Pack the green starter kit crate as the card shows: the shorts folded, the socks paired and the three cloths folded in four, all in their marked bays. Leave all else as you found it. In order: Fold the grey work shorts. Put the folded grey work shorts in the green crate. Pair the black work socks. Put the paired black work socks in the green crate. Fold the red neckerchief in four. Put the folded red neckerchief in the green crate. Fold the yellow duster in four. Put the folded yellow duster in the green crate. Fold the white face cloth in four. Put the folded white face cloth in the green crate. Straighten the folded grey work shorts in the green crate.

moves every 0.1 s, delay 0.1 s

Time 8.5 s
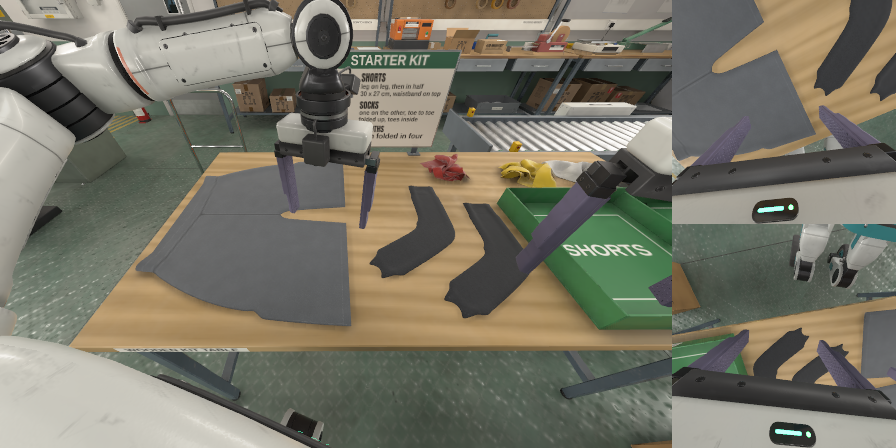C544 R575560286500600500405500531128e622505228 L495574328500600500595500470128e422518314 E518544

hold
E491500
E467499
E434497
E401495
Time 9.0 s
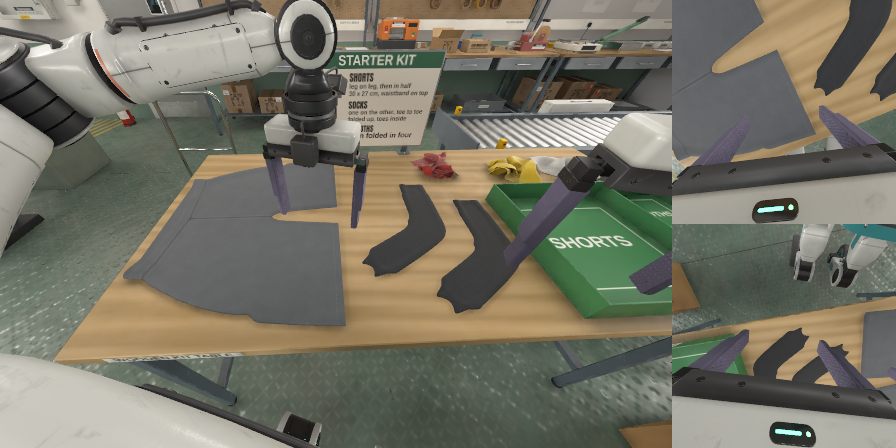C544 R564561298500600500401500514128e620505248 L478574326500600500599500486128e408518300 E509544

E377494
E364494
E366495
E382495
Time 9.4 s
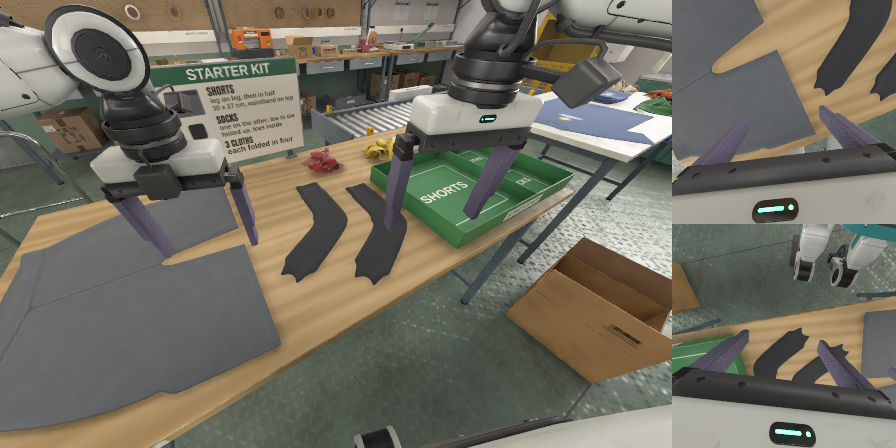C543 R523561320500600500406500465128e595506304 L433574304500600500594500535128e385518247 E480543

E412496
E448498
hold
hold
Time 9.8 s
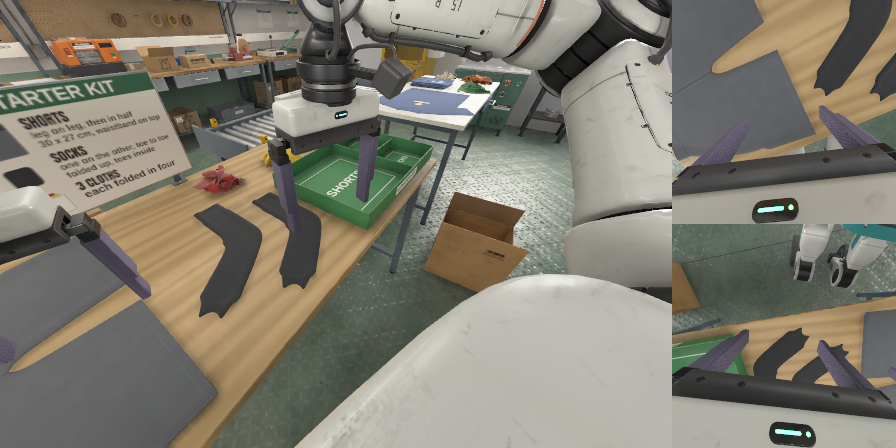C542 R494561323500600500421500439128e569506329 L414575280500600500579500562128e384518212 E463542

hold
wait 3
E503500
E521502
E551507
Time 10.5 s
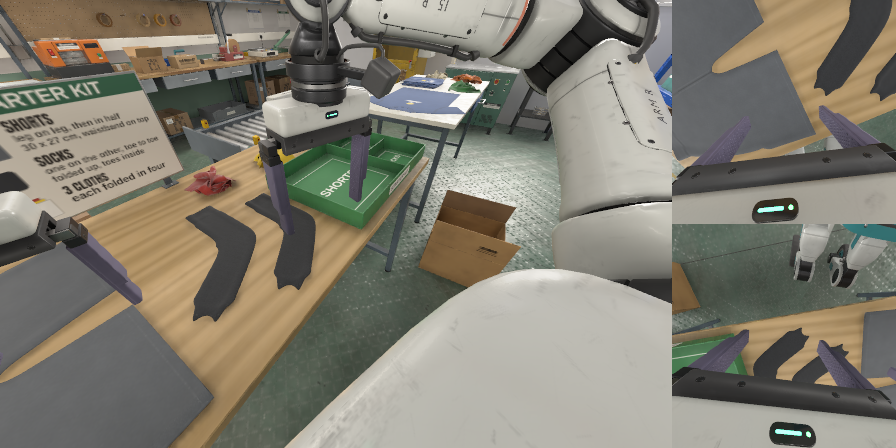C542 R494561323500600500421500439128e568506329 L414575280500600500579500562128e384518212 E462542

E585511
E608514
E613515
E599513
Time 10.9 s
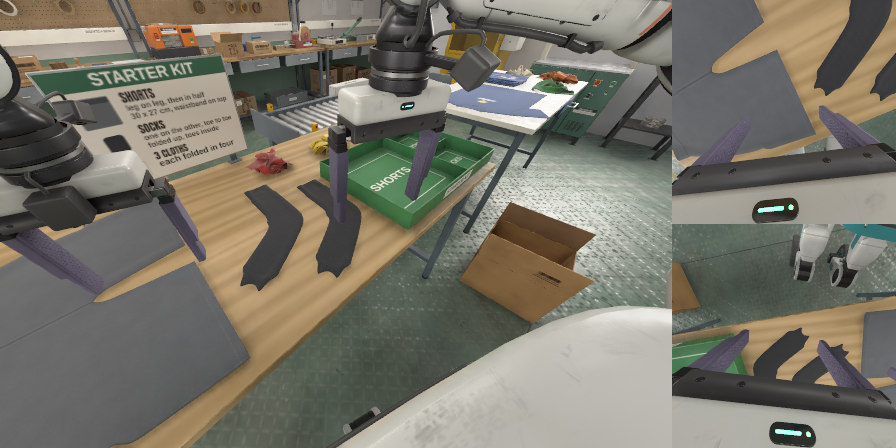C545 R533560317500600500403500476128e604505293 L443573311500600500597500524128e388517261 E486545

E568509
hold
hold
hold
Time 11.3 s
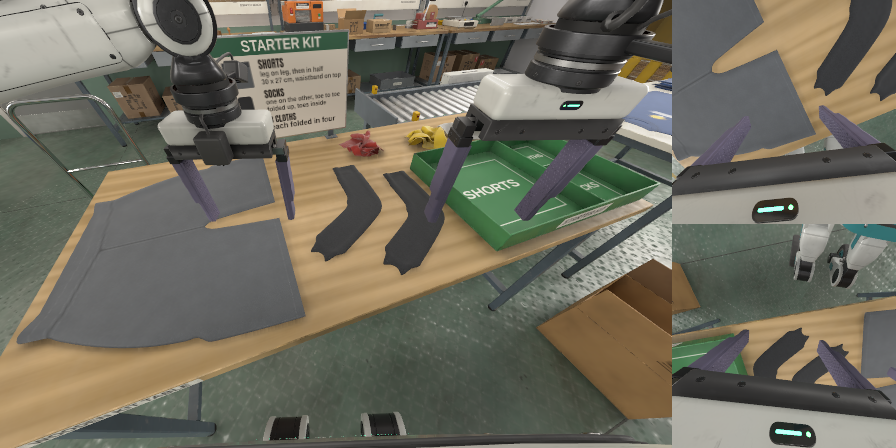C547 R553559307500600500400500499128e616504267 L463573322500600500600500501128e398517286 E500547

hold
hold
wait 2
B500500502
B500500507
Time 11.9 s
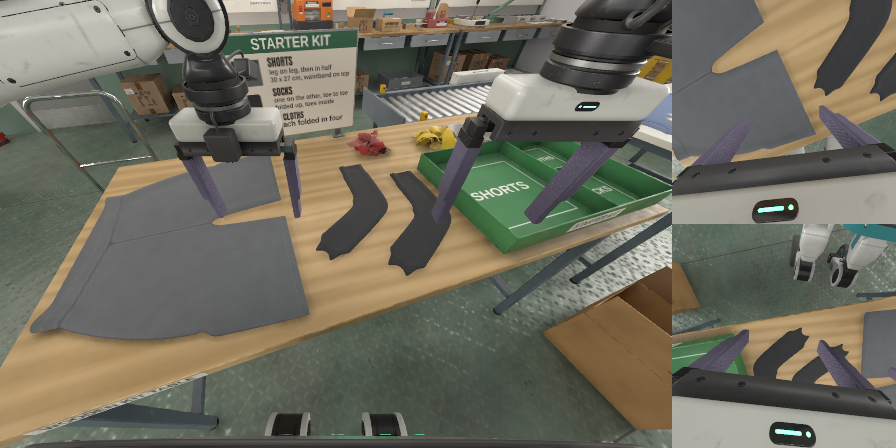C547 R553559307500600500400500499128e616504266 L464573322500600500600500501128e399517287 E500547

B500500514
B500500521
B500500527
L499500500 B500500533
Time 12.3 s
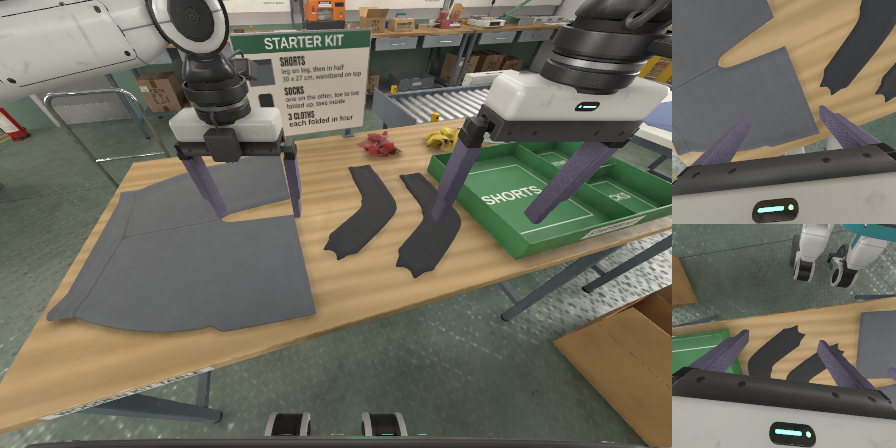C547 R553559307500600500400500499128e616504267 L464573322500600500600500501128e398517286 E500547

R499500500 B500500540
B500500546
B500500551
B500500556
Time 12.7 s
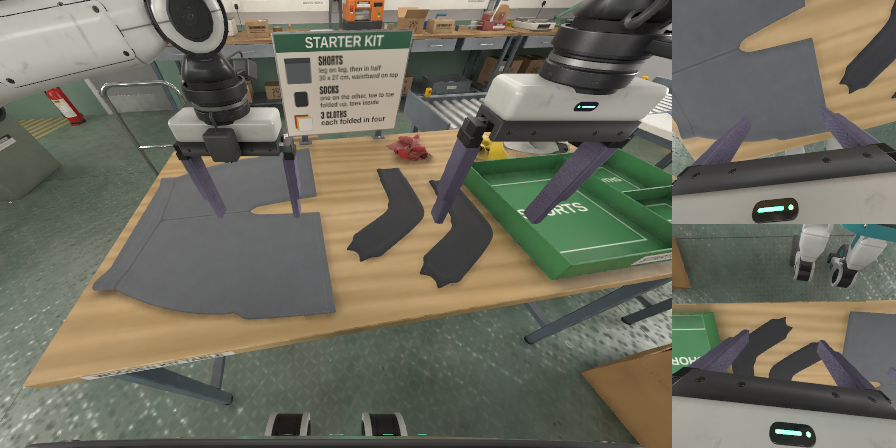C547 R553560307500600500400500499128e617504264 L463573322500600500600500501128e400517288 E500547

B500500561
B500500565
R499500501 L499500499 B500500569
B500500573
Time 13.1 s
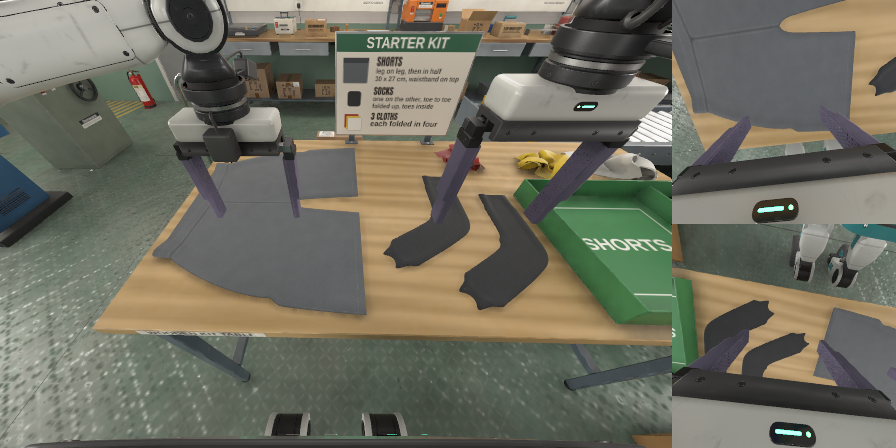C547 R553560307500600500400500499128e617504264 L463573322500600500600500501128e400517289 E500547

B500500576
B500500579
B500500581
B500500582
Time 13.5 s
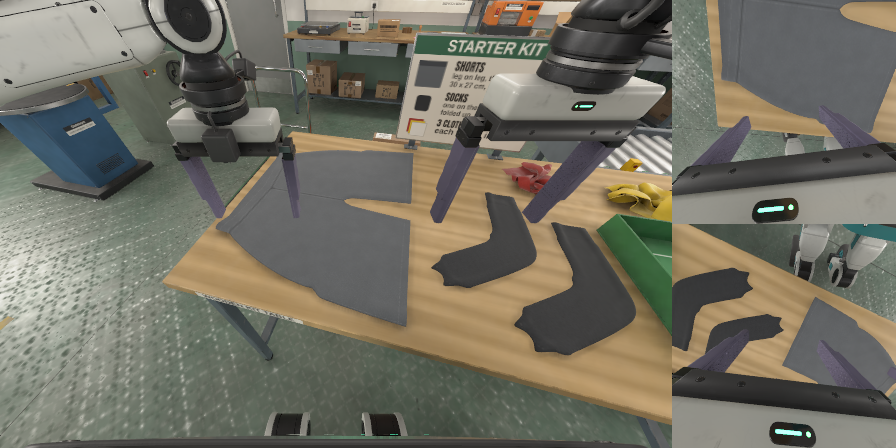C547 R553560307500600500400500499128e617504263 L463573322500600500600500501128e400517289 E500547

B500500583
B500500584
B500500584
B500500584
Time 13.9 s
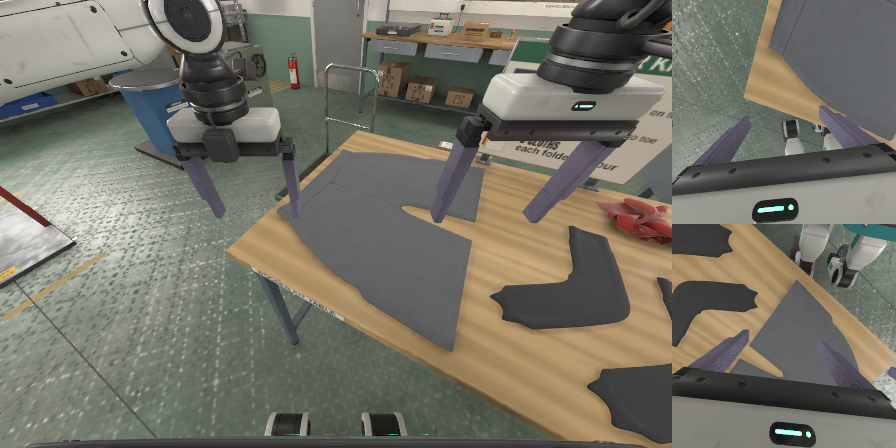C547 R553560307500600500400500499128e617504263 L463573322500600500600500501128e400517289 E500547

B500500583
B500500581
B500500579
B500500576
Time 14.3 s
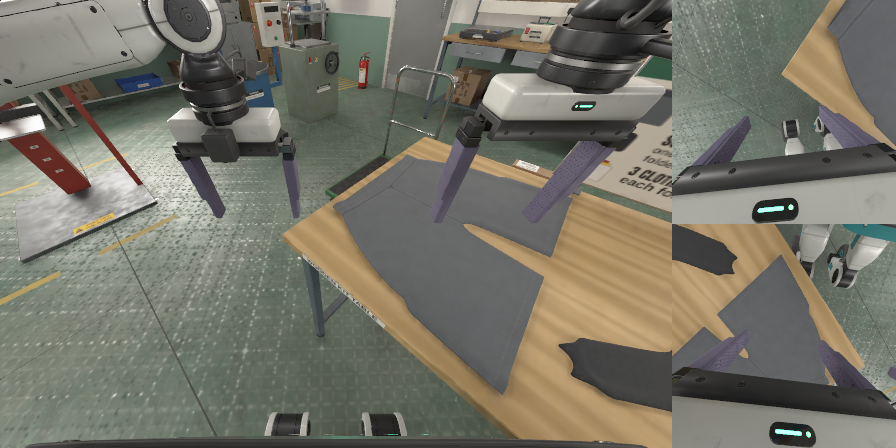C547 R553560307500600500400500499128e615504267 L463573322500600500600500501128e398517286 E500547

B500500573
B500500570
B500500566
B500500561
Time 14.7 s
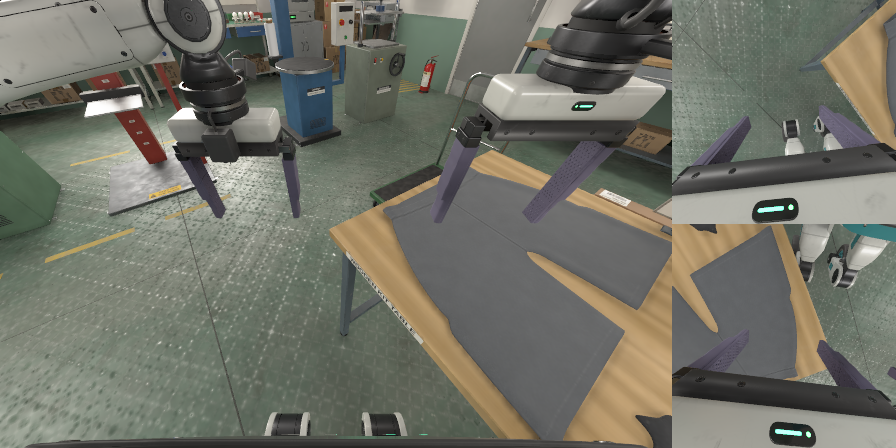C547 R553560307500600500400500499128e615504267 L463573322500600500600500501128e398517286 E500547

B500500556
R501500500 B500500551
B500500546
L501500501 B500500540
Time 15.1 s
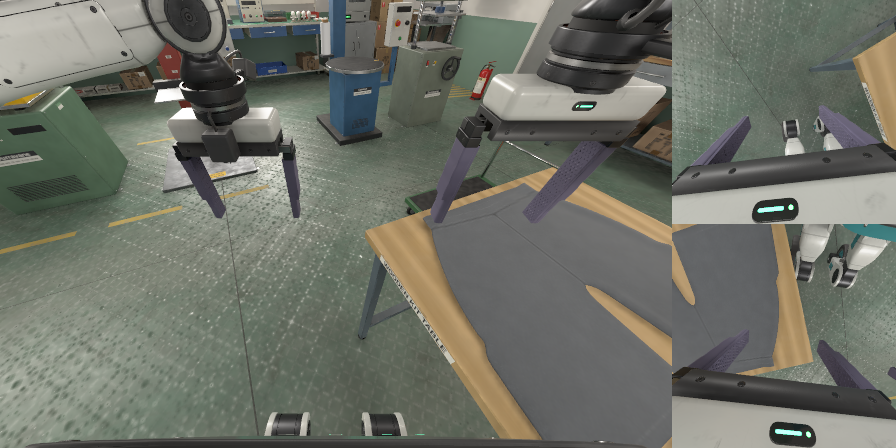C547 R553560307500600500400500499128e615504267 L463573322500600500600500501128e398517286 E500547

R500500499 B500500534
B500500528
B500500521
R501500500 B500500514
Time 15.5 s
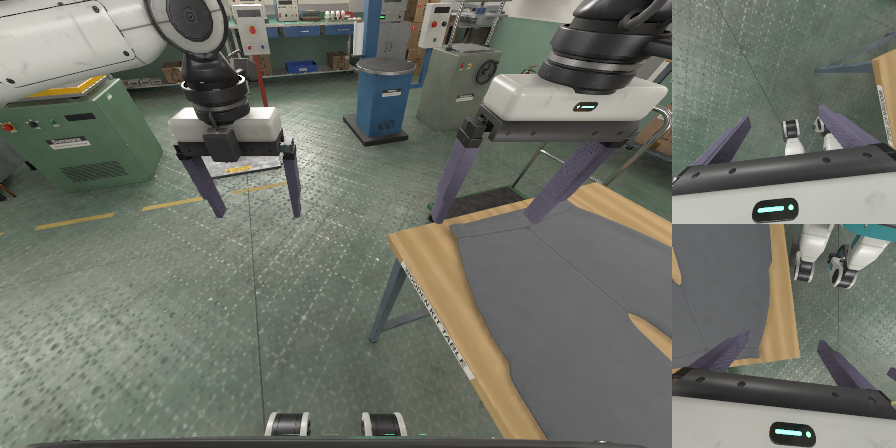C547 R553560307500600500400500499128e616504267 L463573322500600500600500501128e398517286 E500547

L501500500 B500500508
B503500503
B514500500
B525500499
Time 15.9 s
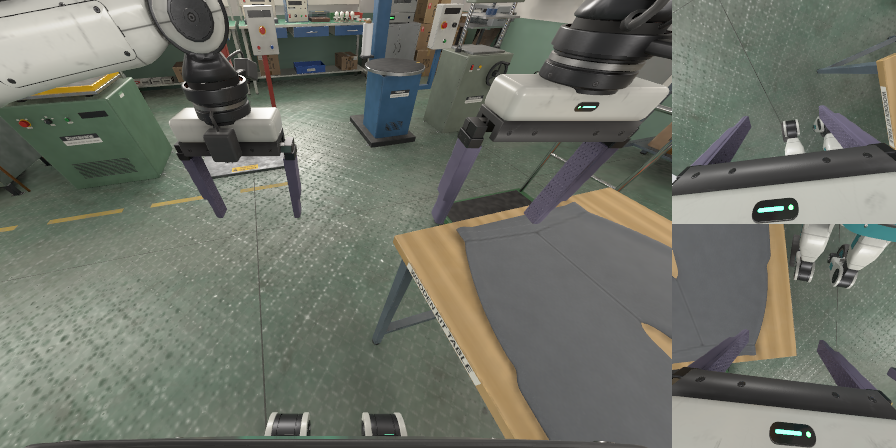C547 R553559307500600500400500499128e616504267 L464573323500600500600500501128e398517287 E500547

B529500500
B520500500
B507500498
B500500493
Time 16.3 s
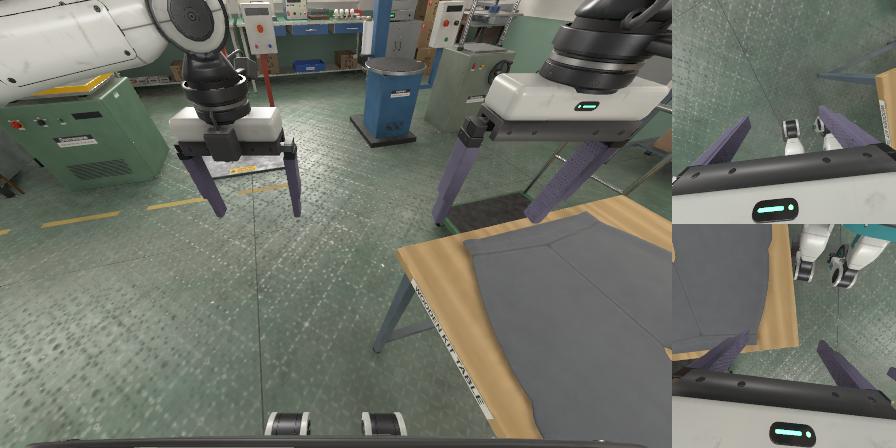C547 R553560307500600500400500499128e616504266 L464573322500600500600500501128e399517286 E500547

B501500485
B504500476
R501500501 B507500468
L501500500 B509500460
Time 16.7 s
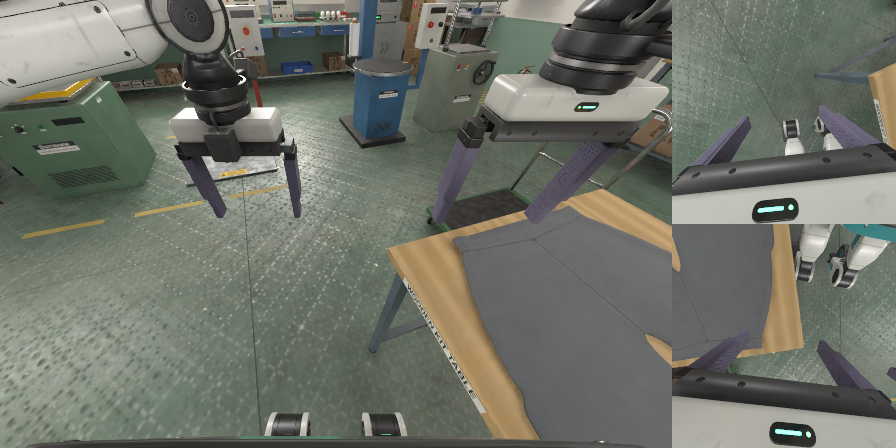C547 R554559307500600500400500499128e615504268 L464573322500600500600500501128e397517284 E500547

B510499453
R501501500 B511499447
L501500500 B512499441
B513500435
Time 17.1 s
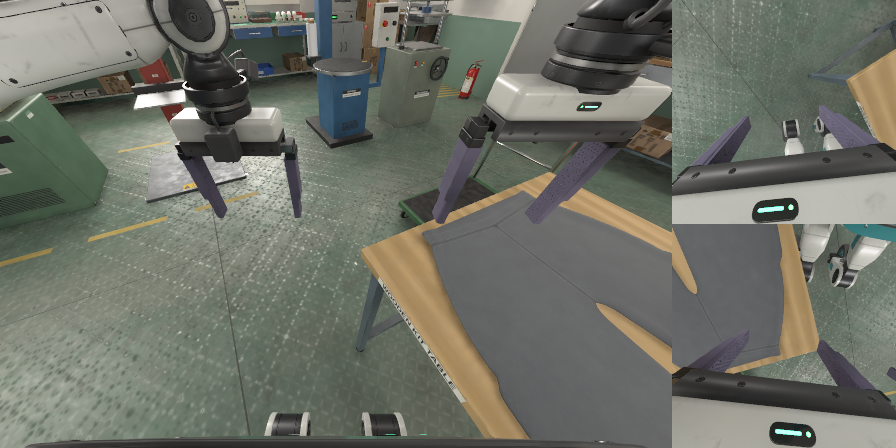C547 R554560307500600500400500499128e615504269 L464573322500600500600500501128e397517283 E500547

B514499430
B515499427
B515499423
B516499421
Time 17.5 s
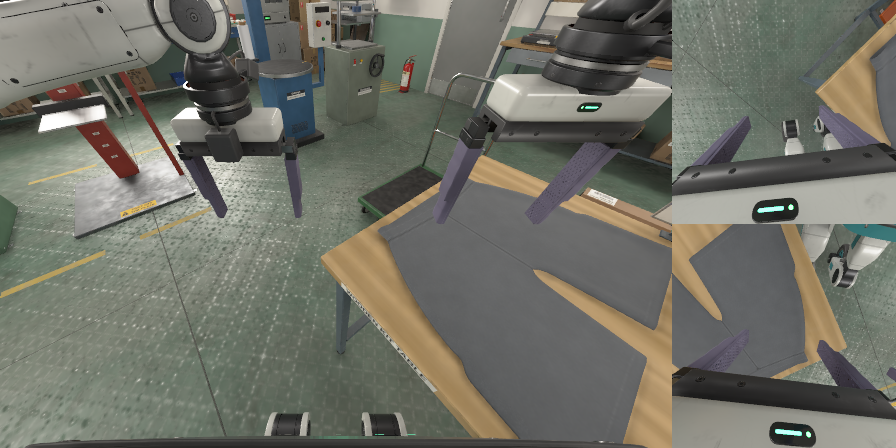C547 R554560307500600500400500499128e616504266 L464573322500600500600500501128e399517286 E500547

B516499419
B517499418
L501500500 B517499418
B517498419
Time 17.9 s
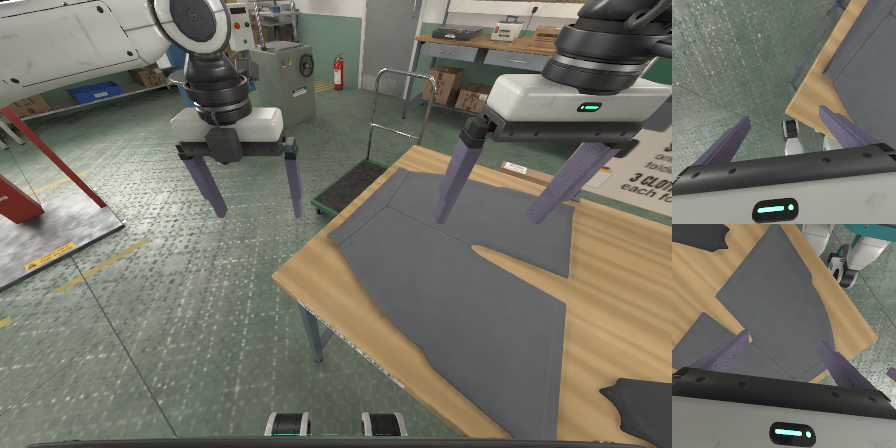C547 R554560307500600500400500499128e616504266 L464573322500600500600500501128e399517287 E500547

B516498420
B515499422
B514499426
B514499431
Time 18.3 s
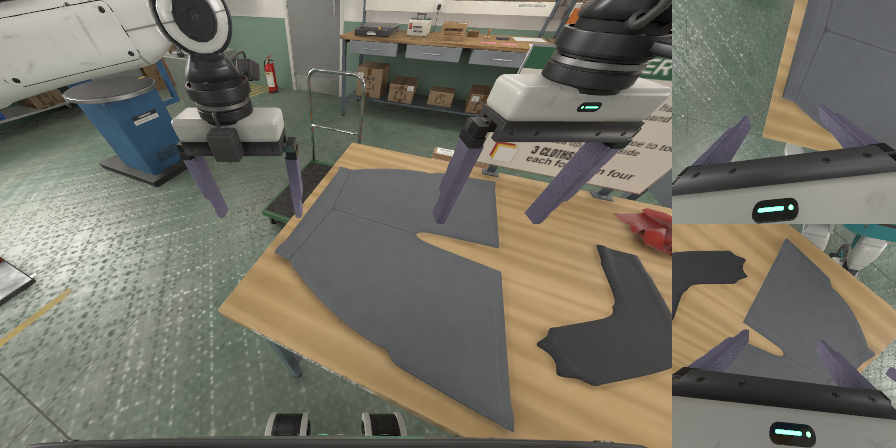C547 R554560307500600500400500499128e615504269 L464573322500600500600500501128e397517283 E500547

B513499435
L499500500 B512500440
B511500446
B510500453
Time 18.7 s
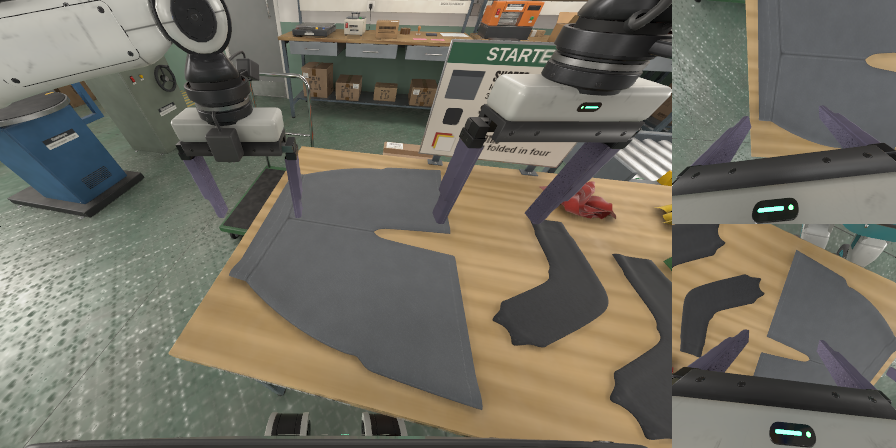C547 R554560307500600500400500499128e615504268 L464573322500600500600500501128e398517284 E500547

B508499460
B506499468
B505500476
R499499500 B504500484
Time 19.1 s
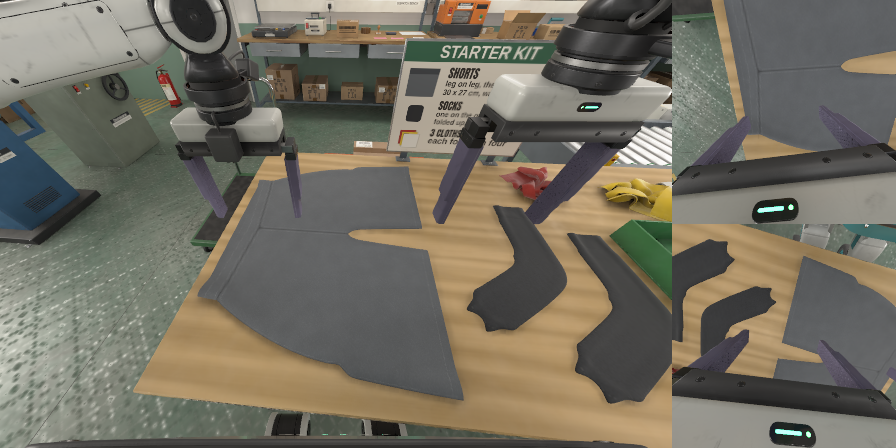C547 R554560307500600500400500499128e616504267 L464573322500600500600500501128e399517287 E500547

R498500501 L498500500 B502500492
R499500500
hold
hold
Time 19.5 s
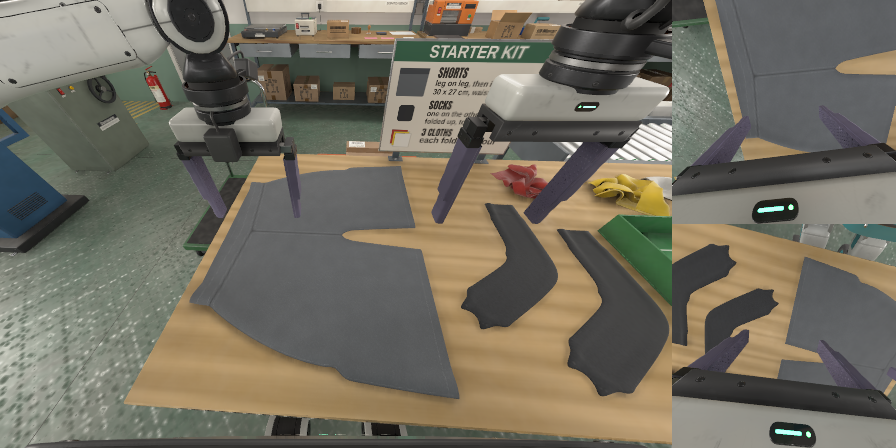C547 R553559307500600500400500499128e616504267 L463573322500600500600500501128e399517286 E500547

hold
R499503509502500500497 L499502506501500500497
R498507518504500500500 L498504512502500500493
R498509524505500500500 L497507516502500500500
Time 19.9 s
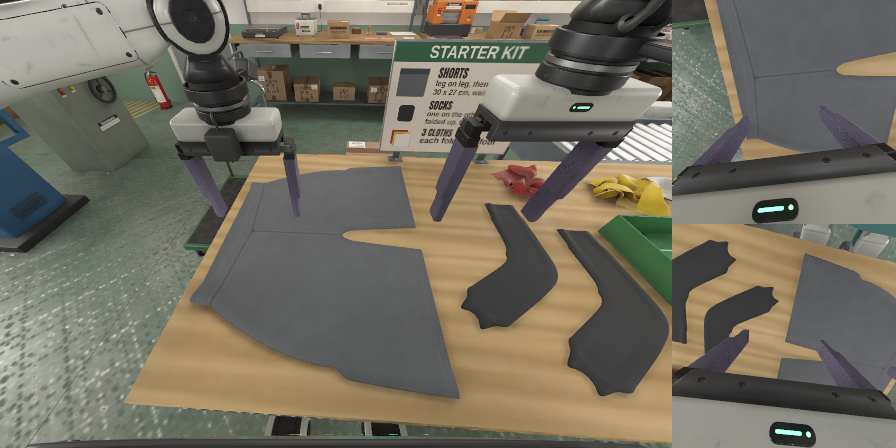C547 R553561312500600503400500499127e615504268 L463574326500600502600500501122e399517287 E500547

R498510526506500500500 L497507517503500500488
R498511529506501500491 L496507519503501500500
R497512532507501500485e493501509 L496508521503501500494
R497512534508500500500 L496509523504500500500
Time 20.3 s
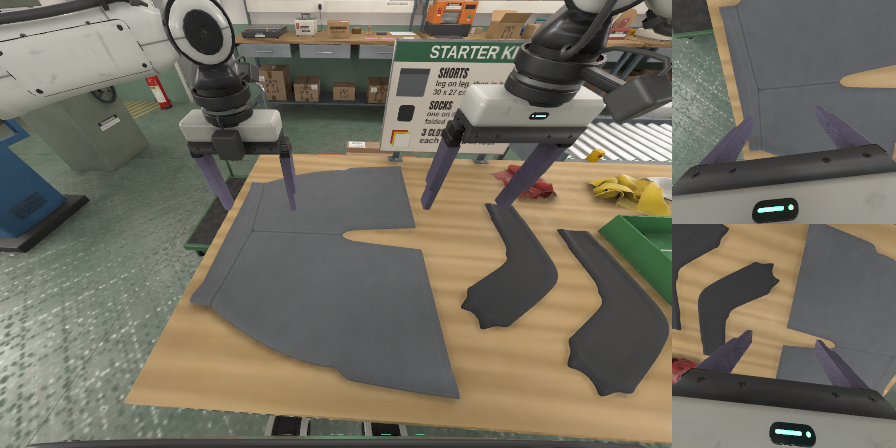C547 R552566323500599511400500500110e612506272 L461577333500600505600500500110e400519288 E500547

R497512535508500500494 L496509524505500500494
R496513538508500500500 L495509525504500500500
R496515540509500500494 L495509526504500500494
R496515541510500500500 L495510527505501500500
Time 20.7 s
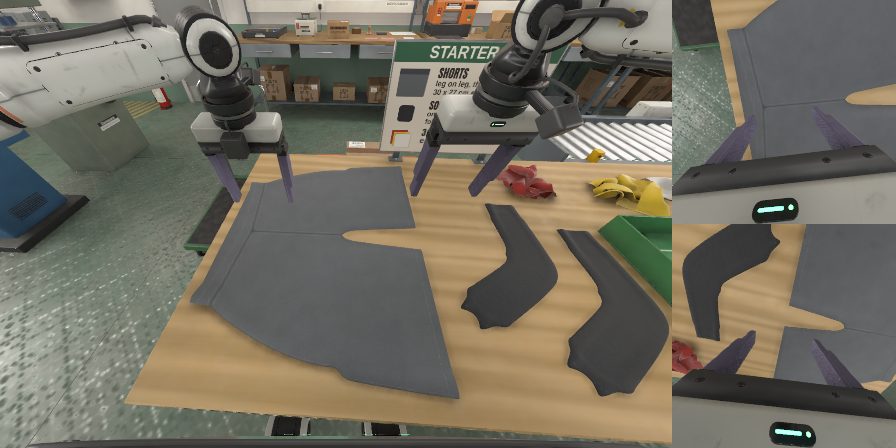C547 R550573342500597525400500500098e609509277 L459582345500599512600500500098e401522289 E500547

R497515541510501500493e489505512 L496510528505501500493e504503503
R497515542509501500500e488505512 L495510528505500500500
R496515543509500500494 L495510528505500500494
R496515543510500500500 L495511528505500500500
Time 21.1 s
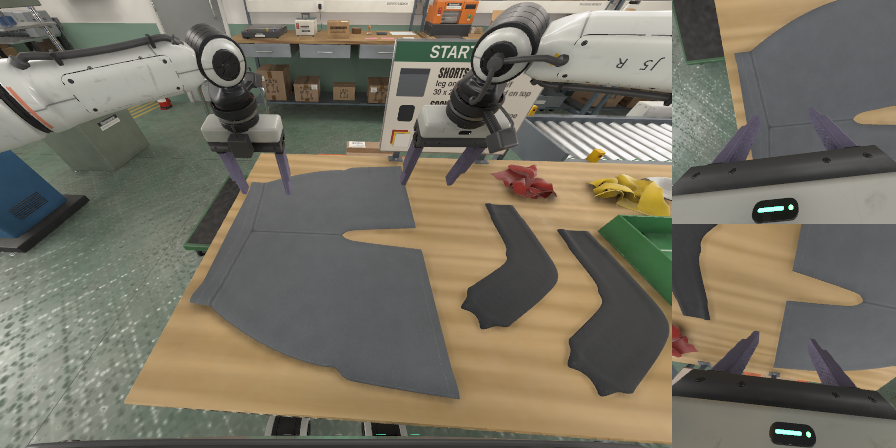C547 R548578358501594535400500501085e603511283 L457585356500598518600500499085e404524291 E500547

R496515543510500500494 L495511529505500500494
R496515542510501500500 L494510528505501500500
R496515542510501500494 L495511528505501500494
R496515541510500500500 L495510527505500500500
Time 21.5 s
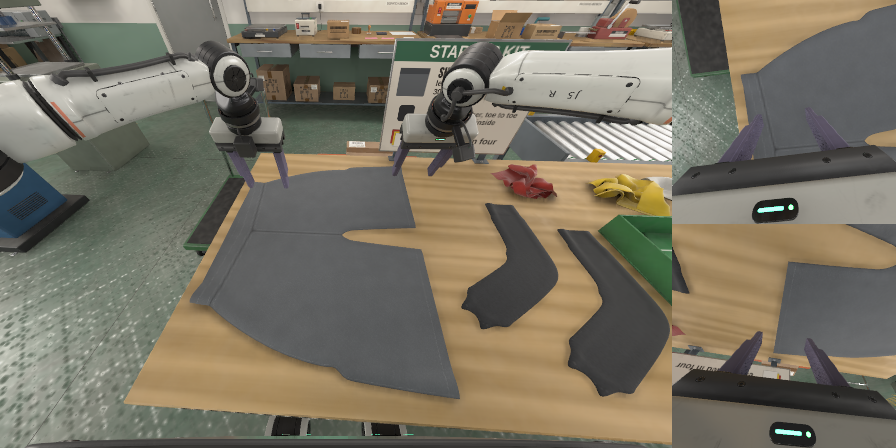C547 R547585376501588548400500502073e597517289 L455590369500597524600500498073e407528294 E500547

R497515540509500500494 L495510526505500500494
R497514539509500500500 L496509525505500500500e509504504
R496512537509500500495 L496508525504500500495e511504504
R497512535508501500500 L496508523504501500500e510505504
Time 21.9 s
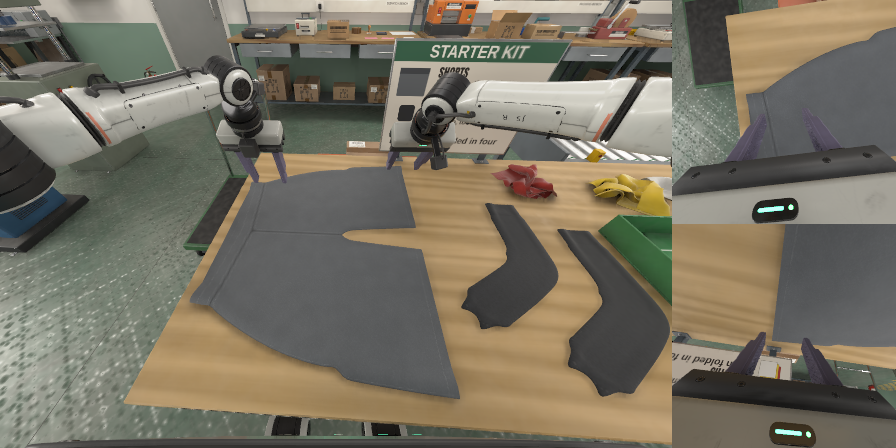C547 R545592395501580560400500502062e589524295 L452595381500595531600500498062e412530296 E500547

R497511533507501500496 L496508522504501500496
R497511530507500500500 L496507520504500500500
R497509528507500500497 L497507518503500500497
R498508525506500500500 L497506516503500500500
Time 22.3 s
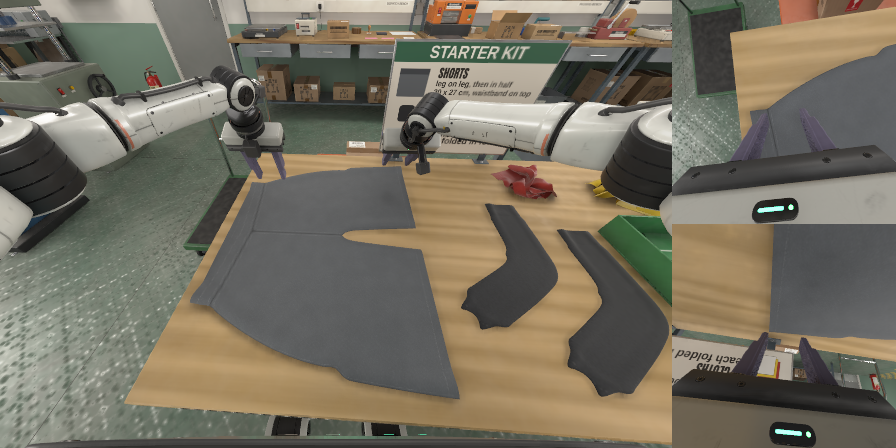C547 R544596407502575566400500502055e580531299 L451598388501594535600500497055e417533298 E500547

R498507521505500500500 L498504514503500500500
R499504512 L499502508
L500501502
hold
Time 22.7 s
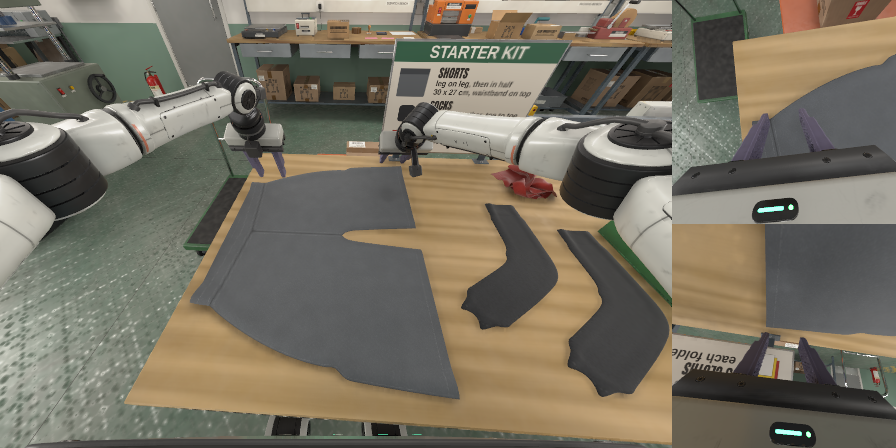C547 R543598412502572569400500502055e575534300 L450599392501593537600500497055e419535298 E500547

hold
hold
R500502501 L499502500
R499504501 L498504499
R498505501 L498505498
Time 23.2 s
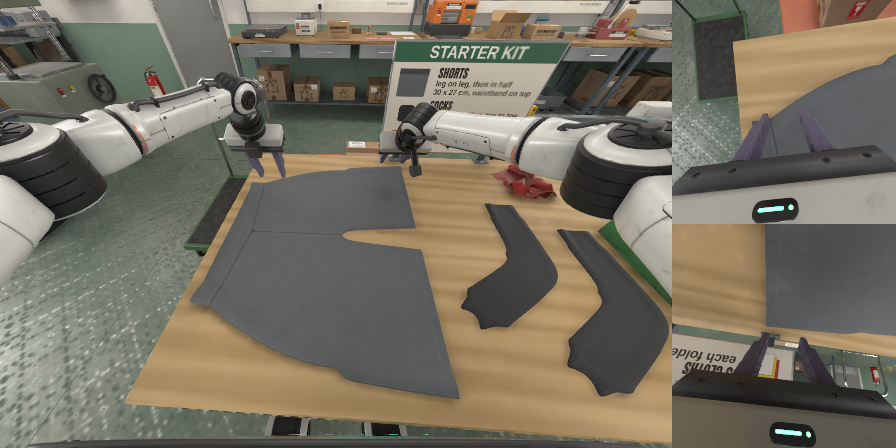C547 R543599413502572569400500502055e575535300 L450600392501593537600500497055e419535298 E500547

R499504501501501500500 L499504499
R499505501 L499504499
R499506500 L499505499
R499505501 L499505499500500499500
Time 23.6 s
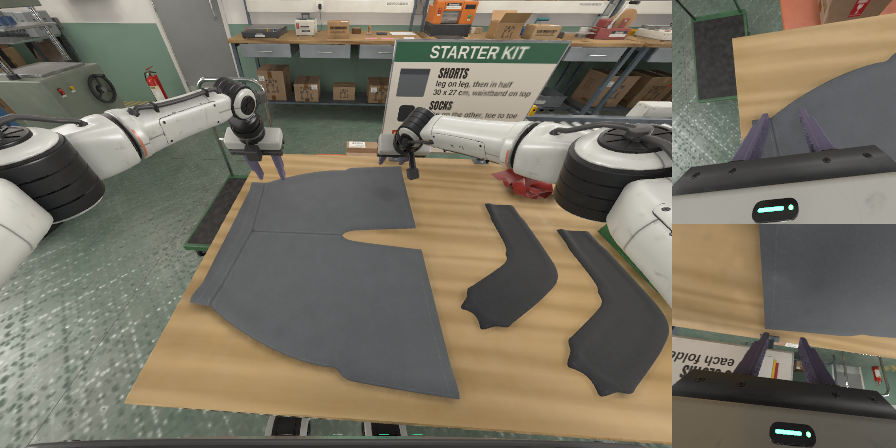C547 R543601413503572570400500503055e574536300 L449602392501593537600500497055e418536298 E500547

R499504501 L499505499
R499504500 L499505499
R500505500 L500505499
R500505500 L501505500
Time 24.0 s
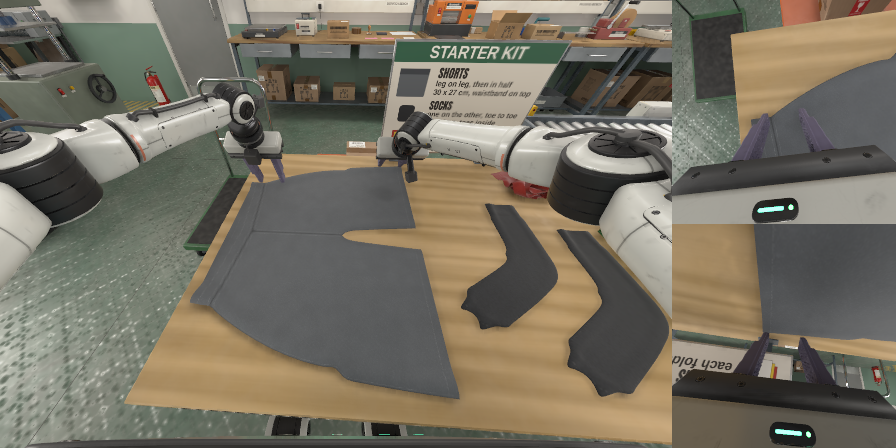C547 R542603413502572570400500503055e573537300 L449604391501593537600499497055e417537298 E500547

R500505500 L500505500
R501505500 L500505500
R501505500 L500504500
R500505500 L500505500
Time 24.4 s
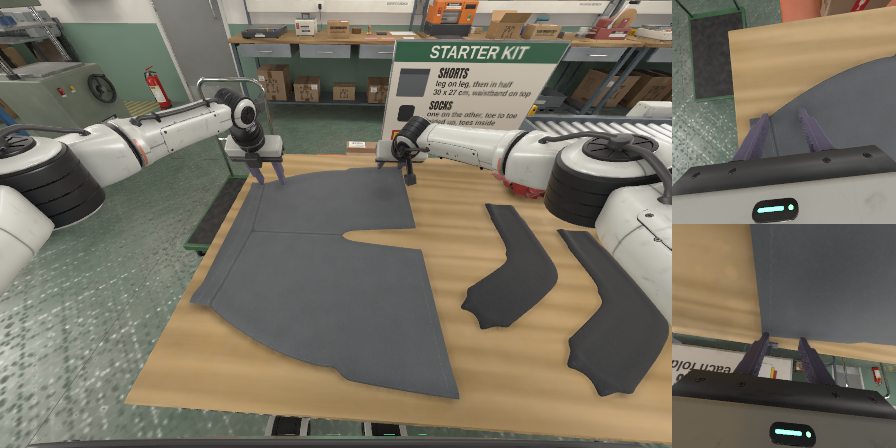C547 R543605413503572570400500503055e573539301 L449606391501593537600499497055e417538298 E500547

R500505500 L500505500
R500504500 L500505500
R500505500 L500506500
hold
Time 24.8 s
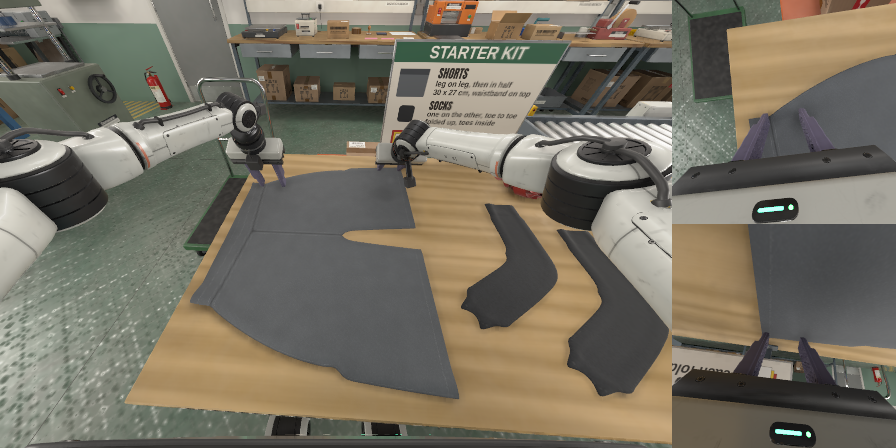C547 R543606413502571570400500503055e572540301 L449607391501593538600500497055e417539298 E500547

R500501501 L500501501
R500501500 L500501500
hold
hold
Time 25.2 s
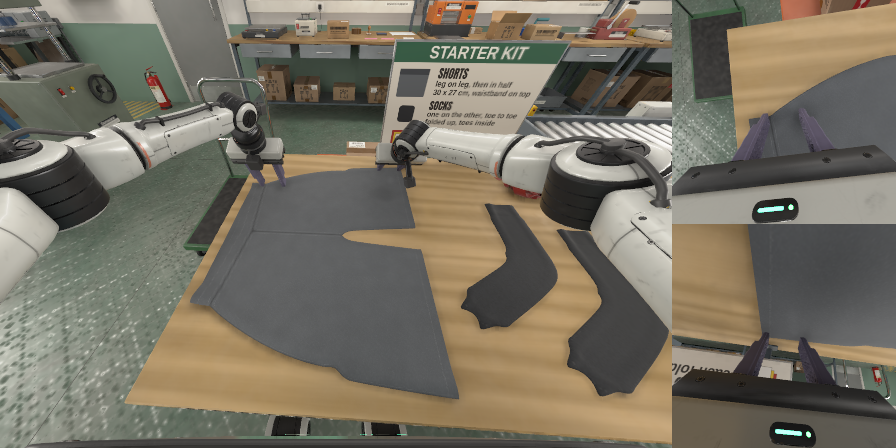C547 R543606413502571570400500503055e573539301 L449607391501593538600500497055e417539298 E500547

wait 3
R500503500 L500503500
R500504500 L500504500
R500505500 L500505500500500500500
L500506500
R500506500
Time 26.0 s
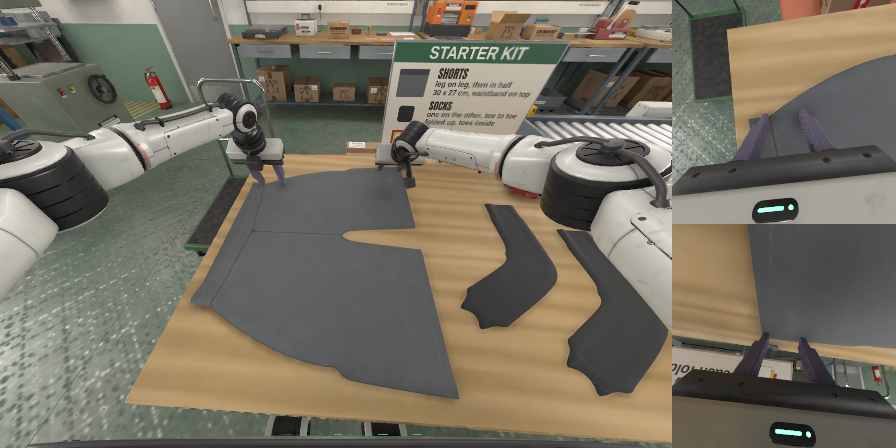C547 R543607414502571570400500503055e572540301 L449607392501592538600500497055e417539298 E500547

L500507500
R500507500
R500507500499500501494 L500507500499500500494
hold
hold
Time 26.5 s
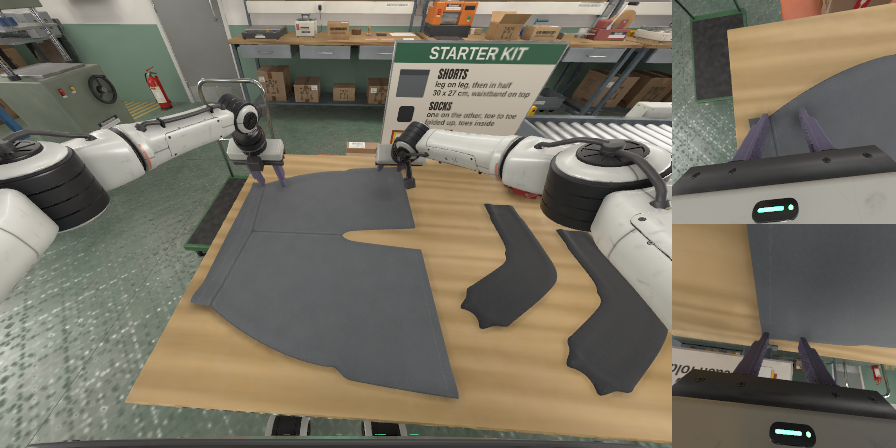C547 R543607414502571571400499503049e573540301 L449607392500592538600501497050e417539298 E500547

hold
R499507500499500500494 L500507500499500499493
hold
R500508499498500500493 L500507500499500499494
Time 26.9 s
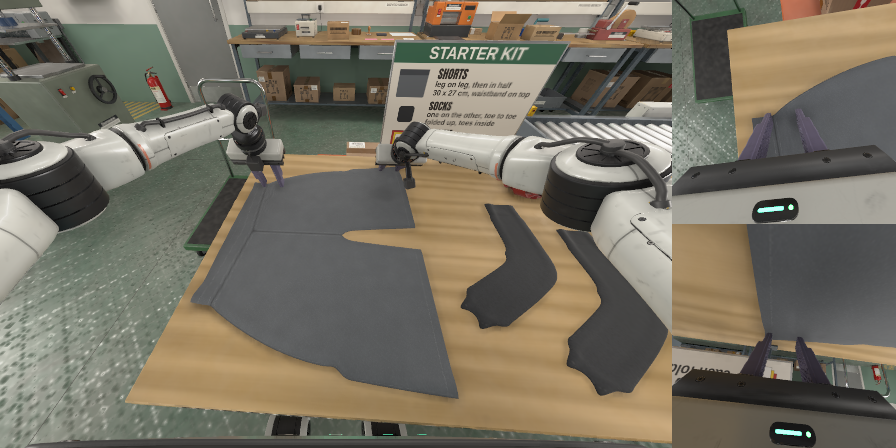C547 R542607414502571571400500503044e573540301 L449607392501592538600500497043e417539298 E500547

hold
R501508500499500500494 L501507499499500500494
hold
R501508500498500500494 L501507500499500499494
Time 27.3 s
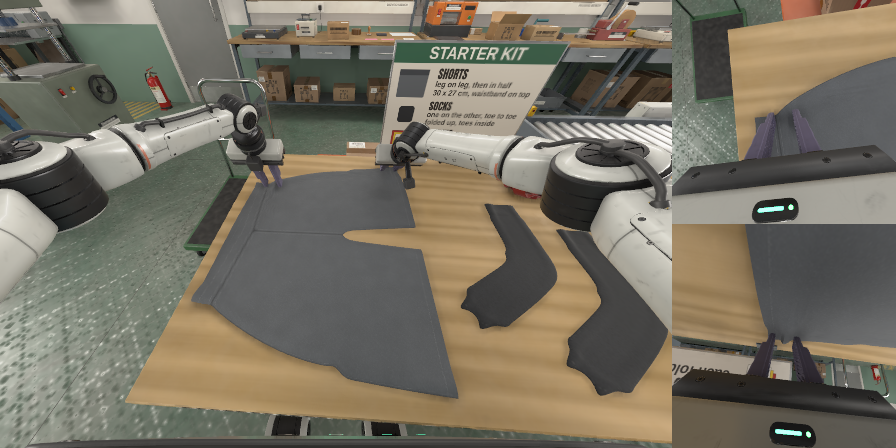C547 R542607414502571571400500503027e573540301 L449607392501592538600500497027e417539298 E500547

hold
R501508499499501500494 L500507500499500500494
hold
R502508500498500500493 L499508500499500500493
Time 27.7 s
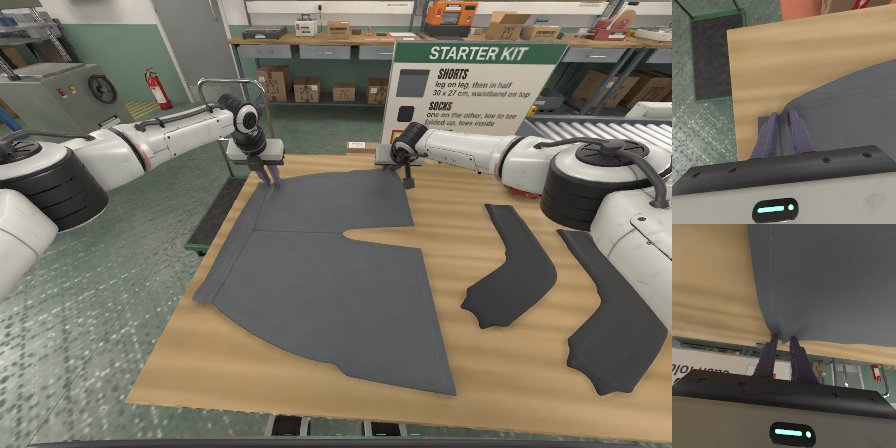C547 R542607414502570571400499503022e573540301 L449607392501592538600500497022e417539298 E500547

L499507500
R502508500499500499493 L498507500499500500493
hold
R503508500498501500495 L497507500499500500495
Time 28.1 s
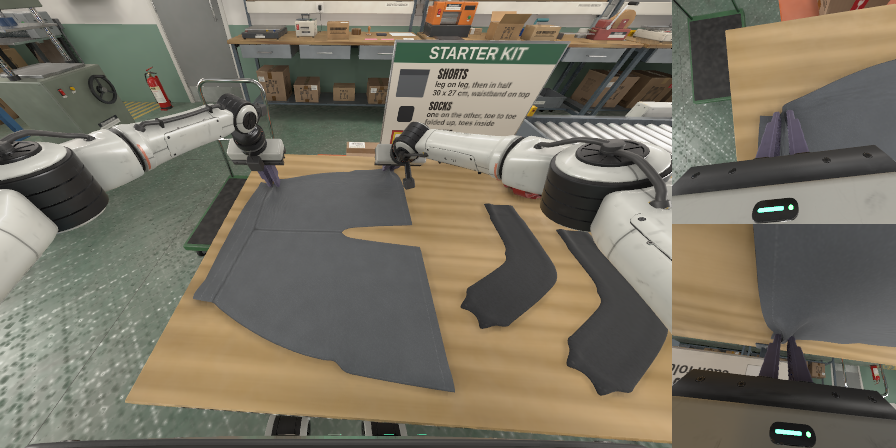C547 R542606414501571571400499503011e573540301 L450607392502592538600499497007e417539298 E500547

R503508500498501500500
R503508500499501499495
R503508500499500499495
R503508500498500500495 L496508500
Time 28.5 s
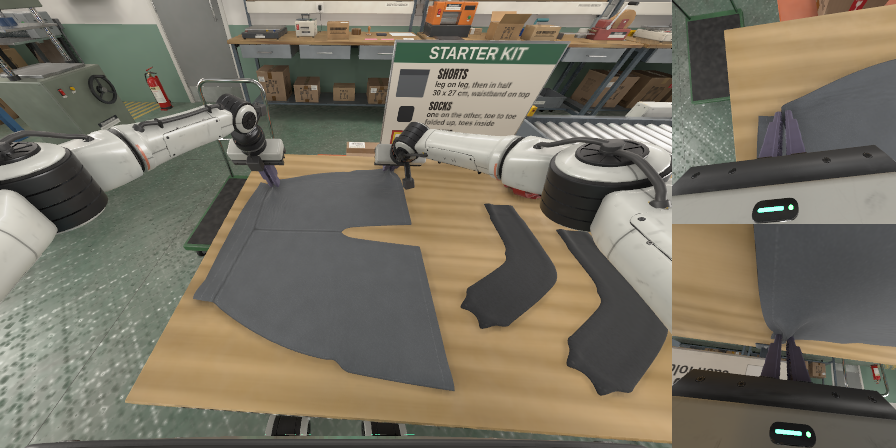C547 R542607414501571571400499503010e573540301 L450607392503592538600498497007e417540298 E500547

R503508500498501500495
R503508500499501499495 L496507500
hold
hold
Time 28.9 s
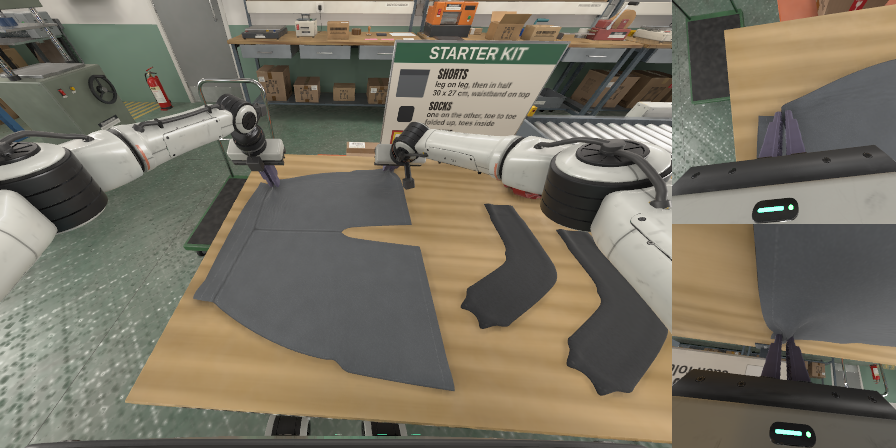C547 R542607414501571571400499503009e573540301 L450607392503592539600498497007e416540298 E500547

hold
hold
hold
hold
hold
hold
hold
hold
hold
hold
hold
hold
hold
hold
hold
hold
R504507500
hold
R504508500
hold
hold
hold
hold
hold
hold
hold
hold
hold
hold
L496508500
hold
L496507500
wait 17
R503505500 L497505499
R501502499 L498502499
R500498498 L498499498
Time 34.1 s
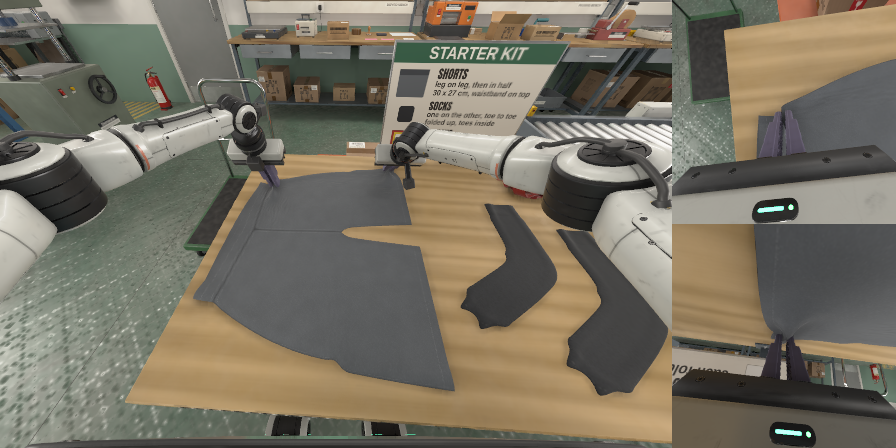C547 R541606413501571571400499503009e573539301 L450607391503592538600498496006e416539298 E500547

R500494497 L499496497
R500490496 L500493497
R500489494 L501490496
R500486493 L501489495
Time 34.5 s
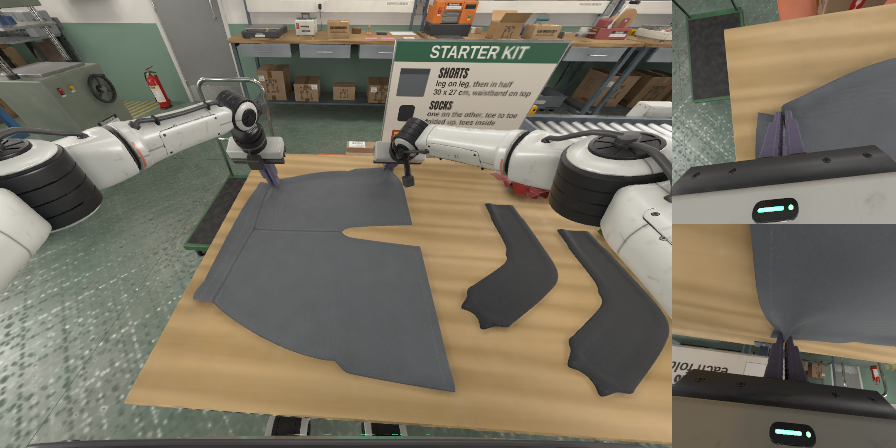C547 R540604411502571570400500503004e575536300 L451605390502593538600499497006e415538297 E500547

R500484492 L500488495501500501500
R499483491501500500490 L500488494504500501500
R499482489502500500500 L500488493506500500500
R499481486503500500500 L500488492507499500500
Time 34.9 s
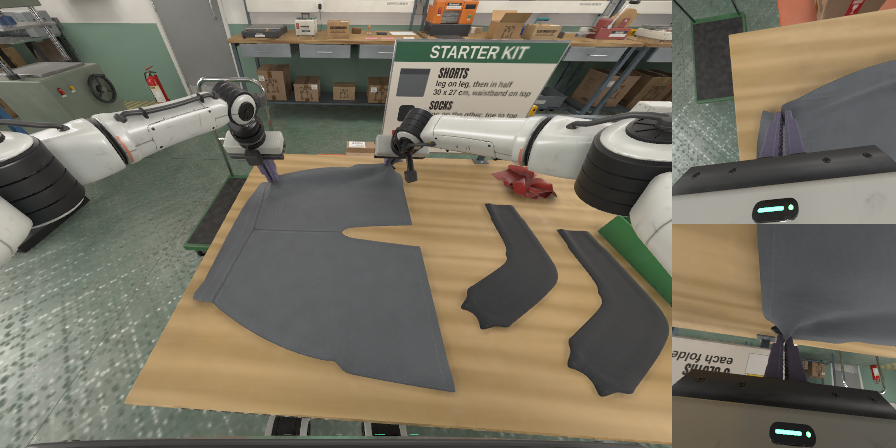C547 R540596406502570571400499503004e580530299 L451599387502590543600500497006e409535295 E500547

R499480484503500499500 L500487491507499500500
R499479482503500499500 L501486490507500500500
R499478480502500500500 L500486489507500500500
R499478479502501500500 L500486488507500500500e483491490
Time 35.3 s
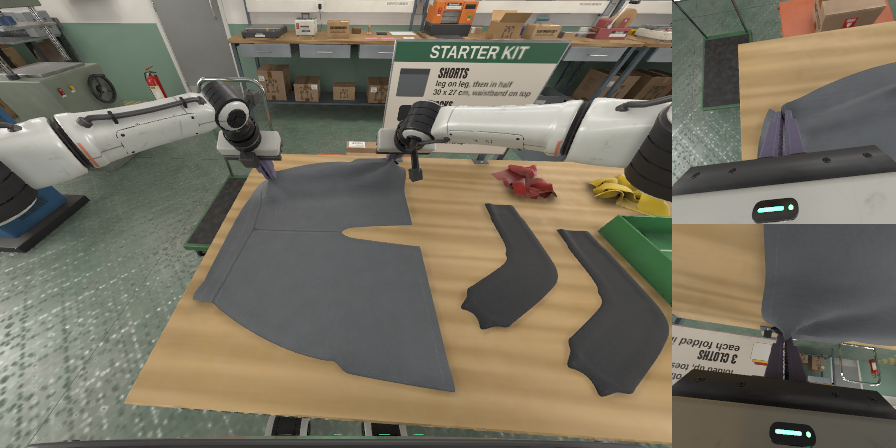C547 R540587400502567574400500503003e588523295 L451594383501586551600500498006e401533291 E500547

R499477477503501500500 L500486488507500500500
R499476475503500500500 L500487488507500500500
R499476475502500500500 L500486487507500500500
R499476475502500499500 L499486487506500500500
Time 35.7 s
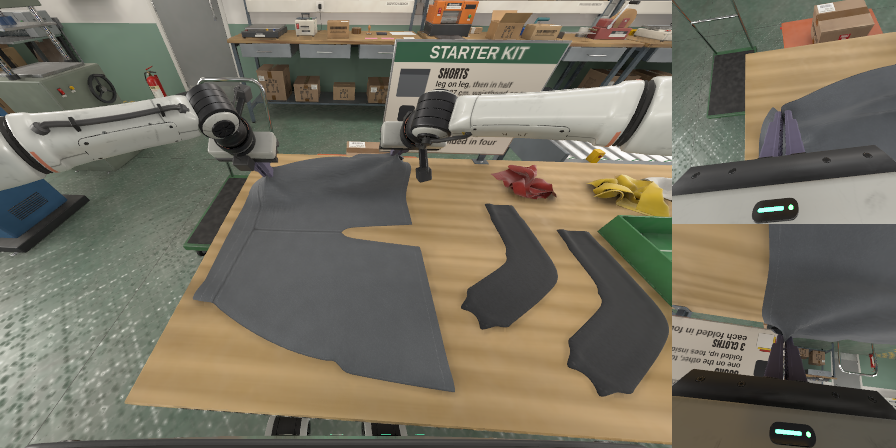C547 R539577389502564577400500503003e595517290 L451588378501579561600501498006e394530286 E500547

R498476474502500499500 L499487487506500500500
R499477474502500500500 L500488487506500500500
R499478474502500500500 L500488488506500500500
R499479476 L499489489505500500500
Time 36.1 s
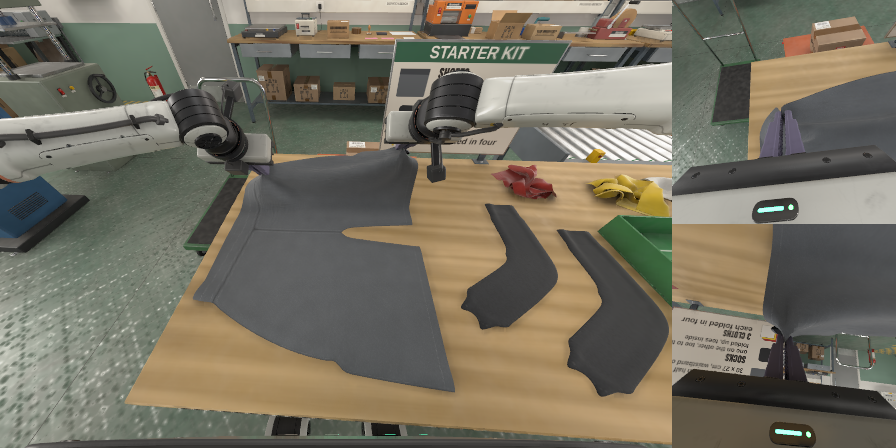C547 R539566377503561580400500503003e601512285 L451582371501572569600501498006e389530282 E500547

R499481477501500500500 L499490489504500500500
R499483479502500500500e506488490 L499491489504499500500
R500485483 L500492491504499500500
R500491490 L500496495502500500500
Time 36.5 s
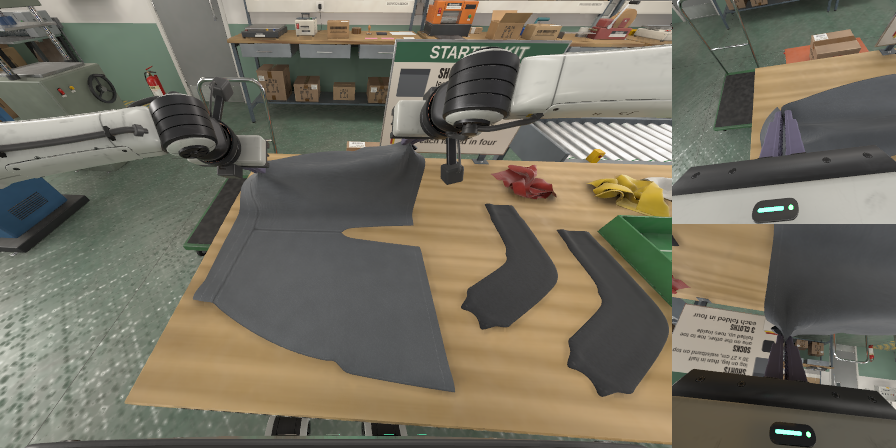C547 R538559368503559581400500503003e604507281 L451578367501568573600501498006e386529279 E500547

hold
L500500500
hold
hold
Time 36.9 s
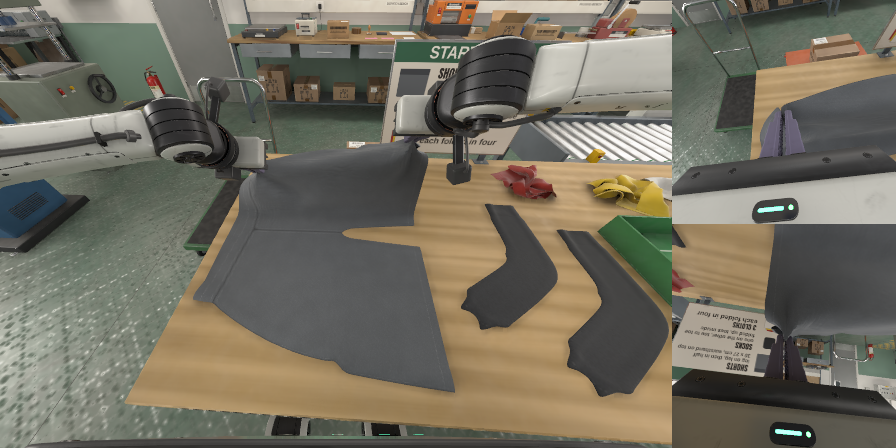C547 R538557367503559581400500503003e604507280 L451577366501568574600501498006e385529279 E500547

hold
hold
hold
hold
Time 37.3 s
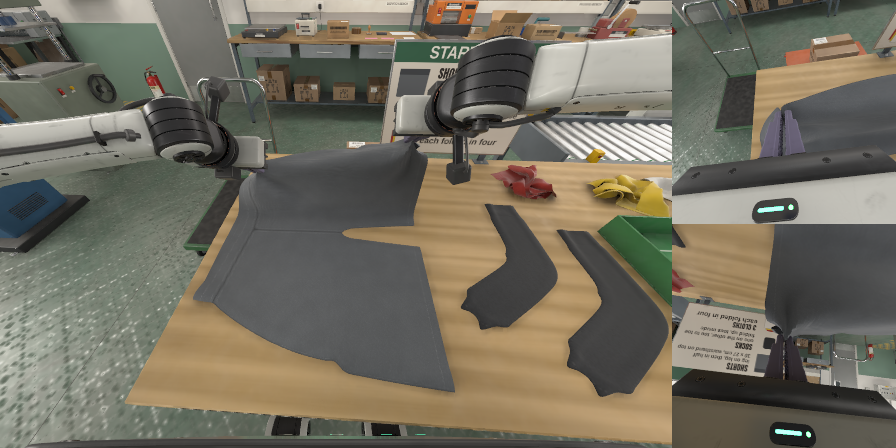C547 R538557367503559581400500503003e604507280 L451577366501568574600501498006e385529279 E500547

hold
hold
hold
hold
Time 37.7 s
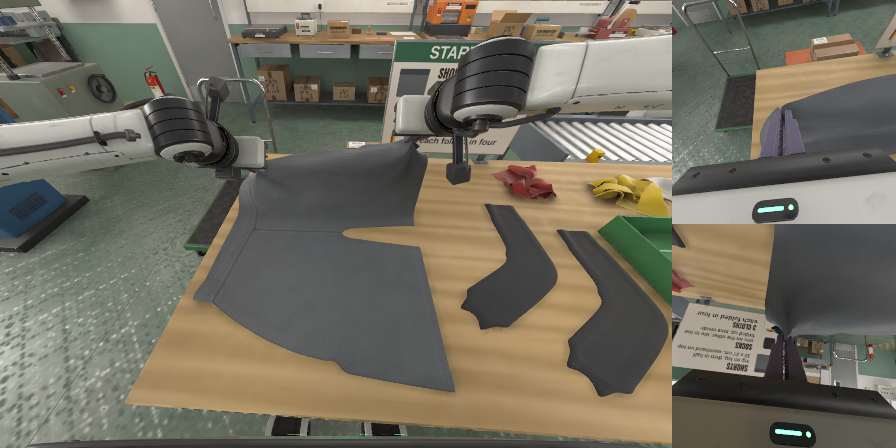C547 R538557367503559581400500503003e604507280 L451577366501568574600501498006e385529279 E500547

hold
hold
B496500500
B486500499
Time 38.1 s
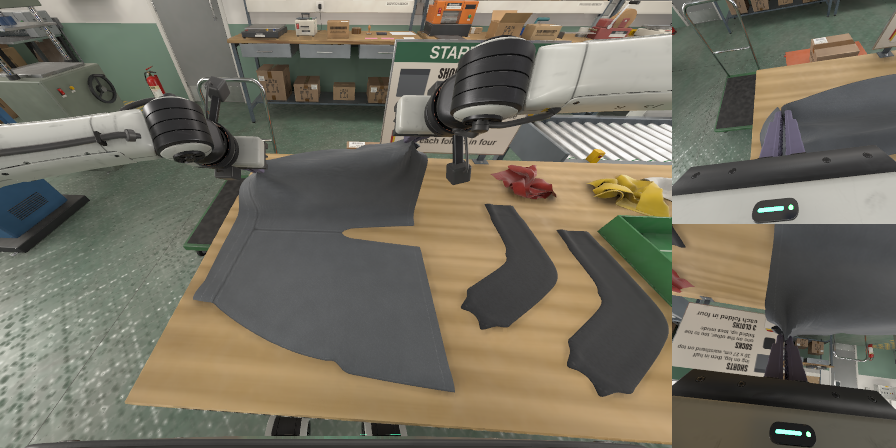C547 R538558367503559581400500503003e604507280 L451577366501568574600501498006e385529279 E500547

B472500497
B458500495
B448500494
L500499499 B442500494
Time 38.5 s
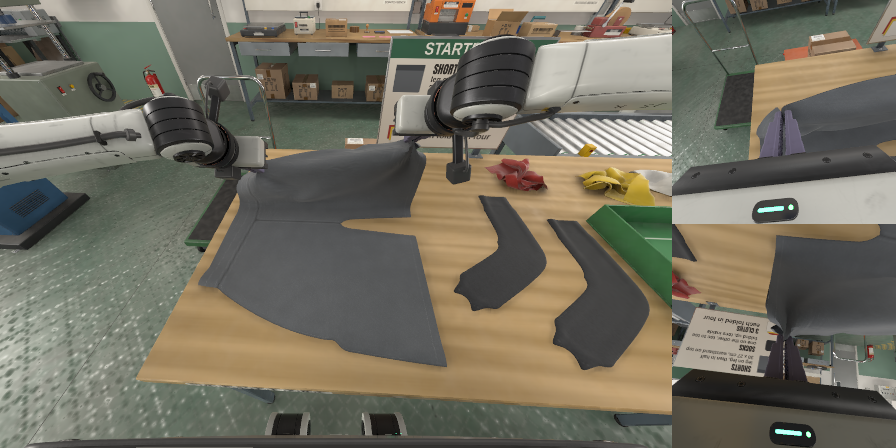C547 R538558367503559581400500503003e604507277 L451577366501568574600501498006e386529276 E500547

B441501494
B444501495
B452500495
B464500496
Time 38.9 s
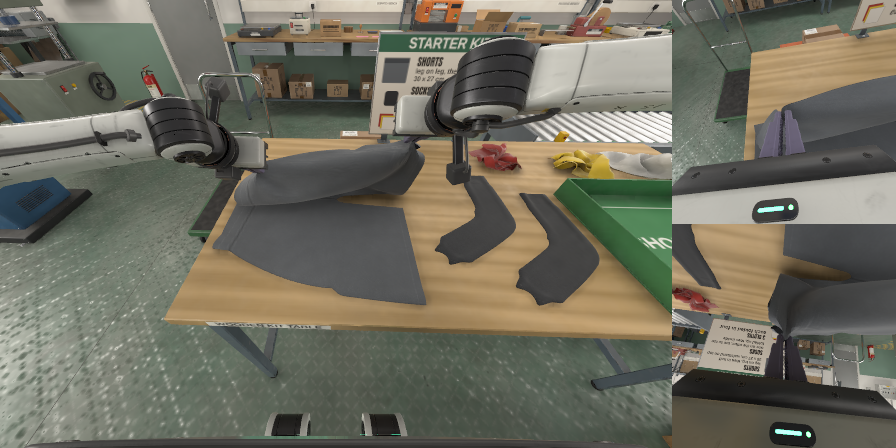C547 R538557367503559581400500503003e604507278 L451577367501568574600501498006e386529277 E500547

B478500497
hold
hold
hold
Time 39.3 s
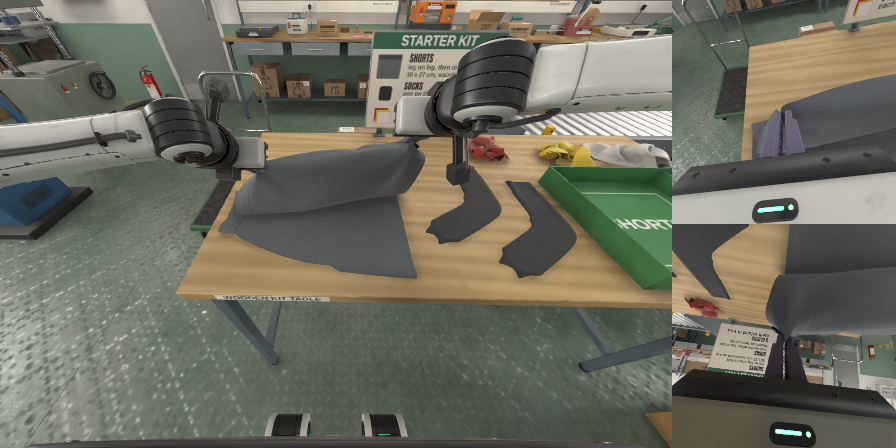C547 R538557367503559581400500503003e604507281 L451577366501567574600501498006e386529279 E500547

hold
hold
hold
hold
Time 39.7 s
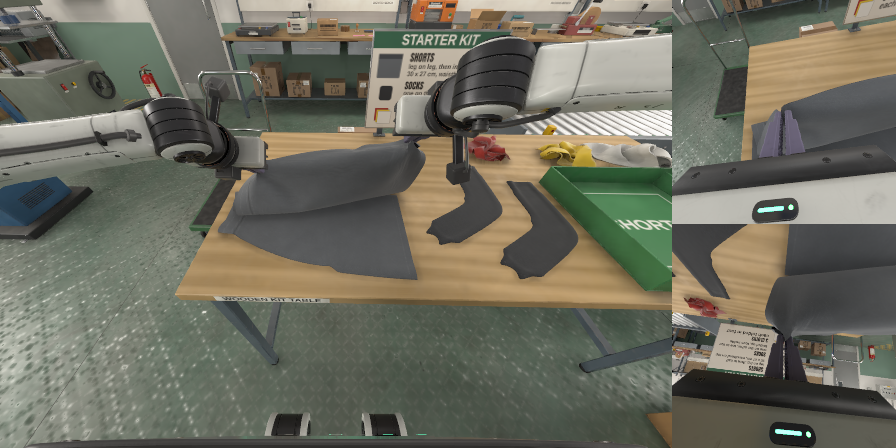C547 R538557367503559581400500503003e604507280 L451577366501568574600501498006e385529279 E500547

hold
hold
hold
hold
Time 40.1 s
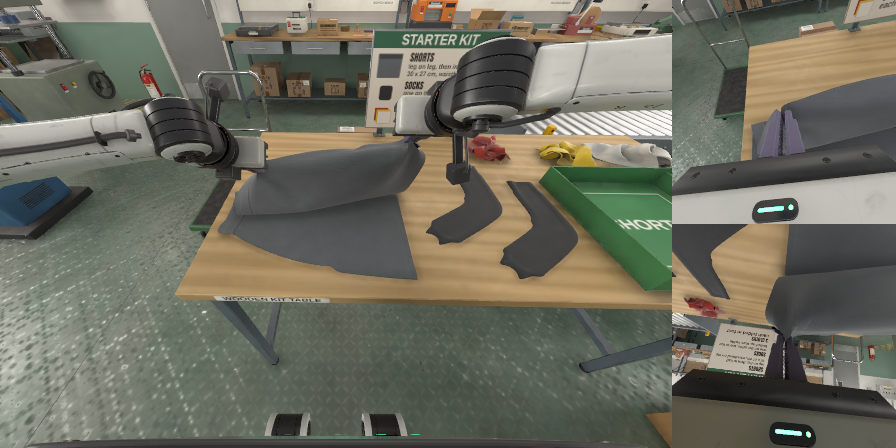C547 R538557367503559581400500503003e604507280 L451577366501568574600501498006e385529279 E500547

hold
hold
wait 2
R499503496 L499501498
R499506493 L499503497
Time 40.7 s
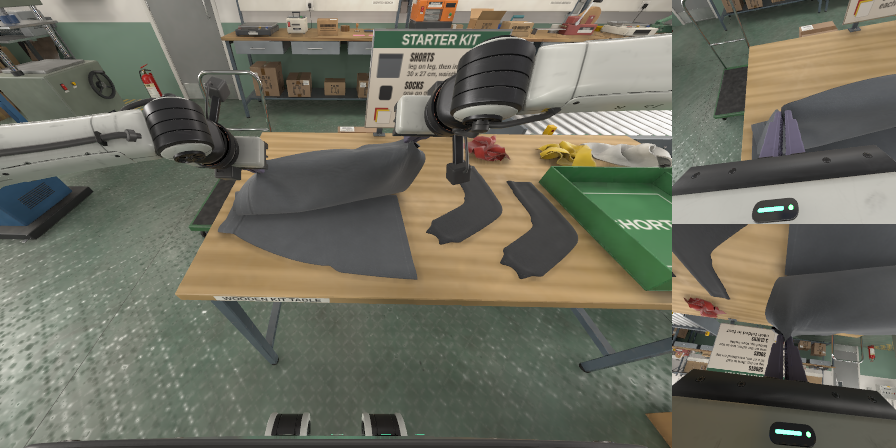C547 R538558366503559581400500503003e604507280 L451577366501568574600501498006e385529279 E500547

R498509490499500500500 L498504496501500500500
R498510489 L498505495
R498511488499499500500 L498505495
R497512486 L498505495501499500500
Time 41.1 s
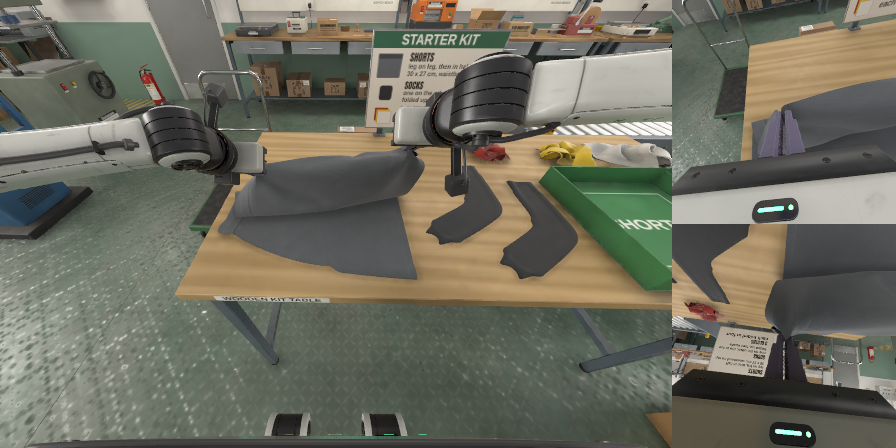C547 R538561362502560580400500503003e605508280 L450579364501567574600501498006e384531278 E500547

R497513485 L498506494
R497513485499500500500 L497506493501500500500
R497514485 L497506493501500500500
R497514484499499500500 L498507493
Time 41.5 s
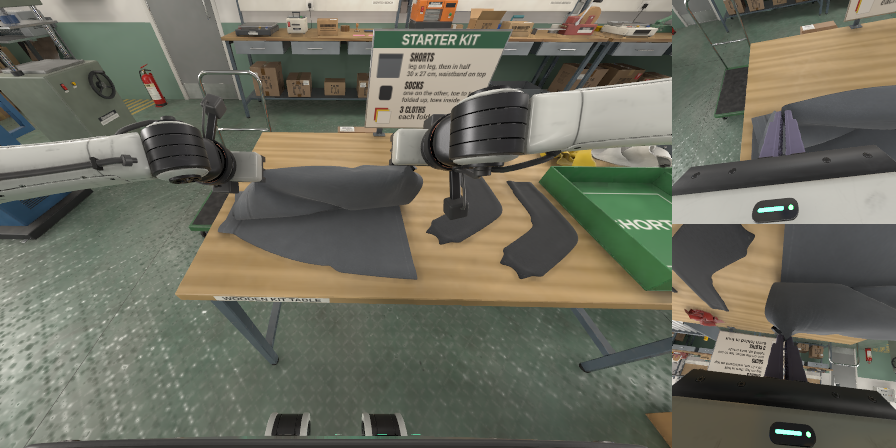C547 R536567356502560580400500502003e605510281 L449582362501566575600501499006e382532276 E500547

R496515483498499500500 L498507493501499500500
R497515483 L497507493
R497515483 L497507493501500500500
R496515483499499500500 L497508493501500500500
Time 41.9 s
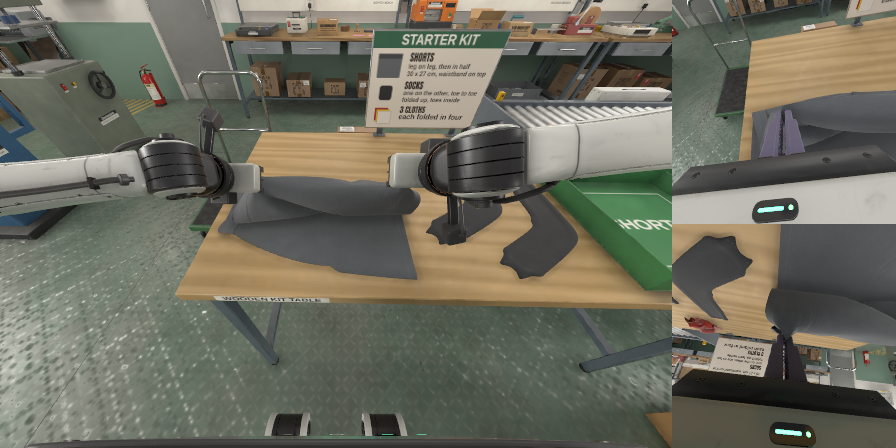C547 R535574347501562579400500501003e605512282 L448585358500565576600501499006e381534274 E500547

R496515483 L497507493
R497515483499500500500 L497506493501499500500
R497514484498500500500e496502504 L497506494
R497513485e496501504 L498507494501500500500
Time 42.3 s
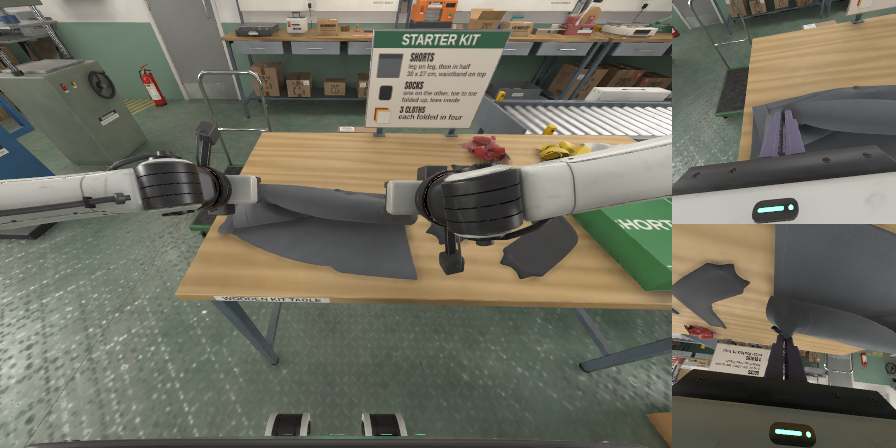C547 R533581340500563578400500500003e604514283 L447588355500564577600500500006e379536273 E500547

R497513485 L498506494502500500500
R498513486499499500500 L498506494
R498511487 L498506495
R498510489 L497505496
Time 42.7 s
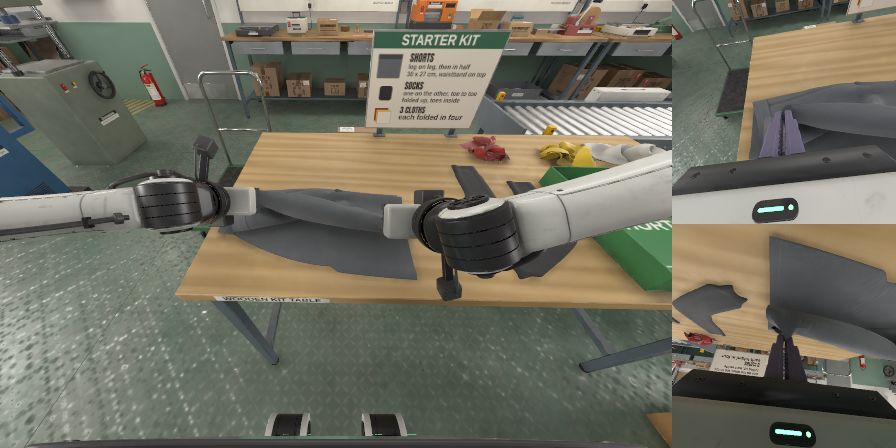C547 R532586334499564577400499499003e603517285 L446591353500562578600500500006e378538271 E500547

R498509490499500499500 L497504496501499500500
R498507491 L498503496
R499504495
R500502498 L499500500500500500500
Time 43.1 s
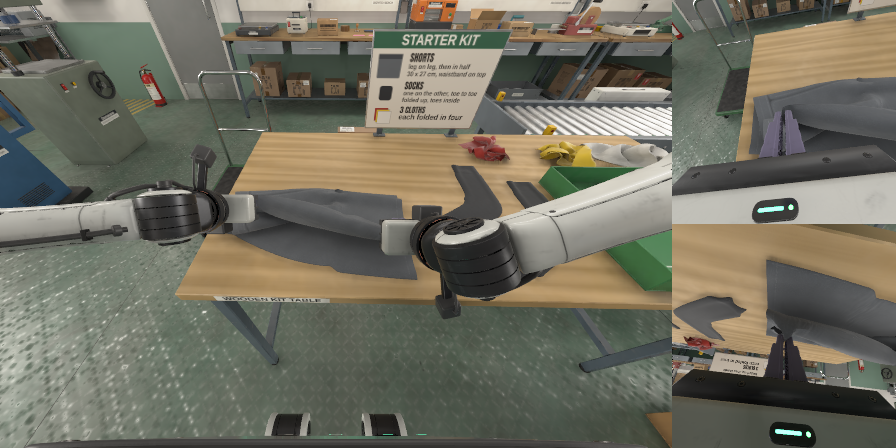C547 R531589331500564577400500499003e601518287 L446592351499562579600500501006e377539270 E500547

hold
hold
L500500500
R500499501
R500494505501500500500 L500497502502500500500
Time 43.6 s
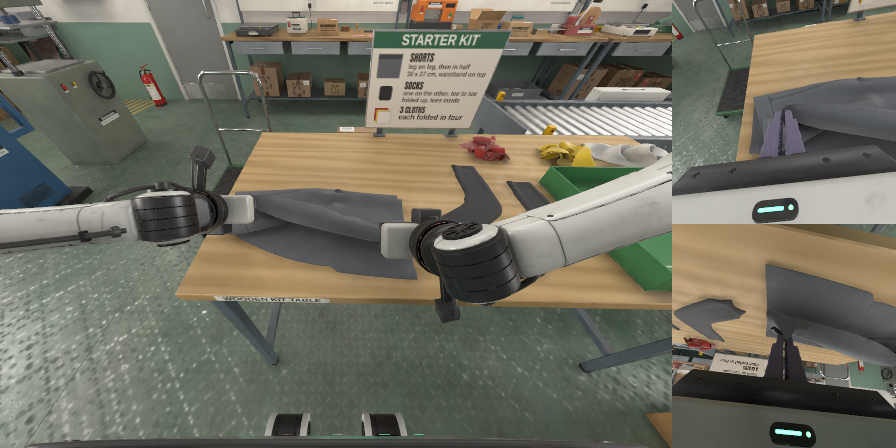C547 R531589331500564577400500499003e601518287 L446592351500561579600500500006e377539270 E500547

R500489509503500500500 L500493505503500500500
R501486512504500500500 L500491507503500500500
R501484514505500500500 L500490508504500500500
R500482516506500500500 L500490509505500500500e500496501
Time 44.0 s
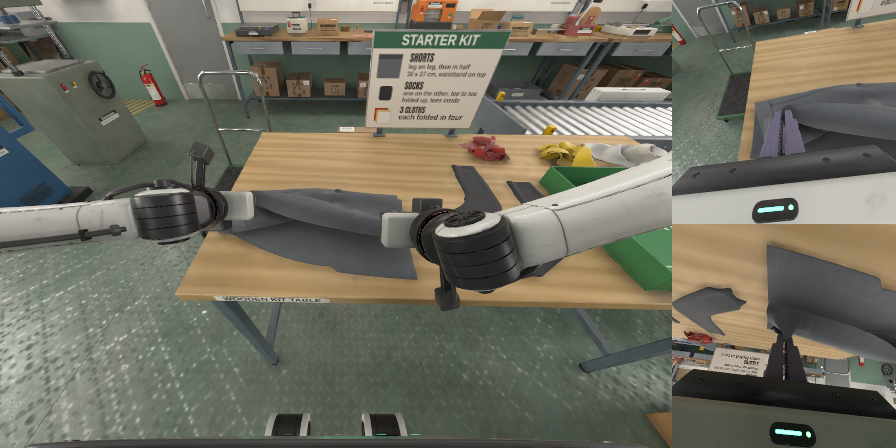C547 R532584336499560580400500499003e602516286 L446589354500558582600500500006e377539270 E500547

R500481517506500500500 L500490509505500500500
R500481519506500500500 L500488511506499500500
R500480521506500500500 L500488512506499500500
R500480522507500500500 L499489513506500500500
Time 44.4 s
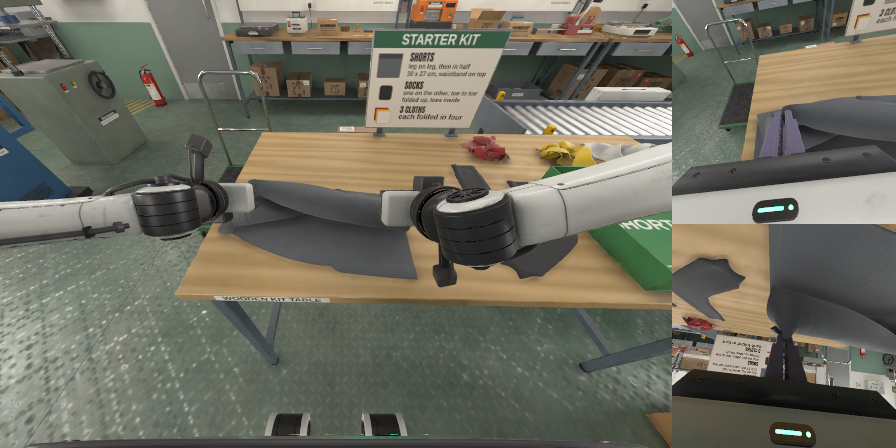C547 R531575344499553585400500499003e602514285 L446584359499551586600500501006e378538271 E500547

R500479523507500500500 L499488514506500500500
R500479524507500500500e498494499 L500488515507500500500
R501479525508500500500e499495499 L501489516507500500500
R500480526508500500500e500498500 L500490516507500500500
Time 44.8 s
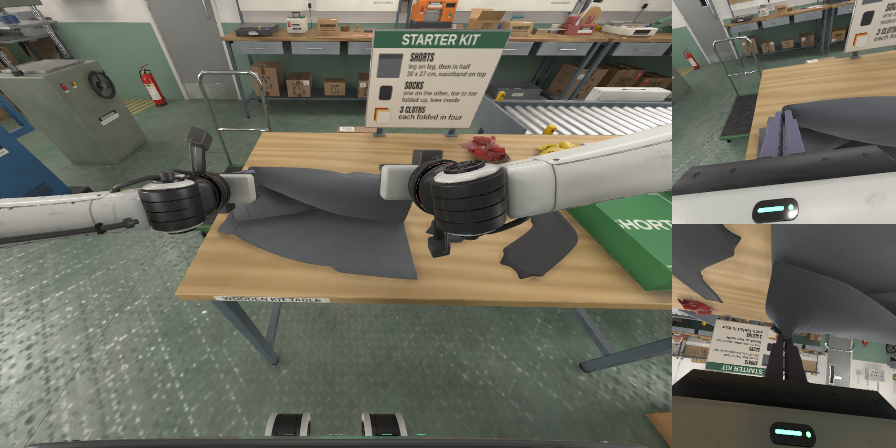C547 R532565356500542591400500500003e602512284 L445578366499541591600500501006e379539272 E500547

R500481526507500500500e498499501 L500490516507500500500
R500481526508500500500e497499502 L500491517507500500500
R500482527508500500500 L500491518506500500500
R500484527508500500500 L500492518506500500500
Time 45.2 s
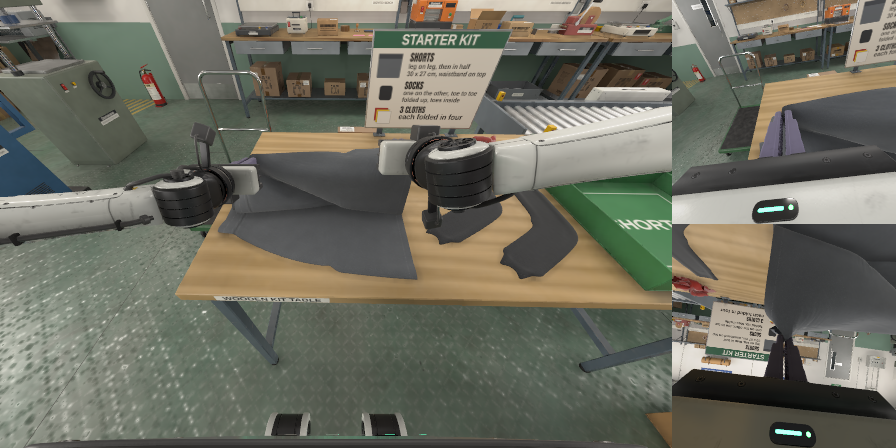C547 R532558366500533594400500500003e601512285 L445575373499533594600500501006e381540274 E500547

R500485527508499500500 L500493518506500500500
R500486526508500500500 L499494519505500500500
R500486525507500500500 L500494519505500500500
R500487524507500500500e493500504 L500494518505500500500e506500506
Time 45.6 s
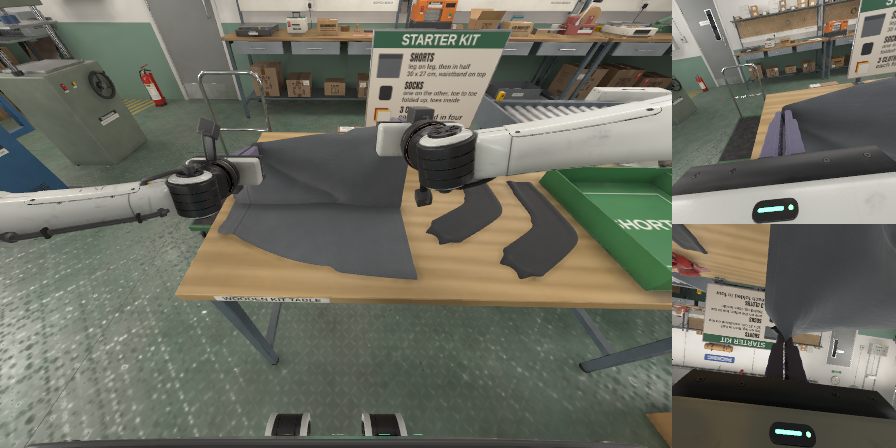C547 R531552378500522598400500500003e599514287 L445572381499526597600500501006e383542277 E500547

R499489524507499500500e484484503 L500495517504500500500
R499490522506499500500e473466500 L500495517504500500500
R500490520505500500500e464458498 L500496515504500500500
R501492518504501500500e460462497 L500497513503500500500
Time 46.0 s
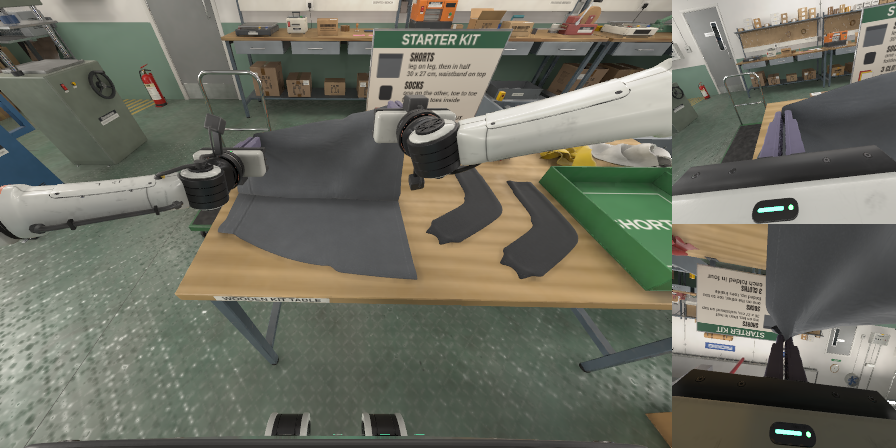C547 R531547389499512599400500499003e588502287 L445570389499519598600500501006e386542280 E500547

R502493515504501500500e462471497 L500498511503501500500
R502495508e477484497 L499500507
Re492495499
R501500500
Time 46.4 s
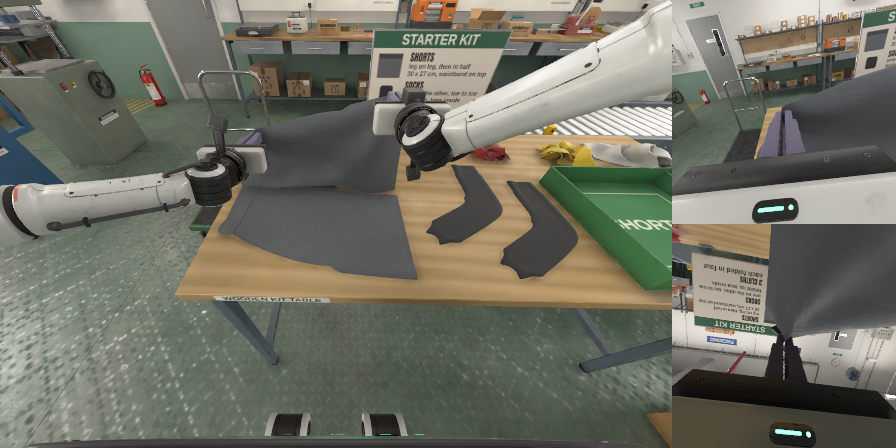C547 R531545392499509600400500499003e578494286 L445570392500517599600500500006e387543280 E500547

hold
hold
hold
hold
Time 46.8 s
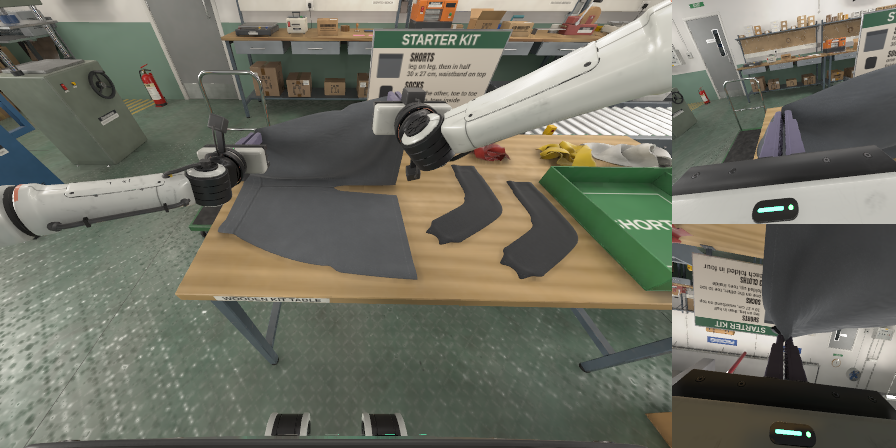C547 R531546392499509600400500499003e578494286 L445570392500517599600500500006e387543280 E500547

hold
hold
R500500500501500500500
hold
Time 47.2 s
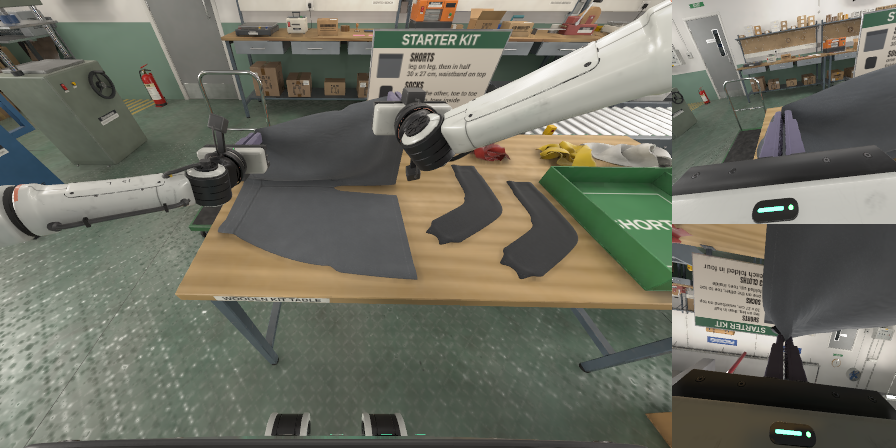C547 R531546392499509600400500499003e578494287 L445570392500517599600500500006e387543280 E500547

hold
hold
hold
hold
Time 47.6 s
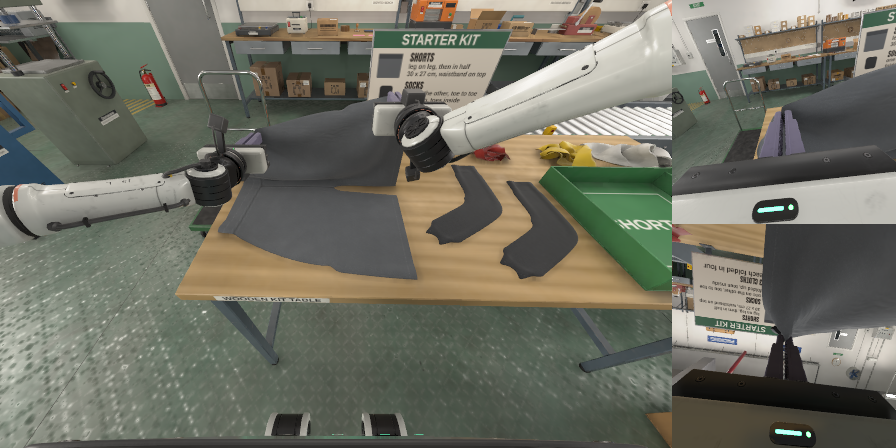C547 R531546392499508600400500499003e578494287 L445570392500517599600500500006e387543280 E500547

hold
hold
hold
hold
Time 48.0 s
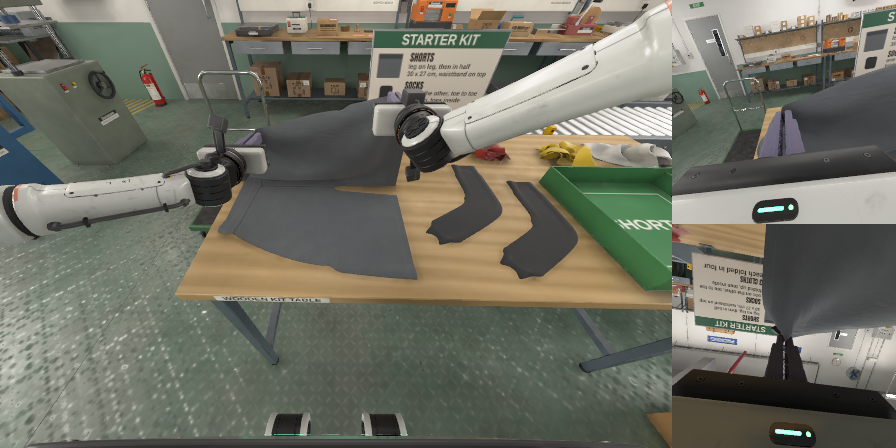C547 R531546392499508600400500499003e578494287 L445570392500517599600500500006e387543280 E500547

hold
hold
hold
hold
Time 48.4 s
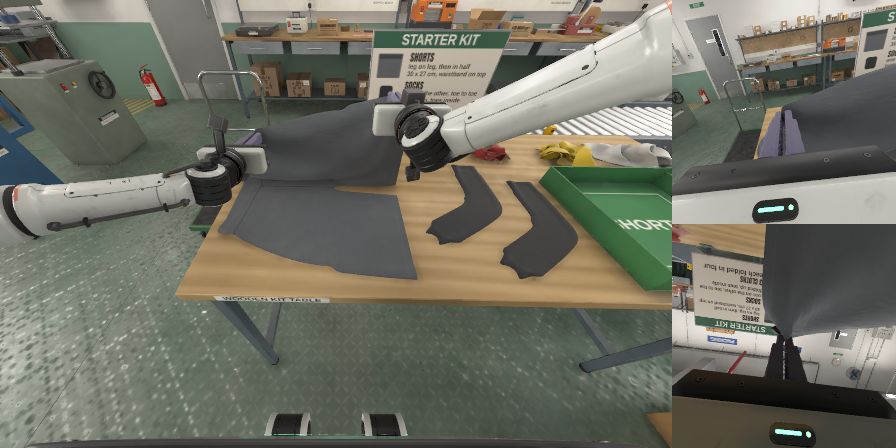C547 R531546392499508600400500499003e578494287 L445570392500517599600500500006e387543280 E500547

hold
R500501495 L500500497
R500503490499500500500 L500501495
R500504487 L500501493
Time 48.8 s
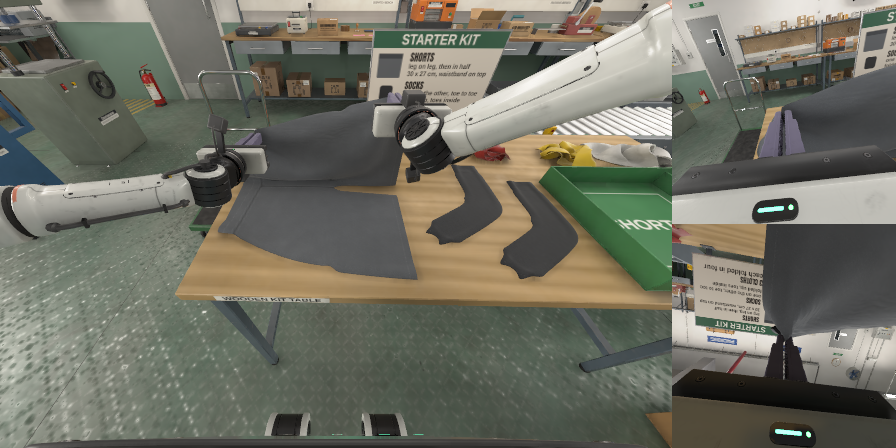C547 R531546390499509600400500499003e579494286 L445570390500517599600500500006e386543280 E500547

R500505485499500500500e508501498 L499502493
R500506484499500500500 L499503492500499500500
R500507483498500500500 L499503491
R499508482 L500503491
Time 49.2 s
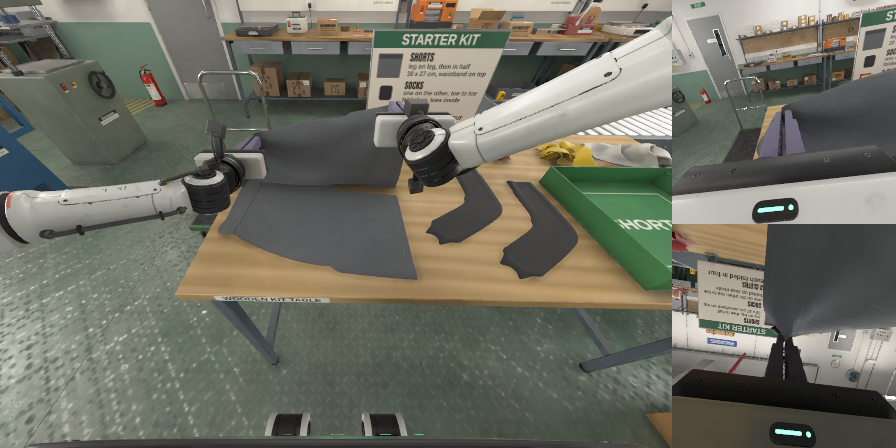C547 R531549383499511599400500499003e581494285 L445571387499517599600500501006e385544279 E500547

R500509481499501500500 L499504490
R500511481498501500500 L499505490
R500511480 L499505490
R500512479499500500500 L500505490
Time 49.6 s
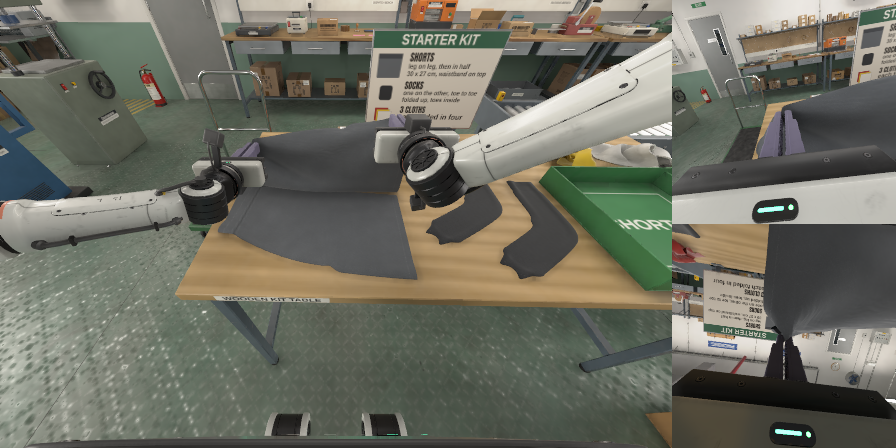C547 R531553374499513599400500499003e582494285 L445573383499517599600500501006e383545277 E500547

R500513479498500500500 L500506489
R499514479 L499507489
R499514479498500500500 L499507490499500500500
R499515479497500500500 L499507490
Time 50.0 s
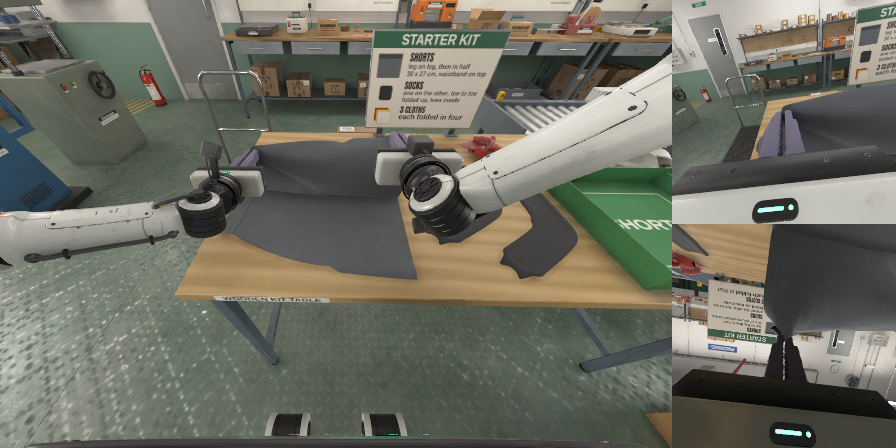C547 R531559365499516599400500499003e582495285 L445576378499518598600500501006e382547275 E500547

R500516479496500500500e497500501 L500507490499500500500e498499498
R500517480495500500500 L499508490498499500500
R500517480494501500500 L499507490497499500500
R499518480493501500500 L499509490497500500500
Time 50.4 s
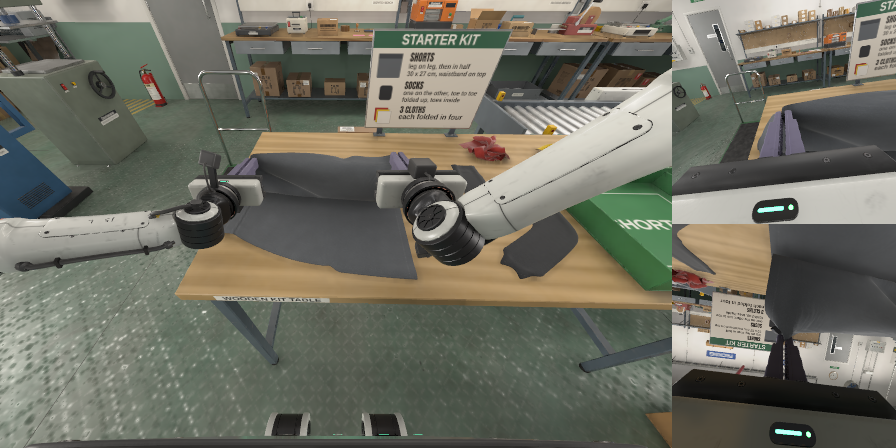C547 R531567356499523597400500499003e582495286 L444579373499520598600500501006e381546274 E500547

R499519481493500500500 L499509490497500500500
R500520482493500500500 L499510491497500500500
R500520482493500500500 L500509492497500500500
R500520483494500500500 L499509492497500500500
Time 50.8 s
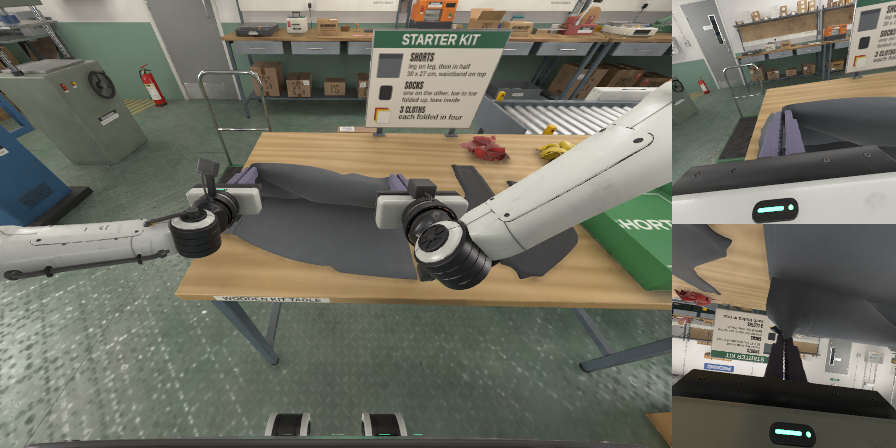C547 R530575348499533594400500499003e581497287 L444583369499525597600500501006e380547272 E500547

R500520484494500500500 L498509492497500500500
R500519485494500500500 L499509493
R500518486495500500500 L499508494498499500500
R500517487495500499500 L499508495498499500500
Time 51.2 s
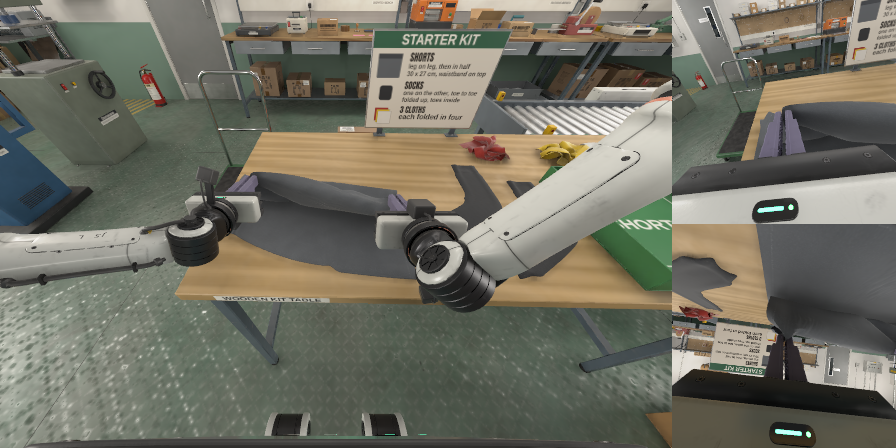C547 R530583341499541591400499499003e580500289 L444587366499528596600500501006e379548271 E500547

R500516488495500499500 L499508495498500500500
R500515489496501500500 L498507495498500500500
R500513491497501500500 L499505496
R501507495 L499503499499499500500
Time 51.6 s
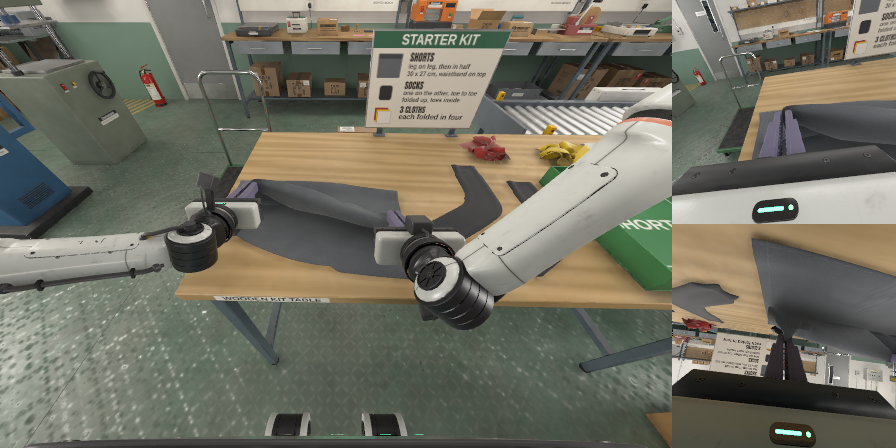C547 R530590337499546589400499500004e579503292 L444590364500531595600500500007e378549270 E500547

R501502498 L499501500
hold
R501500500
R501500500
R501501497499500500500 L499501499
R501503495 L499502497e499498500
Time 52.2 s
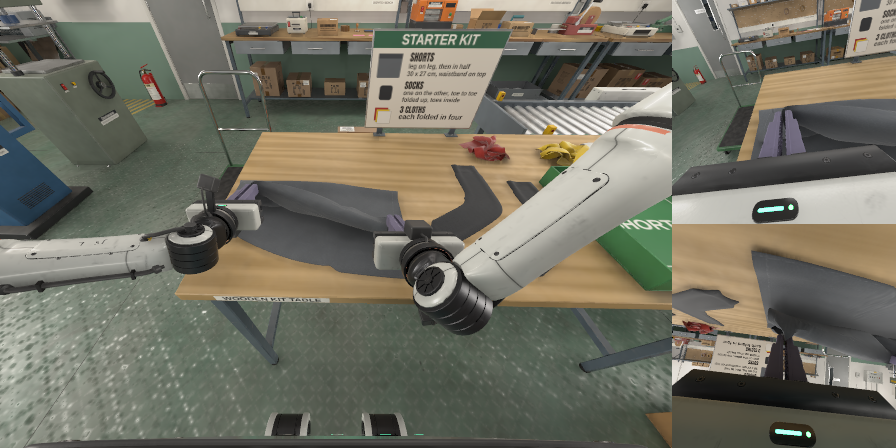C547 R530591336499546589400499500004e579504292 L444591364499531595600500501007e379549270 E500547

R501504494499500499500 L498503496
R501504494499500499526 L498502496501500500523
R501502496
L499500500
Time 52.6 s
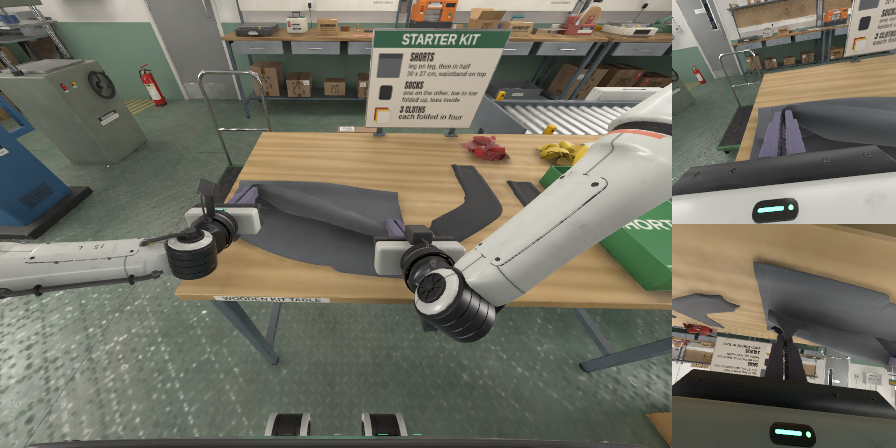C547 R530592334499547588400500499004e578505292 L444592362500531595600500500007e378549270 E500547

R501500499
hold
hold
hold
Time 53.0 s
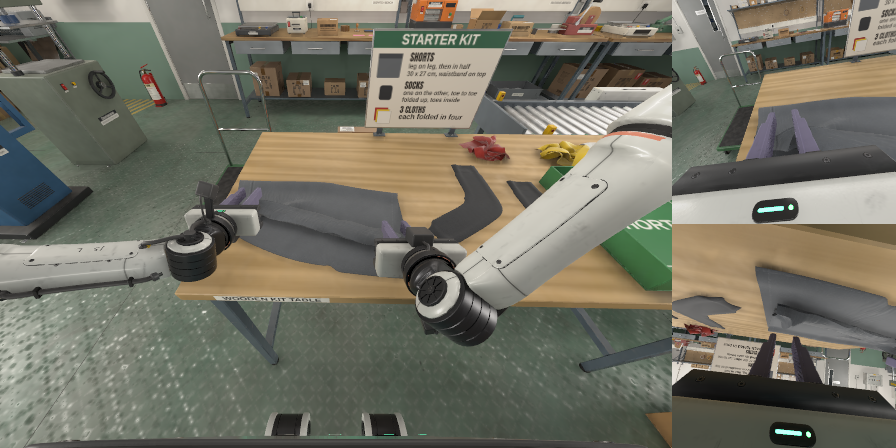C547 R530592333500548588400500500030e578505292 L444592362499531595600500501030e378549270 E500547

hold
L500500499
R500499497497500500500 L500499494498500500500
R501497493494500500500e505486492 L500499489497500500500
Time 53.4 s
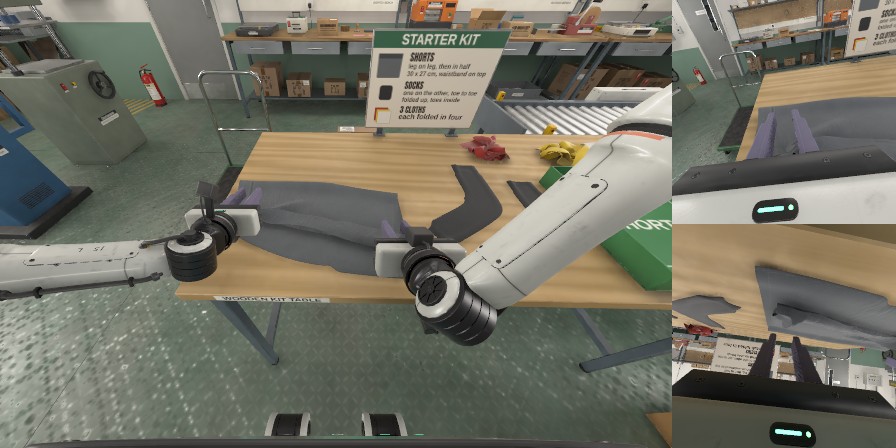C547 R530592333500548588400500499030e579504292 L444592361499531595600500501030e378549269 E500547

R501496489492500500500e509484489 L500497486496500500500
R501496488490500500500e518490488 L500498485495500500500
R501496488489500500500e525494487 L500497484495500500500
R502495488489500500500e523492486 L500496483494500500500
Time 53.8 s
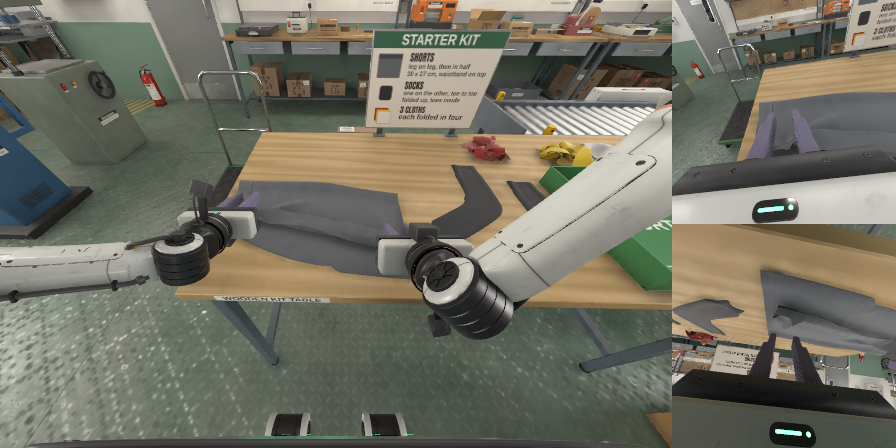C547 R531590329500559581400500500030e586499287 L444591355499537593600500501030e376547267 E500547

R502494488488500500500e524493484 L500495483494500500500
R503493490487500500500e525496484 L500495483494500500500
R504493493486500500500e523495483 L500494486493500500500
R504492495486500500507 L500493489492499500507
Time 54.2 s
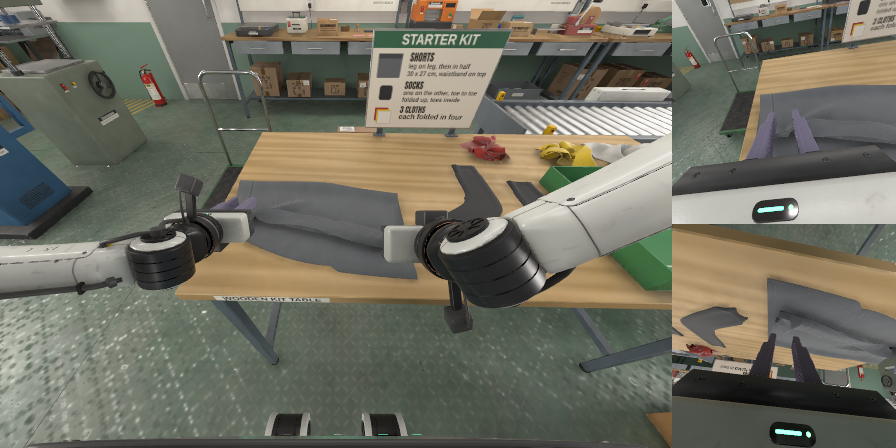C547 R532588324500573568400500499030e596496280 L444589348500546589600500500030e374543265 E500547

R505491497487500500500 L498493491489499500500
R508490499489500500513 L496493491486500500513
R513490500489500500500 L493492492485500500500
R517489500489500500505 L491491493484500500505
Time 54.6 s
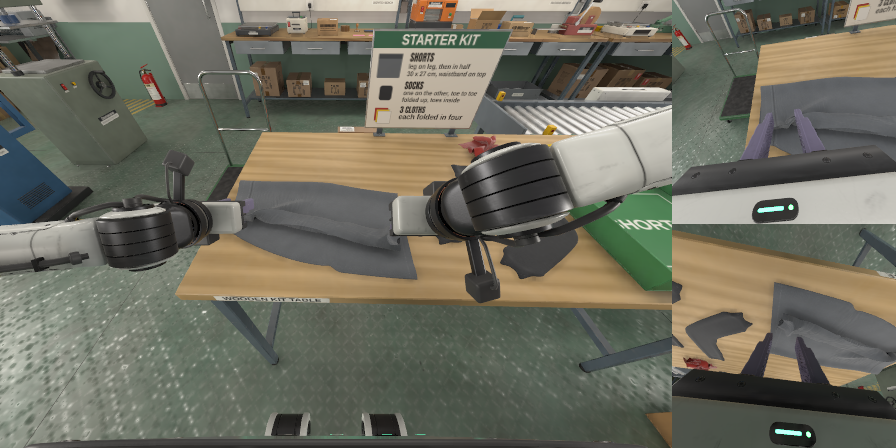C547 R535584323500584554400500499043e603494273 L443586344499560580600500501043e373537264 E500547

R520489501489500500500 L488490493484500500500
R523488501489500500506 L486489493485500500506
R526488500489500500500 L484489494485500500500
R528488499489500499505e515505486 L483488495485500500505
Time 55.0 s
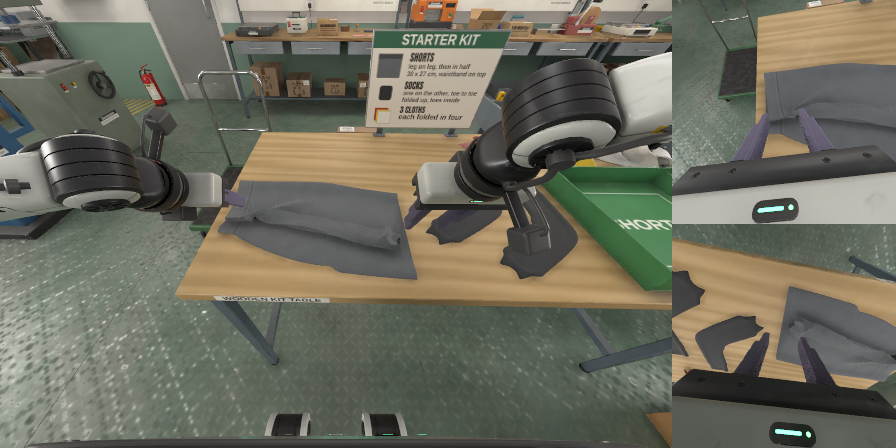C547 R546578323499593537400499499054e612497266 L436580340500579562600500501054e372531261 E500547

R530488500489500499500e513505487 L481488495486500500500e500487498
R531488500490500499505e512506489 L480488496486500500505
R531488501491500500500e511507491 L480489497487500500500
R530489501492500500503e508505493 L481489498488500500503
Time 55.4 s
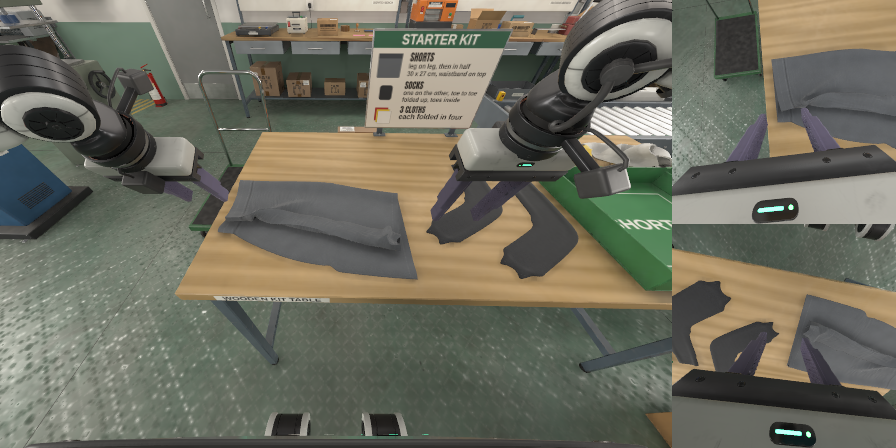C547 R557573323499597524400500499063e617500261 L429575339500589546600500501064e372527260 E500547

R528489501492500499500e507507496 L481489498489499501500
R527490500493500499503e507511499 L482489499490499501503
R525492500493500499500e505510500 L484491500491500500500
R521492501494500499500e502504500 L487492499493500500500
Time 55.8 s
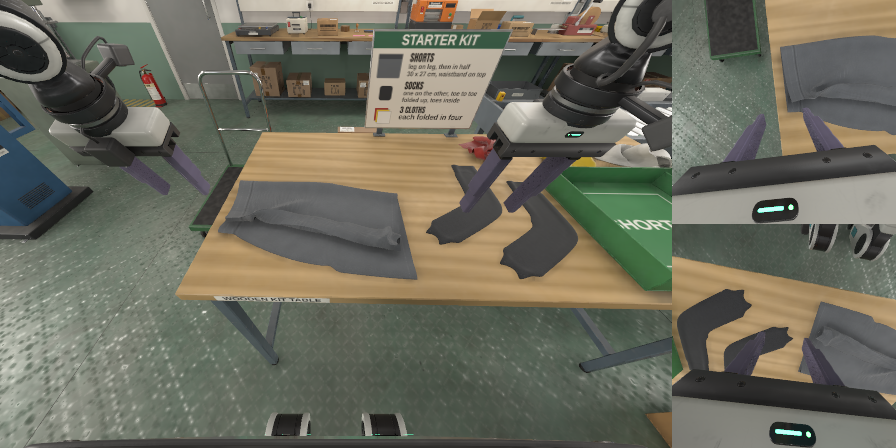C547 R569568323499599512400499499069e620504259 L421571338500595531600500501070e373524262 E500547

R512495501 L492495499496500500500
R504498500
hold
hold
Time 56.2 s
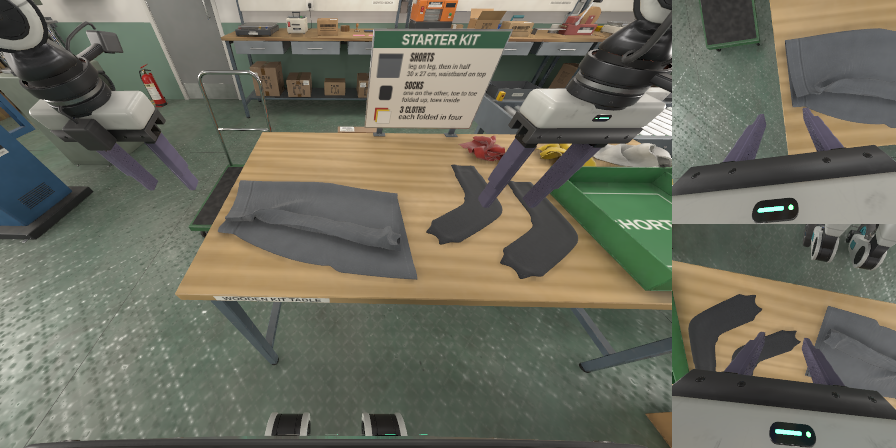C547 R574567324500600508400500499069e621504259 L418569338500597526600500501070e373523263 E500547

hold
hold
R500500501 L500500501
hold
R500500501 L500501501
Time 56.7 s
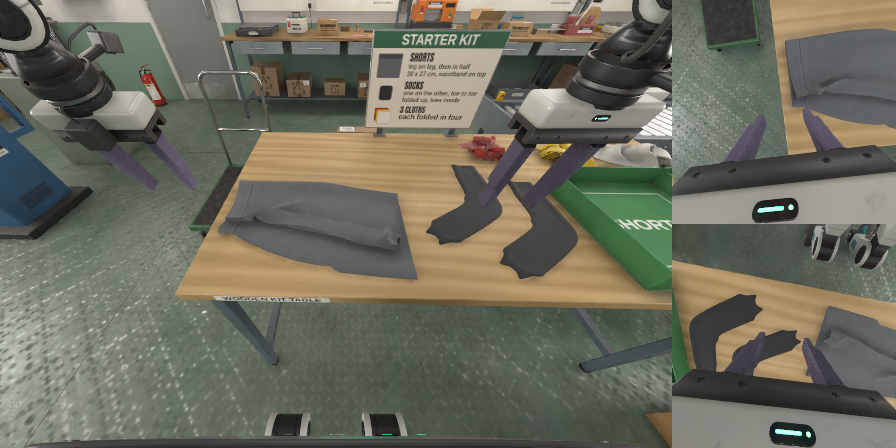C547 R574567324500600508400500499069e620504260 L418569338500597526600500501070e374523263 E500547

hold
hold
hold
R488504507500501500500 L510502506499501501500
R475507513499502500504 L521505512498502501503
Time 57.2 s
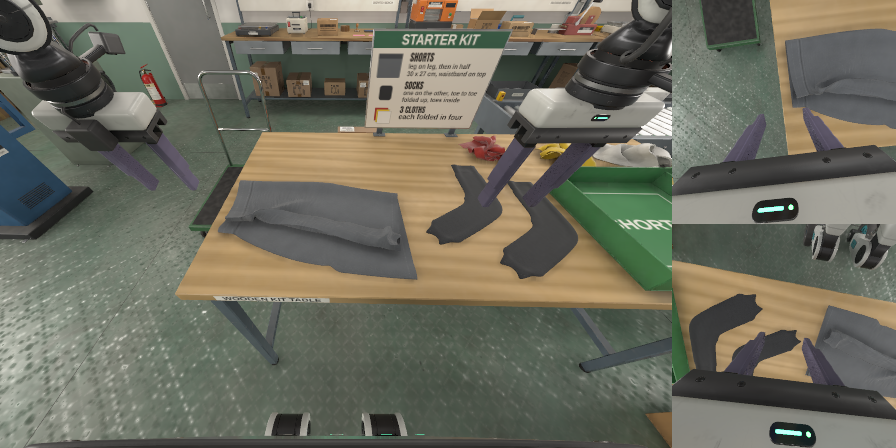C547 R573567324500600508400500499069e619503261 L418569338500597526600500501070e375523265 E500547

R467510518499502500500 L528509517497502500500
R463511519499503501506e472492528 L531510518498502500500
R461512520499503501500e468493529 L533510519498503501500
R460513521499503500506e466497530 L534511520497503501500
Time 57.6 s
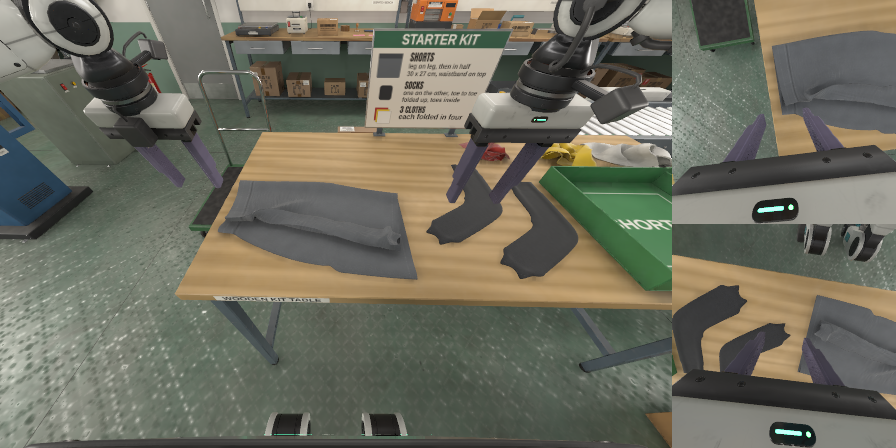C547 R556572333500600506400500504075e607500274 L433573347500598522600501497073e385522277 E500547

R459515522499503500500e465501530 L535513520497503500500
R459516522499504501500e464504528 L535514520497504500503
R460516520499504501500e464507525 L534514519497504500500
R462517519500504501505e465509522 L532515518497504500500
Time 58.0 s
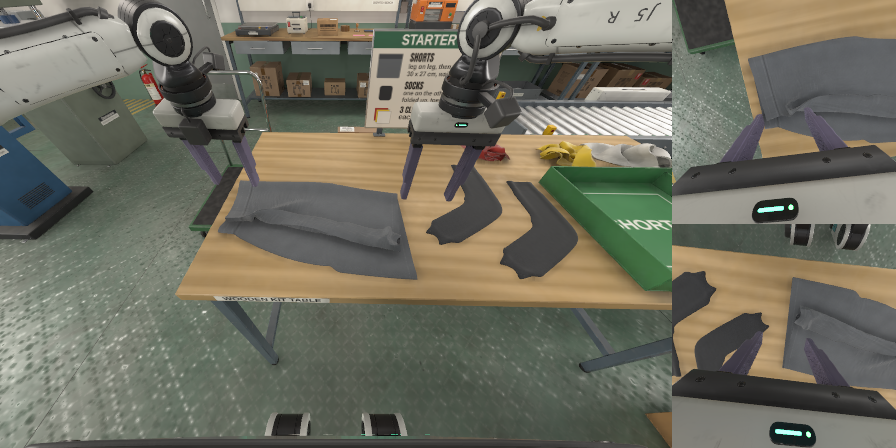C547 R540578341500600504400500509078e590502286 L446579355500599517600501492076e399523288 E500547

R466518518500504501500e467510519 L529516516497504501500
R469519515499504500503 L526517514497504501503
R474519513499504500500 L523517512497504500500
R478519510499503501503 L519518510497504500500
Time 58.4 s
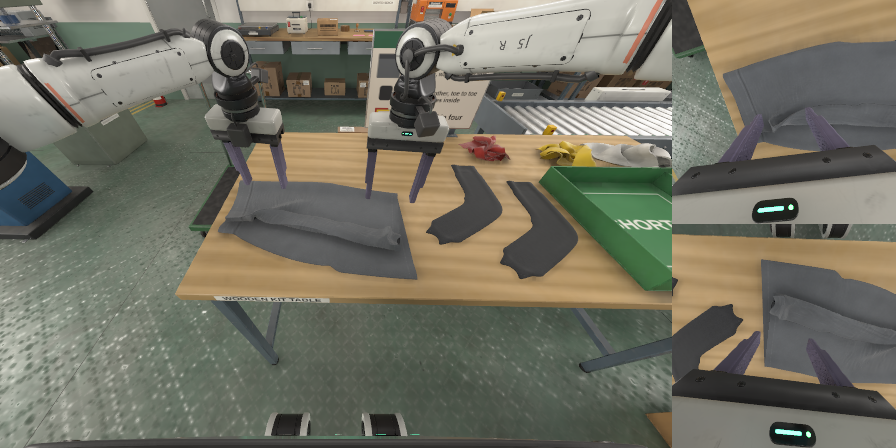C547 R524587349501600501401500515086e575507294 L459587362500599510599501485079e413526296 E500547

R484519507499503501500 L515517507497504501500
R488519505499504501500 L510517504497504501500
R493518503 L506517503498502500500
R496517501500501500500 L504518501499501500500
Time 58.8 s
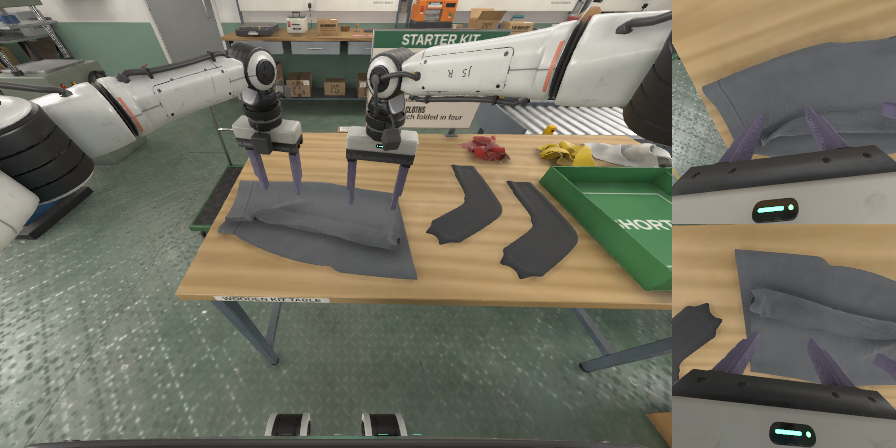C547 R519594351499600500402500520089e569513297 L464593364500600506598501480079e422530299 E500547

R497517499 L503517500
R498517499 L502517499
R499516499 L501516499
R499514499 L501514499
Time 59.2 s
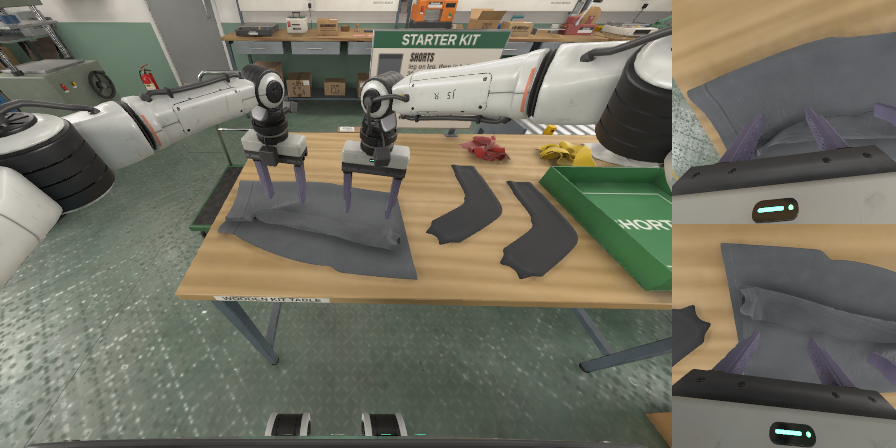C547 R518602351500600500402500520089e569516298 L465602364500600505598502480079e422534299 E500547

R499512499 L500513499e498503499
R500511498 L500511498
R500506497 L500505497
R500502495 L500502495
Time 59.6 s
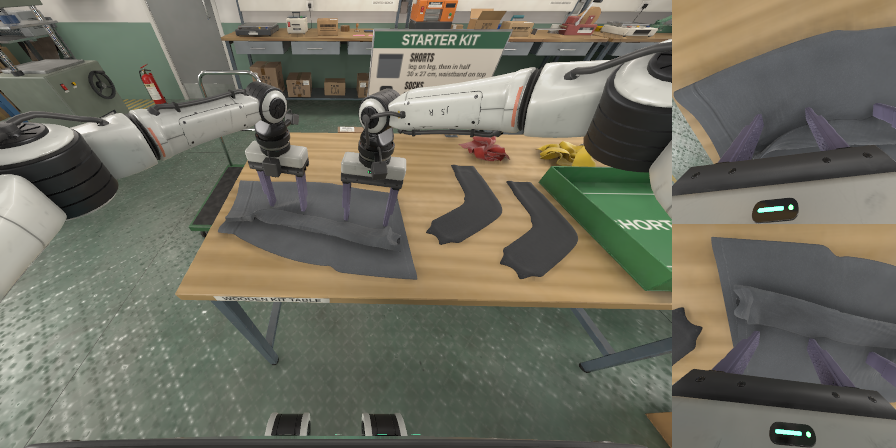C547 R518607350500600500402500520089e569518299 L465606363500600505598501480079e421536299 E500547

R500500493 L500500493
R500499491 L500499491
R500499490 L500499491
R500500490 L500500490
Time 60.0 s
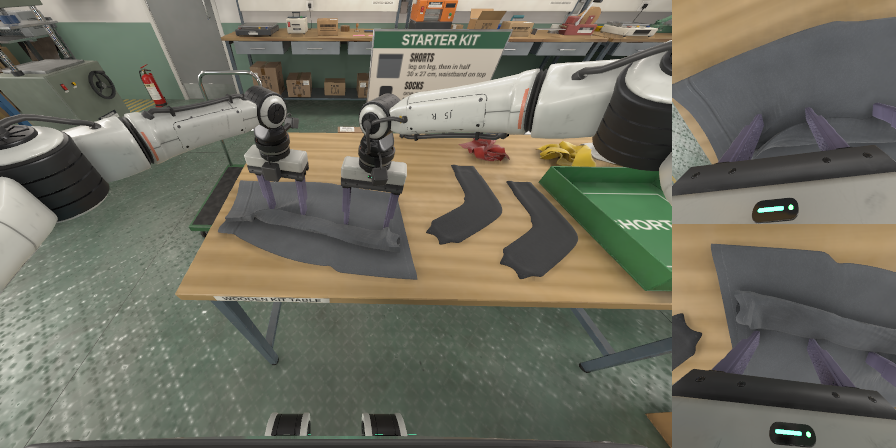C547 R518607347500600500402500520089e571517298 L465606360500600505598502480079e418535298 E500547

R500500489e504492497 L500500489
R500500489 L500500488
R500500488 L500499488
R500500488 L500500488
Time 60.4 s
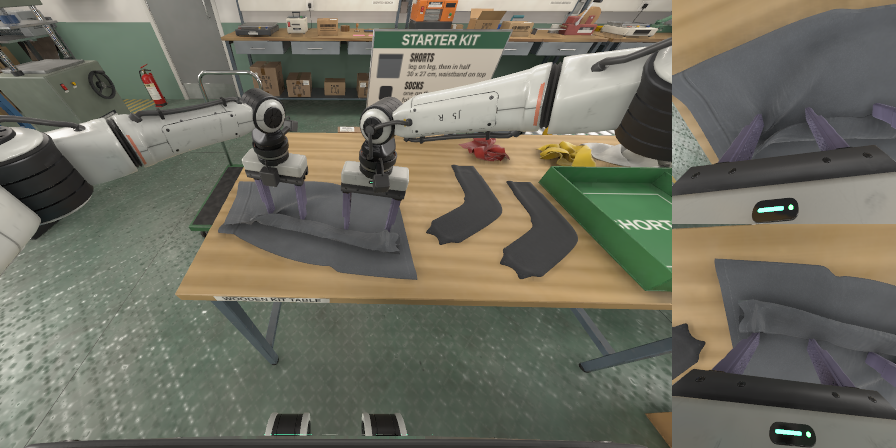C547 R518607342500600500402500520089e573514297 L465607355500600506598502480079e414535297 E500547

R501499488 L500500488
R500500488 L500500488
R500500489 L500500489
R500500490 L500500490
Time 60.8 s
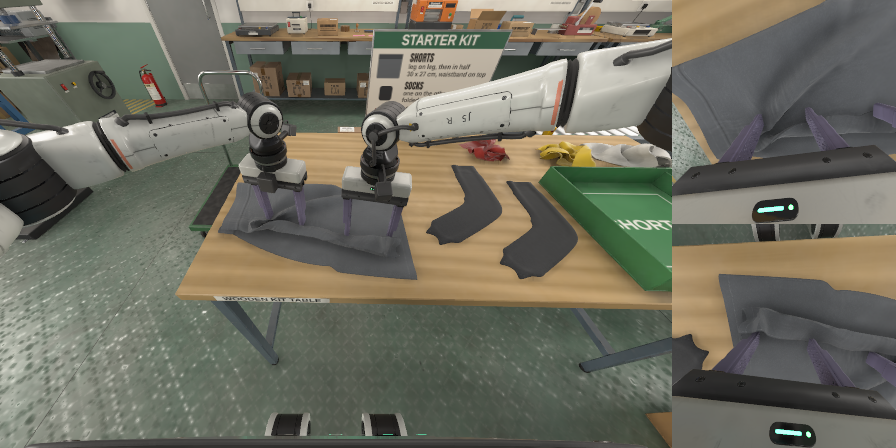C547 R518607337500600500402500520089e575512296 L466606350500600506598502480079e410535295 E500547

R500500491 L500500490
R500500491 L500500491
R500500492 L500500492e496495498
R500500494 L500500494e498495499
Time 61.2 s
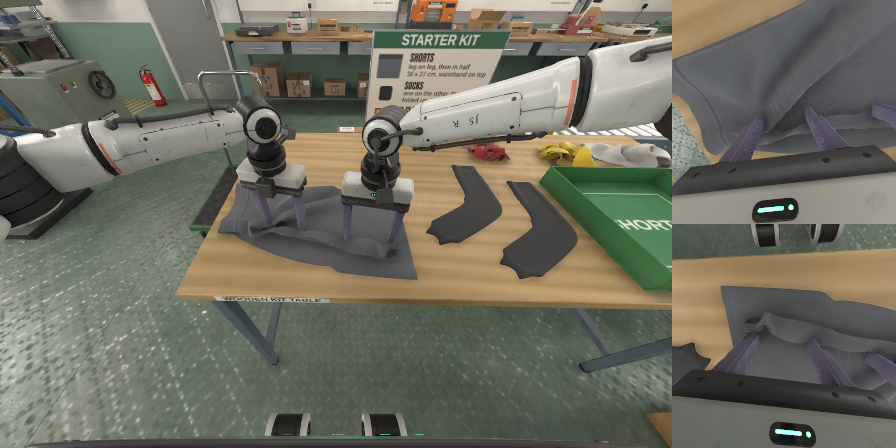C547 R518607332500600500402500520089e577511295 L466606346499600506598502480079e408534294 E500547

R500500496 L500500496e498498499
Le498501499
hold
hold
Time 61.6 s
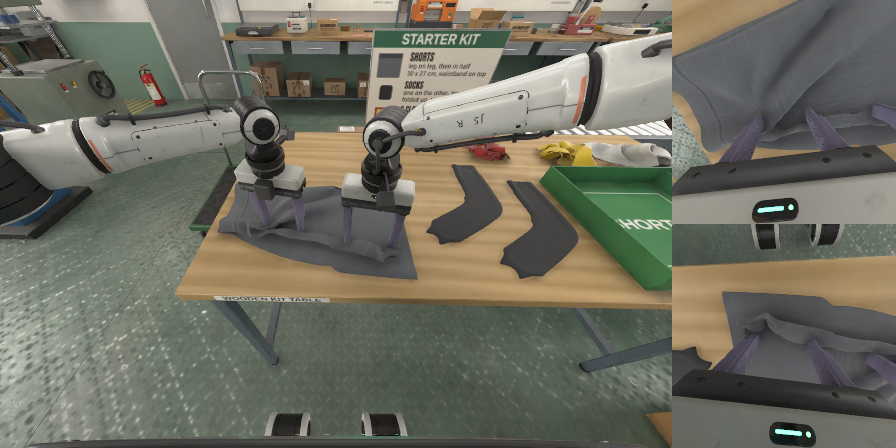C547 R518606331500600500402500520089e577510295 L466606345500600505598501480079e407534294 E500547

hold
hold
R500500498 L500500500500503500504
R500500496 L500500500500506500508
R501500495 L500500500499507500500
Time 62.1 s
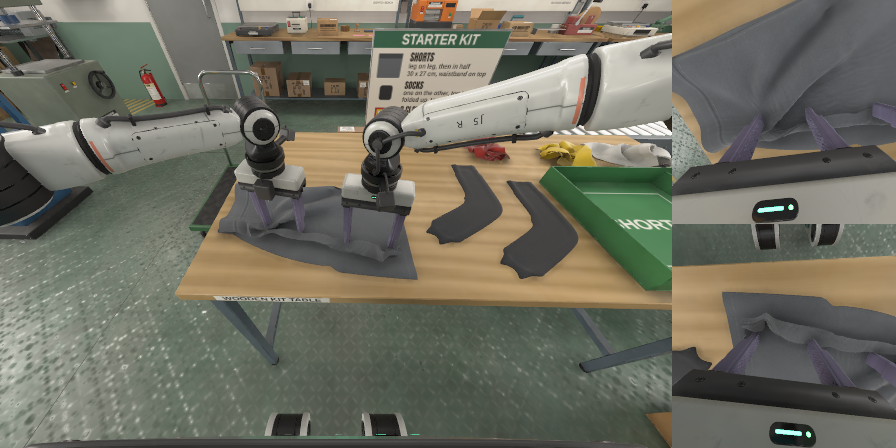C547 R518606331500600500402500520089e577510295 L466606345500600505597502477079e407534294 E500547

R501500495 L499500500499509501513
R501500494500499500500 L499500500500510501500
R500500493 L499500500500511500505
R500500492 L500500500500512500500
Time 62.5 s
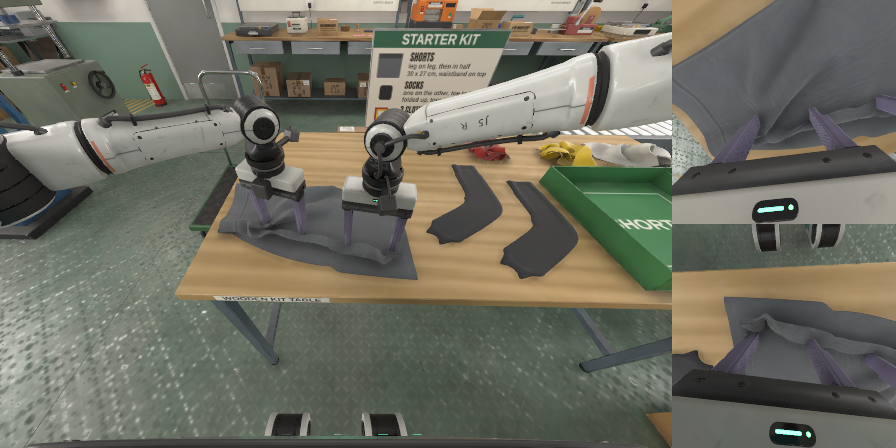C547 R518606328500600500402500519089e579509294 L465606345500600505593502463097e407534294 E500547

R500500492500499500500 L500501500500512501506
R501501492e500495498 L500501500499512501500
R501501493 L499500500499512500504
R500500493 L499500500500512500500
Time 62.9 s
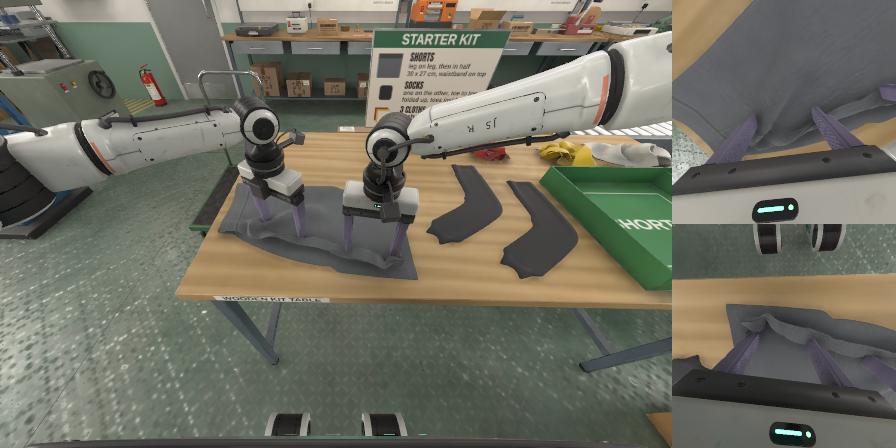C547 R518607325500600500402500518089e579508293 L465606345500600504585502447107e407535294 E500547

R500500493500499499500 L499500499500511501504
R500500493 L499500500500510501500
R500500494 L499500500500510500503
R501500495 L499500500499509500500
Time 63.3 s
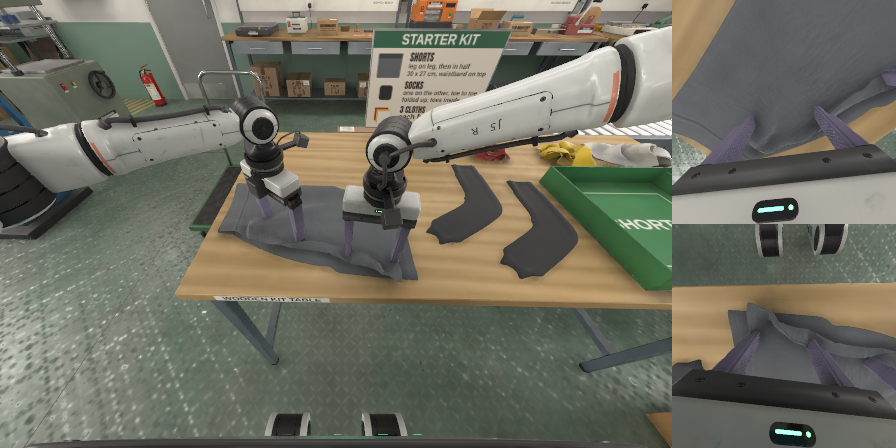C547 R518606322500600500402500518089e579507293 L465606345500600504575503433114e407535294 E500547

R501500495 L500500500499507500500
hold
R500500499500499500500
hold
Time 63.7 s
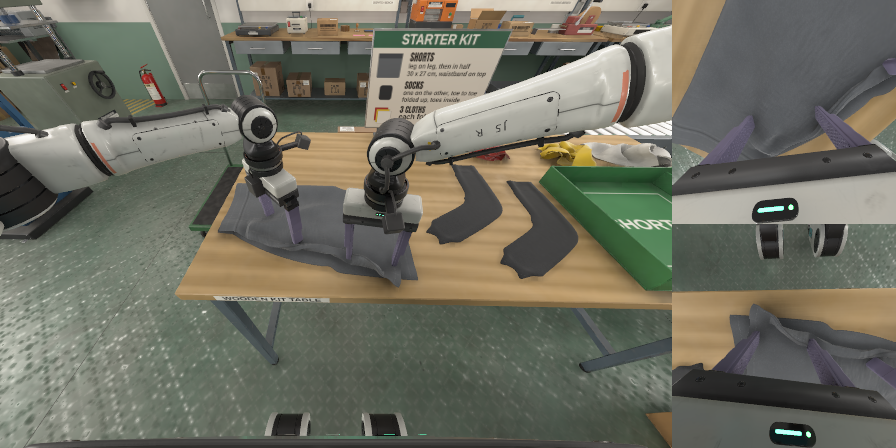C547 R518606321500600500401500517089e580506293 L465606345500600503569502428114e407535294 E500547

hold
hold
R500501500499498500500 L500498499502500502500
R501501499499496500503 L500497499503500504500
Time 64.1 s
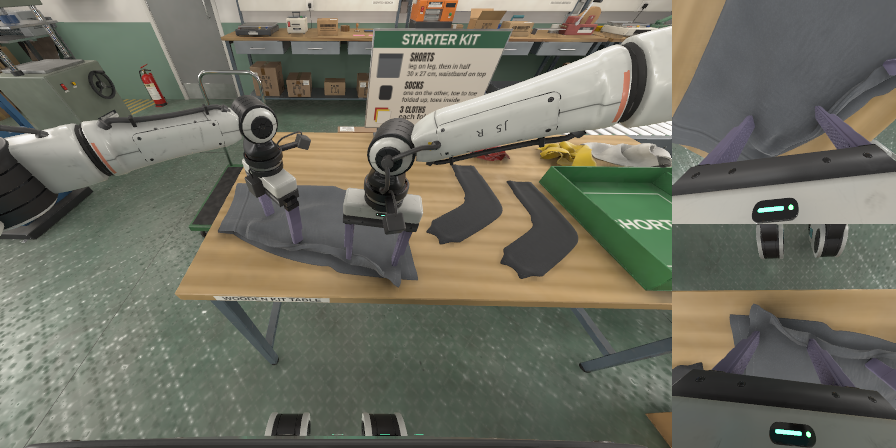C547 R519607321500600500401500515089e580506293 L465606344498600505569505428114e407535294 E500547

R501500498500494500500 L500496499504500505500e503492501
R501500498500493500505 L501495498504501505500e504489501
R501500498500492500500 L501495498505500506500e504492501
R501501498500492500500 L501497497505500506500e505496502
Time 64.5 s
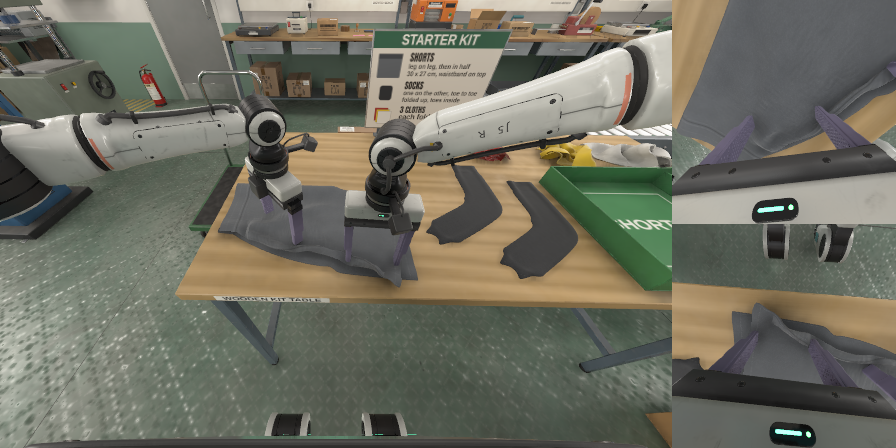C547 R519606320500600500400500506094e581507292 L465604344491599511568514428113e409531295 E500547

R501500499500491500500 L500499496
R501500498500490500504 L500500495
R501500498500490500500 L500501494
R501500498500491500500 L501500493500500501500
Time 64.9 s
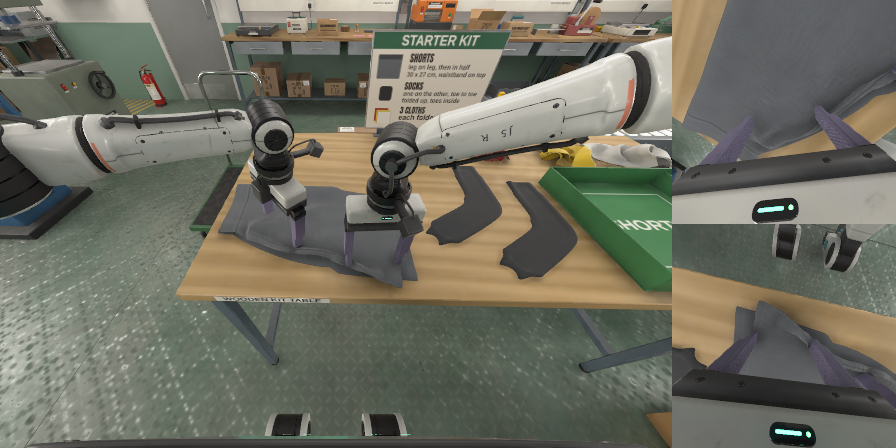C547 R519607319500600500401500489099e582508293 L465604341488598513568518428114e409531295 E500547

R501500498500490499500 L501500492
R501500498500490499504 L501500491
R501500498500490500500 L500500491
R502500498500491500500 L501500490
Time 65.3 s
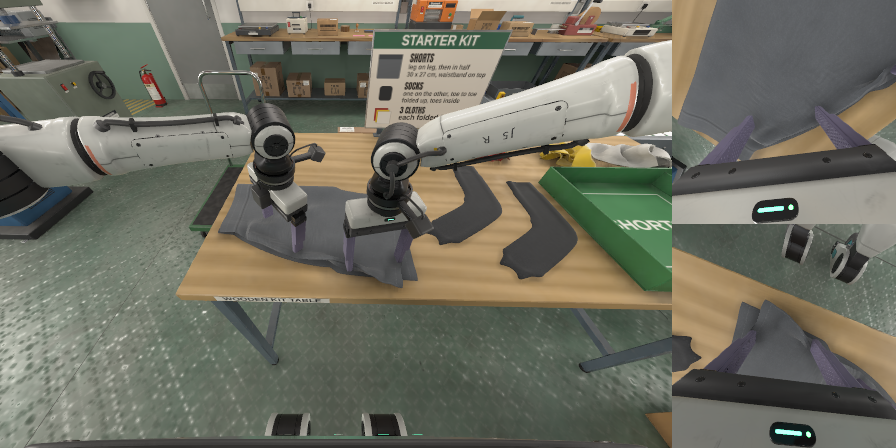C547 R520607318500600500403500475103e583509293 L466604337487598513567518428113e408531294 E500547

R502500498500491500500 L502500490
R501500499499491500503 L501500490
R500500499499492500500 L501500490
R500501499500493500500 L501500490
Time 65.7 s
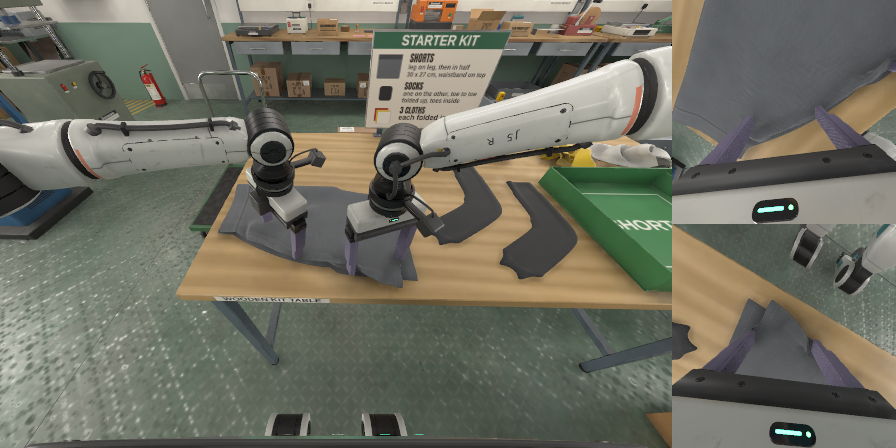C547 R520607318500600499407500462106e584510293 L466604333487598513567518428114e406531294 E500547

R501501498500494500500 L501500491
R501500499500495500500 L501500493
L500500496
hold
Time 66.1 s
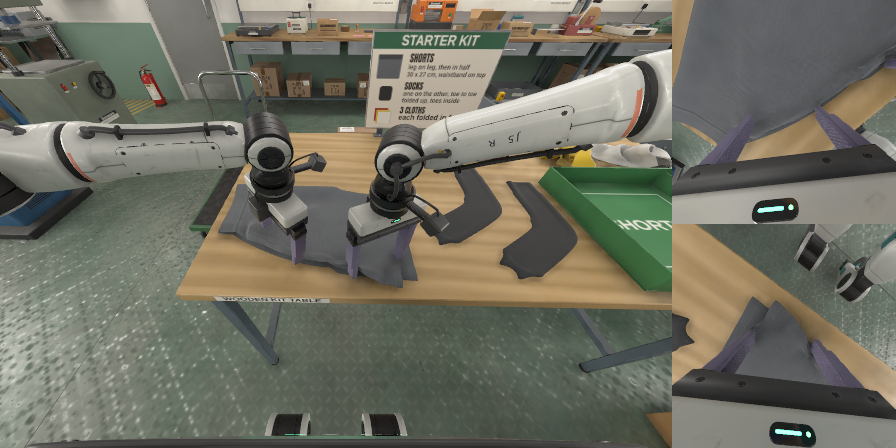C547 R521607317500600499410500457106e585510293 L466604330487598513567518428114e406531293 E500547

hold
hold
R500499500499500502500 L500498499499499499500
R500497500498500505500 L500496498499498499496
R500497500498500506500 L499495498499498499500
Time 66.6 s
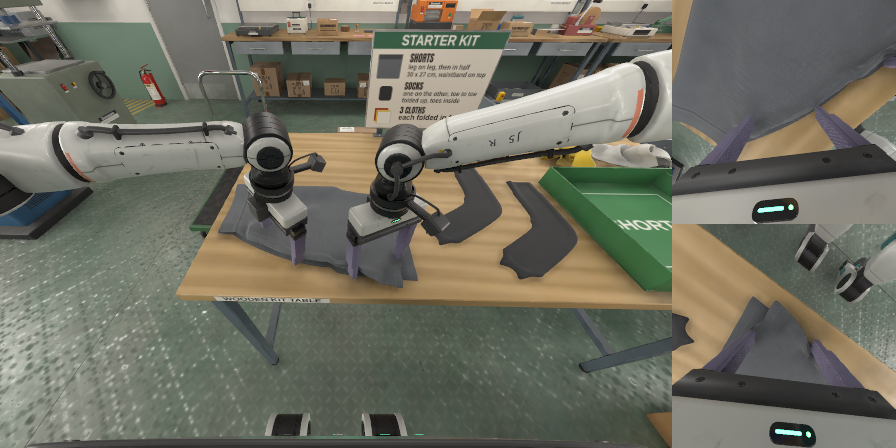C547 R521607317498600498410498457106e587511292 L466604330488599512568517429114e405531293 E500547

R500497500498500506500 L499495497498498498493e497496498
R501499500498500504500e508502496 L498494497498497498500e494495498
R502500501499500502500 L498494497499497498493e495496497
R504500502 L498493496499497498500
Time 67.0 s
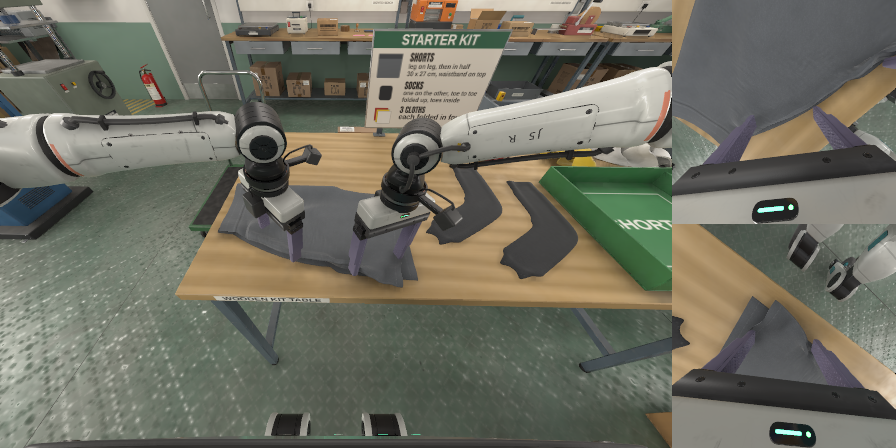C547 R521605317491599496410490457106e591512291 L466601329490599510572514432104e403529292 E500547

R506500503 L498493496498496498500
R508500504 L499494497498497498500
R509500505 L499495498498497498496
R508500504 L499495497499497498500
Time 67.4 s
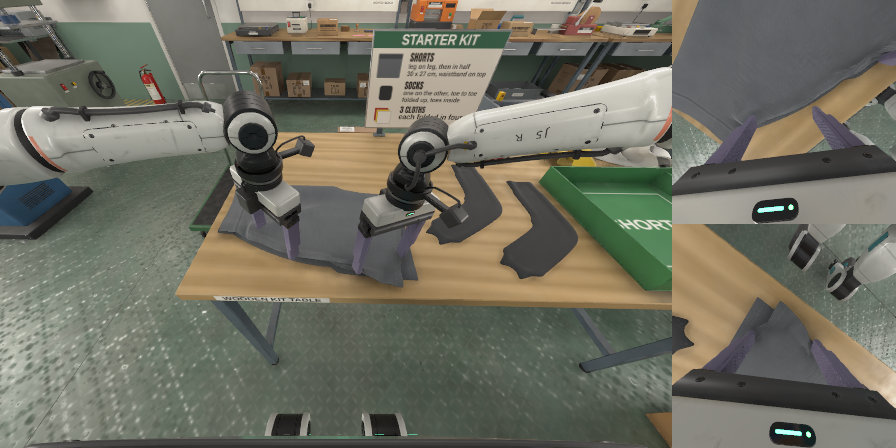C547 R524605319490599496410489457106e593512290 L465598327493600507575510435100e402528291 E500547

R507499503500500500497 L498495498499498499500
R504493502500500500509 L498496496499497499500
R501487502500500500506 L497496495499496499497
R500483502 L496495493499495499500
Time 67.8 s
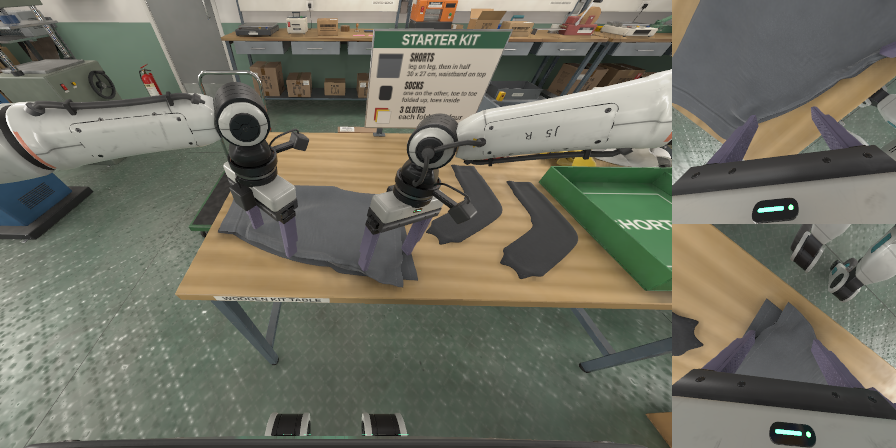C547 R526603320490599496410489457105e595511289 L464596325495600505578507438097e400528290 E500547

R500482502500501500490 L495494492499494498500
R499484504500503499495 L495493491498494498500
R499486507500504498500 L496493490498494498496
R497488514500506498500 L496494489498493499500
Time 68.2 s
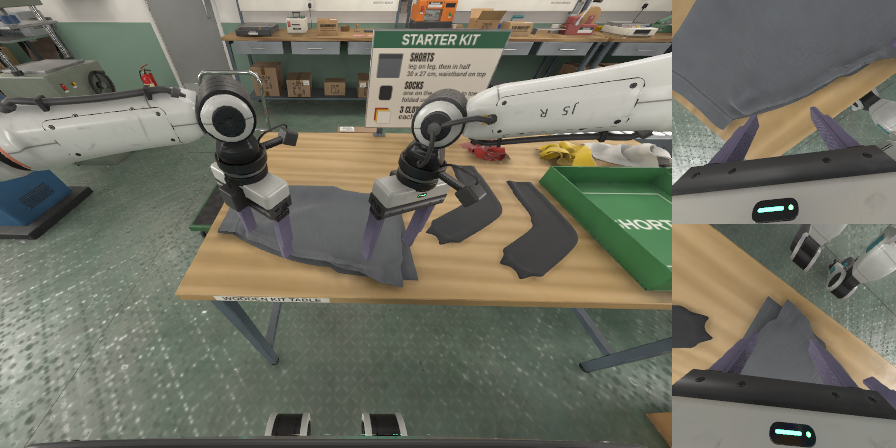C547 R526596322491600496409490460095e594509288 L462593322497600503583504445093e396527287 E500547

R496489520501508498492e485493505 L497494488498492498497
R493490526501509498500e479494507 L498494488498492498500
R492490531501509497488e474497510 L498496487498492498496
R490491534501510497500 L499497485499491499500
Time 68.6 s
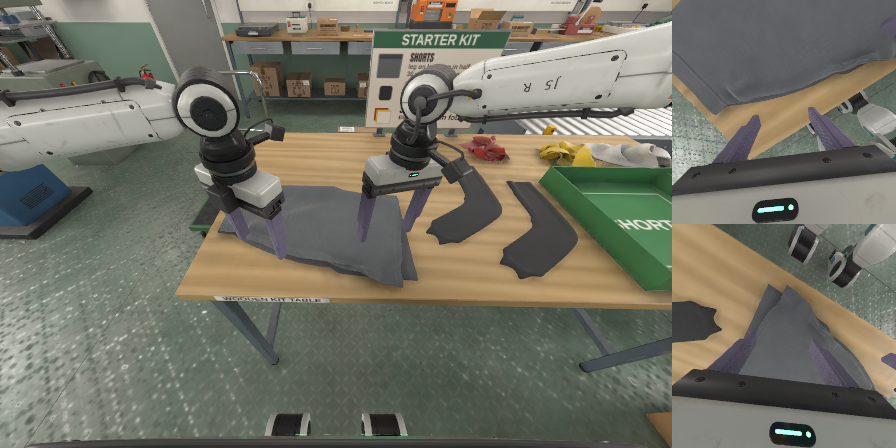C547 R523591331494600498405494471086e585506291 L461591317499600501589501455086e393526285 E500547

R488492533501510497495 L501498484500491499496
R486495528501510497500 L502498482499491500500
R485496523501510497497 L503498480499490500496
R485498514501507498500 L504499479500490500500
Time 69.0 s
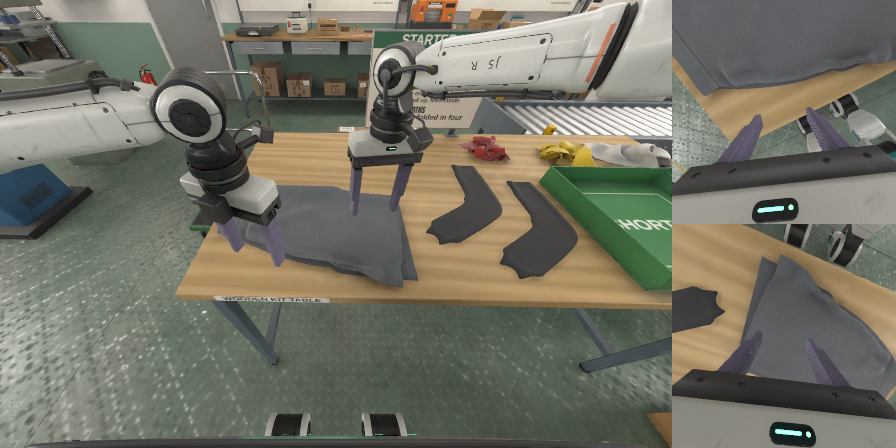C547 R517588345499600499401499488078e572509295 L462590308500600500595500470078e391526283 E500547

R484500507501505499497 L505499480500491500496
R481500504501503500500 L506499482500491500500
R478500503501502500500 L507499484499491500496
R476501502501502500500 L507499487499491500500e502493501
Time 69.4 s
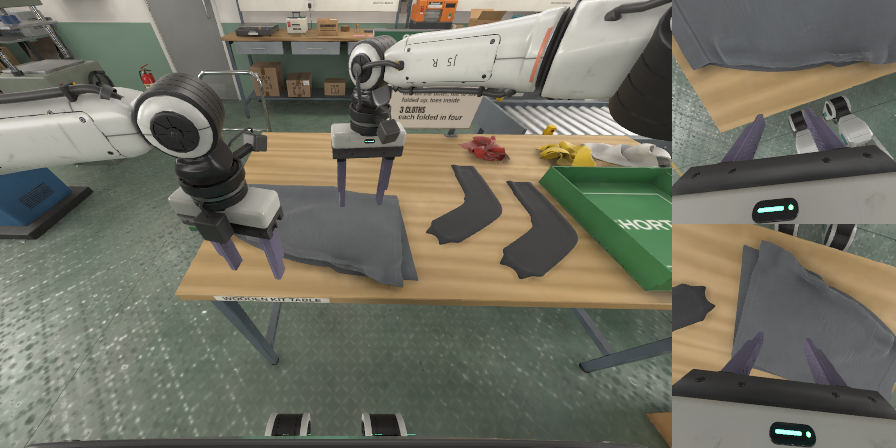C547 R510588348500600499400500493075e563510297 L464589301500600500598500482070e391525283 E500547

R475501501501502500495 L507500490500491500500e504494502
R474501501500502500500 L510501493500493500500
R473502501500502500500 L513501495500496499497
R473503501 L516501497500497499500
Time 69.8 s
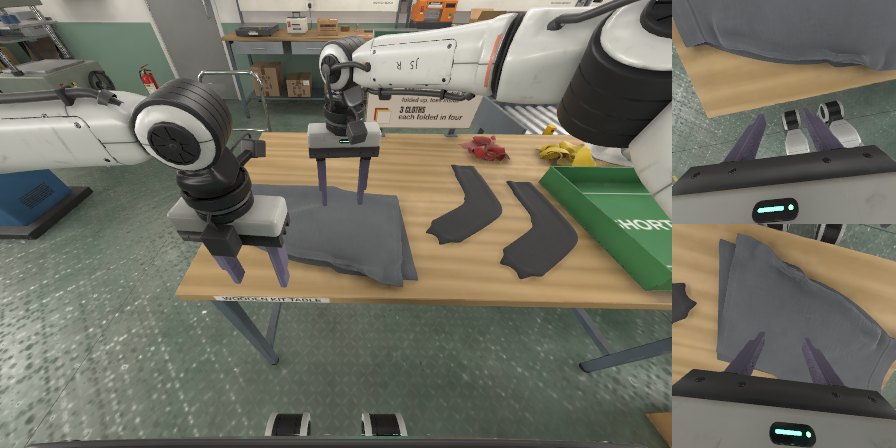C547 R499588348500600500400500496070e552513298 L468589297500600500600500494067e394523285 E500547

R473502501500501500497 L519501497500497500500
R475502501500502501500 L520501498499497500500
R476503501 L519502498499498500500
R478503501501501500500 L518502499500498500500
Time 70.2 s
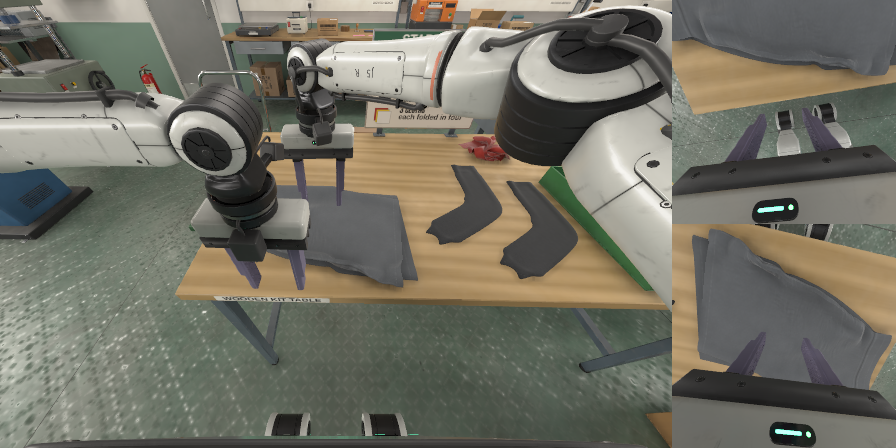C547 R486590348500600499400500498067e541517297 L477590296500600499600500499067e402523290 E500547

R481503500 L515502499501498500497
R489502500 L509501500
hold
hold
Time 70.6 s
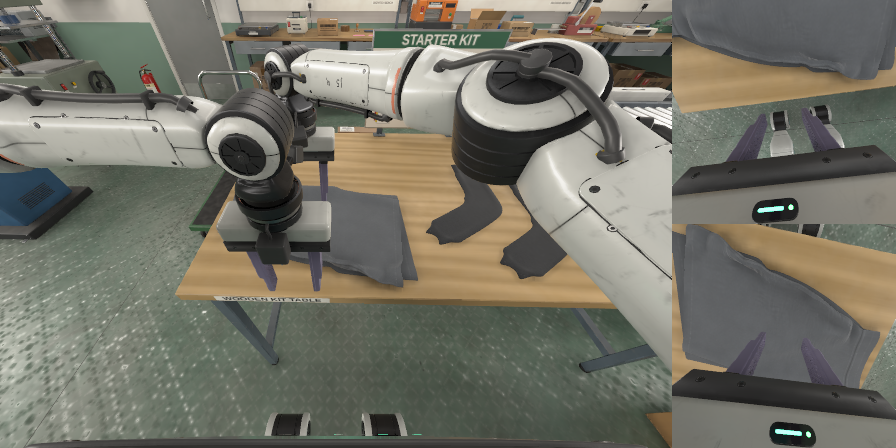C547 R481590348500600500400500499067e535520296 L481591296500600500600500500064e406522292 E500547

hold
R500500501500501500500
hold
hold
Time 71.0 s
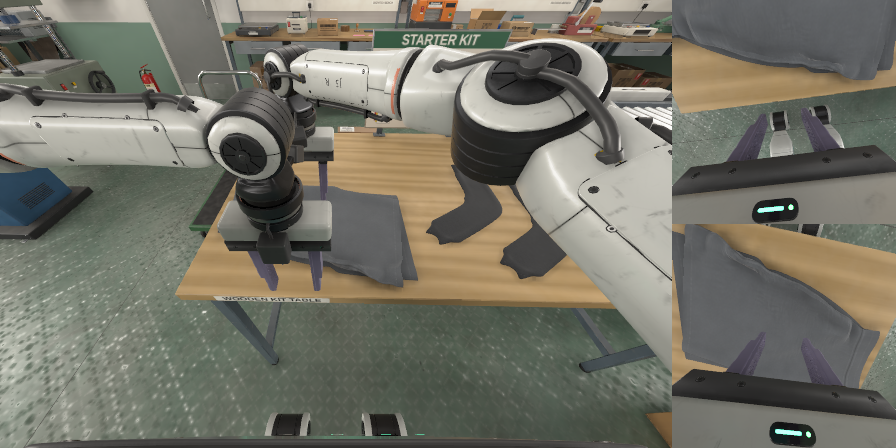C547 R481590348500600500400500500067e534520295 L481591296500600500600500500064e406522292 E500547

hold
B505500500
B517500500
B532500500
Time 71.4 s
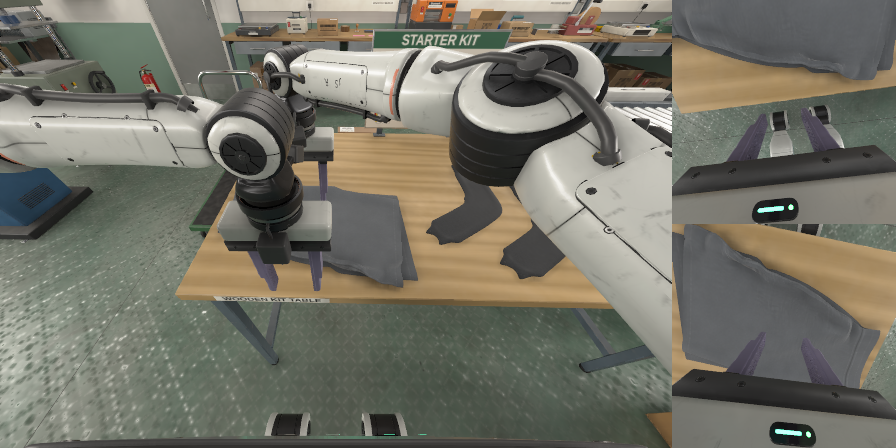C547 R481590349500600500400500500067e534520296 L481590296500600501600500500064e406523293 E500547

L500501502 B544500500
B550500500
B548500500
R500500499 B538500499
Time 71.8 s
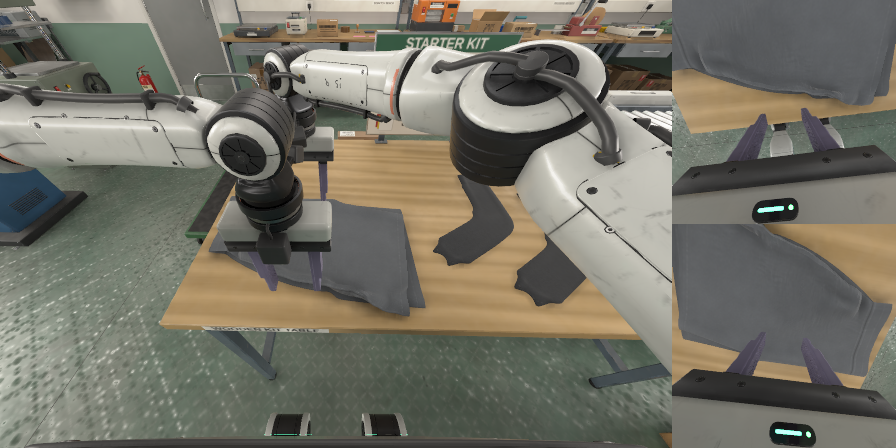C547 R481591348500600500400500500067e534520295 L481591296500600500600500500064e406522292 E500547

B523500499
hold
hold
hold
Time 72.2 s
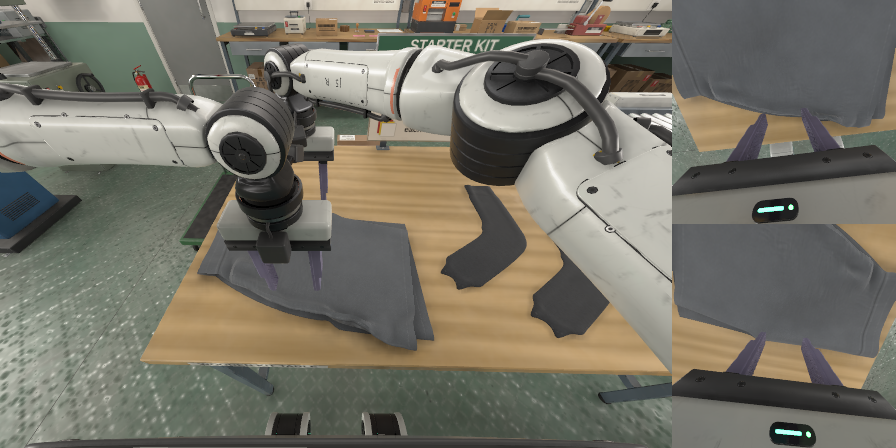C547 R481591348500600500400500500067e534520295 L481591296500600500600500500064e406522292 E500547

hold
hold
hold
R500504500 L500505501
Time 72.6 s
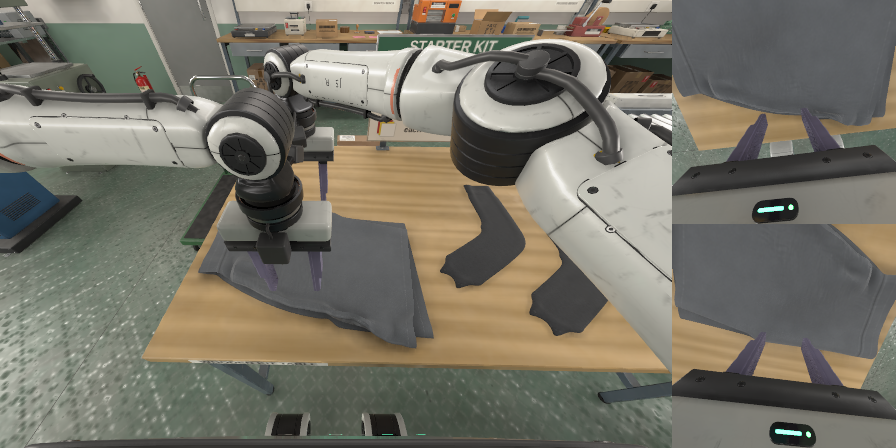C547 R481591348500600500400500500067e535520296 L481591296500600500600500500064e406522292 E500547

R500510501 L500510503
R500514502 L500513504
R499514502 L500514504
R499514502 L500514503
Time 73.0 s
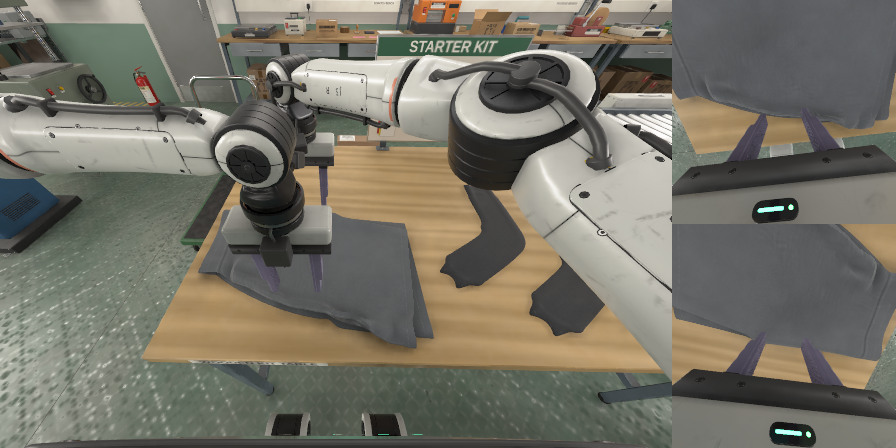C547 R481595349500600500400500500067e534522296 L481595297500600500600500500064e406525293 E500547

R500515502 L501515503
R500514501 L501514503
R499513500 L500513502
R499512500 L499512500
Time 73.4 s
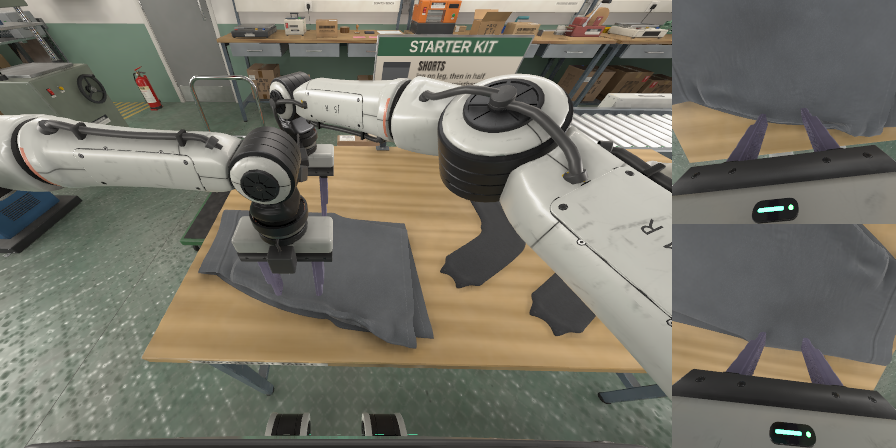C547 R481601349500600500400500500067e533526296 L481601298500600500600500500064e407529293 E500547

R500511500 L500511500
R500509500 L500509500
R500507500500499500497 L500507500
R500506500 L500505500
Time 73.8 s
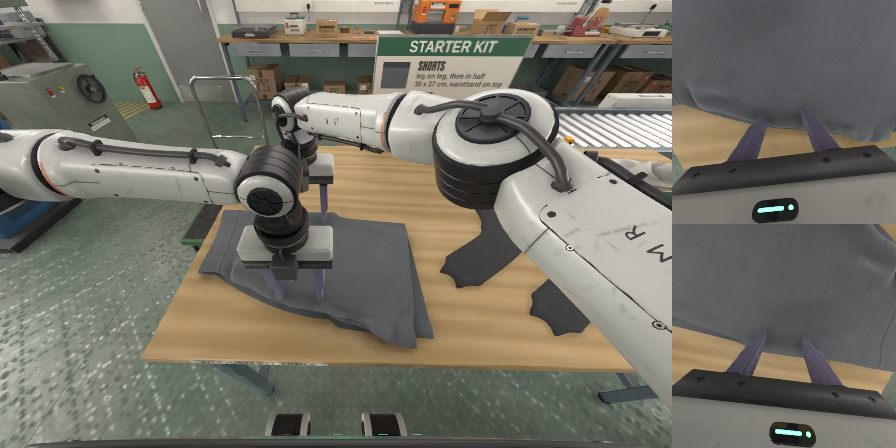C547 R481606349500600500400500499067e533528297 L481606298500600500600500500064e407531294 E500547

R500505500500500500500 L500504500
hold
L500501500
R500500500
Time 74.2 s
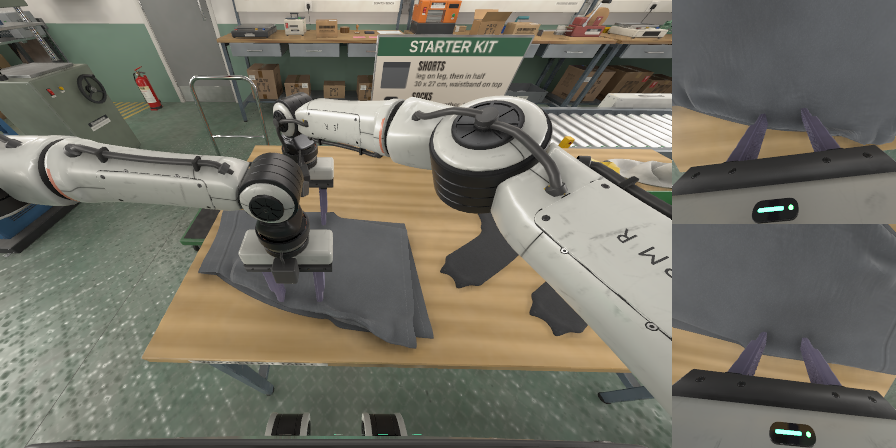C547 R481607349500600500400500499064e533529297 L481607298500600500600500500064e407532294 E500547

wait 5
R500500499 L500500499
hold
hold
hold
R500501500
R500502500 L500502500
R500503500 L500504500
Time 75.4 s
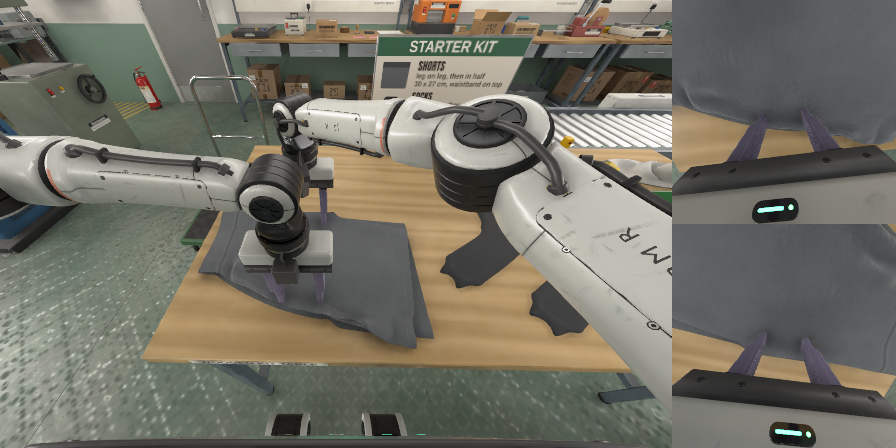C547 R481607349500600500400500499064e534529297 L481607298500600500600500500064e407532294 E500547

R500503500 L500504500
R500503499 L500504500
L500505500
R500503500
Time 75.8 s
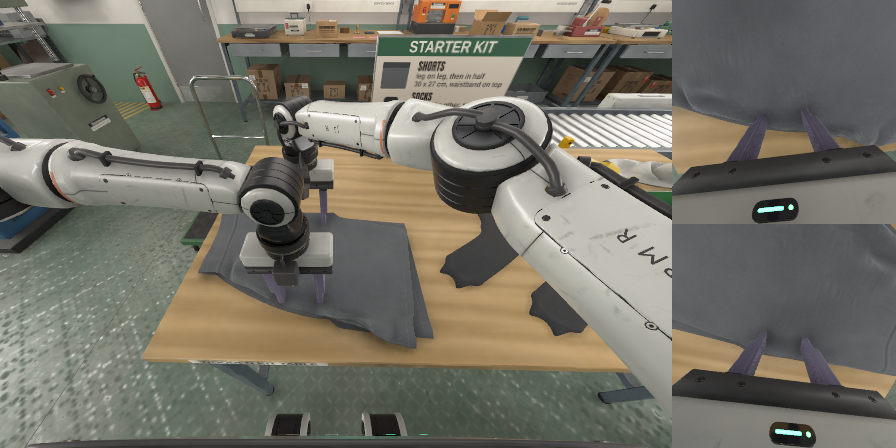C547 R481608349500600500400500499064e534529297 L481608298500600500600500500064e407532294 E500547

hold
R500503500500500500494 L500504500499500500494
L500503500
R501503500
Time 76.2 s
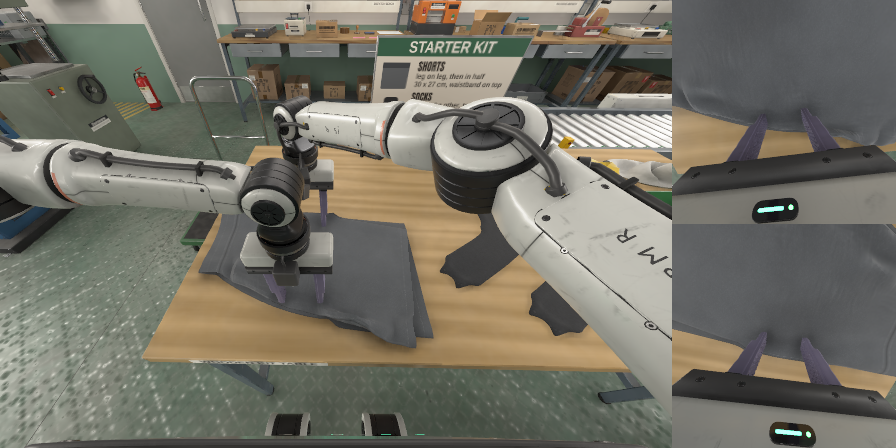C547 R481608349500600501400500499058e534529297 L481608298500600500600500500064e407532294 E500547

L500504500
hold
R500504500
R500504500499500500494 L499504500500500500493
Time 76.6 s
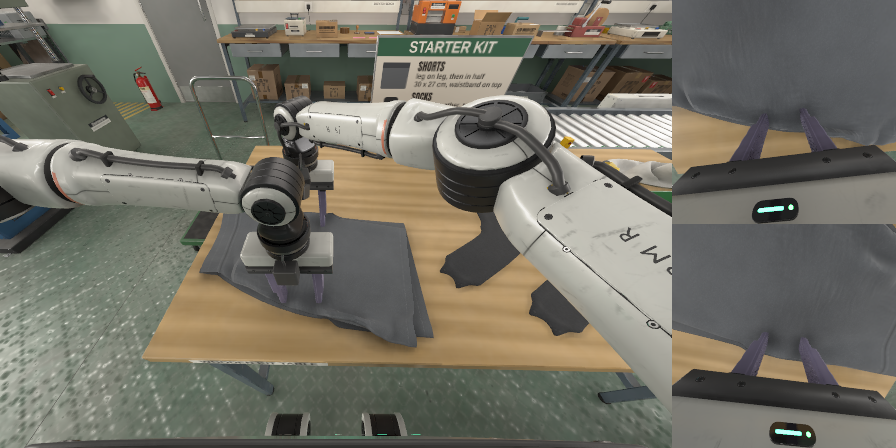C547 R481608349500600501400500499058e534529297 L481608298500600500600500500058e407532294 E500547

hold
R501503499
hold
R500504500500500500493 L500504500499499501493
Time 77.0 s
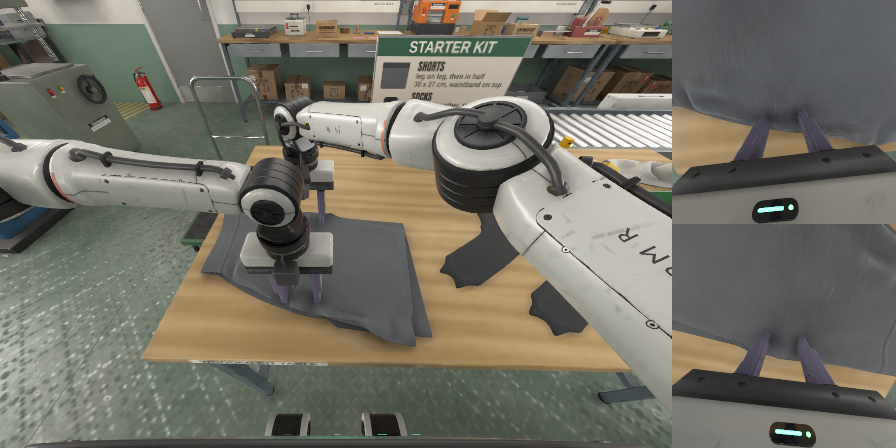C547 R481608349500600500400500499046e534529297 L481608299500600500600500500046e407532294 E500547

hold
L499504499500500500500
hold
R501503500499500499493 L499504500499500500493
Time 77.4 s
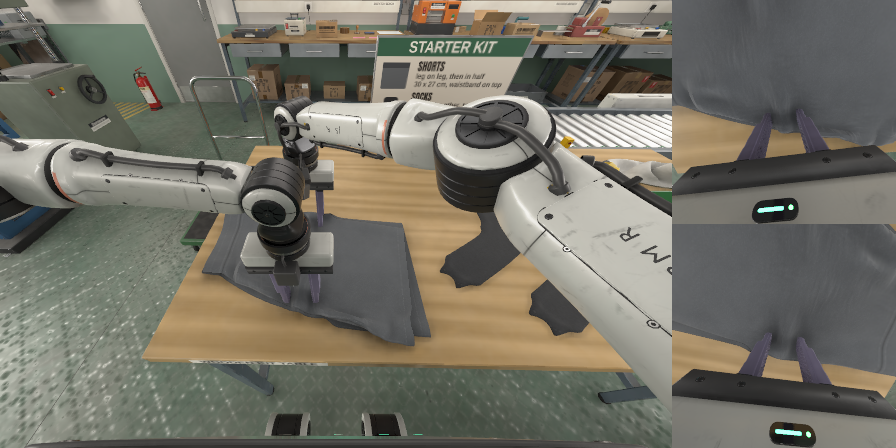C547 R481608349500600501400500499040e534529297 L481608299500600501600500501039e407532294 E500547

hold
R500504500
hold
R500504500500500500493 L499504499500500500494
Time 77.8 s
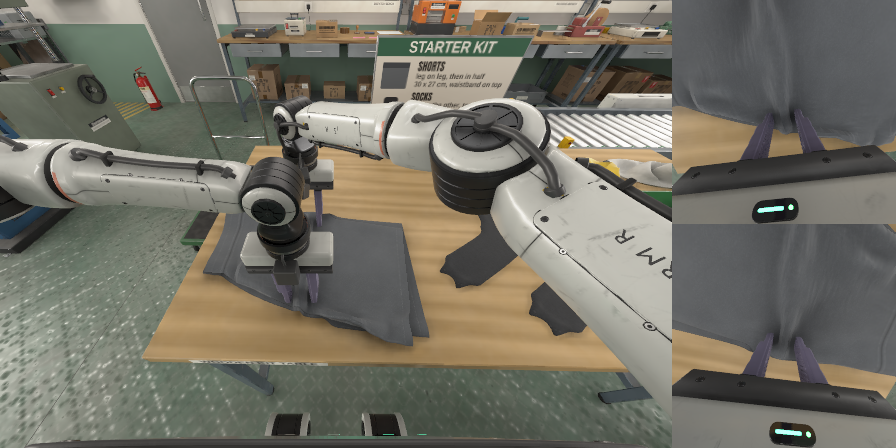C547 R481608349500600500400500499040e533530297 L481608299500600500600500501039e407532294 E500547

hold
L500505499
hold
R501504500499500500493 L499504499499500501493
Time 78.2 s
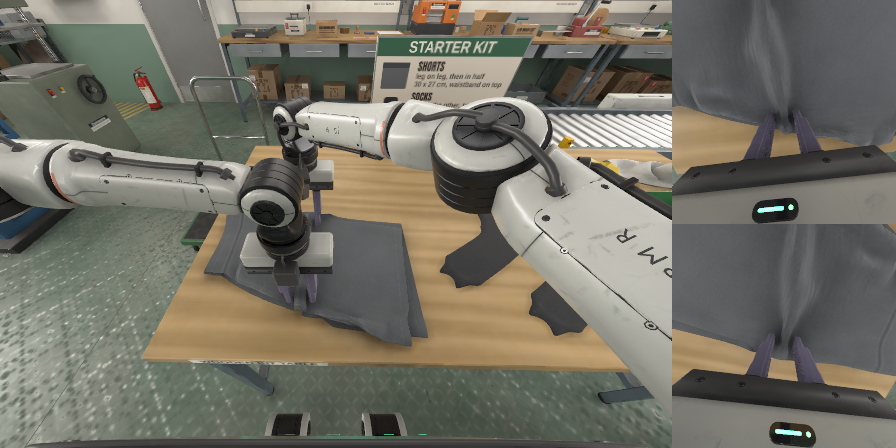C547 R481608350500600500400500499028e534529297 L482608299500600501600500501028e407532294 E500547

hold
L499505500499500500500
hold
R500504500500500500493 L499504499499500500492
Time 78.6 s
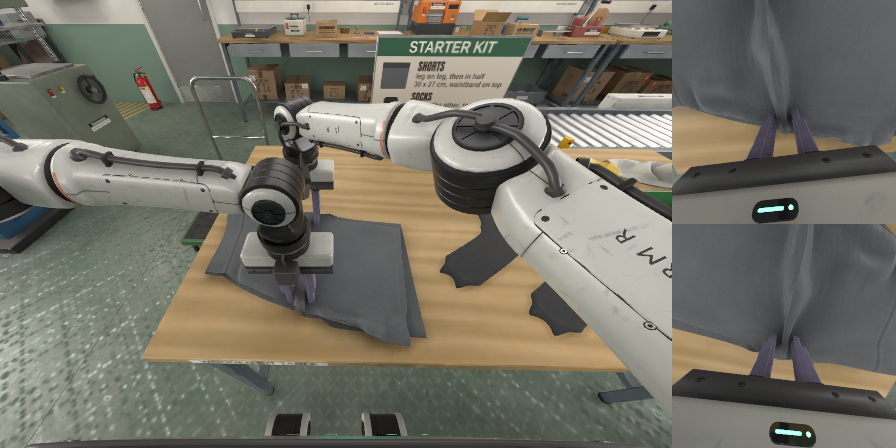C547 R481608350500600500400500499027e534530297 L482608299500600500600500501028e407532294 E500547

hold
hold
L499505499
R501504500500500499492 L499505499500500501492
hold
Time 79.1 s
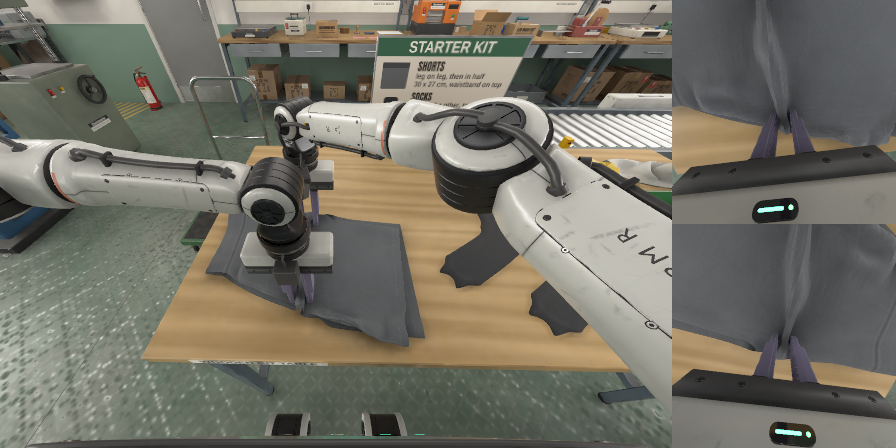C547 R481608350500600500400500499015e534529297 L482608299501600501600499501017e407532294 E500547

hold
R500505500499500500500
R500504500499500500493 L499504499499500500492
R500504499500500500493 L499505499499500500492
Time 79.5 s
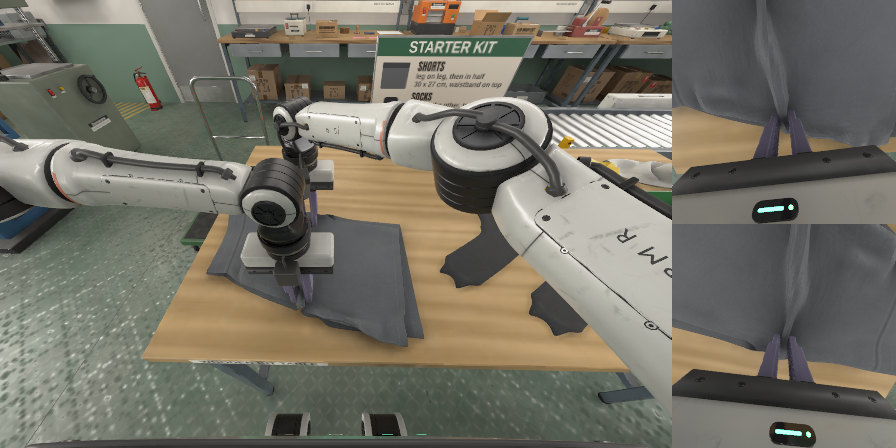C547 R481608350500600500400500499011e533530297 L482608299500600501600500501011e407532294 E500547

R500505499500500500494 L498505499499500501495
R501504500499500500494 L498505499499500501495
R500504500499500500494 L499505499
R500505500
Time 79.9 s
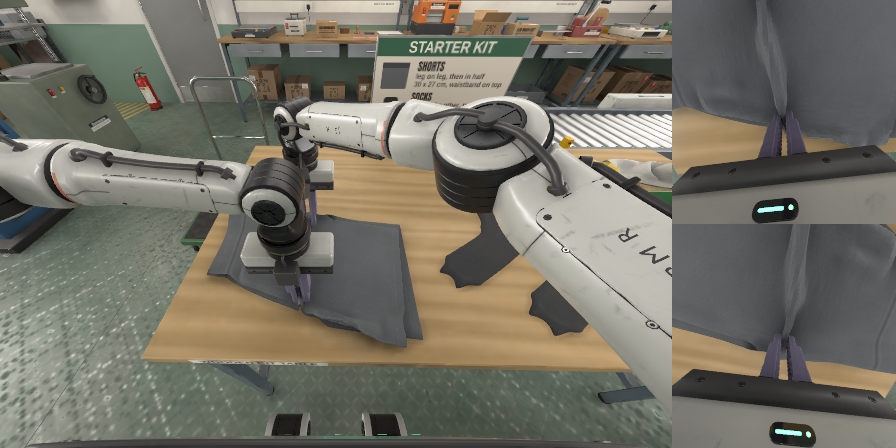C547 R481608350500600500400500500011e534529297 L482608299500600501600500501008e407532294 E500547

hold
R500505499500499500495
R500505499500499500495
R500505500499500500495
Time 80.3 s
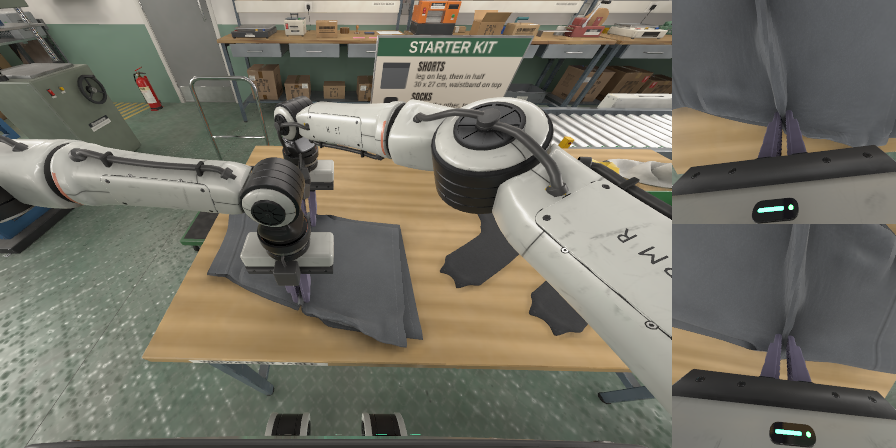C547 R481608349500600501400500499010e534529297 L482608299500600501600500501008e407532294 E500547

hold
hold
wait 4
R500503499 L499503499
R500498499e500495500 L499498499e500495501
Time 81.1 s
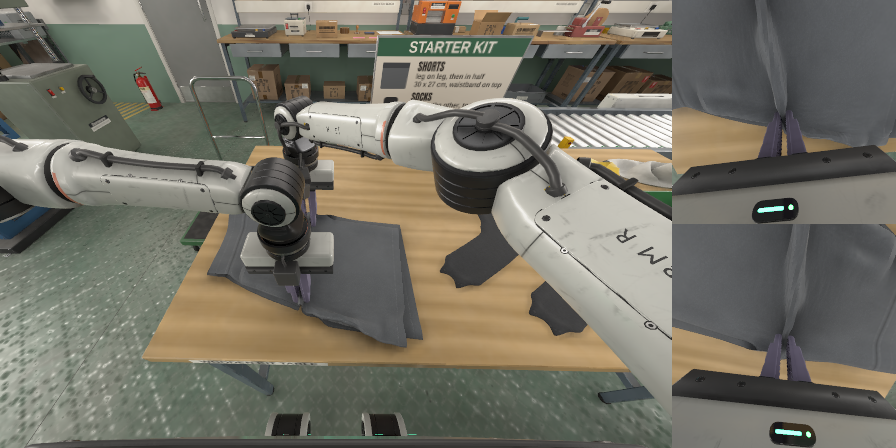C547 R481608349500600500400500499010e534529297 L482608299500600501600500501008e407532294 E500547

R500491500e499488500 L499491499e500488500
R500482500e499482500 L500482499e500482500
R501477500e500479500 L500477499e500480500
R501480500e501482500 L500480500e499482500
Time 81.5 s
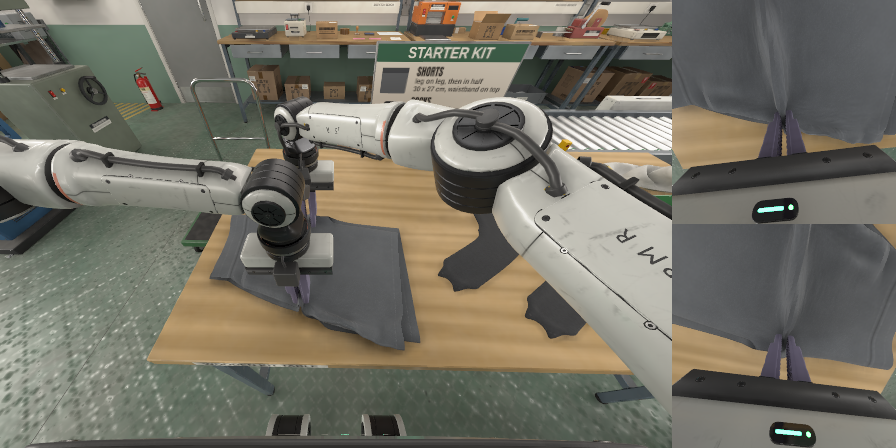C547 R481608349500600500400500499010e534528297 L481608298500600500600500501007e407531294 E500547

R500485500e500485500 L500485500e500485500
R500486500e500486500 L500486500e499485501
R500484501e500485500 L500484500e500485500
R500483501e500484500 L500483500e500484500
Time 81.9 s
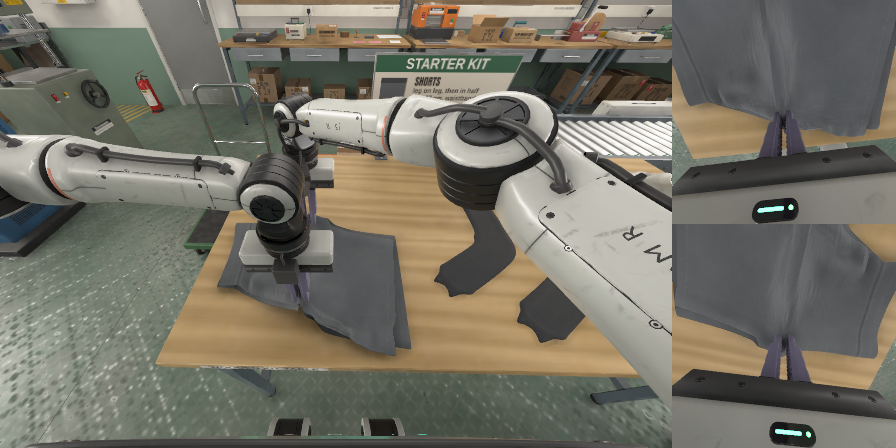C547 R481607349500600500400500499010e534527297 L481607298500600500600500501007e407531294 E500547

R500483500e499483500 L500484500e499482501
R500484500e500483500 L500484500e500483500
R500484500e500484500 L500484500e499484501
R500483500e500483500 L500483500e499483501
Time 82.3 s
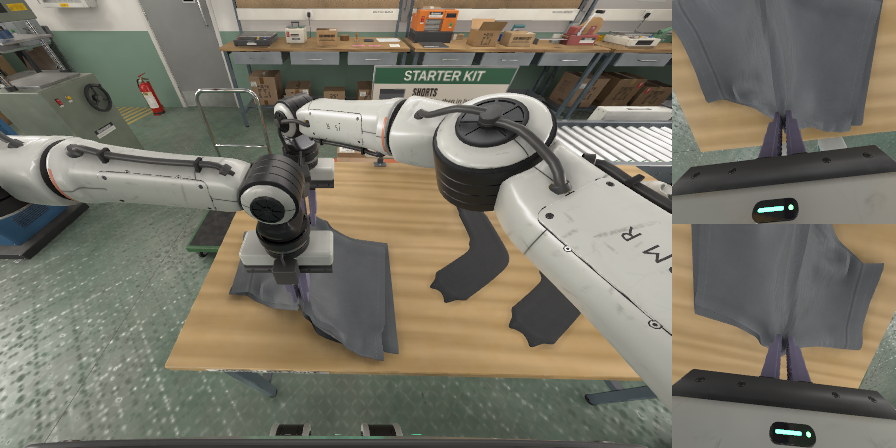C547 R481607349500600500400500499010e534528297 L481607298500600500600500501007e407531294 E500547

R500482500e500482500 L500482500e500482500
R500484500e500483500 L500484500e500484500
R500484500e500484500 L500484500e499483501
R500483500e500483500 L500483500e500482500
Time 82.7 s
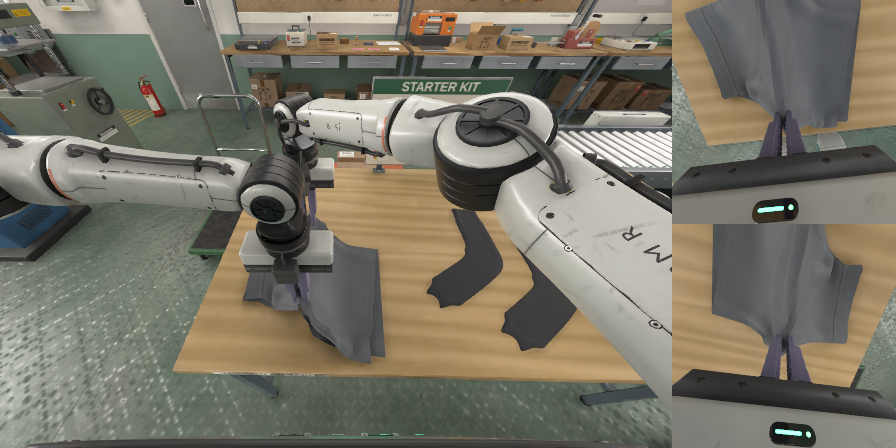C547 R481607349500600500400500499010e534528297 L481607298500600500600500501007e407531294 E500547

R501486500e499485501 L500486500e499484501
R500492500e499489500 L500492500e500489501
hold
hold
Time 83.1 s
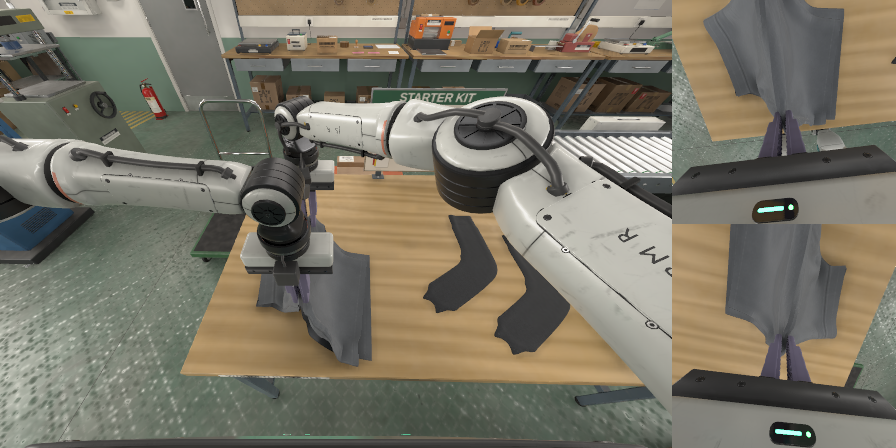C547 R481609349500600500400500499010e534529297 L481609298500600500600500501007e407533294 E500547

hold
hold
hold
L500499499
R501496501 L500496499
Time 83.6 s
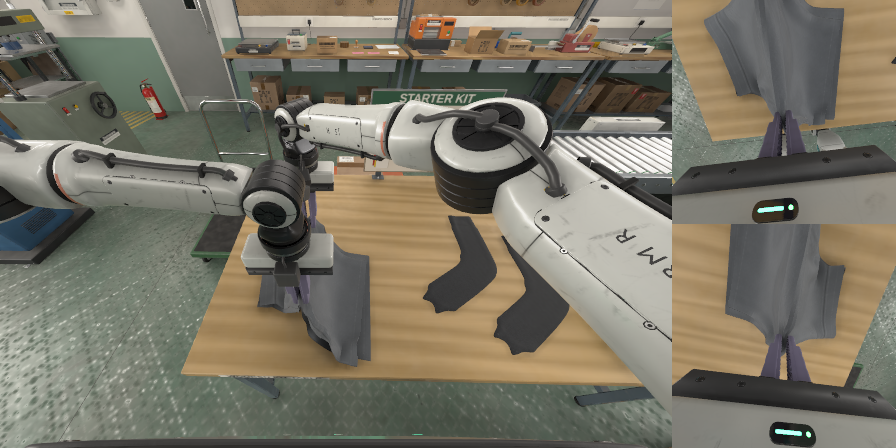C547 R481609349500600500400500499010e534529297 L481609298500600500600500501007e407532294 E500547

R501492501501500499500 L500491500
R500489501 L500489500
R499488500 L500488500
R500487500 L500487500
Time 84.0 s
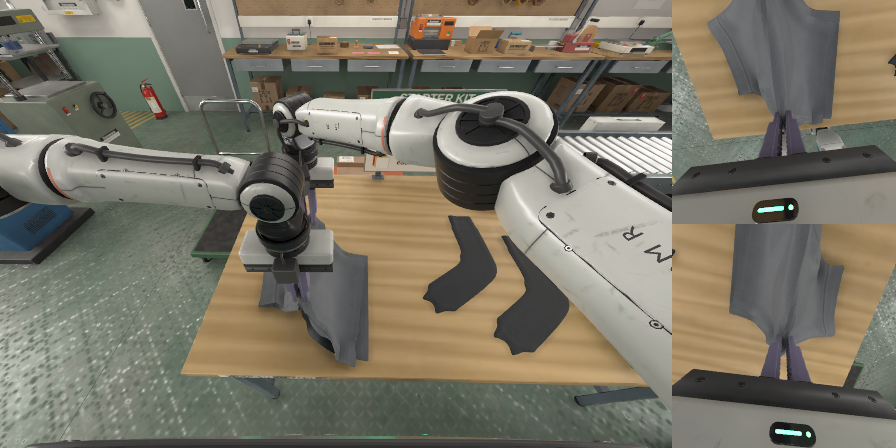C547 R481606349500600501400500499010e534527297 L481606298500600500600500501007e407530294 E500547

R500487500 L500487499
R500486500 L500487499
R500485500 L500486500
R500485500 L500485501
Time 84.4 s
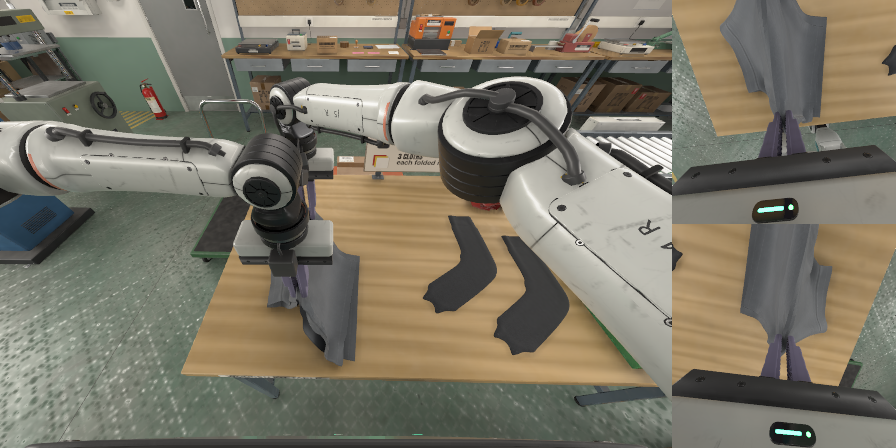C547 R481600349500600501400500499010e534524296 L481600298500600500600500501007e407528293 E500547

R500485500 L500485500
R500485500 L500484500
R500485500 L500484500
R502484500500501500500 L499485500499501500500
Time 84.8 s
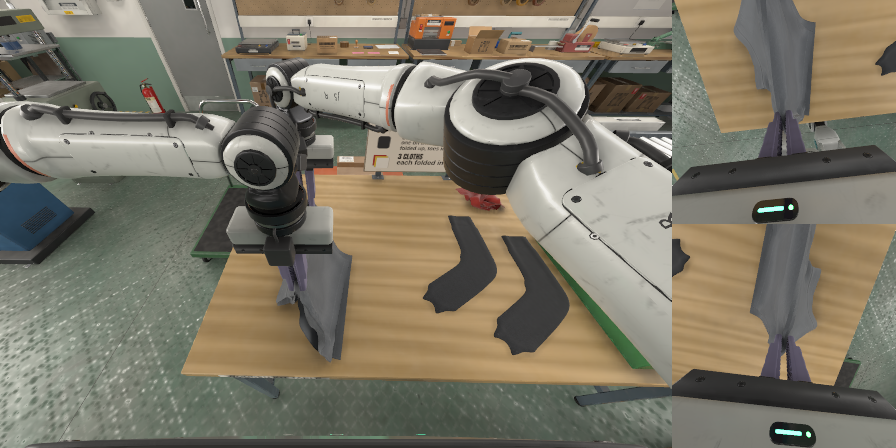C547 R481593349500600501400500499010e534521296 L481592298500600500600500501007e407525293 E500547

R503484500500502500500 L498484500499502500500
R506484500500504500500 L498484500500504500500
R508484499500506500500 L497484499500506500500
R509484500500508500500 L496484500500507500500
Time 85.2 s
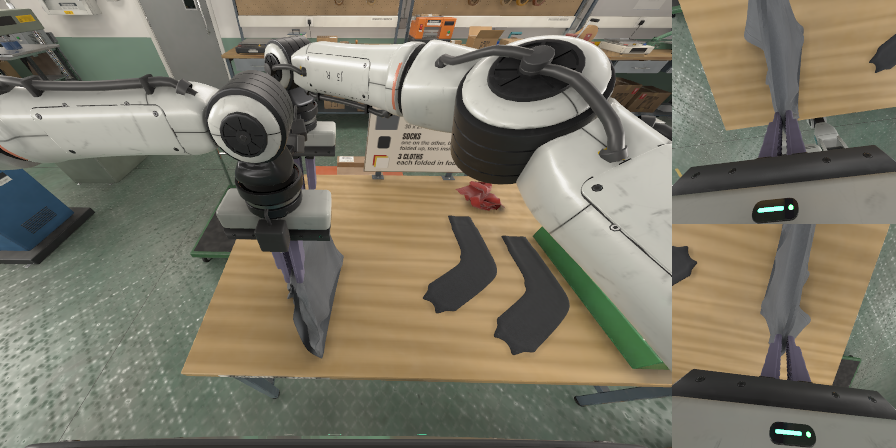C547 R483586349500600501400500505010e536517295 L480586298500600500600500495007e406522292 E500547

R510484499499509500500 L496484501500508500500
R512484499500509500500 L496484501500510500500
R514485498500510500500 L495485501500511500500
R515485498500511500500 L495485502500511500500e496492496
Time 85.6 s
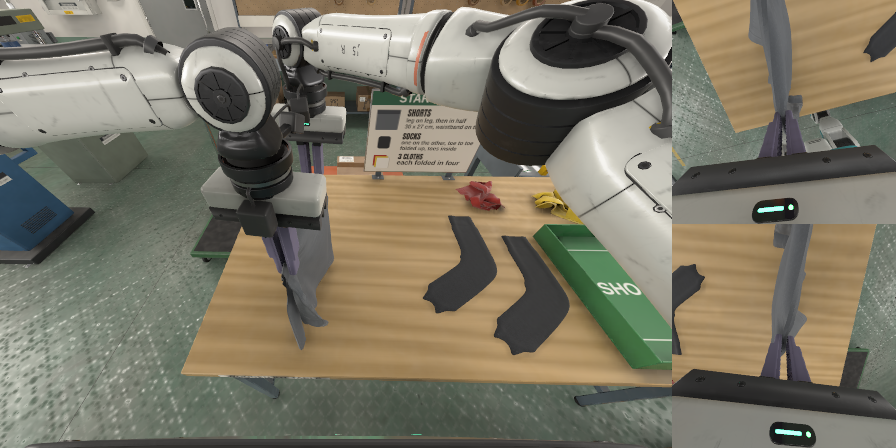C547 R488579349500600500402500519010e542512295 L478579299500600500598500480007e404520290 E500547

R515485497500512500500 L494486503500512501500
R516486496500513500500 L494486503500513501500
R517487495499514500500 L494486504500514500500
R518487495499515500500 L494486505500514500500
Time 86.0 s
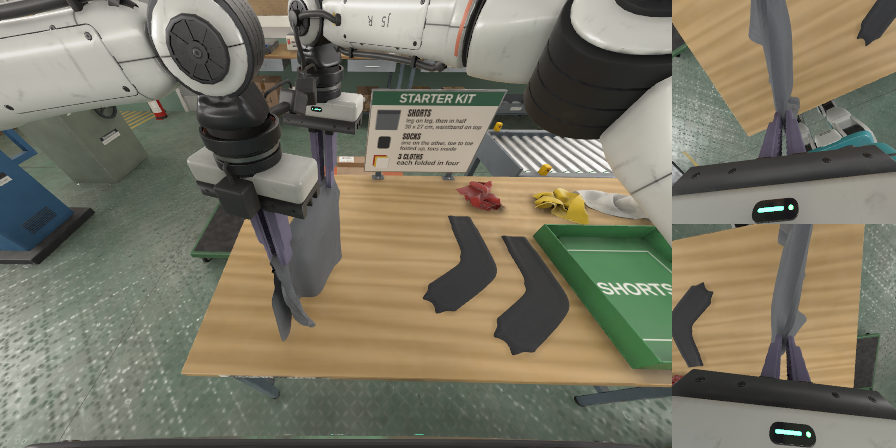C547 R494574348500600500407500536010e549507295 L476573300500600500593500464007e403517289 E500547

R518487494500515499500 L493488506500515500500
R518488493500515499500 L494488507500515500500
R517489493500515500500 L494489507500515500500
R517490492500515500500e518485493 L495490508500516500500
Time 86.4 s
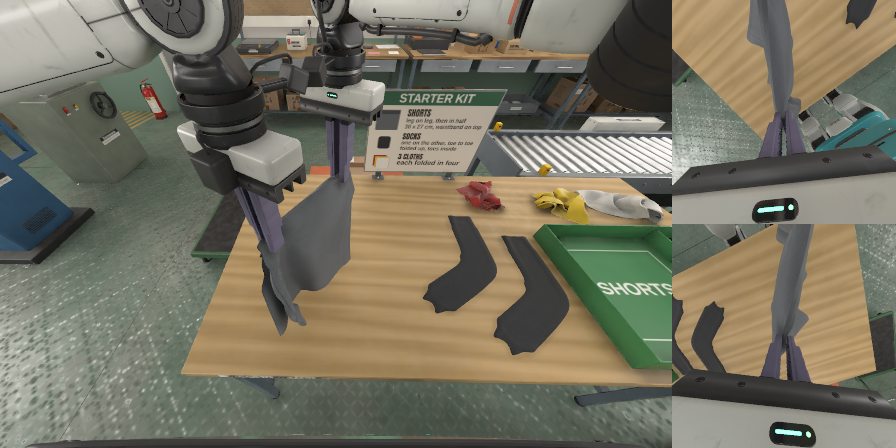C547 R502568345501600500417500556009e558501293 L473568303500600500583500444007e401517288 E500547

R517490491500516500500 L496490509500516501500e500492498
R516491490500516500500 L496491509500516501500e500487496
R516492490500515500500 L497492509500516500500e499492497
R515492490499515500500 L497493511500515500500e500497499
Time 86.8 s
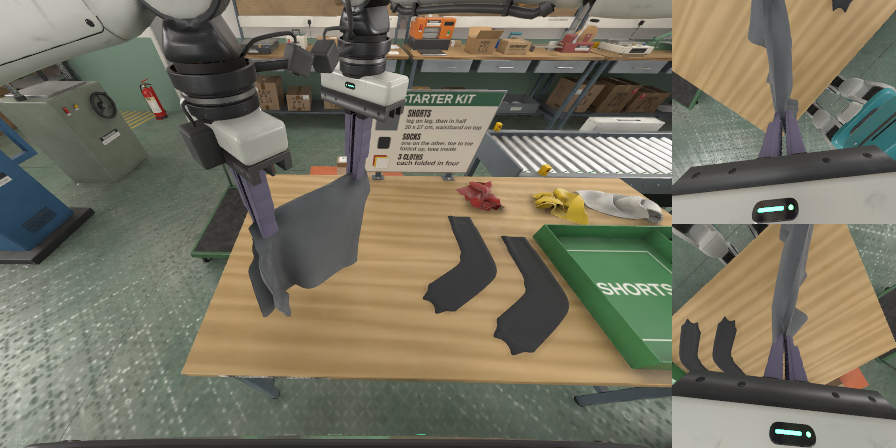C547 R510564340500600501435500576004e566496290 L471564307500600499565500424007e401514287 E500547

R514493489499515500500 L497494511500515500500e501495499
R513495489500515499500 L498495511501515500500e502491498
R512496489500514499500 L499495510501514500500e502494499
R511498489500513500500 L500497510500513500500e504500502
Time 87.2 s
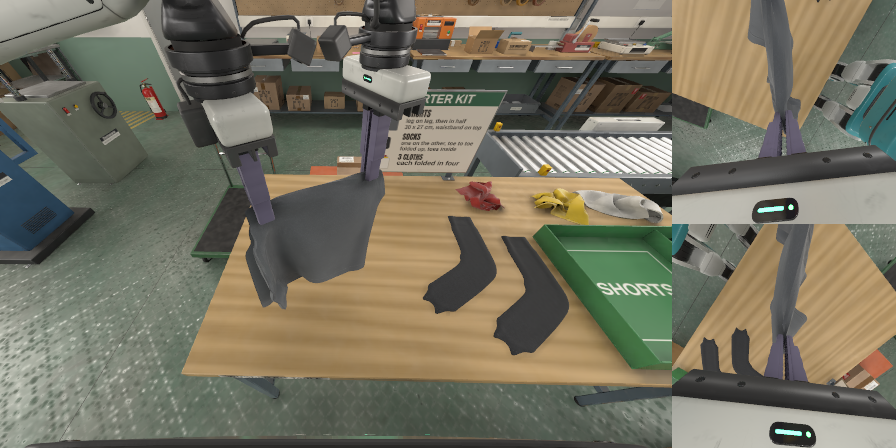C547 R515562336500600500452500587004e572492286 L471562311500600500549500413007e402512287 E500547

R510499490500513500500 L500499511500513500500e504502503
R509499490500512500500 L501500510500513500500
R508499490500511500500 L501499509500512500500
R507500490499511500500 L501499509501510501500
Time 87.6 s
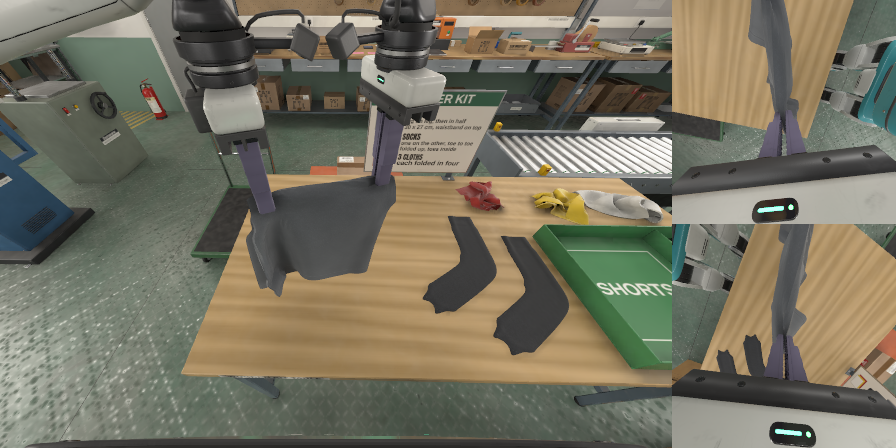C547 R519562332500600500469500595004e577489283 L471562316500600499531499405007e404513288 E500547

R506500491499510500500 L501500509501509501500
R505499492500509500500 L501500508500509500500
R505499493500508499500 L502500507500509500500
R504499493500507499500 L502500506500508500500e503497500
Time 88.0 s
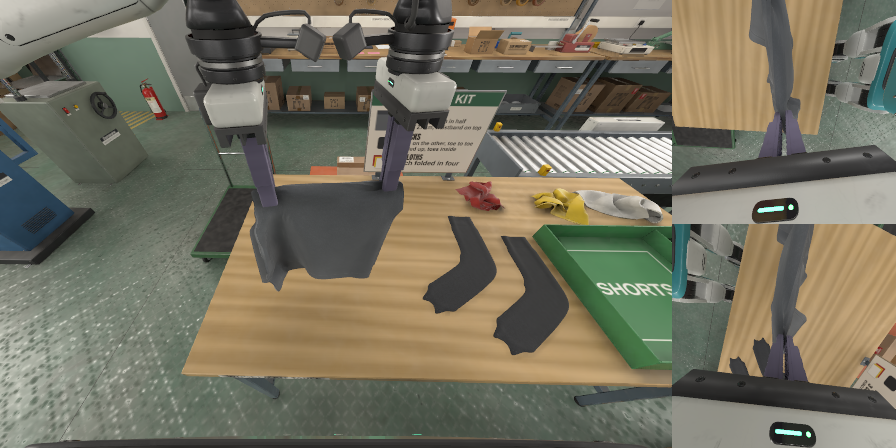C547 R522562328500600500484500599004e580487280 L471562320500600500517500401007e406514290 E500547

R504500494500507500500 L502499506500506500500e503494499
R503500495500506500500 L501499505500505500500e502494499
R502499496500505500500 L501499504500505500500e502494499
R502499496500504500500 L501500504500505500500
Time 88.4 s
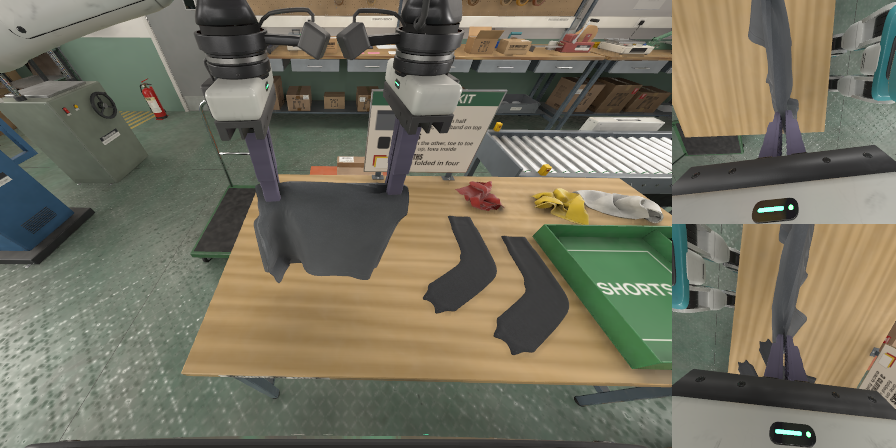C547 R523562326500600500493500600004e581486279 L472562322500600499507499400007e407512289 E500547

R502500496500504500500 L501500503501504500500
R502500497500503500500 L501500502501503500500
R501500498500502500500 L501499502500502500500
hold
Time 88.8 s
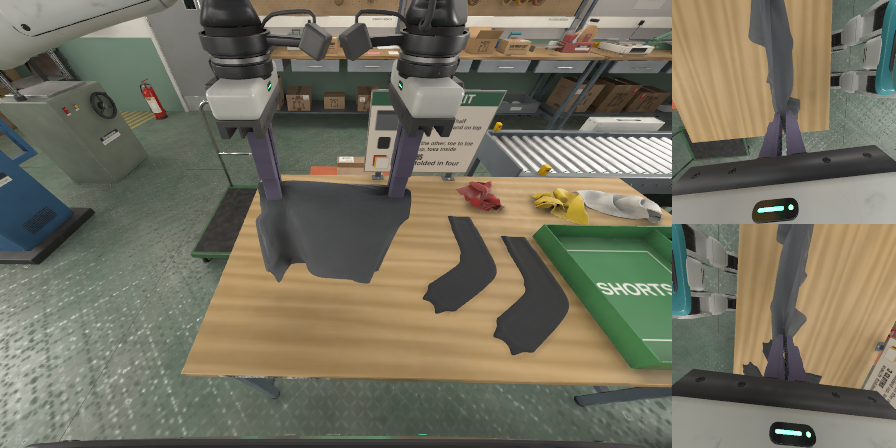C547 R524562324500600500499500600004e582485278 L473562323500600500502500400007e408512290 E500547

L500500501500501500500
R500499499 L500500500
hold
hold
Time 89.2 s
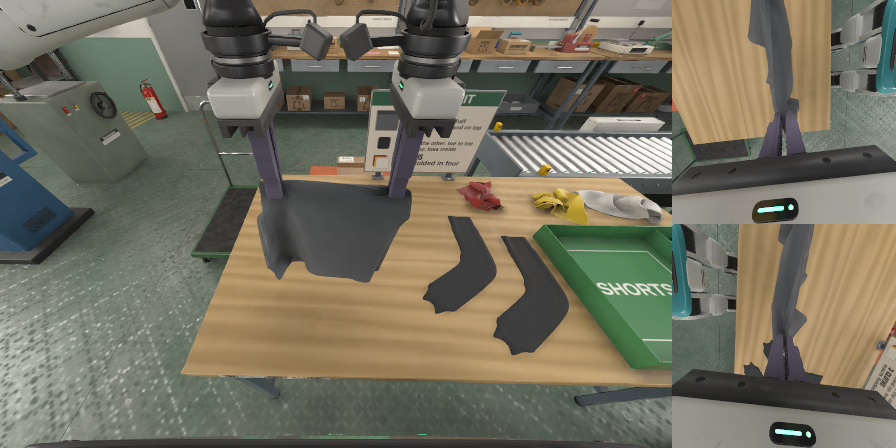C547 R524562324500600500499500600004e583485278 L473562324500600500501500400007e408512290 E500547

hold
hold
hold
hold
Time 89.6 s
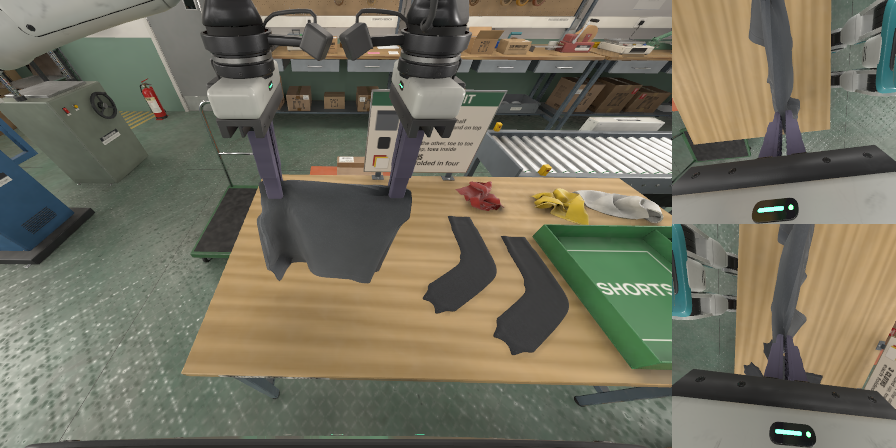C547 R524562324500600500499500600004e583485278 L473562324500600500501500400007e408512290 E500547

hold
hold
hold
hold
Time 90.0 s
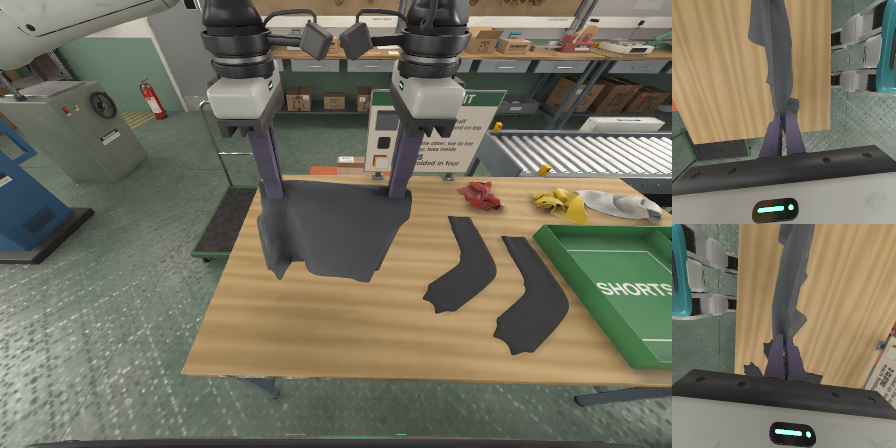C547 R524562324500600500499500600004e582485278 L473562324500600500501500400007e408512290 E500547

hold
hold
hold
hold
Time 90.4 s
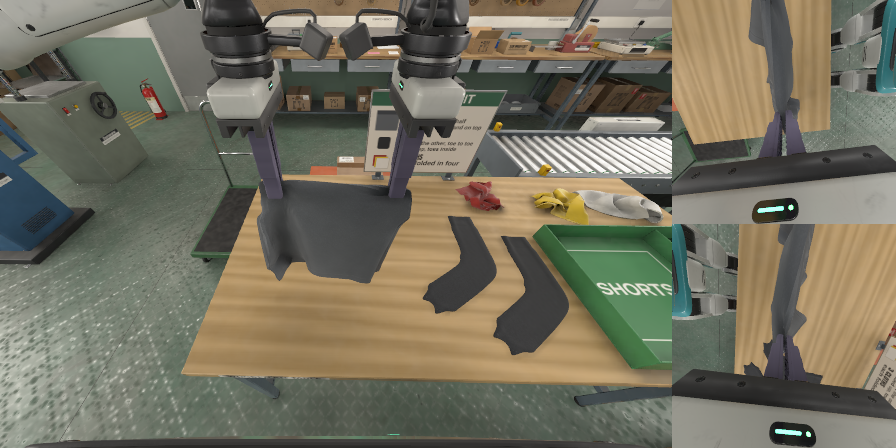C547 R524562324500600500499500600004e582485278 L473562324500600500501500400007e408512290 E500547

hold
hold
hold
hold
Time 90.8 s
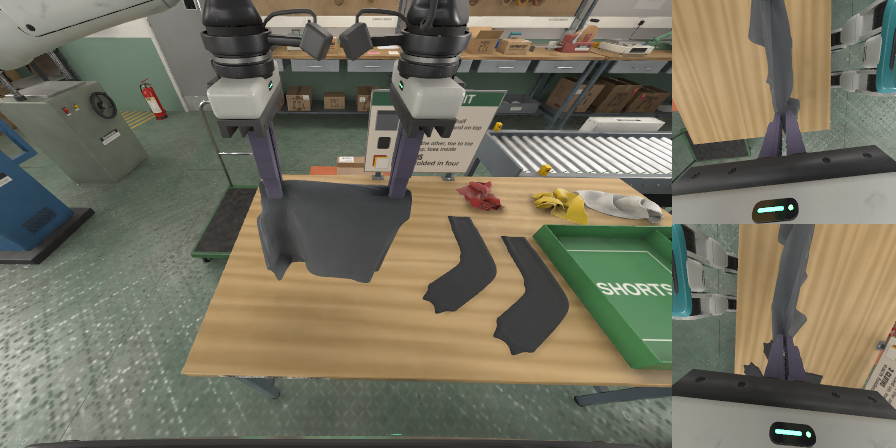C547 R524562324500600500499500600004e582485278 L473562324500600500501500400007e408512290 E500547

hold
B498500496
B493500485
L500499499 B485500470
R502499498 B478501455
R503499498500501500500 L502498498 B473502443
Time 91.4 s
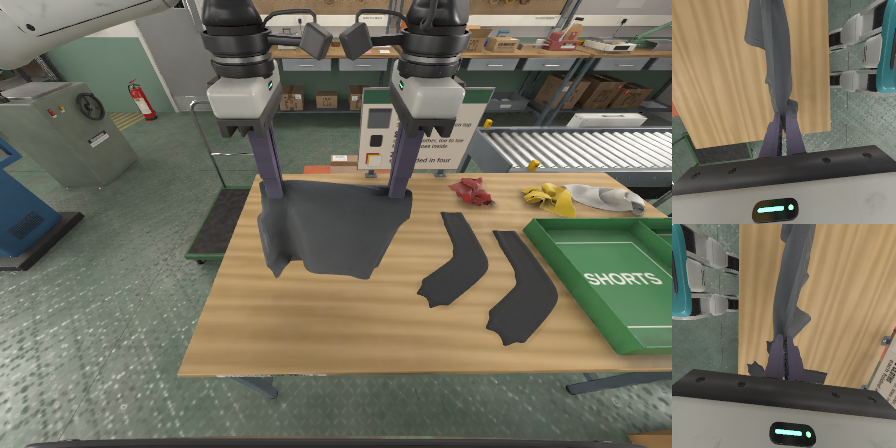C547 R524562324500600500499500600004e584485274 L473562323500600500501500400007e410512290 E500547

B470502434
B468502430
B468502431
B469502436
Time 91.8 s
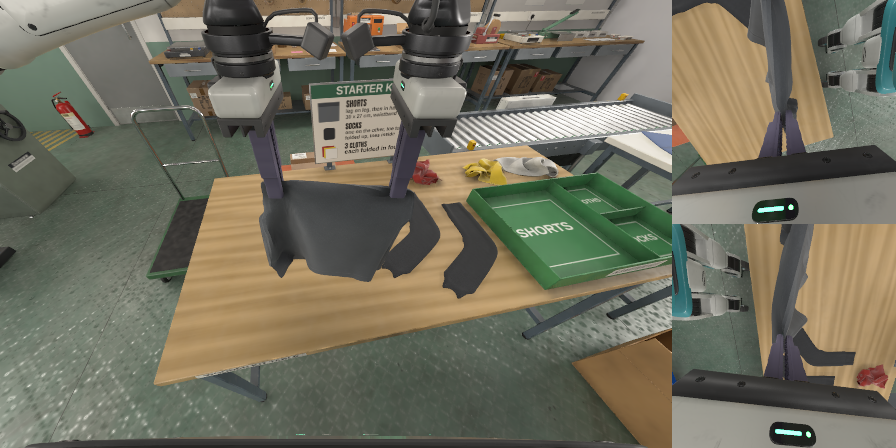C547 R524562324500600500500500600004e584485274 L473562324500600500501500400007e410512290 E500547

B473501444
B479501455
B486501469
R499500501 B494500484
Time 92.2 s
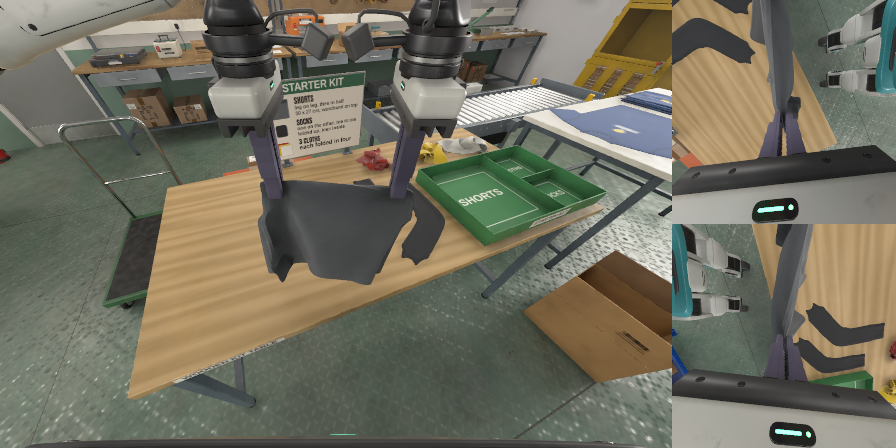C547 R524562324499600500500500600004e583485278 L473562324500600500501500400007e408512290 E500547

R498500501 L497500501 B499500493
B501500492
B500500483
B500500472
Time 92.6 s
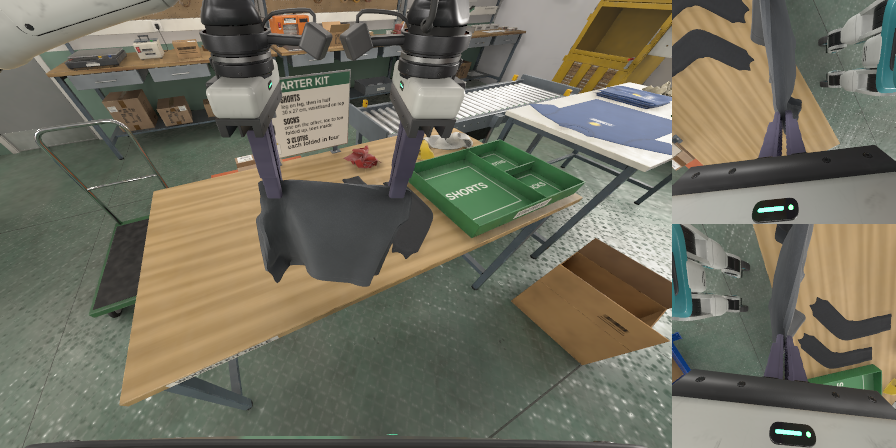C547 R524562324500600500500500600004e583485277 L473562324500600500501500400007e409512290 E500547

R502499499 L502499499 B500500463
B500500456
R501500500 B500500449
L501500500 B500500442
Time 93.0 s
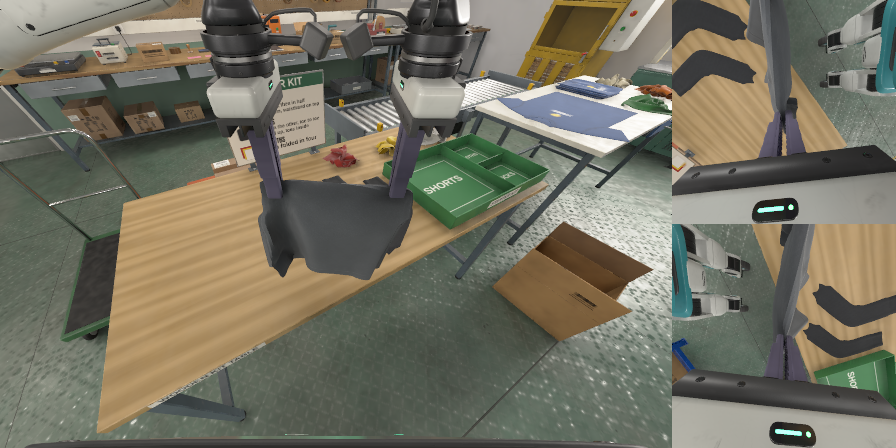C547 R524562324500600500500500600004e584485276 L473562324500600500501500400007e410512292 E500547

B499500436
B499500431
B500500426
R501499500 B501500423
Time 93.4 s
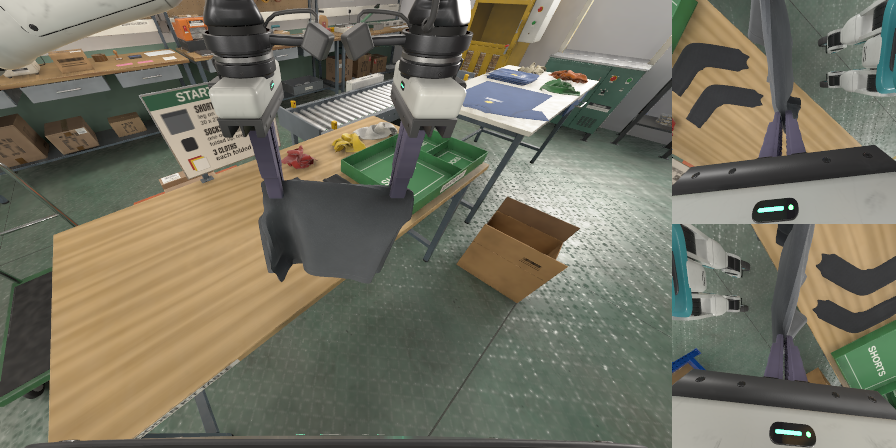C547 R524562324500600500500500600004e585485275 L473562324500600500501500400007e411512293 E500547

B500500421
B500500419
B500500418
B500500419
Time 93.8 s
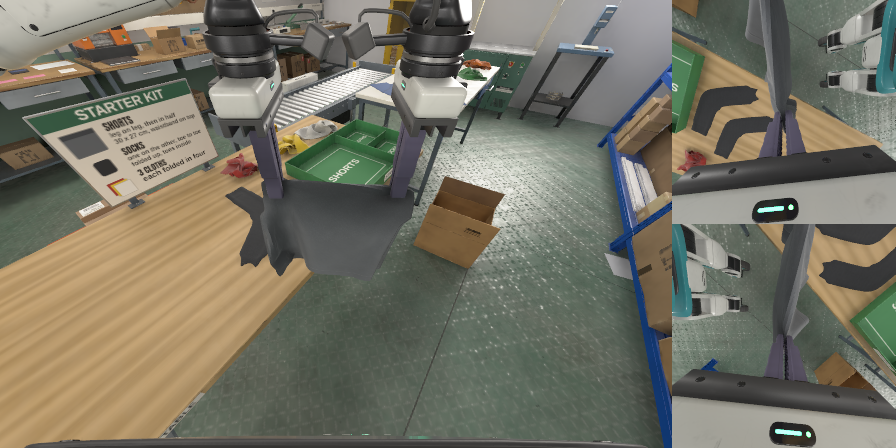C547 R524562324500600500500500600004e585485275 L473562324500600500501500400007e411512293 E500547

B500500421
B500500423
B500500426
B500500430
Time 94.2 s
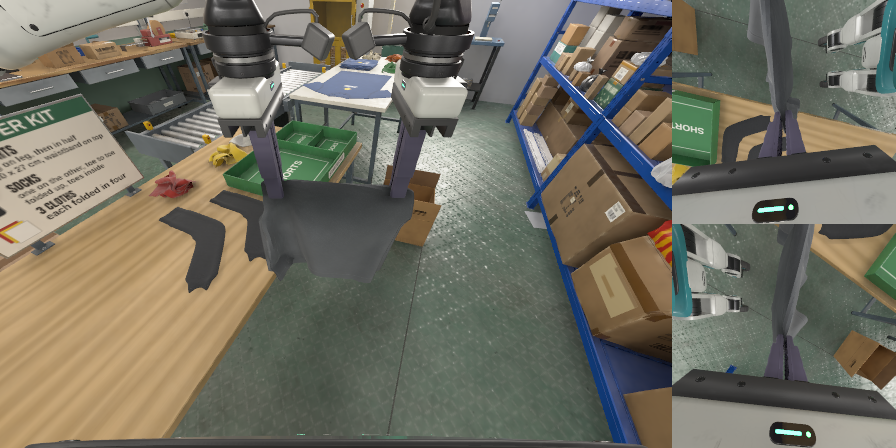C547 R524562324500600500500500600004e583485278 L473562324500600500501500400007e408512290 E500547

B500500436
R500500499500500499500 B500500442
B500500449
R499499500 B500500456
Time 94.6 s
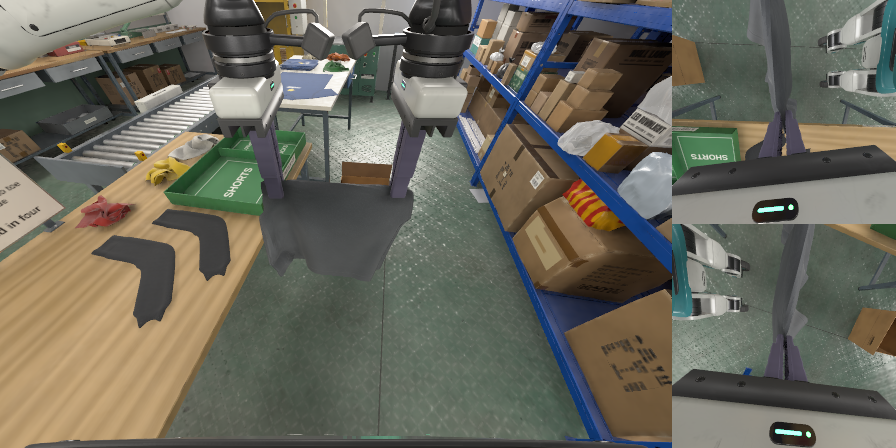C547 R524562324500600500500500600004e584485276 L473562324500600500501500400007e410512292 E500547

B500500463
L499499500 B500500471
B500500480
R499500500 B500500490
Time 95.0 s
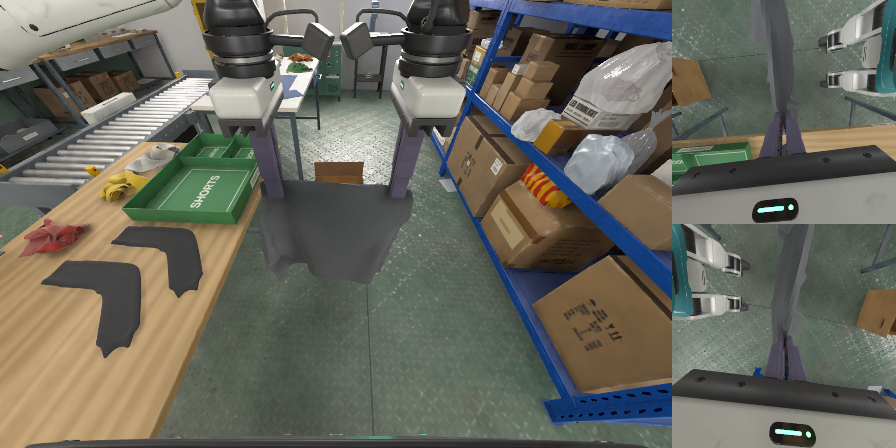C547 R524562324500600500500500600004e582485278 L473562324500600500501500400007e408512290 E500547

L498500499 B501500497
B505500500
B510500501
B516500500
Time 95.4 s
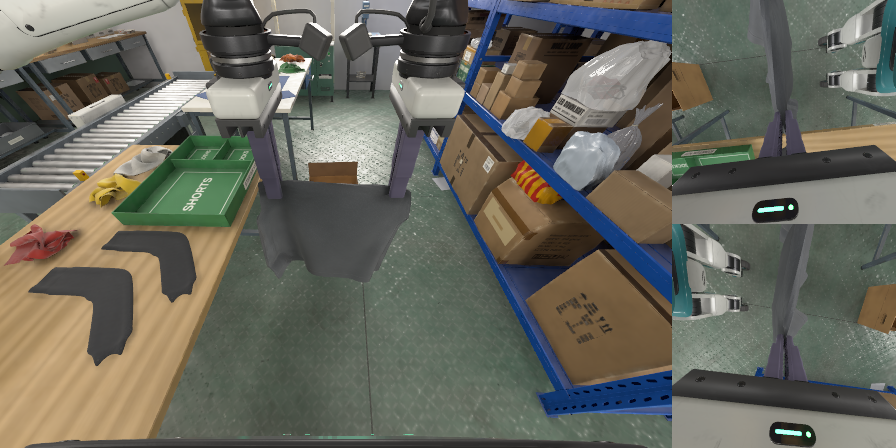C547 R524562324500600500500500600004e582485279 L473562324500600500501500400007e408512291 E500547

B521500500
L500500501 B527500500
B532500500
B537500500
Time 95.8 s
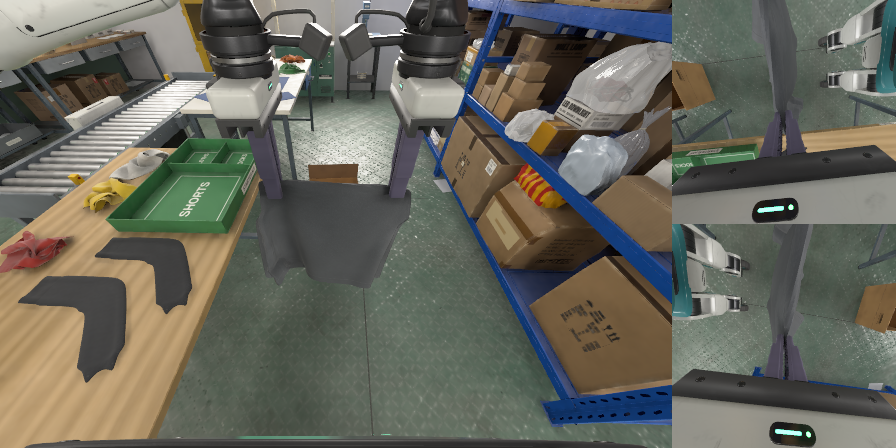C547 R524562324500600500500500600004e582485280 L473562324500600500501500400007e408512292 E500547

B542500500
B546500501
B550500501
B554500500
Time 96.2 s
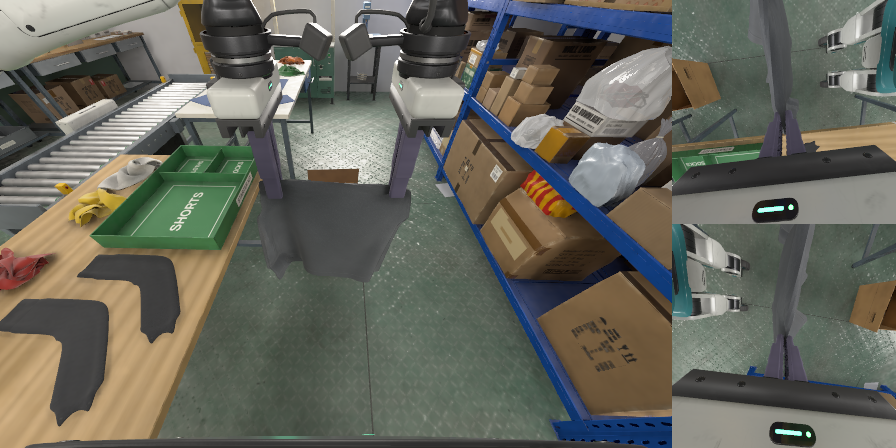C547 R524562324500600500500500600004e582485278 L473562324500600500501500400007e408512290 E500547

B558500500
B561500501
B564500501
B567500500
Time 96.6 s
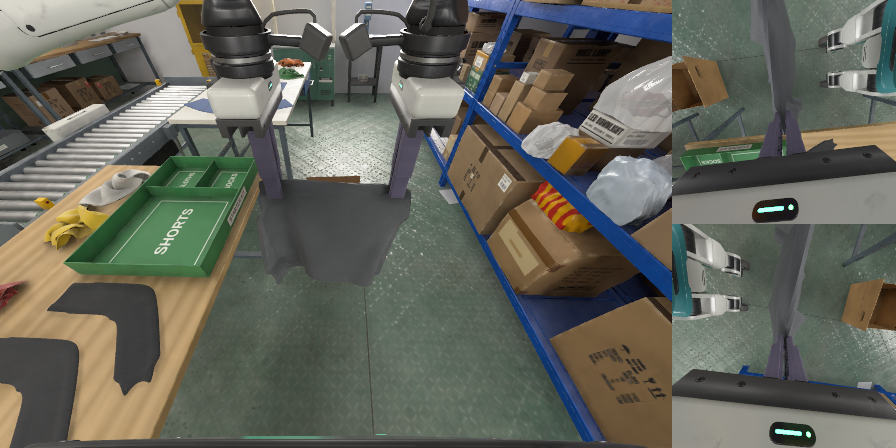C547 R524562324500600500500500600004e582485281 L473562324500600500501500400007e408512294 E500547

B569500500
B571500501
B572500501
B573500501
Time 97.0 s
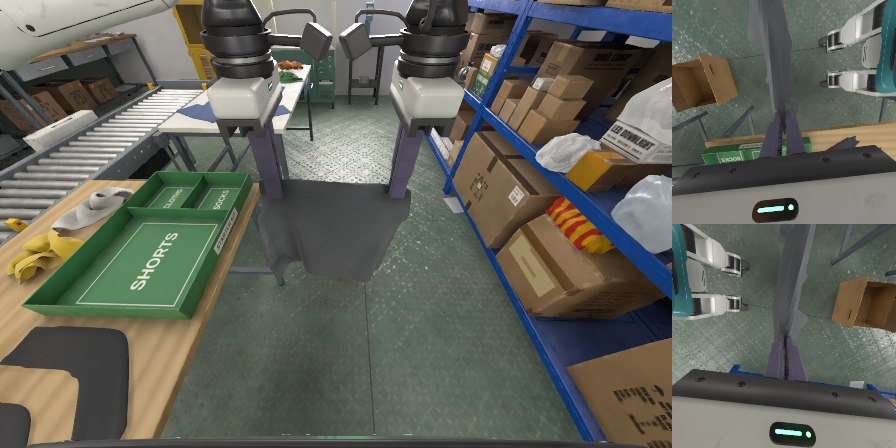C547 R524562324500600500500500600004e582485282 L473562324500600500501500400007e408512294 E500547

B574500501
B574500501
B573500500
B572500500
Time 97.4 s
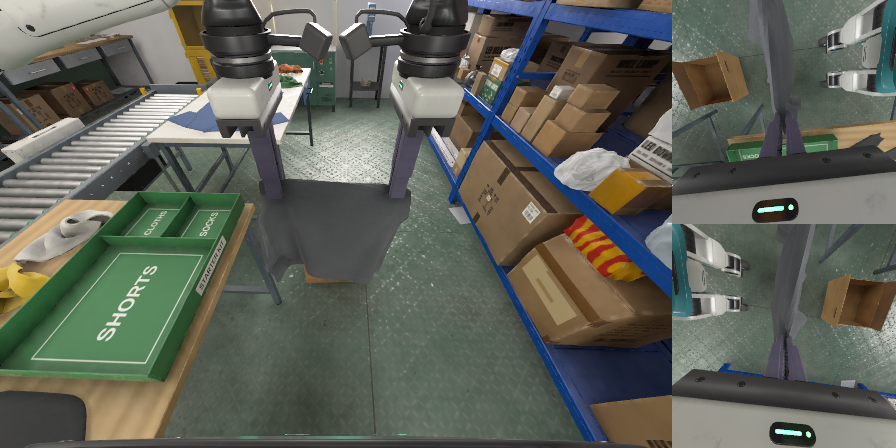C547 R524562324500600500500500600004e582485278 L473562323500600500501500400007e408512290 E500547

B571500501
B570500501
B568500500
B565500500
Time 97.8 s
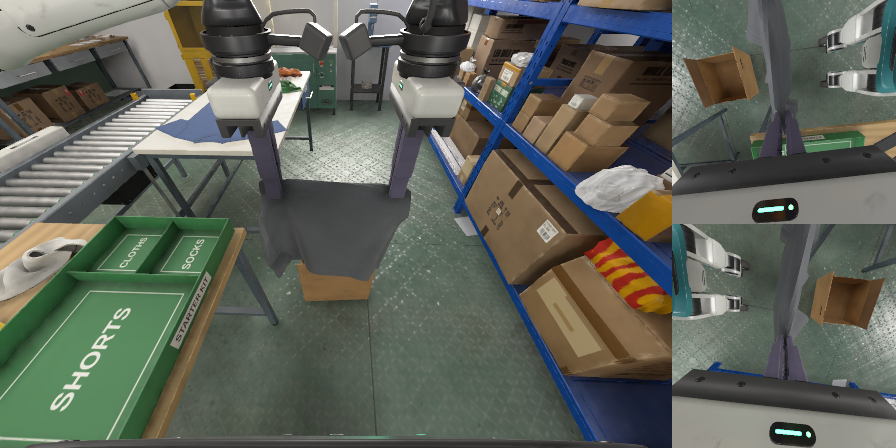C547 R524562324500600500500500600004e582485278 L473562323500600500501500400007e408512290 E500547

B562500501
B559500501
B556500500
B552500500
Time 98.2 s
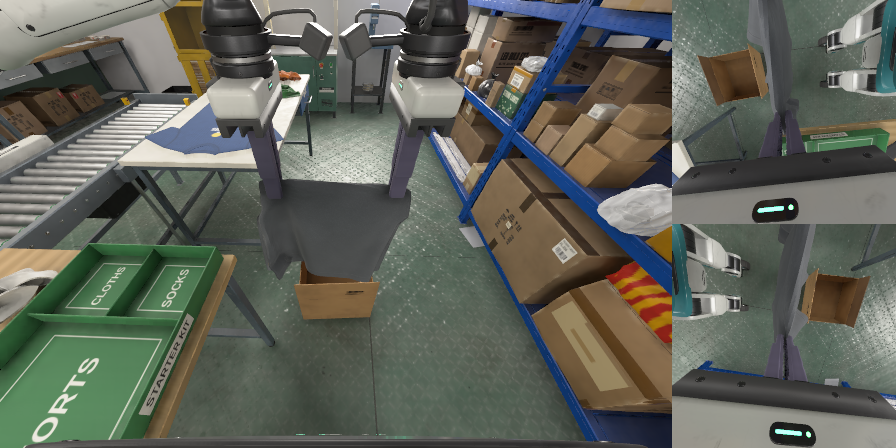C547 R524562324500600500500500600004e582485281 L473562324500600500501500400007e408512293 E500547

B548500501
B543500501
B538500500
B534500500
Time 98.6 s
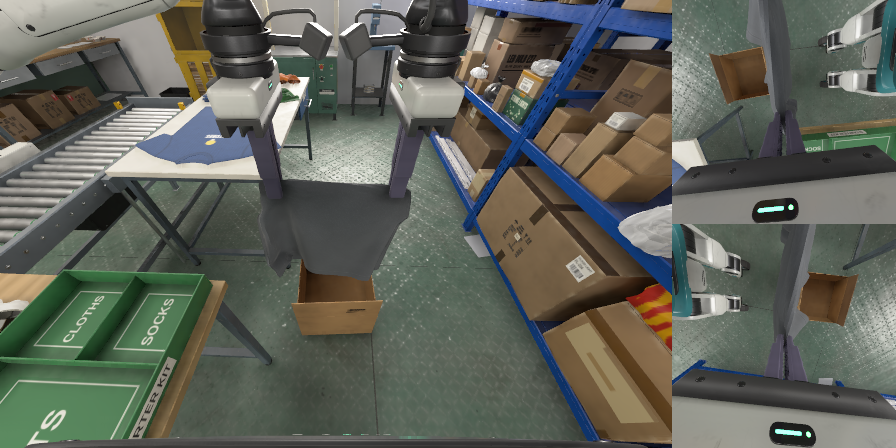C547 R524562324500600500500500600004e582485279 L473562323500600500501500400007e408512292 E500547

B529500500
B523500500
B518500500
B512500500
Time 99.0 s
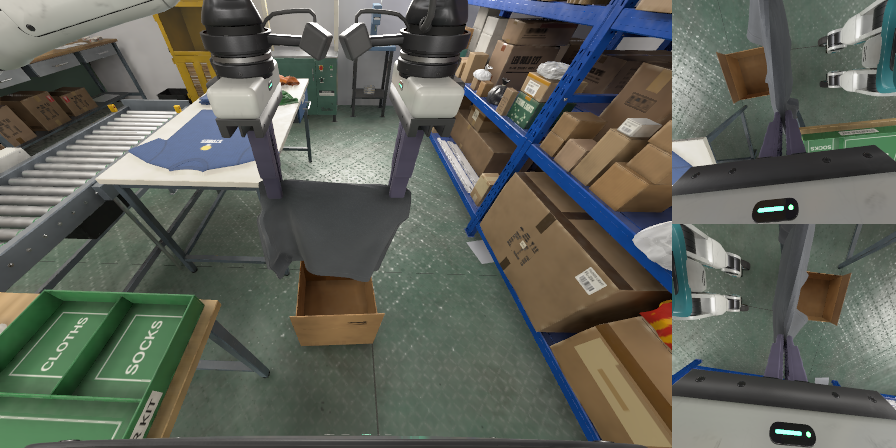C547 R524562324500600499500501600004e582485278 L473562323500600500501500400007e408512290 E500547

B507500500
B502500502
B500500506
B500500512
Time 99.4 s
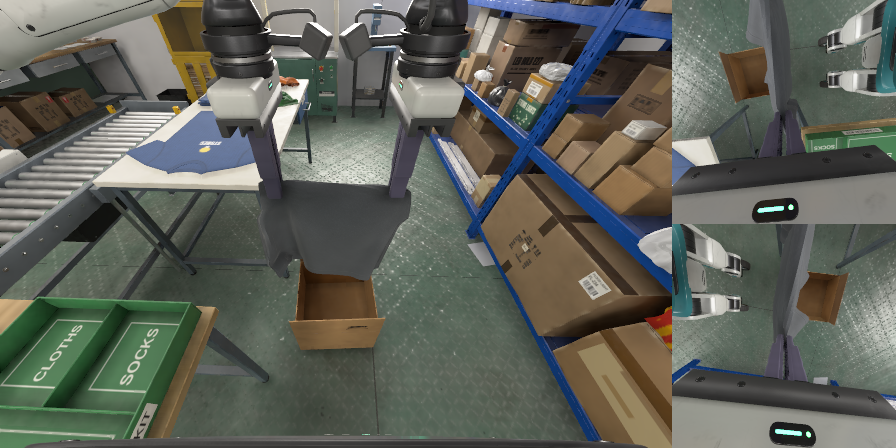C547 R524562324500600500500500600004e582485278 L473562323500600500501500400007e408512289 E500547

B501500519
B502500526
R499500500 B502500533
L499499500 B502500539
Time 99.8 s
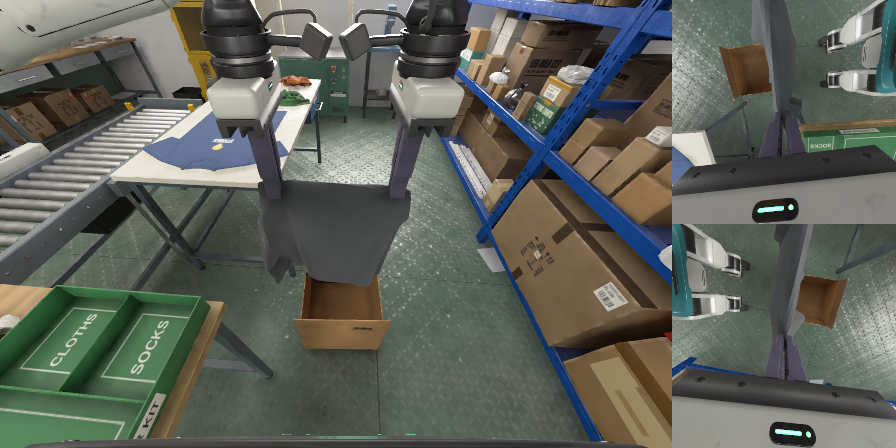C547 R524562324500600500500500600004e581485279 L473562324500600500501500400007e407512289 E500547

R499499500500499500500 B502500545
B503500550
L499500499 B503500556
B503500561
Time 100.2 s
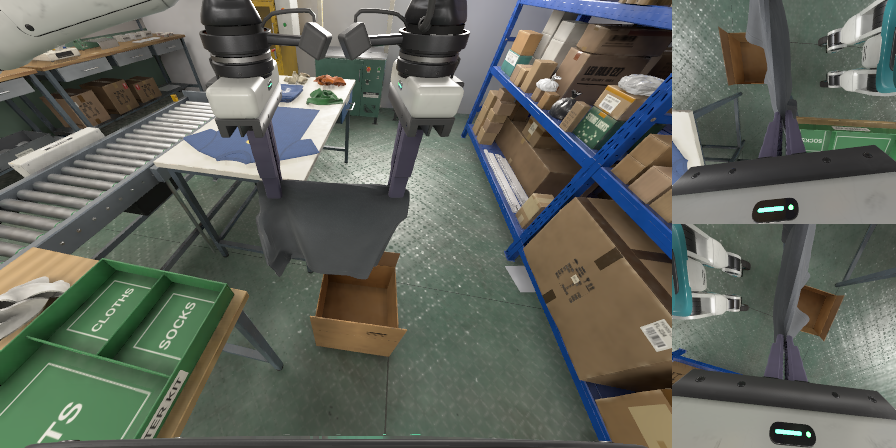C547 R524562324500600500499500600004e580485280 L473562324500600500501500400007e406512288 E500547

B503501565
L499499500 B504501569
R499500500 B504500573
B504500577
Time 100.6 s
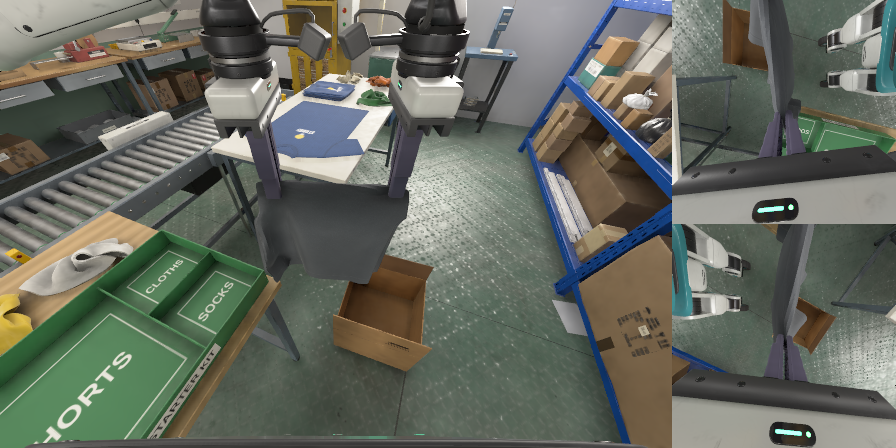C547 R524562324500600500499500600004e580485281 L473562323500600500501500400007e405512287 E500547

B504500579
B504500581
B504500582
B504501583
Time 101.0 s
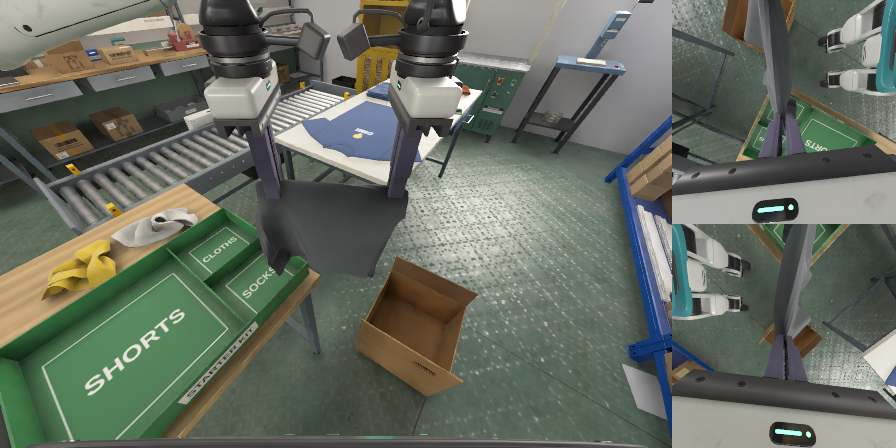C547 R523562324500600499499501600004e580485281 L473562323500600500501500400007e405512287 E500547

B504501584
B504500584
L499499499500499501500 B504500583
L500499499 B504500582
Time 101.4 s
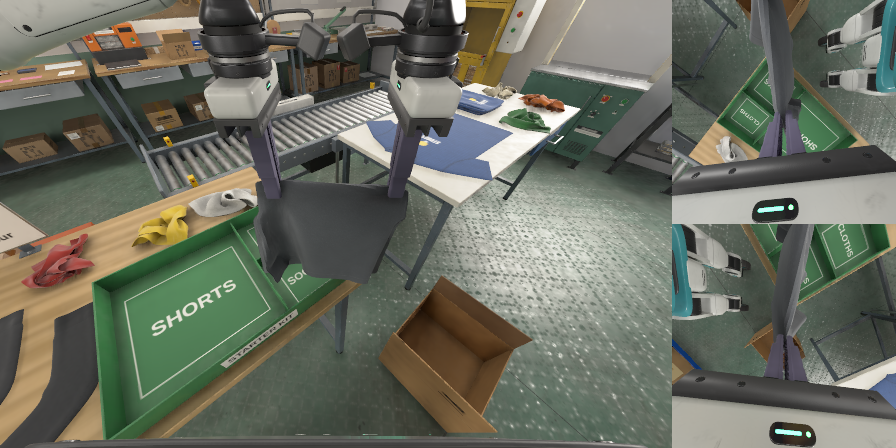C547 R524562324500600499499501600004e580485281 L473562323500600500501500400007e405512287 E500547

B504500580
L500500500 B504500577
B504501574
B504501571
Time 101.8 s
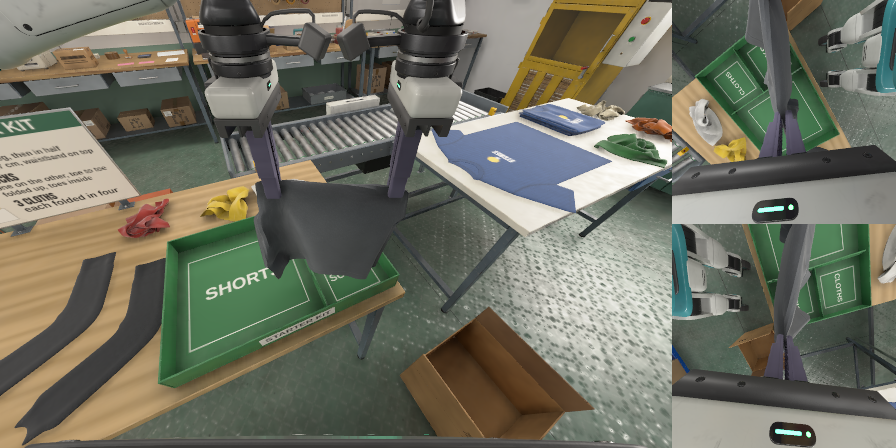C547 R523562324500600499499501600004e580485281 L473562323500600500501500400007e406512287 E500547

B503500567
B503500563
L501499500500500500500 B503500558
B503500552
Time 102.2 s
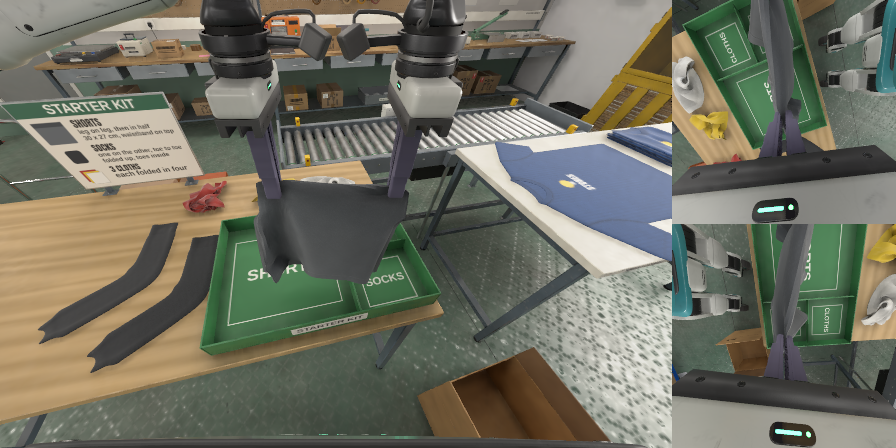C547 R523562324500600500499501600004e580485280 L473562323500600500501500400007e406512288 E500547

R501500500 L500500500 B502500547
B502500541
R501499499 B502500535
B502500528
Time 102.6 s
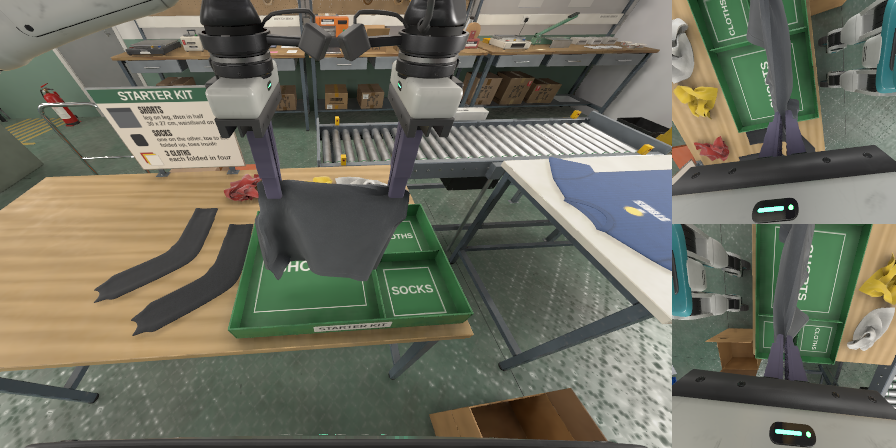C547 R524562324500600500499500600004e581485279 L473562323500600500501500400007e407512289 E500547

B501500522
L501499500 B500500515
R501499499 B500500508
hold
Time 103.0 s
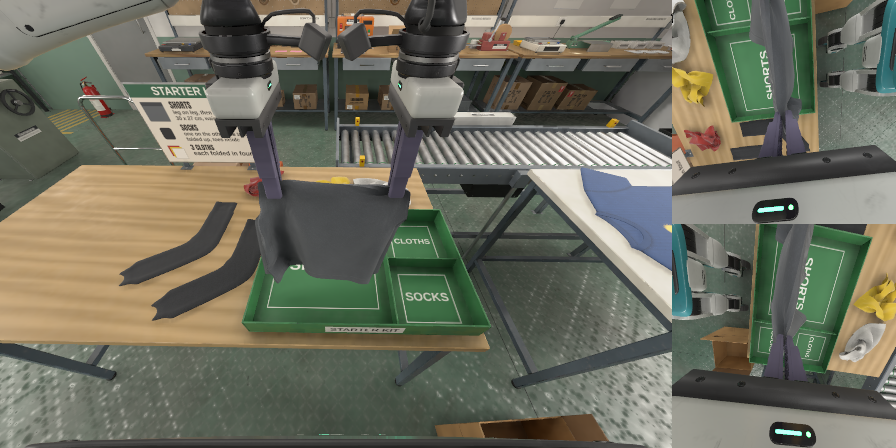C547 R524562324500600500499500600004e582485278 L473562324500600500501500400007e408512290 E500547

hold
hold
hold
hold
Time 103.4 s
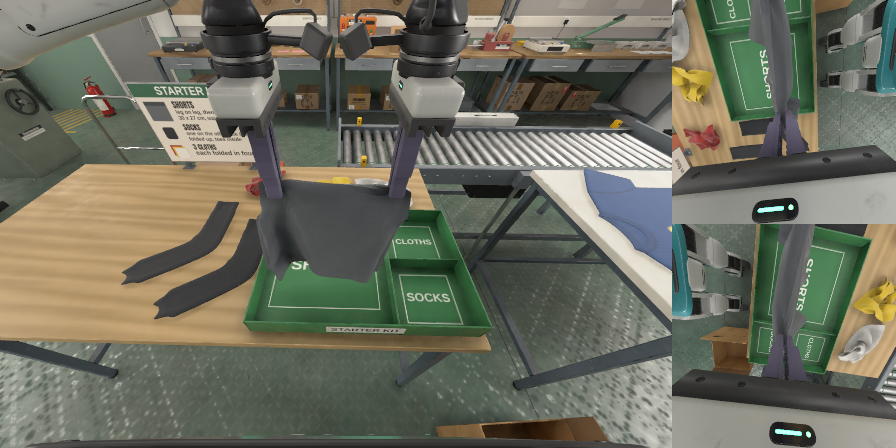C547 R524562324500600500499500600004e582485278 L473562324500600500501500400007e408512290 E500547

hold
hold
hold
hold
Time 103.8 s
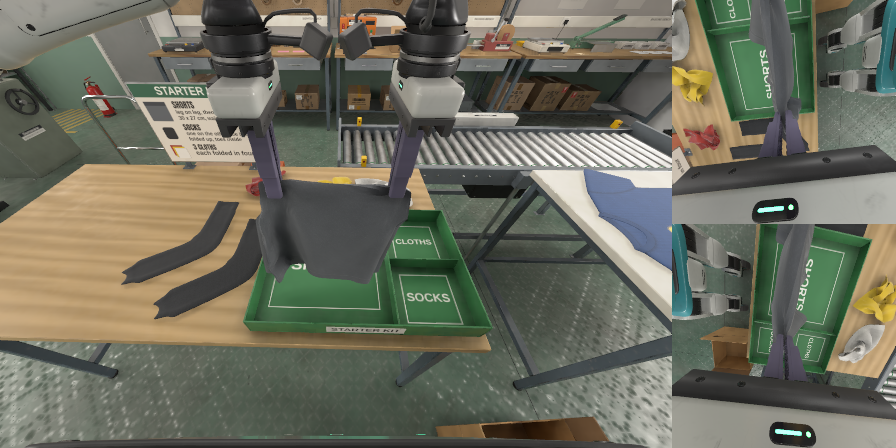C547 R524562324500600500499500600004e582485278 L473562323500600500501500400007e408512290 E500547

hold
hold
hold
hold
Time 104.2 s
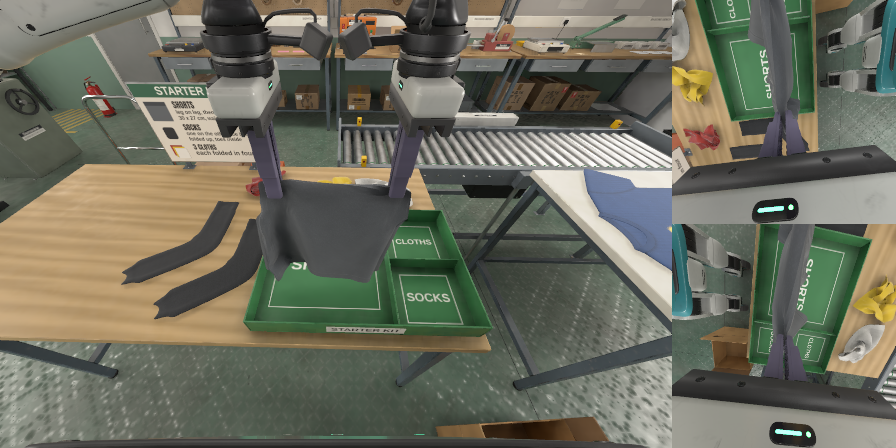C547 R524562324500600500499500600004e582485278 L473562323500600500501500400007e408512290 E500547

hold
hold
hold
hold
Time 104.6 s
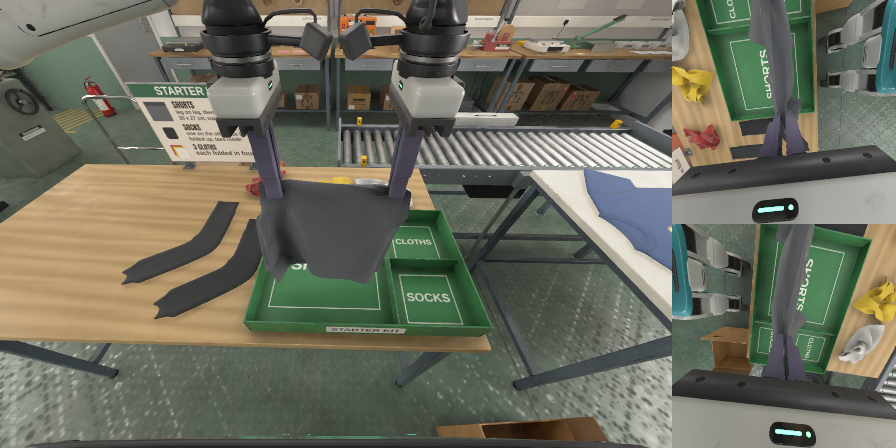C547 R524562324500600500499500600004e582485278 L473562323500600500501500400007e408512290 E500547

hold
hold
hold
hold
hold
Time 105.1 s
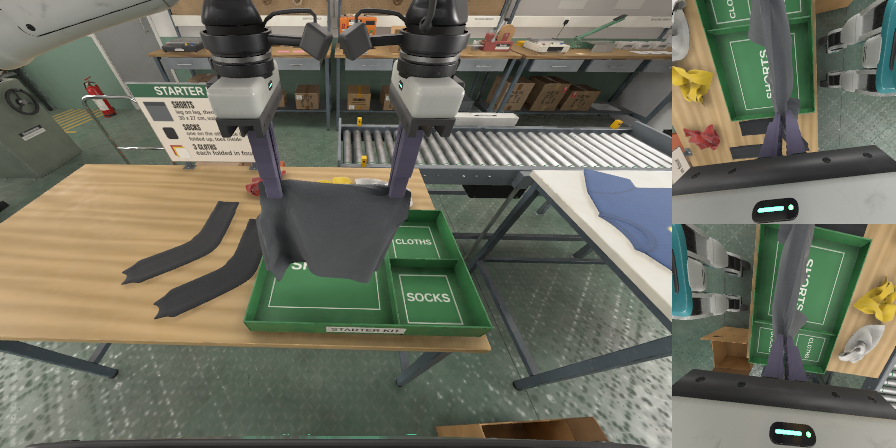C547 R524562324500600500499500600004e582485278 L473562324500600500501500400007e408512290 E500547

hold
hold
hold
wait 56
R500502505 L500502505
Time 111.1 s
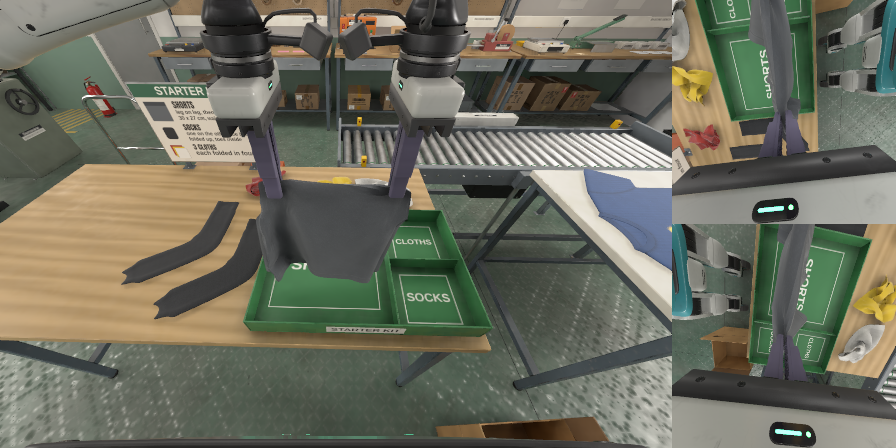C547 R524562324500600500499500600004e582485278 L473562323500600500501500400007e408512290 E500547

R501505510501500500500 L501505510501500500500
R501507514 L501507514502500500500
R501507516502500500500 L500506516
R501507518502500500500 L500507518502500500500
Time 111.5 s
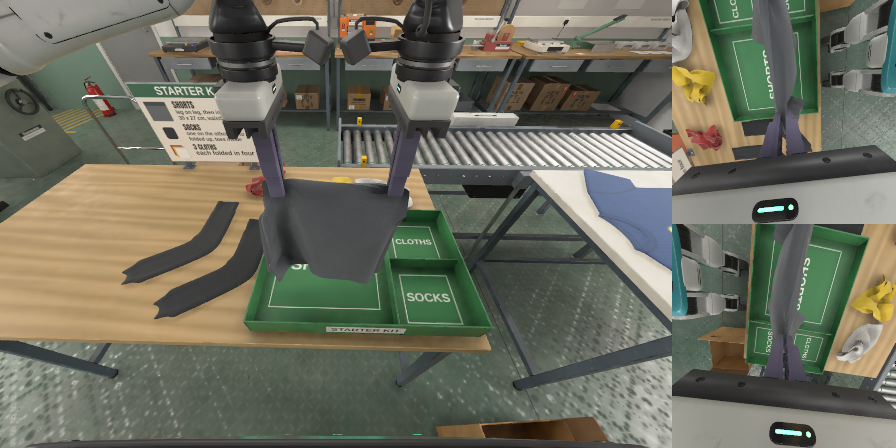C547 R524564329500600501499499600004e581488280 L473564328500600502501502400007e410513291 E500547

R502508519502500500500 L501508520502500500500
R502509521503500500500 L501509521502500500500
R502509522503500500500 L501509522503500500500
R501509523503500500500 L501509522503500500500
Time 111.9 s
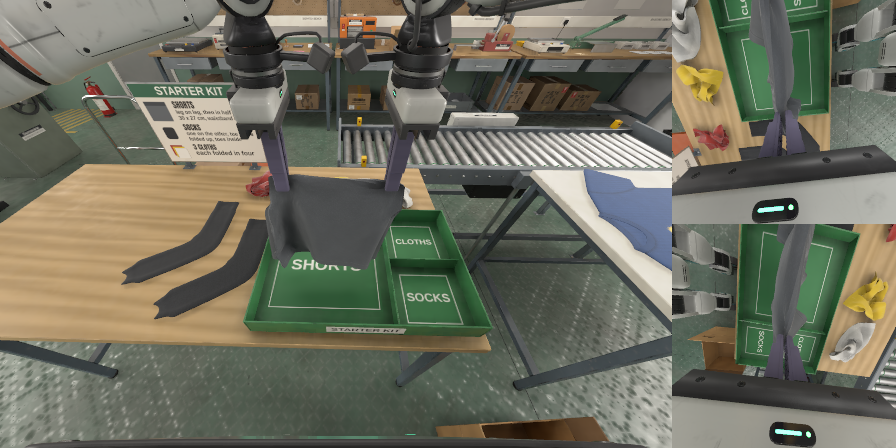C547 R525568337500600504499496600004e579491284 L473568337500600504501504400007e413516293 E500547

R501509523503500500500 L500509523503500500500
R501510524503501500500e490507507 L500509525503500500500e508502503
R501509525503501500500 L501509525503500500500
R501509524503500500500 L500509525504500500500
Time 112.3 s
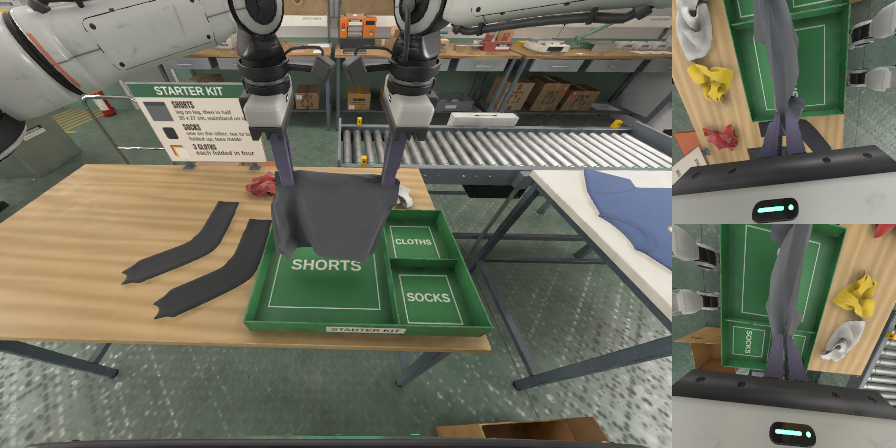C547 R525572348500600508500492600004e575495288 L474572347500600508501508400007e417517295 E500547

R501509525504500500500 L500510525504500500500
R500509525504500499500 L500509524504500500500
R500508524505500499500 L500508524505500500500
R500508523505500500500 L500508523505500500500
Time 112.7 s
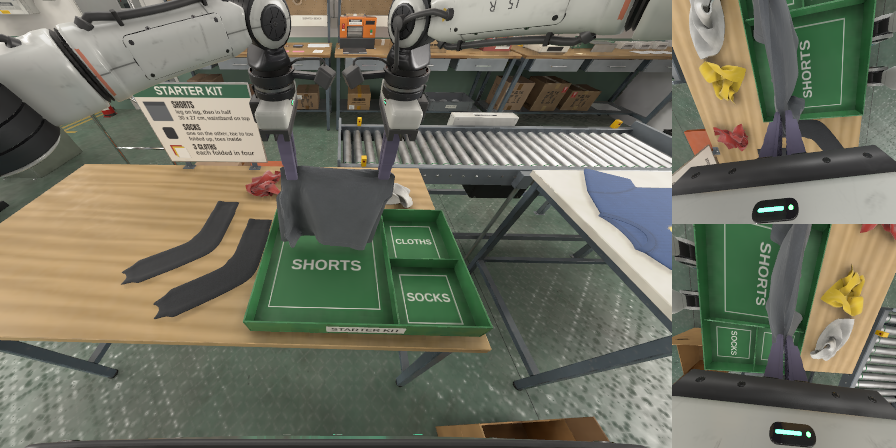C547 R525576359500599512500488599004e570500292 L474576358500599513500513401007e421520297 E500547

R500508522505500500500 L500507523505500500500
R501507522504500500500 L500507522504500500500
R500507520504500500500 L500507520504500500500
R500506519504500500500 L500506519504500500500
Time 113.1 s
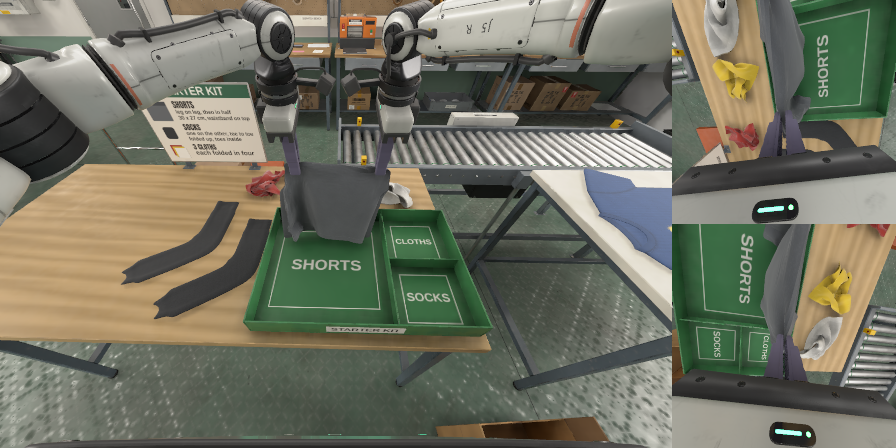C547 R525580368500598518500482598004e567505295 L474580368500598518500518402007e426523298 E500547

R500505517504500500500 L500504517504500500500
R500504515503500500500 L500504515503500500500e508500501
R500504512503500500500 L500504512503500501500
R501505503503500499500 L500505504504499501500
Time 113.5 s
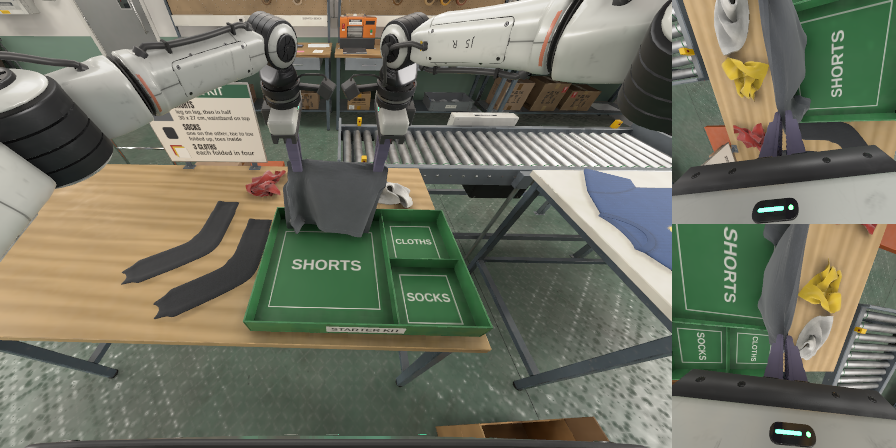C547 R525583376500597523500477597004e564509296 L474582376500597523500523403007e430524299 E500547

R501507494504500499500 L500507495505499500500
R500508489506500500500e520491494 L499508489505500500500
R500510487506500500500e521493494 L499510486505500500500
R500511485506500500500e521495494 L500512485506500500500
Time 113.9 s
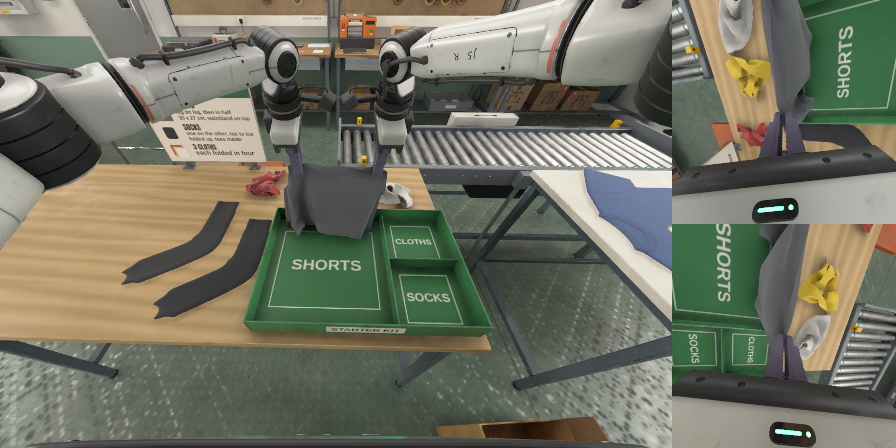C547 R525586372500595531500469595004e571506294 L474586372499595531500531405007e421525298 E500547

R500512484507500500500e521496494 L499512484507500500500
R500512483507500500500e520498494 L499513483507500500500
R500513482506500500500e517500495 L500513482507500500500
R500514482506500500500e514499495 L500514482506500500500
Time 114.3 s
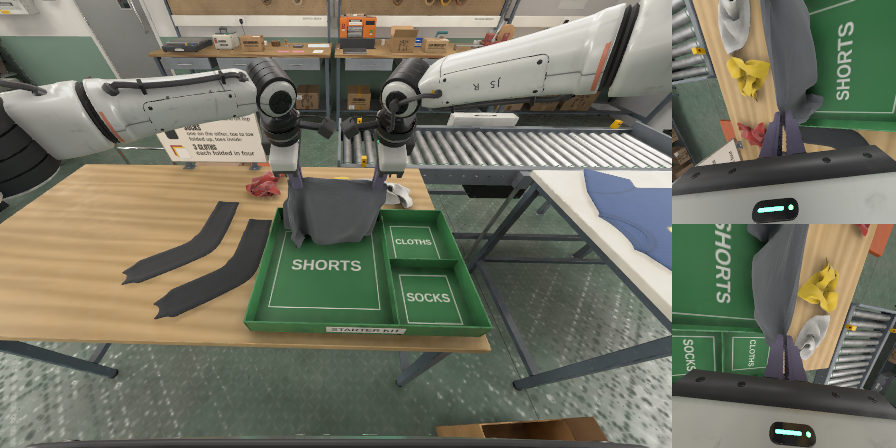C547 R525591366500592539500461592004e579505292 L474591366499592540500540408007e412526295 E500547

R500513482507500500500e513501496 L500513482506500500500
R501513482506500500500e514504497 L500512482506500500500
R500512482506500500500e511504498 L500511483506500500500
R500511484506500500500e509505499 L500511484506500500500
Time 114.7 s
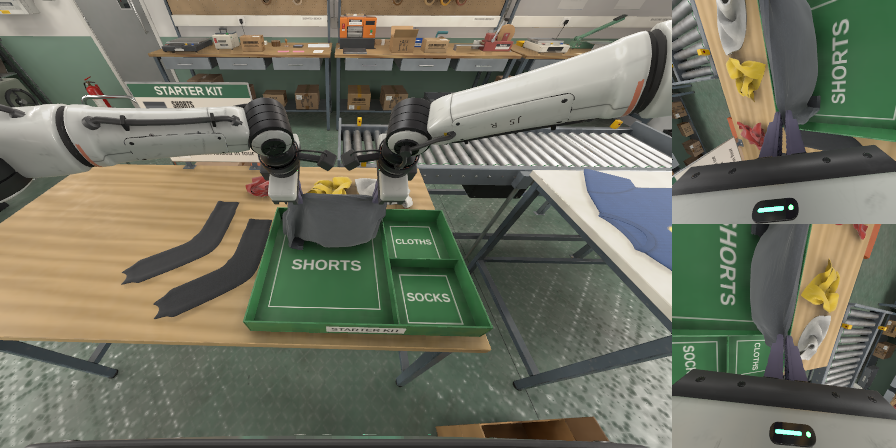C547 R525597358500588548500452588004e585506291 L474597358500587549500549413007e406528293 E500547

R500510485505500500500e509510501 L499511485505500500500
R500509488504500500500e507509501 L499509488504500500500
R500507490503500499500e502505501 L500507490503500500500
R501504494502500499500e500503501 L500503494502500500500
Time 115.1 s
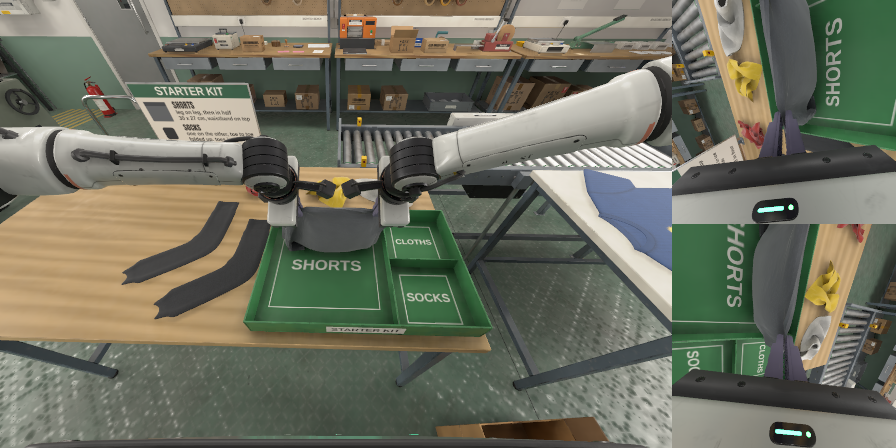C547 R525601352499584555500445584004e587509291 L474601352500584555500555416007e404530292 E500547

R500501498
hold
hold
hold
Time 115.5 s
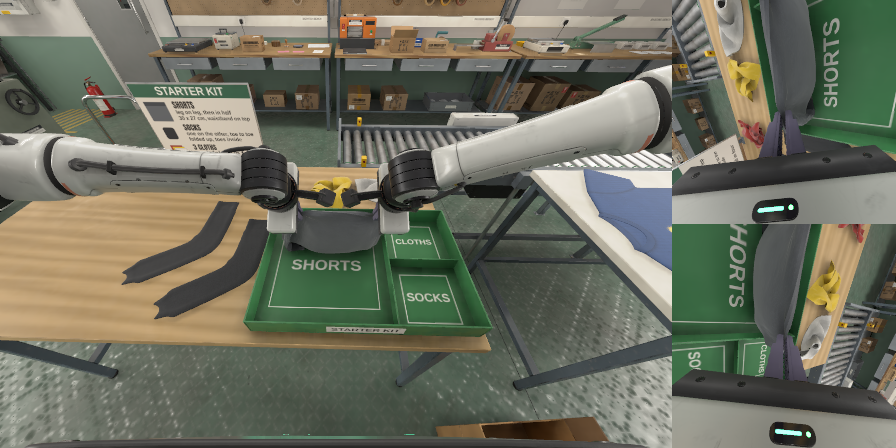C547 R525602351500583556499444583004e587510291 L474602351500583556500556417007e404530292 E500547

hold
L500500500
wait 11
R501499497501500500500 L500499497501500500500
R501499494502500500500 L500499494502500500500
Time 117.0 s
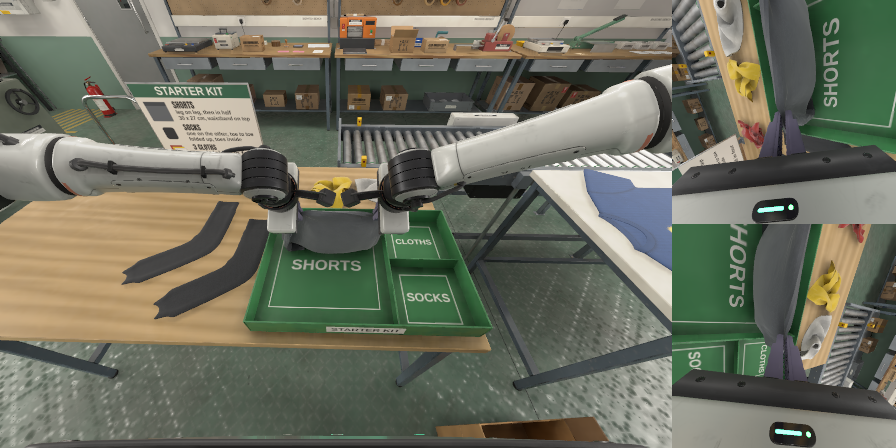C547 R525602351500583556499444583004e588510291 L474602350500583556500556417007e403530292 E500547

R501499491502500500500 L500499491502500500500
R500499490502500500500 L500499490502500500500
R500498489503500500500 L500499489503500500500
R501498488503501500500 L500499488
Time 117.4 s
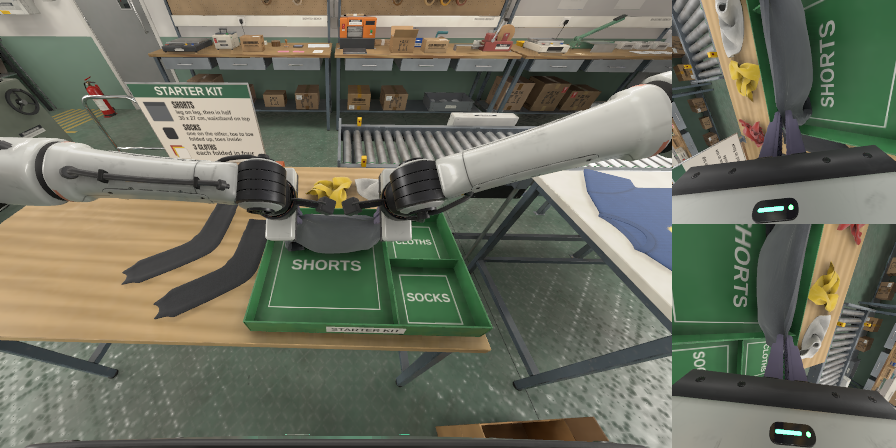C547 R525601346500580559500441580004e589509291 L474601345500580559500559420007e402531291 E500547

R501498488503501500500 L500499488503500500500
R501498488503500500500 L501498487503500500500
R501499487502500500500e501497498 L500499487503499500500
R502499486502500500500e499495498 L501499487503499500500
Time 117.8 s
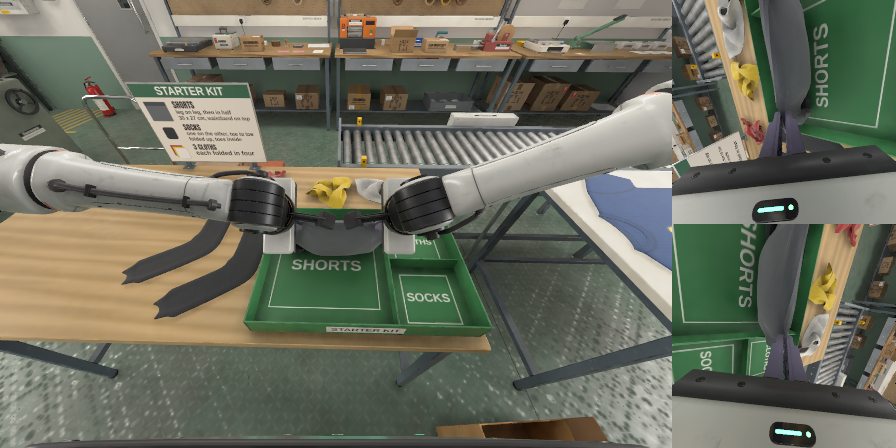C547 R526601341500578562500438578004e590509290 L474601341500578562500562422007e401531291 E500547

R501499487503500500500e498499500 L500499487502500500500
R500499488503500500500 L500498488502500500500
R500499489502500500500 L500499489503500501500
R501499489502500499500 L501499490
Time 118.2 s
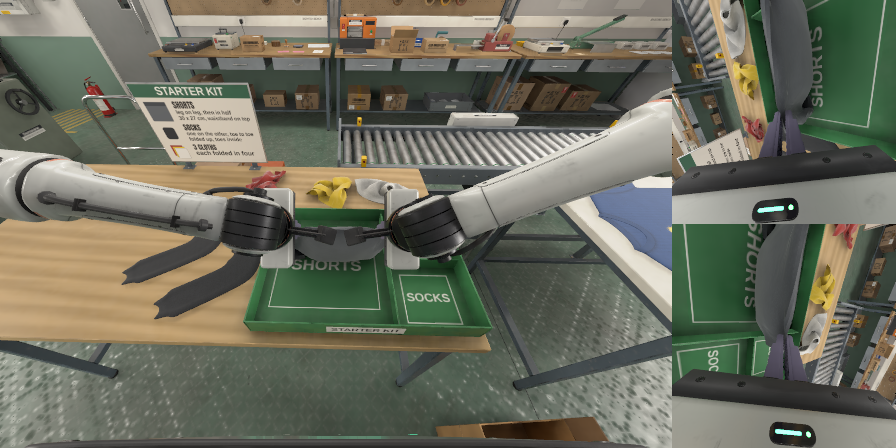C547 R526600336499576565500435576004e590509290 L475601335500576565500565424007e402532291 E500547

R501499491 L500499491502500500500e503497501
R501500492501500500500 L500499493
R501500496501500500500 L500500496
hold
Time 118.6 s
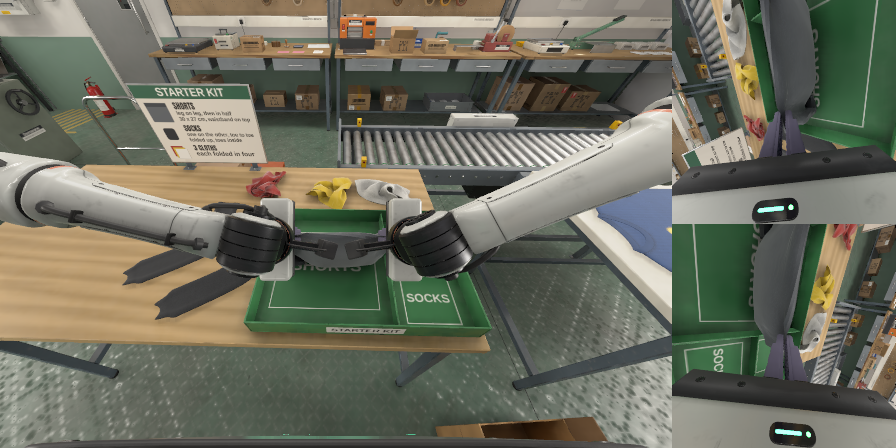C547 R526601332499575567500433575004e589509290 L475601332500575567500567425007e402532291 E500547

R500499500
hold
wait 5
R500496503499501499500 L499497503499500500500
R499493506497501499500 L498493506497500500500
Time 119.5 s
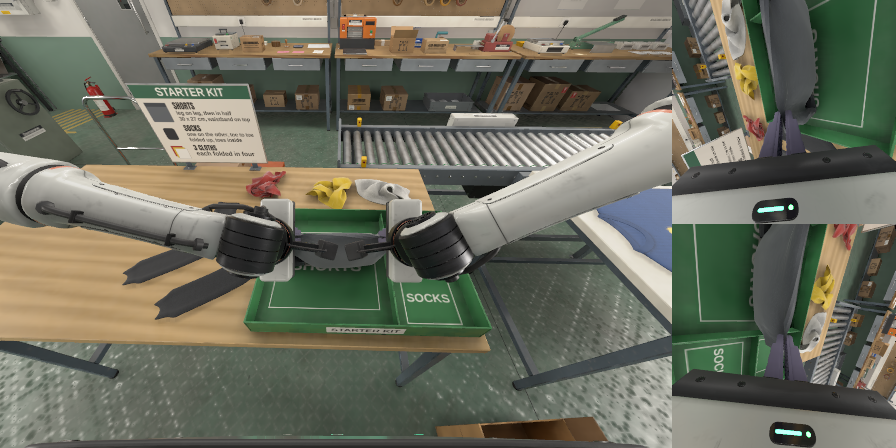C547 R526601332500575566500434575004e589509290 L475601332500575566500566425007e402531291 E500547

R498490508495500499500 L497491507496500499500
R498489509494500499500 L497491508495500498500
R497487510494500498500 L497490510494500498500
R497487510494500498500 L497489511493500499500
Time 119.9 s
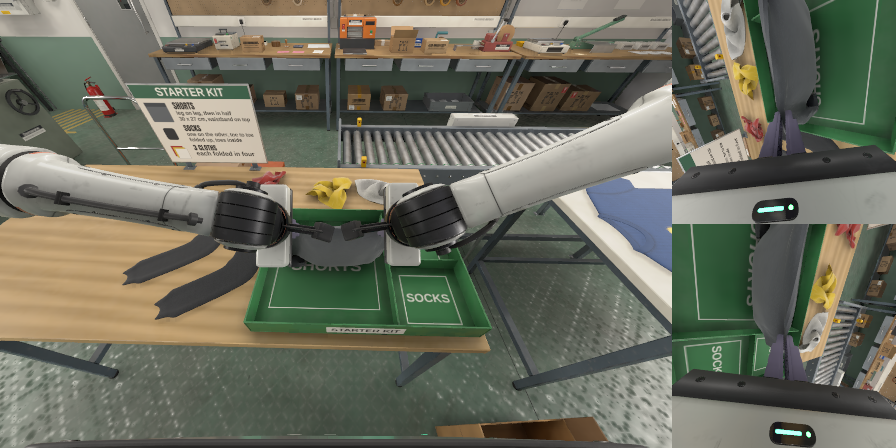C547 R525596336501580561499439580004e589505289 L474597336502579561501561421007e399528289 E500547

R496486511493501498500 L496489511493500499500
R496485512493501498500 L495488512493500498500
R496484513493500498500 L495488513493500498500
R496484514492500498500 L495488513492500498500
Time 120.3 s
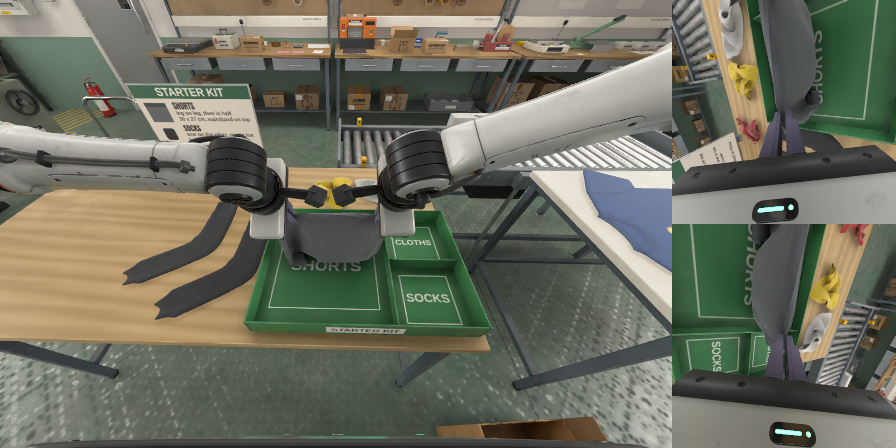C547 R523590341504585552498448586004e586502288 L472593341504586552503552414007e397525288 E500547

R495484514492500498500 L495487514492500498500
R495484514492501497500 L494487514492500498500
R494484514492501497500 L495487514493501498500
R494484514493501497500 L495488514493501498500
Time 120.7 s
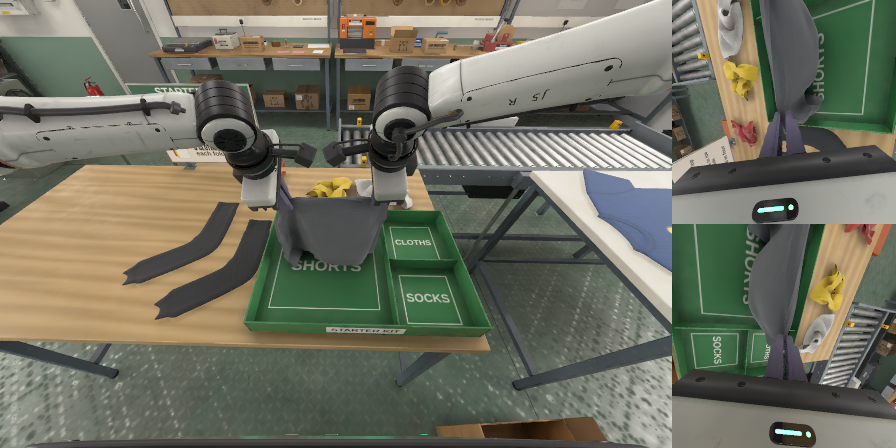C547 R521583347508591540497460592004e580501290 L470587347507591541504540409007e397524287 E500547

R494483514494500498500 L494488514493500498500
R494484514494500498500 L493488513494500497500
R494484514494501497500 L493488513495501497500
R493485513495501497500 L493490513495501498500
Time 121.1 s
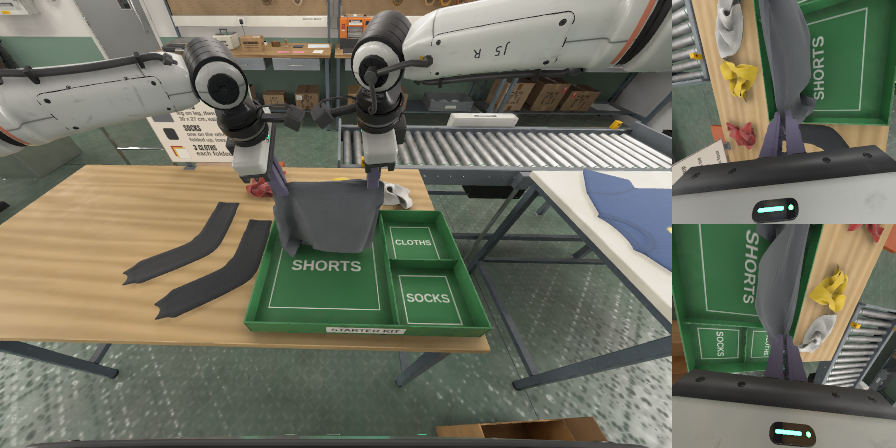C547 R518576354511595530496470595004e571502293 L467582353511594531504531405007e399523288 E500547

R493485513495501497500 L493490513495500498500
R494486513495501497500 L494490513495500498500
R493487512496501498500 L493491512495501498500
R493488512496501498500 L494492511496501498500
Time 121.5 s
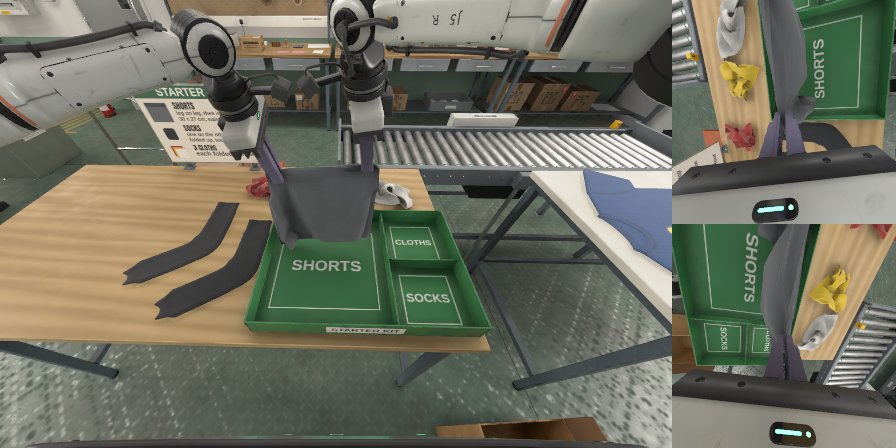C547 R515570359515596522497478598004e560504295 L464578359515596523504523403007e403523290 E500547

R494488511496501498500 L494493510496500499500
R494489510497501498500 L494493509496500499500
R495490509498500498500 L495494509497500499500
R496493507498500498500 L496495507498500499500
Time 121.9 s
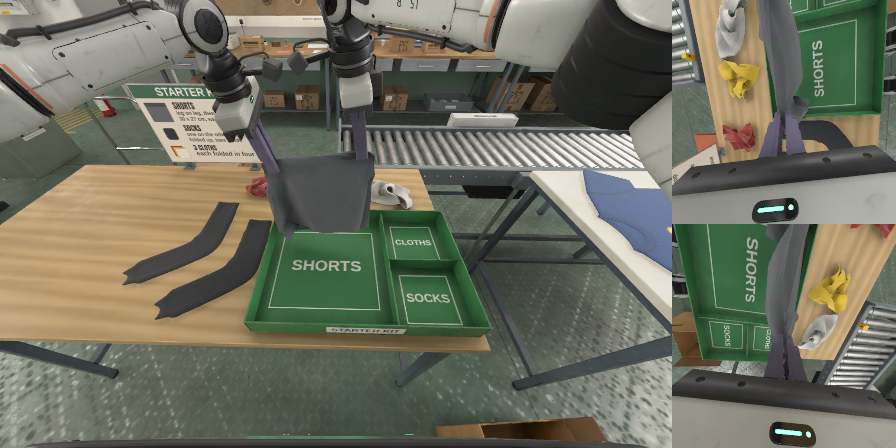C547 R512566363518597516497484599004e546508295 L462575363517597517503516401007e407522292 E500547

R498496504 L497497504499500499500
hold
hold
hold
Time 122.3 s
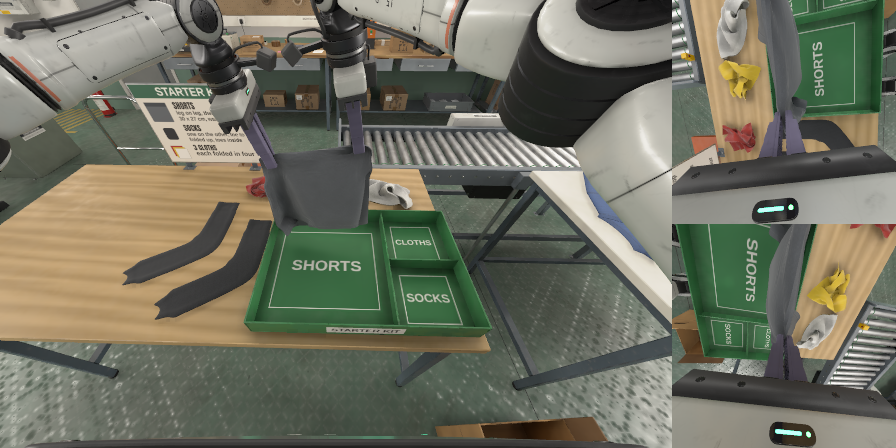C547 R511564365519597515497486599004e542510295 L461574365519597515503515401007e408522293 E500547

hold
L500500500499500500500
hold
hold
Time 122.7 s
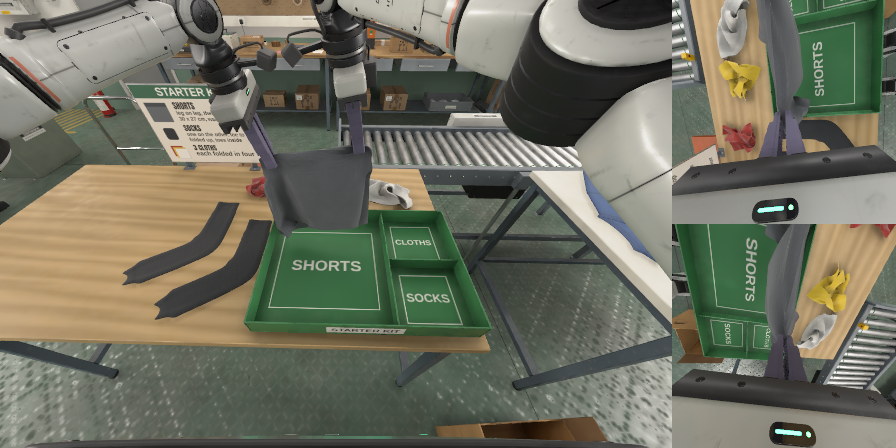C547 R511564365519597515497485599004e542510295 L461574365519597515503514401007e408522293 E500547

hold
R500499499
hold
hold
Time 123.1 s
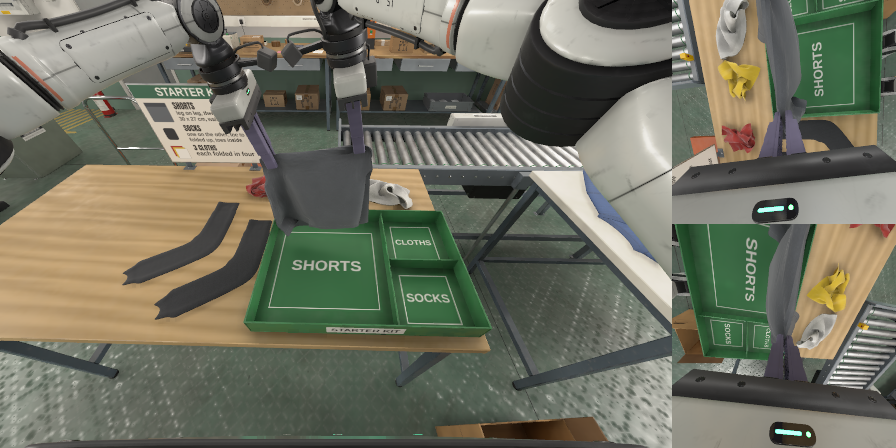C547 R511564365519597515497485599004e542510295 L461574365519597515503514401007e408522293 E500547

hold
hold
hold
hold
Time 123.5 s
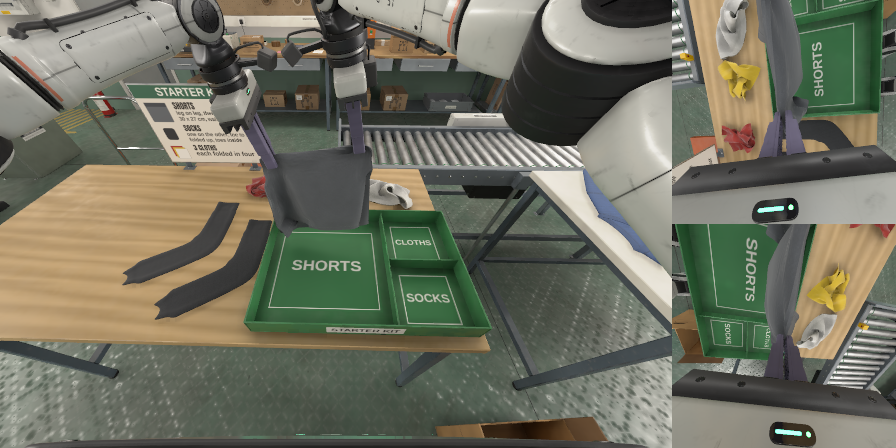C547 R511564365519597515497485599004e542510295 L461574365519597515503514401007e408522293 E500547

hold
hold
hold
hold
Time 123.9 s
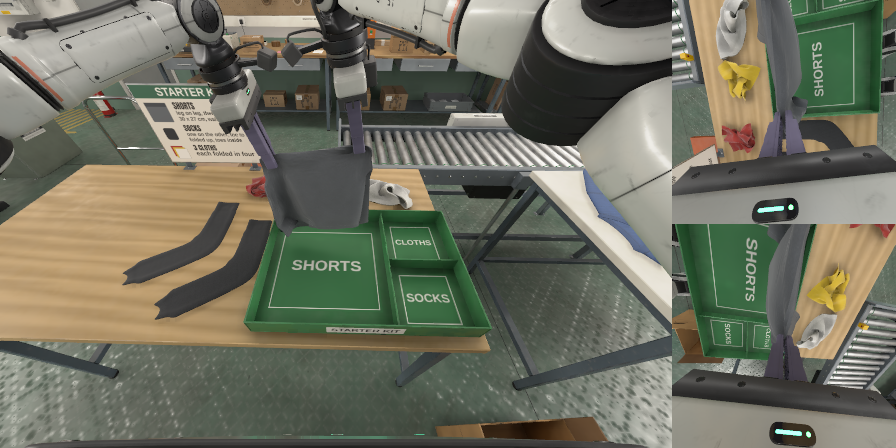C547 R511564365519597515497485599004e542510295 L461574365519597515503514401007e408522293 E500547

hold
hold
hold
L500498500
R500498500500500501500 L499495500501500501500
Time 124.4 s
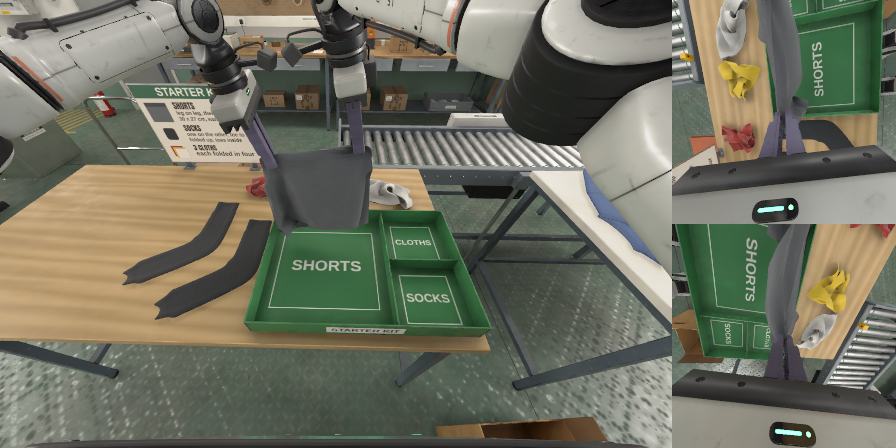C547 R511564365519597515497485599004e542510295 L461574365519597515503514401007e408522293 E500547

R500497501501500502500 L499491500501500503500
R500496502502500503500 L499488501502500504500
R500496502502500504500 L500486502502500504500
R499496502502500504500 L498487502502500504500e506487498
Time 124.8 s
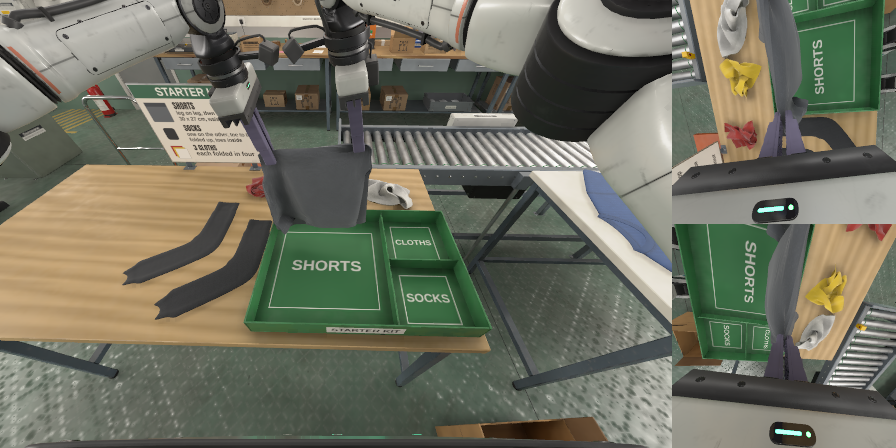C547 R511563366516597517498484599004e546508295 L461570365515597517503517401007e410519293 E500547

R498497503503499505500 L497487503502500504500e506488498
R498498503503499505500 L496487504503499505500
R498497504503500505500 L496489504503499505500
R497499504503500505500 L496493504503500505500
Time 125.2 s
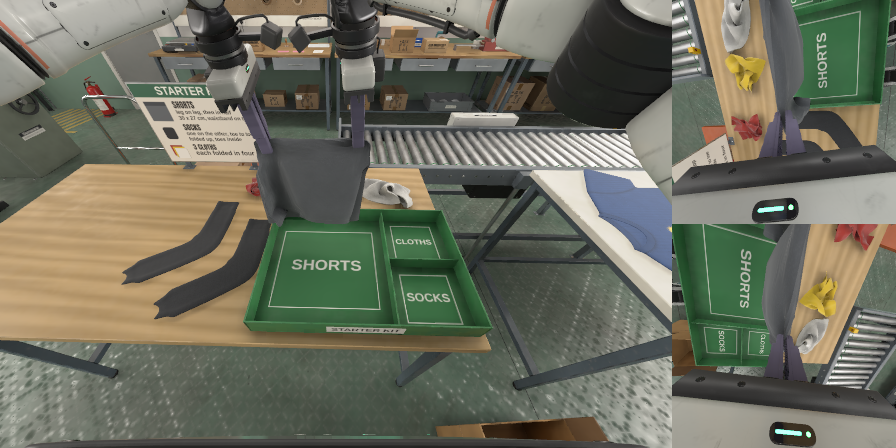C547 R510561367508598520498480598004e552506295 L459564367508598520502520402007e412514293 E500547

R496499505503500505500 L495495505503500505500
R495500505503499504500 L494497505503500504500
R493501505504499503500 L492499505504500502500
R491502505505500501500 L490501505504500501500
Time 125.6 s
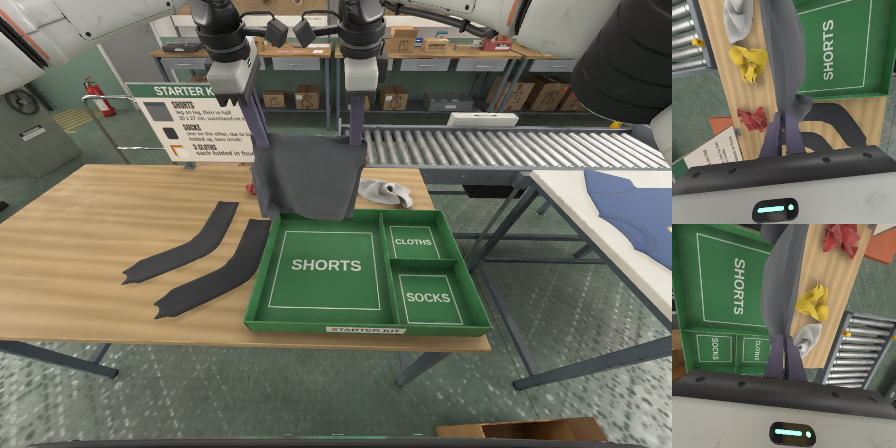C547 R508561369502597525499475597004e555506295 L457562369502597525500525403007e412513292 E500547

R490503506504500501500 L489502506504500501500
R489504506504500501500 L489503506504500501500
R490505506504500500500 L489504506504500501500
R490505505503500500500 L490504505503500501500
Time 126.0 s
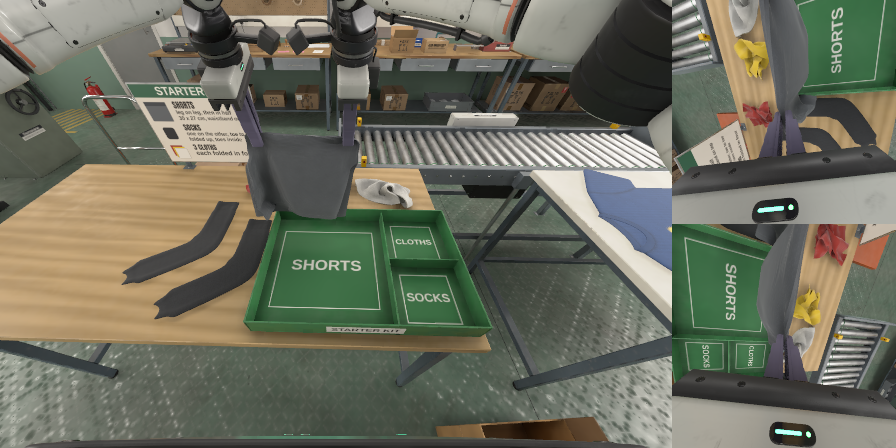C547 R504563371500595531500469595004e554506295 L452563371500595531500531405007e408515291 E500547

R491505504503500500500 L491505504503499500500
R496507502 L495507502
R499510499501500500500e503499499 L498510499501500500500
R501513497 L500512498
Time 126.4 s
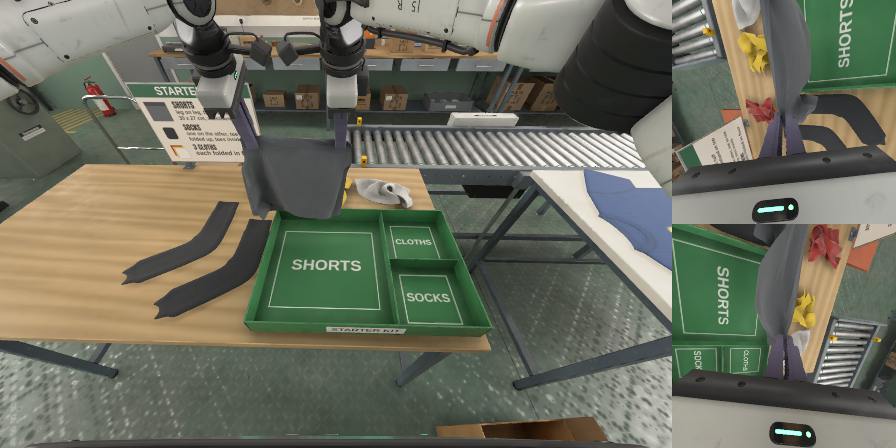C547 R501566373500594534500466594004e553507295 L450566373500594534501534406007e405517290 E500547

R501512496501500500500 L500513496501500501500
R500512495502500500500 L499512494502500501500
R500510492503500500500 L499510492503500500500
R500509487503500500500 L500509487503500500500e485500491
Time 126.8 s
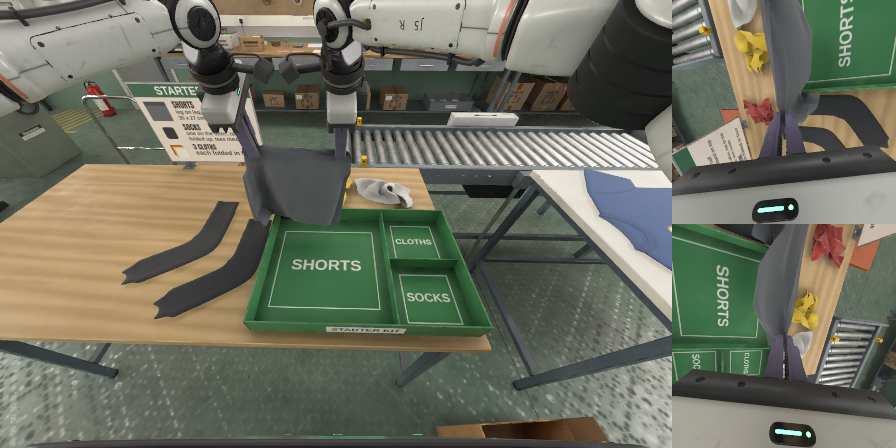C547 R501572371500593537500463593004e557506295 L449572371499593536500536407007e401519289 E500547

R501508483503500500500 L500508483503500500500
R501508480503500500500 L500507480503500500500
R500508479503500500500 L500508479503500500500
R500509479503500500500 L499510479503500500500
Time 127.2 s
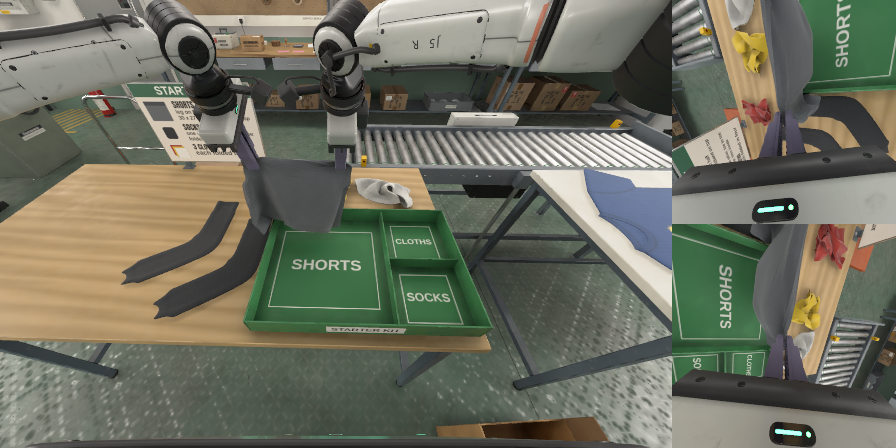C547 R501576362500591542500458591004e563503294 L450576362499591541500541409007e394519284 E500547

R500510480503500500500 L499510481503500500500
R500510481504500500500 L500511481504500500500
R501511482504500500500 L500511481504500500500
R501511482503500500500 L500511482503500500500
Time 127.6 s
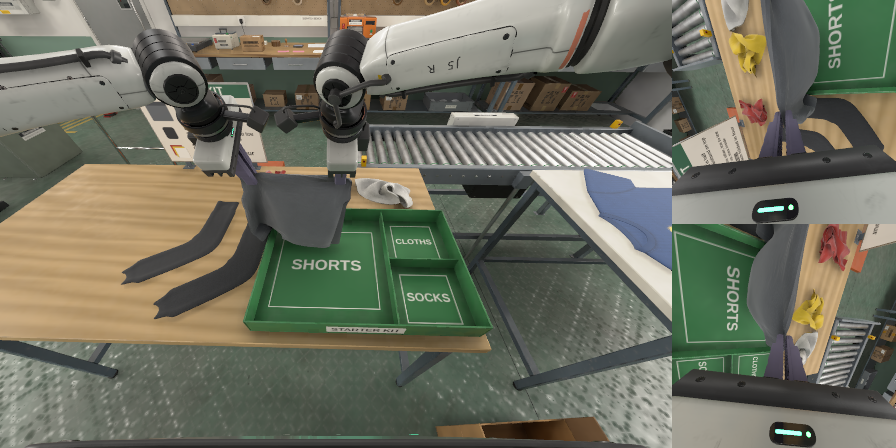C547 R501581354500588547500453588004e567500292 L450581354500588547500547412007e388522280 E500547

R500511483503500500500 L500511484503500500500
R500512484504500499500e498494497 L500512484503500500500
R500513485504500499500e496494497 L499513485504500500500
R500512486503500500500 L499512486504500500500
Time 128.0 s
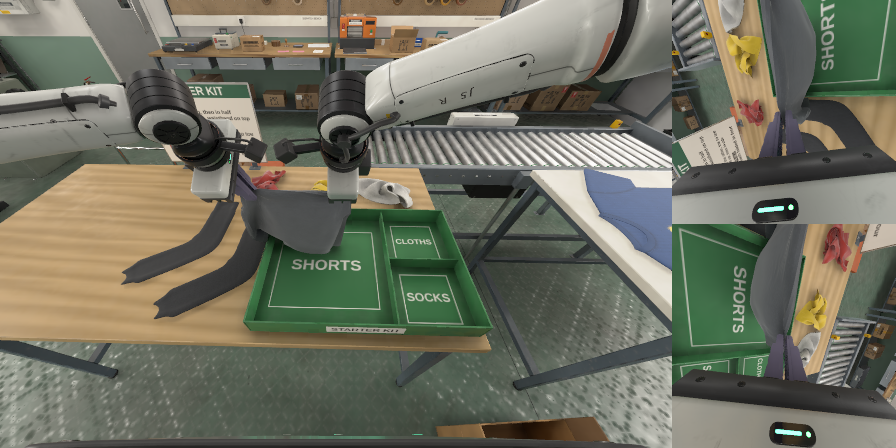C547 R501585348500586551499449586004e566498291 L450585347500586550500550414007e384525276 E500547

R500511488503500500500 L500512488503500500500e493503494
R500511489503500500500 L500511490503500500500
R500511490503500500500 L500511490503500500500
R500510491502500500500 L500510491502500500500
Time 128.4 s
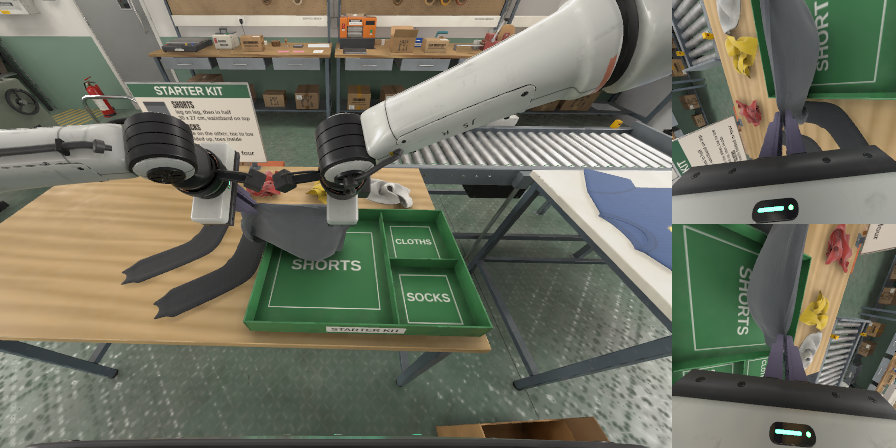C547 R501590342499583555500445583004e565498291 L450590343500583555500555417007e381527274 E500547

R500508493502500500500 L499508493502500500500
R500505496 L499505497
L500502499
hold
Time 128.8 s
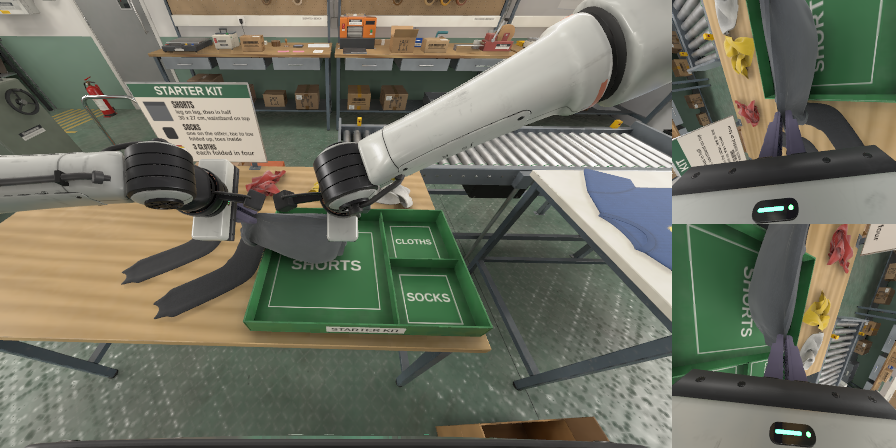C547 R501593340499582557500443582004e564498291 L450594340500582557500557418007e380528273 E500547

hold
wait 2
R501499501
hold
hold
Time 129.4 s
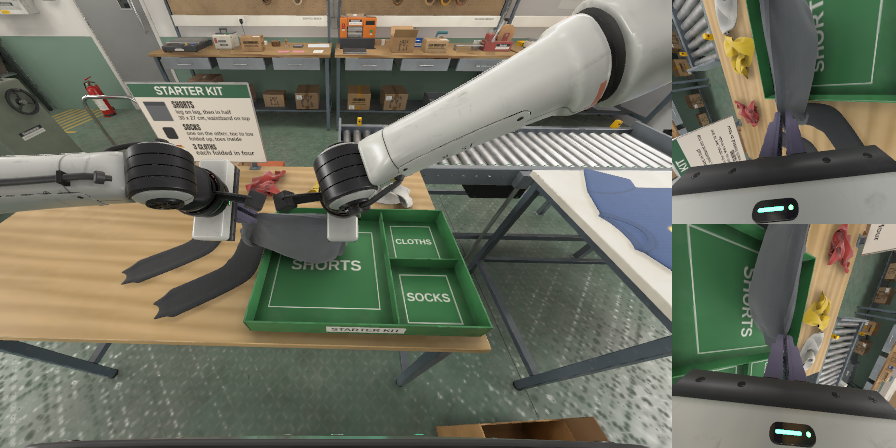C547 R501593340499582557500443582004e564498291 L450593340500582557500557418007e381528274 E500547

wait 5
R502500500 L501500500
R504501500 L503501500
R505502500 L505502500
R506502500 L505502500
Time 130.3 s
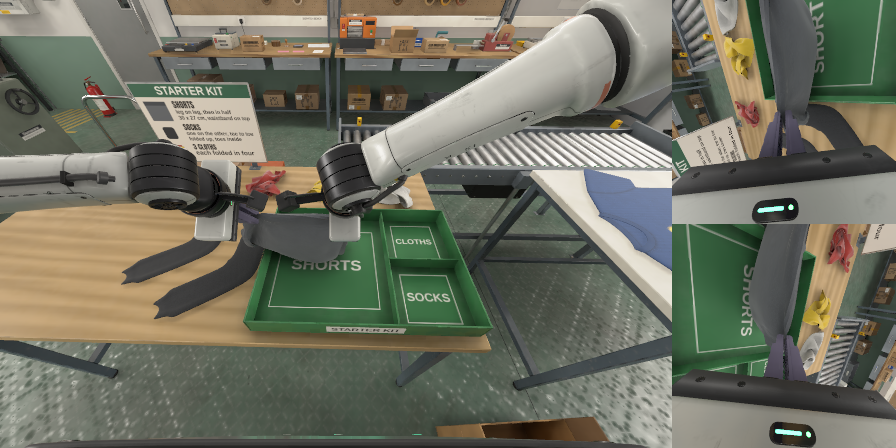C547 R502594340499582557500443582004e565498291 L451594340500582557500557418007e381528275 E500547

R507502500500501499500 L506502499
R507503500 L507502499
R507504500 L508503500501499501500
R508503500 L508503500
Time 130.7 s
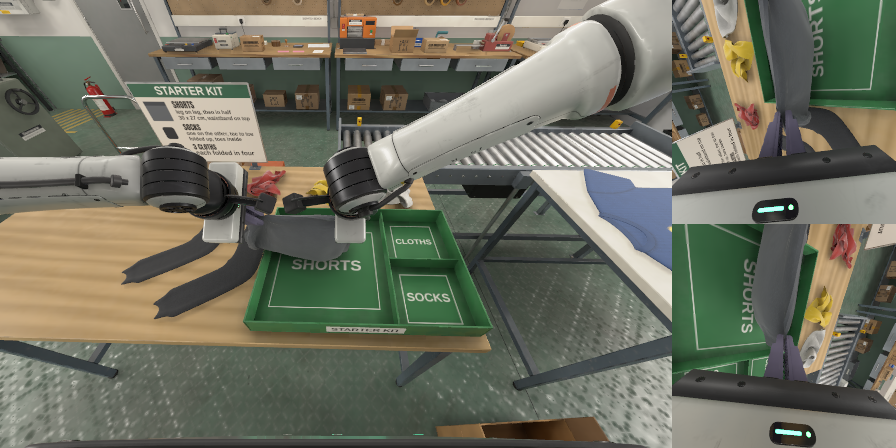C547 R505595340500582557500443582004e567499291 L454595340499582557500557418007e384528277 E500547

R509503500 L509504500
R509504499 L508504500
R510504499 L509504500
R510504500 L510503500
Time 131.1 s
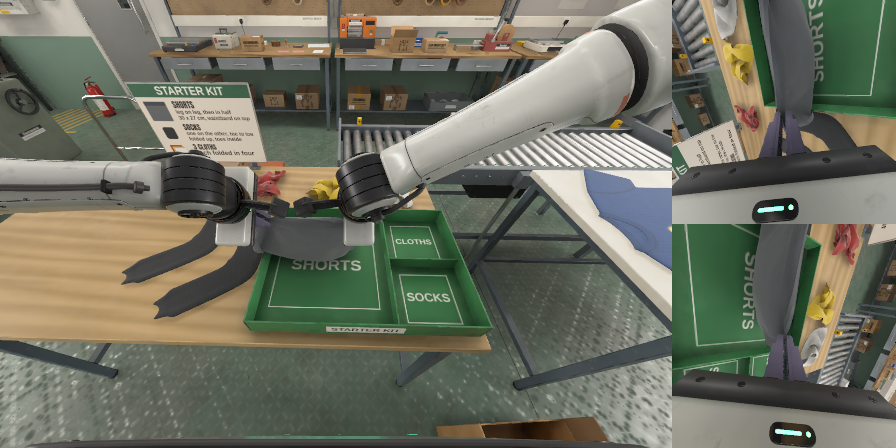C547 R509597340500582557500443582004e570499291 L458597340499582557500557418007e387529281 E500547

R510504500e506498498 L510503500501500500500
R511504499501500500500 L510504500
R510504499 L510504499501500500500
R510504499501500500500 L510504499
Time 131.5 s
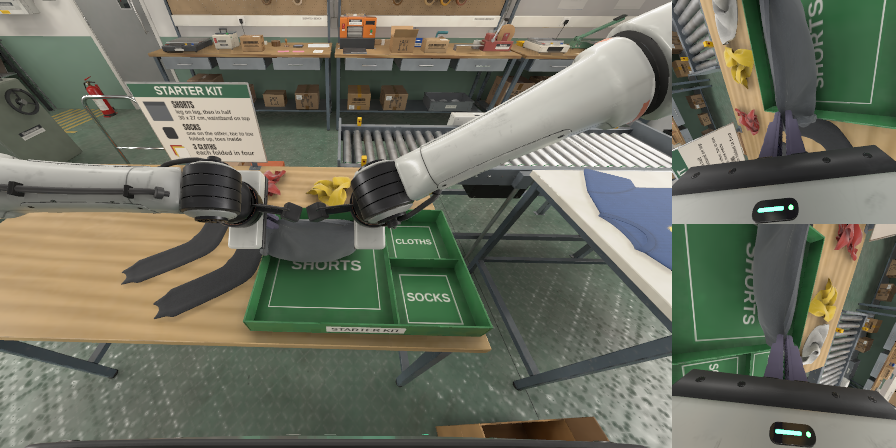C547 R513599340500581558500442581004e573499291 L462599340499581558500558419007e391530284 E500547

R511504499501500499500 L510504499501500500500e507498506
R511504499501500499500e512507501 L510504499
R510503499501500500500e515510502 L510503499501500500500
R509504499501500500500e514510502 L509504499501500500500
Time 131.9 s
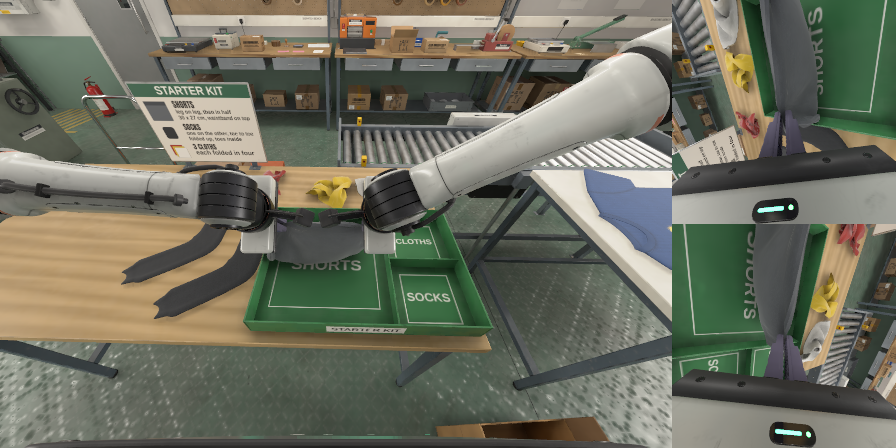C547 R518601340500581559500441581004e578502291 L467601340499581559501559419007e395530287 E500547

R509503500e509506500 L508504499
R508503499501500500500 L507503499501500500500
R507502499 L507503499
R506503499e508507501 L506502499501500500500
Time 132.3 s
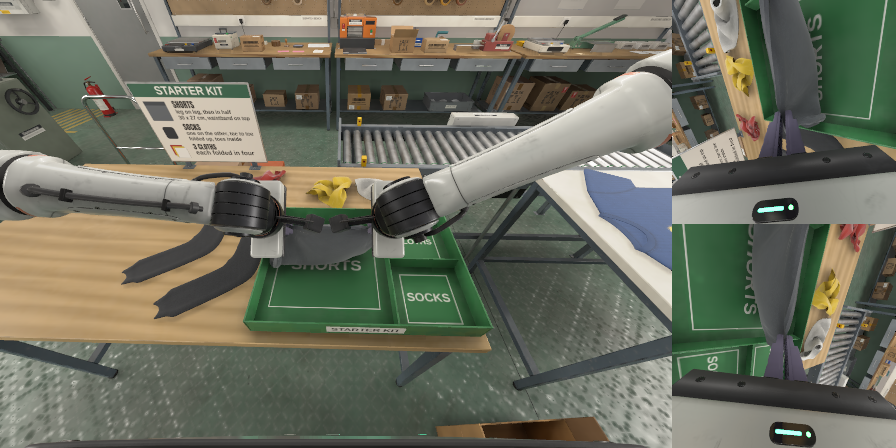C547 R522602340500580560500440580004e582504291 L470602339499580560500560420007e398531289 E500547

Re506506501 L503501500
R501500500 L501500500
hold
hold
hold
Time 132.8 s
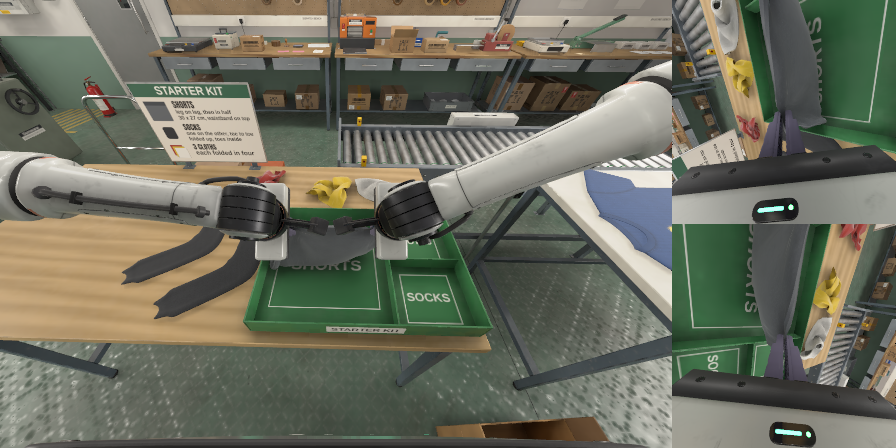C547 R522602340500580560500440580004e584506291 L471602339499580560500560420007e399532289 E500547

R502502498501500500500 L501502498501500500500
R503504496502500500500 L502504496502500500500
R504506494503500500500 L503506495503500500500
R504507494503501500500 L504506494503500500500
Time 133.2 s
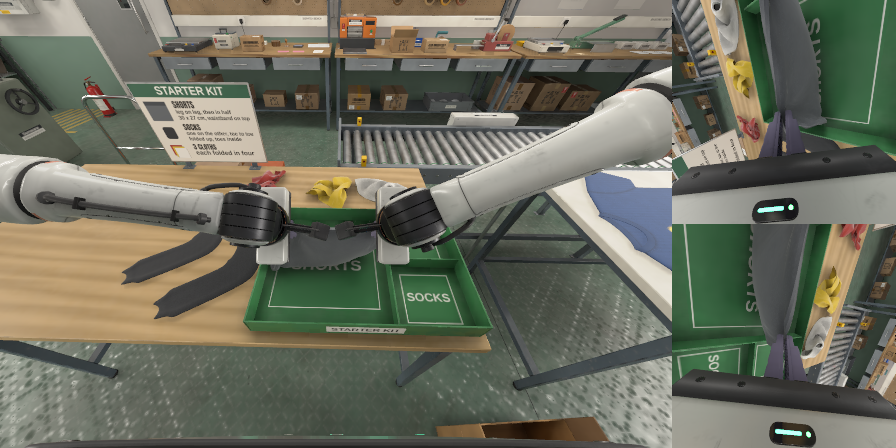C547 R523604338500578562500438578004e584507292 L472604338499578562500562422007e400533290 E500547

R504508494503501499500 L504508493503500500500
R504508493504500499500 L503509494503500500500
R504509492504500500500 L504509493504500500500
R504509492504500501500 L504509492504500500500
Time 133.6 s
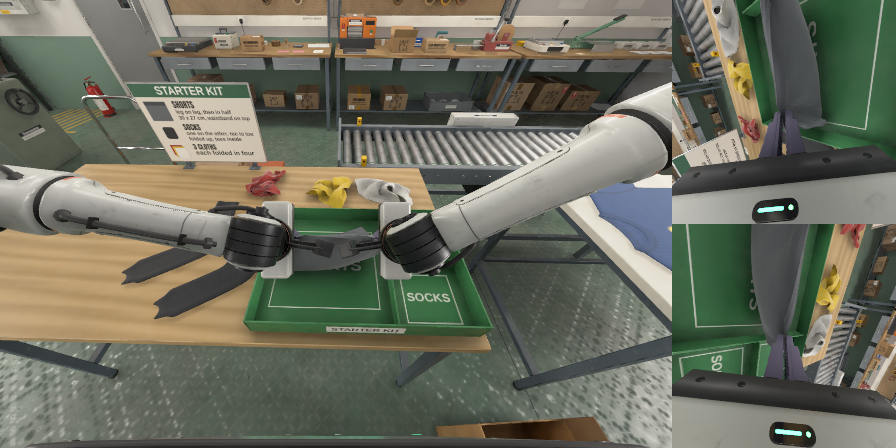C547 R525608335500575567500433575004e584511293 L474608334499575567500567425007e402537291 E500547

R504510491504500500500 L503510491504500500500
R503511491504500500500 L503511491504500500500
R502512490504500500500 L502512491504500500500
R502512491504500500500 L502512491504500500500
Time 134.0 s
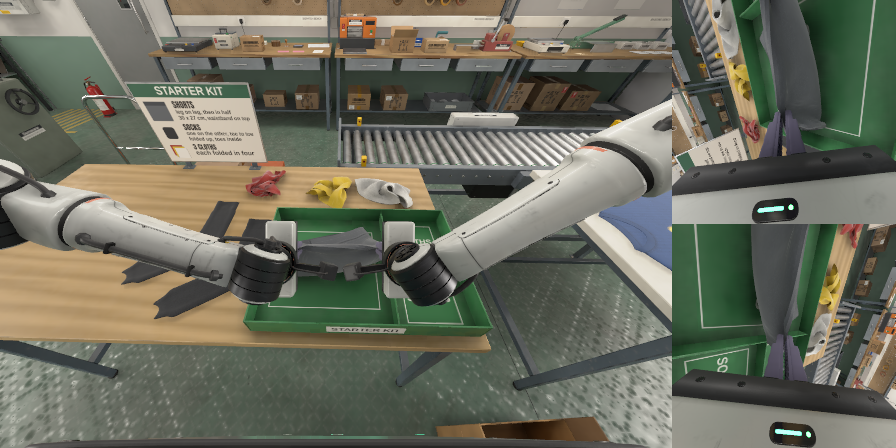C547 R526612331500571571500429571004e583517295 L475612331500571570500570429007e404542292 E500547

R501512490504500500500 L500512490504500500500
R501512490503500500500 L500512490503500500500
R501512490503500500500 L500512491503500500500
R501513490503500499500e489514506 L500512491503500500500
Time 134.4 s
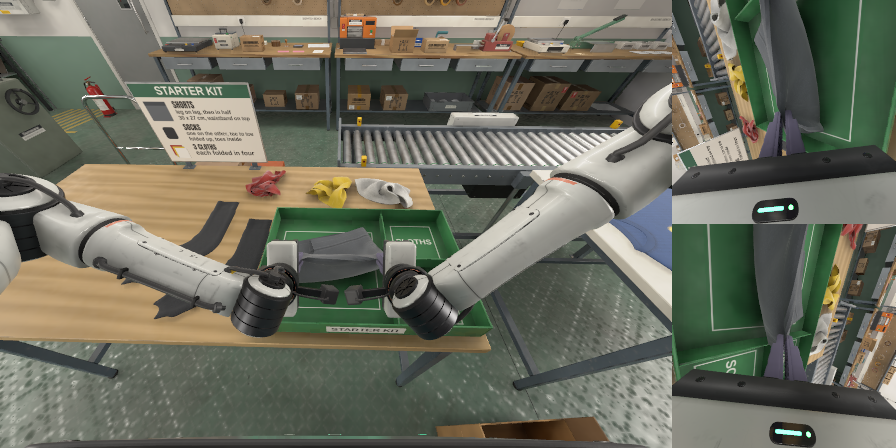C547 R527618327500567574500426567004e580524298 L475618327500567574500574433007e406547293 E500547

R500513490503500500500e488513506 L500513490503500500500
R500512491502500500500e491515504 L500512491503500500500
R500512491502501500500 L500512491502500500500
R501512492502501500500 L499511492502500500500
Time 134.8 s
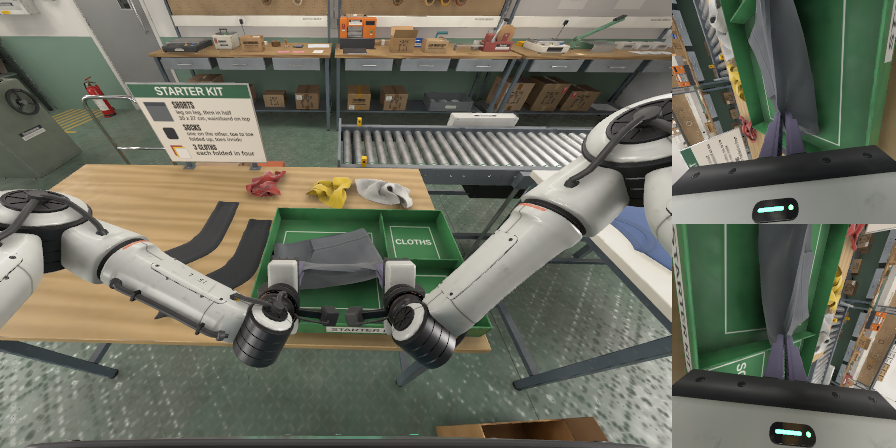C547 R527623323500564577500423564004e576531300 L475623323500564576500576436007e408553293 E500547

R500510493502500500500 L499510493502500500500
R500509493502500499500 L500510493502500500500
R500508494502500499500e490510503 L500508494
R500507495e490505503 L500507494501500501500
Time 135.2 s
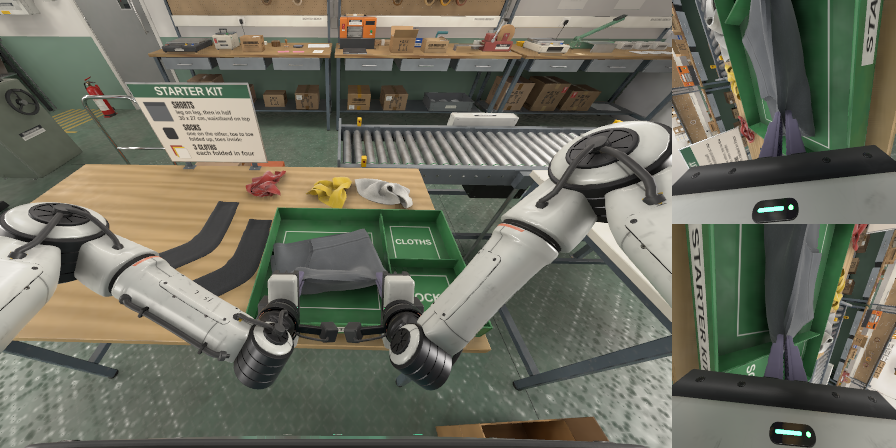C547 R527628320500562579500421562004e572537301 L475628319500562578500578438007e410557292 E500547

R500504497501500501500 L500504497501500501500
L500501499
R501500500500500500500 L500500500
R500500500
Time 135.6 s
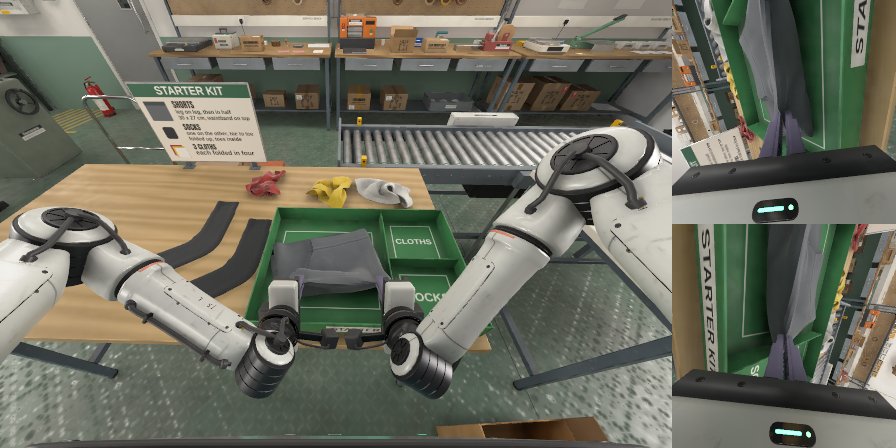C547 R527628319500561579500421561004e571537301 L475628319500562579500579438007e411559292 E500547

hold
hold
L499500501
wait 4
R500500498499500500500 L500501499499500500500e501497501
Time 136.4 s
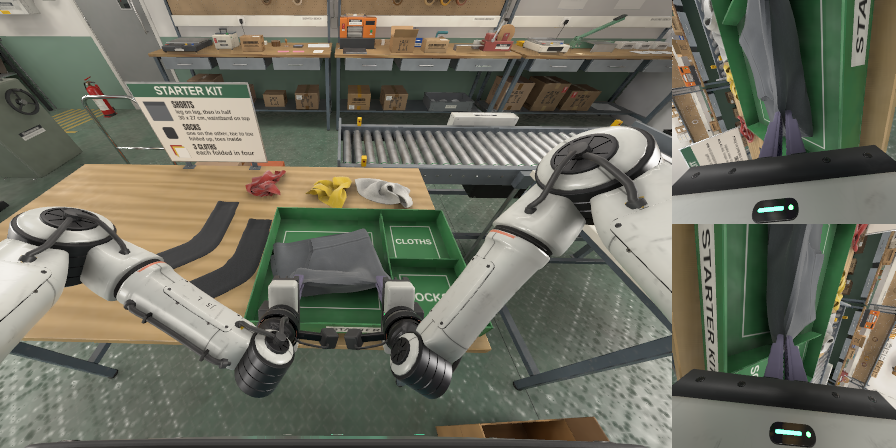C547 R527628319500561579500421561004e571537301 L475628319500562579500579438007e411558292 E500547

R500501496498500500500 L500501497498500500500e501497501
R501501495497500500500 L500501495497499500500e500498501
R501501494496500500500 L500501495497499500500
R500501493496500500500 L500501495497500500500
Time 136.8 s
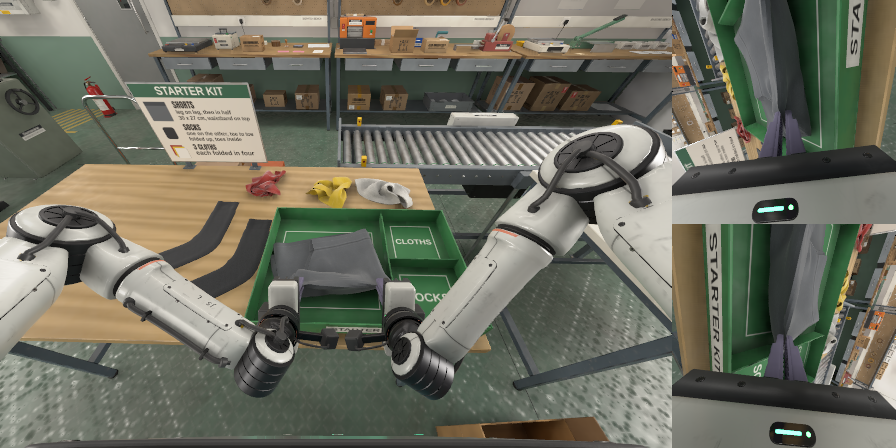C547 R527629317500565576500424565004e572536301 L475629317500565576500576435007e411558292 E500547

R500501493496500499500 L500502494496500500500
R500501492496500499500 L500501494496500500500
R500502492495500500500 L500501493495500500500
R500502492495500500500 L500502493495500500500
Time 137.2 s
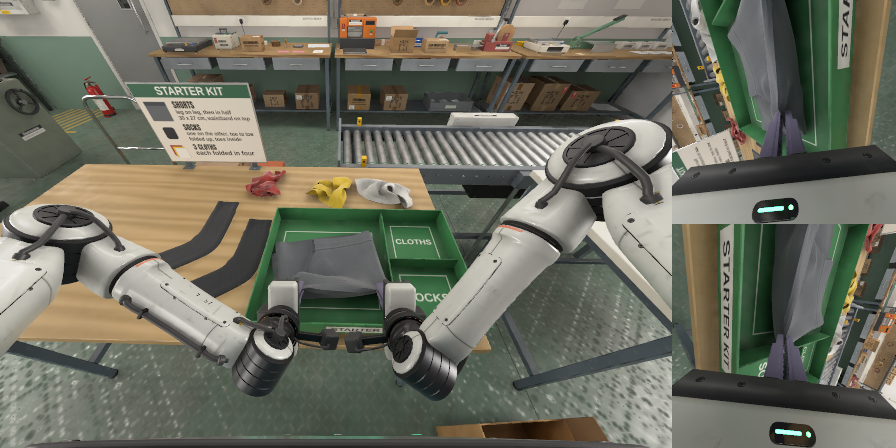C547 R527630314500570572500428570004e573535300 L475630315500570572500572430007e410557292 E500547

R500501492495500500500 L499502493495500500500
R500502491495500500500 L499502493495500500500
R500502492495500500500 L500502493496500500500
R501501492496500500500 L501502493496500500500
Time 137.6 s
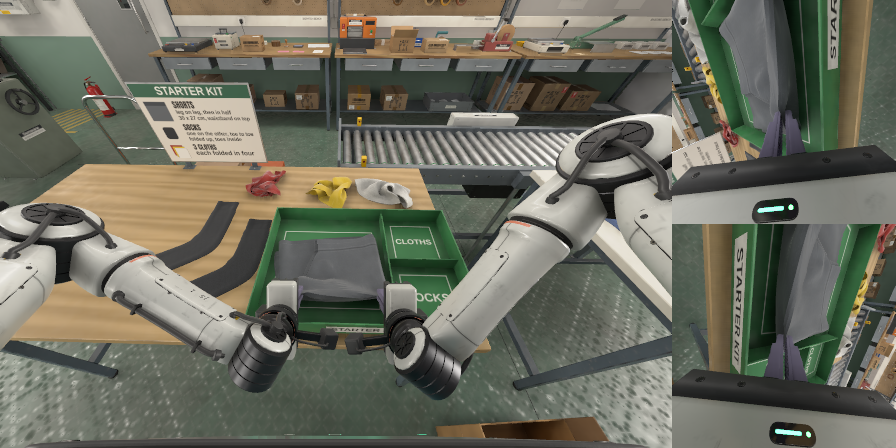C547 R527630310500575566500434575004e575534300 L475630311500575566500566425007e409556292 E500547

R501501493496500500500 L500501494496499500500
R500502493496500500500 L500501495496499500500
R500501494496500500500 L500502495496500500500
R500501494496500500500 L500501496497500500500
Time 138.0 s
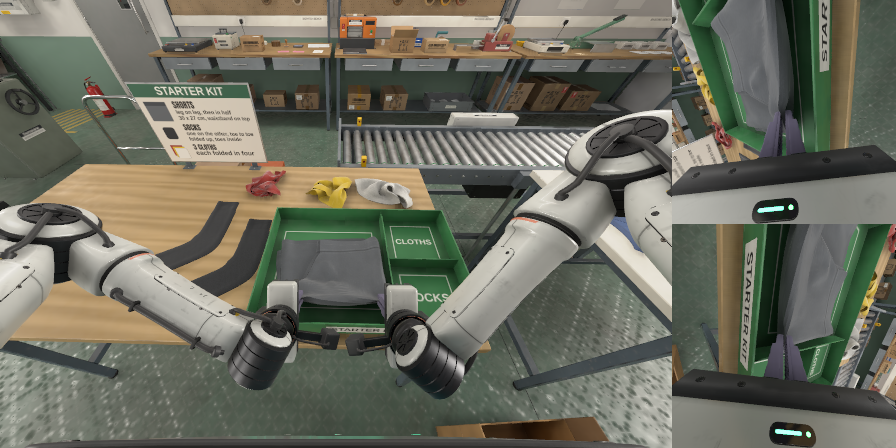C547 R527631307500578562500438578004e576533300 L475631309500578562501562422007e408556292 E500547

R500501495 L500501496497500500500
R500500497499500500500
R500500499
hold
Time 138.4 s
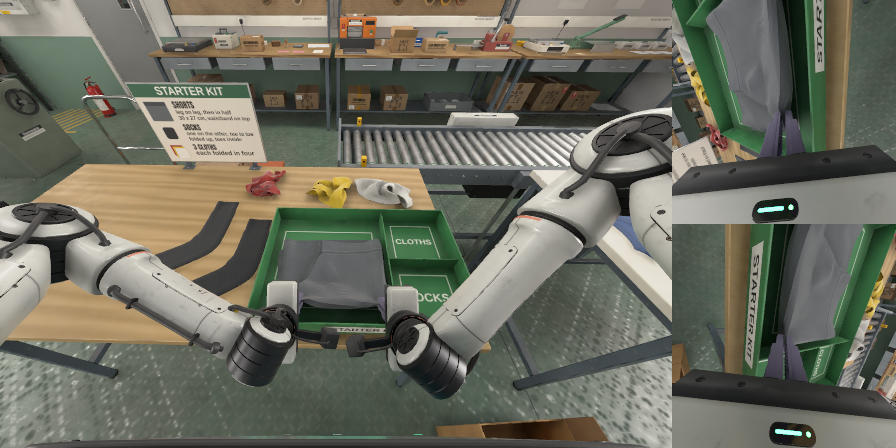C547 R527631306500580560500440580004e576532300 L476631308500580560501560420007e408556292 E500547

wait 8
R500499500500500500520 L500499500500500500517
R500497500 L499497500
R500497500 L499496500
R501497500 L500497500
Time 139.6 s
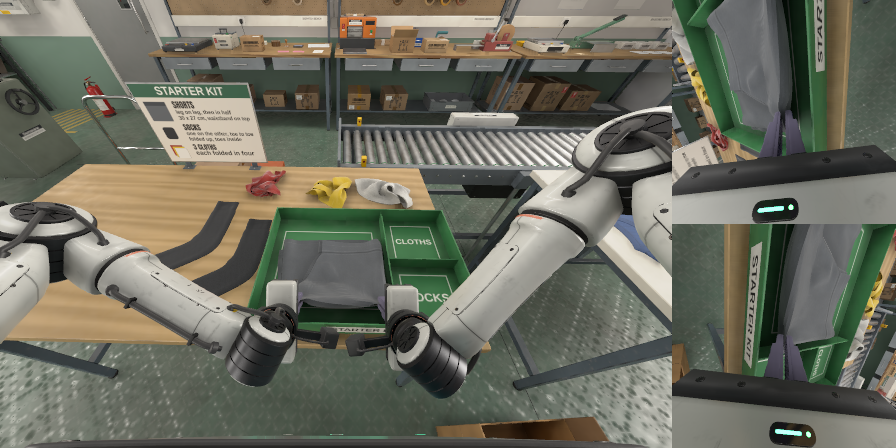C547 R527630306500580560500440580014e577532300 L475630308500580560501560420007e407555292 E500547

R500497500 L501497500
R500496500499500500500e497493499 L501496500
R500494498498500500500e500489499 L500494499499500500500
R500493496496500500500e504490497 L500492497497500500500
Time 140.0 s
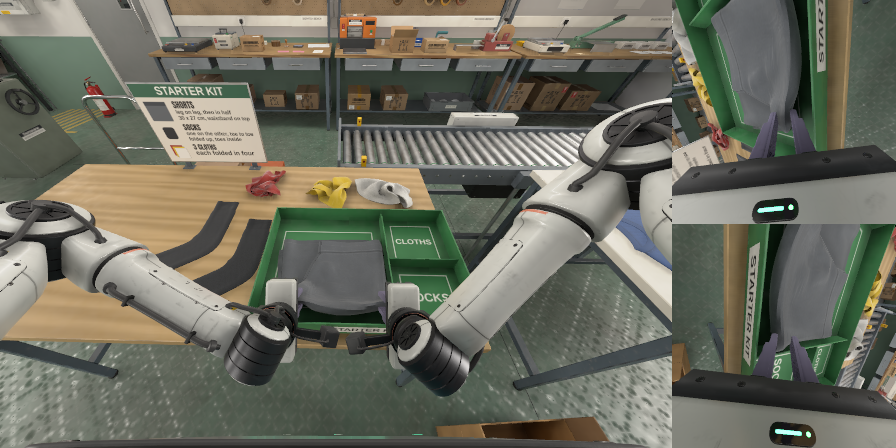C547 R527628305500581559500441581024e577529299 L475628308500581559501559419024e407554292 E500547

R500491496495500499500 L500490496496500500500
R500490496494500500500 L500490496495500500500
R500488497494500500500 L499489496495500500500e497487501
R500487497494500500500 L500487496495500500503
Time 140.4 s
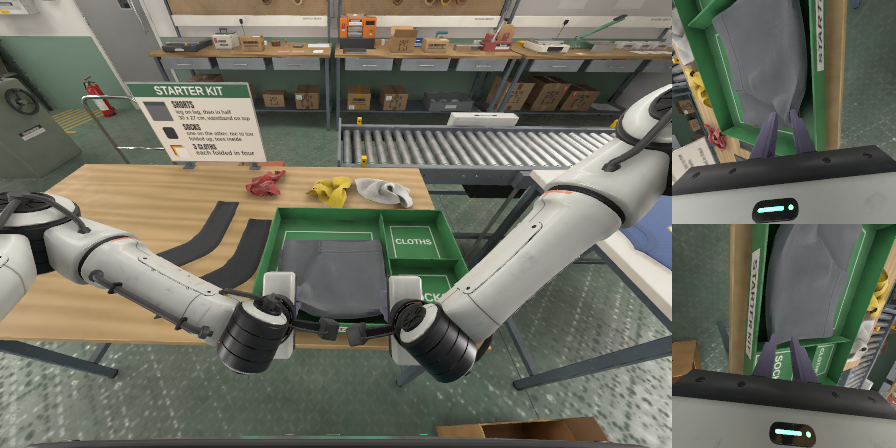C547 R527624304500585552499448585024e581522297 L475624306500584554501554416024e406550292 E500547

R500487497493500500500 L500487496494500500500
R500487498492500500504 L500487497493500500505
R500486499492500499500 L500486498493496499500
R501485500493499499508 L499486498494492498503
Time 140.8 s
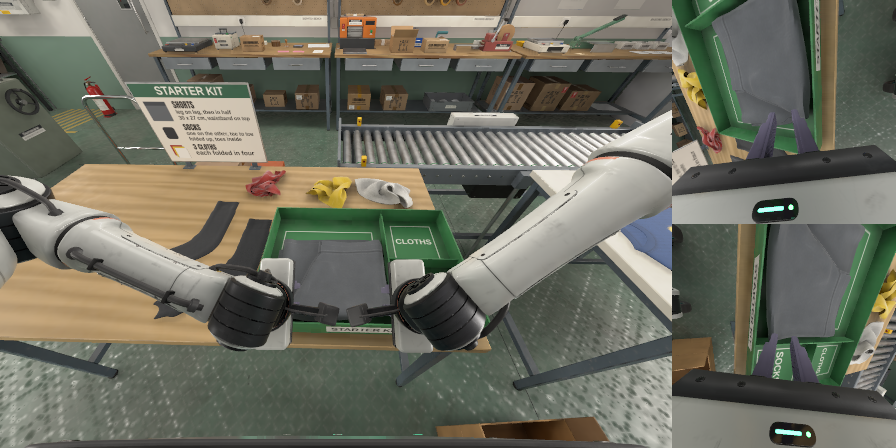C547 R527618303501591542499458591024e585514294 L475618305500589546503546411029e404545292 E500547

R504485502493498500500 L495487499494489497500
R507485504493497500504e517481485 L492487499494486496504
R509484506493497499500e517482484 L490486499493485496500
R511484507493497499504 L487486499493485496504
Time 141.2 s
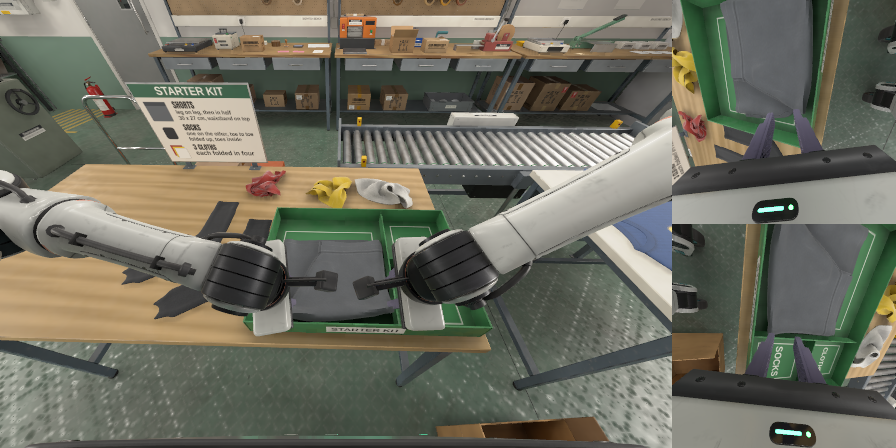C547 R530611305500594533495467594036e592506288 L472612304497593536523536410036e401543290 E500547

R514485509493497499500 L484487499494485496500
R517485511493497499504 L481487500494485496504
R518485512493497499500 L478488500494485496500
R519485513494497499503 L477489500494485496504
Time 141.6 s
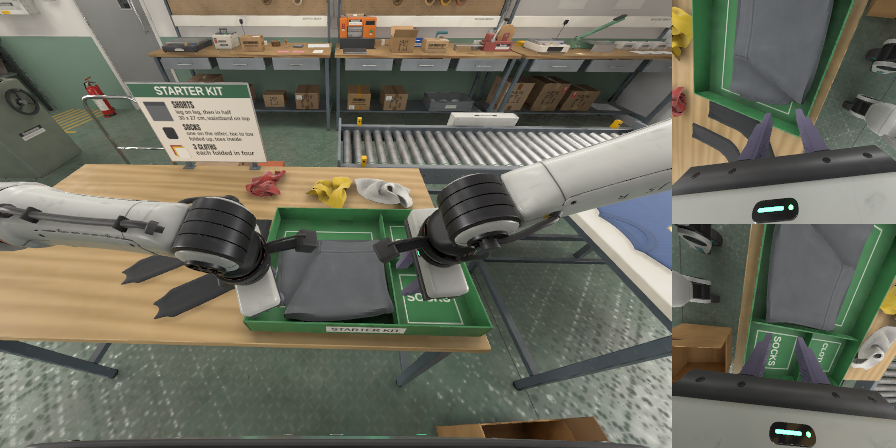C547 R537603310499598521490479597047e602504280 L463606304496597525548524415048e392540285 E500547

R521486514494497499500 L476490499494486496500
R522487515494497499503 L475490500494487496503
R522488516494497499500e515509492 L475491500494488497500
R521489516495497499503e512511495 L475491500495488497500
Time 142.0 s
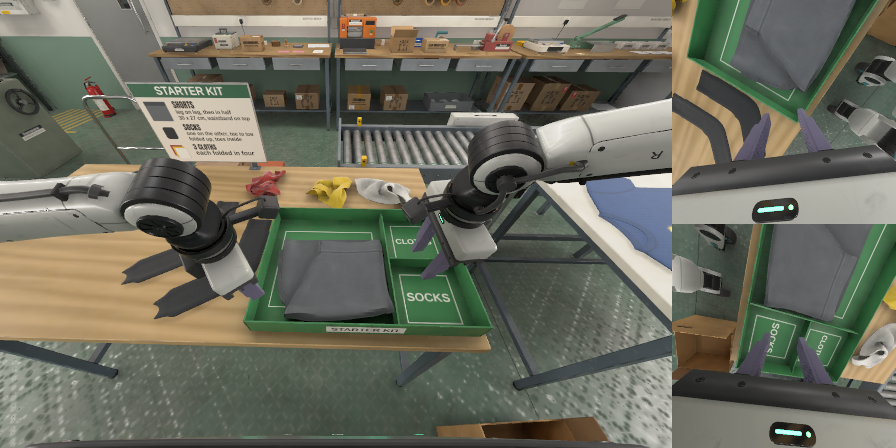C547 R546598316499599513486487598050e609506275 L454602303498599517563515423051e382538276 E500547

R521490515495498499500e508507496 L476492500496489498500
R520490514496498499500 L478493500496490498504
R517491513497498499500 L480495500496491498500
R515493512497499499500 L482496500497493498500
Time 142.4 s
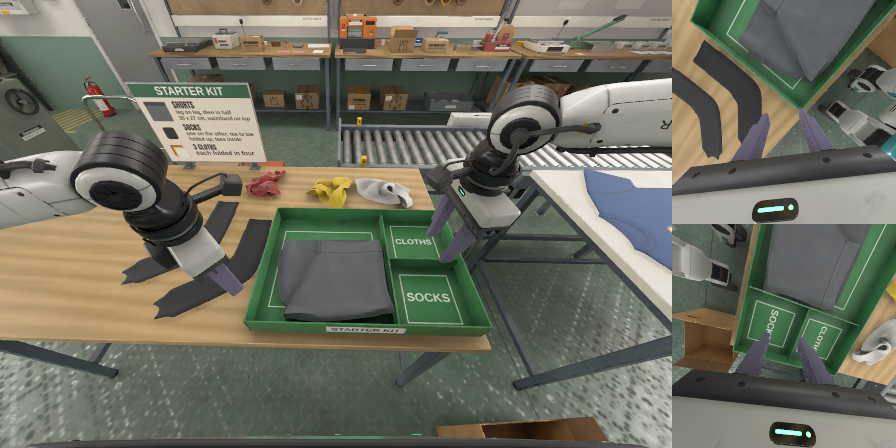C547 R554594322500600507483493598053e612508274 L444599303499599511574508434055e375537267 E500547

R509497507 L489497500498496499500
R503499502499500499503
hold
hold
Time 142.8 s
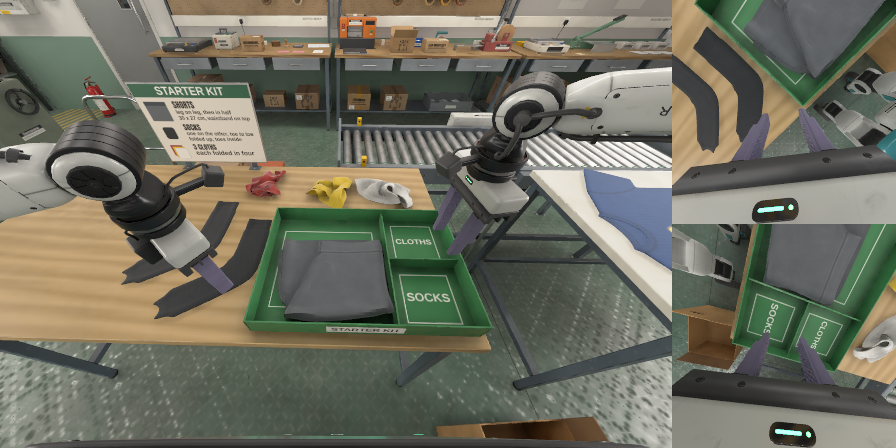C547 R556593324501600504483496598053e612509274 L441598303500600509577506436055e374537265 E500547

R500500500501500500500
hold
hold
hold
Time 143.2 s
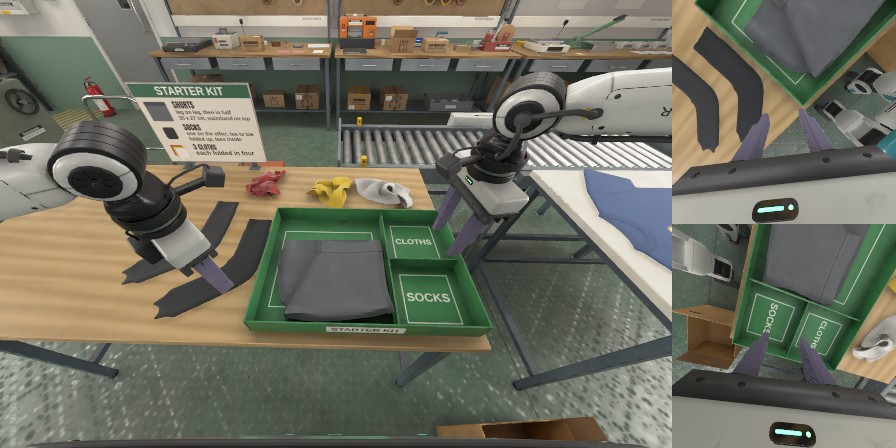C547 R556593324501600505483495598056e612509274 L441598303500600509577506436055e374537265 E500547

B500500502
B500500507
B500500514
B500500521
R499500500 B500500529
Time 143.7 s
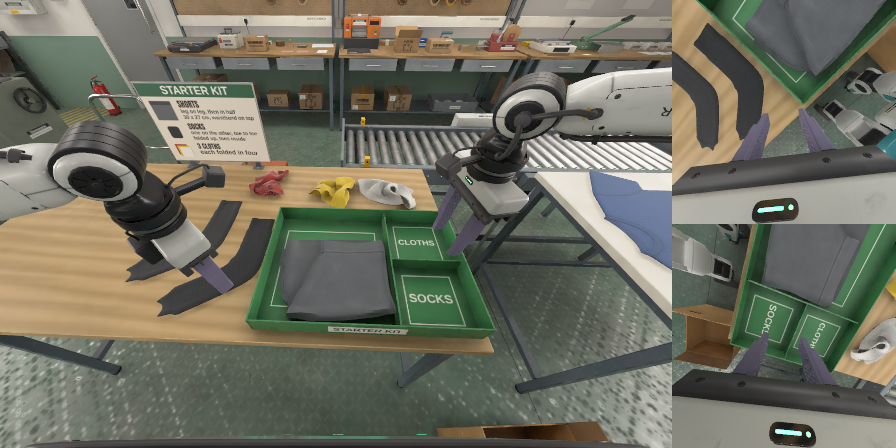C547 R556593324501600505483495598056e612509274 L441598303500600509577506436055e374537265 E500547

B500500536
B500500543
R499500501 B500500549
L499500499 B500500555
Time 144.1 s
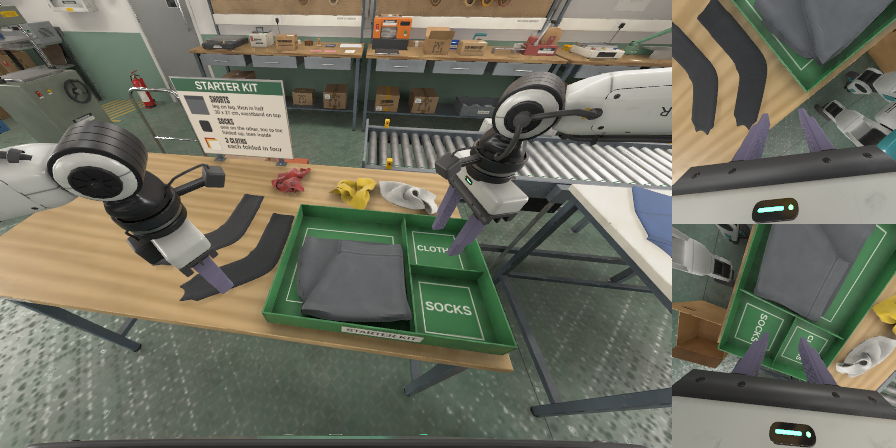C547 R556593324501600505483495598056e612509274 L441598303500600509577506436055e374537265 E500547

B500500561
B500500566
B500500570
R500500500500499500500 B500500573
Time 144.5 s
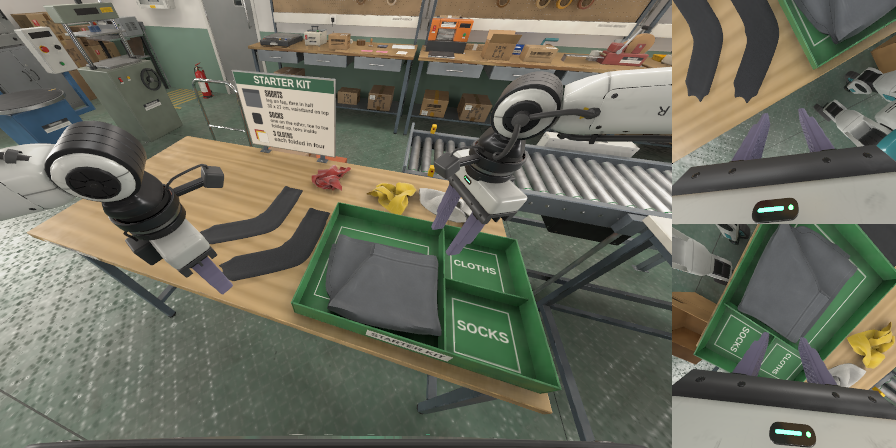C547 R556593324501600505483495598056e612509274 L441598303500600509577506436055e373537265 E500547

B500500576
B500500579
R499500500 B500500582
B500500583
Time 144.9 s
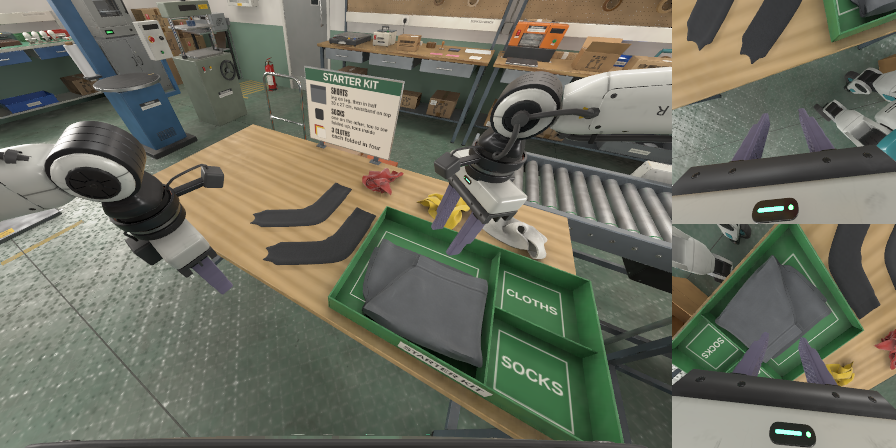C547 R556593324501600505482495598056e612509274 L441598303500600509577506436055e373537265 E500547

B500500583
B500500583
B500500582
B500500581
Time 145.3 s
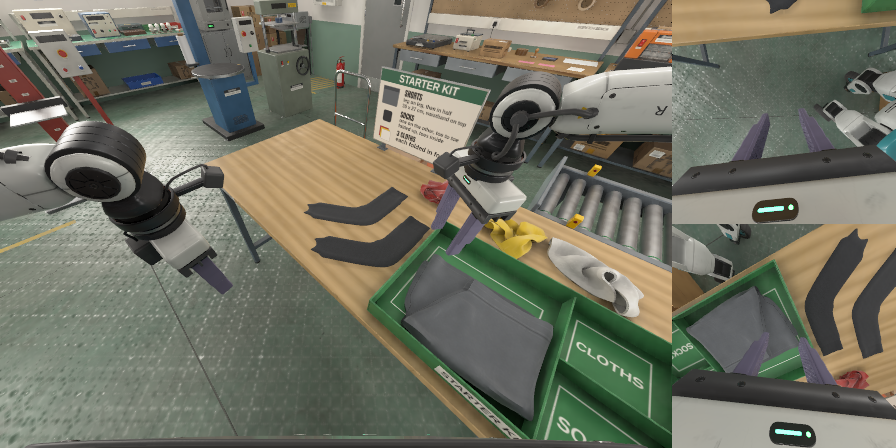C547 R556593324501600505482495598056e612509274 L441598303500600509577506436055e373537265 E500547

B500500578
B500500575
B500500572
B500500568
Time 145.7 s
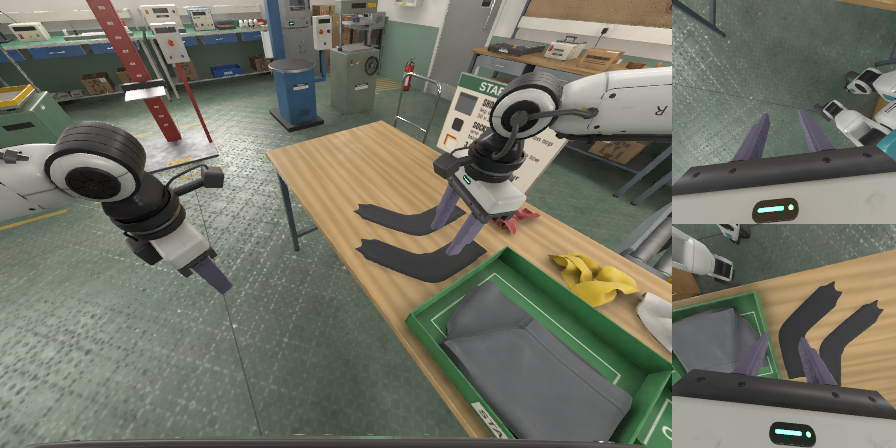C547 R556593324501600505482495598056e612509274 L441598303500600509577506436055e373537265 E500547

B500500564
R501500499 B500500558
B500500552
R501500500 B500500546
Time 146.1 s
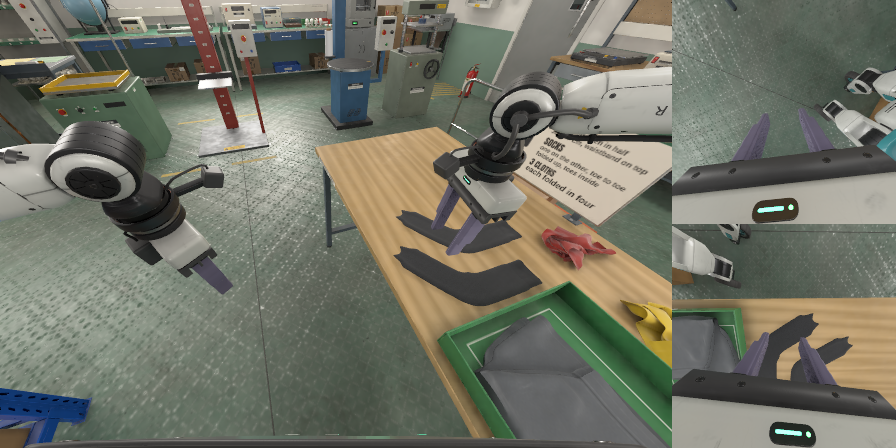C547 R556593324501600505482495598056e611509276 L441598303500600509577506436055e372537262 E500547

B500500540
B500500534
B500500526
L501500501 B500500519
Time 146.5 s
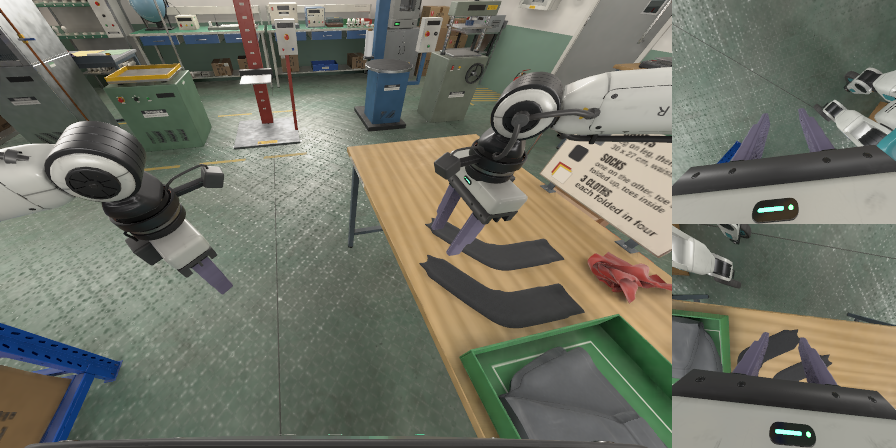C547 R556593324501600505482495598056e612509274 L441598303500600509577506436055e373537265 E500547

R501500500 B500500511
R501500499500501500500 B501500504
R501500499 B506500500
B516500500
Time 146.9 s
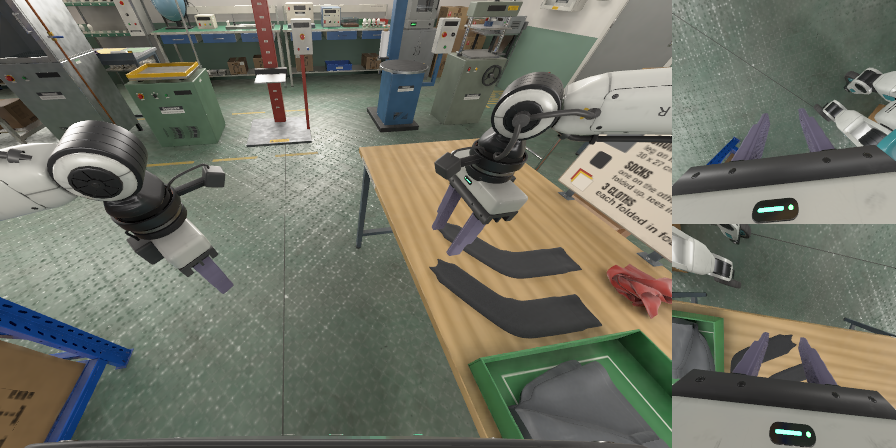C547 R556593324501600505483495598056e612509274 L441598304500600509577506436055e374537266 E500547

B528500500
B539500500
B548500500
B555500500
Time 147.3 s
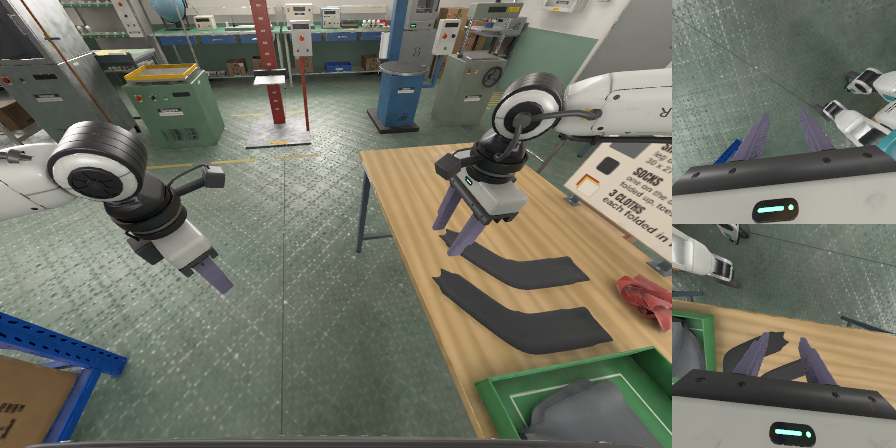C547 R556593324501600505483495598056e612509274 L441598303500600509577506436055e374537265 E500547

B560500499
B564500499
B566500500
B565500500
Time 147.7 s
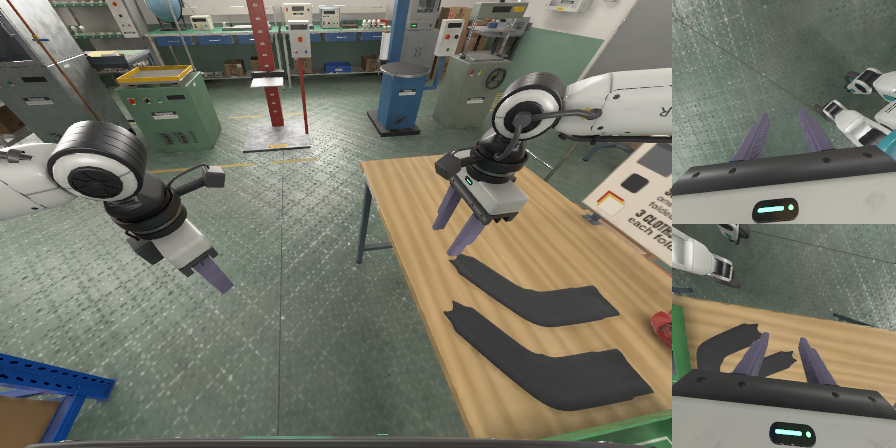C547 R556593324501600505483495598056e612509274 L441598303500600509577506436055e374537265 E500547

B563500500
B559500500
B554500500
B546500499
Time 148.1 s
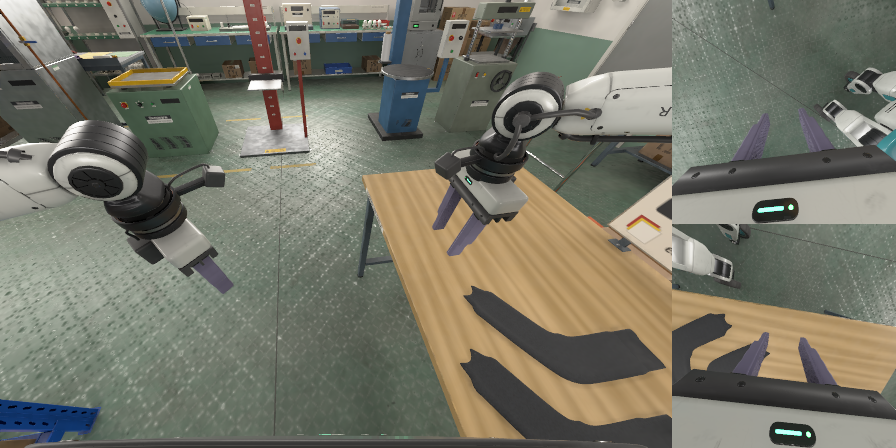C547 R556593324501600505483495598056e612509276 L441598303500600509577506436055e374537268 E500547

B537500499
B527500500
B517500500
hold
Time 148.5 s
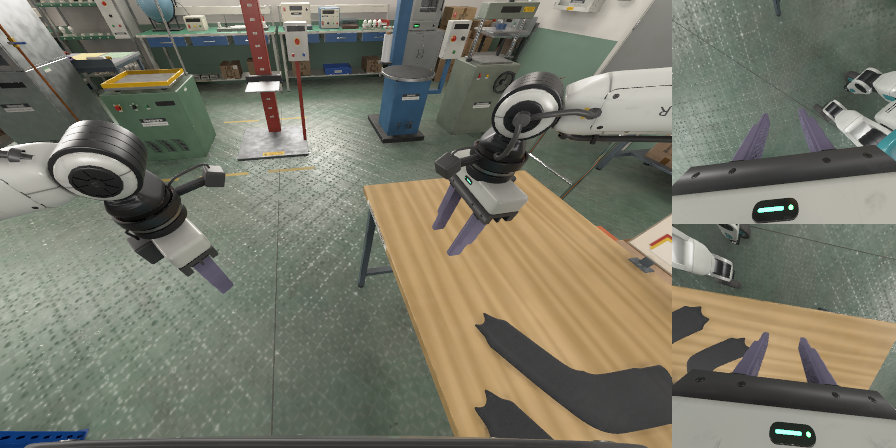C547 R556593324501600505483496598056e612509274 L441598303500600509577506436055e374537265 E500547

B501500495
B501500488
B503500479
L501501502 B505500471
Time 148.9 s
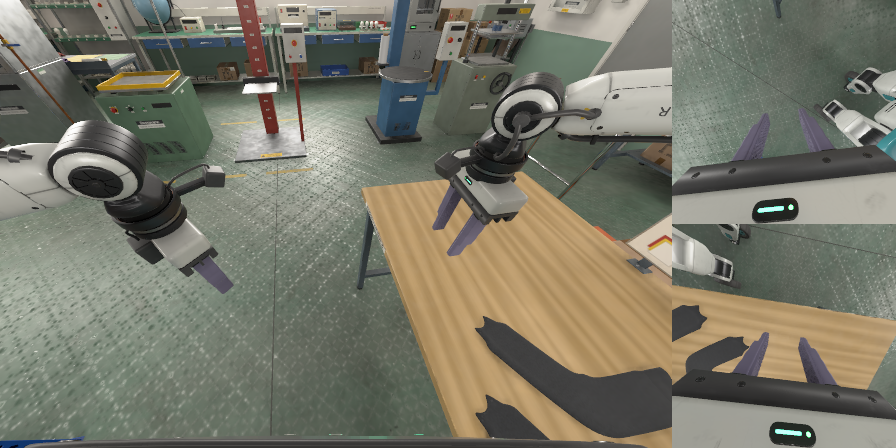C547 R556593324501600505482495598056e613509273 L441598303500600509577506436055e374537267 E500547

B507500463
R501500500 B508500456
R501500500 B509499449
B509499443
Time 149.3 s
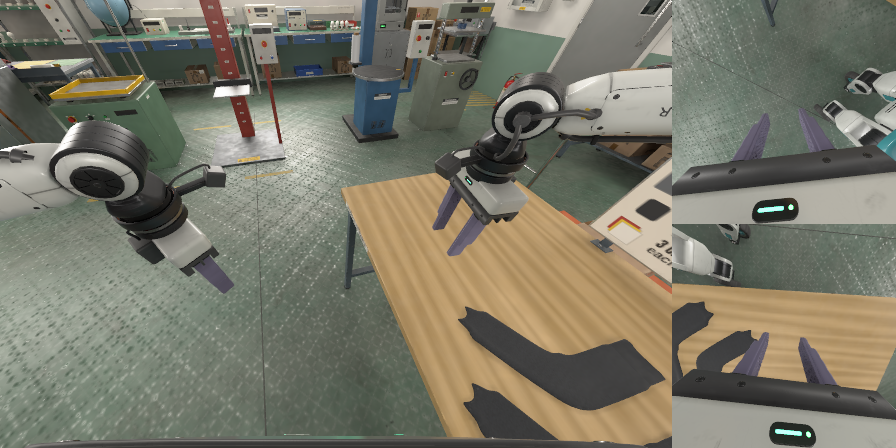C547 R556593324501600505483495598056e614509272 L441598303500600509577506436055e375537269 E500547

L501500500 B510499438
B511500432
R500500500 B511500428
B512499424
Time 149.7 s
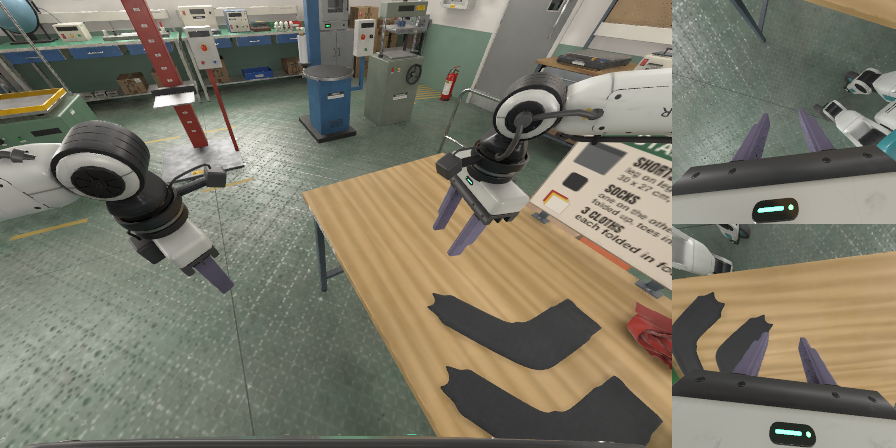C547 R557593324501600505483495598056e614509271 L441598304500600509577506436055e376537270 E500547

R501500499 B513499421
B513499419
B513499418
B513499418
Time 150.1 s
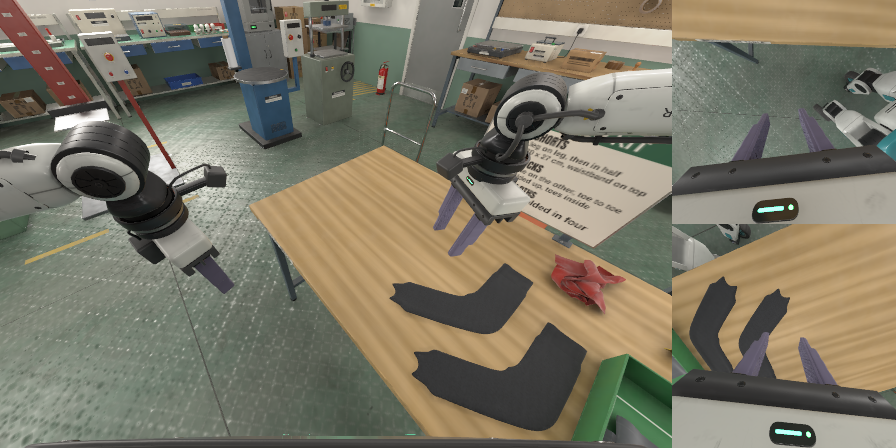C547 R557593323501600505483495598056e613509273 L441598303500600509577506436055e374537265 E500547

L501499500 B513499419
B513499420
L500500500 B512499422
B512499425
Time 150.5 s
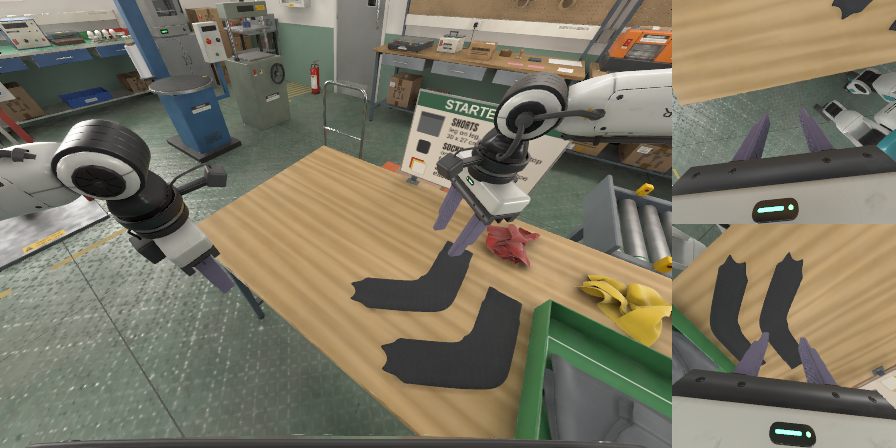C547 R557593323501600505483495598056e613509273 L442598304500600509577506436055e374537266 E500547

R500500500 B511499429
B511499433
B510499438
B509500444
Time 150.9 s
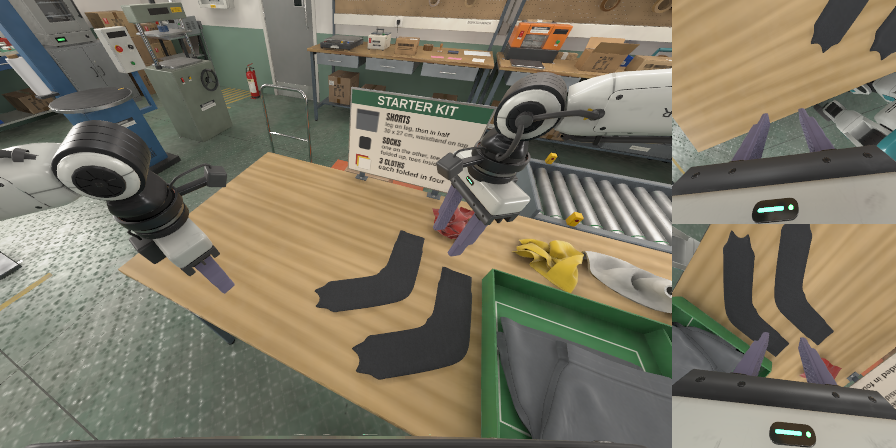C547 R557593324501600505482495598056e614509271 L441598304500600509577506436055e375537269 E500547

B507500451
B506500458
R499500500 B506500465
L499500500 B505500473
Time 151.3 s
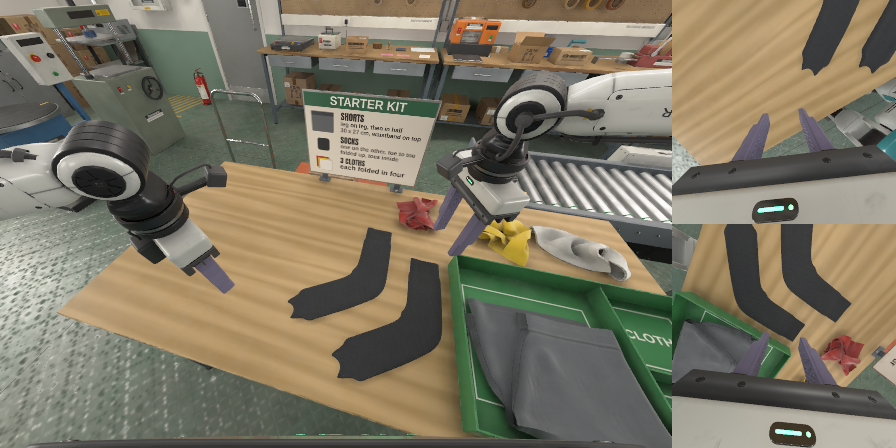C547 R557593324501600505483495598056e613509273 L441598304500600509577506436055e375537268 E500547

L499500500 B503500481
B501500489
R499499500 L499500499
hold
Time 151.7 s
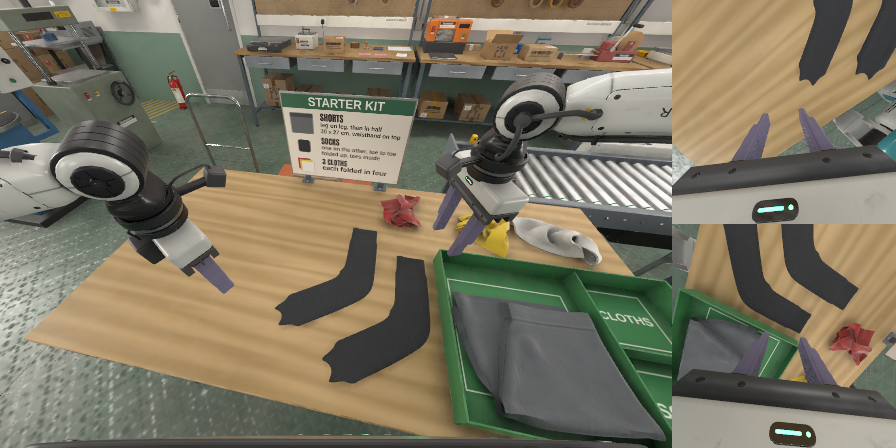C547 R556593324501600505482495598056e612509274 L441598303500600509577506436055e374537265 E500547

hold
hold
hold
R499503501500496500500 L511503496500501500500
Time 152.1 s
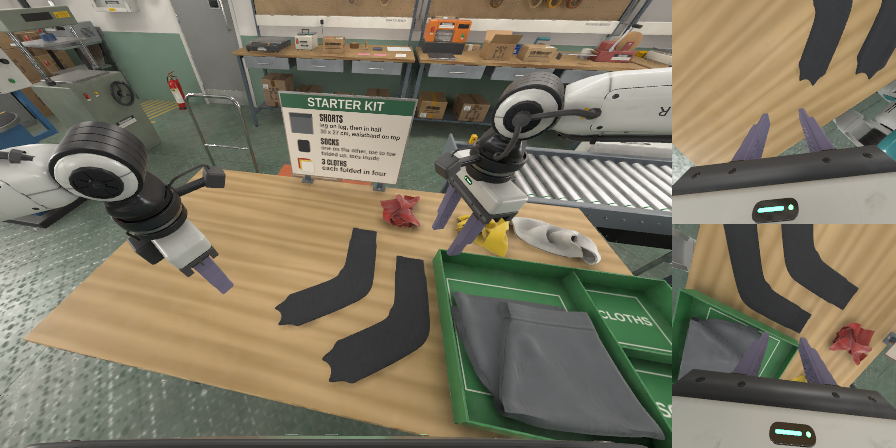C547 R556593324501600505482495598056e612509274 L441598303500600509577506436055e374537265 E500547

R499505501500492500497 L522506492499503500500
R499507502500490500500 L529507490499504500500
R499508502499490500500 L531508489499504500497
R498509502499488500500 L533509488499505500497
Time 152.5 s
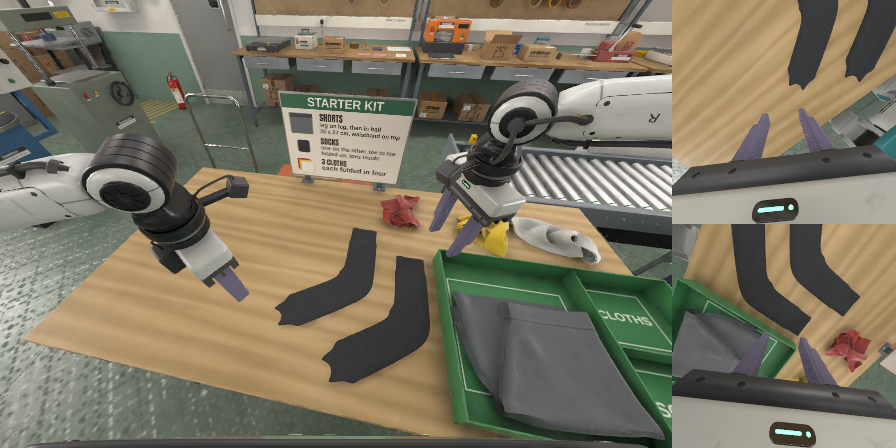C547 R556596325500600504469496595053e612510275 L452601299500600508573505432055e380539274 E500547

R498510502500487500500 L535510488499506500500
R498512502500486500500 L537511487499506500500
R498513502499485500500 L538512487499506500500
R497513503499485499500 L538513487499506500500e533506524
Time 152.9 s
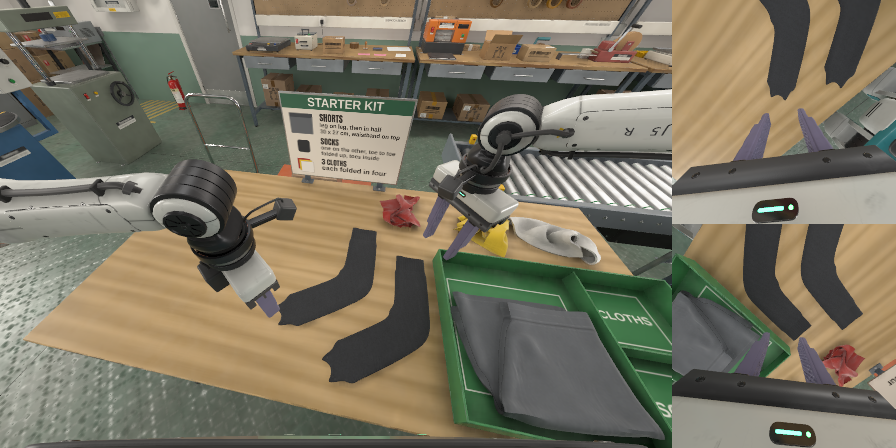C547 R555601325500600503450497586053e611513277 L468606294500600506567505426052e394542286 E500547

R497514503500484499497 L537514487499506499500e536505521
R498515502500483500500e497505505 L536514487499506499500e535508518
R499515502499483500500 L535514488499507500497
R498516502499483500500 L534515488499507500500
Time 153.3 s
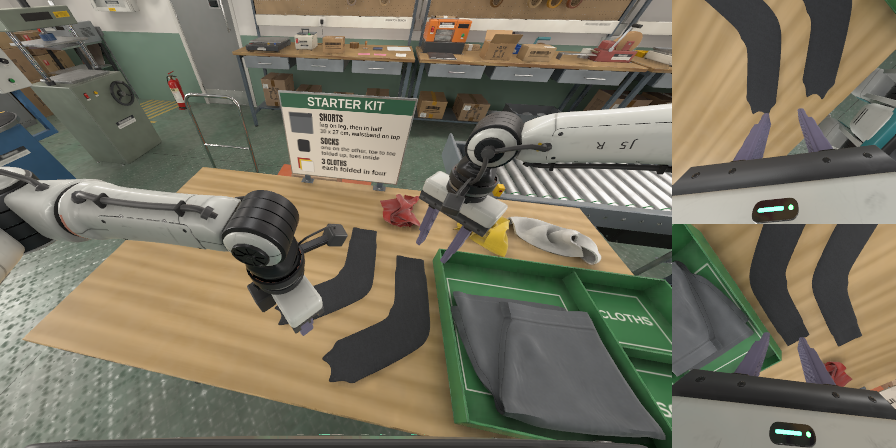C547 R554608327500600502428498569050e609516280 L486613288500600504558504419052e410546295 E500547

R498518502500483500500 L532516489498507500500
R498518502500482500500 L529516491498507499500
R498518502500482500497 L527516492499507499500
R498518501499482499500 L524516493499507500500
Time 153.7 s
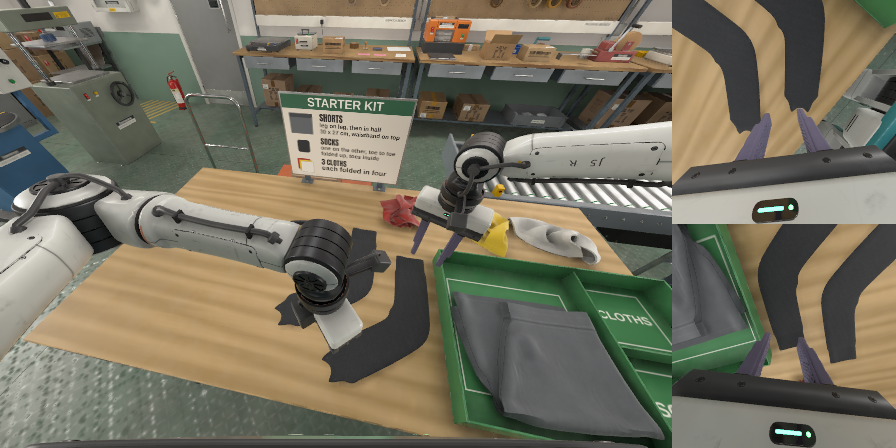C547 R553615327499600502413499550047e608521282 L497619284500600502551502414049e424551298 E500547

R498519501499482499500 L521516493499507500496
R498519501500483500500 L517516495499507500500
R498518500500484500500 L515516496499507500500
R499518500499486500500 L512516497499505500500
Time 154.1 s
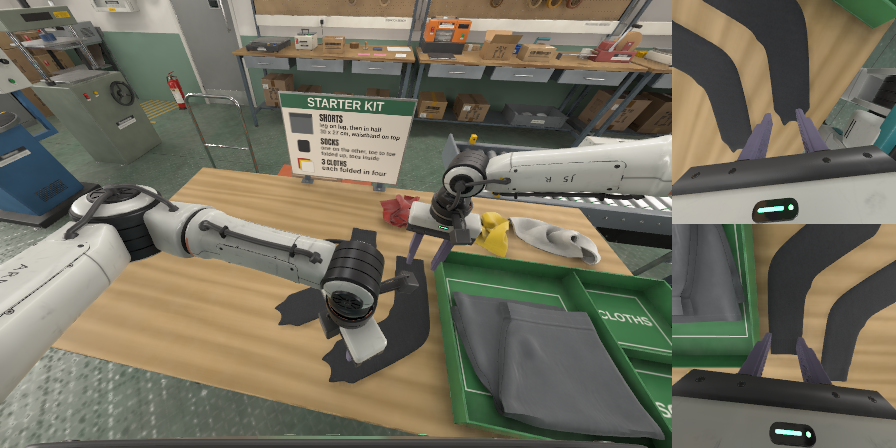C547 R552624327500600500403500525047e606525285 L505627282499600500541501409045e433555298 E500547

R499518501500489500500 L510516499
R499518501500494500500e496506504 L508516499
R499518500e494505505 L507515499
R499517500 L507514499
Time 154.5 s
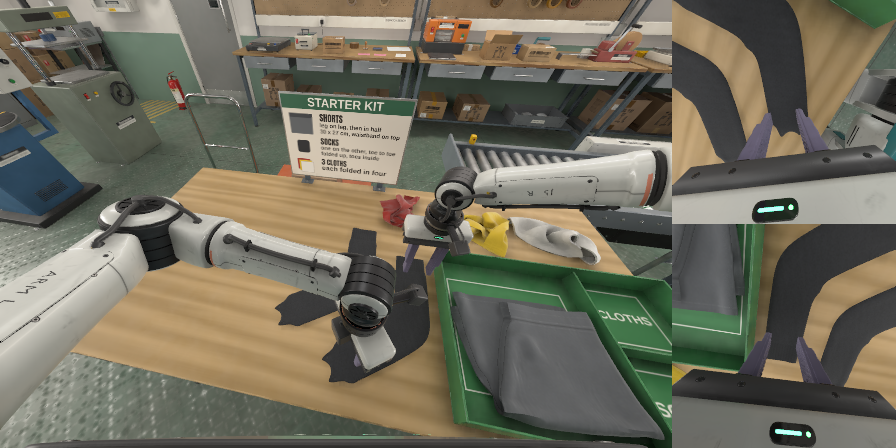C547 R552632328500600500401500515047e604528287 L510634281499600500540500408045e437559298 E500547

R499517500 L505514499
R499516500 L504512500
R499515500 L503511499
R500513500 L502511499
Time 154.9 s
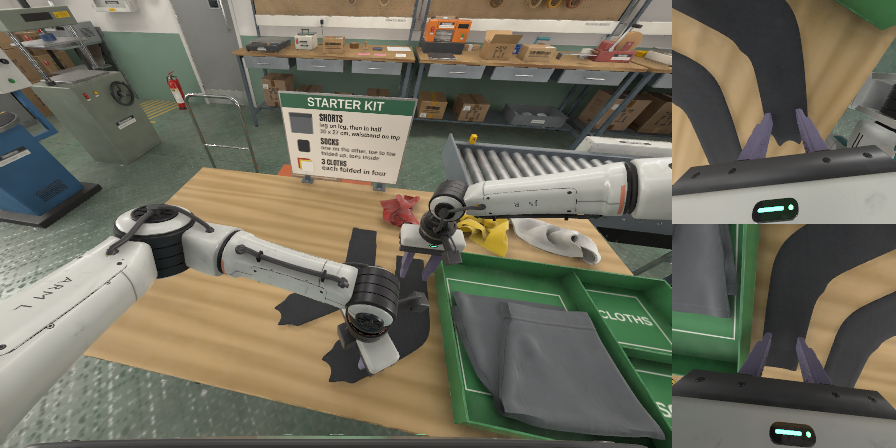C547 R551638328500600500401500515047e602532289 L511639281499600500540500408045e439562297 E500547

R500511500 L501509500
R500506500 L500505500
R500502500
hold
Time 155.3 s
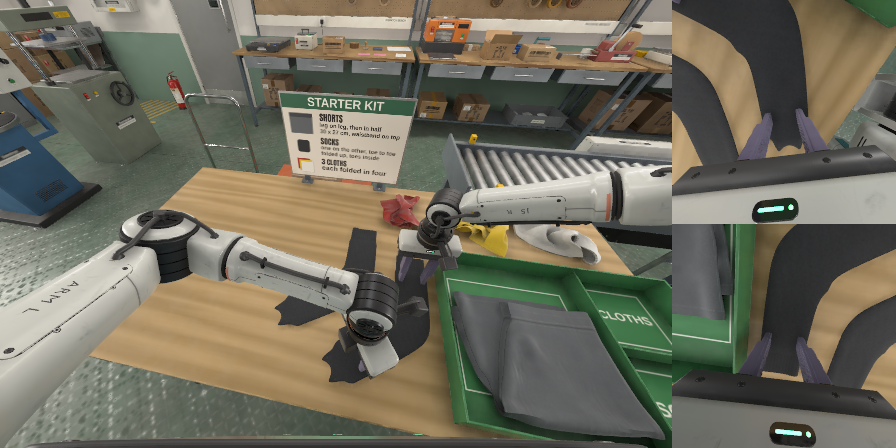C547 R551642328500600500401500515047e602534289 L511641281500600500540500408045e439563296 E500547

R500500500500500500497
R500500500500500500496
R500501500500500500508 L500501500
L500502500
R500501500
R500502500 L500501500
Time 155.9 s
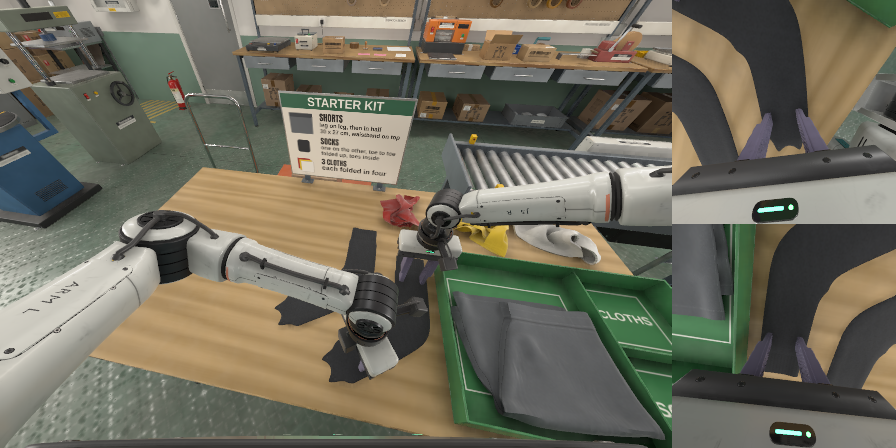C547 R551642328500600500401500515045e602534289 L511642281500600500540500408045e439563296 E500547

L500502500
R500501500500500500493 L500502500500500500494
hold
R500501500 L500501500500500500494
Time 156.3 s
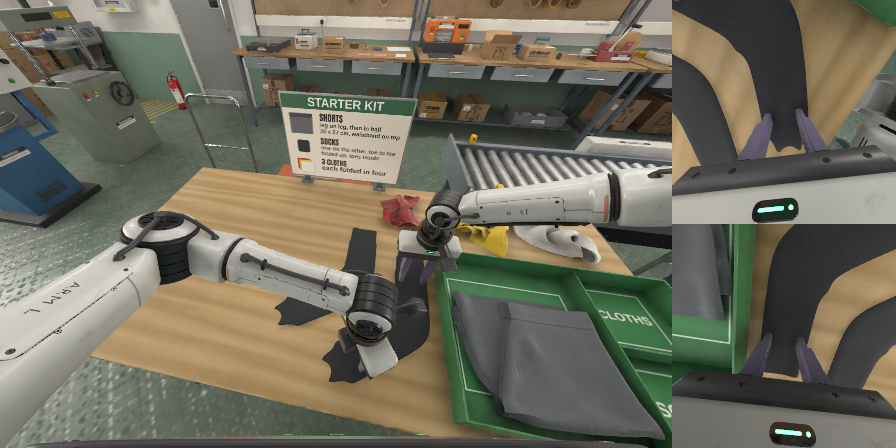C547 R551642328500600500401500515045e602534289 L511642281500600500540500408045e439564296 E500547

R500502500 L500502500
hold
hold
R500502500500500500494 L500502501500500500493
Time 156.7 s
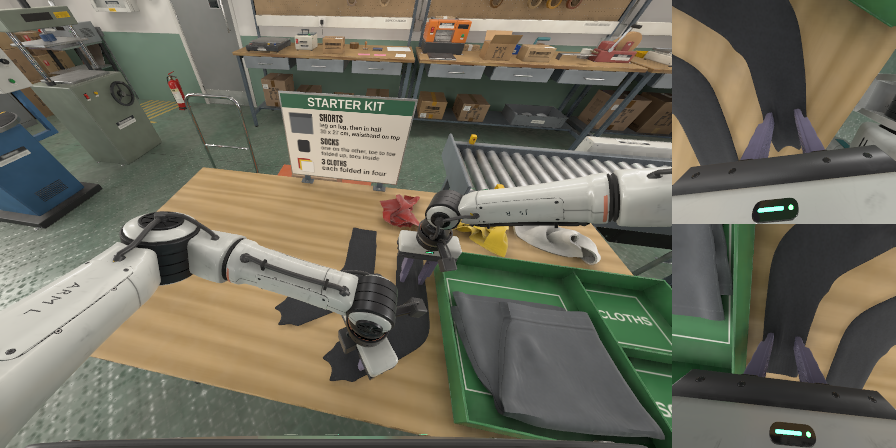C547 R551642328500600500401500515038e602534289 L511642281500600500540500408039e439564296 E500547

hold
hold
hold
R500502500500500500494 L500502500500500500494
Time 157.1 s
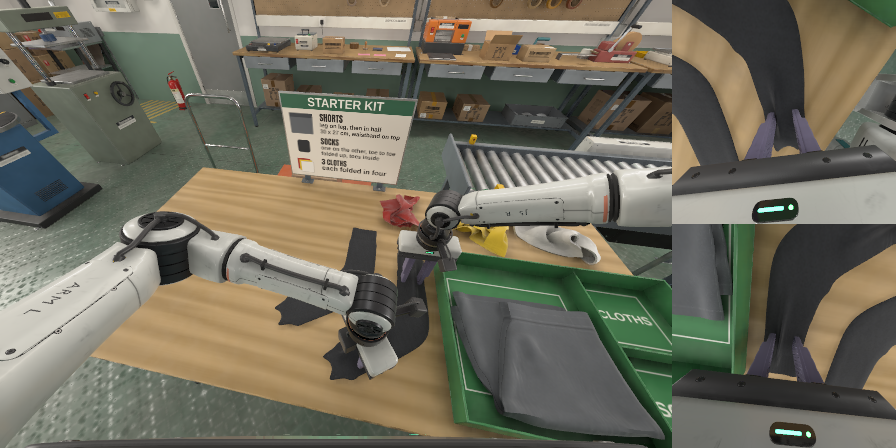C547 R551642328500600500401500515032e602534290 L511642281500600500540500408032e439564296 E500547

hold
R500501500500500500494 L499503500500500500494
hold
R500502500500500500493 L499502500500500500494
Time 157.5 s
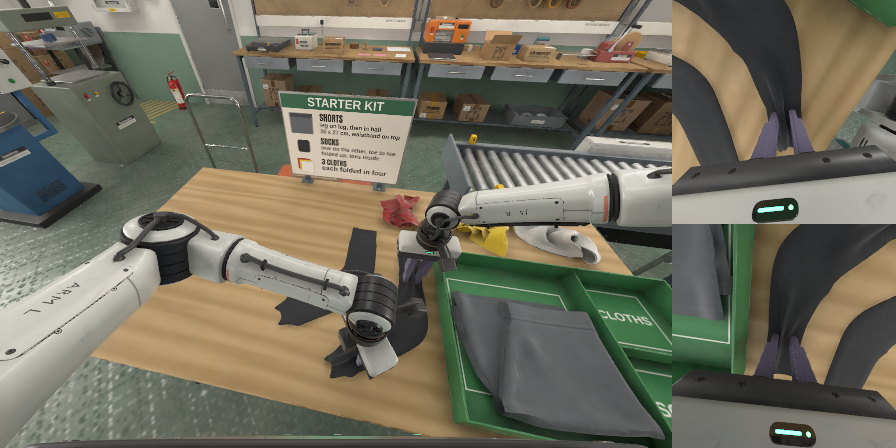C547 R551642328500600500401500515021e602534290 L511642281500600500540500408021e439564296 E500547

hold
R501502500500500500493 L499502500500500500492
R501502500500500500493 L499502500500500500492
L500502500500500501495
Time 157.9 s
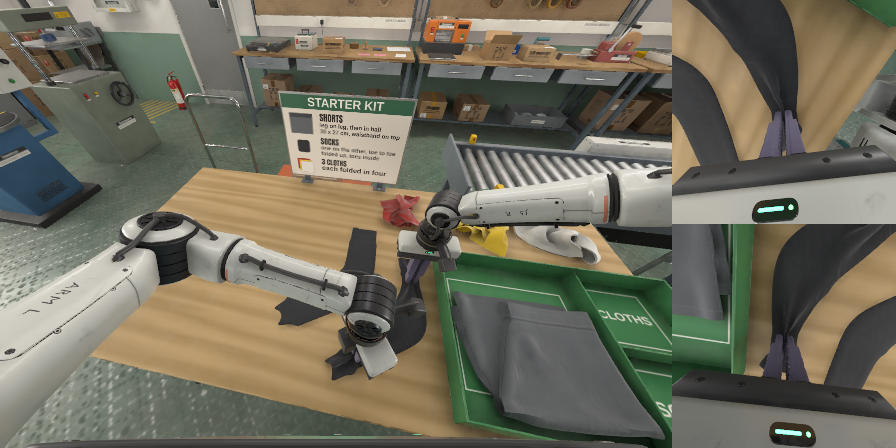C547 R551642328500600500401499515006e602534289 L511642281501600500540500408005e438564296 E500547

hold
L499503500
hold
hold
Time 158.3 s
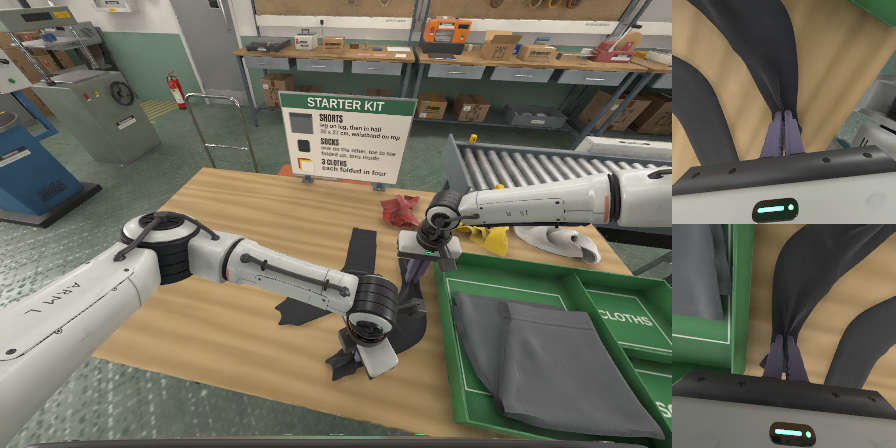C547 R551642328500600501401499515006e602534289 L511642281500600500540500408003e439564296 E500547

L500502500
hold
L499503500
hold
hold
hold
L499502500
hold
L500503500
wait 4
L499502500
hold
hold
L499503500
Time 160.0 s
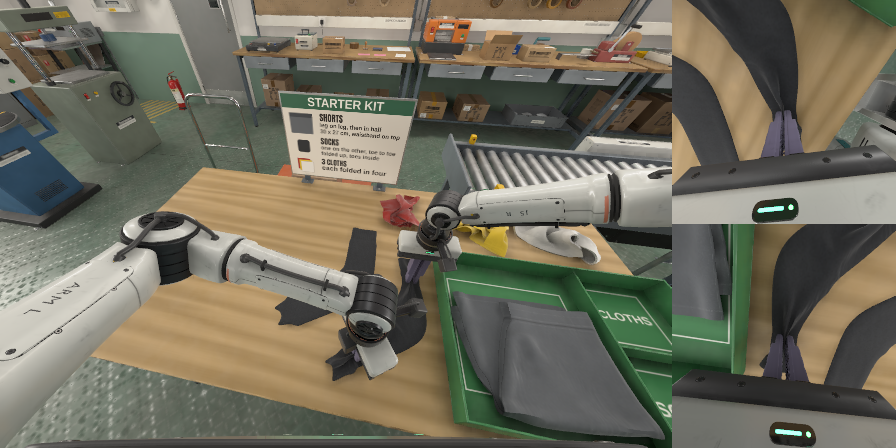C547 R551642328500600501401499515006e602534289 L511642281500600500539500408003e439564296 E500547

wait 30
R500497500 L499498500
R500492501 L499493501
R499488502 L498489502
R498487502499500499500 L498487502
R497487502 L497487502
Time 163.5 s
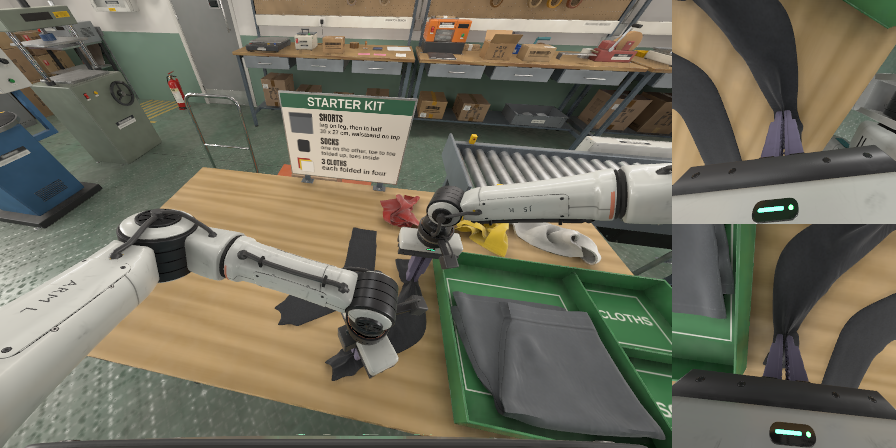C547 R551639328500600500401500515006e602532289 L511639282500600500540500408003e438562297 E500547

R497488503 L496488503499500500500
R496491504 L496490504
R494493505 L495493504
R493495506 L493495506
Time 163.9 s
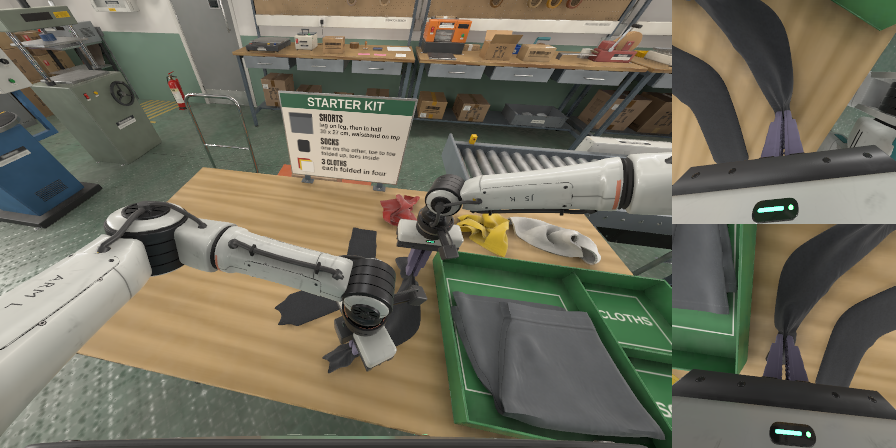C547 R549634330500600499401501515006e601530290 L509634283500600499539499408003e435559297 E500547

R491496508 L491496508
R489496510 L489496510
R488496511 L488496511
R487497512 L486497513
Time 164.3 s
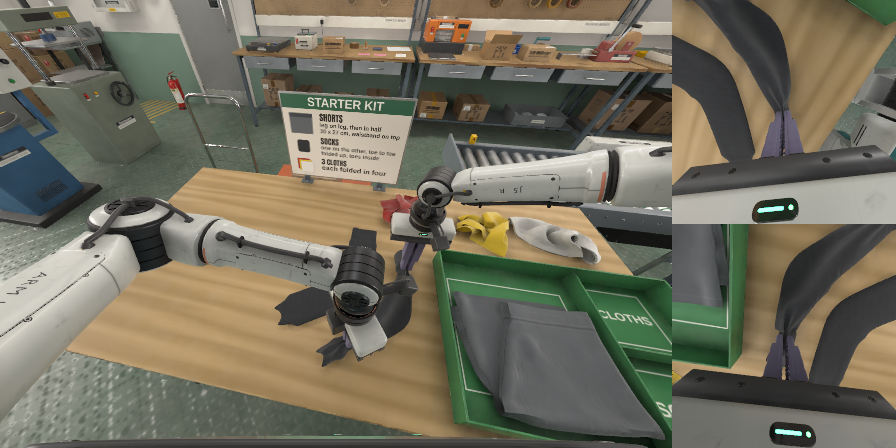C547 R544632334501600499401501515006e596530292 L504632287500600499540499408003e430558297 E500547

R485497514 L485497514
R484498515 L484497514
R483498515 L484498515
R484498514 L484499515
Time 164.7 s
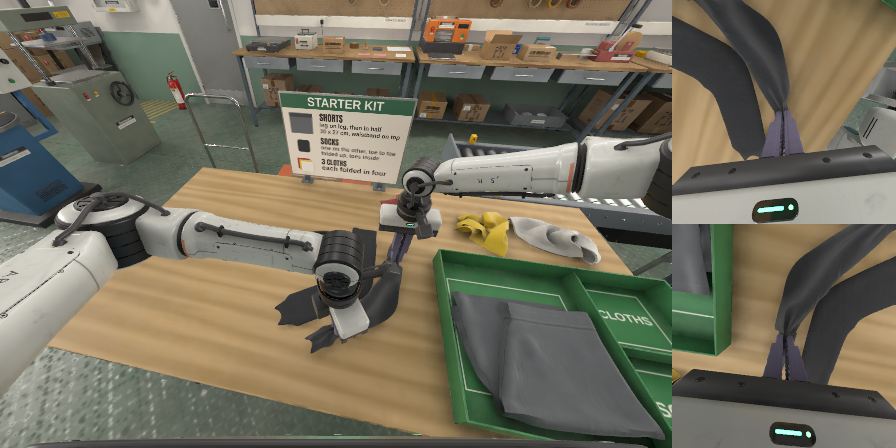C547 R538631339501600499401501515006e589532296 L498631293500600499539499408003e423556297 E500547

R485499515 L484499514
R485500514 L485500513
R485500513 L485501514
R485501514 L485501514e487495497
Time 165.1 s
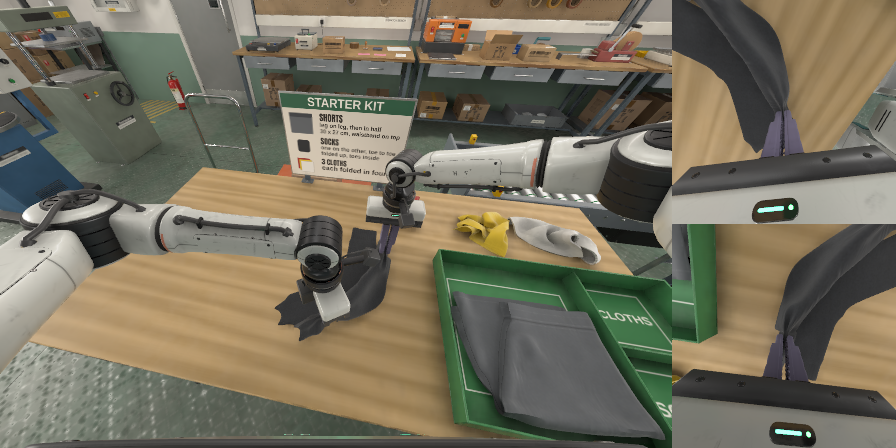C547 R531630345501600499401501515006e581534299 L492631299500600499539499408003e416554295 E500547

R485503514 L485502514e487494497
R485504513 L485504513
R486504513 L486504512
R488504512501500500500 L488505511
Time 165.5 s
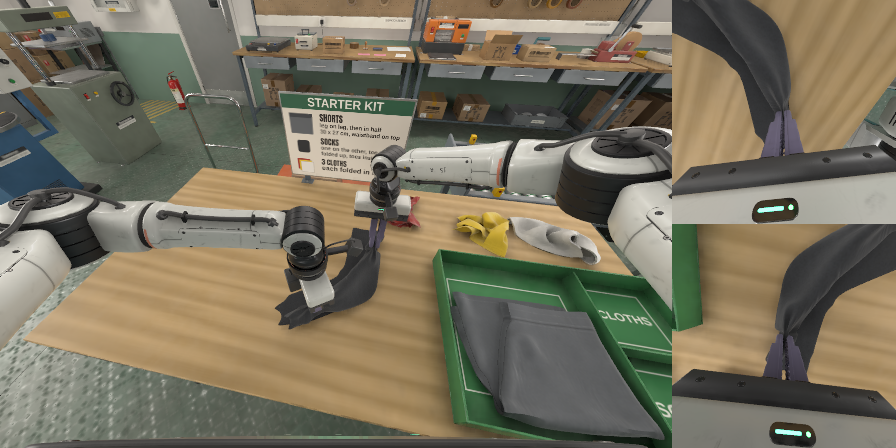C547 R524632352501600499401501515006e571538301 L484632305500600499539499408003e411553294 E500547

R490505510 L490505510
R492506507 L492505507
R494506506 L494506505
R496507504 L495508504
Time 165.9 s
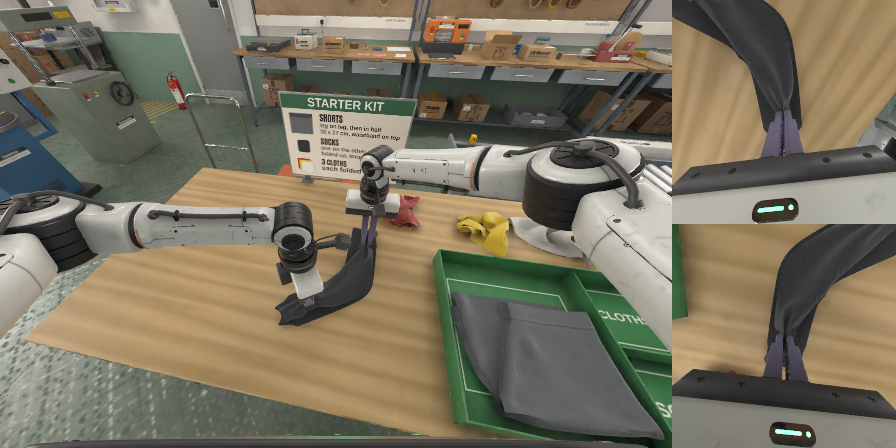C547 R520634355501600500401501515006e565541301 L481634309500600499539499408003e409554293 E500547

R497509503 L497510503
R498510502 L498510502
R499510501 L499510501
R500506501 L499506500
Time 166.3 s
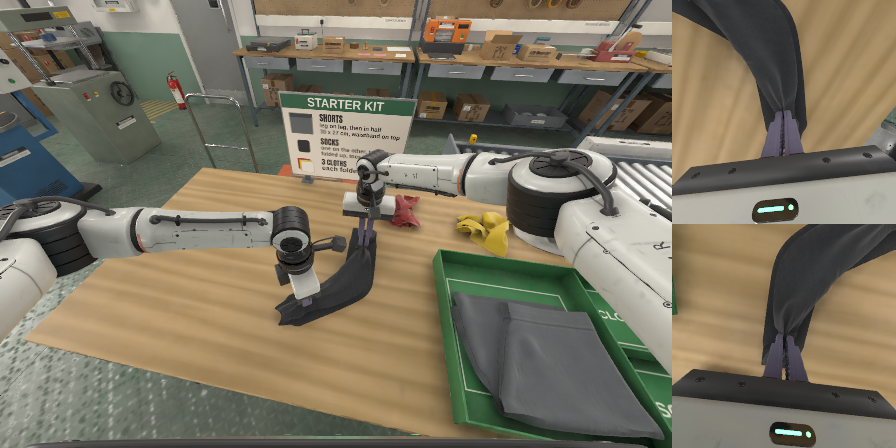C547 R519638356500600500401501515006e563544301 L480638310500600499539499408003e408556292 E500547

R500502501
hold
hold
R500502500 L500502501
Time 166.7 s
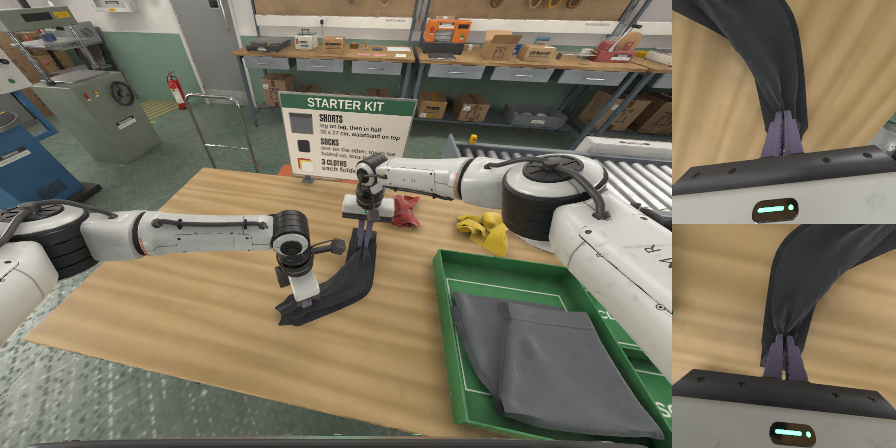C547 R519639356500600500401500515006e562545301 L479639310500600499539500408003e408556292 E500547

R500505500 L500504501501500500500
R500506500 L501505500
R500506500500500501509 L501505499500500500512
L500504500
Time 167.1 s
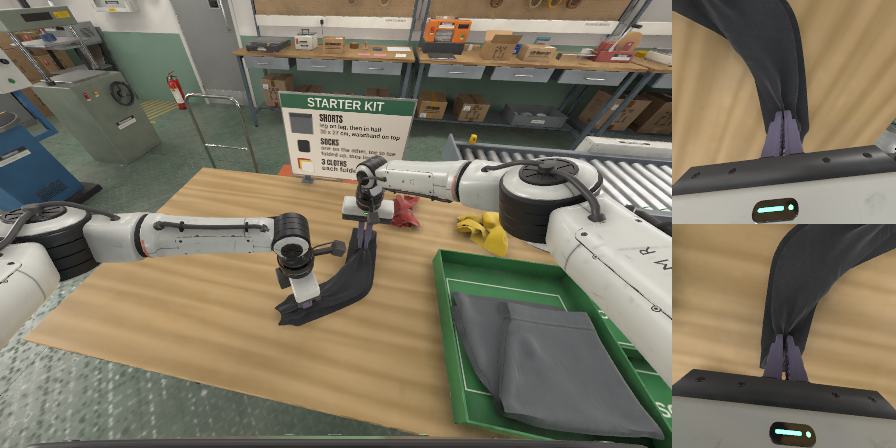C547 R519641356500600500401500515006e562546301 L480641310500600500539500408003e409557292 E500547

hold
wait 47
R500501500500500500508 L500500500500500500508
hold
hold
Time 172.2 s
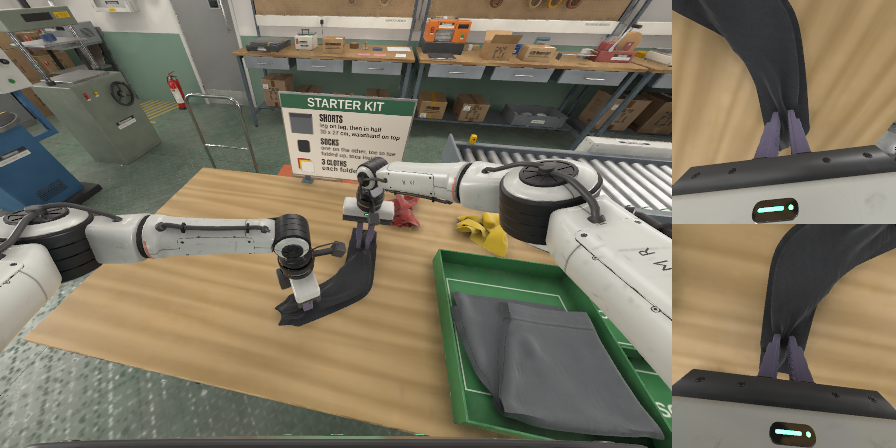C547 R519641356500600500401500515014e562546301 L480641310500600500539500408015e409557292 E500547

hold
hold
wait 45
R500500500500500500508 L500500500500500500508
hold
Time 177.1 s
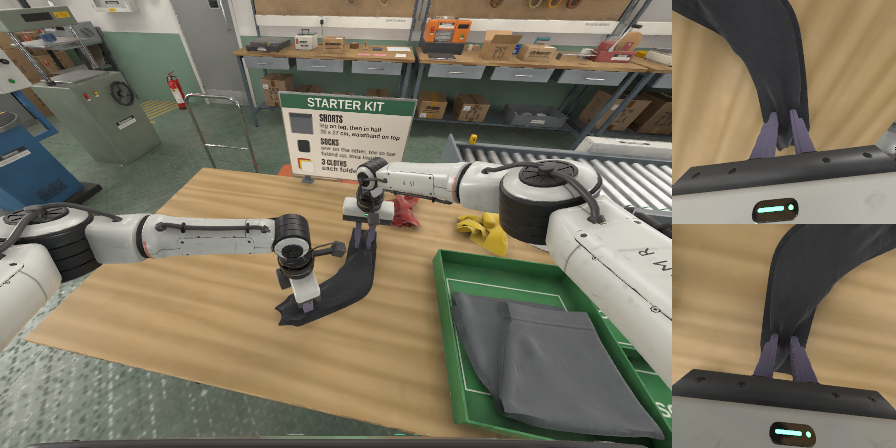C547 R519641356500600500401500515022e562546301 L480641310500600500539500408023e409557292 E500547

hold
hold
hold
hold
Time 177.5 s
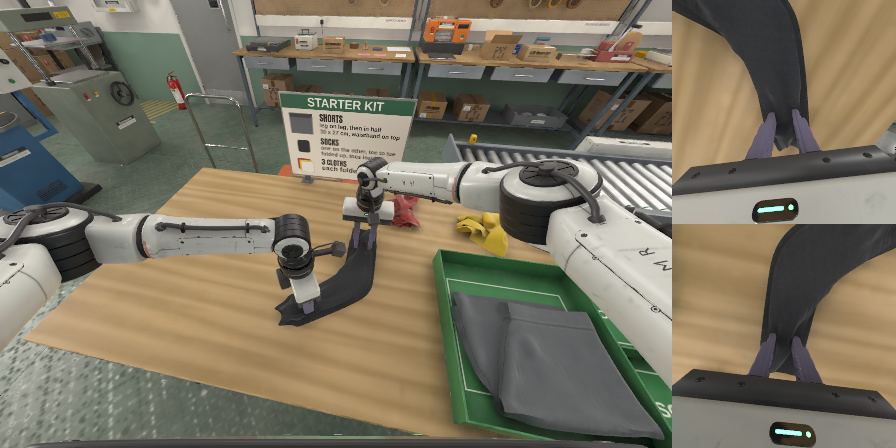C547 R519641356500600500401500515030e562546301 L480641310500600500539500408031e409557292 E500547

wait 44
R500501500499500500509 L500500500500500500508
hold
hold
hold
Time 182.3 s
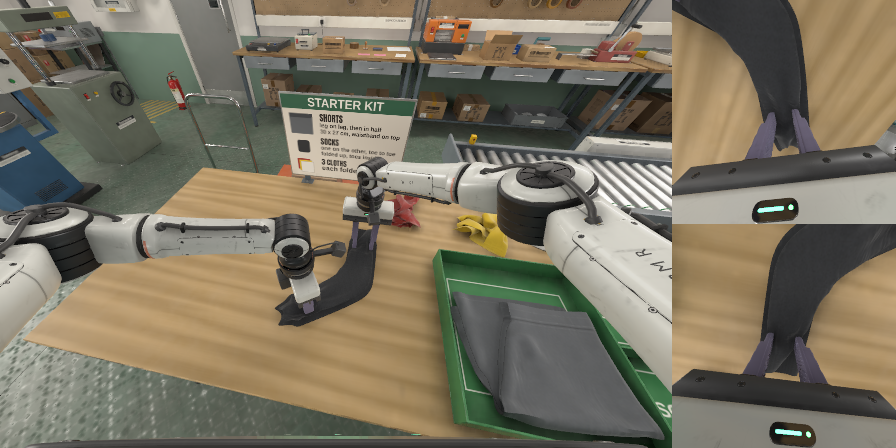C547 R519642356499600499401500515039e562547301 L480641310500600500539500408034e409557292 E500547

hold
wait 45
R500500500500500500507 L500501500500500500507
hold
hold
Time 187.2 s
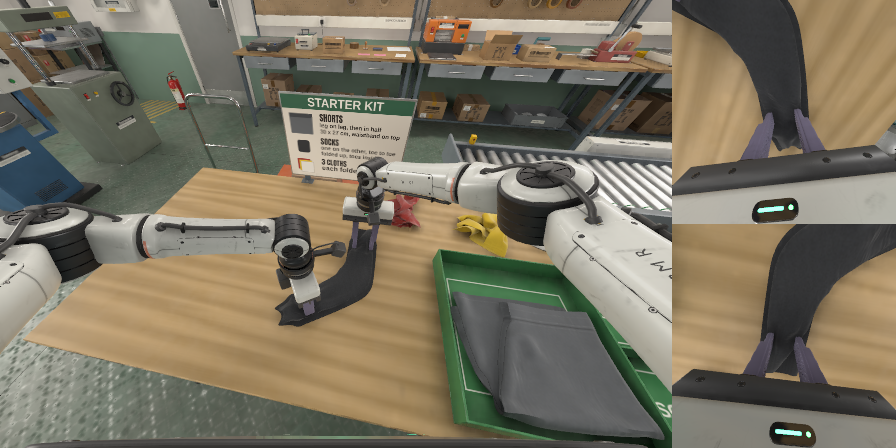C547 R519642356500600499401500515046e562547301 L480642310500600500539500408044e409557292 E500547

hold
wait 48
L500499500
R500496500 L500496500500499500500
R501492500500501500500 L499493500500498500500
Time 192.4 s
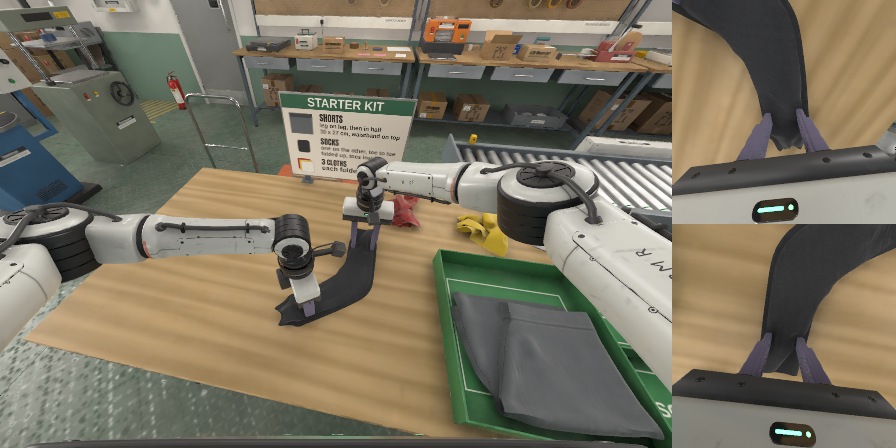C547 R519641356500600499401500515046e562546301 L480641310500600500540500408046e409557292 E500547

R501490500500502500500 L499491500500497500500
R501489499500503500500 L500490500500497500500
R501488500500503500500 L500489500500497500500
R502488500500503500500 L500488500500497500500
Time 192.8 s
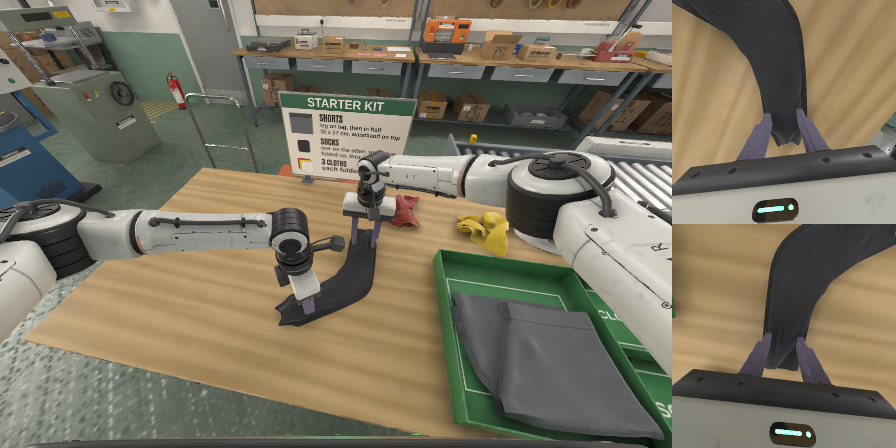C547 R520636356500600500402500519046e564543301 L479637310500600500544500410046e408555292 E500547

R502489499500503500500 L499489500500496500500
R502489500500504500500 L499492500500495500500
R503490500500508500500 L499494500500492500500
R504491499500511500500e503489501 L499495500500489500500
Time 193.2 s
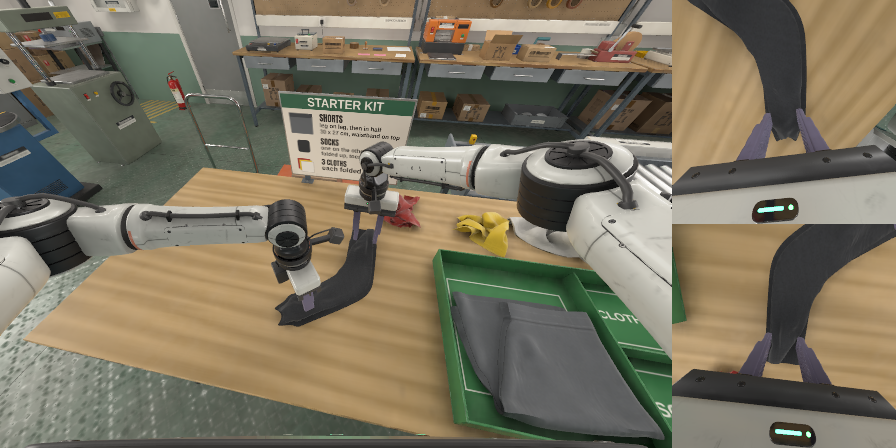C547 R521631356500600500404500527046e566540301 L479633310500600500551500414046e407554292 E500547

R505492499500514500500e504488501 L499496500500486500500
R506492499500516500497e506492499 L499497500500484500500e498497500
R508492499500517500500 L499497500500483500500
R510492498500517500500 L498496500500483500497
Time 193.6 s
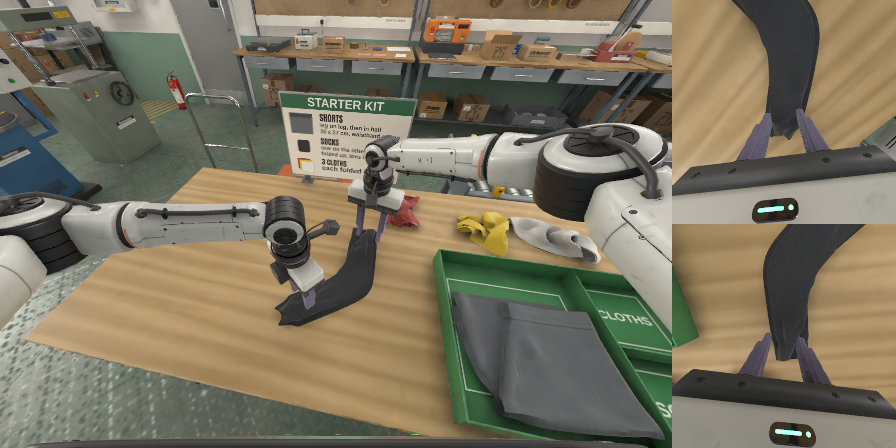C547 R524627356500600500414500551046e569535301 L478631310500600500572500431046e406553292 E500547

R512492498500517500500 L498497499500483500500
R513492498500518500500 L498497499500483500500
R515493498499518500500 L498497499500483500500
R517493498499518500500 L498498499500482500500
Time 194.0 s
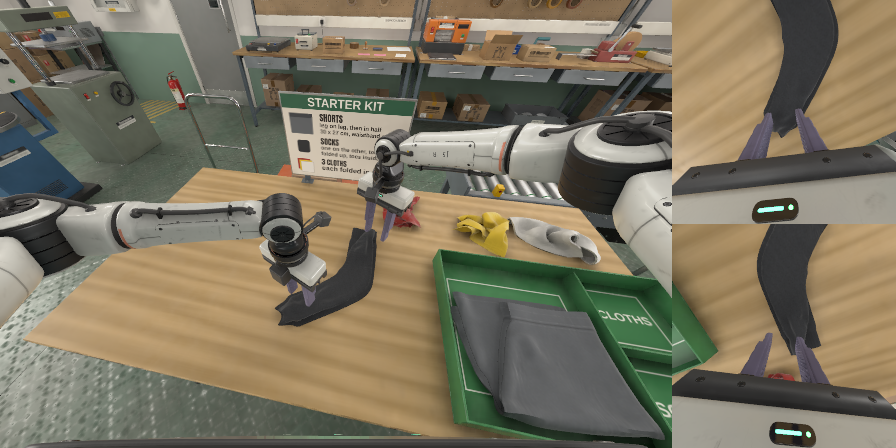C547 R530624355500600500431500572043e575532300 L477629309500600501588500452043e405554291 E500547

R518493497500517500500 L498498499500482500500
R520494496500517500497 L497498499500483500500
R521494497500517500500 L497498499500483500500
R521494497500517500500 L497498498500483500500
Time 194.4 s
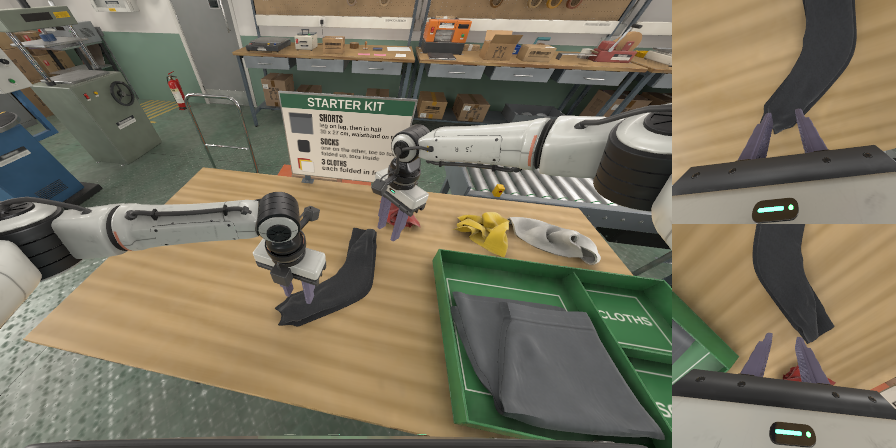C547 R539621353499600500452500588043e582529298 L476629309500600501597500477043e404555290 E500547

R522495496500517500500 L497498498500484500500
R524496497500517500500 L497499498500484500500e497498499
R524497497499516500500 L497499498500484500500
R524497496499515500500 L497499499500485500497
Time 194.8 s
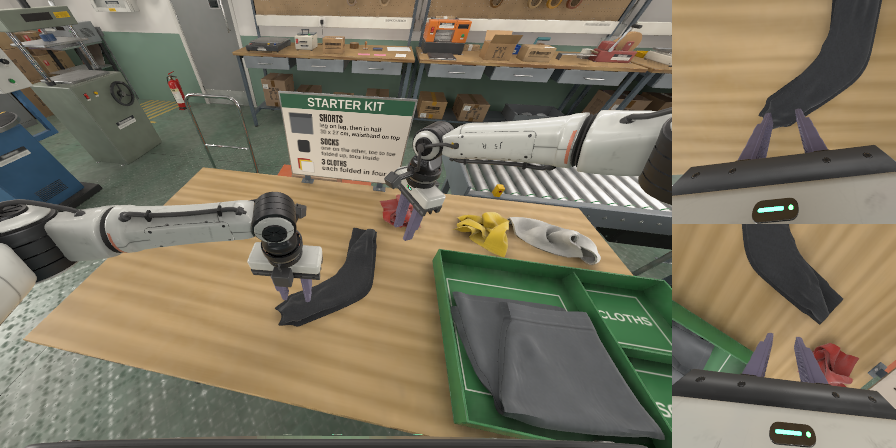C547 R548620352499600500473500596040e590527295 L475628308500600501600500499043e403554289 E500547

R524497496500515500500 L497499499500486500500
R524497496500514500500 L497499498499486500500
R523498496500513500500e512494493 L497500498499486500500
R522499497500512500497 L497500498500487500500
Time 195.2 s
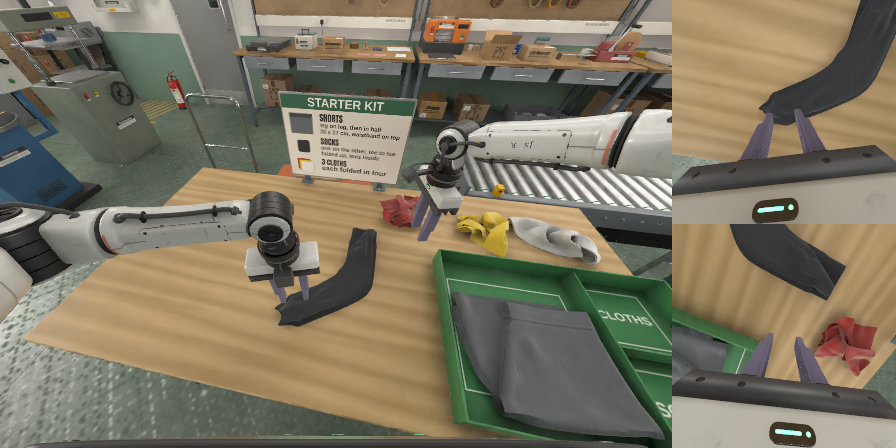C547 R559618350499600500497500600040e597524291 L474628307500600500597500523040e401555289 E500547

R521499497500512500497 L497500498500489500500
R520500497500511500497 L498500499500490500500
R518500497500509499500 L498500499500491500500
R516500498500508499500 L498500499500492500500
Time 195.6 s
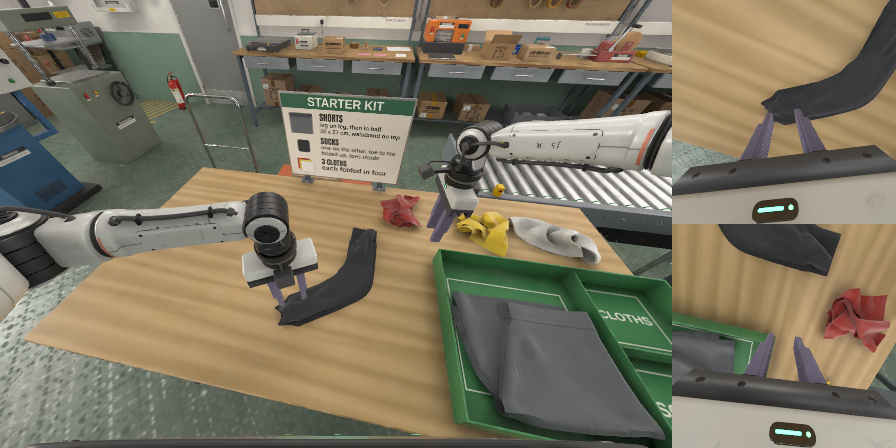C547 R567618349499600501511499599037e602523288 L473627307500600500593500536040e400556288 E500547

R509499499500505500500
hold
R500500500 L500500500500500500500
hold
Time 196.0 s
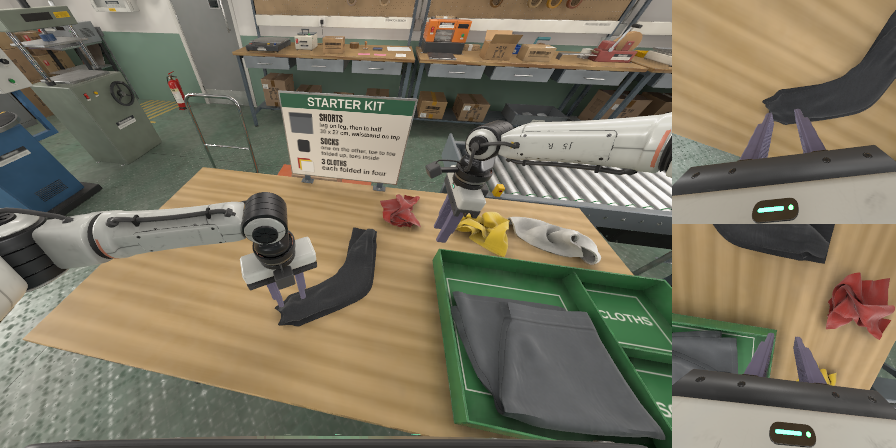C547 R569618349500600501515499599037e603523287 L472627307500600500592500539040e400556287 E500547

hold
hold
hold
R499501500
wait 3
L500504500
L501508500
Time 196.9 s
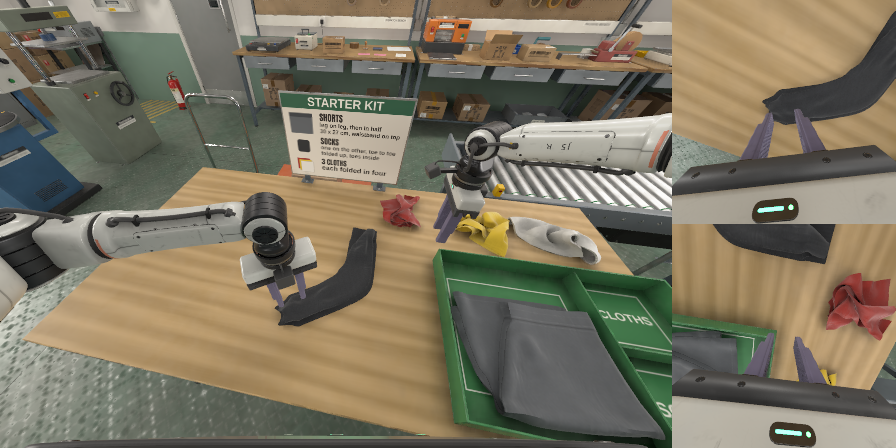C547 R569618349500600501515499599037e603524287 L472628307500600500592500539040e400557287 E500547

L501511500
L501513500
L501514500
L501515500
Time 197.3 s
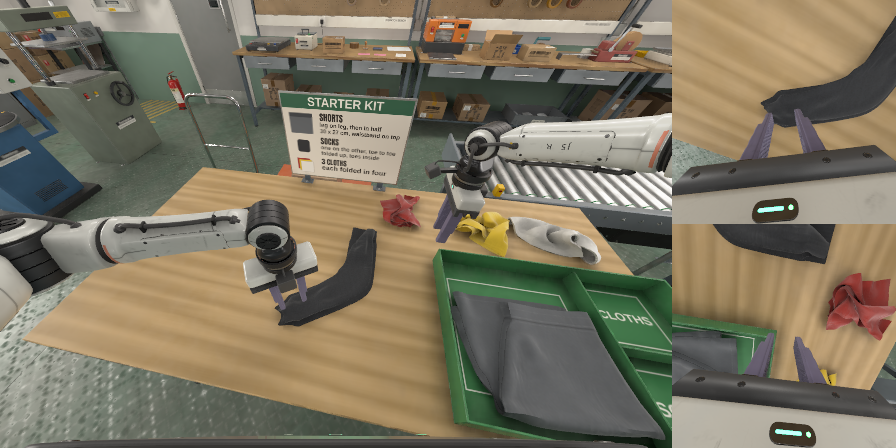C547 R569618349500600501515499599037e603524287 L473633306500600500592500539040e401559287 E500547

L501515500
L501513500e502503500
L501511500e502502500
L501509501e501503499
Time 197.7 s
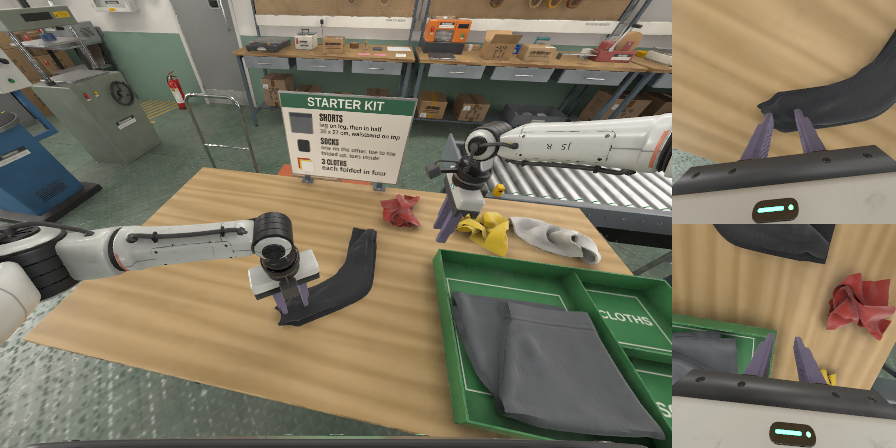C547 R569618349500600501515499599037e603523287 L473639307500600500592500539040e402561287 E500547

L500506500500499500500e500502499
hold
hold
hold
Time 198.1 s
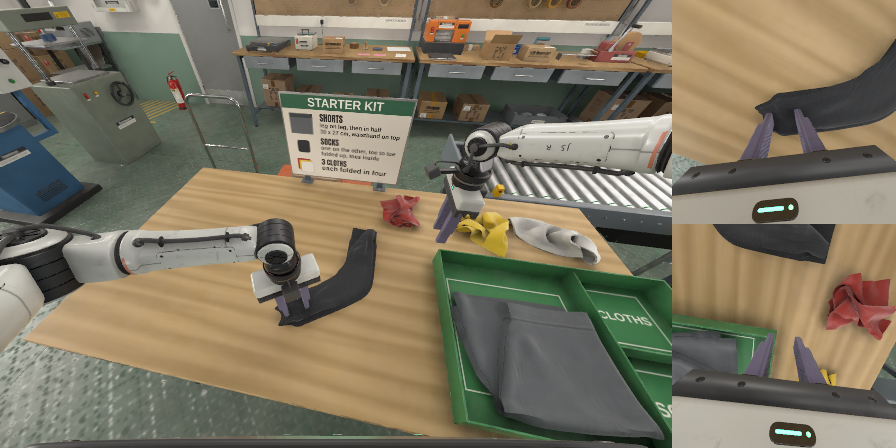C547 R569619349500600501515500599037e603524287 L473641307500600500592500540040e402562287 E500547

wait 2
L500501500
L500503500
hold
L501503500500500500494
L501503500
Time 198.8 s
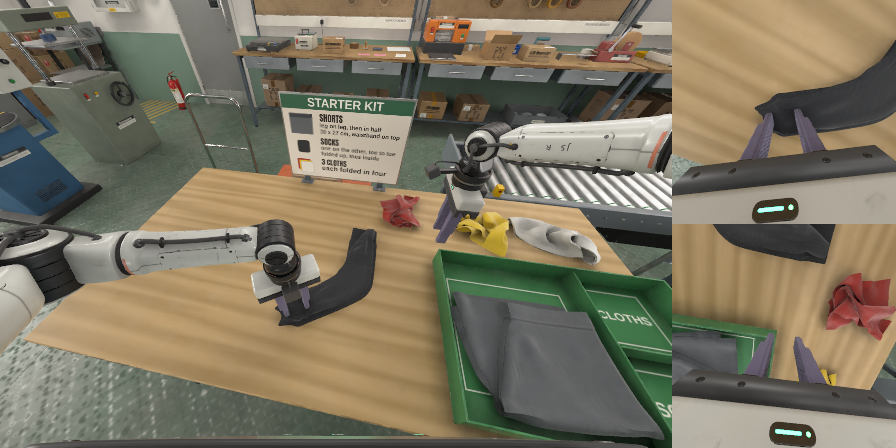C547 R569618349500600501515499599037e603524287 L473642307500600500592500540040e402563287 E500547

L502503501500500500490
L502503501
L502503501500500500490
L503503501500500500490
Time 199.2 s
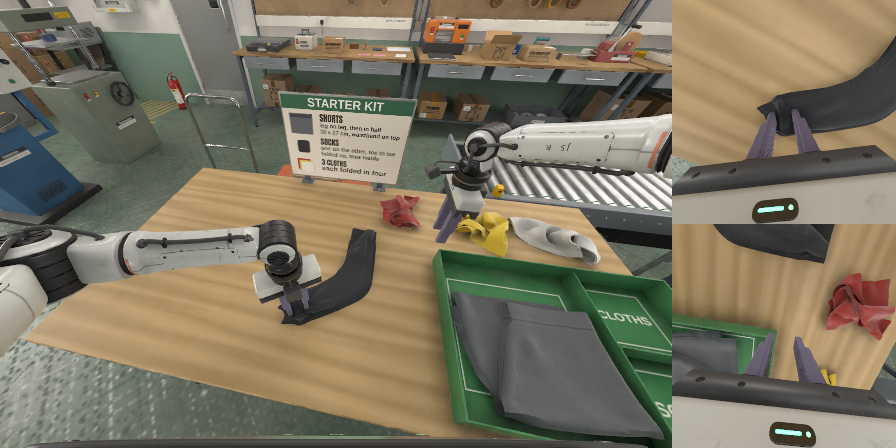C547 R569618349500600501515499599037e603524287 L474642307500600500592500540022e403563287 E500547

L502503501500500500494
L503504501
L503504501500500501493
L503503501500500501493
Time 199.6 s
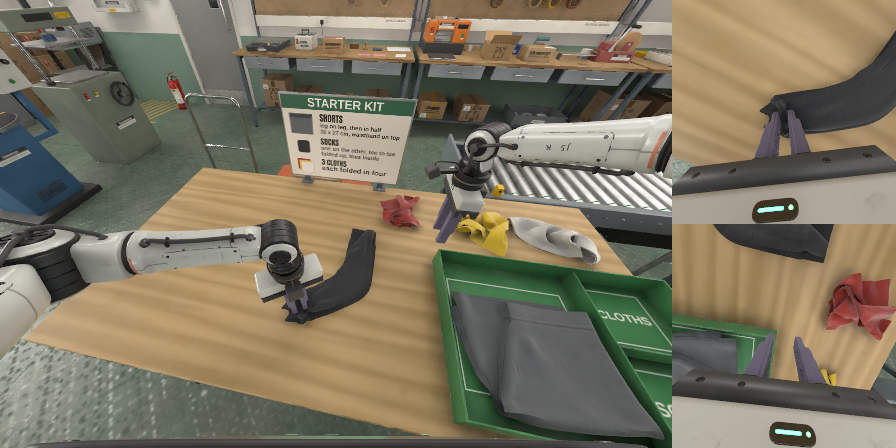C547 R569618349500600501515499599037e603524287 L476642308500600501592500540007e404563288 E500547

L503504500
L502504500
L501504500
hold
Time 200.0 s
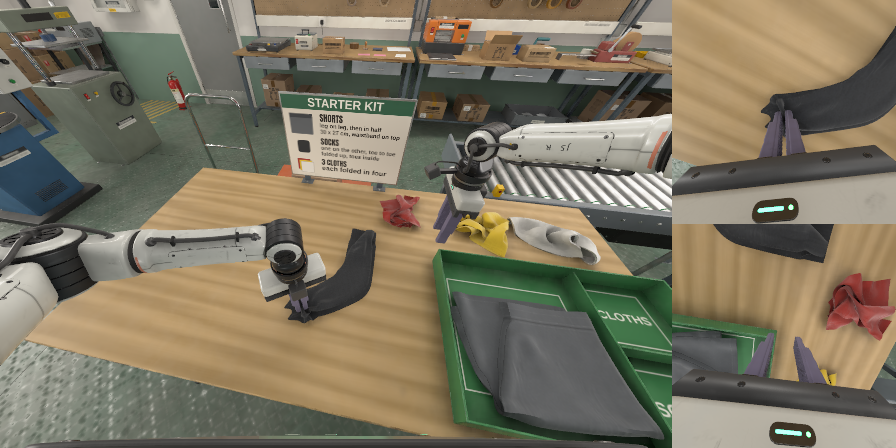C547 R569618349500600501515499599037e603524287 L476642308499600500592500540007e405563288 E500547

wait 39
L501504500500500499497
hold
hold
hold
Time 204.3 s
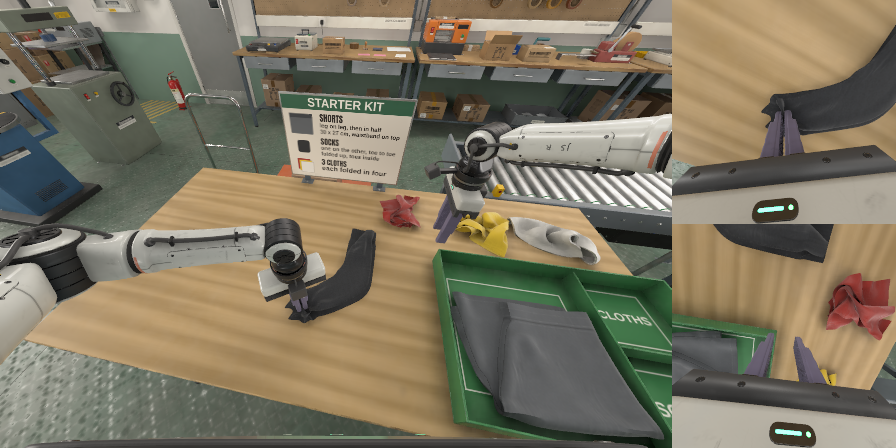C547 R569618349500600501515499599037e603524287 L477642308500600501592499540004e405563288 E500547

hold
L500504499500500501497
hold
hold
L501498500
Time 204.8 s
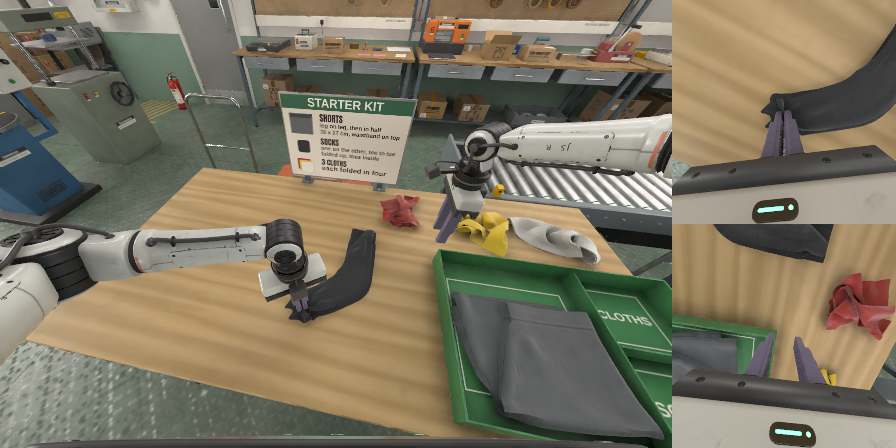C547 R569618349500600501515499599037e603524287 L477642308500600501592500540004e405563288 E500547

L502495500499499500500
L504492501499498500500
L505488502
L506485503500498500500
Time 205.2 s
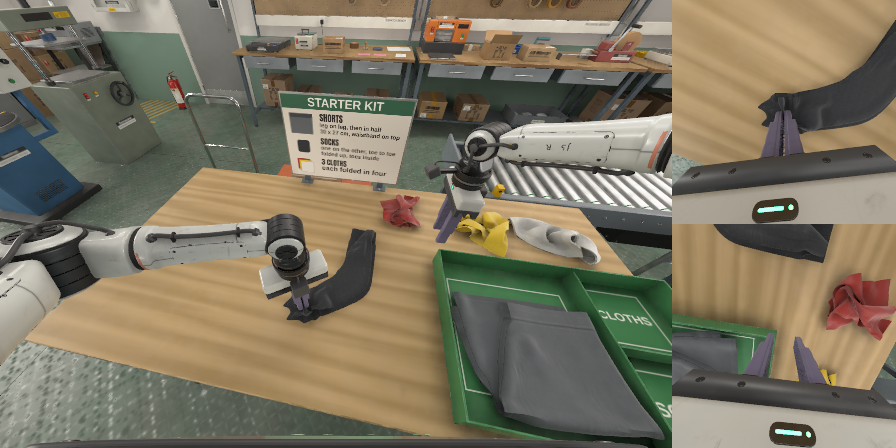C547 R569618349500600501515499599037e603524287 L478638309500600500591500542003e406562289 E500547

L508485504499497499500
L510485505499497500500
L512485505500496500500
L514485506500495500500
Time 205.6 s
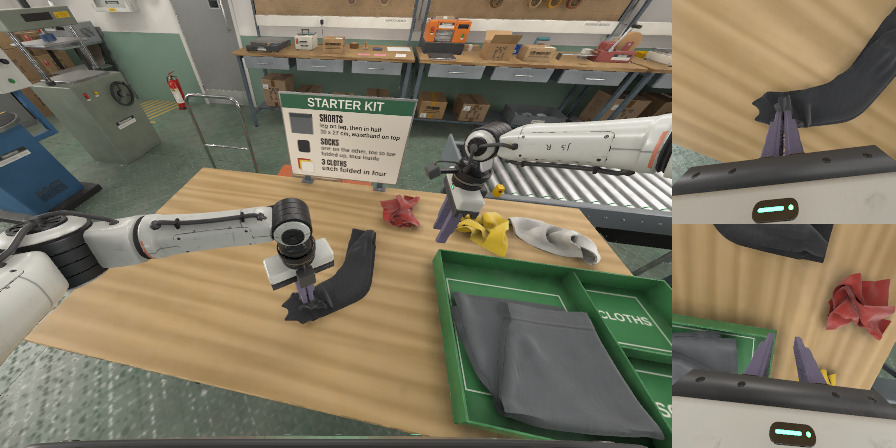C547 R569618349500600501515499599037e603524287 L482632310500600499589500546003e410560291 E500547

L515486507500494500500
L516487508500494500500
L517488509500494500500
L518490509500495500500
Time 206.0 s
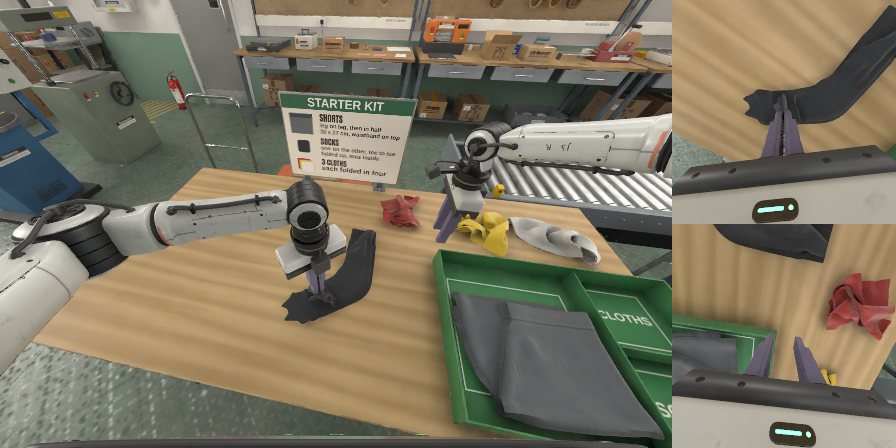C547 R569618349500600501515499599037e603524287 L489626314500600499584501554003e417558294 E500547

L517491508501495500500
L515492507501496500500
L513494507500497500500
L508497504500498499500
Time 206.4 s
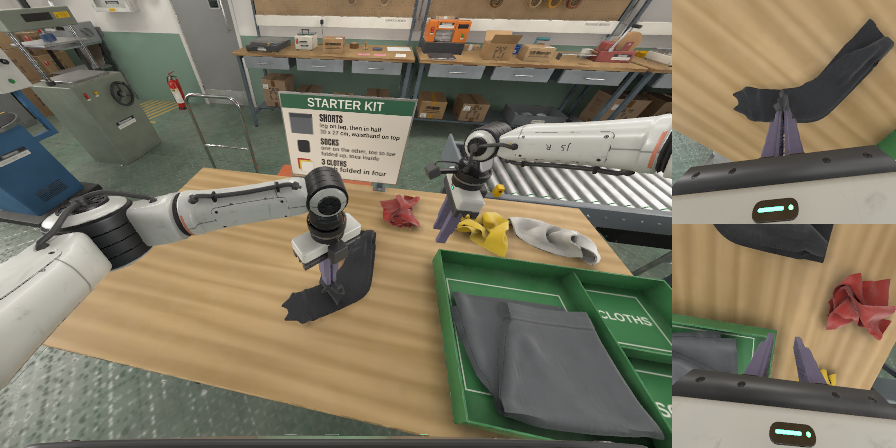C547 R569618349500600501515499599037e603524287 L496622317500600499581501558003e424557297 E500547

hold
hold
hold
hold
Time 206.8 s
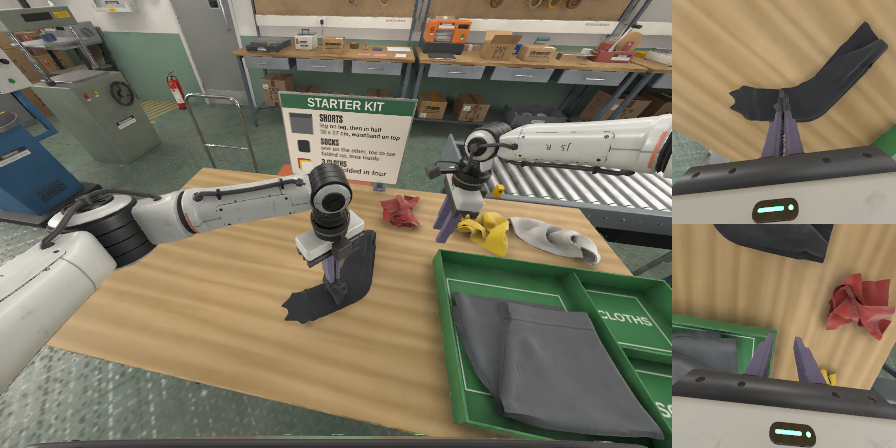C547 R569618349500600501515499599037e603524287 L496622318501600500581500559003e424557297 E500547

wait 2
L504501503499498501500
L508502507498497502500e516496504
L511504509498496503500
L512505510499495502500
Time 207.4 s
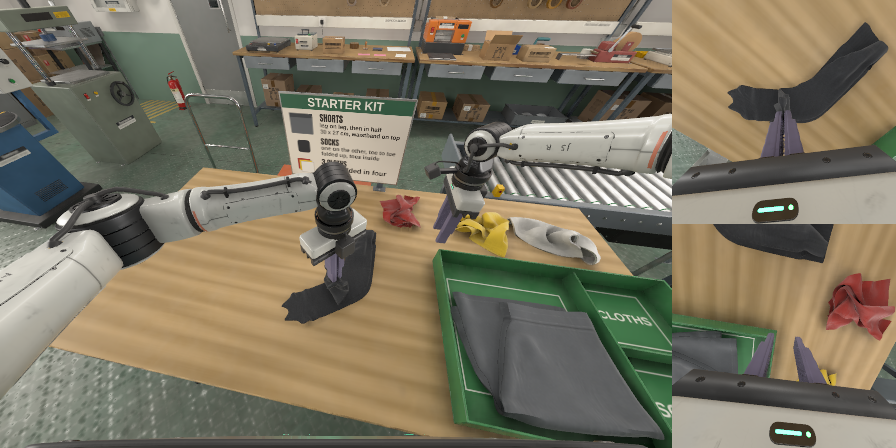C547 R569618349500600501515499599037e603524287 L499623319499600497579503561003e430556298 E500547

L512506510499494502500
L512507511498494503500
L512509511497494503500
L511509511497494503500
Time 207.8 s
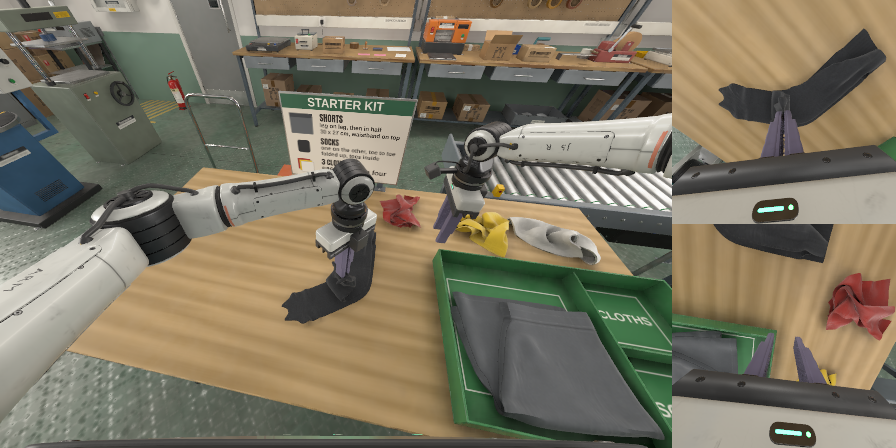C547 R569618349500600501515499599037e603524287 L504626324495600494573508568003e440556298 E500547

L510510510498495502500
L509511510499496502500
L508512509499496502500
L507513508499497502500
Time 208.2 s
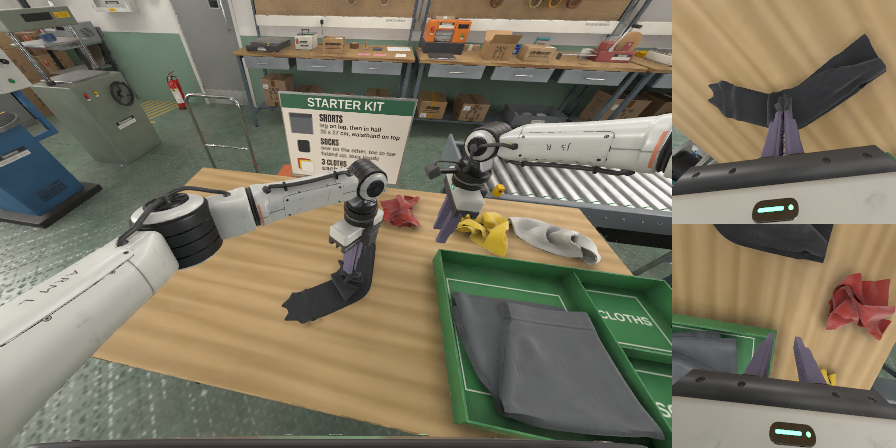C547 R569618349500600501515499599037e603524287 L509631329491599489567514573003e451557297 E500547

L505513507499497502500
L504512506499497502500
L503511506
L502509505500498501516
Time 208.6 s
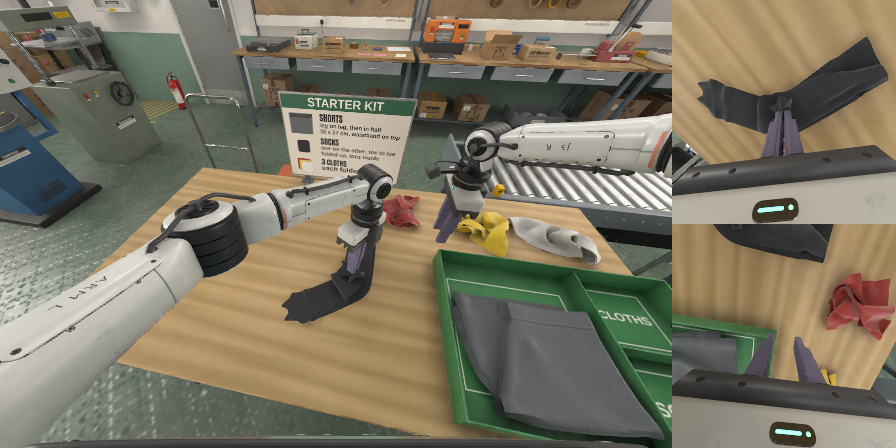C547 R569618349500600501515499599037e603524287 L510636331489599486564517575003e459559295 E500547

L501505503
L502501501500500500526
L501499501
L501496501
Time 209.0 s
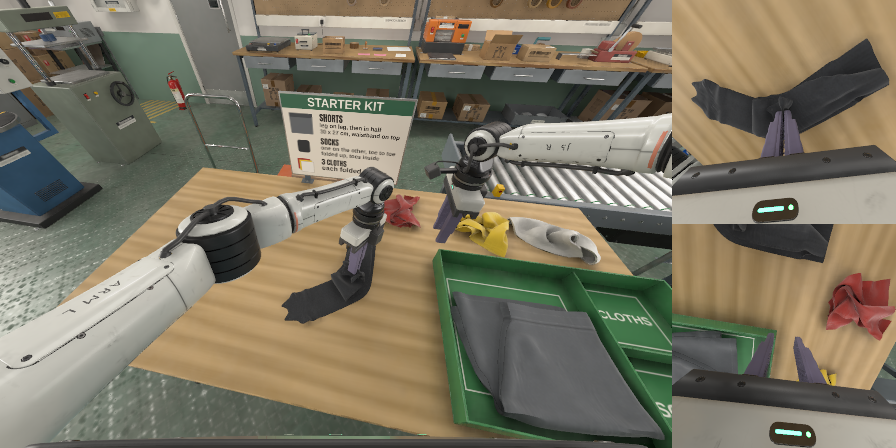C547 R569618349500600501515499599037e603524287 L511637333489598486563518576028e462559294 E500547

L501492500
L501487500
L500484500
L499483500500500500503
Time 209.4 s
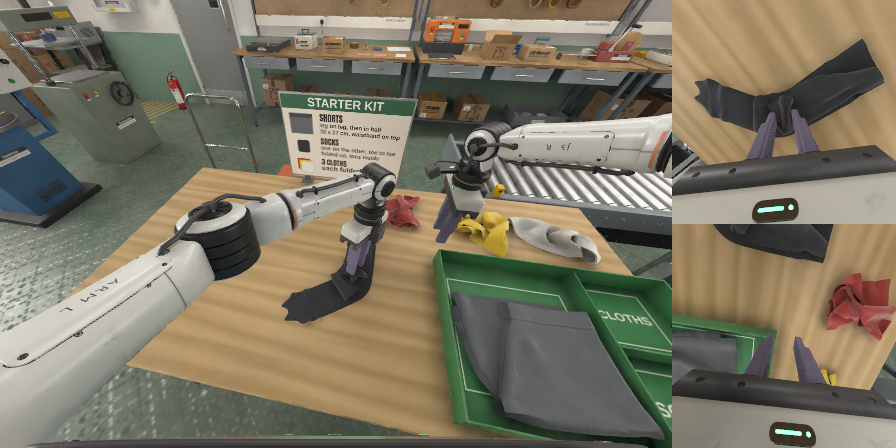C547 R569618349500600501515500599037e603524287 L511633333489598486563517576029e460556295 E500547

L500485500
L499487499501502499505
L495489497502504498500e481493507
L491491494503506497500e471497507
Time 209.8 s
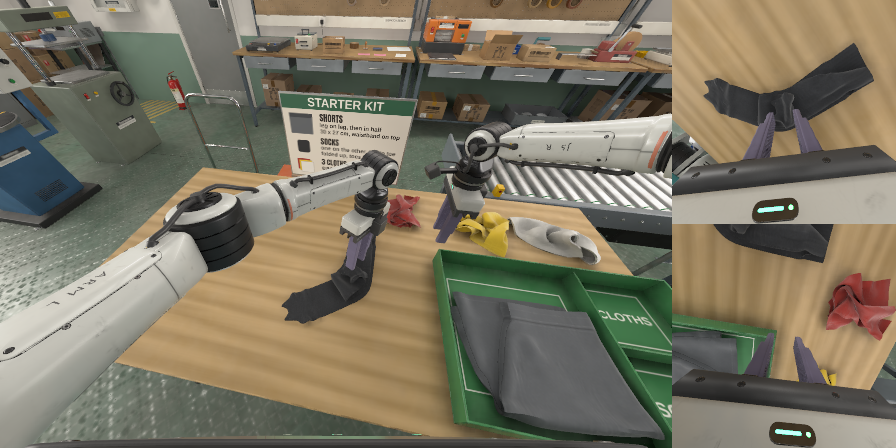C547 R569618349499600501515500599037e603524287 L511627332490599488565516574034e455554297 E500547

L486492490503507497500e464501505
L481492487503507496503e459503504
L477493484503507496500e456501502
L475495481503508496500
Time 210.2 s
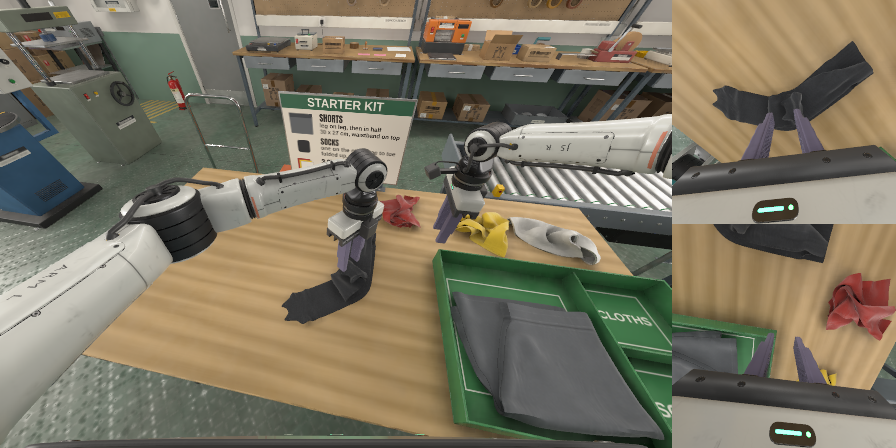C547 R569619349499600501515500599037e603524287 L504623328494600494573508568037e438554299 E500547

L476497482503508496500
L477498483503508496504
L478500484501507498500
L480502485499507500500
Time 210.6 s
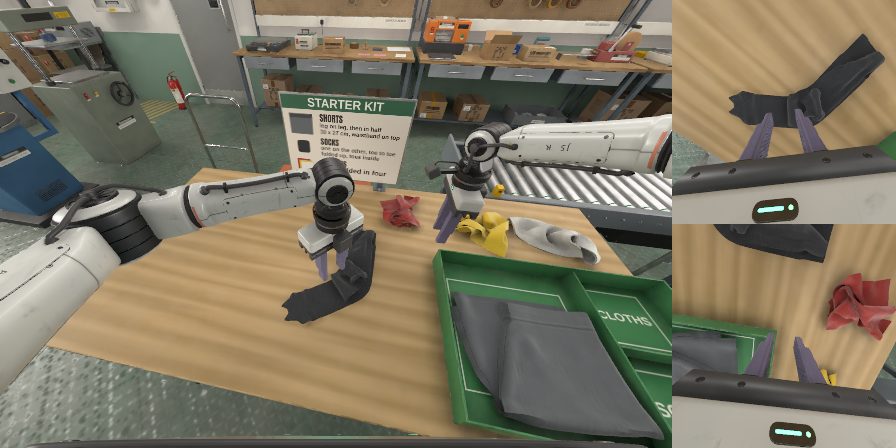C547 R569619349499600501515500599037e603524287 L494622320500600501581500559041e421556296 E500547

L481503487499507501500
L481505487500506500500
L482507488500505500500
L483508488499505501503
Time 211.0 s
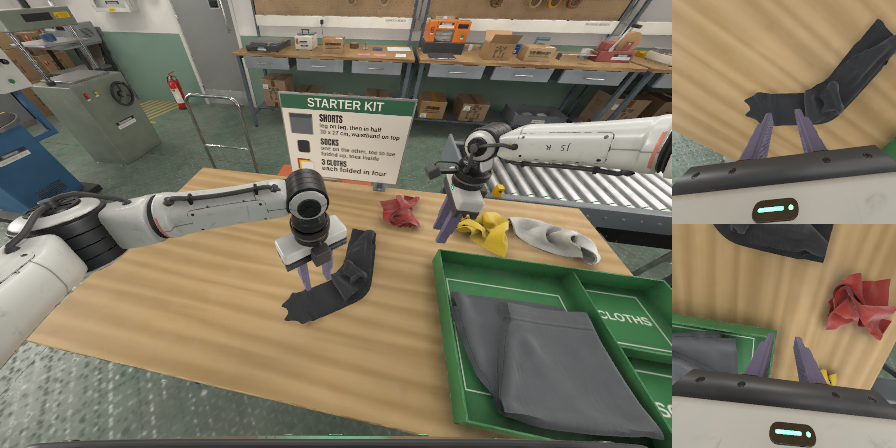C547 R569619349499600501515500599037e603524287 L484624313500600501586500550041e412557293 E500547

L484508489499505501500
L484508490500505500500
L485509490500505500500
L487509491499504500500
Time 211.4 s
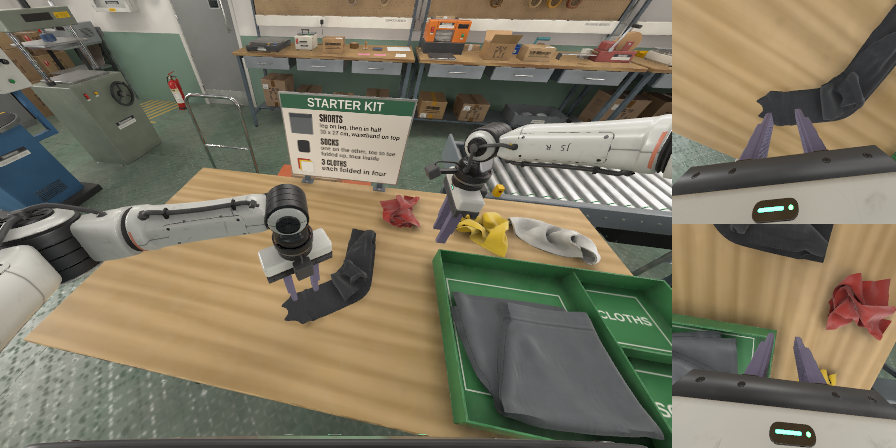C547 R569619349499600501515499599037e603524287 L477628309500600500590500544044e405558290 E500547

L489508493499504500500
L491507494500503500500e491498496
L495504496
L498501499
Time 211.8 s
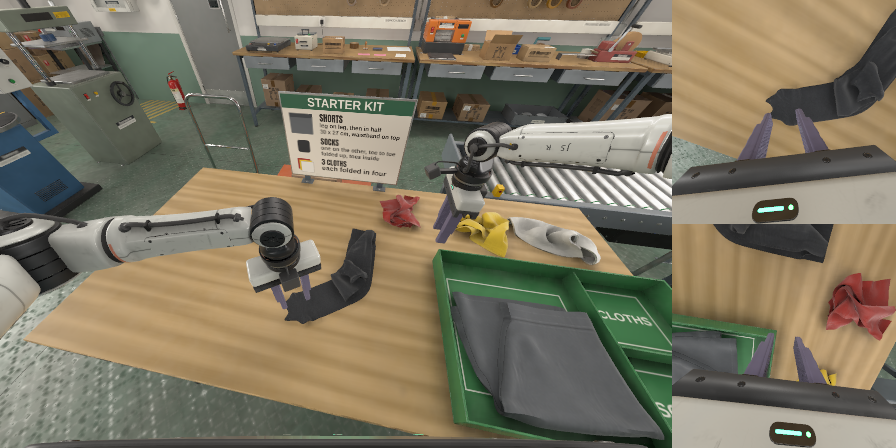C547 R569618349500600501515499599037e603524287 L474631306500600500592500540044e401558288 E500547

hold
L500500500
hold
L500503500
L499507500
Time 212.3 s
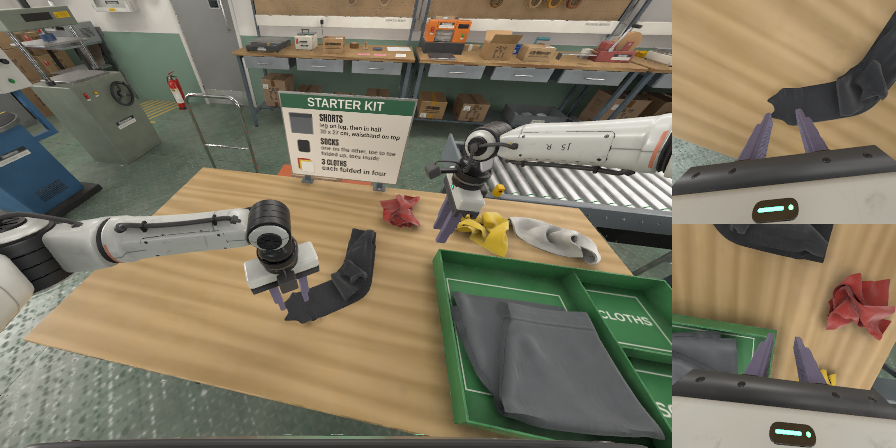C547 R569618349500600501515499599037e603524287 L473631306500600500592500540044e401558287 E500547

L498510500
L498511500500500500497
L498512500
L498513500500500500496
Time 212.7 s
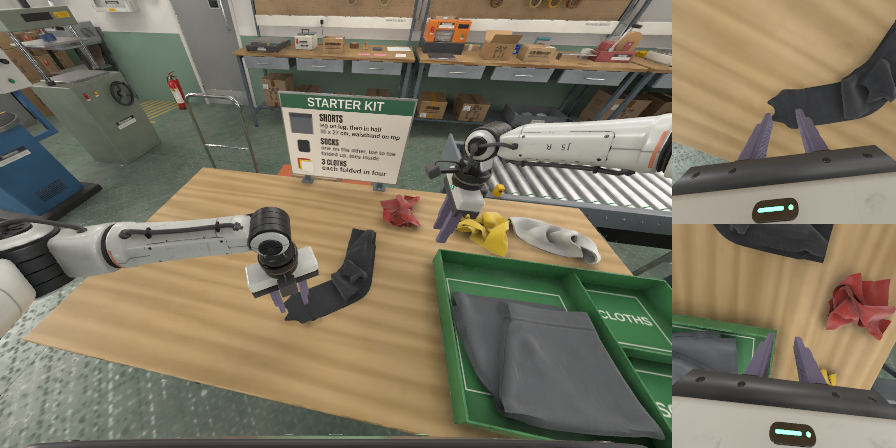C547 R569618349500600501515499599037e603524287 L473636306500600500592500540044e401560286 E500547

L498512500
L499511500
L499510500
L499508500
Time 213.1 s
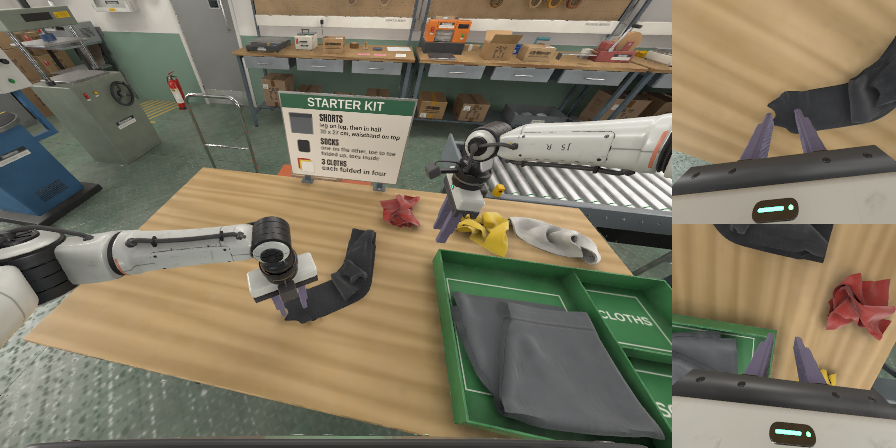C547 R569618349500600501515499599037e603524287 L472641306500600500592500540040e401563286 E500547

L499504500
hold
L500500500
hold
L500501500
hold
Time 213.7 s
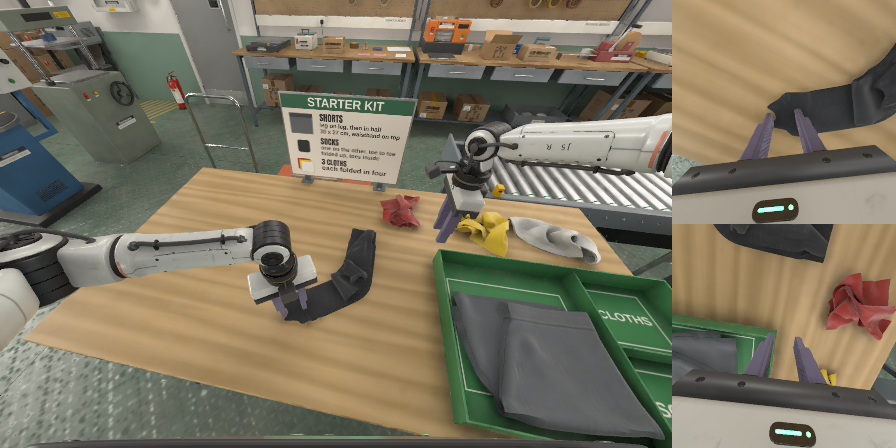C547 R569618349500600501515499599037e603524287 L472642306500600500592500540040e401563285 E500547

L500502500
L500502500
L500503500500500500493
L501502500
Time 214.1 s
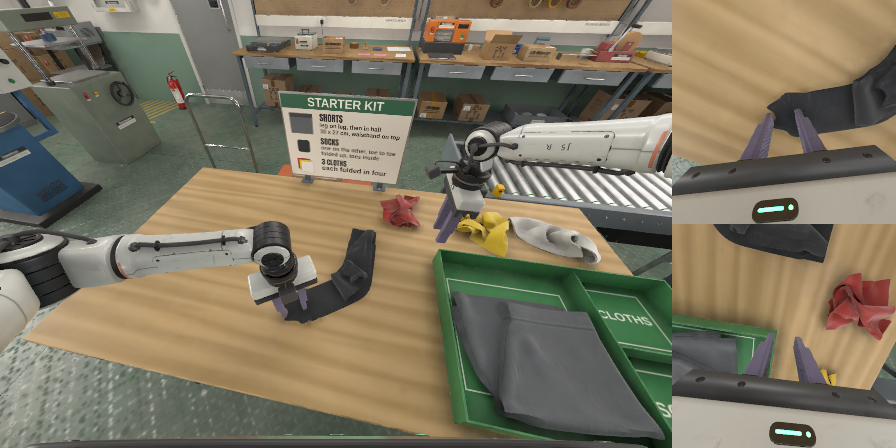C547 R569618349500600501515499599037e603524287 L472643306500600500592500540040e401564285 E500547

L501502500500500500492
L502503501
L502503501500500501492
L502503501
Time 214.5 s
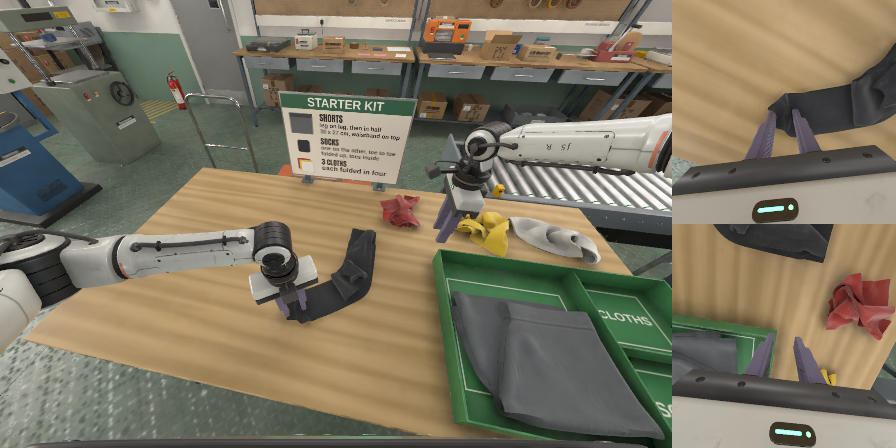C547 R569618349500600501515499599037e603524287 L473643307500600500592500540024e401564286 E500547

L501503500499500500492
L502504500
L501504500500500501493
L502503500
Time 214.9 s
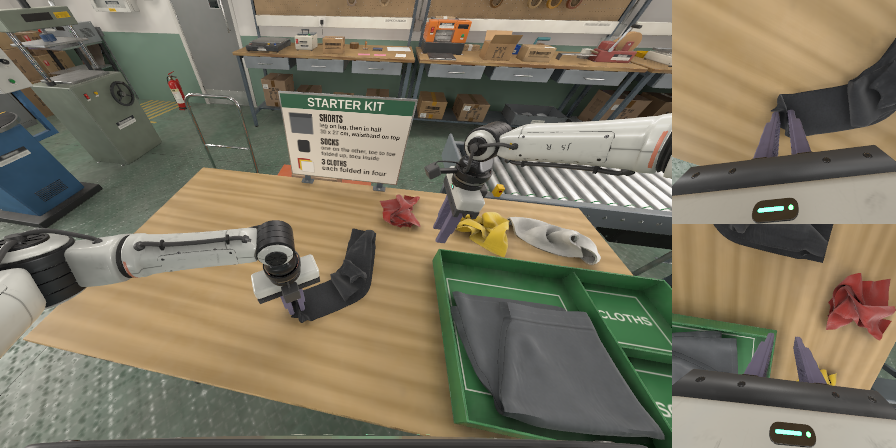C547 R569618349500600501515499599037e603524287 L474643307500600500592500539009e402564286 E500547

L501504500499500501497
L501504500499500500500
L500504500500500500497
L500503500
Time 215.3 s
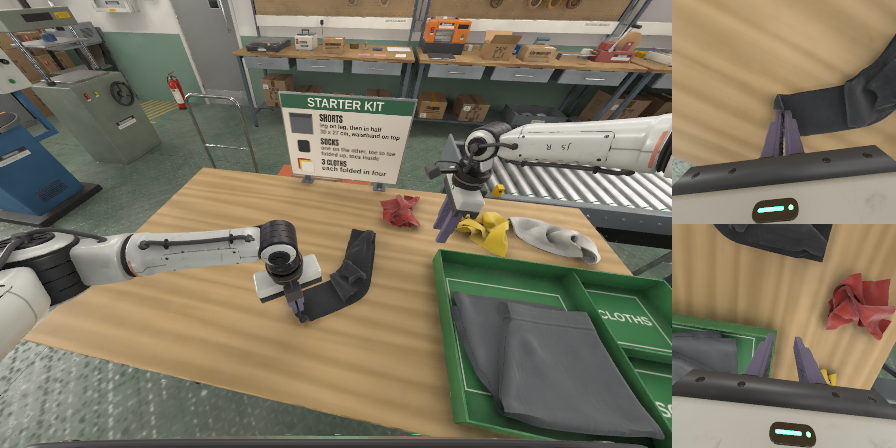C547 R569618349500600501515499599037e603524287 L474643307500600500592500539003e403564287 E500547

hold
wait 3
L501497501
L503493501500499500500
L505490502500498500500
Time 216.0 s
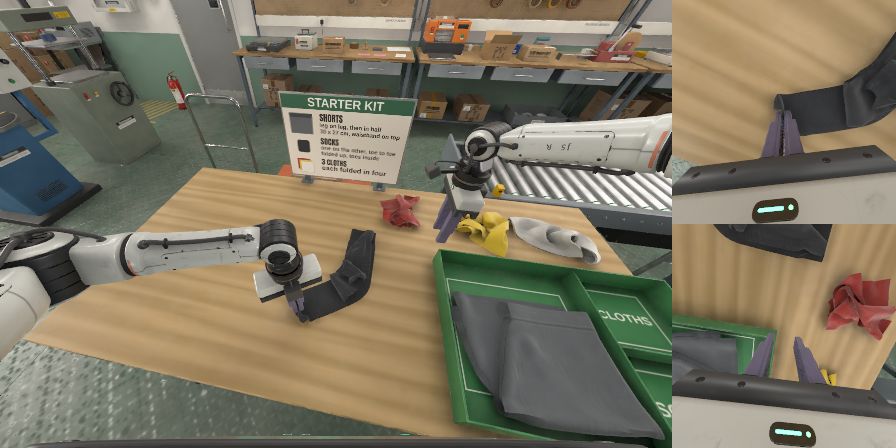C547 R569618349500600501515500599037e603524287 L475641307500600500592500540003e403563287 E500547

L506487503
L507486504500498500500
L508485504499498500500
L510485504499498500500
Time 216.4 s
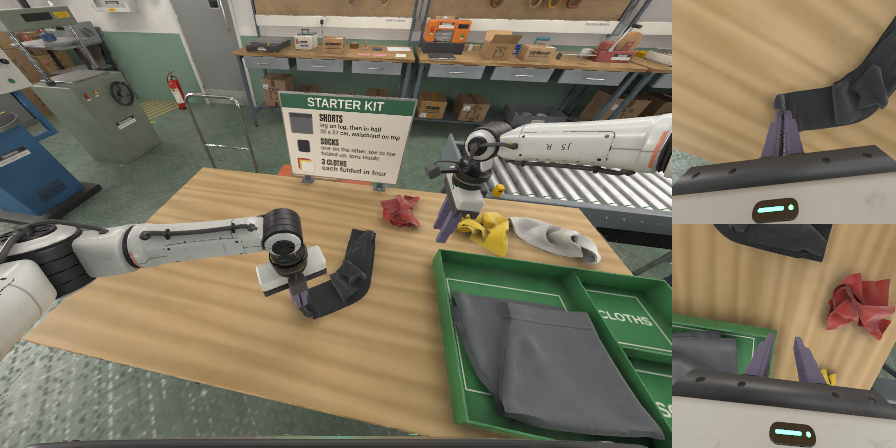C547 R569618349500600501515499599037e603524287 L478635309500600500591500542003e406562289 E500547

L512485505500497500500
L514484507500496500500
L517483508500495500500
L520483508500494500500
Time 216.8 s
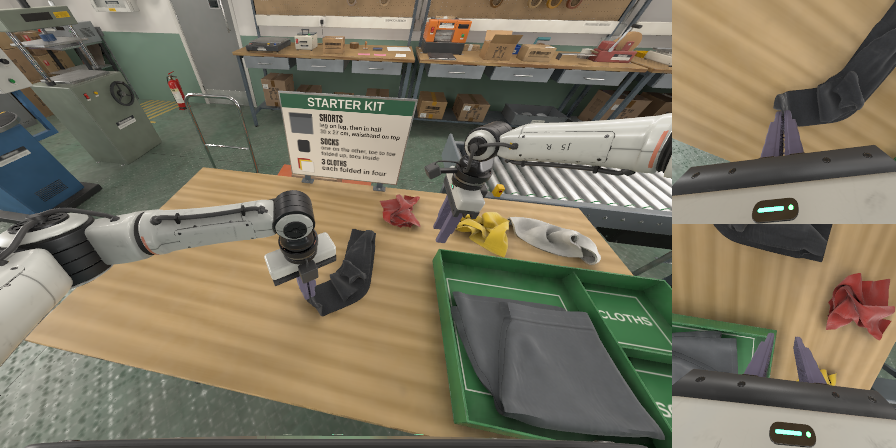C547 R569618349500600501515499599037e603524287 L484628311500600499588501547003e412559292 E500547

L523483510501493500500
L524484511501493500500
L523488512500493500500
L521493513499493500500e524494507
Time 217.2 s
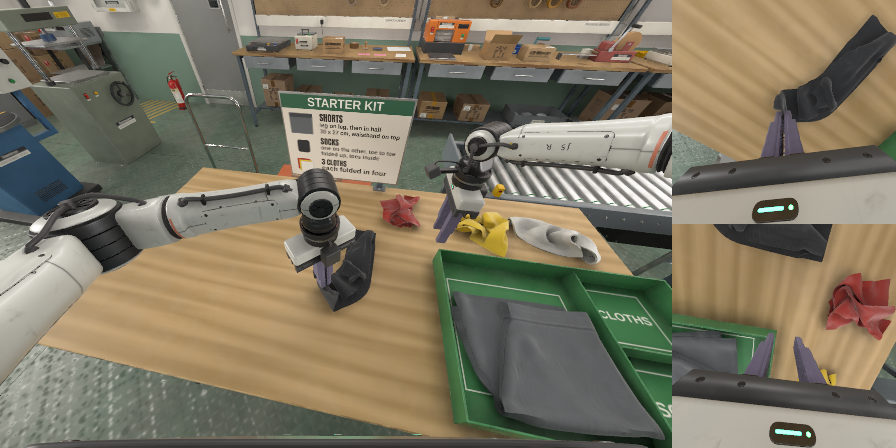C547 R569618349500600501515499599037e603524287 L495621317499600499582501557003e422557296 E500547

L519498513499493501500e524494506
L517502513498493502500
L515505514498493502500
L514508514498494502500
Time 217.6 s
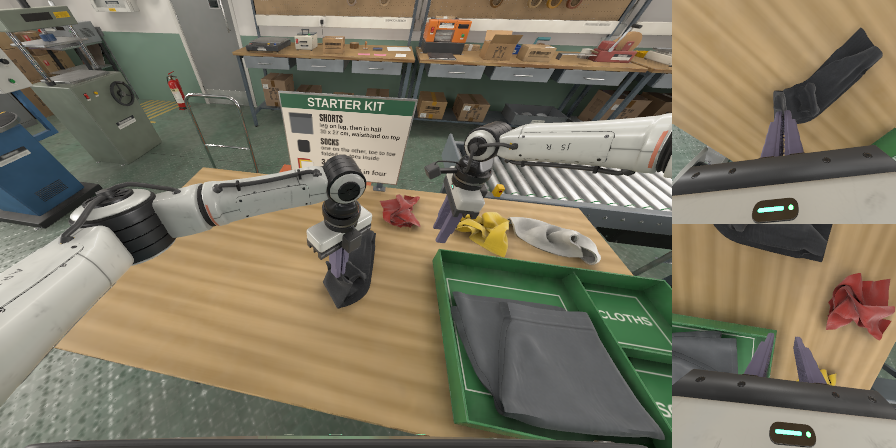C547 R569618349500600501515499599037e603524287 L501622322497600496576505565003e433555298 E500547

L513510513497494503500
L511511512497494503500
L509510511498495503500
L508510510499495502500
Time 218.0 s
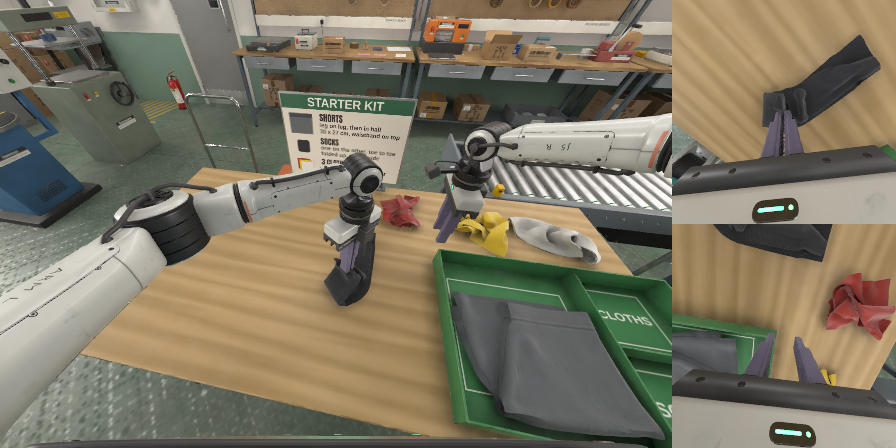C547 R569618349500600501515499599037e603524287 L506626327493599490570512570003e445556298 E500547

L507511509499496502500
L506512508499497502500
L506512507499497502500
L505511506
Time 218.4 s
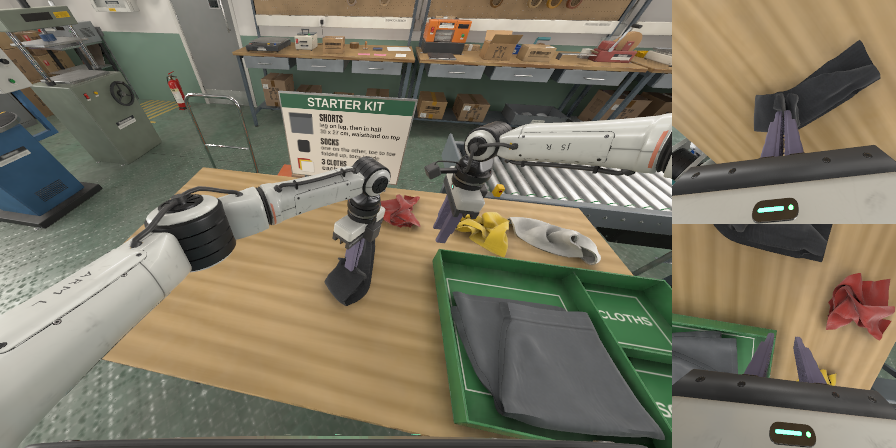C547 R569618349500600501515499599037e603524287 L509632331490599487565516574003e454557297 E500547

L505511506500498501500
L504510505499498501500
L502509504499498501514
L502505503
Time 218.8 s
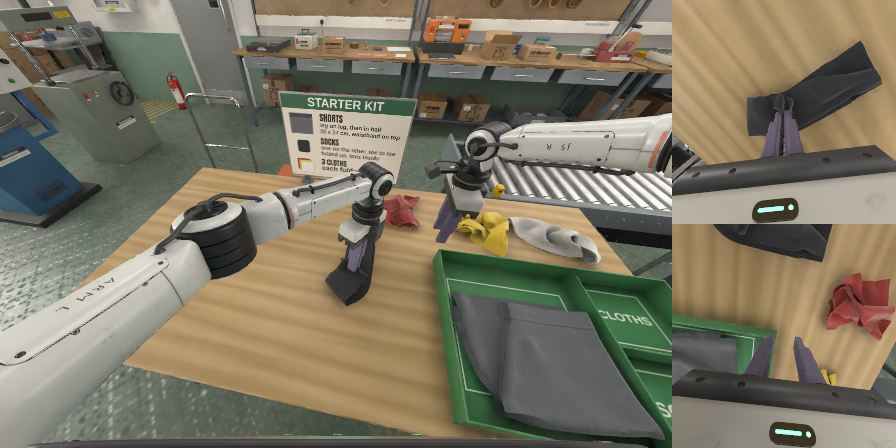C547 R569618349500600501515499599037e603524287 L511636333489598486563518575003e461558295 E500547

L502501502500499500522
L502498503
L504497503
L503498502
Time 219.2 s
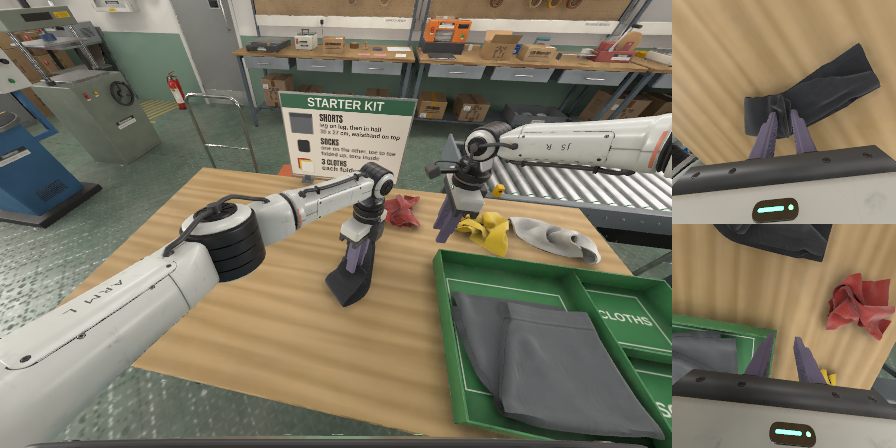C547 R569618349500600501515499599037e603524287 L512636334489598486563518576025e464557294 E500547

hold
L500500501
hold
hold
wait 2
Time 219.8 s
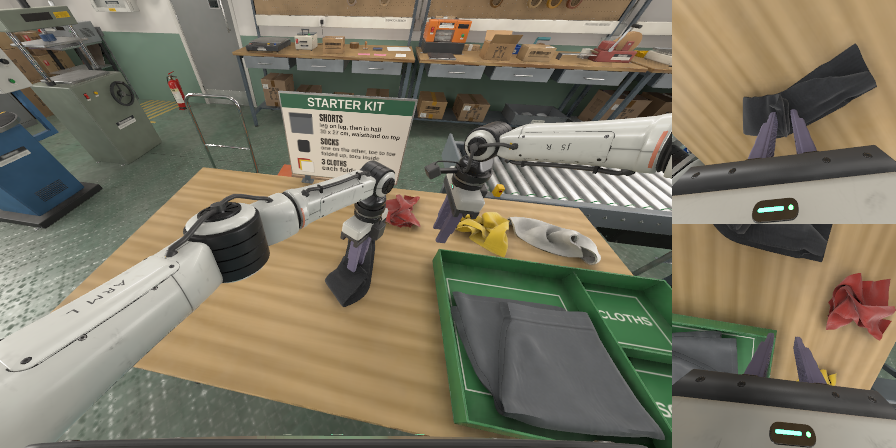C547 R569618349500600501515499599037e603524287 L512635335489598486563518576025e465557294 E500547

L500490501
L501481501501501500503
L501477501
L499477501501501501504
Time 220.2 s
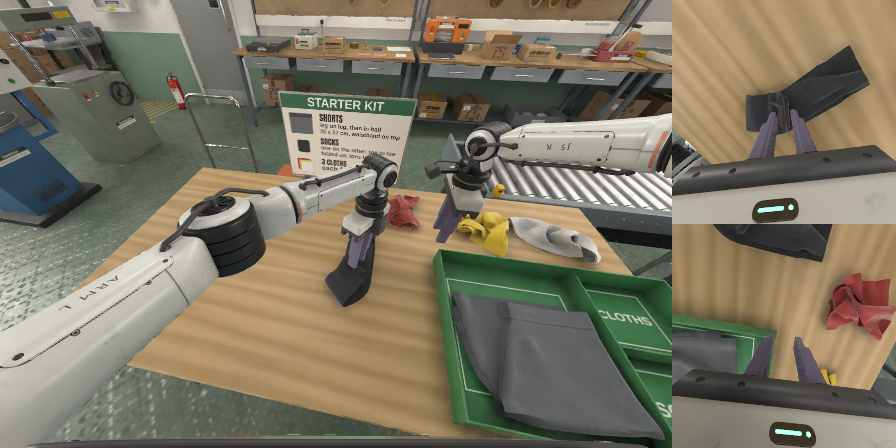C547 R569618349500600501515499599037e603524287 L512629335489599487563517575025e463554295 E500547

L496479499501504499500
L491483497502509497500e471492510
L480484495503511497500e458495510
L472485491502512496503e450498508
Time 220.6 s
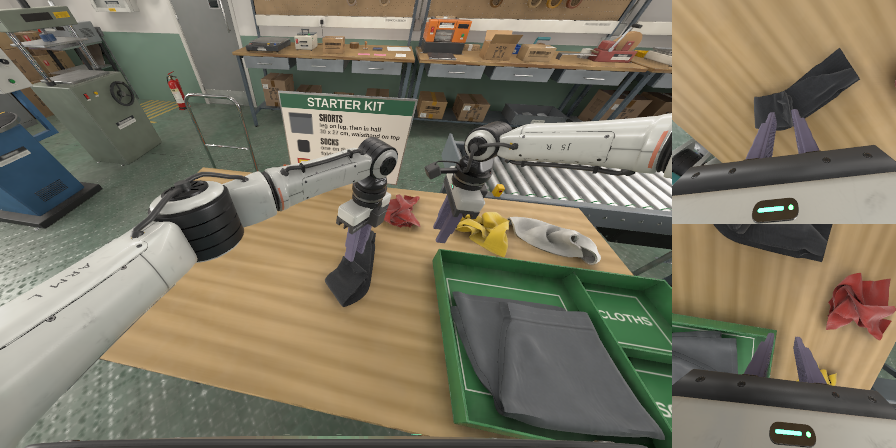C547 R569618349499600501515500599037e603524287 L508620334491599492572512568029e451551299 E500547

L464486488502512496500
L459487487503512496500
L455489486503513496500
L454492486502514496503
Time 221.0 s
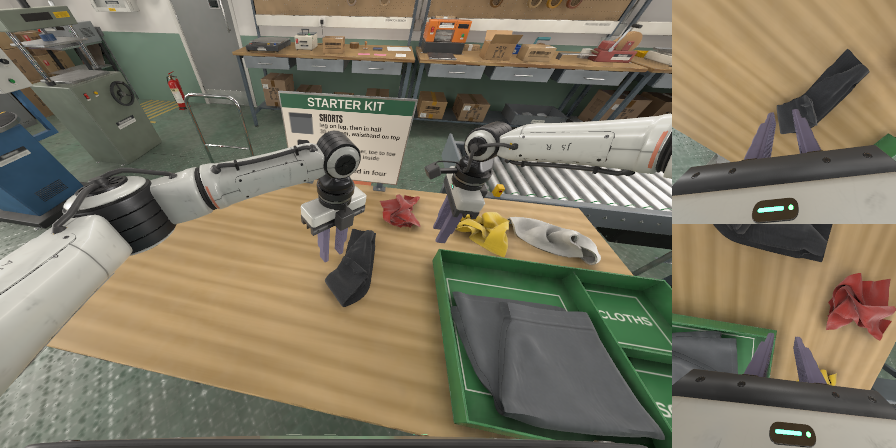C547 R569618349499600501515500599037e603524287 L488614328497600499585503552036e425551298 E500547

L456494487501513497500
L460495488500513498500e456496485
L462496489500513499500e463495485
L463496490500513500500e466495484
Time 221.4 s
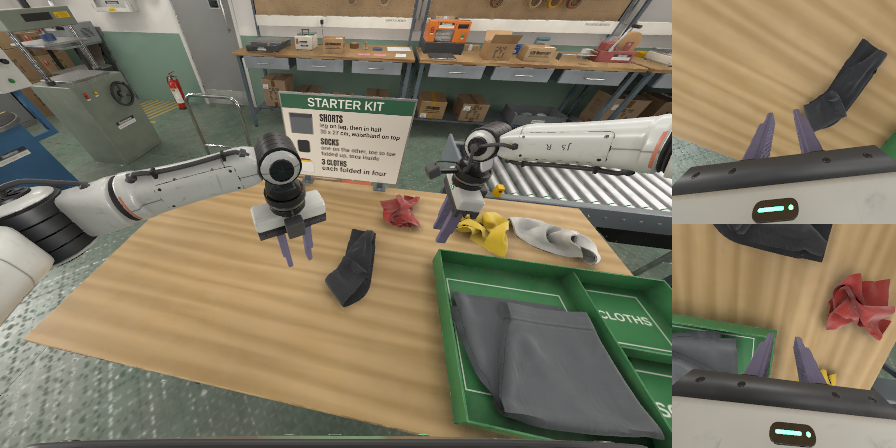C547 R569618349499600501515500599037e603524287 L473612323501600501593499536035e404550291 E500547

L464497491499512501500
L465497492499512501503
L467498492499511500500
L468499492499511500504
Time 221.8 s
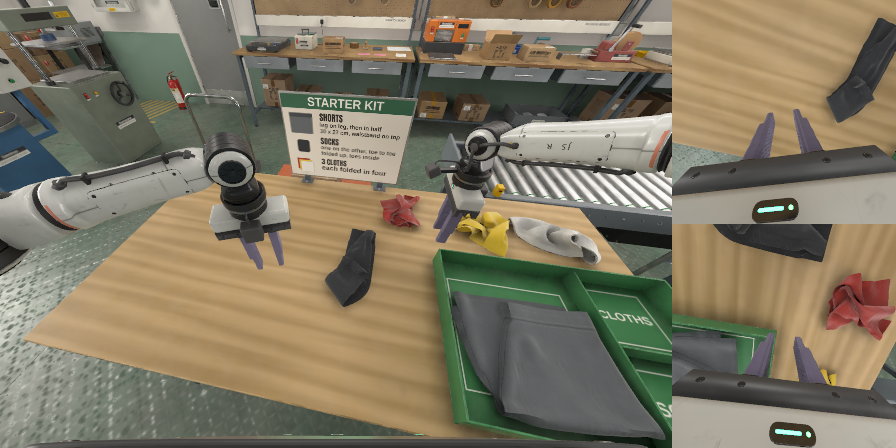C547 R569618349499600501515500599037e603524287 L457611319501600501598499519038e391549283 E500547

L471499493500510501500
L474499493500509501500
L477500494500507500500
L480500496500506500500
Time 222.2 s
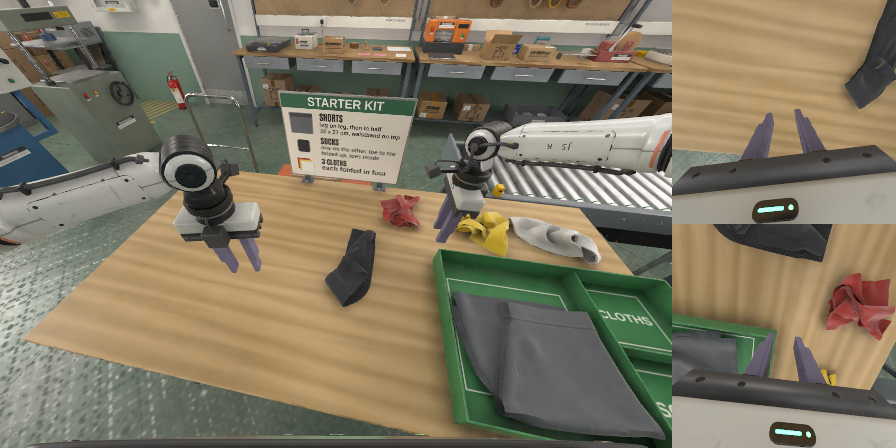C547 R569618349499600501515499599037e603524287 L445610316501600501600499504039e382548275 E500547

L488500498
L496500499499501501500
hold
L501500501500500500500
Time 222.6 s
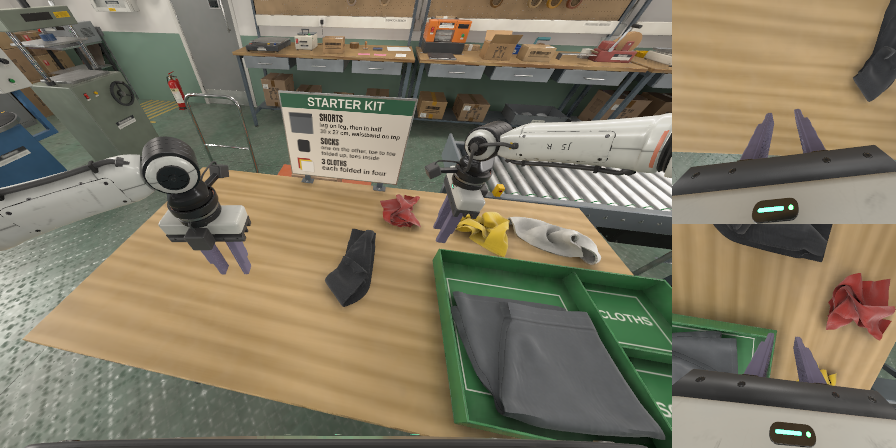C547 R569618349499600501515500599037e603524287 L443610315500600500600500502039e380547273 E500547

hold
R500499500 L500499500
hold
Re500503500 Le500500501
Re500506499 Le500504501
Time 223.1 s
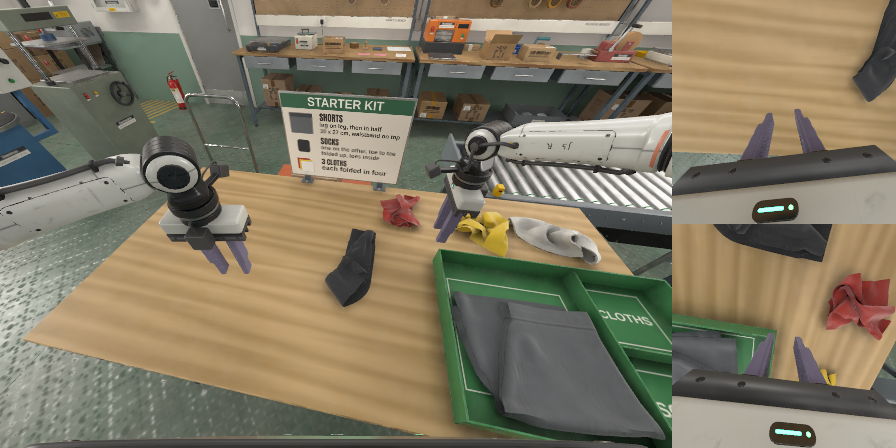C547 R569617349500600501515499599037e603523287 L443609315500600501600500502039e380546273 E500547

Re501507498 Le500508501
Re501508498 Le500510501
Re501510497 L500499500e501511502
Re501512497 Le501512502
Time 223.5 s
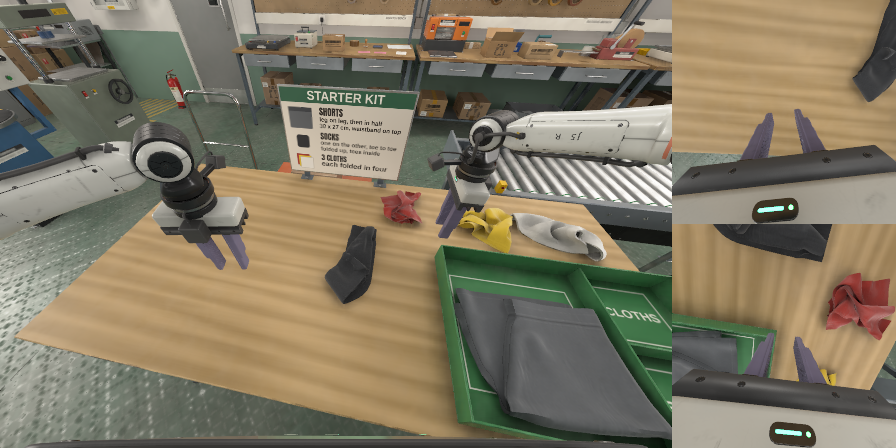C547 R569610349500600501515499599037e604520286 L443603315500600501600500502039e380544274 E500547

R500499500e501511497 Le501512502
Re500511498 Le501511502
Re500510498 Le501510502
Re500509498 Le501509502
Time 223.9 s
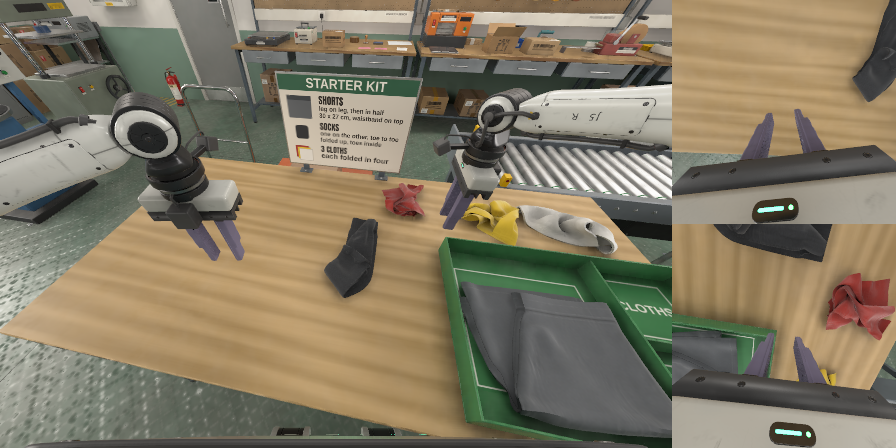C547 R569603349499600501515499599037e604517284 L443595315500600501600500502039e381541275 E500547

R500500500e499507499 L500501500e501507502
Re499506500 Le501506501
R500501500
hold
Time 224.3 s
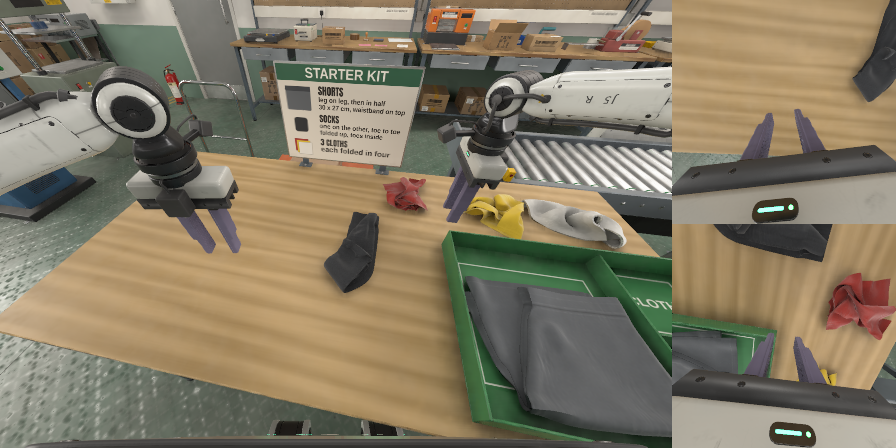C547 R569598349500600501515500599037e604515284 L443591315500600501600500502039e381539275 E500547

hold
hold
R498500501499500500503
R489500505499500501500
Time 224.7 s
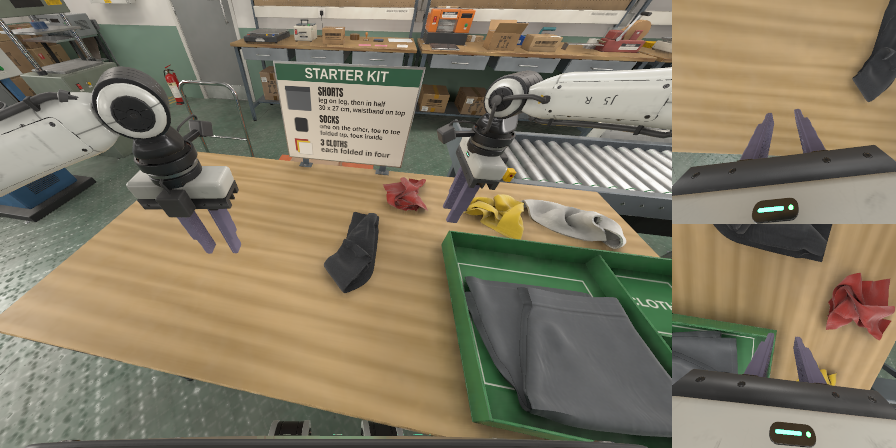C547 R569599349500600500515500599037e604515284 L443591315500600501600500502039e381539275 E500547

R478501510500500501504
R470503513500500502500
R466503514499500503503
R464504515499500503500
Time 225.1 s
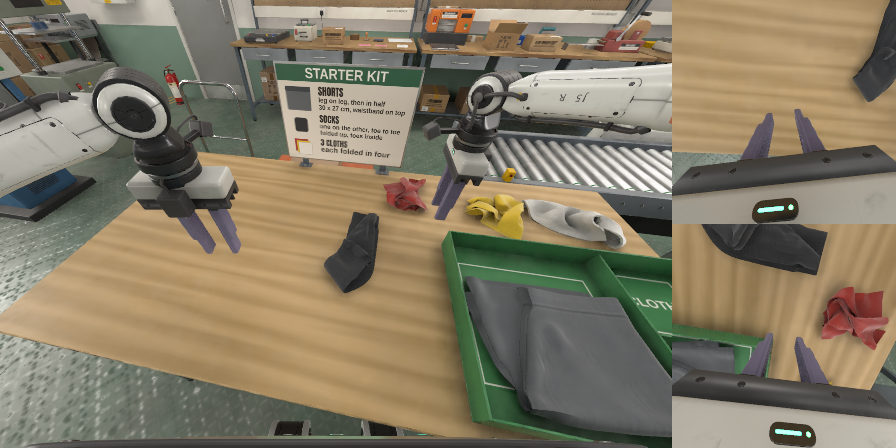C547 R557599354496600499515502599044e595517290 L443591315500600501600500502039e381539275 E500547

R464506516500500503503
R464508515500500503500
R465509515499500503503
R467510514499500504500
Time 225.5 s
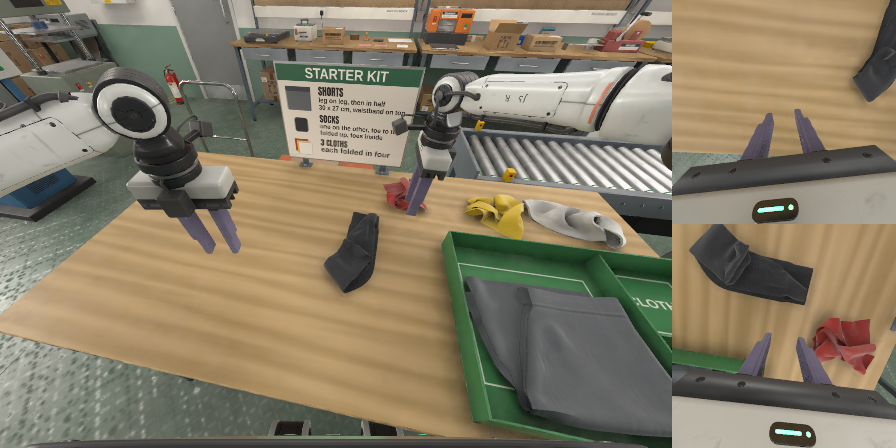C547 R543602360493600498515503599050e581522297 L443591315500600501600500502039e381539275 E500547

R470511512500500504500
R474512510500500503500
R477512508500500503504
R481513507500500503500
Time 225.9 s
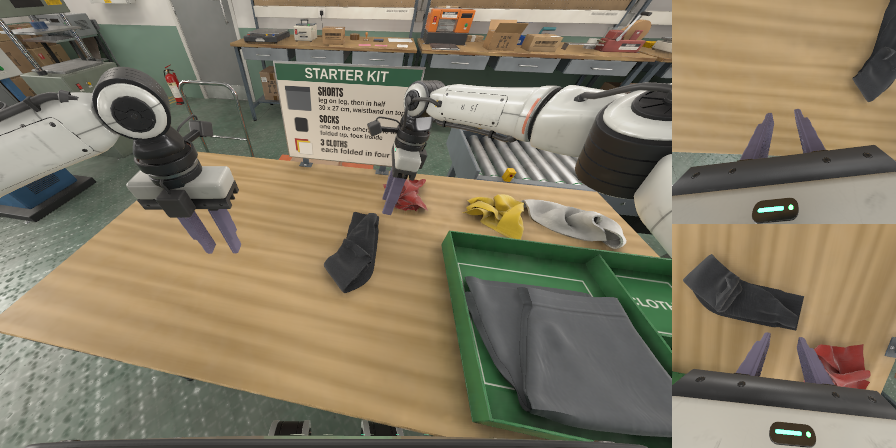C547 R531607365488599496515506599054e570529301 L443591315500600501600500502039e381539275 E500547

R485513506
R488514504
R490515503
R493514502500500500500
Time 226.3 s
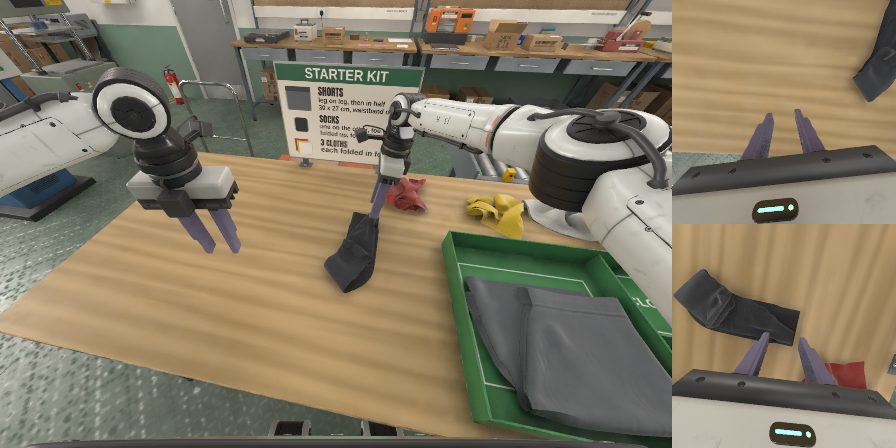C547 R524614367486599496515506599054e563535302 L443591315500600501600500502039e381539275 E500547

R495512501
R498507501
hold
R500500500
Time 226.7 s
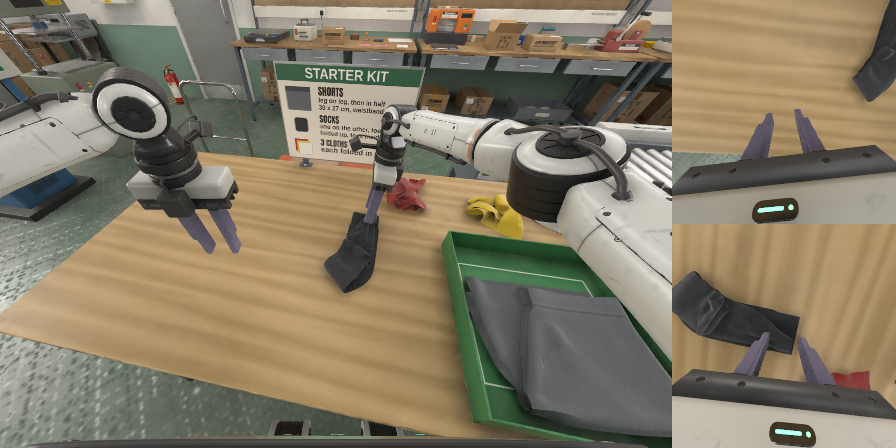C547 R523617367486599496515507599054e560537302 L443591315500600501600500502039e381539275 E500547

hold
hold
R500502500
R499505499
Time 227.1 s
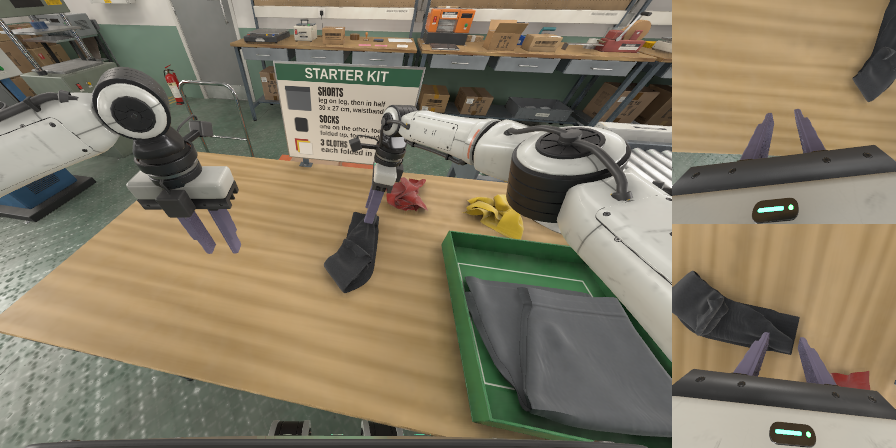C547 R522617367486599496515506599054e561537302 L443591315500600501600500502039e381539275 E500547

R497508498
R497508498
R498507499
R498506499501499501500
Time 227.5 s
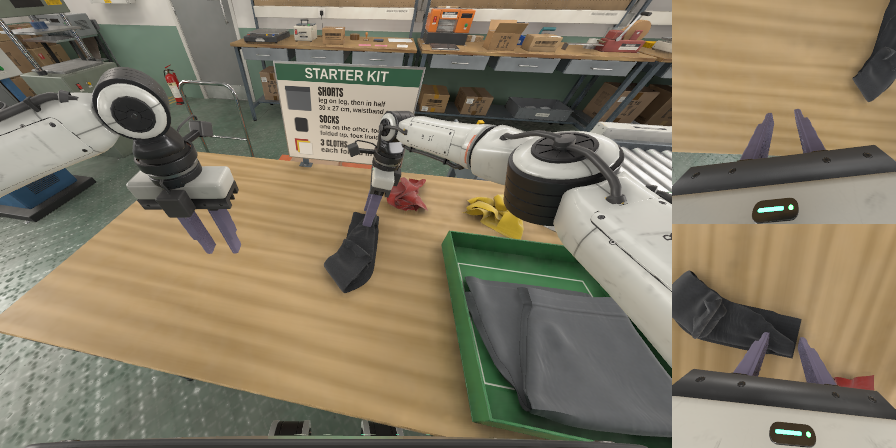C547 R521621366486599496514506599054e560539302 L443591315500600501600500502039e381539275 E500547

hold
R500501500500500500500
hold
hold
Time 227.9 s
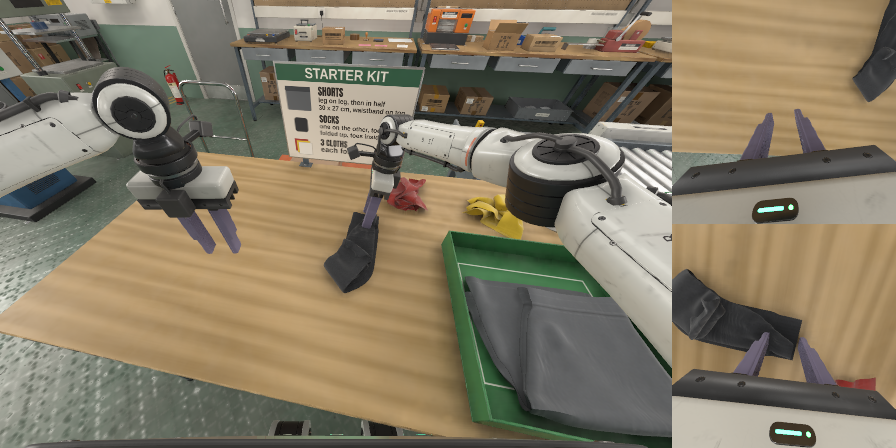C547 R521621366485599496514506599054e561539302 L443591315500600501600500502039e381539275 E500547

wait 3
R500502500
R499503500
R499504500
R499505500
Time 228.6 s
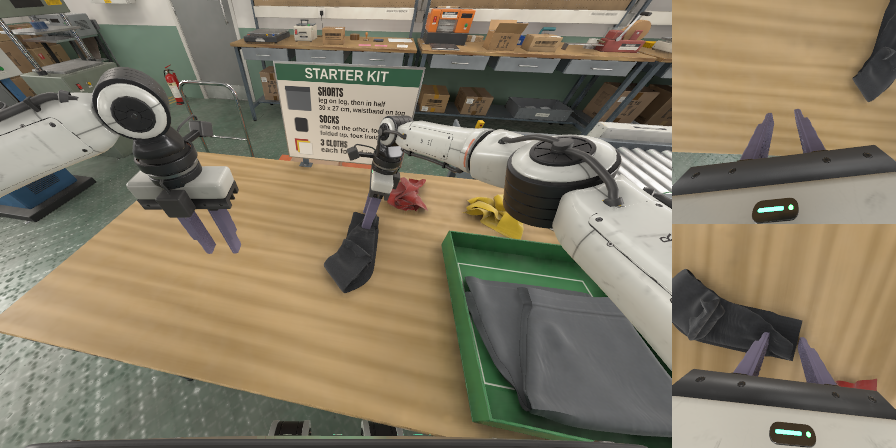C547 R521622366485599496514506599054e560540302 L443591316500600501600500502039e381539275 E500547

hold
R499505499500500500494
hold
R499504498500500500492
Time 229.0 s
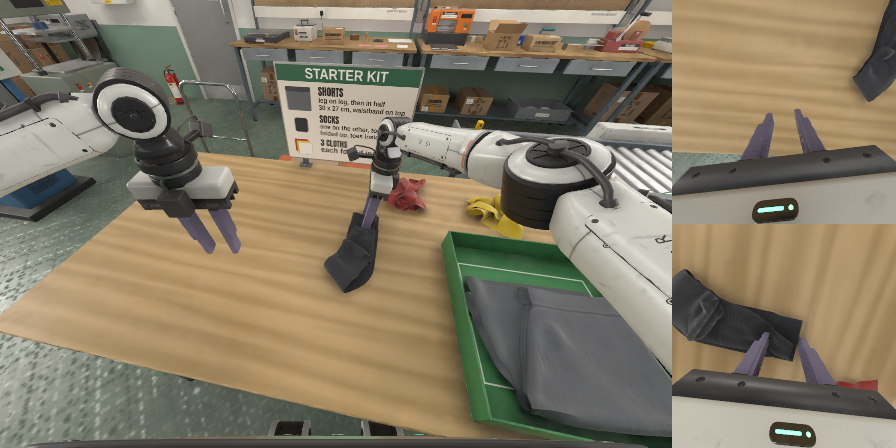C547 R521622366485599496514506599054e560540302 L443591316500600501600500502039e381539275 E500547

R499505497
R500505498501500500492
R499504497
R500505498501500500493
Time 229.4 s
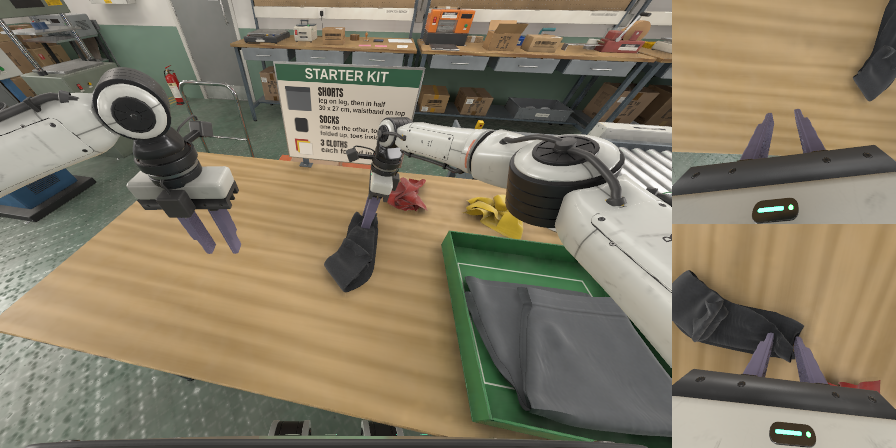C547 R520622365485599496514506599032e562539302 L443591316500600501600500502039e381539275 E500547

R499505498
R500505498500500500493
R500506497
R500506498500500500494
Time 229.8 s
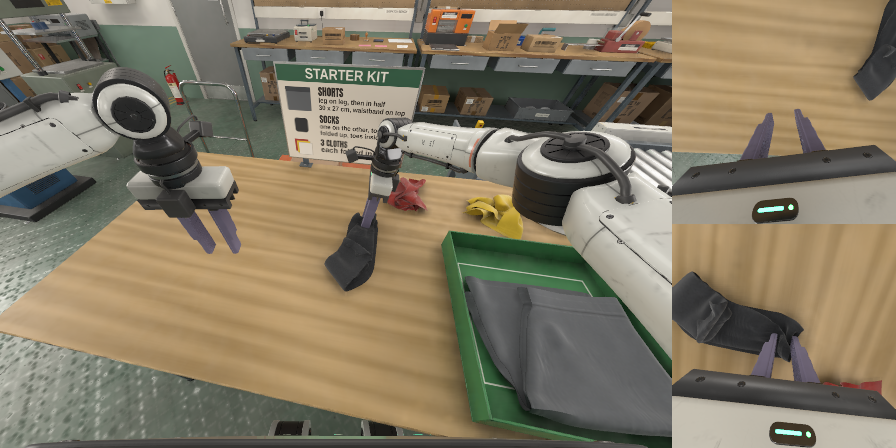C547 R520622364485599496514506599021e563538302 L443591316500600501600500502039e381539275 E500547

R500506497
R500506498500500500494
R500505497
R500505497501500500493
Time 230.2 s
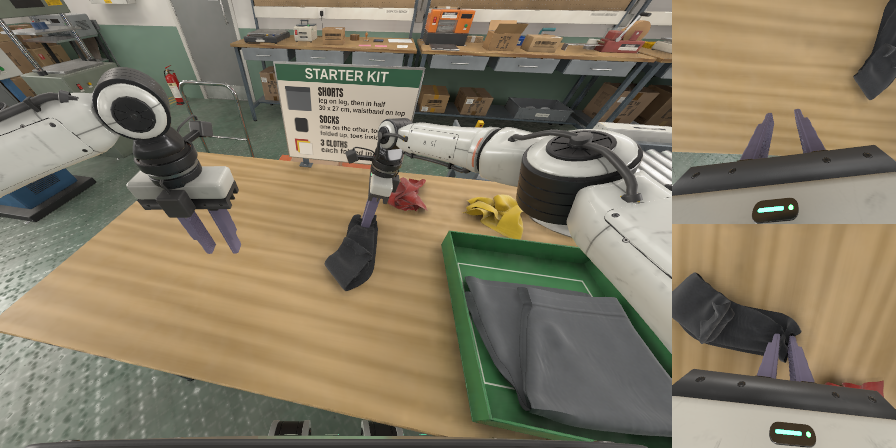C547 R520622363485599496514506599016e565538302 L443591316500600501600500502039e381539275 E500547

R500506496
R500506496500500500496
R500505496
hold
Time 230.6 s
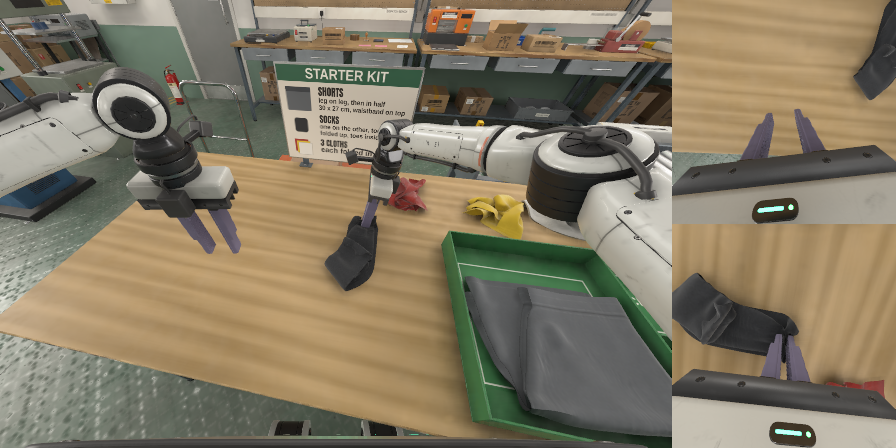C547 R520622362485599497514505599008e567536302 L443591316500600501600500502039e381539275 E500547

hold
R500506498499500500497
hold
R500506498499499500497
hold
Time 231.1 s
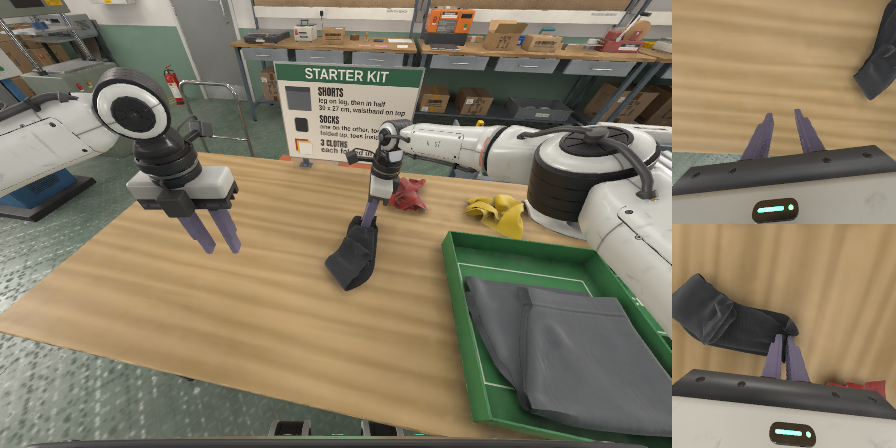C547 R520622362485599497514506599008e567537302 L443591316500600501600500502039e381539275 E500547

hold
R500499498501501498500
R500497496502502496500
R499494495502502495500
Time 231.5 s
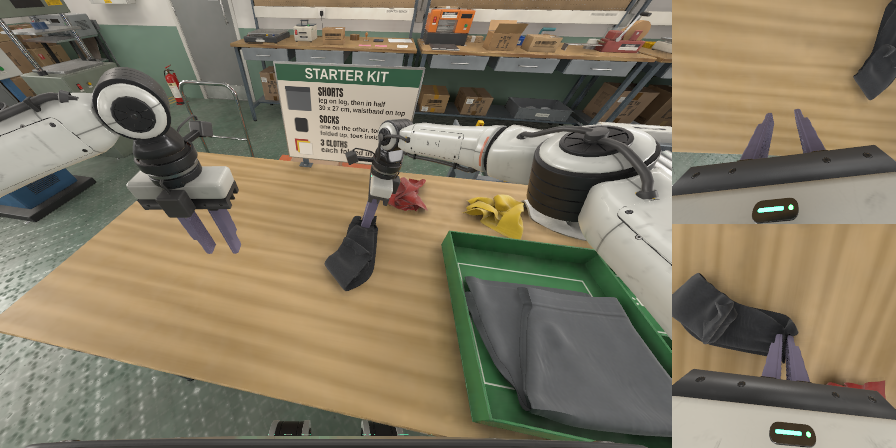C547 R520621361487599498515504599008e567535301 L443591315500600500600500502039e381539275 E500547

R499490495502502494500
R499488493503503493500
R498487492504503493500
R498486491505504493500
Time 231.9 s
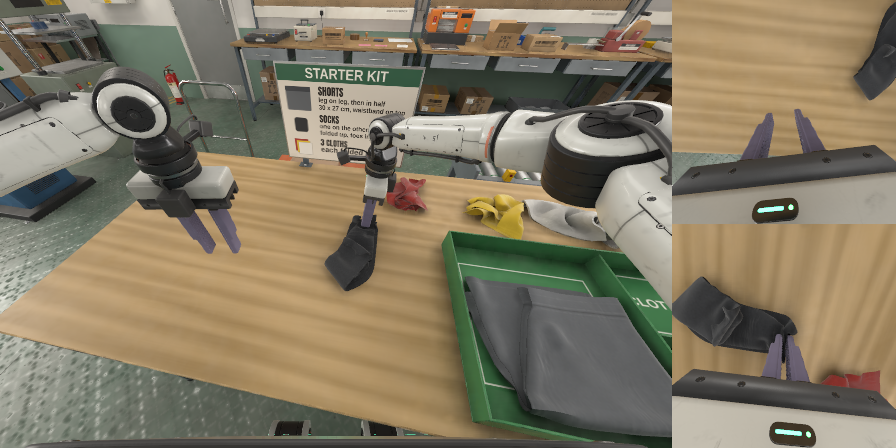C547 R520617359496600502519499598008e567528301 L443591315500600500600500502039e381539275 E500547

R497486490507505494500
R497487487509506495500
R497487485510507496500
R496488484510507497500
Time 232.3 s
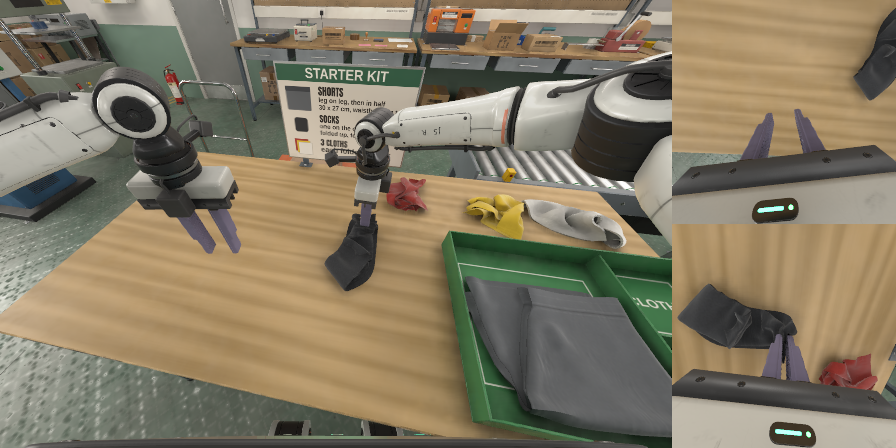C547 R518611353506599516527483595007e569517299 L443591315500600500600500502039e381539275 E500547

R496490484510507497500
R496491483509507497500
R496492483508506497500
R496493485507505497500
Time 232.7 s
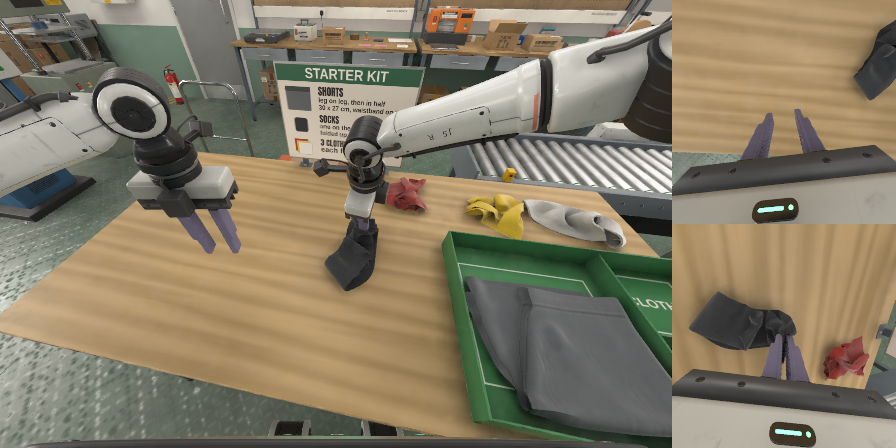C547 R517607346511595528534470589007e567507296 L443591315500600500600500502039e381539275 E500547

R497495488505504498497e488486495
R498497493503503499500
hold
L500500500
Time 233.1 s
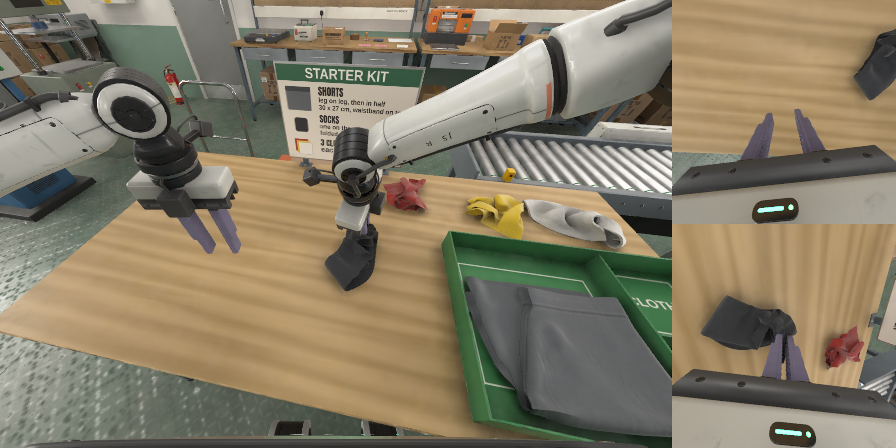C547 R515605342515593534538463585007e564503294 L443591315500600500600500502039e381539275 E500547

hold
hold
hold
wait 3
Re505506502
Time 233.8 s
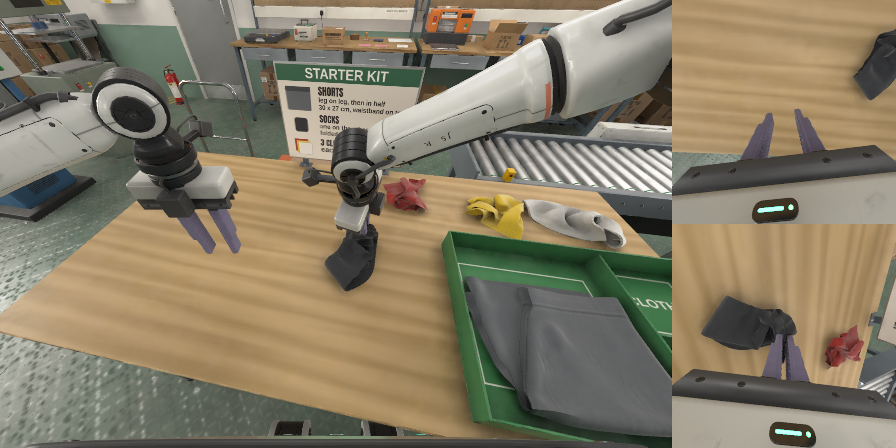C547 R515605342515593534538463585007e564503294 L443591315500600501600500502039e381539275 E500547

Re512516506
Re516523508
Re516526508
Re515528507
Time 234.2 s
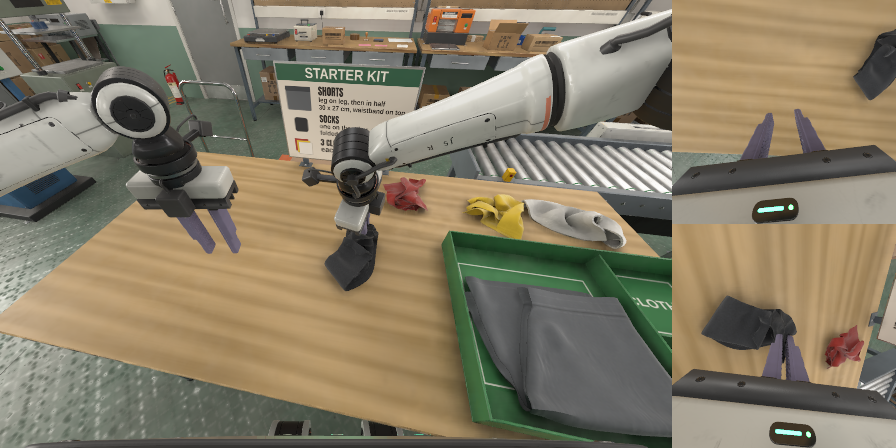C547 R515605342515593533538463585007e570512297 L443591315500600501600500502039e381539275 E500547

R499500500501500500500e512527506
R498500498503501499500e503516504
R497500495504503498500
R495501492506504497500
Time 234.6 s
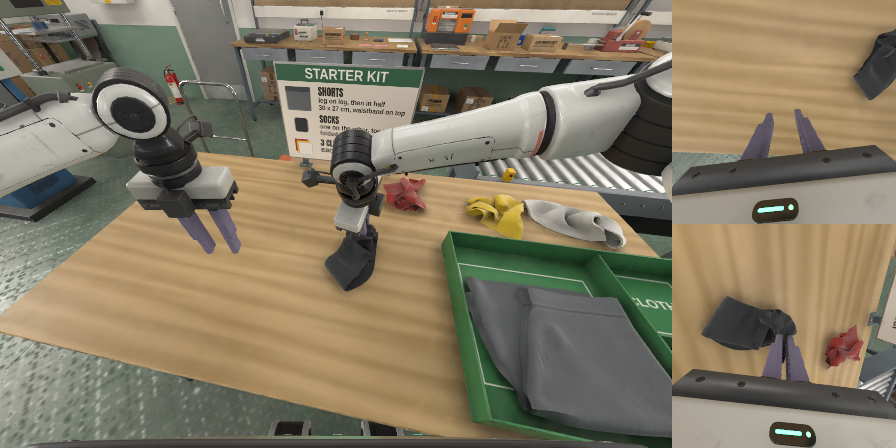C547 R515605342517592536538461584007e572519299 L443591315500600501600500502039e381539275 E500547

R494501492507504496500
R494500491507504496500
R493500490508505496500
R493501489509505495500
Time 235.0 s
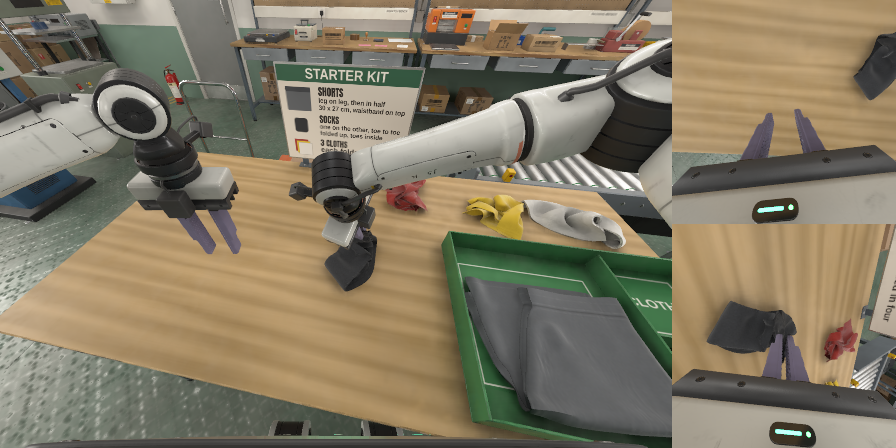C547 R513605338524587543541450576007e564518299 L443591315500600500600500502039e381539275 E500547

R492501489509505495500
R491501489508505496500
R491502488507505496500
R492505488507504495500
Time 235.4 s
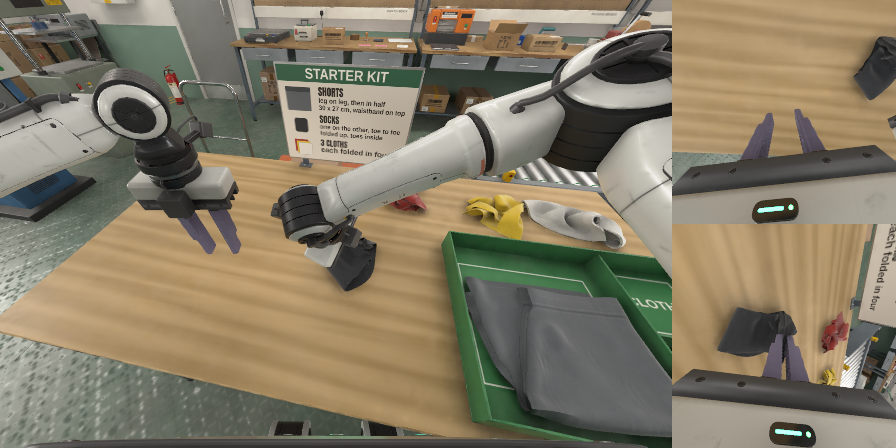C547 R509606333533579552543438566007e552519299 L443591315500600500600500502039e381539275 E500547

R492507488506504495500
R491508489506504496500e474514498
R492509490505504496500e477517498
R493511490505503496500
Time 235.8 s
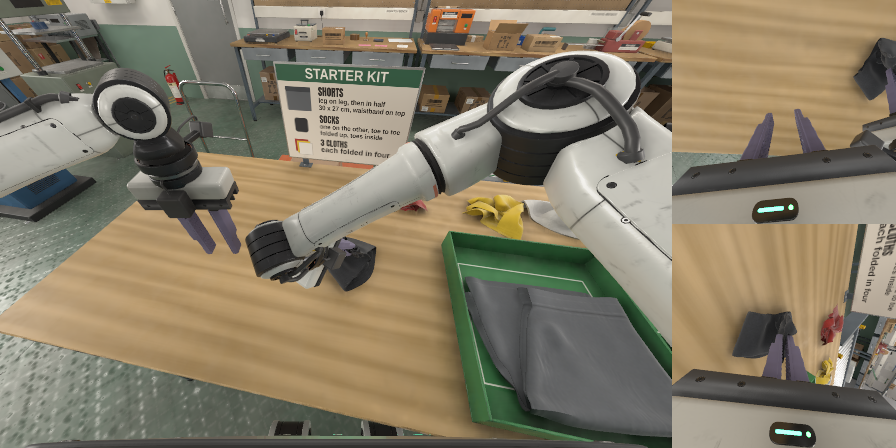C547 R505609328542571557542430557007e541525298 L443591315500600500600500502039e381539275 E500547

R493510491505502497500
R494509492504502498500
R496508494503502498500
R497505496
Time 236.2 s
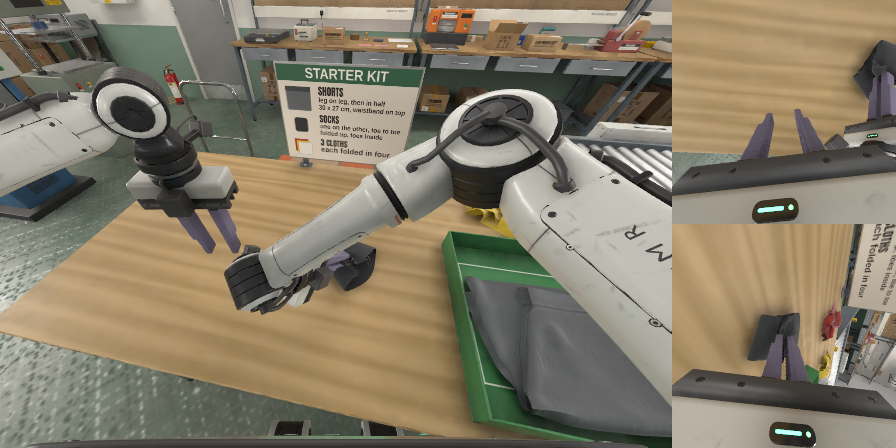C547 R503613324547565560540424550007e533529297 L443591315500600501600500502039e381539275 E500547

hold
hold
hold
hold
hold
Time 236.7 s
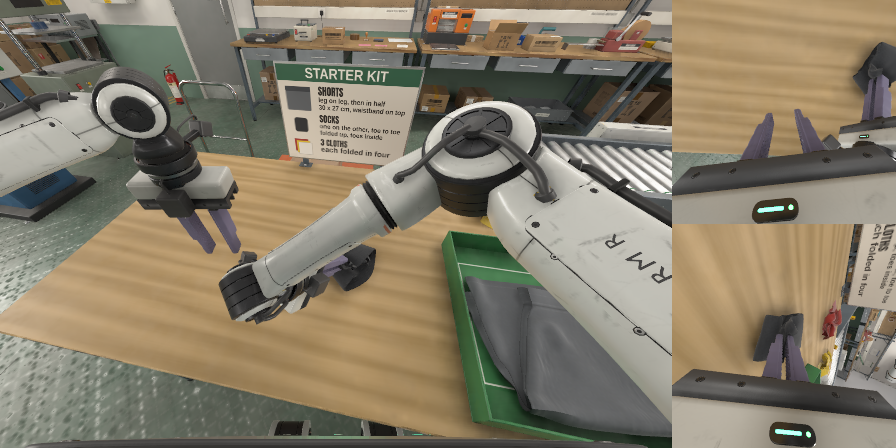C547 R502614323547565560540424550007e532530296 L443591315500600501600500502039e381539275 E500547

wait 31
R499499500500501500511
R499498499500501500517
R499498498
R498498498
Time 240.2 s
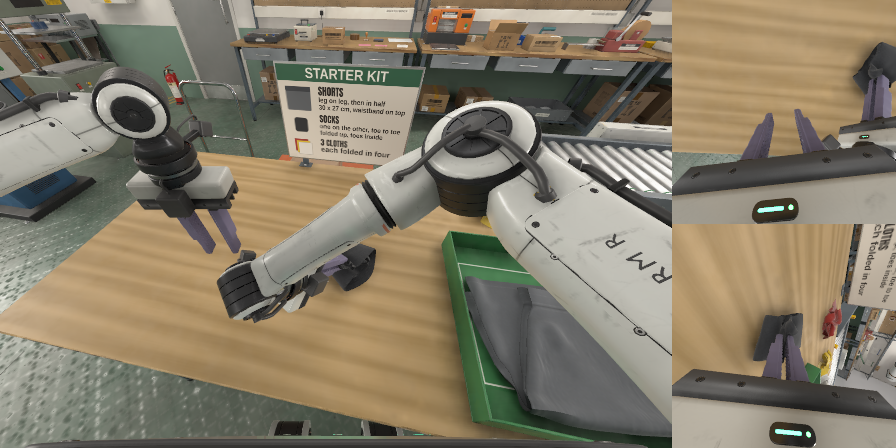C547 R502613323548565559541424550021e532530296 L443591315500600501600500502039e381539275 E500547

R497498497
R497499496e499505500
R496500495500499500500e501507501
R496500495499499500500
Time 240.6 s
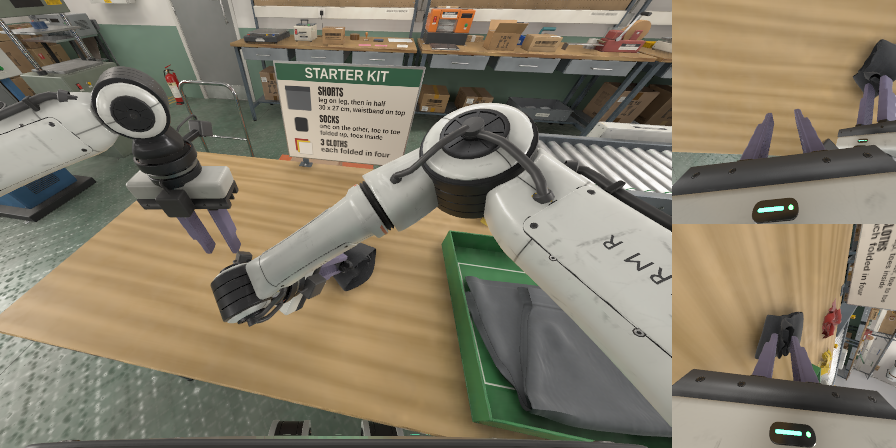C547 R500613321548565560540424551024e532532296 L443591315500600501600500502039e381540275 E500547

R495499494
R494500493499499501500e499506500
R493500493498499501500
R495499493498499501500
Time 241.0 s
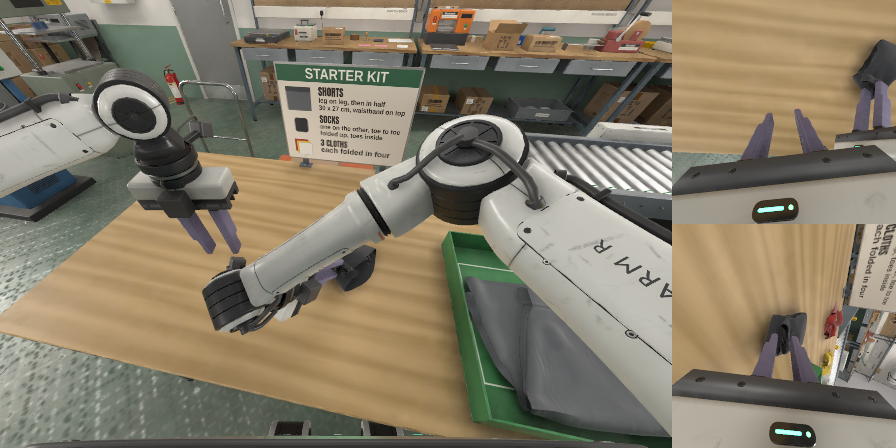C547 R498612318546567559541425553024e531533296 L443591315500600500600500502039e381539275 E500547

R495498493499499501500
R495499494499499501500
R496499496498499502500
R498498498496498502504
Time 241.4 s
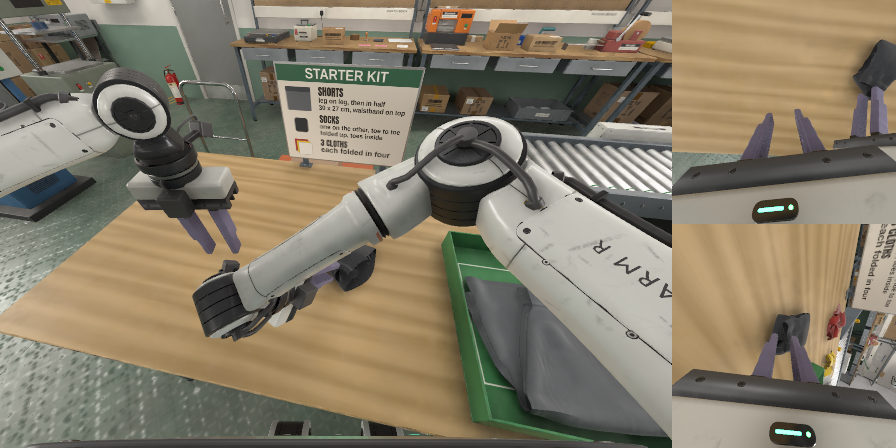C547 R496612316544569558541427555024e531533296 L443591315500600501600500502039e381539275 E500547

R500496499494495501500
R502495500493493501508
R503493499492492501500
R504491500491492501512
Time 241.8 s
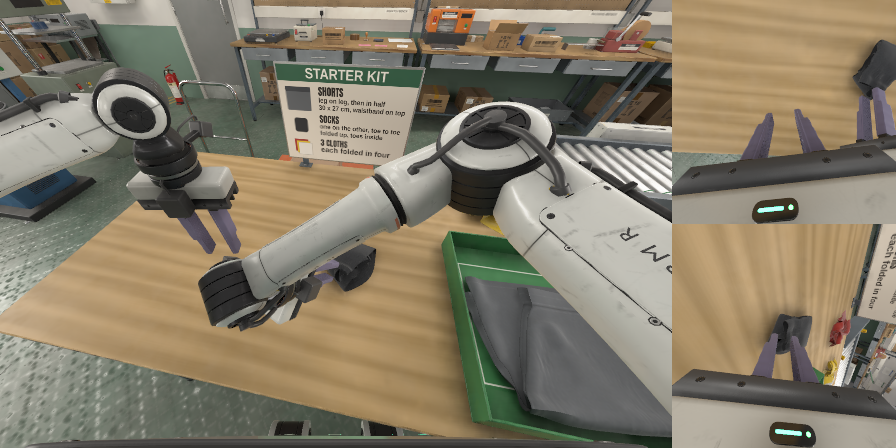C547 R496610316537575555537434566032e537529298 L443591315500600501600500502039e381539275 E500547

R504490500491492501500
R505488500491492501504
R506487499491491501500
R506488500491491501504
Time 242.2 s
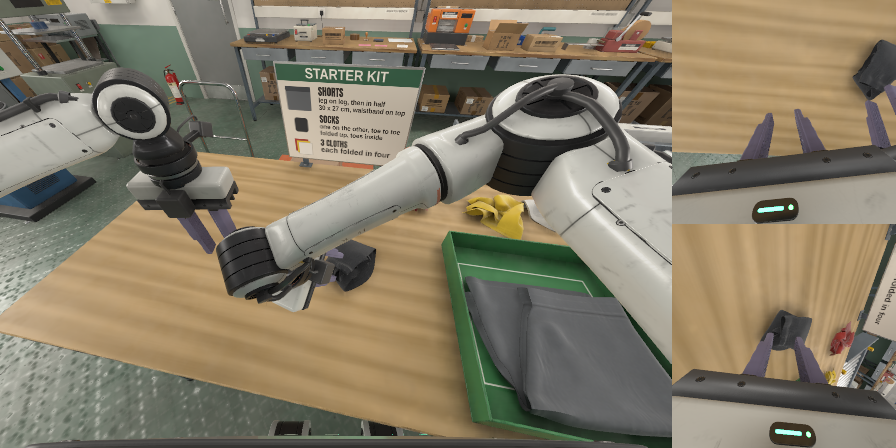C547 R499604315529583548528444578040e548524300 L443591315500600501600500502039e381539275 E500547

R506488500490491501500
R506489500490492501505
R506491499490492501500
R505493500490491501507
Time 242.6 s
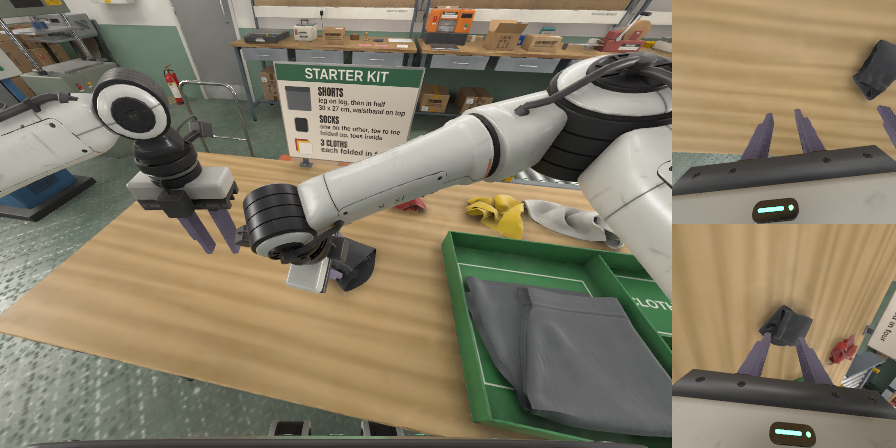C547 R501599315521590537517459590056e558521300 L443591315500600501600500502039e381539275 E500547

R504495501491489501500
R504497501493487501509
R504499501493486500500
R503499502493485500509
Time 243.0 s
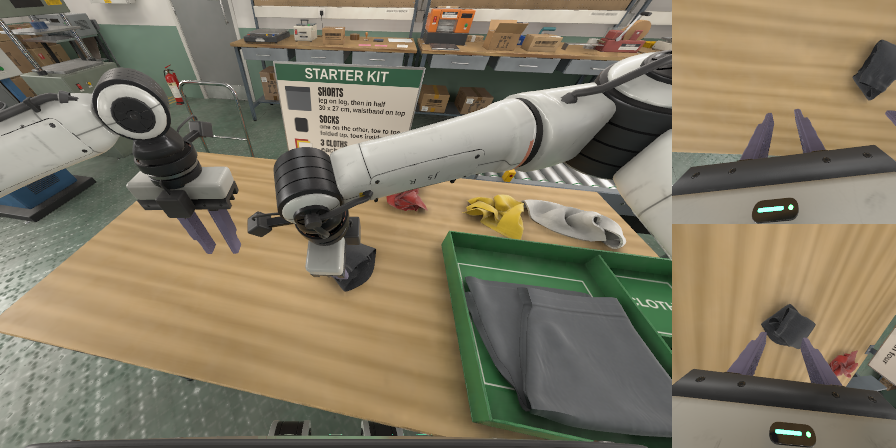C547 R503598316515594531501469595065e567521300 L443591315500600501600500502039e381539275 E500547

R503499503494484500500
R504500503494484500508
R503500504494485500500
R503499505494485499508
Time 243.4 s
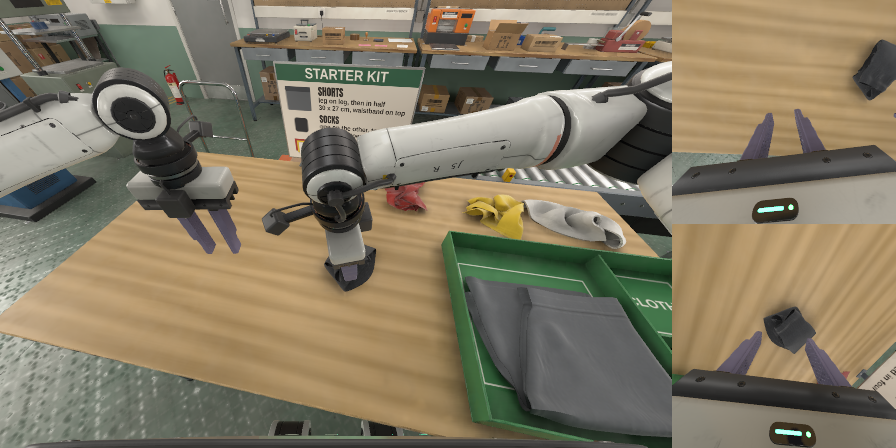C547 R504598317508597525478478595082e573522299 L443591315500600501600500502039e381539275 E500547

R503499505495485500500
R503499506495486500508
R504500506494486500500
R503500507494486500507
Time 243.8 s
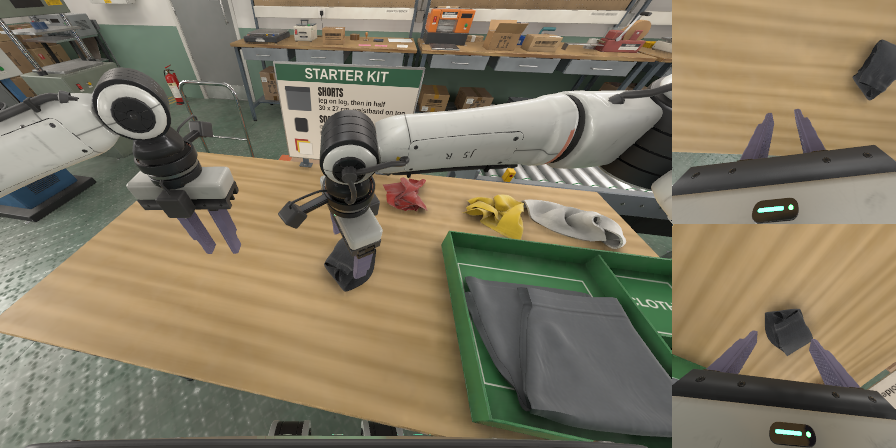C547 R506598320504598517457486589098e577524299 L443591315500600501600500502039e381539275 E500547

R503499507495487500500
R503499507496488500506
R503500506496488500500
R502500506496488499506
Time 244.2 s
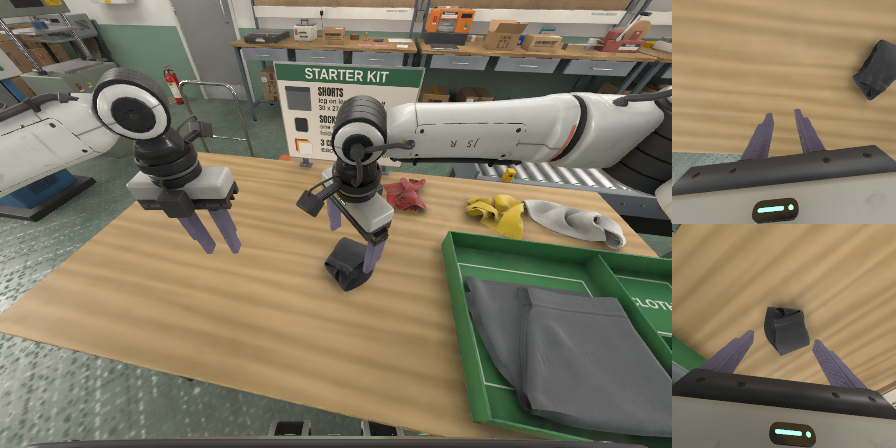C547 R507597323501599511441492580111e579526298 L443591315500600501600500502039e381539275 E500547

R502500507496489499500
R502500506496490500505
R502500506496491500500
R502500505496491500504
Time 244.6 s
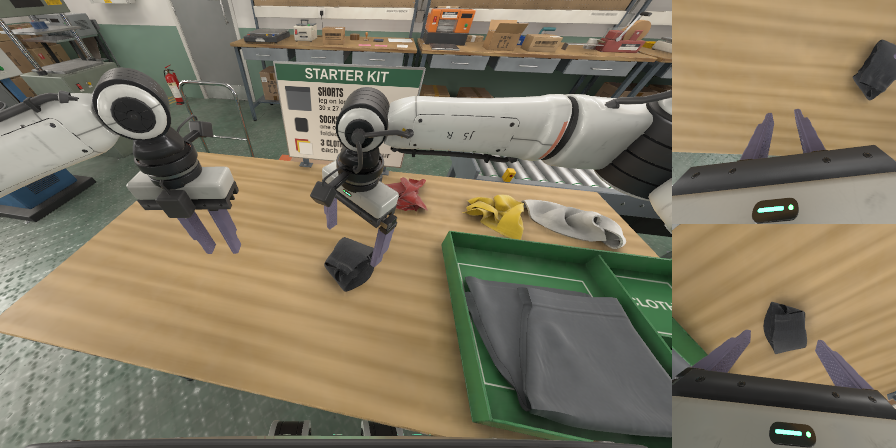C547 R508597325500600504429497570122e579527299 L443591315500600501600500502039e381539275 E500547

R501500505497492500500
R501500504498493500500
R500500502499496500500
R500500501
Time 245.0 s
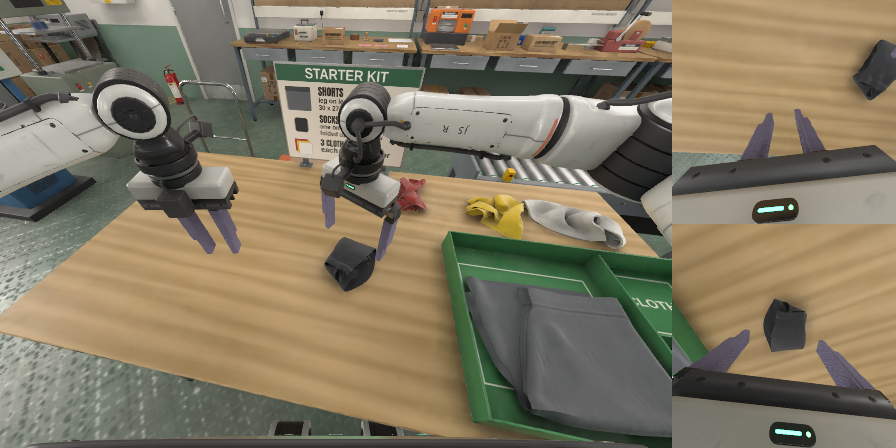C547 R508597327500600501422499563126e578528299 L443591315500600501600500502039e381539275 E500547

hold
R500500500500500500500
hold
R499500499501504500500
R497500498502507500494
R496500497502509500500
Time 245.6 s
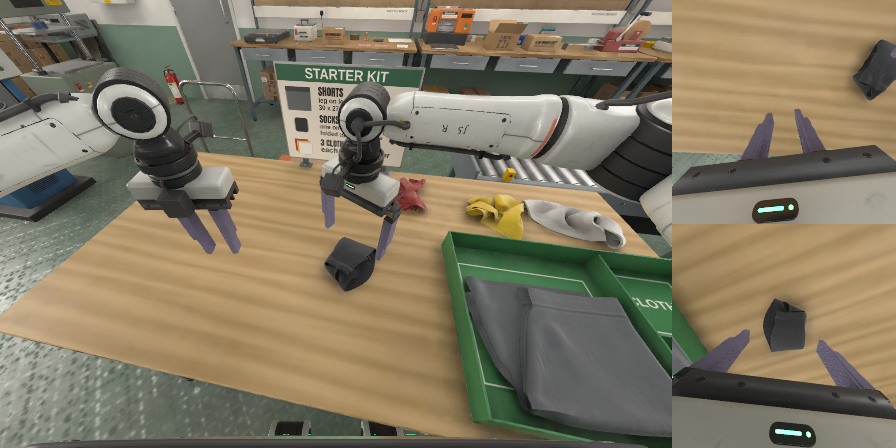C547 R508597327500600502425499566126e578528299 L443591315500600500600500502039e381539275 E500547

R496500496502510500492
R496501496503511500500
R496501496503512500494
R496501496503513500500
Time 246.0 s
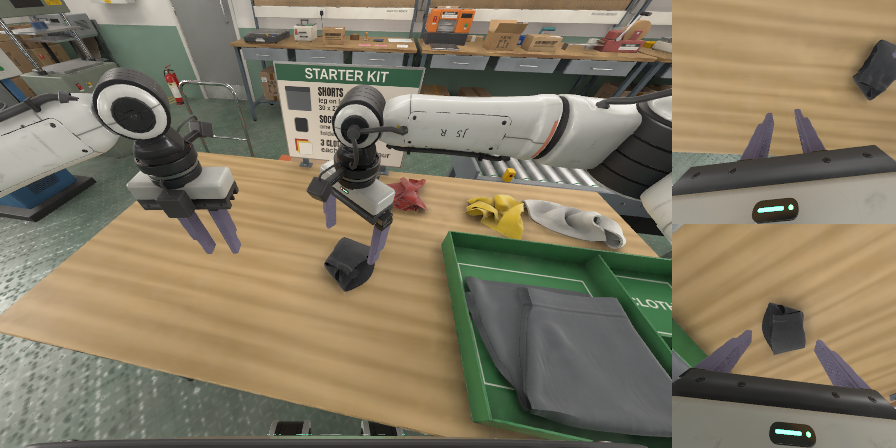C547 R506598325501600506436496577112e577527299 L443591315500600501600500502039e381539275 E500547

R495501496504514500495
R495501496504514500500
R496502496504514501495
R496502496504515501500
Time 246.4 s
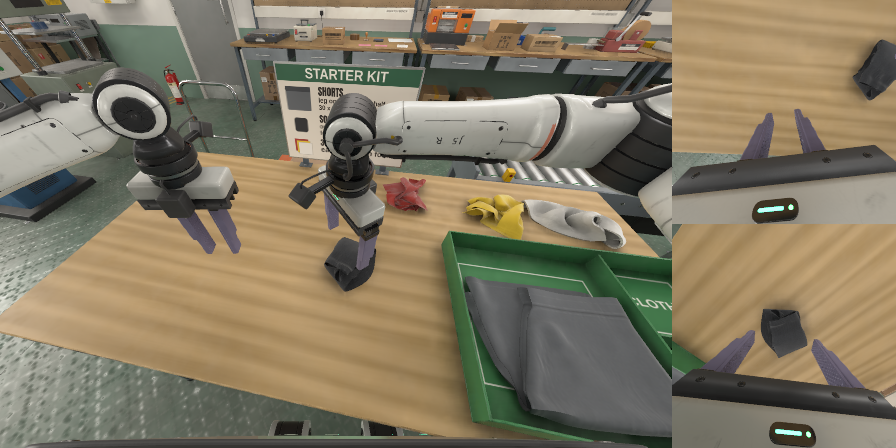C547 R504598323502599511453491588101e576526299 L443591315500600500600500502039e381539275 E500547

R496503496504516500495
R496503496504517500500
R497503496504517500494e491496501
R497503497504517500500e490496501
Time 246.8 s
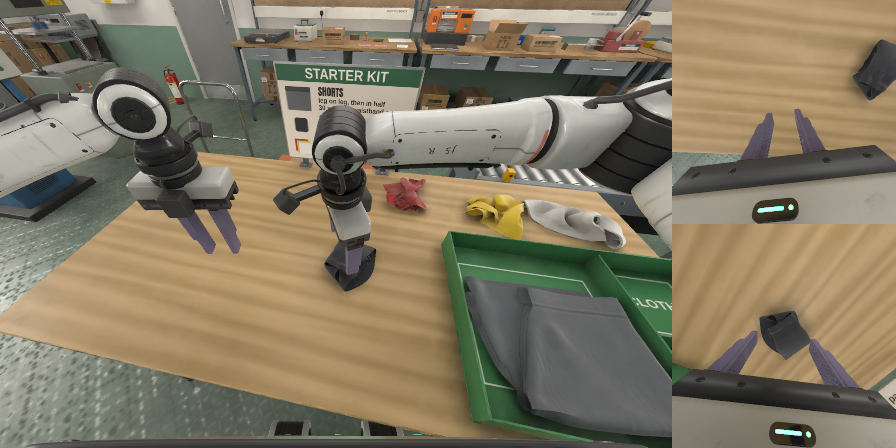C547 R502599322505599516476485596091e573525300 L443591315500600500600500502039e381539275 E500547

R497504497504517501494
R497505497505518501500
R497505497505518500495
R497505498504518500500
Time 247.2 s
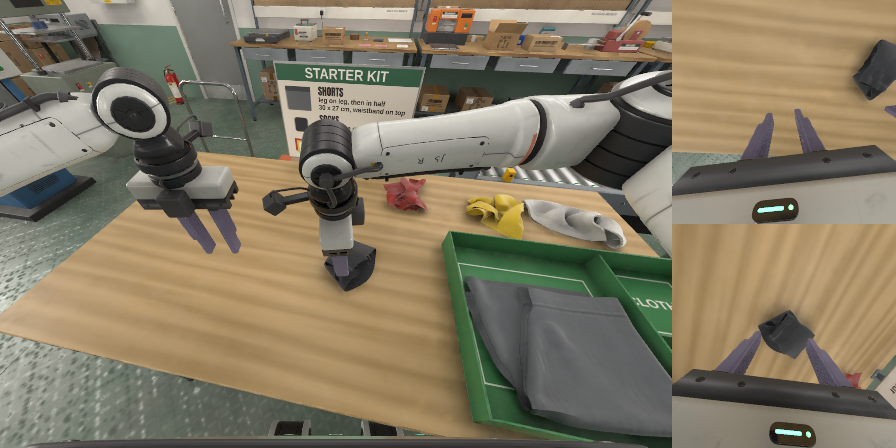C547 R501601320510597522506478597080e568524300 L443591315500600501600500502039e381539275 E500547

R498505498504518500494
R499506498505518500500
R498506498505518500494
R498506499504518501500
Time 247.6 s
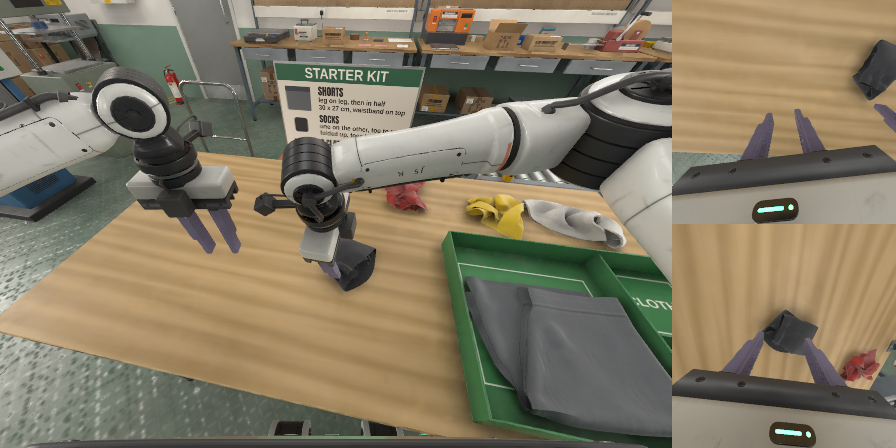C547 R500603319516596524529472592068e563525301 L443591315500600501600500502039e381539275 E500547

R499507500504518501495
R500507499505517500500
R499506499505517500495
R499506500504517500500
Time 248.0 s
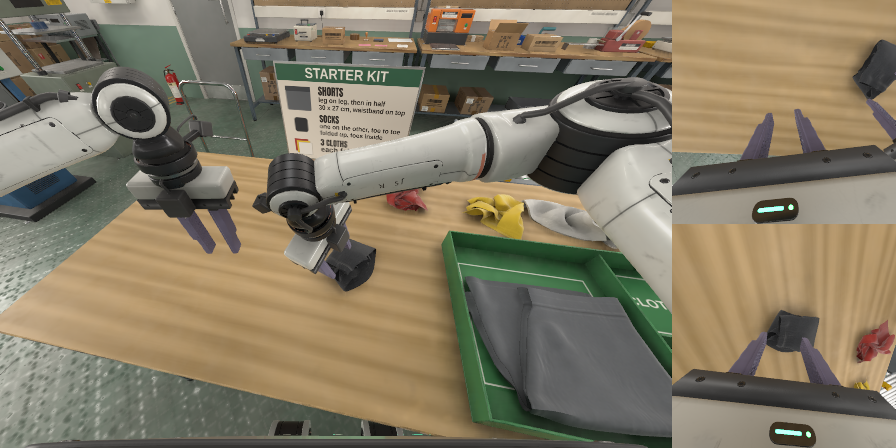C547 R500607319523594526555466576058e558527301 L443591315500600501600500502039e381539275 E500547

R500507500504515500500
R500508500503511500500
R500508500502506500500
R501509501501503500500
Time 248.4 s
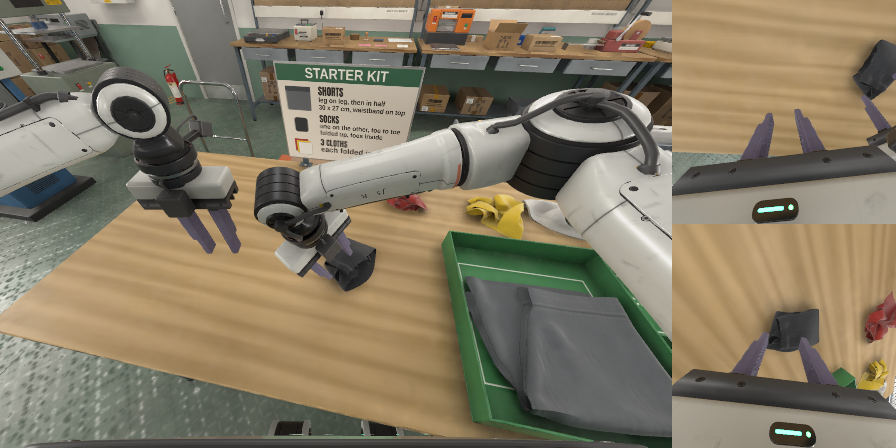C547 R500610319527593526567462564058e554529301 L443591315500600501600500502039e381539275 E500547

R501511501500501500497
R501512501500500500497
R502513501500499500497
R502512502500500501497
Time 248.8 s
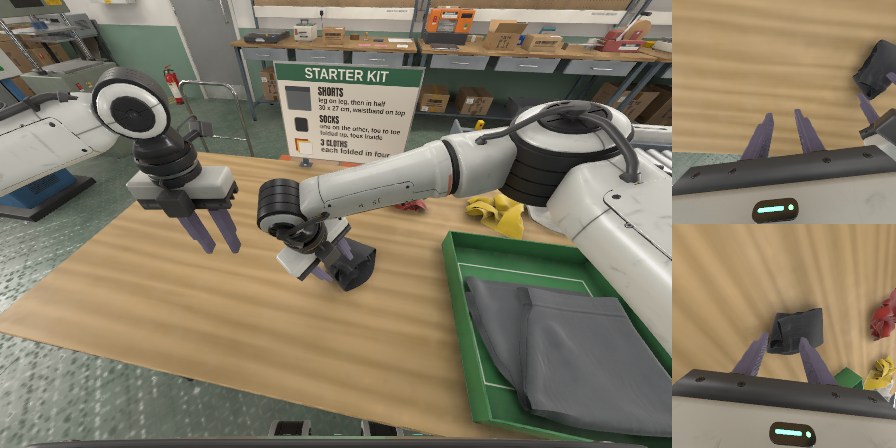C547 R500614319528593526567462563058e554532301 L443591315500600501600500502039e381539275 E500547

R502511502
R502511501500500500500
R501509501
R500505501
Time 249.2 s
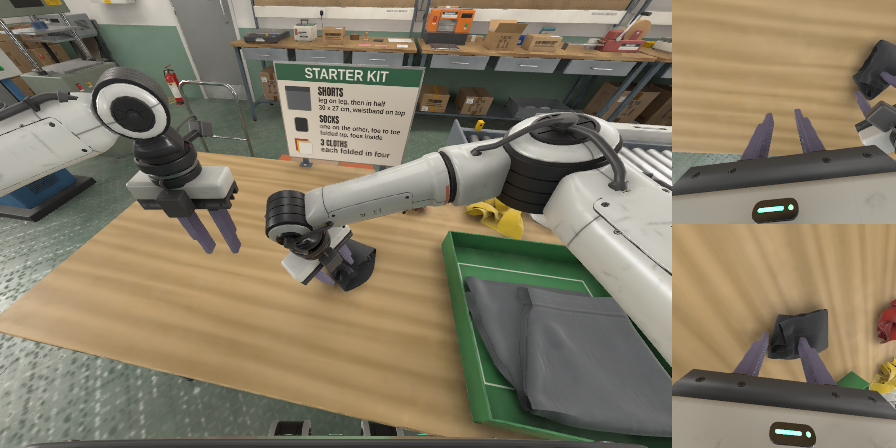C547 R501619320527593526568463563055e554534301 L443591315500600501600500502039e381539275 E500547

hold
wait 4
R500501499500500500495
R499502498
R498502498500500500494
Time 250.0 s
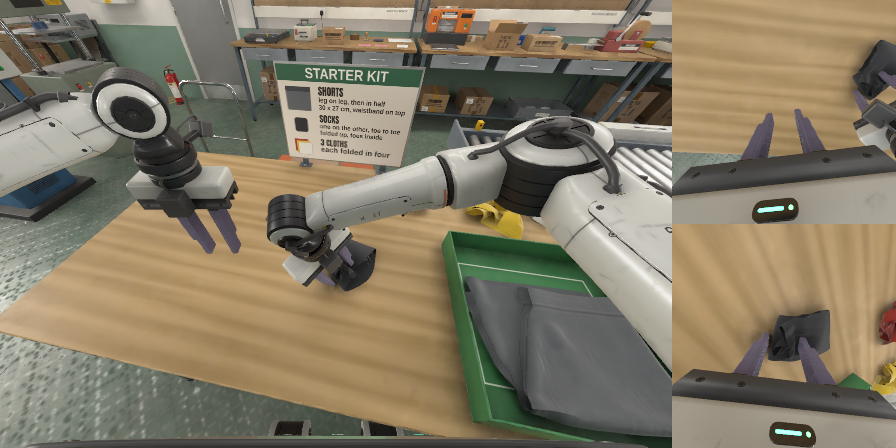C547 R501620320527593526568463563054e554535302 L443591315500600501600500502039e381539275 E500547

R497502497
R497503497
R498502498499499500494
R497502497
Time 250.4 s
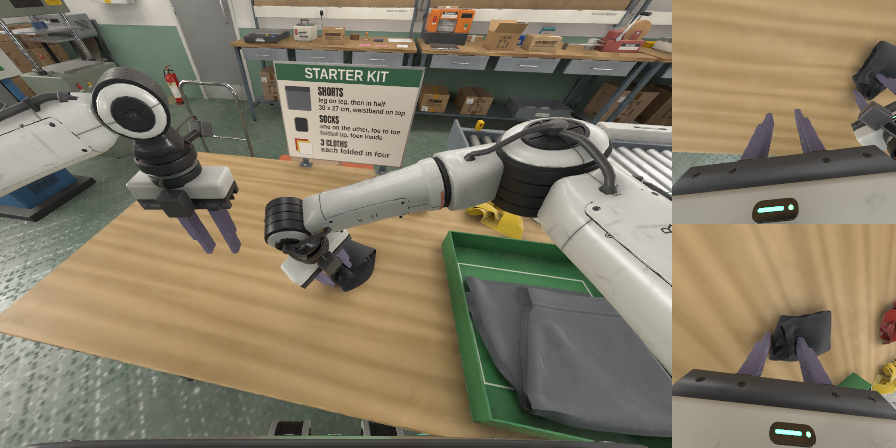C547 R500620319527593526567462564042e553535301 L443591315500600501600500502039e381539275 E500547

R497501498500500500494
R497502497
R498501498500500500494
R498501498
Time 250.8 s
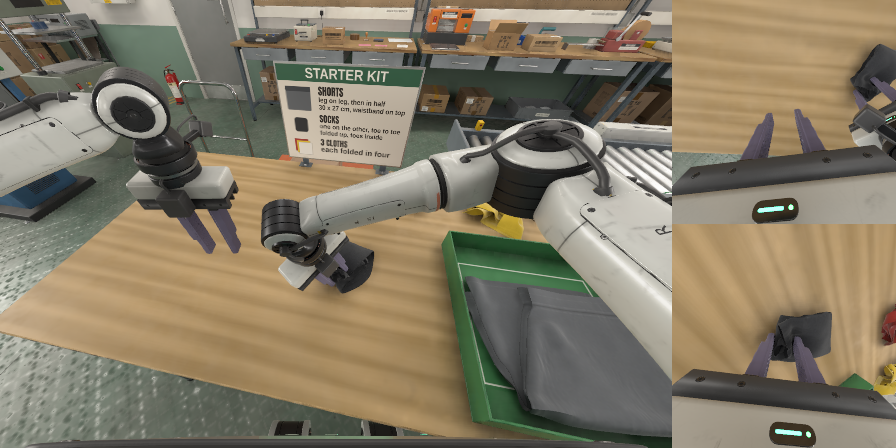C547 R499621318528593526567462564030e552535301 L443591315500600501600500502039e381539275 E500547

R498502498500500501494
R498502498
R499502498500500500494
hold
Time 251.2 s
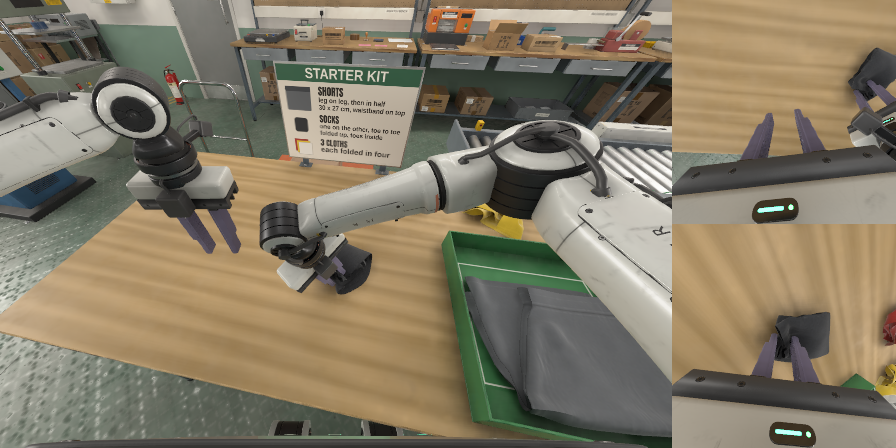C547 R498621318527593526567462564020e552535301 L443591315500600501600500502039e381539275 E500547

R499501499499500500494
hold
R499502500499500501494
R500502500
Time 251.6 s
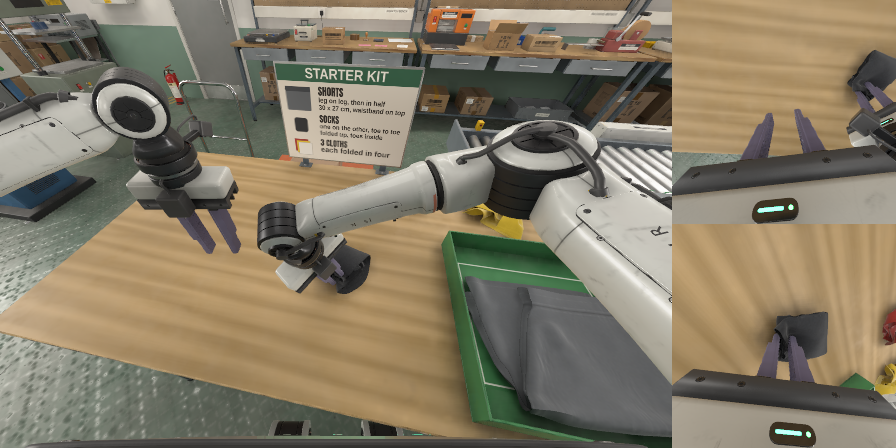C547 R498621318527593526567462564013e551535301 L443591315500600501600500502039e381539275 E500547

R500502499500500500496
hold
R499502500499500501496
R500502500499500501504
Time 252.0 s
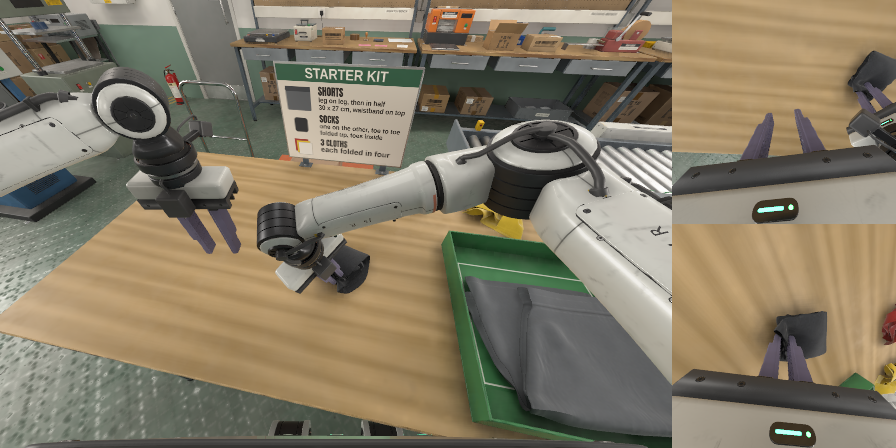C547 R498621318528592526567462564012e551535301 L443591315500600501600500502039e381539275 E500547

hold
R499502499500500500504
hold
R500502500
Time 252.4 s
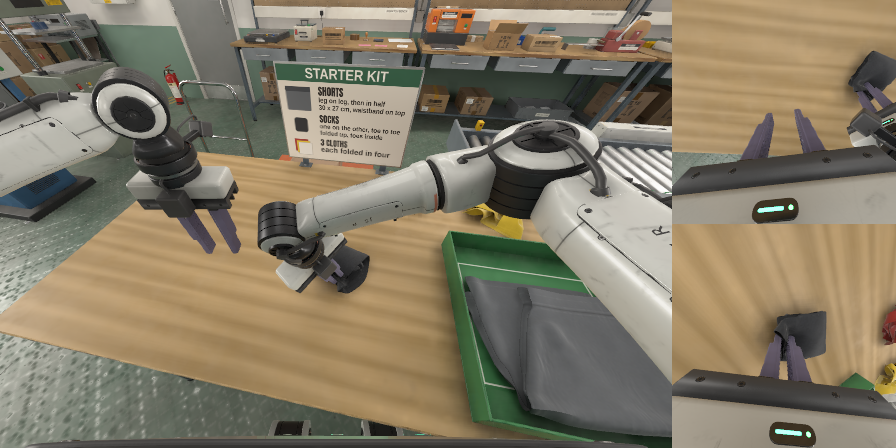C547 R498620317528592526567462564011e551535301 L443591315500600501600500502039e381539275 E500547

hold
hold
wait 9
R500499500
R501495501500500500500
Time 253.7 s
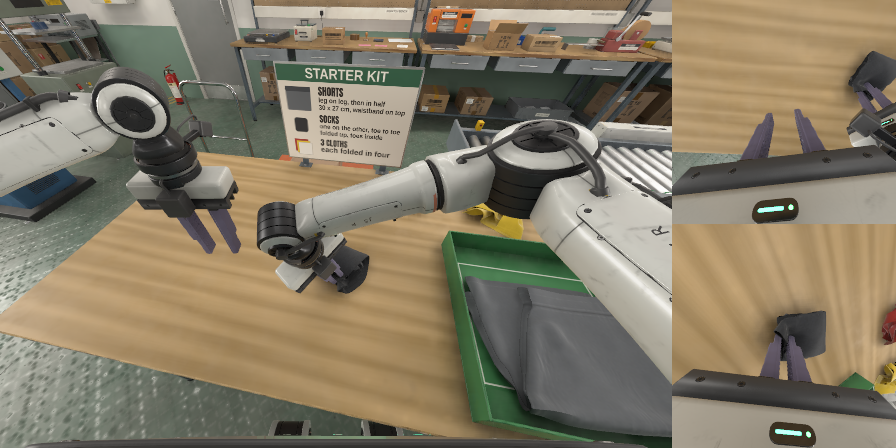C547 R498620318528592526567462564011e551535301 L443591315500600501600500502039e381539275 E500547

R501493502501500499504
R501491502502500498500
R502489502
R502488502502500498500
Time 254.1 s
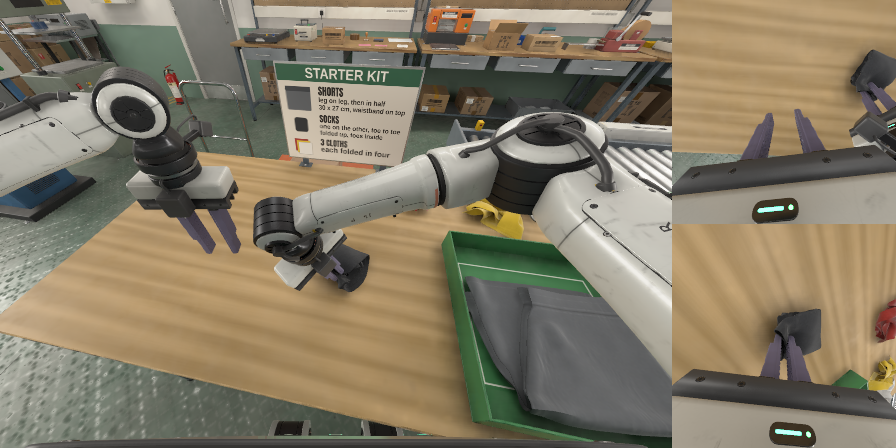C547 R499616318529591528566459563010e551533301 L443591315500600500600500502039e381539275 E500547

R503488502502500498500
R502488502502500498500
R502489502502501498500
R502490501502501498500
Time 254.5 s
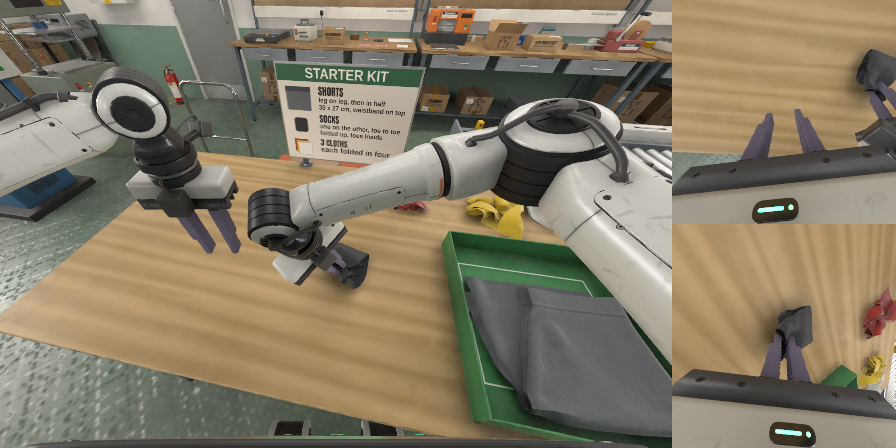C547 R500611319532590530565456561010e551530301 L443591315500600501600500502039e381539275 E500547

R501492502501500498500
R501493502501500498500
R501496501
hold
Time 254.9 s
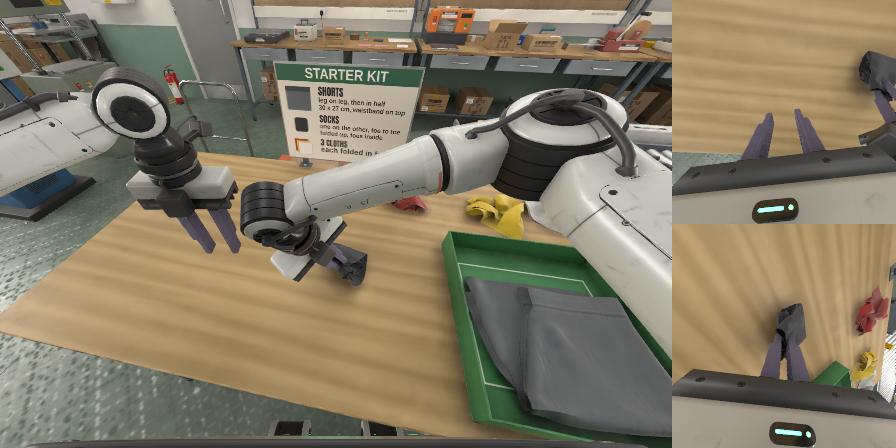C547 R501608319534589532565454561010e550528301 L443591315500600501600500502039e381539275 E500547

hold
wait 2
R502489500
R504478501501501500500
R506472501501501499500e507482498
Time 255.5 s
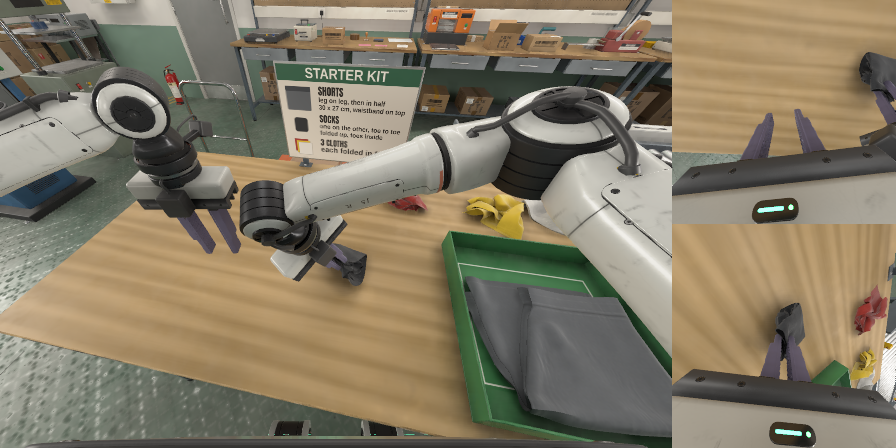C547 R501604320534589532565453560010e551525300 L443591315500600500600500502039e381539275 E500547

R508471500501501498500e506480497
R509470500501501498500e506475495
R512471500501502499500e507471493
R514476499501502499500e509477494
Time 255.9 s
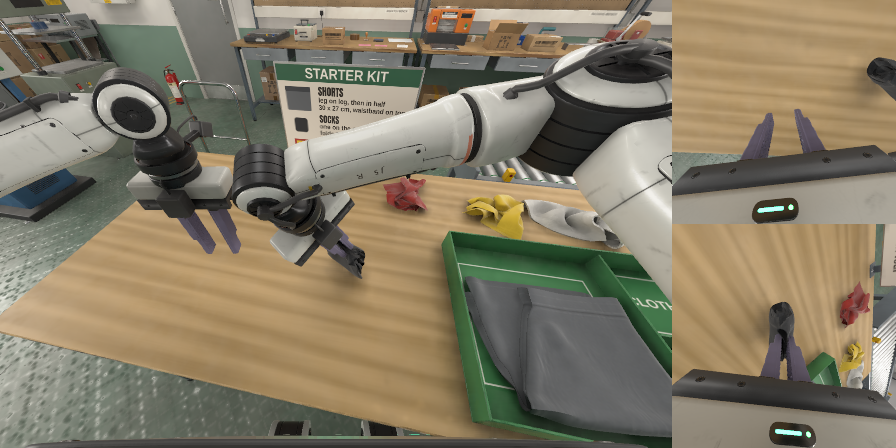C547 R505591320536587533565452558010e554515298 L443591315500600500600500502039e381539275 E500547

R517482498501503498500e511484495
R521487497501504498500e512483494
R525489496501504498500e515479492
R530490495501505498500e521483493
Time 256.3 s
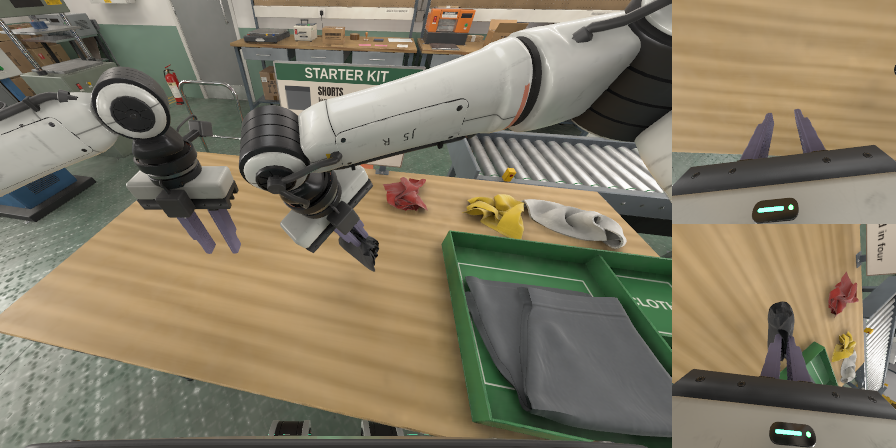C547 R513585319539586532567449555010e560506296 L443591315500600500600500502039e381539275 E500547

R535490494501505498500e527488493
R540491493501505498500
R544492492501506498500
R547492491501506498500
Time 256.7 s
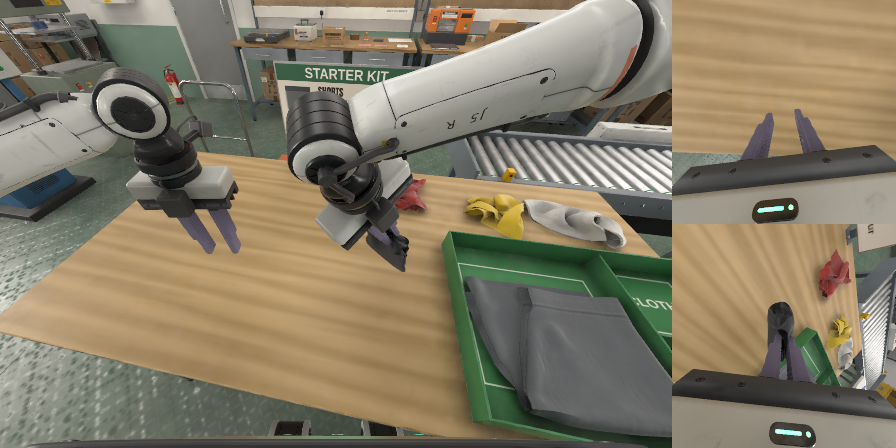C547 R531580316543585531570447548010e574502292 L443591315500600500600500502039e381539275 E500547

R549493491501505498500e538484480
R551494491501506498500e538484476
R551495490500506498500e540494477
R550497490500506498500e541501478
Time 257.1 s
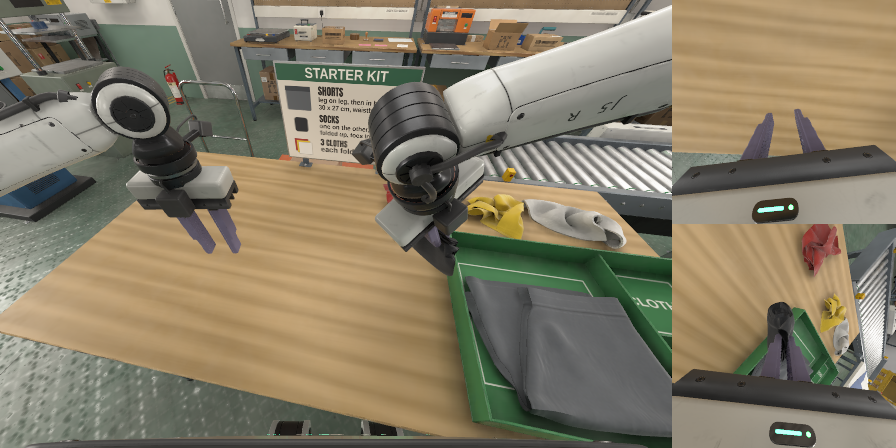C547 R553578312547583528572445542010e592498283 L443591315500600500600500502039e381539275 E500547

R549498491501506498500
R546498491501506498500
R544499490500506498500
R542500490500506499504
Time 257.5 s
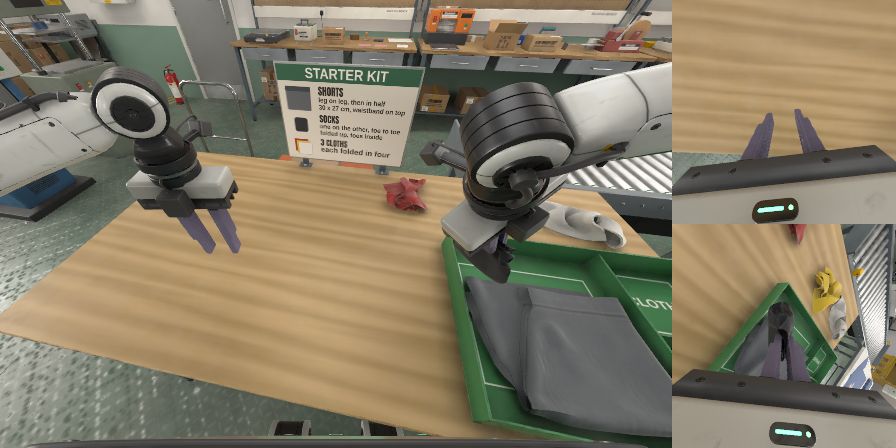C547 R571577308551583525574444536010e609501272 L443591315500600501600500502039e381539275 E500547

R540500489500506499500
R539499489500506499500e528512471
R537500488500505499500e526514470
R535500488501505499500e526518469
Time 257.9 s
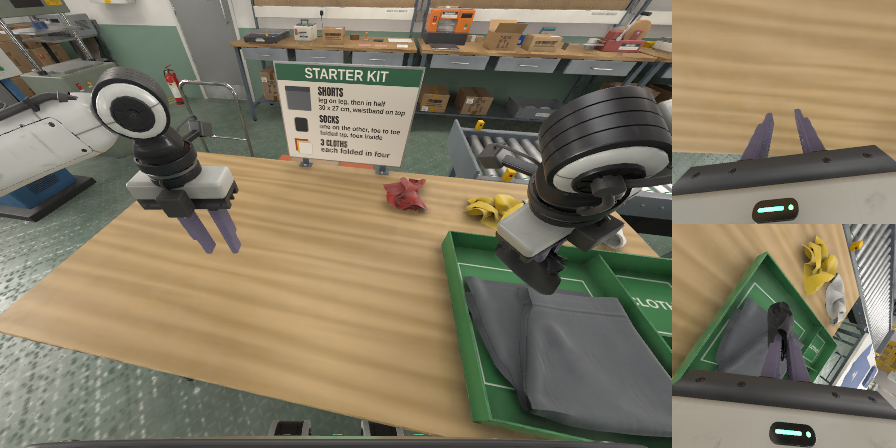C547 R591577303553582520577443529010e623508259 L443591315500600500600500502039e381539275 E500547

R534500488500505499500
R532499489500505500500
R530499489500505500500
R529500489500504499500
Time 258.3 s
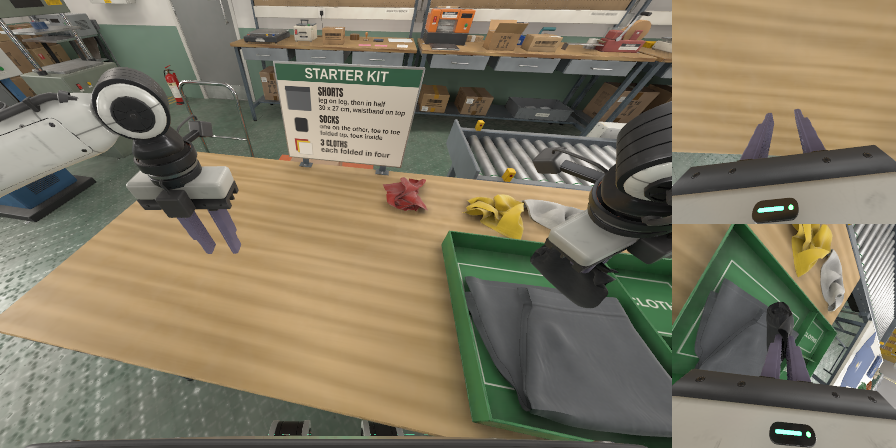C547 R605577298554583517579444524010e632518246 L443591315500600500600500502039e381539275 E500547

R526500490500504499500
R523500491500504499500
R519499493500503499500
R511500496500502499500
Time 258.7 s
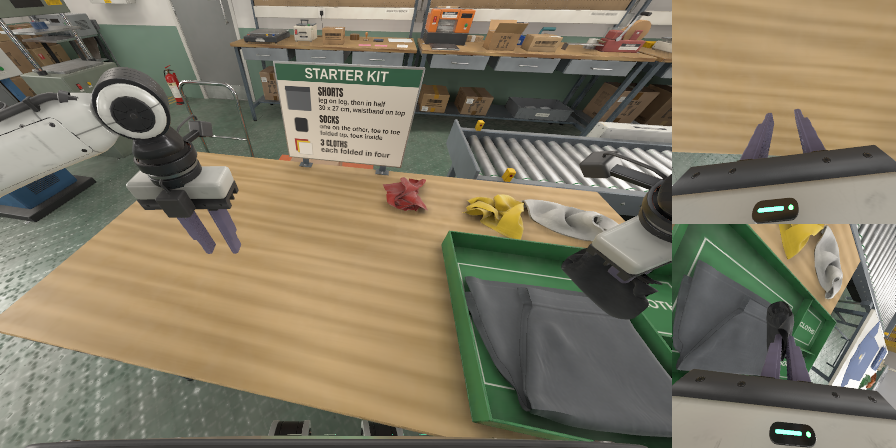C547 R614577294555582514580443520010e636527237 L443591315500600500600500502039e381539275 E500547

R504500499
hold
hold
hold
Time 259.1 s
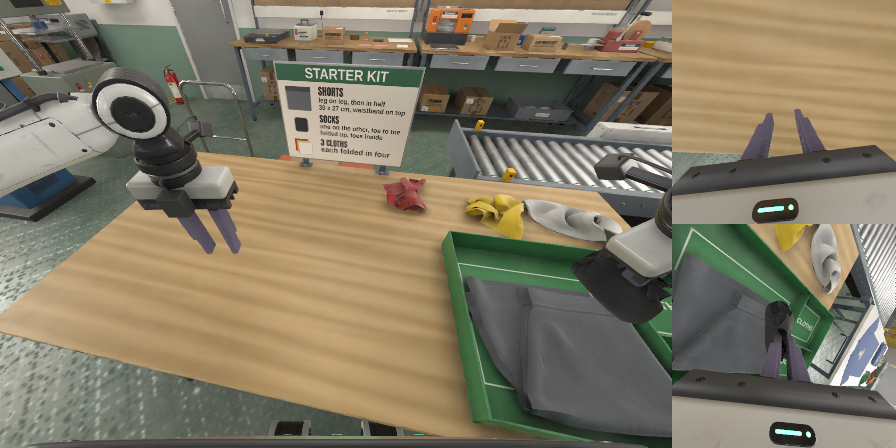C547 R616577294556582513580443519010e636528236 L443591315500600500600500502039e381539275 E500547

hold
hold
B500500499
B500500490
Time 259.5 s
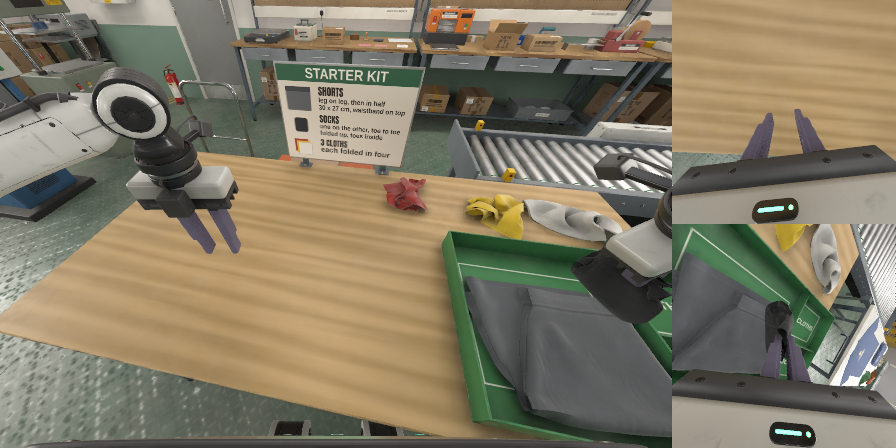C547 R616577294556582513580443519010e636528236 L443591315500600501600500502039e381539275 E500547

B500500473
R501500499 L501500500 B500500456
B500500444
R501500499 L501500500 B500500440
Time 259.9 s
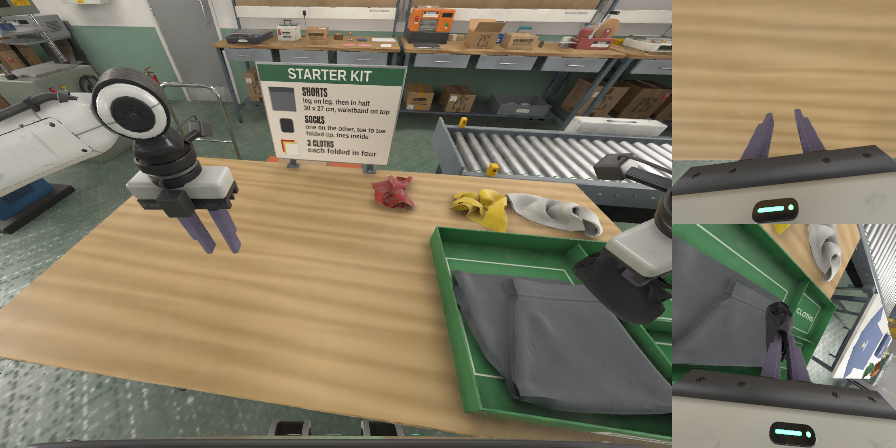C547 R617577294556582513580443519010e636528233 L443591315500600501600500502039e383539278 E500547

B500500444
B500500456
B500500472
R499499501 L499500500
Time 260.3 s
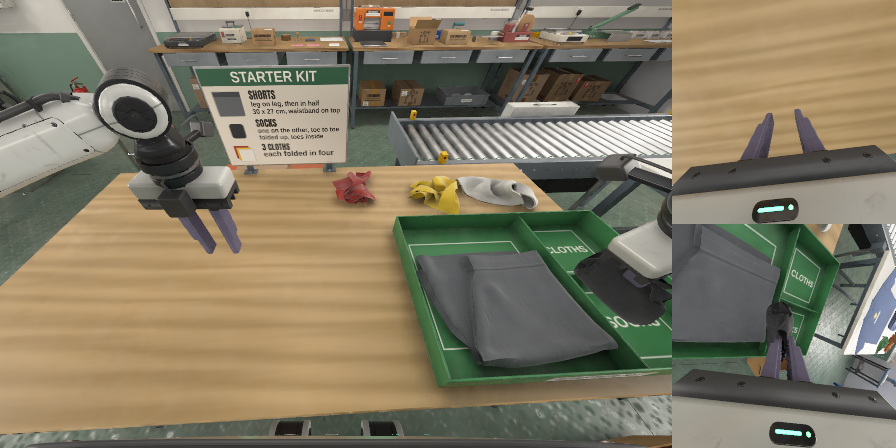C547 R617577293556582514580443519010e636529235 L443591315500600500600500502039e382539276 E500547

R498499501 L498500500
hold
hold
R501501500
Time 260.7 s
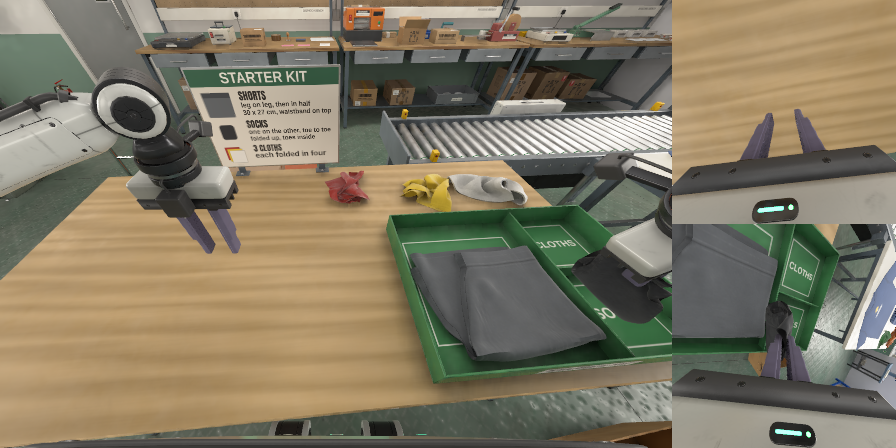C547 R616577294556582513580443519010e636528236 L443591315500600500600500502039e381539275 E500547

hold
R500500500
hold
hold
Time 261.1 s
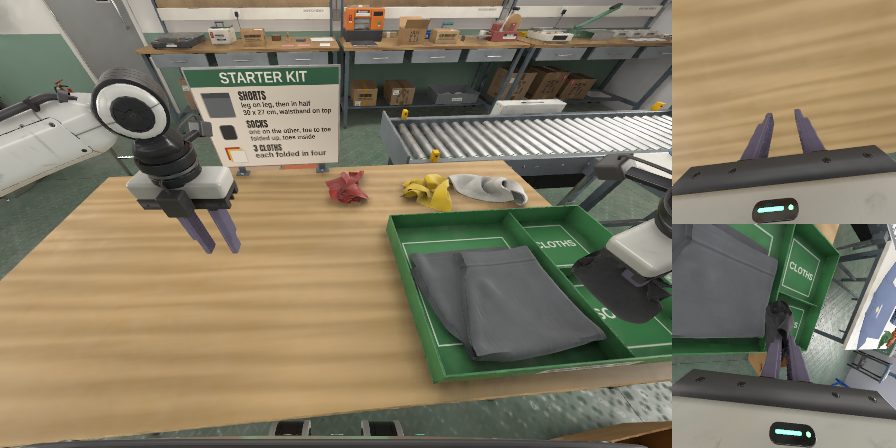C547 R616577294556582513580443519010e636528236 L443591315500600501600500502039e381539275 E500547

R500500500
hold
hold
hold
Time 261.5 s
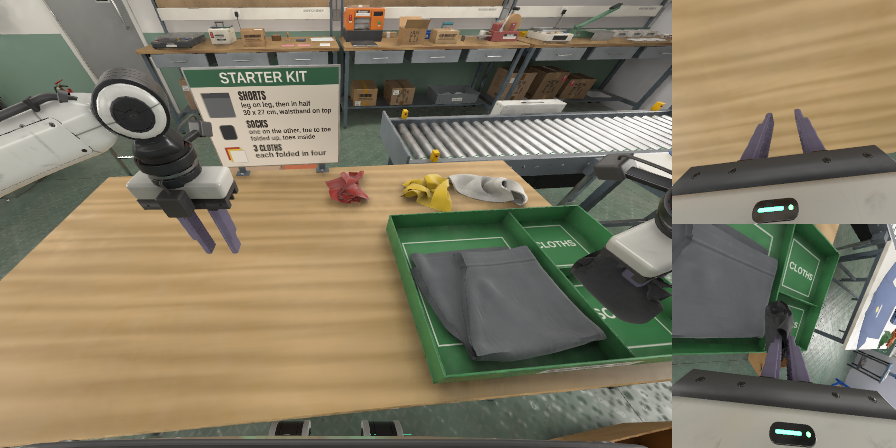C547 R616577294556582513580443519009e636528236 L443591315500600500600500502039e381539275 E500547

hold
E490501
E469502
E449504
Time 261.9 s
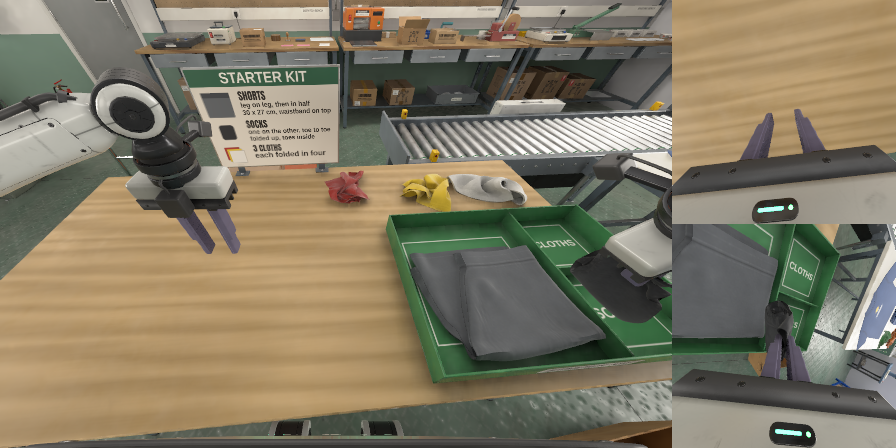C547 R615577296556582514579443521009e636528239 L441591314500600501600500504039e380539272 E499547

E444504
E459503
hold
hold
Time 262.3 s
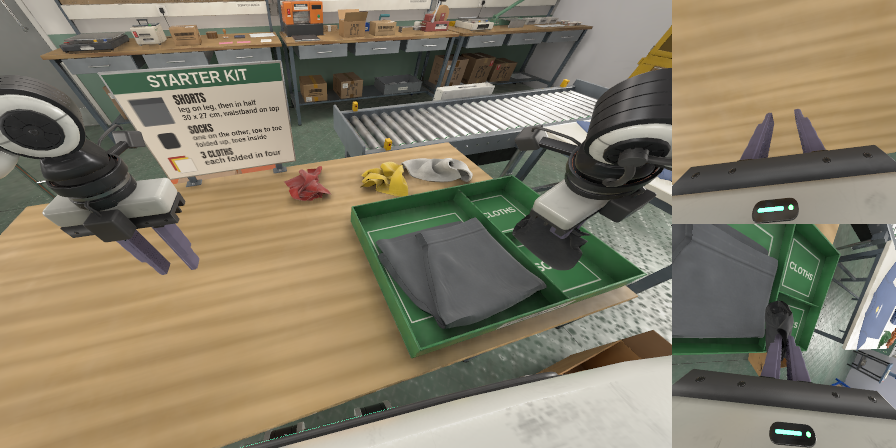C548 R599577319551582526573443537009e631528267 L424591301500600501597500525039e374539247 E487548

hold
hold
hold
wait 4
R506500502500501500500
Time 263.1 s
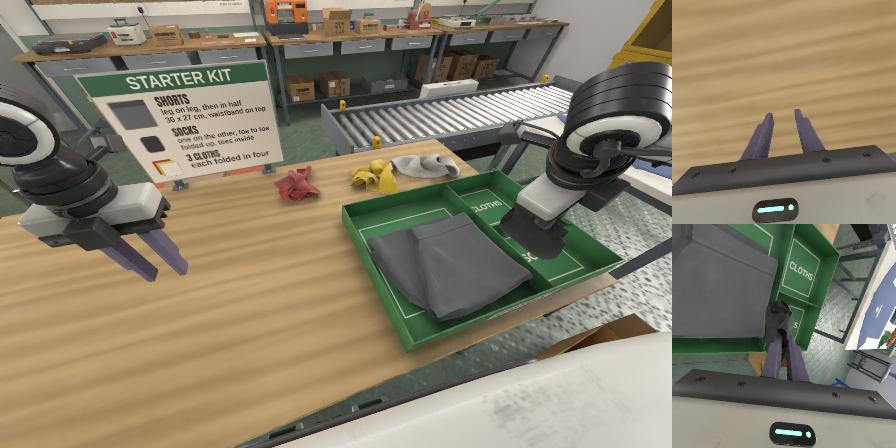C548 R597577320551582526573443538010e630528269 L423591299500600501597500526039e373539245 E486548

R513500504500502500500
R518500506500503500500
R520501507500504500500
R521501508501504500500
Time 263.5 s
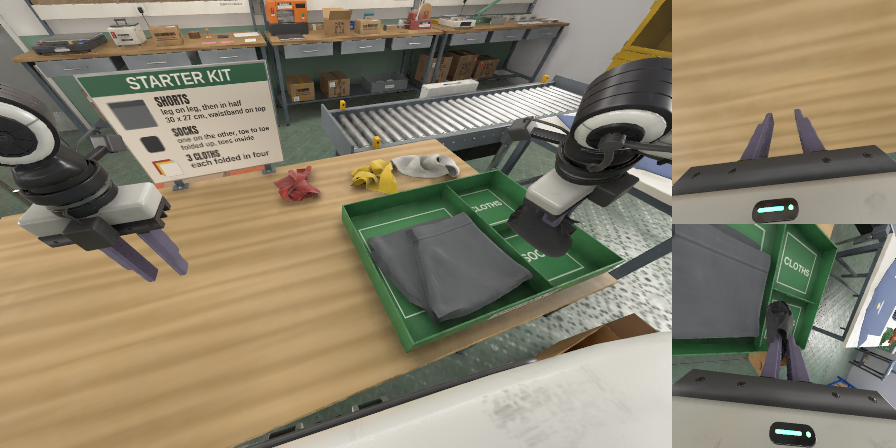C548 R604577323552582524574443535009e632532266 L423591299500600501597500526039e373539245 E486548

R522501508501504499500
R523501508500505499500
R523502508500505500500
R523503508501505500500
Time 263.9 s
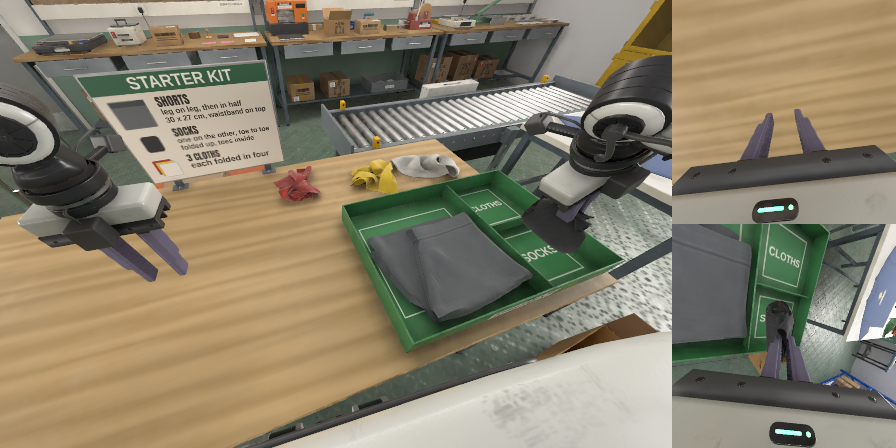C548 R614578326553582520577443530009e633535263 L423591299500600501597500526039e373539245 E486548

R523503508501505500500
R522503507500505500500
R521504507500504499500
R520507507
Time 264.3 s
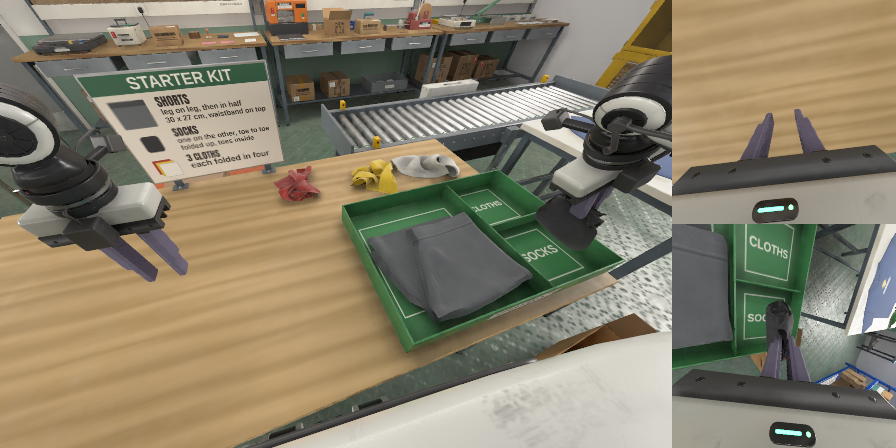C548 R624580330555582516578443525009e633537261 L423591299500600501597500526039e373539245 E486548

R518510506
R516513506
R515515505
R514515504
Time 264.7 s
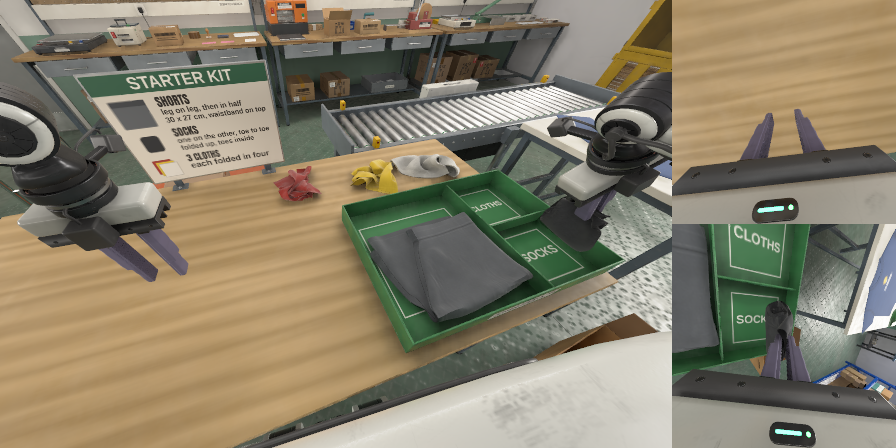C548 R631585332555582516578443524009e634540259 L423591299500600501597500526039e373539245 E486548

R512516504
R509514504e502500496
R507512503e501498497
R502510500
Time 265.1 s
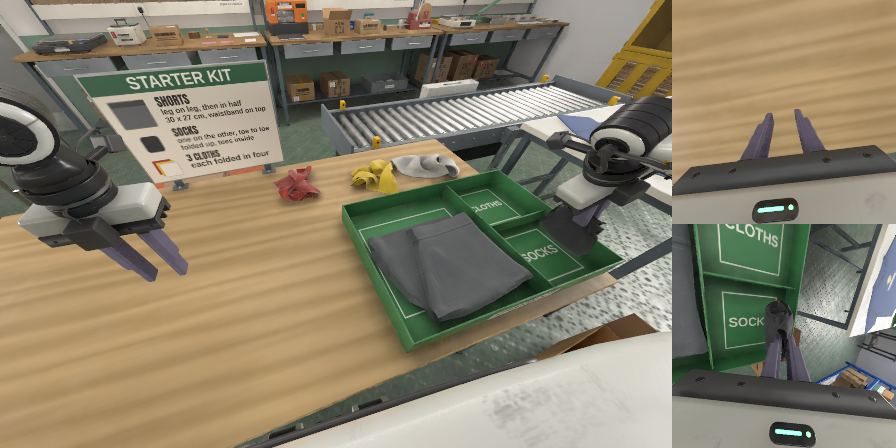C548 R636592334555582516578442524009e634540257 L423591299500600501597500526039e373539245 E486548

R497508499
R494509498500500501500
R494510497
R493512497
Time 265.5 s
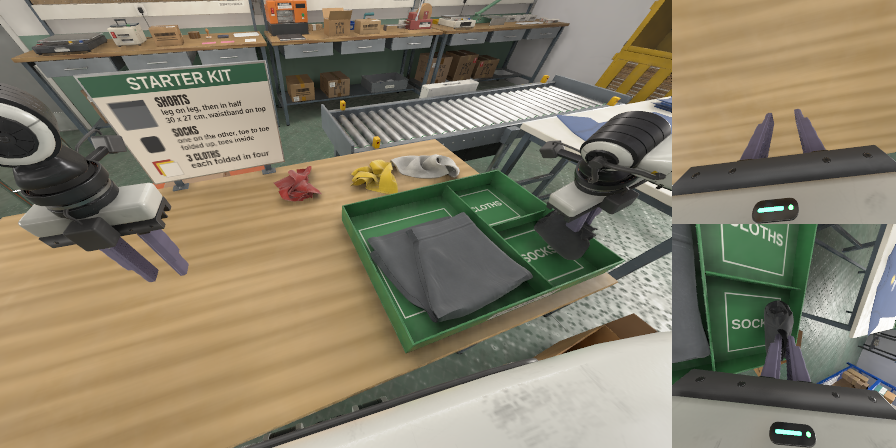C548 R634596333555582516579443524009e634540257 L423591299500600501597500526039e373539245 E486548

R492512497
R491512497500500501500
R491513497
R491514496500500502500
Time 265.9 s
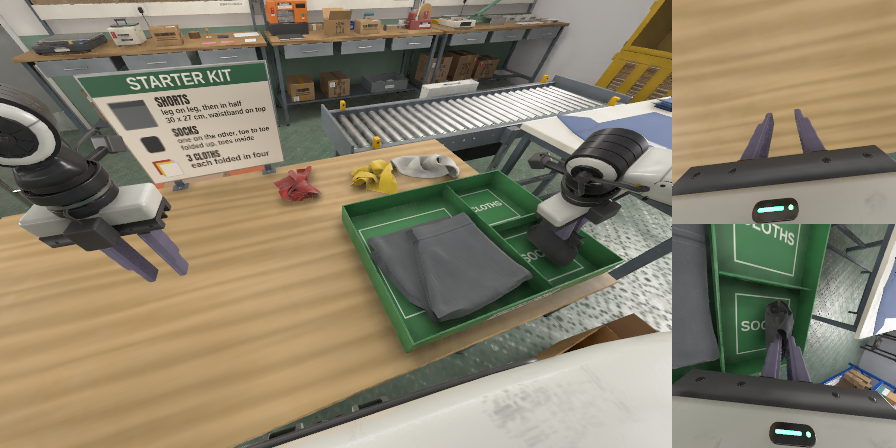C548 R630601332554583516579444524009e634540258 L423591299500600501597500526039e373539245 E486548

R490514496
R490514496500501502500
R490514497499500503500
R491513496499500504500
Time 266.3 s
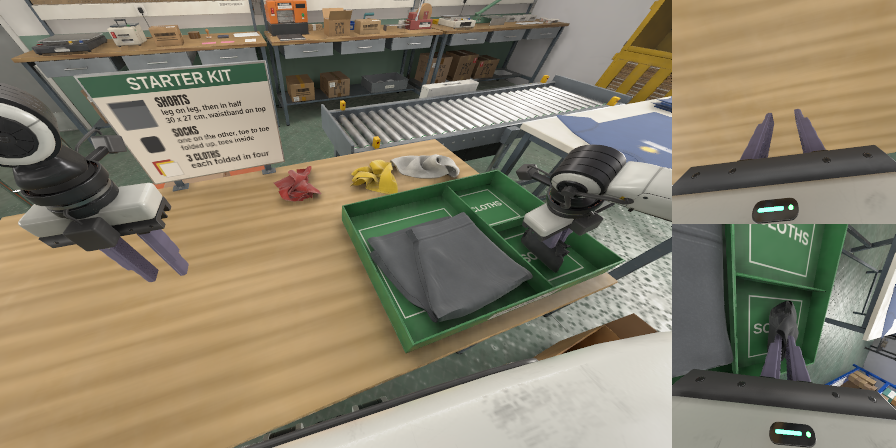C548 R626607330551584516581446525009e634539259 L423591299500600501597500526039e373539245 E486548

R492512496499500504500
R492511497499500503500
R492510497499500502500
R493509497500500502500
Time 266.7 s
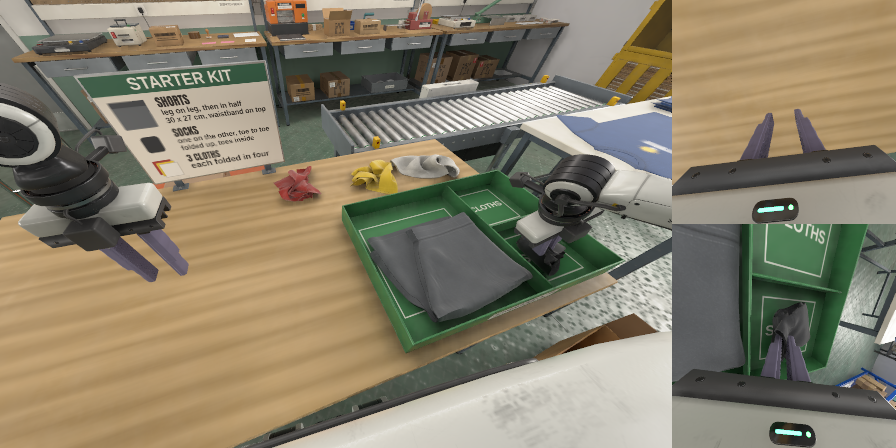C548 R622612329548587514583450526009e634539259 L423591299500600501597500526039e373539245 E486548

R494507498500500502500
R497504499
hold
hold
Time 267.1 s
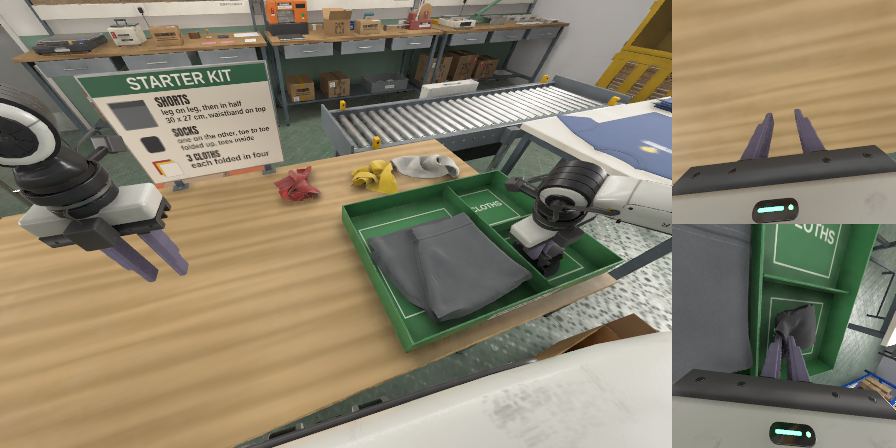C548 R621614328546588514584452526009e634539260 L423591299500600501597500526039e373539245 E486548

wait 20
R501502500
R503504501500500500510
R503504501
R501503501500500500515
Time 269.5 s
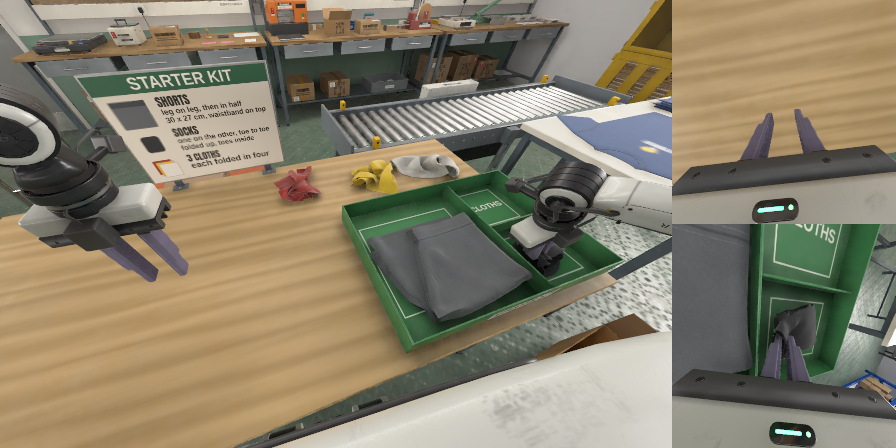C548 R622615328546587514584452526009e634539260 L423591299500600501597500526039e373539245 E486548

R500501500
R500499500
R500498500
R499498500
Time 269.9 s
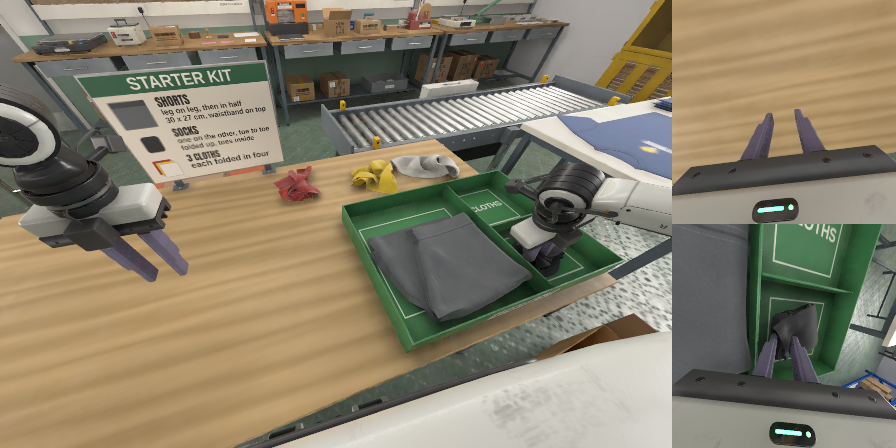C548 R622615328546587514584452526024e634539260 L423591299500600501597500526039e373539245 E486548

R497496499
R495494498
R494493497
R494492498
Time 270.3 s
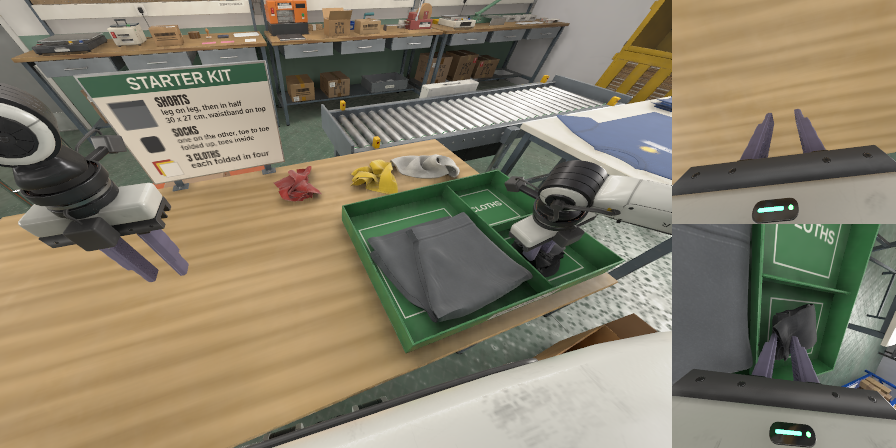C548 R620613328546588514584452526024e634539260 L423591299500600501597500526039e373539245 E486548

R494490498
R493489498
R494488498
R494487498499500500503
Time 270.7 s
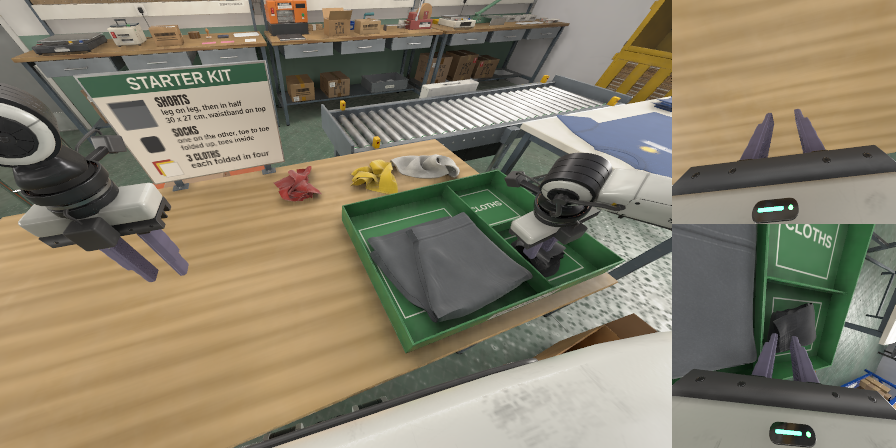C548 R617609327546587514584452526024e634539260 L423591299500600501597500526039e373539245 E486548

R495487498499499500500
R496486500499496500504
R496483504499491501500
R496482509498486501507
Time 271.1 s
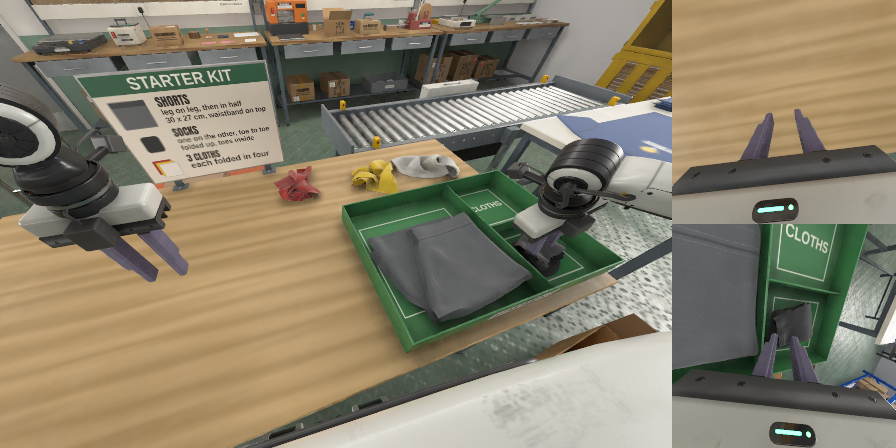C548 R615602327544588516582453532028e634539259 L423591299500600501597500526039e373539245 E486548

R494481514498485501500
R493480518498484501500
R492480521498484501500
R491481522497484502504
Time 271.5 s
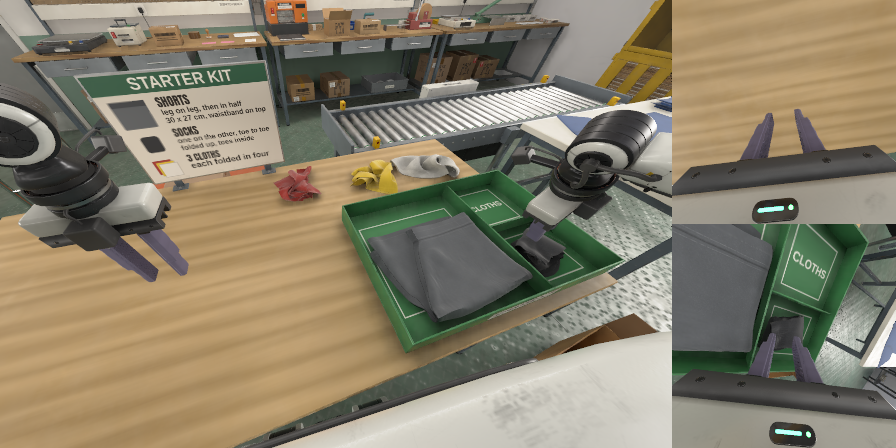C548 R612593334538589524573455552031e634538260 L423591299500600501597500526039e373539245 E486548

R491483520497484501500
R492486518498483501500
R493488516498483501500
R493489515498482501500
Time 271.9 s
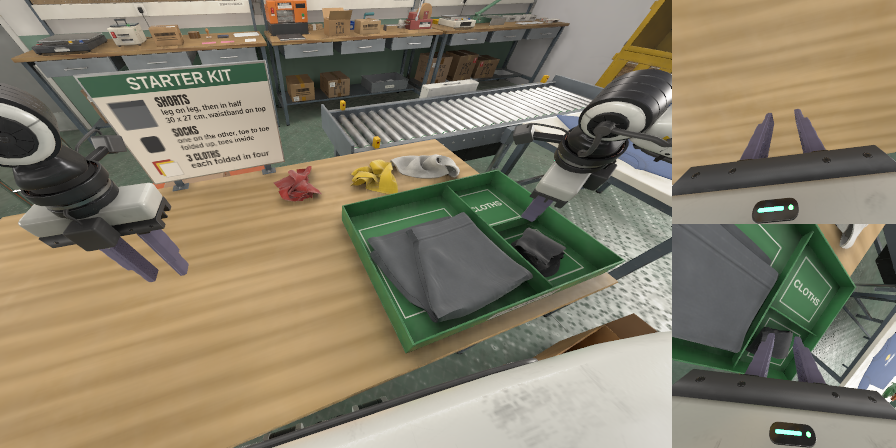C548 R609587341531591528560459569035e633535263 L423591299500600501597500526039e373539245 E486548

R492491515498482501500
R493492514497483501503
R493493513497484500500
R493494511498484500504
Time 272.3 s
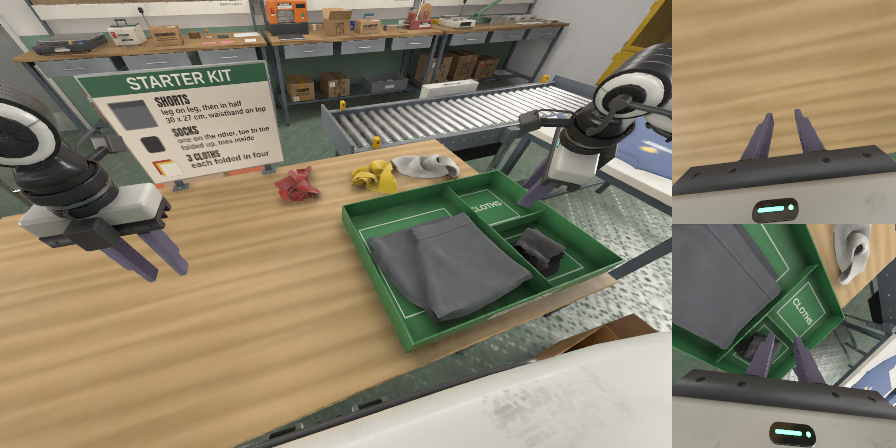C548 R606583348522593531540463584035e632534266 L423591299500600501597500526039e373539245 E486548

R494495510498486501500
R495496510498487501500
R495497509499488500500
R495498507499491500500
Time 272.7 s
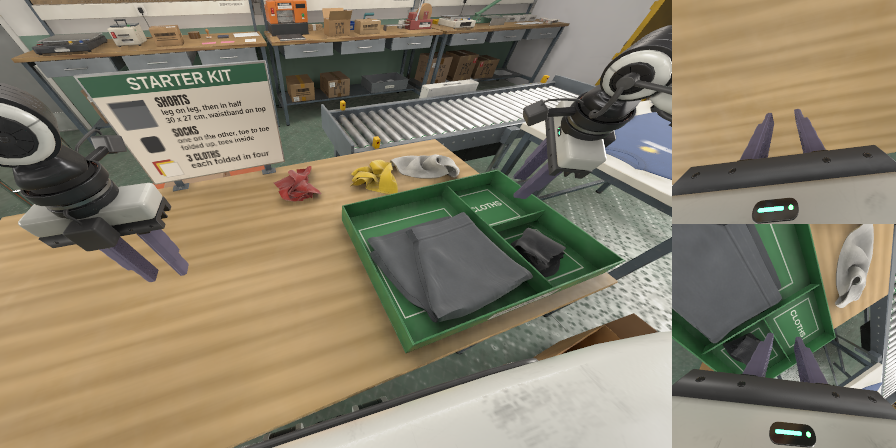C548 R603581352514594532522466591039e631532268 L423591299500600501597500526039e373539245 E486548

R497499504499495500500
hold
hold
hold
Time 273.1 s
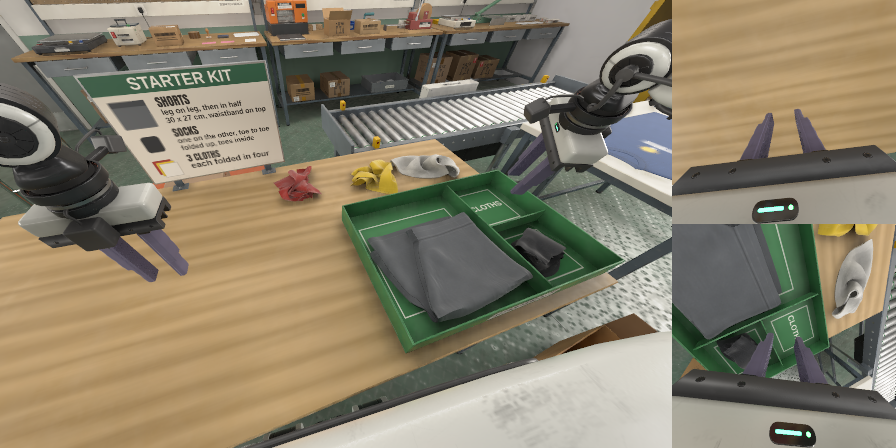C548 R602581354512594532515467593039e631532269 L423591299500600501597500526039e373539245 E486548

B500500505
B501500518
B503500536
R498499501 B504500551
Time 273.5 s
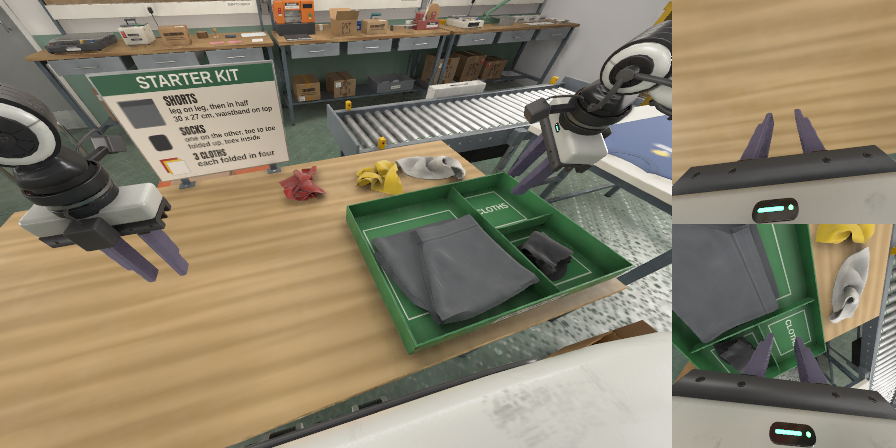C548 R602581354512594532515466593039e630532269 L423591299500600501597500526039e373539245 E486548

L498500500 B505500559
L499500499 B505500560
R500500500 B504500554
B503500542
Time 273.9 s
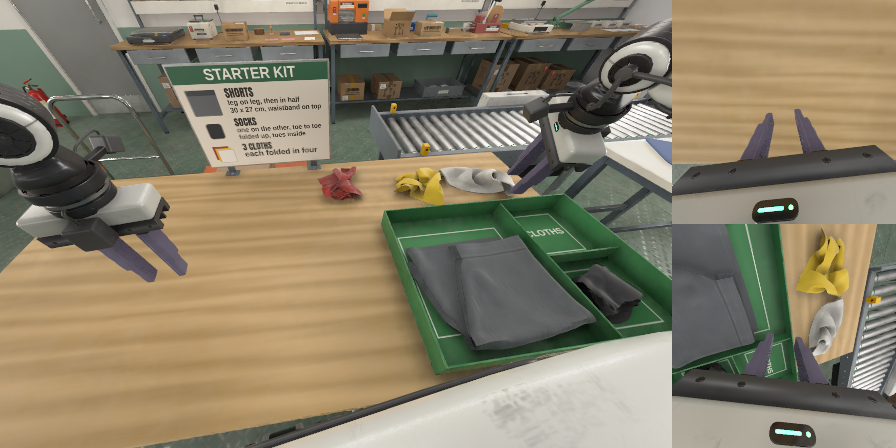C548 R601581354513594532515467593039e632532267 L423591299500600501597500526039e374539246 E486548

R501500499 B502500524
L501500500
R502500499 L502500501
hold
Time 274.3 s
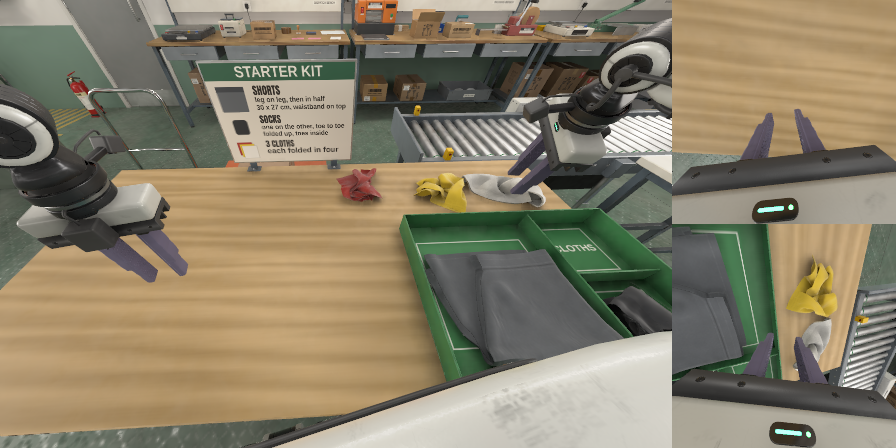C548 R602581354512594532516467593039e630532269 L423591299500600501597500526039e373539245 E486548

hold
hold
R495502503499498499500
R489505506499495499500
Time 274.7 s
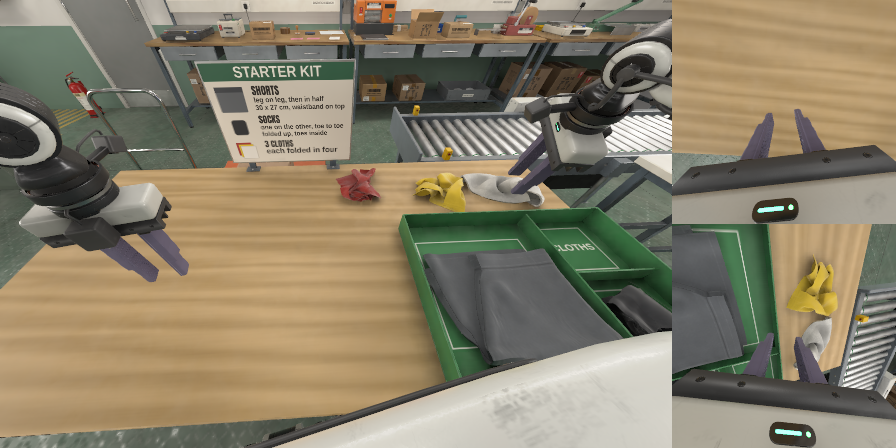C548 R601581354513594532514467593039e630531269 L423591299500600501597500526039e373539245 E486548

R485507507499493498500
R485507508498493498500
R483508509498492498500
R481508510498492498500
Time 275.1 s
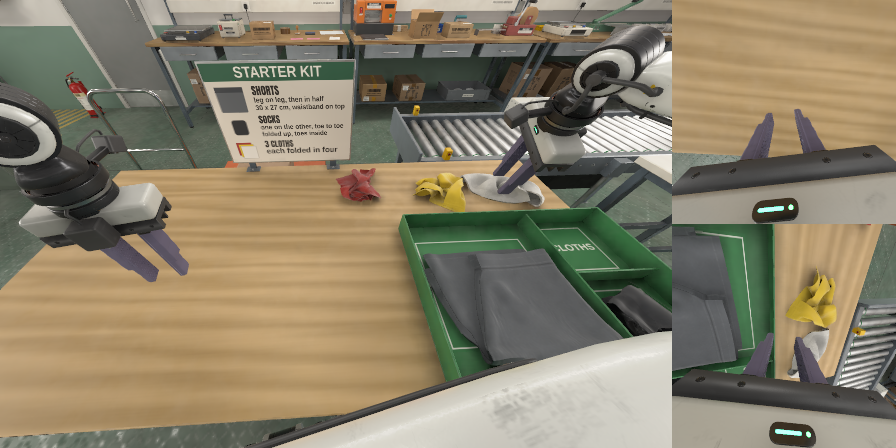C548 R593585358512595530501469595039e627529275 L423591299500600501597500526039e373539245 E486548

R480509510498491497500
R478509512498490497500
R477510512498490498500
R477510512497490498500
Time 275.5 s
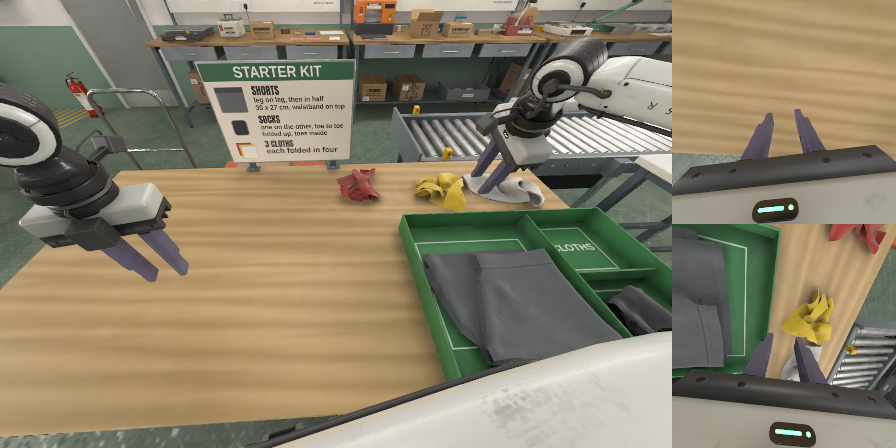C548 R584589363511595528486473595039e622527283 L423591299500600501597500526039e373539245 E486548

R476510513497489497500
R475510513498489497500
R474511513498489497500
R474511513498488497500e479495521
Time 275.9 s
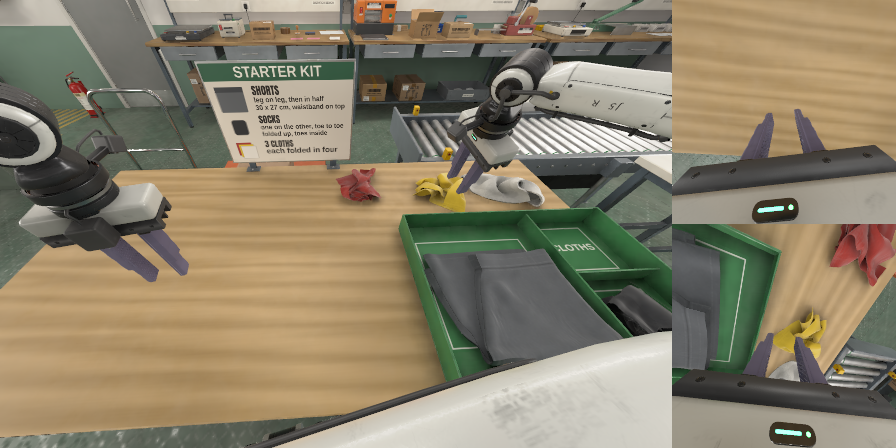C548 R572594369512596526469478593039e614525292 L423591299500600501597500526039e373539245 E486548

R474511514497488497500e478496520
R474511514497488497497e476497520
R474512514498489497497
R474511514498489497500
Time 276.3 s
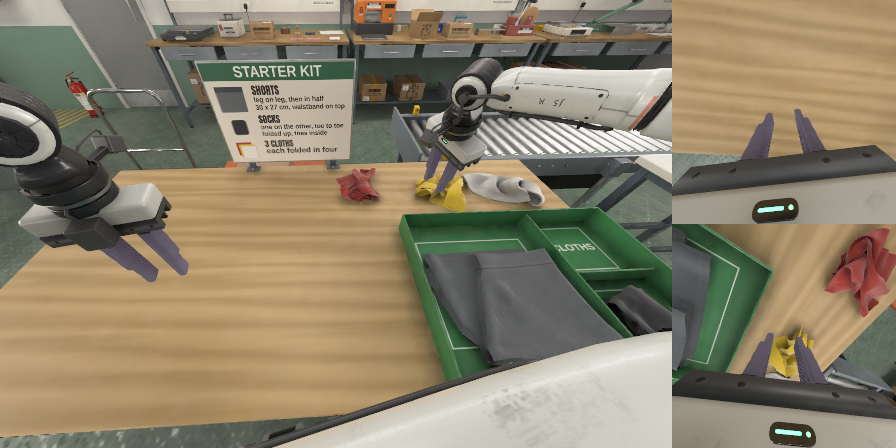C548 R562598374512596524454483587039e604523301 L423591299500600501597500526039e373539245 E486548

R475511513497488497497
R475511513497488497500
R475510513498489497500
R476510513498490497500
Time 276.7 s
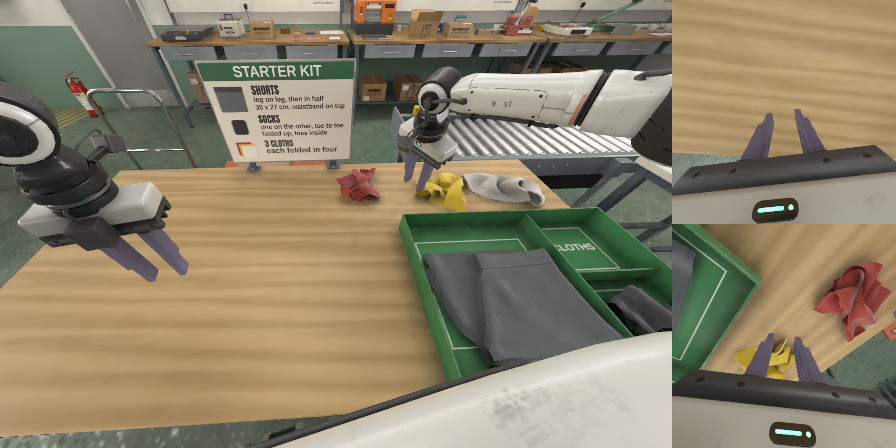C548 R550603380513597522437491577036e592525309 L423591299500600501597500526039e373539245 E486548

R477510512498490497500
R478509511498490498500
R479509510499491498500
R481508510499491498500
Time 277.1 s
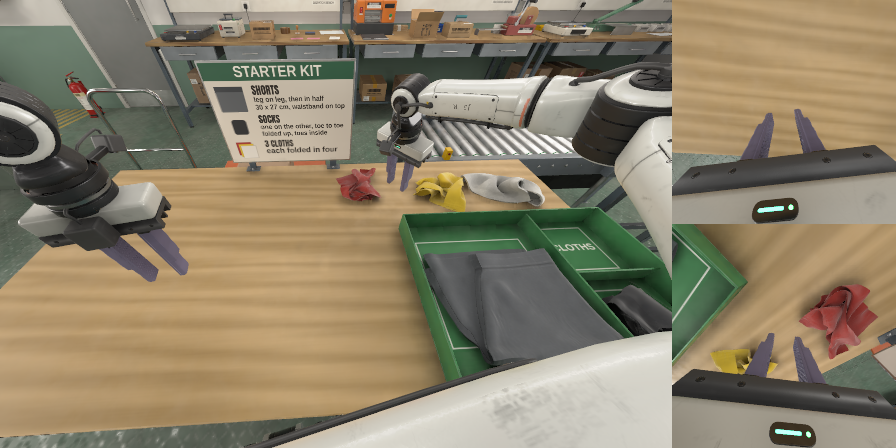C548 R540607385513597521427495568036e580528313 L423591299500600501597500526039e373539245 E486548

R483508510498492498500
R484507509498493498500
R485506508499493498500
R487505507500494498500
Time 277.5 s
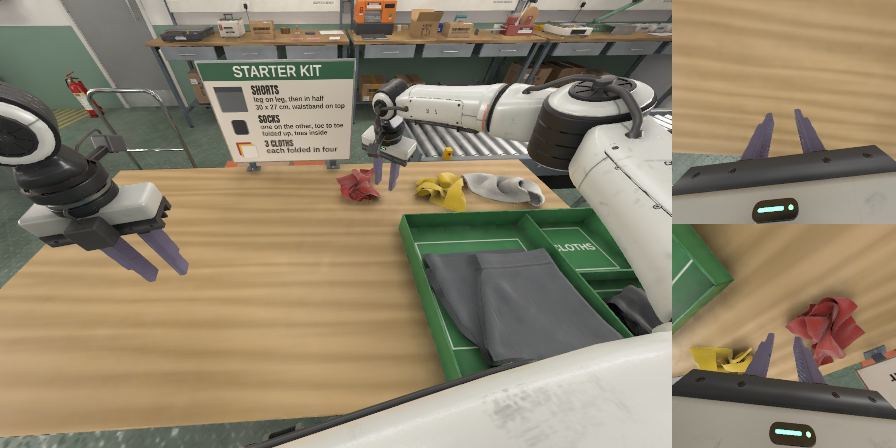C548 R534610389514597520419500559036e569531316 L423591299500600501597500526039e373539245 E486548

R493503504500497499500
R498501501
hold
hold
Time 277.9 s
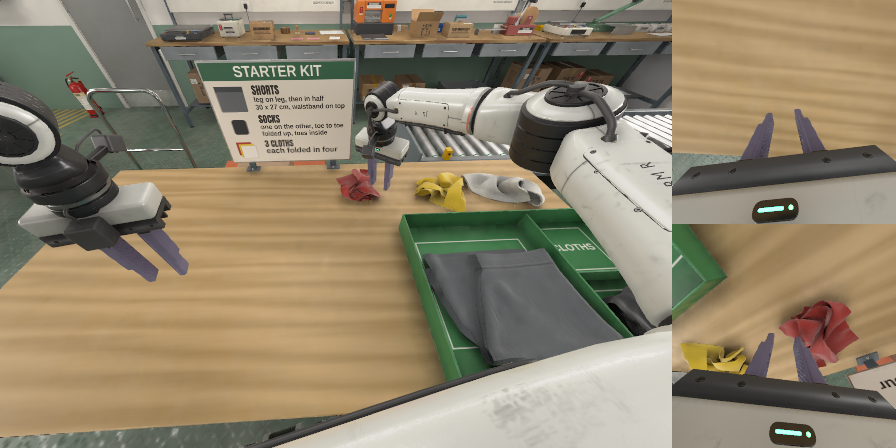C548 R532611389514597520419500558036e567532316 L423591299500600501597500526039e373539245 E486548

hold
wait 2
R501499501
hold
hold
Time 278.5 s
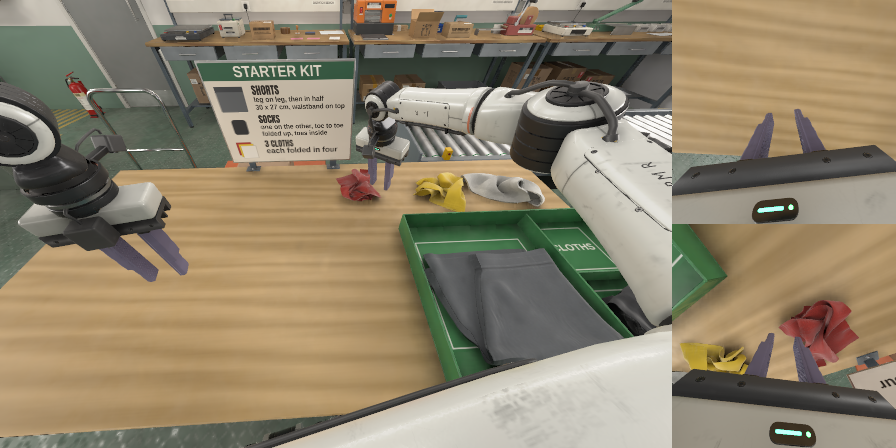C548 R533611389514597520419500558036e567532316 L423591299500600501597500526039e373539245 E486548

hold
R500503500
R501507500
R501510500
R501511500500500500497
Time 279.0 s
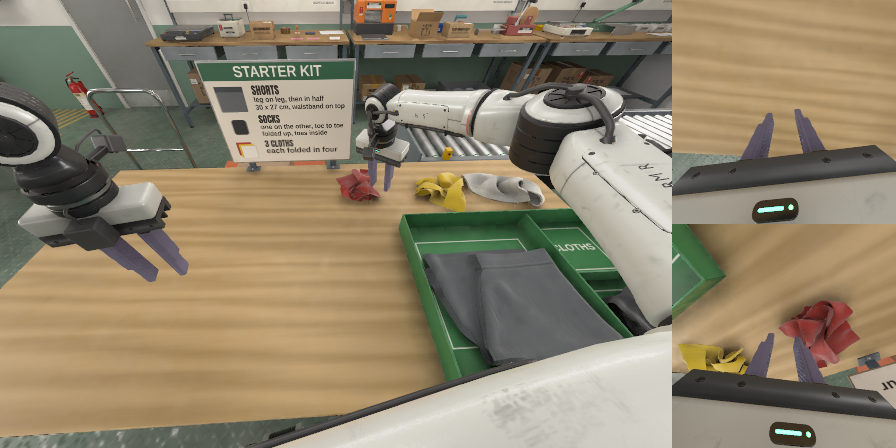C548 R533613389514597520419500558036e567533316 L423591299500600501597500526039e373539245 E486548

R501512501
R502512501
R501512501
R501511500
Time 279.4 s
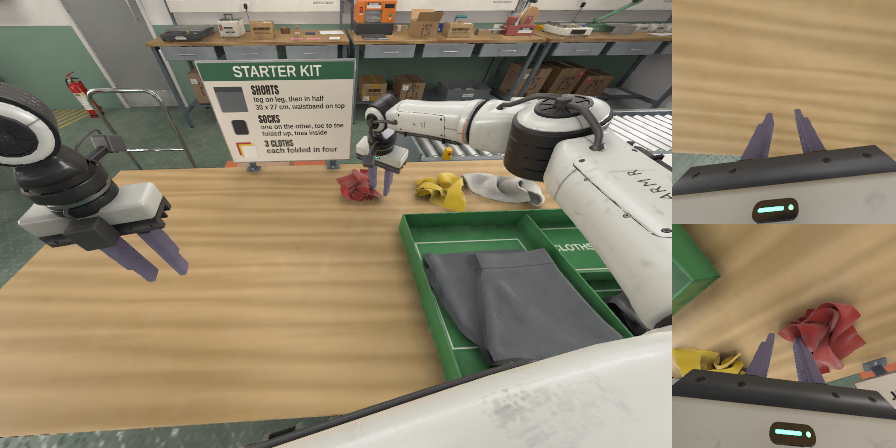C548 R534618390514597520419500558033e566536316 L423591299500600501597500526039e373539245 E486548

R501510501
R501508501
hold
hold
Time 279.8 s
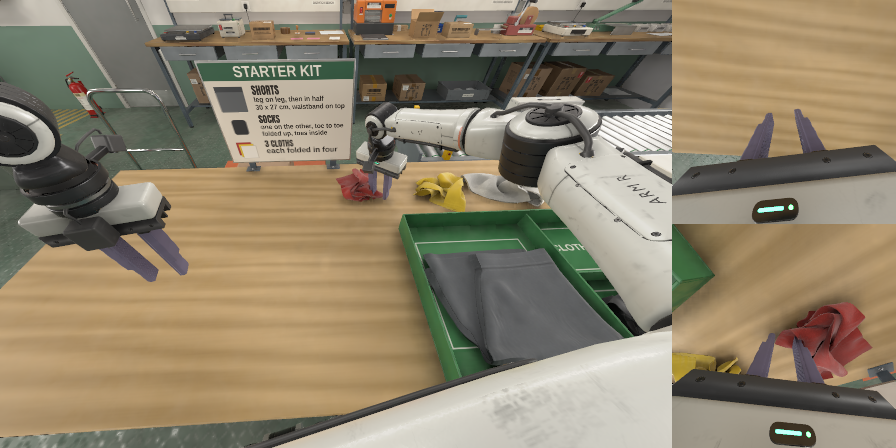C548 R534621390514597520419500558033e566538316 L423591299500600501597500526039e373539245 E486548

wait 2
R501501500
R501503500
R501504501
R501504501
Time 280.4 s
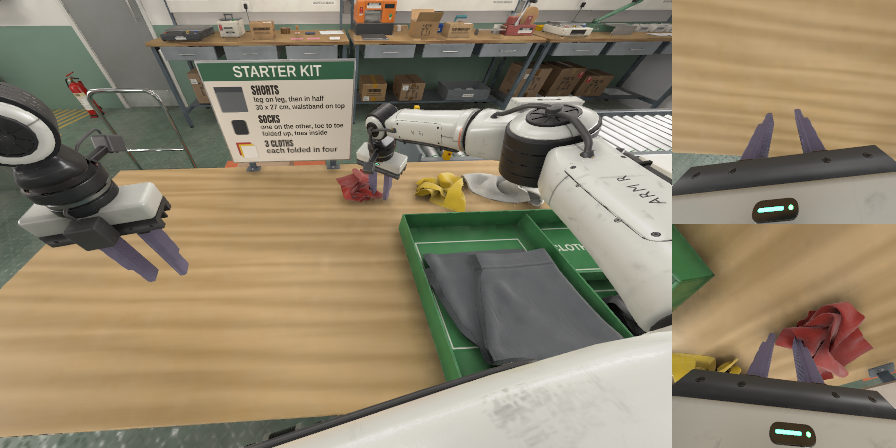C548 R534622390514597520419500558033e566538317 L423591299500600501597500526039e373539245 E486548

R500505501499500500495
hold
hold
hold
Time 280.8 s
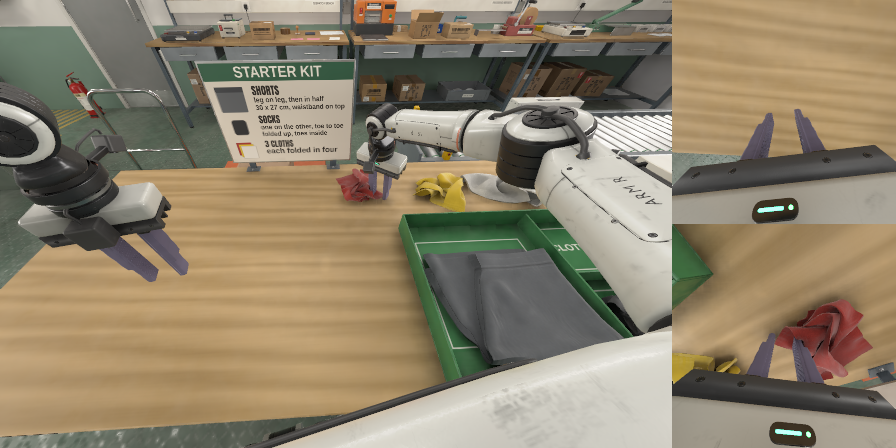C548 R534622391513597520419500558033e565539317 L423591300500600501597500526039e373539245 E486548

hold
hold
R501504499500500499495
hold
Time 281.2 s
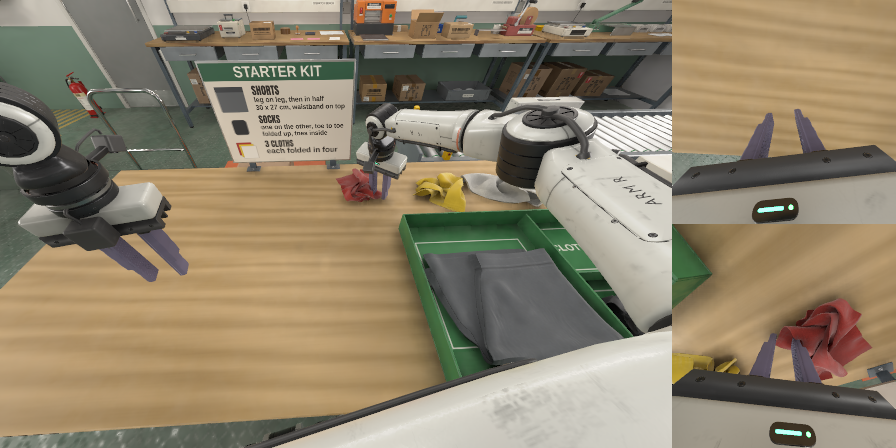C548 R534622391513597520418499558024e565538317 L423591299500600501597500526039e373539245 E486548

R501505500
hold
R501505499499500499495
hold
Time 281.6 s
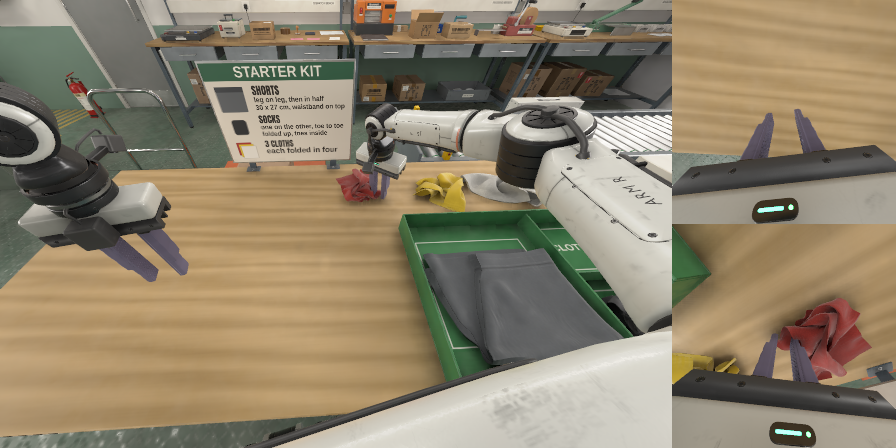C548 R533622391514597521418499558019e565538317 L423591299500600501597500526039e373539245 E486548

R501505499
hold
R501505499499500500496
R501505500
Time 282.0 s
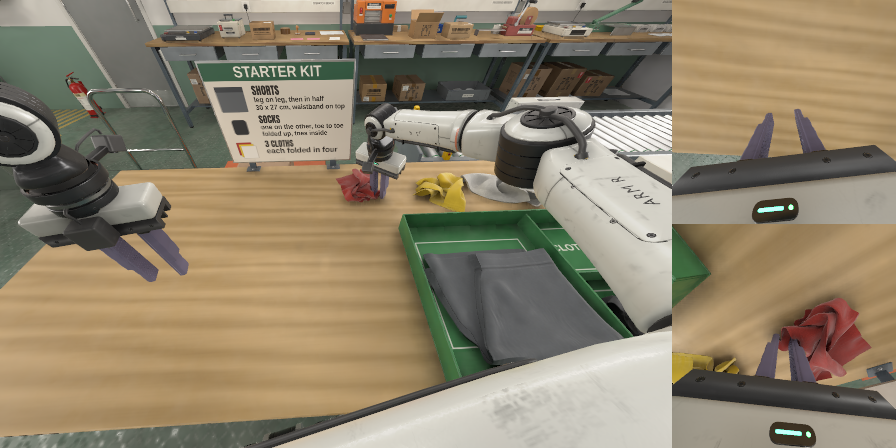C548 R533622391513597520418499558015e565539317 L423591299500600501597500526039e373539245 E486548

hold
hold
R501505500499500499494
R500505500
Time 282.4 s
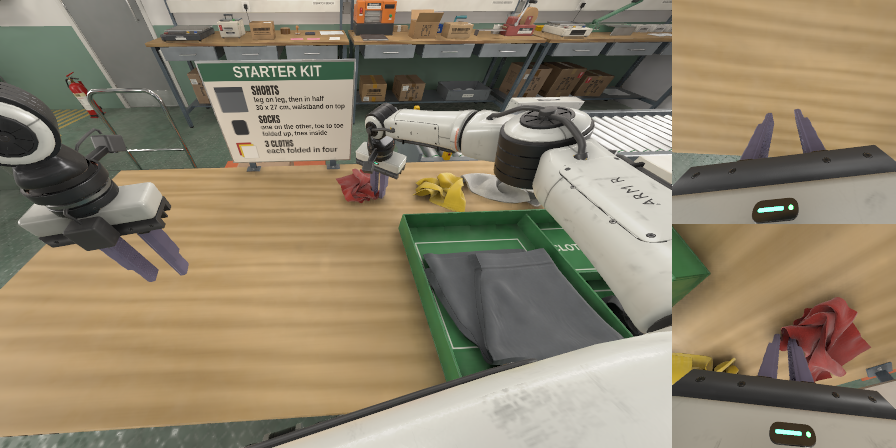C548 R533622391514597520418500558009e564539317 L423591299500600501597500526039e373539245 E486548

R500505500500500499497
hold
R500505499499500500497
hold
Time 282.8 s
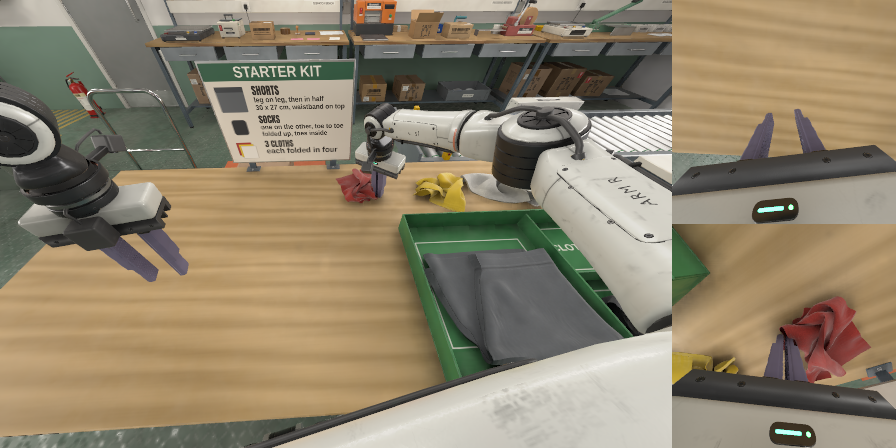C548 R533622391514597520418500558002e564539317 L423591300500600501597500526039e373539245 E486548

hold
hold
R500495500501501501500
R499488499502502502500
R499481498502503503500
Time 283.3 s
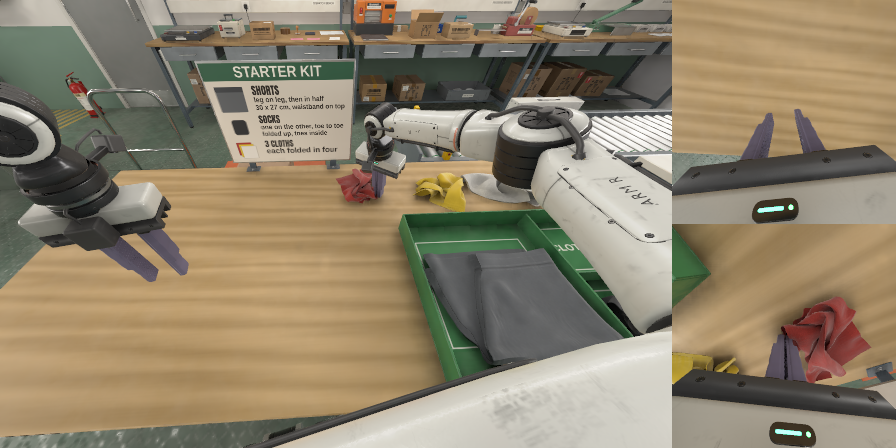C548 R533620391513597521419498559002e566537316 L423591299500600501597500526039e373539245 E486548

R498476497502503503500
R497473497503503503500
R497473496503502504500
R497471495503503504500
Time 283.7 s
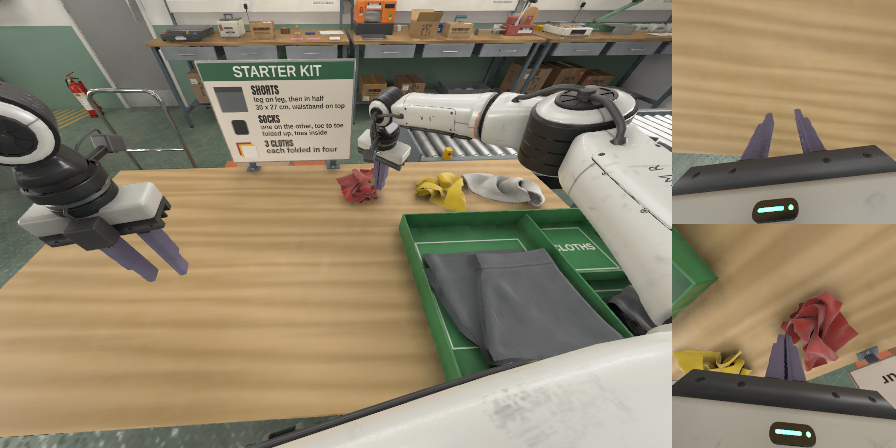C548 R532610390510597524422492562002e573530315 L423591299500600501597500526039e373539245 E486548

R496470494503504504500
R495469493504504504500
R495468492503503505500
R494467492502504507500
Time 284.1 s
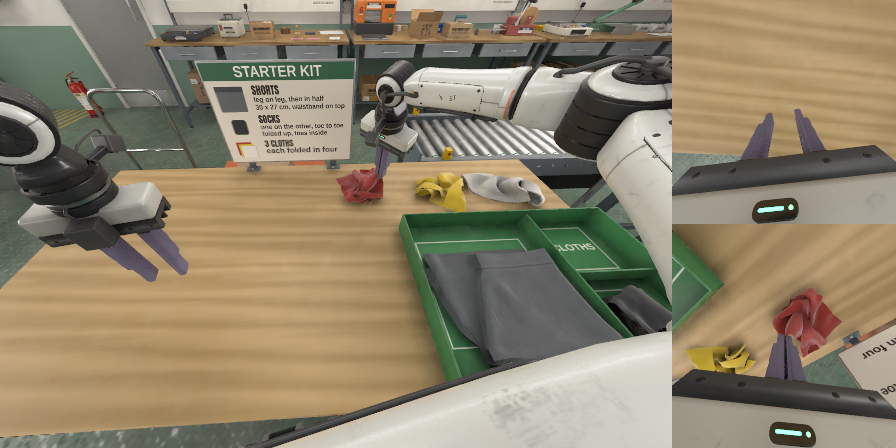C548 R530596387505595529426484565002e580524313 L423591299500600501597500526039e373539245 E486548

R492467490501506510500
R490466488500507512500
R490464486499506513500
R488464484499506514500
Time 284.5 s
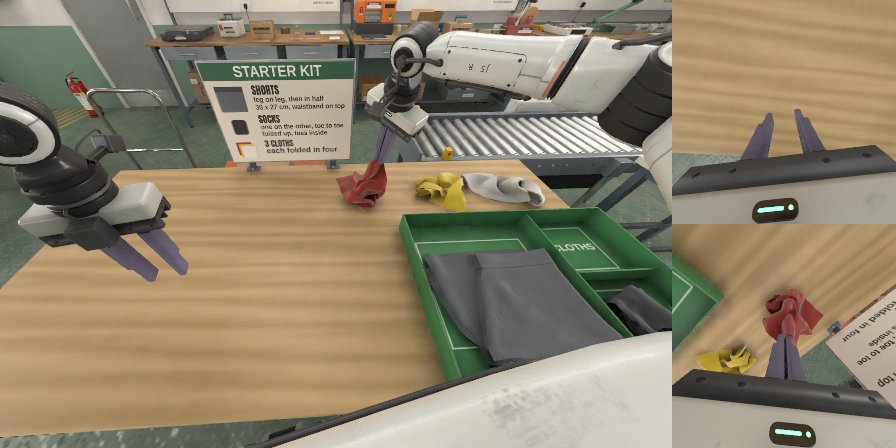C548 R527581382493595531435472571002e587519309 L423591299500600501597500526039e373539245 E486548

R486464482499507514500e517489489
R485464481499507514500
R485465480499507514500
R486468479499507514500
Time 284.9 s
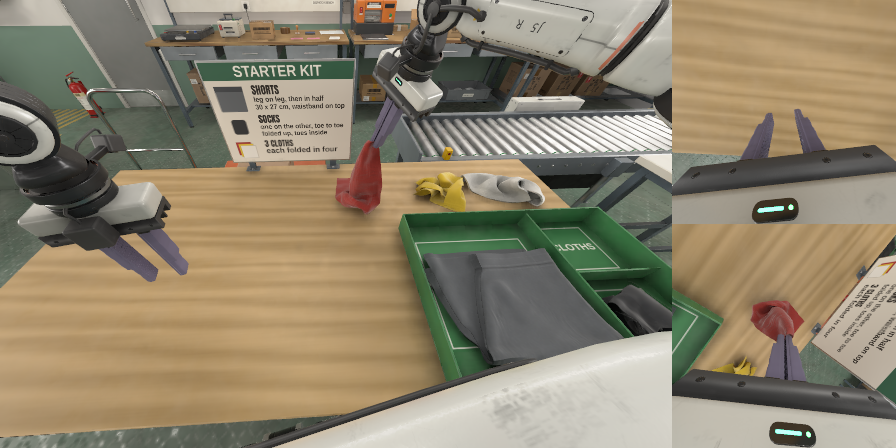C548 R521565374476592531450461577002e595515305 L423591299500600500597500526039e373539245 E486548

R486470479499507514500
R487472479498506514500
R489474480496506513500
R490477481492504511500
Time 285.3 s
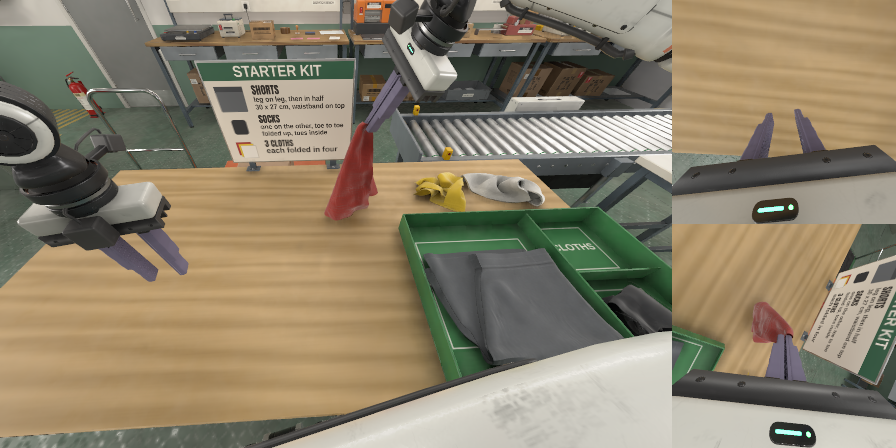C548 R515552365461586533467454582002e601514300 L423590299500600501597500526039e373539245 E486548

R491478481489502510500
R491479480488502510500
R492480480488502510500
R492481480489502509500e502496497
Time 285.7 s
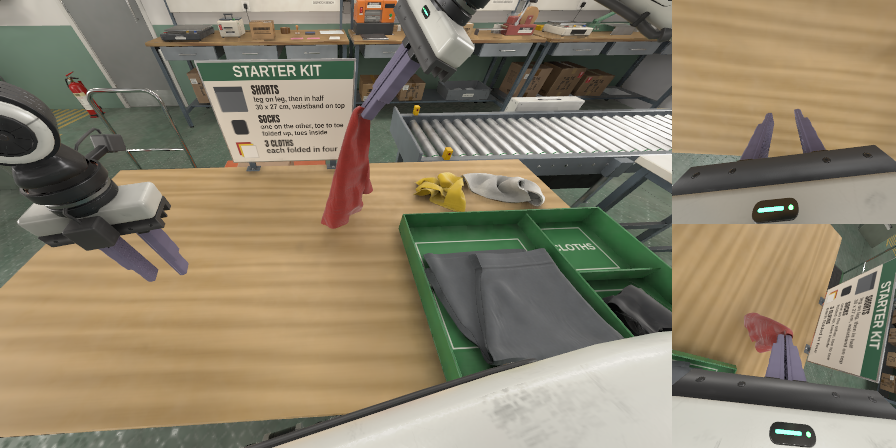C548 R511543356449583521478463590002e602514300 L423591299500600501597500526039e373539245 E486548

R493482481489502509500
R493484482489502509500
R494486482489502508500
R495487482490502508500
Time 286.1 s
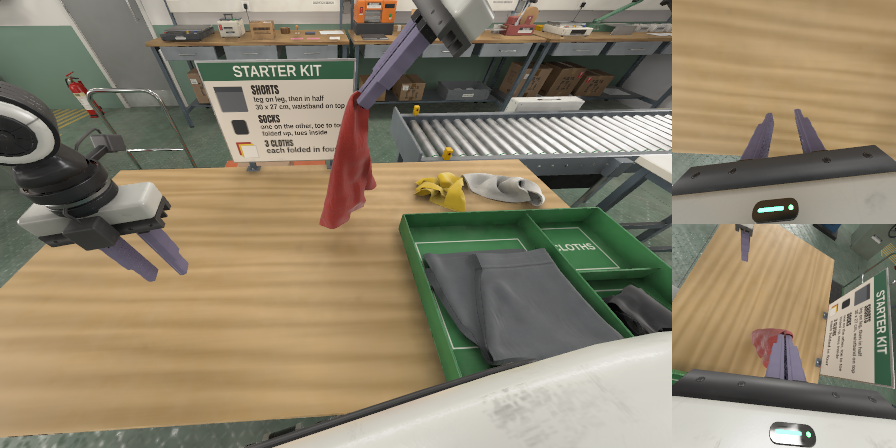C548 R508535348439578509485477596002e603513299 L423590299500600501597500526039e373539245 E486548

R495488483491502508500
R495490484491501507500
R496491485491501507500
R496492485492502506500
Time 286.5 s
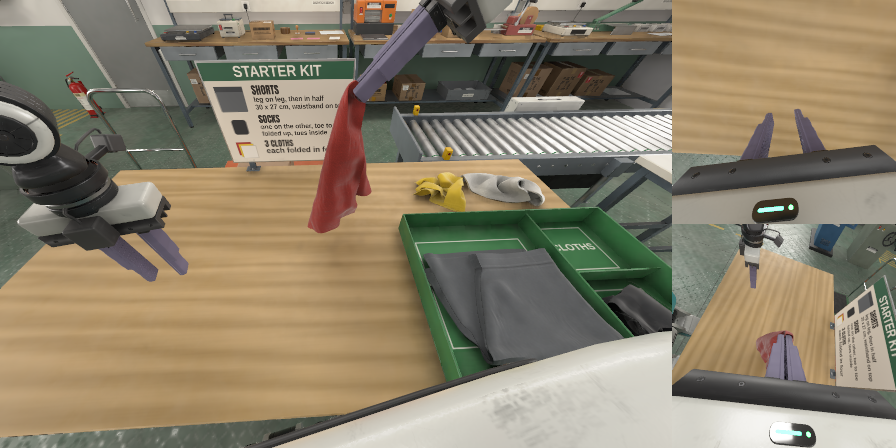C548 R506530340431572500489489599002e606515297 L423590299500600501597500526039e373539245 E486548

R497493486493501506500
R498494487494501505500
R498496490494501505500
R498498494
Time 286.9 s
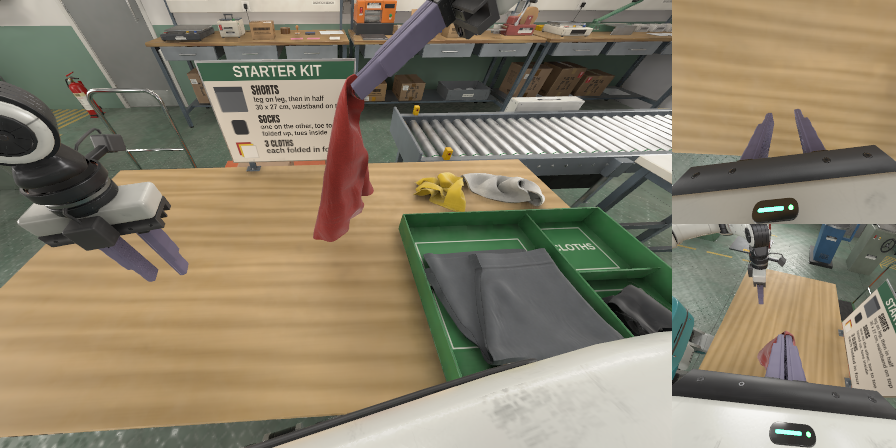C548 R505527335425566495492498600002e608517296 L423590299500600501597500526039e373539245 E486548

hold
hold
hold
hold
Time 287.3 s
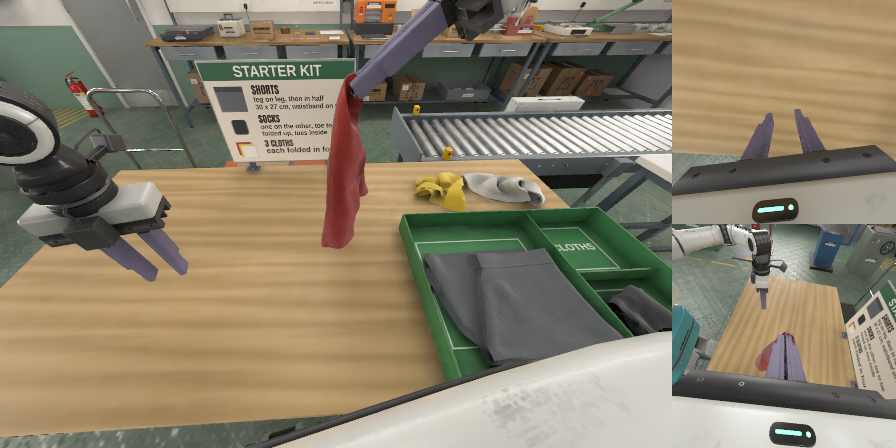C548 R505527334424564494492500600002e608517296 L423590299500600501597500526039e373539245 E486548

hold
hold
hold
hold
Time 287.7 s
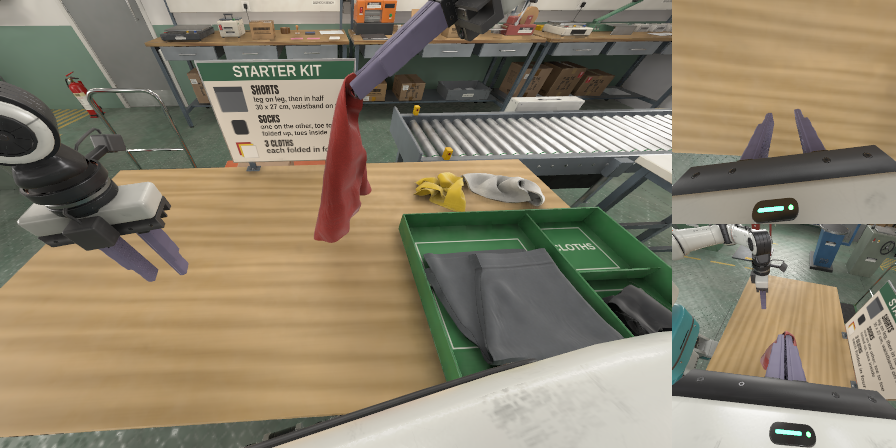C548 R505527334424564494492500600002e608517296 L423590299500600501597500526039e373539245 E486548

hold
hold
hold
hold
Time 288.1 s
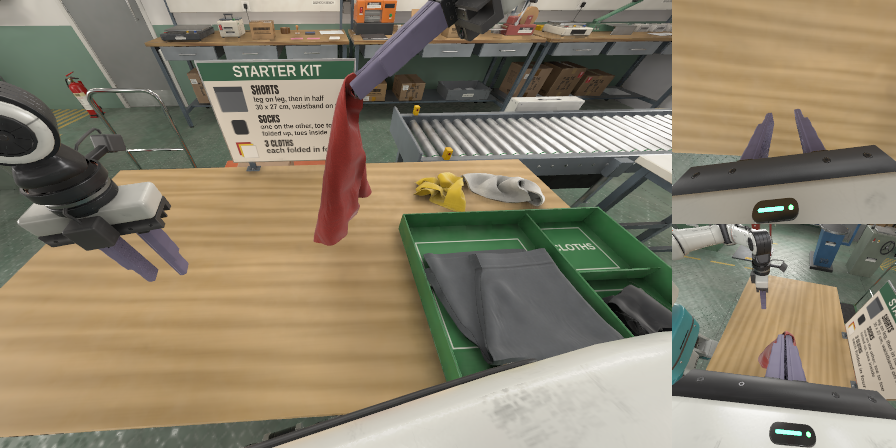C548 R505527334424564494492500600002e608517296 L423590299500600501597500526039e373539245 E486548

hold
hold
hold
hold
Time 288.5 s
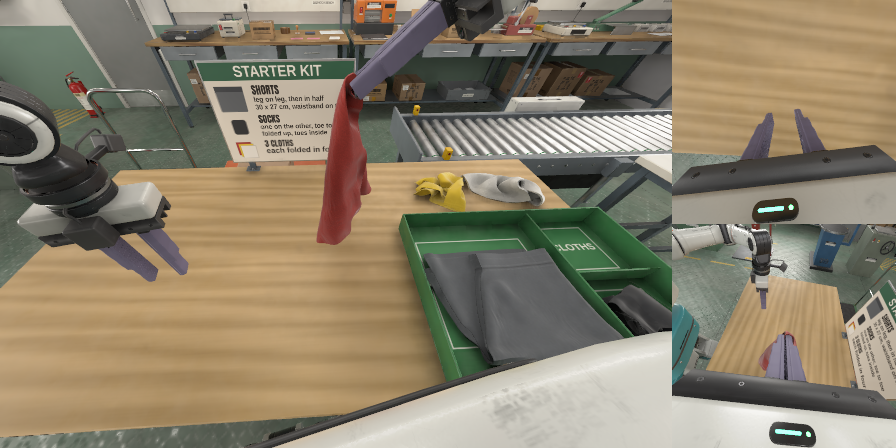C548 R505527334424564494492500600002e608517296 L423590299500600501597500526039e373539245 E486548

hold
hold
hold
hold
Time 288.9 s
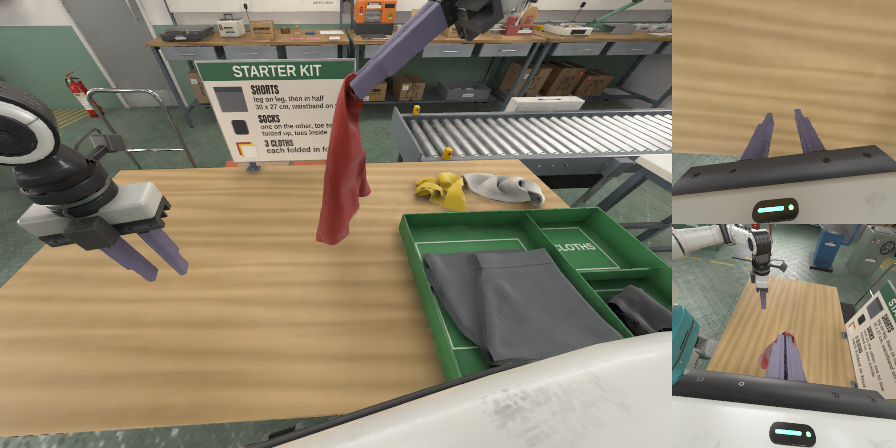C548 R505527334424564494492500600002e608517296 L423590299500600501597500526039e373539245 E486548

hold
hold
hold
hold
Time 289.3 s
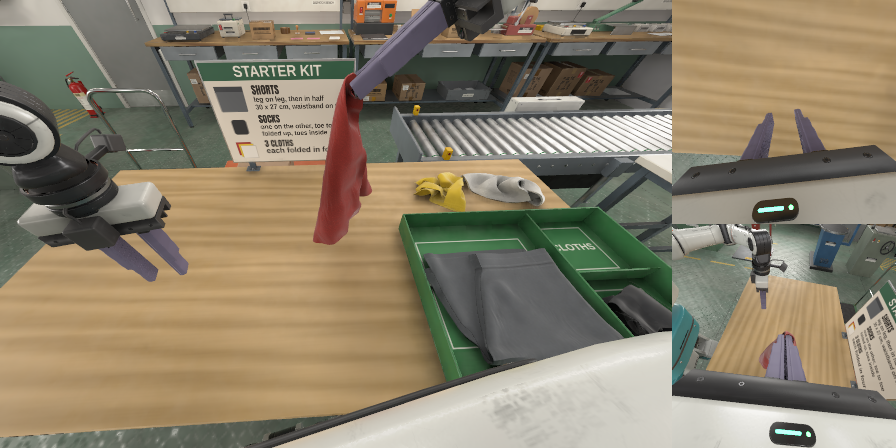C548 R505527334424564494492500600002e608517296 L423590299500600501597500526039e373539245 E486548

hold
hold
hold
hold
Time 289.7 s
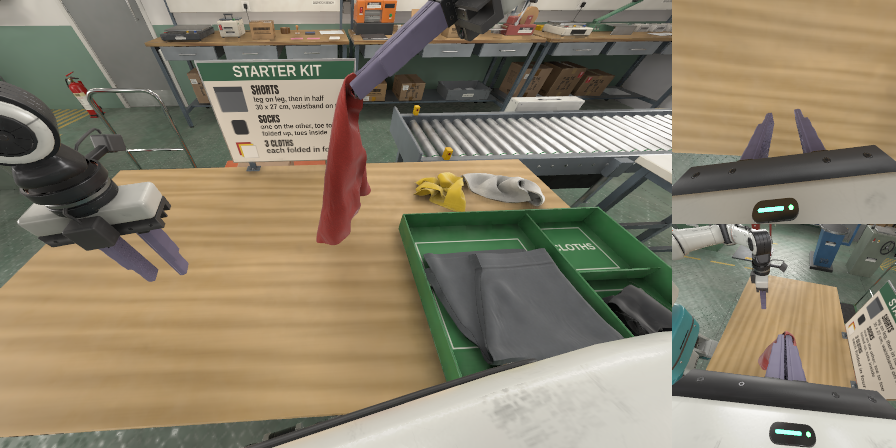C548 R505527334424564494492500600002e608517296 L423590299500600501597500526039e373539245 E486548

hold
hold
R500500500500503500500 L502499500500498499500
R499499500500506500500 L503498501500496497500
R499498500500508500500 L504497501499495496500
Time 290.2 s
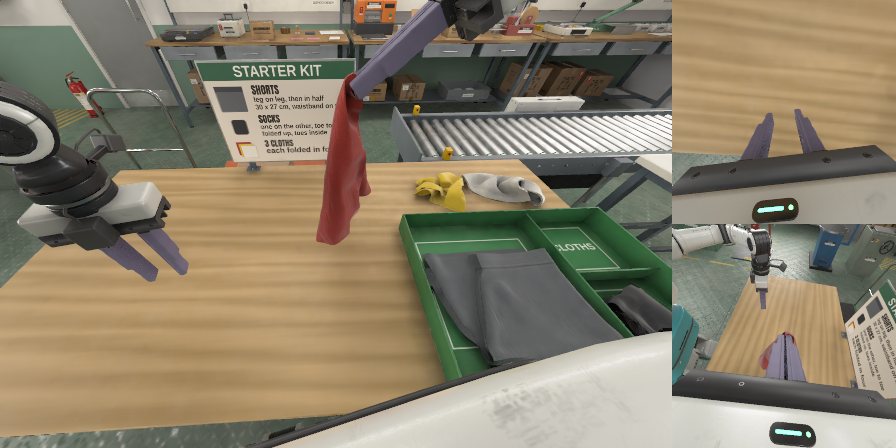C548 R505527334424564496495500600002e609517295 L424590299501600501596499528039e373539245 E486548

R499499501500509500500 L505497501499494496500
R499499502500510500500 L506497501499493495500
R499499501500510500500 L506497501499493495500
R499498501500511500500 L505496501500492495500
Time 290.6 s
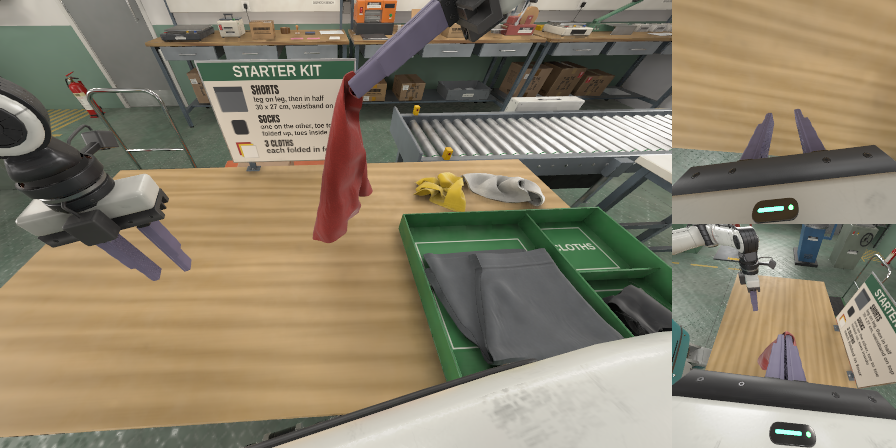C548 R504526334424564507509500600002e612516292 L426589300508600500593493537039e373539245 E486548

R499498501500512500500e505493492 L506496501500492495500
R499498501500513500500 L506496501499492494500
R498498502500513500500 L507496502499491494503
R498499502500513500500 L507496502499491494500
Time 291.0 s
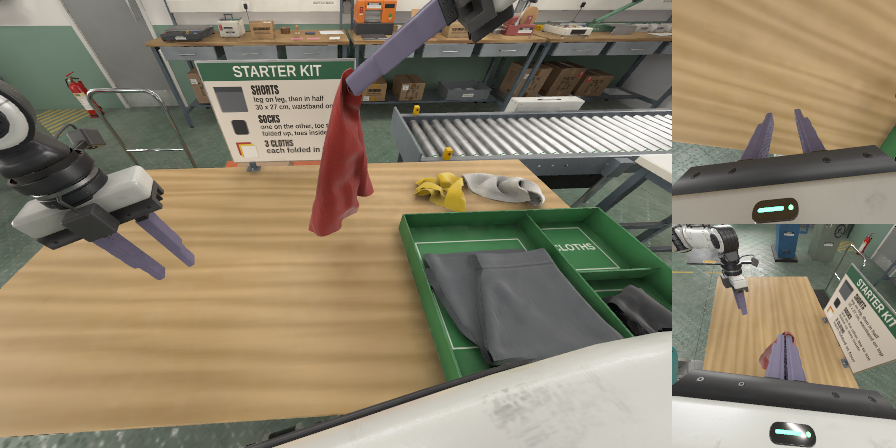C548 R504525335426564521527500596002e614514289 L429587300516599500586486548039e372540243 E486548

R498499501500514500500 L507495501499491493500
R499498501500515500500 L507495501499490493500
R499498502500515500500 L507495501499490493500
R498499502500514500500 L508495502499490493500
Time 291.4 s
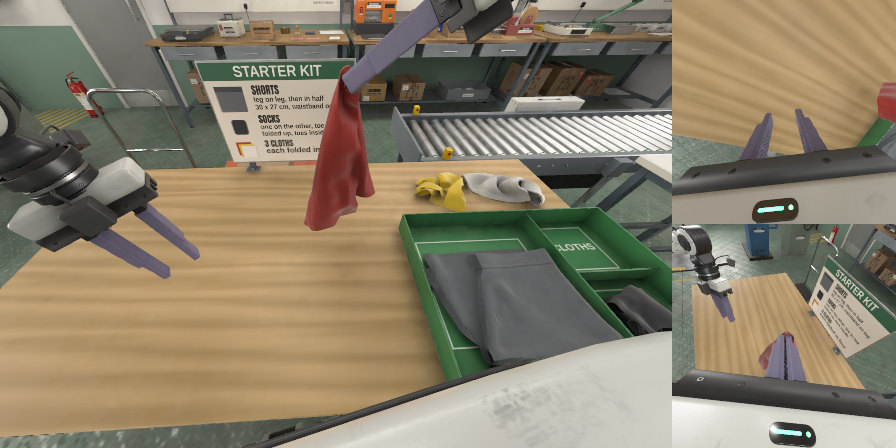C548 R503525335433564536547500588002e613510288 L432585301526597502577478561042e372541241 E486548

R498499502500515500500 L508496502499490493500
R499499502500515500500 L508495501499490493500
R498499501500515500500e491483499 L508495501499490493500
R498498501500516500500 L508495502499490493500
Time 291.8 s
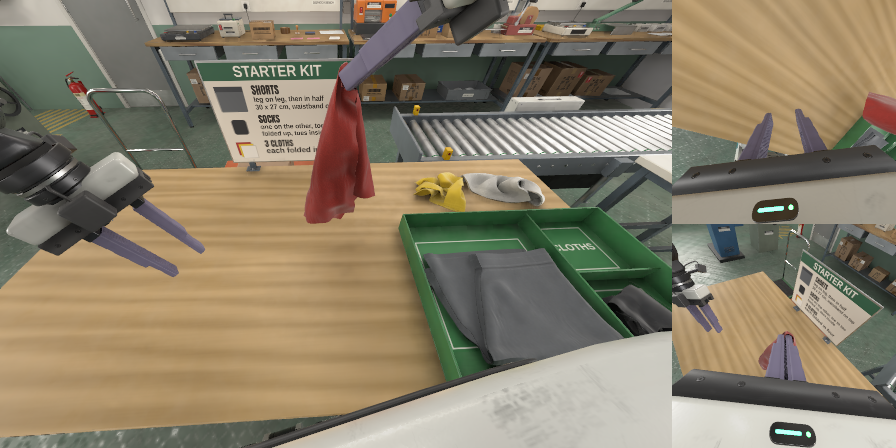C548 R502524336444564552567500574002e610504288 L436583302537593506562471573042e370541239 E486548

R498498501500516500500 L508495502499489493500
R498499502500515500500 L508495501499490493500
R499500502500514500500 L508495501499490493500
R499500501500514500500 L507495502499490493500
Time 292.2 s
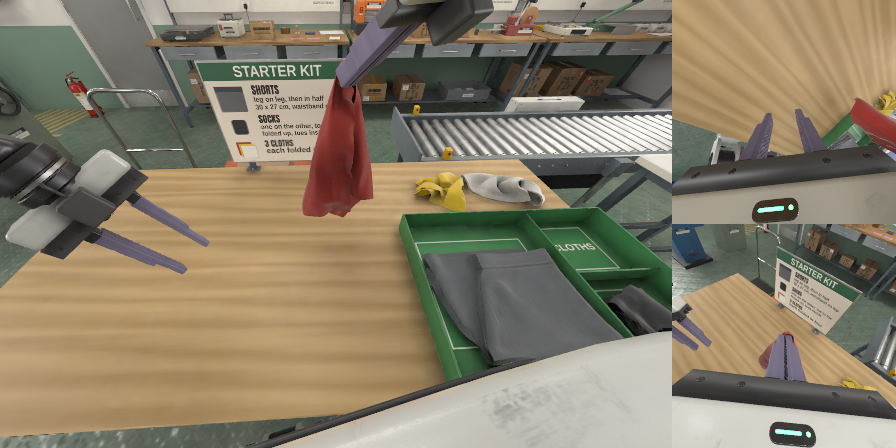C548 R501524337457564563582500557002e604496289 L439580303545589511546467582042e369542235 E486548

R498499501500514500500 L507496501499491493500
R498499501500514500500 L507496501499491493500
R499499502500514500500e479481499 L507495502500491494500
R499499502500513500500 L507495502500491494500
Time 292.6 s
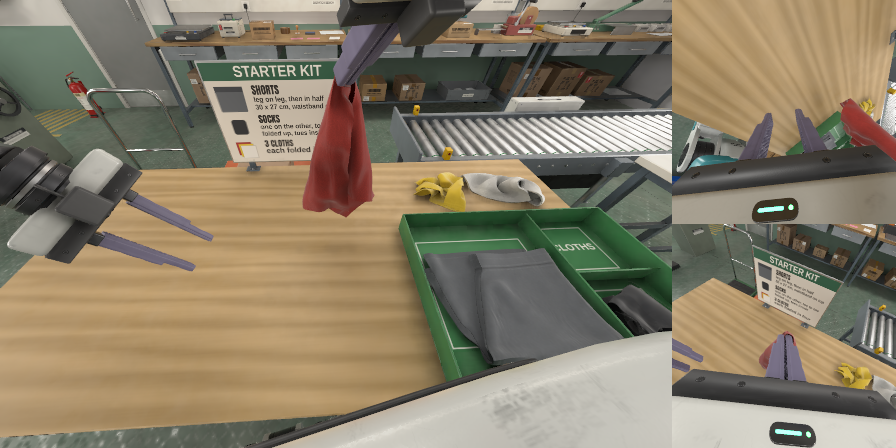C548 R501524337469565570591500540002e595489289 L442579303551585516532464588042e368543232 E486548

R499499501500512500500 L507496501499492494503
R498500501500511500500 L505497501499492495500
R498500501500511500500 L505496501499493495500
R499500501500510500500 L505496501499494495500
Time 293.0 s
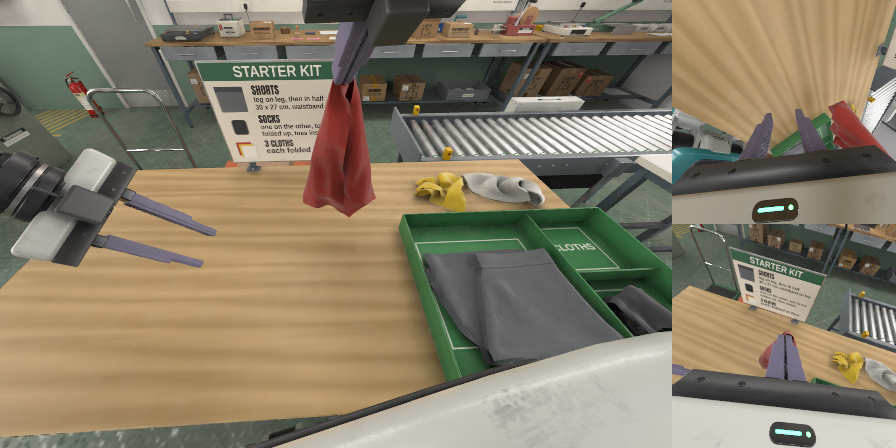C548 R500523338482565574597500523002e586483289 L445577304555581522518463591045e367543229 E486548

R499499500500509500500 L505497501499494496500
R499499501500508500500 L505498500500494496500
R499500501500507500500 L504498500500495496500
hold
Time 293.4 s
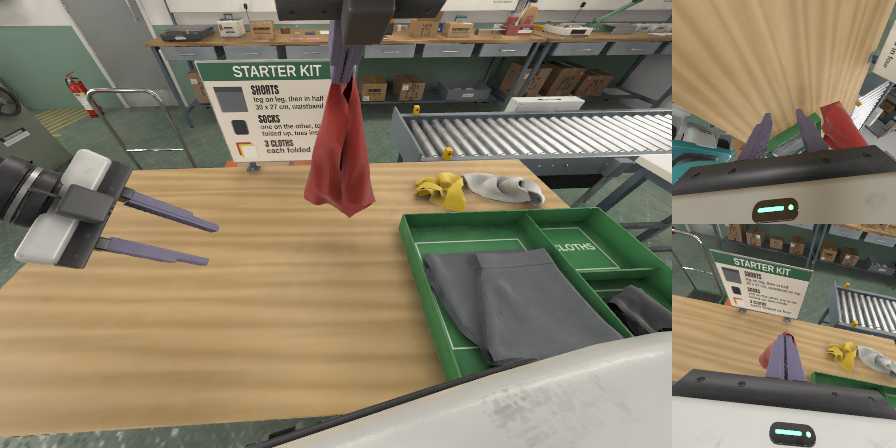C548 R500523338492565576599500510002e579480289 L447576304558577526508463593045e367543226 E486548

R500500500501501500500
hold
hold
hold
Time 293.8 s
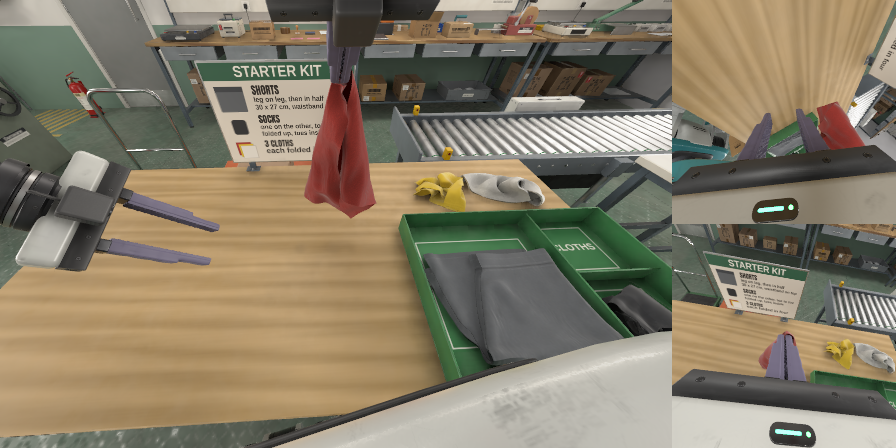C548 R499523338494564577600500508002e579480289 L447576304559576527506463593045e367543226 E486548

hold
hold
hold
hold
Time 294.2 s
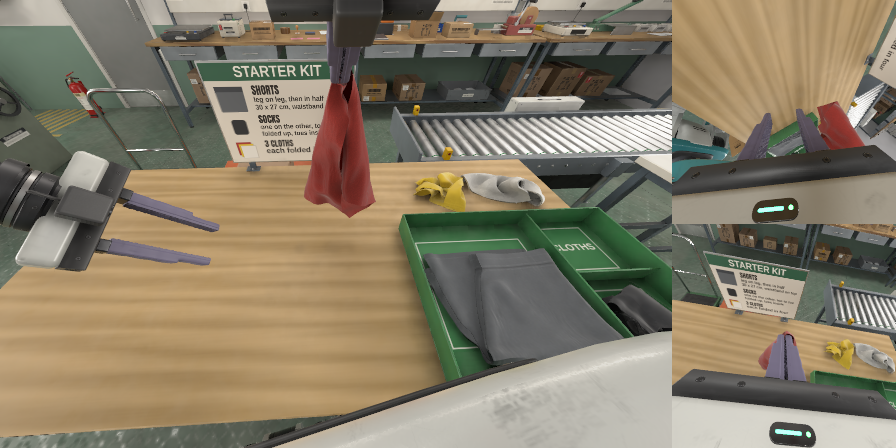C548 R499523338494564577600500508002e579480289 L447576304559577527506463593045e367543226 E486548

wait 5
R500500500497502502500 L501500501500499499500
R501500500495504504500 L503500502500498498500
R501499500494505506500 L503500502499497497500
R501499500494506506500 L503500502499497496497
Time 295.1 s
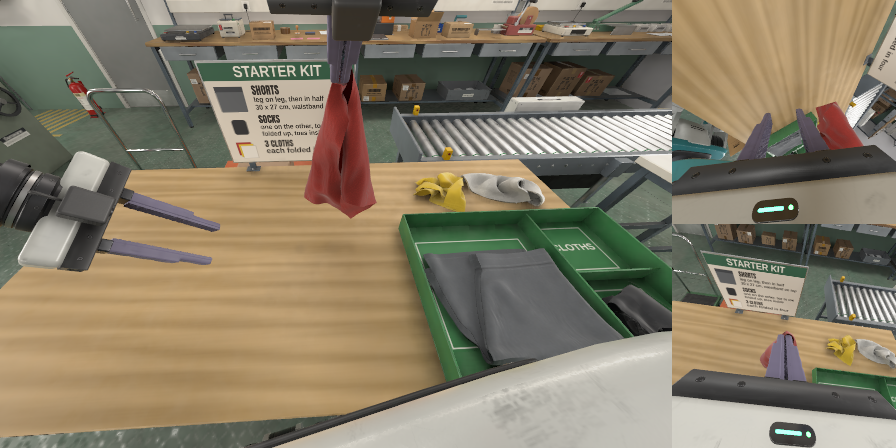C548 R500523338494568573600506503002e579480289 L448576305560575528503463593045e367544226 E486548

R501499500494506507500 L504500502499497496500
R500500500494506507500 L504500502499496496500
R501500500492506508500 L505500502499496495500
R501499500492507508500 L505500502499496495500
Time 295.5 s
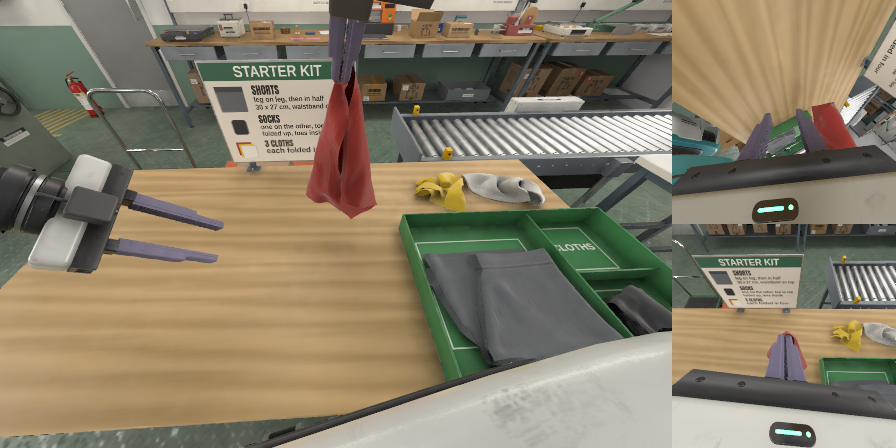C548 R500523338493575566598516493002e580482290 L450576306563571530495465594042e366544224 E486548

R501499500492508509500 L505501502499496495500e499497496
R501500500491508509500e503501500 L505501503499496495500e499498495
R501500500491508509500 L505500503499496495500
R501499500491508510500 L505500503499496494497
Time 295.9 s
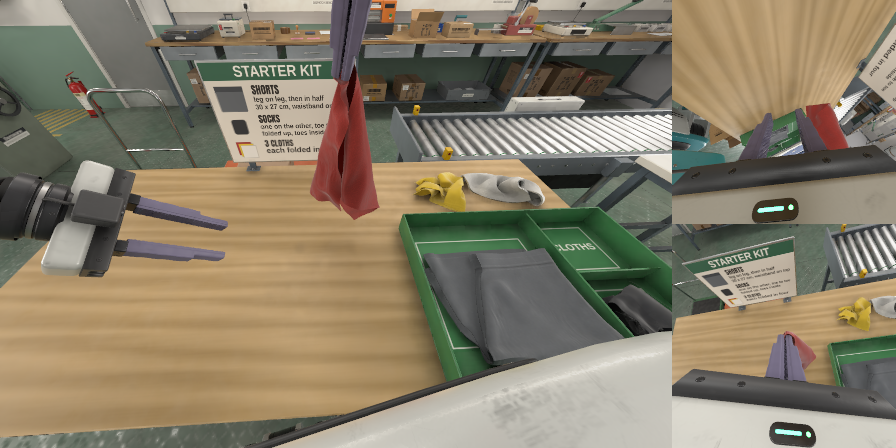C548 R501523338490581558595526480002e581482291 L452576307566568532488467594042e366544223 E486548

R501499500490508510500 L505501502499495494500
R502499501490508510500 L506500502499495494500
R502499500490509510500 L506500503499495494500
R501499500490509511500 L506500503499495494500
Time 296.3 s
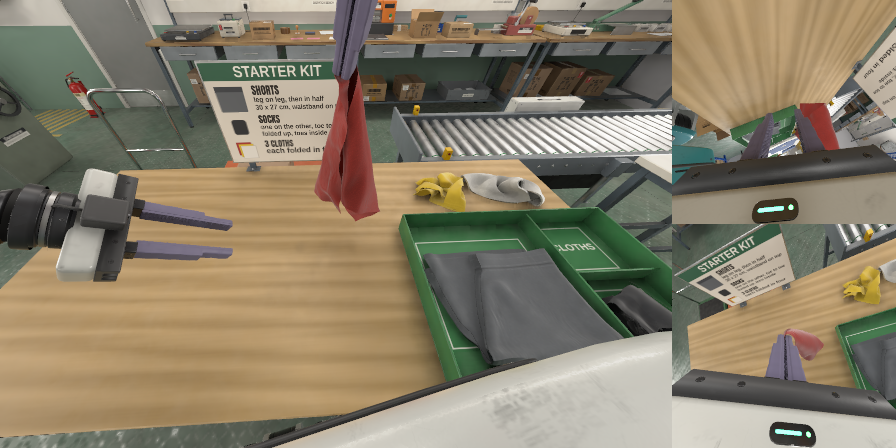C548 R501522338484587547586535464002e583485292 L454576308570562536478470593039e366545221 E486548

R501499500490509511500 L506500503498495494500
R502500500490509511500 L506501503498495493500
R502499500489510511500 L506501503499495493497
R501499500489509511500 L506500503499495494500
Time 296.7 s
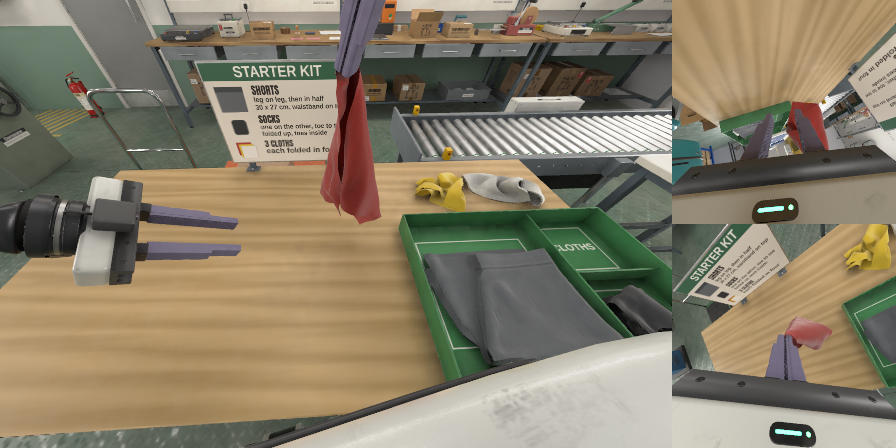C548 R502522338475590535574542447002e586488294 L457576309572556540469475591039e366547220 E486548

R501499501490509510500 L506500503499495494500
R502499501490509510500 L506500503499495494495
R501499500489509511500 L506500503499495494500
R501500500489509511500 L506500503499495494500
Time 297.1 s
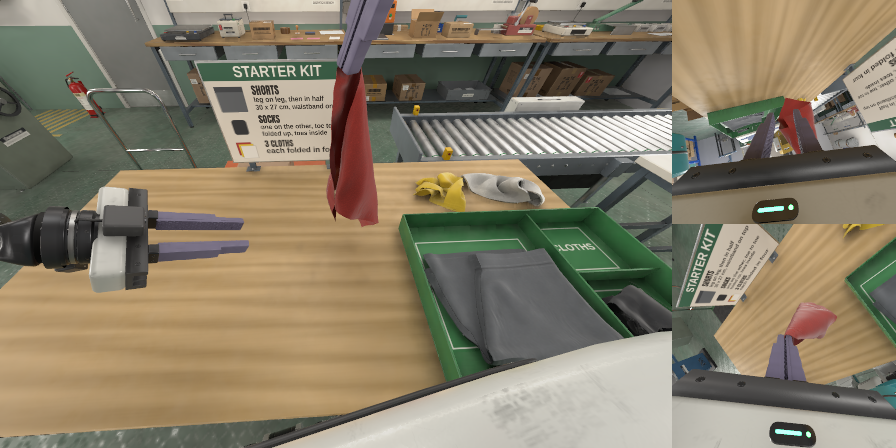C548 R502521339465590525559542431002e590492295 L459576310574550545460479589034e366548219 E486548

R502500500490509511500 L506501503498495494500
R502499500490509510500 L506501503498495494500
R501499500490509510500 L506500503499495494500
R501499500490508510500 L506500503499495494497
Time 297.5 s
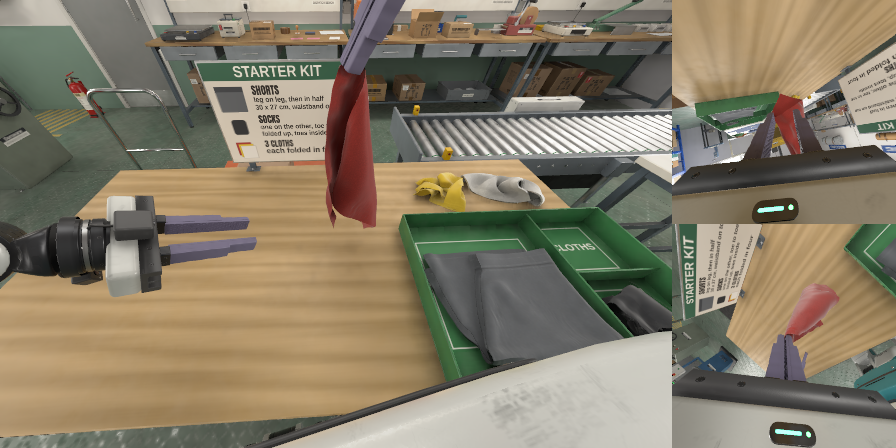C548 R503521339452586516539537416002e594496295 L462577312575543551450486586034e366549218 E486548

R501500500491508509500 L505501502499496494500
R501499500491508509500 L506501502499496495500
R501499500492507509500 L505500502499496495500
R501499500492507509500 L505499503499496495500
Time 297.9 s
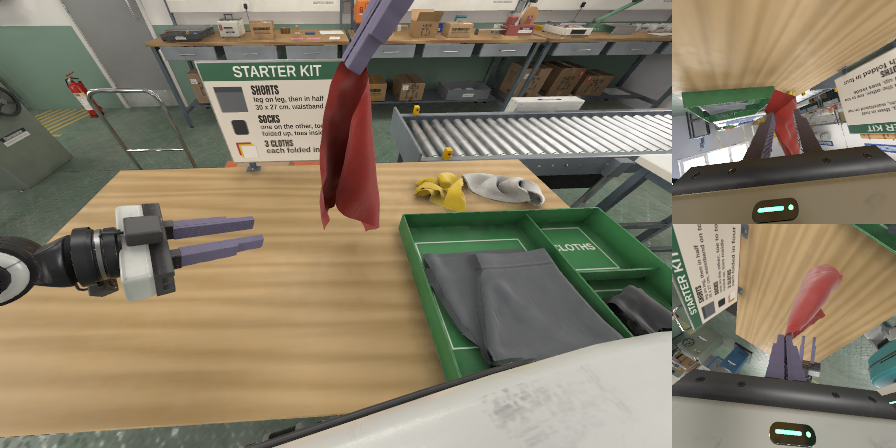C548 R503521339443581511526530408002e599500295 L464577313575539554445491583031e366550218 E486548

R502500500492507508500 L504501503499496496500
R501500500492506507500 L504500502499497496500
R501500500493506506500 L504500501499497496500
R500499500494505506500 L503501501500497496500
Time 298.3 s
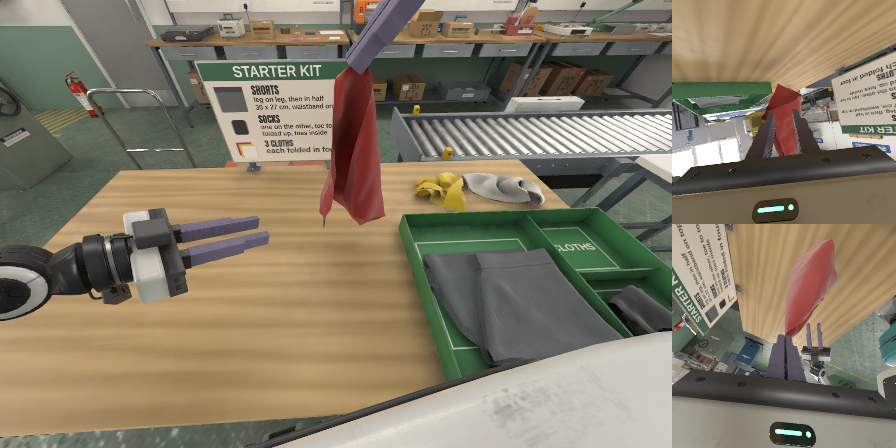C548 R504521339434575507512520403002e603504294 L466577314574534558439497579031e366551219 E486548

R501500500495505506500 L503500502500497496500
R501499500495504505500 L503500502499498497500
R501499500497502503500
R500500500499501501500
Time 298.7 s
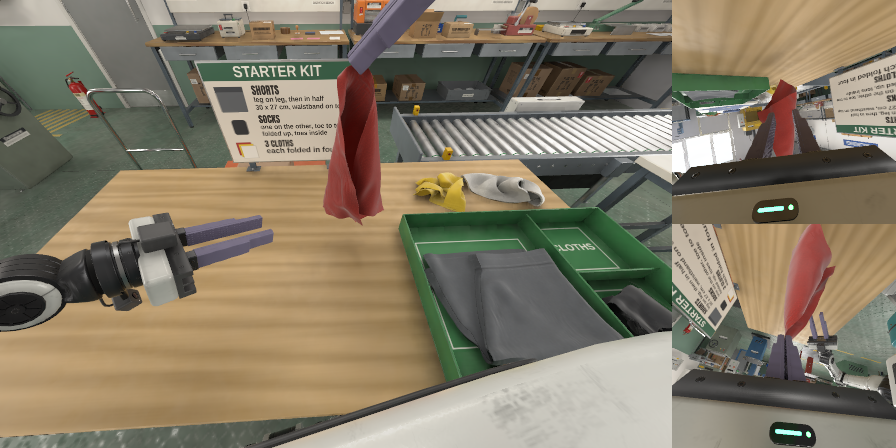C548 R504520339429570506506514401002e605506293 L468577315574531560437500578031e367552219 E486548

hold
hold
hold
hold
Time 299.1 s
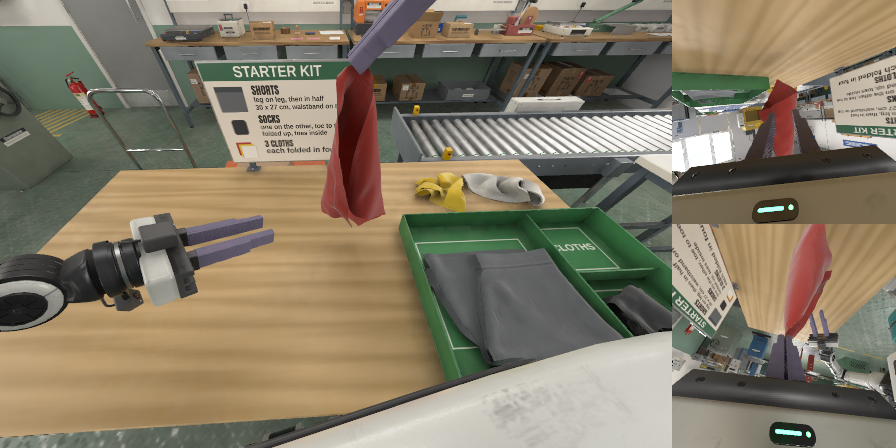C548 R504521339429570507505514401002e606506293 L468577315574531560437500578031e367552219 E486548

hold
hold
hold
hold
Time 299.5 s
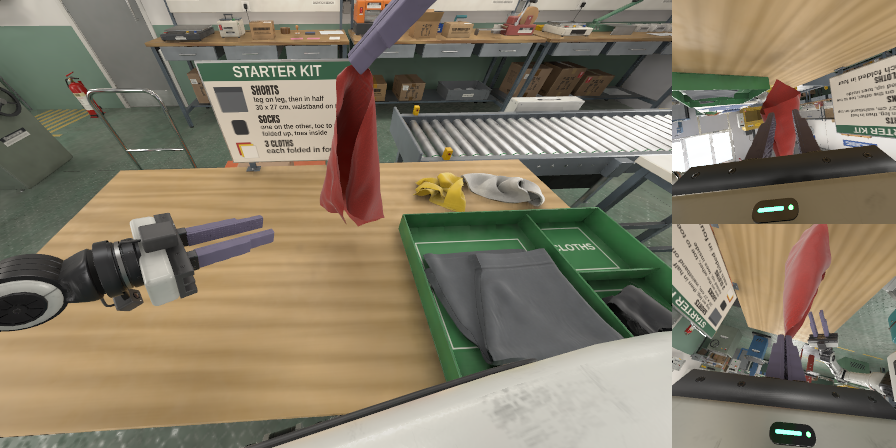C548 R504521339429570507505514401002e606506293 L467577315574531560437500578031e367552219 E486548

hold
hold
hold
hold
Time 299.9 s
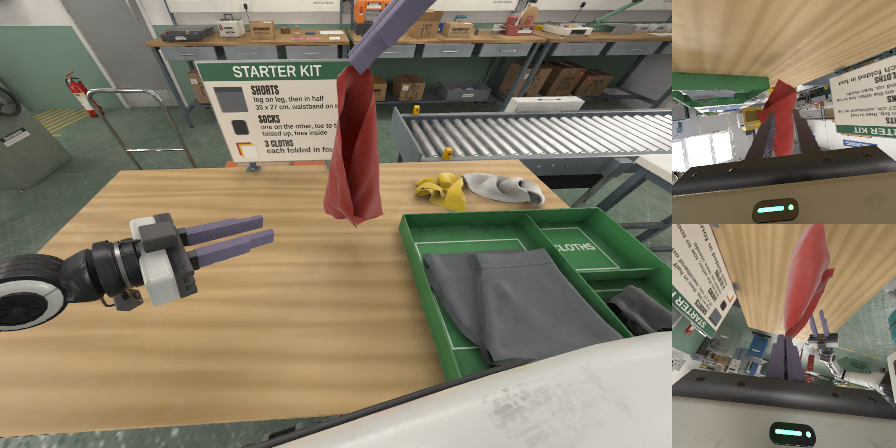C548 R504521339429570507505514401002e606506293 L467577315574531560437500578031e367552219 E486548

hold
hold
hold
hold
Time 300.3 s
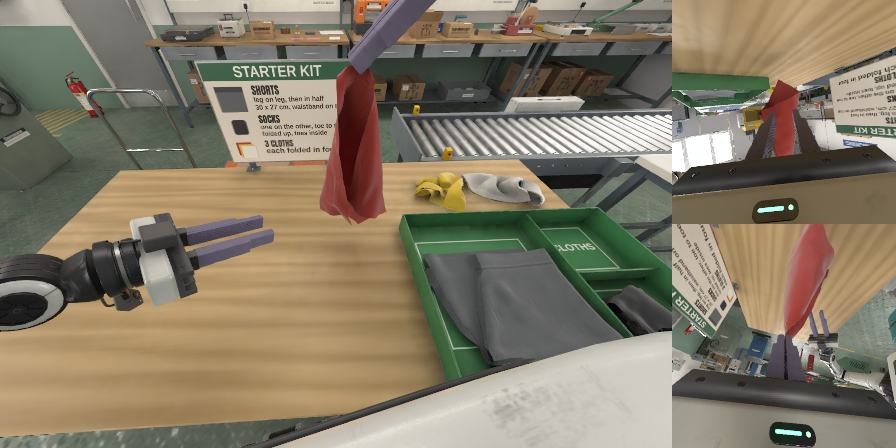C548 R504521339429570507505514401002e606506293 L467577315574531560437500578031e367552219 E486548

hold
hold
hold
hold
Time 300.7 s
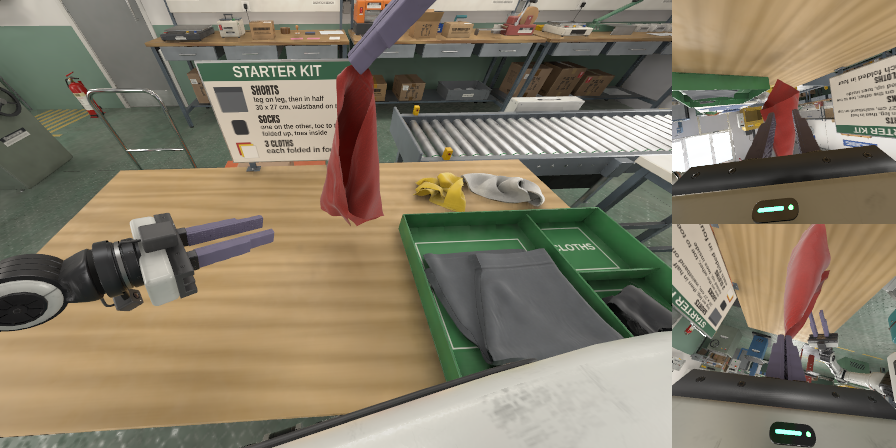C548 R504521339429570507505514401002e606506293 L467577315574531560437500578031e367552219 E486548

hold
hold
hold
hold
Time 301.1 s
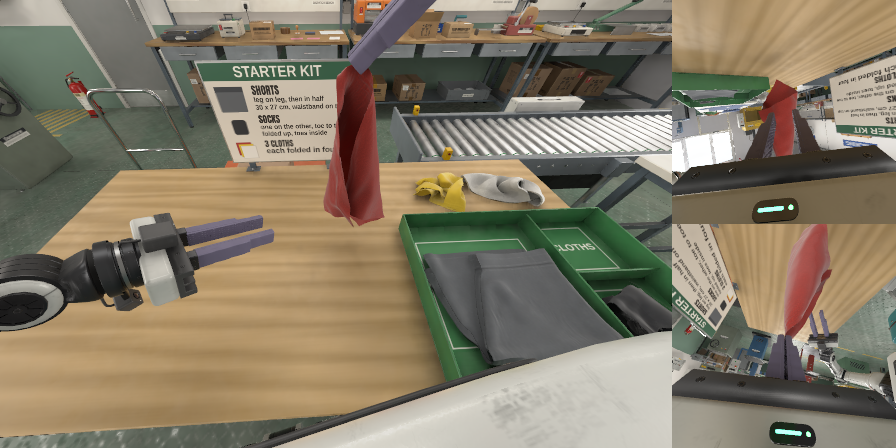C548 R504521339429570507505514401002e606506293 L467577315574531560437500578031e367552219 E486548

hold
hold
hold
hold
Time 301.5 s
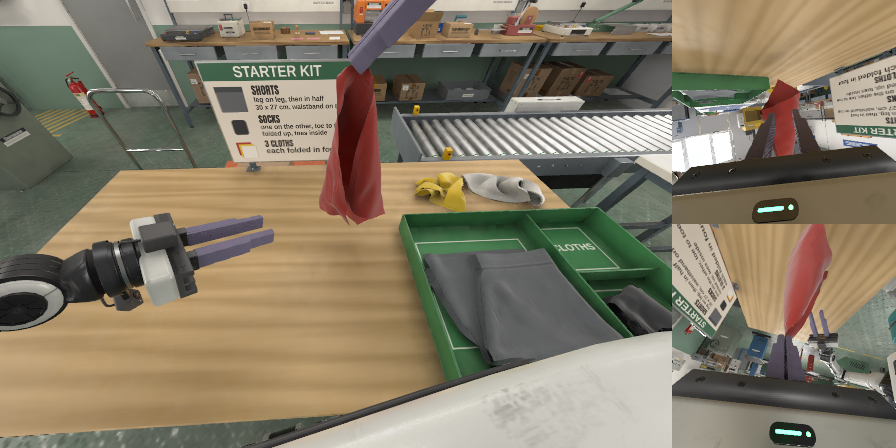C548 R504521339429570507505514401002e606506293 L467577315574531560437500578031e367552219 E486548

hold
hold
hold
hold
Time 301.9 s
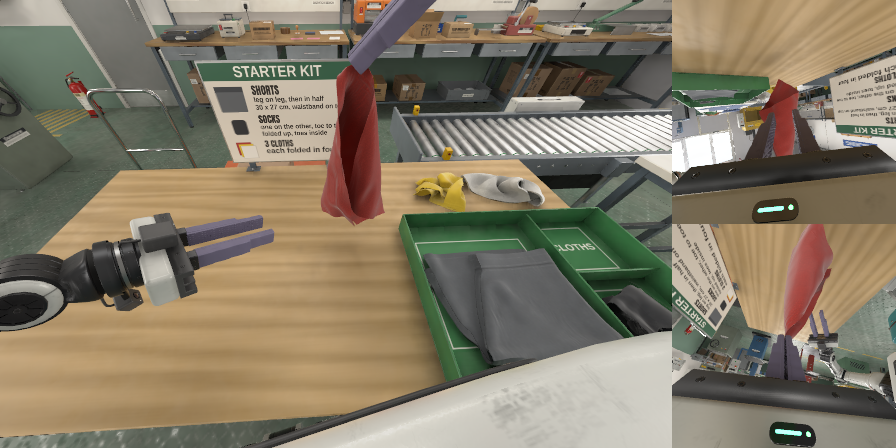C548 R504521339429570507505514401002e606506293 L467577315574531560437500578031e367552219 E486548

hold
hold
hold
hold
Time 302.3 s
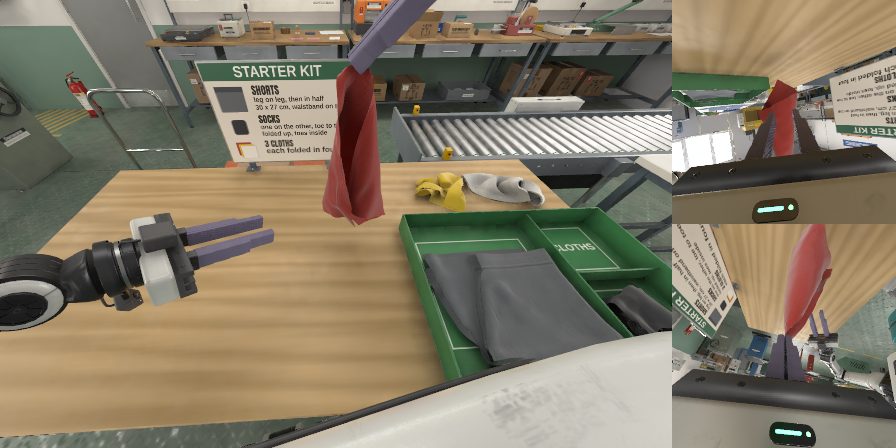C548 R504521339429570507505514401002e606506293 L467577315574531560437500578031e367552219 E486548

hold
hold
hold
hold
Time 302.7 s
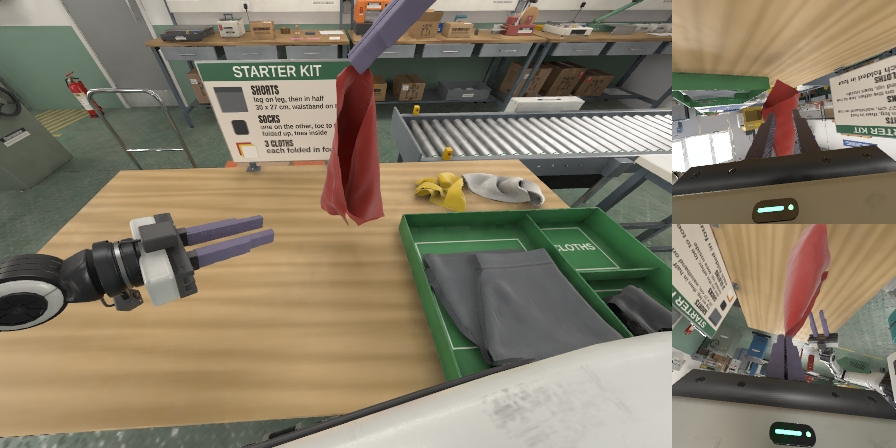C548 R504521339429570507505514401002e606506293 L467577315574531560437500578031e367552219 E486548

hold
hold
hold
hold
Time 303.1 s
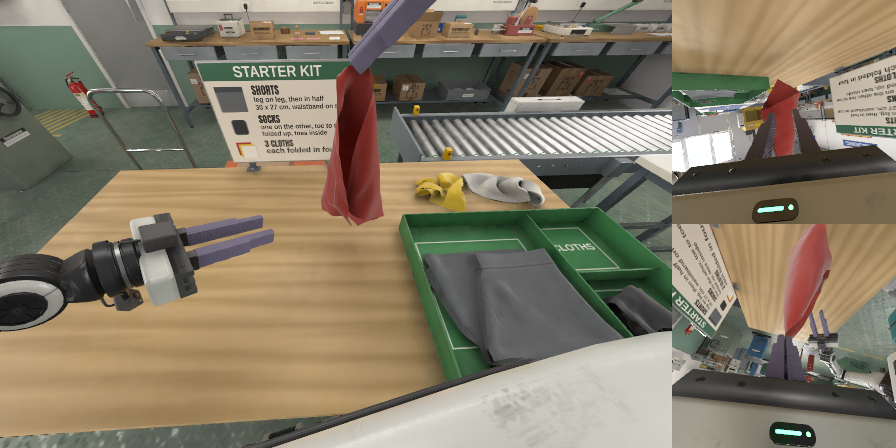C548 R504521339429570507505514401002e606506293 L467577315574531560437500578031e367552219 E486548

hold
hold
hold
hold
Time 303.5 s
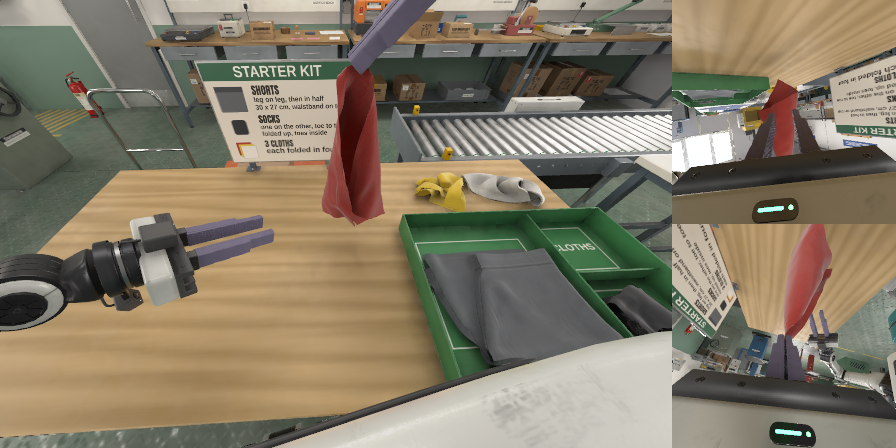C548 R504521339429570507505514401002e606506293 L467577315574531560437500578031e367552219 E486548

hold
hold
hold
hold
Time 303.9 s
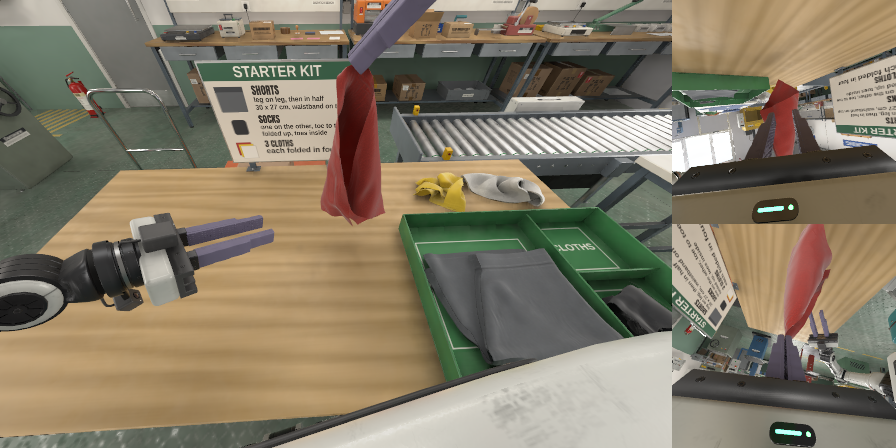C548 R504521339429570507505514401002e606506293 L467577315574531560437500578031e367552219 E486548

hold
hold
hold
hold
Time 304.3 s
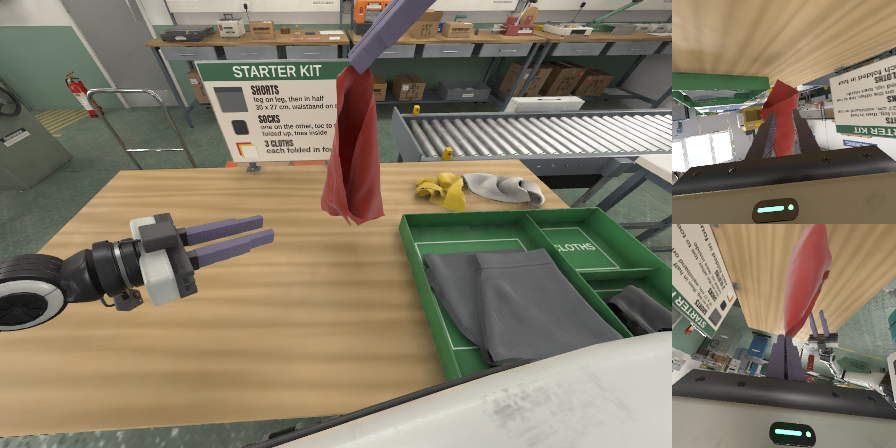C548 R504521339429570507505514401002e606506293 L467577315574531560437500578031e367552219 E486548

hold
hold
R499500500
R497500501500501500500 L501499500500499500500e502510498
R495500503500503500500 L502499500499498501500e505523497
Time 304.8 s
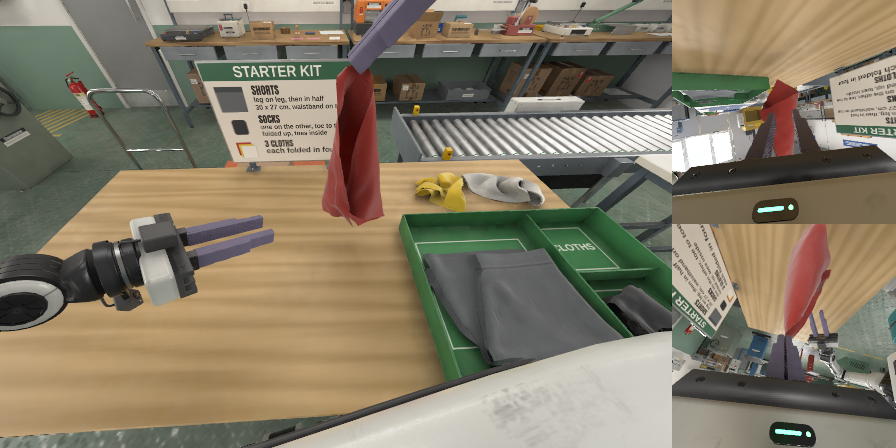C548 R504521339429570507505514401002e605506293 L468577315573531560437500577031e367553219 E486548

R494500503500503500500e498494498 L510498498500500501500e513541500
R495500502500503500500 L510497499500500501500e522557500
R495499502500503500500 L496499503499496501500e530564492
R494500503500504500500 L488500504498493501500e534560490
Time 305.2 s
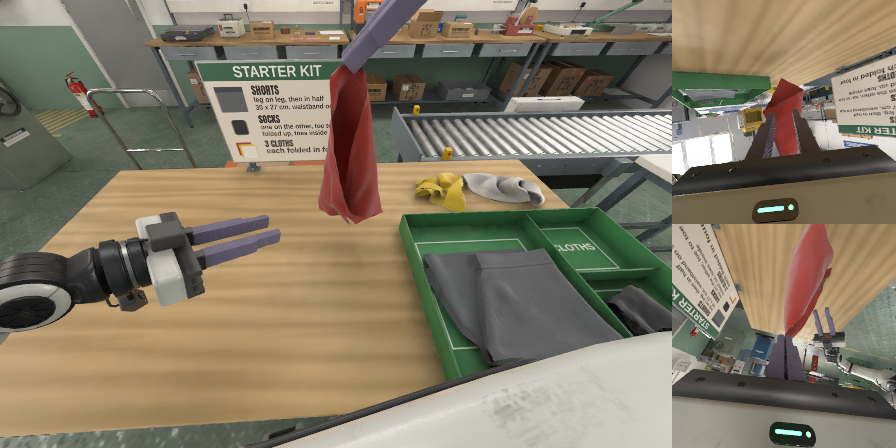C548 R502521340430571510500514401002e604504293 L470576315572533561435500576031e376575218 E486548

R491499505500505500500 L491500503498493501500e537552495
R490500506501505500500 L496498503499493501500e541546503
R490500506501506500500 L498497503498493501500e545541508
R489500505500506500500 L498498503498494502500e546535512
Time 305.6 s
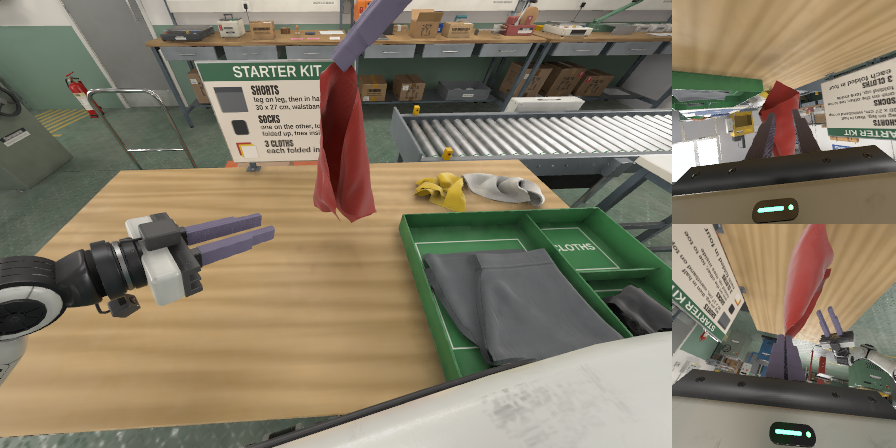C548 R497520342431571516492515401002e602502294 L467575316564536567427501569031e393596218 E486548

R488500506500506500500 L498498503498494502500e545528513
R488500506500507501500 L499498502498493502500e543522514
R488500506500507501500 L499498502498493502500e541517515
R488500506500507500500 L499498502498494502500e538513516
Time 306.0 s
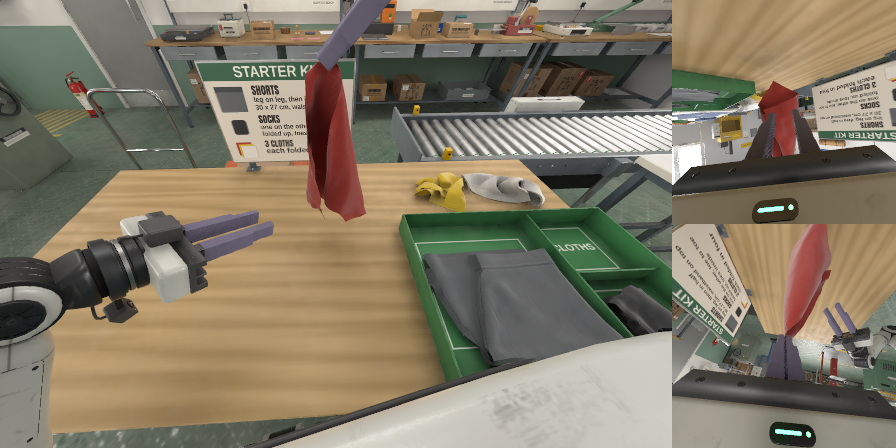C548 R493521344432570522484514402002e599499294 L466575317558539572422501562031e412606224 E486548

R488499507500507500500 L498498503497494502500e535508516
R488500506500507500500 L498497503497493502500e532505515
R488500506501506500500 L499497502498493502500e529503514
R488500506501506500500 L499498502498494502500e526502513
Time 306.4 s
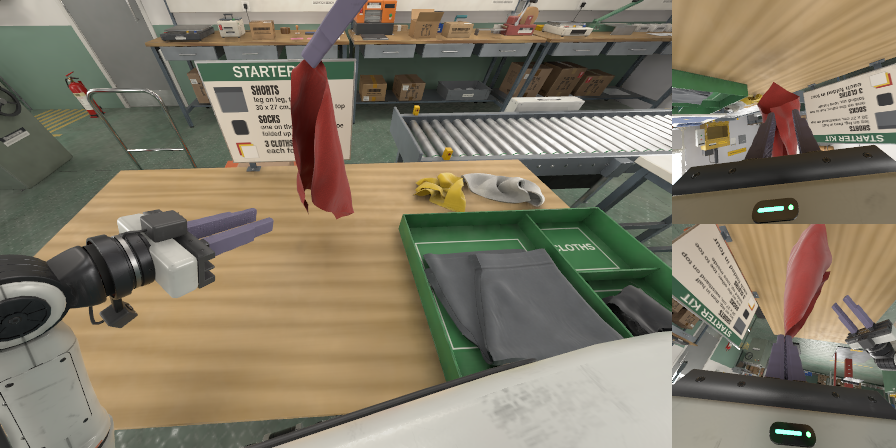C548 R487521347435570529473515405002e594495295 L465574318548544576415501553031e426609230 E486548

R489500506500506500500e488485496 L499498502498494502500e523500512
R489501505500506500500e486477489 L500498502498494502500e521499511
R489499504500505500500e484472484 L499498502498495501500e519499510
R491499504500505500500e484474484 L499498502498495501500e516498509
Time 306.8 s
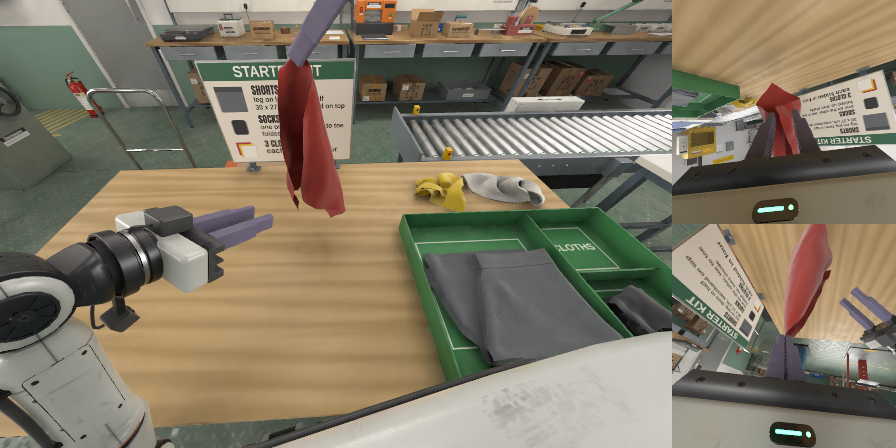C548 R482521349438571534466515407002e588486291 L465573319541547578411500547031e436609235 E486548

R493499505500505500500e484478485 L499498502498495501500e514498509
R494500505500505500500e485482488 L499499501498496501500e512498507
R494500504500504500500e486486490 L499499501499497501500
R495500502e491491493 Le506498504
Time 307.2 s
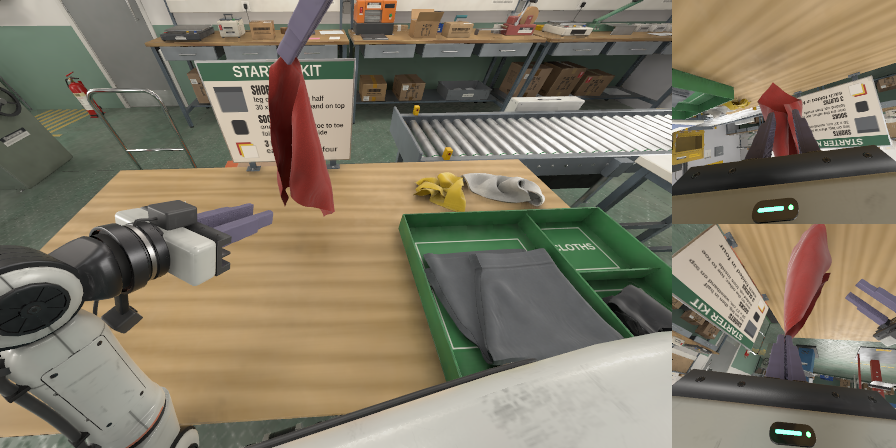C548 R479521351441571538459515410002e582478285 L464572319535550579409500541031e441608238 E486548

R498500501500501500500e496496497 L500499501
Re500499499
hold
hold
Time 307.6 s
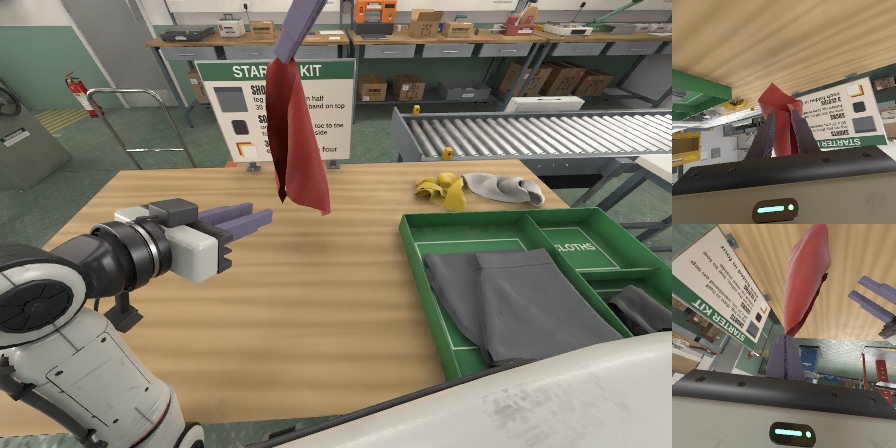C548 R478520352441571539458515410002e581477285 L464572320535550580408500540031e441608238 E486548

hold
hold
hold
hold
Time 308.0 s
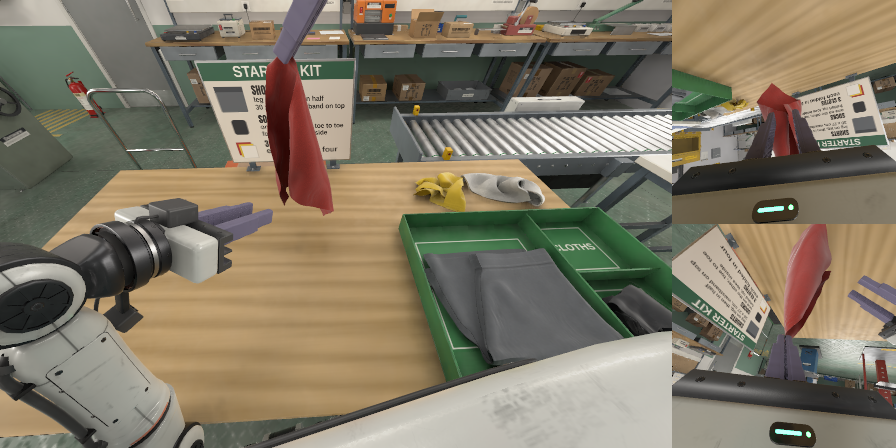C548 R478520352441571539458515410002e581477285 L464572320535550580408500540031e441608238 E486548

hold
hold
hold
hold
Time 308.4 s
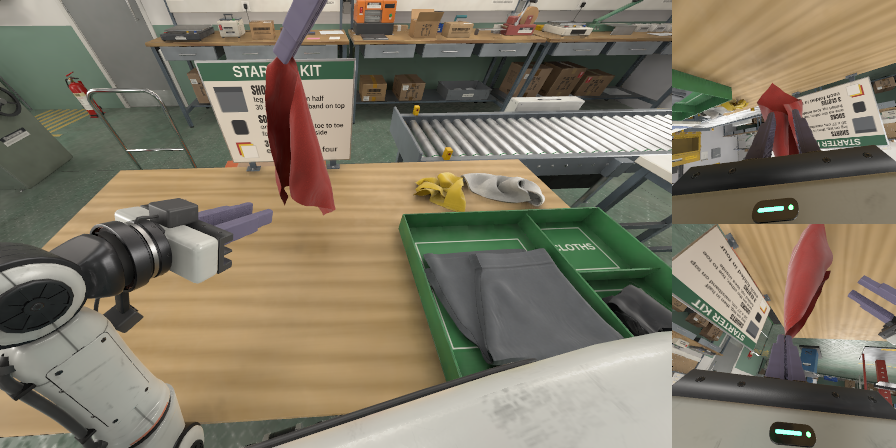C548 R478520352441571539458515410002e581477285 L464572320535550580408500540031e441608238 E486548

hold
hold
hold
hold
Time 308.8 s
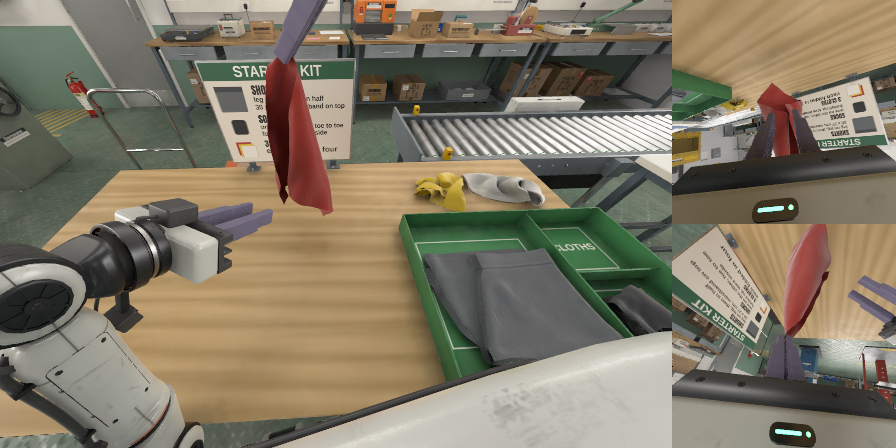C548 R478520352441571539458515410002e581477285 L464572320535550580408500540031e441608238 E486548

hold
hold
L502503504e511500499
L505506510500499500497
L507507514e501500499
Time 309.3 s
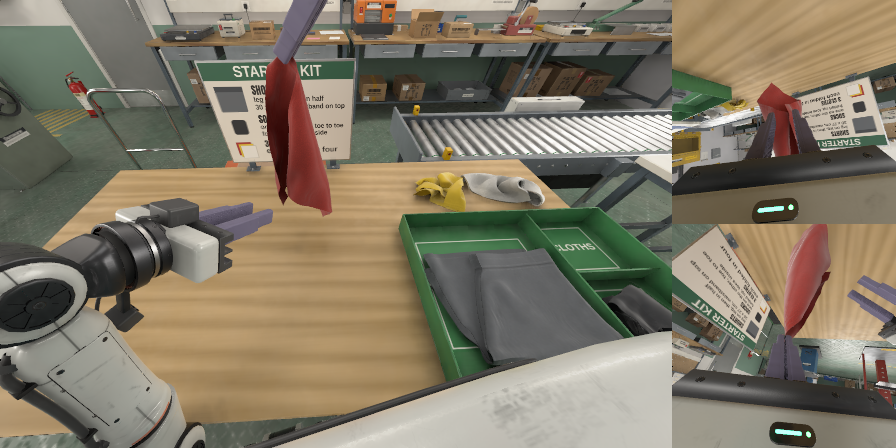C548 R478520352441571539458515410002e581477285 L465573321535550580408500540031e444608238 E486548

L507508516e495500500
L506508517e498500500
L507508517500500500495e502499500
L507508517
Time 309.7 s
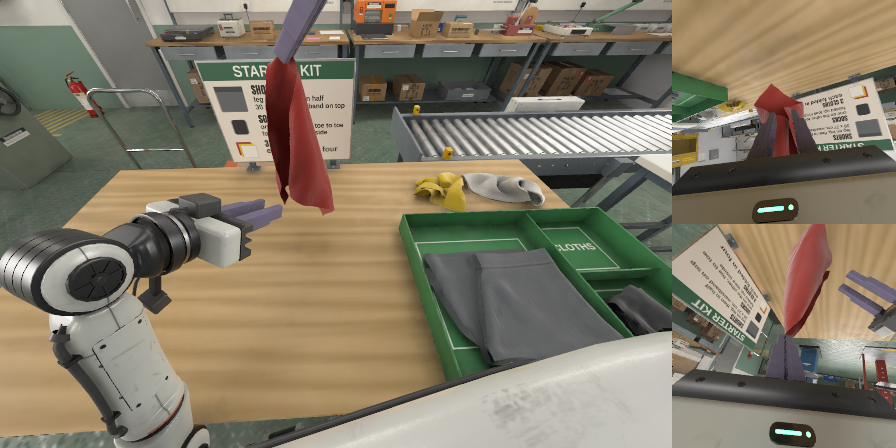C548 R478520352441571539458515410002e581477285 L468577329534550580408500539023e443608238 E486548

L506508516
L504508515
L503507514
L502505512
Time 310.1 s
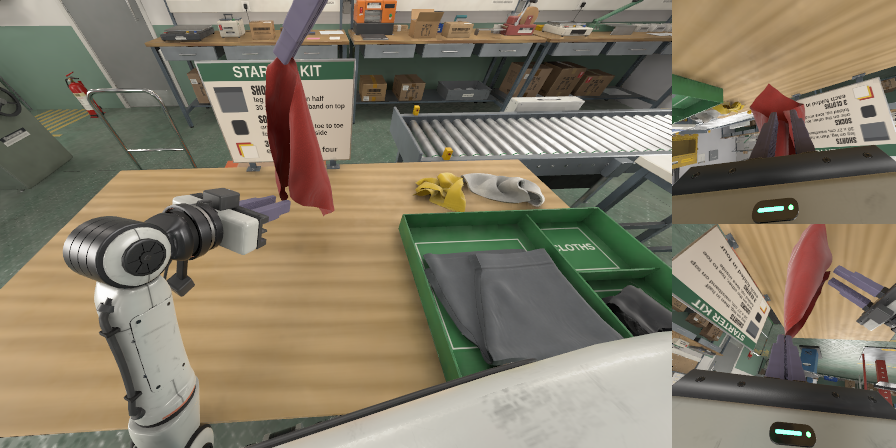C548 R478521352441571539458515410002e581477285 L470580335534550580408500539023e445608239 E486548

L501505511e508499502
L501504510e512499501
L501504508e511499501
L500503506e506499501
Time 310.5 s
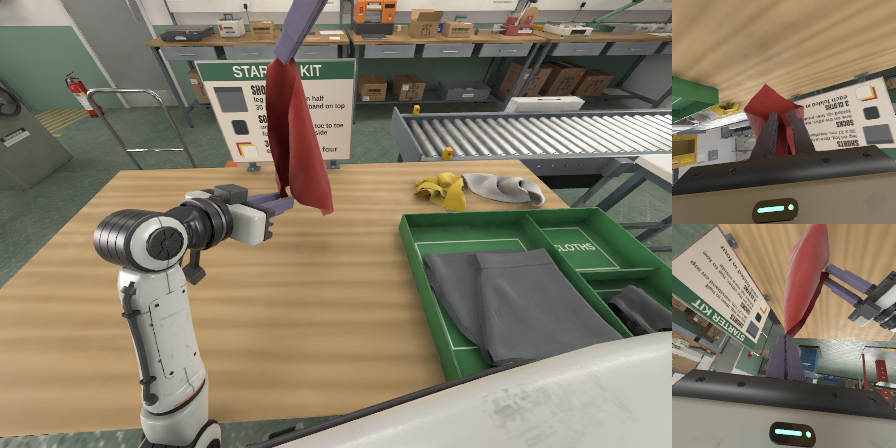C548 R478521352441571539458515410002e581477285 L471582340534550580408500539023e448607240 E486548

L500502504e502500501
hold
L500500501
hold
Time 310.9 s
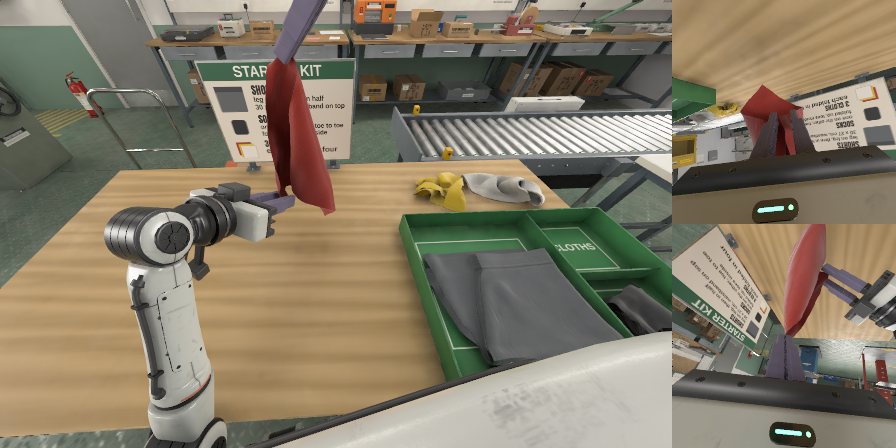C548 R478520352441571539458515410002e581477285 L471582341534550580408500539023e449607240 E486548

hold
hold
L500500500500500500492
hold
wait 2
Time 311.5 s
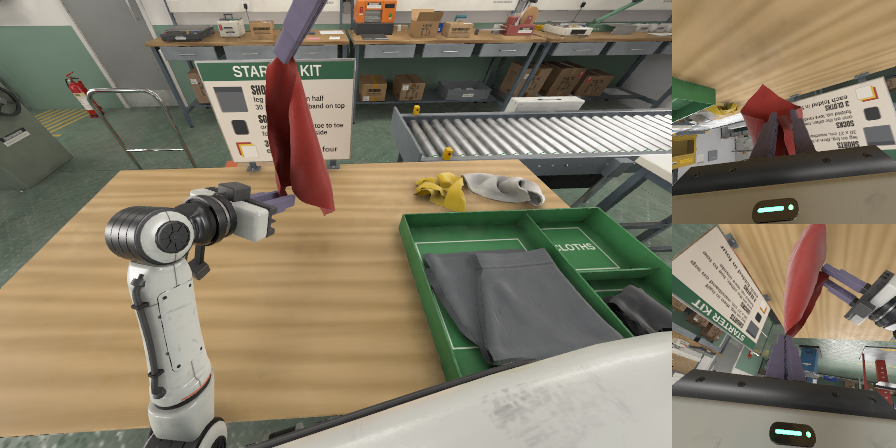C548 R478520352441571539458515410002e581477285 L471582341534550580408500539016e449607240 E486548

L500500500500500500494
hold
hold
hold
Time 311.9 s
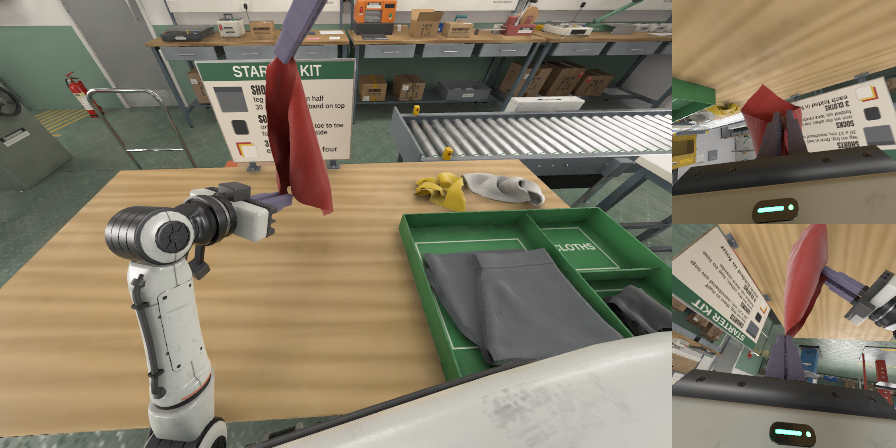C548 R478520352441571539458515410002e581477285 L471582341534550580408500539010e449607240 E486548

hold
hold
hold
hold
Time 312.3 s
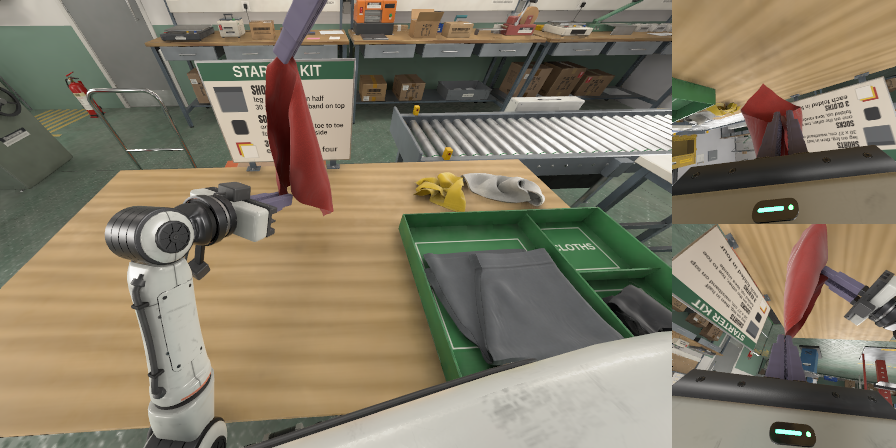C548 R478520352441571539458515410002e581477285 L471582341534550580408500539010e449607240 E486548

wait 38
L500500500500500500496
hold
hold
L501501500500500500497
hold
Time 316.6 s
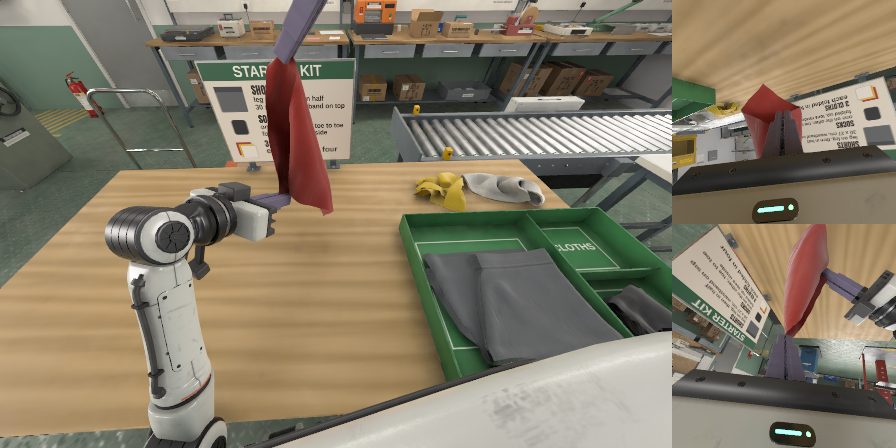C548 R478520352441571539458515410002e581477285 L471583341534550580408500539002e449607240 E486548

L500500500
hold
hold
hold
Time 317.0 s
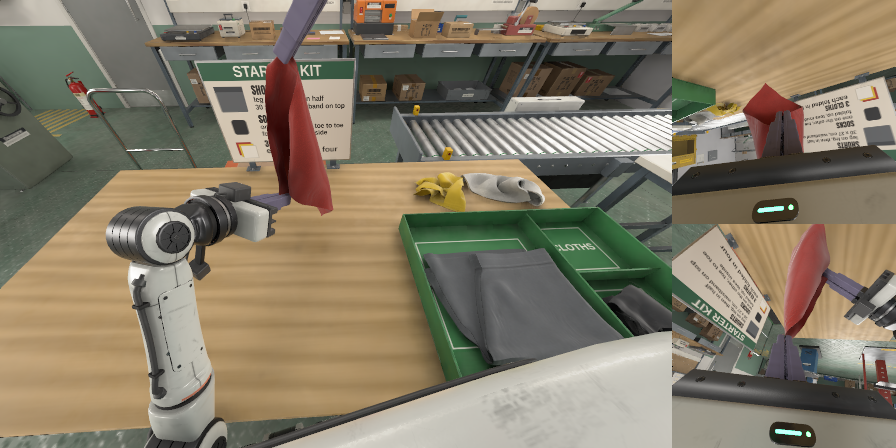C548 R478520352441571539458515410002e581477285 L471583341534550580408500539002e449607240 E486548

L500500501
hold
hold
hold
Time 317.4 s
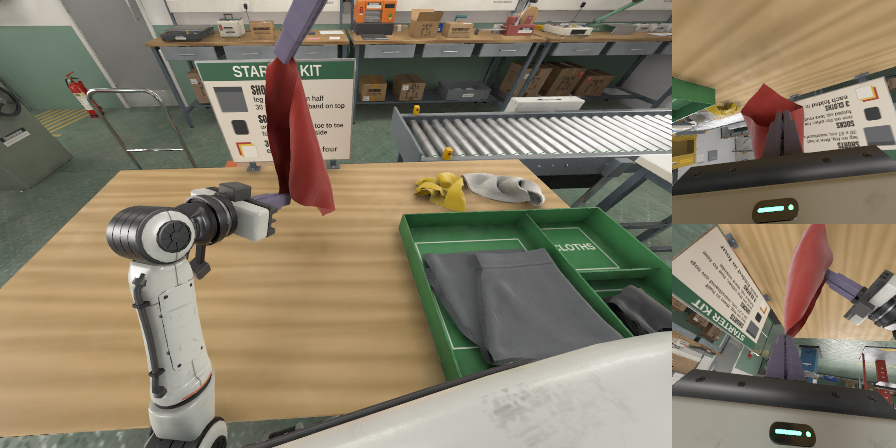C548 R478520352441571539458515410002e581477285 L471582342534550580408500539002e449607240 E486548

hold
hold
hold
hold
hold
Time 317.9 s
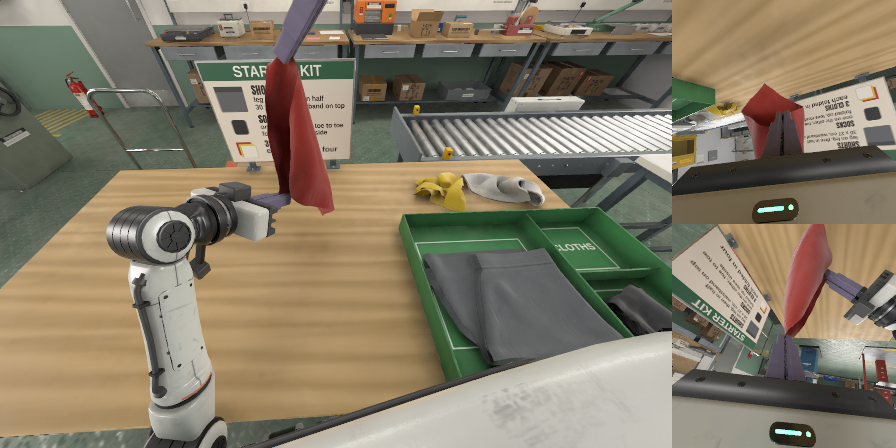C548 R478520352441571539458515410002e581477285 L471583342534550580408500539002e449607240 E486548

hold
R501499499500499500500 L497498498499502501500
R501497498500498500500 L494496497498504503500
R502496497500498500500 L491494497497505504500
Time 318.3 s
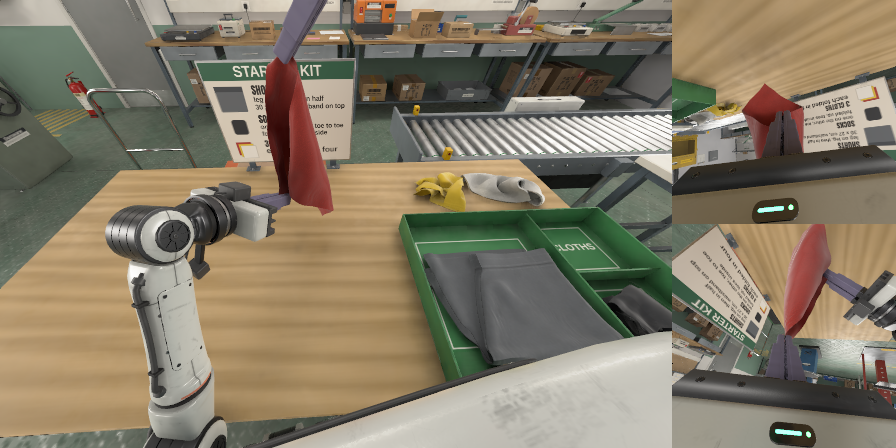C548 R478520352441571538459515410002e581478285 L470582341535551579409499541002e447606242 E486548

R502497496499498500500 L490494496497505504500
R502497496499497501500 L489493495497505504500
R502497496499497501500 L489492494497505504500
R503497496499497500500 L488492494496506505500
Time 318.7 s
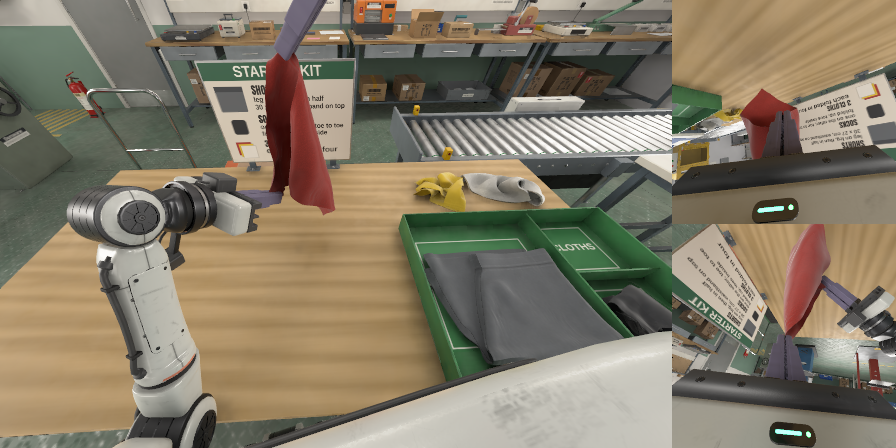C548 R479519350439571535463514408002e584479285 L466579339537557573412496548002e442603249 E486548

R503497495499497500500 L487491494496507505500
R503498494499496500500 L486491494496507505500
R503499493499496500500 L486491493496507505500
R503499493499496501500 L486490492495507506500
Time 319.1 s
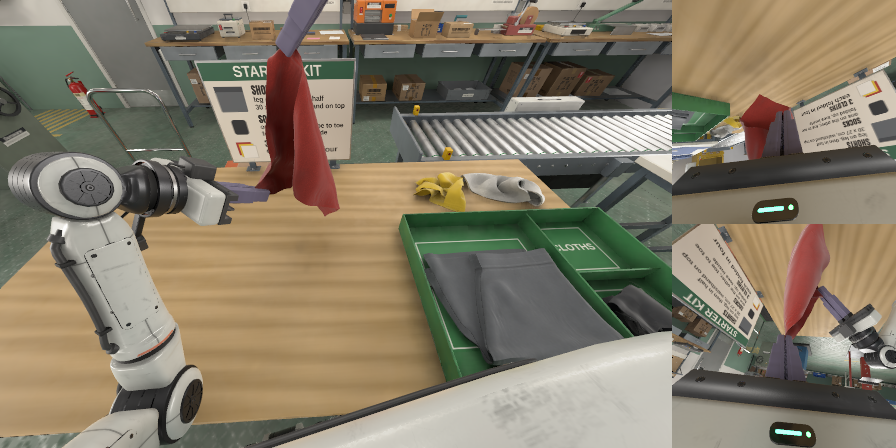C548 R481518348437571531468512406002e586480286 L460575336540564566418493557002e436597257 E486548

R503500493499496501500 L486490492495508506500e475482516
R503501492499496500500 L486490492495508506500e458480512
R502501491499496500500 L485490491495508506500e449477508
R502502490499496500500 L485490490495508506500e452474505
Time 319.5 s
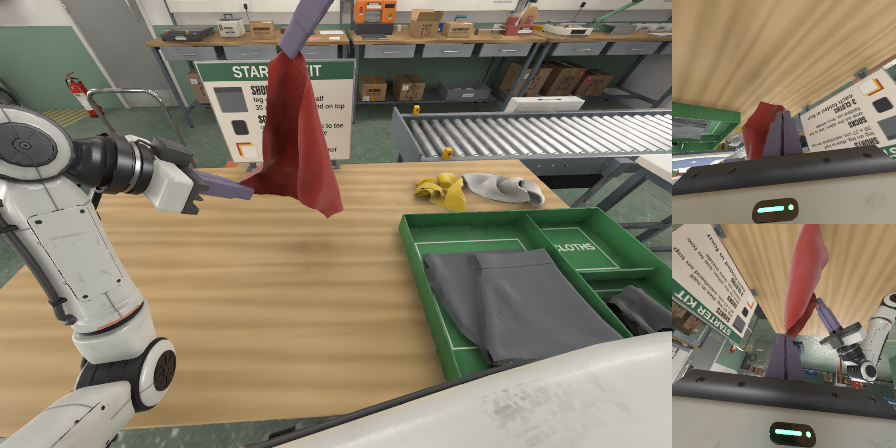C548 R482518344435571526473511404002e589482286 L454571333541572556426490566002e420588262 E486548

R503503490499496500500 L485490490495509506500e457472503
R502504490498496501500 L486490490495509506500e462471502
R501505490498495501500 L486490490495509506500e466471501
R501505489499495500500 L486491490495509506500e470471500
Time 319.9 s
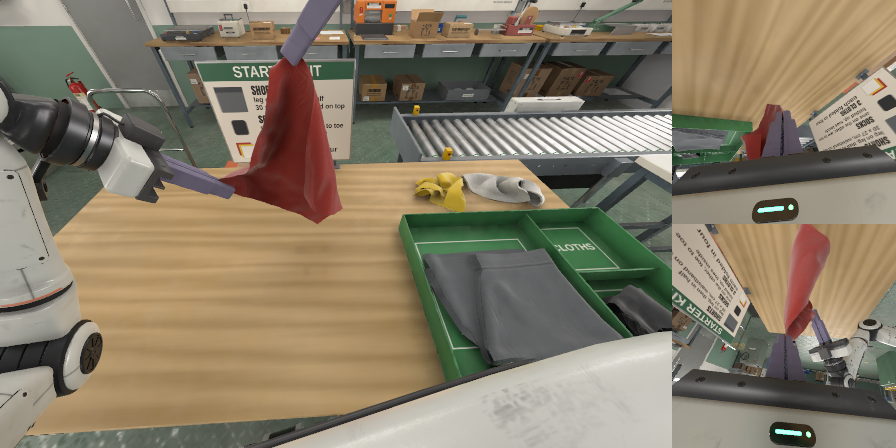C548 R483519340433571521479509403002e592485287 L447567328540580545436489576002e403576263 E486548

R502506489499495500500 L486491489495509506500e474471499
R502508488499496500500 L486491489496508506500e477471498
R502509487498496500500 L485492490497507506500e479474496
R502509487498496500500 L485492489497508506500e481475495
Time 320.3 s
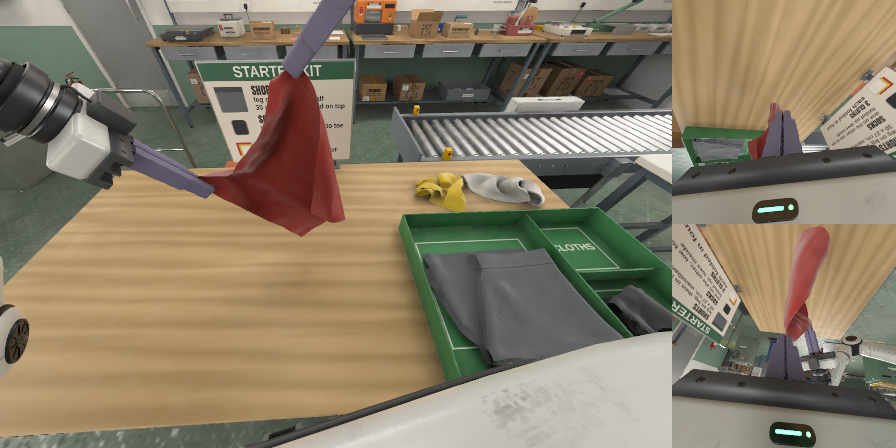C548 R484523334431571515486507401002e594487287 L440562323536587534449489585002e392564262 E486548

R502510486499496500500 L486491489497508506500e482474494
R502510485499496500500 L487491489497507506500e484474494
R502511485498496500500 L487491489497507506500e485475493
R502512485498496500500 L487491489497508506500e486473493
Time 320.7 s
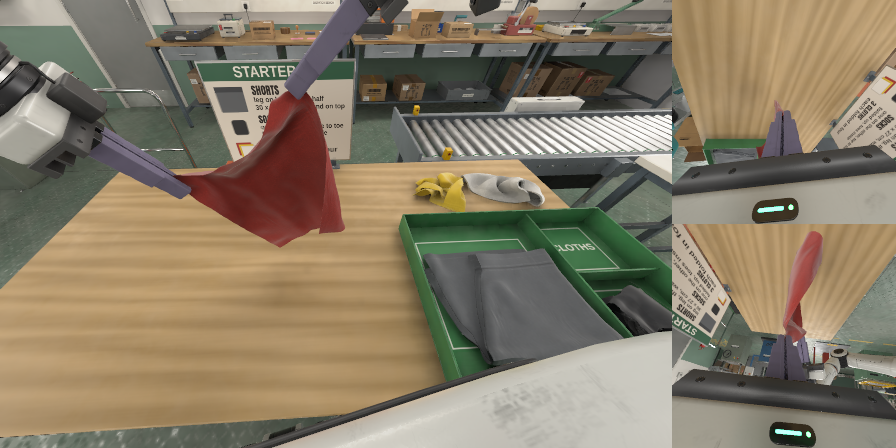C548 R485527328430571509492505400002e597489287 L434559318531591526460488591002e385553259 E486548

R501513485499496500500 L488491489497508506500e488475493
R501513485499496500500 L489491488498507506500e491476494
R500513485499496500500 L490492488498506506500e490477491
R500513485499497500500 L491492489497506506500e491477491
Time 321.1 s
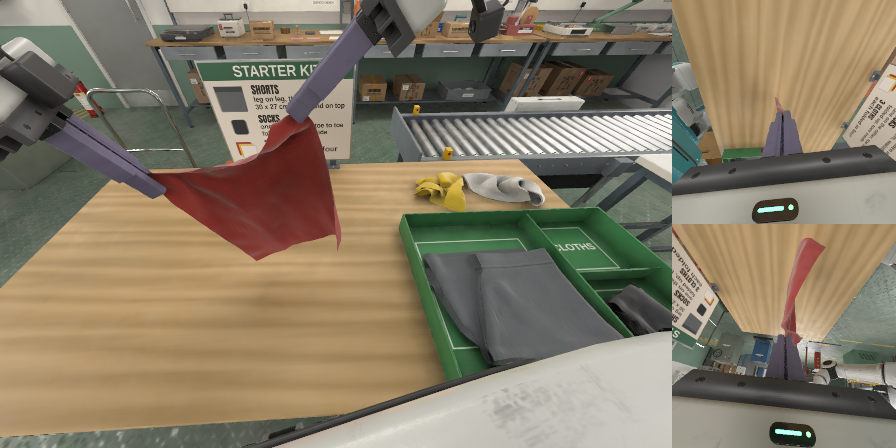C548 R485532322430571505497504400002e600491287 L430555313526594520470489595002e380542255 E486548

R499513485499497500500 L491492490497507505500e493478493
R499512485499497500500 L492493490498507505500e495481493
R499513485499497500500 L493494490498506505500e495481492
R499512486499497500500 L494494490498505505500e496484493
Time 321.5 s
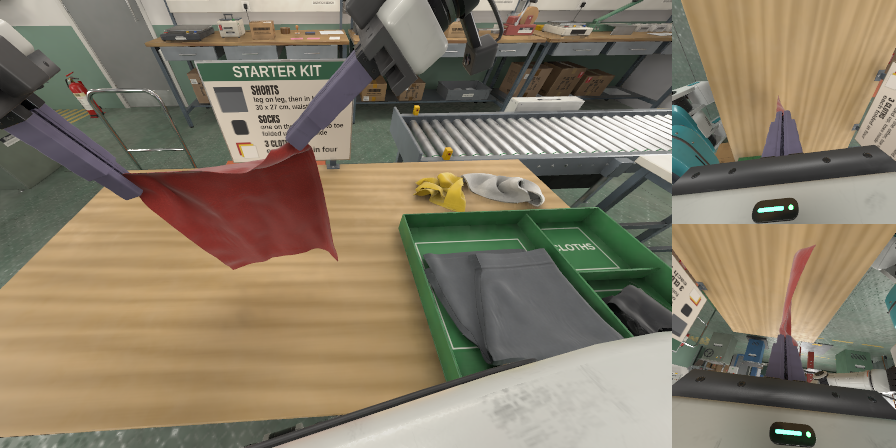C548 R485538315430571500502502400002e602493287 L426552308519597513481490598002e378533252 E486548

R499511488499497500500 L494495490498505504500e497486494
R498511488499497500500 L495496491498505504500e497485493
R498511488499497500500 L495496492498504504500e498486494
R499510490499498500500 L496496492498504503500e498489494
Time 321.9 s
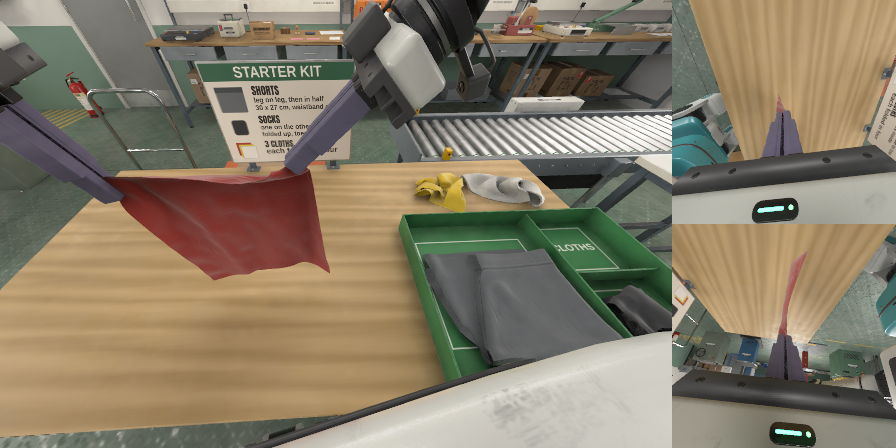C548 R484543310430571497506501400002e603494288 L424550305514598510488492599002e377526250 E486548

R499508491499498500500 L497497493498504502500e499491496
R499505495 L498499496499502502500e499495497
hold
R500500500
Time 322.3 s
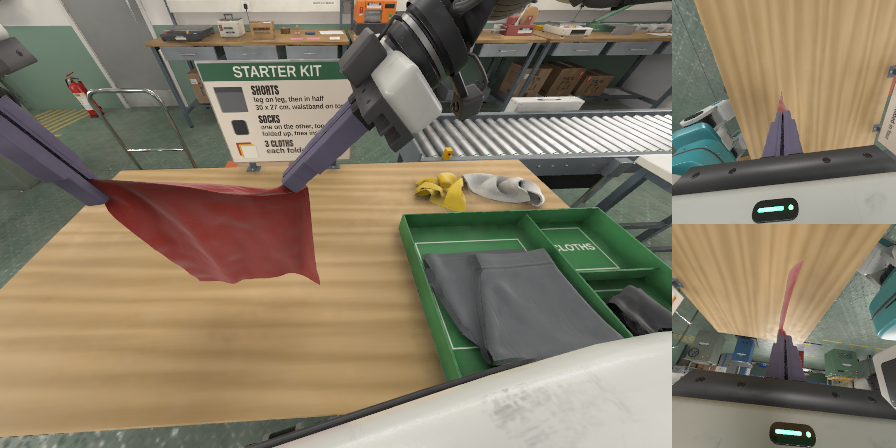C548 R483546307430571494508500400002e603495288 L423549302512599507492494599002e376524248 E486548

hold
hold
hold
hold
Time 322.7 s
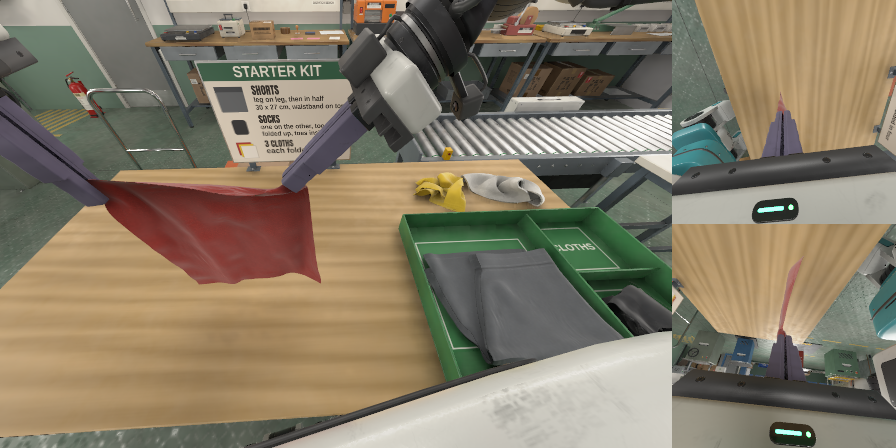C548 R483546307430571494508500400002e603495288 L423549302511599507492494599002e376524248 E486548

hold
hold
hold
hold
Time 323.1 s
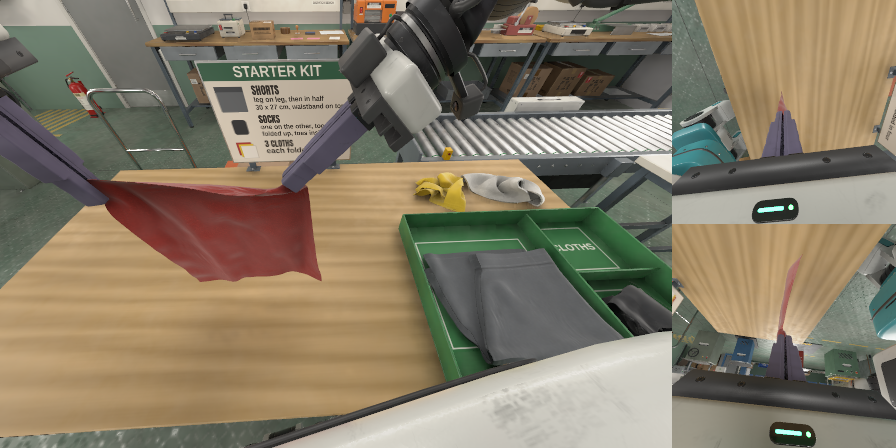C548 R483546307430571494508500400002e602495288 L423549302511599507492494599002e376524248 E486548

hold
hold
hold
hold
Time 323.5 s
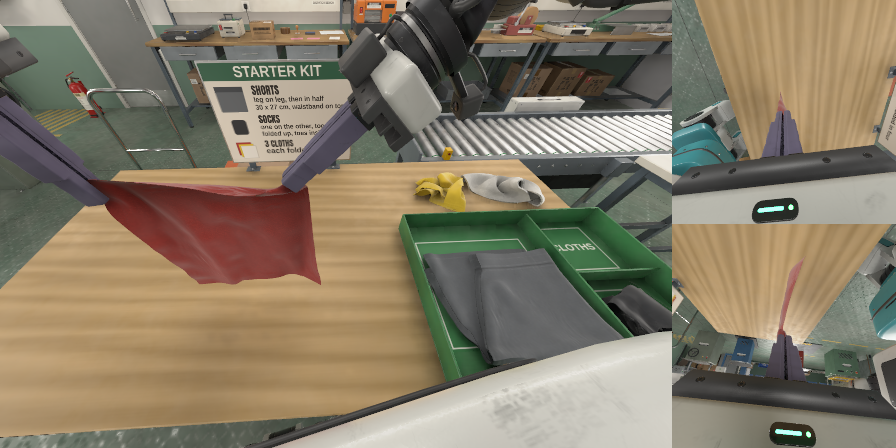C548 R483546307430571494508500400002e602495288 L423549302511599507492494599002e376524248 E486548

R500505500 L500505500
R500510500 L501510500e497500495
R500514500 L500513501e496500493
R500514500 L500513501501501500500e496500493
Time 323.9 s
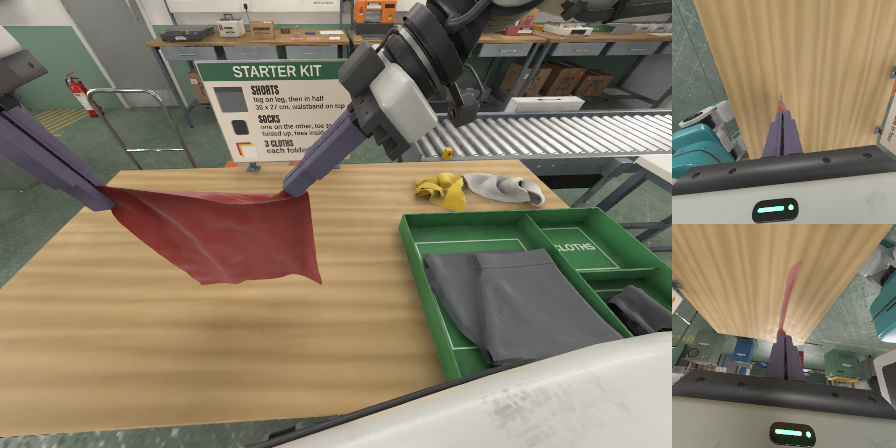C548 R483550307430571494508500400002e602496289 L423553303511599507492494599002e375524247 E486548

R500514501 L500514501e496500493
R500514502 L500514502e496498492
R500514503500501500500 L500514503e497499494
R500514505 L500513505e499503499
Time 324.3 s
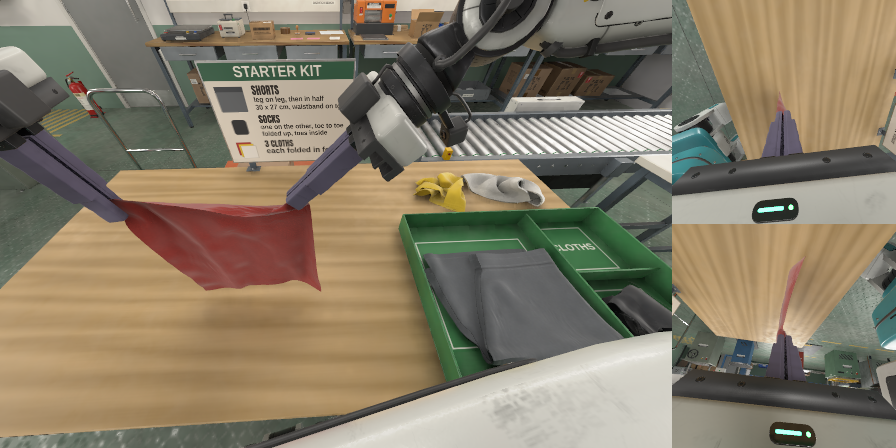C548 R483555308430571495507500400002e602497290 L423559303511599508493493599002e374524244 E486548

R499512510 L499512510
R499512516 L499511516
R499512520 L498511520
R499512522 L498512522
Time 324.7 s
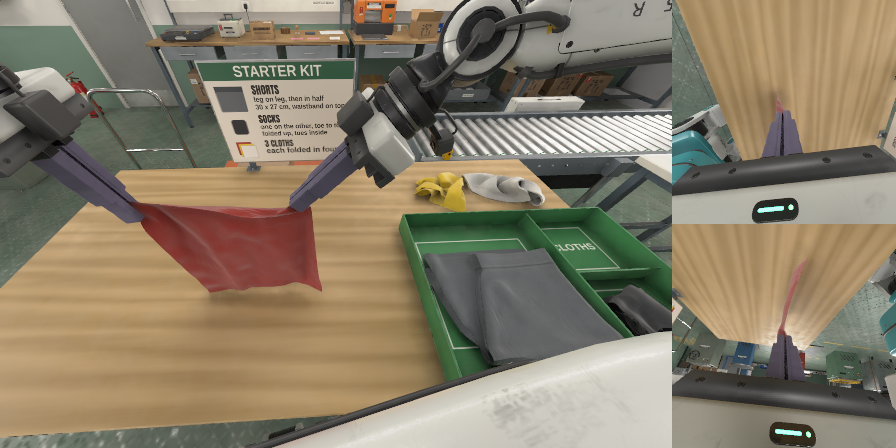C548 R483561315430571495507500400002e600500294 L422564311512599508493493600002e375525247 E486548

R498513522501500499500 L499513522501500500500
R498514521502500498500 L499515522
R499516521502500497500 L498516522502500500500
R499517522502500496500 L498517522
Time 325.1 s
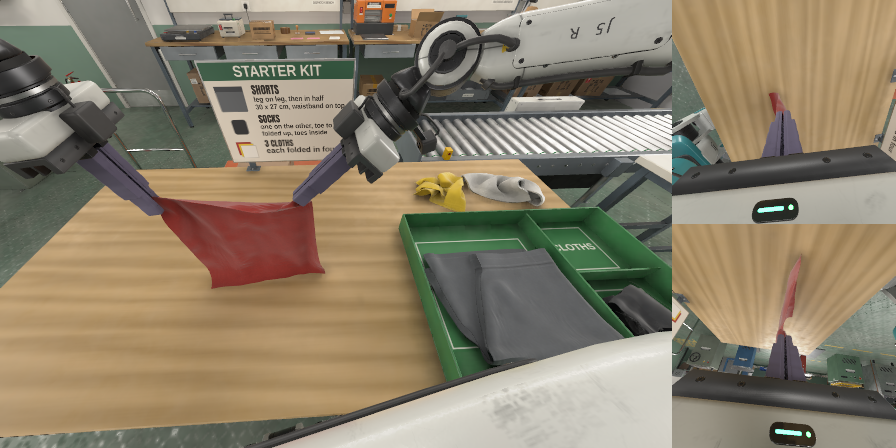C548 R482567323432573496508501400002e596503298 L422570319512599509493492599002e378528252 E486548

R498518523502500496500 L499518522502500500500
R499519523502501496500 L498519523
R499519522502501496500 L498519523502500500500
R499519522503500496500 L498518522
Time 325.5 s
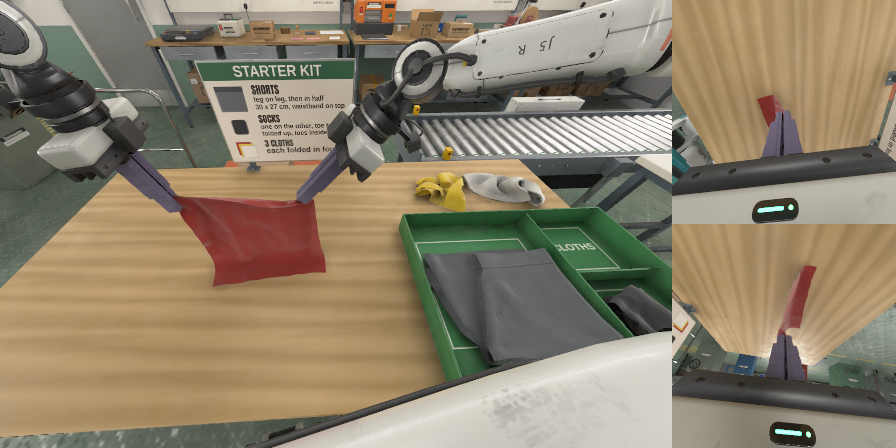C548 R481575333436577498507504400002e590505303 L421578329512599510493491599002e381531257 E486548

R499518521 L498518521
R499517521502501499500 L499517520502500500500
R498517520502501499500 L499517520
R498517519502500500500 L499516519
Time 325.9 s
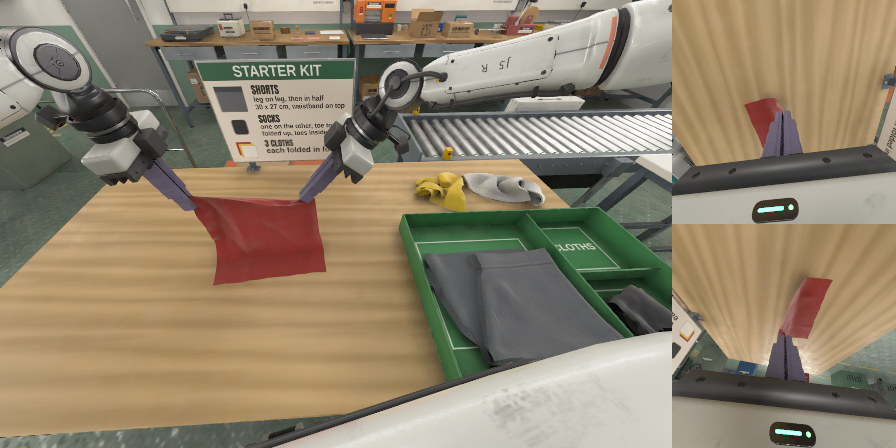C548 R481583342438579500507506400002e585509307 L420586338512599512493489599002e385535262 E486548

R499516518502500500500 L498517518501500501500
R499515517 L499516517502500501500
R499514516502500500500 L499514516
R499515515 L499514515
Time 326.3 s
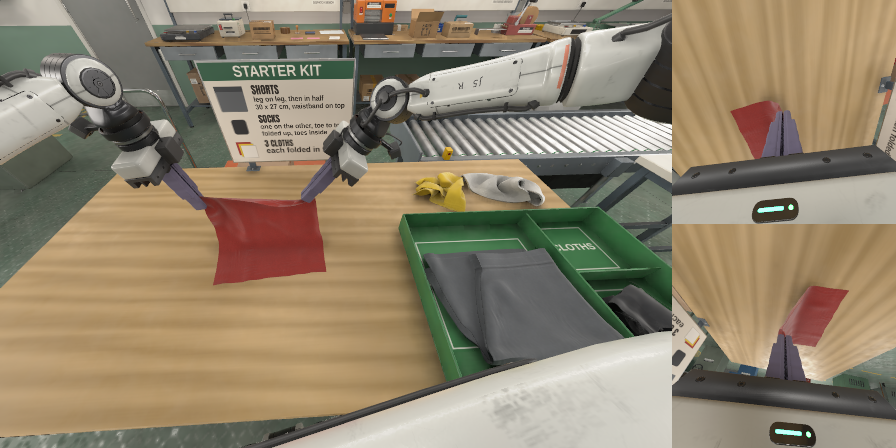C548 R480590350438579502508509401002e582514310 L420593346511598513493487599002e389537266 E486548

R499514514 L499514514501500500500
R499512512501500500500 L499512513
R500510511 L499510511501500500500
R500509509502501500500 L499509509501500500500
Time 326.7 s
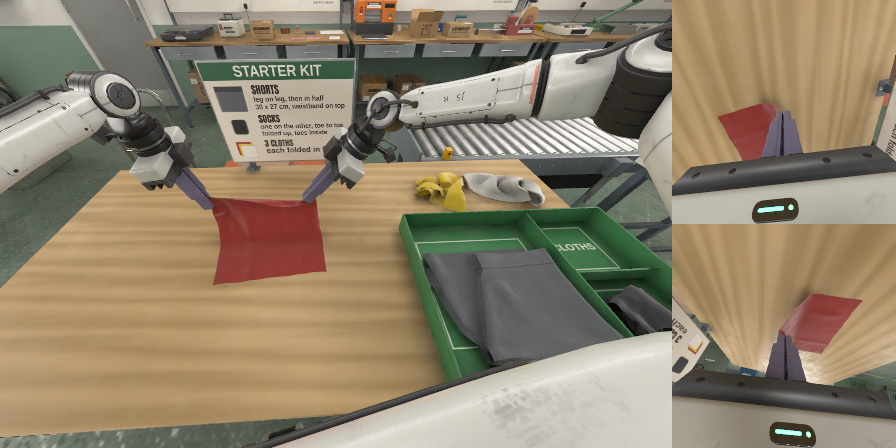C548 R480595355438579503508510401002e580519312 L419598351511598514493487599002e393540269 E486548

R500505506 L499506505
R500502501500500500500
R500500500 L500499500
hold
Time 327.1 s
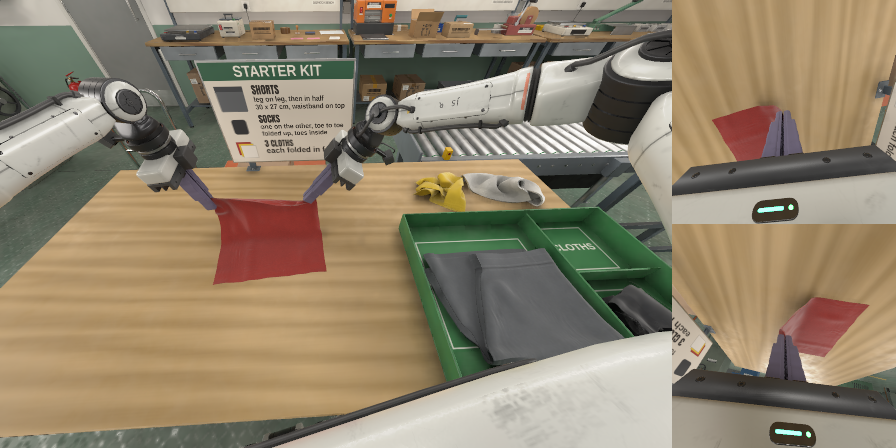C548 R480597357438578504507511401002e579520312 L419600353511598515493486599002e394540270 E486548

hold
hold
R501498497501500500500 L501498497501500500500
R502496494 L503496493
R503494491502499500500 L503495490502500500500
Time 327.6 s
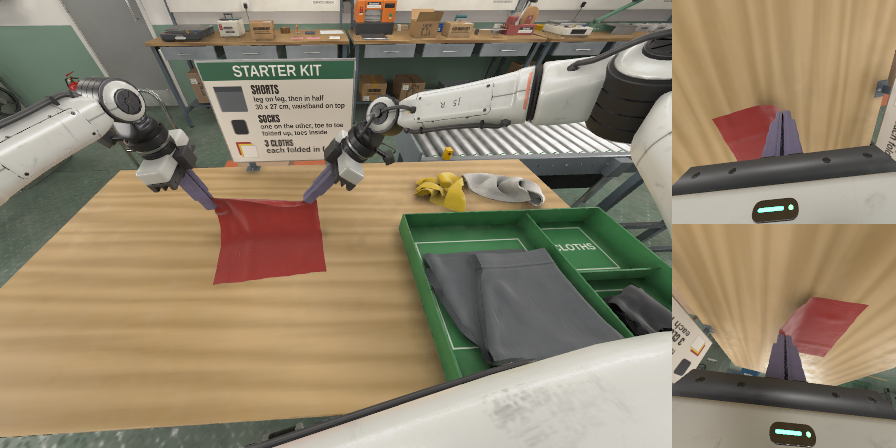C548 R480596356438578505507512401002e580519312 L420599351511598516493485599002e392540268 E486548

R503495490502499500500 L503495489502500500500
R503496490502500500500 L503496488502500500500
R503496489502500500500 L503496488502500500500
R504497488503500500500 L504497487502500500500
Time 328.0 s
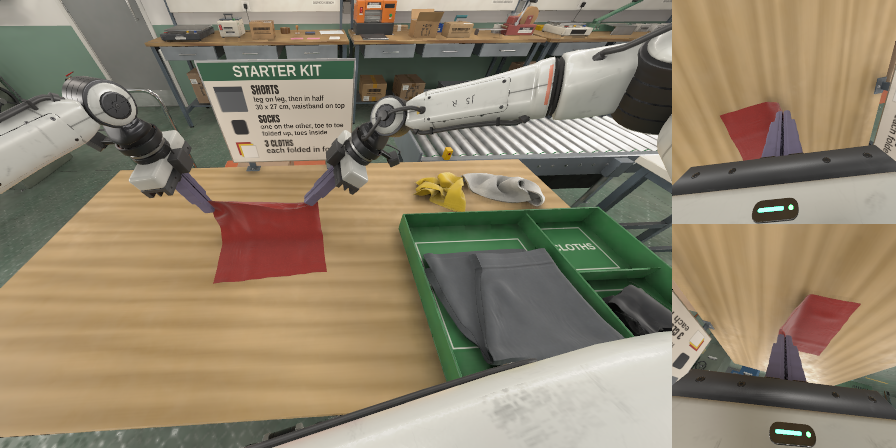C548 R482594350438578507508516402002e583515310 L421597346511597520492481598002e387540264 E486548

R504498487503499500500 L504498486503500500500
R503500486504499500500 L503500485505499500500
R503502485506499501500 L502502484506498500500
R503503485508498501500 L502503483507498500500e484502479
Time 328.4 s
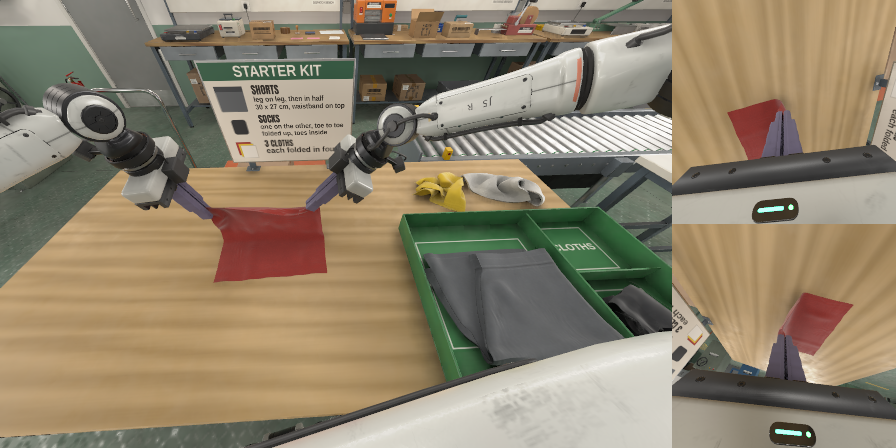C548 R483594345437577512508522403002e586510307 L423597340510596527491474596002e381542256 E486548

R503505484508498500500 L503505483507499501500e484502477
R503507484508498500500 L503507483507499501500e486504478
R502509482507498500500e487478493 L502508483507499501500e488505478
R500509480503496500500e504503499 L502506487506499500500e491503482
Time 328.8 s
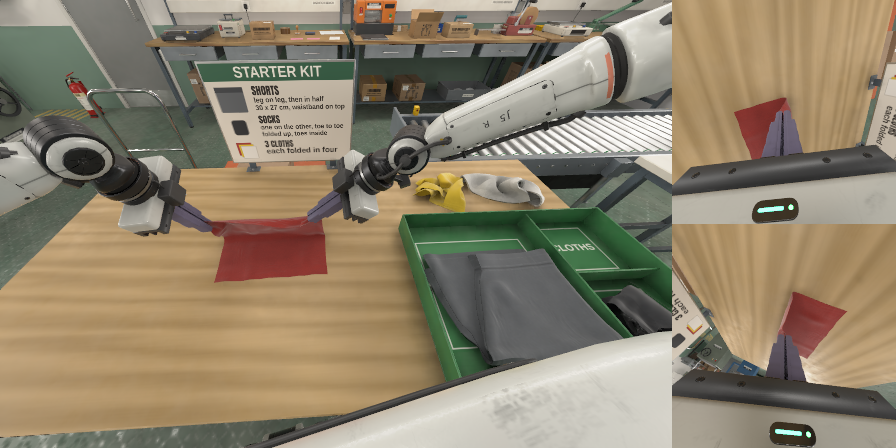C548 R484597338436574519511533406002e583501304 L424600332508592538490463592002e375543247 E486548

R500506487503498500500e526530504 L502505491504499500500
R499504494504499501500e536552506 L502504493503499500500
R500503497505500502500e535562503 L502504493503499500500
R504504497505501501500e532561497 L501506492504499501500
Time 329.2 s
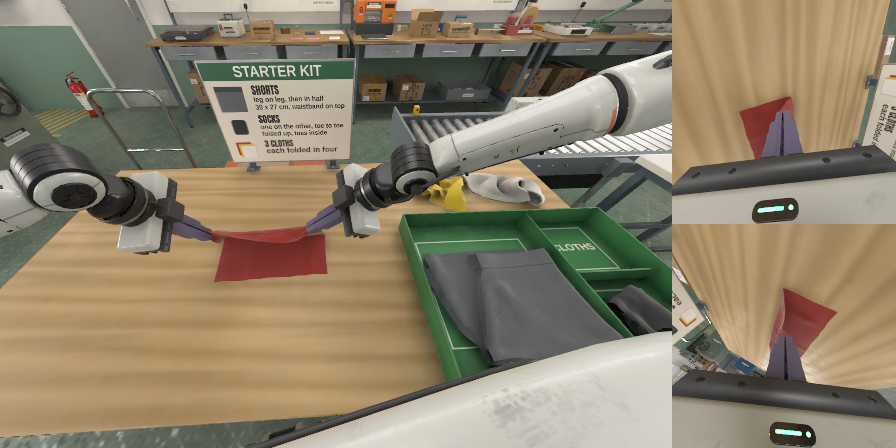C548 R484599333435573522513539409002e595520306 L424602328507590544488457590002e372544242 E486548

R505508493506501501500e526559493 L501509489505500501500
R503512488506500501500 L502512486506500501500
R502513487506500501500e514551489 L502514486506500500500
R502514488506500501500e510550487 L502515488506500500500
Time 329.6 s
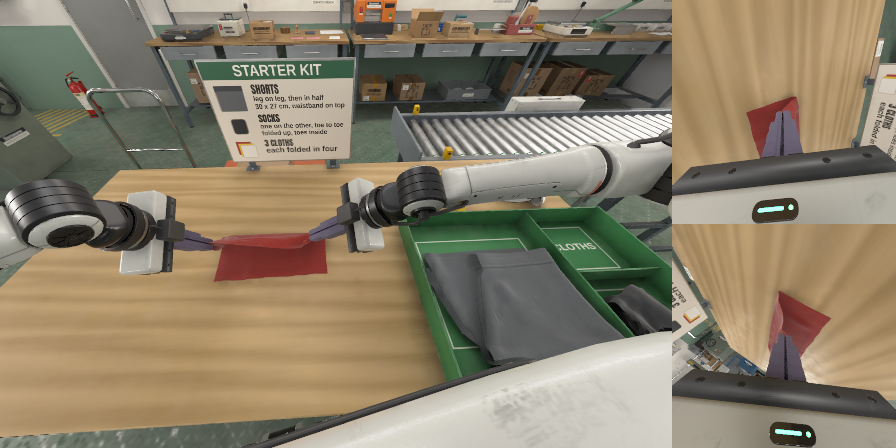C548 R486605328434570528512547412002e603543303 L425607323506586551488449585002e370547235 E486548

R503516489505500501500e508542486 L502515489506500501500
R501515490504500501500e505532488 L501515490505500501500
R501513491503500501500e502523490 L501513492503500500500
R500512492502500501500e502517492 L501512493502500500500
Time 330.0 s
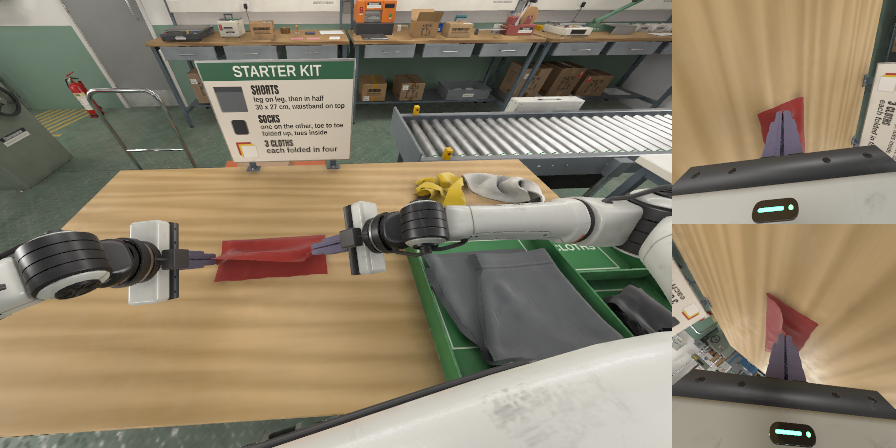C548 R487611324433567532511552415002e606557297 L426613319505582557489444582002e368550229 E486548

R501512493e501515493 L501511493502500500500
R501511494501500500500e500512494 L501510495502500500500
R501510496e500510495 L501509496
R500508497e500508496 L500509496501500500500
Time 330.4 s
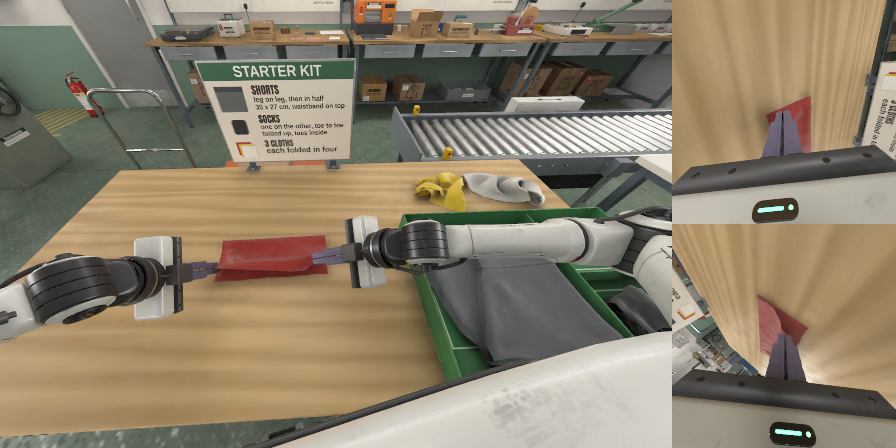C548 R487615322433567533511553416002e606563294 L427618316505581559489442581002e368552227 E486548

R500508497e500509495 L500508497
R500505498e500508496 L500505498
R500503499e500504498
L500501500
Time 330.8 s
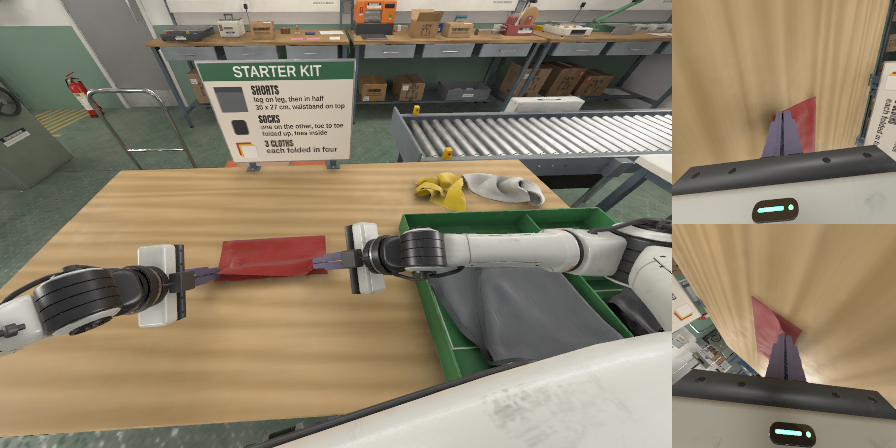C548 R487617321433567533511553416002e606566293 L427619316505580559489441580002e368552226 E486548

hold
R500500500
L500500500501500501500
R500499500501500500518 L500499500501500501518
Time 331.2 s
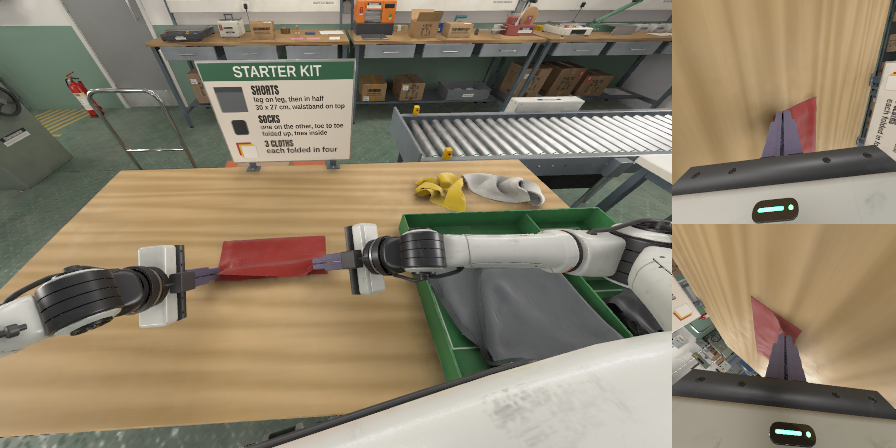C548 R487617321433567533511553416002e606566293 L427620316504580560489441580002e368553226 E486548

L500499500500500500500
R500499500e500505497 L499498501
R500499500e500507496 L499498501
R500499500e500506497 L500498500
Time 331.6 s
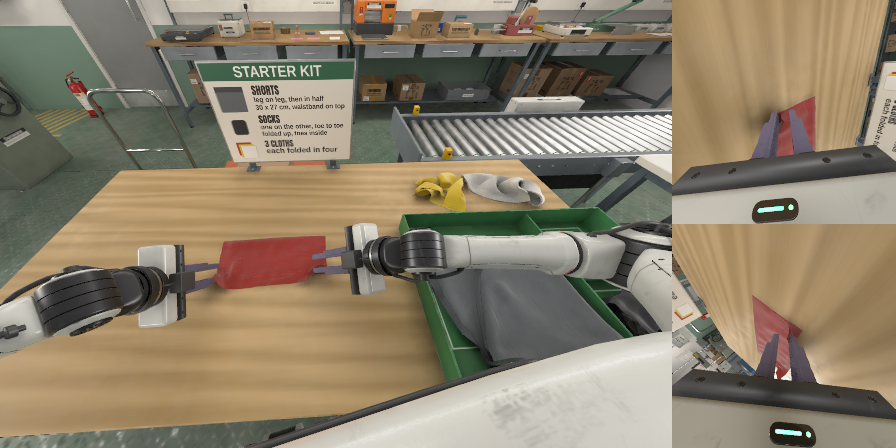C548 R487617321433567533511553416020e606567292 L426619316504580560489441580020e368552226 E486548

R500499500e500505497 L500498500
R501499499e501504496 L500498499
R504499497e503503494 L500499497
R506499496e505503493 L500500495
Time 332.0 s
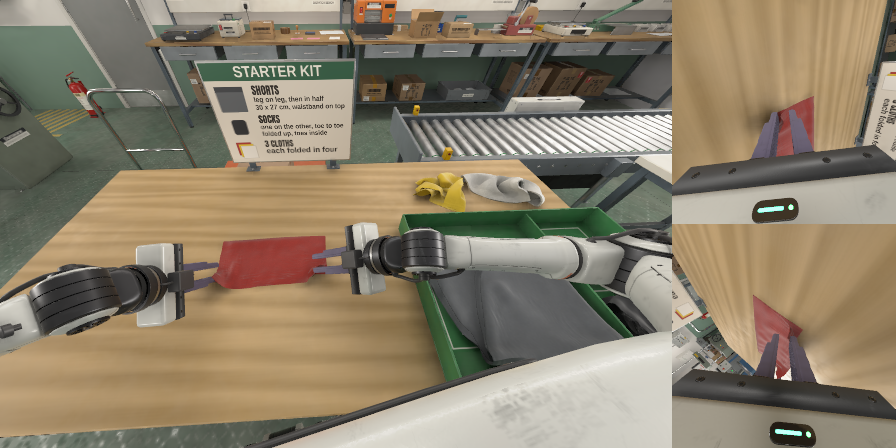C548 R488617321433567533511553416020e607569290 L426618315504580560489441580020e368552226 E486548

R506498496e506503493 L499500495
R506498495e506502493 L499499495
R507498495e507501492 L500498495
R507497495e506500492 L499497495
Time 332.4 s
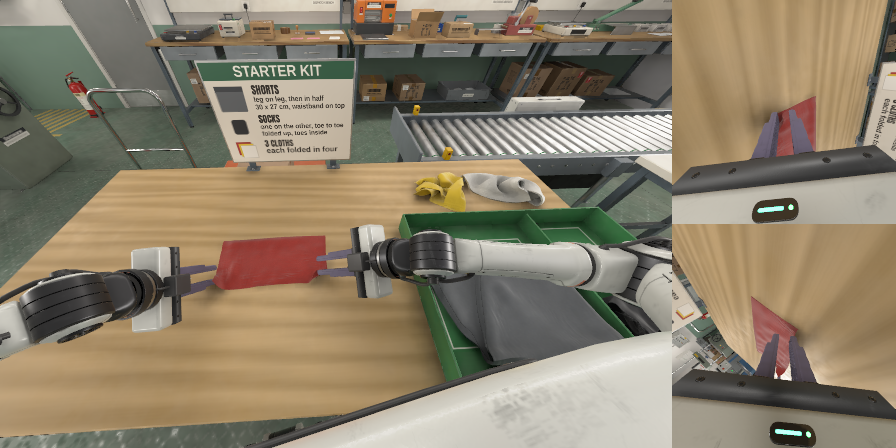C548 R490615319433567534511553416020e610570287 L426618313505580560489441580020e367551224 E486548

R507497495e506500493 L498497494
R506496496e505500494 L498497494
R505495496e504501494 L498496494
R503494497499500499500e501501497 L497495494
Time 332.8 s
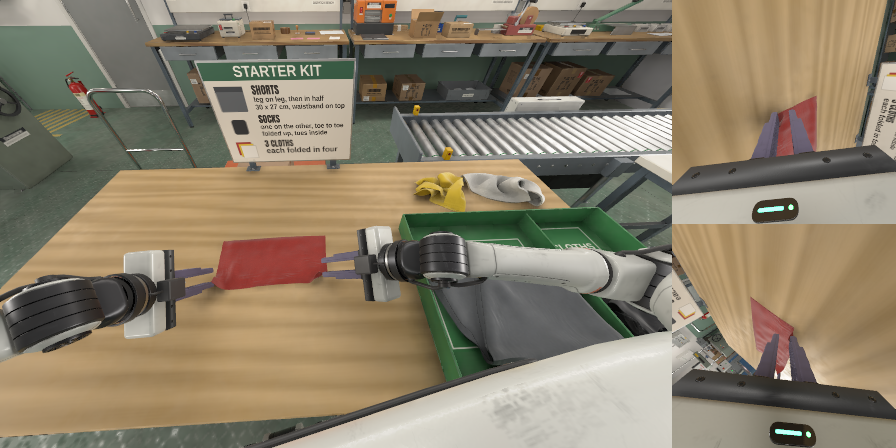C548 R493614317433567534511553416020e612570284 L425616310504580560489441580020e367550221 E486548

R501493498498500498500e498502501 L497495494
R500491499498500497504 L497494495
R500487499497499496500 L496494494
R500484499497499495506 L496492494
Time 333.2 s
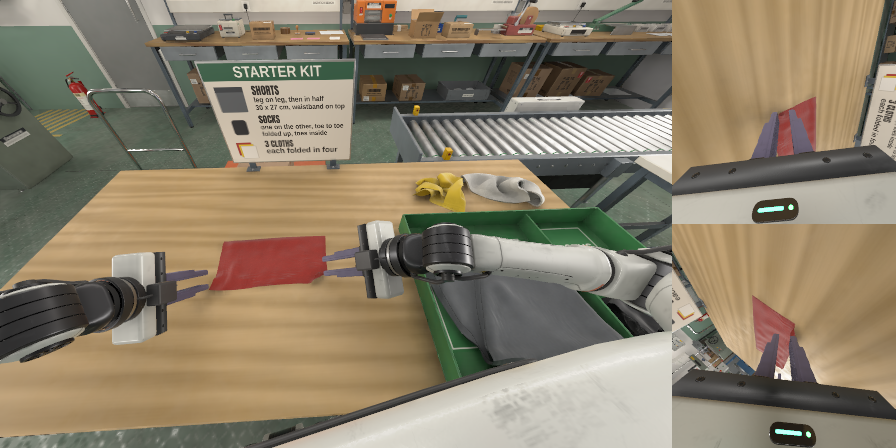C548 R494610316436571531514550414020e611570286 L424614308504580560489441580020e366548218 E486548

R500482499497499494500 L495489494
R500482499496499494503 L494486494500500500503
R500483499496500494500 L493485493
R500487499497498494503 L493484493
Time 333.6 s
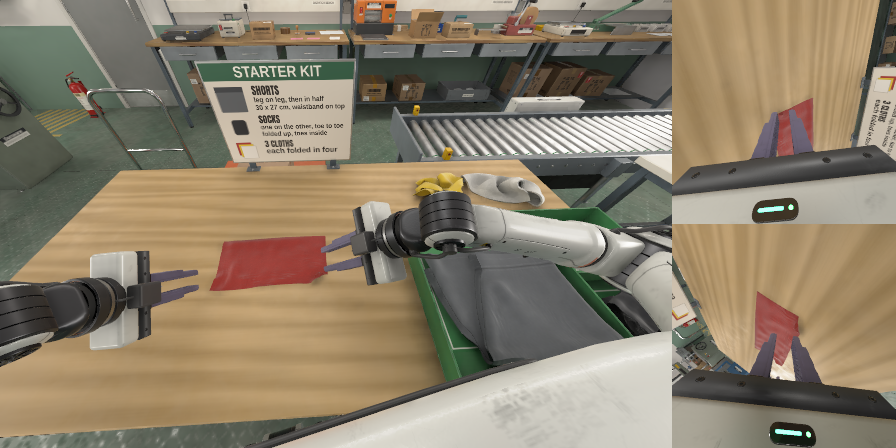C548 R494601315443578526520543412032e605567293 L421607305504580560489441580020e365545212 E486548

R500492500499496493500 L492483494
R499496501501492492503 L493483496
R497498500503488491500 L493485497
R496498501504486491504 L493486498500499498500
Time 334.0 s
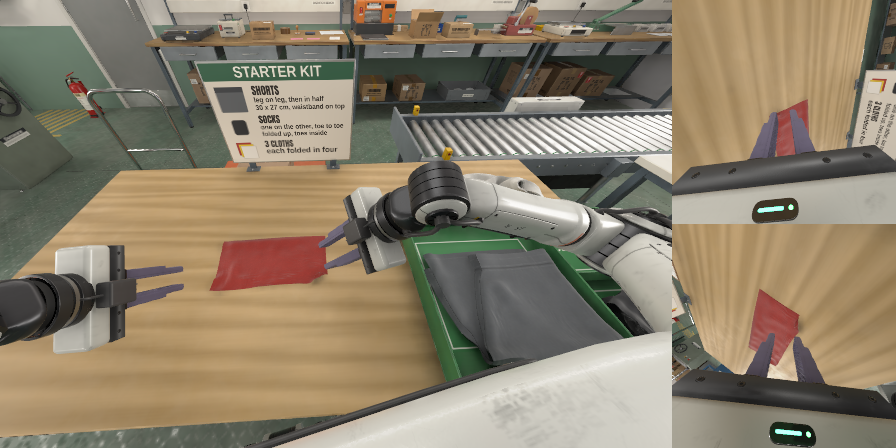C548 R493600316449584521534542416035e599564299 L418601303505580560489441580023e365541207 E486548

R495498502504485491500 L493488498499499495500
R493499502505484491503 L493488499499498492503
R492499502505485491500 L494489499499498491500
R491499503505485491503 L494489499499498492500
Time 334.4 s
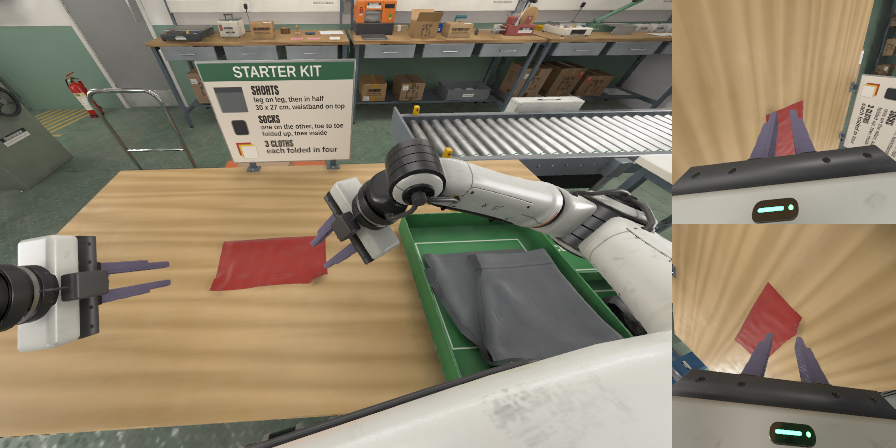C548 R490599316457589516558541430042e591561305 L415596302511580559481444580023e365539201 E486548

R490499503505485491500 L494489500499498492500
R489500503504486492503 L494489499499498492500
R487500504504486492500 L495489499499498492500
R486499504505486492504e475487512 L495490499499498492500
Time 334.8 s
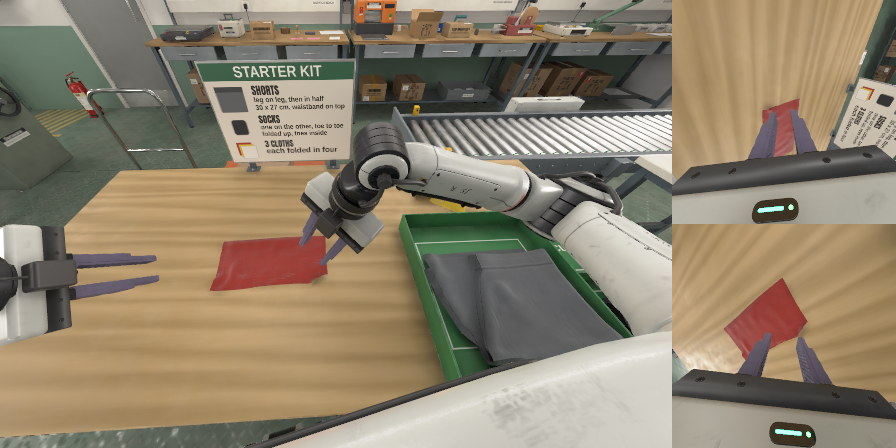C548 R484599318467593513579535450052e581558310 L413590302520579558471448581026e366537196 E486548

R486499504505486492500e474488510 L494491500499498492500
R486499504504487492500e474490508 L495491500500499492503
R485499504504487492500 L496492500500499493500
R485500504504487493505 L496493499499498493500
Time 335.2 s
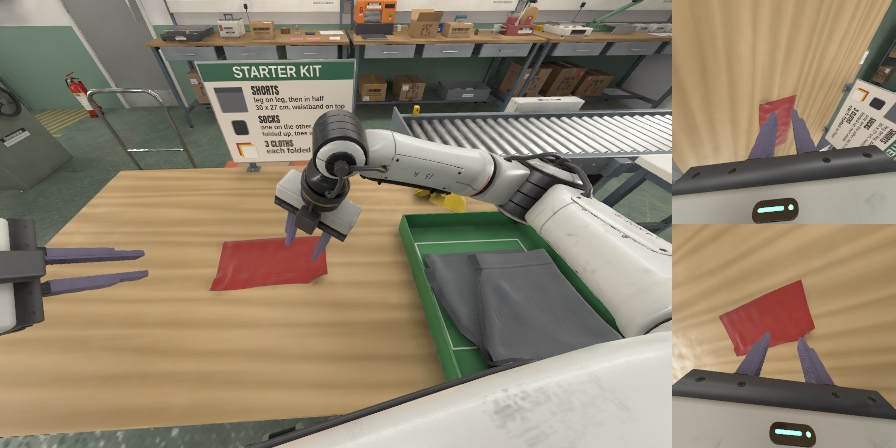C548 R478598320475596513591528470057e569553314 L410587302528577558463453580026e366535192 E486548

R485500505504488493500 L495492500499498493500
R485500505504489493503 L496493500499498493500
R484499505504489494500 L496494500499498494500
R485499505504489494500 L496495499499499494500
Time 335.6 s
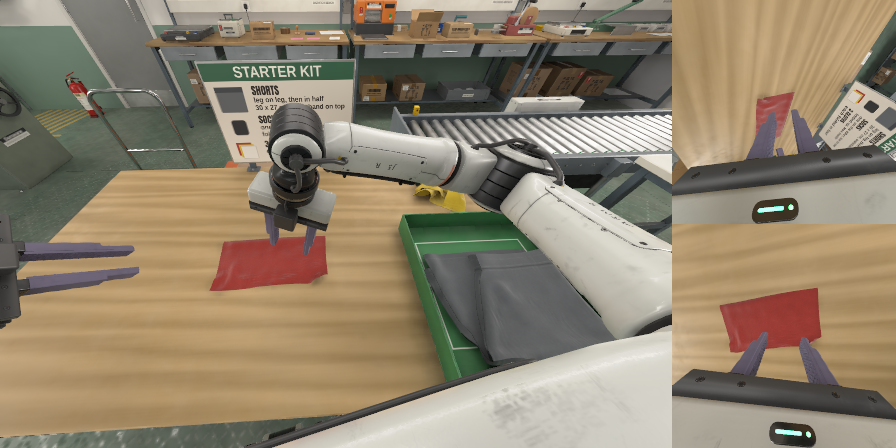C548 R472598321482597515597520485059e558549316 L409584301533575558457457580029e367535190 E486548

R486500504504490494500 L497495499500499494500
R486500504503491495504 L498495500500499495500
R487499504503491495500 L497496500499499495500
R489500504503492495500 L497496500499499495500
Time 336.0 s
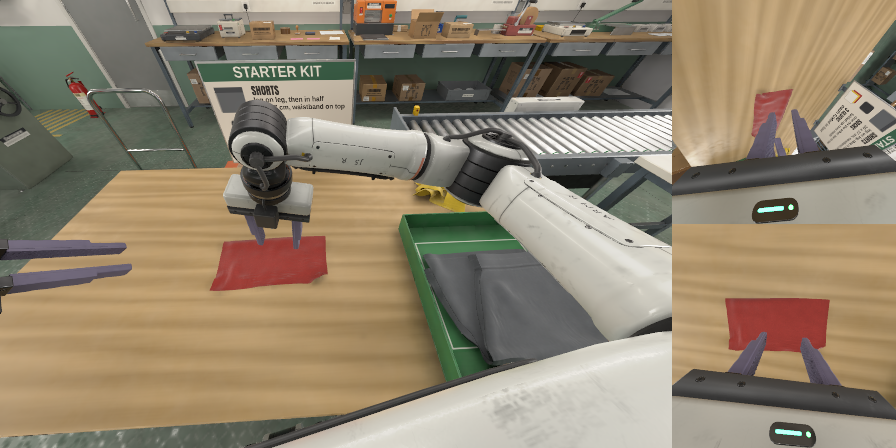C548 R466598323488598517599512501063e548546315 L408582301538572558453462579029e367535189 E486548

R489500504502493496500 L498497499500499496500
R491500502502495498500 L499498499500499497500
R496500501501497499500
hold
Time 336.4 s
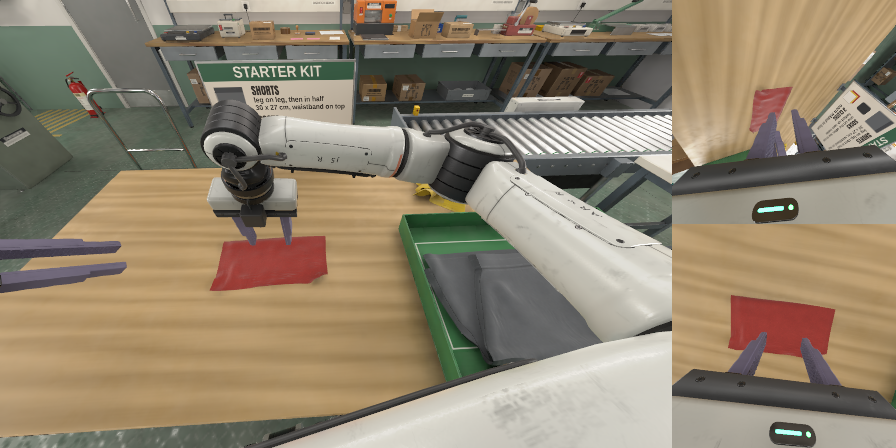C548 R463598324491598519599507509063e543544315 L407581301541571558450464579029e367534188 E486548

hold
hold
R498507501499500500500
R496513503497500499500
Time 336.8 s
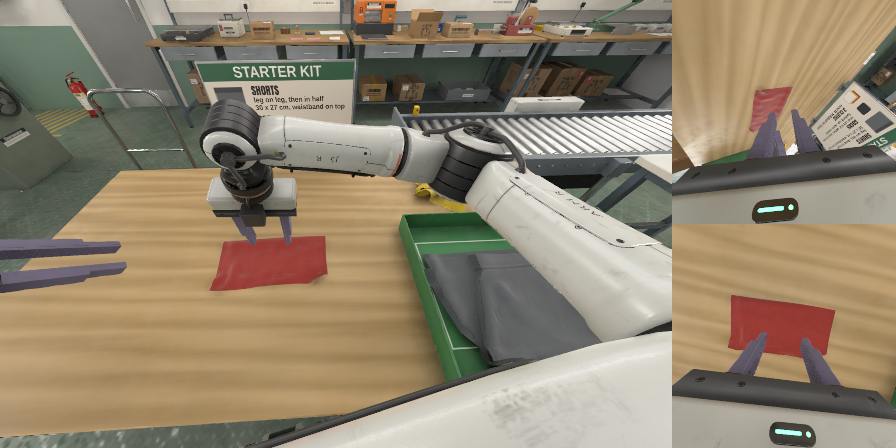C548 R462599325491598518599507509063e543544315 L407581301541571558450464579029e367534188 E486548

R495518503495500498500
R494519503494499497500
R494520504494499497500
R495520504494499497500
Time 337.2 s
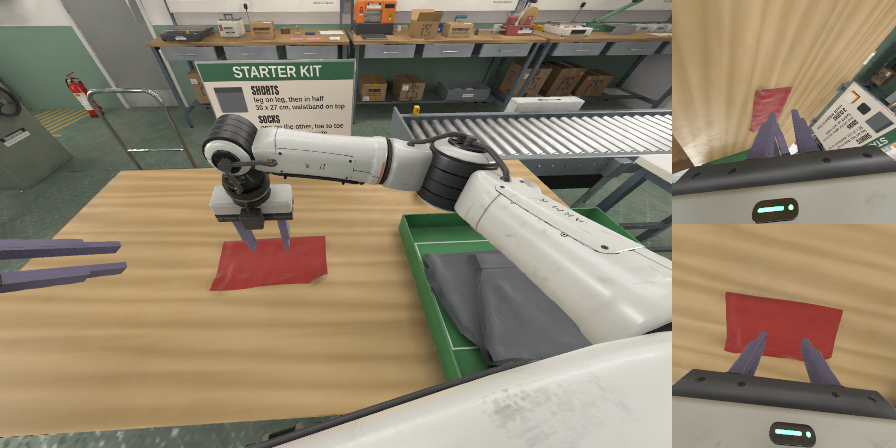C548 R460607326495599510599504509063e538548313 L407581301541571558450464579029e367534188 E486548

R496520503494499497500
R496519503494499498500
R497517502496500498500
R498515502497500499500
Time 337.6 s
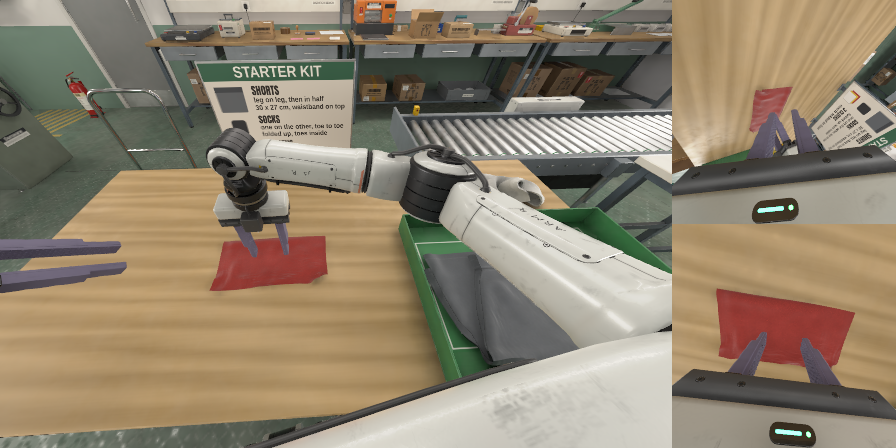C548 R458617327500600501599500510063e532551310 L407581301541571558450464579029e367534188 E486548

R498512501
R499510501
R499508501
R499506501
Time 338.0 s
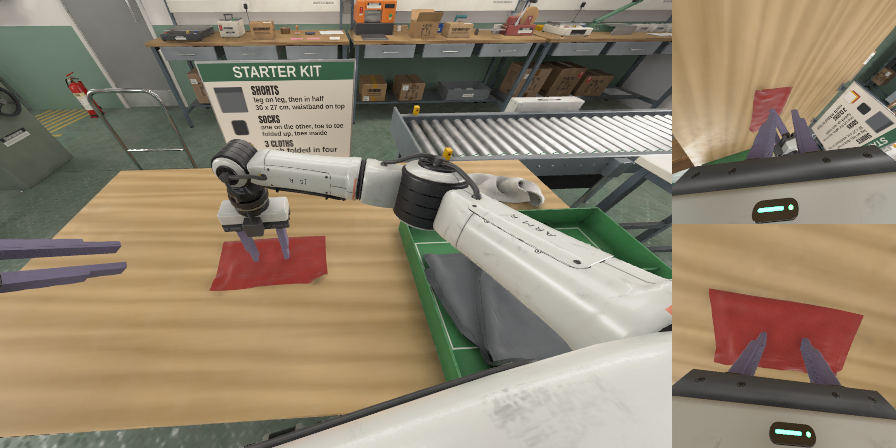C548 R458621328500600500599500511063e531553310 L407581301541571558450464579029e367534188 E486548

R500504500
hold
hold
hold
hold
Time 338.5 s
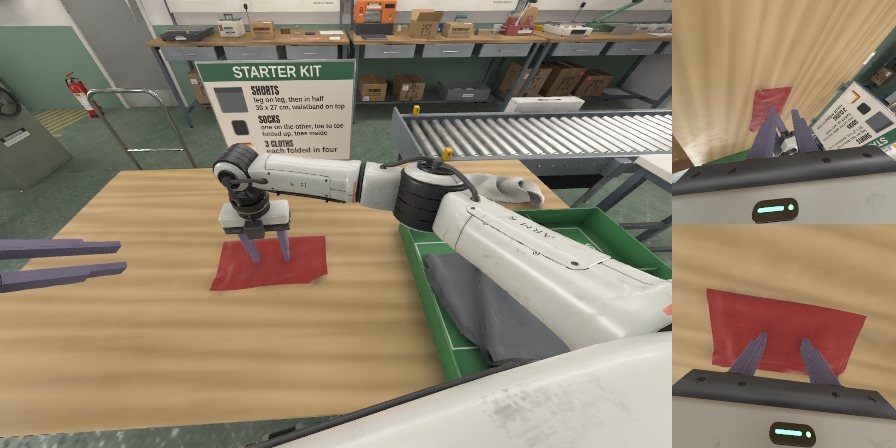C548 R458621328500600500599500510063e531553310 L407581301541571558450464579029e367534188 E486548

R500501500
R500502500
R500502500
R500502500
R500502500
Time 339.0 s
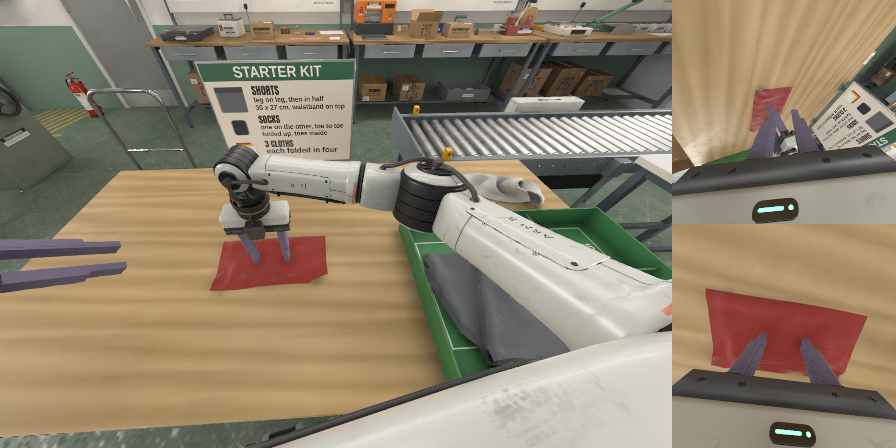C548 R458622328500600500599500510063e531554309 L407581301541571558450464579029e367534188 E486548

hold
R500501500
R500502500500500500495
hold
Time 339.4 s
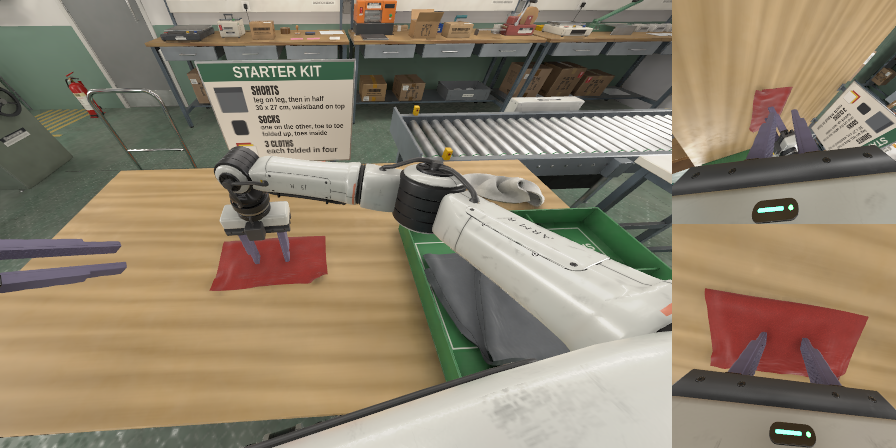C548 R458623328500600500599500510063e531554309 L407581301541571558450464579029e367534188 E486548

R500502500500500500494
hold
hold
R500503500
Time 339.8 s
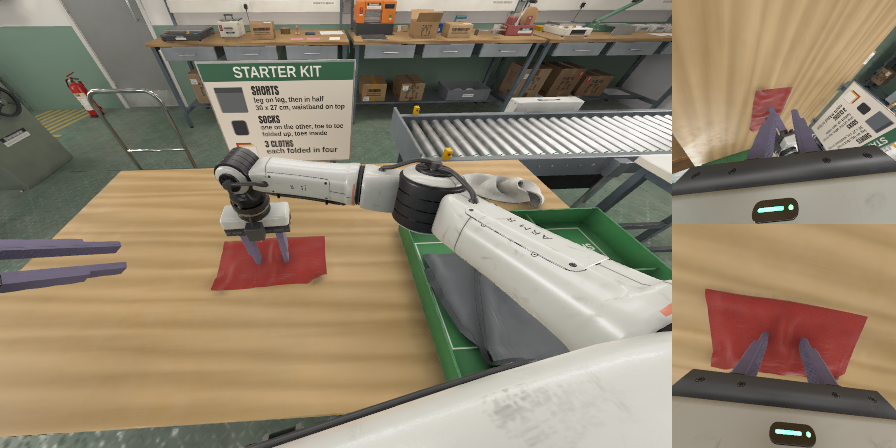C548 R458623328500600500599500511058e531554309 L407581301541571558450464579029e367534188 E486548

R500503500500500500494
hold
hold
hold
R500503500500500500493
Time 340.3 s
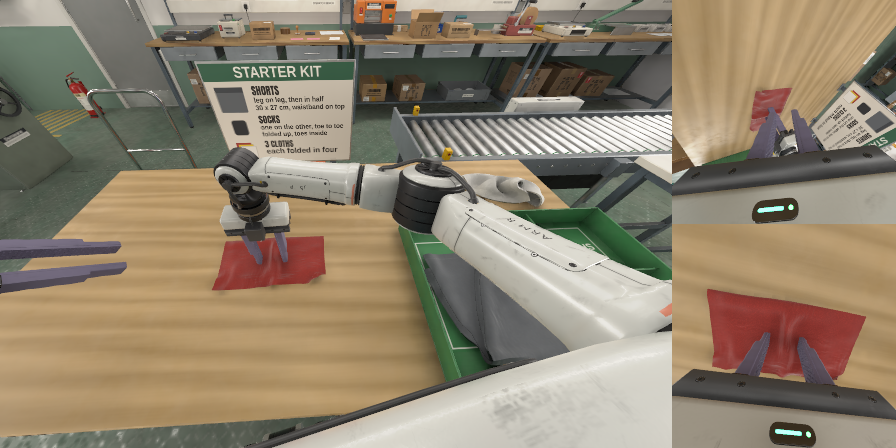C548 R458623328500600500599500511052e531554309 L407581301541571558450464579029e367534188 E486548

hold
hold
hold
R500503500500500500494
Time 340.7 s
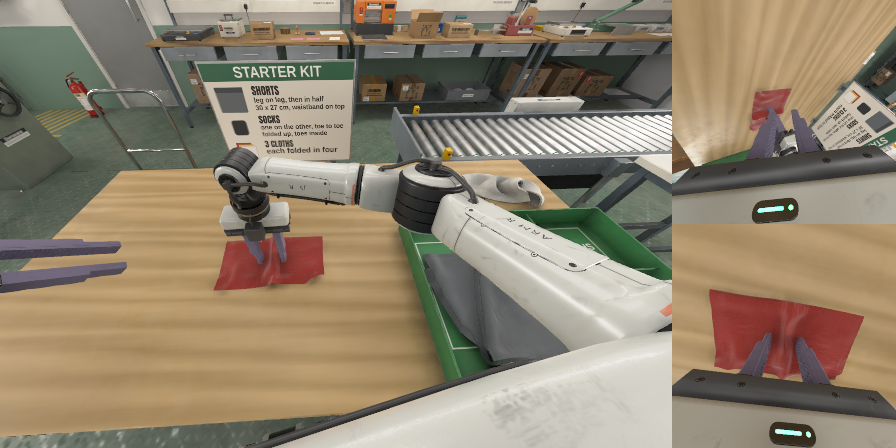C548 R458623328500600500599500511040e531554309 L407581301541571558450464579029e367534188 E486548

hold
hold
hold
R500503500500500500493
hold
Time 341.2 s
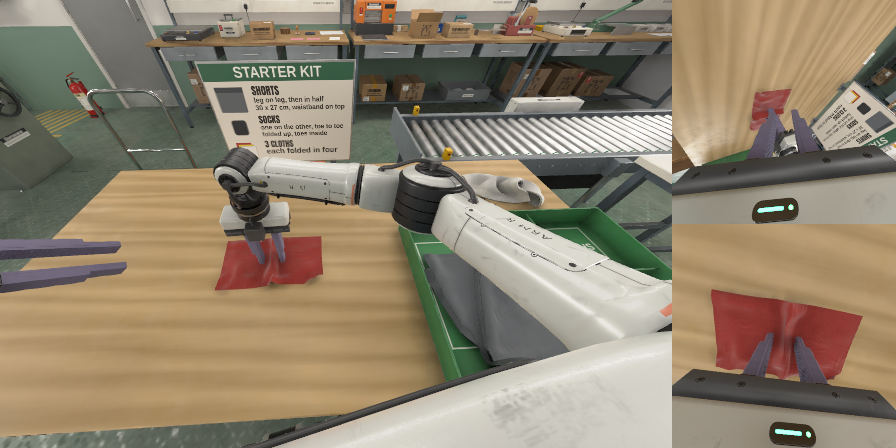C548 R458623328500600500599500511033e531554309 L407581301541571558450464579029e367534188 E486548

hold
hold
R500503500500500500494
hold
hold
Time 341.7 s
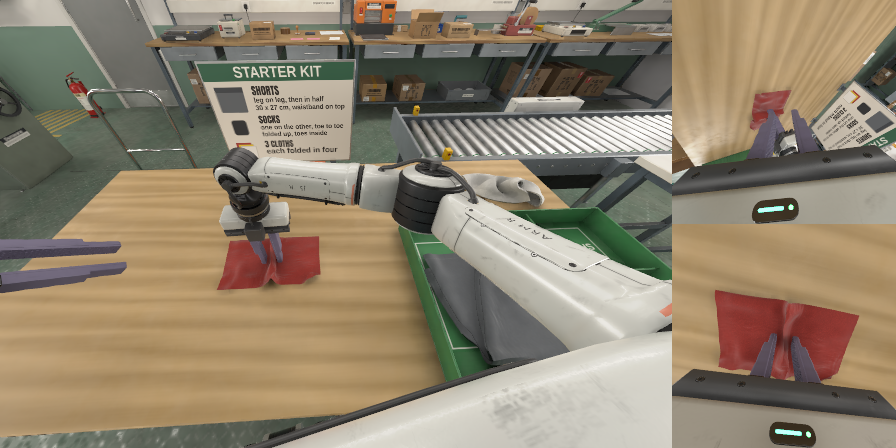C548 R458623328500600501599500511027e531554309 L407581301541571558450464579029e367534188 E486548

hold
R500503500499500500493
hold
hold
hold
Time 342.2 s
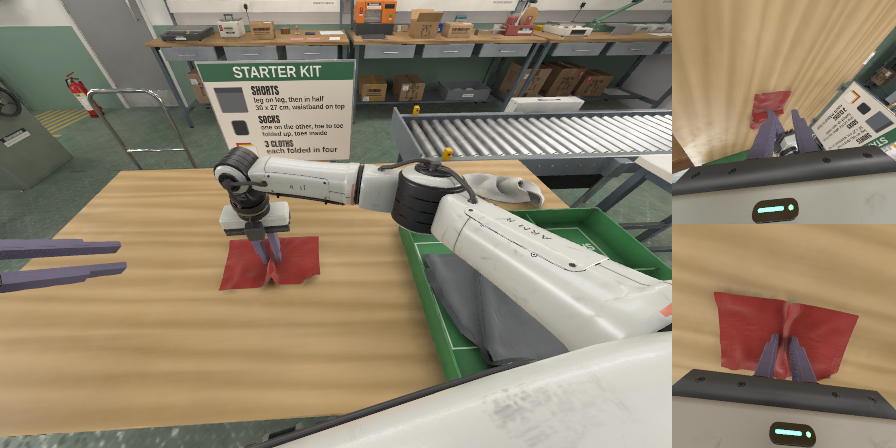C548 R458623328500600500599500511021e530554309 L407581301541571558450464579029e367534188 E486548

R500503500500500500493
hold
hold
hold
R501504500500500500494
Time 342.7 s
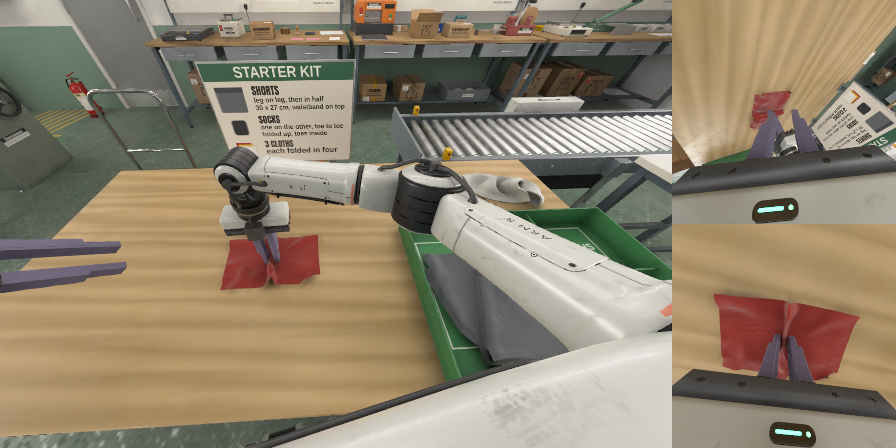C548 R458623328500600500599500511007e530554309 L407581301541571558450464579029e367534188 E486548

hold
R500503500500500500497
hold
R500503500500500500497
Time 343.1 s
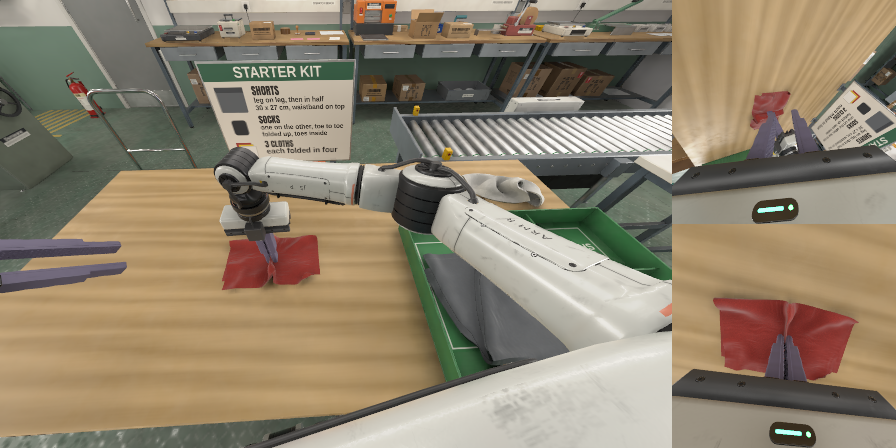C548 R458623328500600500599500511003e531554309 L407581301541571558450464579029e367534188 E486548

hold
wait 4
R500498500
R500495500
R500491500
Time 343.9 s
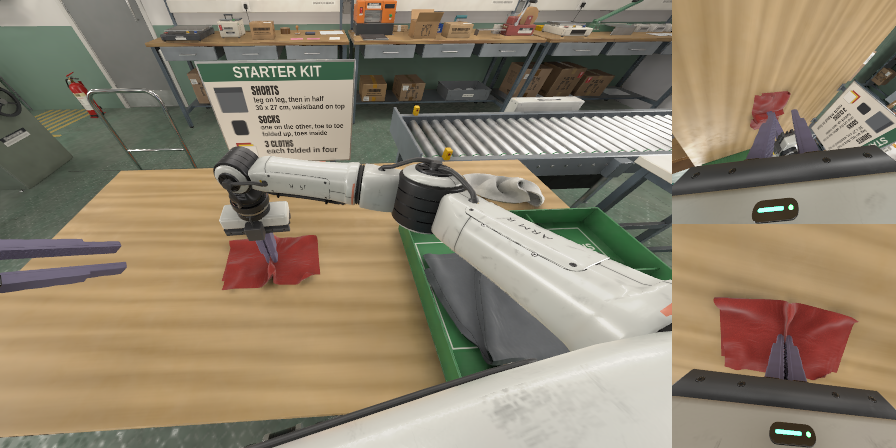C548 R458622328500600500599500511002e531553309 L407581301541571558450464579029e367534188 E486548

R500488500
R500485500
R500485499
R500484499
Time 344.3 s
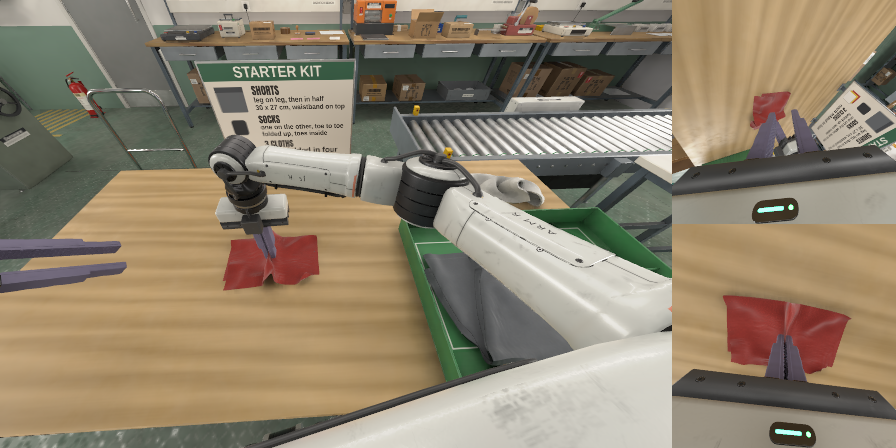C548 R458616328500600500599500511002e531551310 L407581301541571558450464579029e367534188 E486548

R500483500
R500482501
R501481500
R500481500
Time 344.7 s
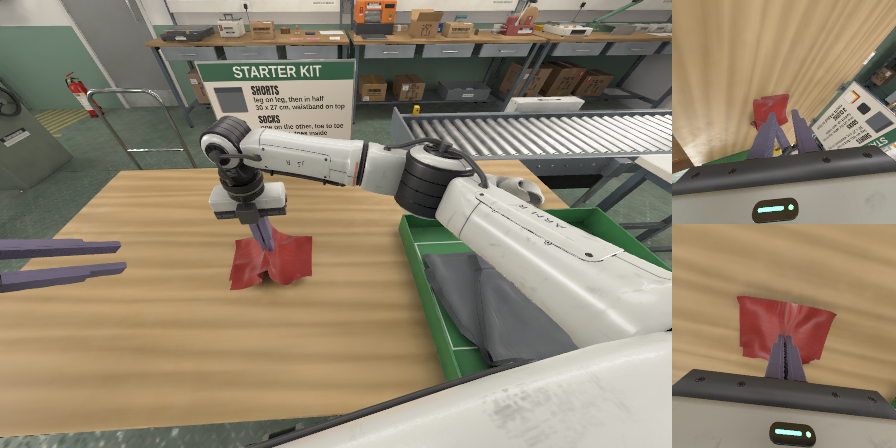C548 R458608328500600500599500511002e531546311 L407581301541571558450464579029e367534188 E486548

R500481500
R500481500
R501481499
R501481499
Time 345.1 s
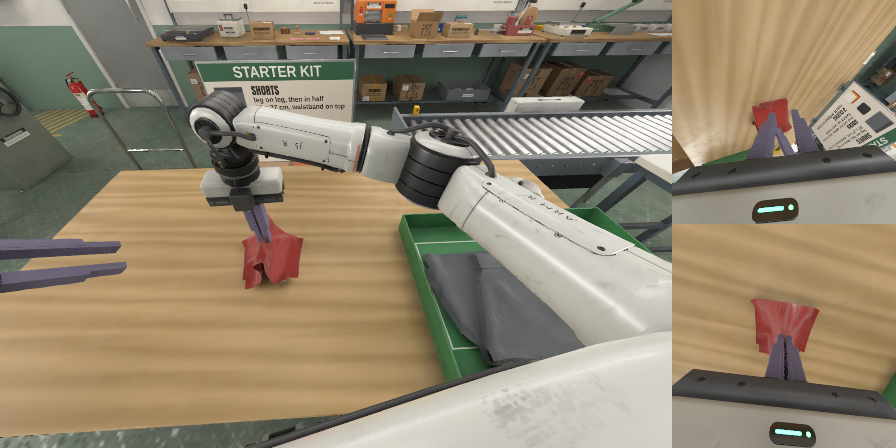C548 R458600328500600500599500511002e531542311 L407581301541571558450464579029e367534188 E486548

R502481500
R502482500
R502483500
R502484499
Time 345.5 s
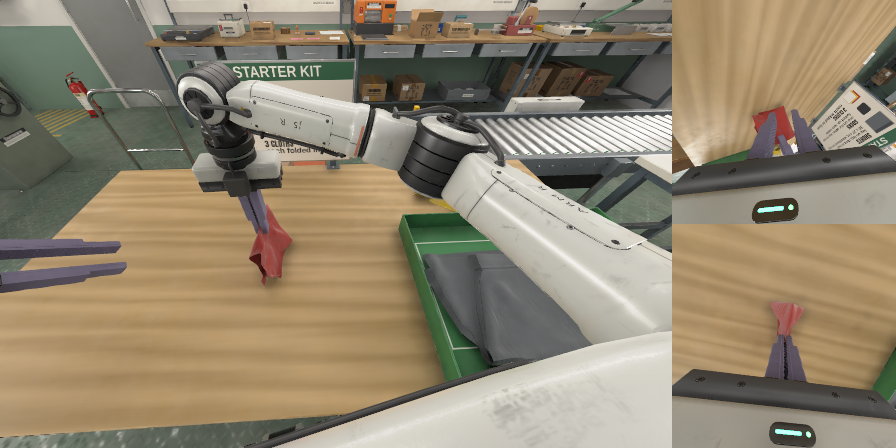C548 R459591328500600500599500511002e531538312 L407581301541571558450464579029e367534188 E486548

R502485499
R502486499
R503487500
R502489500e503489500
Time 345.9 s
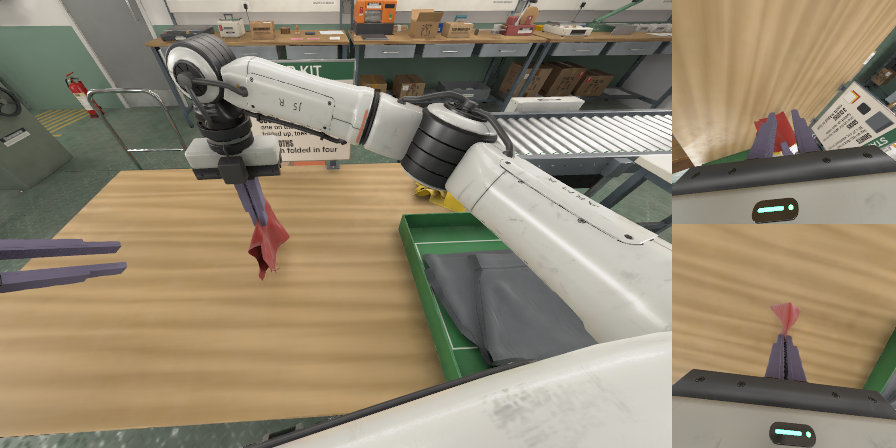C548 R460585327500600500599500511002e532535312 L407581301541571558450464579029e367534188 E486548

R501491500e502487500 Le500500501
R501494500
hold
L500501500
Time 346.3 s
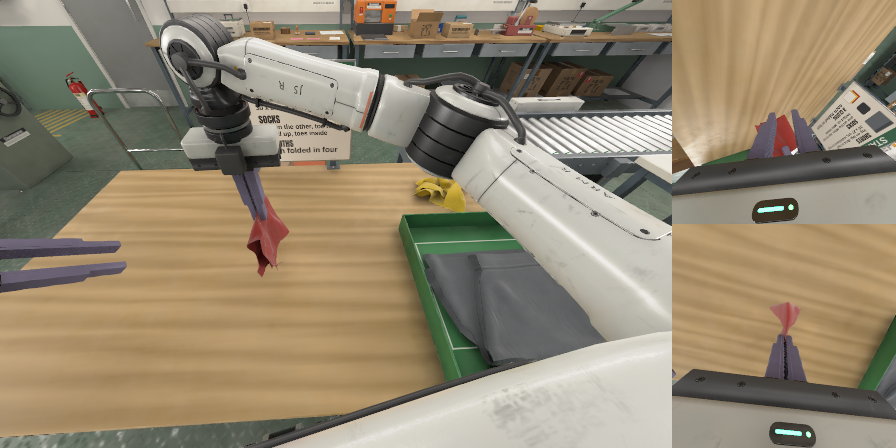C548 R460583327500600500599500511002e532531312 L407581301541571558450464579029e367534188 E486548

hold
hold
hold
hold
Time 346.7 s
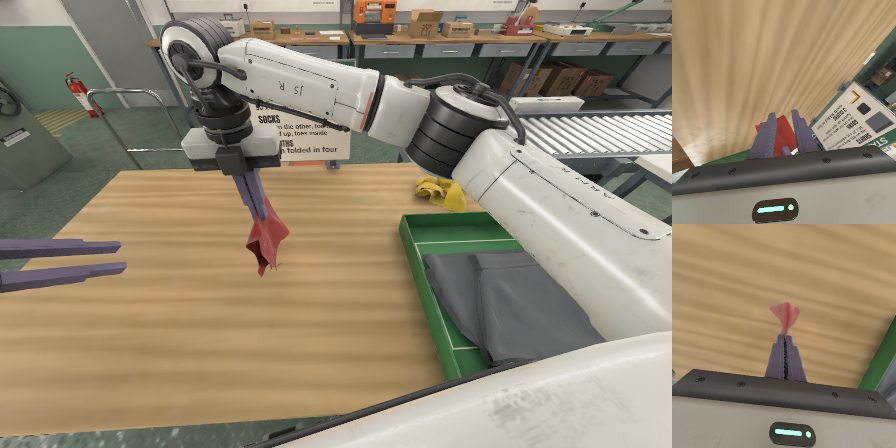C548 R460583327500600500599500511002e532531312 L407581301541571558450464579029e367534188 E486548

R499500500
hold
hold
hold
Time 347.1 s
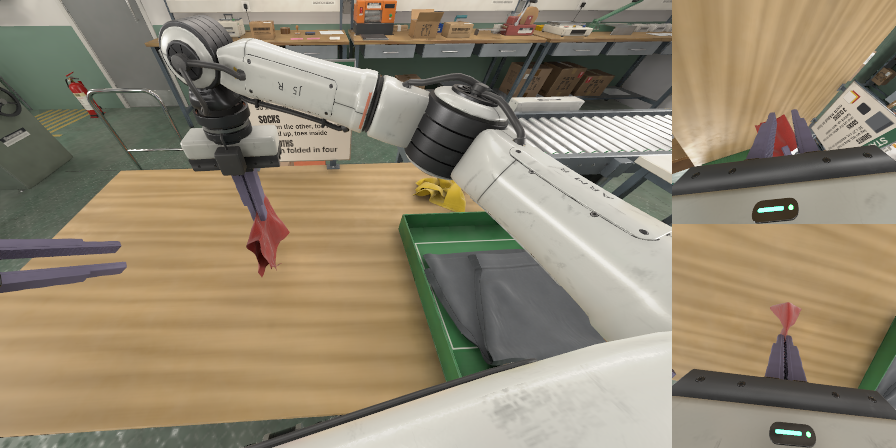C548 R460583327500600500599500511002e532531312 L407581301541571558450464579029e367534188 E486548

hold
hold
R508497500500500499500
R516494501e516492504
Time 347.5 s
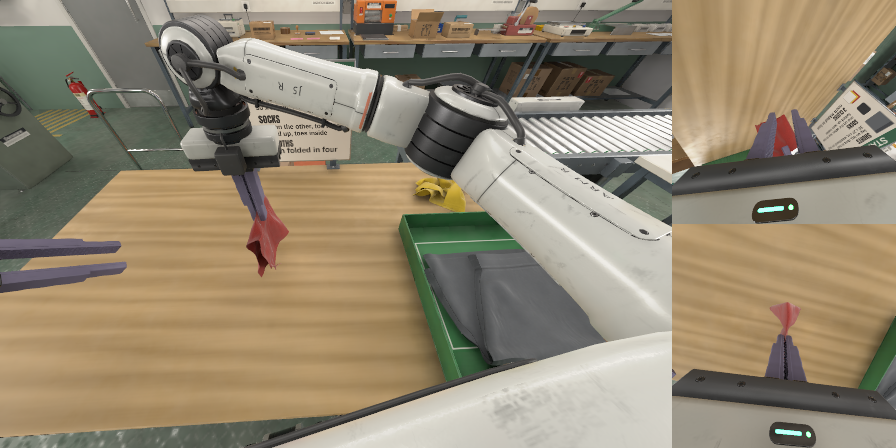C548 R462582327500600500599500511002e533531312 L407581301541571558450464579029e368534188 E486548

R521492501500501499500e521487505
R523492501500501498500e521488504
R524492501500500498500e519490504
R525492501500500498500e521487503
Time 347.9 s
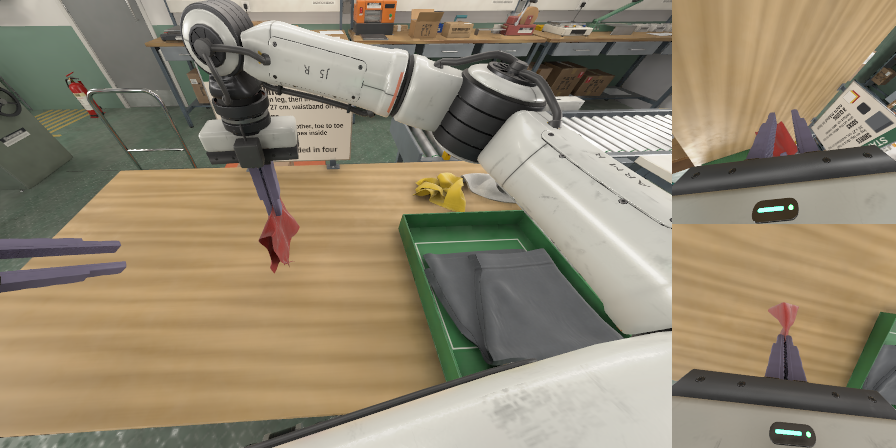C548 R471579328502600501599498510002e542526314 L407581301541571558450464579029e367534188 E486548

R527490502500500498500e521485502
R528490502500500498500e523482500
R530490502500500497500e525484499
R531490502501500497500e525485498
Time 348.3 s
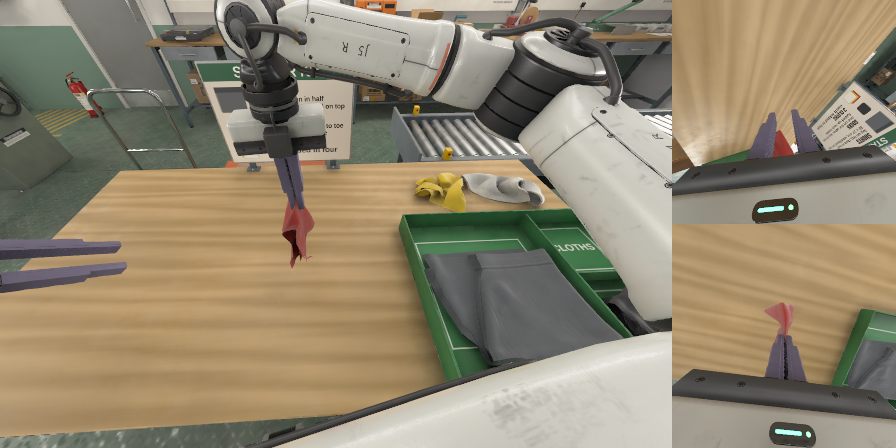C548 R485574329506600502599494510002e553519315 L407581301541571558450464579029e367534188 E486548

R533490502500500497500e526485497
R534490502500501497500e526489497
R535491502500501497500e528491496
R535493502500500497500e529487493
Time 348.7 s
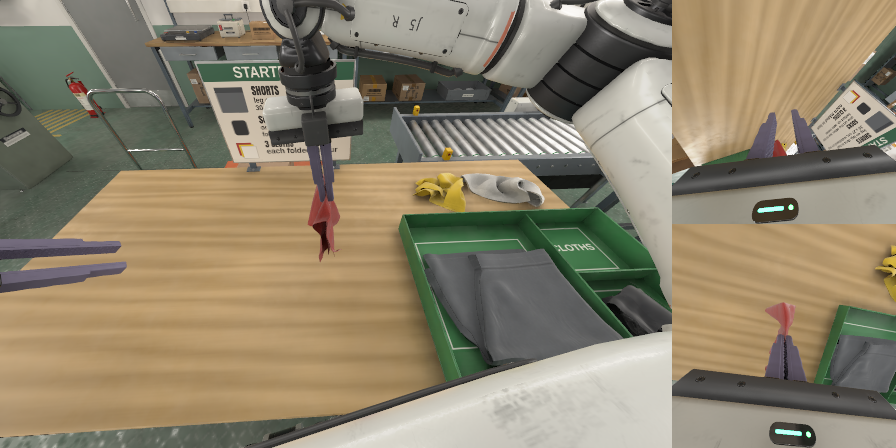C548 R500571330509600502599491509002e565514313 L407581301541571558450464579029e367534188 E486548

R537494502501500497500e529488492
R538495502501500497500e529493492
R539496502500500497500
R539498502500500496500e528495490
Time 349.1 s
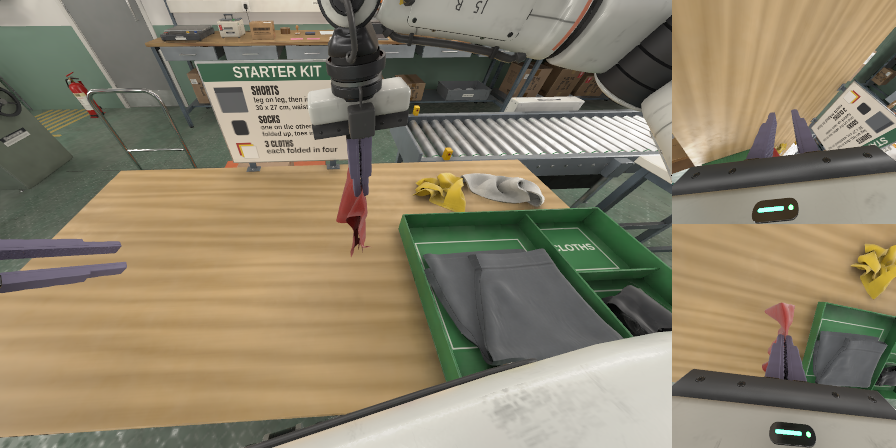C548 R517568331513599504599487509002e578511310 L407581301541571558450464579029e367534188 E486548

R541500502500501495500e527493488
R541499502500501495500e527496488
R542499502500500495500e526498488
R543500503500500495500e525494485
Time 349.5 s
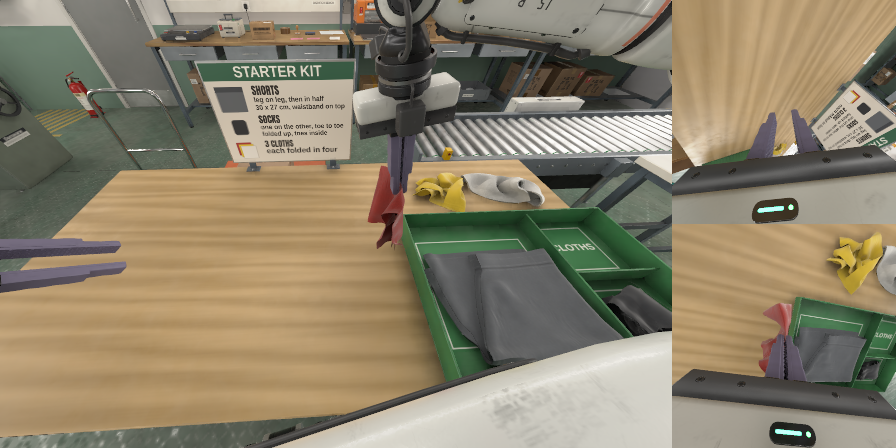C548 R535568332520598504598480509002e590509304 L407581301541571558450464579029e367534188 E486548

R543500502500501495500e525496484
R543500502500501495500e524497484
R544500502500500495500e523497483
R544499502500500495500e523501483
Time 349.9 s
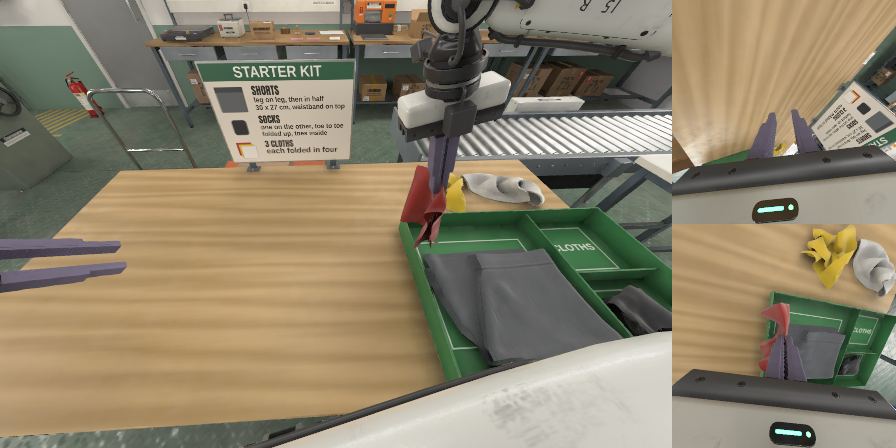C548 R552569333525597504596474508002e602507297 L407581301541571558450464579029e367534188 E486548

R544499502500500494500e522506485
R545500503500500494500e522509485
R545500502500500495500e521511485
R544500502500501495500e520510484
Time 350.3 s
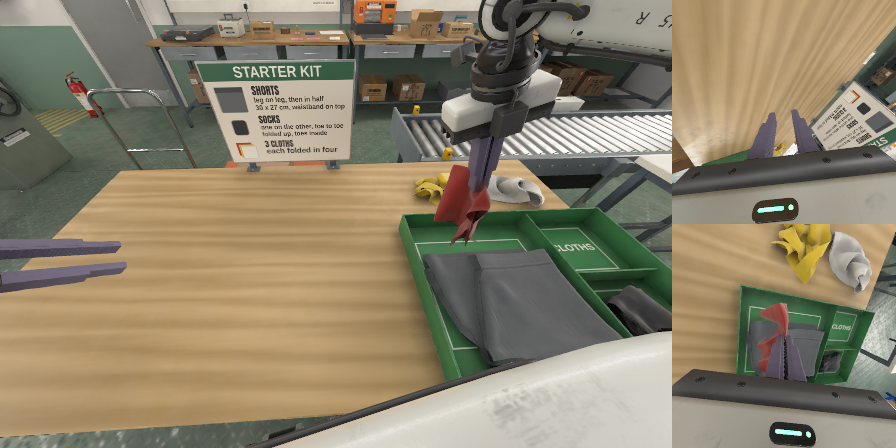C548 R571568334532595504594468508002e612511290 L407581301541571558450464579029e367534188 E486548

R544499502500501495500
R544500502500500494500
R543500503500500494500
R543500503500501495500
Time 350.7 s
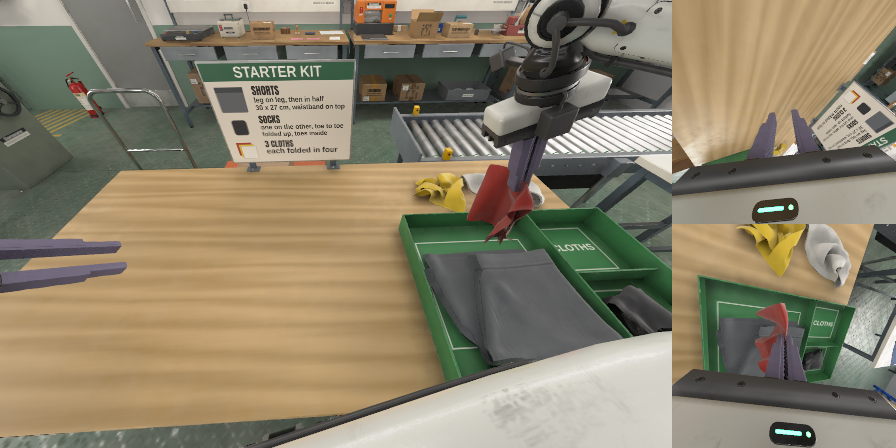C548 R590569335539592503592461507002e619516283 L407581301541571558450464579029e367534188 E486548

R543500502500501495500
R542500502501500495500
R541499503501500494500
R540500503500500494500
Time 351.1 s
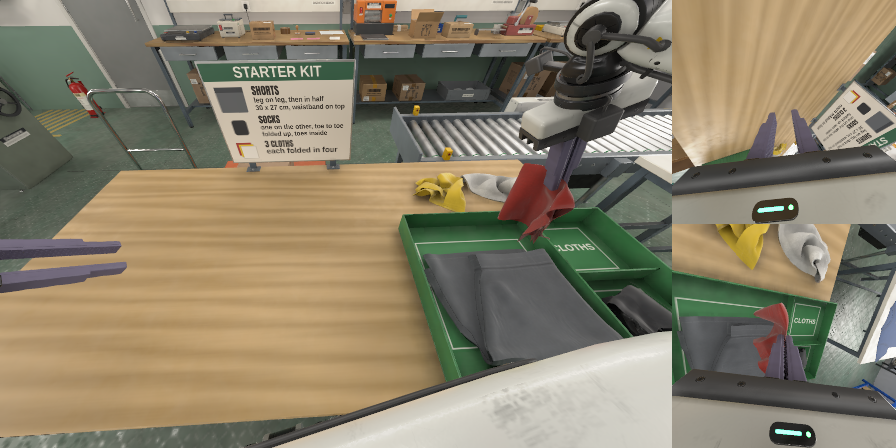C548 R609568336545589504589454506002e625522277 L407581301541571558450464579029e367534188 E486548

R539501503500500494500e508508488
R539502502501500494500e508508487
R538502502501500494500e507511489
R537504502501500494500
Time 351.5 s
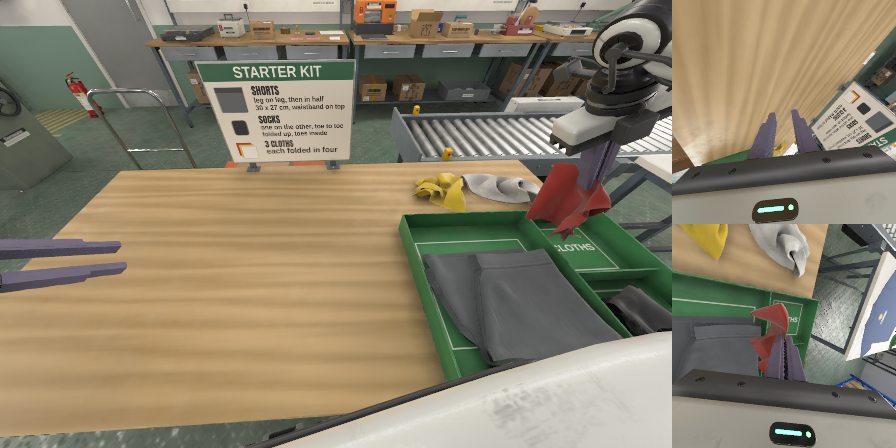C548 R628570338553584504584446506002e629526272 L407581301541571558450464579029e367534188 E486548

R536505503500500494500
R534505503500500494500
R533505502501500494500
R532506502501500494500
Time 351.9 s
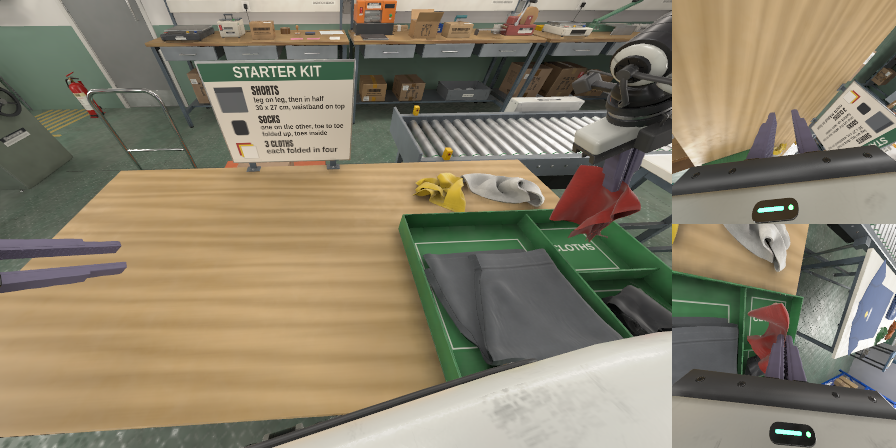C548 R641572339560580504580440506002e631531268 L407581301541571558450464579029e367534188 E486548

R530506502501499495500
R529506502501499495500
R528505502501500495500
R527506502500500495500
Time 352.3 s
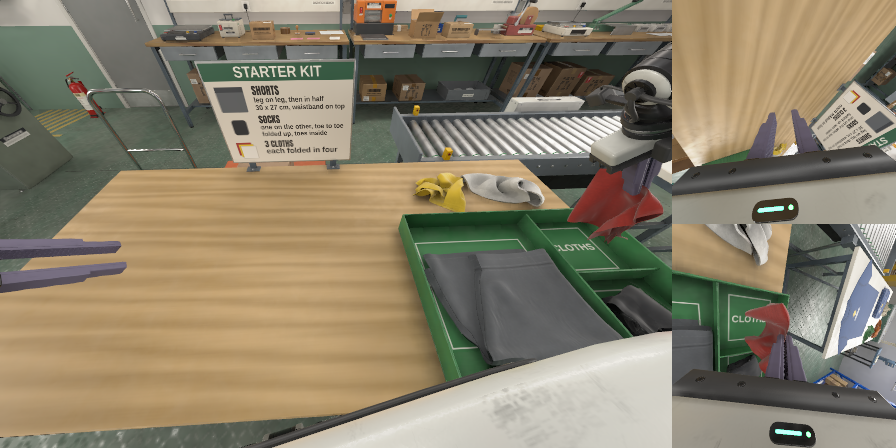C548 R656574340566575505575434505002e632534265 L407581301541571558450464579029e367534188 E486548

R525505502500500496500
R523505502501500496500
R521504502501500496500
R518504501500500497500
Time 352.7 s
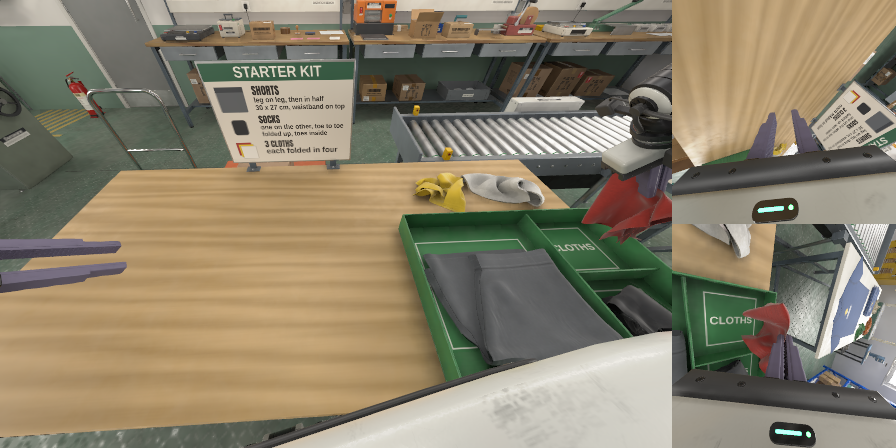C548 R666577340570571505571430505002e633535264 L407581301541571558450464579029e367534188 E486548

R511502501500500498500
hold
hold
hold
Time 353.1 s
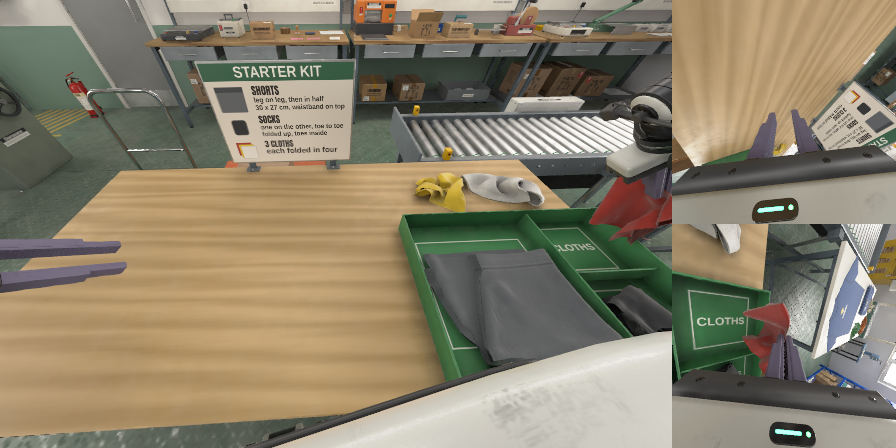C548 R667577341571570505570429505002e633536263 L407581301541571558450464579029e367534188 E486548

hold
hold
hold
E491499
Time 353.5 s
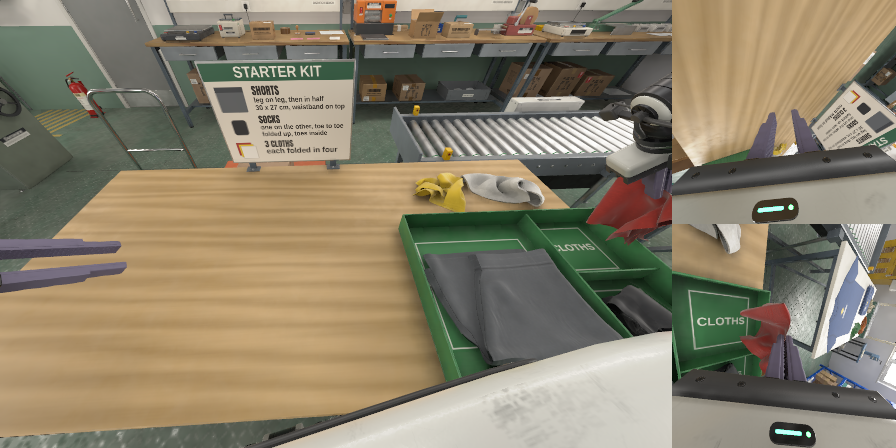C548 R667577341571571505570429505002e633536263 L407581301541571558450464579029e367534188 E486548

E467497
E435494
E409491
E399490
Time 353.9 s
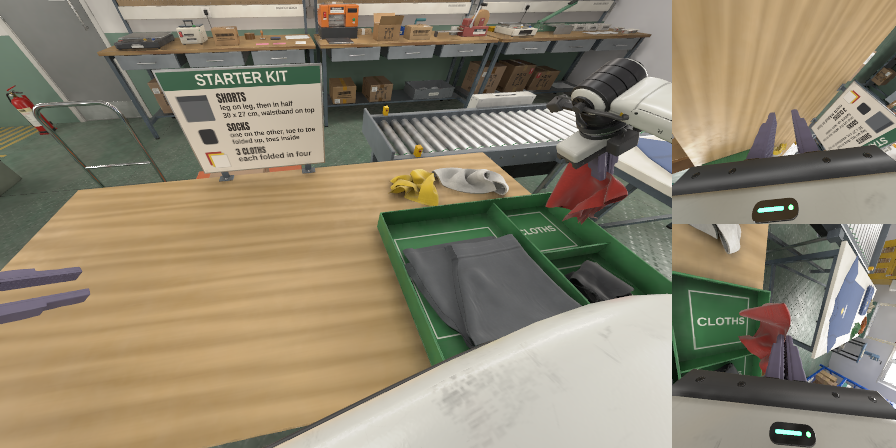C546 R630578382567571525566429524002e618536298 L391581273523571567430464562029e384535153 E470546

E411491
E441494
hold
hold
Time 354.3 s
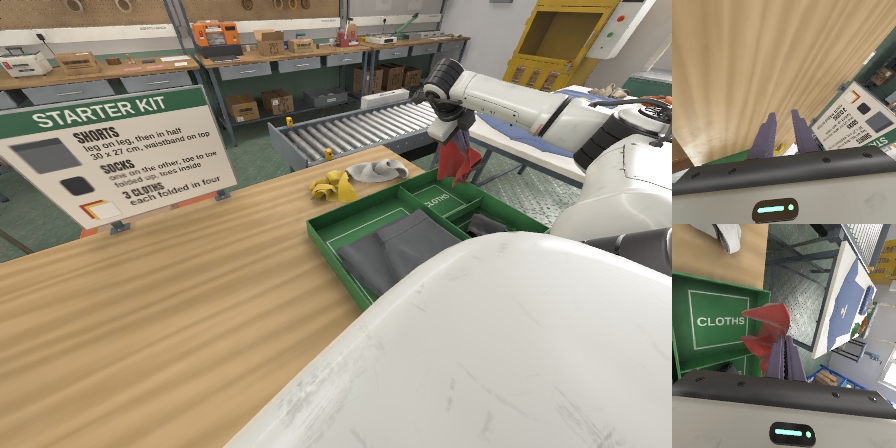C545 R587578410558571541558429540002e597537326 L383582243505571571417464542029e407535126 E455545

hold
hold
hold
hold
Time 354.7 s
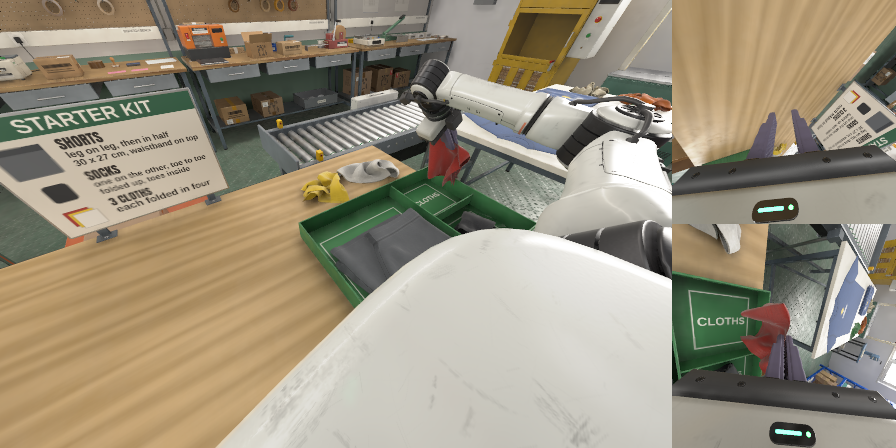C545 R586578411558571541558429541002e596537326 L383582243505571571417464542029e407535125 E455545

hold
hold
hold
hold
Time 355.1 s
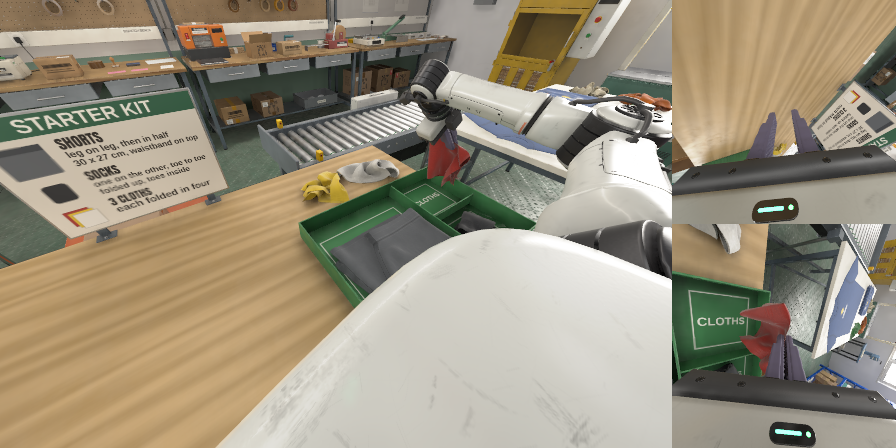C545 R586578411558571541558429541002e596537326 L383582243505571571417464542029e407535125 E455545

hold
hold
R502500501499500502500
R505500503498499505500
R507499504497499507500
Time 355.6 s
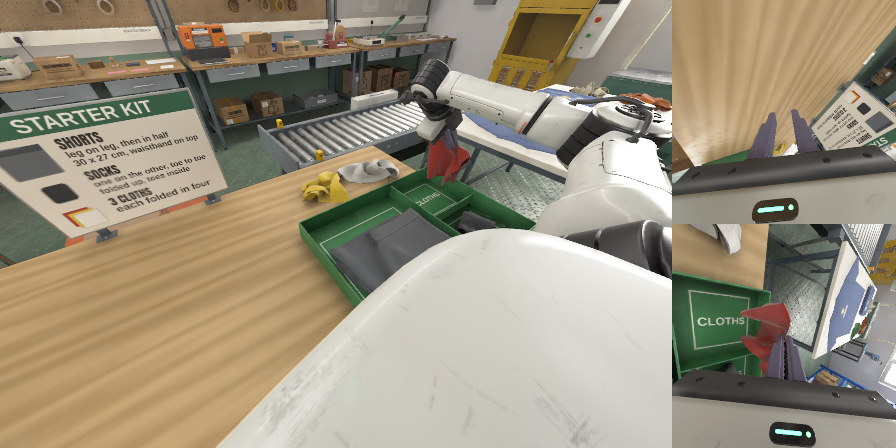C545 R586578411556572540559431541002e596537326 L383582243505571571417464542029e407535125 E455545

R508499505496500507500
R508499506496500508500
R508498506496499509500
R510498506495499509500
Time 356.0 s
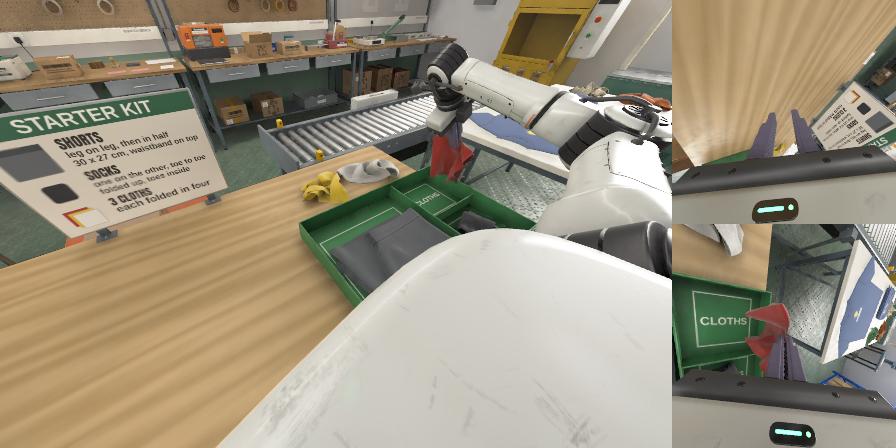C545 R590578414545582535568443547002e597537326 L383582243505571571417464542029e407535125 E455545

R510499506495499509500
R510499507495499510500
R510498507495499510500
R510498507495500510500
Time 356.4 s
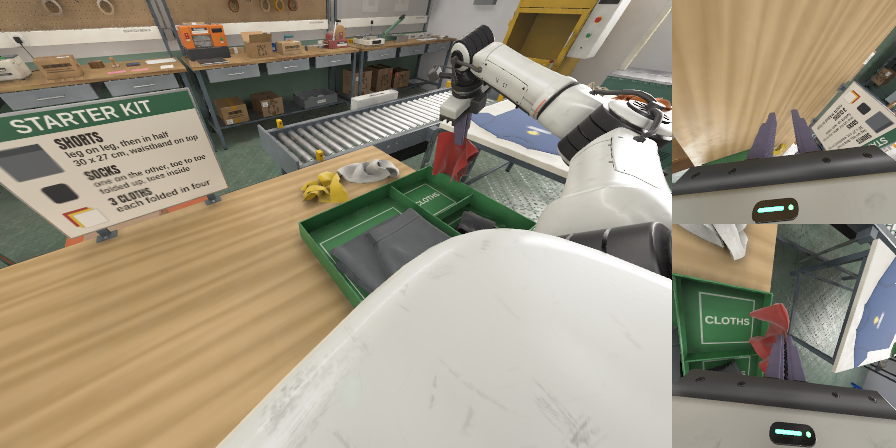C545 R594577416533590529574456551002e595534327 L383582243505571571417464542029e407535125 E455545

R510498507495500509500
R510499507495499509500
R510499506496499509500
R510499506496500508500
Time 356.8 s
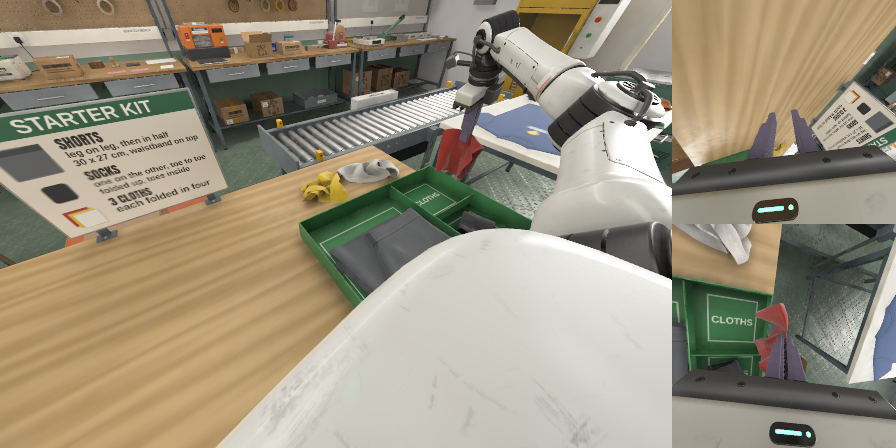C545 R599577419519596522579471555002e588529332 L383582243505571571417464542029e407535125 E455545

R508498505496500507500
R505498504498500504500
R503499502499500502500
Re478495509
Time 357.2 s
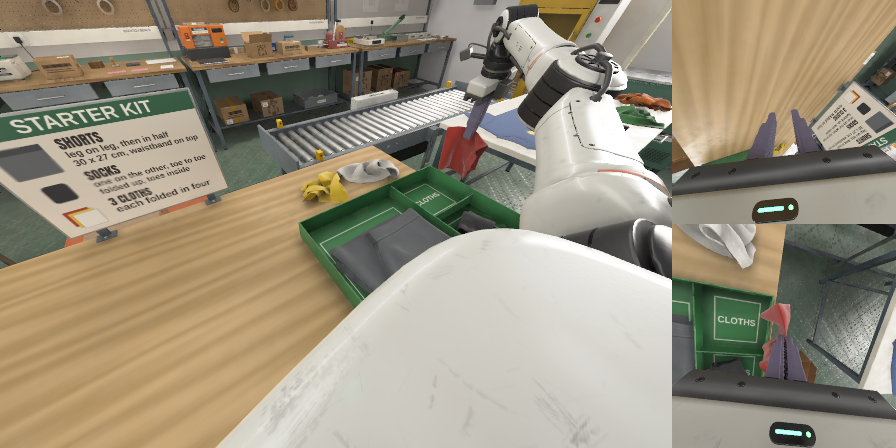C545 R601576421511598518580481556002e576524338 L383582243505571571417464542029e407535125 E455545

hold
R501499500
hold
hold
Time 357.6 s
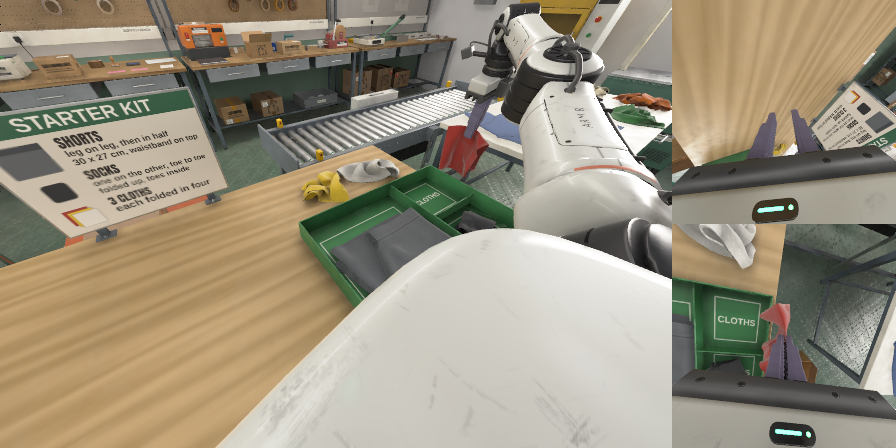C545 R601575421510598517580482557002e573523339 L383582243505571571417464542029e407535125 E455545

hold
hold
Re492500503
R500500500500500501500
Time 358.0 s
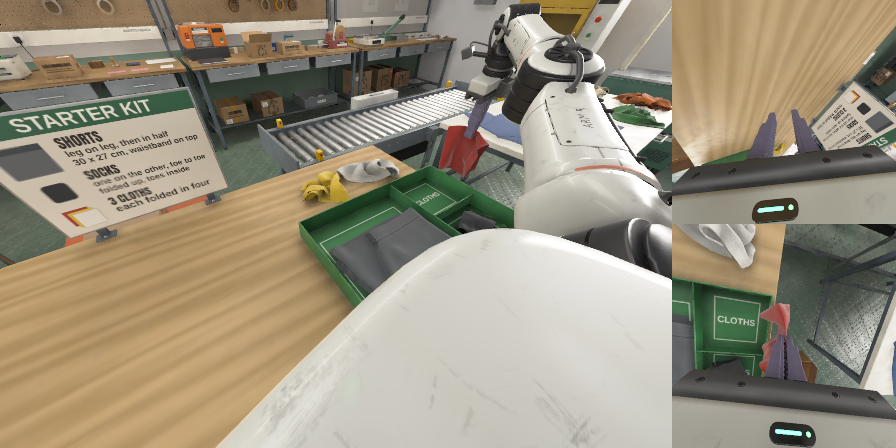C545 R602576421510598517581482556002e572523339 L383582243505571571417464542029e407535125 E455545

hold
hold
hold
hold
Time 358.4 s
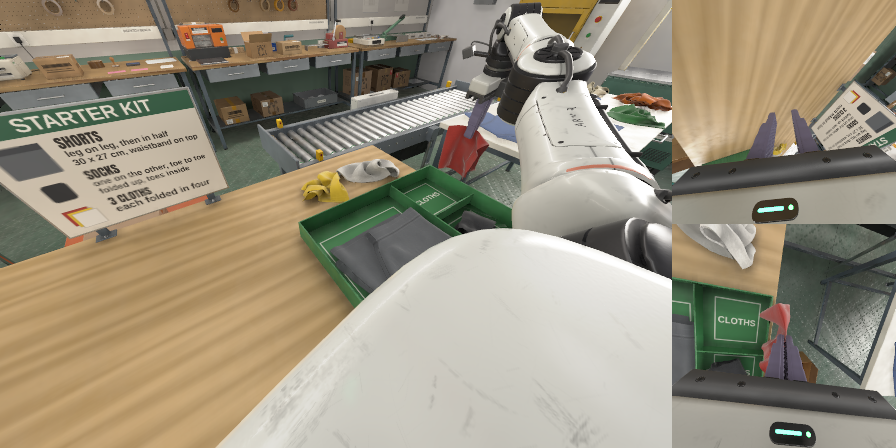C545 R601575421509598518581482556002e571523339 L383582243505571571417464542029e407535125 E455545

hold
hold
hold
R496500497499500500500e521499490
R491500493
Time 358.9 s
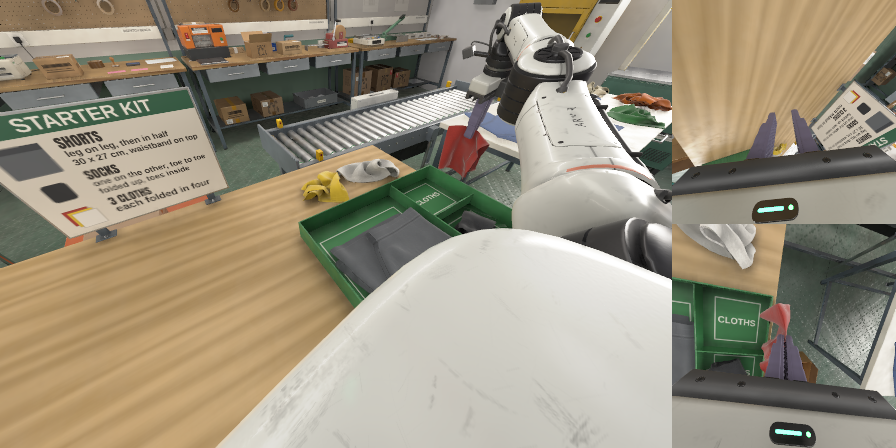C545 R600576420510598517581482557002e575523338 L383582243505571571417464542029e407536125 E455545

R488500491499500501500
R485501488
R480500486498500502500
R478500484498500502500
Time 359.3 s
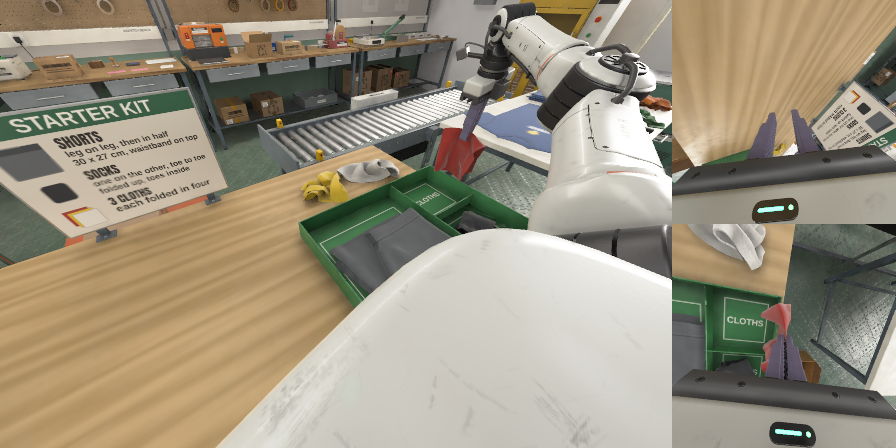C545 R594576416509598516581484556002e587526332 L383582243505571571417464542029e407535125 E455545

R476500483497500502500
R475500482497500502500
R474500481497500502500
R473500481497500502500
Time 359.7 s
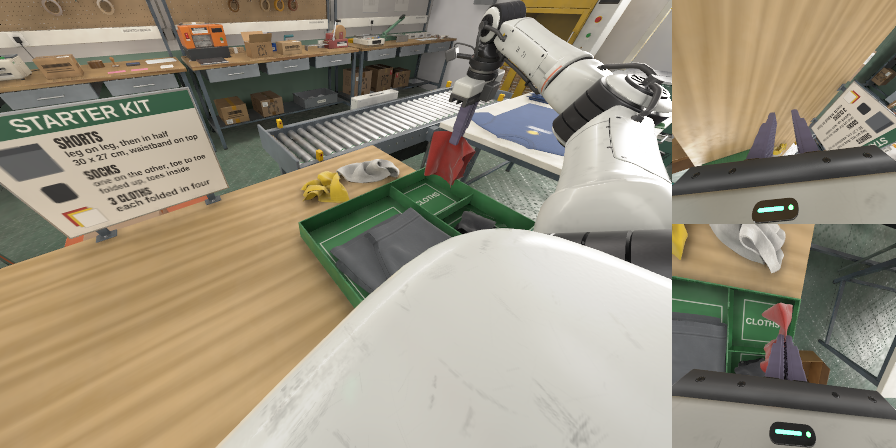C545 R582576407506599512581488557002e592530329 L383582243505571571417464542029e407535125 E455545

R472500481497500502500
R472500480497500502500
R473500480497500502500
R473500481497500503500
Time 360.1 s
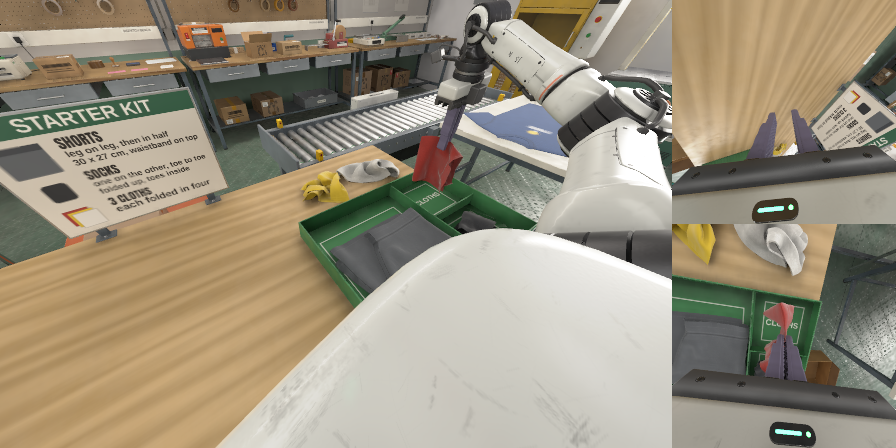C545 R572575400504599509582491557002e594533328 L383582243505571571417464542029e407535125 E455545

R473501481496500503500
R474501482
R476502483497499501500
R477505483497500502500
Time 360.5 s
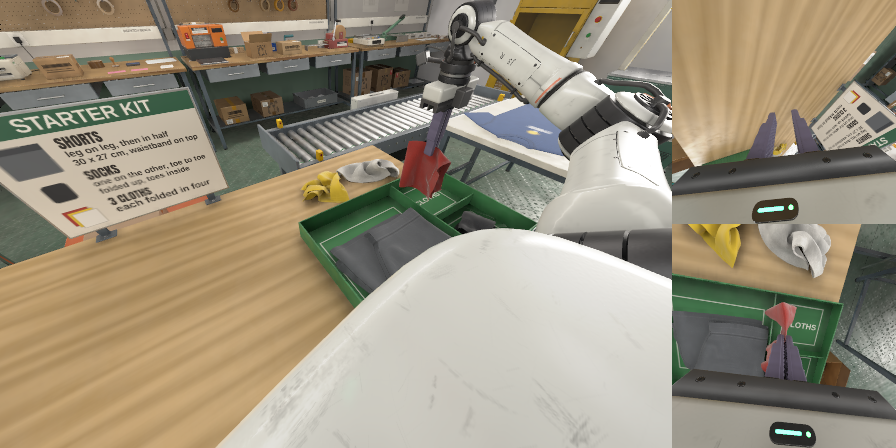C545 R561576392502600505582495558002e595534327 L383582243505571571417464542029e407535125 E455545

R478508485497500502500
R481511487
R482511488498500501500
R485510489498500502500
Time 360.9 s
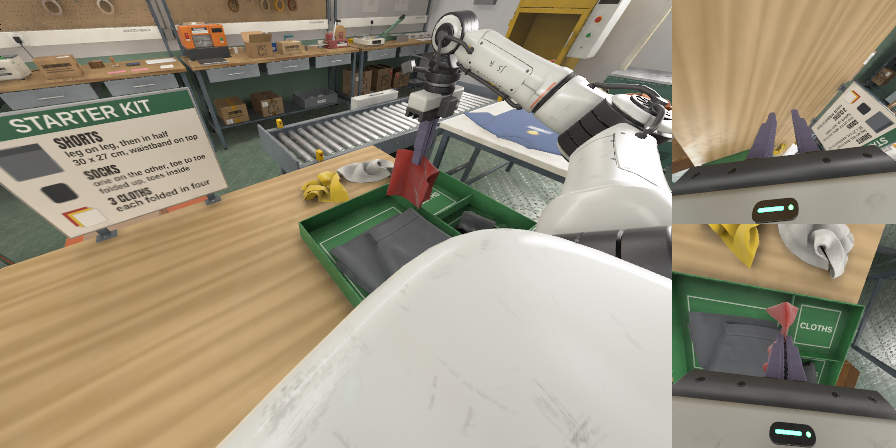C545 R552580386501600502582498558002e595534327 L383582243505571571417464542029e407535125 E455545

R488508491
R494505495499500501500
hold
hold
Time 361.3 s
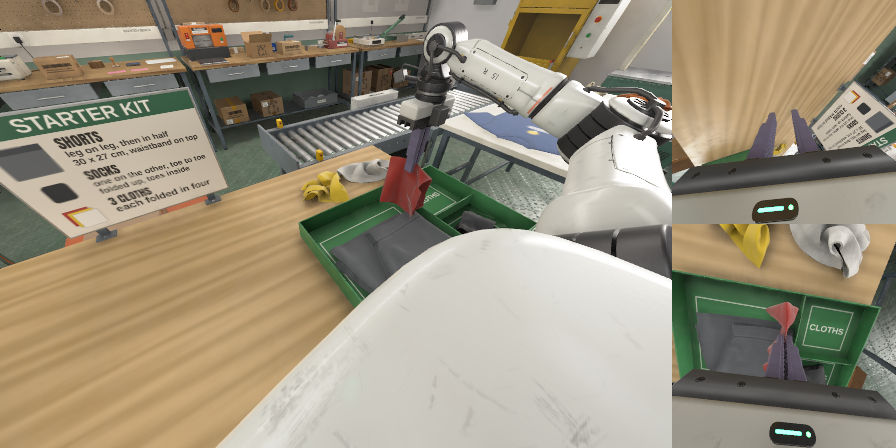C545 R549583383499600500582501558002e595535327 L383582243505571571417464542029e407535125 E455545

hold
hold
hold
hold
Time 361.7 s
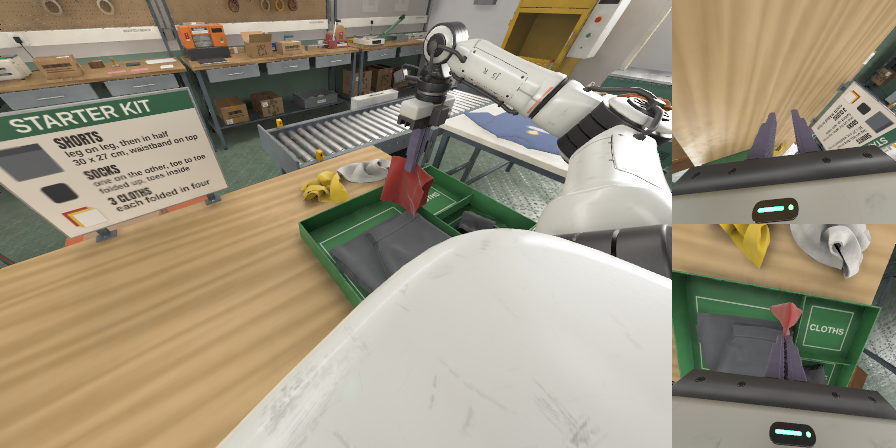C545 R549582383499600500582501558002e595535327 L383582243505571571417464542029e407535125 E455545

hold
hold
hold
hold
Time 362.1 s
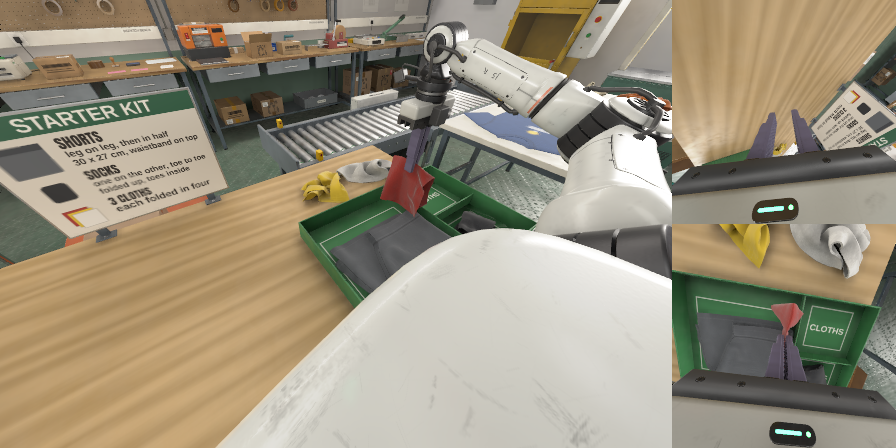C545 R549582383499600500582501558002e595535327 L383582243505571571417464542029e407535125 E455545

hold
hold
hold
hold
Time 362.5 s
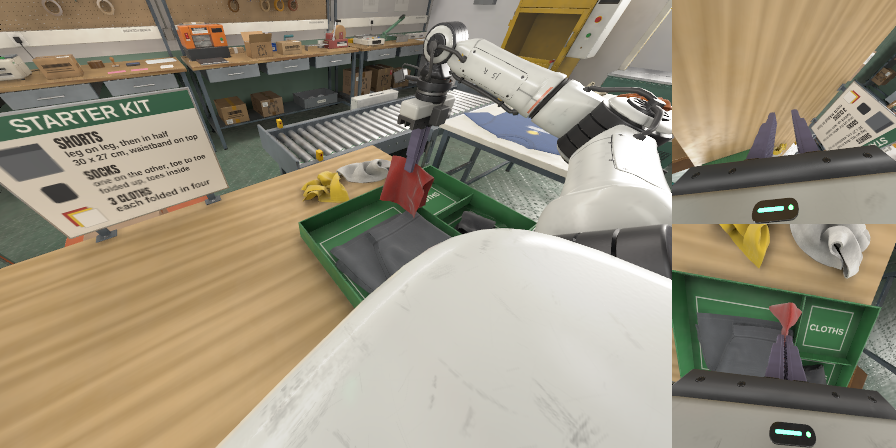C545 R549582383499600500582501558002e595535327 L383582243505571571417464542029e407535125 E455545

hold
hold
R497501499
R494502497500500499500
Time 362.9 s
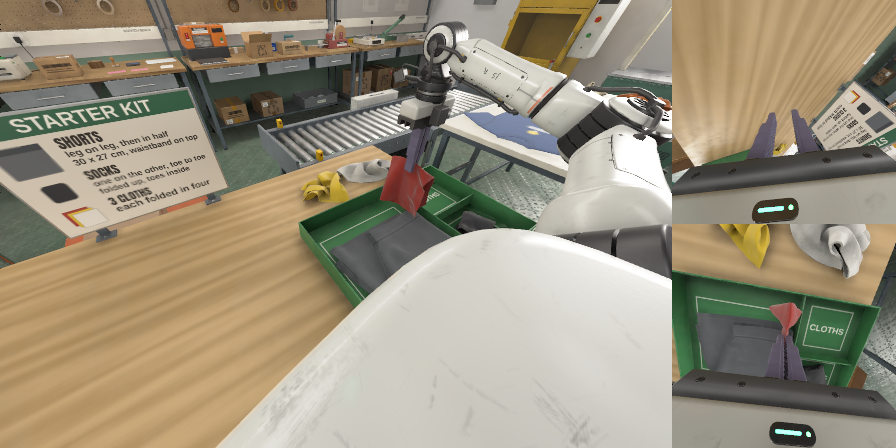C545 R548583383499600500582501558002e595535327 L383582243505571571417464542029e407535125 E455545

R493502496
R494502496
R495503496
R496504497
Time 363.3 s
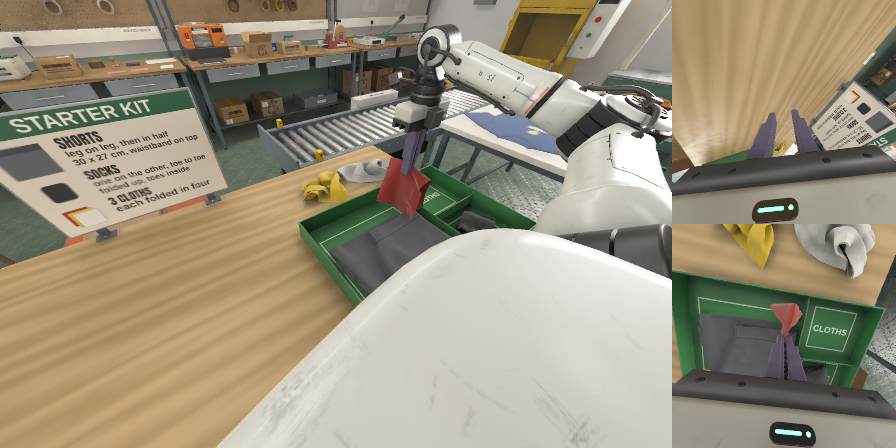C545 R545584381500600500582500558002e595535327 L383582243505571571417464542029e407535125 E455545

R497505498
R498505499
R500505501
R503505503
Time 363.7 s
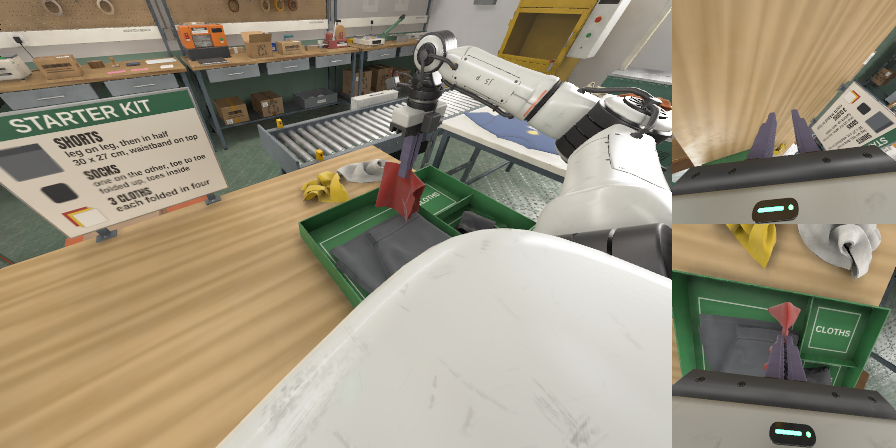C545 R545586381500600500582500558002e595535327 L383582243505571571417464542029e407535125 E455545

R505506504
R507507505
R509506506
R510506507
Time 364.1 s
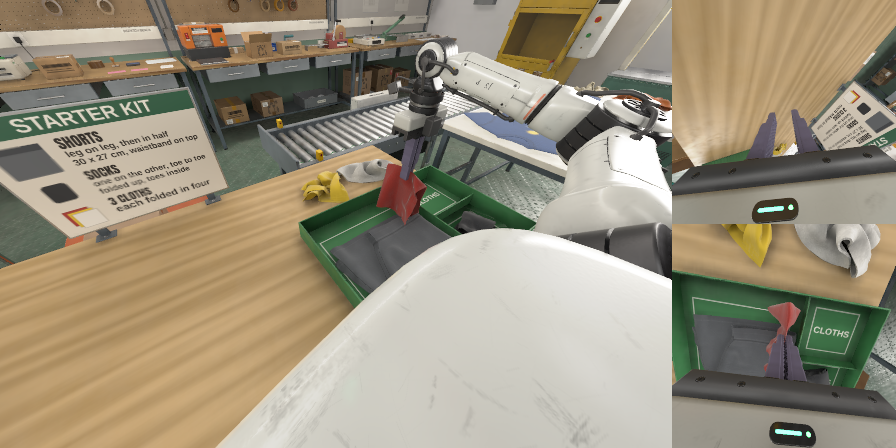C545 R548589383500600500582500558002e595536327 L383582243505571571417464542029e407535125 E455545

R511505508
R514505509
R516504511
R517505512
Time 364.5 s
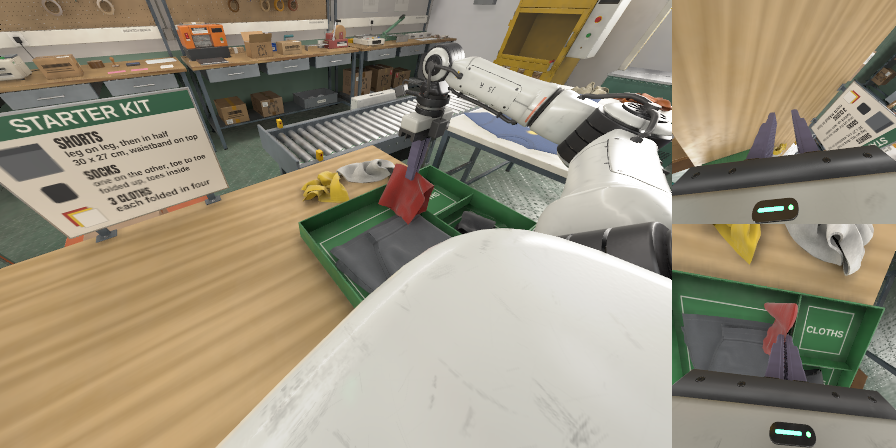C545 R553591387500600500582500558002e596536326 L383582243505571571417464542029e407535125 E455545

R517505513
R518505513
R517506512
R517508511
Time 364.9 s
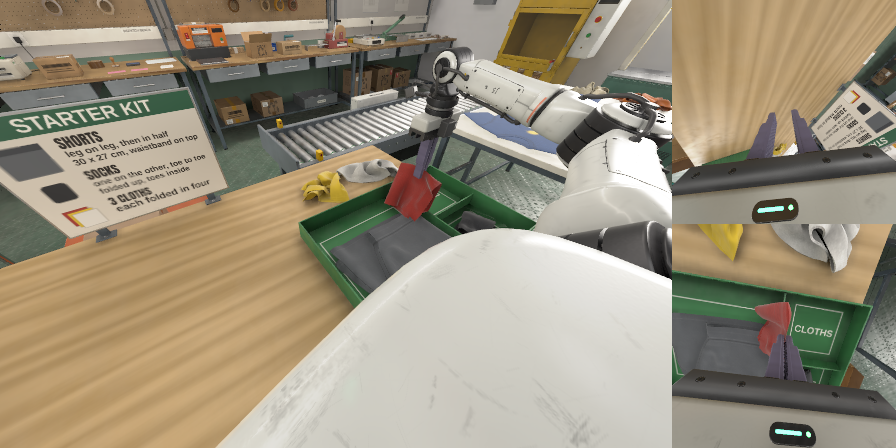C545 R561593393500600500582500558002e596536327 L383582243505571571417464542029e407535125 E455545

R516509511501500500500
R516510512501500501500
R516512511501500502500
R516513511
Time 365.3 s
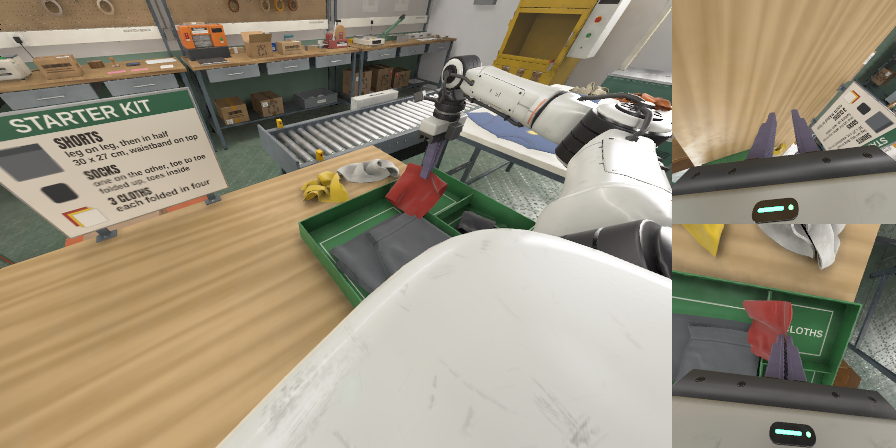C545 R568598398498600501582501558002e595536327 L383582243505571571417464542029e407535125 E455545

R516513511502500501500
R514512511502500502500
R514512509501500502500
R513512509501500502500
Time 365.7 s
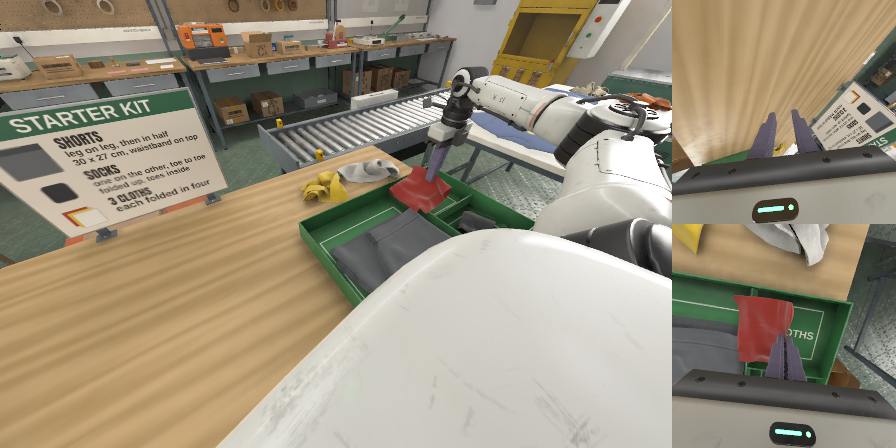C545 R575604403495600502582503558002e595536327 L383582243505571571417464542029e407535125 E455545

R512511509501500502500
R512511509501500503500
R511511508501500503500
R511511507501500503500
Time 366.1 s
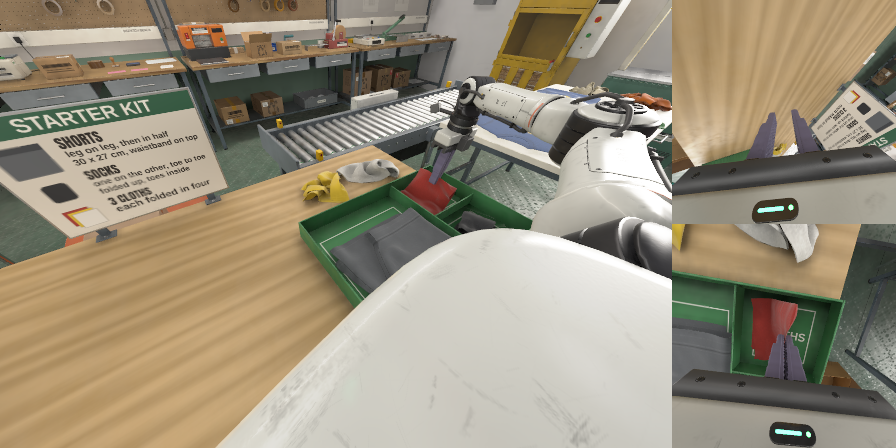C545 R580608406491600503581505558002e593536329 L383582243505571571417464542029e407535125 E455545

R509510507501500502500
R508510506501500502500
R507510505501500502500
R507509505501500503500
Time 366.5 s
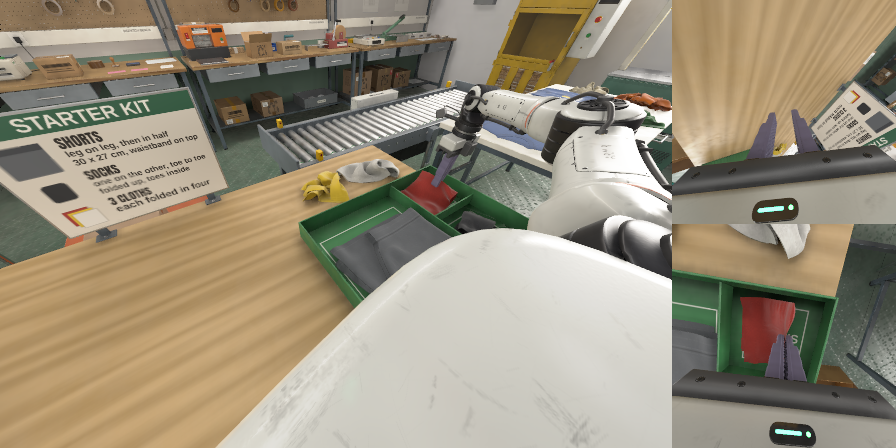C545 R584613409487599505581508558002e590536331 L383582243505571571417464542029e407535125 E455545

R506508504
R505507503500500502500
R504506503500500502500
R504506503500500502500
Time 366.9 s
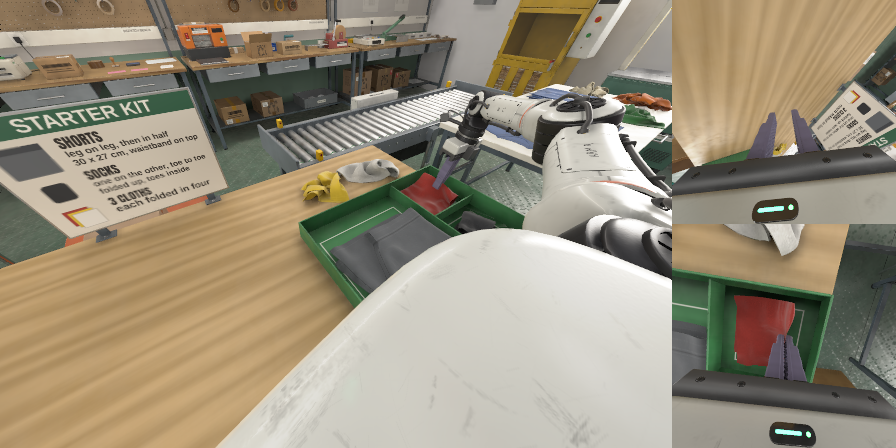C545 R586616410484599505581510558002e587537333 L383582243505571571417464542029e407535125 E455545

R503506502500500502500
R502505502500500502500
hold
hold
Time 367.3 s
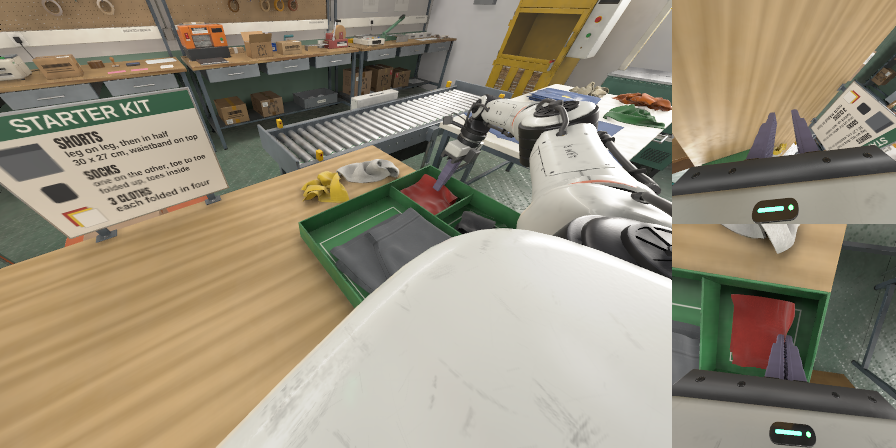C545 R587618411482598505581512558002e583538335 L383582243505571571417464542029e407535125 E455545

R500500500
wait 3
R500499500500499500518
hold
R501499500500500500500
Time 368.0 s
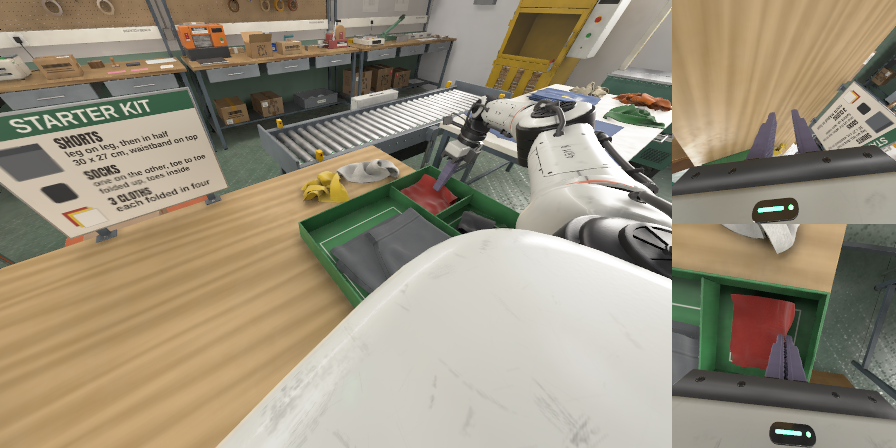C545 R587618411482598505580512559002e583538335 L383582243505571571417464542029e407535125 E455545

R501499501
R501499501
R501499501
R502498501
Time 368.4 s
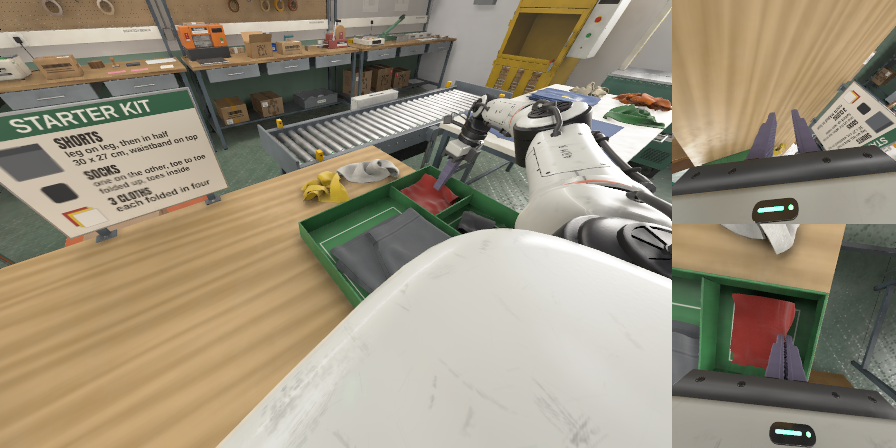C545 R587617411482598505580512558003e582539336 L383582243505571571417464542029e407535125 E455545

R502497501501500500500
R501495501
R502494501502500499500
R501493501502500499500
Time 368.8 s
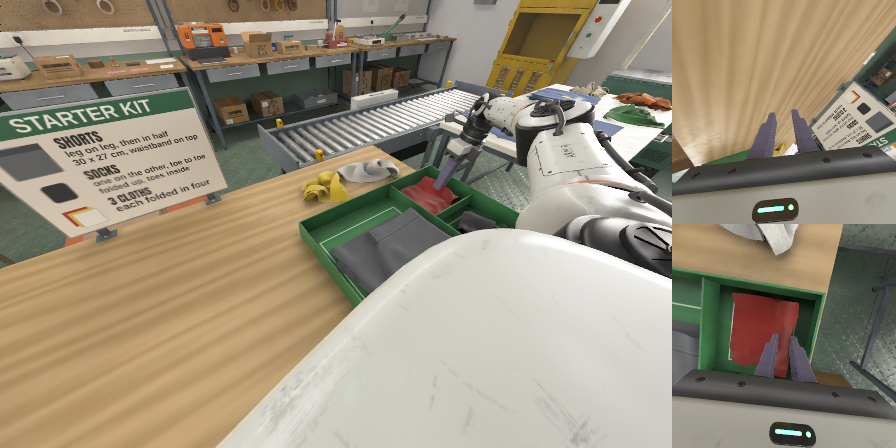C545 R588615412483598507580510559020e584537335 L383582243505571571417464542029e407535125 E455545

R501492500502500499500
R501490500502500499500
R501489500
R500488500502501499500
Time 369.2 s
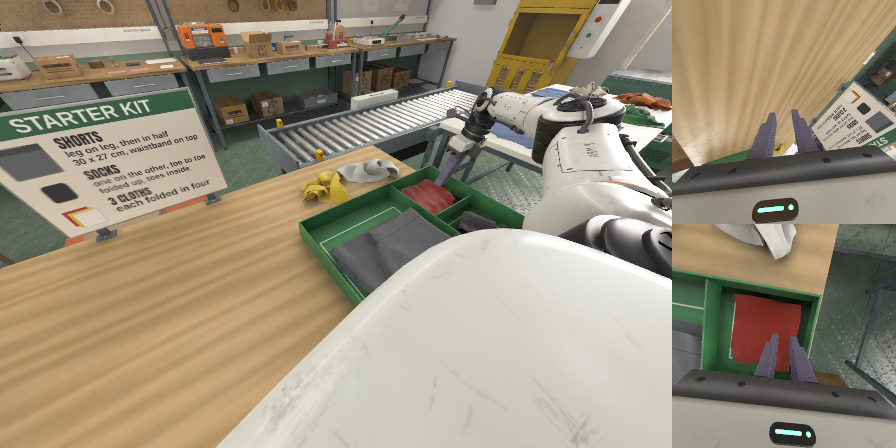C545 R589612412484598509580508559020e589536332 L383582243505571571417464542029e407535125 E455545

R498486500503501498503
R496483500504500498500
R492481500504500498504
R489480499504501497500
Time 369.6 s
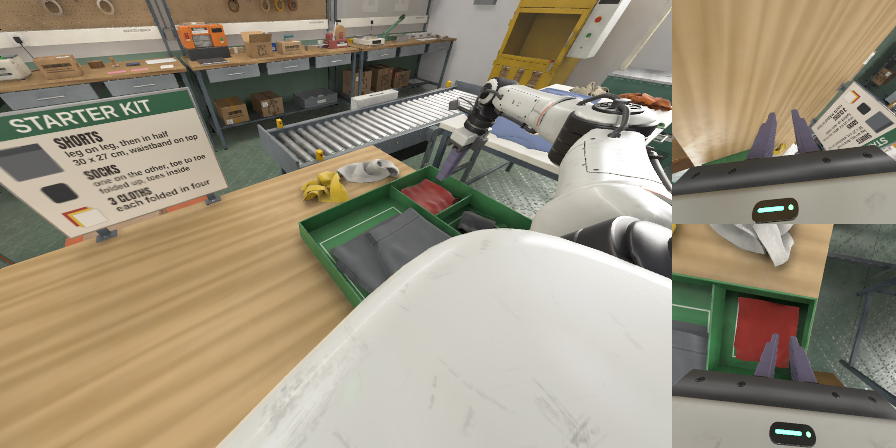C545 R587605412486598514581503559024e595537327 L383582243505571571417464542029e407535125 E455545

R487479499504501497500
R485480499504500498500
R484482498503500499503
R482483497502500499500
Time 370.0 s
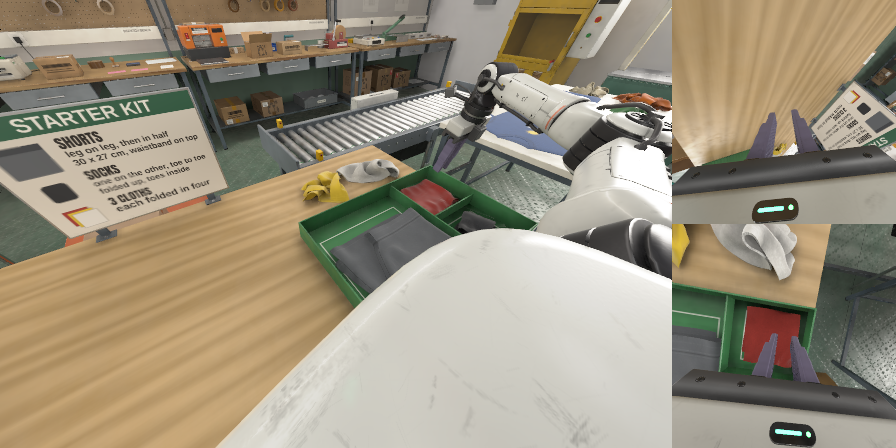C545 R580595411490597521582496558027e599539324 L383582243505571571417464542029e407535125 E455545

R480484495501500499500
R477485495501500499500
R476487494501500499500
R477488494501500499500
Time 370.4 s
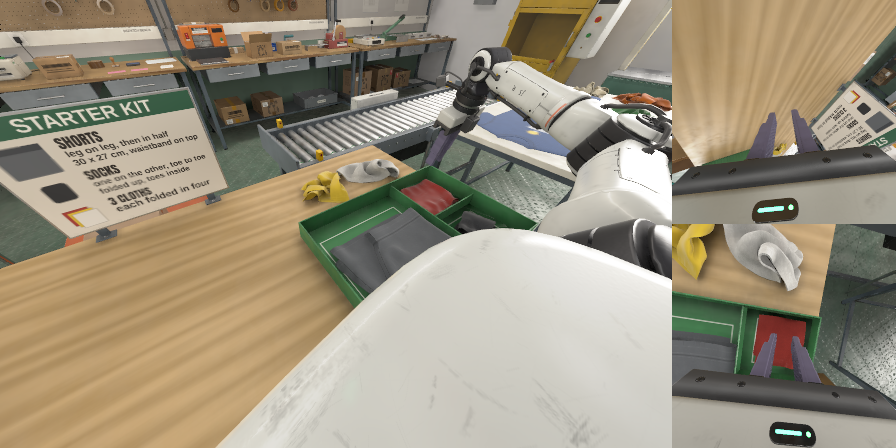C545 R571589409492597523582493557027e599539324 L383582243505571571417464542029e407535125 E455545

R478489493501500500503
R479491494501500500500
R482493495
R489496497500500500500
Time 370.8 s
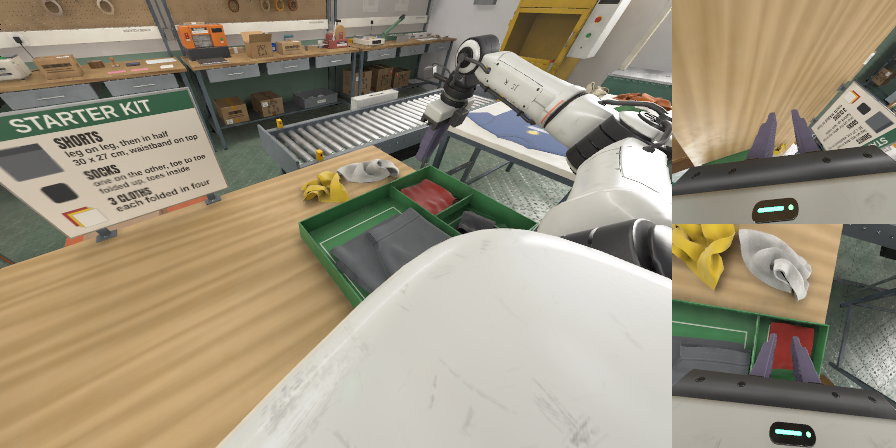C545 R563585407493597525582491557028e598538324 L383582243505571571417464542029e407535125 E455545

hold
hold
hold
hold
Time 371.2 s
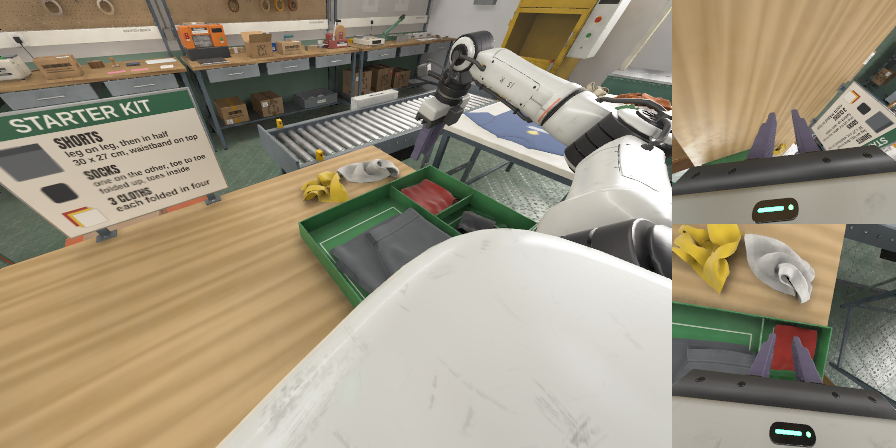C545 R561584406493597525582491557030e598538324 L383582243505571571417464542029e407535125 E455545

hold
R493500497501502500500
R485500495502504501500
R481500494502505501500
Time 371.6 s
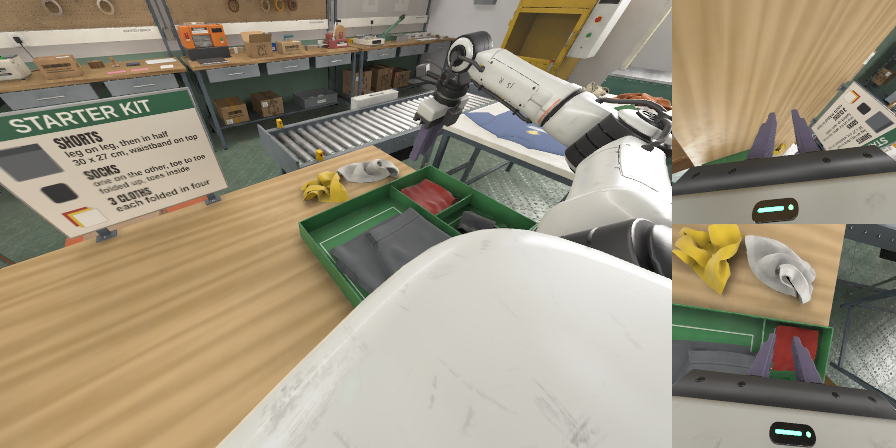C545 R558584405493596526583491555030e599538324 L383582243505571571417464542029e407535125 E455545

R480500493502506502500
R477501493502506502500
R475501492503506502500
R473501492503507502500
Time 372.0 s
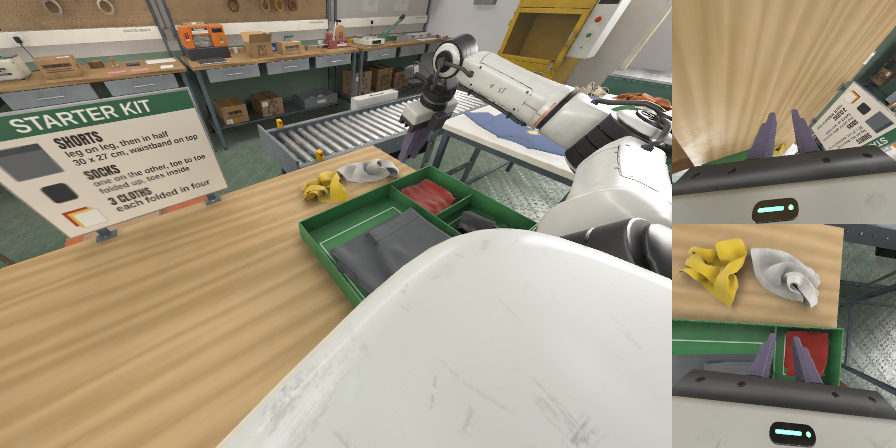C545 R547584401494595531589491545030e598538324 L383582243505571571417464542029e407535125 E455545

R472501492503508502497
R471501492503508502500
R470501492503508502500
R469502492503509502500
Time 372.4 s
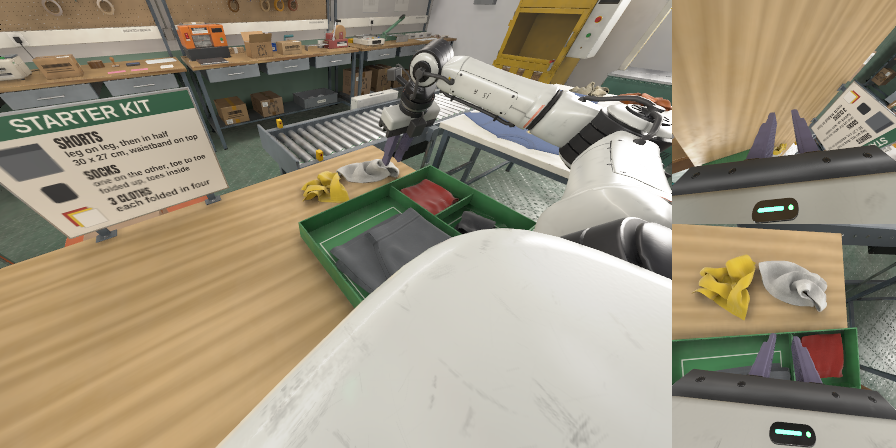C545 R534585398495593536594492533027e596536327 L383582243505571571417464542029e407535125 E455545

R468503492503509503500
R467503492504509503500
R468503493504509502500
R468503494504509502500e479489513
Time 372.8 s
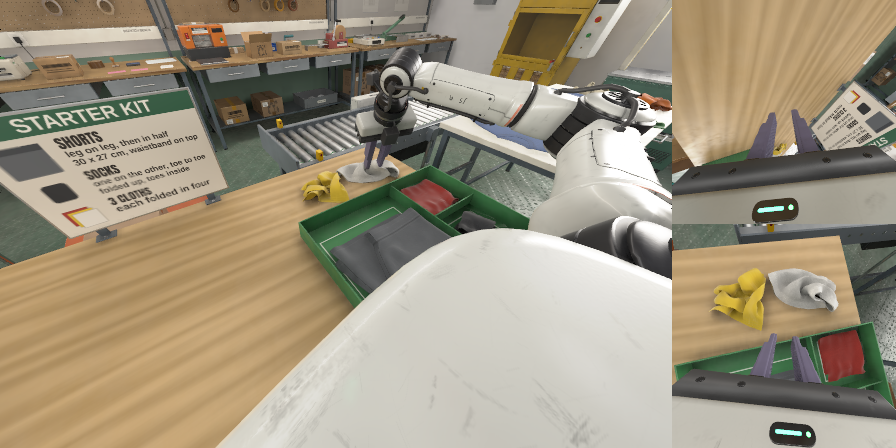C545 R520586395498591542598493519027e589533332 L383582243505571571417464542029e407535125 E455545

R468504494503510503500e477486513
R468503494504510503500
R468504494504510503500
R469506494504510503500
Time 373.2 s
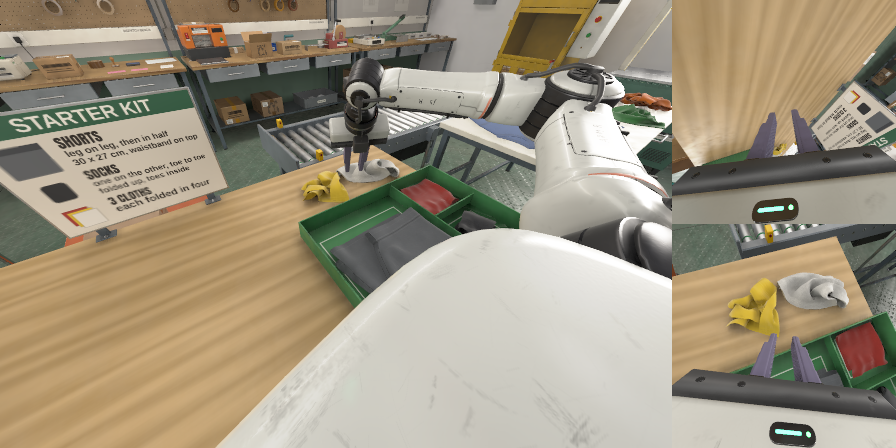C545 R507588392501588547600496505027e578528337 L383582243505571571417464542029e407535125 E455545

R469508496505510503497
R470510496505509503500
R471512496505509503500
R472514497505509503500
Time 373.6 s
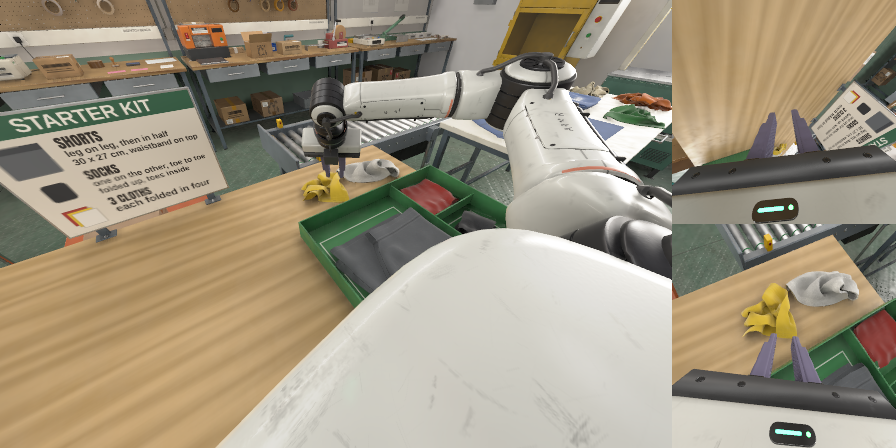C545 R494592390505585553600500491024e565526342 L383582243505571571417464542029e407535125 E455545

R472515498505509503500
R474516499505508503500
R476517499505508503500
R477517499504508503500
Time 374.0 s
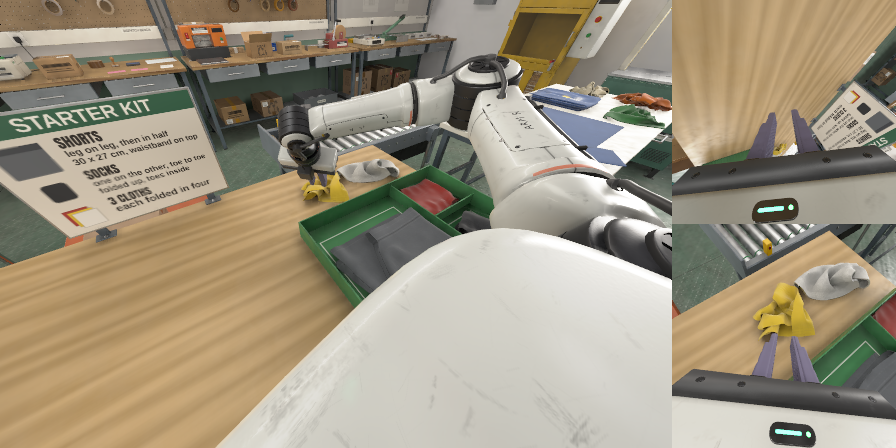C545 R483599389509581558597505478024e550527344 L383582243505571571417464542029e407535125 E455545

R478516499504507502500
R480515499504506502500
R482514499503506502500e475506499
R484512500503506502500e476505498
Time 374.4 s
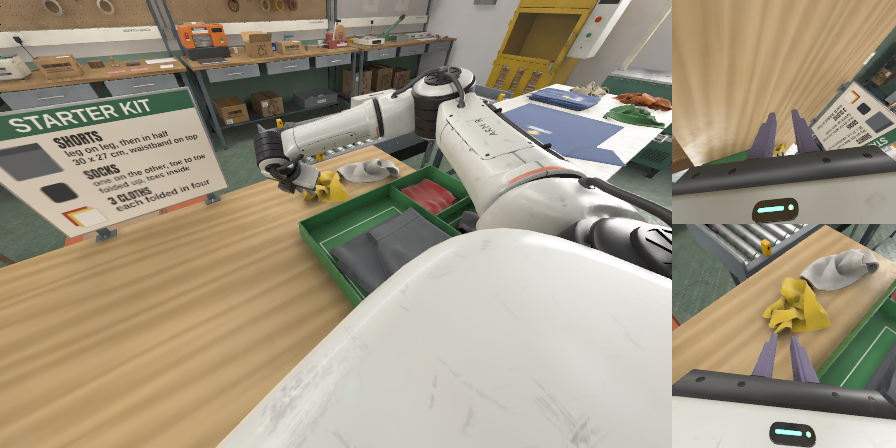C545 R473607389513578562594510467024e537531345 L383582243505571571417464542029e407536125 E455545

R487511500503505502500e481506498
R492507500e490505499
Re496499499
hold
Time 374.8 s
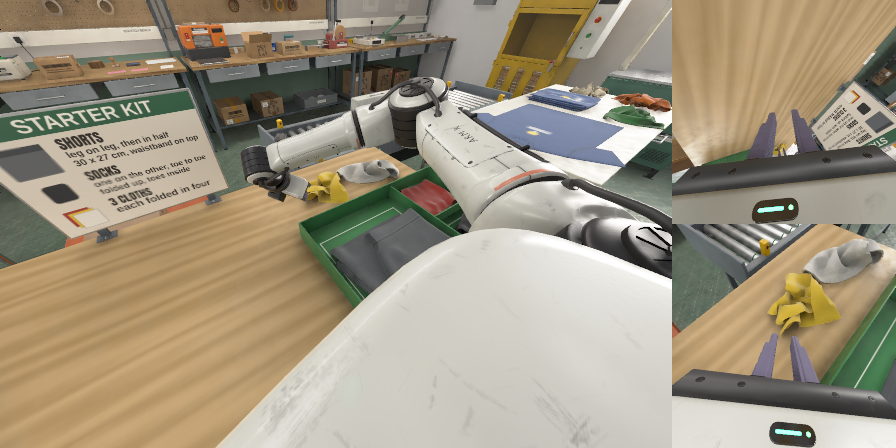C545 R470609389514576563593512464024e531531344 L383581243505571571417464542029e407535125 E455545

hold
R501501503
R501506505
R502509507
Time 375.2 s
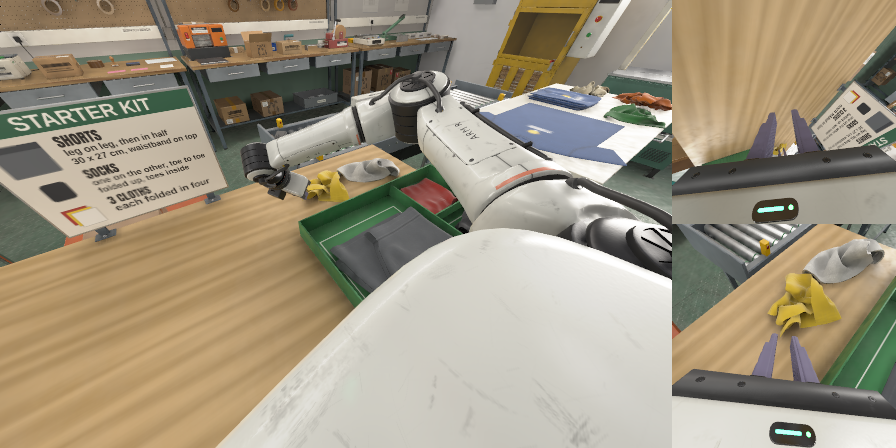C545 R470610390514577563593512464024e531531344 L383581243505571571417464542029e407535125 E455545

R502509507
R502510509
R501511509
R501511509
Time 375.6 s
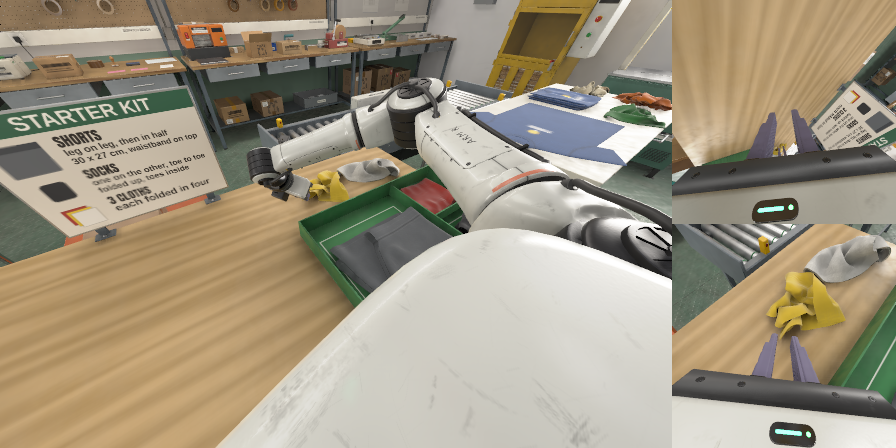C545 R471614394514577563593512464024e531534344 L383581243505571571417464542029e407535125 E455545

R501511509
R502510509
R501509507
R501508507
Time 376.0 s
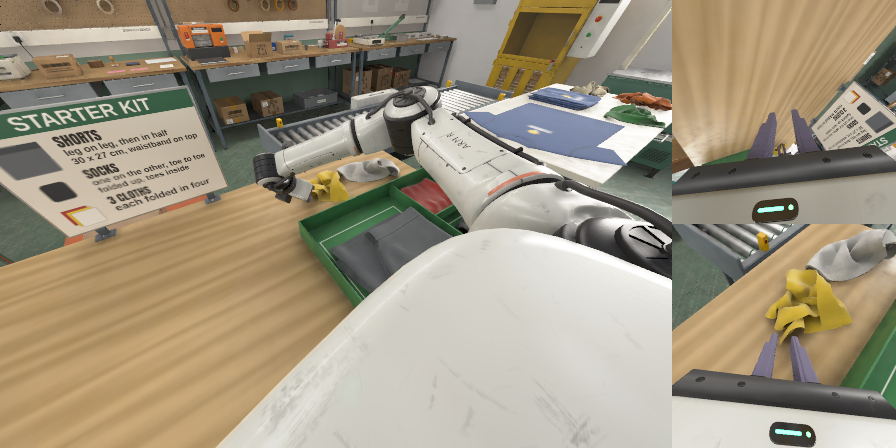C545 R472618397514577563593512464024e530537344 L383581243505571571417464542029e407535125 E455545

R501507505
R501504503
hold
hold
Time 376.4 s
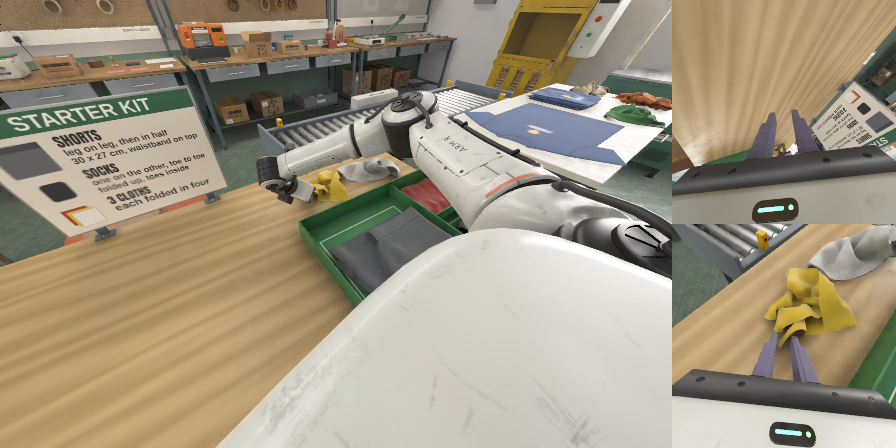C545 R472620399514576563593512464024e530538344 L383581243505571571417464542029e407535125 E455545

R500500500500500500492
hold
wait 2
R500499500500500500496
hold
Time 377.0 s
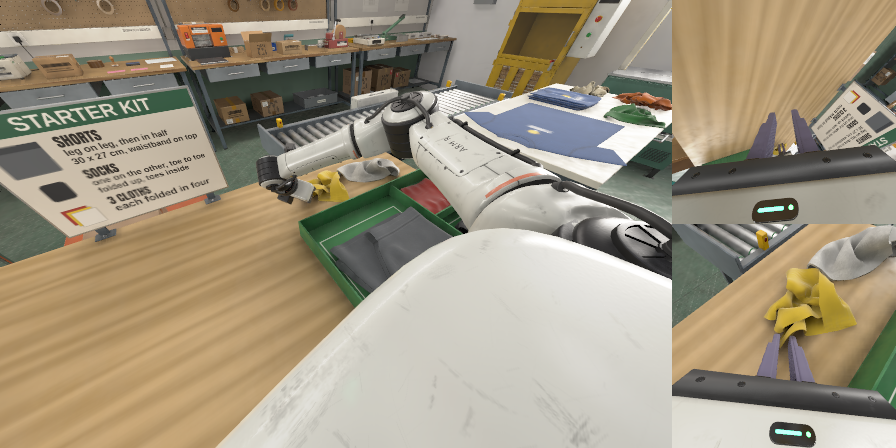C545 R472620399514576563593512464012e530538344 L383581243505571571417464542029e407535125 E455545

R500500500500500500495
hold
R500500500500500500497
hold
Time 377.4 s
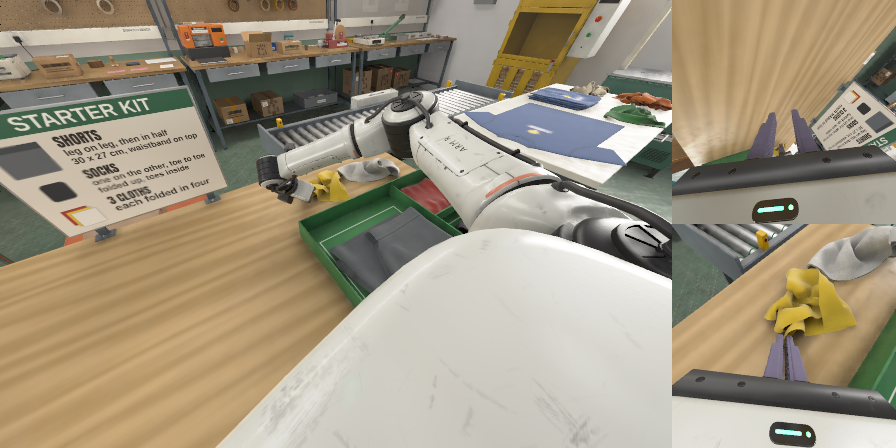C545 R472620399514576563593512464002e530538344 L383581243505571571417464542029e407535125 E455545

hold
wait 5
R500495500500499499500 L501500501
R499490499499498498500 L502499502500500499500
R499488499499497498500 L503499502501500498500
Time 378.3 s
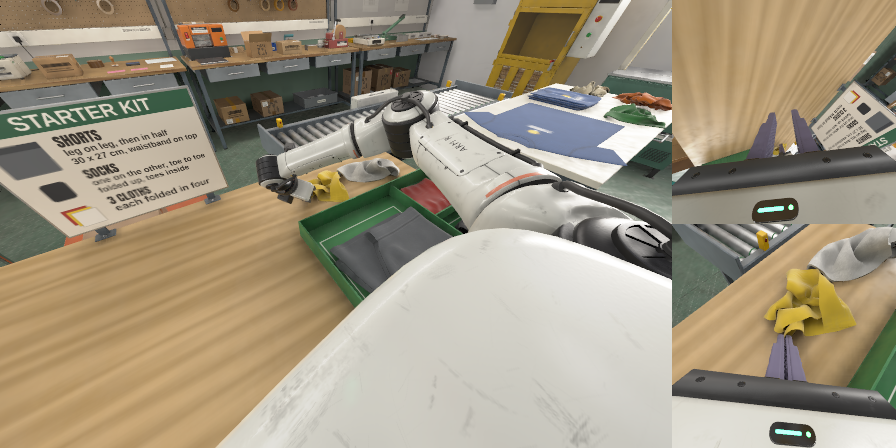C545 R472618399514577563593511466002e530536344 L383581243505571571416465542029e407536125 E455545

R499487500500496498500 L502499502
R500486500500496497500 L503500502501500499500
R500486499499497497500 L504499503501500498500
R499485499499497497500 L503499503
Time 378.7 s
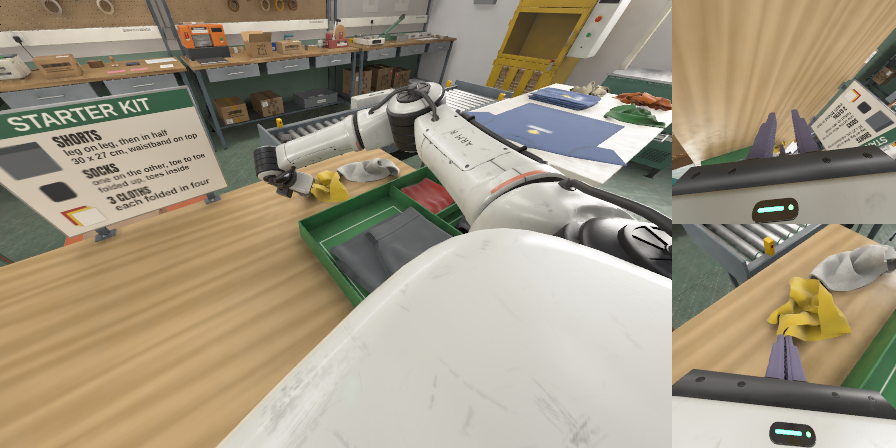C545 R472613399514576563595507470002e532533344 L384580244507569572416466541029e407536126 E455545

R499484499499496497500 L503499503501500498500
R499483499500495497500 L504499503501501498500
R498482498500495497500 L504499503501500498500
R498482497499496497500 L504499503501500498500
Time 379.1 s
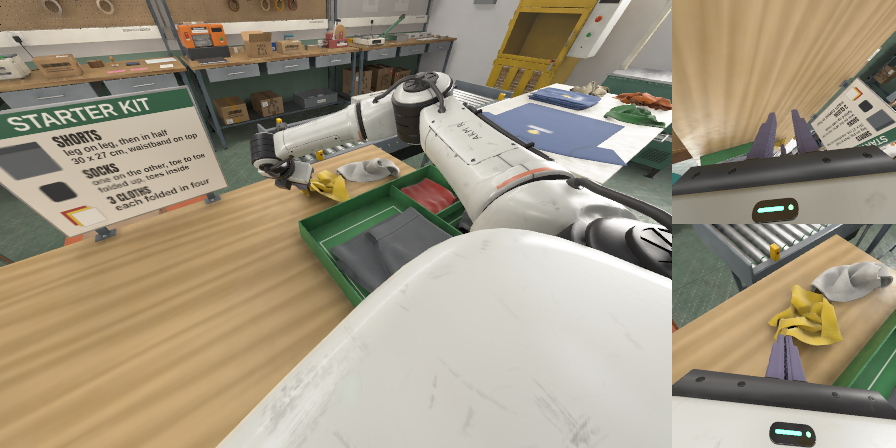C545 R471605398513576563597503476002e533530344 L386580245509568573415468541029e406536126 E455545

R498481498499496496500 L504499503501500498500
R498481498499495496500 L504499504501500498500
R497480497499494496500 L505499504501500498500
R497479497499493495500e501485498 L505499504502500497500
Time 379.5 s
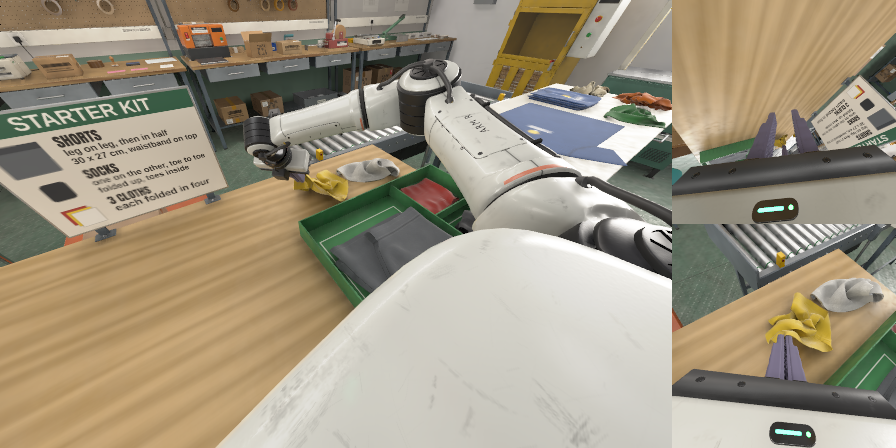C545 R470597397512577563599498484002e534526344 L388580247511567574414470541029e406536127 E455545

R497477497499491493500 L505499504502500497500
R497476496499489491500 L504499504501500498500
R497477495499487490500 L505499505501501498500
R496475495499486490500 L505498505502500497500
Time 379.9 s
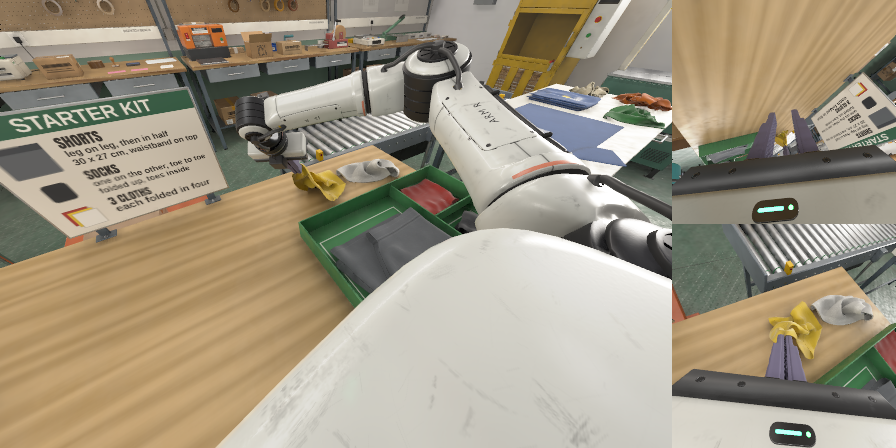C545 R469588395512576564599486498002e534520343 L390580249514565575413472540029e405536127 E455545

R495474495499486489500 L504498504502500497500
R495473494499486489500 L505498503501500497500
R495473493499486489500 L505499504501500497500
R494473493499486489500 L506499505501500498500
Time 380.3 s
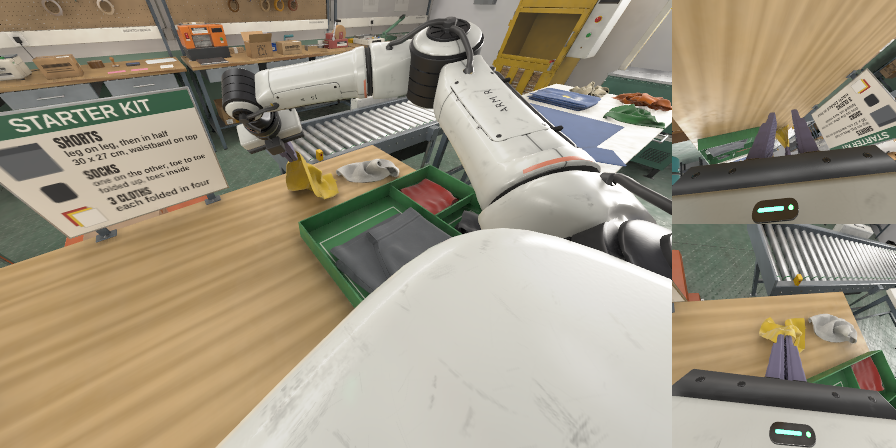C545 R467576393510575565593471520002e535515341 L392579251517562576412475540029e405537128 E455545

R494473492499485488500 L506499505501500498500
R493473491499485488500 L505498505502500497500
R493473491499485489500 L505498504502500497500
R493474491499485489500 L505499504502500497500
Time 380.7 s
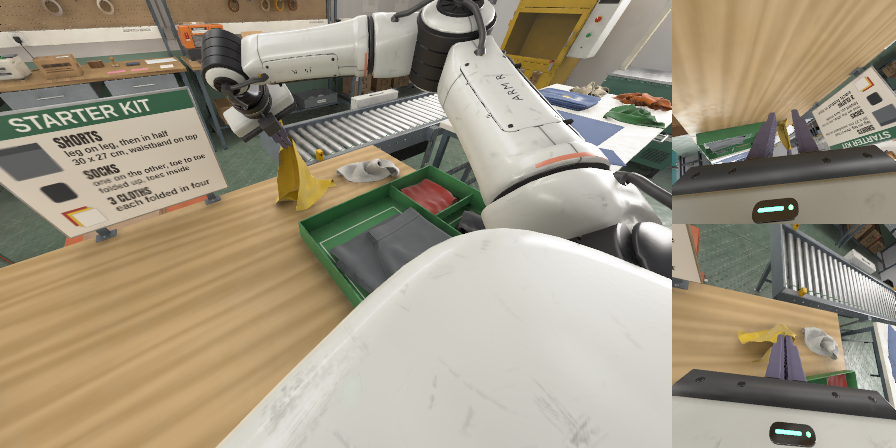C545 R464564389508575566580456540002e533509339 L394578253519560578411478539029e404537129 E455545

R493475490499485488500 L506499505502501497500
R493475490499485488500 L505499505501501497500
R492477489499485488500 L504498504501500497500
R493478489499486487500e493486492 L505498504502500497500
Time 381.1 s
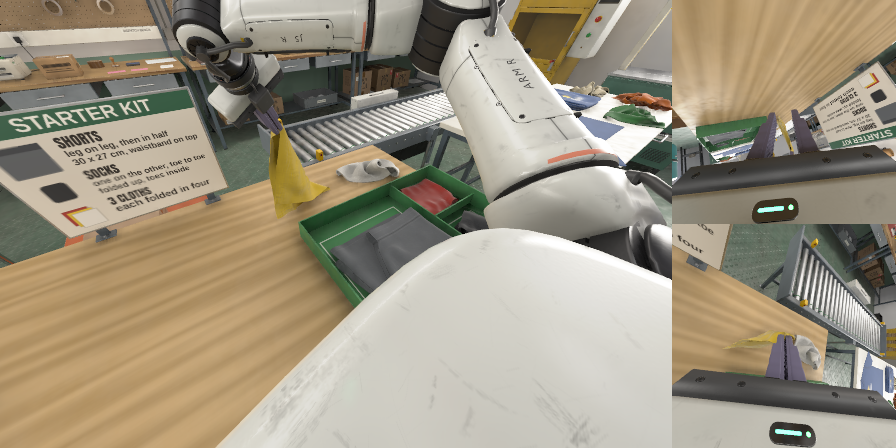C545 R461552384506574567557443559002e532504336 L397578255522557579410481539029e403537130 E455545

R492478488498486486500e490485490 L506498505502500497500
R492479486497486486500 L506499505501500497500
R492479485498487486500 L506499505501500497500
R491479484498487486500 L505498505502500498500
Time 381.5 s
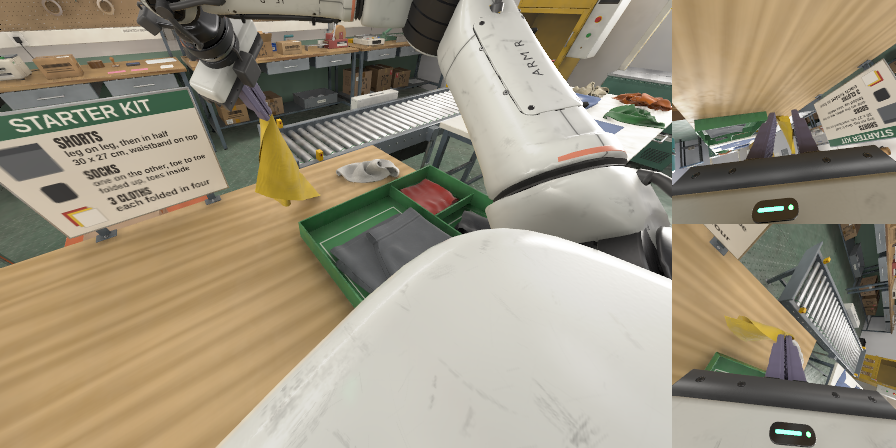C545 R457543378508575566530435570002e527498332 L399577257525554580409484539029e402538130 E455545

R490480483498487486500 L505499504502500498500
R491481483498487486500 L505499504501500497500
R491481482498486486500 L505499504501500497500
R491482482498487487500 L505498504502500497500
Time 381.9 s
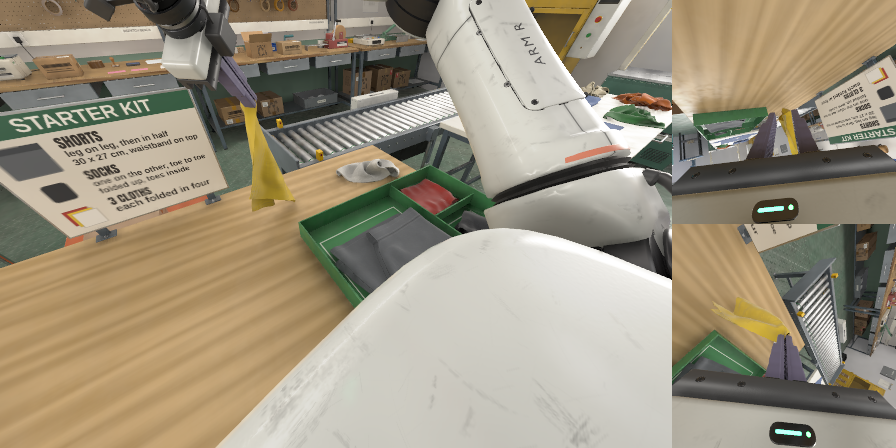C545 R453534371510575565501434575002e521493327 L401577259527551581409487538029e402538131 E455545

R491484481498487487500e487487484 L506499504502500497500
R491485482498487487500e488484481 L505499505501500497500
R492486482498488487500e488487483 L505498505501500497500
R492488482498488487500e488492486 L505498504502500498500
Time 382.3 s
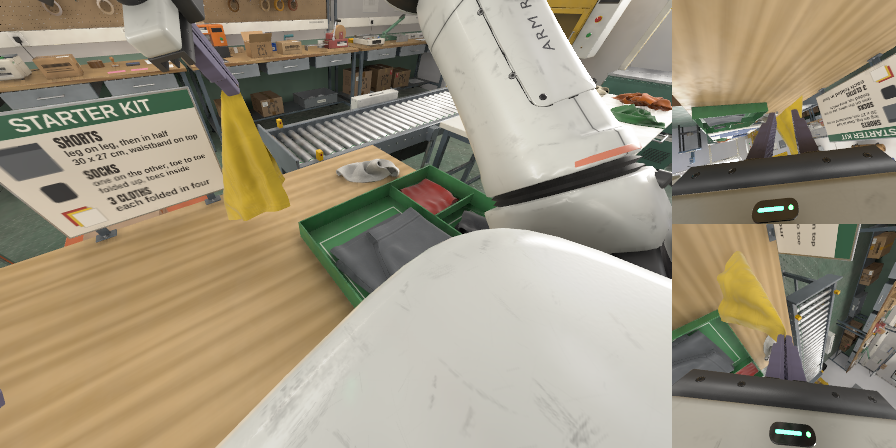C545 R450528363512575565477438575002e515488320 L403576261529549582408490538029e401539132 E455545

R492490482498488487500e489492485 L505499504502500498500
R493491483497488488500e490491483 L505499504501500498500
R494492483497489488500e490493485 L505499504501500497500
R494494484497489488500e488497487 L505498504
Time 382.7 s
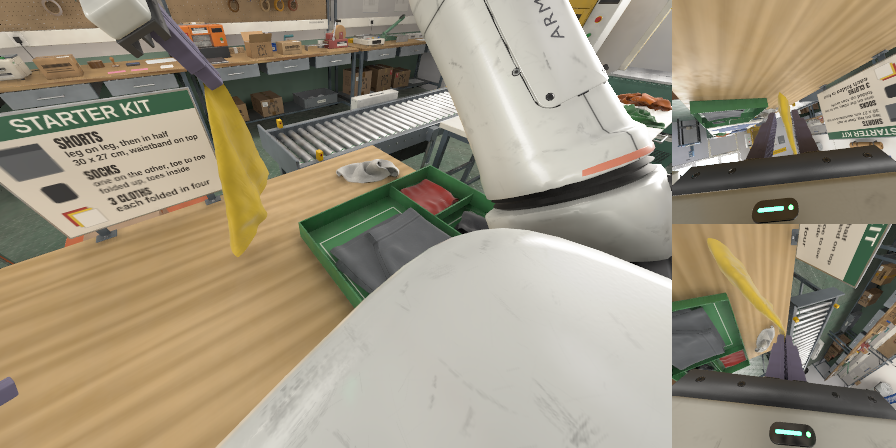C545 R447524356515575565453447571002e511485313 L406576263531546583408492538029e400539133 E455545

R494495484496490488500e488496486 L504499504501501498500
R495495484496491488500e488495484 L504499504502501498500
R496495485496491488500e489496485 L504499503501500497500
R496496485496491489500e489499487 L504499503501500498500
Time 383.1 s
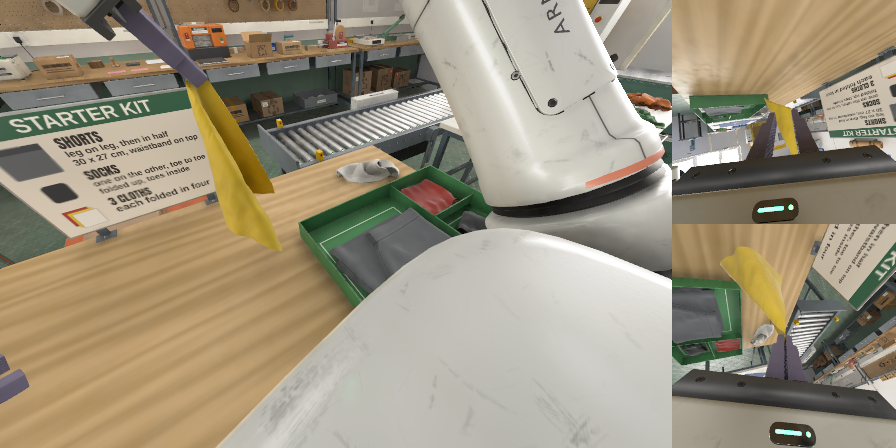C545 R444522349519575563434462565002e505483306 L407575264533543584408495539029e399540134 E455545

R496496485496491490500e490499486 L504499503501500498500
R496496485497492490500e491498485 L504499503501500498500
R497496486497492490500e491499486 L504499503501500498500
R497498487497493490500e491502490 L503499503501500498500
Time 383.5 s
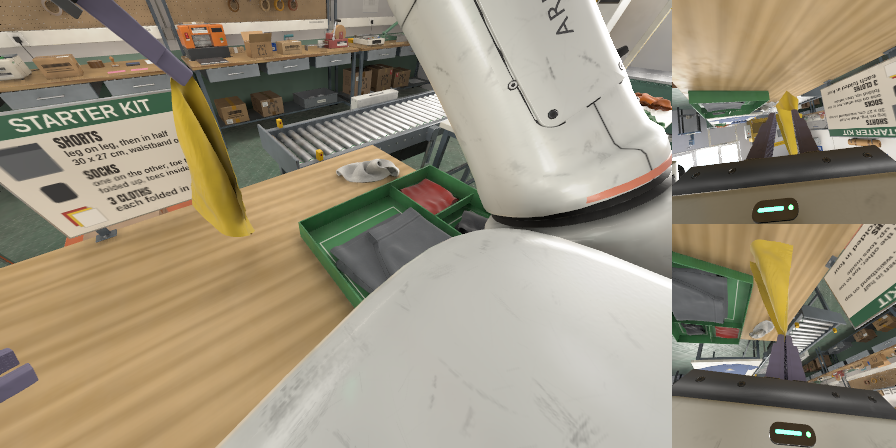C545 R443520341523575562420478556002e501482300 L409575266534541585408497538029e399540135 E455545

R497499487497493491500e491502492 L503499503501500498500
R497499488497493492500e493501492 L503499503
R498499488497494492500 L503499502501500499500
R499499489497494493500 L503499502501500499500
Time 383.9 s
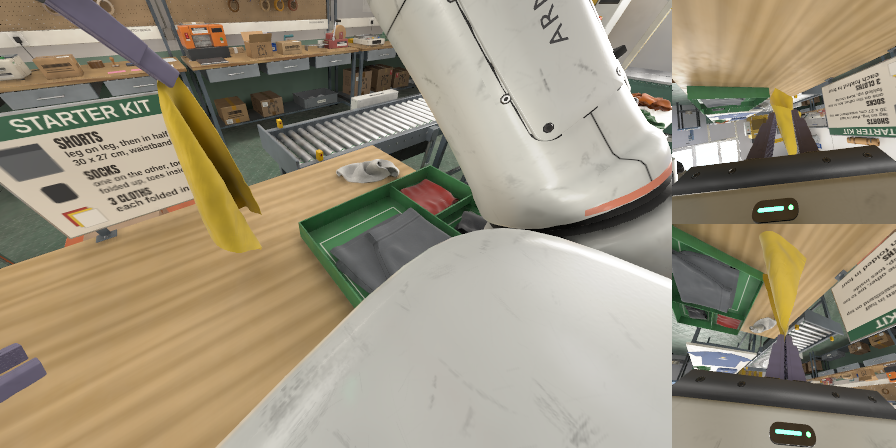C545 R442519337526575561413490549002e498483297 L411574267535539585408499538029e398541136 E455545

R498500491498495494500 L502500502501500498500
R499500495499497496500 L502500501
hold
hold
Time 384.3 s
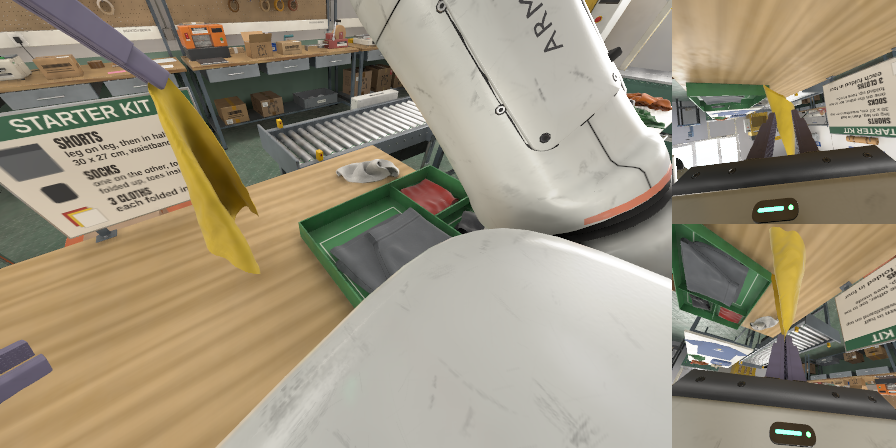C545 R441519333528574561410498544002e496484295 L411574267536537586408500538029e398541136 E455545

hold
hold
hold
hold
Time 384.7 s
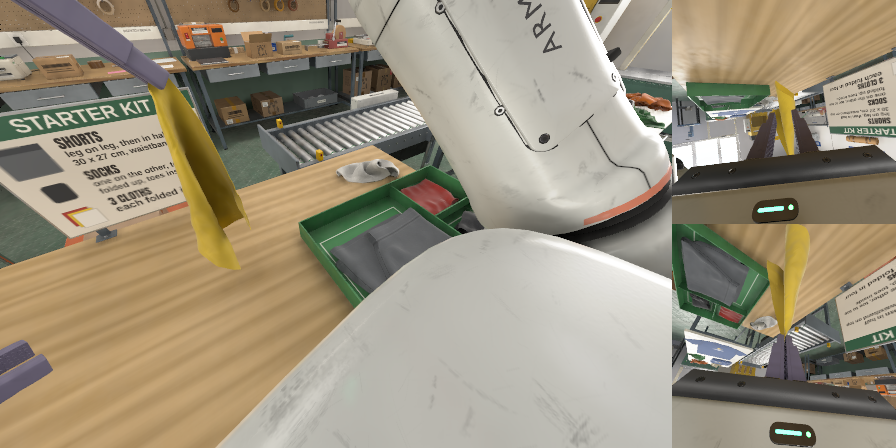C545 R441519333528574561410498544002e496484295 L411574267536537586408500538029e398541136 E455545

hold
E502500
E519500
E549500
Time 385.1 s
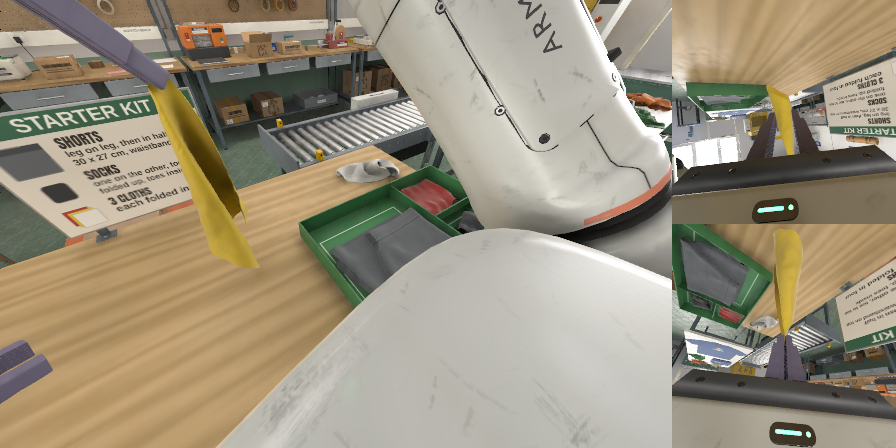C545 R443519334529574560411498545002e497484295 L412574269537537585408500540029e396541138 E456545

E581500
E602500
E603500
E583500
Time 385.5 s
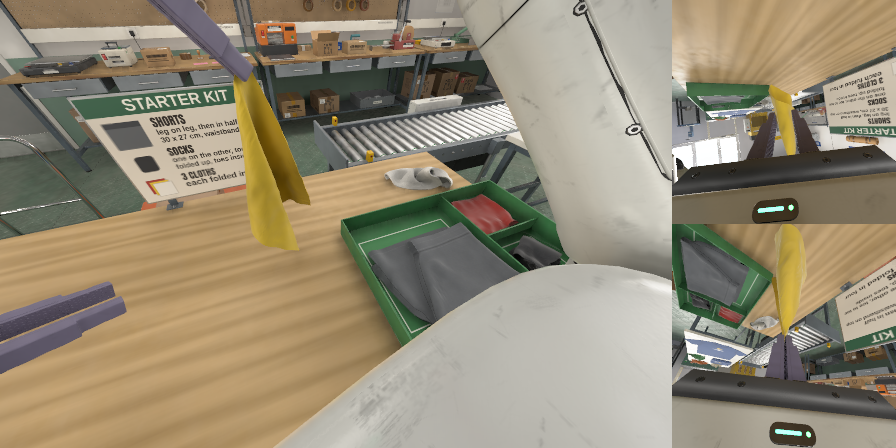C545 R480519347547574548430498571002e519484292 L430574295562537569426500567029e373541175 E475545

E550500
hold
hold
hold
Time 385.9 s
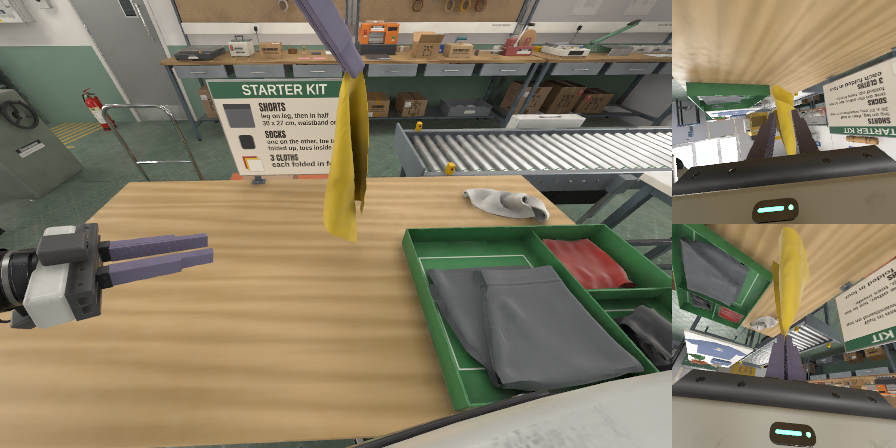C545 R507519348556574536448498585002e533484286 L446574309576537553443500582029e364541205 E488545

hold
hold
hold
hold
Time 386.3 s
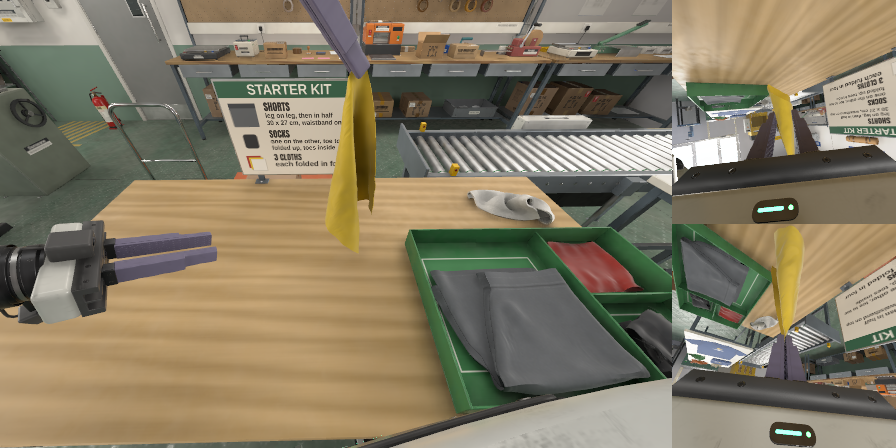C545 R508519348556574536448498586002e533484286 L447574309576537553443500582029e364541205 E488545

hold
hold
hold
hold
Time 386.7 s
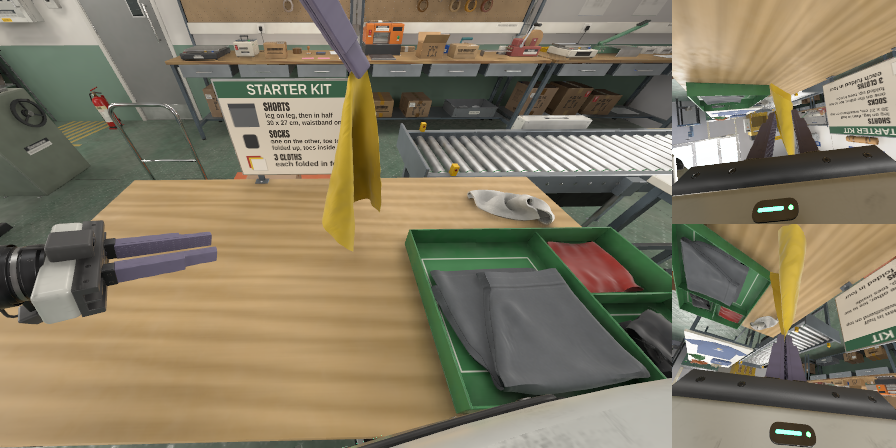C545 R508519348556574536448498586002e533484286 L447574309576537553443500582029e364541205 E488545

hold
hold
hold
hold
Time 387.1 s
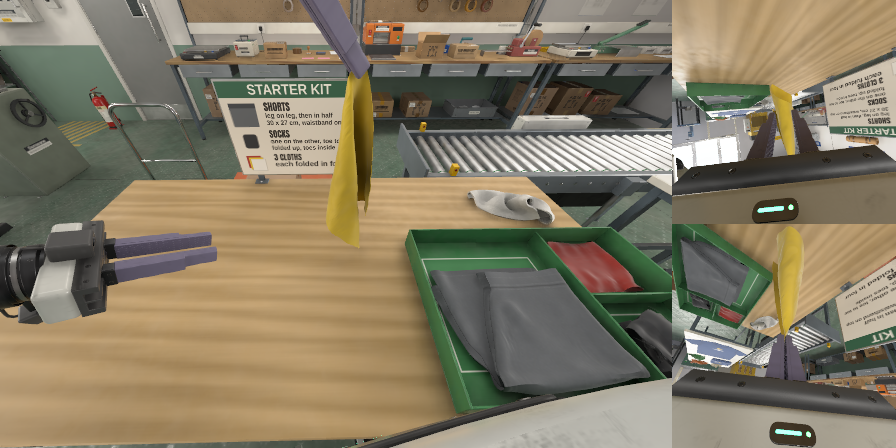C545 R508519348556574536448498586002e533484286 L447574309576537553443500582029e364541206 E488545

hold
hold
hold
hold
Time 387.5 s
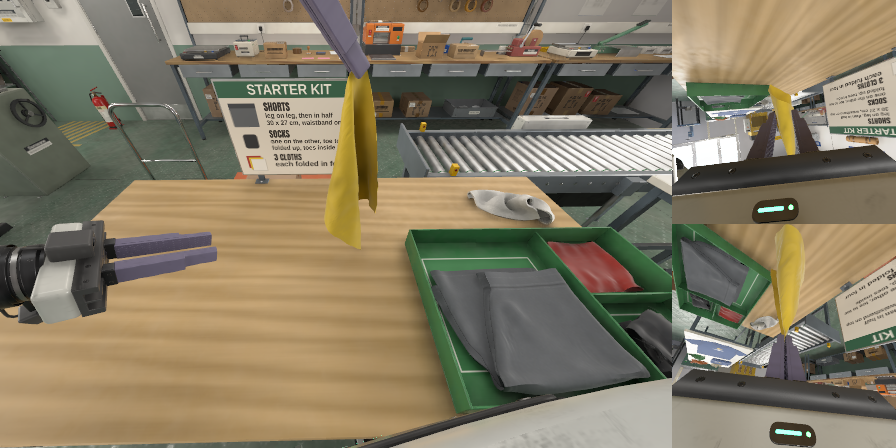C545 R508519348556574536448498586002e533484286 L447574309576537553443500582029e364541205 E488545

hold
hold
hold
hold
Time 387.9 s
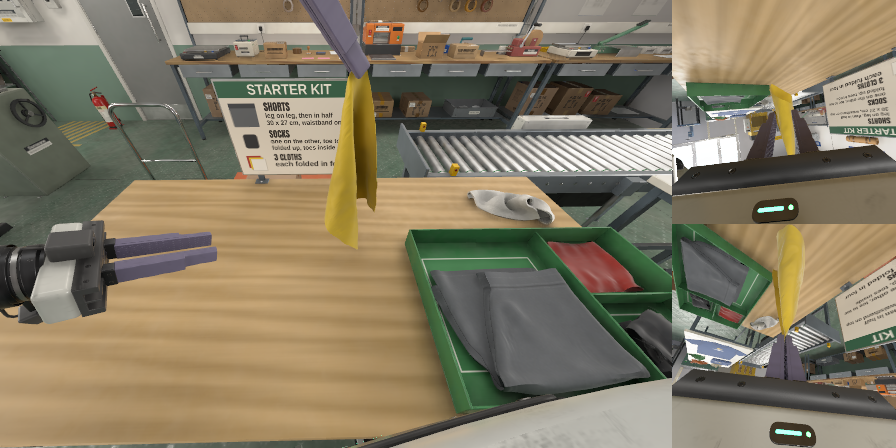C545 R508519348556574536448498586002e533484286 L447574309576537553443500582029e364541205 E488545

hold
hold
hold
hold
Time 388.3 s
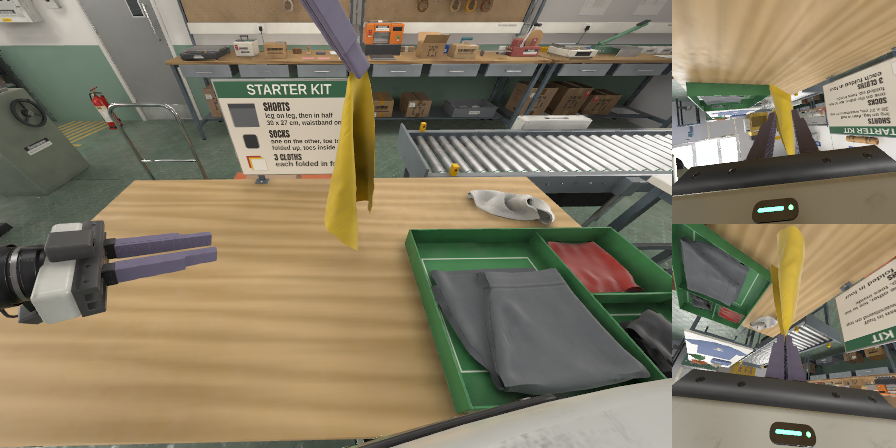C545 R508519348556574536448498586002e533484286 L447574309576537553443500582029e364541205 E488545

hold
hold
hold
hold
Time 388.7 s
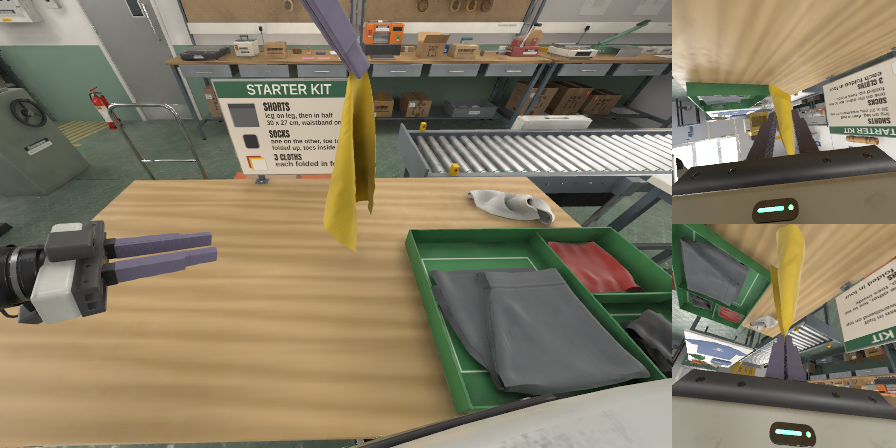C545 R508519348556574536448498586002e533484286 L447574309576537553443500582029e364541205 E488545

hold
hold
hold
hold
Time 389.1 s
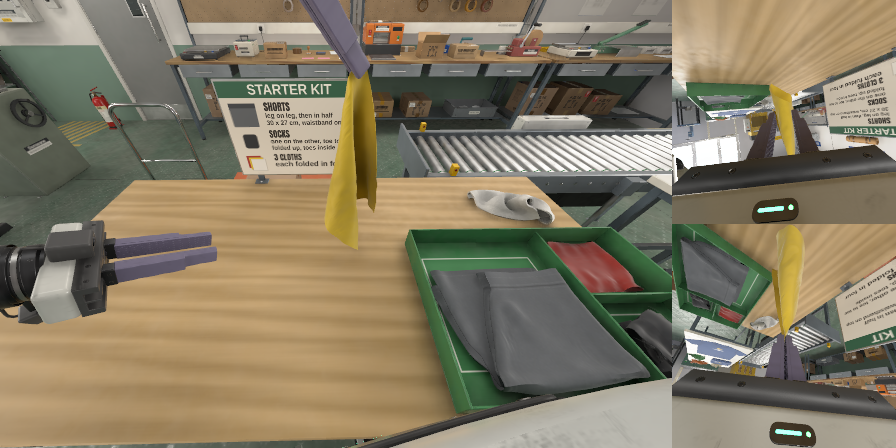C545 R508519348556574536448498586002e533484286 L447574309576537553443500582029e364541205 E488545

hold
hold
hold
hold
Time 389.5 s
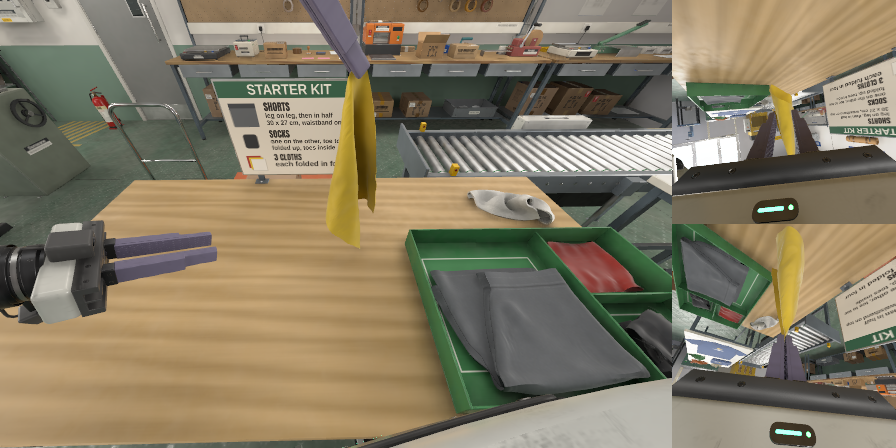C545 R508519348556574536448498586002e533484286 L447574309576537553443500582029e364541205 E488545

hold
hold
hold
hold
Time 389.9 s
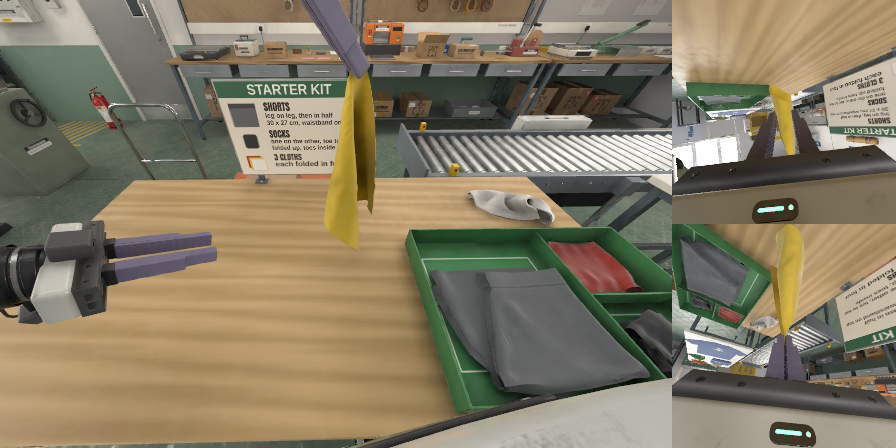C545 R508519348556574536448498586002e533484286 L447574309576537553443500582029e364541205 E488545

hold
hold
hold
hold
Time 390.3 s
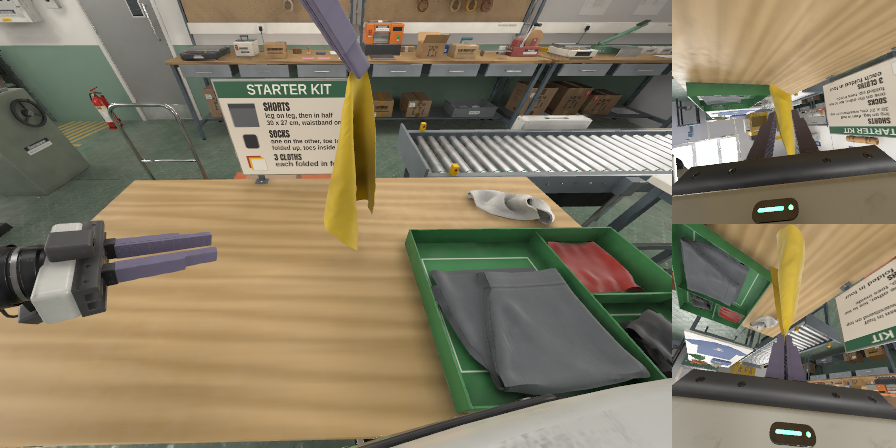C545 R508519348556574536448498586002e533484286 L447574309576537553443500582029e364541205 E488545

hold
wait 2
R499500499501503502500 L502500501
R499500497502505503500 L504500501
R499501497502507504500e499499496 L506501500
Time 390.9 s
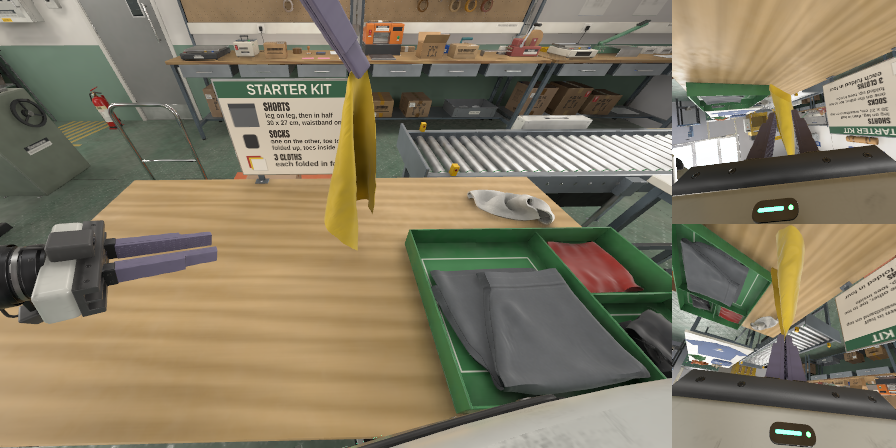C545 R507519348556575535451496587002e533484286 L447574309577537552443500582029e364541206 E488545

R499501497503508505500 L506501500500501500500
R499501496503508506500 L506501500
R499501496503509506500 L507501500
R499501496504510506500 L508501500
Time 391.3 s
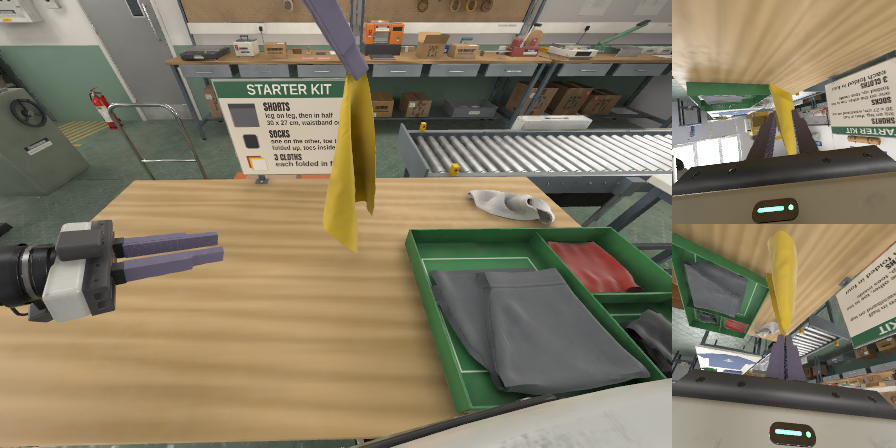C545 R507519346554578532464488592002e533483285 L450575309577537552444500583029e364542208 E488545

R498502496504511507500e500498497 L508500500501501500500
R498502496504511507500 L508500500
R498501495504512507500 L509501500500501499500
R499501495504512508500 L510501501500501499500
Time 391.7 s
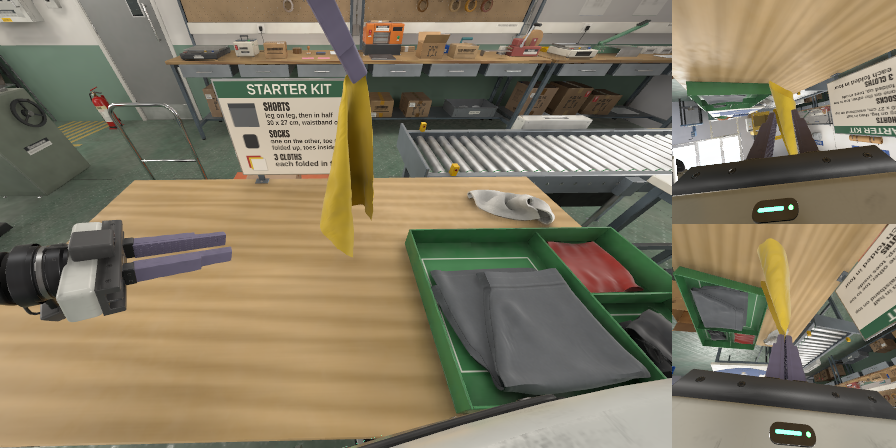C545 R506520344551582528482479596002e533483285 L454575309578536551445500584029e364543210 E488545

R498501495505512508500 L509501501
R498501495505512508500 L509501500
R498502494504513508500 L510501500500501500500
R498502494504513508500 L510501500
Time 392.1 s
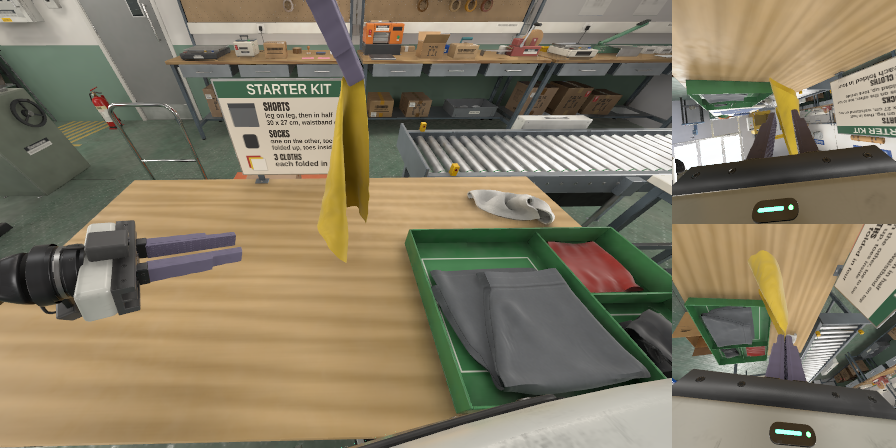C545 R505521342545586524503471596002e535482285 L458575310579536550446500584029e364544213 E488545

R499502495505513508500 L509501501501501500500
R498501495505512508500 L509501500
R498501495504512508500 L510501500500501499500
R498501495504512508500 L509500500
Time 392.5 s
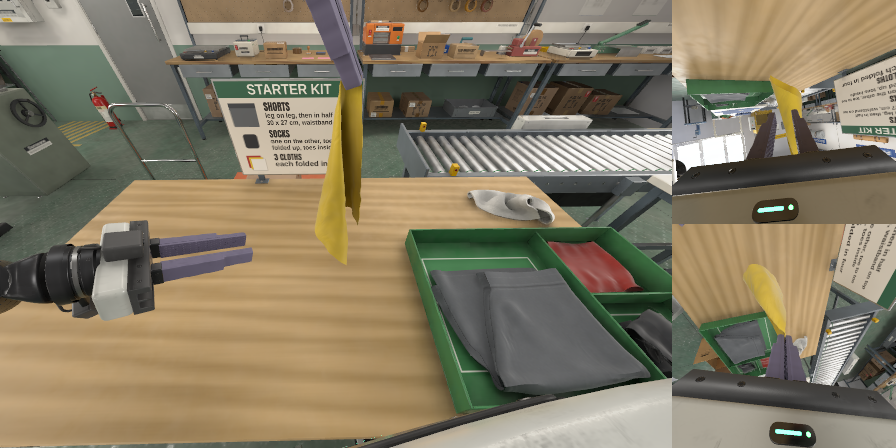C545 R505521340540589523522467592002e539480285 L462576310579536550447500585029e364545216 E488545

R498502495504512508500 L508501501500501500500
R499501495504511508500 L509501500
R499501496504511507500 L508501500
R498501496504510506500 L508501500500501499500e500498506
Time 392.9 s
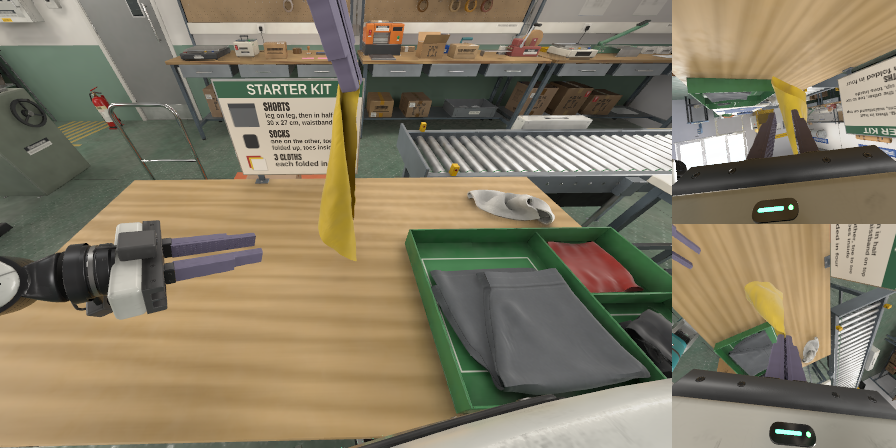C545 R504522338533592522542465584002e544478284 L466576310580535549448500585029e365545219 E488545

R498501496504509506500 L507501501
R499501496503509506500 L506501501
R499501497503509506500 L506500500
R499501497503507505500 L506500500
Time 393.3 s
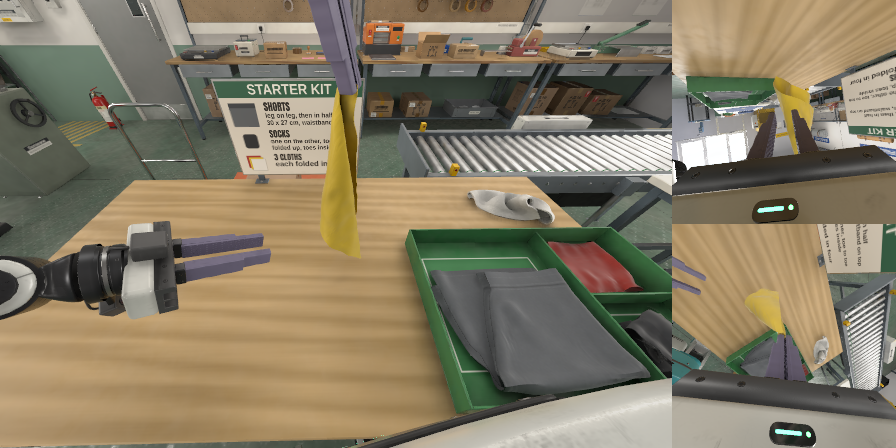C545 R504522336528593522556465575002e548476283 L469576310581535548449500586029e365545222 E488545

R499501497502506504500e504495495 L505501500501501500500
hold
L500500500500500500500
hold
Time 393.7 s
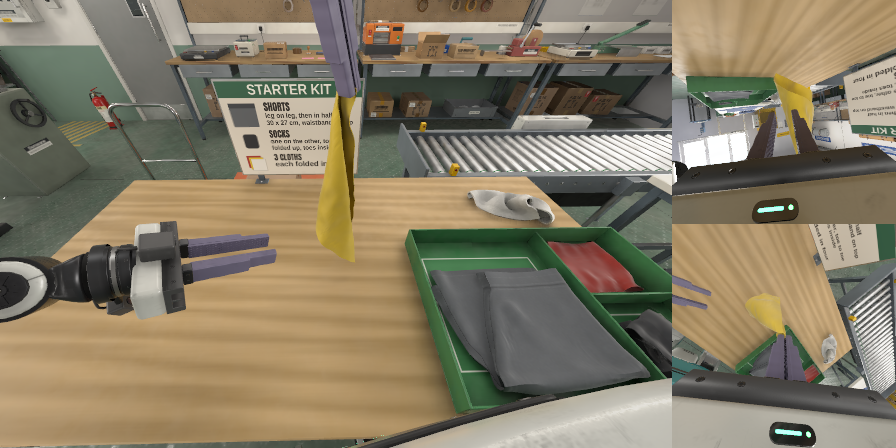C545 R503523335525594523563466570002e549475281 L471577310581534548449499586029e365545223 E488545

hold
hold
hold
hold
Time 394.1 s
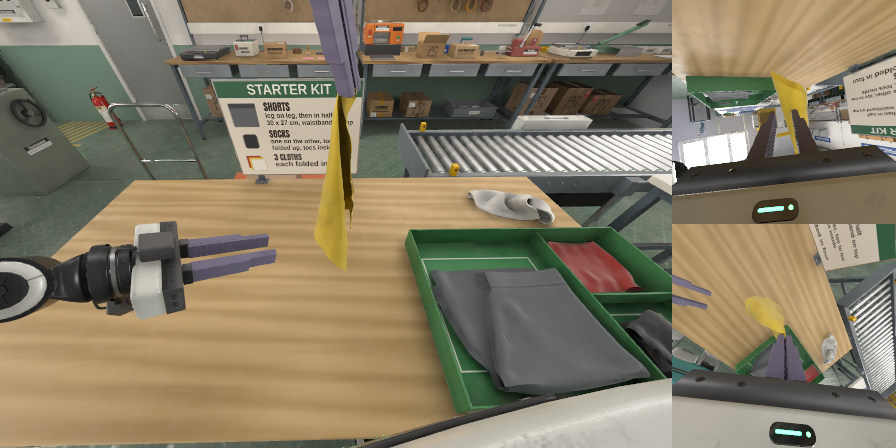C545 R503523335525594523563466570002e549475281 L470577310581534548449500586029e365545223 E488545

hold
hold
hold
hold
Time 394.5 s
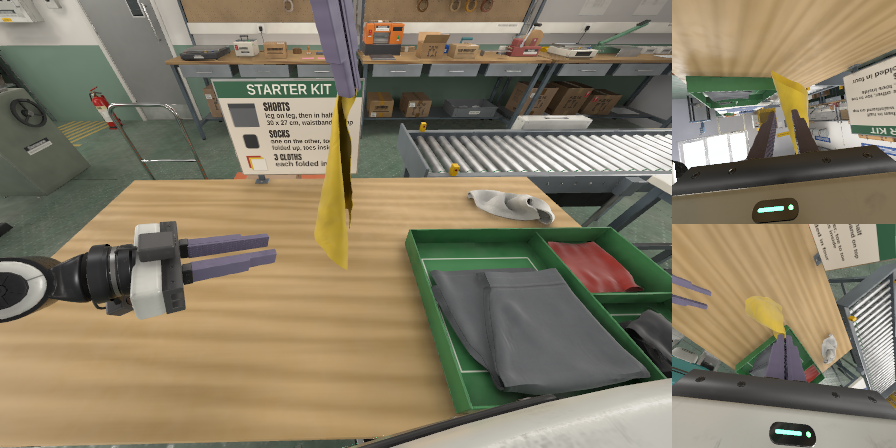C545 R503523335525594523563466570002e549475281 L470577310581534548449500586029e365545223 E488545

hold
hold
hold
hold
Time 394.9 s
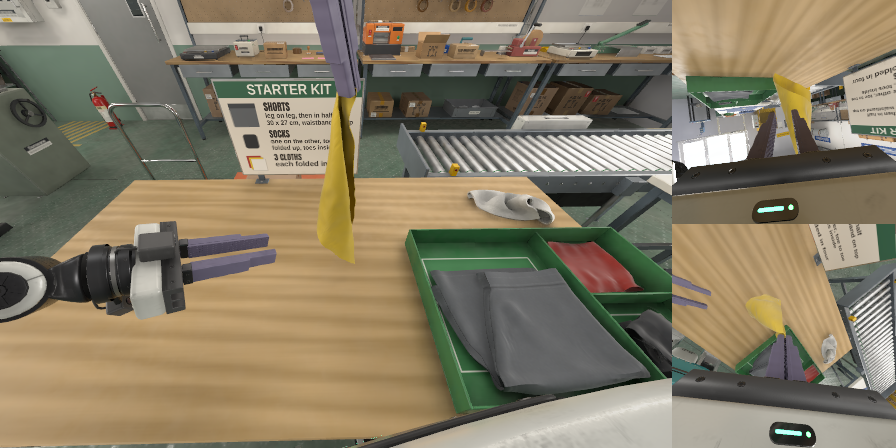C545 R503523335525594523563466570002e549475281 L470577310581534548449500586029e365545223 E488545

hold
hold
hold
hold
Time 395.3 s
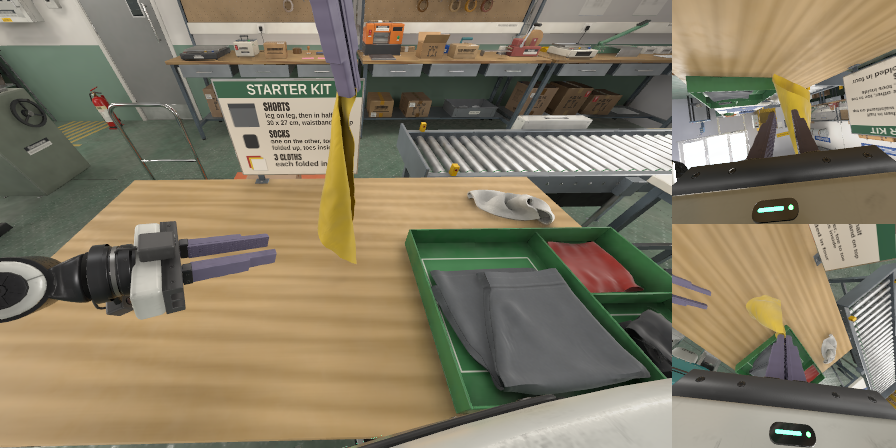C545 R503523335525594523563466570002e549475281 L470577310581534548449500586029e365545223 E488545

hold
hold
hold
hold
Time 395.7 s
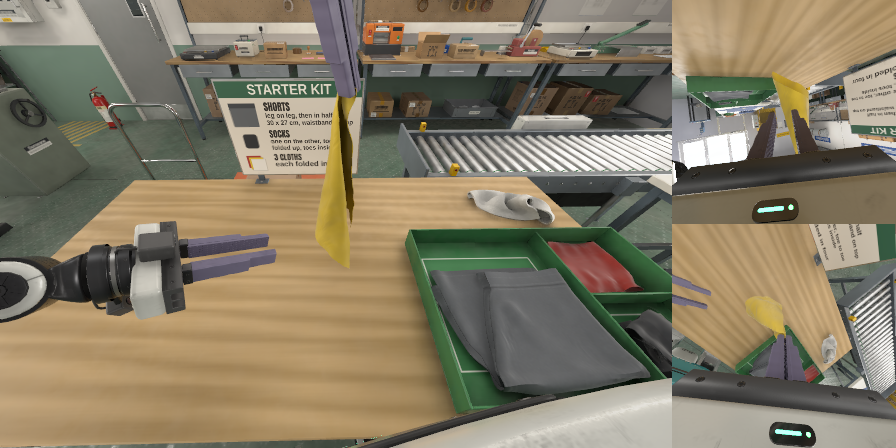C545 R503523335525594523563466570002e549475281 L470577310581534548449500586029e365545223 E488545

hold
hold
hold
hold
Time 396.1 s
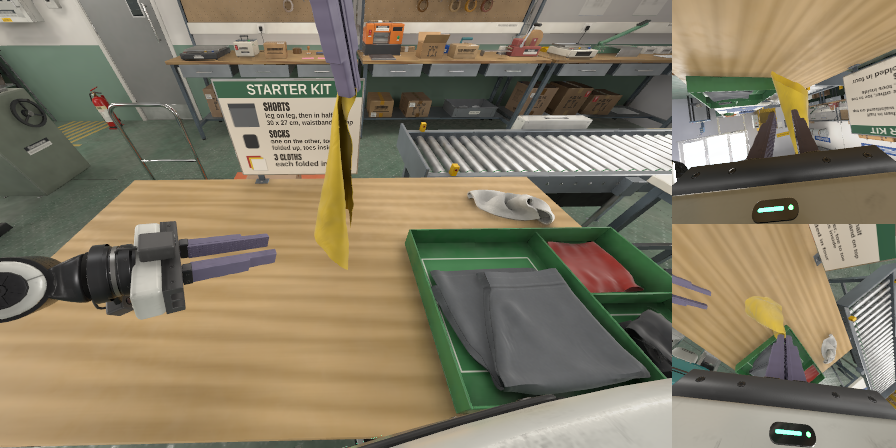C545 R503523335525594523563466570002e549475281 L470577310581534548449500586029e365545223 E488545

hold
hold
hold
hold
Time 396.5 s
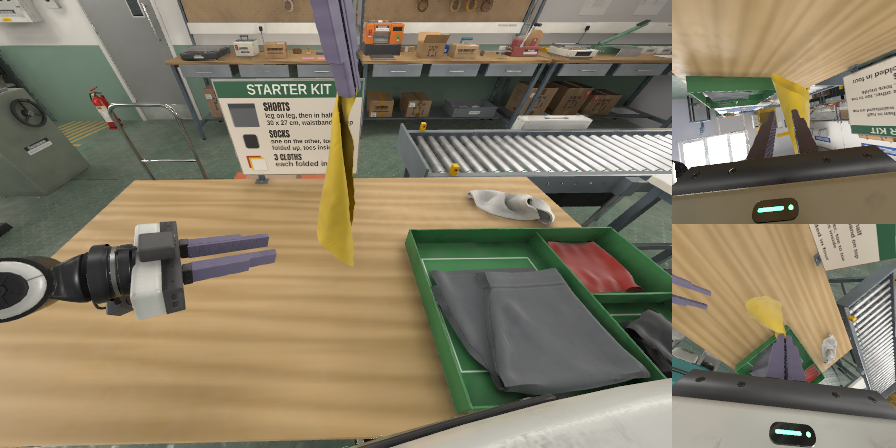C545 R503523335525594523563466570002e549475281 L470577310581534548449500586029e365545223 E488545

hold
hold
hold
hold
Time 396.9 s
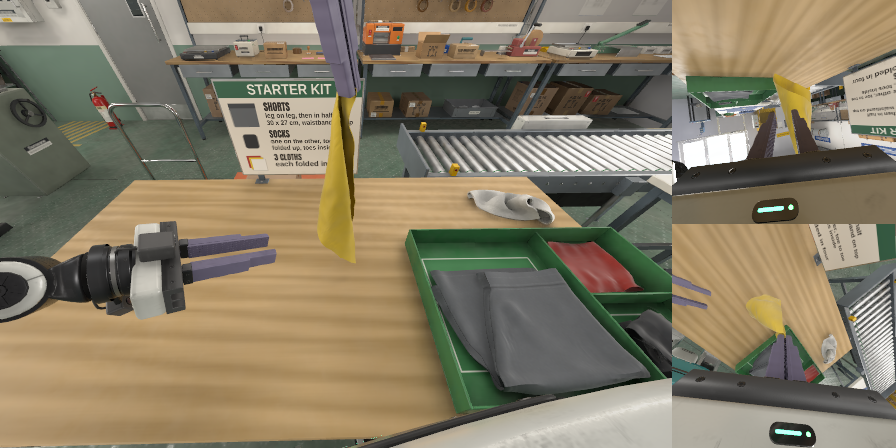C545 R503523335525594523563466570002e549475281 L470577310581534548449500586029e365545223 E488545

R500500500501504501500
R500500500502507502500
R500499500503509503500
R501499500503510503500
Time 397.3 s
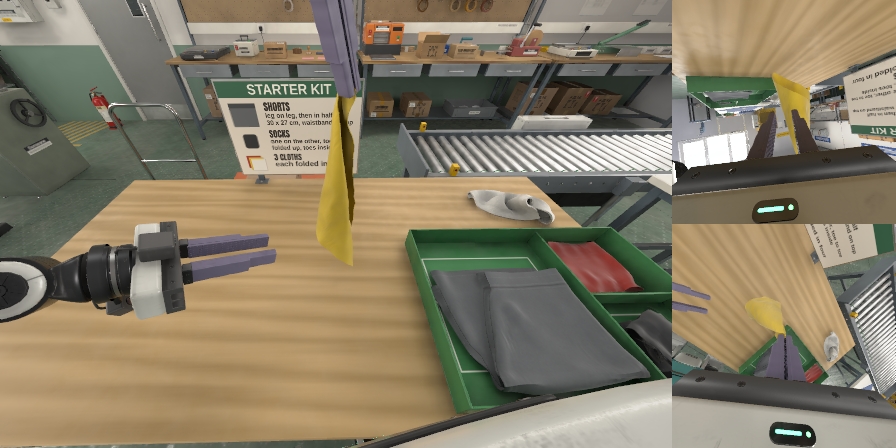C545 R503523335525594523570466563002e549474281 L470577310581534548449500586029e365545223 E488545

R501500500502511503500
R500500500502511504500
R500500499503512504500
R501500499504513504500
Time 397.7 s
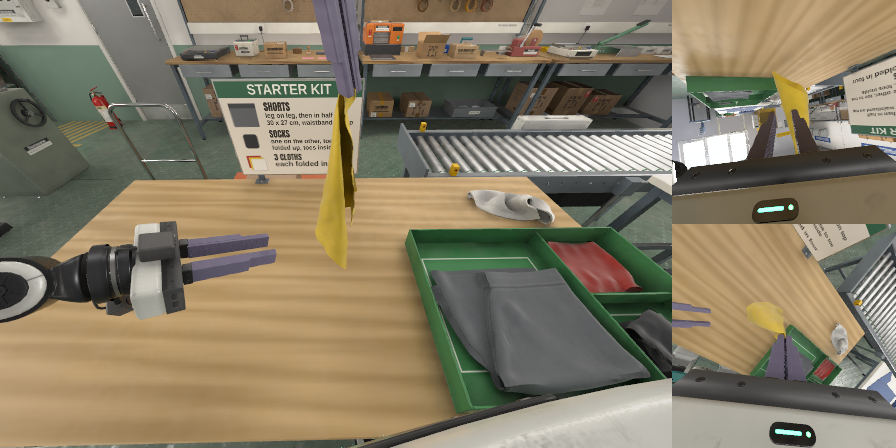C545 R503523335523595523583469547002e550474280 L470577310581534548449500586029e365545223 E488545

R501500499504514505500
R500500500504515505500
R500500500503515505500
R500500499503515505500
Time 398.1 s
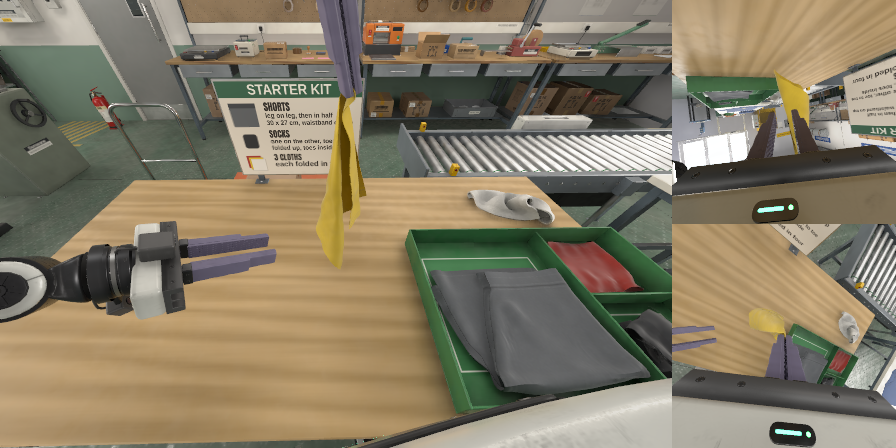C545 R504523335521595523592472528002e551473279 L470577310581534548449500586029e365545223 E488545

R501500499504515505500
R501500499504515504500
R501499500504515505500
R500500500504516505500e504500501
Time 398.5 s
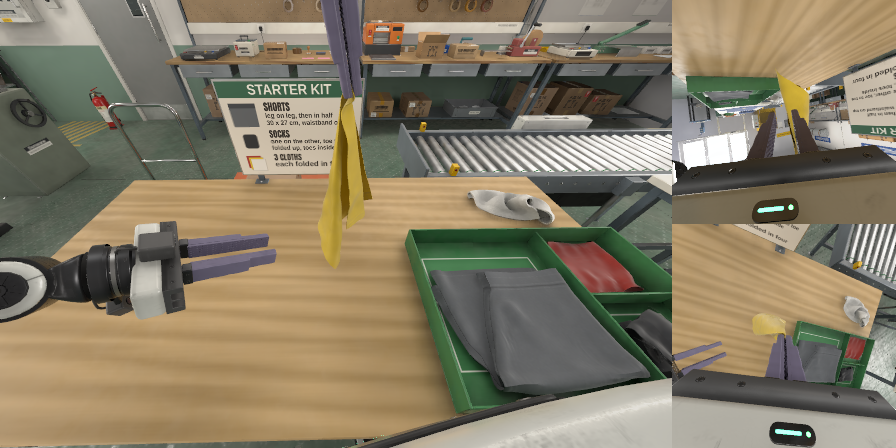C545 R504523335519595524598480501002e552472277 L470577310581534548449500586029e365545223 E488545

R501500499503515505500
R501500499503514504500
R501500500504514504500
R500500500504514504500e504500500
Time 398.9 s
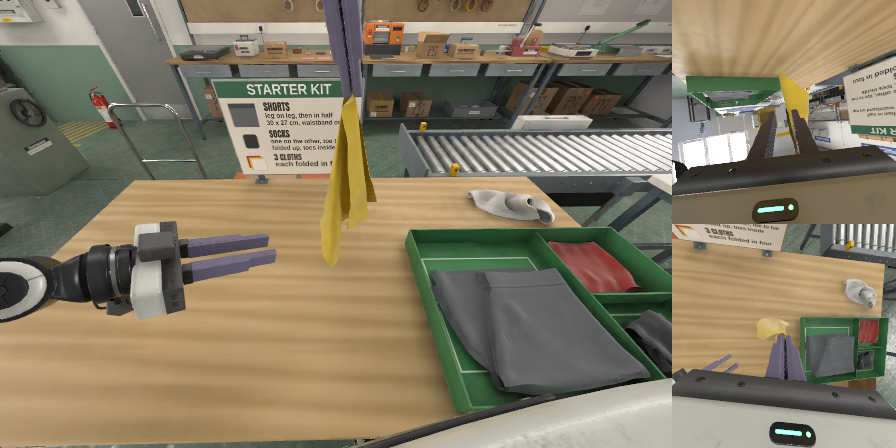C545 R504523334519595524597486482002e553471277 L470577310581534548449500586029e365545223 E488545

R500500500503513505500
R501500500502512504500e505501502
R501499499503511503500
R500500499503510503500
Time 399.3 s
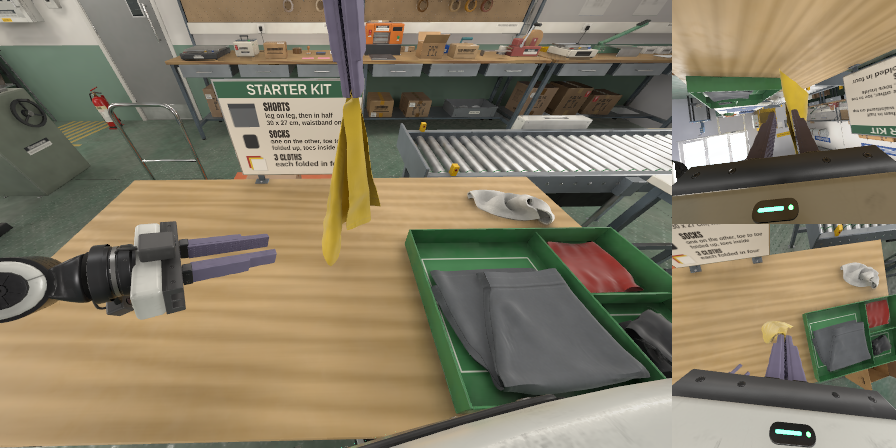C545 R504523334518595525593493463002e555471277 L470577310581534548449500586029e365545223 E488545

R500500500502509503500
R501500500502508503500
R500500500
hold
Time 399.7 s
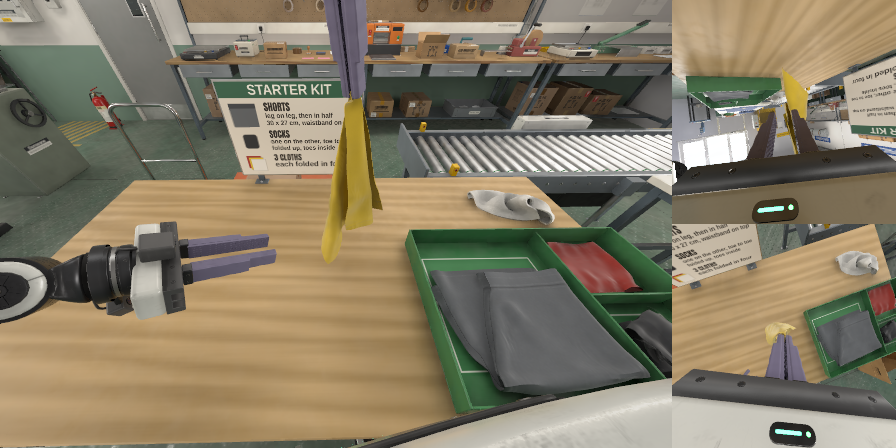C545 R505523334517595526588497453002e556471276 L470577310581534548449500586029e365545223 E488545

hold
hold
hold
hold
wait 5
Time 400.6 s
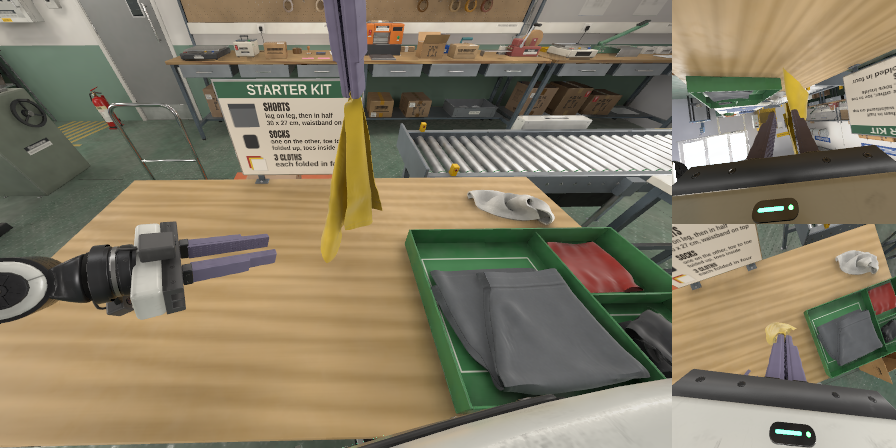C545 R505523334517595526589497454002e556471276 L470577310581534548449500586029e365545223 E488545

hold
hold
hold
hold
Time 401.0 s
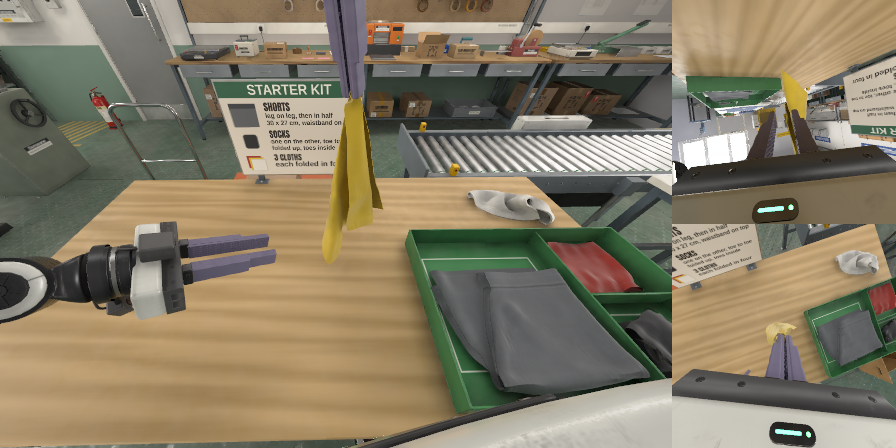C545 R505523334517595526589497454002e556471276 L470577310581534548449500586029e365545223 E488545

hold
R498500501 L501501502500498500500
R495500503 L502501505500496500500
R493500504 L502501507500496500500
R492500505 L504501505500496500500
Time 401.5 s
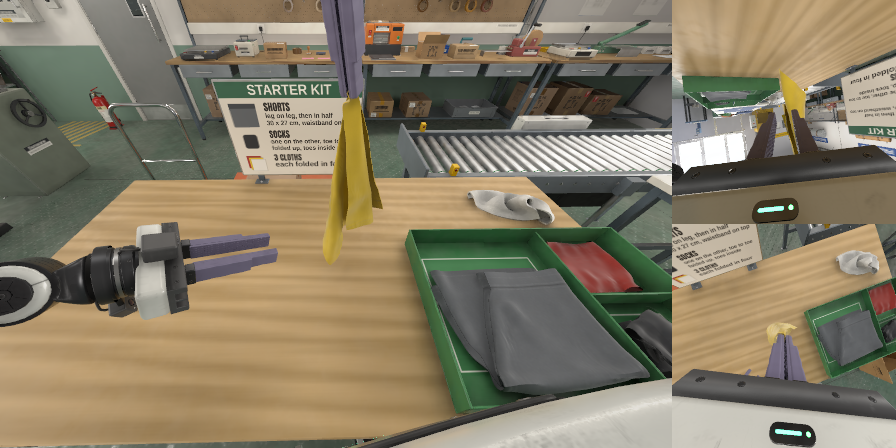C545 R503523335517595526589497454002e554471277 L471577312579534551446500584029e365544225 E488545

R492500505 L510500501500498500500e502513505
R493500504 L510500501500499500500e504531502
R494500504 L500502506500495500500e506540495
R496500502 L494500508500494500500e506536492
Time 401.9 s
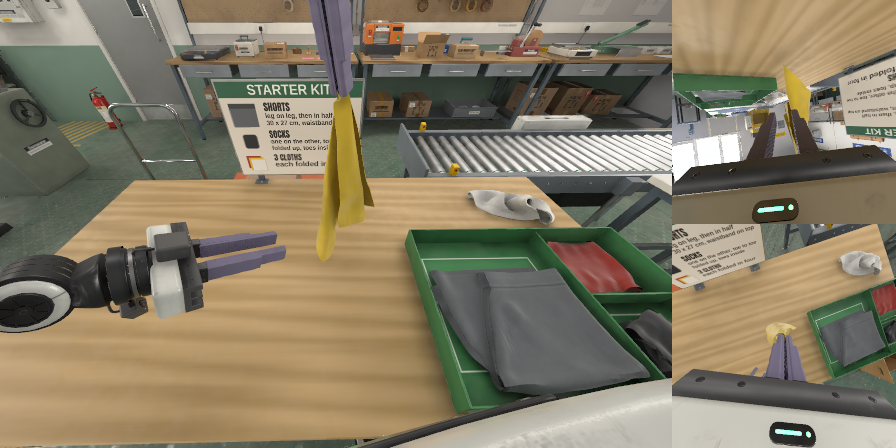C545 R500523337517595526589497454002e550473278 L474577313577534553443500582029e367554225 E488545

Le506528493
Le507524496
Le508523497
Le509524496
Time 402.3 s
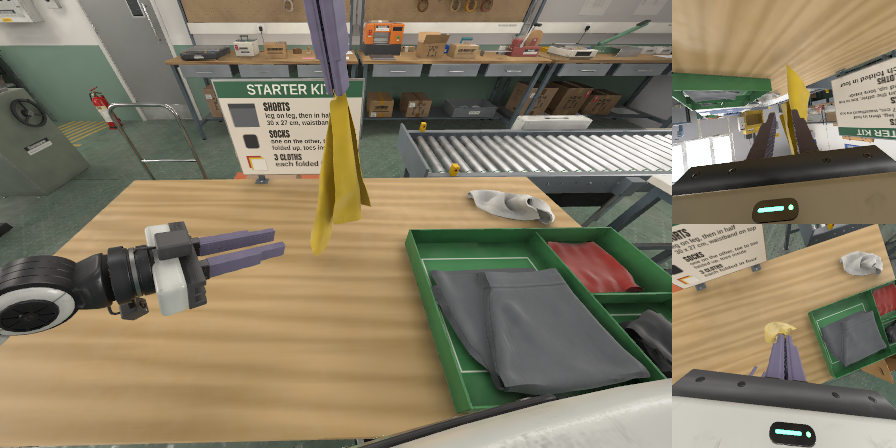C545 R499523337517595526589497454002e549473278 L473577314575535557440500580029e370565223 E488545

Le511526496
Le513528496
Le516530497
Le519531498
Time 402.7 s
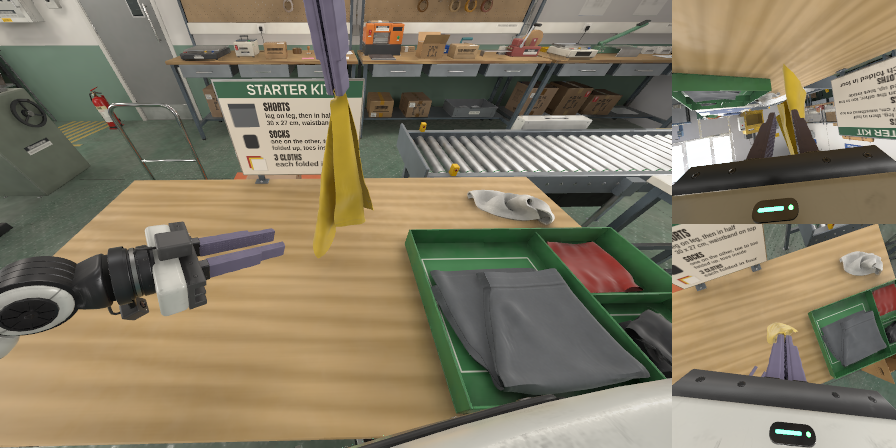C545 R499523337517595526589497454002e549473278 L473577314575535557440500580029e376577222 E488545

Le521532498
Le524532499
Le528532500
Le531531501
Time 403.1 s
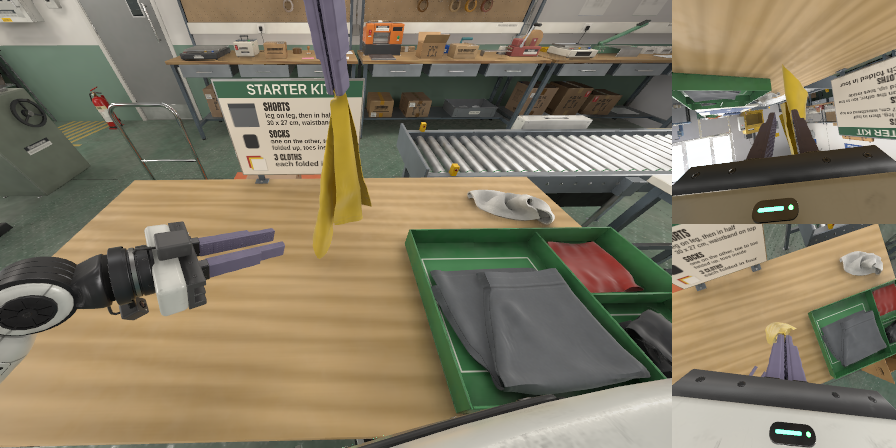C545 R499523337517595526589497454002e549473278 L473577314575534557440500580029e386591221 E488545

Le534529502
Le536528504
L500500501e538525505
Le540523506
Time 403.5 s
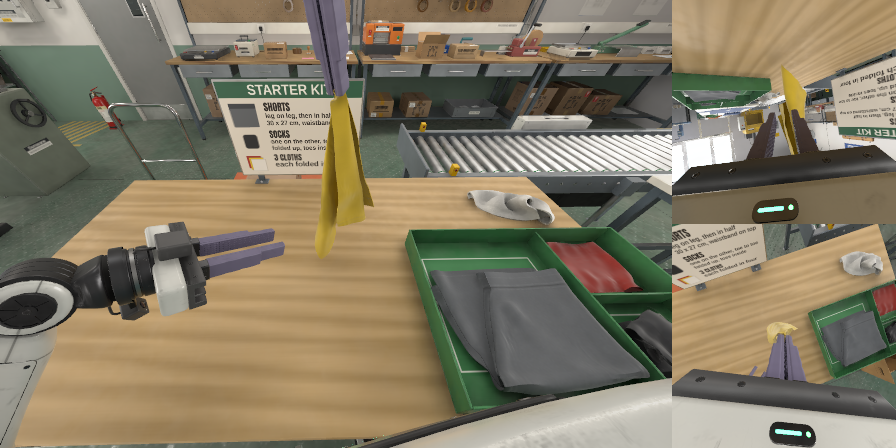C545 R499523337517595526589497454002e549473278 L472577314575534557440500580029e402603223 E488545

L500500500e542520508
Le543517509
Le544513510
Le545509511
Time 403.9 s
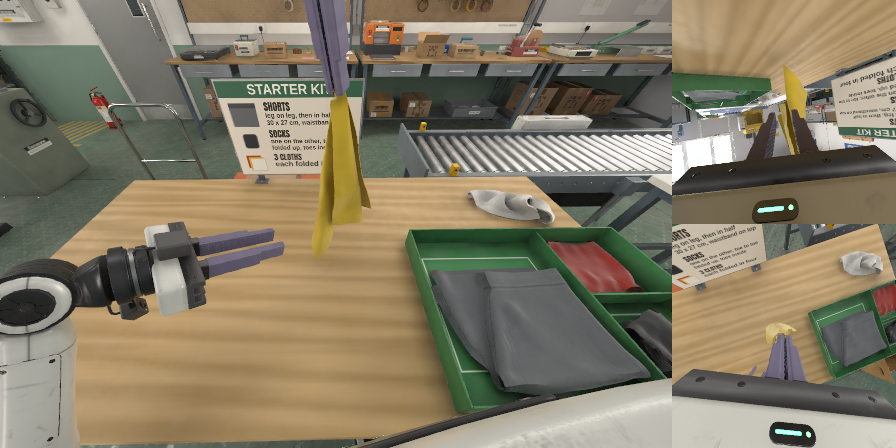C545 R499523337517595526589497454002e549473278 L472577314575534557440500580029e421610226 E488545

R499500501 L501500501500499500497e543506511
R495500503 L502501504500497500500e530504506
R491500505 L504502507500494500500e516502500
R489500507 L505502509500493500500e511501497
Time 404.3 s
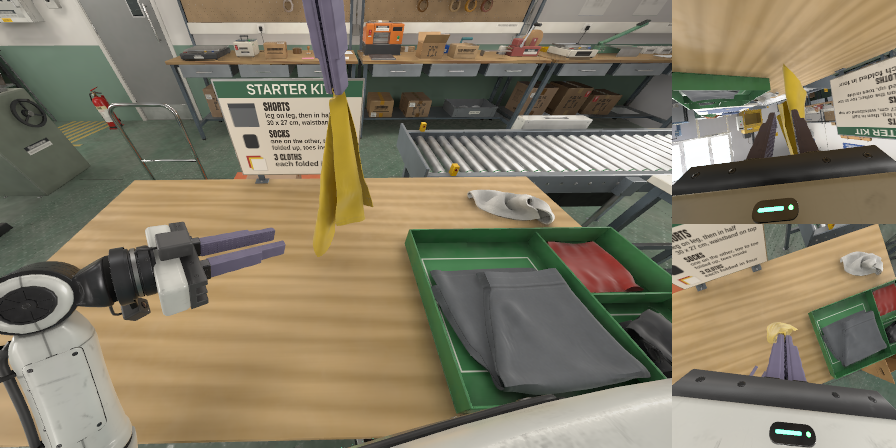C545 R497523338517595526589497454002e547474279 L473577316572534560436500577026e434612229 E488545

R489500507 L506502510500493500497
R490500506 L506502510500492500500
R490500506 L506502510500492500500
R490500506 L507502510500492500500e509501496
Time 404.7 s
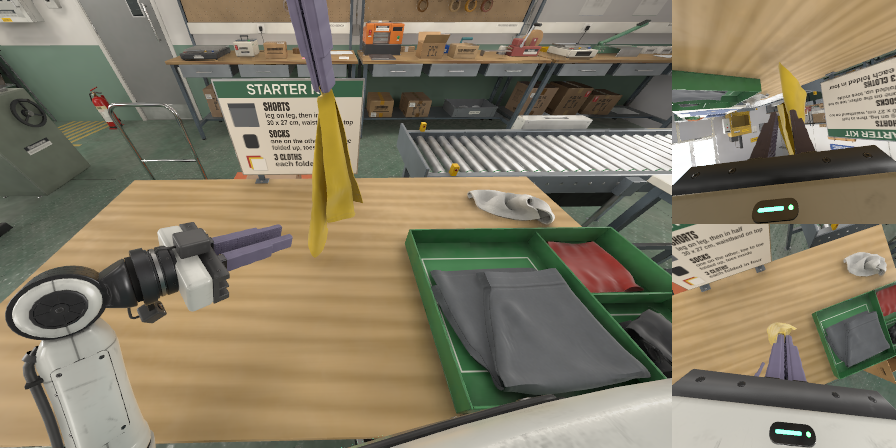C545 R493523341517595526589497454002e541477281 L476578320566534567429500570023e440613227 E488545

R491500506 L507502510500492500500e506501495
R493500505 L507502510500492500500e505501495
R495500504 L508502510500492500497e504500496
R497500502 L508502510500495500500e501500499
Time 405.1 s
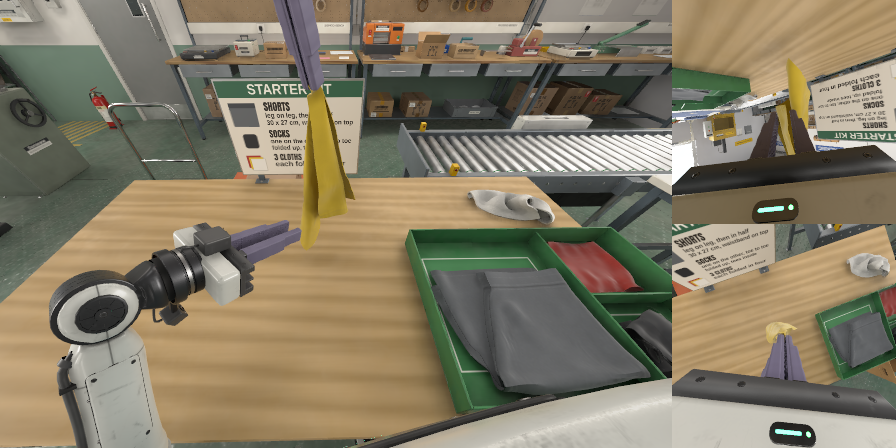C545 R490523343517595526589497454002e536479282 L479579324557534574421500561023e442613226 E488545

L508502509500498500500e498500503
L509502509500499500500e500500505
L509502509
L509502509
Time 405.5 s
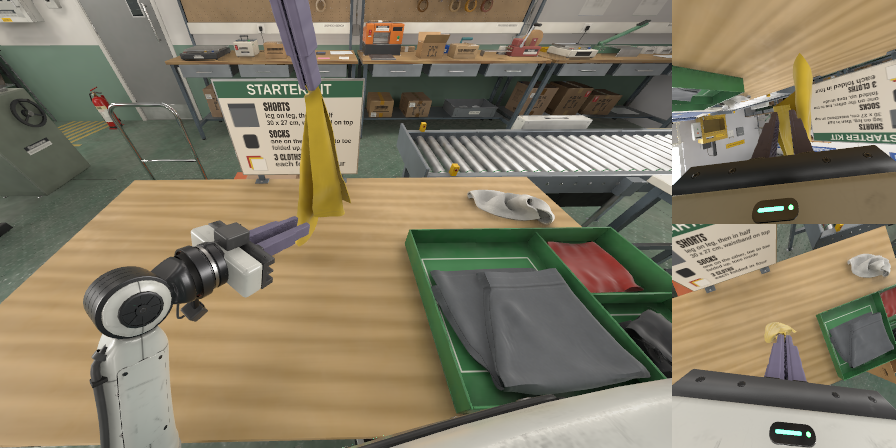C545 R489523343517595526589497454002e536479282 L482580329554535576419500558020e443613228 E488545

L508502509
L507503509e499499504
L507503509e495499504
L506503508e497499504
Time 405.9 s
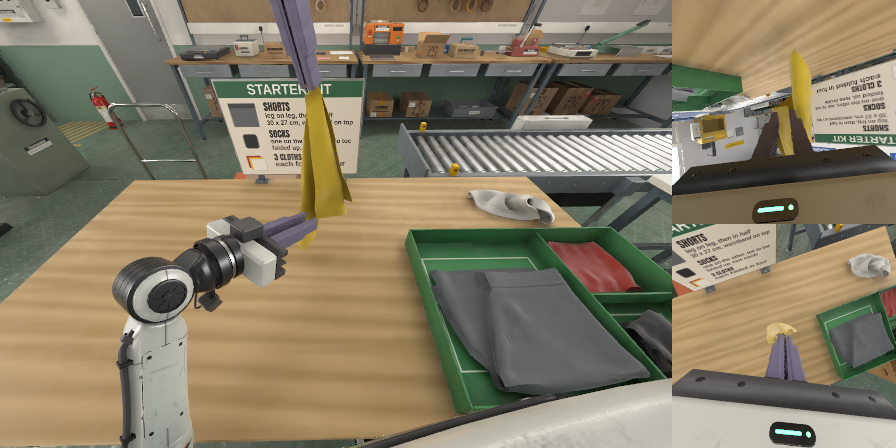C545 R489523343517595526589497454002e536479282 L486582333555534576419500558020e443613230 E488545

L505503508
L504503507
L504503506
hold
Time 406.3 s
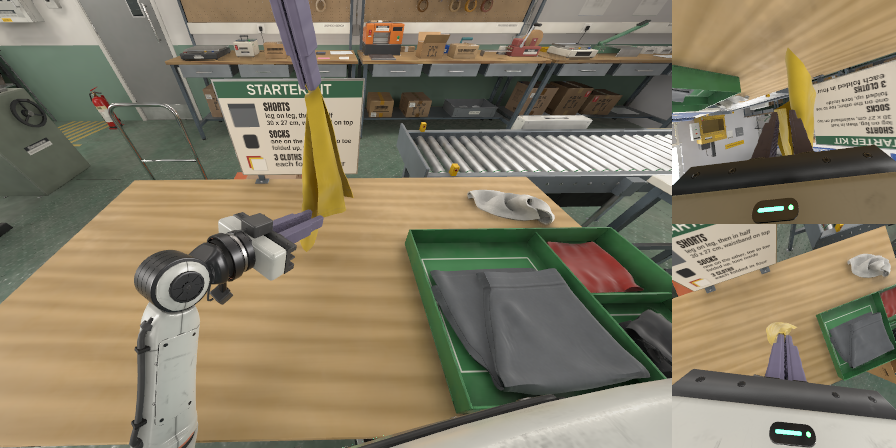C545 R489523343517595526589497454002e536479282 L488583336554535576419500558020e443612231 E488545

L501500501
hold
hold
hold
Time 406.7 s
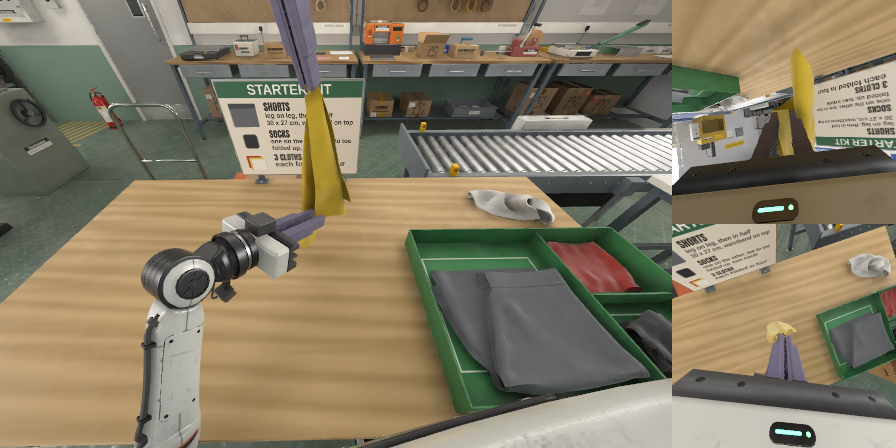C545 R489523343517595526589497454002e536479282 L488583337554535576419500558020e444612232 E488545

hold
hold
hold
hold
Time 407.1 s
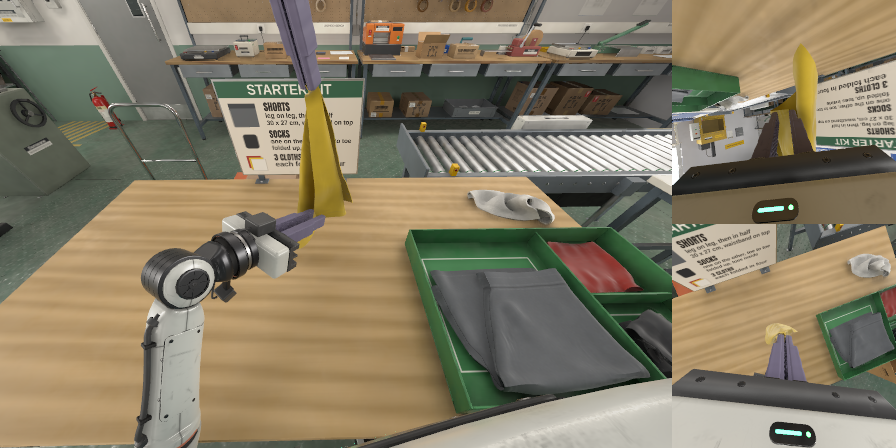C545 R489523343517595526589497454002e536479282 L488583337554535576419500558020e444612232 E488545

hold
hold
hold
hold
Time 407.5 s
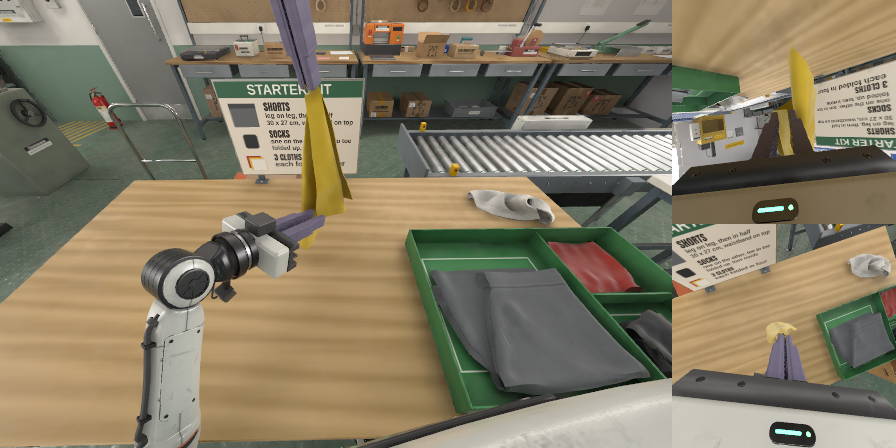C545 R489523343517595526589497454002e536479282 L488583337554535576419500558020e444612232 E488545

hold
hold
hold
hold
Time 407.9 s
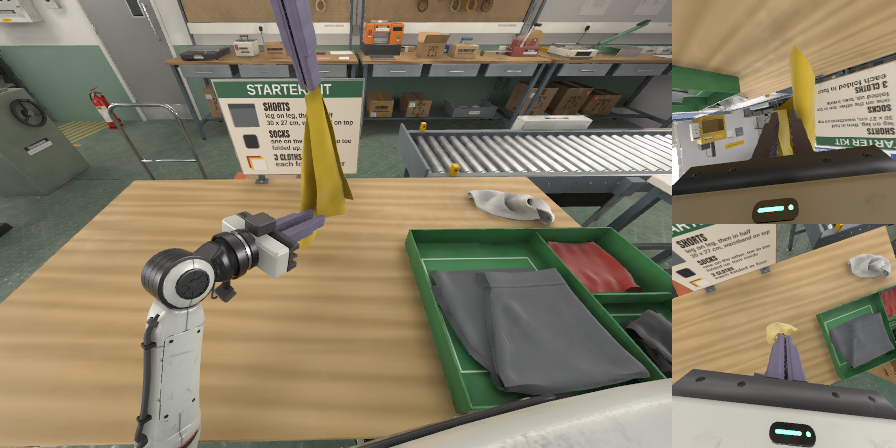C545 R489523343517595526589497454002e536479282 L488583337554535576419500558020e444612232 E488545

hold
hold
hold
hold
hold
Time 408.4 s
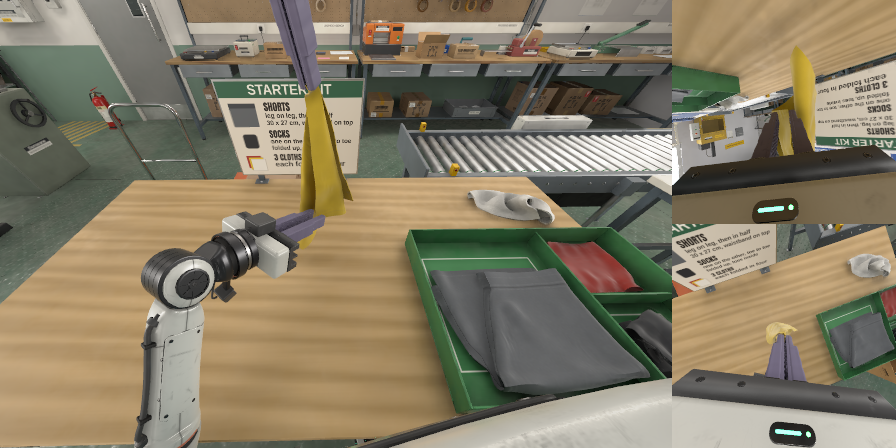C545 R489523343517595526589497454002e536479282 L488583337554535576419500558020e444612232 E488545

hold
hold
L500501502
L501501504
L502501506
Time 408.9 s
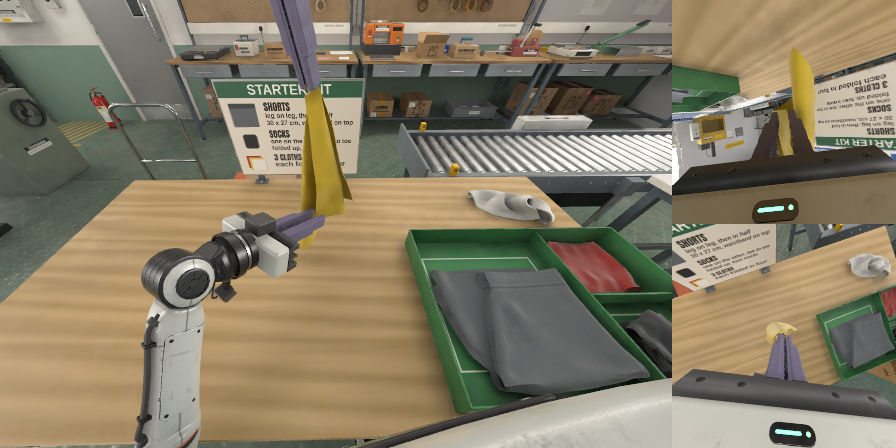C545 R489523343517595526589497454002e536479282 L488584337554535576419500558020e444612232 E488545

L503502506
L504503507
L504503507
L505503507e498499504
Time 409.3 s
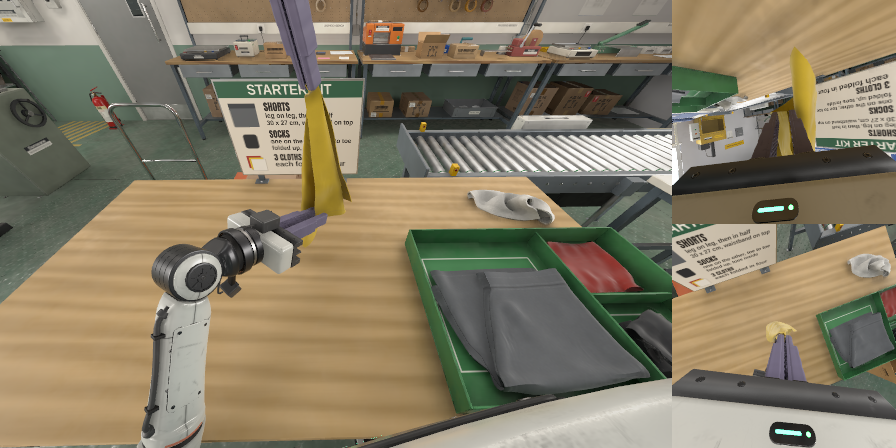C545 R489523343517595526589497454002e536479282 L490584340555535576419500558020e445611234 E488545

L506503506e495499504
L506502505e497499503
L505502504
L503501503
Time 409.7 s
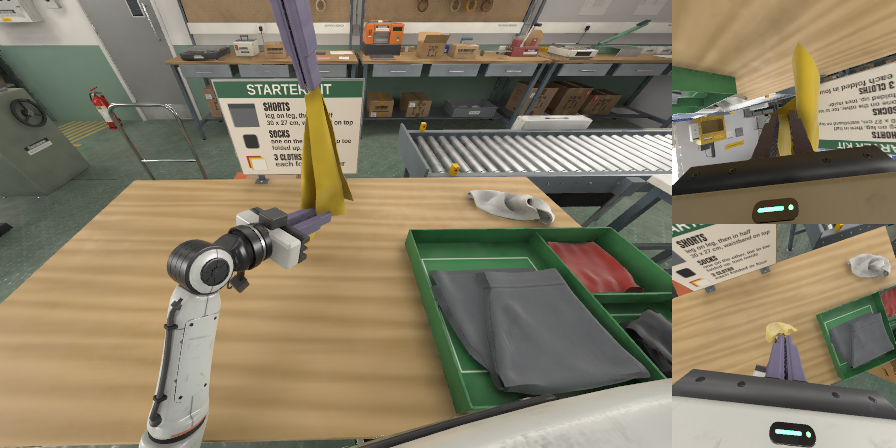C545 R489523343517595526589497454002e536479282 L492586343555535576419500558020e444611235 E488545

hold
hold
L500500500500500500492
hold
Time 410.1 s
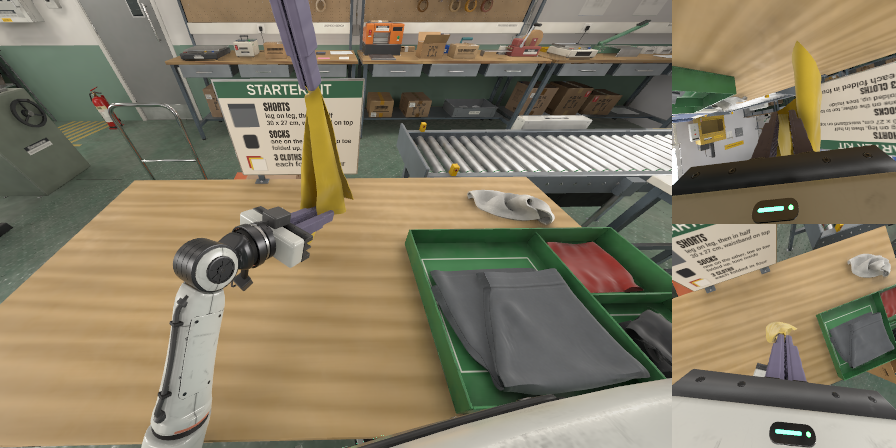C545 R489523343517595526589497454002e536479282 L493586343554534576419500558020e444611235 E488545

L500501500
hold
L500500500500500500497
L500500500
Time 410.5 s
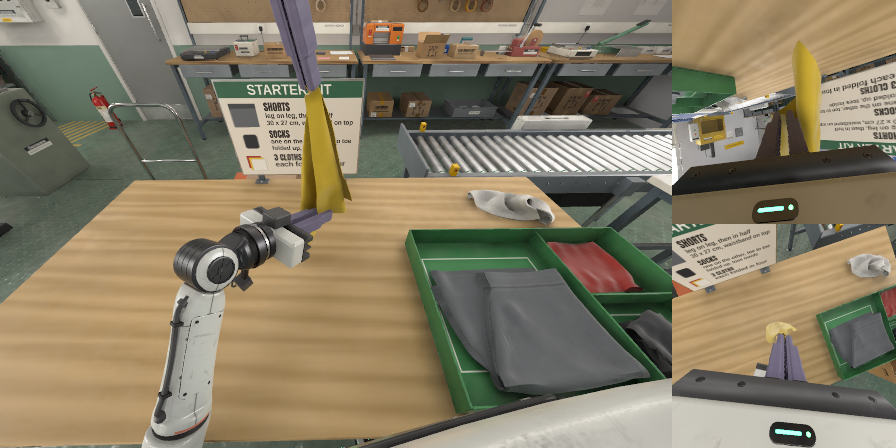C545 R489523343517595526589497454002e536479282 L493586343555534576419500558007e444611235 E488545

hold
hold
L500500500500500500497
hold
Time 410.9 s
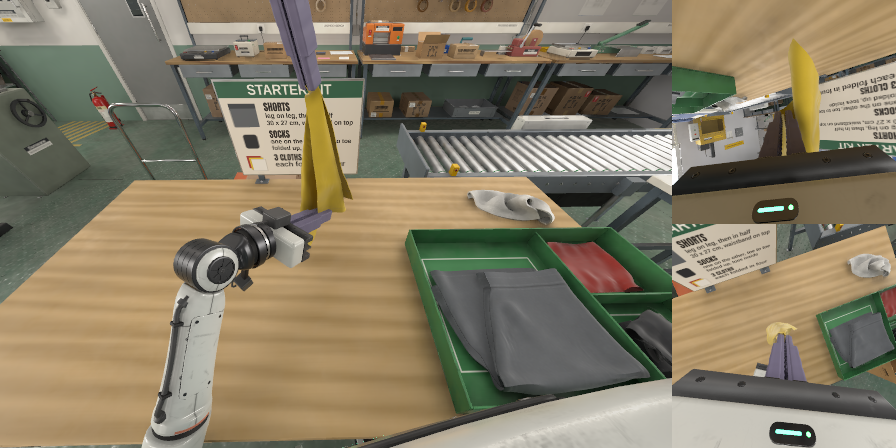C545 R489523343517595526589497454002e536479282 L493586343554534576419500558002e444611235 E488545

L500500500500500500497
hold
hold
hold
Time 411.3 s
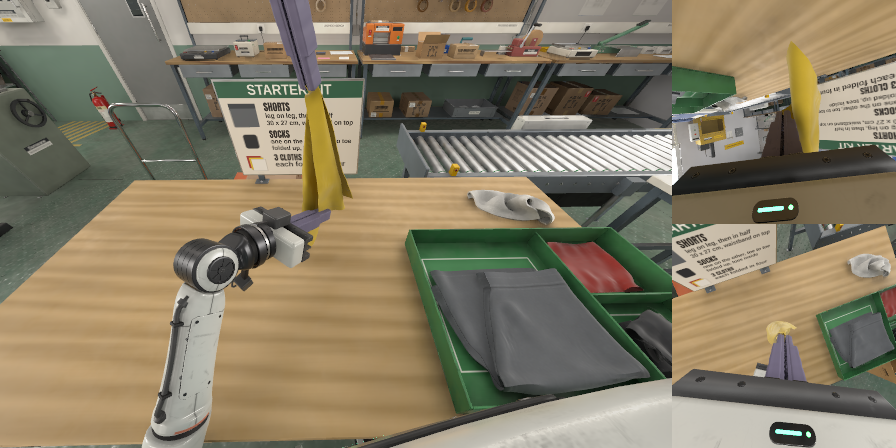C545 R489523343517595526589497454002e536479282 L493586343554534576419500558002e444611235 E488545

hold
L500500501
hold
hold
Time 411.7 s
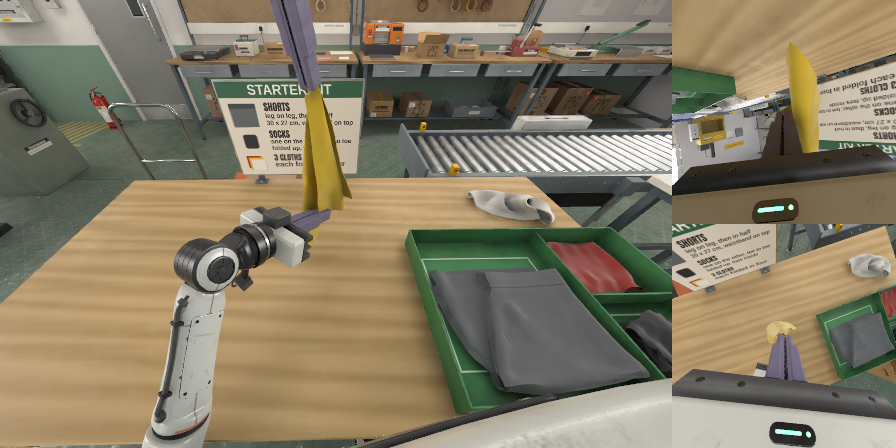C545 R489523343517595526589497454002e536479282 L493586343555534576419500558002e444611235 E488545

hold
hold
hold
R500498501499500501500 L496499498499501502500
R501497501499499503500 L492497496498502503500e501498507
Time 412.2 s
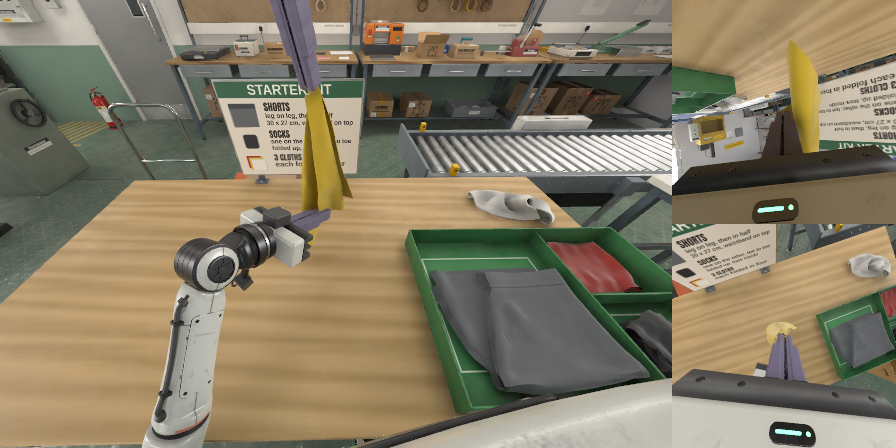C545 R489523343516595526589497454002e536479283 L492586343555535576419499558002e443611236 E488545

R501496500499498504500 L490495496498503504500e505497509
R502495500499498505500 L490494495497504505500e501496512
R501495500499498505500 L488493494497504506500e500494514
R501496500498498505500 L486494493497504506500e502494514
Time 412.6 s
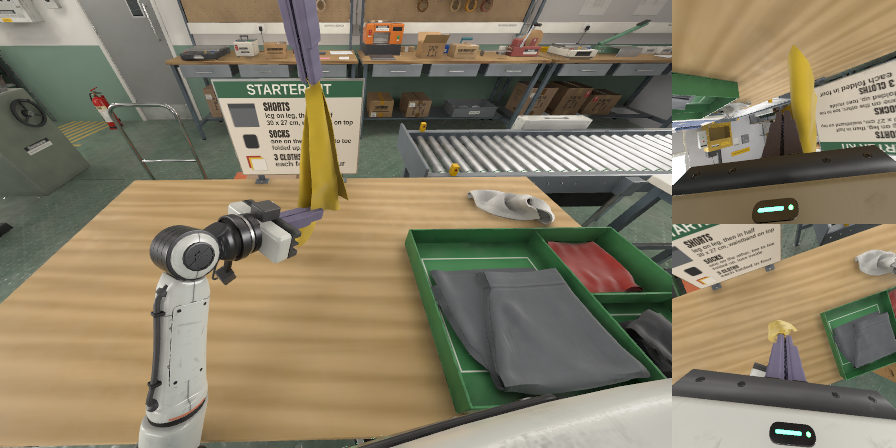C545 R490520343508597524590503457002e540478283 L487583340556543571423496563002e444609241 E488545

R502496499498497505500 L485493492496504506500e497493516
R503496499498497506500 L484492492496504507500
R502497499498497506500 L484492491496504507500
R502498498498497506500 L483492491496504507500
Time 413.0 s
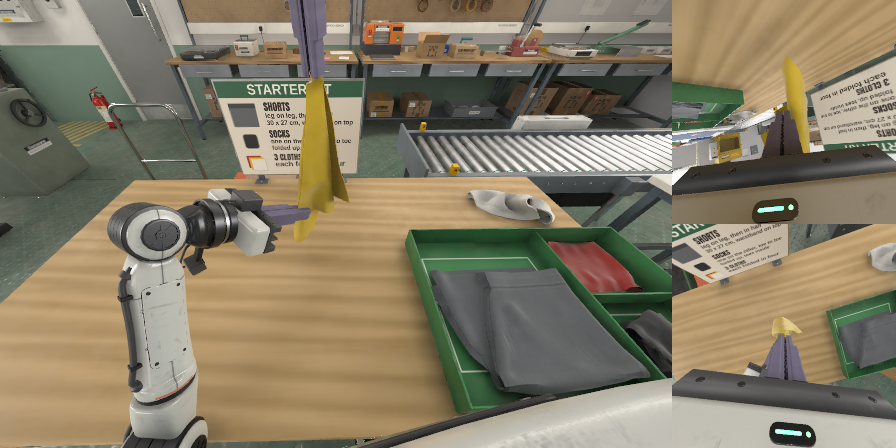C545 R491519343499598521591510461002e546477284 L480579336555553565427492568002e441605248 E488545

R502498498498497507500 L482491490495505508500
R503498498498497507500 L482491489495506508500e476485521
R503499497498497507500 L481491489495506508500e475484519
R502501496498497507500 L480490488495505508500e480483519
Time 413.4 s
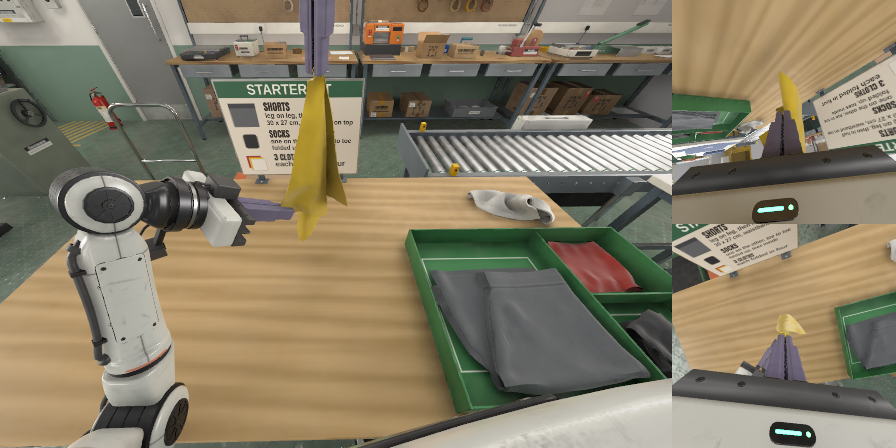C545 R492518342489598519592517464002e555477285 L473576332553562557433489574002e432599256 E488545

R501502496498496507500 L481490488495505508500e483482519
R501502496497496507500 L482490488495506509500e477480517
R501504495497496508500 L482490488495506509500e463475513
R501505494497496508500 L482490487495506509500e454471509
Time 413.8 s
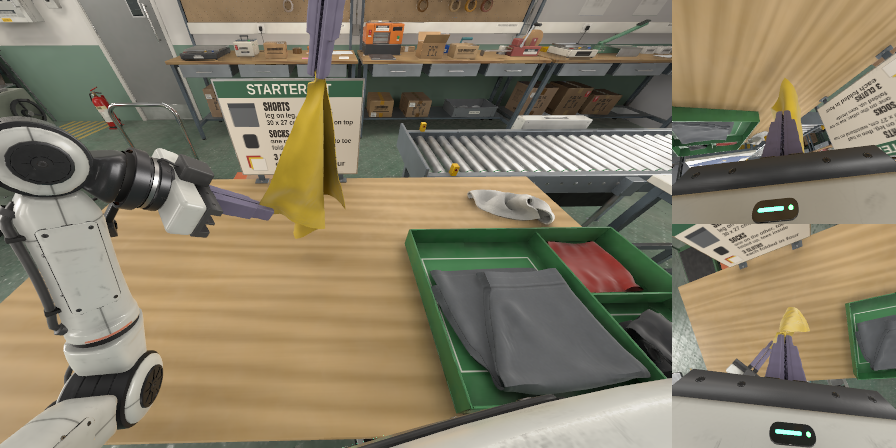C545 R492520340476596513591527469002e564478286 L463571326548574547442486580002e420590263 E488545

R500506494498497508500 L482491486495506509500e455469506
R499507493498497507500 L482492487495506508500e460468504
R500507490497496508500 L481492489495507508500e464468502
R501508488496495508500 L480492490496507509500e469468500
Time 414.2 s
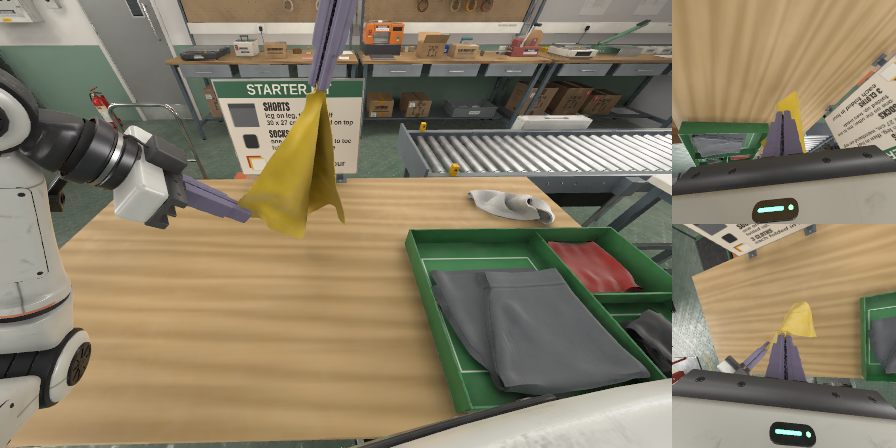C545 R492523336464593508589537473002e573480287 L455567321541583537452485586002e402576265 E488545

R502509487495494508500 L480491491496507509500e472467499
R502510485495494508500 L480491491496507509500e475467498
R501510485495495507500 L481491490496507509500e477467497
R501511484496495507500 L481490489496507509500e479467495
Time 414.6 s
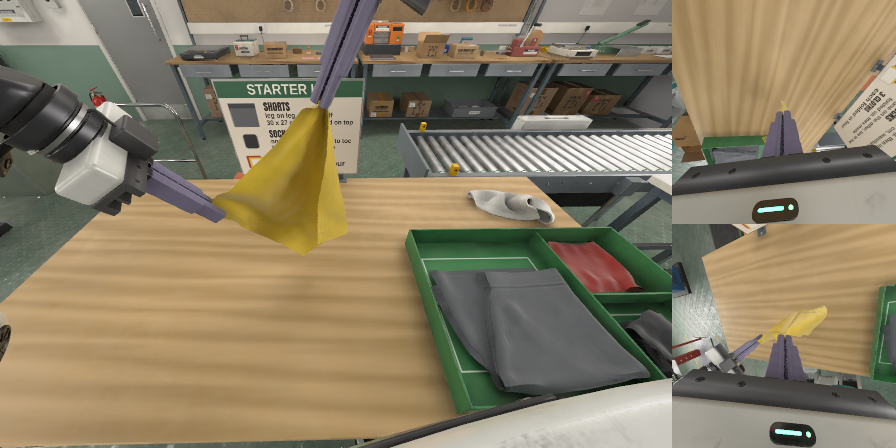C545 R493527331455589499587544476002e583485288 L448564317534590529462485591002e391562264 E488545

R500512483496495507500 L481489490496506509500e481466494
R500513482496495507500 L483489490496506508500e484467494
R499513482496495507500 L484490489496506508500e486468493
R499513482495495507500 L485490489497506508500e489469493
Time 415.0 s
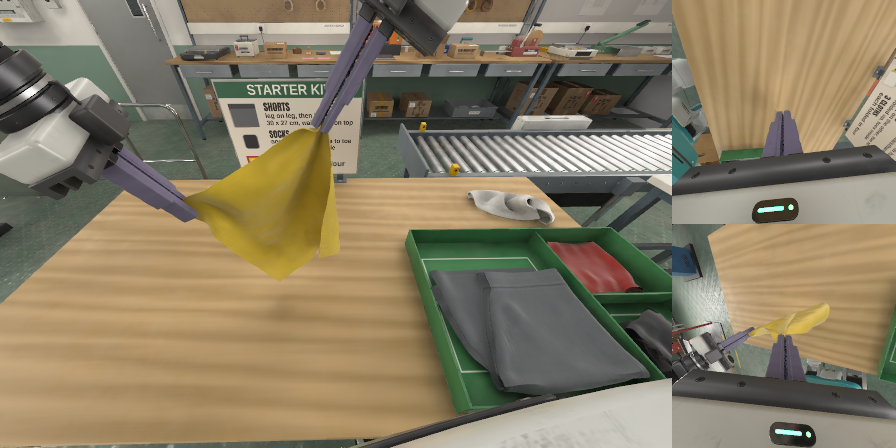C545 R493532323446584491583552480002e591491289 L440559312524595521472486595002e384547261 E488545

R498513483496495507500 L486490490497506508500e490470492
R498514483496496507500 L487490490497506508500e492471493
R497514483496496506500 L488491490497506507500e494472492
R497513483497496506500e510514500 L489492490497505507500e495474493
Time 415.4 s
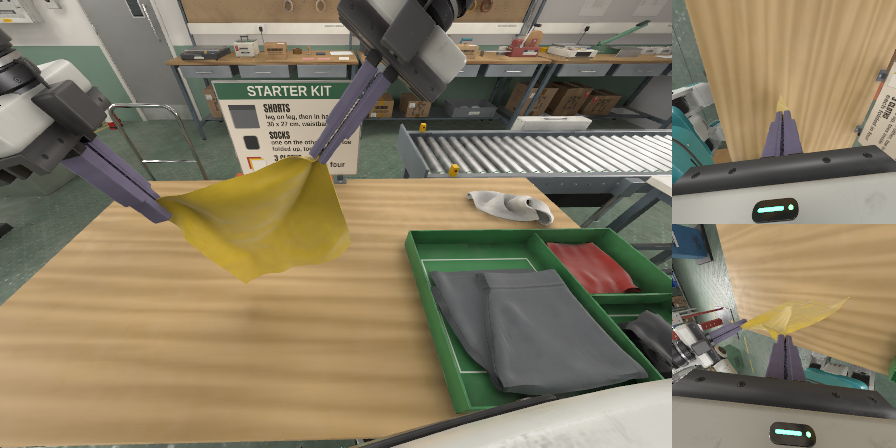C545 R492538314438576481578559482002e598496290 L433554307513598514484488598002e380534258 E488545

R496512484497496505500 L490492491497505507500e498475494
R496511484497496505500 L492492491497505506500e498478494
R497512486497497505500 L493495491497504506500e498481493
R496511487498497505500 L493496491498504505500e499482493
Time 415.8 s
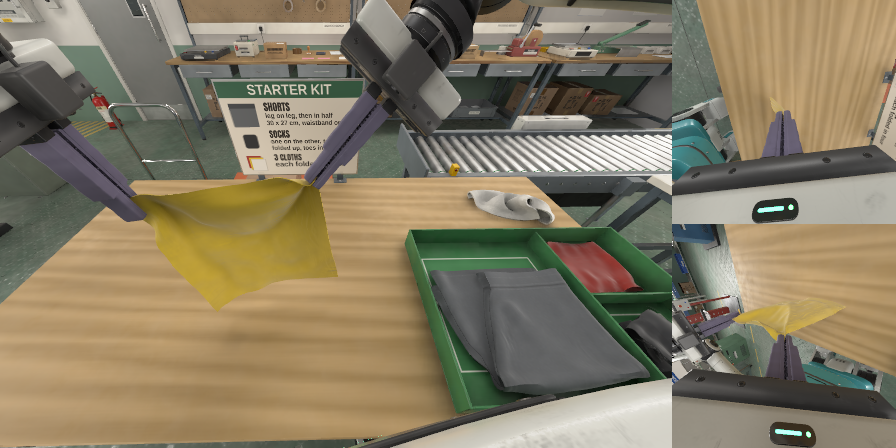C545 R490543309434571475575564483002e602501291 L430552304506599510490491599002e379525255 E488545

R496510488498497504500 L494496492498504505500e499486494
R497507489498498503500 L495496493498503504500e500486495
R498504494498499502500 L497498496
L499499499500501501500
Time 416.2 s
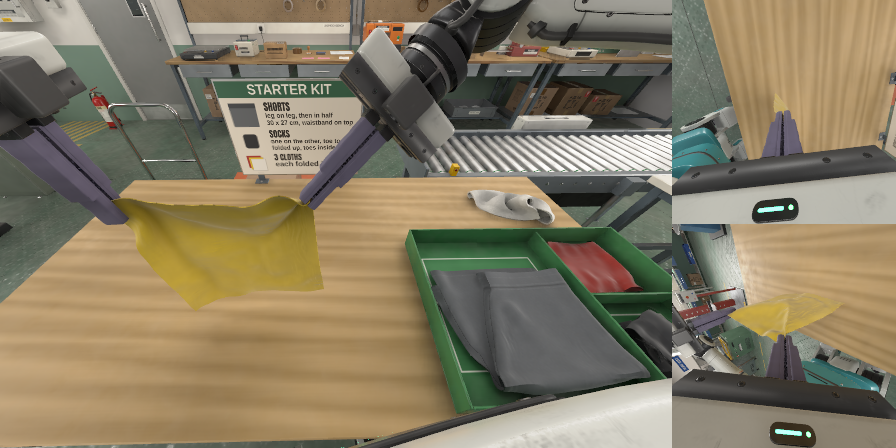C545 R489547304431567471572567484002e603505291 L428551301500600507495493600002e379520252 E488545

R500500500
hold
hold
hold
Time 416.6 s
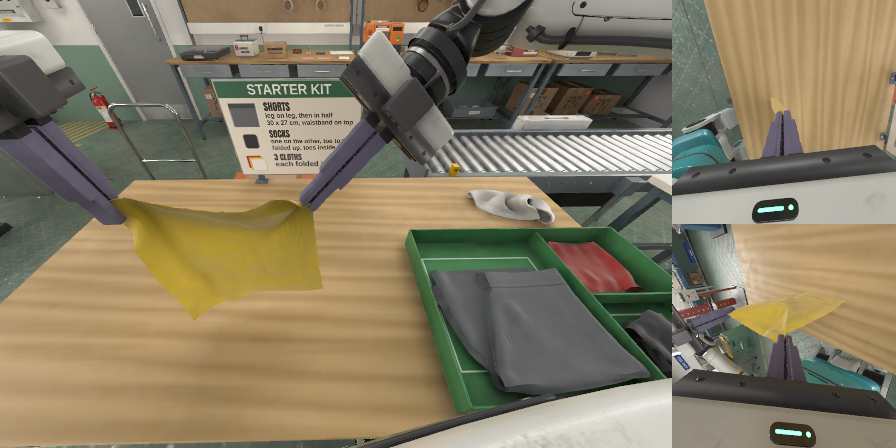C545 R489547304432567471572567484002e603505291 L428551301500600507495493600002e379519253 E488545

hold
hold
hold
hold
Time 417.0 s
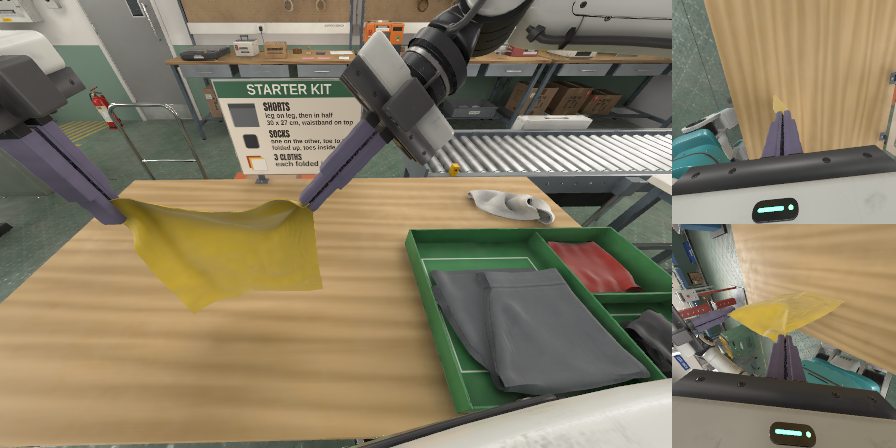C545 R489547304432567471572567484002e603505291 L428551301500600507495493600002e379519253 E488545

hold
hold
hold
hold
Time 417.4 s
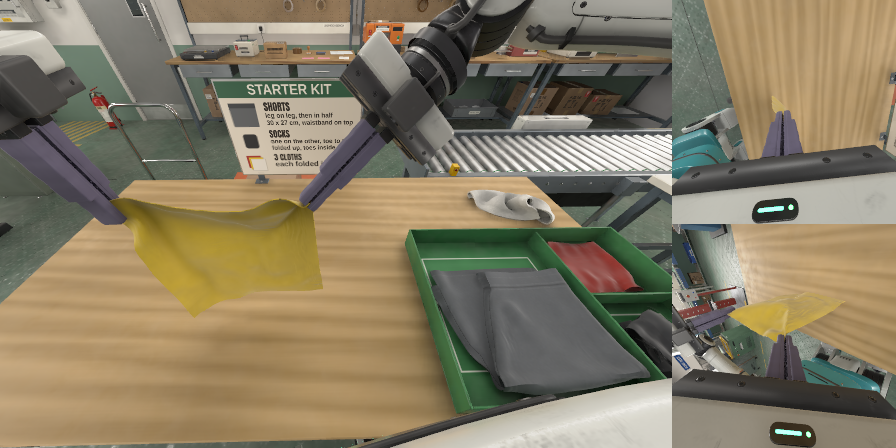C545 R489547304432567471572567484002e603505291 L428551301500600507495493600002e379520253 E488545

hold
hold
hold
hold
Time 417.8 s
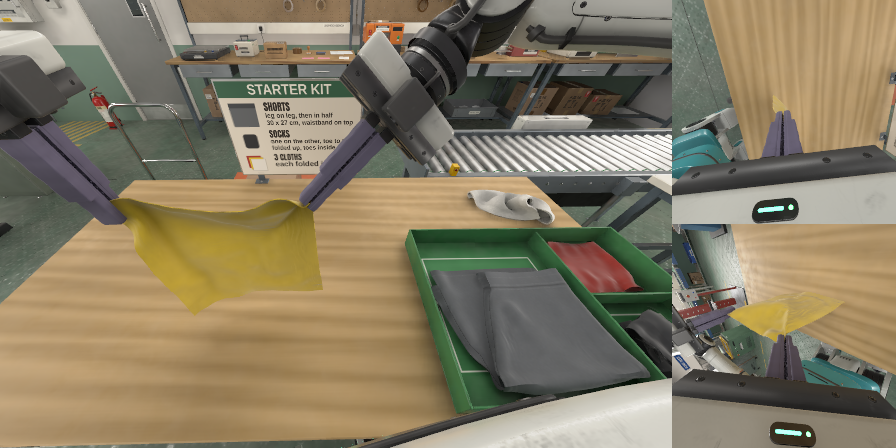C545 R489547304432567471572567484002e603505291 L428551301500600507495493600002e379520253 E488545

hold
hold
hold
hold
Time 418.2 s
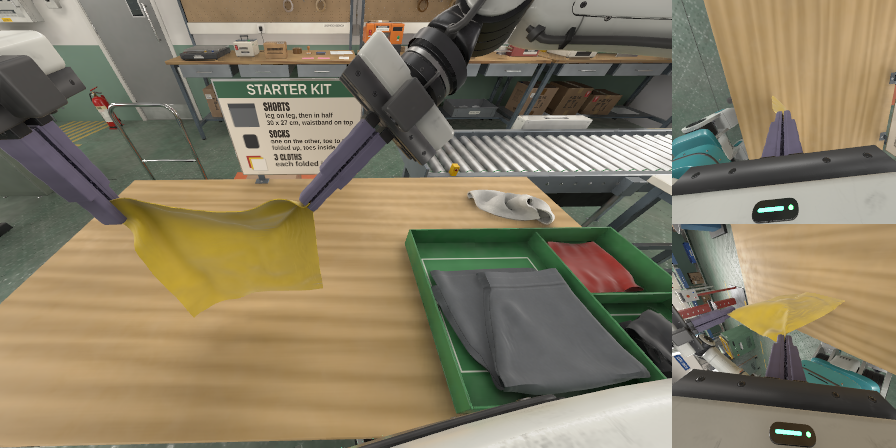C545 R489547304432567471572567484002e603505291 L428551301500600507495493600002e379520253 E488545

hold
hold
hold
hold
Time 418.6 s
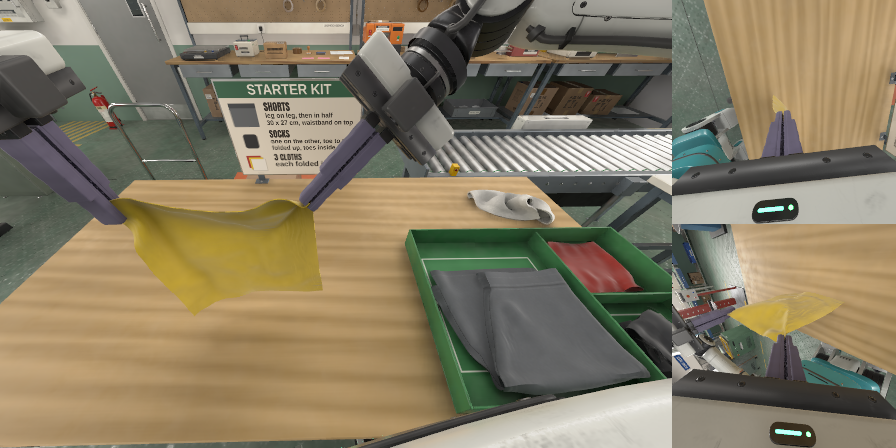C545 R489547304432567471572567484002e603505291 L428551301500600507495493600002e379520253 E488545

hold
hold
hold
R500507500 L500505500
R500514500501500500500 L499510500e497499495
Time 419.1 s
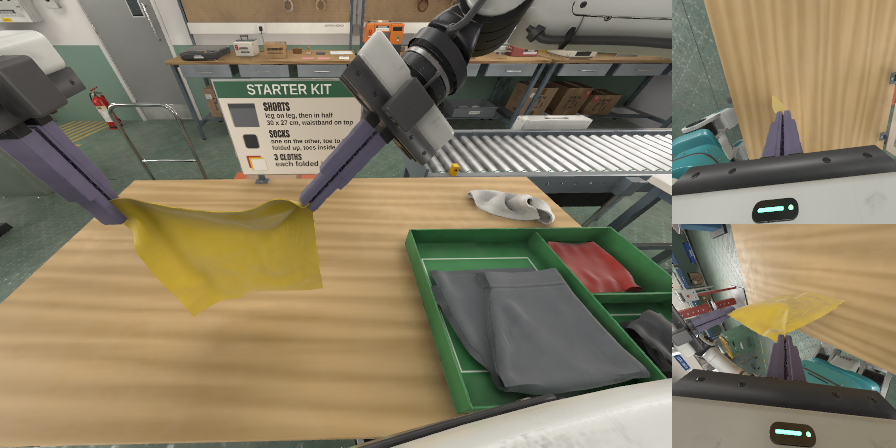C545 R489548304432567471572567484002e603505292 L428551301500600507495493600002e379520253 E488545

R501517501 L499512501e496500494
R501517501 L499512501e497500495
R501519502 L499514501e497502496
R501519503 L498513502e498499496
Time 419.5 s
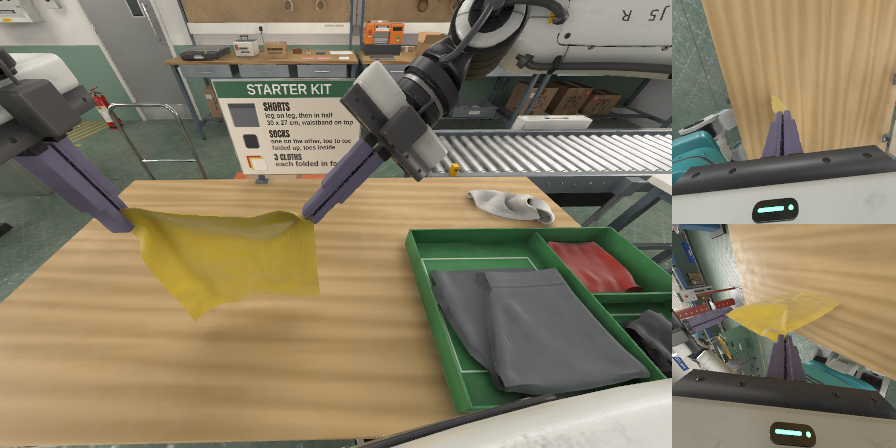C545 R489556305432567472572567484002e604508293 L428557301500600507495493600002e377520250 E488545

R501517504 L499513504e498498496
R501516506 L499512506e500499499
R500515512501500500500 L499512511e502498502
R499513517 L499512517e504497505
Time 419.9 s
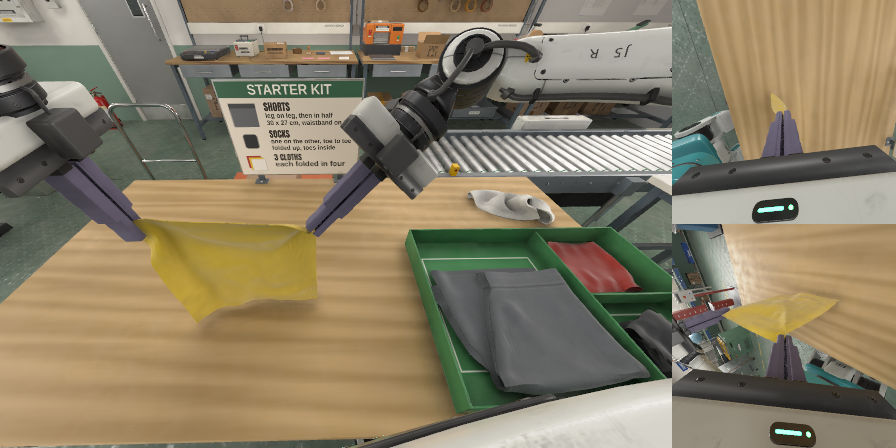C545 R490562307432567472572567484002e603511295 L427562303500600507495493600002e377519250 E488545

R499512521 L499512521500500500500e507496509
R500513523 L499513523
R500513523500501500500 L499514523
R499514522500502499500 L499515522
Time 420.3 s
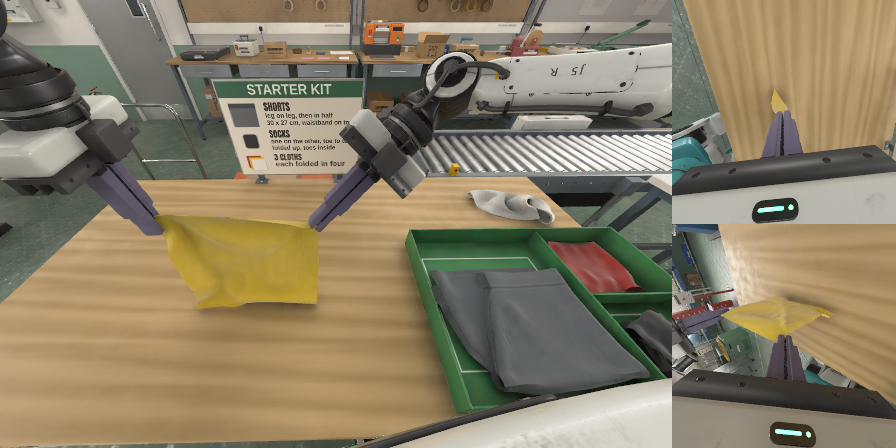C545 R489568316432567472572567485002e600514298 L427567313500600506495494600002e380520254 E488545

R499515522500502499500 L500516522502500500500
R499516522499503499500 L499517523
R499517522499503499500 L499517523502500500500
R499517523500503498500 L499517522
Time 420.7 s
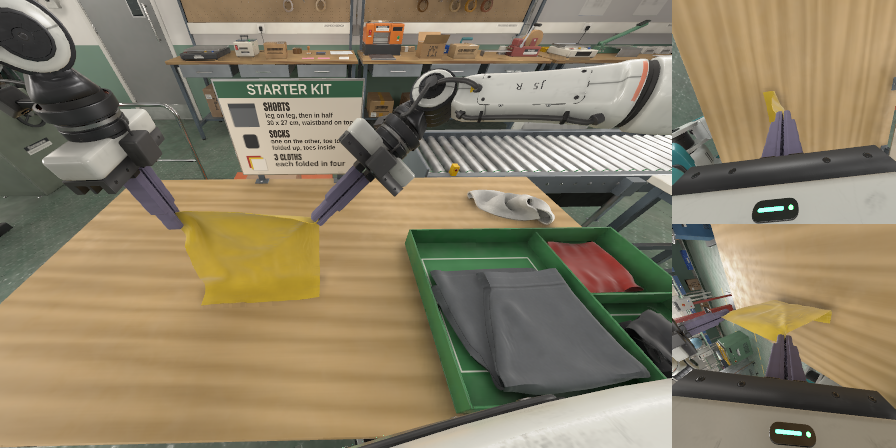C545 R489574326432568473573566481002e596518302 L426575323500600508495492600002e383523259 E488545

R499517523500502498500 L499517522502500500500
R499517522500502498500 L499518522
R499518521500503499500 L499518522
R500517520500503499500 L499518521502500501500
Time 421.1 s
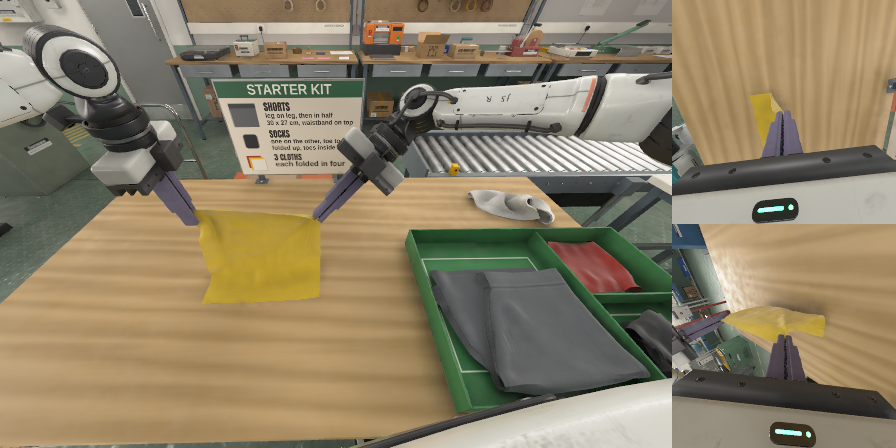C545 R488582335433570475574564479002e590521306 L426582332500600509495491599002e386526264 E488545

R500517520 L500517519
R499516519500502499500 L500517519502501500500
R499517518499503499500 L499517518
R500516517 L499517517501500500500
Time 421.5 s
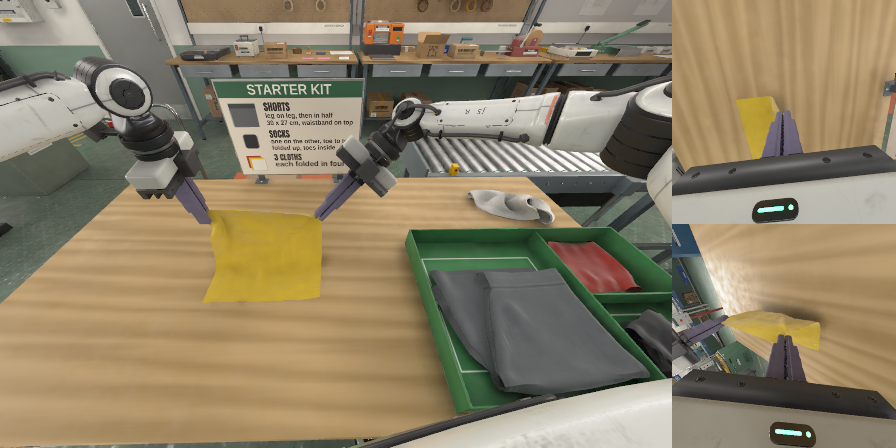C545 R488589344433570476574563476002e585526309 L426590341500599511496489599002e390530268 E488545

R500515516500502500500 L500515516
R500515515500503499500 L500515515502500500500
R500514514 L499514514
R499512513500502500500 L499513513
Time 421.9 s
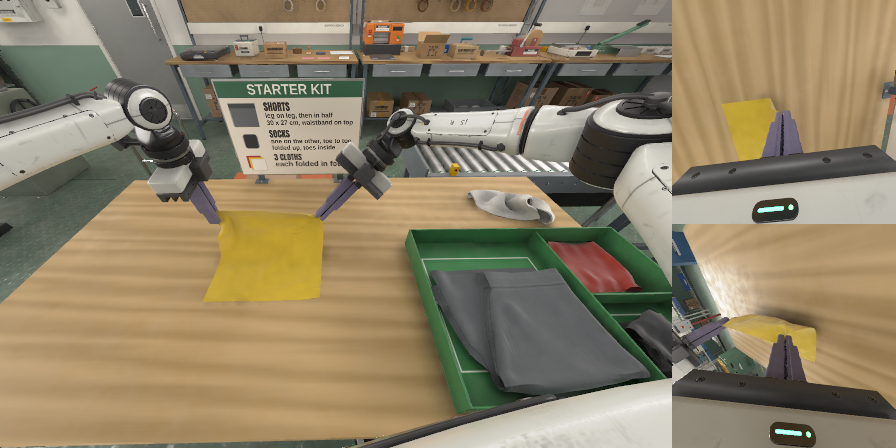C545 R488596351433571478574562473002e580531311 L425597348500599513496487599002e394534271 E488545

R499511511500502500500 L500511511
R500509509 L500510509501500500500
R500506505 L500506505
hold
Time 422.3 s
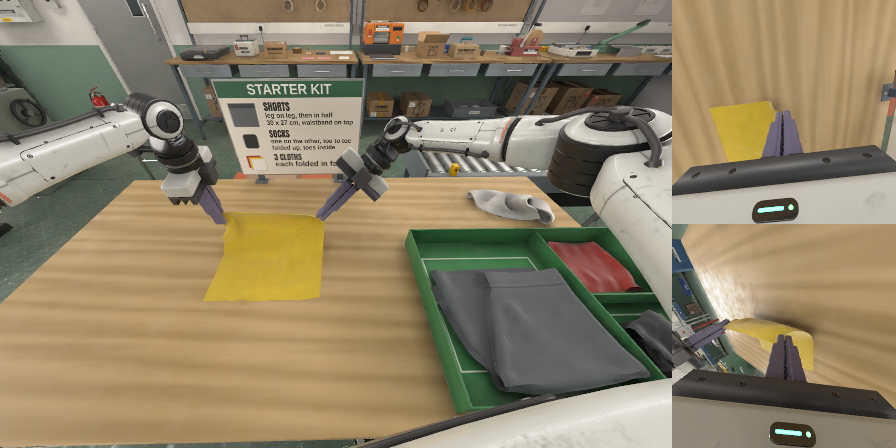C545 R488601355432571479573562471002e578534312 L425602352500599513495487599002e396536274 E488545

L500499500
hold
hold
hold
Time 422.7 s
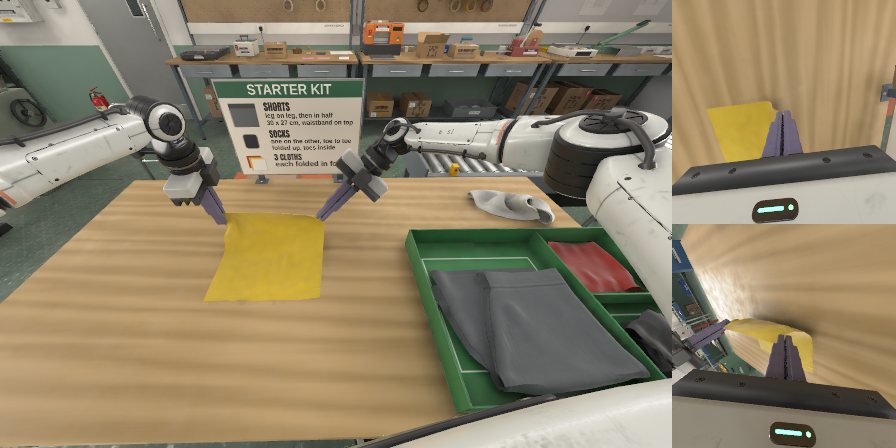C545 R488601355432571479573562471002e578534312 L425602352500599514495486599002e396536274 E488545

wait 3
R500497498 L499498498501500500500
R499495494500499500500 L499495495
R499494492501498500500e502493500 L499494493502500500500
R499494491501498500500e503491499 L499494491502500500500
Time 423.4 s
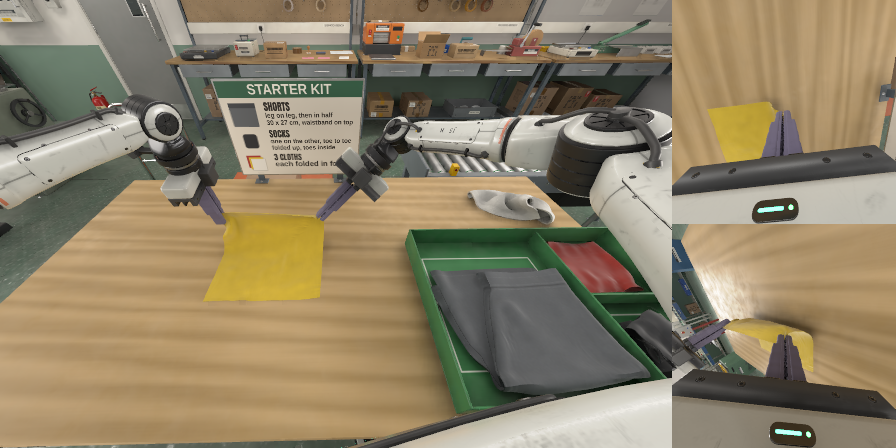C545 R488599353433571479574562473002e579532311 L425600350500599516495484599002e394535271 E488545

R499494489500497500500 L499495490502500500500
R499495488500497500500 L499495490502500500500
R499497488501497501500 L499497490503500501500
R499498487501497501500 L499498489503501501500
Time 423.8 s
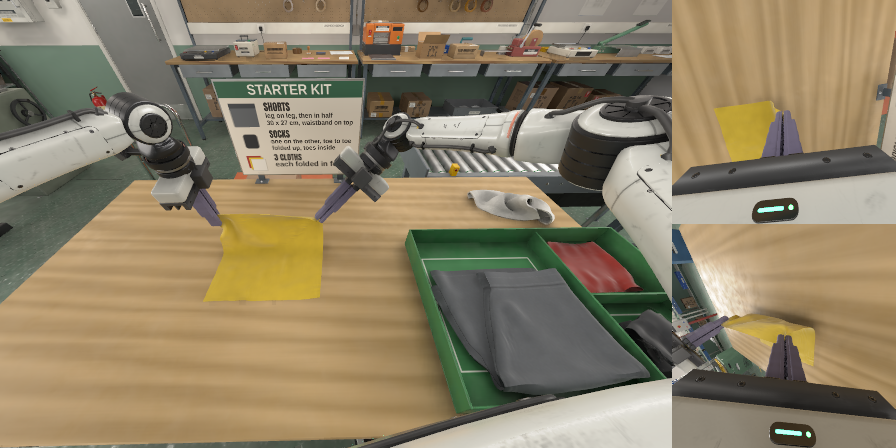C545 R487597348433571477575562477002e581530311 L424598346499598520495480598002e389534267 E488545

R499499486503496501500 L499500487504501500500
R499501484504494501500 L499501486506500500500
R499503483505493501500 L499504485507500500500
R499504482505493500500 L500505485507500500500
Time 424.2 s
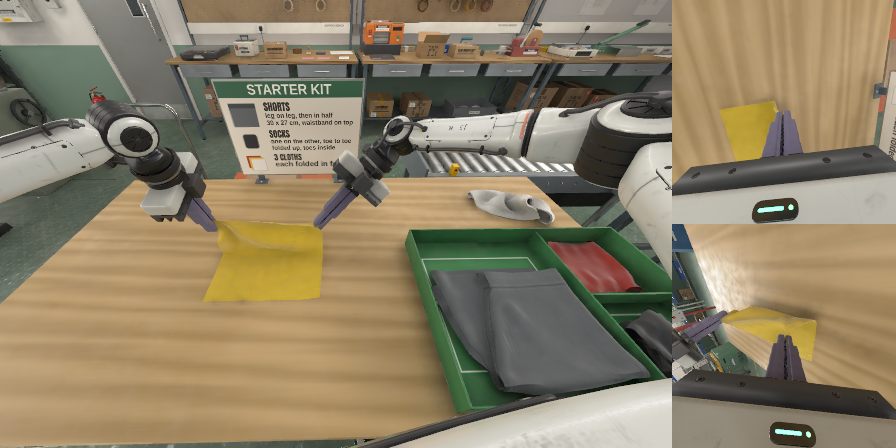C545 R487597343434571476575564485002e584529309 L424598341498596527496473596002e382535260 E488545

R499506482505493500500 L500506485507500500500
R499507482505493501500 L499507484507500500500
R499509482505493501500 L499509484507500500500e487502480
R499509482505493501500 L500509485507500500500
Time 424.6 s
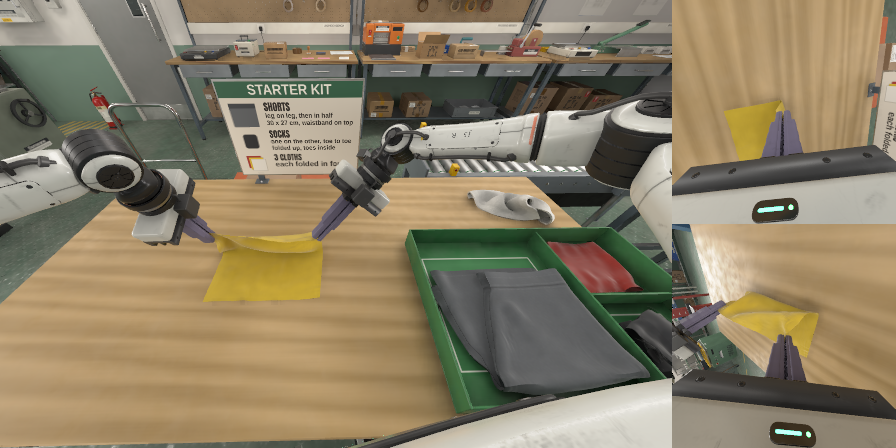C545 R486600335436573475575566498002e587529308 L424601334498593537496463593002e375537251 E488545

R499510483505493501500 L500509486506500500500
R499510483505493501500 L500511486506500500500
R499512484505493500500 L499513487506500500500
R499514485505493500500 L499515488506500500500
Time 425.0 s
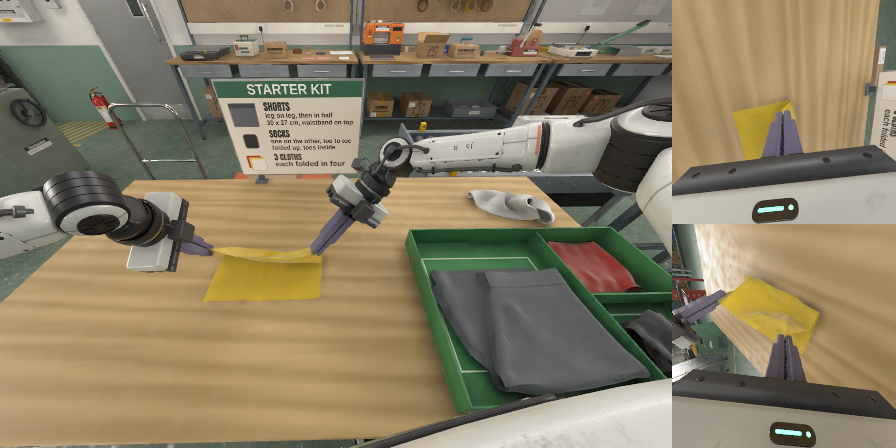C545 R486604327438574474574566511002e588529308 L424605328498589546496454588002e371540243 E488545

R499514486505493501500 L499515489506500500500
R499514487505493501500 L500514490505500500500
R499513489504494500500 L500513491504500500500
R499512491503496500500 L500513492503500500500
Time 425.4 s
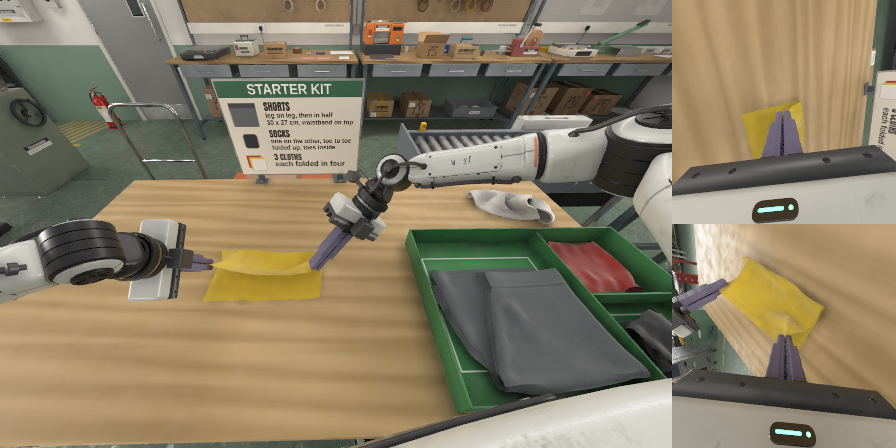C545 R485611321440576473572565524002e588532308 L424612323497584554496446584002e369544238 E488545

R499511493502497500500 L500512494503500500500
R500510493501498500500e497499501 L500511495503500501500
R500509494501498500500e498501501 L500510495
R500508496502498500500e498502501 L500510495501500500500
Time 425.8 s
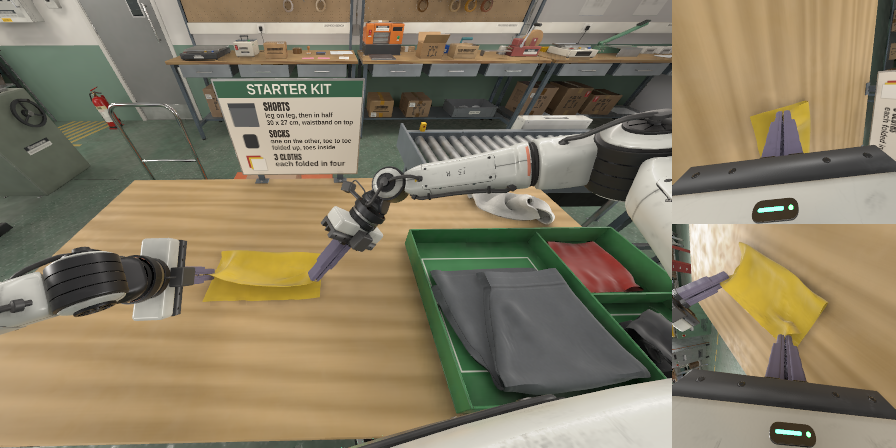C545 R485615318441576472571565528002e587532309 L424617320497582557496443582002e369546235 E488545

R500508497e498503501 L500508497502500500500
R500507497501499500500 L500507498
R500504498 L500504499
hold
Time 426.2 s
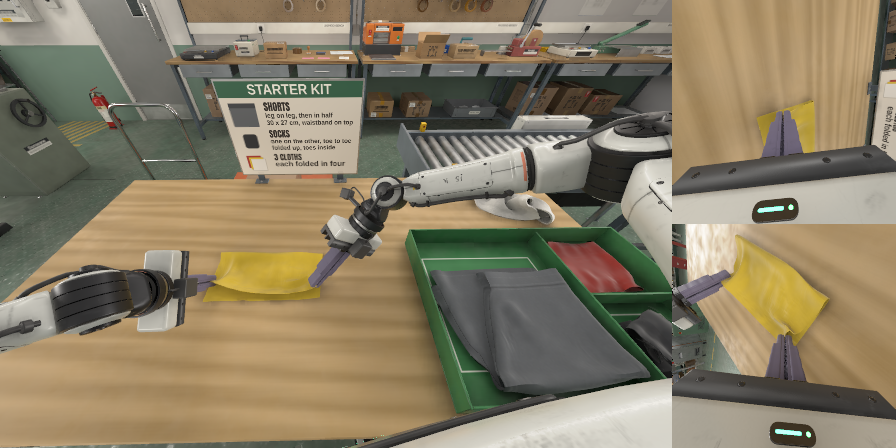C545 R485618317442577473570564531002e587534309 L424620319497581558496442581002e368548234 E488545

hold
hold
R500500500500499500500 L499500498
L499500495
L499500494
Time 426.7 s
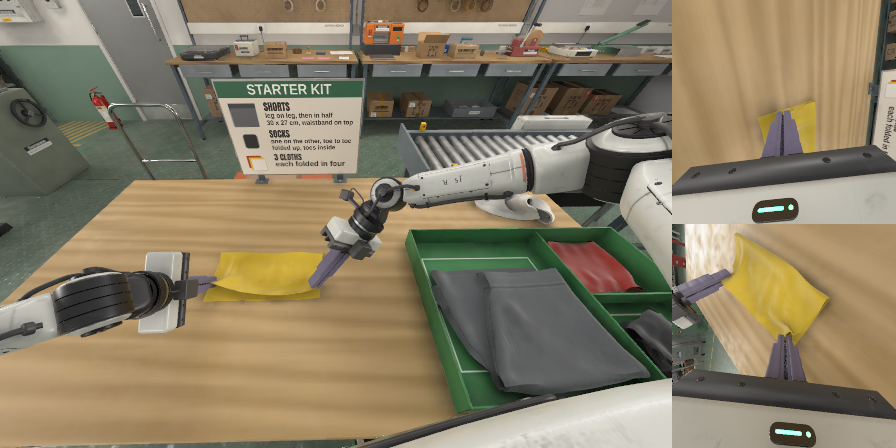C545 R485619316442577472570564531002e586534309 L423621318497581558496442581002e368548233 E488545

R500500500500500500518 L499500495500500500518
L500499498
R500499500
L500498500
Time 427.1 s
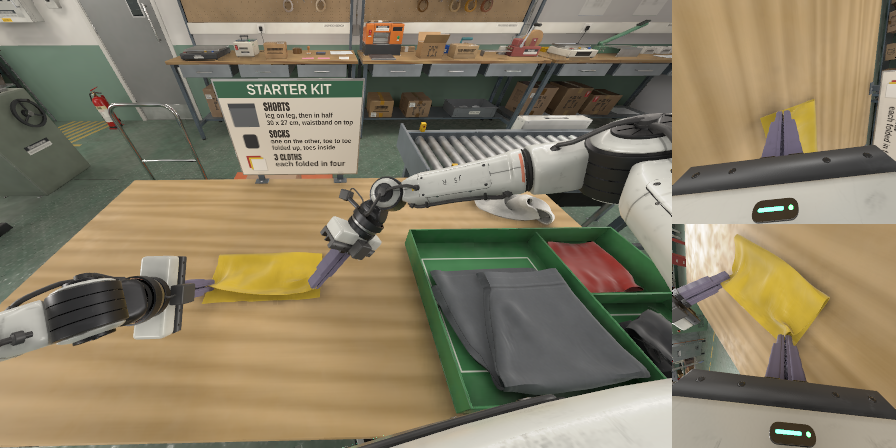C545 R485618316442577472570564531002e586534309 L423620317497581558496442581020e368548232 E488545

R500498500 L500498500
L500498500
R501499500 L500498500
R503499500 L500499498
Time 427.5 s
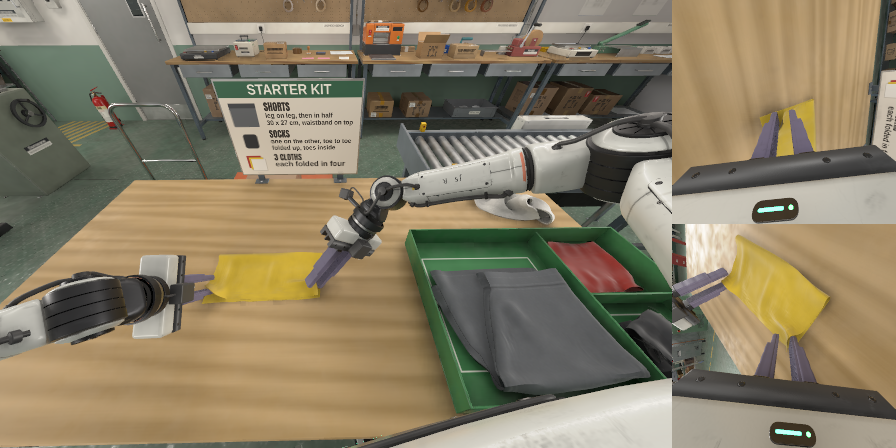C545 R485618316442577472570564531020e587533309 L423620317497581558497442581020e368548232 E488545

R505499501 L499499496
R507499501 L499499495
R508499500 L500499494
R508498500 L500498494
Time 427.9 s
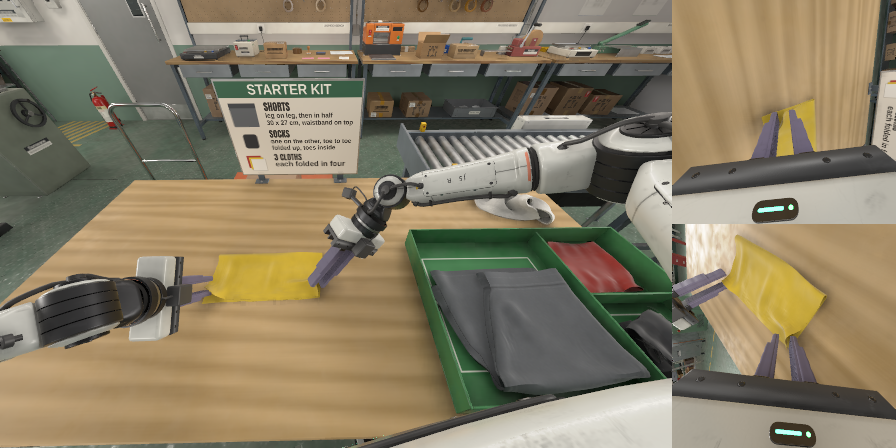C545 R488617317442577472570564531020e589533308 L423619315497581558497441581020e367547231 E488545

R508496501 L499497493
R507495501 L498496493
R506495501 L498495493
R505494501 L498494493
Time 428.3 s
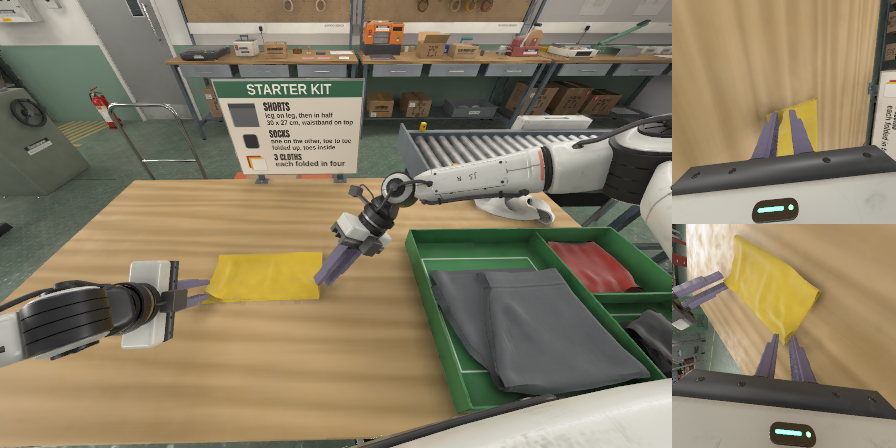C545 R491616317442577472570564531020e592532307 L422618312497581558496441581020e366547228 E488545

R504492501501501499504 L498494493
R502489501501502498500 L496493493
R501485502501502496507 L496491493
R501481502502503496500 L495488492
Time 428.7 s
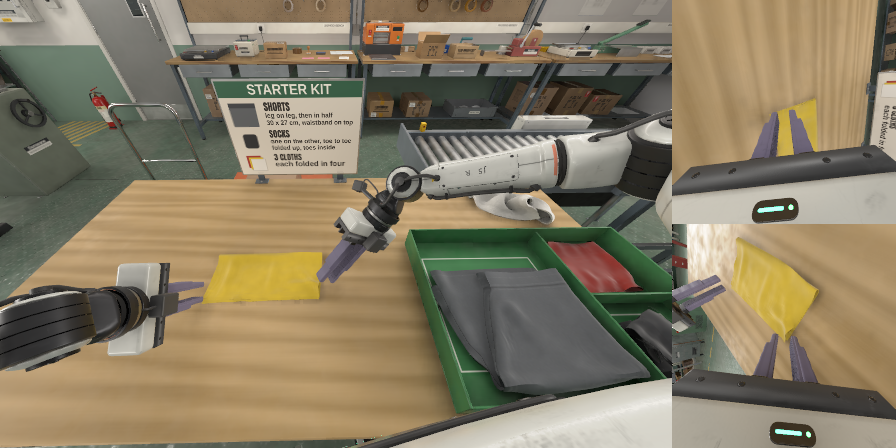C545 R492612318443578474572562531027e593528306 L421615309497581559496441581020e365545223 E488545

R500479502502503496503 L493485492500500500503
R501482502502503496500 L492481492
R500486502503503495506 L491480493500500500504
R499491503503504494500 L491480495
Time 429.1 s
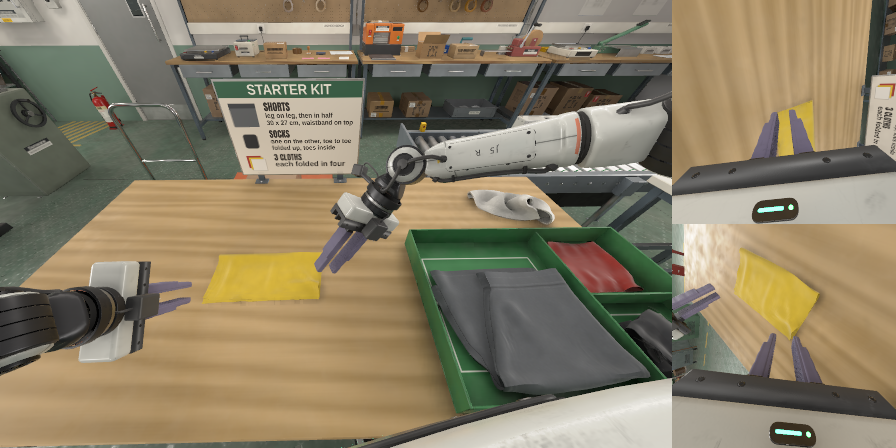C545 R493604318447582479577557529036e592519304 L418607305497581559496441581024e364542216 E488545

R496494503504505493505 L491481496500500499500
R493497503504506492500 L491483497499500494500
R491497503504506491506e473472500 L491484499499499489500
R488497502504506491500 L491484500499498486500
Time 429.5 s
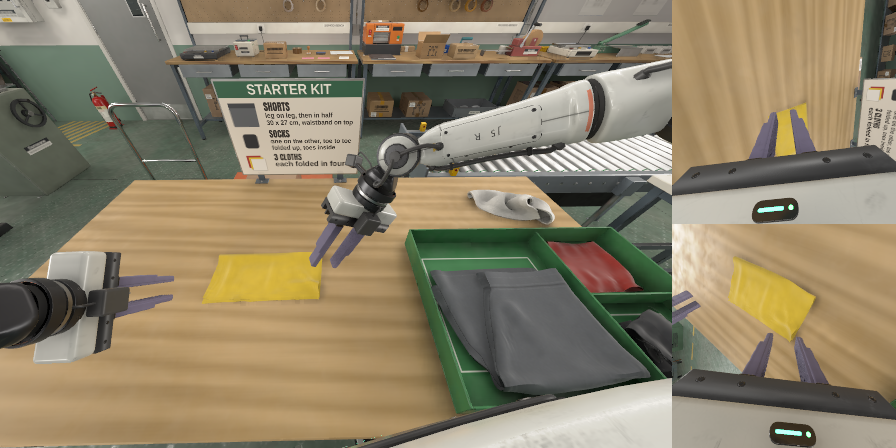C545 R490601320455589488585546526047e583509305 L414599304502582558493442581024e364539207 E488545

R485497502505506492505 L492485500498498485503
R483498503505506492500 L492486500498498485500
R482498503504506492504 L493487500498498485500
R480498503504506493500 L493487500499498485500
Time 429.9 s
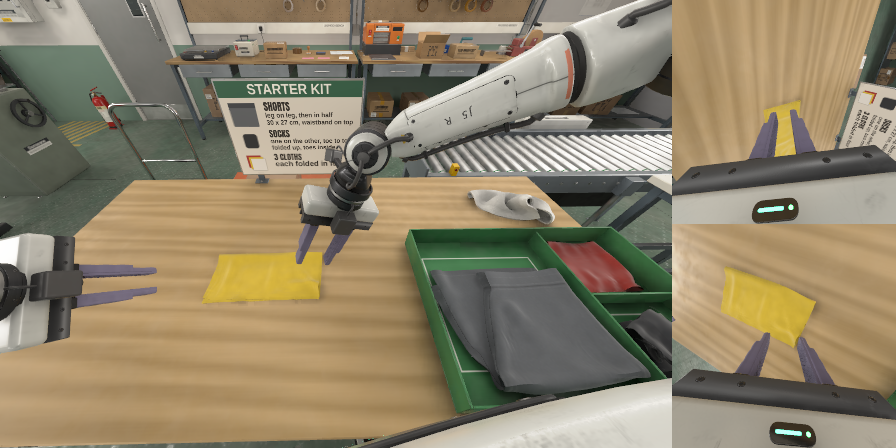C545 R484600321466594498592533521056e568499304 L411593304518581556478448582027e365537198 E488545

R479499503504506493505 L494487500499498485500
R478499503504505493500 L494488500499498486500
R478499502503505494503 L494489500499499487500
R478499502503505494500 L494490499498499488503
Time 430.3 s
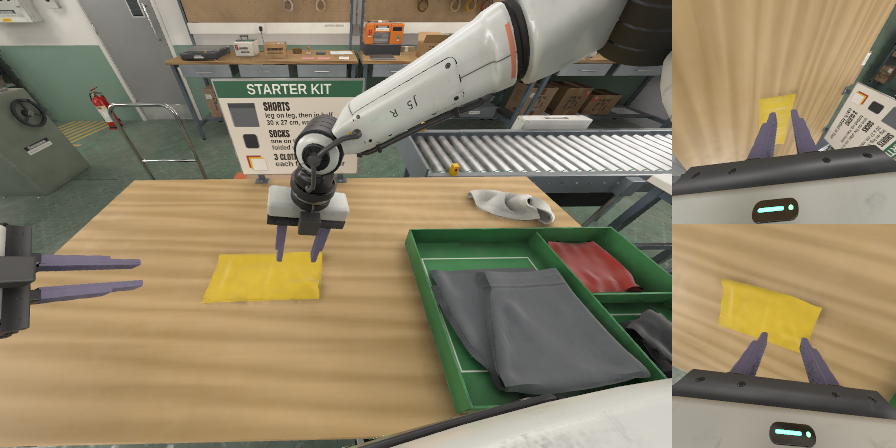C545 R474599322477597506597522514064e551495301 L408587304533576556465455582027e366537193 E488545

R478499503503504494504 L495491500499498488500
R479499502503504495500 L495492500499498489500
R481500501503504495500 L495493499499499490500
R482500502503503496500 L496494500499499492500
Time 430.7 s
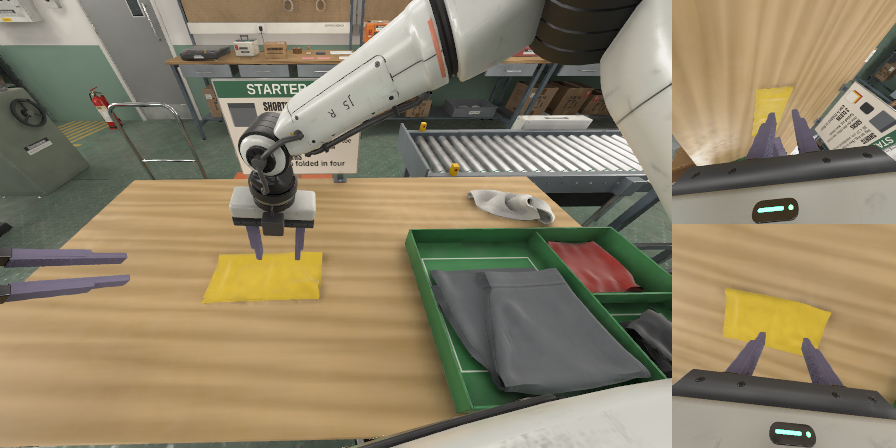C545 R465599323486598511599513508068e536496298 L406583303545570555456464582030e366537191 E488545

R484500502502502497500 L497495500499499493500
R491500501501501498500e489505499 L499497500
R497500500501501499503e497503501 L499499500500500498500
L500500500
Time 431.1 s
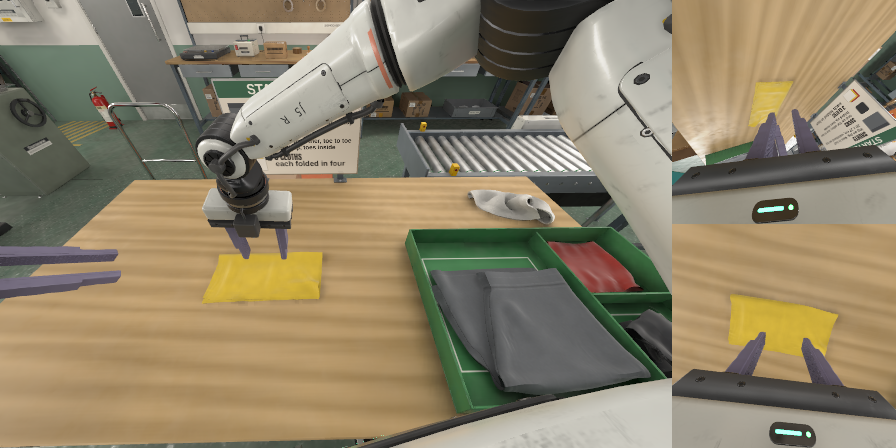C545 R460599323491599514600508506068e531498297 L405581303550567555452468582030e366537191 E488545

hold
hold
hold
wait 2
R498506501498500499500e500510506
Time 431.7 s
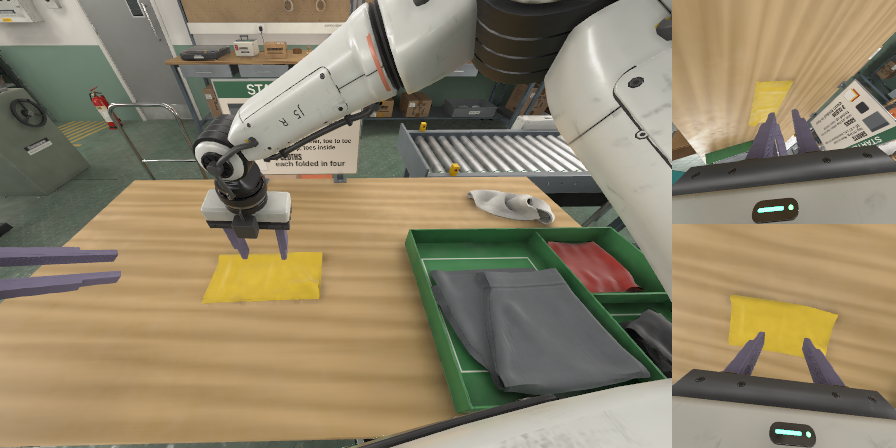C545 R460599323491599515600508505071e531498297 L404582303551566555452468582030e366537191 E488545

R496512502497500499500e498520511
R494517503497500498500e494523510
R494518503496500498500e492526509
R493519503495500497500e492529508
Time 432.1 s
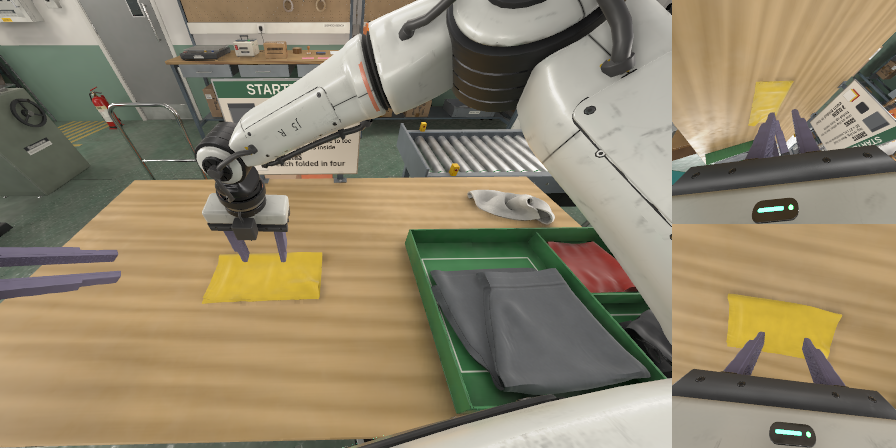C545 R458605324494599510600506505071e528508301 L404582303551566555452468582030e366537191 E488545

R494520503495500497500e489529506
R495520502496500497500e489529505
R496518502496501497500e492529504
R497517502496501498500
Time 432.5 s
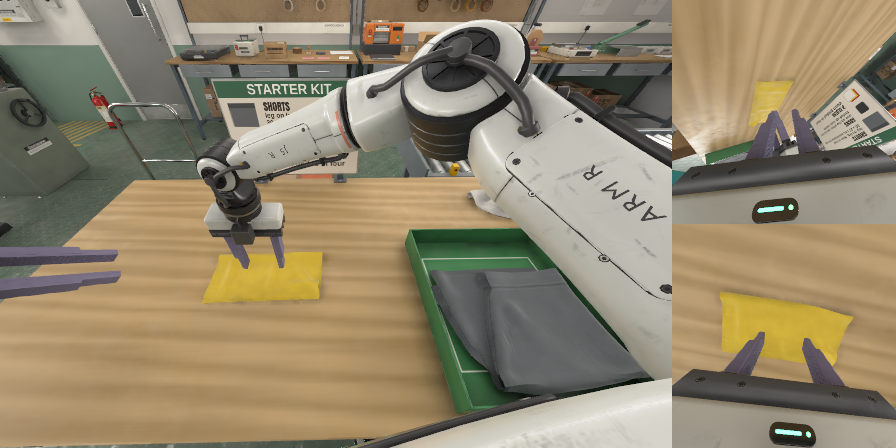C545 R456613325498600503600501504071e524521304 L404581303551566555452468582030e366537191 E488545

R498515502
R499513501
R499511500500500500500
R499509500e501512502
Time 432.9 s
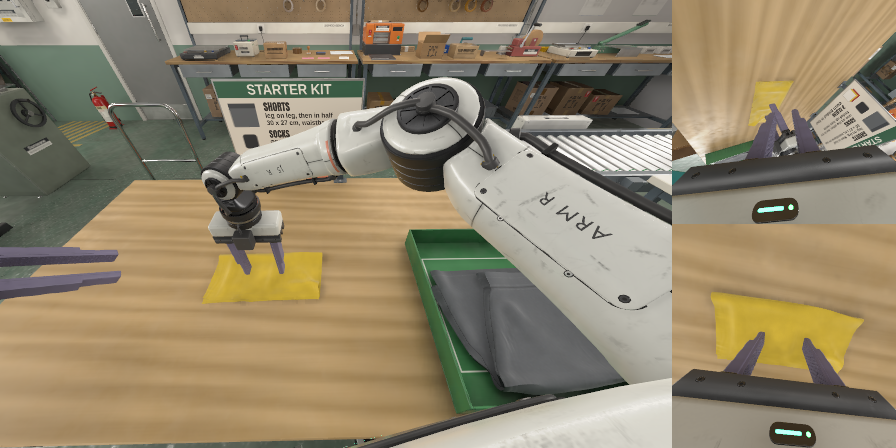C545 R455620326500600500600500503071e522527304 L404582303551566555452468582030e366537191 E488545

R499507500e503510502
Re501505501
hold
hold
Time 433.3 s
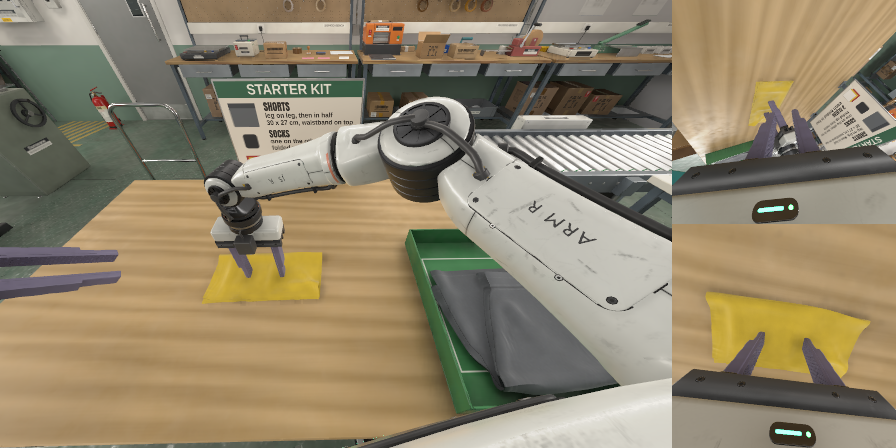C545 R455622326500600500600500503071e522529304 L404581303551566555452468582030e366537191 E488545

hold
hold
R500502500
hold
R500502500
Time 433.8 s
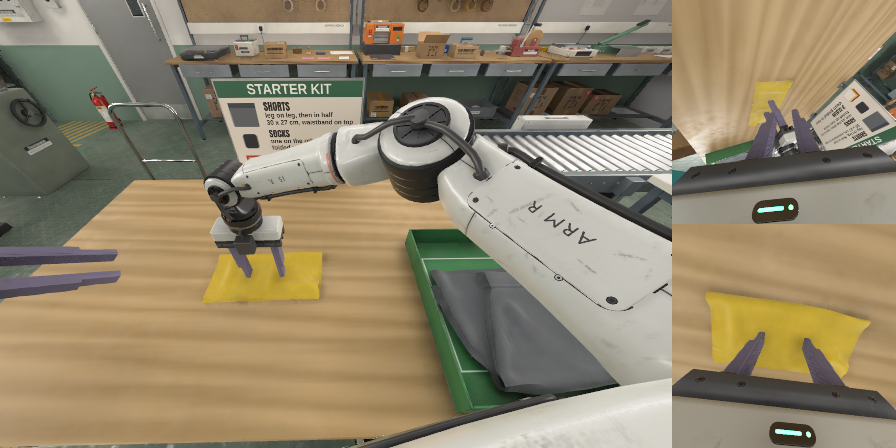C545 R455622326500600500600500503071e522530304 L404581303551566555452468582030e366537191 E488545

R500502500
R500503500
hold
R500502500
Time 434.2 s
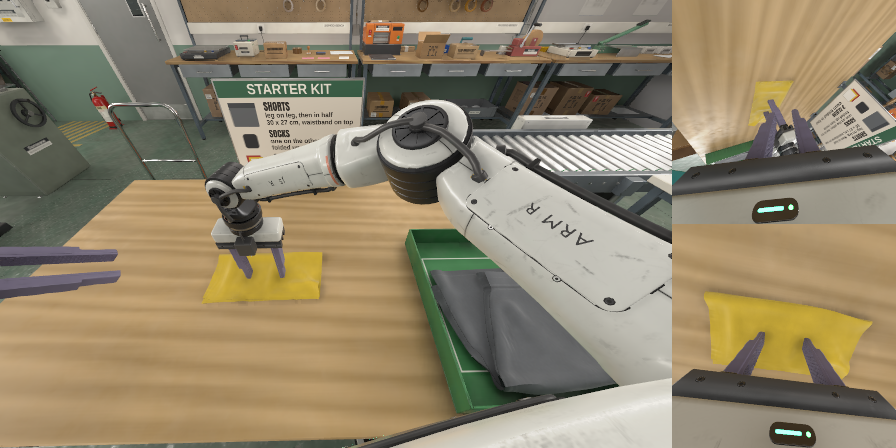C545 R455623326500600500600500503071e522530304 L404581303551566555452468582030e366537191 E488545

R500502500500500500493
hold
R500502500500500500492
hold
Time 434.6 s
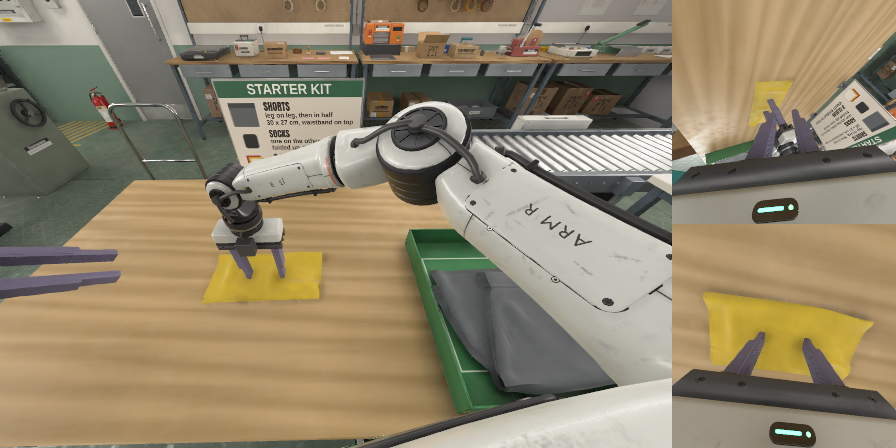C545 R455623326500600500600500503063e522530304 L404581303551566555452468582030e366537191 E488545

R500503500500500500504
hold
R500503500500500500494
hold
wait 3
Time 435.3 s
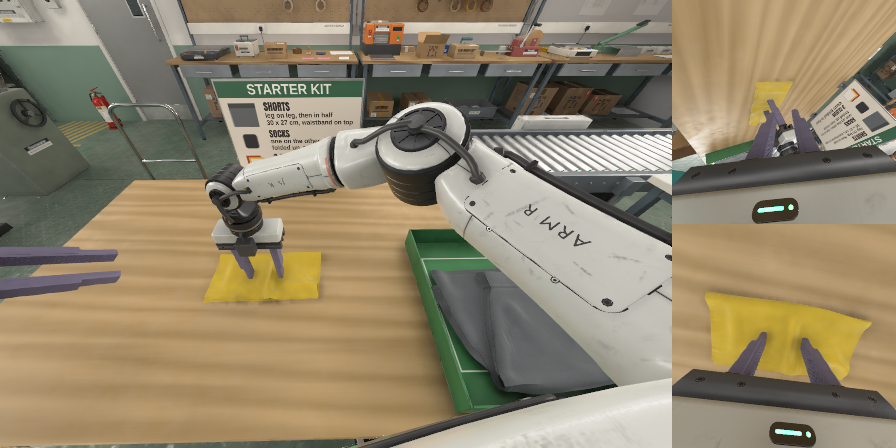C545 R455623326500600500600500503057e522530304 L404581303551566555452468582030e366537191 E488545

hold
R501504500500500500493
hold
R501503500500500500494
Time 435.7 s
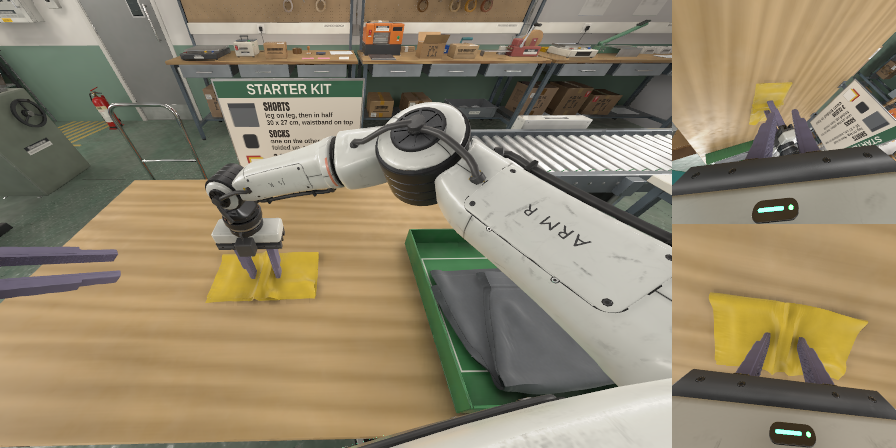C545 R455623326500600500600500503051e522530304 L404581303551566555452468582030e366537191 E488545

hold
R500503500500499500493
hold
R500503500499500500494
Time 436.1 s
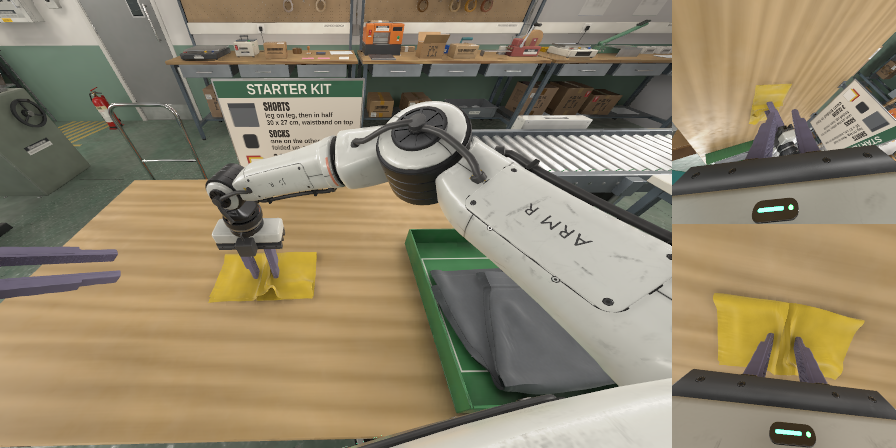C545 R455623326500600500600500504038e522530304 L404581303551566555452468582030e366537191 E488545

hold
R500504499500500500493
hold
R501503499500500500493
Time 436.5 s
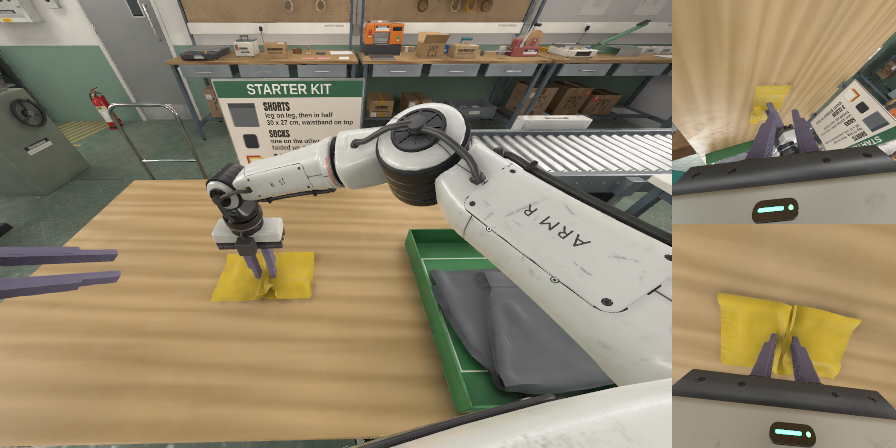C545 R454623326500600500600500504027e522530304 L404581303551566555452468582030e366537191 E488545

hold
R500504500500500500494
hold
R501504500499500499493
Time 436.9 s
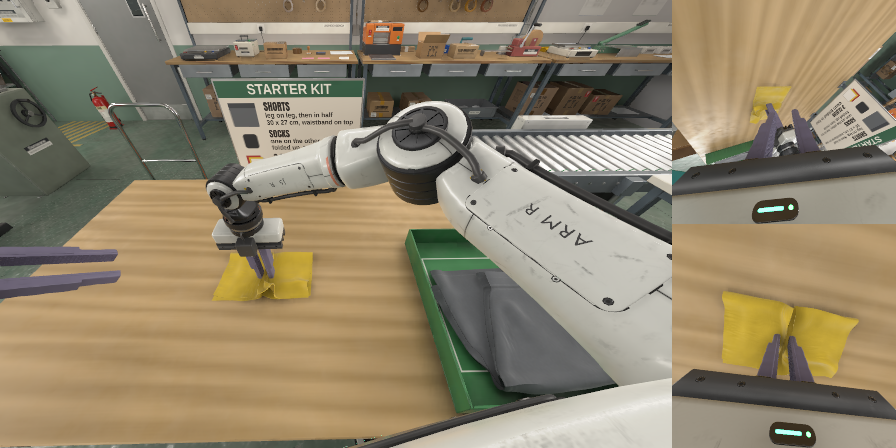C545 R454623326499600500600501504015e522530304 L404581303551566555452468582030e366537191 E488545

hold
R501504499500500500497
hold
hold
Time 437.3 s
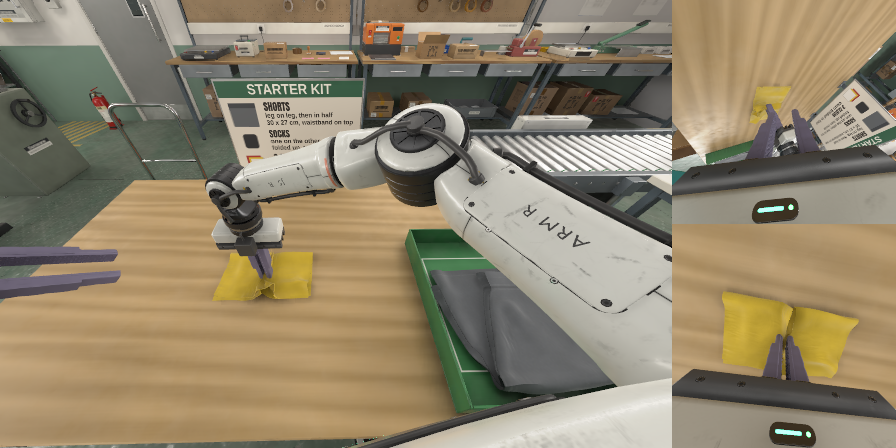C545 R455623326500600500600500504006e522530304 L404581303551566555452468582030e366537191 E488545

hold
R501504500499500499497
hold
R501504499500500500500
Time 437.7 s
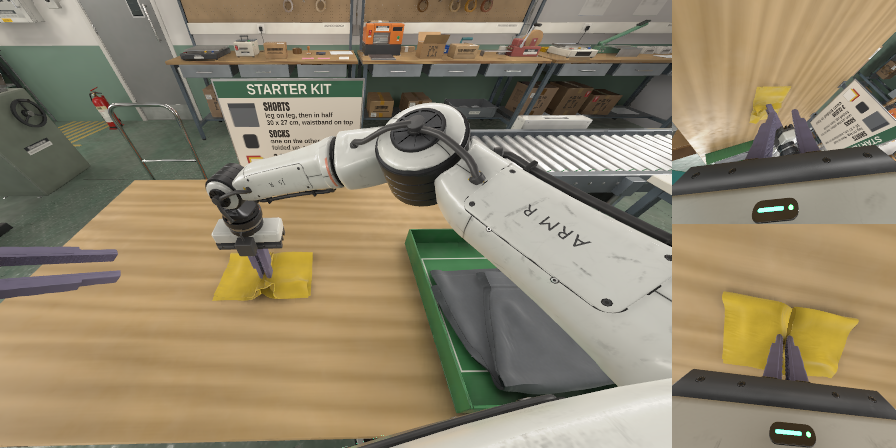C545 R455623326500600500600500504006e522531304 L404581303551566555452468582030e366537191 E488545

hold
hold
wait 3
R500498500
R501495500
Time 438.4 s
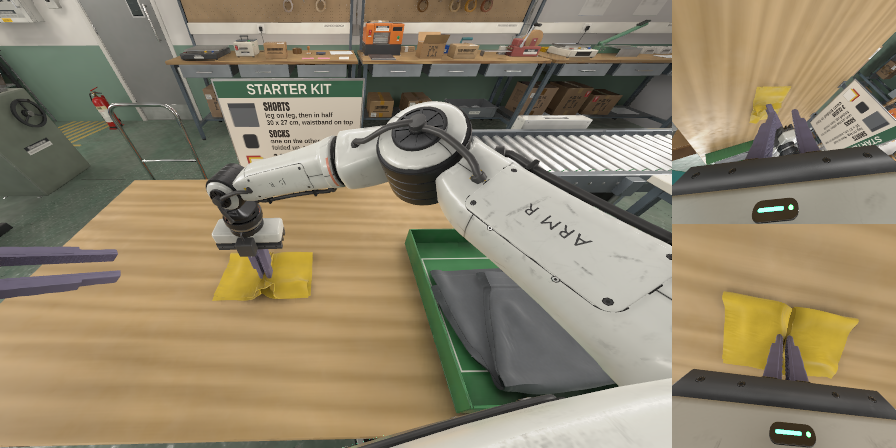C545 R455623326499600500600501504006e522530304 L404581303551566555452468582030e366537191 E488545

R500491500
R500488499
R500485499
R500484500
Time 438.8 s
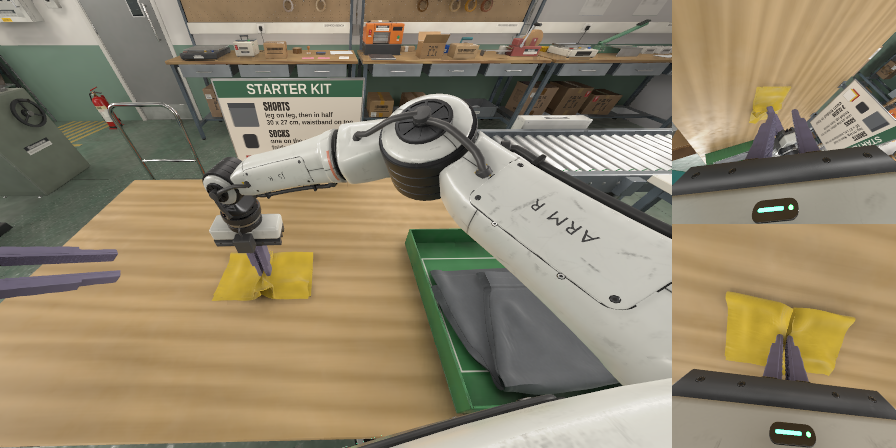C545 R455619326500600500600500504005e523527304 L404581303551566555452468582030e366537191 E488545

R501484500
R500483500
R500482500
R500481500
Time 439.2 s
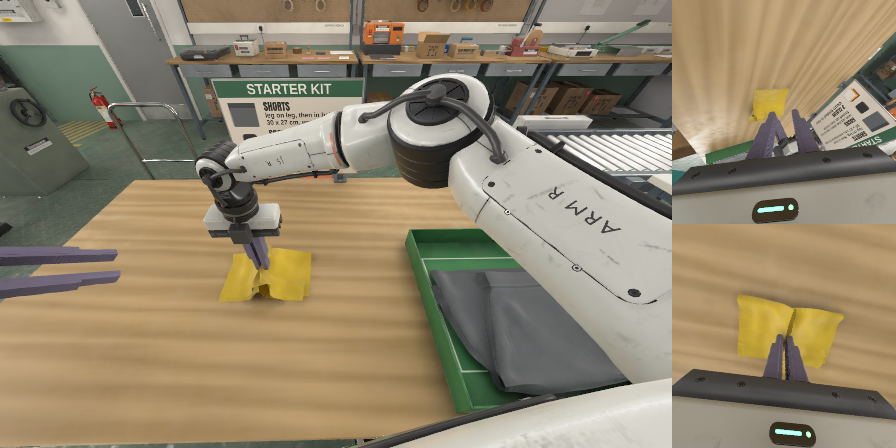C545 R455611326500600500600500504005e524523304 L404581303551566555452468582030e366537191 E488545

R500481500
R501481500
R502481500
R502481499
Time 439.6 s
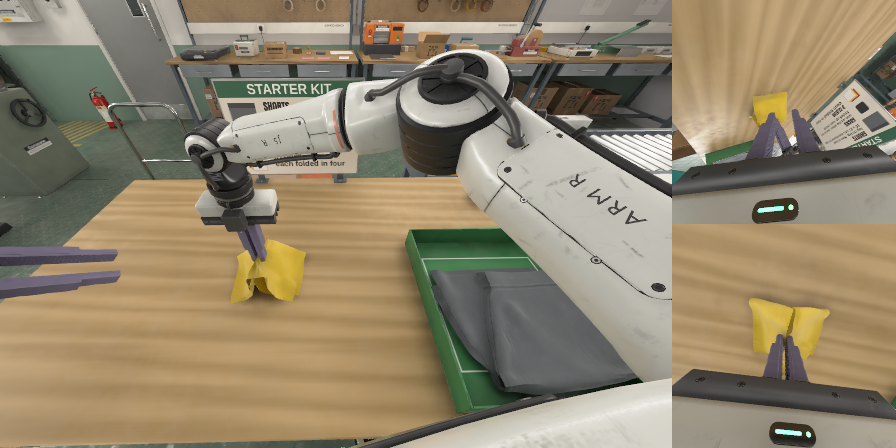C545 R455603326500600500600500504005e525519304 L404581303551566555452468582030e366537191 E488545

R503481500
R503482500
R504482500
R505483500
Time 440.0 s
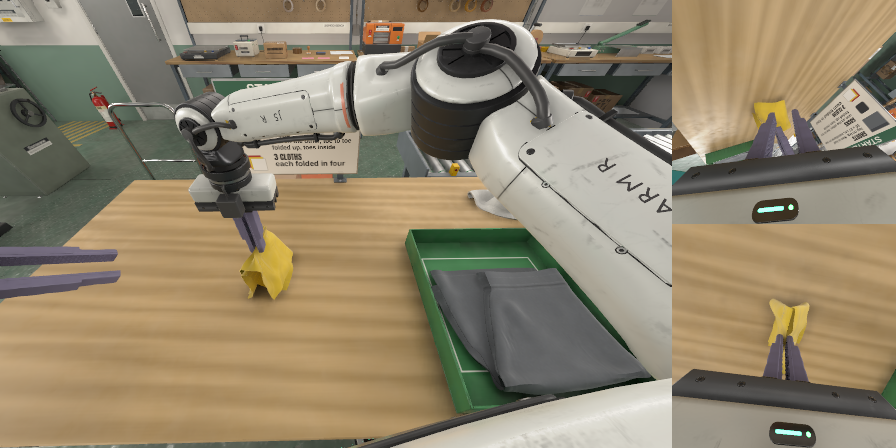C545 R456595326500600500600500504005e527514303 L404581303551566555452468582030e366537191 E488545

R505484500
R505485500
R504486500
R504487500
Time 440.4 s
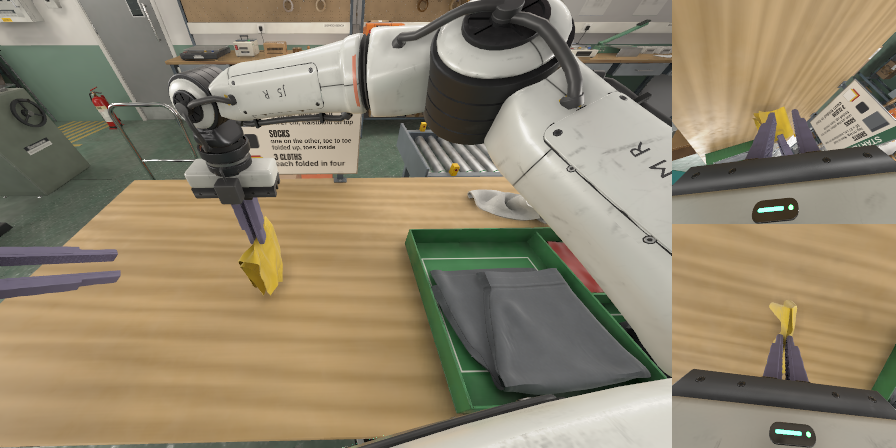C545 R458588326500600500600500504005e530510303 L404581303551566555452468582030e366537191 E488545

R504489500
R504491500
hold
R501499500
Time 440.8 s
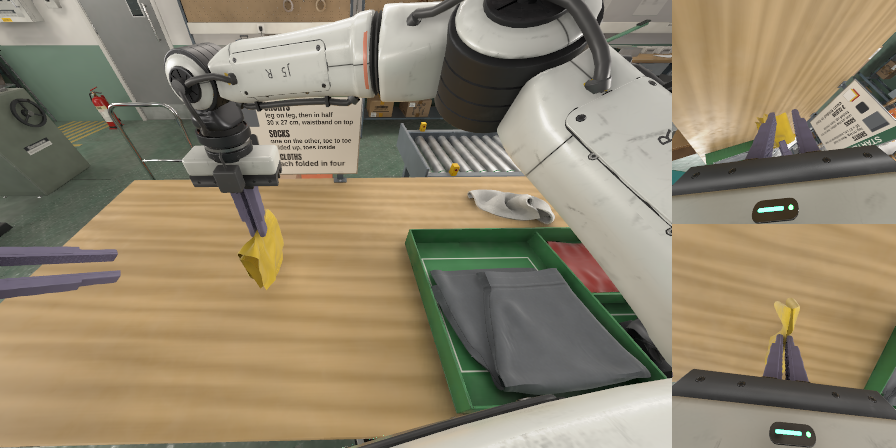C545 R460583326500600500600500504005e531508303 L404581303551566555452468582030e366537191 E488545

hold
R500500500
hold
hold
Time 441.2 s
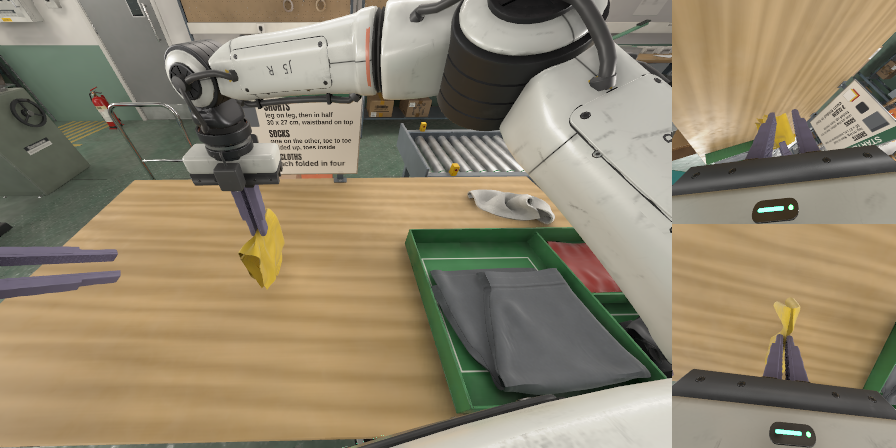C545 R460583326500600500600500504005e531508303 L404581303551566555452468582030e366537191 E488545

hold
hold
hold
hold
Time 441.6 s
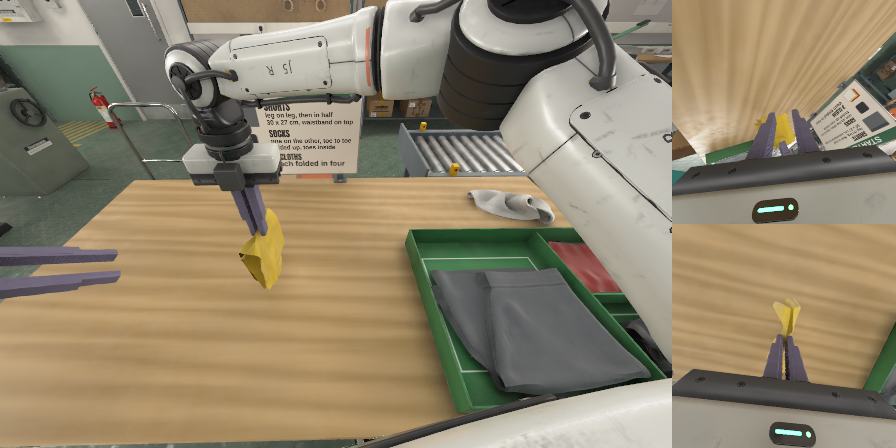C545 R460583326500600500600500504005e531508303 L404581303551566555452468582030e366537191 E488545

hold
hold
hold
hold
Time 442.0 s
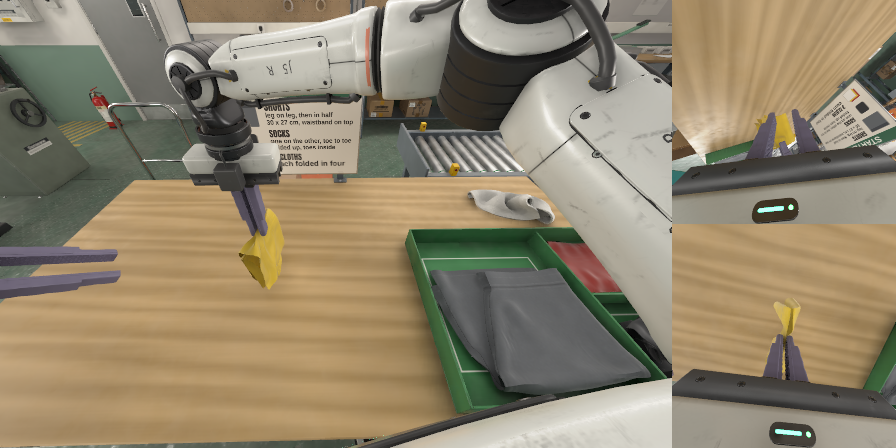C545 R460584326500600500600500504005e531508303 L404581303551566555452468582030e366537191 E488545

hold
hold
hold
R508498500
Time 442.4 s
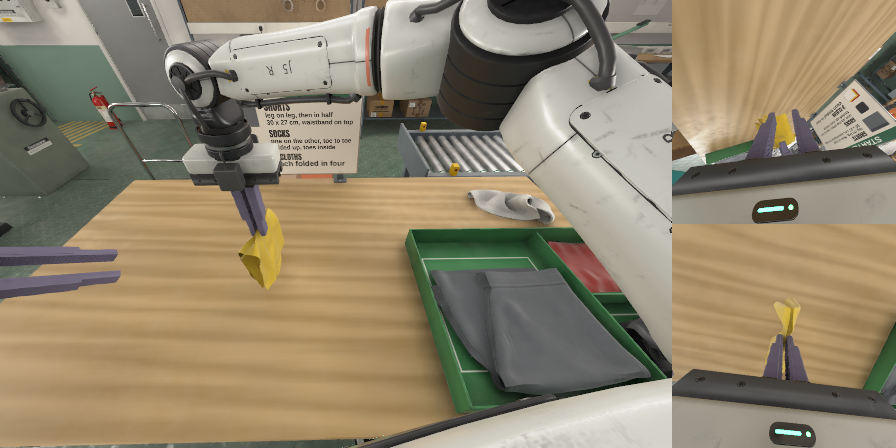C545 R460584326500600500600500504005e531508303 L404581303551566555452468582030e366537191 E488545

R517495500
R523493501
R524492501
R526492501
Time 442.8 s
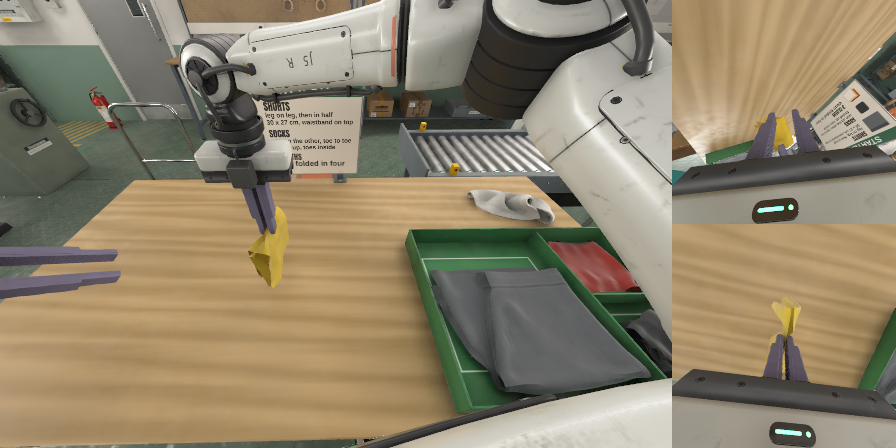C545 R469581326499600500600501504005e541505305 L404581303551566555452468582030e366537191 E488545

R528492501
R530492501
R532492500e528490498
R534492501
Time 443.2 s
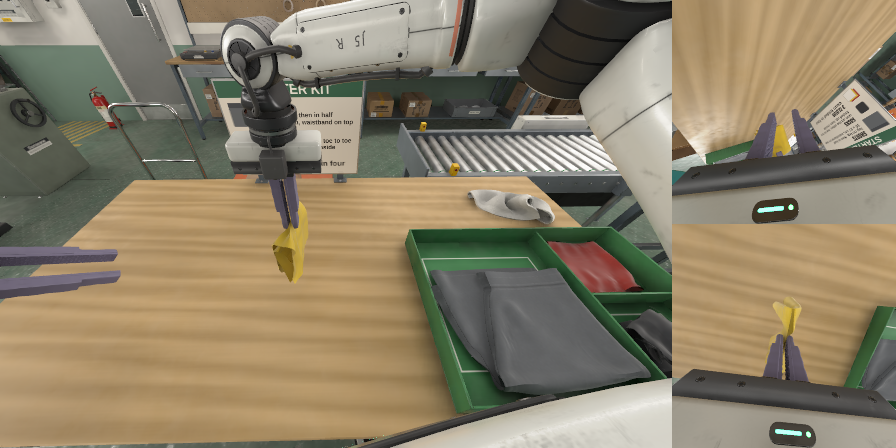C545 R480578326499600500600501504005e554501305 L404581303551566555452468582030e366537191 E488545

R535492501
R536493501
R538493501
R539494501
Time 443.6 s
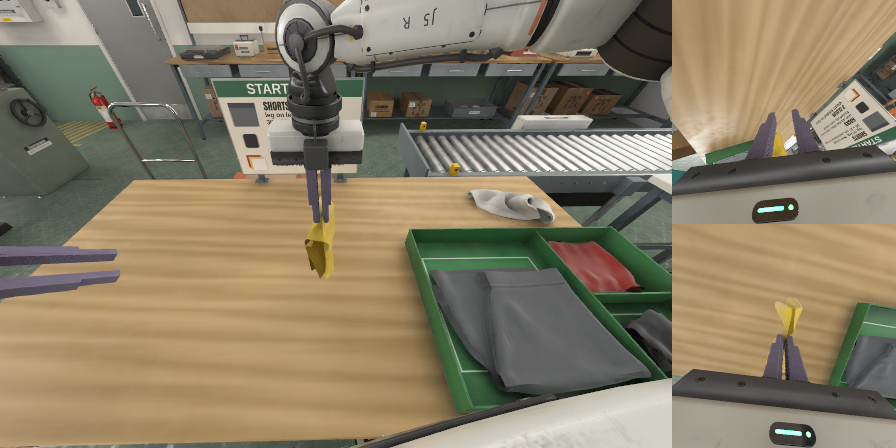C545 R495574327499600500600501504005e569499303 L404581303551566555452468582030e366537191 E488545

R540495501
R541497501
R542498501
R543499501e534502487
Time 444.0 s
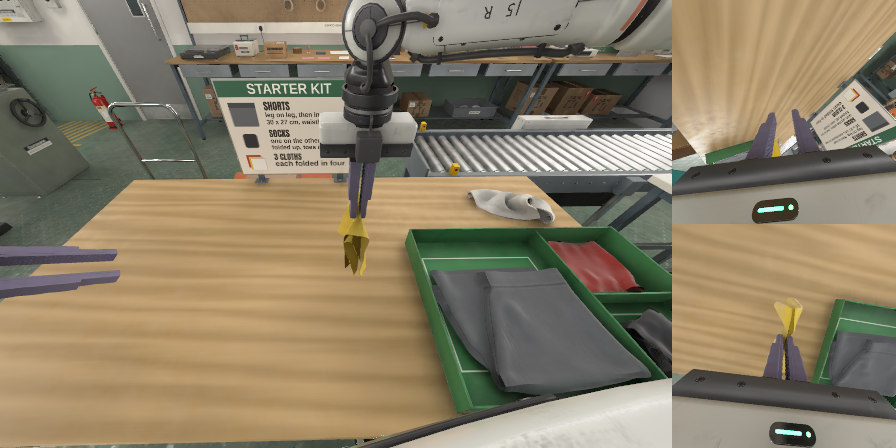C545 R513573328499600500600501504005e585500299 L404581303551566555452468582030e366537191 E488545

R543500501
R544500501
R545500501
R545501501
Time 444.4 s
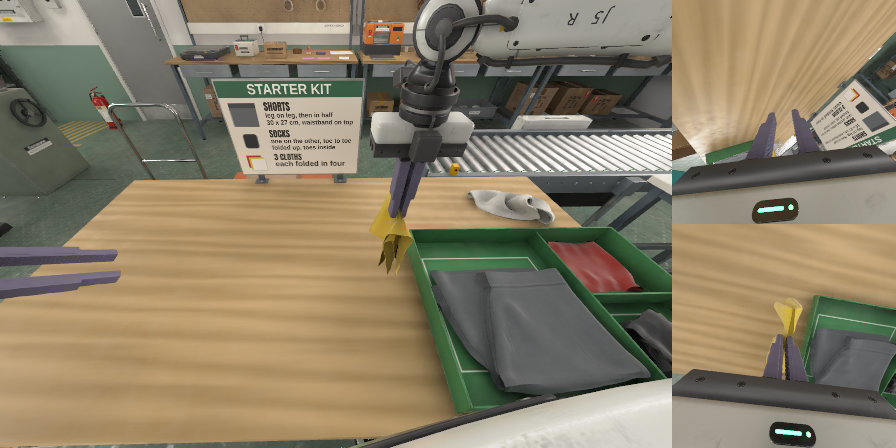C545 R535573328499600500600501504005e601504292 L404581303551566555452468582030e366537191 E488545

R545501501
R544501501
R544501501e526512479
R545501501
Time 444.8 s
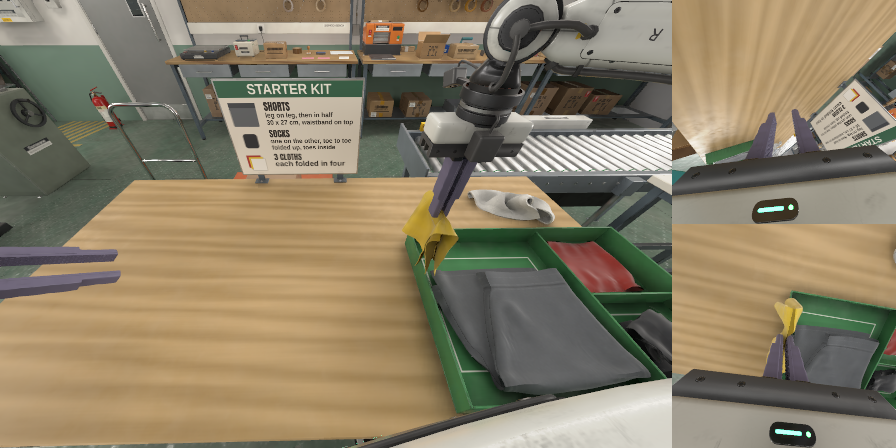C545 R552573329499600500600501504005e615510283 L404581303551566555452468582030e366537191 E488545

R544500501
R543501501
R542501501
R541502501
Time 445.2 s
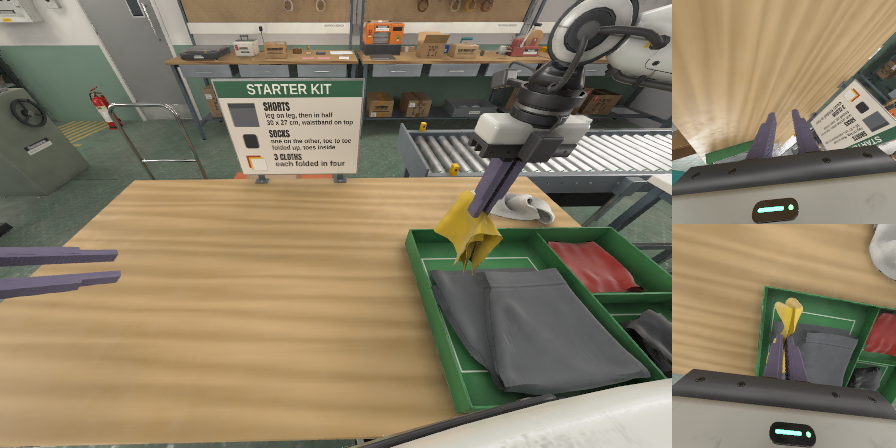C545 R573574329499600500600501504005e624518275 L404581303551566555452468582030e366537191 E488545

R540502501
R539503501
R538505501500500499500
R537507501
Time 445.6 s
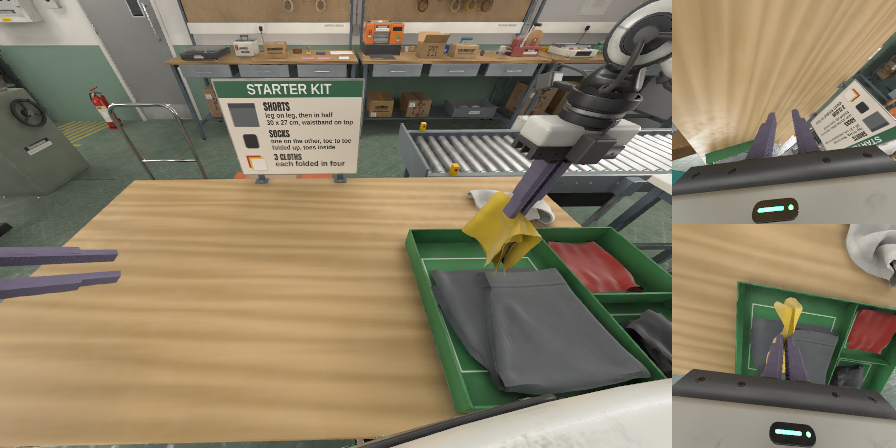C545 R589575330499600500600501504005e629525268 L404581303551566555452468582030e366537191 E488545

R535508501
R533509502
R532510501
R530510501
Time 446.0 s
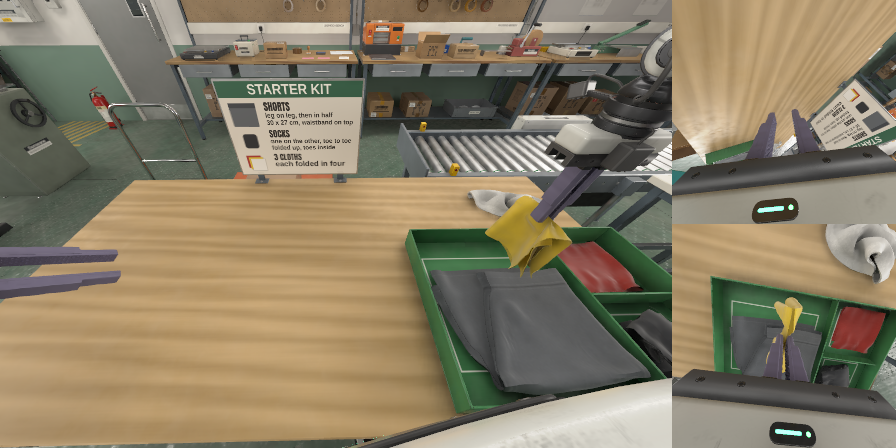C545 R605579330499600500600501504005e632531263 L404581303551566555452468582030e366537191 E488545

R528510501
R526509501
R524509501
R522508501
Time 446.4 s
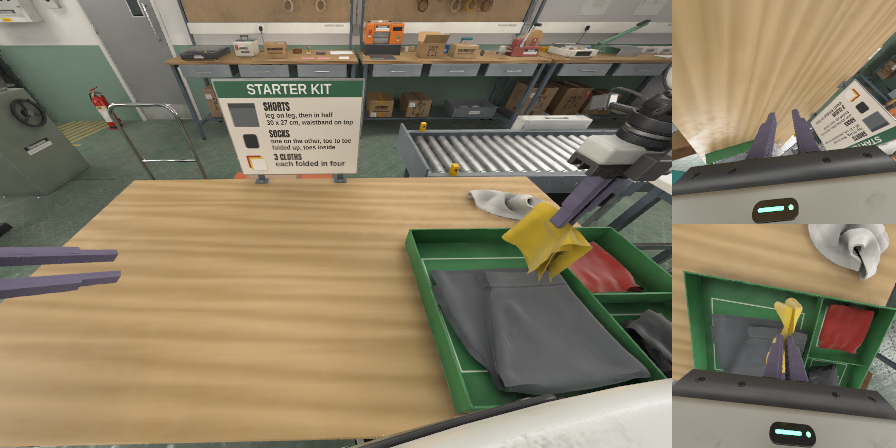C545 R616583331499600500600501504005e633534260 L404581303551566555452468582030e366537191 E488545

R519507501
R511504500
hold
hold
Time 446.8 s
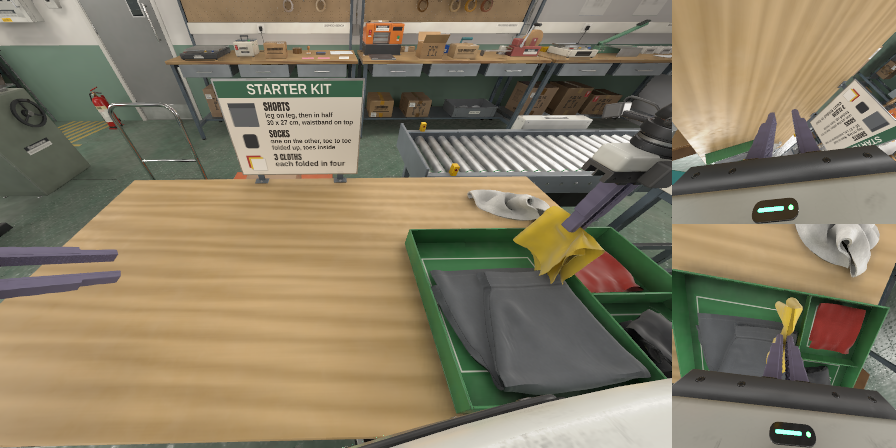C545 R622585331500600500600500504005e633535259 L404581303551566555452468582030e366537191 E488545

hold
hold
hold
hold
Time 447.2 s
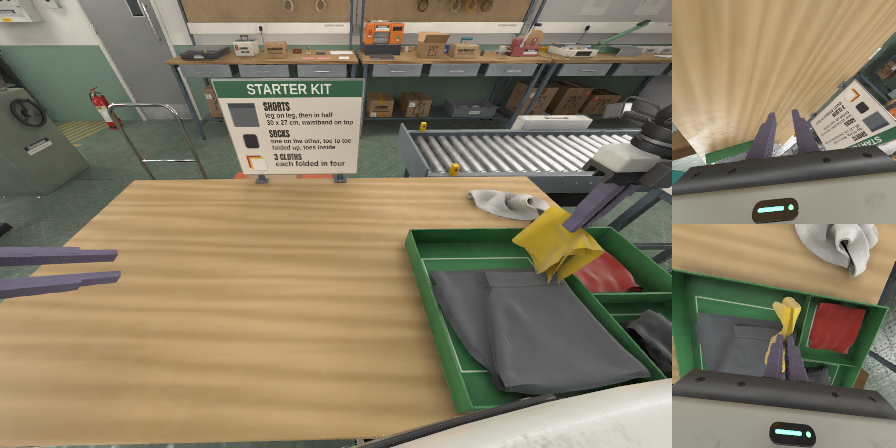C545 R622585331500600500600500504005e634535259 L404581303551566555452468582030e366537191 E488545

E499500
E484500
E455500
E422500
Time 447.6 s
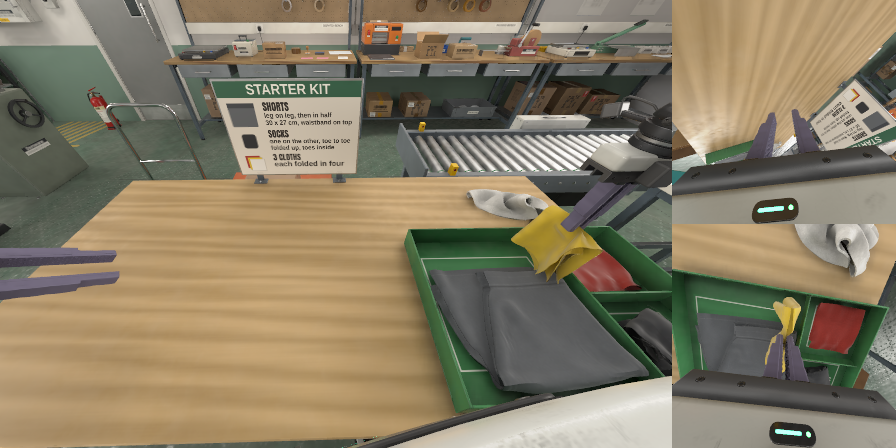C545 R619585335500600500600500507005e632535263 L402581300549566557449468580030e368537187 E486545

E399500
E396500
E414500
E446500
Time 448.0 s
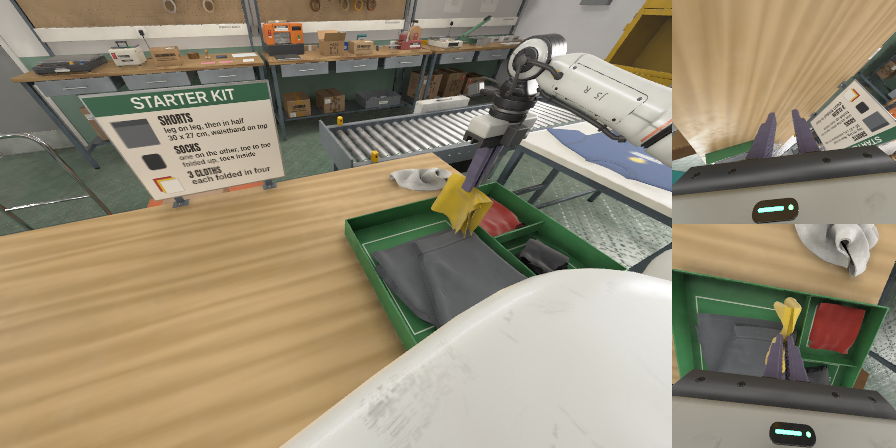C545 R567585374500600500589500546005e608535313 L381581256522566572422468554030e395537138 E463545

hold
hold
hold
hold
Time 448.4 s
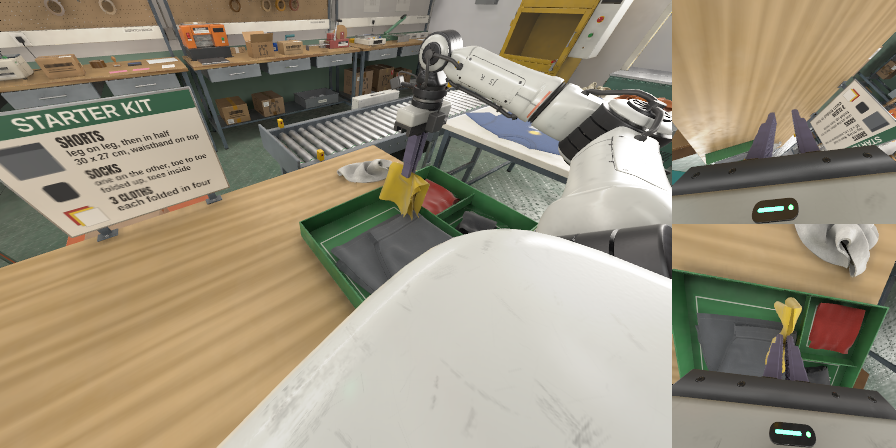C545 R547585381500600500582500558005e595535327 L379581240512566574415468543030e408537125 E455545

hold
hold
hold
hold
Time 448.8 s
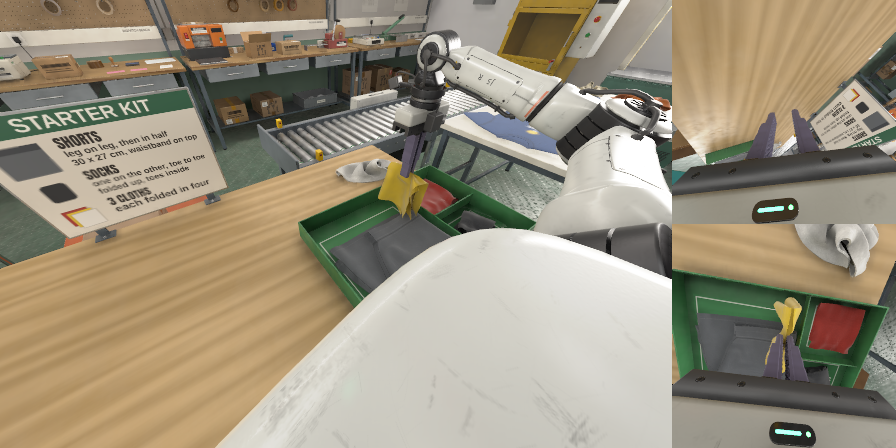C545 R546585381500600500582500558005e595535327 L379581240512566574415468543030e408537125 E455545

R501503501
R501505502
R502507502
R503507502
R504508503500499500500
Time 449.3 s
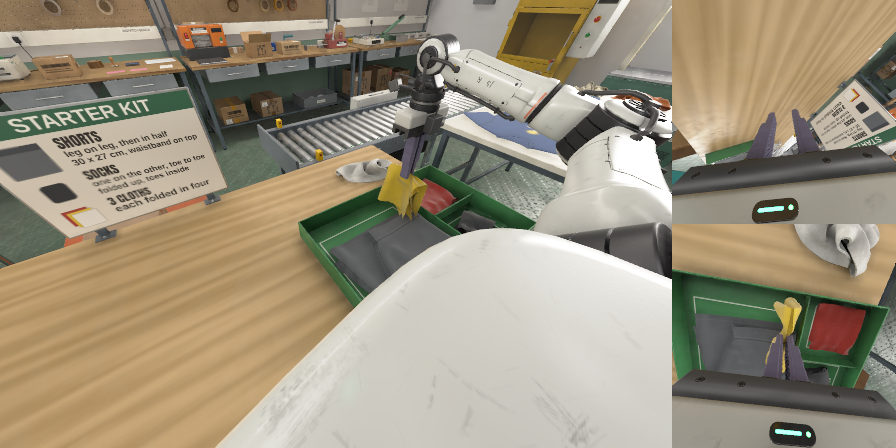C545 R547588382500600500582500558005e596536327 L379581240512566574415468543030e408537125 E455545

R504508503
R505507504
R506506505
R508505506
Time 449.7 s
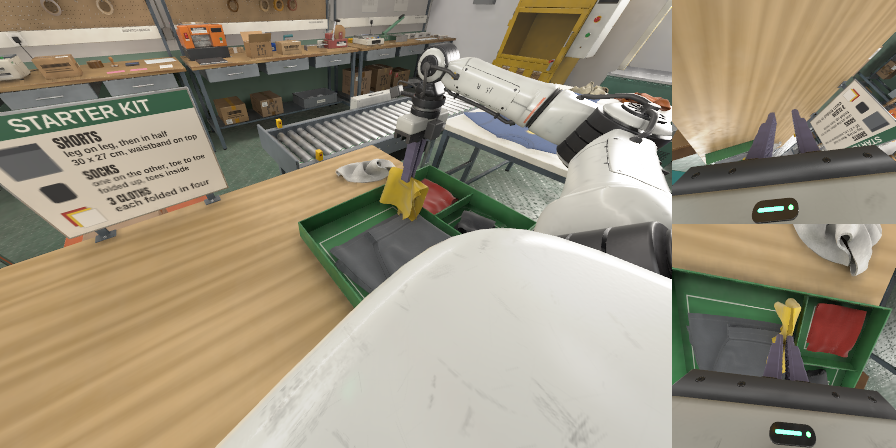C545 R549591384500600500581500558005e596536326 L379581240512566574415468543030e408537125 E455545

R510505507
R512504508
R513504509
R514504510
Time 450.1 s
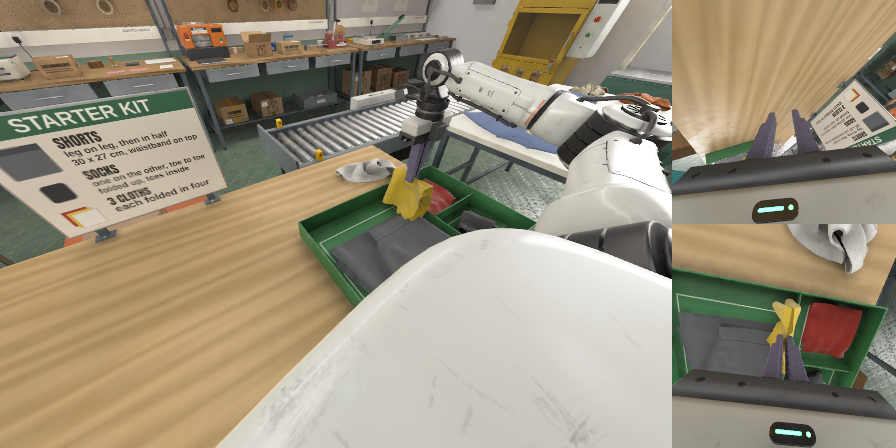C545 R554593387500600500581500558005e596537326 L379581240512566574415468543030e408537125 E455545

R515504511
R516505511
R516506511
R515507511501500500500
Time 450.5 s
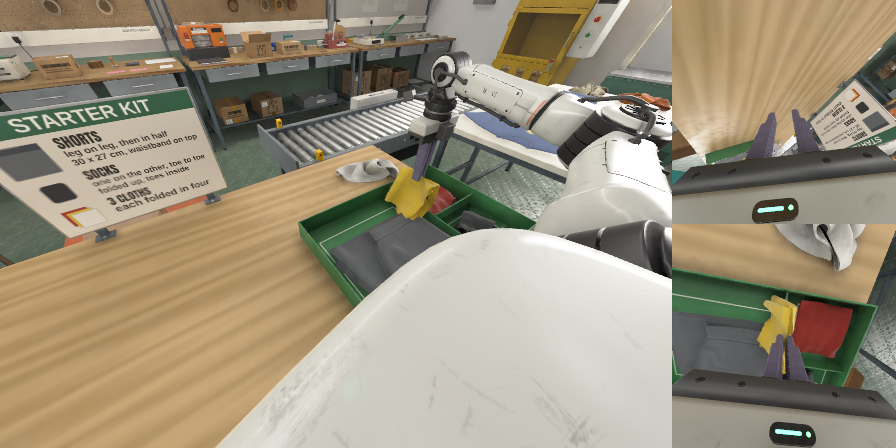C545 R560595392500600500581500558005e596537326 L379581240512566574415468543030e408537125 E455545

R514507511501500501500
R515508510501500501500
R515509510501500501500
R515510511502500501500
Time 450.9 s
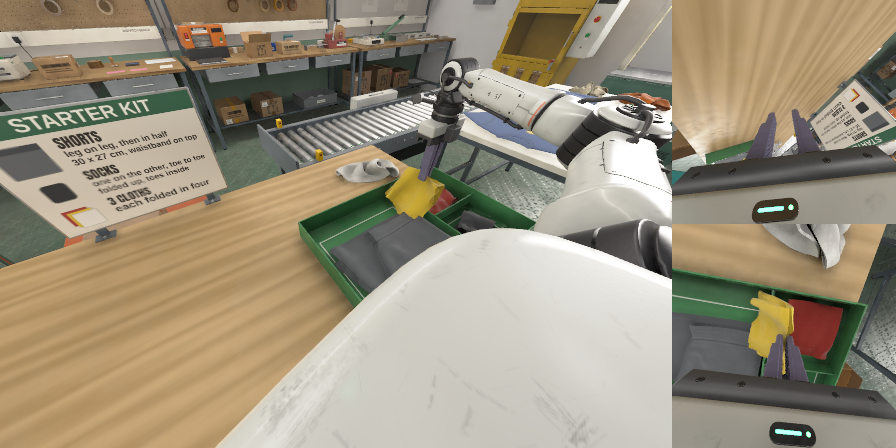C545 R568599397498600501581501558005e596537326 L379581240512566574415468543030e408537125 E455545

R515510511502500502500
R514510510
R513510509501500502500
R513510509501500502500
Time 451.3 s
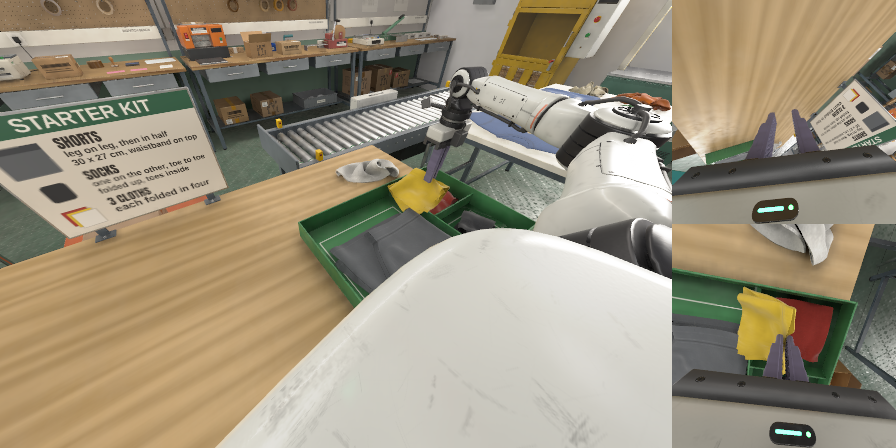C545 R573603401496600502581502559005e595537327 L379581240512566574415468543030e408537125 E455545

R513510509501500503500
R512510509501500503500
R512511509501500502500
R511510508501500502500
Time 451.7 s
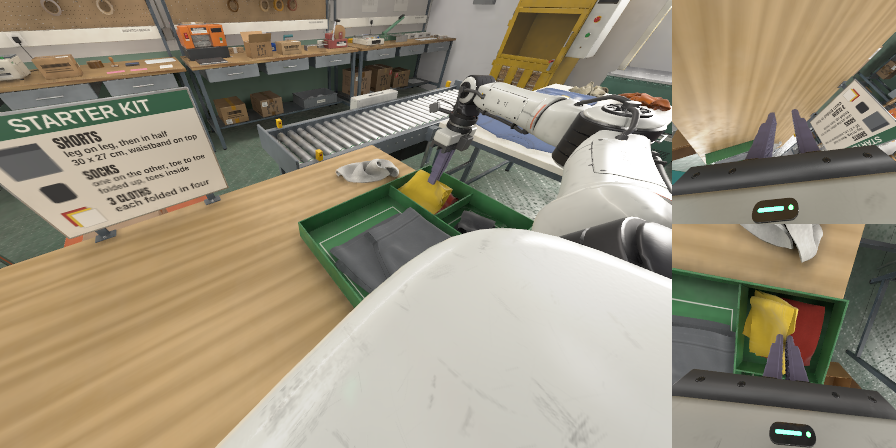C545 R579607405491600503581505558005e594536328 L379581240512566574415468543030e408537125 E455545

R510509507501500503500
R509508506501500503500
R508508506501500503500
R507507505
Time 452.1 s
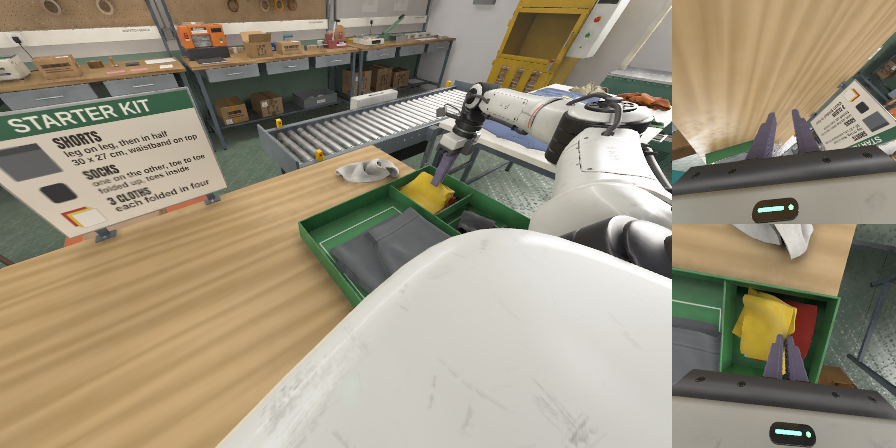C545 R583611408487599504581508559005e591536330 L379581240512566574415468543030e408537125 E455545

R507506505501500502500
R506505504500500502500
R506504504500500502500
R504504504500500502500
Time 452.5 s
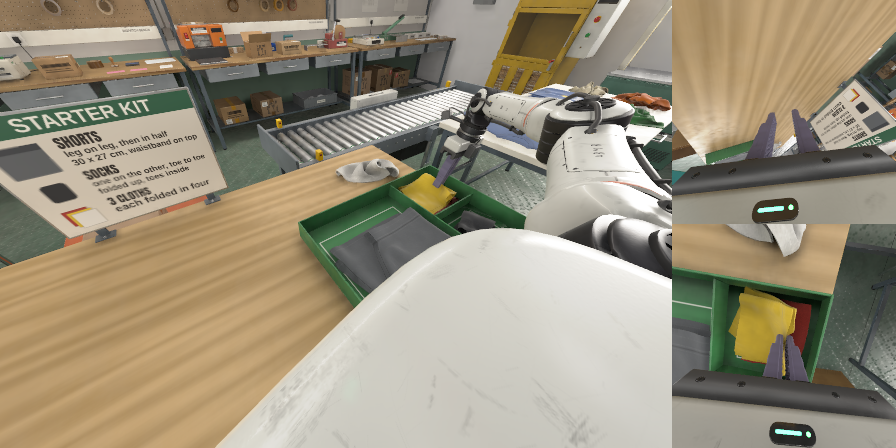C545 R586614410484599505580510559005e587536333 L379581240512566574415468543030e408537125 E455545

R504504503
R502502501500500501500
hold
hold
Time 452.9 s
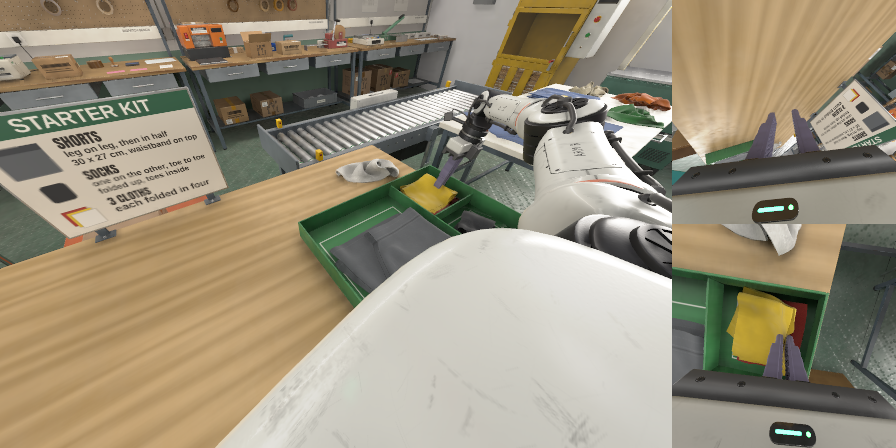C545 R587615411482598505580512559005e585537334 L379581240512566574415468543030e408537125 E455545

hold
hold
R498497499
R497494498501499501500
R497491497
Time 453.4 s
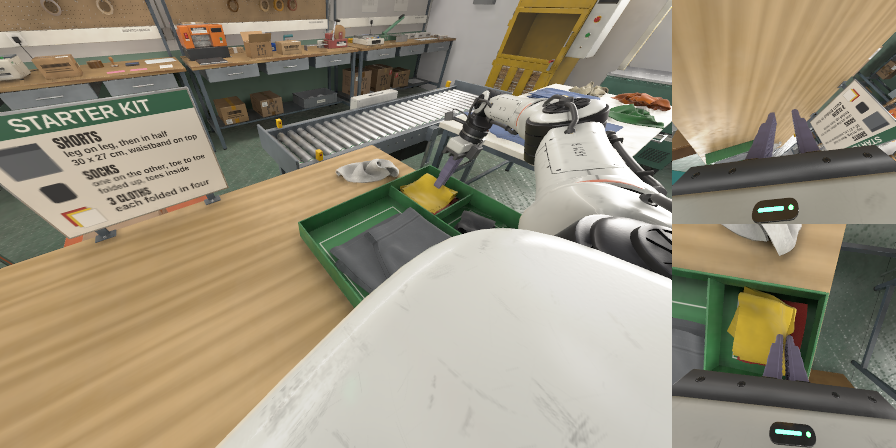C545 R586614410482598505580512559005e587537333 L379581240512566574415468543030e408537125 E455545

R497491496500499501500
R496490496500498501500
R495490495500498502500
R495489494500498502500
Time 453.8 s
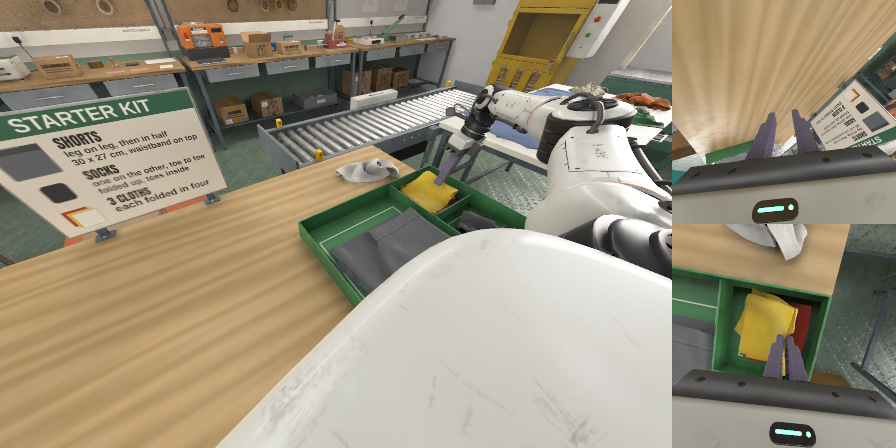C545 R585610409480598505578513561005e591536330 L379581240512566574415468543030e408537125 E455545

R495488494501498502500
R495487494501498501500
R495487493501498502500
R494486492501496503500
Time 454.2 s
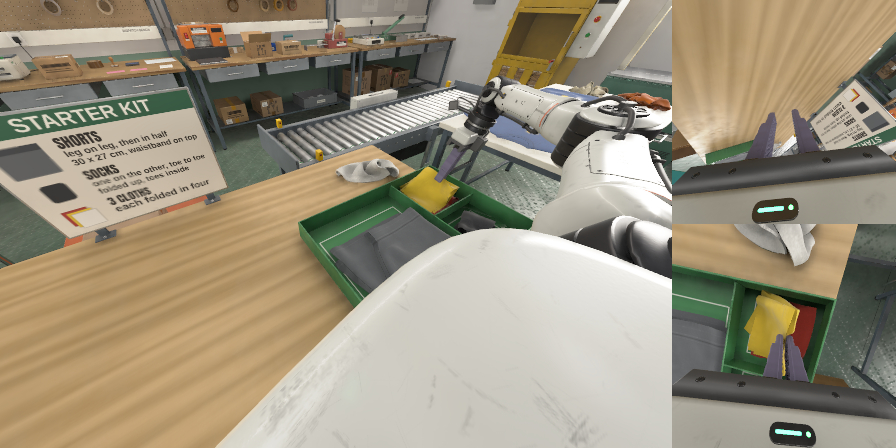C545 R582604406477597506576514564005e596538326 L379581240512566574415468543030e408537125 E455545

R495485492502494505500
R495484491503493506500
R494484490504492507500
R494483489504492508500
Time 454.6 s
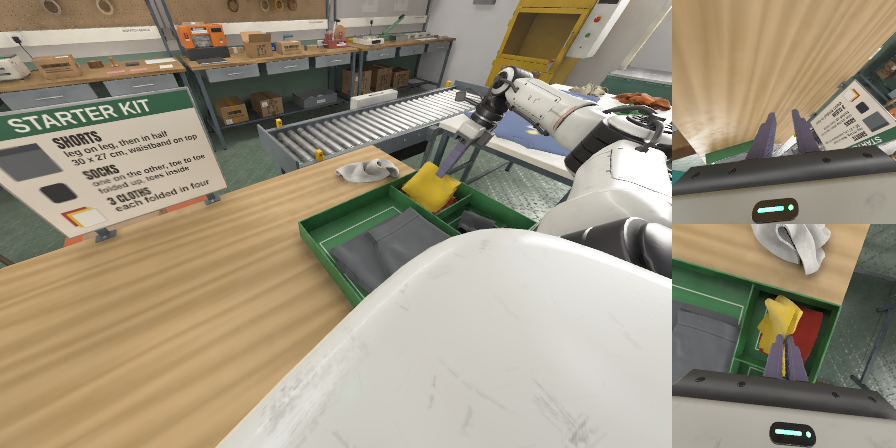C545 R580597402469595508568516572005e601541322 L379581240512566574415468543030e408537125 E455545

R495483489504492508500
R495483488504491507500
R495483488504491507500
R495484487504491508500
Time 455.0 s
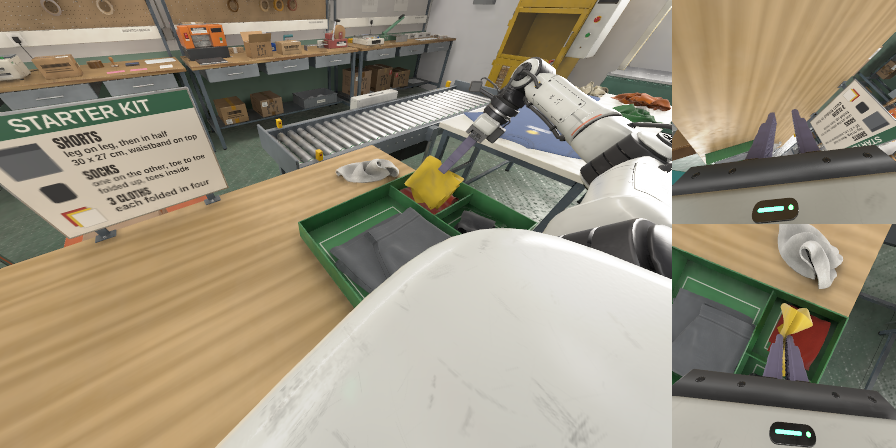C545 R578590397459591509558518580005e605544317 L379581240512566574415468543030e408537125 E455545

R495486487504492508500
R495487487505492508500
R496488487505492507500
R496490488505493507500e504512491
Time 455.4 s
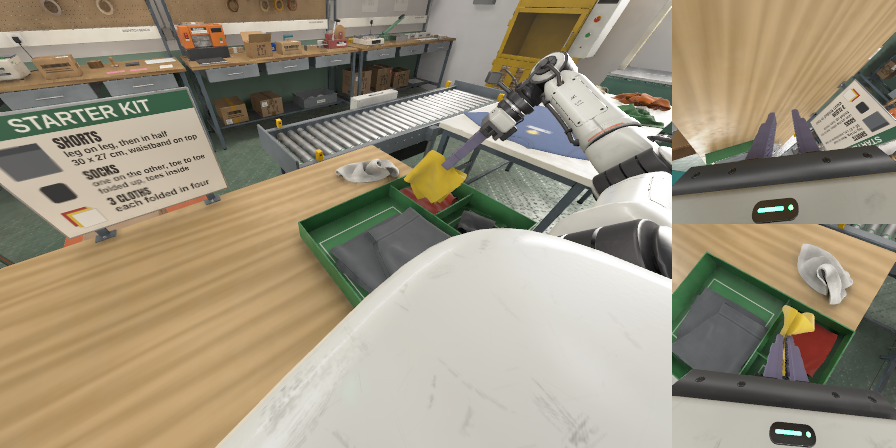C545 R576584392447584510545518587005e608548312 L379581240512566574415468543030e408537125 E455545

R495491488505493507500
R495492487506494507500
R496492487506494506500
R497492488506494506500
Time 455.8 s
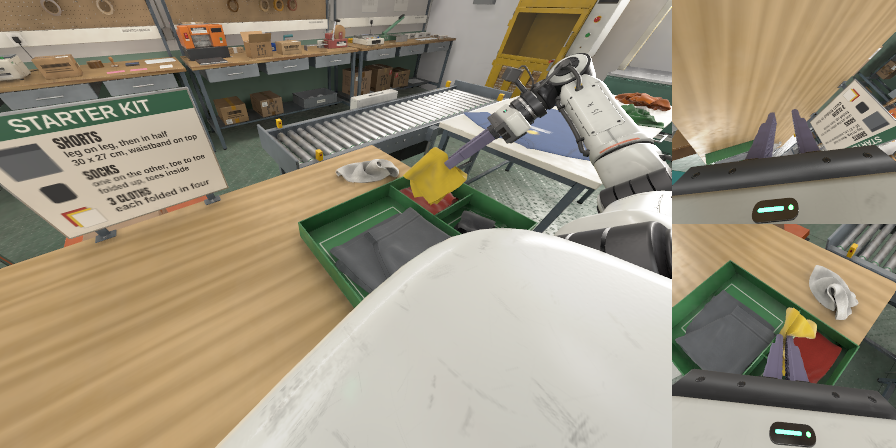C545 R575581386438578512535514592005e610553307 L379581240512566574415468543030e408537125 E455545

R496493488506494506500
R496494488506495506500
R497494488505495506500
R497495489505495505500e504505490
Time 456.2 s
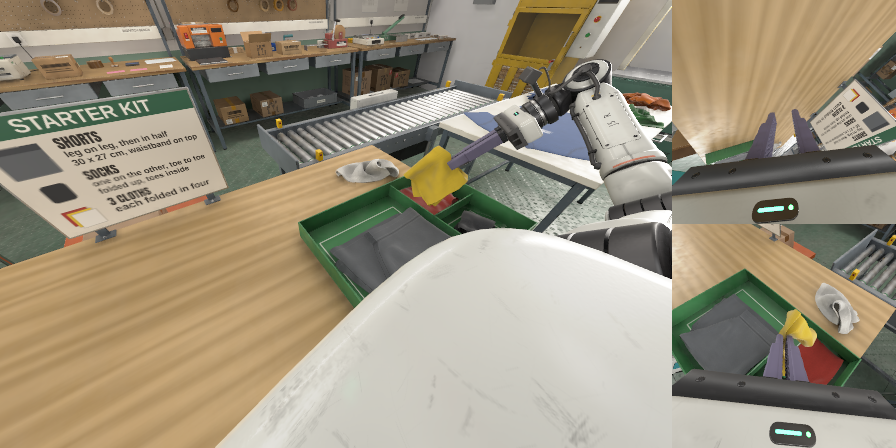C545 R573578381431571513527508596005e612558302 L379582240512566574415468543030e408537125 E455545

R497496490505495505500e504504489
R498497490504496505500e503504491
R498497491504496504500
R498498492503496503500
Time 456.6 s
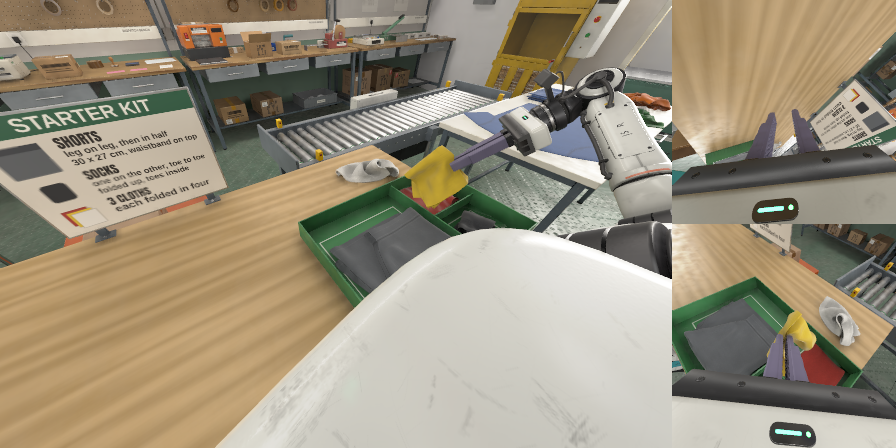C545 R572576376425564513519502598005e613560298 L379581240512566574415468543030e408537125 E455545

R498498493503497503500
R499499496502498502500
hold
hold
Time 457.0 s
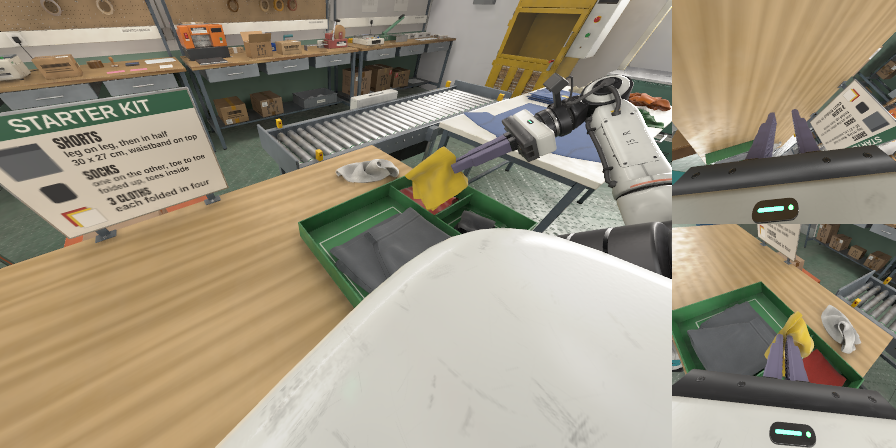C545 R571575374422562513516500599005e613561296 L379581240512566574415468543030e408537125 E455545

hold
hold
hold
hold
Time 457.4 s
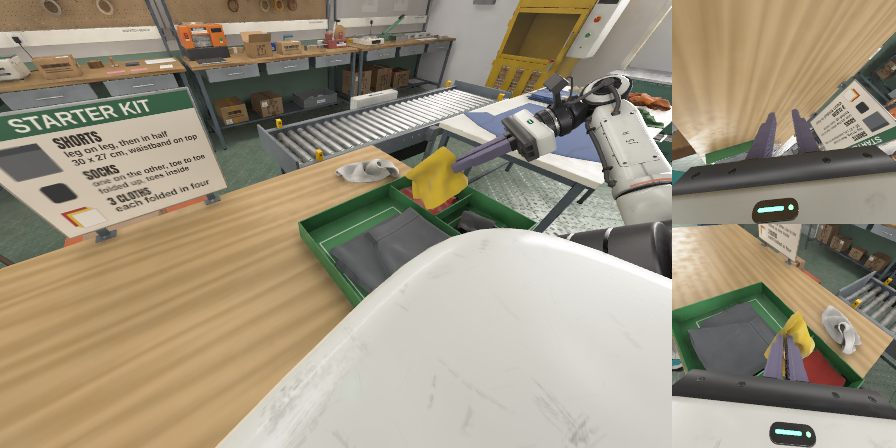C545 R571575374422562513516500599005e613561297 L379582240512566574415468543030e408537125 E455545

hold
hold
hold
hold
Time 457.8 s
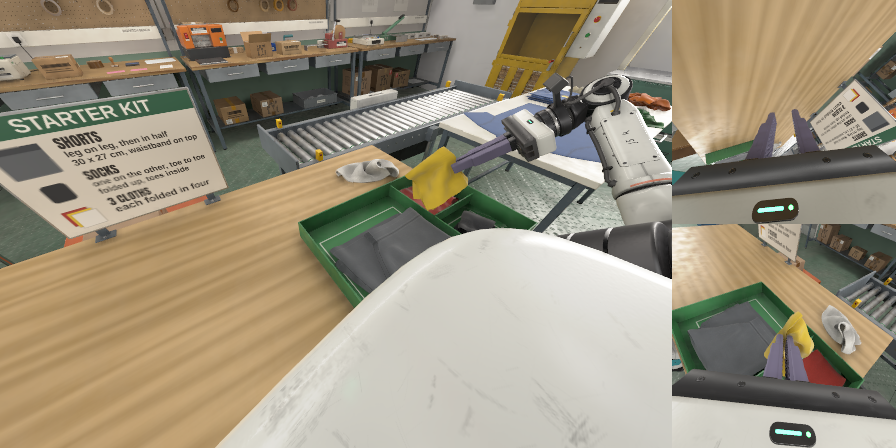C545 R571575374422562513516500599005e613561297 L379582240512566574415468543030e408537125 E455545

hold
hold
hold
R495498498499502499500 L502500502
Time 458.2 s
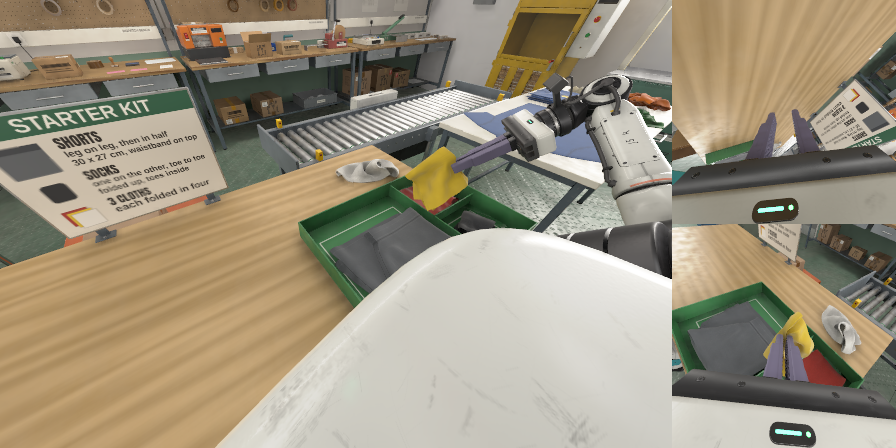C545 R571575374422562513516500599005e613561297 L379581240512566574415468543030e408537125 E455545

R490495496497503497500 L504499504501500499500
R487493495496504496500 L505499506502500498500
R485492495496504496500 L506499506502500498500
R484492495496505495500 L507499507501500498500
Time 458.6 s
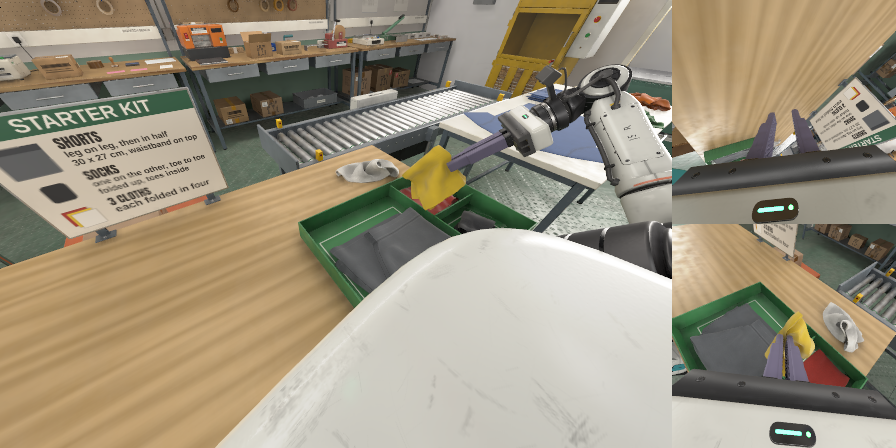C545 R565572372428568514523505597005e614560295 L381581242514564575414470542030e407537125 E455545

R484492494496505495500e500499501 L507499507502499498500
R482492494495505495500 L506499508502499497500
R481491493495505495500 L507499507502500497500
R480491493495506494500 L507498508503500498500
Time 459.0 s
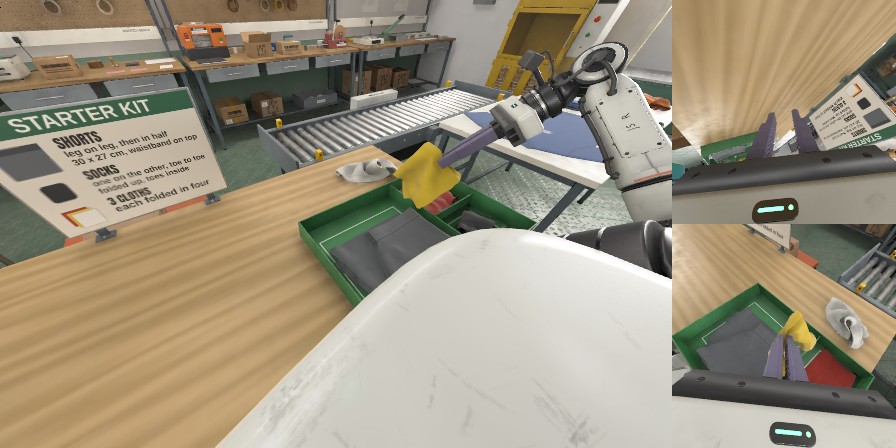C545 R558569370434574515531509595005e614558296 L384581245516562577413471540030e407537126 E455545

R479491492495506494500 L508498508503500497500
R477491492494506494500 L509498509502500497500
R476491492493507494500 L509499510502499497500
R475491491493507493500 L509499510503499497500
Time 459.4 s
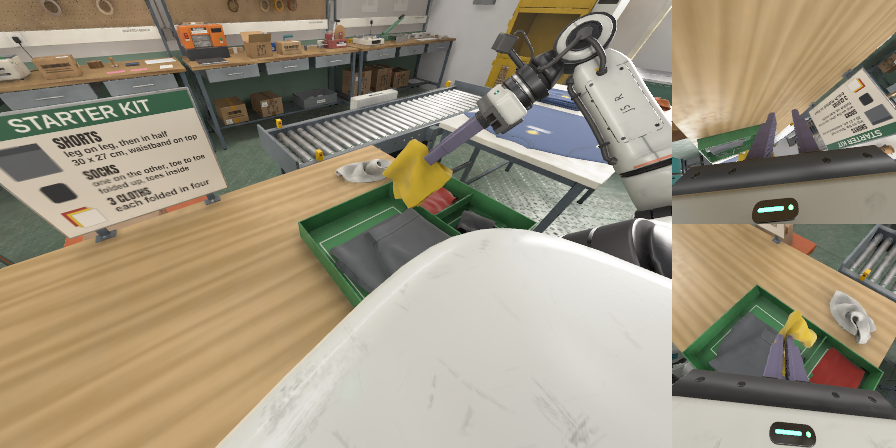C545 R549565366443581514541513590005e614552300 L387580249517558579412474539030e406537127 E455545

R474491491494507493500e493487519 L509498510503500497500
R473492490494508493500e490487522 L509498510503500497500
R473493490494509494500 L509498510503500497500
R471493490494510495500 L509498511503499497500
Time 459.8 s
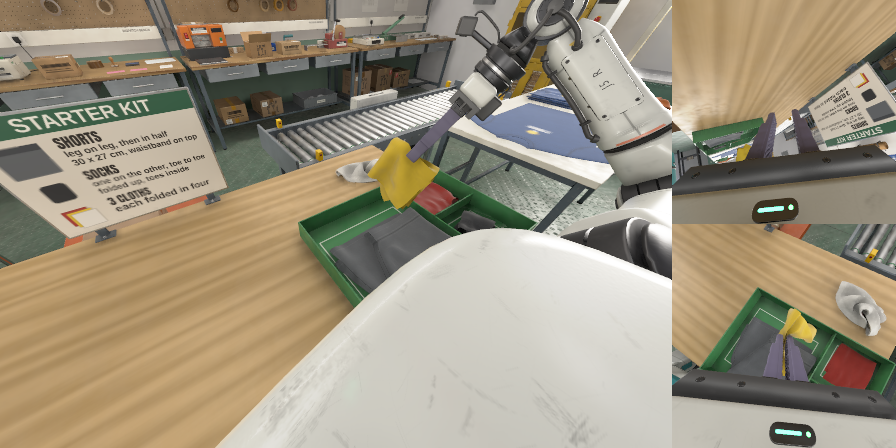C545 R537562362454588513553516583005e610546309 L391579254520554582410476537030e404537128 E455545

R470493489495510496500 L510498511503499496500
R469492489495511497500 L510498511503500496500
R468492489495511497500 L510498511503500497500
R467493488495511497500 L510498511503500497500
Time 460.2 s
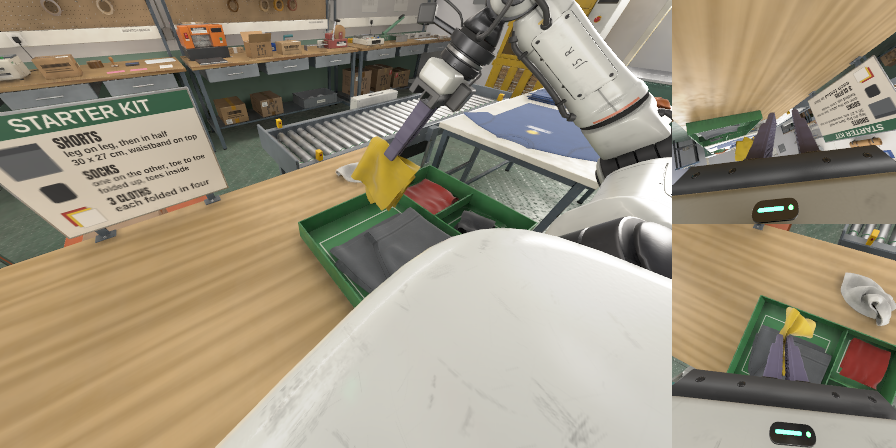C545 R523558357462592512567518572005e603539319 L396578259522549584409479536030e403538130 E455545

R466493488496512497500 L510498511504499496500
R466493488496512496500 L510498511504499496500
R466493487495511496500 L511498511503500496500
R465494487495511497500 L510498512503500497500
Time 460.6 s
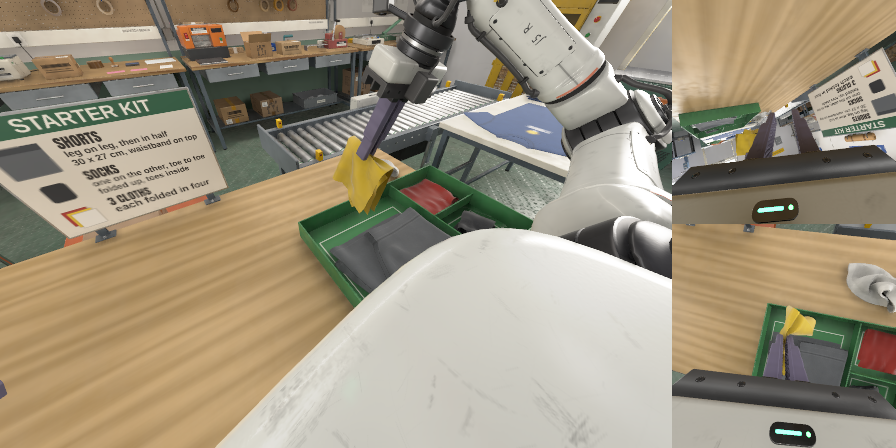C545 R509555351470595512579518559005e591531330 L400577264524543587408483534030e401539132 E455545

R465494487496512497500e465479520 L510497512503499497500
R465494487496512497500e464477517 L510497511503499496500
R465495487495512497500 L511498511504500496500
R465496487495511497500 L510499511504500497500
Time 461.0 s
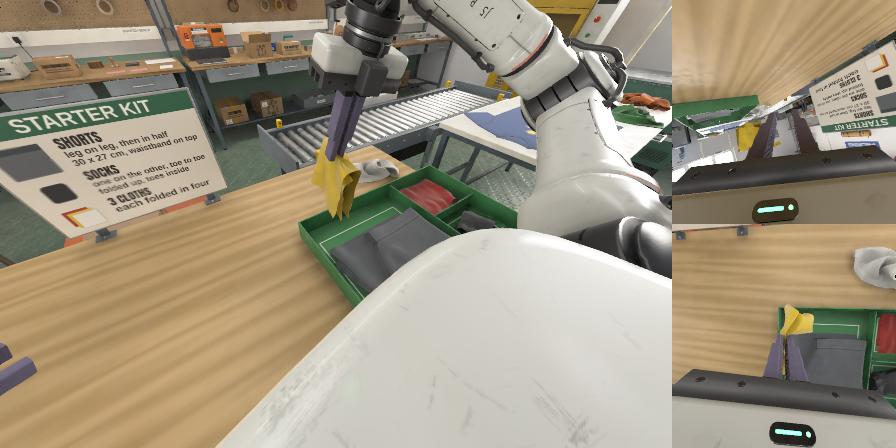C545 R493553345477597511589516542005e575523338 L405577269525538589407486533030e399540135 E455545

R466497487496511497500 L510498512503499497500
R466498487496511497500 L510498511503499496500
R467498487496511497500 L510498510503500496500
R468498487496511497500 L510497511503500497500
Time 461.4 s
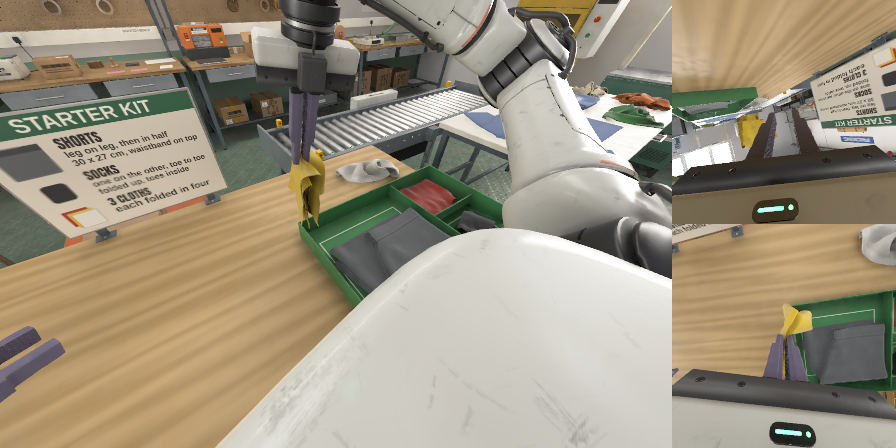C545 R478552340484598507596513526005e558516341 L409576274527532591406489531030e396541138 E455545

R469499487496511497500 L510498511503500497500
R470500487497511497500e465487497 L510498510503499497500
R470500487498511498500e467487495 L508498510503499497500
R471499487499510499500 L509498510503500497500
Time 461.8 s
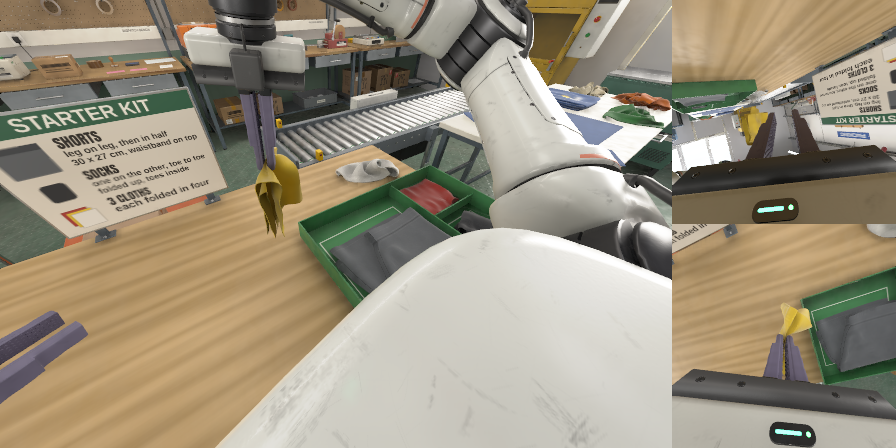C545 R463551333491599505599509507005e542510340 L414574279527526593405493530030e394543142 E455545

R472500488498510498500 L508498509502500497500
R473501489498510498500 L508498509502499497500
R474500489498509498500 L508498509503499497500
R476500489499509499500 L508499508503500497500
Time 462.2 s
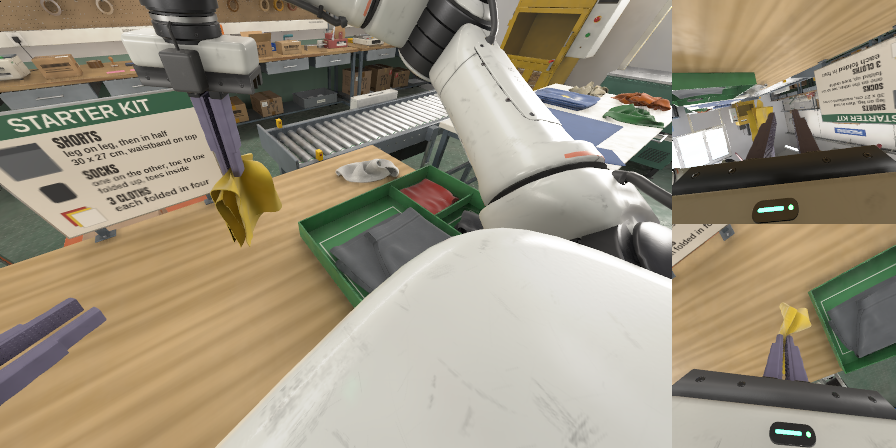C545 R453551328494600503600506494005e528507337 L417574282527522594404496529030e392545145 E455545

R477500489499509499500 L507498508502500498500
R477500489499508499500 L507498508502500498500
R478500490498508498500 L507498508502500498500
R480500491498507498500 L506499507502500498500
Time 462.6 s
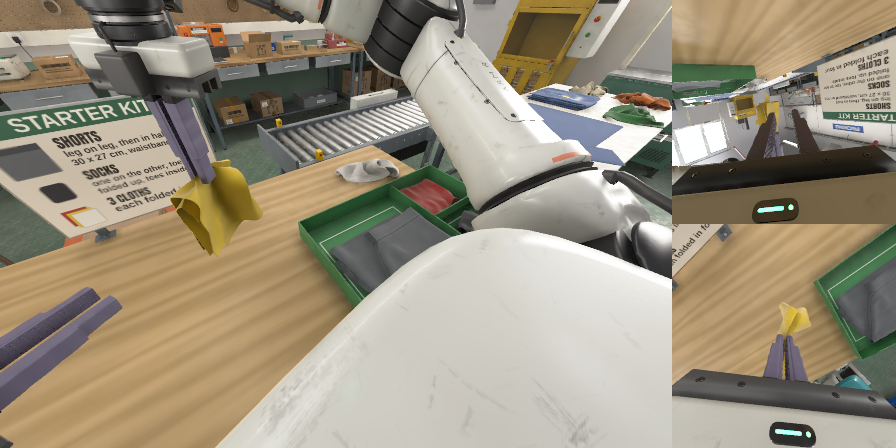C545 R442551323498600501598502480005e516505332 L420573286528518594404498529030e391548149 E455545

R482500491499506499500 L506499506502500498500
R484500492500506499500 L505499505502499498500
R486500493499506499500 L504499505
R491500496 L503500503501500499500
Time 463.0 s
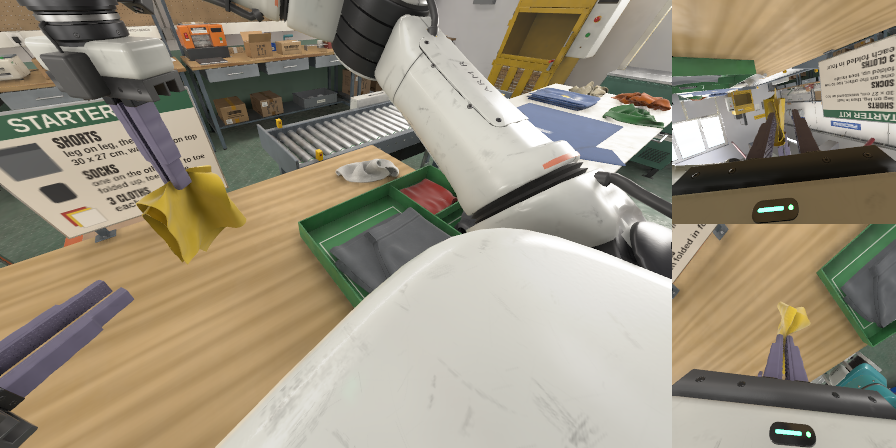C545 R436552320500600500596500472005e508505328 L422573289528515595404500528030e391551151 E455545

hold
hold
L500499500
hold
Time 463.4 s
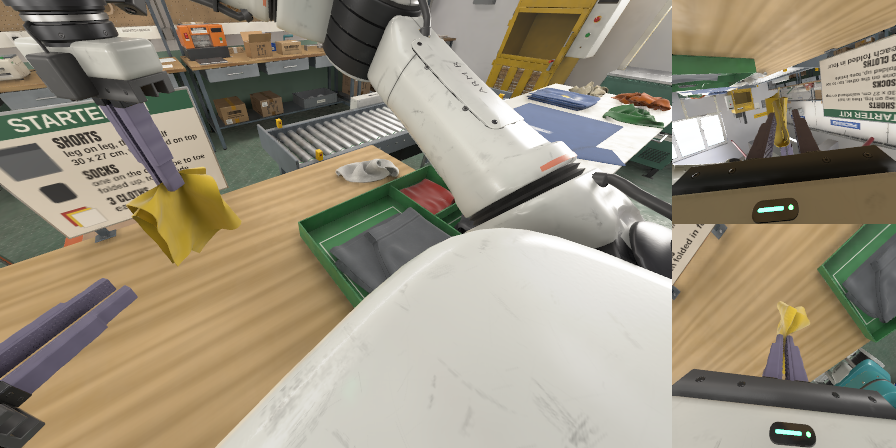C545 R435552320500600500596500472005e507505327 L422573289528514595404500528030e391552151 E455545

hold
hold
hold
E502500
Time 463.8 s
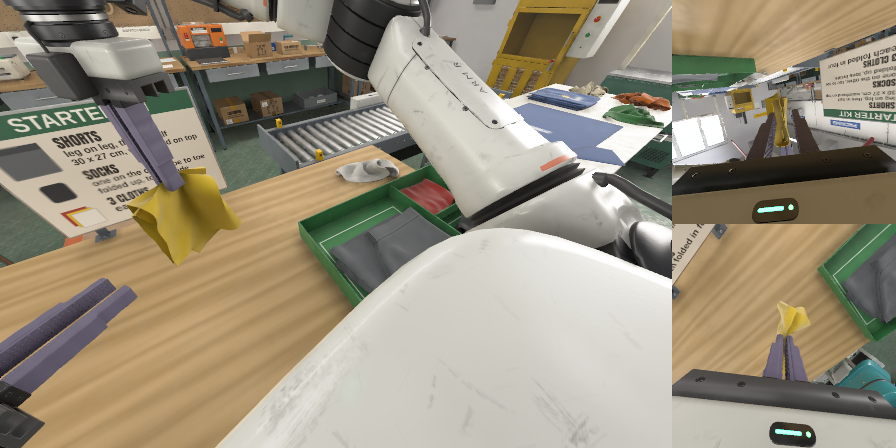C545 R435551320500600500596500472005e507505327 L422573289528514595404500528030e391552151 E455545

E519500
E549500
E581500
E602500
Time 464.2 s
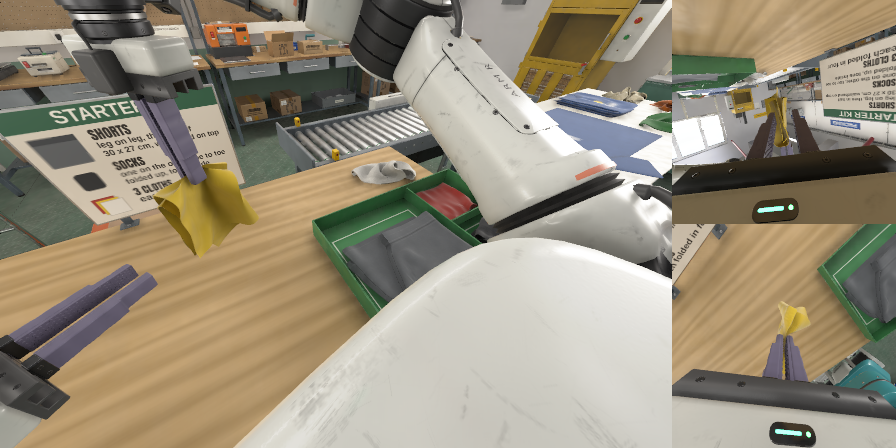C545 R451551329500600500590500456005e524505325 L433573300543514589410500544030e379552170 E464545

E603500
E584500
hold
hold
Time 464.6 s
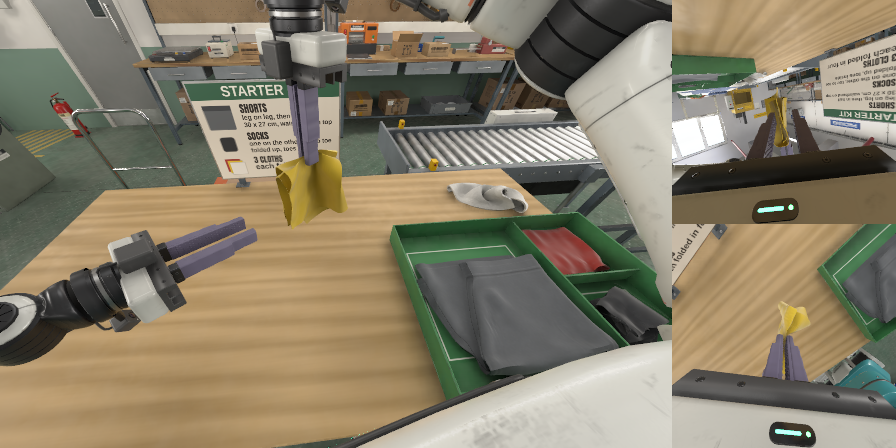C545 R494551340500600500566500425005e559505308 L466573320574514565434500575030e366552221 E487545

hold
hold
hold
hold
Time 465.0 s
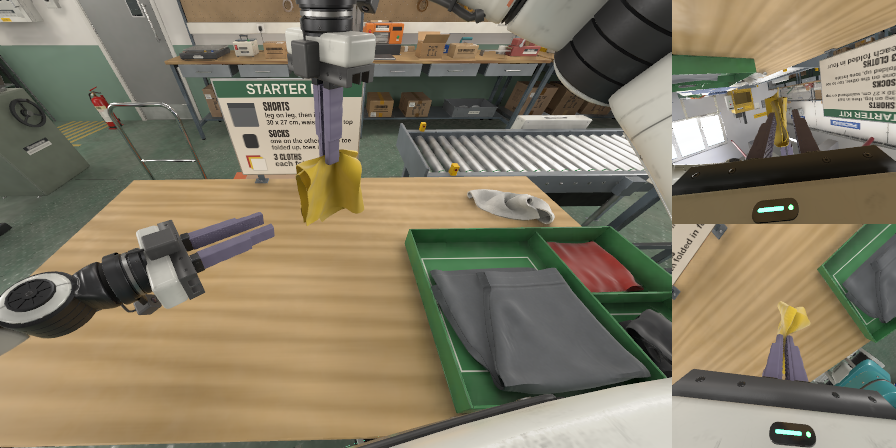C545 R495551340500600500565500424005e560505307 L467573321575514564435500576030e366552223 E488545

hold
hold
hold
hold
L504501502
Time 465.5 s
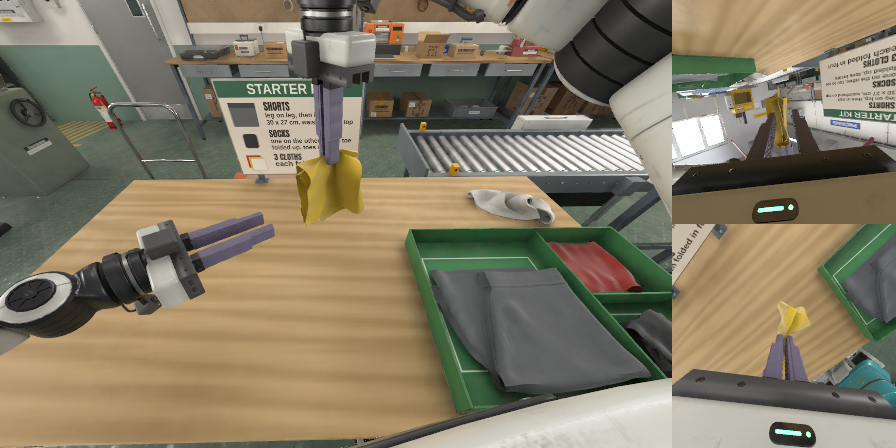C545 R495551340500600500565500424005e560505307 L467573321575514564435500576030e366552223 E488545

L508503505500500500497
L511504507
L512503508
L513504508
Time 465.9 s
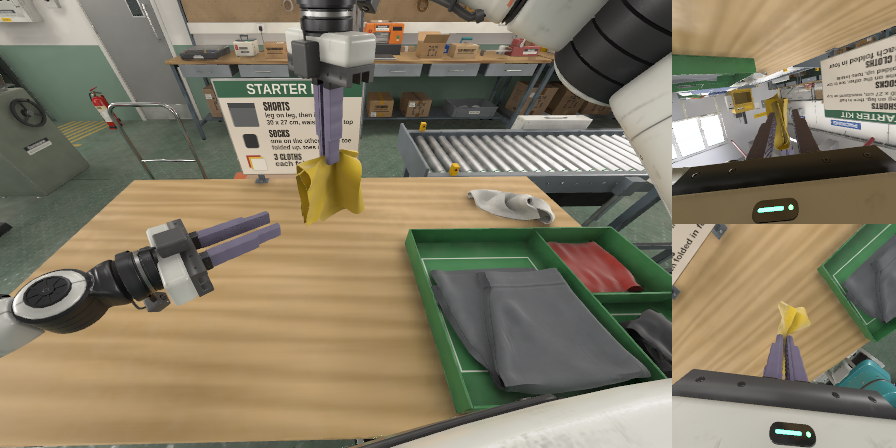C545 R495551340500600500565500424005e560505307 L472574324575514564435500576029e368552229 E488545

R500500500500501500500 L513504509500500500493
L514504510
L514504510
L513503510
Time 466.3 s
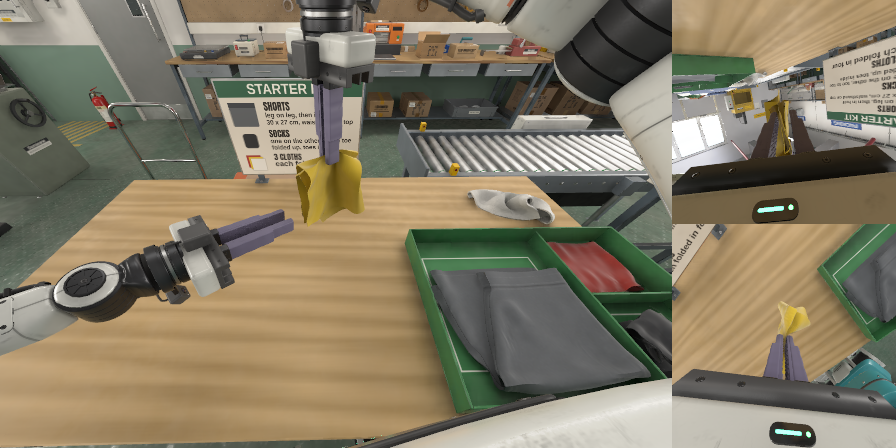C545 R495552340500600500565500424005e560505307 L477575327576514564435500576022e370553237 E488545

L512503510e507493520
L512503509e507493519
L511502509e508498516
L510503508e507500513
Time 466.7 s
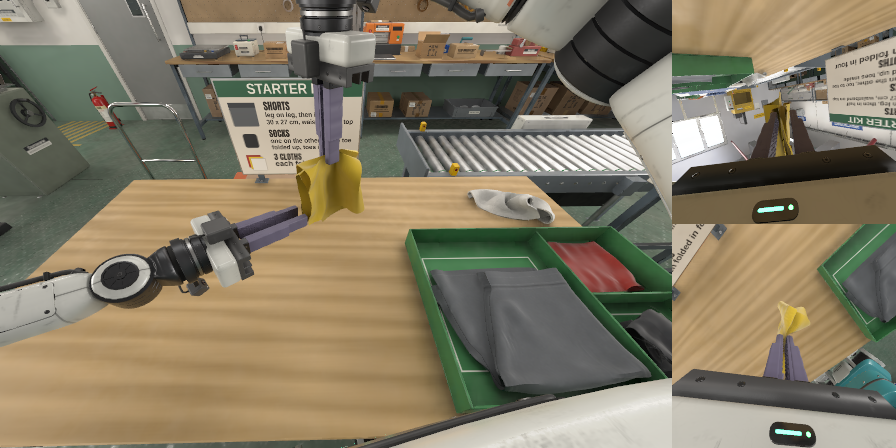C545 R495551340500600500565500424005e560505307 L482577332575514564435500576022e373551245 E488545

L509502507e506501511
L507502506e505500509
L505501505e504500507
L503500503e502499504
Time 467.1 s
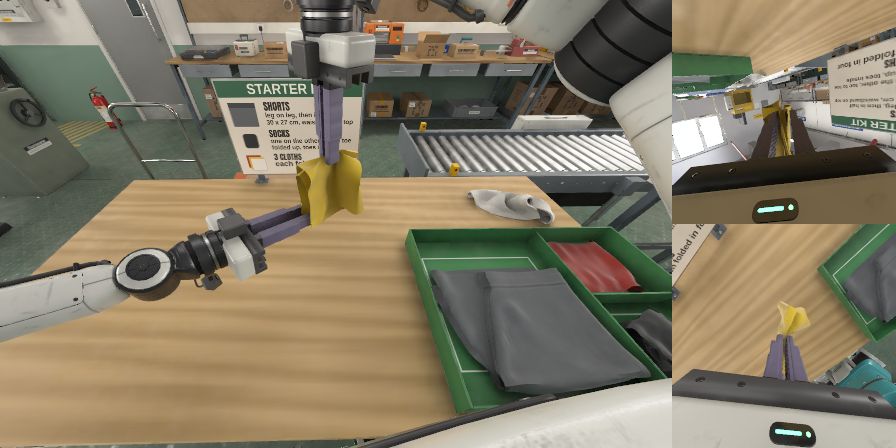C545 R495552340500600500565500424005e560505307 L486578335575514564435500576022e376552249 E488545

Le501499502
hold
hold
hold
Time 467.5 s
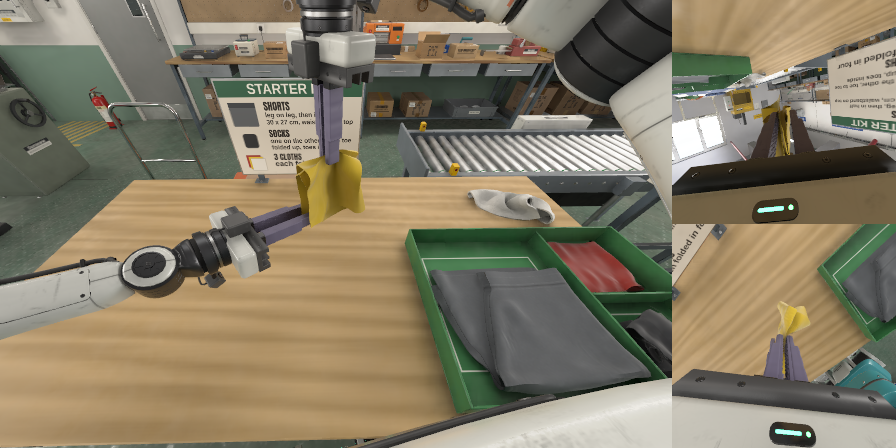C545 R495551340500600500565500424005e560505307 L487577335575514564435500576022e376551249 E488545

hold
hold
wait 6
L499500500500500500496
L499500499500500500492
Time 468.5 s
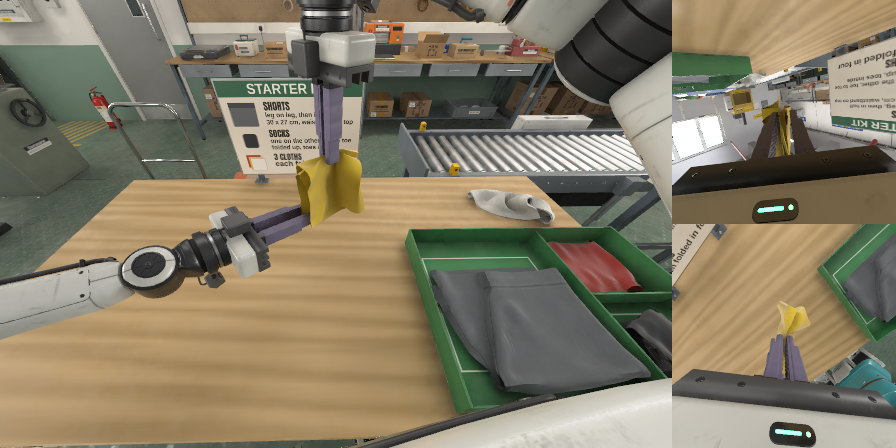C545 R495551340500600500565500424005e560505307 L486577335575514564435500576022e376551249 E488545

L499500499
L499500499
L499500499500500500494
hold
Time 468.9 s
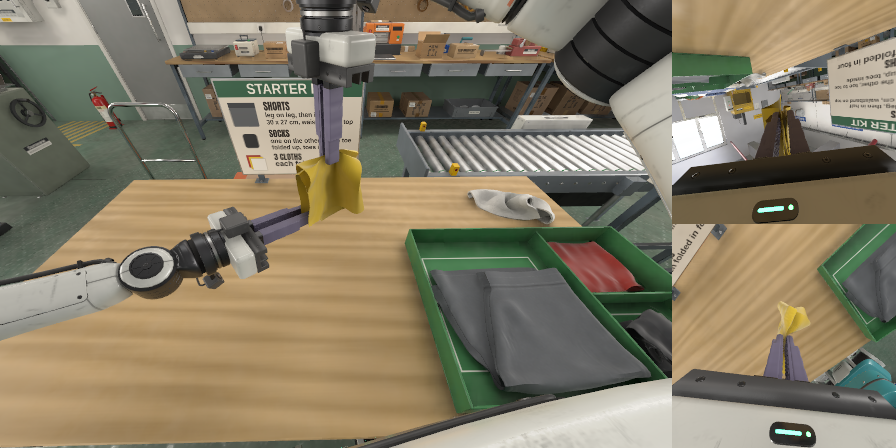C545 R495551340500600500565500424005e560505307 L486577335575514564435500576006e375551249 E488545

L500500500500500500497
hold
hold
hold
L500500500500500500497
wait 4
L498499503502500503500
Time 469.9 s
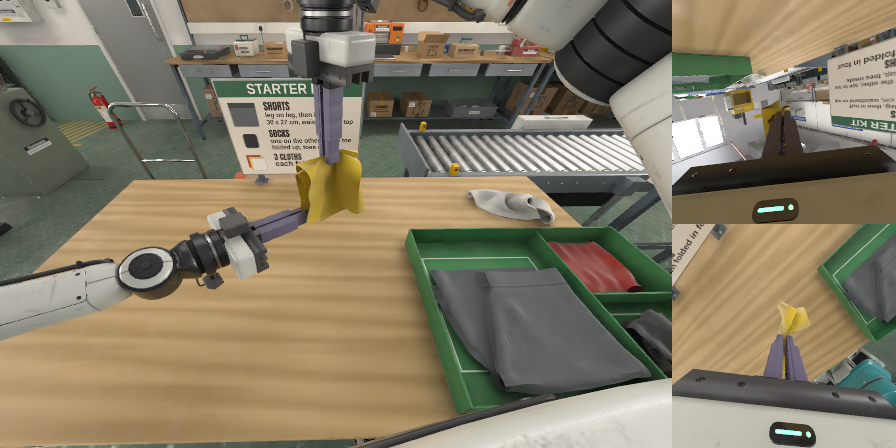C545 R495551340500600500565500424005e560505307 L486577335575514564435500576003e375551249 E488545

L496499505505501505500
L495498506507502506500
L494498507508502507500
L493498508509501508500
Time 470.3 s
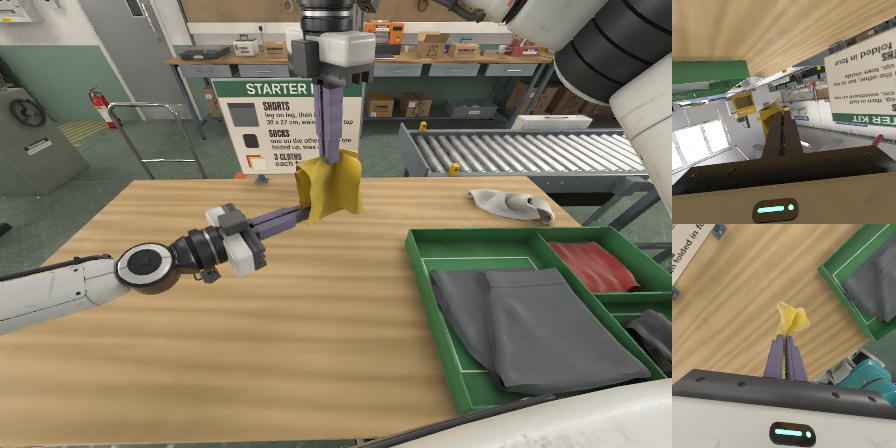C545 R495551340500600500565500424005e560505307 L484577337575515564437487577003e375550249 E488545

L493497508510501508500
L493496508511502508500
L493495508511502509500
L493495508511502510500
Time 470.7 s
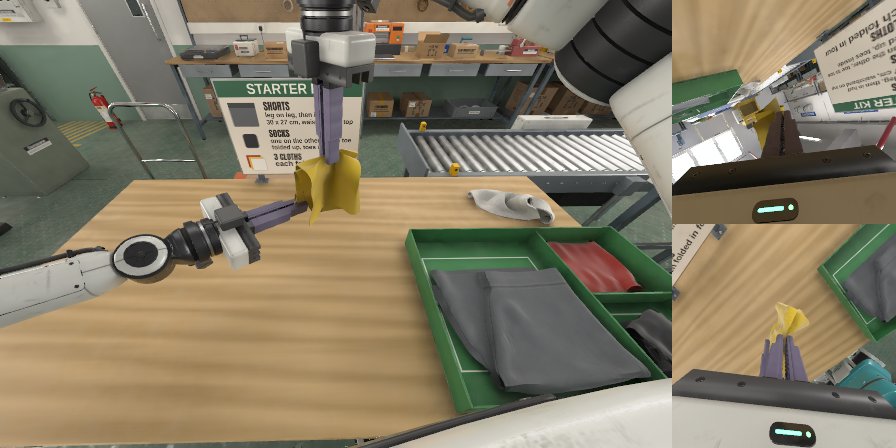C545 R495551340500600500565500424005e560505307 L481576340575514564441470575003e375551248 E488545

L493494508512502510500
L493494508513503510500
L493493508513503511500
L494492508513502511500
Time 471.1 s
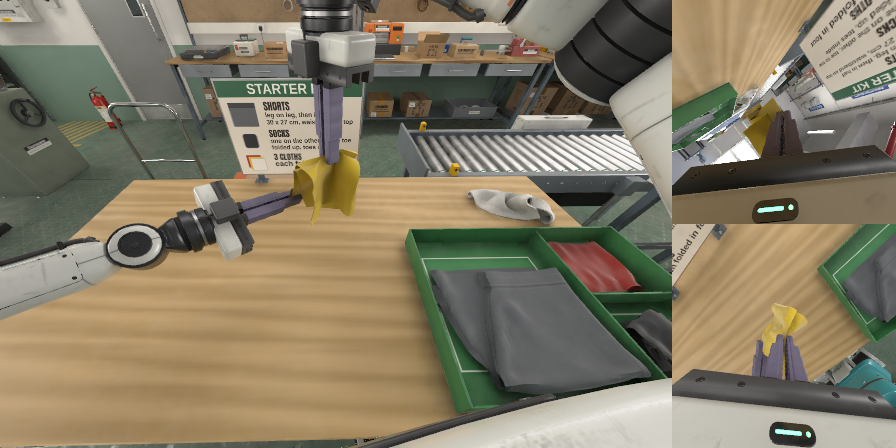C545 R495551340500600500565500424005e560505307 L478573344575514564451448570003e375553247 E488545

L494490508513502511500
L494489507513502511500
L494488507513502511500
L495488506513502511500
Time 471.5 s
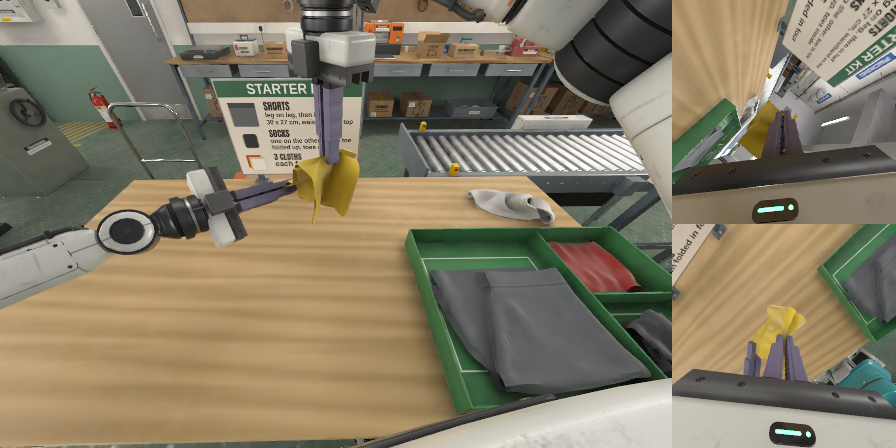C545 R495551340500600500565500424005e560505307 L475568347575514565464428559003e375553247 E488545

L496488505513503510500
L497488504513503510500e500500500
L497488503512502510500e500494502
L497487503512502510500
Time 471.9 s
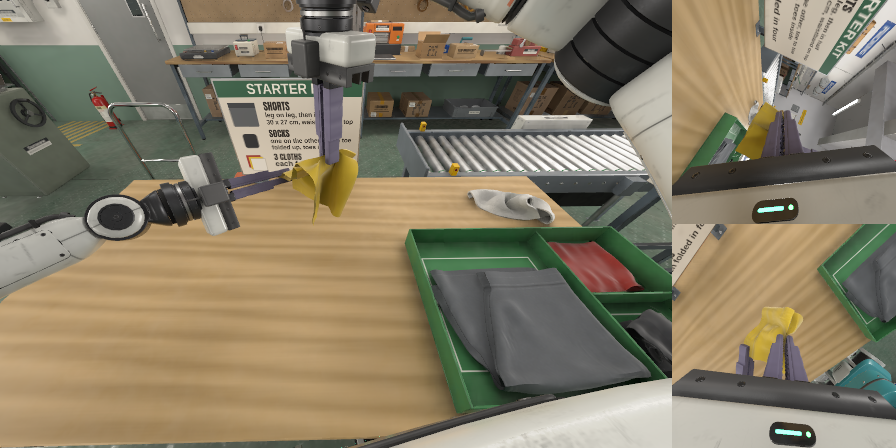C545 R495551340500600500565500424005e560505307 L474563349575514564478413544003e375553248 E488545

L498488502511502510500
L499489502510502509500
L499490501510502508500
L499490501510502507500
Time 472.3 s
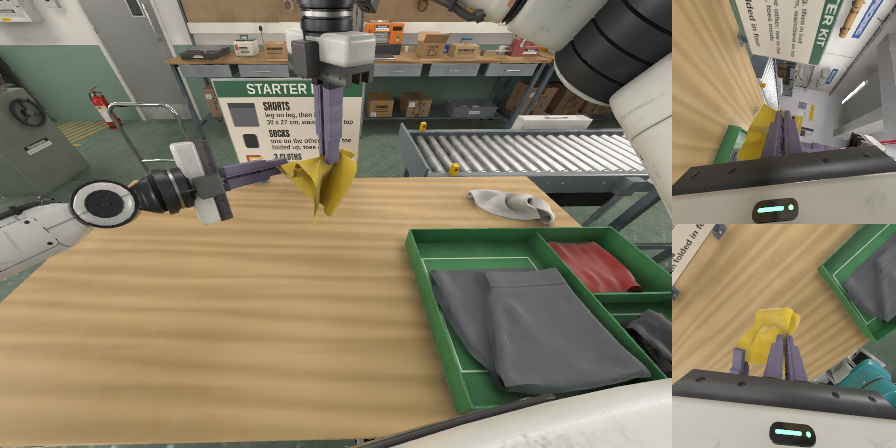C545 R495551340500600500565500424005e560505307 L473558350575514564493405530003e375552248 E488545

L499490501509501507500
L500491501507501506500
L500492500506501505500
L500496500504501503500
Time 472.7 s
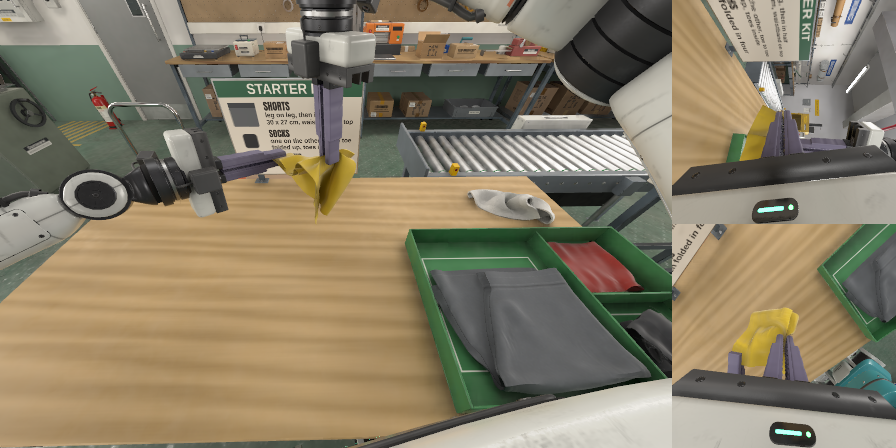C545 R495551340500600500565500424005e560505307 L472554350575514565504402517003e375551248 E488545

hold
hold
R500499500500500500521 L500499500
L500498500
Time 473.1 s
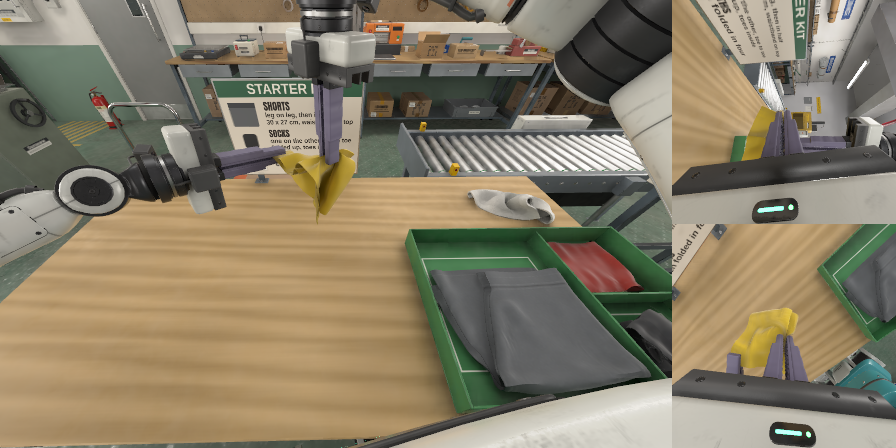C545 R495551340500600500565500424005e560505307 L472553350575514565505401515003e375551248 E488545

R500499500 L500497500
R500499500 L500498500
R500498500 L500498500
R500498500 L500498500
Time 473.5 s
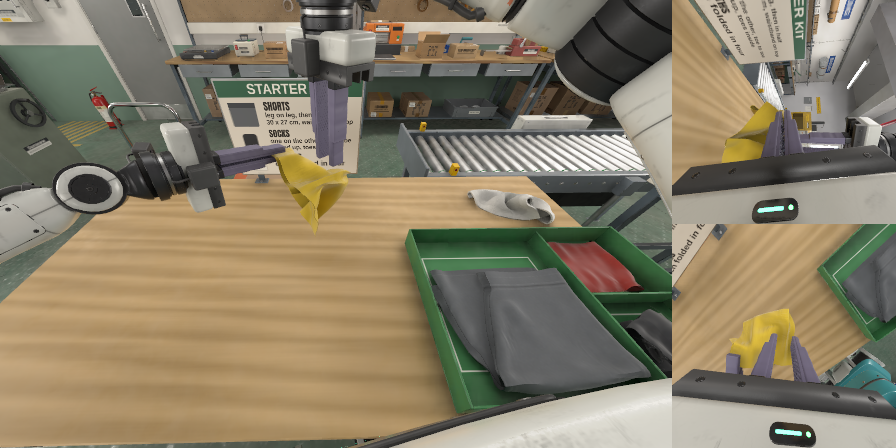C545 R495551340500600500565500424026e560504307 L472552350575514564505401516003e375550248 E488545

R500497500 L501498499502501503500
R501496500 L501498498505502505500
R501494500 L501497498506502506500
R501493500e499492496 L501498498507502507500
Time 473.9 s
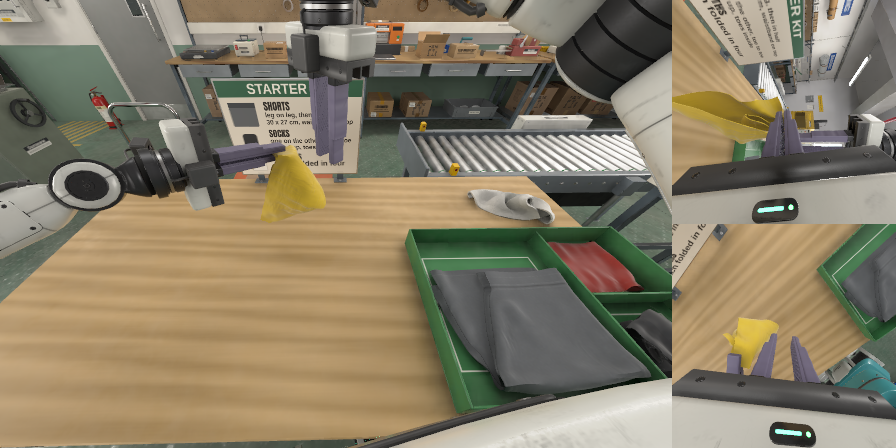C545 R496549340500600500565500424026e559504306 L473552350576515564510401511003e375550248 E488545

R501493500e498490495 L501498498508502508500
R501493501e498492496 L501498497508503508500
R501492501 L502497497509503509500
R502492501 L502497498510503509500
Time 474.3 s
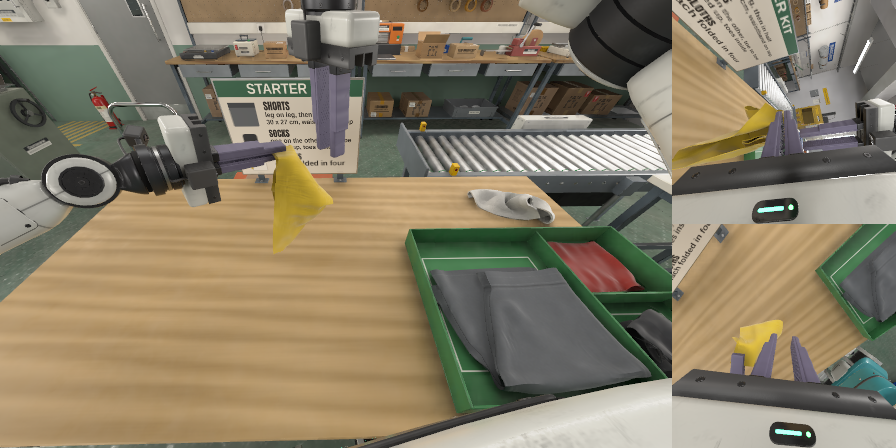C545 R496546340500600500565500424026e559500305 L473550349576517563524403497003e375550249 E488545

R501492501 L502497497510503510500
R501492502 L501497497510503510500
R501493502 L501497497510504510500
R501494502e497493496 L502497497511504511500
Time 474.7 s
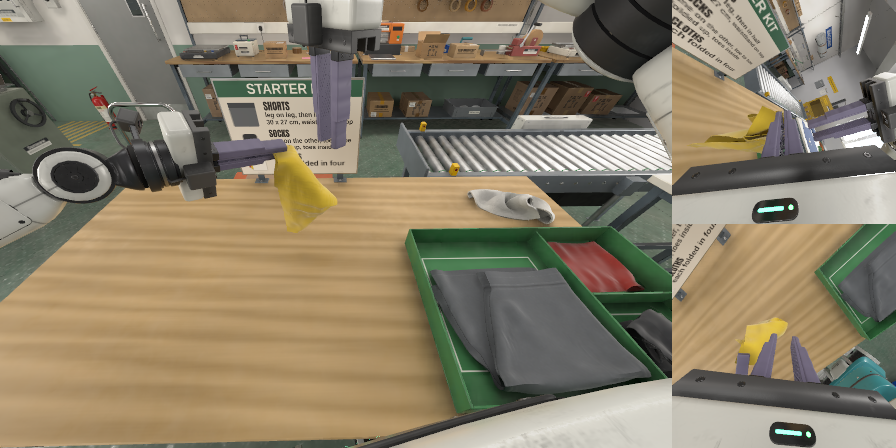C545 R497542341500600500565500424026e558499304 L474549347577519561537409481003e375550249 E488545

R500494502500500501500e499492496 L502497496511504512500
R500494502499500503500e501495498 L502496496512504511500
R500494503498500504500 L502496496512504511500
R500494504498500504500 L502497497511503512500e499492501
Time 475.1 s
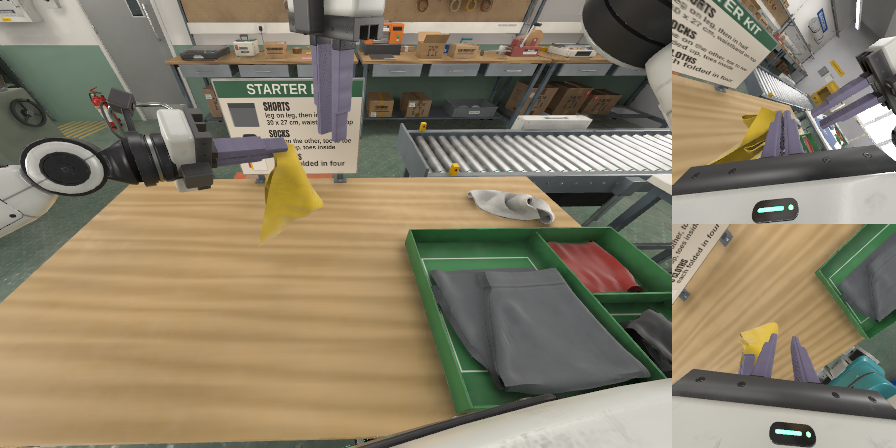C545 R497540342496600498565501424026e558497303 L475548346577521560551422463003e375549249 E488545

R500494503499500503500 L502496497512503512500
R500495503499500503500 L502497496512504512500
R500495504499500504500 L502497496511504511500
R500496505498500504500 L502496497511504511500
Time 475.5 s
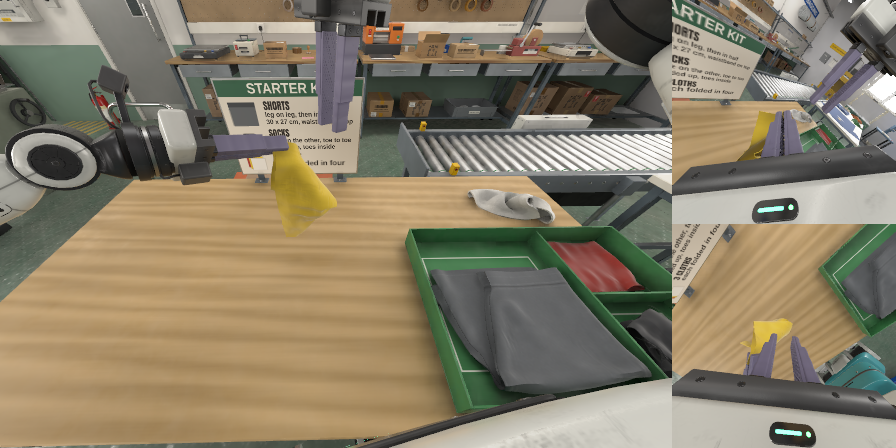C545 R497537343492600497565503424026e558497303 L476546345576524560560438450003e375546250 E488545

R500495506498500504500 L502496497511504511500
R499496506499499504500 L502497496511504511500
R499496505499499503500 L502497497511503511500
R500497505499500503500 L502497497511503511500
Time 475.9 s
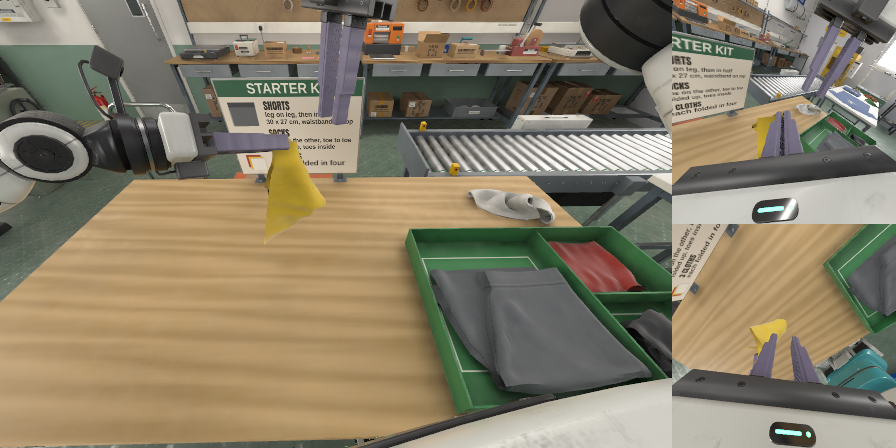C545 R497535346486599494565505424026e557498303 L477545343575527560565458437003e375544250 E488545

R500497506499500503500 L501497497510503510500
R500497506499500503500 L501497497509503509500
R499498505499500503500 L501498497509503509500e499493499
R500499505499500503500 L502498497509503509500
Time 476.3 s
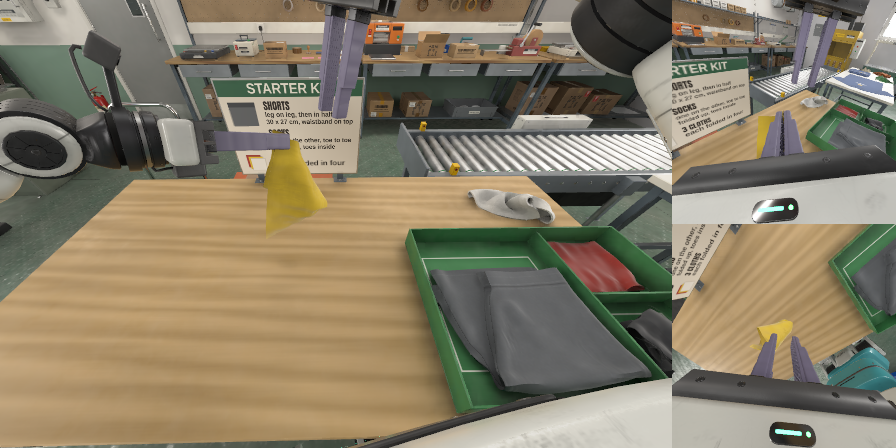C545 R496534348481598492565506424026e557499304 L477543342574529561567478430003e375542250 E488545

R500499505499500503500 L502498498508503508500
R500499505499500502500 L502498498507503507500
R499499504499500502500 L501498498506502506500
R500499504 L500498498505501505500
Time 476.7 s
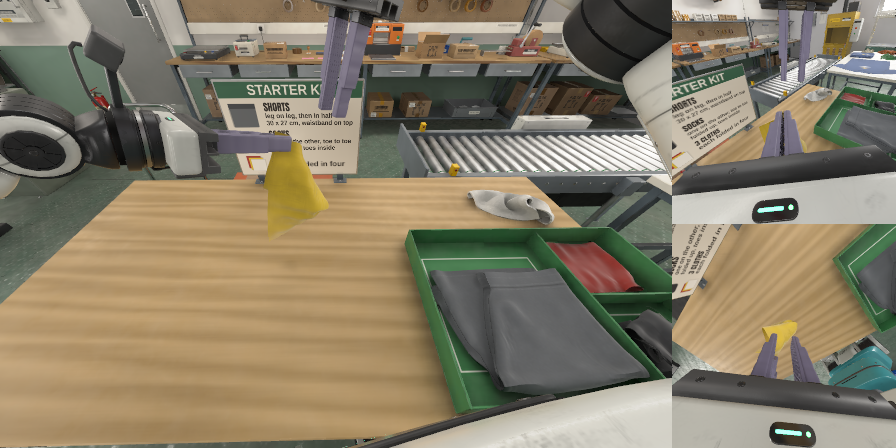C545 R496534350478597491564508424026e556500304 L478543341573531561566494425003e375542250 E488545

L500499499503501503500
R500500501500500500500
hold
hold
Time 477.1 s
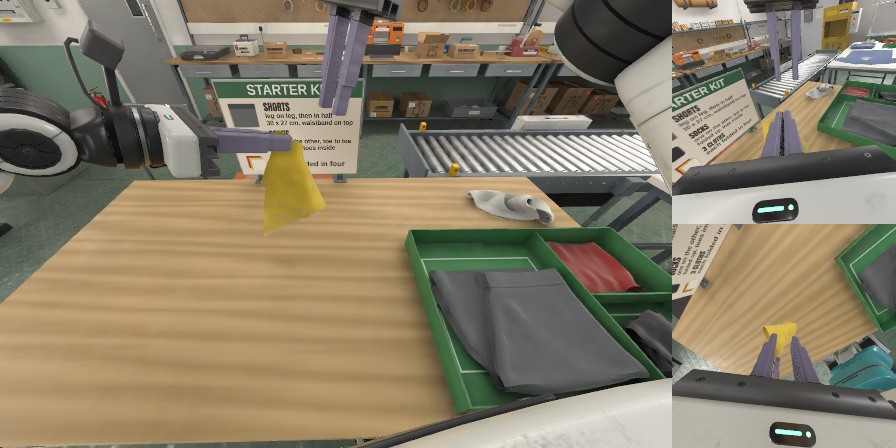C545 R496534351477597490564508424026e555500304 L478543340572531562565500424003e375541250 E488545

hold
hold
hold
hold
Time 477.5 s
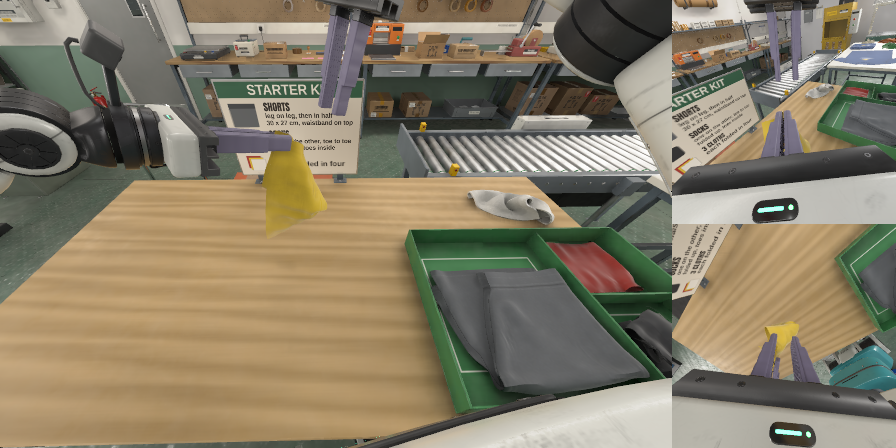C545 R496534351477597490564508424026e555500304 L478543340572531562565499424003e375541250 E488545

hold
hold
hold
hold
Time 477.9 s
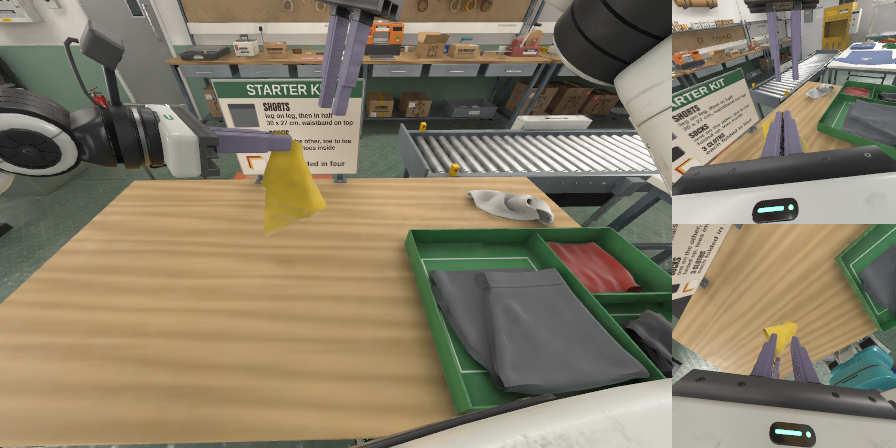C545 R496534351477597490564508424026e555500304 L478543340572531562565499424003e375541250 E488545

hold
hold
hold
hold
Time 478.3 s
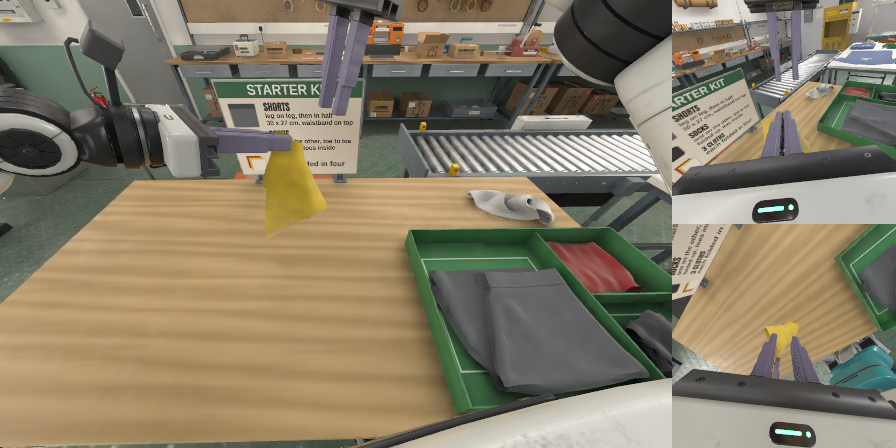C545 R496534351477597490564508424026e555500304 L478543340572531562565499424003e375541250 E488545

hold
hold
hold
hold
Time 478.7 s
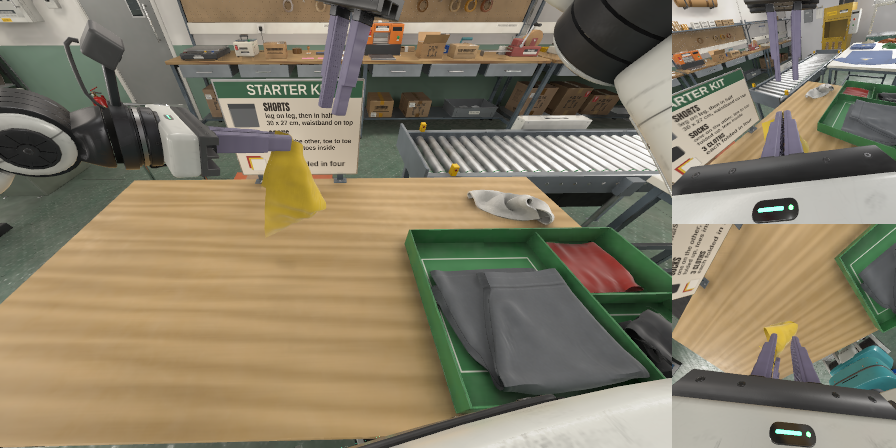C545 R496534351477597490564508424026e555500304 L478543340572531562565499424003e375541250 E488545

hold
hold
hold
hold
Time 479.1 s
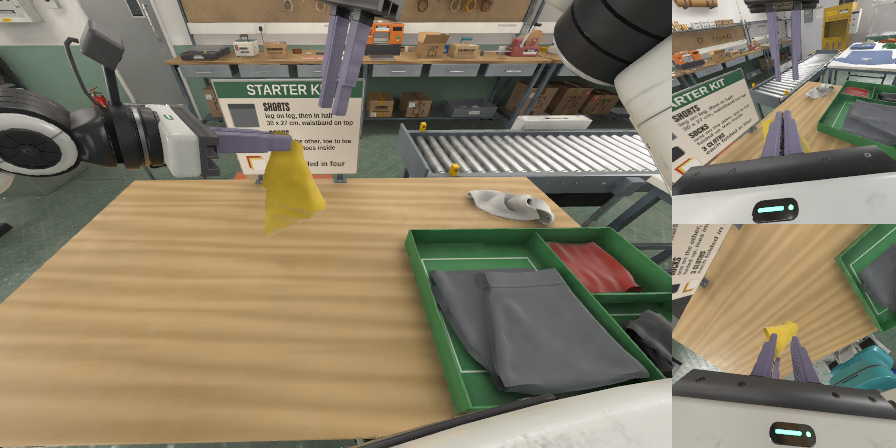C545 R496534351477597490564508424026e555500304 L478543340572531562565499424003e375541250 E488545

hold
hold
R498500501501497500500
R496500501503494500500
R494500502504492499500
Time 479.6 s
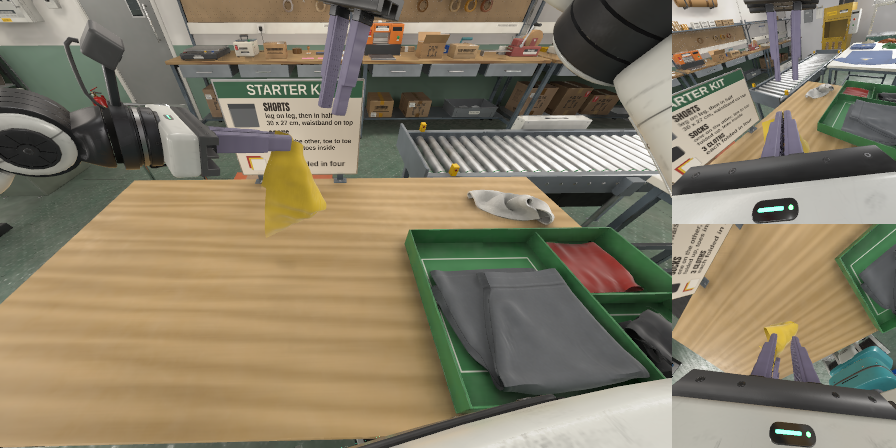C545 R496534352477597491567509426026e554500304 L478543340572531562565499424003e375541250 E488545

R493500502504490499497
R493500502504489499500
R493500502505489499500
R492500502505488499500
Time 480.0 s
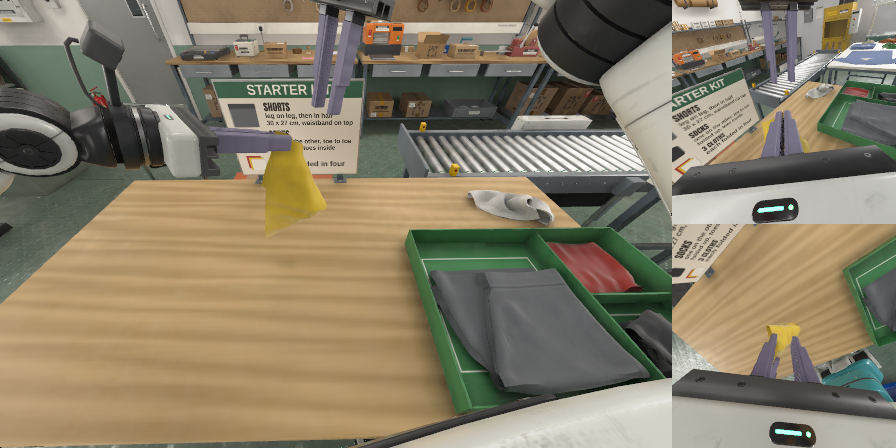C545 R493534352479598493577512437026e550500304 L478543340572531562565499424003e375541250 E488545

R492500501505487499500
R491500501506487498500 L500500500
R491500501506486498500
R491500501506485499500
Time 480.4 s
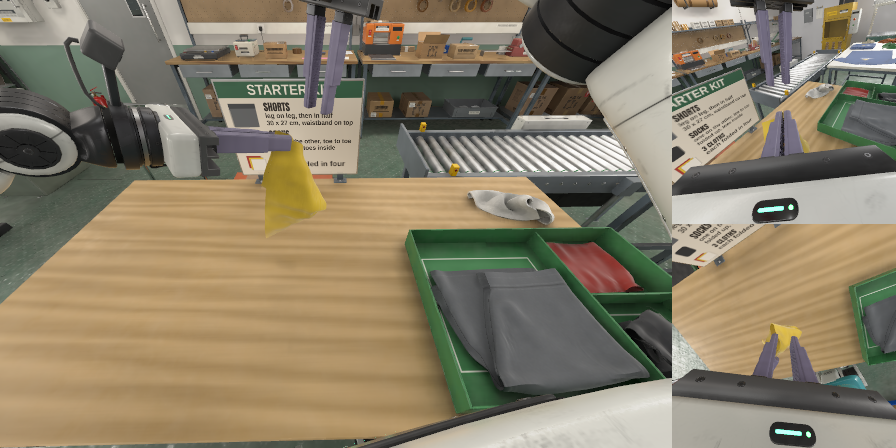C545 R489534353482598498588515455023e545499303 L478543340572531562565499424003e375541250 E488545

R491500501506485499500
R491500501507485499497
R491500500507485499500
R492500500506485499500
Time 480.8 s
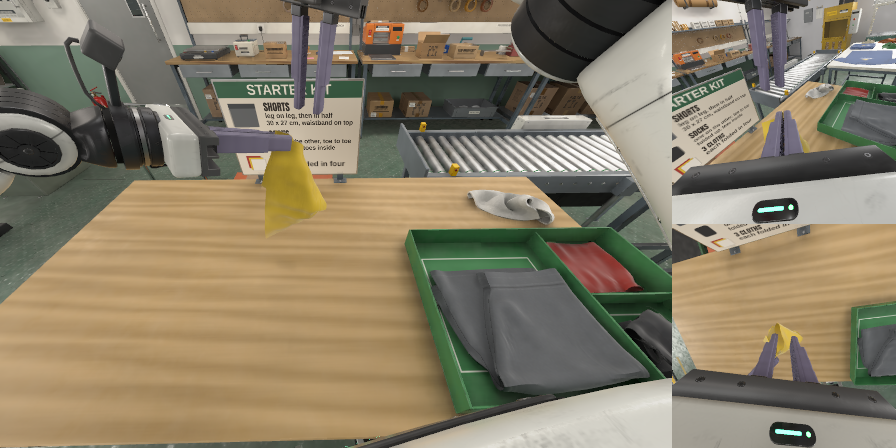C545 R485534353484599504596516478023e545499302 L478543340572531562565499424003e375541250 E488545

R491500500506485499500
R491501499506485498500
R491502498505485497500
R492504497505485497500
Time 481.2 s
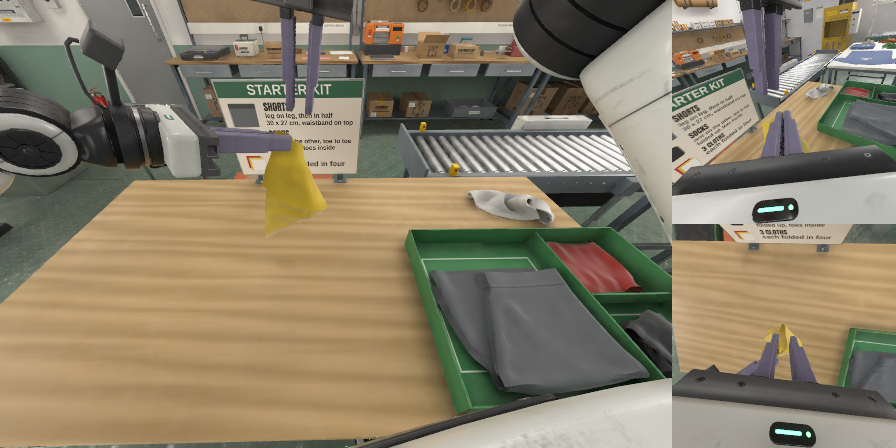C545 R482535353485599509599515502020e543498302 L478543340572531562565499424003e375541250 E488545

R492506497505486497500
R493507496504486497500
R493508495504487497500
R494509494504487497500
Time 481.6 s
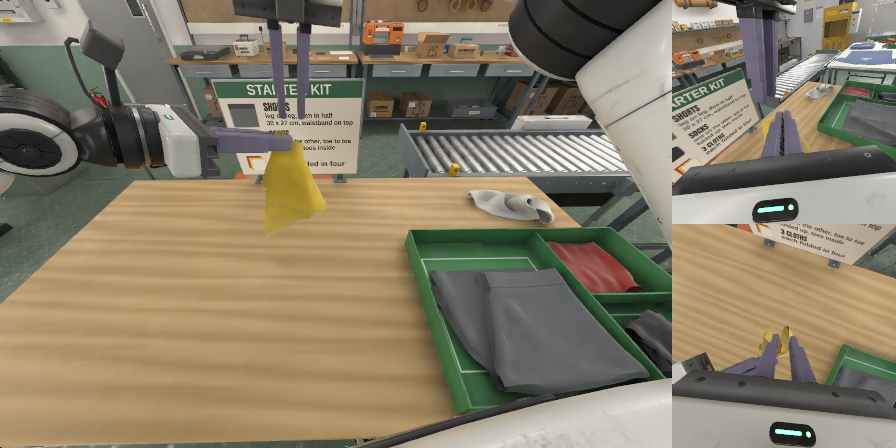C545 R478537351488598513597509525020e543499302 L478543340572531562565499424003e375541250 E488545

R495509495504488497500
R495508495503489497500
R495508495503490498500
R495507495502491498500
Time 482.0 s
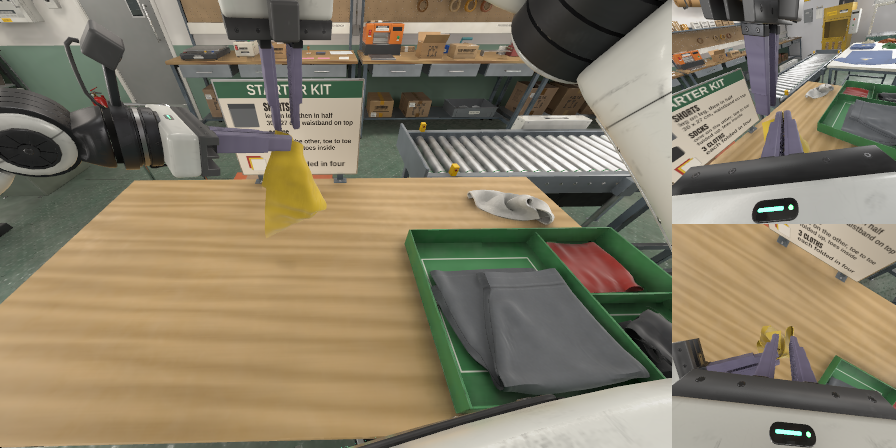C545 R476541349490598516591503542020e545499303 L478543340572531562565499424003e375541250 E488545

R496506496502493498500
R498504497501496499500
hold
hold
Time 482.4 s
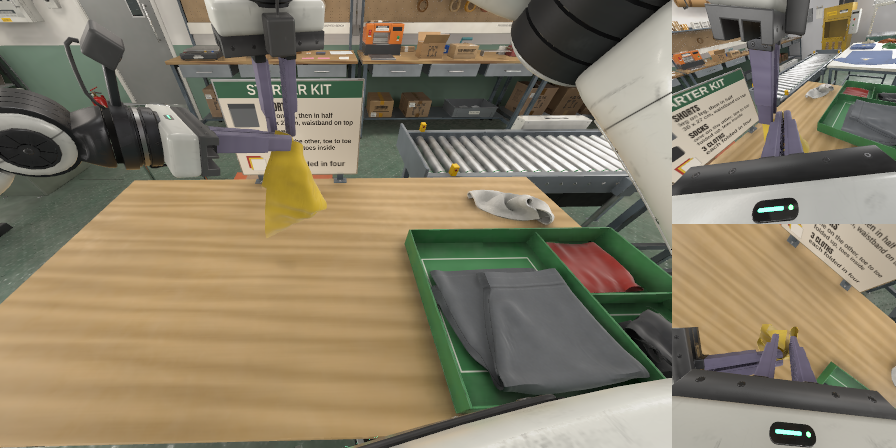C545 R475543347490598518587500549020e545500303 L478543340572531562565499424003e375541250 E488545

hold
R499502501
R498505503
R498508504
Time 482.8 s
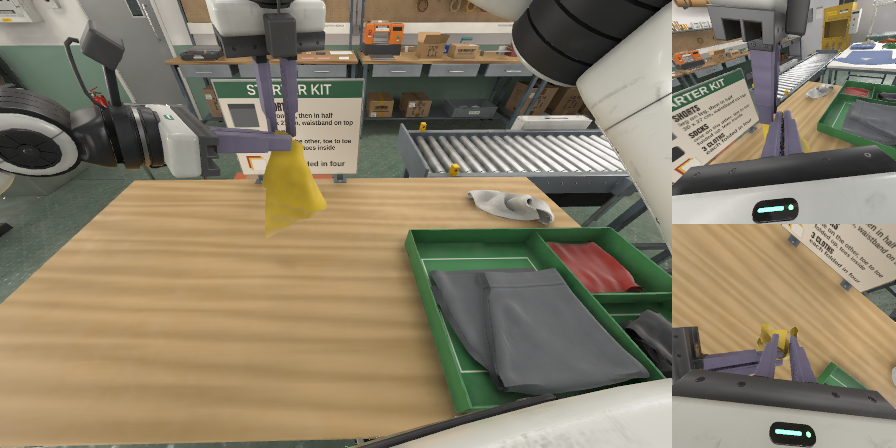C545 R474544348490598518587500549020e545500303 L478543340572531562565499424003e375541250 E488545

R497509504
R497509503
R497509503500500500497
R497509504
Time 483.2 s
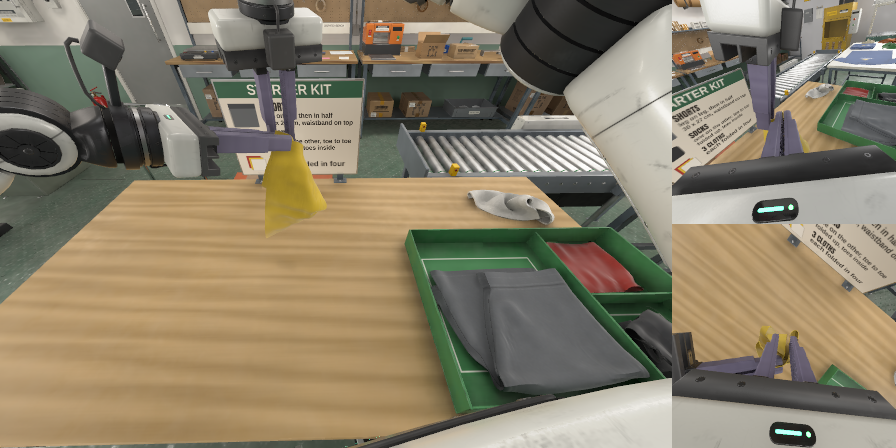C545 R473548349490598518587500549020e544502304 L478543340572531562565499424003e375541250 E488545

R497509504500500500497
R498508503
R499506503
R499503502
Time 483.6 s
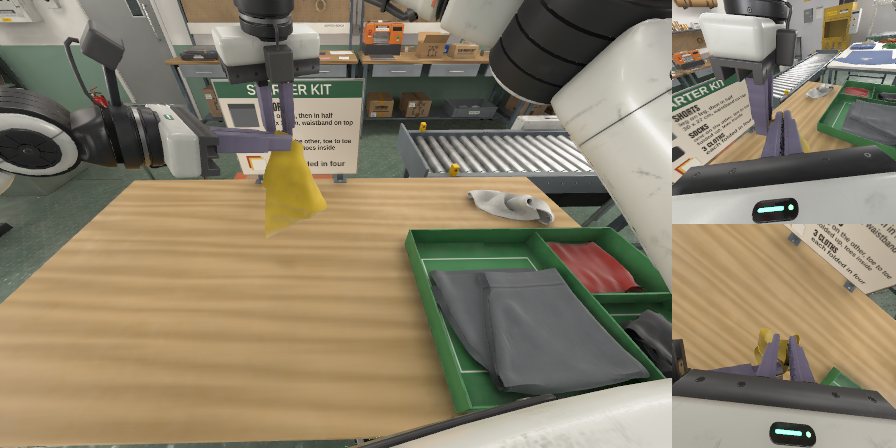C545 R472551351490598518587500549017e543504305 L478543340572531562565499424003e375541250 E488545

hold
hold
R501500500500500500493
hold
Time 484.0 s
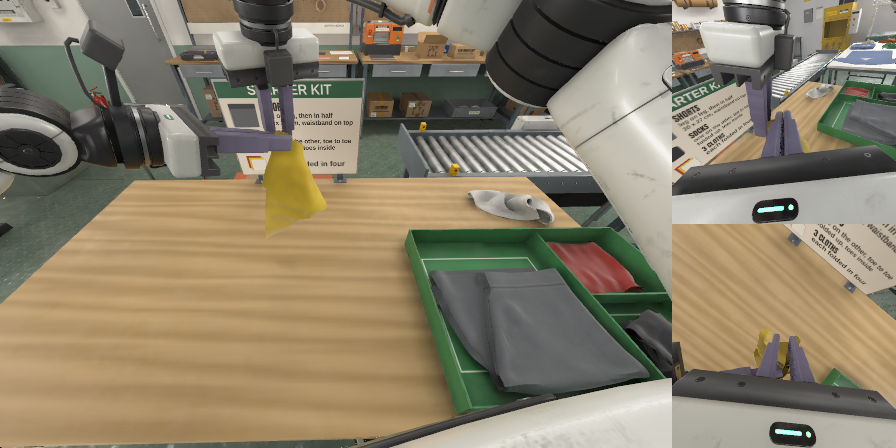C545 R472552351490598518587500549017e543504305 L478543340572531562565499424003e375541250 E488545

R500500500500500500493
R499500500500500500497
hold
hold
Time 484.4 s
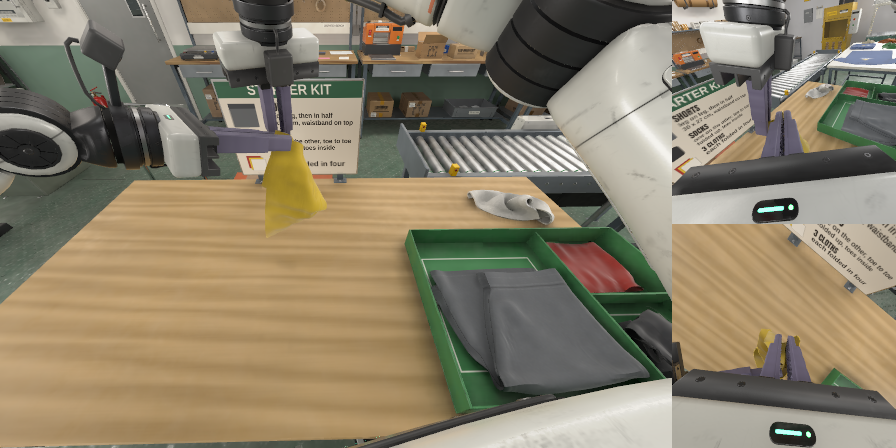C545 R472552351490598518587500549010e543504305 L478543340572531562565499424003e375541250 E488545

hold
R501500500500500500504
R500500500500500500497
R500500500
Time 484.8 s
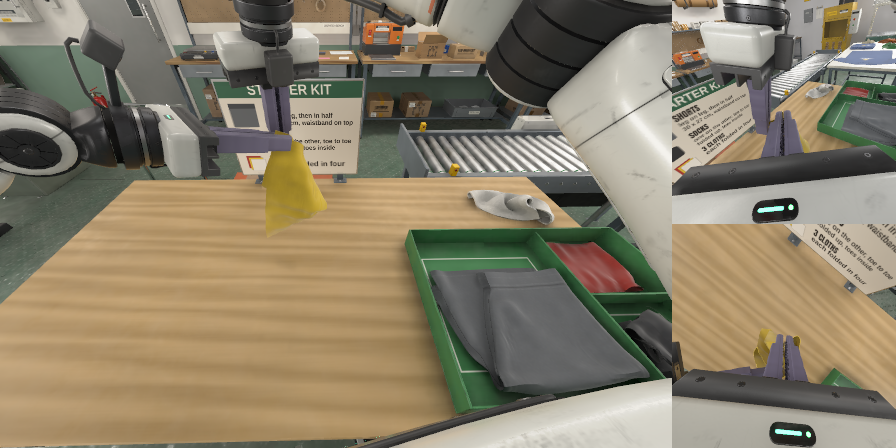C545 R472552351490598518587500549007e543504305 L478543340572531562565499424003e375541250 E488545

R500501500500500500497
hold
R500500500500500500497
hold
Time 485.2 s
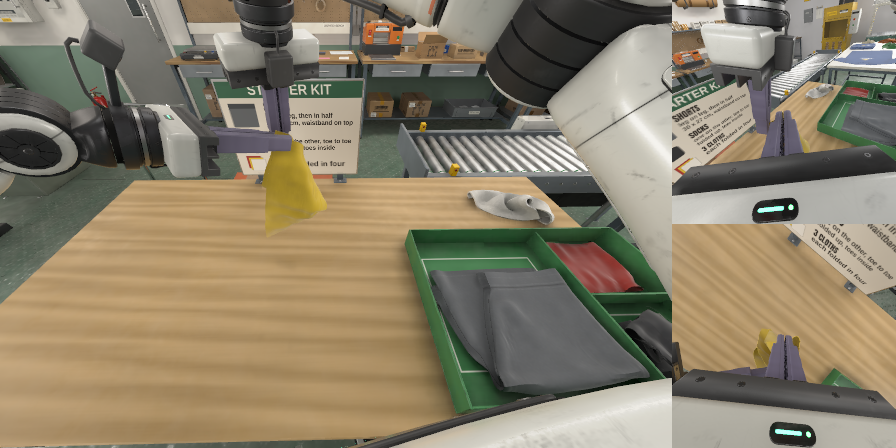C545 R472552351490598518587500549002e543504305 L478543340572531562565499424003e375541250 E488545

R500500500
hold
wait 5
R500501501
R500503502
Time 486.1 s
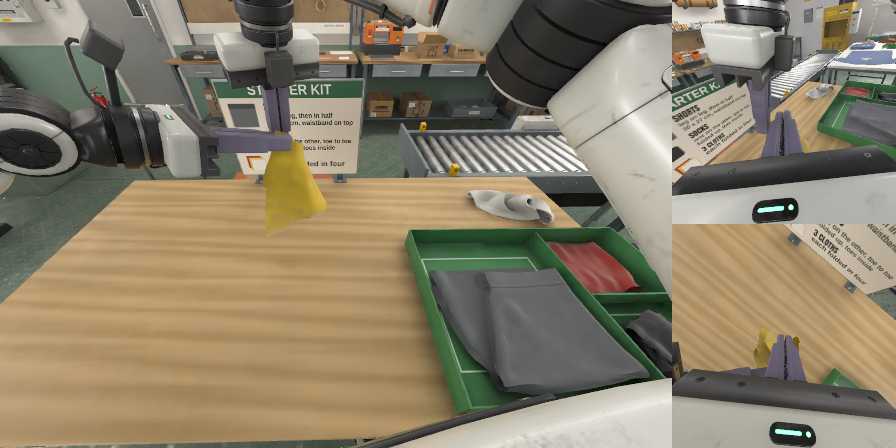C545 R472552351490598518587500549002e543505305 L478543340572531562565499424003e375541250 E488545

R500504503
R499504504
R499504505
R500505505
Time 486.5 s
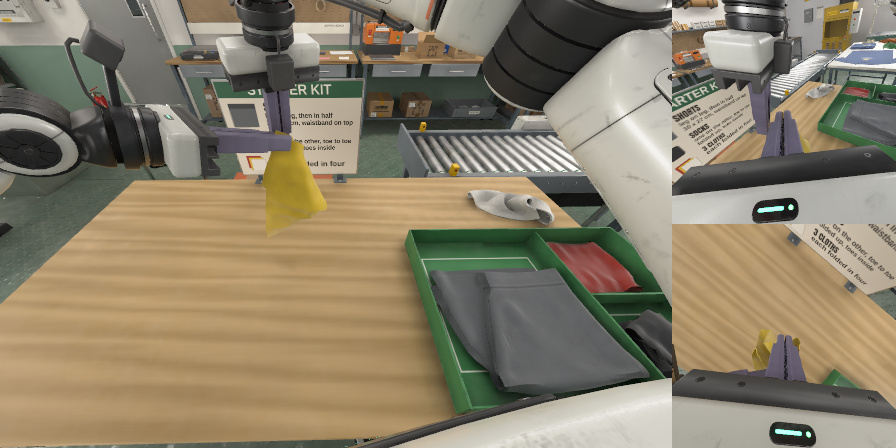C545 R472554352490598517587500549002e542506305 L478543341572531562566500425003e375541250 E488545

R500505506
R500505507
R500498499 L501499499500500500500
R500497498
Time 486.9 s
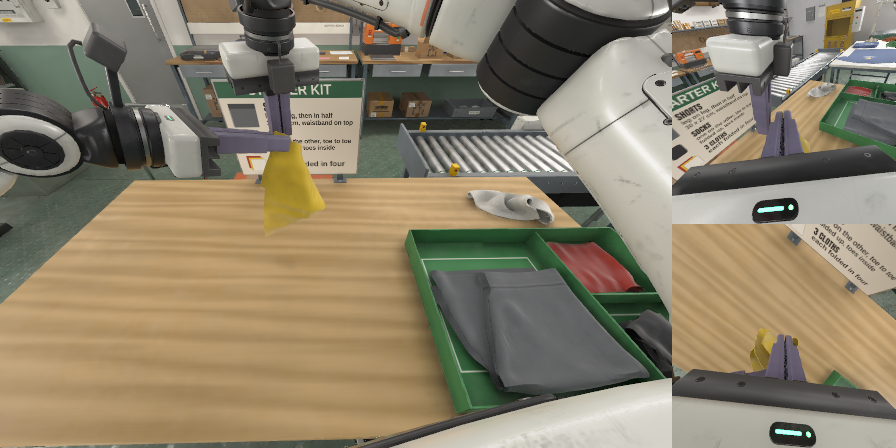C545 R472555353490598517587500549002e542506305 L477544342571532563566500425003e375541250 E488545

hold
hold
L500500500
hold
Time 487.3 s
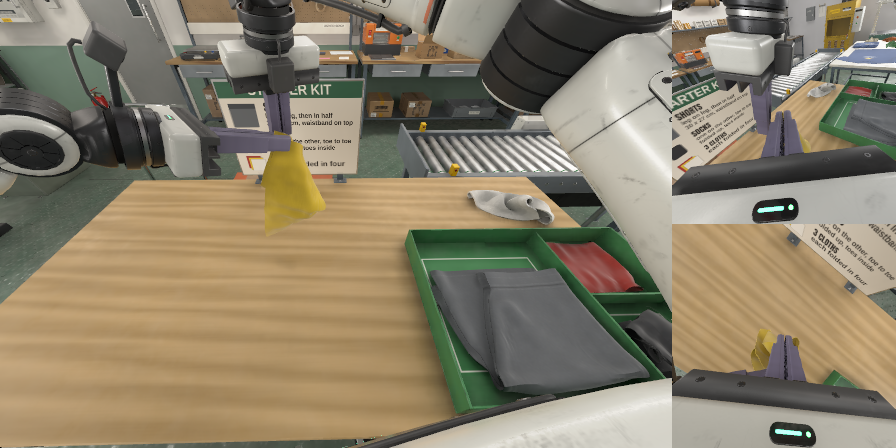C545 R472554353490598518587500549002e542506305 L477544341571532563566500425003e375541250 E488545

hold
hold
hold
hold
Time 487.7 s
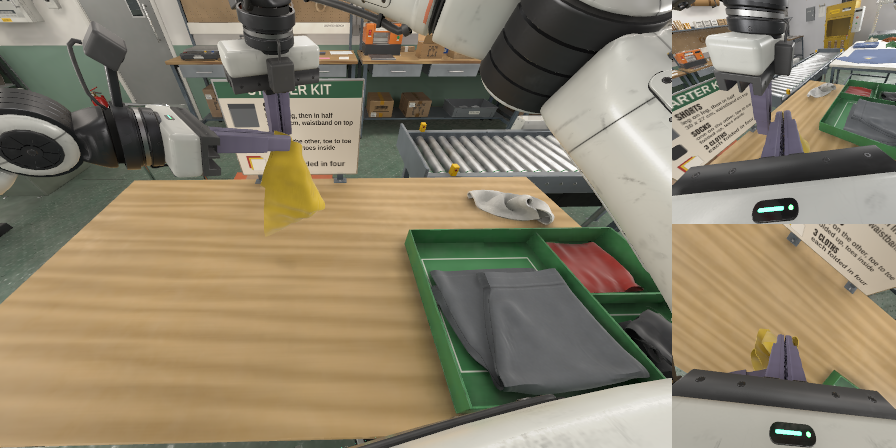C545 R472554353490598518587500549002e542506305 L477544341571532563566500425003e375541250 E488545

hold
hold
hold
hold
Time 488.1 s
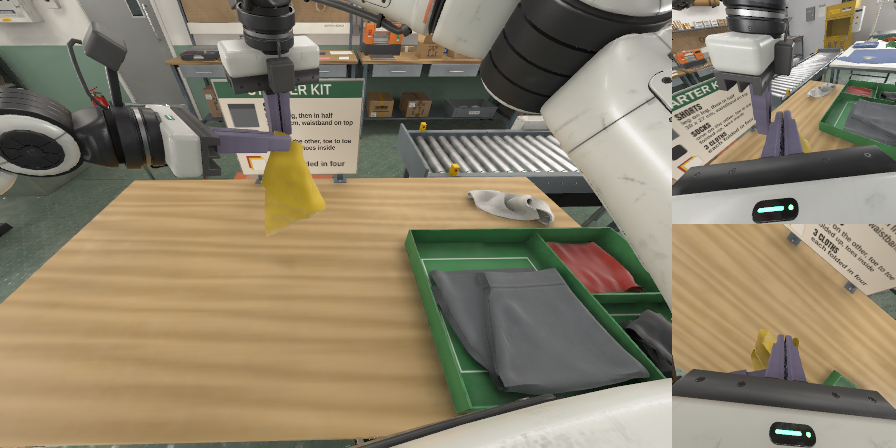C545 R472554353490598518587500549002e542506305 L477544341571532563566500425003e375541250 E488545

hold
L500500499500501500509
R500500501
hold
hold
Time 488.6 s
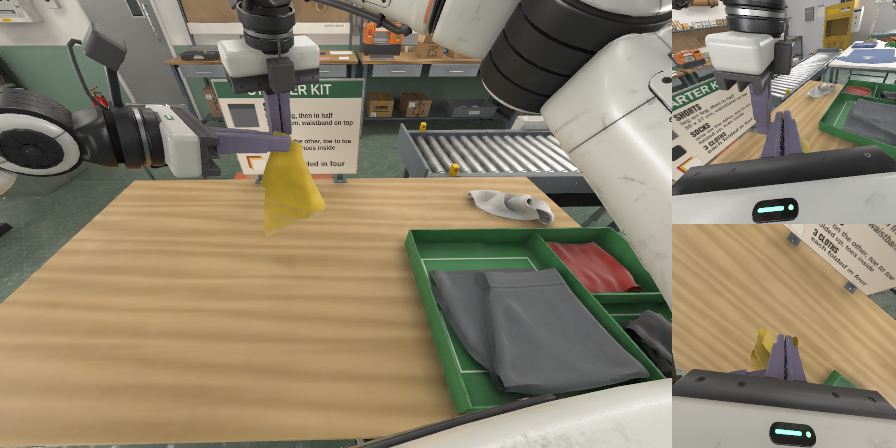C545 R472554353490598518587500549002e542506305 L477544341572532562566500425004e375541250 E488545

hold
L500499499
hold
L499499498
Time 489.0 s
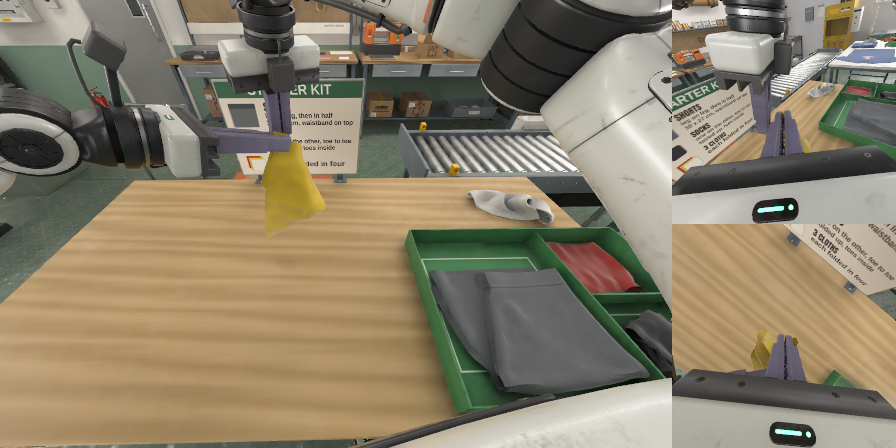C545 R472554353490598518587500549002e542506305 L477543341572532562566500425004e375541250 E488545

L498498497
L498497496
L498496495
L498496494
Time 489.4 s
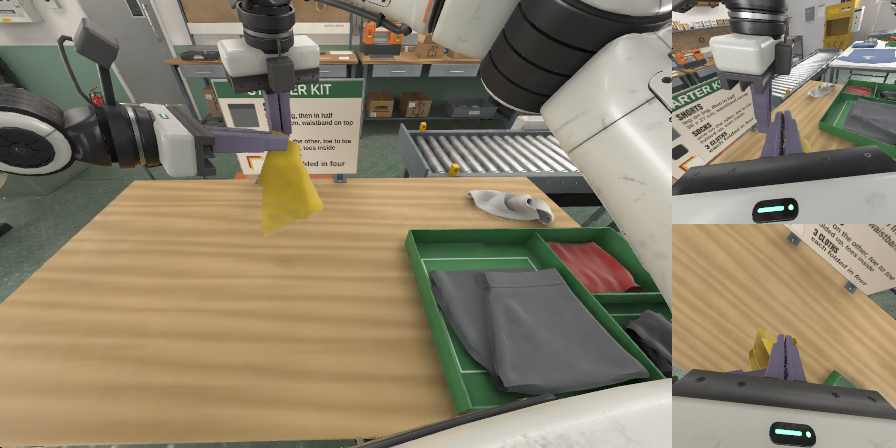C545 R472554353490598517587500549002e542506305 L476543340571532563566500425004e374541249 E488545

L499496494500500499509
L499496493
L496498496500500500497
L497498497
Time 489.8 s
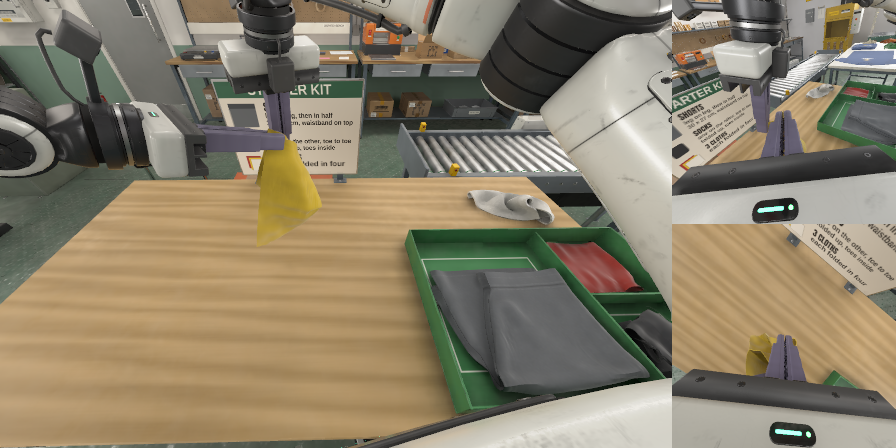C545 R472554353490598518587500549002e542506305 L475541338571531563566500425003e373541247 E488545

L498498497
L499499498500500500509
hold
hold
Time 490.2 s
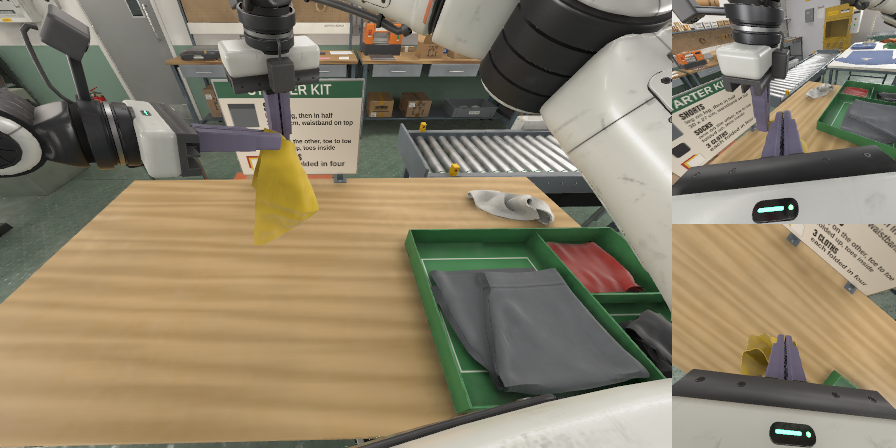C545 R472554353490598518587500549002e542506305 L475541337572531563566500425003e373540246 E488545

hold
hold
hold
hold
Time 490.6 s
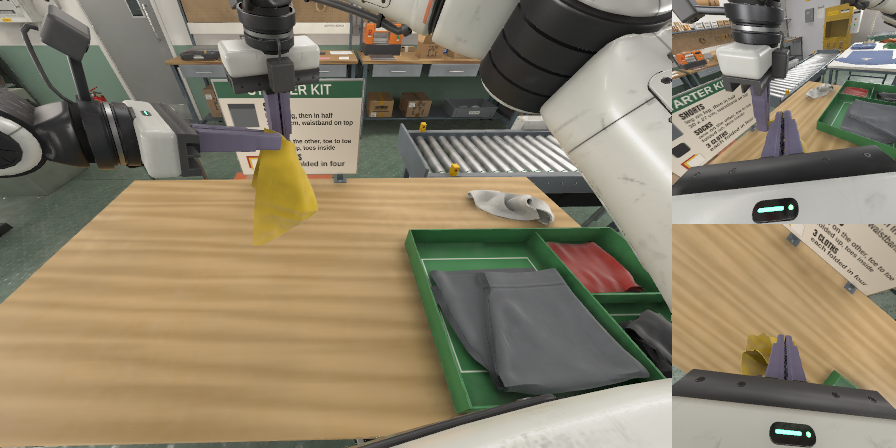C545 R472554353490598518587500549002e542506305 L475541337572531563566500425003e373540246 E488545

hold
hold
hold
hold
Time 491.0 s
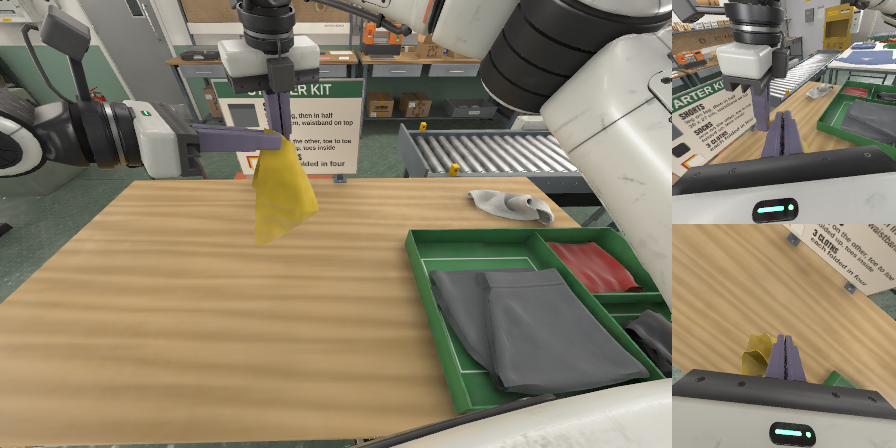C545 R472554353490598518587500549002e542506305 L475541337572531563566500425003e373540246 E488545

hold
hold
hold
hold
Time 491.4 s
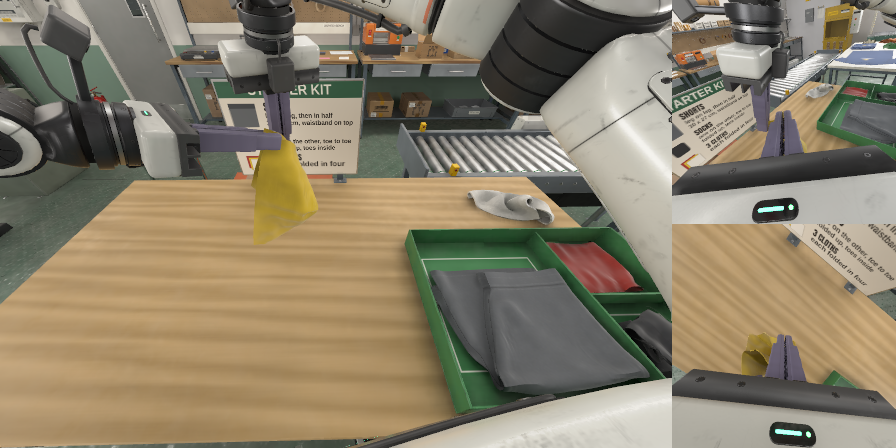C545 R472554353490598518587500549002e542506305 L475541337572531563566500425003e373540246 E488545

hold
hold
L500499500500500500492
R500500501
hold
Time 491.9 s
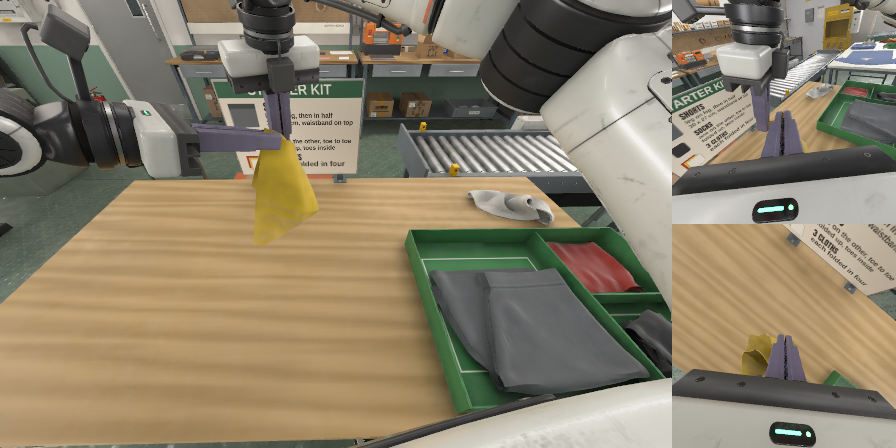C545 R472554353490598518587500549002e542506305 L475541337572531563566500425003e373540246 E488545

R500500501500500500518
hold
hold
hold
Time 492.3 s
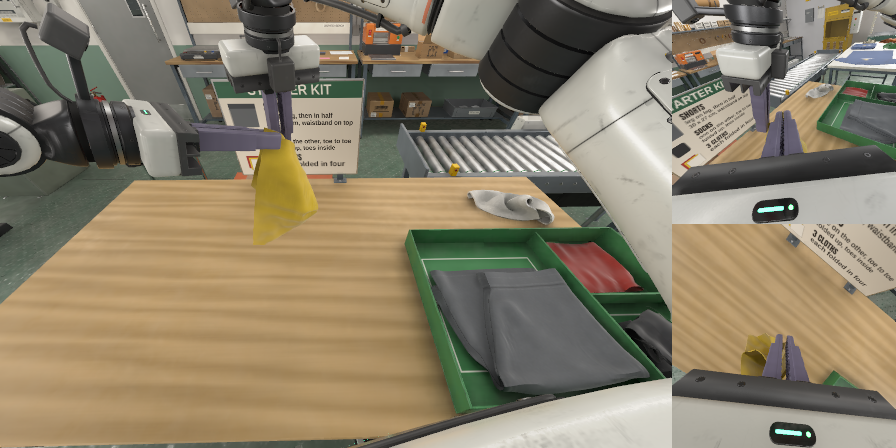C545 R472554353490598518587500549020e542506305 L475541337571531563566500425003e373540246 E488545

R500499500
hold
R500499500
R500499500
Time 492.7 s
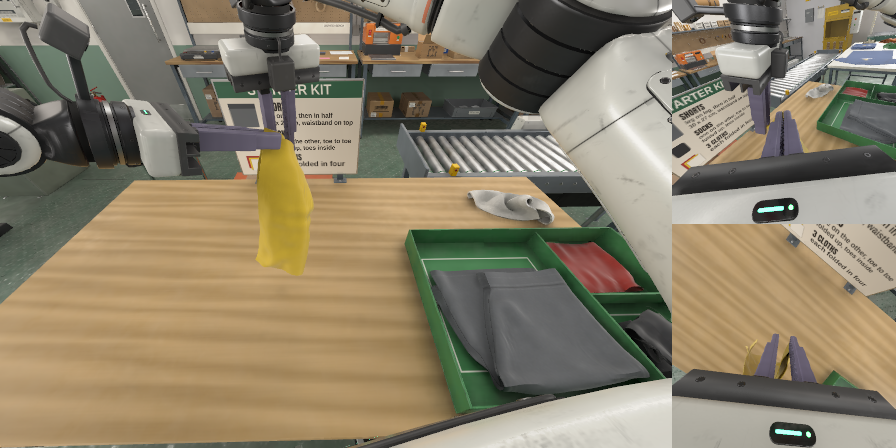C545 R472554353490598518587500549020e542506305 L475541337572531563566500425003e373540246 E488545

R500498500
R500496500
R500494500
R500493500
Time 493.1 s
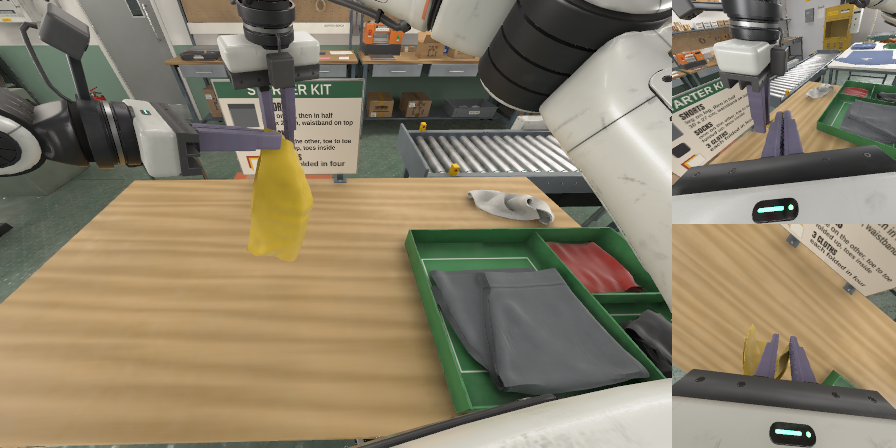C545 R472552353490598518587500549020e541505305 L475541337572531563566500425003e373540246 E488545

R500493500
R501492499
R501491499
R501490500
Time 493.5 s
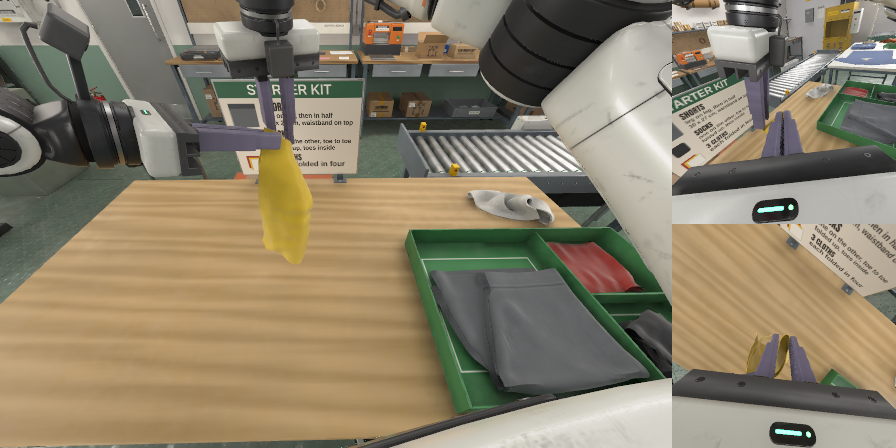C545 R472548353490598518587500549020e541504304 L475541337572531563566500425003e373540246 E488545

R502491500
R502491499
R503491499500501500503
R503491499499506502500 L500499500
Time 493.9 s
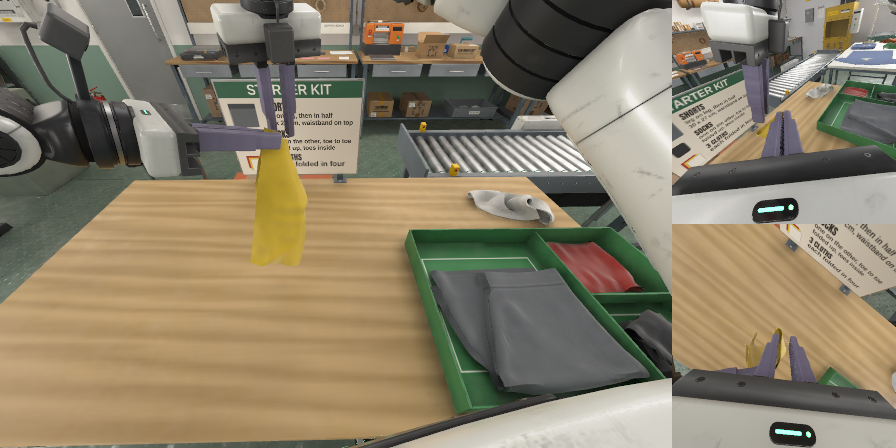C545 R473544353490598518588501548022e540502303 L475541337572531563566500425003e373540246 E488545

R503492499497512503504
R505492499496515504500
R505492499496516504500
R507492499497516503500
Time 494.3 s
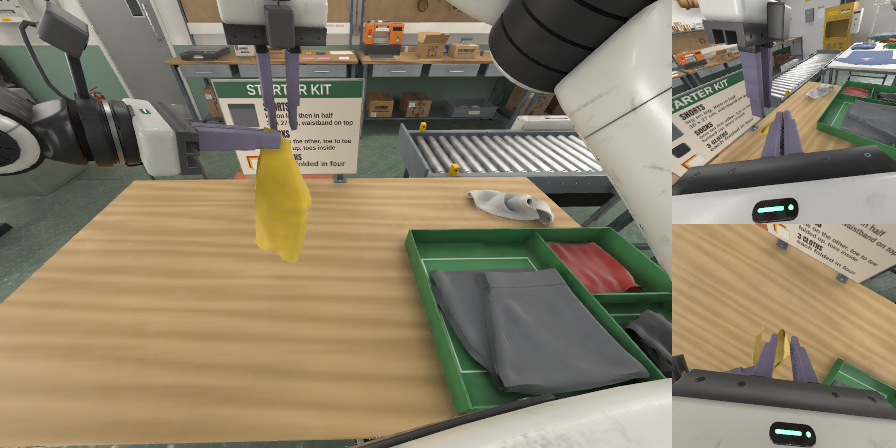C545 R475541352488598515596508527024e541501302 L475540337572531563566500425003e373540246 E488545

R508492498497515503500
R509493497496515504500
R509494497496515504503
R509494498496514503500
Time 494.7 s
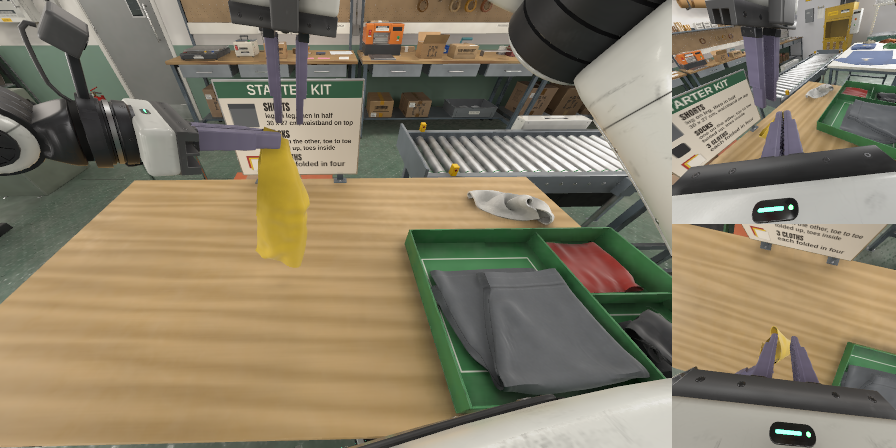C545 R479538352486598513599513506024e545499303 L475540337572531563566500425003e373540246 E488545

R509494497497513503500
R509495497497513503500
R510496497497512503500
R509497498497511503500
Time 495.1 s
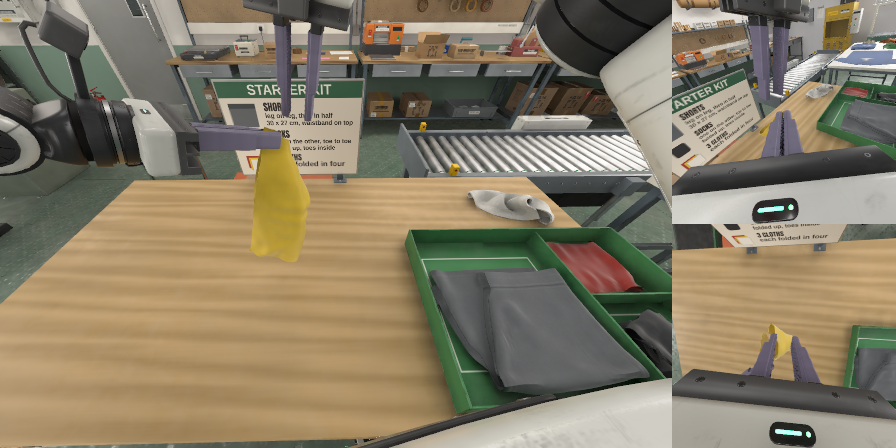C545 R483536350484598511597518486027e550498303 L475540337572531563566500425003e373540246 E488545

R508497498497510503500
R507497498498509502500
R507498498498508501500
R504499499
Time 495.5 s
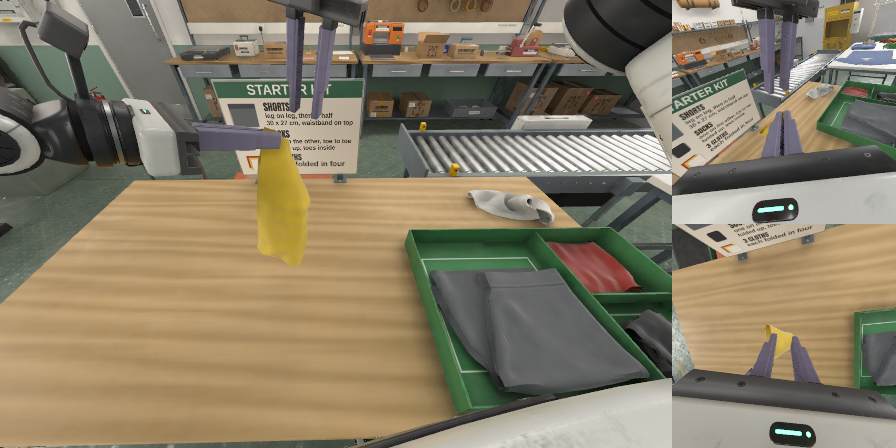C545 R486534349482598510594520471027e555498303 L475540337572531563566500425003e373540246 E488545

hold
R500500500500500500500
hold
hold
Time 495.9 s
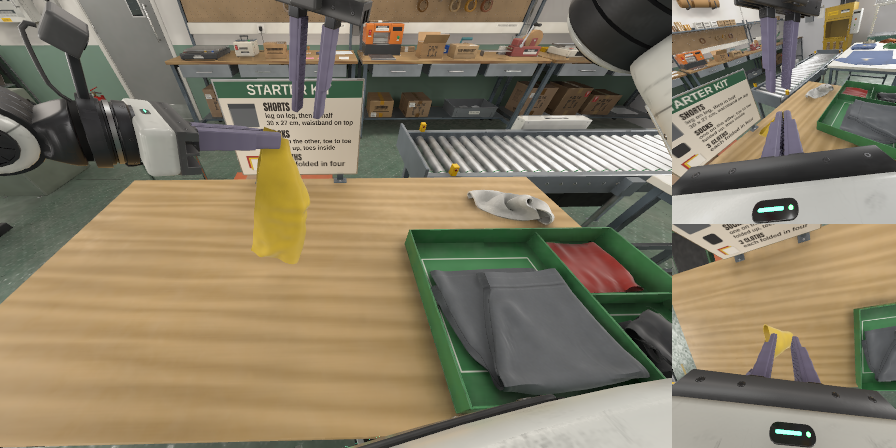C545 R486534349482598510594520471027e555498303 L475540337572531563566500425003e373540246 E488545

hold
hold
hold
hold
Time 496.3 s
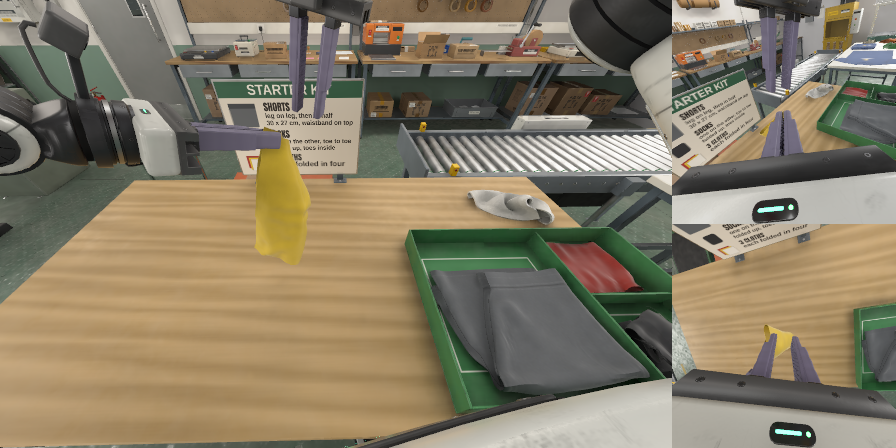C545 R486534349482598510594520471027e555498303 L475540337572531563566500425003e373540246 E488545

hold
hold
hold
hold
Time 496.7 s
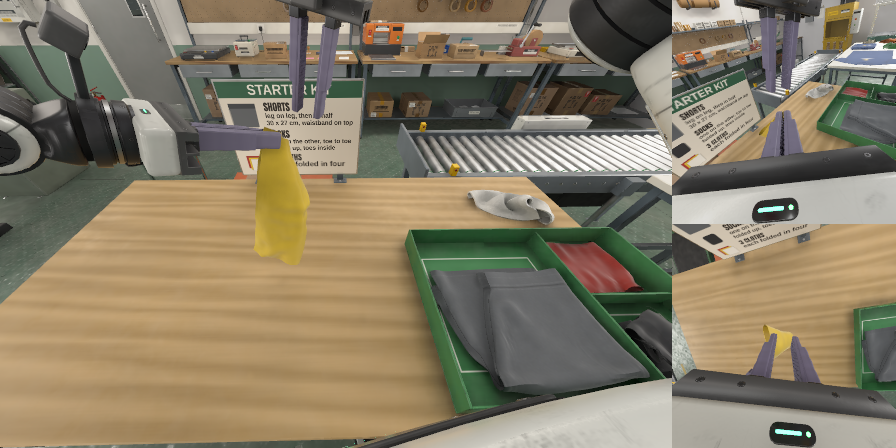C545 R486534349482598510594520471027e555498303 L475540337572531563566500425003e373540246 E488545

hold
hold
hold
hold
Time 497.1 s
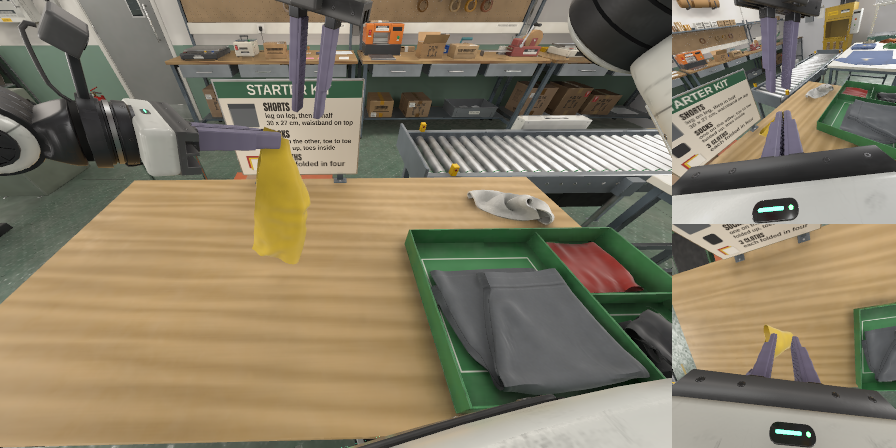C545 R486534349482598510594520471027e555498303 L475540337572531563566500425003e373540246 E488545

hold
hold
hold
hold
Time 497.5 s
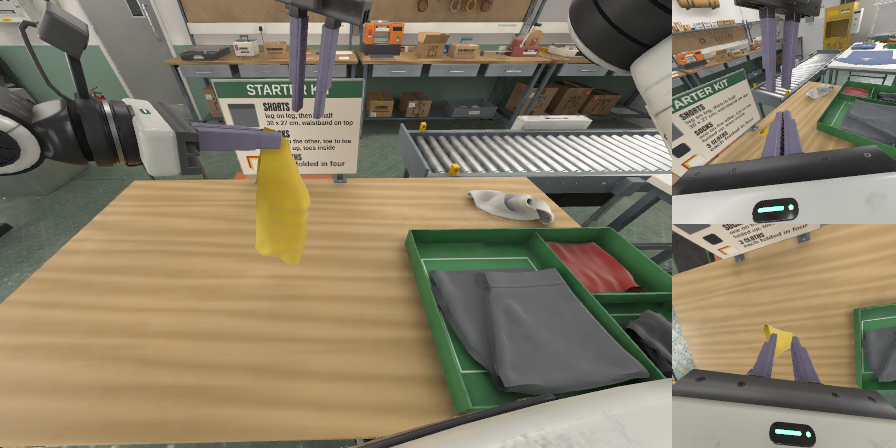C545 R486534349482598510594520471027e555498303 L475540337572531563566500425003e373540246 E488545

hold
hold
hold
hold
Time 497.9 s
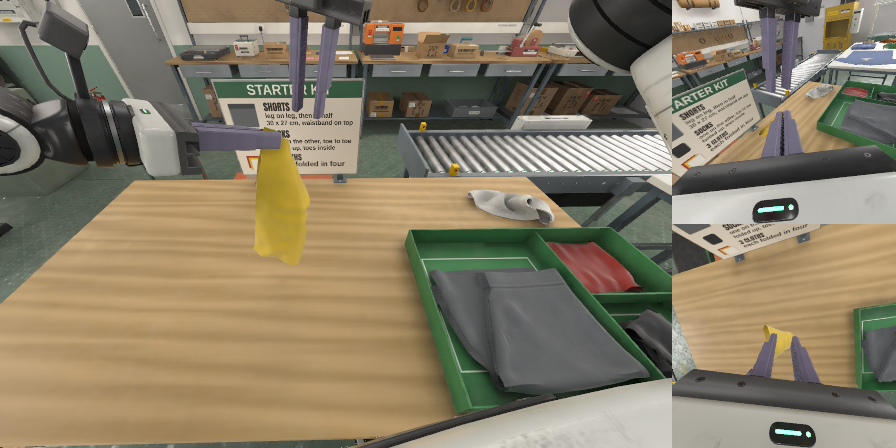C545 R486534349482598510594520471027e555498303 L475540337571531563566500425003e373540246 E488545

hold
hold
R498500499500497499500 L502499499
R497500498500493498500 L504499498
R496501497501490497500 L506500498
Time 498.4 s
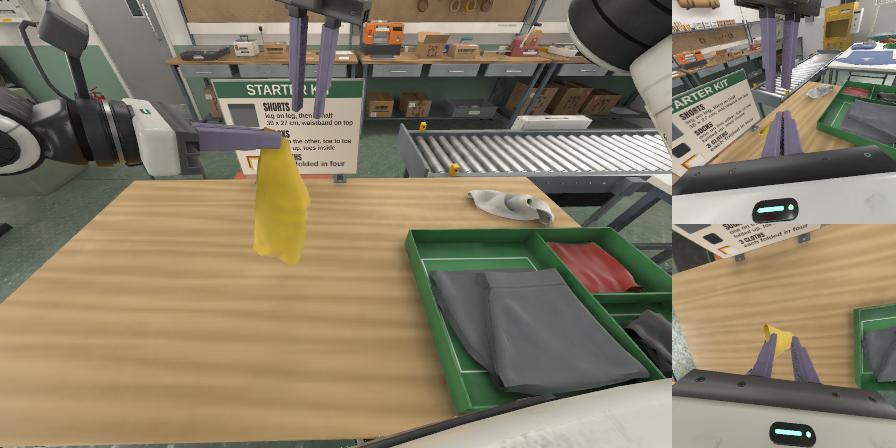C545 R486534349483598509595519474027e554498303 L475540337572531563566500425003e373540247 E488545

R497501496501488496500 L507501497
R497501497500487496500 L507500497
R496501497500487496500 L507500496
R495502496501486495500 L508500496
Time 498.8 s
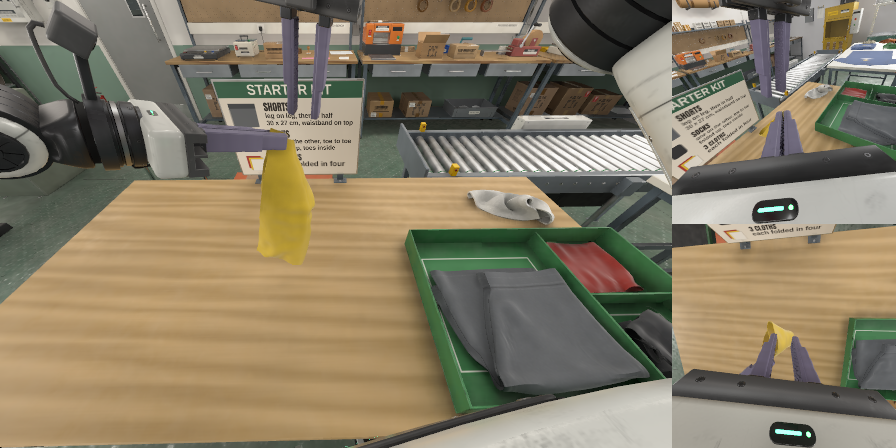C545 R484535348487599507599513494027e549498302 L478540335571531563566500425003e374540248 E488545

R495502495501484494500 L509500496
R497502496501484494500 L508500496
R497503496501484495500 L507500497
R497503496501483495500 L508500497
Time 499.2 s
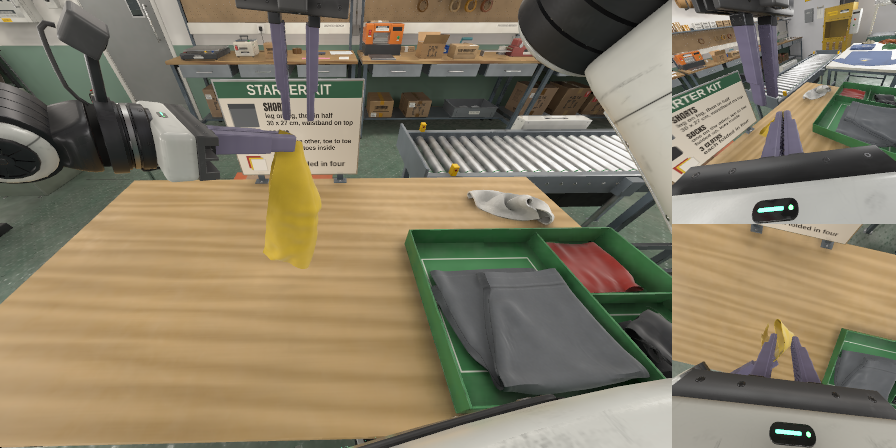C545 R482536346494600506598505519027e543498301 L482540334571531563566500425003e375540250 E488545

R497503497501483495500 L507500497
R498503497501483494500 L505500497
R499504496501484494500 L504500498
R499504497500485495500 L503500499
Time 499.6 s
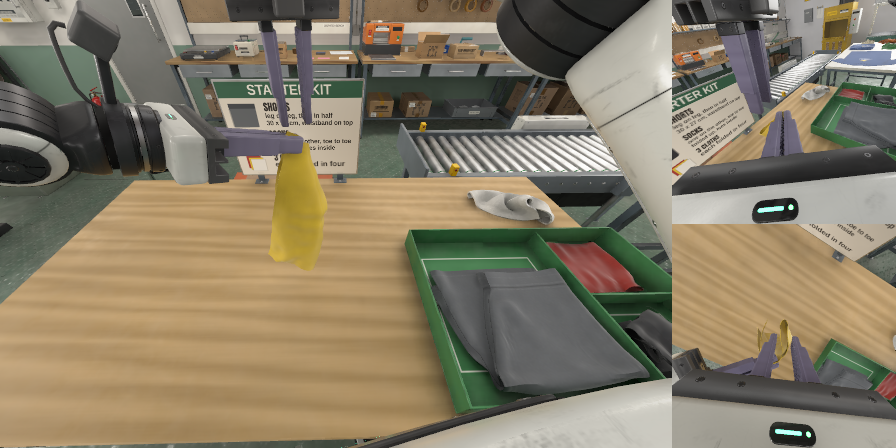C545 R482537344500600507591497541027e539498300 L484540333571531563566500425003e376540251 E488545

R500504497500486496500
R500505497499490497500
R500507497499493498500
R499508498499494499500
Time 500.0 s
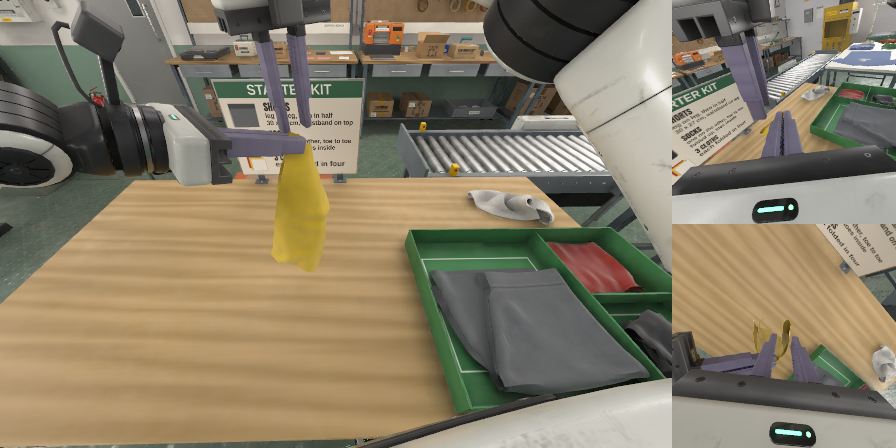C545 R481539343504600506582493556027e538499301 L485540333571531563566500425003e376540251 E488545

R500508499498495500500
R500507499498496500500
R500506499499497500500
R500504499
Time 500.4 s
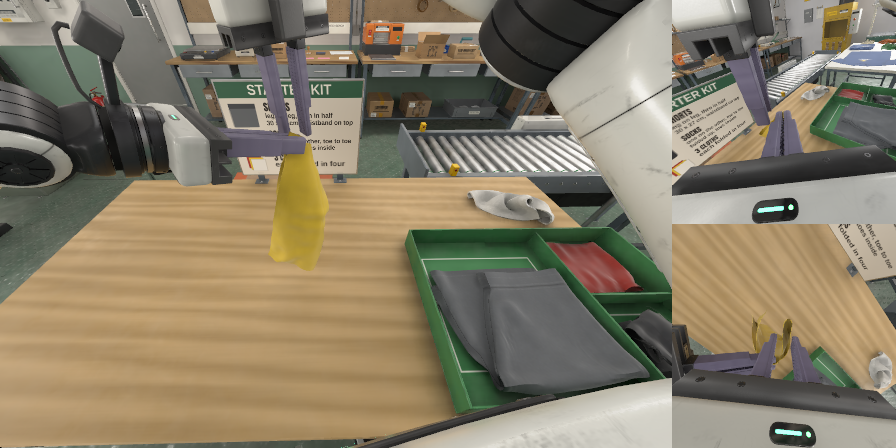C545 R481543342504600505578494562027e538501302 L485540333572531563566500425003e376540251 E488545

hold
hold
hold
hold
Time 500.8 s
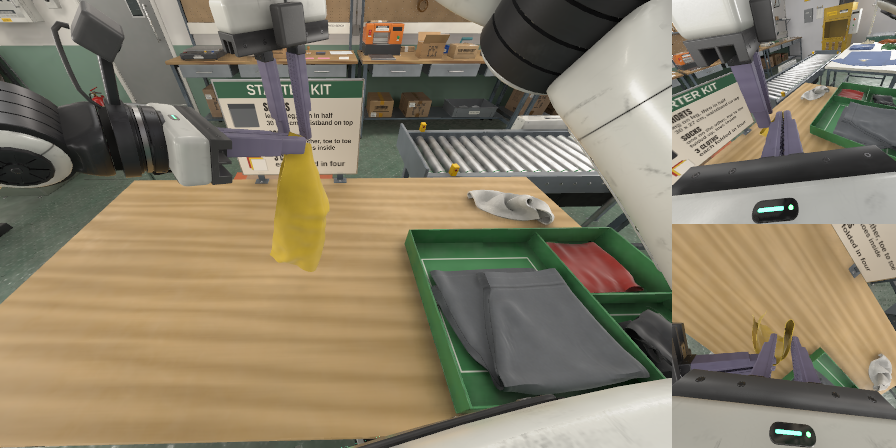C545 R481543342504600505577494563027e539501302 L485540333571531563566500425003e376540251 E488545

hold
hold
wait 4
R501502501
R502505502
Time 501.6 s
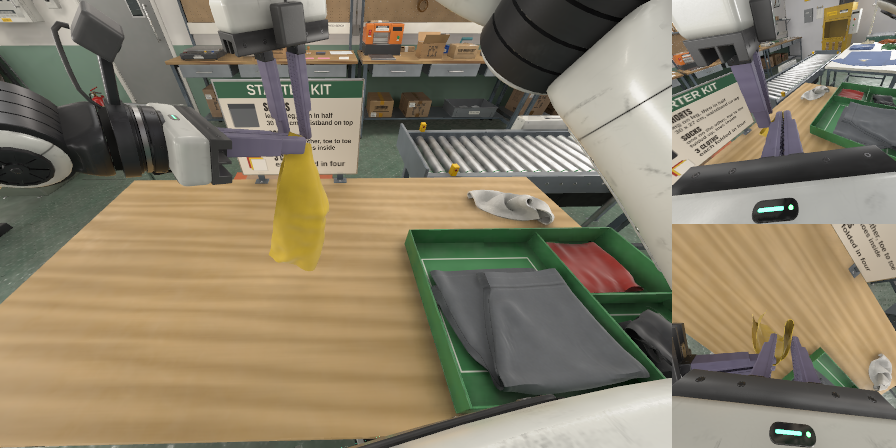C545 R482543342504600505577494563027e539501302 L485540333571531563566500425003e376540251 E488545

R502508502
R502509502
R502510501
R502510501
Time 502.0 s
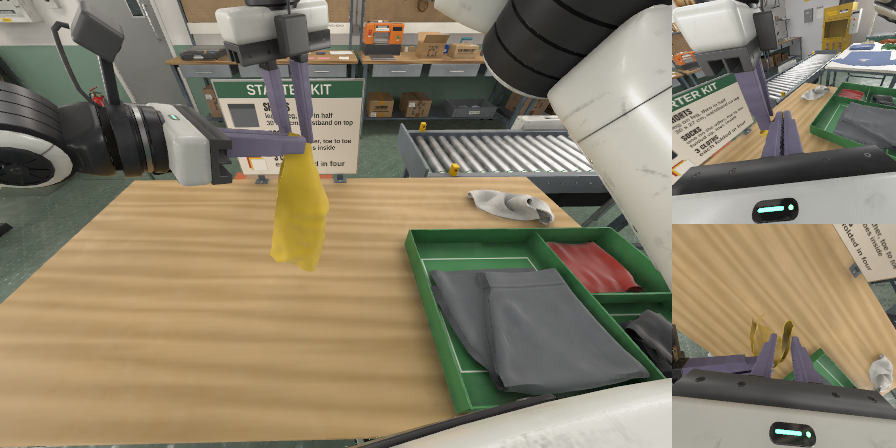C545 R482547343504600505577494563027e541503304 L485540333572531563566500425003e376540251 E488545

R502510501
R501511501
R501511500
R501510500
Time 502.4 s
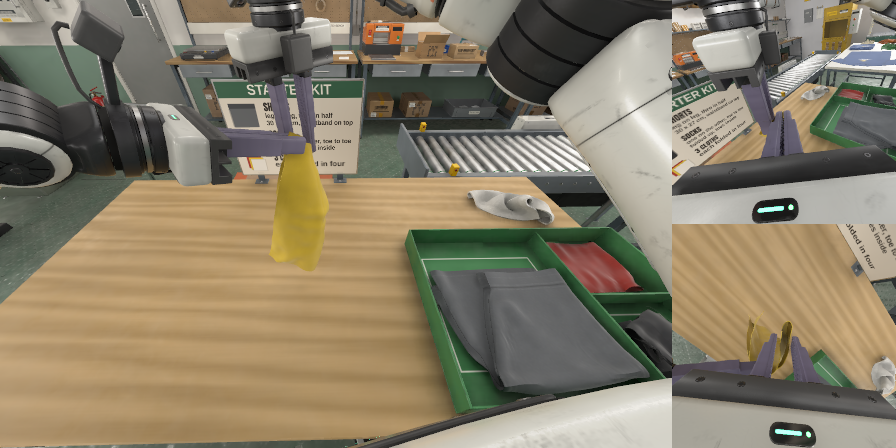C545 R483551343504600505577494563027e543505305 L485540333572531563566500425003e376540251 E488545

R500508500
R500507500
hold
hold
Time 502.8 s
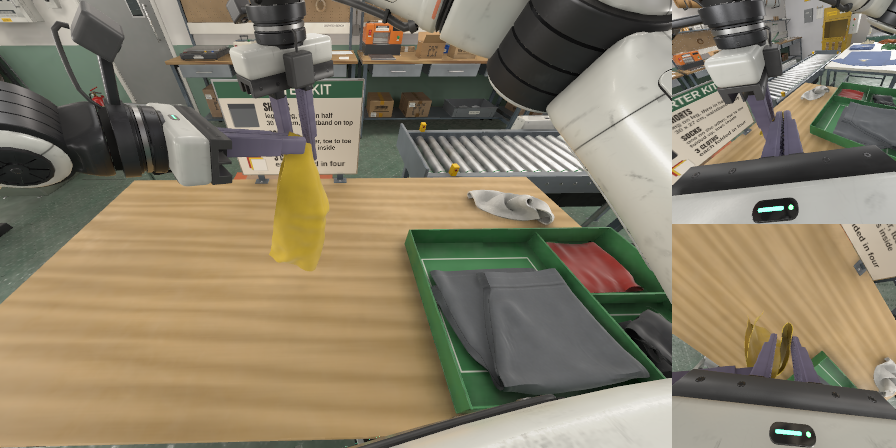C545 R483555343504600505577494563027e544506306 L485540333572531563566500425003e376540251 E488545

R500500500500499500492
hold
hold
hold
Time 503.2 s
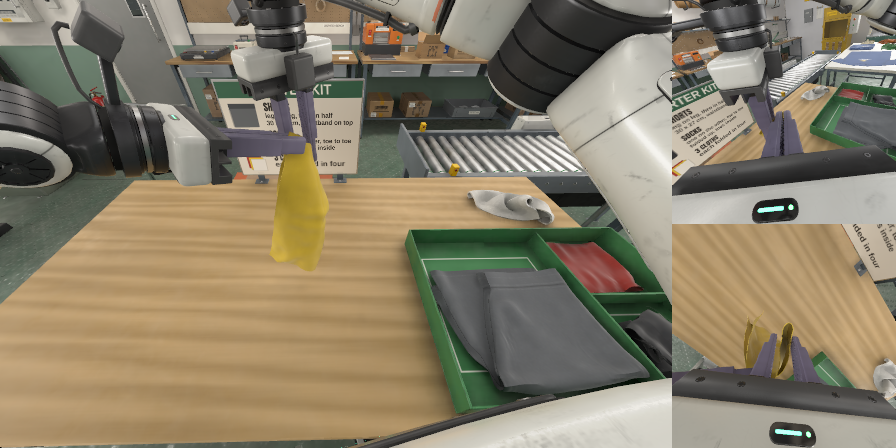C545 R483555343504600505577494564027e545506306 L485540333572531563566500425003e376540251 E488545

hold
hold
hold
R500500500500500499495
hold
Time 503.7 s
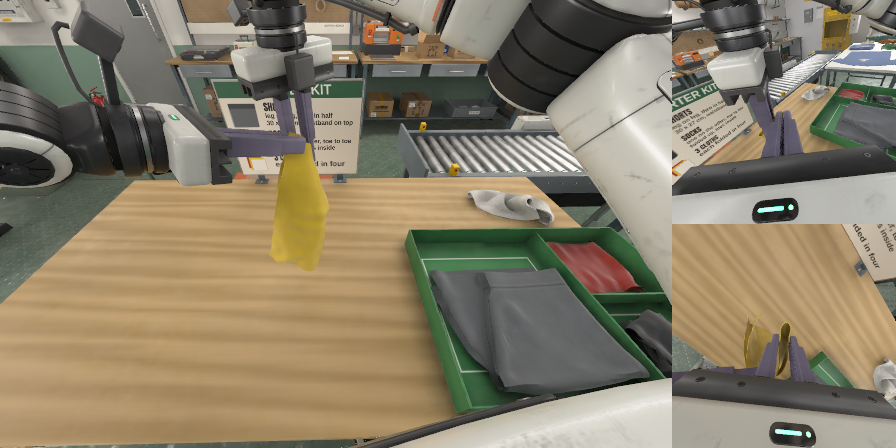C545 R483555343505600505577493564014e544506306 L485540333571531563566500425003e376540251 E488545

hold
hold
R500500500500500501494
hold
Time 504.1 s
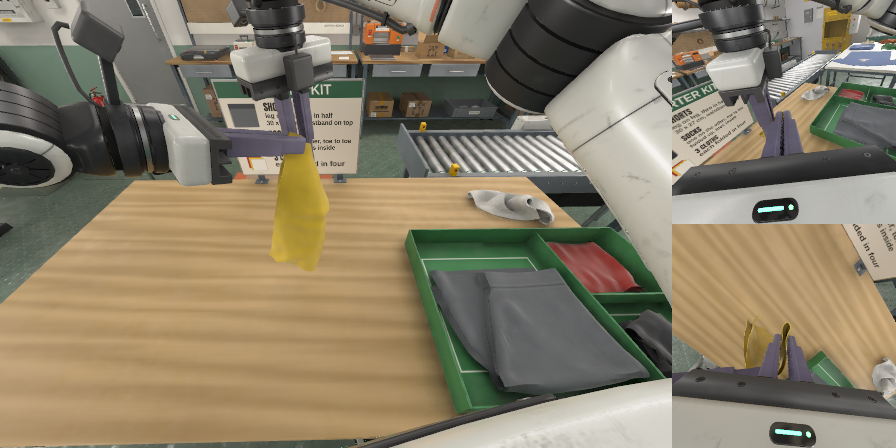C545 R483555343504600505577493564005e544506306 L485540333572531563566500425003e376540251 E488545

R500501500500500500497
hold
hold
hold
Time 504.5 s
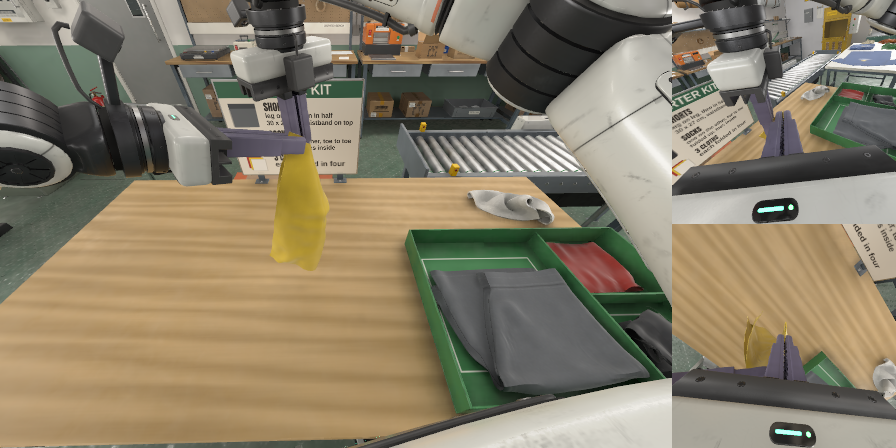C545 R483555343505600505577493564003e544506306 L485540333571531563566500425003e376540251 E488545

hold
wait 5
L499499499500500500515
L499499498
L499499498
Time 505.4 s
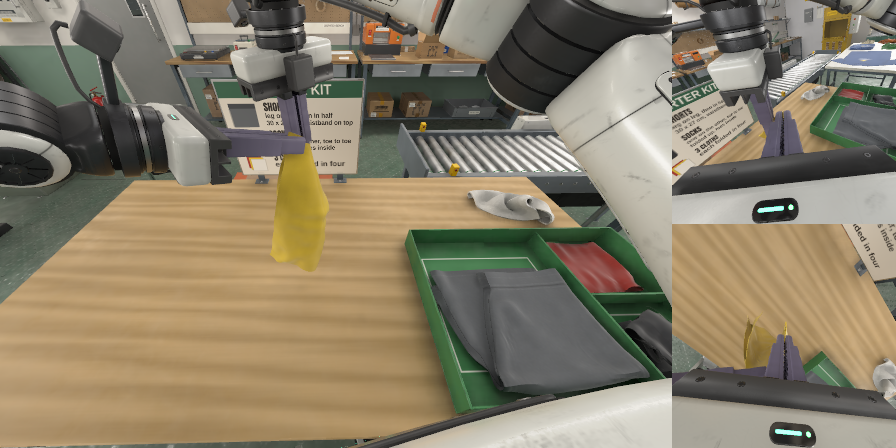C545 R483555343505600505577493564003e544506306 L485540332571531563566500425004e375540251 E488545

L498499498
R500501500 L496498497499500499500
L495497496498499498500
R500500500 L494497495498499498500
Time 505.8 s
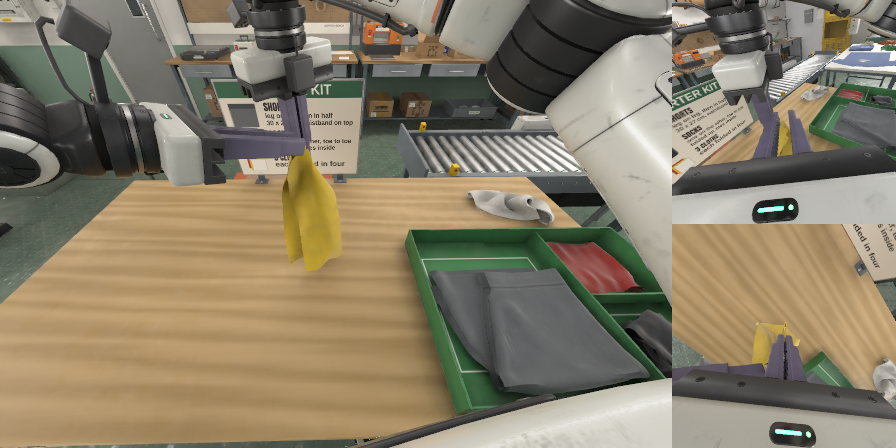C545 R483555343505600505577493564003e544506306 L483539331571531563567497425018e374539249 E488545

L493497494497499498500
L492496493497499498500
L493496493497499497503
R502498500501502501500 L493496493497499497500
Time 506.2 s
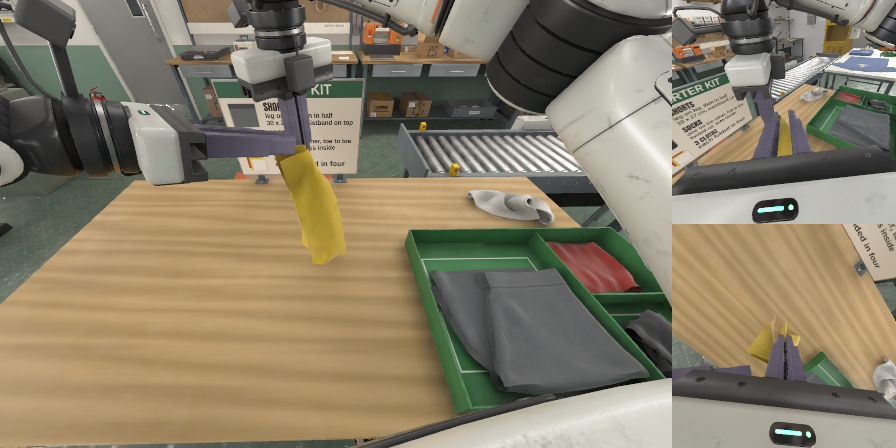C545 R483555343505600505577493564003e544506306 L480538328572531562567492427018e372539246 E488545

R504497499502503502500 L492497493496498497504
R506496499503503502500 L492497494496498497500
R507496499503503502500 L492498494496498497500
R507496500504503503500 L493499494494498495500e495495490
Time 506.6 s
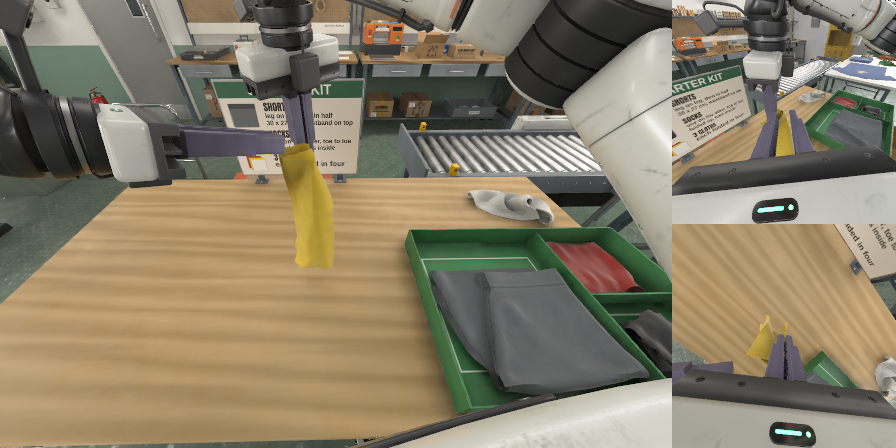C545 R486554343502600510580493559003e550505306 L476536325571531563569483430022e370539241 E488545

R508495499504504503500 L493500495491497493500e495495491
R509495499504504503500 L493500495489496492500e496498493
R509495499504504503500 L493500495487496491500
R509495498504505504500 L493501495487495491500
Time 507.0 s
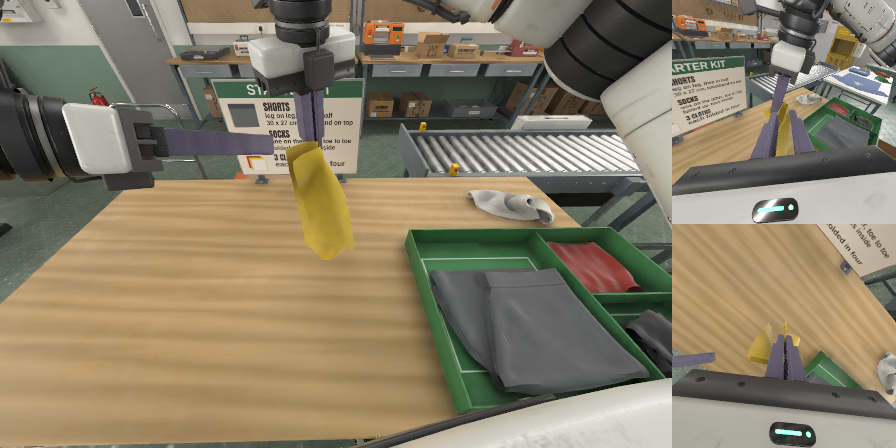C545 R489552343498599515583493555003e558503306 L474536323572533561570465437022e369537237 E488545

R510495498505505504500e522493496 L492501496487495491500
R511495498505505504500 L492501495486495490500
R512495498505505504500 L492501495486495490500
R512496498505505504500 L492502495486495490500
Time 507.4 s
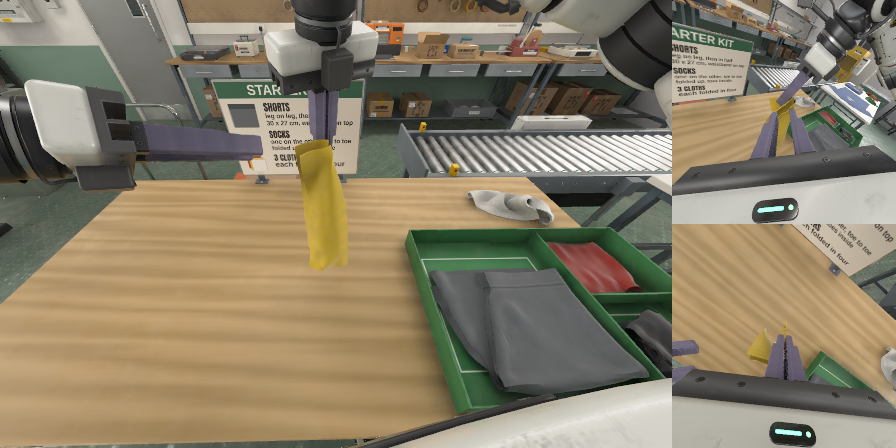C545 R494550342493597523588495548003e568501305 L470537321572535560567444452022e367538234 E488545

R512496498505506504500 L492502495486495490503
R513495497506506504500 L492502495485495490500
R513496497506506504500 L492502495485495490500
R514497498506506504500 L492502495485494489500
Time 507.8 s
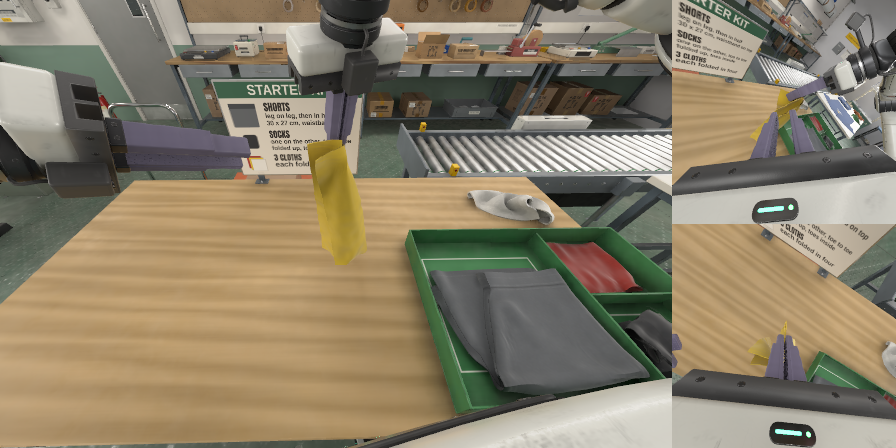C545 R500548341489593534592497538003e578501302 L466538318573537558559423475025e366538230 E488545

R514497498505506504500 L492503495485494489500
R514497497506505503500 L493503495485495489500
R514497497507505502500 L492504495485495489500
R515498497507506501500 L492504495485495489500
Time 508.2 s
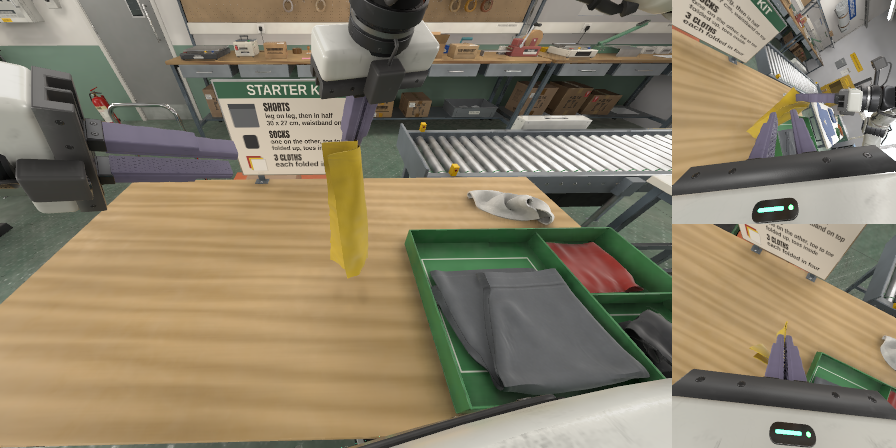C545 R506546340488589544595498530003e587501299 L463539316575537556545411498025e365538225 E488545

R515498496507506501500 L492504495485494490500
R515498496507505502500 L493505496484494490500
R515498497507505502500 L493506496484495489500
R514498497507505501500 L493506496485495489500
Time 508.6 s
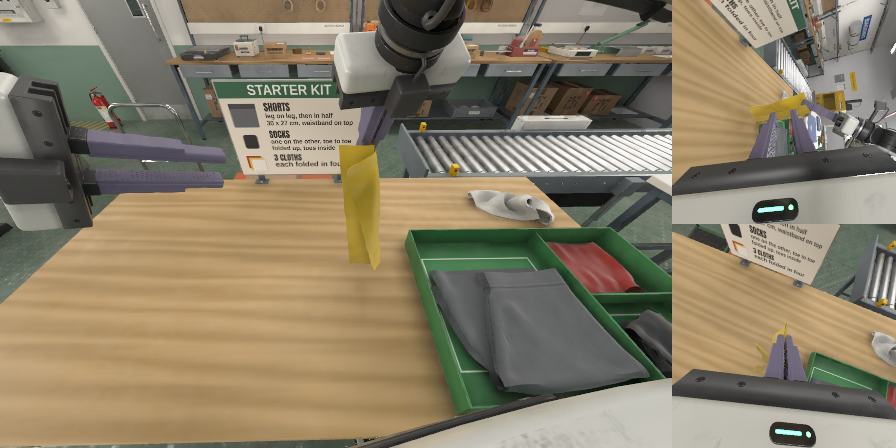C545 R512546338489584553597498523003e593501296 L460541314576537553531407520025e365539222 E488545

R514498496507505501500 L493506496485494489503
R514499496506505501500 L493507496485494489500
R515499496506505502500 L494507496485495489500
R514499496506505502500 L494507497485495490500
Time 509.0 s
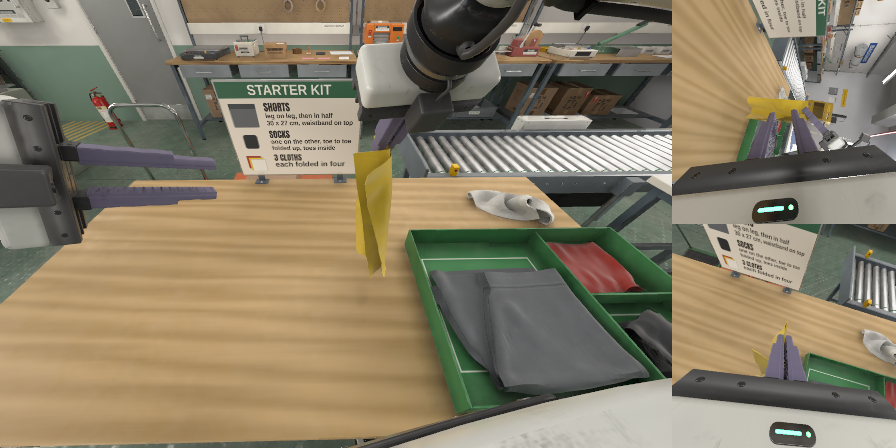C545 R518545337491578562599498516003e599502293 L457544312578536552513411543028e364539217 E488545

R513499496505505501500 L494508497485495490500
R512499497505504501500 L495509497485495490500
R511499497505504501500 L494509497486494490500
R511499497505504501500e508499493 L495509497486494490500
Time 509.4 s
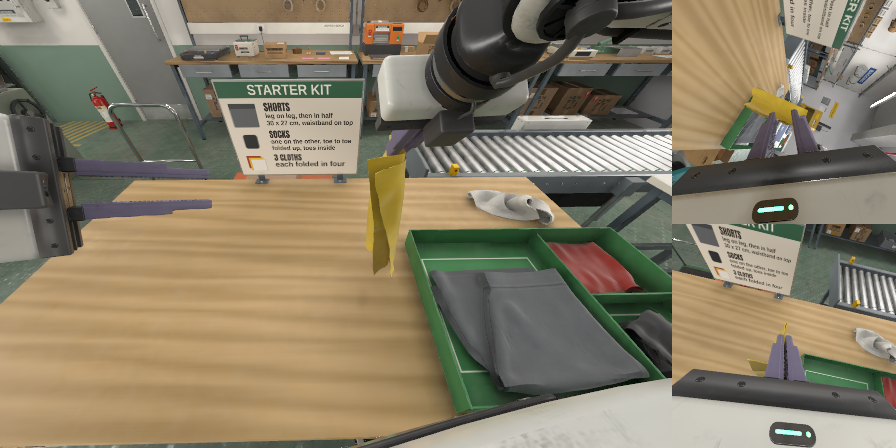C545 R524545335494572569600499509003e603503291 L454548311579535550495422562028e364540214 E488545

R511500497504504501500 L496509497486495490500
R510500497504503501500 L496509498486495490500
R508500498503502500500 L496510499487495490500
R504500499502502500500 L496510498487495491500
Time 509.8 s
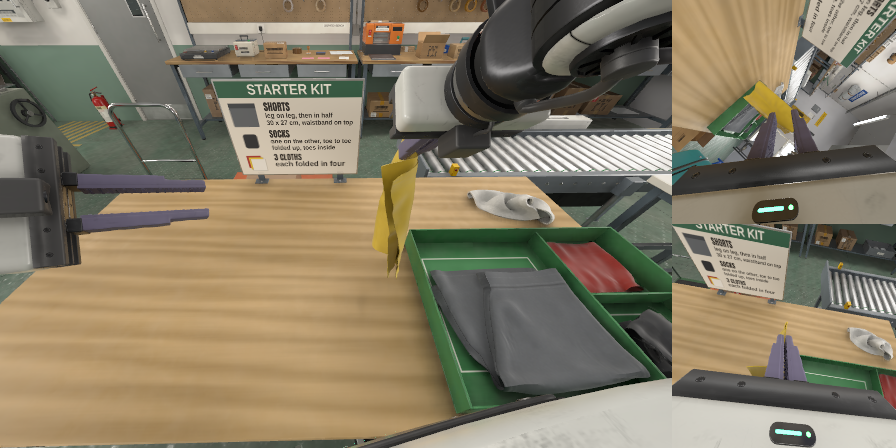C545 R528544334496568574600500505003e605503288 L452551310580533549479438576028e364540211 E488545

R501500499 L496510498487496491500
R500500499500500500500 L497510499488496491500
R500500500 L497510499488495492500
L497510499488495492500
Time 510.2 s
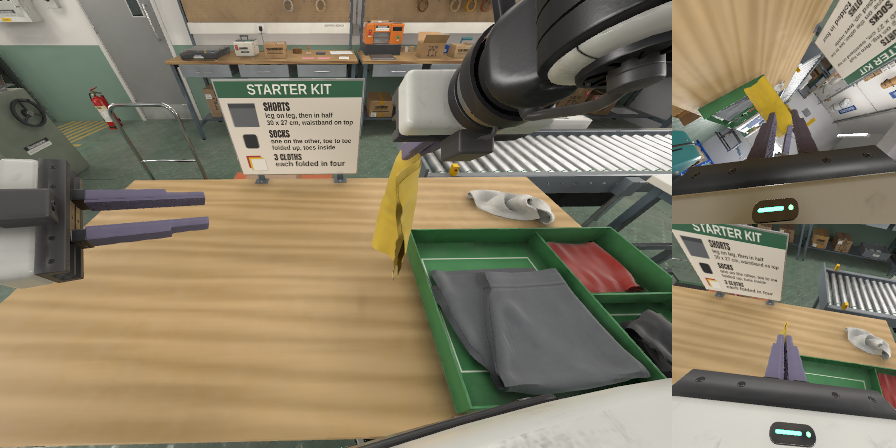C545 R528544334497567574600501504003e605503288 L451556309581532549466458584028e364541209 E488545

L497510499489496492500
L498511499490496492500
L498510499490496493503
L499510499490497493500
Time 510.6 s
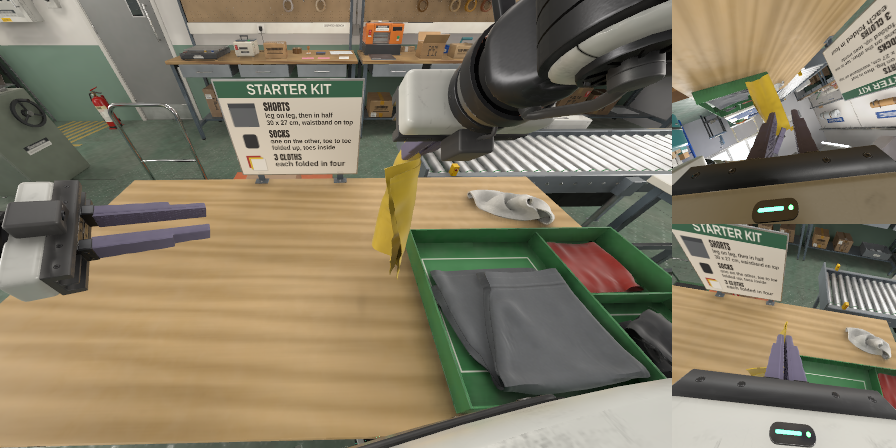C545 R528544334496567574600501504003e605503288 L450560309582530549457476587028e364541207 E488545

L499510500491497493500
L499509500492497494500
L499509500492497495500
L499508500492497495500
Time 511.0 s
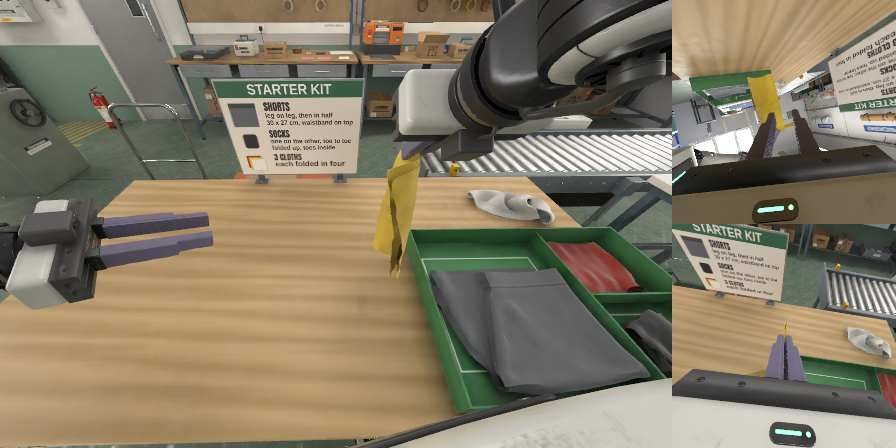C545 R528544334496567574600501504003e605503288 L449565309583528549451494587031e364542207 E488545

L499507500493498495500
L499505500496499497500
hold
hold
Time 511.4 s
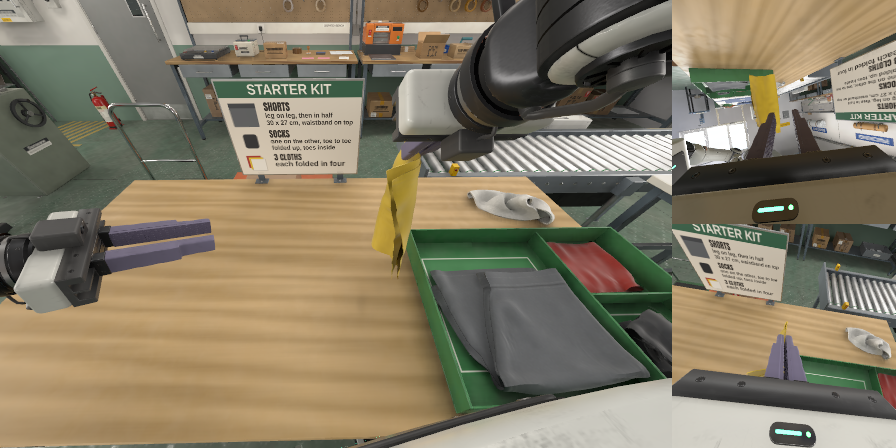C545 R528544334496567574600501504003e605503288 L449567309583527549449500586031e364542207 E488545

hold
hold
hold
L501499500
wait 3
R507498500
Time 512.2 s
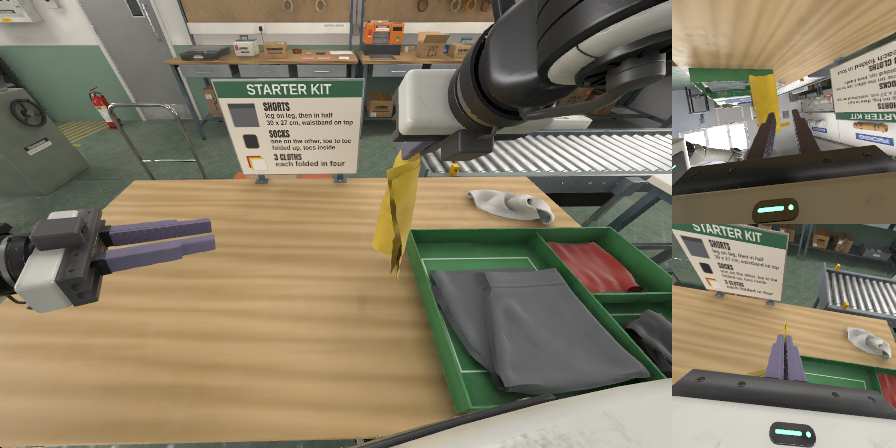C545 R528544334496567574600501504003e605503288 L449566309583527549449500586031e364542207 E488545

R514497500
R518496500
R519496500
R520496500
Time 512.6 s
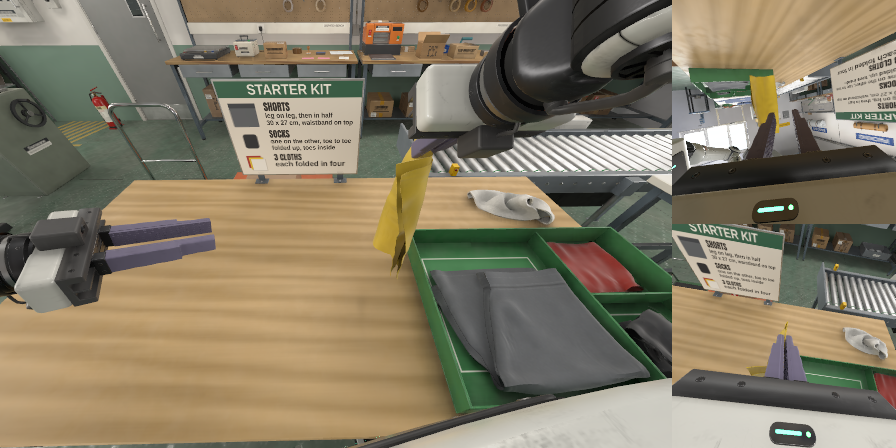C545 R534543334496567574600501505003e612507284 L449566309583527549449500586031e364542207 E488545

R522496500
R523496500
R524497500
R525497500
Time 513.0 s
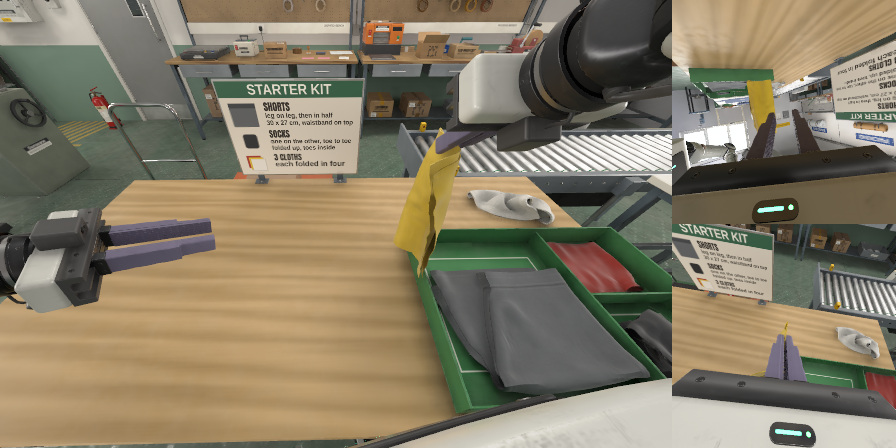C545 R544541334496567574600501505003e620513277 L449566309583527549449500586031e364542207 E488545

R527497501
R528498501
R529499501501500499500
R531500501
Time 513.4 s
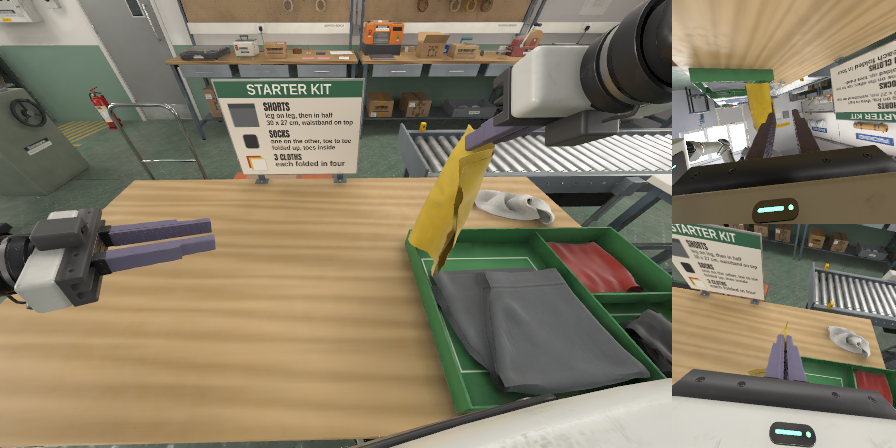C545 R556540334496567574600501505003e628522269 L449566309583527549449500586031e364542207 E488545

R532501501
R534502501
R535502500
R536502500500501500500
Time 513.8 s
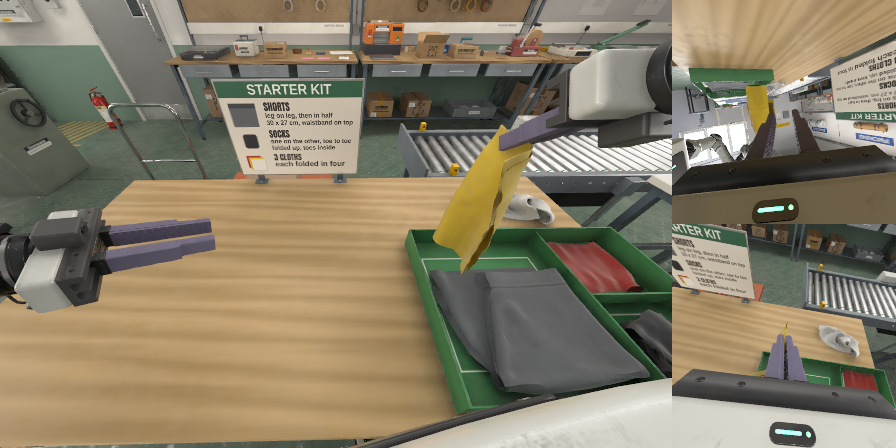C545 R572541335496567574600500505003e634533257 L449566309583527549449500586031e364542207 E488545

R536502501
R537503502
R537504501e502524479
R537504501e501525482
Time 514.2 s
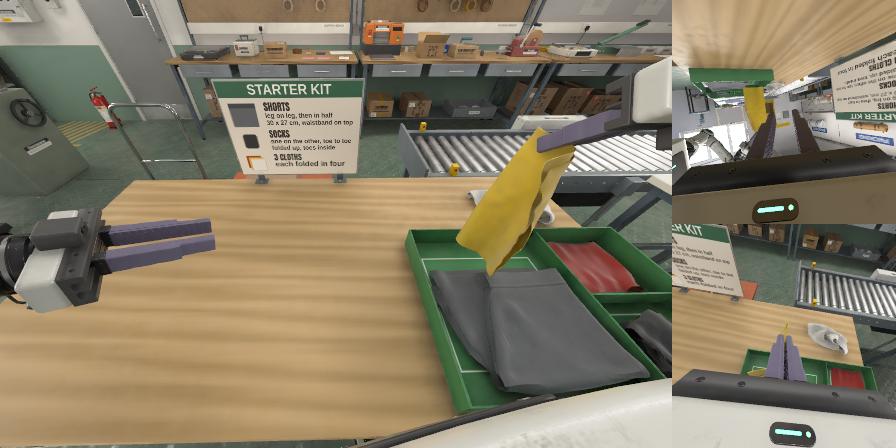C545 R586542335497567574600500505003e636543247 L449566309583527549449500586031e364542207 E488545

R537504501
R536505501
R535505501
R533506501
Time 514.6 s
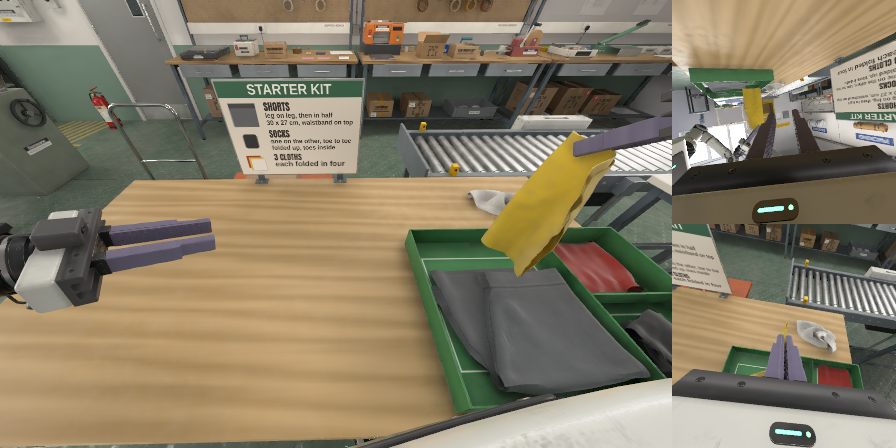C545 R602544336496567574600500505003e636551240 L449566309583527549449500586031e364542207 E488545

R532508501
R531510501e497512491
R530511501e497511491
R529512502e497510492
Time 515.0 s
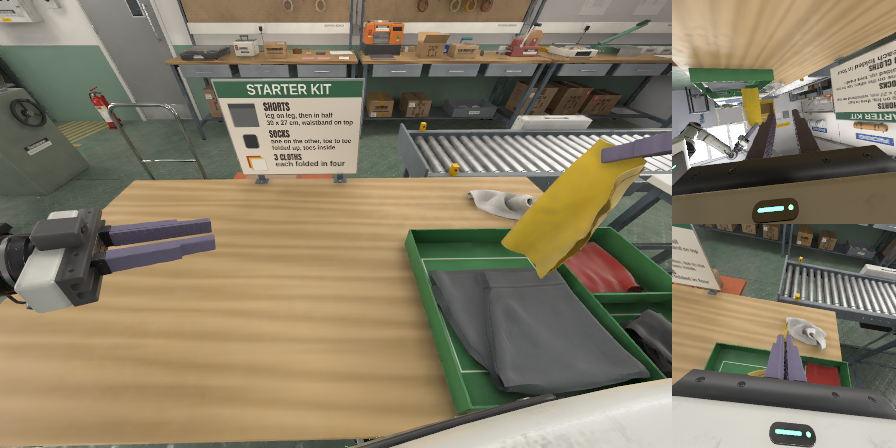C545 R616548336496567574600500505003e635556235 L449566309583527549449500586031e364542207 E488545

R528512501
R527511501
R526511501
R526511501
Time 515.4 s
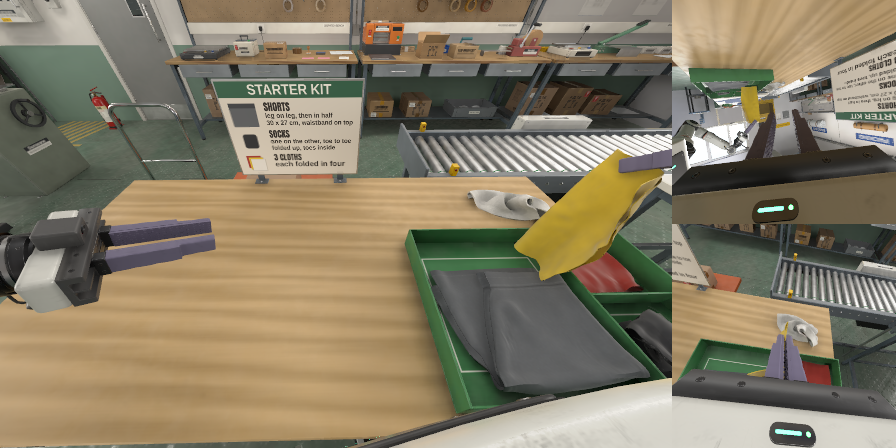C545 R629554337497567574600500505003e634559231 L449566309583527549449500586031e364542207 E488545

R525512501e498505497
R525512501e498506499
R525512501e498504498
R525512500e499502498
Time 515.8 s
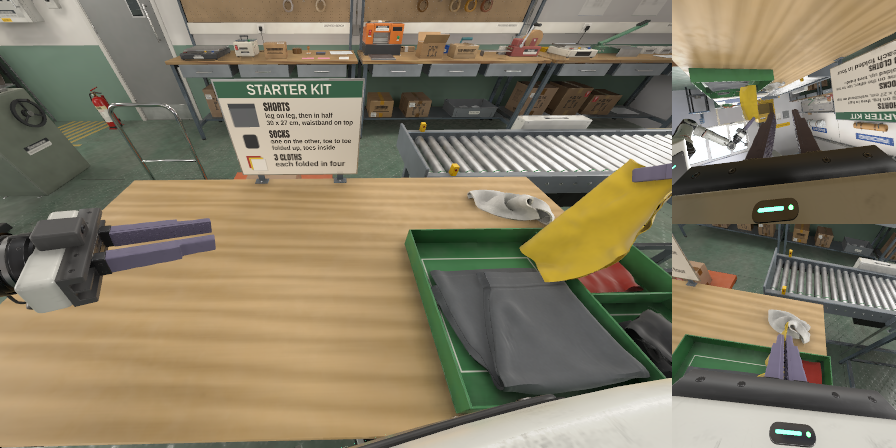C545 R640559338496567574600500505003e633561230 L449567309583527549449500586031e364542207 E488545

R524513500e499502498
R524514501e499503499
R524515501e500501500
R524515501e500501500 Le500496499
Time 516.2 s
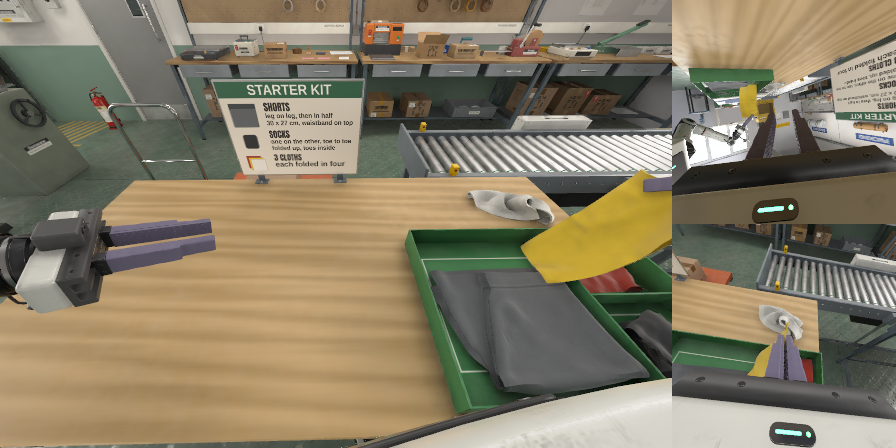C545 R650564338497567574600500505003e632562229 L449567309583527549449500586031e364542207 E488545

R524515501e500500501
R523515501e500500502
R522515500e501499503 L500501499
R520514500e501499503
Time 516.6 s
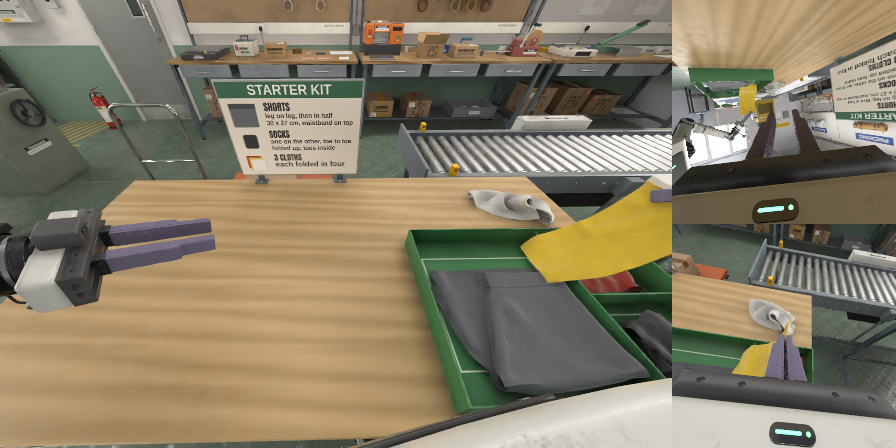C545 R661572338496567574600500505003e632563230 L449567309583527549449500586031e364541207 E488545

R520513501e501499504
R519512501e501499505
R518512501e501498505
R517512501e501498505
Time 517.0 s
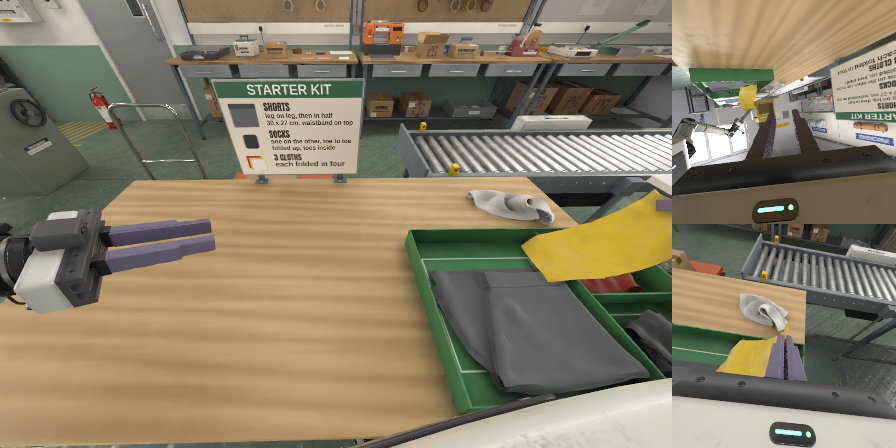C545 R670578339497567574600500505003e633562232 L449567309583527549449500586031e364541207 E488545

R517511500e501499505
R516511500
R515510501
R513510501
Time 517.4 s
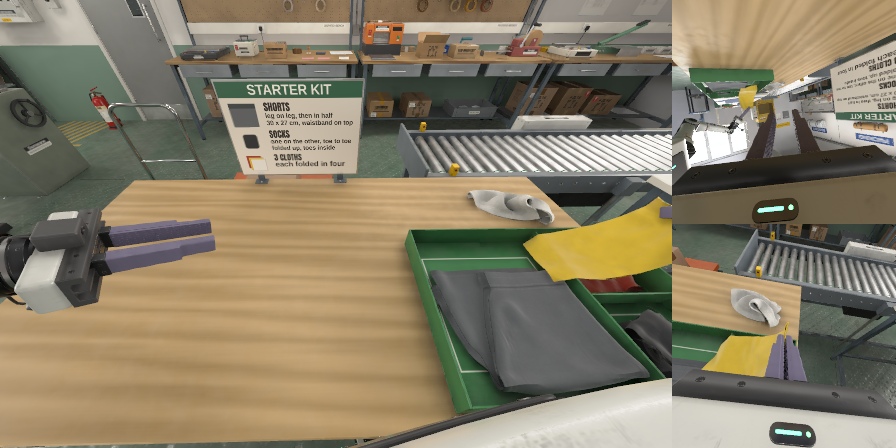C545 R677582339497567575600500504003e633561234 L449566309583527549449500586031e364541207 E488545

R512510500
R511508500
R510507500
R510507500
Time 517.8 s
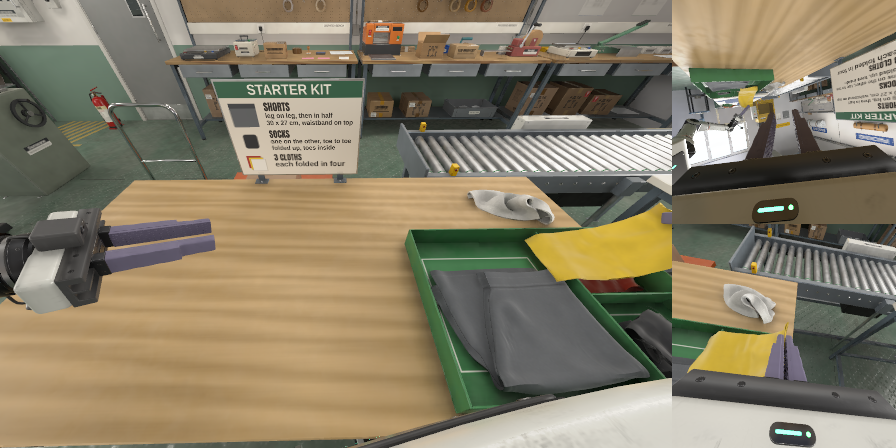C545 R681586339497567575600500504003e634560236 L449566309583527549449500586031e364541207 E488545

R509508500
R508507500
R507505501
R504503501
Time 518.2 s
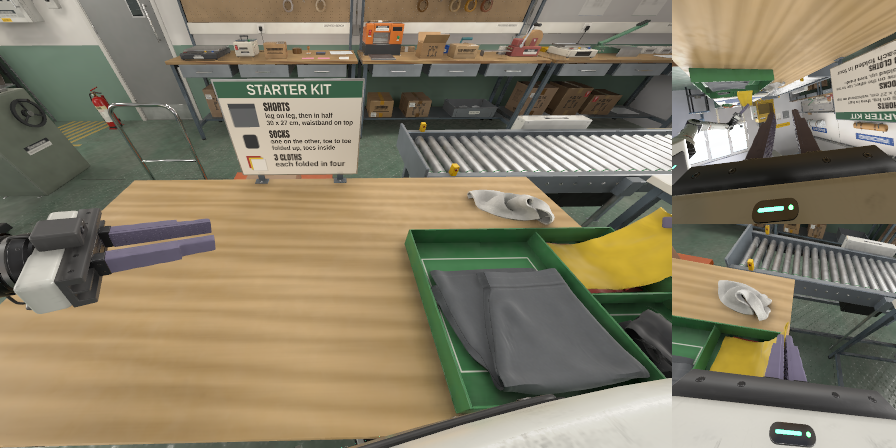C545 R685589339497567575600500504003e634559238 L449566309583527549449500586031e364541207 E488545

hold
hold
hold
hold
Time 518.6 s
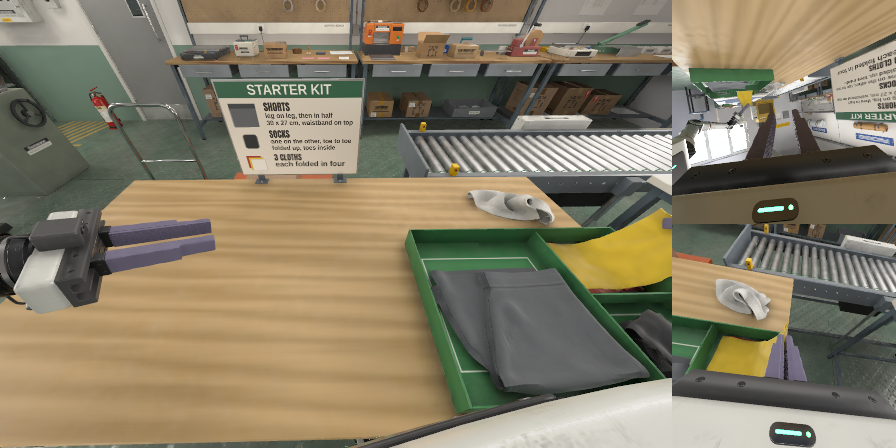C545 R685589340497567575600500504003e634559238 L449566309583527549449500586031e364541207 E488545

hold
E499500
E484500
E455500
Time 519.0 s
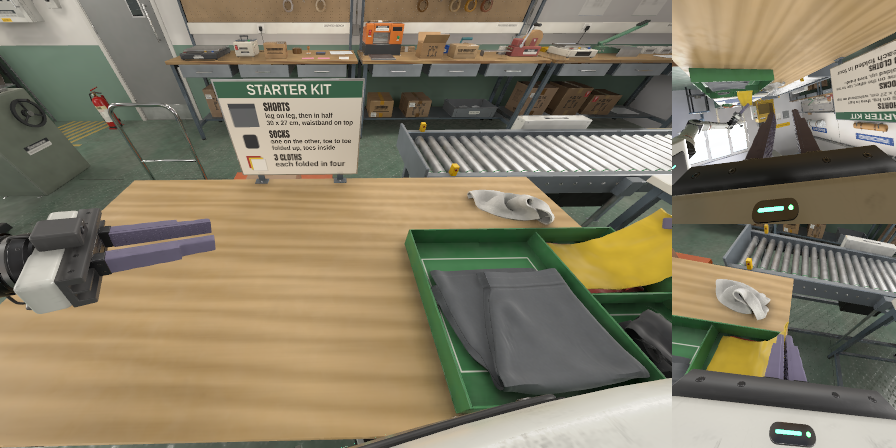C545 R685589340497567575600500505003e634559239 L449566309583527549449500586031e364541207 E488545

E422500
E399500
E396500
E414500
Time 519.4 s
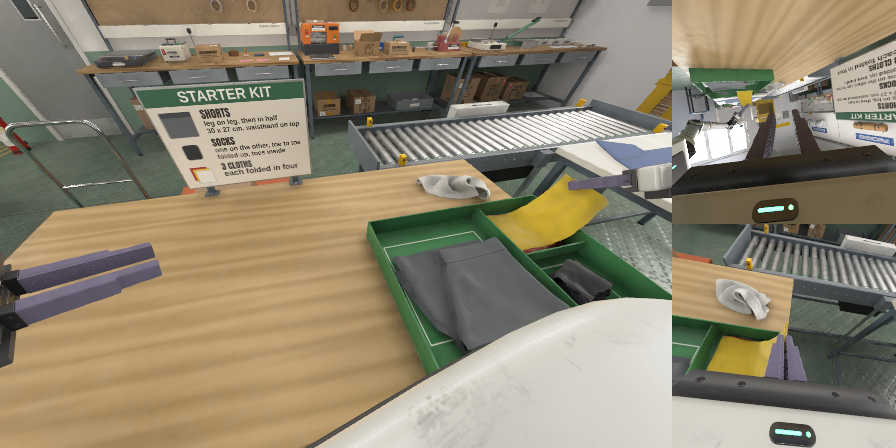C545 R639589394473567570593500536003e623559281 L426566288563527573424500565031e378541164 E469545

E446500
hold
hold
hold
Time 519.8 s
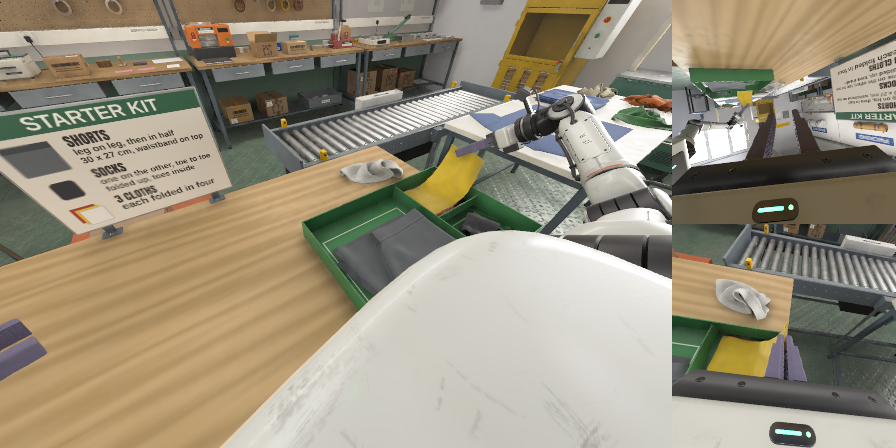C545 R596589422457567561582500557003e607559309 L414566269544527586411500545031e397541137 E455545

hold
hold
hold
R497498498500500499500
R494497497501500498500
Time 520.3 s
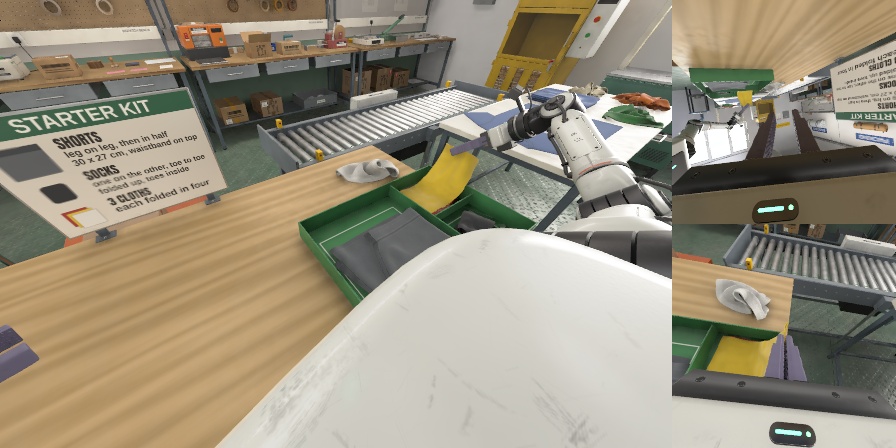C545 R594589423457567561581499558003e607559309 L414566269543527586411500545031e397541137 E455545

R492497495501500497500e502507492
R491497494502500497500e502509492
R489497494502500497500
R488497494502501497500
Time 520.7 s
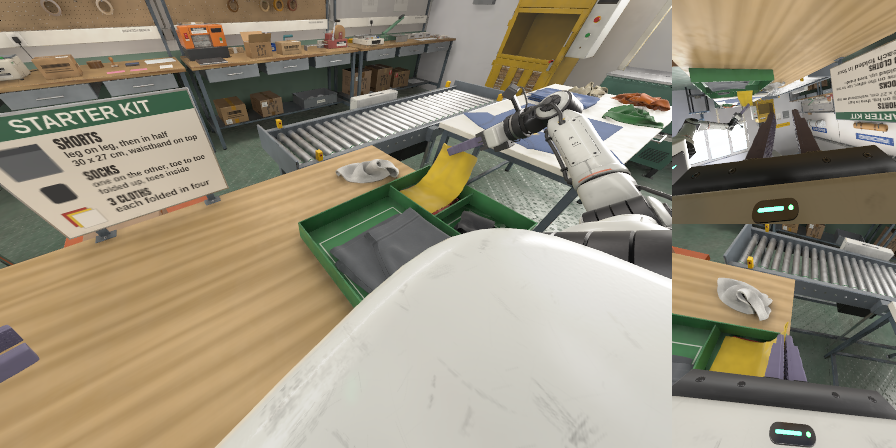C545 R590588420460567563581494558003e608562306 L414567269543527586411500545031e397541137 E455545

R488498493502501497500
R487499492503500496500
R486502492503500495500
R485504492504501495500e503509487
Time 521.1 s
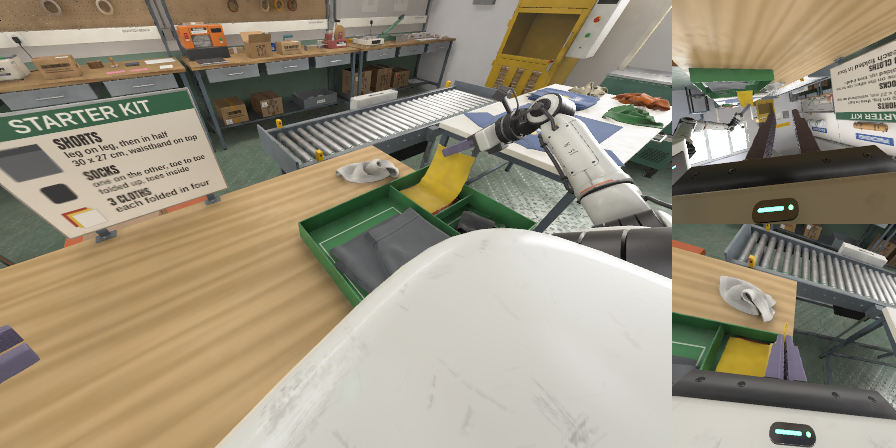C545 R584588417466567566582486556003e610564301 L414567269543527586411500545031e397541137 E455545

R484506491504501495500e502510487
R483508490504501494500e502508487
R484508491504501494500e502506488
R484510491504500494500e502506489
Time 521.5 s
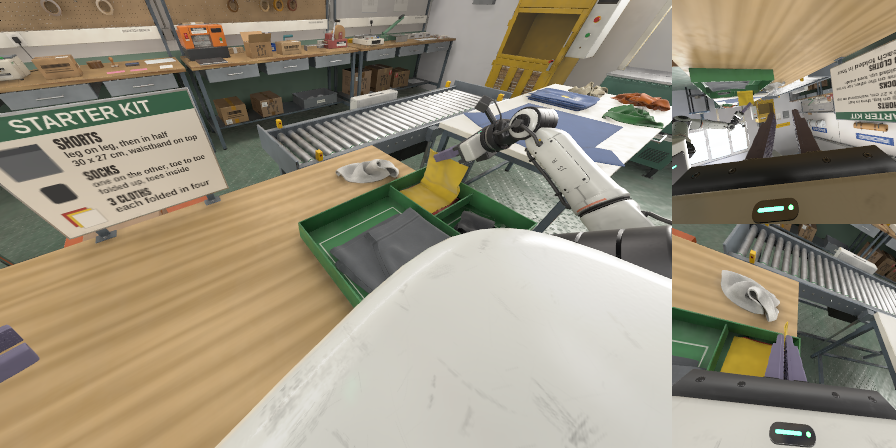C545 R577591412474565571581474553003e611568295 L414567269543527586411500545031e397541137 E455545

R485510491503500495500e501506490
R486511492503501495500
R487513493503501495500
R488514494503500496500
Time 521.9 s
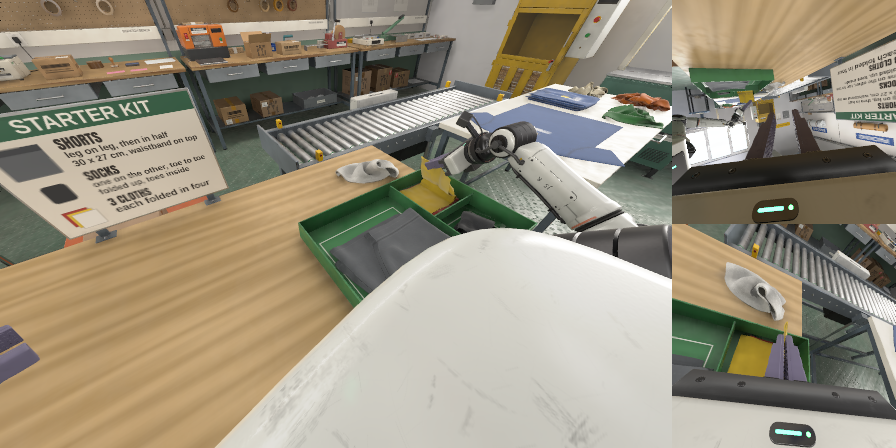C545 R571597409479563575579466551003e612570291 L414567269543527586411500545031e397541137 E455545

R490515495502500496500
R491516495502501496500
R491516495502501497500e497509495
R493515496502500497500e496511495
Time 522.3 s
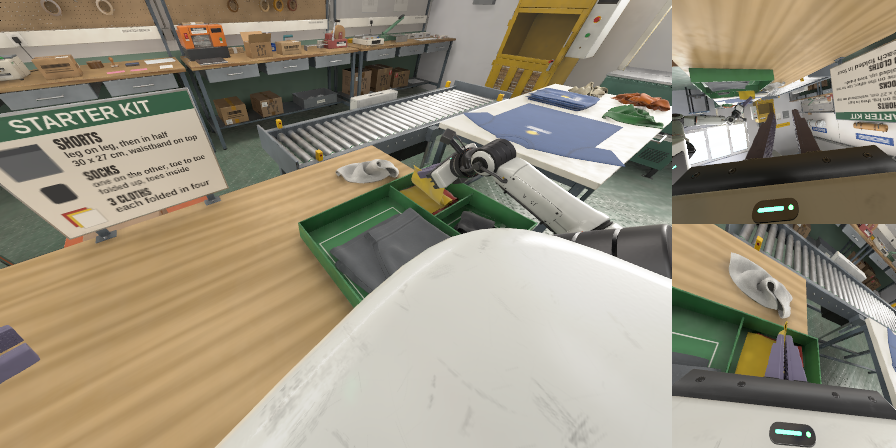C545 R567602407483562577578461549003e611573289 L414567269543527586411500545031e397541137 E455545

R495514497
R495514497501500499500
R495513497501500499500
R496512498501500498500
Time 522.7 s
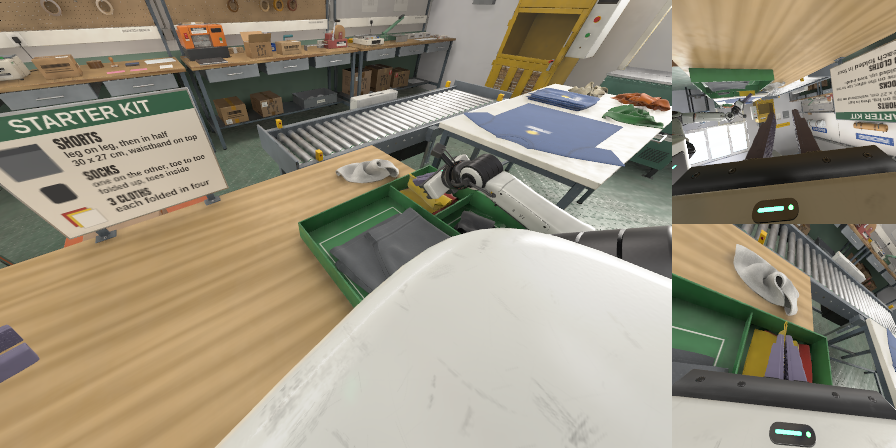C545 R564609406484561578576457548003e610576287 L414567269543527586411500545031e397541137 E455545

R497510498
R498509498
R499506499
hold
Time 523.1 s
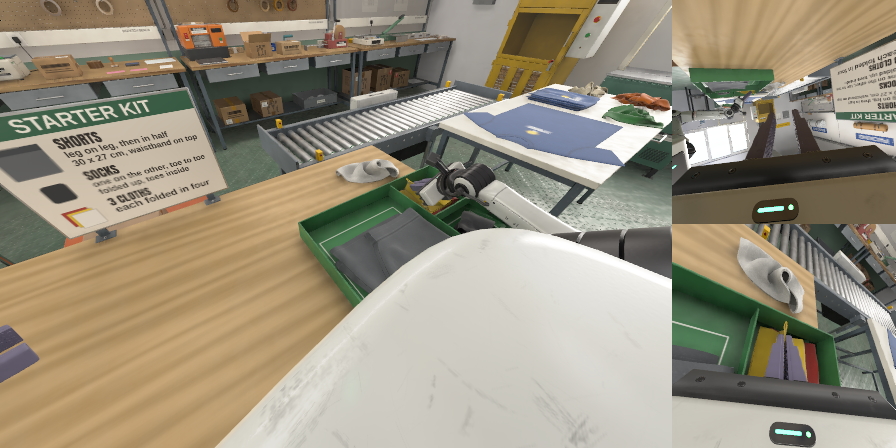C545 R564612405485561578576457548003e609577286 L414567269543527586411500545031e397541137 E455545

hold
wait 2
R502495501
R504491502499500502500
R505488502498500503500
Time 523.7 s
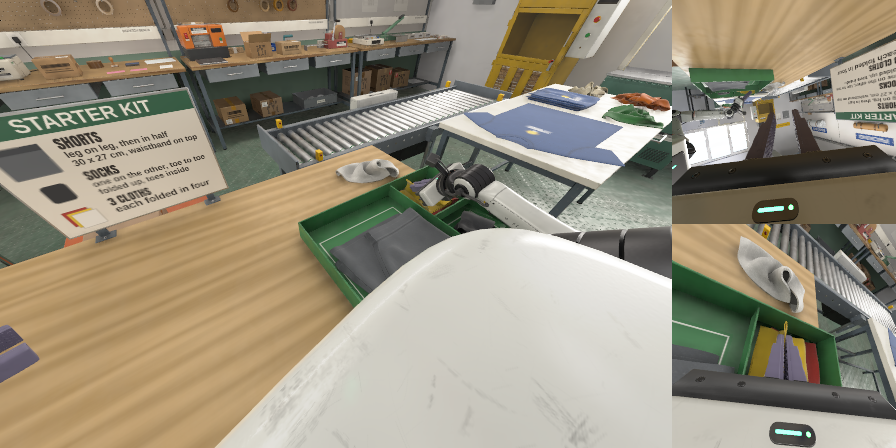C545 R564611405485561578576457548003e610576287 L414567269543527586411500545031e397541137 E455545

R505486503498500503500
R506485504498500503500e502495504
R507485504498500504500
R508485505498500504500
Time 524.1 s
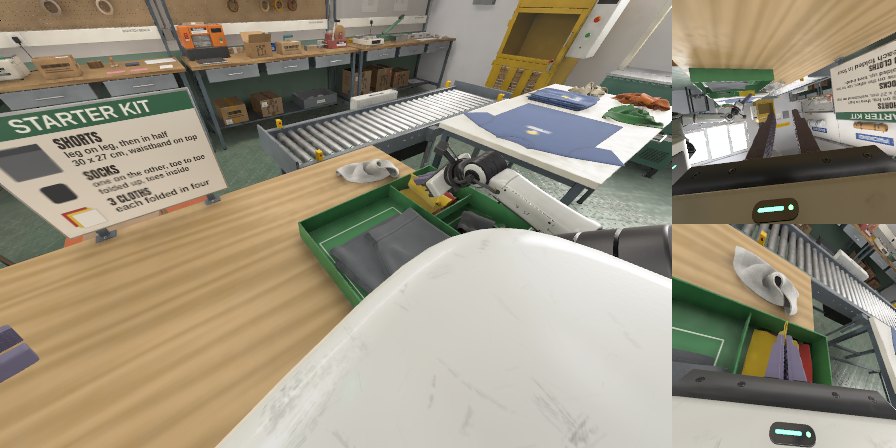C545 R567605407481562576578463550003e611573288 L414566269543527586411500545031e397541137 E455545

R509485505498500504500
R510486506497500504500
R511486506497499504500
R512485507497499505500
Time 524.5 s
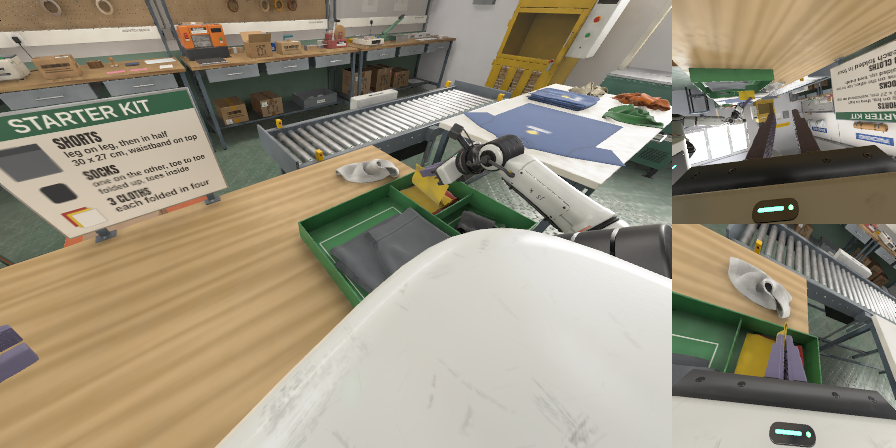C545 R571598409477564573580470552003e612569291 L414566269543527586411500545031e397541137 E455545

R514485508497500505500e499495509
R515485508496499505500e498495511
R515485509496499506500e498494512
R516487510497500506500e498493513
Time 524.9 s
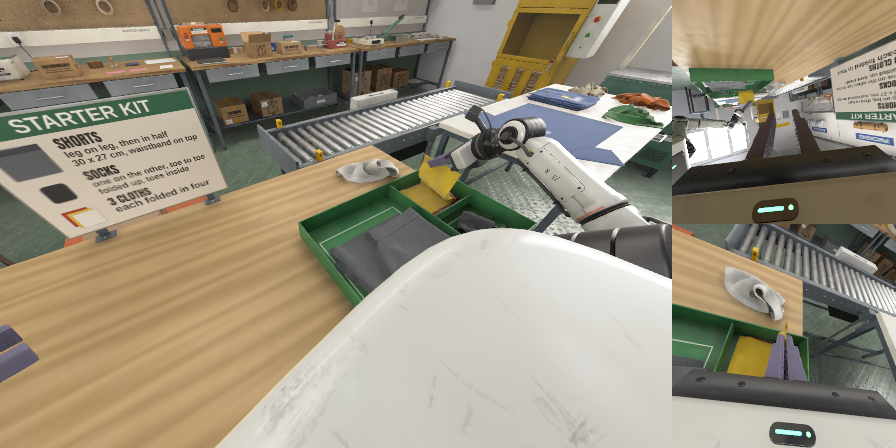C545 R578591413470566569582481555003e612566296 L414566269543527586411500545031e397541137 E455545

R517489510497500505500e497493513
R516491510497499505500
R516493510497499505500
R516497509497500505500
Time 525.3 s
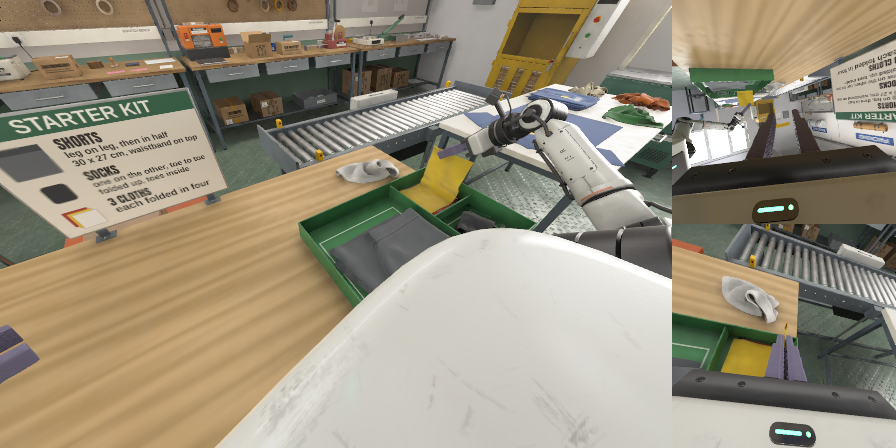C545 R585587417463567565582490556003e610563301 L414567269543527586411500545031e397541137 E455545

R515499509497500504500
R514500509497500504500
R514500509497500504500
R514501508497500503500
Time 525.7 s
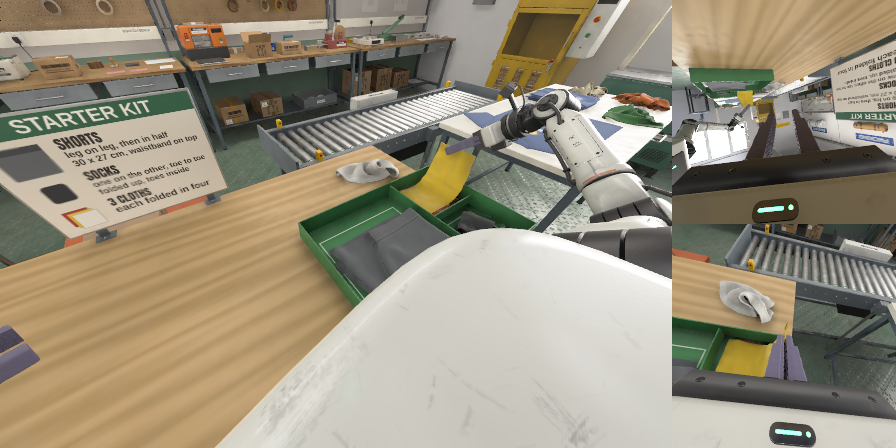C545 R590587421459567562582498557003e608559307 L414567269543527586411500545031e397541137 E455545

R513501508498500503500
R511502508498499503500
R511503507498499503500
R510503507498500502500
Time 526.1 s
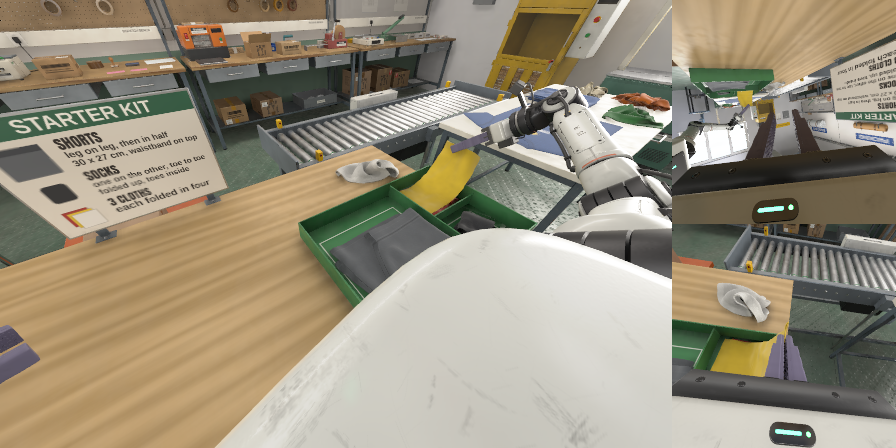C545 R596588424455567559581504558003e605554314 L414567269543527586411500545031e397541137 E455545

R508502505
R505500503499500501500
hold
hold
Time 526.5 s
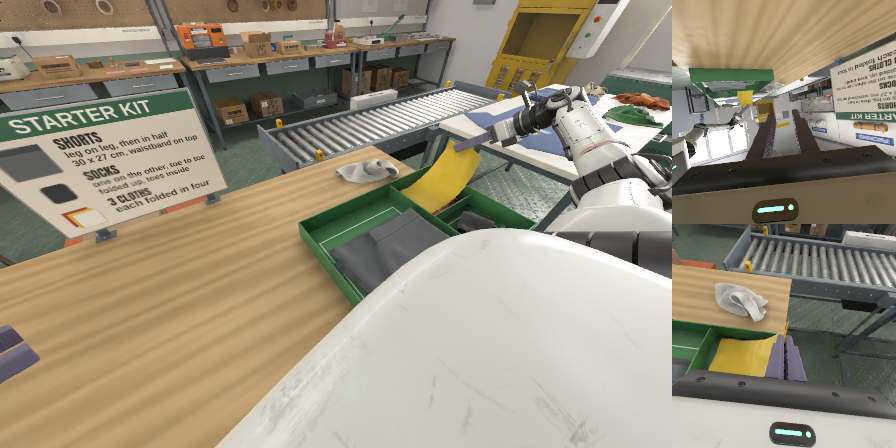C545 R599588426453567558581507558003e603550317 L414567269543527586411500545031e397541137 E455545

hold
hold
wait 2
R496499498501500498500
R494497496503500496500e507515487
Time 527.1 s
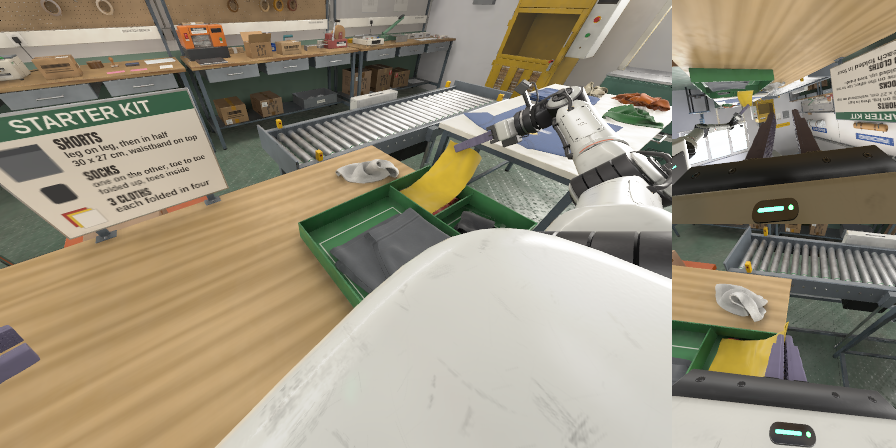C545 R598588426454567558581506558003e604551316 L414567269543527586411500545031e397541137 E455545

R492495495504501495500
R491494494505501494500
R490495493505500493500
R488497492505500493500
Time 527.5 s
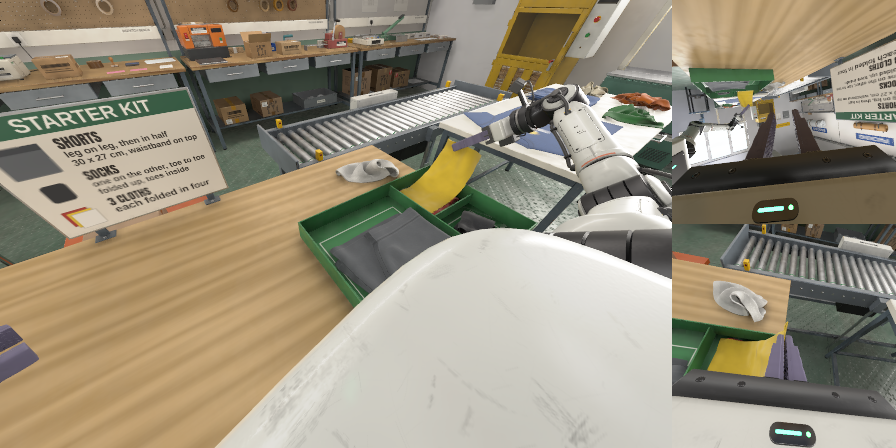C545 R595586424460567563582495557003e608558308 L414566269543527586411500545031e397541137 E455545

R487498493506500492500
R487499492506500491500
R486502491506501491500e505512482
R485504491506501491500e504511483
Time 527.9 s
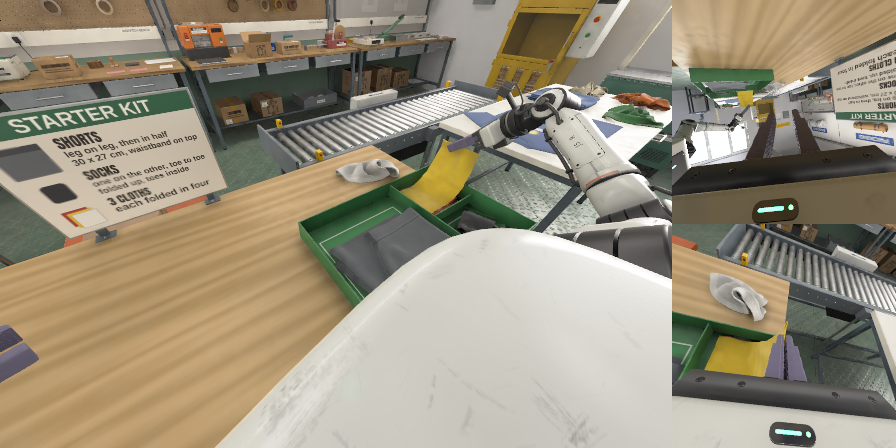C545 R589585420470566569581479555003e611562300 L414566269543527586411500545031e397541137 E455545

R484506491506500491500e503510484
R484508491506500491500
R485509492506500492500
R487509493506500492500
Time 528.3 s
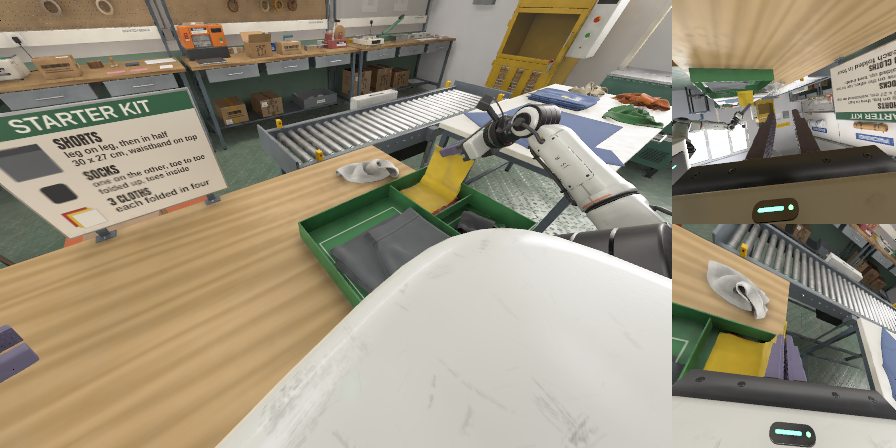C545 R582589416480562576577461551003e613566294 L414567269543527586411500545031e397541137 E455545

R489510494504500494500
R489511494503501495500
R491513495503501496500
R492513495503500496500
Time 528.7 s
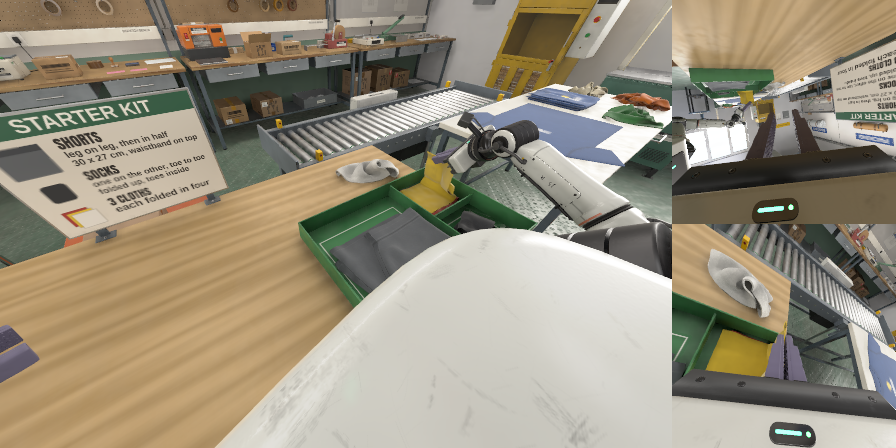C545 R577593414486559580574453548003e613568290 L414567269543527586411500545031e397541137 E455545

R493513496502500496500
R494513497502501496500e497509497
R496513498502501497500e496510497
R496510498501500498500
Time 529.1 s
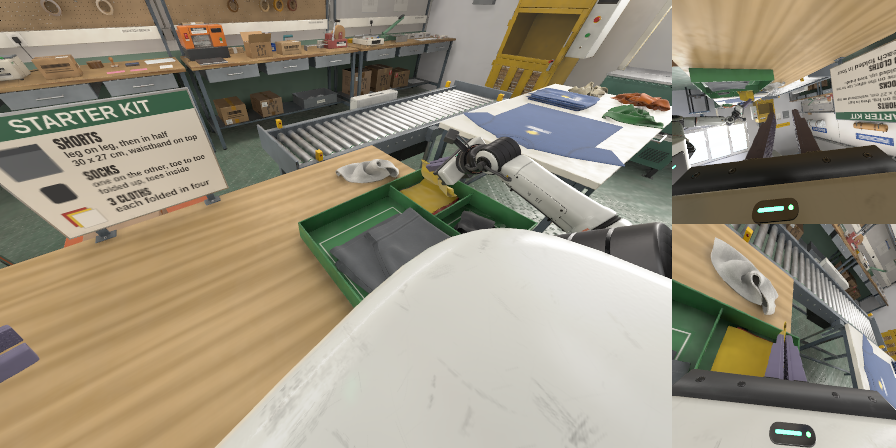C545 R575598412490557582572447546003e612571289 L414566269543527586411500545031e397541137 E455545

R498506498
hold
hold
hold
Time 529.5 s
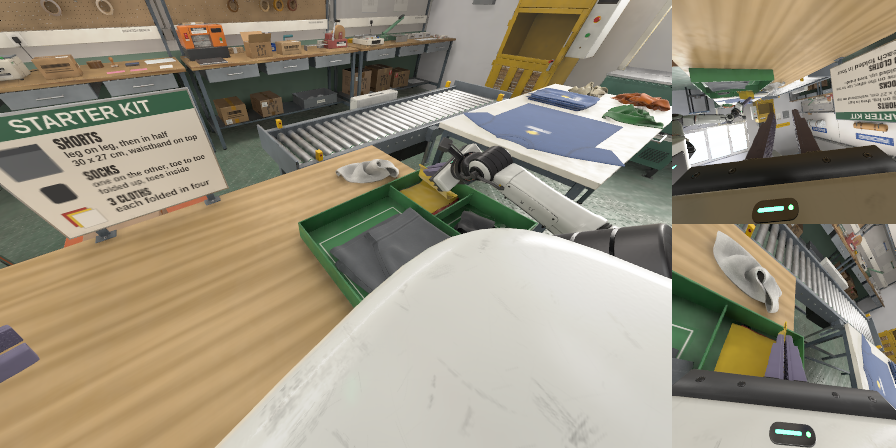C545 R574601411490556582571446546003e612571288 L414567269543527586411500545031e397541137 E455545

hold
R498502499
R496505498501500499500
R495507497
R494508496
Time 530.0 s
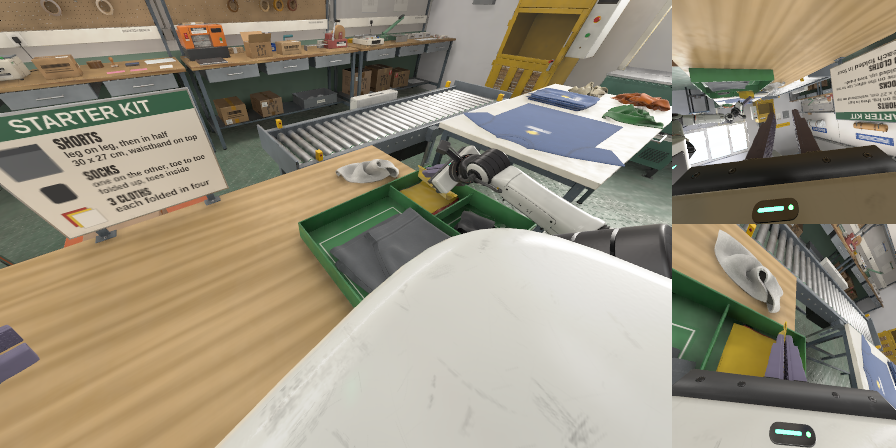C545 R572603410491556583570445545003e611573288 L414567269543527586411500545031e397541137 E455545

R493509496500499500500
R493511496
R494511496
R495510497500499501500
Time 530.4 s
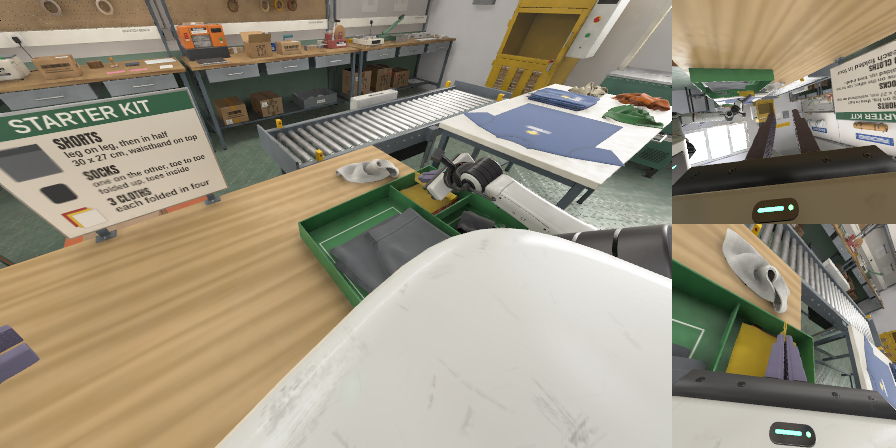C545 R570607409490556582570445546003e611574287 L414567269543527586411500545031e397541137 E455545

R495509497
R496509497499499501500
R496508498
R497507499
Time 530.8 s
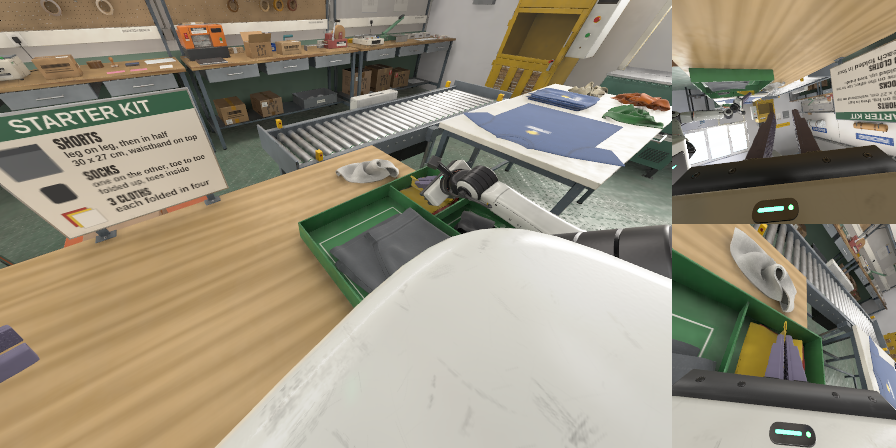C545 R568611408488556582570446547003e610575286 L414567269543527586411500545031e397541137 E455545

hold
hold
hold
R499500499e498504499
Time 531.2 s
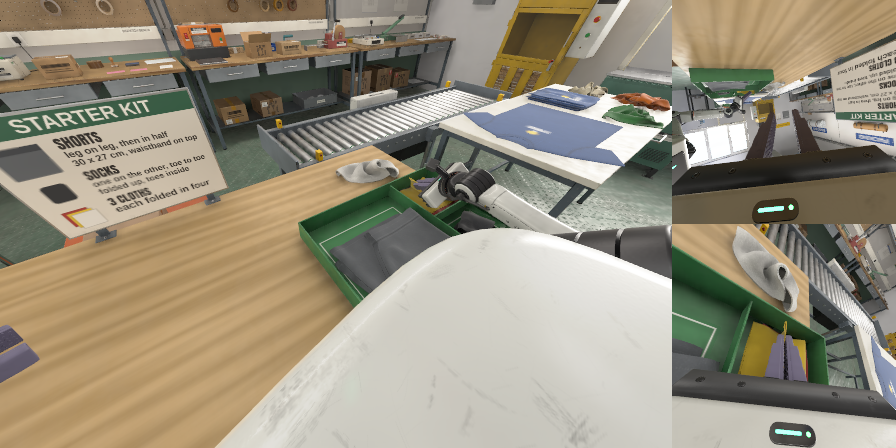C545 R567612408488556582570446547003e610576286 L414567269543527586411500545031e397541137 E455545

R498500498
R497501498
R497501498500500500519
hold
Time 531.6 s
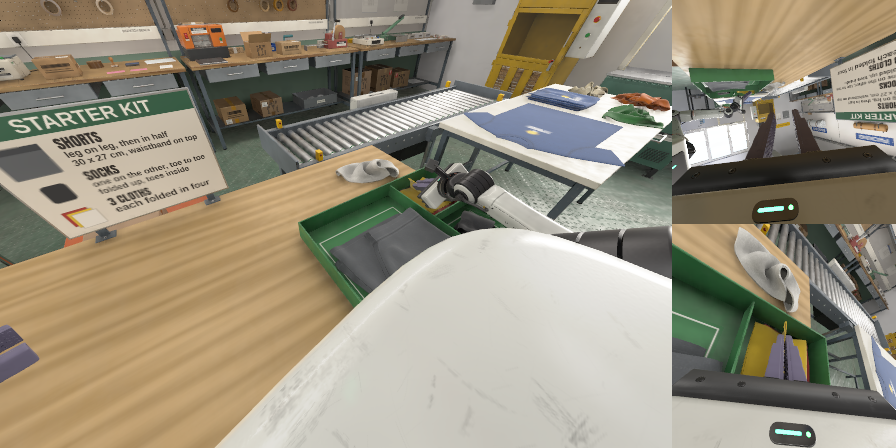C545 R566612407488556582570446547003e609577285 L414566269543527586411500545031e397541137 E455545

hold
hold
hold
hold
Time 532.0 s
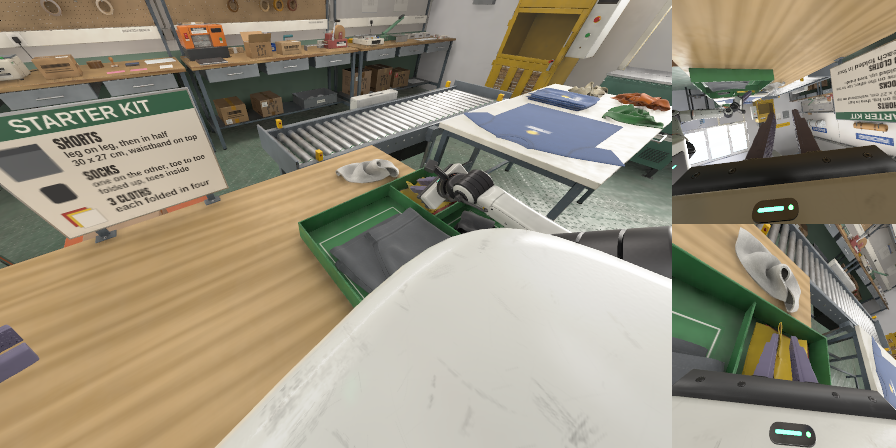C545 R566612407488556582570446547022e609577285 L414566269543527586411500545031e397541137 E455545

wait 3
R497498497
R495496493
R493495490
R492495489e503496496
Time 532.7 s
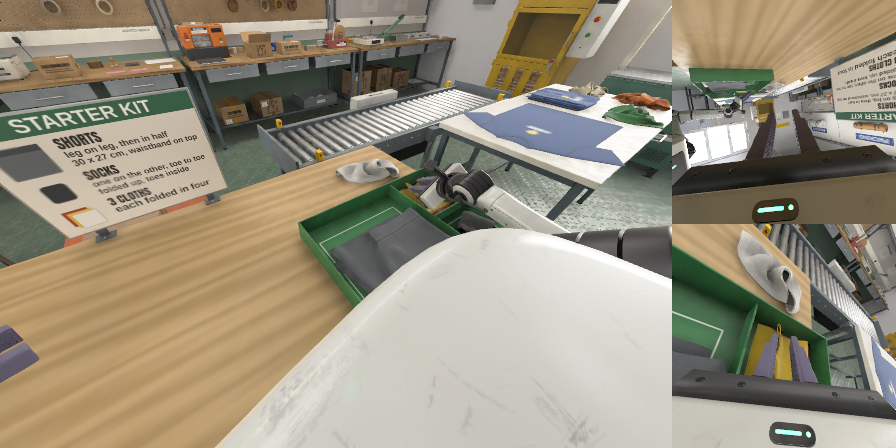C545 R565611405488556582570446547022e610578284 L414566269543527586411500545031e397541137 E455545

R492493488499501502500e506490498
R492491488498501503500e506490499
R491489488497502504500e506489500
R491487488496502505500e507486502
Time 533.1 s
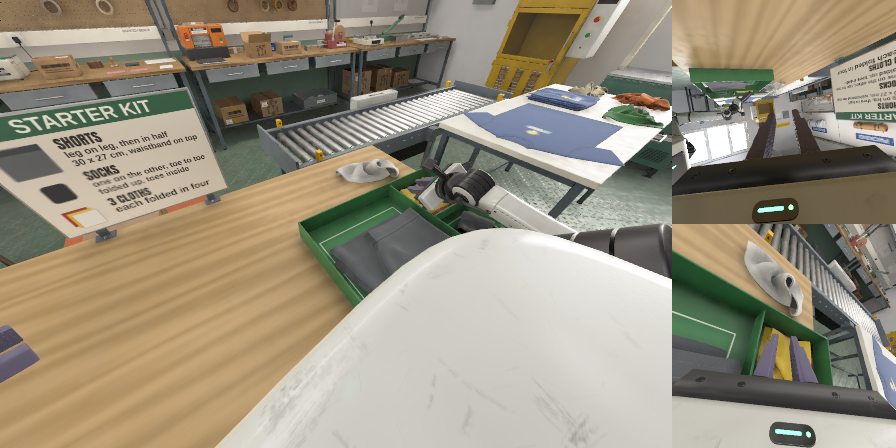C545 R561607399488558581572449547022e612574283 L414567269543527586411500545031e397541137 E455545

R491487489496502506500e505489502
R493487490497503506500
R494487492497504505500
R494488492496504505500
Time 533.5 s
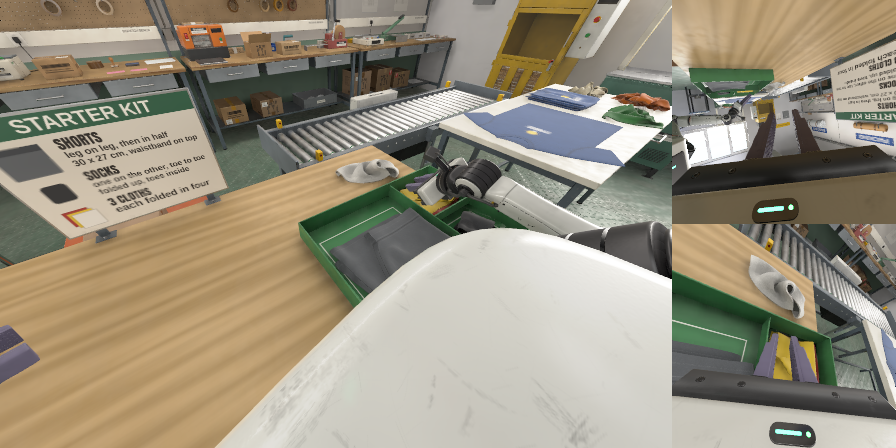C545 R558601394486561578579459546022e613571284 L414567269543527586411500545031e397541137 E455545

R495488494497503505500
R495489495497503505503
R496489496497503505500
R497490496498503505500
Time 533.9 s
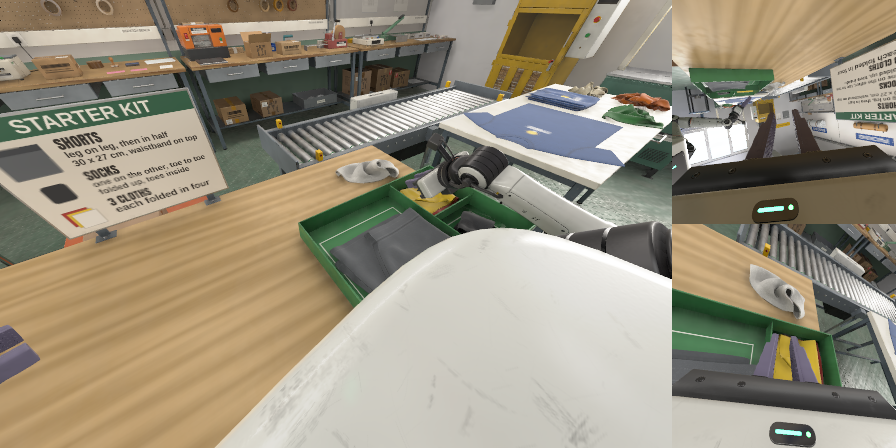C545 R555596392485564576584468544022e613570285 L414567269543527586411500545031e397541137 E455545

R498492498498503504500
R499494499498502503500
R499496500
hold
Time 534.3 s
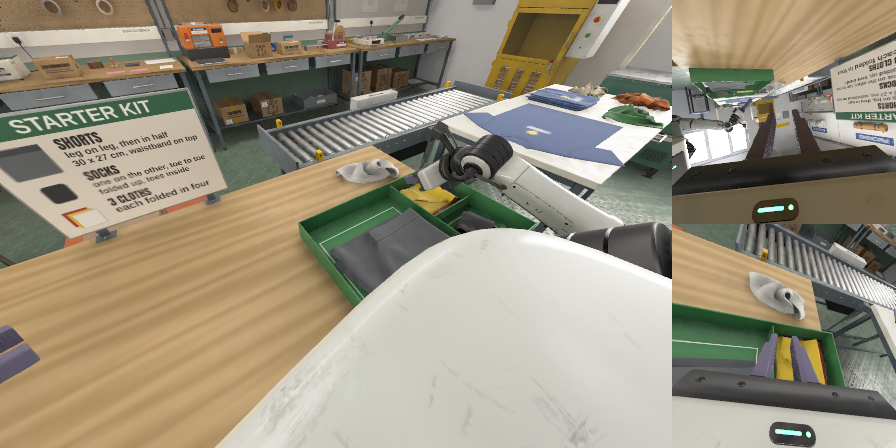C545 R555593391484565575587473542025e613570286 L414567269543527586411500545031e397541137 E455545

R500500500e498504500
hold
hold
R503500503498503501500
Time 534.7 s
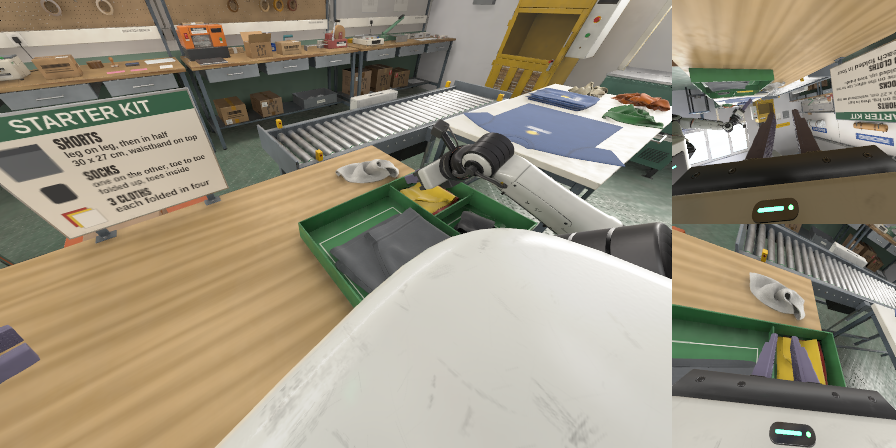C545 R555593391484565575587473542025e613571286 L414567269543527586411500545031e397541137 E455545

R505500506495505501500
R506500508494505501500
R507501508493506501500
R509501509492507501500
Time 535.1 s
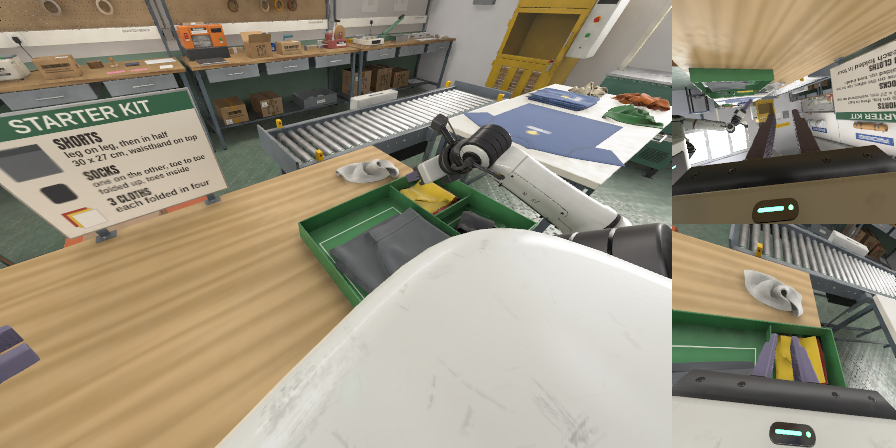C545 R557593394488570571590477538025e612568293 L414567269543527586411500545031e397541137 E455545

R509501510491507502500
R510502511490508502500
R510502511490508502500
R510503511490508502500e493488522
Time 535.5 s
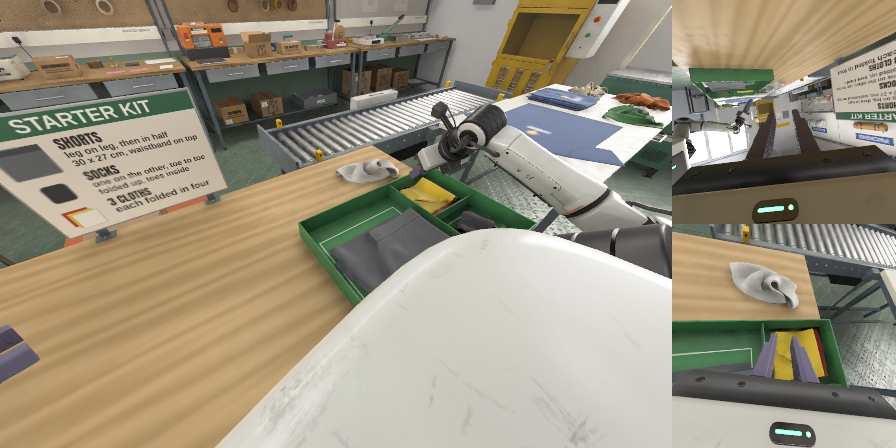C545 R561594398494579561594484530025e610562302 L414567269543527586411500545031e397541137 E455545

R511503511489509502500e492487522
R512503510489509501500
R512504510489509501500
R511505509490509502500
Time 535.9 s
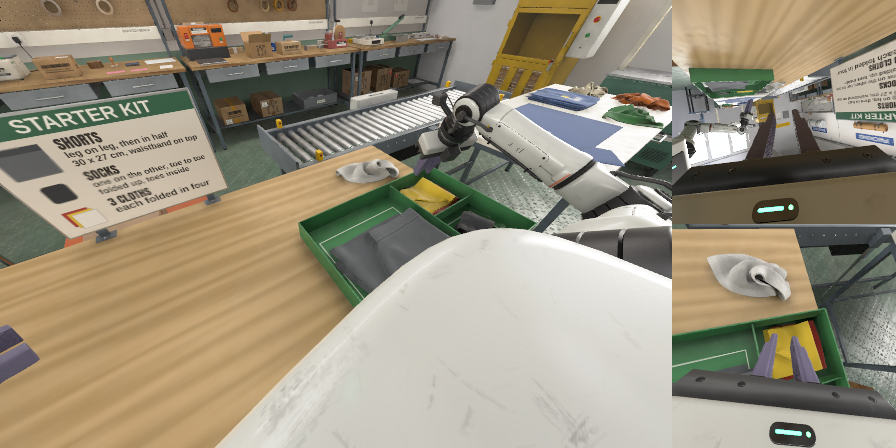C545 R566596403499588548598491520025e607555312 L414567269543527586411500545031e397541137 E455545

R511506509490509502500
R511509509490509502500
R511511508490509502500
R510512507491508502500
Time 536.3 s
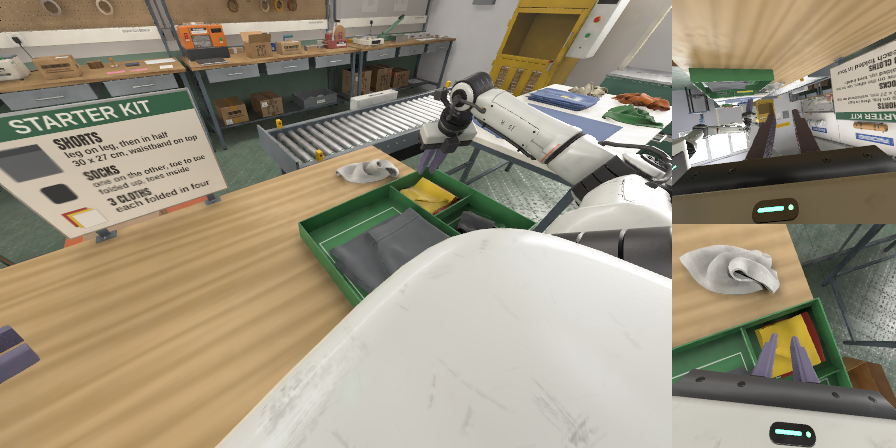C545 R571599407501594533600496507025e602547319 L414567269543527586411500545031e397541137 E455545

R509513507492508502500
R508513507492507501500
R508512506492506501500
R507511505494506501500
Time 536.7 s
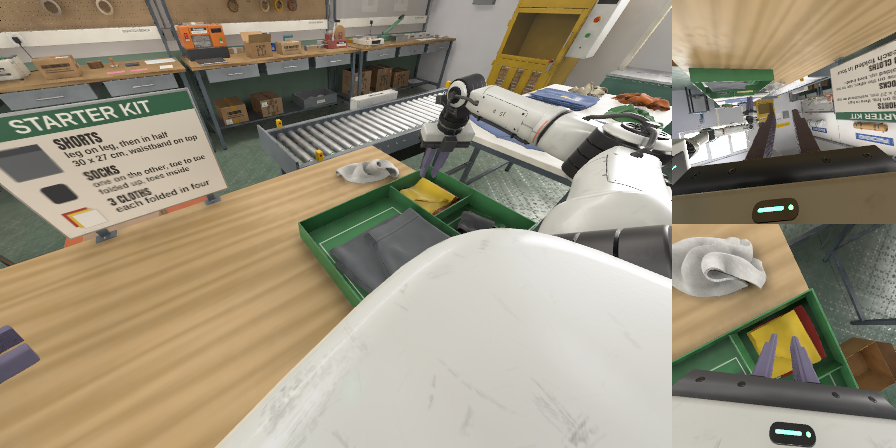C545 R574604410502598520600499496025e596538326 L414567269543527586411500545031e397541137 E455545

R506509504495505501500
R503505502e493497506
Re500502501
hold
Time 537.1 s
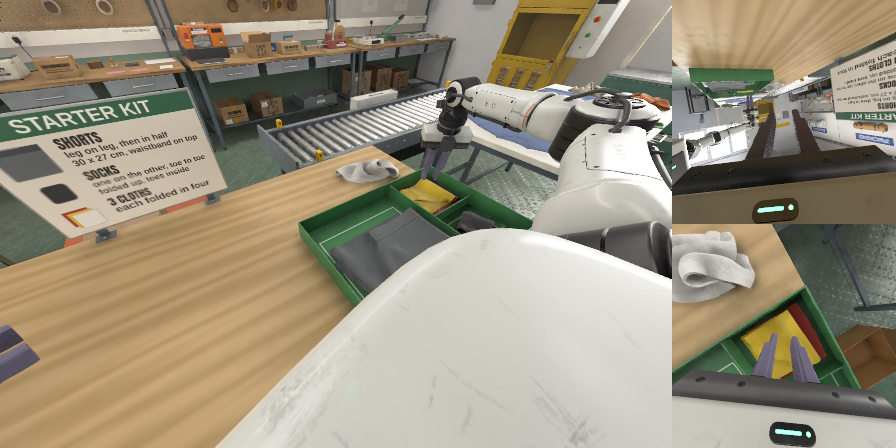C545 R576607411502599514600500490025e593535329 L414566269543527586411500545031e397541137 E455545

R500500500
hold
R500501500500500500496
R500502500
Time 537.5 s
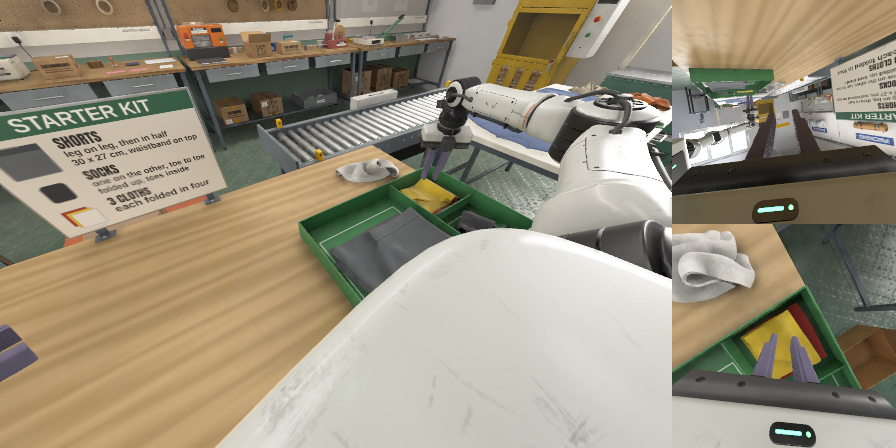C545 R576607411502599514600500490025e593535329 L414566269543527586411500545031e397541137 E455545

R500504500
R500506500
R500506501
R500505500500500500494
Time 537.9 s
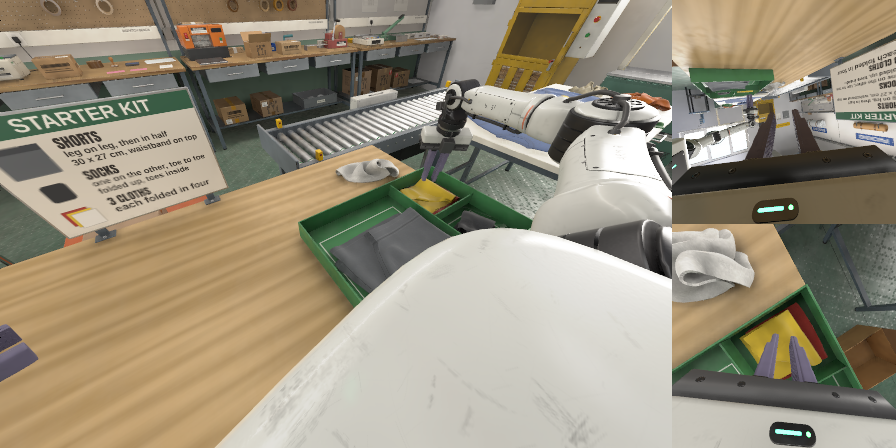C545 R576609411502599514600500490021e593535329 L414566269543527586411500545031e397541137 E455545

R500505500
R501506500500500500495
R501506500
R500506500
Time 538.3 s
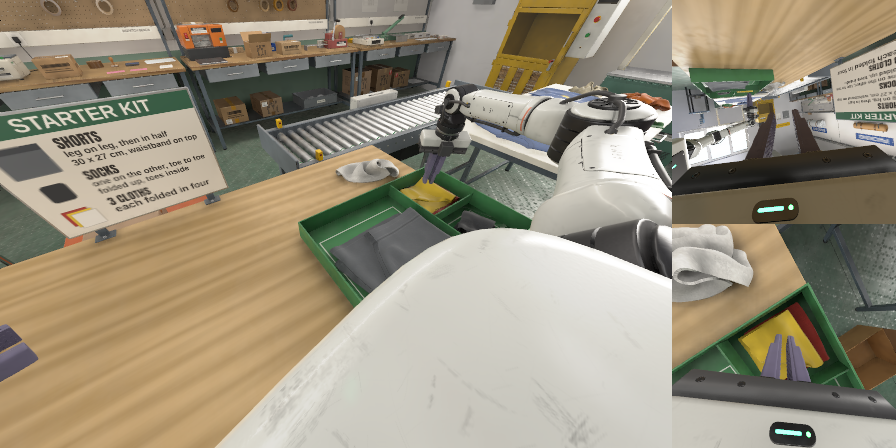C545 R577612411502599514600500490010e592535329 L414566269543527586411500545031e397541137 E455545

R500506500
R500505500500500500497
R501505500
R500506500
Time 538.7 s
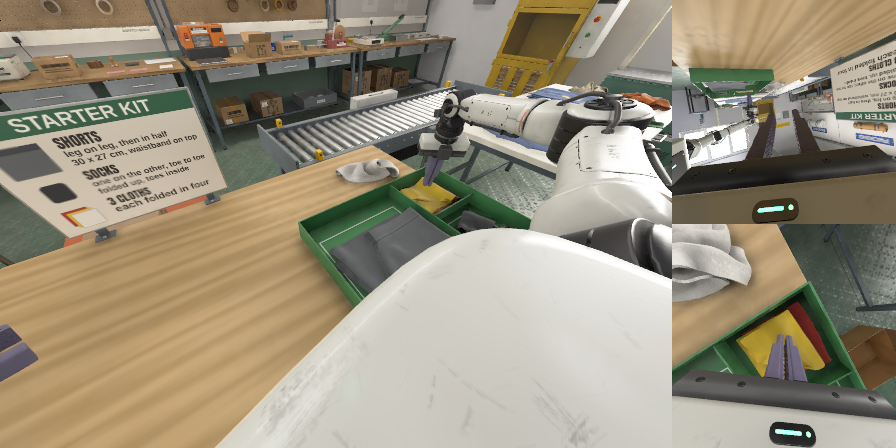C545 R577614411502599514600500490003e592535330 L414566269543527586411500545031e397541137 E455545

R500506500
R500506501500500500497
R500505501
R500505500
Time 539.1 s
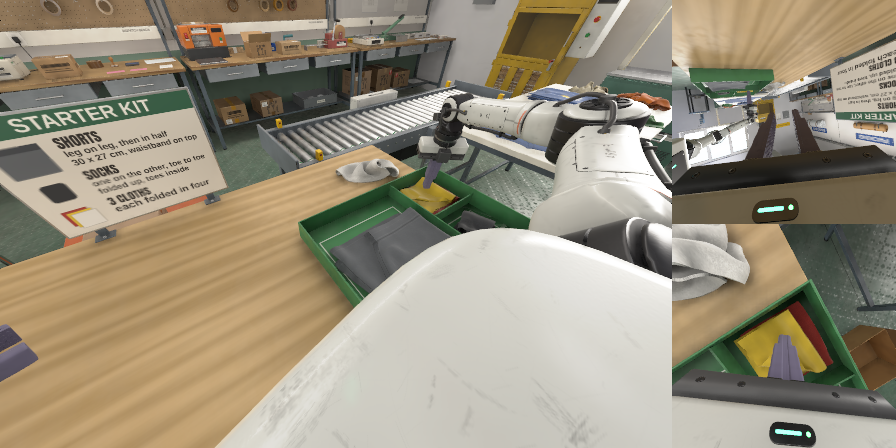C545 R577617412502599514600499490000e591535330 L414566269543527586411500545031e397541137 E455545

R500505500e501505499 Le501500500
R500504500
R500503500
R500502500
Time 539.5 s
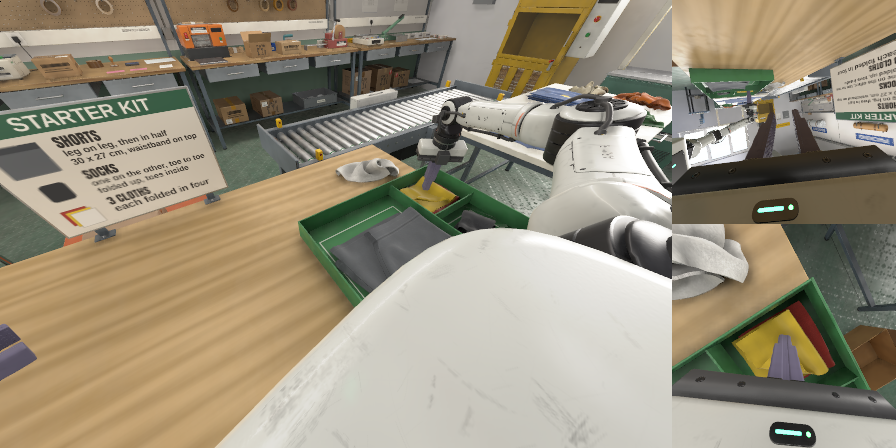C545 R577618411502599514600499490000e591536330 L414566269543527586411500545031e397540137 E455545

R500502500
R500502500
R500502500
R500503500
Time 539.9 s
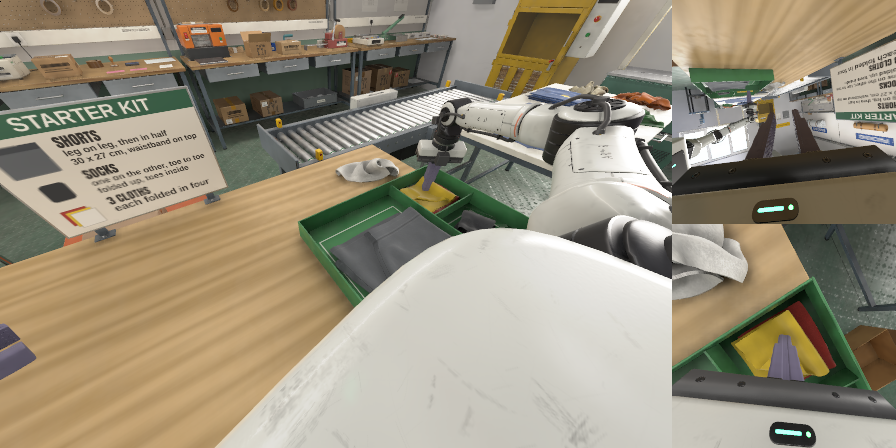C545 R577619412502599514600500490000e591536330 L414566269543527586411500545031e397541137 E455545

R500503500
R500502500
R500502500
R500502500
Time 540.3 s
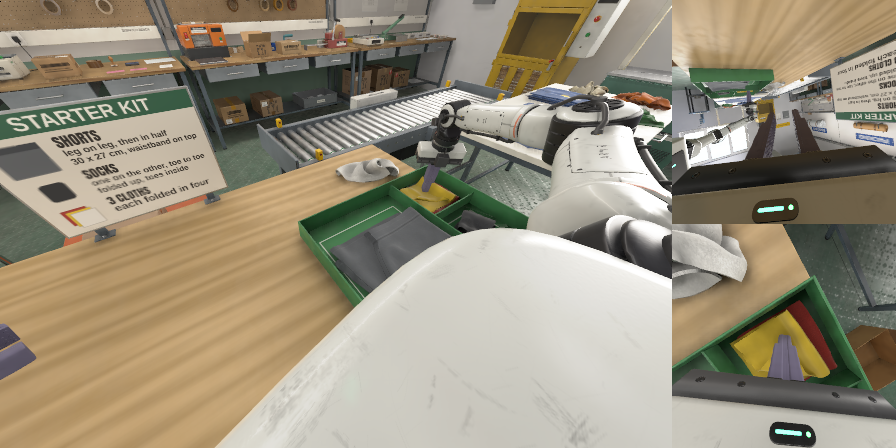C545 R577620411502599514600500490000e591536331 L414566269543527586411500545031e397541137 E455545

R500502500
R500503500
R500503500
R500503500
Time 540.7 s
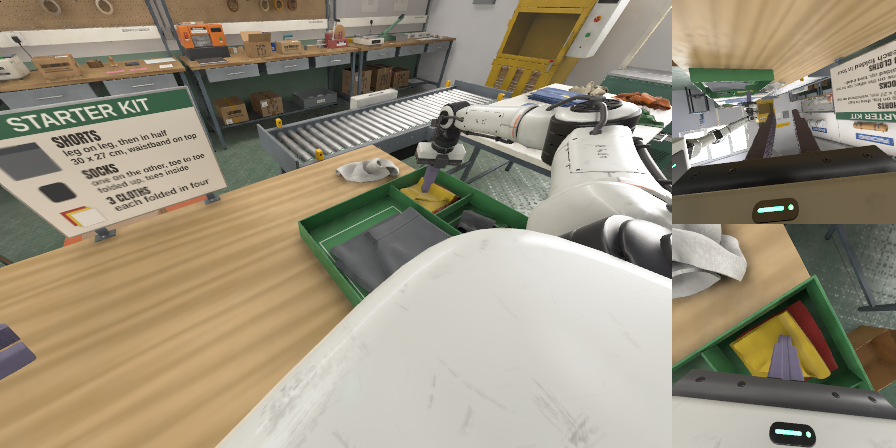C545 R577621412502599514600499490000e590536331 L414566269543527586411500545031e397541137 E455545

R500500500
hold
hold
R500501500
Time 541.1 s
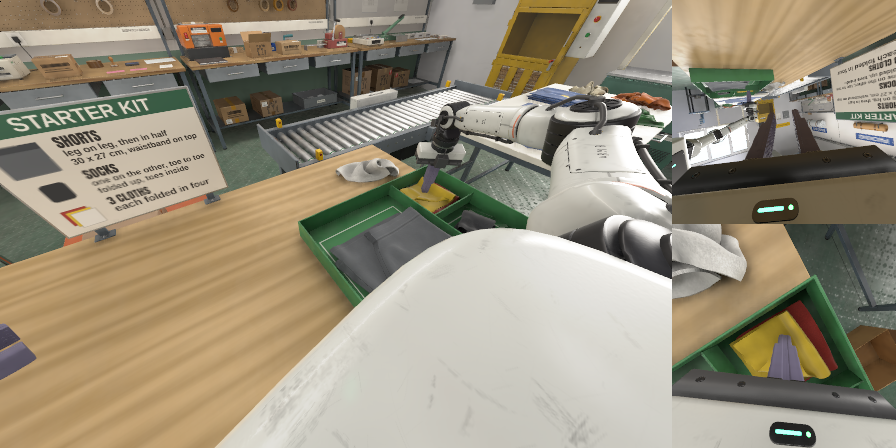C545 R577621412502599514600499490000e591536331 L414566269543527586411500545031e397541137 E455545

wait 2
R500499500
R500498500
R500499498
R499500496
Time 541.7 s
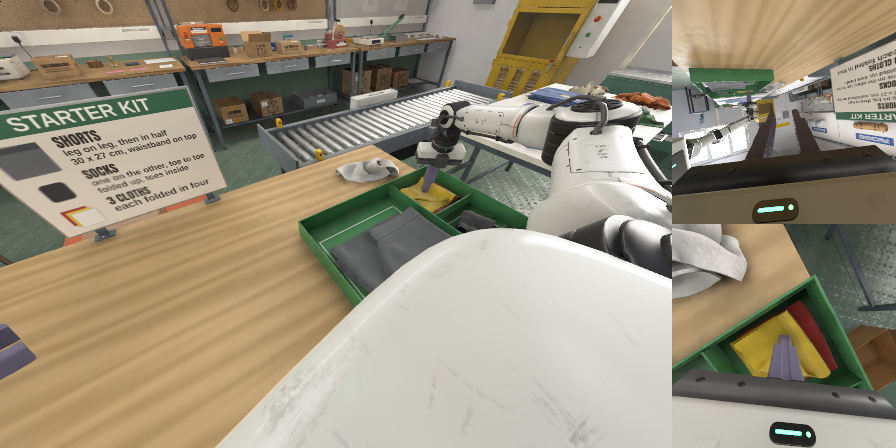C545 R577620411502599514600500490000e591536330 L414566269543527586411500545031e397540137 E455545

R499500495
R499500494
R499500493
R499500493
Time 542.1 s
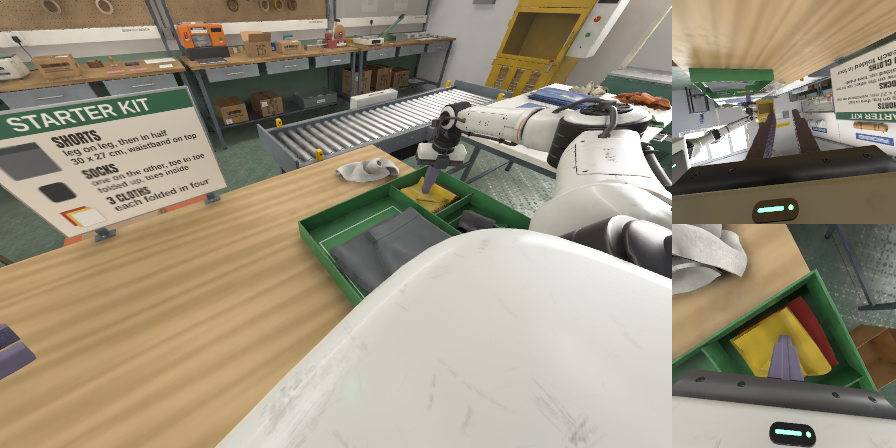C545 R576620409502599514600500490000e594537328 L414566269543527586411500545031e397541137 E455545

R500500492
R499500492
R499500492
R499500492
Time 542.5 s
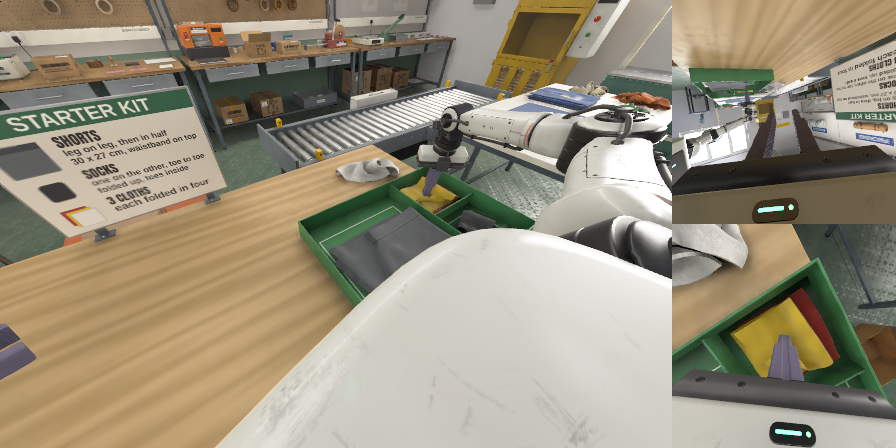C545 R576620405502599514600499490000e597539325 L414566269543527586411500545031e397541137 E455545

R500500492
R500500494
R499500495
R499500495
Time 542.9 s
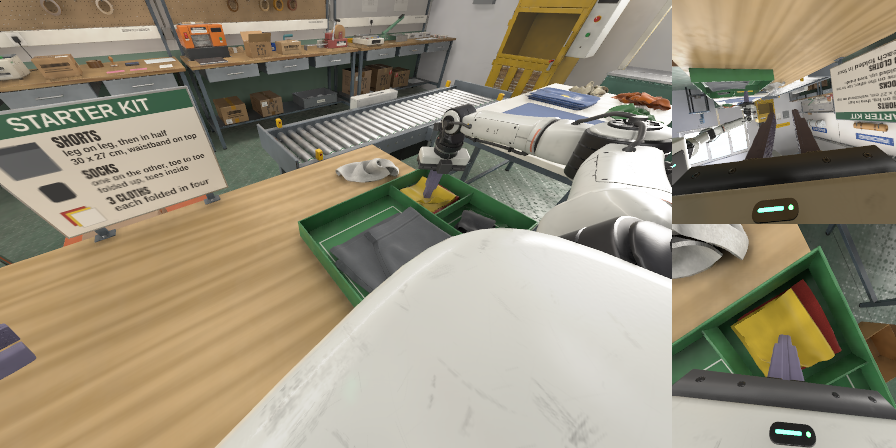C545 R576620402502599514600500490000e599540323 L414566269543527586411500545031e397541137 E455545

hold
hold
hold
R500500497
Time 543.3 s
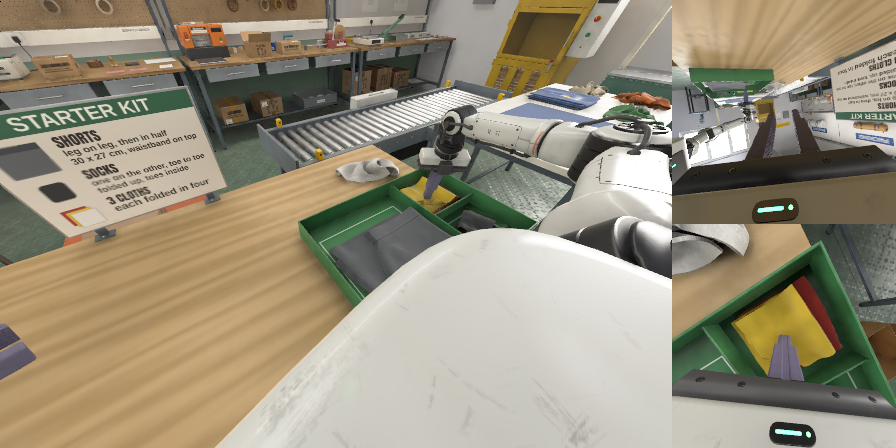C545 R576620402502599514600500490000e600541323 L414566269543527586411500545031e397541137 E455545

R499500495
R499500494
R499500493
R500501492
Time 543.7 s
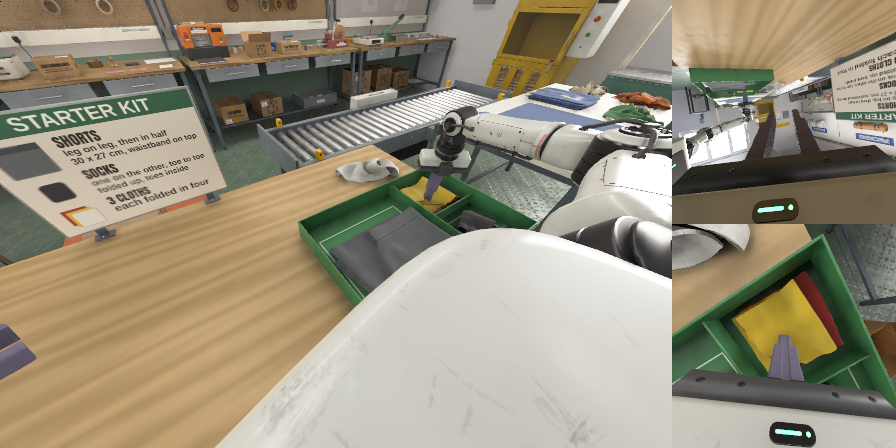C545 R575620399502599514600499490000e602542321 L414566269543527586411500545031e397541137 E455545

R499501491
R499500490
R499500490
R499500490
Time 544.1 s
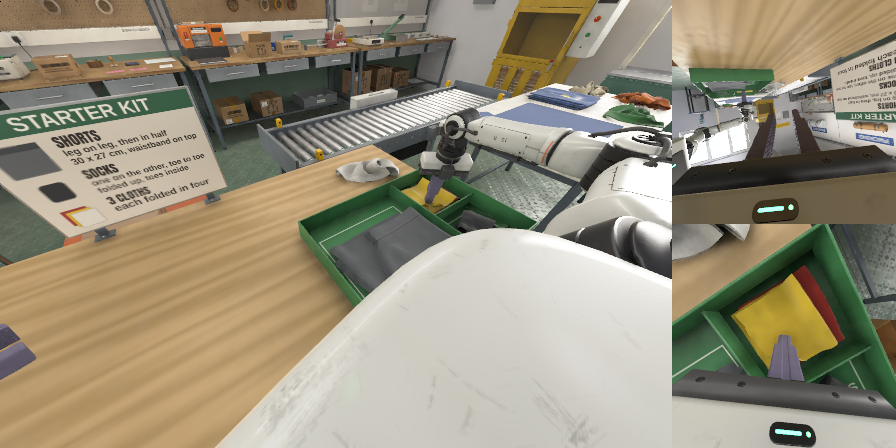C545 R575620395502599514600500490000e604544318 L414566269543527586411500545031e397541137 E455545

R499500489
R499500488
R499501488
R499501488
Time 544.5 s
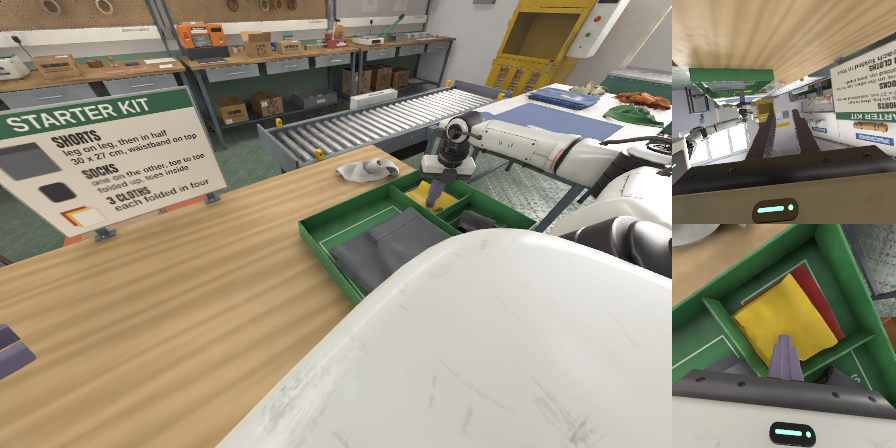C545 R575620390502599514600499490000e607545314 L414566269543527586411500545031e397541137 E455545

R499500489
R499496490
R499493491
R499491494
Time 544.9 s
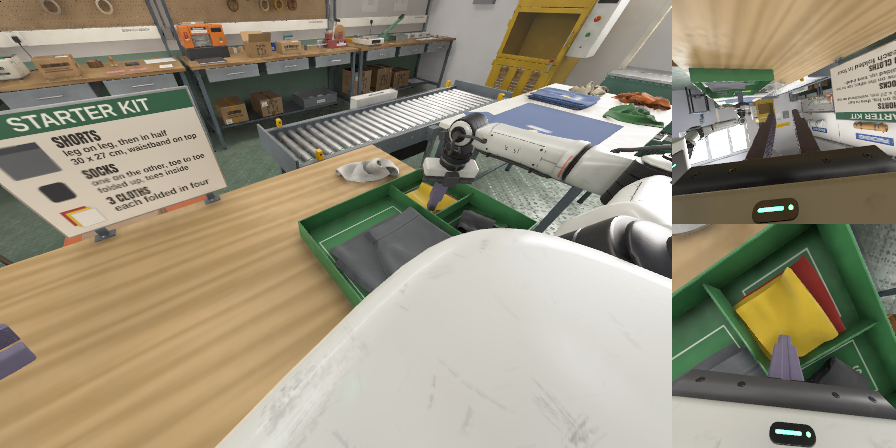C545 R574618385502599514600500491000e609547310 L414566269543527586411500545031e397541137 E455545

R500490497
R500490499
R499490499e500504499
R499490500
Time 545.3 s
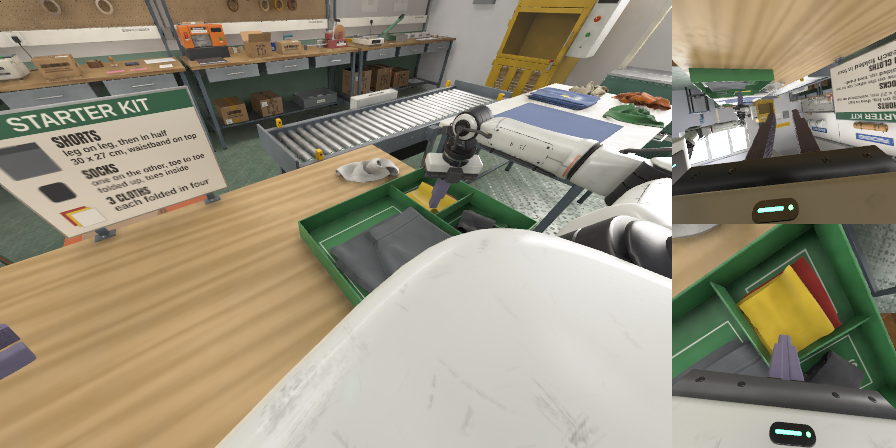C545 R574614384502599514600500490000e610548310 L414566269543527586411500545031e397540137 E455545

R500490500
R500490500
R500491500
R500491501
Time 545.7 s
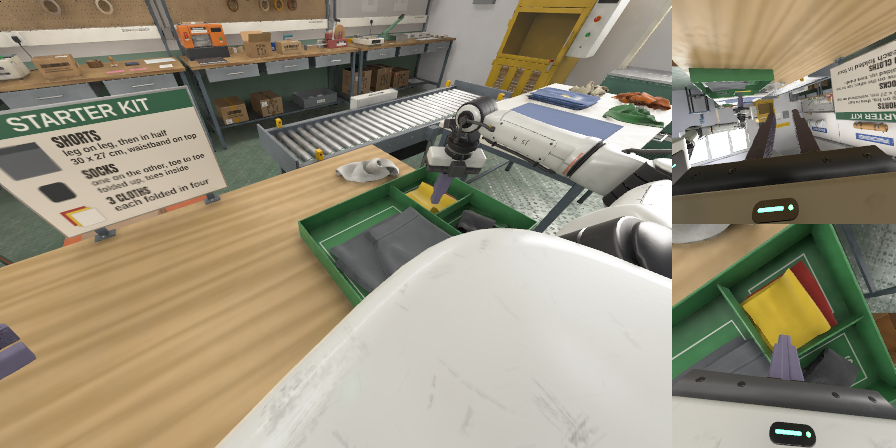C545 R574609385502599514600500490000e610548310 L414566269543527586411500545031e397541137 E455545

R500492500
R500493500
R500494500
R500496500
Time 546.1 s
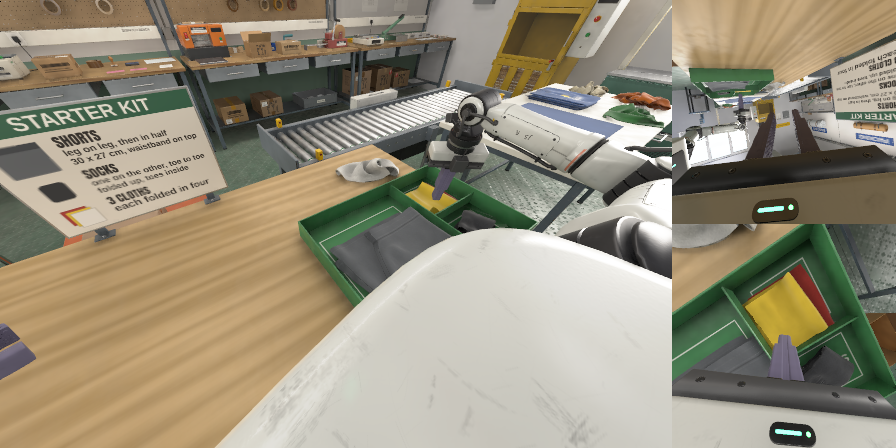C545 R574606385502599514600500490000e609547310 L414566269543527586411500545031e397541137 E455545

hold
hold
hold
R499501505
R499501510499500501500
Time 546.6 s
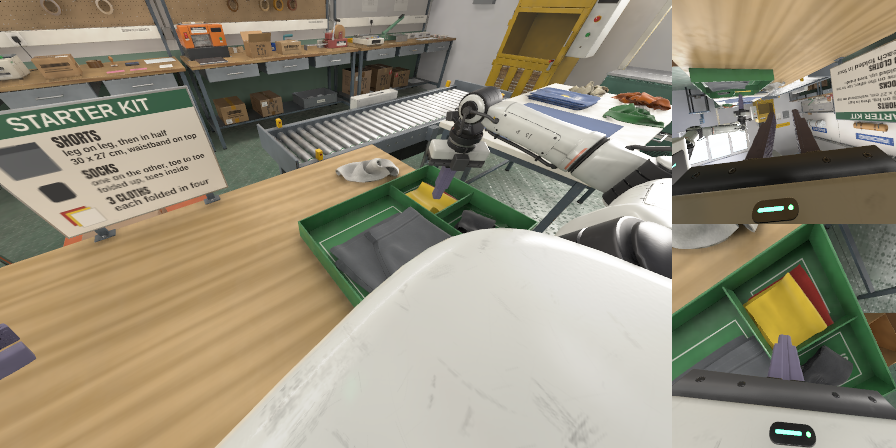C545 R574606385502599514600500490000e609547311 L414566269543527586411500545031e397541137 E455545

R499502513
R499504514499500500500
R499505515499500500500
R499506516498500500500
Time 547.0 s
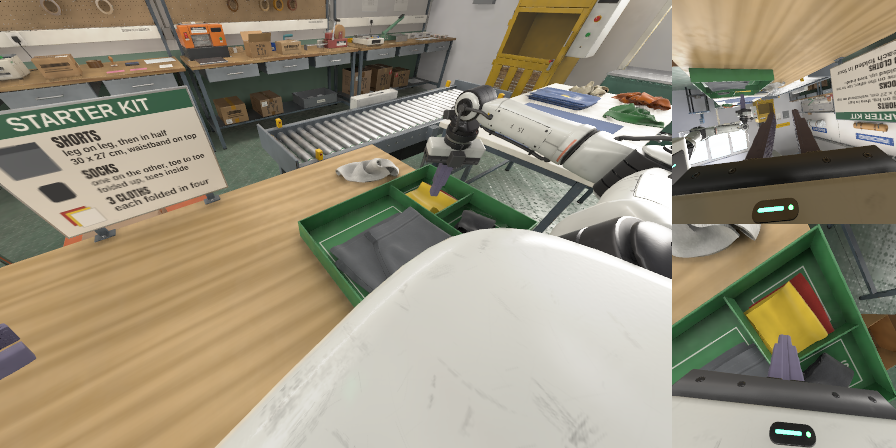C545 R573608391501599512600500491000e606544316 L414566269543527586411500545031e397541137 E455545

R499507516
R498508516499500500500
R498508516
R498509516
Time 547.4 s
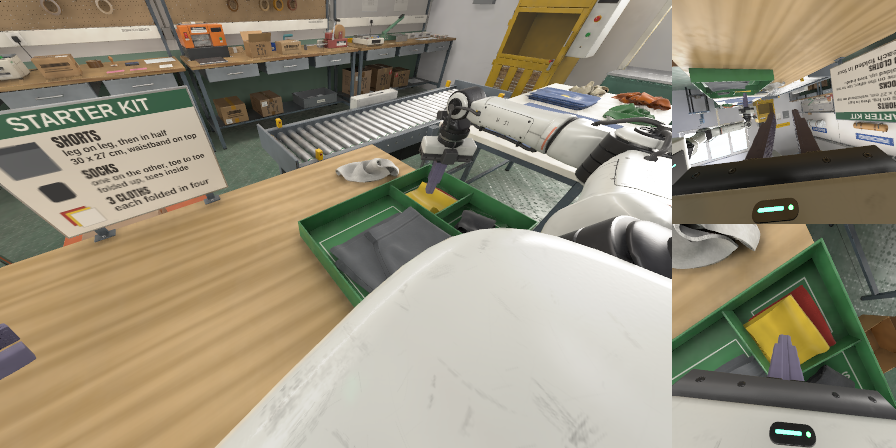C545 R573611398501600509600500490000e600540323 L414566269543527586411500545031e397540137 E455545

R498512515500500500500
R497513514
R498513510
R499512507
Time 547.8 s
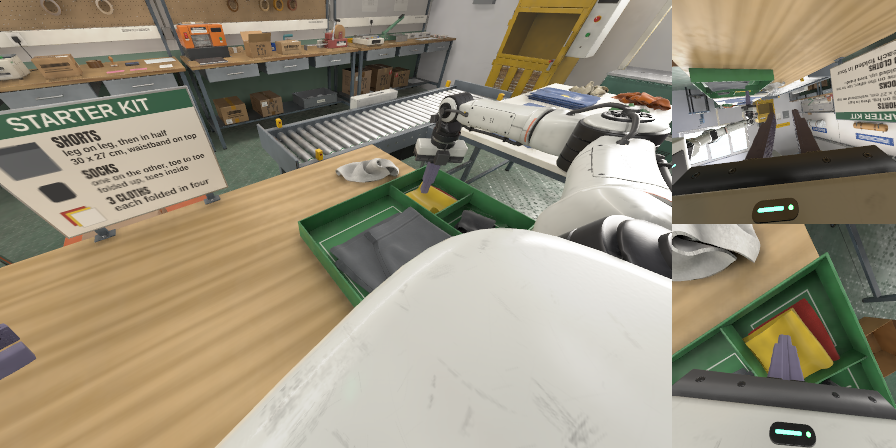C545 R572616404501600509600500490000e594538328 L414566269543527586411500545031e397540137 E455545

R500511503
R500510501
R500506500
hold
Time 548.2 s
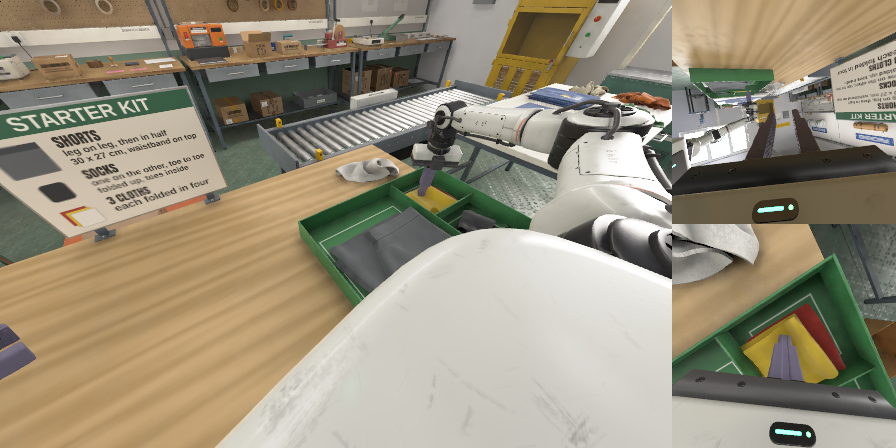C545 R572621405501600509600500490000e593538329 L414566269543527586411500545031e397540137 E455545

R501500502
R501500505
R501500506
R501500507
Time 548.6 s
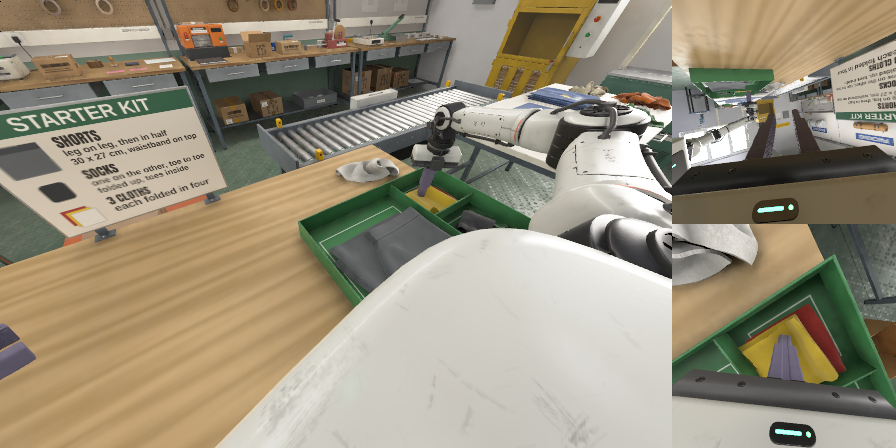C545 R572621406501600509600500490000e592537330 L414566269543527586411500545031e397541137 E455545

R501500508
R502500508
R502500508
R501500507
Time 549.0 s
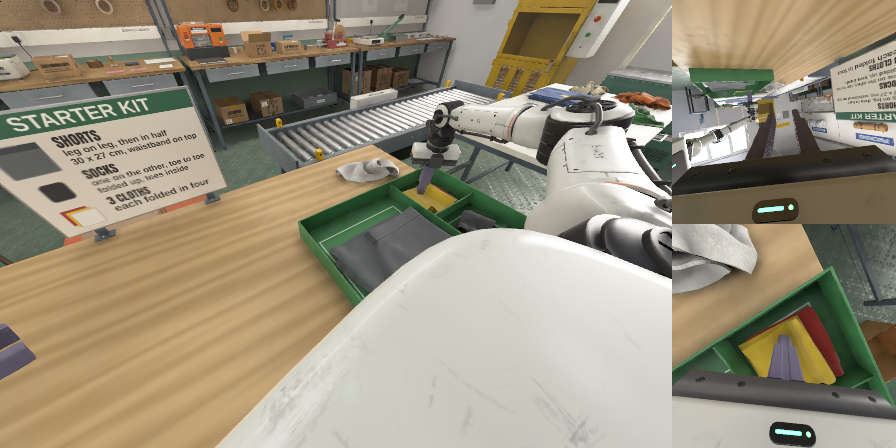C545 R573621410501600509600500490000e588537332 L414566269543527586411500545031e397541137 E455545

R501500506
R501501505
hold
R500499501
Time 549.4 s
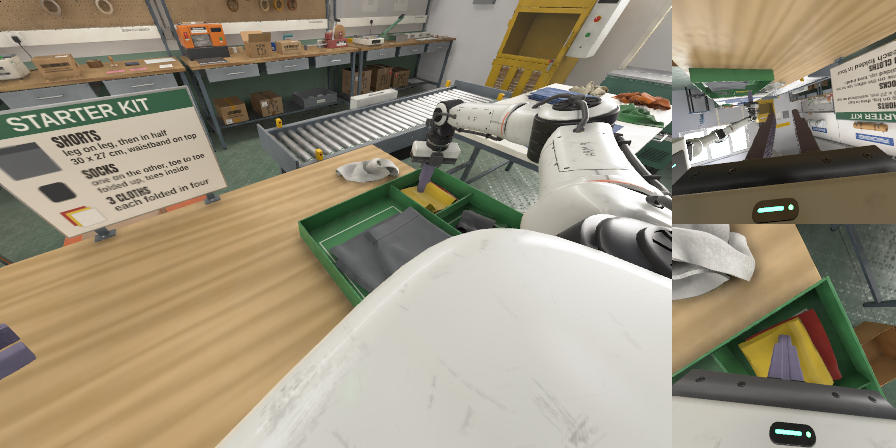C545 R573621412501600509600500490000e586536334 L414566269543527586411500545031e397540137 E455545

R500495499
R500492498
R500491495499500500500
R500492493
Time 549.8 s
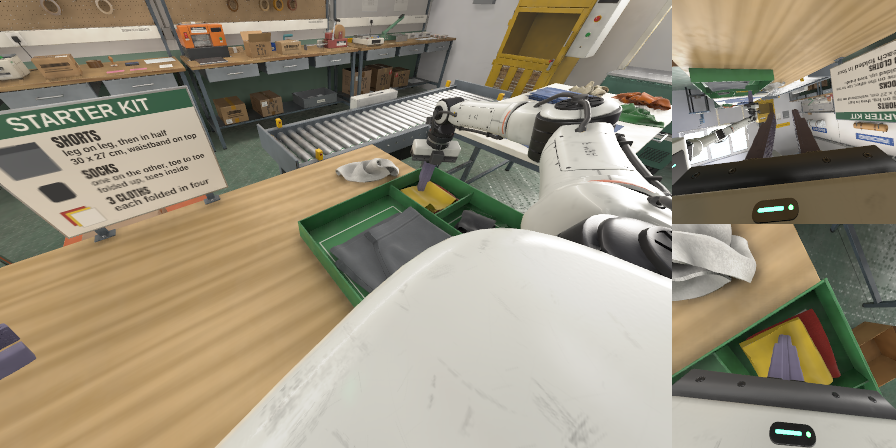C545 R573618411501600509600500490000e587536333 L414566269543527586411500545031e397541137 E455545

R502493491498500501500
R503494488498500501500
R505496486498500500500
R506497484498500500500
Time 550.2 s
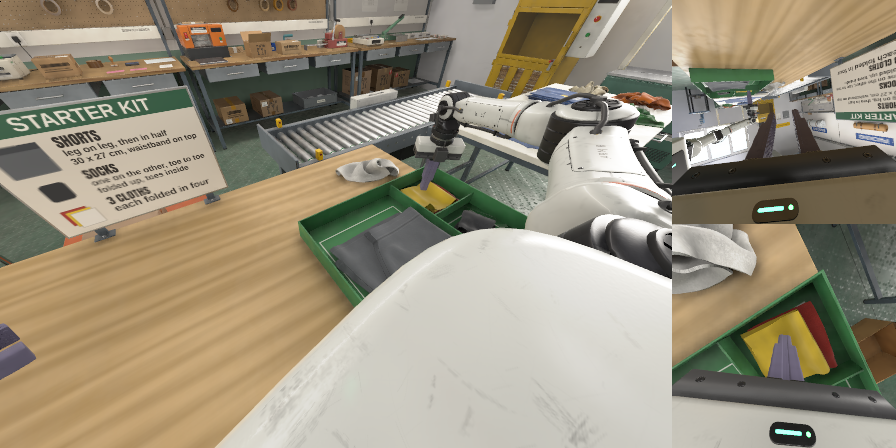C545 R574615407500600507600501490000e592537330 L414566269543527586411500545031e397541137 E455545

R506498485498500500500
R505499487498500500500
R503500493
hold
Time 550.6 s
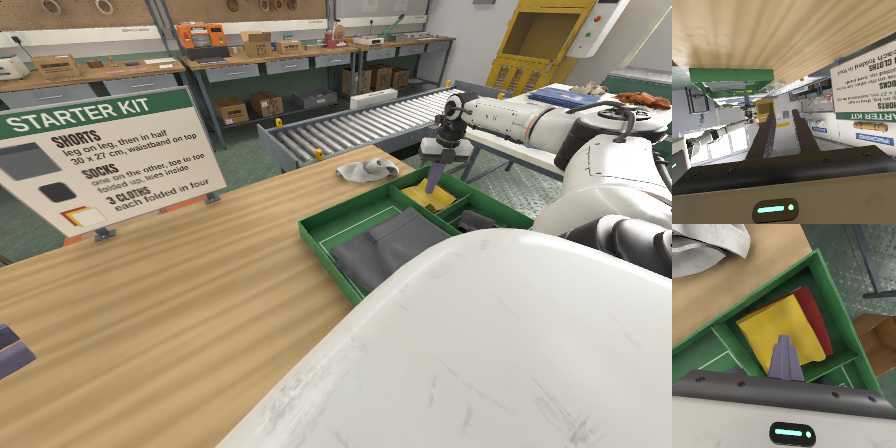C545 R576615401500600504600500490000e596538326 L414566269543527586411500545031e397541137 E455545

R500500500
hold
R500500499
R499502497499500500500
R498504495
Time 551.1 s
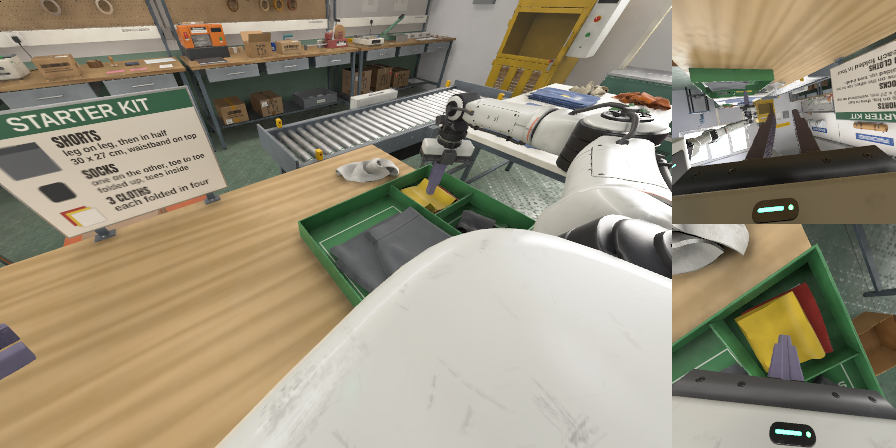C545 R576615401500600504600500490000e596538326 L414566269543527586411500545031e397541137 E455545

R498506493499500500500
R498506491498500500500
R497506490
R496505489498500500500
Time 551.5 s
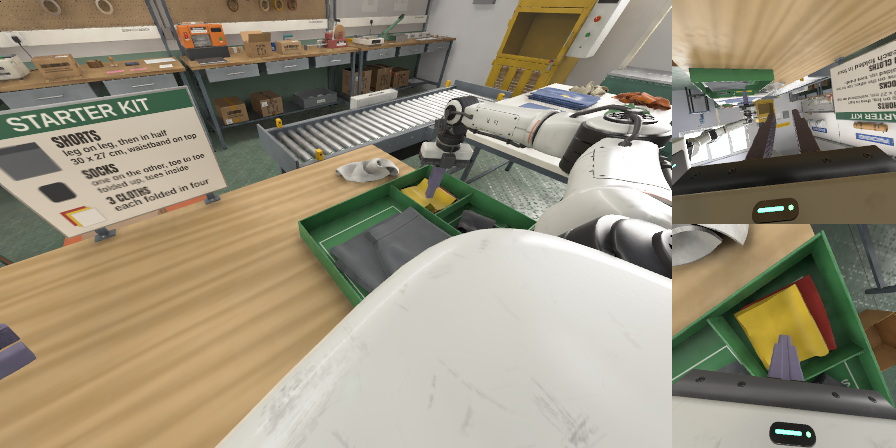C545 R575617397500600501600500490000e598539325 L414566269543527586411500545031e397541137 E455545

R496503488
R496502487
R496502487
R496501487
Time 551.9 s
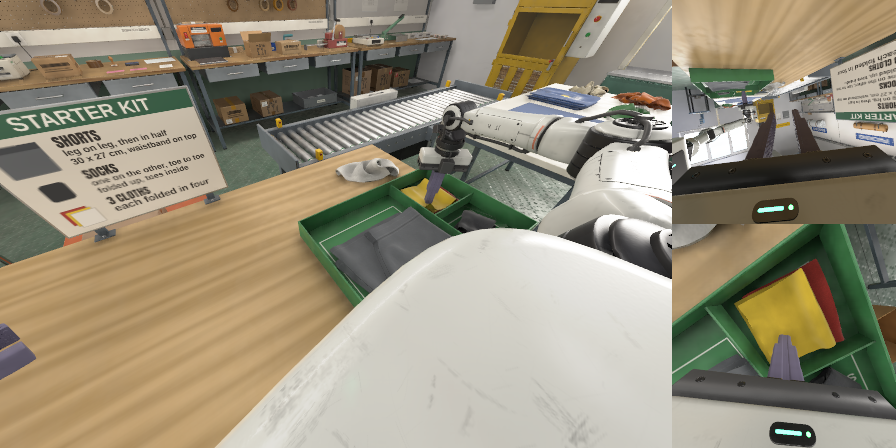C545 R574619392500600500600500490000e601540322 L414566269543527586411500545031e397541137 E455545

R497501487
R497500488
R497500489
R497500489
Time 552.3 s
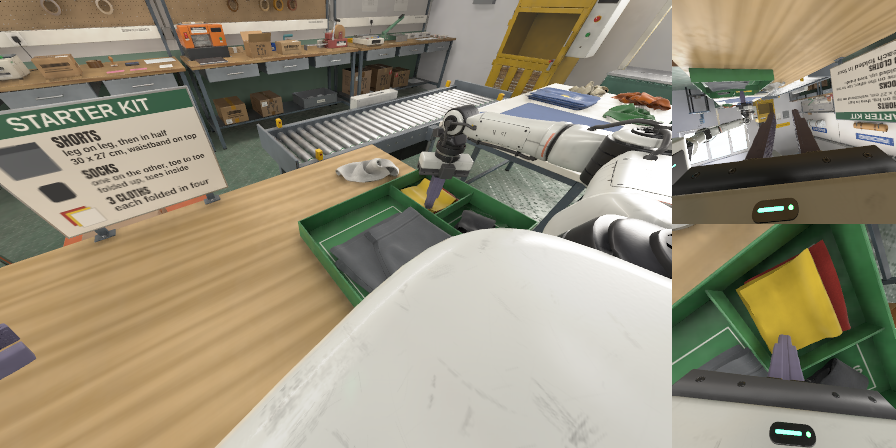C545 R572619387500600501600500490000e604542318 L414566269543527586411500545031e397541137 E455545

R498501490499500500500
R498501492e503505495
R499502495
R499503499
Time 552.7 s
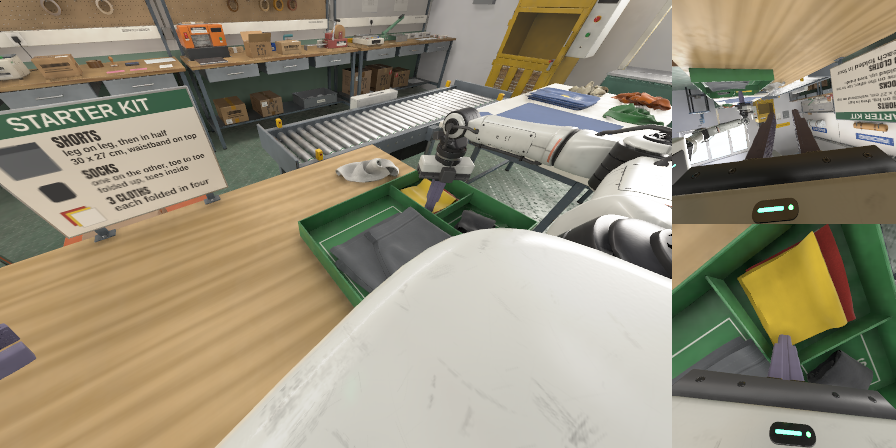C545 R571619382500600500600500490000e605543316 L414566269543527586411500545031e397541137 E455545

R500505500
R500505500
hold
hold
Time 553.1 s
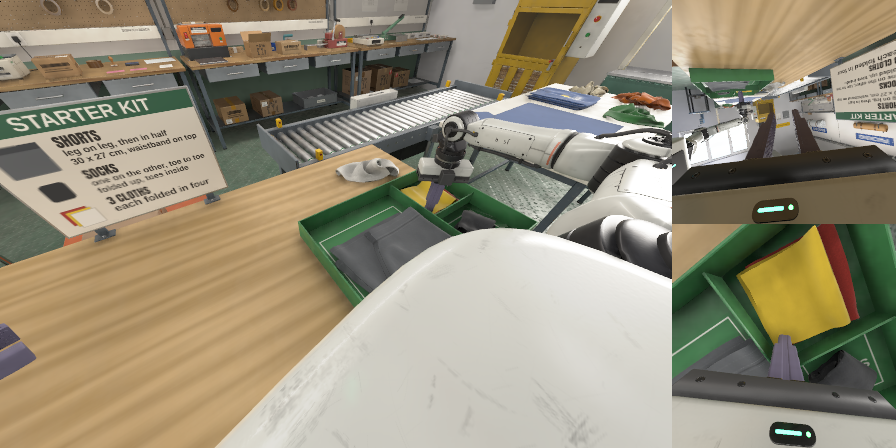C545 R571621383500600500600500490000e605543317 L414566269543527586411500545031e397540137 E455545

hold
R500500500
R500496500
R500492500
R500488500
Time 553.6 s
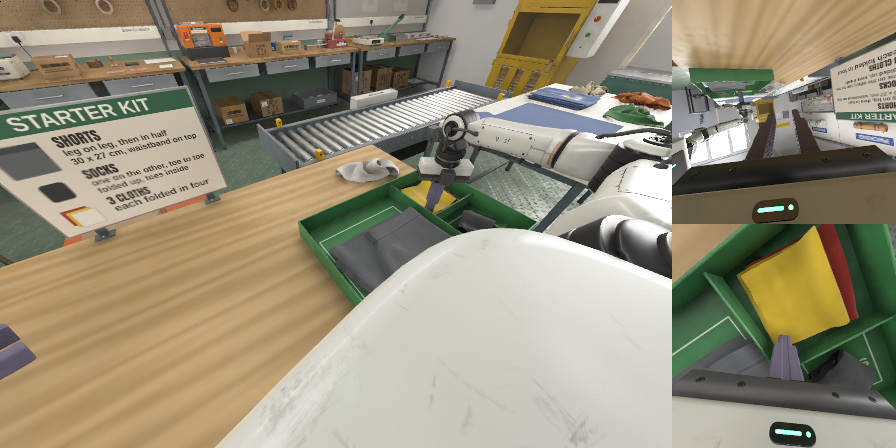C545 R571619382500600500600500490000e605543316 L414566269543527586411500545031e397541137 E455545

R500486500501501500500
R500485502503501500500
R499485504505501500510
R498485506506501499507
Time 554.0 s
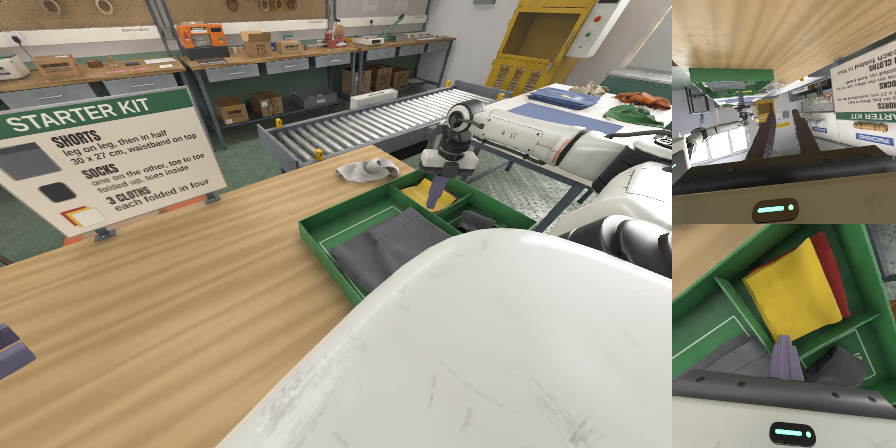C545 R571613383500600504599500489000e607544314 L414566269543527586411500545031e397541137 E455545

R498485508506501499508
R498486510506501499500
R497487512506501499505
R496488513505501499500
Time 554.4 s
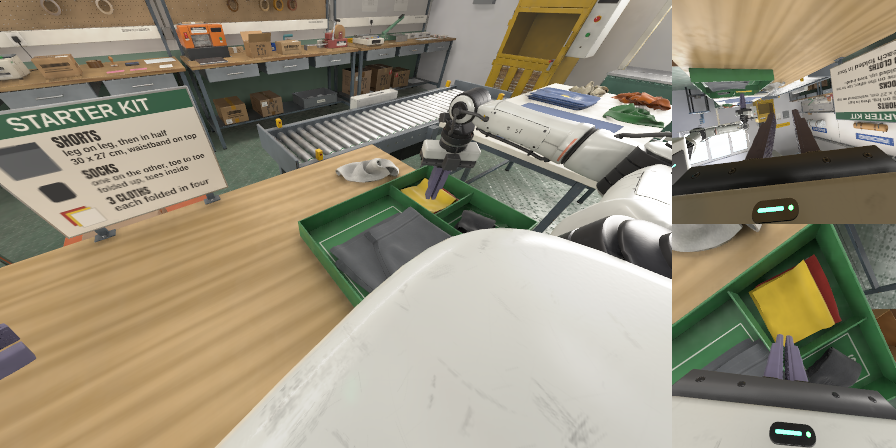C545 R570606387502599513599500488008e607544314 L414566269543527586411500545031e397541137 E455545

R496489514505500500500
R497491513505500500500
R498493511504501499500
hold
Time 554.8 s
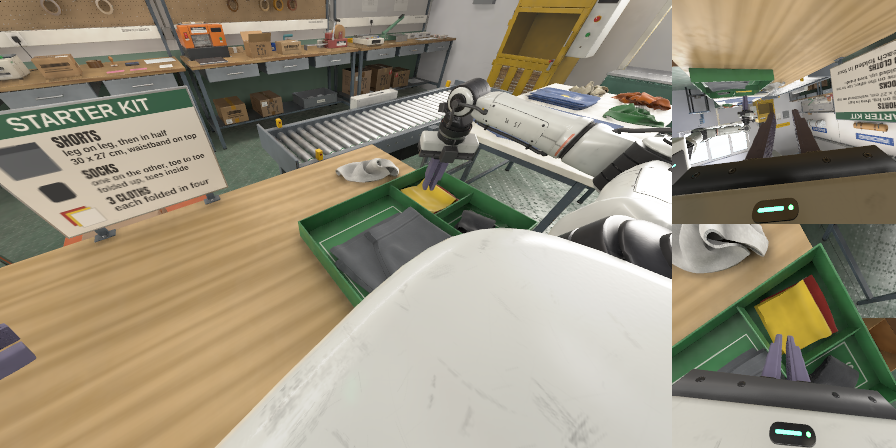C545 R569602393503598520599500487008e606543316 L414566269543527586411500545031e397541137 E455545

R499499502
hold
hold
R496497502501498500503
R492493504503497499504
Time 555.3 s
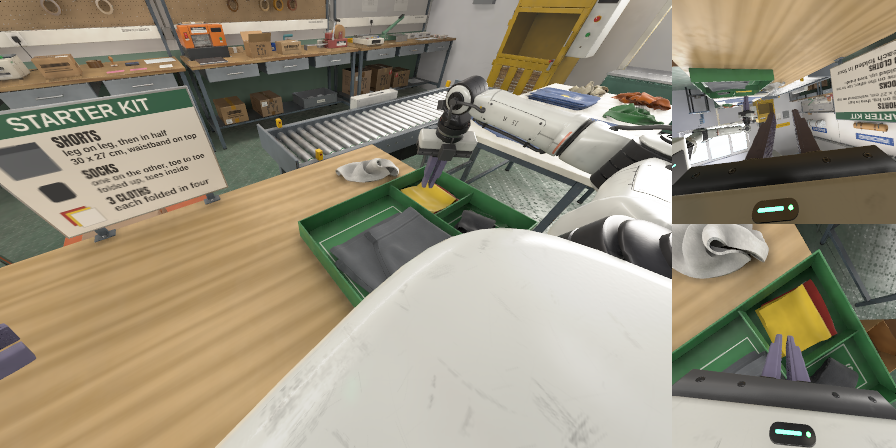C545 R568602394503598521599500488008e606542316 L414566269543527586411500545031e397541137 E455545

R489491506504496498500
R487491507504496497506
R486490507504496497500
R485489507505495498500
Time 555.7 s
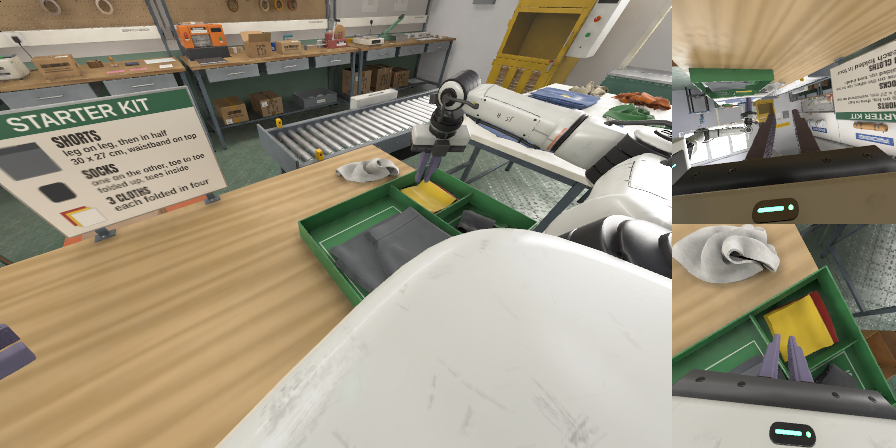C545 R563597396505596527600497493014e604541318 L414566269543527586411500545031e397540137 E455545

R484489508505494498500
R483491508505494497505
R481493508506494496500
R480494509506494496500
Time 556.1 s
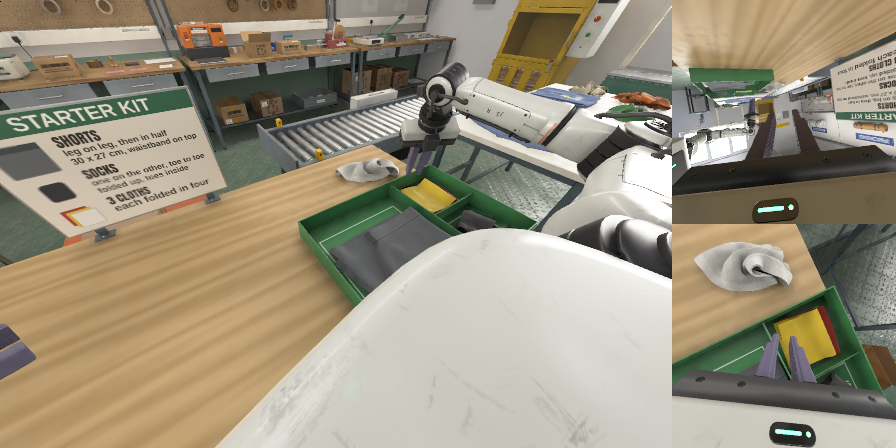C545 R554593400507593536600491503019e601539321 L414566269543527586411500545031e397540137 E455545

R480496509505495496500
R478498508505494495500
R476500508505494494500
R475501507505494493503
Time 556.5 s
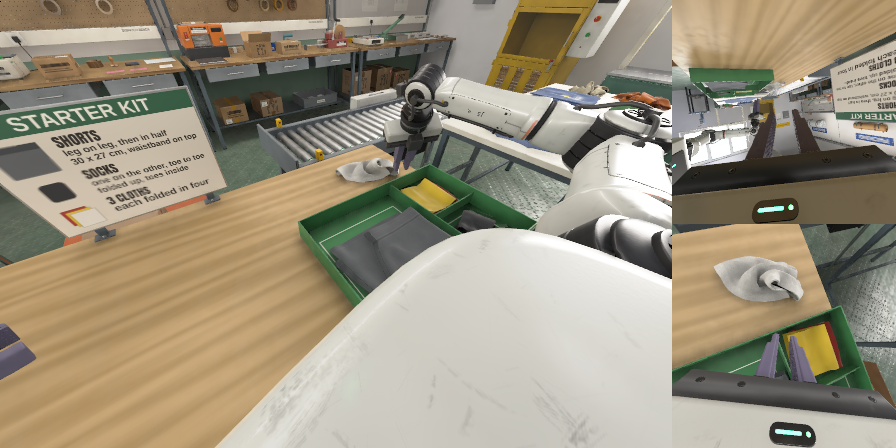C545 R544592404511589544598483510019e596537326 L414566269543527586411500545031e397541137 E455545

R473501507504494493500
R471501507504494493500e477490515
R470501506505494493500
R470500506505494492500
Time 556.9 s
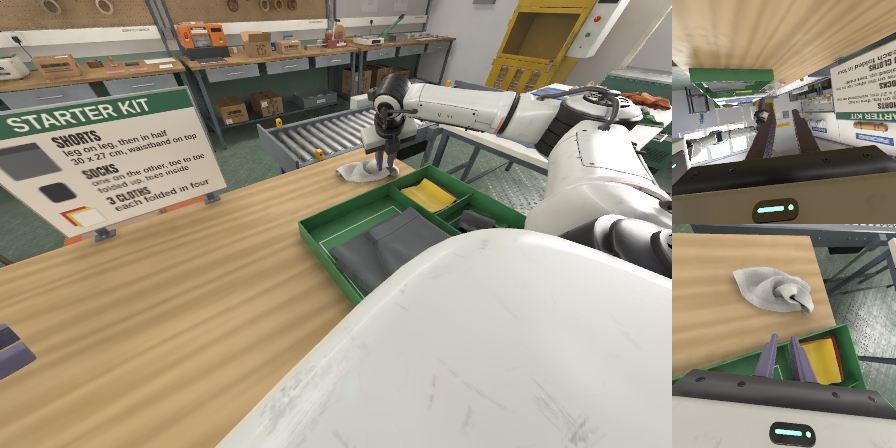C545 R533593406516585550595473517022e586534333 L414566269543527586411500545031e397541137 E455545

R471502506505494492500
R472502508505494493500
R474503508504494493500
R476503509504494492503e472495511
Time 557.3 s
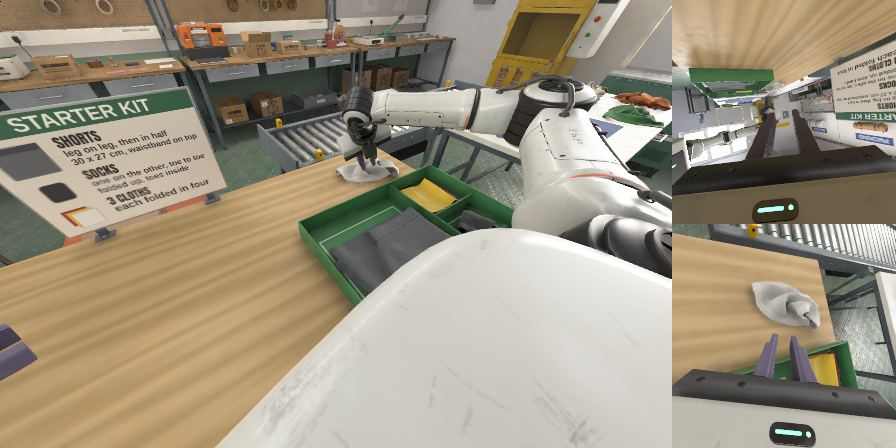C545 R521594409521579557589460523022e574532339 L414566269543527586411500545031e397541137 E455545

R478502511505494492500e474495509
R481502513505494493500e477496507
R485504513504495492500
R487505514503496491500
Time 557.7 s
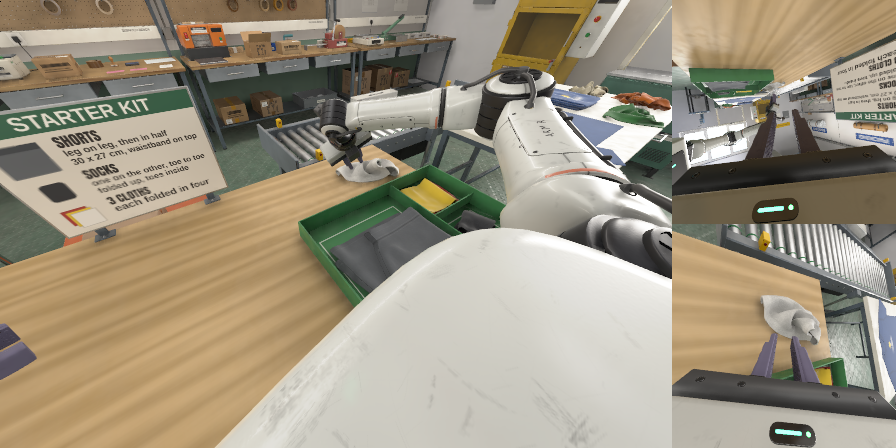C545 R512595415525572564581448527025e563530343 L414566269543527586411500545031e397541137 E455545

R488508515502497491500
R488511514502497491500
R489514513502497491500
R490515513501498492500
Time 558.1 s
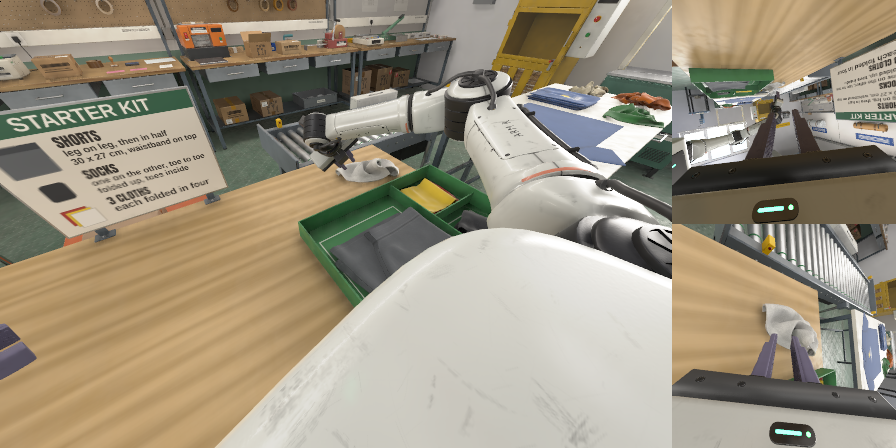C545 R507600421532566568572436528025e550532345 L414566269543527586411500545031e397541137 E455545

R491517513501498492500
R491518512501498492500
R491518511502498493500
R492517510502498493500
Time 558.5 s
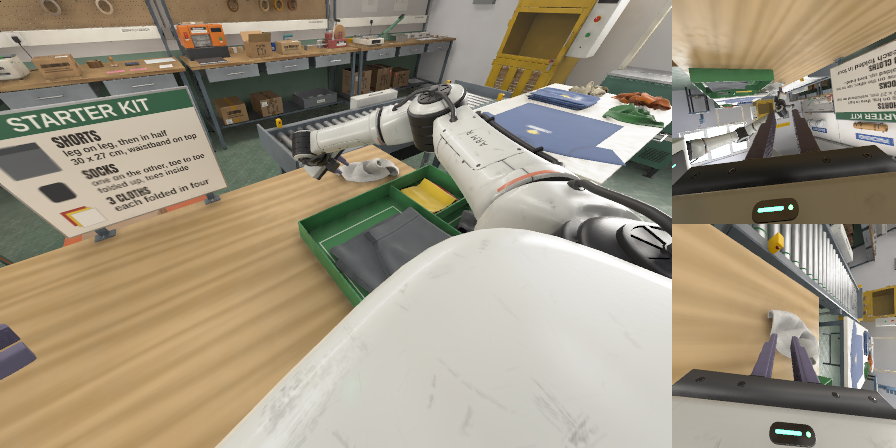C545 R503608427538560570562427529025e538537345 L414566269543527586411500545031e397541137 E455545

R493516510501498493500
R493515509501498494500
R494514508501498495500
R495513506501498496500
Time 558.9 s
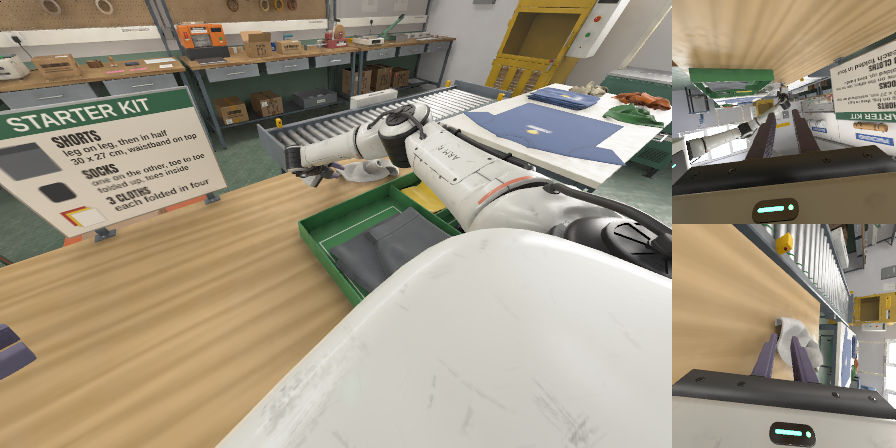C545 R500614430542556571555422529025e528544343 L414566269543527586411500545031e397541137 E455545

R497507504
hold
R500500500500500500500
hold
hold
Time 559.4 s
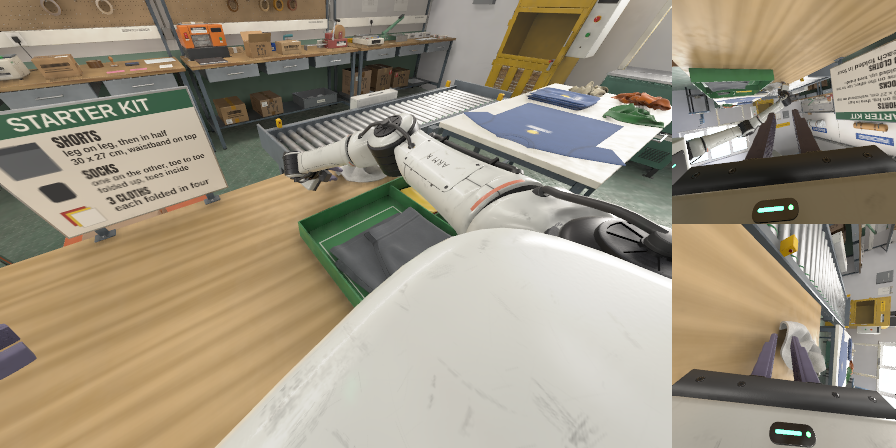C545 R499616431542555572553421529025e525546342 L414566269543527586411500545031e397541137 E455545

R502501502
R503502503
R504502504
R504502505
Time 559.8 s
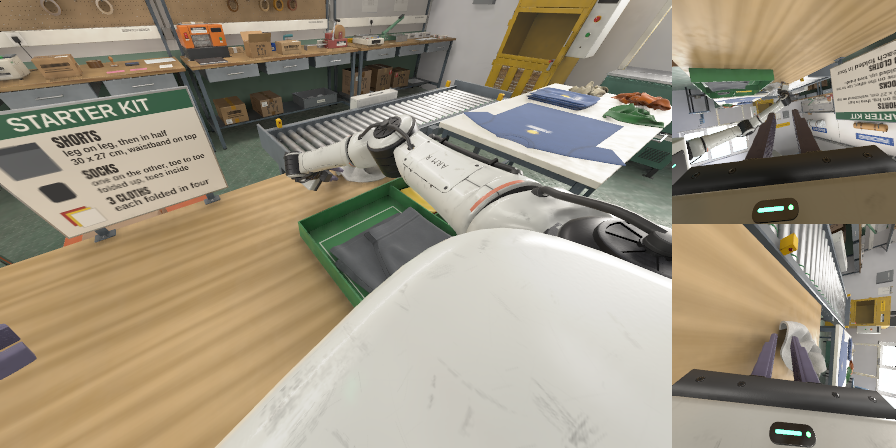C545 R501617432542555572553421529025e525546342 L414566269543527586411500545031e397541137 E455545

R505502506
R505502507501500499500
R506501507
R505501507500500500500
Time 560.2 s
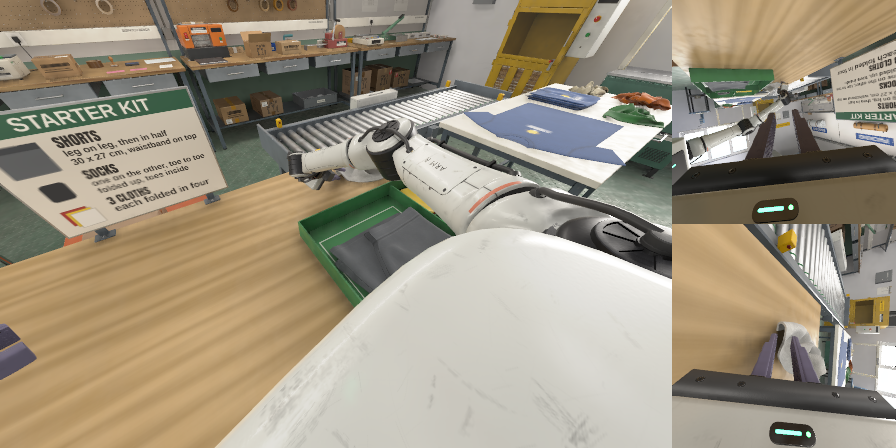C545 R503618435543554573552420529025e525548342 L414566269543527586411500545031e397541137 E455545

R506501507
R505500507
R505500507
R504500507
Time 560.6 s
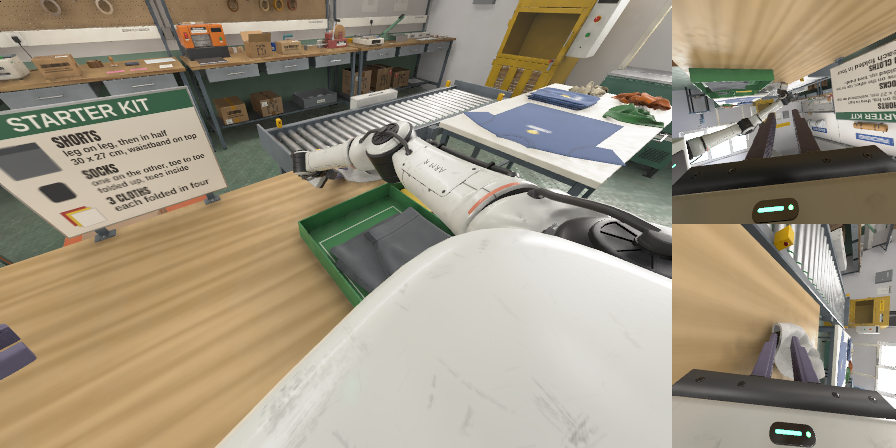C545 R505618438543554572553420529025e525549342 L414566269543527586411500545031e397541137 E455545

R503500506
R502500504
R501500502
hold
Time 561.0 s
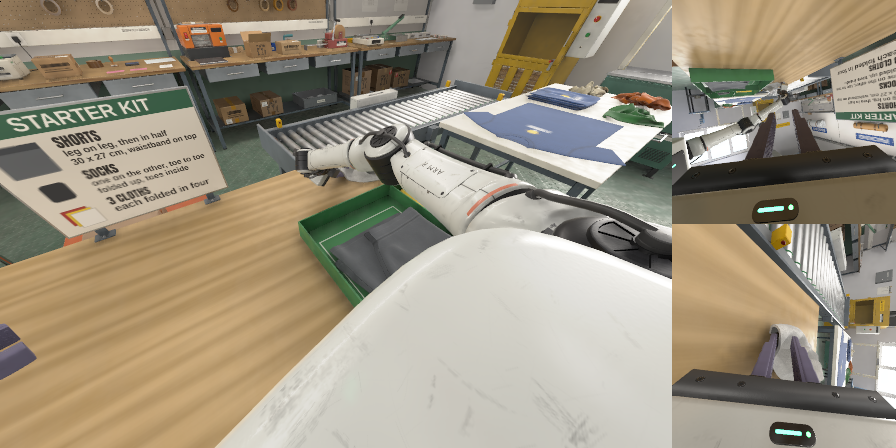C545 R506618440543554572553420529025e524550342 L414566269543527586411500545031e397541137 E455545

R500500500
hold
R501500500500500500492
R501500502
R501500503
hold
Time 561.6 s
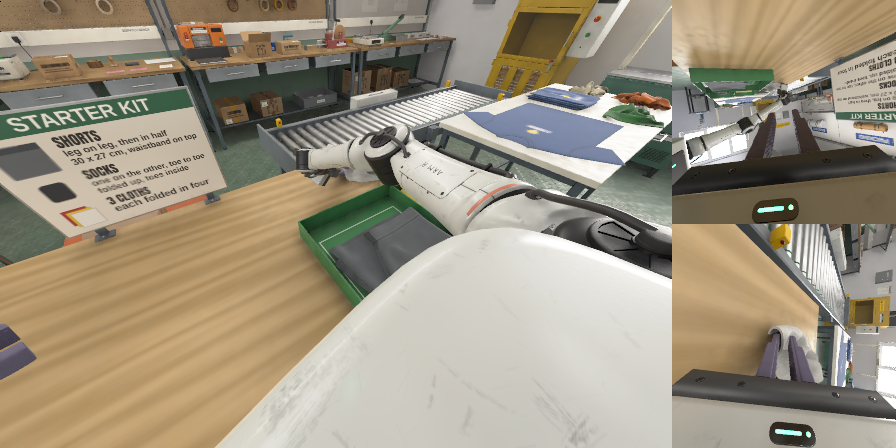C545 R507618441543554572553420529017e524550341 L414566269543527586411500545031e397541137 E455545

hold
R500500500500500500493
hold
R500500500500500500496
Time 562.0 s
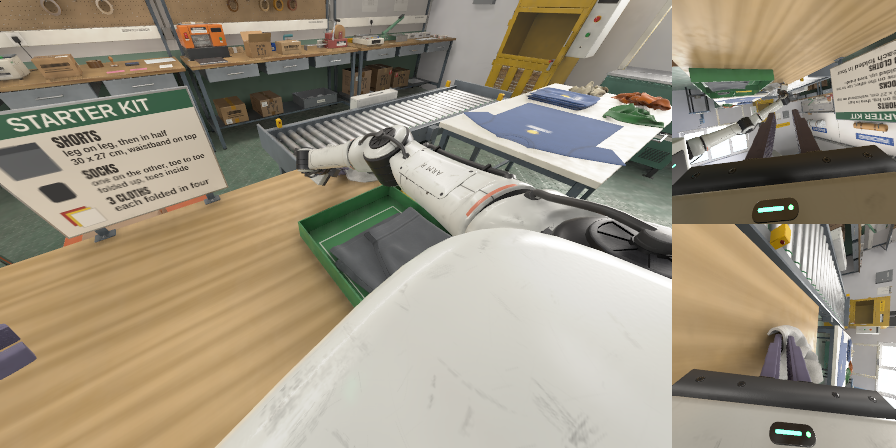C545 R507618441543554572553420529010e524550341 L414566269543527586411500545031e397541137 E455545

hold
R500500500500500500497
hold
hold
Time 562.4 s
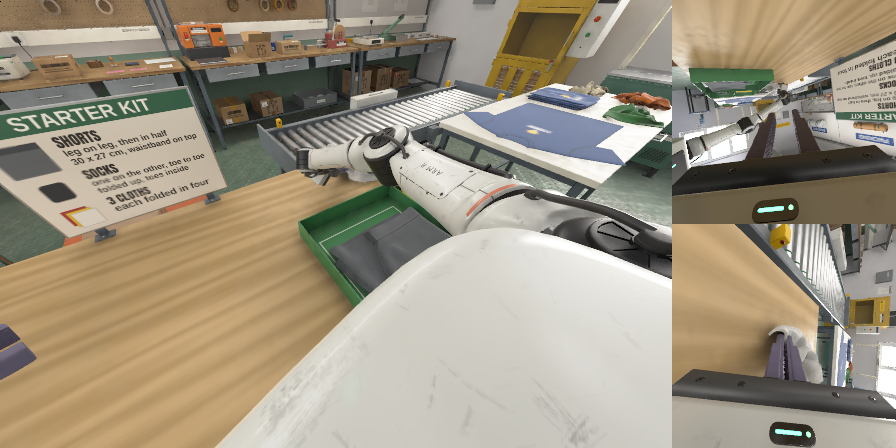C545 R507618441543554572553420529003e524550341 L414566269543527586411500545031e397541137 E455545

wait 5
R500492500501501502500
R501484499502501504500
R503480498502501505500
R503479498502501505500
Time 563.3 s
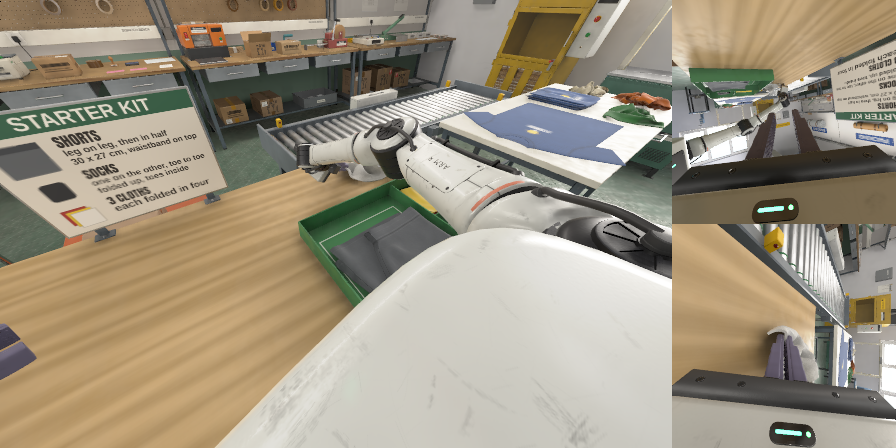C545 R507611440540555573558423526003e529545343 L414566269543527586411500545031e397541137 E455545

R502477499502502506500
R502476498502502506500
R502475498502502506500
R502474497502502507500
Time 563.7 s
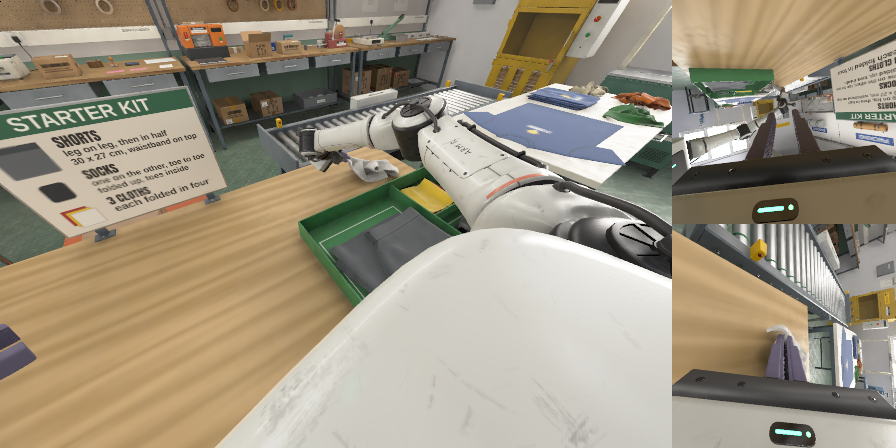C545 R508602440537556574564427523003e537538345 L414566269543527586411500545031e397541137 E455545

R502472497502502507500
R503470497503503508500e517482500
R502469497503503509500
R502468496502503509500
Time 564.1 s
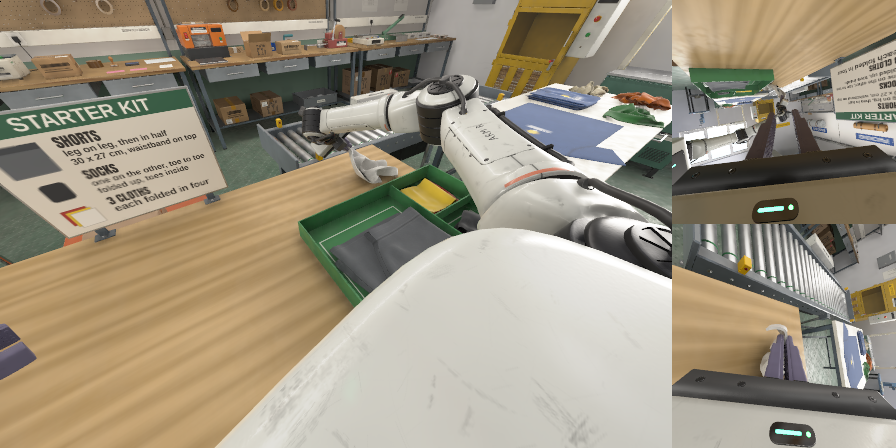C545 R509589438533558575573434518003e545531345 L414566269543527586411500545031e397541137 E455545

R501467495502504510500
R500465494503504511500
R499464492503504511500
R499463491502504511500
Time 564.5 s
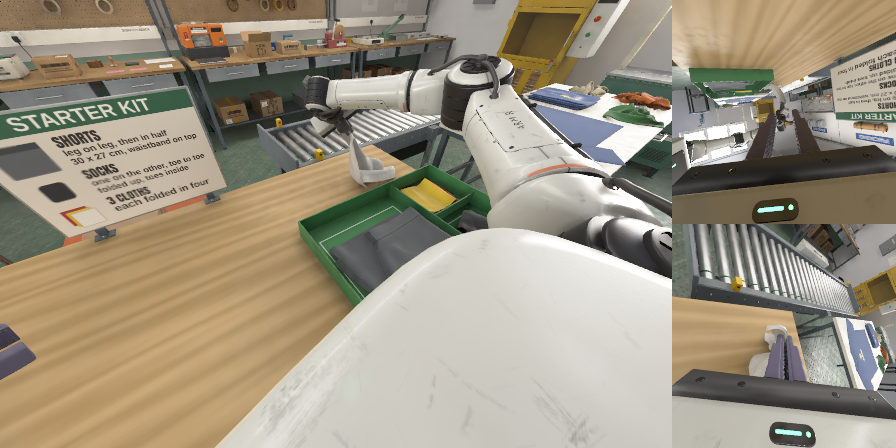C545 R509574435528560575584446512003e553525344 L414566269543527586411500545031e397541137 E455545

R498463491502504511500
R497463490503504511500
R496464489503504512500
R495466488503504512500e508488496
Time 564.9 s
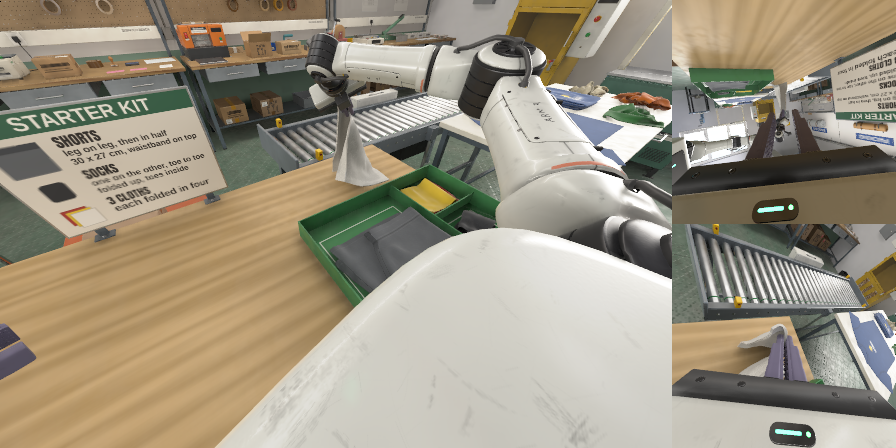C545 R508558431521561576592462505003e558521342 L414566269543527586411500545031e397541137 E455545

R494468488502504511500
R493470486502504510500
R489472484501503509500
R486472481500503508500
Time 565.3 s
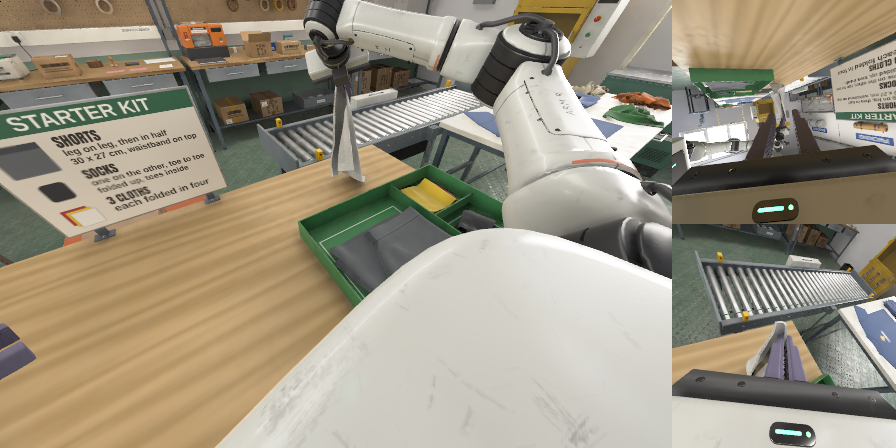C545 R503543424515562577598478499003e560517341 L414565269543527586411500545031e397540137 E455545

R481471477499503508500
R477473474499502508500
R475475473499502507500
R474478472499503507500
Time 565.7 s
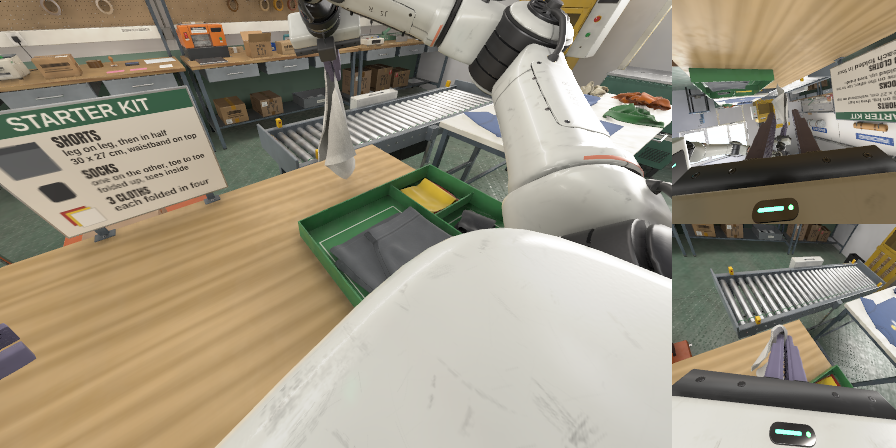C545 R493531412511565575599489495003e555511340 L414566269543527586411500545031e397541137 E455545

R472482470499503508500e484485496
R472486469499502508500
R474491470499502506500
R475496471499501504500
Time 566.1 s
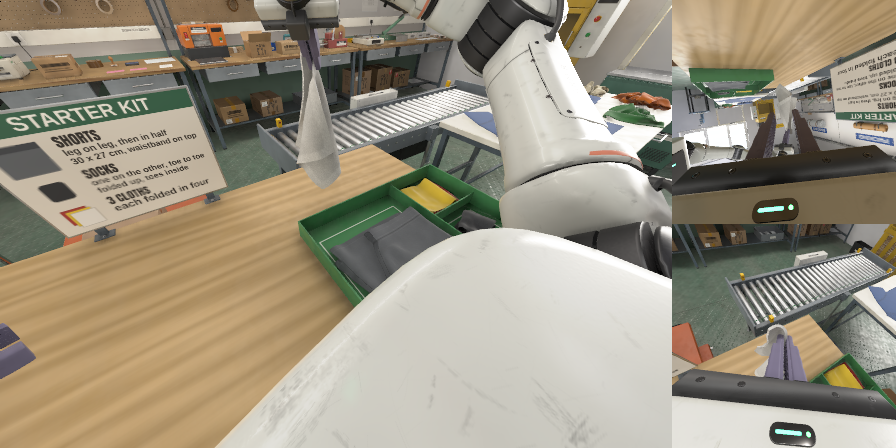C545 R483526400507567574600498492003e548506339 L414565269543527586411500545031e397540137 E455545

R475498471498500502500
R475498470
R475498469498500500500e479484492
R475499469498500500500e481478487
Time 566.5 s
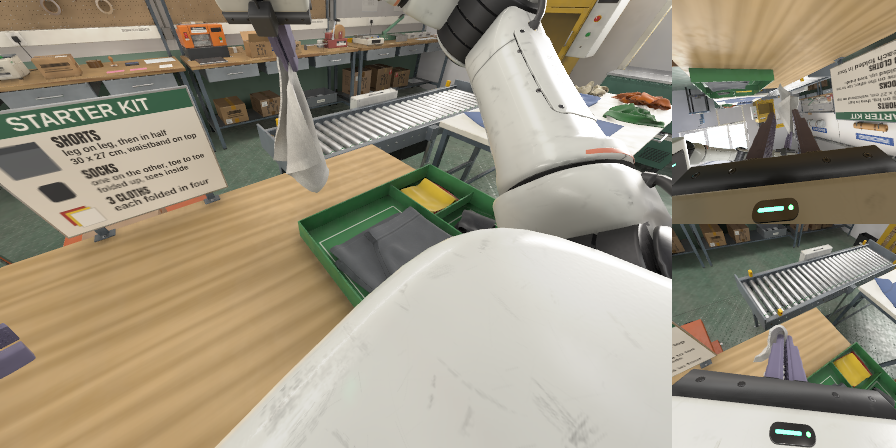C545 R472525387506568573600500492003e540502336 L414566269543527586411500545031e397540137 E455545

R475499469e481476484
R475499469498500501500e481477483
R476499469e481477481
R478499469498500500500e481482482
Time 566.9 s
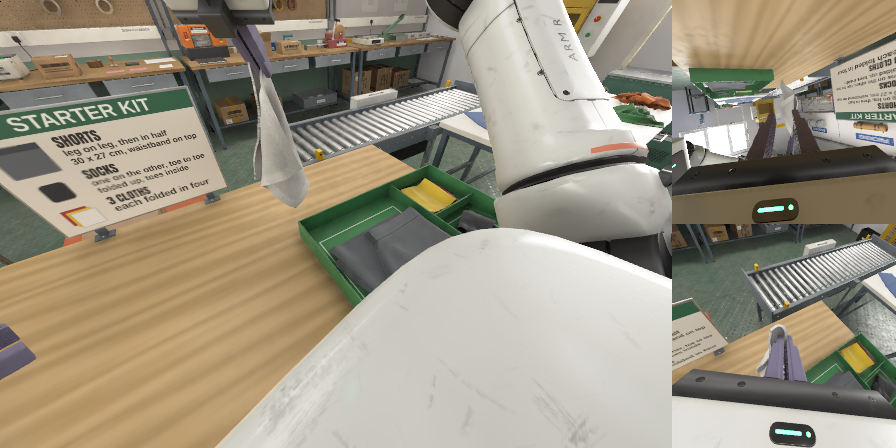C545 R462525373506570571600500492003e532491329 L414566269543527586411500545031e397541137 E455545

R479500470498500500500e481484482
R480500471498500501500e481487483
R481499471498500501500e483489483
R483500471e483488482
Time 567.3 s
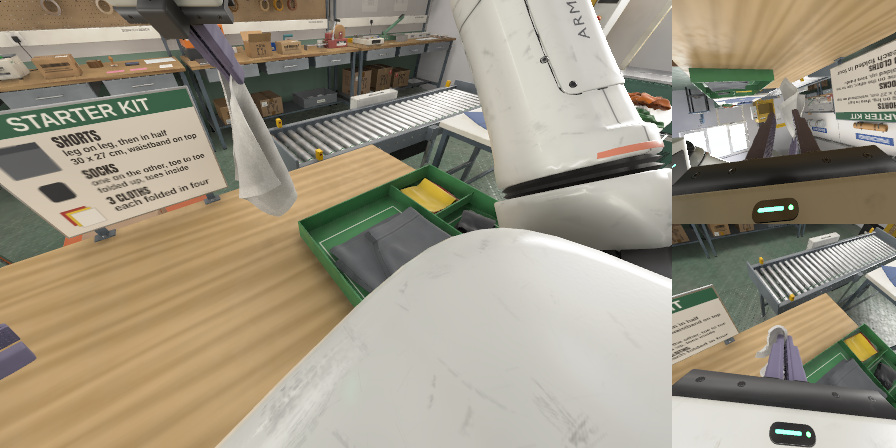C545 R452525359506572569600500492003e523485321 L414566269543527586411500545031e397540137 E455545

R484500472498500500500e484490483
R485500472
R486501473498500501500e486495486
R487501473498500501500e488491482
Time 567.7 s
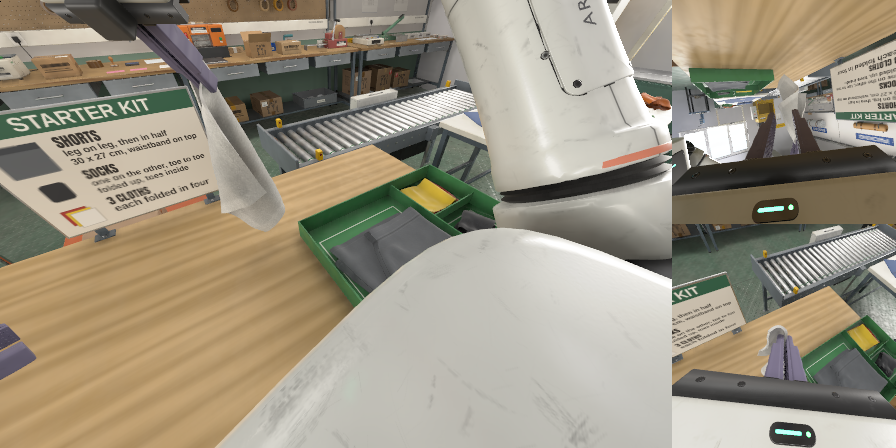C545 R446525346506574567600500492003e516482314 L414566269543527586411500545031e397540137 E455545

R489501474e489492483
R490501474499500500500e489496486
R491501476498500500500
R491501477498500500500
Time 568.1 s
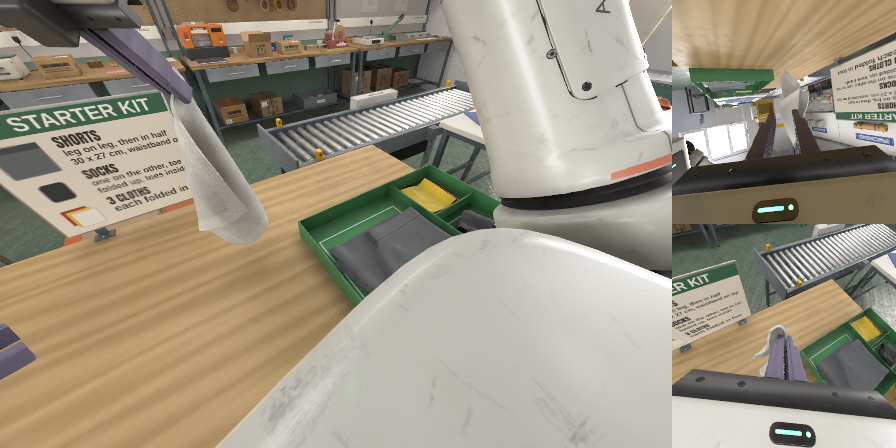C545 R442525337506575566600500492003e512480307 L414566269543527586411500545031e397540137 E455545

R492501478e492495486
R493501479499500501500e494492483
R494501481e494495485
R494501484498500500500e494499490
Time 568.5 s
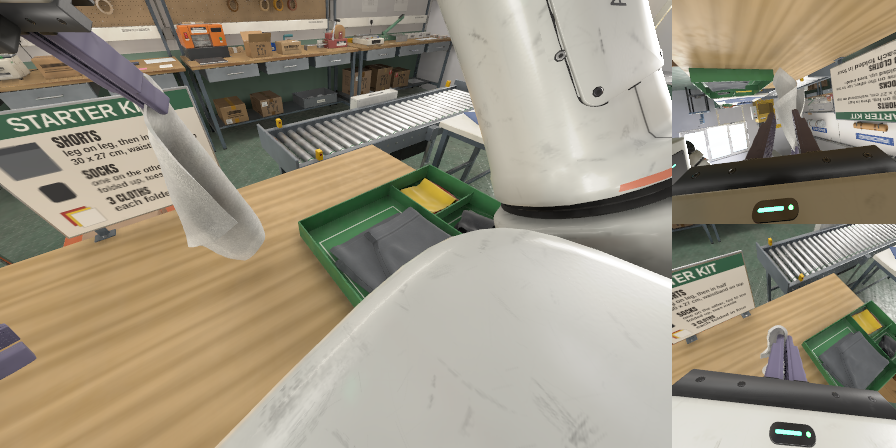C545 R439526327505576565600500492003e508478301 L414566269543527586411500545031e397541137 E455545

R496500490
R499500496
hold
hold
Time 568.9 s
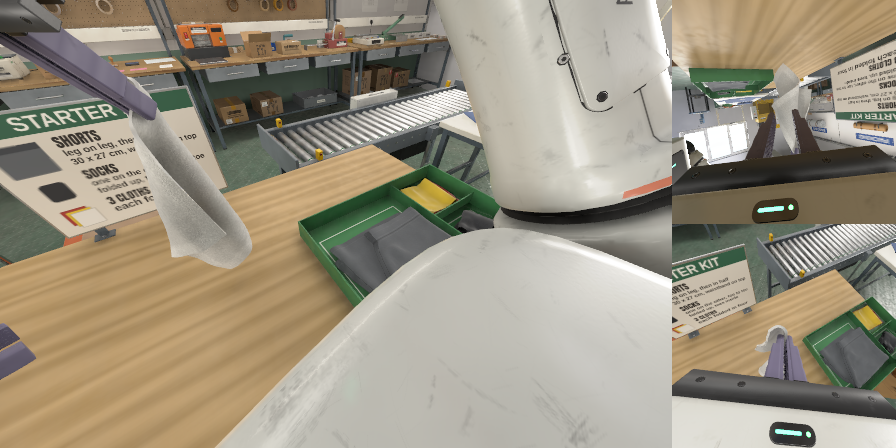C545 R438526325505577564600500492003e507478300 L414566269543527586411500545031e397540137 E455545

hold
hold
hold
E503499
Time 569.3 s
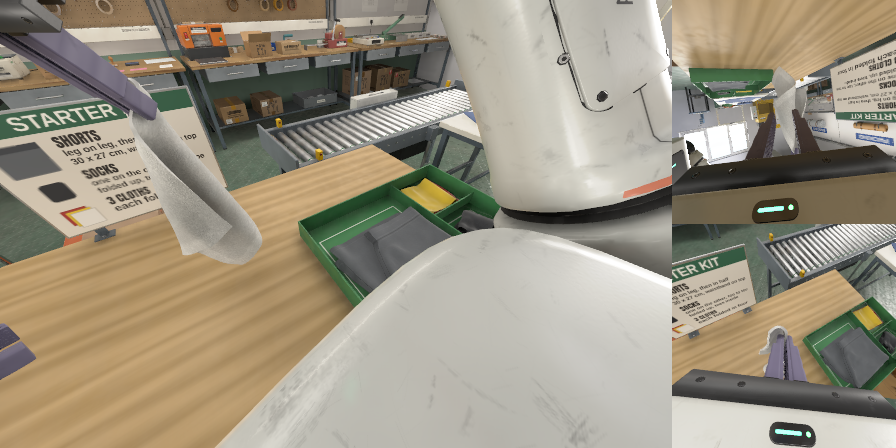C545 R438526325505577564600500492003e507478300 L414566269543527586411500545031e397541137 E455545

E519494
E549485
E581476
E602469
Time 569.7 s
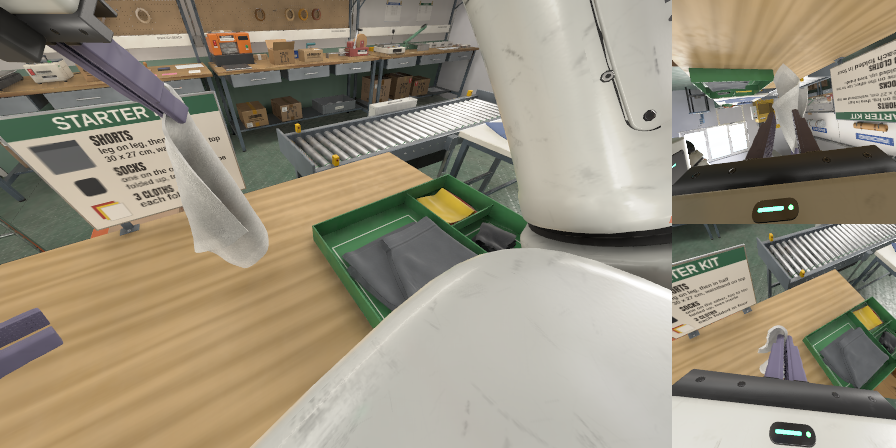C541 R461527335519577561595500470003e523479295 L425567286561527574423500564031e379542161 E468541

E603469
R500500500501500500500 E583475
E551485
hold
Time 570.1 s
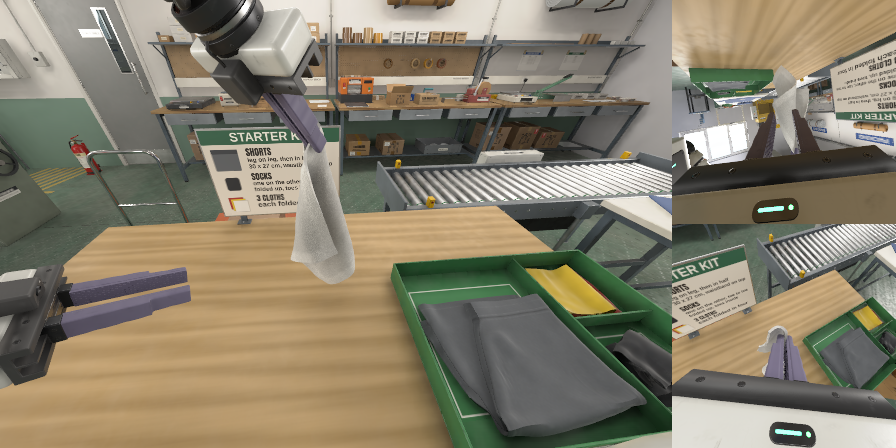C535 R499530341539576552580500440003e544481283 L448569307582527550448500586031e364544204 E487535

hold
hold
hold
hold
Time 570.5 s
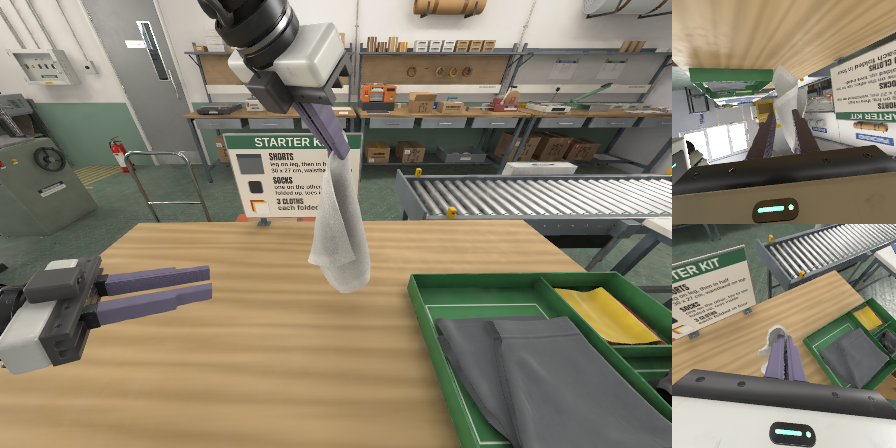C535 R501530341540576551579500439003e545481282 L450569307583527548450500587031e364544206 E488535

hold
hold
hold
hold
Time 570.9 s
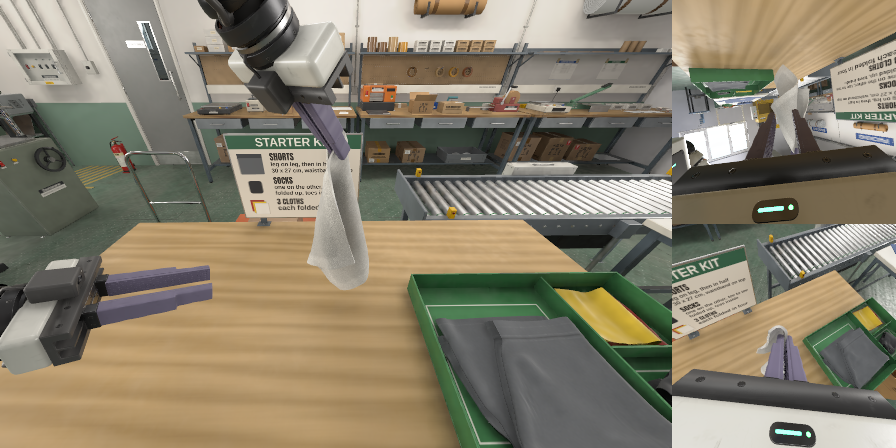C535 R501530341540576551579500439003e545481282 L450569307583527548450500587031e364544206 E488535

hold
hold
hold
hold
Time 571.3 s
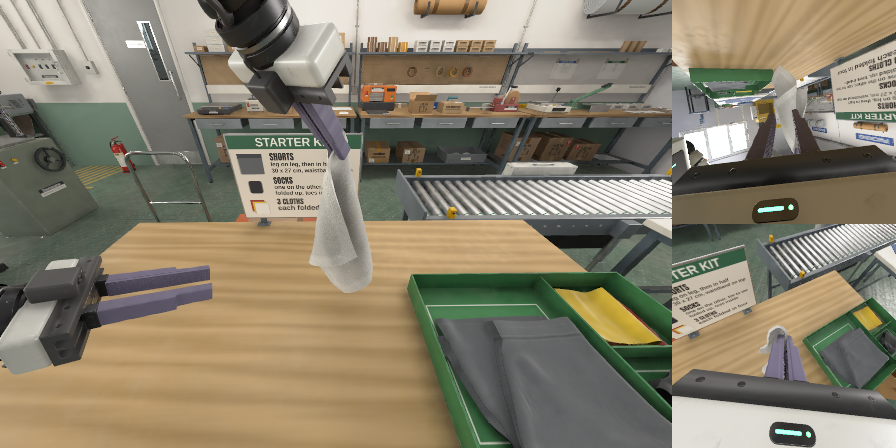C535 R501530341540576551579500439003e545481282 L450569307583527548450500587031e364544206 E488535

hold
hold
hold
hold
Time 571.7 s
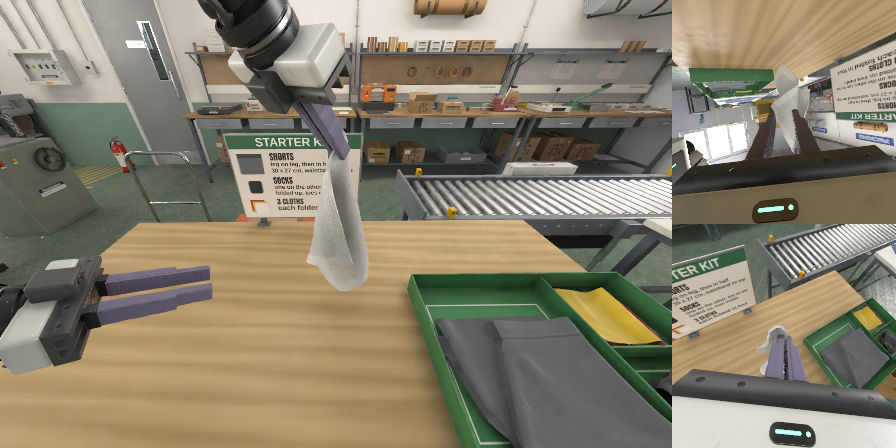C535 R501530341540576551579500439003e545481282 L450569307583527548450500587031e364544206 E488535

hold
hold
hold
hold
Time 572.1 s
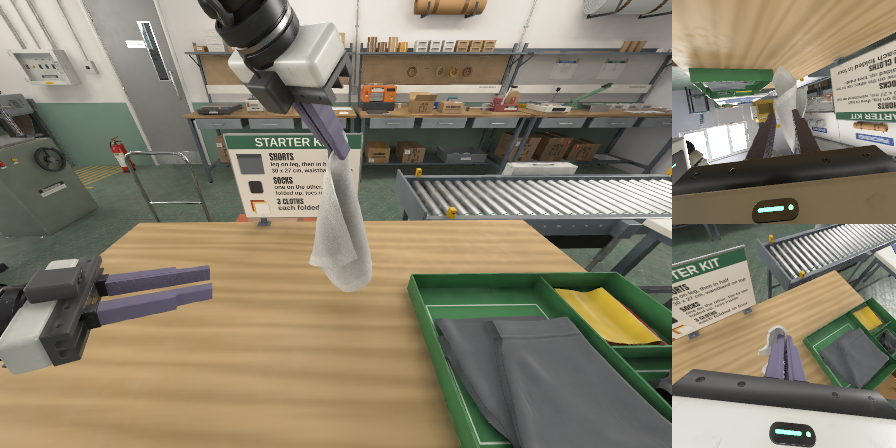C535 R501530341540576551579500439003e545481282 L450569307583527548450500587031e364544206 E488535

hold
hold
hold
hold
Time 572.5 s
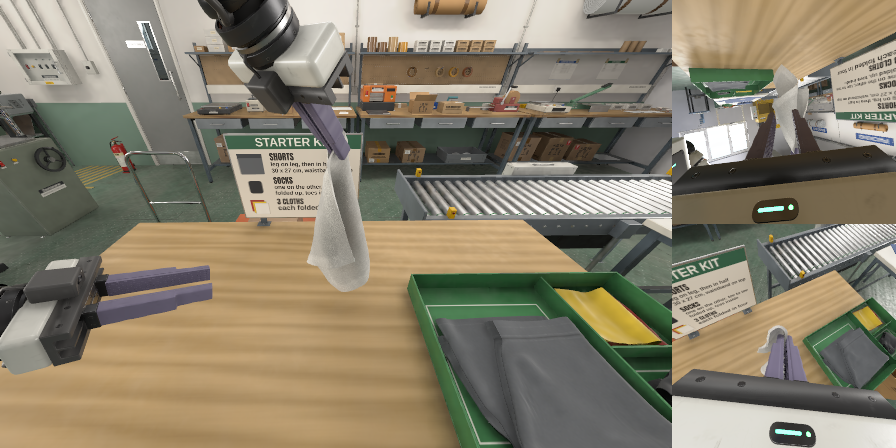C535 R501530341540576551579500439003e545481282 L450569307583527548450500587031e364544206 E488535

hold
hold
hold
hold
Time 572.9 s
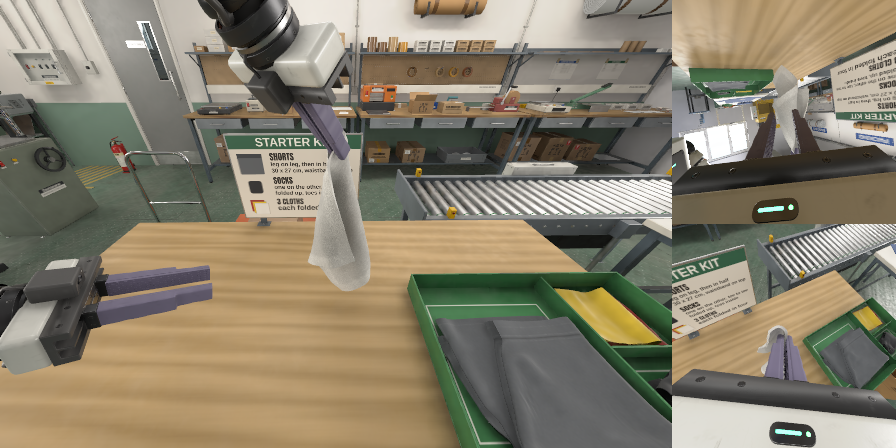C535 R501530341540576551579500439003e545481282 L450569307583527548450500587031e364544206 E488535

hold
hold
hold
hold
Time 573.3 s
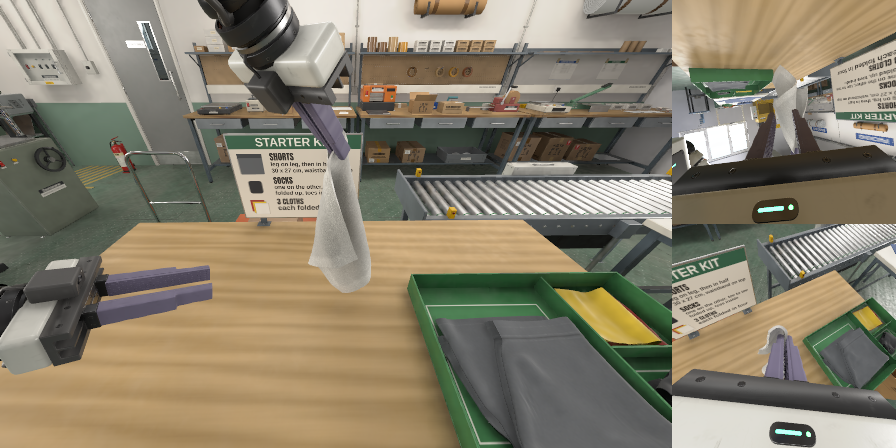C535 R501530341540576551579500439003e545481282 L450569307583527548450500587031e364544206 E488535

Re503505508
Re504509513
R500500501500501501500e503510512
R499500502501502502500e501508508 L502501502501498499500
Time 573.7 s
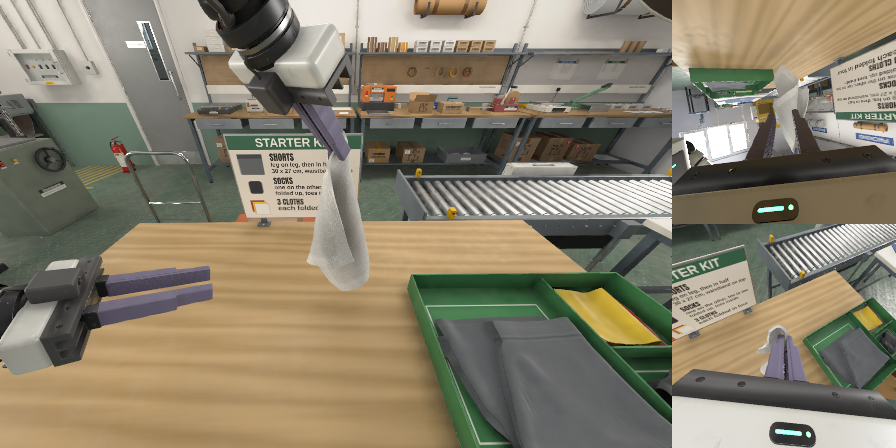C535 R501530341539577551578501438003e546485286 L450570308583527549449500586031e364544206 E488535

R497500504503503504500e500505505 L503501503501497498500
R497500505504504505500e500503503 L504502504502497498500
R497500506504505505500 L504502505502497498500
R496500506504506506500 L505503505502496497500
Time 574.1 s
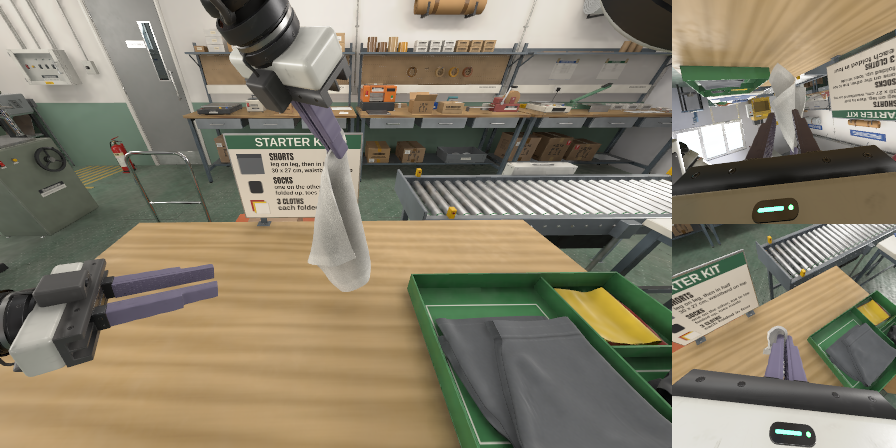C535 R500530343538577552575508434003e546486288 L451570309582524553446499584031e364545207 E488535

R495500506504506507500 L505502505502495497500
R495500507505506507500 L506502505502495497500
R495499507505506507500 L506502505503495497500
R495500508505507507500 L506503505503495497500
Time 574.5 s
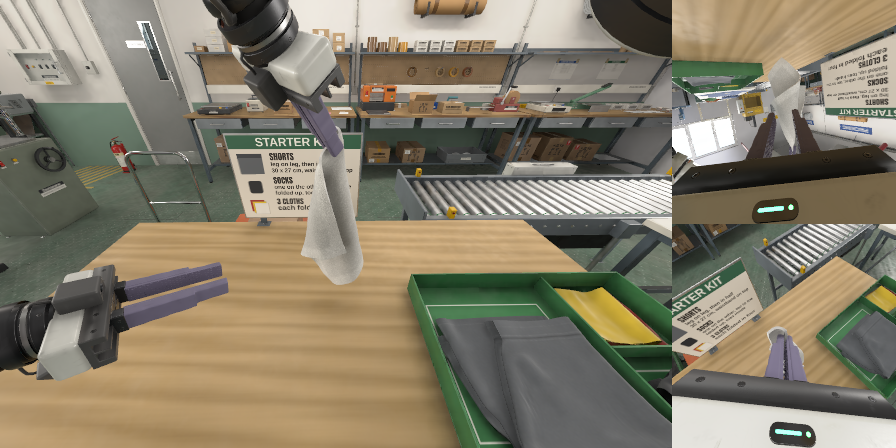C535 R498530346535577554567520428003e545487288 L454571312578518559440499580031e364547207 E488535

R495500508505507508500 L506503506503495496500
R494500508506507508500 L507503506503495496500
R494499508506508509500 L506503506503494496500
R494500508506508509500 L506502506503494496500
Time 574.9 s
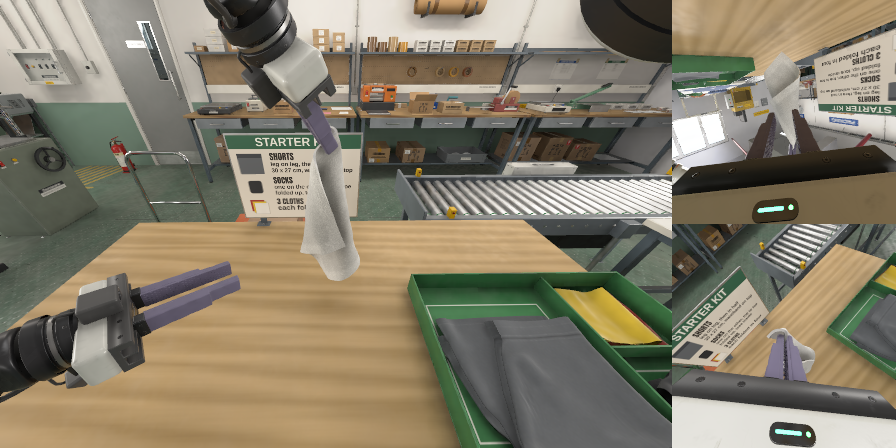C535 R495530350531577556555534423003e545487288 L457572314574511566434499575031e365555208 E488535

R494500509506508509500 L507503506503493496500
R494500509506508509500 L507502506503493496500
R494500509506508509500 L506502506502493497500
R494500509506508509500 L506502506502493498500
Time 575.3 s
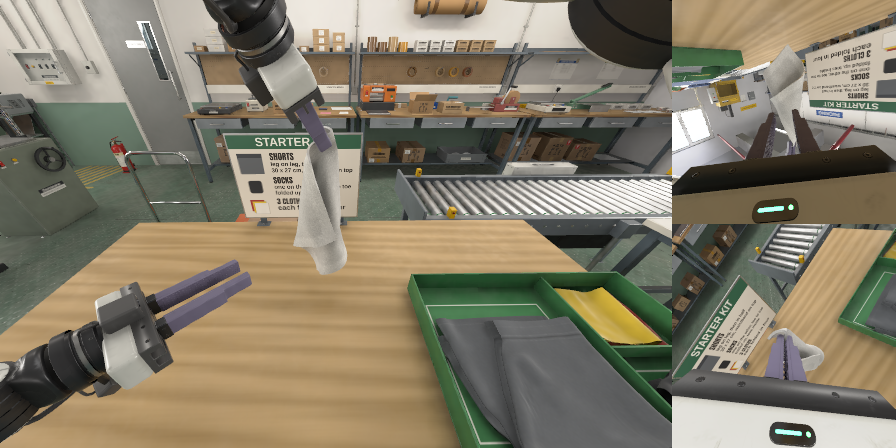C535 R492530354528576559540547421003e544488289 L459573317567504574426500567031e367565208 E488535

R494500510506508509500 L507502506502492499500
R494500509507508509500 L507503506501492499500e505511509
R493499509507508509500 L507502505501492500500e505508512
R494499509506509509500 L507501506501492500500e505510512
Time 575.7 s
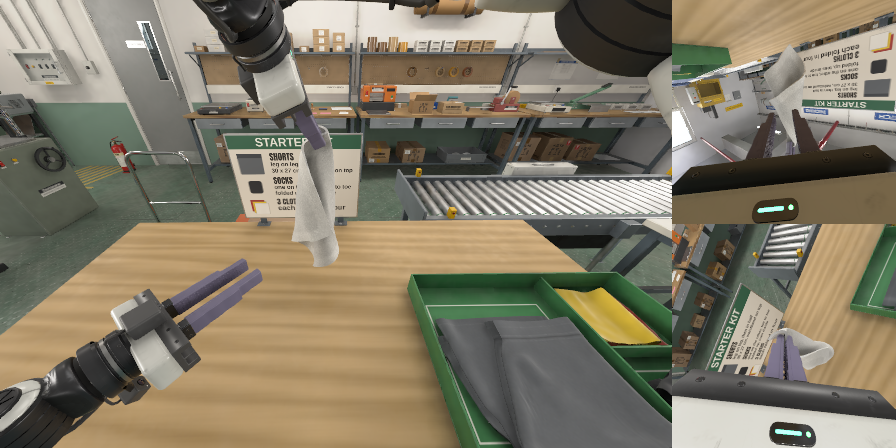C535 R490530358526573563523559422003e542489289 L462575320558502582418499558031e370572212 E488535

R493500509506509509500 L507502505500492499500e507513513
R494500509506508509500 L506502505501492499500e507513513
R494500509506508509500 L506501505501492500500
R494500509506508509500 L507501505501492500500
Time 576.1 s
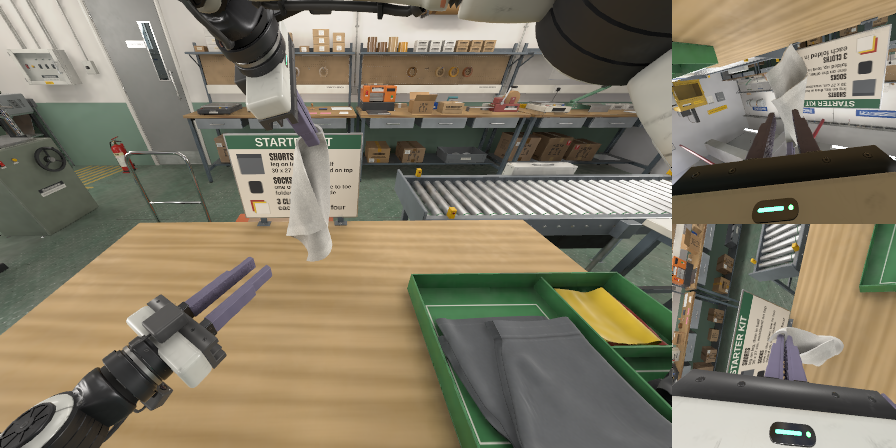C535 R487530362524571566504567426003e540490290 L465575322547500588412499547031e373577217 E488535

R494500508506507508500 L506501504501493499500
R495499508506507508500 L506502504501493499500
R494500507505506507500e496508506 L506501503500493500500
R494501505504505506500e498526521 L505501503500494500500
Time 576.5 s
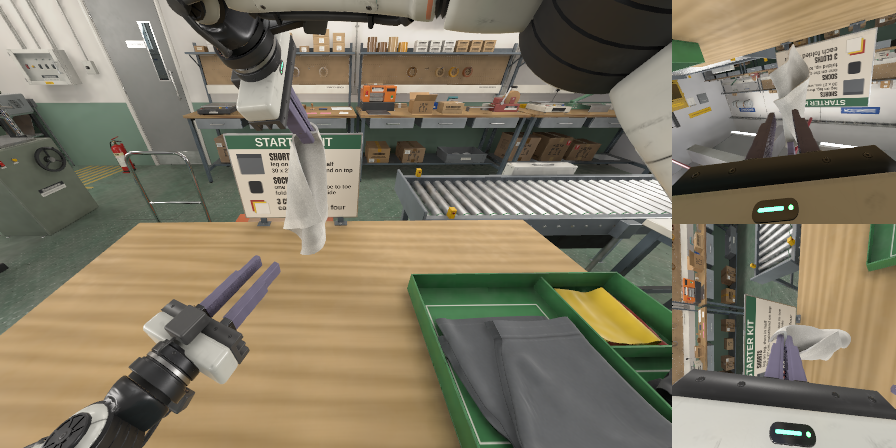C535 R484530365523568569487573433003e538492291 L468575324536499593407500536031e379585222 E488535

R495500505504504505500e499541530 L503500503501496500500
R499499507504505505500e495543526 L503501503501496500500
R499499507504506506500e491537518 L504501503500495499500
R497499506505506506500e488532512 L504501502500495499500
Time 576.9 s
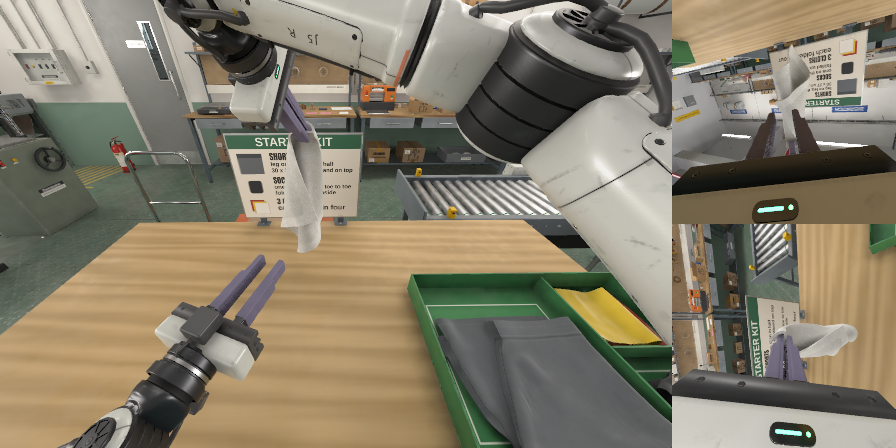C535 R483530367522567571477574437003e536509301 L470576325531498595405500531031e384591225 E488535

R496500506505506506500e487526507 L504500502501495500500
R496500506504506505500e488522503 L504501502501495500500
R497500505504505504500e489517502 L503500502500495500500
R498500504503504504500e492513501 L502500502500496500500
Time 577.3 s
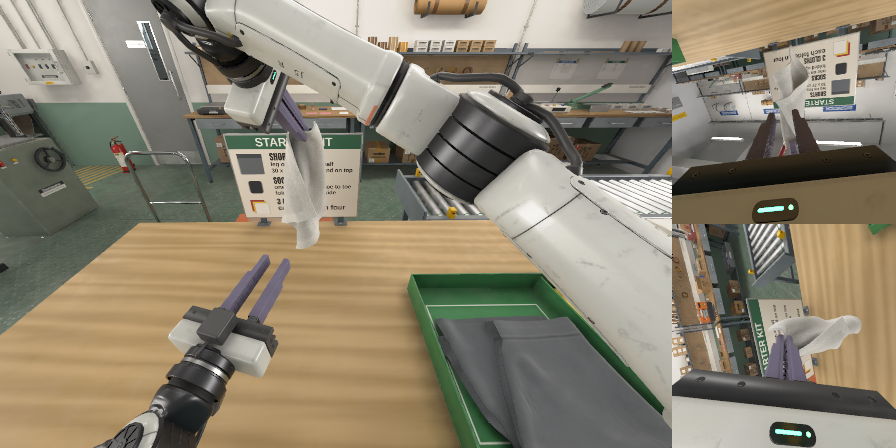C535 R481530370523565573467575443003e531519303 L471576326524497597403500524031e390596228 E488535

R499500502502502502500 L502500501
L501500500
hold
hold
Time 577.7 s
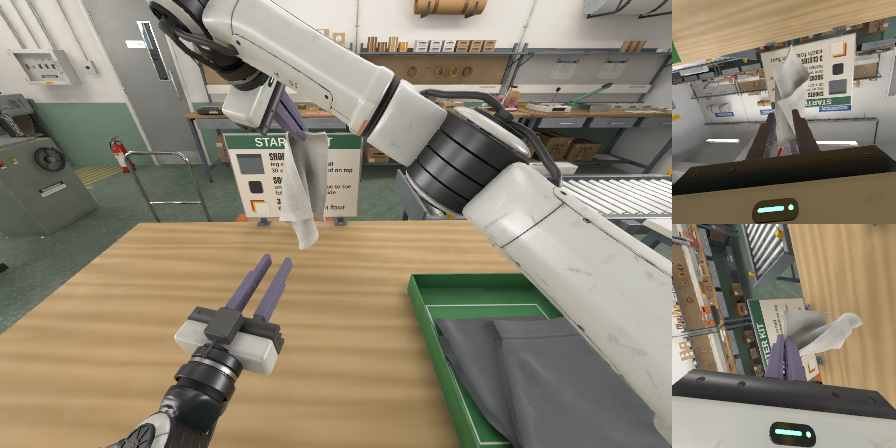C535 R481530370523564573464576445003e530520303 L471576326522497598402500522031e391597229 E488535

hold
hold
hold
hold
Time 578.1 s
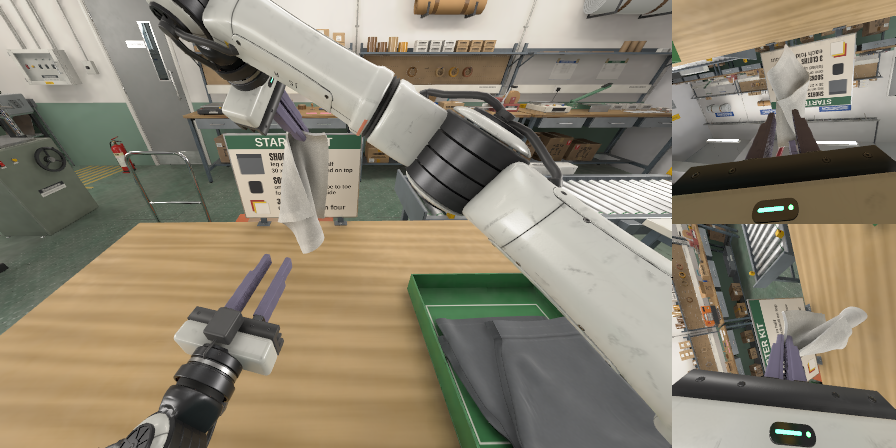C535 R481530370523564573464576445003e530520303 L471576326522497597402500522031e391597229 E488535

hold
hold
hold
hold
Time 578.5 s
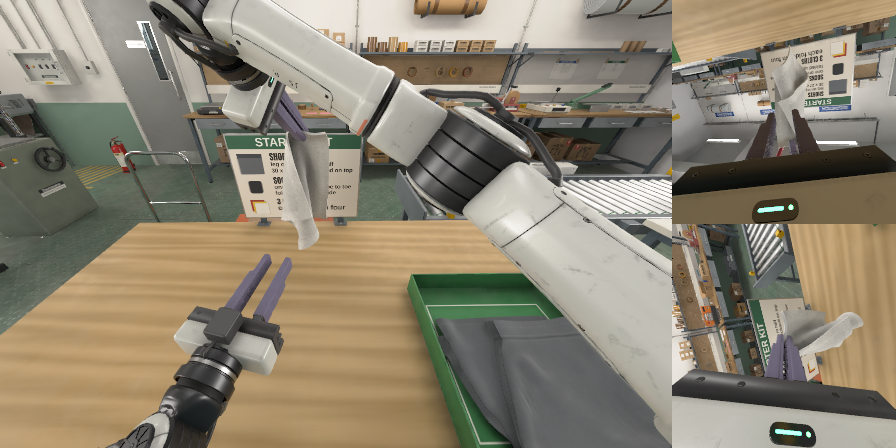C535 R481530370523564573464576445003e530520303 L471576326522497597402500522031e391597229 E488535

hold
hold
hold
hold
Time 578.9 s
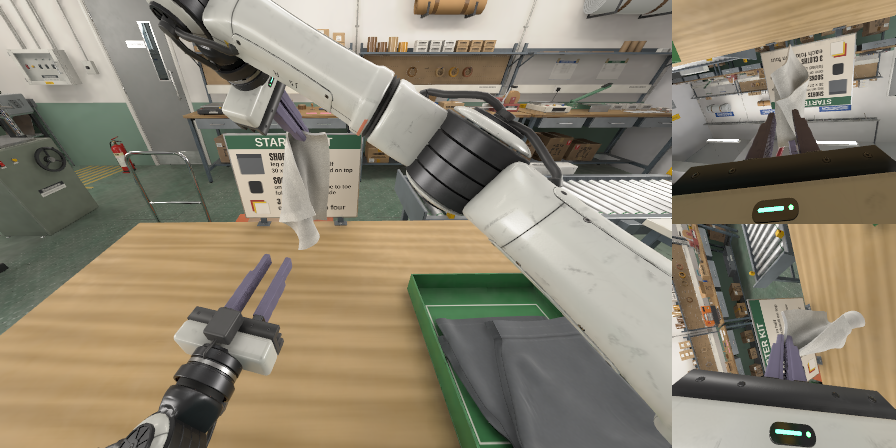C535 R481530370523564573464576445003e530520303 L471576326522497597402500522031e391597229 E488535

hold
hold
hold
hold
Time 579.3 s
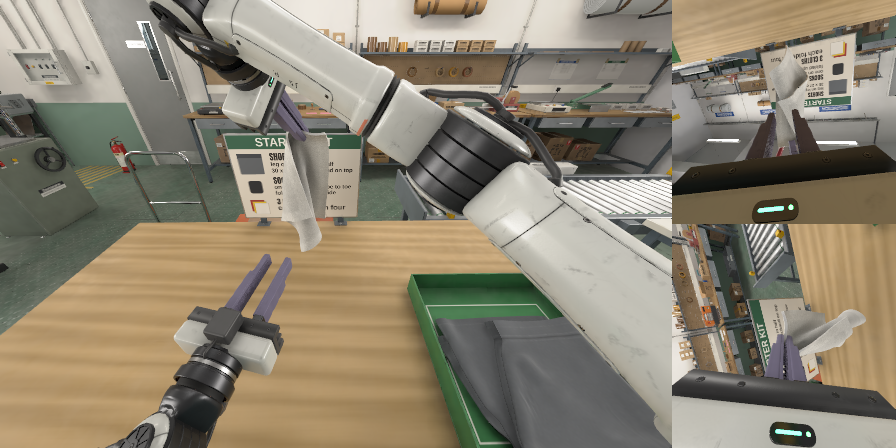C535 R481530370523564573464576445003e530520303 L471576326522497597402500522031e391597229 E488535

hold
hold
hold
hold
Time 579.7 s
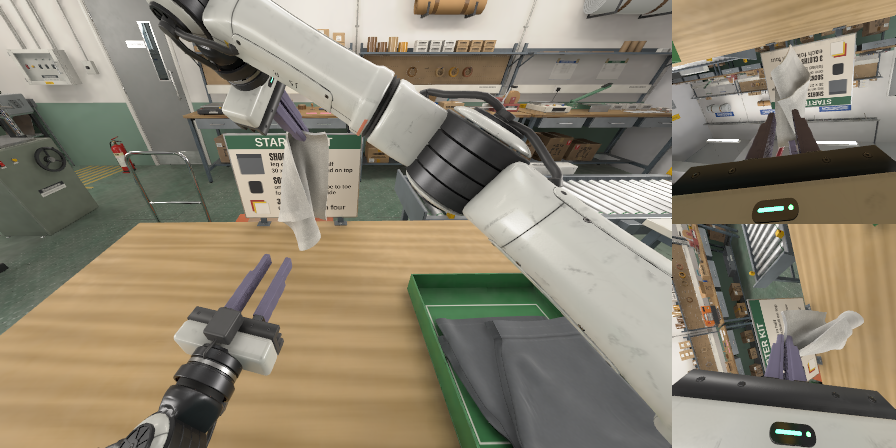C535 R481530370523564573464576445003e530520303 L471576326522497597402500522031e391597229 E488535

hold
hold
hold
hold
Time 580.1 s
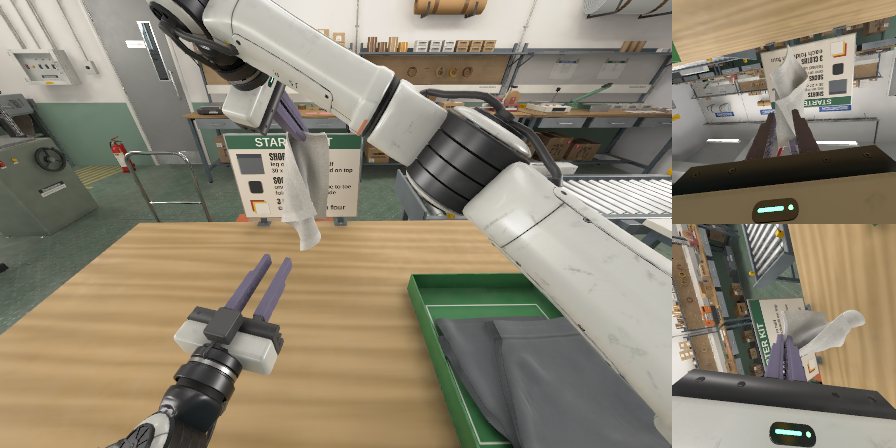C535 R481530370523564573464576445003e530520303 L471576326522497597402500522031e391597229 E488535

hold
hold
hold
hold
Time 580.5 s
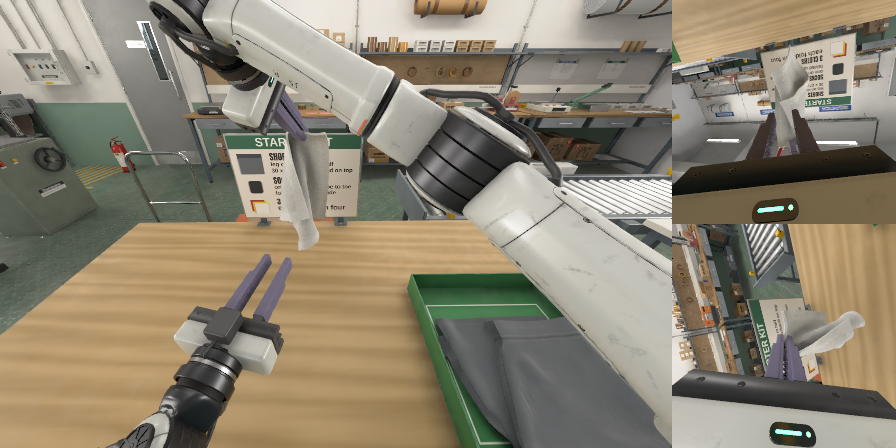C535 R481530370523564573464576445003e530520303 L471576326522497597402500522031e391597229 E488535

hold
hold
hold
hold
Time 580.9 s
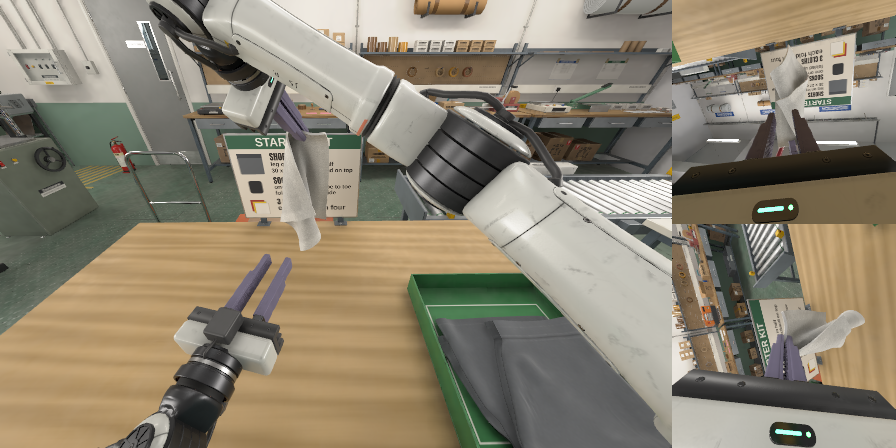C535 R481530370523564573464576445003e530520303 L471576326522497597402500522031e391597229 E488535

hold
hold
hold
hold
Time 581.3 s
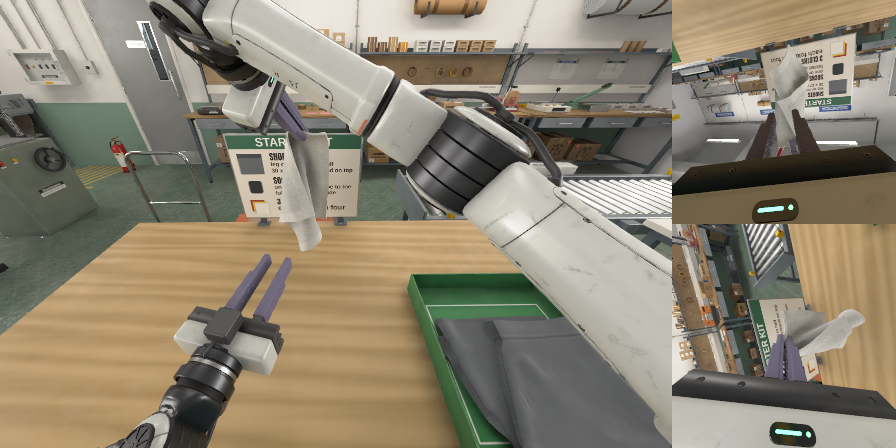C535 R481530370523564573464576445003e530520303 L471576326522497597402500522031e391597229 E488535

hold
hold
hold
hold
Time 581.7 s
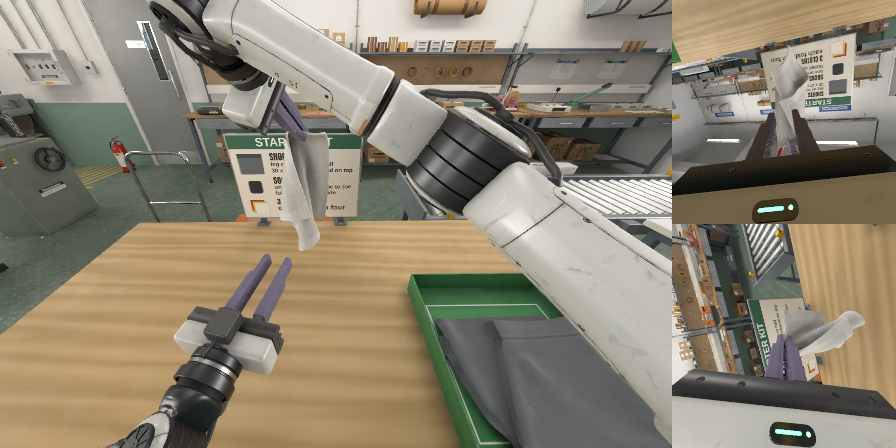C535 R481530370523564573464576445003e530520303 L471576326522497597402500522031e391597229 E488535

hold
hold
hold
hold
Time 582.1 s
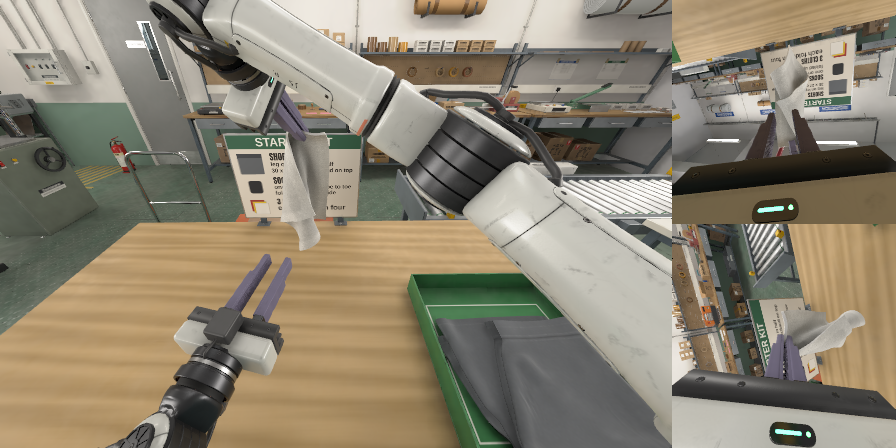C535 R481530370523564573464576445003e530520303 L471576326522497597402500522031e391597229 E488535

hold
hold
hold
hold
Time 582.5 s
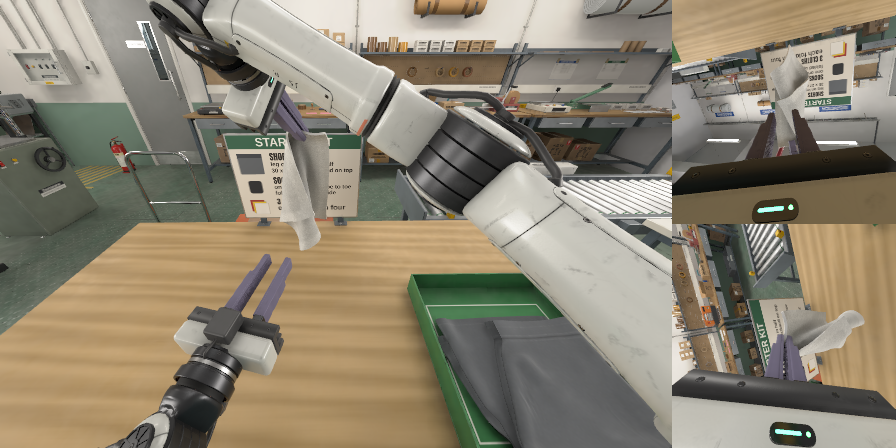C535 R481530370523564573464576445003e530520303 L471576326522497597402500522031e391597229 E488535

hold
hold
hold
hold
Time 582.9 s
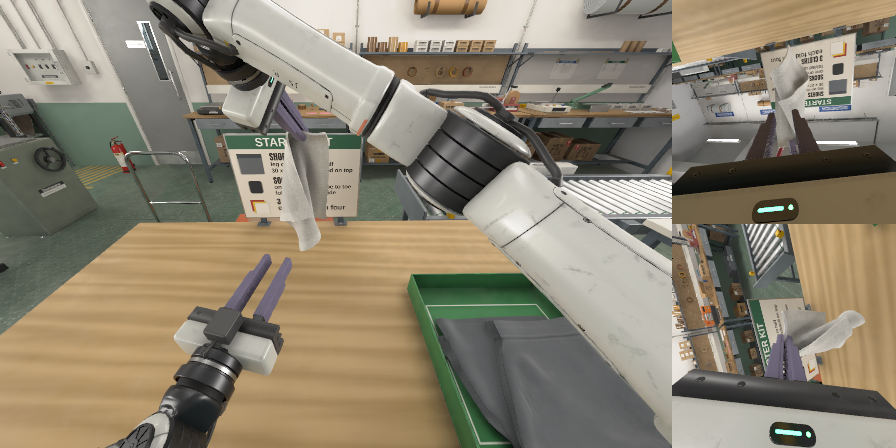C535 R481530370523564573464576445003e530520303 L471576326522497597402500522031e391597229 E488535

hold
hold
hold
hold
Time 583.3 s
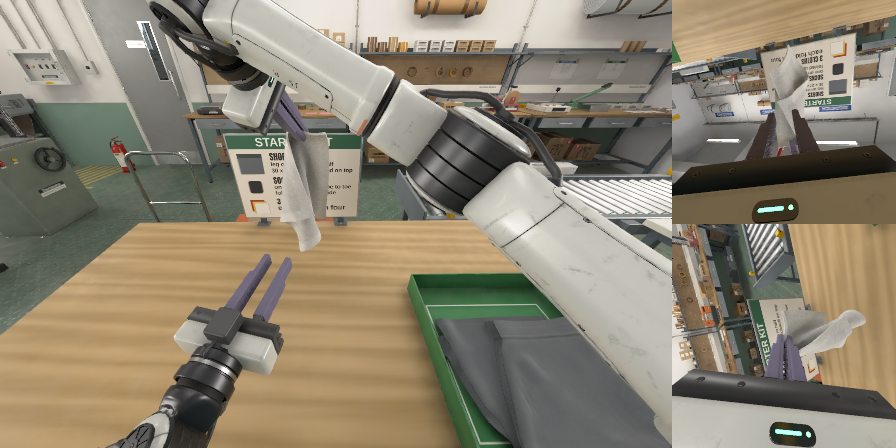C535 R481530370523564573464576445003e530520303 L471576326522497597402500522031e391597229 E488535

hold
hold
hold
hold
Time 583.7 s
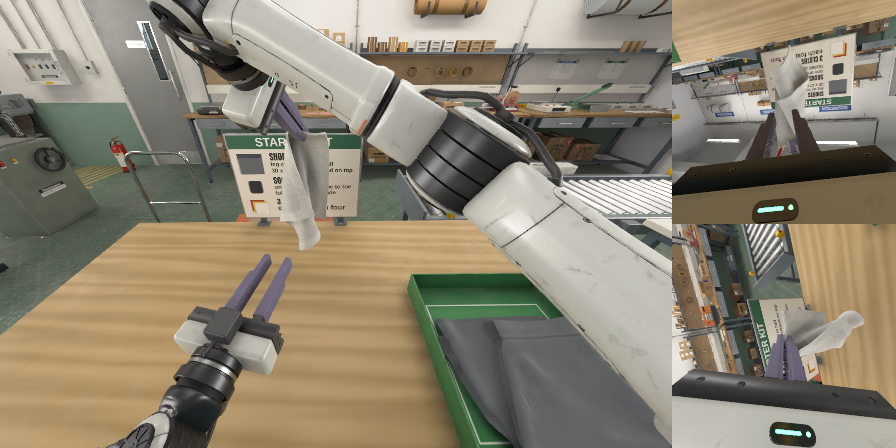C535 R481530370523564573464576445003e530520303 L471576326522497597402500522031e391597229 E488535

hold
hold
hold
hold
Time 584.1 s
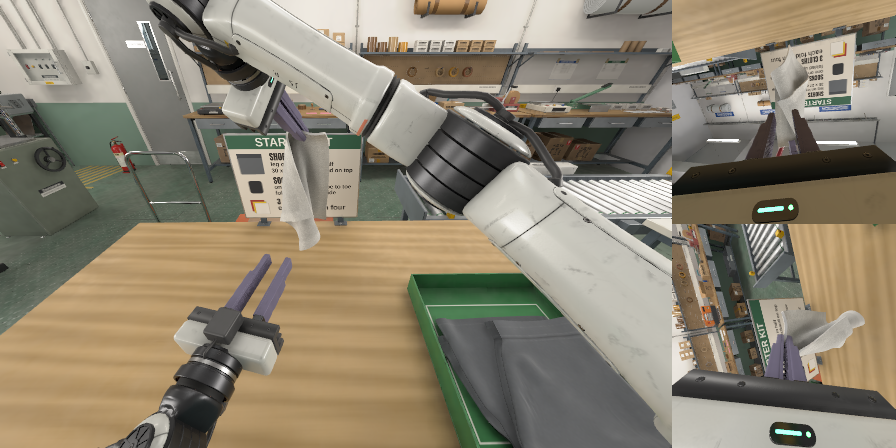C535 R481530370523564573464576445003e530520303 L471576326522497597402500522031e391597229 E488535

hold
hold
hold
hold
hold
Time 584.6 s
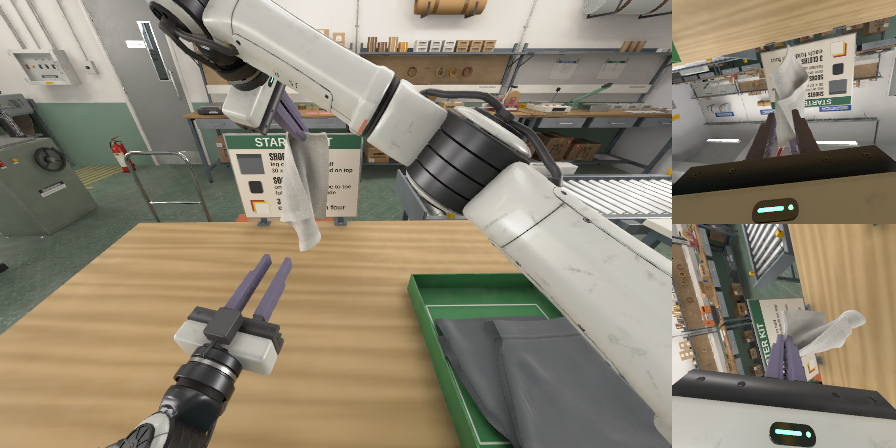C535 R481530370523564573464576445003e530520303 L471576326522497597402500522031e391597229 E488535

hold
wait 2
L501500500
L504500502500498501500
L509500504501496502500
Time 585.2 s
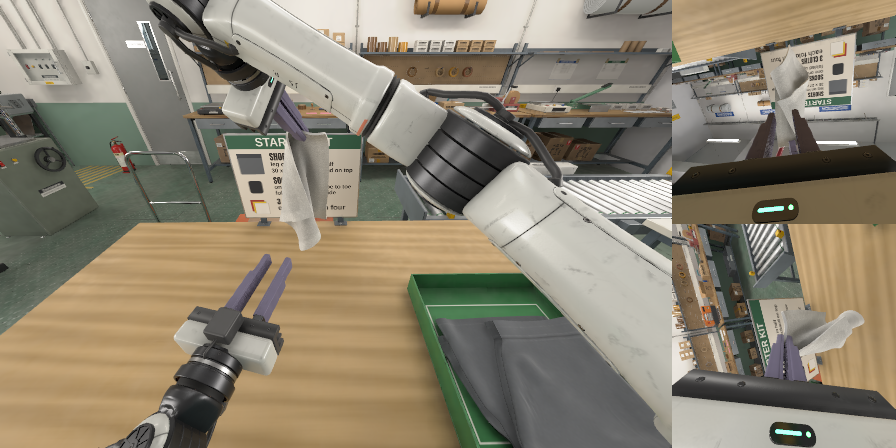C535 R481530370523564573464576445003e530520303 L472576326522497598402500522031e393598229 E488535

L512499505501495503500
L513499506500494504500
L513499507500494505500
L514500507501493505503
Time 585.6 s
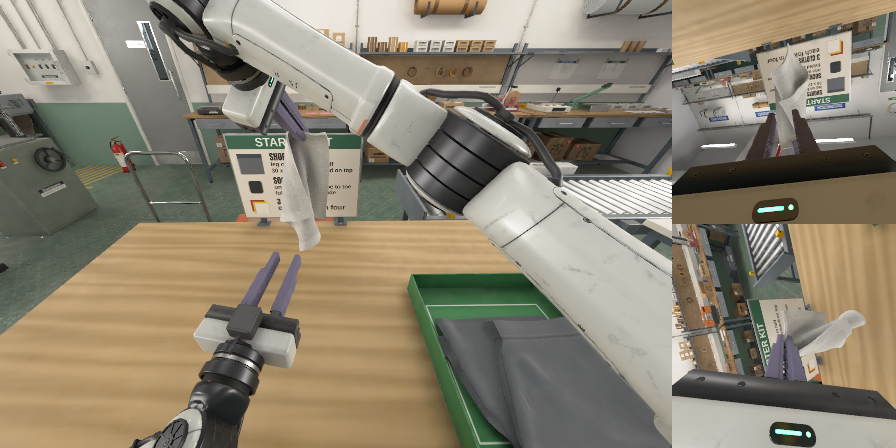C535 R481530370523564573464576445003e530520303 L477576329514497599401494514031e403603236 E488535

L513499508501492505500
L513499509501492505504
L513499509500492505500e530504517
L512499509500492505500
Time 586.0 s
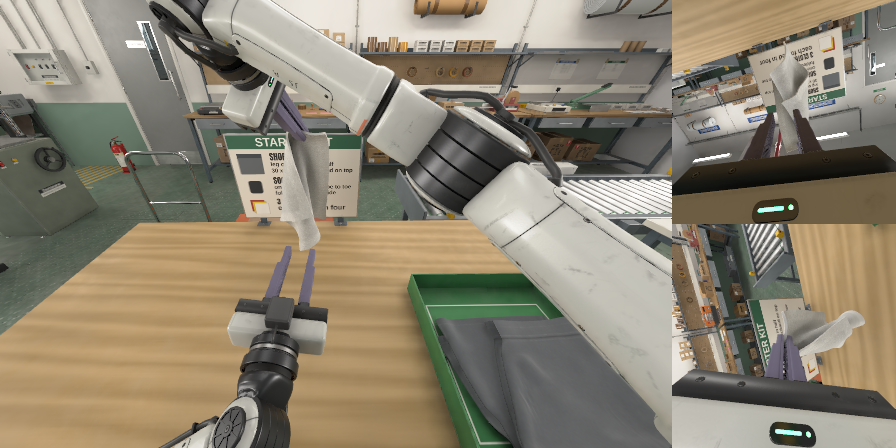C535 R481530370523564573464576445003e530520303 L483575332502496600401487502035e417607243 E488535

L511498510501491506500
L510499511501491506500
L509498511501491506500
L508498511501491506503
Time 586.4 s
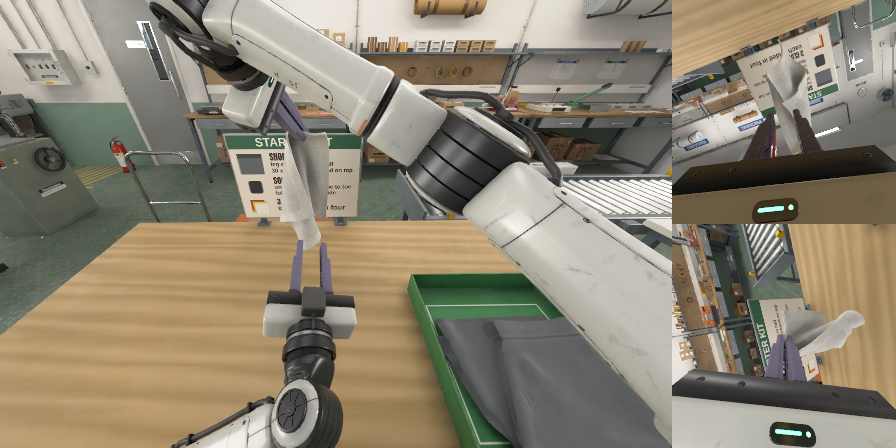C535 R481530370523564573464576445003e530520303 L487575337489495599403478488035e430607249 E488535

L507498511501491506500
L505499511500491506505
L503499511500492506500
L502498512501492506500e516492511
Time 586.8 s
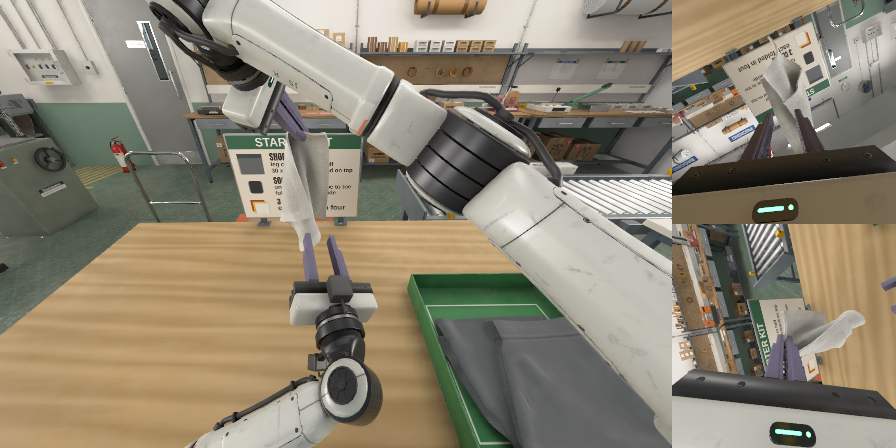C535 R481530370523564573464576445003e530520303 L490574342476492597408469475040e441605253 E488535

L501498511501492505500e516491511
L500498511500492505500
L498499511499493505500
L497499510499493505500
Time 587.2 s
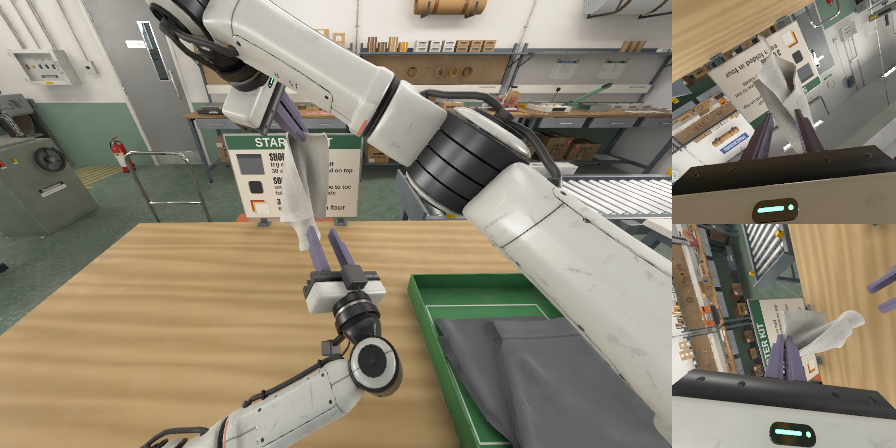C535 R481530370523564573464576445003e530520303 L490573347465489593415462463040e448602257 E488535

L497499509500494505500
L497498509500495504500
L496498508499495504500
L496499506499496503500
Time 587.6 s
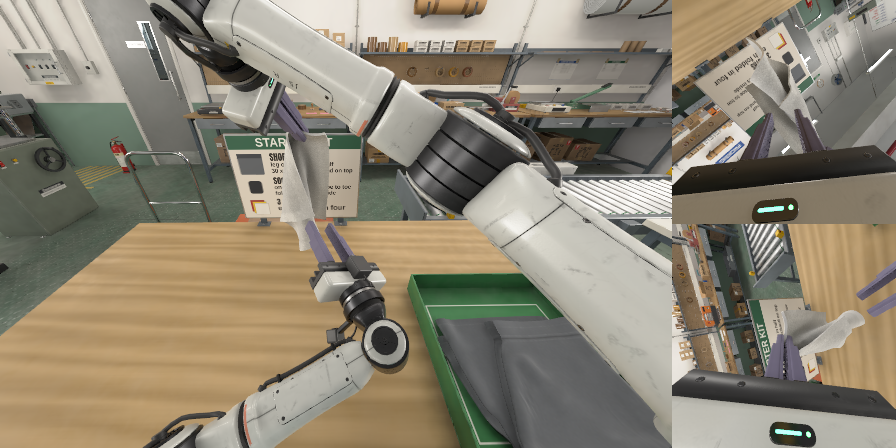C535 R481530370523564573464576445003e530520303 L488573351457487589422455455040e452599260 E488535

L498500504500498502500
hold
L501500500500500500500
hold
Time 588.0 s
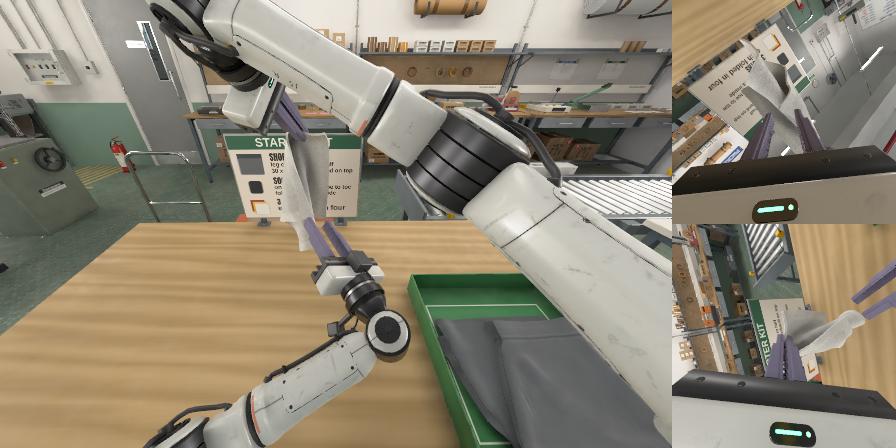C535 R481530370523564573464576445003e530520303 L488573352455486588424454454040e453599260 E488535

L499500500
L497501502
L496501504
L495501505
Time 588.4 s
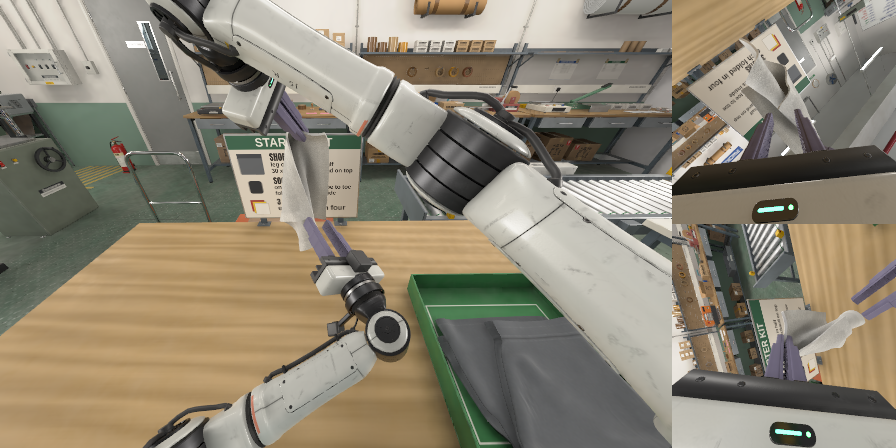C535 R481530370523564573464576445003e530520303 L487573353455486588424454454040e452599260 E488535

L494501506
L494501508e496497505
L494500509
L493500509500499500500
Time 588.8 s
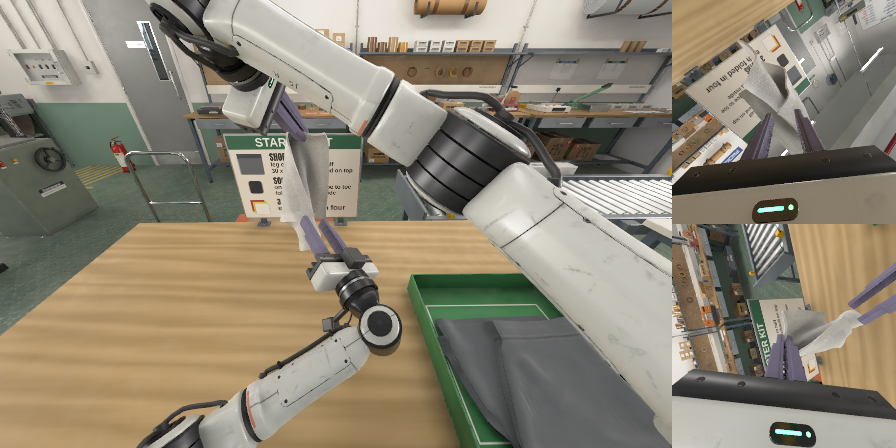C535 R481530370523564573464576445003e530520303 L485573356455486588424454454040e450598262 E488535

L493500508
L495499508
L495499509
L495499509
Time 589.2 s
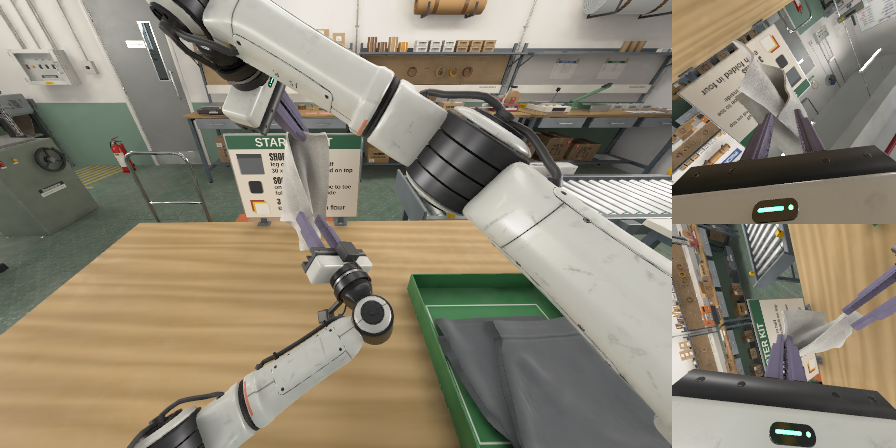C535 R481530370523564573464576445003e530520303 L482573360454486588424454453040e450597263 E488535

L495499508
L497498507
L498498506
hold
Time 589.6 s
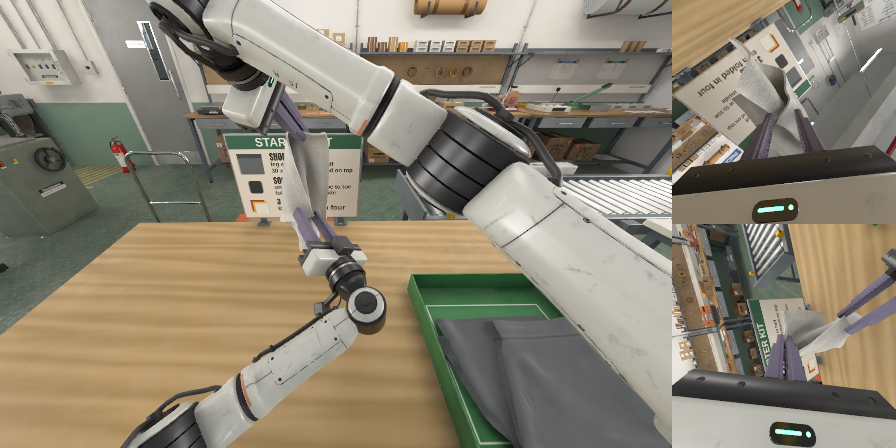C535 R481530370523564573464576445003e530520303 L480572363454486588424454453040e449596264 E488535

hold
hold
hold
hold
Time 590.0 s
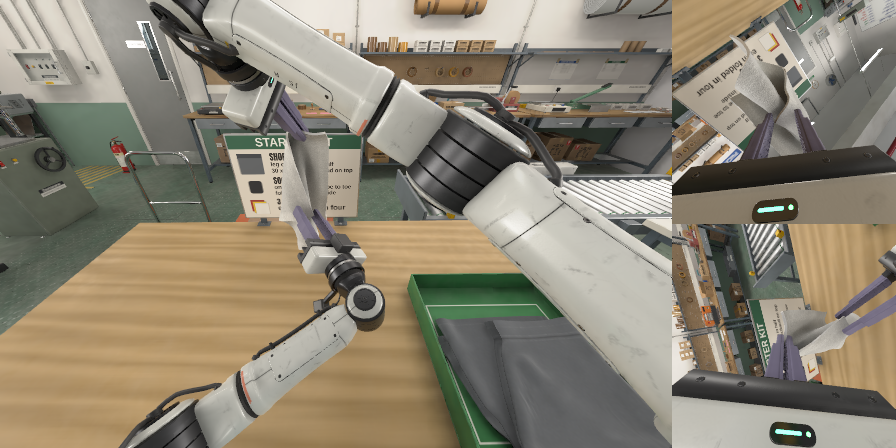C535 R481530370523564573464576445003e530520303 L480572364454486588424454453040e449596264 E488535

hold
hold
hold
hold
hold
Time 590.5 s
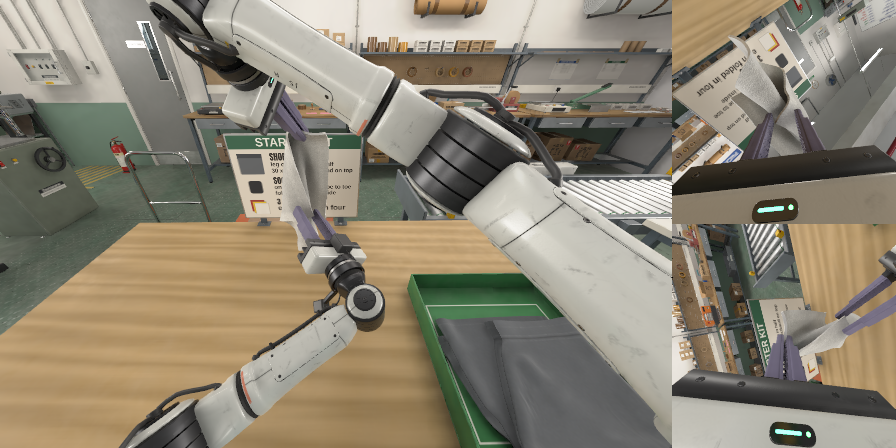C535 R481530370523564573464576445003e530520303 L480572364454486588424454453040e449596264 E488535

hold
hold
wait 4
L499500500500501500492
L498499499
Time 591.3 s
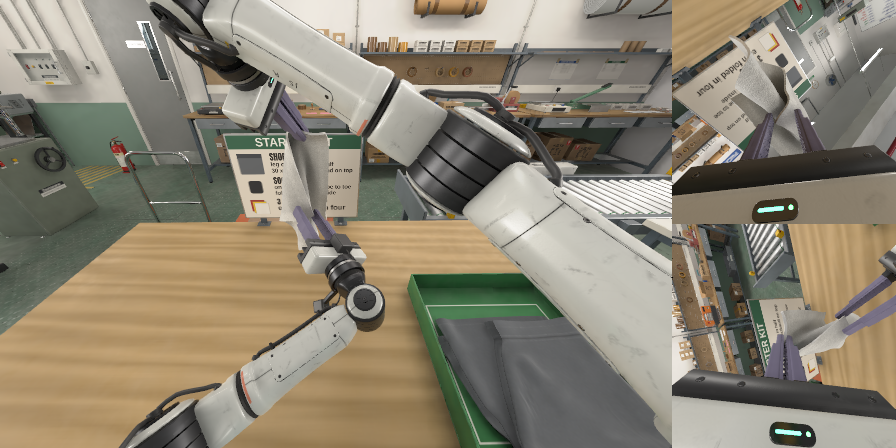C535 R481530370523564573464576445003e530520303 L480572364455486588424454454040e449596264 E488535

L497499499
L497498499500500500492
L497498499
L497499499500500500492e496499502
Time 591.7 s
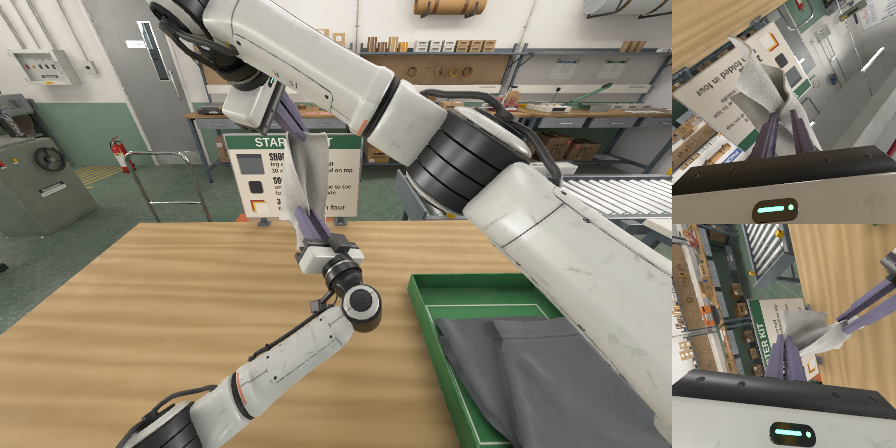C535 R481530370523564573464576445003e530520303 L479571363455486588424454454023e447596263 E488535

L497499499e496498502
L498498499500500500493
L499499499
L500500499500500500497
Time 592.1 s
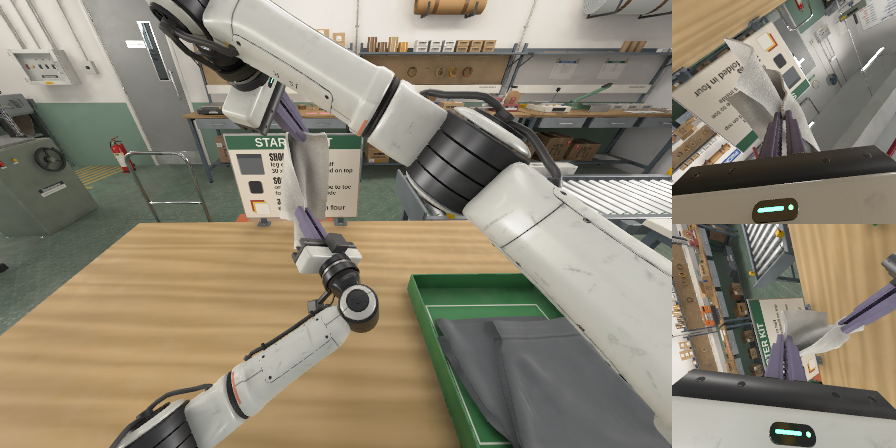C535 R481530370523564573464576445003e530521303 L478571363455486588424454454007e446596264 E488535

hold
L500500500500500500497
L500500500
hold
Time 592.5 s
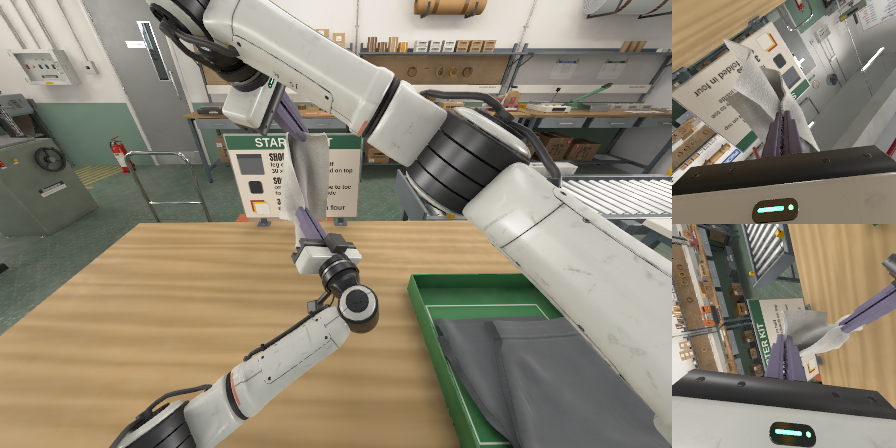C535 R481530370523564573464576445003e530521303 L478571363455486588424454454003e446596264 E488535

hold
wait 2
R500500500500499500500 L498500499500502498500
R500500500499498500500 L496500497500505497500
R501500500499497499500e506496501 L495501496500506496500
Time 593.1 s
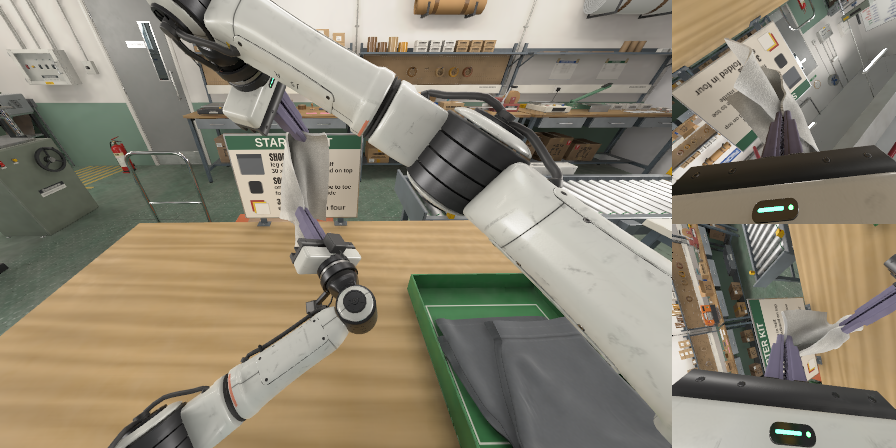C535 R481530370522565573465575444003e531521304 L477571362458487590421456457003e443597263 E488535

R501500500499497499500e508495501 L495501495500507496500
R501501499499496499500 L495500494501507496500
R500501499498496499500 L495500494501508495500
R501501499498496499500 L494500494500508495500
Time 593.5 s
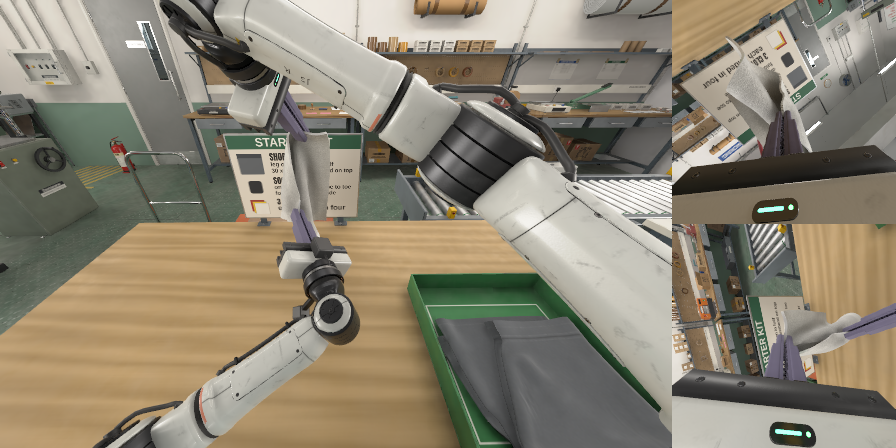C535 R481530370519565573470575441003e534519305 L475571359467489594414462466003e435600259 E488535

R502501499498496499500 L494500493500509495500
R502502498498496499500 L494500492501509494500
R501502498498495499500 L493499492501509494500
R502502498498495498500 L494499492500510494500e472500490
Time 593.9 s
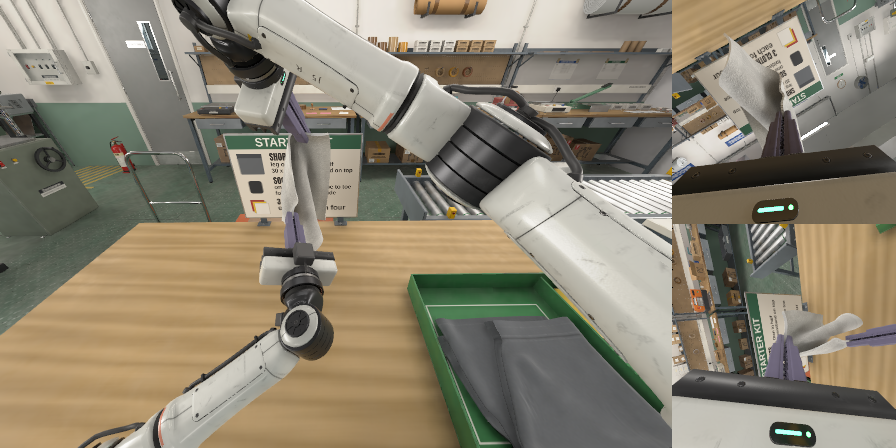C535 R482531369515567572476573437003e537520306 L472571356481491598407470480003e425602254 E488535

R502502497498495498500 L494500491500511494500
R503502497498495498500 L494499491501511494500
R504501497498494498500 L494498490501511493500
R505502496498494499500 L495498490500511494500
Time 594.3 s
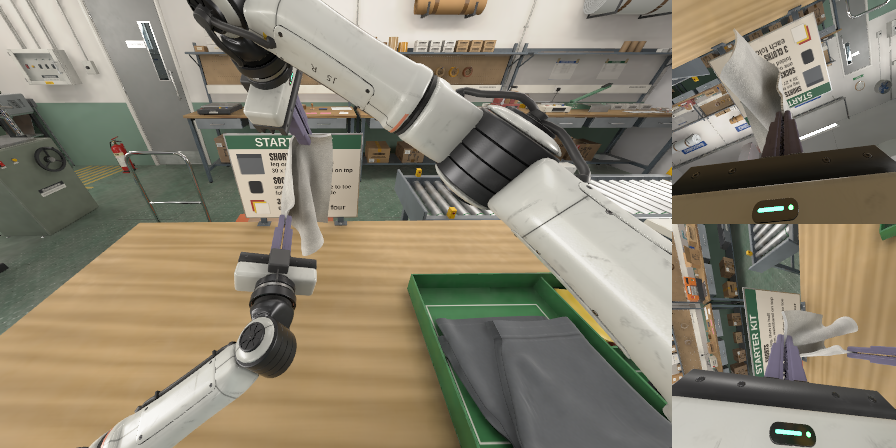C535 R483532368511569572483572433003e540521307 L470570352495491600403479493003e413602248 E488535

R505502495497494499500 L495498490499512495500
R506502494497493498500 L494497490498513496500
R507503492497493498500 L494497489497513497500
R507504491496493498500 L494497489497513497500
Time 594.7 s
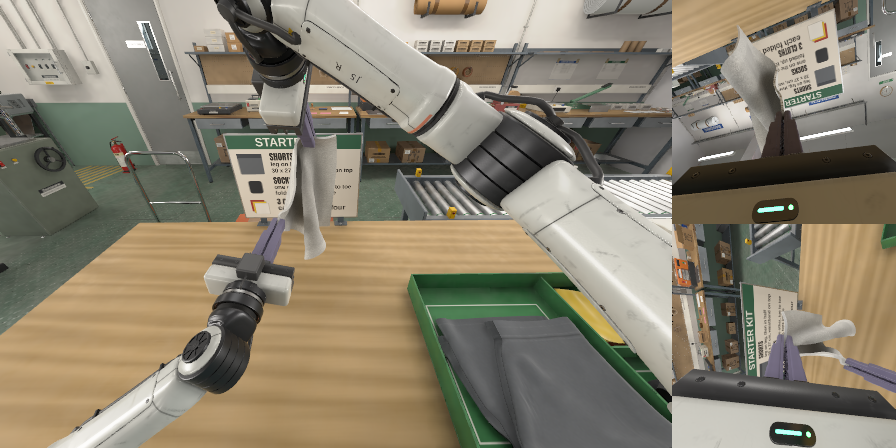C535 R486533366506571570491570429003e546522309 L467569347513494599402485512003e399597241 E488535

R507504491496492498500 L494497488497514497500
R507503490496492498500 L493496488497514498500e463471484
R508504488496492498500e517499501 L494495487497514498500e460459488
R508505488496492498500e520495500 L495495486497514497500e459449489
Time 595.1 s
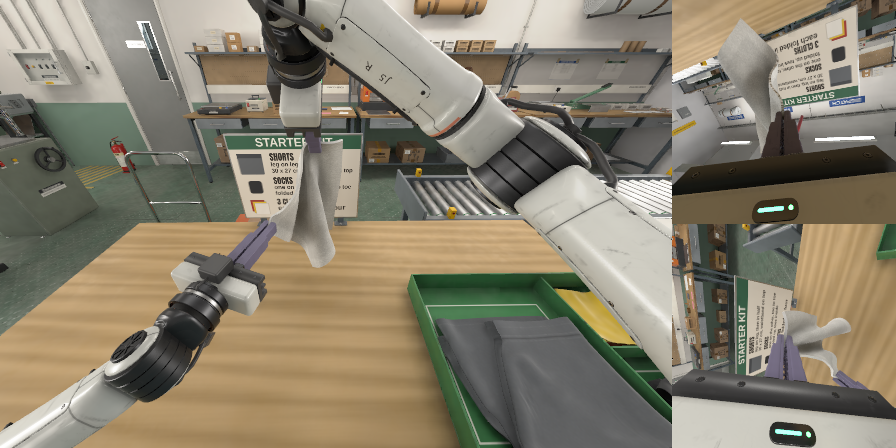C535 R489534361500575566502566425003e553523310 L464568342533497594406490533003e383585235 E488535

R507504488496492498500e521493499 L494496486497514497500e465449487
R507504487496492498500e520492498 L493496486497515497500e473457483
R507505487496492499500e520493498 L494496486496515498500e480465482
R507505487495494500500e519494497 L495495487495512501500e484460488
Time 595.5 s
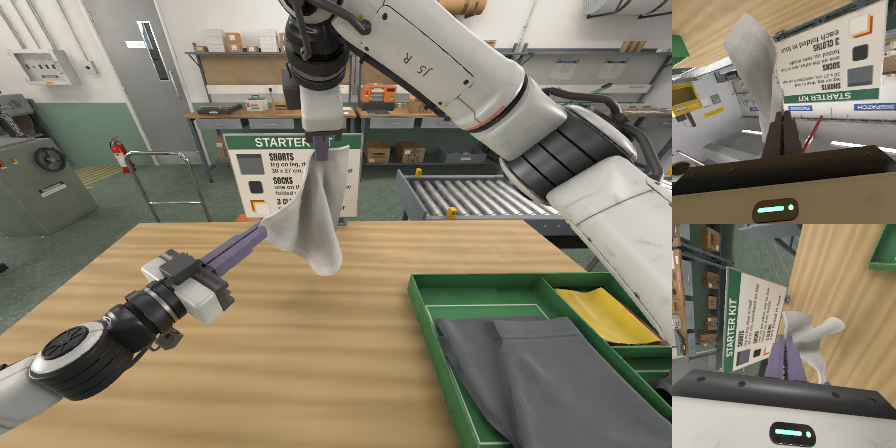C535 R493537355493579561513562422003e562521309 L462566335554501584416496554003e370566228 E488535

R507505487495495501500e517494497 L496494488495510504500e486452493
R507505488495496501500e517494497 L496494488494509505500e489451495
R507504488495496501500e517494496 L496495489494508505500e493455494
R507505487495496501500e517495496 L497494489494508505500
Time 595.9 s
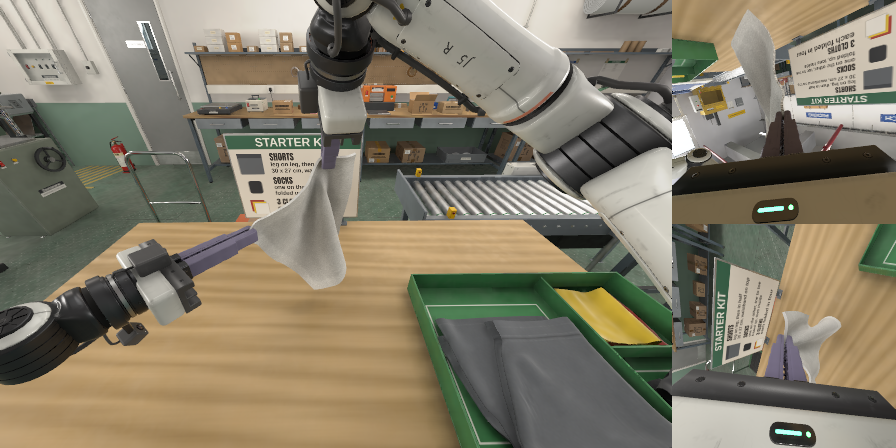C535 R495538350489582556517557420003e569518308 L460563330563510577423496564003e366546225 E488535

R507505486495496501500e518495495 L498493488494509505500
R508505485495495501500e519494494 L498493487494509505500
R508506485495495501500e519496494 L498493487494509505500
R508506484494495501500e517500496 L498492487494509506500e503473493
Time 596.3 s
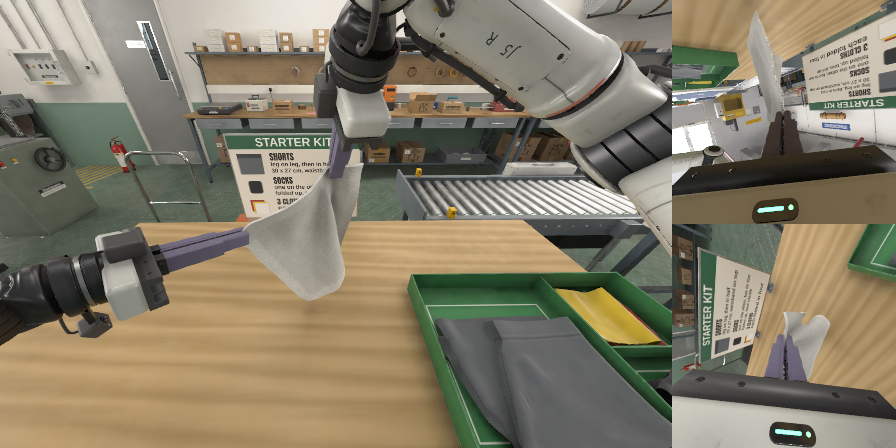C535 R499541344484585549522552417003e577516306 L459560325571522567432497574003e365532222 E488535

R507507484494495502500 L499492487493510506500e502480495
R507507484494496502500 L499492487493510506500e502486497
R506506484495497501500 L499492487496508507500e502490497
R505505485495498500500 L499493487498507508500e502493498
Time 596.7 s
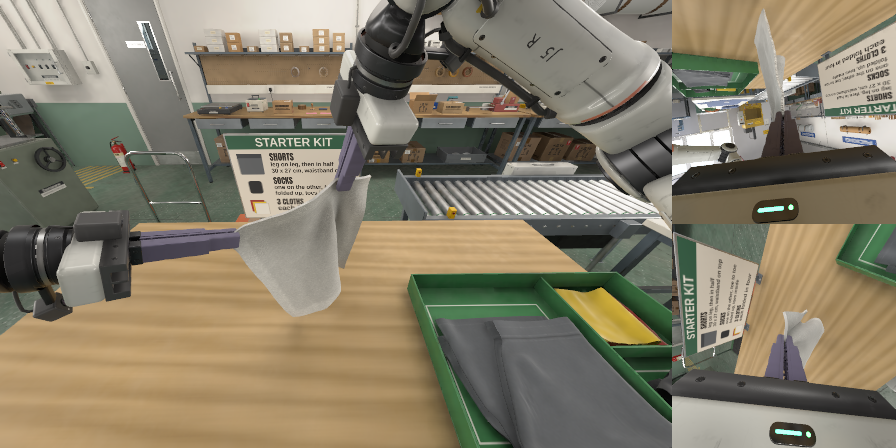C535 R502544337478589541526546415003e583518304 L458557319577534554443498582003e366525219 E488535

R505504486495499499500 L499494488500506509500e501495497
R504505486495499499500e506496496 L500495489501506510500e500496498
R504504486496499500500e508494495 L500495488501505511500e500497498
R503503487496499500500e507495496 L500495488502505511500e500497498
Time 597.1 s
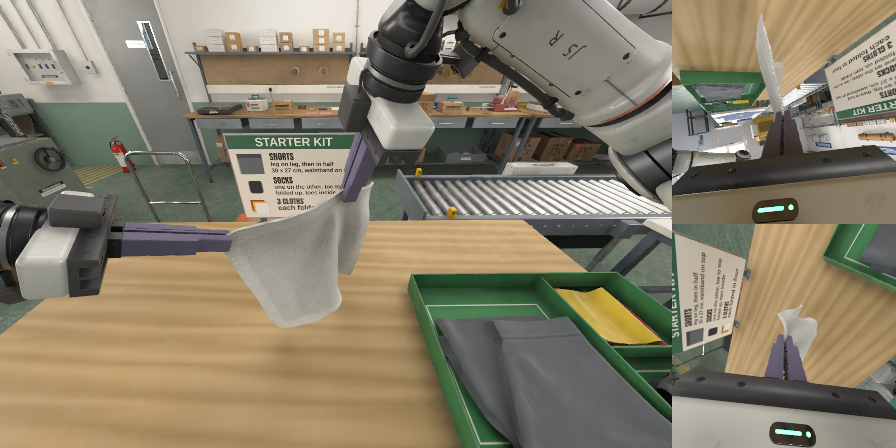C535 R504546331478591535527540412003e586517303 L458555314575546548451490587003e367523218 E488535

R503504487495500500500 L500495489502505510500
R503504488496500500500 L500495490501505509500
R503504488496499499500 L500495490501504509500
R502504488496499499500e504496497 L500496491501504509500
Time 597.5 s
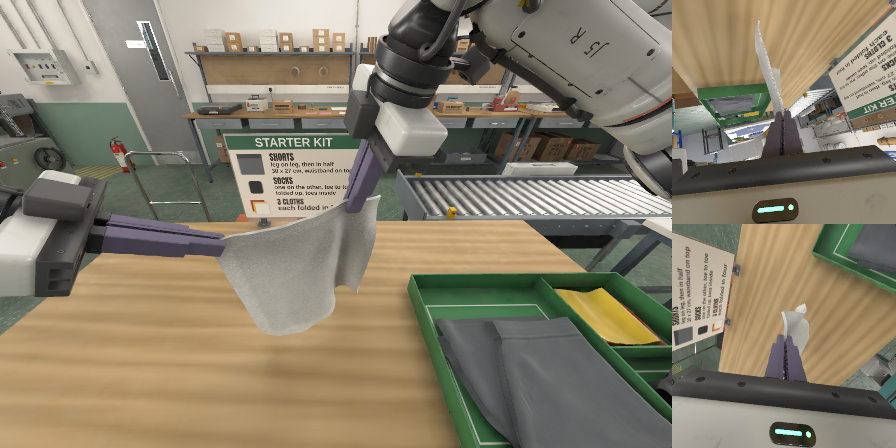C535 R505547325478593529528535410003e587517303 L458553309571555544459481589003e367520218 E488535

R501504489496500500500e505493495 L500496491501504508500
R502503490497500500500e504495496 L500496492501504507500
R502503490497500500500e504498497 L500497492501504507500
R502503491497500500500 L500497493501504507500
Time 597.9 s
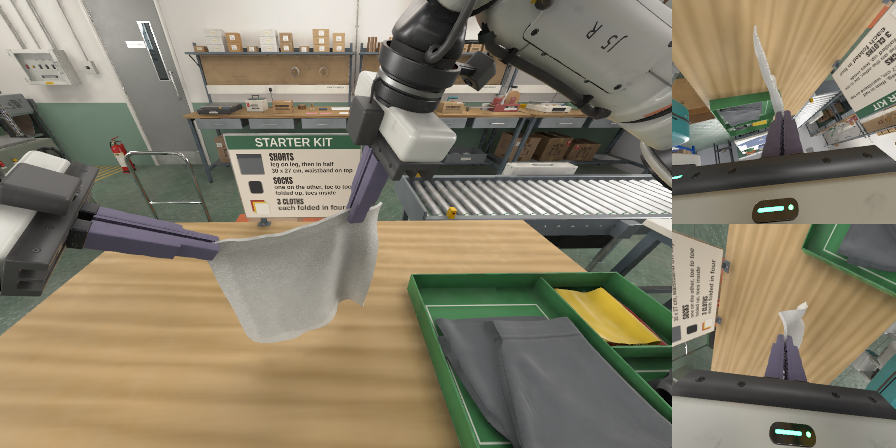C535 R506549320478595525528530409003e589514301 L458551305566563541467475591003e368517218 E488535

R501503492497500500500 L500497493501503506500
R501502492 L500497494501502505500
R501501495498500500500 L500498496501502503500
L500499499500501502500
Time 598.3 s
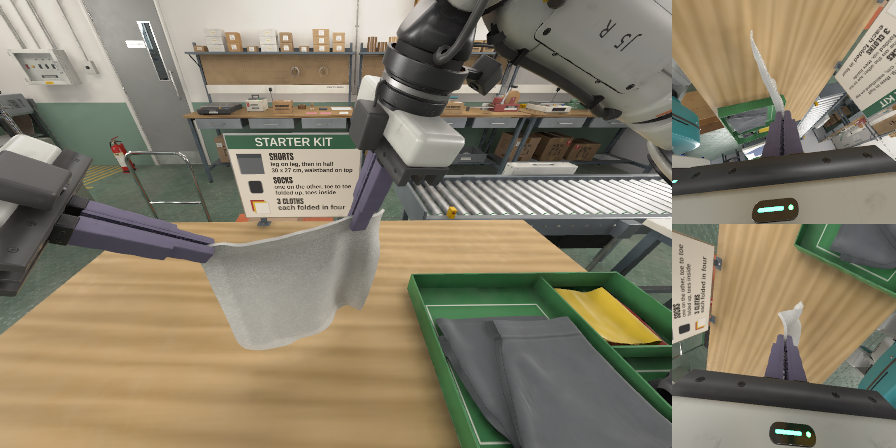C535 R506549318478595522528527408003e590515301 L458550303563567539472472592003e369515218 E488535

hold
L500500500500500500500
hold
hold
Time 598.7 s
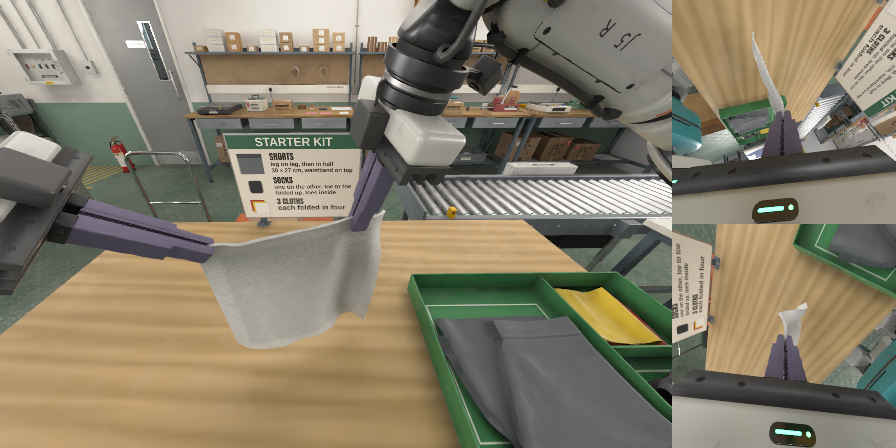C535 R506550318478595521528527408003e590515301 L458550303563567539472472592003e369514218 E488535

hold
hold
hold
hold
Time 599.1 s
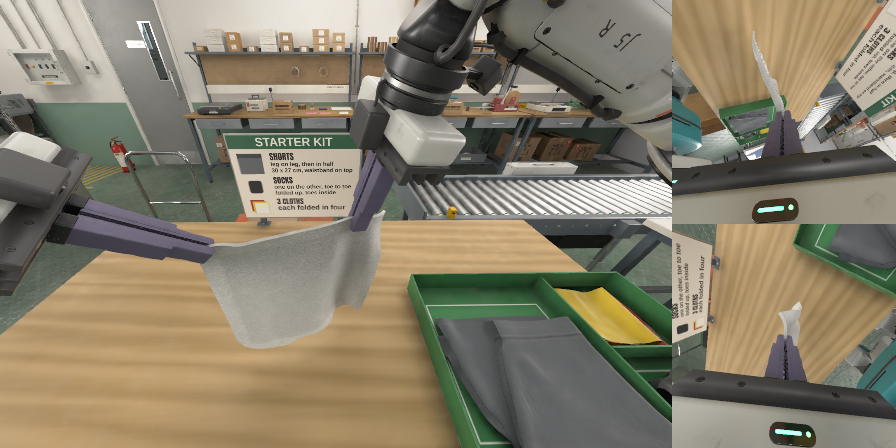C535 R506550318478595521528527408003e590515301 L458550303563567539472473592003e369514218 E488535

hold
hold
hold
hold
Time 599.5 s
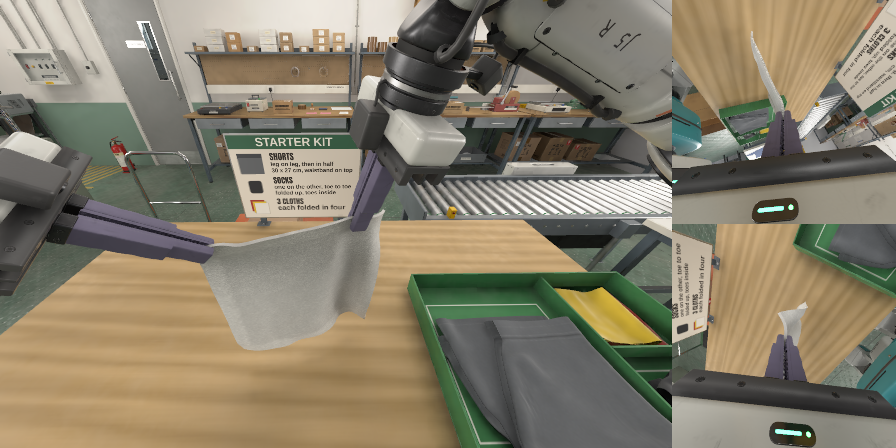C535 R506550318478595521528527408003e590515301 L458550303563567539472473592003e369514218 E488535

hold
hold
hold
hold
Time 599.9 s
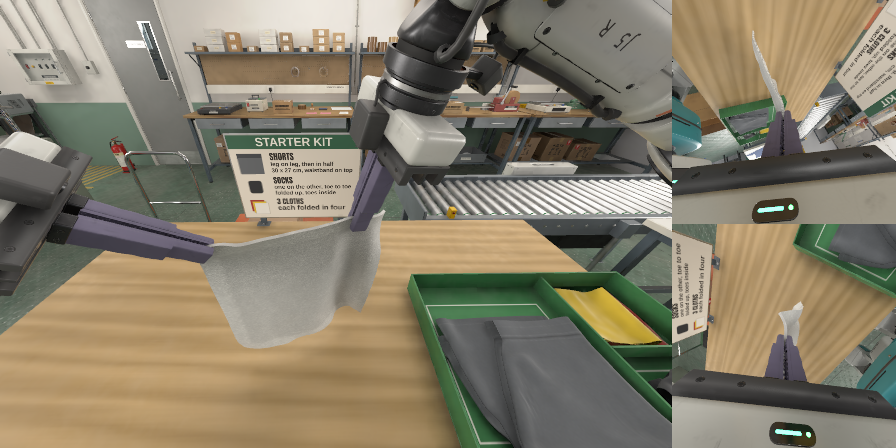C535 R506550318478595521528527408003e590515301 L458550303563567539472473592003e369514218 E488535

hold
hold
hold
hold
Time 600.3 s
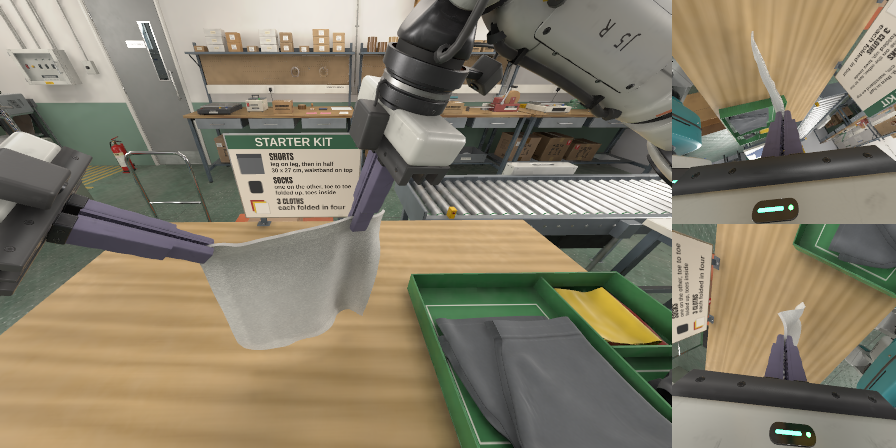C535 R506550318478595521528527408003e590515301 L458550303563567539472473592003e369514218 E488535

hold
hold
hold
hold
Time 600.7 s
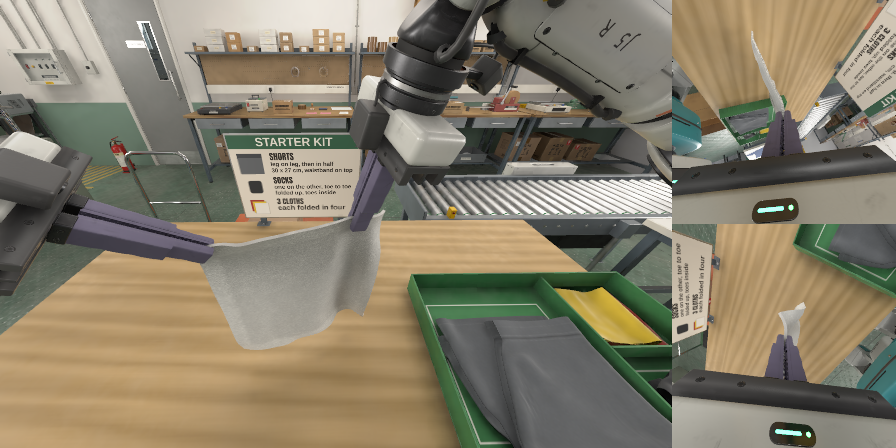C535 R506550318478595521528527408003e590515301 L458550303563567539472473592003e369514218 E488535

hold
hold
hold
hold
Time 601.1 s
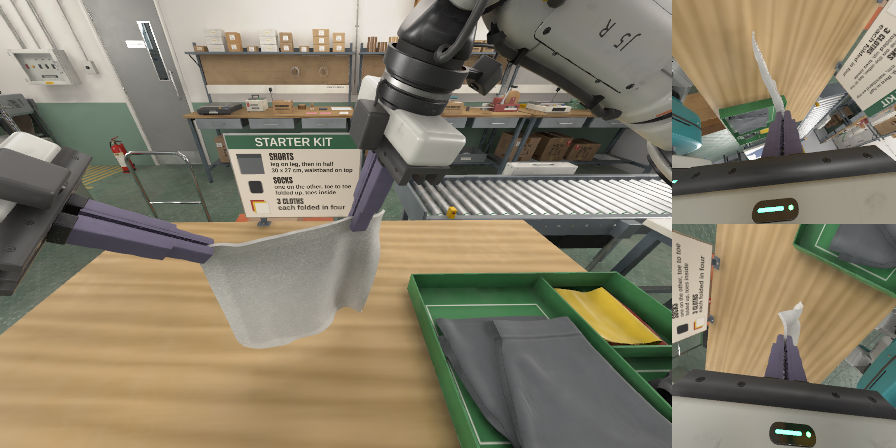C535 R506550318478595521528527408003e590515301 L458550303563567539472473592003e369514218 E488535

hold
hold
hold
hold
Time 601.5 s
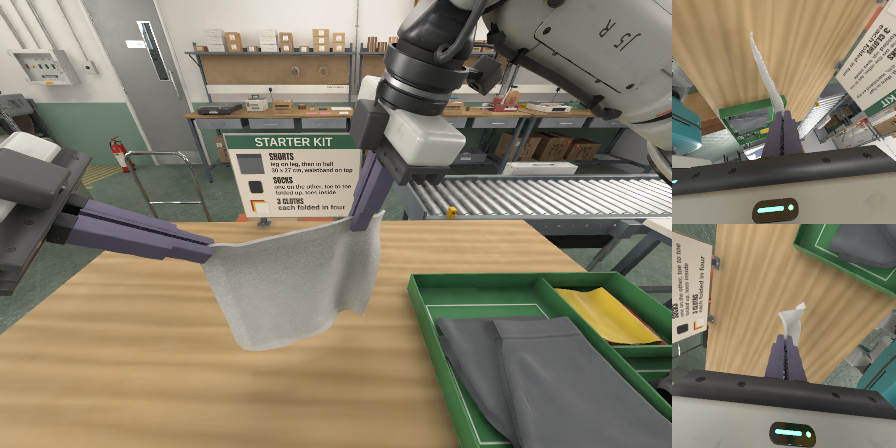C535 R506550318478595521528527408003e590515301 L458550303563567539472473592003e369514218 E488535

hold
hold
hold
hold
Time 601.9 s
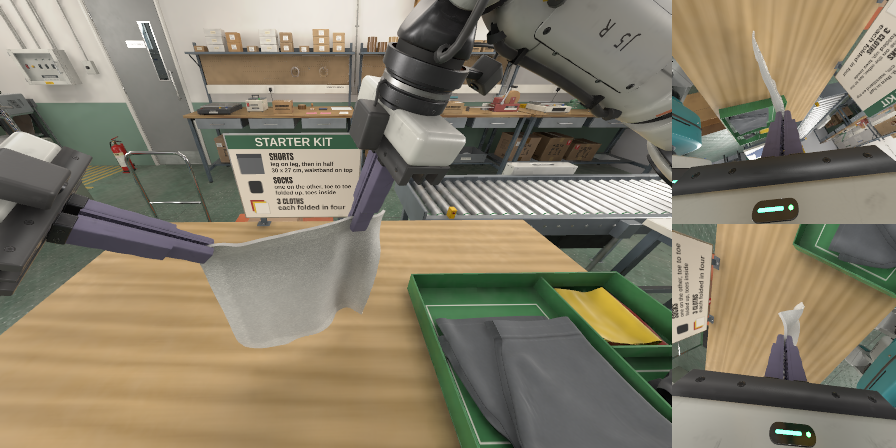C535 R506550318478595521528527408003e590515301 L458550303563567539472473592003e369514218 E488535

hold
hold
hold
hold
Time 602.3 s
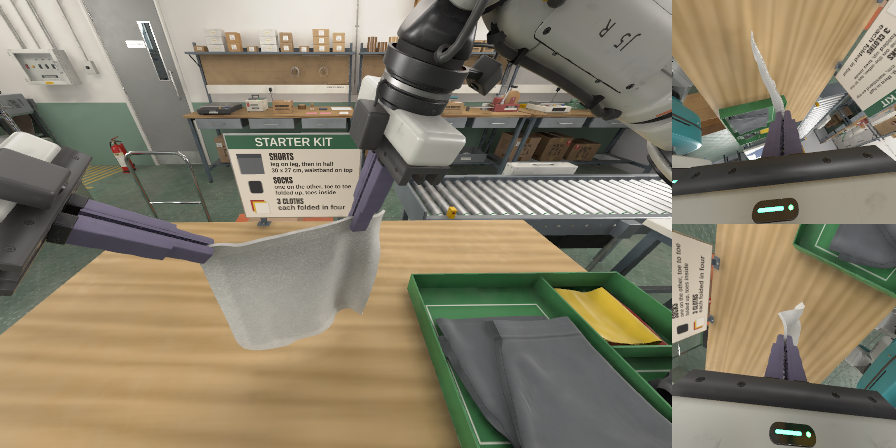C535 R506550318478595521528527408003e590515301 L458550303563567539472473592003e369514218 E488535

hold
hold
R500503500501500499500 L500503500
R500506500501500498500 L500506500
R499508500 L500508501
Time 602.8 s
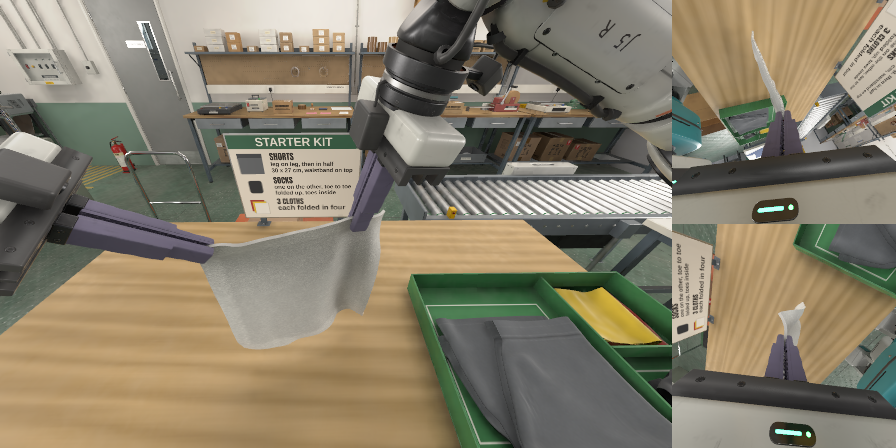C535 R506550318479595522528528408003e590515301 L458550303563567539472473592003e369515218 E488535

R500509501500500498500 L500509501
R500509502501500498500 L500509500
R499509501501501498500 L499509501
R499509501501501498500 L499510502
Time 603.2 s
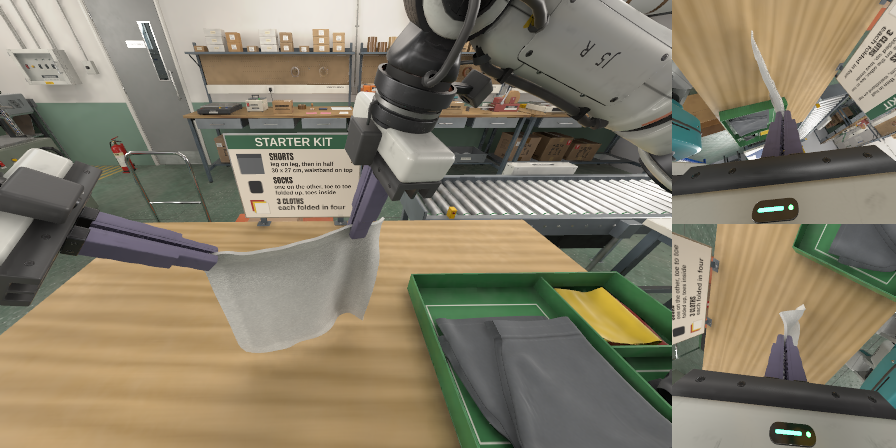C535 R506554318482596523529528408003e589516302 L458554303563567539472473592003e368516218 E488535

R500510503500501497500 L499510502
R500510503500500497500 L500510502500500499500
R499510503501500497500 L499509503
R498509503501501497500 L498509503
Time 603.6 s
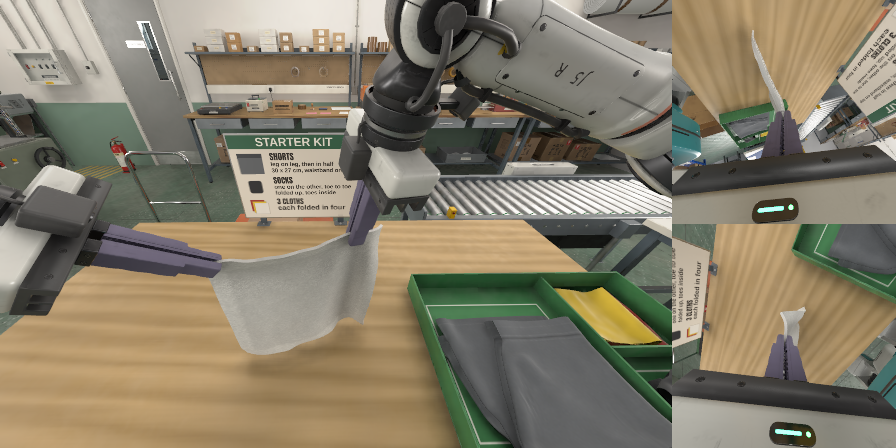C535 R506558319486596524529527408003e587516303 L458559304563567539471473592003e368518219 E488535

R498509504 L498509504
R498509506500500498500 L498509506e501498504
R498508509499500497500 L498508509499500500500
R497507512498501497500 L497507512498500499500
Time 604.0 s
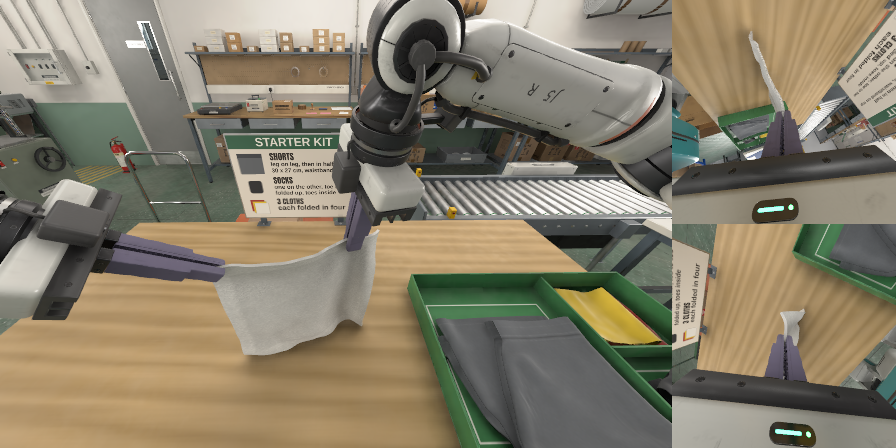C535 R505563321490596525529527408003e584517304 L457563306563567539472473592003e368518221 E488535

R496507514499501497500 L496507514498500499500
R495507517499500497500 L495507516498500499500
R494507518499500497500 L494507518498500500500
R494508519499501498500 L494508519498500500500
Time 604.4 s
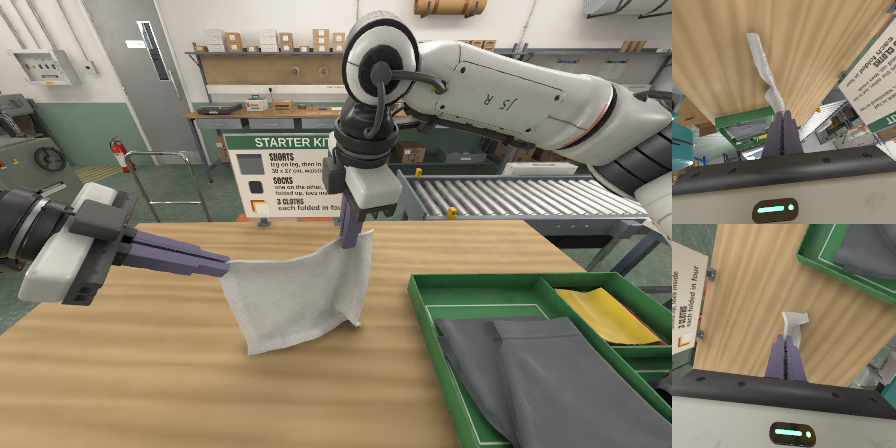C535 R503566328495597523530523407003e578518306 L455566313564567537471477593003e369518227 E488535

R494509520499501498500 L494509520498500499500
R494510520498500498500 L494510520498500499500
R494511520497500498500 L493511520497500499500
R494512521497500498500 L494513521497500499500
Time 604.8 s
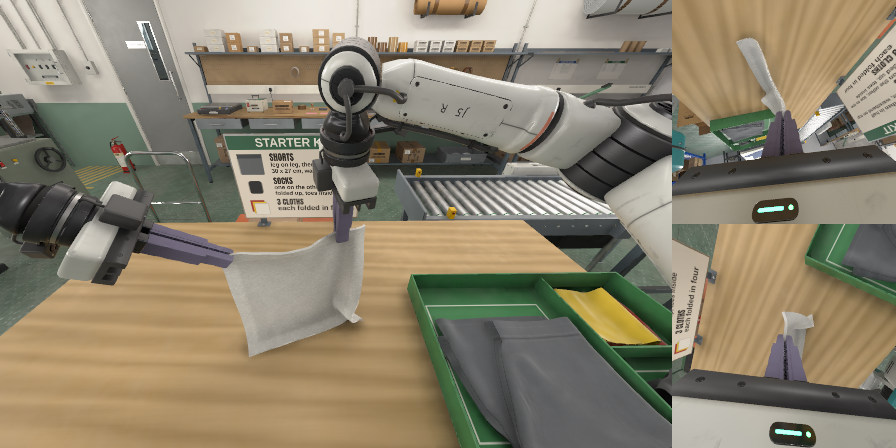C535 R500570337498598520530519407003e572521308 L452570321565568534471480594003e371519234 E488535

R494514522498500498500 L494514522497500499500
R493515523498500498500 L493515523497499499500
R493516523498500498500 L493516523497499499500
R493517522498500498500 L493517522497500500500
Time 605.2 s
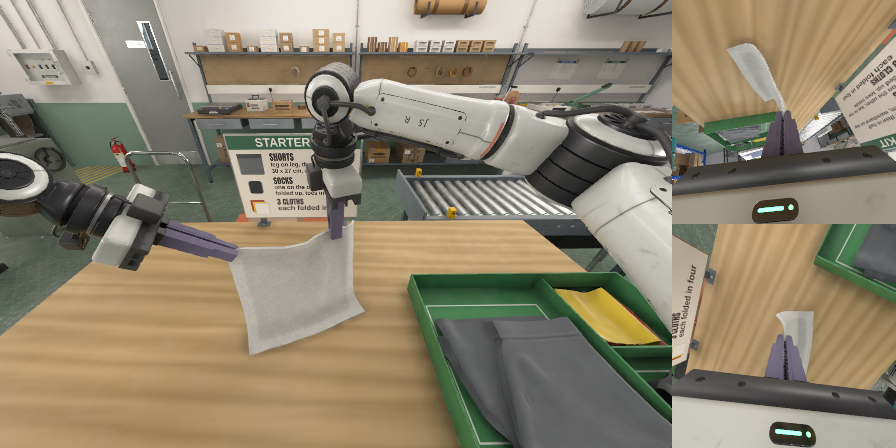C535 R497576346501599515530514406003e564524310 L449576331566568531470486594003e374522243 E488535

R493516521498500498500 L493516521497500500500
R494516519498501499500 L494516519
R494516518 L494516518499500499500e506516515
R495516518500500500500 L495517518e506519515
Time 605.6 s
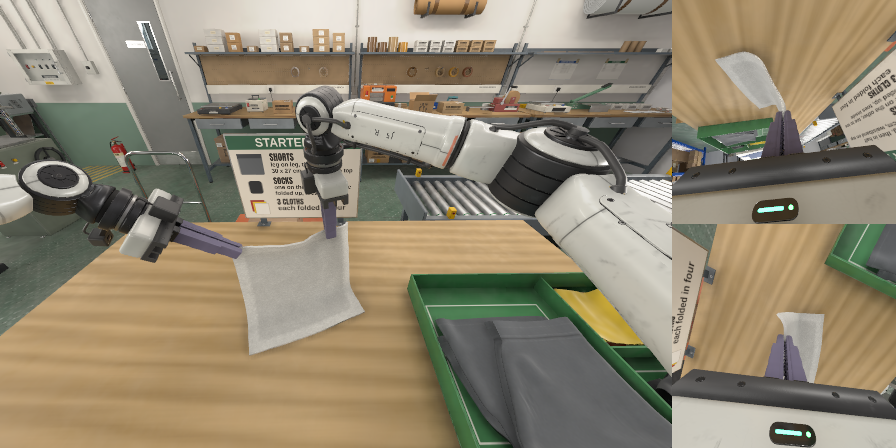C535 R495584355504599512530510405003e556527311 L446584340567569528471489595003e378527251 E488535

R495517517 L495517517499500500500e508516516
R495517516499500500500 L495517516
R496517515 L495516515499499500500
R495516514 L496516514e507517511
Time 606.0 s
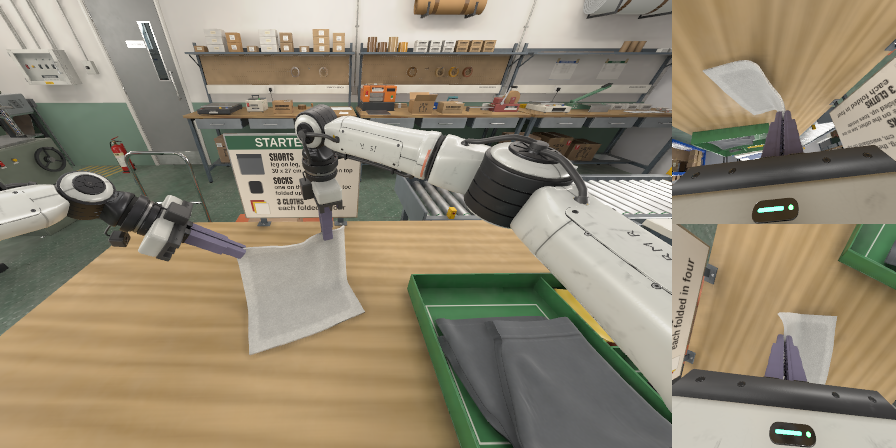C535 R492591363504599510530509405003e549531311 L444591347567569527471491595003e381534258 E488535

R496516513500500499500 L496516513e507517510
R496514512499500499500 L496516511e508511511
R497514511 L496514511499500499500
R497513509 L497513510
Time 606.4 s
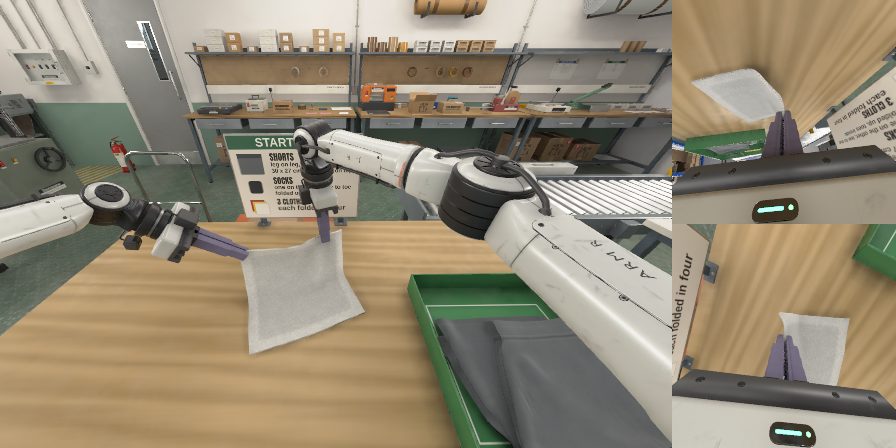C535 R491598368505599509530507405003e541535310 L442598353567569527470492595003e385540262 E488535

R498511508500500500500 L498511508
R498506505 L499506504
hold
R500500500 L500500500
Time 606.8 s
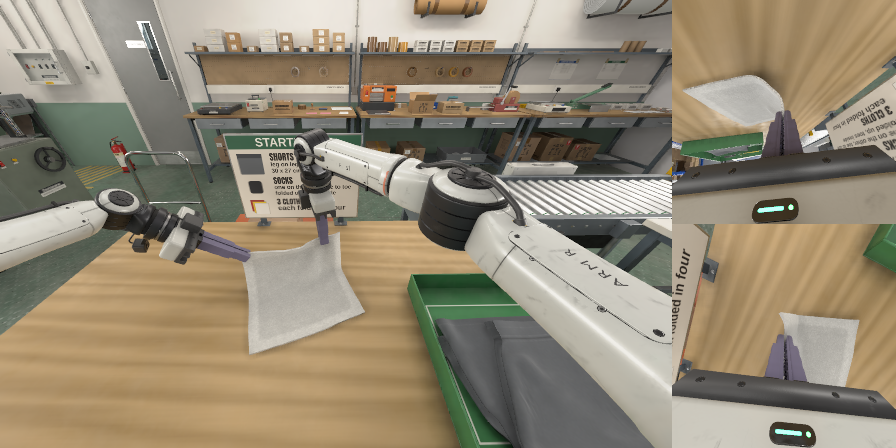C535 R490602371505599509530507405003e537537309 L442602356568569526470493595003e387542264 E488535

hold
hold
hold
R501498498 L501498499
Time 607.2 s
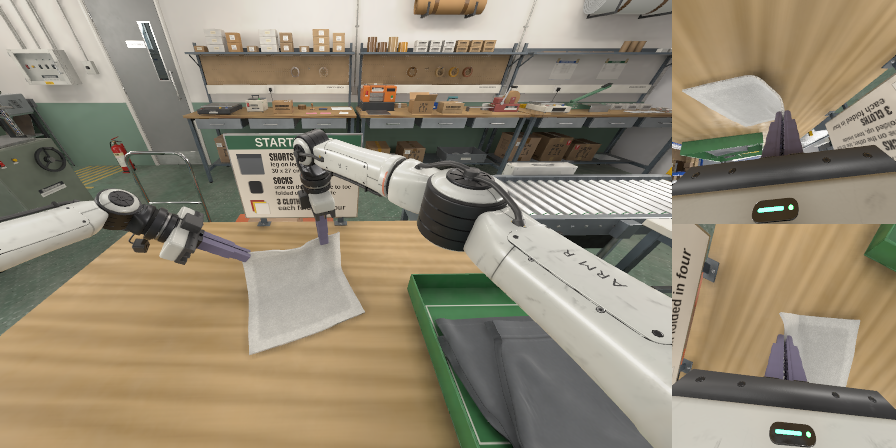C535 R490602371505599509530508405003e537537309 L441602356568569526470493595003e387542264 E488535

R501497497501500500500 L501497497501500501500
R501496497501499501500 L501496495
R502496496501499501500 L501496495501499501500
R502496495502499501500 L501496495502499500500
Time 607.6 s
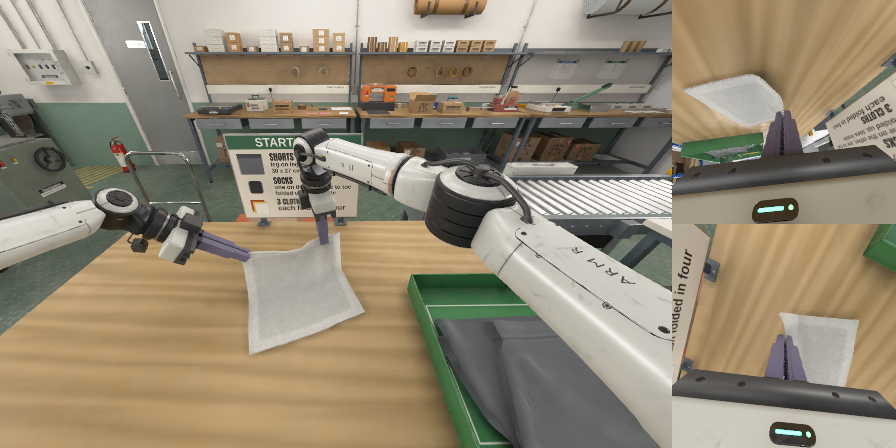C535 R490600370504599511531509405003e542536310 L442600354566569528470491595003e385540262 E488535

R502497494 L502497493502500500500
R503497493502500501500 L502497491502499501500
R503498491502500501500 L503498490502499501500
R503498490502499501500 L503498489502500501500
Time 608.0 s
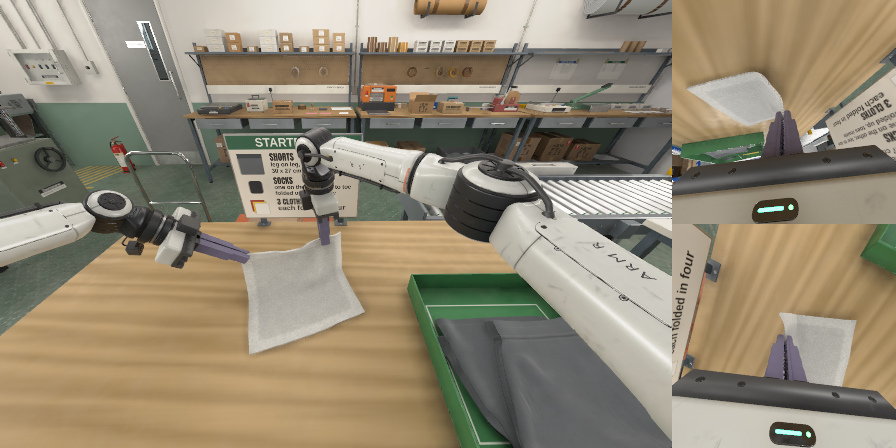C535 R491599367503599515531513406003e550535311 L443599351565569531469487594003e381539257 E488535

R503499490502499501500 L503500488502500501500
R504501488504499501500 L504501487504499502500
R505502486505499502500 L505502484506499502500
R505503483506499502500 L506503481507499502500
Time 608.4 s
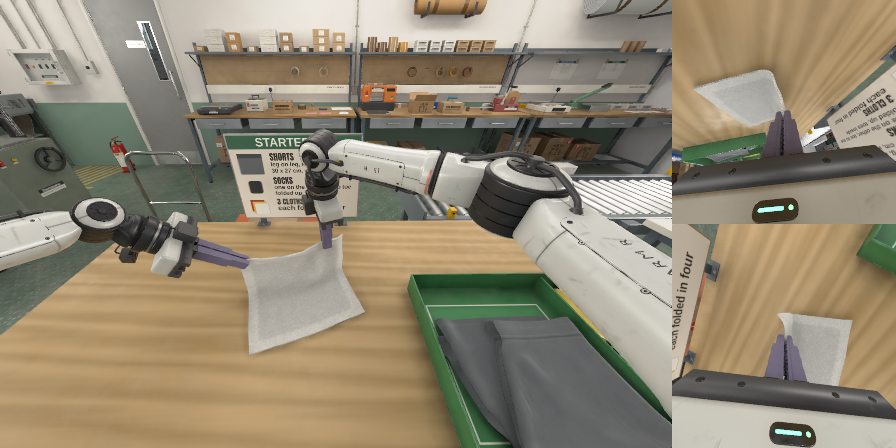C535 R493599362501598520532519407003e559534312 L445599345563569535468482593003e376537251 E488535

R506505481506499502500 L506505479506499502500
R506507481506498502500 L506506479506499502500
R506508481506498503500 L506507479507499503500
R505508482506499503500 L506508480507499503500
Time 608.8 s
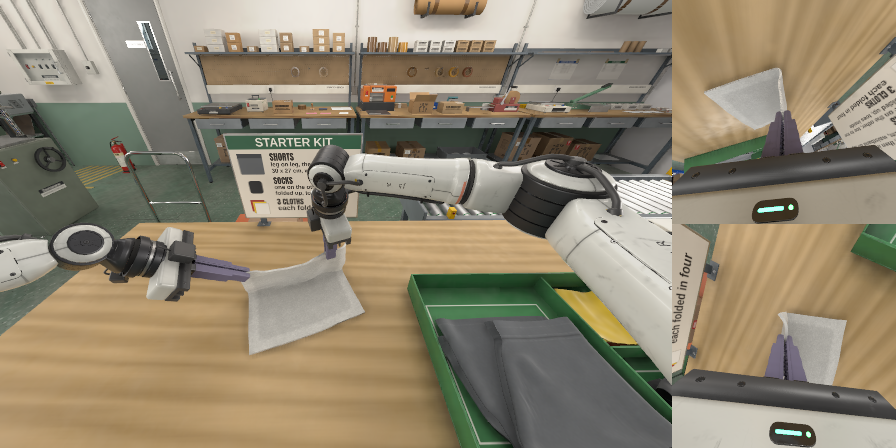C535 R495601354497595530533529410003e570535311 L447601337560567543467471590003e371536243 E488535

R505508483506499503500 L506509482507499502500
R504509485506498502500 L505510483506499502500
R504511486506498502500 L505510484506499502500e496496490
R504512488506499503500e513503497 L505511486506499503500e497500493
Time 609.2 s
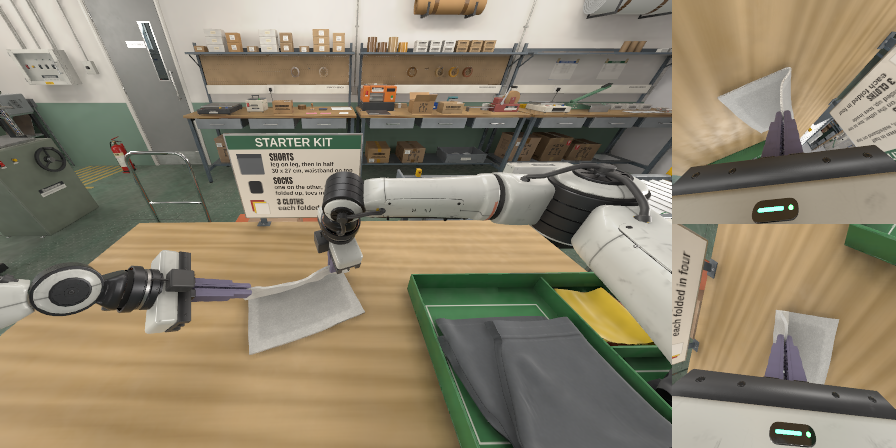C535 R497605347492592538534539414003e578537310 L450605329557564551467461586003e369535237 E488535

R504512488506499503500 L505512487506499503500e496510492
R504511489506499503500 L505512487506499502500e494519488
R503511490505499503500e506506498 L504511488506499502500e495525486
R503510491504499502500e508510498 L503509490505500502500e497523488
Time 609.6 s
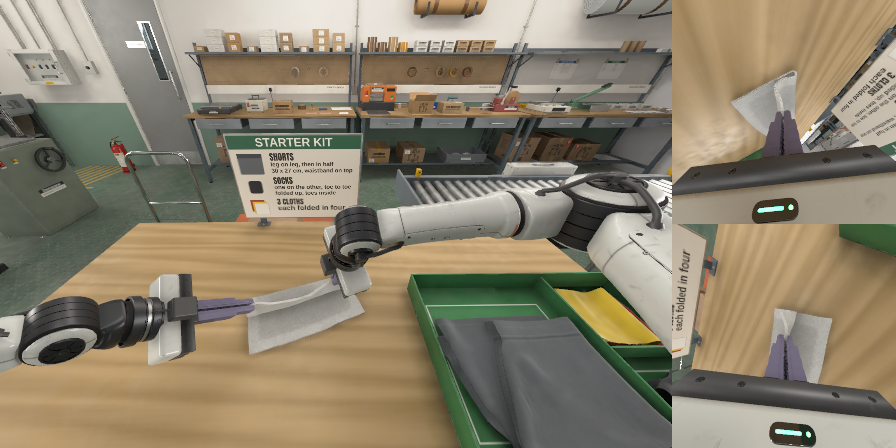C535 R499611341487587547533549419003e582539309 L452611322554561558467452581003e367542233 E488535

R503509492504499502500e507515498 L502509492504500502500e499511494
R503509492504499501500e506515498 L502509493504500501500e498519489
R502508493503500501500e504513498 L502507493504499501500e498520488
R501507494503500501500e504516497 L501508493503499502500e499517491
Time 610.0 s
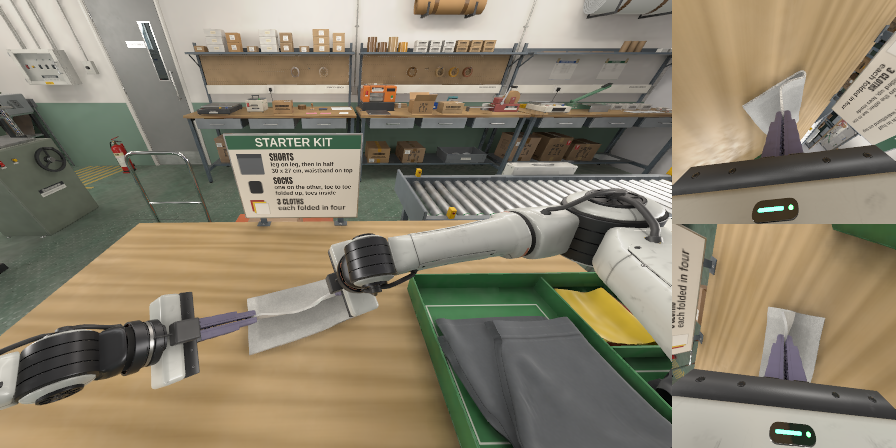C535 R500614338484584551533553422003e585545308 L453614319553559561468447579003e366549228 E488535

R502507495503500501500e505519496 L502507494503500502500e500514493
R502507495503500501500e505519496 L502507495503500501500e500513493
R501505496503500501500e504516496 L501506496e500513492
R501505497502500501500e503514496 L501505496502500501500e501512494
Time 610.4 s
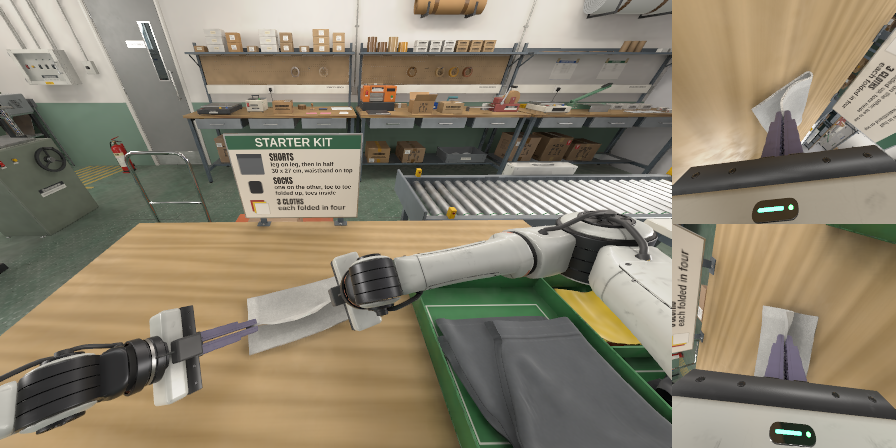C535 R501617336483582554532557424003e587553306 L454617316551557564468443576003e367555225 E488535

R501504497502500501500e503511497 L500504497502500501500e501510494
Re502506498 L500502498
hold
hold
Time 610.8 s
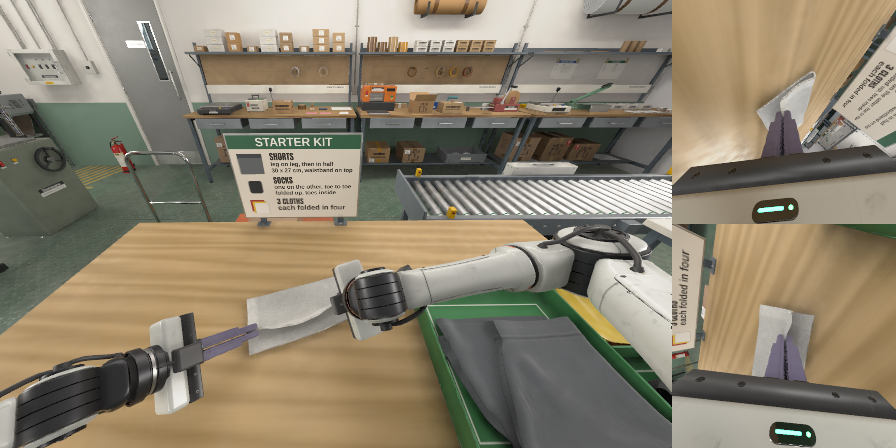C535 R501619335482581556531559425003e588556305 L454619315551556565469442575003e367558223 E488535

hold
hold
R500501500501499500500 L500501499501500501500
R500502499502499501500 L501502498502499501500
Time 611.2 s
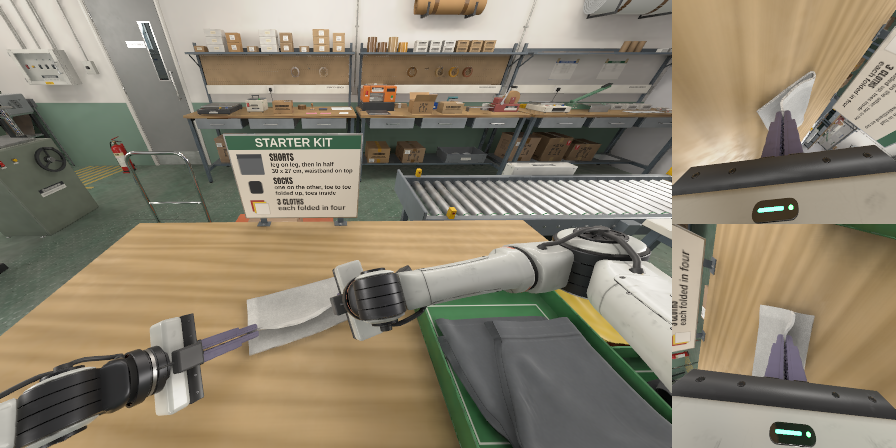C535 R501619335482581556531559425003e588556305 L454619315550557565469442575003e367558223 E488535

R500503498503499502500e504510496 L502503497503499501500
R500503498503499501500 L501503497504499501500
R500504498503499501500e504510496 L501502497504499501500
R500503498503499502500e504512494 L501503496504499502500
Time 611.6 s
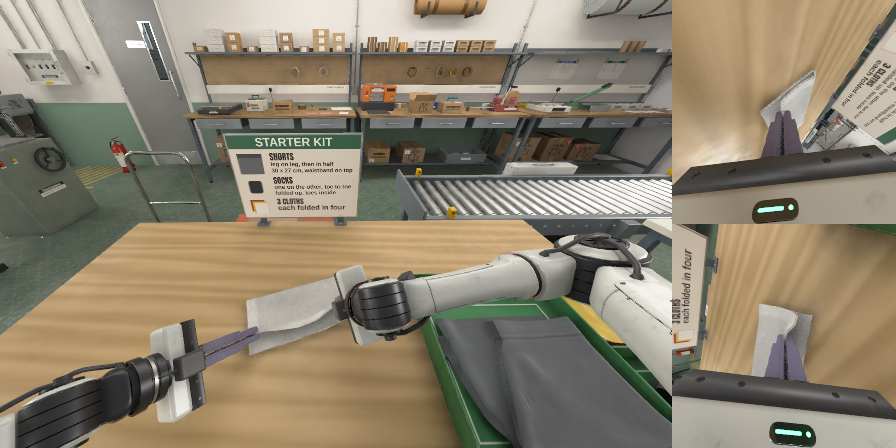C535 R501620334480578559531562428003e589560304 L455620314549554568469438572003e368564219 E488535

R500503498503499502500 L501503497503499502500
R500503499502499501517 L501502498502499501517
R500502500501499500500
hold
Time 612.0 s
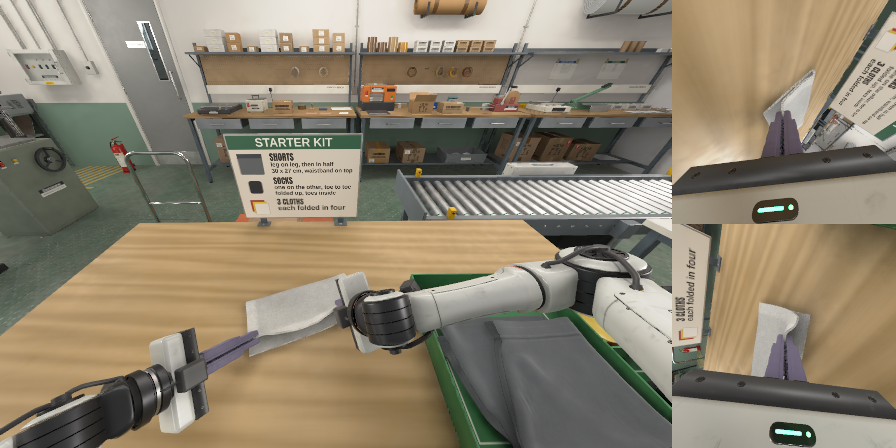C535 R501621334478576561531565431005e591563302 L455621313547553571469435569003e369568217 E488535

R500500500
hold
hold
R500500498 L500500499
R503499492e503507496 L500500494
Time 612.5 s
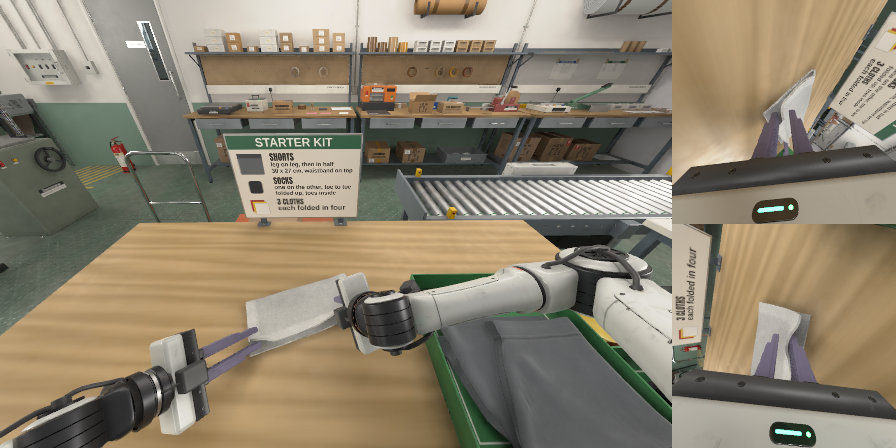C535 R501621333478576561531565431020e591563302 L455621312547553571469434569020e369568217 E488535

R506498486e506510494 L500499489
R507496484e506509494 L500497486
R506494484e505507495 L500497485
R505493487497498499500e506504495 L499496484499500499500e499499483
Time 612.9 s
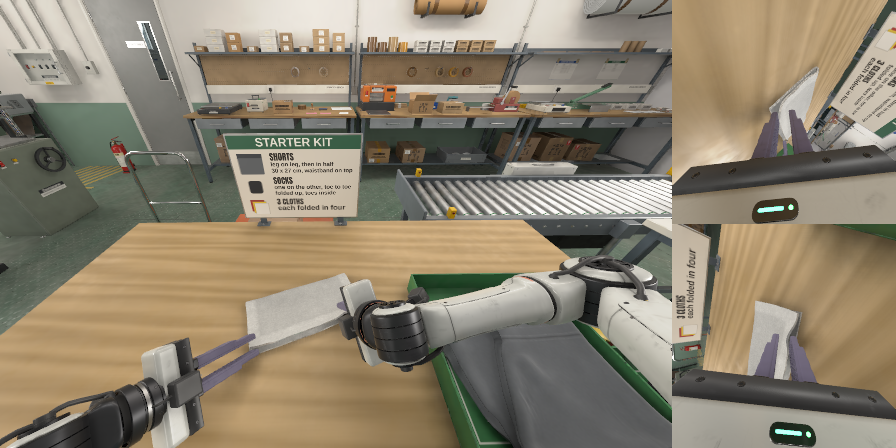C535 R504619327477576561532565431020e593567300 L455620307547553571469434569020e368568211 E488535

R504491492493496498503e507501496 L498494484498501499503e498495484
R502488494491495498500 L496490484496501499500e495485487
R502486495491494498505 L494487485495501498505e494478489
R502485497491494497500 L492484485495502497500
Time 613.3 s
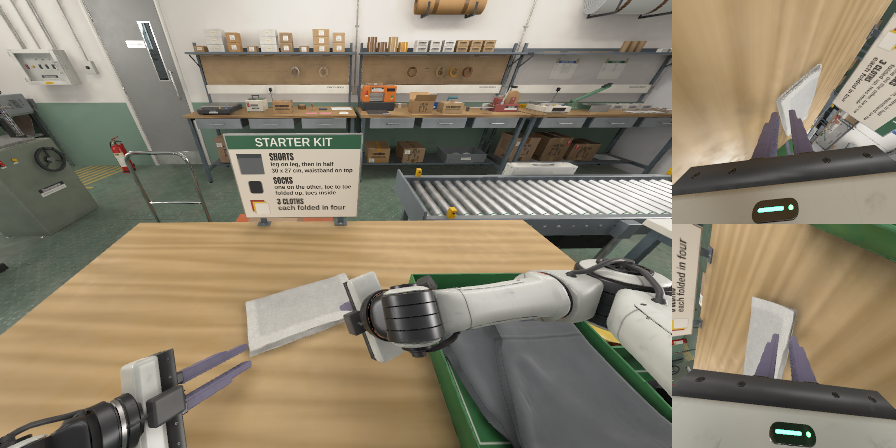C535 R505614324476583550538556427025e596564299 L454616300549555568469439573025e367562205 E488535

R502485498491493497500 L491483486494503497500
R502485500493492497500 L490482489494502498500
R502486503495491496504 L490482490494502498500
R502486505495490496500 L490483491495502498500
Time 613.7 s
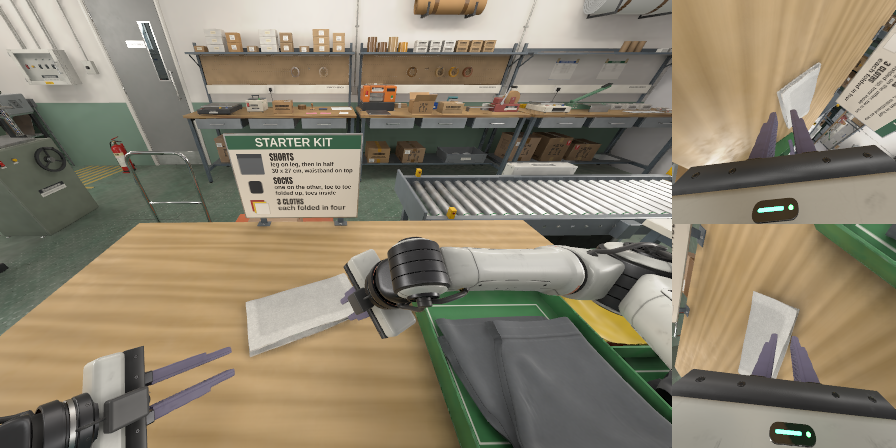C535 R506607324475590537552544427029e597557300 L449607294553560560469447579025e364549200 E488535

R503487506495490496500 L489483492495503498503
R503487507496490496500 L489483492494503498500
R503488509496490496504 L489482493495502498504
R503488510496491496500 L489483494495502498500
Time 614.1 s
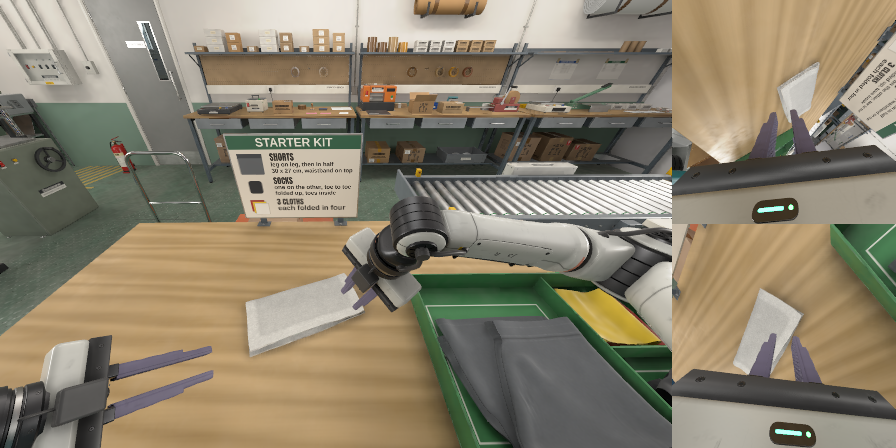C535 R507602327475593528564537432033e598553301 L444600291556562555471453583025e365540195 E488535

R503489511496492497500 L490484496495502498505
R503491511496493497500 L490485497496502498500
R503491511497493497500 L490487497496502498500
R502492510498494497500 L492488498497502498500
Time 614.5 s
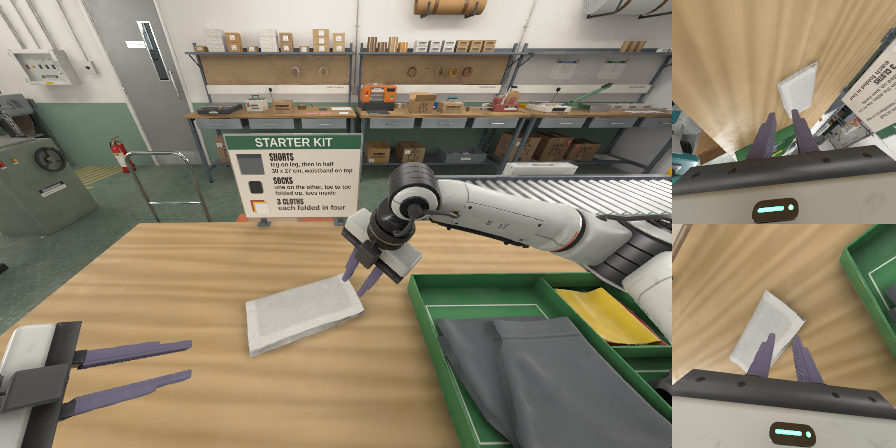C535 R509598331477595519573530438033e596550303 L440594290559564549472460587030e366536191 E488535

R502494510498495498503 L493490499498501499500
R501497506 L496494500498500499500
hold
hold
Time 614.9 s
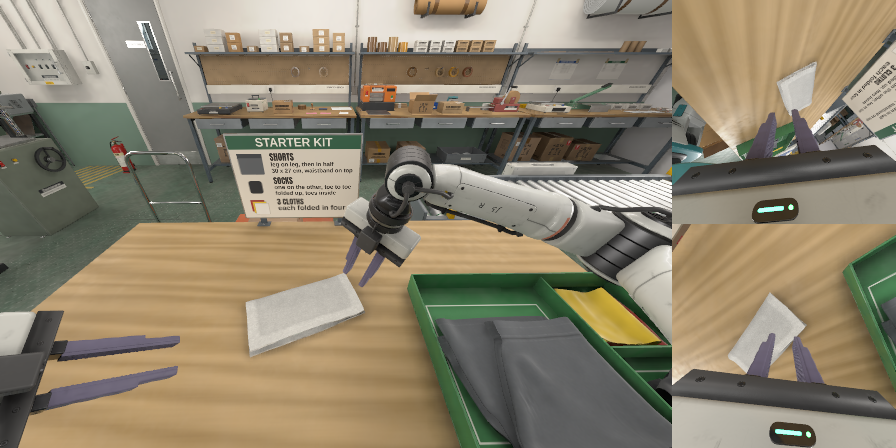C535 R509596334478596516576527441036e594549303 L438591290561565546472463588030e366535191 E488535

hold
hold
hold
R496501500500496499500
R491503500500493498503
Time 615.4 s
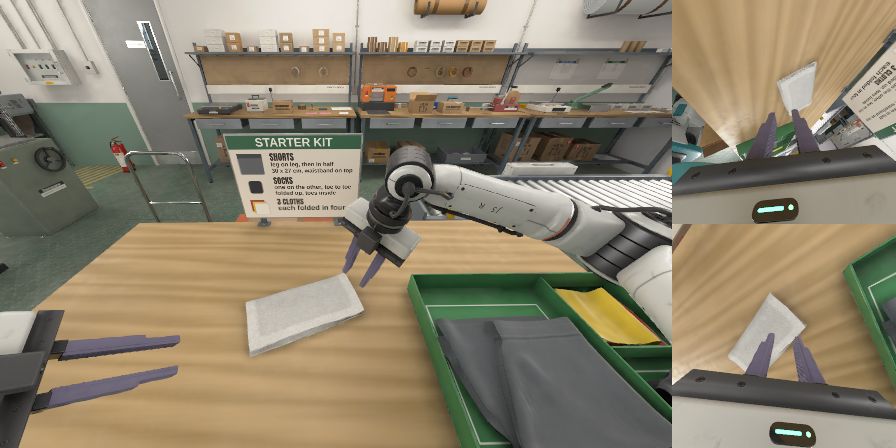C535 R509596334478596516578527443036e594549304 L438591290561564547472463588030e366535191 E488535

R488504500500491497500
R488504500500490497504
R487504500499490497500
R486505500500489496504
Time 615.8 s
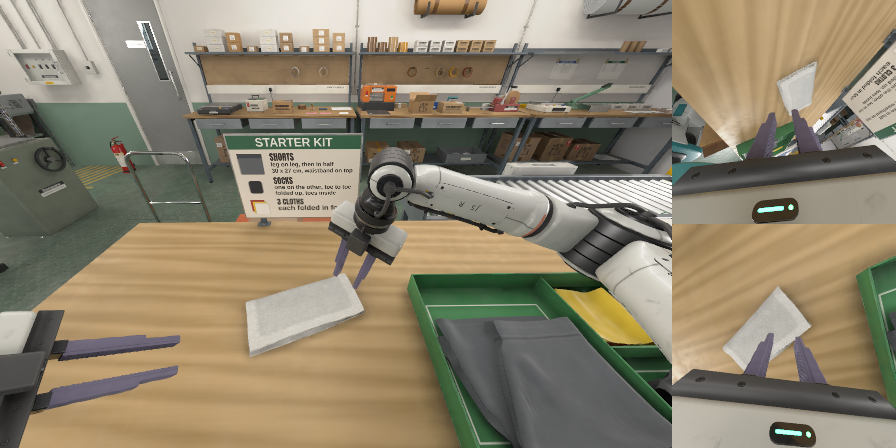C535 R503598334480597512586523455040e587549307 L438591290561564546472463588030e366535191 E488535

R486506501500487496500
R485507501500487496500
R485507500500486496500
R485508500500485496505
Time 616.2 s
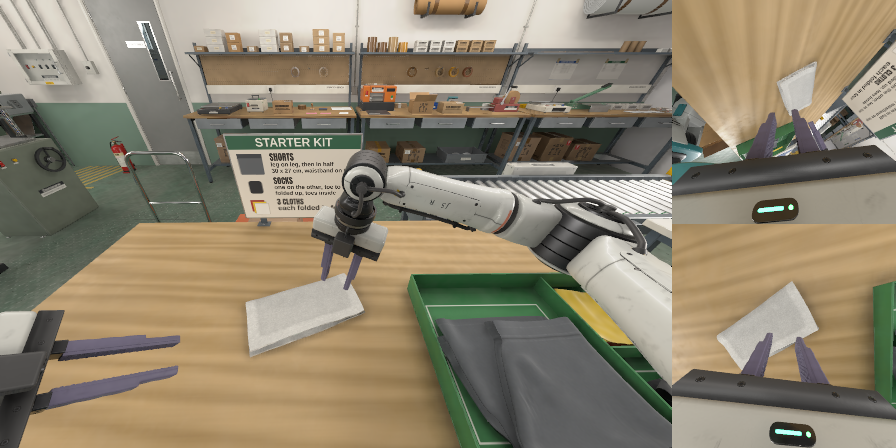C535 R496601334485599508596516476047e578549309 L438591290561565546472463588030e366535191 E488535

R485509500500485496500
R485510500500485496500
R486510500500485495500
R486511500500484495504
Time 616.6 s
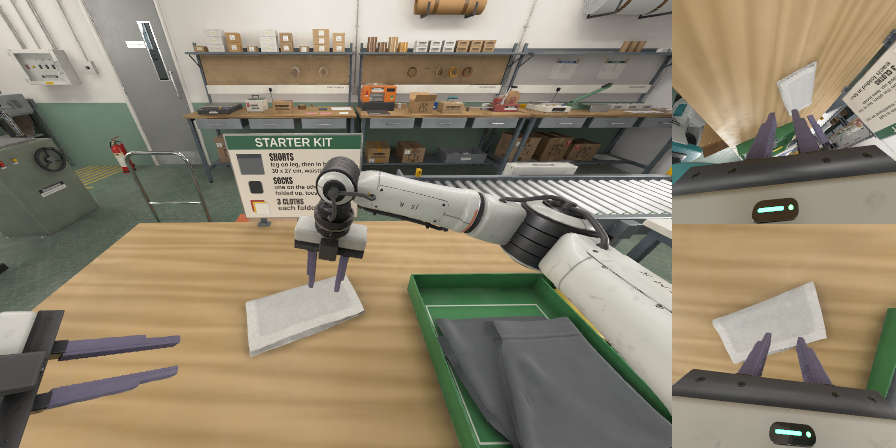C535 R490605334490599505599510496047e569549311 L438591290561565546472463588030e366535191 E488535

R486511500500484496500
R487512500499486496500
R487513499499488497500
R487514499500489498500
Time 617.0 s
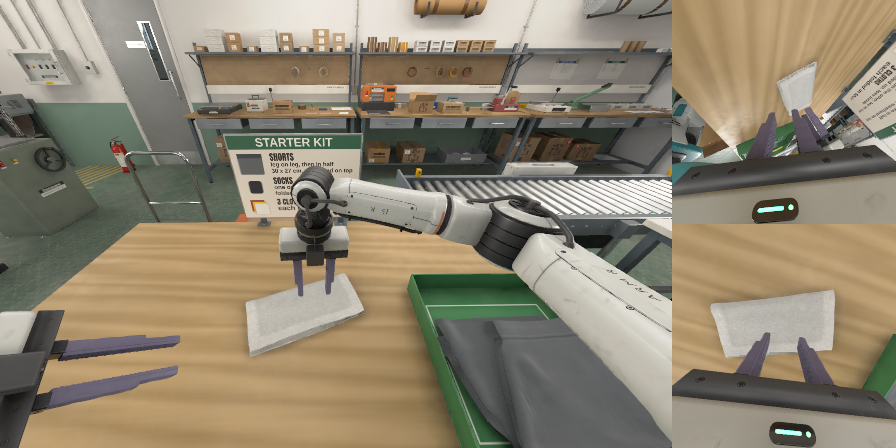C535 R484611334496600502598504519051e560550312 L438591290561565547472463588030e366535191 E488535

R488515500500490498500
R489515500499490498500
R491514500499490498500
R494513500500491498500
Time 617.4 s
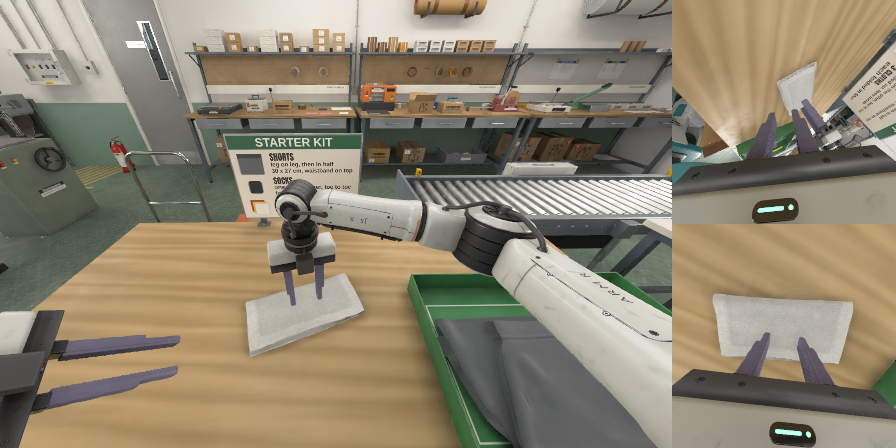C535 R480617334499600500595501532051e552552311 L438591290561564546472463588030e366535191 E488535

R497512500500494498500
R499510500500497499500
R500509500500498500500
R500508500
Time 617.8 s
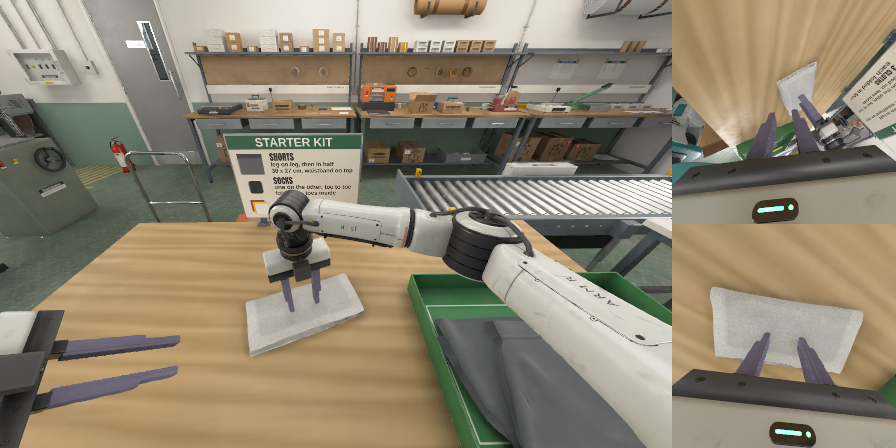C535 R479622334500600500592500539051e550554311 L438591290561564546472463588030e366535191 E488535

R500506500
R500505500
R500504500
R500504500
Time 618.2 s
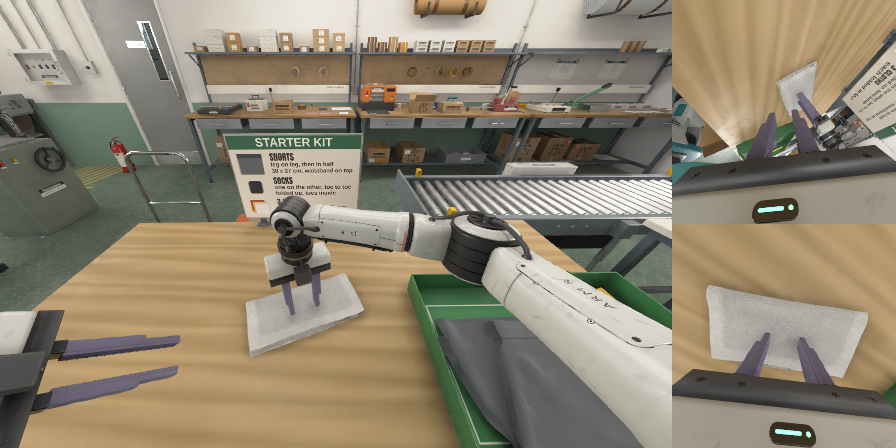C535 R479624334500600500592500539051e550555310 L438591290561564547472463588030e366535191 E488535

hold
hold
hold
R500501500
R500502500
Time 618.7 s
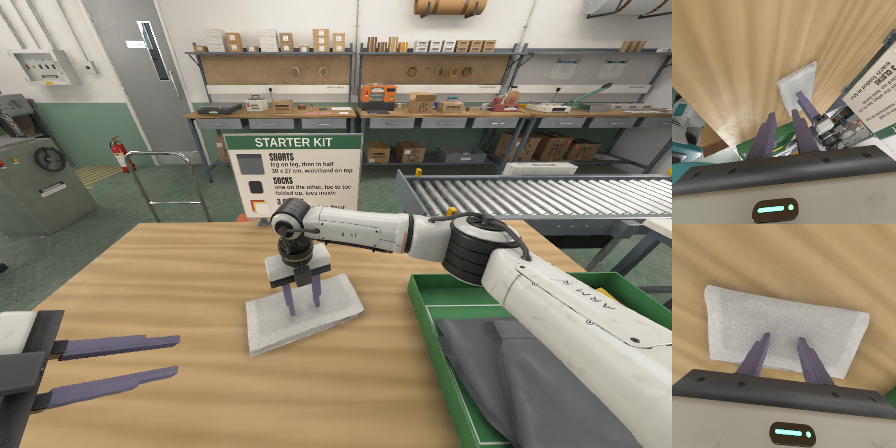C535 R479625334500600500592500539051e550555310 L438591290561564546472463588030e366535191 E488535

R500502500
R500502500
R500502500
R500503500
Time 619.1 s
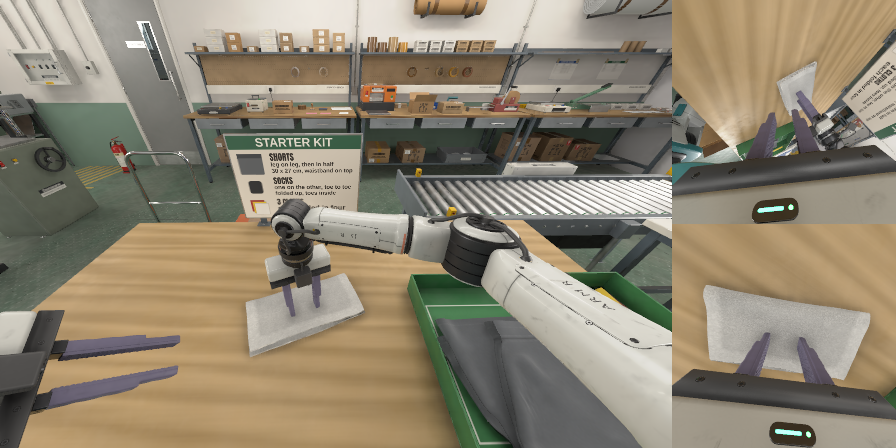C535 R479625334500600500592500539051e550555310 L438591290561564547472463588030e366535191 E488535

hold
hold
R500503500500500500495
hold
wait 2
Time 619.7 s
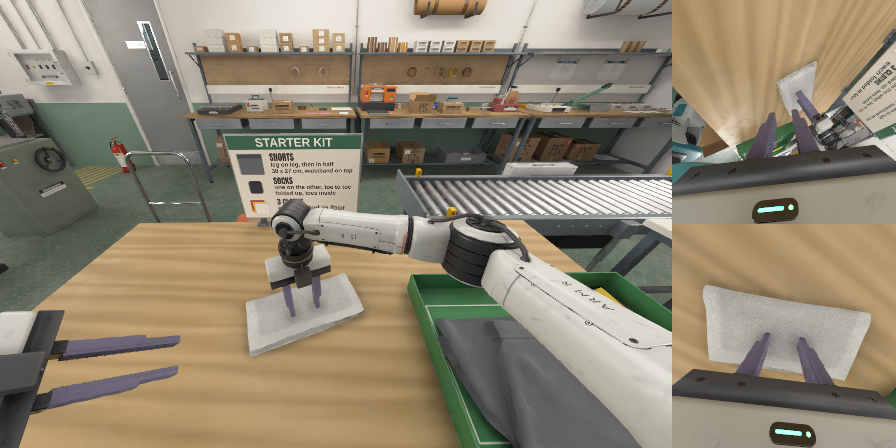C535 R479626334500600500592500539047e550556310 L438591290561564547472463588030e366535191 E488535

hold
hold
R500503500500500500494
hold
R501504500
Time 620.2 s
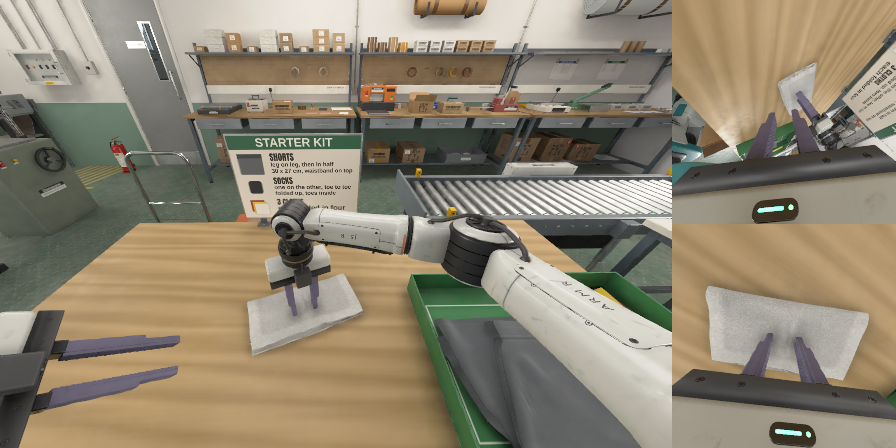C535 R479626334500600501592500539041e550556310 L438591290561564547472463588030e366535191 E488535

hold
R501503500500500500494
L500500500
hold
hold
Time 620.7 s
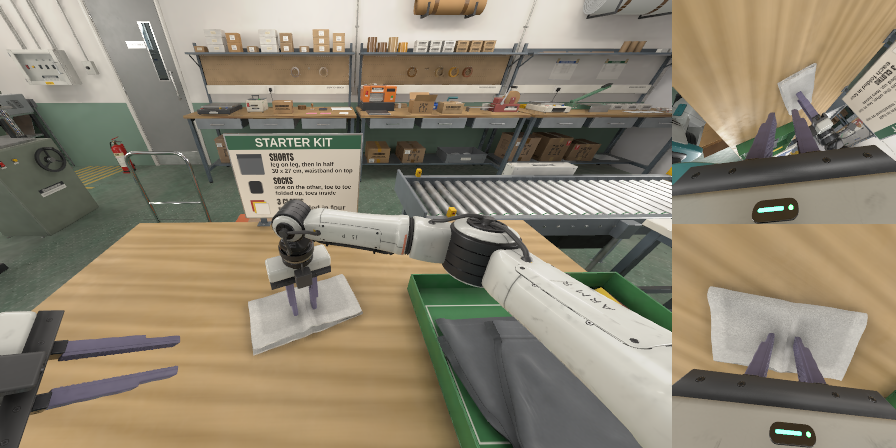C535 R479626334500600501592500539036e551556311 L438591290561564547472463588030e366535191 E488535

R501504500499500499494
hold
hold
R501503500
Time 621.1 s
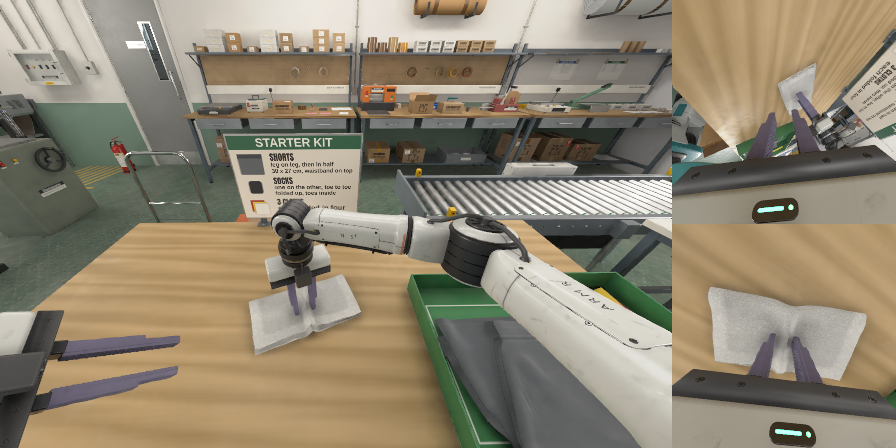C535 R479626334500600500592500539031e550556310 L438591290561564547472463588030e366535191 E488535

R501503500500500500494
hold
hold
hold
R500504500500500500493
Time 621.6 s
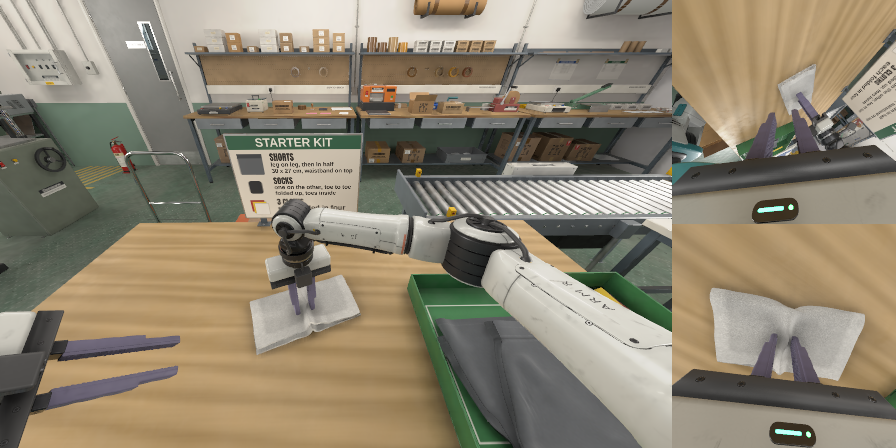C535 R479626334500600500592500539026e550556310 L438591290561564547472463588030e366535191 E488535

hold
R501503500
hold
R501504500500500499492
hold
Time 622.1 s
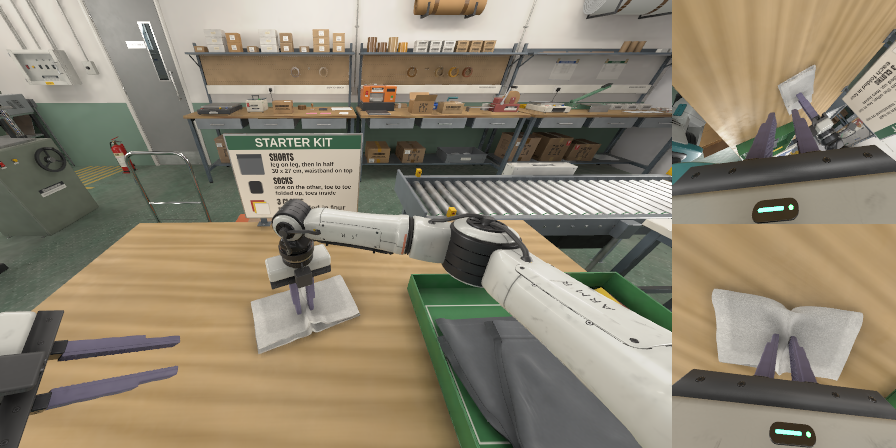C535 R479626334500600500592500539015e550556310 L438591290561564547472463588030e366535191 E488535

R501503500500500500494
hold
R500504500500500500495
hold
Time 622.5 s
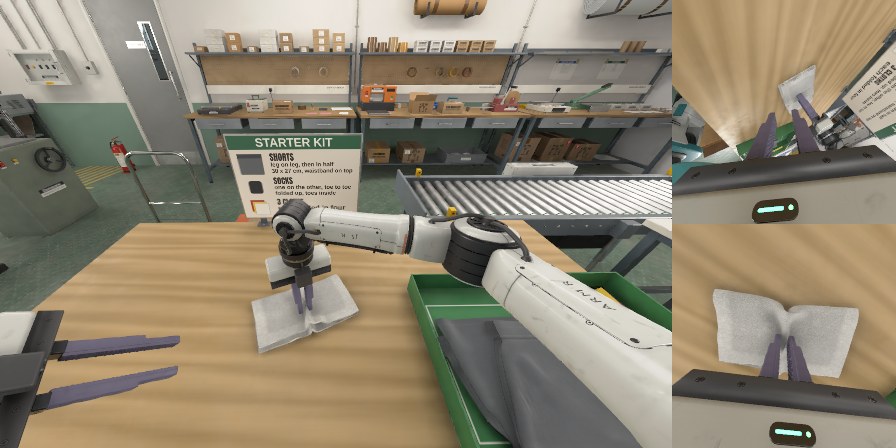C535 R479625334500600501592500539011e550556310 L438591290561564547472463588030e366535191 E488535

hold
hold
R500504500499500499496
hold
hold
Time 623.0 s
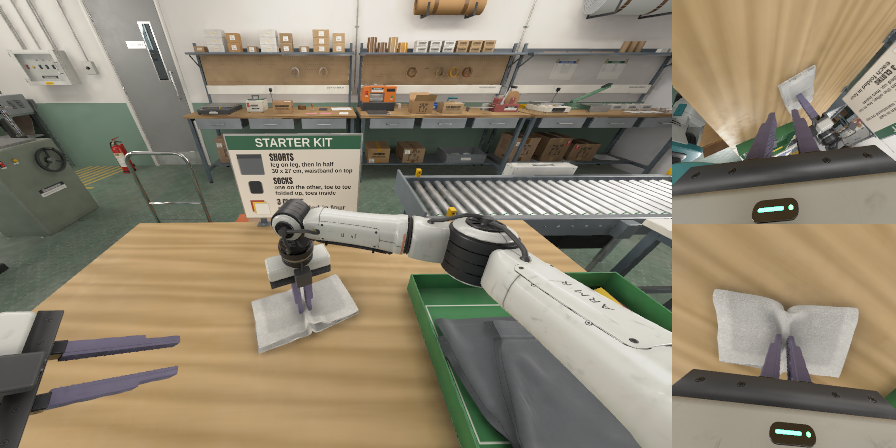C535 R479625334500600500592500539010e550556310 L438591290561564547472463588030e366535191 E488535

hold
R500498500
R500496500
R500493500500501500500
R501490500
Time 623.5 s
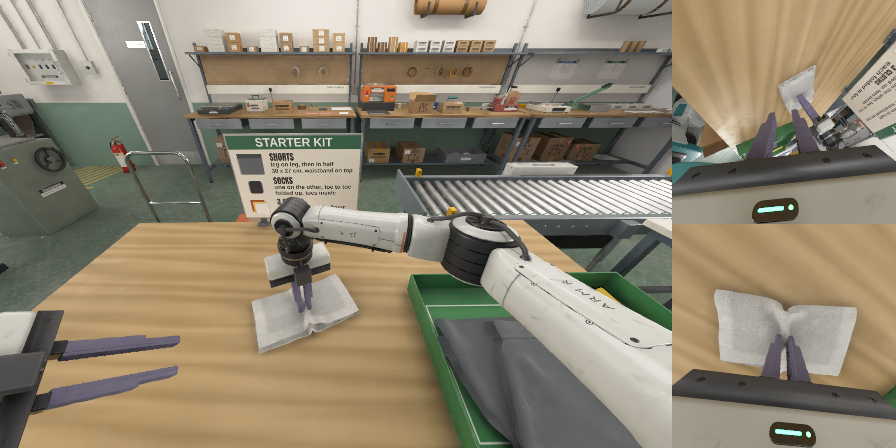C535 R479624334500600500592500538009e550555310 L438591289561564546472463588030e366535191 E488535

R501487500501500500496
R500486500
R500485500
R500485500
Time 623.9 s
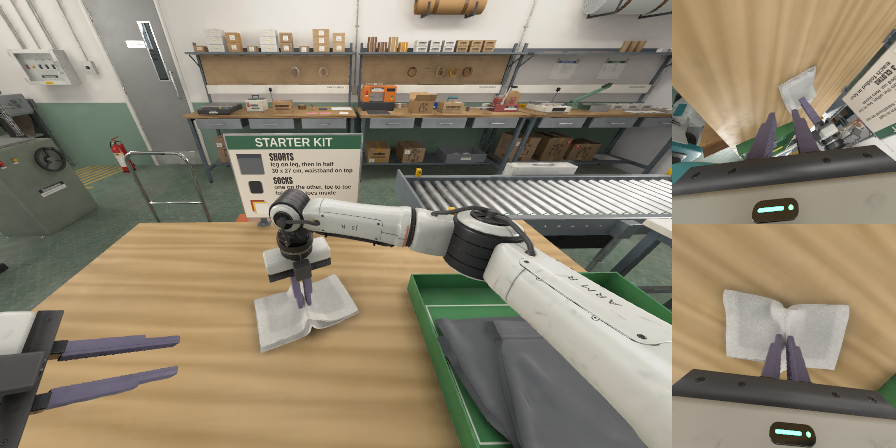C535 R479619334500600501592500538009e551552311 L438591289561564546472463588030e366535191 E488535

R500484500
R500484500
R500483500500501500500
R500482500
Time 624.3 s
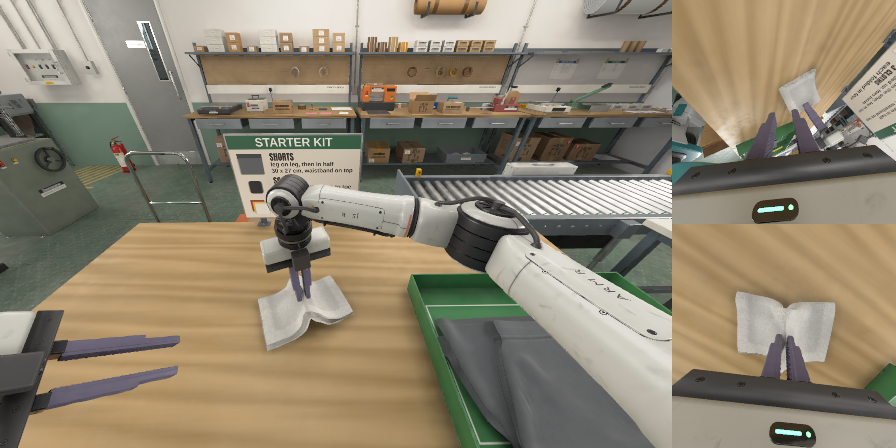C535 R479612334500600501592500538009e551548311 L438591289561564547472463588030e366535191 E488535

R501482500500501500500
R502482500499502500500
R502482500
R502482500500502500500
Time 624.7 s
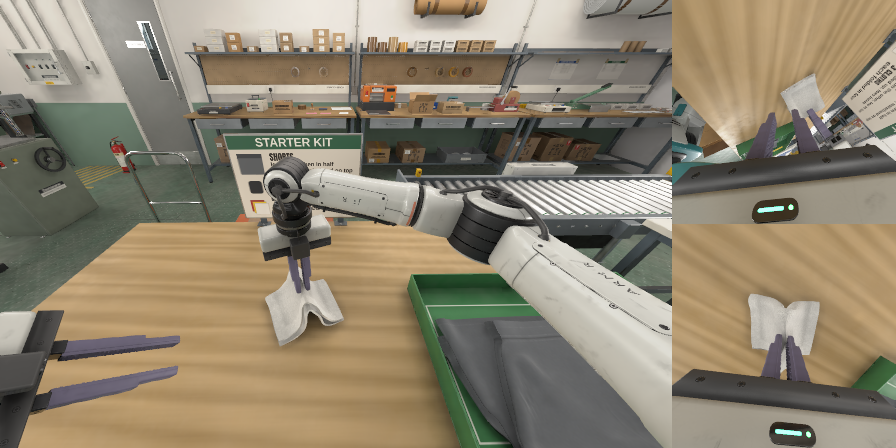C535 R480603334500600500593500536009e551544312 L438591289561564546472463588030e366535191 E488535

R503483500
R504483500500501500500
R504484499500502500500
R504485499500503500500
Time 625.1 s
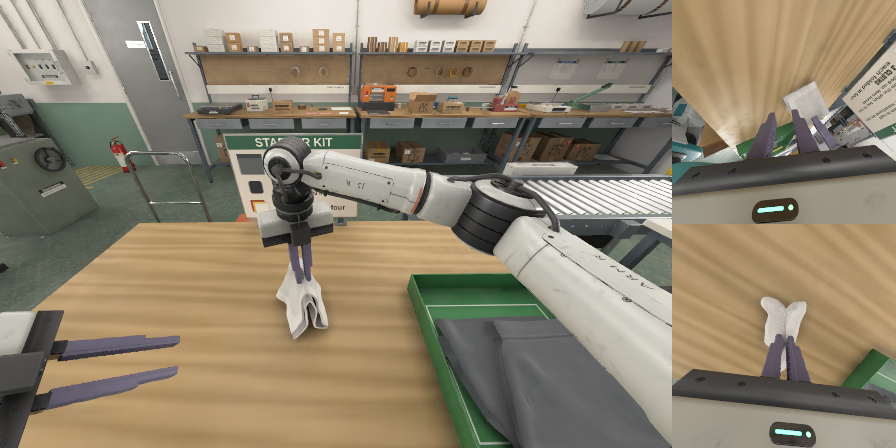C535 R481596334500600500594500535009e552541312 L438591289561564546472463588030e366535191 E488535

R506486500500504500500
R507487500500504500500
R508488499500503500500
R509489499500503499500e507490500
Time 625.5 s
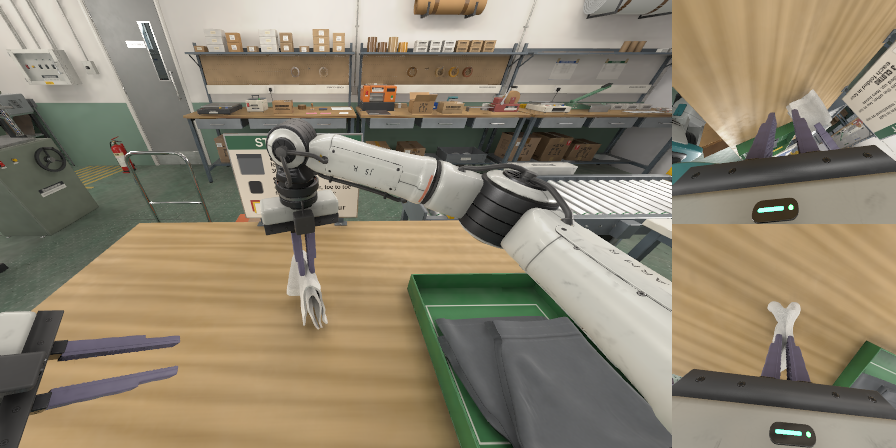C535 R483590333500600501596500530009e555538312 L438591289561564546472463588030e366535191 E488535

R509490499500503499500e509488499
R509491499500503500500e510488499
R508493500499503500500
R506493500499503500500
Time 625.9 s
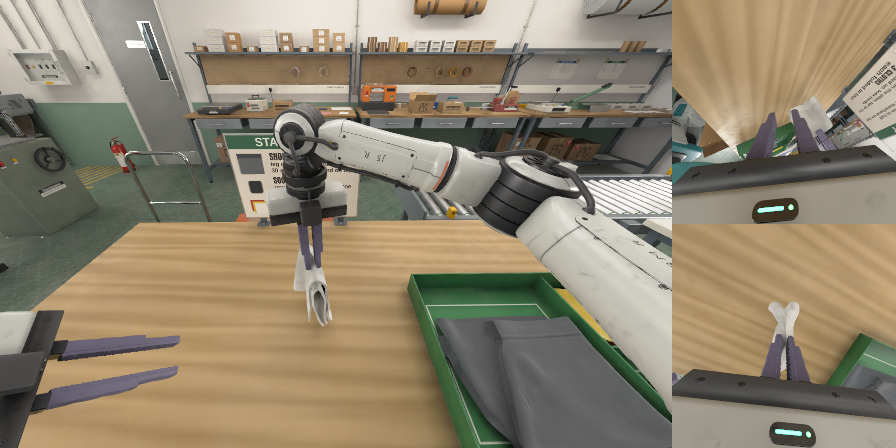C535 R487585333500600501597500526009e558533312 L438591289561564546472463588030e366535191 E488535

R504497500
hold
hold
hold
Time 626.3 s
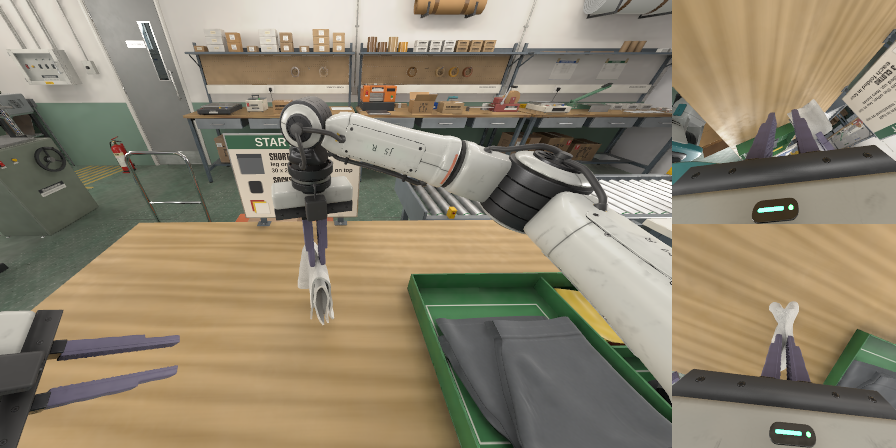C535 R489584333500600500597500524009e559533312 L438591289561564547472463588030e366535191 E488535

hold
hold
hold
hold
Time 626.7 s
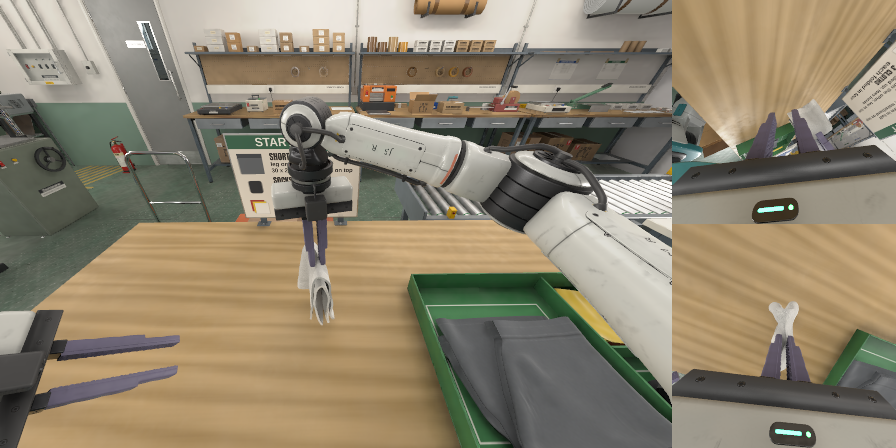C535 R489584333500600500597500524009e559533312 L438591289561564546472463588030e366535191 E488535

hold
hold
hold
hold
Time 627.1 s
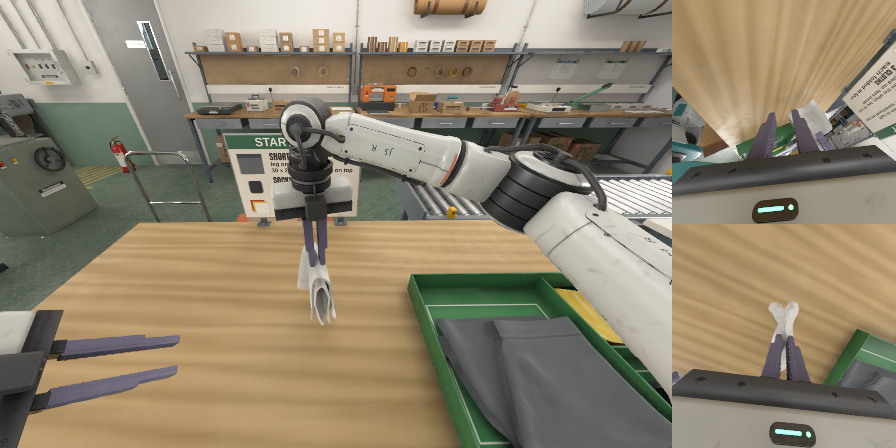C535 R489584333500600500597500524009e559533312 L438591289561564546472463588030e366535191 E488535

hold
hold
hold
hold
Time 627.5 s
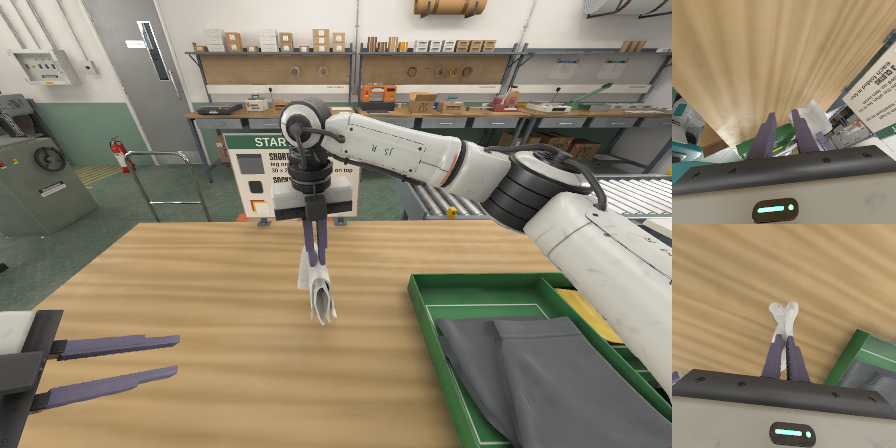C535 R489584333500600500597500524009e559533312 L438591289561564546472463588030e366535191 E488535

hold
hold
hold
R508497500e509493499
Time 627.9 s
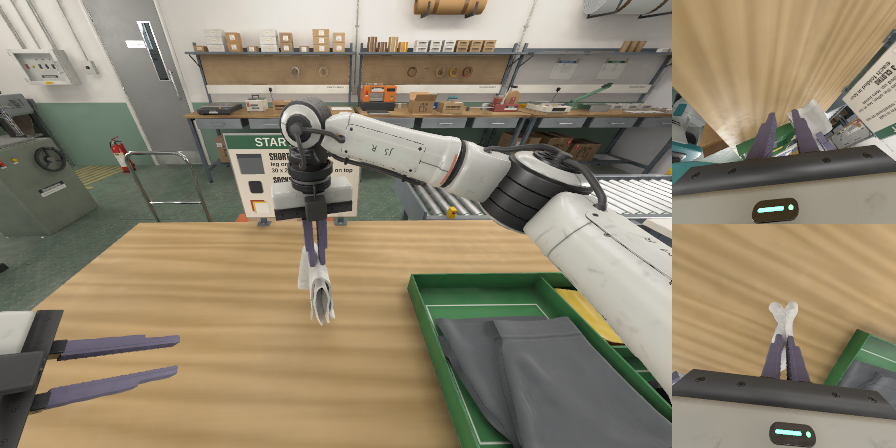C535 R489584333500600500597500524009e559533312 L438591289561564546472463588030e366535191 E488535

R515494500e516487498
R519492500501501500500
R520492499500502499500
R522491500
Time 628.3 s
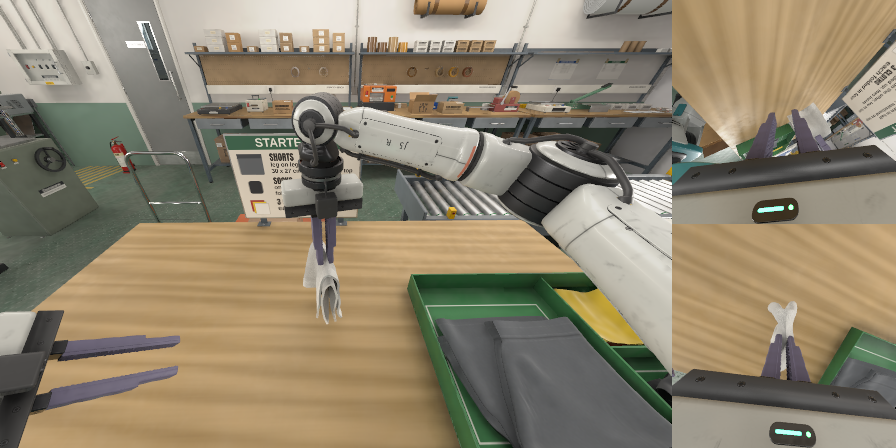C535 R495582333500600501597500523009e566529311 L438591289561564547472463588030e366535191 E488535

R523490500500501499500e519491496
R525490500500501499500e521486494
R526491500500502499500e522487493
R527491500499502499500e521495494
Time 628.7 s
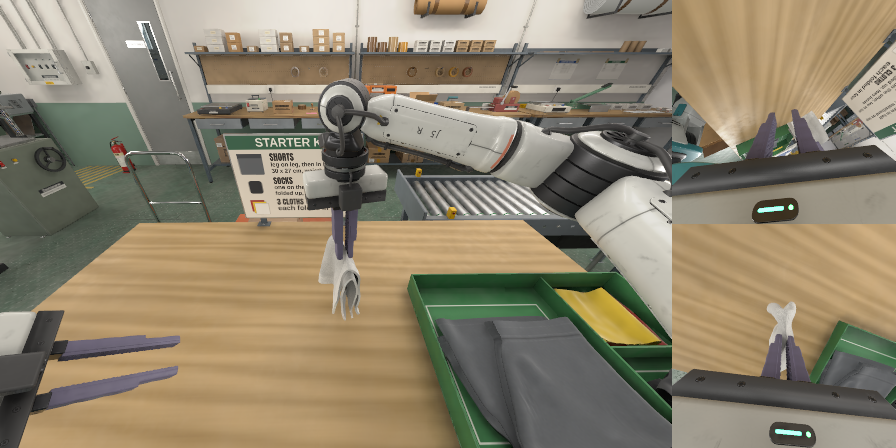C535 R507578333502600501598498521009e576525309 L438591289561564546472463588030e366535191 E488535

R529491499499502498500e522496493
R530490499e523489490
R531491500500502499500e525488488
R532492500500502499500
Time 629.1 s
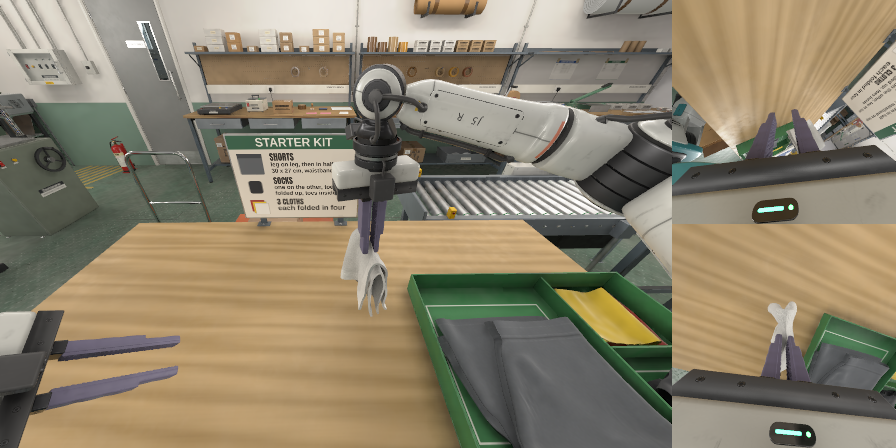C535 R518574333503600500598497520009e586521305 L438591289561564546472463588030e366535191 E488535

R533493500500502498500
R534495499500502498500
R535496499500502498500e524497486
R536498500500502498500e523493484
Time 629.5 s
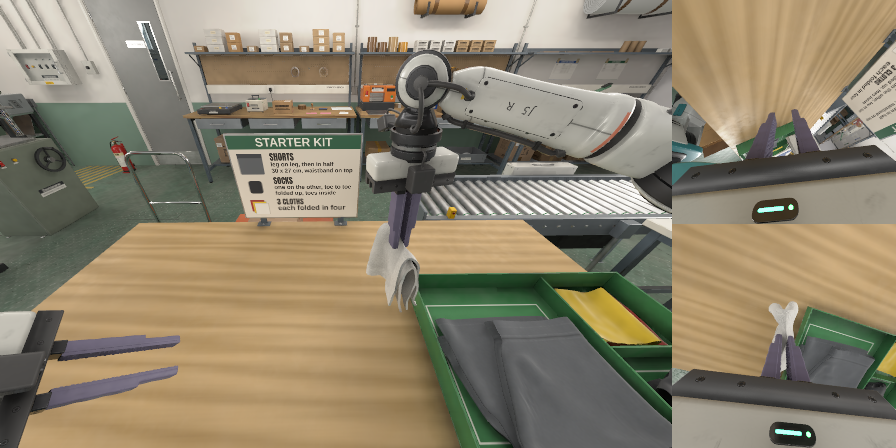C535 R533571333505600501598495517009e597521299 L438591289561564546472463588030e366535191 E488535

R536498500500502498500e523497484
R537499500500502497500
R539499500500502497500
R539499499500502497500
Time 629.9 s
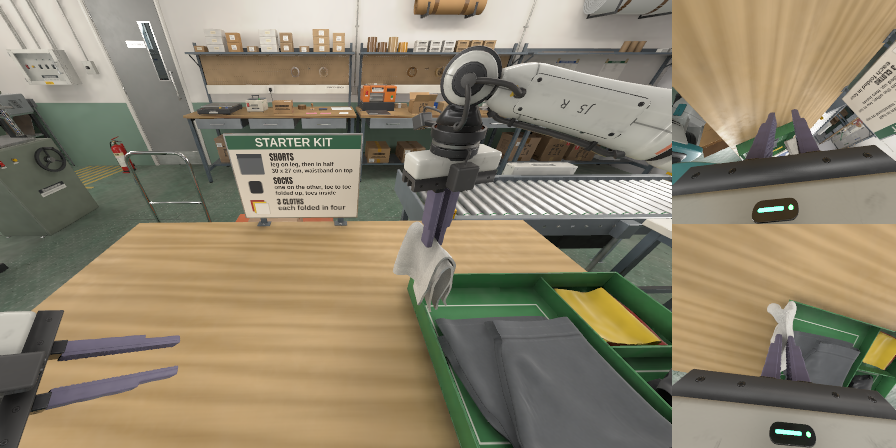C535 R549571333508600501599492514009e607521292 L438591289561564547472463588030e366535191 E488535

R539499499500502497500
R540499500501502496500
R541499499
R542499499500502497500
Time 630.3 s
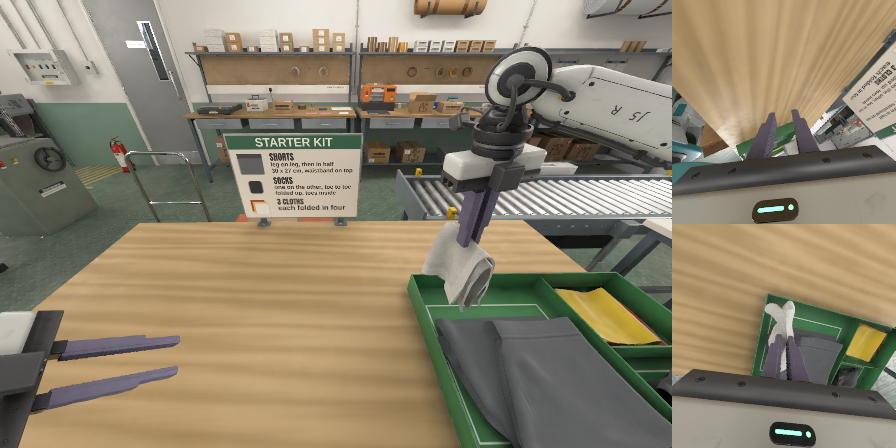C535 R567570333512599501599488512009e616525285 L438591289561564546472463588030e366535191 E488535

R541499500500502497500
R541499500500502496500
R542499499501502496500
R542499499501502496500e513504482
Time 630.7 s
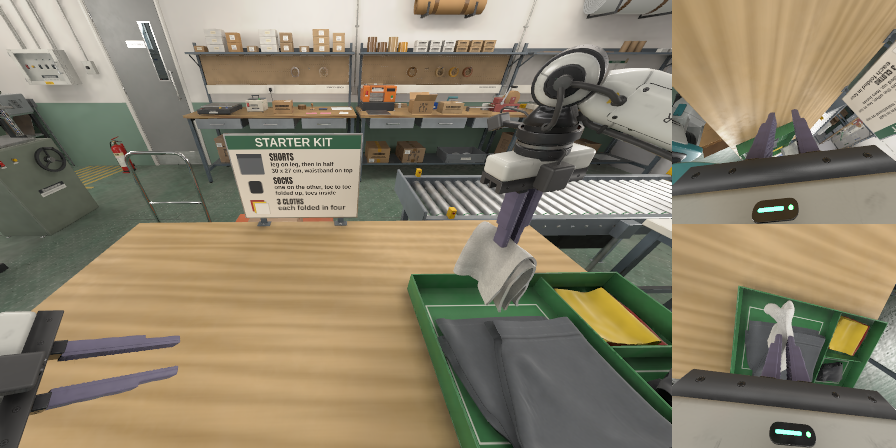C535 R585570332516599501598484509009e622528278 L438591289561564546472463588030e366535191 E488535

R542499500500502497500
R542500500500502497500
R542500499500502496500e510504483
R542500499501502496500e509502483
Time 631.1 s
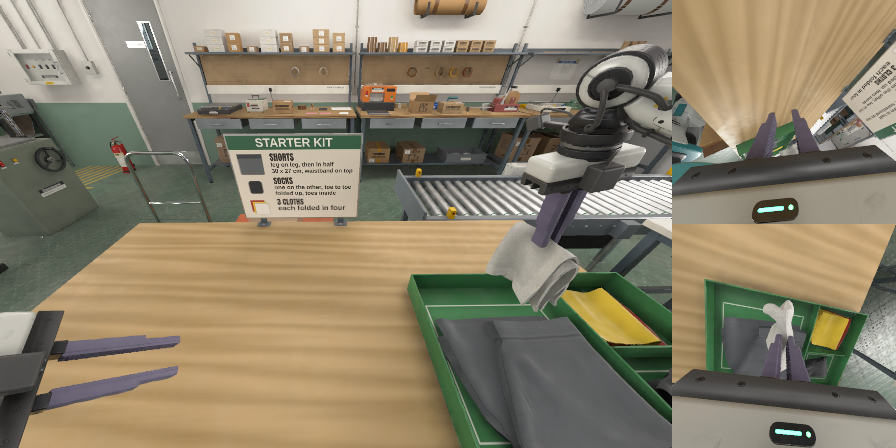C535 R606570332520598501598480506009e627530270 L438591289561564546472463588030e366535191 E488535

R541499500501502497500e507502486
R541500500500502496500
R541500500500502496500
R541500500500501495500
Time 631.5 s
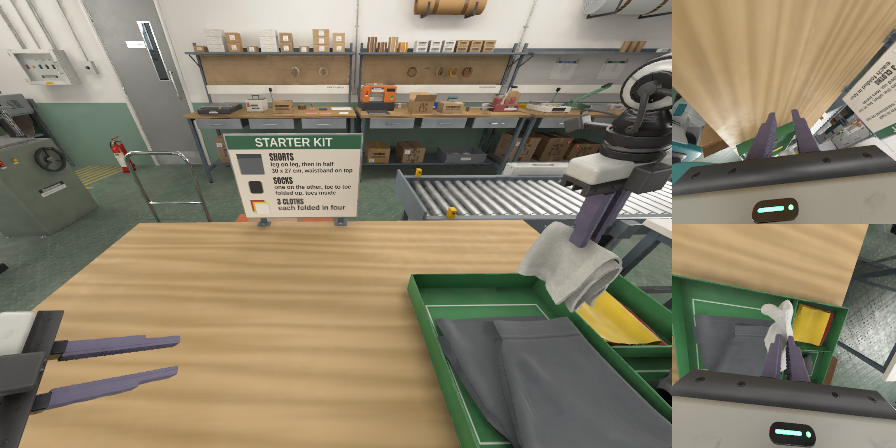C535 R624570332524597501597476504009e630532265 L438591289561564546472463588030e366535191 E488535

R542500500501501495500
R542500500501501495500
R541500499500501495500
R540500500500500495500
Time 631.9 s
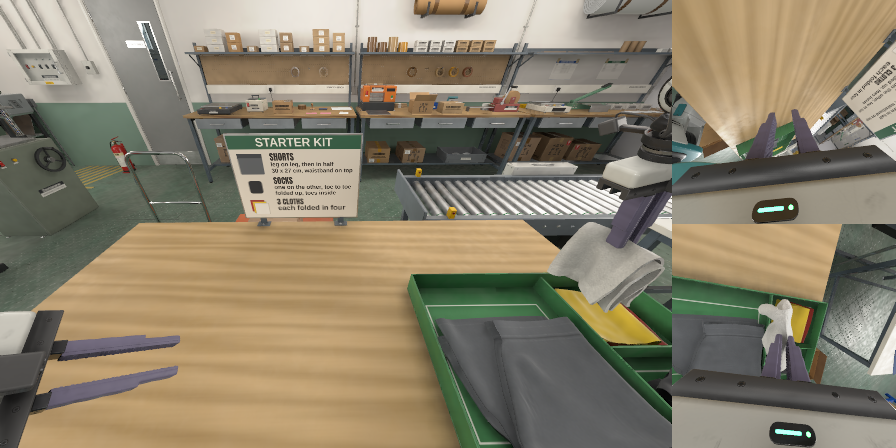C535 R640570332529596501596471503008e631534263 L438591289561564547472463588030e366535191 E488535

R540501501500500495500
R539501500501501495500
R537501500501501495500
R536501500500501495500
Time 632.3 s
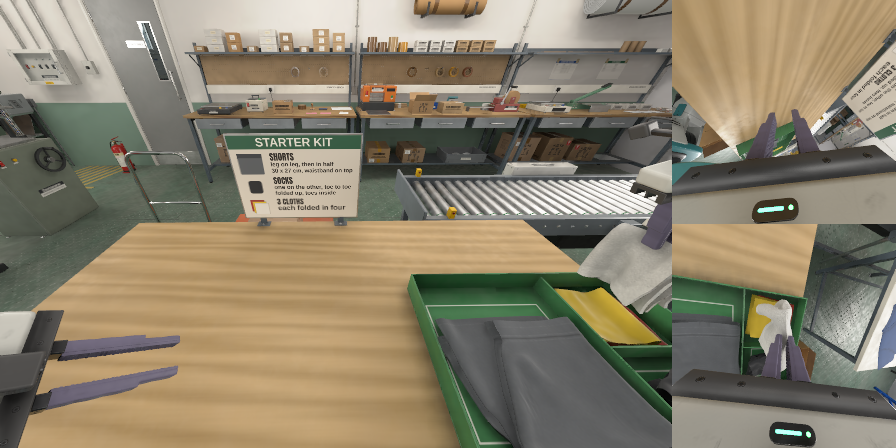C535 R657571332535594501594465502008e632535262 L438591289561564547472463588030e366535191 E488535

R534502500500500495500
R532502500500500495497
R531502500501501495500
R528502501501501496500
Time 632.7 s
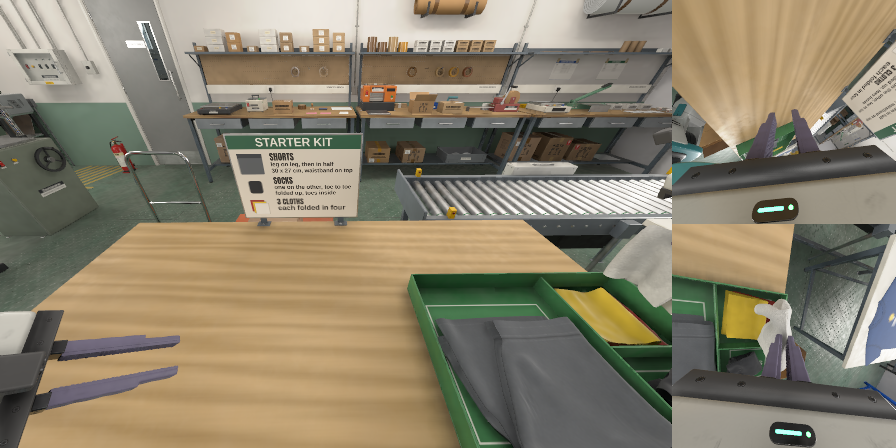C535 R672572332541591500591459501008e631535262 L438591289561564547472463588030e366535191 E488535

R526502500500500496500
R524504500500500496500
R522506500500500496500
R520511500500500497500
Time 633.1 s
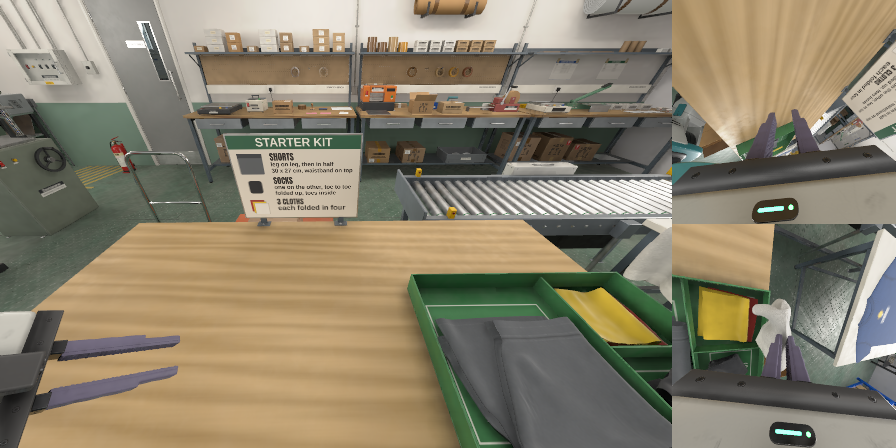C535 R683573332545589500589455501008e631535263 L438591289561564547472463588030e366535191 E488535

R518515501500500497500
R517517501
R515518500501500498500
R513518500501500498500
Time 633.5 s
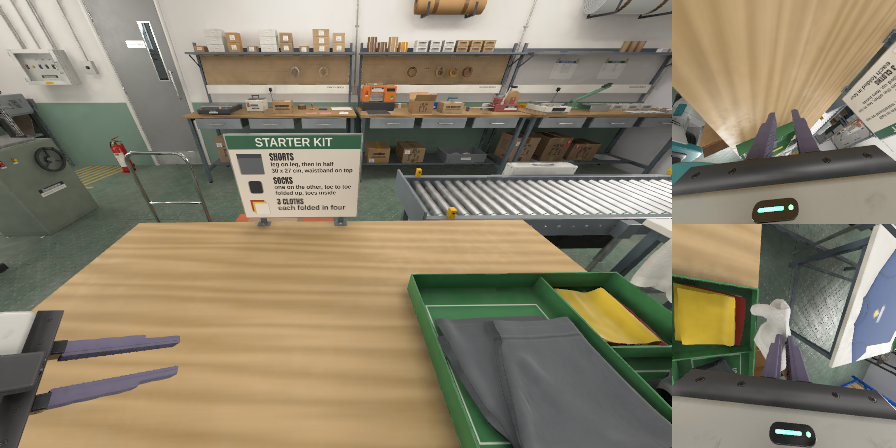C535 R691580332548588500588452501008e631536264 L438591289561564546472463588030e366535191 E488535

R512516500500500498500
R507509500500500498497
hold
hold
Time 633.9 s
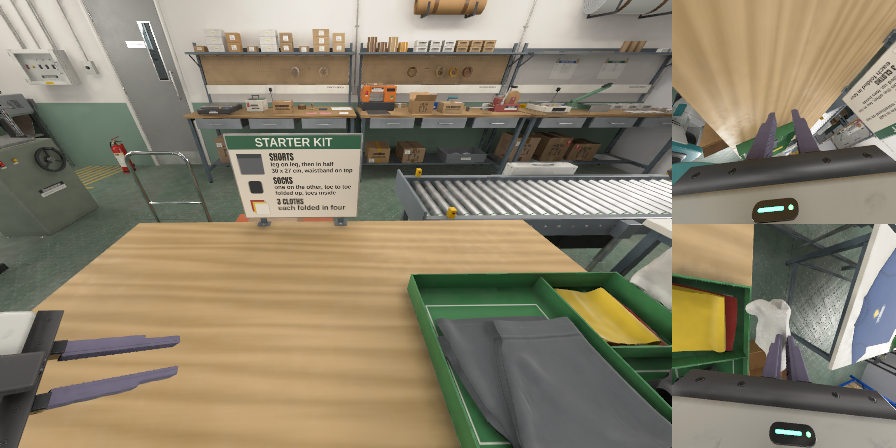C535 R694585332550586500586450501008e631537264 L438591289561564546472463588030e366535191 E488535

hold
hold
hold
hold
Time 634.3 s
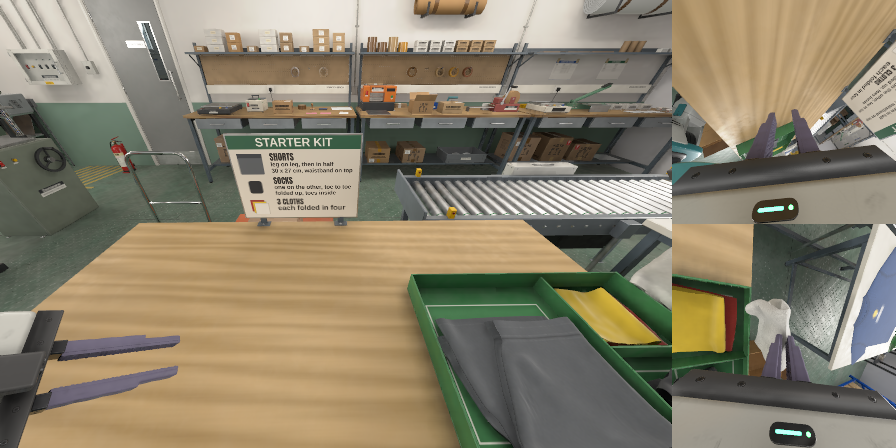C535 R694585332550587500587450501008e631537264 L438591289561564546472463588030e366535191 E488535

hold
hold
E491503
E467510
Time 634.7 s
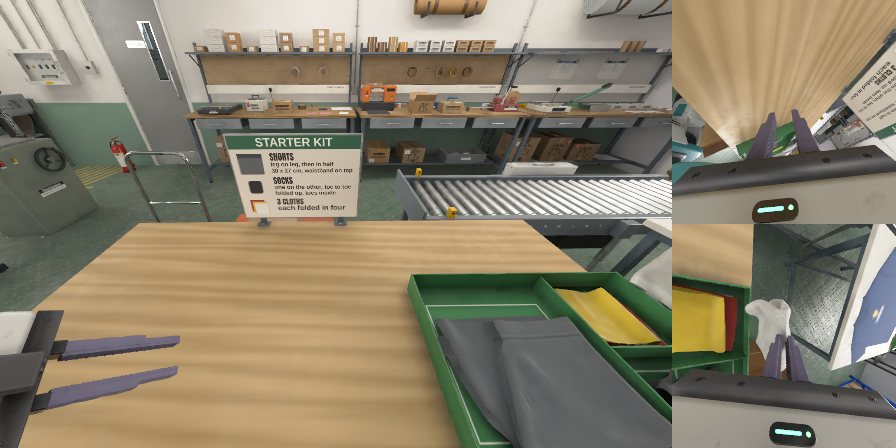C535 R694585334550587501587450501008e631537265 L437591289560564547471463588030e366535190 E488535

E434520
E406528
E395532
E404529
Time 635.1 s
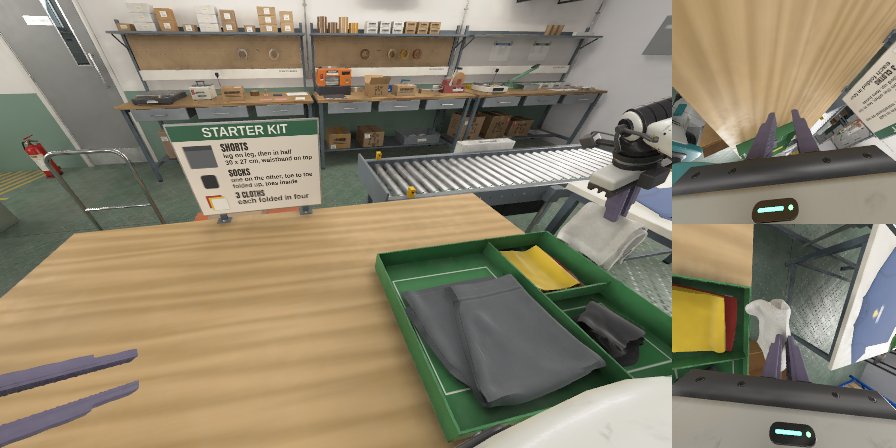C540 R657583384548587515583450525008e615535300 L423589270545564562448463577030e382533155 E472540

E433520
hold
hold
hold
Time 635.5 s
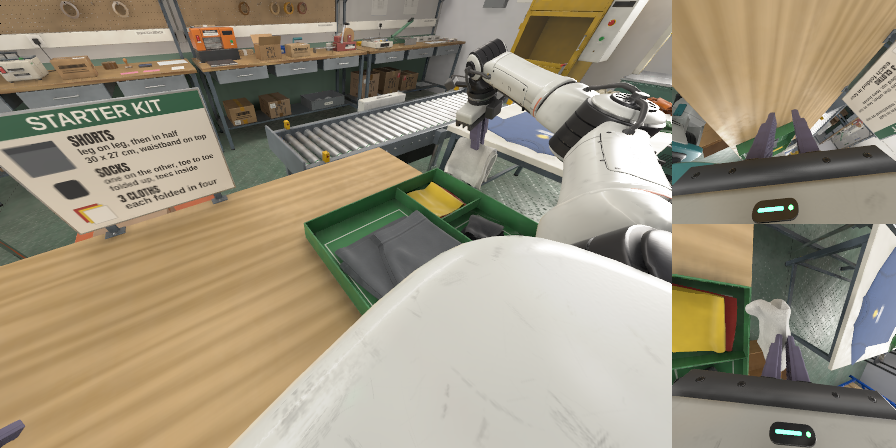C545 R606581423542587528572450548008e590533331 L414587247526564572428463559030e407531126 E455545

hold
hold
hold
hold
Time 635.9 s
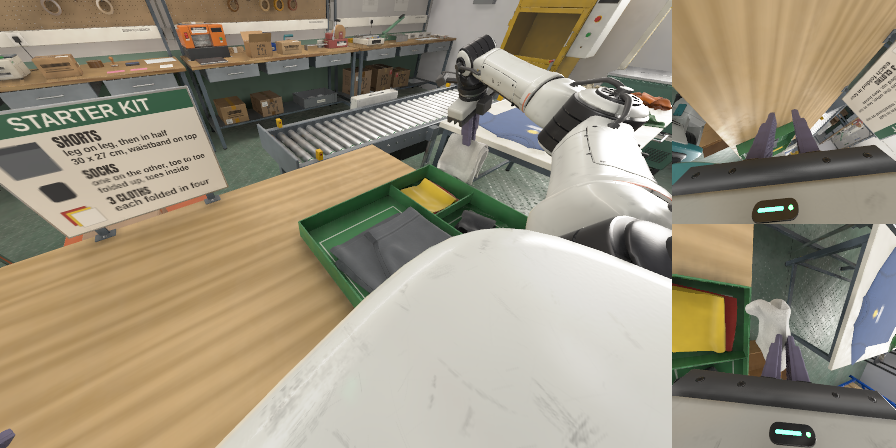C545 R605581424542587528572450548008e589533331 L413587247525564572428463559030e408531125 E455545

hold
hold
hold
hold
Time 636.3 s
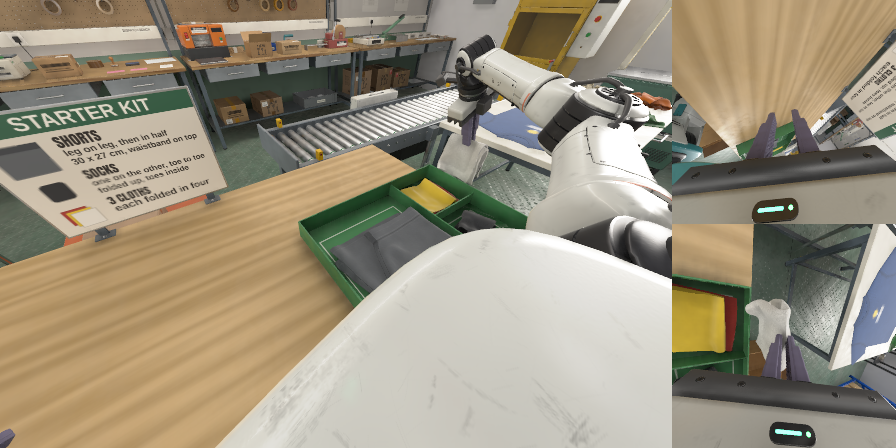C545 R605581424542587528572450548008e589533331 L413587247525564572428463559030e408531125 E455545

hold
hold
hold
hold
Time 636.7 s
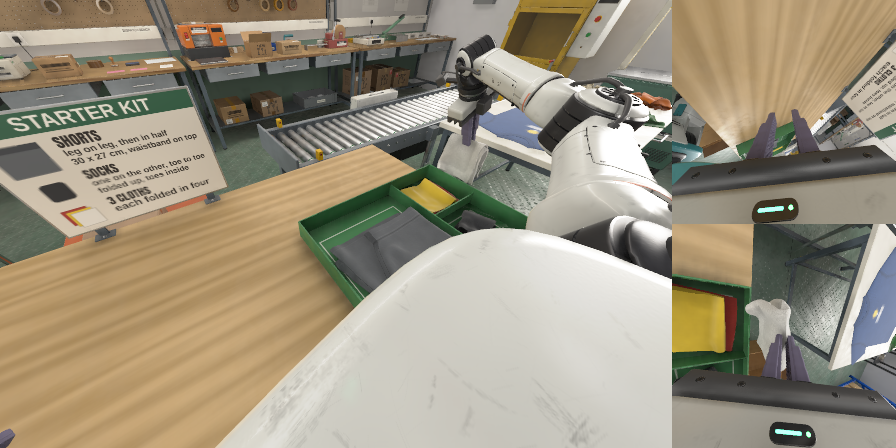C545 R605581424542587528572450548008e589533331 L413587247525564572428463559030e408531125 E455545

hold
hold
hold
hold
hold
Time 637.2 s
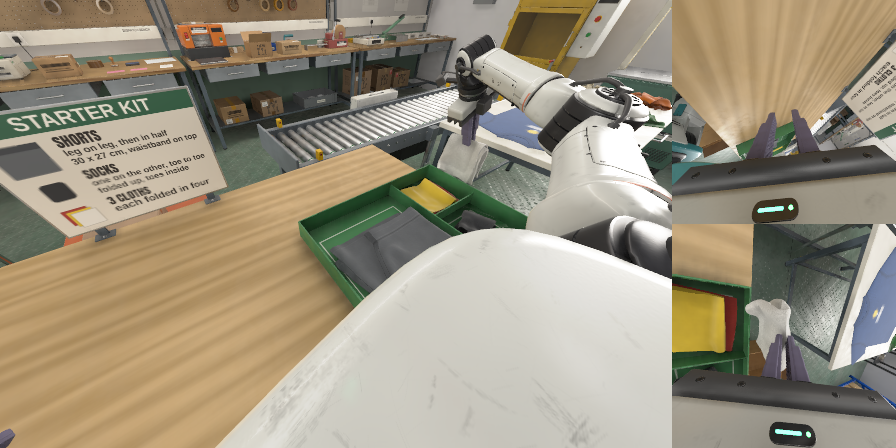C545 R605581424542587528572450548008e589533331 L413587247525564572428463559030e408531125 E455545

hold
hold
R502500502
R504500503501500499500
R505500504502500498500
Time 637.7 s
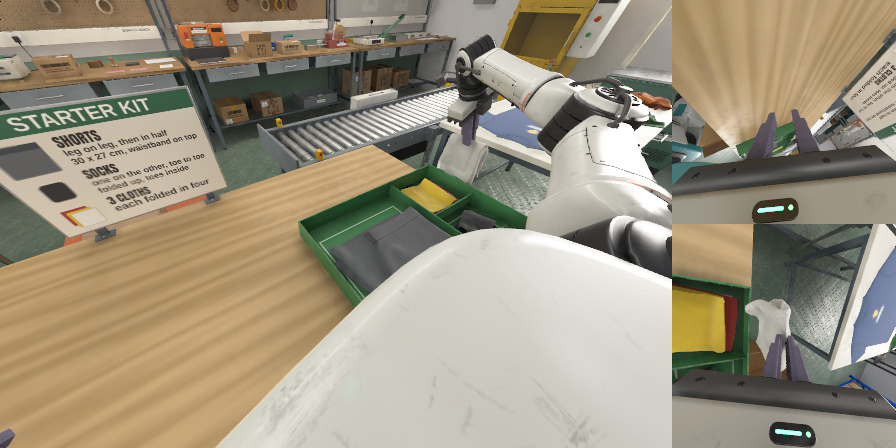C545 R605581424542586528572450548008e589533332 L413587247525564572428463559030e408531125 E455545

R506500504502500497500
R506500504
R505500504502500498500
R505500504502500497500
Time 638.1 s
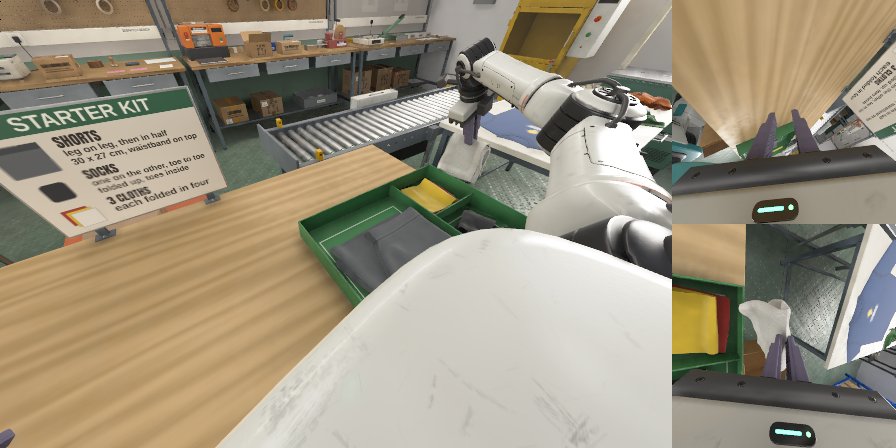C545 R608581426544585530570447547008e589533332 L413587247525564572428463559030e408531125 E455545

R505500504502500497500
R503500503502500497500
R503501502502500497500
R502503501
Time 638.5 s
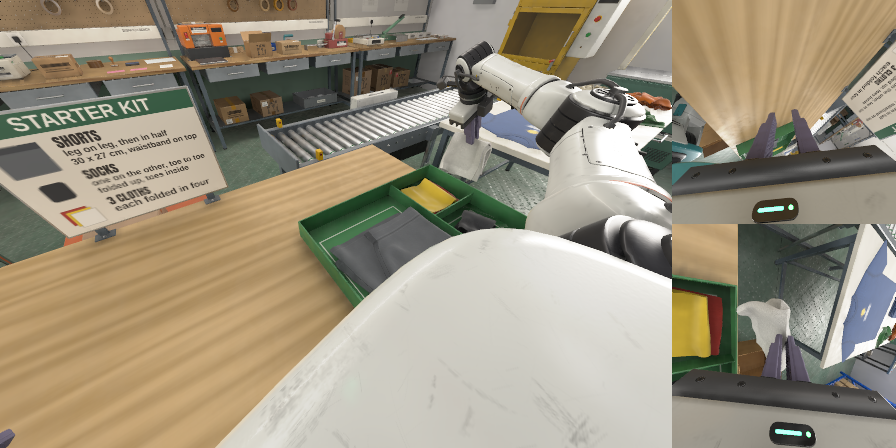C545 R609582427548581533568442545008e589534332 L413587247525564572428463559030e408531125 E455545

R501506500
R501508500
R501510500
R500510500
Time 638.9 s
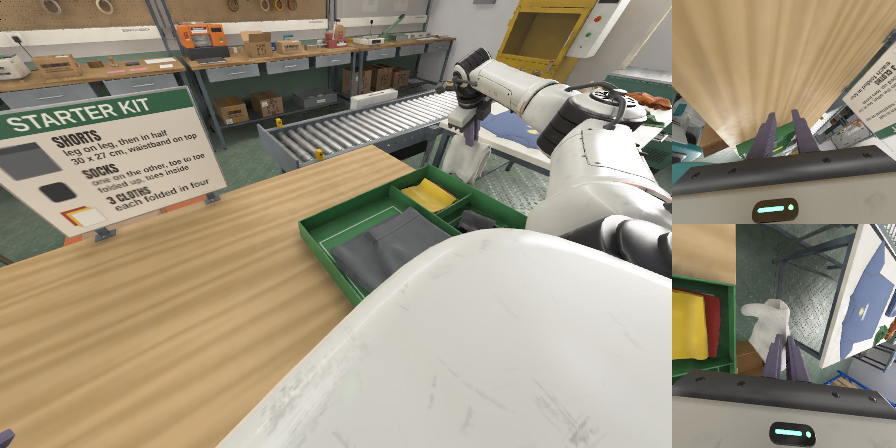C545 R610584427548581533568442545008e590534331 L413587247525564572428463559030e408531125 E455545

R499508500
R497505498
R494503496
R491503494
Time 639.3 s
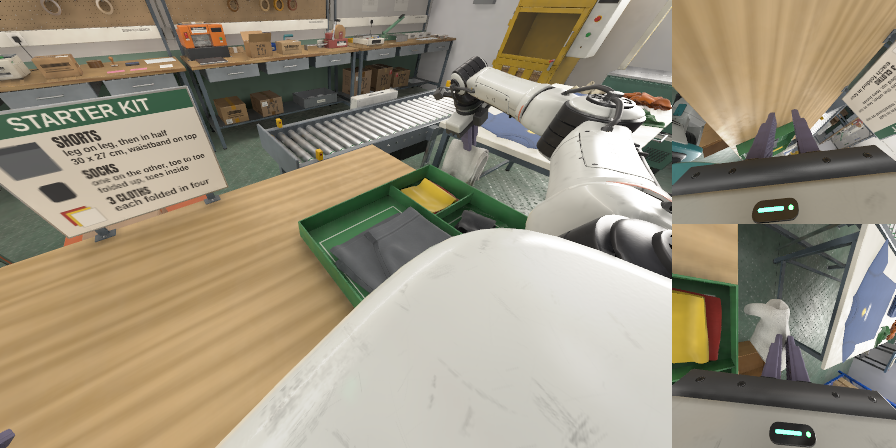C545 R609588427548581533568442545008e590535331 L413587247525564572428463559030e408531125 E455545

R489502492
R488502491
R487502491
R487502492
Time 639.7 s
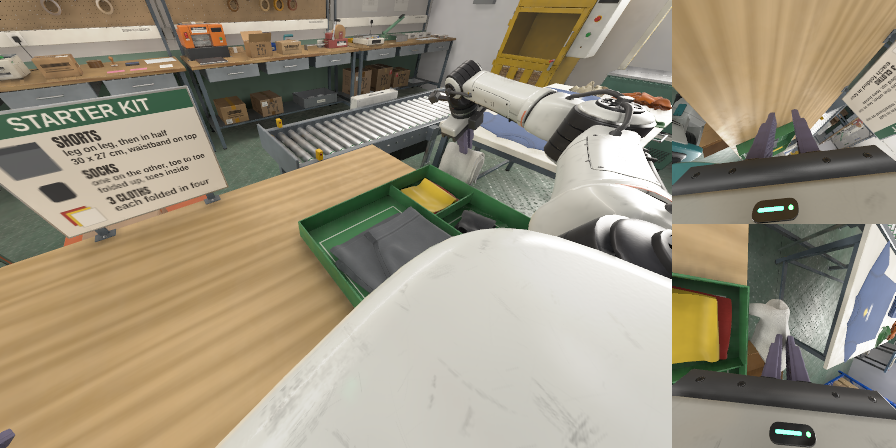C545 R604589423548581533568441545008e593536329 L413587247525564572428463559030e408531125 E455545

R489501492
R490501492
R490501493
R490501493
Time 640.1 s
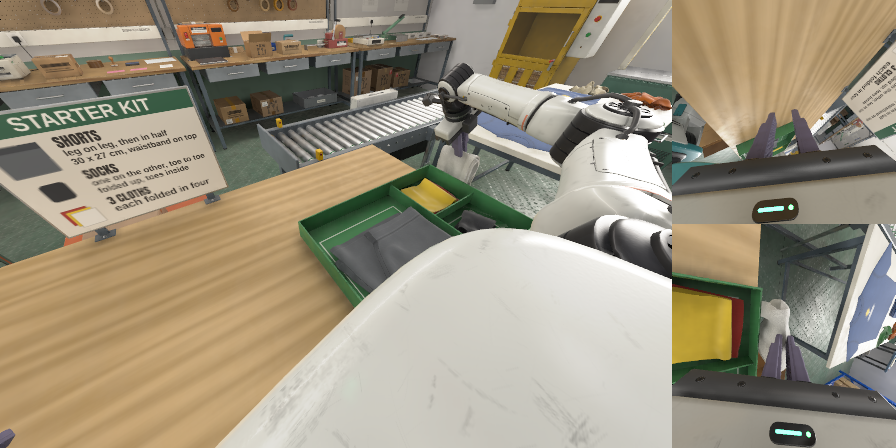C545 R599589420548581533568441545008e594537328 L413587247525564572428463559030e408531125 E455545

R490500493
R491500493
R491500493
R491501494
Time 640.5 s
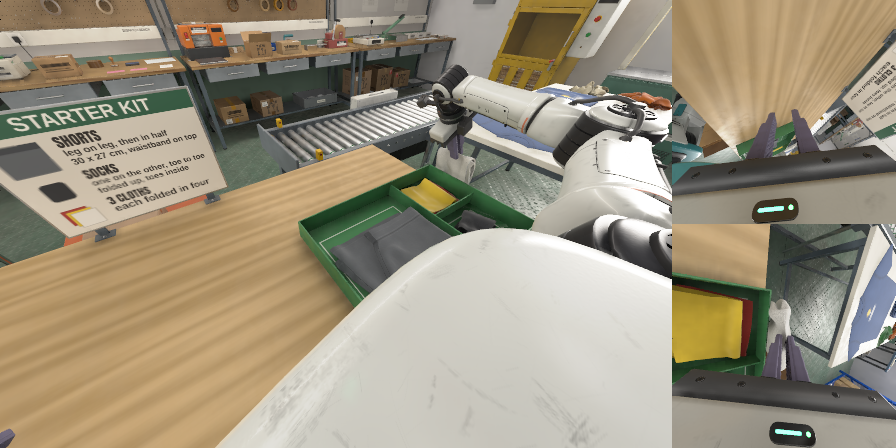C545 R595590417549581533567441545008e595537327 L413587247525564572428463559030e408531125 E455545

R492501494
R493500494
R494500496
R496500498
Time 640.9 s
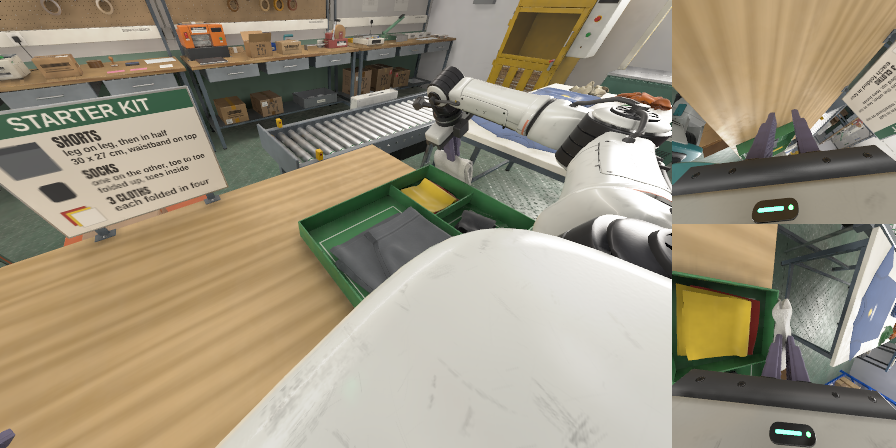C545 R592590414548581533568441545008e596537327 L413587247525564572428463559030e408531125 E455545

hold
hold
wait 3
R498501498500500499500
R496502497501500499500
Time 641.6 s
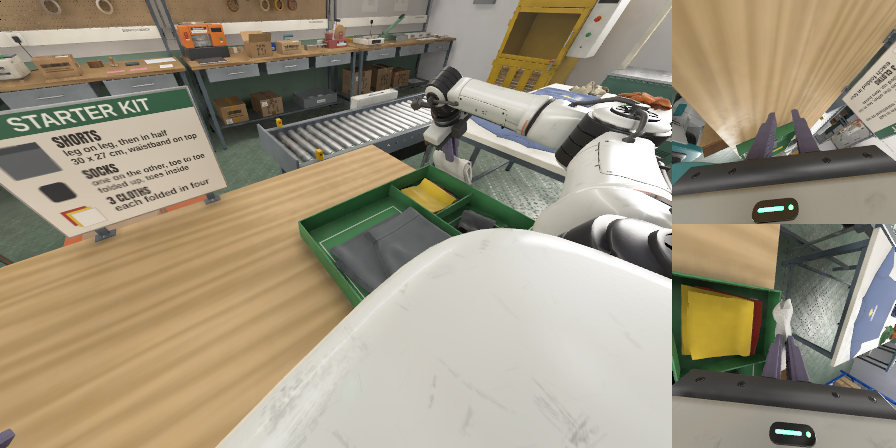C545 R591590414549581533567441545008e596537327 L413587247525564572428463559030e408531125 E455545

R494502496501500498500
R494502495
R493503495501501498500
R493504495
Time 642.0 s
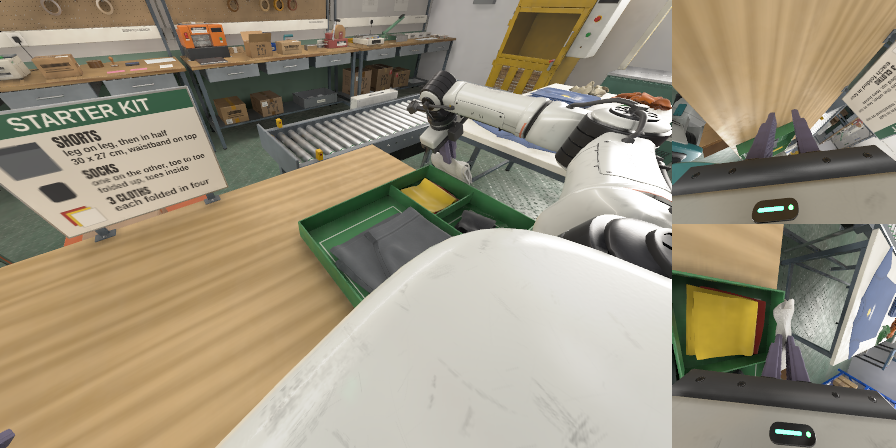C545 R588591412550580533566440544008e596537327 L413587247525564572428463559030e408531125 E455545

R491504494501500498500
R491505494501500498500
R492505494501500498500
R491505493501500498500
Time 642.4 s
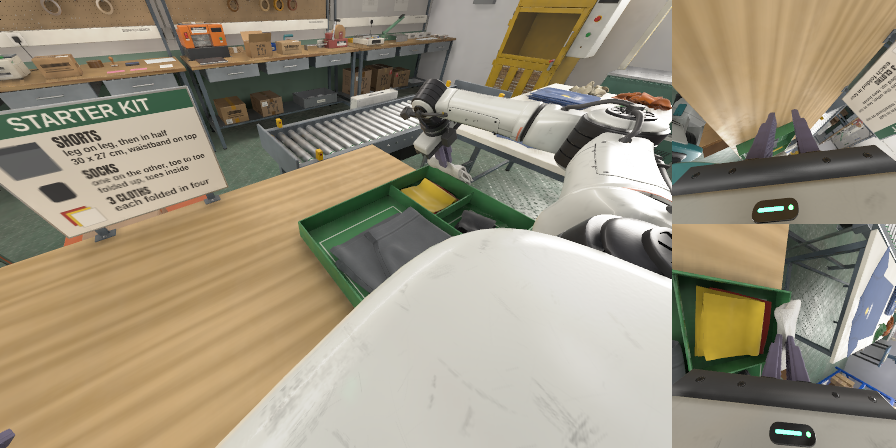C545 R584593409553577535565437543008e595537327 L413587247525564572428463559030e408531125 E455545

R491506493502500498500
R491507494502500498500
R492507493501500498500
R491507493501500498500
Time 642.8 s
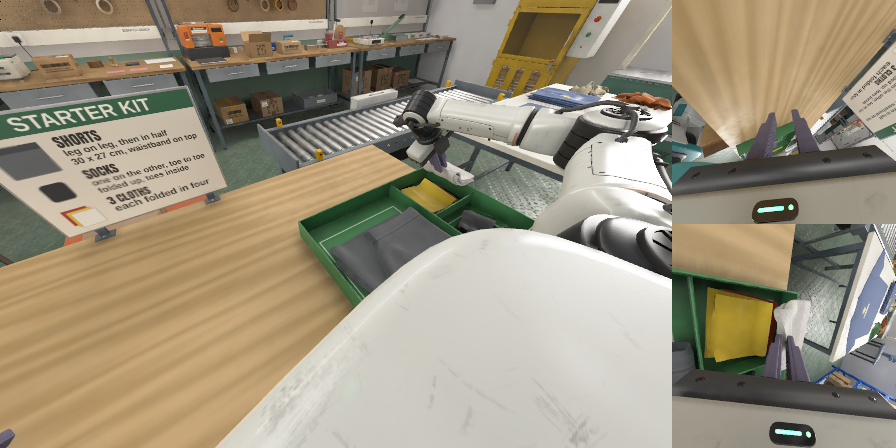C545 R580596406555575536563434541008e595538327 L413587247525564572428463559030e408531125 E455545

R491508493501500498500
R492508494501500498500
R492508494501500498500
R492508494501500498500
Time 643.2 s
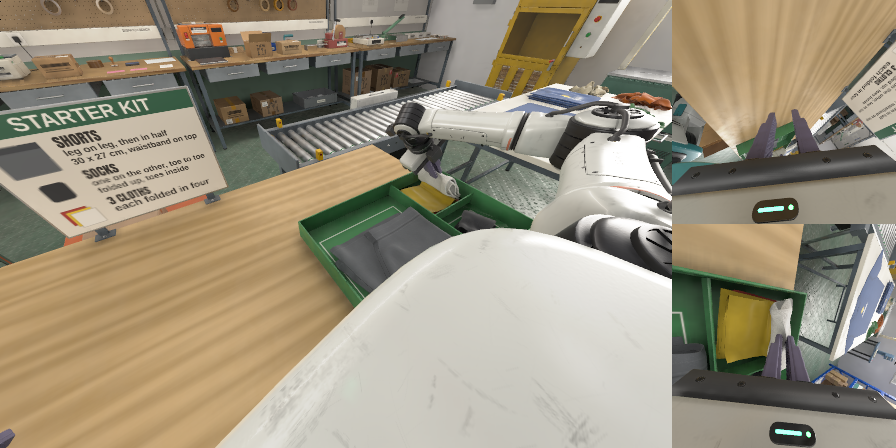C545 R577600403557573538561431540008e593538328 L413587247525564572428463559030e408531125 E455545

R493508495501500498500
R494508496
R494508496501500499500
R494508496501500499500
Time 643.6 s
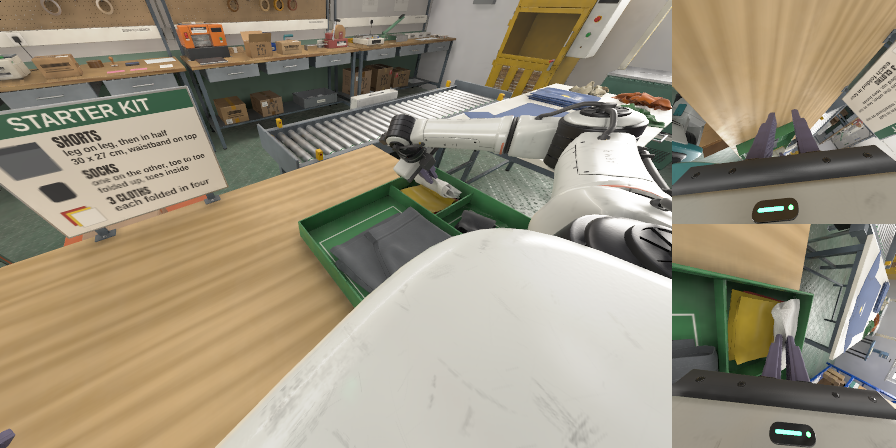C545 R574603401559571539559430539008e592538330 L413587247525564572428463559030e408531125 E455545

R495508497501500499500
R496507497501500499500
R497506497
R497505498500500499500
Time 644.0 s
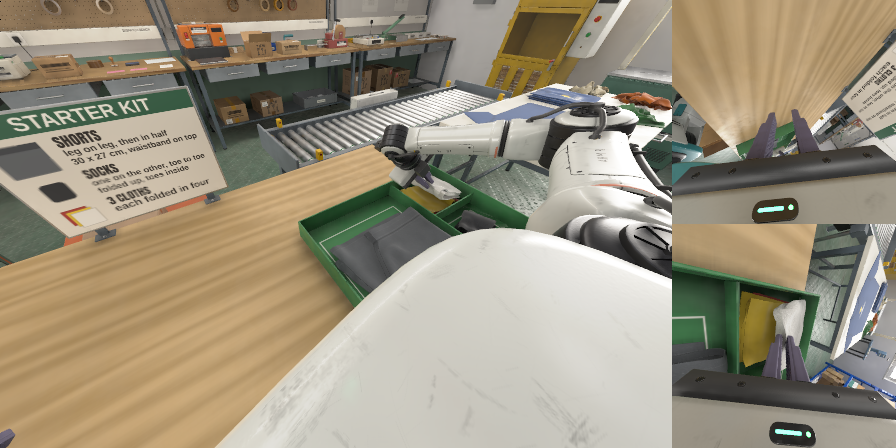C545 R572606400560570540558428538008e590538331 L413587247525564572428463559030e408531125 E455545

R498503499
hold
hold
hold
hold
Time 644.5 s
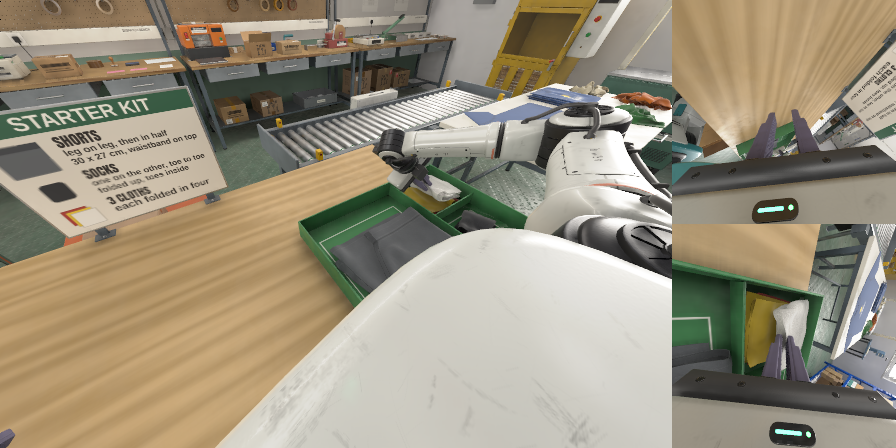C545 R572607399560570539558428539008e590538331 L413587247525564572428463559030e408531125 E455545

hold
R498500499
R497501498
R496502497
R496503497500500501500
R496504497
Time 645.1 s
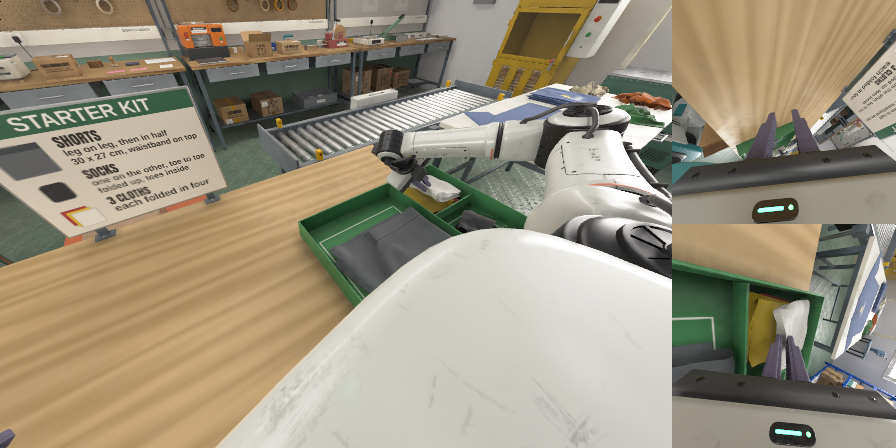C545 R570608398560570539558428539008e589538332 L413587247525564572428463559030e408531125 E455545

R497504497
R497505497499500501500
R497505498
R498505498499501501500
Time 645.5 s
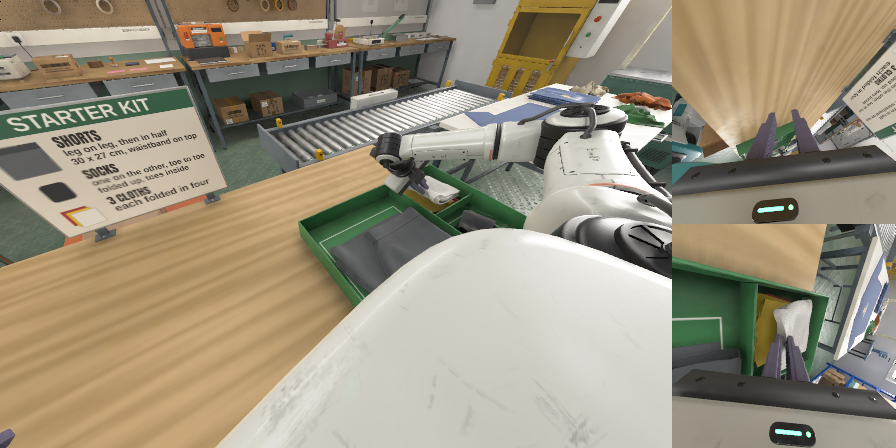C545 R569610397558571539559430539008e589538332 L413587247525564572428463559030e408531125 E455545

R498505498
R498505499500500501500
R499504499500499502500
R500503499
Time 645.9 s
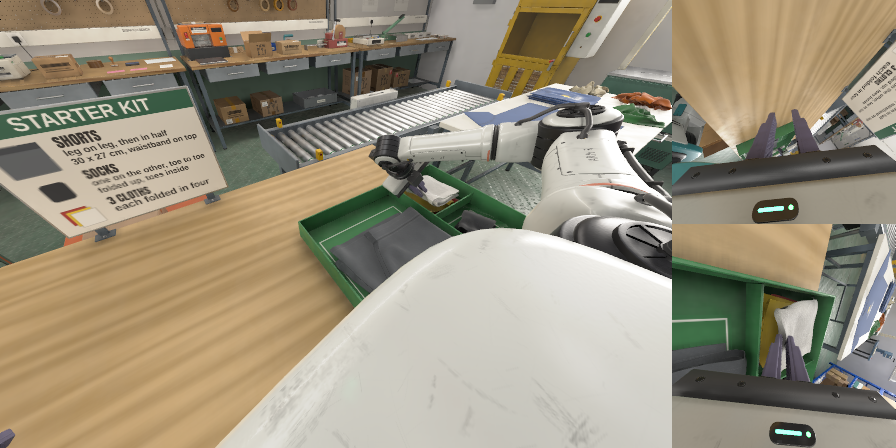C545 R568612396557573538561431540008e589539332 L413587247525564572428463559030e408531125 E455545

hold
hold
R499500500499501500514
hold
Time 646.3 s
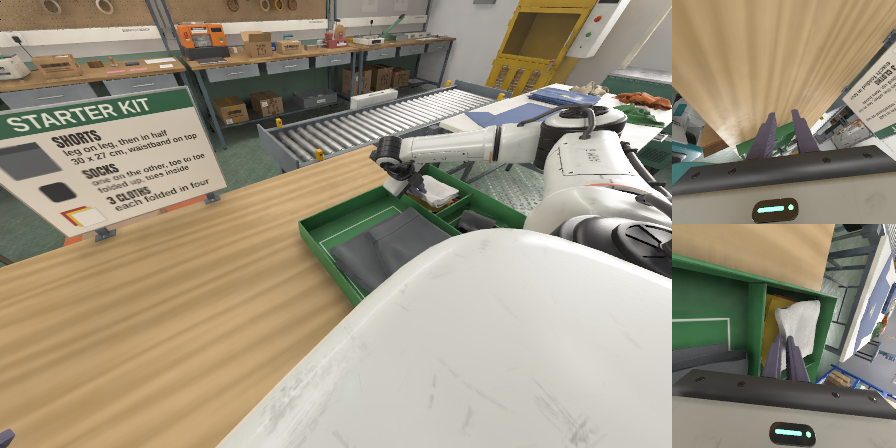C545 R568612396557573538561432540008e589539332 L413587247525564572428463559030e408531125 E455545

hold
hold
hold
R499499499
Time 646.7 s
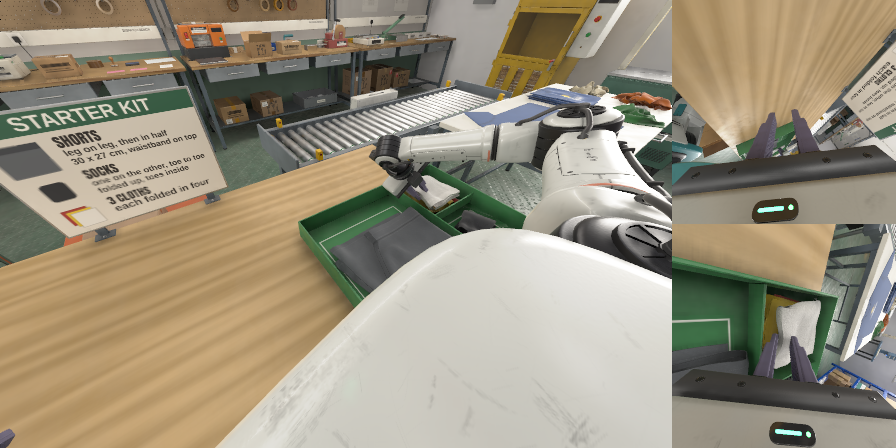C545 R568612396557573537561432540022e589539332 L413587247525564572428463559030e408531125 E455545

R497497498
R495494497
R493492496
R492490495
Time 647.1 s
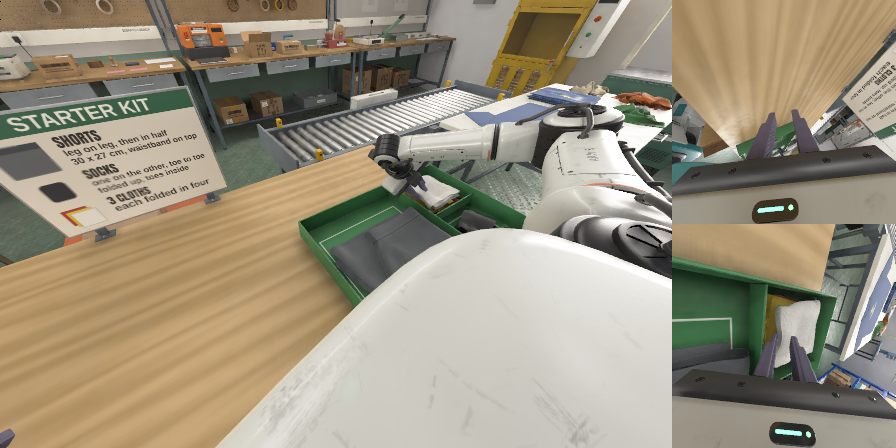C545 R566611395557573537561432540022e588538332 L413587247525564572428463559030e408531125 E455545

R492489494
R492488494
R492487495499500501500
R491485495498500502503
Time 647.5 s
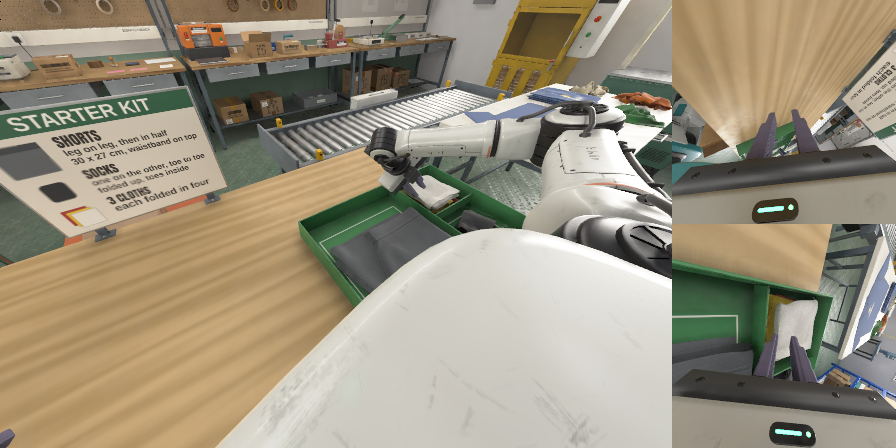C545 R562605393556574537562433540022e588538332 L413587247525564572428463559030e408531125 E455545

R492484495498500503500
R492483495498500503504
R493483495497500503500
R494482496497500503503
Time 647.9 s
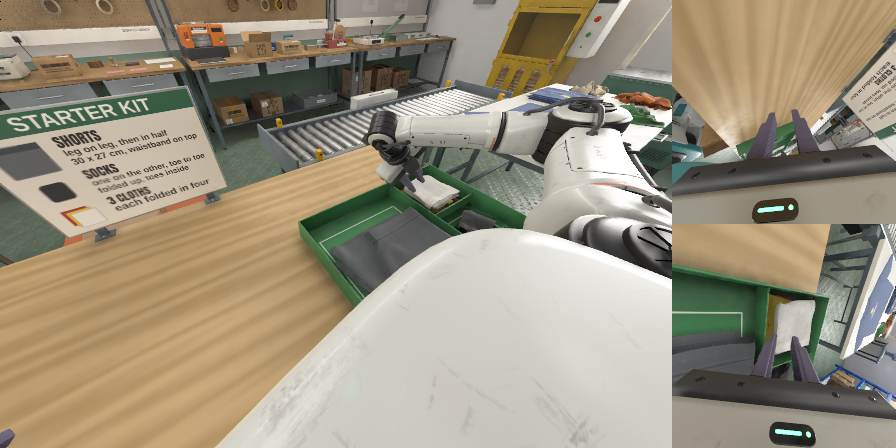C545 R559598390553577535564436542026e589537332 L413587247525564572428463559030e408531125 E455545

R496482496497500504500
R497482496497500505500
R499483496496500506500
R499483495496500506505
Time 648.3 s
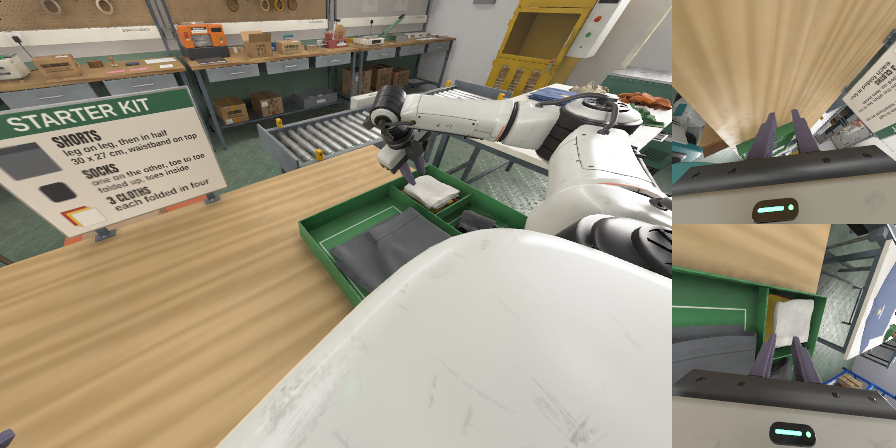C545 R557591389548582531568443546029e591536330 L413587247525564572428463559030e408531125 E455545

R500483495496501506500
R501484495496501506500
R502485494496500505500
R501486494497500505504
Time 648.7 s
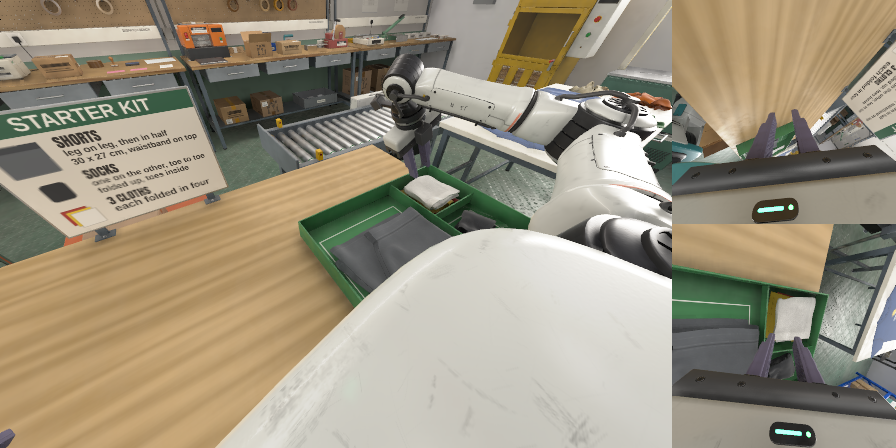C545 R557583386540588526574453548034e593536329 L413587247525564572428463559030e408531125 E455545

R502487495497500505500
R503488495497500504500
R503490495497500503500
R502491497498500503500
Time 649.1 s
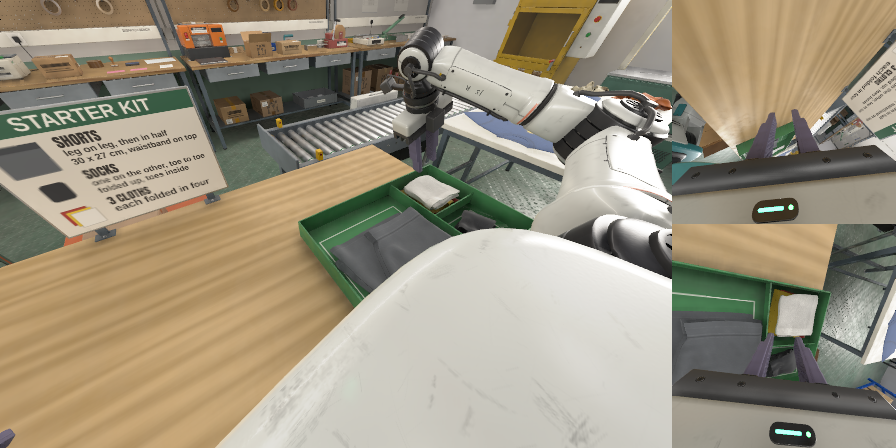C545 R558578384534592522576460551038e595536327 L413587247525564572428463559030e408531125 E455545

R501495498499500502500
R501498499499500501503
R500500500500500500500
hold
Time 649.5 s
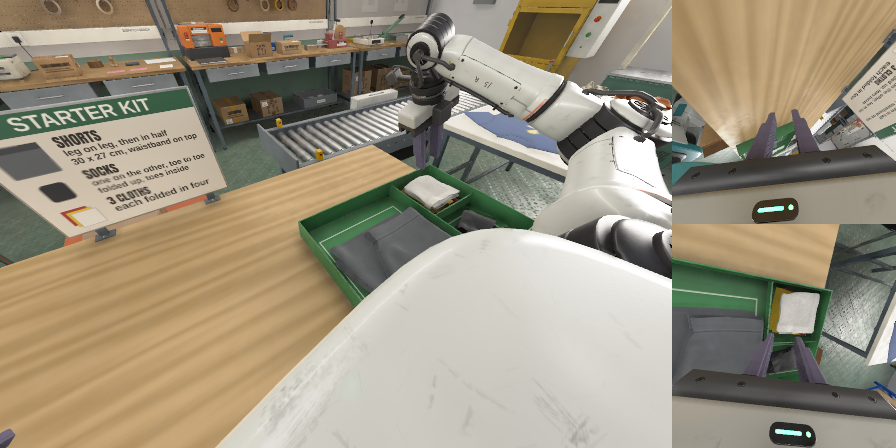C545 R559576383531593520577463551038e595536327 L413587247525564572428463559030e408531125 E455545

hold
R500500500500500500503
hold
hold
R497503497499500501503
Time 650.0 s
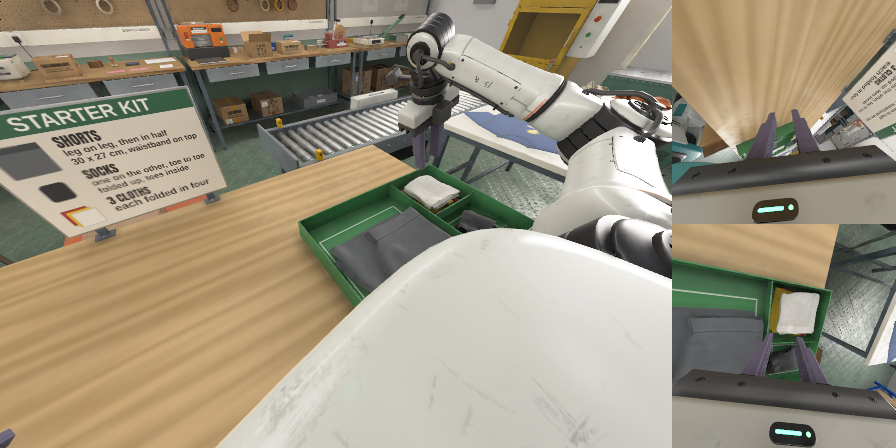C545 R559576383531593520577463551041e595536327 L413587247525564572428463559030e408531125 E455545

R494506493498500502510
R492509490497500503500
R491510490497500504514
R490511489497499505500
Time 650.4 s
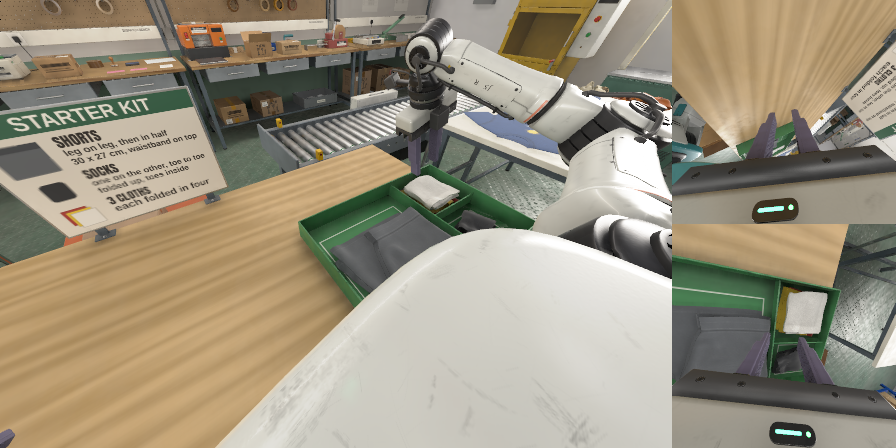C545 R555580379526595517579469553058e596536326 L413587247525564572428463559030e408531125 E455545

R489512488497499505509
R489513488497500505500
R489515488496500505509
R490516488496499506500
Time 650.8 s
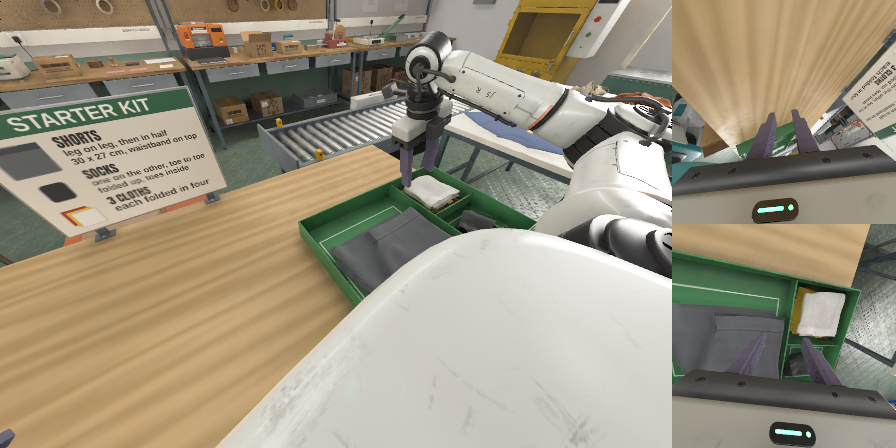C545 R550586374519597512581478555076e598537325 L413587247525564572428463559030e408531125 E455545

R490517488496499506509
R491518488496500506500
R491518489496500506506
R492518491497499506500e505506495 Le499500500
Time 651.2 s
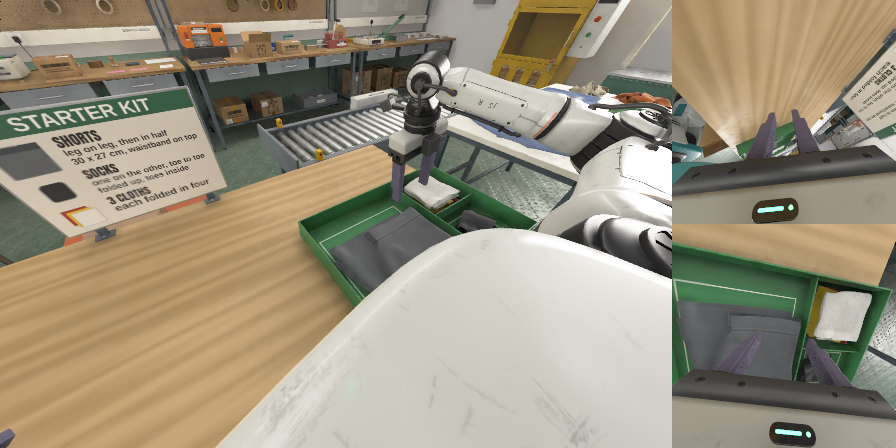C545 R547593369511599507582487556091e600538322 L413587247525564572428463559030e408531125 E455545

R493519491497499505503
R494519492497499504500
R495519492498500503500
R495518493498500503500
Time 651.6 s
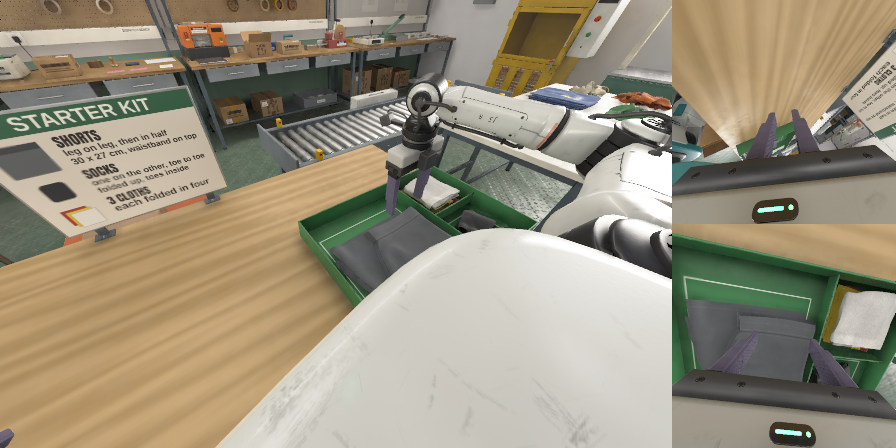C545 R544602365505600503582494557094e602539321 L413587247525564572428463559030e408531125 E455545

R496518494498500503505
R497518495
R497516496499499502500
R498514496499499502500
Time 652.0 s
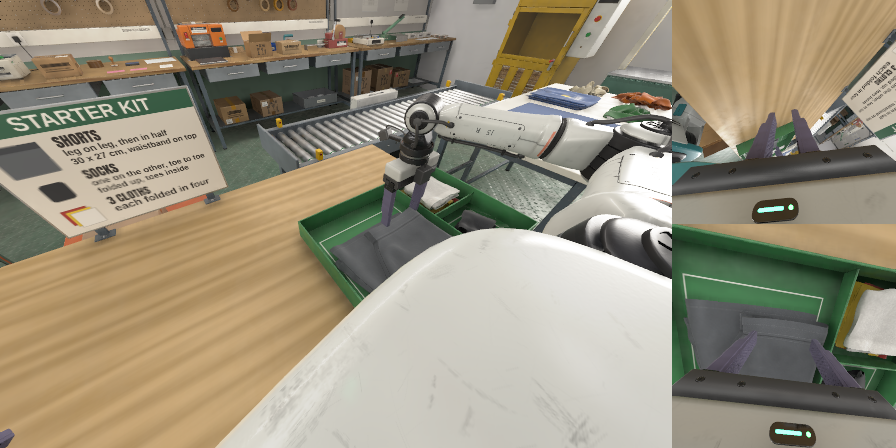C545 R542609363502600501581498558099e603540320 L413587247525564572428463559030e408531125 E455545

R499512497499500502500
hold
R500502500
hold
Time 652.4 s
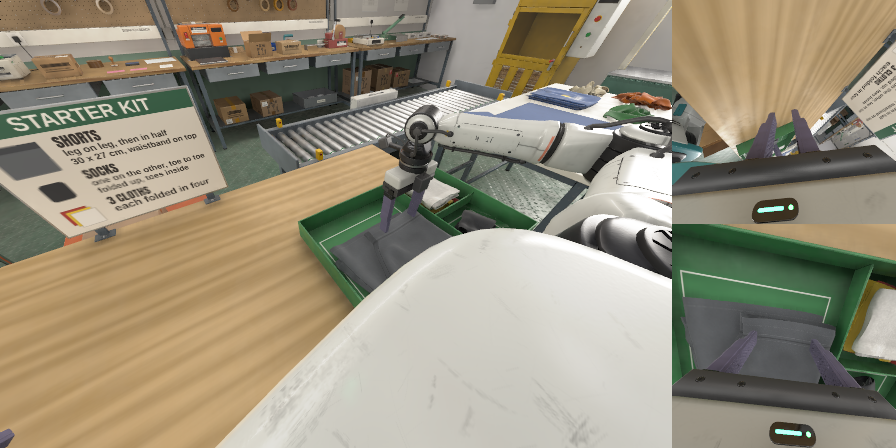C545 R542612362500600500582500558099e603540319 L413587247525564572428463559030e408531125 E455545

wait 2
R500501500
R500502500
R500503500
R500503500
R500503500
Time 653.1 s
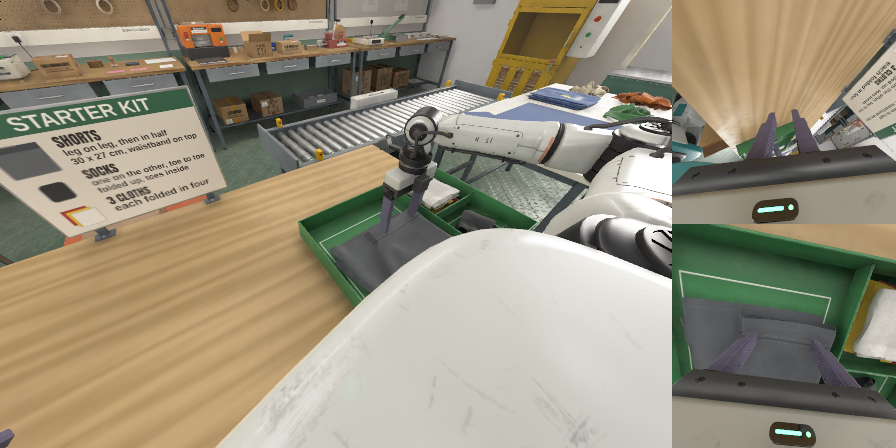C545 R542613363500600500582500558099e603540319 L413587247525564572428463559030e408531125 E455545

R500503500
R500504500
R500504500
R500503500
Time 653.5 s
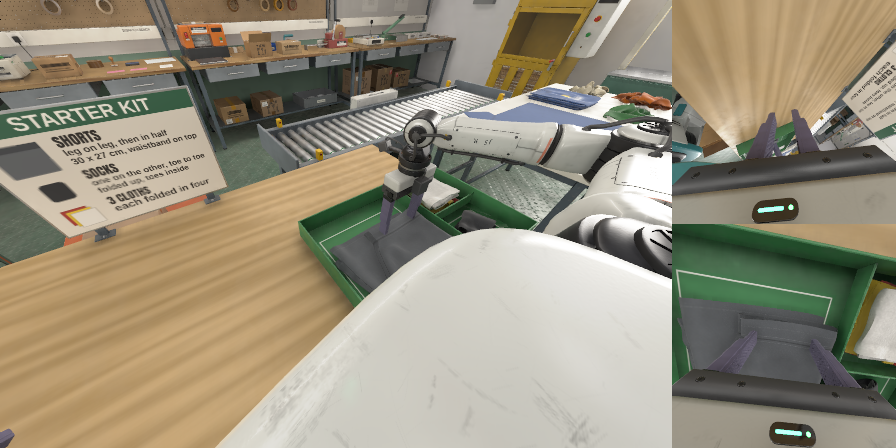C545 R542614363500600500582500558099e603540319 L413587247525564572428463559030e408531125 E455545

R499503500
R499503500
R500504500
R500504500
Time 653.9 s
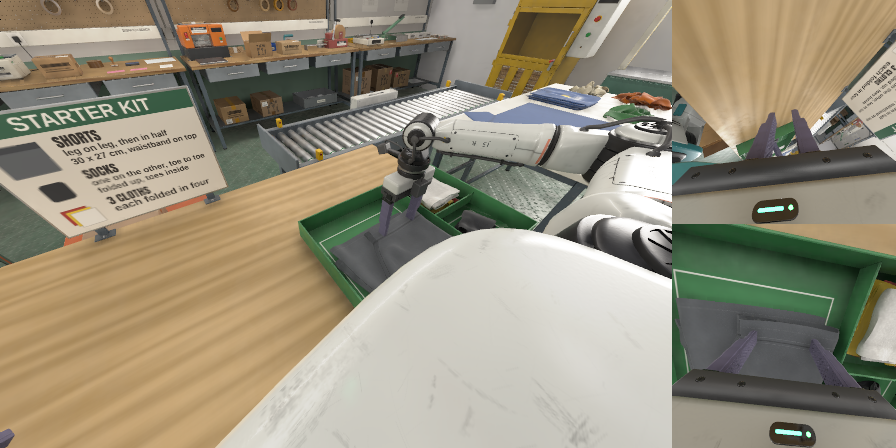C545 R542616363500600500582500558099e603540320 L413587247525564572428463559030e408531125 E455545

R500503500
R500503500
R500503500
R500503500
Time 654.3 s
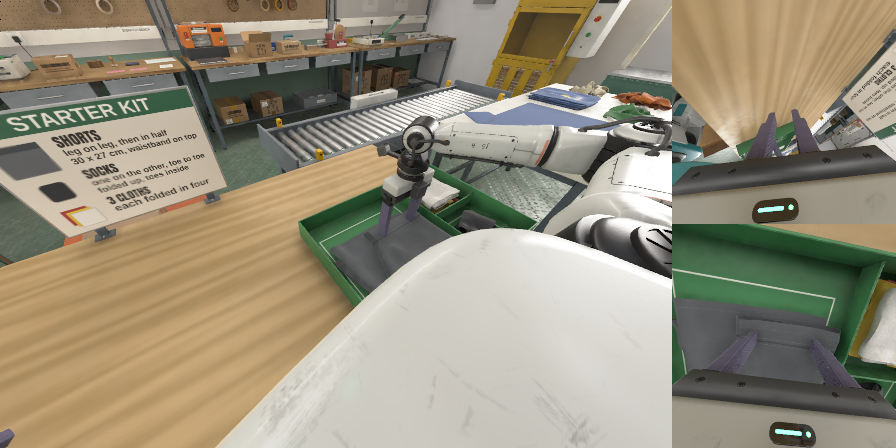C545 R542617363500600500582500558099e603540320 L413587247525564572428463559030e408531125 E455545

R500504500
R500504500
R500504500
R500504500
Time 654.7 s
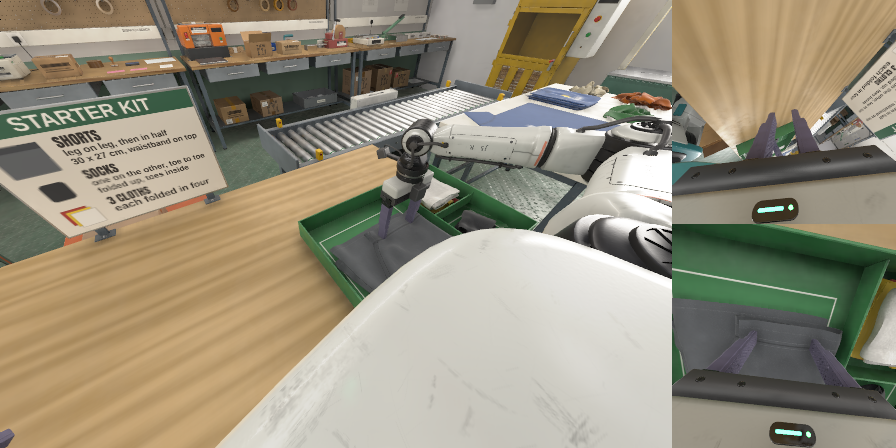C545 R542619363500600500582500558099e602540320 L413587247525564572428463559030e408531125 E455545

R501504500
hold
R500499500
hold
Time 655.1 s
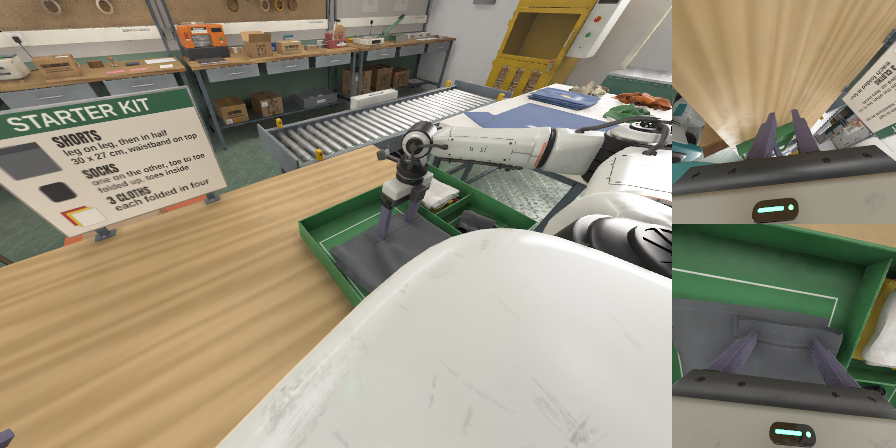C545 R542619363500600500582500558099e602540320 L413587247525564572428463559030e408531125 E455545

hold
R500501500
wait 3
R500502501501499501500
hold
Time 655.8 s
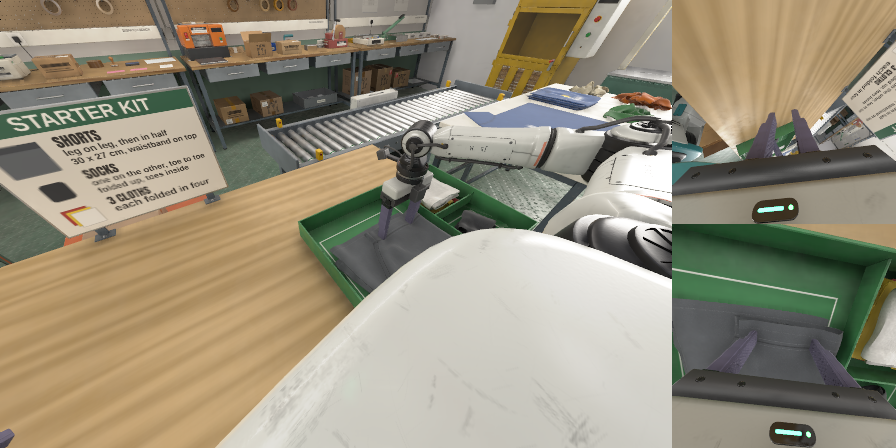C545 R542619363499600500581500559099e603540320 L413587247525564572428463559030e408531125 E455545

R499501502500500500500
R497501504
R496501504
R496501505
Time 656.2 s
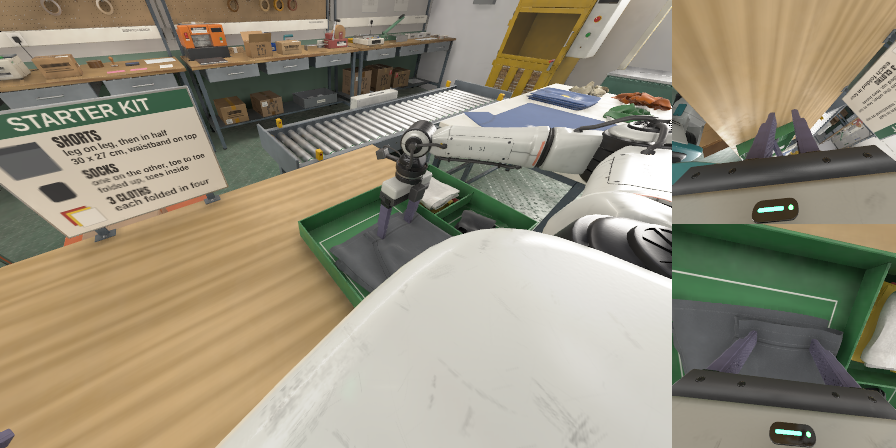C545 R541619364500600500581500558099e602539321 L413587247525564572428463559030e408531125 E455545

R496501505
R495501505
R495501505
R496501504
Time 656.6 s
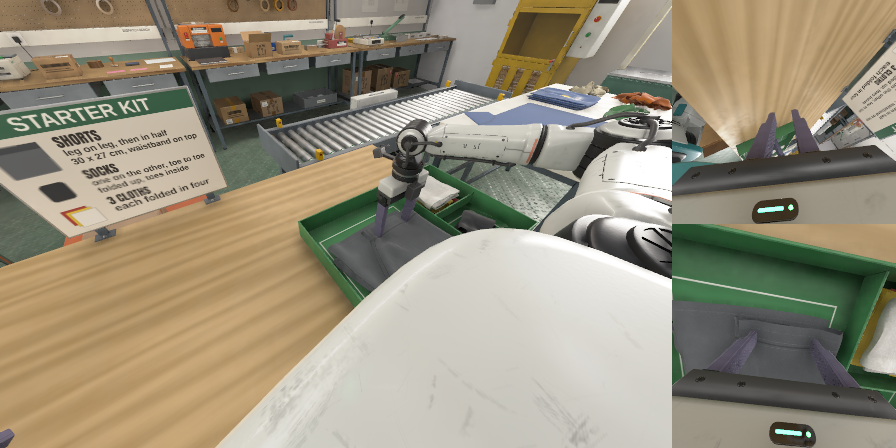C545 R539619365500600500581500559099e600539323 L413587247525564572428463559030e408531125 E455545

R497501503
hold
hold
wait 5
R498501502
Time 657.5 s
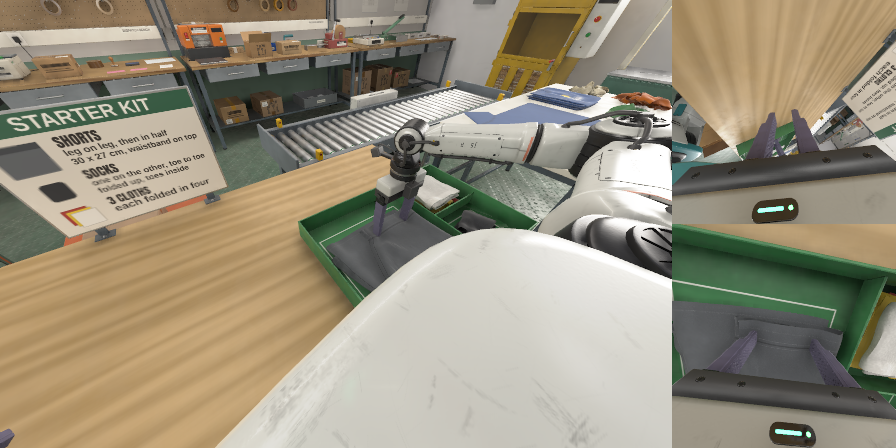C545 R539619366500600500581500559099e599539323 L413587247525564572428463559030e408531125 E455545

R497501504500501500500
R497501505
R497501505
R496501505
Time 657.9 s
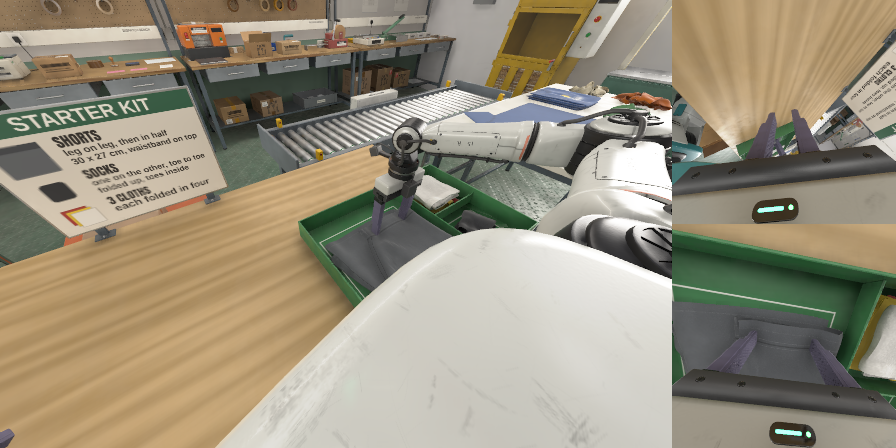C545 R538619367500600500581500558099e598539325 L413587247525564572428463559030e408531125 E455545

R495501505
R495501506
R496501506
R496502505
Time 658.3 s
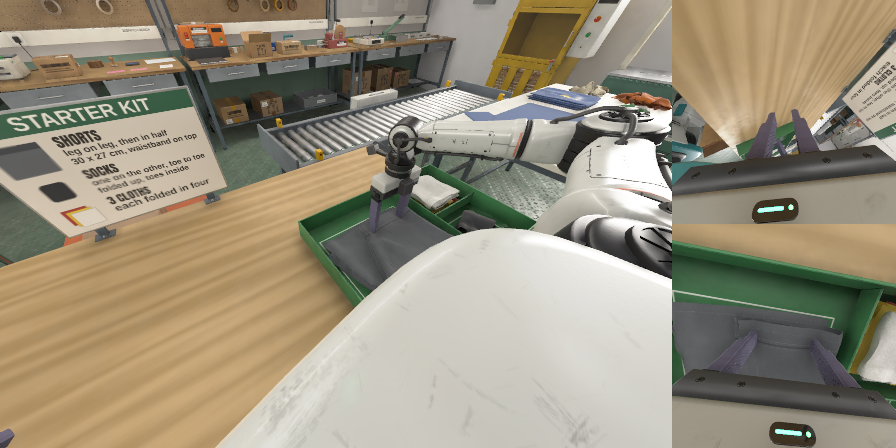C545 R536619369500600500581500558099e596538327 L413587247525564572428463559030e408531125 E455545

R496502505
R496501505
R497501504
hold
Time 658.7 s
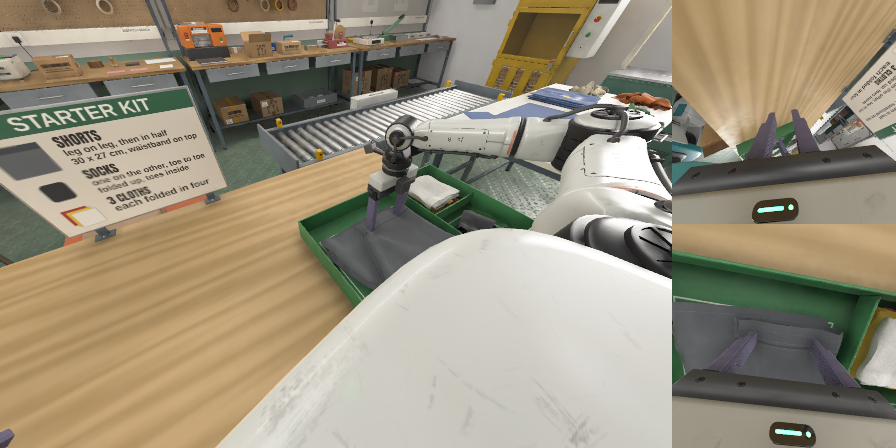C545 R534619371500600500581500558099e594538328 L413587247525564572428463559030e408531125 E455545

hold
hold
R499496501
R500489501
R500485501
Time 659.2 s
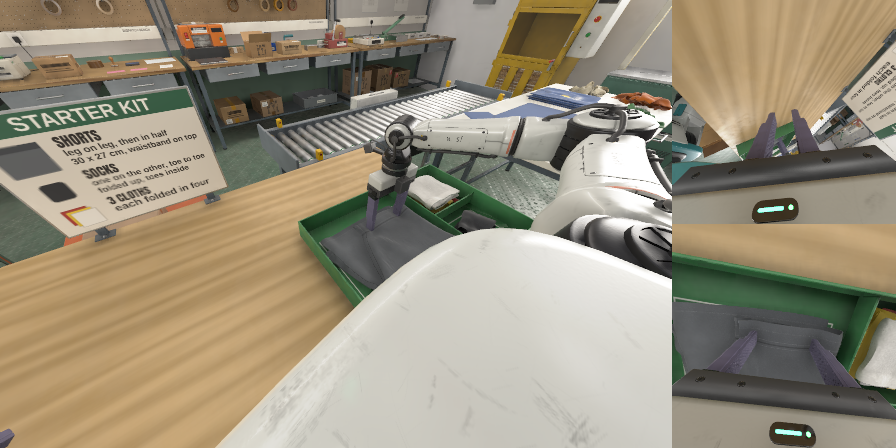C545 R534618371500600500581500558099e595538328 L413587247525564572428463559030e408531125 E455545

R500483500
R500481499501500501500
R500480499502500501500
R501479497503500501500
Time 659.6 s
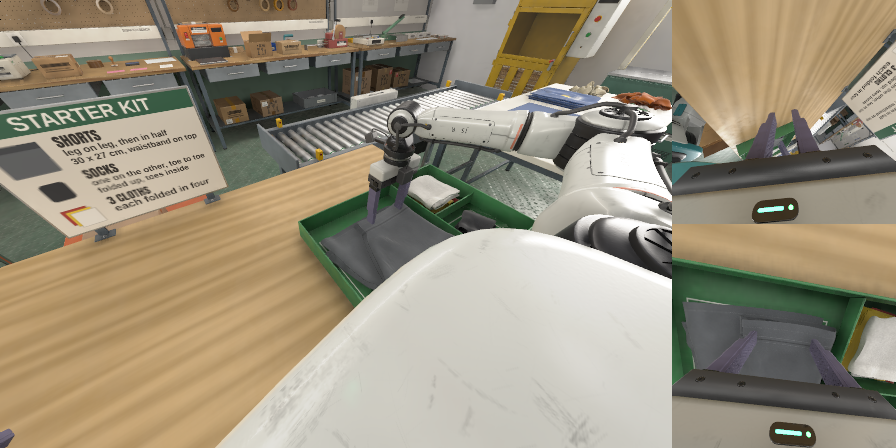C545 R534610371499600501582500558099e596538326 L413587247525564572428463559030e408531125 E455545

R500478494503500502500
R501477492503500502500
R501477490502500502500
R500476488502500502500
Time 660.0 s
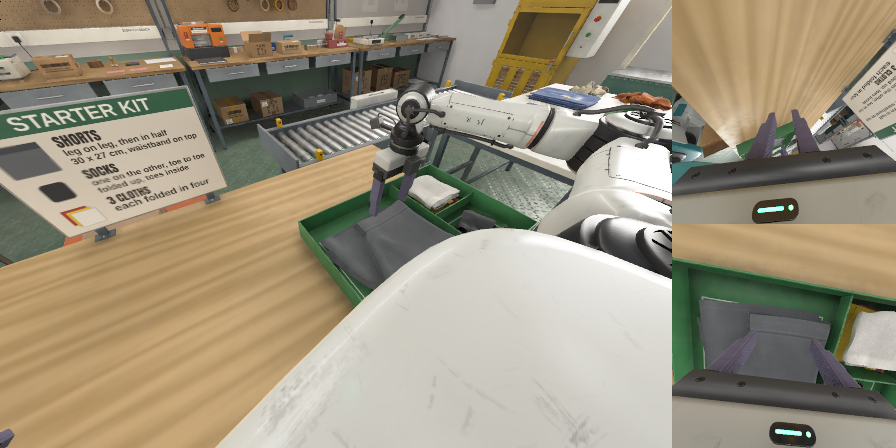C545 R535599368496600506581500558099e600538322 L413587247525564572428463559030e408531125 E455545

R501476487503500502500
R501475487503500502500
R501475487503500502500
R501476487503500502500e506506492
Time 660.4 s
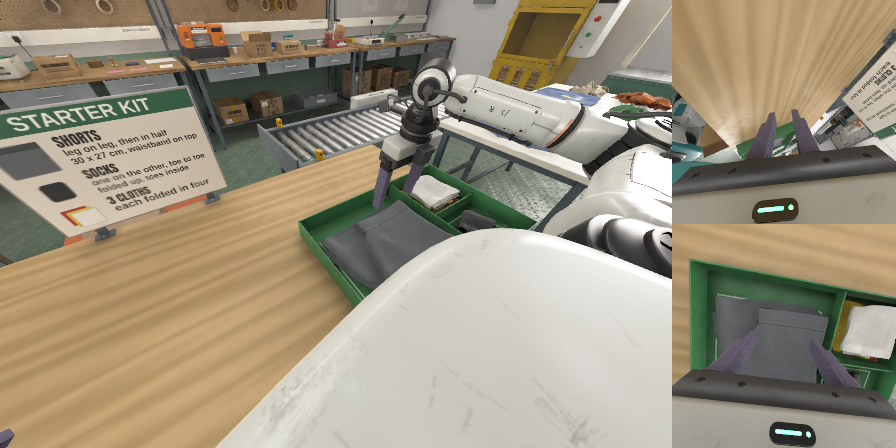C545 R535589363493599511582500558099e604539319 L413587247525564572428463559030e408531125 E455545

R501477487504500503500e506509492
R501477487504500503500e504506494
R501477487504500503500
R500477486504500503500
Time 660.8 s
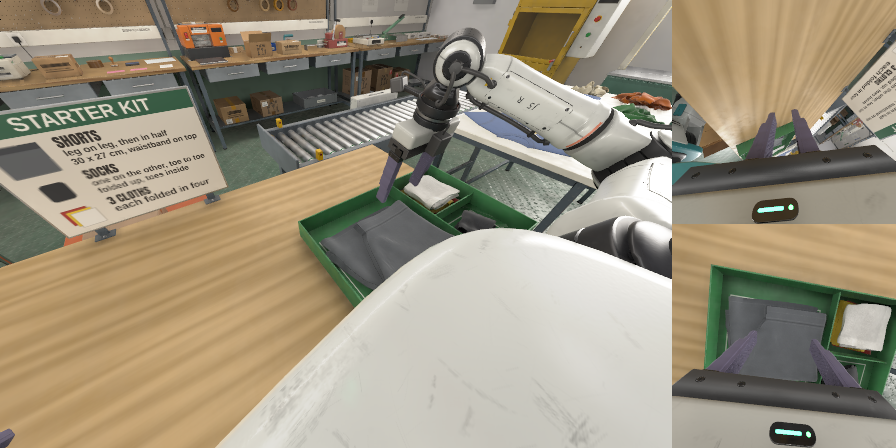C545 R535579357488598517582499558099e606542315 L413587247525564572428463559030e408531125 E455545

R500478486504500503500
R500480487504500503500
R500481487503500503500
R500482487503500503500
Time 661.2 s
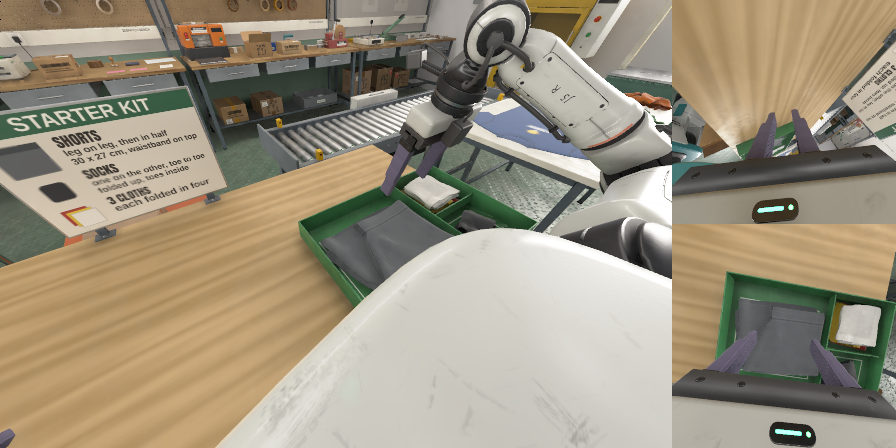C545 R536570351484596524582500558099e608544313 L413587247525564572428463559030e408531125 E455545

R500483488503500503500
R500484488503500502500
R500486489503500502500
R500488490503500502500
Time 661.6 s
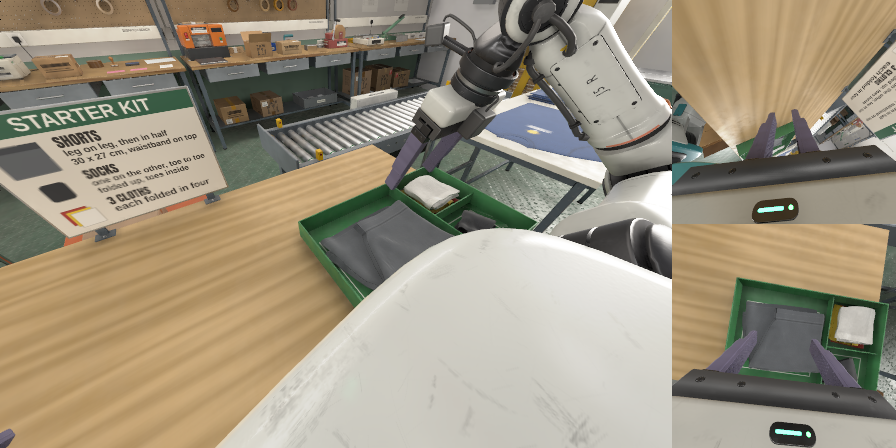C545 R536562345480594529582500558099e608544313 L413587247525564572428463559030e408531125 E455545

R500490492
R500494496
R500498499500500500500
hold
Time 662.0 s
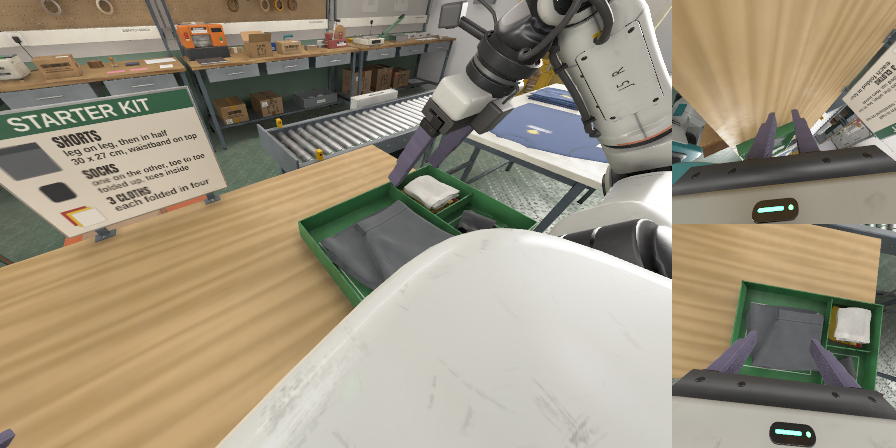C545 R536559343479593531582500558099e608544313 L413587247525564572428463559030e408531125 E455545

R500500500
hold
hold
hold
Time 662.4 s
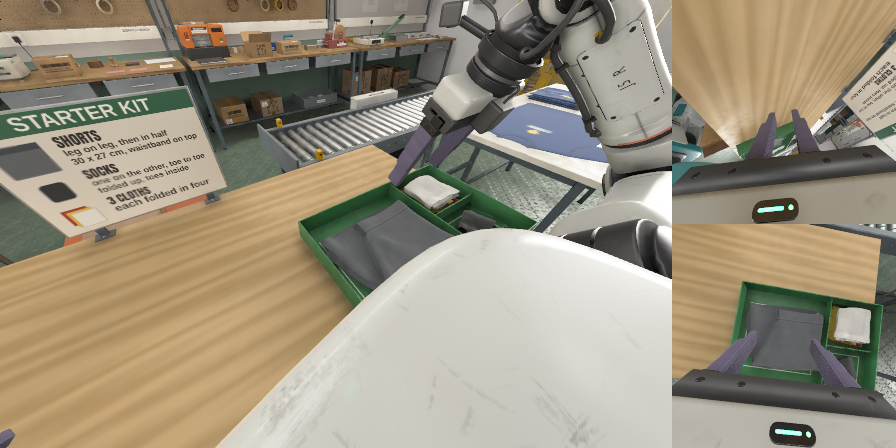C545 R536559343478593531582500558099e608544313 L413587247525564572428463559030e408531125 E455545

hold
hold
hold
hold
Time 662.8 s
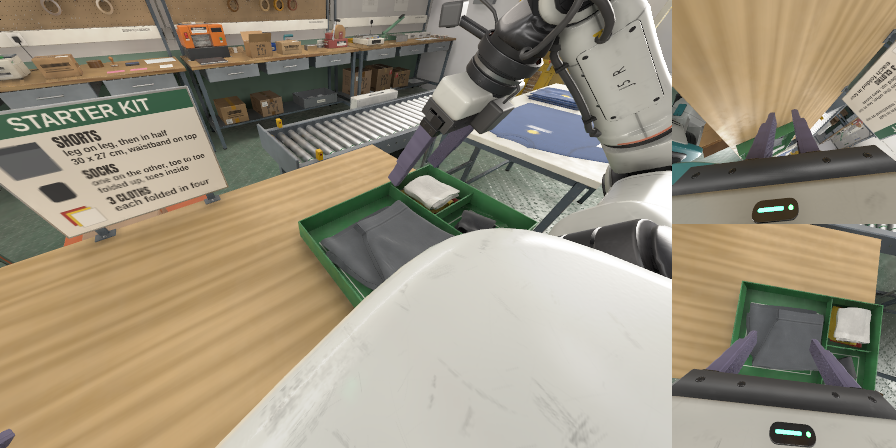C545 R536559343478593531582500558099e608544313 L413587247525564572428463559030e408531125 E455545

hold
hold
hold
hold
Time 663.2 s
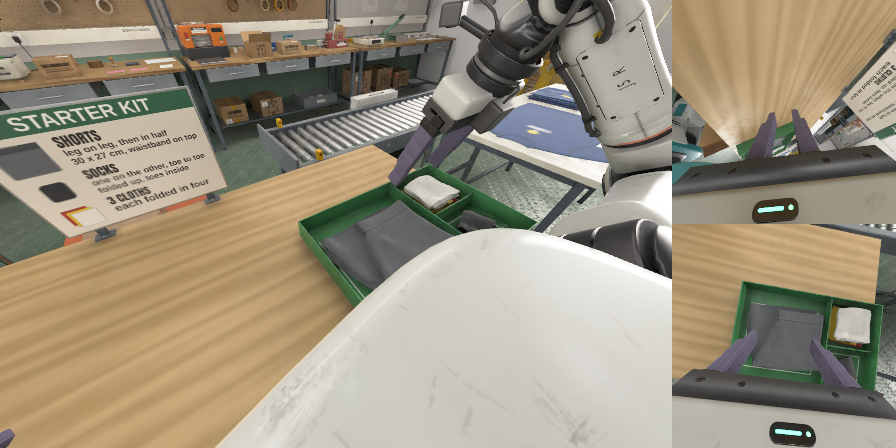C545 R536559343478593531582500558099e608544313 L413587247525564572428463559030e408531125 E455545

done
